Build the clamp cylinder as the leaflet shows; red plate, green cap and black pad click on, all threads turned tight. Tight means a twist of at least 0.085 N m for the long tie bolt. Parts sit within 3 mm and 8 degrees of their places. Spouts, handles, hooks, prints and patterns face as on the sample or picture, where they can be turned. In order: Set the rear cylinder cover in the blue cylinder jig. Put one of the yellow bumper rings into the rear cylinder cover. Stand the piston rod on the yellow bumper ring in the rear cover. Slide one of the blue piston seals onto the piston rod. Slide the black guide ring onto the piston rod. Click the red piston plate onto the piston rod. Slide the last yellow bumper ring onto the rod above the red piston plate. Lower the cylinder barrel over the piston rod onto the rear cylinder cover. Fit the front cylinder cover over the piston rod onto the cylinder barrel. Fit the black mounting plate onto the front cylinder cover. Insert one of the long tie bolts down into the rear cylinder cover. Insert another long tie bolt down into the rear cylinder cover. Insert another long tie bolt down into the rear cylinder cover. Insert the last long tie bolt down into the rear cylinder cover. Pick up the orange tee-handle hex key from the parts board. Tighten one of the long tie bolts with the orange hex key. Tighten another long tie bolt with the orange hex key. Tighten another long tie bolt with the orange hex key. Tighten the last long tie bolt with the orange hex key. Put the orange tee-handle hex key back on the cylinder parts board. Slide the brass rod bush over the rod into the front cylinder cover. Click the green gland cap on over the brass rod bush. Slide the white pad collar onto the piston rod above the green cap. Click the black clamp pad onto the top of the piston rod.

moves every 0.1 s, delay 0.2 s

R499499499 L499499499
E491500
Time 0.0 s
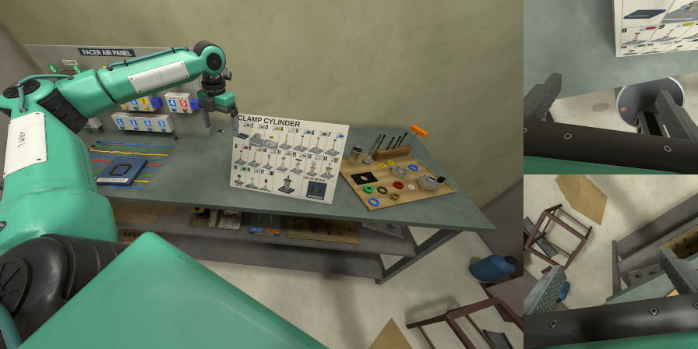C544 R641573262500600499413500549110e644535171 L460586391500600500588500452110e383544341 E529544

E467500
E434500
E401500
L500499499 E379500
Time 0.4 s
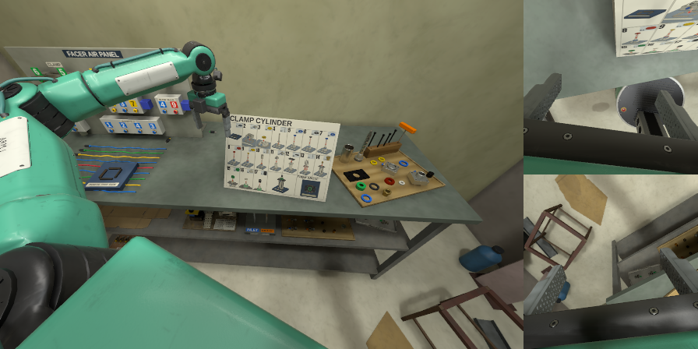C544 R633572286500600499406500534110e652535197 L433586383500600500594500467110e365544320 E519544

E372500
E380500
E402500
E437500
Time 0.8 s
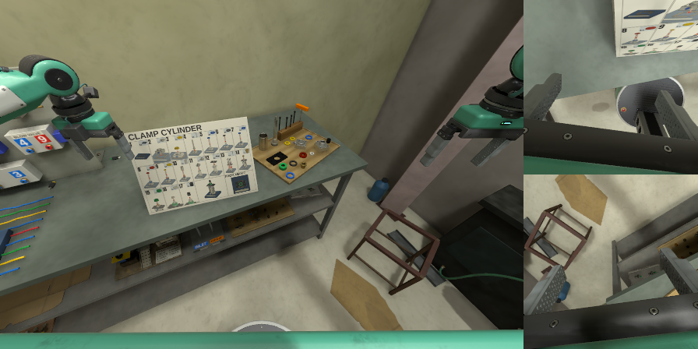C544 R591573343500600500401500488110e648535272 L370586337500600499599500514110e338544251 E492544

hold
hold
hold
hold
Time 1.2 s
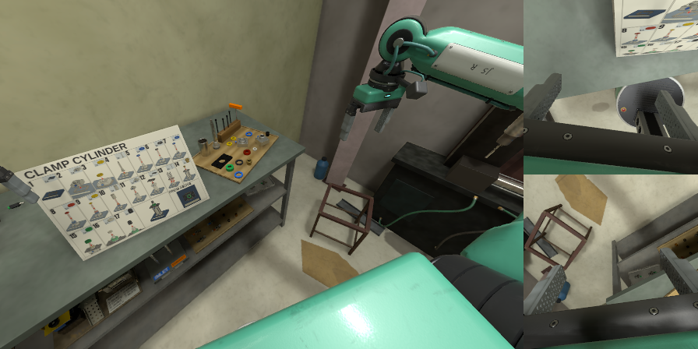C544 R565573361501600500406500467110e635535304 L349586308500600499594500535110e336544217 E480544

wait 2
R491500496 L508496493
R479500493500499500500e491495512 L517492486
R468500491500498500500e485489517 L526489480
R460500489500497500500e480479518 L532487476
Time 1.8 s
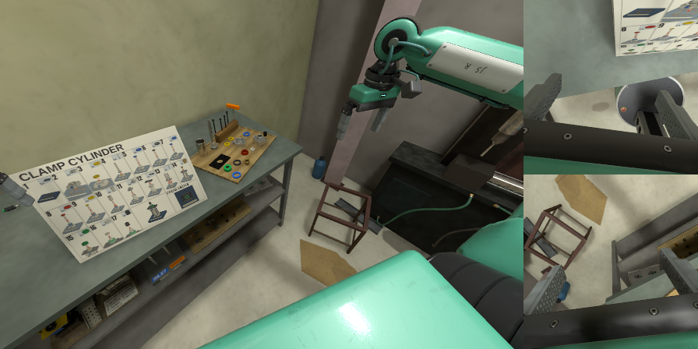C544 R561573360501600500406500466110e633534306 L351585306500600499594500535110e336544214 E479544

R455500487500496501500 L536486473
R454500487500496501500 L537485471
R455501487500497500500 L539484471
R460500489500498500500e471478518 L537484472500500500500
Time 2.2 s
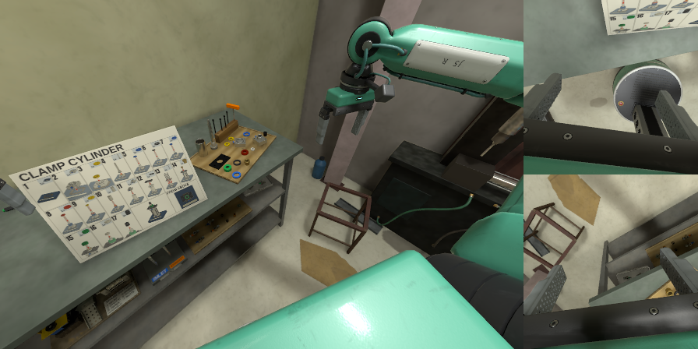C544 R543573356500600500408500461110e624525315 L365580296500600500594500535110e336544209 E479544

R469500491e477482513 L536485474
R479500493501499501500e484488508 L534486475
R489500496 L528489480
R498499499500500501500 L519492486
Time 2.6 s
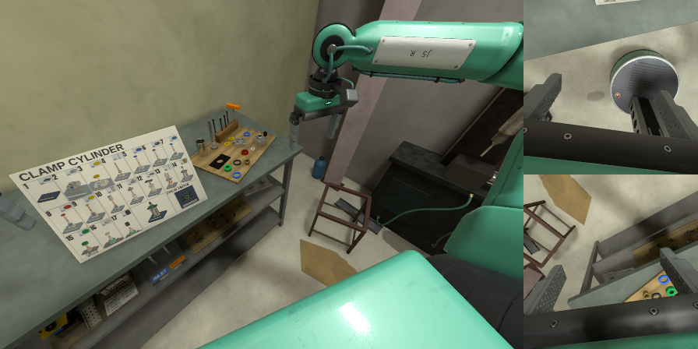C544 R528574352501600500409501459110e614517321 L381574284499600500594500535110e337542206 E479544

R501499500 L510496493
L504498497
hold
hold
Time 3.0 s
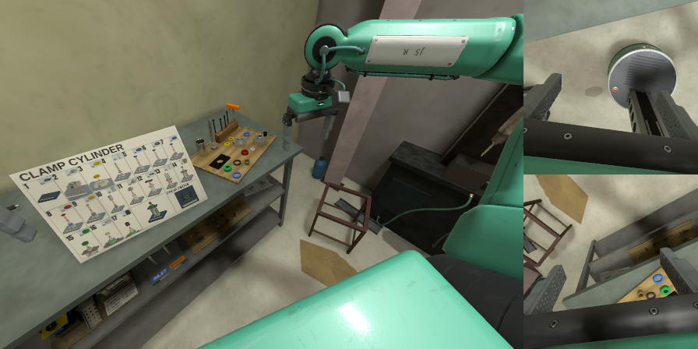C544 R526573352500600500409500459110e613517321 L387571279500600500594500535110e337541206 E479544

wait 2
R501499498 L501499499
R502498498
L501499499
hold
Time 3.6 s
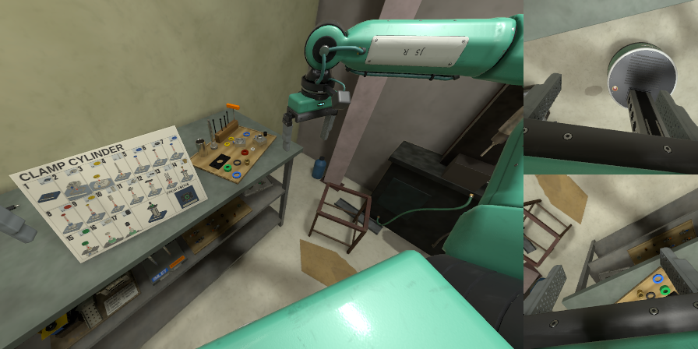C544 R526573352500600500409500459110e614517321 L388571279500600500594500535110e337541206 E479544

hold
L501499499
B505496504
B512490512
B521482521
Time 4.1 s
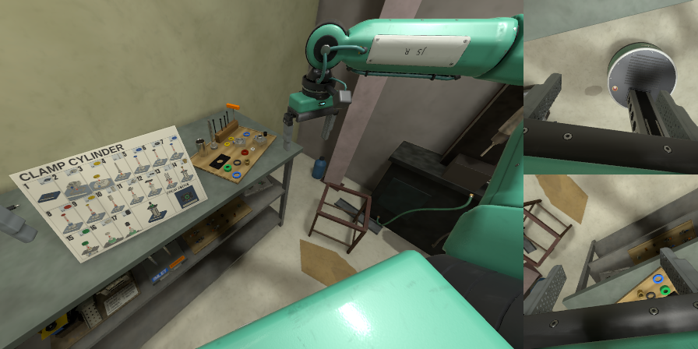C544 R526573352500600500409500459110e614517322 L388571279500600500594500535110e337541207 E479544

B530476528
B538470535
B543466540
B548463545
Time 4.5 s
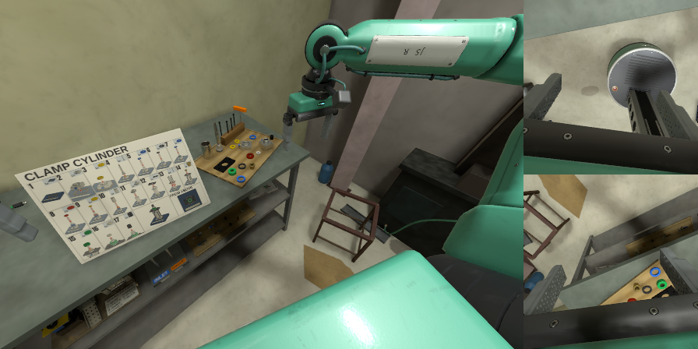C544 R526573352500600500409500459110e613517327 L388571280500600500594500535110e338541208 E479544

B550462547
B551461548
B552460548
B549462546
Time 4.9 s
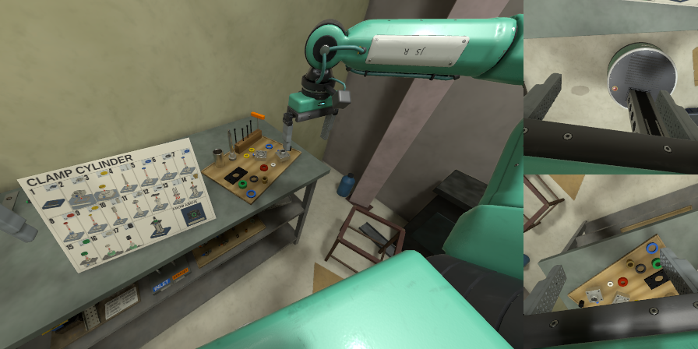C544 R526573352500600500409500459110e613517327 L388571279500600500594500535110e338541207 E479544

B544465542
B539469537
B533474531
B525481524
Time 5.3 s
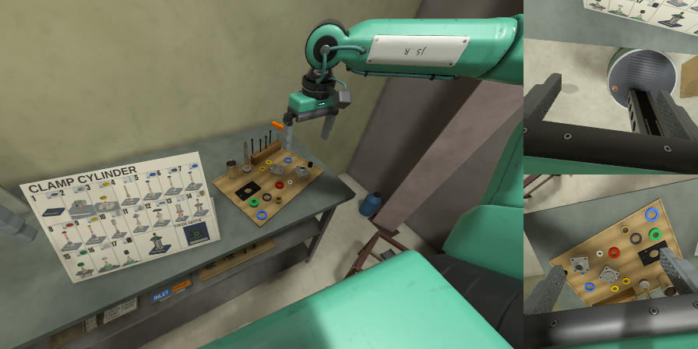C545 R526573351500600500409500459110e613517324 L388571279500600500594500535110e337541205 E479544

B517487516
B507494507
hold
hold
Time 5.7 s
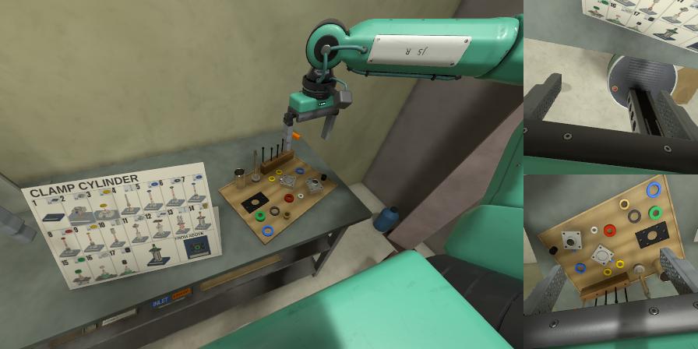C545 R526573351500600500409500459110e614517320 L388571279500600500594500535110e337541205 E479544

hold
hold
hold
hold
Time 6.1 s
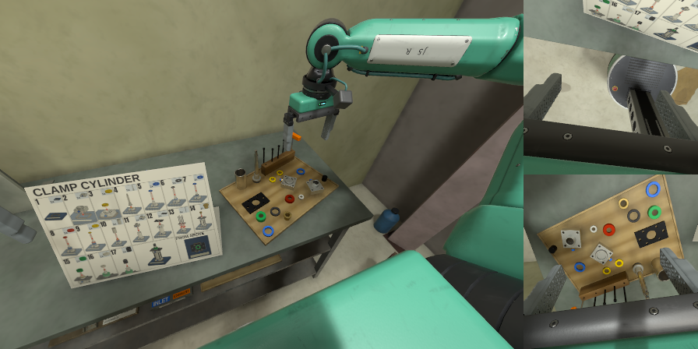C544 R526573352500600500409500459110e614517321 L388571279500600500594500535110e337541207 E479544

hold
hold
hold
R500491503500505500500
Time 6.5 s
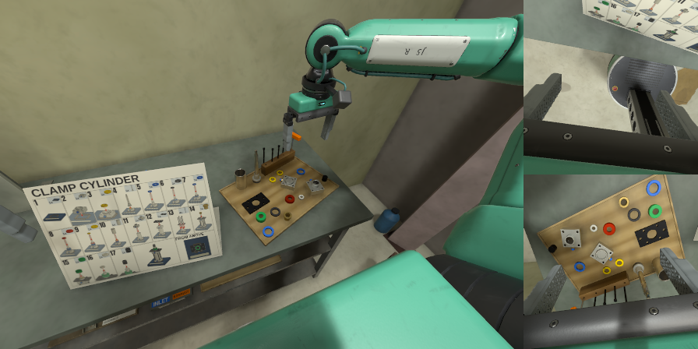C544 R526573352500600500409500459110e614517321 L388571279500600500594500535110e337541206 E479544

R500485507500511500500
R500497512500518500500
R501514516500523500466
R501522518500525500500e494501506
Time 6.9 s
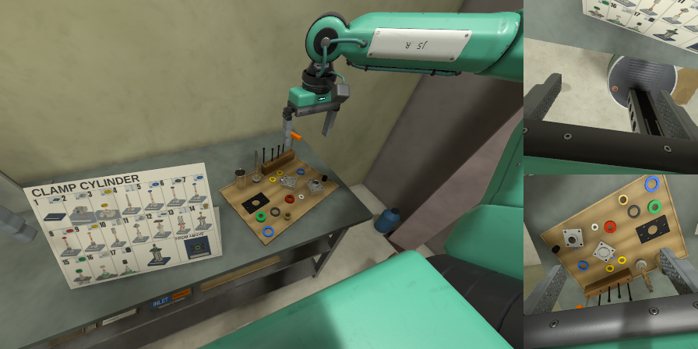C544 R526570354500600500405500469110e612516321 L388571279500600500594500535110e337541206 E479544

R501523515500525500500
R501522513501525500500e497511509
R500521511501525500500e499515510
R500520510500525501500e496509508
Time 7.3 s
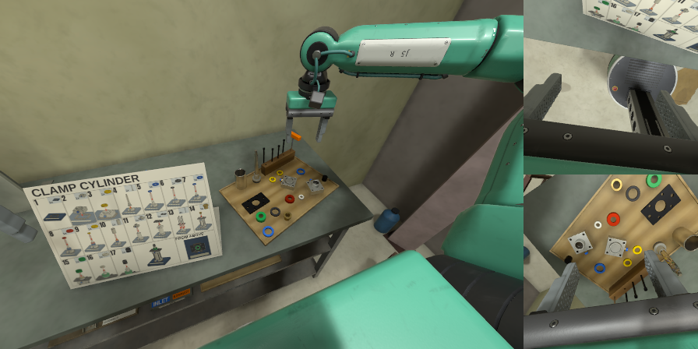C544 R526579361500600500400500507076e611518324 L388571279500600500594500535110e337541206 E479544

R501519510500525501500
R501519510500524500500
R500519510500524500500e496514510
R500519509500525500500
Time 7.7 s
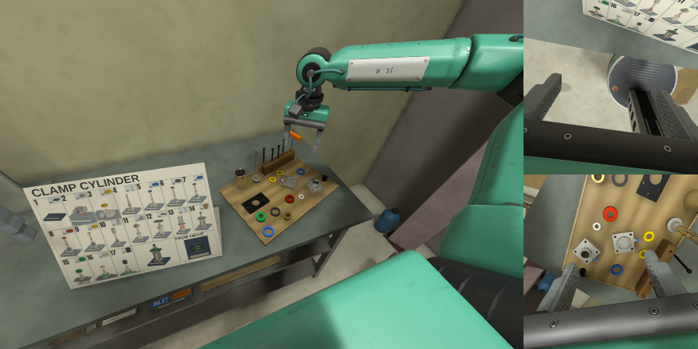C544 R526588366500600500410500543076e609521327 L388571279500600500594500535110e337541206 E479544

R501519509500525500500
R501519509501525500500
R500518509501525500500
R500519509500525500500e496513508
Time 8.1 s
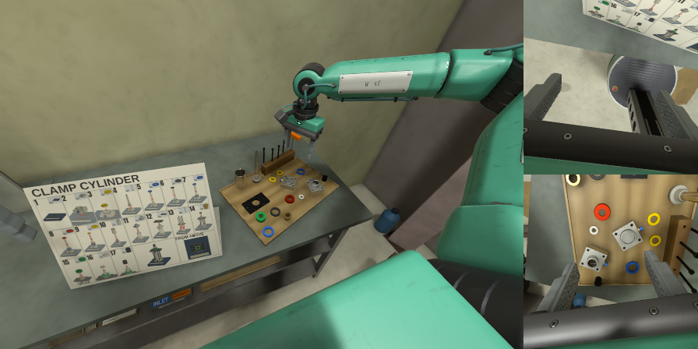C544 R526597371500600500432500573076e608526330 L388571279500600500594500535110e337541206 E479544

R500520509500525501500e496517509
R501521509500525500500e496511507
R501520508500525500500e493506507
R500521508500525500500e492506507
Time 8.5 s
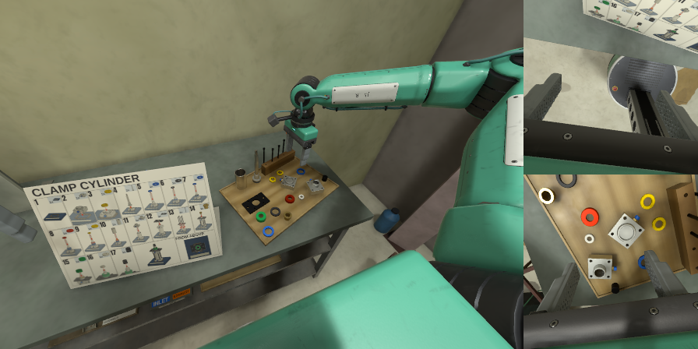C544 R526606375500600500465500594076e606531333 L388571279500600500594500535110e337541206 E479544

R500522509501524500500
R500525509501524500500e495516508
R500526509500525501500e495520509
R501530508500525501500
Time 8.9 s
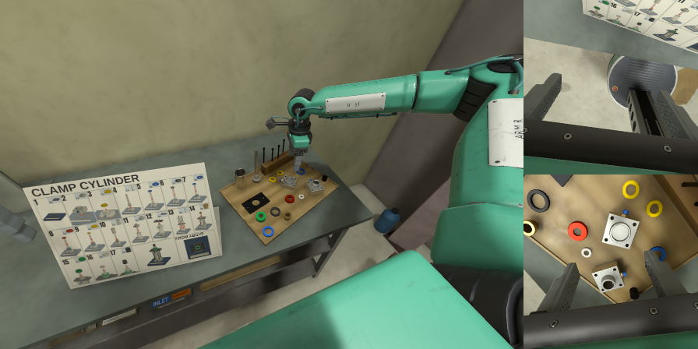C544 R526616379500600500501500600076e603535336 L388571279500600500594500535110e337541206 E479544

R501531507500522500500
R500528504501513500500
R500522501501505500500
R501512499
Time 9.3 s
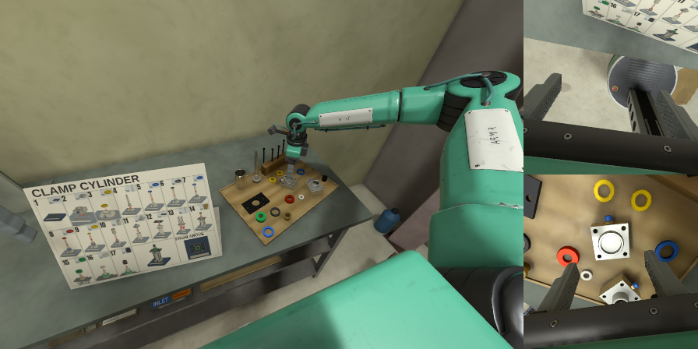C544 R526630383500600500535500594076e601541339 L388571279500600500594500535110e337541206 E479544

hold
hold
hold
hold
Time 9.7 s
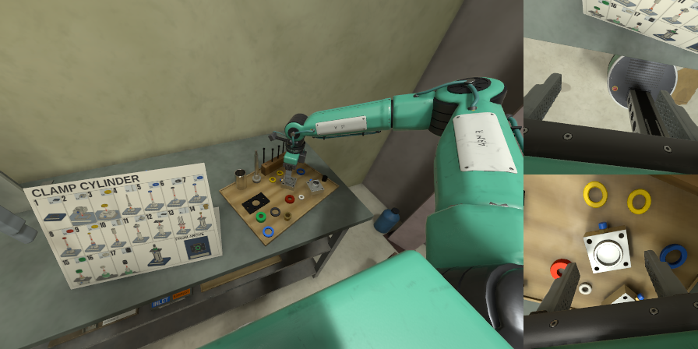C544 R526634383500600500537500593076e600543340 L388571279500600500594500535110e337541206 E479544

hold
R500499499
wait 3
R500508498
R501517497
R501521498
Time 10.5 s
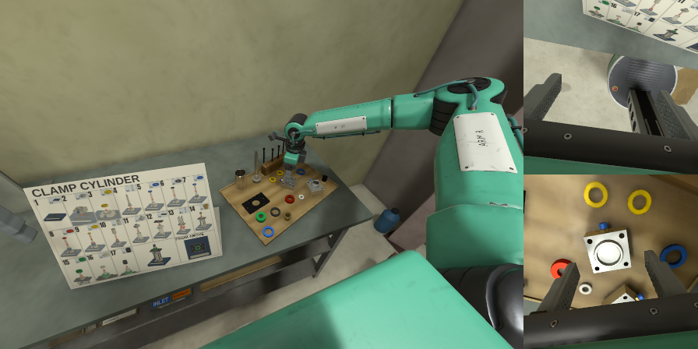C544 R526636383500600500537500593076e600543340 L388571279500600500594500535110e337541206 E479544

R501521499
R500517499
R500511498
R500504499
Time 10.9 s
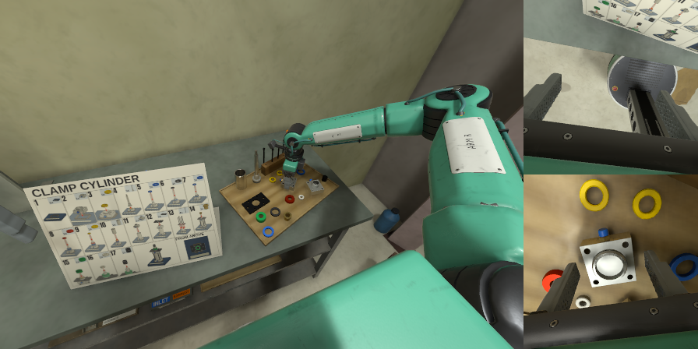C544 R526645382500600500537500593076e598548341 L388571279500600500594500535110e337541206 E479544

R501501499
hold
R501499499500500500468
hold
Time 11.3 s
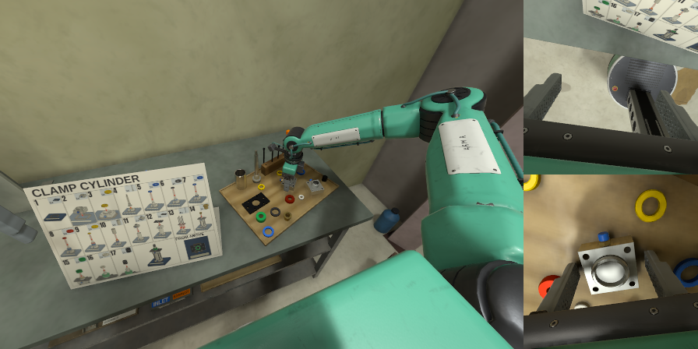C544 R526646382500600500537500593076e598548342 L388571279500600500594500535110e337541206 E479544

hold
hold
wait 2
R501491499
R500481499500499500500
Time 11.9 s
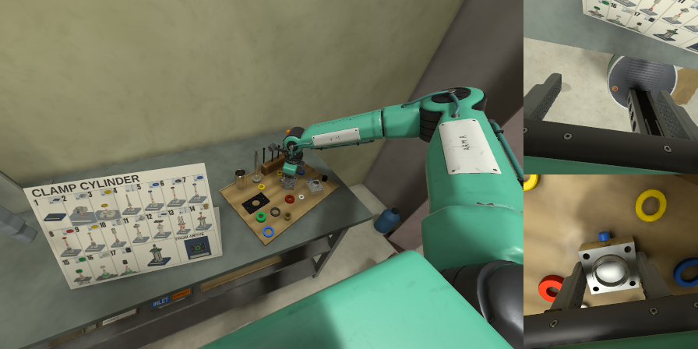C544 R526646382500600500537500593055e598548342 L388571279500600500594500535110e337541206 E479544

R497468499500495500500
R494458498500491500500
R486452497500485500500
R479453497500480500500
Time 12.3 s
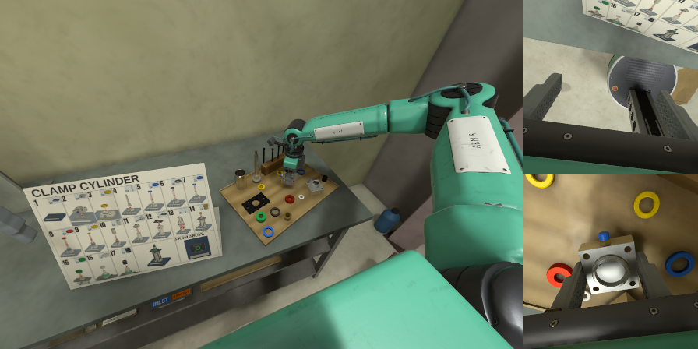C544 R525634382500600500530500595055e600544340 L388571279500600500594500535110e337541206 E479544

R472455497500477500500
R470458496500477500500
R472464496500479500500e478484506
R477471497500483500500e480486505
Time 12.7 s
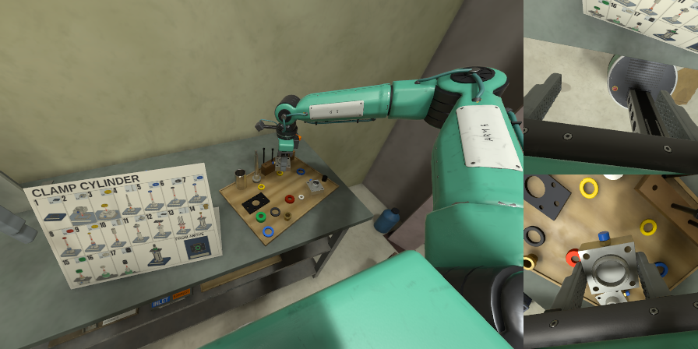C544 R513615381500600500497500600055e595537341 L388571279500600500594500535110e337541206 E479544

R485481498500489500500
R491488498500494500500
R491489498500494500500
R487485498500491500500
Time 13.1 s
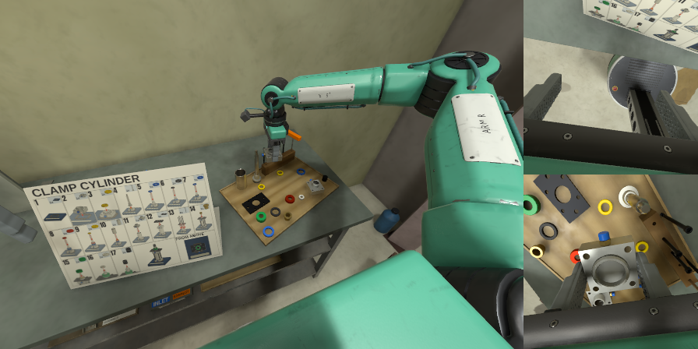C544 R506606380500600500479500598055e589532343 L388571279500600500594500535110e337541206 E479544

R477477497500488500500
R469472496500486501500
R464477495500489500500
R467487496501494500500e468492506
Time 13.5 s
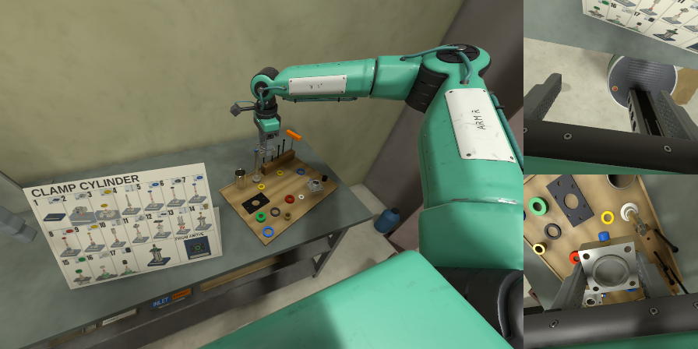C544 R496597380500600500463500593055e581529345 L388571279500600500594500535110e337541206 E479544

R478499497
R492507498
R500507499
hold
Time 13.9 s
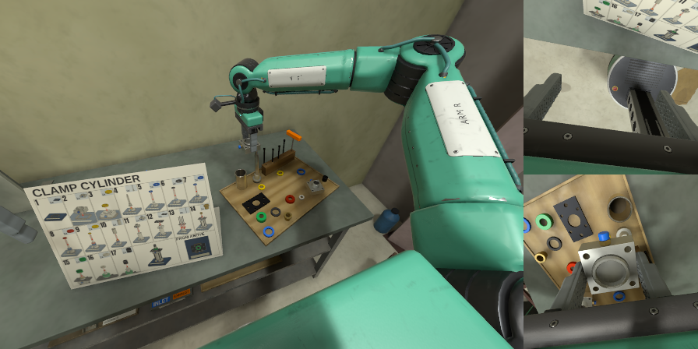C544 R486596379500600500458500591055e573528346 L388571279500600500594500535110e337541206 E479544

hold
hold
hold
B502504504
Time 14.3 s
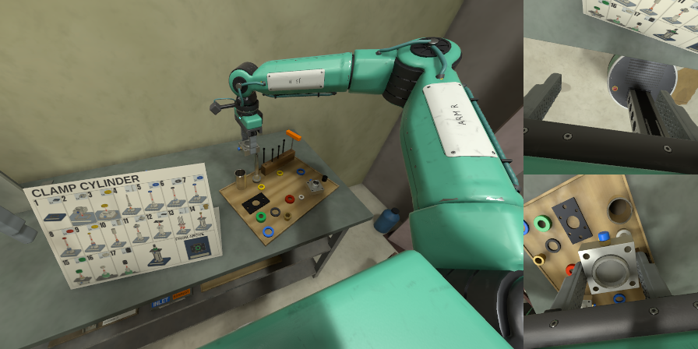C544 R486597379500600500458500591055e572528347 L388571279500600500594500535110e337541206 E479544

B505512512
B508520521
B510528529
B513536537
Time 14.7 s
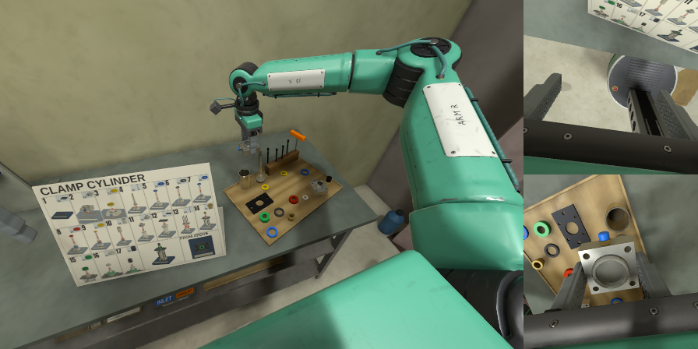C544 R485597379499600500458500591055e571528346 L388571279499600500594501535110e335541206 E479544

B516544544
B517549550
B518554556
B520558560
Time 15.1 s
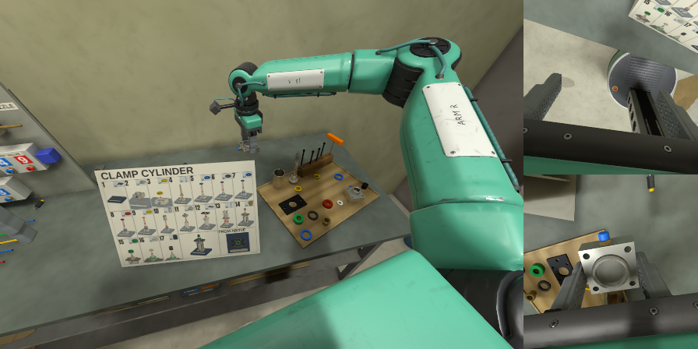C544 R486597379500600500458500591055e572528346 L388571279500600500594500535110e336541205 E479544

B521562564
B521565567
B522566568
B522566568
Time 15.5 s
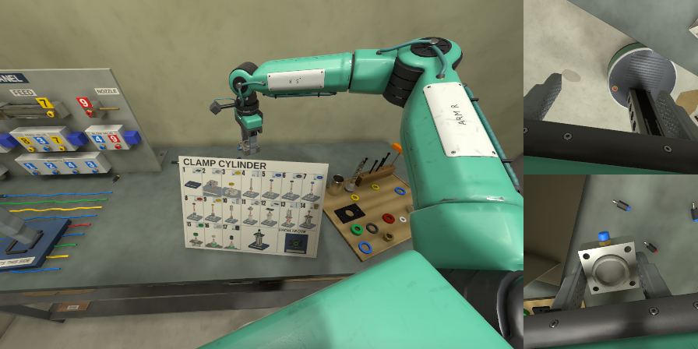C545 R486597379500600500458500591055e572528346 L388571279500600500594500535110e337541205 E479544

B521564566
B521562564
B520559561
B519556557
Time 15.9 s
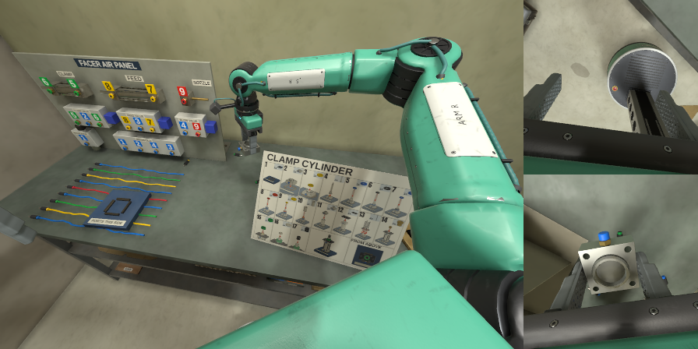C544 R486597378500600500458500591055e573528346 L388571279500600500594500535110e338541205 E479544

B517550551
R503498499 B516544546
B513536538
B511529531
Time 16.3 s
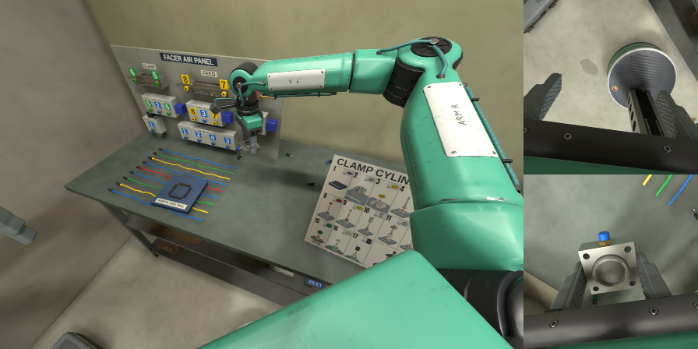C544 R487597379501600500458500591055e574528346 L389571279500600500594500535110e338541206 E479544

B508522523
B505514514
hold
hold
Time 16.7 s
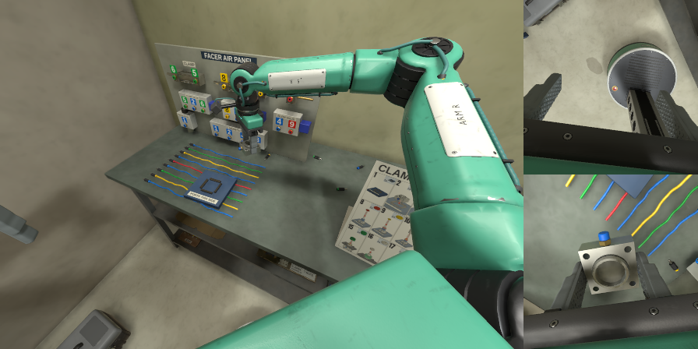C544 R487597379500600500458500591055e574528346 L389571279500600500594500535110e338541206 E479544

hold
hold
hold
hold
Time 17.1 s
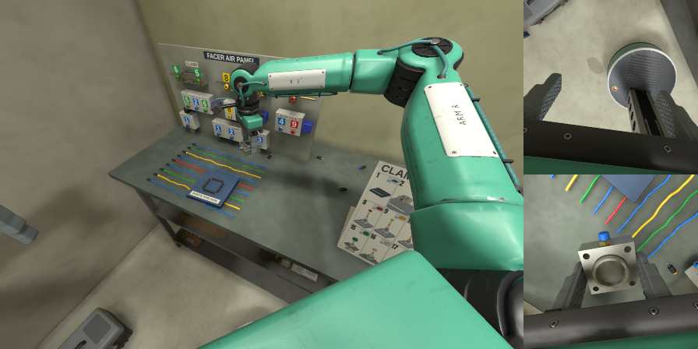C544 R486597379500600500458500591055e572528346 L388571279500600500594500535110e336541206 E479544

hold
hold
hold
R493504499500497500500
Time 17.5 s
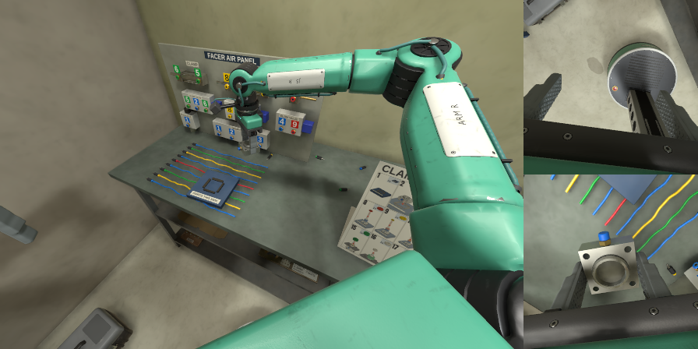C544 R486597379500600500458500591055e573528347 L388571279500600500594500535110e337541206 E479544

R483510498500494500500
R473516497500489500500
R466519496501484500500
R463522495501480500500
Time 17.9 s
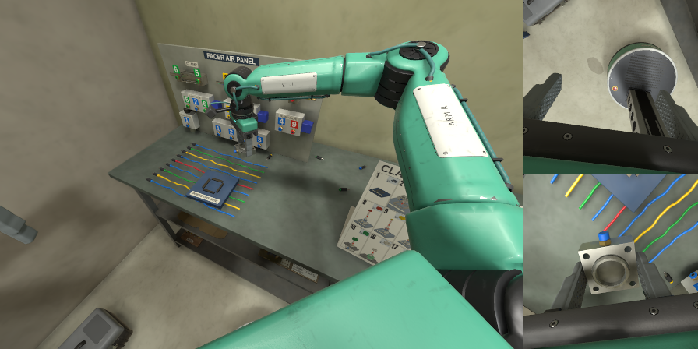C544 R479601379500600500450500586055e566531348 L388571279500600500594500535110e337541206 E479544

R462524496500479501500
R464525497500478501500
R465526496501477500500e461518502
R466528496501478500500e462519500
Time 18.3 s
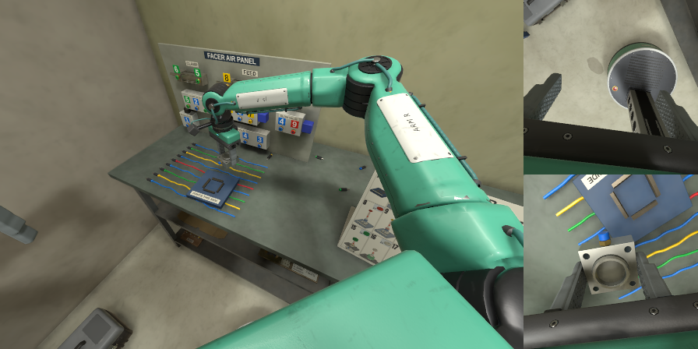C544 R463612377500600500425500566055e550538351 L388571279500600500594500535110e337541206 E479544

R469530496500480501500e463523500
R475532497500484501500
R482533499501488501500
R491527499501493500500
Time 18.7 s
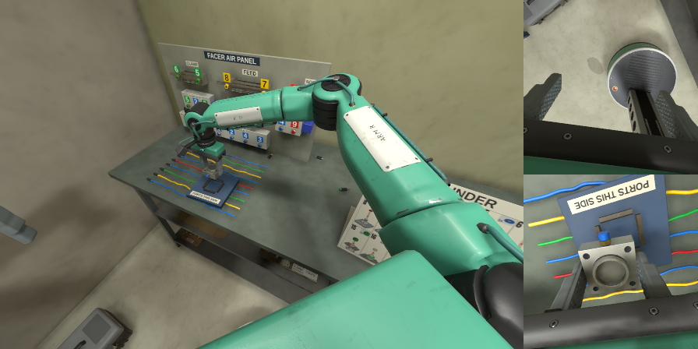C544 R449626376500600500409500541055e536547351 L388571279500600500594500535110e337541206 E479544

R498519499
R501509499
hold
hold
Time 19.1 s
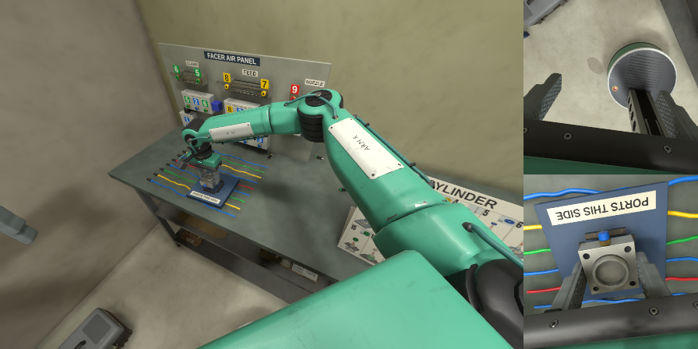C544 R446636376500600501406500535055e532553351 L388571279500600500594500535110e337541206 E479544

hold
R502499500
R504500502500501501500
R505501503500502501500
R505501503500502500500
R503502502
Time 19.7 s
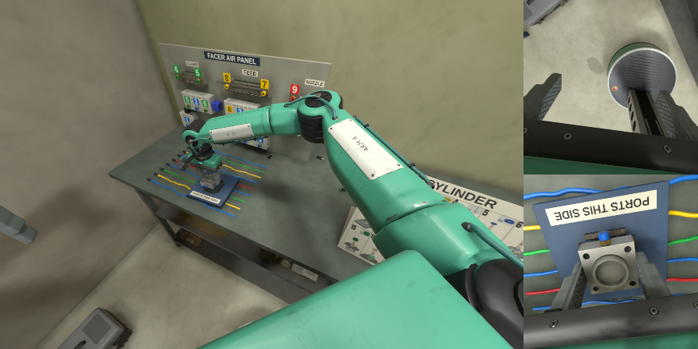C544 R447636377500600501407499536055e533554351 L388571279500600500594500535110e337541206 E479544

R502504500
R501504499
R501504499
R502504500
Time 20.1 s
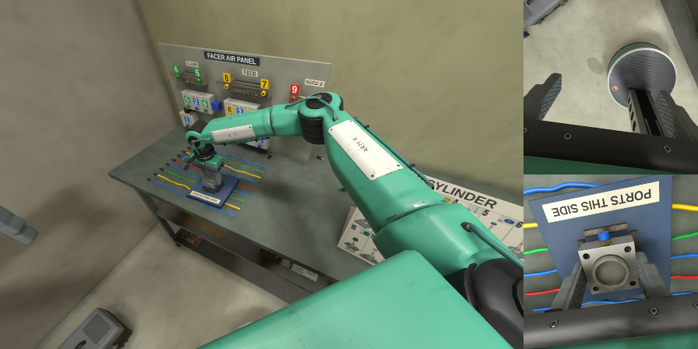C544 R447638377500600501407500538055e532555351 L388571279500600500594500535110e337541206 E479544

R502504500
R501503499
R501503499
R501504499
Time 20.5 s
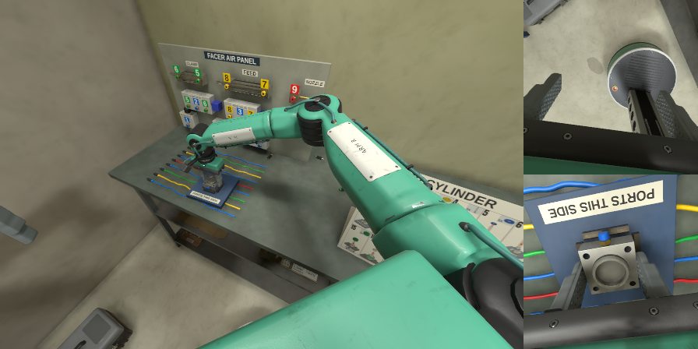C544 R447641378500600501407500538055e532556351 L388571279500600500594500535110e337541206 E479544

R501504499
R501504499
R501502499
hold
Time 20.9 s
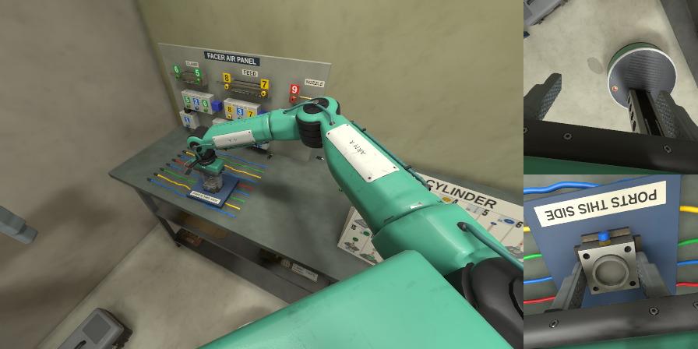C544 R447643378500600501407500538055e531557351 L388571279500600500594500535110e337541206 E479544

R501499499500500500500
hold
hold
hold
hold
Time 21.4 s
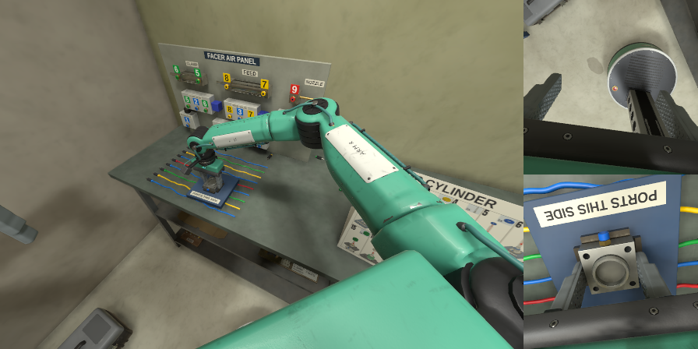C544 R447643377500600500407500538055e531558351 L388571279500600500594500535110e337541206 E479544

hold
R501499500500500500515
hold
hold
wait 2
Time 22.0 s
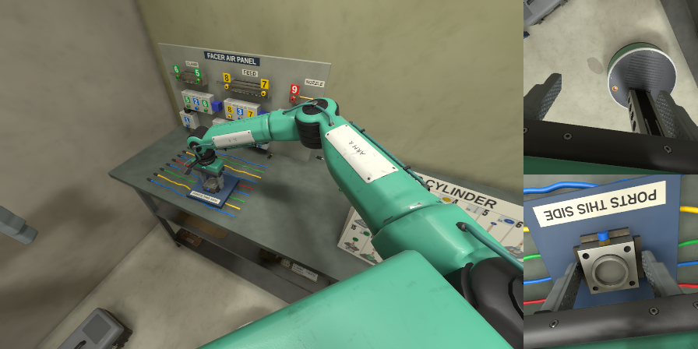C544 R447643378500600500407500538070e531558351 L388571279500600500594500535110e337541206 E479544

R502492499
R502483499
R501478499
R501480499
R501486499
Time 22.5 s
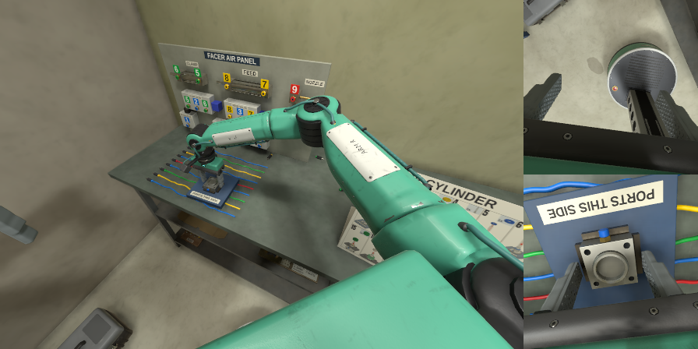C544 R447639377500600500407500538070e532554351 L388571279500600500594500535110e337541206 E479544

R502494499
hold
hold
hold
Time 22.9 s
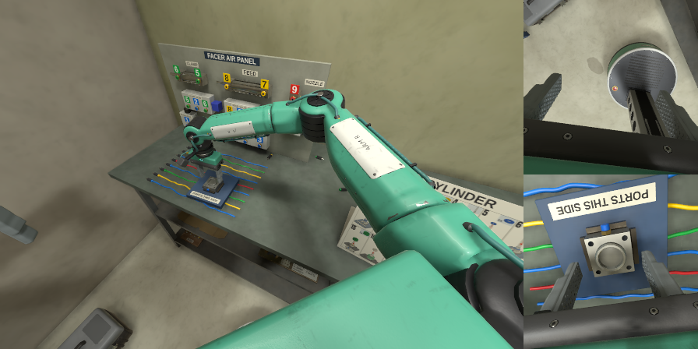C544 R447634378500600500407500538070e533553351 L388571279500600500594500535110e337541206 E479544

hold
hold
R502499499
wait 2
R508492501500505501500
R515484502500510501500
R521477503500515500500
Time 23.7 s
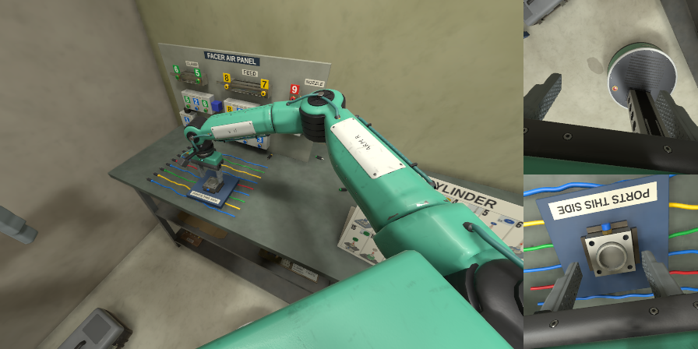C544 R449633378500600500408500540070e534552351 L388571279500600500594500535110e337541206 E479544

R523475502500520500471
R523474503500523500500
R522476503500522500500
R522476503500522500500
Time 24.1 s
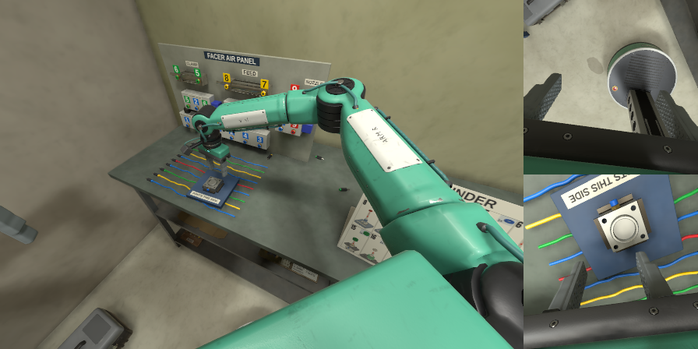C544 R457623379500600500423500564041e544545352 L388571279500600500594500535110e337541206 E479544

R521477502499523500500
R522476503499523500500e517483497
R523476503500522500500
R524474503500521500500
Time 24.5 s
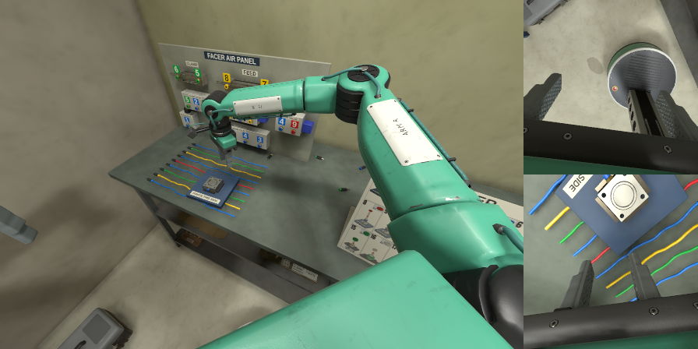C544 R466613381500600500450500586041e553538351 L388571279500600500594500535110e337541206 E479544

R524474503500520500500
R520477503500513500500
R516484502500506500500
R509491501
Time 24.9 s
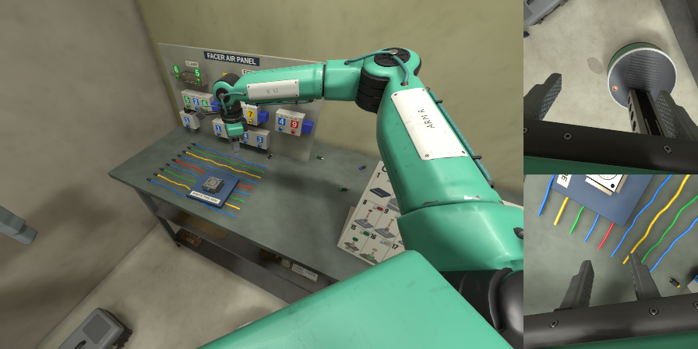C544 R475602382500600501475499597041e561532349 L388571279500600500594500535110e337541206 E479544

hold
hold
hold
hold
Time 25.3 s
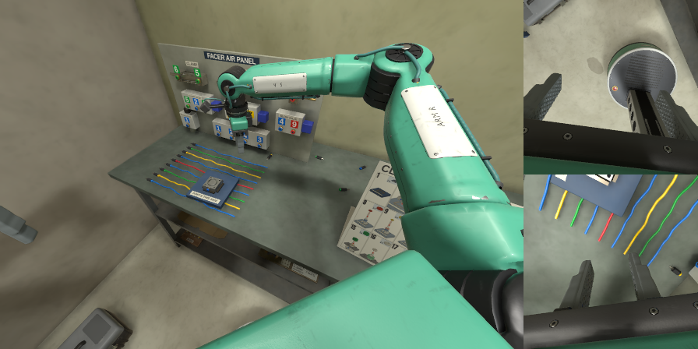C544 R478600383500600501477499597041e564531349 L388571279500600500594500535110e337541206 E479544

B498496496
B495488488
B492480479
R506499500 B489472471
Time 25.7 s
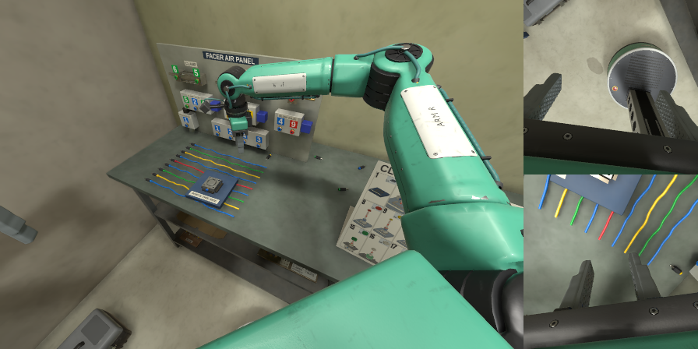C544 R478600383500600501477500597041e565531349 L389572279501600500594500535110e339541206 E480544

B485465464
B482458457
B479453451
B476448444
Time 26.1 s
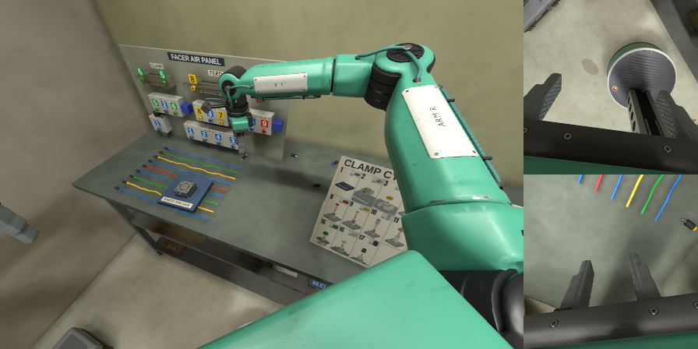C544 R478600382500600500477500597041e564531348 L389571279500600500594500535110e338541206 E479544

B474444440
B473440436
B472438435
B471437433
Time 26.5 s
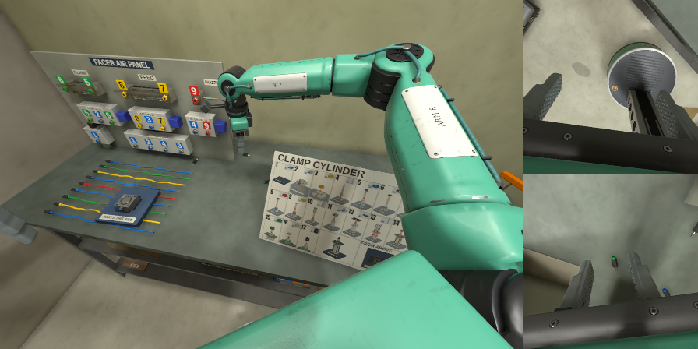C544 R478600382500600500477499597041e564531348 L388571279500600500594500535110e338541206 E479544

B471437433
B471438434
B472440435
B474443439
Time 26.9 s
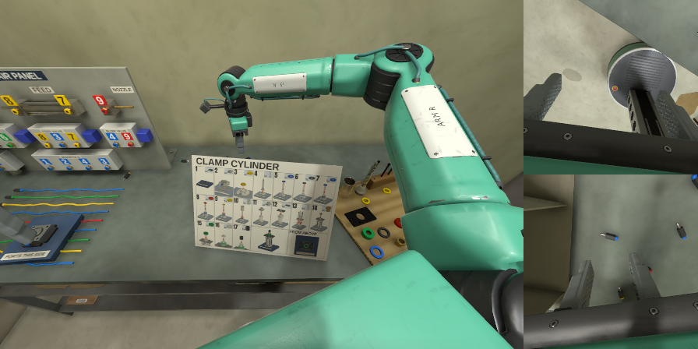C544 R478600382500600500477500597041e564531348 L388571279500600500594500535110e337541205 E479544

B476447443
B478452449
B481457455
B484463462
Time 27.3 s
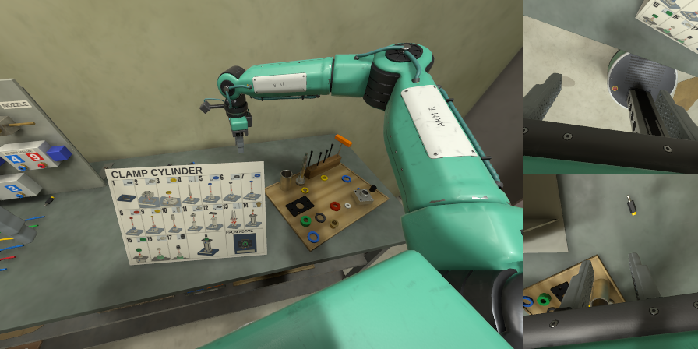C544 R477600382499600500477500597041e563531348 L388571279500600500594500535110e336541205 E479544

B488470469
B491478477
B494486485
B497494493
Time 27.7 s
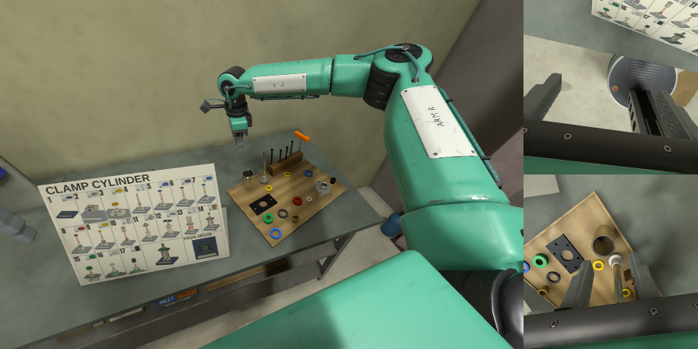C544 R477600383499600500477499597041e562531349 L388571279499600500594501535110e336541206 E479544

hold
hold
hold
hold
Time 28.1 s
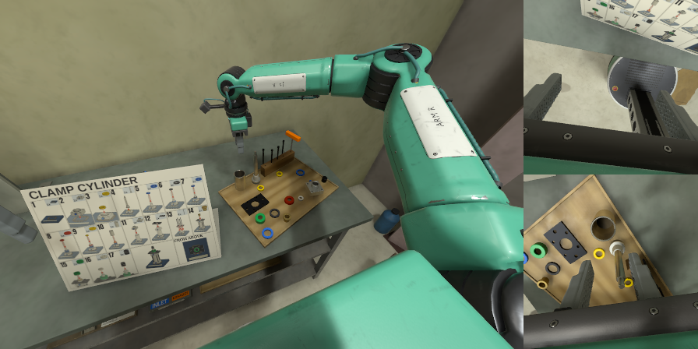C544 R477600383500600500477499597041e564531349 L388571279500600500594500535110e337541206 E479544

hold
R503489499
R505480499
R516484501500504500500
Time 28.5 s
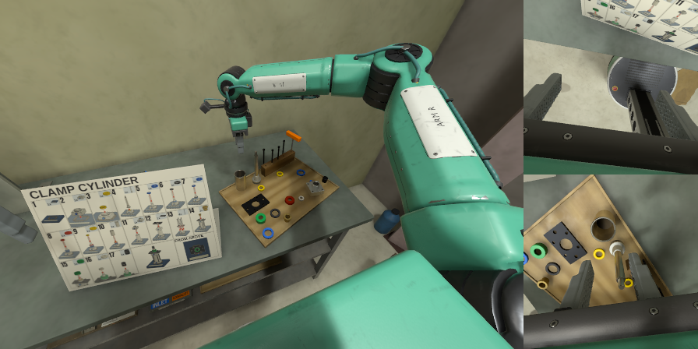C544 R478599382500600500477499597041e563530348 L388571279500600500594500535110e337541206 E479544

R528497503500508500500
R533512504500514500500
R530522504500518500500
R521522503500516500500
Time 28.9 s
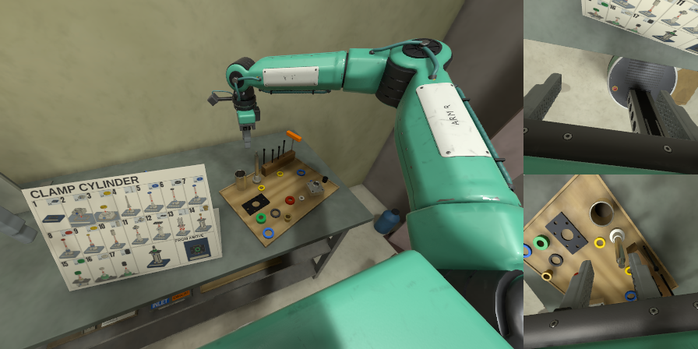C544 R487597384500600501489499599041e572529347 L388571279500600500594500535110e337541206 E479544

R513515501500511500500
R509510500500508500500
R508508500500507500500
R511514501500512500500e504504500
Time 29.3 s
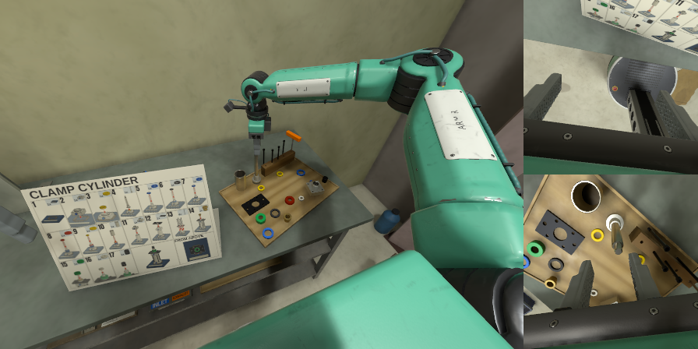C544 R494605385500600501508499600041e577533347 L388571279500600500594500535110e337541206 E479544

R516522502500518500500e508506499
R520527502500521501500e510511500
R520529502500523501500e511512500
R520532502500524500500e510513500
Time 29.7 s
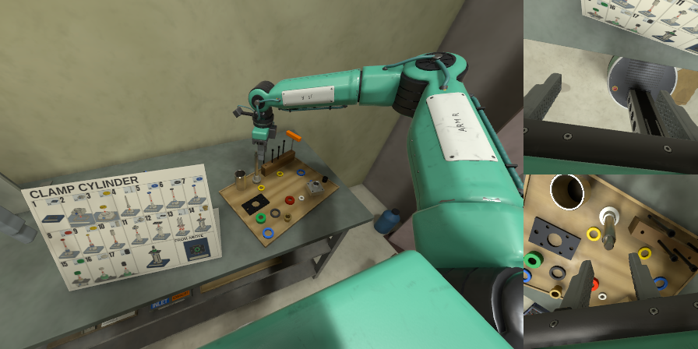C544 R500614386500600501531499595041e581535346 L388571279500600500594500535110e337541206 E479544

R519535502500523500500e506514501
R516537502500520500500
R513538502500517500500
R508531501500510500500
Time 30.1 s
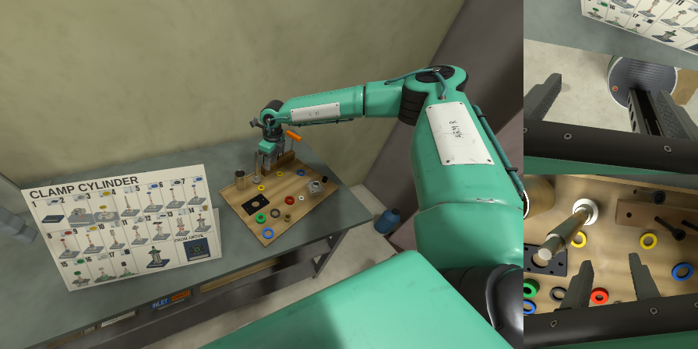C544 R508629387500600500561500579041e585541346 L388571279500600500594500535110e337541206 E479544

R504522500
R501511499
hold
R500499499
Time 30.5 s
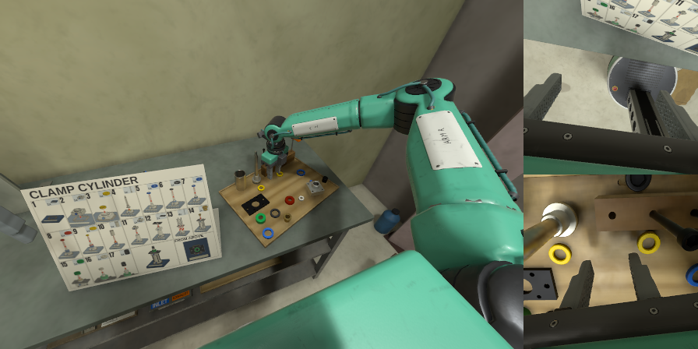C544 R510640387500600500568500573041e585546347 L388571279500600500594500535110e337541206 E479544

hold
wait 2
R493499493500497500509
R485499486500494500500
R479499480500490500500
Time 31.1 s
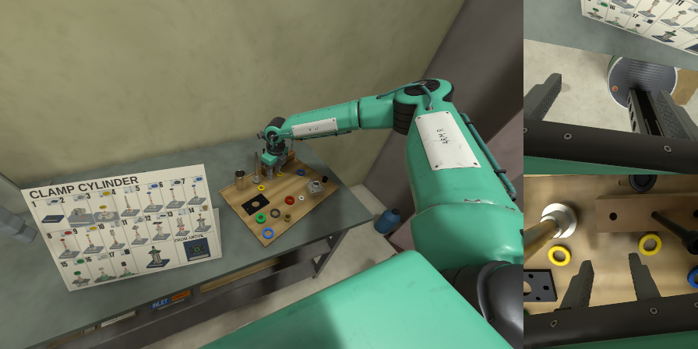C544 R508640386500600500567500574050e584546347 L388571279500600500594500535110e337541206 E479544

R476499478500488500500
R479499481500492500500e484497504
R485499485500496500500e487497503
R492499492e492499502
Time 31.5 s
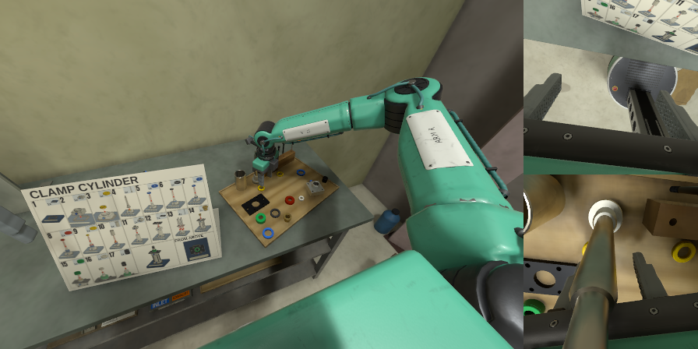C544 R499640378500600500556500583050e578545349 L388571279500600500594500535110e337541206 E479544

hold
hold
hold
R502509499
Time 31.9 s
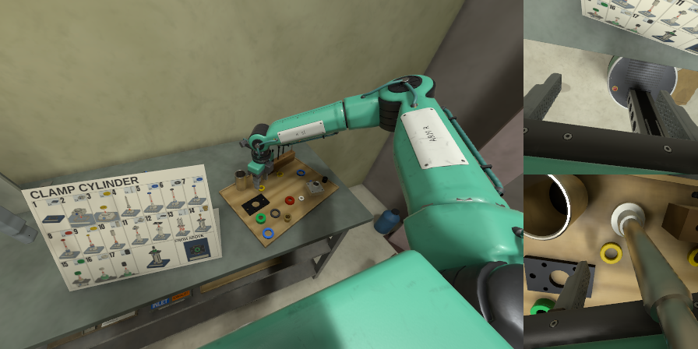C544 R496640376500600500555500584050e576545350 L388571279500600500594500535110e337541206 E479544

R502518500
R501518500
R500512500
R501506499
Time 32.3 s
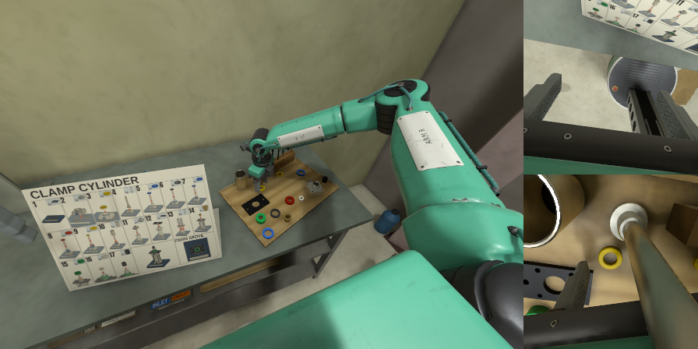C544 R497646376500600500555500584050e575548350 L388571279500600500594500535110e337541206 E479544

R501501499
hold
R501499499500500501467
hold
R501499500500500500500
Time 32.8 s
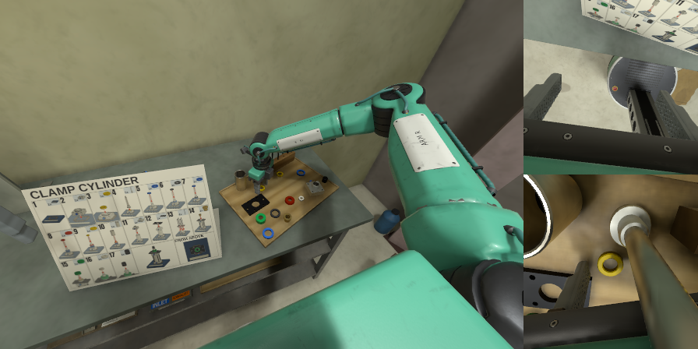C544 R497648376500600500555500584050e575549350 L388571279500600500594500535110e337541206 E479544

hold
hold
hold
R501491499
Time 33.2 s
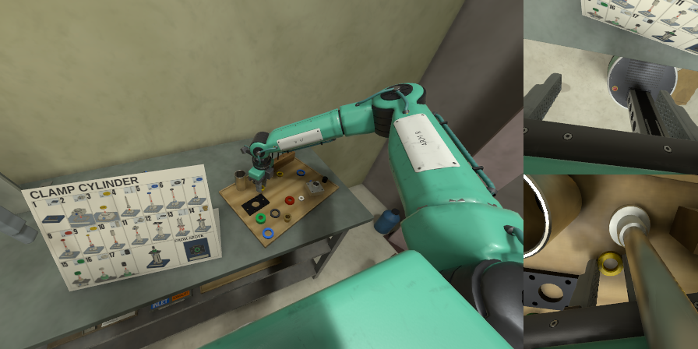C544 R497648376500600500555500584027e575549350 L388571279500600500594500535110e337541206 E479544

R501481499
R501469499
R500461498e504480496
R495454498e500477496
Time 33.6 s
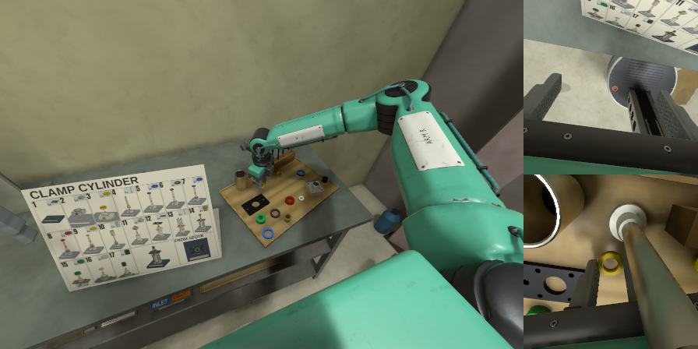C544 R497640376500600500555500584027e577546349 L388571279500600500594500535110e337541206 E479544

R489452499500501500500e495478497
R483452499
R479457499500501500500
R479465499
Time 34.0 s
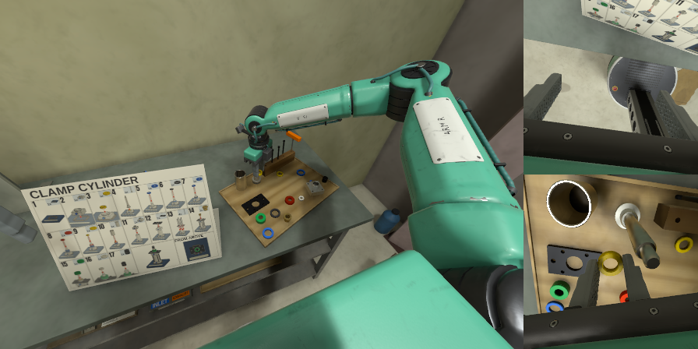C544 R492620376500600501555500583027e576536348 L388571279500600500594500535110e337541206 E479544

R483475499500501500500
R490484499
R494490499
R491488499
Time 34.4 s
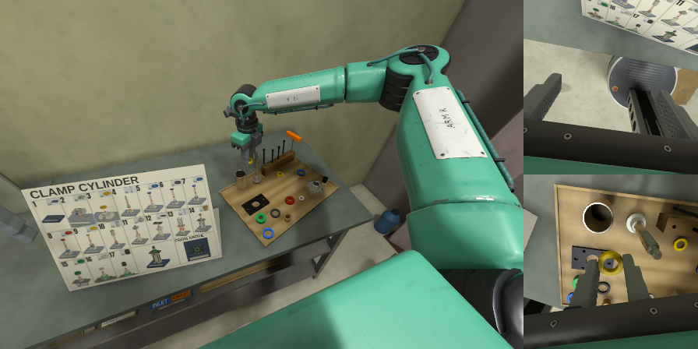C544 R485608376500600501556500583027e571531348 L388571279500600500594500535110e337541206 E479544

R486482499
R479477499
R476477499
R481486499e479493500
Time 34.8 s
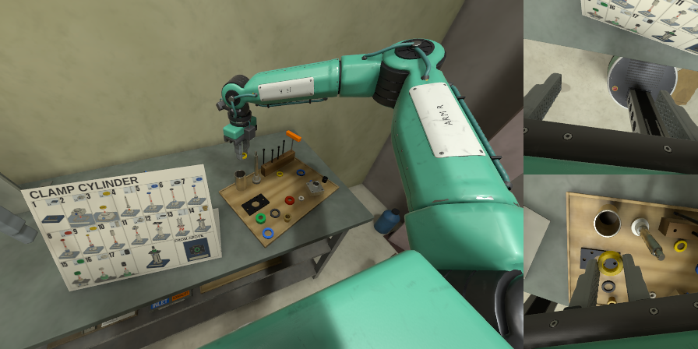C544 R478601376500600500556500583027e565528348 L388571279500600500594500535110e337541206 E479544

R489497500
R496501500
hold
hold
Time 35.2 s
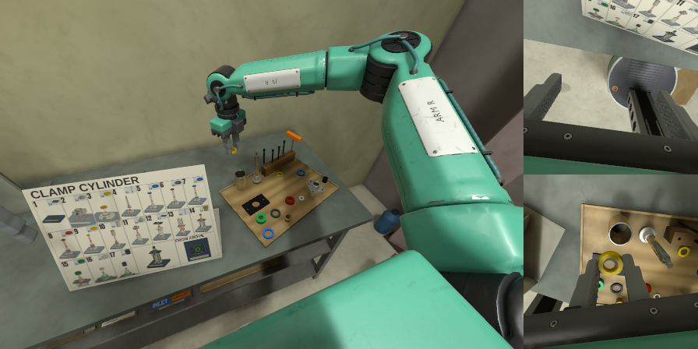C544 R472599376500600500556500583027e559526348 L388571279500600500594500535110e337541206 E479544

hold
hold
B502504504
B505512511
B508520520
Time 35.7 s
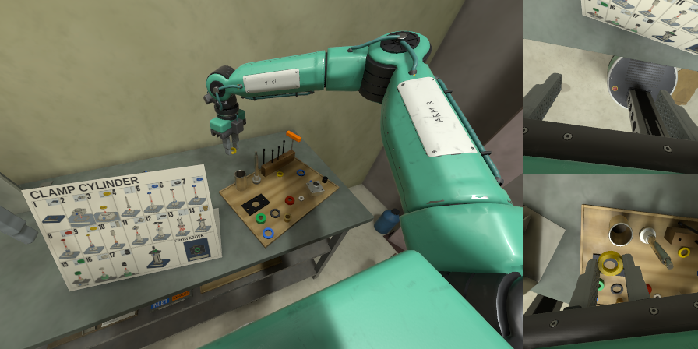C544 R472598376500600501556500583027e558526348 L388571279500600500594500535110e336541205 E479544

B511528528
B513535536
B515542542
B518548549
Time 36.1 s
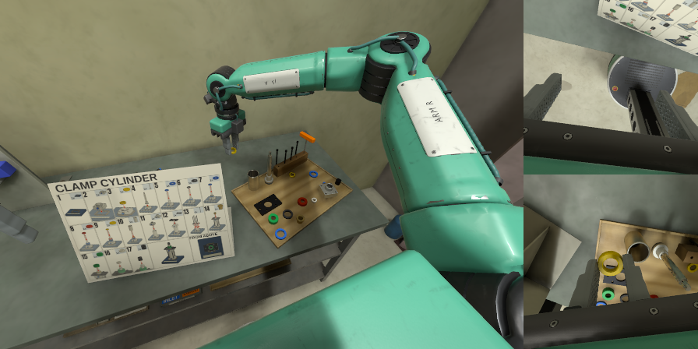C544 R471599376499600500556500583027e554526349 L388571279500600500594500535110e334541203 E479544

B520553554
B521558558
B522562561
B522564564
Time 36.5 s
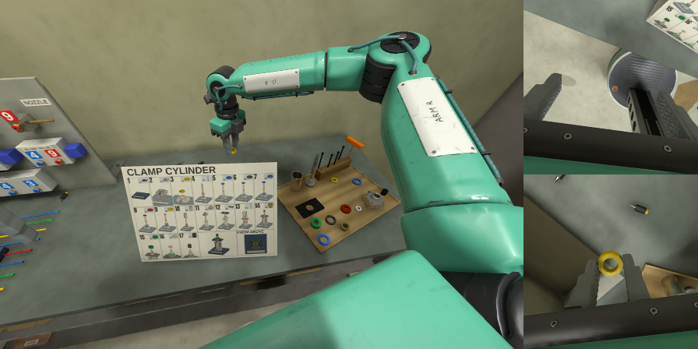C544 R471599376500600500556500583027e552526349 L388571279500600500594500535110e333541202 E479544

B523566567
B523566567
B523565565
B522563563
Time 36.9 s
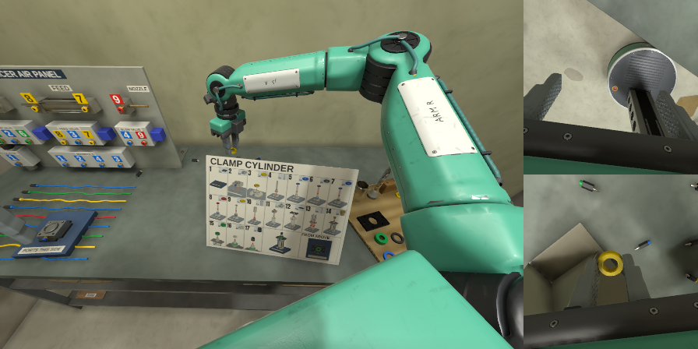C544 R472598376500600500556500583027e552526349 L388571279500600500594500535110e333541201 E479544

B521560560
B520556556
B518550551
B516544546
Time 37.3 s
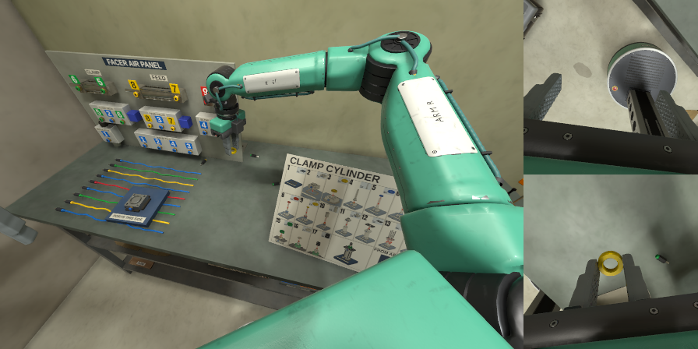C544 R472599376500600500556500583027e554526349 L388571279500600500594500535110e335541202 E479544

B514538539
B513532532
B510524524
B506515516
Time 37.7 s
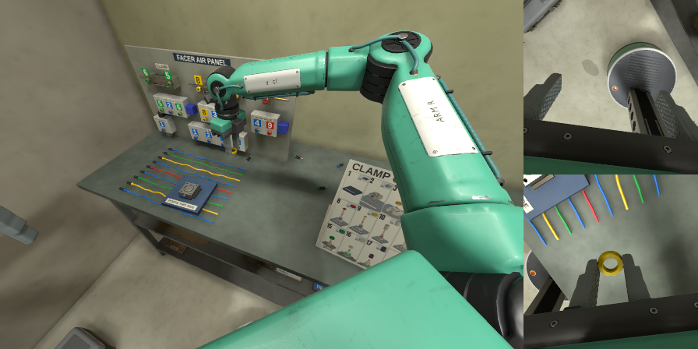C544 R472598376500600501556500583027e557526349 L389571279500600500594500535110e336541204 E479544

B503507508
hold
hold
hold
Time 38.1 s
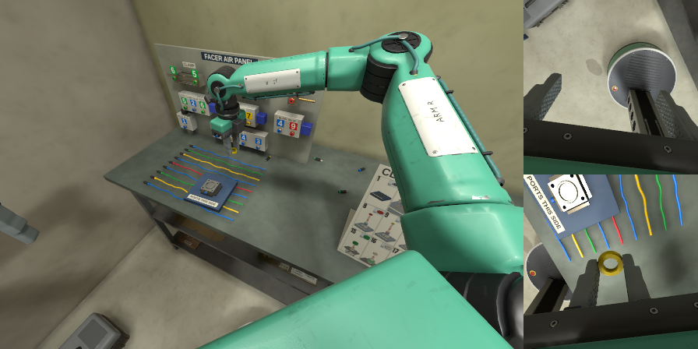C544 R473598376500600501556500583027e561526348 L389571279500600500594500535110e338541206 E479544

hold
hold
hold
hold
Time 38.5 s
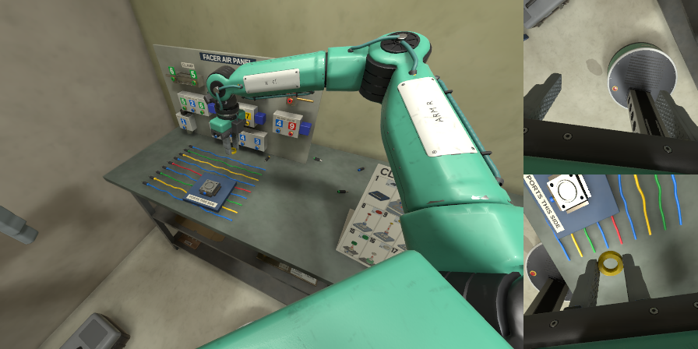C544 R472599376500600501556500583027e559526348 L388571279500600500594500535110e337541206 E479544

R493507498
R482516497
R472525496
R466531496
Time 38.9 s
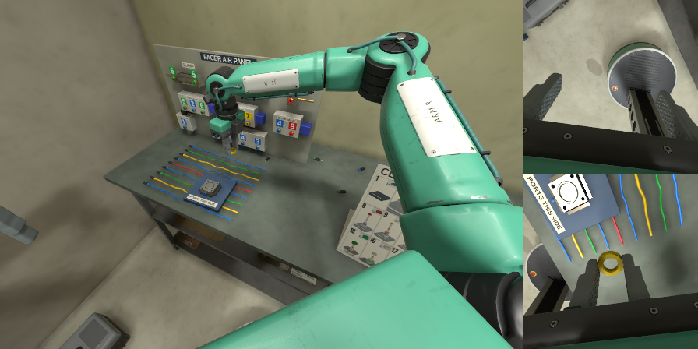C544 R469601376500600500556500583027e554528349 L388571279500600500594500535110e337541206 E479544

R465536496
R466538496
R471540496500501501500
R477540497
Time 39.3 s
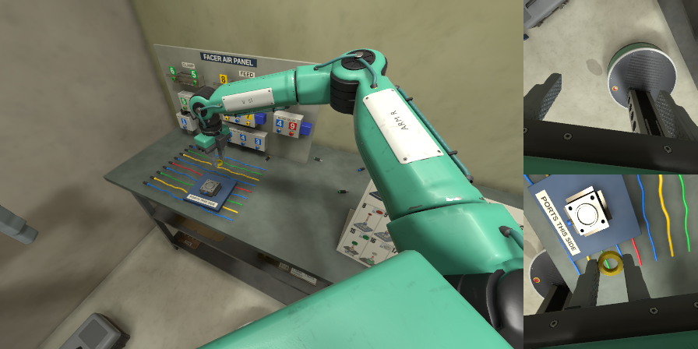C544 R454615375500600500556500583027e539537350 L388571279500600500594500535110e337541206 E479544

R488533498
R497524499
R501512499
hold
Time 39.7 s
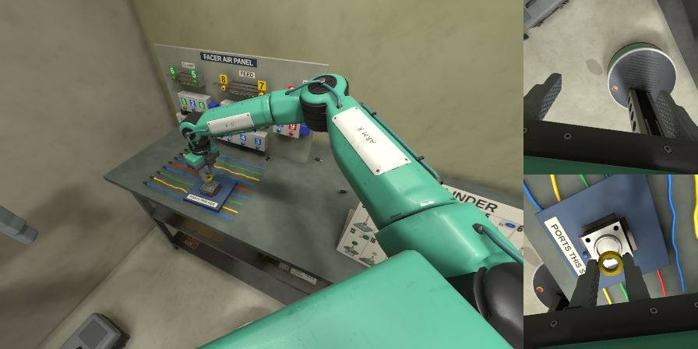C544 R446631374500600500557500582027e531547350 L388571279500600500594500535110e337541206 E479544

R501499499
hold
hold
hold
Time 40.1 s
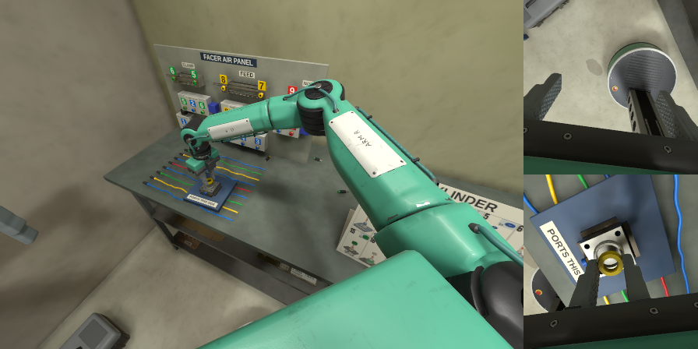C544 R446634374500600500557500582027e531548350 L388571279500600500594500535110e337541206 E479544

R502500499
R501502499
R501504499
R500505499e493502499
R500505499
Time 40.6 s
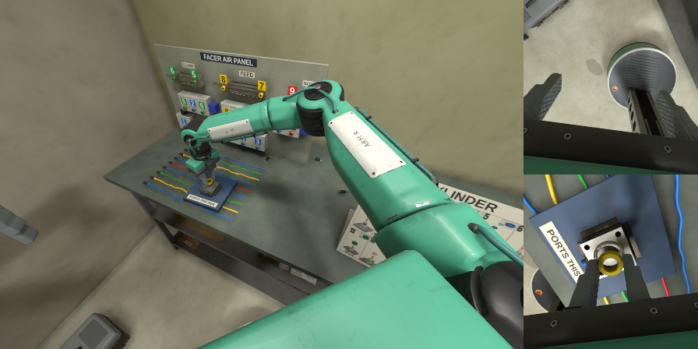C544 R445635374500600500557500582027e530548350 L388571279500600500594500535110e337541206 E479544

R500504499501500500500
R501505499
R502505499
R502505500
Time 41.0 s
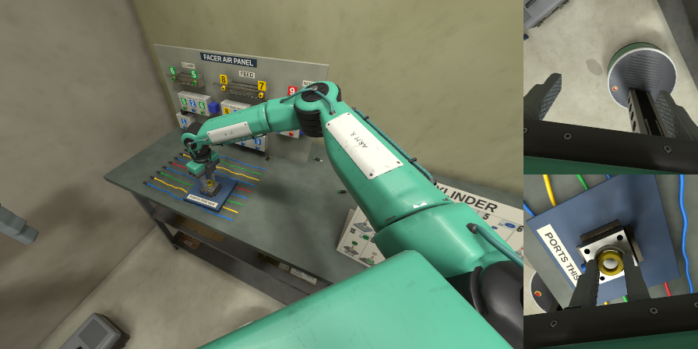C544 R445637373500600501557500582027e529549350 L388571279500600500594500535110e337541206 E479544

hold
R501499500
hold
hold
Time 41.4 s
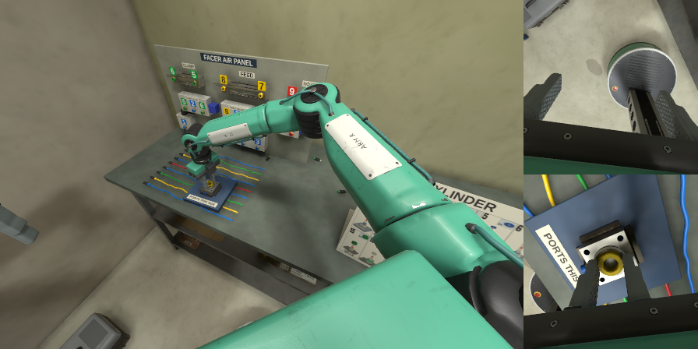C544 R445638374500600501557500582027e529549350 L388571279500600500594500535110e337541206 E479544

hold
hold
hold
R502499499500500500514
hold
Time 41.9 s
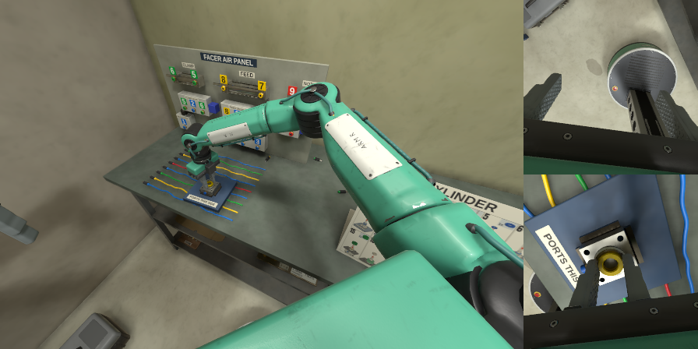C544 R445638374500600501557500582027e529549350 L388571279500600500594500535110e337541206 E479544

hold
hold
R501495499
R501489499
R501485499
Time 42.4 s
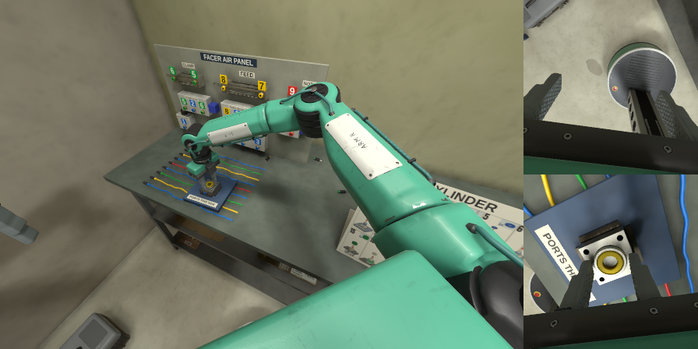C544 R445638373500600501557500582041e529549350 L388571279500600500594500535110e337541206 E479544

R501485499
R501489499
hold
hold
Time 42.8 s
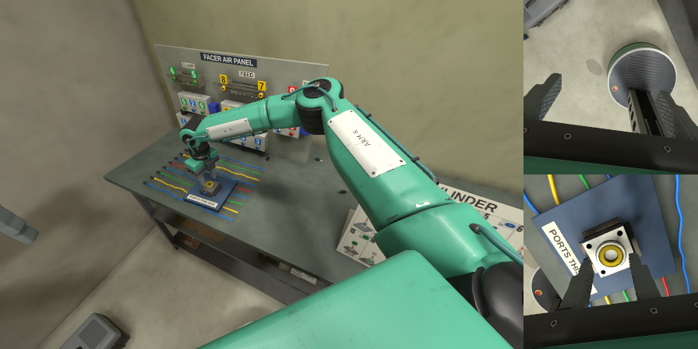C544 R445632373500600501557500582041e530546350 L388571279500600500594500535110e337541206 E479544

R502499500
hold
hold
R510491499
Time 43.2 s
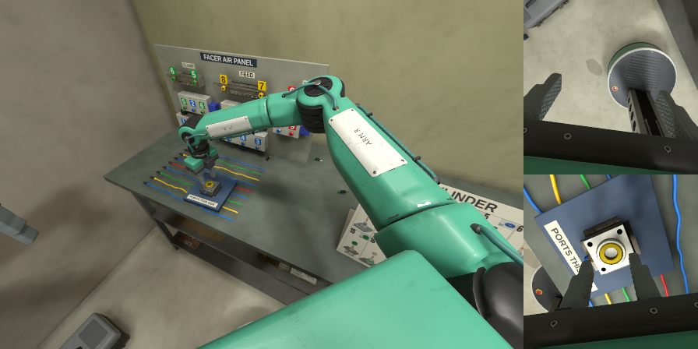C544 R445632373500600501557500582041e530545350 L388571279500600500594500535110e337541206 E479544

R520482499
R531473499
R538467499
R541464499
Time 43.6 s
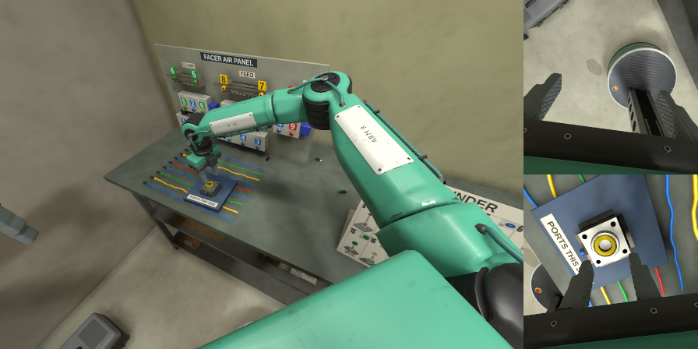C544 R451627373500600501557499582041e539540351 L388571279500600500594500535110e337541206 E479544

R542463498
R541463498
R542463498e539479492
R542463498
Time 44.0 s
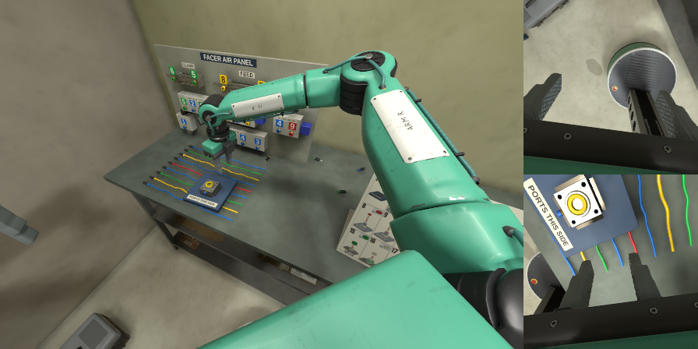C544 R470609373499600501557499582041e558531349 L388571279500600500594500535110e337541206 E479544

R541463499
R540464499
R538467499
R530474498
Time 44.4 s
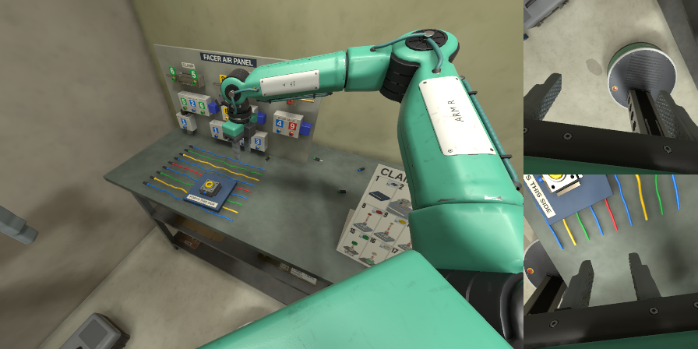C544 R485595373499600501557499582041e575523344 L388571279500600500594500535110e337541206 E479544

R521481499
R511490499
hold
hold
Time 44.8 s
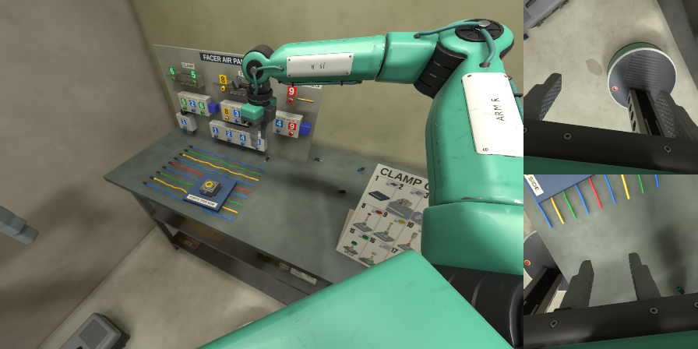C544 R496585372499600501557500582041e584521341 L388571279500600500594500535110e337541206 E479544

hold
hold
hold
B499498498
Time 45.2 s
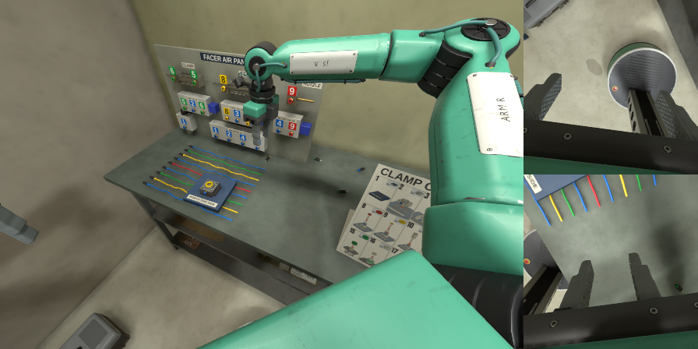C544 R497585372500600501557500582041e584521341 L388571279500600500594500535110e337541206 E479544

B497493492
B494485484
B490476476
B486468468
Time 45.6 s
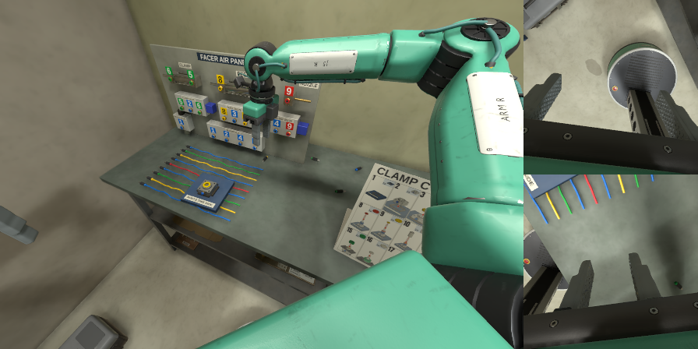C544 R497585372500600501557499582041e586521341 L388572279500600500594500535110e339541206 E480544

B482462460
R503499499 B479456453
B476450447
B474446443
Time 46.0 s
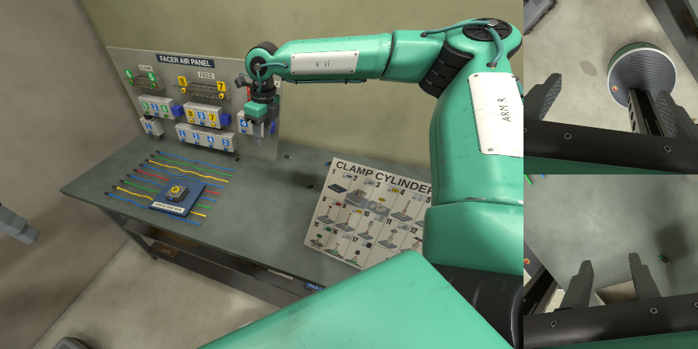C544 R497585372500600501557500582041e585521340 L389571279500600500594500535110e337541206 E479544

B472443439
B471439435
B470438433
B469438433
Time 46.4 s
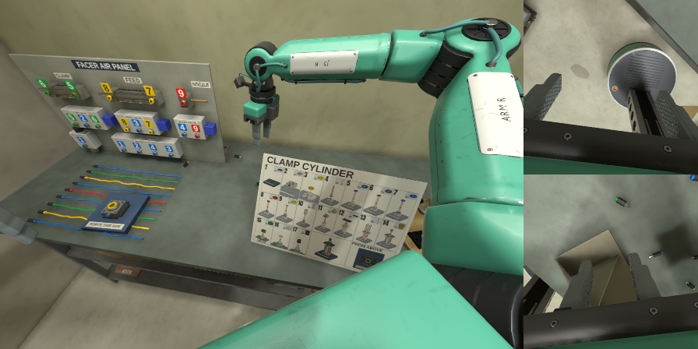C544 R497585372500600501557499582041e585521340 L388571279500600500594500535110e337541205 E479544

B469438433
B470439434
B472443438
B474445442
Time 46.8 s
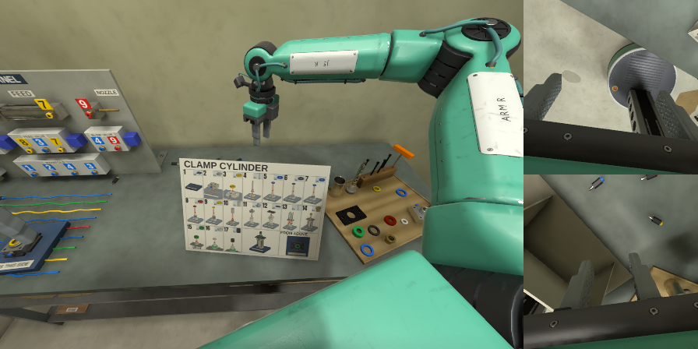C544 R496585372500600501557500582041e577521342 L388571279500600500594500535110e333541201 E479544

B476449446
B478454451
B481460458
B485467465
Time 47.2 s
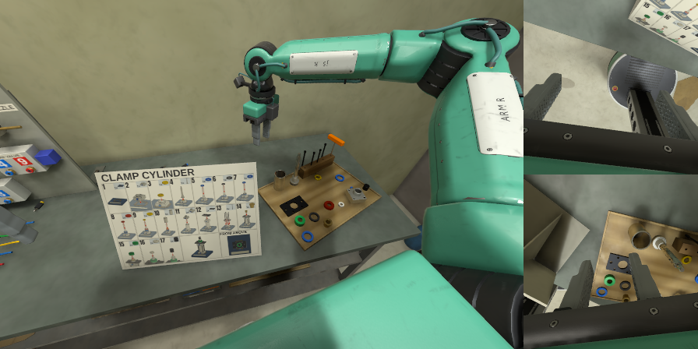C544 R496585372499600501557500582041e583521340 L388571279500600500594500535110e336541205 E479544

B489475472
B492482481
B496490490
hold
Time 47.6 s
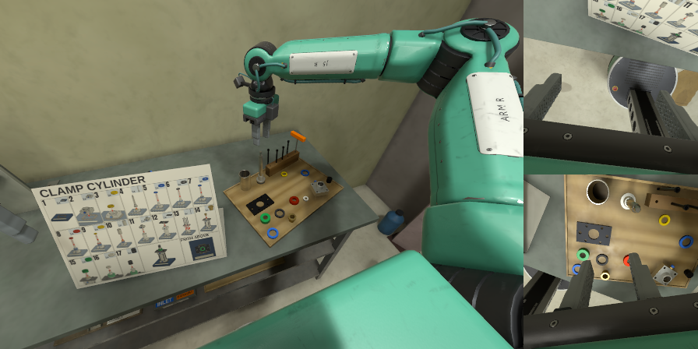C544 R496585372499600501557500582041e583521341 L388571279500600500594501535110e336541206 E479544

hold
hold
hold
hold
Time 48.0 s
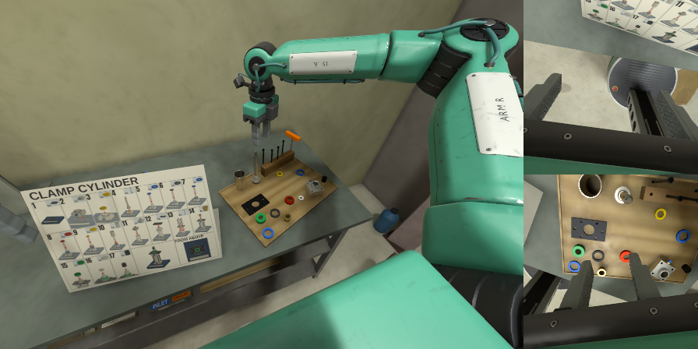C544 R497585372500600501557499582041e584521341 L388572279500600500594500535110e337541206 E479544

hold
hold
hold
R499501503
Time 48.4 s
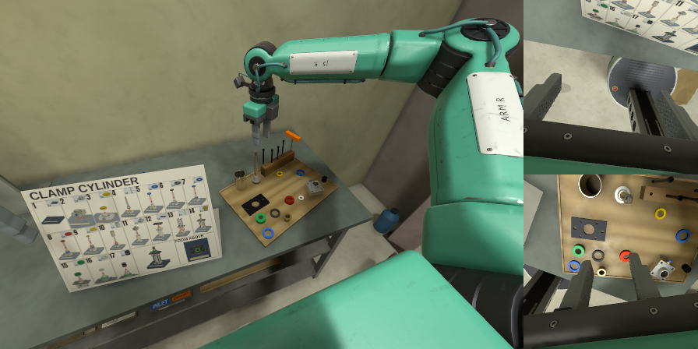C544 R497585372500600501557500582041e584521341 L388571279500600500594500535110e337541206 E479544

R497504509
R494510518
R492515526
R491522528
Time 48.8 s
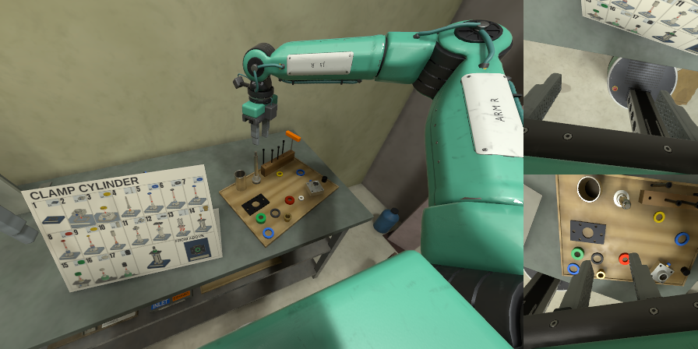C544 R495587377500600501557500582041e581523343 L388571279500600500594500535110e337541206 E479544

R491526526
R495525515
R499520505
R501510500
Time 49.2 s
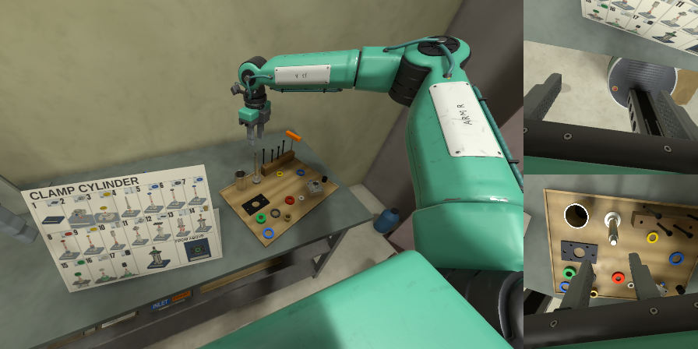C544 R492598387500600500557500582041e574529346 L388571279500600500594500535110e337541205 E479544

R501502499
hold
hold
R501508500
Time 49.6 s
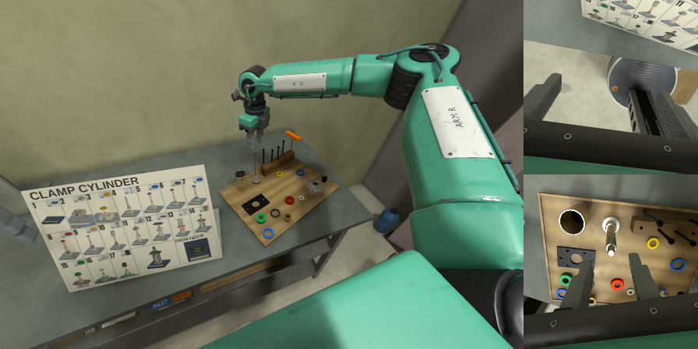C544 R491601387500600501557500582041e574530347 L388571279500600500594500535110e337541206 E479544

R502519500e496507503
R502529500e495511504
R501534500e495515505
R501532500
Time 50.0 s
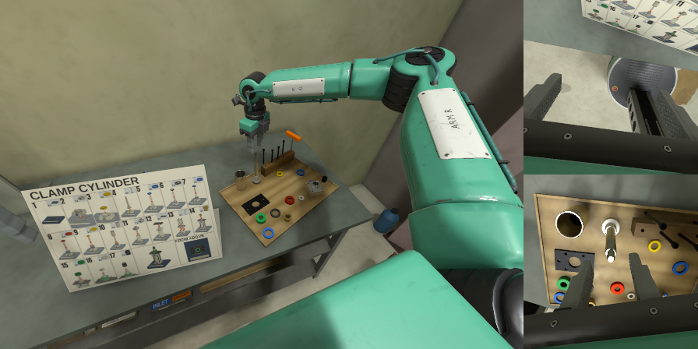C544 R491608388500600501557500582041e573533348 L388571279500600500594500535110e337541206 E479544

R501526500
R501518499
R501511499
R501505499
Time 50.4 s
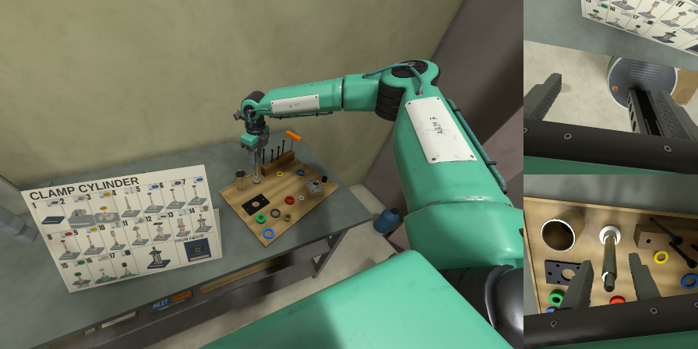C544 R491621388500600500557500582041e572538349 L388571279500600500594500535110e337541206 E479544

hold
hold
R501499499500500500465
hold
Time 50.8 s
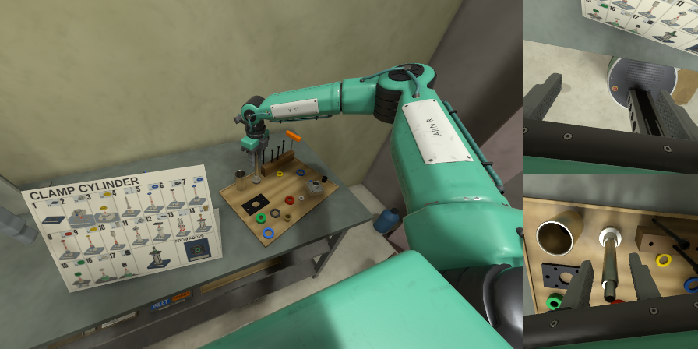C544 R491622388500600501557500582041e572539350 L388571279500600500594500535110e337541206 E479544

hold
hold
hold
hold
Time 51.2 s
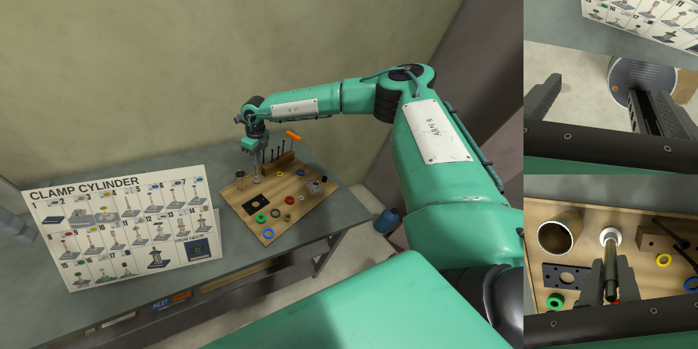C544 R491622388500600500557500582015e572539350 L388571279500600500594500535110e337541206 E479544

R501491500
R502481499
R503470494
R505462488
R508458480e513478491
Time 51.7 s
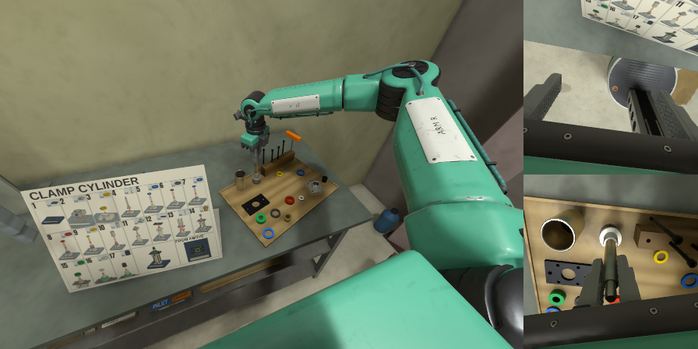C544 R492615387500600500557500582015e574536348 L388571279500600500594500535110e337541205 E479544

R511459473
R512464471
R511471473
R508480480
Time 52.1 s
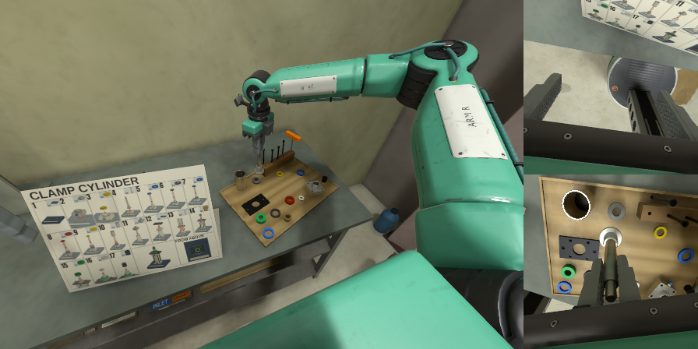C544 R495598377500600501557499582015e581527344 L388571279500600500594500535110e337541206 E479544

R505487488
R503494494
R501497498500501500500
hold
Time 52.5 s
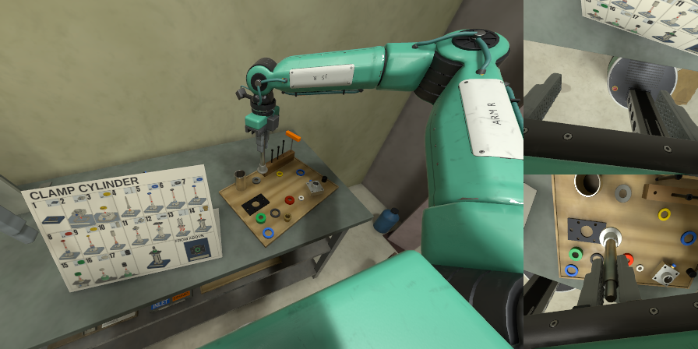C544 R498593371500600501557499582015e585525342 L388571279500600500594500535110e337541206 E479544

hold
hold
B502504504
B505512512
B508521521
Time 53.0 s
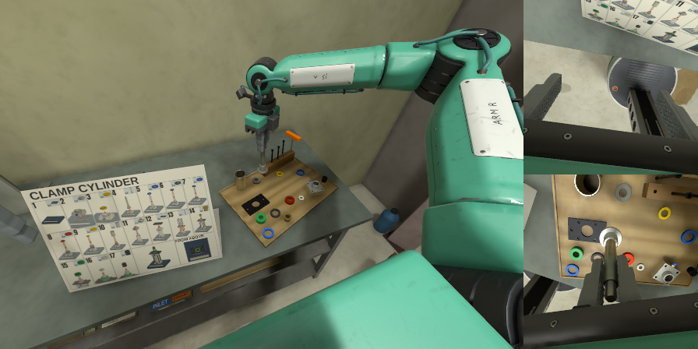C544 R497592371500600501558499582015e584525342 L388571279500600500594500535110e336541205 E479544

B510529530
B513536537
B515543544
B517549551
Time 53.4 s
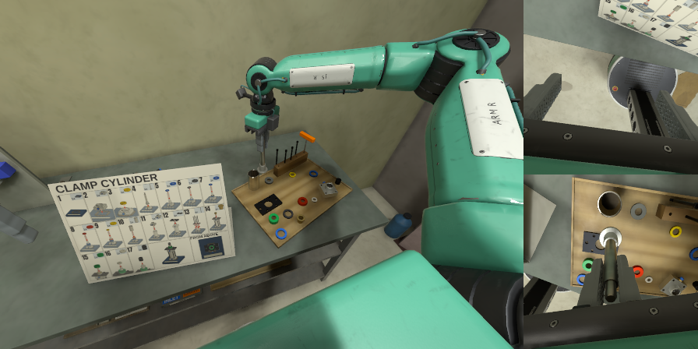C544 R497593371500600500558500582015e579524343 L387571279500600500594500535110e334541203 E479544

B519555557
B520559560
B521563564
B521564566
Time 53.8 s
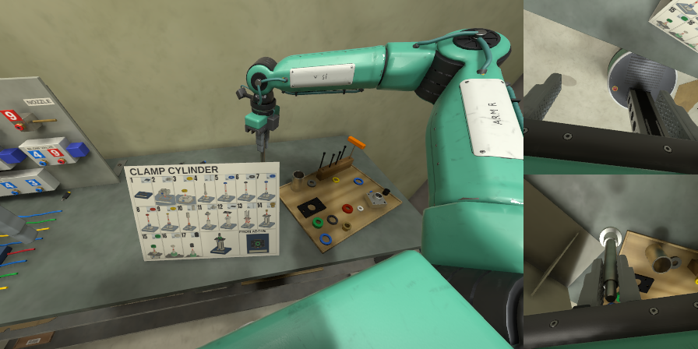C544 R497593371500600500558500582015e577524343 L388571279500600500594500535110e333541201 E479544

B522566568
B522565567
B522565567
B520562564
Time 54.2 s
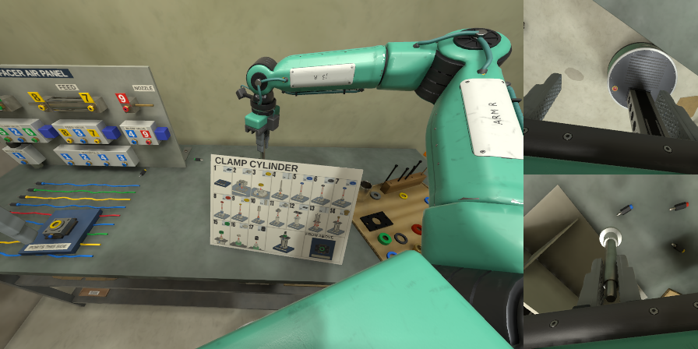C544 R498592371500600501558499582015e578524344 L388571279500600500594500535110e333541201 E479544

B519558560
B518553555
B517548550
B515542543
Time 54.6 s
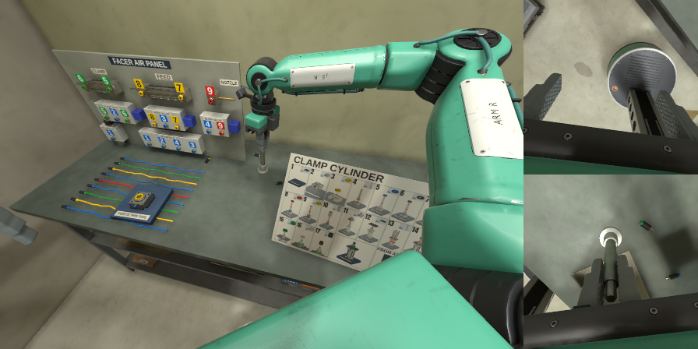C544 R498592371500600501558499582015e580524343 L388572279500600500594500535110e335541202 E479544

B513535536
R503499499 B510527528
B507518520
B504510511
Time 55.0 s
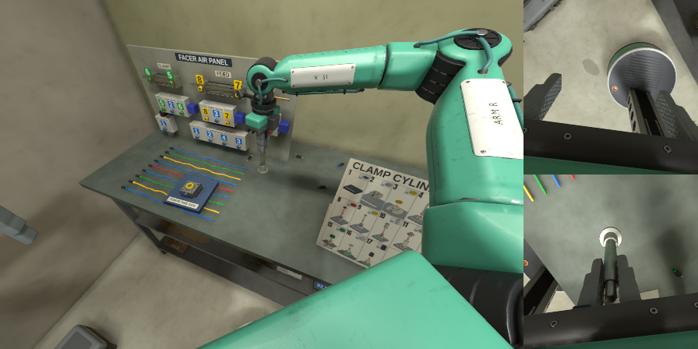C544 R498592371500600501558499582015e584524342 L389572279500600500594500535110e337541204 E479544

hold
hold
hold
hold
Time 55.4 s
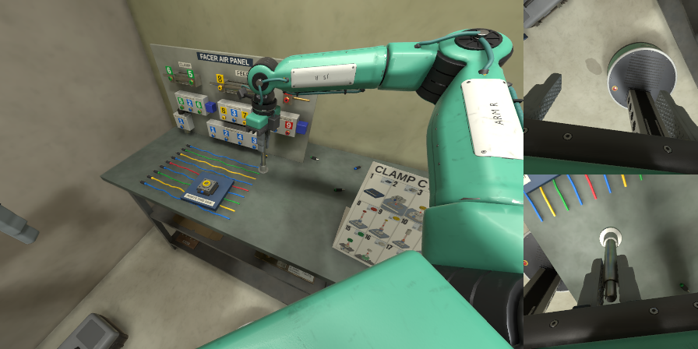C544 R498593371500600501558499582015e586525342 L389571279500600500594500535110e337541206 E479544

hold
R489499500
R478500501
R465500501
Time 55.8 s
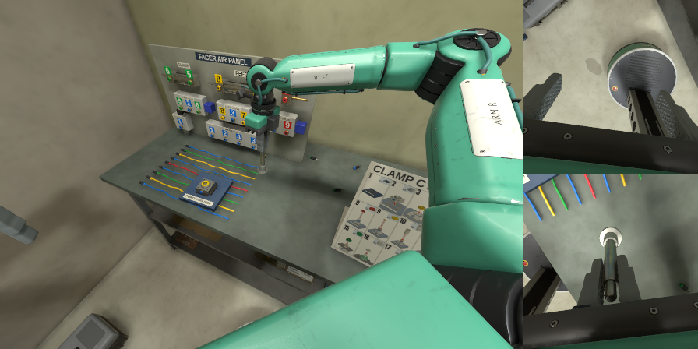C544 R497593371500600501558499582015e583525342 L388571279500600500594500535110e337541206 E479544

R456500501
R451501501
R450500502e449501507 L501499499
R450501502e448502504
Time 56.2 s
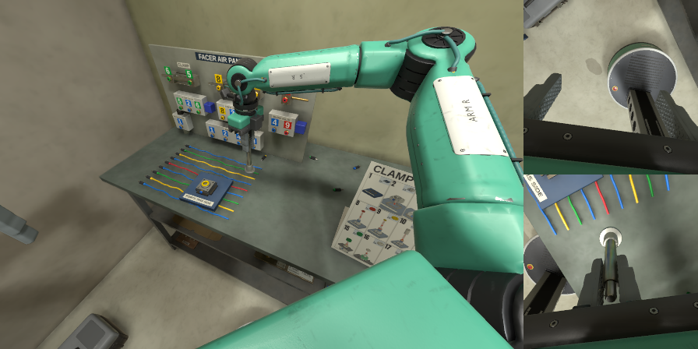C544 R481593372500600500558499582015e566525346 L388571279500600500594500535110e337541206 E479544

R451503502e448505502
R452507502e448510501
R453511502500499501500e450513499
R459518502
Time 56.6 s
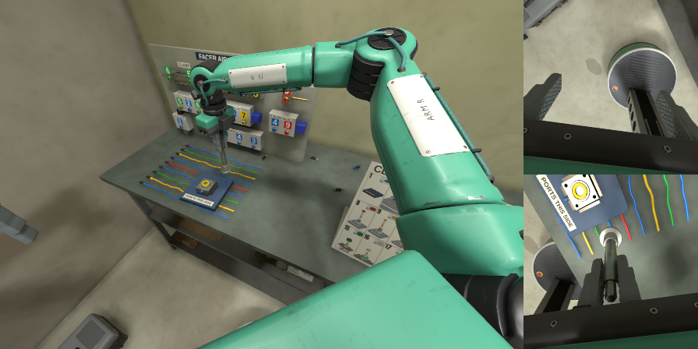C544 R458595374500600500558500582015e544526348 L388571279500600500594500535110e337541206 E479544

R467524502
R482524501501500500500
R495520500
R502511500
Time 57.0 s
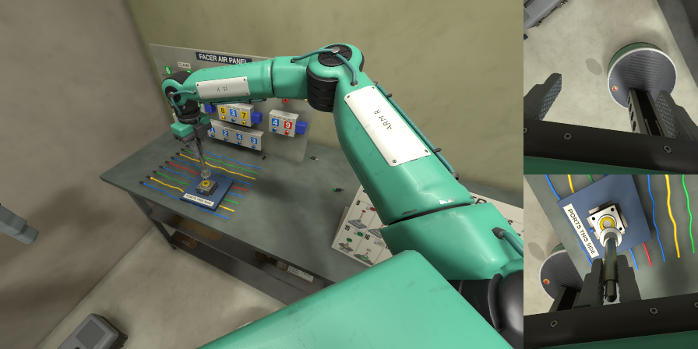C544 R441604375500600500557500582015e528534347 L388571279500600500594500535110e338541206 E479544

hold
hold
hold
hold
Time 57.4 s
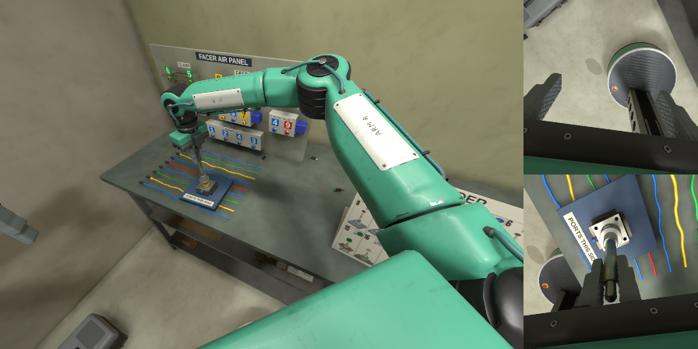C544 R441609375500600501557499582015e528535347 L388571279500600500594500535110e337541206 E479544

R502501500
R502503500
R502504499
R502504499
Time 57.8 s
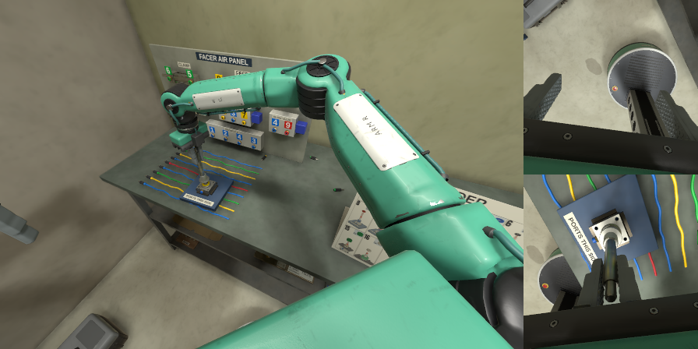C544 R441609375500600501557499582015e528536347 L388571279500600500594500535110e337541206 E479544

R502504499
R502503499
R502503499
R501504499
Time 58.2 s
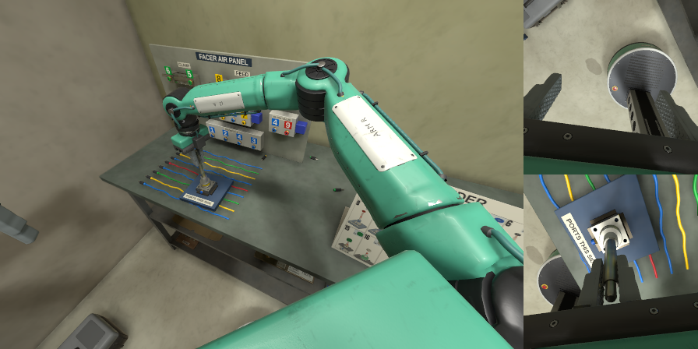C544 R441612375500600501557499582015e528537348 L388571279500600500594500535110e337541206 E479544

R501504500
R501503500
hold
R501499499
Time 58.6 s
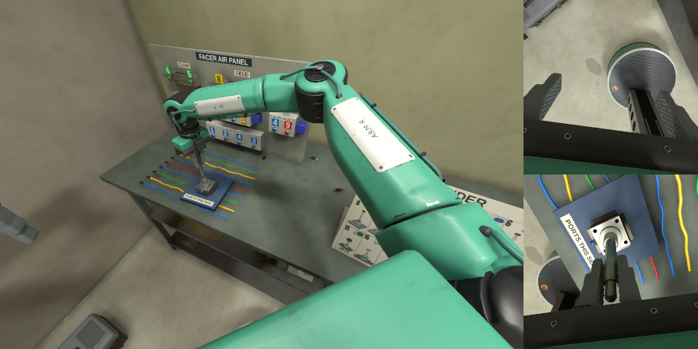C544 R441614375500600500557500582015e527538348 L388571279500600500594500535110e337541206 E479544

hold
hold
R502499499
hold
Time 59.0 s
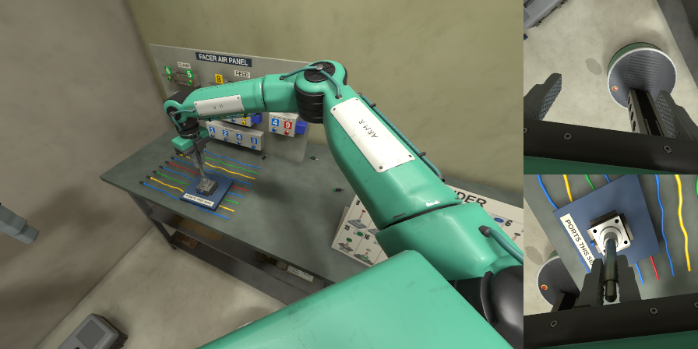C544 R441614375500600500557499582015e527538348 L388571279500600500594500535110e337541206 E479544

hold
R501499499500500500521
hold
hold
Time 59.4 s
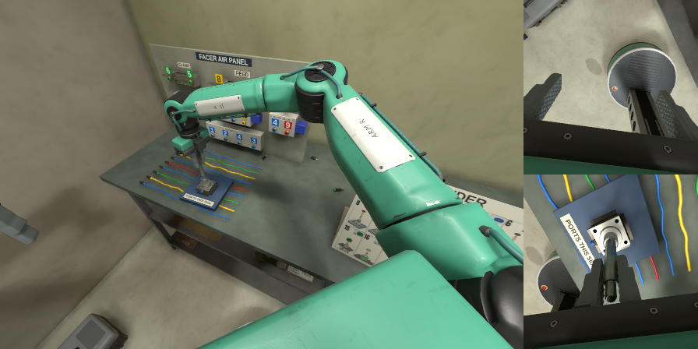C544 R441614375500600501557499582015e528538348 L388571279500600500594500535110e337541206 E479544

R502499500
R502497500
R502489499
R502479499
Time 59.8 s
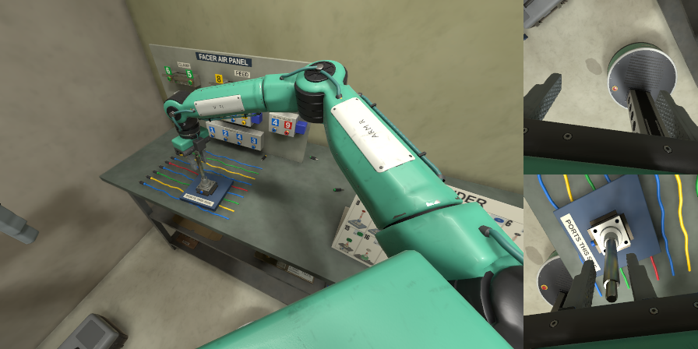C544 R441614375500600501557499582036e528538348 L388571279500600500594500535110e337541206 E479544

R502470499
R501468498
R501473498
R501481499
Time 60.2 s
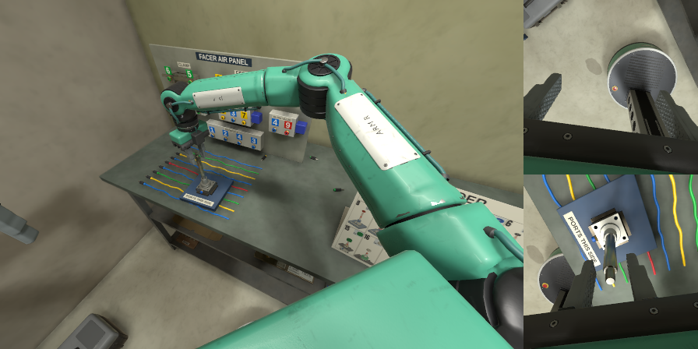C544 R441604375500600501557499582036e529532347 L388571279500600500594500535110e337541206 E479544

R502491500
hold
hold
hold
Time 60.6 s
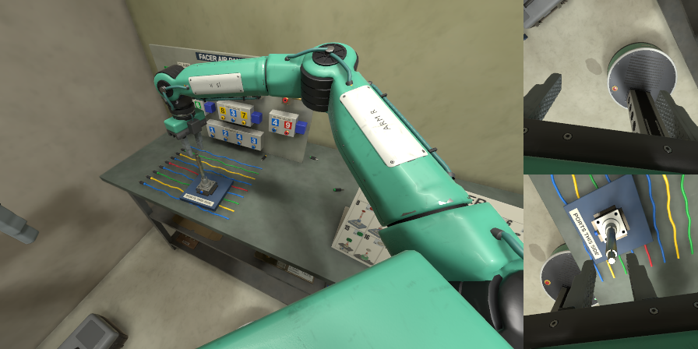C544 R441598375500600501557499582036e529530346 L388571279500600500594500535110e337541206 E479544

R505495499
R511491499
R524489500501500502500
R536491500502500503522
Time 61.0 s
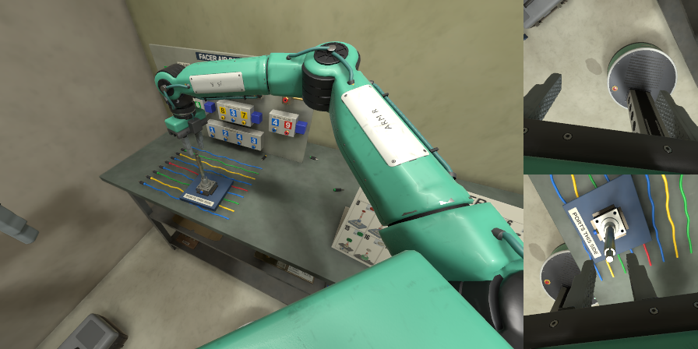C544 R443596375500600501557499582036e531529346 L388571279500600500594500535110e337541206 E479544

R546493501502500504500
R551495502503500505500e555493502
R552498502503500505500
R551499501504500506500
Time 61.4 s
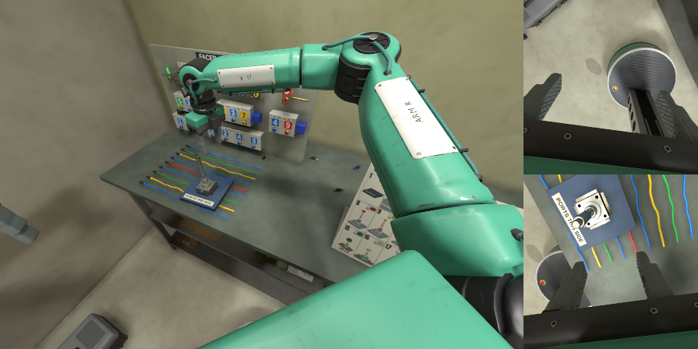C544 R461593376494600505557500582058e553526348 L388571279500600500594500535110e337541206 E479544

R551500501504500506500
R552499502504500506500
R552499502504500506500
R552500502504500506500e556509482
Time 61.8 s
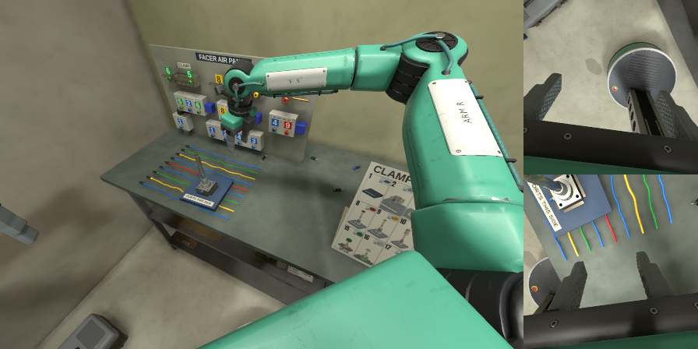C544 R482593377485598511557499582058e579527345 L388572279500600500594500535110e337541206 E479544

R552500502504500506500e555510478
R551500502503500505500
R549500501503500504500
R545500501503500504500
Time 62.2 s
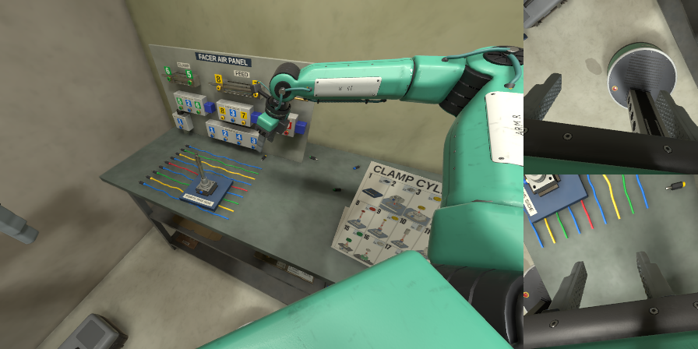C544 R505593378476596517557500582058e604532335 L388571279500600500594500535110e337541206 E479544

R537499501
R526499500501500501500
R512499499
R503500499
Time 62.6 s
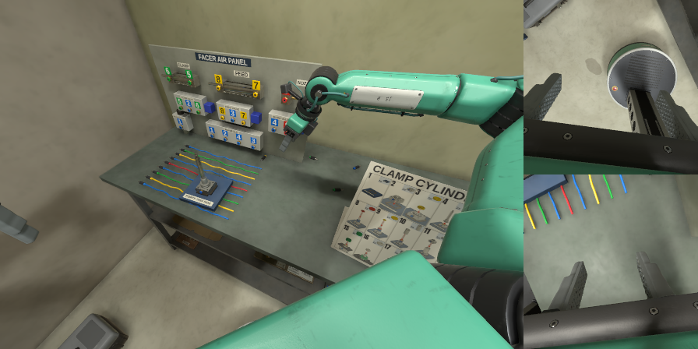C544 R520593378472594520557499582058e618538326 L388571279500600500594500535110e336541206 E479544

hold
hold
hold
hold
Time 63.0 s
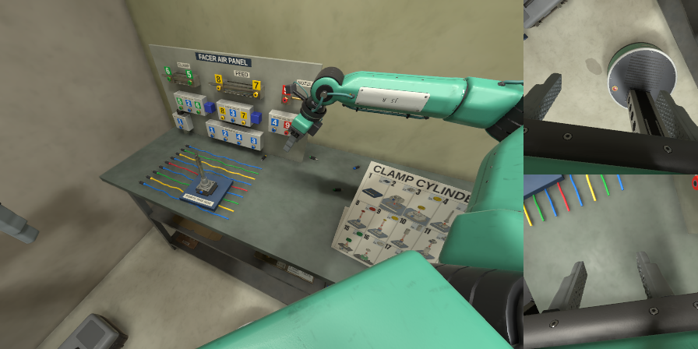C544 R521594378472594520557499582058e619539325 L388571279500600500594500535110e337541206 E479544

hold
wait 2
R500499499 B499498498
B497493492
B494485484
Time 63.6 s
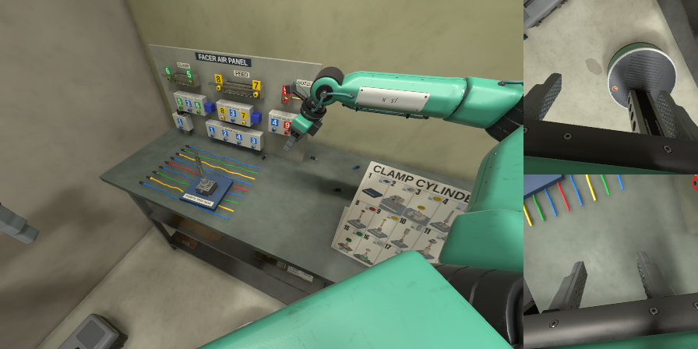C544 R521594378472594520557499582058e620538325 L388571279500600500594500535110e337541206 E479544

B490476476
B486468467
B482461459
R503499499 B480455453
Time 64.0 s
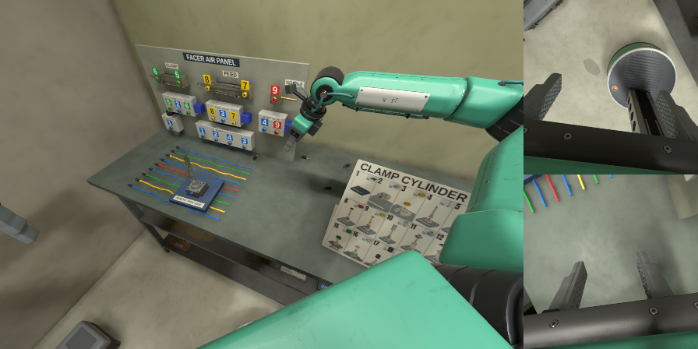C544 R522594378473594520557499582058e625539323 L389572279500600500594500535110e340541209 E480544

B477451448
B475447443
B473443439
B471439435
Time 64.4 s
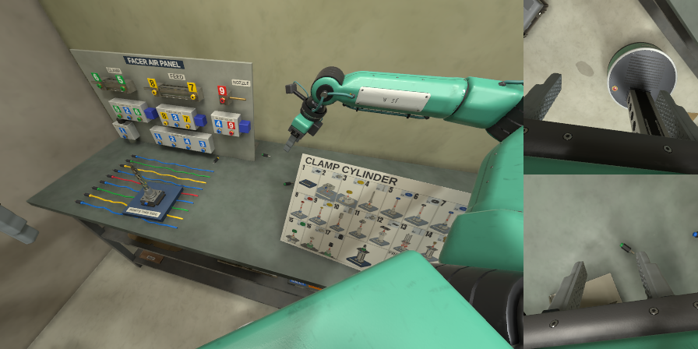C544 R521594378472594520557499582058e625538322 L388571279500600500594500535110e340541209 E479544

B470438434
B470437433
B470438434
B471440435
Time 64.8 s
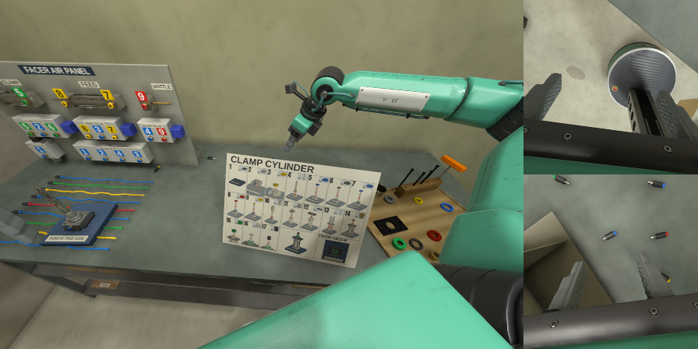C544 R521594378472594520557499582058e626538321 L388571279500600500594500535110e340541209 E479544

B472442437
B474445441
B477450447
B480455453
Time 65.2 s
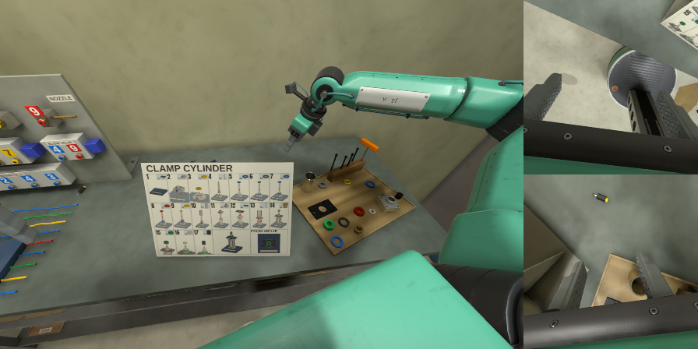C544 R521594378472594520557500582058e624538322 L388571279500600500594500535110e339541209 E479544

B483462459
B486469466
B489476474
B493483483
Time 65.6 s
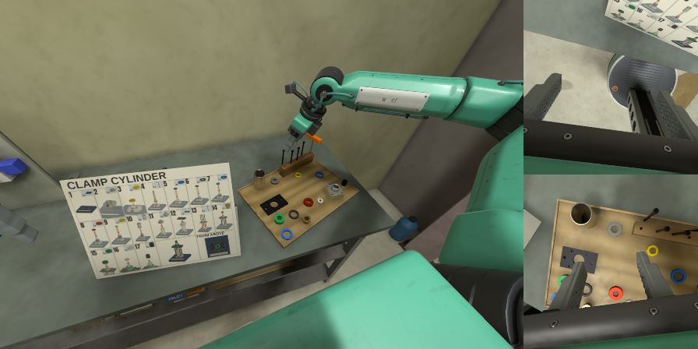C544 R521594378472594520557500582058e621538324 L388571279500600500594501535110e337541207 E479544

B496492492
hold
hold
hold
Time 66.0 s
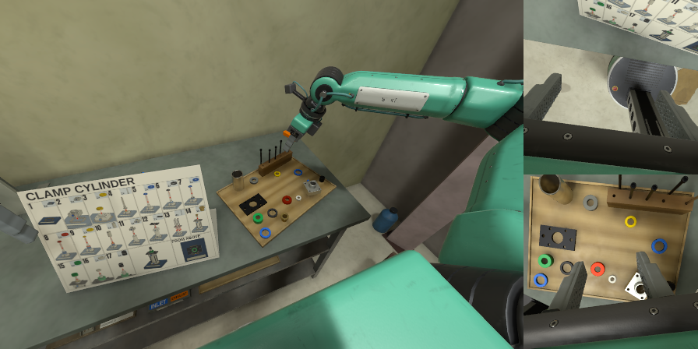C544 R521594378472594520557500582058e618538325 L387571279499600500594501535110e335541206 E479544

hold
hold
hold
hold
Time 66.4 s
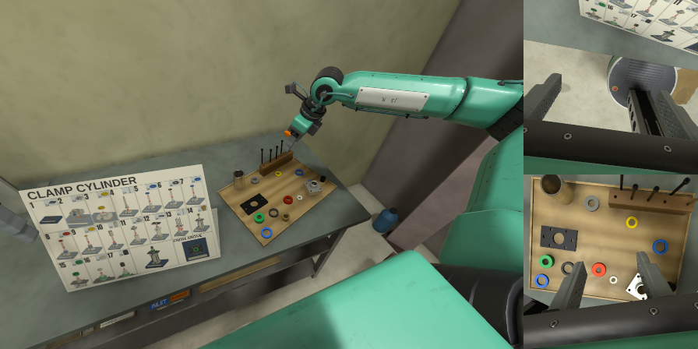C544 R521594378472594520557499582058e619538325 L388571279500600500594500535110e337541206 E479544

hold
R505508505501500501500
R511517512502500502500
R516526520503500504500
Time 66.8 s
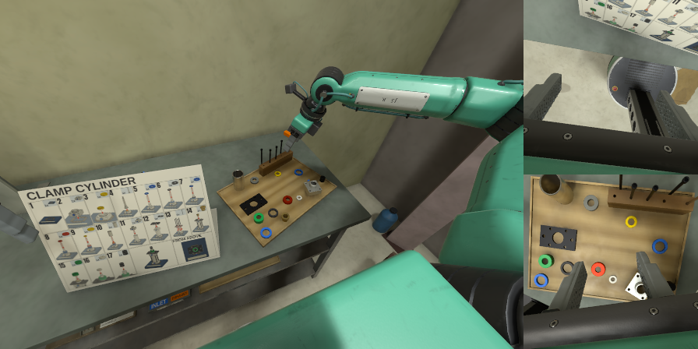C544 R521594378472594520557499582058e620539325 L388571279500600500594500535110e337541206 E479544

R519533524504500506500
R520537526505500507500
R519538526505500508500
R518540525506500508500e507515495
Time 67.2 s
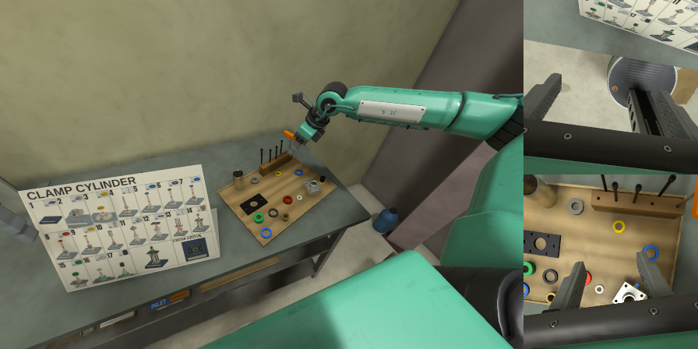C544 R528607388466591524557499582058e624547322 L388571279500600500594500535110e337541206 E479544

R517541523506500507500e502513499
R515542520505500506500
R511541515504501505500
R506532508
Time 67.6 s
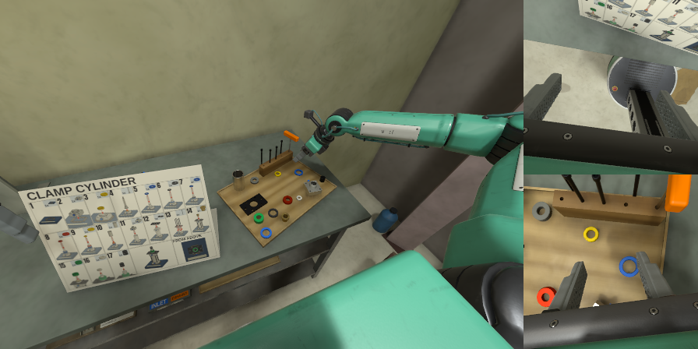C544 R536625398456584531557499582058e626554321 L388571279500600500594500535110e336541206 E479544

R502524502501500501500
R500512500
hold
hold
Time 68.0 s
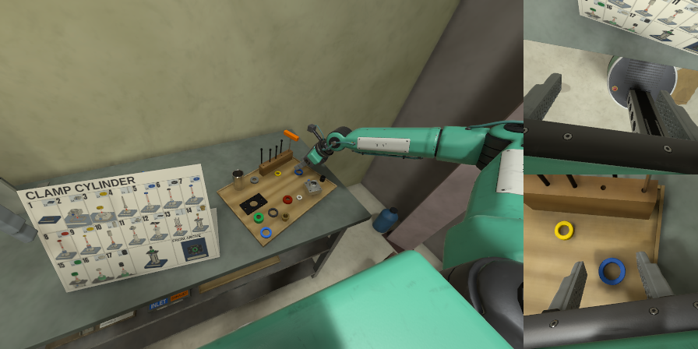C544 R538638402453582533557499582058e625557322 L388571279500600500594500535110e337541206 E479544

hold
hold
R499506498
R498512497
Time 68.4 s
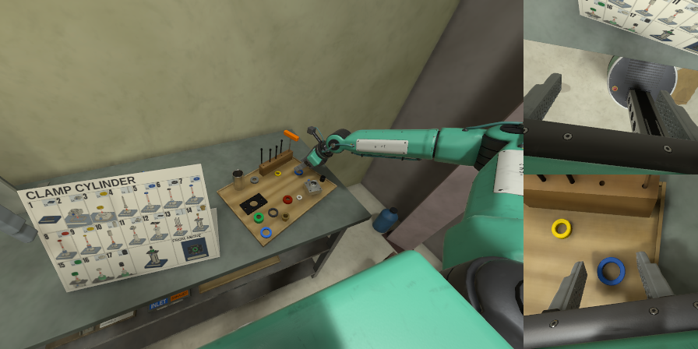C544 R538638402453582533557499582058e625557323 L388571279500600500594500535110e337541206 E479544

R499514497
R499513498
R500507499
R500502499
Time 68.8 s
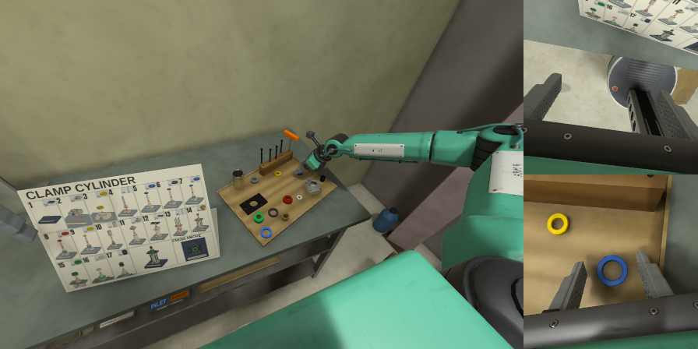C544 R538644401453582533557499582058e623559324 L388571279500600500594500535110e337541206 E479544

hold
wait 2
R500500499
R500502499
R500503499
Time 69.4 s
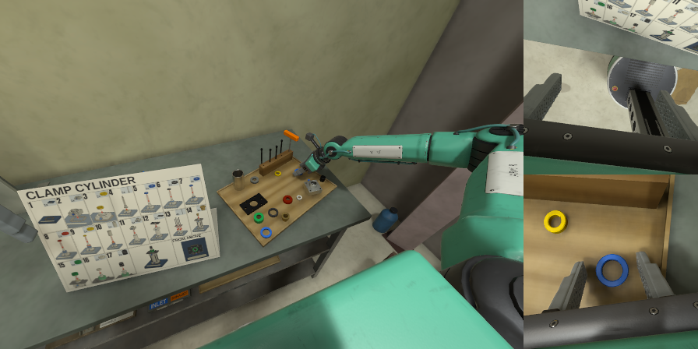C544 R538645401453582533557499582058e623559324 L388571279500600500594500535110e337541206 E479544

R500503499
R500503499e497498503
R501503499
R500499499
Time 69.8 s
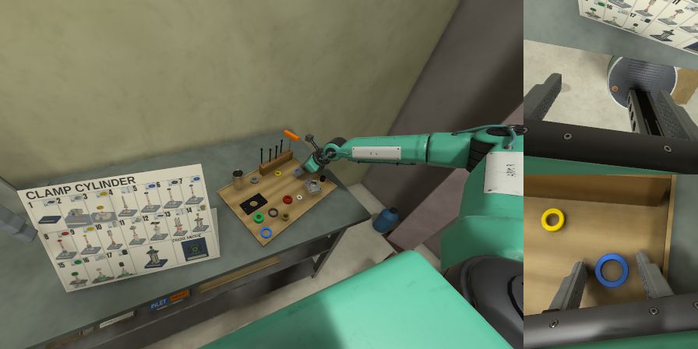C544 R538647401453582533557499582058e623560325 L388571279500600500594500535110e337541206 E479544

hold
hold
hold
hold
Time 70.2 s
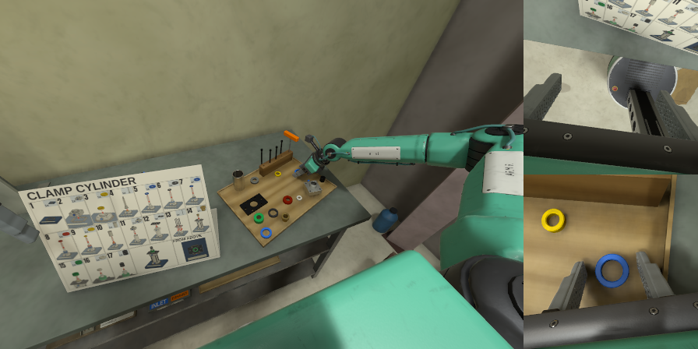C544 R538647401453582533557499582058e623560325 L388571279500600500594500535110e337541206 E479544

hold
R501498499
R501497499500500500478
hold
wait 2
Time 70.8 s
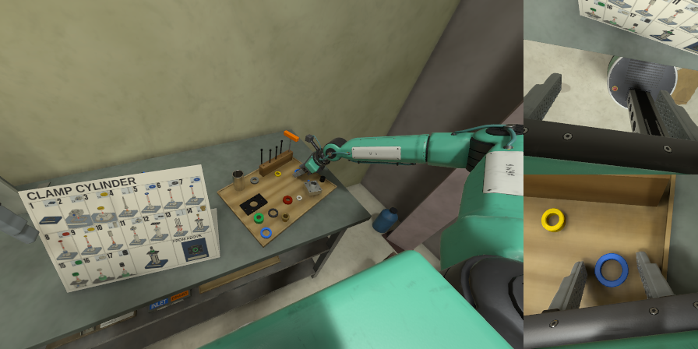C544 R538647401453582533557499582039e623560324 L388571279500600500594500535110e337541206 E479544

hold
R501498499
R501497498
R500495498
R500494499
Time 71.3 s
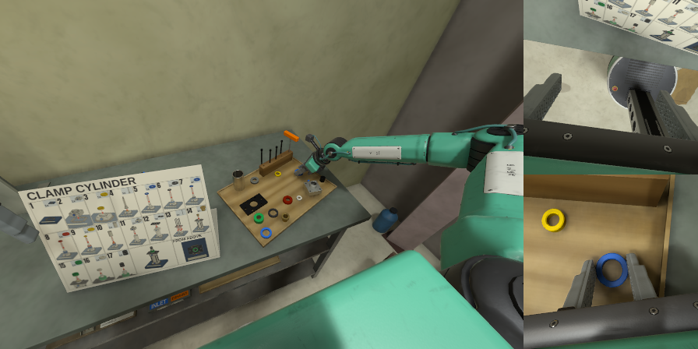C544 R538646401453582533557499582036e623560324 L388571279500600500594500535110e337541206 E479544

hold
R500498499
hold
hold
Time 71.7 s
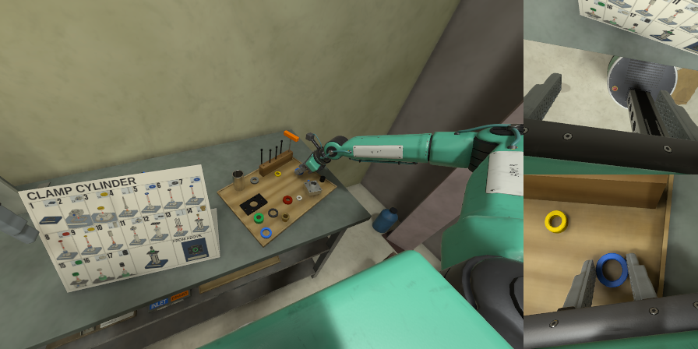C544 R538645401453582533557499582036e623559324 L388571279500600500594500535110e337541206 E479544

R500491499
R498481499
R492471496
R484465494
R474463492
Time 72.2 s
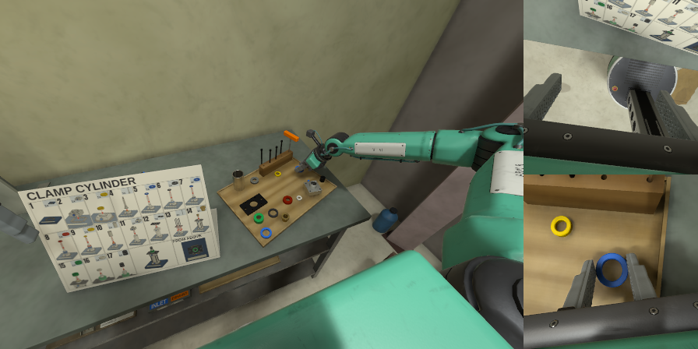C544 R537638400453582533557499582036e624557323 L388571279500600500594500535110e336541206 E479544

R466465490
R461467489
R460470488
R459472487e479487517
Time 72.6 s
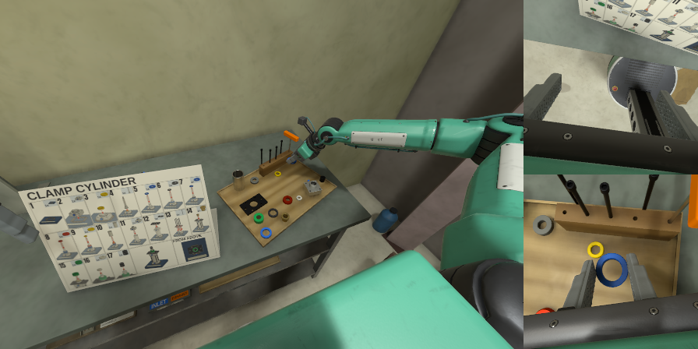C544 R523623397453582534557499582036e621553326 L388571279500600500594500535110e337541206 E479544

R458473487e476485518
R458474488500501500500e474485518
R458474488e472485518
R458474488e471485517
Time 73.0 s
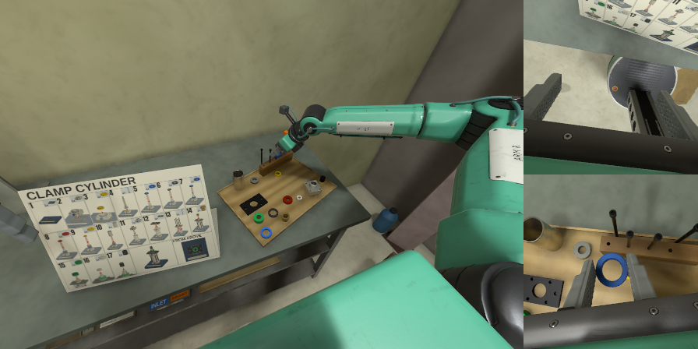C544 R505611392454582534558499582036e611546333 L388571279500600500594500535110e337541206 E479544

R458474487e467484517
R458475487e466486516
R458475488e466485514
R460476488e466483512
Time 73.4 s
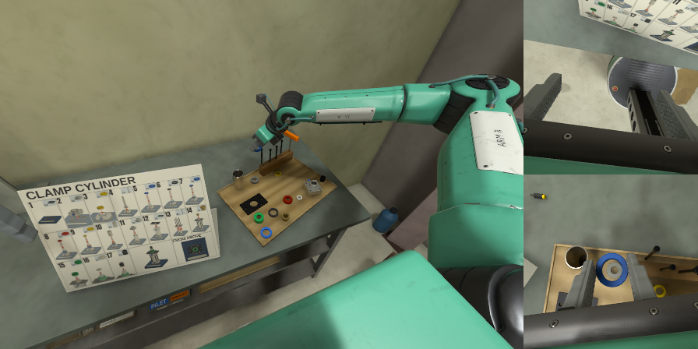C544 R486600388454582534558499581036e599539340 L388571279500600500594500535110e337541206 E479544

R463477489
R471481491
R481488493
R491493496
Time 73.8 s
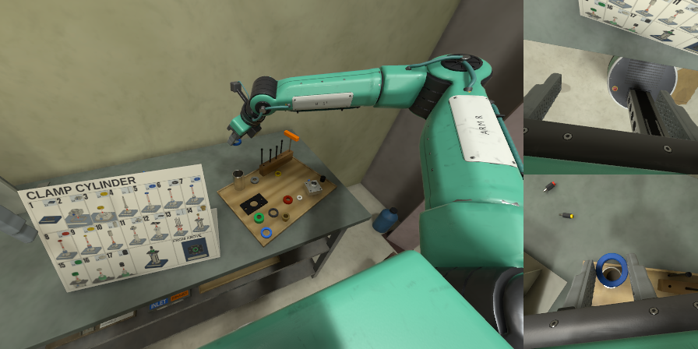C544 R470591384454582534558499581036e585533344 L388571279500600500594500535110e337541206 E479544

hold
hold
hold
hold
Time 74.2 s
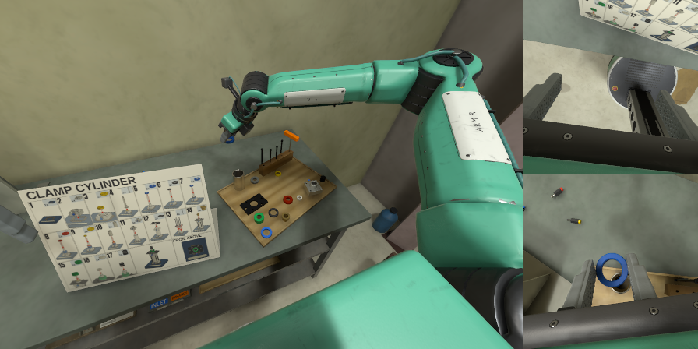C544 R467589383454582534558499581036e583532345 L388571279500600500594500535110e337541206 E479544

hold
B501502502
B503507508
B506515516
B509524524
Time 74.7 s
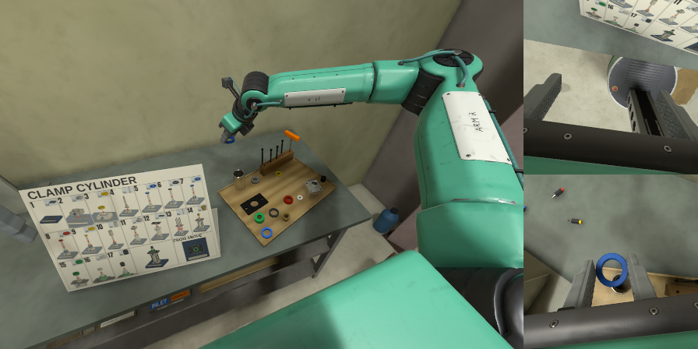C544 R467589383453582534558499581036e582532345 L388571279500600500594500535110e336541206 E479544

B512532532
B515540540
B517546547
B519552553
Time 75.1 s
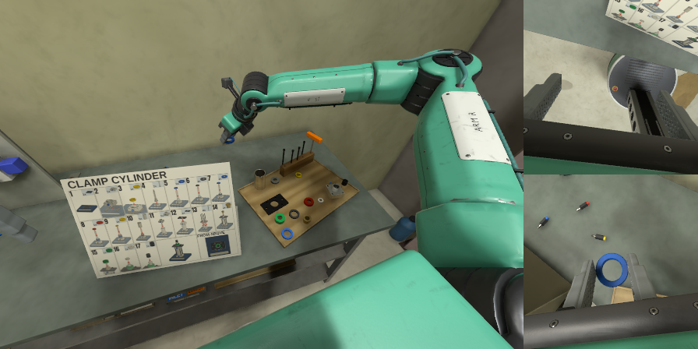C544 R467589383453582534558499581036e582532345 L388571279500600500594500535110e336541206 E479544

B520556558
B521561562
B522563564
B523565566
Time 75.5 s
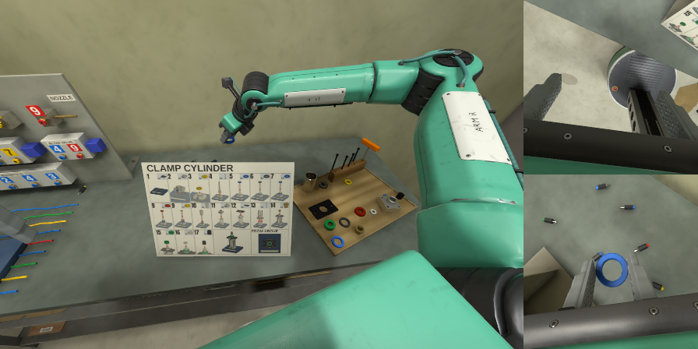C544 R467589383453582534558499581036e583532344 L388571279500600500594500535110e336541205 E479544

B523565567
B523566567
B522563564
B521562563
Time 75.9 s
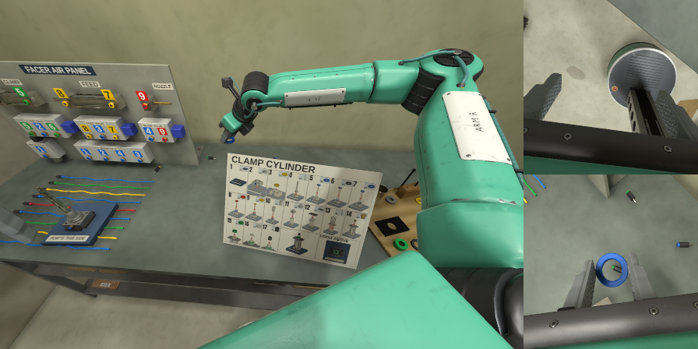C544 R468589383454582534558499581036e584532344 L388571279500600500594500535110e337541205 E479544

B520557559
B519553554
B517546548
B515540542
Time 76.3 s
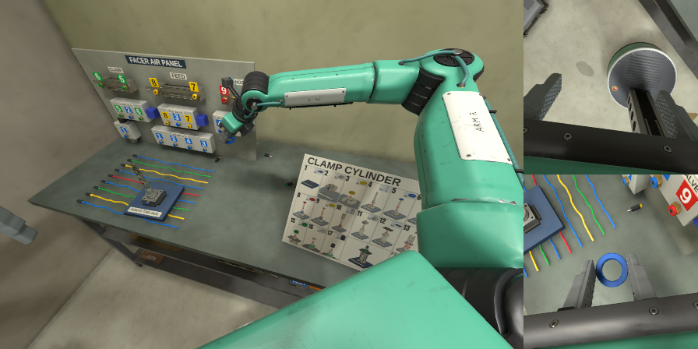C544 R468589383454582534558499581036e584532345 L388571279500600500594500535110e338541206 E479544

B512533534
B509526526
B507517518
B504509510
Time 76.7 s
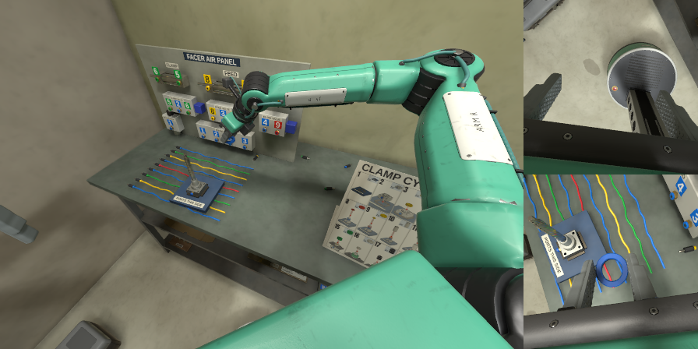C544 R468589383454582534558499581036e585532345 L389571279500600500594500535110e338541206 E479544

hold
hold
hold
hold
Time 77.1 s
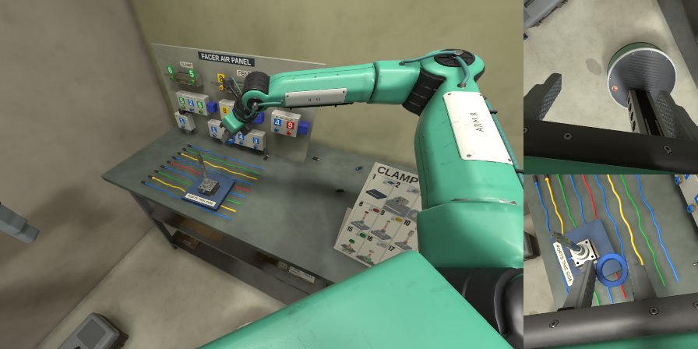C544 R468589383453582534558499581036e584532345 L388571279500600500594500535110e337541206 E479544

hold
hold
hold
hold
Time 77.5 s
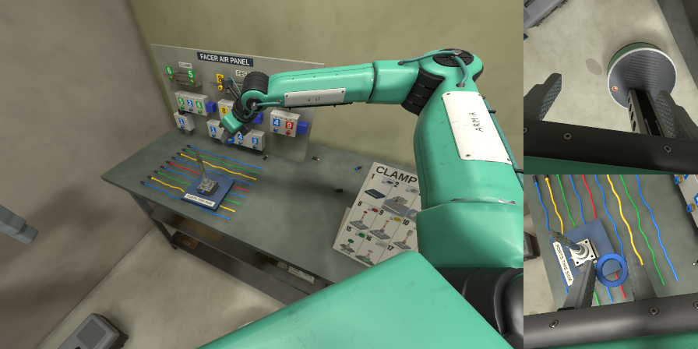C544 R467589383454582534558499581036e583532345 L388571279500600500594500535110e337541206 E479544

hold
hold
R496498498
R490496496
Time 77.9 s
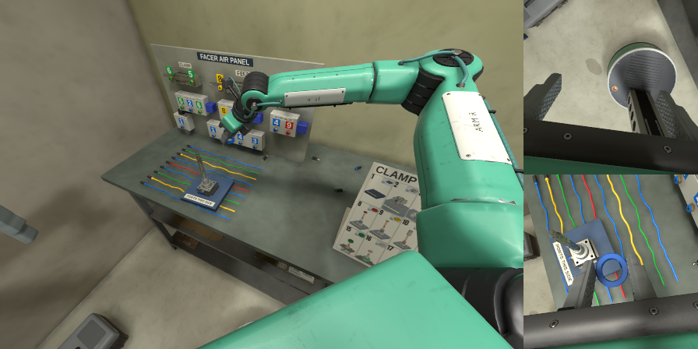C544 R467589383453582534558499581036e583532345 L388571279500600500594500535110e337541206 E479544

R481494493
R472492491
R464492488
R459495487e460492505
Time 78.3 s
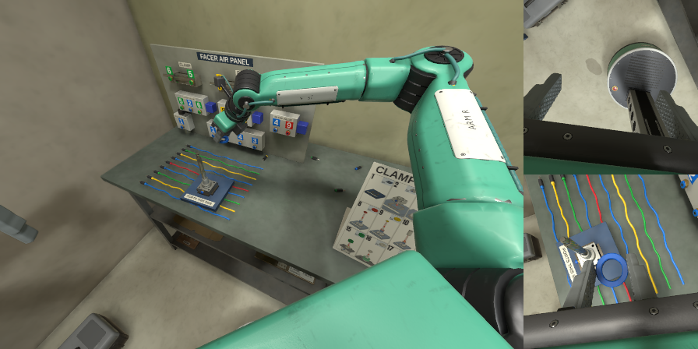C544 R459587381453582534558499581036e575531347 L388571279500600500594500535110e337541206 E479544

R461504488
R470514490
R484519494
R496517498
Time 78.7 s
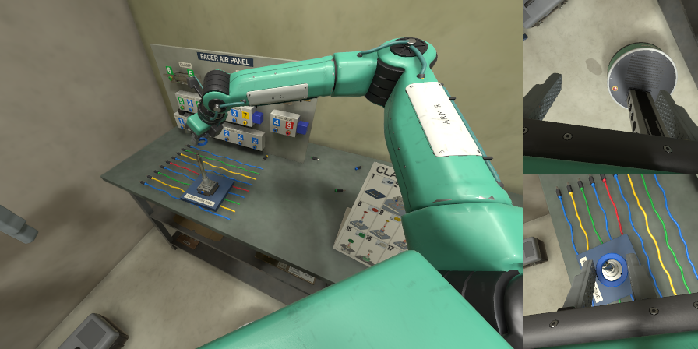C544 R443589376454582534558499581036e560529349 L388571279500600500594500535110e337541206 E479544

R501510499
hold
hold
hold
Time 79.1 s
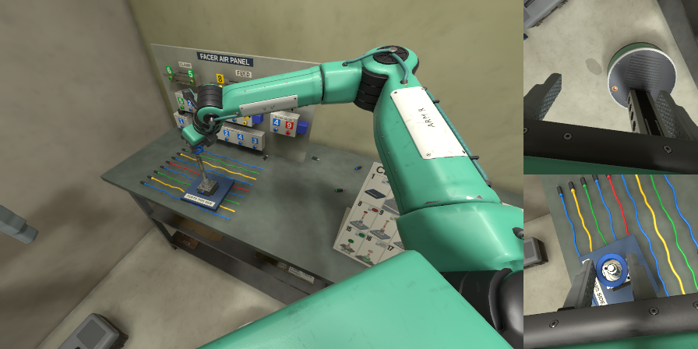C544 R441594376453582534558499581036e558532350 L388571279500600500594500535110e337541206 E479544

hold
hold
R500509500
R498519501
R498528501
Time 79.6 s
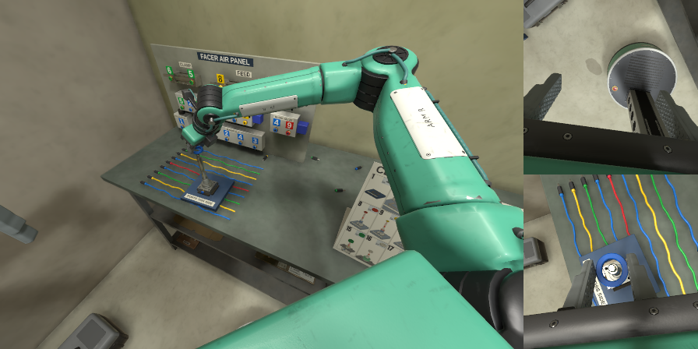C544 R441595376453582534558499581036e557533350 L388571279500600500594500535110e337541206 E479544

R500533500e494516504
R502534500e495515503
R502534499
R502533499
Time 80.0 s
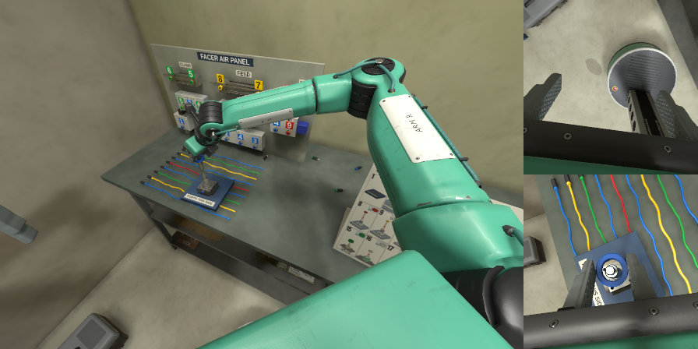C544 R440608376453582534558499581036e555539351 L388571279500600500594500535110e337541206 E479544

R501530500
R501523500
R501515499
R502507499
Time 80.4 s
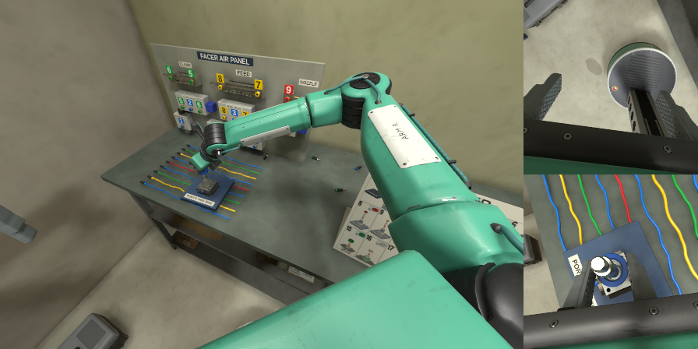C544 R440622376453582534558499581036e553547353 L388571279500600500594500535110e337541206 E479544

hold
hold
hold
R501505498
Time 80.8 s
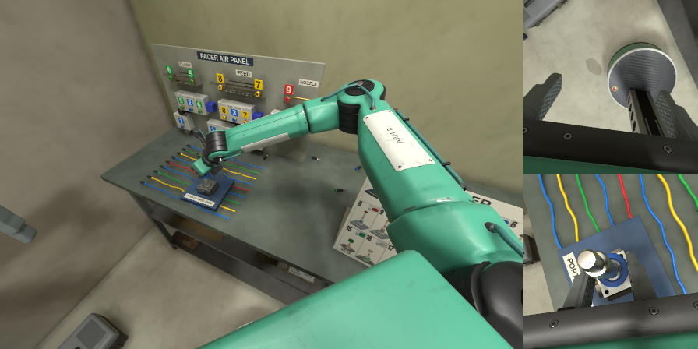C544 R440625376453582534558499581036e553548353 L388571279500600500594500535110e337541206 E479544

R501510497
R501513498
R501512500e496507501
R502512500e496505500
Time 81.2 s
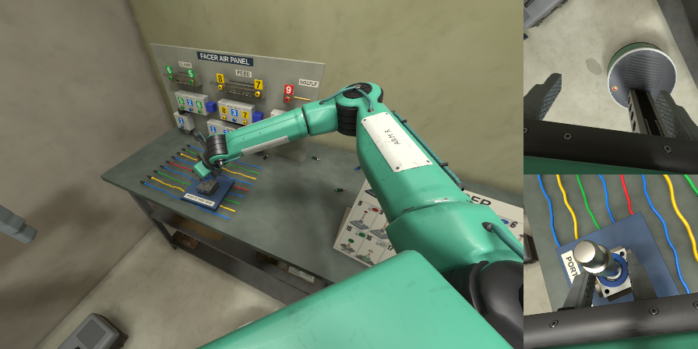C544 R440628376453582534558499581036e553550353 L388571279500600500594500535110e337541206 E479544

R502510499
R501506499
hold
hold
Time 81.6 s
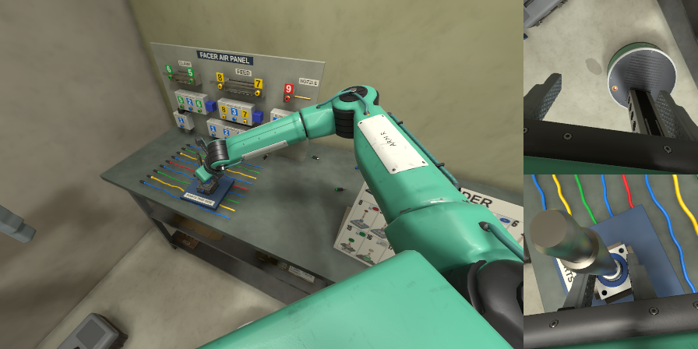C544 R440632376453582534558499581036e552551353 L388570279500600500594500535110e337541206 E479544

hold
R502499499500500500516
hold
hold
hold
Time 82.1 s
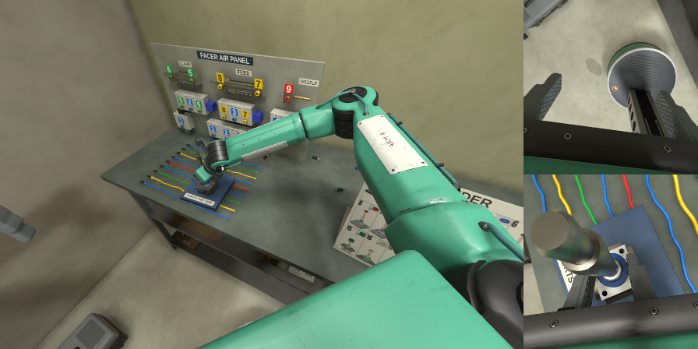C544 R440632375453582534558499581052e552552353 L388570279500600500594500535110e337541206 E479544

R502498499
R506495496
R512491492
R517486489
R519484487
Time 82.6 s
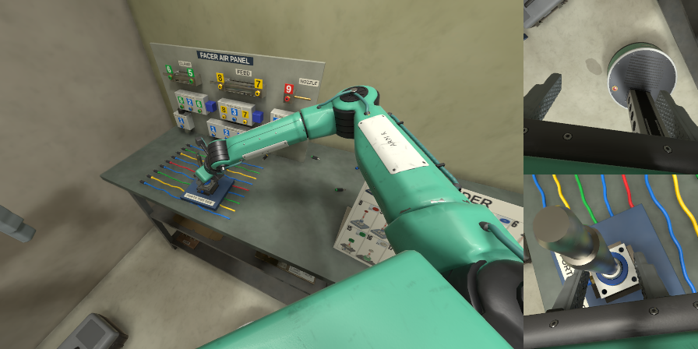C544 R442631374453582534558499581052e555551353 L388570279500600500594500535110e337541206 E479544

R516487488
R512491491
R506495495
hold
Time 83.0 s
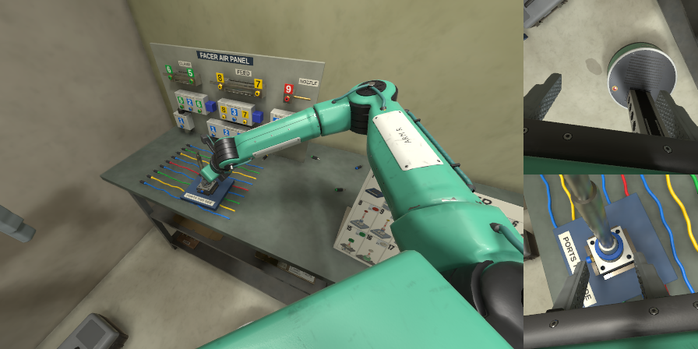C544 R448626370453582534558499581052e561548353 L388570279500600500594500535110e337541206 E479544

R501499499
hold
R503497499
R507490497500499500500e504491498
R511481495500498500506
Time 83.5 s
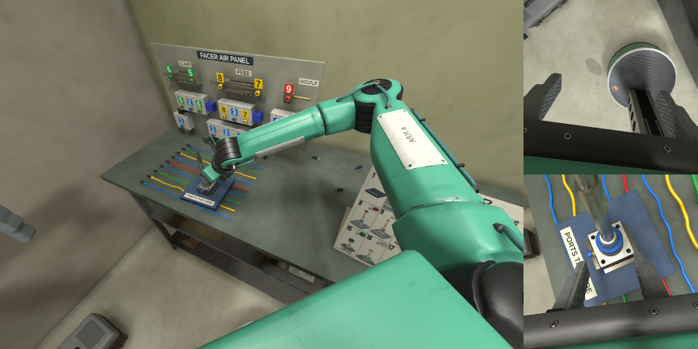C544 R449625369453582534558499581052e562547352 L388570279500600500594500535110e337541206 E479544

R516471493500497500500
R521464491500496500500
R523459491500496500500e528477491
R524458490499495500500e528477489
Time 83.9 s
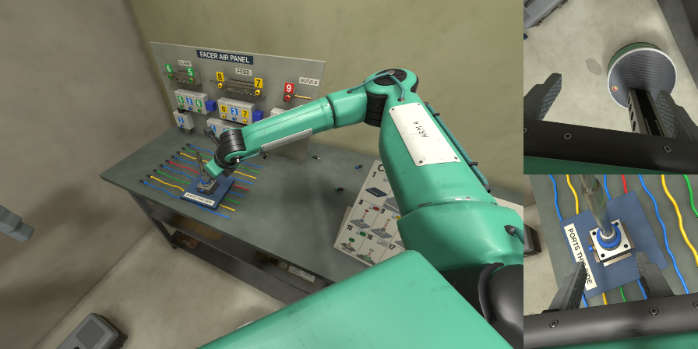C544 R455615367452582532555499583058e571539350 L388569279500600500594500535110e337540206 E479544

R523458490499495500500e529478487
R523458490500495500500
R523457490500495500500
R523459490500495500500
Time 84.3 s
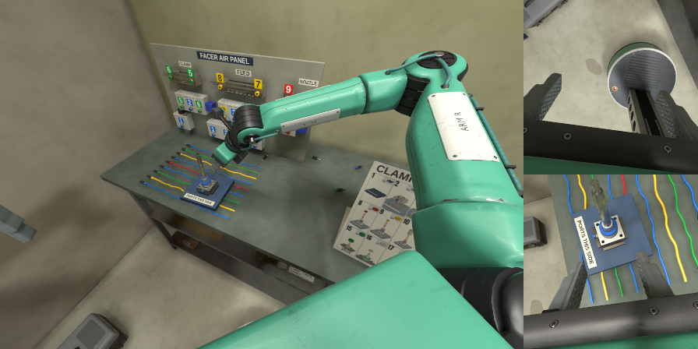C544 R464597363450582529549500587058e584530344 L388570279500600500594500535110e337541206 E479544

R522460490500495500500
R520463491500496500500e521489486
R516471493
R511480495
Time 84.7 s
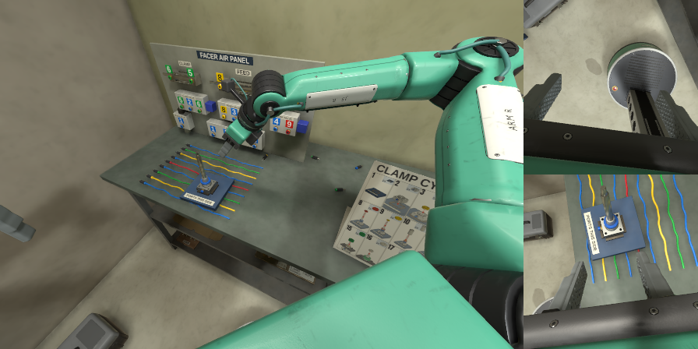C544 R474579359448582525543499590058e595525337 L388570279500600500594500535110e337541206 E479544

R506490497
hold
hold
hold
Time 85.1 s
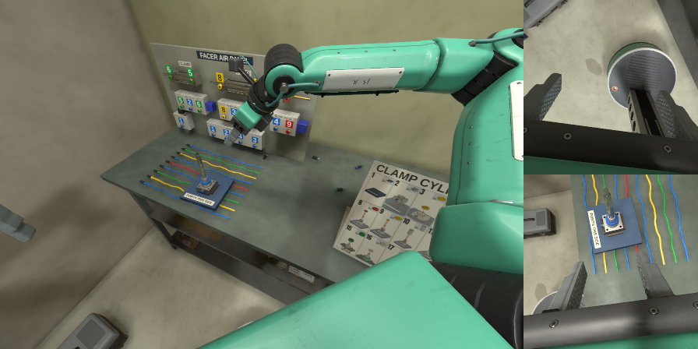C544 R477572357448582525542499591058e598524335 L388570279500600500594500535110e337541206 E479544

R501499499
B499498498
B497493493
B493485485
B490476476
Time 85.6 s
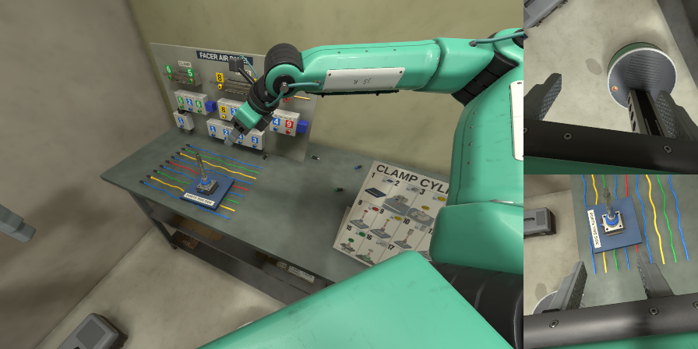C544 R478572357448582525542499591058e600524335 L388570279500600500594500535110e338541207 E479544

B486468467
B482461460
R502499499500499500500 B479455454
B477451449
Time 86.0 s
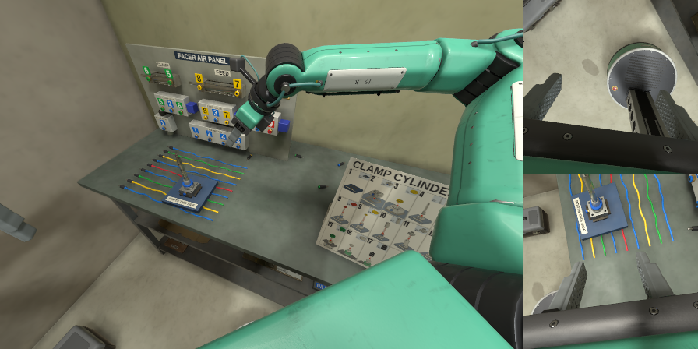C544 R478572357448582525542499591058e605524333 L389570279500600500594500535110e340540209 E479544

R501499498500500500500 B474446444
B472442439
R504499499 B471440437
B470438435
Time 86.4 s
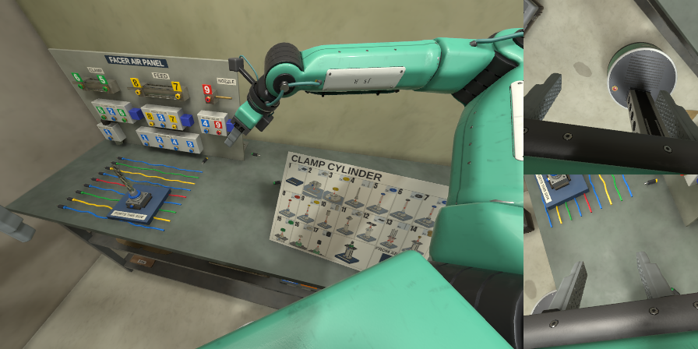C544 R478572357448582524541499591058e606524332 L388570279500600500594500535110e341541210 E479544

B469437435
B470438435
B471440437
B472442439
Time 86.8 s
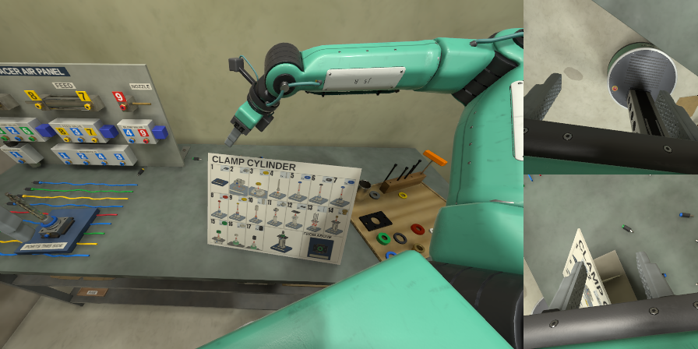C544 R478572357448582524541500591058e605524332 L388570279500600500594500535110e340541209 E479544

B474447444
B476451448
B479456454
B483462461
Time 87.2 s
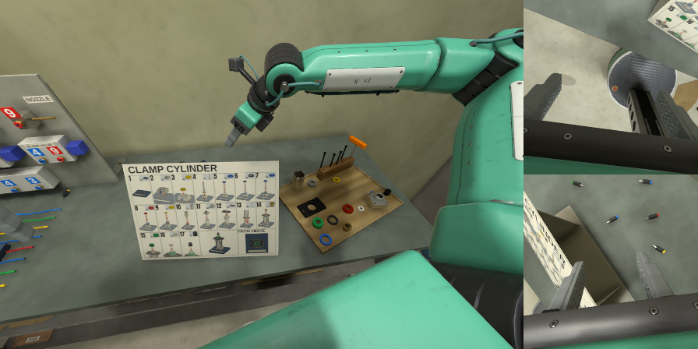C544 R477572357448582524541500591058e603524333 L388570279500600500594500535110e339541209 E479544

B486469468
B490476475
B493484483
B497493492
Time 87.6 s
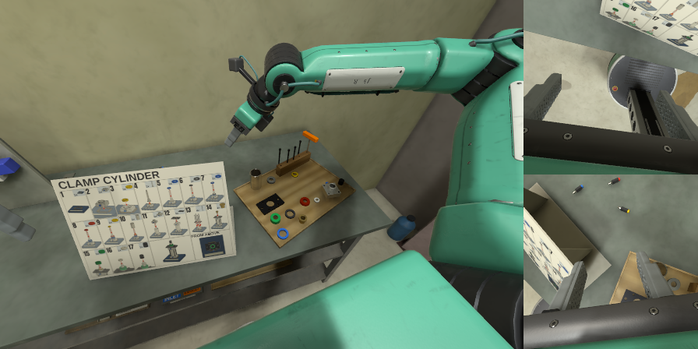C544 R477572357448582524541500591058e599524335 L388570279500600500594500535110e337541208 E479544

hold
hold
hold
hold
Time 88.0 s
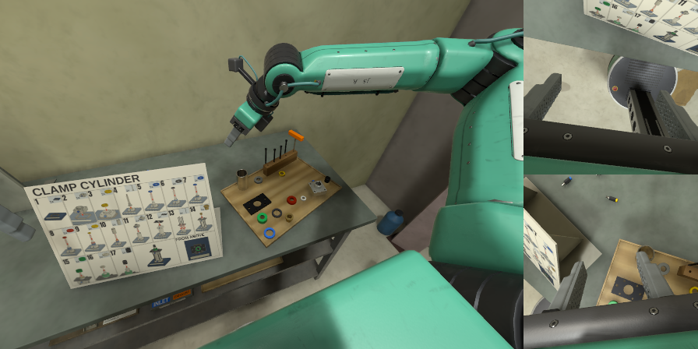C544 R477572358448582524541499591058e598524336 L388570279500600500594500535110e337541206 E479544

hold
hold
hold
hold
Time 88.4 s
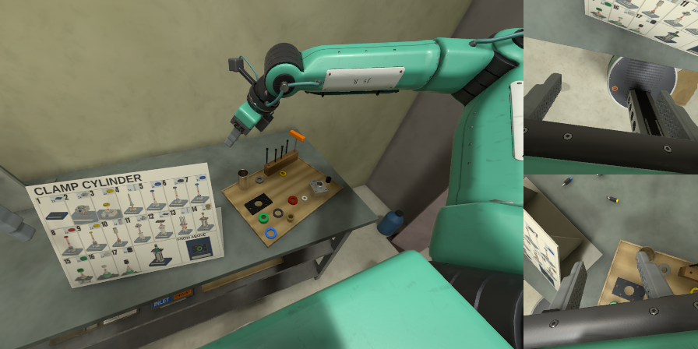C544 R478572357448582524541499591058e598524335 L388570279500600500594500535110e337541206 E479544

R506508497
R513518494500499500500
R520528493500498500500
R525535491500497500500
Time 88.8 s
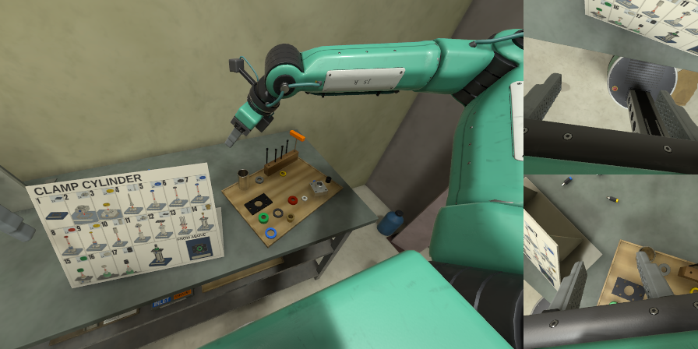C544 R479575357448582524541499591058e601526335 L388570279500600500594500535110e337541206 E479544

R527539490500496500500e526522491
R527540490500496500500e525523490
R527541490500496500500e524524489
R526541490500496500500e523524488
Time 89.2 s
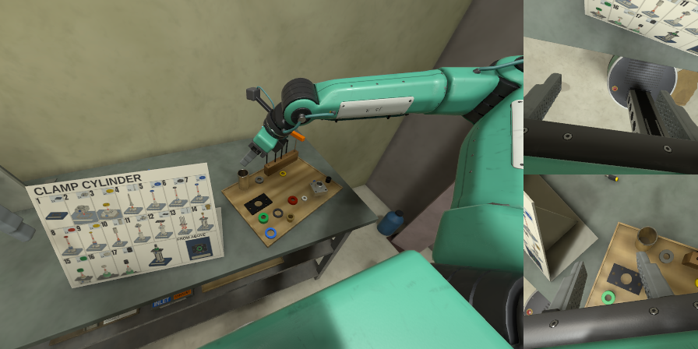C544 R489590353447582522537499593058e611536331 L388570279500600500594500535110e337541206 E479544

R525542490500496500500e522522487
R524542490500496500500
R523542491500496500500
R522543491500496500500
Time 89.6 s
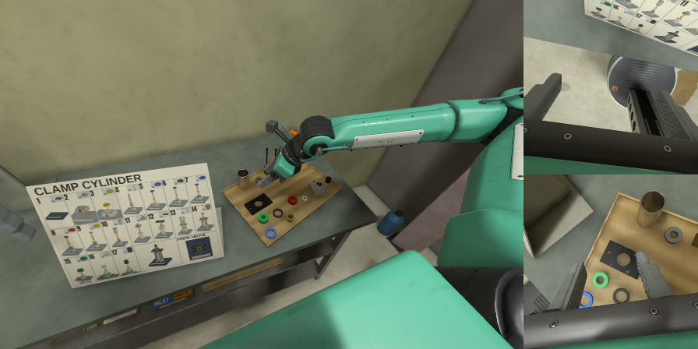C544 R500609349445582518531499595058e621546325 L388570279500600500594500535110e337541206 E479544

R518543493500497500500
R513542495500498500500e501513499
R507533497
R502522498
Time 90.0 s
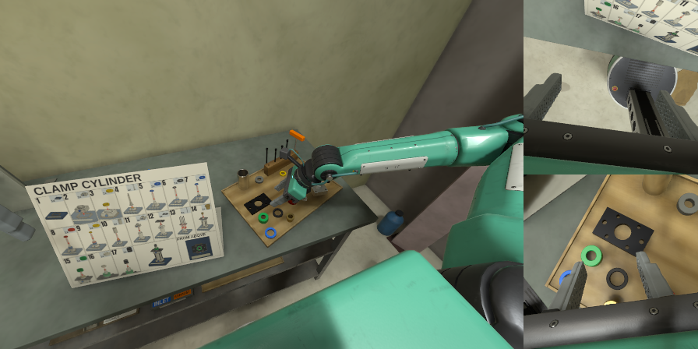C544 R508628346444582515526499597058e625554322 L388569279500600500594500535110e337541207 E479544

R501512499
hold
hold
hold
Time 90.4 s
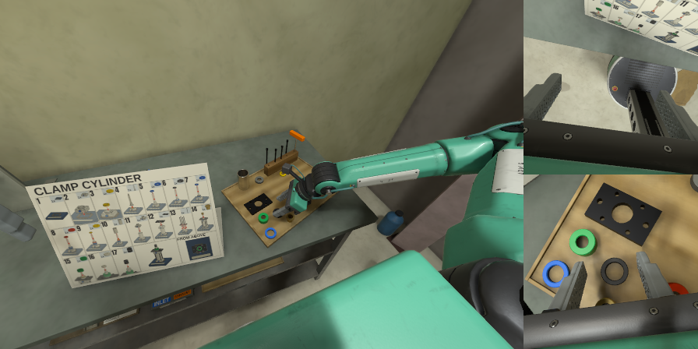C544 R510637345444582515525499597058e625557322 L388570279500600500594500535110e337541206 E479544

R500509499
R500519500500499500500
R500519500
R501514499500500500500
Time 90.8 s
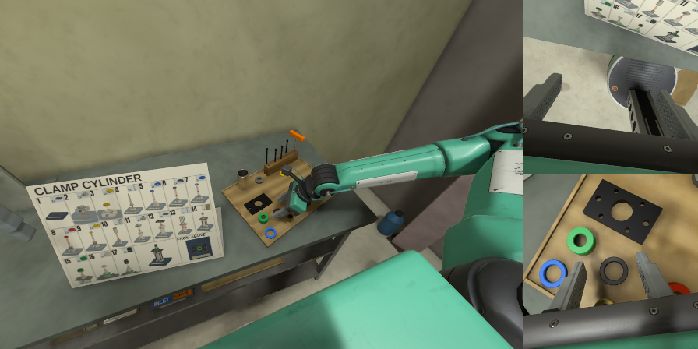C544 R510641345444582515525499597058e624558324 L388570279500600500594500535110e337541207 E479544

R501507499
hold
R500499499
hold
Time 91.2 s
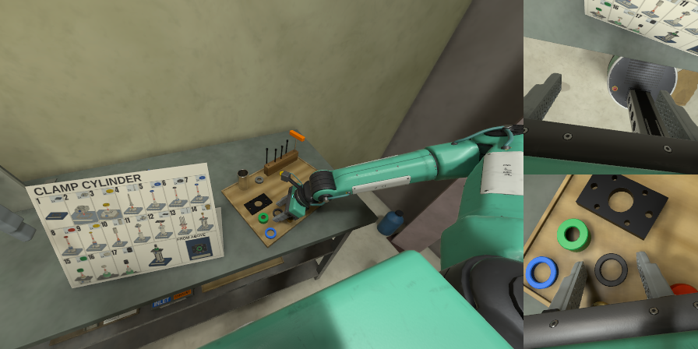C544 R510645345444582515525499597058e623560324 L388570279500600500594500535110e337541206 E479544

R500499499500500500468
hold
hold
hold
hold
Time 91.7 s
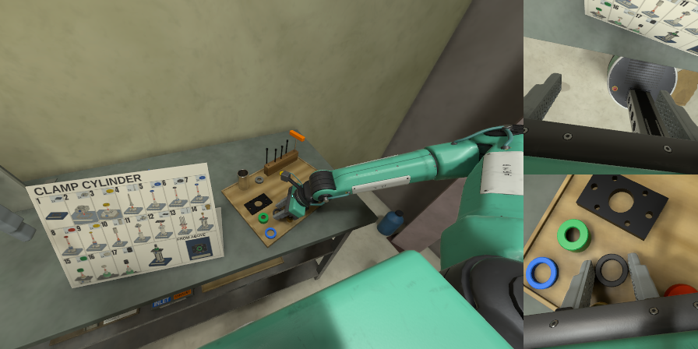C544 R510645345444582515525500597037e623560324 L388570279500600500594500535110e337541206 E479544

hold
R500491499
R499480500e501490499 Le500500501
R492469503500502500500e497485503
R484462507500503500500
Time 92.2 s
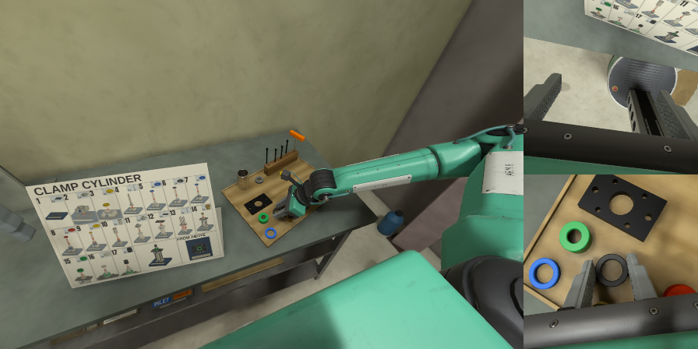C544 R509641345444582515525500597037e623558324 L388570279500600500594500535110e337541206 E479544

R475460511500504499500
R468462514500505500500
R463464516500505500500e467481525
R462465517500506500500e462479525
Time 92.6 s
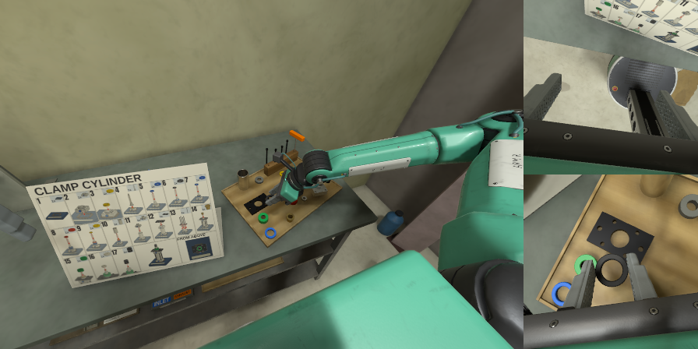C544 R499625350446582518531500595037e617552330 L388570279500600500594500535110e337541207 E479544

R461467518501506500500e462481523
R460469518501506501500e460483521
R460469518500506501500e459481518
R460469519500506500500
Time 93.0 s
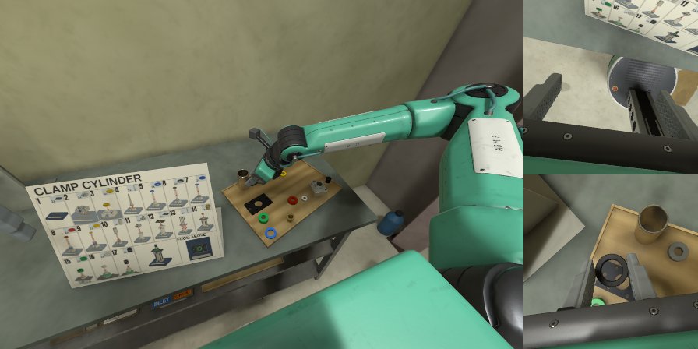C544 R482611359447582523539499592037e601543340 L388570279500600500594500535110e337541206 E479544

R461470518500506500500
R460469518501506500500
R460471518501505501500
R460472519501504501500
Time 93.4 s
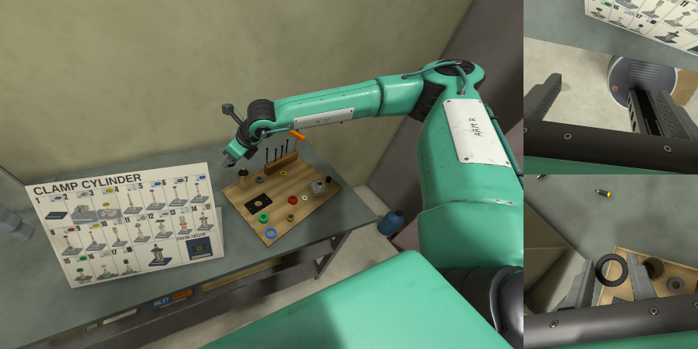C544 R464597367450582527547500588037e583535346 L388569279500600500594500535110e337540206 E479544

R463475518500504500500e459489506
R466480515500503500500e463490504
R476490510e473497503
R487499506e485502502
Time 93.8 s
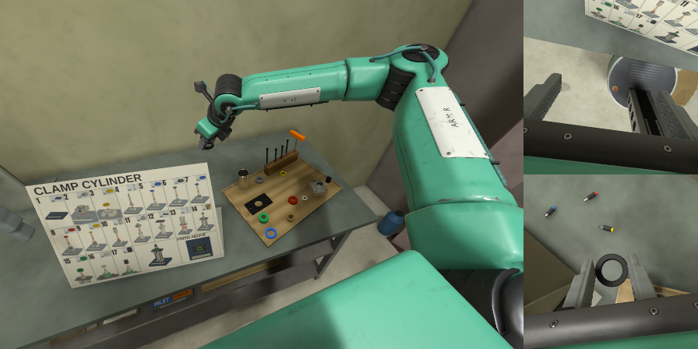C544 R448588376452582530552500585037e566530348 L388570279500600500594500535110e337541206 E479544

R496501503
hold
hold
hold
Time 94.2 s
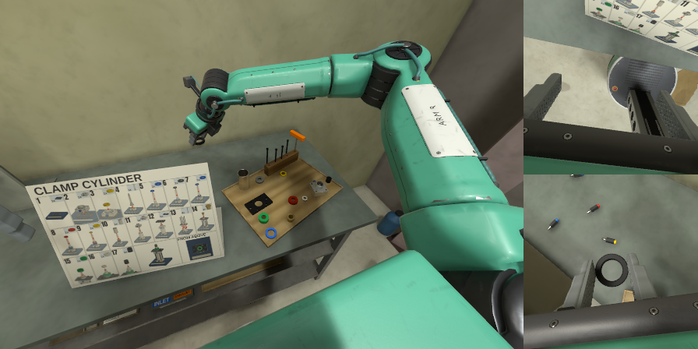C544 R444587377452582530552500585037e562530349 L388570279500600500594500535110e337540206 E479544

hold
hold
R502500499
R503500500
hold
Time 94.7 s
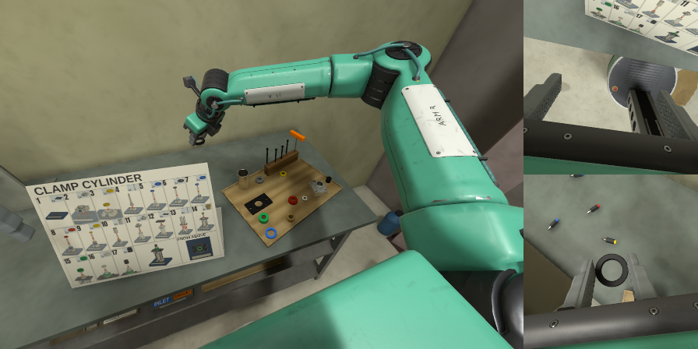C544 R444587377452582530552499585037e562530349 L388570279500600500594500535110e337541206 E479544

hold
hold
B501502502
B503507508
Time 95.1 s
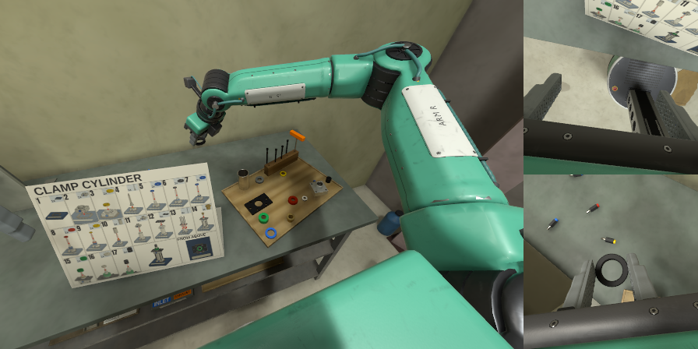C544 R444588378452582530552500585037e562530349 L388570279500600500594500535110e337541206 E479544

B506516516
B510525524
B513533532
B515540541
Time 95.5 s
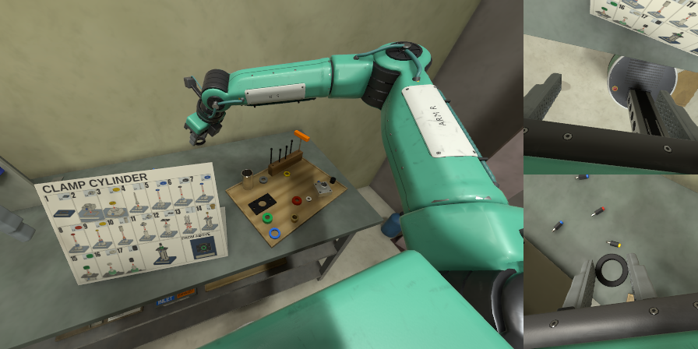C544 R443587378451582530552500585037e557530349 L388569279499600500594501535110e334540204 E479544

B517546547
B519552553
B520556557
B522560561
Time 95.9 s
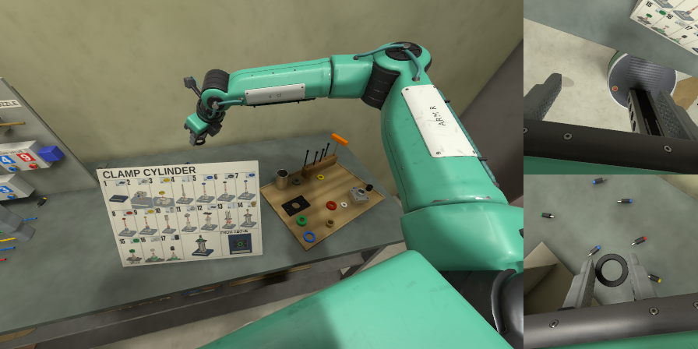C544 R444588378451582530552500585037e555530350 L388570279500600500594500535110e334540202 E479544

B523563564
B523565566
B523566566
B522564564
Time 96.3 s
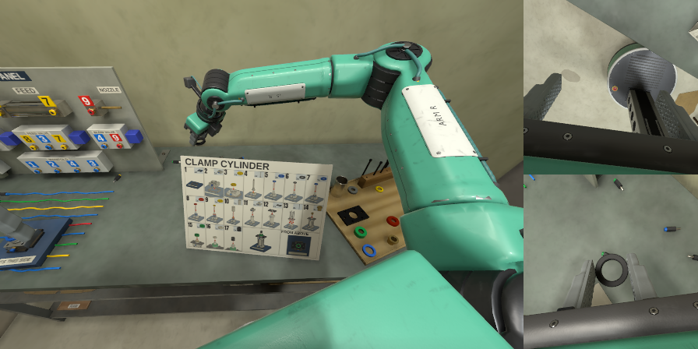C545 R444588377452582530552500585037e554530350 L388570279500600500594500535110e333540201 E479544

B522562563
R503498498 B521559560
B520556556
B518550550
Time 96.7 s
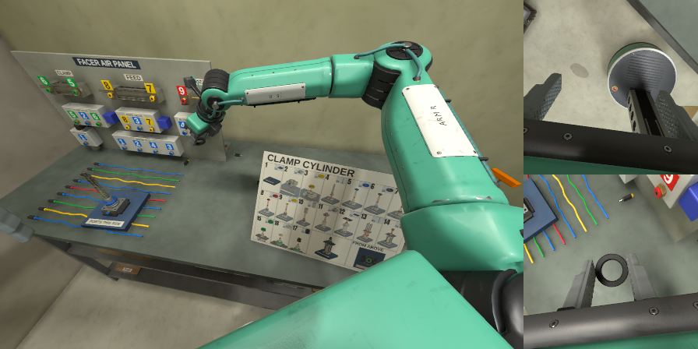C544 R444588377452582530552499585037e556530350 L388570279500600500594500535110e334541202 E479544

B516544545
B514536538
B511529530
R503499500500500501500 B508521521
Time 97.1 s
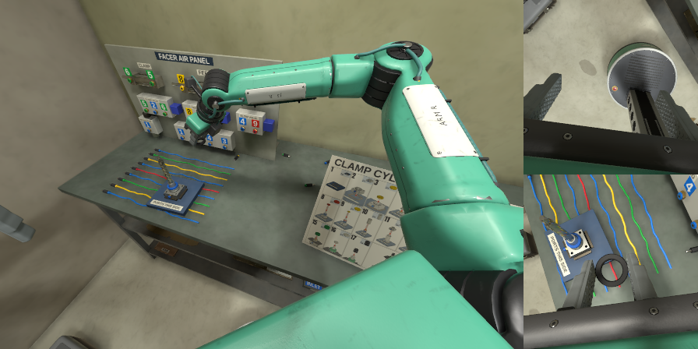C544 R445588377452582530552499585037e560530350 L389570279500600500594500535110e337540204 E479544

B505513514
B502505506
hold
hold
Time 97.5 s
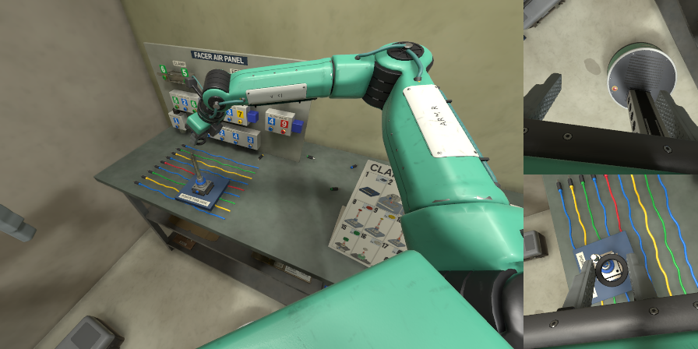C544 R445588378451582530552500585037e564530349 L389570279500600500594500535110e338540207 E479544

hold
hold
hold
hold
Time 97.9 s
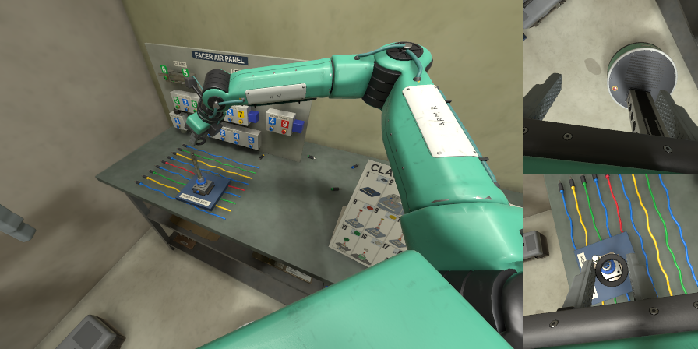C544 R444587378451582530552500585037e562530349 L388570279500600500594500535110e337541206 E479544

hold
R502499499
R498499498500501500500
R493499496500502500500
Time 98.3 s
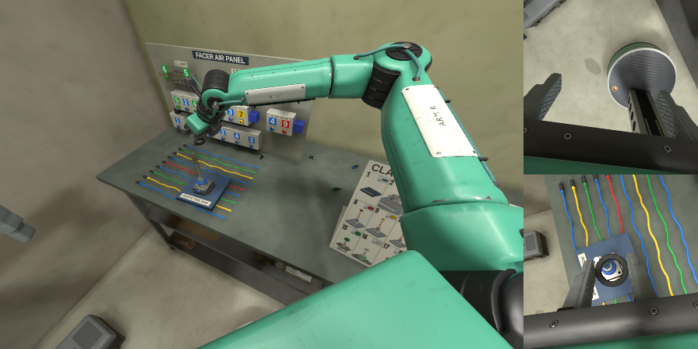C544 R444588378451582530552500585037e562530349 L388570279500600500594500535110e337541206 E479544

R486502494500503500500
R482505492500504500500
R488510494
R496512497
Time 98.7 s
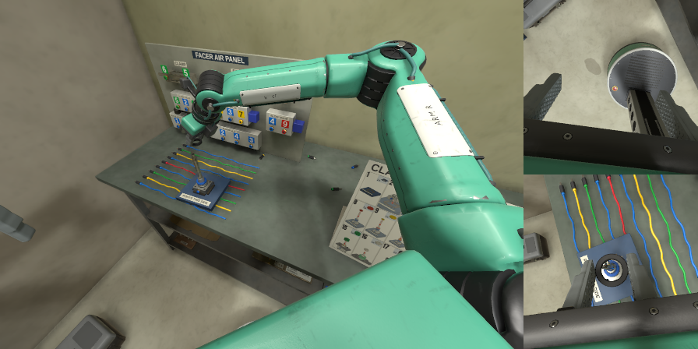C544 R439588376453582532555500583037e555530349 L388570279500600500594500535110e337541206 E479544

R501508499
hold
hold
R501499499
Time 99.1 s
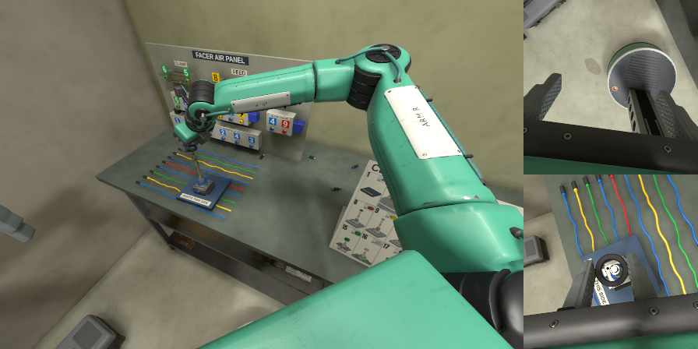C544 R437593375453582532557500582037e554531350 L388570279500600500594500535110e337540206 E479544

hold
hold
R501509501
R501520502
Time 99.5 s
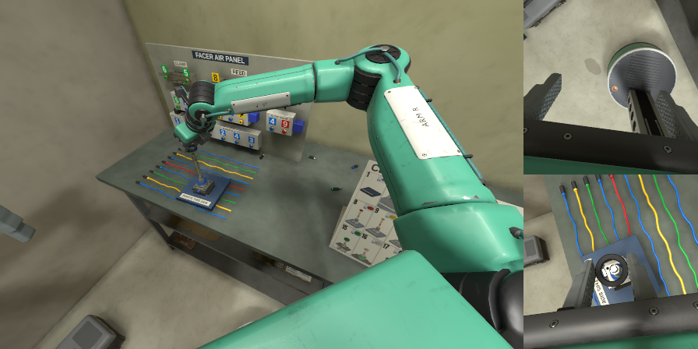C544 R437593375453582532556500583037e554531350 L388570279500600500594500535110e337541206 E479544

R501529501
R501533500e494514503
R501534500
R501533499
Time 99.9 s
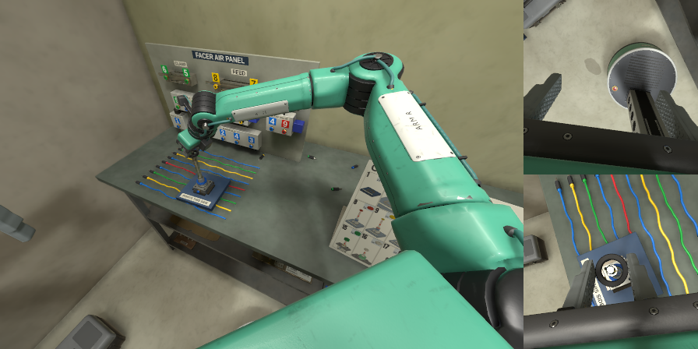C544 R436602376453582532556500583037e552537351 L388570279500600500594500535110e337541206 E479544

R501533499
R502531500
R502523500
R501514499
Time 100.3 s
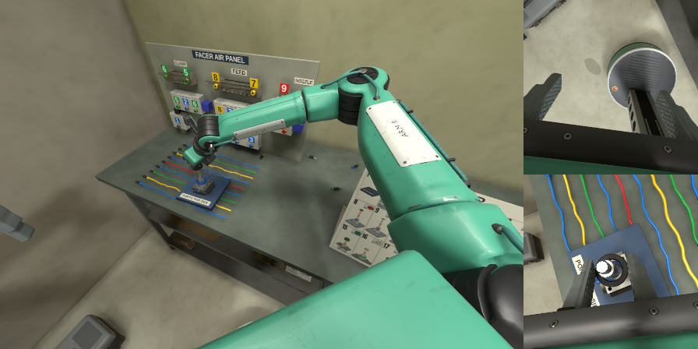C544 R436617376453582532556500583037e551545352 L388569279500600500594500535110e337540206 E479544

R501506498
hold
R502499499
hold
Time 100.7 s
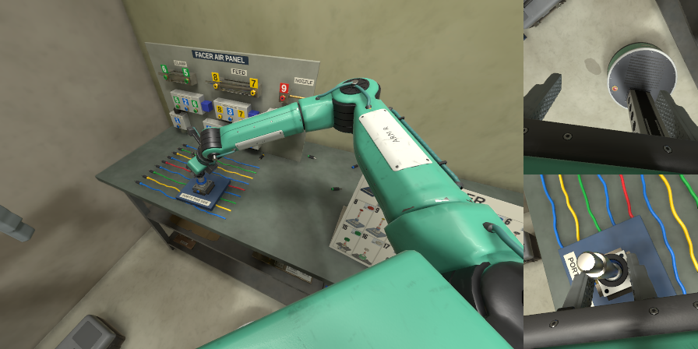C544 R436623376453582532556500583037e550547353 L388569279500600500594500535110e337540206 E479544

hold
R501502499
R501504499
R501505499
R501505499
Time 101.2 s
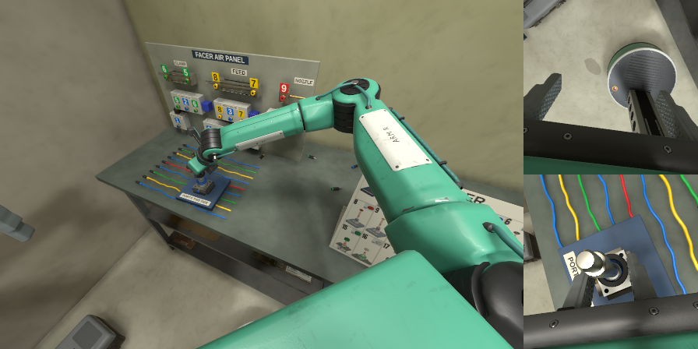C544 R436624375453582532556500583037e550548353 L388569279500600500594500535110e337540206 E479544

R502505499e497500500
R502504499e496500500
R501504499
R501505499
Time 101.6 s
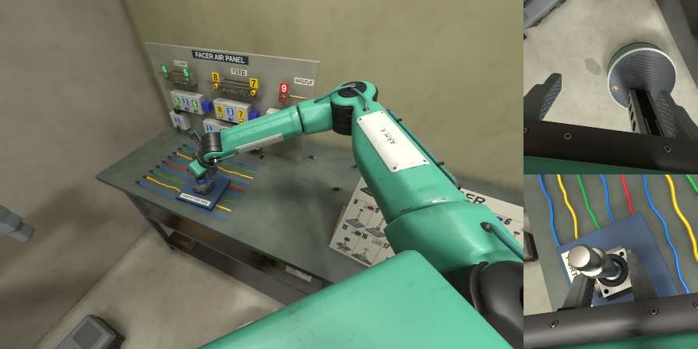C544 R437627375453582532556500583037e549548353 L388570279500600500594500535110e337540206 E479544

R501504500
R502504500
R502504499
hold
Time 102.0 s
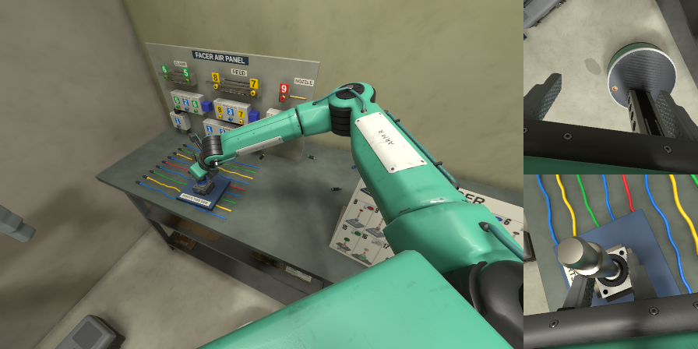C544 R436629375453582532556500583037e549550353 L388570279500600500594500535110e337541206 E479544

hold
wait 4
R500499499
hold
hold
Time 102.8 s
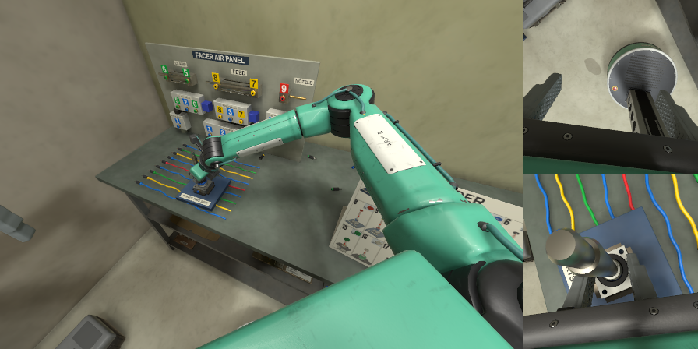C544 R437630375453582532556500583037e549551353 L388570279500600500594500535110e337541206 E479544

hold
R502498500500500500515
hold
hold
hold
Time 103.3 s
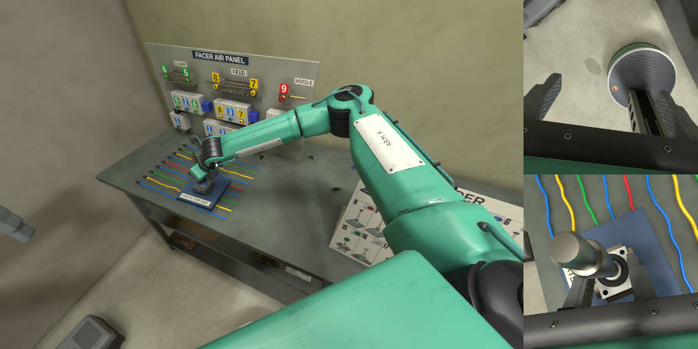C544 R436630375453582532556500583051e549551353 L388570279500600500594500535110e337541206 E479544

hold
R505496496
R511492492
R516487489
R519484487
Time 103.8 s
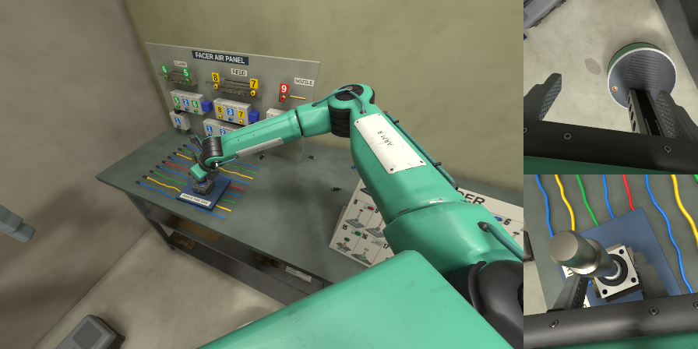C544 R438629374453582532556500583052e551550353 L388570279500600500594500535110e337540206 E479544

R518486488
R514490491
R508494495
hold
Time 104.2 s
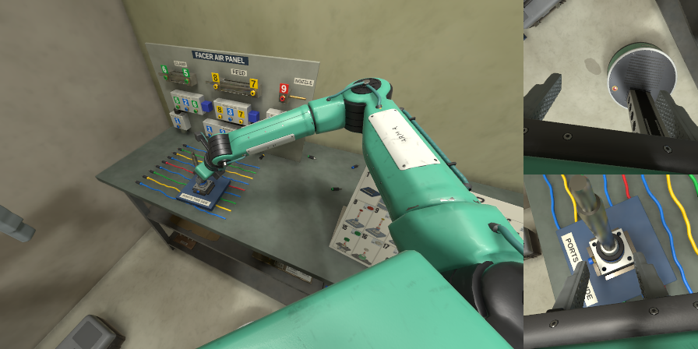C544 R444623370453582532556500583052e558546353 L388570279500600500594500535110e337541206 E479544

hold
hold
R506491495e504494499
R511482491500499500500e509486497
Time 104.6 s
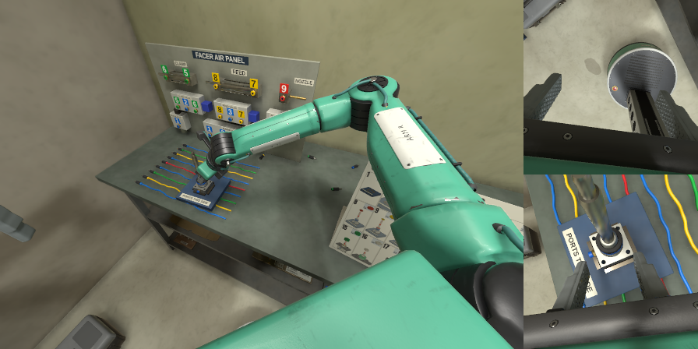C544 R446622369453582532556500583052e559546352 L388570279500600500594500535110e337541206 E479544

R516473488500498500500
R520466485500496500494
R522462484500495500500
R523461483500495500500e527480491
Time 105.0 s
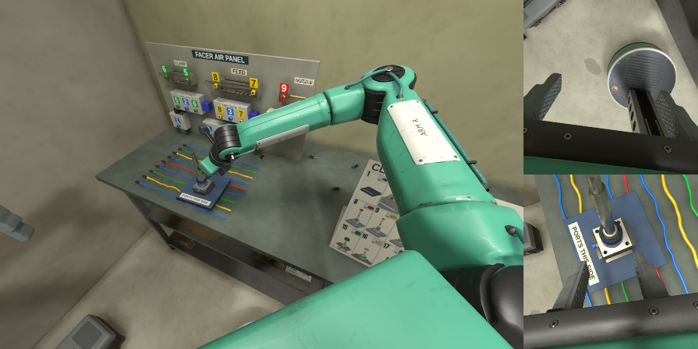C544 R452611364452582531554500584052e567538350 L388569279500600500594500535110e337540206 E479544

R523461482500495500500e527478489
R522461482500495500500e527480488
R522461483500495500500e527484487
R523460483500495500500e527485486
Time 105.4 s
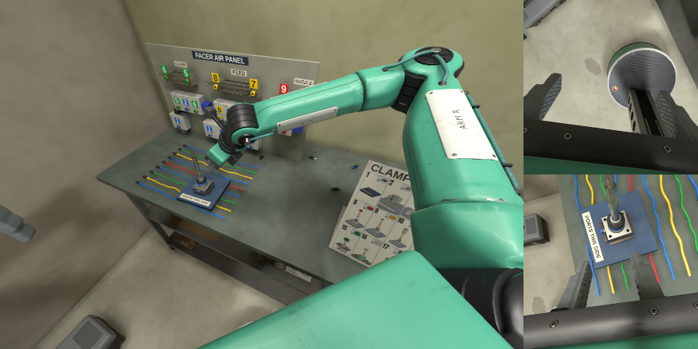C544 R461595357450582527547499588046e579530346 L388570279500600500594500535110e337541206 E479544

R522462483500496500500e526487486
R520466485499497500500e522490487
R515474488499498500500
R510481492
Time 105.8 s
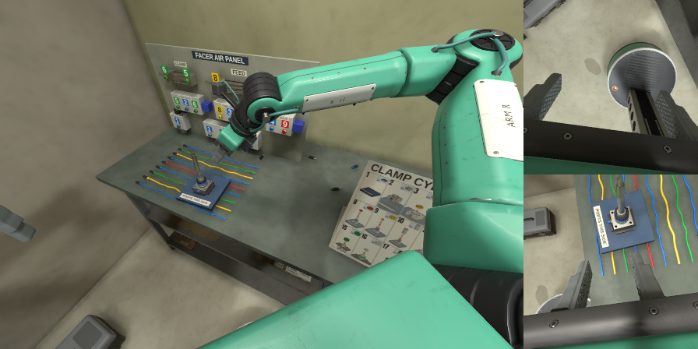C544 R470579350448582524542500591046e591524339 L388570279500600500594500535110e337541206 E479544

R506490496
hold
hold
hold
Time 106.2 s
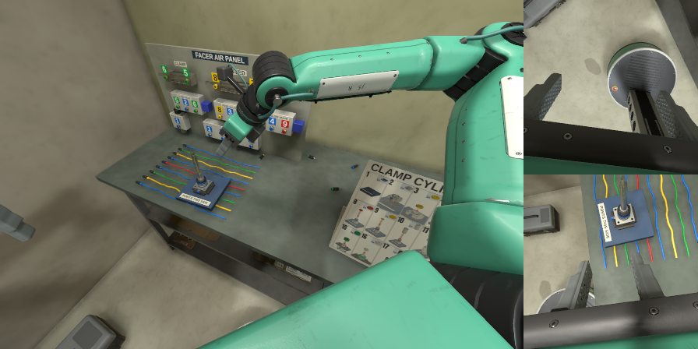C544 R473573348448582524541500591046e594522337 L388570279500600500594500535110e337540206 E479544

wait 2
B498496496
B495489488
B491480480
R506499499 B487472471
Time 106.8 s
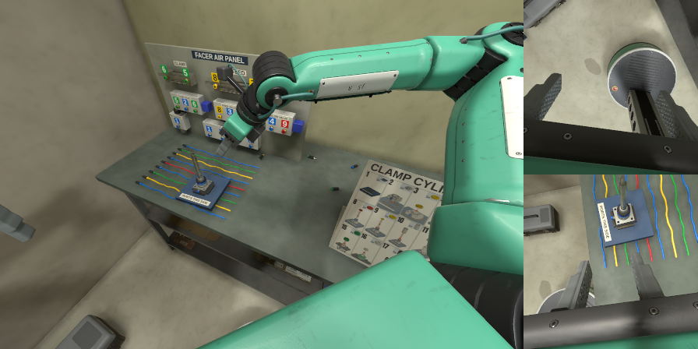C544 R473574348448582524541500591046e597522336 L388570279500600500594500535110e339541207 E479544

B484465463
B480458456
B477453451
B475448446
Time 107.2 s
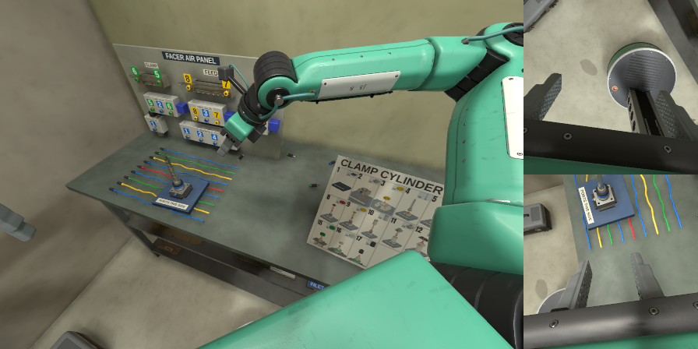C544 R473574348448582524541500591046e600522335 L389570279500600500594500535110e340540209 E479544

B473445441
B470441437
B469439435
B469438434
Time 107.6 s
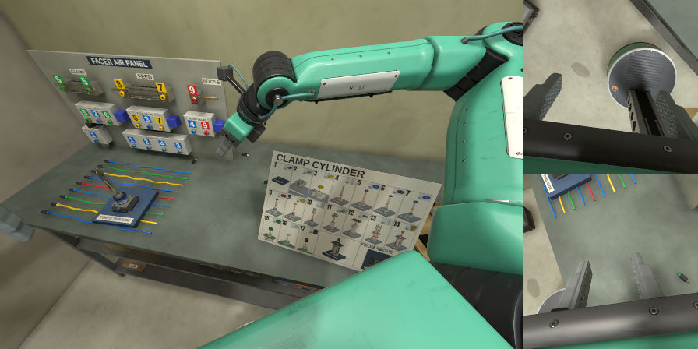C544 R473574348448582524541500591046e601522334 L388570279500600500594500535110e341540210 E479544

B469438433
B470440436
B471441438
B472444441
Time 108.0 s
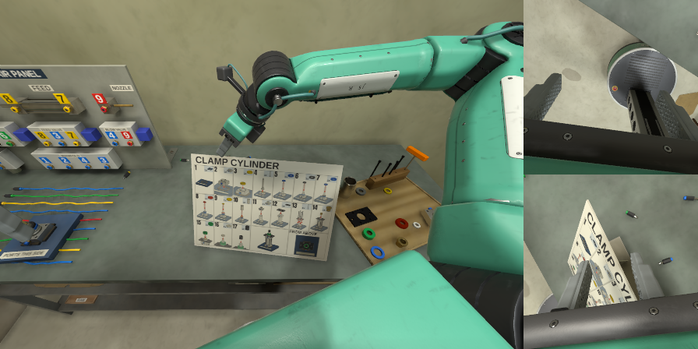C544 R472574348448582523541500591046e600522334 L388569279500600500594500535110e340540209 E479544

B475449446
B478454451
B481460458
B484467465
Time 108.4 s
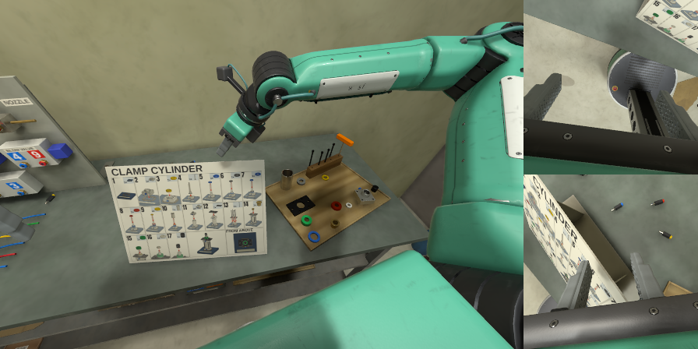C544 R472574348447582523541500591046e597522335 L388569279500600500594500535110e338540209 E479544

B488475473
B491482480
B495490489
hold
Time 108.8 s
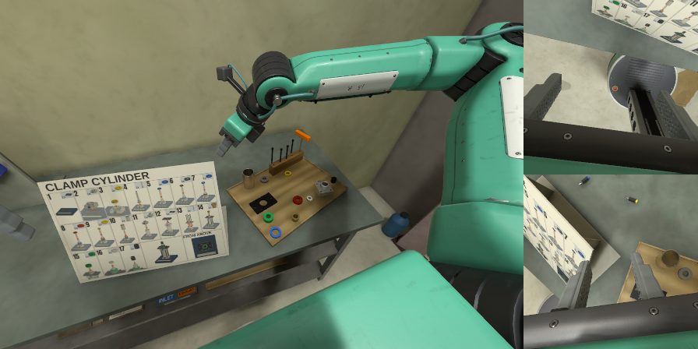C544 R472574348447582523541500591046e594522337 L388569279500600500594500535110e337540207 E479544

hold
hold
hold
hold
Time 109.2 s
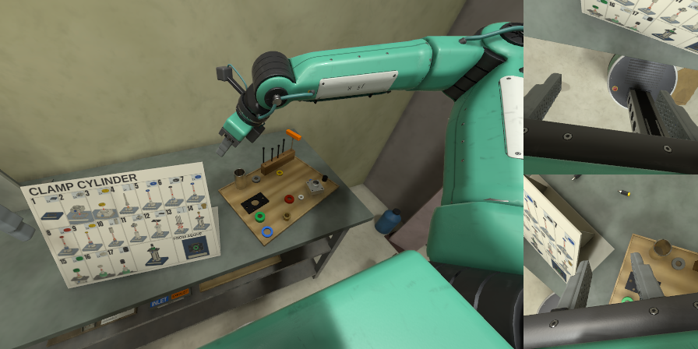C544 R472574348448582523541500591046e594522337 L388570279500600500594500535110e337540206 E479544

R507507495
R512518491500499500500
R517528488500497500500
R521534485500497500500
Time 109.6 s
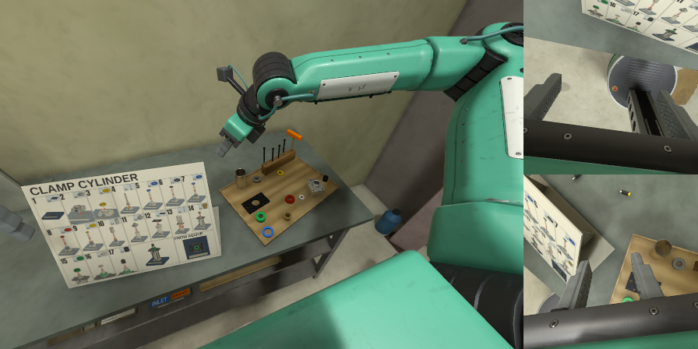C544 R474576347448582523541500591046e596524337 L388570279500600500594500535110e337541206 E479544

R523538482500497500500e520521497
R524539481500496500500e520521495
R524539482500495500500e520524494
R523540483500495500500e520523493
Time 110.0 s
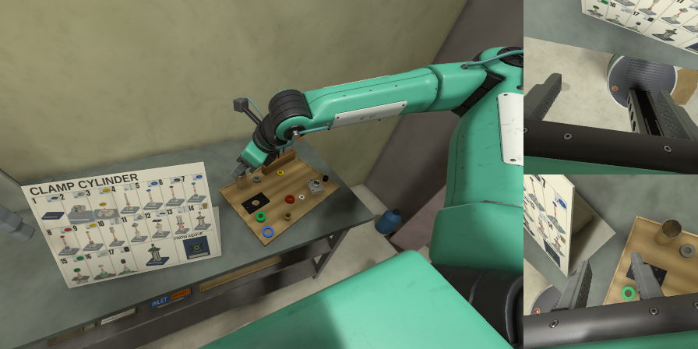C544 R482592340447582521536500593046e604533335 L388570279500600500594500535110e337541206 E479544

R522542485500495500500
R520543487500496500500
R518544489500496500500
R517545491500496500500e511523495
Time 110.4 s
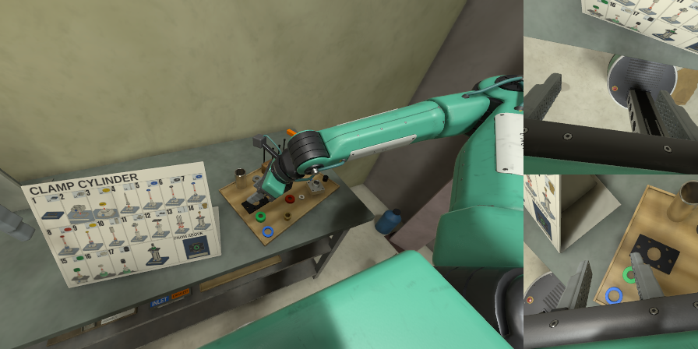C544 R492609333445582517529500596046e613544332 L388569279500600500594500535110e337540207 E479544

R515543490500497500500
R513539488500498500500
R509530488
R505520491
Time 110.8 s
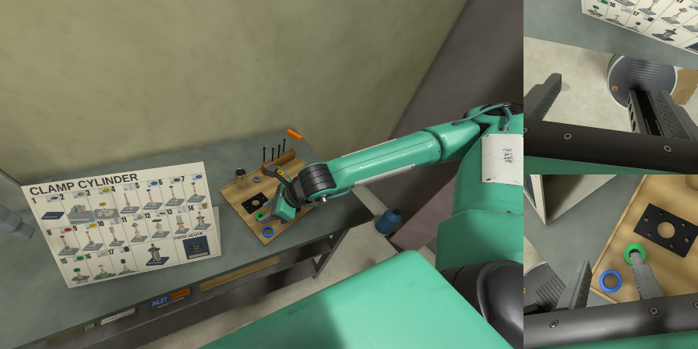C544 R499629329444582514525500597046e617555330 L388569279500600500594500535110e337540206 E479544

R502510495
R500503498
hold
hold
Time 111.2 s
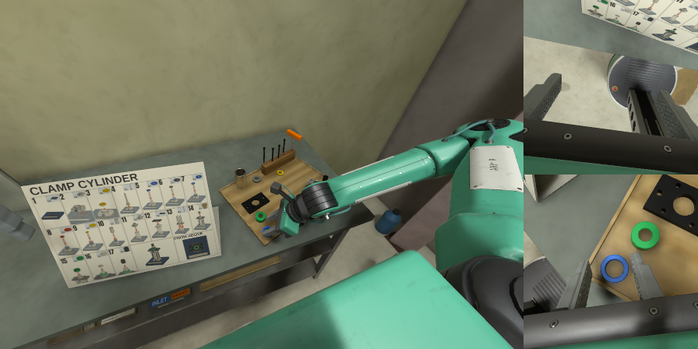C544 R500637326444582514524500597046e617560330 L388569279500600500594500535110e337540206 E479544

R501499499500499500500
hold
R500505500
R499514501e494505505
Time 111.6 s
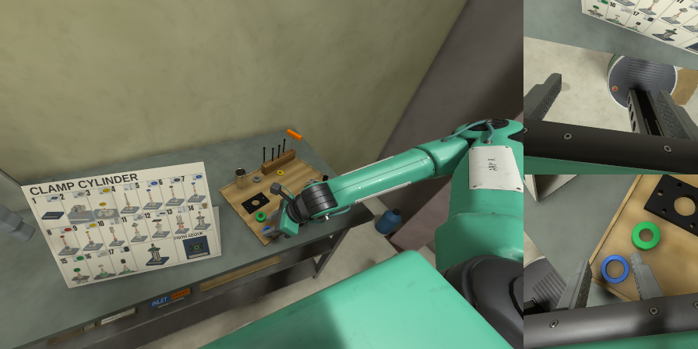C544 R500637326444582514523500597046e617559330 L388570279500600500594500535110e337540207 E479544

R499519501e492507506
R499517500
R500510499
R501503499
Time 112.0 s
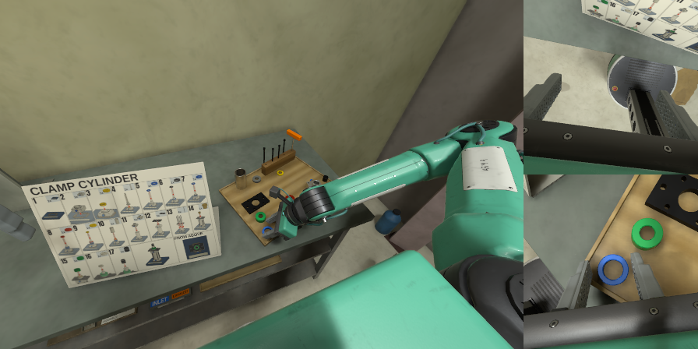C544 R500643326444582513523500597046e615563332 L388570279500600500594500535110e337541206 E479544

hold
R500500499
hold
hold
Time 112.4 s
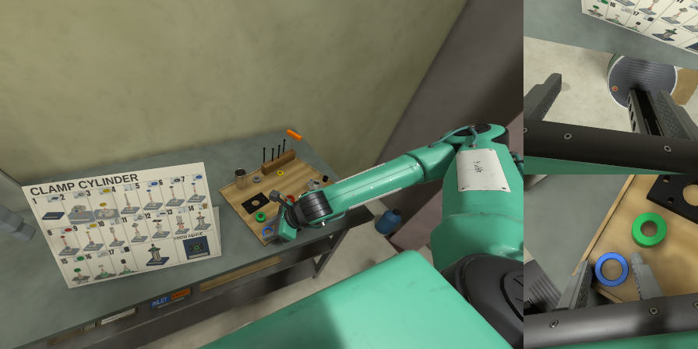C544 R500645326444582513523500597046e615563332 L388570279500600500594500535110e337541206 E479544

R500499500
R500498500500500500490
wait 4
R501498499
R501496499
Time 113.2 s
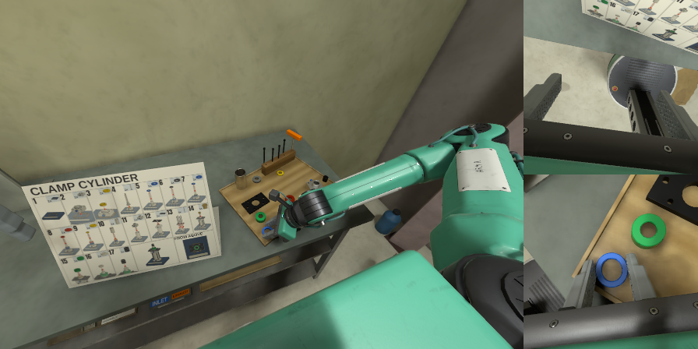C544 R500645326444582513523500597036e615563332 L388570279500600500594500535110e337541206 E479544

R500494499
R500495499
hold
hold
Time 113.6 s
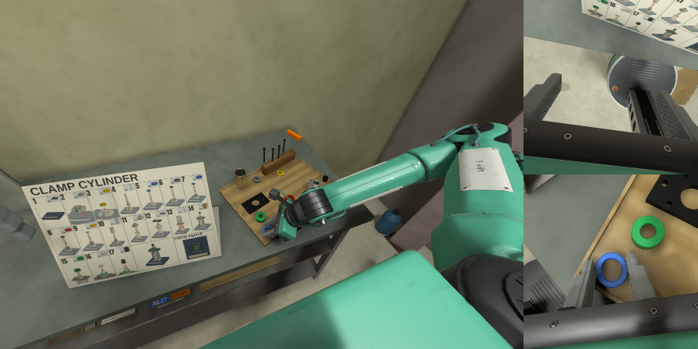C544 R500643326444582513523500597036e615562331 L388570279500600500594500535110e337541206 E479544

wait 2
R501491499
R499480500500501500500
R493469506500502500500e496481504 Le500500501
R486462512500503500500e490476508
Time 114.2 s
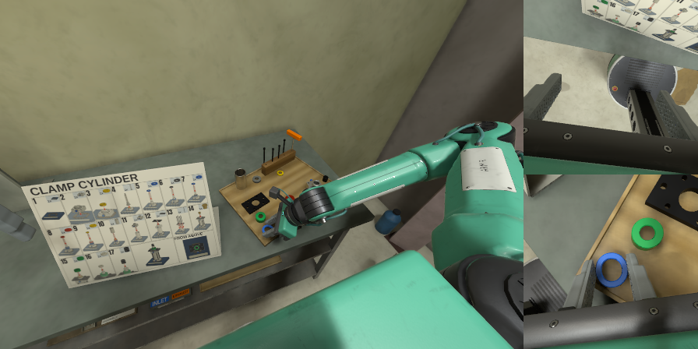C544 R500639327444582514524500597036e616560331 L388570279500600500594500535110e337541206 E479544

R478460519500504500500e480474513
R473462524500505500500
R469464527500506500500
R468467528500506500500
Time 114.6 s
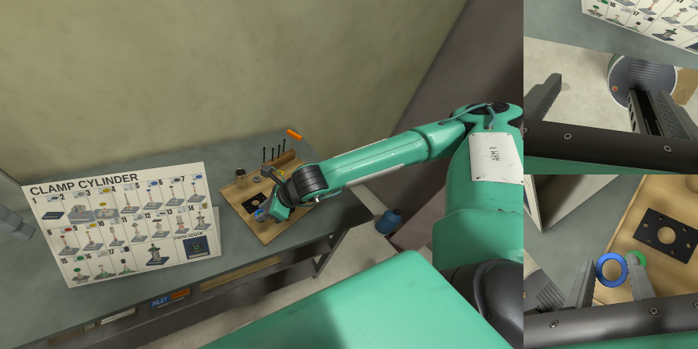C544 R491623335445582517530500596036e609550336 L388570279500600500594500535110e337540206 E479544

R467469529501506500500e466478515
R466470529501506500500
R466470529500506500500
R467471530500506500500
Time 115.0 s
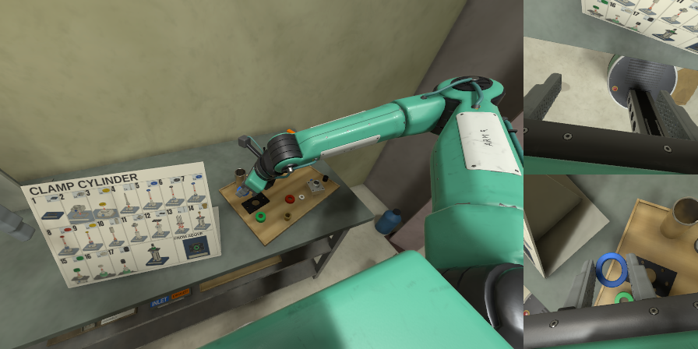C544 R476608348447582522538500592036e595540342 L388569279500600500594500535110e337540206 E479544

R467471530501506501500e466484509
R466471530501506501500e465484508
R466472530500506500500e464487507
R467473530500505500500e464490506
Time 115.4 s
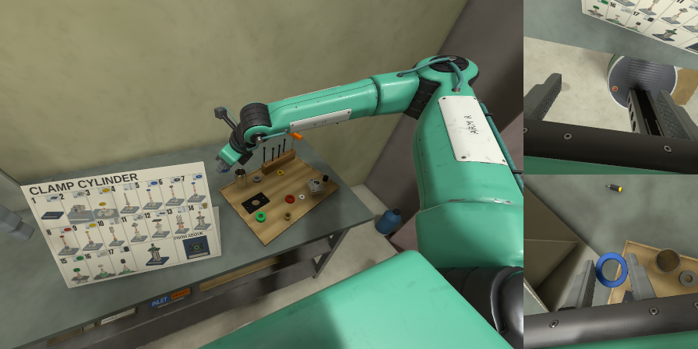C544 R461597362449582526546500589036e580533346 L388570279500600500594500535110e337540206 E479544

R468476528501504501500e467491504
R472482525501503501500
R481491518
R490499510
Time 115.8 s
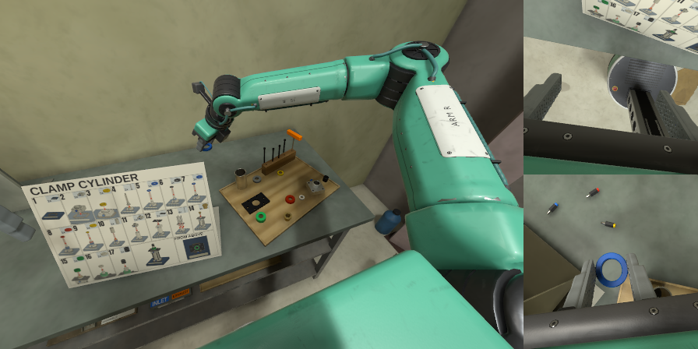C544 R447587374451582529552500585036e566529348 L388570279500600500594500535110e337540206 E479544

R497502504
hold
hold
hold
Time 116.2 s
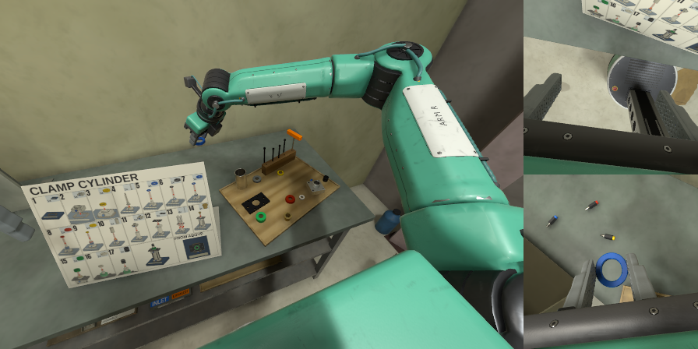C544 R444587377451582530552500585036e562530349 L388570279500600500594500535110e337540206 E479544

R501499499
B502504504
B505512512
B508520520
B511528528
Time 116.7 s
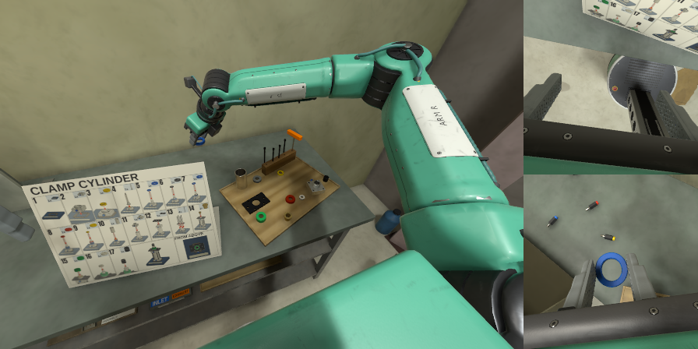C544 R444587377451582530552500585036e559530349 L388569279500600500594500535110e335540205 E479544

B514536536
B517543542
B519548548
B520554554
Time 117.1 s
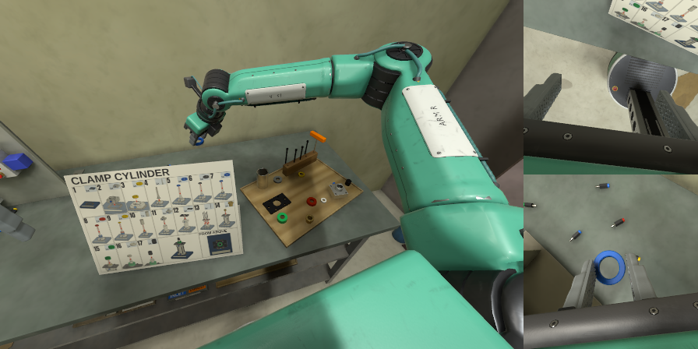C544 R444587377451582530552500585036e557530350 L388569279500600500594500535110e334540203 E479544

B521558559
B522562562
B523564565
B524565566
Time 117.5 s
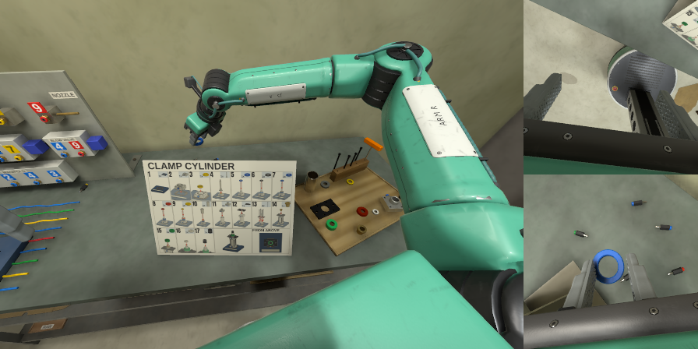C544 R444587377451582530552500585036e555530350 L388569279500600500594500535110e333540202 E479544

B524565566
B523565565
B522562562
B522558559
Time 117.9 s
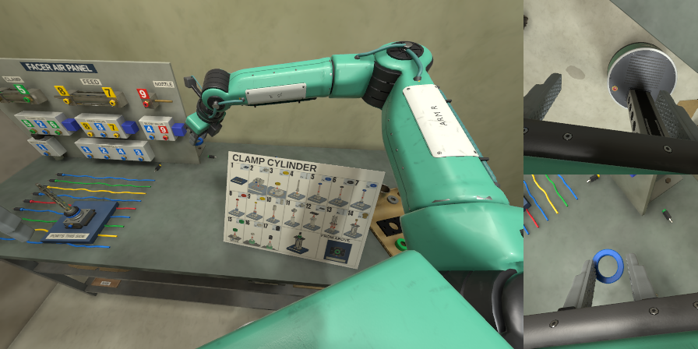C545 R444587377451582530552500585036e555530350 L388570279500600500594500535110e334540201 E479544

B520554555
B518549550
B516543543
B515536537
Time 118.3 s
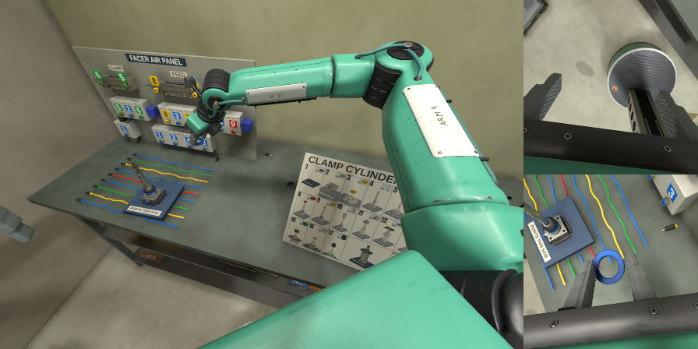C544 R444587377451582530552500585036e558530350 L389570279500600500594500535110e336540203 E479544

B512529529
B508521521
B505512513
hold
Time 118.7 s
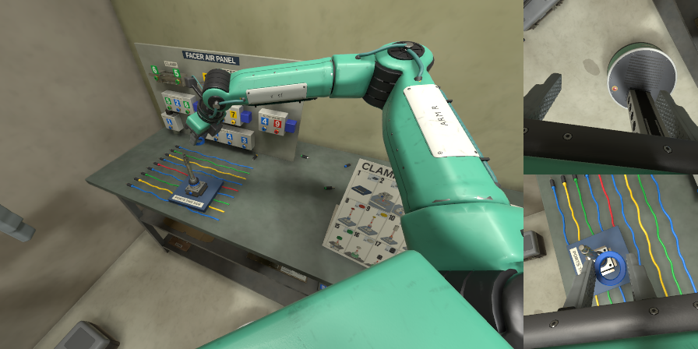C544 R445587377451582530552500585036e562530349 L389570279500600500594500535110e338540205 E479544

hold
hold
hold
hold
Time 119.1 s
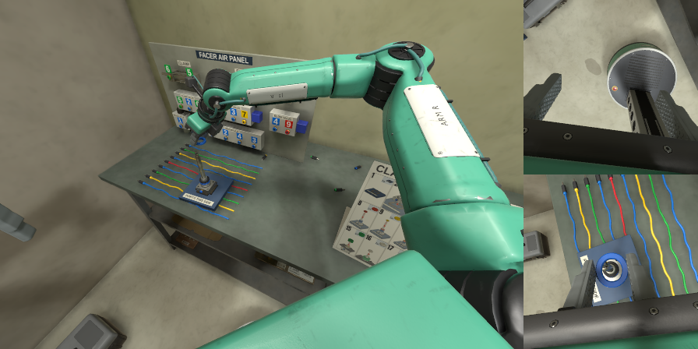C544 R444587377451582530552500585036e563530349 L389569279500600500594500535110e337540206 E479544

R500499499
hold
hold
R499499498500501500500
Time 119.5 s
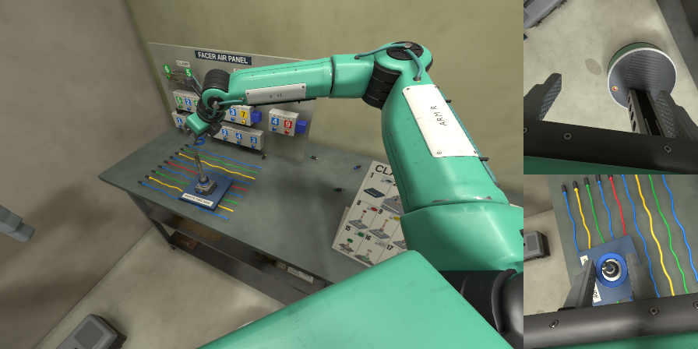C544 R444587377451582530552500585036e563530349 L388570279500600500594500535110e338540206 E479544

R494500496500502500500
R488503493500504500500 L501499499
R486506492500505500500
R491510495
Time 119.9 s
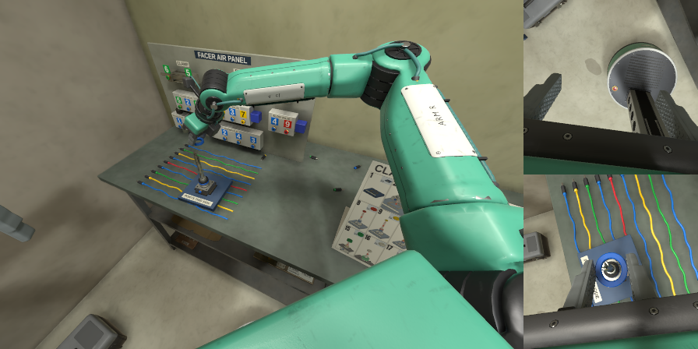C544 R442588376452582531554500584036e559530349 L388570279500600500594500535110e337540206 E479544

R497511498
R502507499
hold
hold
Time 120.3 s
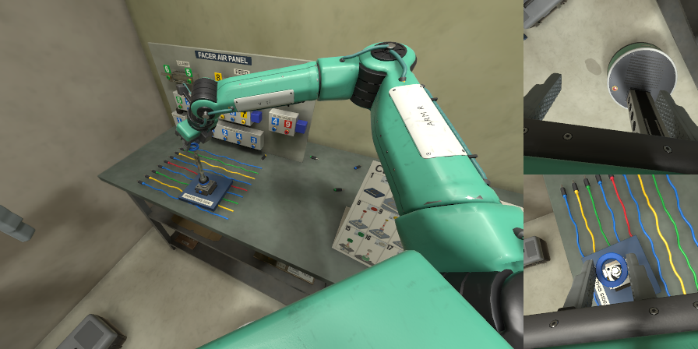C544 R438592375453582533557500582036e556531349 L388570279500600500594500535110e337540206 E479544

R501499499
R501501499
R501510501
R502520502
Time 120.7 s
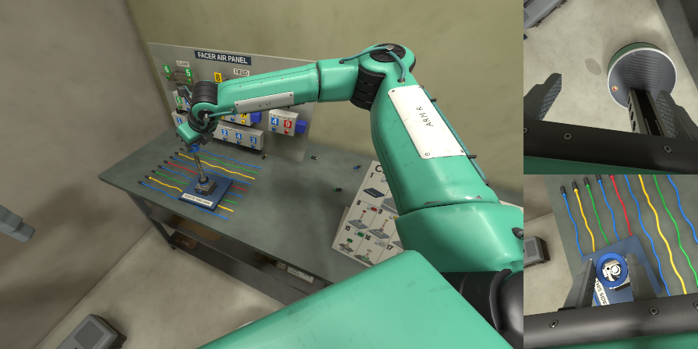C544 R439592375453582533557500582036e556531350 L388570279500600500594500535110e337540206 E479544

R502528501
R501532500e495516504
R501533499e494514503
R501534499
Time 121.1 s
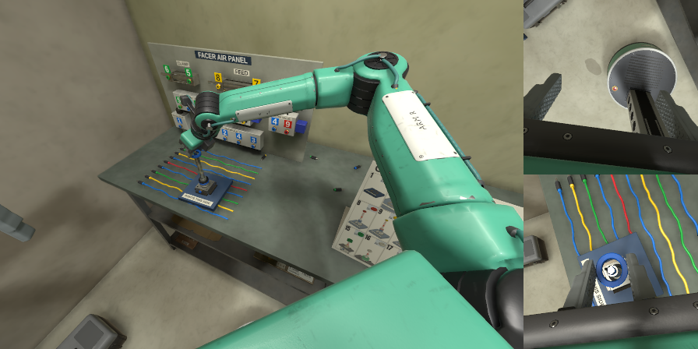C544 R439602375453582532557500582036e554537351 L388569279500600500594500535110e337540206 E479544

R501532499
R502531500
R502523500
R501515499
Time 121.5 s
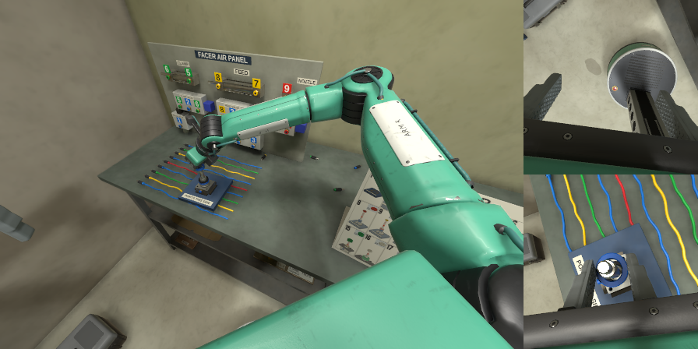C544 R438617375453582532557500582036e553544352 L388569279500600500594500535110e337540206 E479544

R501506499
hold
R502499499
R502499499
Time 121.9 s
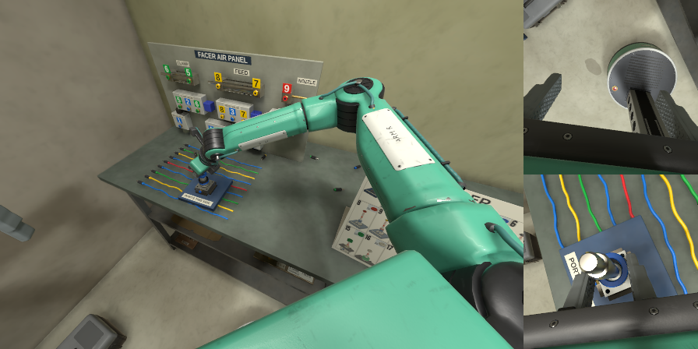C544 R438623375453582532557500582036e552547353 L388569279500600500594500535110e337540206 E479544

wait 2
R502504499
R502508499
R502510499
R502508499e496503500
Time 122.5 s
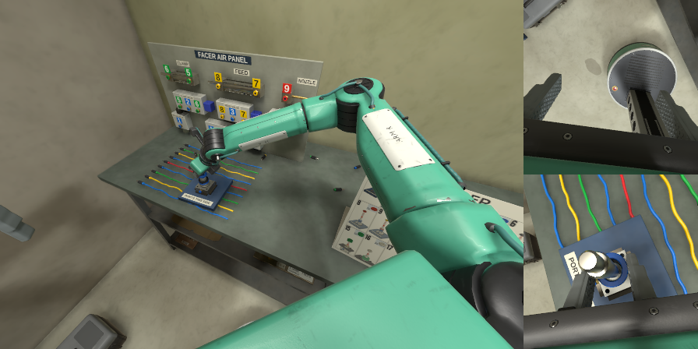C544 R439624375453582532557500582036e552548353 L388569279500600500594500535110e337540206 E479544

R501505499
hold
hold
hold
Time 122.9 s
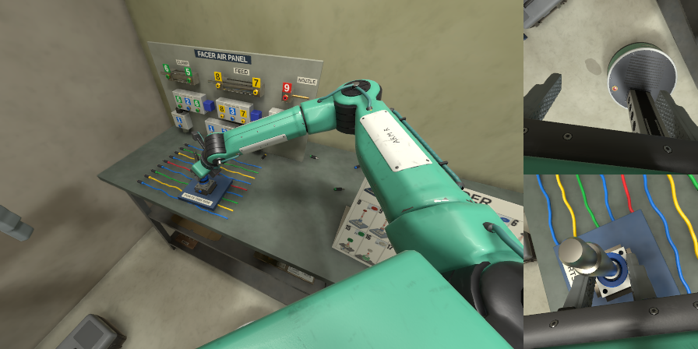C544 R439627375453582532557500582036e551548353 L388569279500600500594500535110e337540206 E479544

R502499499500500500516
hold
hold
hold
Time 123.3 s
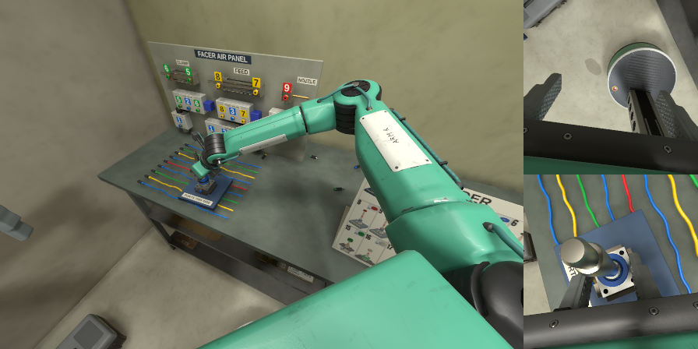C544 R439627375453582532557500582052e551548353 L388569279500600500594500535110e337540206 E479544

R502498499
R506495496
R512490492
R517486489
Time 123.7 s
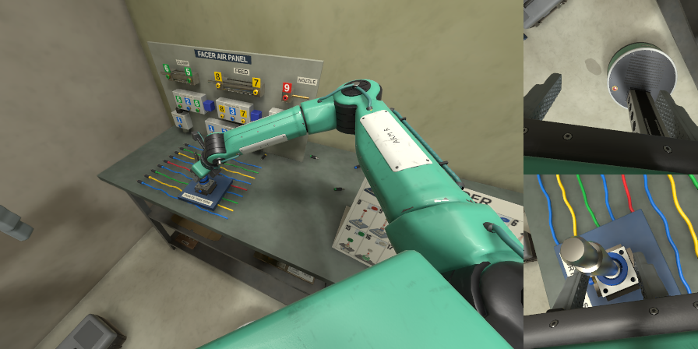C544 R440626374453582532557500582052e553548353 L388569279500600500594500535110e337540206 E479544

R519485487
R517487489
R512491492
R507495495
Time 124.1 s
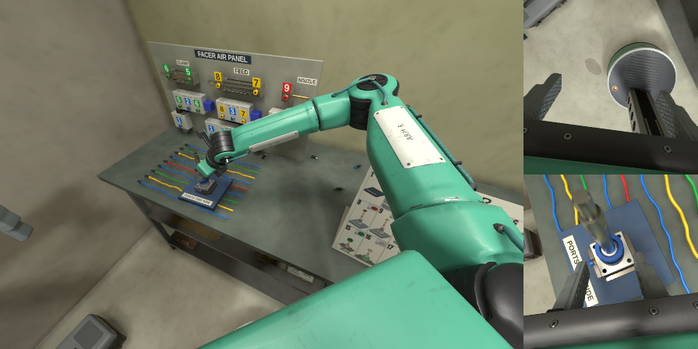C544 R446620370453582533557500582052e560544352 L388569279500600500594500535110e337540206 E479544

hold
hold
hold
R508491499
R515481498501500500507e514488497
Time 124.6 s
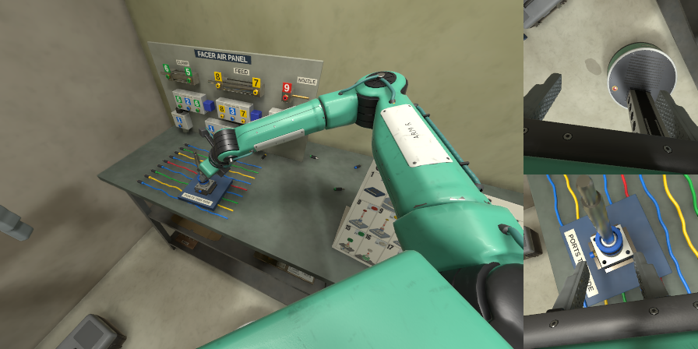C544 R448619369453582532557500582052e562544352 L388569279500600500594500535110e337540206 E479544

R522472498e522483495
R527466497500500500500e527480492
R529463497e531481490
R530461497e532482488
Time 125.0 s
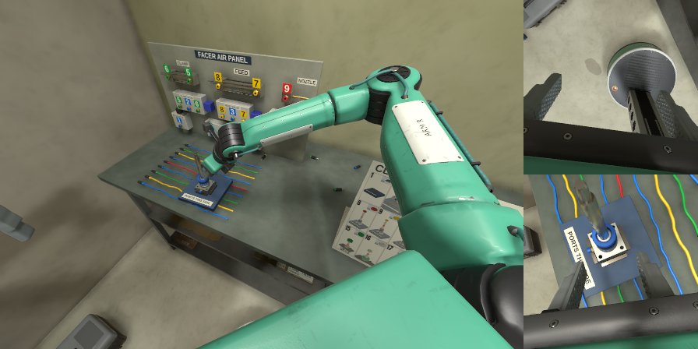C544 R455611368453582533557499582059e571538349 L388570279500600500594500535110e337541206 E479544

R530460497e533482486
R530460497e532485485
R530460497e532489485
R530461497e531489484
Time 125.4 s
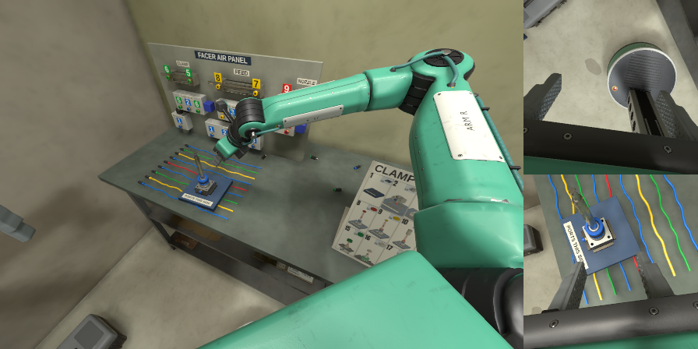C544 R467594367453582533557500582059e586530343 L388569279500600500594500535110e337540206 E479544

R529463497e529489483
R527466497
R521473498
R514481498
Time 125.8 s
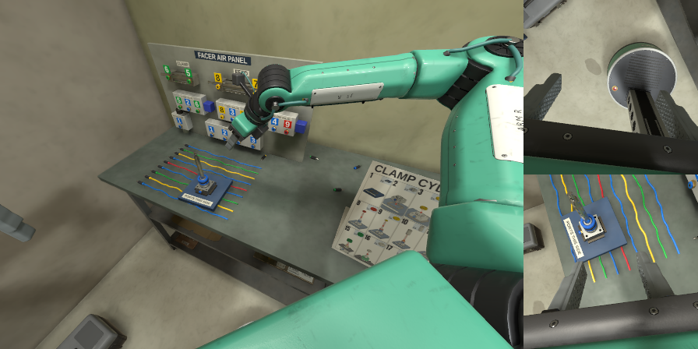C544 R480578366453582533557500582059e599525336 L388570279500600500594500535110e337540206 E479544

R507491499
hold
hold
hold
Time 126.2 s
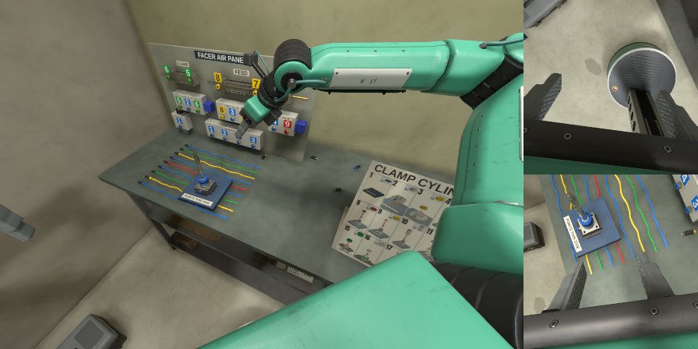C544 R485571366453582533557500582059e602525334 L388569279500600500594500535110e337540206 E479544

hold
B498496496
R501499499 B495488488
B491480479
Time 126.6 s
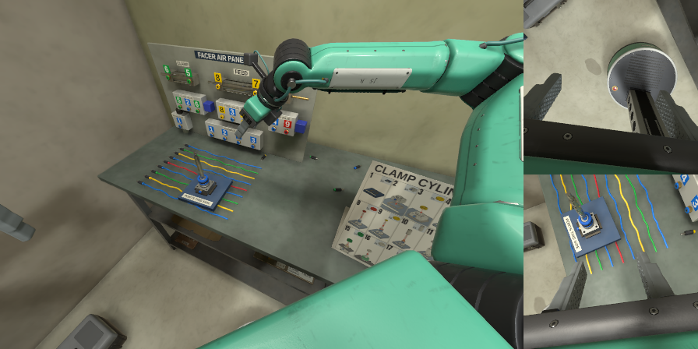C544 R485571366453582533557499582059e603525334 L388570279500600500594500535110e338540206 E479544

B488472471
B484465463
B481459456
B477453449
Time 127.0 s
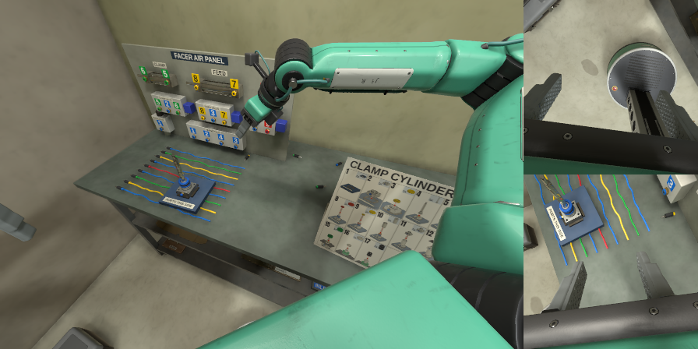C544 R486571366453582533557500582059e603525333 L389569279500600500594500535110e338540207 E479544

B475448443
B473445440
B471441435
B470439433
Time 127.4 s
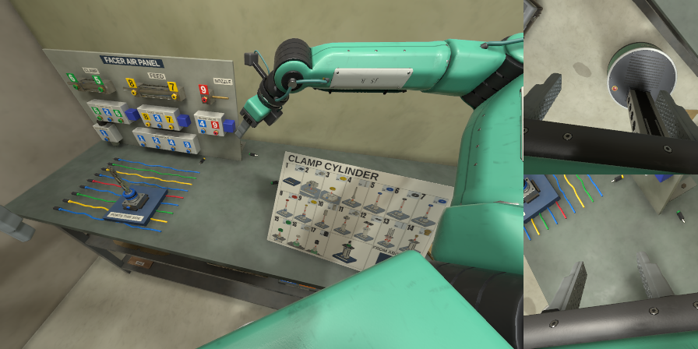C544 R485571366453582533557500582059e603525333 L388570279500600500594500535110e338540206 E479544

B469437432
B469438433
B470440434
B471441435
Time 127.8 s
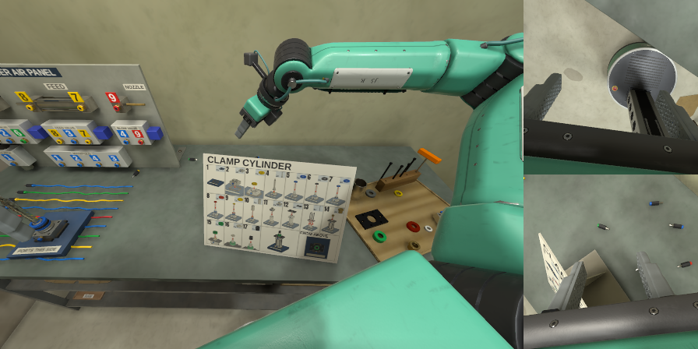C544 R485571365453582533557500582059e595525336 L388569279500600500594500535110e333540201 E479544

B473445440
B475449444
B478454450
B481459456
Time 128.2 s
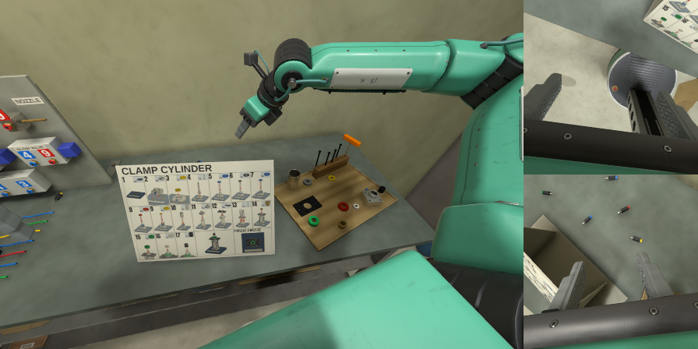C544 R485571366453582533557500582059e602525333 L388569279500600500594500535110e336540206 E479544

B484466463
B488473471
B492481480
B495489488
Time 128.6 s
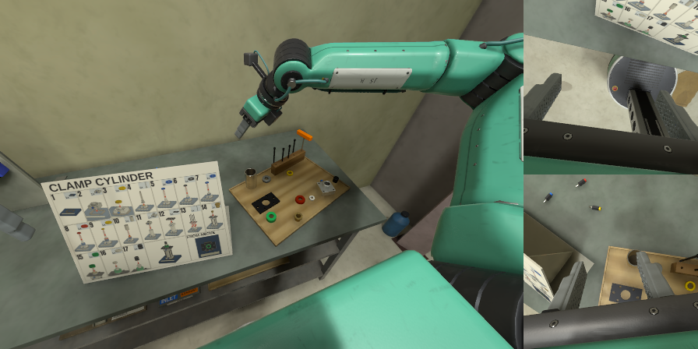C544 R484571366453582533557500582059e601525334 L388569279499600500594501535110e336540206 E479544

hold
hold
hold
hold
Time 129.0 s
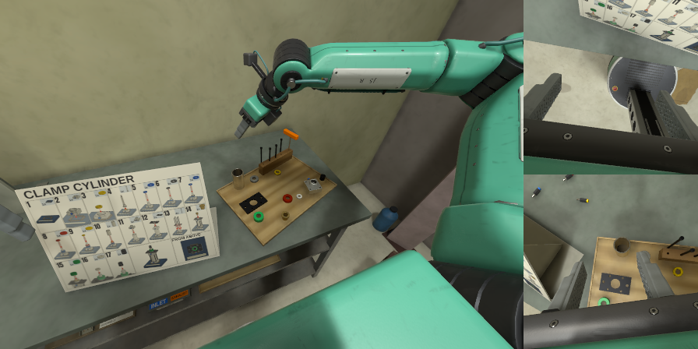C544 R485571366453582533557500582059e602525334 L388569279500600500594500535110e337540206 E479544

hold
R509508498
R515518498
R522528498
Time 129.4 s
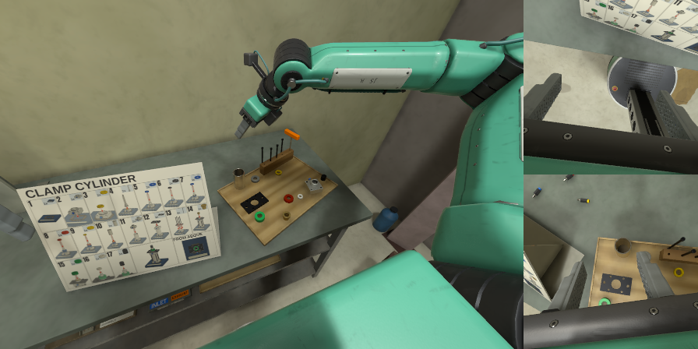C544 R486573366453582533557500582059e603526333 L388569279500600500594500535110e337540206 E479544

R527535498
R531539497e527523488
R532540496e526522486
R531539496e526523485
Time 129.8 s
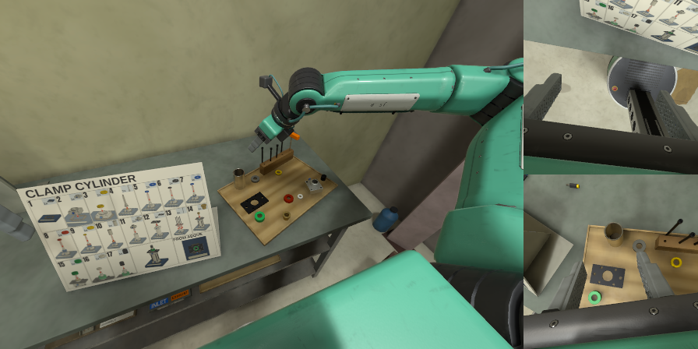C544 R497587365453582533557500582059e613535329 L388569279500600500594500535110e337540206 E479544

R530539497e523523485
R529541497e522521484
R529542497
R527542497
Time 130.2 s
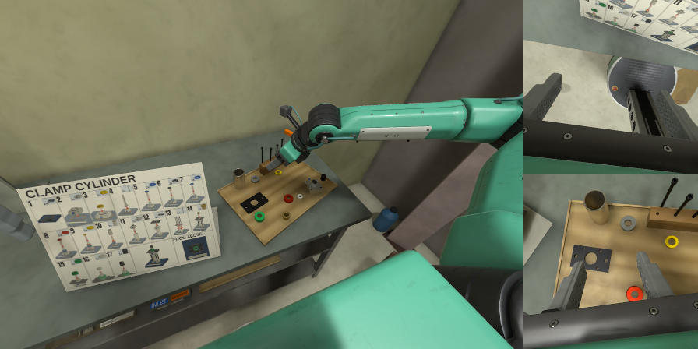C544 R510605363453582533557500582059e624545322 L388569279500600500594500535110e337540206 E479544

R525543498
R520543498500499500500
R515541499
R509534499e499506502
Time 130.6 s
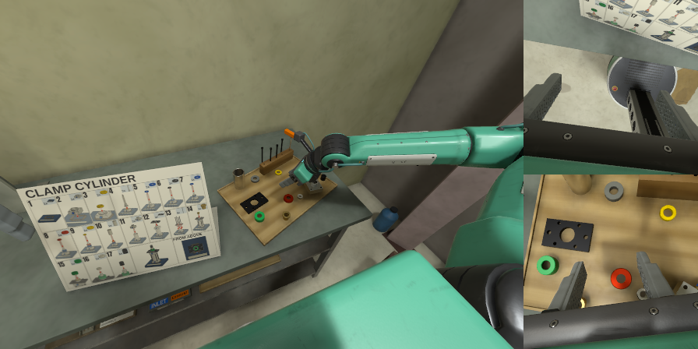C544 R520624363453582533557500582059e630554316 L388569279500600500594500535110e337540207 E479544

R504523499
R501511499
R500503498
hold
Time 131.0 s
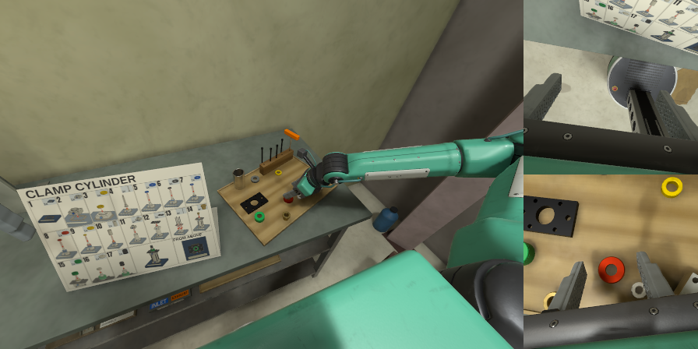C544 R523636362453582532556500583059e630556316 L388570279500600500594500535110e337540206 E479544

hold
hold
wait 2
R499499499
hold
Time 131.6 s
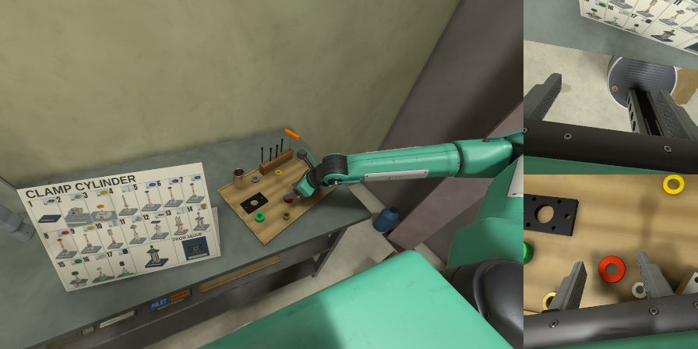C544 R523636362453582532556500583059e630556317 L388570279500600500594500535110e337540206 E479544

hold
hold
R500506499
R499513499
R498516499
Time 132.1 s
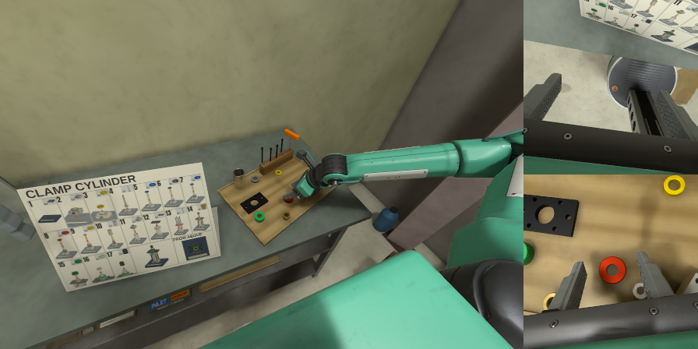C544 R522636362453582532556500583059e629556317 L388570279500600500594500535110e337540206 E479544

R499516499
R500512499
R500507499
R501503499
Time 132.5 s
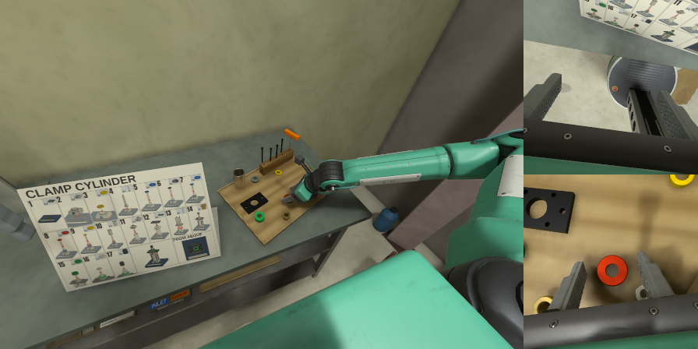C544 R522643362453582532556500583059e628559319 L388570279500600500594500535110e337540206 E479544

hold
hold
hold
R500500499500500500468
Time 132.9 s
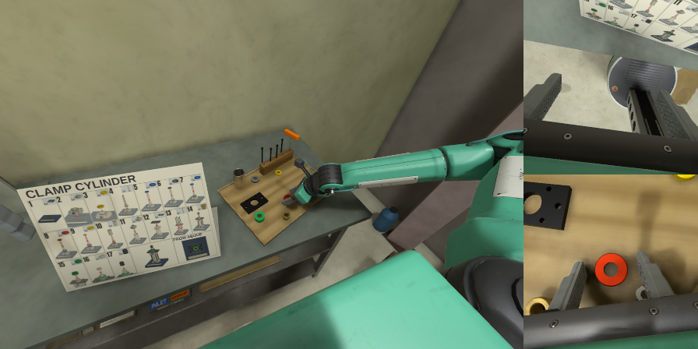C544 R522645362453582532556500583059e628559320 L388570279500600500594500535110e337540206 E479544

hold
R500499500
hold
hold
hold
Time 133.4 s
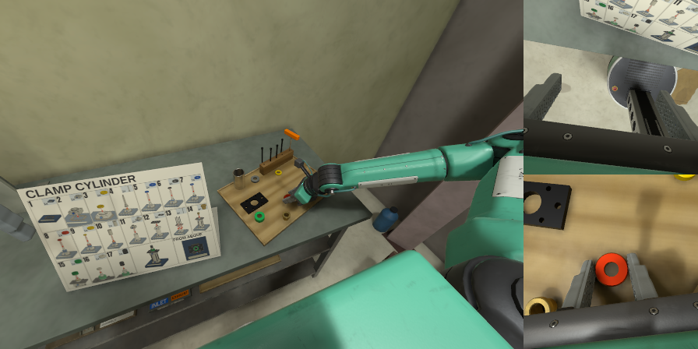C544 R522645362453582532556500583038e627559320 L388570279500600500594500535110e337540206 E479544

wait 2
R500490499
R498480499
R490470500e497488503
R481463502e489484511
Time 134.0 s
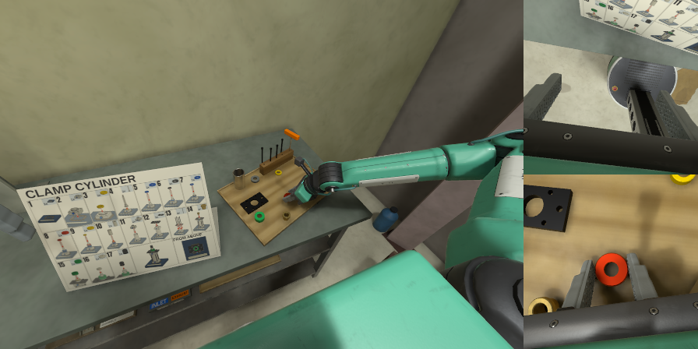C544 R521641362453582532556500583038e628558319 L388570279500600500594500535110e337540206 E479544

R470462505500501500500
R462465506
R458468507
R456470508e462482529
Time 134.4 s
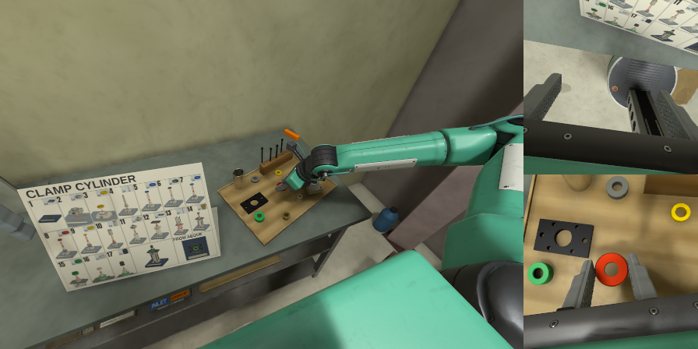C544 R509625365453582533557500582038e621552326 L388570279500600500594500535110e337540207 E479544

R455471508e458481528
R454472508e458482525
R454474508e455484523
R455474508501501500500e456484520
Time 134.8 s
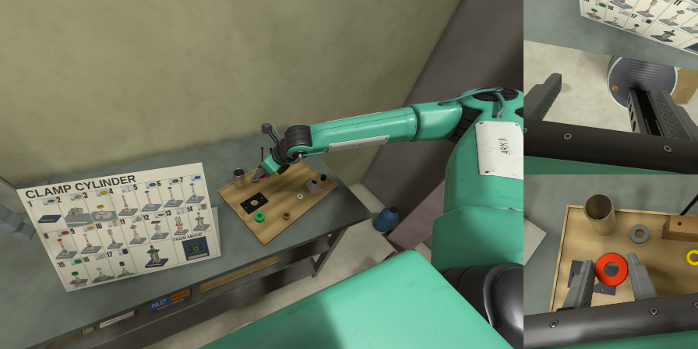C544 R489613369453582533557500582038e604543338 L388569279500600500594500535110e337540206 E479544

R455474508e455484517
R454474508e456484514
R454473508
R455473508
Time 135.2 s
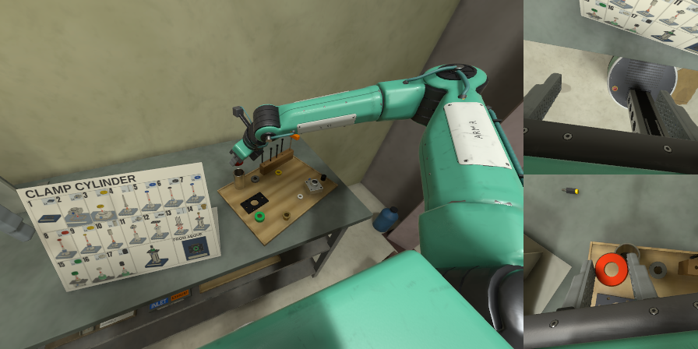C544 R469602373454582533558500582038e585536345 L388569279500600500594500535110e337540206 E479544

R457475508
R460477507
R468481505
R478486504e475494501
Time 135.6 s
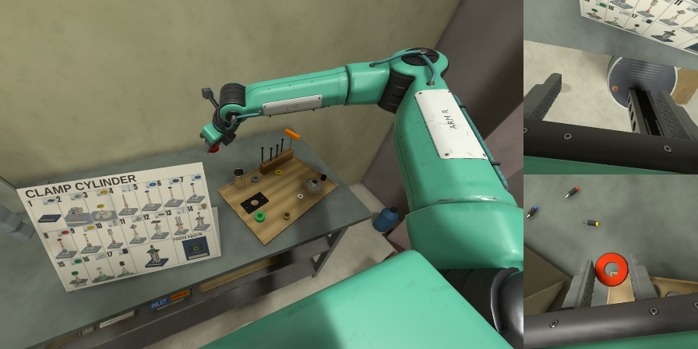C544 R450591377454582533558499582038e567532349 L388569279500600500594500535110e337540206 E479544

R490492502
R499497500
R502499499500501501500
hold
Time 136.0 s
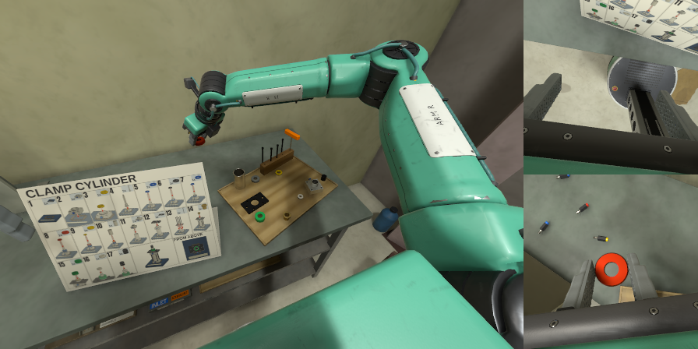C544 R444588378454582534558499582038e561530349 L388570279500600500594500535110e337540206 E479544

R501499499500500500500
hold
hold
B502504504
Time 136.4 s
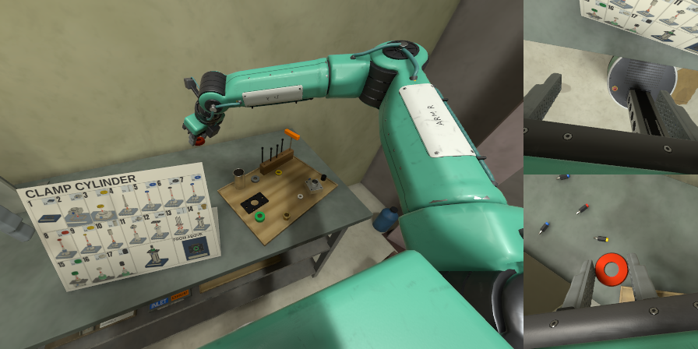C544 R443588378454582534558500581038e560530349 L388570279500600500594500535110e337540206 E479544

B504512512
B508521521
B511529530
B513536538
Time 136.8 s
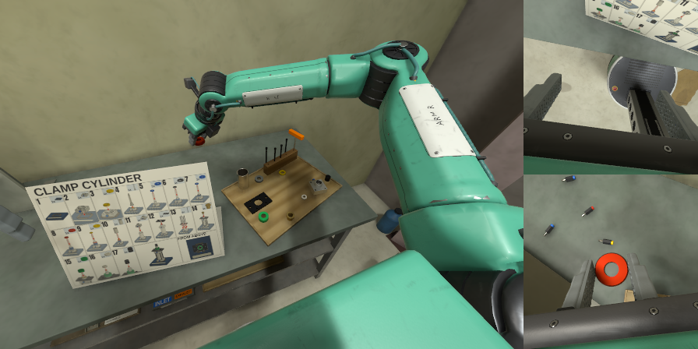C544 R443588378453582534558500581038e559530349 L388569279499600500594501535110e335540206 E479544

B515543544
B517549550
B518554556
B519559561
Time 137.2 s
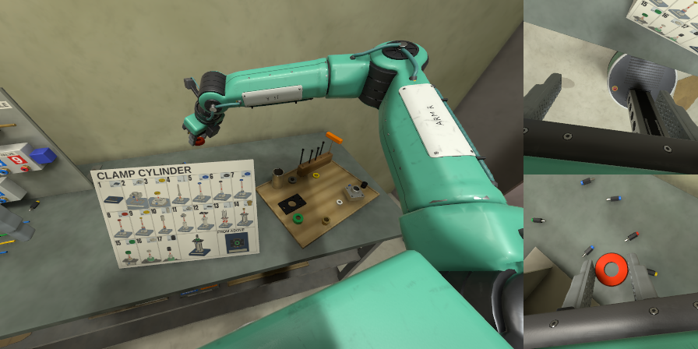C544 R443588378453582534558500581038e560530349 L388569279500600500594500535110e336540206 E479544

B521563565
B521565568
B521565568
B522566569
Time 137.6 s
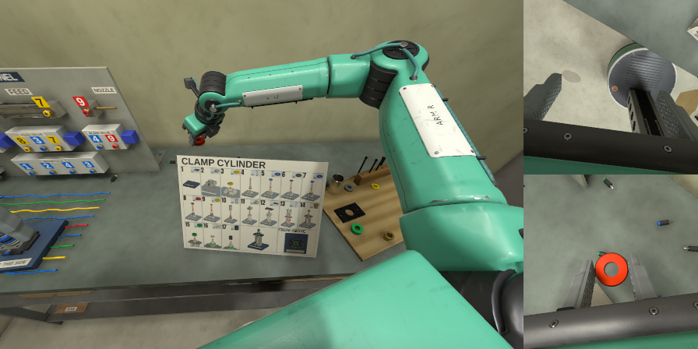C545 R444588378454582534558500581038e561530348 L388570279500600500594500535110e338540206 E479544

B521565567
B520562564
B520559561
R503498499 B519554556
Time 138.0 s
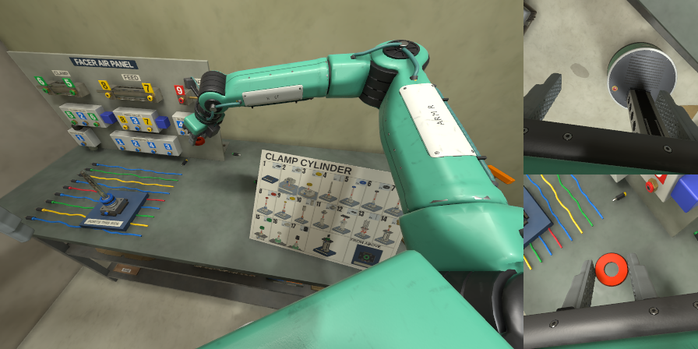C544 R444588378454582534558500581038e561529348 L388570279500600500594500535110e338540205 E479544

B516549551
B515544545
B513536537
B510528529
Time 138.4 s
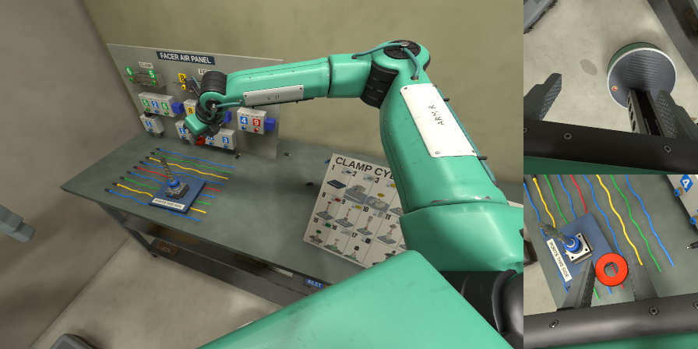C544 R444588378454582534558500581038e562530349 L389570279500600500594500535110e338540206 E479544

B507520522
B504511513
hold
hold
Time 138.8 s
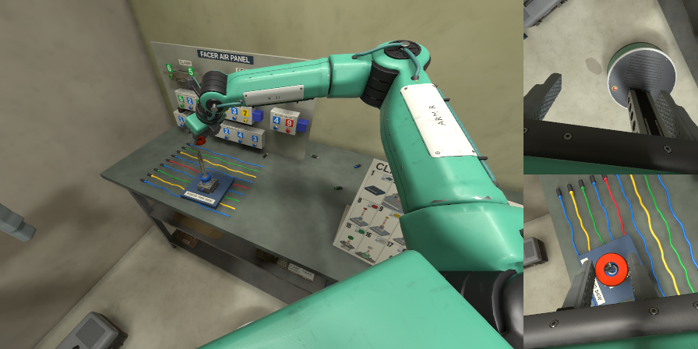C544 R445588379454582534558499581038e562530349 L389570279500600500594500535110e338540207 E479544

hold
hold
hold
R497502498
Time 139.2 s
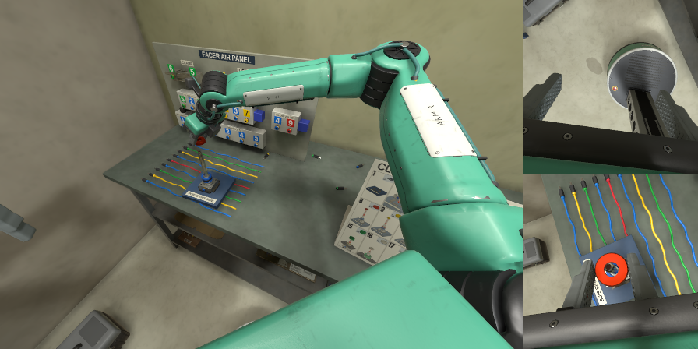C544 R444588378453582534558500581038e560530349 L388569279500600500594500535110e337540206 E479544

R496505497500499500500
R496510497
R498512498
R500509499
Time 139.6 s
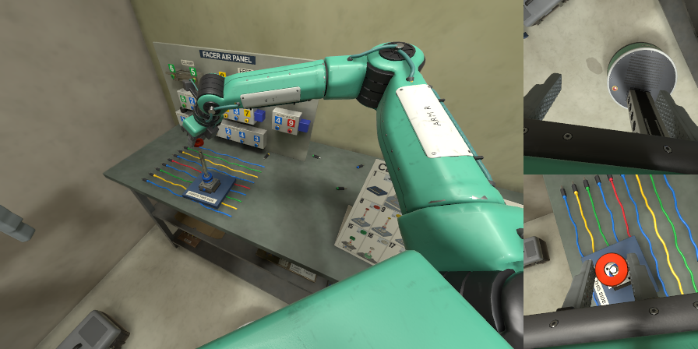C544 R442591378453582533558500582038e559531349 L388570279500600500594500535110e337540206 E479544

hold
hold
hold
hold
hold
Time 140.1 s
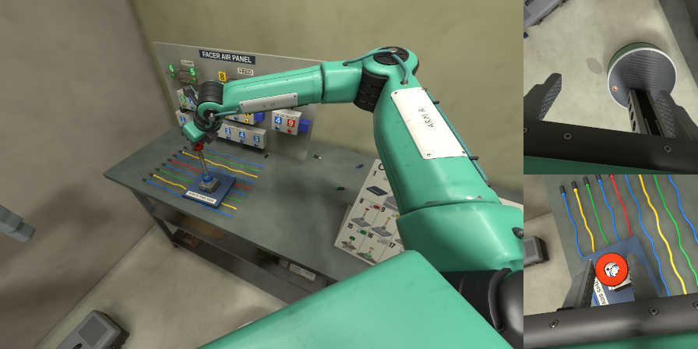C544 R441593378453582533558500582038e558532350 L388570279500600500594500535110e337540206 E479544

R503499499
hold
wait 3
R502501500
R502503501
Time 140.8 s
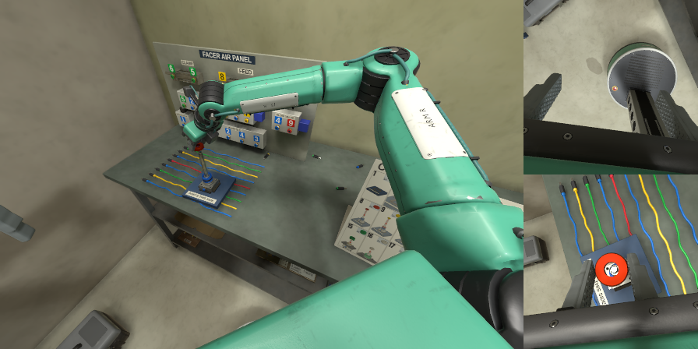C544 R442593378453582533558500582038e559532350 L388570279500600500594500535110e337540206 E479544

R502505501
R502505500
R501505499
R501505499
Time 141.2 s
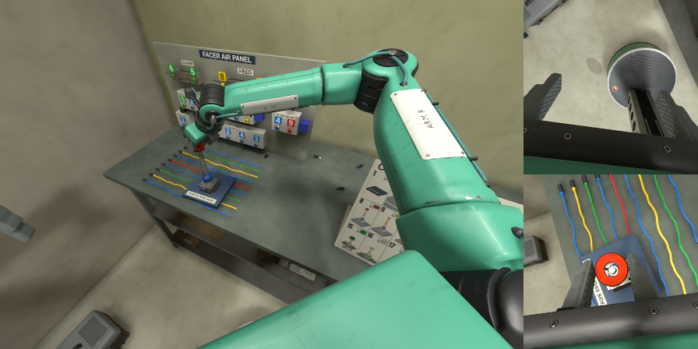C544 R442595378453582533558500582038e559533350 L388570279500600500594500535110e337540206 E479544

R501505500
R502505500
R502504499
R502504499
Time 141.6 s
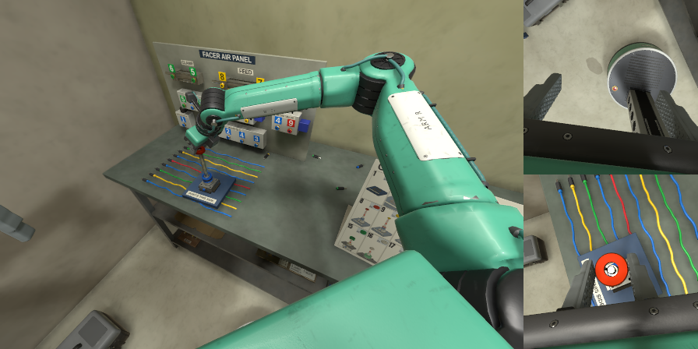C544 R442598378453582533558500582038e558535350 L388570279500600500594500535110e337540206 E479544

R501504499
R501505499
R501505499
R501504500
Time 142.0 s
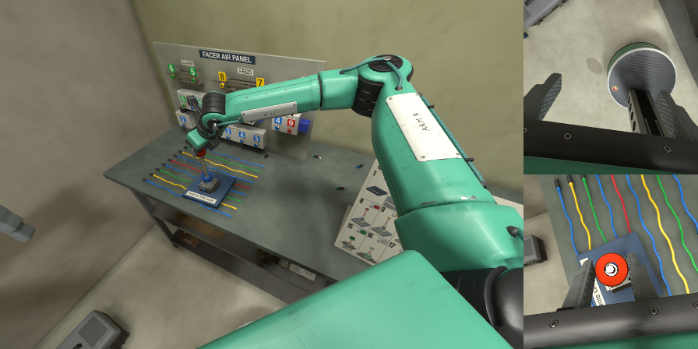C544 R442601378453582533558500582038e558536351 L388570279500600500594500535110e337540206 E479544

hold
hold
R502509499
R502520499e497509502
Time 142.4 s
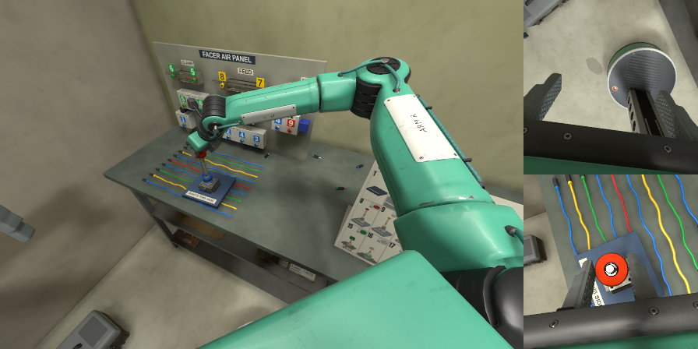C544 R442602378453582533558500582038e558537351 L388570279500600500594500535110e337540206 E479544

R501528499e495514503 L502499500
R501531500e496516503
R501533500e495518503
R501530500e494519503
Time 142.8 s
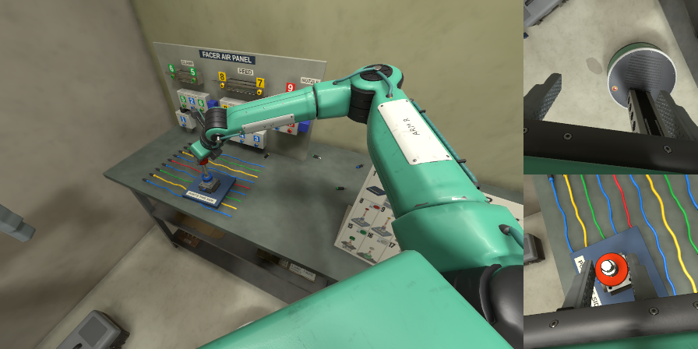C544 R442613378453582533557500582038e557542352 L388570279500600500594500535110e337540206 E479544

R502522499e496514502
R502514499
R502506499
hold
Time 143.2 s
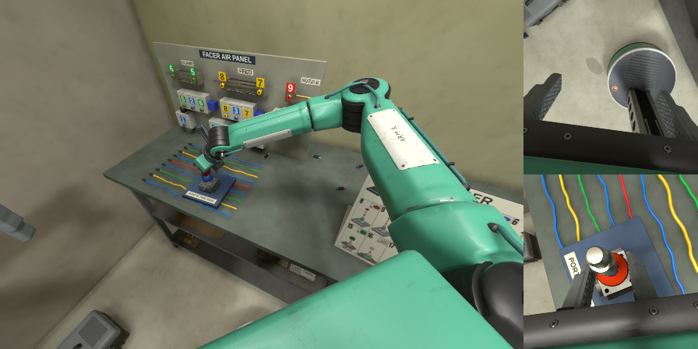C544 R442624378453582533557500582037e555548353 L388569279500600500594500535110e337540206 E479544

hold
R501499500
hold
R501501499
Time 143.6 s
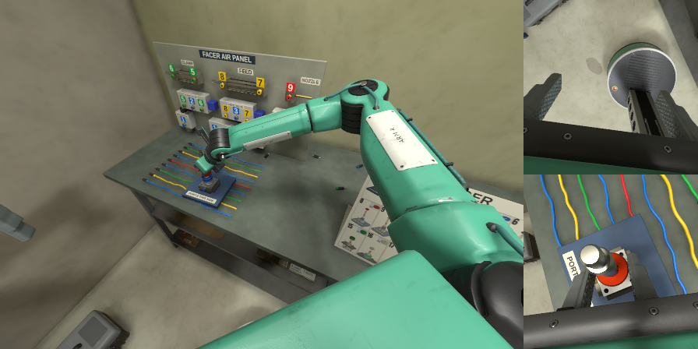C544 R442624378453582533557500582037e555548353 L388569279500600500594500535110e337540206 E479544

R501505499
R501508500
R501509500
R502507500
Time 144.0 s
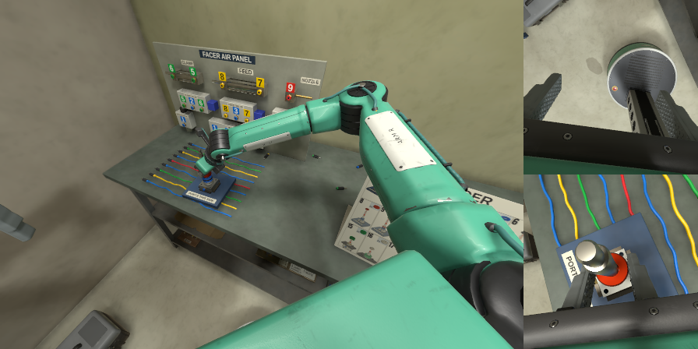C544 R442626378453582533557500582037e555549353 L388569279500600500594500535110e337540206 E479544

R502506500500500500500
hold
hold
hold
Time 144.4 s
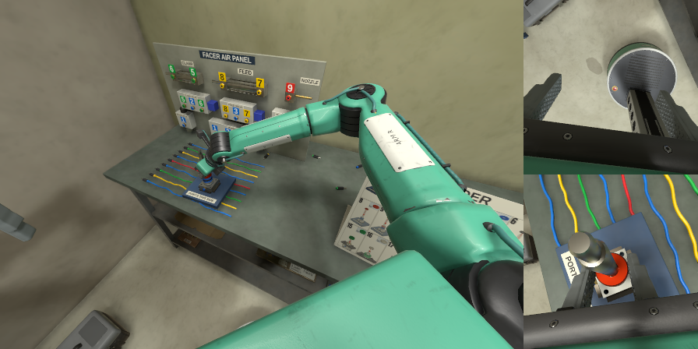C544 R442626378452581534557500582038e555550354 L388570280500600500594500535110e337540207 E479544

R502503500
R502500500
hold
R502500500500500500514
hold
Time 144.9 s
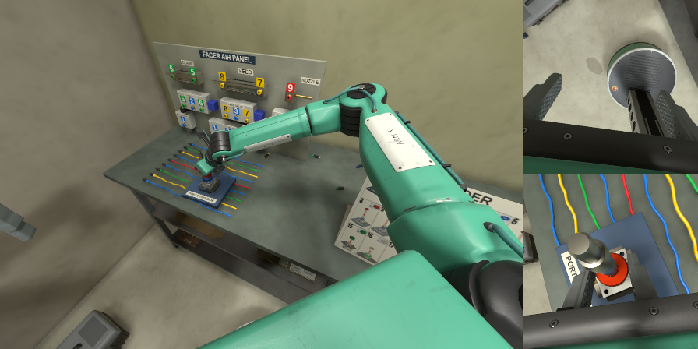C544 R442626378453582533557500582038e555550353 L388569279500600500594500535110e337540207 E479544

hold
hold
R502497499
R506494496
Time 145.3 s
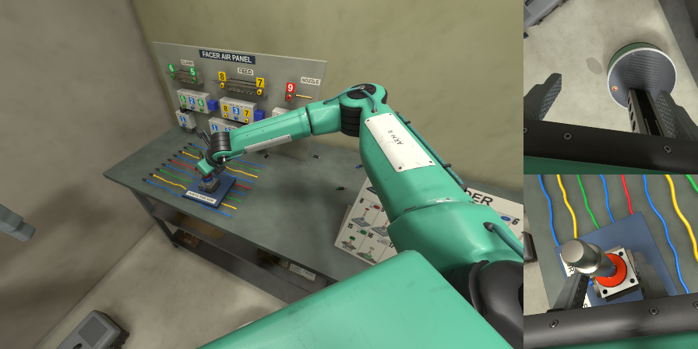C544 R442627378453582533557500582052e555550353 L388569279500600500594500535110e337540206 E479544

R512490492
R517487488
R519485487e516489498
R517487489e513488497
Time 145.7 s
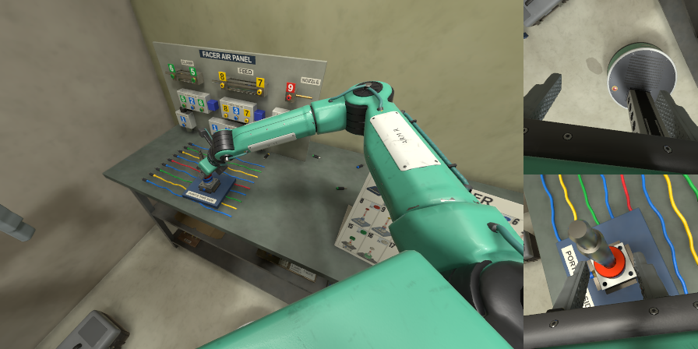C544 R446623375452581533557500582052e560548353 L388569279500600500594500535110e337540206 E479544

R512490491e509493498
R507496494
hold
hold
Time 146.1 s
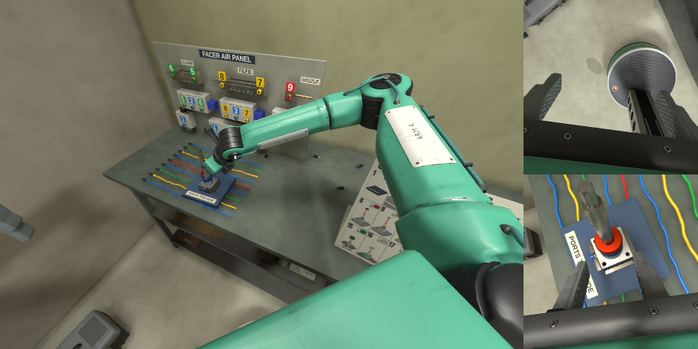C544 R451619372452581533557500582052e565544352 L388570279500600500594500535110e337540206 E479544

hold
R511495504
R522490509500501500497
R534486513500502500500
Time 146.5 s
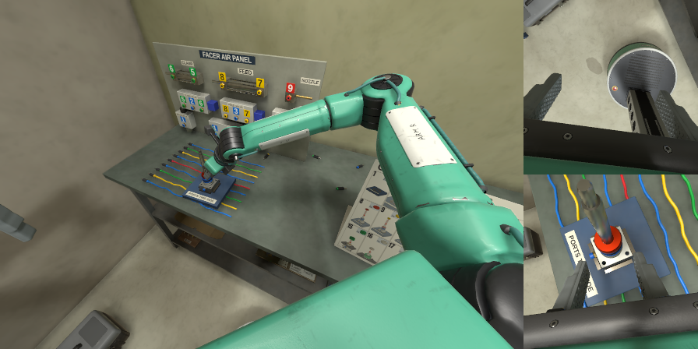C544 R453619372453582533557500582052e567544351 L388570279500600500594500535110e337540206 E479544

R542484517500502500500e537490490
R545482519500502500500
R546481519500503500500
R547481519500503500500
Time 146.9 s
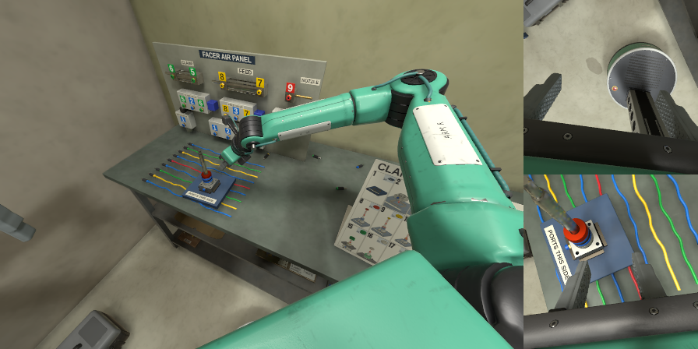C544 R469612380454582535560500580049e583540347 L388569279500600500594500535110e337540206 E479544

R546482519500502500500e535497484
R544483519500502500500e533496483
R542483518500502500500
R533487513
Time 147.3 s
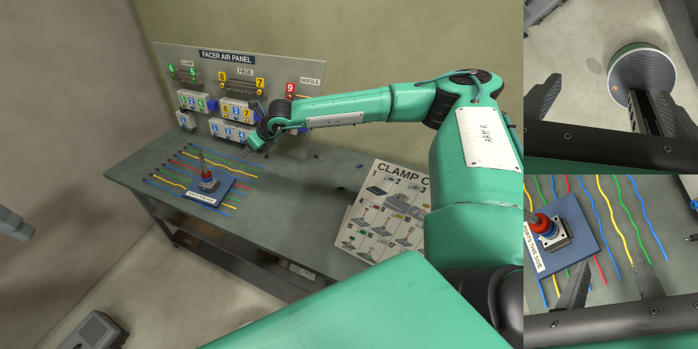C544 R489604388455581536563500578049e600539339 L388569279500600500594500535110e337540206 E479544

R523490509
R511495504
R503498501
R500499499500501500500
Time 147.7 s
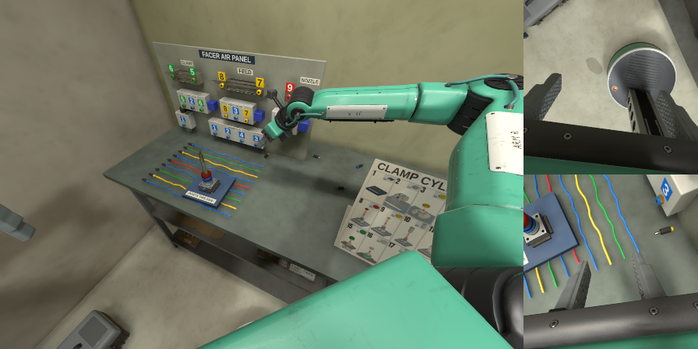C544 R499600393455582537563500577049e607540335 L388569279500600500594500535110e337540206 E479544

R500499499
hold
hold
hold
hold
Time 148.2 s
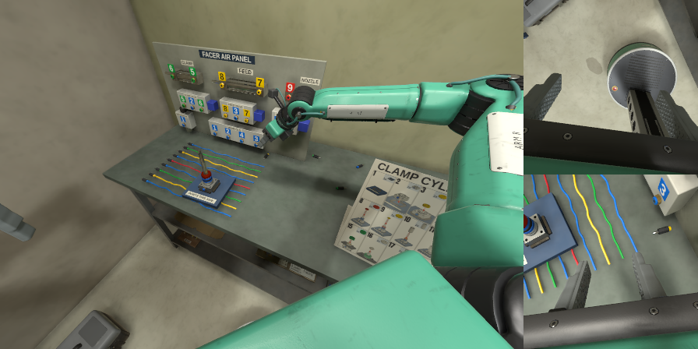C544 R499600393456582537564500577049e607540335 L388569279500600500594500535110e337540206 E479544

R499500499
hold
R500499499
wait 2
B499498498
B497492492
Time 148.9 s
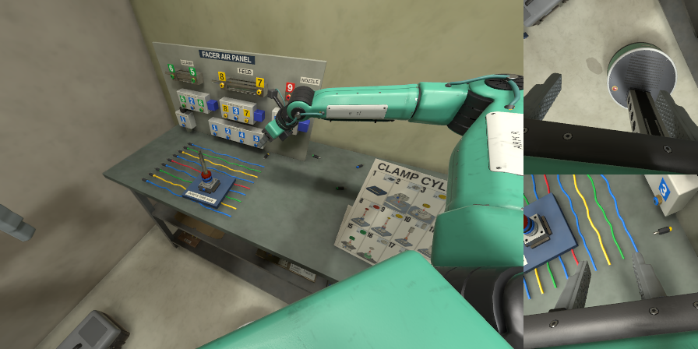C544 R499600393456582537564500577049e607540335 L388569279500600500594500535110e337540206 E479544

B493484483
B489476474
B485469465
B481462457
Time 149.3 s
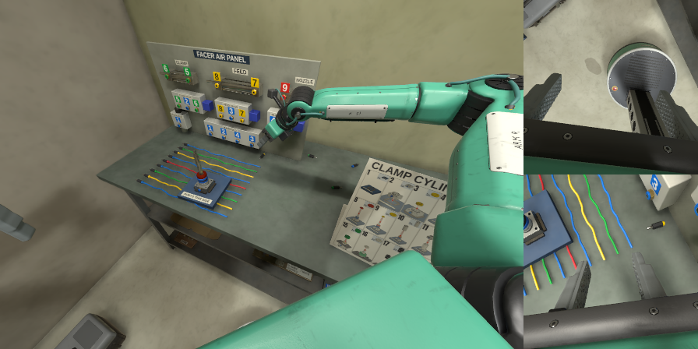C544 R500600393456582537564500577049e612540333 L389570279500600500594500535110e340540208 E480544

B477455450
B475450445
B473446439
B471443435
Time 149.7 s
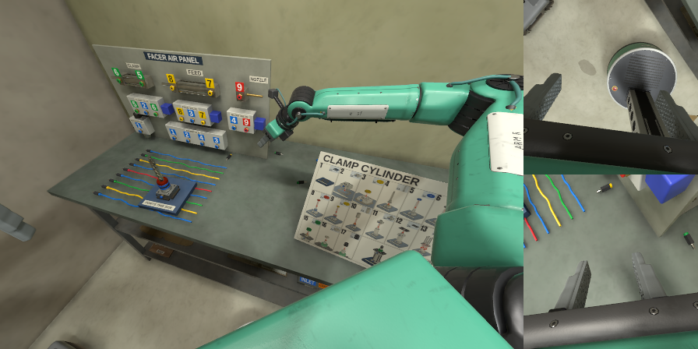C544 R500600392456582537564500577049e614540332 L389569279500600500594500535110e341540210 E479544

B469440432
B468438430
B468439431
B468439430
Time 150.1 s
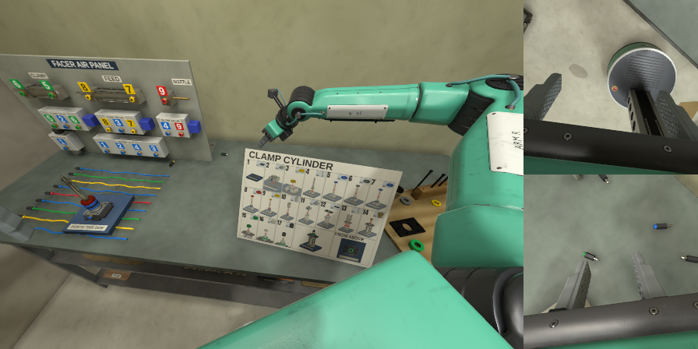C544 R499600392456582537564500577049e615540331 L388569279500600500594500535110e341540210 E479544

B469441432
B472444437
B474448442
B476453447
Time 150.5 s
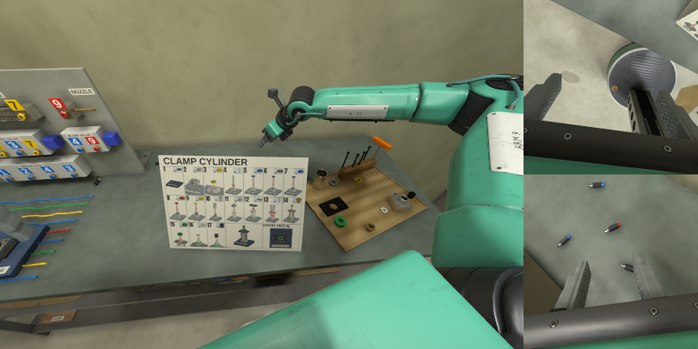C544 R499600392455582537564500577049e613540332 L388569279500600500594500535110e339540209 E479544

B480459453
B483465460
B487472469
B491480478
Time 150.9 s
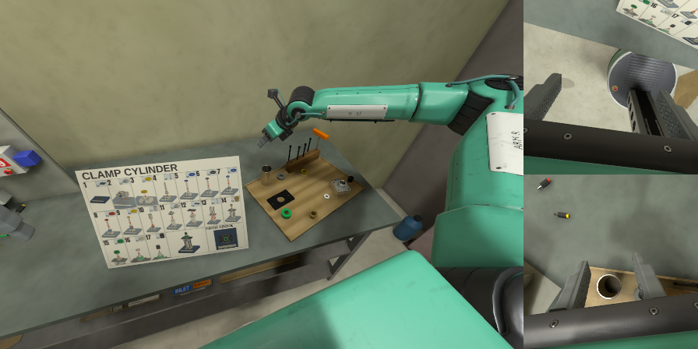C544 R499600393455581537564500577049e610540334 L388569279500600500594500535110e338540208 E479544

B495488486
hold
hold
hold
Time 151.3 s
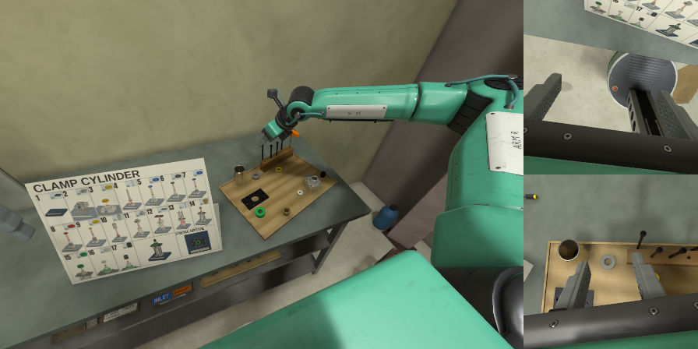C544 R498600393455581537564500577049e606540335 L388569279500600500594501535110e336540206 E479544

hold
hold
hold
hold
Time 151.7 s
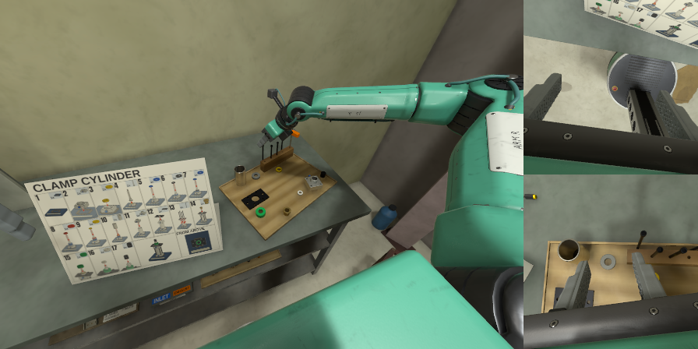C544 R499600393456582537564500577049e608540335 L388569279500600500594500535110e337540206 E479544

hold
R503504501
R508511504
R514522509500501500500
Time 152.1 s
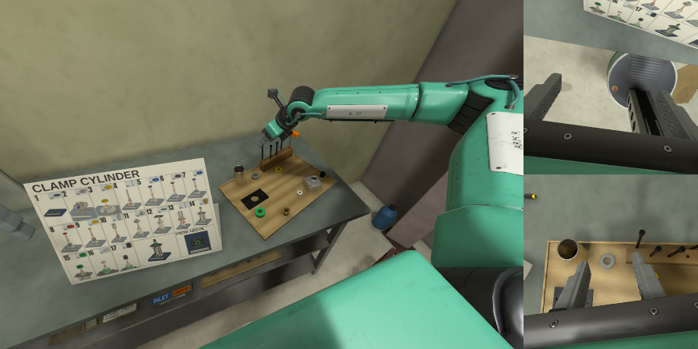C544 R499600393456582537564500577049e608540335 L388569279500600500594500535110e337540206 E479544

R519531513500502500500
R522539515500503500500
R524543517e502516501
R521545515500502500500e500515502
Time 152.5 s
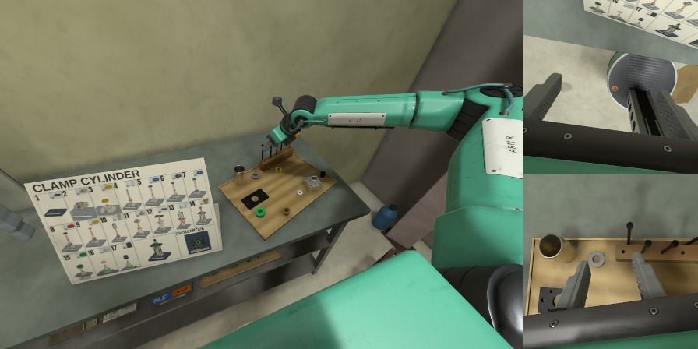C544 R506612397456582538565500576049e610547334 L388569279500600500594500535110e337540206 E479544

R518543512501502500500e498516503
R511535506e497513503
R505524502
R501512500
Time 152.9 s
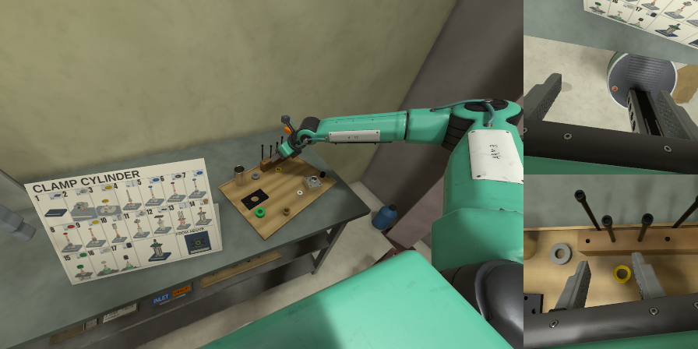C544 R514631403458582539567500574049e610553335 L388569279500600500594500535110e337540206 E479544

R500503499
hold
hold
R500509499
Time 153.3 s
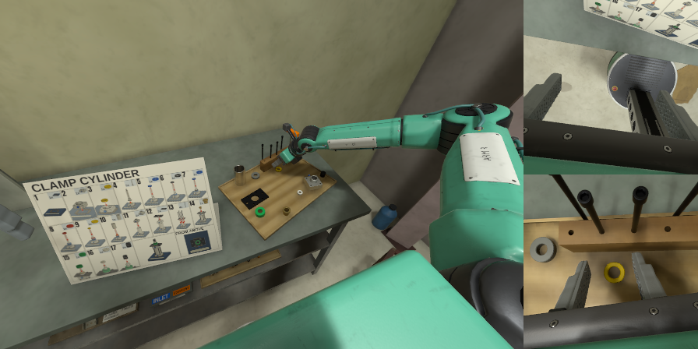C544 R515636404458582539567500574049e609554336 L388569279500600500594500535110e337540207 E479544

R501518499
R501519499
R501514499
R500506499
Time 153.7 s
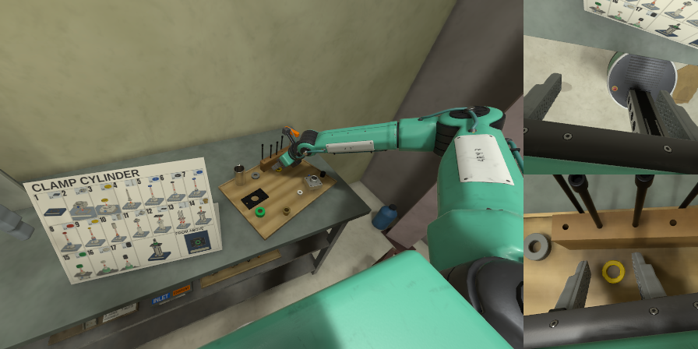C544 R515642404458582539567500574049e608556336 L388569279500600500594500535110e337540206 E479544

R500501498
hold
hold
R501499499500500500469
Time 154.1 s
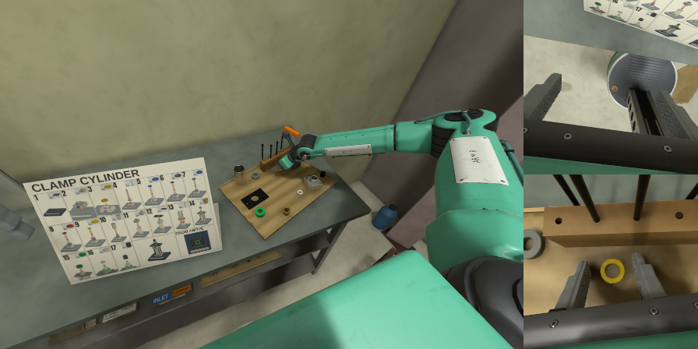C544 R515644404458582539567500574049e608557337 L388569279500600500594500535110e337540207 E479544

hold
hold
hold
hold
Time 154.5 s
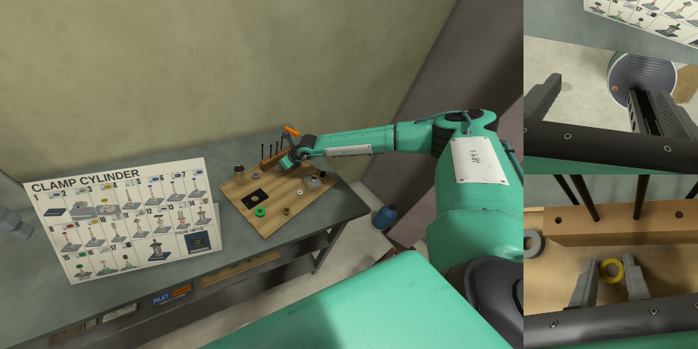C544 R515644404458582539567500574028e608557337 L388569279500600500594500535110e337540206 E479544

hold
R500491499
R500482499
R500471499e504488497
R500461499e505485496
R497455497e504482496
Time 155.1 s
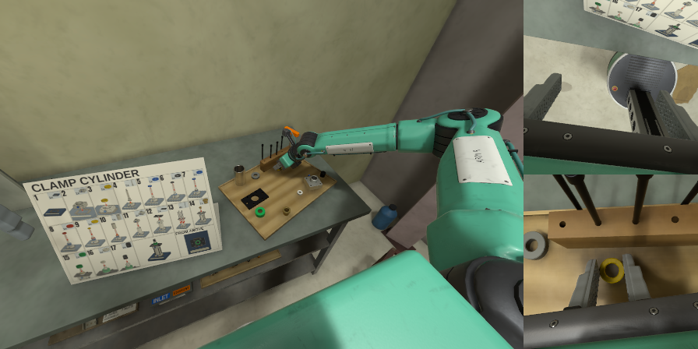C544 R515639403458582539567500574028e609555335 L388569279500600500594500535110e337540206 E479544

R492453495e502483497
R484453493500499500500e496484501
R475457490499498500500e490484505
R469462487499498500500e483484509
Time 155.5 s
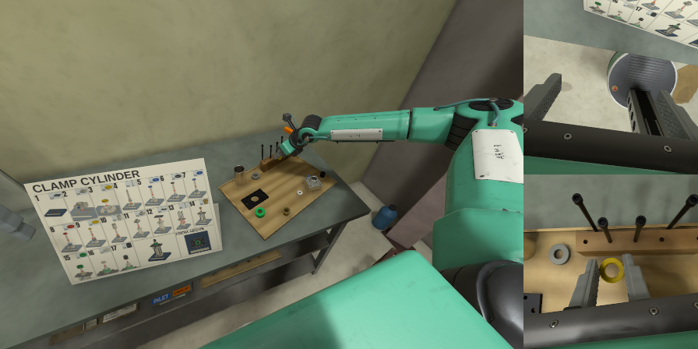C544 R512620403458582539567500574028e611548334 L388569279500600500594500535110e337540206 E479544

R465466486500498500500e480483510
R464471486501498500500e477484511
R467476487500498500500e476487511
R475483490e482491508
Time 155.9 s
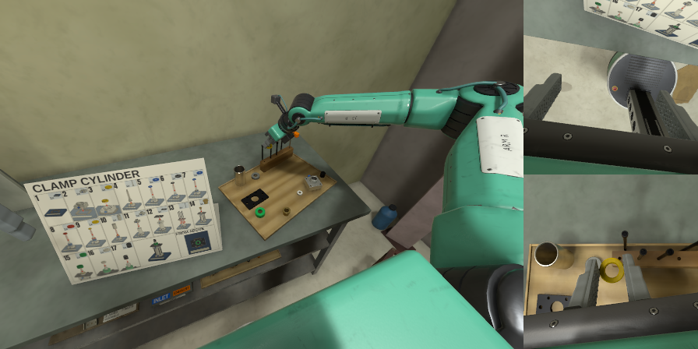C544 R498604398456582538565500576028e603540338 L388569279500600500594500535110e337540206 E479544

R483488493500499501500e486494506
R489492494
R491493495
R484491493500499500500
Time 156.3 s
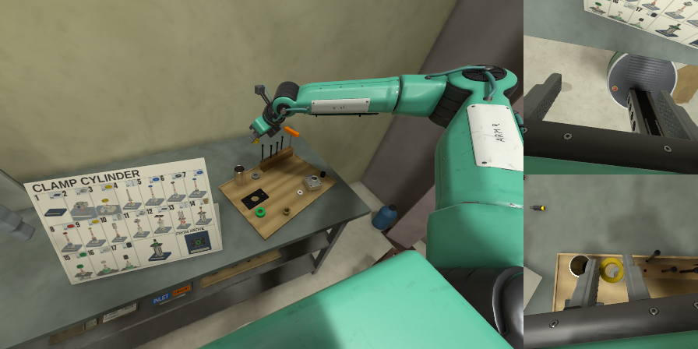C544 R488598394455582537564500577028e597537340 L388569279500600500594500535110e337540206 E479544

R475486490
R466482487500499500500
R461480485e466485509
R462482484501499500500
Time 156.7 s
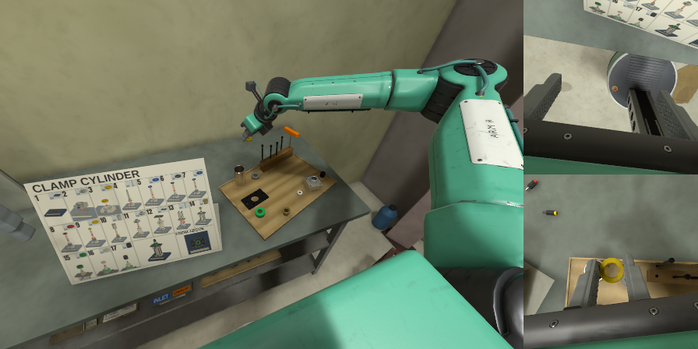C544 R479593391455582536563500578028e589534343 L388569279500600500594500535110e337540206 E479544

R466486486501499500500
R477495490
R488502495
R496503498
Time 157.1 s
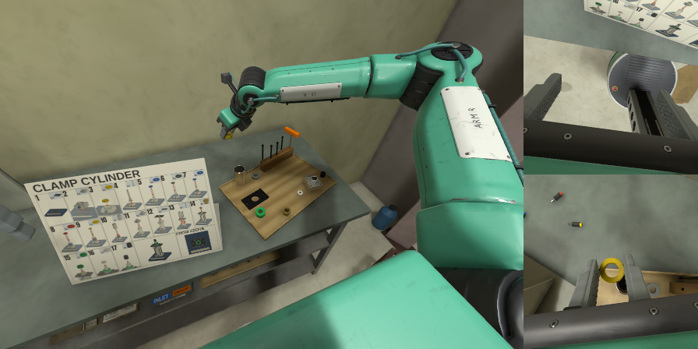C544 R463587386455582536562500579028e577529346 L388570279500600500594500535110e337540207 E479544

hold
hold
hold
hold
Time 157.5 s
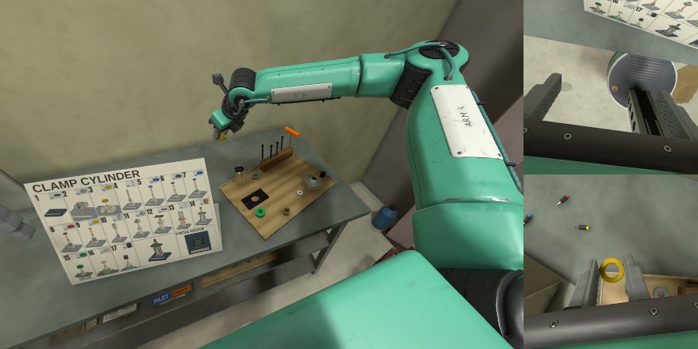C544 R461588385455582536562500579028e576529346 L388569279500600500594500535110e337540206 E479544

R502500499
R503500499
hold
hold
hold
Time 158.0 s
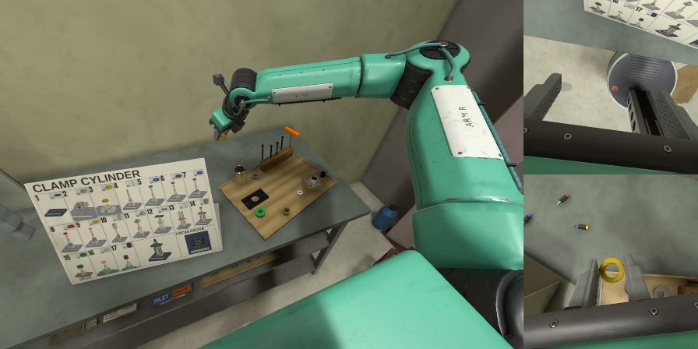C544 R461588385455582536562500579028e576529346 L388569279500600500594500535110e337540206 E479544

B501502502
B503507508
B507516517
R498499499 B511524526
B514533535
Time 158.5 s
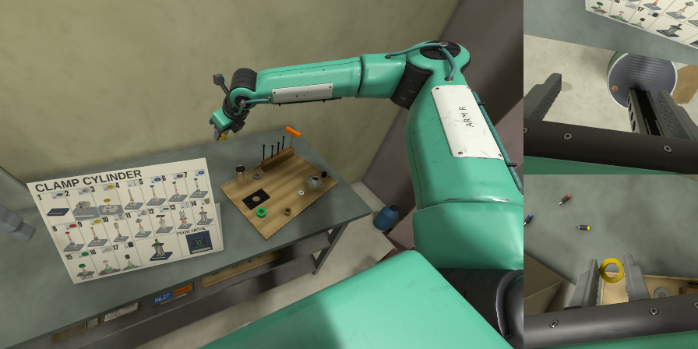C544 R461588385454581536562500579028e572529347 L388569279499600500594500535110e334540205 E479544

B516540543
B518546550
B520551556
B522557562
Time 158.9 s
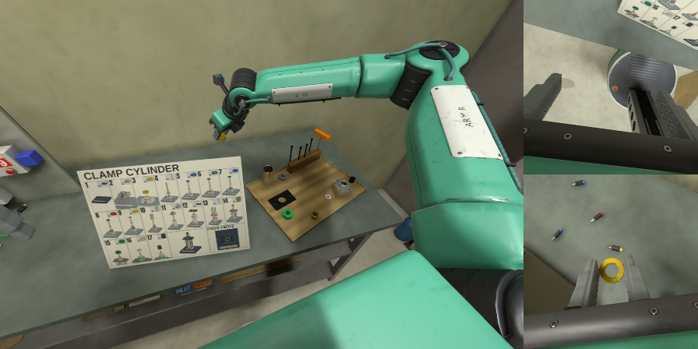C544 R461588385454582536562500579028e570529347 L388569279500600500594500535110e334540203 E479544

B524561566
B524563568
B525564570
B524564570
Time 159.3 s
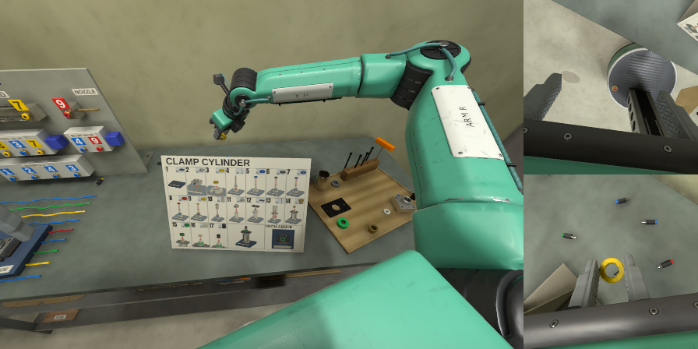C544 R461588385454582536562500579028e568529348 L388569279500600500594500535110e333540202 E479544

B524564569
B523562566
B523558563
B521554559
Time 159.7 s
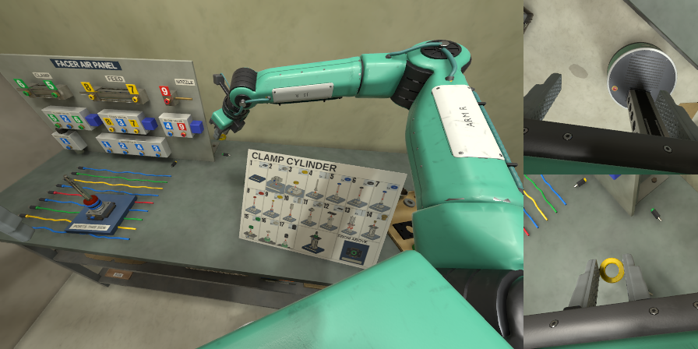C544 R461588384455582536562500579028e570529348 L388569279500600500594500535110e334540202 E479544

B519548553
B517543547
B515536539
B512528531
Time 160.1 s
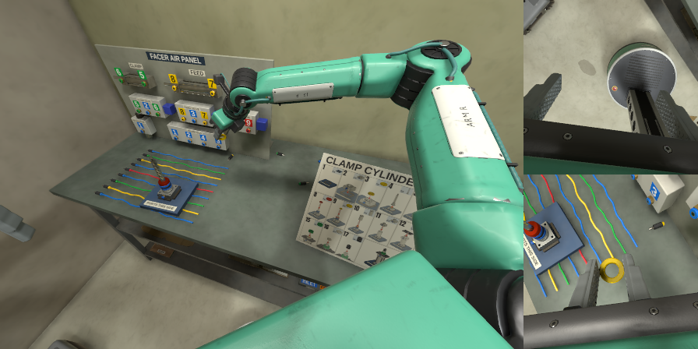C544 R462588385455582536562500578028e573529347 L389570279500600500594500535110e336540204 E479544

B509520523
B505512514
hold
hold
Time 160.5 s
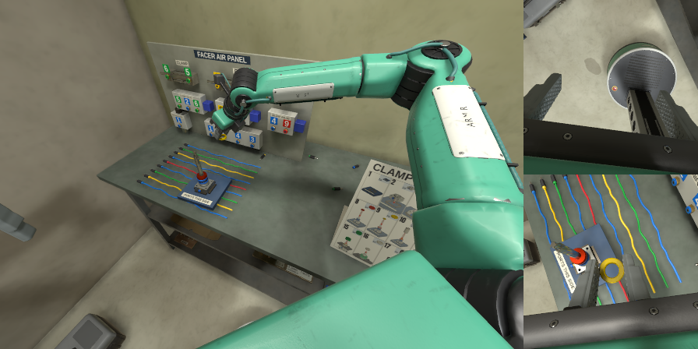C544 R462588385455582536562500578028e577529346 L389570279500600500594500535110e338540206 E479544

hold
hold
hold
hold
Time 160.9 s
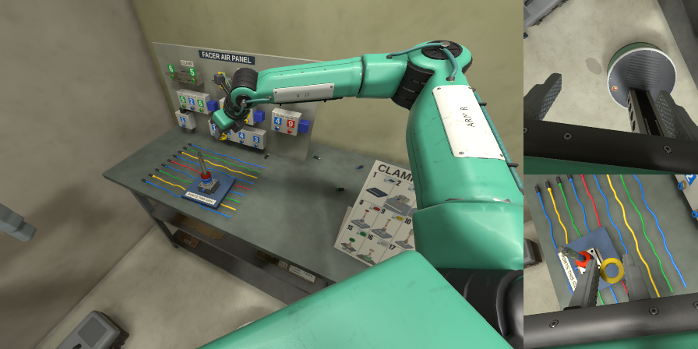C544 R461588385454581536562500579028e576529346 L388569279500600500594500535110e336540206 E479544

hold
hold
R497498497
R489496494
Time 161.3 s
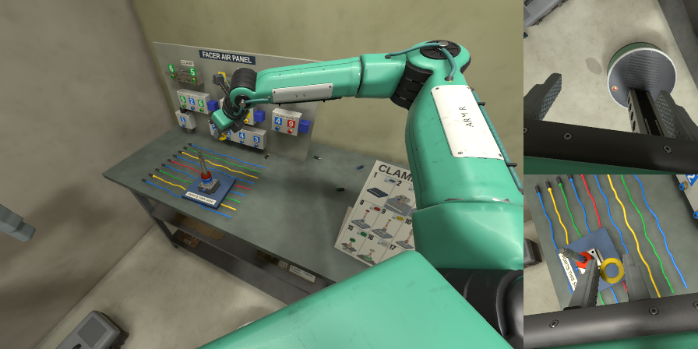C544 R461588385455582536562500579028e576529346 L388570279500600500594500535110e337540206 E479544

R478494490500499500500
R469494486500498500500
R464500483500497500500
R465508484e465500504
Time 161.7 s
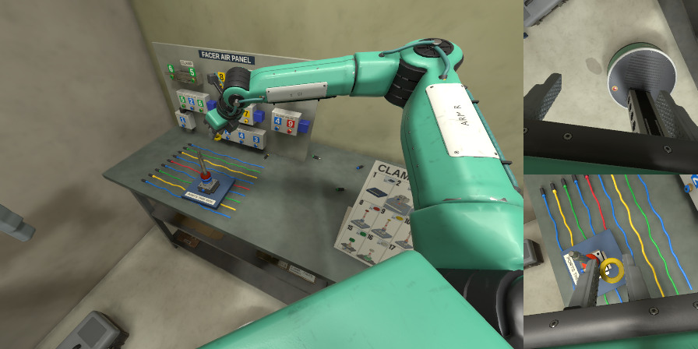C544 R454586382454582535561500579028e568528347 L388569279500600500594500535110e337540206 E479544

R478515490
R492517495
R501511499
hold
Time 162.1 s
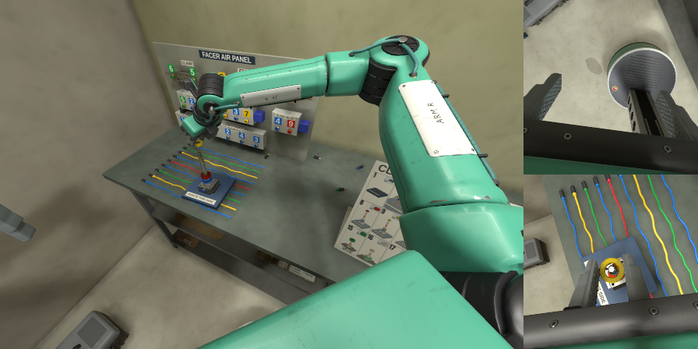C544 R442591377454582534559500580028e559529349 L388570279500600500594500535110e338540207 E479544

R502499499500499500500
hold
hold
hold
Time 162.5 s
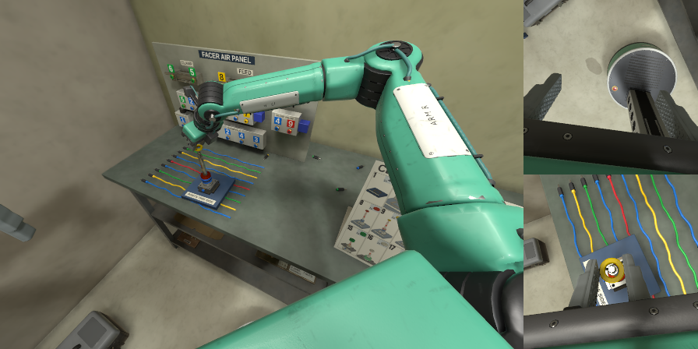C544 R442593377453582534559500581028e558530349 L388569279500600500594500535110e337540206 E479544

hold
R501500500
R501502500
R500504500
R500505500
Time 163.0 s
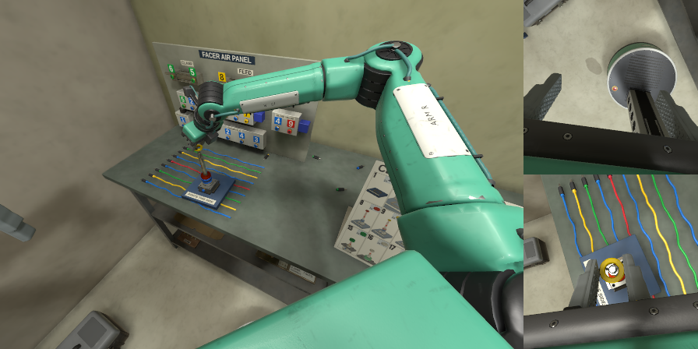C544 R442593377453582534559500581028e558530349 L388569279500600500594500535110e337540206 E479544

R501505500
R502505500
R502505499
R502505499
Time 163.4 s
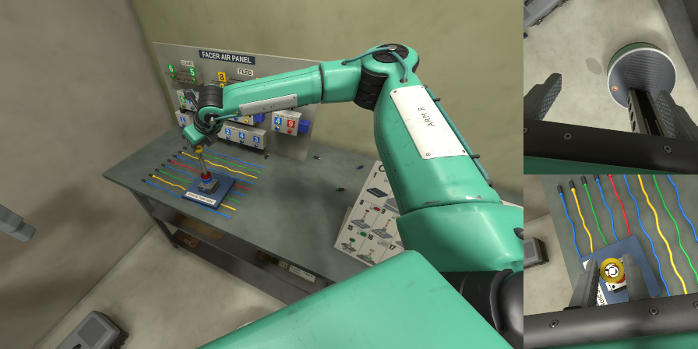C544 R441596377453582534559500581028e558532350 L388570279500600500594500535110e337540206 E479544

R501505499
R501504499
R501504499
R502505500
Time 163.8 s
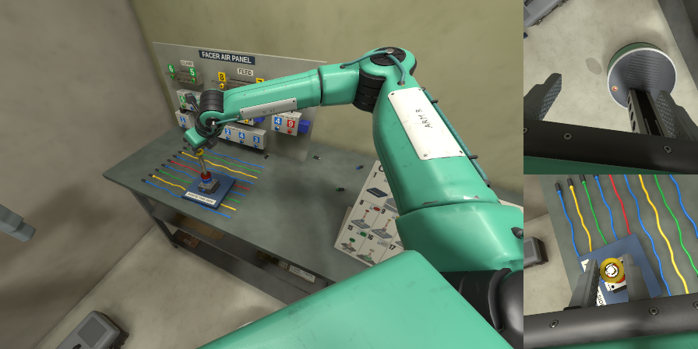C544 R441598377453582534559500581028e557533350 L388570279500600500594500535110e337540206 E479544

R502505500
R501505499
R501504499
hold
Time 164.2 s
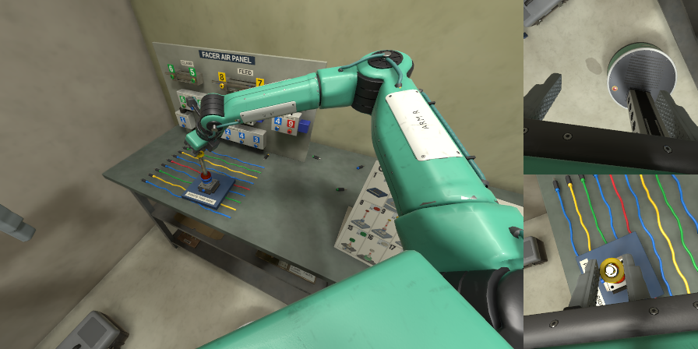C544 R441601377453582534559500581028e557534350 L388570279500600500594500535110e337540206 E479544

hold
hold
hold
R501508499
R501519500e495508502
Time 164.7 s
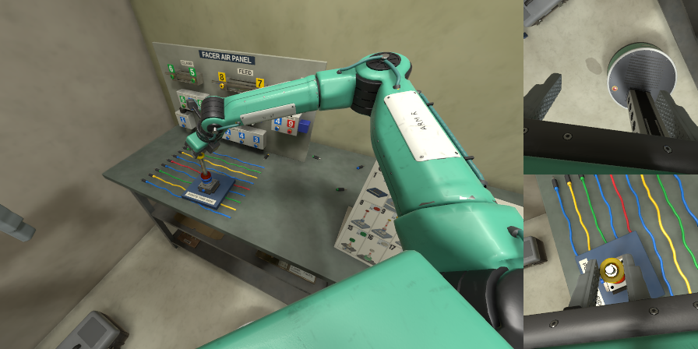C544 R441602377453582534559500581028e557535350 L388570279500600500594500535110e337540206 E479544

R501528500
R502531500
R502531500
R501528500
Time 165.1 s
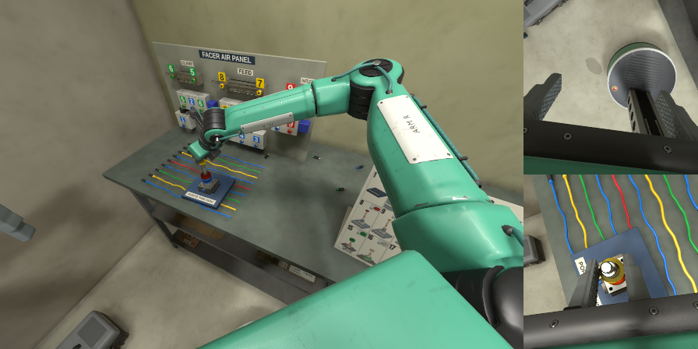C544 R441613377453582534559500581028e555540352 L388569279500600500594500535110e337540206 E479544

R501522499
R501514499
R501506499
hold
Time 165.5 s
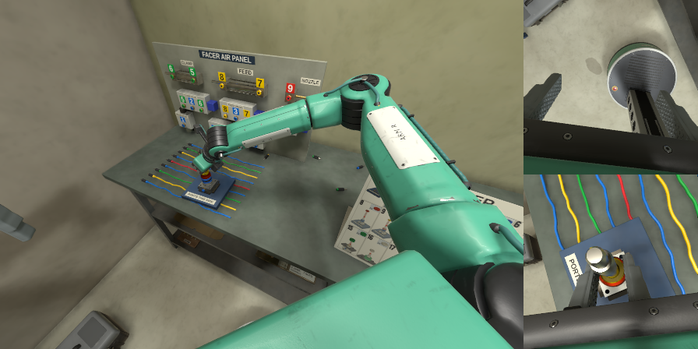C544 R441623377453582534559500581028e554546353 L388569279500600500594500535110e337540206 E479544

hold
hold
R502500500500500500514
hold
hold
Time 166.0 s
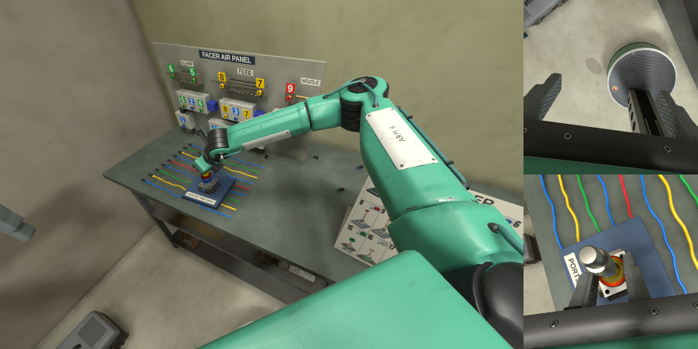C544 R441623377453582534559500581036e554546353 L388569279500600500594500535110e337540207 E479544

hold
R503496497e500494499
R509492493e505493499
R514488490e513494499
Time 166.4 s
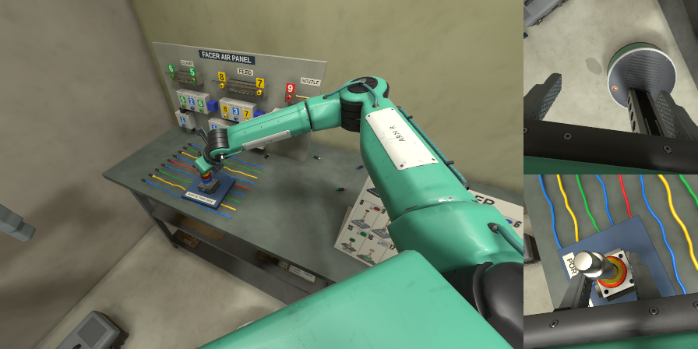C544 R442623377453582534559500581042e554545352 L388569279500600500594500535110e337540206 E479544

R519485488e517491498
R519486487
R515489489
R509492493
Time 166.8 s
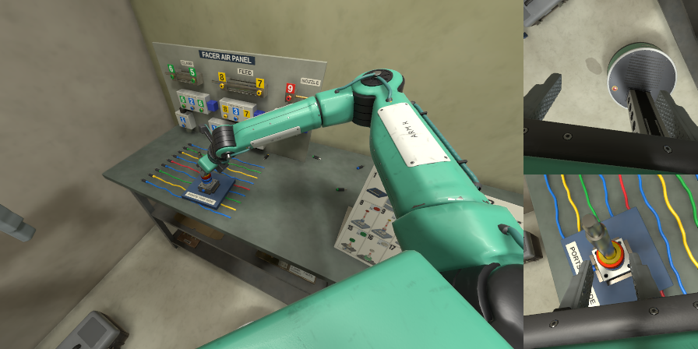C544 R448618372453582534559500581042e561541352 L388570279500600500594500535110e337540206 E479544

hold
hold
hold
hold
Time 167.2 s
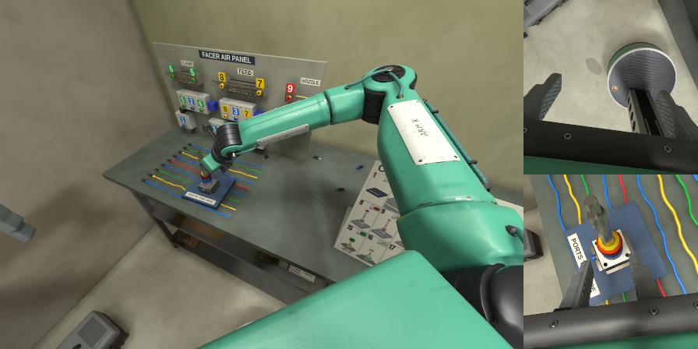C544 R450616371453582534559500581042e564540351 L388570279500600500594500535110e337540206 E479544

hold
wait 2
R505492500
R510483502
R516474505
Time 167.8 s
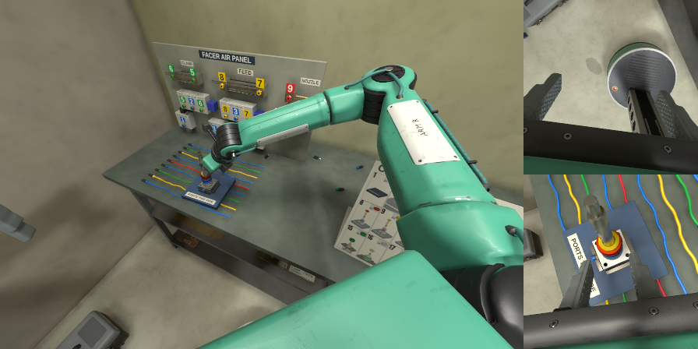C544 R451615371453582534559500581042e565540351 L388570279500600500594500535110e337540206 E479544

R520468507500500500525e520483493
R522465507e523481491
R523463507
R522465507
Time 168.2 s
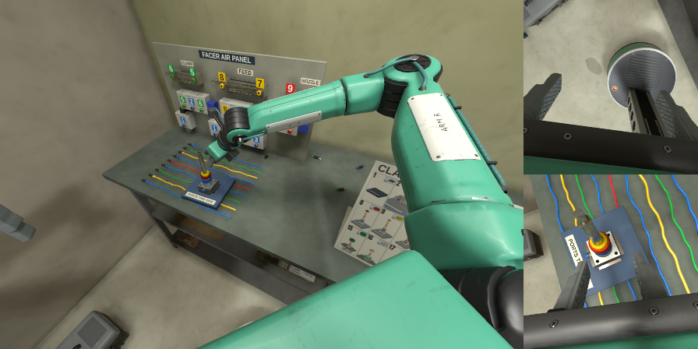C544 R458602374453582534559500581067e573533348 L388570279500600500594500535110e337540206 E479544

R519468507
R515475505
R511483503
R505491501
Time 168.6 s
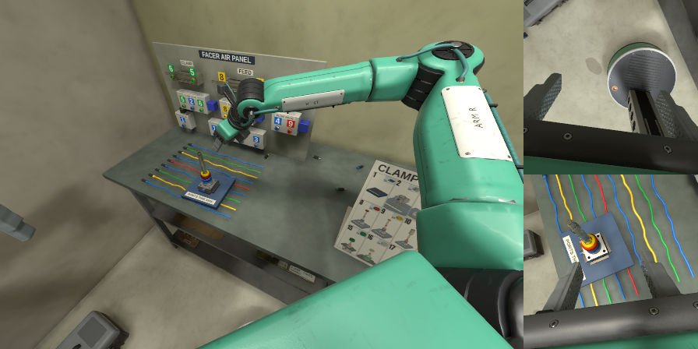C544 R466589377453582534559500581067e582529344 L388569279500600500594500535110e337540206 E479544

R502497500
hold
hold
hold
B498496496
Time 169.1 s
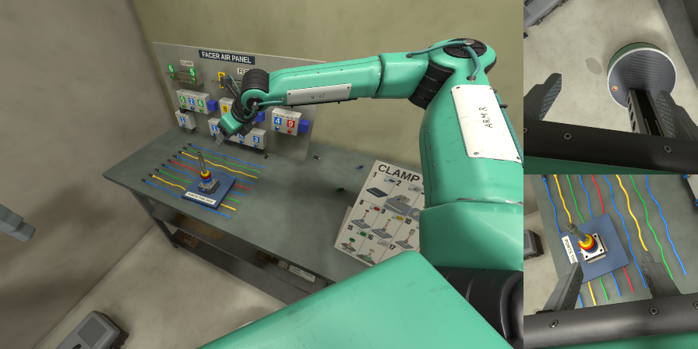C544 R468587377453582534559500581067e584528343 L388569279500600500594500535110e337540206 E479544

B495489488
B491480479
B487472470
B484465462
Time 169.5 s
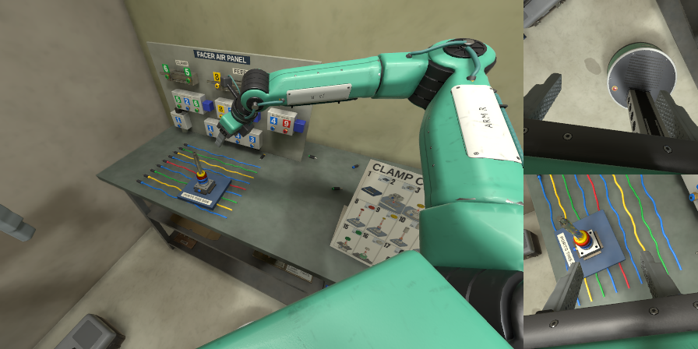C544 R468587377454582534559500581067e586528344 L389570279501600500594500535110e339540207 E480544

B481458455
B478453449
B475448443
B473444438
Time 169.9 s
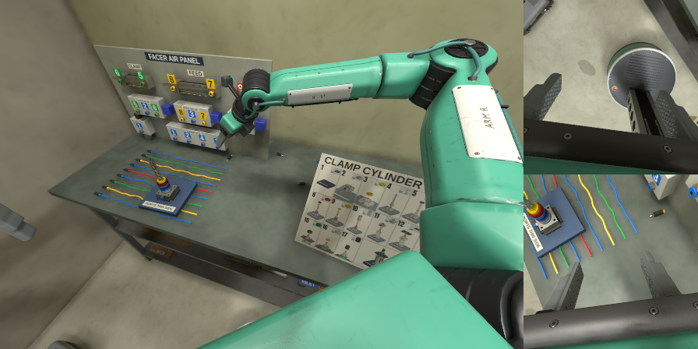C544 R468587377454582534559500581067e585528343 L389569279500600500594500535110e338540206 E479544

B471441435
B469440433
B469439432
B469438432
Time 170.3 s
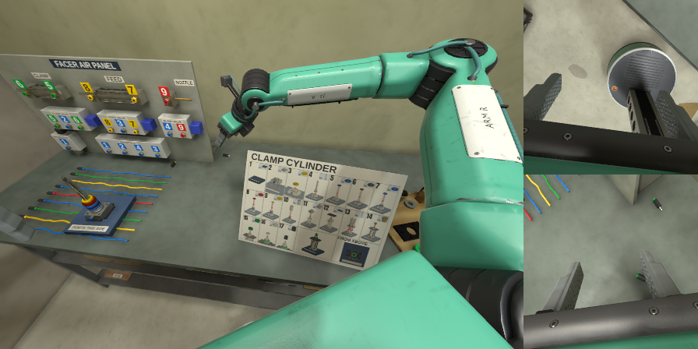C545 R468587377453582534559500581067e584528343 L388569279500600500594500535110e337540206 E479544

B470440434
B472442436
B473444438
B475449444
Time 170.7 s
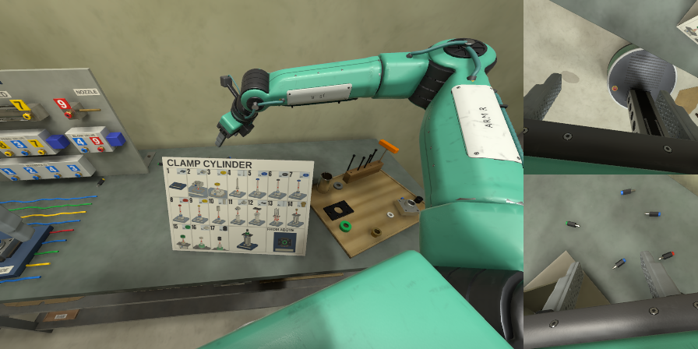C544 R467587377453582534559500581067e584528343 L388569279500600500594500535110e337540206 E479544

B478454449
B481460456
B484467463
B488474471
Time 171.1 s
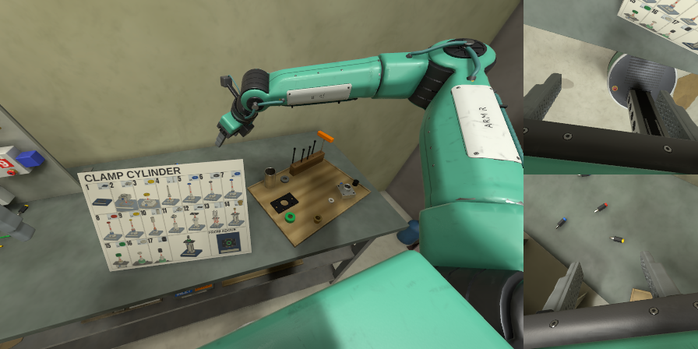C544 R467587377453582534559500581067e583528343 L388569279500600500594500535110e336540206 E479544

B492482480
B496490490
hold
hold
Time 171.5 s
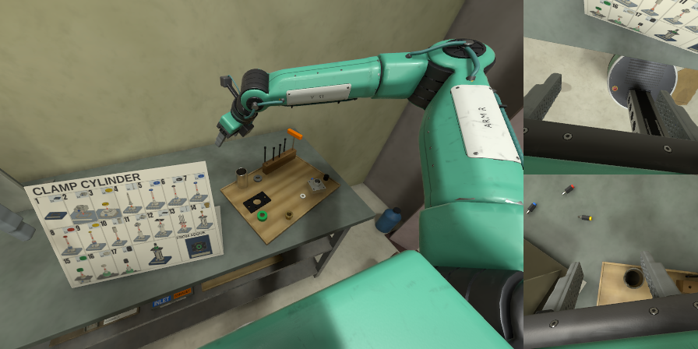C544 R467587377453582534559500581067e582528343 L388569279499600500594501535110e336540206 E479544

hold
hold
hold
hold
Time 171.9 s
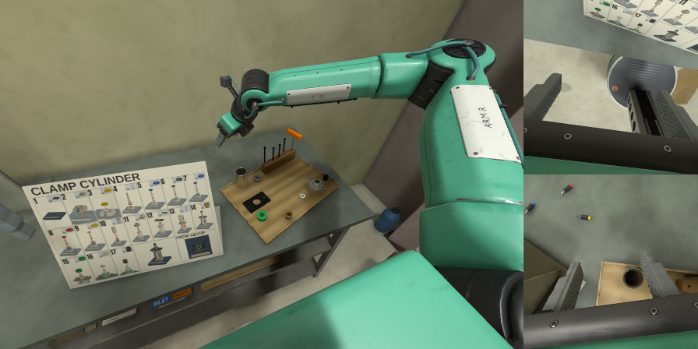C544 R468587377454582534559500581067e584528344 L388570279500600500594500535110e337540206 E479544

hold
hold
R502504500
R504509500
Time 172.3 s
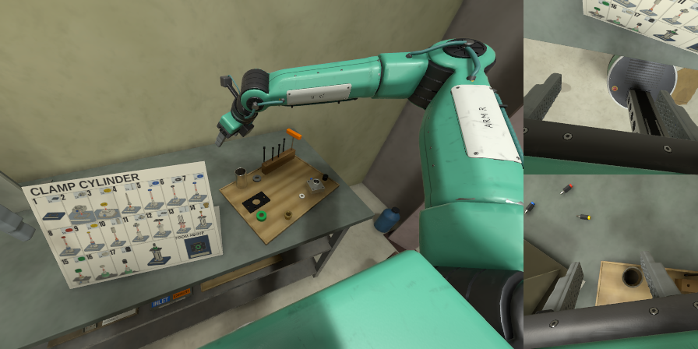C544 R468587377453582534559500581067e584528343 L388569279500600500594500535110e337540206 E479544

R507518502
R510527503
R512536504
R513541505e505519503
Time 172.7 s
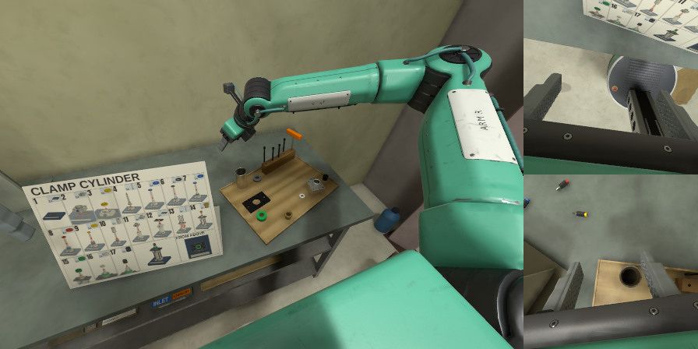C544 R470595378453582534559500581067e585532344 L388569279500600500594500535110e337540207 E479544

R512540504e504518503
R511537503e503518503
R507528502
R504520501
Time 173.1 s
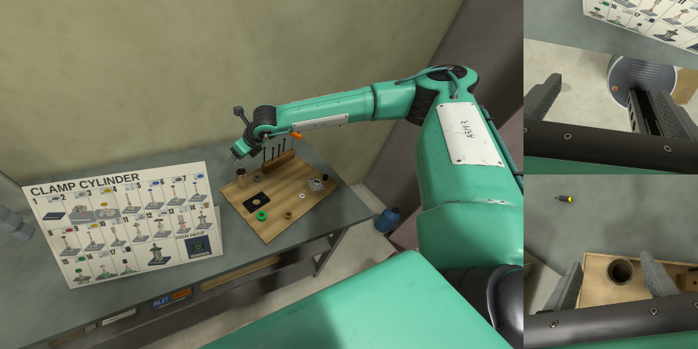C544 R475613380453582534558500581067e588541345 L388570279500600500594500535110e337540206 E479544

R501510499
hold
hold
hold
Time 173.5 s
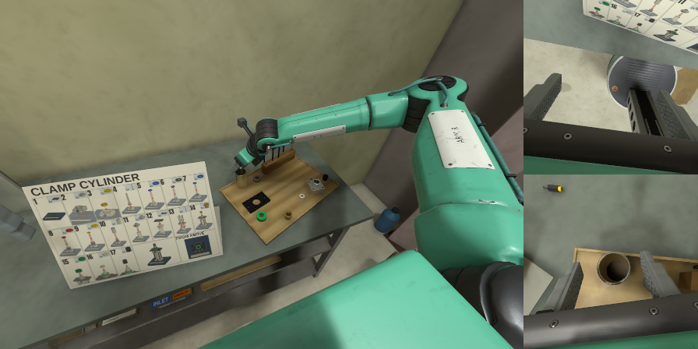C544 R475618380453582534559500581067e588544346 L388570279500600500594500535110e337540206 E479544

R500508501
R499518503
R499524502
R500524500e492512504
R501519499e493509503
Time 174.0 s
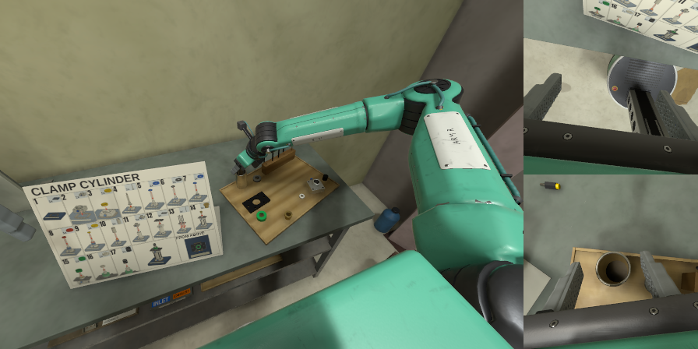C544 R475624381454582534558500581067e586548347 L388570279500600500594500535110e337540206 E479544

R501512499
R501505499
hold
hold
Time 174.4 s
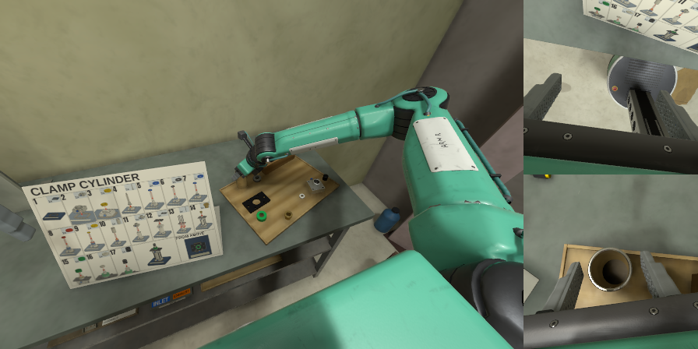C544 R475631381453582534559500581067e585550348 L388569279500600500594500535110e337540206 E479544

R501499499500500500468
hold
hold
hold
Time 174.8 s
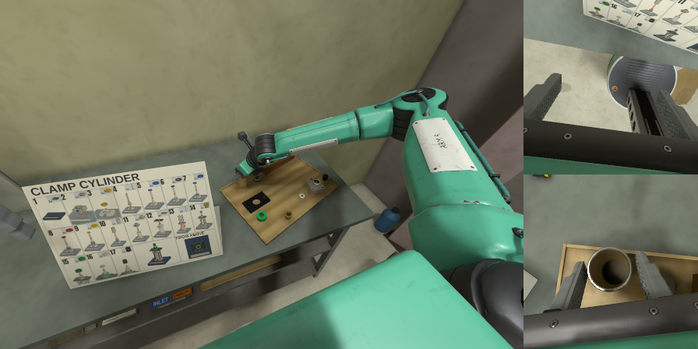C544 R475631381453582534559500581046e585550348 L388569279500600500594500535110e337540206 E479544

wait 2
R501491499
R500481499
R496469499
R492460498e494479499
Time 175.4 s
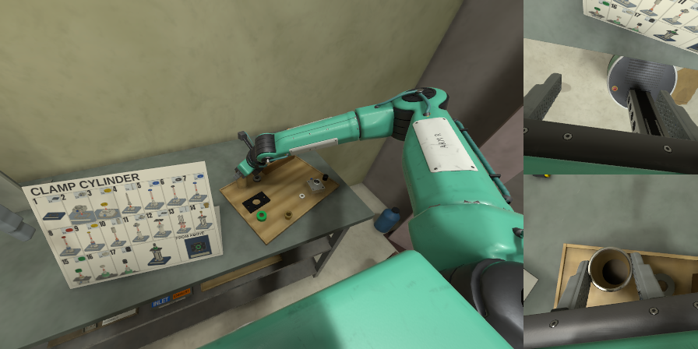C544 R475629381454582534559500581046e586549347 L388569279500600500594500535110e337540206 E479544

R487454497e491475499
R483452496e486477500
R480452496e484477500
R479453497e482478500
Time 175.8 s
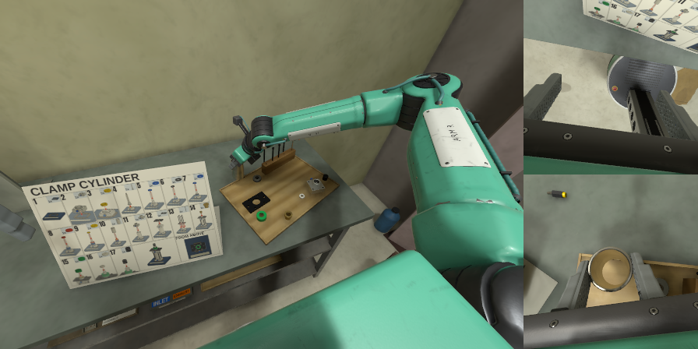C544 R470611381453582534559500581046e583539347 L388569279500600500594500535110e337540206 E479544

R479454496e481478499
R478453496e480479499
R479455496e480482499
R481459497e481483498
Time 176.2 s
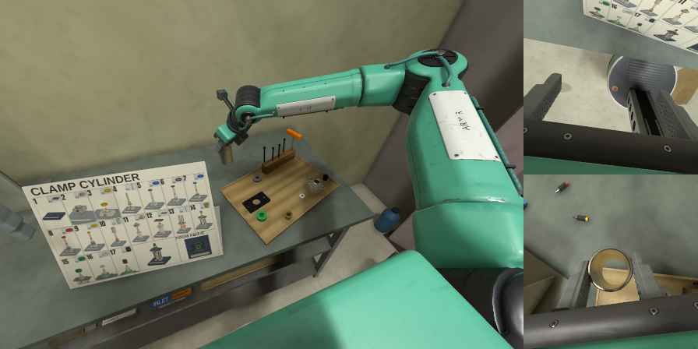C544 R461591380454582534559500581046e575528346 L388569279500600500594500535110e337540206 E479544

R485467497
R490476498
R495488499
R500496499
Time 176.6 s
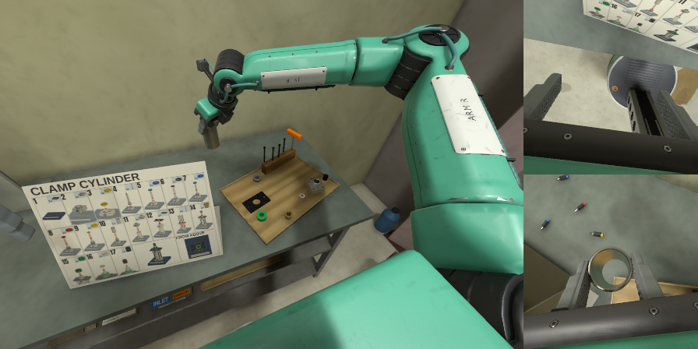C544 R453575379454582534559500581046e569522345 L388569279500600500594500535110e337540206 E479544

hold
hold
hold
hold
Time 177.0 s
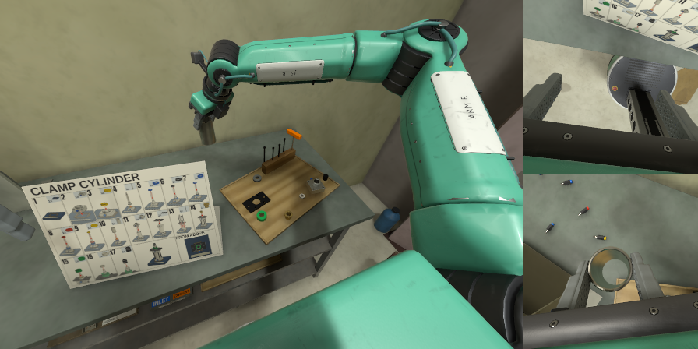C544 R452574379454582534559500581046e569522345 L388569279500600500594500535110e337540206 E479544

B501502502
B503507508
B506516516
B509525525
B512532533
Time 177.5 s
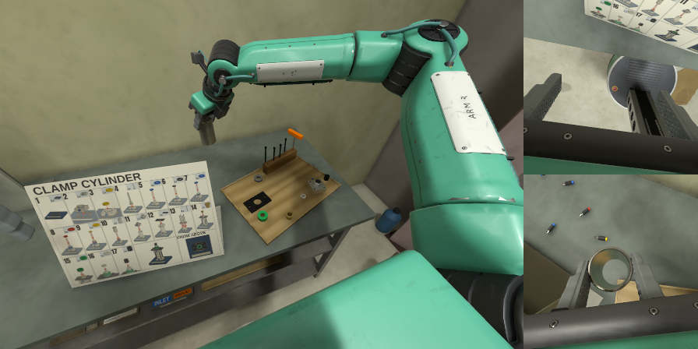C544 R451574379453582534559500581046e565522346 L388569279500600500594500535110e335540205 E479544

B514539541
B516546548
B518552554
B520557559
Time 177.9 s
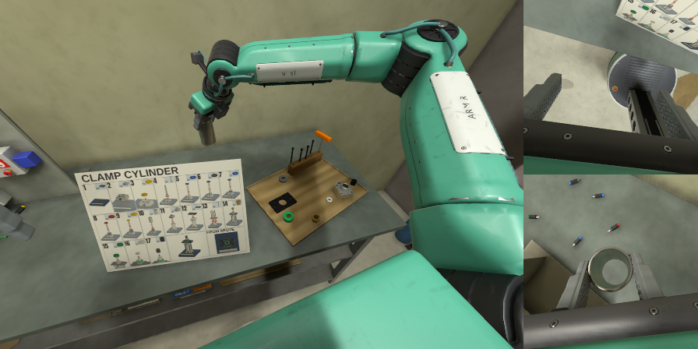C544 R451574379453582533559500581046e563522346 L388569279500600500594500535110e334540203 E479544

B520561563
B521563565
B522566568
B522566569
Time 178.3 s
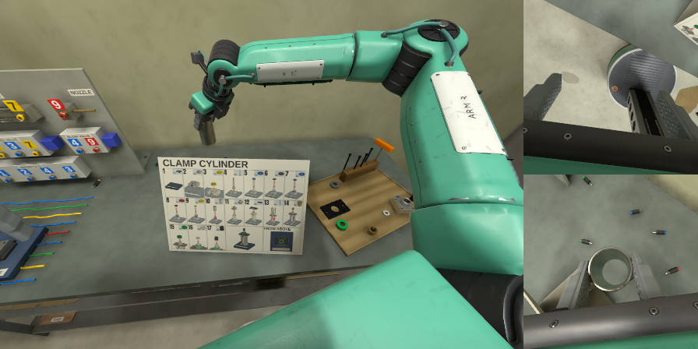C545 R452574379453582533559500581046e561522346 L388569279500600500594500535110e333540202 E479544

B521565568
B521563565
B520561563
B519556559
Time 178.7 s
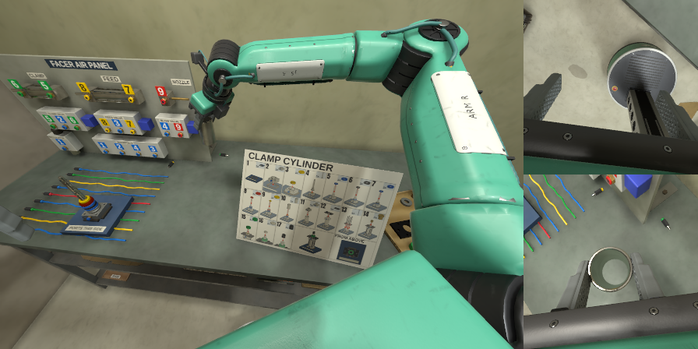C544 R452574379454582534559500581046e562522346 L388569279500600500594500535110e334540202 E479544

B518551554
B516546548
B514539541
B512532533
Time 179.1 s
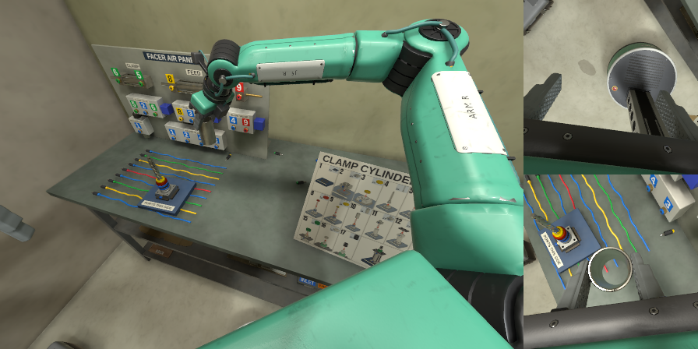C544 R452574379454582534559500581046e565522346 L389569279500600500594500535110e336540204 E479544

B509524526
B506516517
B503507508
hold
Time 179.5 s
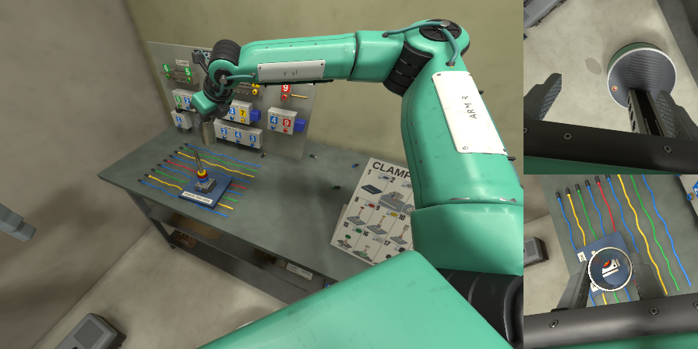C544 R452574379454582534559500581046e569522345 L389570279500600500594500535110e338540206 E479544

hold
hold
hold
R495499498 L499500499
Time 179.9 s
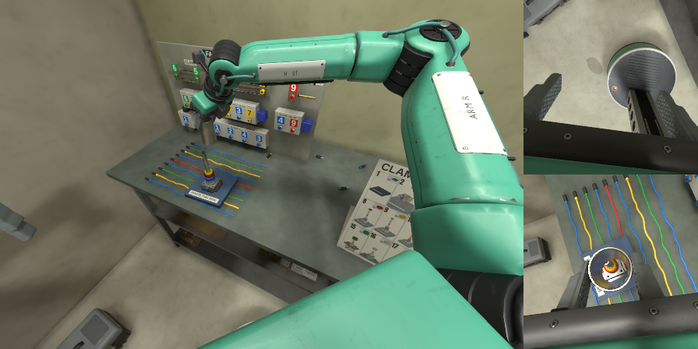C544 R452574379453582534559500581046e568522345 L389569279500600500594500535110e337540206 E479544

R491499498
R485501497500499500500
R481505496
R486510497500499501500
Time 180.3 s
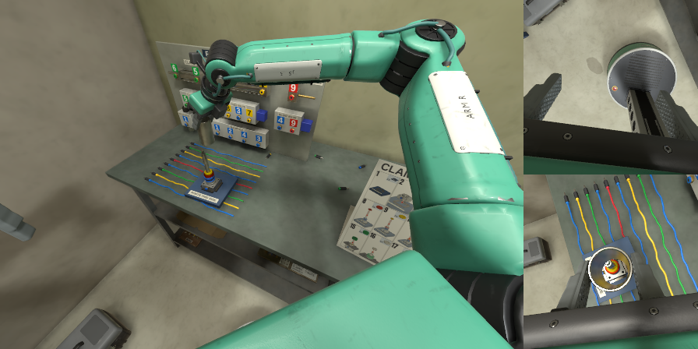C544 R449574379454582534558500581046e565522346 L388569279500600500594500535110e337540207 E479544

R495512498
R501508499
hold
hold
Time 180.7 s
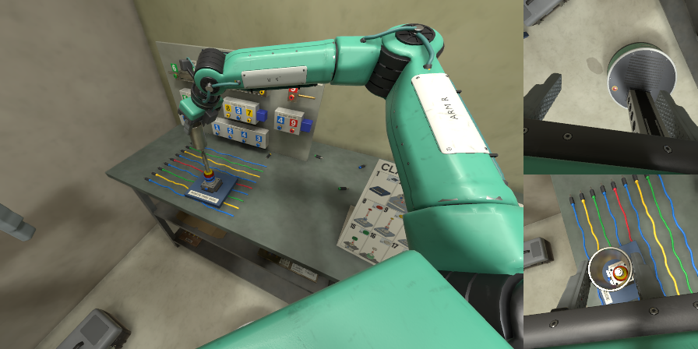C544 R444579378453582533557500582046e561524347 L389569279500600500594500535110e337540207 E479544

hold
R501508500
R502518501
R502526501
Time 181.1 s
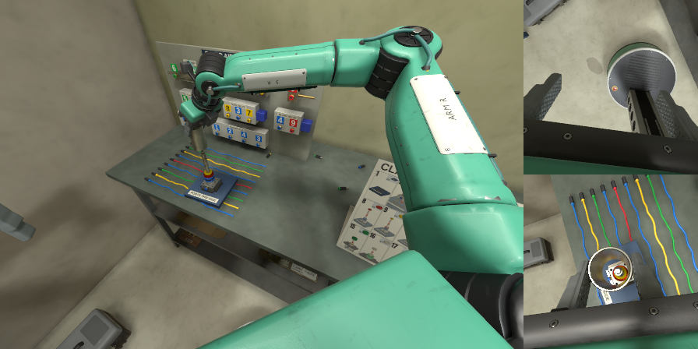C544 R444579378453582533557500582046e561525347 L388569279500600500594500535110e337540207 E479544

R502529500e496511504
R502531499
R501531499
R502529499
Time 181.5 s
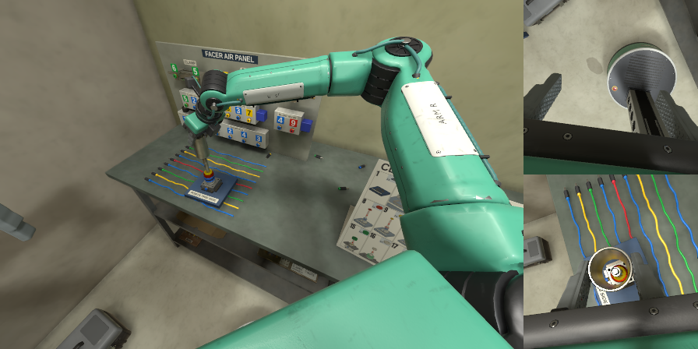C544 R444591378453582533557500582046e560530349 L388569279500600500594500535110e337540206 E479544

R502526499
R502519500
R501513499
R501505499
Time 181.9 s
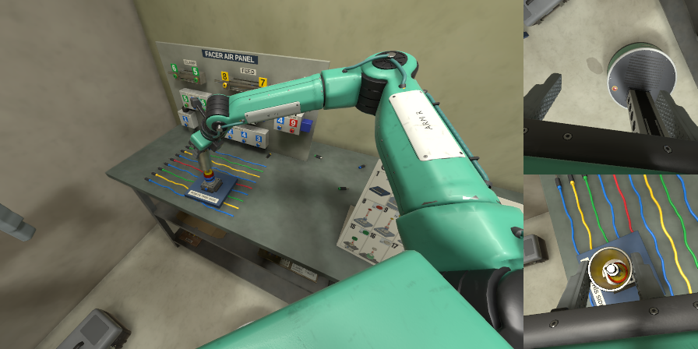C544 R444604378453582533557501582046e559536351 L388569279500600500594500535110e337540206 E479544

R502501499
hold
hold
hold
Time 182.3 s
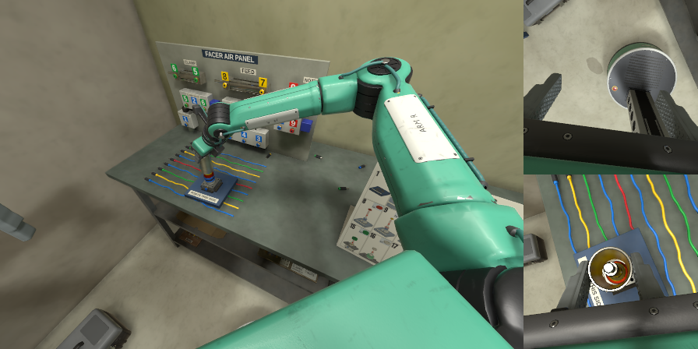C544 R444607378453582533557501582046e559537351 L388569279500600500594500535110e337540206 E479544

R501501499
R501503499
R501505500
R502505500
R502504499
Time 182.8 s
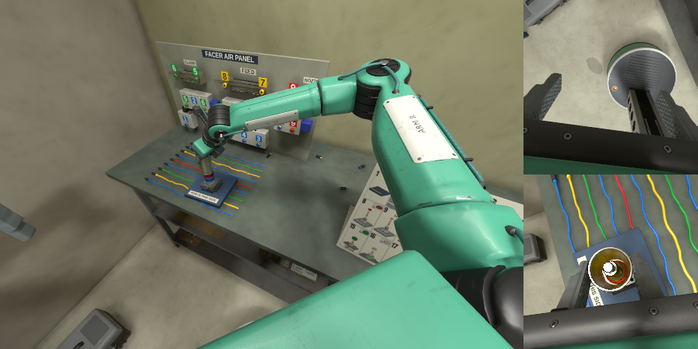C544 R444608378453582533557500582046e559538351 L388569279500600500594500535110e337540207 E479544

R501504499
R501504499e496500500
R501504499
R501504499
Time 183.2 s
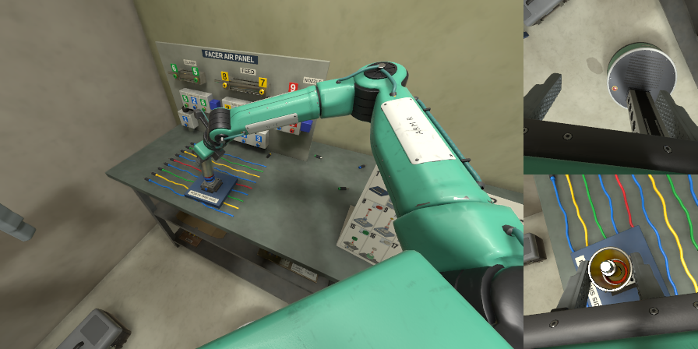C544 R444611378453582533557500582046e558538351 L388569279500600500594500535110e337540206 E479544

R502505499
R502504499
R501504499
R501505499
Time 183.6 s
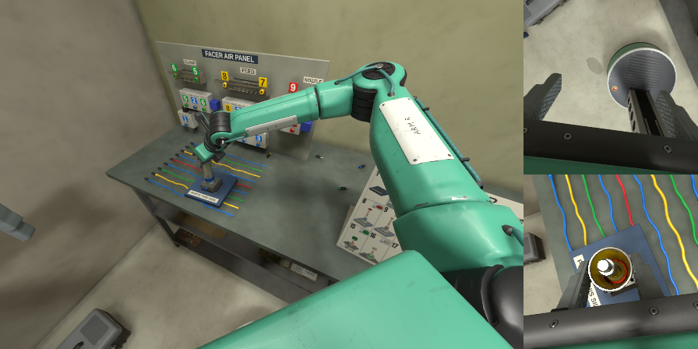C544 R444613378453582533557500582046e558539351 L388569279500600500594500535110e337540207 E479544

R501505499
R501505499
R501504500
R502504500
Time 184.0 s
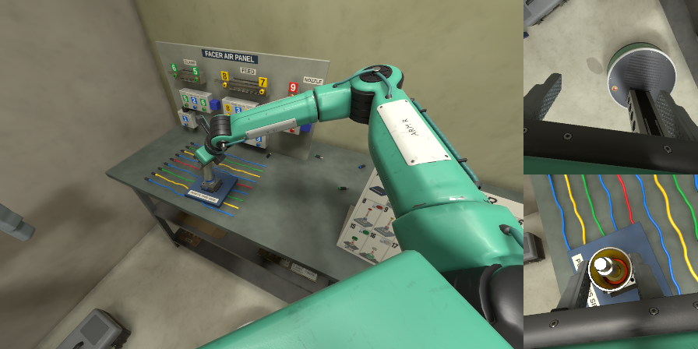C544 R444615378453582533557500582046e558541352 L388569279500600500594500535110e337540207 E479544

R502504499
R501504499
R501504499
hold
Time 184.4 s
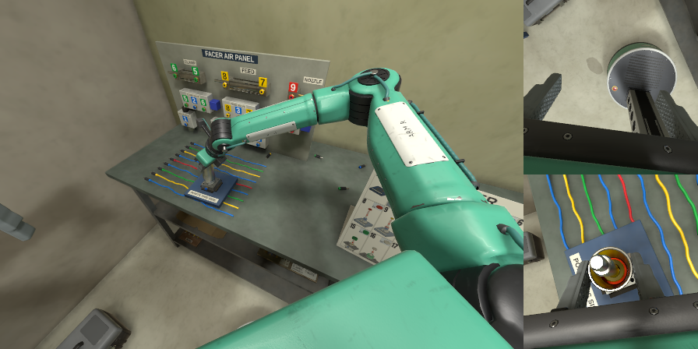C544 R444618378453582533557500582046e557542352 L388569279500600500594500535110e337540207 E479544

hold
hold
R501500499
R501503499
R502505499
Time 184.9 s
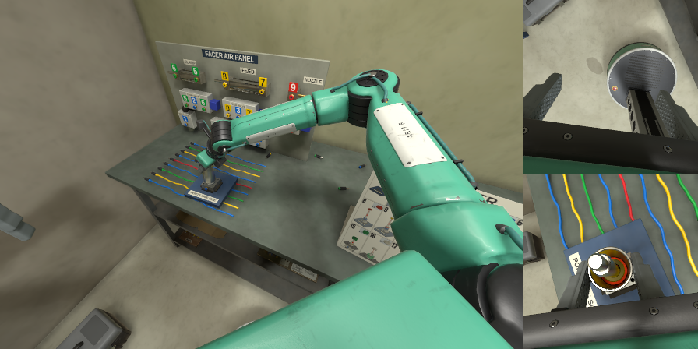C544 R444619378453582533557501582046e557543352 L388569279500600500594500535110e337540207 E479544

R502505499
R502504499
R501504499
R501504500
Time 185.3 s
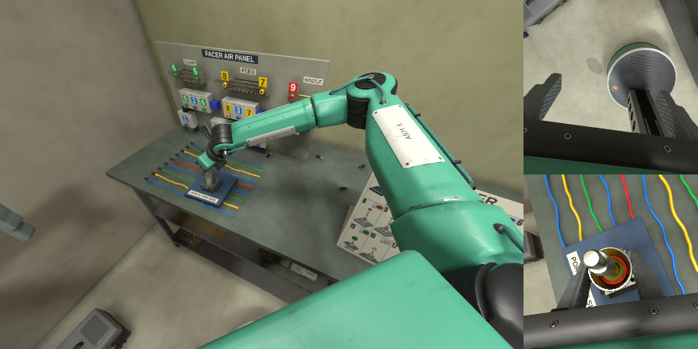C544 R444621378453582533557501582046e557544352 L388569279500600500594500535110e337540207 E479544

hold
R501503500500500500500
hold
hold
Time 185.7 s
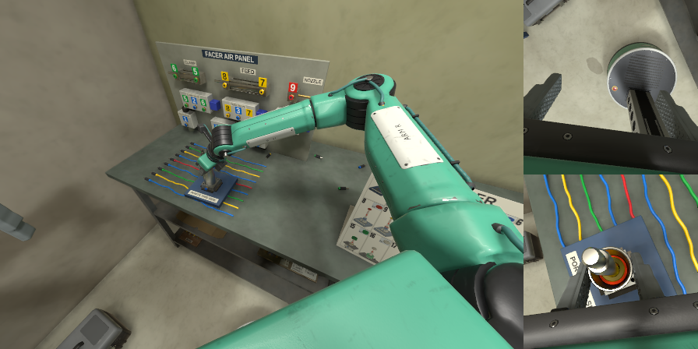C544 R444622378453582533557500582046e557545353 L388569279500600500594500535110e337540207 E479544

R502501500
R502500500
R501499500
R501500500500500500516
hold
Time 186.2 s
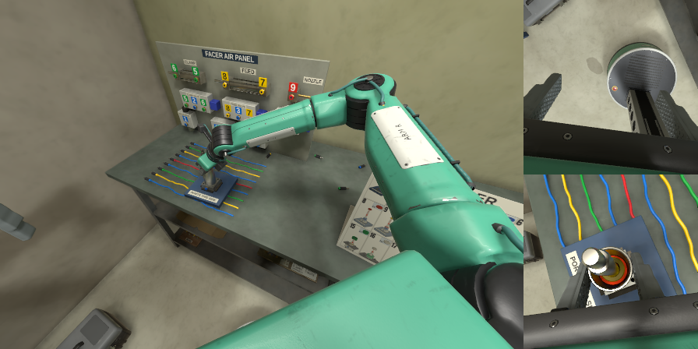C544 R444622378453582533557500582046e557545352 L388569279500600500594500535110e337540207 E479544

hold
hold
R503498498
R508494495
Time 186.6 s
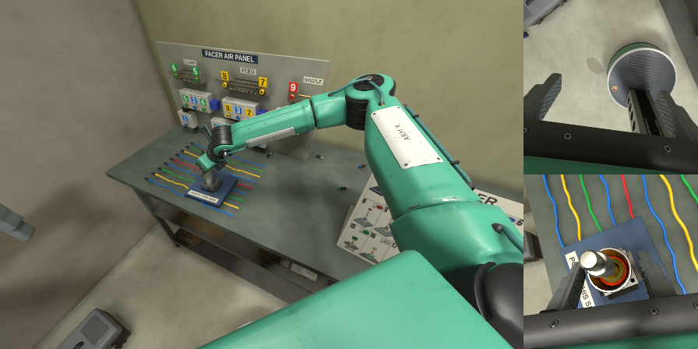C544 R444622378453582533557500582062e557545352 L388569279500600500594500535110e337540207 E479544

R513490491e510490498
R518486487e515488497
R521485486
R519487487
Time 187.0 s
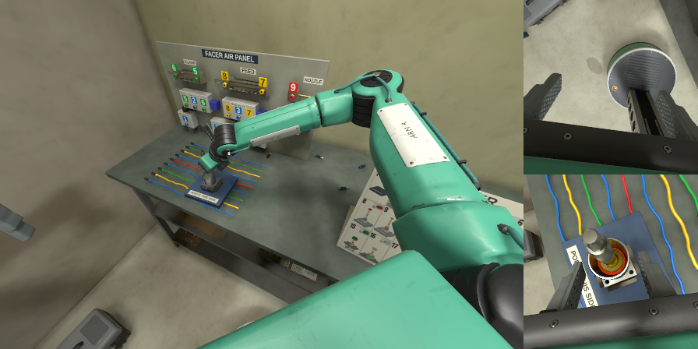C544 R449618375453582533557500582062e562541351 L389569279500600500594500535110e337540206 E479544

R514491490
R508495495
hold
hold
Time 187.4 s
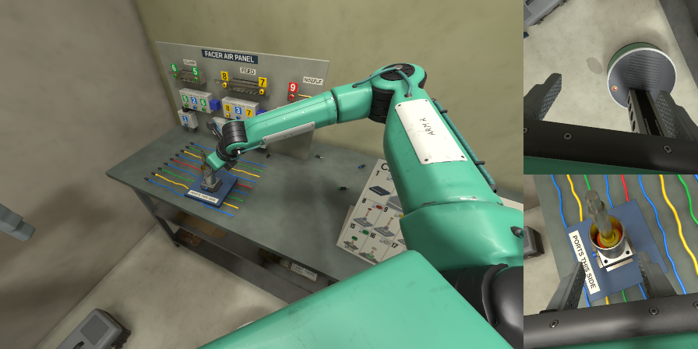C544 R454614371453582533557500582062e568539350 L388569279500600500594500535110e337540207 E479544

hold
R512497500500501499500
R524494500499503498514
R536491501498505497500e526491493
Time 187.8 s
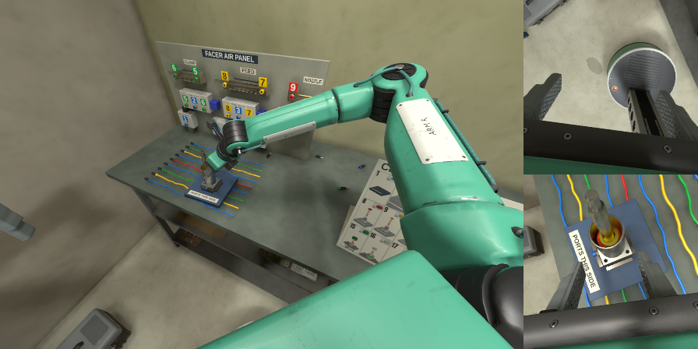C544 R456614371453582533558500582062e570539350 L389569279500600500594500535110e337540207 E479544

R545490502497506496500e532489490
R550489503496507495500e535491488
R551489502495508495500e534494487
R551489502494509494500e535492485
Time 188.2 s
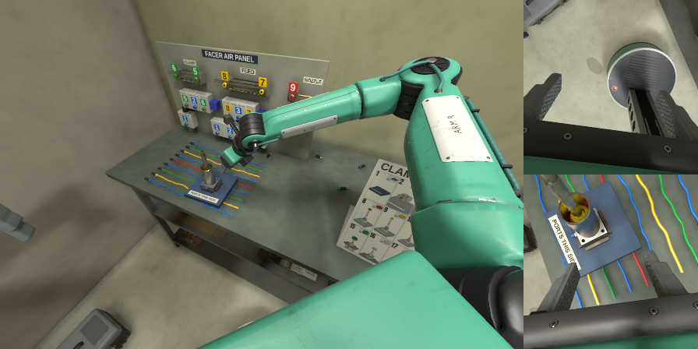C544 R473610372461586533565500576076e583535346 L388569279500600500594500535110e337540207 E479544

R551489502494509494500
R551489502494510494500
R551489501494510494500
R552489501493510494500e529498482
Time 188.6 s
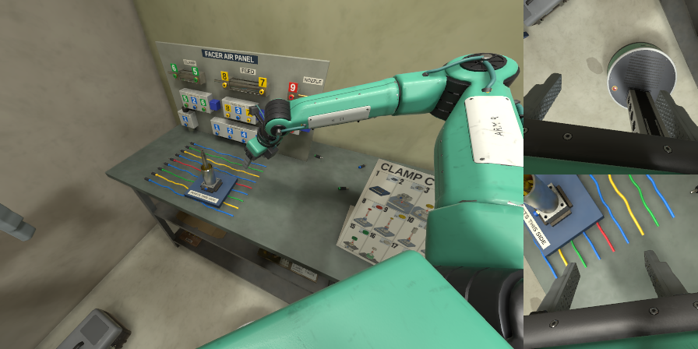C544 R495606373473591530575500567076e599533338 L388569279500600500594500535110e337540207 E479544

R551489502493510494500e529498481
R551489502493509495500e527502481
R550488501494509495500e527503480
R550488501494509496500
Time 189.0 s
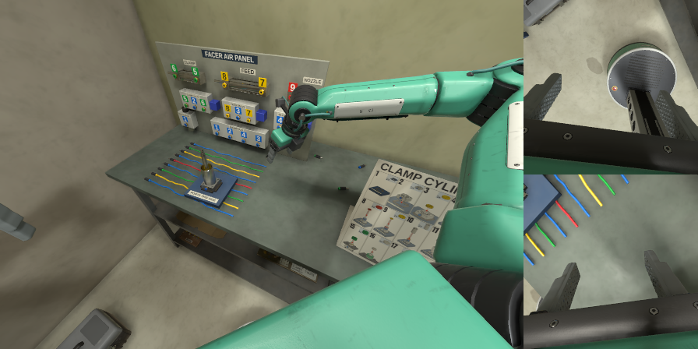C544 R517601374484596524583501555076e613533329 L388569279500600500594500535110e337540207 E479544

R550488501494508496500
R548489502494507497500
R544489502496506497500
R534491501497504498500
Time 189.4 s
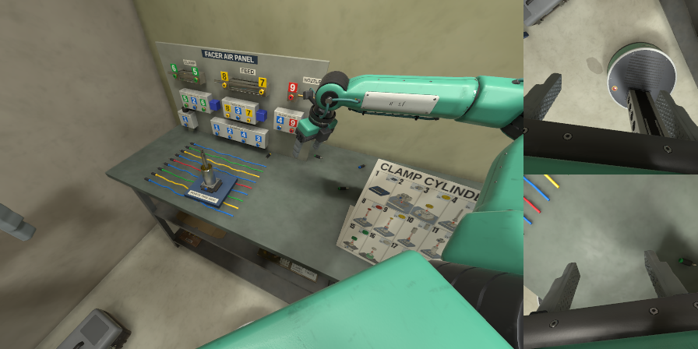C544 R539596375491598516590501545076e624537320 L388569280500600500594500535110e337540207 E479544

R523493500
R512496500
hold
hold
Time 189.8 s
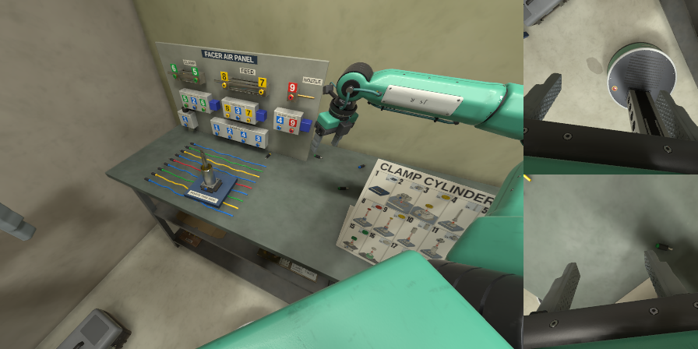C544 R550594375493599514591501541076e630540314 L388569280500600500594500535110e337540207 E479544

hold
hold
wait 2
R499499499
hold
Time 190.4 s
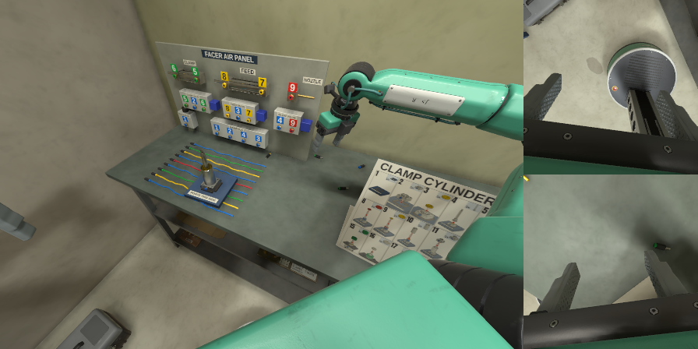C544 R550594375493599514591500541076e630540314 L388569280500600500594500535110e337540207 E479544

hold
hold
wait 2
B498496496
B495488488
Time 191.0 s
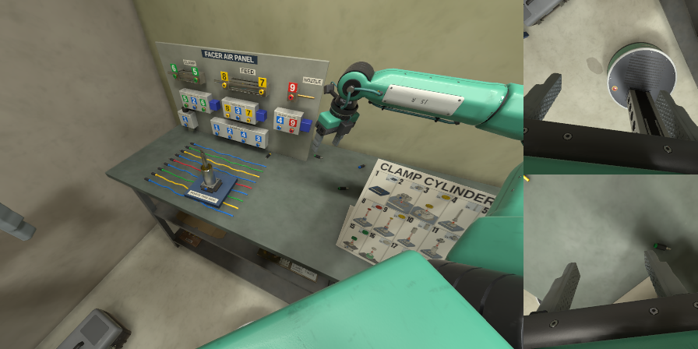C544 R549594375493599514591500541076e629540315 L388569280500600500594500535110e337540207 E479544

B492480480
B488473472
B484465464
B481459457
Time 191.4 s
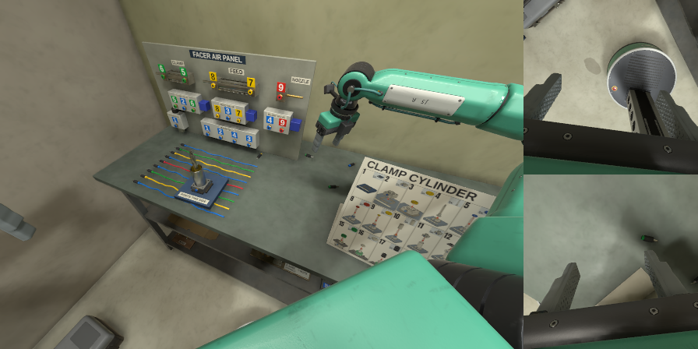C544 R550594375494599514591500541076e631540314 L389569279500600500594500535110e338540207 E480544

B479453451
B476448446
B474445442
B472442438
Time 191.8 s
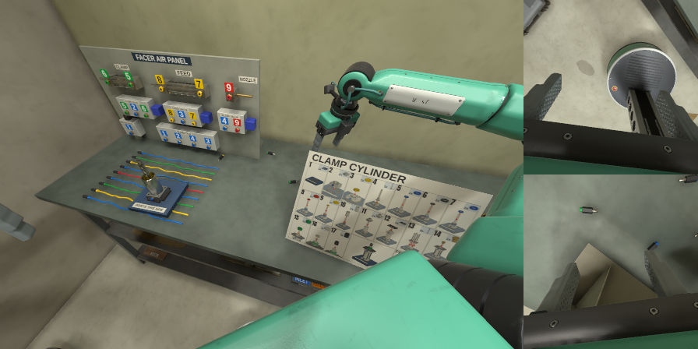C544 R550594375494599514591500541076e630540314 L389569279500600500594500535110e337540206 E479544

B471439435
B470437433
B470437433
B470438434
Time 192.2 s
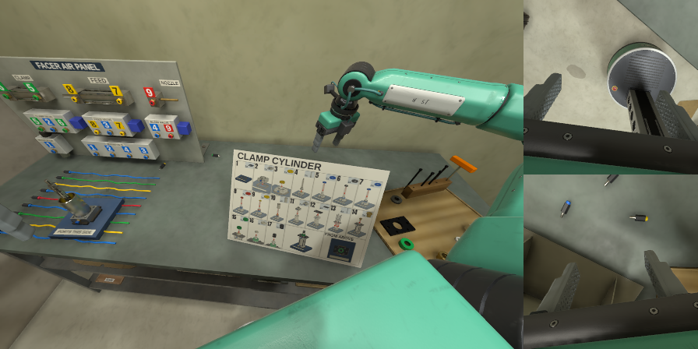C544 R550594375493599514591500541076e630540314 L388569279500600500594500535110e337540206 E479544

R500499498 B472441437
B473444440
B475447445
B478452450
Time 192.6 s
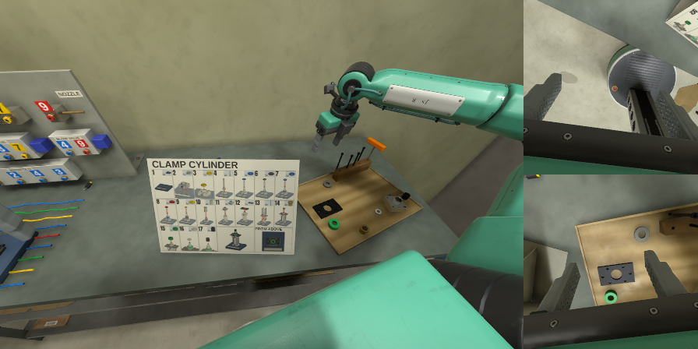C544 R549594375493599514591501541076e629540314 L388569279500600500594500535110e336540206 E479544

B481457454
B483463461
B487470469
B490478477
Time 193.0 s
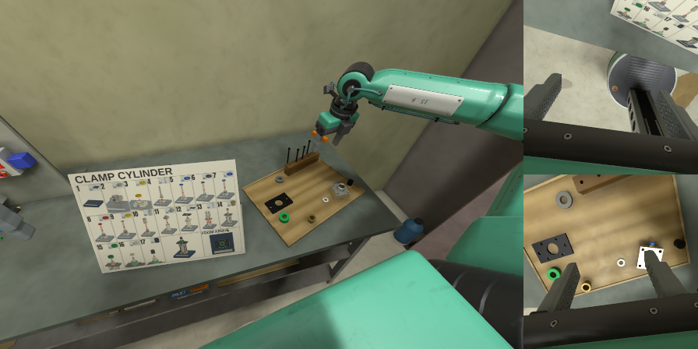C544 R549594375493599514591501541076e628540314 L388569279500600500594500535110e336540206 E479544

B494486485
hold
hold
hold
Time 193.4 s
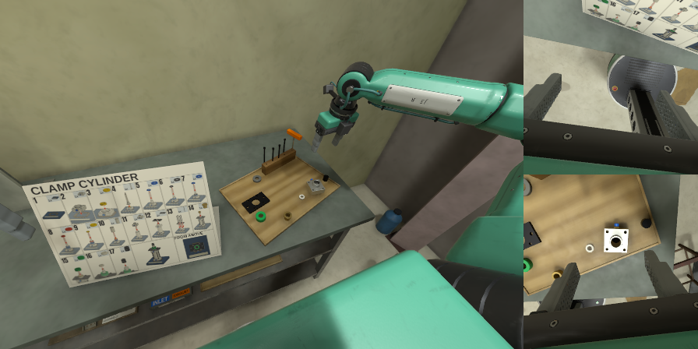C544 R549594375493599514591501541076e628540315 L388569280500600500594500535110e335540207 E479544

hold
hold
R502504498500501500500
R501511498499502500500
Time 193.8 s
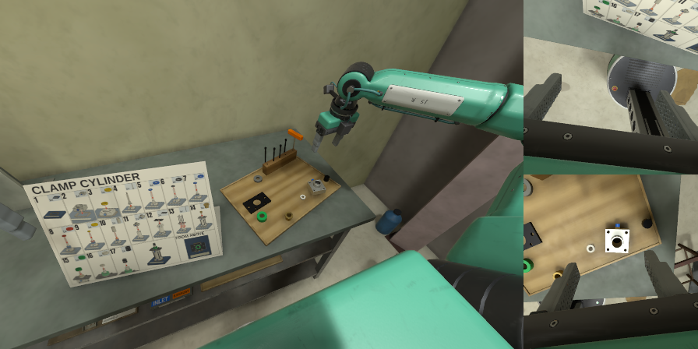C544 R549594375493599514591500541076e630540315 L388569280500600500594500535110e337540207 E479544

R502521498497503499500
R503530497496506498500
R504540496494508497500
R504545495493509498500e491504511
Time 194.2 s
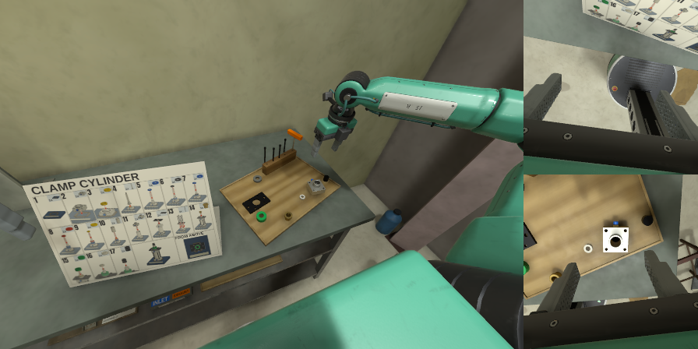C544 R550603374496599510593500536076e629542316 L388569280500600500594500535110e337540207 E479544

R504545496493509498500
R504539496495507498500
R503531497497504499500
R501522498
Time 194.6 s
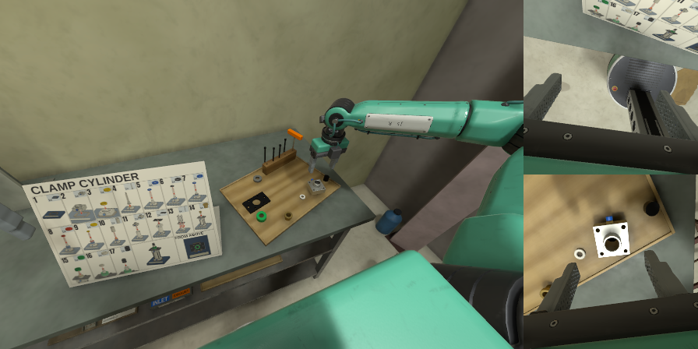C544 R552622373500600501597500524076e626545320 L388569280500600500594500535110e337540207 E479544

R500511498
hold
hold
hold
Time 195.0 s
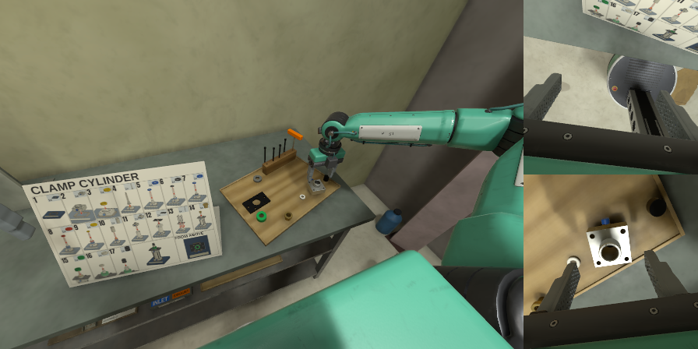C544 R552628372500600500597500523076e625546321 L388569280500600500594500535110e337540207 E479544

R500509500
R500521500500501500500
R500527500
R499528499e495513507
R499522499e497515505
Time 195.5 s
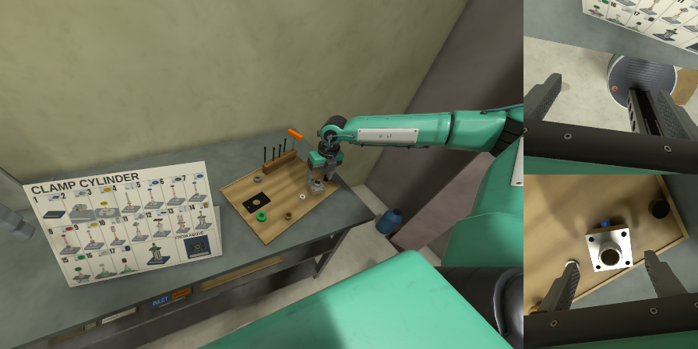C544 R552634373500600499597500522076e623548323 L388569280500600500594500535110e337540207 E479544

R500514499
R501505499
hold
hold
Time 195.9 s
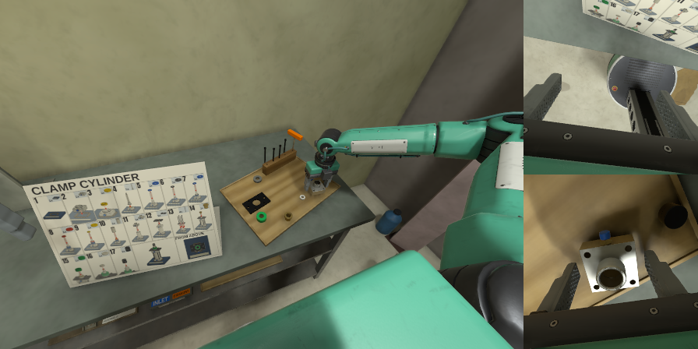C544 R552643373500600500597500523076e623553324 L388569279500600500594500535110e337540207 E479544

R500499499501500500468
hold
hold
hold
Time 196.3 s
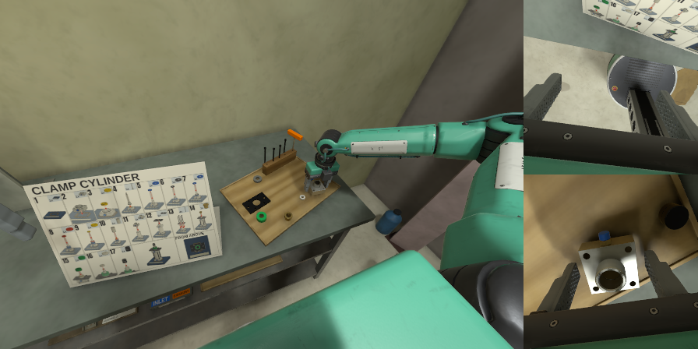C544 R552643372500600500597500523057e623553324 L388569280500600500594500535110e337540207 E479544

hold
hold
R500491499500499500500
R499482499500498500500
R492472499500492500500
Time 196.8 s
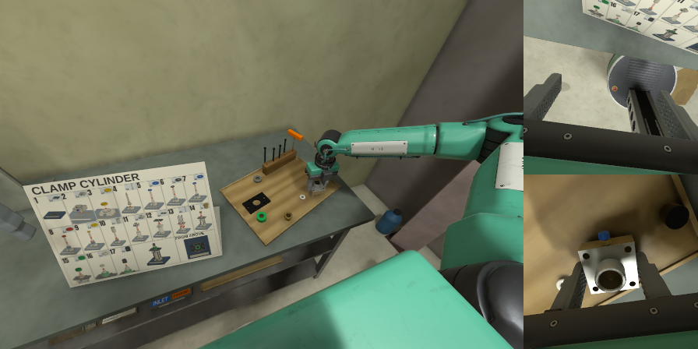C544 R552642372500600500597500523055e623553324 L388569279500600500594500535110e337540207 E479544

R483464499500485500500
R473462500500480500500
R467465500500478500500
R464470500500476500500e477485518
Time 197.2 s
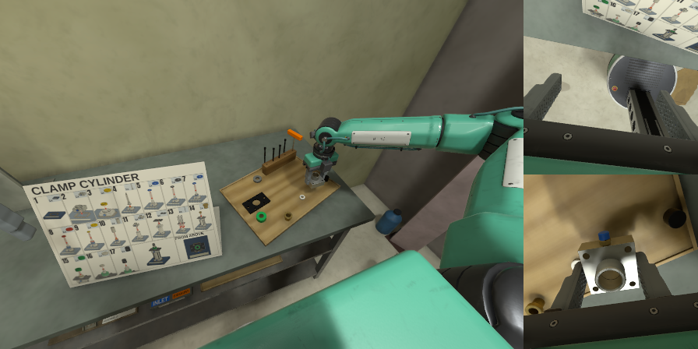C544 R545629373500600500591500542055e621549326 L388569280500600500594500535110e337540207 E479544

R464474500500476500500e475484518
R466477499500476500500
R466478499500476500500
R466479499500476501500
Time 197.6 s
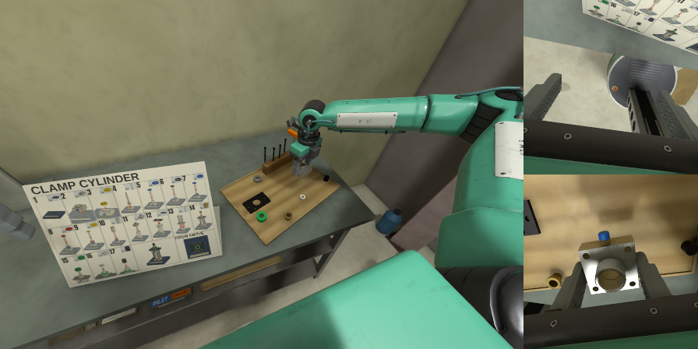C544 R530617373500600500570500571055e611542333 L388569279500600500594500535110e337540207 E479544

R467480500500476501500
R467481500501476500500
R467481499501476500500e471489513
R467480499500475500500e470489512
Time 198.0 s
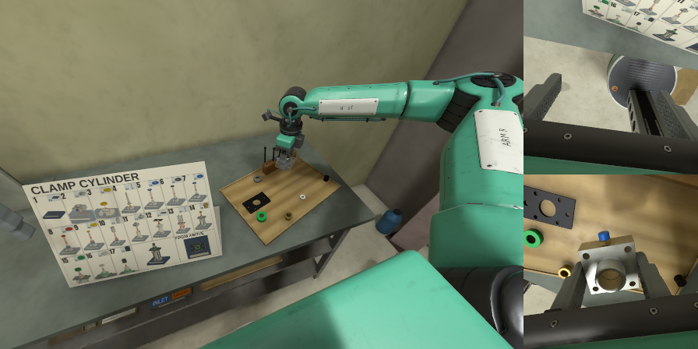C544 R515609374500600500540500592055e600539339 L388569279500600500594500535110e337540207 E479544

R467480500500476500500e468491512
R465480500501476501500e468492511
R464479500501476501500e467492510
R462478500500476500500e462492510
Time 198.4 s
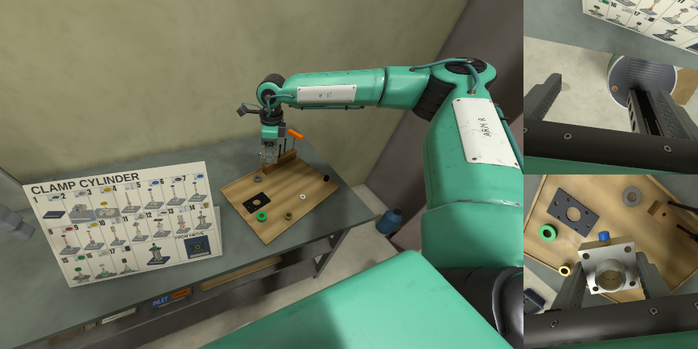C544 R500601374500600500503500600055e587534344 L388569279500600500594500535110e337540207 E479544

R460477499500476500500e460493509
R460477499500478500500e461494507
R462478500501482501500e462493505
R470482500501488501500e469494503 L501499499
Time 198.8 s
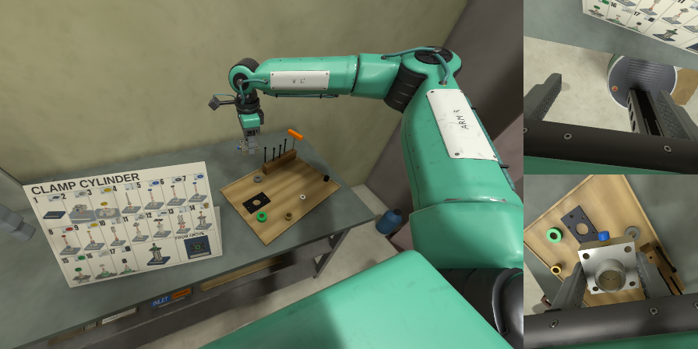C544 R482591375500600500468500595055e571531348 L388569279500600500594500535110e337540206 E479544

R480487499500494500500e477496501
R491493499500498500500
hold
hold
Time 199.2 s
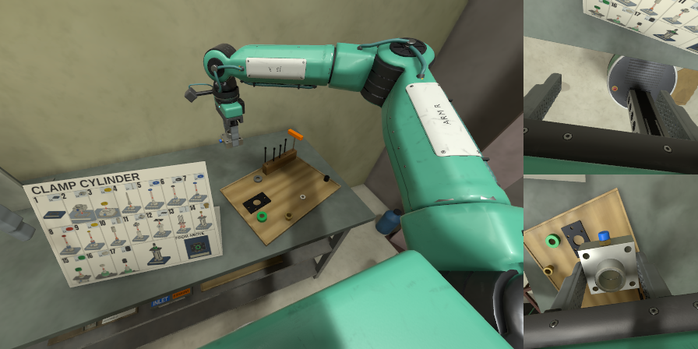C544 R472586375500600500457500590055e561528348 L388569279500600500594500535110e337540206 E479544

hold
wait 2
R502499499
R503499500
hold
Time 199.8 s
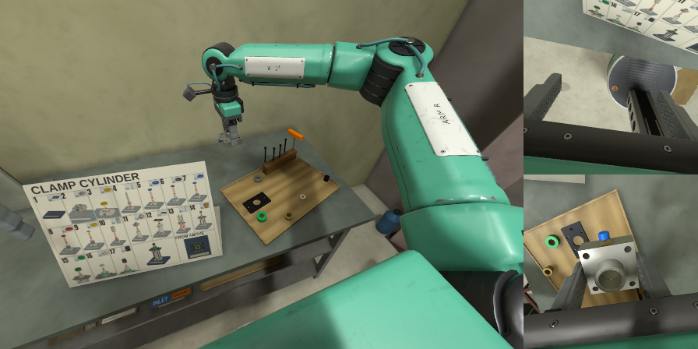C544 R472586375500600500457500590055e561528348 L388569279500600500594500535110e337540206 E479544

hold
hold
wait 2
B502504504
B505512512
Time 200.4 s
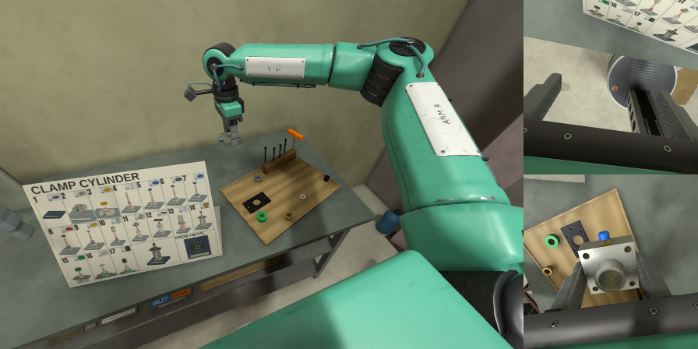C544 R473586375500600500457500590055e562528348 L388569279500600500594500535110e337540206 E479544

B508520520
B511528528
B514535536
B516542543
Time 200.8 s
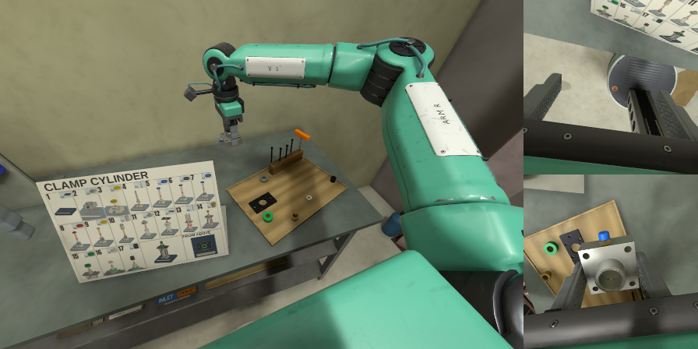C544 R472586375499600500457500590055e556528349 L388569279499600500594501535110e334540204 E479544

B518548549
B520553554
B522558559
B523562563
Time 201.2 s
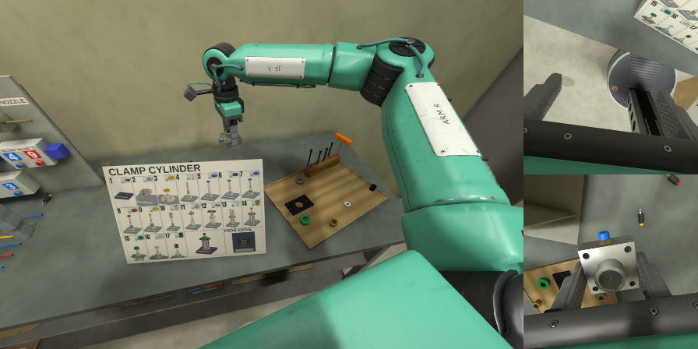C544 R472586375500600500457500590055e555528349 L388569279500600500594500535110e334540203 E479544

B523563565
B523565566
B523565566
B523565566
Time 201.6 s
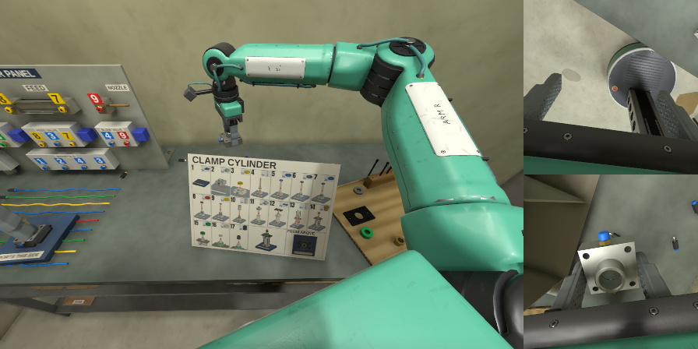C545 R473586375500600500457500590055e555528349 L388569279500600500594500535110e334540202 E479544

B523562564
B522559560
B520555556
B519550551
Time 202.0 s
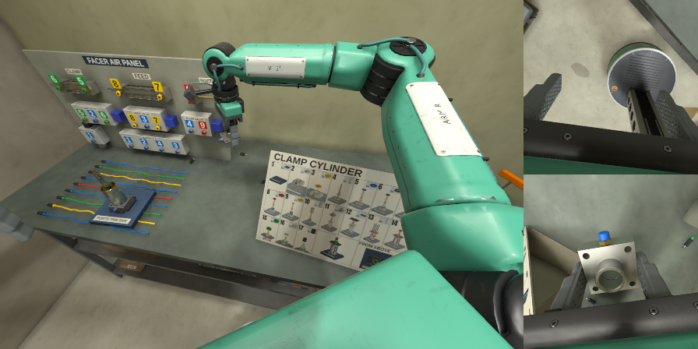C544 R473586375500600500457500590055e556528349 L389569279500600500594500535110e335540203 E479544

B517543545
R503498499 B514537538
B511530531
R504498499500500501500 B509522523
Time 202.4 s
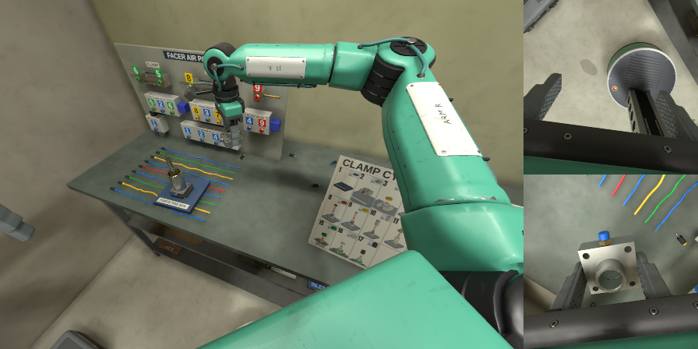C544 R473586375500600500457500590055e560528349 L389569279500600500594500535110e337540205 E479544

B506513514
R504499500 B503506507
hold
hold
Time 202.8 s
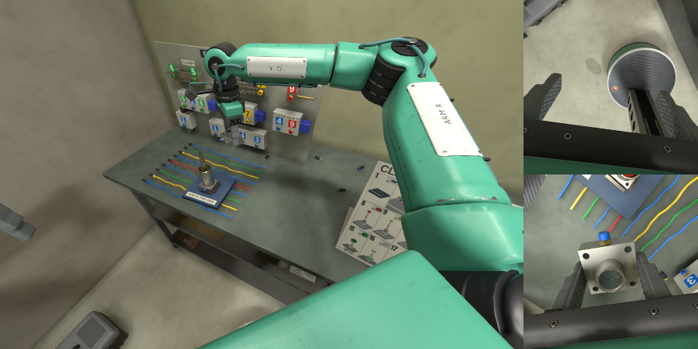C544 R473586375500600500457500590055e563528348 L389569279500600500594500535110e338540207 E479544

hold
hold
R494497499500497500500
R490495499500494500500
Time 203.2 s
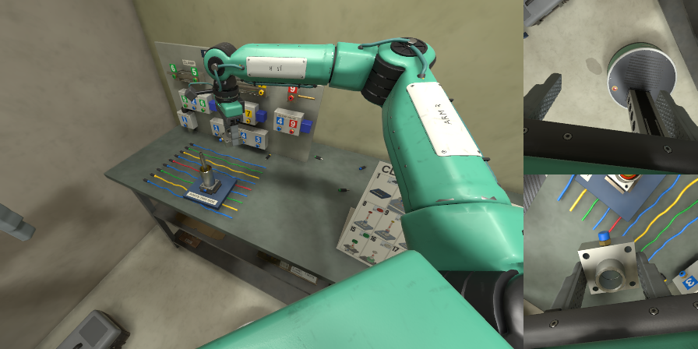C544 R472586375499600500457500590055e561528348 L388569279500600500594500535110e337540206 E479544

R482493499500487500500
R475492498500481500500
R472493498501478500500
R472494498501476501500
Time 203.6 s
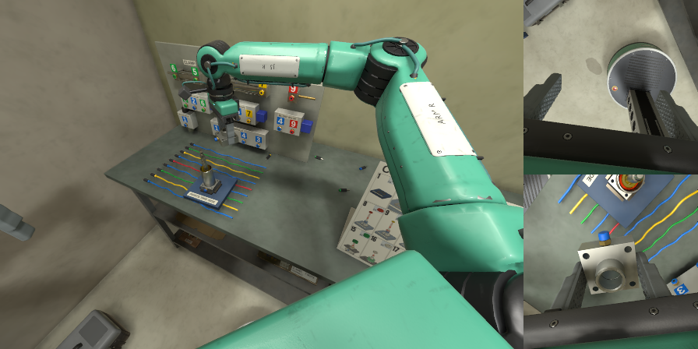C544 R466584375500600500444500583055e554529349 L388569279500600500594500535110e337540206 E479544

R473495498500476501500
R473499498500476500500
R473506499501477500500
R475514499501480500500
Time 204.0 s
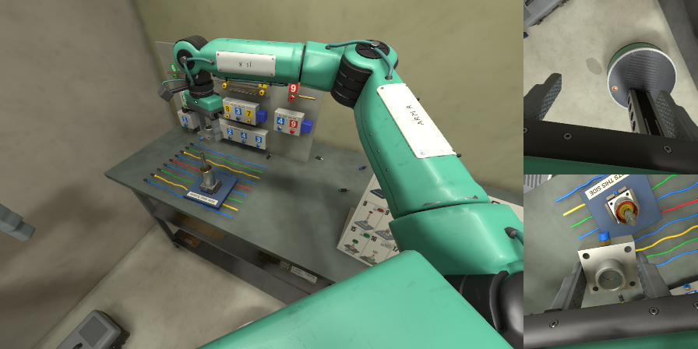C544 R453582375500600499419500558055e541530349 L388569279500600500594500535110e337540207 E479544

R484519499500488500500
R495518499
R502510499
R503502499
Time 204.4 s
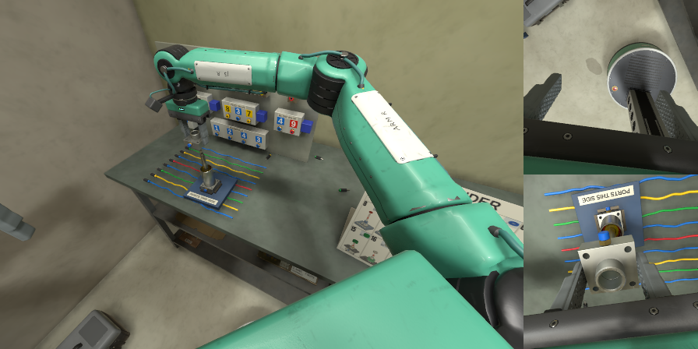C544 R444589375500600500407501537055e534535349 L389569279500600500594500535110e338540207 E479544

hold
L501499499
hold
hold
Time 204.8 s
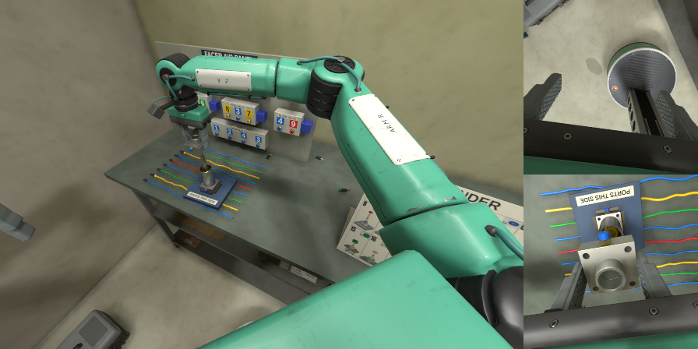C544 R444591375500600500407500538055e534536349 L389569279500600500594500535110e337540207 E479544

hold
R502499500
R503501500e501499499
R504503501
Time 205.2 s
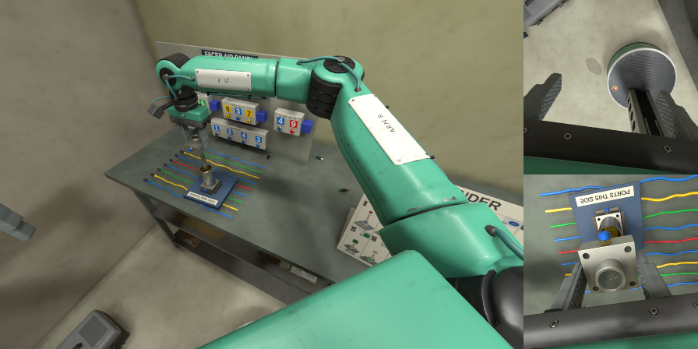C544 R444591375500600500407500538055e534536349 L389569279500600500594500535110e337540207 E479544

R504503501
R503504500500499501500
R502504500
R501504499
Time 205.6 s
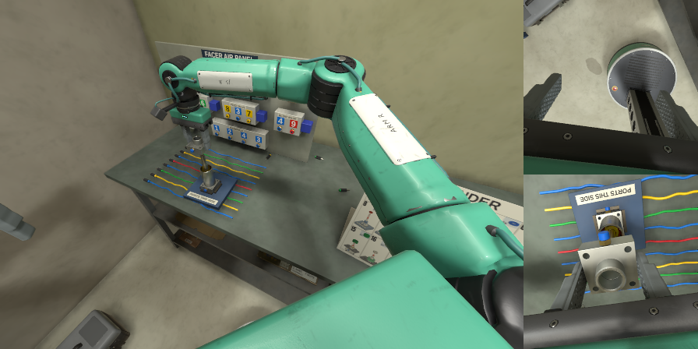C544 R445593375500600500407500537055e535536349 L389569279500600500594500535110e337540207 E479544

R501504499
R501504499
R502504499
R502505499
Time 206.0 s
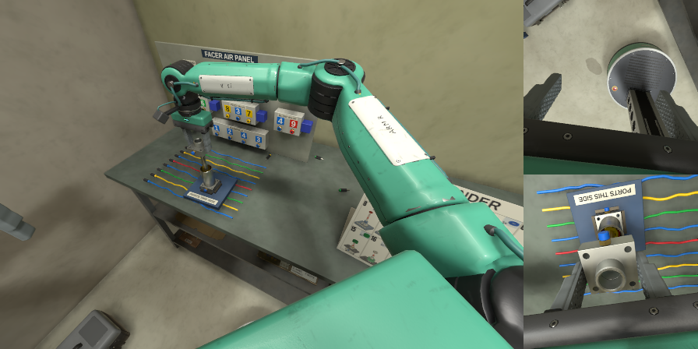C544 R445596376499600500407500537055e535537349 L389569279500600500594500535110e337540207 E479544

R502504499
R501504499
R501504499
R501504499
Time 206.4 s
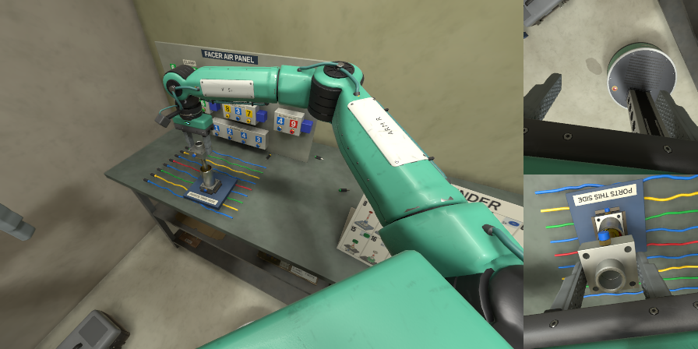C544 R445598375499600500407500537055e535539350 L389569279500600500594500535110e337540207 E479544

hold
hold
hold
hold
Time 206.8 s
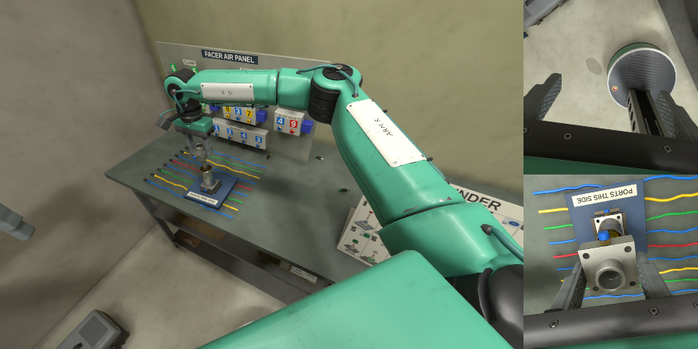C544 R445600375499600500407500537055e535539350 L389569279500600500594500535110e337540207 E479544

R502507500
R502516500
R501521499
R501521499
R501517499
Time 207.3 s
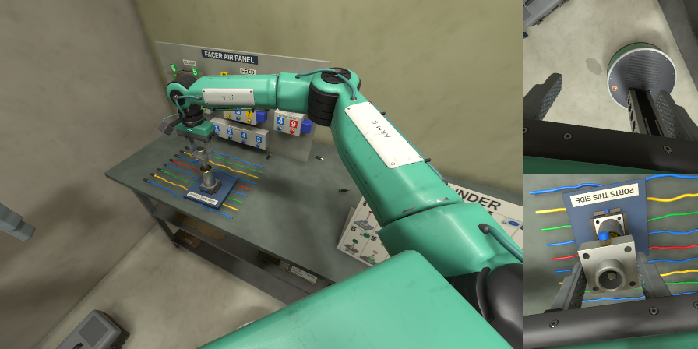C544 R445606376499600500407500537055e535542350 L389569279500600500594500535110e337540207 E479544

R502511499
R501504499
hold
hold
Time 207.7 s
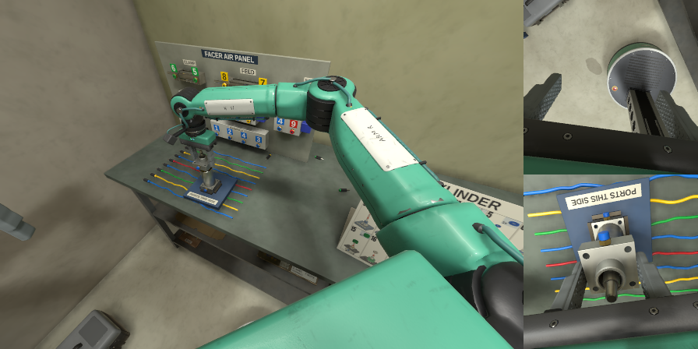C544 R445612375499600500407500537055e535545351 L389569279500600500594500535110e337540207 E479544

hold
R502500499
R502502499
R502504499
R502504499500501500500
R502504499
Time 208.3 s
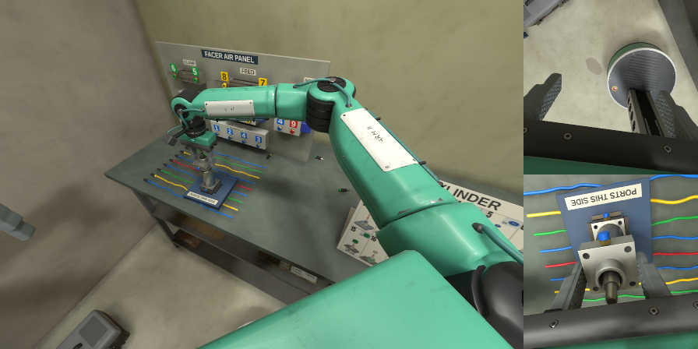C544 R445613375499600500407500537055e535546351 L389569279500600500594500535110e337540207 E479544

R501504499
R501504499
R501504499
hold
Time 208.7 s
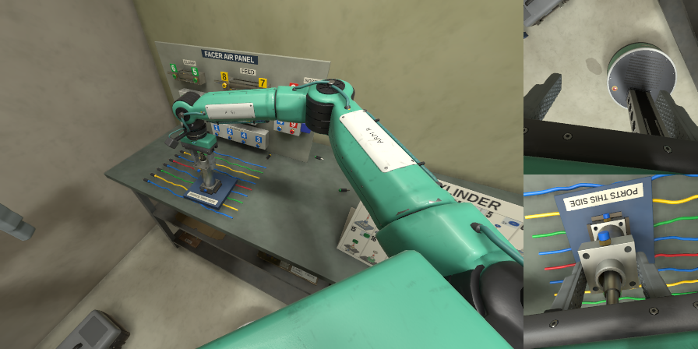C544 R445615375500600500407500537055e534547351 L389569279500600500594500535110e337540207 E479544

R501499499
hold
hold
hold
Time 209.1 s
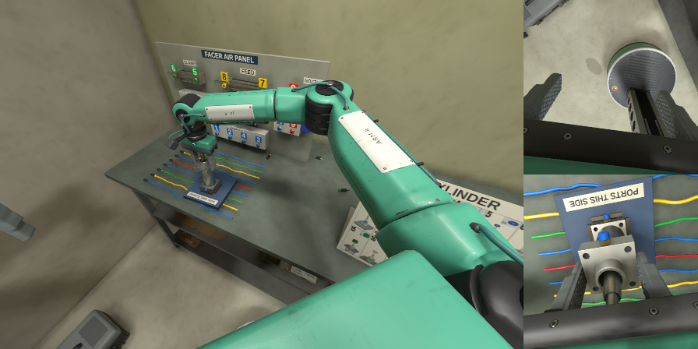C544 R445616375500600500407500537055e534547351 L389569279500600500594500535110e337540207 E479544

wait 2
R502499500500500500515
hold
R501499499
R501499499
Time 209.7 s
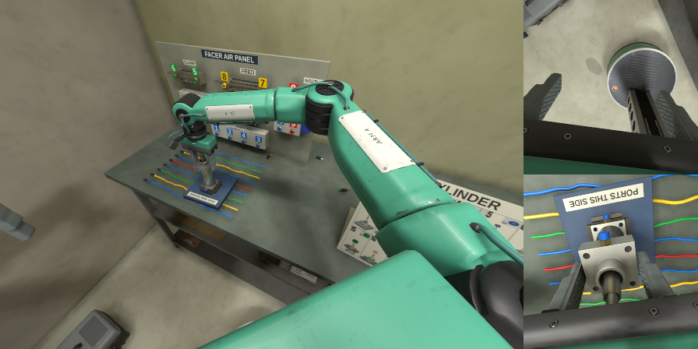C544 R445616375500600500407500537070e534547351 L389569279500600500594500535110e337540207 E479544

hold
R502490499
R502479499
R502468499
R502462499
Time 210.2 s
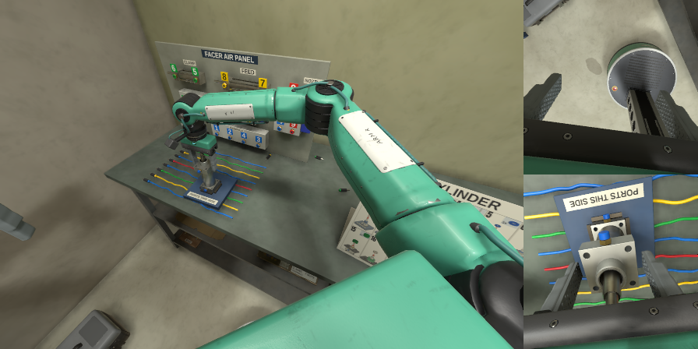C544 R445613375500600500407500538070e535545351 L389569279500600500594500535110e337540207 E479544

R501464499
R501472499
R501485499
hold
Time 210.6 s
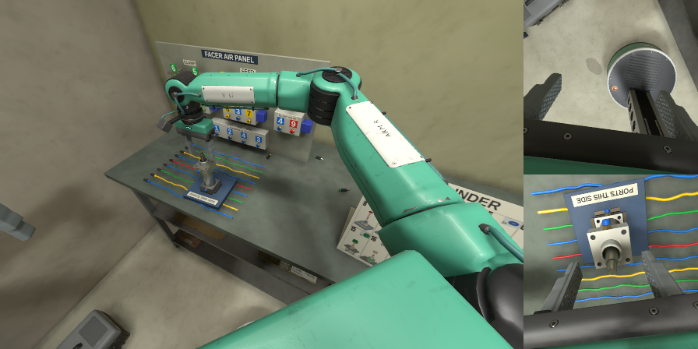C544 R445598375500600500407500538070e535539350 L389569279500600500594500535110e337540207 E479544

hold
hold
R502491499500505500500
R502483499500510500500
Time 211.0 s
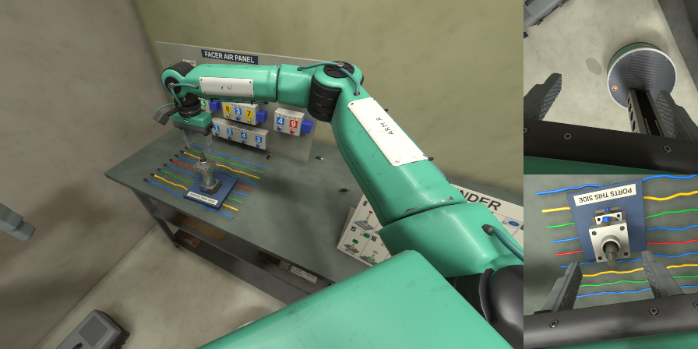C544 R445596375500600500407500538070e535538350 L389569279500600500594500535110e337540207 E479544

R502481499501509500500
R502484499500505500500
R501490499
hold
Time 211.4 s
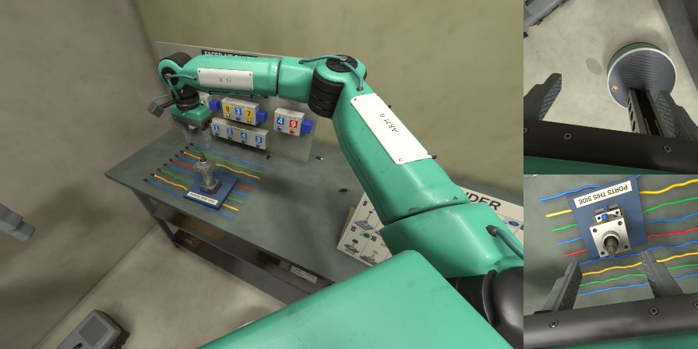C544 R445589375500600500412500548070e535535349 L389569279500600500594500535110e337540207 E479544

hold
hold
hold
B498496496
B495489488
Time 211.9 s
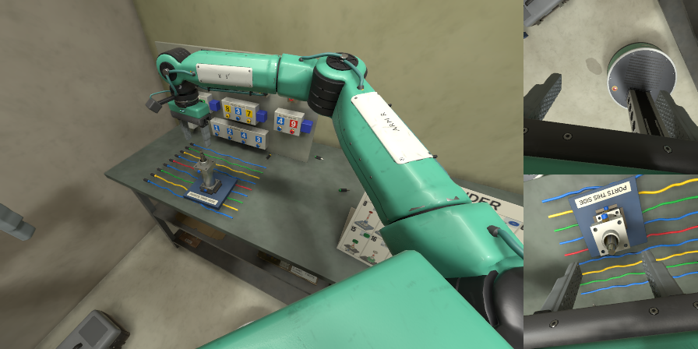C544 R445589375500600500412500548070e534534349 L389569279500600500594500535110e337540207 E479544

B491481480
B488473473
B484465465
B481459458
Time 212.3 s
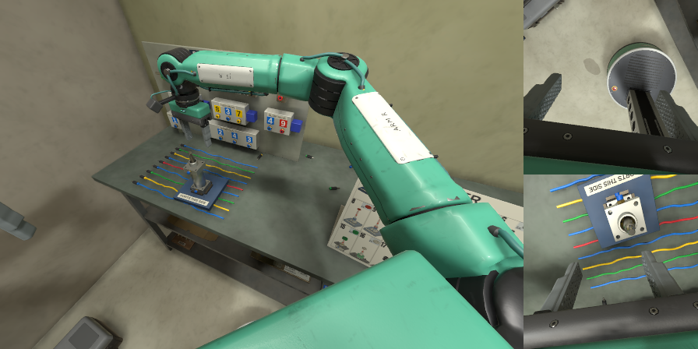C544 R446589376500600500412500548070e537534349 L390569280500600500594500535110e339540207 E480544

B477453452
B474449447
B472445442
B471442438
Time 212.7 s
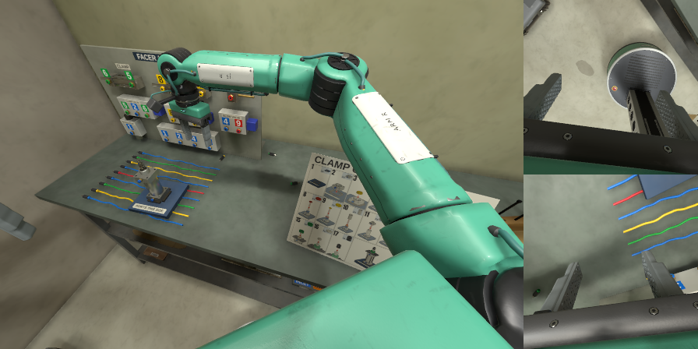C544 R446589375500600500412500548070e536534348 L389569279500600500594500535110e338540206 E479544

B470439436
B469439436
B468438435
B469439436
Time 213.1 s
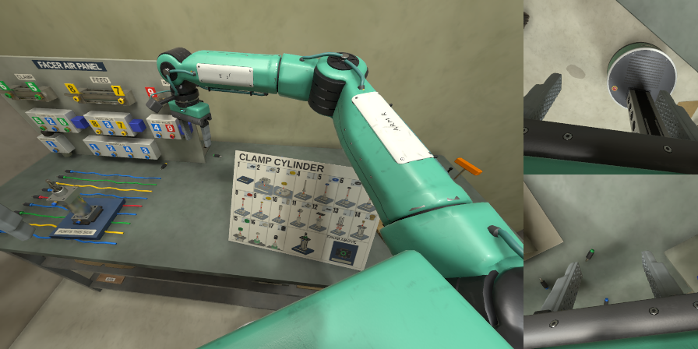C545 R446589375500600499412500548070e535534348 L389569279500600500594500535110e338540206 E479544

B470440437
B472444441
B474448445
B476452449
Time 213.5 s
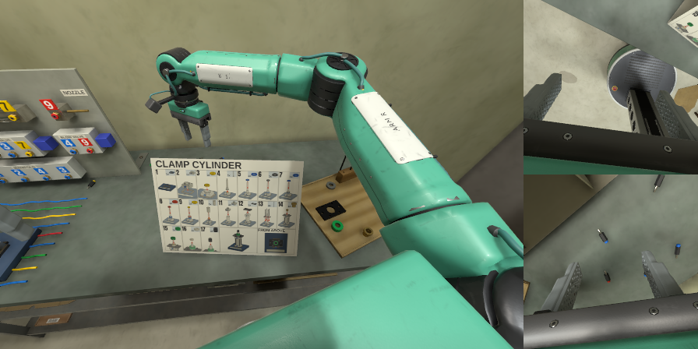C544 R445589375500600499412500548070e534534348 L388569279500600500594500535110e336540206 E479544

B479457455
B483463462
B486470469
B489478476
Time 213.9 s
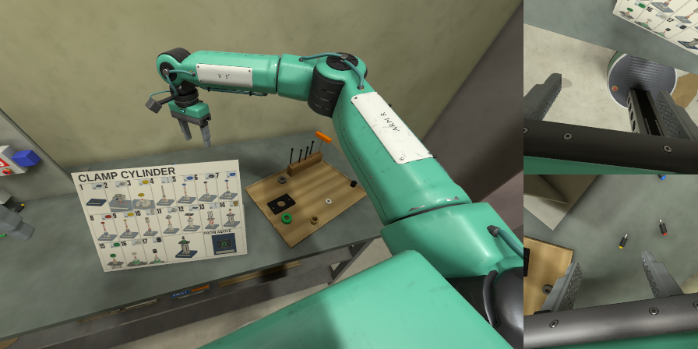C544 R445588375500600500412500548070e533534349 L388569279500600500594500535110e336540206 E479544

B493486485
R499499498501500500500 B497494494
hold
hold
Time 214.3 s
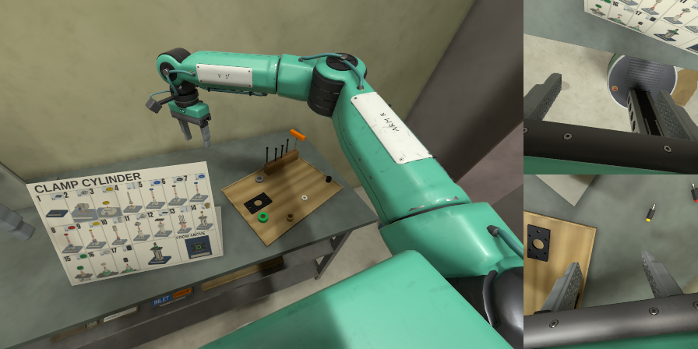C544 R445589375499600500412499548070e533534349 L388569279500600500594500535110e336540207 E479544

hold
hold
hold
hold
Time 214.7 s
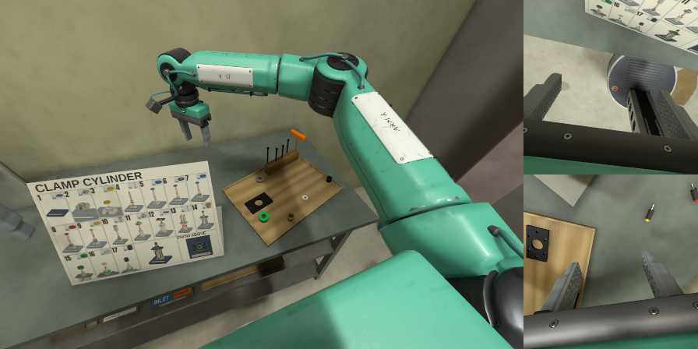C544 R445589375500600500412500548070e535534349 L389569279500600500594500535110e338540207 E479544

hold
hold
hold
R513503495500502500497
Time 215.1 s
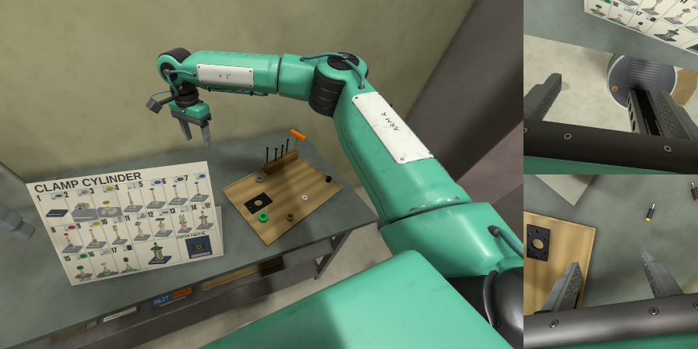C544 R445589375500600500412500548070e535534349 L389569279500600500594500535110e337540207 E479544

R525507490500504500500
R537512487500506500500
R544515484500508500500
R547517481500510500500
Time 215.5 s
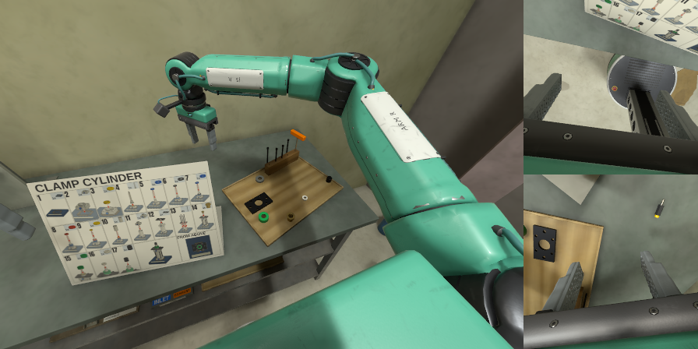C544 R454592372500600501415500553067e545535350 L389569279500600500594500535110e338540207 E479544

R548517480499512500500
R547520481499512500500
R547523482499512500500
R544527484500512500500e541509494
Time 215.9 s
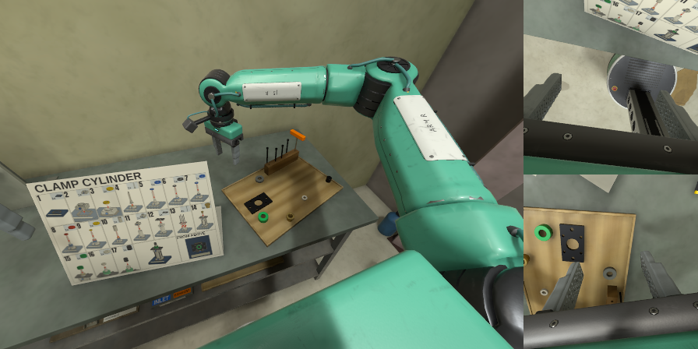C544 R474600364500600501425499566067e566538350 L388569279500600500594500535110e337540207 E479544

R541533485500511500500
R532539488500510500500
R522545491499508500500
R512548496499505499500
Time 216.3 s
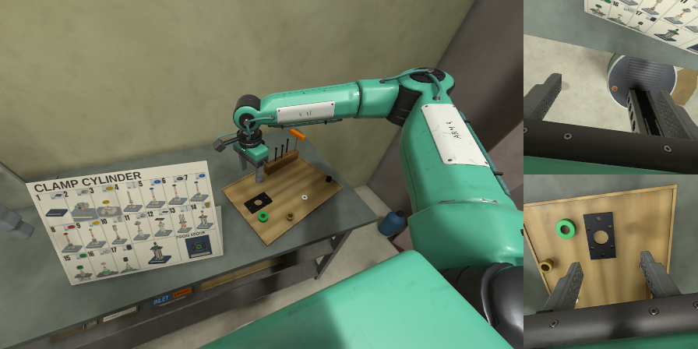C544 R491614357499600501437499578067e582543348 L388569279500600500594500535110e337540207 E479544

R504548499e496521504
R500538499e492516504
R500526499
R501512499
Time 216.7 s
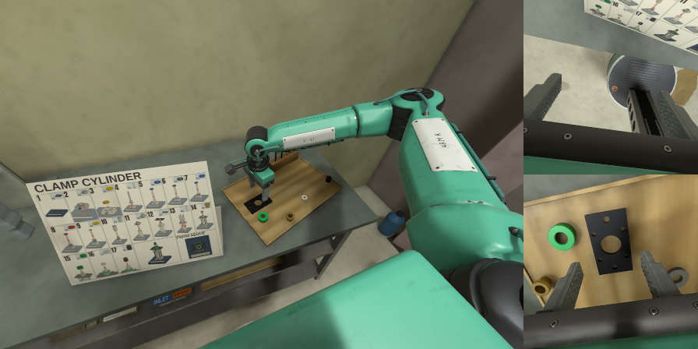C544 R494635356500600500441500581067e582552349 L388569280500600500594500535110e337540207 E479544

R501503499
hold
hold
hold
hold
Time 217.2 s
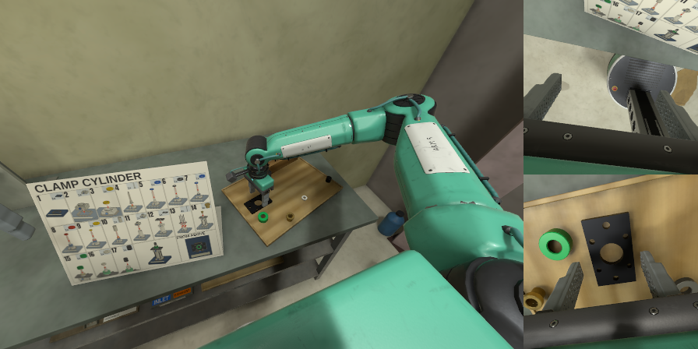C544 R494638356500600500441500581067e582554349 L388569279500600500594500535110e337540207 E479544

R501509500
R501519501500501501500
R501520500
R501514500
hold
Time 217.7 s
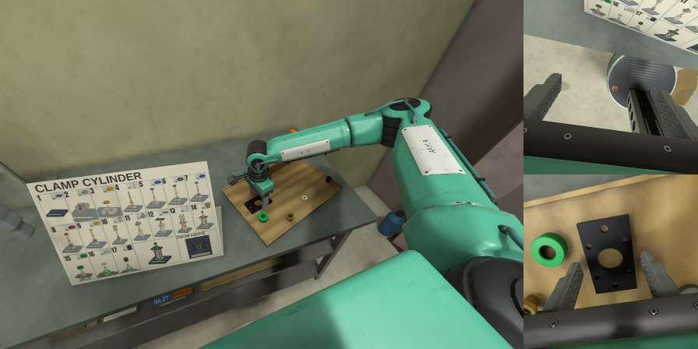C544 R494644356499600500441500581067e581558349 L388569279500600500594500535110e337540207 E479544

R501501499
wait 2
R501499499
R501498499501500500477
hold
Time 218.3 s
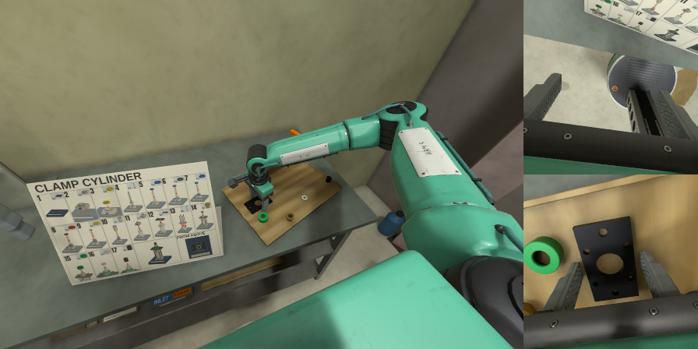C544 R494646357499600500441500581067e581559349 L388569279500600500594500535110e337540207 E479544

R500498500500500500500
hold
hold
R501498499
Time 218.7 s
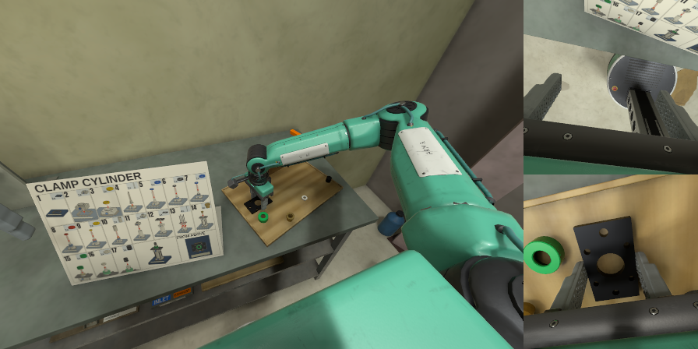C544 R494646357500600500441500581055e581558349 L388569279500600500594500535110e337540207 E479544

hold
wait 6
R501490499
R501480499
R500470499
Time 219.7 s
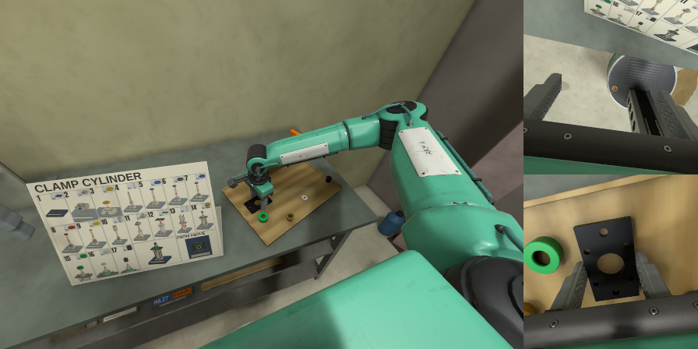C544 R494646356500600500441500581055e581558349 L388569279500600500594500535110e337540207 E479544

R500461499500501500500e504479498
R499453500500505500500
R496450501500510500500
R490452503500515500500
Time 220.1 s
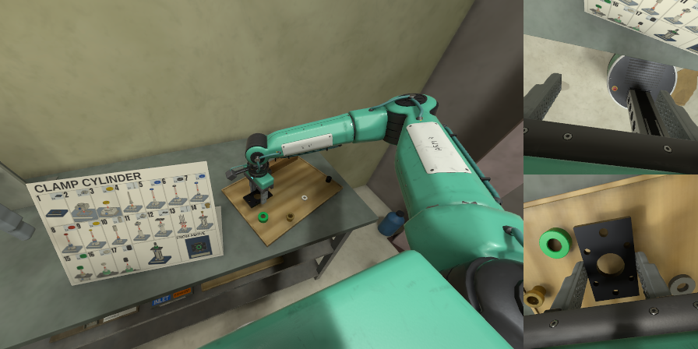C544 R493631357499600500443499582055e583549348 L388569279500600500594500535110e337540207 E479544

R483453506500517500500
R477456509500518500500e476479503
R474460510500519500500e473479503
R475466510500517500500e474482502
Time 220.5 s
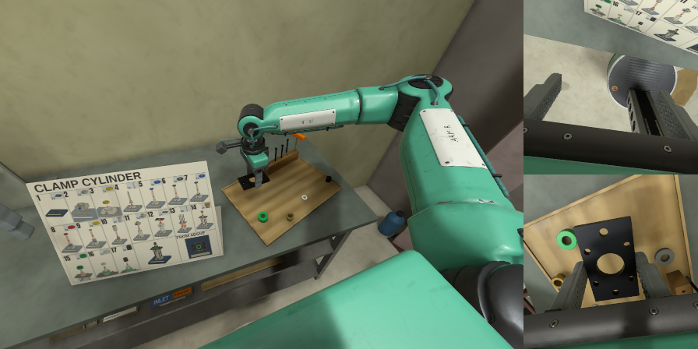C544 R488611359500600500463500593055e577540349 L388569279500600500594500535110e337540207 E479544

R479473509500514500500
R486483506500509501500
R491489503500505501500
R493490503501505500500
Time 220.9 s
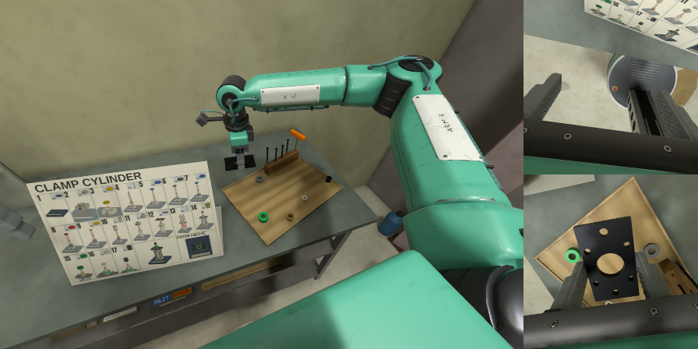C544 R477598364500600500486500599055e569534349 L388569279500600500594500535110e337540207 E479544

R489487504501506500500
R481481508500509500500
R474475511500511500500
R471475512500510500500
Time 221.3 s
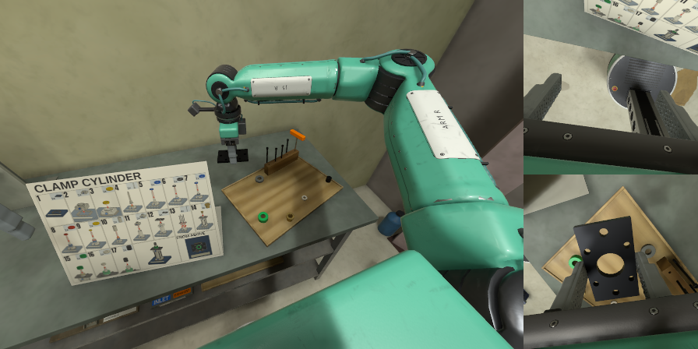C544 R472593366500600500495500600055e562532349 L388569279500600500594500535110e337540207 E479544

R473479510500507501500
R481489508501504501500
R490498505
hold
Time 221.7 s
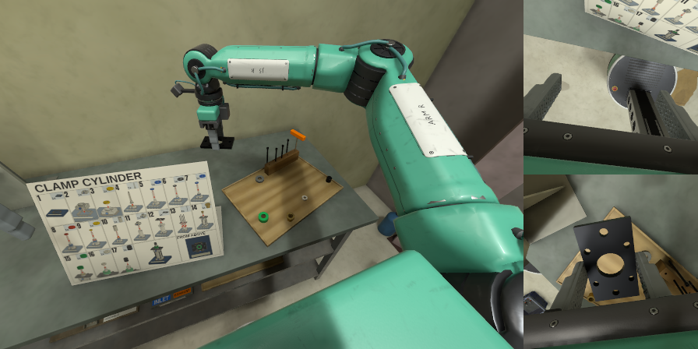C544 R460584371500600500508500600055e550529349 L389569279500600500594500535110e338540207 E479544

R501499500
R501498499
hold
hold
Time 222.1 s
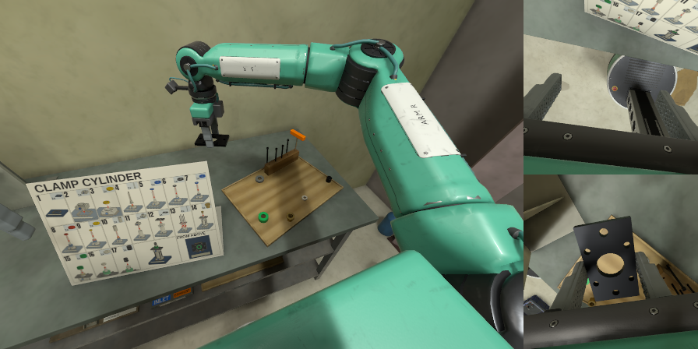C544 R458585372500600500509500600055e549529349 L389569279500600500594500535110e337540207 E479544

hold
R502499499
hold
R502499499
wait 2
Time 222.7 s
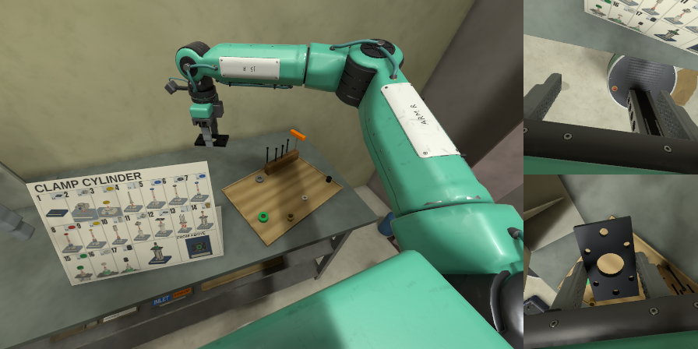C544 R458585372500600501508500600055e549529349 L389569279500600500594500535110e337540207 E479544

hold
B501502502
B503507507
B507515515
B510524523
B513532531
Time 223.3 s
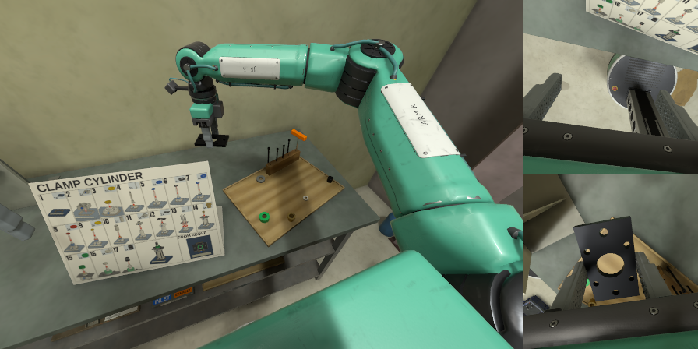C544 R458585372499600500508500600055e547529349 L388569279499600500594501535110e336540206 E479544

B516539538
B518545544
B520551550
B521556555
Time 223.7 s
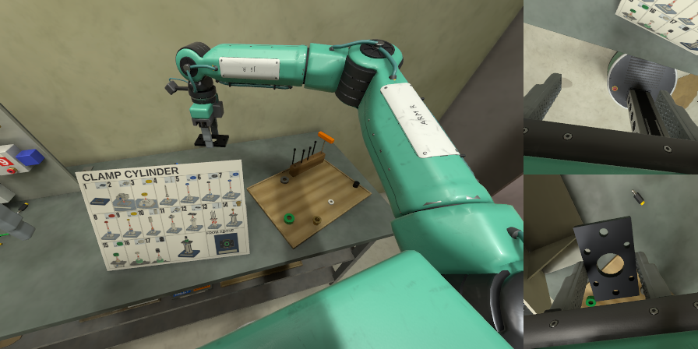C544 R458585372499600500508500600055e543529350 L388569279500600500594500535110e334540204 E479544

B523560559
B524563561
B524564562
B524566564
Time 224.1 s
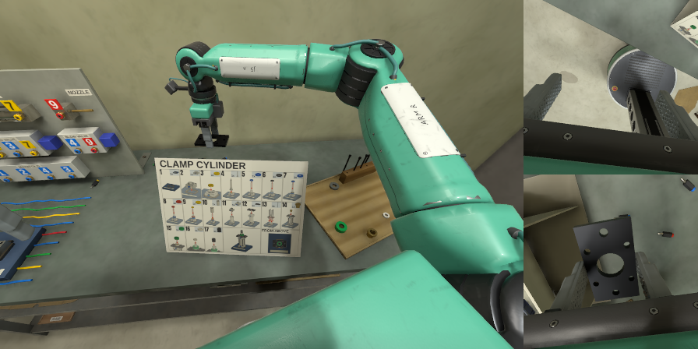C544 R458585372499600500508500600055e542529350 L388569279500600500594500535110e334540203 E479544

B524565564
B524563562
B523561559
B522557555
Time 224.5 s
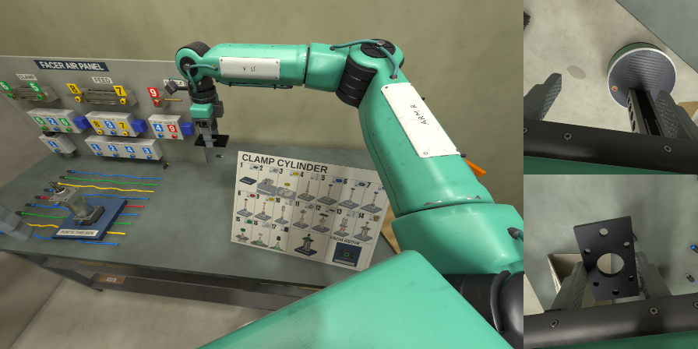C544 R458585372500600500508500600055e542529350 L389569279500600500594500535110e334540202 E479544

B520551551
R504498499 B518546546
B515539538
B513532531
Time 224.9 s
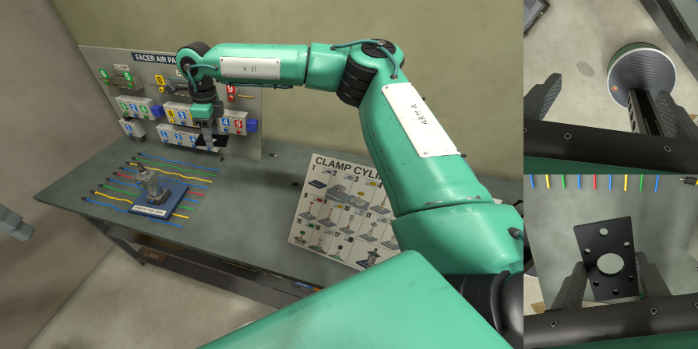C544 R459585372500600500508500600055e546529349 L389569279500600500594500535110e336540204 E479544

B510524524
B507517517
B504508508
hold
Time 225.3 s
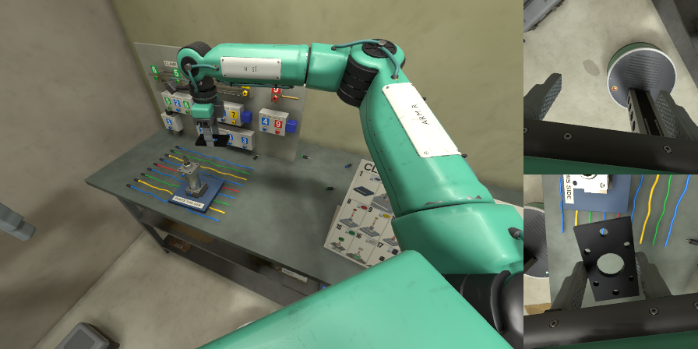C544 R459585372500600501508499600055e549529349 L389569279500600500594500535110e338540206 E479544

hold
hold
hold
hold
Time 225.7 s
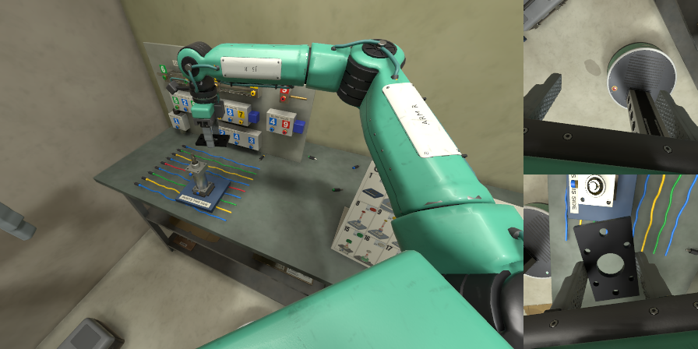C544 R459585372499600500509500600055e549529349 L389569279500600500594500535110e337540207 E479544

hold
hold
hold
R497498499500502500500
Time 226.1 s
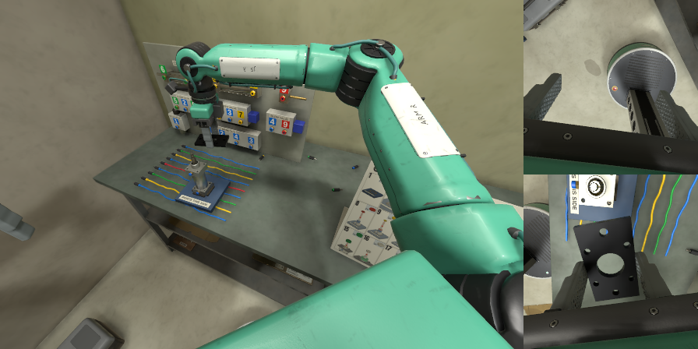C544 R458585372500600501508499600055e549529349 L389569279500600500594500535110e338540207 E479544

R489498498500504500500 L501499499
R477498498500508500500
R469500498500513500500
R465507498500516500500
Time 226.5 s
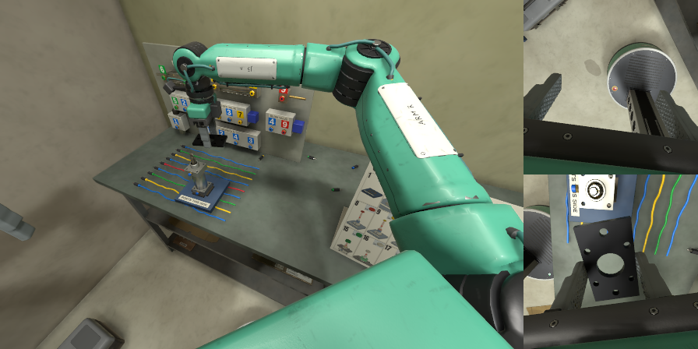C544 R455585372500600500513500599055e543529348 L388569279500600500594500535110e337540206 E479544

R467514499500515501500
R480517499501509501500
R494517499
R501510500
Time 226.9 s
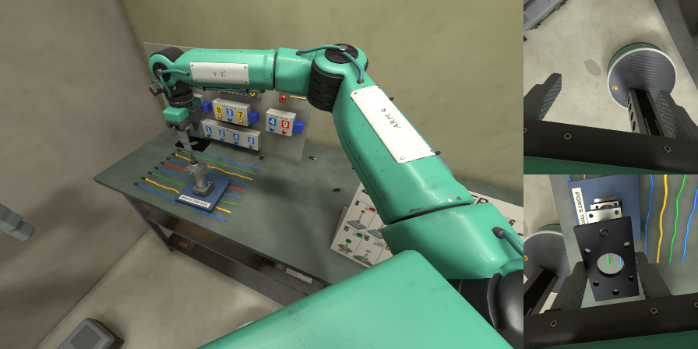C544 R440590372500600500534500594055e530532347 L389569279500600500594500535110e338540207 E479544

R503502500
R502498499
hold
hold
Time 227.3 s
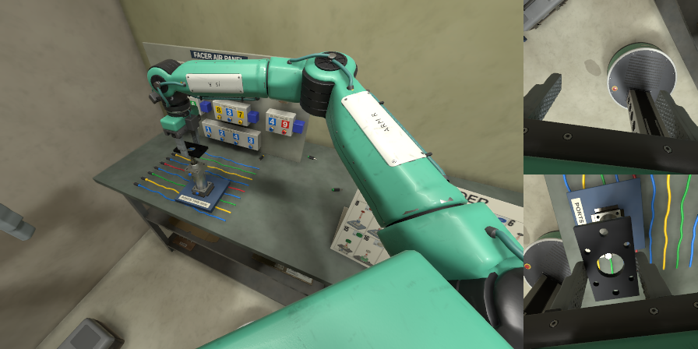C544 R439594372500600501535499594055e529534347 L389569279500600500594500535110e337540206 E479544

hold
R500506500
R498514500
R499519499
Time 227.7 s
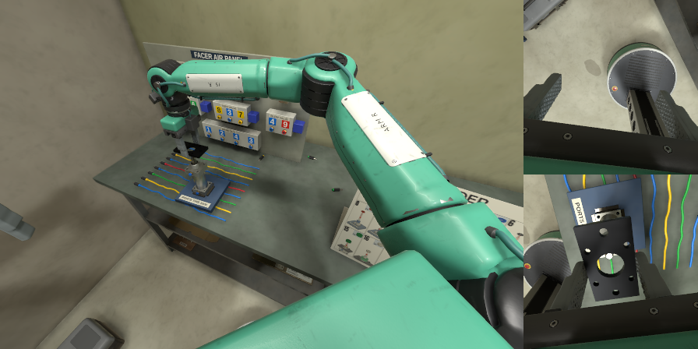C544 R439594372500600501535499594055e529534347 L389569279500600500594500535110e337540207 E479544

R500520499
R502516500
R502510500
R502503499
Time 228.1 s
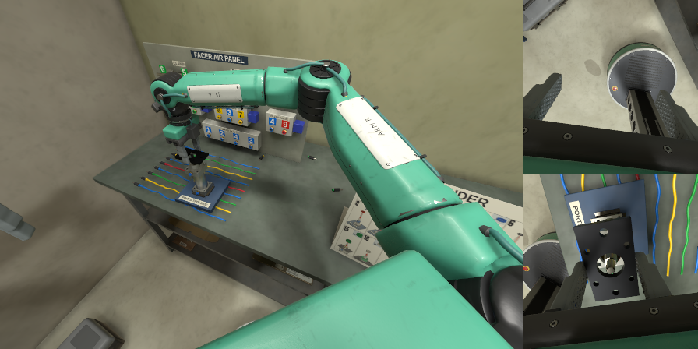C544 R438603372500600501535499594055e528539348 L389569279500600500594500535110e338540207 E479544

R501500499500501500500
R501498499
hold
hold
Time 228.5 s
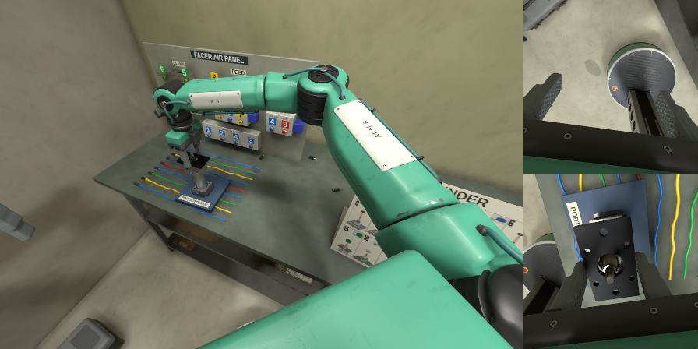C544 R438605372500600501535499594055e528540348 L389569279500600500594500535110e337540207 E479544

hold
R502499499
R502502499
R502504500
R501504500
R501503499
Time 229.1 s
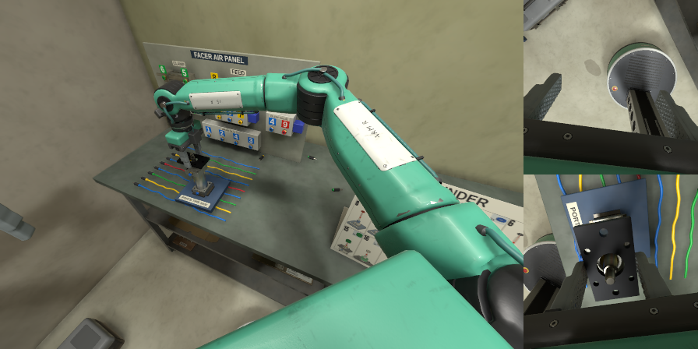C544 R438606372500600501535499594055e528540348 L389569279500600500594500535110e337540207 E479544

R501504499
R501498499
hold
hold
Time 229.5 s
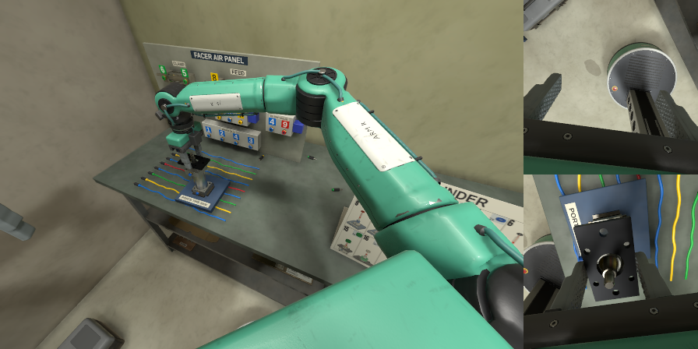C544 R438607372500600501535499594055e527541349 L388569279500600500594500535110e337540207 E479544

hold
hold
hold
hold
R502500499
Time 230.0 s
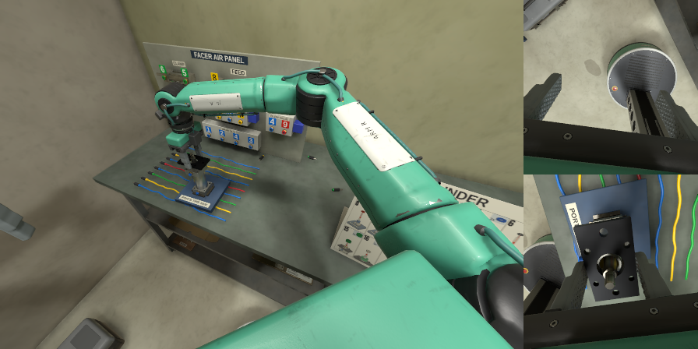C544 R438607372500600501535499594055e528541348 L389569279500600500594500535110e337540207 E479544

R502502499
R502505499
R502507499
R501499500
R501499499
hold
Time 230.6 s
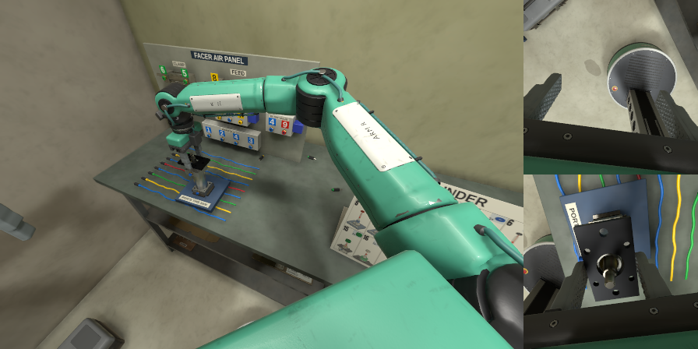C544 R438607373500600501535499594055e528541349 L388569280500600500594500535110e337540207 E479544

hold
hold
R502499499
R502498499
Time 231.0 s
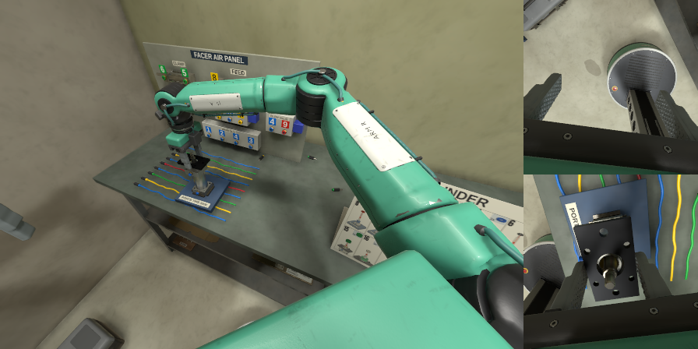C544 R438607372500600501535499594055e528541349 L389569279500600500594500535110e337540207 E479544

R502497499
R502495499
R502495499
hold
hold
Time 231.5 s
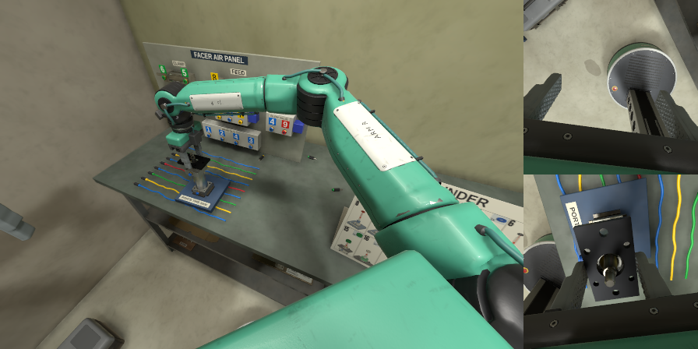C544 R438606372500600501535499594055e528540348 L389569279500600500594500535110e337540207 E479544

hold
R502500499
R502502499
R501504499
R501504499
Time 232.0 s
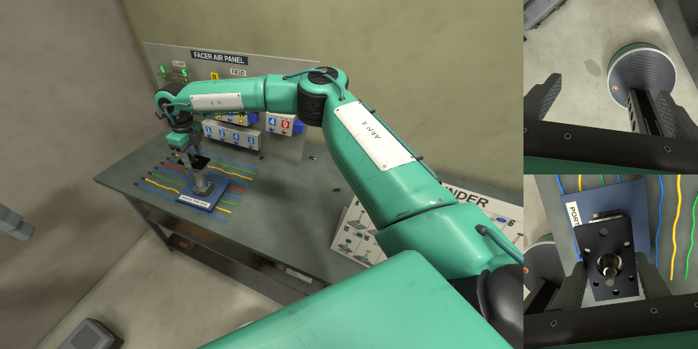C544 R439607372500600501535499594055e528541349 L389569279500600500594500535110e337540207 E479544

R501505499
R502504500
R502504500
R501503499
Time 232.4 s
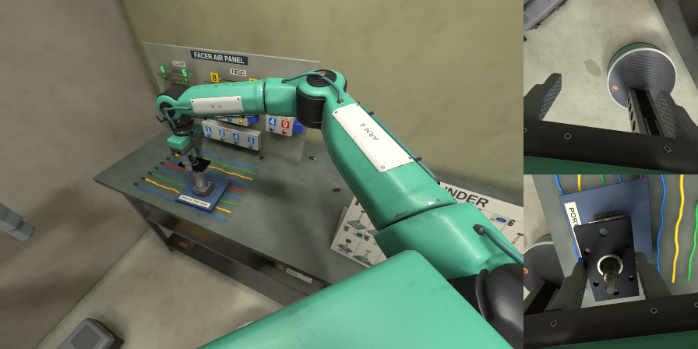C544 R439610372500600501535500594055e528542349 L389569279500600500594500535110e337540207 E479544

R501503499
R501503499
hold
hold
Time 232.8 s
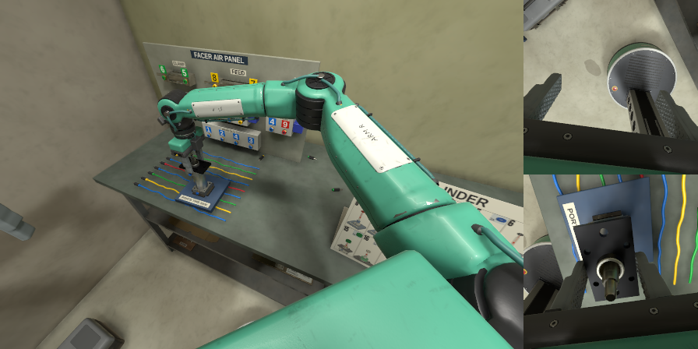C544 R438612372500600501535499594055e528543349 L389569279500600500594500535110e337540207 E479544

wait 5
R502499500
hold
R501499500500500500515
R501500499
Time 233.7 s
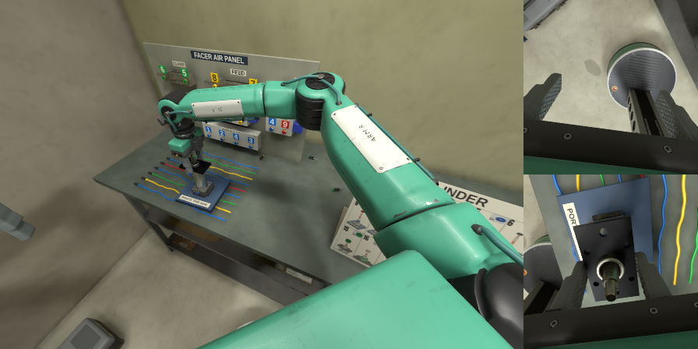C544 R438612372500600501535500594055e528543349 L389569279500600500594500535110e337540207 E479544

hold
R502499499
R502497499
R502489499
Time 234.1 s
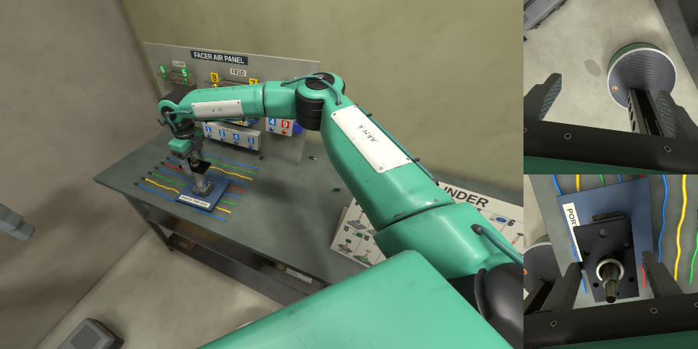C544 R438612372500600501535499594070e528543349 L389569279500600500594500535110e337540207 E479544

R501481499
R501472499
R502468499
R502472499
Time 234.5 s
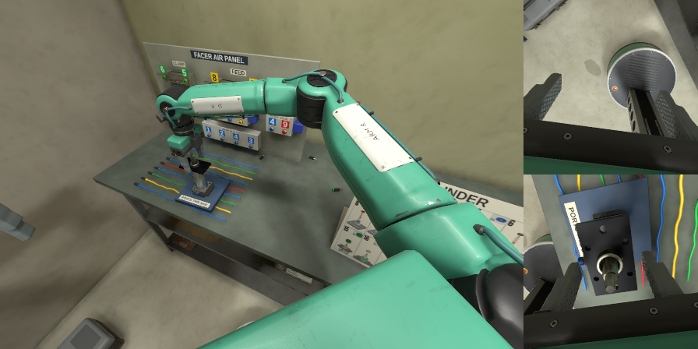C544 R438606372500600501535499594070e528540348 L389569279500600500594500535110e337540207 E479544

R501480499
R501490499
hold
hold
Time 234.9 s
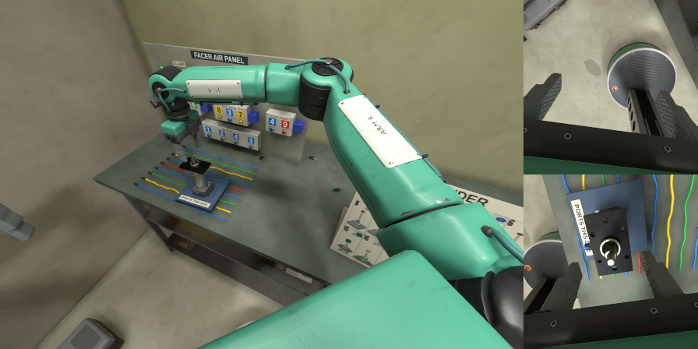C544 R438596372500600501535499594070e528536348 L389569279500600500594500535110e337540207 E479544

hold
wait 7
R511496500500502500500
R522492500499504500500
R533489500499508501500
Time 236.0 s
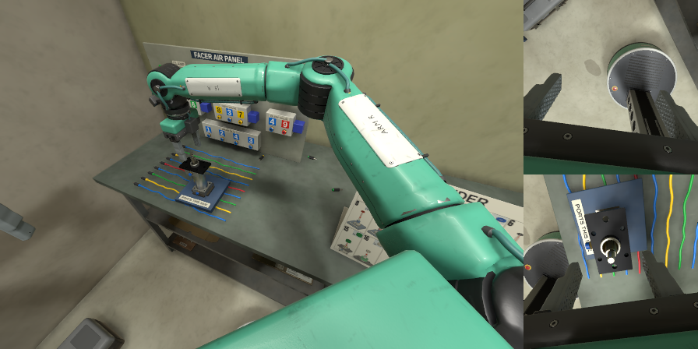C544 R439596372500600501536499593070e530535348 L389569279500600500594500535110e338540207 E479544

R540488500500511501460
R544486501500514500460
R545485501500515500466e540487499
R543486500500513500500
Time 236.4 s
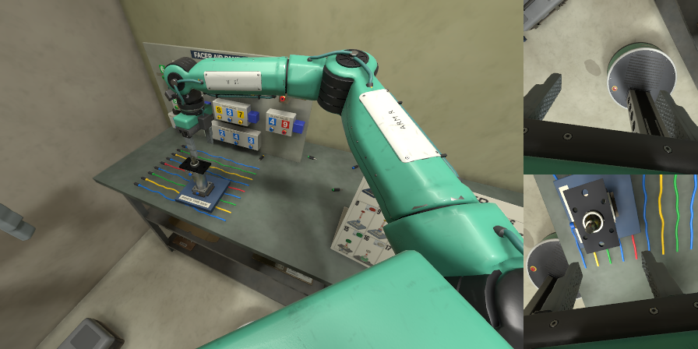C544 R456590372499600501551500586038e546531349 L389569279500600500594500535110e337540207 E479544

R539487500499511499500
R531490500499507499500
R522493500500503500500
R512496499
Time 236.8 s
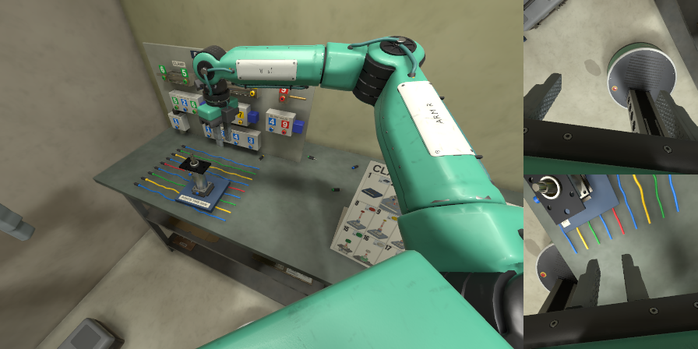C544 R470586373500600500564500577026e562527348 L388569279500600500594500535110e337540207 E479544

hold
hold
hold
hold
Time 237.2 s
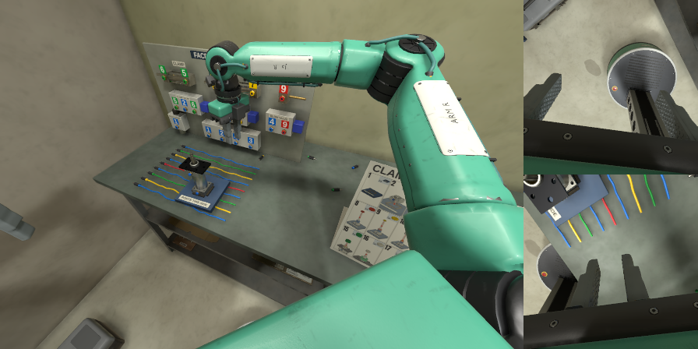C544 R475585372499600501564500576026e564527348 L388569279500600500594500535110e337540207 E479544

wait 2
B500499499
B498495495
B494487487
R504499500 B491479479
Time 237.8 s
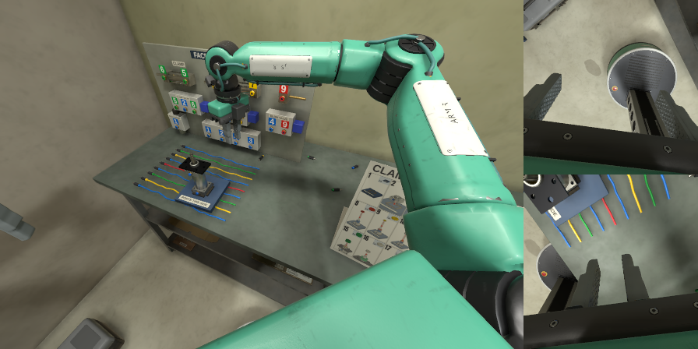C544 R475585372500600501564500576026e566527347 L388569279500600500594500535110e338540207 E479544

B487471471
B484463464
B481457458
B478452452
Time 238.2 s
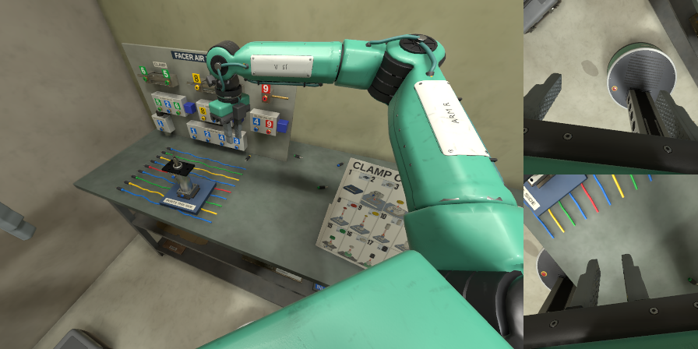C544 R475585373500600500564500576026e571527346 L389569279500600500594500535110e341540209 E479544

B475447446
B473444443
B471440439
B470438436
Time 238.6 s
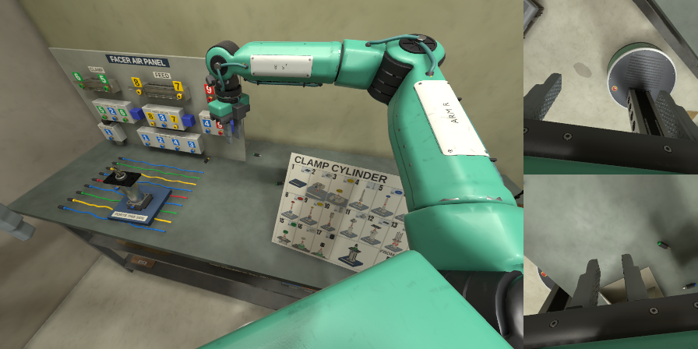C544 R475585372500600500564500576026e572527346 L389569279500600500594500535110e341540210 E479544

B470437435
B470437436
B470438438
B472441440
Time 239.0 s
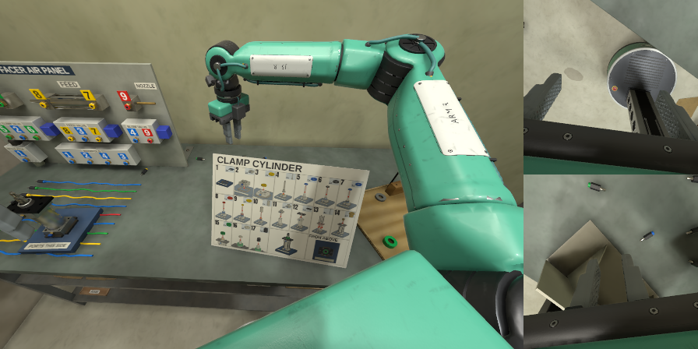C544 R475585372499600500564500576026e571527345 L388569279500600500594500535110e341540210 E479544

B474445444
B476448448
B478454453
B481460459
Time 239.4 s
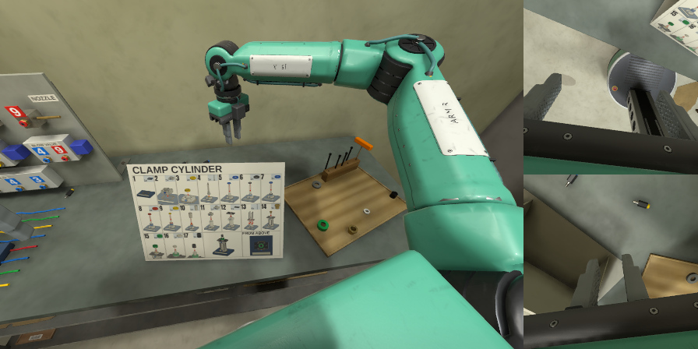C544 R474585372499600500564500576026e569527346 L388569279500600500594500535110e339540209 E479544

B485466466
B489473473
B492481481
B495489489
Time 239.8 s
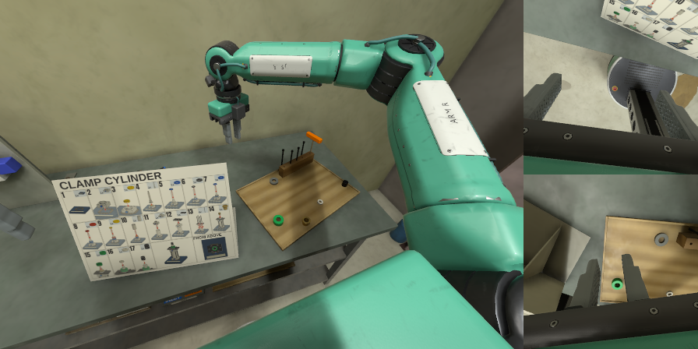C544 R474584373499600500564500576026e566527347 L388569279500600500594500535110e337540208 E479544

hold
hold
hold
hold
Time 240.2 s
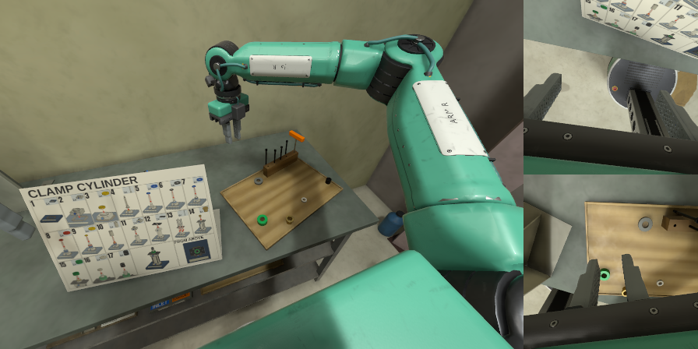C544 R474585373499600500564500577026e563527348 L388569280500600500594500535110e336540207 E479544

hold
R510502507500502500500
R517505515500504500500
R524508524500508500500
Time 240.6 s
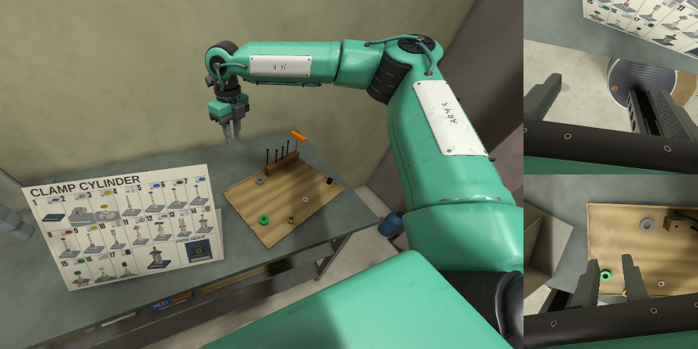C544 R475585373500600501565500576026e565528348 L388569279500600500594500535110e337540207 E479544

R530510530500511501500
R534513534500513501500
R534515534500514500500
R532518533500514500500
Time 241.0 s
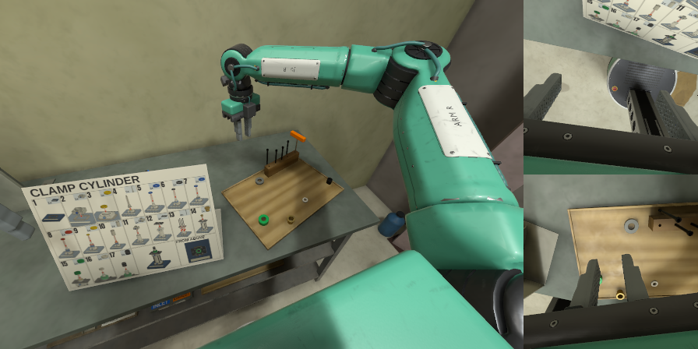C544 R486589384499600500574500567026e573532348 L388569279500600500594500535110e337540207 E479544

R531522531500513500500
R527527527501512500500e507512501
R521529521501509500500
R512527511500505500500
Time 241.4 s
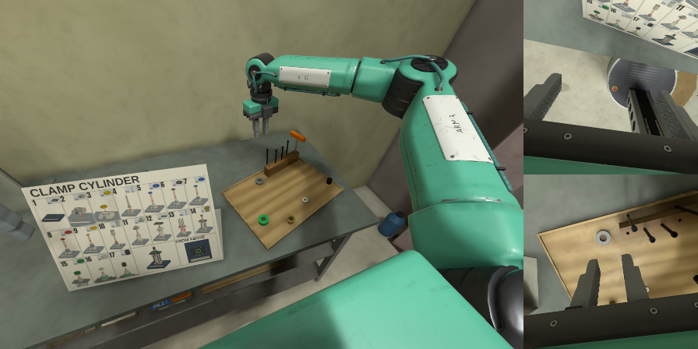C544 R499598398499600500586501551026e578537348 L388569279500600500594500535110e337540206 E479544

R505521504
R501511500
hold
hold
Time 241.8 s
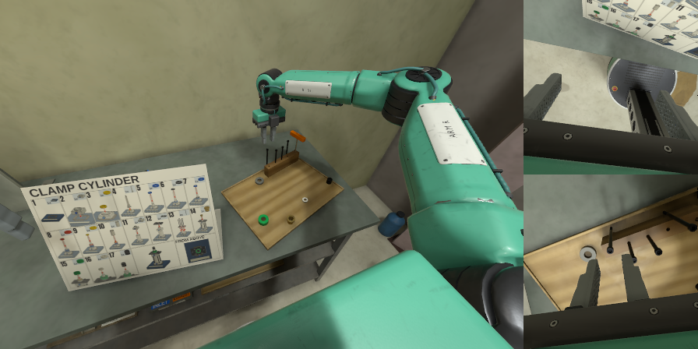C544 R504609403500600500589501545026e578541348 L388569279500600500594500535110e337540206 E479544

hold
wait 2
R500499499
hold
R500499498
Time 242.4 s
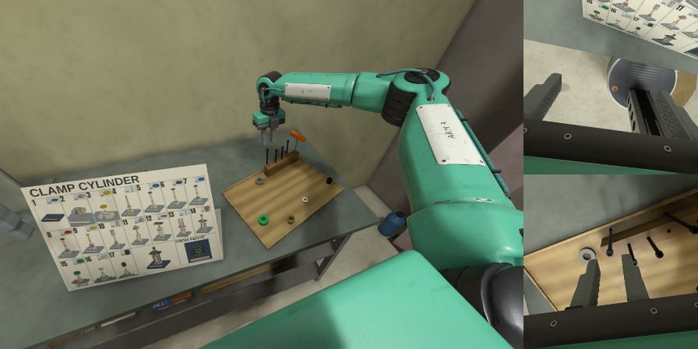C544 R503609403500600500589500545026e578541348 L388569279500600500594500535110e337540206 E479544

hold
hold
hold
R501510500
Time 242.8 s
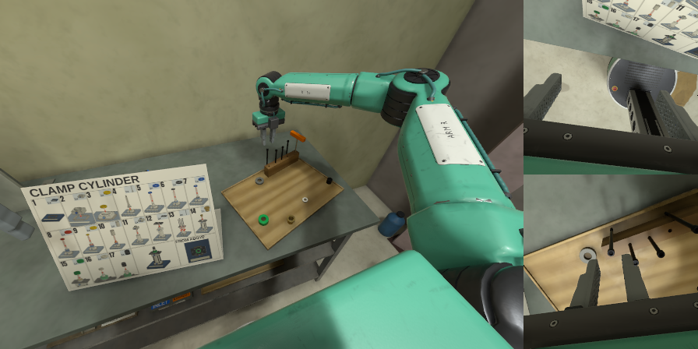C544 R503609403500600500589500545026e578541348 L388569279500600500594500535110e337540207 E479544

R501520501
R501521500
R501514500
R501507499
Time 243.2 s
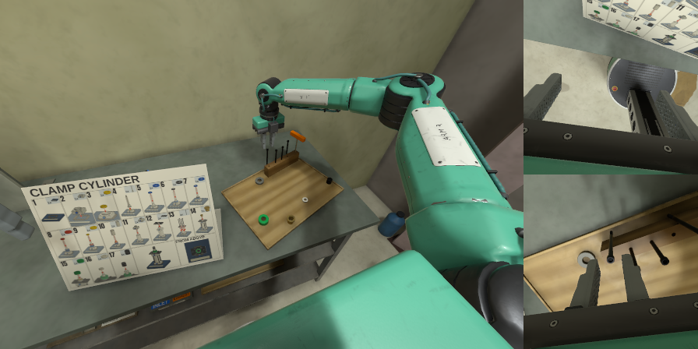C544 R503615403500600500589500545026e578544349 L388569279500600500594500535110e337540206 E479544

hold
hold
R501499499500500500474
hold
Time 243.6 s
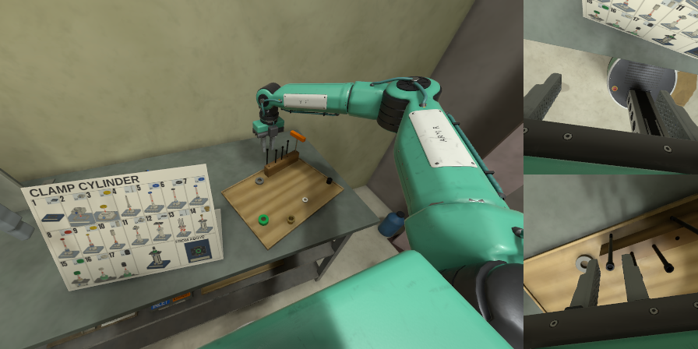C544 R503618403500600500589500545026e578545349 L388569279500600500594500535110e337540207 E479544

hold
hold
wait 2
R501491499
R501482499
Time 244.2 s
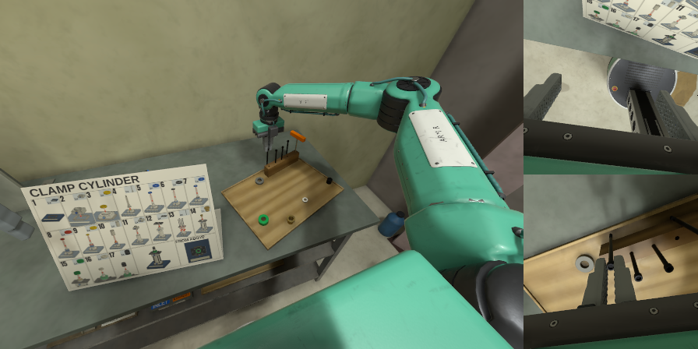C544 R503618403500600500589500545008e578545349 L388569279500600500594500535110e337540207 E479544

R501470499
R500462498
R495456494
R487455489e490478498
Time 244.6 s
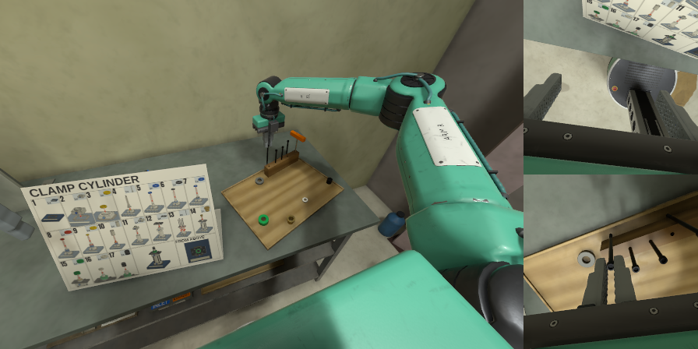C544 R503608403500600500589500545008e578540348 L388569279500600500594500535110e337540206 E479544

R478460484500501500500e484478499
R471465479
R467470476
R466473475500501500500
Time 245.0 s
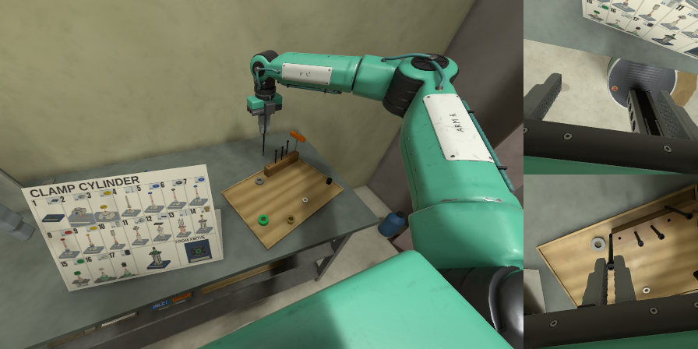C544 R496591398499600500590500544008e573532347 L388569279500600500594500535110e337540206 E479544

R465476475
R463477474500501500500
R463478474500501500500
R463479474500501500500
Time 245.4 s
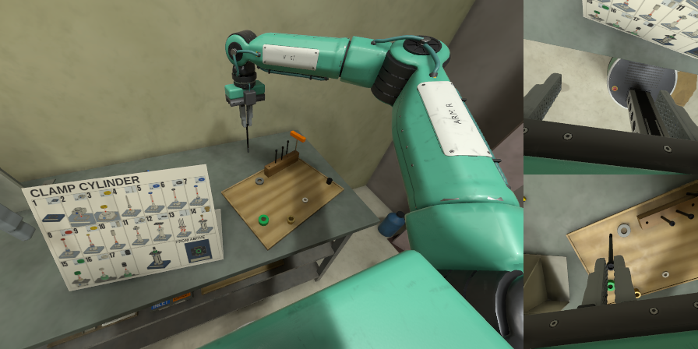C544 R480580388500600500590500543008e563526347 L388569279500600500594500535110e337540206 E479544

R464479474e467486495
R463478474500501500500
R465479475
R468481477
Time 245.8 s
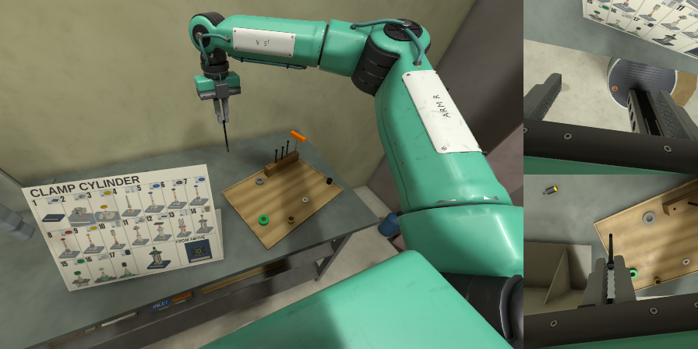C544 R463570377500600500591500542008e549519345 L388569279500600500594500535110e337540207 E479544

R476485482
R484489487
R493494493
hold
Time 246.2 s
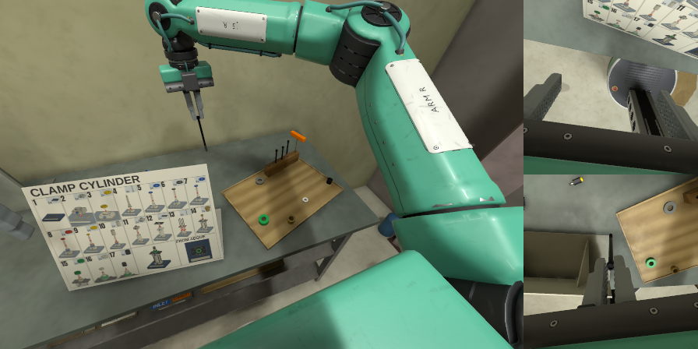C544 R450563369500600500591500541008e539516343 L389569279500600500594500535110e338540207 E479544

hold
hold
R501499499
hold
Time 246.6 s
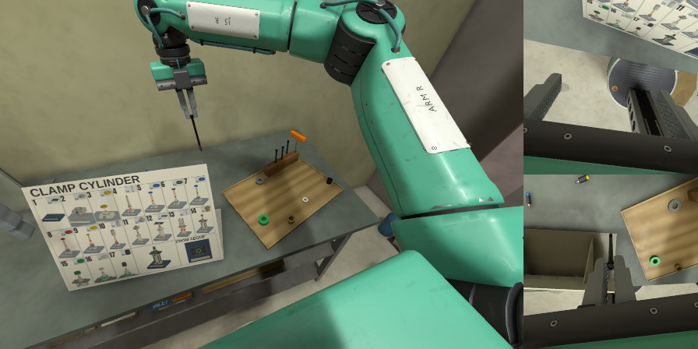C544 R449562368500600500591500541008e538515342 L389569279500600500594500535110e337540207 E479544

B501502502
B503508507
B505515515
B508524523
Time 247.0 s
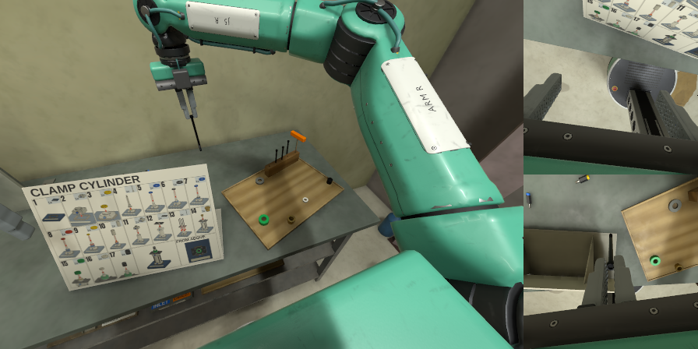C544 R449562367500600500591500541008e536515343 L388569279500600500594500535110e336540206 E479544

B511532531
B514539538
B516545545
B517551551
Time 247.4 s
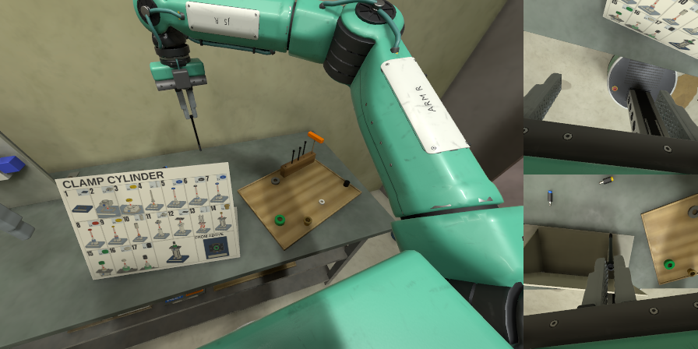C544 R448562368500600500591500541008e532516343 L388569279500600500594500535110e334540204 E479544

B518557556
B519560559
B520563562
B521566565
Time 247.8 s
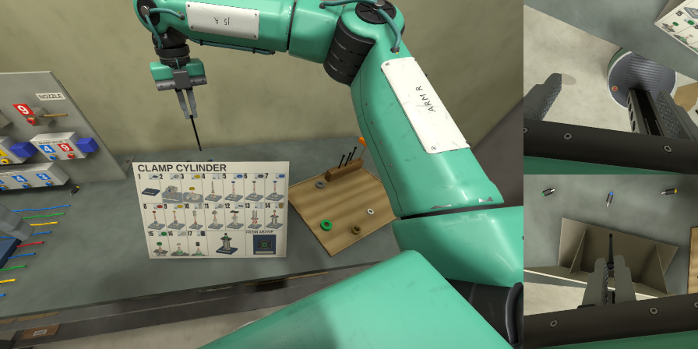C544 R448562367500600500591500541008e531515343 L388569279500600500594500535110e334540202 E479544

B521567565
B520566564
B520566565
B520563562
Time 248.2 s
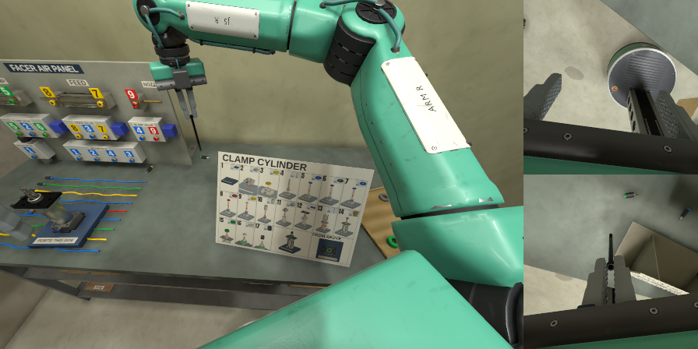C545 R449562367500600500591500541008e531515343 L388569279500600500594500535110e334540202 E479544

B519559559
B518555555
B517549549
B515544543
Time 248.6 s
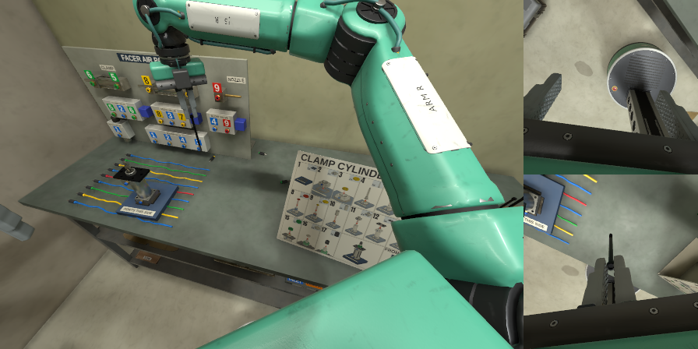C544 R449562367500600500591500541008e534515343 L389569279500600500594500535110e335540203 E479544

B512537536
R503499499 B510529529
B508521522
B505513513
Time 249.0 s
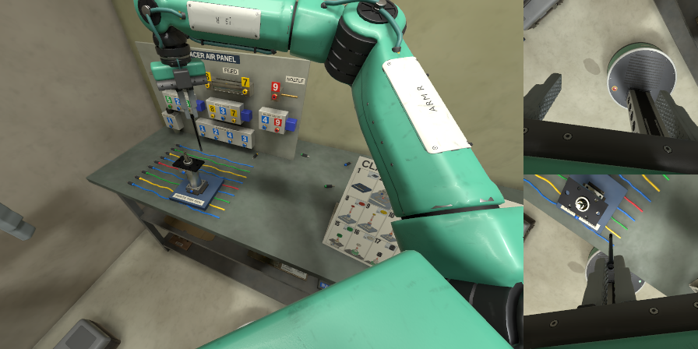C544 R449562367500600500591500541008e537515343 L389569279500600500594500535110e337540205 E479544

hold
hold
hold
hold
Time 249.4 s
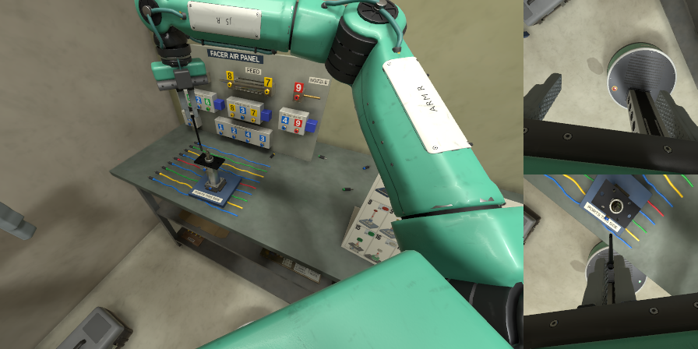C544 R450562368500600500591500541008e540515343 L389569280500600500594500535110e338540207 E479544

hold
hold
hold
hold
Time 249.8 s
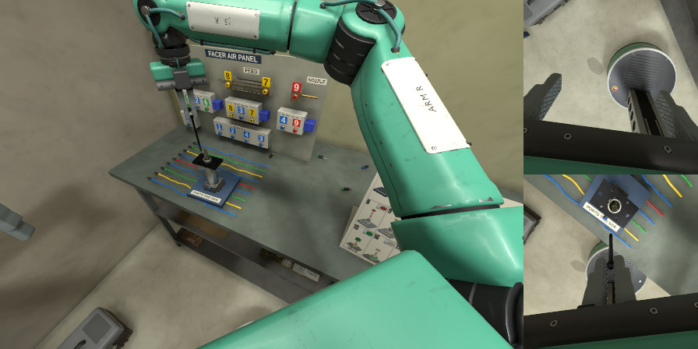C544 R449562367500600500591500541008e538515342 L388569279500600500594500535110e337540207 E479544

hold
hold
R500499503
R499498509
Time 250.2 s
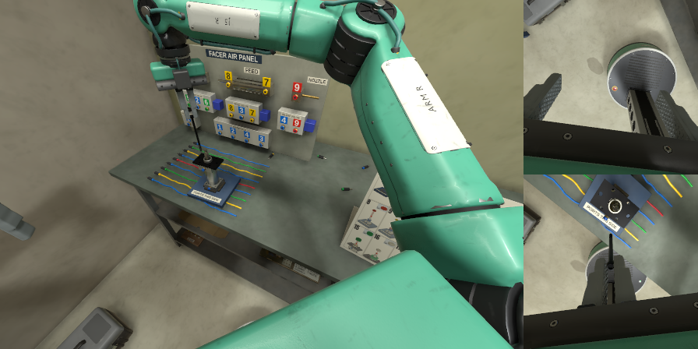C544 R449562368500600500591500541008e538515342 L389569279500600500594500535110e337540207 E479544

R498498518500501500500
R497500526
R496508532500501500500
R496517532501501500500
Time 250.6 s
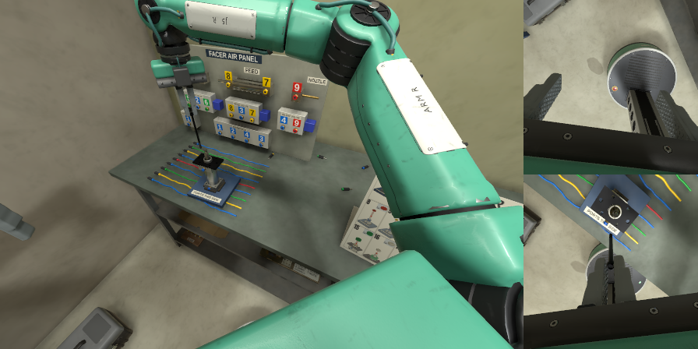C544 R448562374500600500591500540008e534517343 L388569279500600500594500535110e337540207 E479544

R498526521501501500500
R500532508
R502528501
R502518499
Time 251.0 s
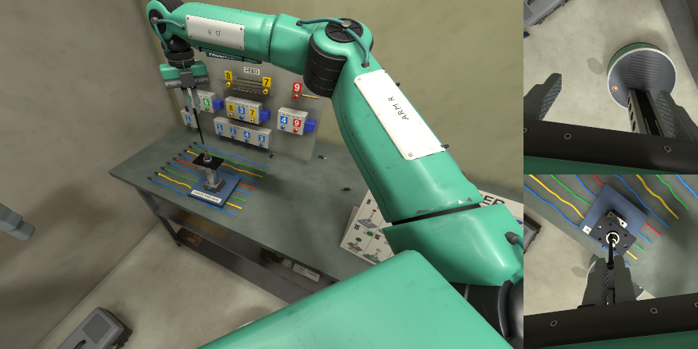C544 R446571384501600500592499539008e530524344 L389569279500600500594500535110e338540207 E479544

R502509499
hold
R501499499
hold
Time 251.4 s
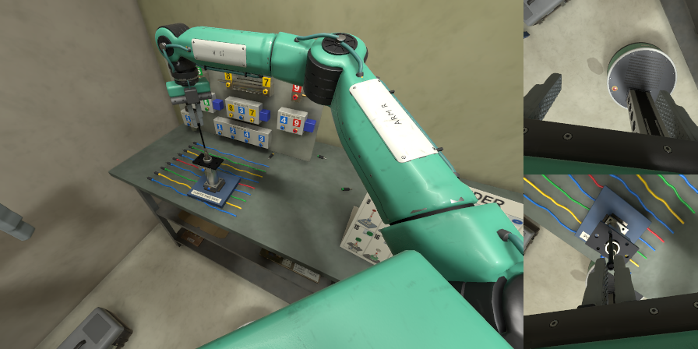C544 R446578385500600500592499539008e530527345 L389569279500600500594500535110e337540207 E479544

hold
R501501499
R501503499
R501505499
R501505499
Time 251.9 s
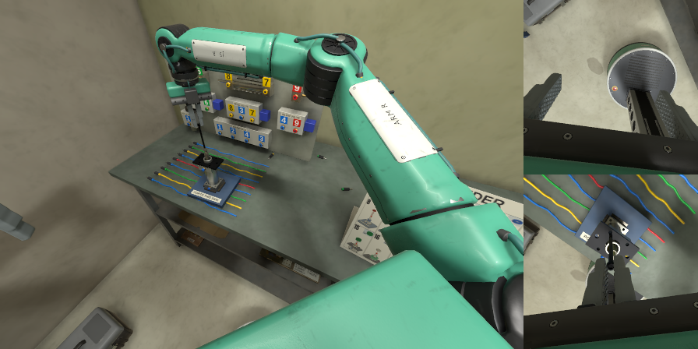C544 R446579385500600500592499539008e530527346 L389569279500600500594500535110e337540207 E479544

R501505499
R502505499
R502505499
R502505499
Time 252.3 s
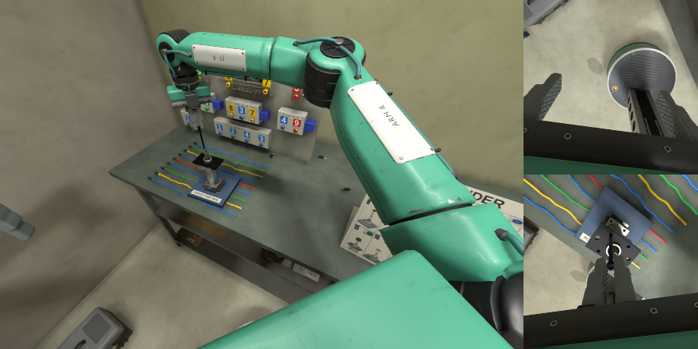C544 R445582385501600500592499539008e530528346 L389569279500600500594500535110e337540207 E479544

R501505499
R501504500
hold
R502500499
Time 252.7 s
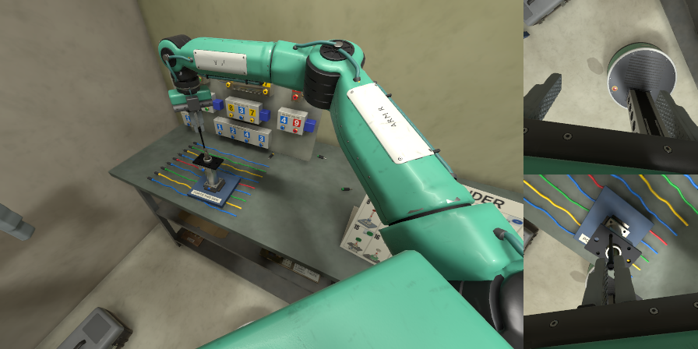C544 R445584385500600500592499539008e530529346 L389569279500600500594500535110e337540207 E479544

hold
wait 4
R503498499
hold
hold
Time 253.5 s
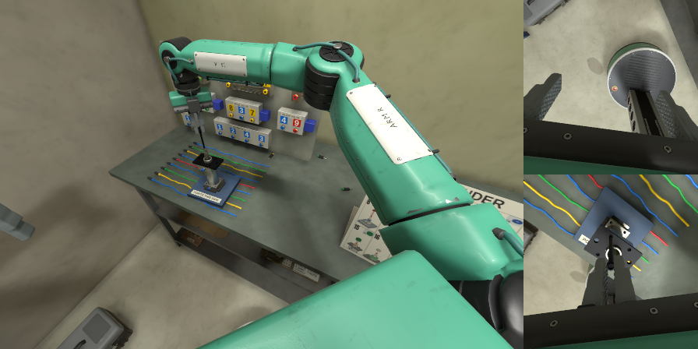C544 R445585385501600500592499539008e531529346 L389569279500600500594500535110e337540207 E479544

hold
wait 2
R501509500
R501519500
R501527500
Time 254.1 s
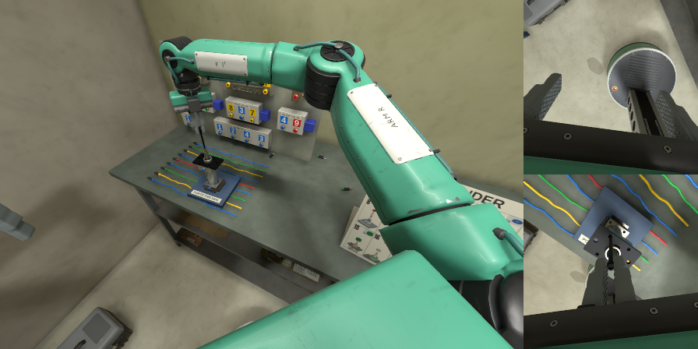C544 R446585385500600500592499539008e531530347 L389569279500600500594500535110e337540207 E479544

R502530500
R502530499
R502527499
R502520499
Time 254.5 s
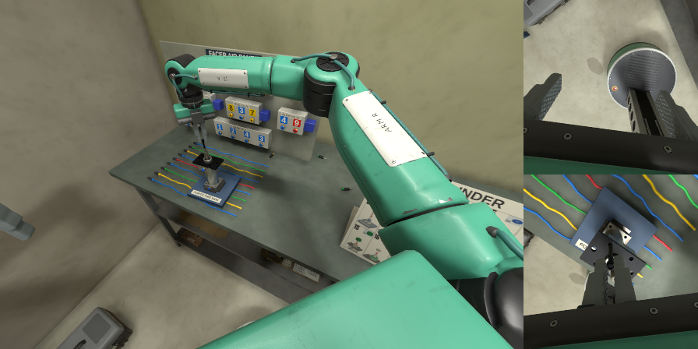C544 R446597385501600500592499539008e531536348 L389569279500600500594500535110e337540207 E479544

R502513500
R501506500
hold
hold
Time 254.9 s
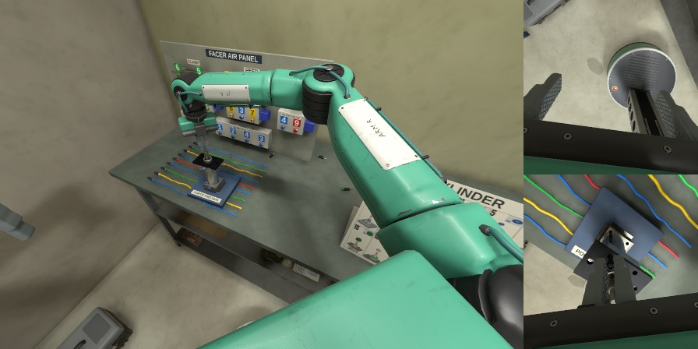C544 R446606385501600500592499539008e531540349 L389569279500600500594500535110e337540207 E479544

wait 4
R502501499
R502503499
R502505499
R502505499
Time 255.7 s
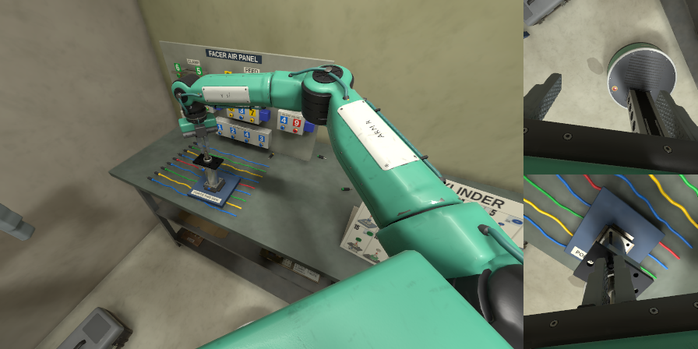C544 R446606385500600500592499539008e531540349 L389569279500600500594500535110e337540207 E479544

R502505500
R502505500
R502504500
R502499499
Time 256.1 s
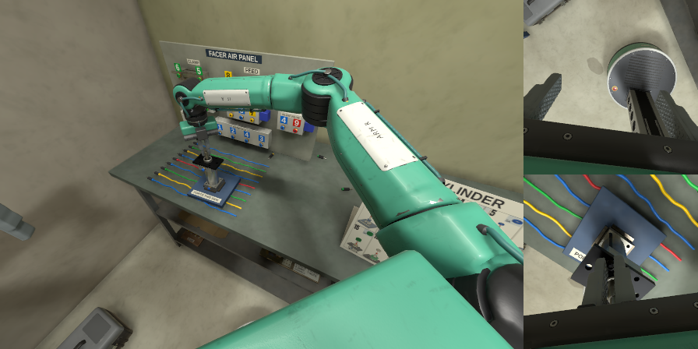C544 R446609385500600500592500539008e531541349 L389569279500600500594500535110e337540207 E479544

hold
hold
hold
hold
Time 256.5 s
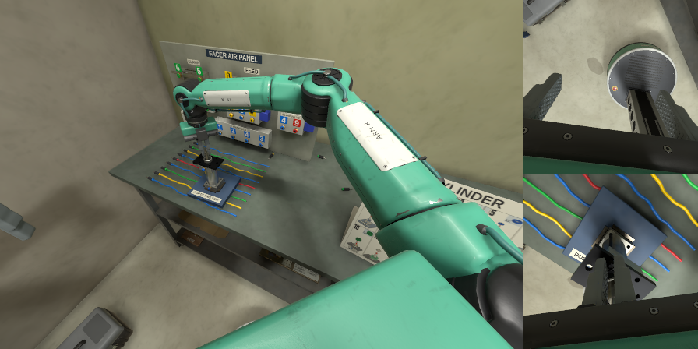C544 R446609385500600500592499539008e531541349 L389569279500600500594500535110e338540207 E479544

hold
R502499500500500500510
hold
hold
hold
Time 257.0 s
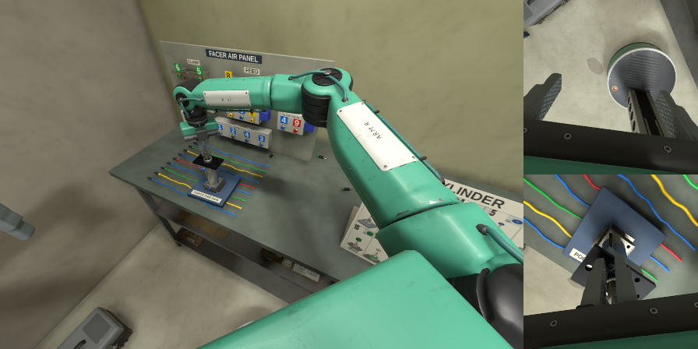C544 R446609385501600500592499539018e531541349 L389569279500600500594500535110e337540207 E479544

R501496499
R501489499
R501483499
R501482499
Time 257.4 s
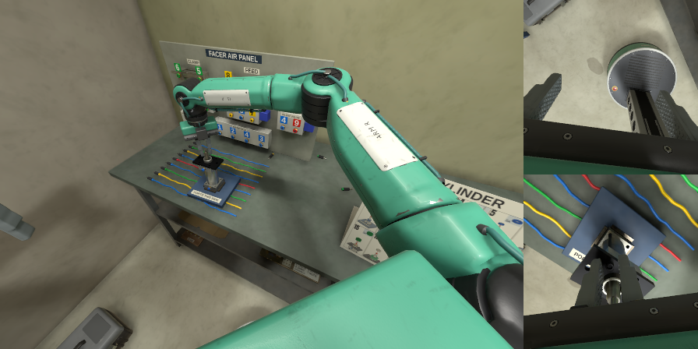C544 R446607385501600500592499539018e531540349 L389569279500600500594500535110e337540207 E479544

R501485499
R502492499
hold
R502499499
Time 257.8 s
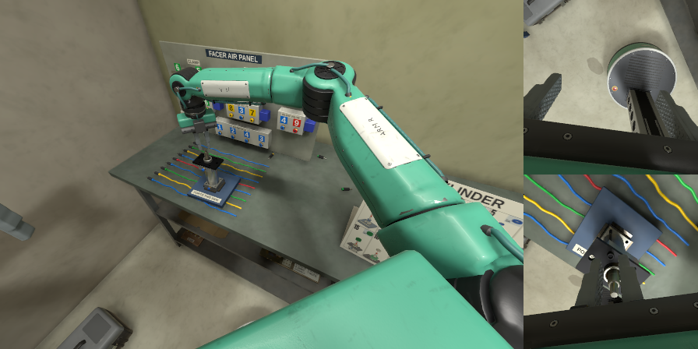C544 R446601385500600501592499539018e531538349 L389569279500600500594500535110e337540207 E479544

hold
R502495499
R504486499500498501500
R512478498500495501507
R527476497500490500500
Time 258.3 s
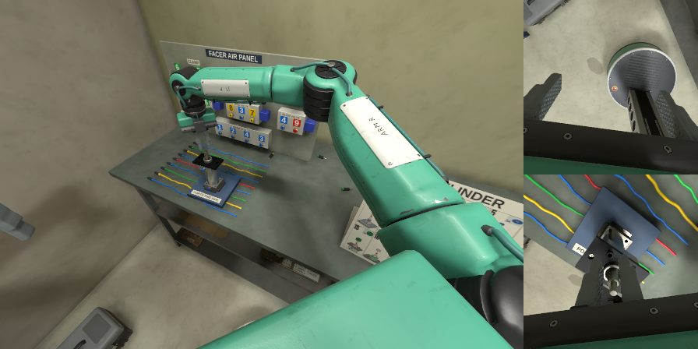C544 R446600385500600500592499540018e532537349 L389569279500600500594500535110e337540207 E479544

R541479497500486500500
R549487497500484500500
R551493498500482500500
R552498497500480500500
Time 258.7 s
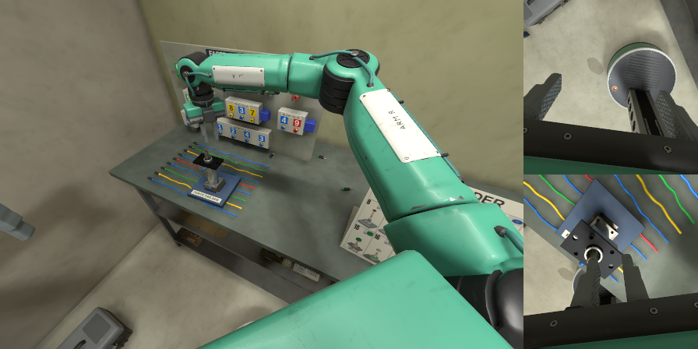C544 R461590384500600501582500557025e548532350 L389569279500600500594500535110e337540207 E479544

R551500497500480500500
R551501497499480499500e544502495
R552502497499480499500
R552502496500481500500
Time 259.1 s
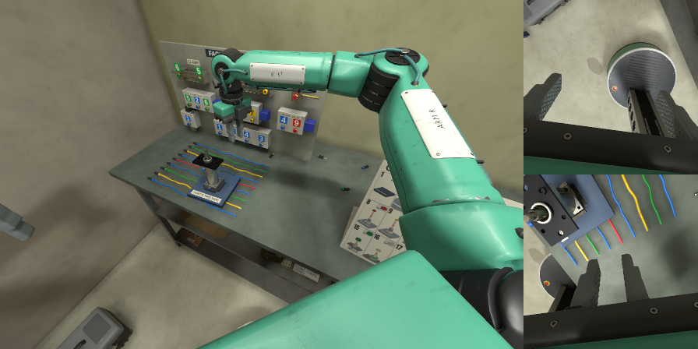C544 R480590383499600501564500577025e570533348 L388569279500600500594500535110e337540206 E479544

R551502496500483500500
R548502497500485500500
R542502498500489500500
R533501498500494499500
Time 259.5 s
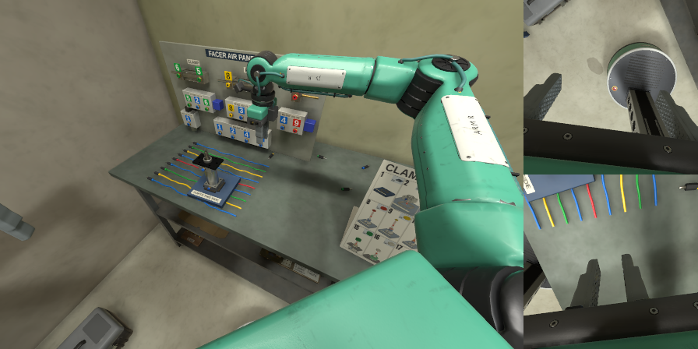C544 R502591381500600501541500591025e590536343 L388569279500600500594500535110e337540207 E479544

R521500498500497499500
R509500498
hold
hold
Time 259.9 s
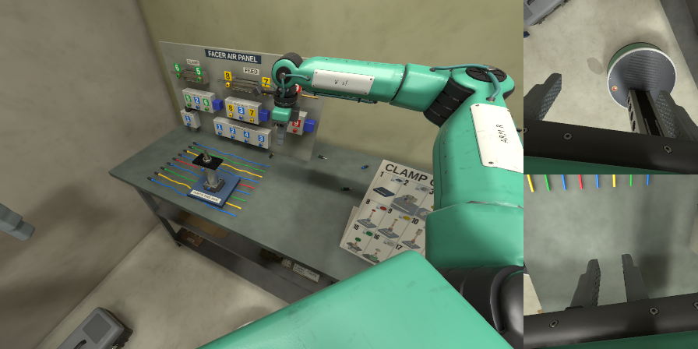C544 R514592381500600501532499595025e598538340 L388569280500600500594500535110e337540207 E479544

hold
hold
hold
B499497497
B496490490
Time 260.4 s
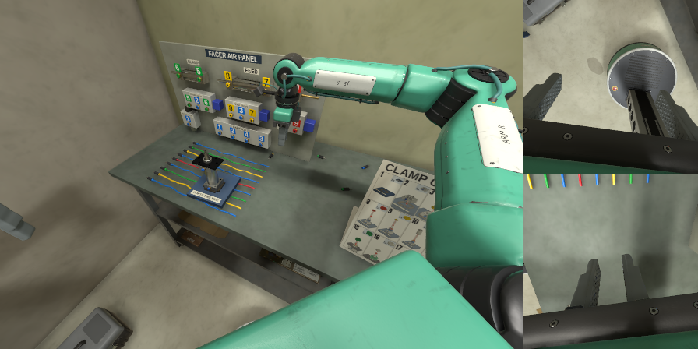C544 R515592381500600501532499595025e598538340 L388569279500600500594500535110e337540207 E479544

B492482482
B489474474
B486467466
B482460459
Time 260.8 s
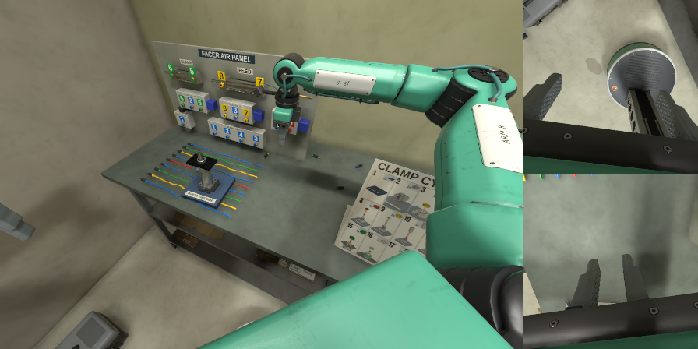C544 R515592380501600501532499595025e603538339 L389569279500600500594500535110e340540209 E480544

B479455453
B477450448
B474445443
R502499499 B472442439
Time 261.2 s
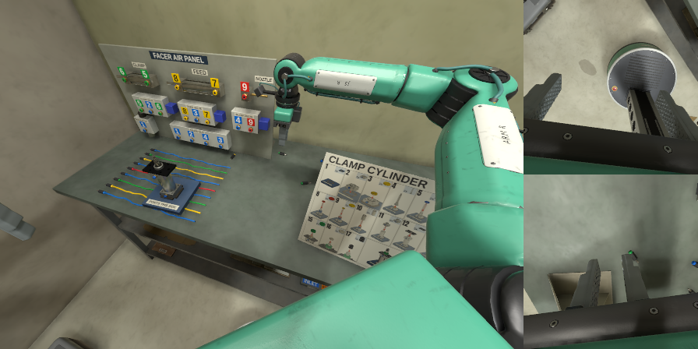C544 R515592380500600501532499595025e605538337 L389569279500600500594500535110e341540210 E479544

B471440437
B471438435
B470436433
B470438435
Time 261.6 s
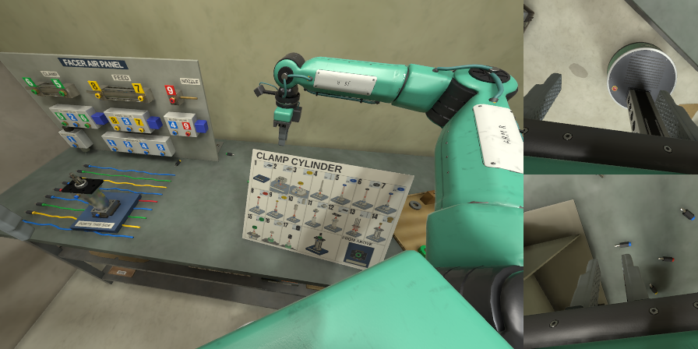C544 R515592380500600501532499595025e606538337 L388569279500600500594500535110e341540210 E479544

B471440437
R499498498500500500500 B473442439
B474445442
B476450447
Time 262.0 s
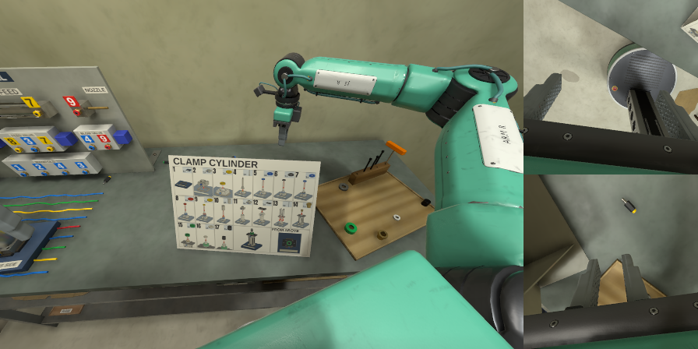C544 R515592380500600501532500595025e604538337 L388569279500600500594500535110e340540210 E479544

B480455453
B483461460
R498499499 B486468467
B489475474
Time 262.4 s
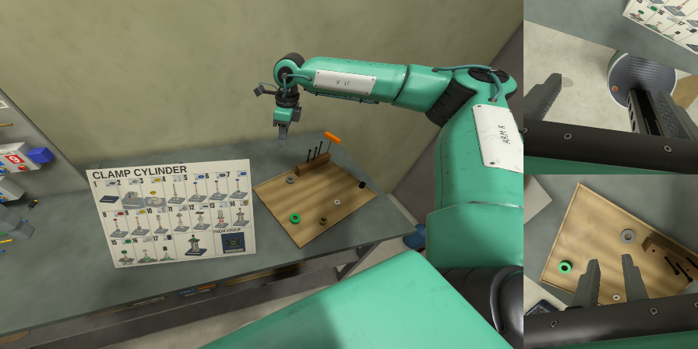C544 R514592381500600500532500595025e601538339 L388569279500600500594500535110e338540209 E479544

B493483482
B496491490
hold
hold
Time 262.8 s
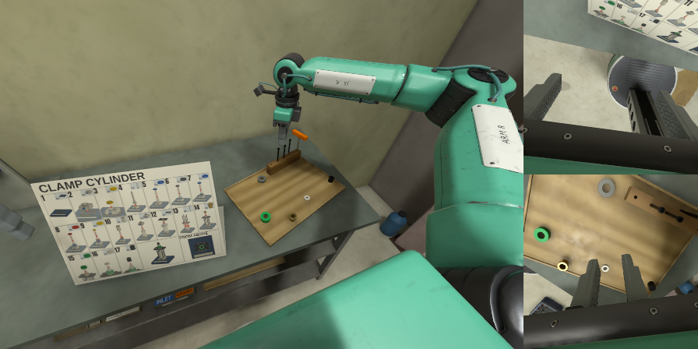C544 R514592381500600500532500595025e597538340 L388569280500600500594500535110e336540207 E479544

hold
hold
hold
hold
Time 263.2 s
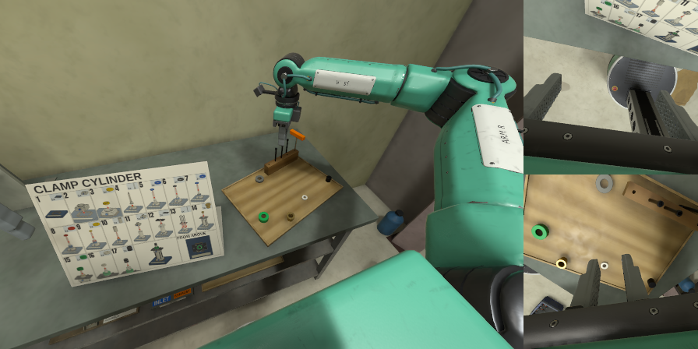C544 R515592381500600500532500595025e599538340 L388569280500600500594500535110e337540207 E479544

hold
hold
R503500509500497500500
R506501520500493500500
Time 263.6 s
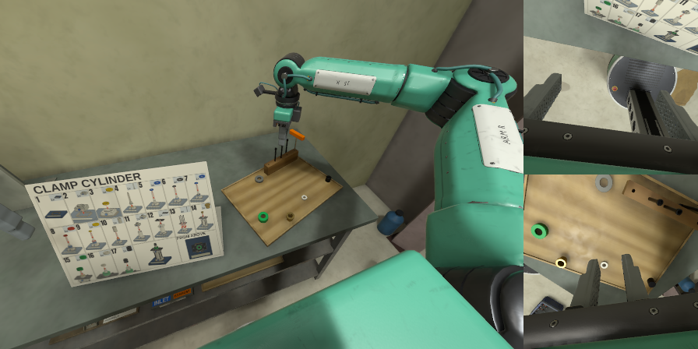C544 R515592381500600500532500595025e598538340 L388569279500600500594500535110e337540207 E479544

R509502530500488500500
R511503538501483500500
R512504542501480500500
R512506544500478500500
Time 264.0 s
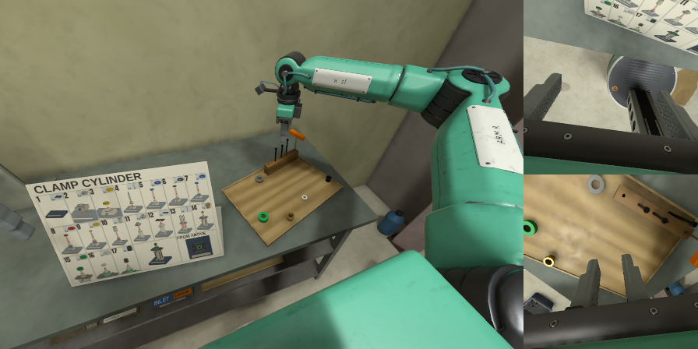C544 R518593391500600500519500598025e595540342 L388569280500600500594500535110e337540207 E479544

R512509544501478500500
R512513542501479500500
R511520536501482500500e480509509
R508525527501486500500
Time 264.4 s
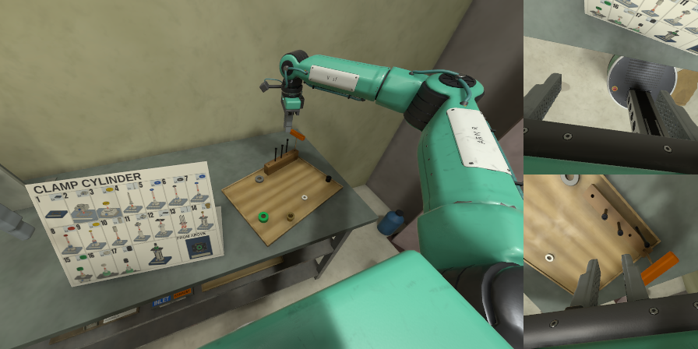C544 R523597410500600500487500599025e588544346 L388569279500600500594500535110e337540207 E479544

R505524515501492500500
R502519505
R500510500
hold
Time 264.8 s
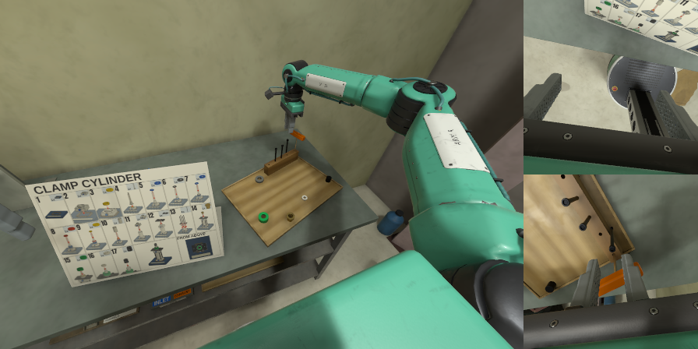C544 R526607420500600500470500595025e584548347 L388569279500600500594500535110e337540206 E479544

hold
R501499499
R501501499
R502510499
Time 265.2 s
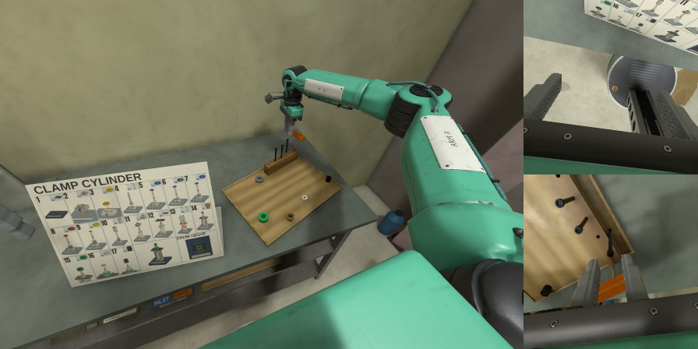C544 R526609420500600500470500595025e584548348 L388569279500600500594500535110e337540206 E479544

R503519499
R503520499
R501514499
R501506499
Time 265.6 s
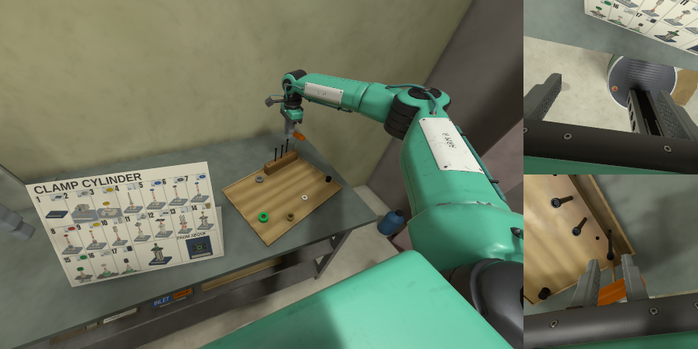C544 R526615420500600500470500595025e584551348 L388569279500600500594500535110e337540206 E479544

hold
R500499499
R500499499500500500474
hold
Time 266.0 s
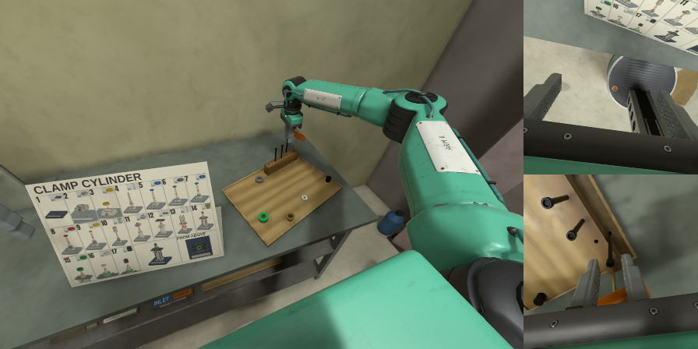C544 R527618420500600500470500595025e584552348 L388569279500600500594500535110e337540206 E479544

hold
hold
hold
hold
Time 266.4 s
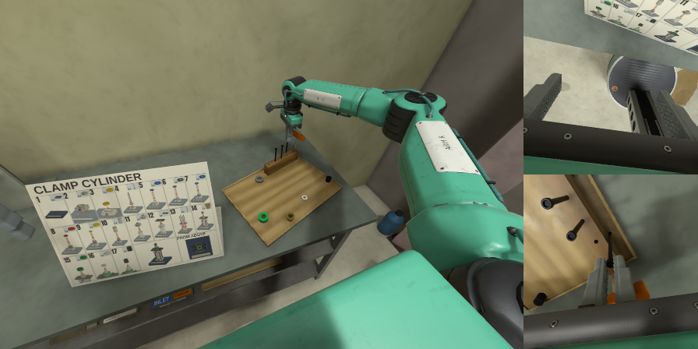C544 R527618421500600500470500595008e584552348 L388569279500600500594500535110e337540206 E479544

R501491499
R501481498
R500468498
R500459498500499500500
R497452496500495500500
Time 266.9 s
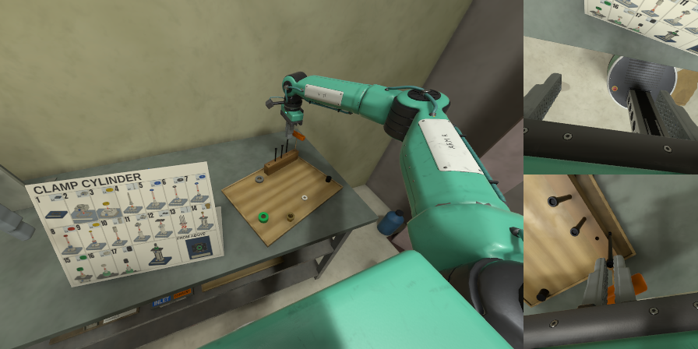C544 R526610420500600500470500595008e584549347 L388569279500600500594500535110e337540206 E479544

R491452492500491500500
R480457485500485500500e489480500
R470466479500480500500e486482501
R464473474500477500500
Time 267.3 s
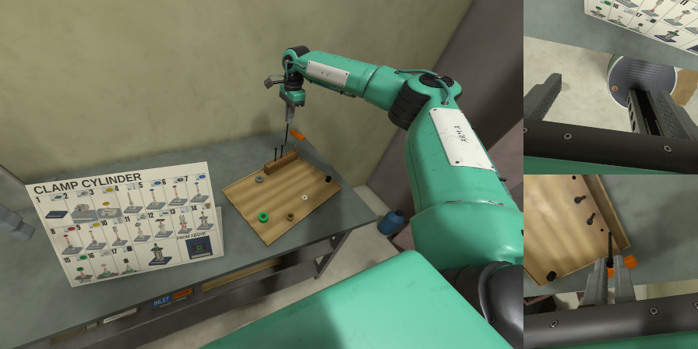C544 R522591417500600500457500591008e583541347 L388569279500600500594500535110e337540206 E479544

R461478472500476500500
R460482473500475500500
R460485473500475500500
R460487472500475500500
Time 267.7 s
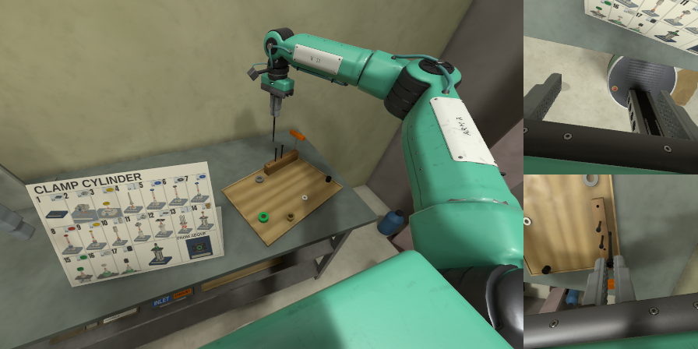C544 R505581407500600501428500570008e576536348 L388569279500600500594500535110e337540206 E479544

R460487472500475500500
R459487471500476500500
R459487471500477500500e471491501
R461488472500480500500
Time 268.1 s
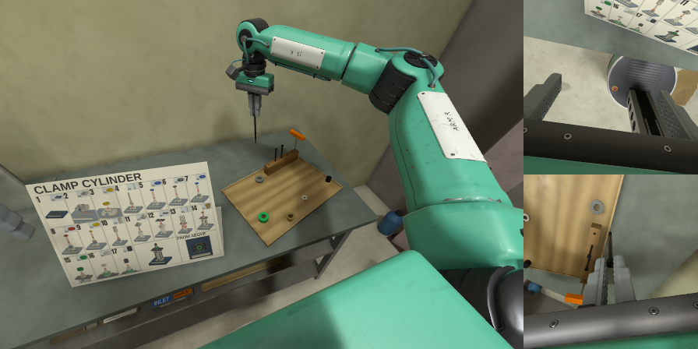C544 R487575395500600501408500538008e567533349 L388569279500600500594500535110e337540206 E479544

R463488474500483500500
R471490480500489500500
R480493485500494500500
R492496492
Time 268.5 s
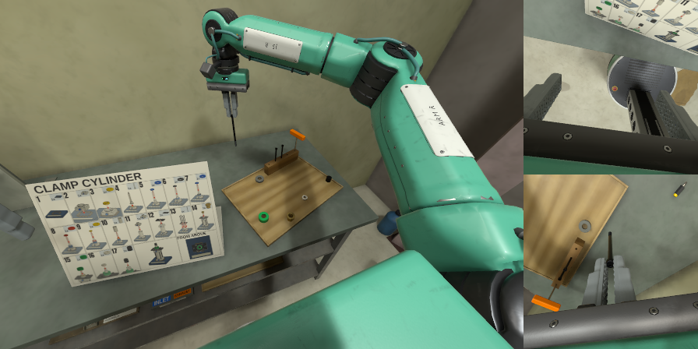C544 R471570385501600501401500514008e555529349 L388569279500600500594500535110e337540207 E479544

hold
hold
hold
hold
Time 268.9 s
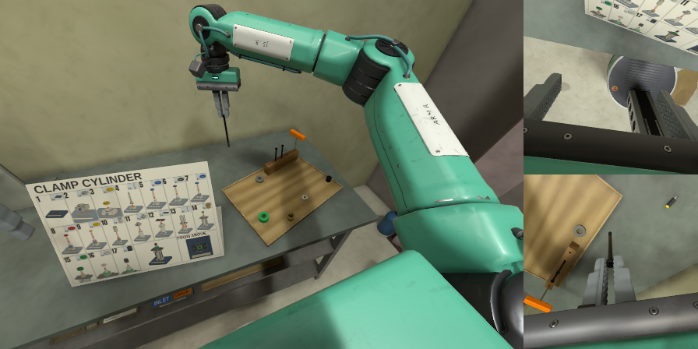C544 R468569383500600501401500512008e553529349 L388569279500600500594500535110e337540207 E479544

hold
R501499499 B501502502
B503507507
B506515515
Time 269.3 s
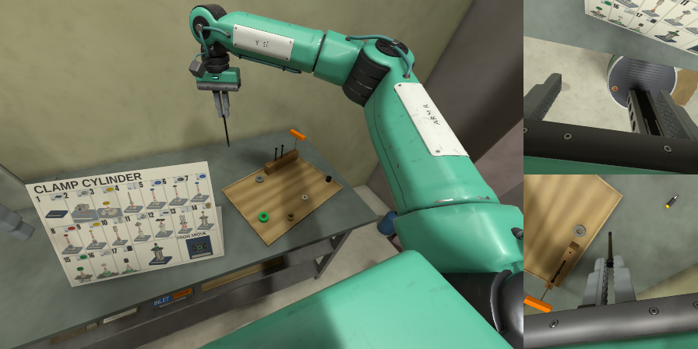C544 R468570383500600501401500512008e553529349 L388569279500600500594500535110e337540207 E479544

B509524523
B511532531
B514540539
B516546545
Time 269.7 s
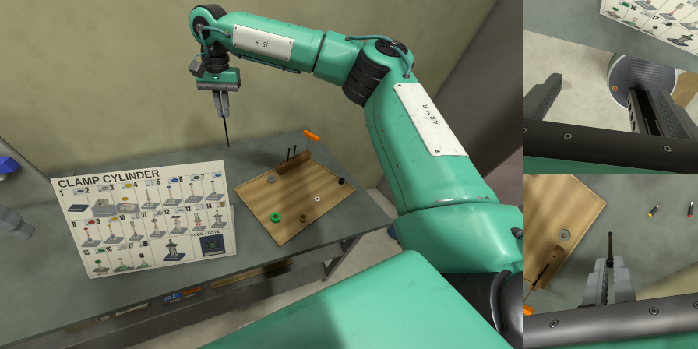C544 R467570383500600500401500512008e552529348 L388569279500600500594501535110e336540206 E479544

B517552550
B518556555
B520560559
B521564563
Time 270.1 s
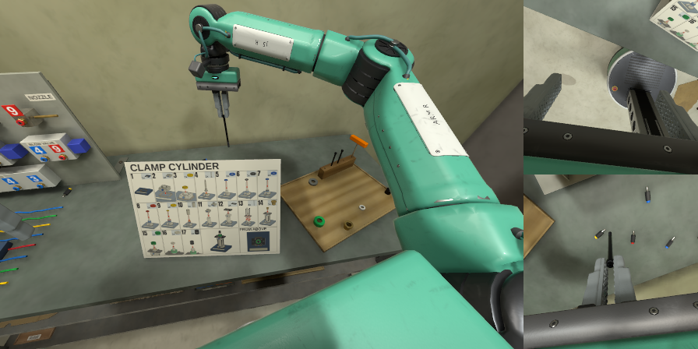C544 R468570383500600500401500512008e553529348 L388569279500600500594500535110e337540206 E479544

B521566564
B521566564
B521565564
B521564563
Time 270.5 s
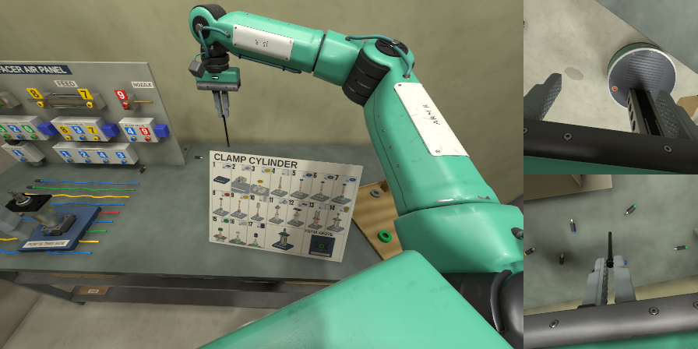C545 R468570383501600500401501512008e554529348 L389569279500600500594500535110e338540206 E479544

B521562560
B520559557
B518553553
B516548548
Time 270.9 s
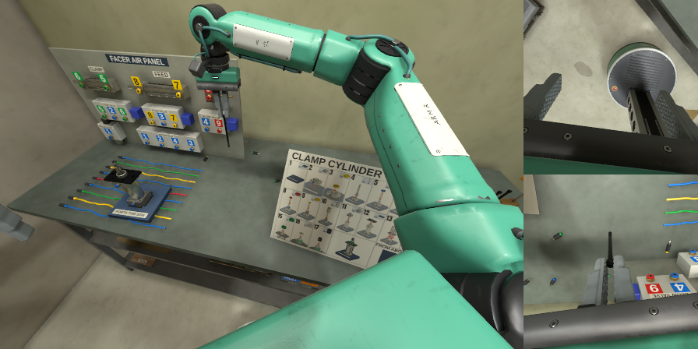C544 R468570383501600501401501512008e554529348 L389569279500600500594500535110e338540206 E479544

B514542541
R504499499500500501500 B512535534
B510527527
B507519519
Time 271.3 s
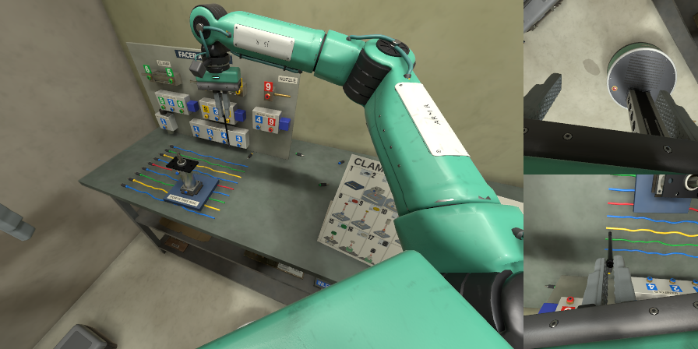C544 R469569383501600501401500512008e555529349 L389569279500600500594500535110e338540207 E479544

B504511511
hold
hold
hold
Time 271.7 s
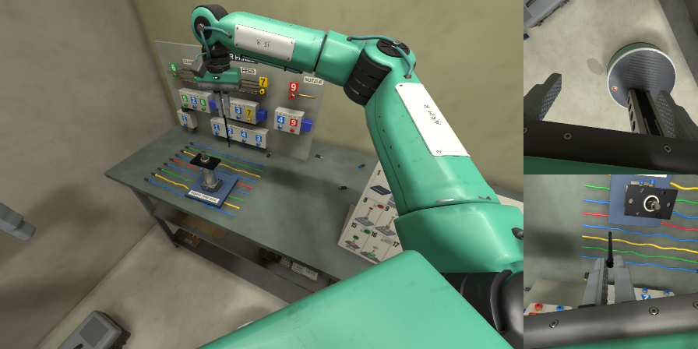C544 R469570383500600500401500512008e555529349 L389569279500600500594500535110e338540207 E479544

hold
hold
hold
hold
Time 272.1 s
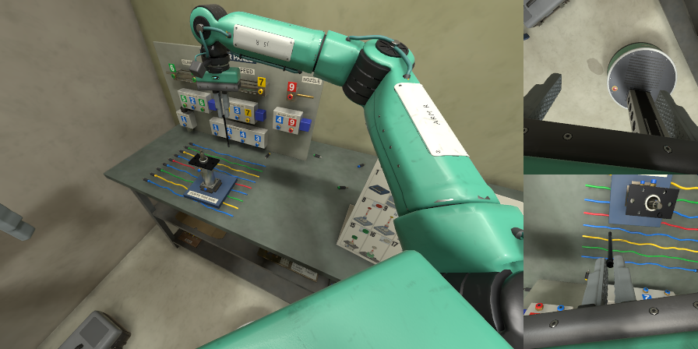C544 R468570383500600500401500512008e553529349 L388569279500600500594500535110e337540206 E479544

hold
R497497496500497500500
R490496492500493500500
R482494487500486500500
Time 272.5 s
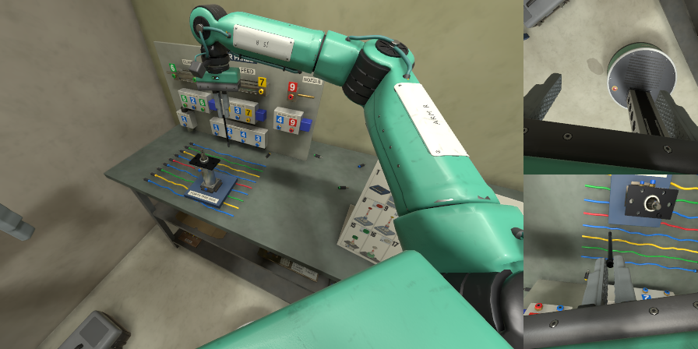C544 R467569382500600500401500510008e552529349 L388569279500600500594500535110e337540206 E479544

R476493483500480500500
R473494481500476500500
R474499481500476500500
R477511483500480500500
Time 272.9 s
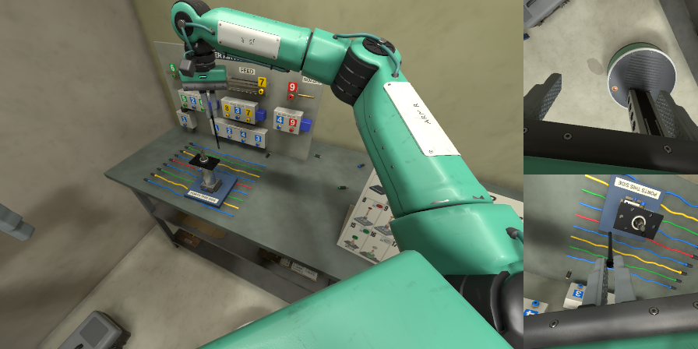C544 R457567376500600500402500483008e544528348 L388569279500600500594500535110e337540207 E479544

R481522486500485501500
R490525492500491501500
R498521497
R502512499
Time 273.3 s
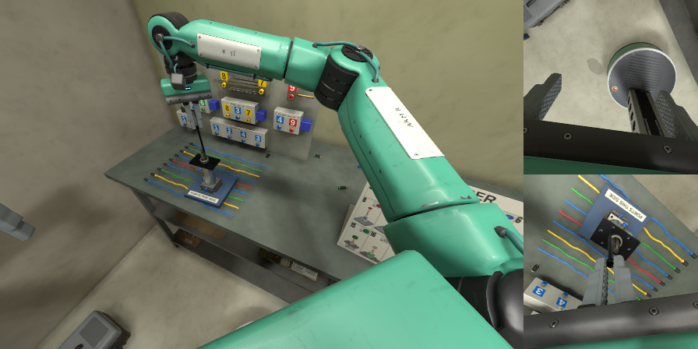C544 R448575371500600500408500460008e538532349 L389569279500600500594500535110e338540207 E479544

hold
hold
hold
hold
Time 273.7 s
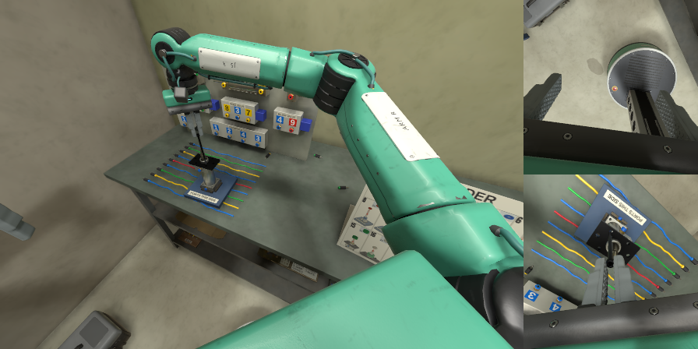C544 R448578370500600500408500460008e538534349 L388569279500600500594500535110e337540207 E479544

hold
R502500500
R501502500
R501504500
R501505499
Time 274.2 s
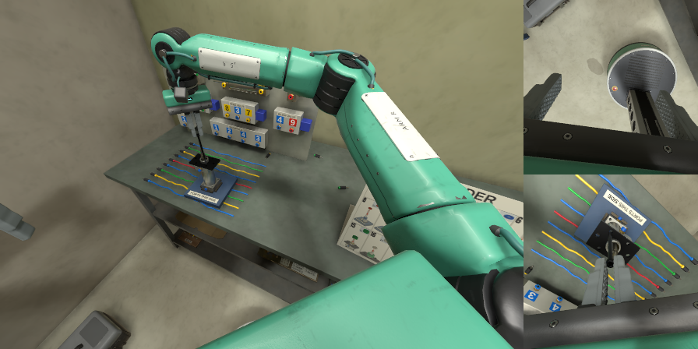C544 R448579371500600500408500460008e538534349 L388569279500600500594500535110e337540207 E479544

R502505499
R502505499
R501505499
R501505500
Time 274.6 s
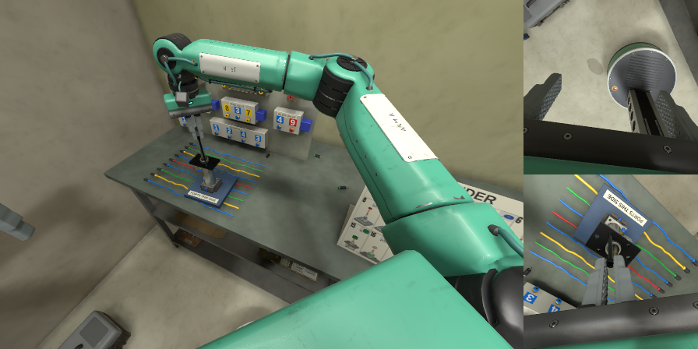C544 R448582371500600500408500460008e538536350 L388569279500600500594500535110e337540207 E479544

R501504500
R502504499
R502503499
hold
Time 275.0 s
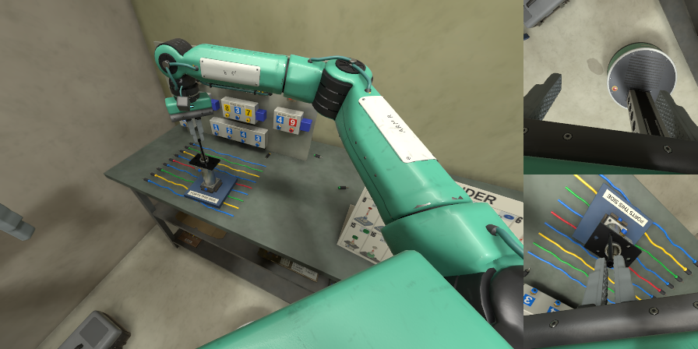C544 R448584371500600500408500460008e538537350 L388569279500600500594500535110e337540207 E479544

hold
R501508499
R501519499
R502527500e500511502
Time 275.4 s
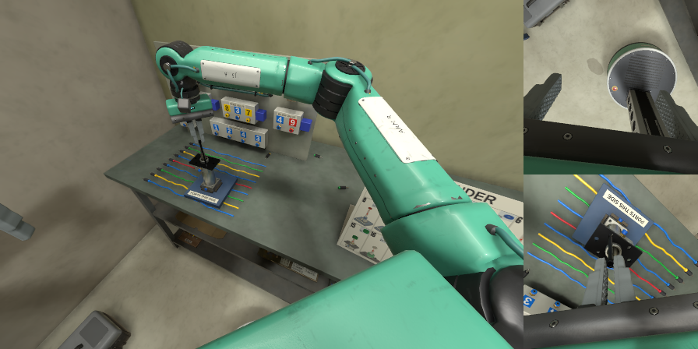C544 R448586371500600500408500460008e538538350 L388569279500600500594500535110e337540207 E479544

R502529500
R502530499
R501527499
R501520500
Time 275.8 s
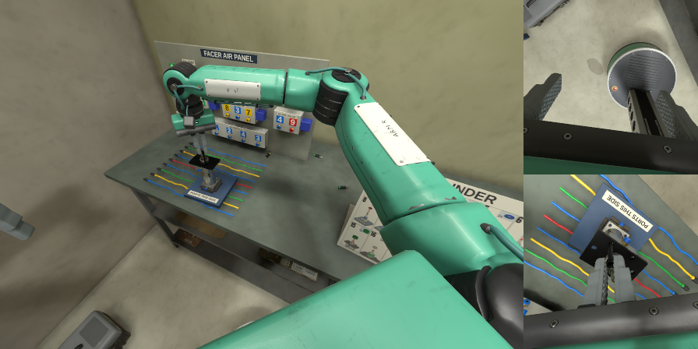C544 R448598371500600500408500460008e539543351 L388569279500600500594500535110e337540207 E479544

R502513500
R502506499
hold
hold
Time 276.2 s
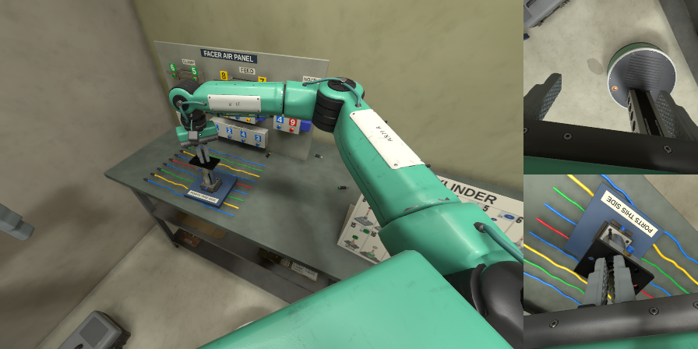C544 R448605371500600500408500460008e539547352 L388569279500600500594500535110e337540207 E479544

hold
R501500499
R501502499
R502504499
R502505499
R502505499
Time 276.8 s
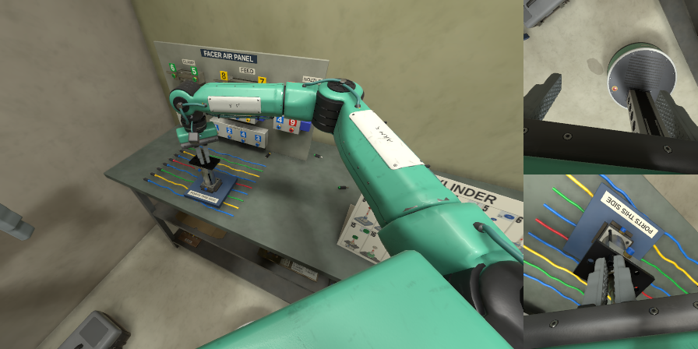C544 R448606371500600500408500460008e539547352 L388569279500600500594500535110e337540207 E479544

R502504499
R502504499
R501499499
hold
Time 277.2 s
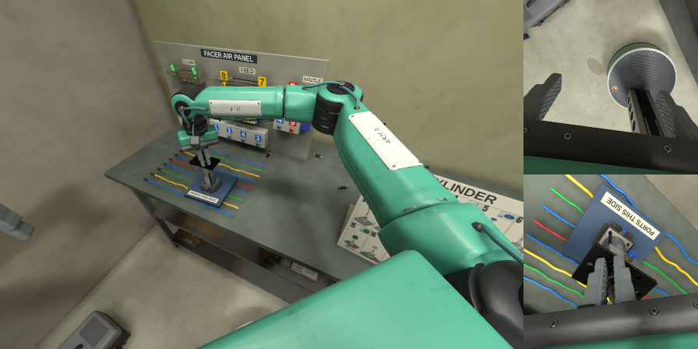C544 R448608371500600500408500460008e539548352 L388569279500600500594500535110e337540207 E479544

hold
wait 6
R501499499500500500511
hold
hold
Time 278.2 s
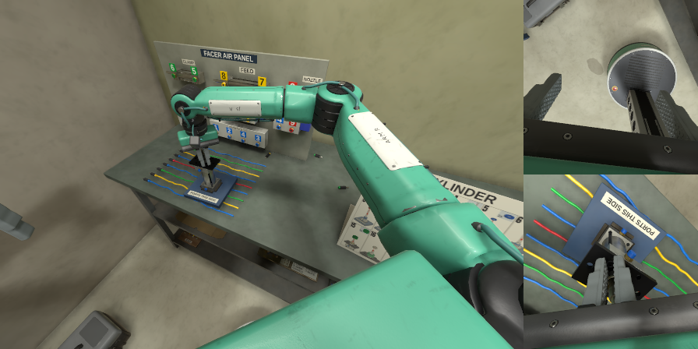C544 R448608370500600500408500460008e539548352 L388569279500600500594500535110e337540207 E479544

hold
R502496500
R502489499
R502483499
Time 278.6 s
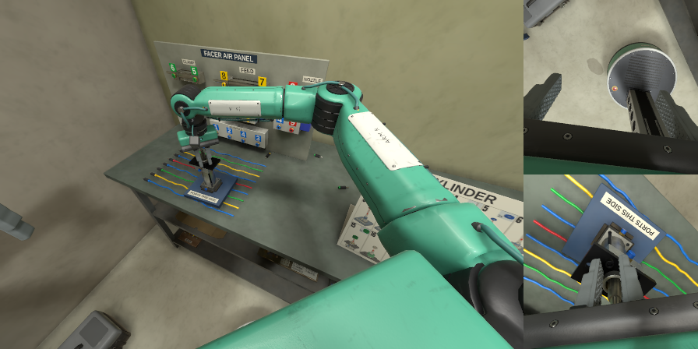C544 R448608370500600500408500460019e539548352 L388569279500600500594500535110e337540207 E479544

R502482499
R501485499
hold
hold
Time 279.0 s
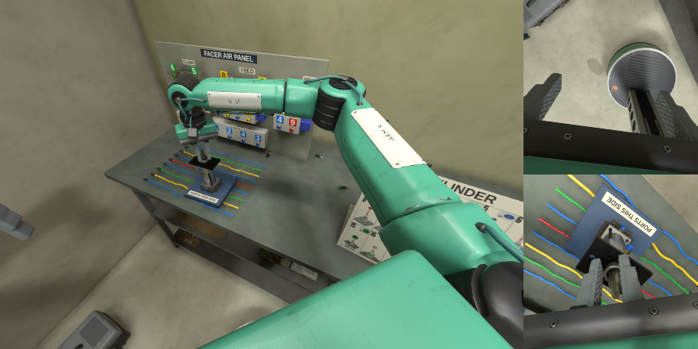C544 R448601370500600500408500460019e539545352 L388569279500600500594500535110e337540207 E479544

hold
hold
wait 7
R502491500500507500500
R503484500500514500500
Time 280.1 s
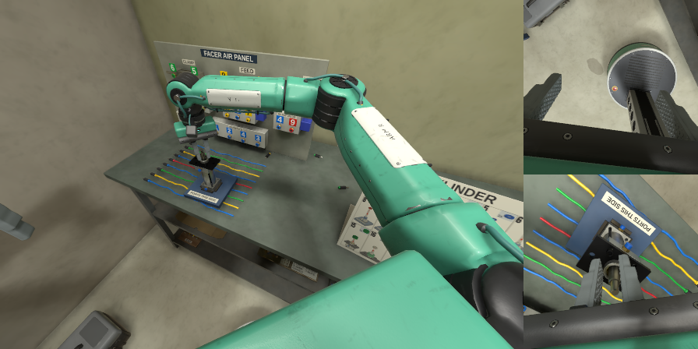C544 R448601370500600500408500460019e539545351 L388569279500600500594500535110e337540207 E479544

R504484500500519500500
R506488501500523500500
R507489503500525500500
R508491504500525500500
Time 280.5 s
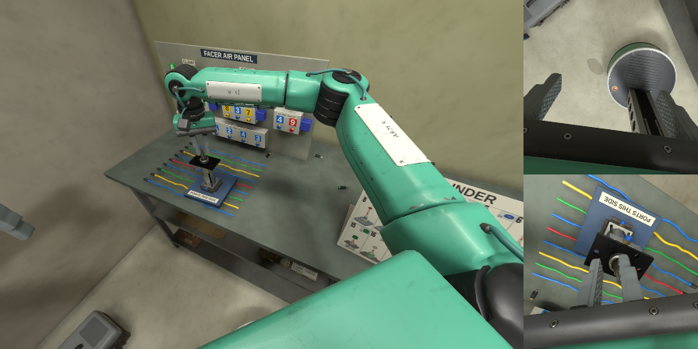C544 R449595371500600500401500486019e540541351 L388569279500600500594500535110e337540207 E479544

R509494504500525501500
R510495504500525501500
R510495504500525500500
R510496504500525500500
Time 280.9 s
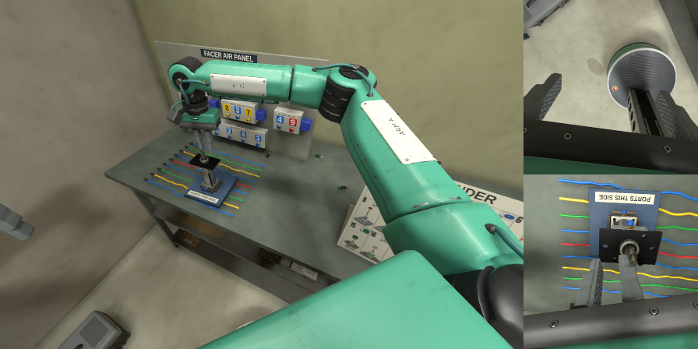C544 R453592373500600500403500524019e543539351 L388569279500600500594500535110e337540207 E479544

R509498503500521500500
R508498503500517500506
R509498504500519500500
R512499506500522500500e506497500
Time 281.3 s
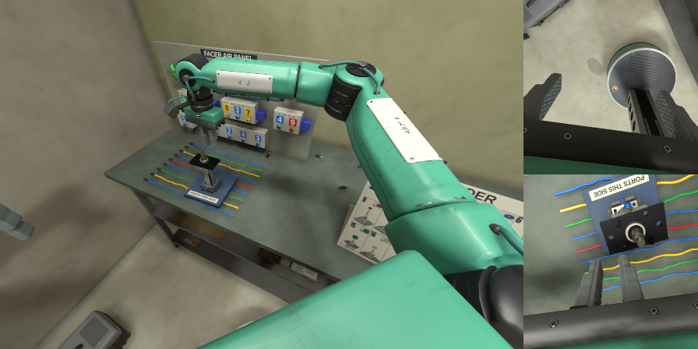C544 R456591375500600500416500554025e546538351 L388569279500600500594500535110e337540207 E479544

R515502508500520500500e509497500
R516505508500514500500
R512508506500508500500
R508509503
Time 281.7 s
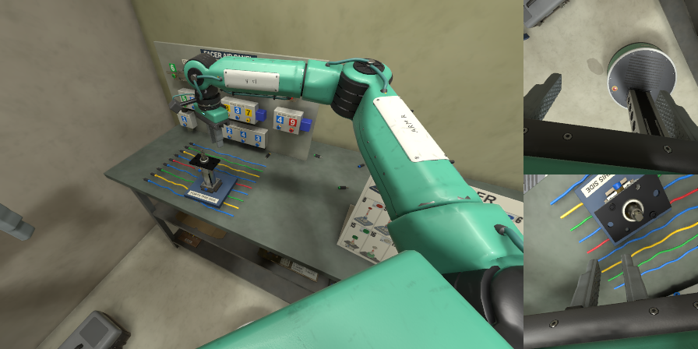C544 R461593378500600500434500575025e550538351 L388569279500600500594500535110e337540207 E479544

R504507501
hold
R501499499
hold
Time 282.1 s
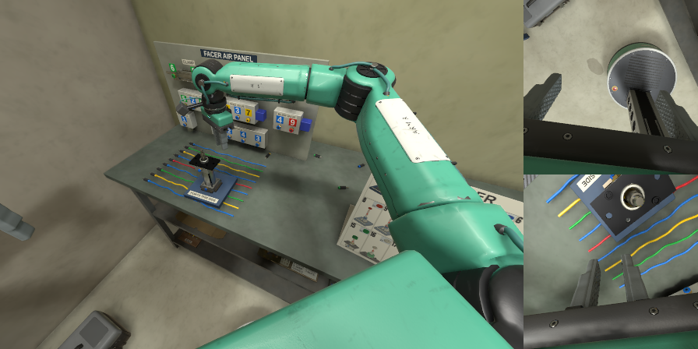C544 R463596379501600500436500577025e552539351 L388569279500600500594500535110e337540206 E479544

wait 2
B500499499
B498495494
B495487487
R504499499500500501500 B491478478
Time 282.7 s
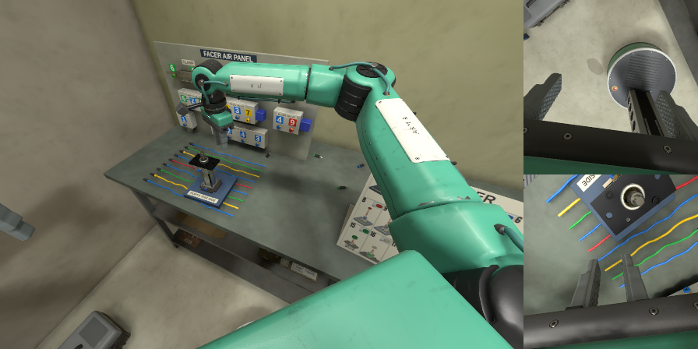C544 R463596379501600500436500577025e552539351 L389569279500600500594500535110e338540207 E479544

B488470470
B484463462
R503499500 B482457455
B479452449
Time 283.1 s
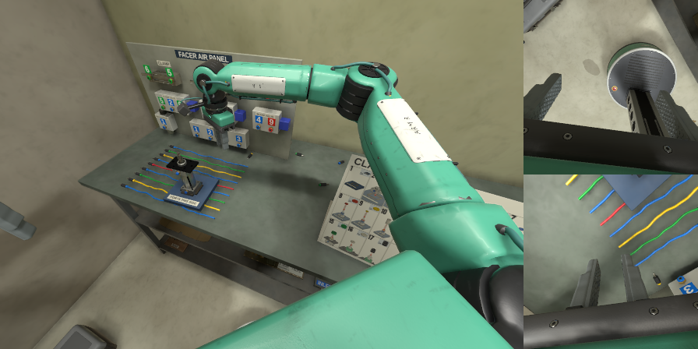C544 R464596379500600500436500577025e553539351 L389569279500600500594500535110e338540207 E479544

B477447443
B474443439
B473439436
B472437434
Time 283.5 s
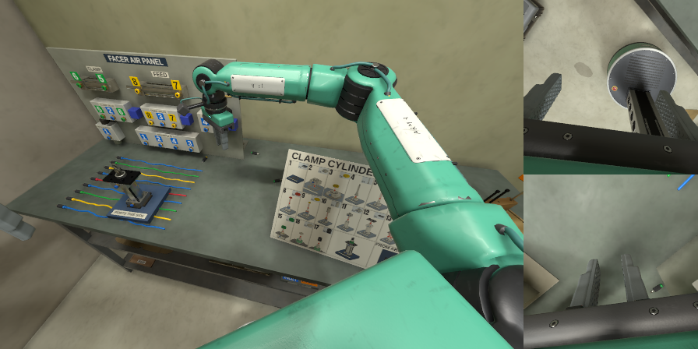C544 R464596379500600500436500577025e553539351 L389569279500600500594500535110e338540206 E479544

B471436433
B471437433
B472438434
B474441437
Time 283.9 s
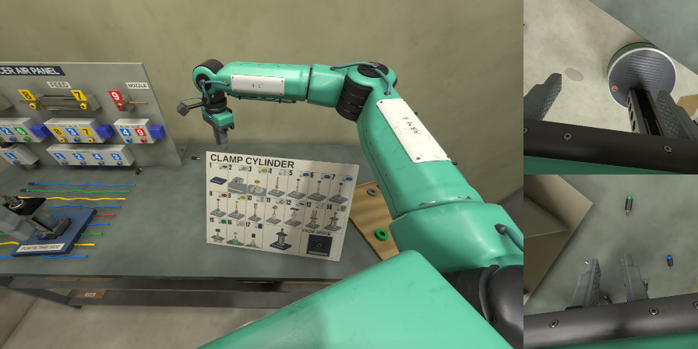C545 R463596379500600500436500577025e552539351 L388569279500600500594500535110e337540206 E479544

B475443439
B477447444
B479452449
B482458456
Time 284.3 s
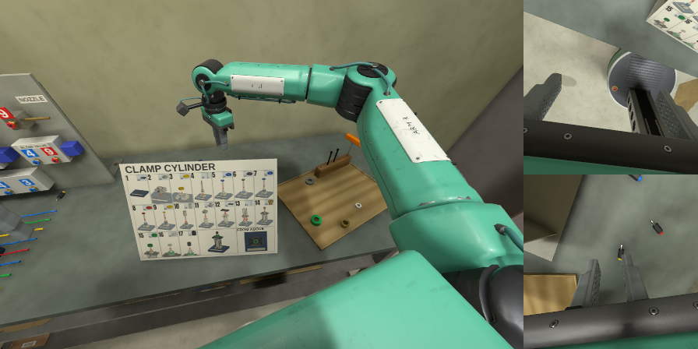C544 R463596379500600500436500577025e551539351 L388569279500600500594500535110e337540206 E479544

B485465463
B489473472
B492480479
B495488488
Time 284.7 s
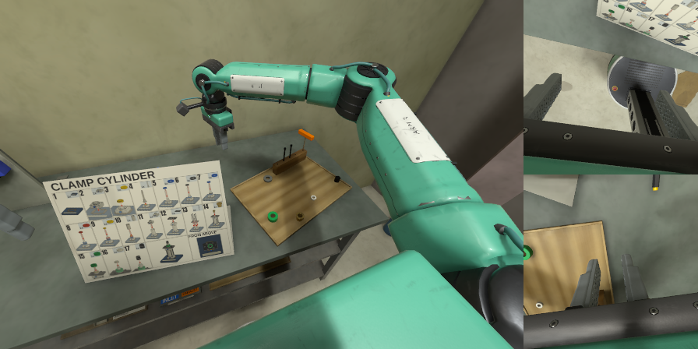C544 R463595379500600500436500577025e551539351 L388569279500600500594500535110e336540206 E479544

hold
hold
hold
hold
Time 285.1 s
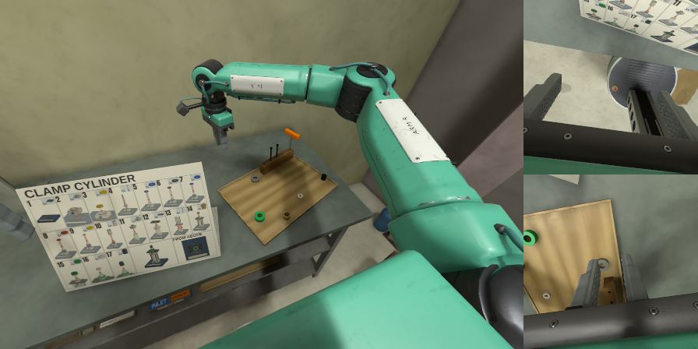C544 R463596379500600500436500577025e551539351 L388569279500600500594500535110e337540207 E479544

hold
hold
hold
hold
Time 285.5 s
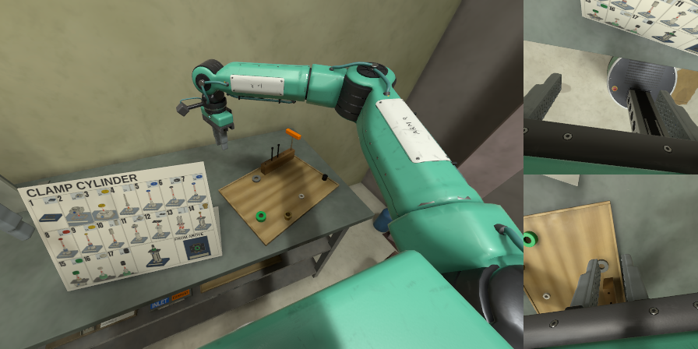C544 R463596379500600500436500577025e552539351 L388569279500600500594500535110e337540207 E479544

R509499504500509500500
R518499510500518500500
R523499512500522500500
R523499511500524500500
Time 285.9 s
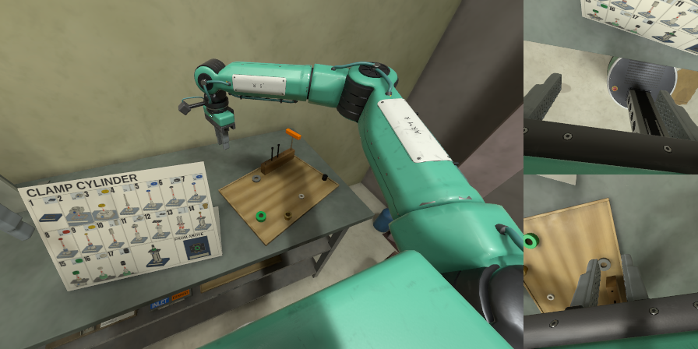C544 R467595381500600500447500585025e555539351 L388569279500600500594500535110e338540207 E479544

R521499510500525501500
R519499510500525501500
R518499510500526500500
R517499509500526500500
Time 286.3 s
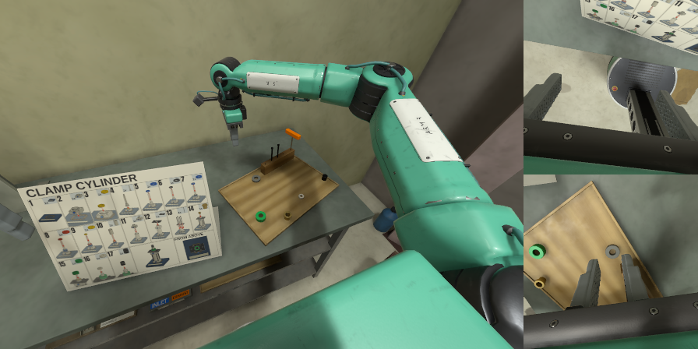C544 R475595386500600500481500598025e562539351 L388569279500600500594500535110e337540207 E479544

R517499509500525500500
R517499508500525500500
R517499508500525500500
R516500508500525500500e507496498
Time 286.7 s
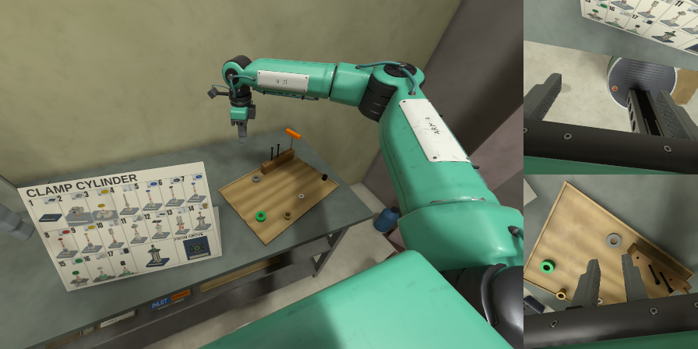C544 R482595390500600500521500598025e567539350 L388569279500600500594500535110e337540206 E479544

R516500509500525500500
R517500508500525500500
R516500508500525500500
R516501508500525500500
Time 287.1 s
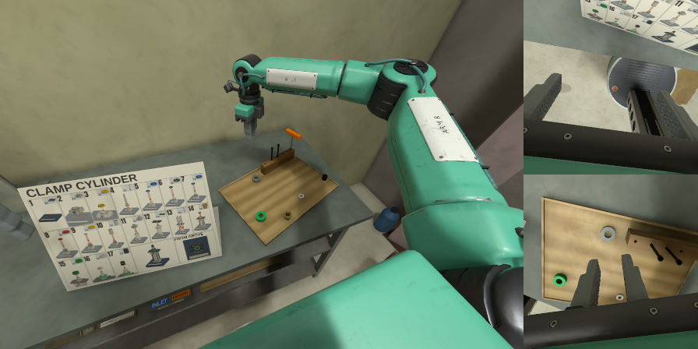C544 R489596394500600500556500583025e571537349 L388569279500600500594500535110e337540207 E479544

R517501508500525500500
R517502509500526500500
R517502509500526500500
R518504509500525500500
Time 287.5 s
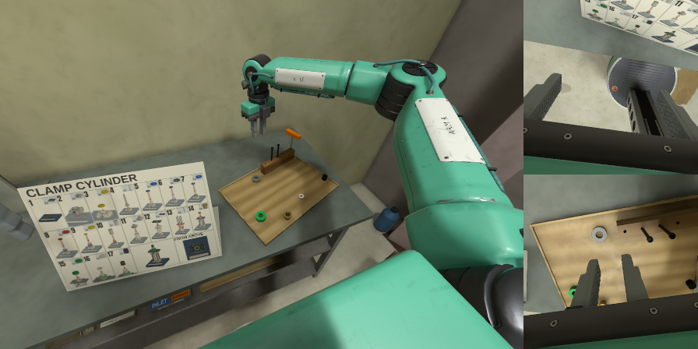C544 R496597398500600500583500556025e575538349 L388569279500600500594500535110e337540207 E479544

R519505510500525501500
R519508510500525501500
R519513510500525500500
R516518508500523500500
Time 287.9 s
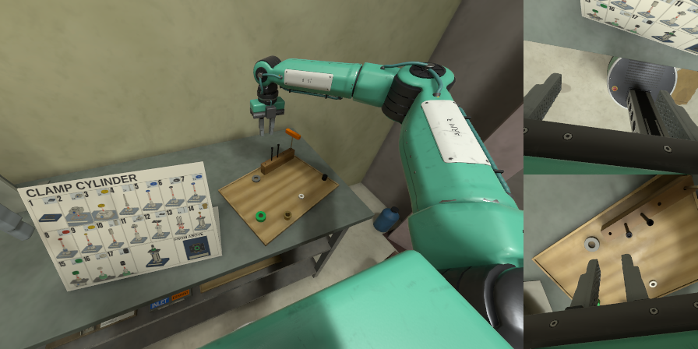C544 R504599403499600500598501520025e579539348 L388569279500600500594500535110e337540207 E479544

R511520505500515500500
R505519502e498507502
R502512500e496503502
hold
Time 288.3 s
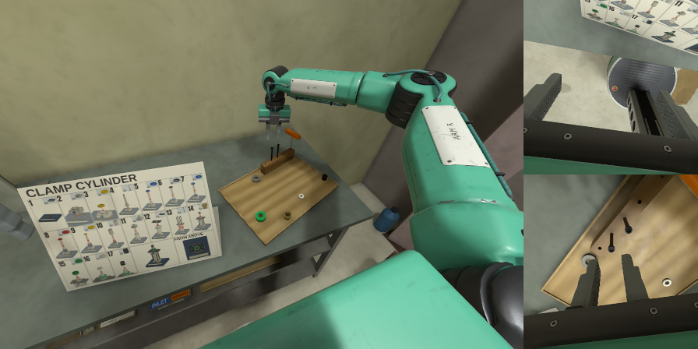C544 R508608405500600500600500497025e581542348 L388569279500600500594500535110e337540206 E479544

hold
hold
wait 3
R500510499
R500519498
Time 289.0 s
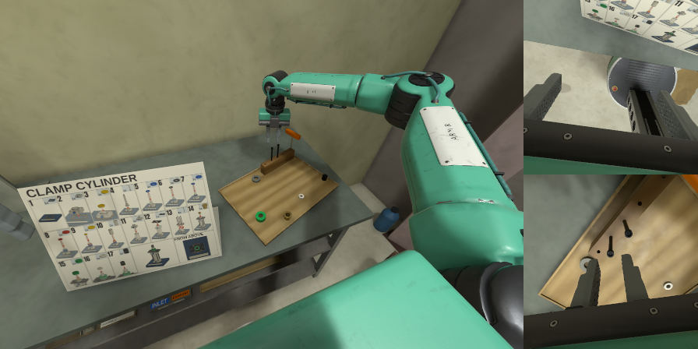C544 R508609406500600500600500498025e581542348 L388569279500600500594500535110e337540206 E479544

R501520499
R501514499
R501508499
hold
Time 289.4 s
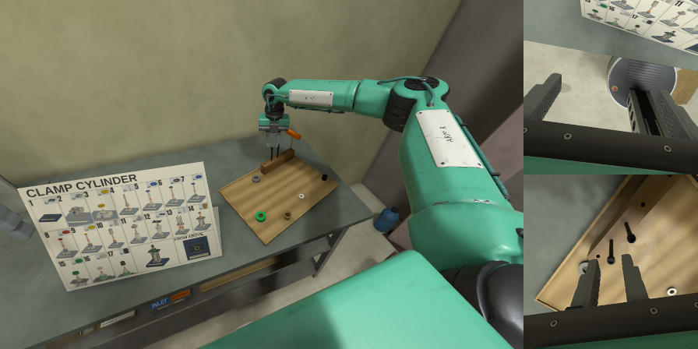C544 R508616405500600500600500498025e581546348 L388569279500600500594500535110e337540206 E479544

hold
R501499499500500500475
hold
hold
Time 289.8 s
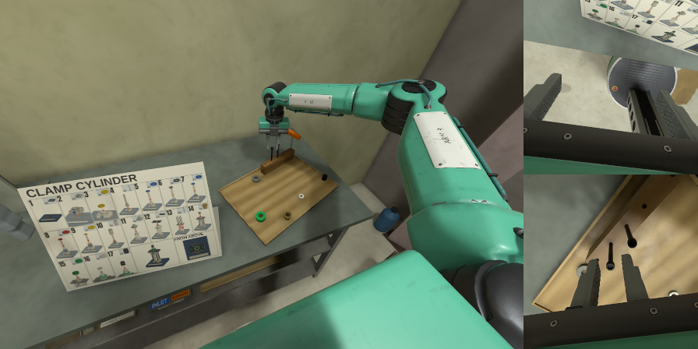C544 R508618405500600500600500498023e581546349 L388569279500600500594500535110e337540207 E479544

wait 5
R500499499
hold
hold
hold
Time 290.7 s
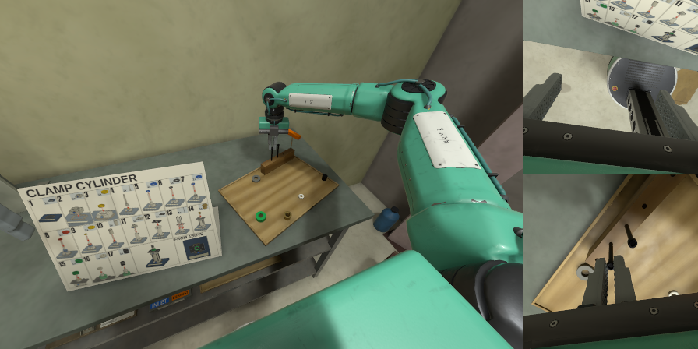C544 R508618405500600500600500498008e580546349 L388569279500600500594500535110e337540206 E479544

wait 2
R501491499
R501480499
R500467498
R500457497500501500500
R495452491500505500500
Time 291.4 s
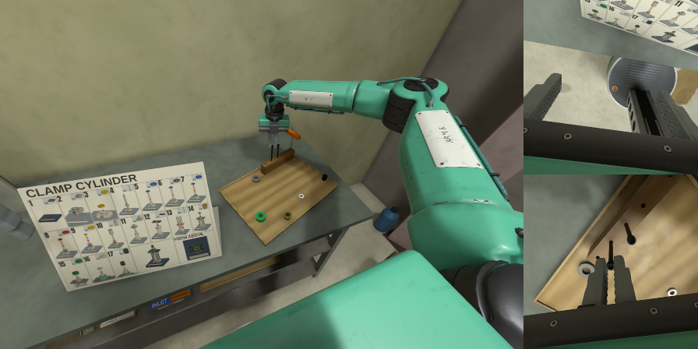C544 R508612405500600500600500498008e581543348 L388569279500600500594500535110e337540206 E479544

R490453483500510500500
R483457475499514500500e493476496
R479460469499516500500
R477464465500517500500
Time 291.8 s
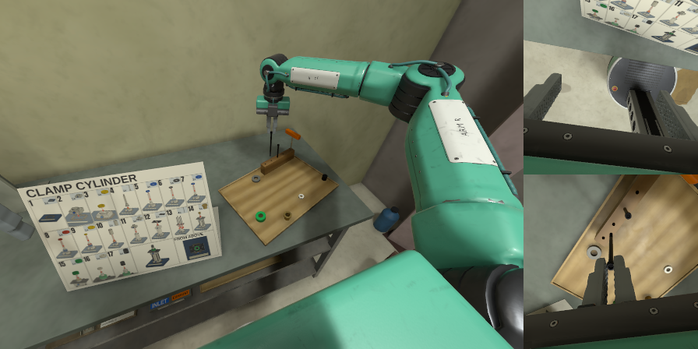C544 R505592401500600501599501487008e580533346 L388569279500600500594500535110e337540206 E479544

R475468463500517500500
R476471464499516500500
R477474466499513500500
R482479472499508500500
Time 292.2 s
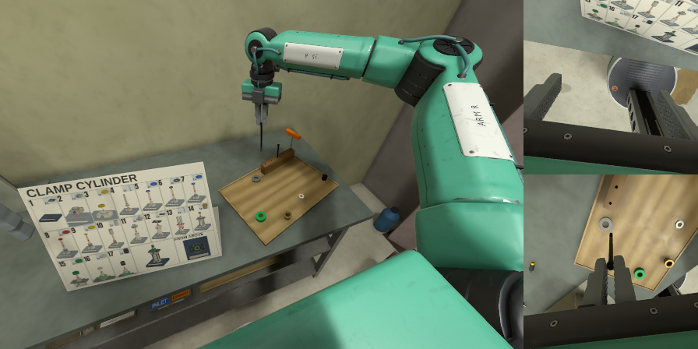C544 R494577386500600501593501462008e577524344 L388569279500600500594500535110e337540207 E479544

R488485480500504500500
R494492490
hold
hold
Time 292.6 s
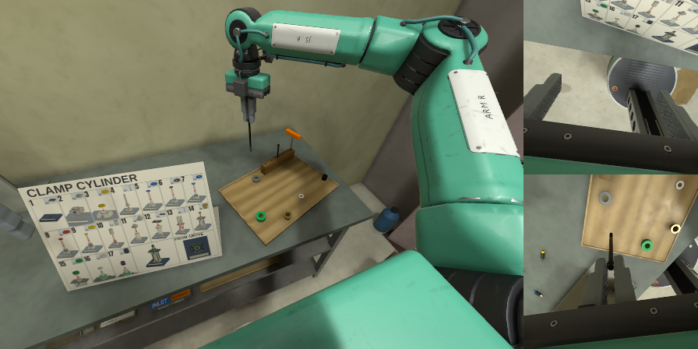C544 R486569376500600501588500453008e573520343 L388569279500600500594500535110e337540207 E479544

hold
hold
hold
B501502502
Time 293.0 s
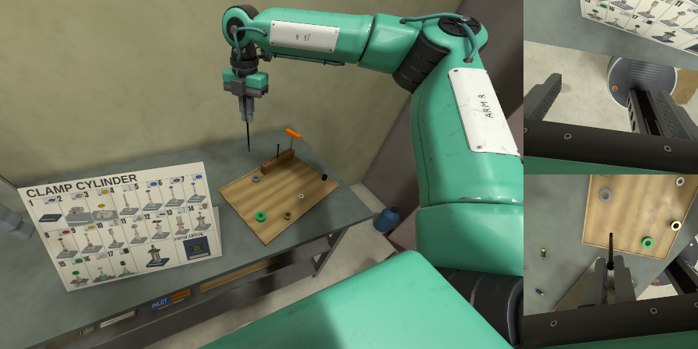C544 R486569376500600500588500453008e573520343 L388569279500600500594500535110e337540207 E479544

B503508508
R500499499 B506516516
B510524525
B513532533
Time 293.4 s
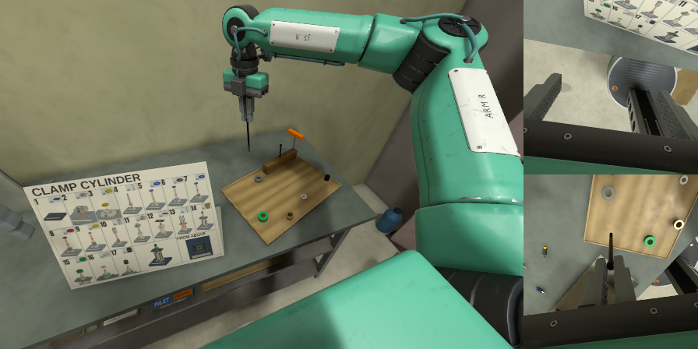C544 R486569376499600500588501453008e572520343 L388568279499600500594501535110e335540206 E479544

B515540541
B517546547
B519551553
B521557559
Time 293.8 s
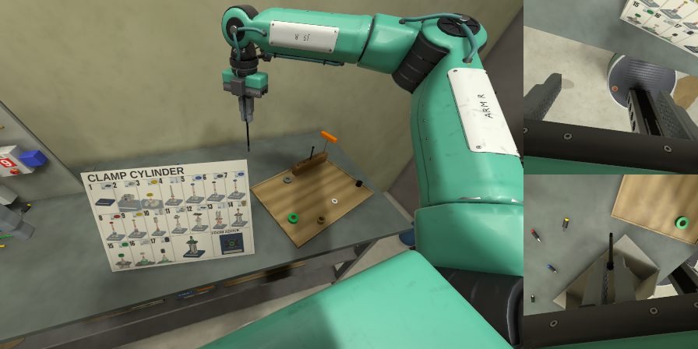C544 R486570376500600500588500453008e573520343 L388569279500600500594500535110e337540206 E479544

B521560562
B522563566
B523565568
B523565568
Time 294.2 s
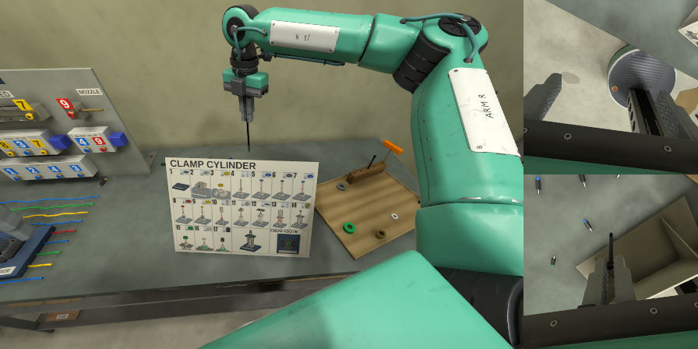C545 R486570376500600500588500453008e573520343 L388569279500600500594500535110e337540206 E479544

B523565567
B523563565
B522561563
B520556558
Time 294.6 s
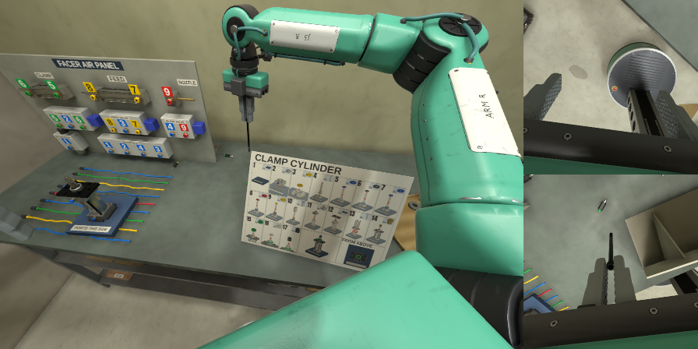C544 R486569375500600500588500453008e574520343 L388569279500600500594500535110e337540206 E479544

B518551553
B517545547
B515538541
B512531533
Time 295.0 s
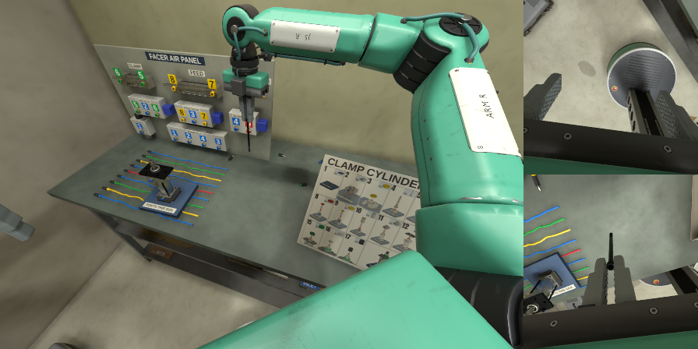C544 R487569376500600500588500453008e575520343 L389569279500600500594500535110e338540207 E479544

B509523524
B506515516
B503507508
hold
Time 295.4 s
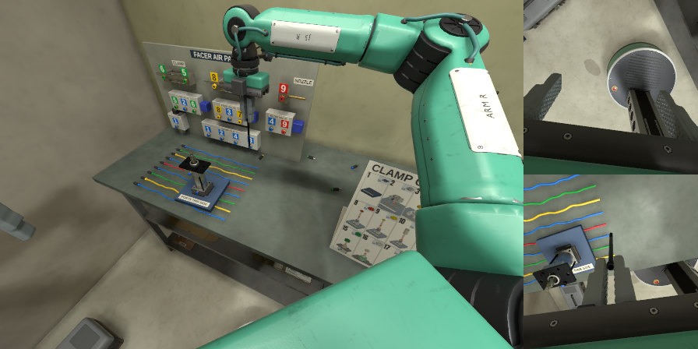C544 R487569376500600500588500453008e575520343 L389569279500600500594500535110e338540207 E479544

hold
hold
hold
hold
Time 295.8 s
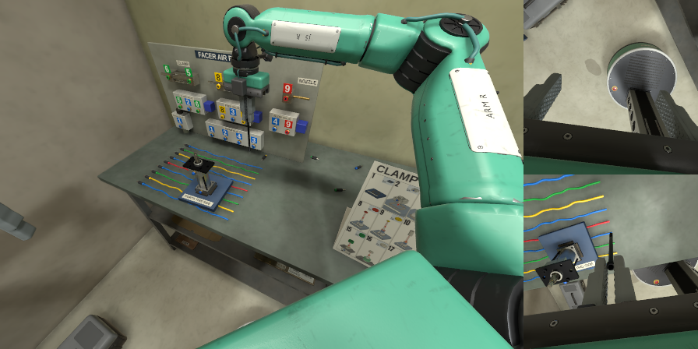C544 R486569376500600500588500453008e573520343 L388569279500600500594500535110e337540207 E479544

hold
hold
hold
R492497499500502500500
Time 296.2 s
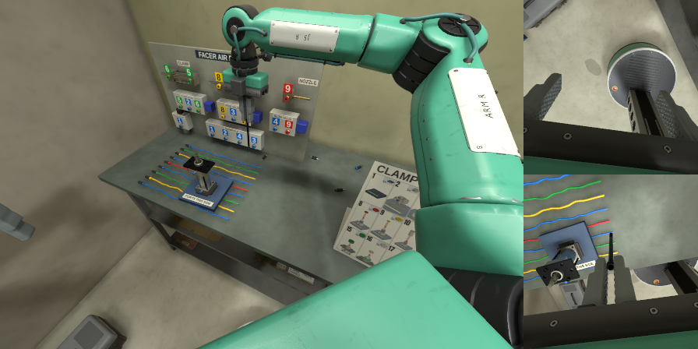C544 R486569376500600500588500453008e573520343 L388569279500600500594500535110e337540207 E479544

R480495499500504500500
R468492499500506500500
R461491499500509500500
R457491498500511500500
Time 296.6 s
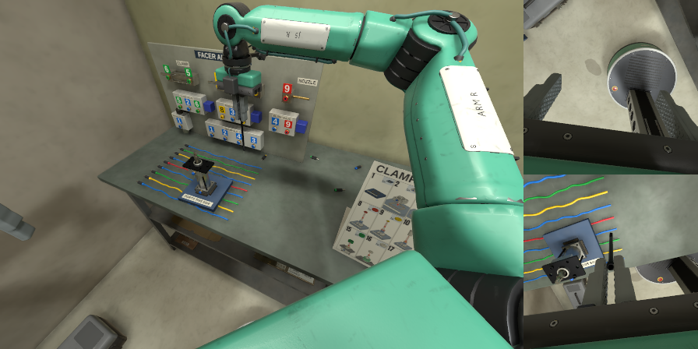C544 R478568376500600500585500448008e565519344 L388569279500600500594500535110e337540207 E479544

R456493498501512501500
R455498498501512501500
R457505499500511501500
R468517499500508500500
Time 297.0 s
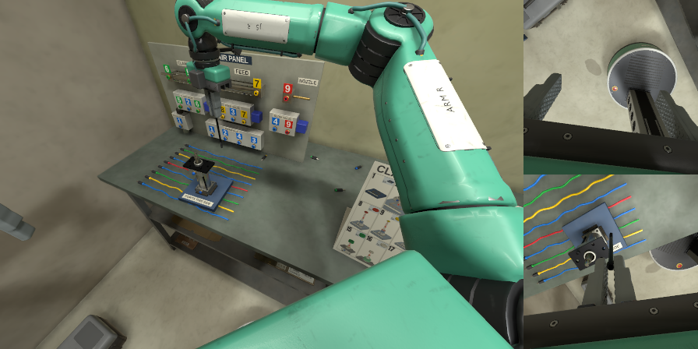C544 R458565376500600500575500434008e546517344 L388569279500600500594500535110e337540207 E479544

R481527500500505500500
R493527500
R501520500
R503510499501500501500
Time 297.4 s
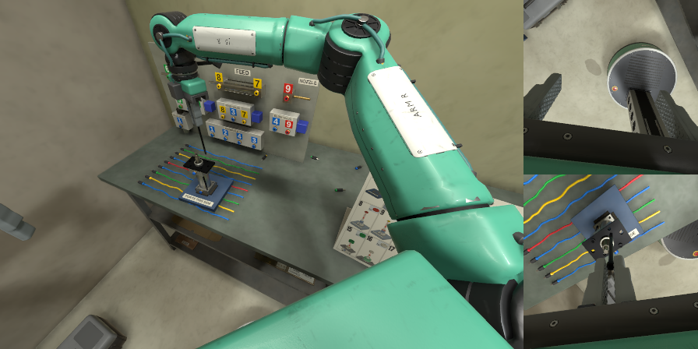C544 R448575376501600500569500428008e536521345 L389569279500600500594500535110e338540207 E479544

hold
hold
hold
R501499500
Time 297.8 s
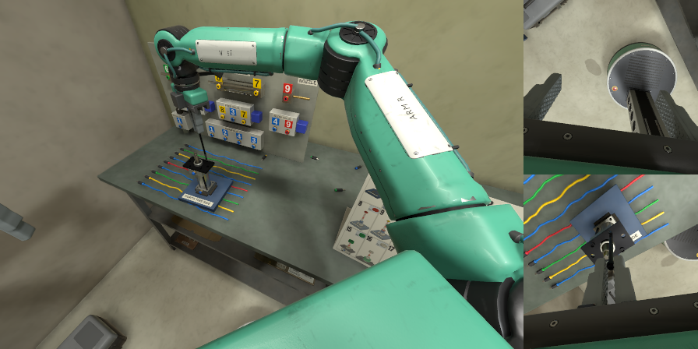C544 R448578376500600501569501428008e537523345 L388569279500600500594500535110e337540207 E479544

R502501501
R502503501
R502504501
R501505501
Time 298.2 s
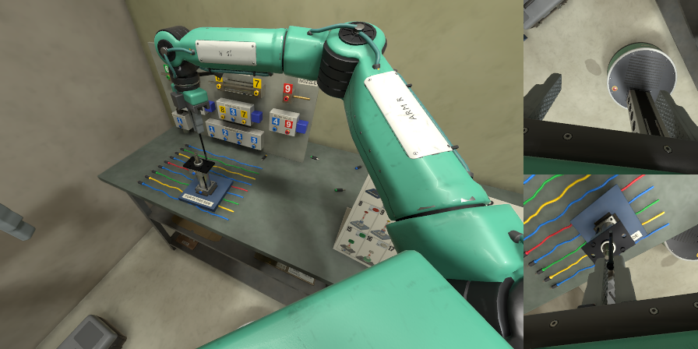C544 R448579376500600501569501428008e536523345 L388569279500600500594500535110e337540207 E479544

R501505500
R501504499
R502504499
R502505500
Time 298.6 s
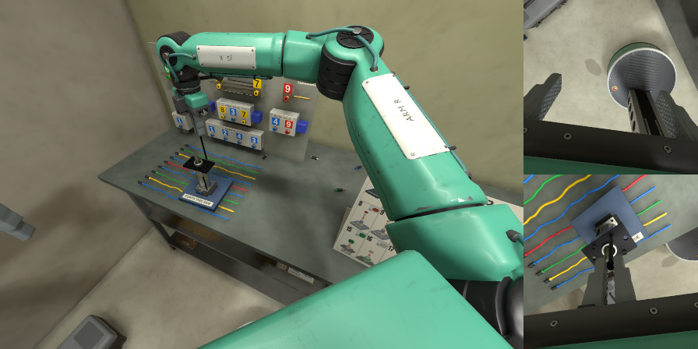C544 R448581377500600501569501428008e536524346 L388569279500600500594500535110e337540207 E479544

R502505500
R502504499
R502503499
hold
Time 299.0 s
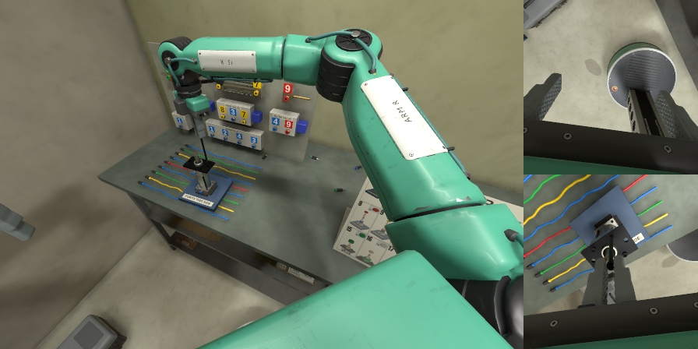C544 R448584377500600501569501428008e537525346 L388569279500600500594500535110e337540207 E479544

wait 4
R501500499
R501508499
R501518499
R502526500
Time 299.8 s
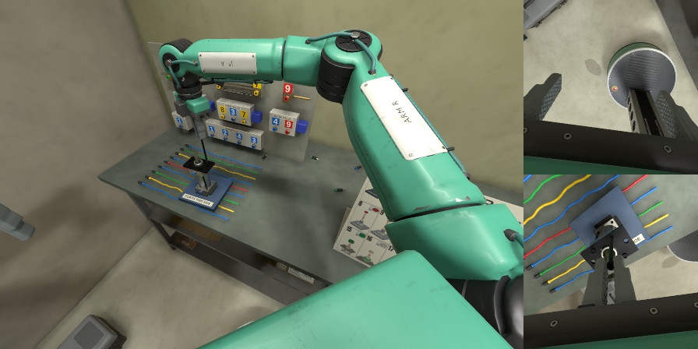C544 R448585377500600501569501428008e536526347 L388569279500600500594500535110e337540207 E479544

R502530500e496513504
R501530500
R501527499
R502520499
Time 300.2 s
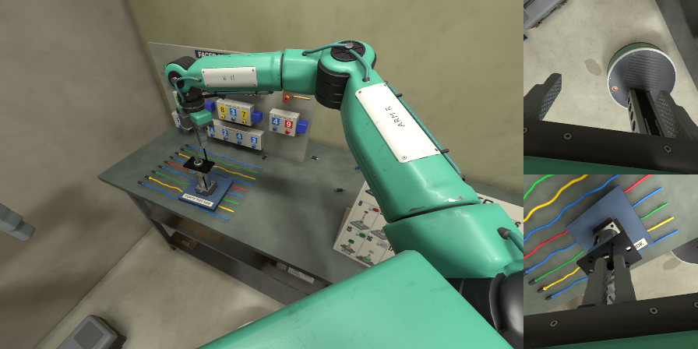C544 R448597377500600500569500428008e536531348 L388569279500600500594500535110e337540207 E479544

R502513500
R501506500
hold
hold
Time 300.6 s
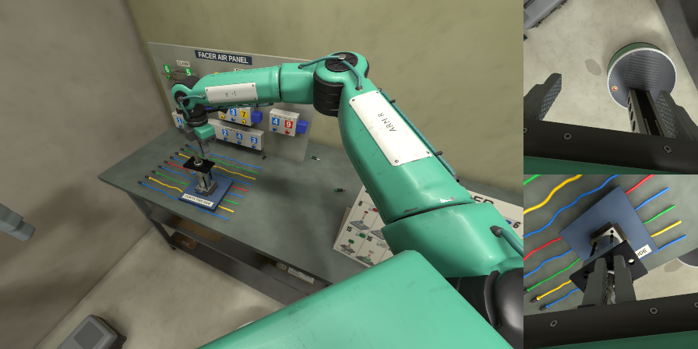C544 R448605377500600500569500428008e536535349 L388569279500600500594500535110e337540207 E479544

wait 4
R502500499
R502503499
R502505499
R501505499
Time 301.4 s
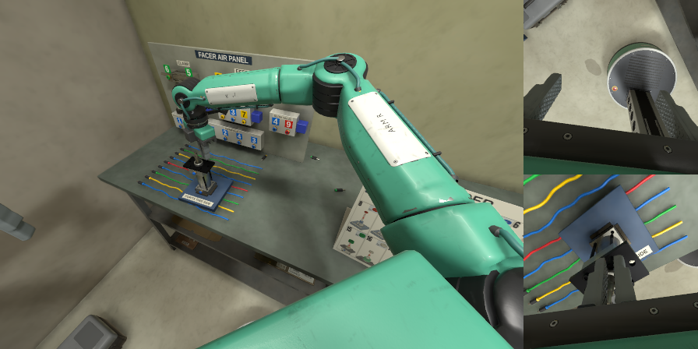C544 R448606377500600501569501428008e536535349 L388569279500600500594500535110e337540207 E479544

R501505500
R501504500
R502504500
R501499500
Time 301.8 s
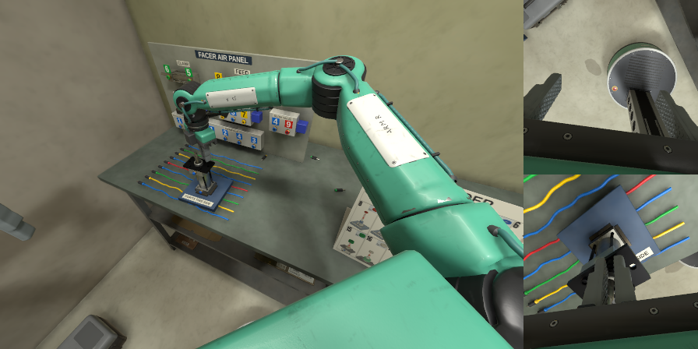C544 R448609377500600501569500428009e536536349 L388569279500600500594500535110e337540207 E479544

R501499500
hold
hold
hold
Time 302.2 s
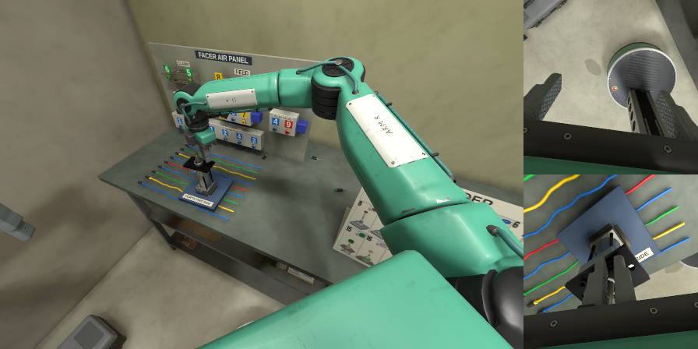C544 R448609377500600500569500428008e536536350 L388569280500600500594500535110e337540207 E479544

hold
R501499500500500500510
hold
hold
hold
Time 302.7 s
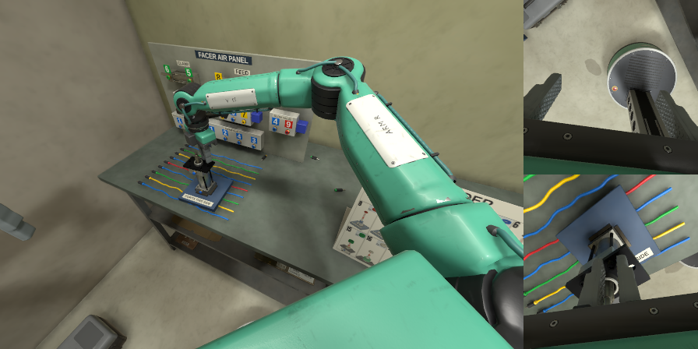C544 R448609377500600500569500428018e536537349 L388569279500600500594500535110e337540207 E479544

R502496499
R502490499
R501484499
R501482499
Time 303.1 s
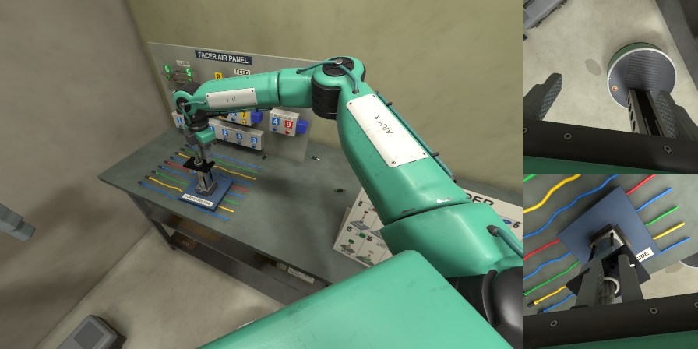C544 R448607377500600501569500428018e536536349 L388569279500600500594500535110e337540207 E479544

R501484499
R502491499
hold
hold
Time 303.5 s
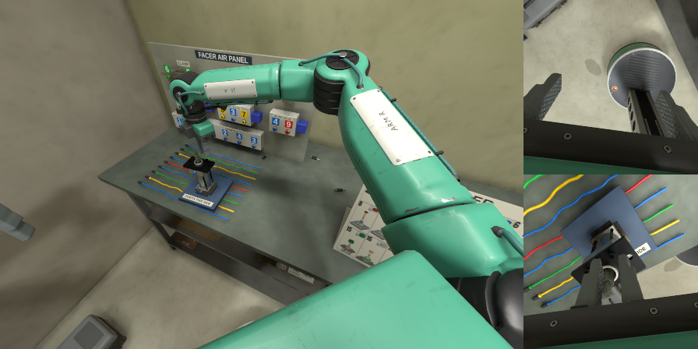C544 R448601377500600501569500428018e536533349 L388569279500600500594500535110e337540207 E479544

hold
hold
R501490499500497500500
R501480499500493500500
R501474499500489500500
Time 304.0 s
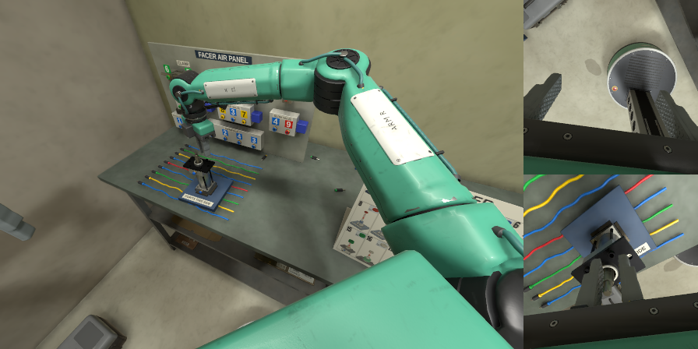C544 R448600377500600500570500429018e536532348 L388569279500600500594500535110e337540207 E479544

R502475499500487500500
R502480499500492500500
R502486499500497500500
hold
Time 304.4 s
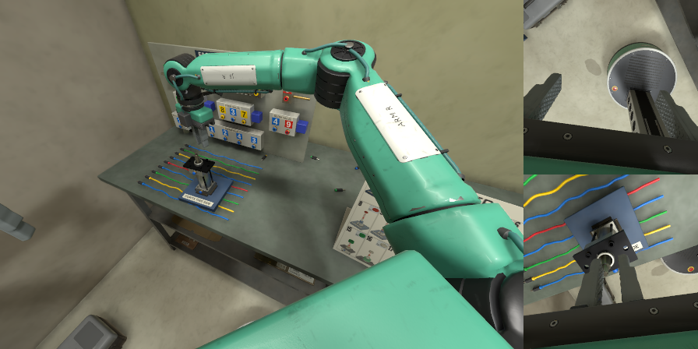C544 R448590377500600500580500440018e536529347 L388569279500600500594500535110e337540207 E479544

hold
hold
hold
hold
R502499499
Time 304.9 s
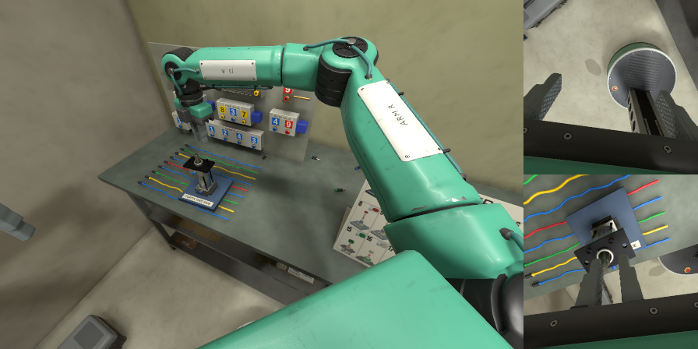C544 R448589377500600500581500441018e536528347 L388569279500600500594500535110e337540207 E479544

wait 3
B498496496
B495489488
B491480479
B487472471
B483465464
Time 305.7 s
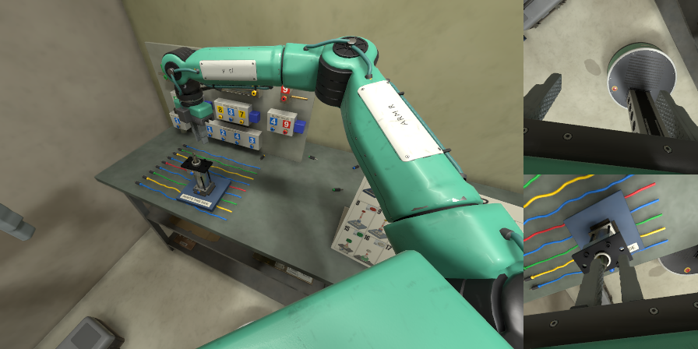C544 R449589377501600500581500441018e542528347 L389570279501600500594499535110e341540209 E480544

B480459457
B477454451
B474449446
B472444441
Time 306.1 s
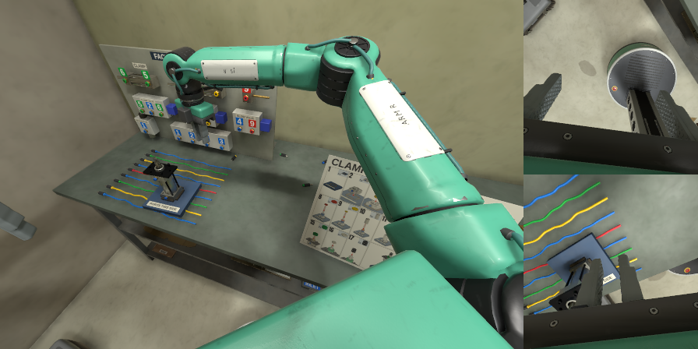C544 R449589376500600500581500441018e543528346 L389569279500600500594500535110e341540210 E479544

B470441437
B469440435
B468439434
R500498498 B468438434
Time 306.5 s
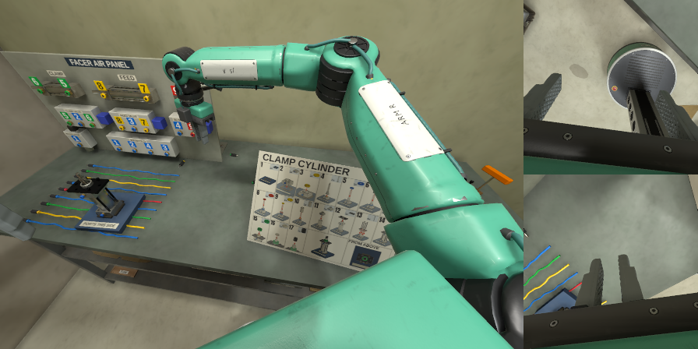C545 R449589376500600500581500441018e544528345 L389569279500600500594500535110e341540210 E479544

B469439435
B471442438
B472444440
B474448444
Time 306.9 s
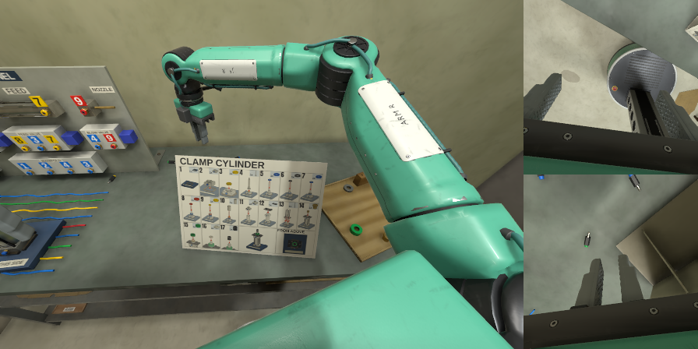C544 R448588376500600500581500441018e543528346 L388569279500600500594500535110e340540210 E479544

B477454450
B480459457
B483466464
B487473471
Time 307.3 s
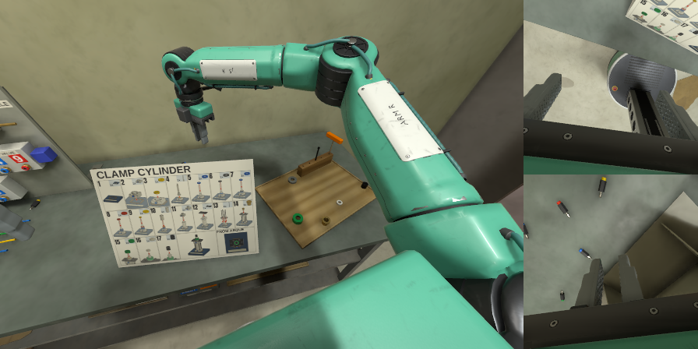C544 R448588377500600500581500441018e540528346 L388569279500600500594500535110e339540208 E479544

B491481479
B495489488
hold
hold
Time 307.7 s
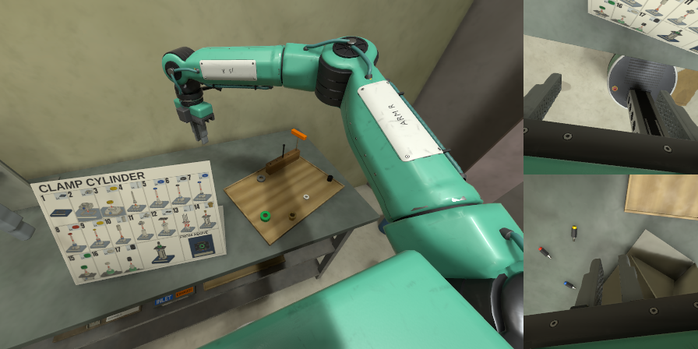C544 R448588377500600500581500441018e536528347 L388569279500600500594500535110e336540207 E479544

hold
hold
hold
hold
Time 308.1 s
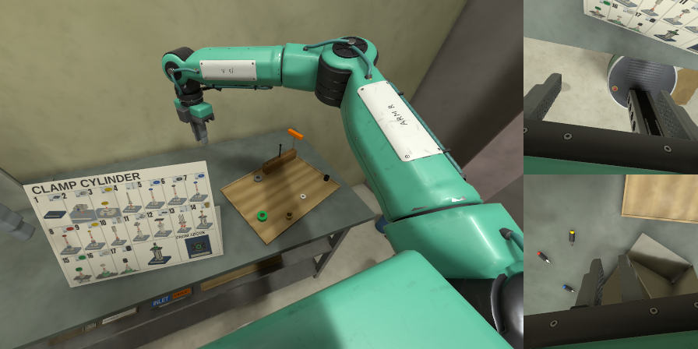C544 R448589377500600500581500441018e537528347 L388569279500600500594500535110e338540207 E479544

hold
hold
hold
hold
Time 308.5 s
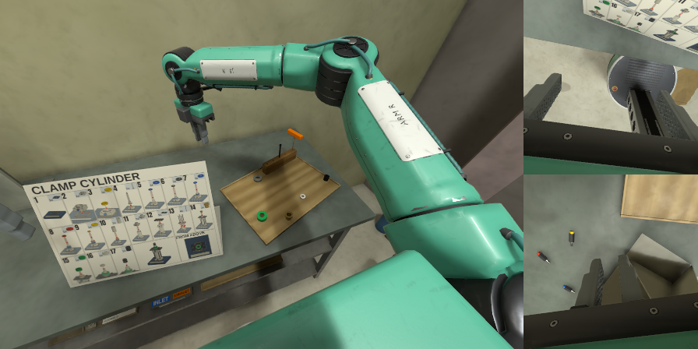C544 R448588377500600500581500441018e536528347 L388569279500600500594500535110e337540207 E479544

R512500504500498500507
R523501510500497500500
R533502516500495500500
R540503519500492500500
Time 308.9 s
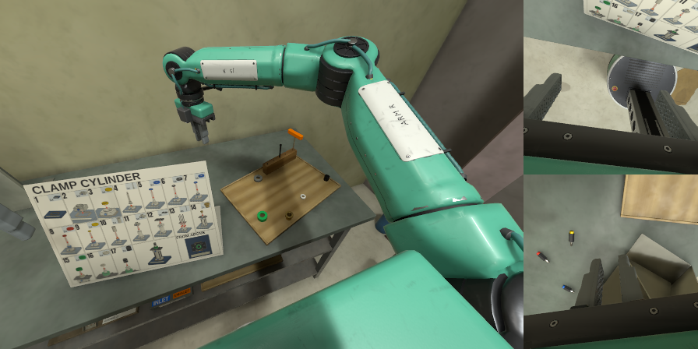C544 R451589378501600500582500442025e541528348 L389569279500600500594500535110e338540207 E479544

R544504521500490500500
R546504522500489500500
R546503522500488500500
R545503522500488500500
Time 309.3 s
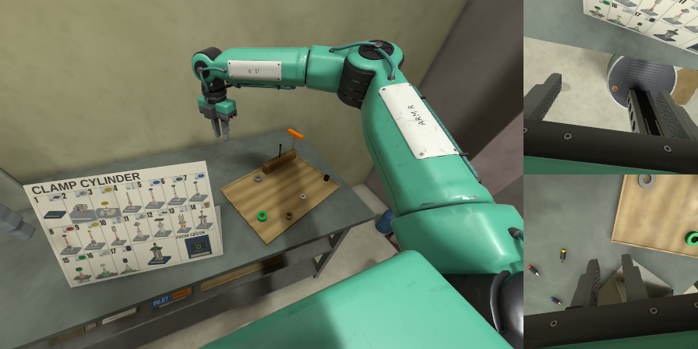C544 R468591387500600500588500453025e555531349 L388569279500600500594500535110e337540206 E479544

R546504522500487500500
R546504522500487500500
R546505522500488500500e526506497
R545506522501488500500e524507497
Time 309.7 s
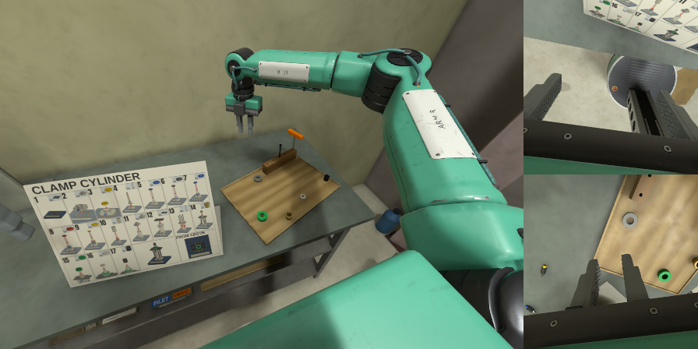C544 R488593396500600500596500471025e570534349 L388569279500600500594500535110e337540206 E479544

R544509522501489500500e522509497
R542514521500490500500e519510497
R537521518500492500500
R529526514500493500500
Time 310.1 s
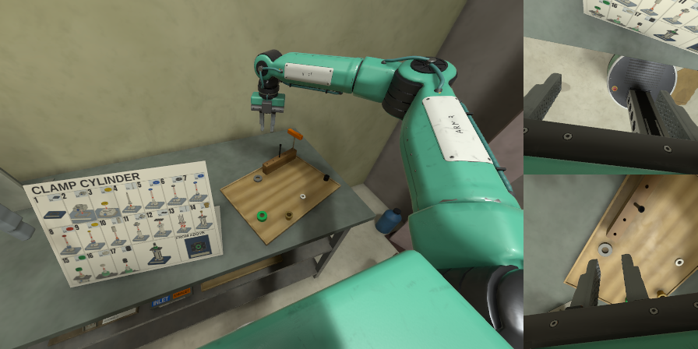C544 R507596406500600500599500488025e580537347 L388569279500600500594500535110e337540206 E479544

R518525508
R507520502
R501511499501500500500
hold
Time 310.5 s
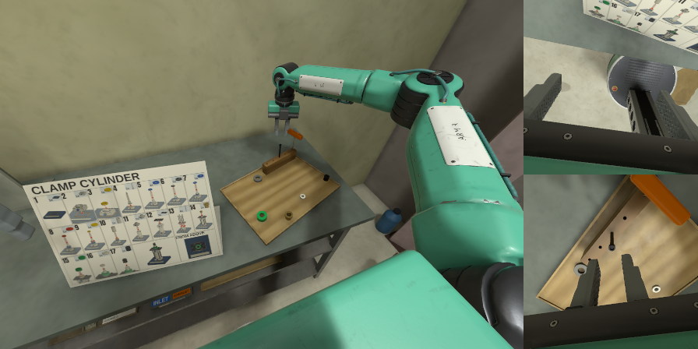C544 R518607411500600500600500496025e584543347 L388569279500600500594500535110e337540206 E479544

hold
hold
hold
hold
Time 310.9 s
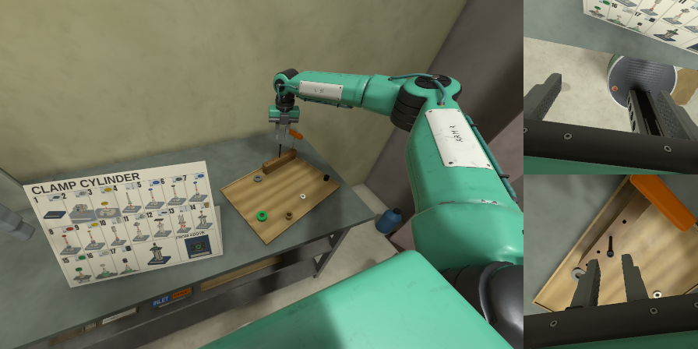C544 R518609411500600500600500496025e584543347 L388569279500600500594500535110e337540206 E479544

R500498499
R499498499
hold
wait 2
R501506499
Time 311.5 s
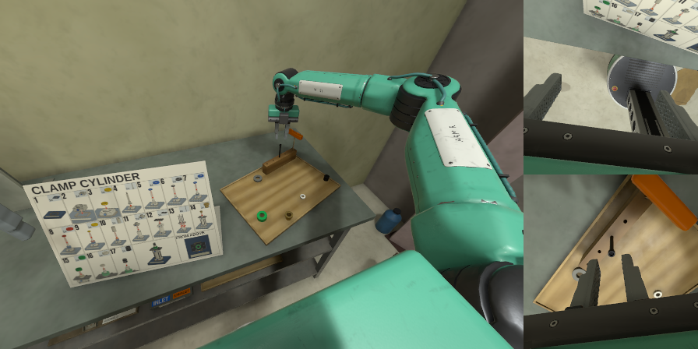C544 R517609411500600500600500496025e584543347 L388569279500600500594500535110e337540206 E479544

R502513499
R502516498
R501515498
R501512499
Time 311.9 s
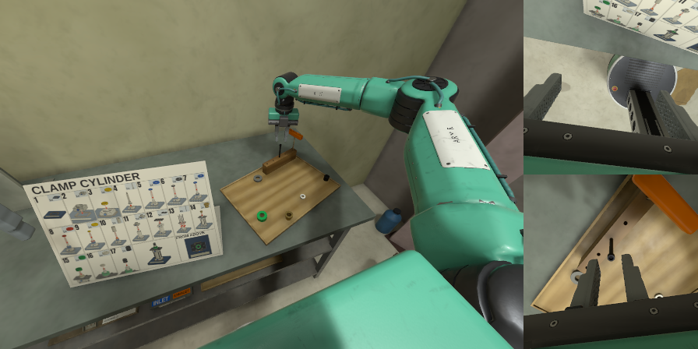C544 R517614411500600500600500496025e584545347 L388569279500600500594500535110e337540206 E479544

R501508499
hold
hold
R501499499500500500474
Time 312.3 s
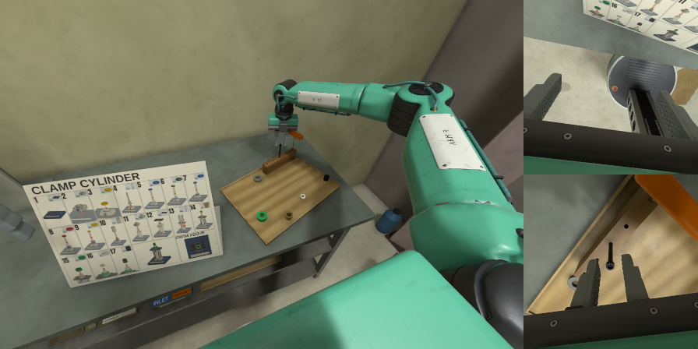C544 R518618411500600500600500496025e584547347 L388569279500600500594500535110e337540206 E479544

hold
hold
hold
hold
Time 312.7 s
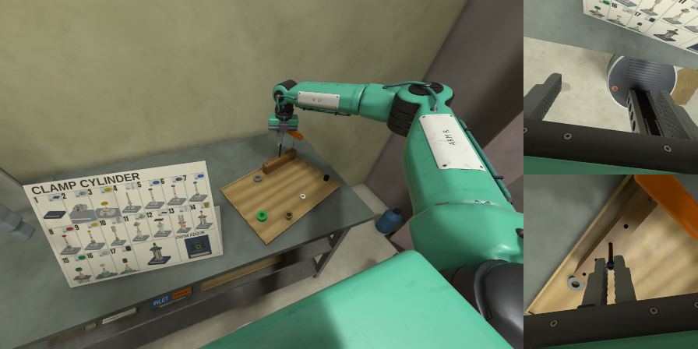C544 R518618411500600500600500496008e584547348 L388569279500600500594500535110e337540206 E479544

hold
R500492499
R500482499
R501470499
R500462498500499500500
R495457494500494500500
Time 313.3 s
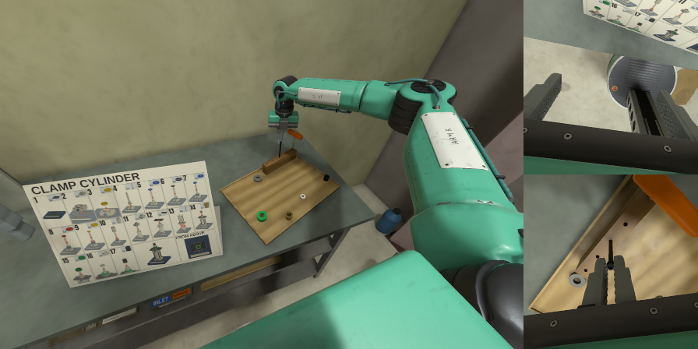C544 R518611411500600500600500496008e584544347 L388569279500600500594500535110e337540206 E479544

R489456488500487500500
R480461481500482500500e491482499
R474468476500479500500e488483500
R471474474500476500500
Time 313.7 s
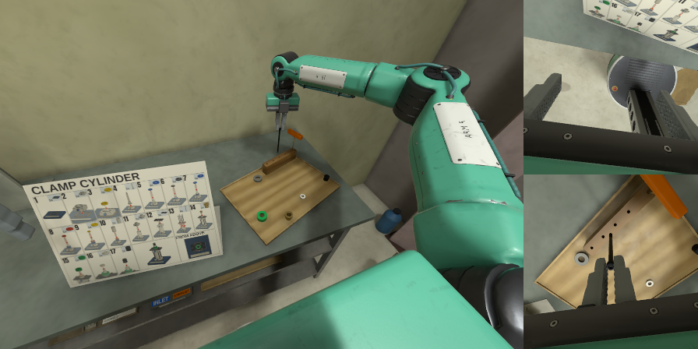C544 R512593407500600500599500513008e583537346 L388569279500600500594500535110e337540206 E479544

R471478474500476500500
R472482475500476500500
R472483475500476500500
R472484474500476500500
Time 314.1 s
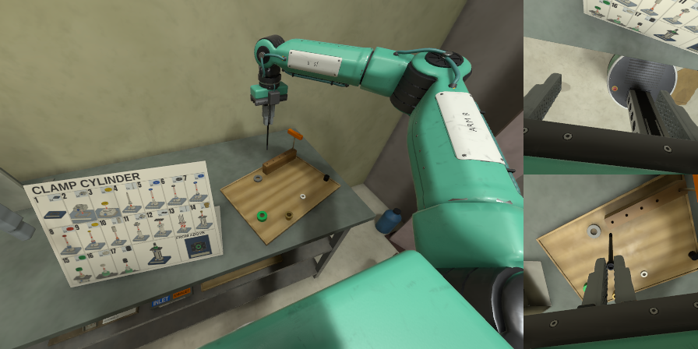C544 R499583396500600501588500547008e578532346 L388569279500600500594500535110e337540207 E479544

R471484474500476500500
R471485474500476500500
R471485473500476500500e478491501
R470484472499477500500
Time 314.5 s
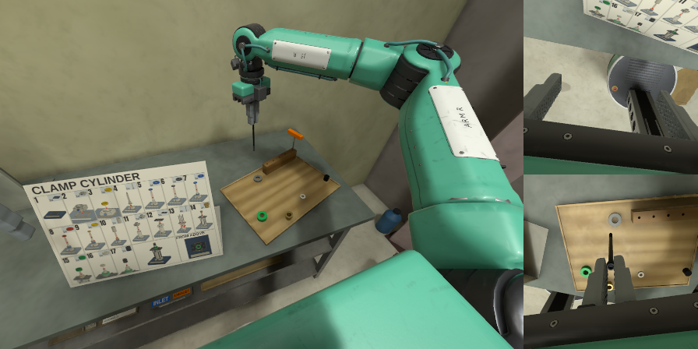C544 R486577386500600501565499576008e571529347 L388569279500600500594500535110e337540207 E479544

R468482471500477500500
R468483471500479500500
R470485473500483500500
R477487479500489500500
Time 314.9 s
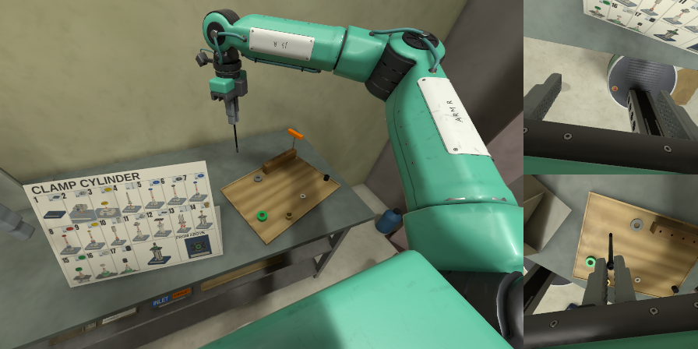C544 R472570374500600500536499593008e561525347 L388569279500600500594500535110e337540207 E479544

R485491485500494500500
R493495492
hold
hold
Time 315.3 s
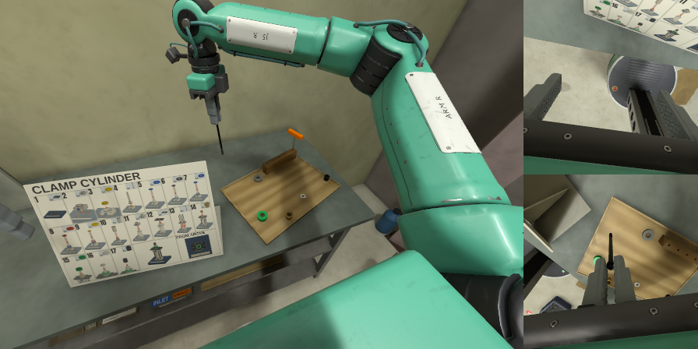C544 R464566367501600501525499597008e554523347 L388569279500600500594500535110e337540207 E479544

hold
R502499499
hold
R503499499
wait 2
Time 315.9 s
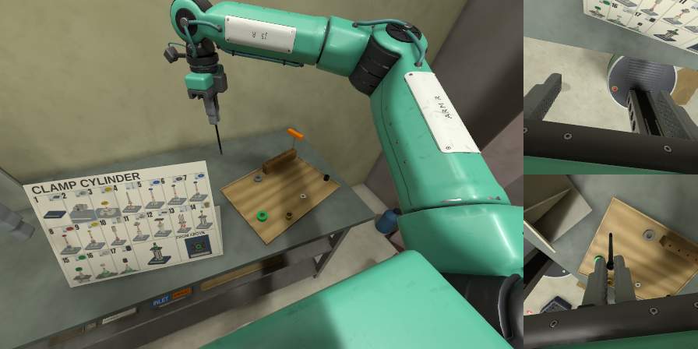C544 R464566367501600500525499597008e554523347 L388569279500600500594500535110e337540207 E479544

hold
hold
B502504505
B505512513
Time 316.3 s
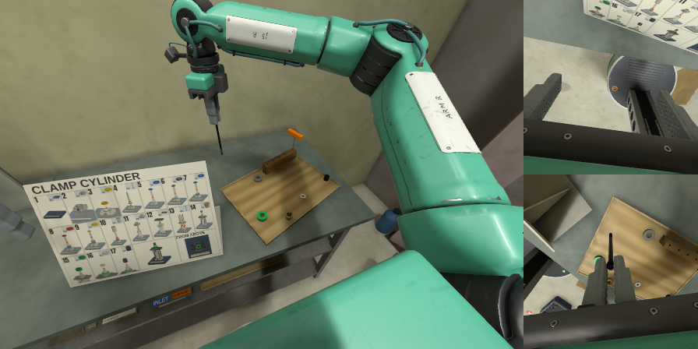C544 R464566367501600500525499597008e554523347 L388569279500600500594500535110e337540207 E479544

B509520522
B512528530
B515536539
R498499498500500500500 B517543546
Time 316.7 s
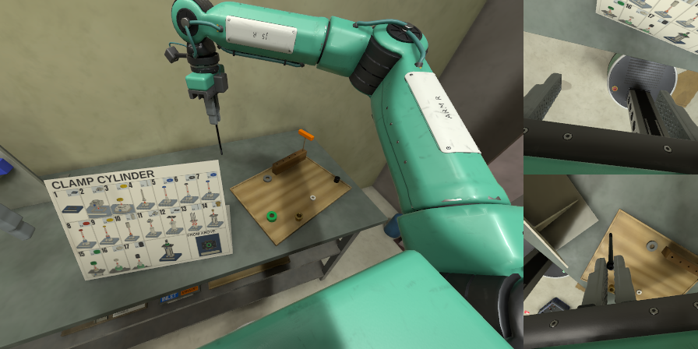C544 R464566367500600500525500597008e553523347 L388569280500600500594501535110e336540207 E479544

B519549553
B521555559
B522558563
B523561566
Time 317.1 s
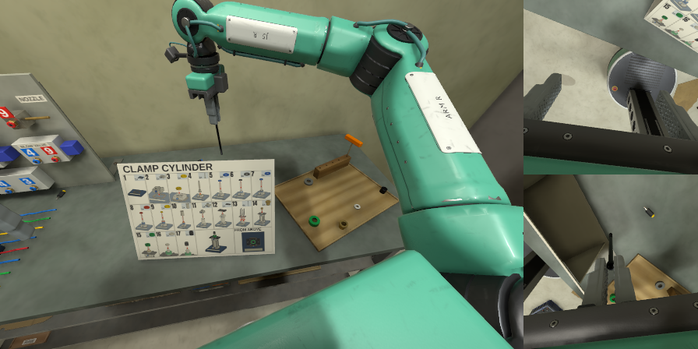C544 R464566367500600500525500597008e553523346 L388569279500600500594500535110e336540206 E479544

B524564569
B524565570
B524565570
B524563568
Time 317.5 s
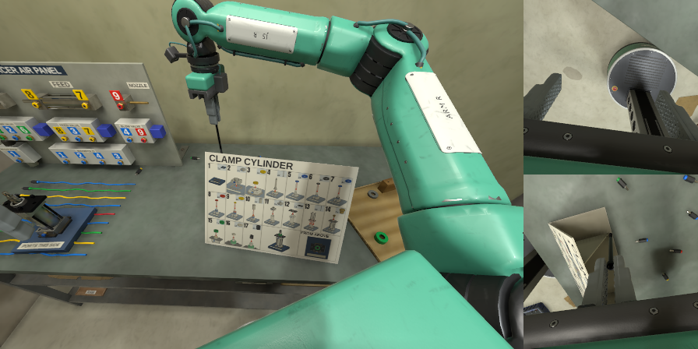C545 R464566367500600500525500597008e554523346 L388569279500600500594500535110e337540206 E479544

B523561566
B522557562
B520552556
B518546551
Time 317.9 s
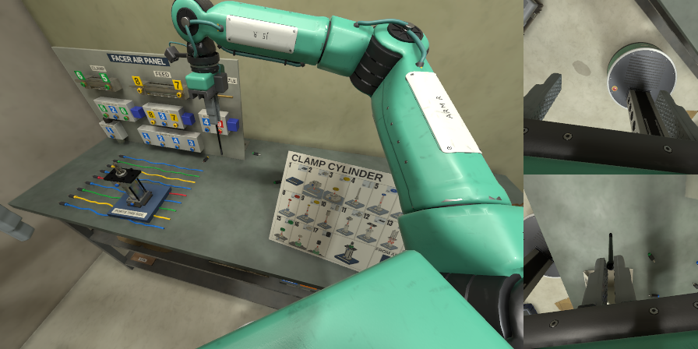C544 R465566367500600500525500597008e555523346 L389569279500600500594500535110e338540206 E479544

B516539544
B513533536
B510525527
B507517519
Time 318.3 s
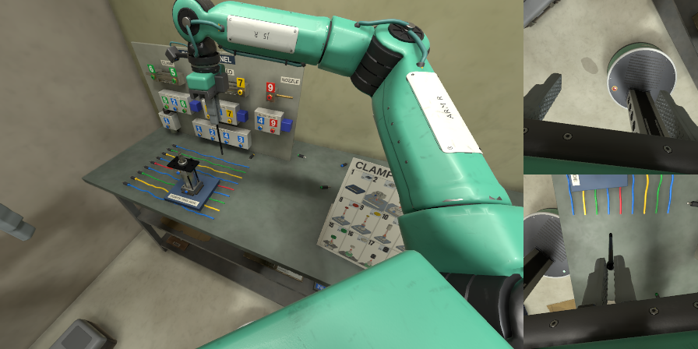C544 R465566367500600500525500597008e556523347 L389569279500600500594500535110e338540207 E479544

B504508510
hold
hold
hold
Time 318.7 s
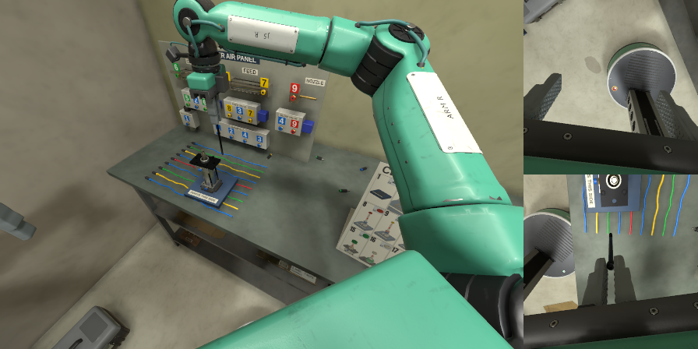C544 R465566367500600500525500597008e556523347 L389569280500600500594500535110e338540207 E479544

hold
hold
hold
hold
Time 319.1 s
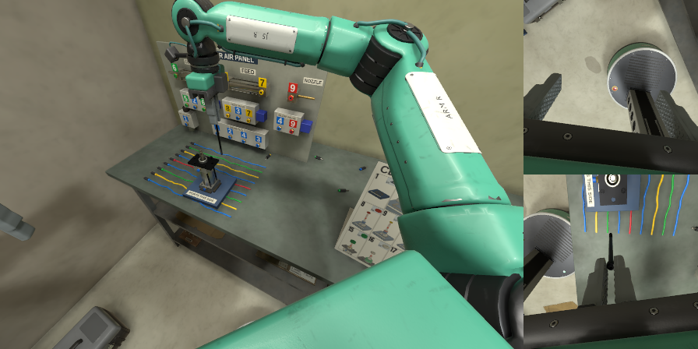C544 R464566367500600500525500597008e554523347 L388569279500600500594500535110e337540207 E479544

hold
R497498500500498500500
R489497502500494500500 L501499499
R480497505500487500500
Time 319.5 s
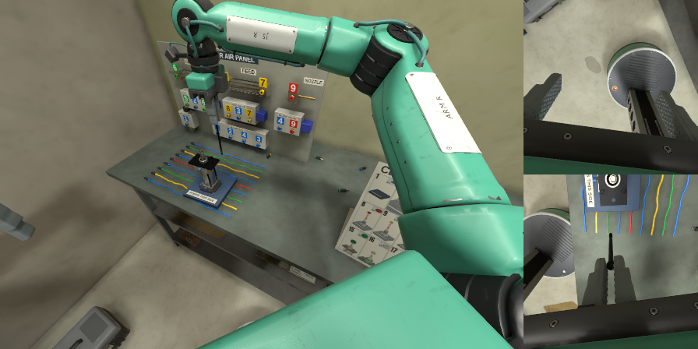C544 R464566367500600500524500597008e553523347 L388569279500600500594500535110e337540207 E479544

R474496507500481500500
R471497507500478500500
R471498507501477501500
R472502507501477501500
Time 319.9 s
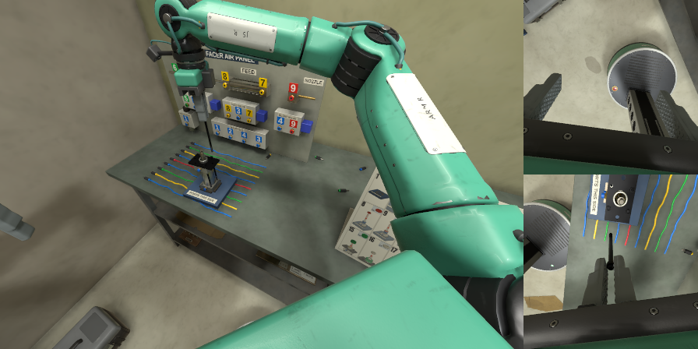C544 R453565370501600499498501600008e541524346 L388569279500600500594500535110e337540207 E479544

R473507507500477501500
R477518507500481500500
R483527505501487500500
R492528502501494501500
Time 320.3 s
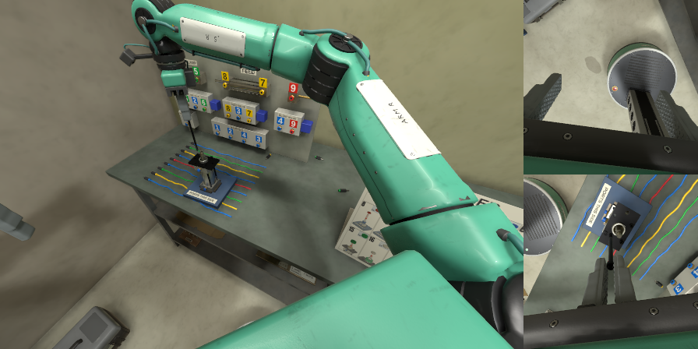C544 R441569374501600499466501594008e528528345 L388569279500600500594500535110e337540207 E479544

R499521500500498501500
R503511499
hold
hold
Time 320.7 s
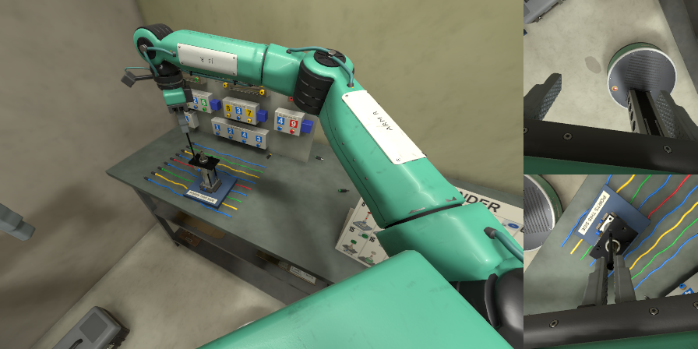C544 R438578375500600500461500592008e526533346 L389569279500600500594500535110e337540207 E479544

hold
hold
hold
R502500499
R500502499
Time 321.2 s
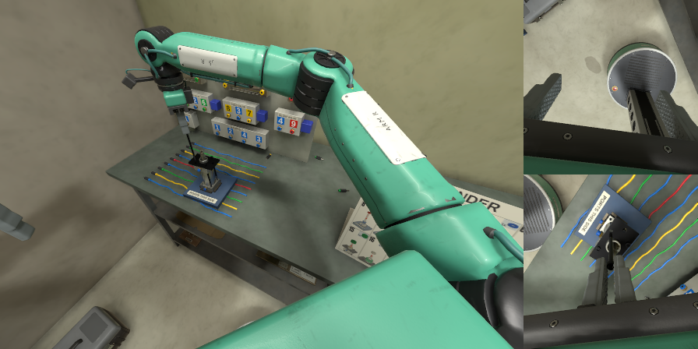C544 R438578375500600500461500592008e527533346 L388569279500600500594500535110e337540207 E479544

R499504499
R499504499
R500504499
R502505499
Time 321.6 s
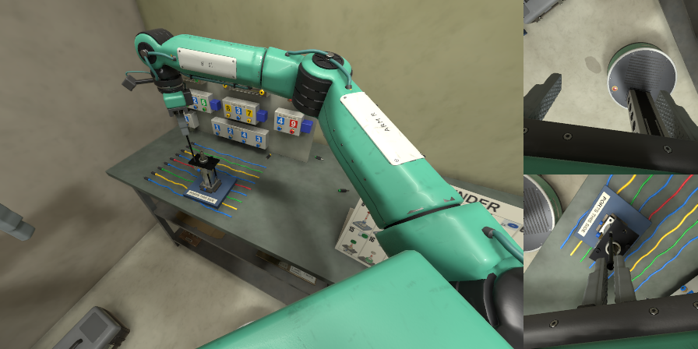C544 R438580375500600500461500592008e526534346 L388569279500600500594500535110e337540207 E479544

R502505499
R502504499
R501504499
R501505499
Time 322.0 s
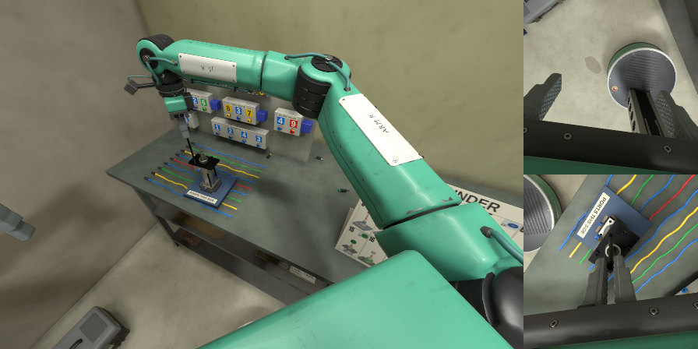C544 R438582374500600500461500592008e526535347 L388569279500600500594500535110e337540207 E479544

R502504499
R502501499
hold
hold
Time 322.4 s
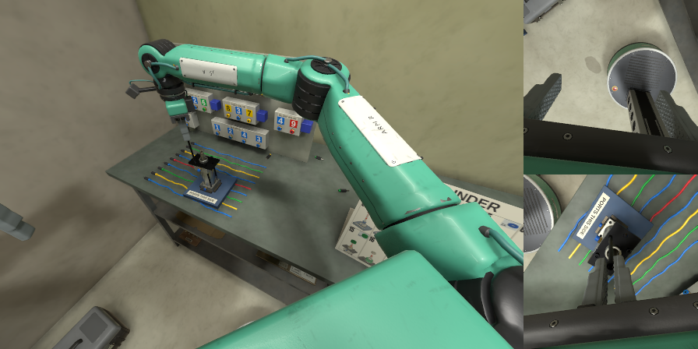C544 R438584375500600500461500592008e526536347 L388569279500600500594500535110e337540207 E479544

hold
hold
R501499499
hold
R501499499
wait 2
R501508499
R501518499
R502527500
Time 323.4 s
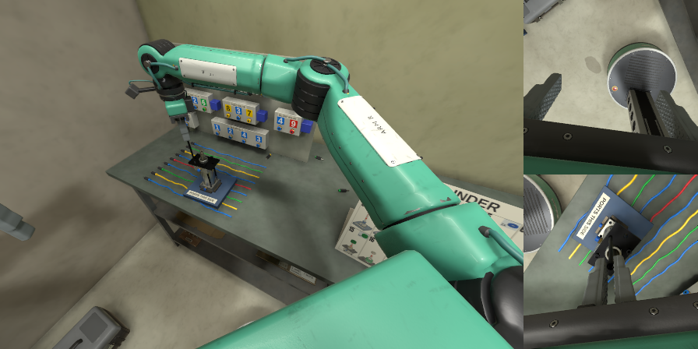C544 R437585374500600500461500592008e526537347 L388569279500600500594500535110e337540207 E479544

R502530500
R502530500
R502527499
R501520499
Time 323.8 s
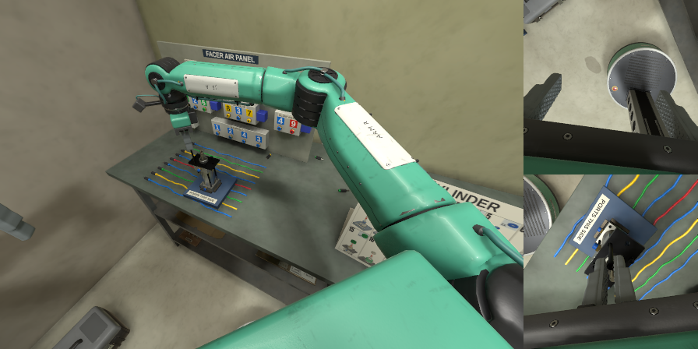C544 R437597374500600500461500592008e527543349 L388569279500600500594500535110e337540207 E479544

R501513499
R501506499
R502501500
hold
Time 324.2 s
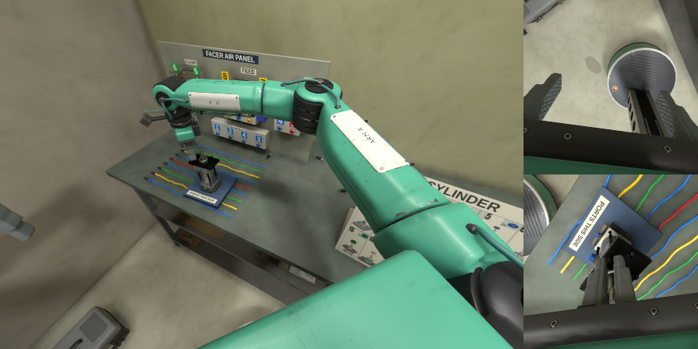C544 R437605374500600500461500592008e527547349 L388569279500600500594500535110e337540207 E479544

hold
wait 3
R501500499
R501502499e497499499
R502504499
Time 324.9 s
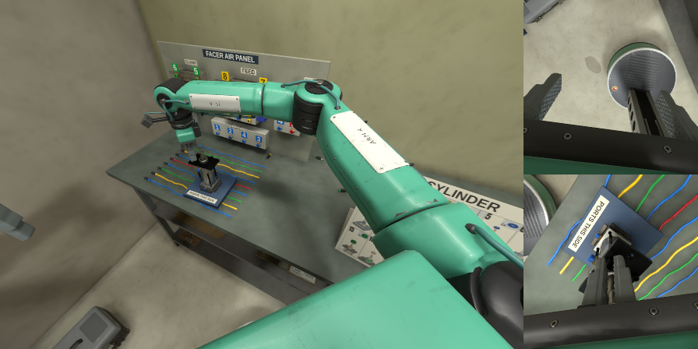C544 R437605374500600500461500592008e527547349 L388569279500600500594500535110e337540207 E479544

R502505499
R502506499
R501505499
R501504499
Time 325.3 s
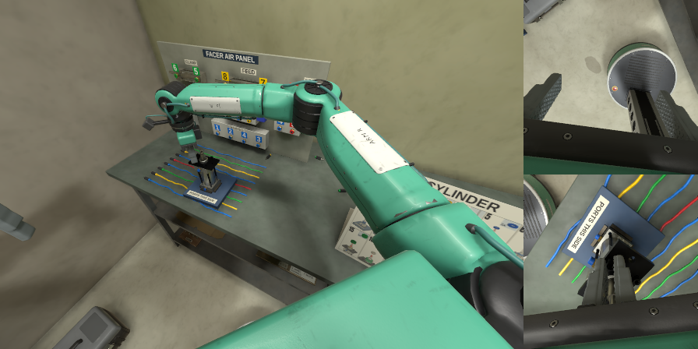C544 R437608374500600500461500592008e527547349 L388569279500600500594500535110e337540207 E479544

R502499500
hold
hold
R501499500
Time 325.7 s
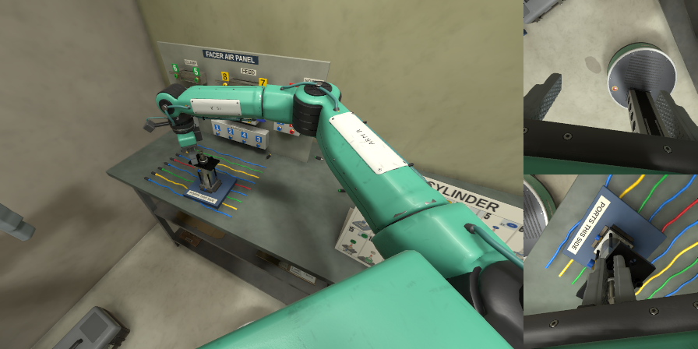C544 R438609374500600500461500592008e527547350 L388569280500600500594500535110e337540207 E479544

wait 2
R501499500500500500510
hold
R501499500
hold
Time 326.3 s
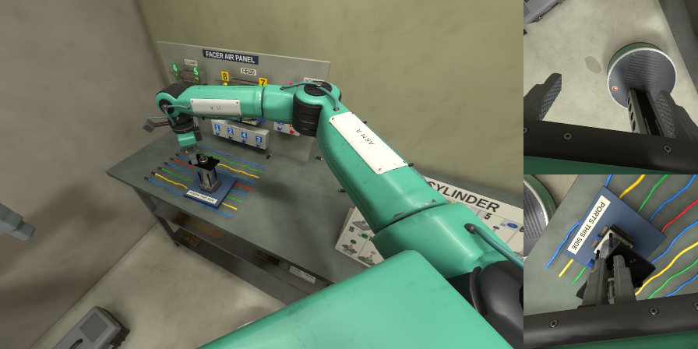C544 R437609374500600500461501592018e527547349 L388569279500600500594500535110e337540207 E479544

R501497499
R502490499
R502484499
R501482499
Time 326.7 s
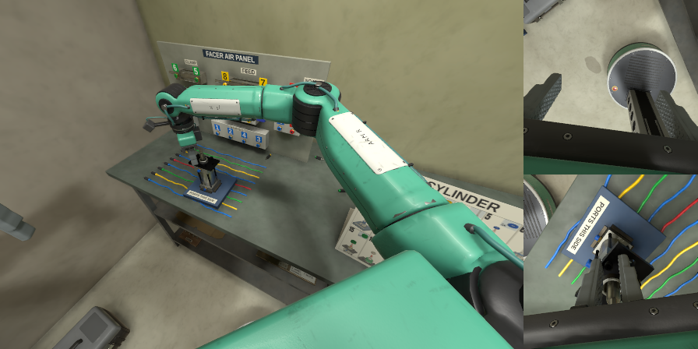C544 R437608374500600500461501592018e527547349 L388569279500600500594500535110e337540207 E479544

R501484499
R501489499
hold
hold
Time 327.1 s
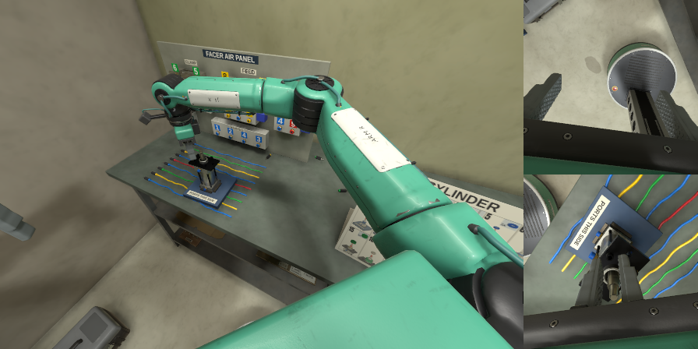C544 R437601374500600500461500592018e527544349 L388569279500600500594500535110e337540207 E479544

hold
hold
R504490500501502500500
R508480500501504500526
R521476502500507500500
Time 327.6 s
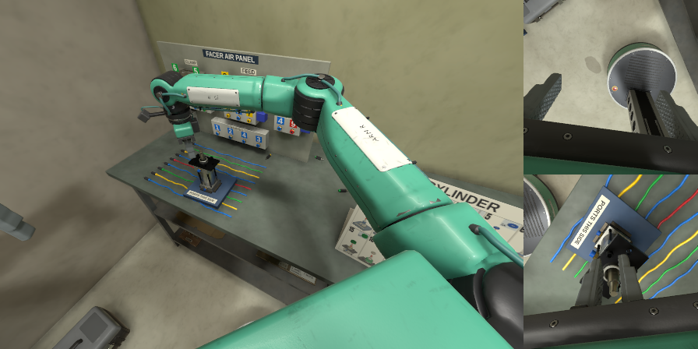C544 R438600374500600500462500592018e527543349 L388569279500600500594500535110e338540206 E479544

R535479505500511500500
R544487507500515501500
R547494508500517501500
R548498508499518500500
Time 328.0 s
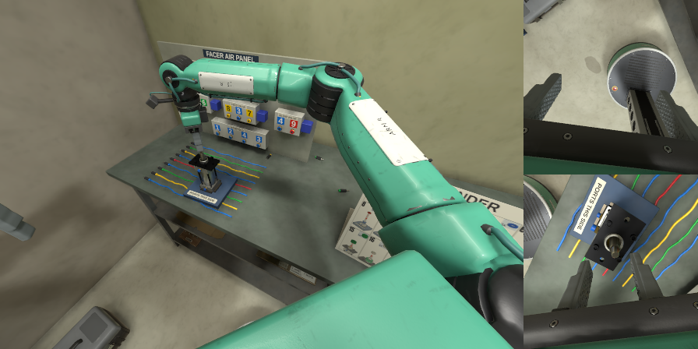C544 R450592376500600501477499597044e540538351 L389569279500600500594500535110e337540207 E479544

R548501508499518499500
R548504507500518499500
R548504507500517500500
R546504507500514500500e539502496
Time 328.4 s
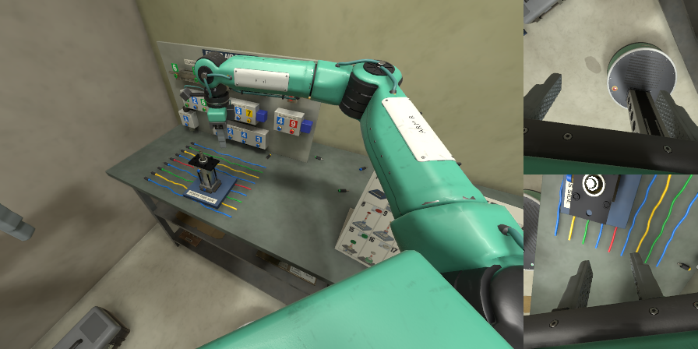C544 R471592380500600500504500600044e559538351 L388569279500600500594500535110e337540206 E479544

R542504507500511500500e533500495
R533503505500508500500
R523501503
R512500501
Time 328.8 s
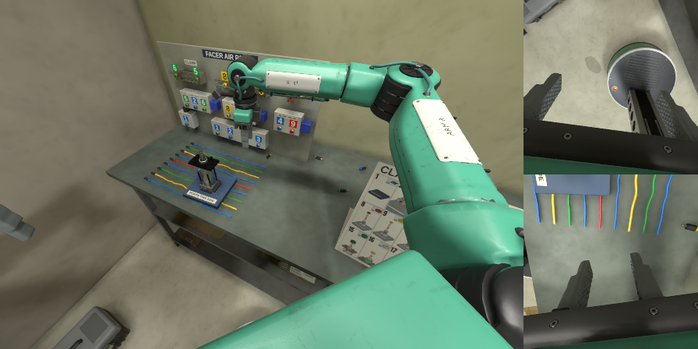C544 R488594383500600501522499598044e574539349 L388569279500600500594500535110e337540206 E479544

hold
hold
hold
hold
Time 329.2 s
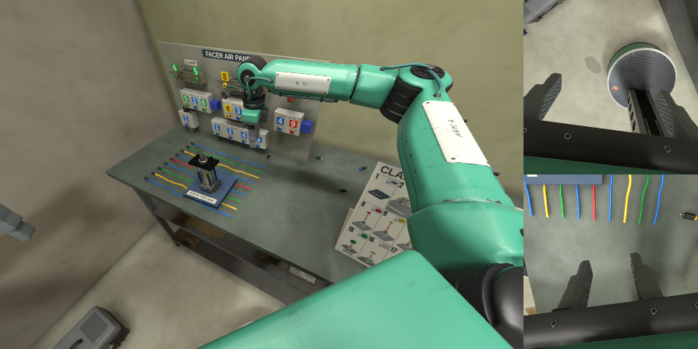C544 R491594383500600501522499598044e577539348 L388569279500600500594500535110e337540206 E479544

B499498498
B497493492
B493485484
R505499500 B489476475
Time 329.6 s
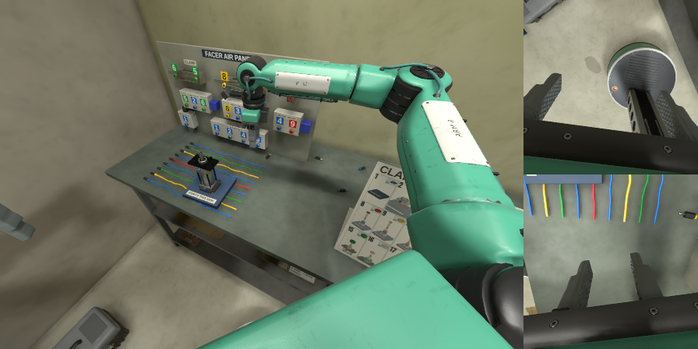C544 R491594383500600501522499598044e578539348 L388569279500600500594500535110e338540207 E479544

B486468466
B482461458
B479455452
B476450447
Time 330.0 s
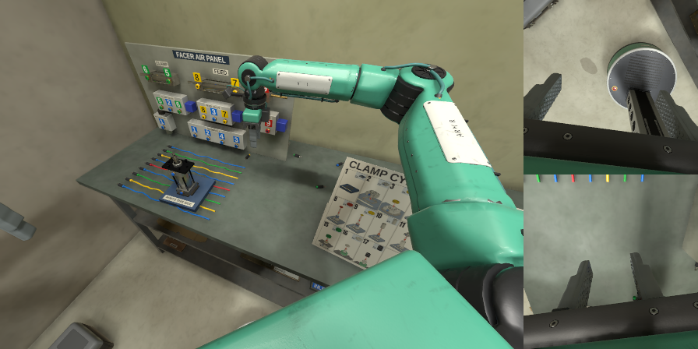C544 R492594383500600501522499598044e578539348 L389569279500600500594500535110e338540207 E479544

B473446441
B471443437
B470440434
B469438432
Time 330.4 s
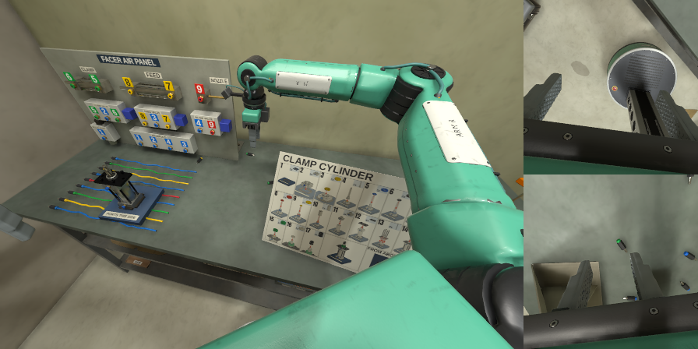C544 R491594383500600501522499598044e578539348 L389569279500600500594500535110e337540206 E479544

B469439432
B469439433
B470440435
B472443438
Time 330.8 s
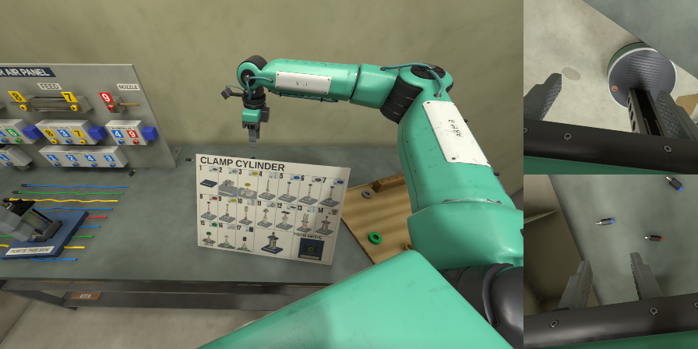C545 R491594383500600500522500598044e577539348 L388569279500600500594500535110e337540206 E479544

B474447441
B477452447
B479457453
B482463460
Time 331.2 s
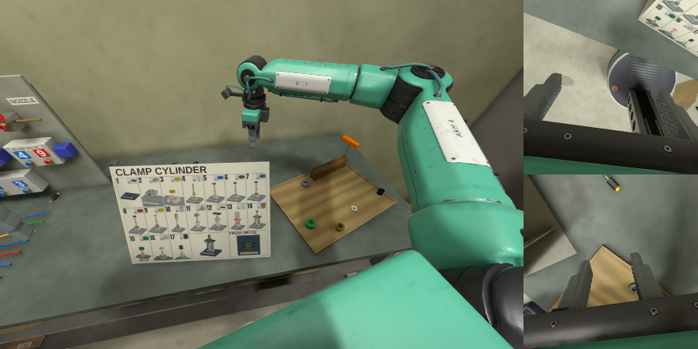C544 R491594383500600500522500598044e576539348 L388569279500600500594500535110e336540206 E479544

B486470467
B490478476
B494486485
B498494493
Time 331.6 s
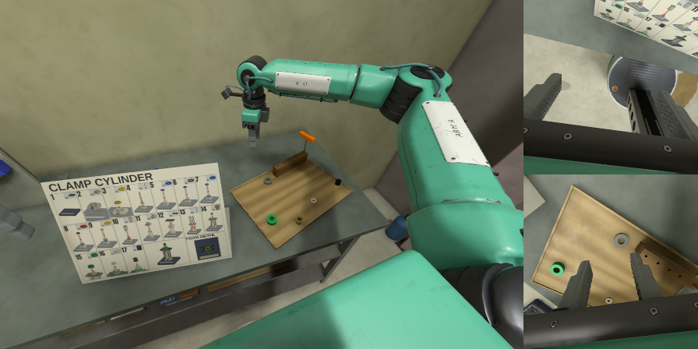C544 R491594383500600501522500598044e576539348 L388569279499600500594501535110e336540206 E479544

hold
hold
hold
hold
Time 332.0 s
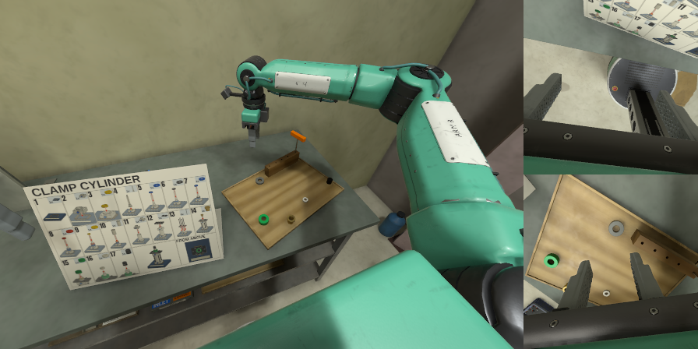C544 R491594383500600500522500598044e577539348 L388569279500600500594500535110e337540206 E479544

hold
hold
hold
hold
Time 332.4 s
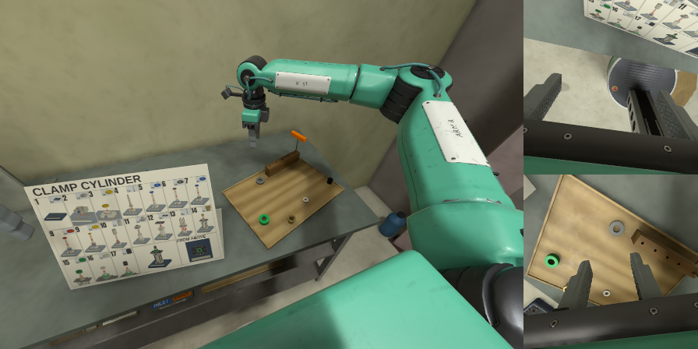C544 R491594383500600501522499598044e577539348 L388569279500600500594500535110e337540206 E479544

hold
R510498506500503500500
R520497515500506500500
R530496523500510500500
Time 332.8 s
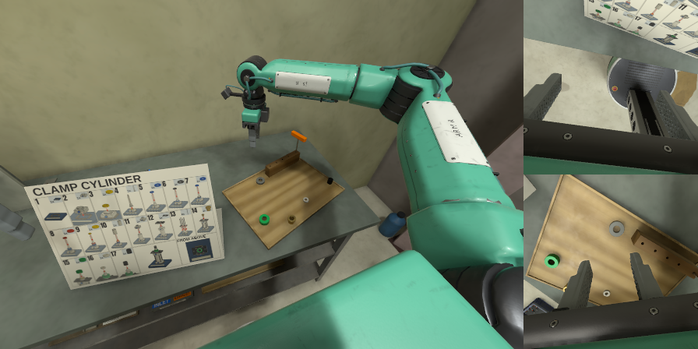C544 R492594384500600501524499597044e578539348 L388569279500600500594500535110e337540207 E479544

R536495528500513501500
R540495531500516501500
R541495532500519500500
R541495532500520500500
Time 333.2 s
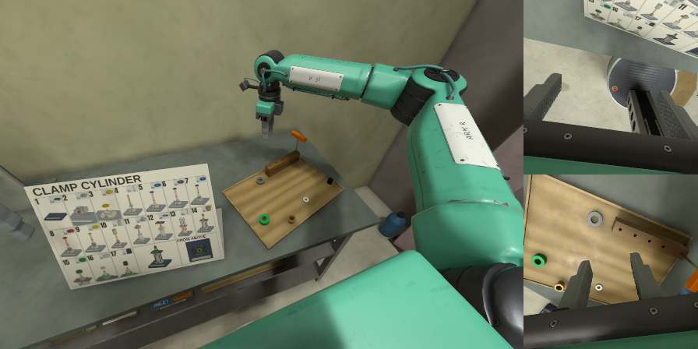C544 R507592396500600500542500591044e585540346 L388569279500600500594500535110e337540206 E479544

R540496533501519500500e508500497
R540500532501519500500e505499498
R540504532500518500500
R536513529500515500500
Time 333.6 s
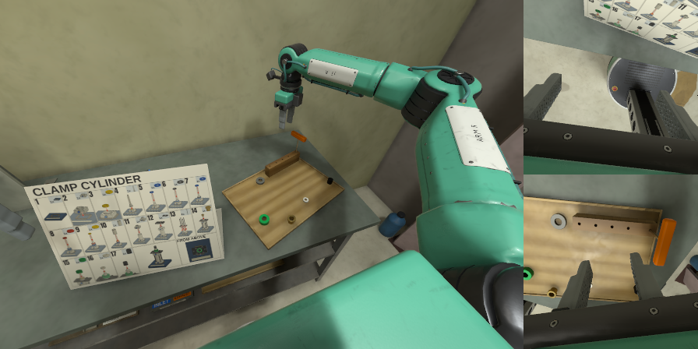C544 R524592411500600500567500575044e590540344 L388569279500600500594500535110e337540206 E479544

R530521524501512499500
R518523513501507499500
R507520504
R501511500
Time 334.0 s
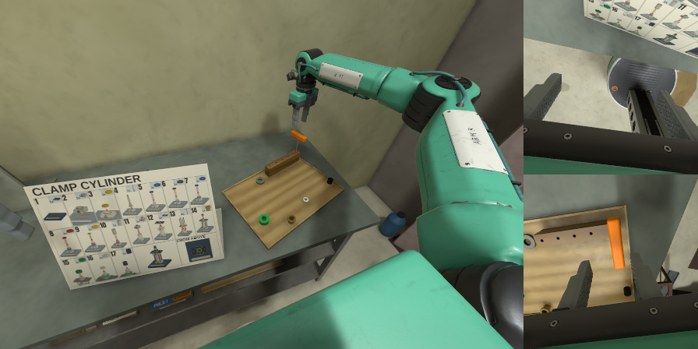C544 R537599421500600500579500561044e591544344 L388569279500600500594500535110e337540206 E479544

R500503499
hold
R500499498
R500501498
R501509498
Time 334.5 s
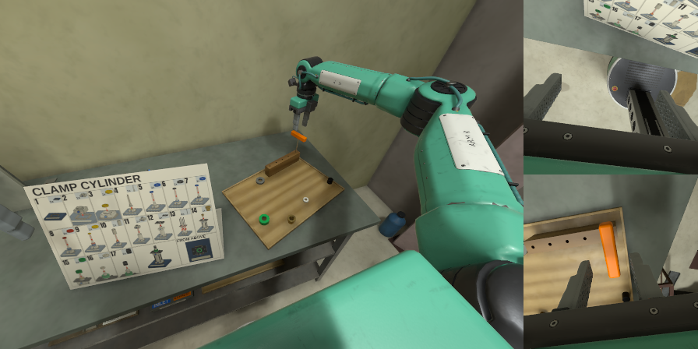C544 R537603421500600501579499561044e591546345 L388569279500600500594500535110e337540206 E479544

R501519498500501500500
R501530499
R501538499
R501537499
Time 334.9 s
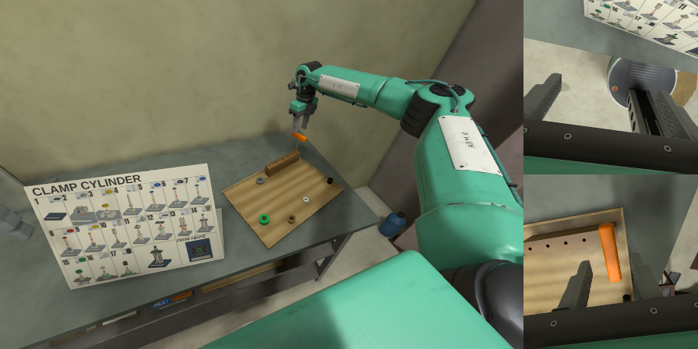C544 R537609421500600501579499561044e591549345 L388569279500600500594500535110e337540206 E479544

R500530499
R500520499
R500512499
R500505499
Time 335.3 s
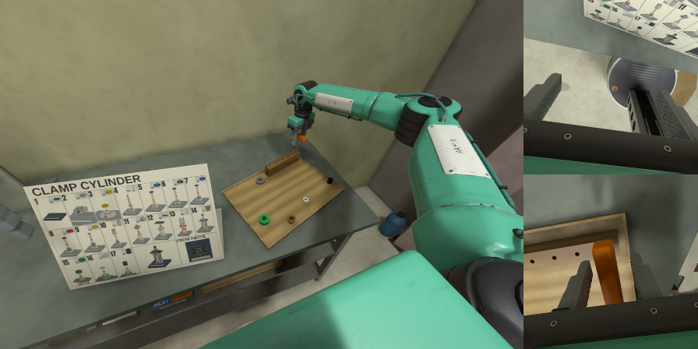C544 R537624421500600500579499561044e591555345 L388569279500600500594500535110e337540206 E479544

hold
hold
R501499499500500501460
R501499499500500501460
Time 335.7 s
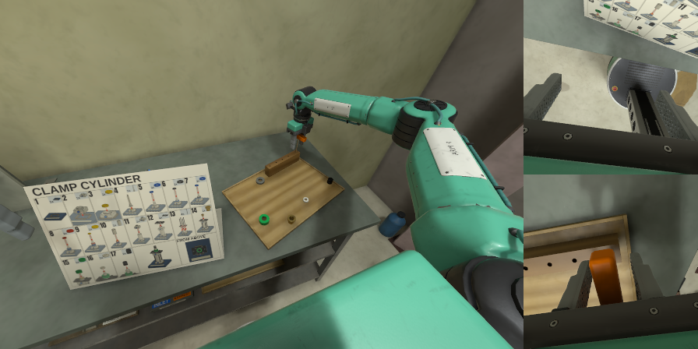C544 R537626421500600501579499561044e591556346 L388569279500600500594500535110e337540206 E479544

R501499499500500500460
hold
hold
hold
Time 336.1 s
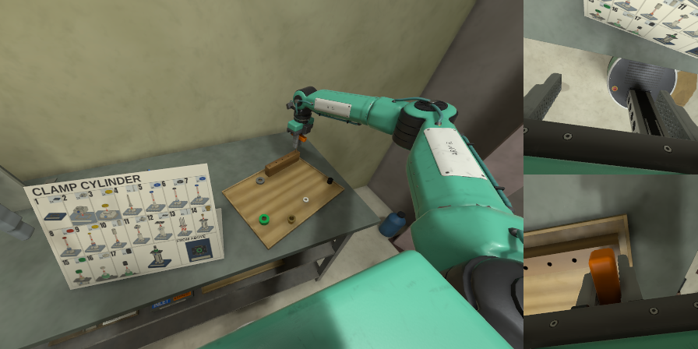C544 R537626421500600500579500561017e591556346 L388569279500600500594500535110e337540206 E479544

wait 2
R500491499
R500482499
R500471498e498485500
R501464498
R501464498
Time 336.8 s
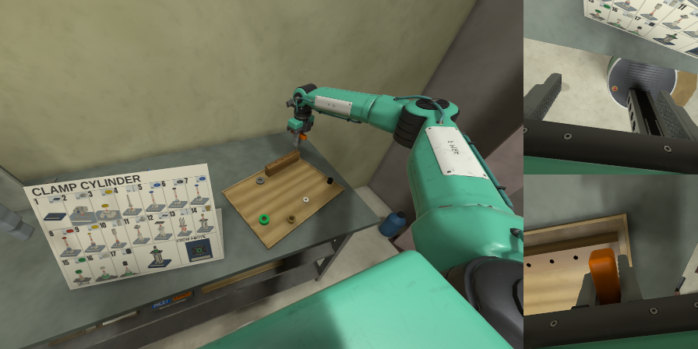C544 R537621421500600500579500561017e591552345 L388569279500600500594500535110e337540206 E479544

R501472499
R500485499
hold
hold
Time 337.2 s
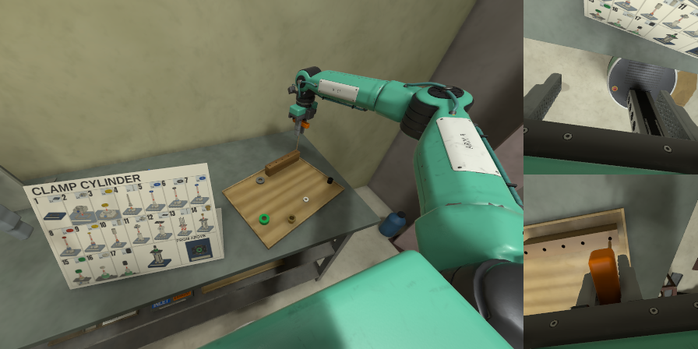C544 R537608421500600501579500561017e592547345 L388568279500600500594500535110e337540207 E479544

R501499499
R500497498500499500500
R493492492500493500500
R486487485500486500500
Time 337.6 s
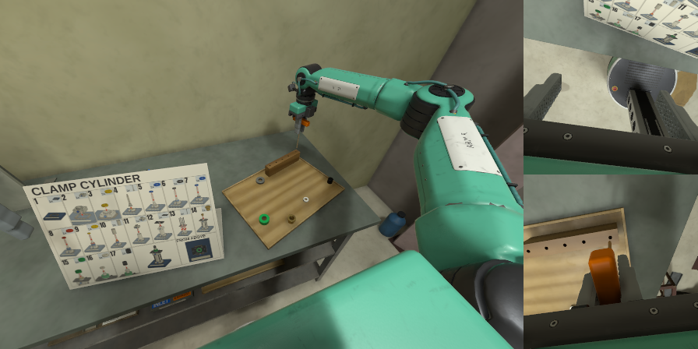C544 R537608420500600500579500561017e592547345 L388569279500600500594500535110e337540206 E479544

R481483481500480500500
R479481480500476500500
R480482481500474500500
R481483482500473500500
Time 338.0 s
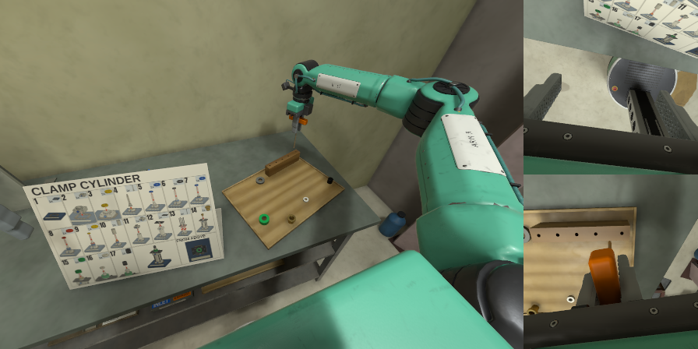C544 R531602415500600500563500578017e592545344 L388569279500600500594500535110e337540206 E479544

R483485483500474500500
R483485483500474500500
R484485483500474500500
R484485484500474500500e493493502
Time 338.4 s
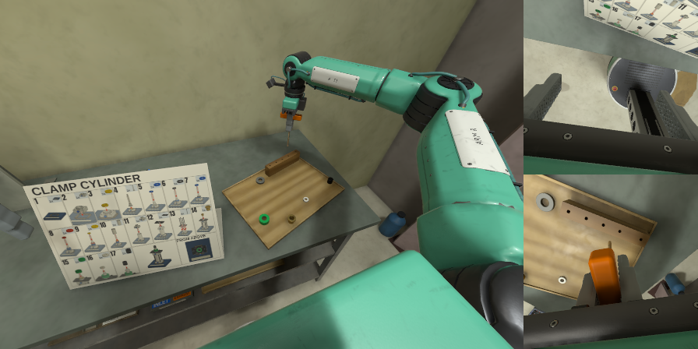C544 R523595408500600501528500596017e591542344 L388569279500600500594500535110e337540207 E479544

R484485484500474500500e492492502
R484485484500474500500e492493502
R484486484500474500500
R483485483500474500500
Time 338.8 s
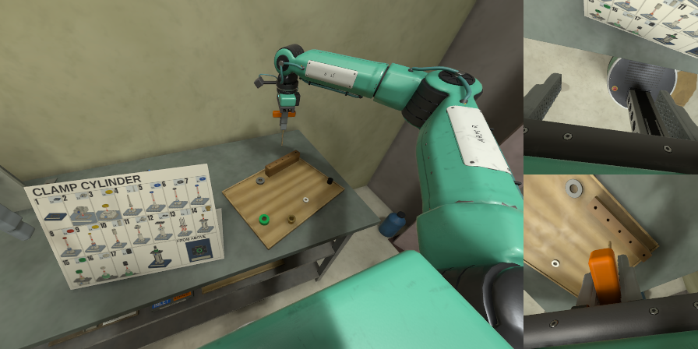C544 R515590401500600500487500599017e589540345 L388569279500600500594500535110e337540206 E479544

R482485482500475500500
R481483482500474500500
R480481480500474500500
R479481479500476500500
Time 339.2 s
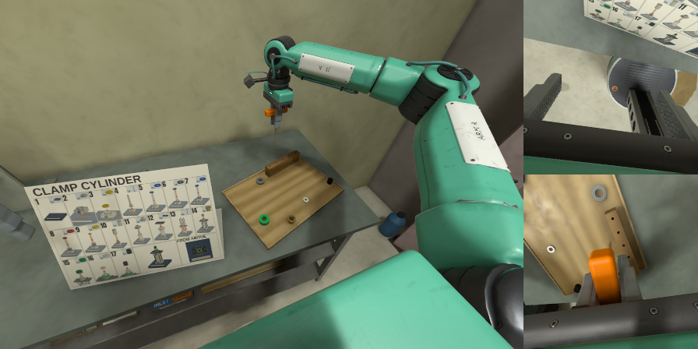C544 R507584394500600500450500587017e585537345 L388569279500600500594500535110e337540206 E479544

R481483481500482500500
R485486485500490500500
R492491491
hold
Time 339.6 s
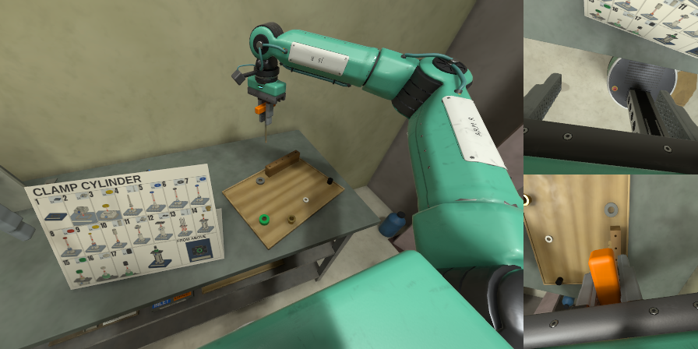C544 R498576386500600500426500567017e581535346 L388569279500600500594500535110e337540207 E479544

R502499499500500500500
hold
hold
B502504504
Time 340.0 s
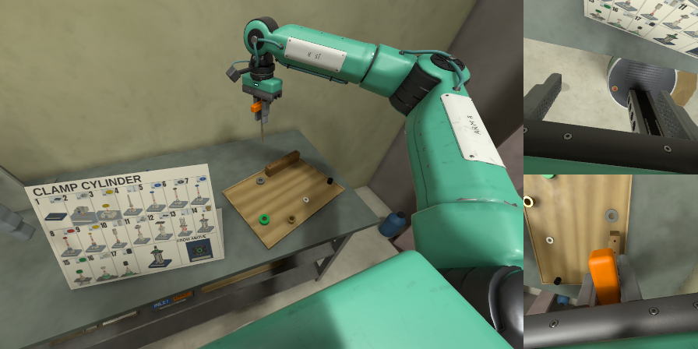C544 R497575385500600500425500566017e580534346 L388569279500600500594500535110e337540206 E479544

B504512511
B507520520
B510528528
B513536535
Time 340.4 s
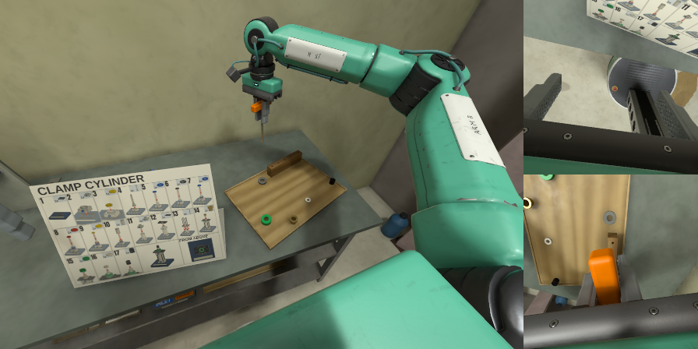C544 R496575385499600500425499566017e576534347 L388569279499600500594501535110e334540205 E479544

B515543541
B517549547
R500499498 B518555554
B519558557
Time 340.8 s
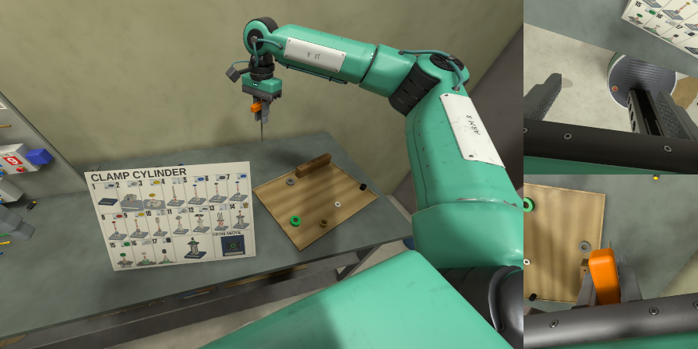C544 R497575385500600500425500566017e573534348 L388569279500600500594500535110e333540203 E479544

B520562562
B521565564
B521567565
B521566564
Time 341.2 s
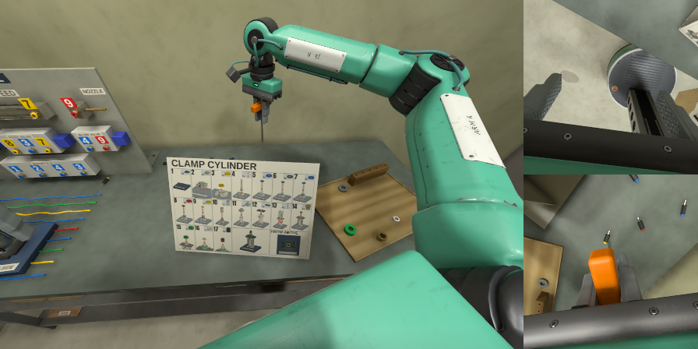C544 R497575385500600500425500566017e572534348 L388569279500600500594500535110e333540202 E479544

B521565564
B521563562
B520560559
B518556554
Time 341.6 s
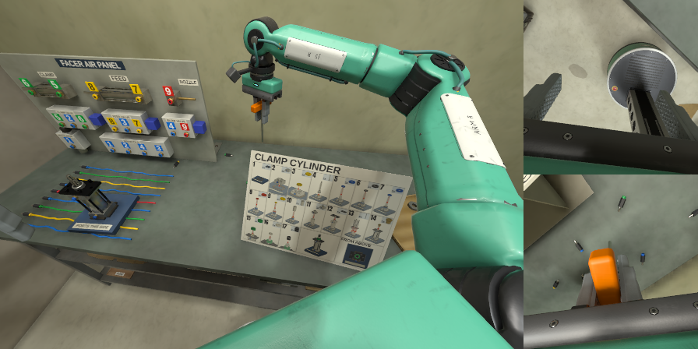C544 R497575385500600500425500566017e574534348 L388569279500600500594500535110e334540202 E479544

B517551550
B515545544
B513538538
B511530530
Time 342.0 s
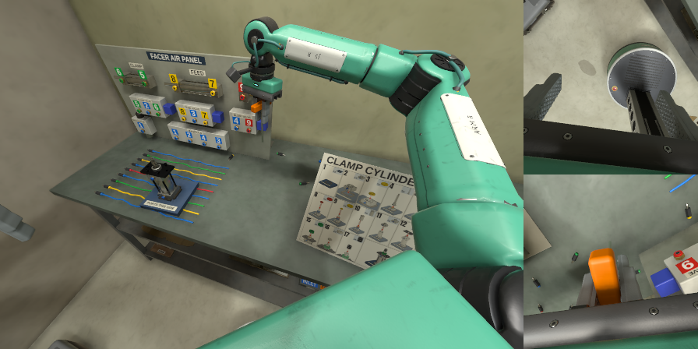C544 R497575385501600500425500566017e577534347 L389569279500600500594500535110e336540204 E479544

B508522522
B505515514
B502506506
hold
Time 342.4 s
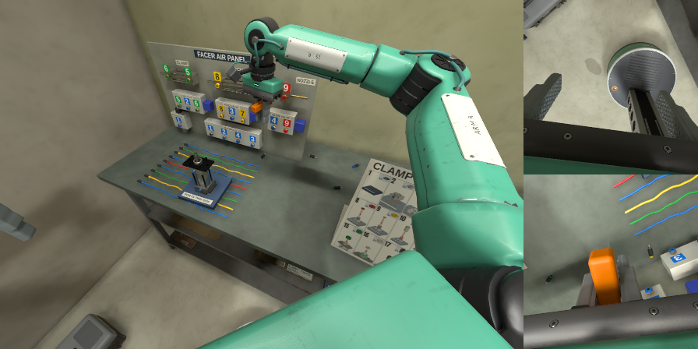C544 R497575385500600500425500566017e580534346 L389569279500600500594500535110e338540206 E479544

hold
hold
hold
hold
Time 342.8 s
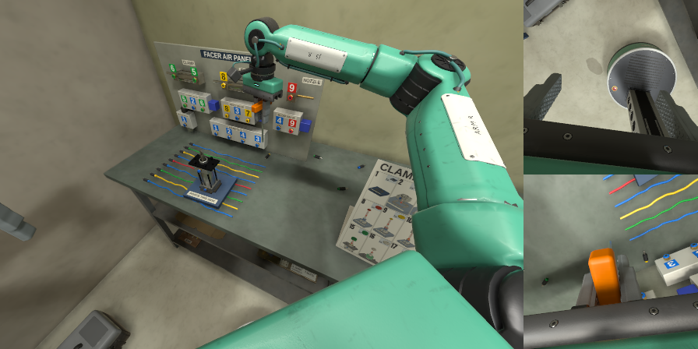C544 R497575385500600500425500566017e580534346 L388569279500600500594500535110e336540206 E479544

hold
hold
hold
R491497498500494500500
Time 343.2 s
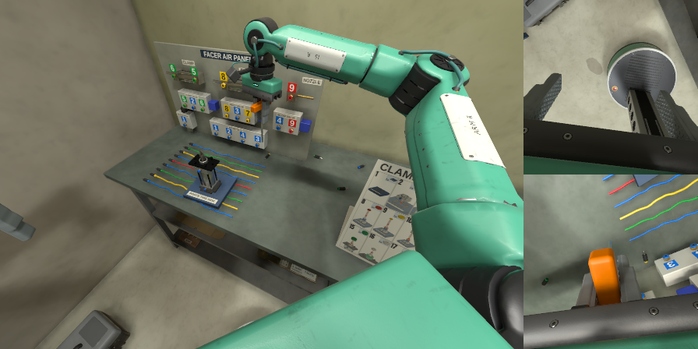C544 R497575385500600500425500566017e580534346 L388569279500600500594500535110e337540206 E479544

R479496498500487500500
R471495497500482500500
R468494497500478500500
R469493497501476500500
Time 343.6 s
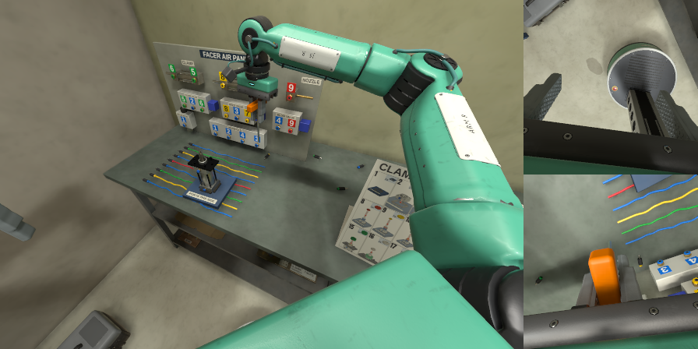C544 R491574385500600500417500556017e573534348 L388569279500600500594500535110e337540206 E479544

R472494497501476500500
R474495497500476500500
R475495497500476500500
R475495497500476501500
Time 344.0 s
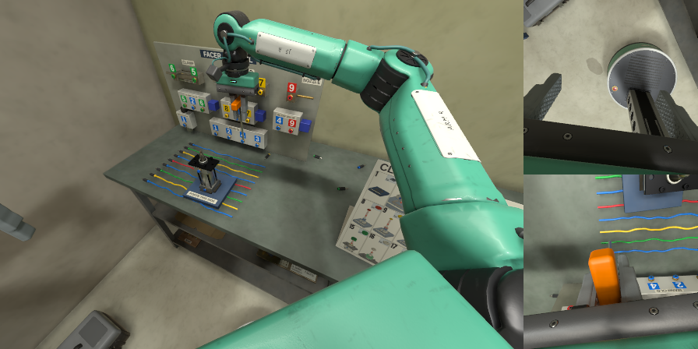C544 R477572384501600500403500523017e560533350 L388569279500600500594500535110e337540206 E479544

R475495497500476501500
R476496498501476500500
R475497498501476500500e471497498
R474498498500476500500
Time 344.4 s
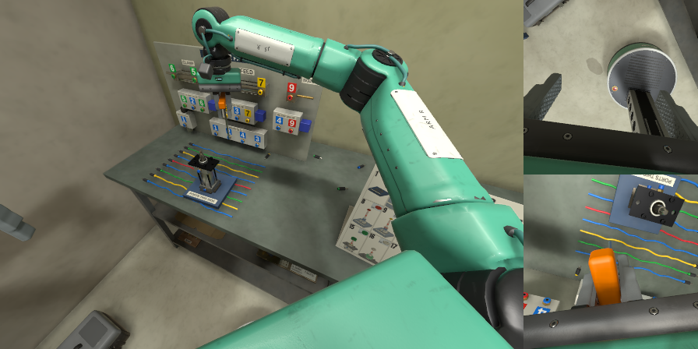C544 R466570383500600500401500486017e549533350 L388569279500600500594500535110e337540206 E479544

R474499497500476500500
R472502497501476500500
R471505497501476501500
R473515497500479501500
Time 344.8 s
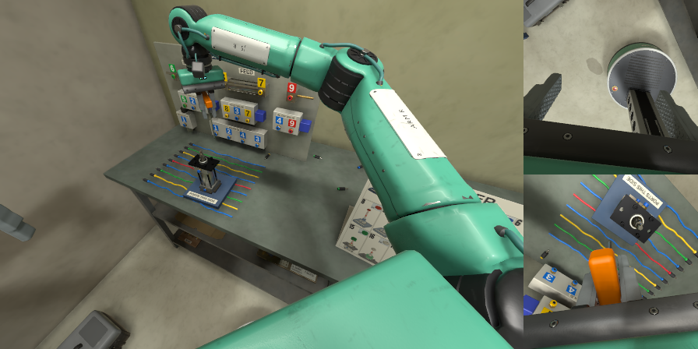C544 R454570383501600500412501452017e536533349 L388569279500600500594500535110e337540206 E479544

R479524498500484500500
R489525500500491500500
R498520500
R503511499
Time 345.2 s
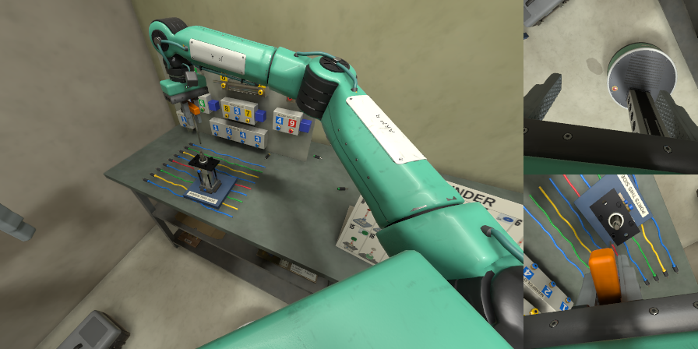C544 R443578382501600500430501429017e528538348 L388569279500600500594500535110e338540207 E479544

hold
R501499499
hold
R501500499
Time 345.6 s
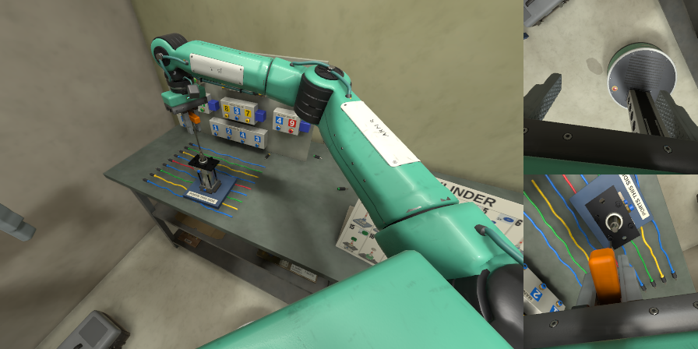C544 R442583382500600500430500428017e528539348 L388569279500600500594500535110e337540206 E479544

R501505500
R501509501
R501510500
R501508499
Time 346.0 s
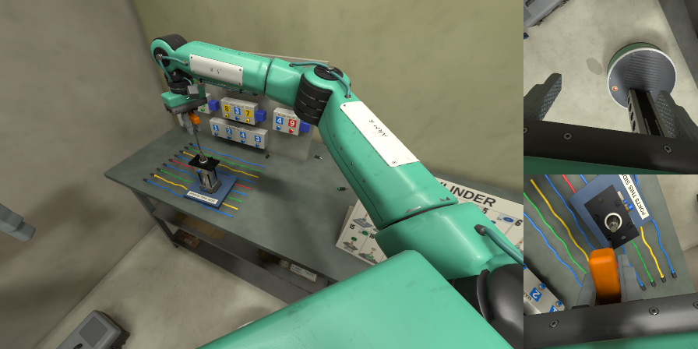C544 R442584382500600500430500428017e528541348 L388569279500600500594500535110e337540207 E479544

R501505499
R502503499
R502504499
R501505500
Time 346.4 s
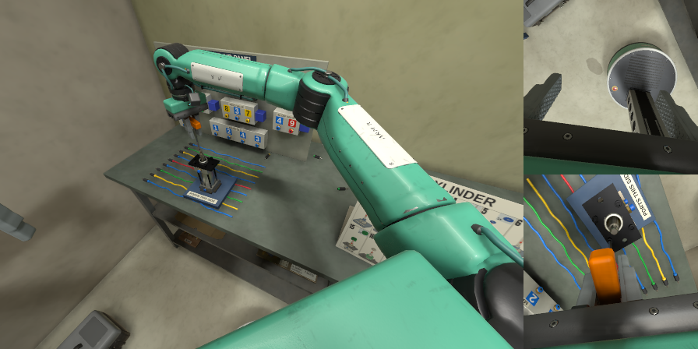C544 R442588383501600500430500428017e528542349 L388569279500600500594500535110e337540206 E479544

R501503500
hold
hold
R500503500500524501500
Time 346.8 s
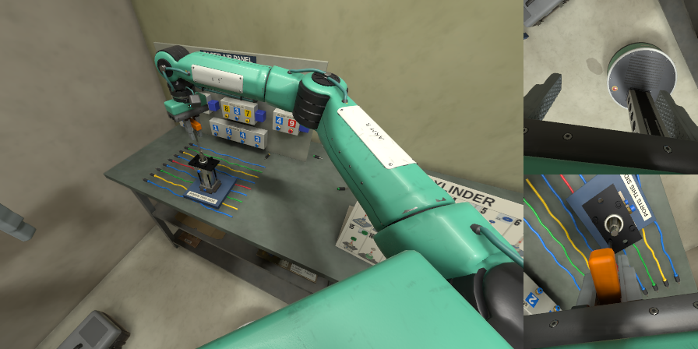C544 R442589383500600500430500428017e528543349 L388569279500600500594500535110e337540207 E479544

R500503499500549501500
R499503500500557500500
R499503500500558500500
R499503500500558500500
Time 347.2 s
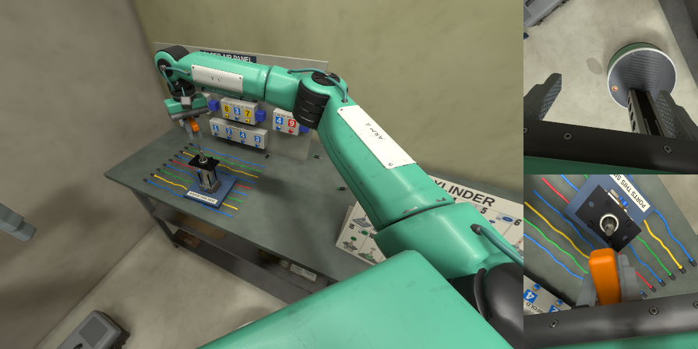C544 R441589383500600500406500467017e527542349 L388569280500600500594500535110e337540207 E479544

R500503501500558501500
R500503501500558501500e497497499
R500504502500559501500
R501504502500558500500
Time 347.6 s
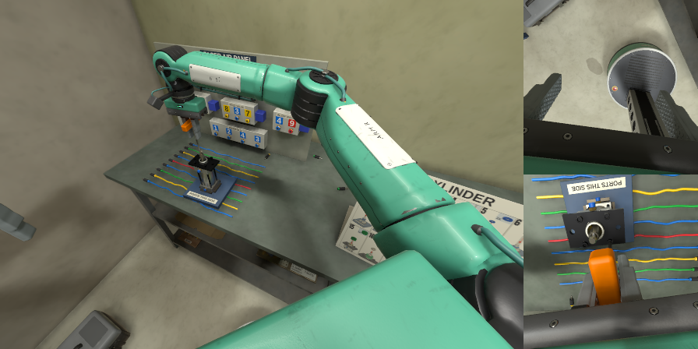C544 R441589383500600500414500551017e526540348 L388569280500600500594500535110e337540207 E479544

R501504502500558500500
R501504502500559500500
R502504501501555500500
R502504500501534501500
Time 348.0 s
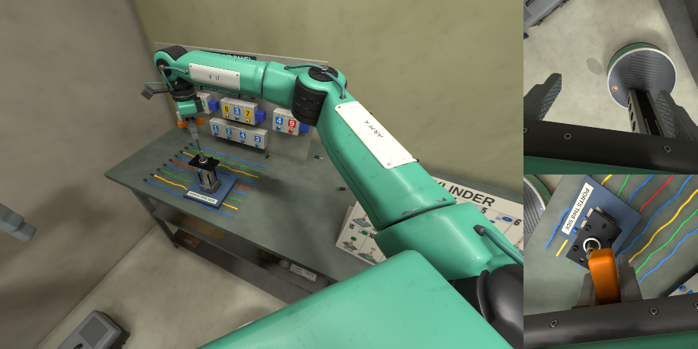C544 R441589384501600500484501599017e526539348 L388570280500600500594500535110e337540207 E479544

hold
R501504500500502500500
hold
hold
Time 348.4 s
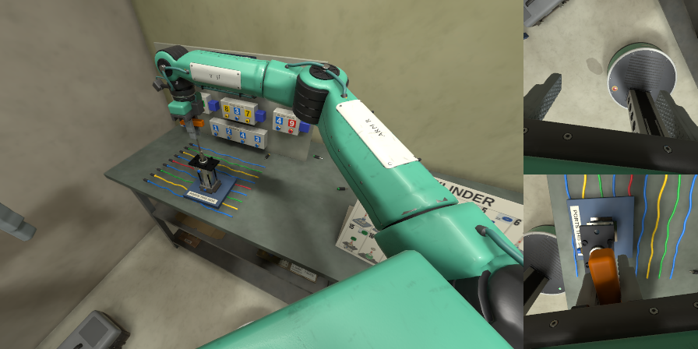C544 R441589384500600500525500597017e526539348 L388569280500600500594500535110e337540207 E479544

R502504500500521500500
R503504499500542500500
R503504499500550500500
R503504499500551500500
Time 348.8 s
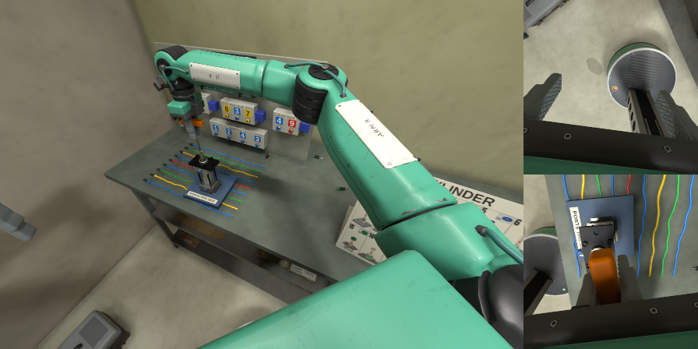C544 R441589385500600500545500589017e527538348 L388570280500600500594500535110e337540207 E479544

R504504499500552500500
R504504499500551500500
R504504499499551500500
R504504498499551500500e498496499
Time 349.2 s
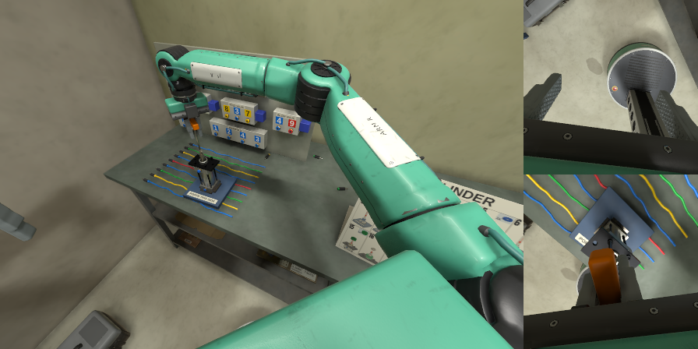C544 R442589384500600501594500534017e528537348 L388570280500600500594500535110e337540207 E479544

R503504497499551500500
R503504497499550499500
R503504497499550499500
R503504497499551500500
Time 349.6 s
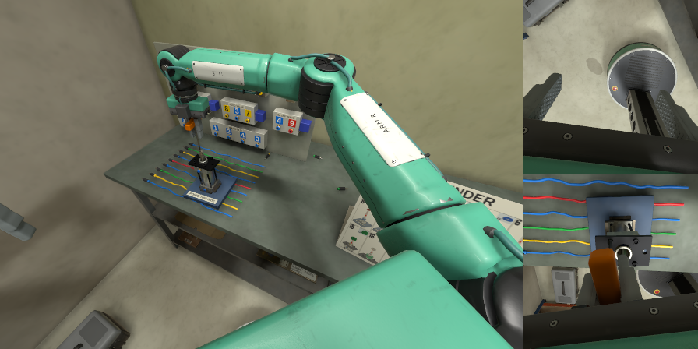C544 R442589384499600501591501459017e529534347 L388569280500600500594500535110e337540207 E479544

R502504496499551500500
R502504496498548500500
R502504497498530499500
hold
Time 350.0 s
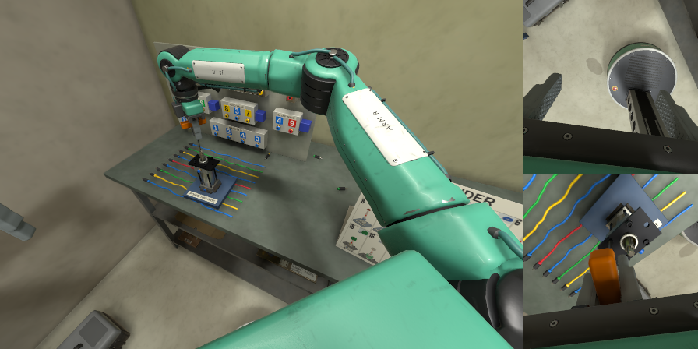C544 R443589383499600502539502408017e529531347 L388569280500600500594500535110e337540207 E479544

R502504498499502499500
hold
hold
R501499499499498499500
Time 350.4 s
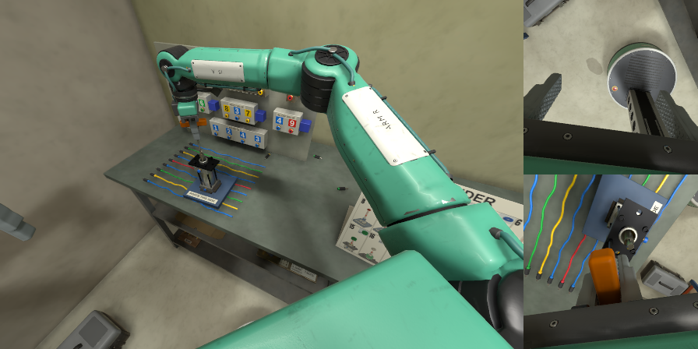C544 R443589383500600501522501402017e529531347 L388569279500600500594500535110e337540207 E479544

R500494500499492499500
R500493501499473500500
R501495501500453501500
R502498501501444500500
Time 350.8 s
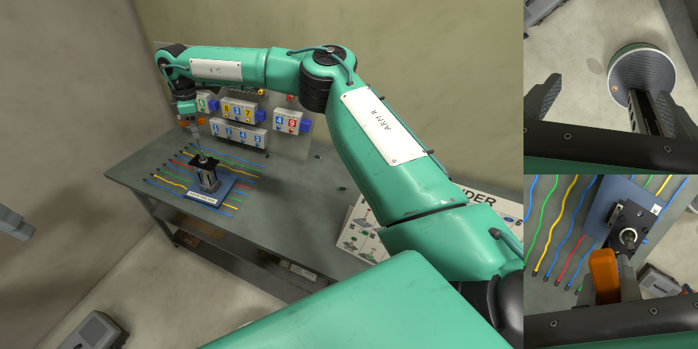C544 R442587383500600500540500408017e528531346 L388569279500600500594500535110e338540206 E479544

R502499501501442500500
R501499501501442500500
R500499501500442500500
R500499500500442500500
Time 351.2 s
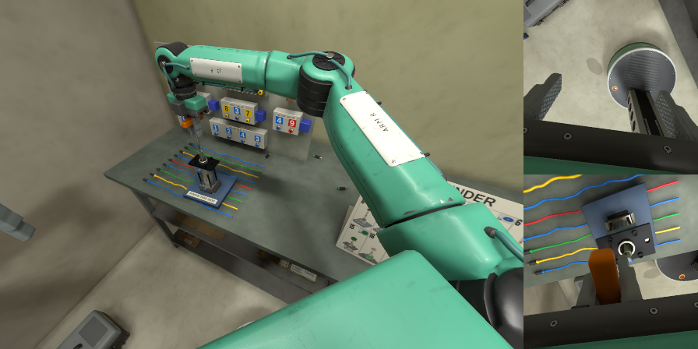C544 R442587384500600500595500470017e528534347 L388569279500600500594500535110e337540206 E479544

R500499499501442500500
R499499499501443500500e495503499
R499499499500442500500
R500499499500442500500
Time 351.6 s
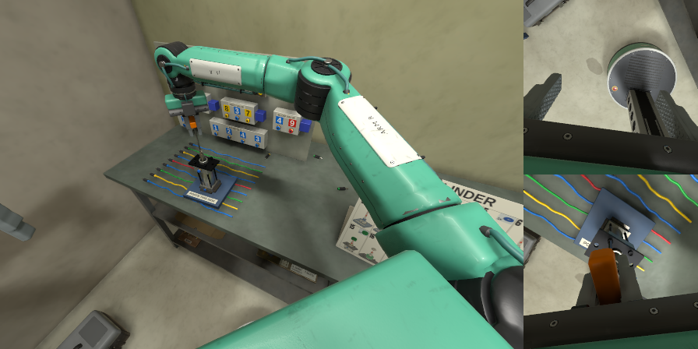C544 R441587384500600501584499554017e527536347 L388569279500600500594500535110e337540206 E479544

R500500498500442500500
R500500497500442500500
R500499497500442500500
R501499497500442500500
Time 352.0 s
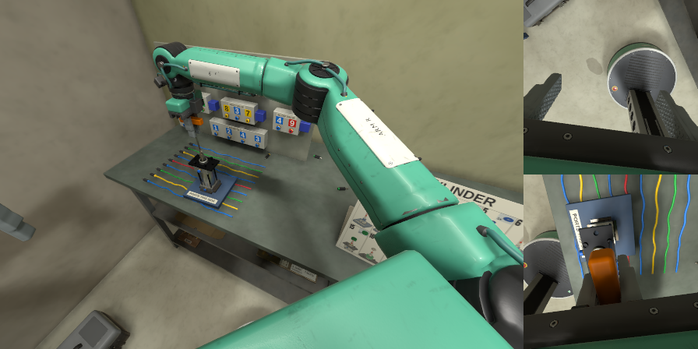C544 R441587384500600500513500599017e526538347 L388569279500600500594500535110e337540206 E479544

R502499497500441500500
R502499497500442500500
R502499498500443500500
R503499498500442500500
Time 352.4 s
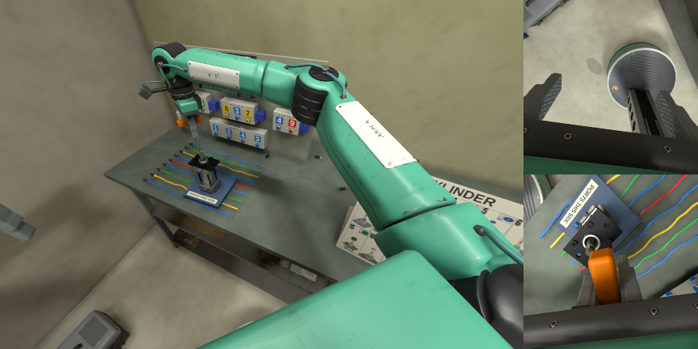C544 R441587383501600500432500573017e526540348 L388569279500600500594500535110e337540207 E479544

R503499498500441500500e499502500
R503499498500443500500
R504499498500442500500
R504499499500442500500
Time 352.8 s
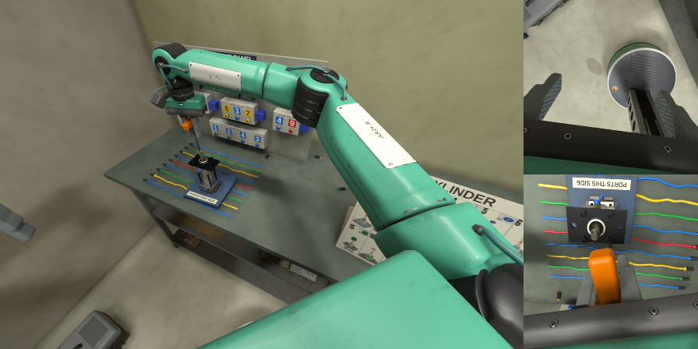C544 R441587383501600500400501495017e527541348 L388569279500600500594500535110e337540206 E479544

R503500499500446500500
R503504499500467500500
R502507499500488500500
R501505499
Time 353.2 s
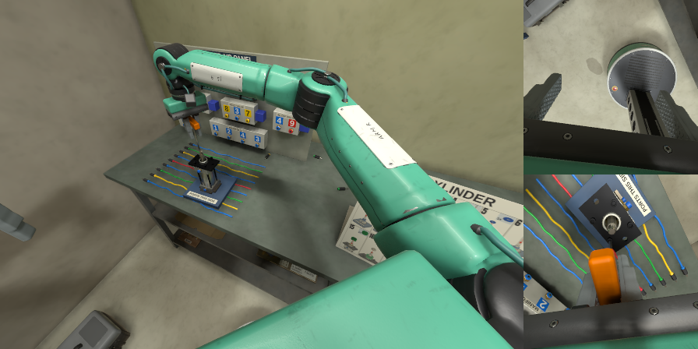C544 R442588383501600500429501430017e528543349 L388569279500600500594500535110e337540206 E479544

R501503499500500501500
hold
hold
R500503500500525500500
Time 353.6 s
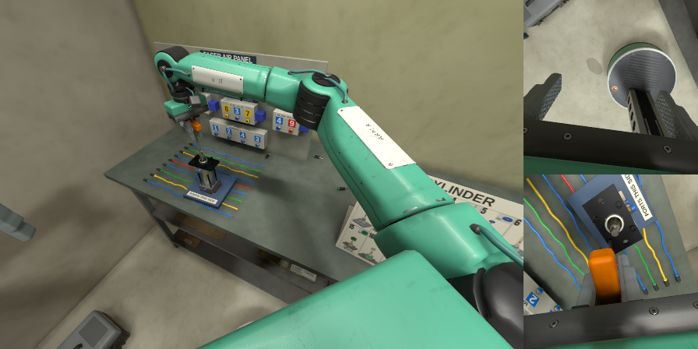C544 R442589383500600501430501428017e528543349 L388569279500600500594500535110e337540207 E479544

R499503499500549500500
R499503500500559501500
R499503500500559501500
R499503501500560501500e496497498
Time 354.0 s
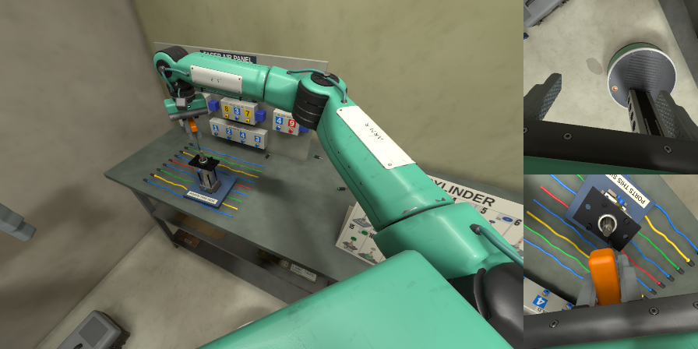C544 R441589383501600501403501477017e527542349 L388570280500600500594500535110e337540207 E479544

R499503501500560501500
R500502501500560501500
R500502502500560501500
R500502502500560501500
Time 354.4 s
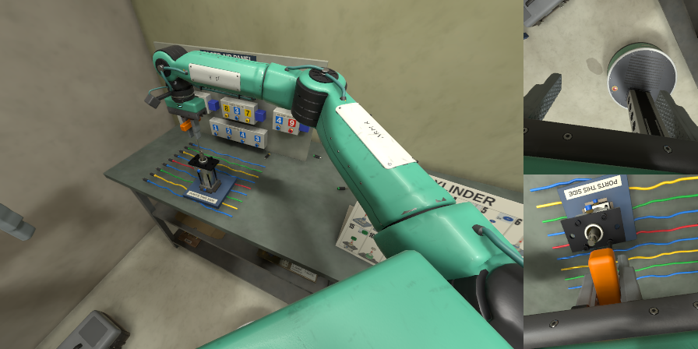C544 R441589383501600500421501561017e526540348 L388569280500600500594500535110e337540207 E479544

R501502502501560500500
R501502502501559500500
R502502502501559500500
R502502502501560501500
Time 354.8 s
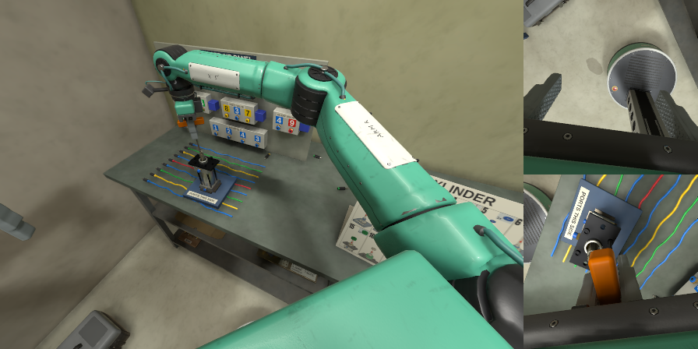C544 R441589384501600500496501600017e526539348 L388569280500600500594500535110e337540207 E479544

R503502501501560501500
R503502501501559500500
R503502501500560500500
R503502500500560500500
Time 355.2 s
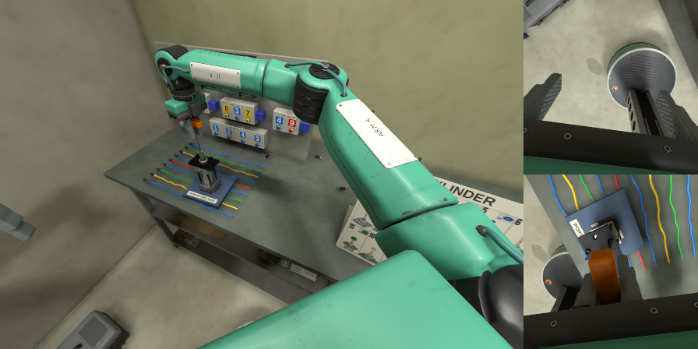C544 R441589385500600500575500566017e526538348 L388569280500600500594500535110e337540207 E479544

R503502499501560500500
R503502499501560500500
R503502499500560500500e499493498
R503502498500560500500
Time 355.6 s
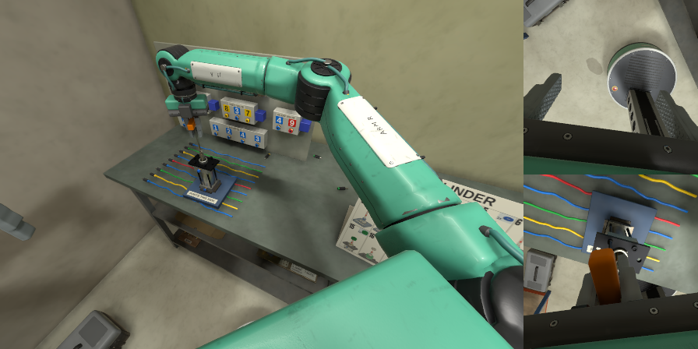C544 R442589384500600500599500485017e527536348 L388569280500600500594500535110e337540207 E479544

R502502498500559500500
R502502498500559500500
R501502498500556500500
R501501498500536500500
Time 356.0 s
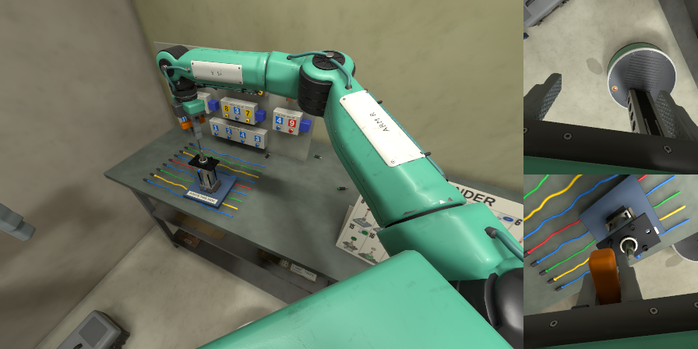C544 R442589384500600500551500414017e528533347 L388569280500600500594500535110e337540207 E479544

hold
hold
hold
R501497499500499501500
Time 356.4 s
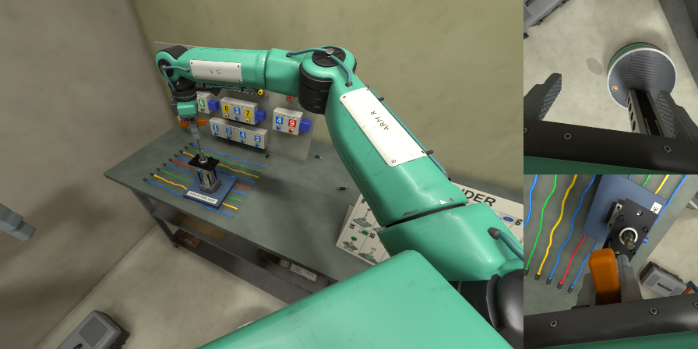C544 R442589383501600500523500403017e528532346 L388569279500600500594500535110e337540207 E479544

R501493499500494500500
R501493500500474500500
R502496501500453500500
R502499501500444500500
R501499501500442500500
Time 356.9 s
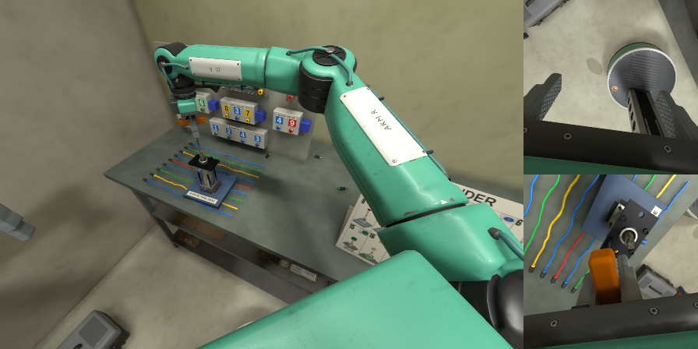C544 R442587383501600500548500412017e528532346 L388569279500600500594500535110e337540207 E479544

R500499501501442501500
R500499500501442501500
R501499500500443500500
R500499500500442500500
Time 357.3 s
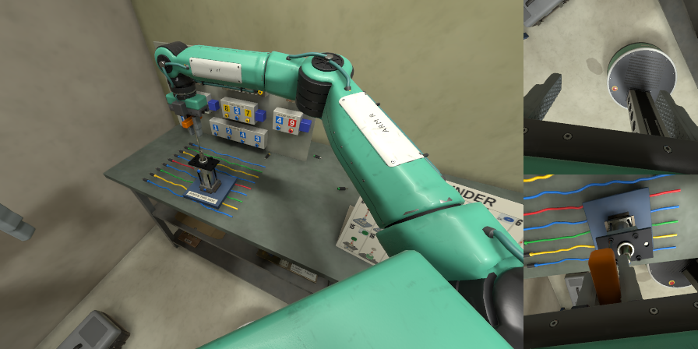C544 R442587384500600500598500481017e528535347 L388569279500600500594500535110e337540206 E479544

R499499500501442500500
R499500499501442500500
R500500498500442500500
R500499498500442500500
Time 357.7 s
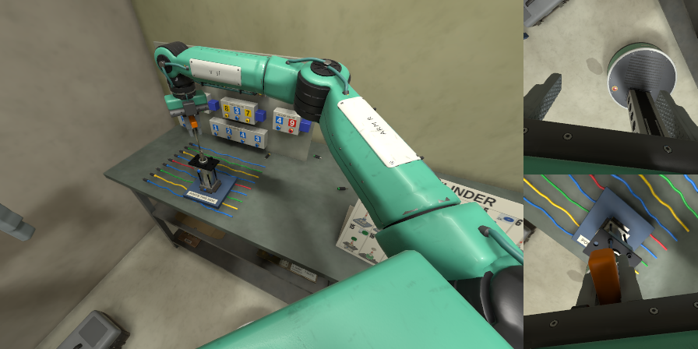C544 R441587385500600501578499563017e527538347 L388569279500600500594500535110e337540206 E479544

R500498497500442500500e495501499
R500499497500442500500
R501499497500442500500
R502500497500442500500
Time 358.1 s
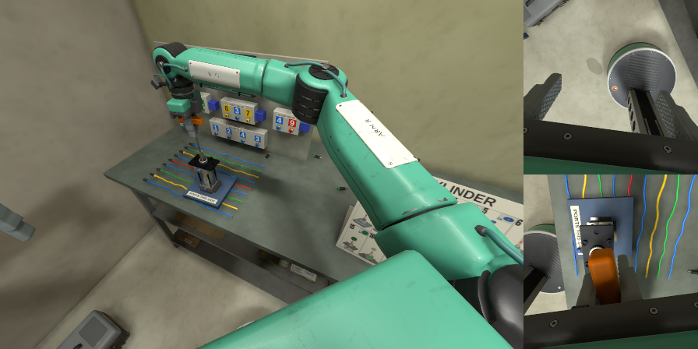C544 R441587384500600500491500600017e526539348 L388569279500600500594500535110e337540206 E479544

R502499497500442500500
R502499497500442500500
R503499498500442500500
R503499498500442500500
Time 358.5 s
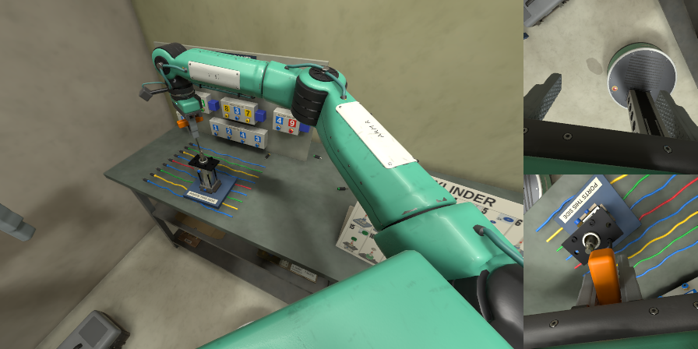C544 R441587383501600500424500565017e526540348 L388569279500600500594500535110e337540206 E479544

R503499498500442500500
R504499499500442500500
R504499499500443500500
R504500499500446500500
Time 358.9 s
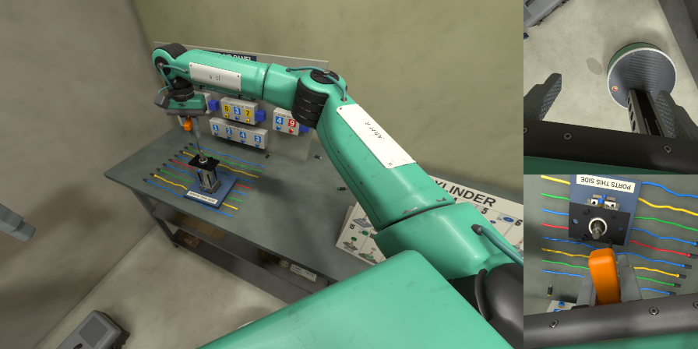C544 R441588383501600500401501484017e527542348 L388569279500600500594500535110e337540206 E479544

R503504499500466500500
R502507499500488500500
R501505499
hold
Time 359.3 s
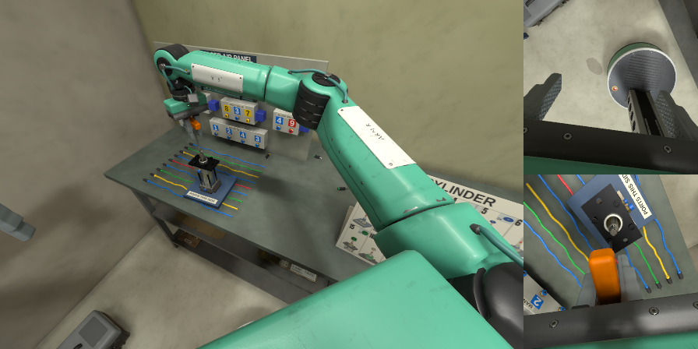C544 R442589383501600500430501429017e528543349 L388569279500600500594500535110e337540207 E479544

hold
hold
R500503499500525501500
R500503499500549501500e499498499
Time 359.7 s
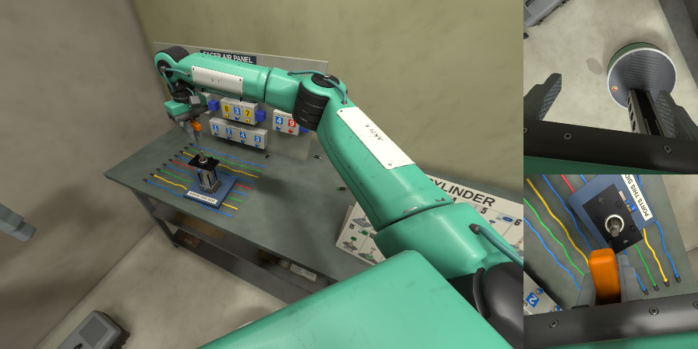C544 R442589383501600500430501428017e528543349 L388569279500600500594500535110e337540207 E479544

R499503500500558501500
R499503500499560501500
R499503501500560501500
R499502501500559501500
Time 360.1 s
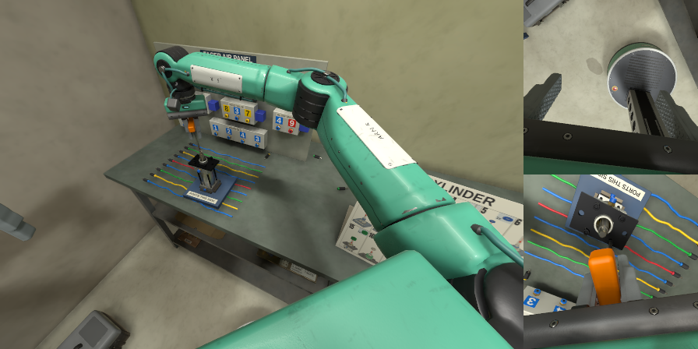C544 R441589383501600500400501500017e527542349 L388569280500600500594500535110e337540207 E479544

R500502502500559501500
R500502502500560501500
R500502502500560500500
R500502502501560500500
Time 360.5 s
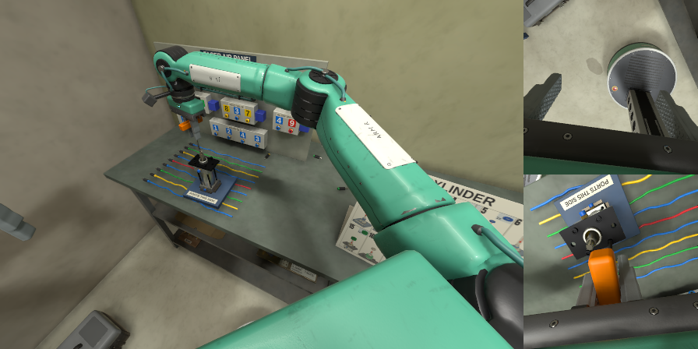C544 R441589384500600499436501576017e526541348 L388569280500600500594500535110e337540207 E479544

R501502502501560500500
R502502502501560501500
R502502502501559501500
R503502501501559500500
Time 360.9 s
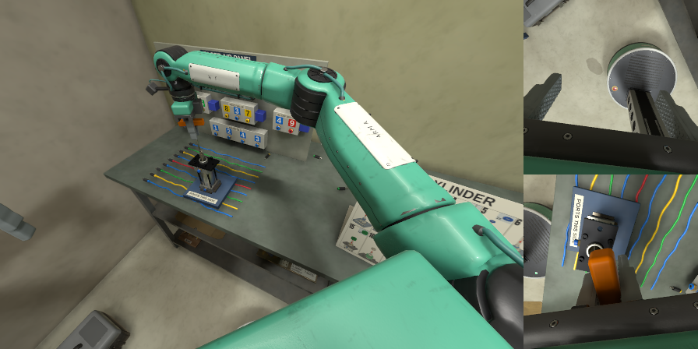C544 R441589384501600499519501598017e526540348 L388569280500600500594500535110e337540207 E479544

R503502501501560500500
R503502501501560500500e499495499
R503502500501559500500
R503502500501559500500
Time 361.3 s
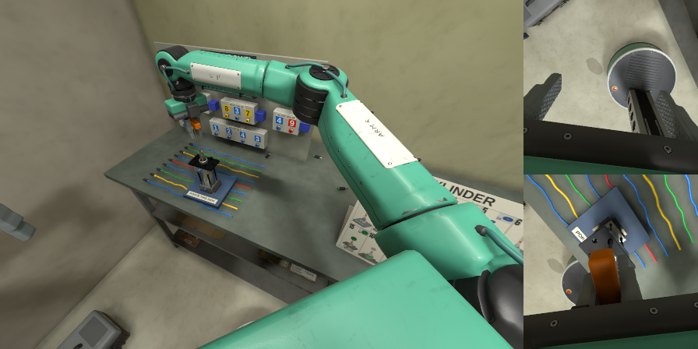C544 R441589385500600500588500548017e527538348 L388569280500600500594500535110e337540207 E479544

R503501499500560500500
R503501499500560500500
R503501498500560500500
R503501498500560500500
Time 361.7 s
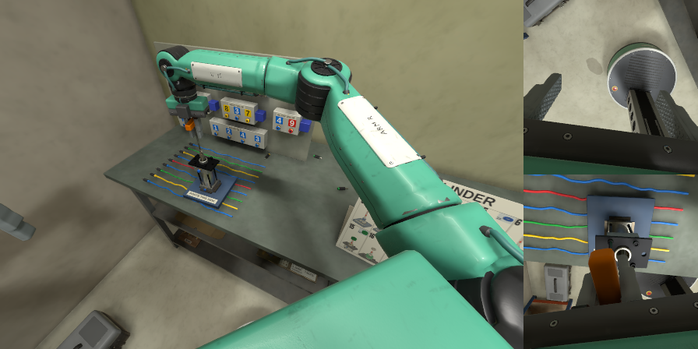C544 R442589384500600500593500463017e528536348 L388569280500600500594500535110e337540207 E479544

R502501498500560500500
R501501498500556500500
R501501498500535500500
R501501499500513500500
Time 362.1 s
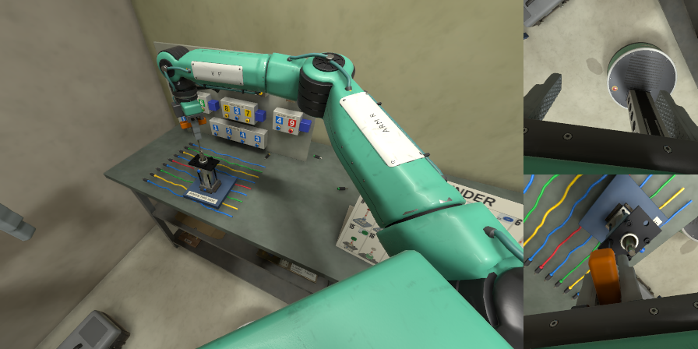C544 R442589384500600500533500405017e528534347 L388569279500600500594500535110e337540207 E479544

hold
hold
R502497499500499501500
R502493499500493501500
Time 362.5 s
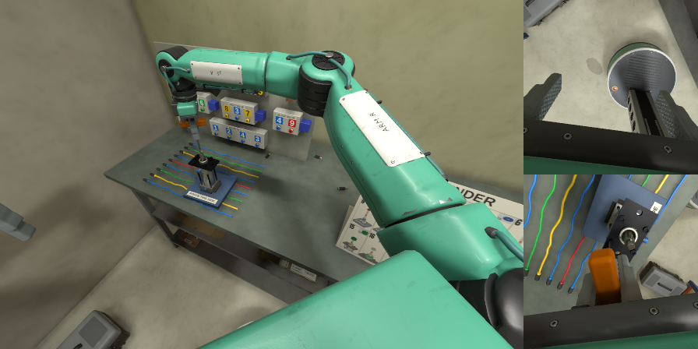C544 R442589383501600500522500402017e528533347 L388569279500600500594500535110e337540207 E479544

R501492500500473500500
R501495500501453500500
R501499501501444500500
R501500501500443500500
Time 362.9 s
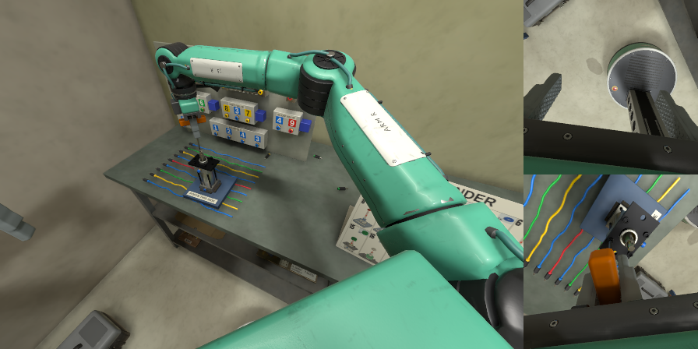C544 R442587384500600500558500418017e528534347 L388569279500600500594500535110e337540207 E479544

R501500501500442500500e495504500
R500499501501442500500
R500498500501442500500
R500499499500442500500
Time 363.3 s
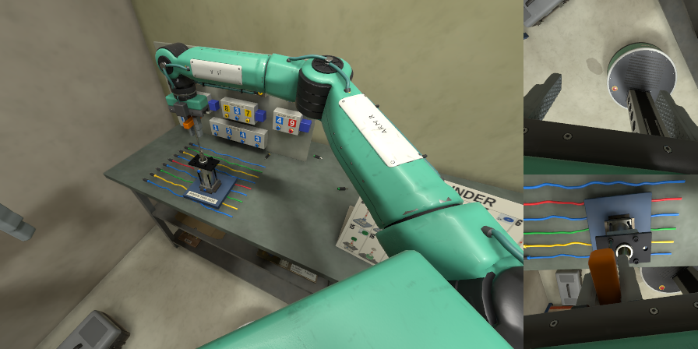C544 R442588384500600500600500491017e527535347 L388569279500600500594500535110e337540206 E479544

R500499499500442500500
R500500499500443500500
R500500499500442500500
R499499498500442500500
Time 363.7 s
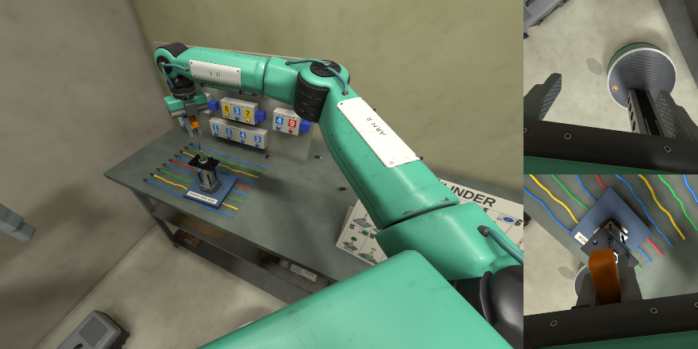C544 R441588384501600500571499571017e527538348 L388569279500600500594500535110e337540206 E479544

R500498497500442501500
R500499497500442501500
R501499498501442500500
R502500497501442500500
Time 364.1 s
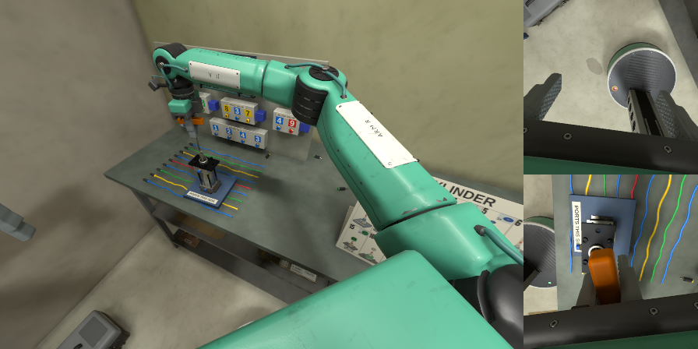C544 R441588384500600500491500600017e526540348 L388569279500600500594500535110e337540207 E479544

R502499497500442500500
R502499498500442500500
R503499498500442500500
R503499497500442500500
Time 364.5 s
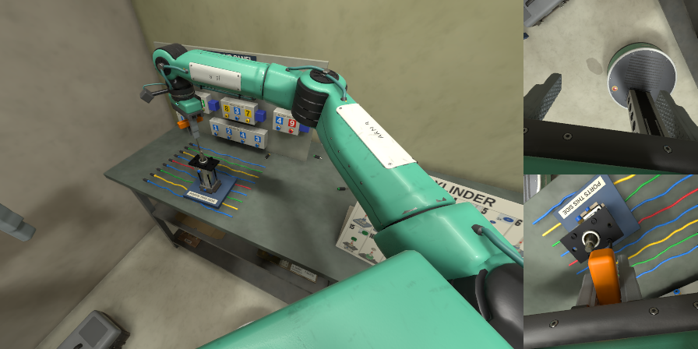C544 R441588383500600500418500557017e527541348 L388569279500600500594500535110e337540206 E479544

R503499498500441500500e499499499
R503499498501441500500
R504499499501442500500
R504500499500446500500
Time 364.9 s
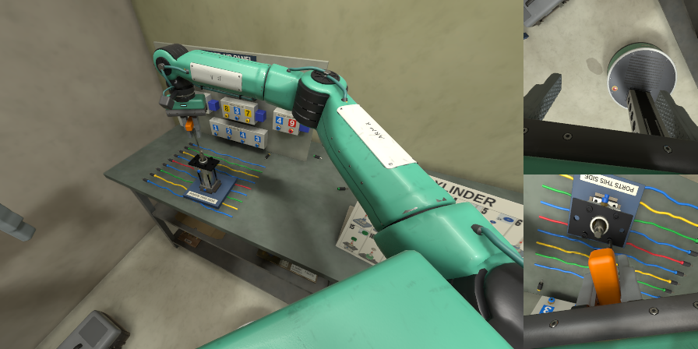C544 R441588383500600500404500473017e528541348 L388569279500600500594500535110e337540206 E479544

R503503500500467500500
R502507499500488500500
R501506499
R501503499500500500500
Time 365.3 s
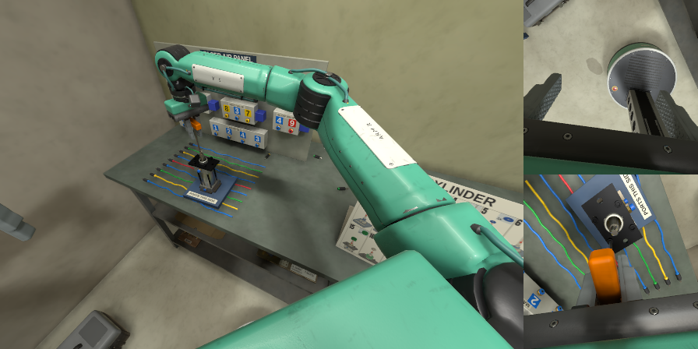C544 R442589383500600500430500429017e528543349 L388569279500600500594500535110e337540207 E479544

hold
hold
R500502499500525500500
R499501499500550500500
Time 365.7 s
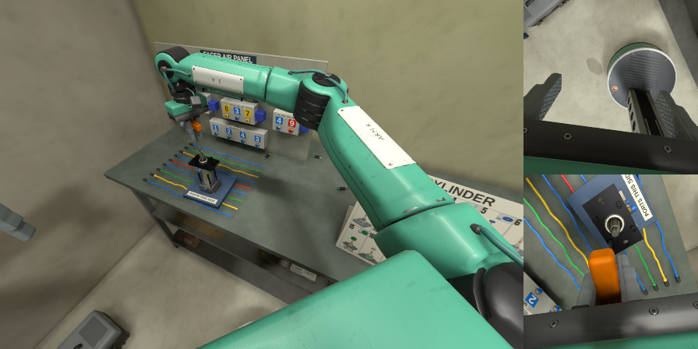C544 R442589383500600500430501428017e528543349 L388569280500600500594500535110e337540207 E479544

R499500500500558501500
R499500500500559501500
R499500500500559501500
R499500501500559501500
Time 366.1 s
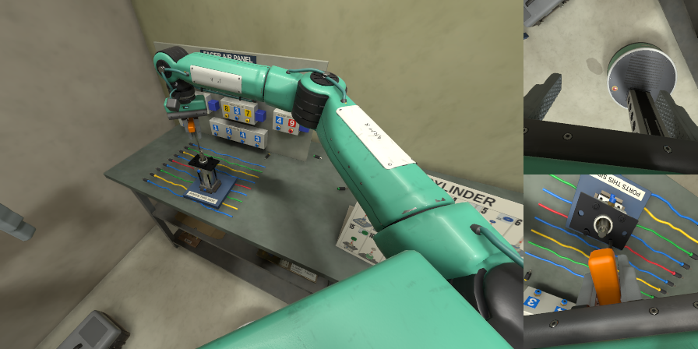C544 R441589383501600500400501500017e527542349 L388569279500600500594500535110e337540207 E479544

R500500501501559501500
R500500501501559501500
R500500502501558501500
R501500502500559501500
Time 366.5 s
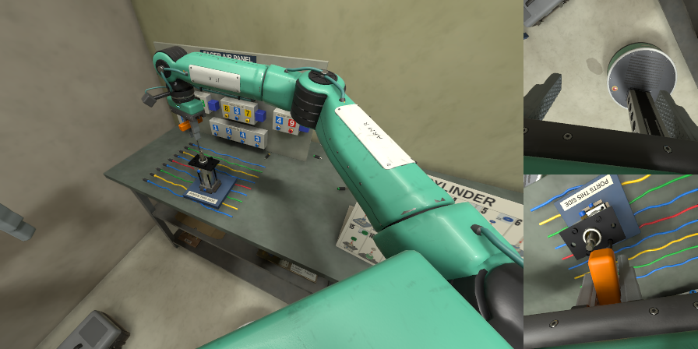C544 R441589383501600500437501577017e526541348 L388569279500600500594500535110e337540207 E479544

R502500502501558501500
R502500502501558500500
R502499501501558500500
R502499501501558500500
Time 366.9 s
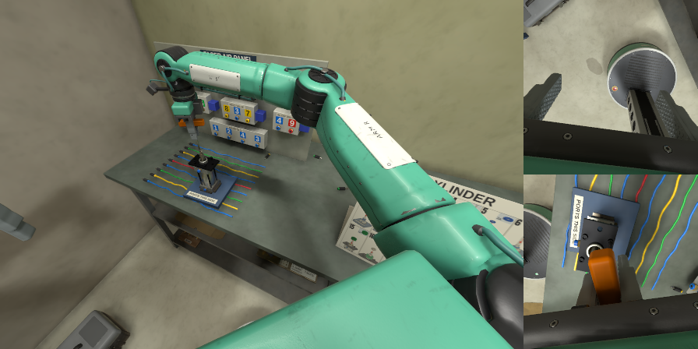C544 R441589384501600499520501598017e526540348 L388569279500600500594500535110e337540207 E479544

R503499501501559501500
R504499500501559501500
R504499500501559500500e499494499
R503499500500558500500e499493498
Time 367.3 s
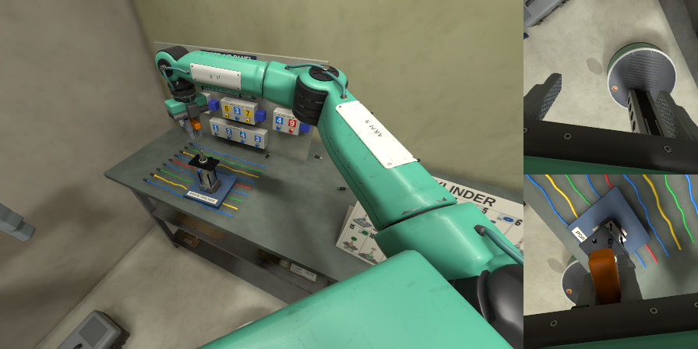C544 R442589384500600500588500547017e527539348 L388569279500600500594500535110e337540207 E479544

R503499499500558500500
R503499498501558500500
R503499498500559500500
R502499498500559500500
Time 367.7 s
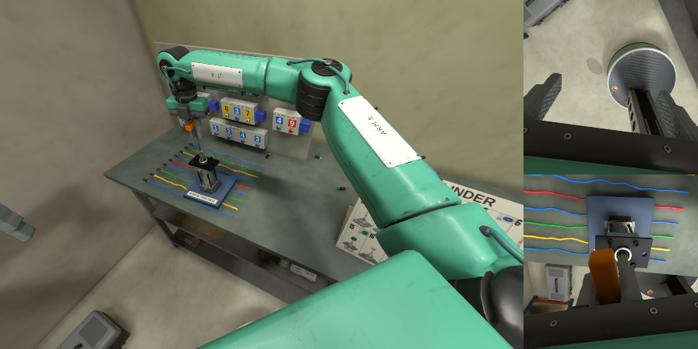C544 R442589384500600500593500463017e528536348 L388569279500600500594500535110e337540207 E479544

R502499497500558500500
R501499497500555500500
R501499498500534500500
hold
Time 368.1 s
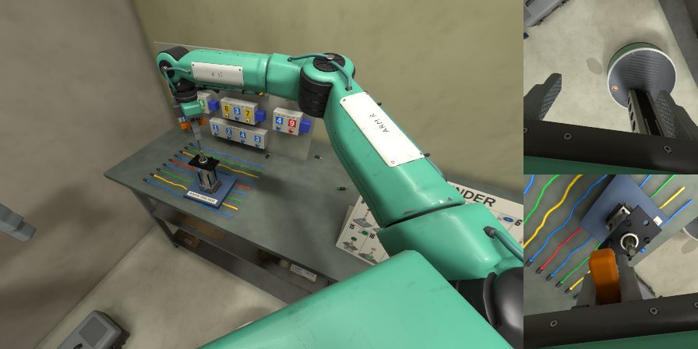C544 R442589383500600501532500405017e528534347 L388569279500600500594500535110e337540207 E479544

hold
hold
R502495499500498501500
R502492499500493501500
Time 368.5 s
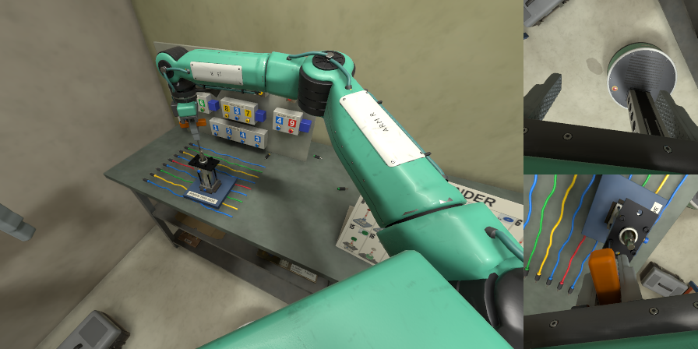C544 R442589383501600501522500403017e528533347 L388569279500600500594500535110e337540206 E479544

R502493500500473500500
R502497501500453500500
R501499501500444500500
R501499501500443500500
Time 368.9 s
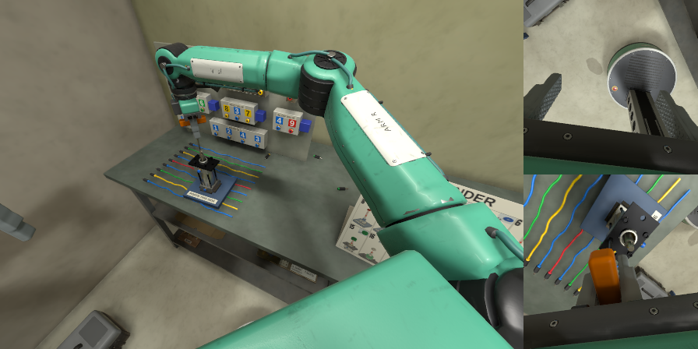C544 R443587384500600500558500418017e528534347 L388569279500600500594500535110e337540207 E479544

R500499501501443500500
R500499501501442500500
R500499500500442500500
R500499499500442500500
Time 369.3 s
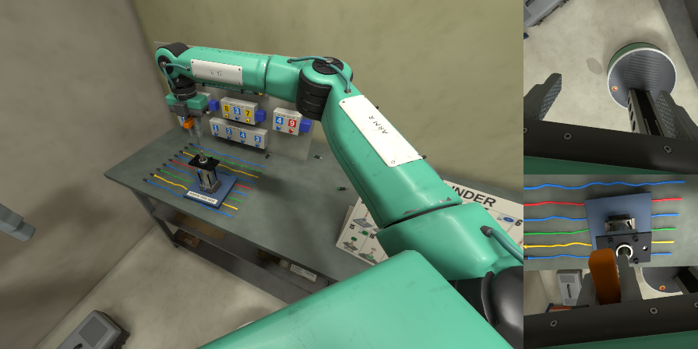C544 R442587384500600500600500502017e528536348 L388569279500600500594500535110e337540206 E479544

R500499499500442500500
R499499499501442500500
R499499499501442501500
R500499498500442500500
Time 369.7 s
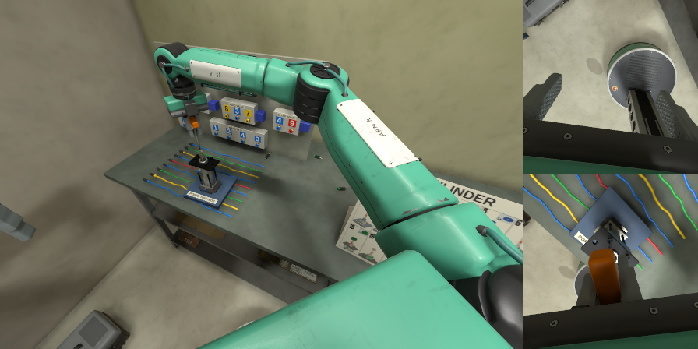C544 R441587385501600500571499571017e527539348 L388569279500600500594500535110e337540206 E479544

R501499498500442500500e496501499
R500499497500442500500
R501499497500441500500
R501499497500442500500
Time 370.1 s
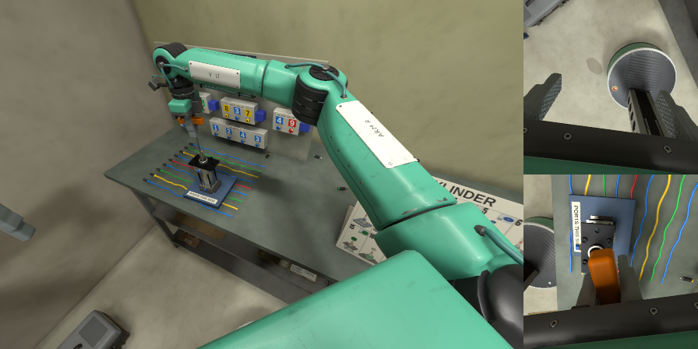C544 R441587384500600500491500600017e526539348 L388569279500600500594500535110e337540206 E479544

R502499497500442500500
R503499497500442500500
R503499497500442500500
R503499498500442500500
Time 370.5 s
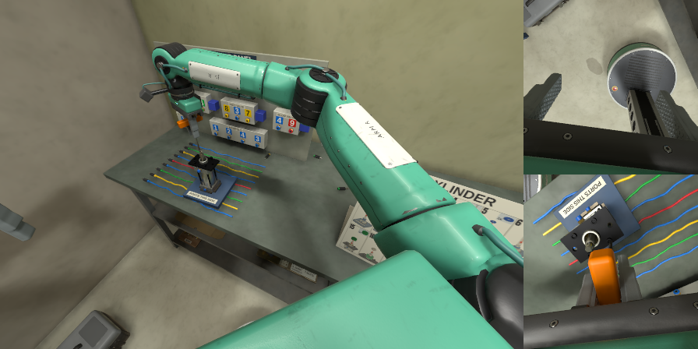C544 R441587383500600500418500557017e527541348 L388569279500600500594500535110e337540206 E479544

R503499499501442500500
R503499499501442500500
R504499498500442500500
R504500499500446500500
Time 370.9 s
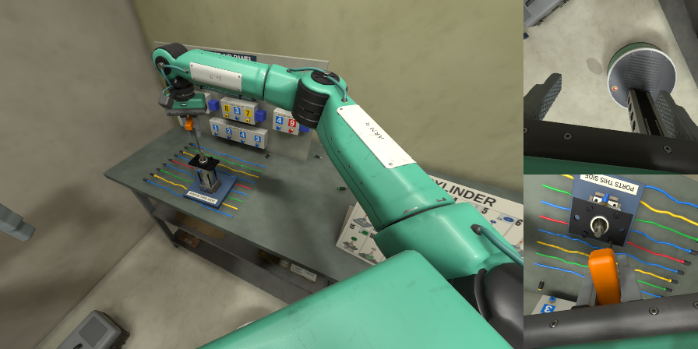C544 R441587383500600501404500473017e527542349 L388569279500600500594500535110e337540207 E479544

R503504500500466500500
R502507499
R501504499500498500500
R501501499
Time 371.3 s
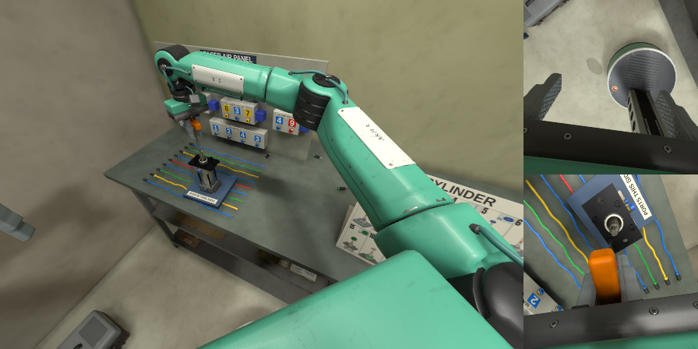C544 R442589383500600500430500429017e528544349 L388569279500600500594500535110e337540207 E479544

hold
hold
R500501499500525500500
R499501499500549500500
R499501500500558501500
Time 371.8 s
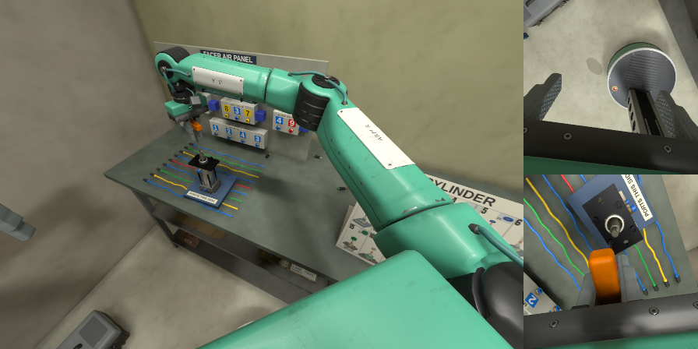C544 R442589383501600500427501431017e528544349 L388569279500600500594500535110e337540207 E479544

R499501500500559501500e499497498
R500500500500559501500
R499500501500559501500
R500500501500559501500
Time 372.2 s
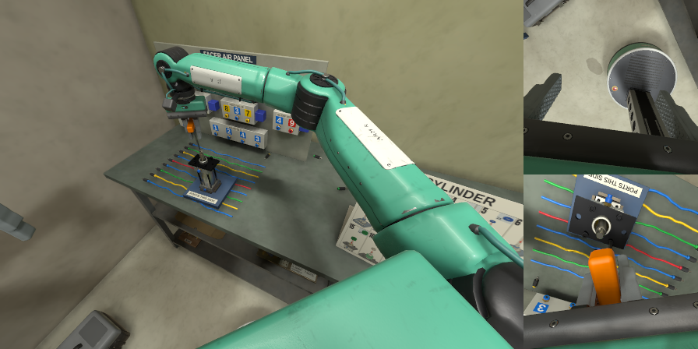C544 R441589383501600500400501510017e527542349 L388569279500600500594500535110e337540207 E479544

R500500501501558501500
R500500502501558501500
R501500502500558501500
R501500502501559500500
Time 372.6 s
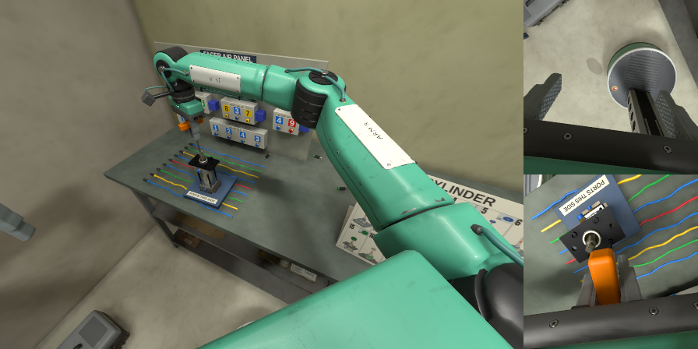C544 R441589383501600500444501583017e526541348 L388569279500600500594500535110e337540207 E479544

R502500502501558500500
R502500502501558500500
R503500501501558501500
R503500501501558500500
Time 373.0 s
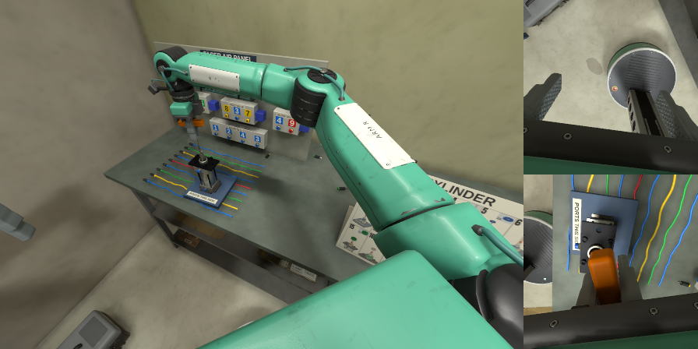C544 R441589384501600499529501596017e526540348 L388569279500600500594500535110e337540207 E479544

R503500501501558500500
R503500500501558500500
R503500500501558500500
R503500499501558500500
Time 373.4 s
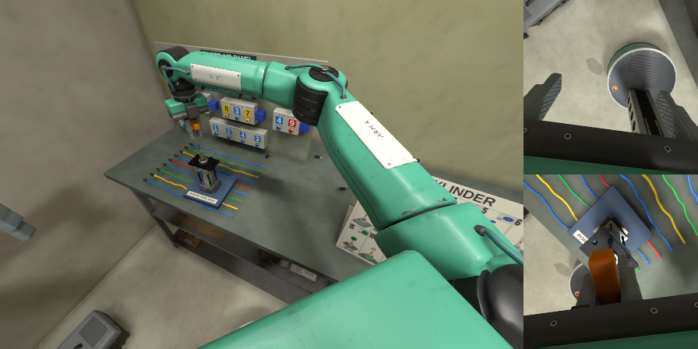C544 R442590384500600499592500539017e527539348 L388569279500600500594500535110e337540207 E479544

R503500499500559500500e500493498
R503500498500558500500
R503500498500558500500
R502500498500558500500
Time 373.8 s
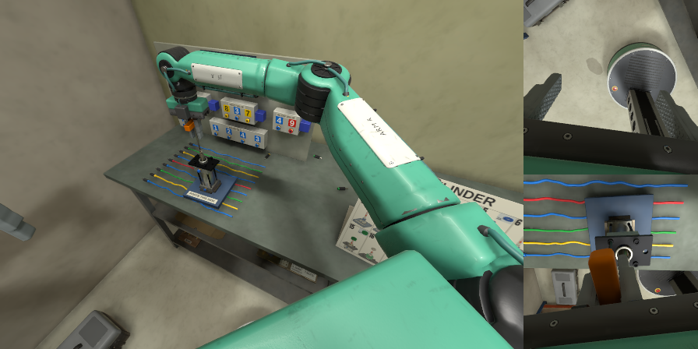C544 R442590384500600500589500455017e528536348 L388569279500600500594500535110e337540207 E479544

R502500498500554500500
R501500498500534500500
R501500499500513500500
hold
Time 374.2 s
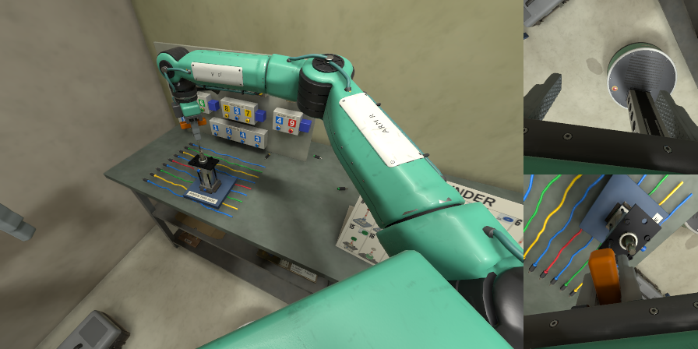C544 R442590383500600500530500405017e528534347 L388569279500600500594500535110e337540207 E479544

R502500499
R502499499500499501500
R502498499500496501500
R502497499500493500500
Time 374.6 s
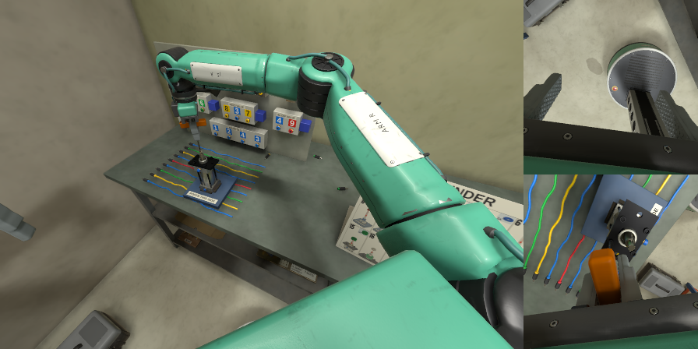C544 R442590383501600500525500403017e528534347 L388569279500600500594500535110e337540207 E479544

R501492499500495500500
R502488499500494500500
R504487500500475500500
R506489502500454500500
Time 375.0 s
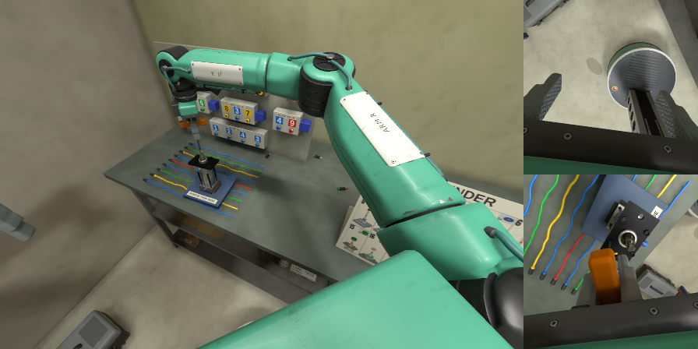C544 R442588383500600500532500405017e528533347 L388569279500600500594500535110e337540206 E479544

R508490502500445500500
R509491501500444500500
R509494499501443500500
R509498498501442500500
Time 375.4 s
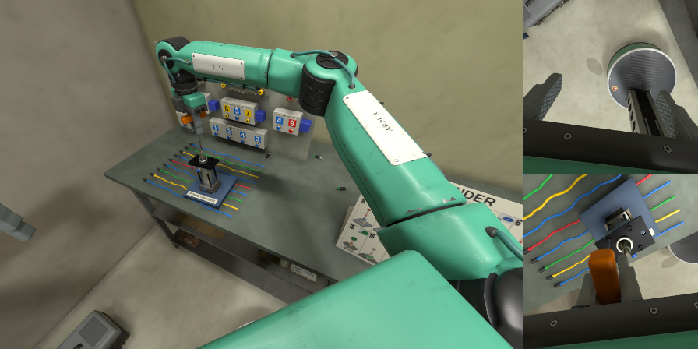C544 R445583384500600500584500446017e530533347 L388569279500600500594500535110e337540206 E479544

R509499497500443500500
R508499495500443500500
R507499493500443500500
R507500491500443500500
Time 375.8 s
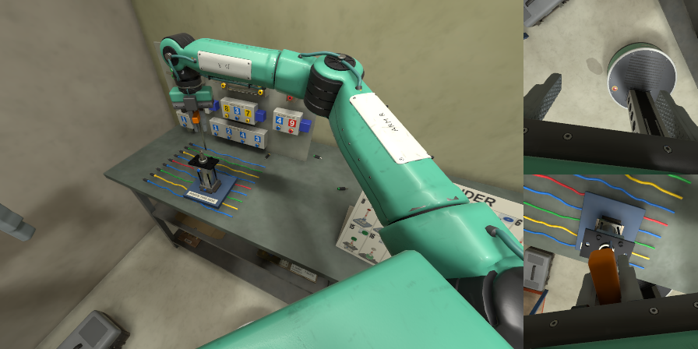C544 R448583384501600500596499528017e534535349 L388569279500600500594500535110e337540206 E479544

R506499490500443500500
R505499489500442500500
R503499488499443500500e501503501
R502499487500443500500e501502501
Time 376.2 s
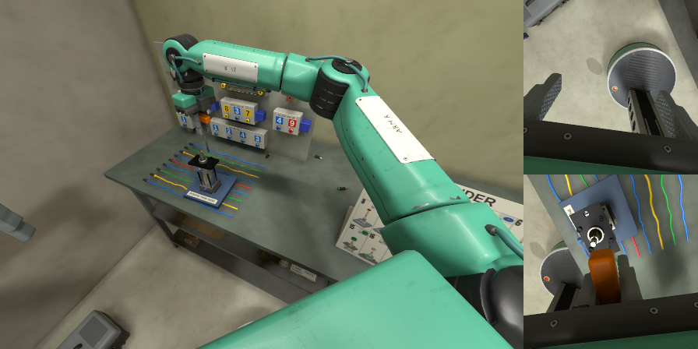C544 R450583380500600501541499591017e538537350 L388569279500600500594500535110e337540206 E479544

R501499487500443500500e499503501
R500500487500442500500e499505501
R499499488500442500500e498504500
R498499489500443500500
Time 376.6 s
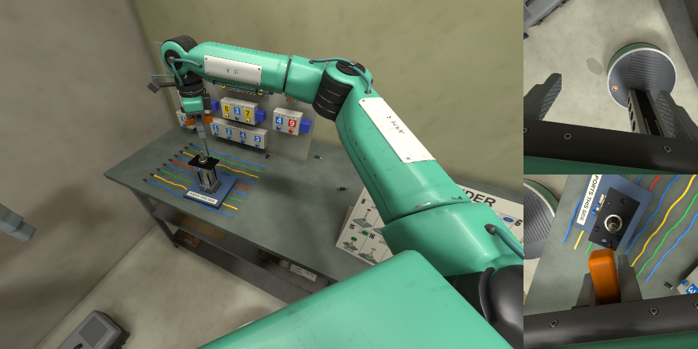C544 R450583375500600500457500590017e539538350 L388569279500600500594500535110e337540206 E479544

R497499490500443500500
R497499491500443500500
R498499493500443500500
R499499495500442500500
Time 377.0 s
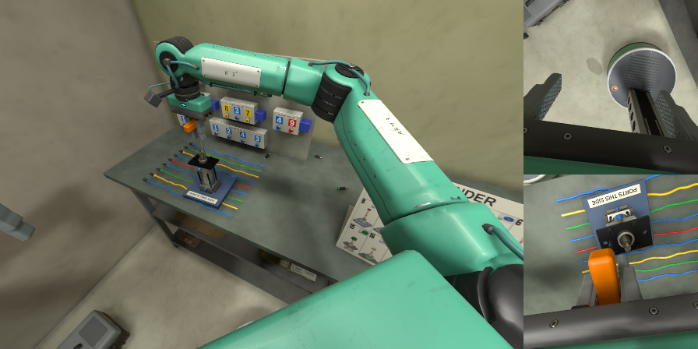C544 R448582371500600500403500526017e538540350 L388569279500600500594500535110e337540207 E479544

R500499497500443500500
R502499498500446500500
R503499499500467500500
R503499500500488500500
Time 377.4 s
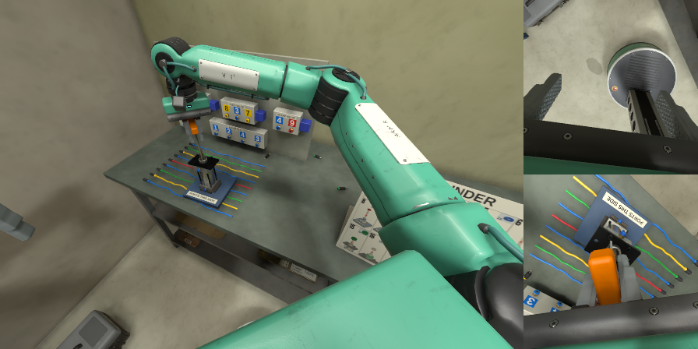C544 R447582369500600500417500444017e537542351 L388569279500600500594500535110e337540207 E479544

hold
R501499499
R501500499
R502503499
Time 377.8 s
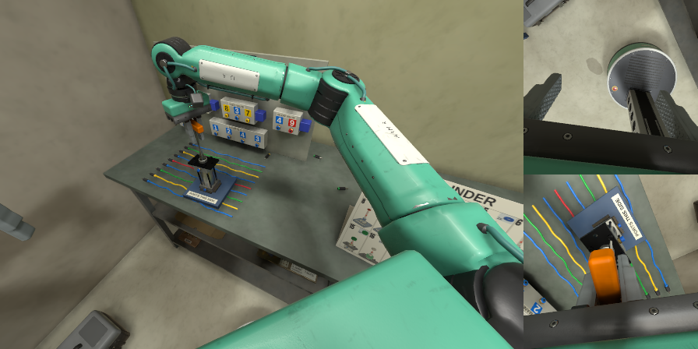C544 R448582369500600500430500429017e537542351 L388569279500600500594500535110e337540207 E479544

R503507499
R502508499
R502507499
R501505499
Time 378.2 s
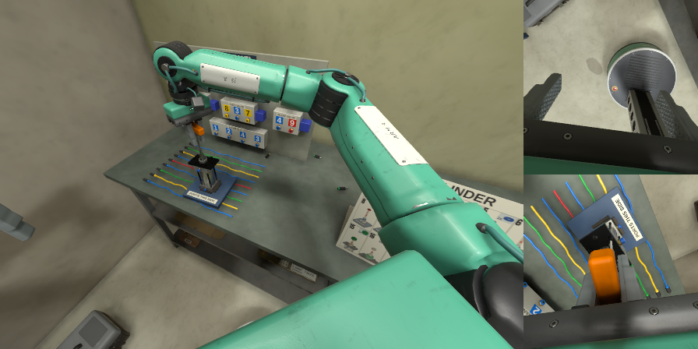C544 R448585369500600500430500429017e538544351 L388569279500600500594500535110e337540207 E479544

R501504499
R502504499
R502504499
R502505500
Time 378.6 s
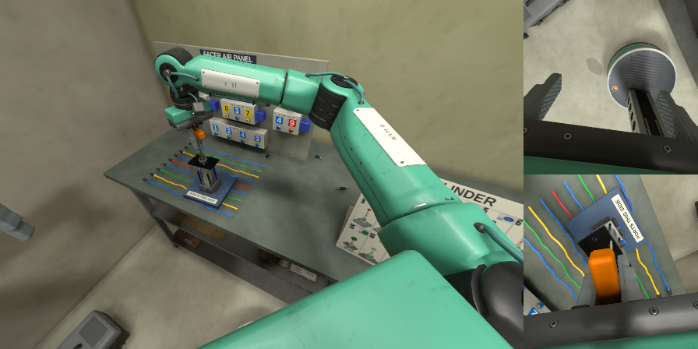C544 R448587369500600500430500429017e538545351 L388569279500600500594500535110e337540207 E479544

hold
hold
hold
R502501500
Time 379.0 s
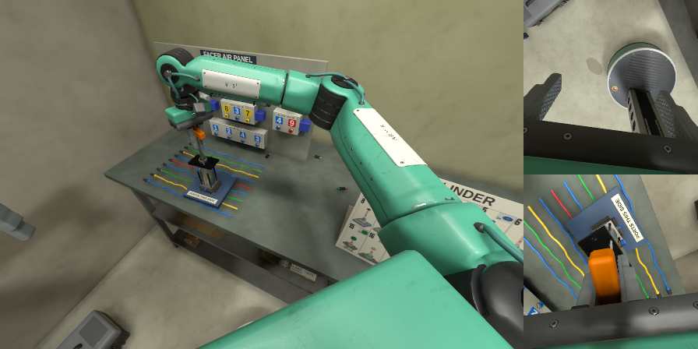C544 R448587369500600500430500429017e538545352 L388569280500600500594500535110e337540207 E479544

R502498499
R502497499
R502498499
R502502499
R502505499
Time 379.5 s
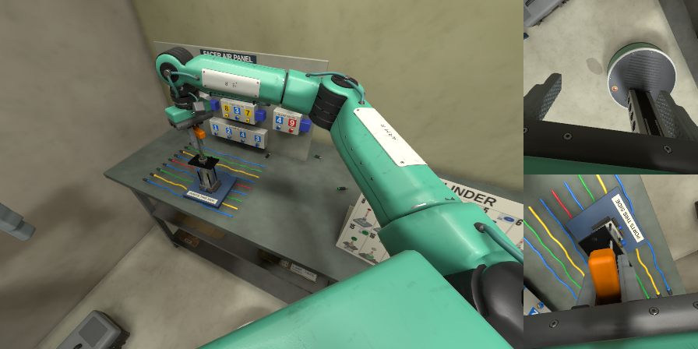C544 R448587369500600500430500429017e538545351 L388569279500600500594500535110e337540206 E479544

hold
hold
hold
R500503499499524500500
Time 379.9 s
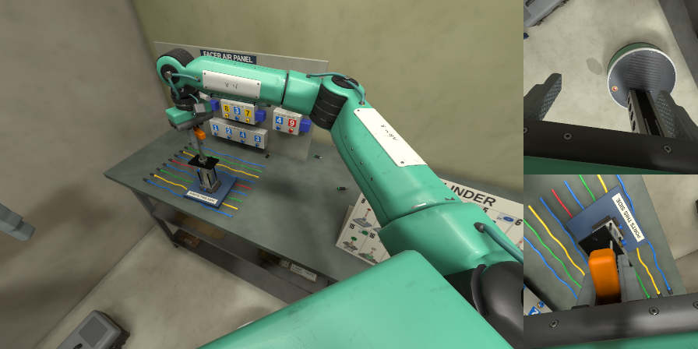C544 R448588369500600501430501429017e538545352 L388569279500600500594500535110e337540207 E479544

R499503499499548500500e496497499
R499501499499557500500
R499501500500558500500
R499501500500559500500
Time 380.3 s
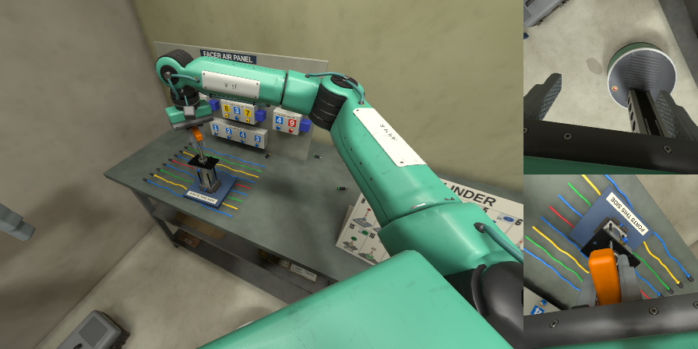C544 R447588369501600500405501467017e537544351 L388569279500600500594500535110e337540207 E479544

R500501501500559501500
R500501501500558501500
R500501502500558501500
R501501502501559500500
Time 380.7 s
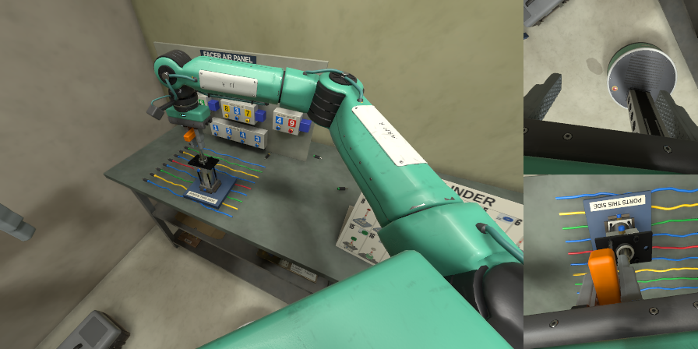C544 R447588369501600500415501552017e537543351 L388569279500600500594500535110e337540207 E479544

R501501502501560500500
R502501502501559501500
R502501502501558501500
R503501502500558500500
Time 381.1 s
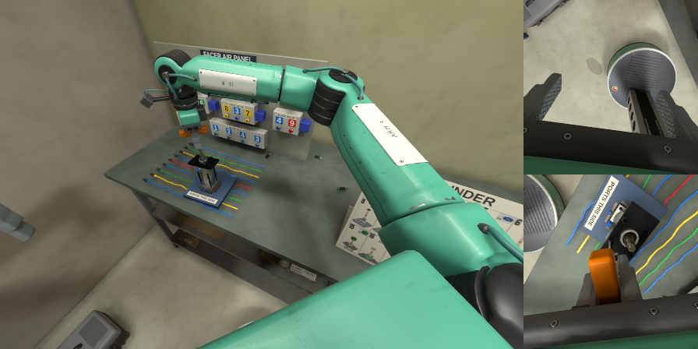C544 R447588370501600500486500599017e537541351 L388569280500600500594500535110e337540207 E479544

R503501502500559500500
R503501501501559500500e500494499
R504501500501559500500
R504500500501559500500
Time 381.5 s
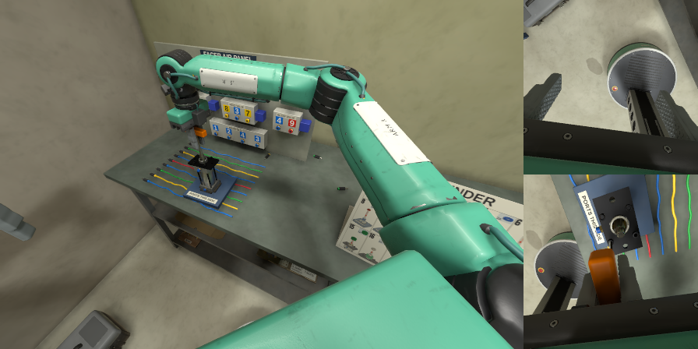C544 R447589371500600499567500574017e537539350 L388569280500600500594500535110e337540207 E479544

R504500500500558500500
R504500499500559500500
R503500498500558500500
R503500498500559499500
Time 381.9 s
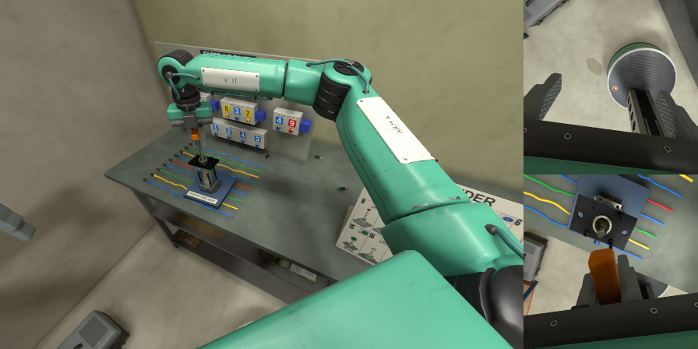C544 R448589371500600500600500495017e539537350 L388569279500600500594500535110e337540207 E479544

R502500498500559499500e497491497
R502500497500558500500
R502500497500554500500
R502500498499534500500
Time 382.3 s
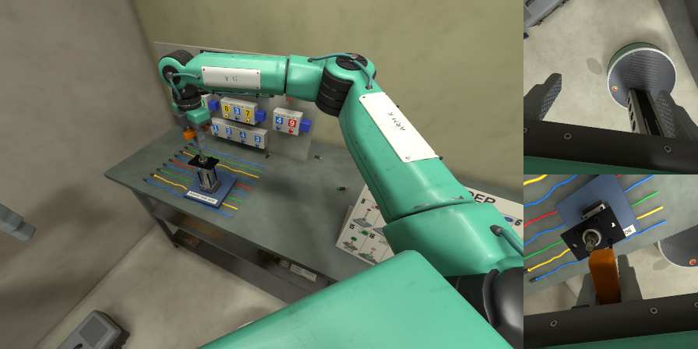C544 R448589370500600500559500420017e539533349 L388569279500600500594500535110e337540207 E479544

R502500499499512500500
hold
hold
R501496499500498500500
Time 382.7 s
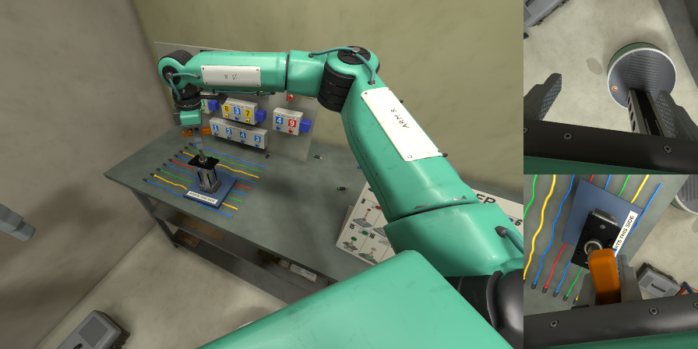C544 R448589370500600500522500402017e539532349 L388569279500600500594500535110e337540207 E479544

R501493499500492500500
R501492500500473500500
R501496501500453500500
R501499501500444500500
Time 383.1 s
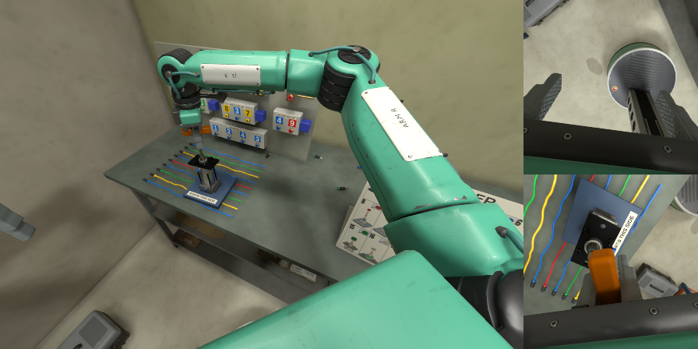C544 R448587370500600500532500405017e539532349 L388569279500600500594500535110e337540206 E479544

R501499501501442500500
R501498501501442500500
R501499501500442500500
R500499500500442500500
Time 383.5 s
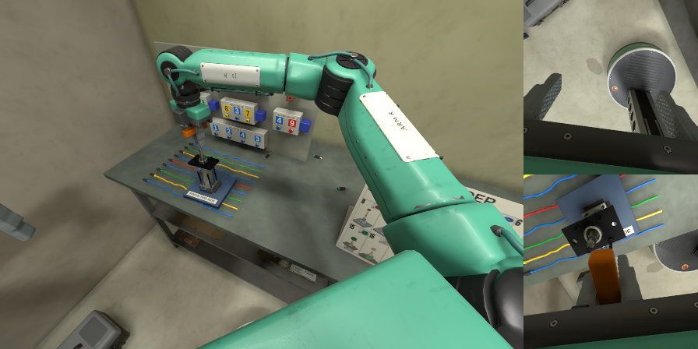C544 R448587370500600500592500460017e539535349 L388569279500600500594500535110e337540206 E479544

R499499500500442500500e496504500
R499499499501442500500
R500499499501442500500
R500499498500442500500
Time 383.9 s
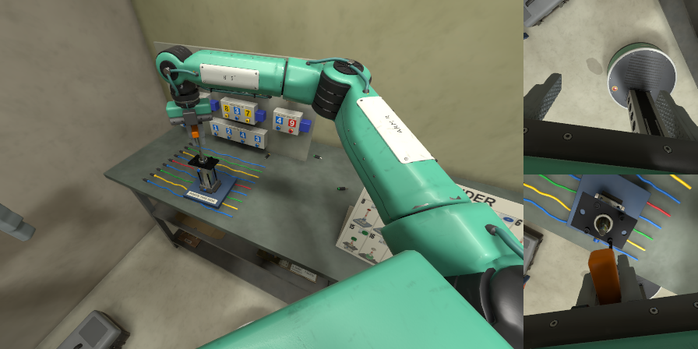C544 R447587371500600500590500544017e537537350 L388569279500600500594500535110e337540206 E479544

R500499499499442500500
R500499498500443500500
R501500497500442501500
R501499497500442501500
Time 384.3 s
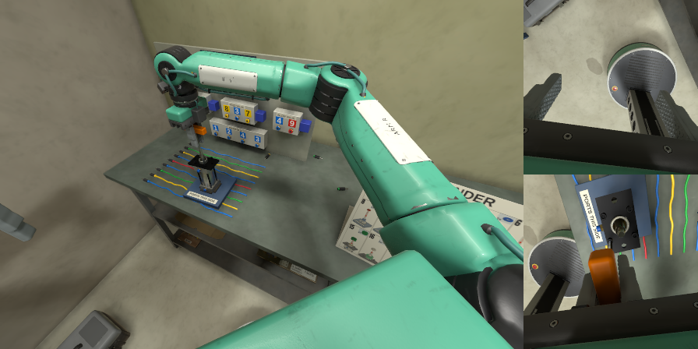C544 R447587371501600500513500599017e537540350 L388570279500600500594500535110e337540206 E479544

R502499498500442500500
R502499498500442500500
R502499497500443500500
R503499497500442500500e499501500
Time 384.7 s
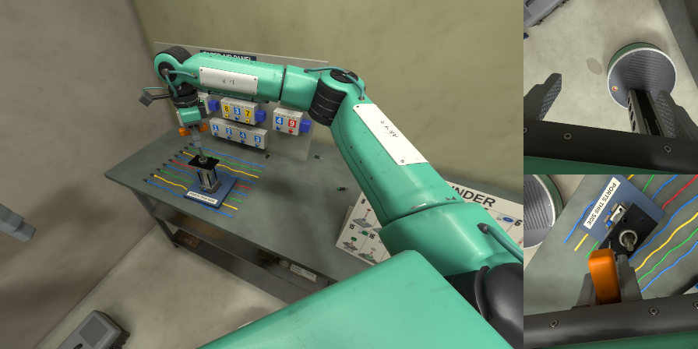C544 R447587370500600500440500580017e537543351 L388570279500600500594500535110e337540206 E479544

R503499498500442500500
R503498498500442500500
R503499498500442500500
R504499499501442500500
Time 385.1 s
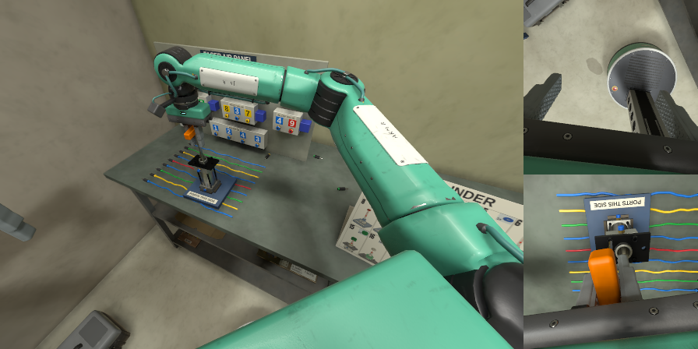C544 R447587369500600500400500505017e537543351 L388570279500600500594500535110e337540207 E479544

R504500499501446500500
R503503499500466500500
R502507499
R501505500
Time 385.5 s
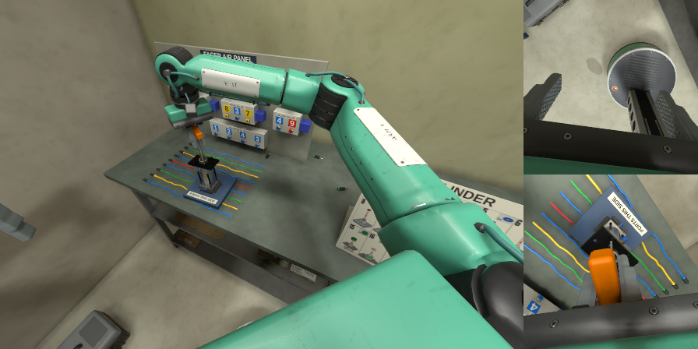C544 R448587369500600501427501432017e538545351 L388569279500600500594500535110e337540206 E479544

R501502499500500500500
hold
hold
R500501499499525500500
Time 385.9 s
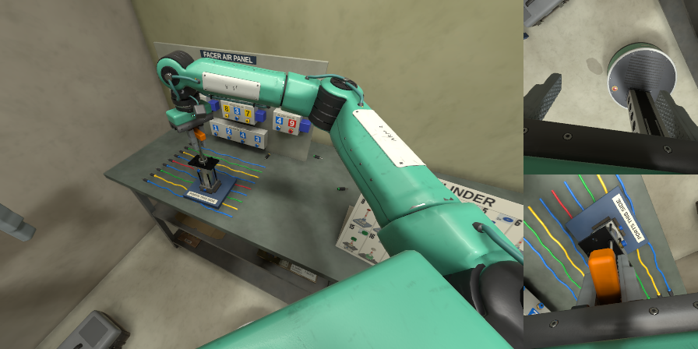C544 R448589369501600501430501429017e538546352 L388570279500600500594500535110e337540207 E479544

R499501499499549500500
R499501500500558501500
R499501500500559501500
R499501501500559501500
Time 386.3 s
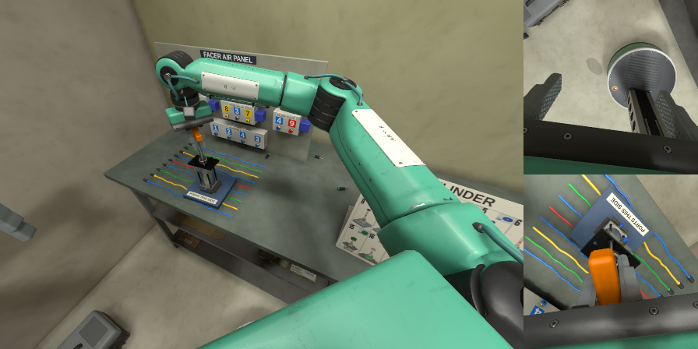C544 R447589369501600500405501467017e537545351 L388570279500600500594500535110e337540207 E479544

R499501501501559500500e498494498
R500501501501560500500
R500501502501559501500
R501500502501559501500
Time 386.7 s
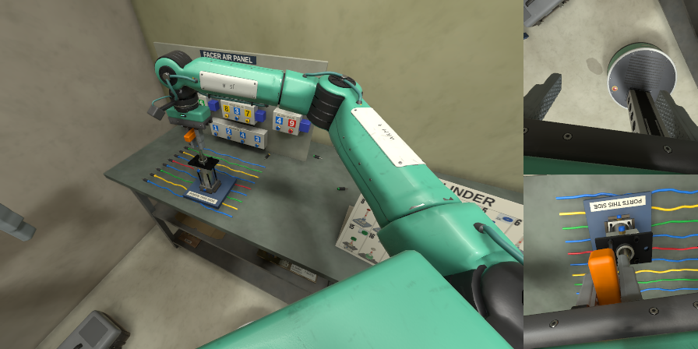C544 R447588369501600500415501552017e536542351 L388569279500600500594500535110e337540207 E479544

R501500503501560501500
R502500503501559500500
R502500502501559500500
R503500502501559500500
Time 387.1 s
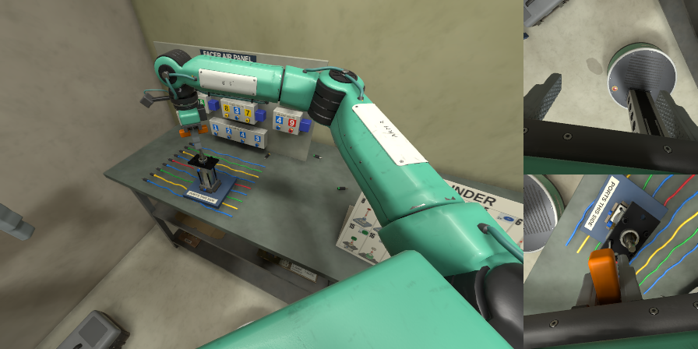C544 R446588370501600499486501599017e536541351 L388569280500600500594500535110e337540207 E479544

R503500502501559500500
R503500501501559500500
R504500501501559500500
R504500500501559500500
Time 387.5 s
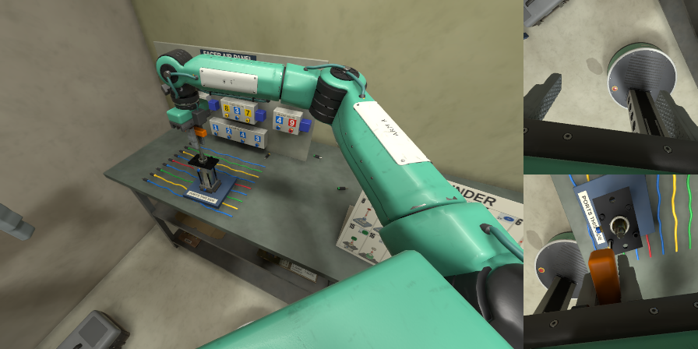C544 R447588371500600499568500574017e537540351 L388569280500600500594500535110e337540207 E479544

R503500500501558499500
R503500499500558499500
R503500499500558499500
R503500498501558500500
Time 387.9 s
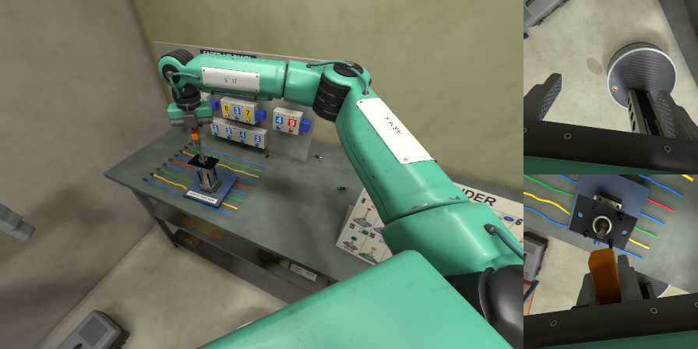C544 R448588371500600500600500494017e538537350 L388569279500600500594500535110e337540207 E479544

R503500498501559500500
R502500497500559500500
R501500498500554500500
R501500498500534500500
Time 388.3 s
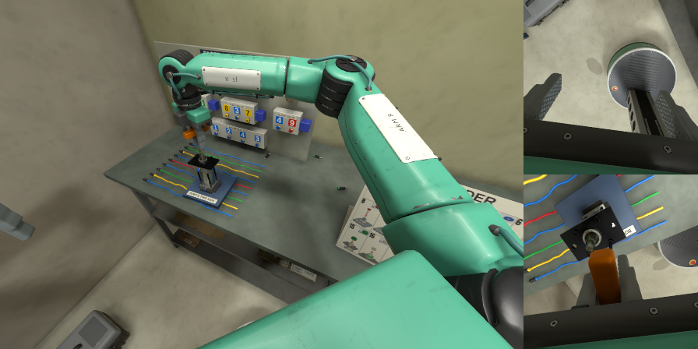C544 R448588370500600500559501419017e539535350 L388569279500600500594500535110e337540207 E479544

R501500499500512500500
R501500499500502500500
hold
hold
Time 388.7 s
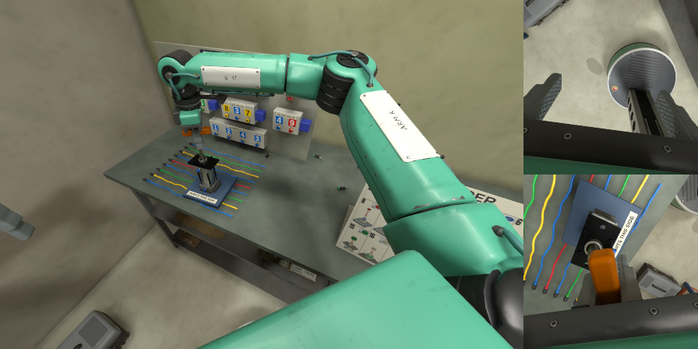C544 R448588370500600500522500402017e539534349 L388569279500600500594500535110e337540207 E479544

R501496499500497500500
R501492499500492500500
R502493500500473500500
R502496501500453501500e499503501
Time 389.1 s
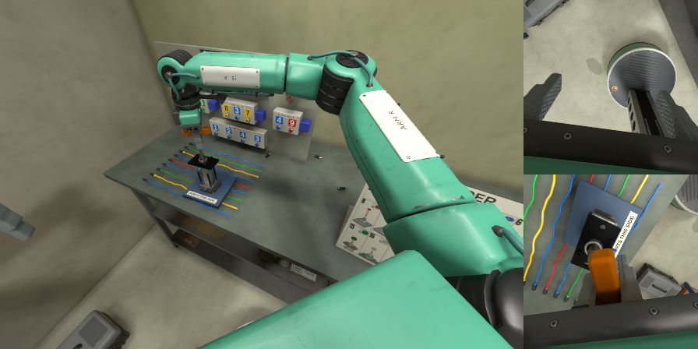C544 R448588370501600500524500403017e539533349 L388569279500600500594500535110e337540207 E479544

R502498501500443501500
R501499501500442500500
R500500501500442500500
R499499501501442500500
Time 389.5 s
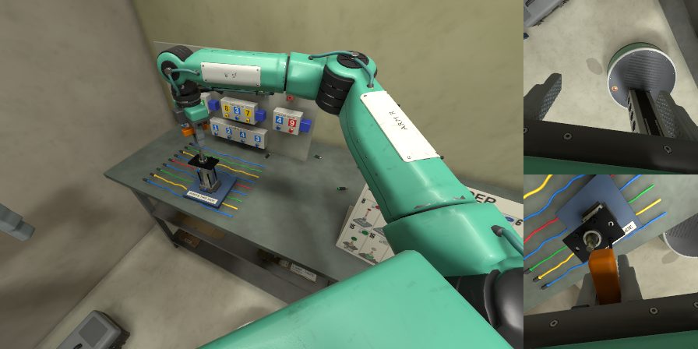C544 R448587370500600500581500441017e539535350 L388569279500600500594500535110e337540207 E479544

R500499500501442500500
R500499499500443500500
R500499499500442500500
R500498499500442501500
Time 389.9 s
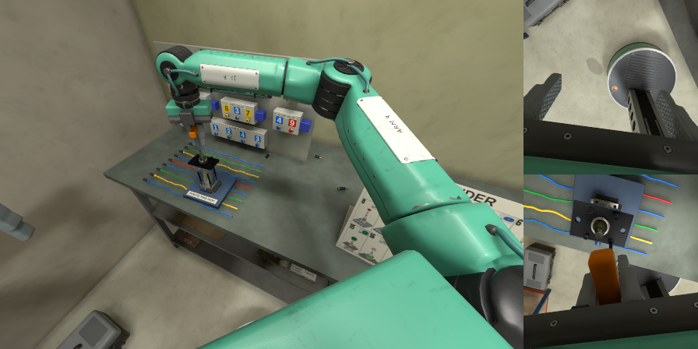C544 R448587371500600500597499524017e538538350 L388569279500600500594500535110e337540207 E479544

R500499499500442500500
R500499499500442500500e496503500
R500499498500442500500
R501499497500442501500
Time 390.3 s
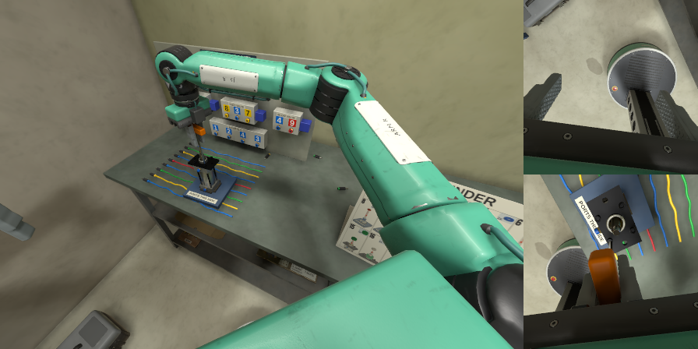C544 R447587371501600500544500590017e537540350 L388569279500600500594500535110e337540206 E479544

R501499497500442501500
R501499498501442500500
R502499497501442500500
R502499497500443500500
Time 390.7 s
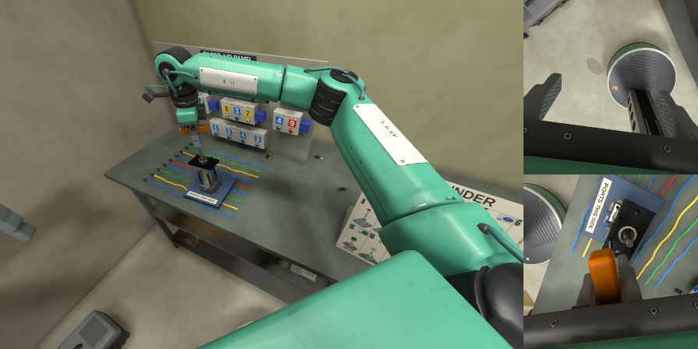C544 R447587370500600500459500591017e537542351 L388569279500600500594500535110e337540206 E479544

R503499498500442500500
R503499498500442500500
R503499498500442500500
R503499498500442500500
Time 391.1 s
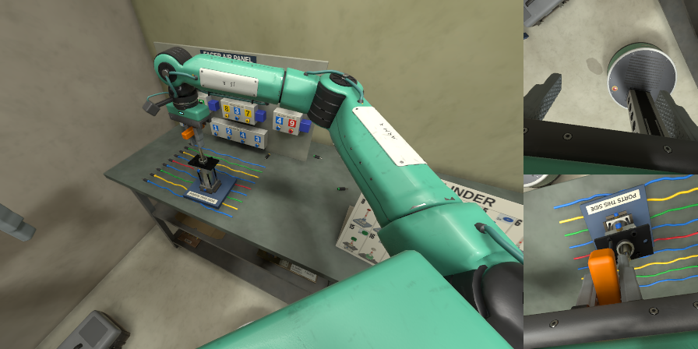C544 R447587369500600500404500527017e537544351 L388569279500600500594500535110e337540206 E479544

R504499499500442500500e499500500
R504500499500446500500
R503503499501467500500
R502507499501488500500
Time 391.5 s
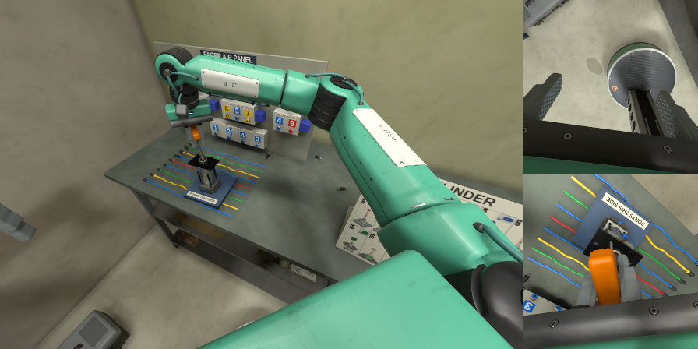C544 R448587369500600500417500444017e538545351 L388569279500600500594500535110e337540206 E479544

R501505499
hold
hold
hold
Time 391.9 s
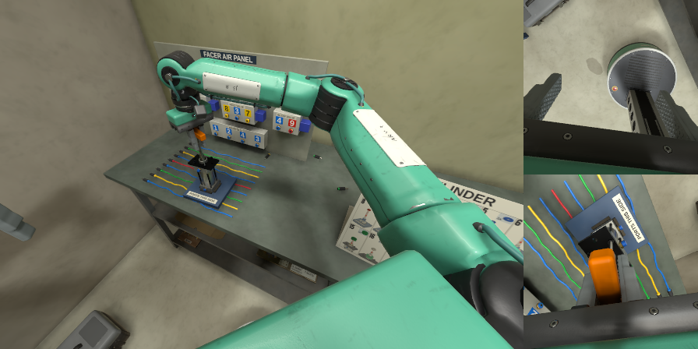C544 R448589369500600501430501428017e538546352 L388569279500600500594500535110e337540207 E479544

R500501499499525500500
R500501499499549500500
R499501500500557501500
R499501500500559501500
R499501501500559500500
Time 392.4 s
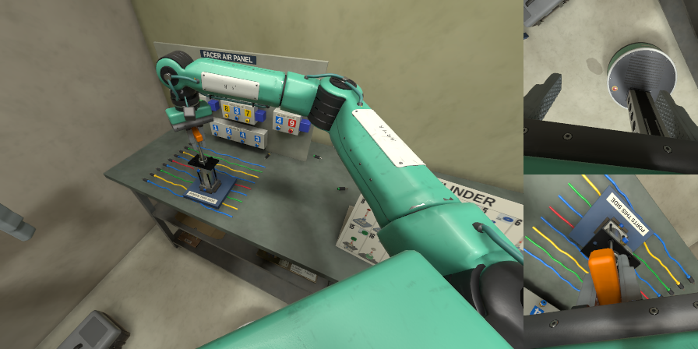C544 R448589369501600500406501467017e537545351 L388569279500600500594500535110e337540207 E479544

R499501501500560500500
R500501501501559501500
R500501502501559501500
R501501503501560501500
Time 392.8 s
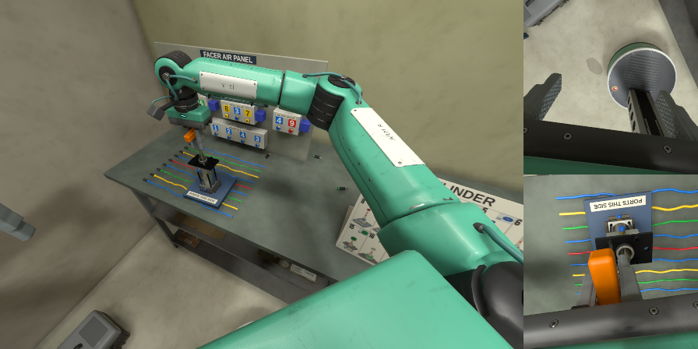C544 R447589370501600500414501552017e537544351 L388569279500600500594500535110e337540207 E479544

R501501503501560500500
R502501503501560500500
R502501502501560500500
R503501502501559500500
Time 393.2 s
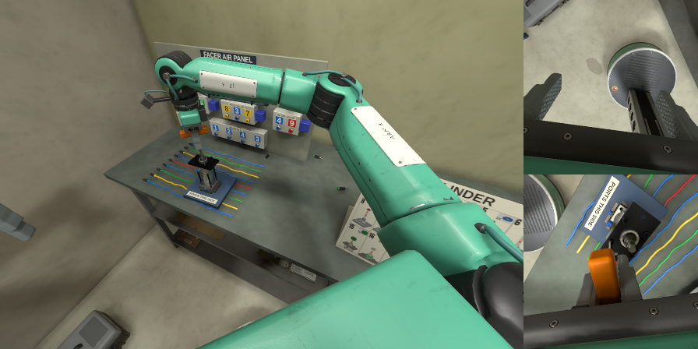C544 R446589370501600499486501599017e536543351 L388569280500600500594500535110e337540207 E479544

R503501502501559500500e502494499
R504500501501560500500
R504500501501560500500
R504500500501558500500
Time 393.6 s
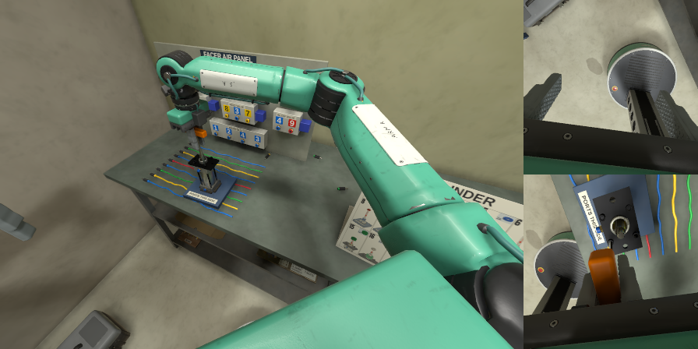C544 R447589371500600499567500574017e537541351 L388569280500600500594500535110e337540207 E479544

R504500500500558499500
R503501499500559499500
R503501499500559499500
R503501498500558499500
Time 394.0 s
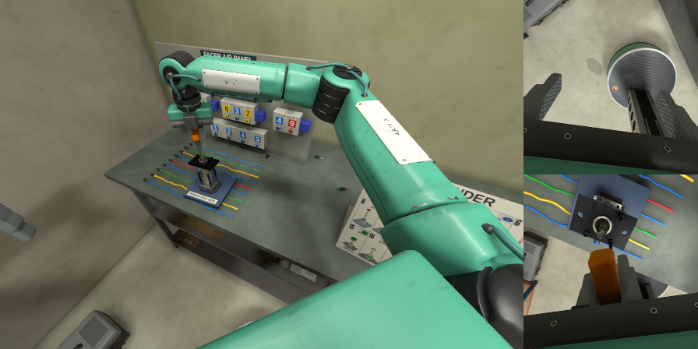C544 R448589371500600500600500494017e539539351 L388570279500600500594500535110e337540207 E479544

R503500498500558500500
R502501497500559500500
R501501497500555500500
R501500498500534499500
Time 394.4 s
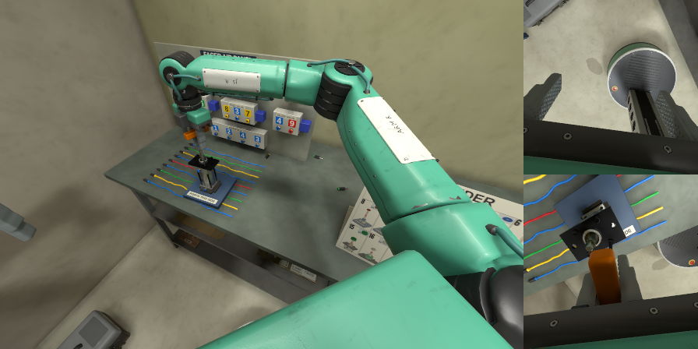C544 R448589370500600500559500420017e539537350 L388570279500600500594500535110e337540207 E479544

R501500499500512500500
hold
hold
R501496499500498500500
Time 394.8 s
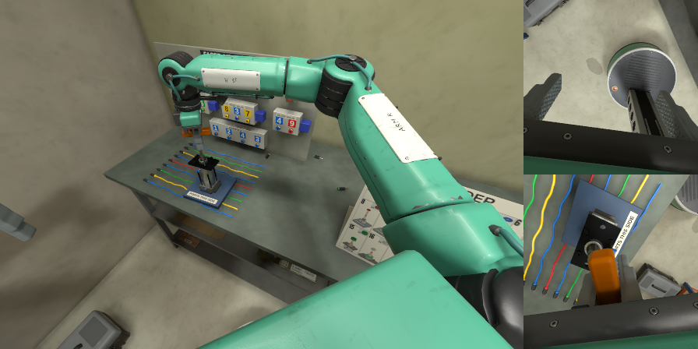C544 R448589370500600500521500402017e539535350 L388570279500600500594500535110e337540207 E479544

R501493499500492500500
R501493500500472500500
R502496501500453500500
R501498501500444500500
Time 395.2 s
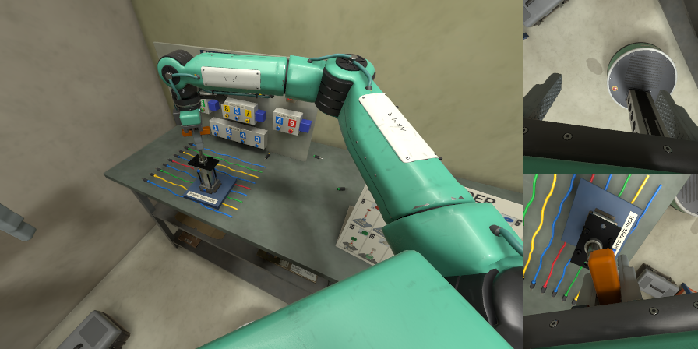C544 R448588370500600500532500405017e539535350 L388570279500600500594500535110e337540206 E479544

R501498501500443500500
R500499501500443500500
R500499500501442500500
R500499500501442501500e498502500
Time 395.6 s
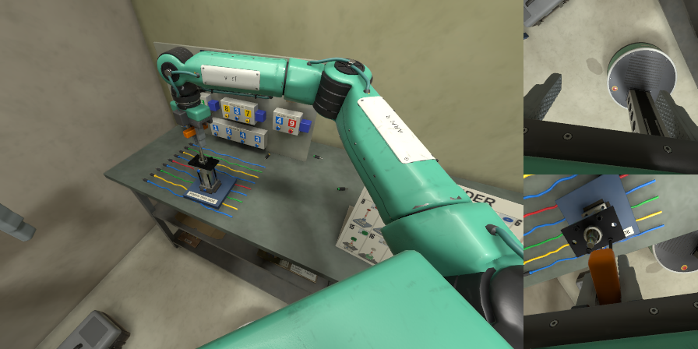C544 R448587371501600500591499459017e538538350 L388570279500600500594500535110e337540206 E479544

R500499500500442501500
R500499500500442500500
R499499499500442500500
R500499498500443500500
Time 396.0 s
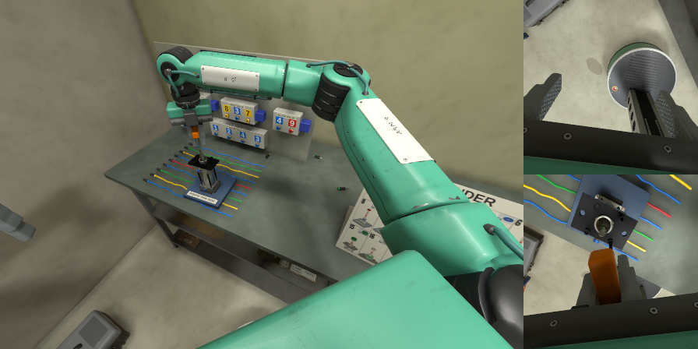C544 R447587371500600500589500545017e538539350 L388569279500600500594500535110e337540207 E479544

R500499498500442500500
R501499498500441500500
R501499498500442500500
R501499497500442500500
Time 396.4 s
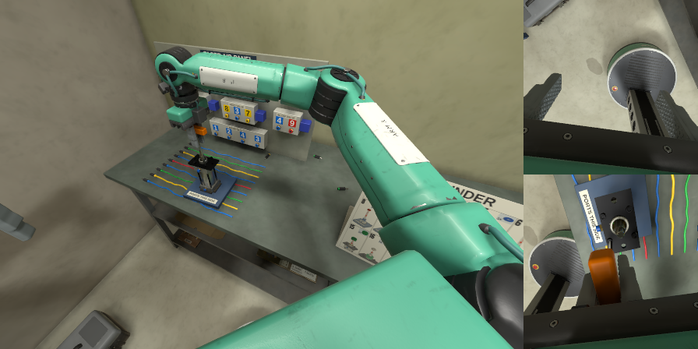C544 R447587371500600500523500597017e537542351 L388569279500600500594500535110e337540206 E479544

R501499497500442501500
R502499497500442501500
R503499498500442500500
R503499498501442500500
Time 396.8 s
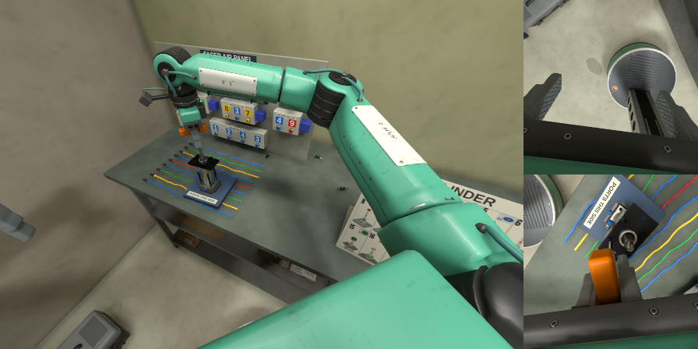C544 R447587370500600500440500580017e537544351 L388569279500600500594500535110e337540207 E479544

R502499498500442500500
R503499498500442500500e499500500
R503499498500443500500
R504499498500442500500
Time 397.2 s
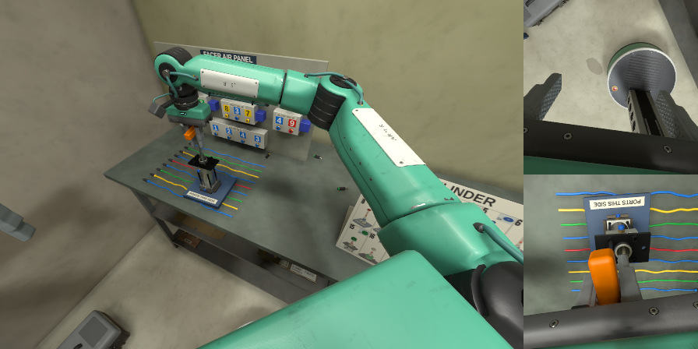C544 R447587369500600500400500505017e537545351 L388569279500600500594500535110e337540206 E479544

R504500499500446500500
R503503499500466500500
R502507499
R501505499501498500500
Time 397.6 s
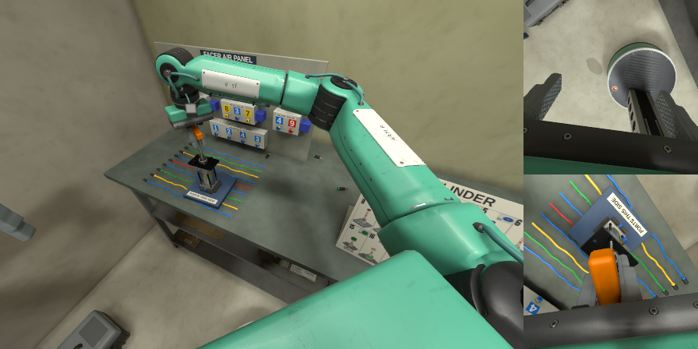C544 R448588369500600500427500432017e538546351 L388569279500600500594500535110e337540206 E479544

hold
hold
hold
R500501500499525500500
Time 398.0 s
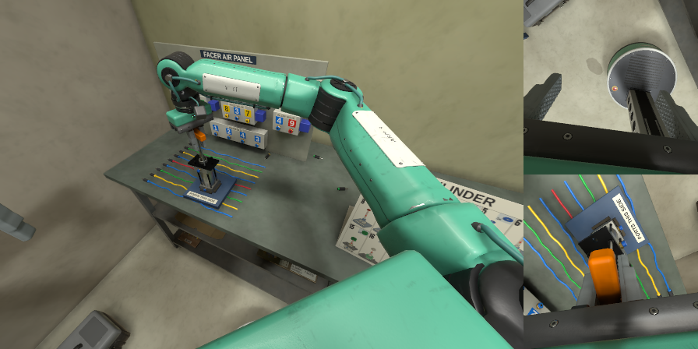C544 R448589369500600501430501428017e538547352 L388569279500600500594500535110e337540207 E479544

R499501500499549501500
R499501500500558501500
R499501500501559500500
R499501501500560500500
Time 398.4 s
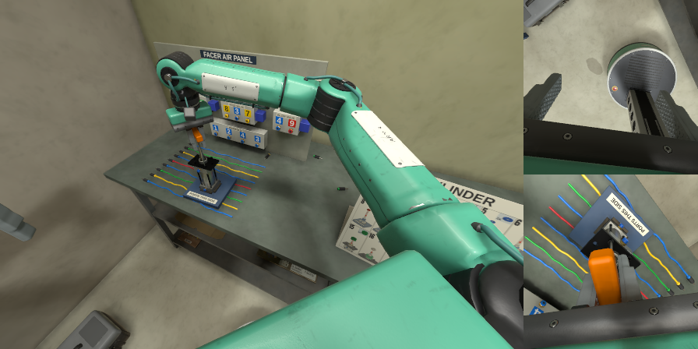C544 R447589369501600500406500467017e537546352 L388569279500600500594500535110e337540207 E479544

R499501501500560501500
R500501502501560501500
R500501502501560501500
R501501503501559501500
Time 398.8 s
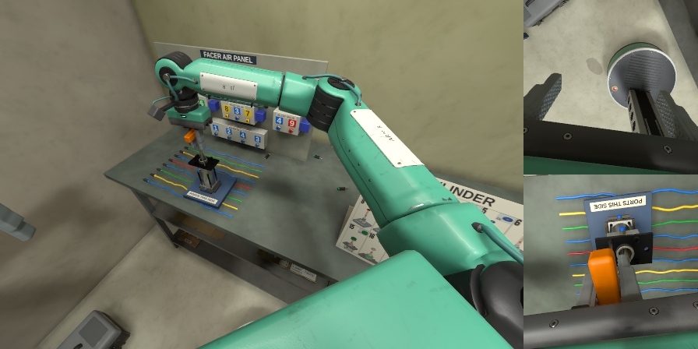C544 R447589369501600500415501552017e536545351 L388569280500600500594500535110e337540207 E479544

R501501503501559500500
R502501503501559500500
R502501502501559500500e501494499
R503501502501560500500
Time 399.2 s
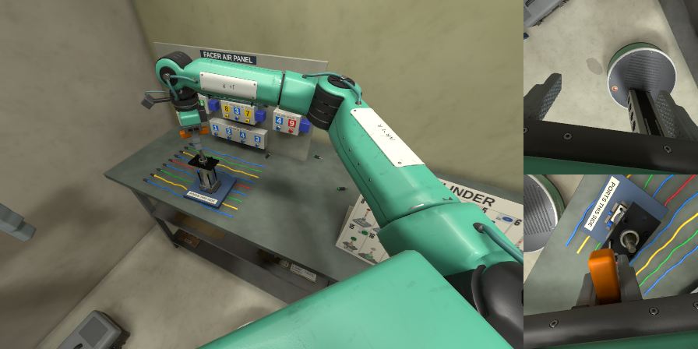C544 R446589370501600499485501599017e536544351 L388569280500600500594500535110e337540207 E479544

R503501502501560500500
R504501501501560500500
R504501501501560500500
R504501501500559500500
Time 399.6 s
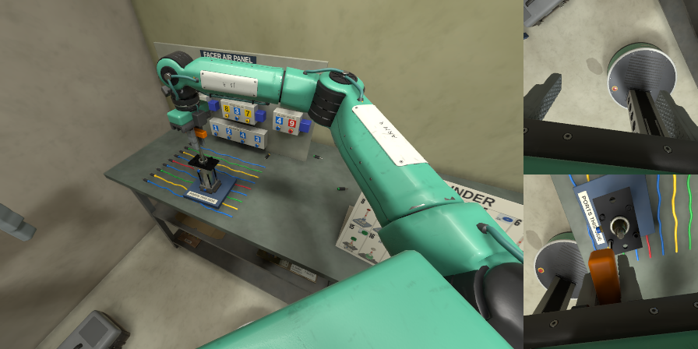C544 R447589371500600499567500574017e537542351 L388570280500600500594500535110e337540207 E479544

R504501500500559499500
R503501499500560499500
R503501499500560499500
R503501498500560500500
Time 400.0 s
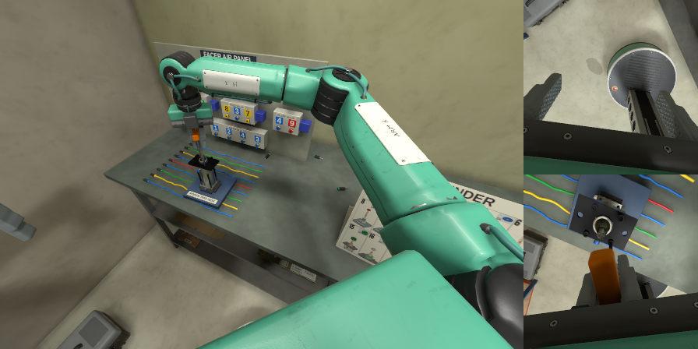C544 R448589371500600500600500495017e538540351 L388570280500600500594500535110e337540207 E479544

R503501498500559500500
R502501497500559500500
R501501497500555500500
R501501498500535500500
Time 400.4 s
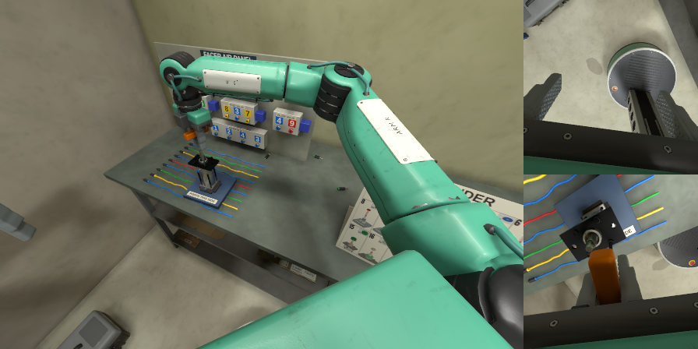C544 R448589370500600500560500420017e539538350 L388569279500600500594500535110e337540207 E479544

R501500499499514500500
hold
hold
R501496499500498501500
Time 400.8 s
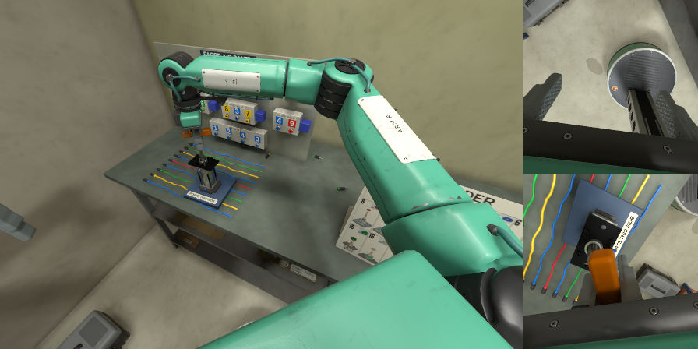C544 R448589370501600500522500402017e539537350 L388570279500600500594500535110e337540207 E479544

R501493499500493501500
R501492500500473500500
R502496500501453500500
R501499501501444500500
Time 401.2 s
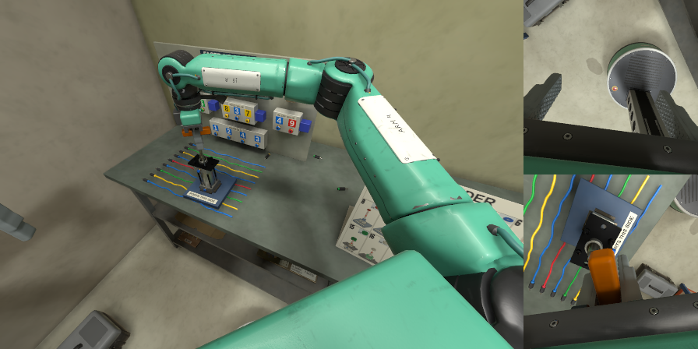C544 R448588370500600500532500405017e539537350 L388569279500600500594500535110e337540206 E479544

R501499502500443500500
R501499501500442500500
R500499500500442501500
R500499500500442500500
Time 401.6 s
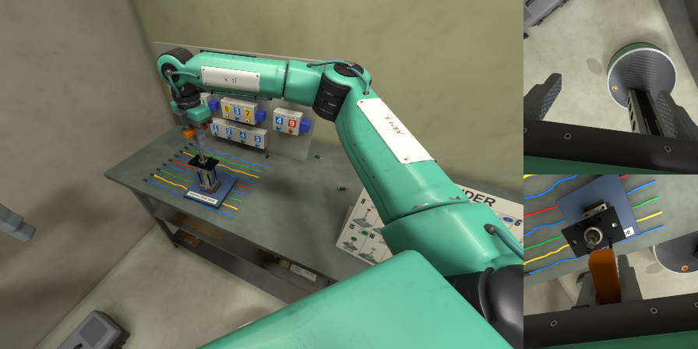C544 R448588371501600500591499460017e538539350 L388569279500600500594500535110e337540206 E479544

R500499500501442500500
R500499499501442501500
R500499499500442500500e495503500
R500499499500442500500
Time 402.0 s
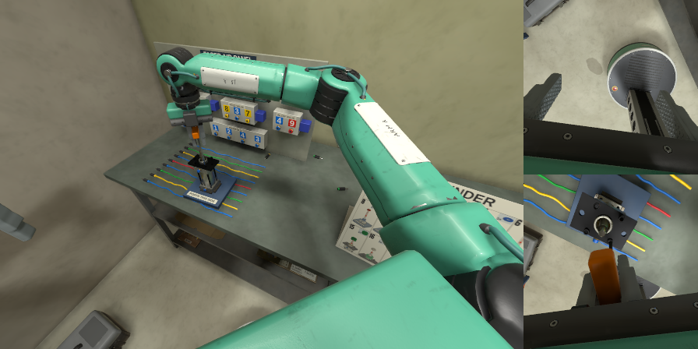C544 R447588371500600501590500544017e538542351 L388569279500600500594500535110e337540206 E479544

R499499498500442500500
R500499498500442500500
R501499498500442500500
R502499497500442500500
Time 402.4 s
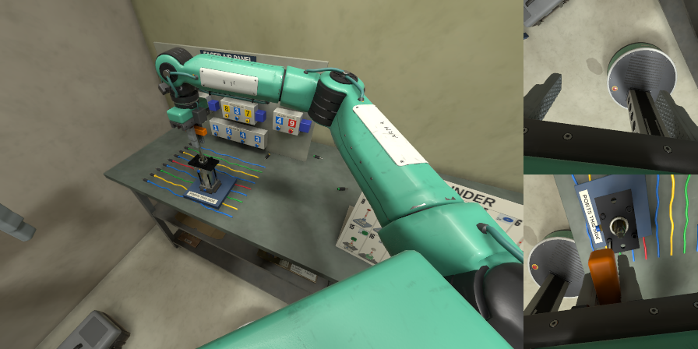C544 R447588371500600500523500597017e536543351 L388570279500600500594500535110e337540206 E479544

R502499497500442500500
R502498498500442500500
R502499498500442501500
R502499497500442500500
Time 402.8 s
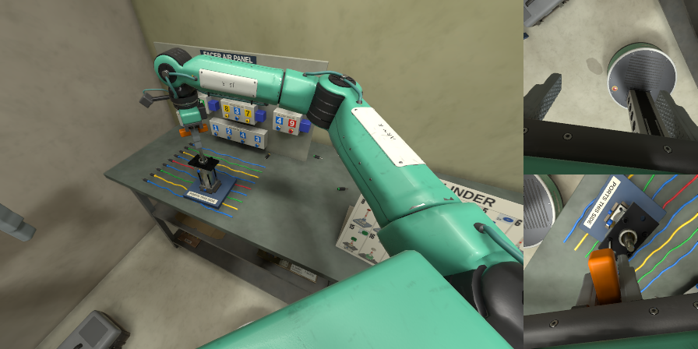C544 R447588370501600500440500580017e536545351 L388570279500600500594500535110e337540206 E479544

R503499497500442500500e498501500
R503499498500442500500
R504499499500442500500
R504499499500442500500
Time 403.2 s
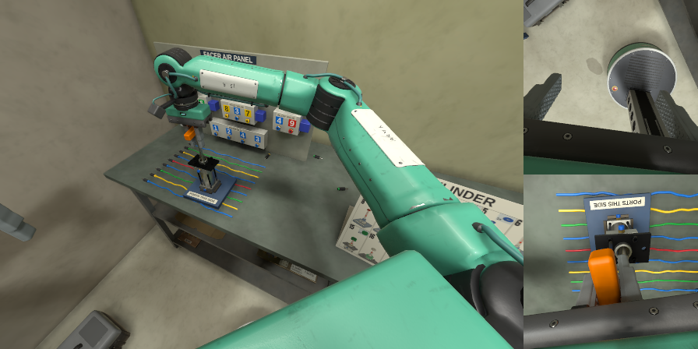C544 R447587369500600500400500506017e537545351 L388569279500600500594500535110e337540206 E479544

R503500499500446500500
R502503499500466500500
R502507499500488500500
hold
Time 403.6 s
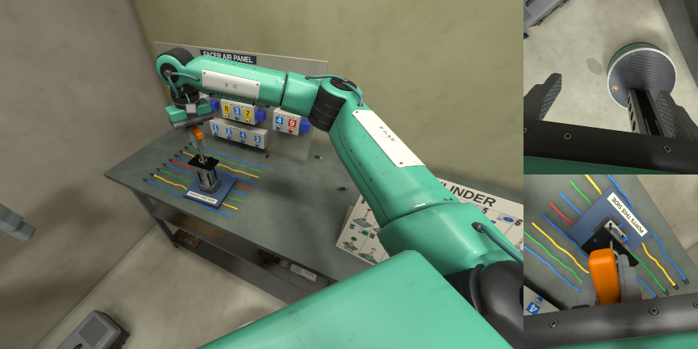C544 R448588369500600500427500432017e538547351 L388569279500600500594500535110e337540207 E479544

R501501499
R501501499500500500500
hold
R501501499500504500500
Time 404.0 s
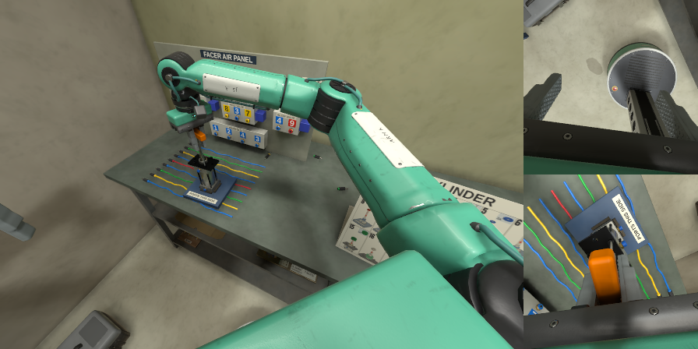C544 R448589369501600500430501429017e538547352 L388569279500600500594500535110e337540207 E479544

R501501499500523500500
R500501499500543501500
R499501499500553501500
R499501500500554500500
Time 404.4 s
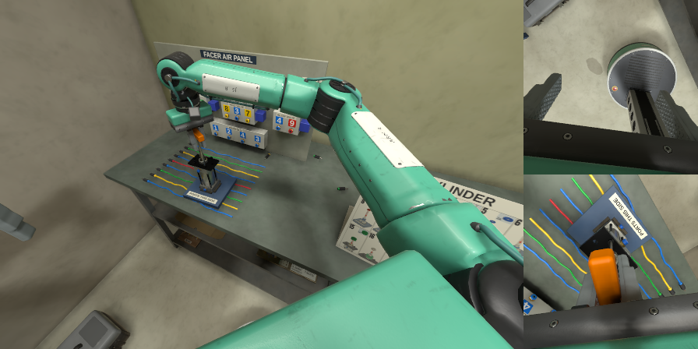C544 R448589369501600500411501455017e538547352 L388569279500600500594500535110e337540207 E479544

R499501501500555500500
R500501501500555501500
R500501501501555501500
R500501502501555501500e500495499
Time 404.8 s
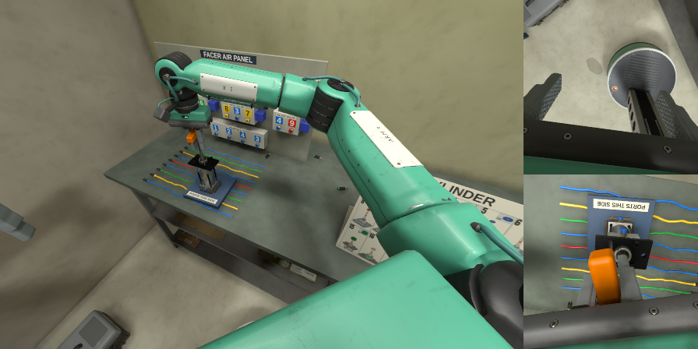C544 R447589369501600500406501533017e537546351 L388569279500600500594500535110e337540207 E479544

R500501502500555501500
R501501502500556501500
R501501502501555500500
R502501502501555500500
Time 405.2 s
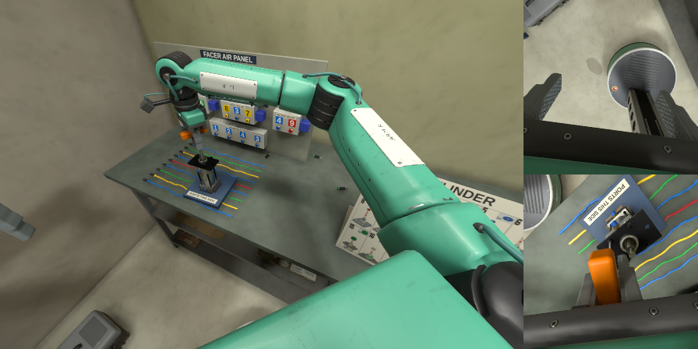C544 R446589370500600499459501591017e536544351 L388569280500600500594500535110e337540207 E479544

R502501502501555500500
R503501502501556500500
R503501502501555500500
R503501502500552500500
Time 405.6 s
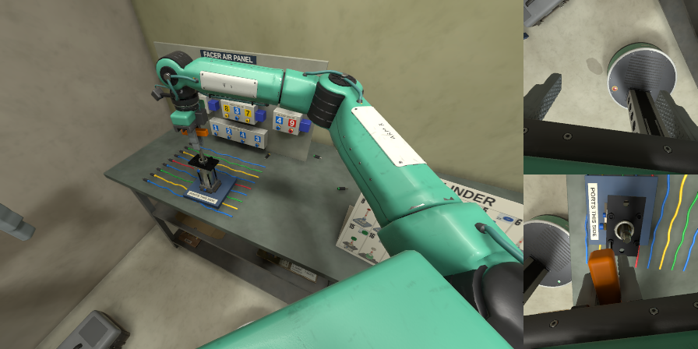C544 R447589371500600500538500592017e537543351 L388569280500600500594500535110e337540207 E479544

R503501501500541500500
R503500500501527500500
R503500500501520500500
R503500500500519500500
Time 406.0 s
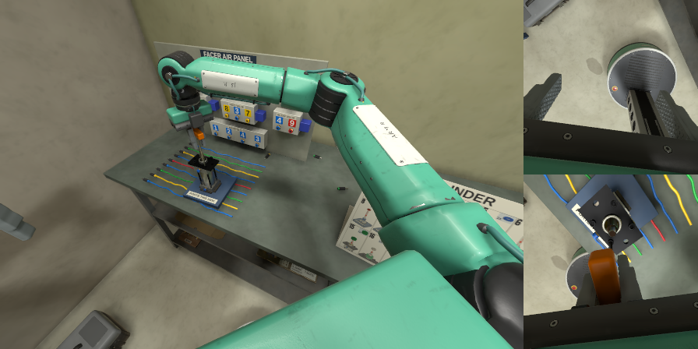C544 R447589371500600500583500555017e538542351 L388569279500600500594500535110e337540207 E479544

R502500500500519499500
R502501500500521499500
R503501500500533499500
R504501499501544500500
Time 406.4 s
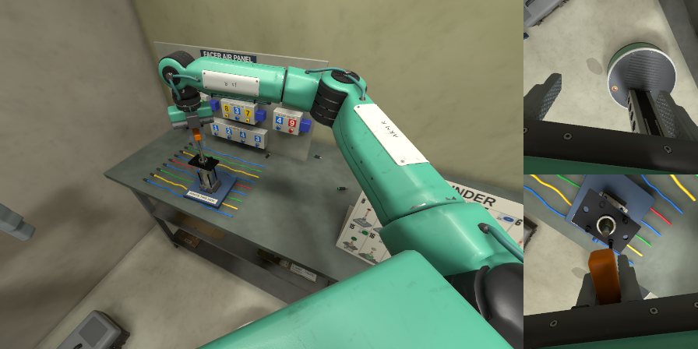C544 R447589371500600500596500529017e538542351 L388569279500600500594500535110e337540207 E479544

R503501499501539500500
R503501499500526499500
R502501500500520499500
R502501499500519499500
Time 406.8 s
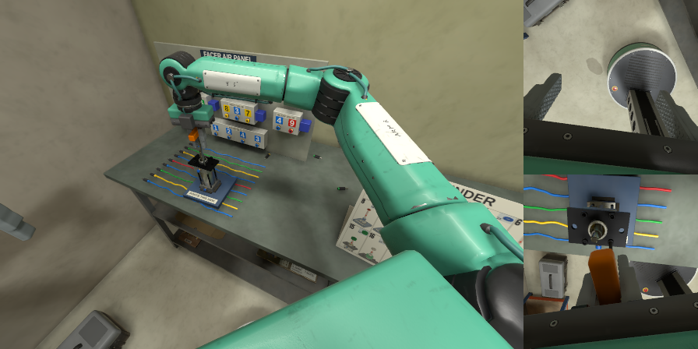C544 R448589371500600500597500477017e539541351 L388569279500600500594500535110e337540207 E479544

R502501499500519500500
R502501499500517500500
R502501499500511500500
hold
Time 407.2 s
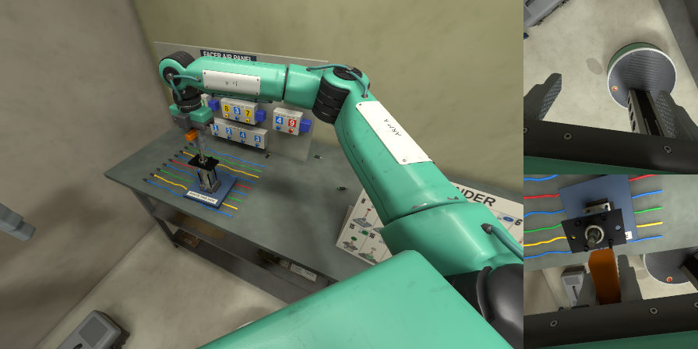C544 R448589371500600500588500452017e539540351 L388569279500600500594500535110e337540207 E479544

hold
R502499500500497500500
R501497500500493500500
R501493500
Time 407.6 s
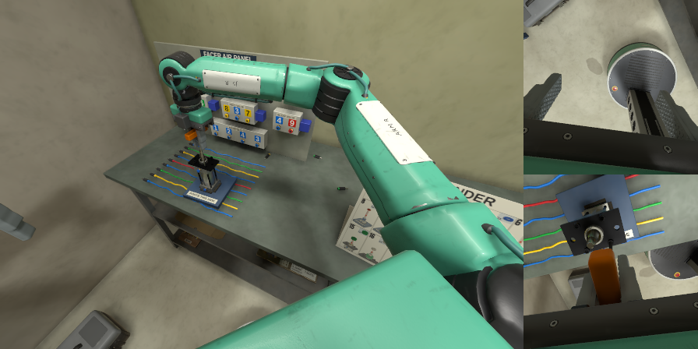C544 R448589371500600500587500451017e539540351 L388569279500600500594500535110e337540207 E479544

R502488499500494500500
R502487500501475500500
R503489501501454500500
R503490503500444500500
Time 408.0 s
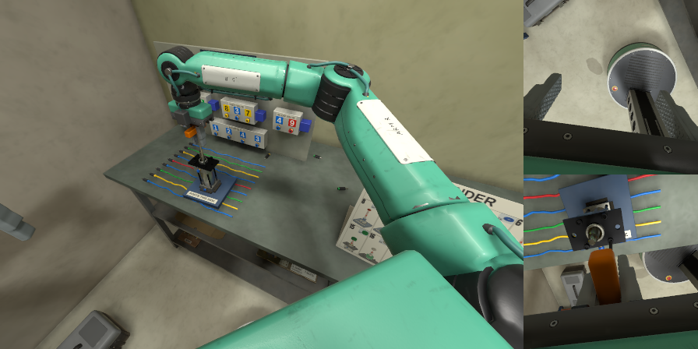C544 R448586371500600500595500470017e538539350 L388569279500600500594500535110e337540207 E479544

R503491504500442500500
R503494504500441500500
R503498503500441500500
R503499503500442500500
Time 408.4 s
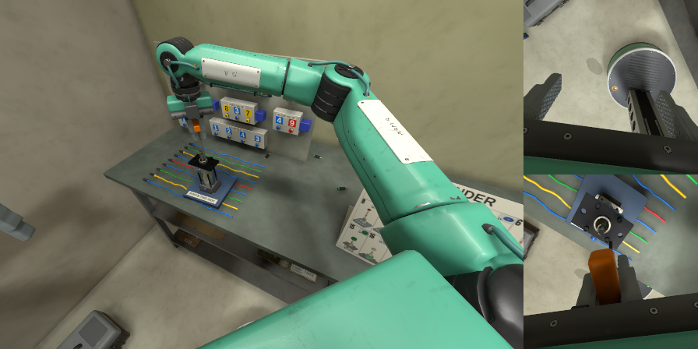C544 R449582373501600500585499553017e538540350 L388569279500600500594500535110e337540206 E479544

R503499504500442500500
R503499504500442501500
R503499503500442501500
R503499503501441500500
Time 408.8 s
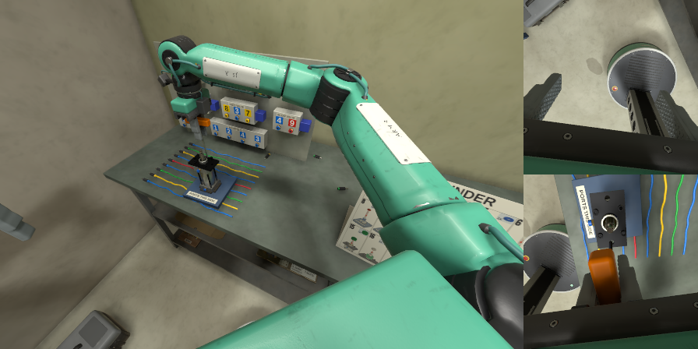C544 R450583375500600500514500599017e538542351 L388569279500600500594500535110e337540207 E479544

R503499503501442500500
R503499503500442500500e497500500
R503499504500442500500
R503499504500442500500
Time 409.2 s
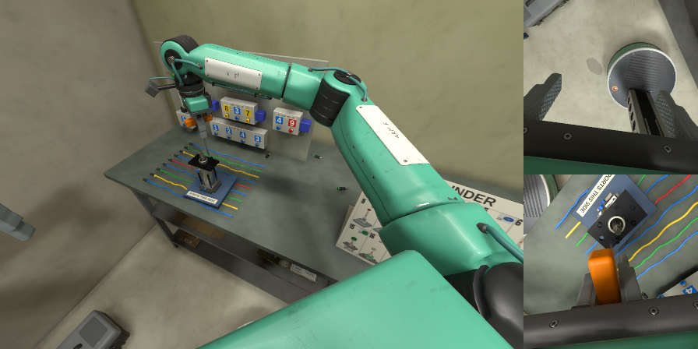C544 R450583376500600500433500574017e538543351 L388569279500600500594500535110e337540206 E479544

R504499503500441500500
R503499502500441500500
R503499502501442500500
R503499501501442500500
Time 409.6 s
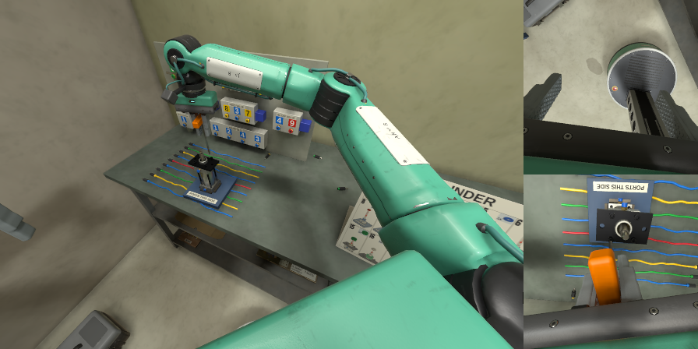C544 R451583378500600500400500495017e538544351 L388569279500600500594500535110e337540206 E479544

R504498500500446500500
R503499500500466500500
hold
R501499499500498500500
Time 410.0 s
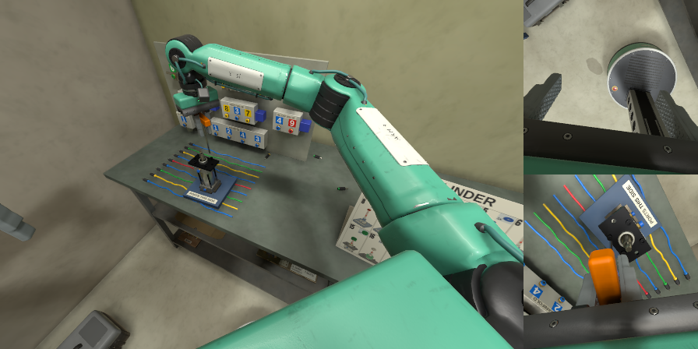C544 R452583379500600500429500430017e539545351 L388569279500600500594500535110e337540206 E479544

hold
hold
R502504499
R503509500
R503510500
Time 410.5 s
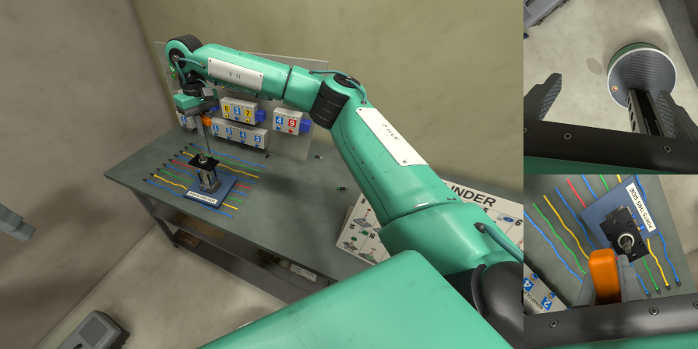C544 R452583379500600500430500429017e539545351 L388569279500600500594500535110e337540206 E479544

R502508500
R501505499
R501504499
R502504499
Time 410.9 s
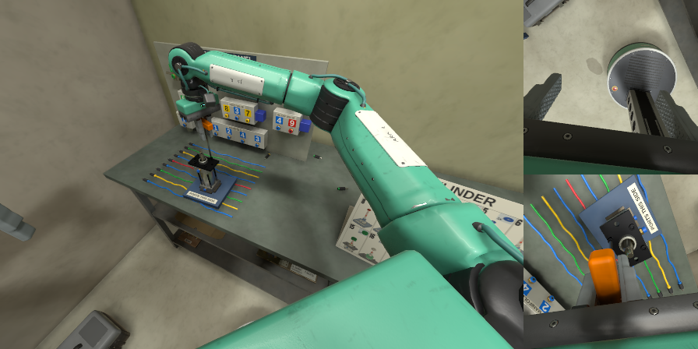C544 R452587379500600500430500429017e539547352 L388569279500600500594500535110e337540206 E479544

R502505499
hold
hold
hold
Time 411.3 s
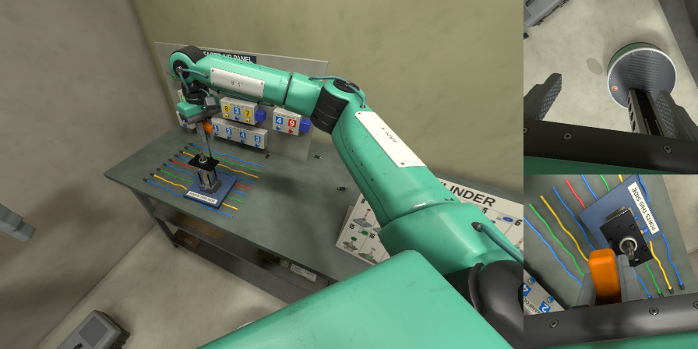C544 R452588379500600501430501429017e540548352 L388569279500600500594500535110e337540207 E479544

R500504499499524500500
R500503499499549500500
R499503500499558500500
R499503500500559500500
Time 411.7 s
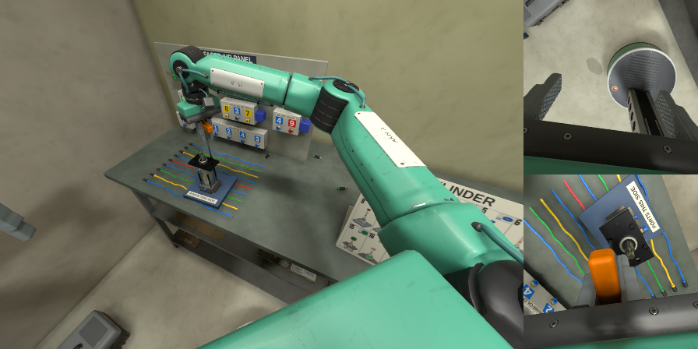C544 R452588379500600501415501447017e539547352 L388569280500600500594500535110e337540207 E479544

R499503500500559501500
R500503501500559501500
R500503502500559501500
R500503502500559500500
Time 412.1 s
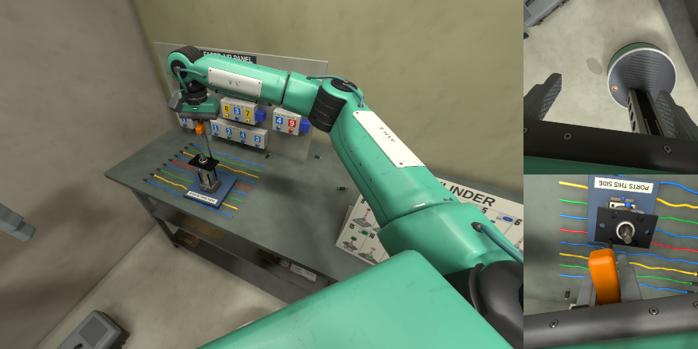C544 R451588379500600500405500532017e538547352 L388569280500600500594500535110e337540207 E479544

R500501502501559500500
R501501502501559500500
R502501502501559500500
R502501502501559500500
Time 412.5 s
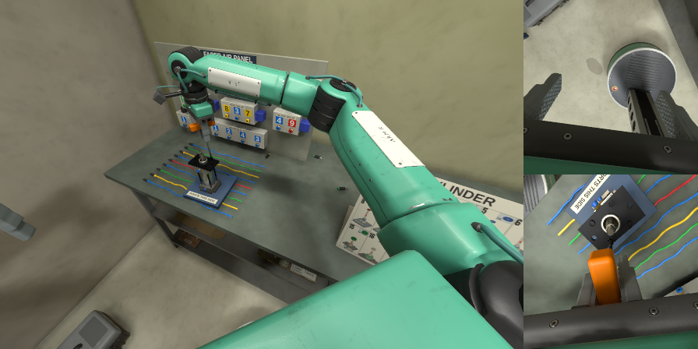C544 R451589380501600500465501594017e538547352 L388569280500600500594500535110e337540207 E479544

R503501502501559500500e499496500
R503501501501558500500
R503501501501558500500
R504501501500559500500
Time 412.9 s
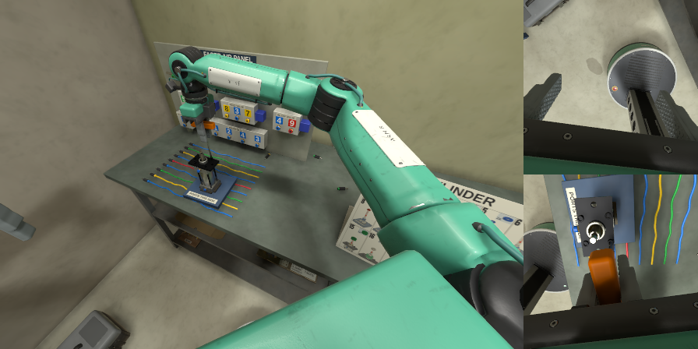C544 R451589380500600500550500587017e538545352 L388570280500600500594500535110e337540207 E479544

R504501500500559500500
R504501499500559500500
R503501499500559499500
R503501498500558499500
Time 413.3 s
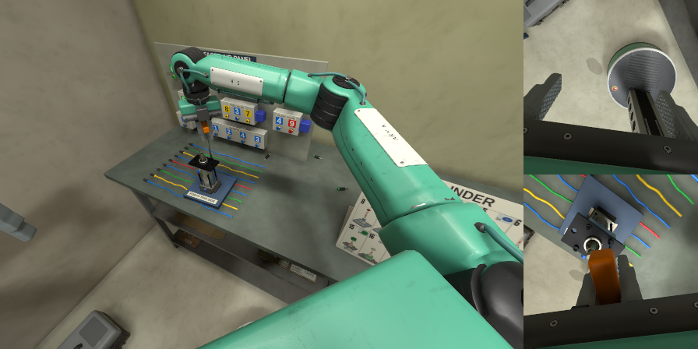C544 R452589381500600500599500517017e540545352 L388570279500600500594500535110e337540207 E479544

R503501498500558500500
R503501497500559500500
R502501497499559500500
R501501497499555500500
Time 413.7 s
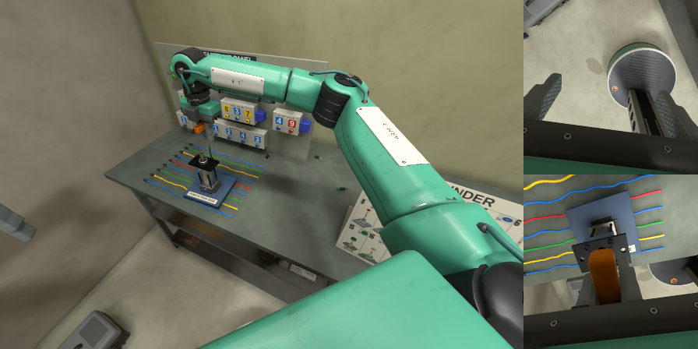C544 R452589380500600501576501435017e541544352 L388570279500600500594500535110e337540207 E479544

R501501498499535500500
hold
R501501499500502500500
hold
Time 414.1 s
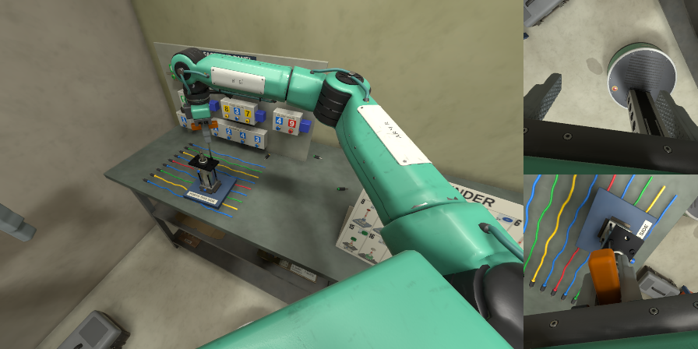C544 R452589380500600500522500403017e540543351 L388570279500600500594500535110e337540207 E479544

hold
R501496499500498500500
R501493499500492500500
R502493500500472500500
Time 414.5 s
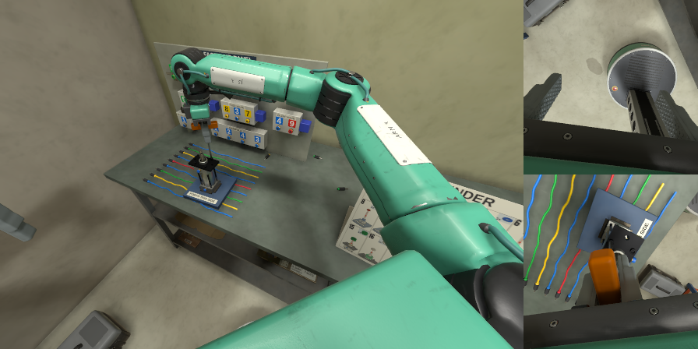C544 R452589380500600501522501402017e540543351 L388570279500600500594500535110e337540207 E479544

R502496500500453501500
R502498501500445500500
R501499501500442500500
R500499501500441500500
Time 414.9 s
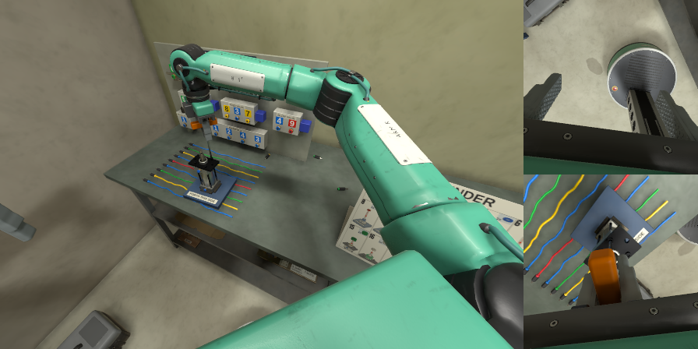C544 R452587380500600500566500425017e540543351 L388570279500600500594500535110e337540206 E479544

R500499501501442500500
R500499500501443500500
R500499499500443500500
R500499499500442501500
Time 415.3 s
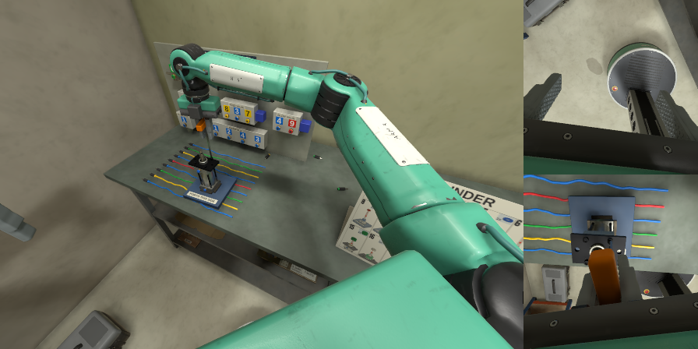C544 R452587381501600500600499503017e539544351 L388570279500600500594500535110e337540206 E479544

R500499499500442501500
R500499499500442500500
R500499499501442500500
R500499498501441500500
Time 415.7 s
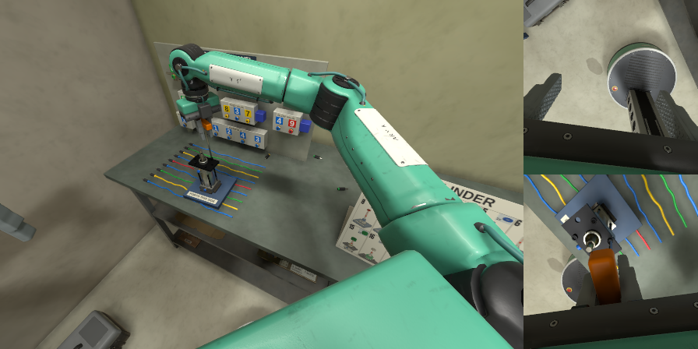C544 R451587380500600500563500578017e538545351 L388570279500600500594500535110e337540206 E479544

R500499497500441500500
R501499497500442500500
R501499497500442500500
R502498497500443500500
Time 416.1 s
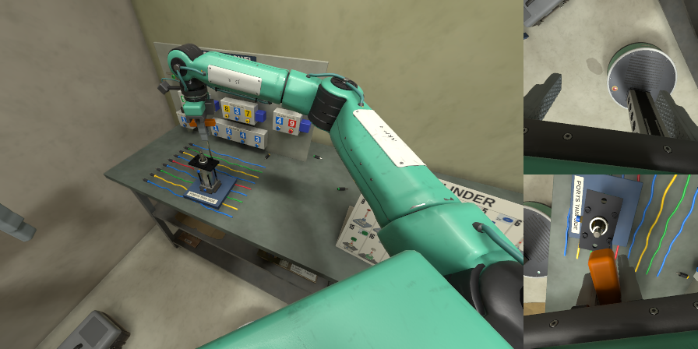C544 R451587380500600500479500598017e538546351 L388570279500600500594500535110e337540206 E479544

R502498497500442500500
R503499498500442500500
R503500498500442500500
R503499498500442500500
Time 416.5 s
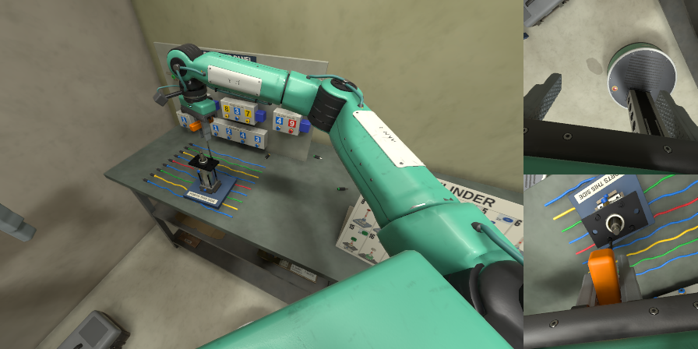C544 R451587379500600500412500547017e538547352 L388570279500600500594500535110e337540206 E479544

R503499498500442500500
R504499499500442500500
R504500499500446500500
R503503499500466500500
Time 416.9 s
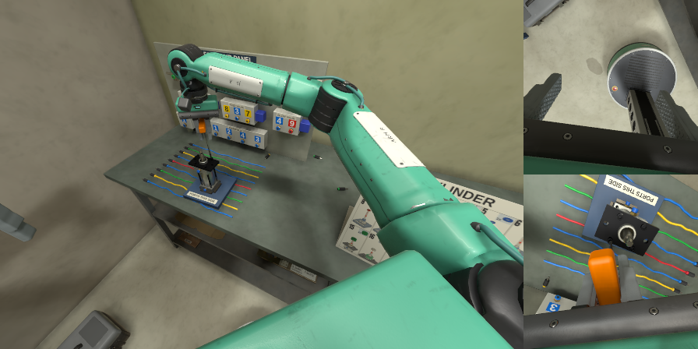C544 R451587379500600500407500463017e539548352 L388570279500600500594500535110e337540206 E479544

R502506500501488500500
R502505500
hold
hold
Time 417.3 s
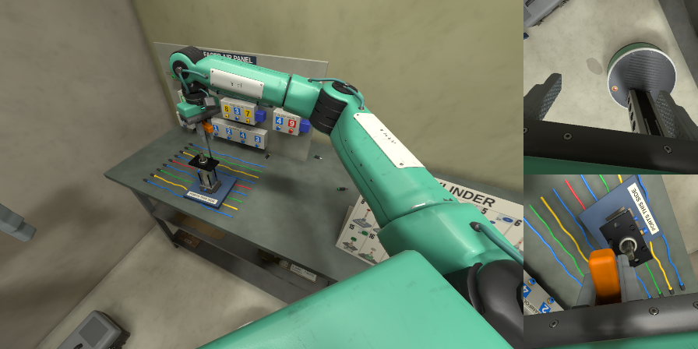C544 R452589379501600501430501429017e539549352 L388570279500600500594500535110e337540206 E479544

R501501499499525500500e498498499
R500501499499549500500
R499501500500558500500
R499501500500559500500
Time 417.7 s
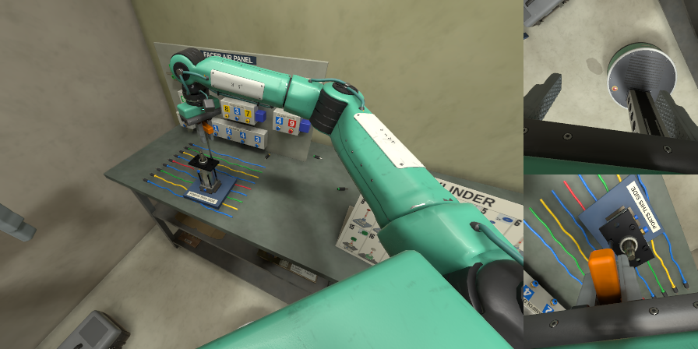C544 R452589379500600500415500448017e539547352 L388569279500600500594500535110e337540207 E479544

R499500501500560501500
R500500501500560501500
R500500502500559500500
R500500502501559500500
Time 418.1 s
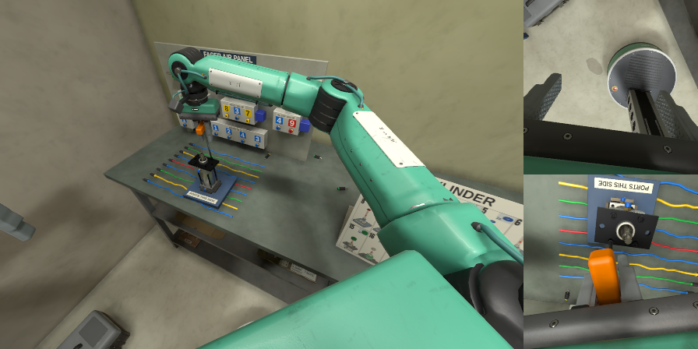C544 R451589379500600500405501532017e538547352 L388569279500600500594500535110e337540207 E479544

R501500502501559500500
R501500502501558500500
R502500502501558500500
R502500502501559500500
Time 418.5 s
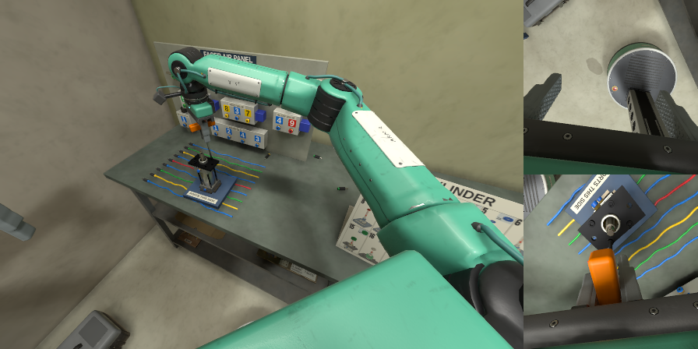C544 R451589380500600499465501594017e538546352 L388569279500600500594500535110e337540207 E479544

R503500502501559500500
R503500501501558500500
R503500501501558500500
R504500501500559499500
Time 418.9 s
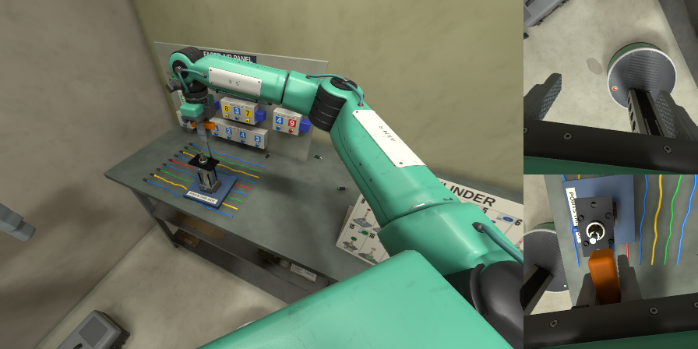C544 R451589381500600499550501587017e539546352 L388569279500600500594500535110e337540207 E479544

R504500500500559499500
R504500499501559499500
R504500499501559499500
R503500499500558500500
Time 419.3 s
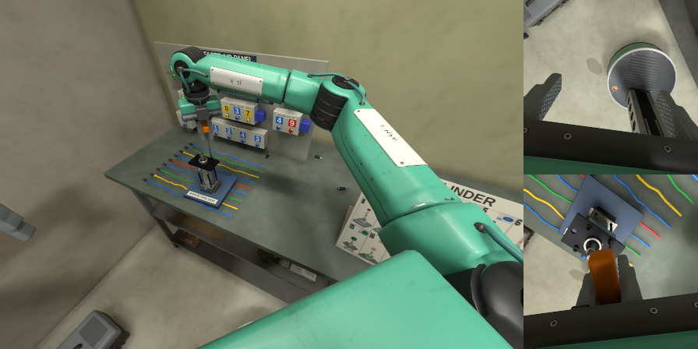C544 R452589381500600500599500516017e540545352 L388569279500600500594500535110e337540207 E479544

R503500498500558500500
R503500497500559499500
R502500497500559499500
R501500497500554500500
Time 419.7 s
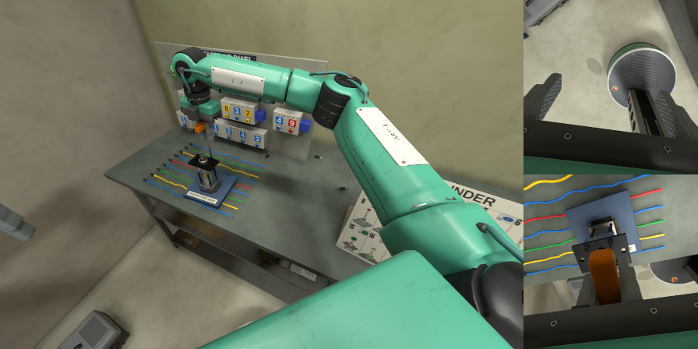C544 R452589380500600500575500434017e540544352 L388569279500600500594500535110e337540207 E479544

R501500498500534500500
hold
R501500499499502500500
hold
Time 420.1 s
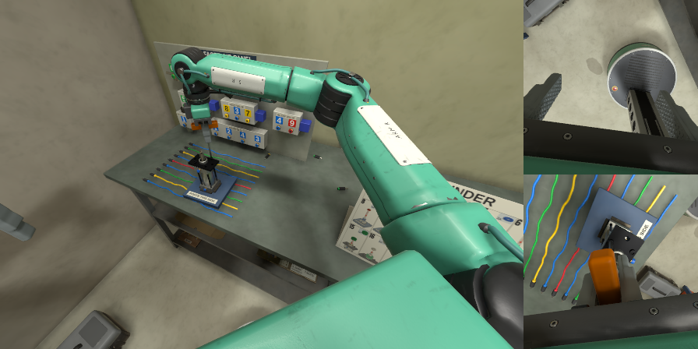C544 R452589380500600501522501402017e540543351 L388569279500600500594500535110e337540207 E479544

hold
R502496499500497500500
R502493499500492500500
R502493500500473500500
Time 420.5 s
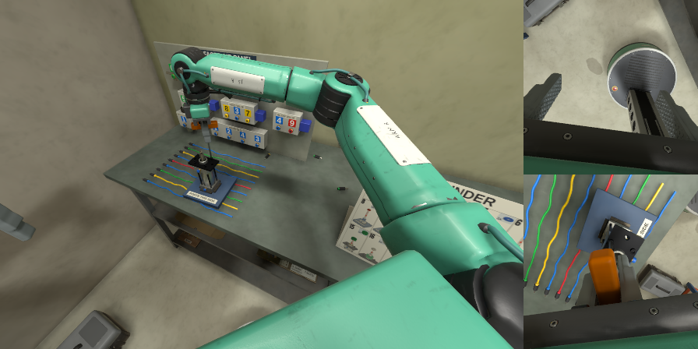C544 R452589380500600500522500402017e540543351 L388569279500600500594500535110e337540206 E479544

R501496501500453500500
R501498501500444500500
R501499501501443501500
R501499501501442501500
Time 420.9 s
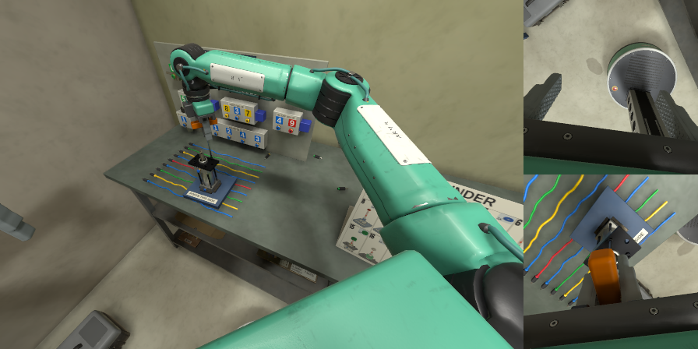C544 R452587380501600500566499425017e539543351 L388569279500600500594500535110e337540207 E479544

R500498501500442500500
R499498500500442500500
R499499499501442500500
R500499499501442500500
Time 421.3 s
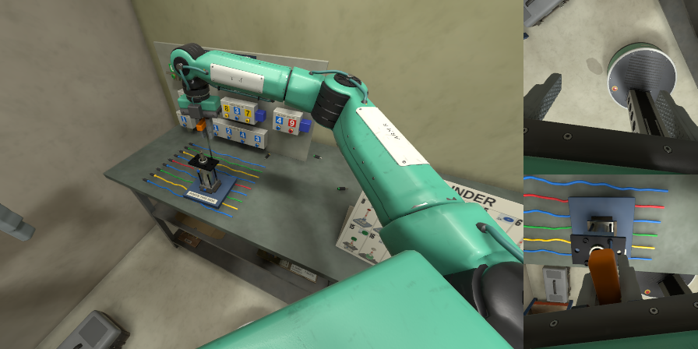C544 R452587381500600500600500502017e539544351 L388569279500600500594500535110e337540206 E479544

R500499499500442500500
R500499499500442500500
R500499498500442500500
R500499497500442500500
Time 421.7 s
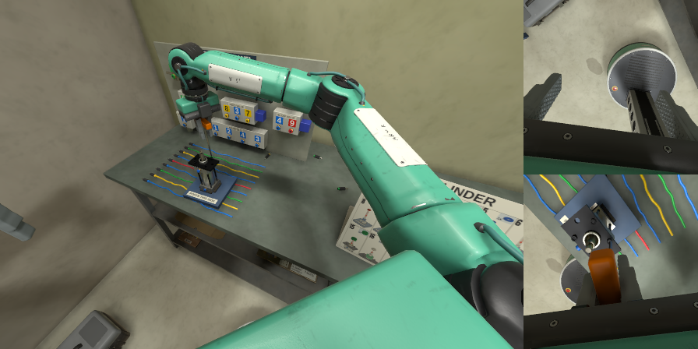C544 R451587381500600500562499578017e538545351 L388569279500600500594500535110e337540206 E479544

R501499497500442500500
R501499497500442500500
R501499497500442501500
R502499497500442500500
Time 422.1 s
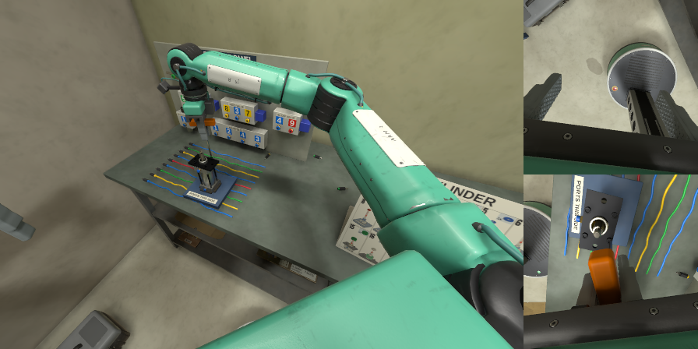C544 R451587380501600500480500598017e538546351 L388569279500600500594500535110e337540206 E479544

R503499498500442500500
R502499498500442500500
R503499498500442500500
R503499498500442500500
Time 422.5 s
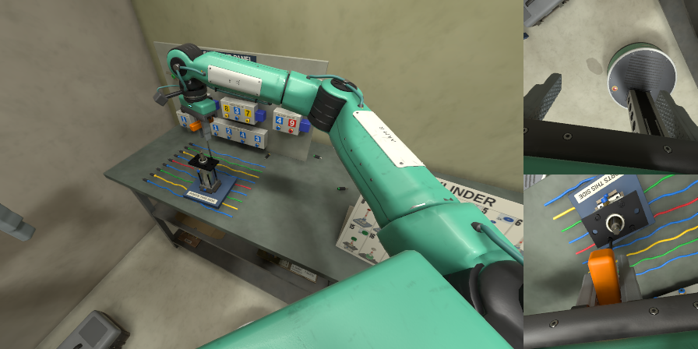C544 R451587379500600500412500547017e538547352 L388569279500600500594500535110e337540206 E479544

R504499498500442500500
R504499499501442500500
R504499499501446500500
R503503499500467500500
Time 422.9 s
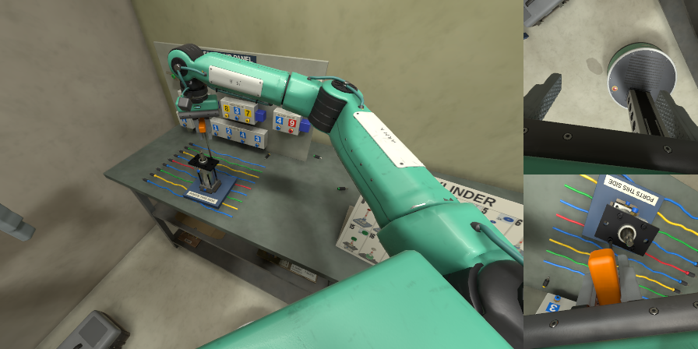C544 R452587379500600500407500462017e539548352 L388569279500600500594500535110e337540206 E479544

R502507499500488500500
R501505500
hold
hold
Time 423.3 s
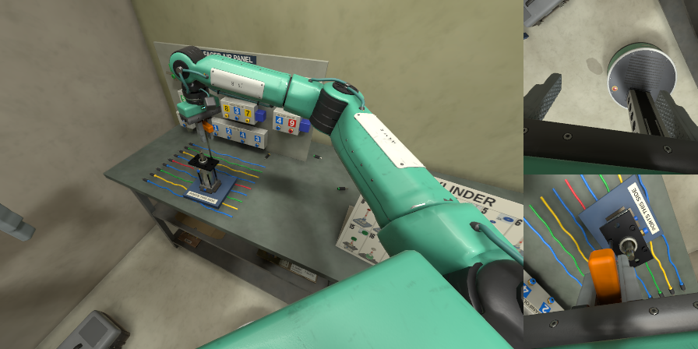C544 R452589379500600501430501428017e540549352 L388569279500600500594500535110e337540206 E479544

R501500499500525500500e499497499
R500501499500549500500
R499501500500558500500
R499501501500559501500
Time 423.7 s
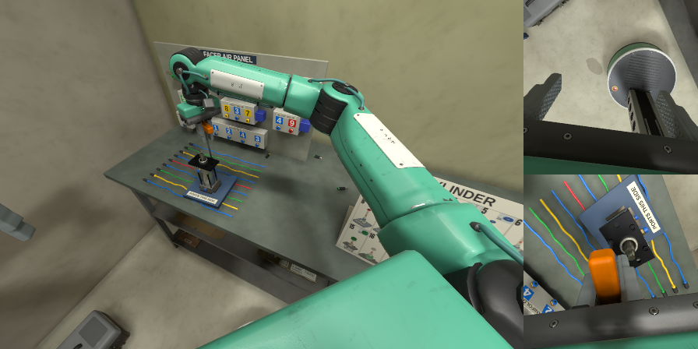C544 R452589379501600501415501448017e539547352 L388569279500600500594500535110e337540207 E479544

R500500501500558501500
R500500501500559501500
R500500502501558500500
R500500502501558500500
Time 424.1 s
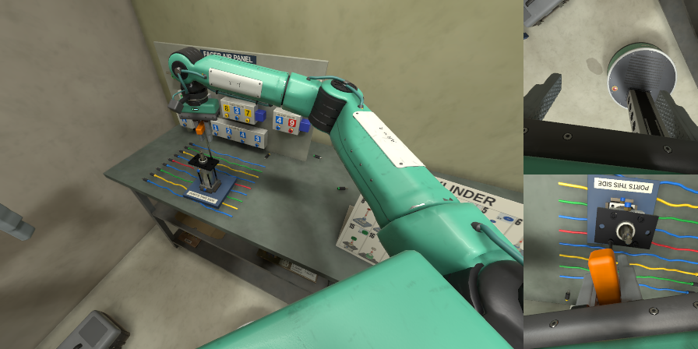C544 R451589379500600500405501533017e538547352 L388569279500600500594500535110e337540207 E479544

R501500502501558500500
R501500503501559500500
R502500503501559500500
R503500502501559500500
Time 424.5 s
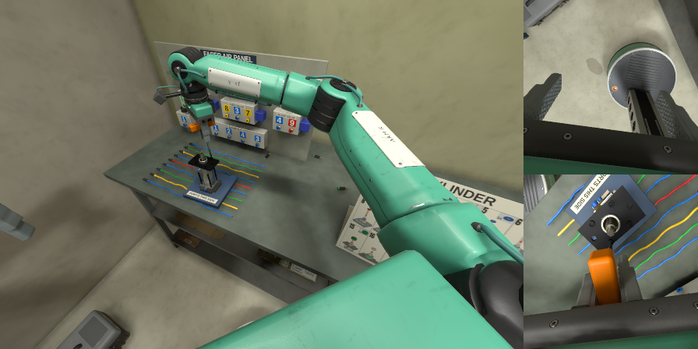C544 R451589380500600499465501594017e538547352 L388569279500600500594500535110e337540207 E479544

R503500502501558500500
R503500501501558500500
R503500501501558499500
R504500501501558499500
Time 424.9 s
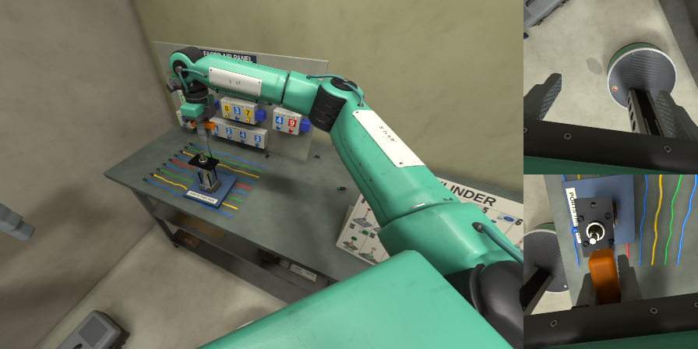C544 R451589381500600499550501587017e539546352 L388569279500600500594500535110e337540207 E479544

R504500500500559500500
R504500499500559500500
R504500499500558499500
R503500498500558499500
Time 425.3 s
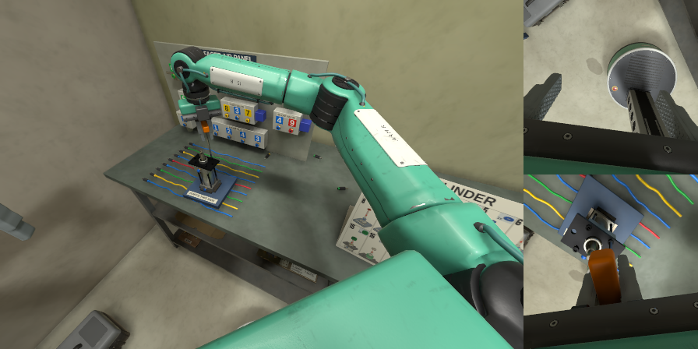C544 R452589381499600500599501516017e540545352 L388569279500600500594500535110e337540207 E479544

R503500498500558499500
R503500498500559499500
R502500497500558500500
R502500497500555500500
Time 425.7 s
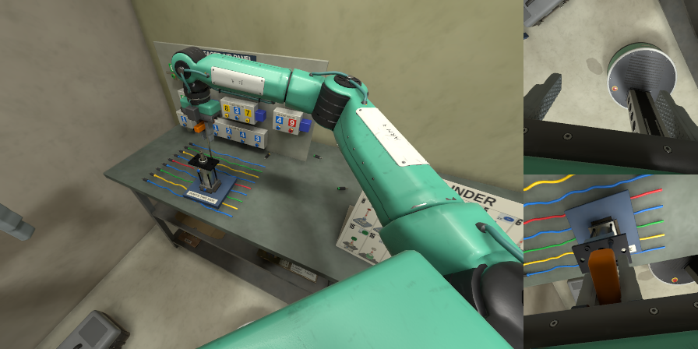C544 R452589380500600500576500434017e540544352 L388569279500600500594500535110e337540207 E479544

R501500498500534500500
R501500499499512500500
hold
hold
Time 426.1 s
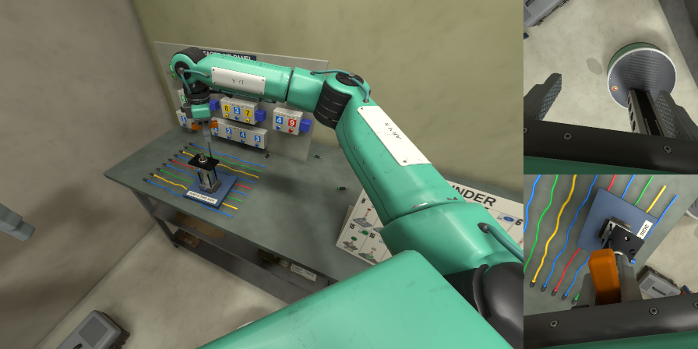C544 R452589380500600501522500402017e540544352 L388569279500600500594500535110e337540207 E479544

R501496499500497500500
R501493499500492500500
R502493500500473500500
R502496500500453500500
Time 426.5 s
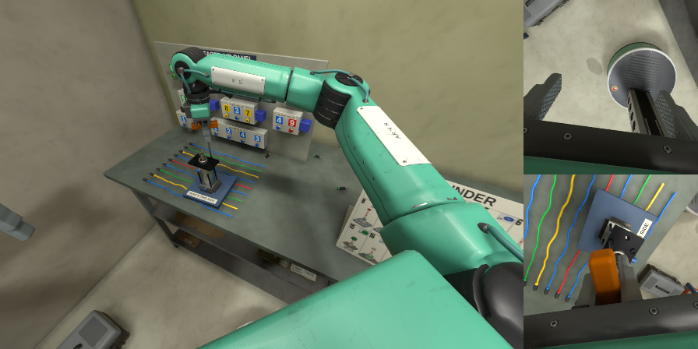C544 R452588380500600500524500403017e540543351 L388569279500600500594500535110e337540206 E479544

R501498501501444500500
R500499501501442501500
R500499501500442501500
R501498501500442500500
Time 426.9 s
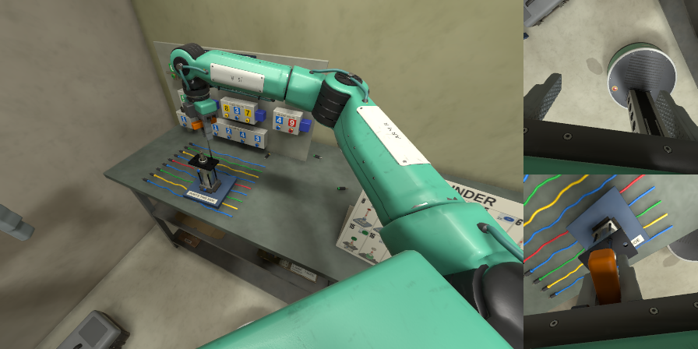C544 R452587380500600500580500441017e540544351 L388569279500600500594500535110e337540206 E479544

R500498500501441500500
R500499499501442500500
R500499499500442500500
R500499499500442500500
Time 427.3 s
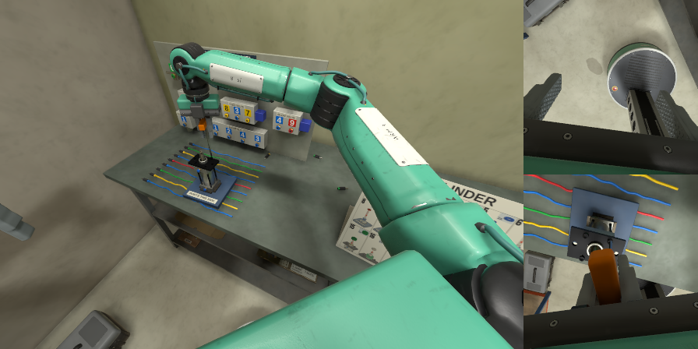C544 R452587381500600500597500524017e539545351 L388569279500600500594500535110e337540206 E479544

R500499499500442500500
R500499498500442500500
R500499498500442501500
R500499497500442501500
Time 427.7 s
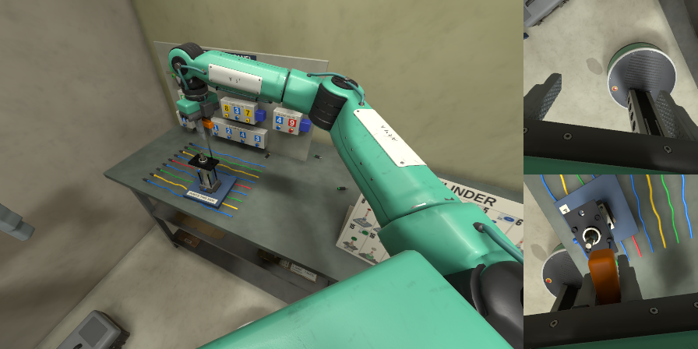C544 R451587381501600500544500590017e538546351 L388569279500600500594500535110e337540206 E479544

R501499497500442500500
R501499497501442500500
R501499497501442500500
R502499497500442500500
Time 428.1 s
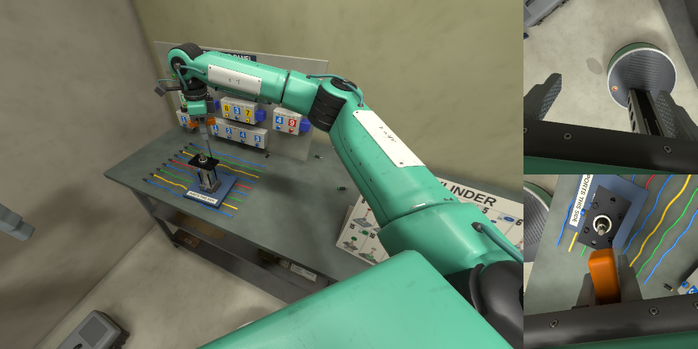C544 R451587380500600500459500591017e538547351 L388569279500600500594500535110e337540206 E479544

R503499498500442500500
R504499498500442500500
R504499498500442500500
R503499498500442500500
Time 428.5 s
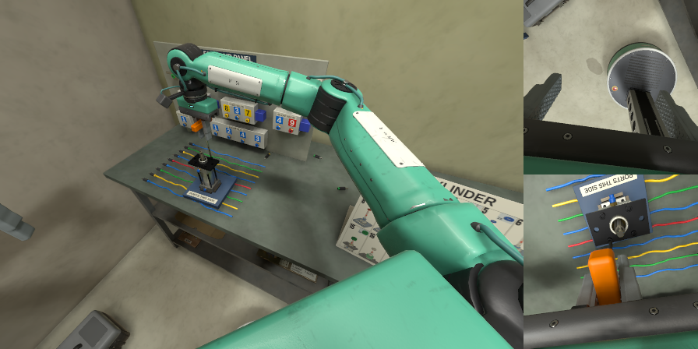C544 R451587379500600500404500527017e539547352 L388569279500600500594500535110e337540207 E479544

R503499499500442500500
R503500499500446500500
R503503499500466500500
R503507500
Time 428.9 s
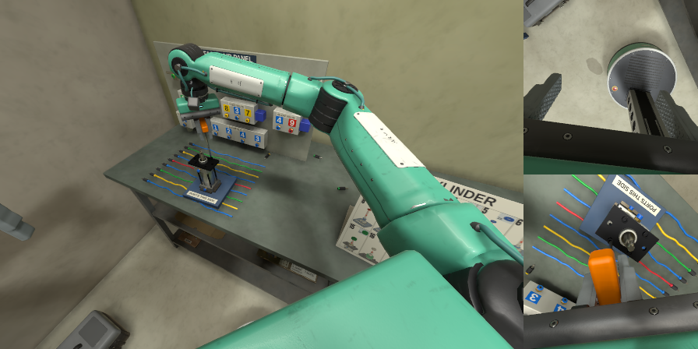C544 R452587379500600500417500444017e539548352 L388569279500600500594500535110e337540207 E479544

R502505500
R501502499500500500500
hold
hold
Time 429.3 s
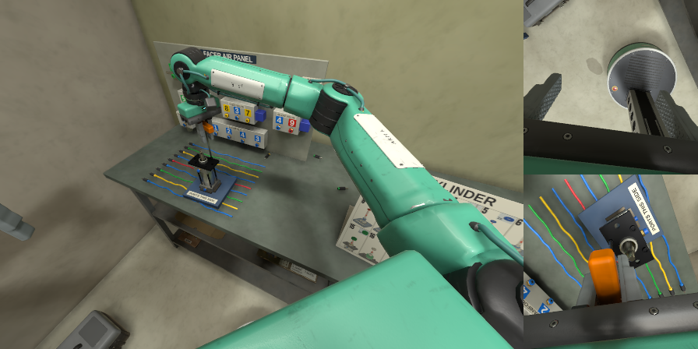C544 R452589379500600500430500429017e539549352 L388569279500600500594500535110e337540207 E479544

R501500499500524500500
R500500499500549500500
R499501500500559501500
R499501500500560501500e496497500
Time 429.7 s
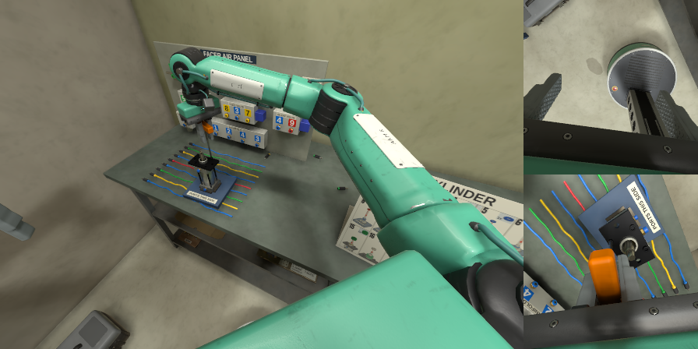C544 R452589379501600500415501447017e539549352 L388569279500600500594500535110e337540207 E479544

R500500501500559500500
R500500501500558500500
R500500502501559500500
R500500502501559500500
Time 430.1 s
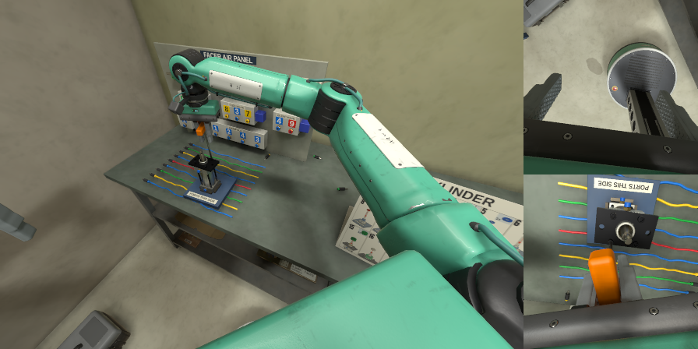C544 R451590379501600499405501533017e538549352 L388570279500600500594500535110e337540207 E479544

R501500502501558500500
R502500502501558500500
R502500502501559500500
R503500502501558500500
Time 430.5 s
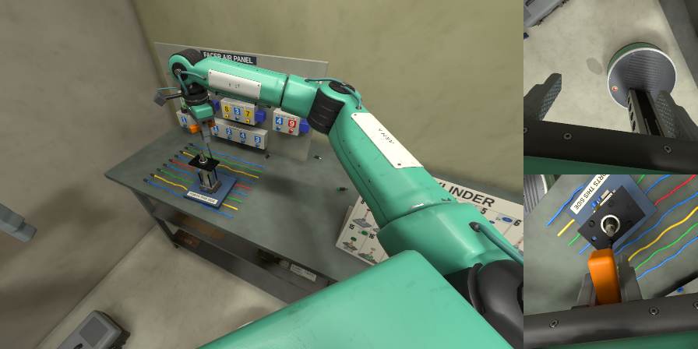C544 R451590380501600499465501594017e538548352 L388570279500600500594500535110e337540207 E479544

R503500502501558500500
R503500502501558500500
R504500501501558499500
R504500501500559500500
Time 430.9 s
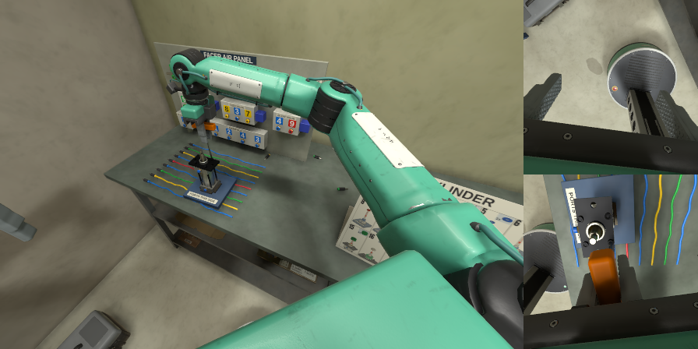C544 R451590381500600500550500587017e538548352 L388570279500600500594500535110e337540207 E479544

R504500500500559500500
R504500500500559499500
R504500499500558499500
R503500499500558499500
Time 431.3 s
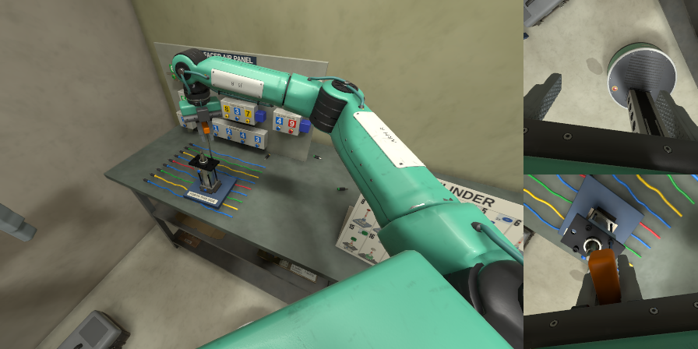C544 R452590381500600500599501516017e539547352 L388570279500600500594500535110e337540207 E479544

R503500498500559499500
R503500498501558499500
R502500497500558500500
R502500498500555500500
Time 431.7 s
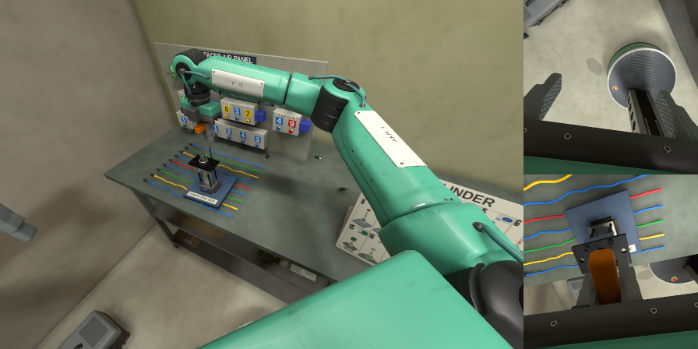C544 R452590380500600500575500434017e540546352 L388570279500600500594500535110e337540207 E479544

R501500498500534500500
hold
R501500499500502500500
R501500499500500500500
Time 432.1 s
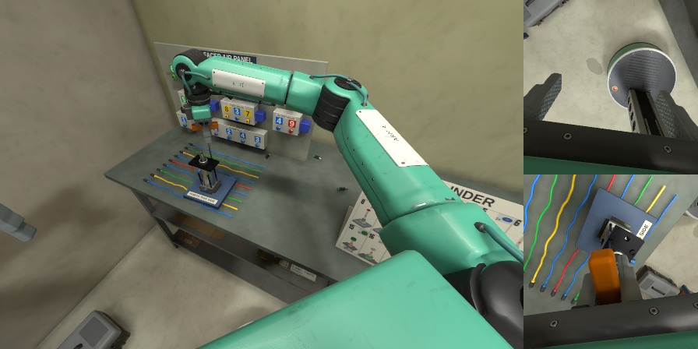C544 R452590380500600500522500402017e540546352 L388570279500600500594500535110e337540207 E479544

hold
R502496499500497500500
R502493500500492500500
R502493500500473500500
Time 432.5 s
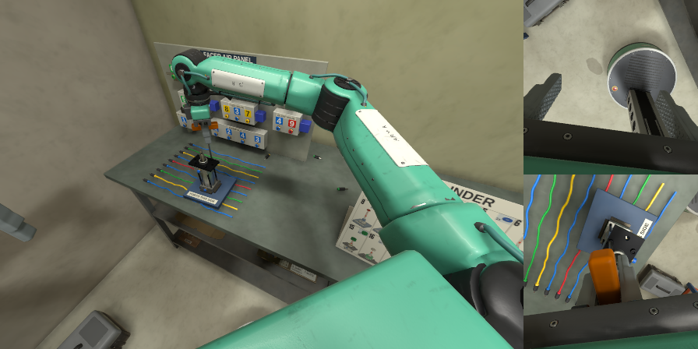C544 R452590380500600500521500402017e540546352 L388570279500600500594500535110e337540206 E479544

R501495500500453500500
R501498501501444500500
R501499501501442501500
R501499501500441500500
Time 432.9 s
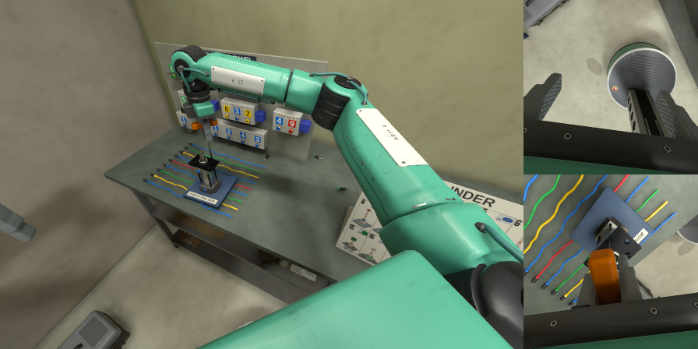C544 R452588380501600500565500424017e540545352 L388570279500600500594500535110e337540206 E479544

R500499501500442500500
R499499500500442500500
R500499499501442500500
R500499499501442501500
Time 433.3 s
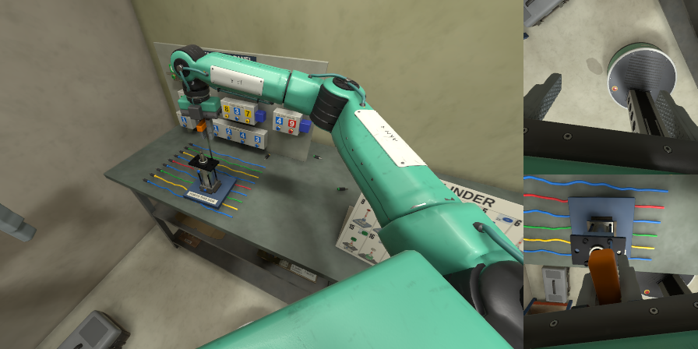C544 R452588381500600500600500502017e539546352 L388570279500600500594500535110e337540206 E479544

R500499499500442501500
R500498499500442500500
R500498498500441500500
R500499498500442500500
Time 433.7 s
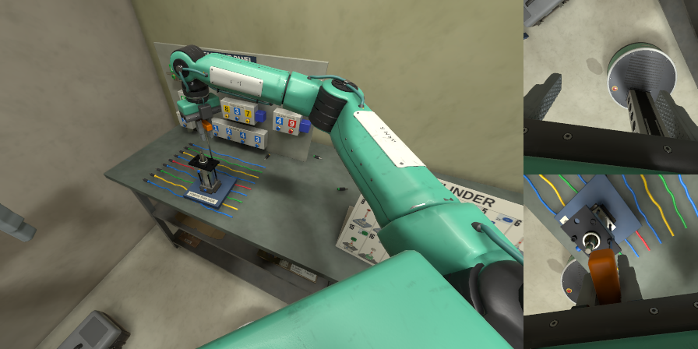C544 R451588381500600500562500578017e538547352 L388570279500600500594500535110e337540206 E479544

R500499497501442500500
R501499497501442500500
R501499497500442500500
R502499497500442500500
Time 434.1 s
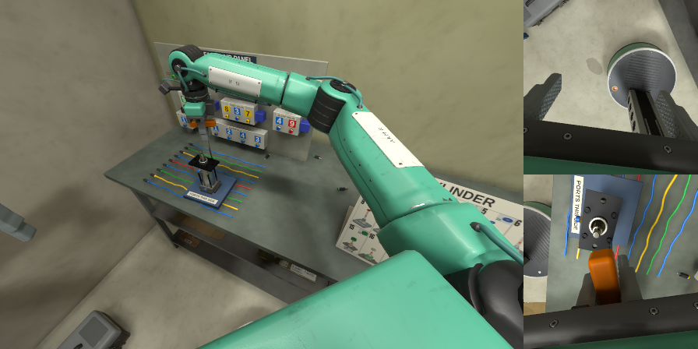C544 R451588380500600501480499598017e538548352 L388570279500600500594500535110e337540206 E479544

R502499497500442500500
R503499498500441500500
R503499498500442500500
R503499498500442500500
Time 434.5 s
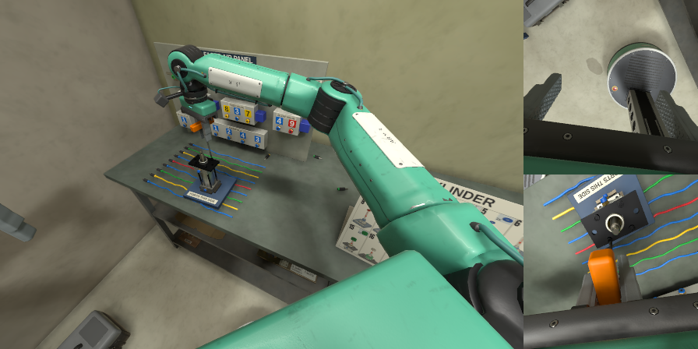C544 R451588379500600500412500548017e538548352 L388570279500600500594500535110e337540206 E479544

R503499498500442500500
R504499498500442500500
R504500499500446500500
R503504500500466500500
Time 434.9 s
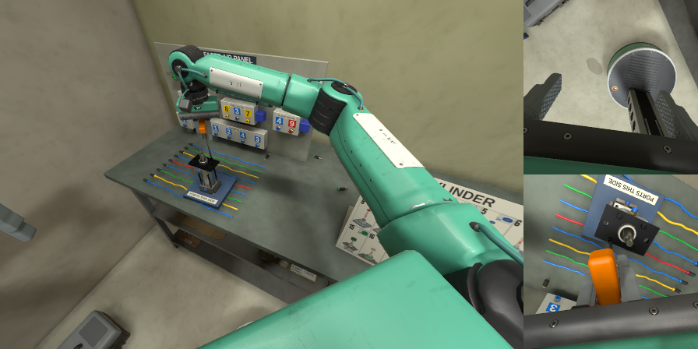C544 R452588379500600500407500463017e539549352 L388570279500600500594500535110e337540206 E479544

R502507500
R502505499501498500500
hold
hold
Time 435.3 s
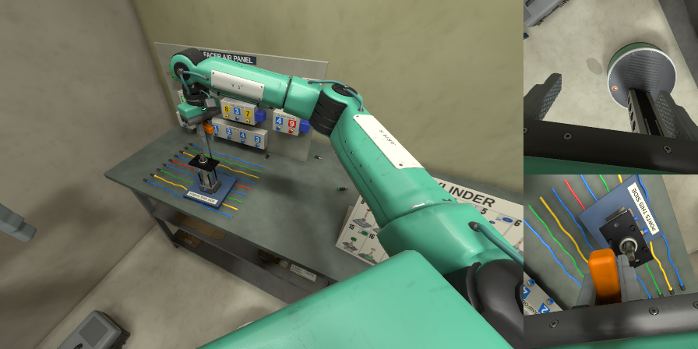C544 R452590379500600500430500429017e540550352 L388570279500600500594500535110e337540206 E479544

hold
R500500500499523500500
R499500500499545500500
R499500500500554500500
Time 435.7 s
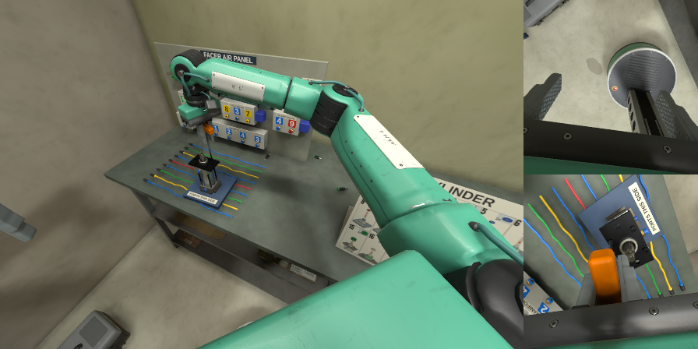C544 R452590379500600501427500431017e540550352 L388570279500600500594500535110e337540207 E479544

R500500500500555500500
R500500501500555500500
R500501501501554500500
R500501501501553500500
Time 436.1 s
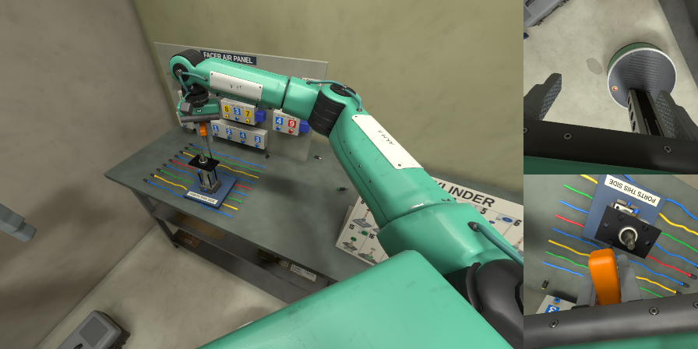C544 R451590379501600499400501504017e538550352 L388570279500600500594500535110e337540207 E479544

R500501502501554500500
R501500502501554500500
R501500502501554500500
R502500502501554500500
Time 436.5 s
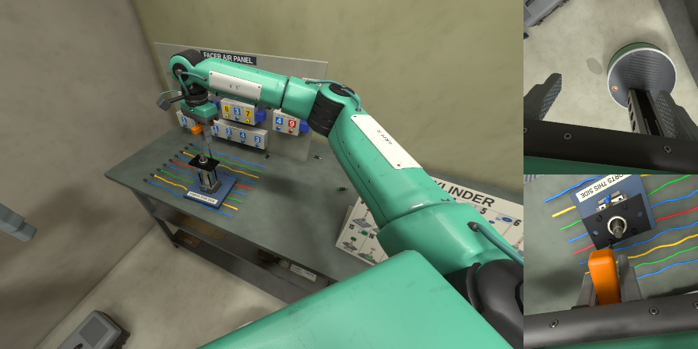C544 R451590380501600499434501575017e538550352 L388570280500600500594500535110e337540207 E479544

R502500502501554500500
R502500502501554500500
R503500502501554500500
R503500502501553500500
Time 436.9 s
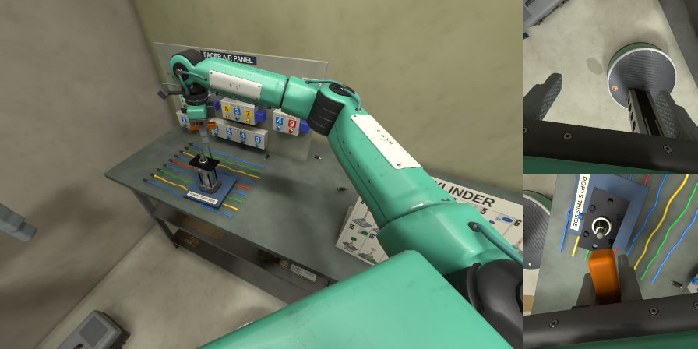C544 R451590380500600499510501600017e538549352 L388570279500600500594500535110e337540207 E479544

R503501501501553499500
R503500501500554499500
R504500500500554500500
R504500500501554500500
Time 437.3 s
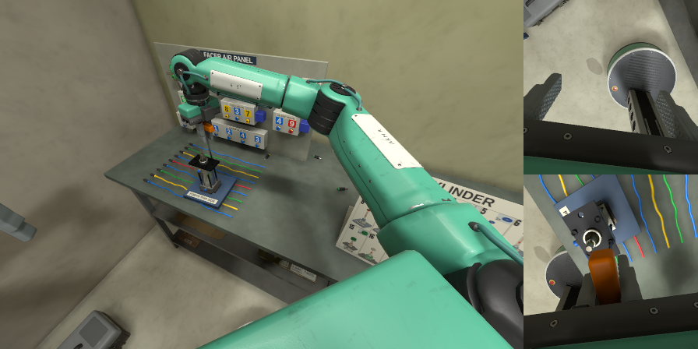C544 R451590381500600499584500554017e538549352 L388570279500600500594500535110e337540207 E479544

R504500499501554499500
R503500499500553499500
R503501499500550499500
R503501499500532500500
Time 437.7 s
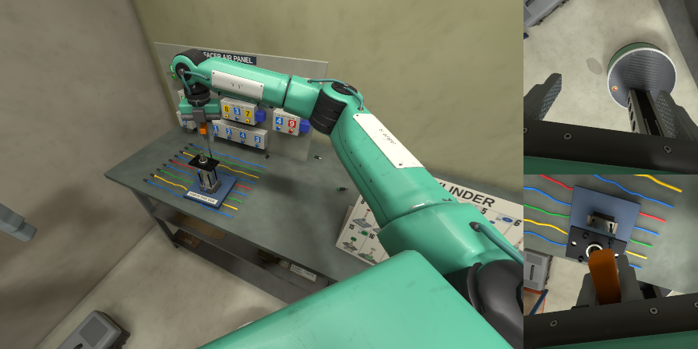C544 R452590381500600500599500486017e539549352 L388570279500600500594500535110e337540207 E479544

R502501499500511500500
R502500500
hold
R502500499501502500500
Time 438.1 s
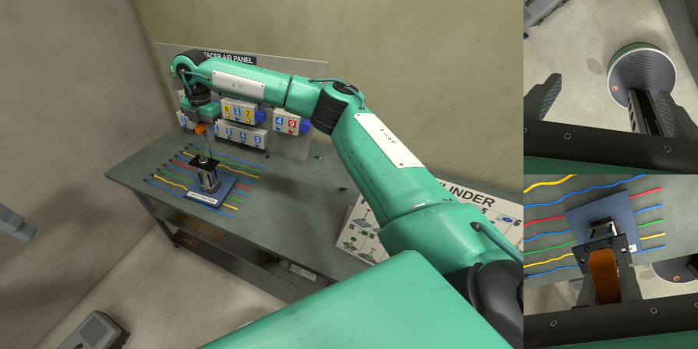C544 R452590380500600500587500450017e540549352 L388570279500600500594500535110e337540207 E479544

R502500499501513500500e500496499
R502501499500522500500
R502501499500517500500
hold
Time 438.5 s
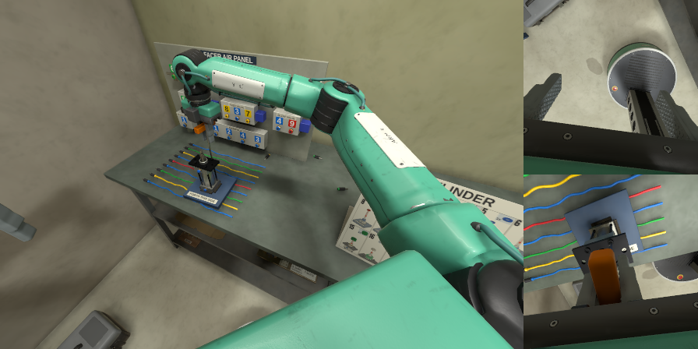C544 R452590380500600500580500440017e540547352 L388569279500600500594500535110e337540207 E479544

hold
R501499500500497500500
R501497500500493500500
R501493500
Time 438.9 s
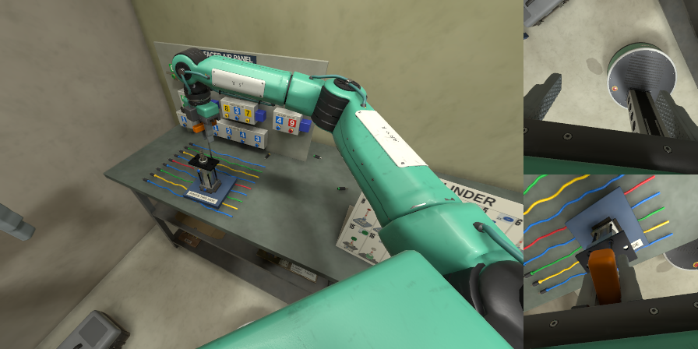C544 R452590380500600500574500433017e540547352 L388569279500600500594500535110e337540207 E479544

R502488499501494500500
R502487495501476500500
R501489492500455500500
R500490492500446500500
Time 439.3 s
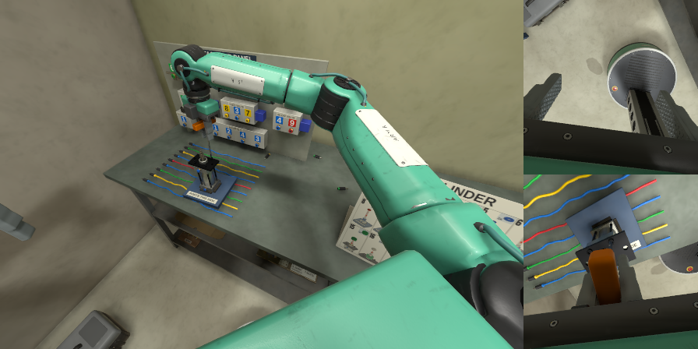C544 R452586380500600501582500443017e540545351 L388569279500600500594500535110e337540206 E479544

R499491491500445500500
R498494490500445500500
R497497490500445500500
R495499490500445500500
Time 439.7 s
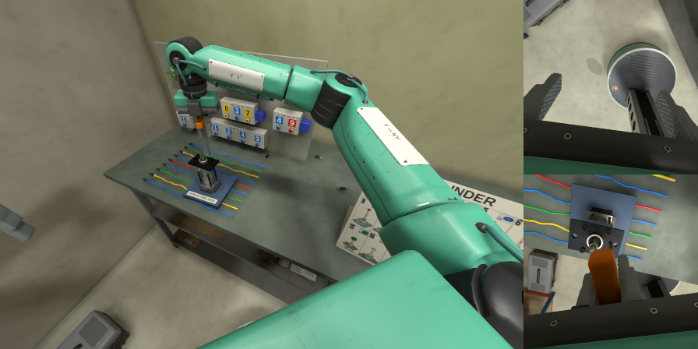C544 R452583377500600500598500519017e539544351 L388569279500600500594500535110e337540206 E479544

R493499490500444501500
R492499490500444501500
R491499492500445500500
R490500493500444500500
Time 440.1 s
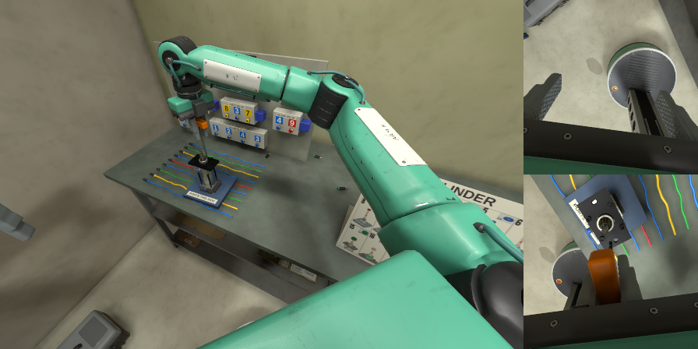C544 R449582373500600500552500586017e537545351 L388569279500600500594500535110e337540207 E479544

R490500494500445500500
R490499496501444500500
R491498498500445501500
R492499500500445501500
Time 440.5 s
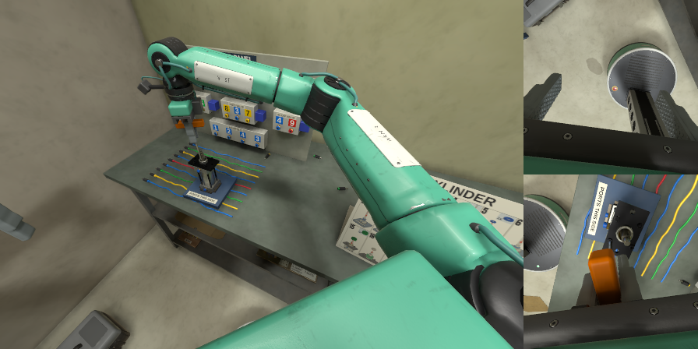C544 R444583370501600500471500596017e532545350 L388569279500600500594500535110e337540207 E479544

R493499502500445500500
R494499503501444500500
R495499503501444500500
R498499504500444500500
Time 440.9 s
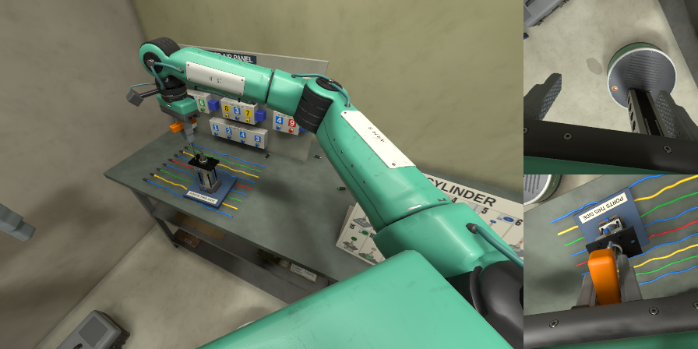C544 R439583371500600500410500543017e527546349 L388569279500600500594500535110e337540207 E479544

R499498504500444500500
R501499502500445500500
R503499500501448500500
R503499499500467500500
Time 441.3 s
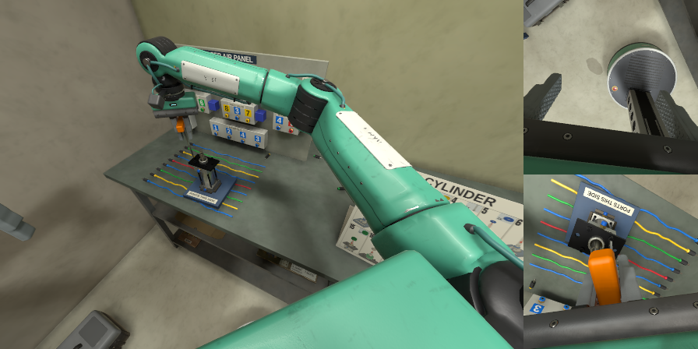C544 R438583373500600500408500461017e526546349 L388569279500600500594500535110e337540207 E479544

R502498499500488500500
hold
hold
R501503499
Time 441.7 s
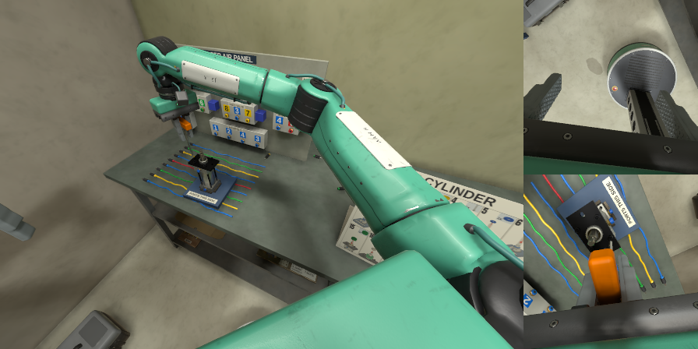C544 R438583373500600500430501429017e526546349 L388569279500600500594500535110e337540207 E479544

R502507500
R502509500
R502507500
R501505499
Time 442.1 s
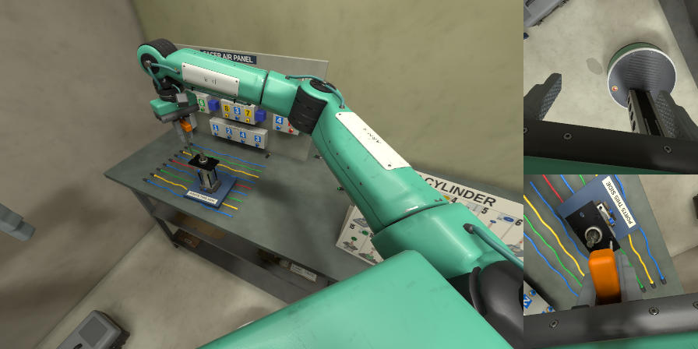C544 R438585373501600500430501429017e526547349 L388569279500600500594500535110e337540207 E479544

R501504499
R502505499
R502505499
hold
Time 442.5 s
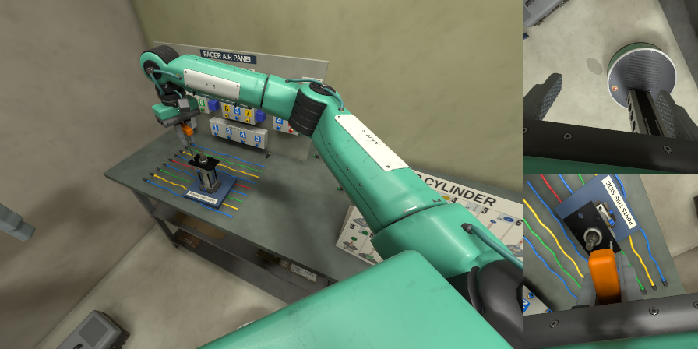C544 R438588373500600500430501429017e527548349 L388569279500600500594500535110e337540207 E479544

R502504500
hold
hold
R502500500
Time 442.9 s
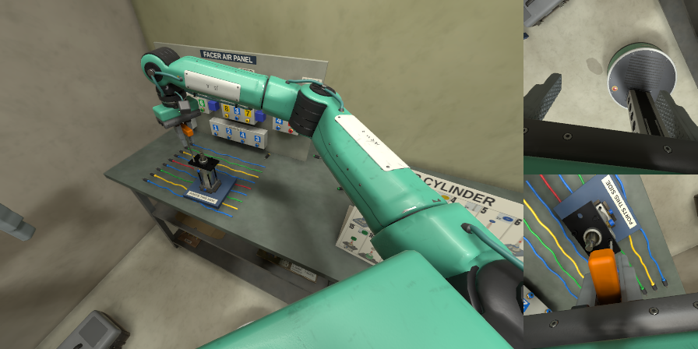C544 R438588373500600501430500429017e526549350 L388569280500600500594500535110e337540207 E479544

R502497499
hold
R502498499
R502502499
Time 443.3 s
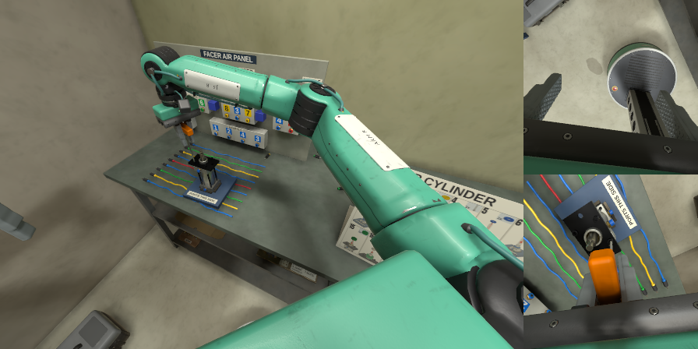C544 R438587373501600500430501429017e527548349 L388569279500600500594500535110e337540206 E479544

R502505499
hold
hold
hold
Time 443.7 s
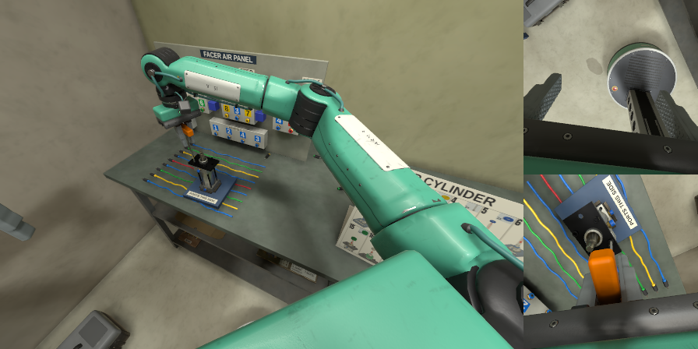C544 R438588373500600501430501429017e527549350 L388569279500600500594500535110e337540207 E479544

R500503499499524500500
R500503500499549501500
R499503500500558501500
R499503500500558500500
R499503501500559500500
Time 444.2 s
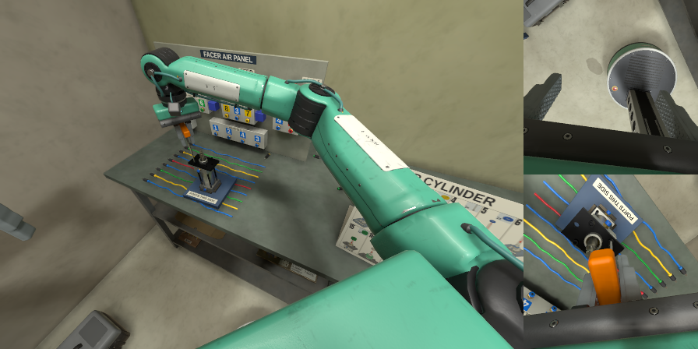C544 R438588373500600500405500467017e526548349 L388569280500600500594500535110e337540207 E479544

R499502501500559501500
R500501502501558501500
R500501502501559501500
R501501502500559501500
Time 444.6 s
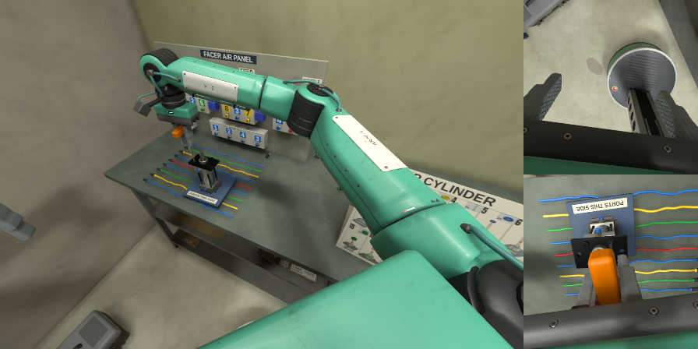C544 R437588374501600500415501552017e525548349 L388569280500600500594500535110e337540207 E479544

R501501502501559500500
R501501502501559500500
R502501502501558500500
R503501502500559500500
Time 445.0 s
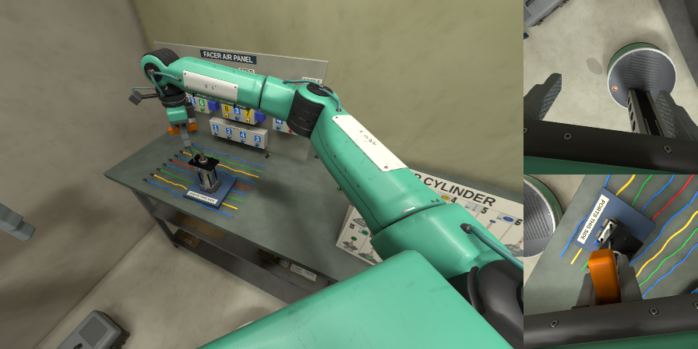C544 R437589374501600500486500599017e525548349 L388569280500600500594500535110e337540207 E479544

R503501502500559500500
R503501501501559500500
R504501500501558500500
R504501500501558500500
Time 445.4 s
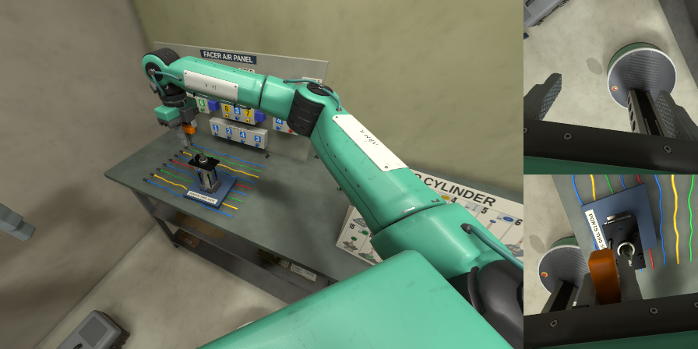C544 R437589375500600499568500574017e525548349 L388569280500600500594500535110e337540207 E479544

R503501500500559500500
R503501499500559499500
R503501499500559500500e499503500
R503501498500559500500
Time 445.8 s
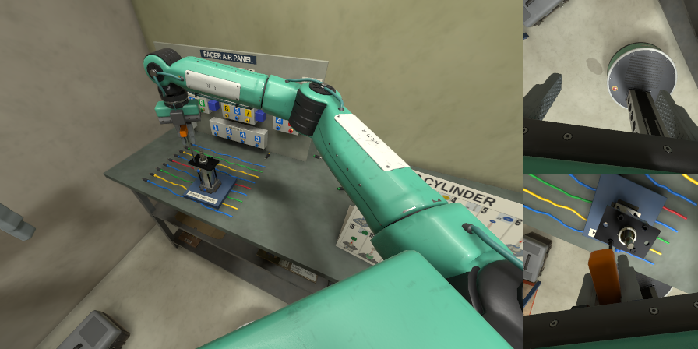C544 R438589375500600500600500495017e526548349 L388569280500600500594500535110e337540207 E479544

R502501498500559500500
R502501497500559500500
R501501497500554500500
R501501498499534500500
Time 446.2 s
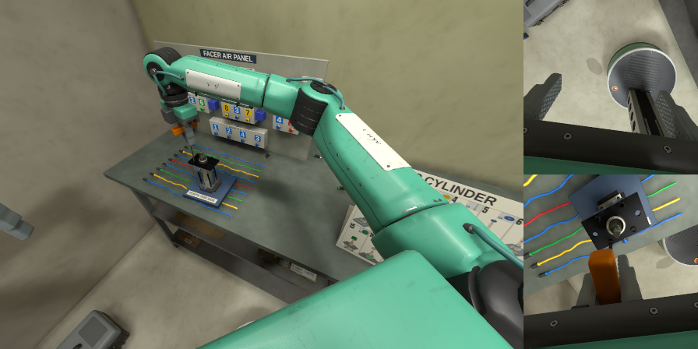C544 R439588374500600500559500419017e527547349 L388569279500600500594500535110e337540207 E479544

hold
R501501499500502501500
hold
hold
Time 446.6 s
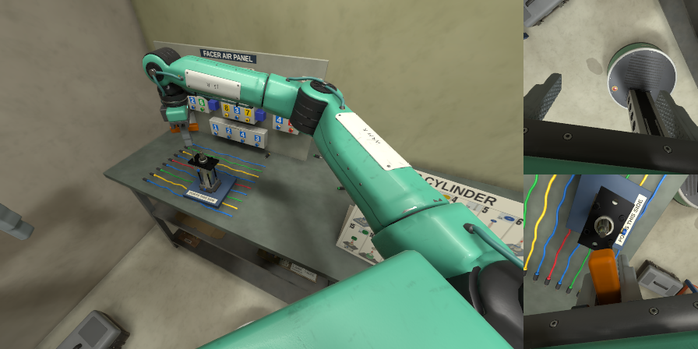C544 R439588374501600500522500402017e527547349 L388569279500600500594500535110e337540207 E479544

R501496500499498500500
R501493500499492500500
R502493500500473501500
R502495500501453501500
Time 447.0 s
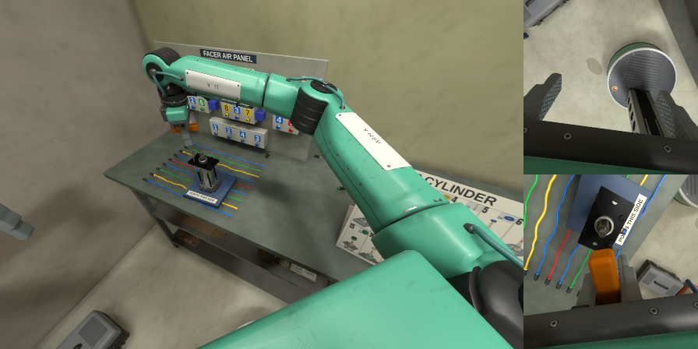C544 R439587374501600500524500403017e527546349 L388569279500600500594500535110e337540207 E479544

R502497501501444500500
R501498501501442500500
R500499501500442500500
R500499500500442500500
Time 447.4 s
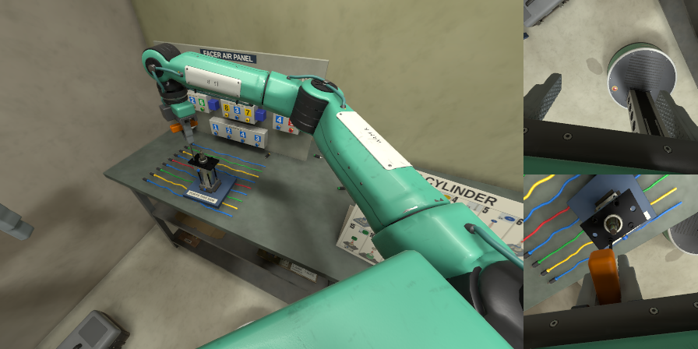C544 R439586375500600500581500441017e527546349 L388568279500600500594500535110e337540207 E479544

R500499500500442500500
R500499500501442501500
R500499499501443501500
R500499499500442500500
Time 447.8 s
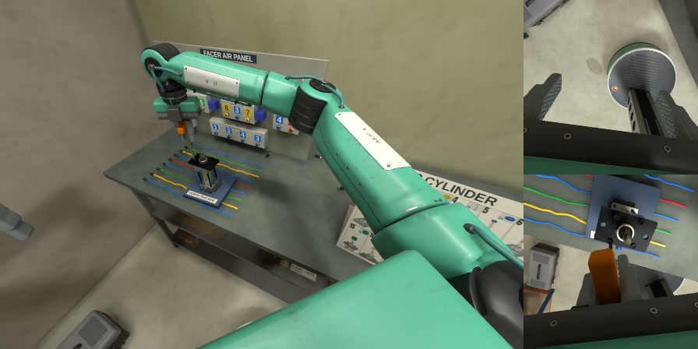C544 R438586375500600500597500524017e526546349 L388569279500600500594500535110e337540207 E479544

R499499498500441500500
R499499498500442500500
R500499498500442500500
R501499497500442500500
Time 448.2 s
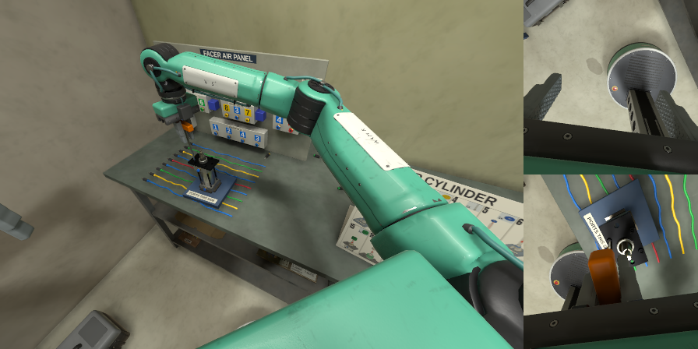C544 R437586375500600500544500590017e525547349 L388569279500600500594500535110e337540207 E479544

R502499497501442500500
R502499497500442500500
R502498498500442500500
R502499498500442500500
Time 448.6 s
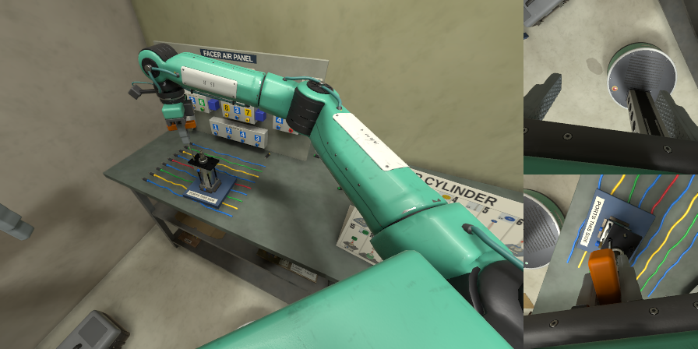C544 R437586374500600501459500591017e525547349 L389569279500600500594500535110e337540207 E479544

R503499497500442500500
R503499497500443500500
R503499498500442500500
R503499498500442500500
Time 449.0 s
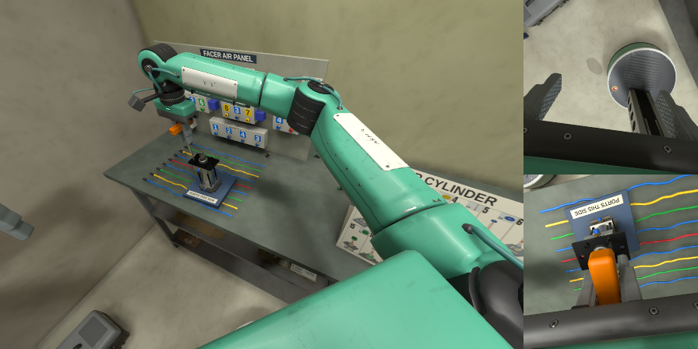C544 R437586373500600500404500527017e526547349 L388569279500600500594500535110e338540207 E479544

R504499499500442500500
R504500499500446500500
R503503499500466500500
R502507500
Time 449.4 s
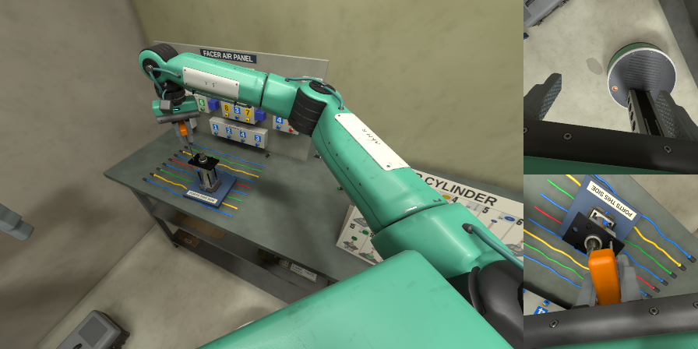C544 R438586373500600500417500444017e526547349 L388569279500600500594500535110e338540207 E479544

hold
R501501499500500500500
hold
hold
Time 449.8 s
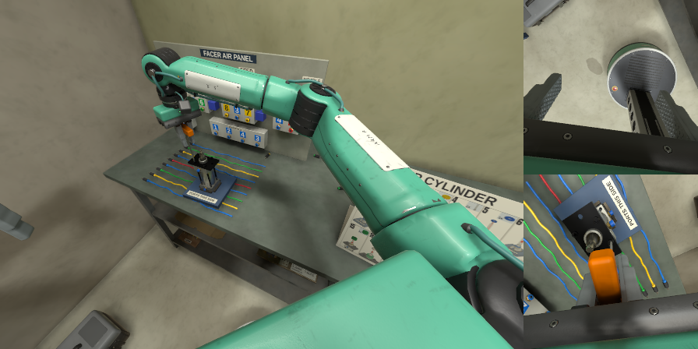C544 R438588373500600500430500429017e527548349 L388569279500600500594500535110e337540207 E479544

R501501499500525501500
R500501499500549501500
R499501500500558500500
R499501501500559500500
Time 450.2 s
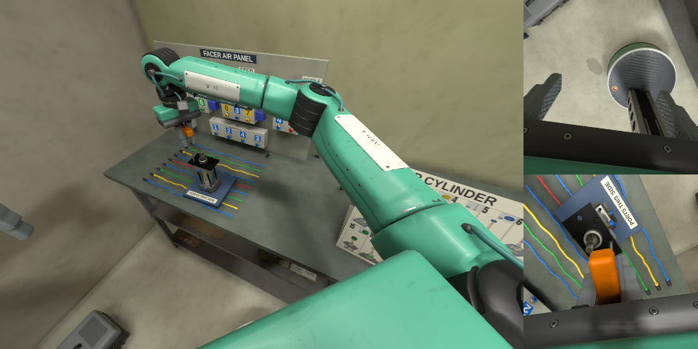C544 R438588373500600500415500448017e526548349 L388569279500600500594500535110e337540207 E479544

R499501501500559501500
R500501501500559501500
R500501502501560501500
R500501502501559500500
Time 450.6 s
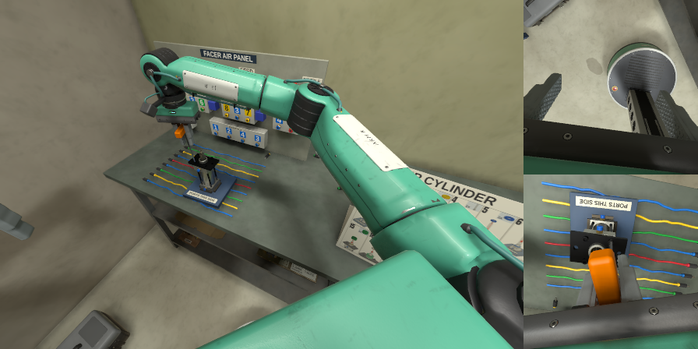C544 R437588373501600500405501532017e525548349 L388569280500600500594500535110e337540207 E479544

R501501502501559500500
R501501503501560500500
R502501503501559500500
R502501503501559500500
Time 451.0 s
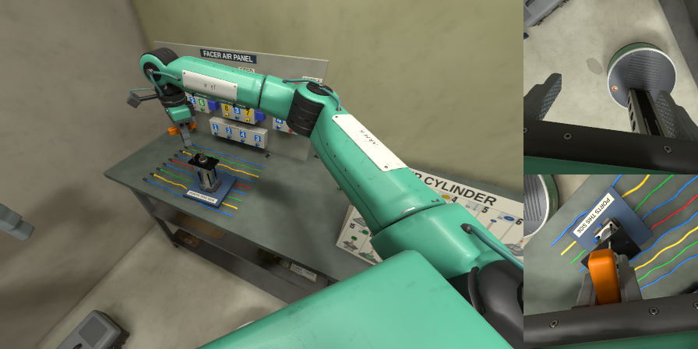C544 R437588374500600500464501593017e525548349 L388569280500600500594500535110e337540207 E479544

R503501502501560500500
R503501502501560500500e501505500
R504501501501559500500
R504501501501559499500
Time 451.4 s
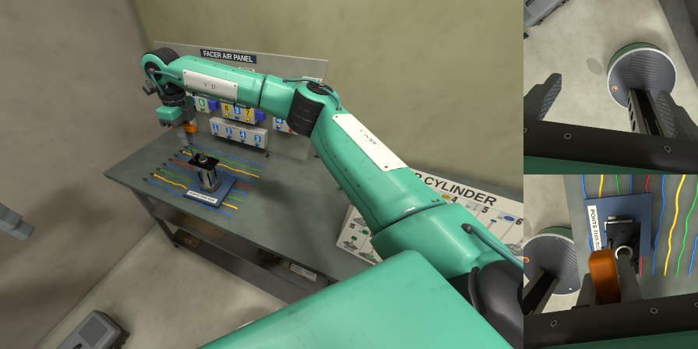C544 R437588375500600499549501587017e525548349 L388569280500600500594500535110e337540207 E479544

R504501500500560499500
R504501500500560499500
R504501499500559499500
R504501499500559499500
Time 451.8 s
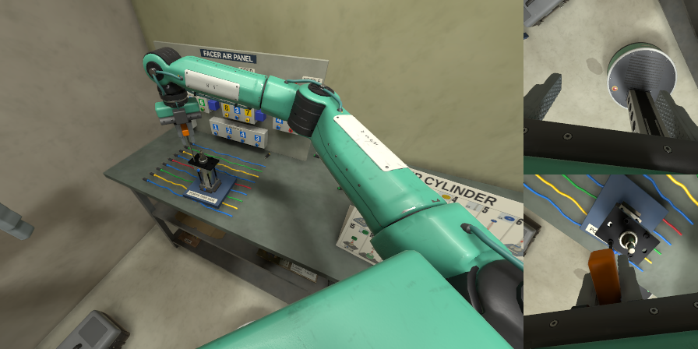C544 R438588375500600500599500517017e526548349 L388569280500600500594500535110e338540207 E479544

R503501498500560499500
R503501498500560500500
R502501497500559500500
R502501498500555500500e498504500
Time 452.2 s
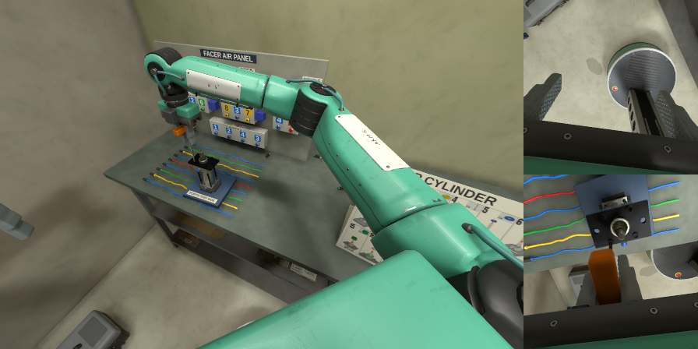C544 R439588375500600500576500435017e527548350 L388569279500600500594500535110e337540207 E479544

R501501498500535500500
hold
R501501499500503500500
hold
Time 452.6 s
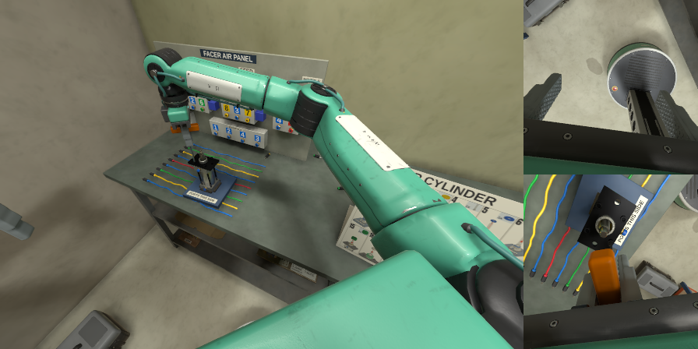C544 R439588374500600501523501403017e527549350 L388569279500600500594500535110e337540207 E479544

hold
R502496500499498500500
R502493500499492500500
R502493500500473500500
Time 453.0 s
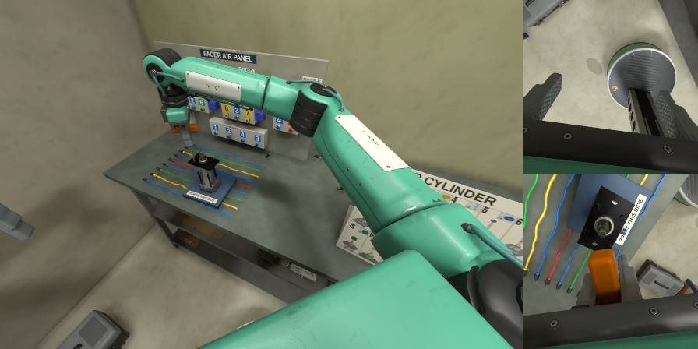C544 R439588374500600501522500402017e527548350 L388569279500600500594500535110e337540207 E479544

R502496500501454500500
R501498501501444501500
R500499501500443501500
R501499501500442500500
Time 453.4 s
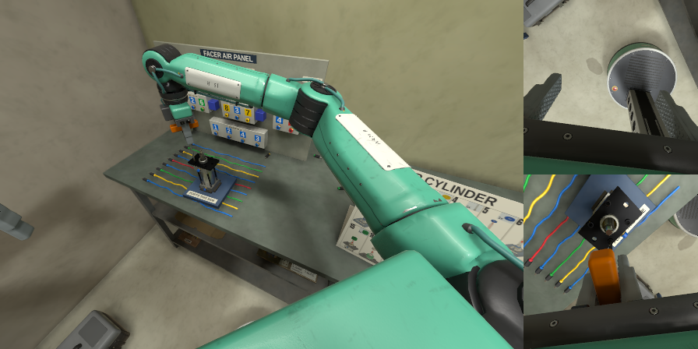C544 R439586374500600500566500425017e527548349 L388569279500600500594500535110e337540207 E479544

R500499500501442500500
R500498500501442500500
R500498500500442500500
R500499500500442500500
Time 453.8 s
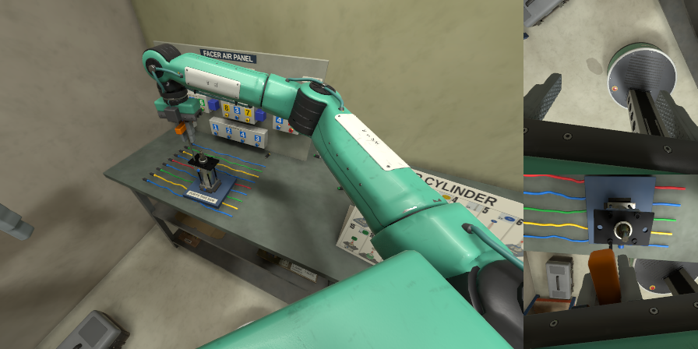C544 R438587375500600500600500502017e526548349 L388569279500600500594500535110e337540207 E479544

R499499499500442501500
R499499498500442501500
R500499498501442500500
R501499498501442500500
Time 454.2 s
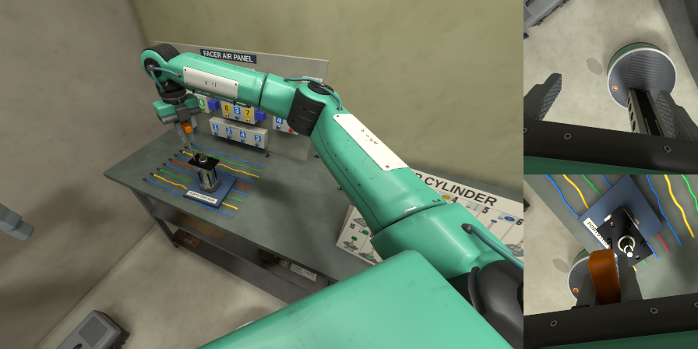C544 R438586375500600500563500578017e525548349 L388569279500600500594500535110e337540207 E479544

R501499497500442500500
R501499497500441500500
R501499497500442500500
R502499497500442500500
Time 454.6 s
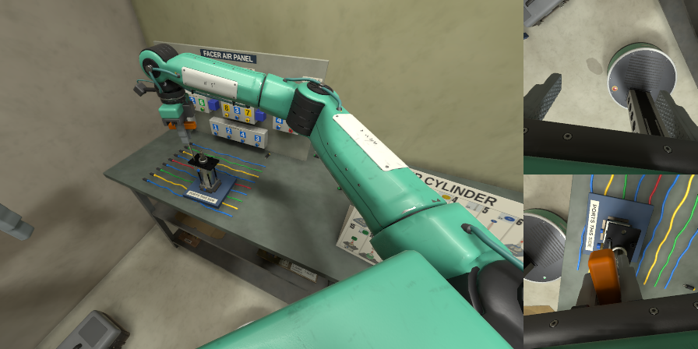C544 R437587374500600500480500598017e525548349 L388569279500600500594500535110e337540207 E479544

R503499497500442500500
R503499498500443500500
R503499498500442500500
R503499498500442500500
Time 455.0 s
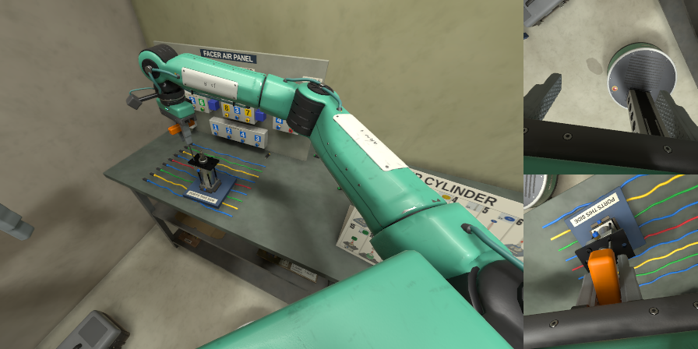C544 R437587374500600500412500547017e525548349 L388569279500600500594500535110e337540207 E479544

R503499498500442500500
R503498499500442500500
R504499499500446500500
R503503499500467500500
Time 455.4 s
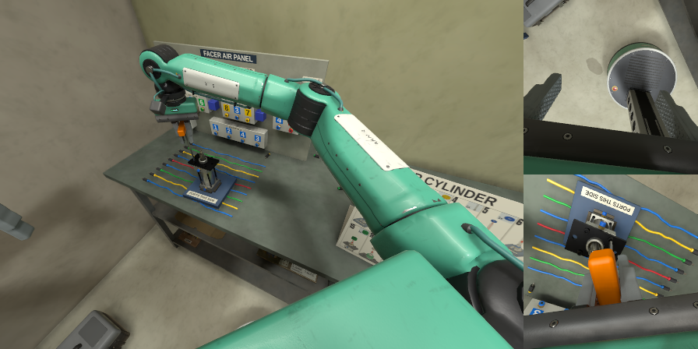C544 R438587373500600500407500462017e526548349 L388569279500600500594500535110e337540207 E479544

R502507499500489500500
R501505500
hold
R502501499
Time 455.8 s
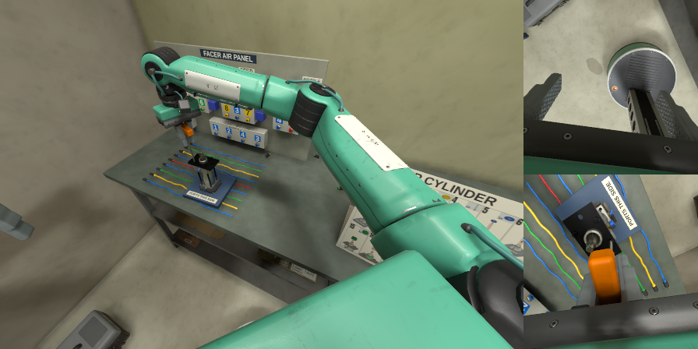C544 R438588373500600500430500429017e526549349 L388569279500600500594500535110e337540207 E479544

hold
R502500499500504500500
R501501499500524500500
R500501500500546500500
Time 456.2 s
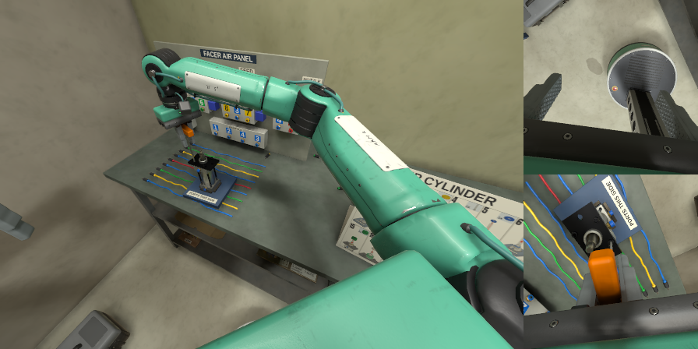C544 R438588373500600500429500429017e527549350 L388569279500600500594500535110e337540207 E479544

R499501500500556500500
R499501500500559500500
R499501501500559501500
R500501501500560501500
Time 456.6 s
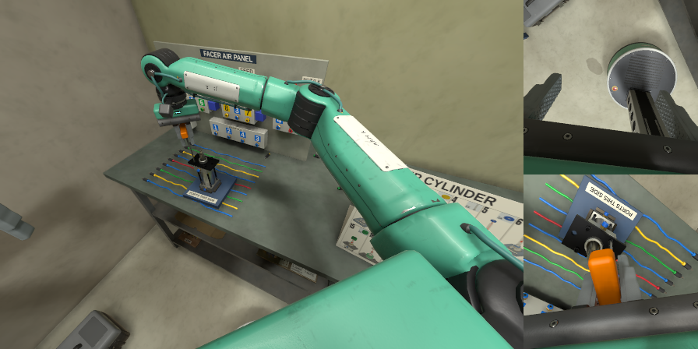C544 R438588373501600500401501488017e525549349 L388569279500600500594500535110e337540207 E479544

R500501502501560500500
R500501502501559500500
R501501502501559500500
R502501503501559500500
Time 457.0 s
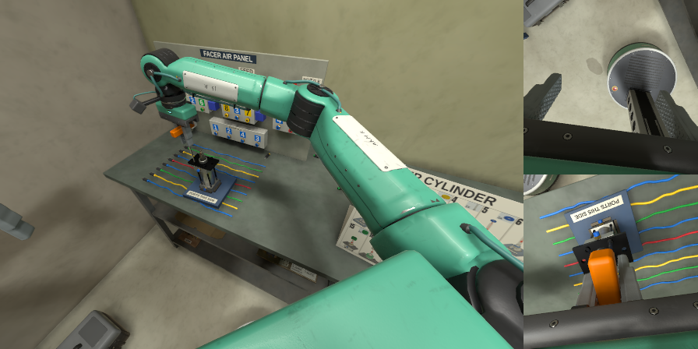C544 R437588374501600499428501570017e525548349 L388569280500600500594500535110e337540207 E479544

R502501503501559500500
R503501502501559500500
R503501502501559500500e501504500
R503501502501559500500
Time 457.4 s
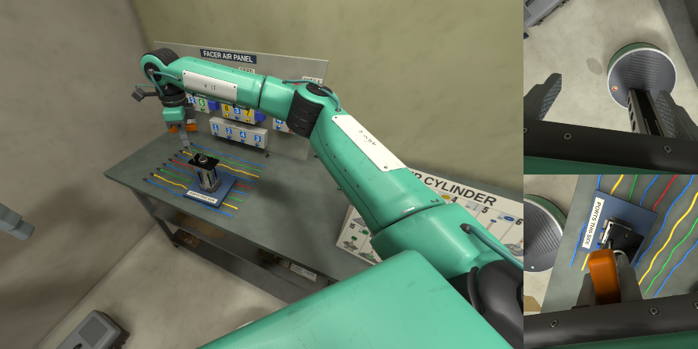C544 R437589375500600499508501600017e525548349 L388569280500600500594500535110e337540207 E479544

R503501501501560500500
R504501501501560499500
R504501501500559499500
R504501500500559500500
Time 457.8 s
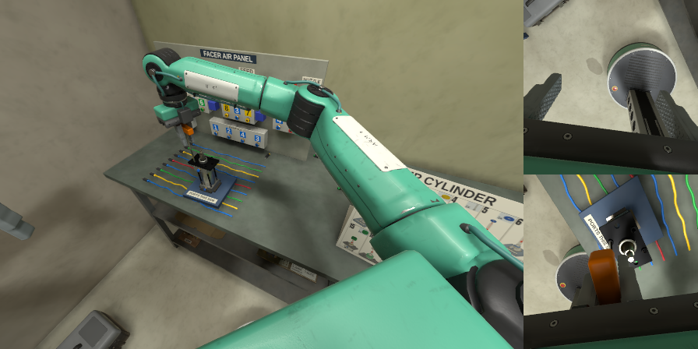C544 R438589375500600500582500557017e526549349 L388569280500600500594500535110e337540207 E479544

R504501499501559500500
R503501499500559499500
R503501499500559499500e497504500
R503501498500560499500
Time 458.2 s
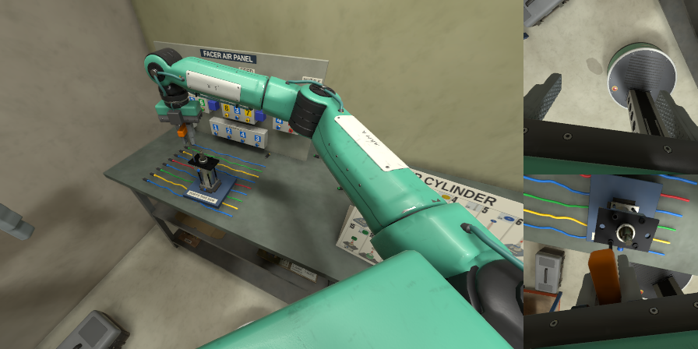C544 R438589375500600500596500474017e527549350 L388569279500600500594500535110e337540207 E479544

R502501498500559500500
R502501498500555500500
R501501498500535500500
R501501499500513500500
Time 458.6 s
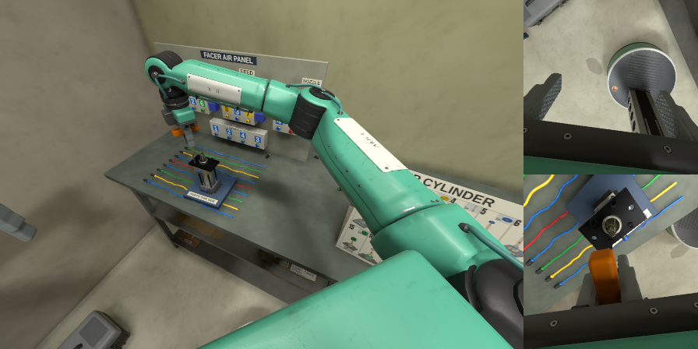C544 R439590374500600500542500409017e527551350 L388570279500600500594500535110e337540207 E479544

hold
hold
R502496499500498501500
R502493500500493501500
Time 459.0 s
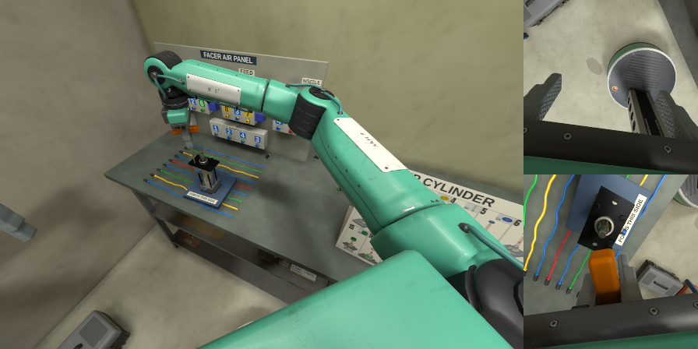C544 R439590374501600500522500402017e527551350 L388570279500600500594500535110e337540207 E479544

R502493500500473500500
R501496500500453500500
R501497501501444500500
R501498501501443500500
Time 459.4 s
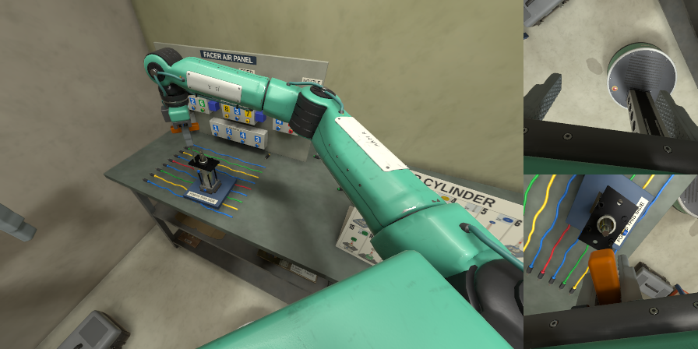C544 R439588374500600500549500413017e527550349 L388570279500600500594500535110e337540206 E479544

R501499501500443500500
R500499500500442501500
R499498500500442501500
R500499500501442500500
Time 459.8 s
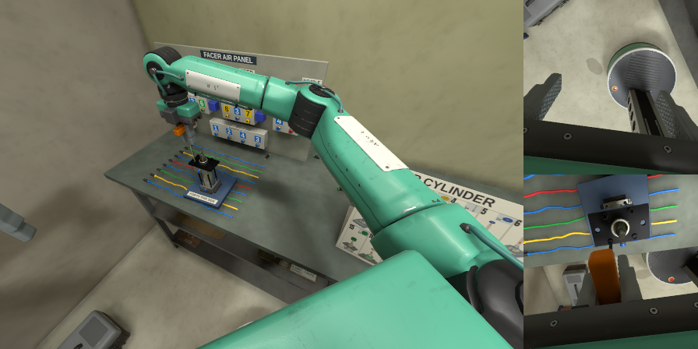C544 R439588375501600500598499480017e526549349 L388570279500600500594500535110e337540206 E479544

R500499499501442500500
R500499498500442500500
R500499498500443500500
R500499498500442500500
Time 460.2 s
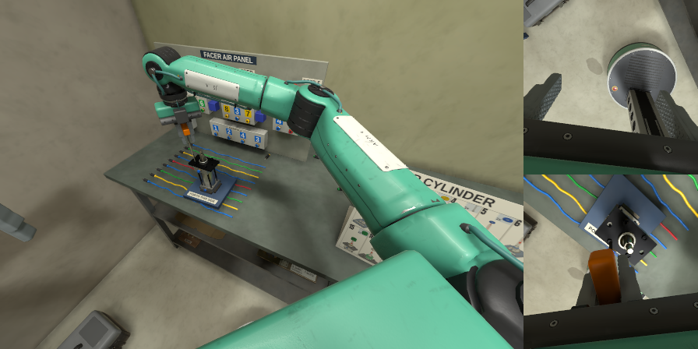C544 R438588375500600500578500563017e525549349 L388570279500600500594500535110e337540206 E479544

R500499498500442500500
R500499498500442501500
R501499498500442501500
R502499497500442500500
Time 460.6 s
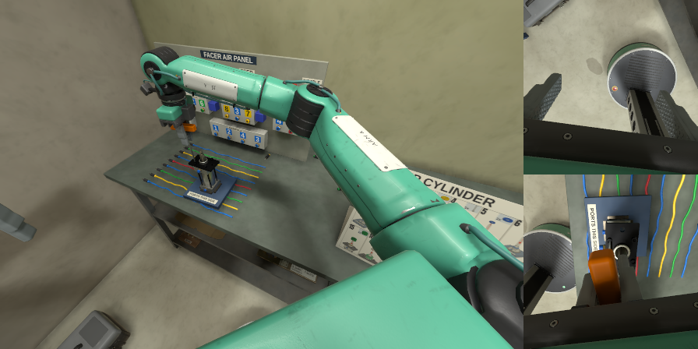C544 R437588375500600500502500600017e525549349 L388570279500600500594500535110e337540206 E479544

R502499497501442500500
R502498497501442500500
R503498498500442500500
R503499498500442500500
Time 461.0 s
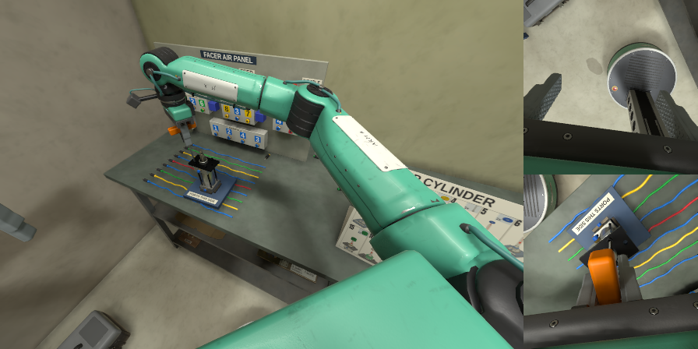C544 R437588374500600501424500565017e525549349 L389570279500600500594500535110e337540206 E479544

R503500498500442500500
R504499498500442500500
R504499498500442500500
R503499499500446500500
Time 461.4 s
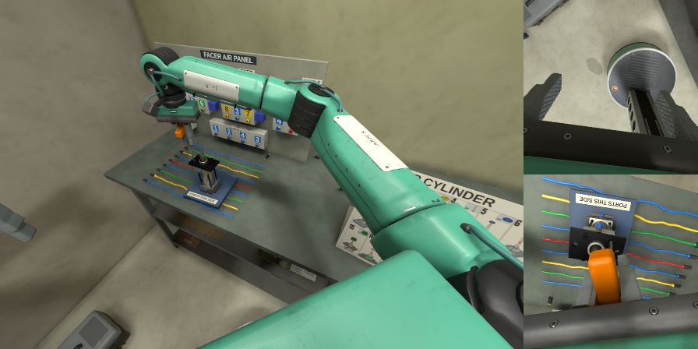C544 R438588373500600500401500483017e526549349 L388570279500600500594500535110e337540206 E479544

R503503500501466500500
R502507500501488500500
R502505499
hold
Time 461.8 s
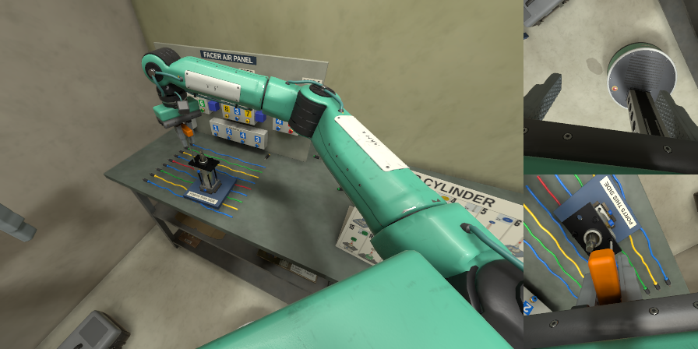C544 R438589373500600500430500429017e527550350 L388570279500600500594500535110e337540206 E479544

hold
R500501500499525500500
R500501500499549500500
R499501500500558500500
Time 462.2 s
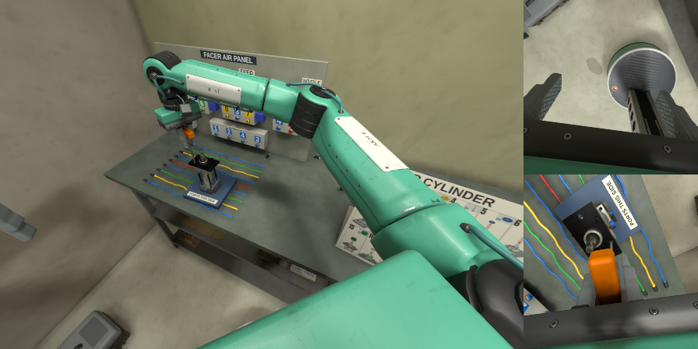C544 R438590373500600501427501432017e527550350 L388570279500600500594500535110e337540207 E479544

R499501500500559500500
R499501501501560501500
R500501501501559501500
R500501502501559500500e496505499
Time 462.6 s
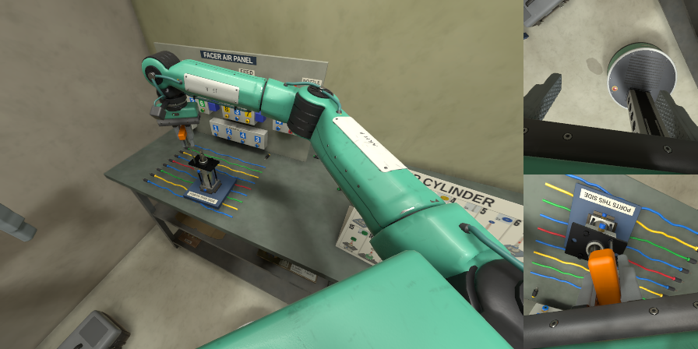C544 R438590373501600499401501511017e525550349 L388570279500600500594500535110e337540207 E479544

R500501502500559500500
R501501503501560500500
R502501503501560501500
R502501503501560500500
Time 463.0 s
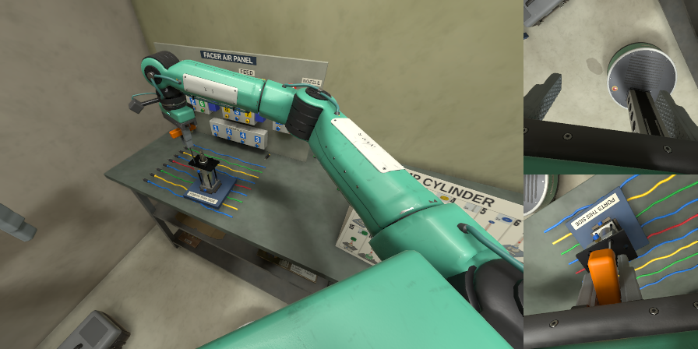C544 R437590374501600499444501583017e525551349 L388570280500600500594500535110e337540207 E479544

R502501503501560500500
R503501502501559500500
R504501502501559500500
R504501501501560499500
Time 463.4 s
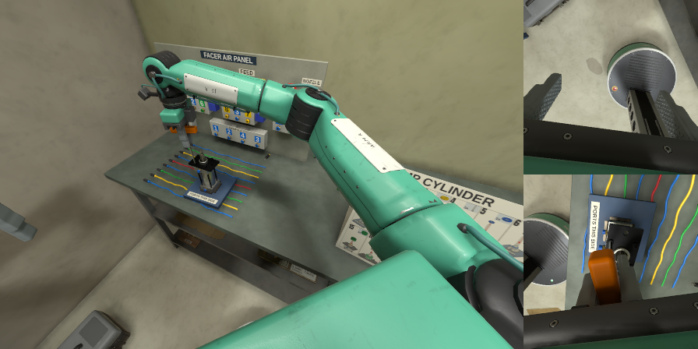C544 R437590375500600499529501596017e525551349 L388570280500600500594500535110e337540207 E479544

R504501501501560499500
R504501500501559499500
R504501500500559499500
R504501500500560499500
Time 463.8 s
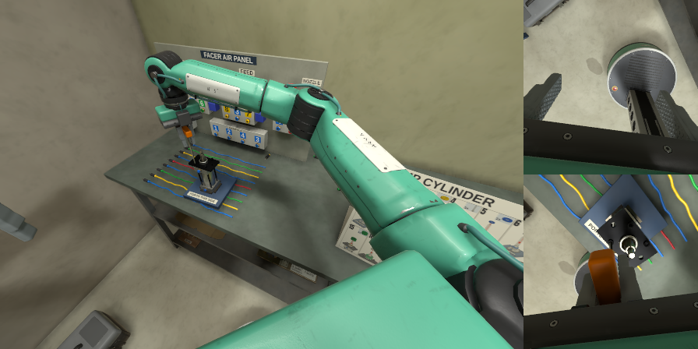C544 R438590375499600500592501538017e526551350 L388570280500600500594500535110e337540207 E479544

R504501499500560499500
R503501498500559499500
R503501498500559499500e499505499
R503501498500560500500
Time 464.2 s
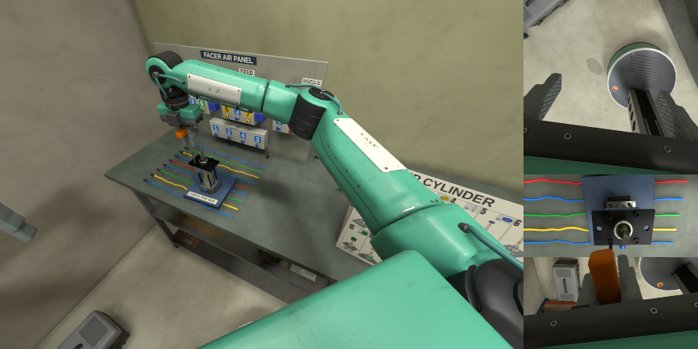C544 R439590375500600500588500453017e527551350 L388570279500600500594500535110e337540207 E479544

R502501498500556500500
R502501498500535500500
R501501499500513500500
hold
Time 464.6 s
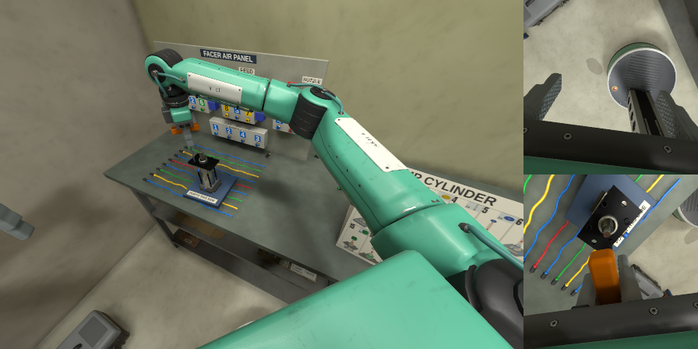C544 R439589374500600500527500404017e527551350 L388569279500600500594500535110e337540207 E479544

hold
R502496500500498500500
R502493500500492500500
R502493500500473500500
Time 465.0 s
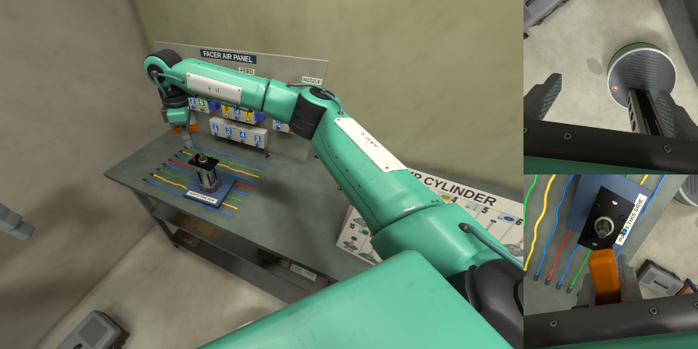C544 R439589374500600500522500402017e527550350 L388569279500600500594500535110e337540207 E479544

R501496500501453500500
R501498501501444500500
R501498501500442500500
R501498501500442500500
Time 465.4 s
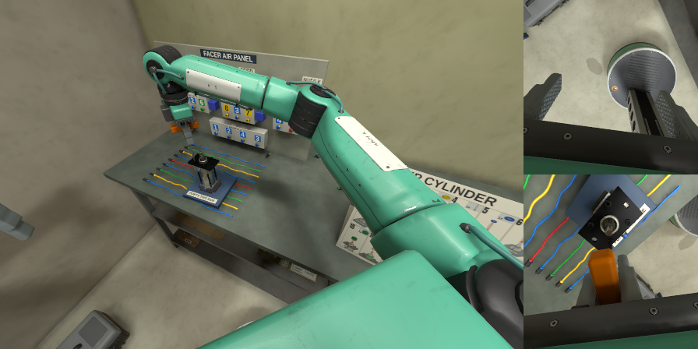C544 R439587374500600500566500425017e526549349 L388569279500600500594500535110e337540207 E479544

R500499500500443501500
R500499500500443501500
R500499500501442500500
R499499499501442500500
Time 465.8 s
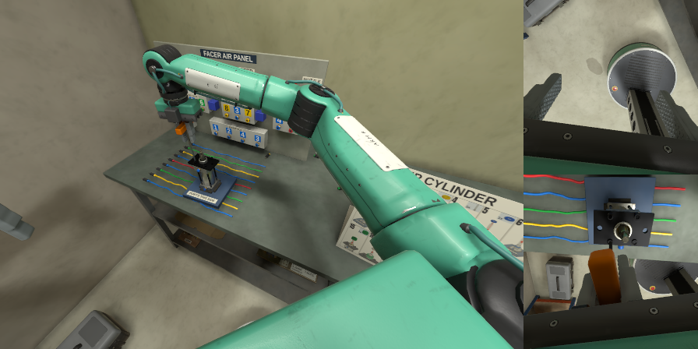C544 R439587375500600500600500502017e526549349 L388569279500600500594500535110e337540207 E479544

R499499498500442500500
R500499498500442500500
R500499498500443501500
R500499498500443501500
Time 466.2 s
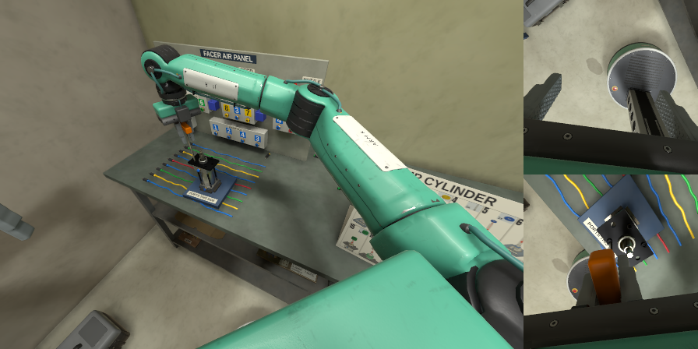C544 R438587375501600500562500578017e525549349 L388569279500600500594500535110e337540207 E479544

R501499498500442500500
R501499497501441500500
R501498497501442500500
R502498497500442500500
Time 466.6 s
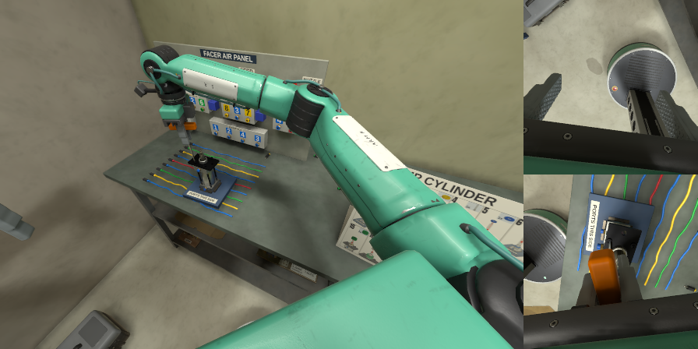C544 R437587374500600500480500598017e525549349 L388569279500600500594500535110e337540207 E479544

R503499497500442500500
R503500498500442500500
R503499498500442500500
R503499498500442500500
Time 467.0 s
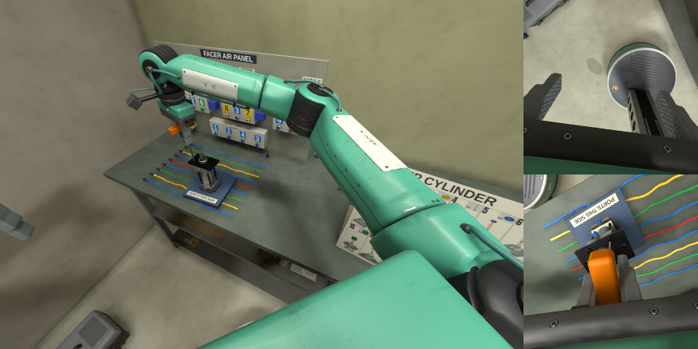C544 R437587374500600500412500547017e526549349 L389569279500600500594500535110e337540207 E479544

R503499498500441500500
R504499499500442500500
R504499499501446500500
R503503499501466500500
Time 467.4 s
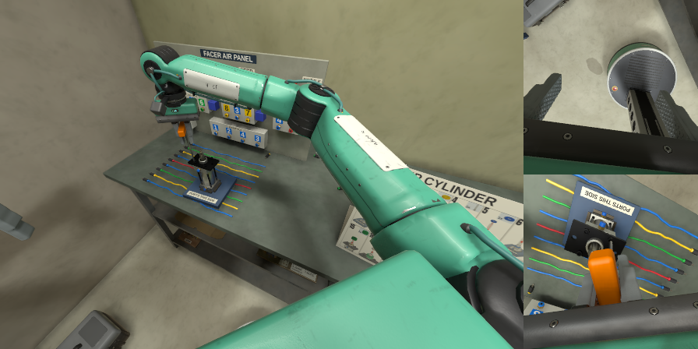C544 R438587373500600500407500462017e526549349 L388569279500600500594500535110e337540207 E479544

R502507499500488500500
R501505500
hold
hold
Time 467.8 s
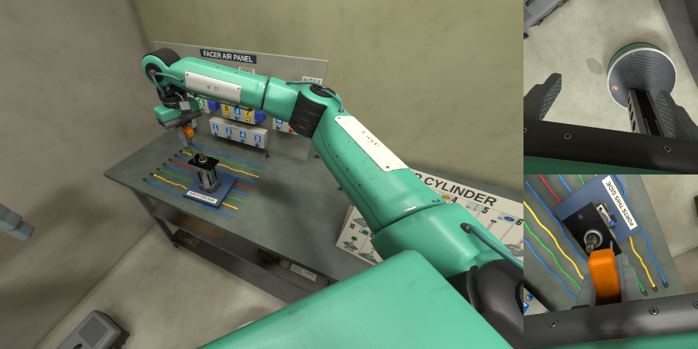C544 R438589373500600500430500429017e527550349 L388569279500600500594500535110e337540207 E479544

R501501499500523500500
R500501499500545500500
R500501500500554500500
R500501500500555500500
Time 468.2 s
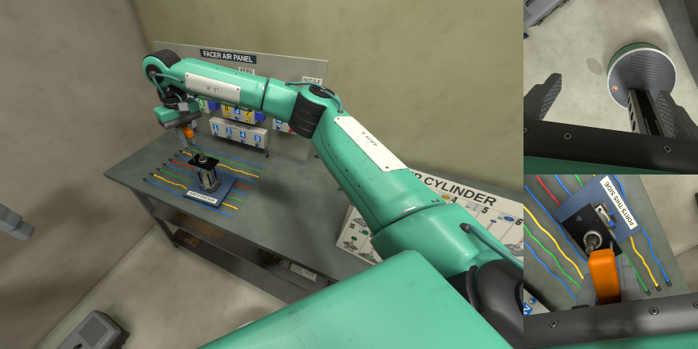C544 R438589373500600500416500446017e526550349 L388569279500600500594500535110e337540207 E479544

R500501501500555500500
R500500501501555500500
R500500501501555500500
R500500502501555500500
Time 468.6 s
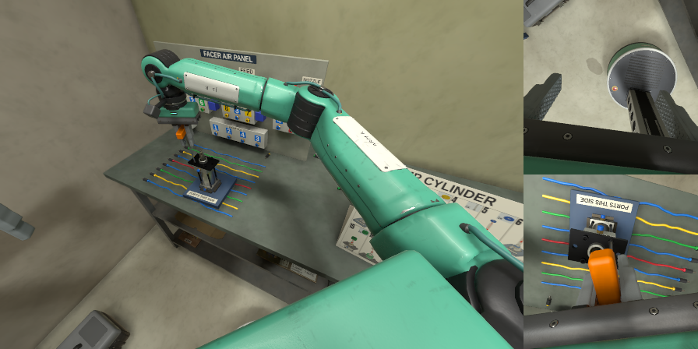C544 R437589373500600499403501524017e525549349 L388569280500600500594500535110e337540207 E479544

R501500502501554500500
R501501502501554500500e497504500
R502501503501555500500
R502501503501555500500
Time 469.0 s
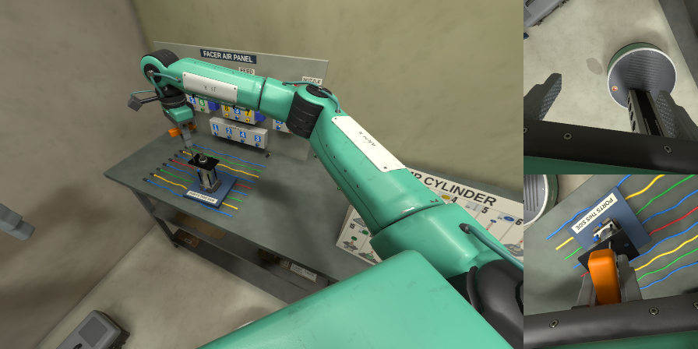C544 R437589374501600499451501587017e525550349 L388569280500600500594500535110e337540207 E479544

R503500502501554500500
R503500502501554500500
R504500502501554500500
R504500501501554499500
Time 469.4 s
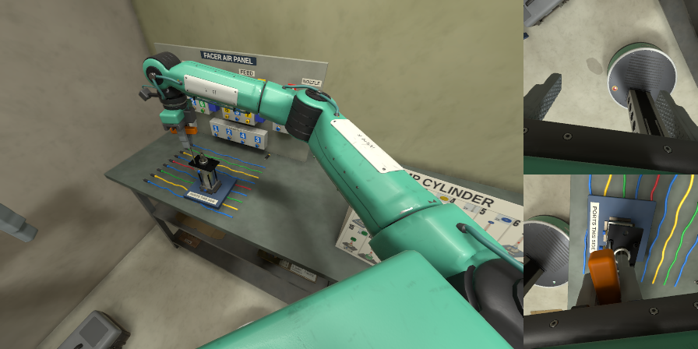C544 R437590375500600499531501595017e525551349 L388570279500600500594500535110e337540207 E479544

R504501501501554499500
R504501501501554499500
R504500500500554499500
R504500500500554499500
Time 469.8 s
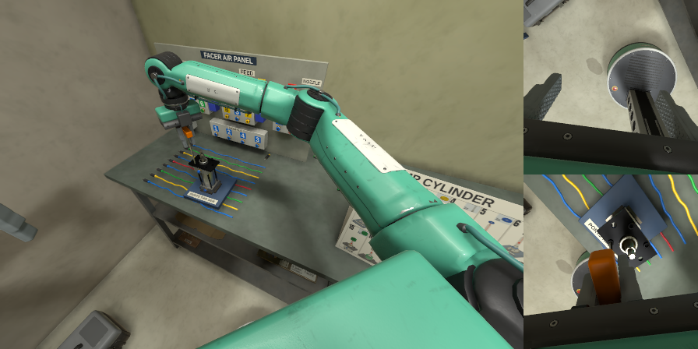C544 R438591375500600500591501542017e526552350 L389570279500600500594500535110e337540207 E479544

R504500499500554499500
R504500499501550499500e500505499
R503500499501531499500
R502500499500512499500
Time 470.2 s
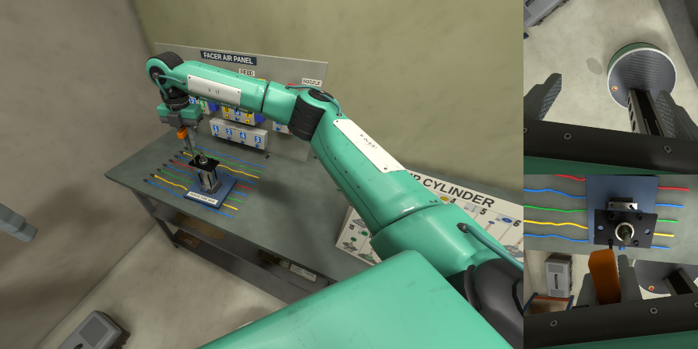C544 R439590375500600500593500464017e527552350 L389570279500600500594500535110e337541207 E479544

R502500500
hold
R503500499501502500500
R502500499501516500500
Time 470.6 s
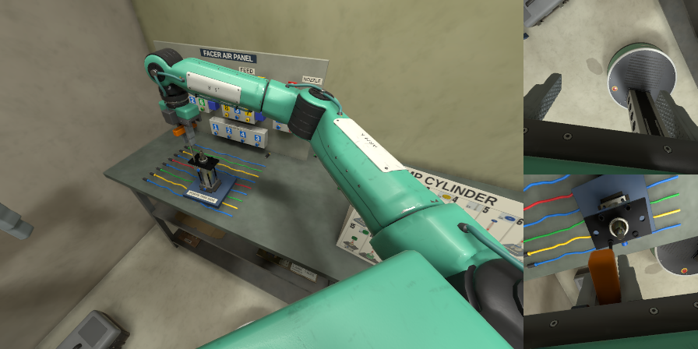C544 R439589375500600500585500447017e526551350 L389568279500600500594500535110e338540207 E479544

R502501498500531499500
R502501498500538499500
R502501498500536500500
R502501499499523500500
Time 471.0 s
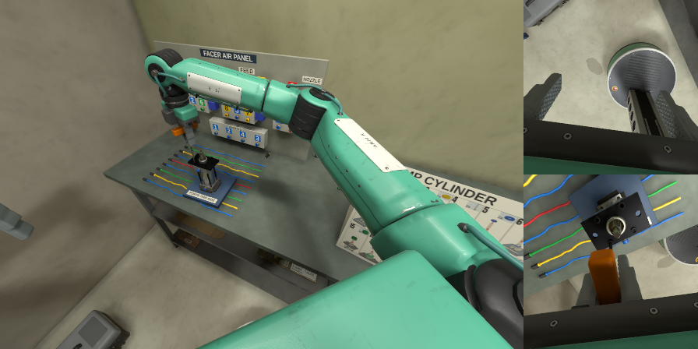C544 R439589374500600500565500424017e527551350 L388568279500600500594500535110e337540207 E479544

R501501499499509500500
hold
hold
R501501499500508500500
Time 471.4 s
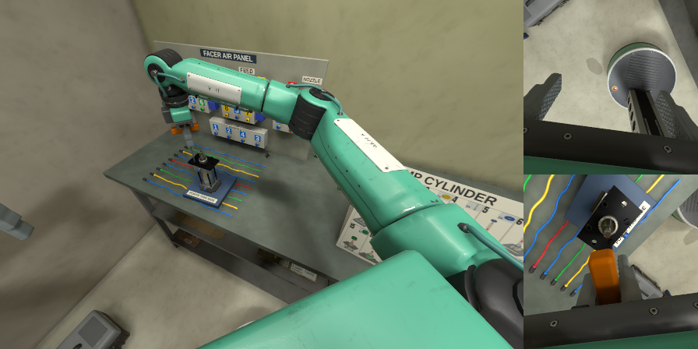C544 R439589374500600500541500409017e526551350 L388568279500600500594500535110e337540207 E479544

R501501498500517500500
R501501498500520500500
R501501499500519501500
R501501499499512501500
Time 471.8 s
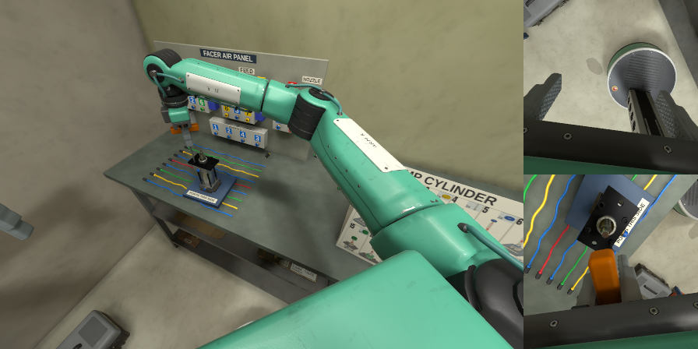C544 R439589374501600501526500403017e526551350 L388568279500600500594500535110e337540207 E479544

hold
hold
R501499499500497500500
R501497499500494500500
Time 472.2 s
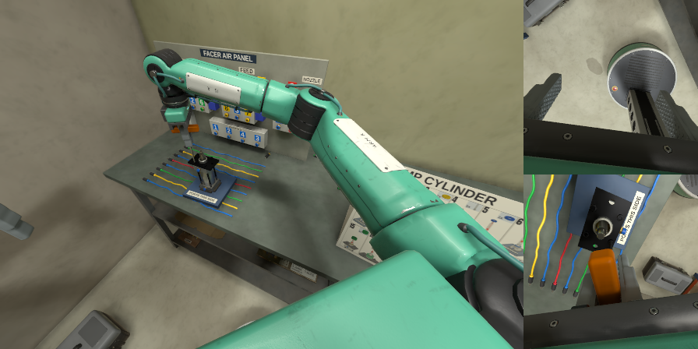C544 R439589374501600500513500401017e526551350 L388568279500600500594500535110e337540207 E479544

R501490499500495501500
R502483498
R502482498
R501484499
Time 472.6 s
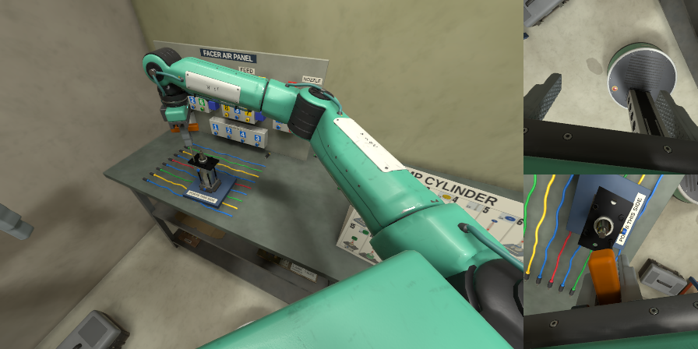C544 R439586374500600500519500402017e526549349 L388568279500600500594500535110e338540207 E479544

R501490499
hold
hold
hold
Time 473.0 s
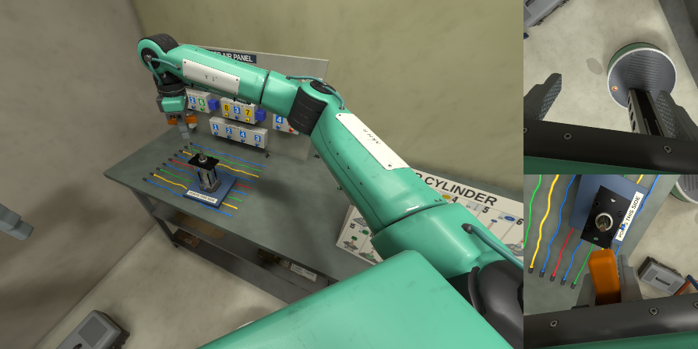C544 R439581374500600500519500402017e526547349 L388568279500600500594500535110e338540207 E479544

R503490499500497500500e498491499
R506481499500493500500e502480498
R515477498501487500500e514473499
R525480496500482500500e522480502
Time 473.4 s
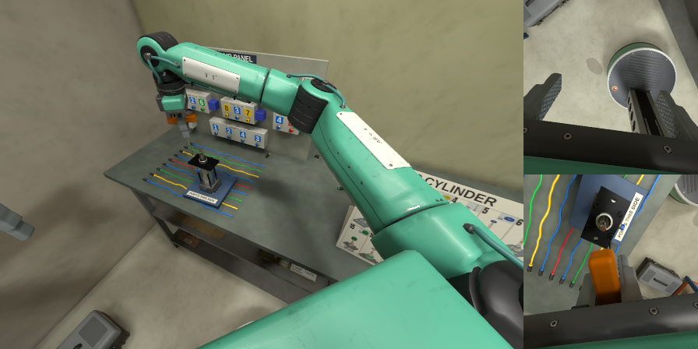C544 R440578374500600500524500403017e527544348 L389569279500600500594500535110e338540206 E479544

R531485496500479500500e527491504
R532493497500478500500e528494504
R532497497500478500500e532490502
R532498496500479500500
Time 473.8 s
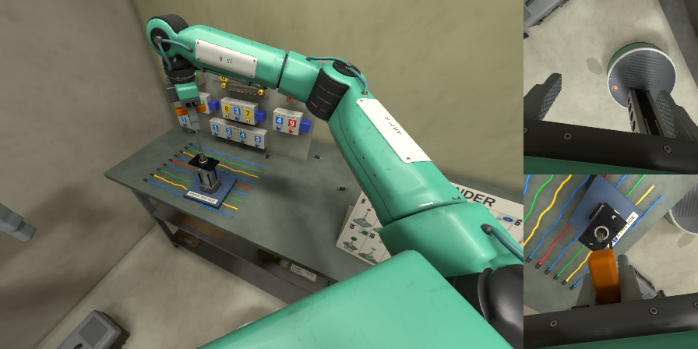C544 R451573372500600501552501414017e539537350 L388569279500600500594500535110e337540207 E479544

R533500495499481500500
R531501496499485500500
R523501497500492500500
R515501498
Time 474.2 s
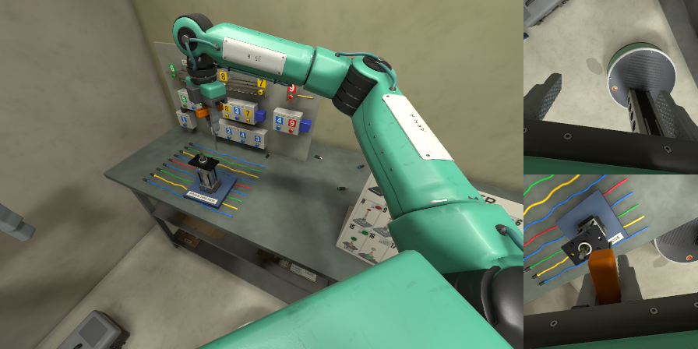C544 R464573371500600500574500432017e553537351 L388569279500600500594500535110e337540207 E479544

R507500498
hold
hold
hold
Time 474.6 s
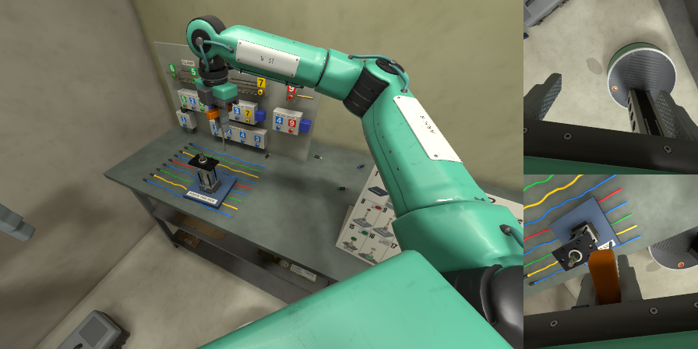C544 R468573370500600500575500434017e557537351 L388569279500600500594500535110e337540206 E479544

hold
B498496496
B495489489
B492480481
B488472473
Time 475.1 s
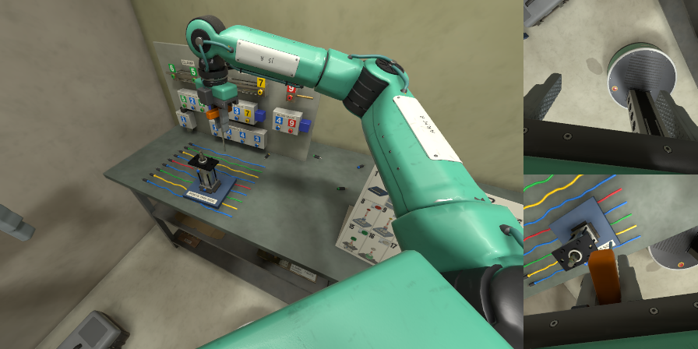C544 R468573370500600500575500434017e560537351 L389570279500600500594500535110e339540208 E479544

B485465465
B482459458
R501499499500499500500 B479453452
R501499499 B476448448
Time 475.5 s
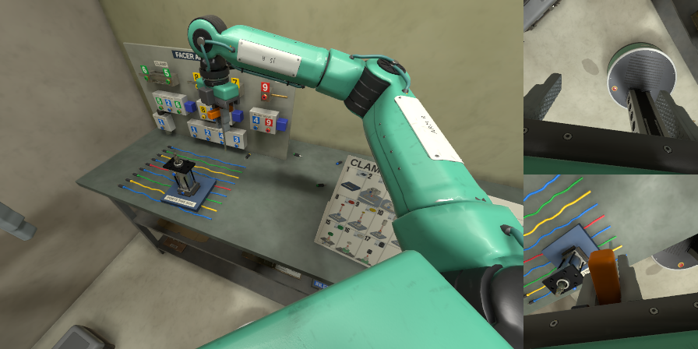C544 R469573370500600500575500434017e563537350 L389569279500600500594500535110e340540210 E479544

B473443443
B472440440
B471438437
B471438437
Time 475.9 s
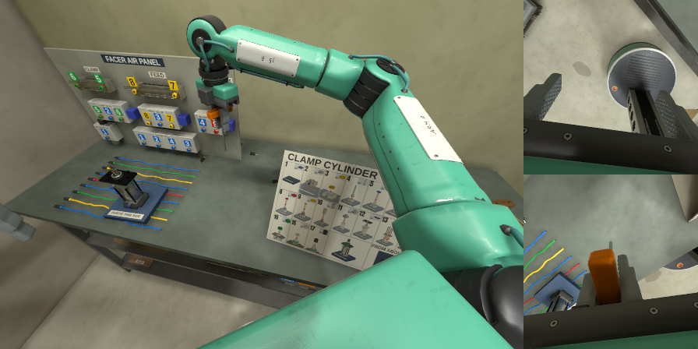C544 R468573370500600500575500434017e565537349 L389569279500600500594500535110e342540210 E479544

B470437435
B470438437
B471440438
B473443442
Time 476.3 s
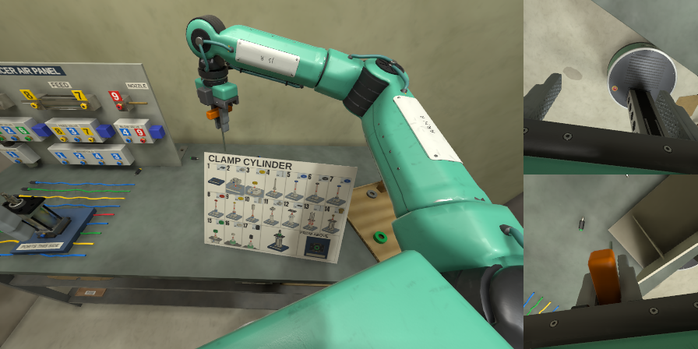C544 R468573370500600500575500434017e564537349 L388569279500600500594500535110e341540209 E479544

B475446446
B478452451
B481458456
B484463463
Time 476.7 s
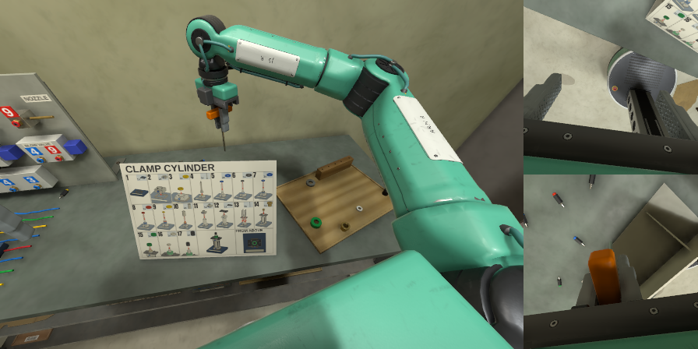C544 R468573370500600500575500434017e561537350 L388569279500600500594500535110e339540209 E479544

B487470471
B490478478
B494486485
hold
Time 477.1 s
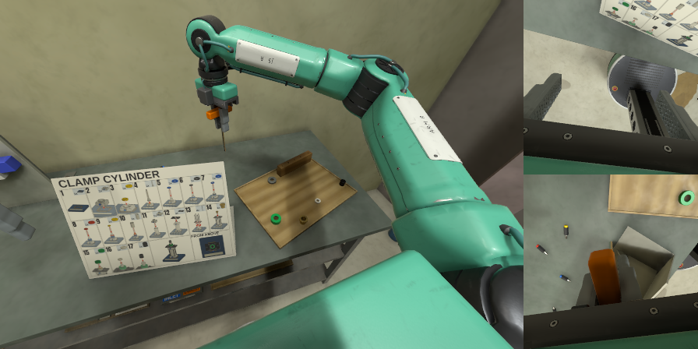C544 R468573370500600500576500434017e557537350 L388569279500600500594500535110e337540207 E479544

hold
hold
hold
hold
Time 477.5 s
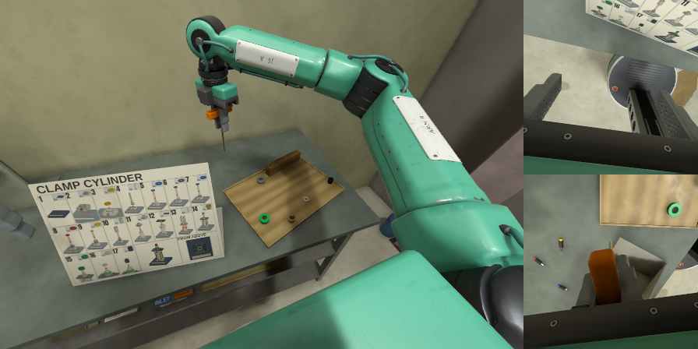C544 R468573371500600500576500434017e556537351 L388569280500600500594500535110e337540206 E479544

R504498499
hold
hold
hold
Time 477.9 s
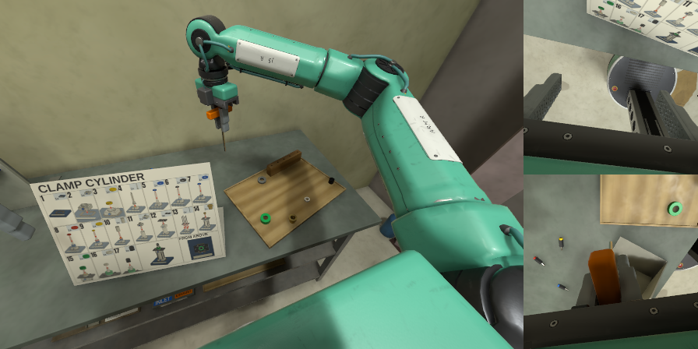C544 R468573370500600500575500434017e556537351 L388569279500600500594500535110e337540207 E479544

hold
R511502506500497500500
R521505513500493500500
R531508521500488501500
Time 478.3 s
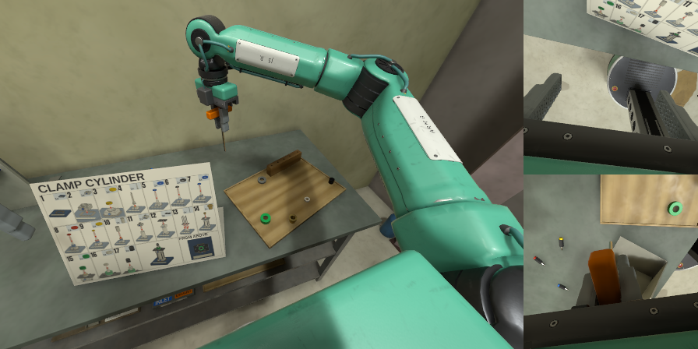C544 R468573371500600500576500435017e558538351 L388569279500600500594500535110e337540206 E479544

R538509526500484500500
R542510528500481500500
R542511529501478500500
R542511529501477500500
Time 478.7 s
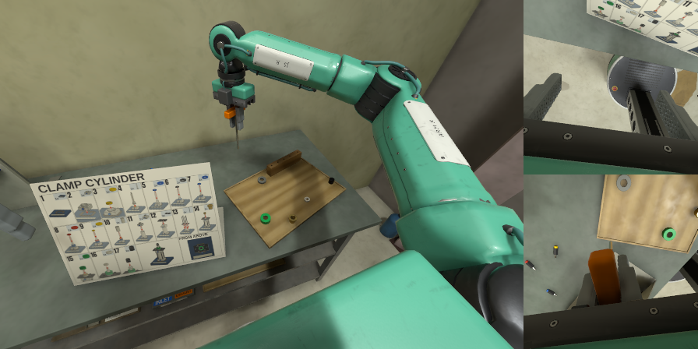C544 R482577381500600500587500451017e569542351 L388569279500600500594500535110e337540206 E479544

R542511529501476500500
R541511529500475500500
R541511529500474500500
R541511528501475500500
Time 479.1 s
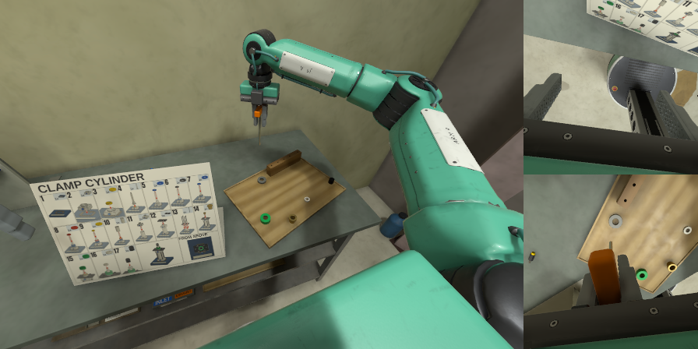C544 R500583393500600500599500485017e580546349 L388569279500600500594500535110e337540206 E479544

R541511528501475500500
R541512528501475500500
R541514529501476500500
R540518528501478500500e509506497
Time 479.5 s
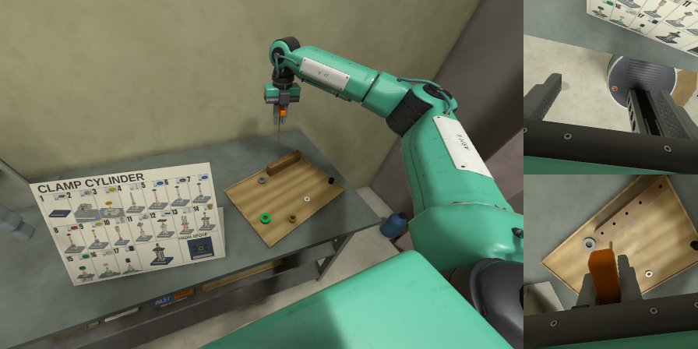C544 R518588406500600500597500523017e588550346 L388569279500600500594500535110e337540206 E479544

R538522527501480500500e506506498
R532528522501483500500
R524532516501487500500
R513529509500492500500
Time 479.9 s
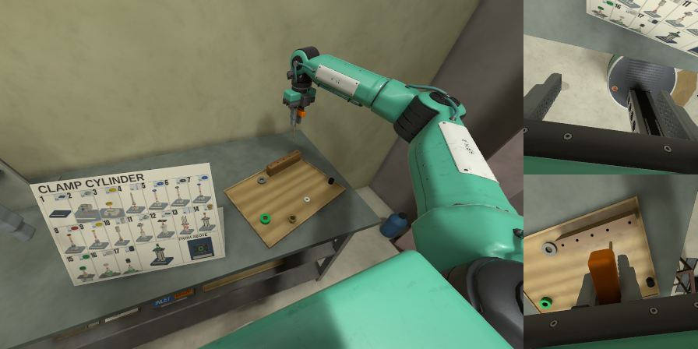C544 R534597418500600500585500552017e592553345 L388569279500600500594500535110e337540206 E479544

R504522502
R500512499
hold
hold
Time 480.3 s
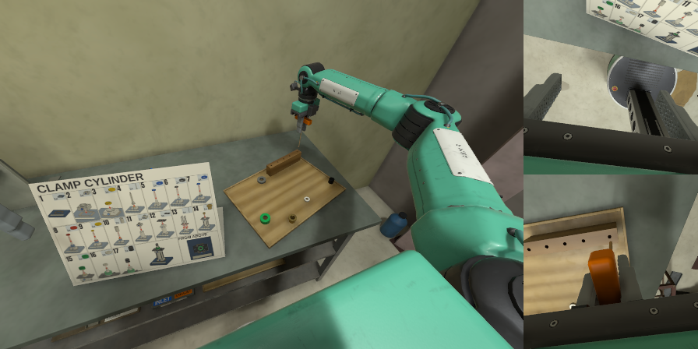C544 R540609421500600500580500561017e592557345 L388569279500600500594500535110e337540206 E479544

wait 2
R500500499
R499503499
R499504498
R499504498
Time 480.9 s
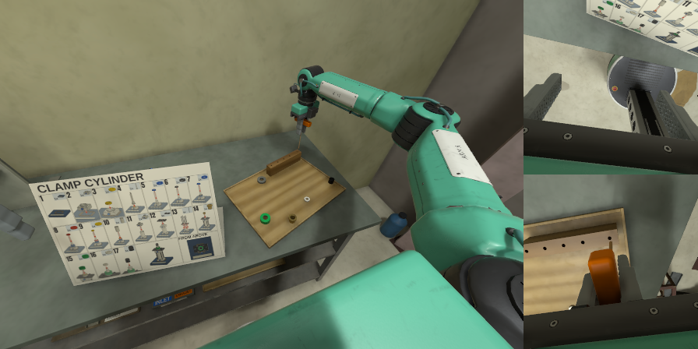C544 R539610422500600500580500560017e592558345 L388569279500600500594500535110e337540206 E479544

R500505499
R500505499
R500504499
R500504499
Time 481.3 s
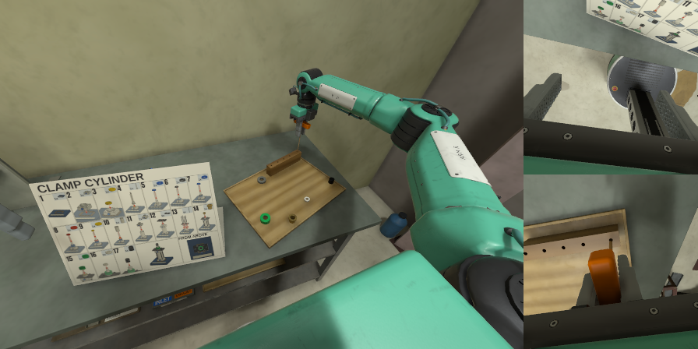C544 R539612421500600500580500560017e592559345 L388569279500600500594500535110e337540206 E479544

R501505499
R501505499
R500504499
R500504499
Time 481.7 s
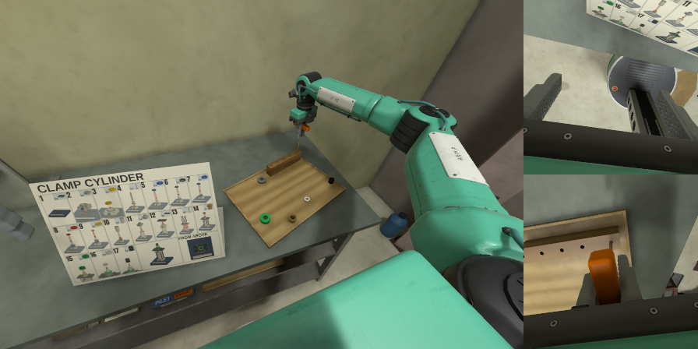C544 R539615421500600500580500560017e592560345 L388569279500600500594500535110e337540206 E479544

hold
hold
hold
R500509499
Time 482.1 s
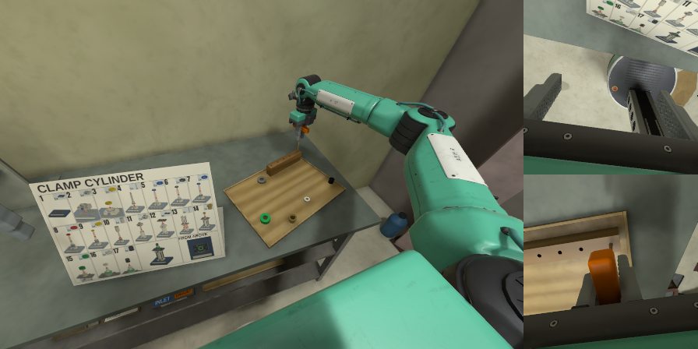C544 R539617422500600500580500560017e592560345 L388569279500600500594500535110e337540206 E479544

R500519499
R500520499
R501514499
R500507499
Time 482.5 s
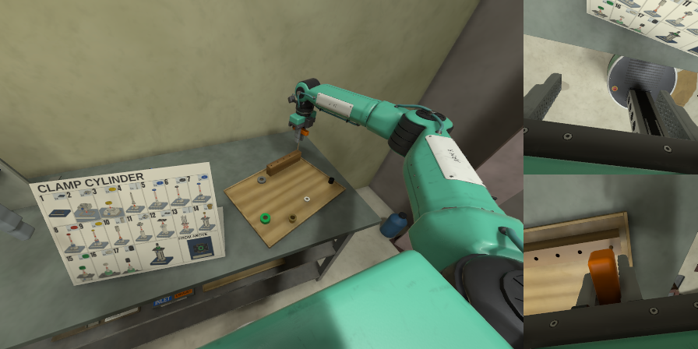C544 R539622421500600500580500560017e592563345 L388569279500600500594500535110e337540206 E479544

hold
hold
hold
hold
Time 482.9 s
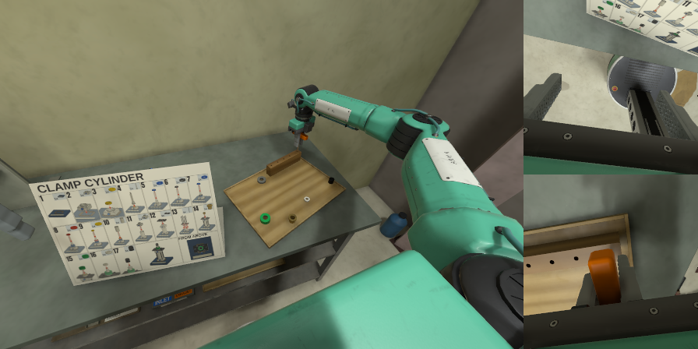C544 R539625421500600500580500560017e592564345 L388569279500600500594500535110e337540206 E479544

R500500499
R500502499
R500504499
R500505500
R500506500
R500498499
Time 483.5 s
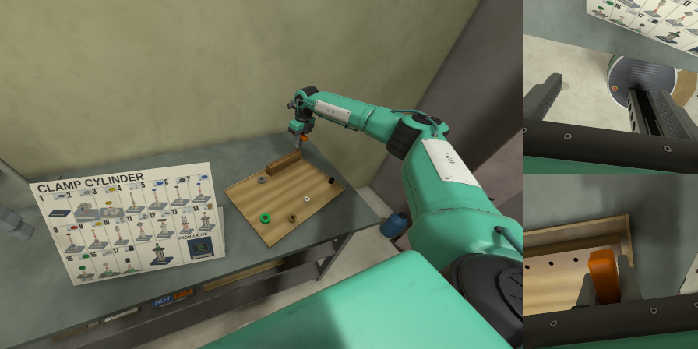C544 R539627421500600500580500560017e591565345 L388569279500600500594500535110e337540207 E479544

hold
hold
hold
hold
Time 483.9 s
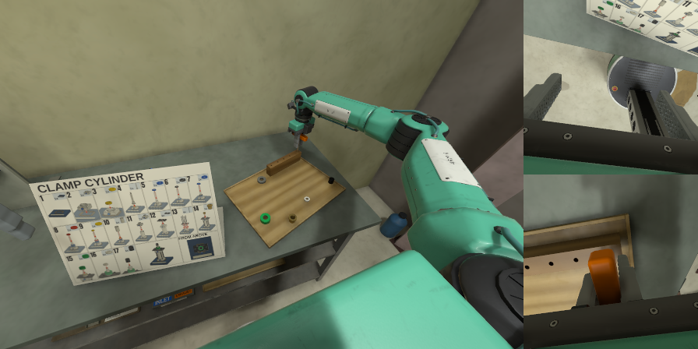C544 R539626421500600500580500560017e592565345 L388569279500600500594500535110e337540206 E479544

hold
R501499499501500500517
hold
hold
R500499499
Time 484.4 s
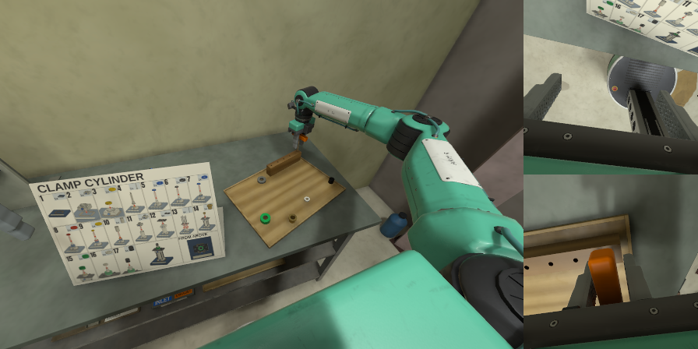C544 R539626421500600500580500560034e592565345 L388569279500600500594500535110e337540206 E479544

R500495499
R500486499
R501475499
R500466499
R500465498
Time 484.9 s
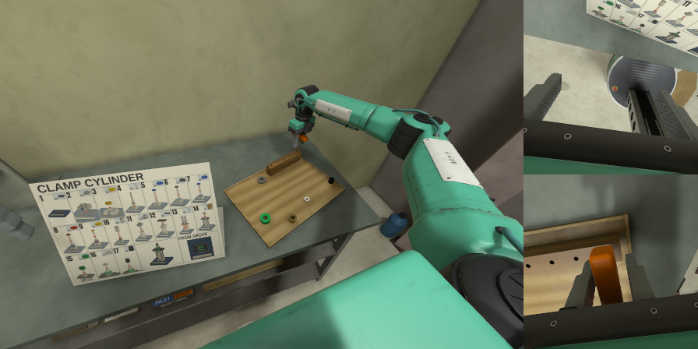C544 R539623421500600500580500560034e592562345 L388569279500600500594500535110e337540206 E479544

R500471498
R501481499
R501490499
R500497499
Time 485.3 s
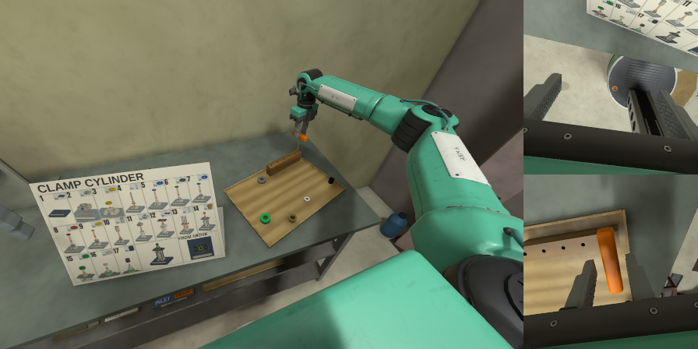C544 R539609421500600501580500560034e592558345 L388569279500600500594500535110e337540206 E479544

hold
hold
R500496495
R499493488
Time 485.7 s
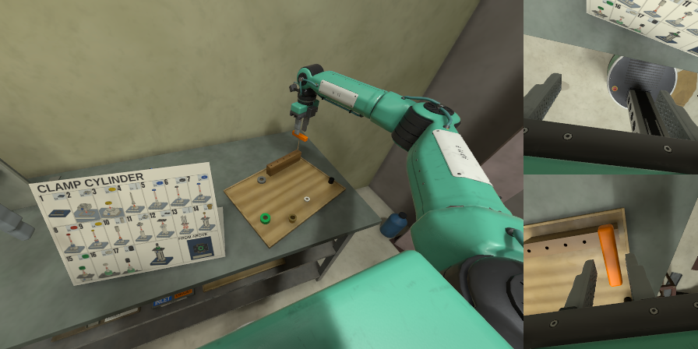C544 R539608421500600500580500560034e592557345 L388569279500600500594500535110e337540206 E479544

R497494475
R495497463499500500514
R494501454
R493505450
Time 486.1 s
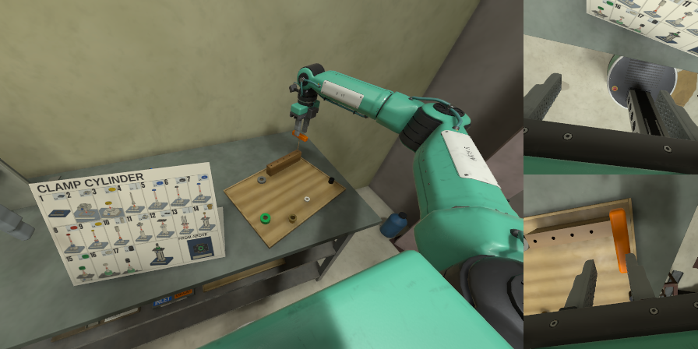C544 R537606412500600500580500560034e599557342 L388569279500600500594500535110e337540206 E479544

R492508447
R491509447
R492509447e517501489
R492510447
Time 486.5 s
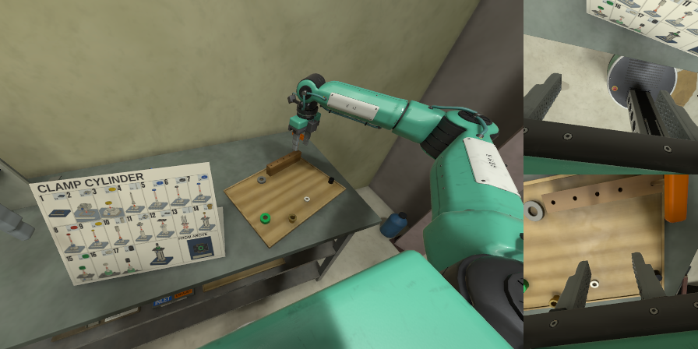C544 R533609390500600501580500560048e609559336 L388569279500600500594500535110e337540207 E479544

R492510448
R492510448
R492511448
R492513448
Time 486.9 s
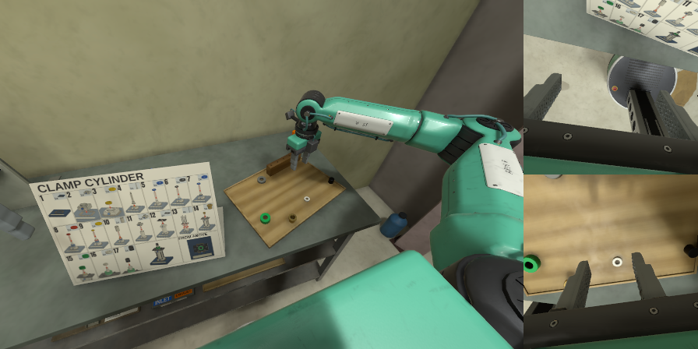C544 R530614368500600501580500560048e615560332 L388569280500600500594500535110e337540207 E479544

R493516449
R493519451e500506499
R493525457e498507501
R494530466
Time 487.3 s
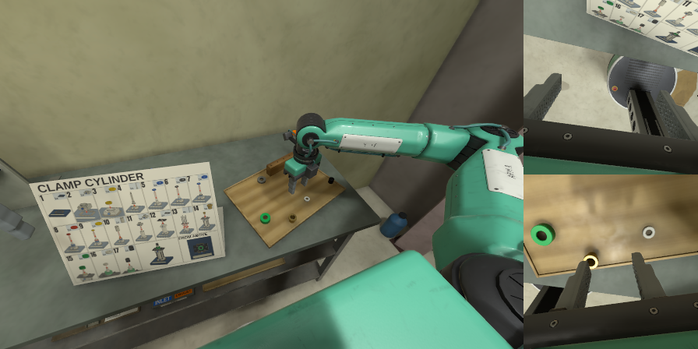C544 R526621346500600501580500560048e617563330 L388569280500600500594500535110e337540207 E479544

R497528480
R500523492
R501512498
R501503499
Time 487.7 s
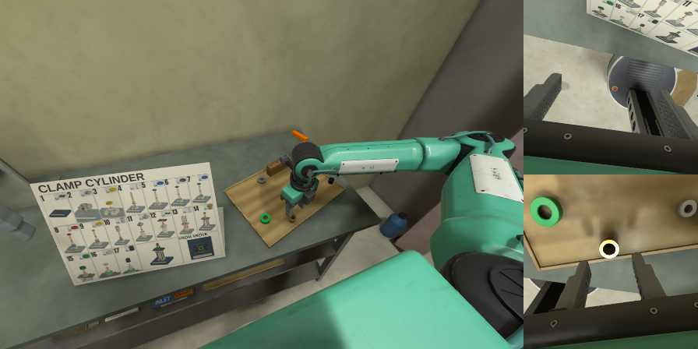C544 R524633337500600500580500561048e616568330 L388569280500600500594500535110e337540207 E479544

hold
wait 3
R500500500
hold
hold
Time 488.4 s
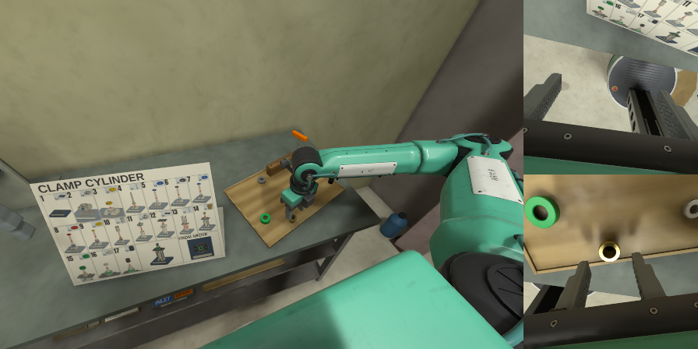C544 R524634337499600500580500560048e616568330 L388569280500600500594500535110e337540207 E479544

R500499499
hold
R500501499
R499510500500500499500
R498519500
R499519499
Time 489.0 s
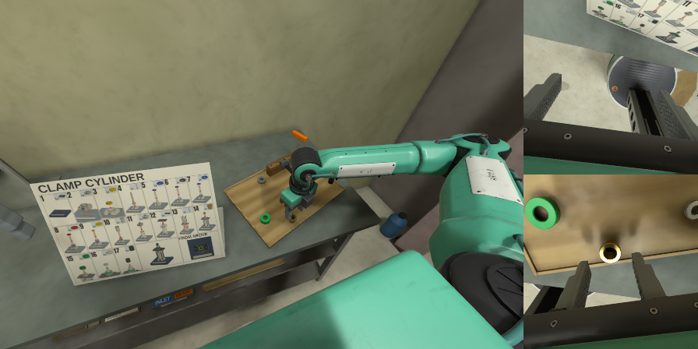C544 R524636337500600500580500561048e615569331 L388569280500600500594500535110e337540207 E479544

R500514499
R501507499
hold
hold
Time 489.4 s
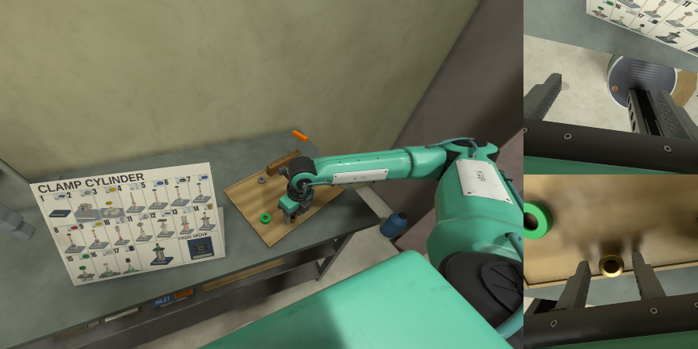C544 R523642337500600500580500561048e614572331 L388569280500600500594500535110e337540207 E479544

R500499499500500500468
hold
hold
hold
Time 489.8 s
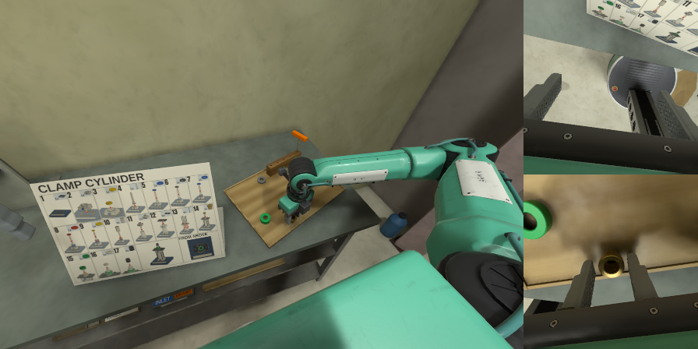C544 R523642337500600500580500561028e614572331 L388569280500600500594500535110e337540207 E479544

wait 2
R500491500
R499482500
R495472502500499500500e497488505
R488464506500498500500e491485510
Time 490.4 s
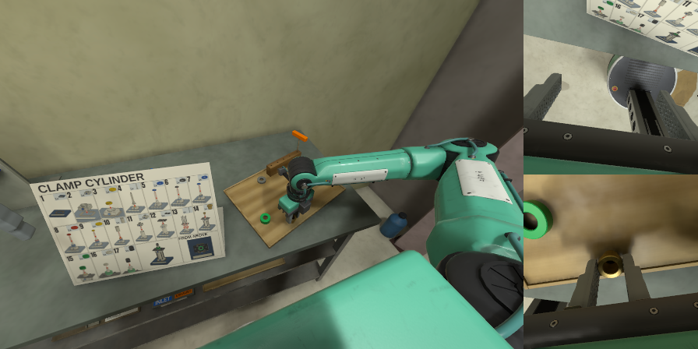C544 R523640337500600500580500561028e614571331 L388569280500600500594500535110e337540207 E479544

R479460510500497500500e481485516
R473461513500497500500
R470463515500497500500
R468464516500497500500
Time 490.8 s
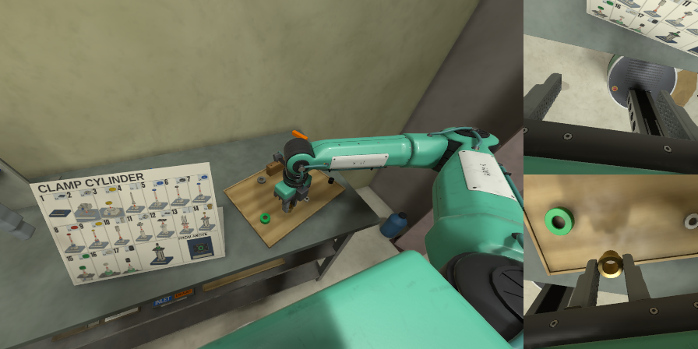C544 R516624341500600500578500563028e607564337 L388569280500600500594500535110e337540207 E479544

R467467516500496500500
R465468517501496500500
R464468518501496501500
R465468517500496501500
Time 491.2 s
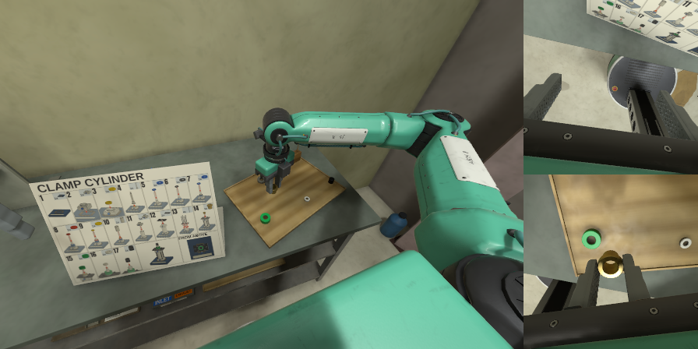C544 R502609348500600500574500567028e592558345 L388569280500600500594500535110e337540207 E479544

R466469517500496500500e463481511
R465469517501496500500e462480509
R465468518501497500500e460484508
R466469517500497500500e461486506
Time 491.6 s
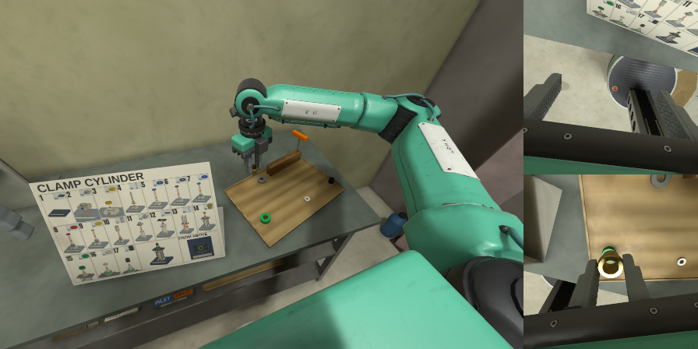C544 R486596356500600499570500571028e576550350 L388568279500600500594500535110e337540207 E479544

R467471517500497501500
R470473515501498501500
R477478512
R484484508501499500500
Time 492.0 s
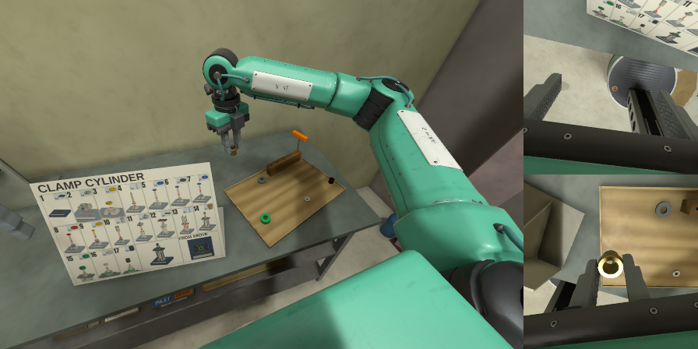C544 R471583365500600499567500574028e559544352 L388569279500600500594500535110e337540207 E479544

R493491504
hold
hold
hold
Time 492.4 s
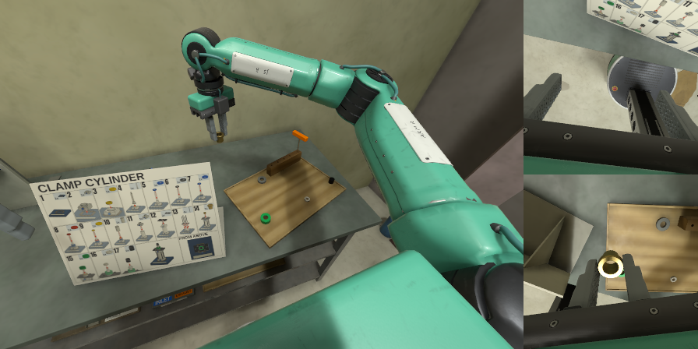C544 R465578368501600500566500575028e554542352 L388569279500600500594500535110e337540207 E479544

hold
hold
R502500499
hold
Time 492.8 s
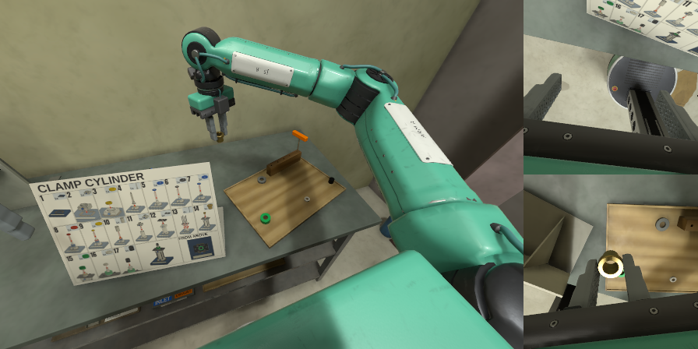C544 R465578368500600500566500575028e554542352 L388569279500600500594500535110e337540206 E479544

hold
hold
hold
B502504504
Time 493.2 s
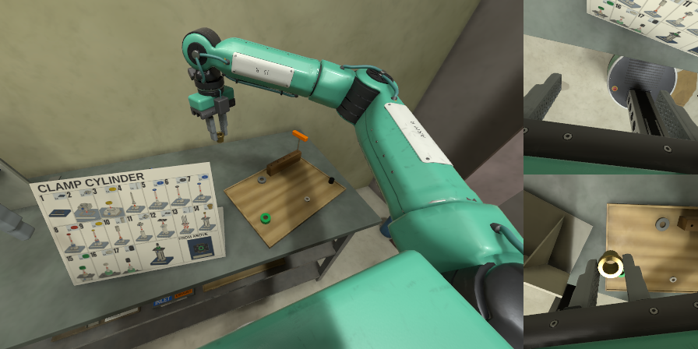C544 R465578368500600500566500575028e554542352 L388569279500600500594500535110e337540206 E479544

B505512512
B509520521
B512529530
B515536538
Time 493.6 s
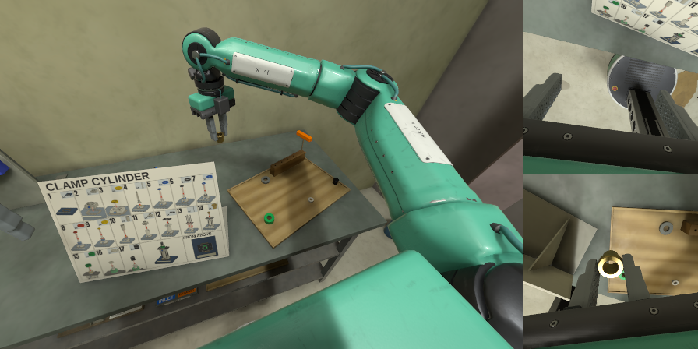C544 R465578368500600500566500575028e553542352 L388569279499600500594501535110e335540207 E479544

B517543544
B519549550
B520554556
B522559561
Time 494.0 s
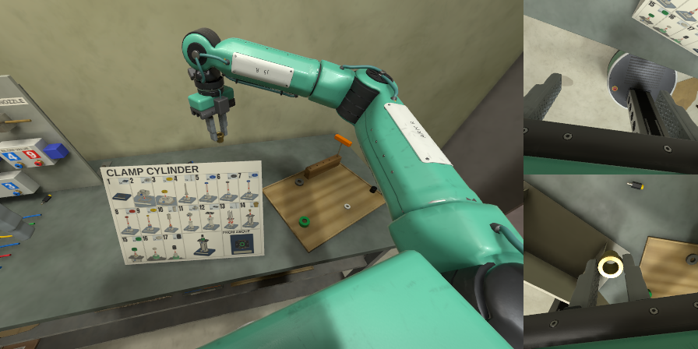C544 R465578368500600500566500575028e554542352 L388569279500600500594500535110e337540206 E479544

B523562564
B524564565
B524565567
B524565567
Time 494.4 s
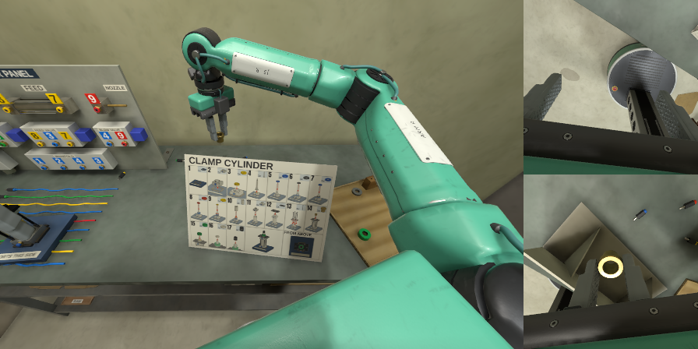C544 R465578368501600500566500575028e554542351 L388569279500600500594500535110e337540206 E479544

B523563565
B523560563
B522557560
B520552554
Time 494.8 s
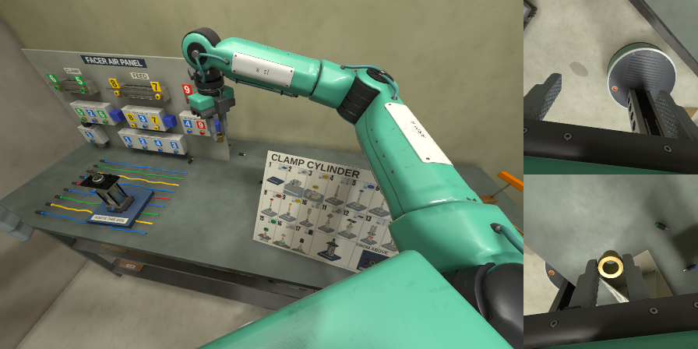C544 R466578367501600500566500575028e555542352 L388569279500600500594500535110e338540206 E479544

B518546547
R504498499500500501500 B516540541
B513533534
B510525526
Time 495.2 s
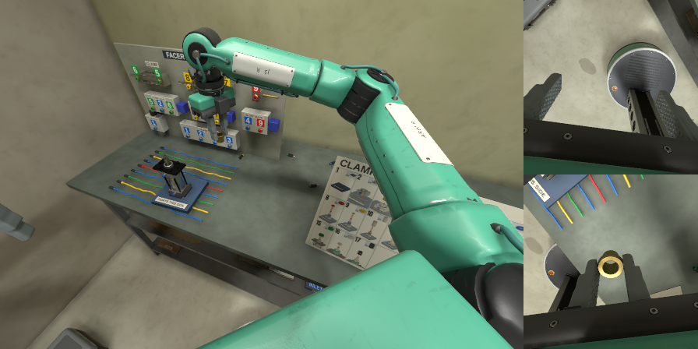C544 R466578368500600500566500575028e556542352 L389569279500600500594500535110e338540207 E479544

B507517519
B504508509
hold
hold
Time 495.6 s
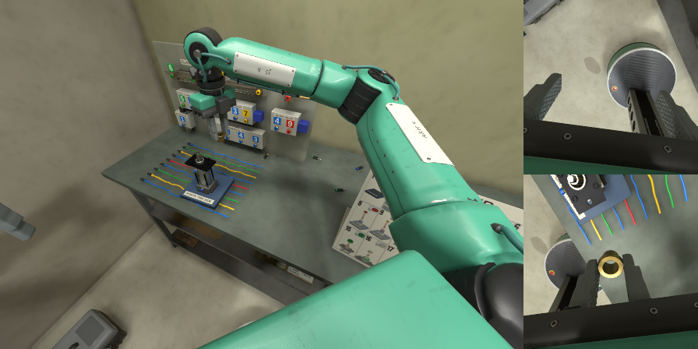C544 R466578368500600500566500575028e557542352 L389569279500600500594500535110e339540207 E479544

hold
hold
hold
hold
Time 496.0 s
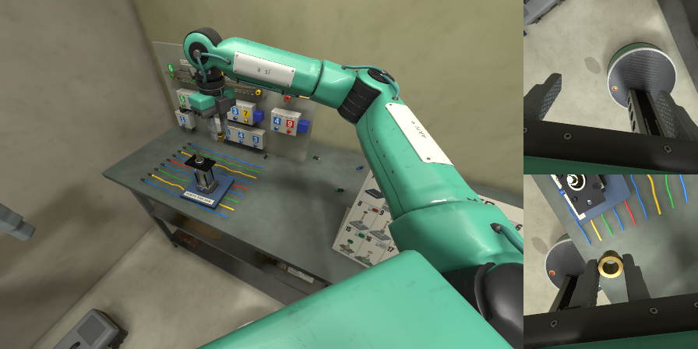C544 R465578368500600500566500575028e554542352 L388569279500600500594500535110e337540206 E479544

hold
hold
R502499499
hold
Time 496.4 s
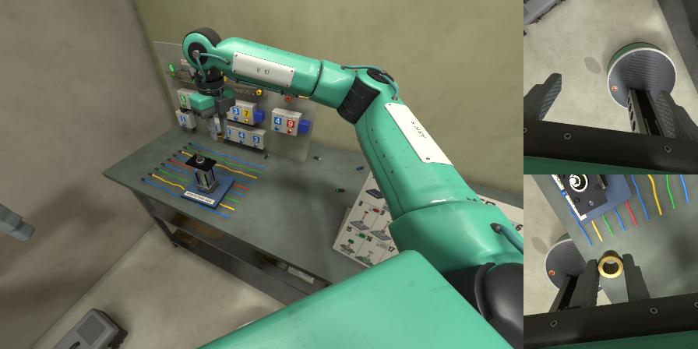C544 R465578368500600500566500575028e555542352 L388569279500600500594500535110e337540207 E479544

R498499500
R495499502
R487500505500499500500
R478500508500497500500
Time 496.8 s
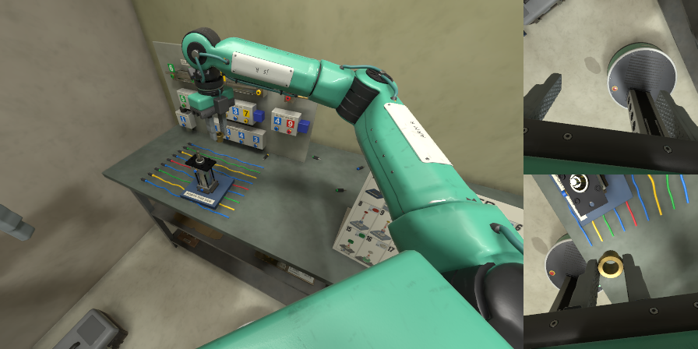C544 R464578368500600500566500575028e553542352 L388569279500600500594500535110e337540207 E479544

R469503511500496500500
R463506513501495501500
R465513512501496501500
R472521510501497501500
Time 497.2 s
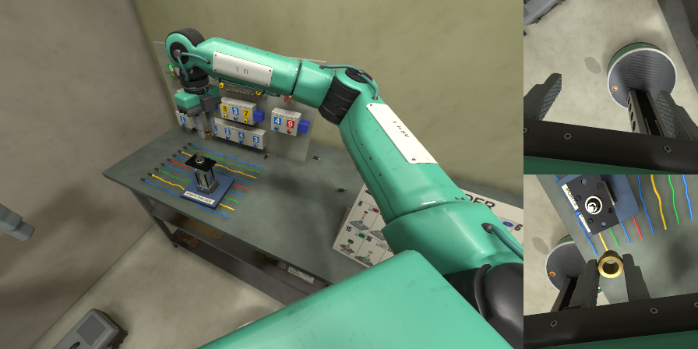C544 R451580373500600499562500579028e539542351 L388569279500600500594500535110e337540206 E479544

R483523507501498501500
R494520503
R500513500500499500500
hold
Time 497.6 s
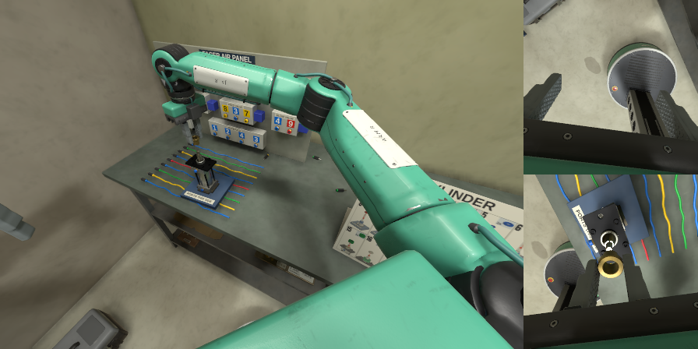C544 R443589377500600500559500581028e531546350 L389569279500600500594500535110e338540207 E479544

hold
hold
hold
hold
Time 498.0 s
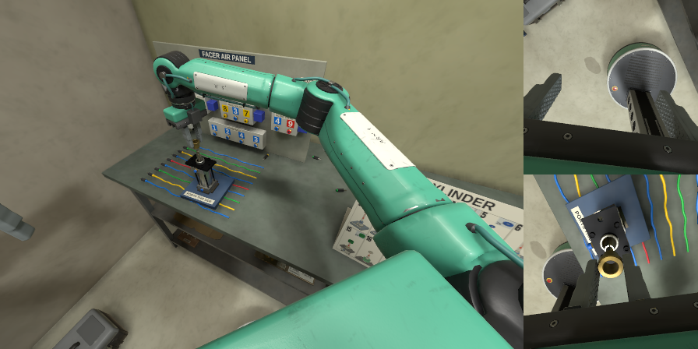C544 R442590377500600500558500581028e531547350 L388569279500600500594500535110e337540207 E479544

R502502499
R501504499
R501505498
R501504498
R501504498
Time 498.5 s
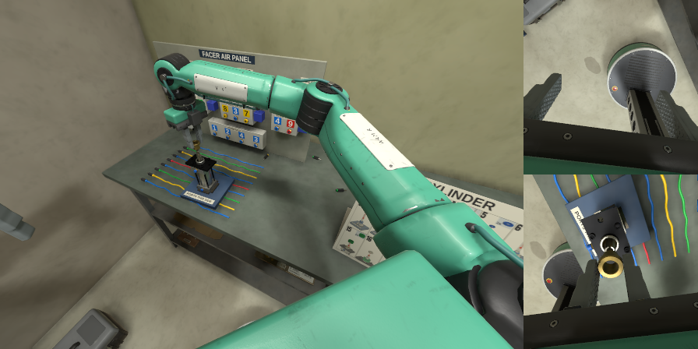C544 R442592376500600500558500581028e531548350 L388569279500600500594500535110e337540207 E479544

R501505499
R502505499
R502505500
R501504500
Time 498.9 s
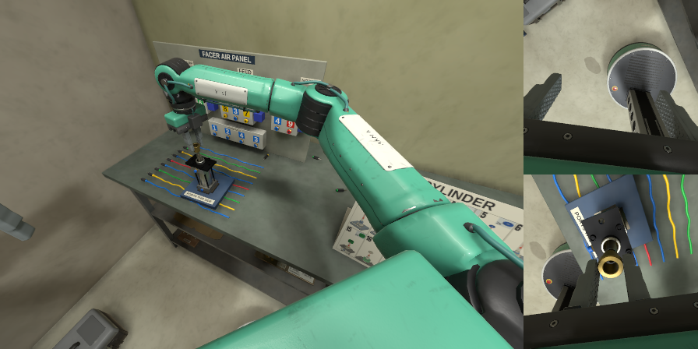C544 R442595376500600500558500581028e531549350 L388569279500600500594500535110e337540207 E479544

R501504499
R501504499
R502504499
R502504499
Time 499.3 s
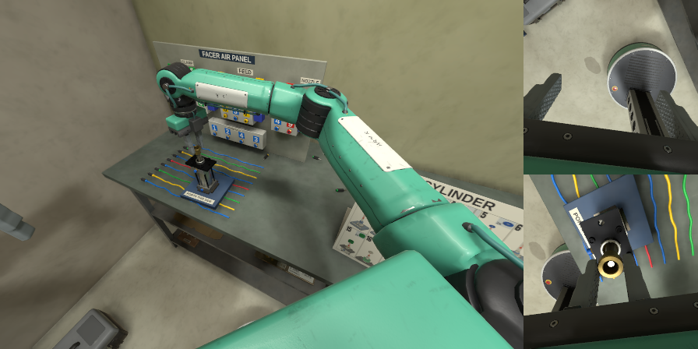C544 R442597376500600500558500581028e531551351 L388569279500600500594500535110e337540207 E479544

R502505499
R501505499
R501505499
R501505499
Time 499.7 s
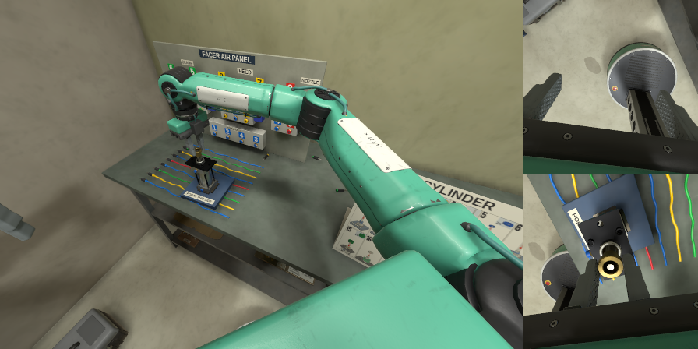C544 R442600376500600500558500581028e531552351 L388569279500600500594500535110e337540207 E479544

R502504500
R502504500
R501504499
R501505499
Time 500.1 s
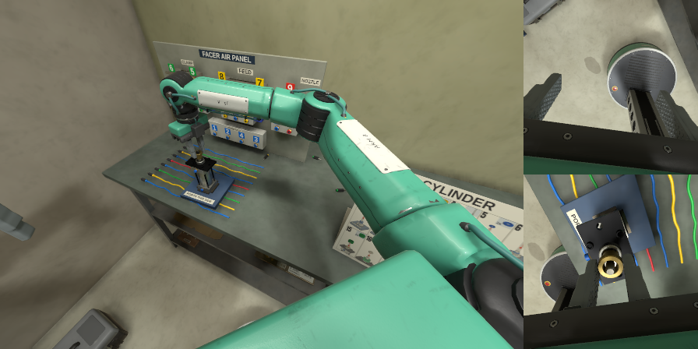C544 R442602376500600500558500581028e531553351 L388569279500600500594500535110e337540207 E479544

R501505499
R502505499
R501505500
R501506501
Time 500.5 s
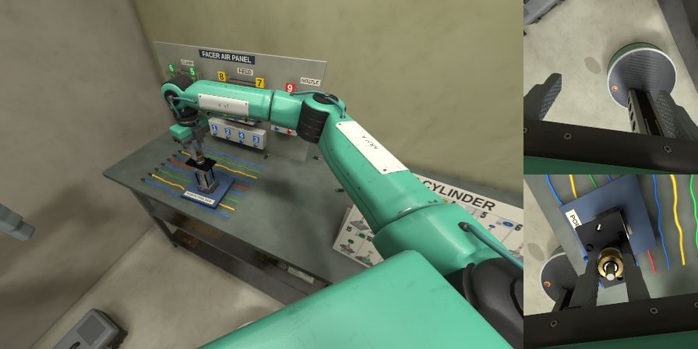C544 R442604376500600500558500581028e531554351 L388569279500600500594500535110e337540207 E479544

R501505500
R501505500
R501505500
hold
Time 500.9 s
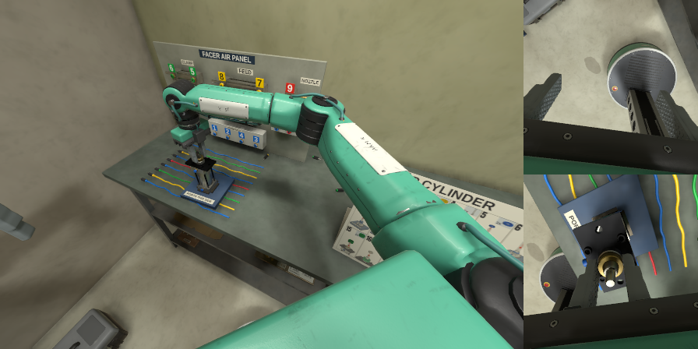C544 R442607376500600500558500581028e531556351 L388569279500600500594500535110e337540207 E479544

R501499500500500500500
hold
hold
hold
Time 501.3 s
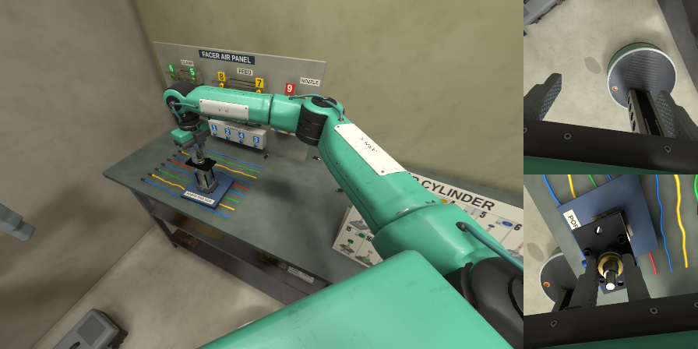C544 R442607376501600499558500581028e531556351 L388569279500600500594500535110e337540207 E479544

hold
hold
R501499500501500501512
hold
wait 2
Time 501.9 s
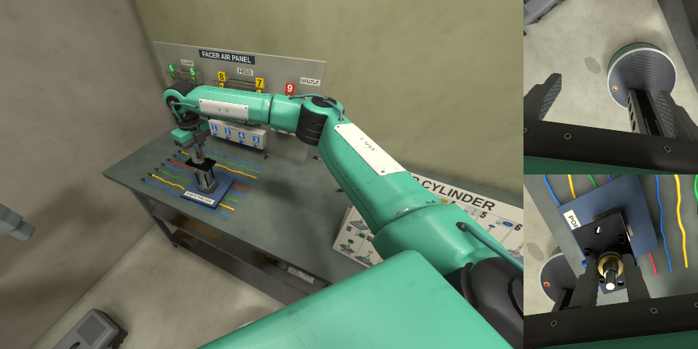C544 R442607376500600500558500581040e531556351 L388569279500600500594500535110e337540207 E479544

hold
R502490499
R501479499
R501474499
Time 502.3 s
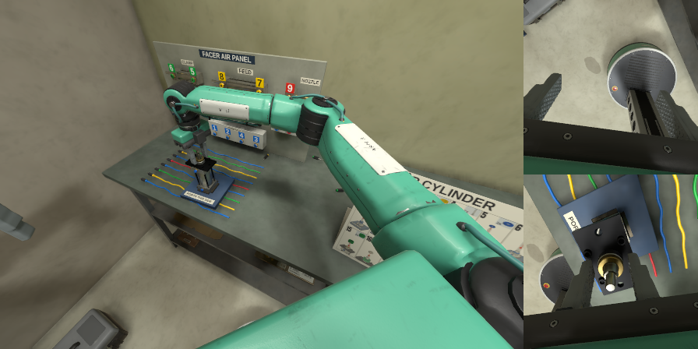C544 R442606376500600500558500581040e532555351 L388569279500600500594500535110e337540207 E479544

R502475499
R502482499
hold
R501498500
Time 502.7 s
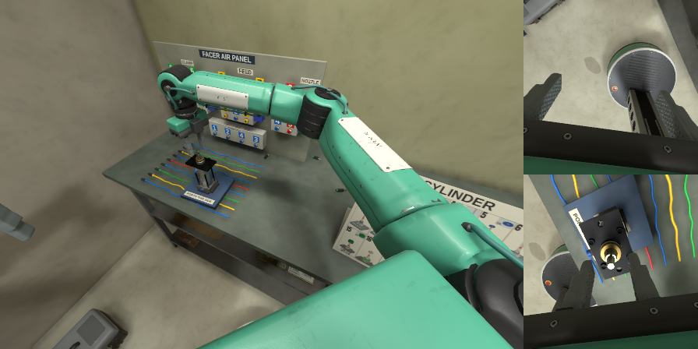C544 R442596376500600500558500581040e531550351 L388569279500600500594500535110e337540207 E479544

hold
hold
hold
R509493494500499500500
R517487489500496500517
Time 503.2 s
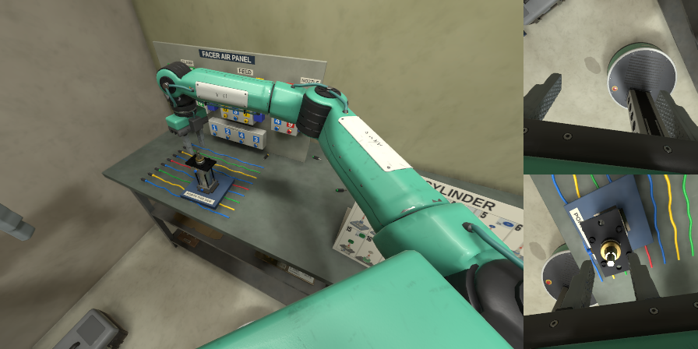C544 R442596376500600500558500581040e531550350 L388569279500600500594500535110e337540207 E479544

R525480485500492500500
R531476481500489500500
R534473478500487500500
R534472478500486500500
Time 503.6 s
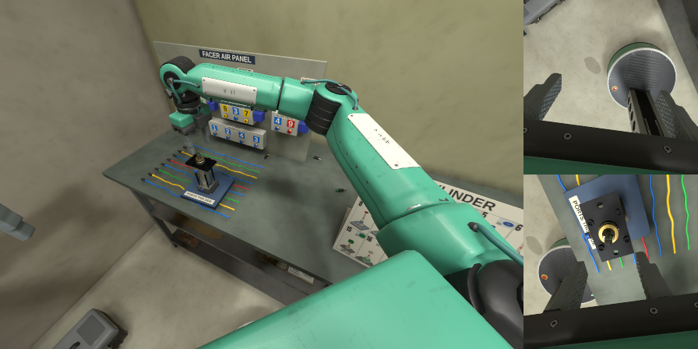C544 R450590371500600500551500586057e541547352 L389569279500600500594500535110e337540207 E479544

R533473478500487500500e530485499
R530476480499490499500e528477496
R525480484499493499500e521480496
R518486489
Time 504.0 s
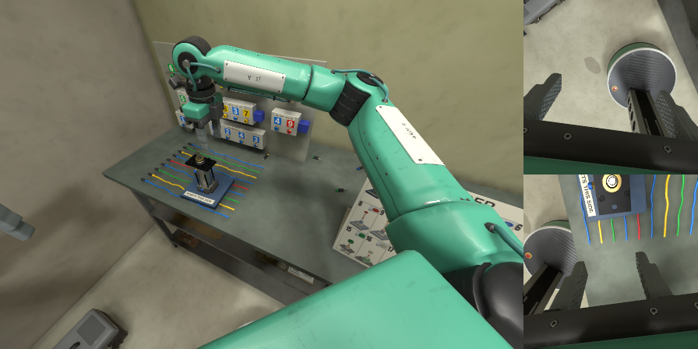C544 R463578362499600501534499594057e555539351 L388569279500600500594500535110e337540206 E479544

R509493494
hold
hold
R502499499
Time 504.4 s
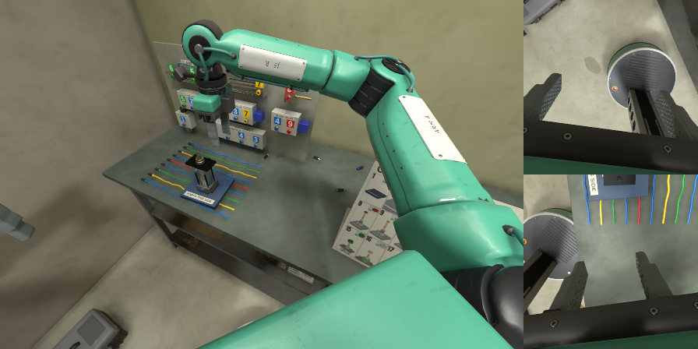C544 R469574358500600500530500595057e559537351 L388569279500600500594500535110e337540207 E479544

hold
B498496495
B495488487
B491479477
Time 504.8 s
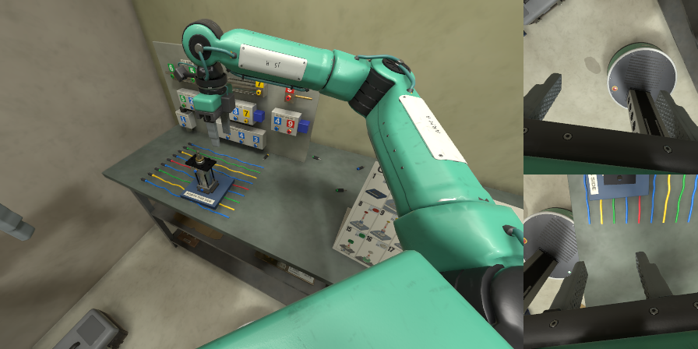C544 R469574358500600500530500595057e561537351 L388569279500600500594500535110e338540207 E479544

B486471468
B482464460
B479458453
B476453446
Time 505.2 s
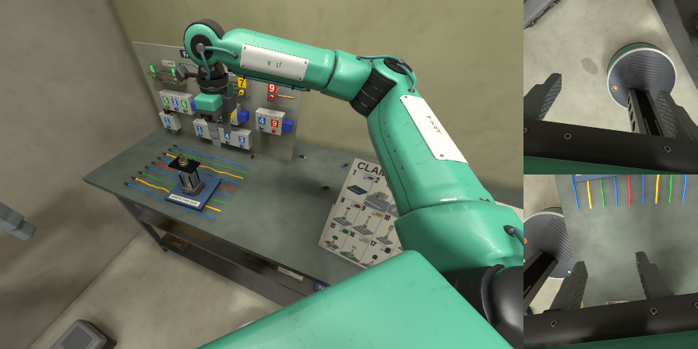C544 R470574358500600500530500595057e566537349 L389569279500600500594500535110e341540209 E480544

B473448439
B472444436
B470441432
B468439429
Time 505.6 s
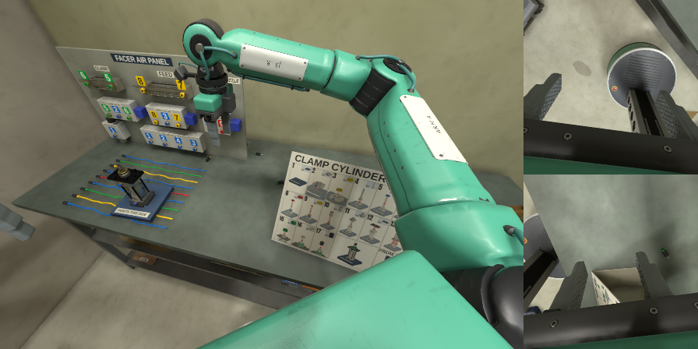C544 R469574358500600500530500595057e567537349 L389569279500600500594500535110e341540210 E479544

B468439429
B469439430
B470441433
B471444435
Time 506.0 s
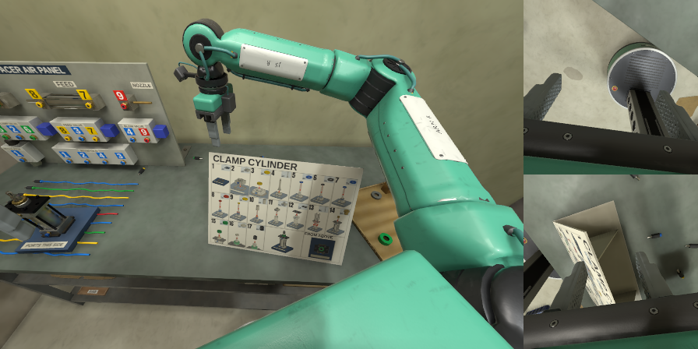C544 R469574358500600500530500595057e566537348 L388569279500600500594500535110e340540210 E479544

B473448440
B476453445
B479458451
R499499499 B483465459
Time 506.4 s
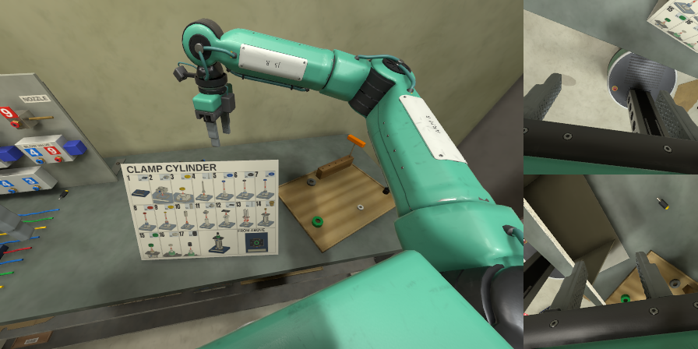C544 R469574358500600500530500595057e564537349 L388569279500600500594500535110e339540209 E479544

B486471468
B490480478
B494488486
hold
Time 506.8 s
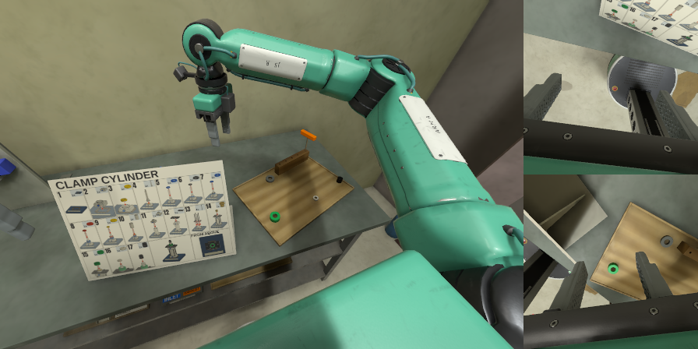C544 R469574358500600500530500595057e560537350 L388569279500600500594500535110e337540207 E479544

hold
hold
hold
hold
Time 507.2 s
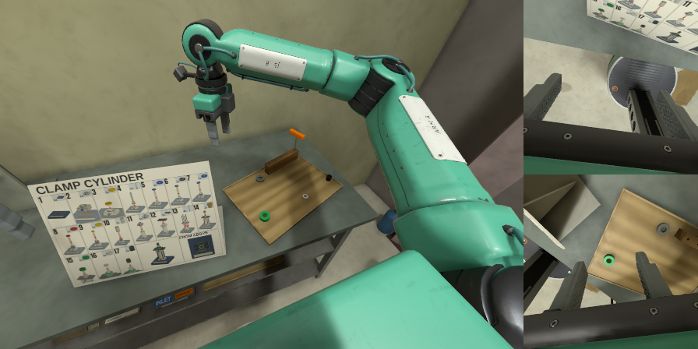C544 R469574359500600500530500595057e559537351 L388569280500600500594500535110e337540207 E479544

hold
hold
hold
R507507496500499500500
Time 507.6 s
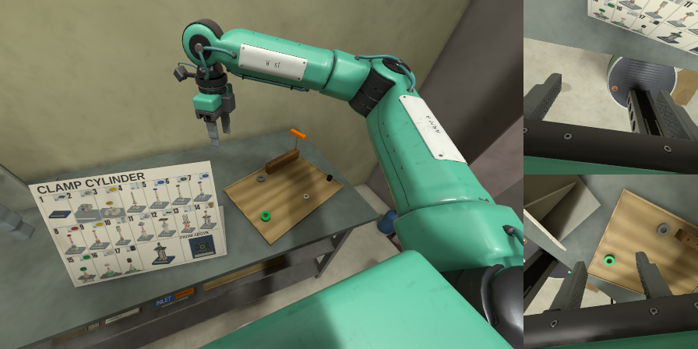C544 R469574358500600500530500595057e559537351 L388569279500600500594500535110e337540207 E479544

R514517492500497500500
R522526488500494500500
R526532486500492500500
R528535485500491500500
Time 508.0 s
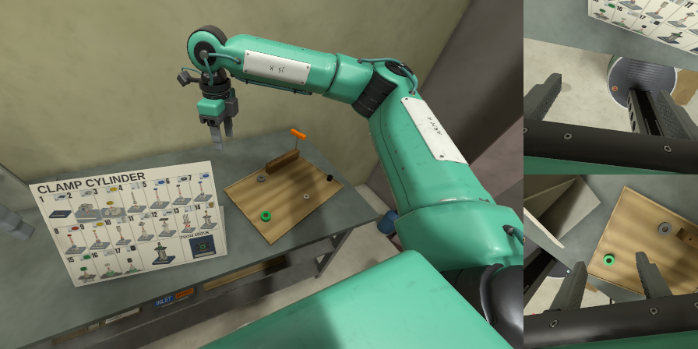C544 R473579356500600500527500596057e565541351 L388569279500600500594500535110e337540207 E479544

R528537484500490500500
R528538484500489500500
R528538485500489500500
R527539485499489500500
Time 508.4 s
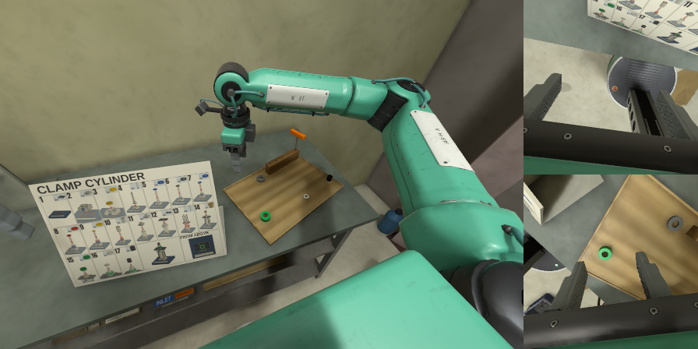C544 R484595350500600501513499599057e577550350 L388569279500600500594500535110e337540207 E479544

R525540486499489500500e524520494
R523542487500489500500e520517493
R519543489500491500500
R514543492500494500500
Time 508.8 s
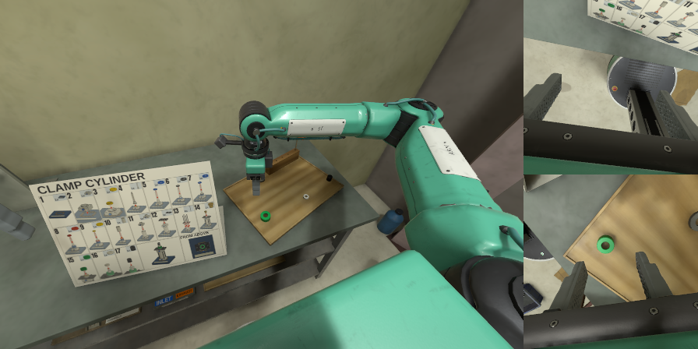C544 R495613343500600500495500600057e588559347 L388570279500600500594500535110e337541206 E479544

R508540495500496500500
R504532498500498500500
R502522499
R501511499
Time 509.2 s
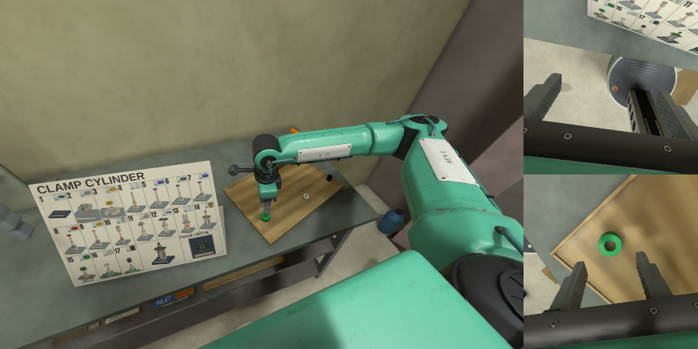C544 R500631340500600500487500599057e591567345 L388569280500600500594500535110e337540207 E479544

R501503499
hold
hold
hold
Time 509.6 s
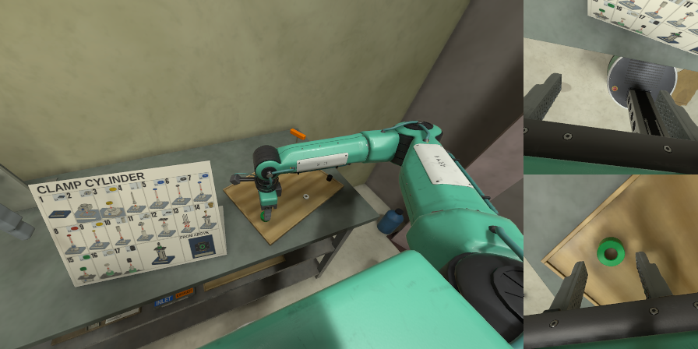C544 R500635340500600500486500599057e591569345 L388569280500600500594500535110e337540207 E479544

hold
R500499500
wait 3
R501506499
R502513499
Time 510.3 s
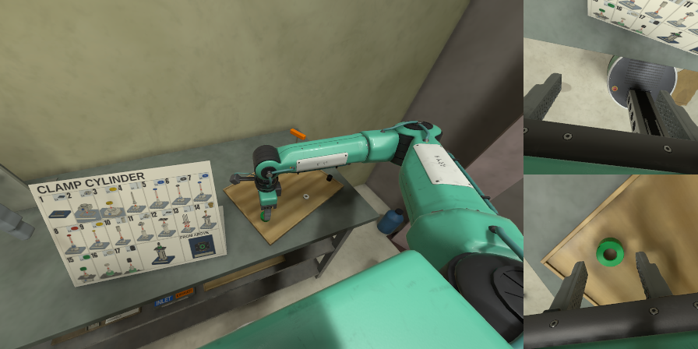C544 R500635341500600500486500599057e591569345 L388569280500600500594500535110e337540207 E479544

R502516499
R501515499
R501512499
R501508499
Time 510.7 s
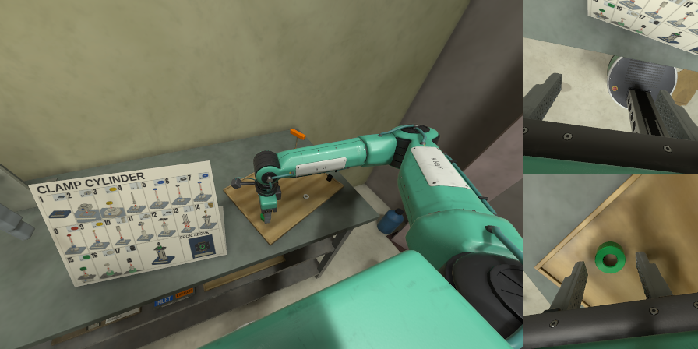C544 R500642340500600500486500599057e591572345 L388569280500600500594500535110e337540207 E479544

R501504499
hold
hold
R500499499500500500468
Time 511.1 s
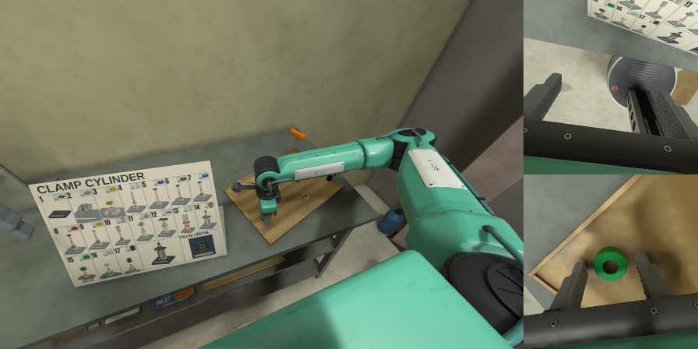C544 R500644340500600500486500599057e591573345 L388569280500600500594500535110e337540207 E479544

hold
hold
hold
hold
hold
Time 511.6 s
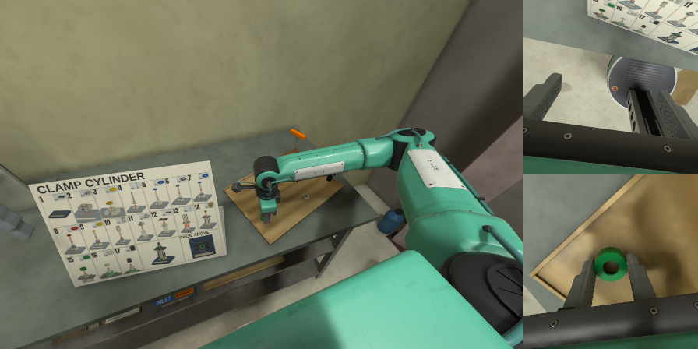C544 R500644340501600500486500599036e591573345 L388569280500600500594500535110e337540207 E479544

R501491500
R501480500
R501467499e502481502
R501457499500501500500
R497451501500504500500
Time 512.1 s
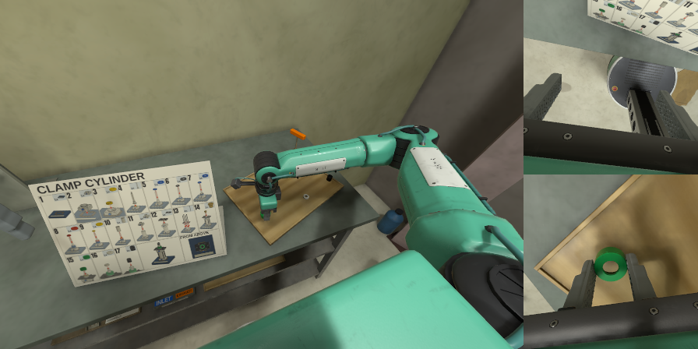C544 R500636340500600500486500599036e591569345 L388569279500600500594500535110e337540207 E479544

R491449505500507500500
R483450510500510500500
R477454515500512500500
R473458518500512500500
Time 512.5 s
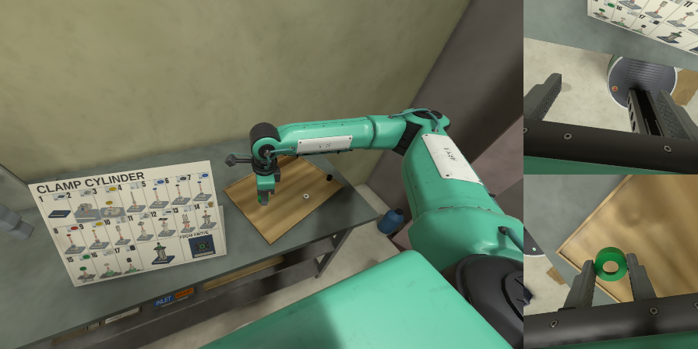C544 R496614343500600500496500600036e588559347 L388569280500600500594500535110e337540207 E479544

R469461520500513500500e466479509
R467464521500513500500e463479508
R466466521500513500500e464480506
R465467522501513500500e460484505
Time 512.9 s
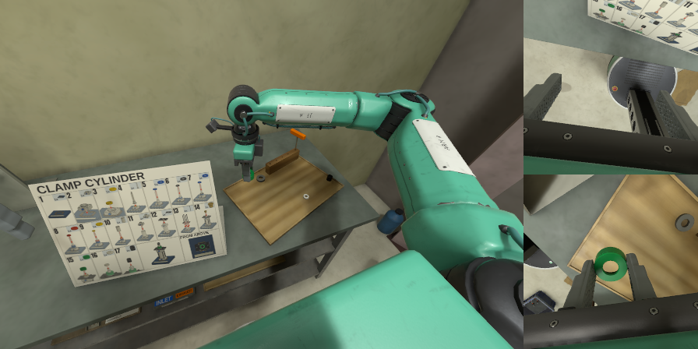C544 R483598352500600500516500599036e574550351 L388569279500600500594500535110e337540207 E479544

R464468523501512500500e460484503
R465469523501511501500
R468471521501509501500
R476477516501505500500
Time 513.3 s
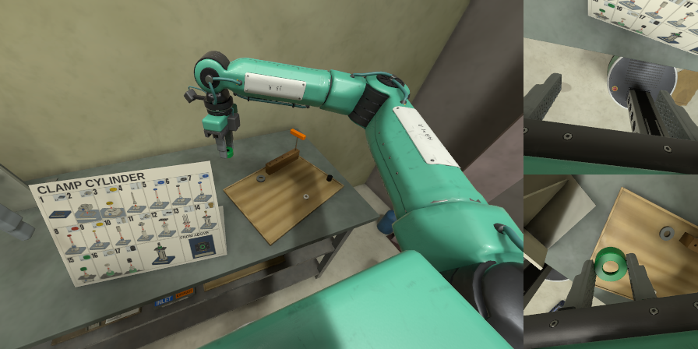C544 R467584363500600500534500594036e557542352 L388569279500600500594500535110e337540207 E479544

R483483511501503500500
R493492506
R500497502500500501500
hold
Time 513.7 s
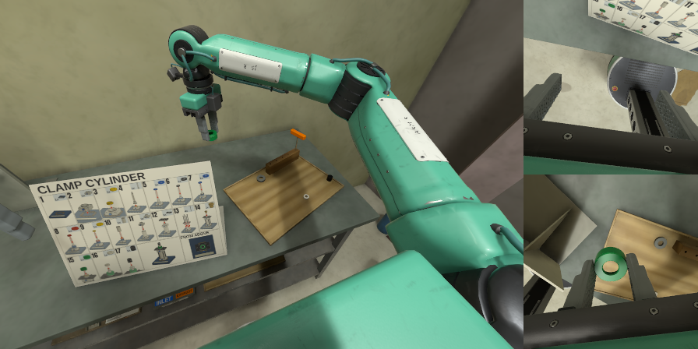C544 R459577368501600500539500592036e548538351 L388569279500600500594500535110e338540207 E479544

hold
hold
hold
hold
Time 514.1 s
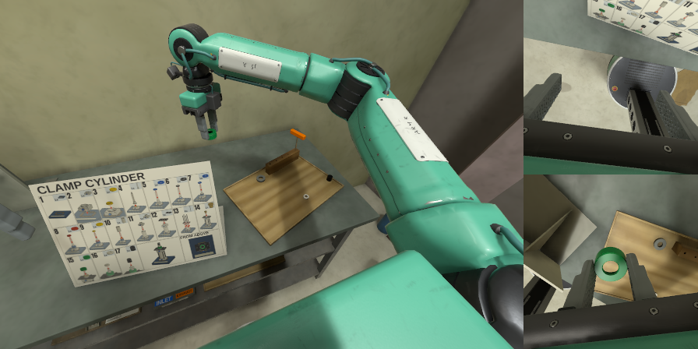C544 R458577368500600500539500592036e548538351 L388569279500600500594500535110e337540206 E479544

R502500499
hold
hold
R501499499
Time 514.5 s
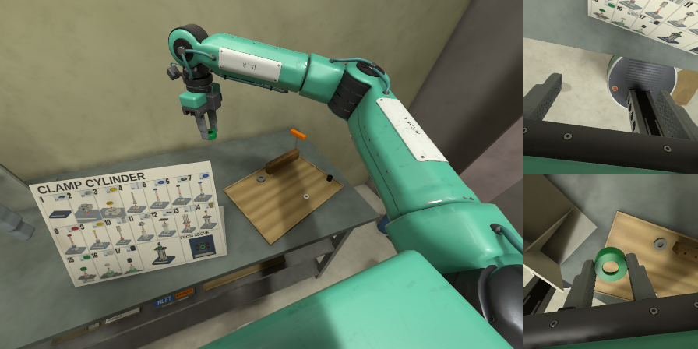C544 R458577368500600500539500592036e548539351 L388569279500600500594500535110e337540207 E479544

hold
B501502502
B503508508
B506516516
B509524525
B512533534
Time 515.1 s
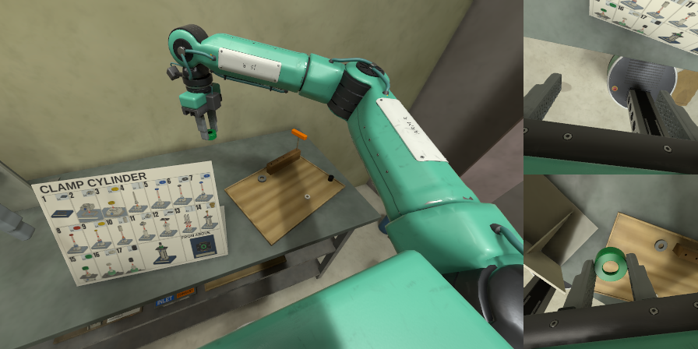C544 R458577368499600500539500592036e544539351 L388569279499600500594501535110e335540205 E479544

B514540541
B517547547
B518553553
B519557559
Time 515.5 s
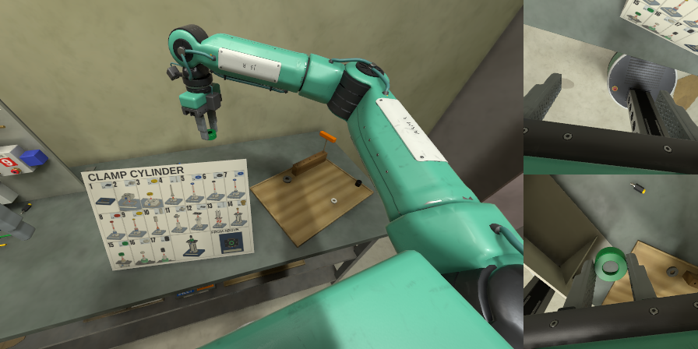C544 R458577368500600500539500592036e542539352 L388569279500600500594500535110e334540203 E479544

B520561563
B521563565
B522566567
B522567568
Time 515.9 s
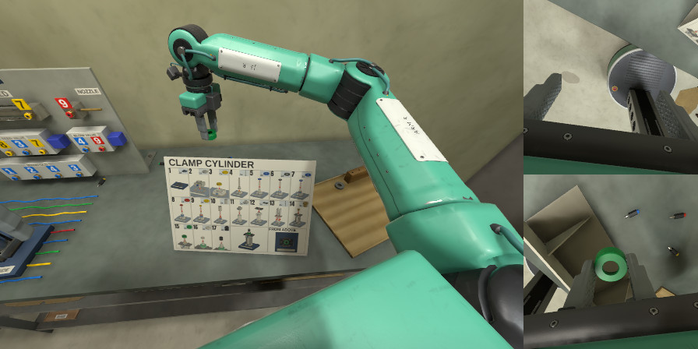C544 R458577368500600500539500592036e541538352 L388569279500600500594500535110e334540202 E479544

B521565566
B520562563
B520560561
B519554556
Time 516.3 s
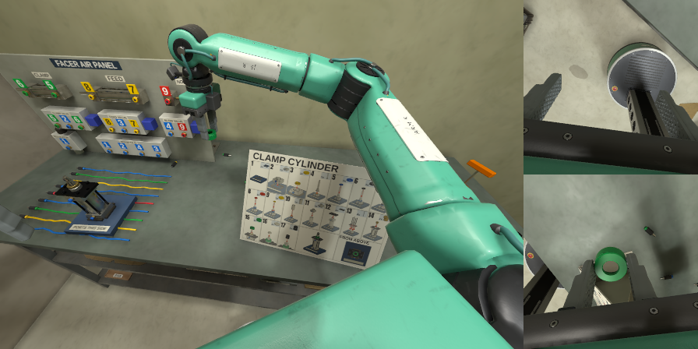C545 R459577368500600500539500592036e542538352 L389569279500600500594500535110e335540202 E479544

B517549551
B515544545
B513537538
B511529530
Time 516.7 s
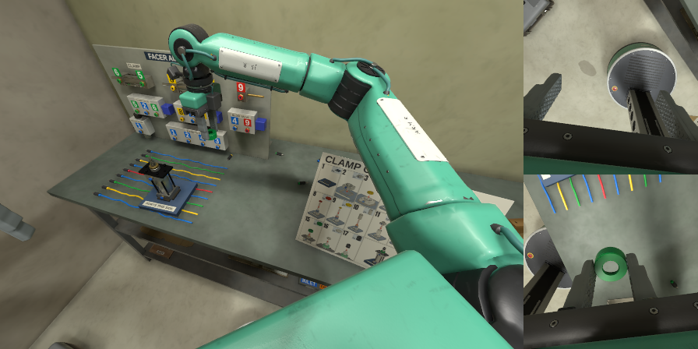C544 R459577368500600500539500592036e545538352 L389569279500600500594500535110e336540204 E479544

B508520521
B504512513
hold
hold
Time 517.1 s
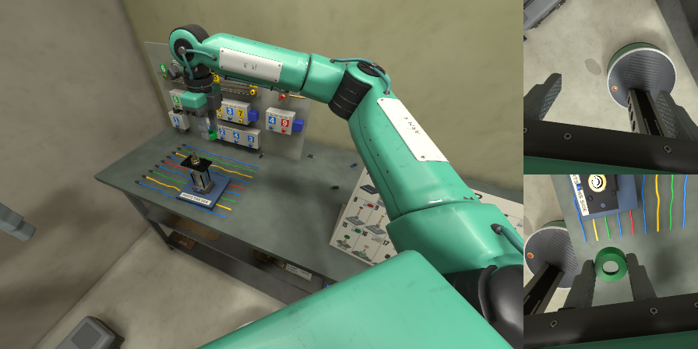C544 R459577368500600500539500592036e549539351 L389569279500600500594500535110e338540207 E480544

hold
hold
hold
hold
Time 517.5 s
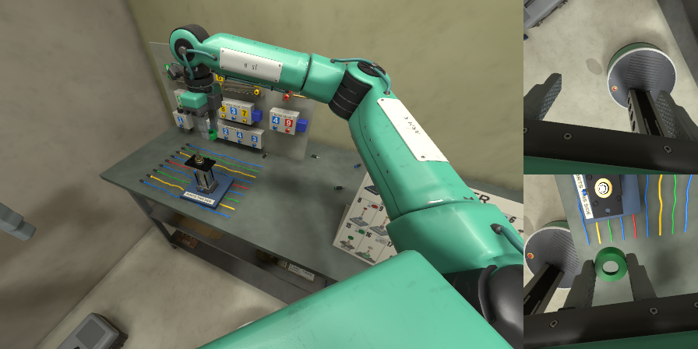C544 R458577368500600500539500592036e547539351 L388569279500600500594500535110e337540207 E479544

hold
hold
hold
hold
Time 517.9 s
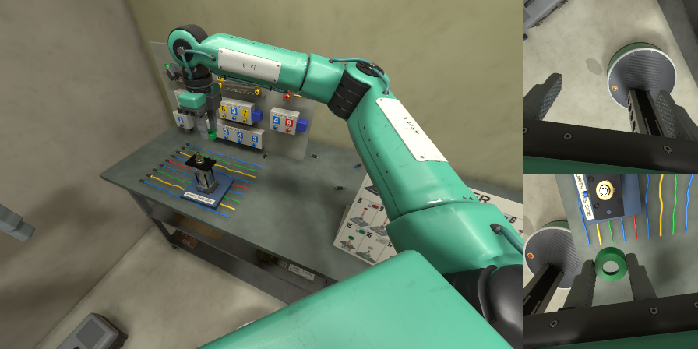C544 R458577368500600500539500592036e548539351 L388569279500600500594500535110e337540207 E479544

R496501501500501500500
R490504504500503500500
R481509509500507500500
R473515513500511500500
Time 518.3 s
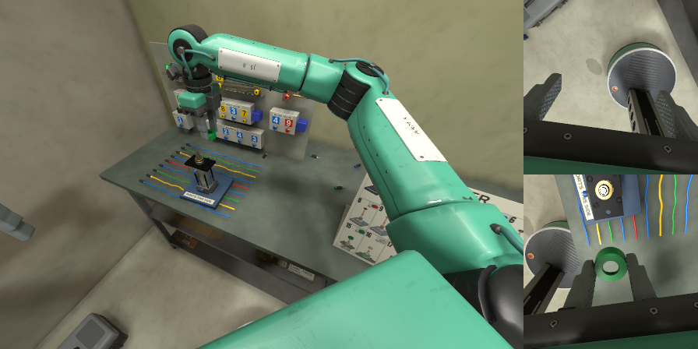C544 R457577369500600500540500592036e545539351 L388569279500600500594500535110e337540207 E479544

R470522514500512501500
R472527513501512501500
R484526508
R495521502501503500500
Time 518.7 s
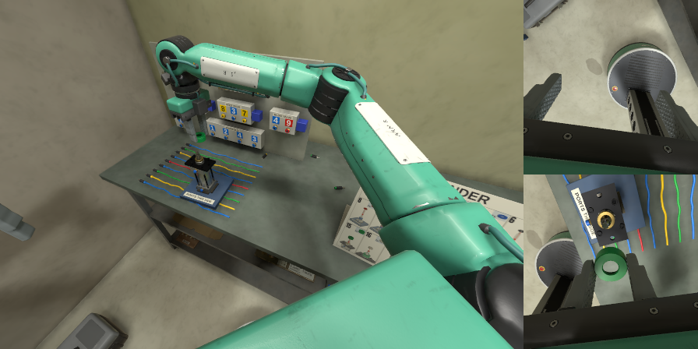C544 R445585375500600499554501584036e532543350 L388569279500600500594500535110e337540207 E479544

R501511500
R502503499500500501500
hold
hold
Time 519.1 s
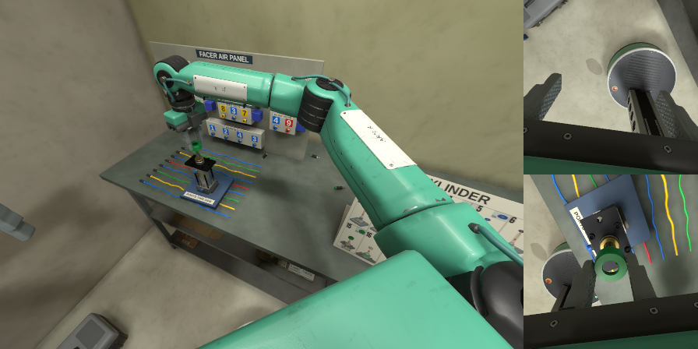C544 R442593376500600500558500581036e531546350 L389569279500600500594500535110e337540207 E479544

hold
R501501499
R500504499
R500505499
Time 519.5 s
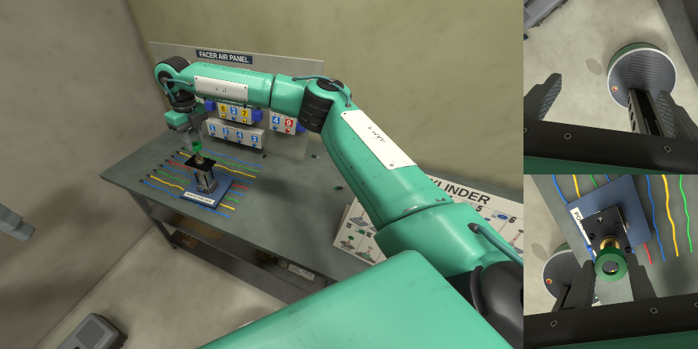C544 R442593376500600500558500582036e531546350 L388569279500600500594500535110e337540207 E479544

R500504499
R501504499
R502505499
R502505500
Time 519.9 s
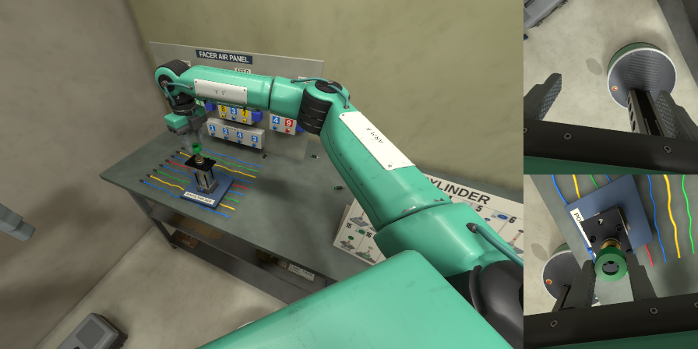C544 R441596376500600500558500582036e531547350 L388569279500600500594500535110e337540207 E479544

R501505500
R501504499
R502504499
R502505499
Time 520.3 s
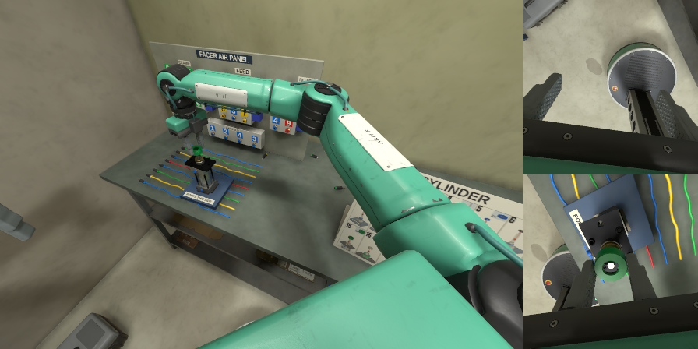C544 R441598376500600500558500582036e531549350 L388569279500600500594500535110e337540207 E479544

R502505499
R501505499
R501504500
R501504499
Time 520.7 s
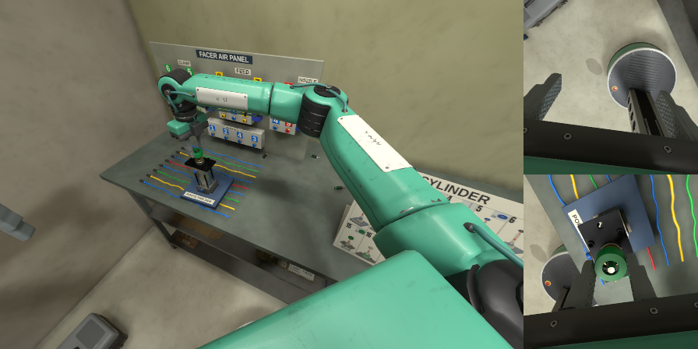C544 R442601376500600500558500582036e531550351 L388569279500600500594500535110e337540207 E479544

R501504499
R502505499
R502505499
R501504499
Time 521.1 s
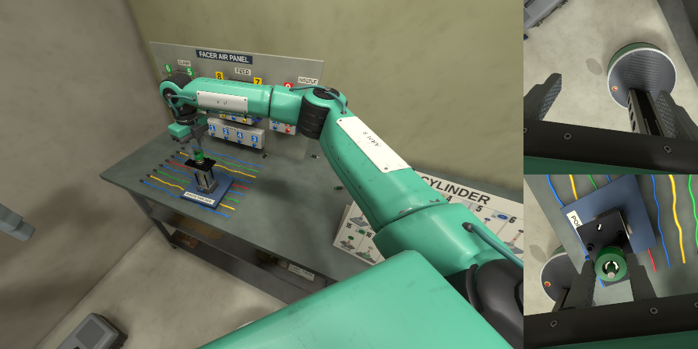C544 R441603376500600500558500582036e531551351 L388569279500600500594500535110e337540207 E479544

R501503500
hold
hold
R501503499
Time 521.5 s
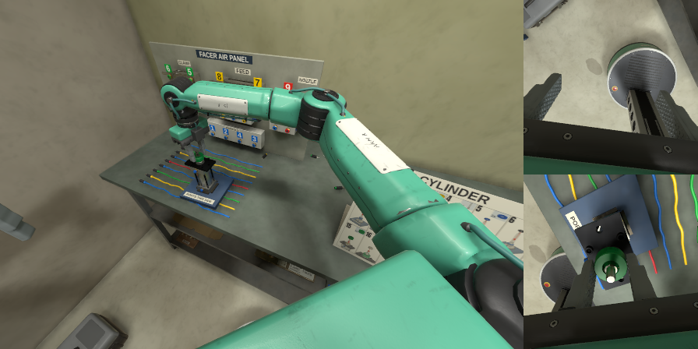C544 R441605376500600500558500582036e531552351 L388569279500600500594500535110e337540207 E479544

R501508499
R501510500
R501510500
R501513500
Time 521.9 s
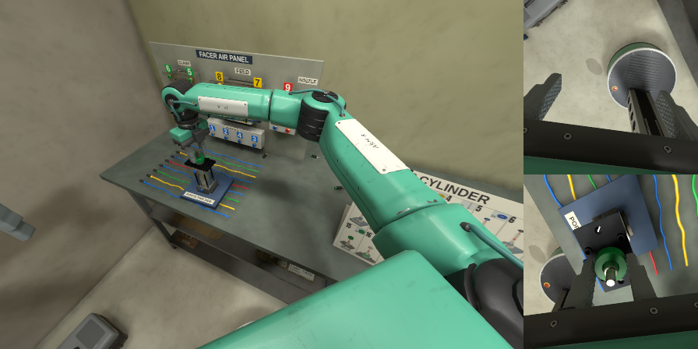C544 R441607376500600500558500582036e531553351 L388569279500600500594500535110e337540207 E479544

R501516500
R500517501
hold
hold
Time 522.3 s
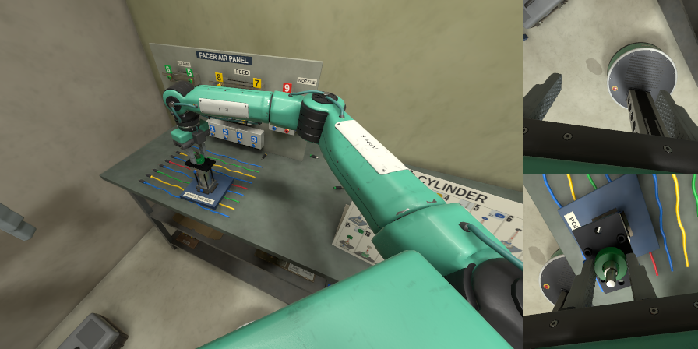C544 R441607377499600501558500582036e530554352 L388569280500600500594500535110e337540208 E479544

R500509501
R500501501
R501500500
R501500500500500500512
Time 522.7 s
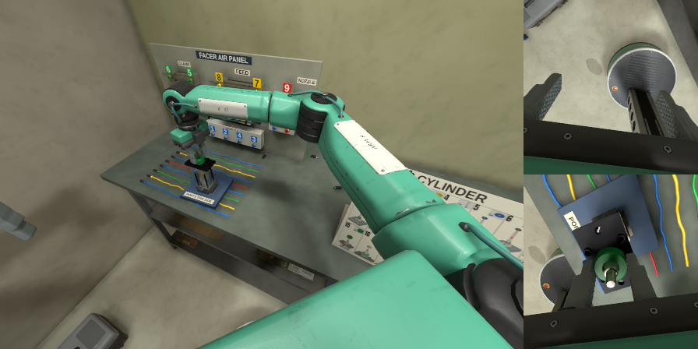C544 R441607377500600500558500582036e530553352 L388569280500600500594500535110e337540208 E479544

hold
hold
hold
R502496499
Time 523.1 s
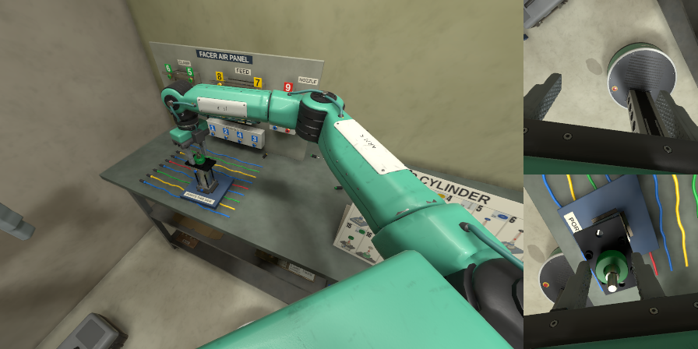C544 R441607376500600500558500582048e530553351 L388569279500600500594500535110e337540207 E479544

R502486499
R502476499
R501473498
R501476498
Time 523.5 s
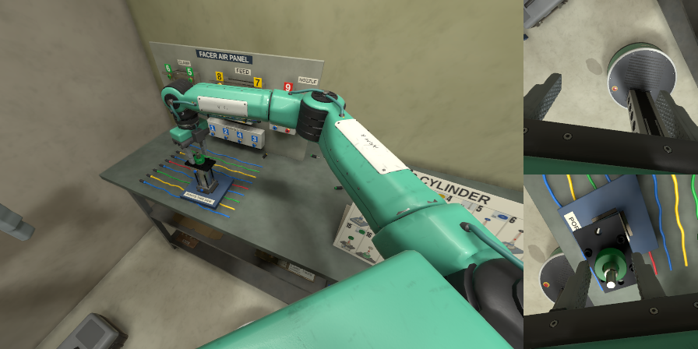C544 R441603376500600500558500582048e531550350 L388569279500600500594500535110e337540206 E479544

R502486499
hold
hold
hold
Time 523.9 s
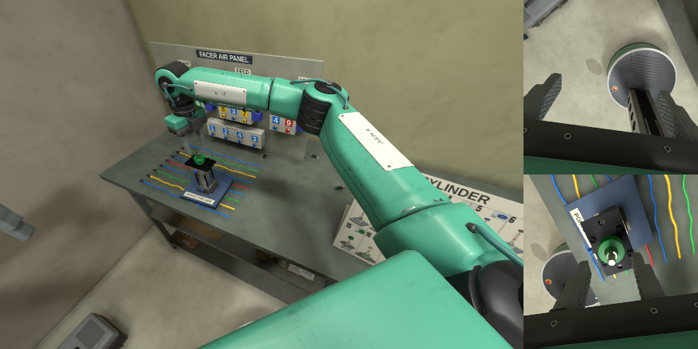C544 R441596376500600500558500582048e531547350 L388569279500600500594500535110e337540207 E479544

hold
R510499498
R519499497
R529499496
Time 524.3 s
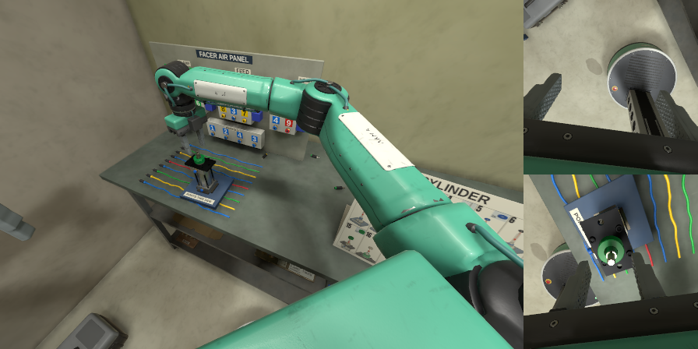C544 R443596376500600500558500582048e532547351 L389569279500600500594500535110e338540207 E479544

R535499495500500500494
R537499495
R535499495
R528499496
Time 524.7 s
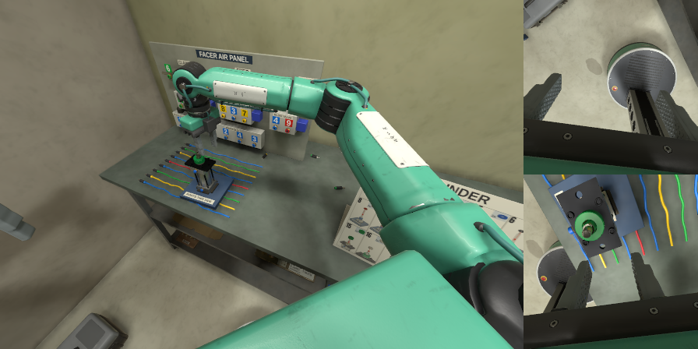C544 R456596374500600500558500582042e546548353 L388569279500600500594500535110e337540207 E479544

R520500497
R511500498
hold
hold
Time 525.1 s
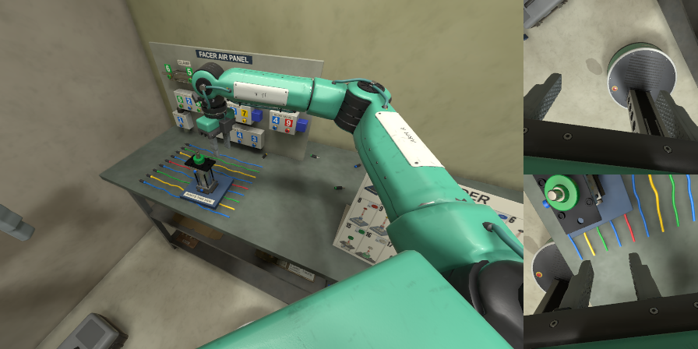C544 R465596373500600500558500582042e555548353 L388569279500600500594500535110e337540206 E479544

hold
hold
B498496496
B495488488
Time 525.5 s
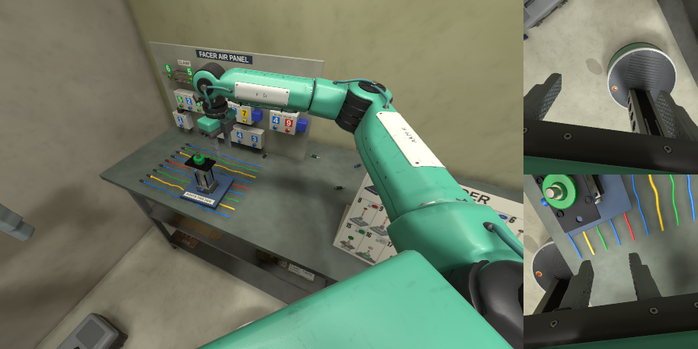C544 R465596373500600500558500582042e555548353 L388569279500600500594500535110e337540206 E479544

B492479479
B488472470
B484464462
B481457455
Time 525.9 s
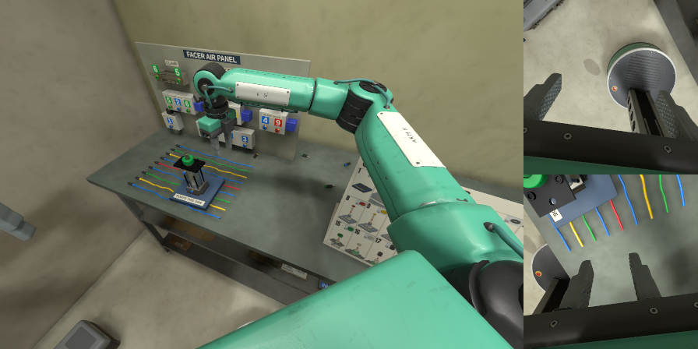C544 R466596373501600500558500582042e557548353 L389569280500600500594500535110e339540207 E480544

B478452450
B475447444
B473443439
B472440436
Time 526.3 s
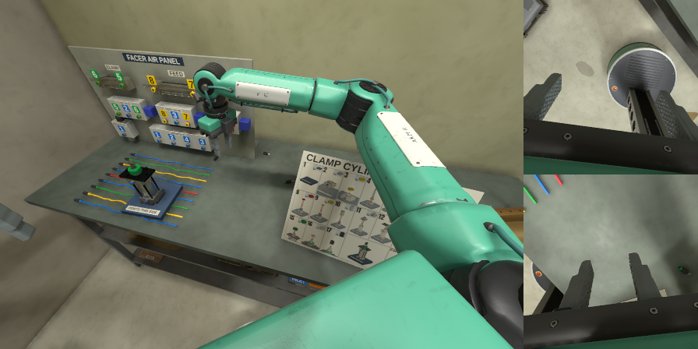C544 R465596373500600500558500582042e556548352 L389569279500600500594500535110e338540206 E479544

B471438433
B470438433
B470438433
B471439434
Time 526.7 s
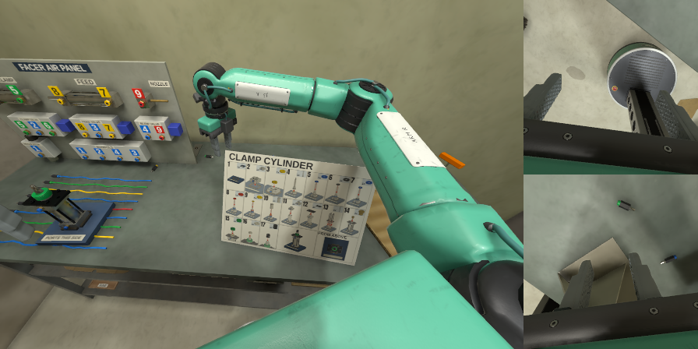C545 R465596372500600500558500582042e555548352 L388569279500600500594500535110e337540206 E479544

B473441436
B475445441
B477449447
B479454452
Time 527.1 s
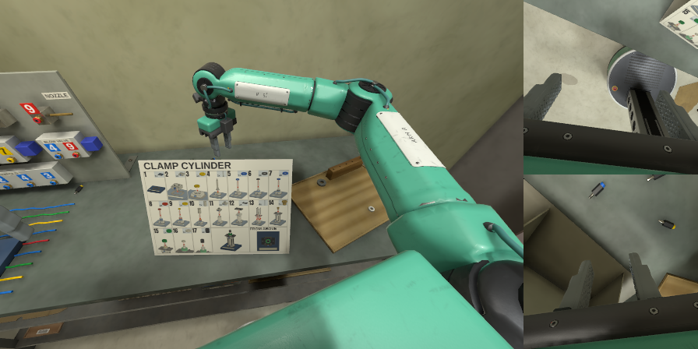C544 R465596373500600500558500582042e554548352 L388569279500600500594500535110e336540206 E479544

B482461458
B486468466
B490476475
B493484483
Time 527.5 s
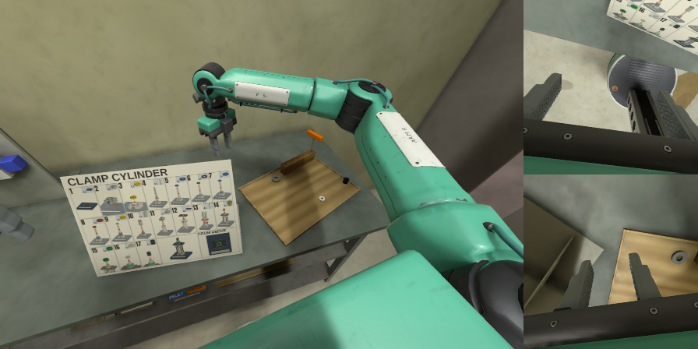C544 R464596373500600500558500582042e554548353 L388569279499600500594501535110e336540206 E479544

B497493491
hold
hold
hold
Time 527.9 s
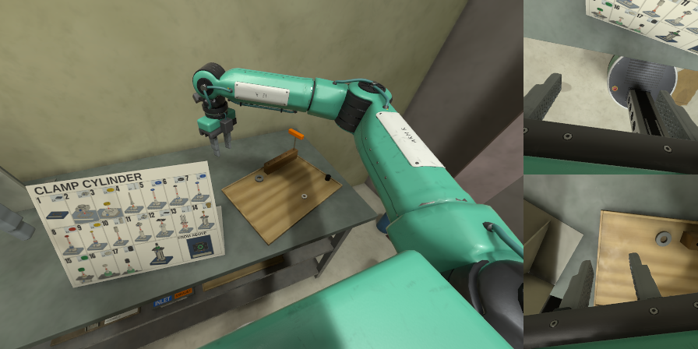C544 R464596373500600500558500582042e554548353 L388569279500600500594500535110e336540207 E479544

hold
hold
hold
hold
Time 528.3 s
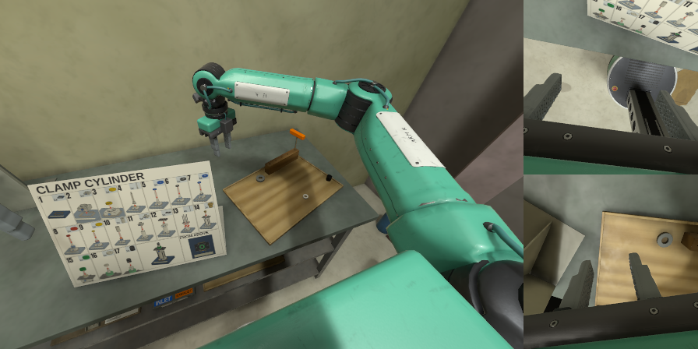C544 R465596373500600500558500582042e555548353 L388569279500600500594500535110e337540207 E479544

hold
R512503498
R525508497
R538512496
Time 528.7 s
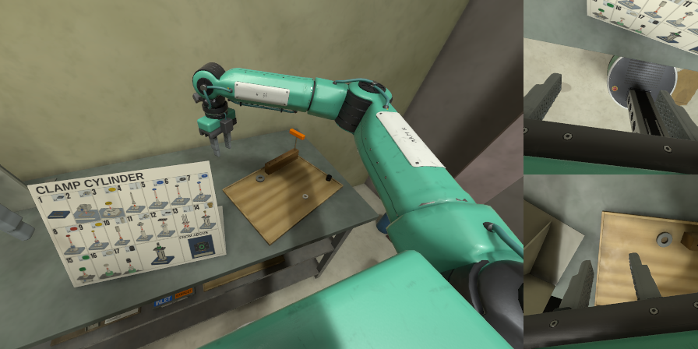C544 R467596372500600500558500582042e557548353 L388569279500600500594500535110e338540206 E479544

R546515495
R549517494
R549518493
R550518493
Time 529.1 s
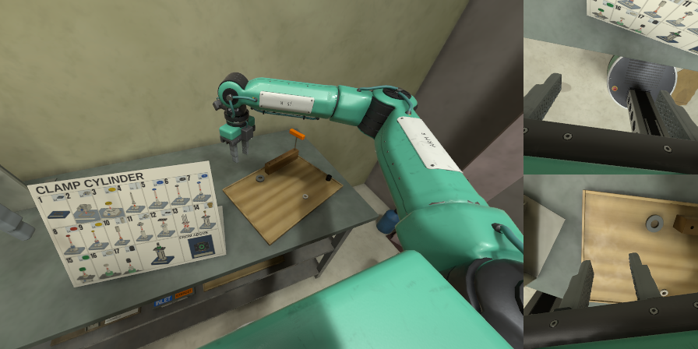C544 R484603370500600500558500582042e575552351 L388569279500600500594500535110e337540206 E479544

R551518494500501500500
R551517494
R550518494
R549519494e541506478
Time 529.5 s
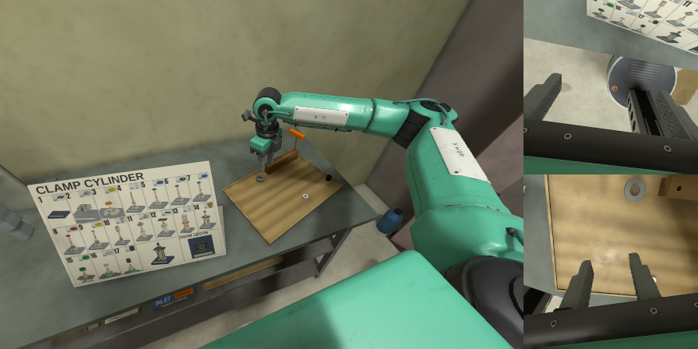C544 R506611368500600501559500581042e596557344 L388569279500600500594500535110e337540206 E479544

R548521494e539505476
R547523494e536506475
R545526495
R539530495
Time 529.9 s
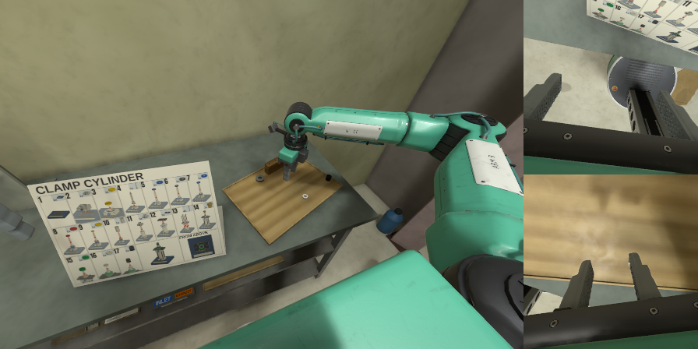C544 R527620365500600500558500581042e613560333 L388569280500600500594500535110e337540207 E479544

R531533496500501500500
R517530497
R506524499
R501512500
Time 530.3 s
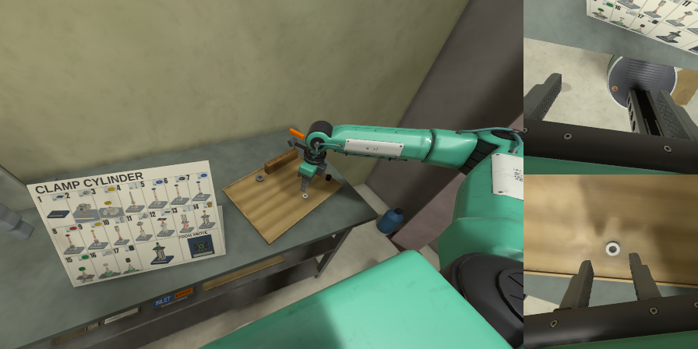C544 R540634364500600500559500581042e622564325 L388569280500600500594500535110e337540207 E479544

R500503499
R500499499500500500500
hold
R500500499
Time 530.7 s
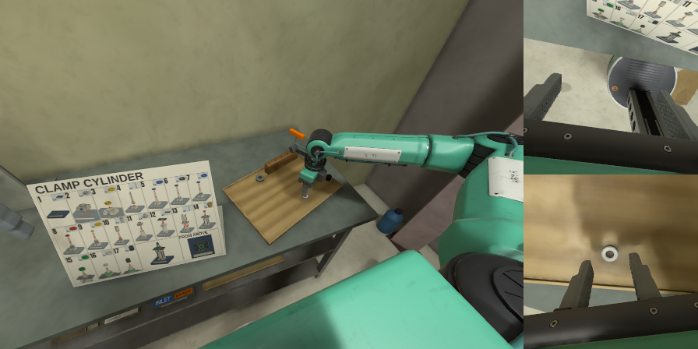C544 R540637364500600500559500581042e622565325 L388569280500600500594500535110e337540207 E479544

R500509499
R500519499
R500520499
R500515498
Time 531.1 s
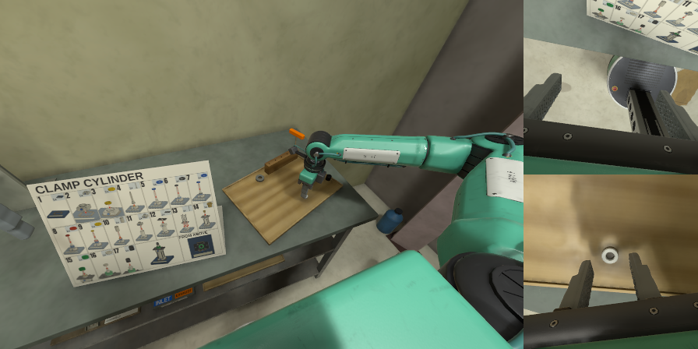C544 R540641364500600500559500581042e622566325 L388569280500600500594500535110e337540207 E479544

hold
R501501499
hold
R500499499500500500468
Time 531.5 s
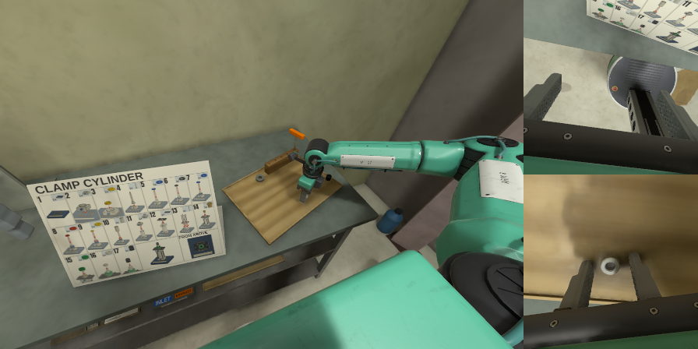C544 R540645363500600500559500581042e621567325 L388569280500600500594500535110e337540207 E479544

hold
hold
hold
hold
hold
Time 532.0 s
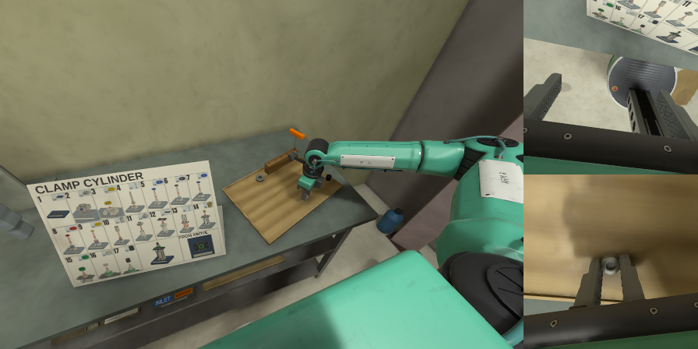C544 R540645363500600500559500581020e621567325 L388569280500600500594500535110e337540207 E479544

R500492499
R499482499
R493472500e497490504
R485466501e490488510
R475463503
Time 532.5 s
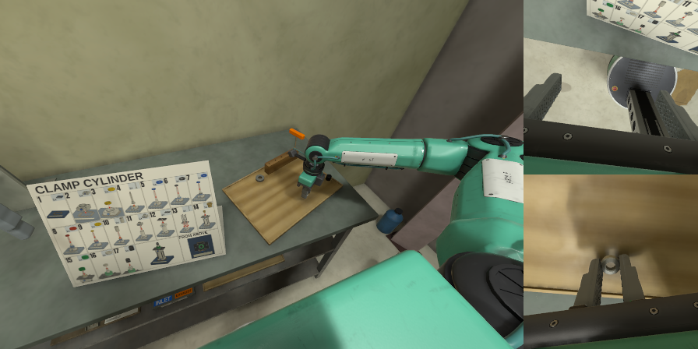C544 R539639364500600500559500581020e621565326 L388569280500600500594500535110e337540207 E479544

R467464504
R462466504
R460469504
R460471505
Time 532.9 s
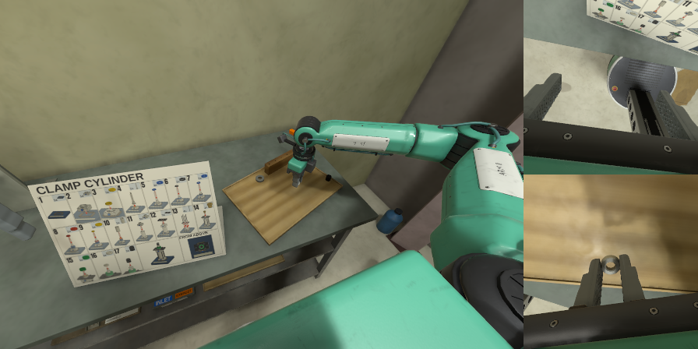C544 R525624366500600500559500581020e612562334 L388569280500600500594500535110e337540207 E479544

R458472505
R458474505e460487521 Le500500501
R458473505
R458473505
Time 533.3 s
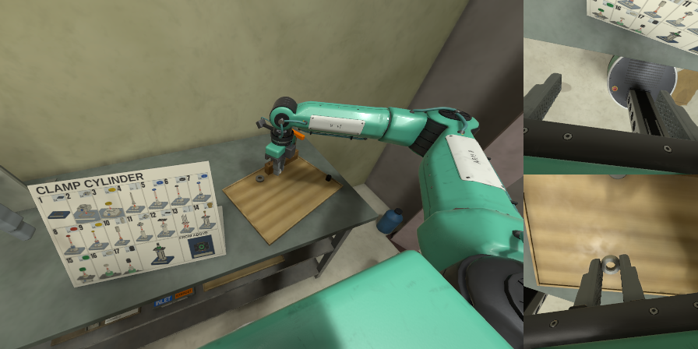C544 R507612368500600500559500581020e596557343 L388569279500600500594500535110e337540207 E479544

R458474505
R458474505
R459474505
R460474505
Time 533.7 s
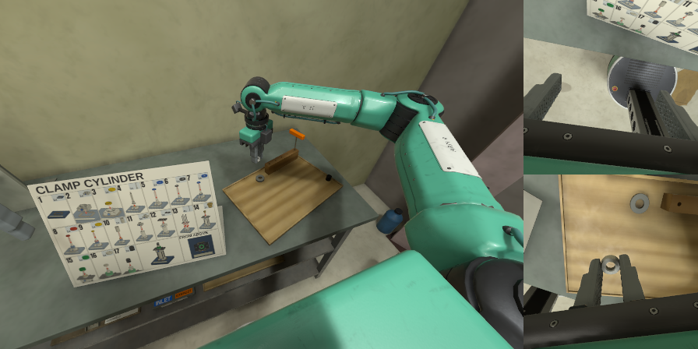C544 R488601371500600500559500581020e578552350 L388569279500600500594500535110e337540206 E479544

R463476504
R472482503
R481487503
R491494501
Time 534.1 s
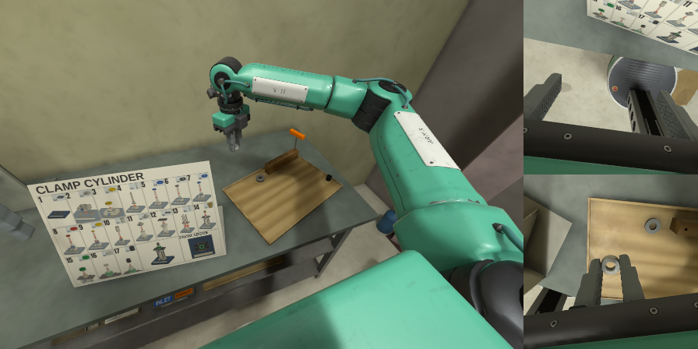C544 R473591374500600500559500581020e562547352 L388569279500600500594500535110e337540206 E479544

hold
hold
hold
hold
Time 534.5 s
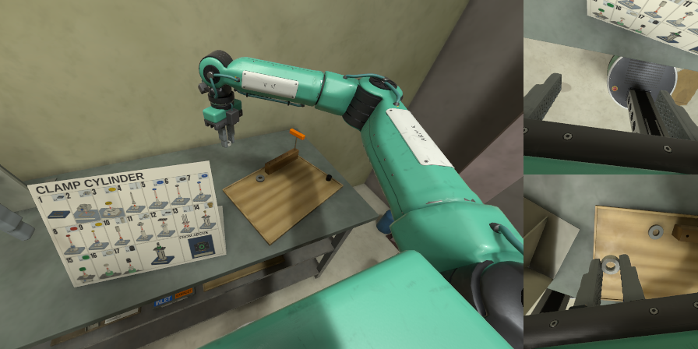C544 R470590374500600500559500581020e559546352 L388569279500600500594500535110e337540206 E479544

hold
B501502502
B503507508
B506516516
R498499499 B509525524
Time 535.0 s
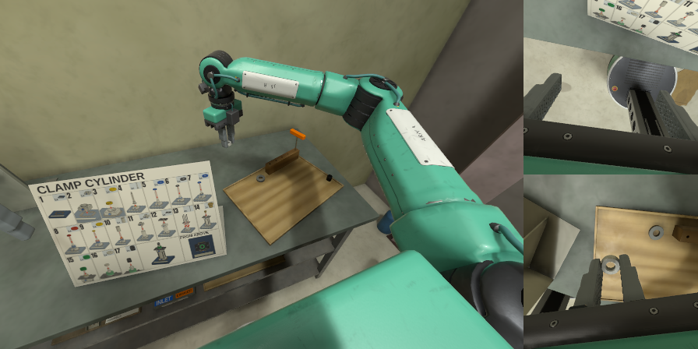C544 R469590374500600500559500581020e558546352 L388569279500600500594500535110e336540206 E479544

B512533532
B515540541
B517546547
B518552553
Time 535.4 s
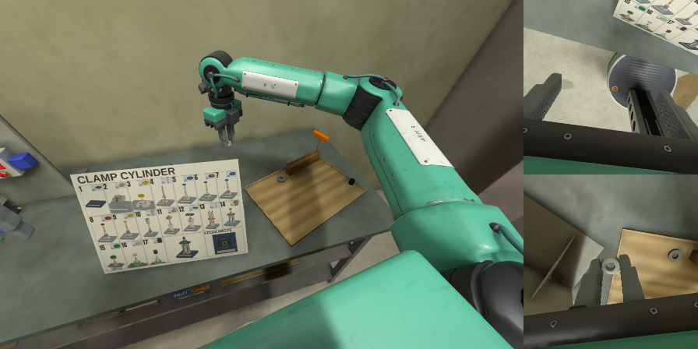C544 R469590374500600500559500581020e558546352 L388569279500600500594500535110e337540206 E479544

B519557558
B520561562
B521564564
B522566567
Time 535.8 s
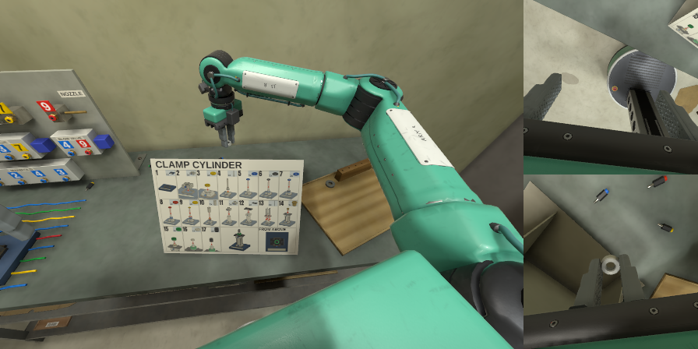C544 R470590374500600500559500581020e559546352 L388569279500600500594500535110e337540206 E479544

B522566567
B522565566
B521563563
B520559560
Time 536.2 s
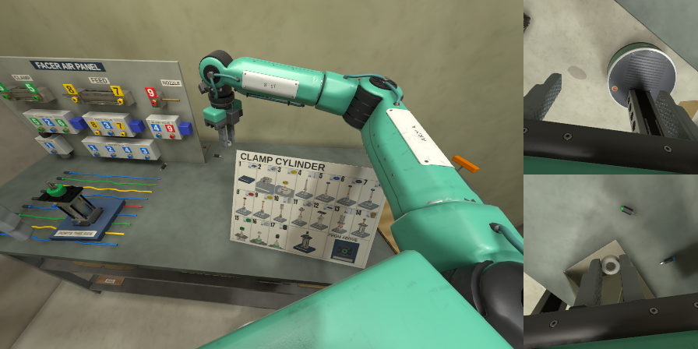C544 R470590374500600500559500581020e559546352 L388569279500600500594500535110e337540206 E479544

B519555556
B517550551
B515545545
B514538539
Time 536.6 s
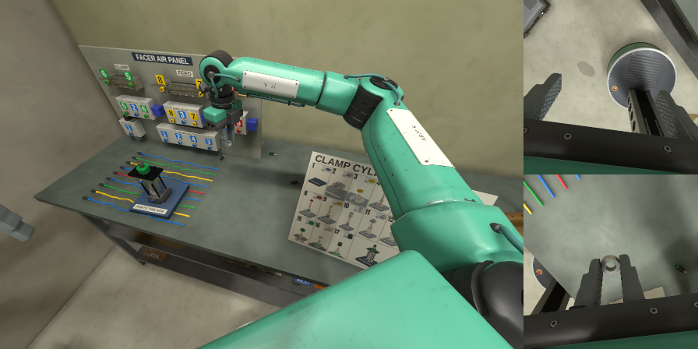C544 R470590374500600500559500581020e560546352 L389569279500600500594500535110e338540206 E479544

B512530531
B508522523
B505514514
B502506506
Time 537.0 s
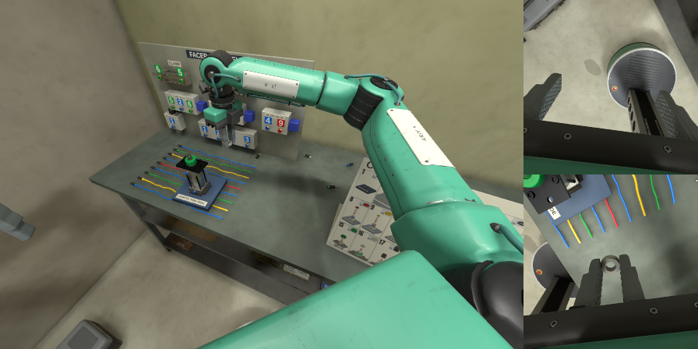C544 R471590374500600500559500581020e561546352 L389569279500600500594500535110e339540207 E480544

hold
hold
hold
hold
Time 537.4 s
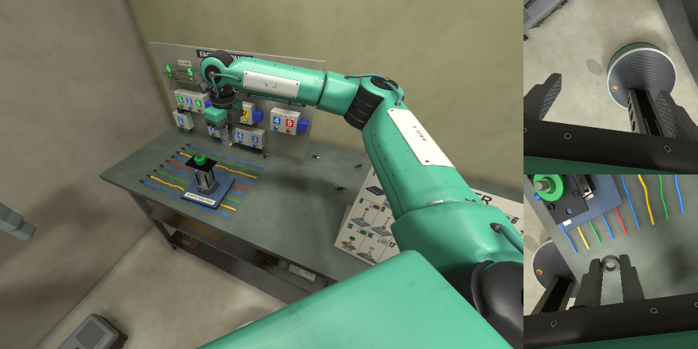C544 R470590374500600500559500581020e559546352 L389569279500600500594500535110e337540207 E479544

hold
hold
hold
R498498499
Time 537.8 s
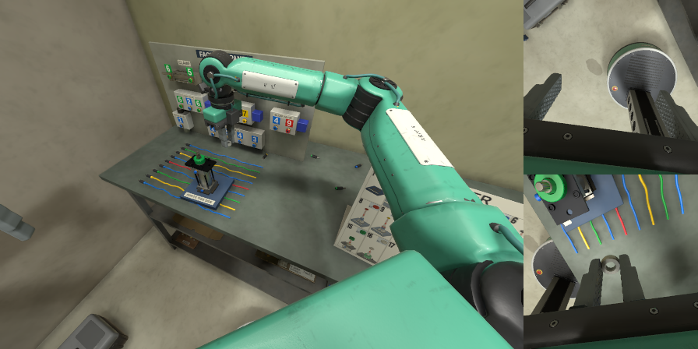C544 R470590374500600500559500581020e559546352 L388569279500600500594500535110e337540206 E479544

R491496499
R480493500
R471492500
R462492500500499500500
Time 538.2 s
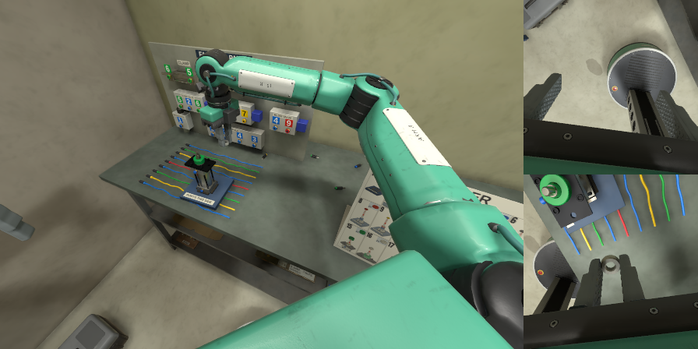C544 R465588374500600500559500581020e554545352 L388569279500600500594500535110e337540206 E479544

R457494500
R460504500501499501500
R469514500
R483519500
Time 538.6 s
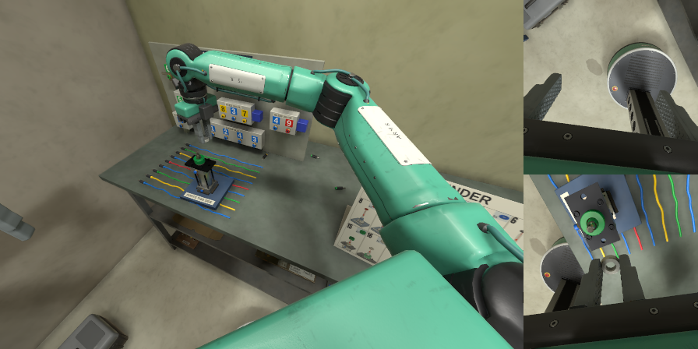C544 R448587375500600499558500581020e537544351 L388569279500600500594500535110e338540206 E479544

R496517500
R502511499
R502502499
hold
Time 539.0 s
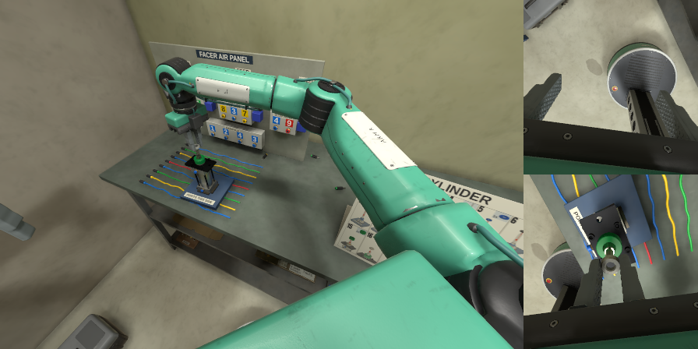C544 R443595375500600500558500581020e532547350 L389569279500600500594500535110e337540206 E479544

hold
hold
hold
R502501500
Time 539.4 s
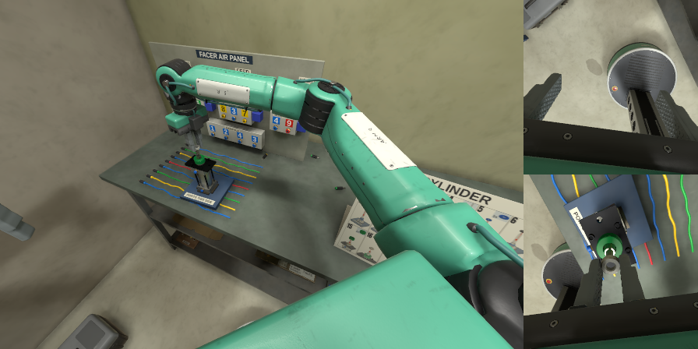C544 R443594375500600500558500581020e532547351 L388569279500600500594500535110e337540206 E479544

R501503499
R500504499
R500504499
R500505499
R500505499
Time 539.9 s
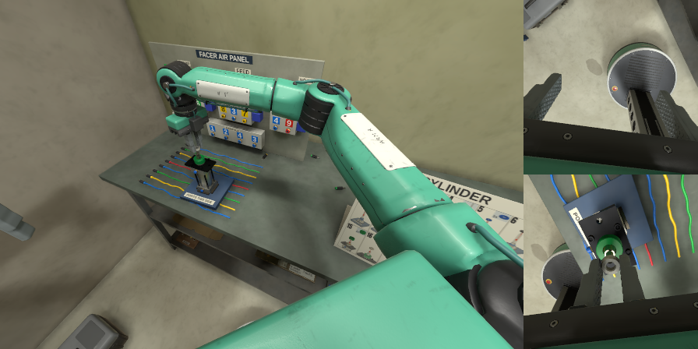C544 R442596375500600500558500581020e532548351 L388569279500600500594500535110e337540206 E479544

R501505499
R502505499
R502505499
R501505500
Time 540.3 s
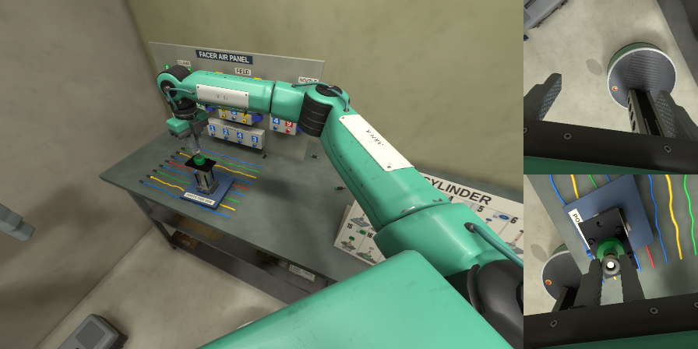C544 R442599375500600500558500581020e532550351 L388569279500600500594500535110e337540207 E479544

R501504500
R501504499
R501505499
hold
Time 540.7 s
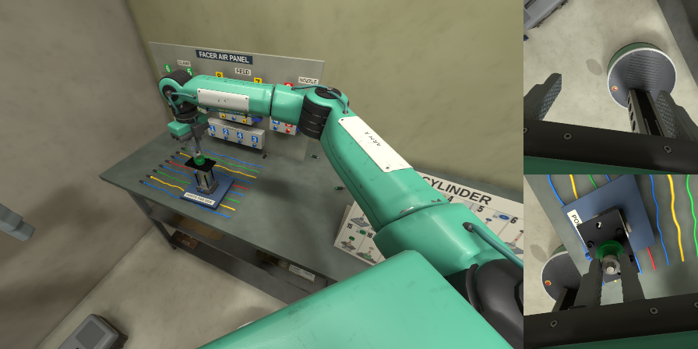C544 R442601375500600500558500581020e532551351 L388569279500600500594500535110e337540207 E479544

R501499499
hold
hold
R502499500
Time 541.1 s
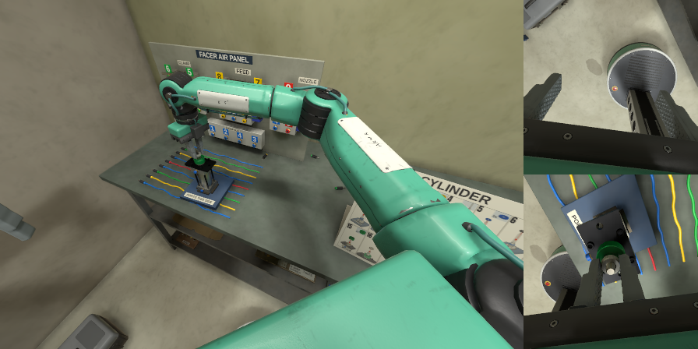C544 R442601375500600500558500581020e532551351 L388569279500600500594500535110e337540207 E479544

hold
hold
R501499499500500500513
hold
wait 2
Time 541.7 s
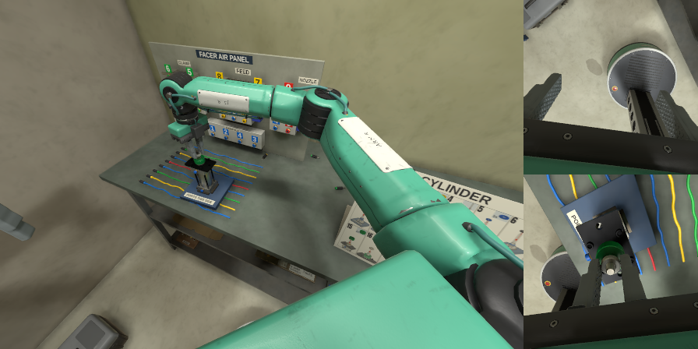C544 R442601375500600500558500581033e532551351 L388569279500600500594500535110e337540207 E479544

R502498499
R502492500
R502486500
R501485499
R501487498
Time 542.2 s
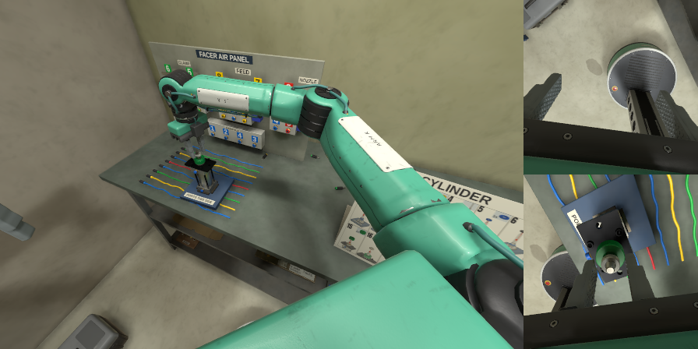C544 R442599375500600500558500581033e532550351 L388569279500600500594500535110e337540206 E479544

hold
hold
hold
hold
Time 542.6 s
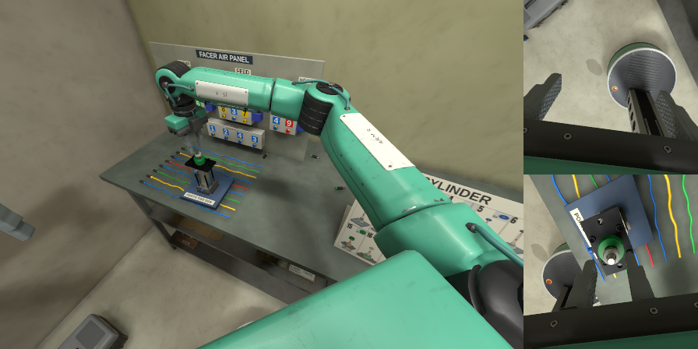C544 R442596375500600500558500581033e531548350 L388569279500600500594500535110e337540207 E479544

R505495500
R510492500500499500500
R522492501500494500500
R534496503500488500508
R543499505500482500500
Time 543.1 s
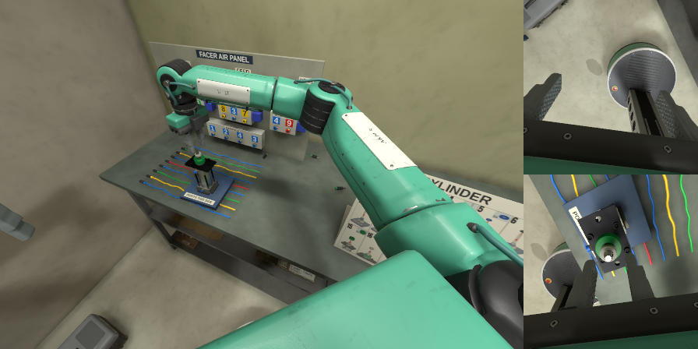C544 R445594375500600500556500583033e536547351 L389569279500600500594500535110e338540207 E479544

R546502505500479500500
R543504504500481500500
R538504503500485500500
R527503502500491500500
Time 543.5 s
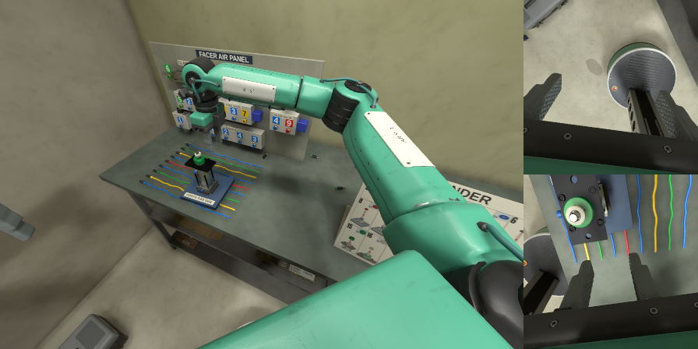C544 R462594377500600500532500595041e554549353 L388569279500600500594500535110e337540206 E479544

R517502501
R509501500
hold
hold
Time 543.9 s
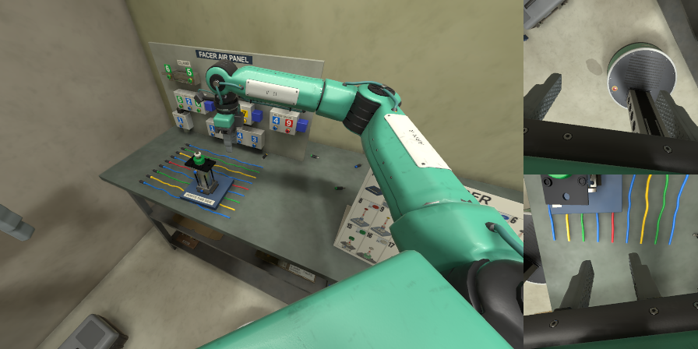C544 R472596378500600500521500598041e561550353 L388569279500600500594500535110e337540206 E479544

hold
hold
B499498498
B497493492
B494484484
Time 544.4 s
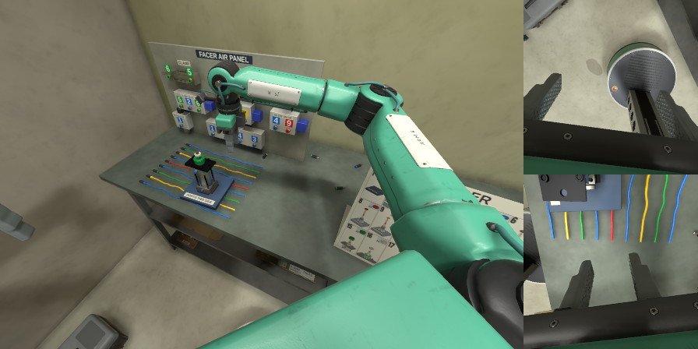C544 R473596378500600500522500598041e562550352 L388569279500600500594500535110e338540207 E479544

B490476475
B486468467
B483461460
B480455453
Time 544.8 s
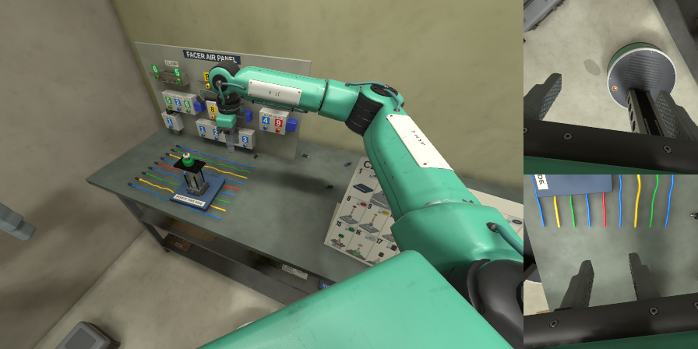C544 R474596378500600500522500598041e568550351 L389569279500600500594500535110e341540209 E480544

B477450447
B475446442
B474442439
B472439435
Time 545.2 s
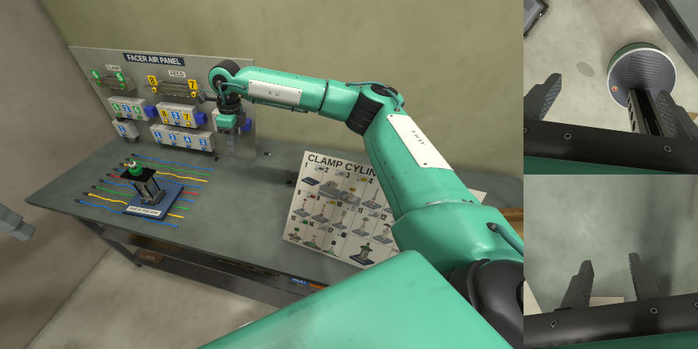C544 R473596378500600500522500598041e569550351 L389569279500600500594500535110e341540210 E479544

B471438433
B470437432
B470438433
B472440436
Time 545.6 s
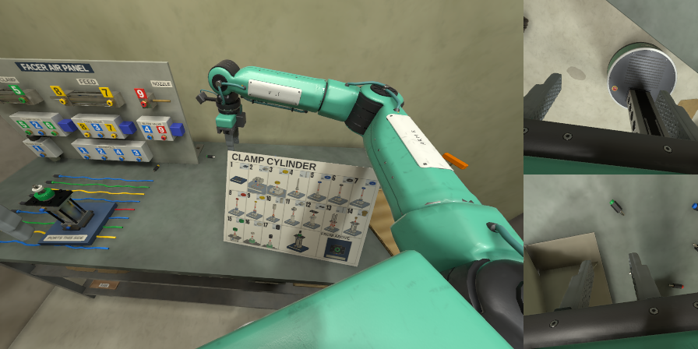C545 R473596378500600500522500598041e569550350 L388569279500600500594500535110e341540210 E479544

B473442438
B475446443
B477450446
B480455453
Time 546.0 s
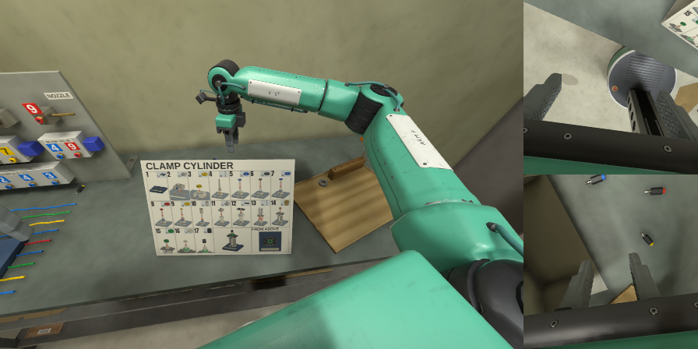C544 R473596378500600500522500598041e567550351 L388569279500600500594500535110e340540209 E479544

B483462460
B487469467
B490476474
B493484483
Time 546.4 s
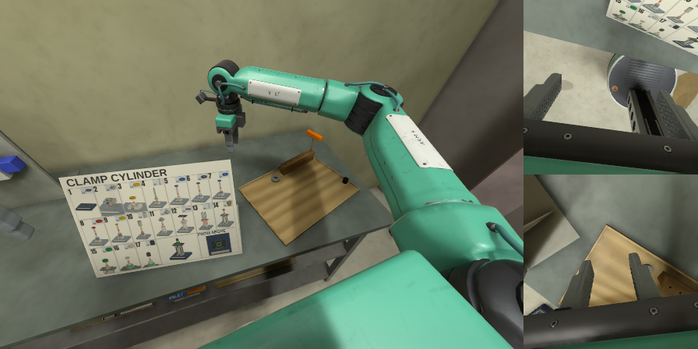C544 R472596378499600500522500598041e563550352 L388569279499600500594501535110e337540208 E479544

B497493492
hold
hold
R499499499
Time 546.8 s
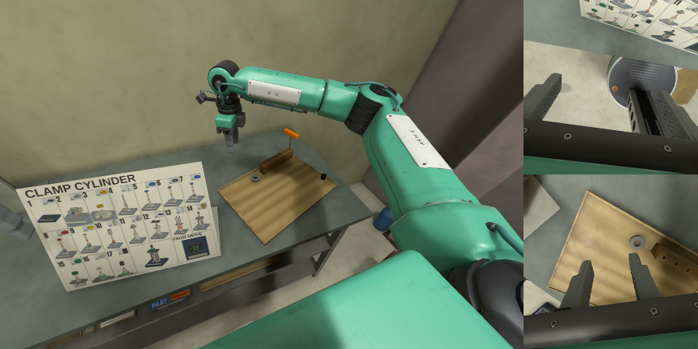C544 R472596378499600500522500598041e560550353 L388569279500600500594500535110e336540206 E479544

hold
hold
hold
hold
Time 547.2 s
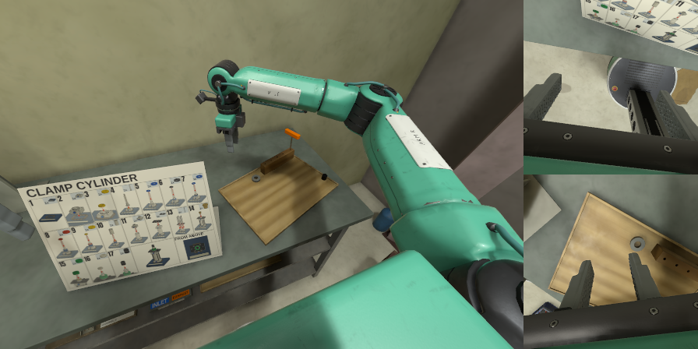C544 R473596378500600500522500598041e562550353 L388569279500600500594500535110e337540206 E479544

hold
R513502501500498500500
R527506502500495500500
R540509504500492500500
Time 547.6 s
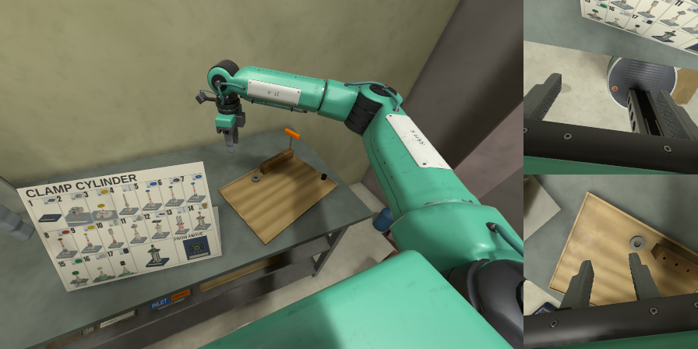C544 R473596378500600500521500598041e563550352 L388569279500600500594500535110e337540206 E479544

R548511505500490500500
R551513506500488500500
R553514506500486500500
R553513505500484500500
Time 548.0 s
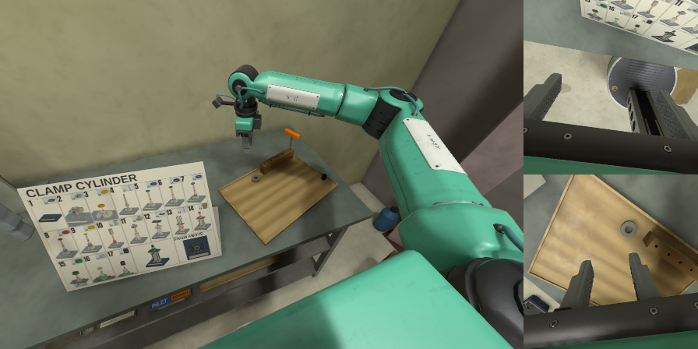C544 R491600380500600500509500600041e580554349 L388569279500600500594500535110e337540206 E479544

R553513505500484500500
R553513506500484500500
R553513506500483500500e538505480
R553513506500483500500e535503479
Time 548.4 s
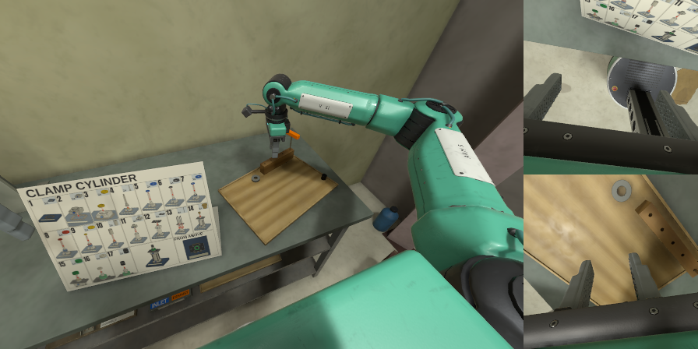C544 R514607383500600500485500599041e599558342 L388569279500600500594500535110e337540206 E479544

R552513506500483500500e533503479
R551514505500484500500
R551515505500485500500
R550518506501485500500
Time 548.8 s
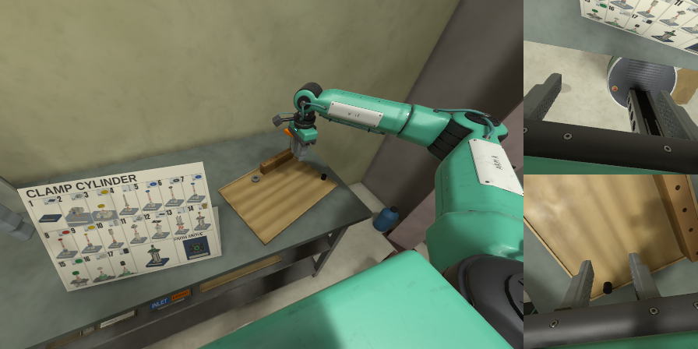C544 R536613386500600500460500592041e615559332 L388569279500600500594500535110e337540207 E479544

R548522505501486500500
R542528505500488499500
R534532504500491499500
R520529502500495500500
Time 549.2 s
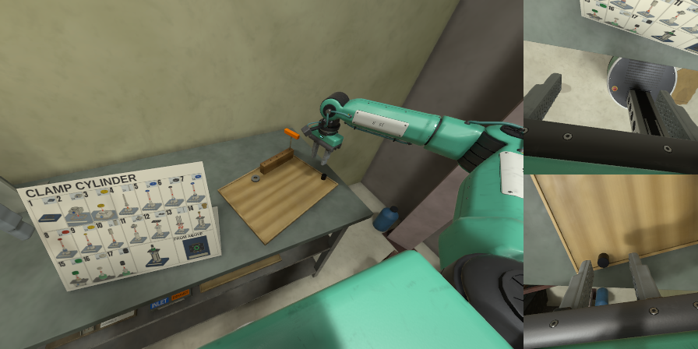C544 R558622388500600500441499581041e625562322 L388569280500600500594500535110e337540207 E479544

R508523500
R501513499
hold
hold
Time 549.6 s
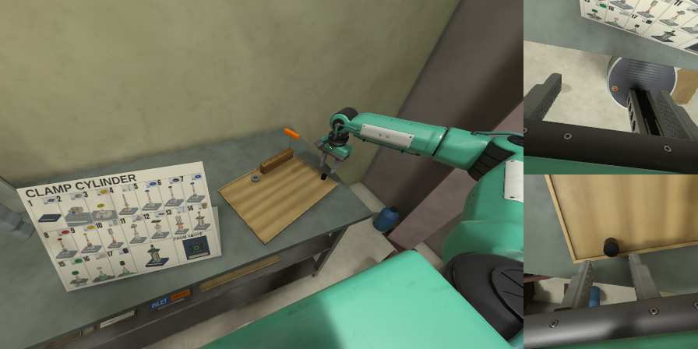C544 R565634389500600500436500577041e626565320 L388569280500600500594500535110e337540207 E479544

R500498499
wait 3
R499498499
hold
hold
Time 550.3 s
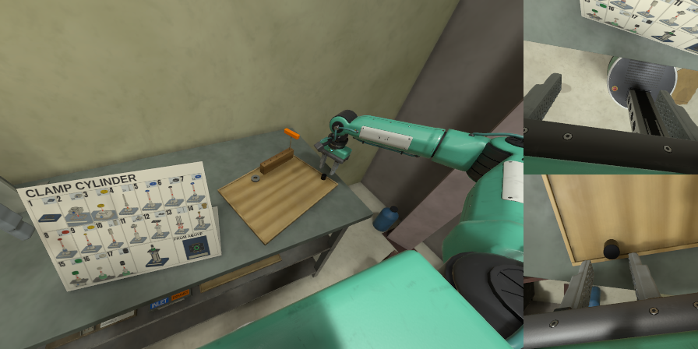C544 R565634389500600500436500577041e626564321 L388569280500600500594500535110e337540207 E479544

hold
R499507499
R499516499
R499519499e496502504
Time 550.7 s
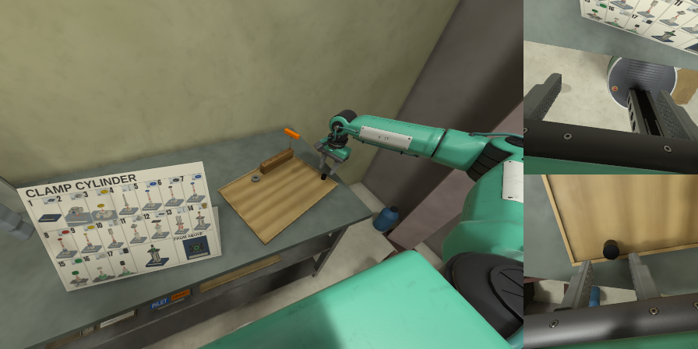C544 R565635389500600500436500577041e626565321 L388569280500600500594500535110e337540207 E479544

R499519499
R500514499
R501510499
hold
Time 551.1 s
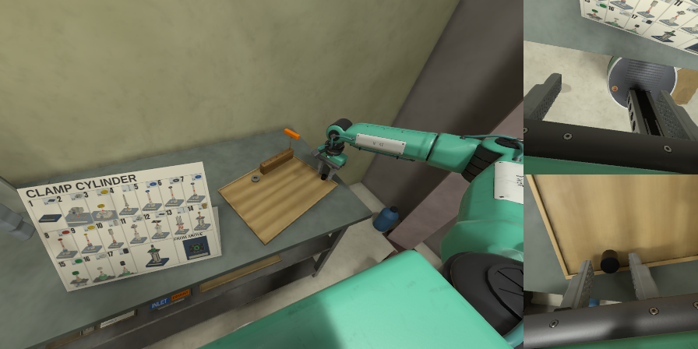C544 R564643389500600500436500577041e625566322 L388569280500600500594500535110e337540207 E479544

R500500499
R500499499501500500468
R500499499
hold
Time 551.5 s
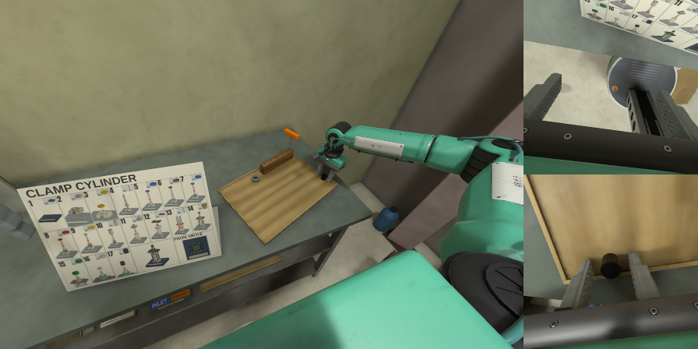C544 R565645389500600500436500577029e625567322 L388569280500600500594500535110e337540207 E479544

hold
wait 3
R500490499
R498480499500501500500
R490471498500504500500
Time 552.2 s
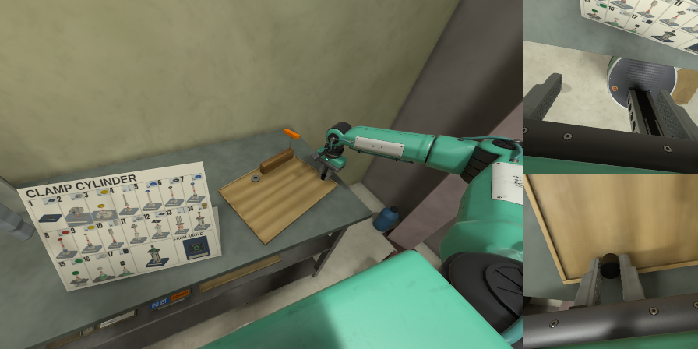C544 R565643389500600501436500577021e625566322 L388569280500600500594500535110e337540206 E479544

R481465496499507500500
R470463496499510500500
R462466495500512500500
R457469495500513500500
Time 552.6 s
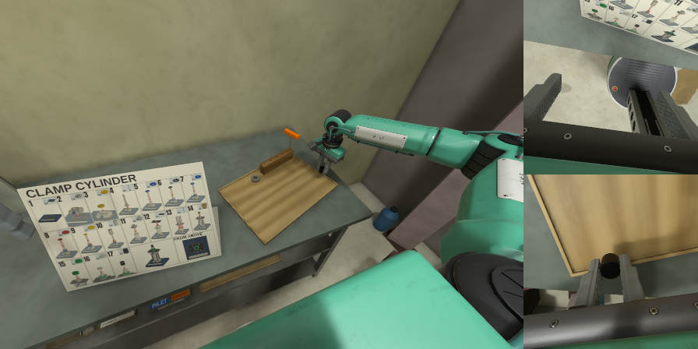C544 R557630388500600500444500583021e623564324 L388569280500600500594500535110e337540207 E479544

R456472494500514500500e475493522
R454475494500515500500e472491523
R454476494500515500500
R454477494500516500500
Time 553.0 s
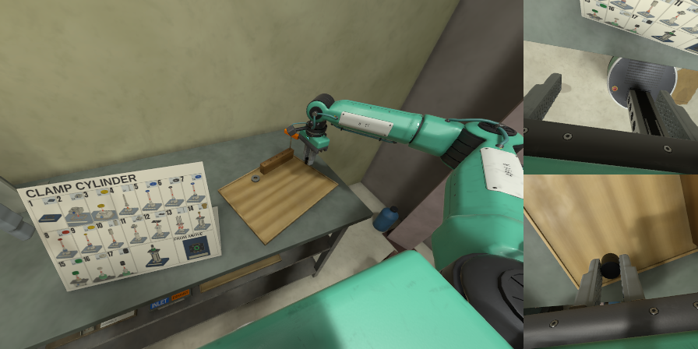C544 R537617386500600500463500593021e613560333 L388569280500600500594500535110e337540207 E479544

R454477494500516500500
R453477494500516500500
R454477494500516501500
R454477494500515501500
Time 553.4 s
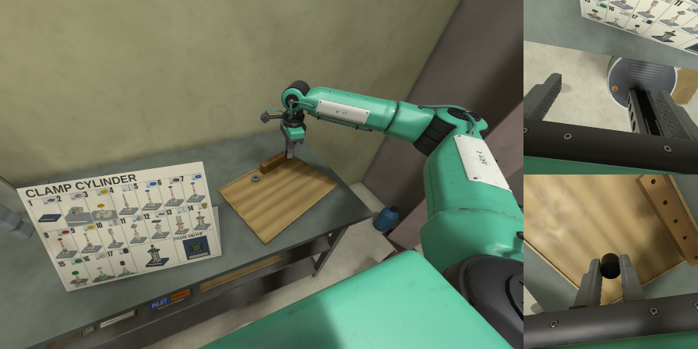C544 R517608384500600500487500599021e599557342 L388569279500600500594500535110e337540207 E479544

R454477495500514500500e459488516
R454477494500514500500e458487514
R454477494500513500500e456487512
R456478494500511500500e458487509
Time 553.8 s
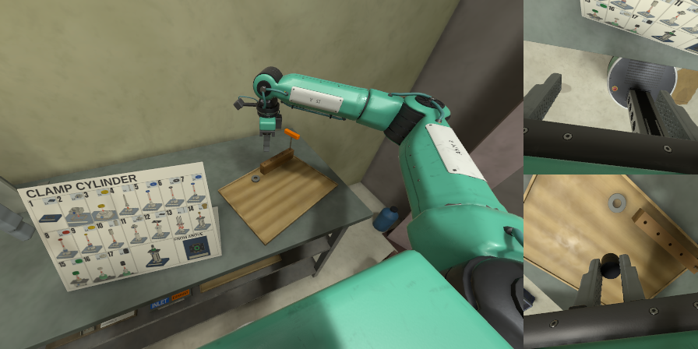C544 R496598383500600500509500600021e582553349 L388569279500600500594500535110e337540206 E479544

R459479495500509500500
R468483496500506501500
R478488497500503501500
R491494498
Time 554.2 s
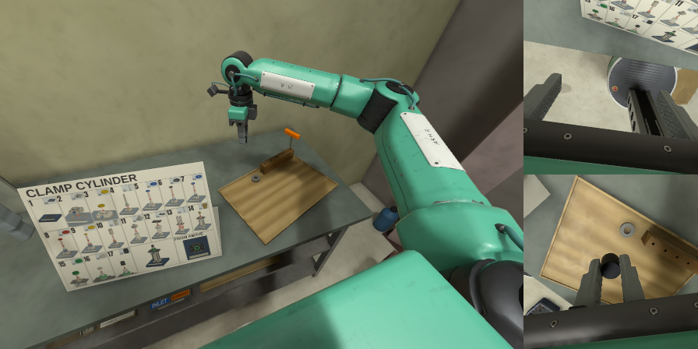C544 R478590381500600500523500597021e566547352 L388569279500600500594500535110e337540206 E479544

R499498499
hold
hold
R501499499
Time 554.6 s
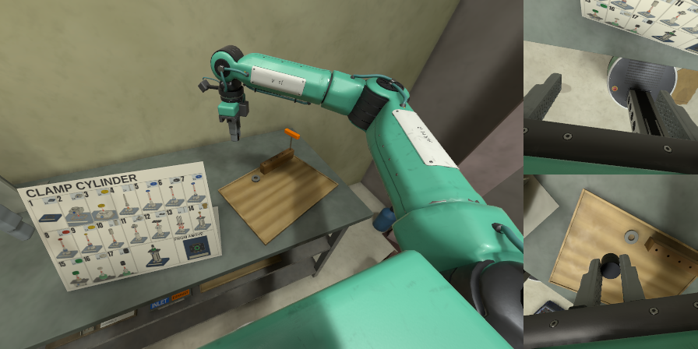C544 R475588381500600500524500597021e563546352 L388569279500600500594500535110e337540206 E479544

hold
R502499499
hold
R502499499500501500500
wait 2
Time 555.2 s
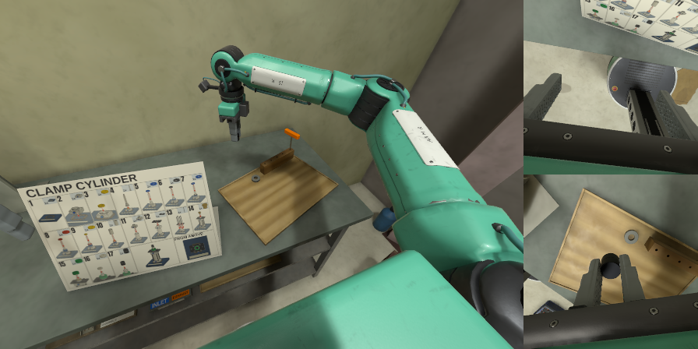C544 R476588381500600500524500597021e563547352 L388569279500600500594500535110e337540206 E479544

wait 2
B502504504
B504511512
B507520520
B510529528
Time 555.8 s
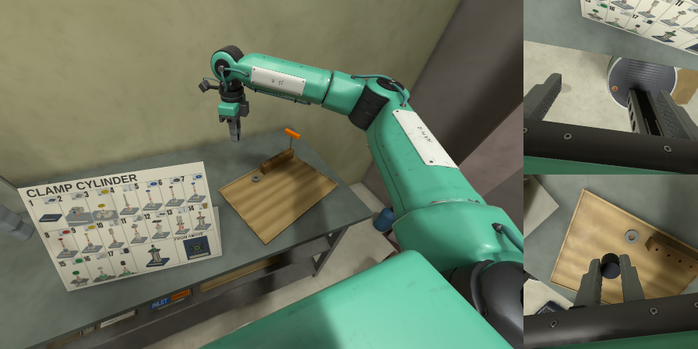C544 R475588381499600500524500597021e560547352 L388569279500600500594500535110e335540205 E479544

R496499498 B513536536
B515543544
B517549550
B518554554
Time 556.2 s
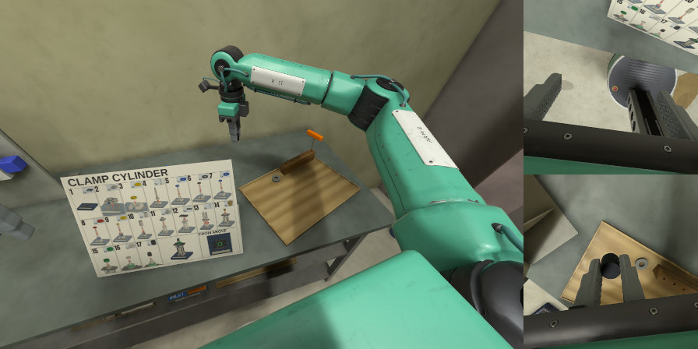C544 R475588381500600500524500597021e557547353 L388569279500600500594500535110e334540203 E479544

B519559559
B520563563
B521564565
B521566568
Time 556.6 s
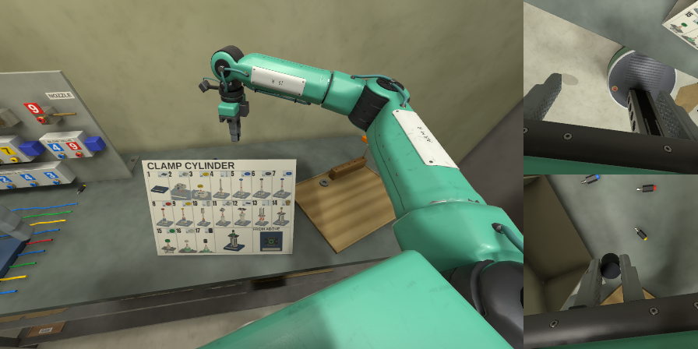C544 R476589381500600500524500597021e555546353 L388569279500600500594500535110e333540202 E479544

R501498498501500500500 B521566567
R503498498 B521566566
B521563563
R502499499 B520561562
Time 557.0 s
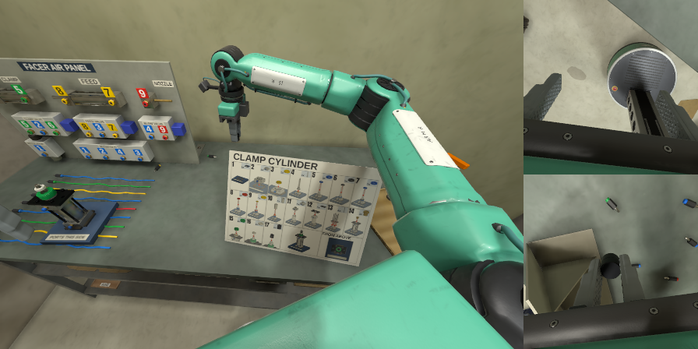C544 R476588380500600500524500597021e557546353 L388569279500600500594500535110e334540202 E479544

B518556557
B517551552
B515545546
B513538539
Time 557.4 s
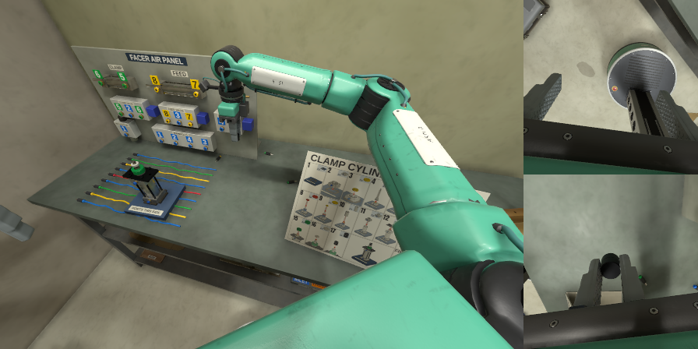C544 R476588380500600500524500597021e559546353 L389569279500600500594500535110e335540203 E479544

B511531532
B509523524
B506515516
B502507507
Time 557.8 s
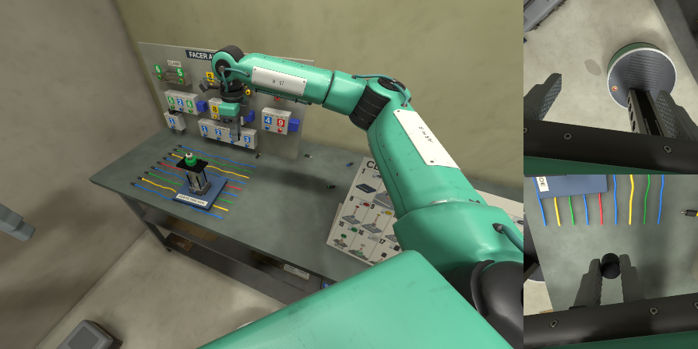C544 R476588381500600500524499597021e562546353 L389569279500600500594500535110e337540206 E479544

hold
hold
hold
hold
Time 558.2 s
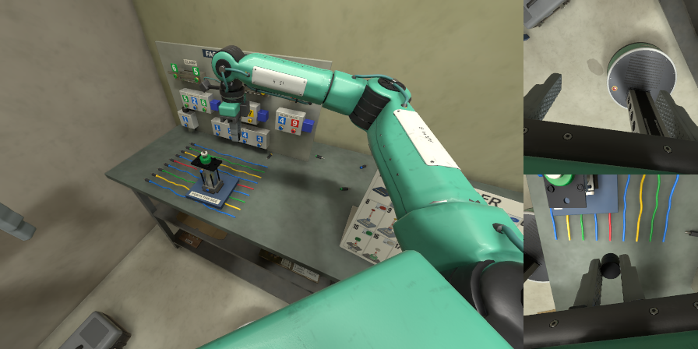C544 R476588381500600500524500597021e564546352 L389569279500600500594500535110e337540207 E479544

hold
hold
hold
hold
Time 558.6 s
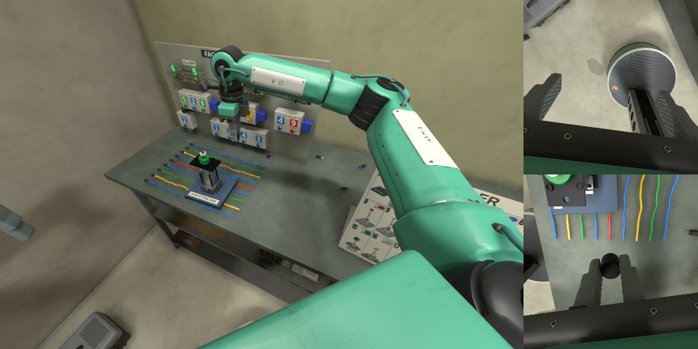C544 R476588381500600500524500597021e563546352 L388569279500600500594500535110e337540206 E479544

hold
R496498498500501500500
R489496497500503500500
R479493495500507500500
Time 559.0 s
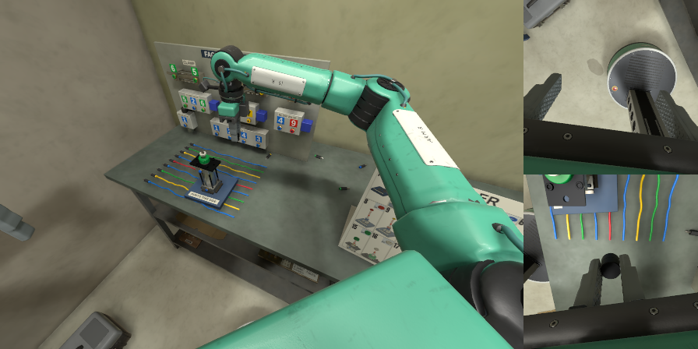C544 R475588381500600500525500597021e562546352 L388569279500600500594500535110e337540206 E479544

R470491494500512500500
R461491492500516500500
R456494491501518500500
R459504492501517500500
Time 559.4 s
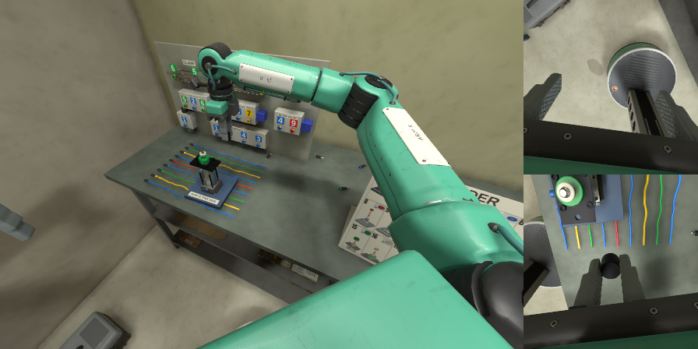C544 R464586379500600500538500593021e549544352 L388569279500600500594500535110e337540206 E479544

R466514494500514501500
R481519496500508501500
R495518498
R502511499
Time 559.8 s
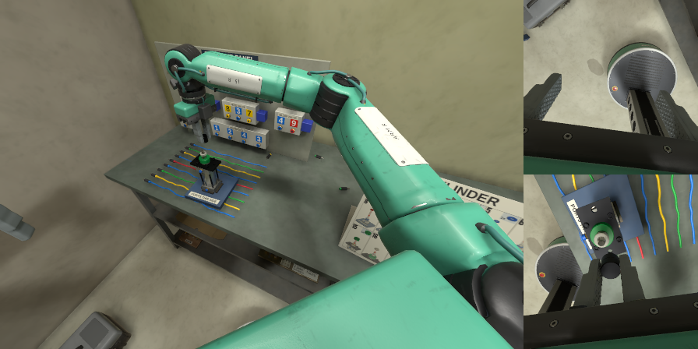C544 R448589376500600500558500582021e536546351 L388569279500600500594500535110e338540207 E479544

hold
hold
hold
R501499500
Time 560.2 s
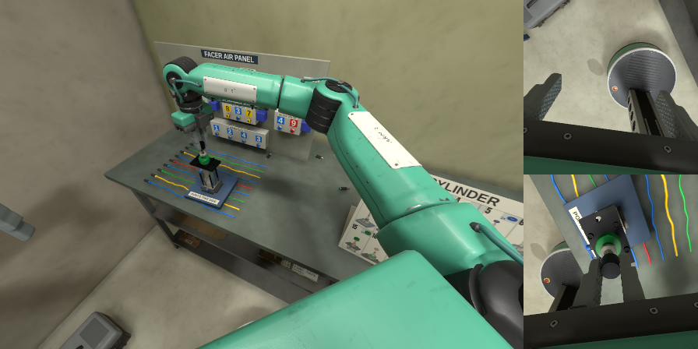C544 R447593376500600500558500581021e536547351 L388569279500600500594500535110e337540206 E479544

R501501500
R500503499
R499504498
R500505498
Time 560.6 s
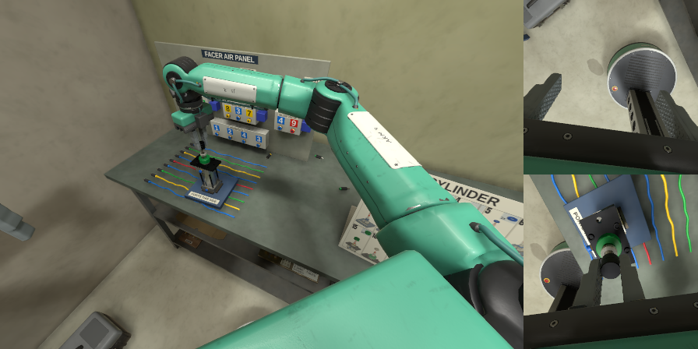C544 R447594376500600500558500581021e536548351 L388569279500600500594500535110e337540206 E479544

R501505499
R502505499
R502503499
hold
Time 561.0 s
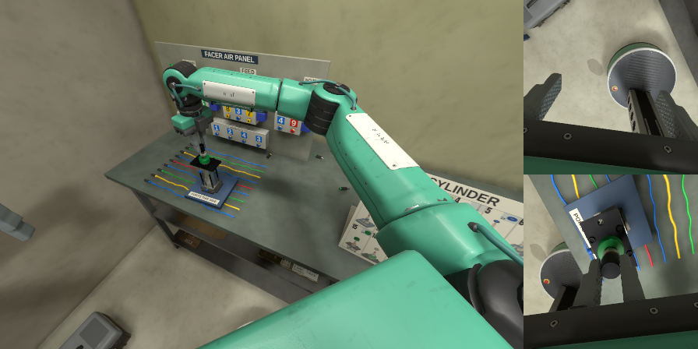C544 R446596376500600500558500581021e536549351 L388569279500600500594500535110e337540207 E479544

hold
R501499499
R501502499
R501506500
R501508500
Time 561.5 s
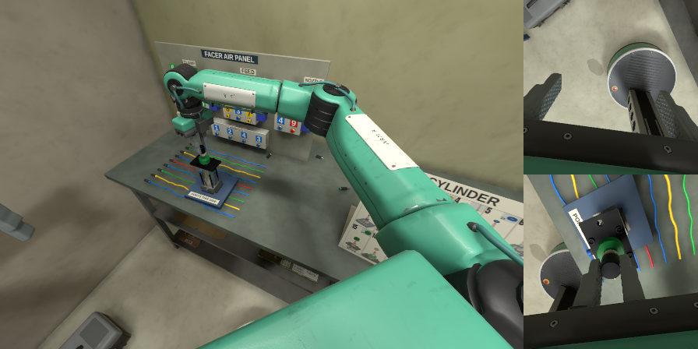C544 R446597376500600500558500581021e536549351 L388569279500600500594500535110e337540206 E479544

R501512500
R502516500
R501518500
R501518501
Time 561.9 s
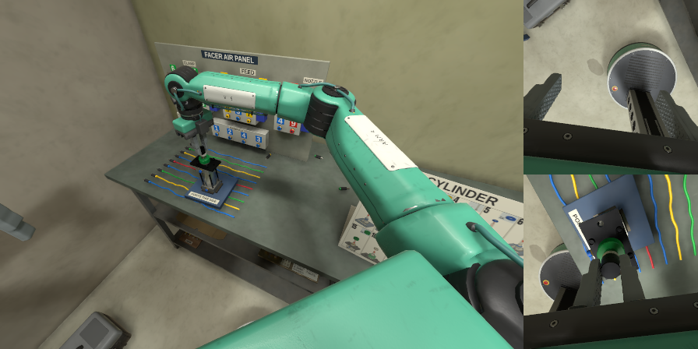C544 R446598377500600501558499581021e535550352 L388569280500600500594500535110e337540207 E479544

hold
hold
R502507500
R502501500
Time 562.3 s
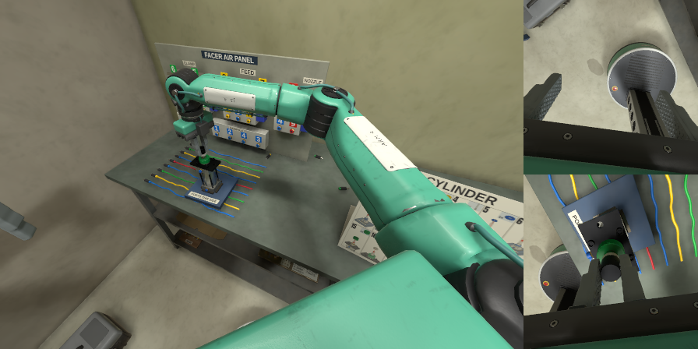C544 R446600377499600501558500581021e535551353 L388569280500600500594500535110e337540208 E479544

R502499500
R502500499500500500512
R502500499
hold
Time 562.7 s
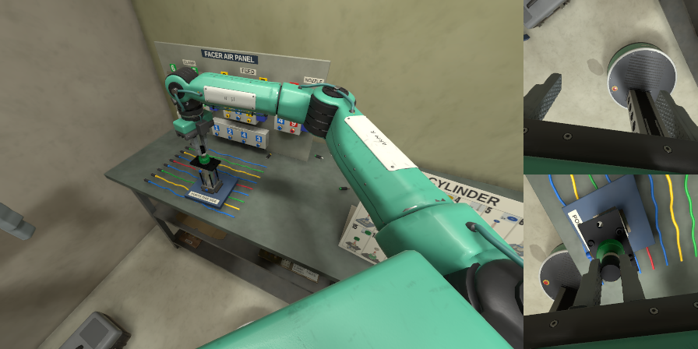C544 R446599376500600501558500581032e536550352 L388569280500600500594500535110e337540207 E479544

hold
R501497499
R501490499
R502482499
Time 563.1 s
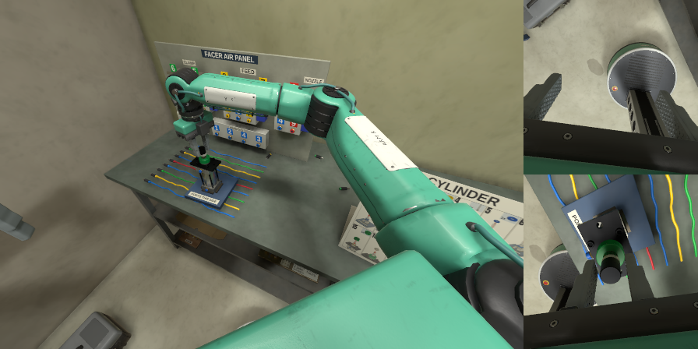C544 R446599376500600501558500581033e536550352 L388569279500600500594500535110e337540206 E479544

R502474499
R502470499
R501474499
R501481498
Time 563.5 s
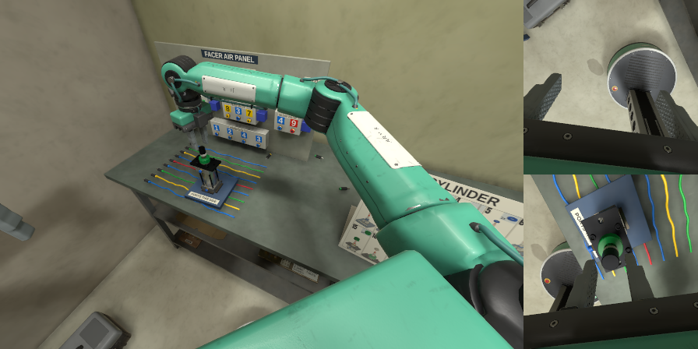C544 R446589376500600501559500581033e535545351 L388569279500600500594500535110e337540206 E479544

R501490499
hold
hold
hold
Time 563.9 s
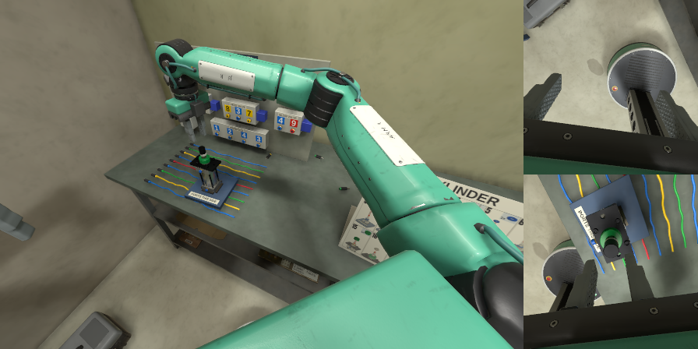C544 R446584376500600501558500581033e535543350 L388569279500600500594500535110e337540207 E479544

R502499499
hold
hold
hold
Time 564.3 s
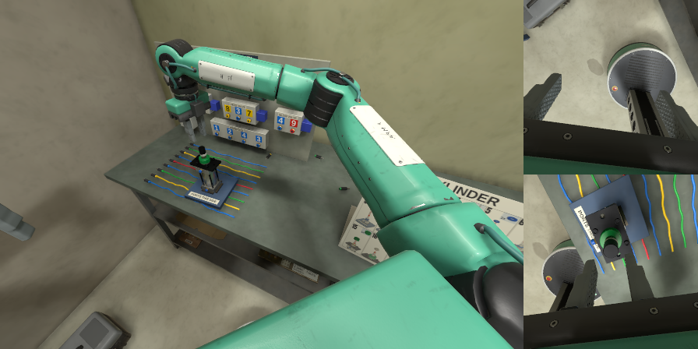C544 R446584376500600501558500581033e535543350 L388569279500600500594500535110e337540206 E479544

hold
hold
hold
hold
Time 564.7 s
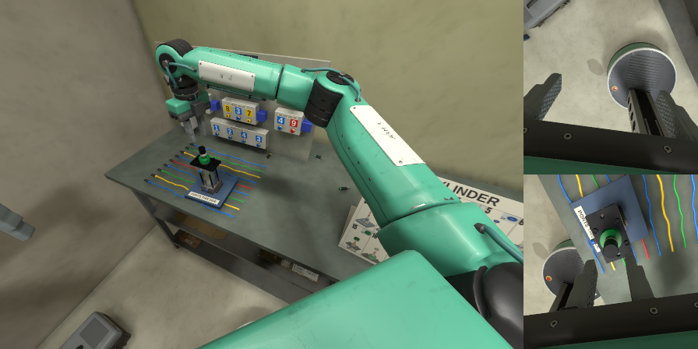C544 R446584376500600501558500581033e535543350 L388569279500600500594500535110e337540206 E479544

done
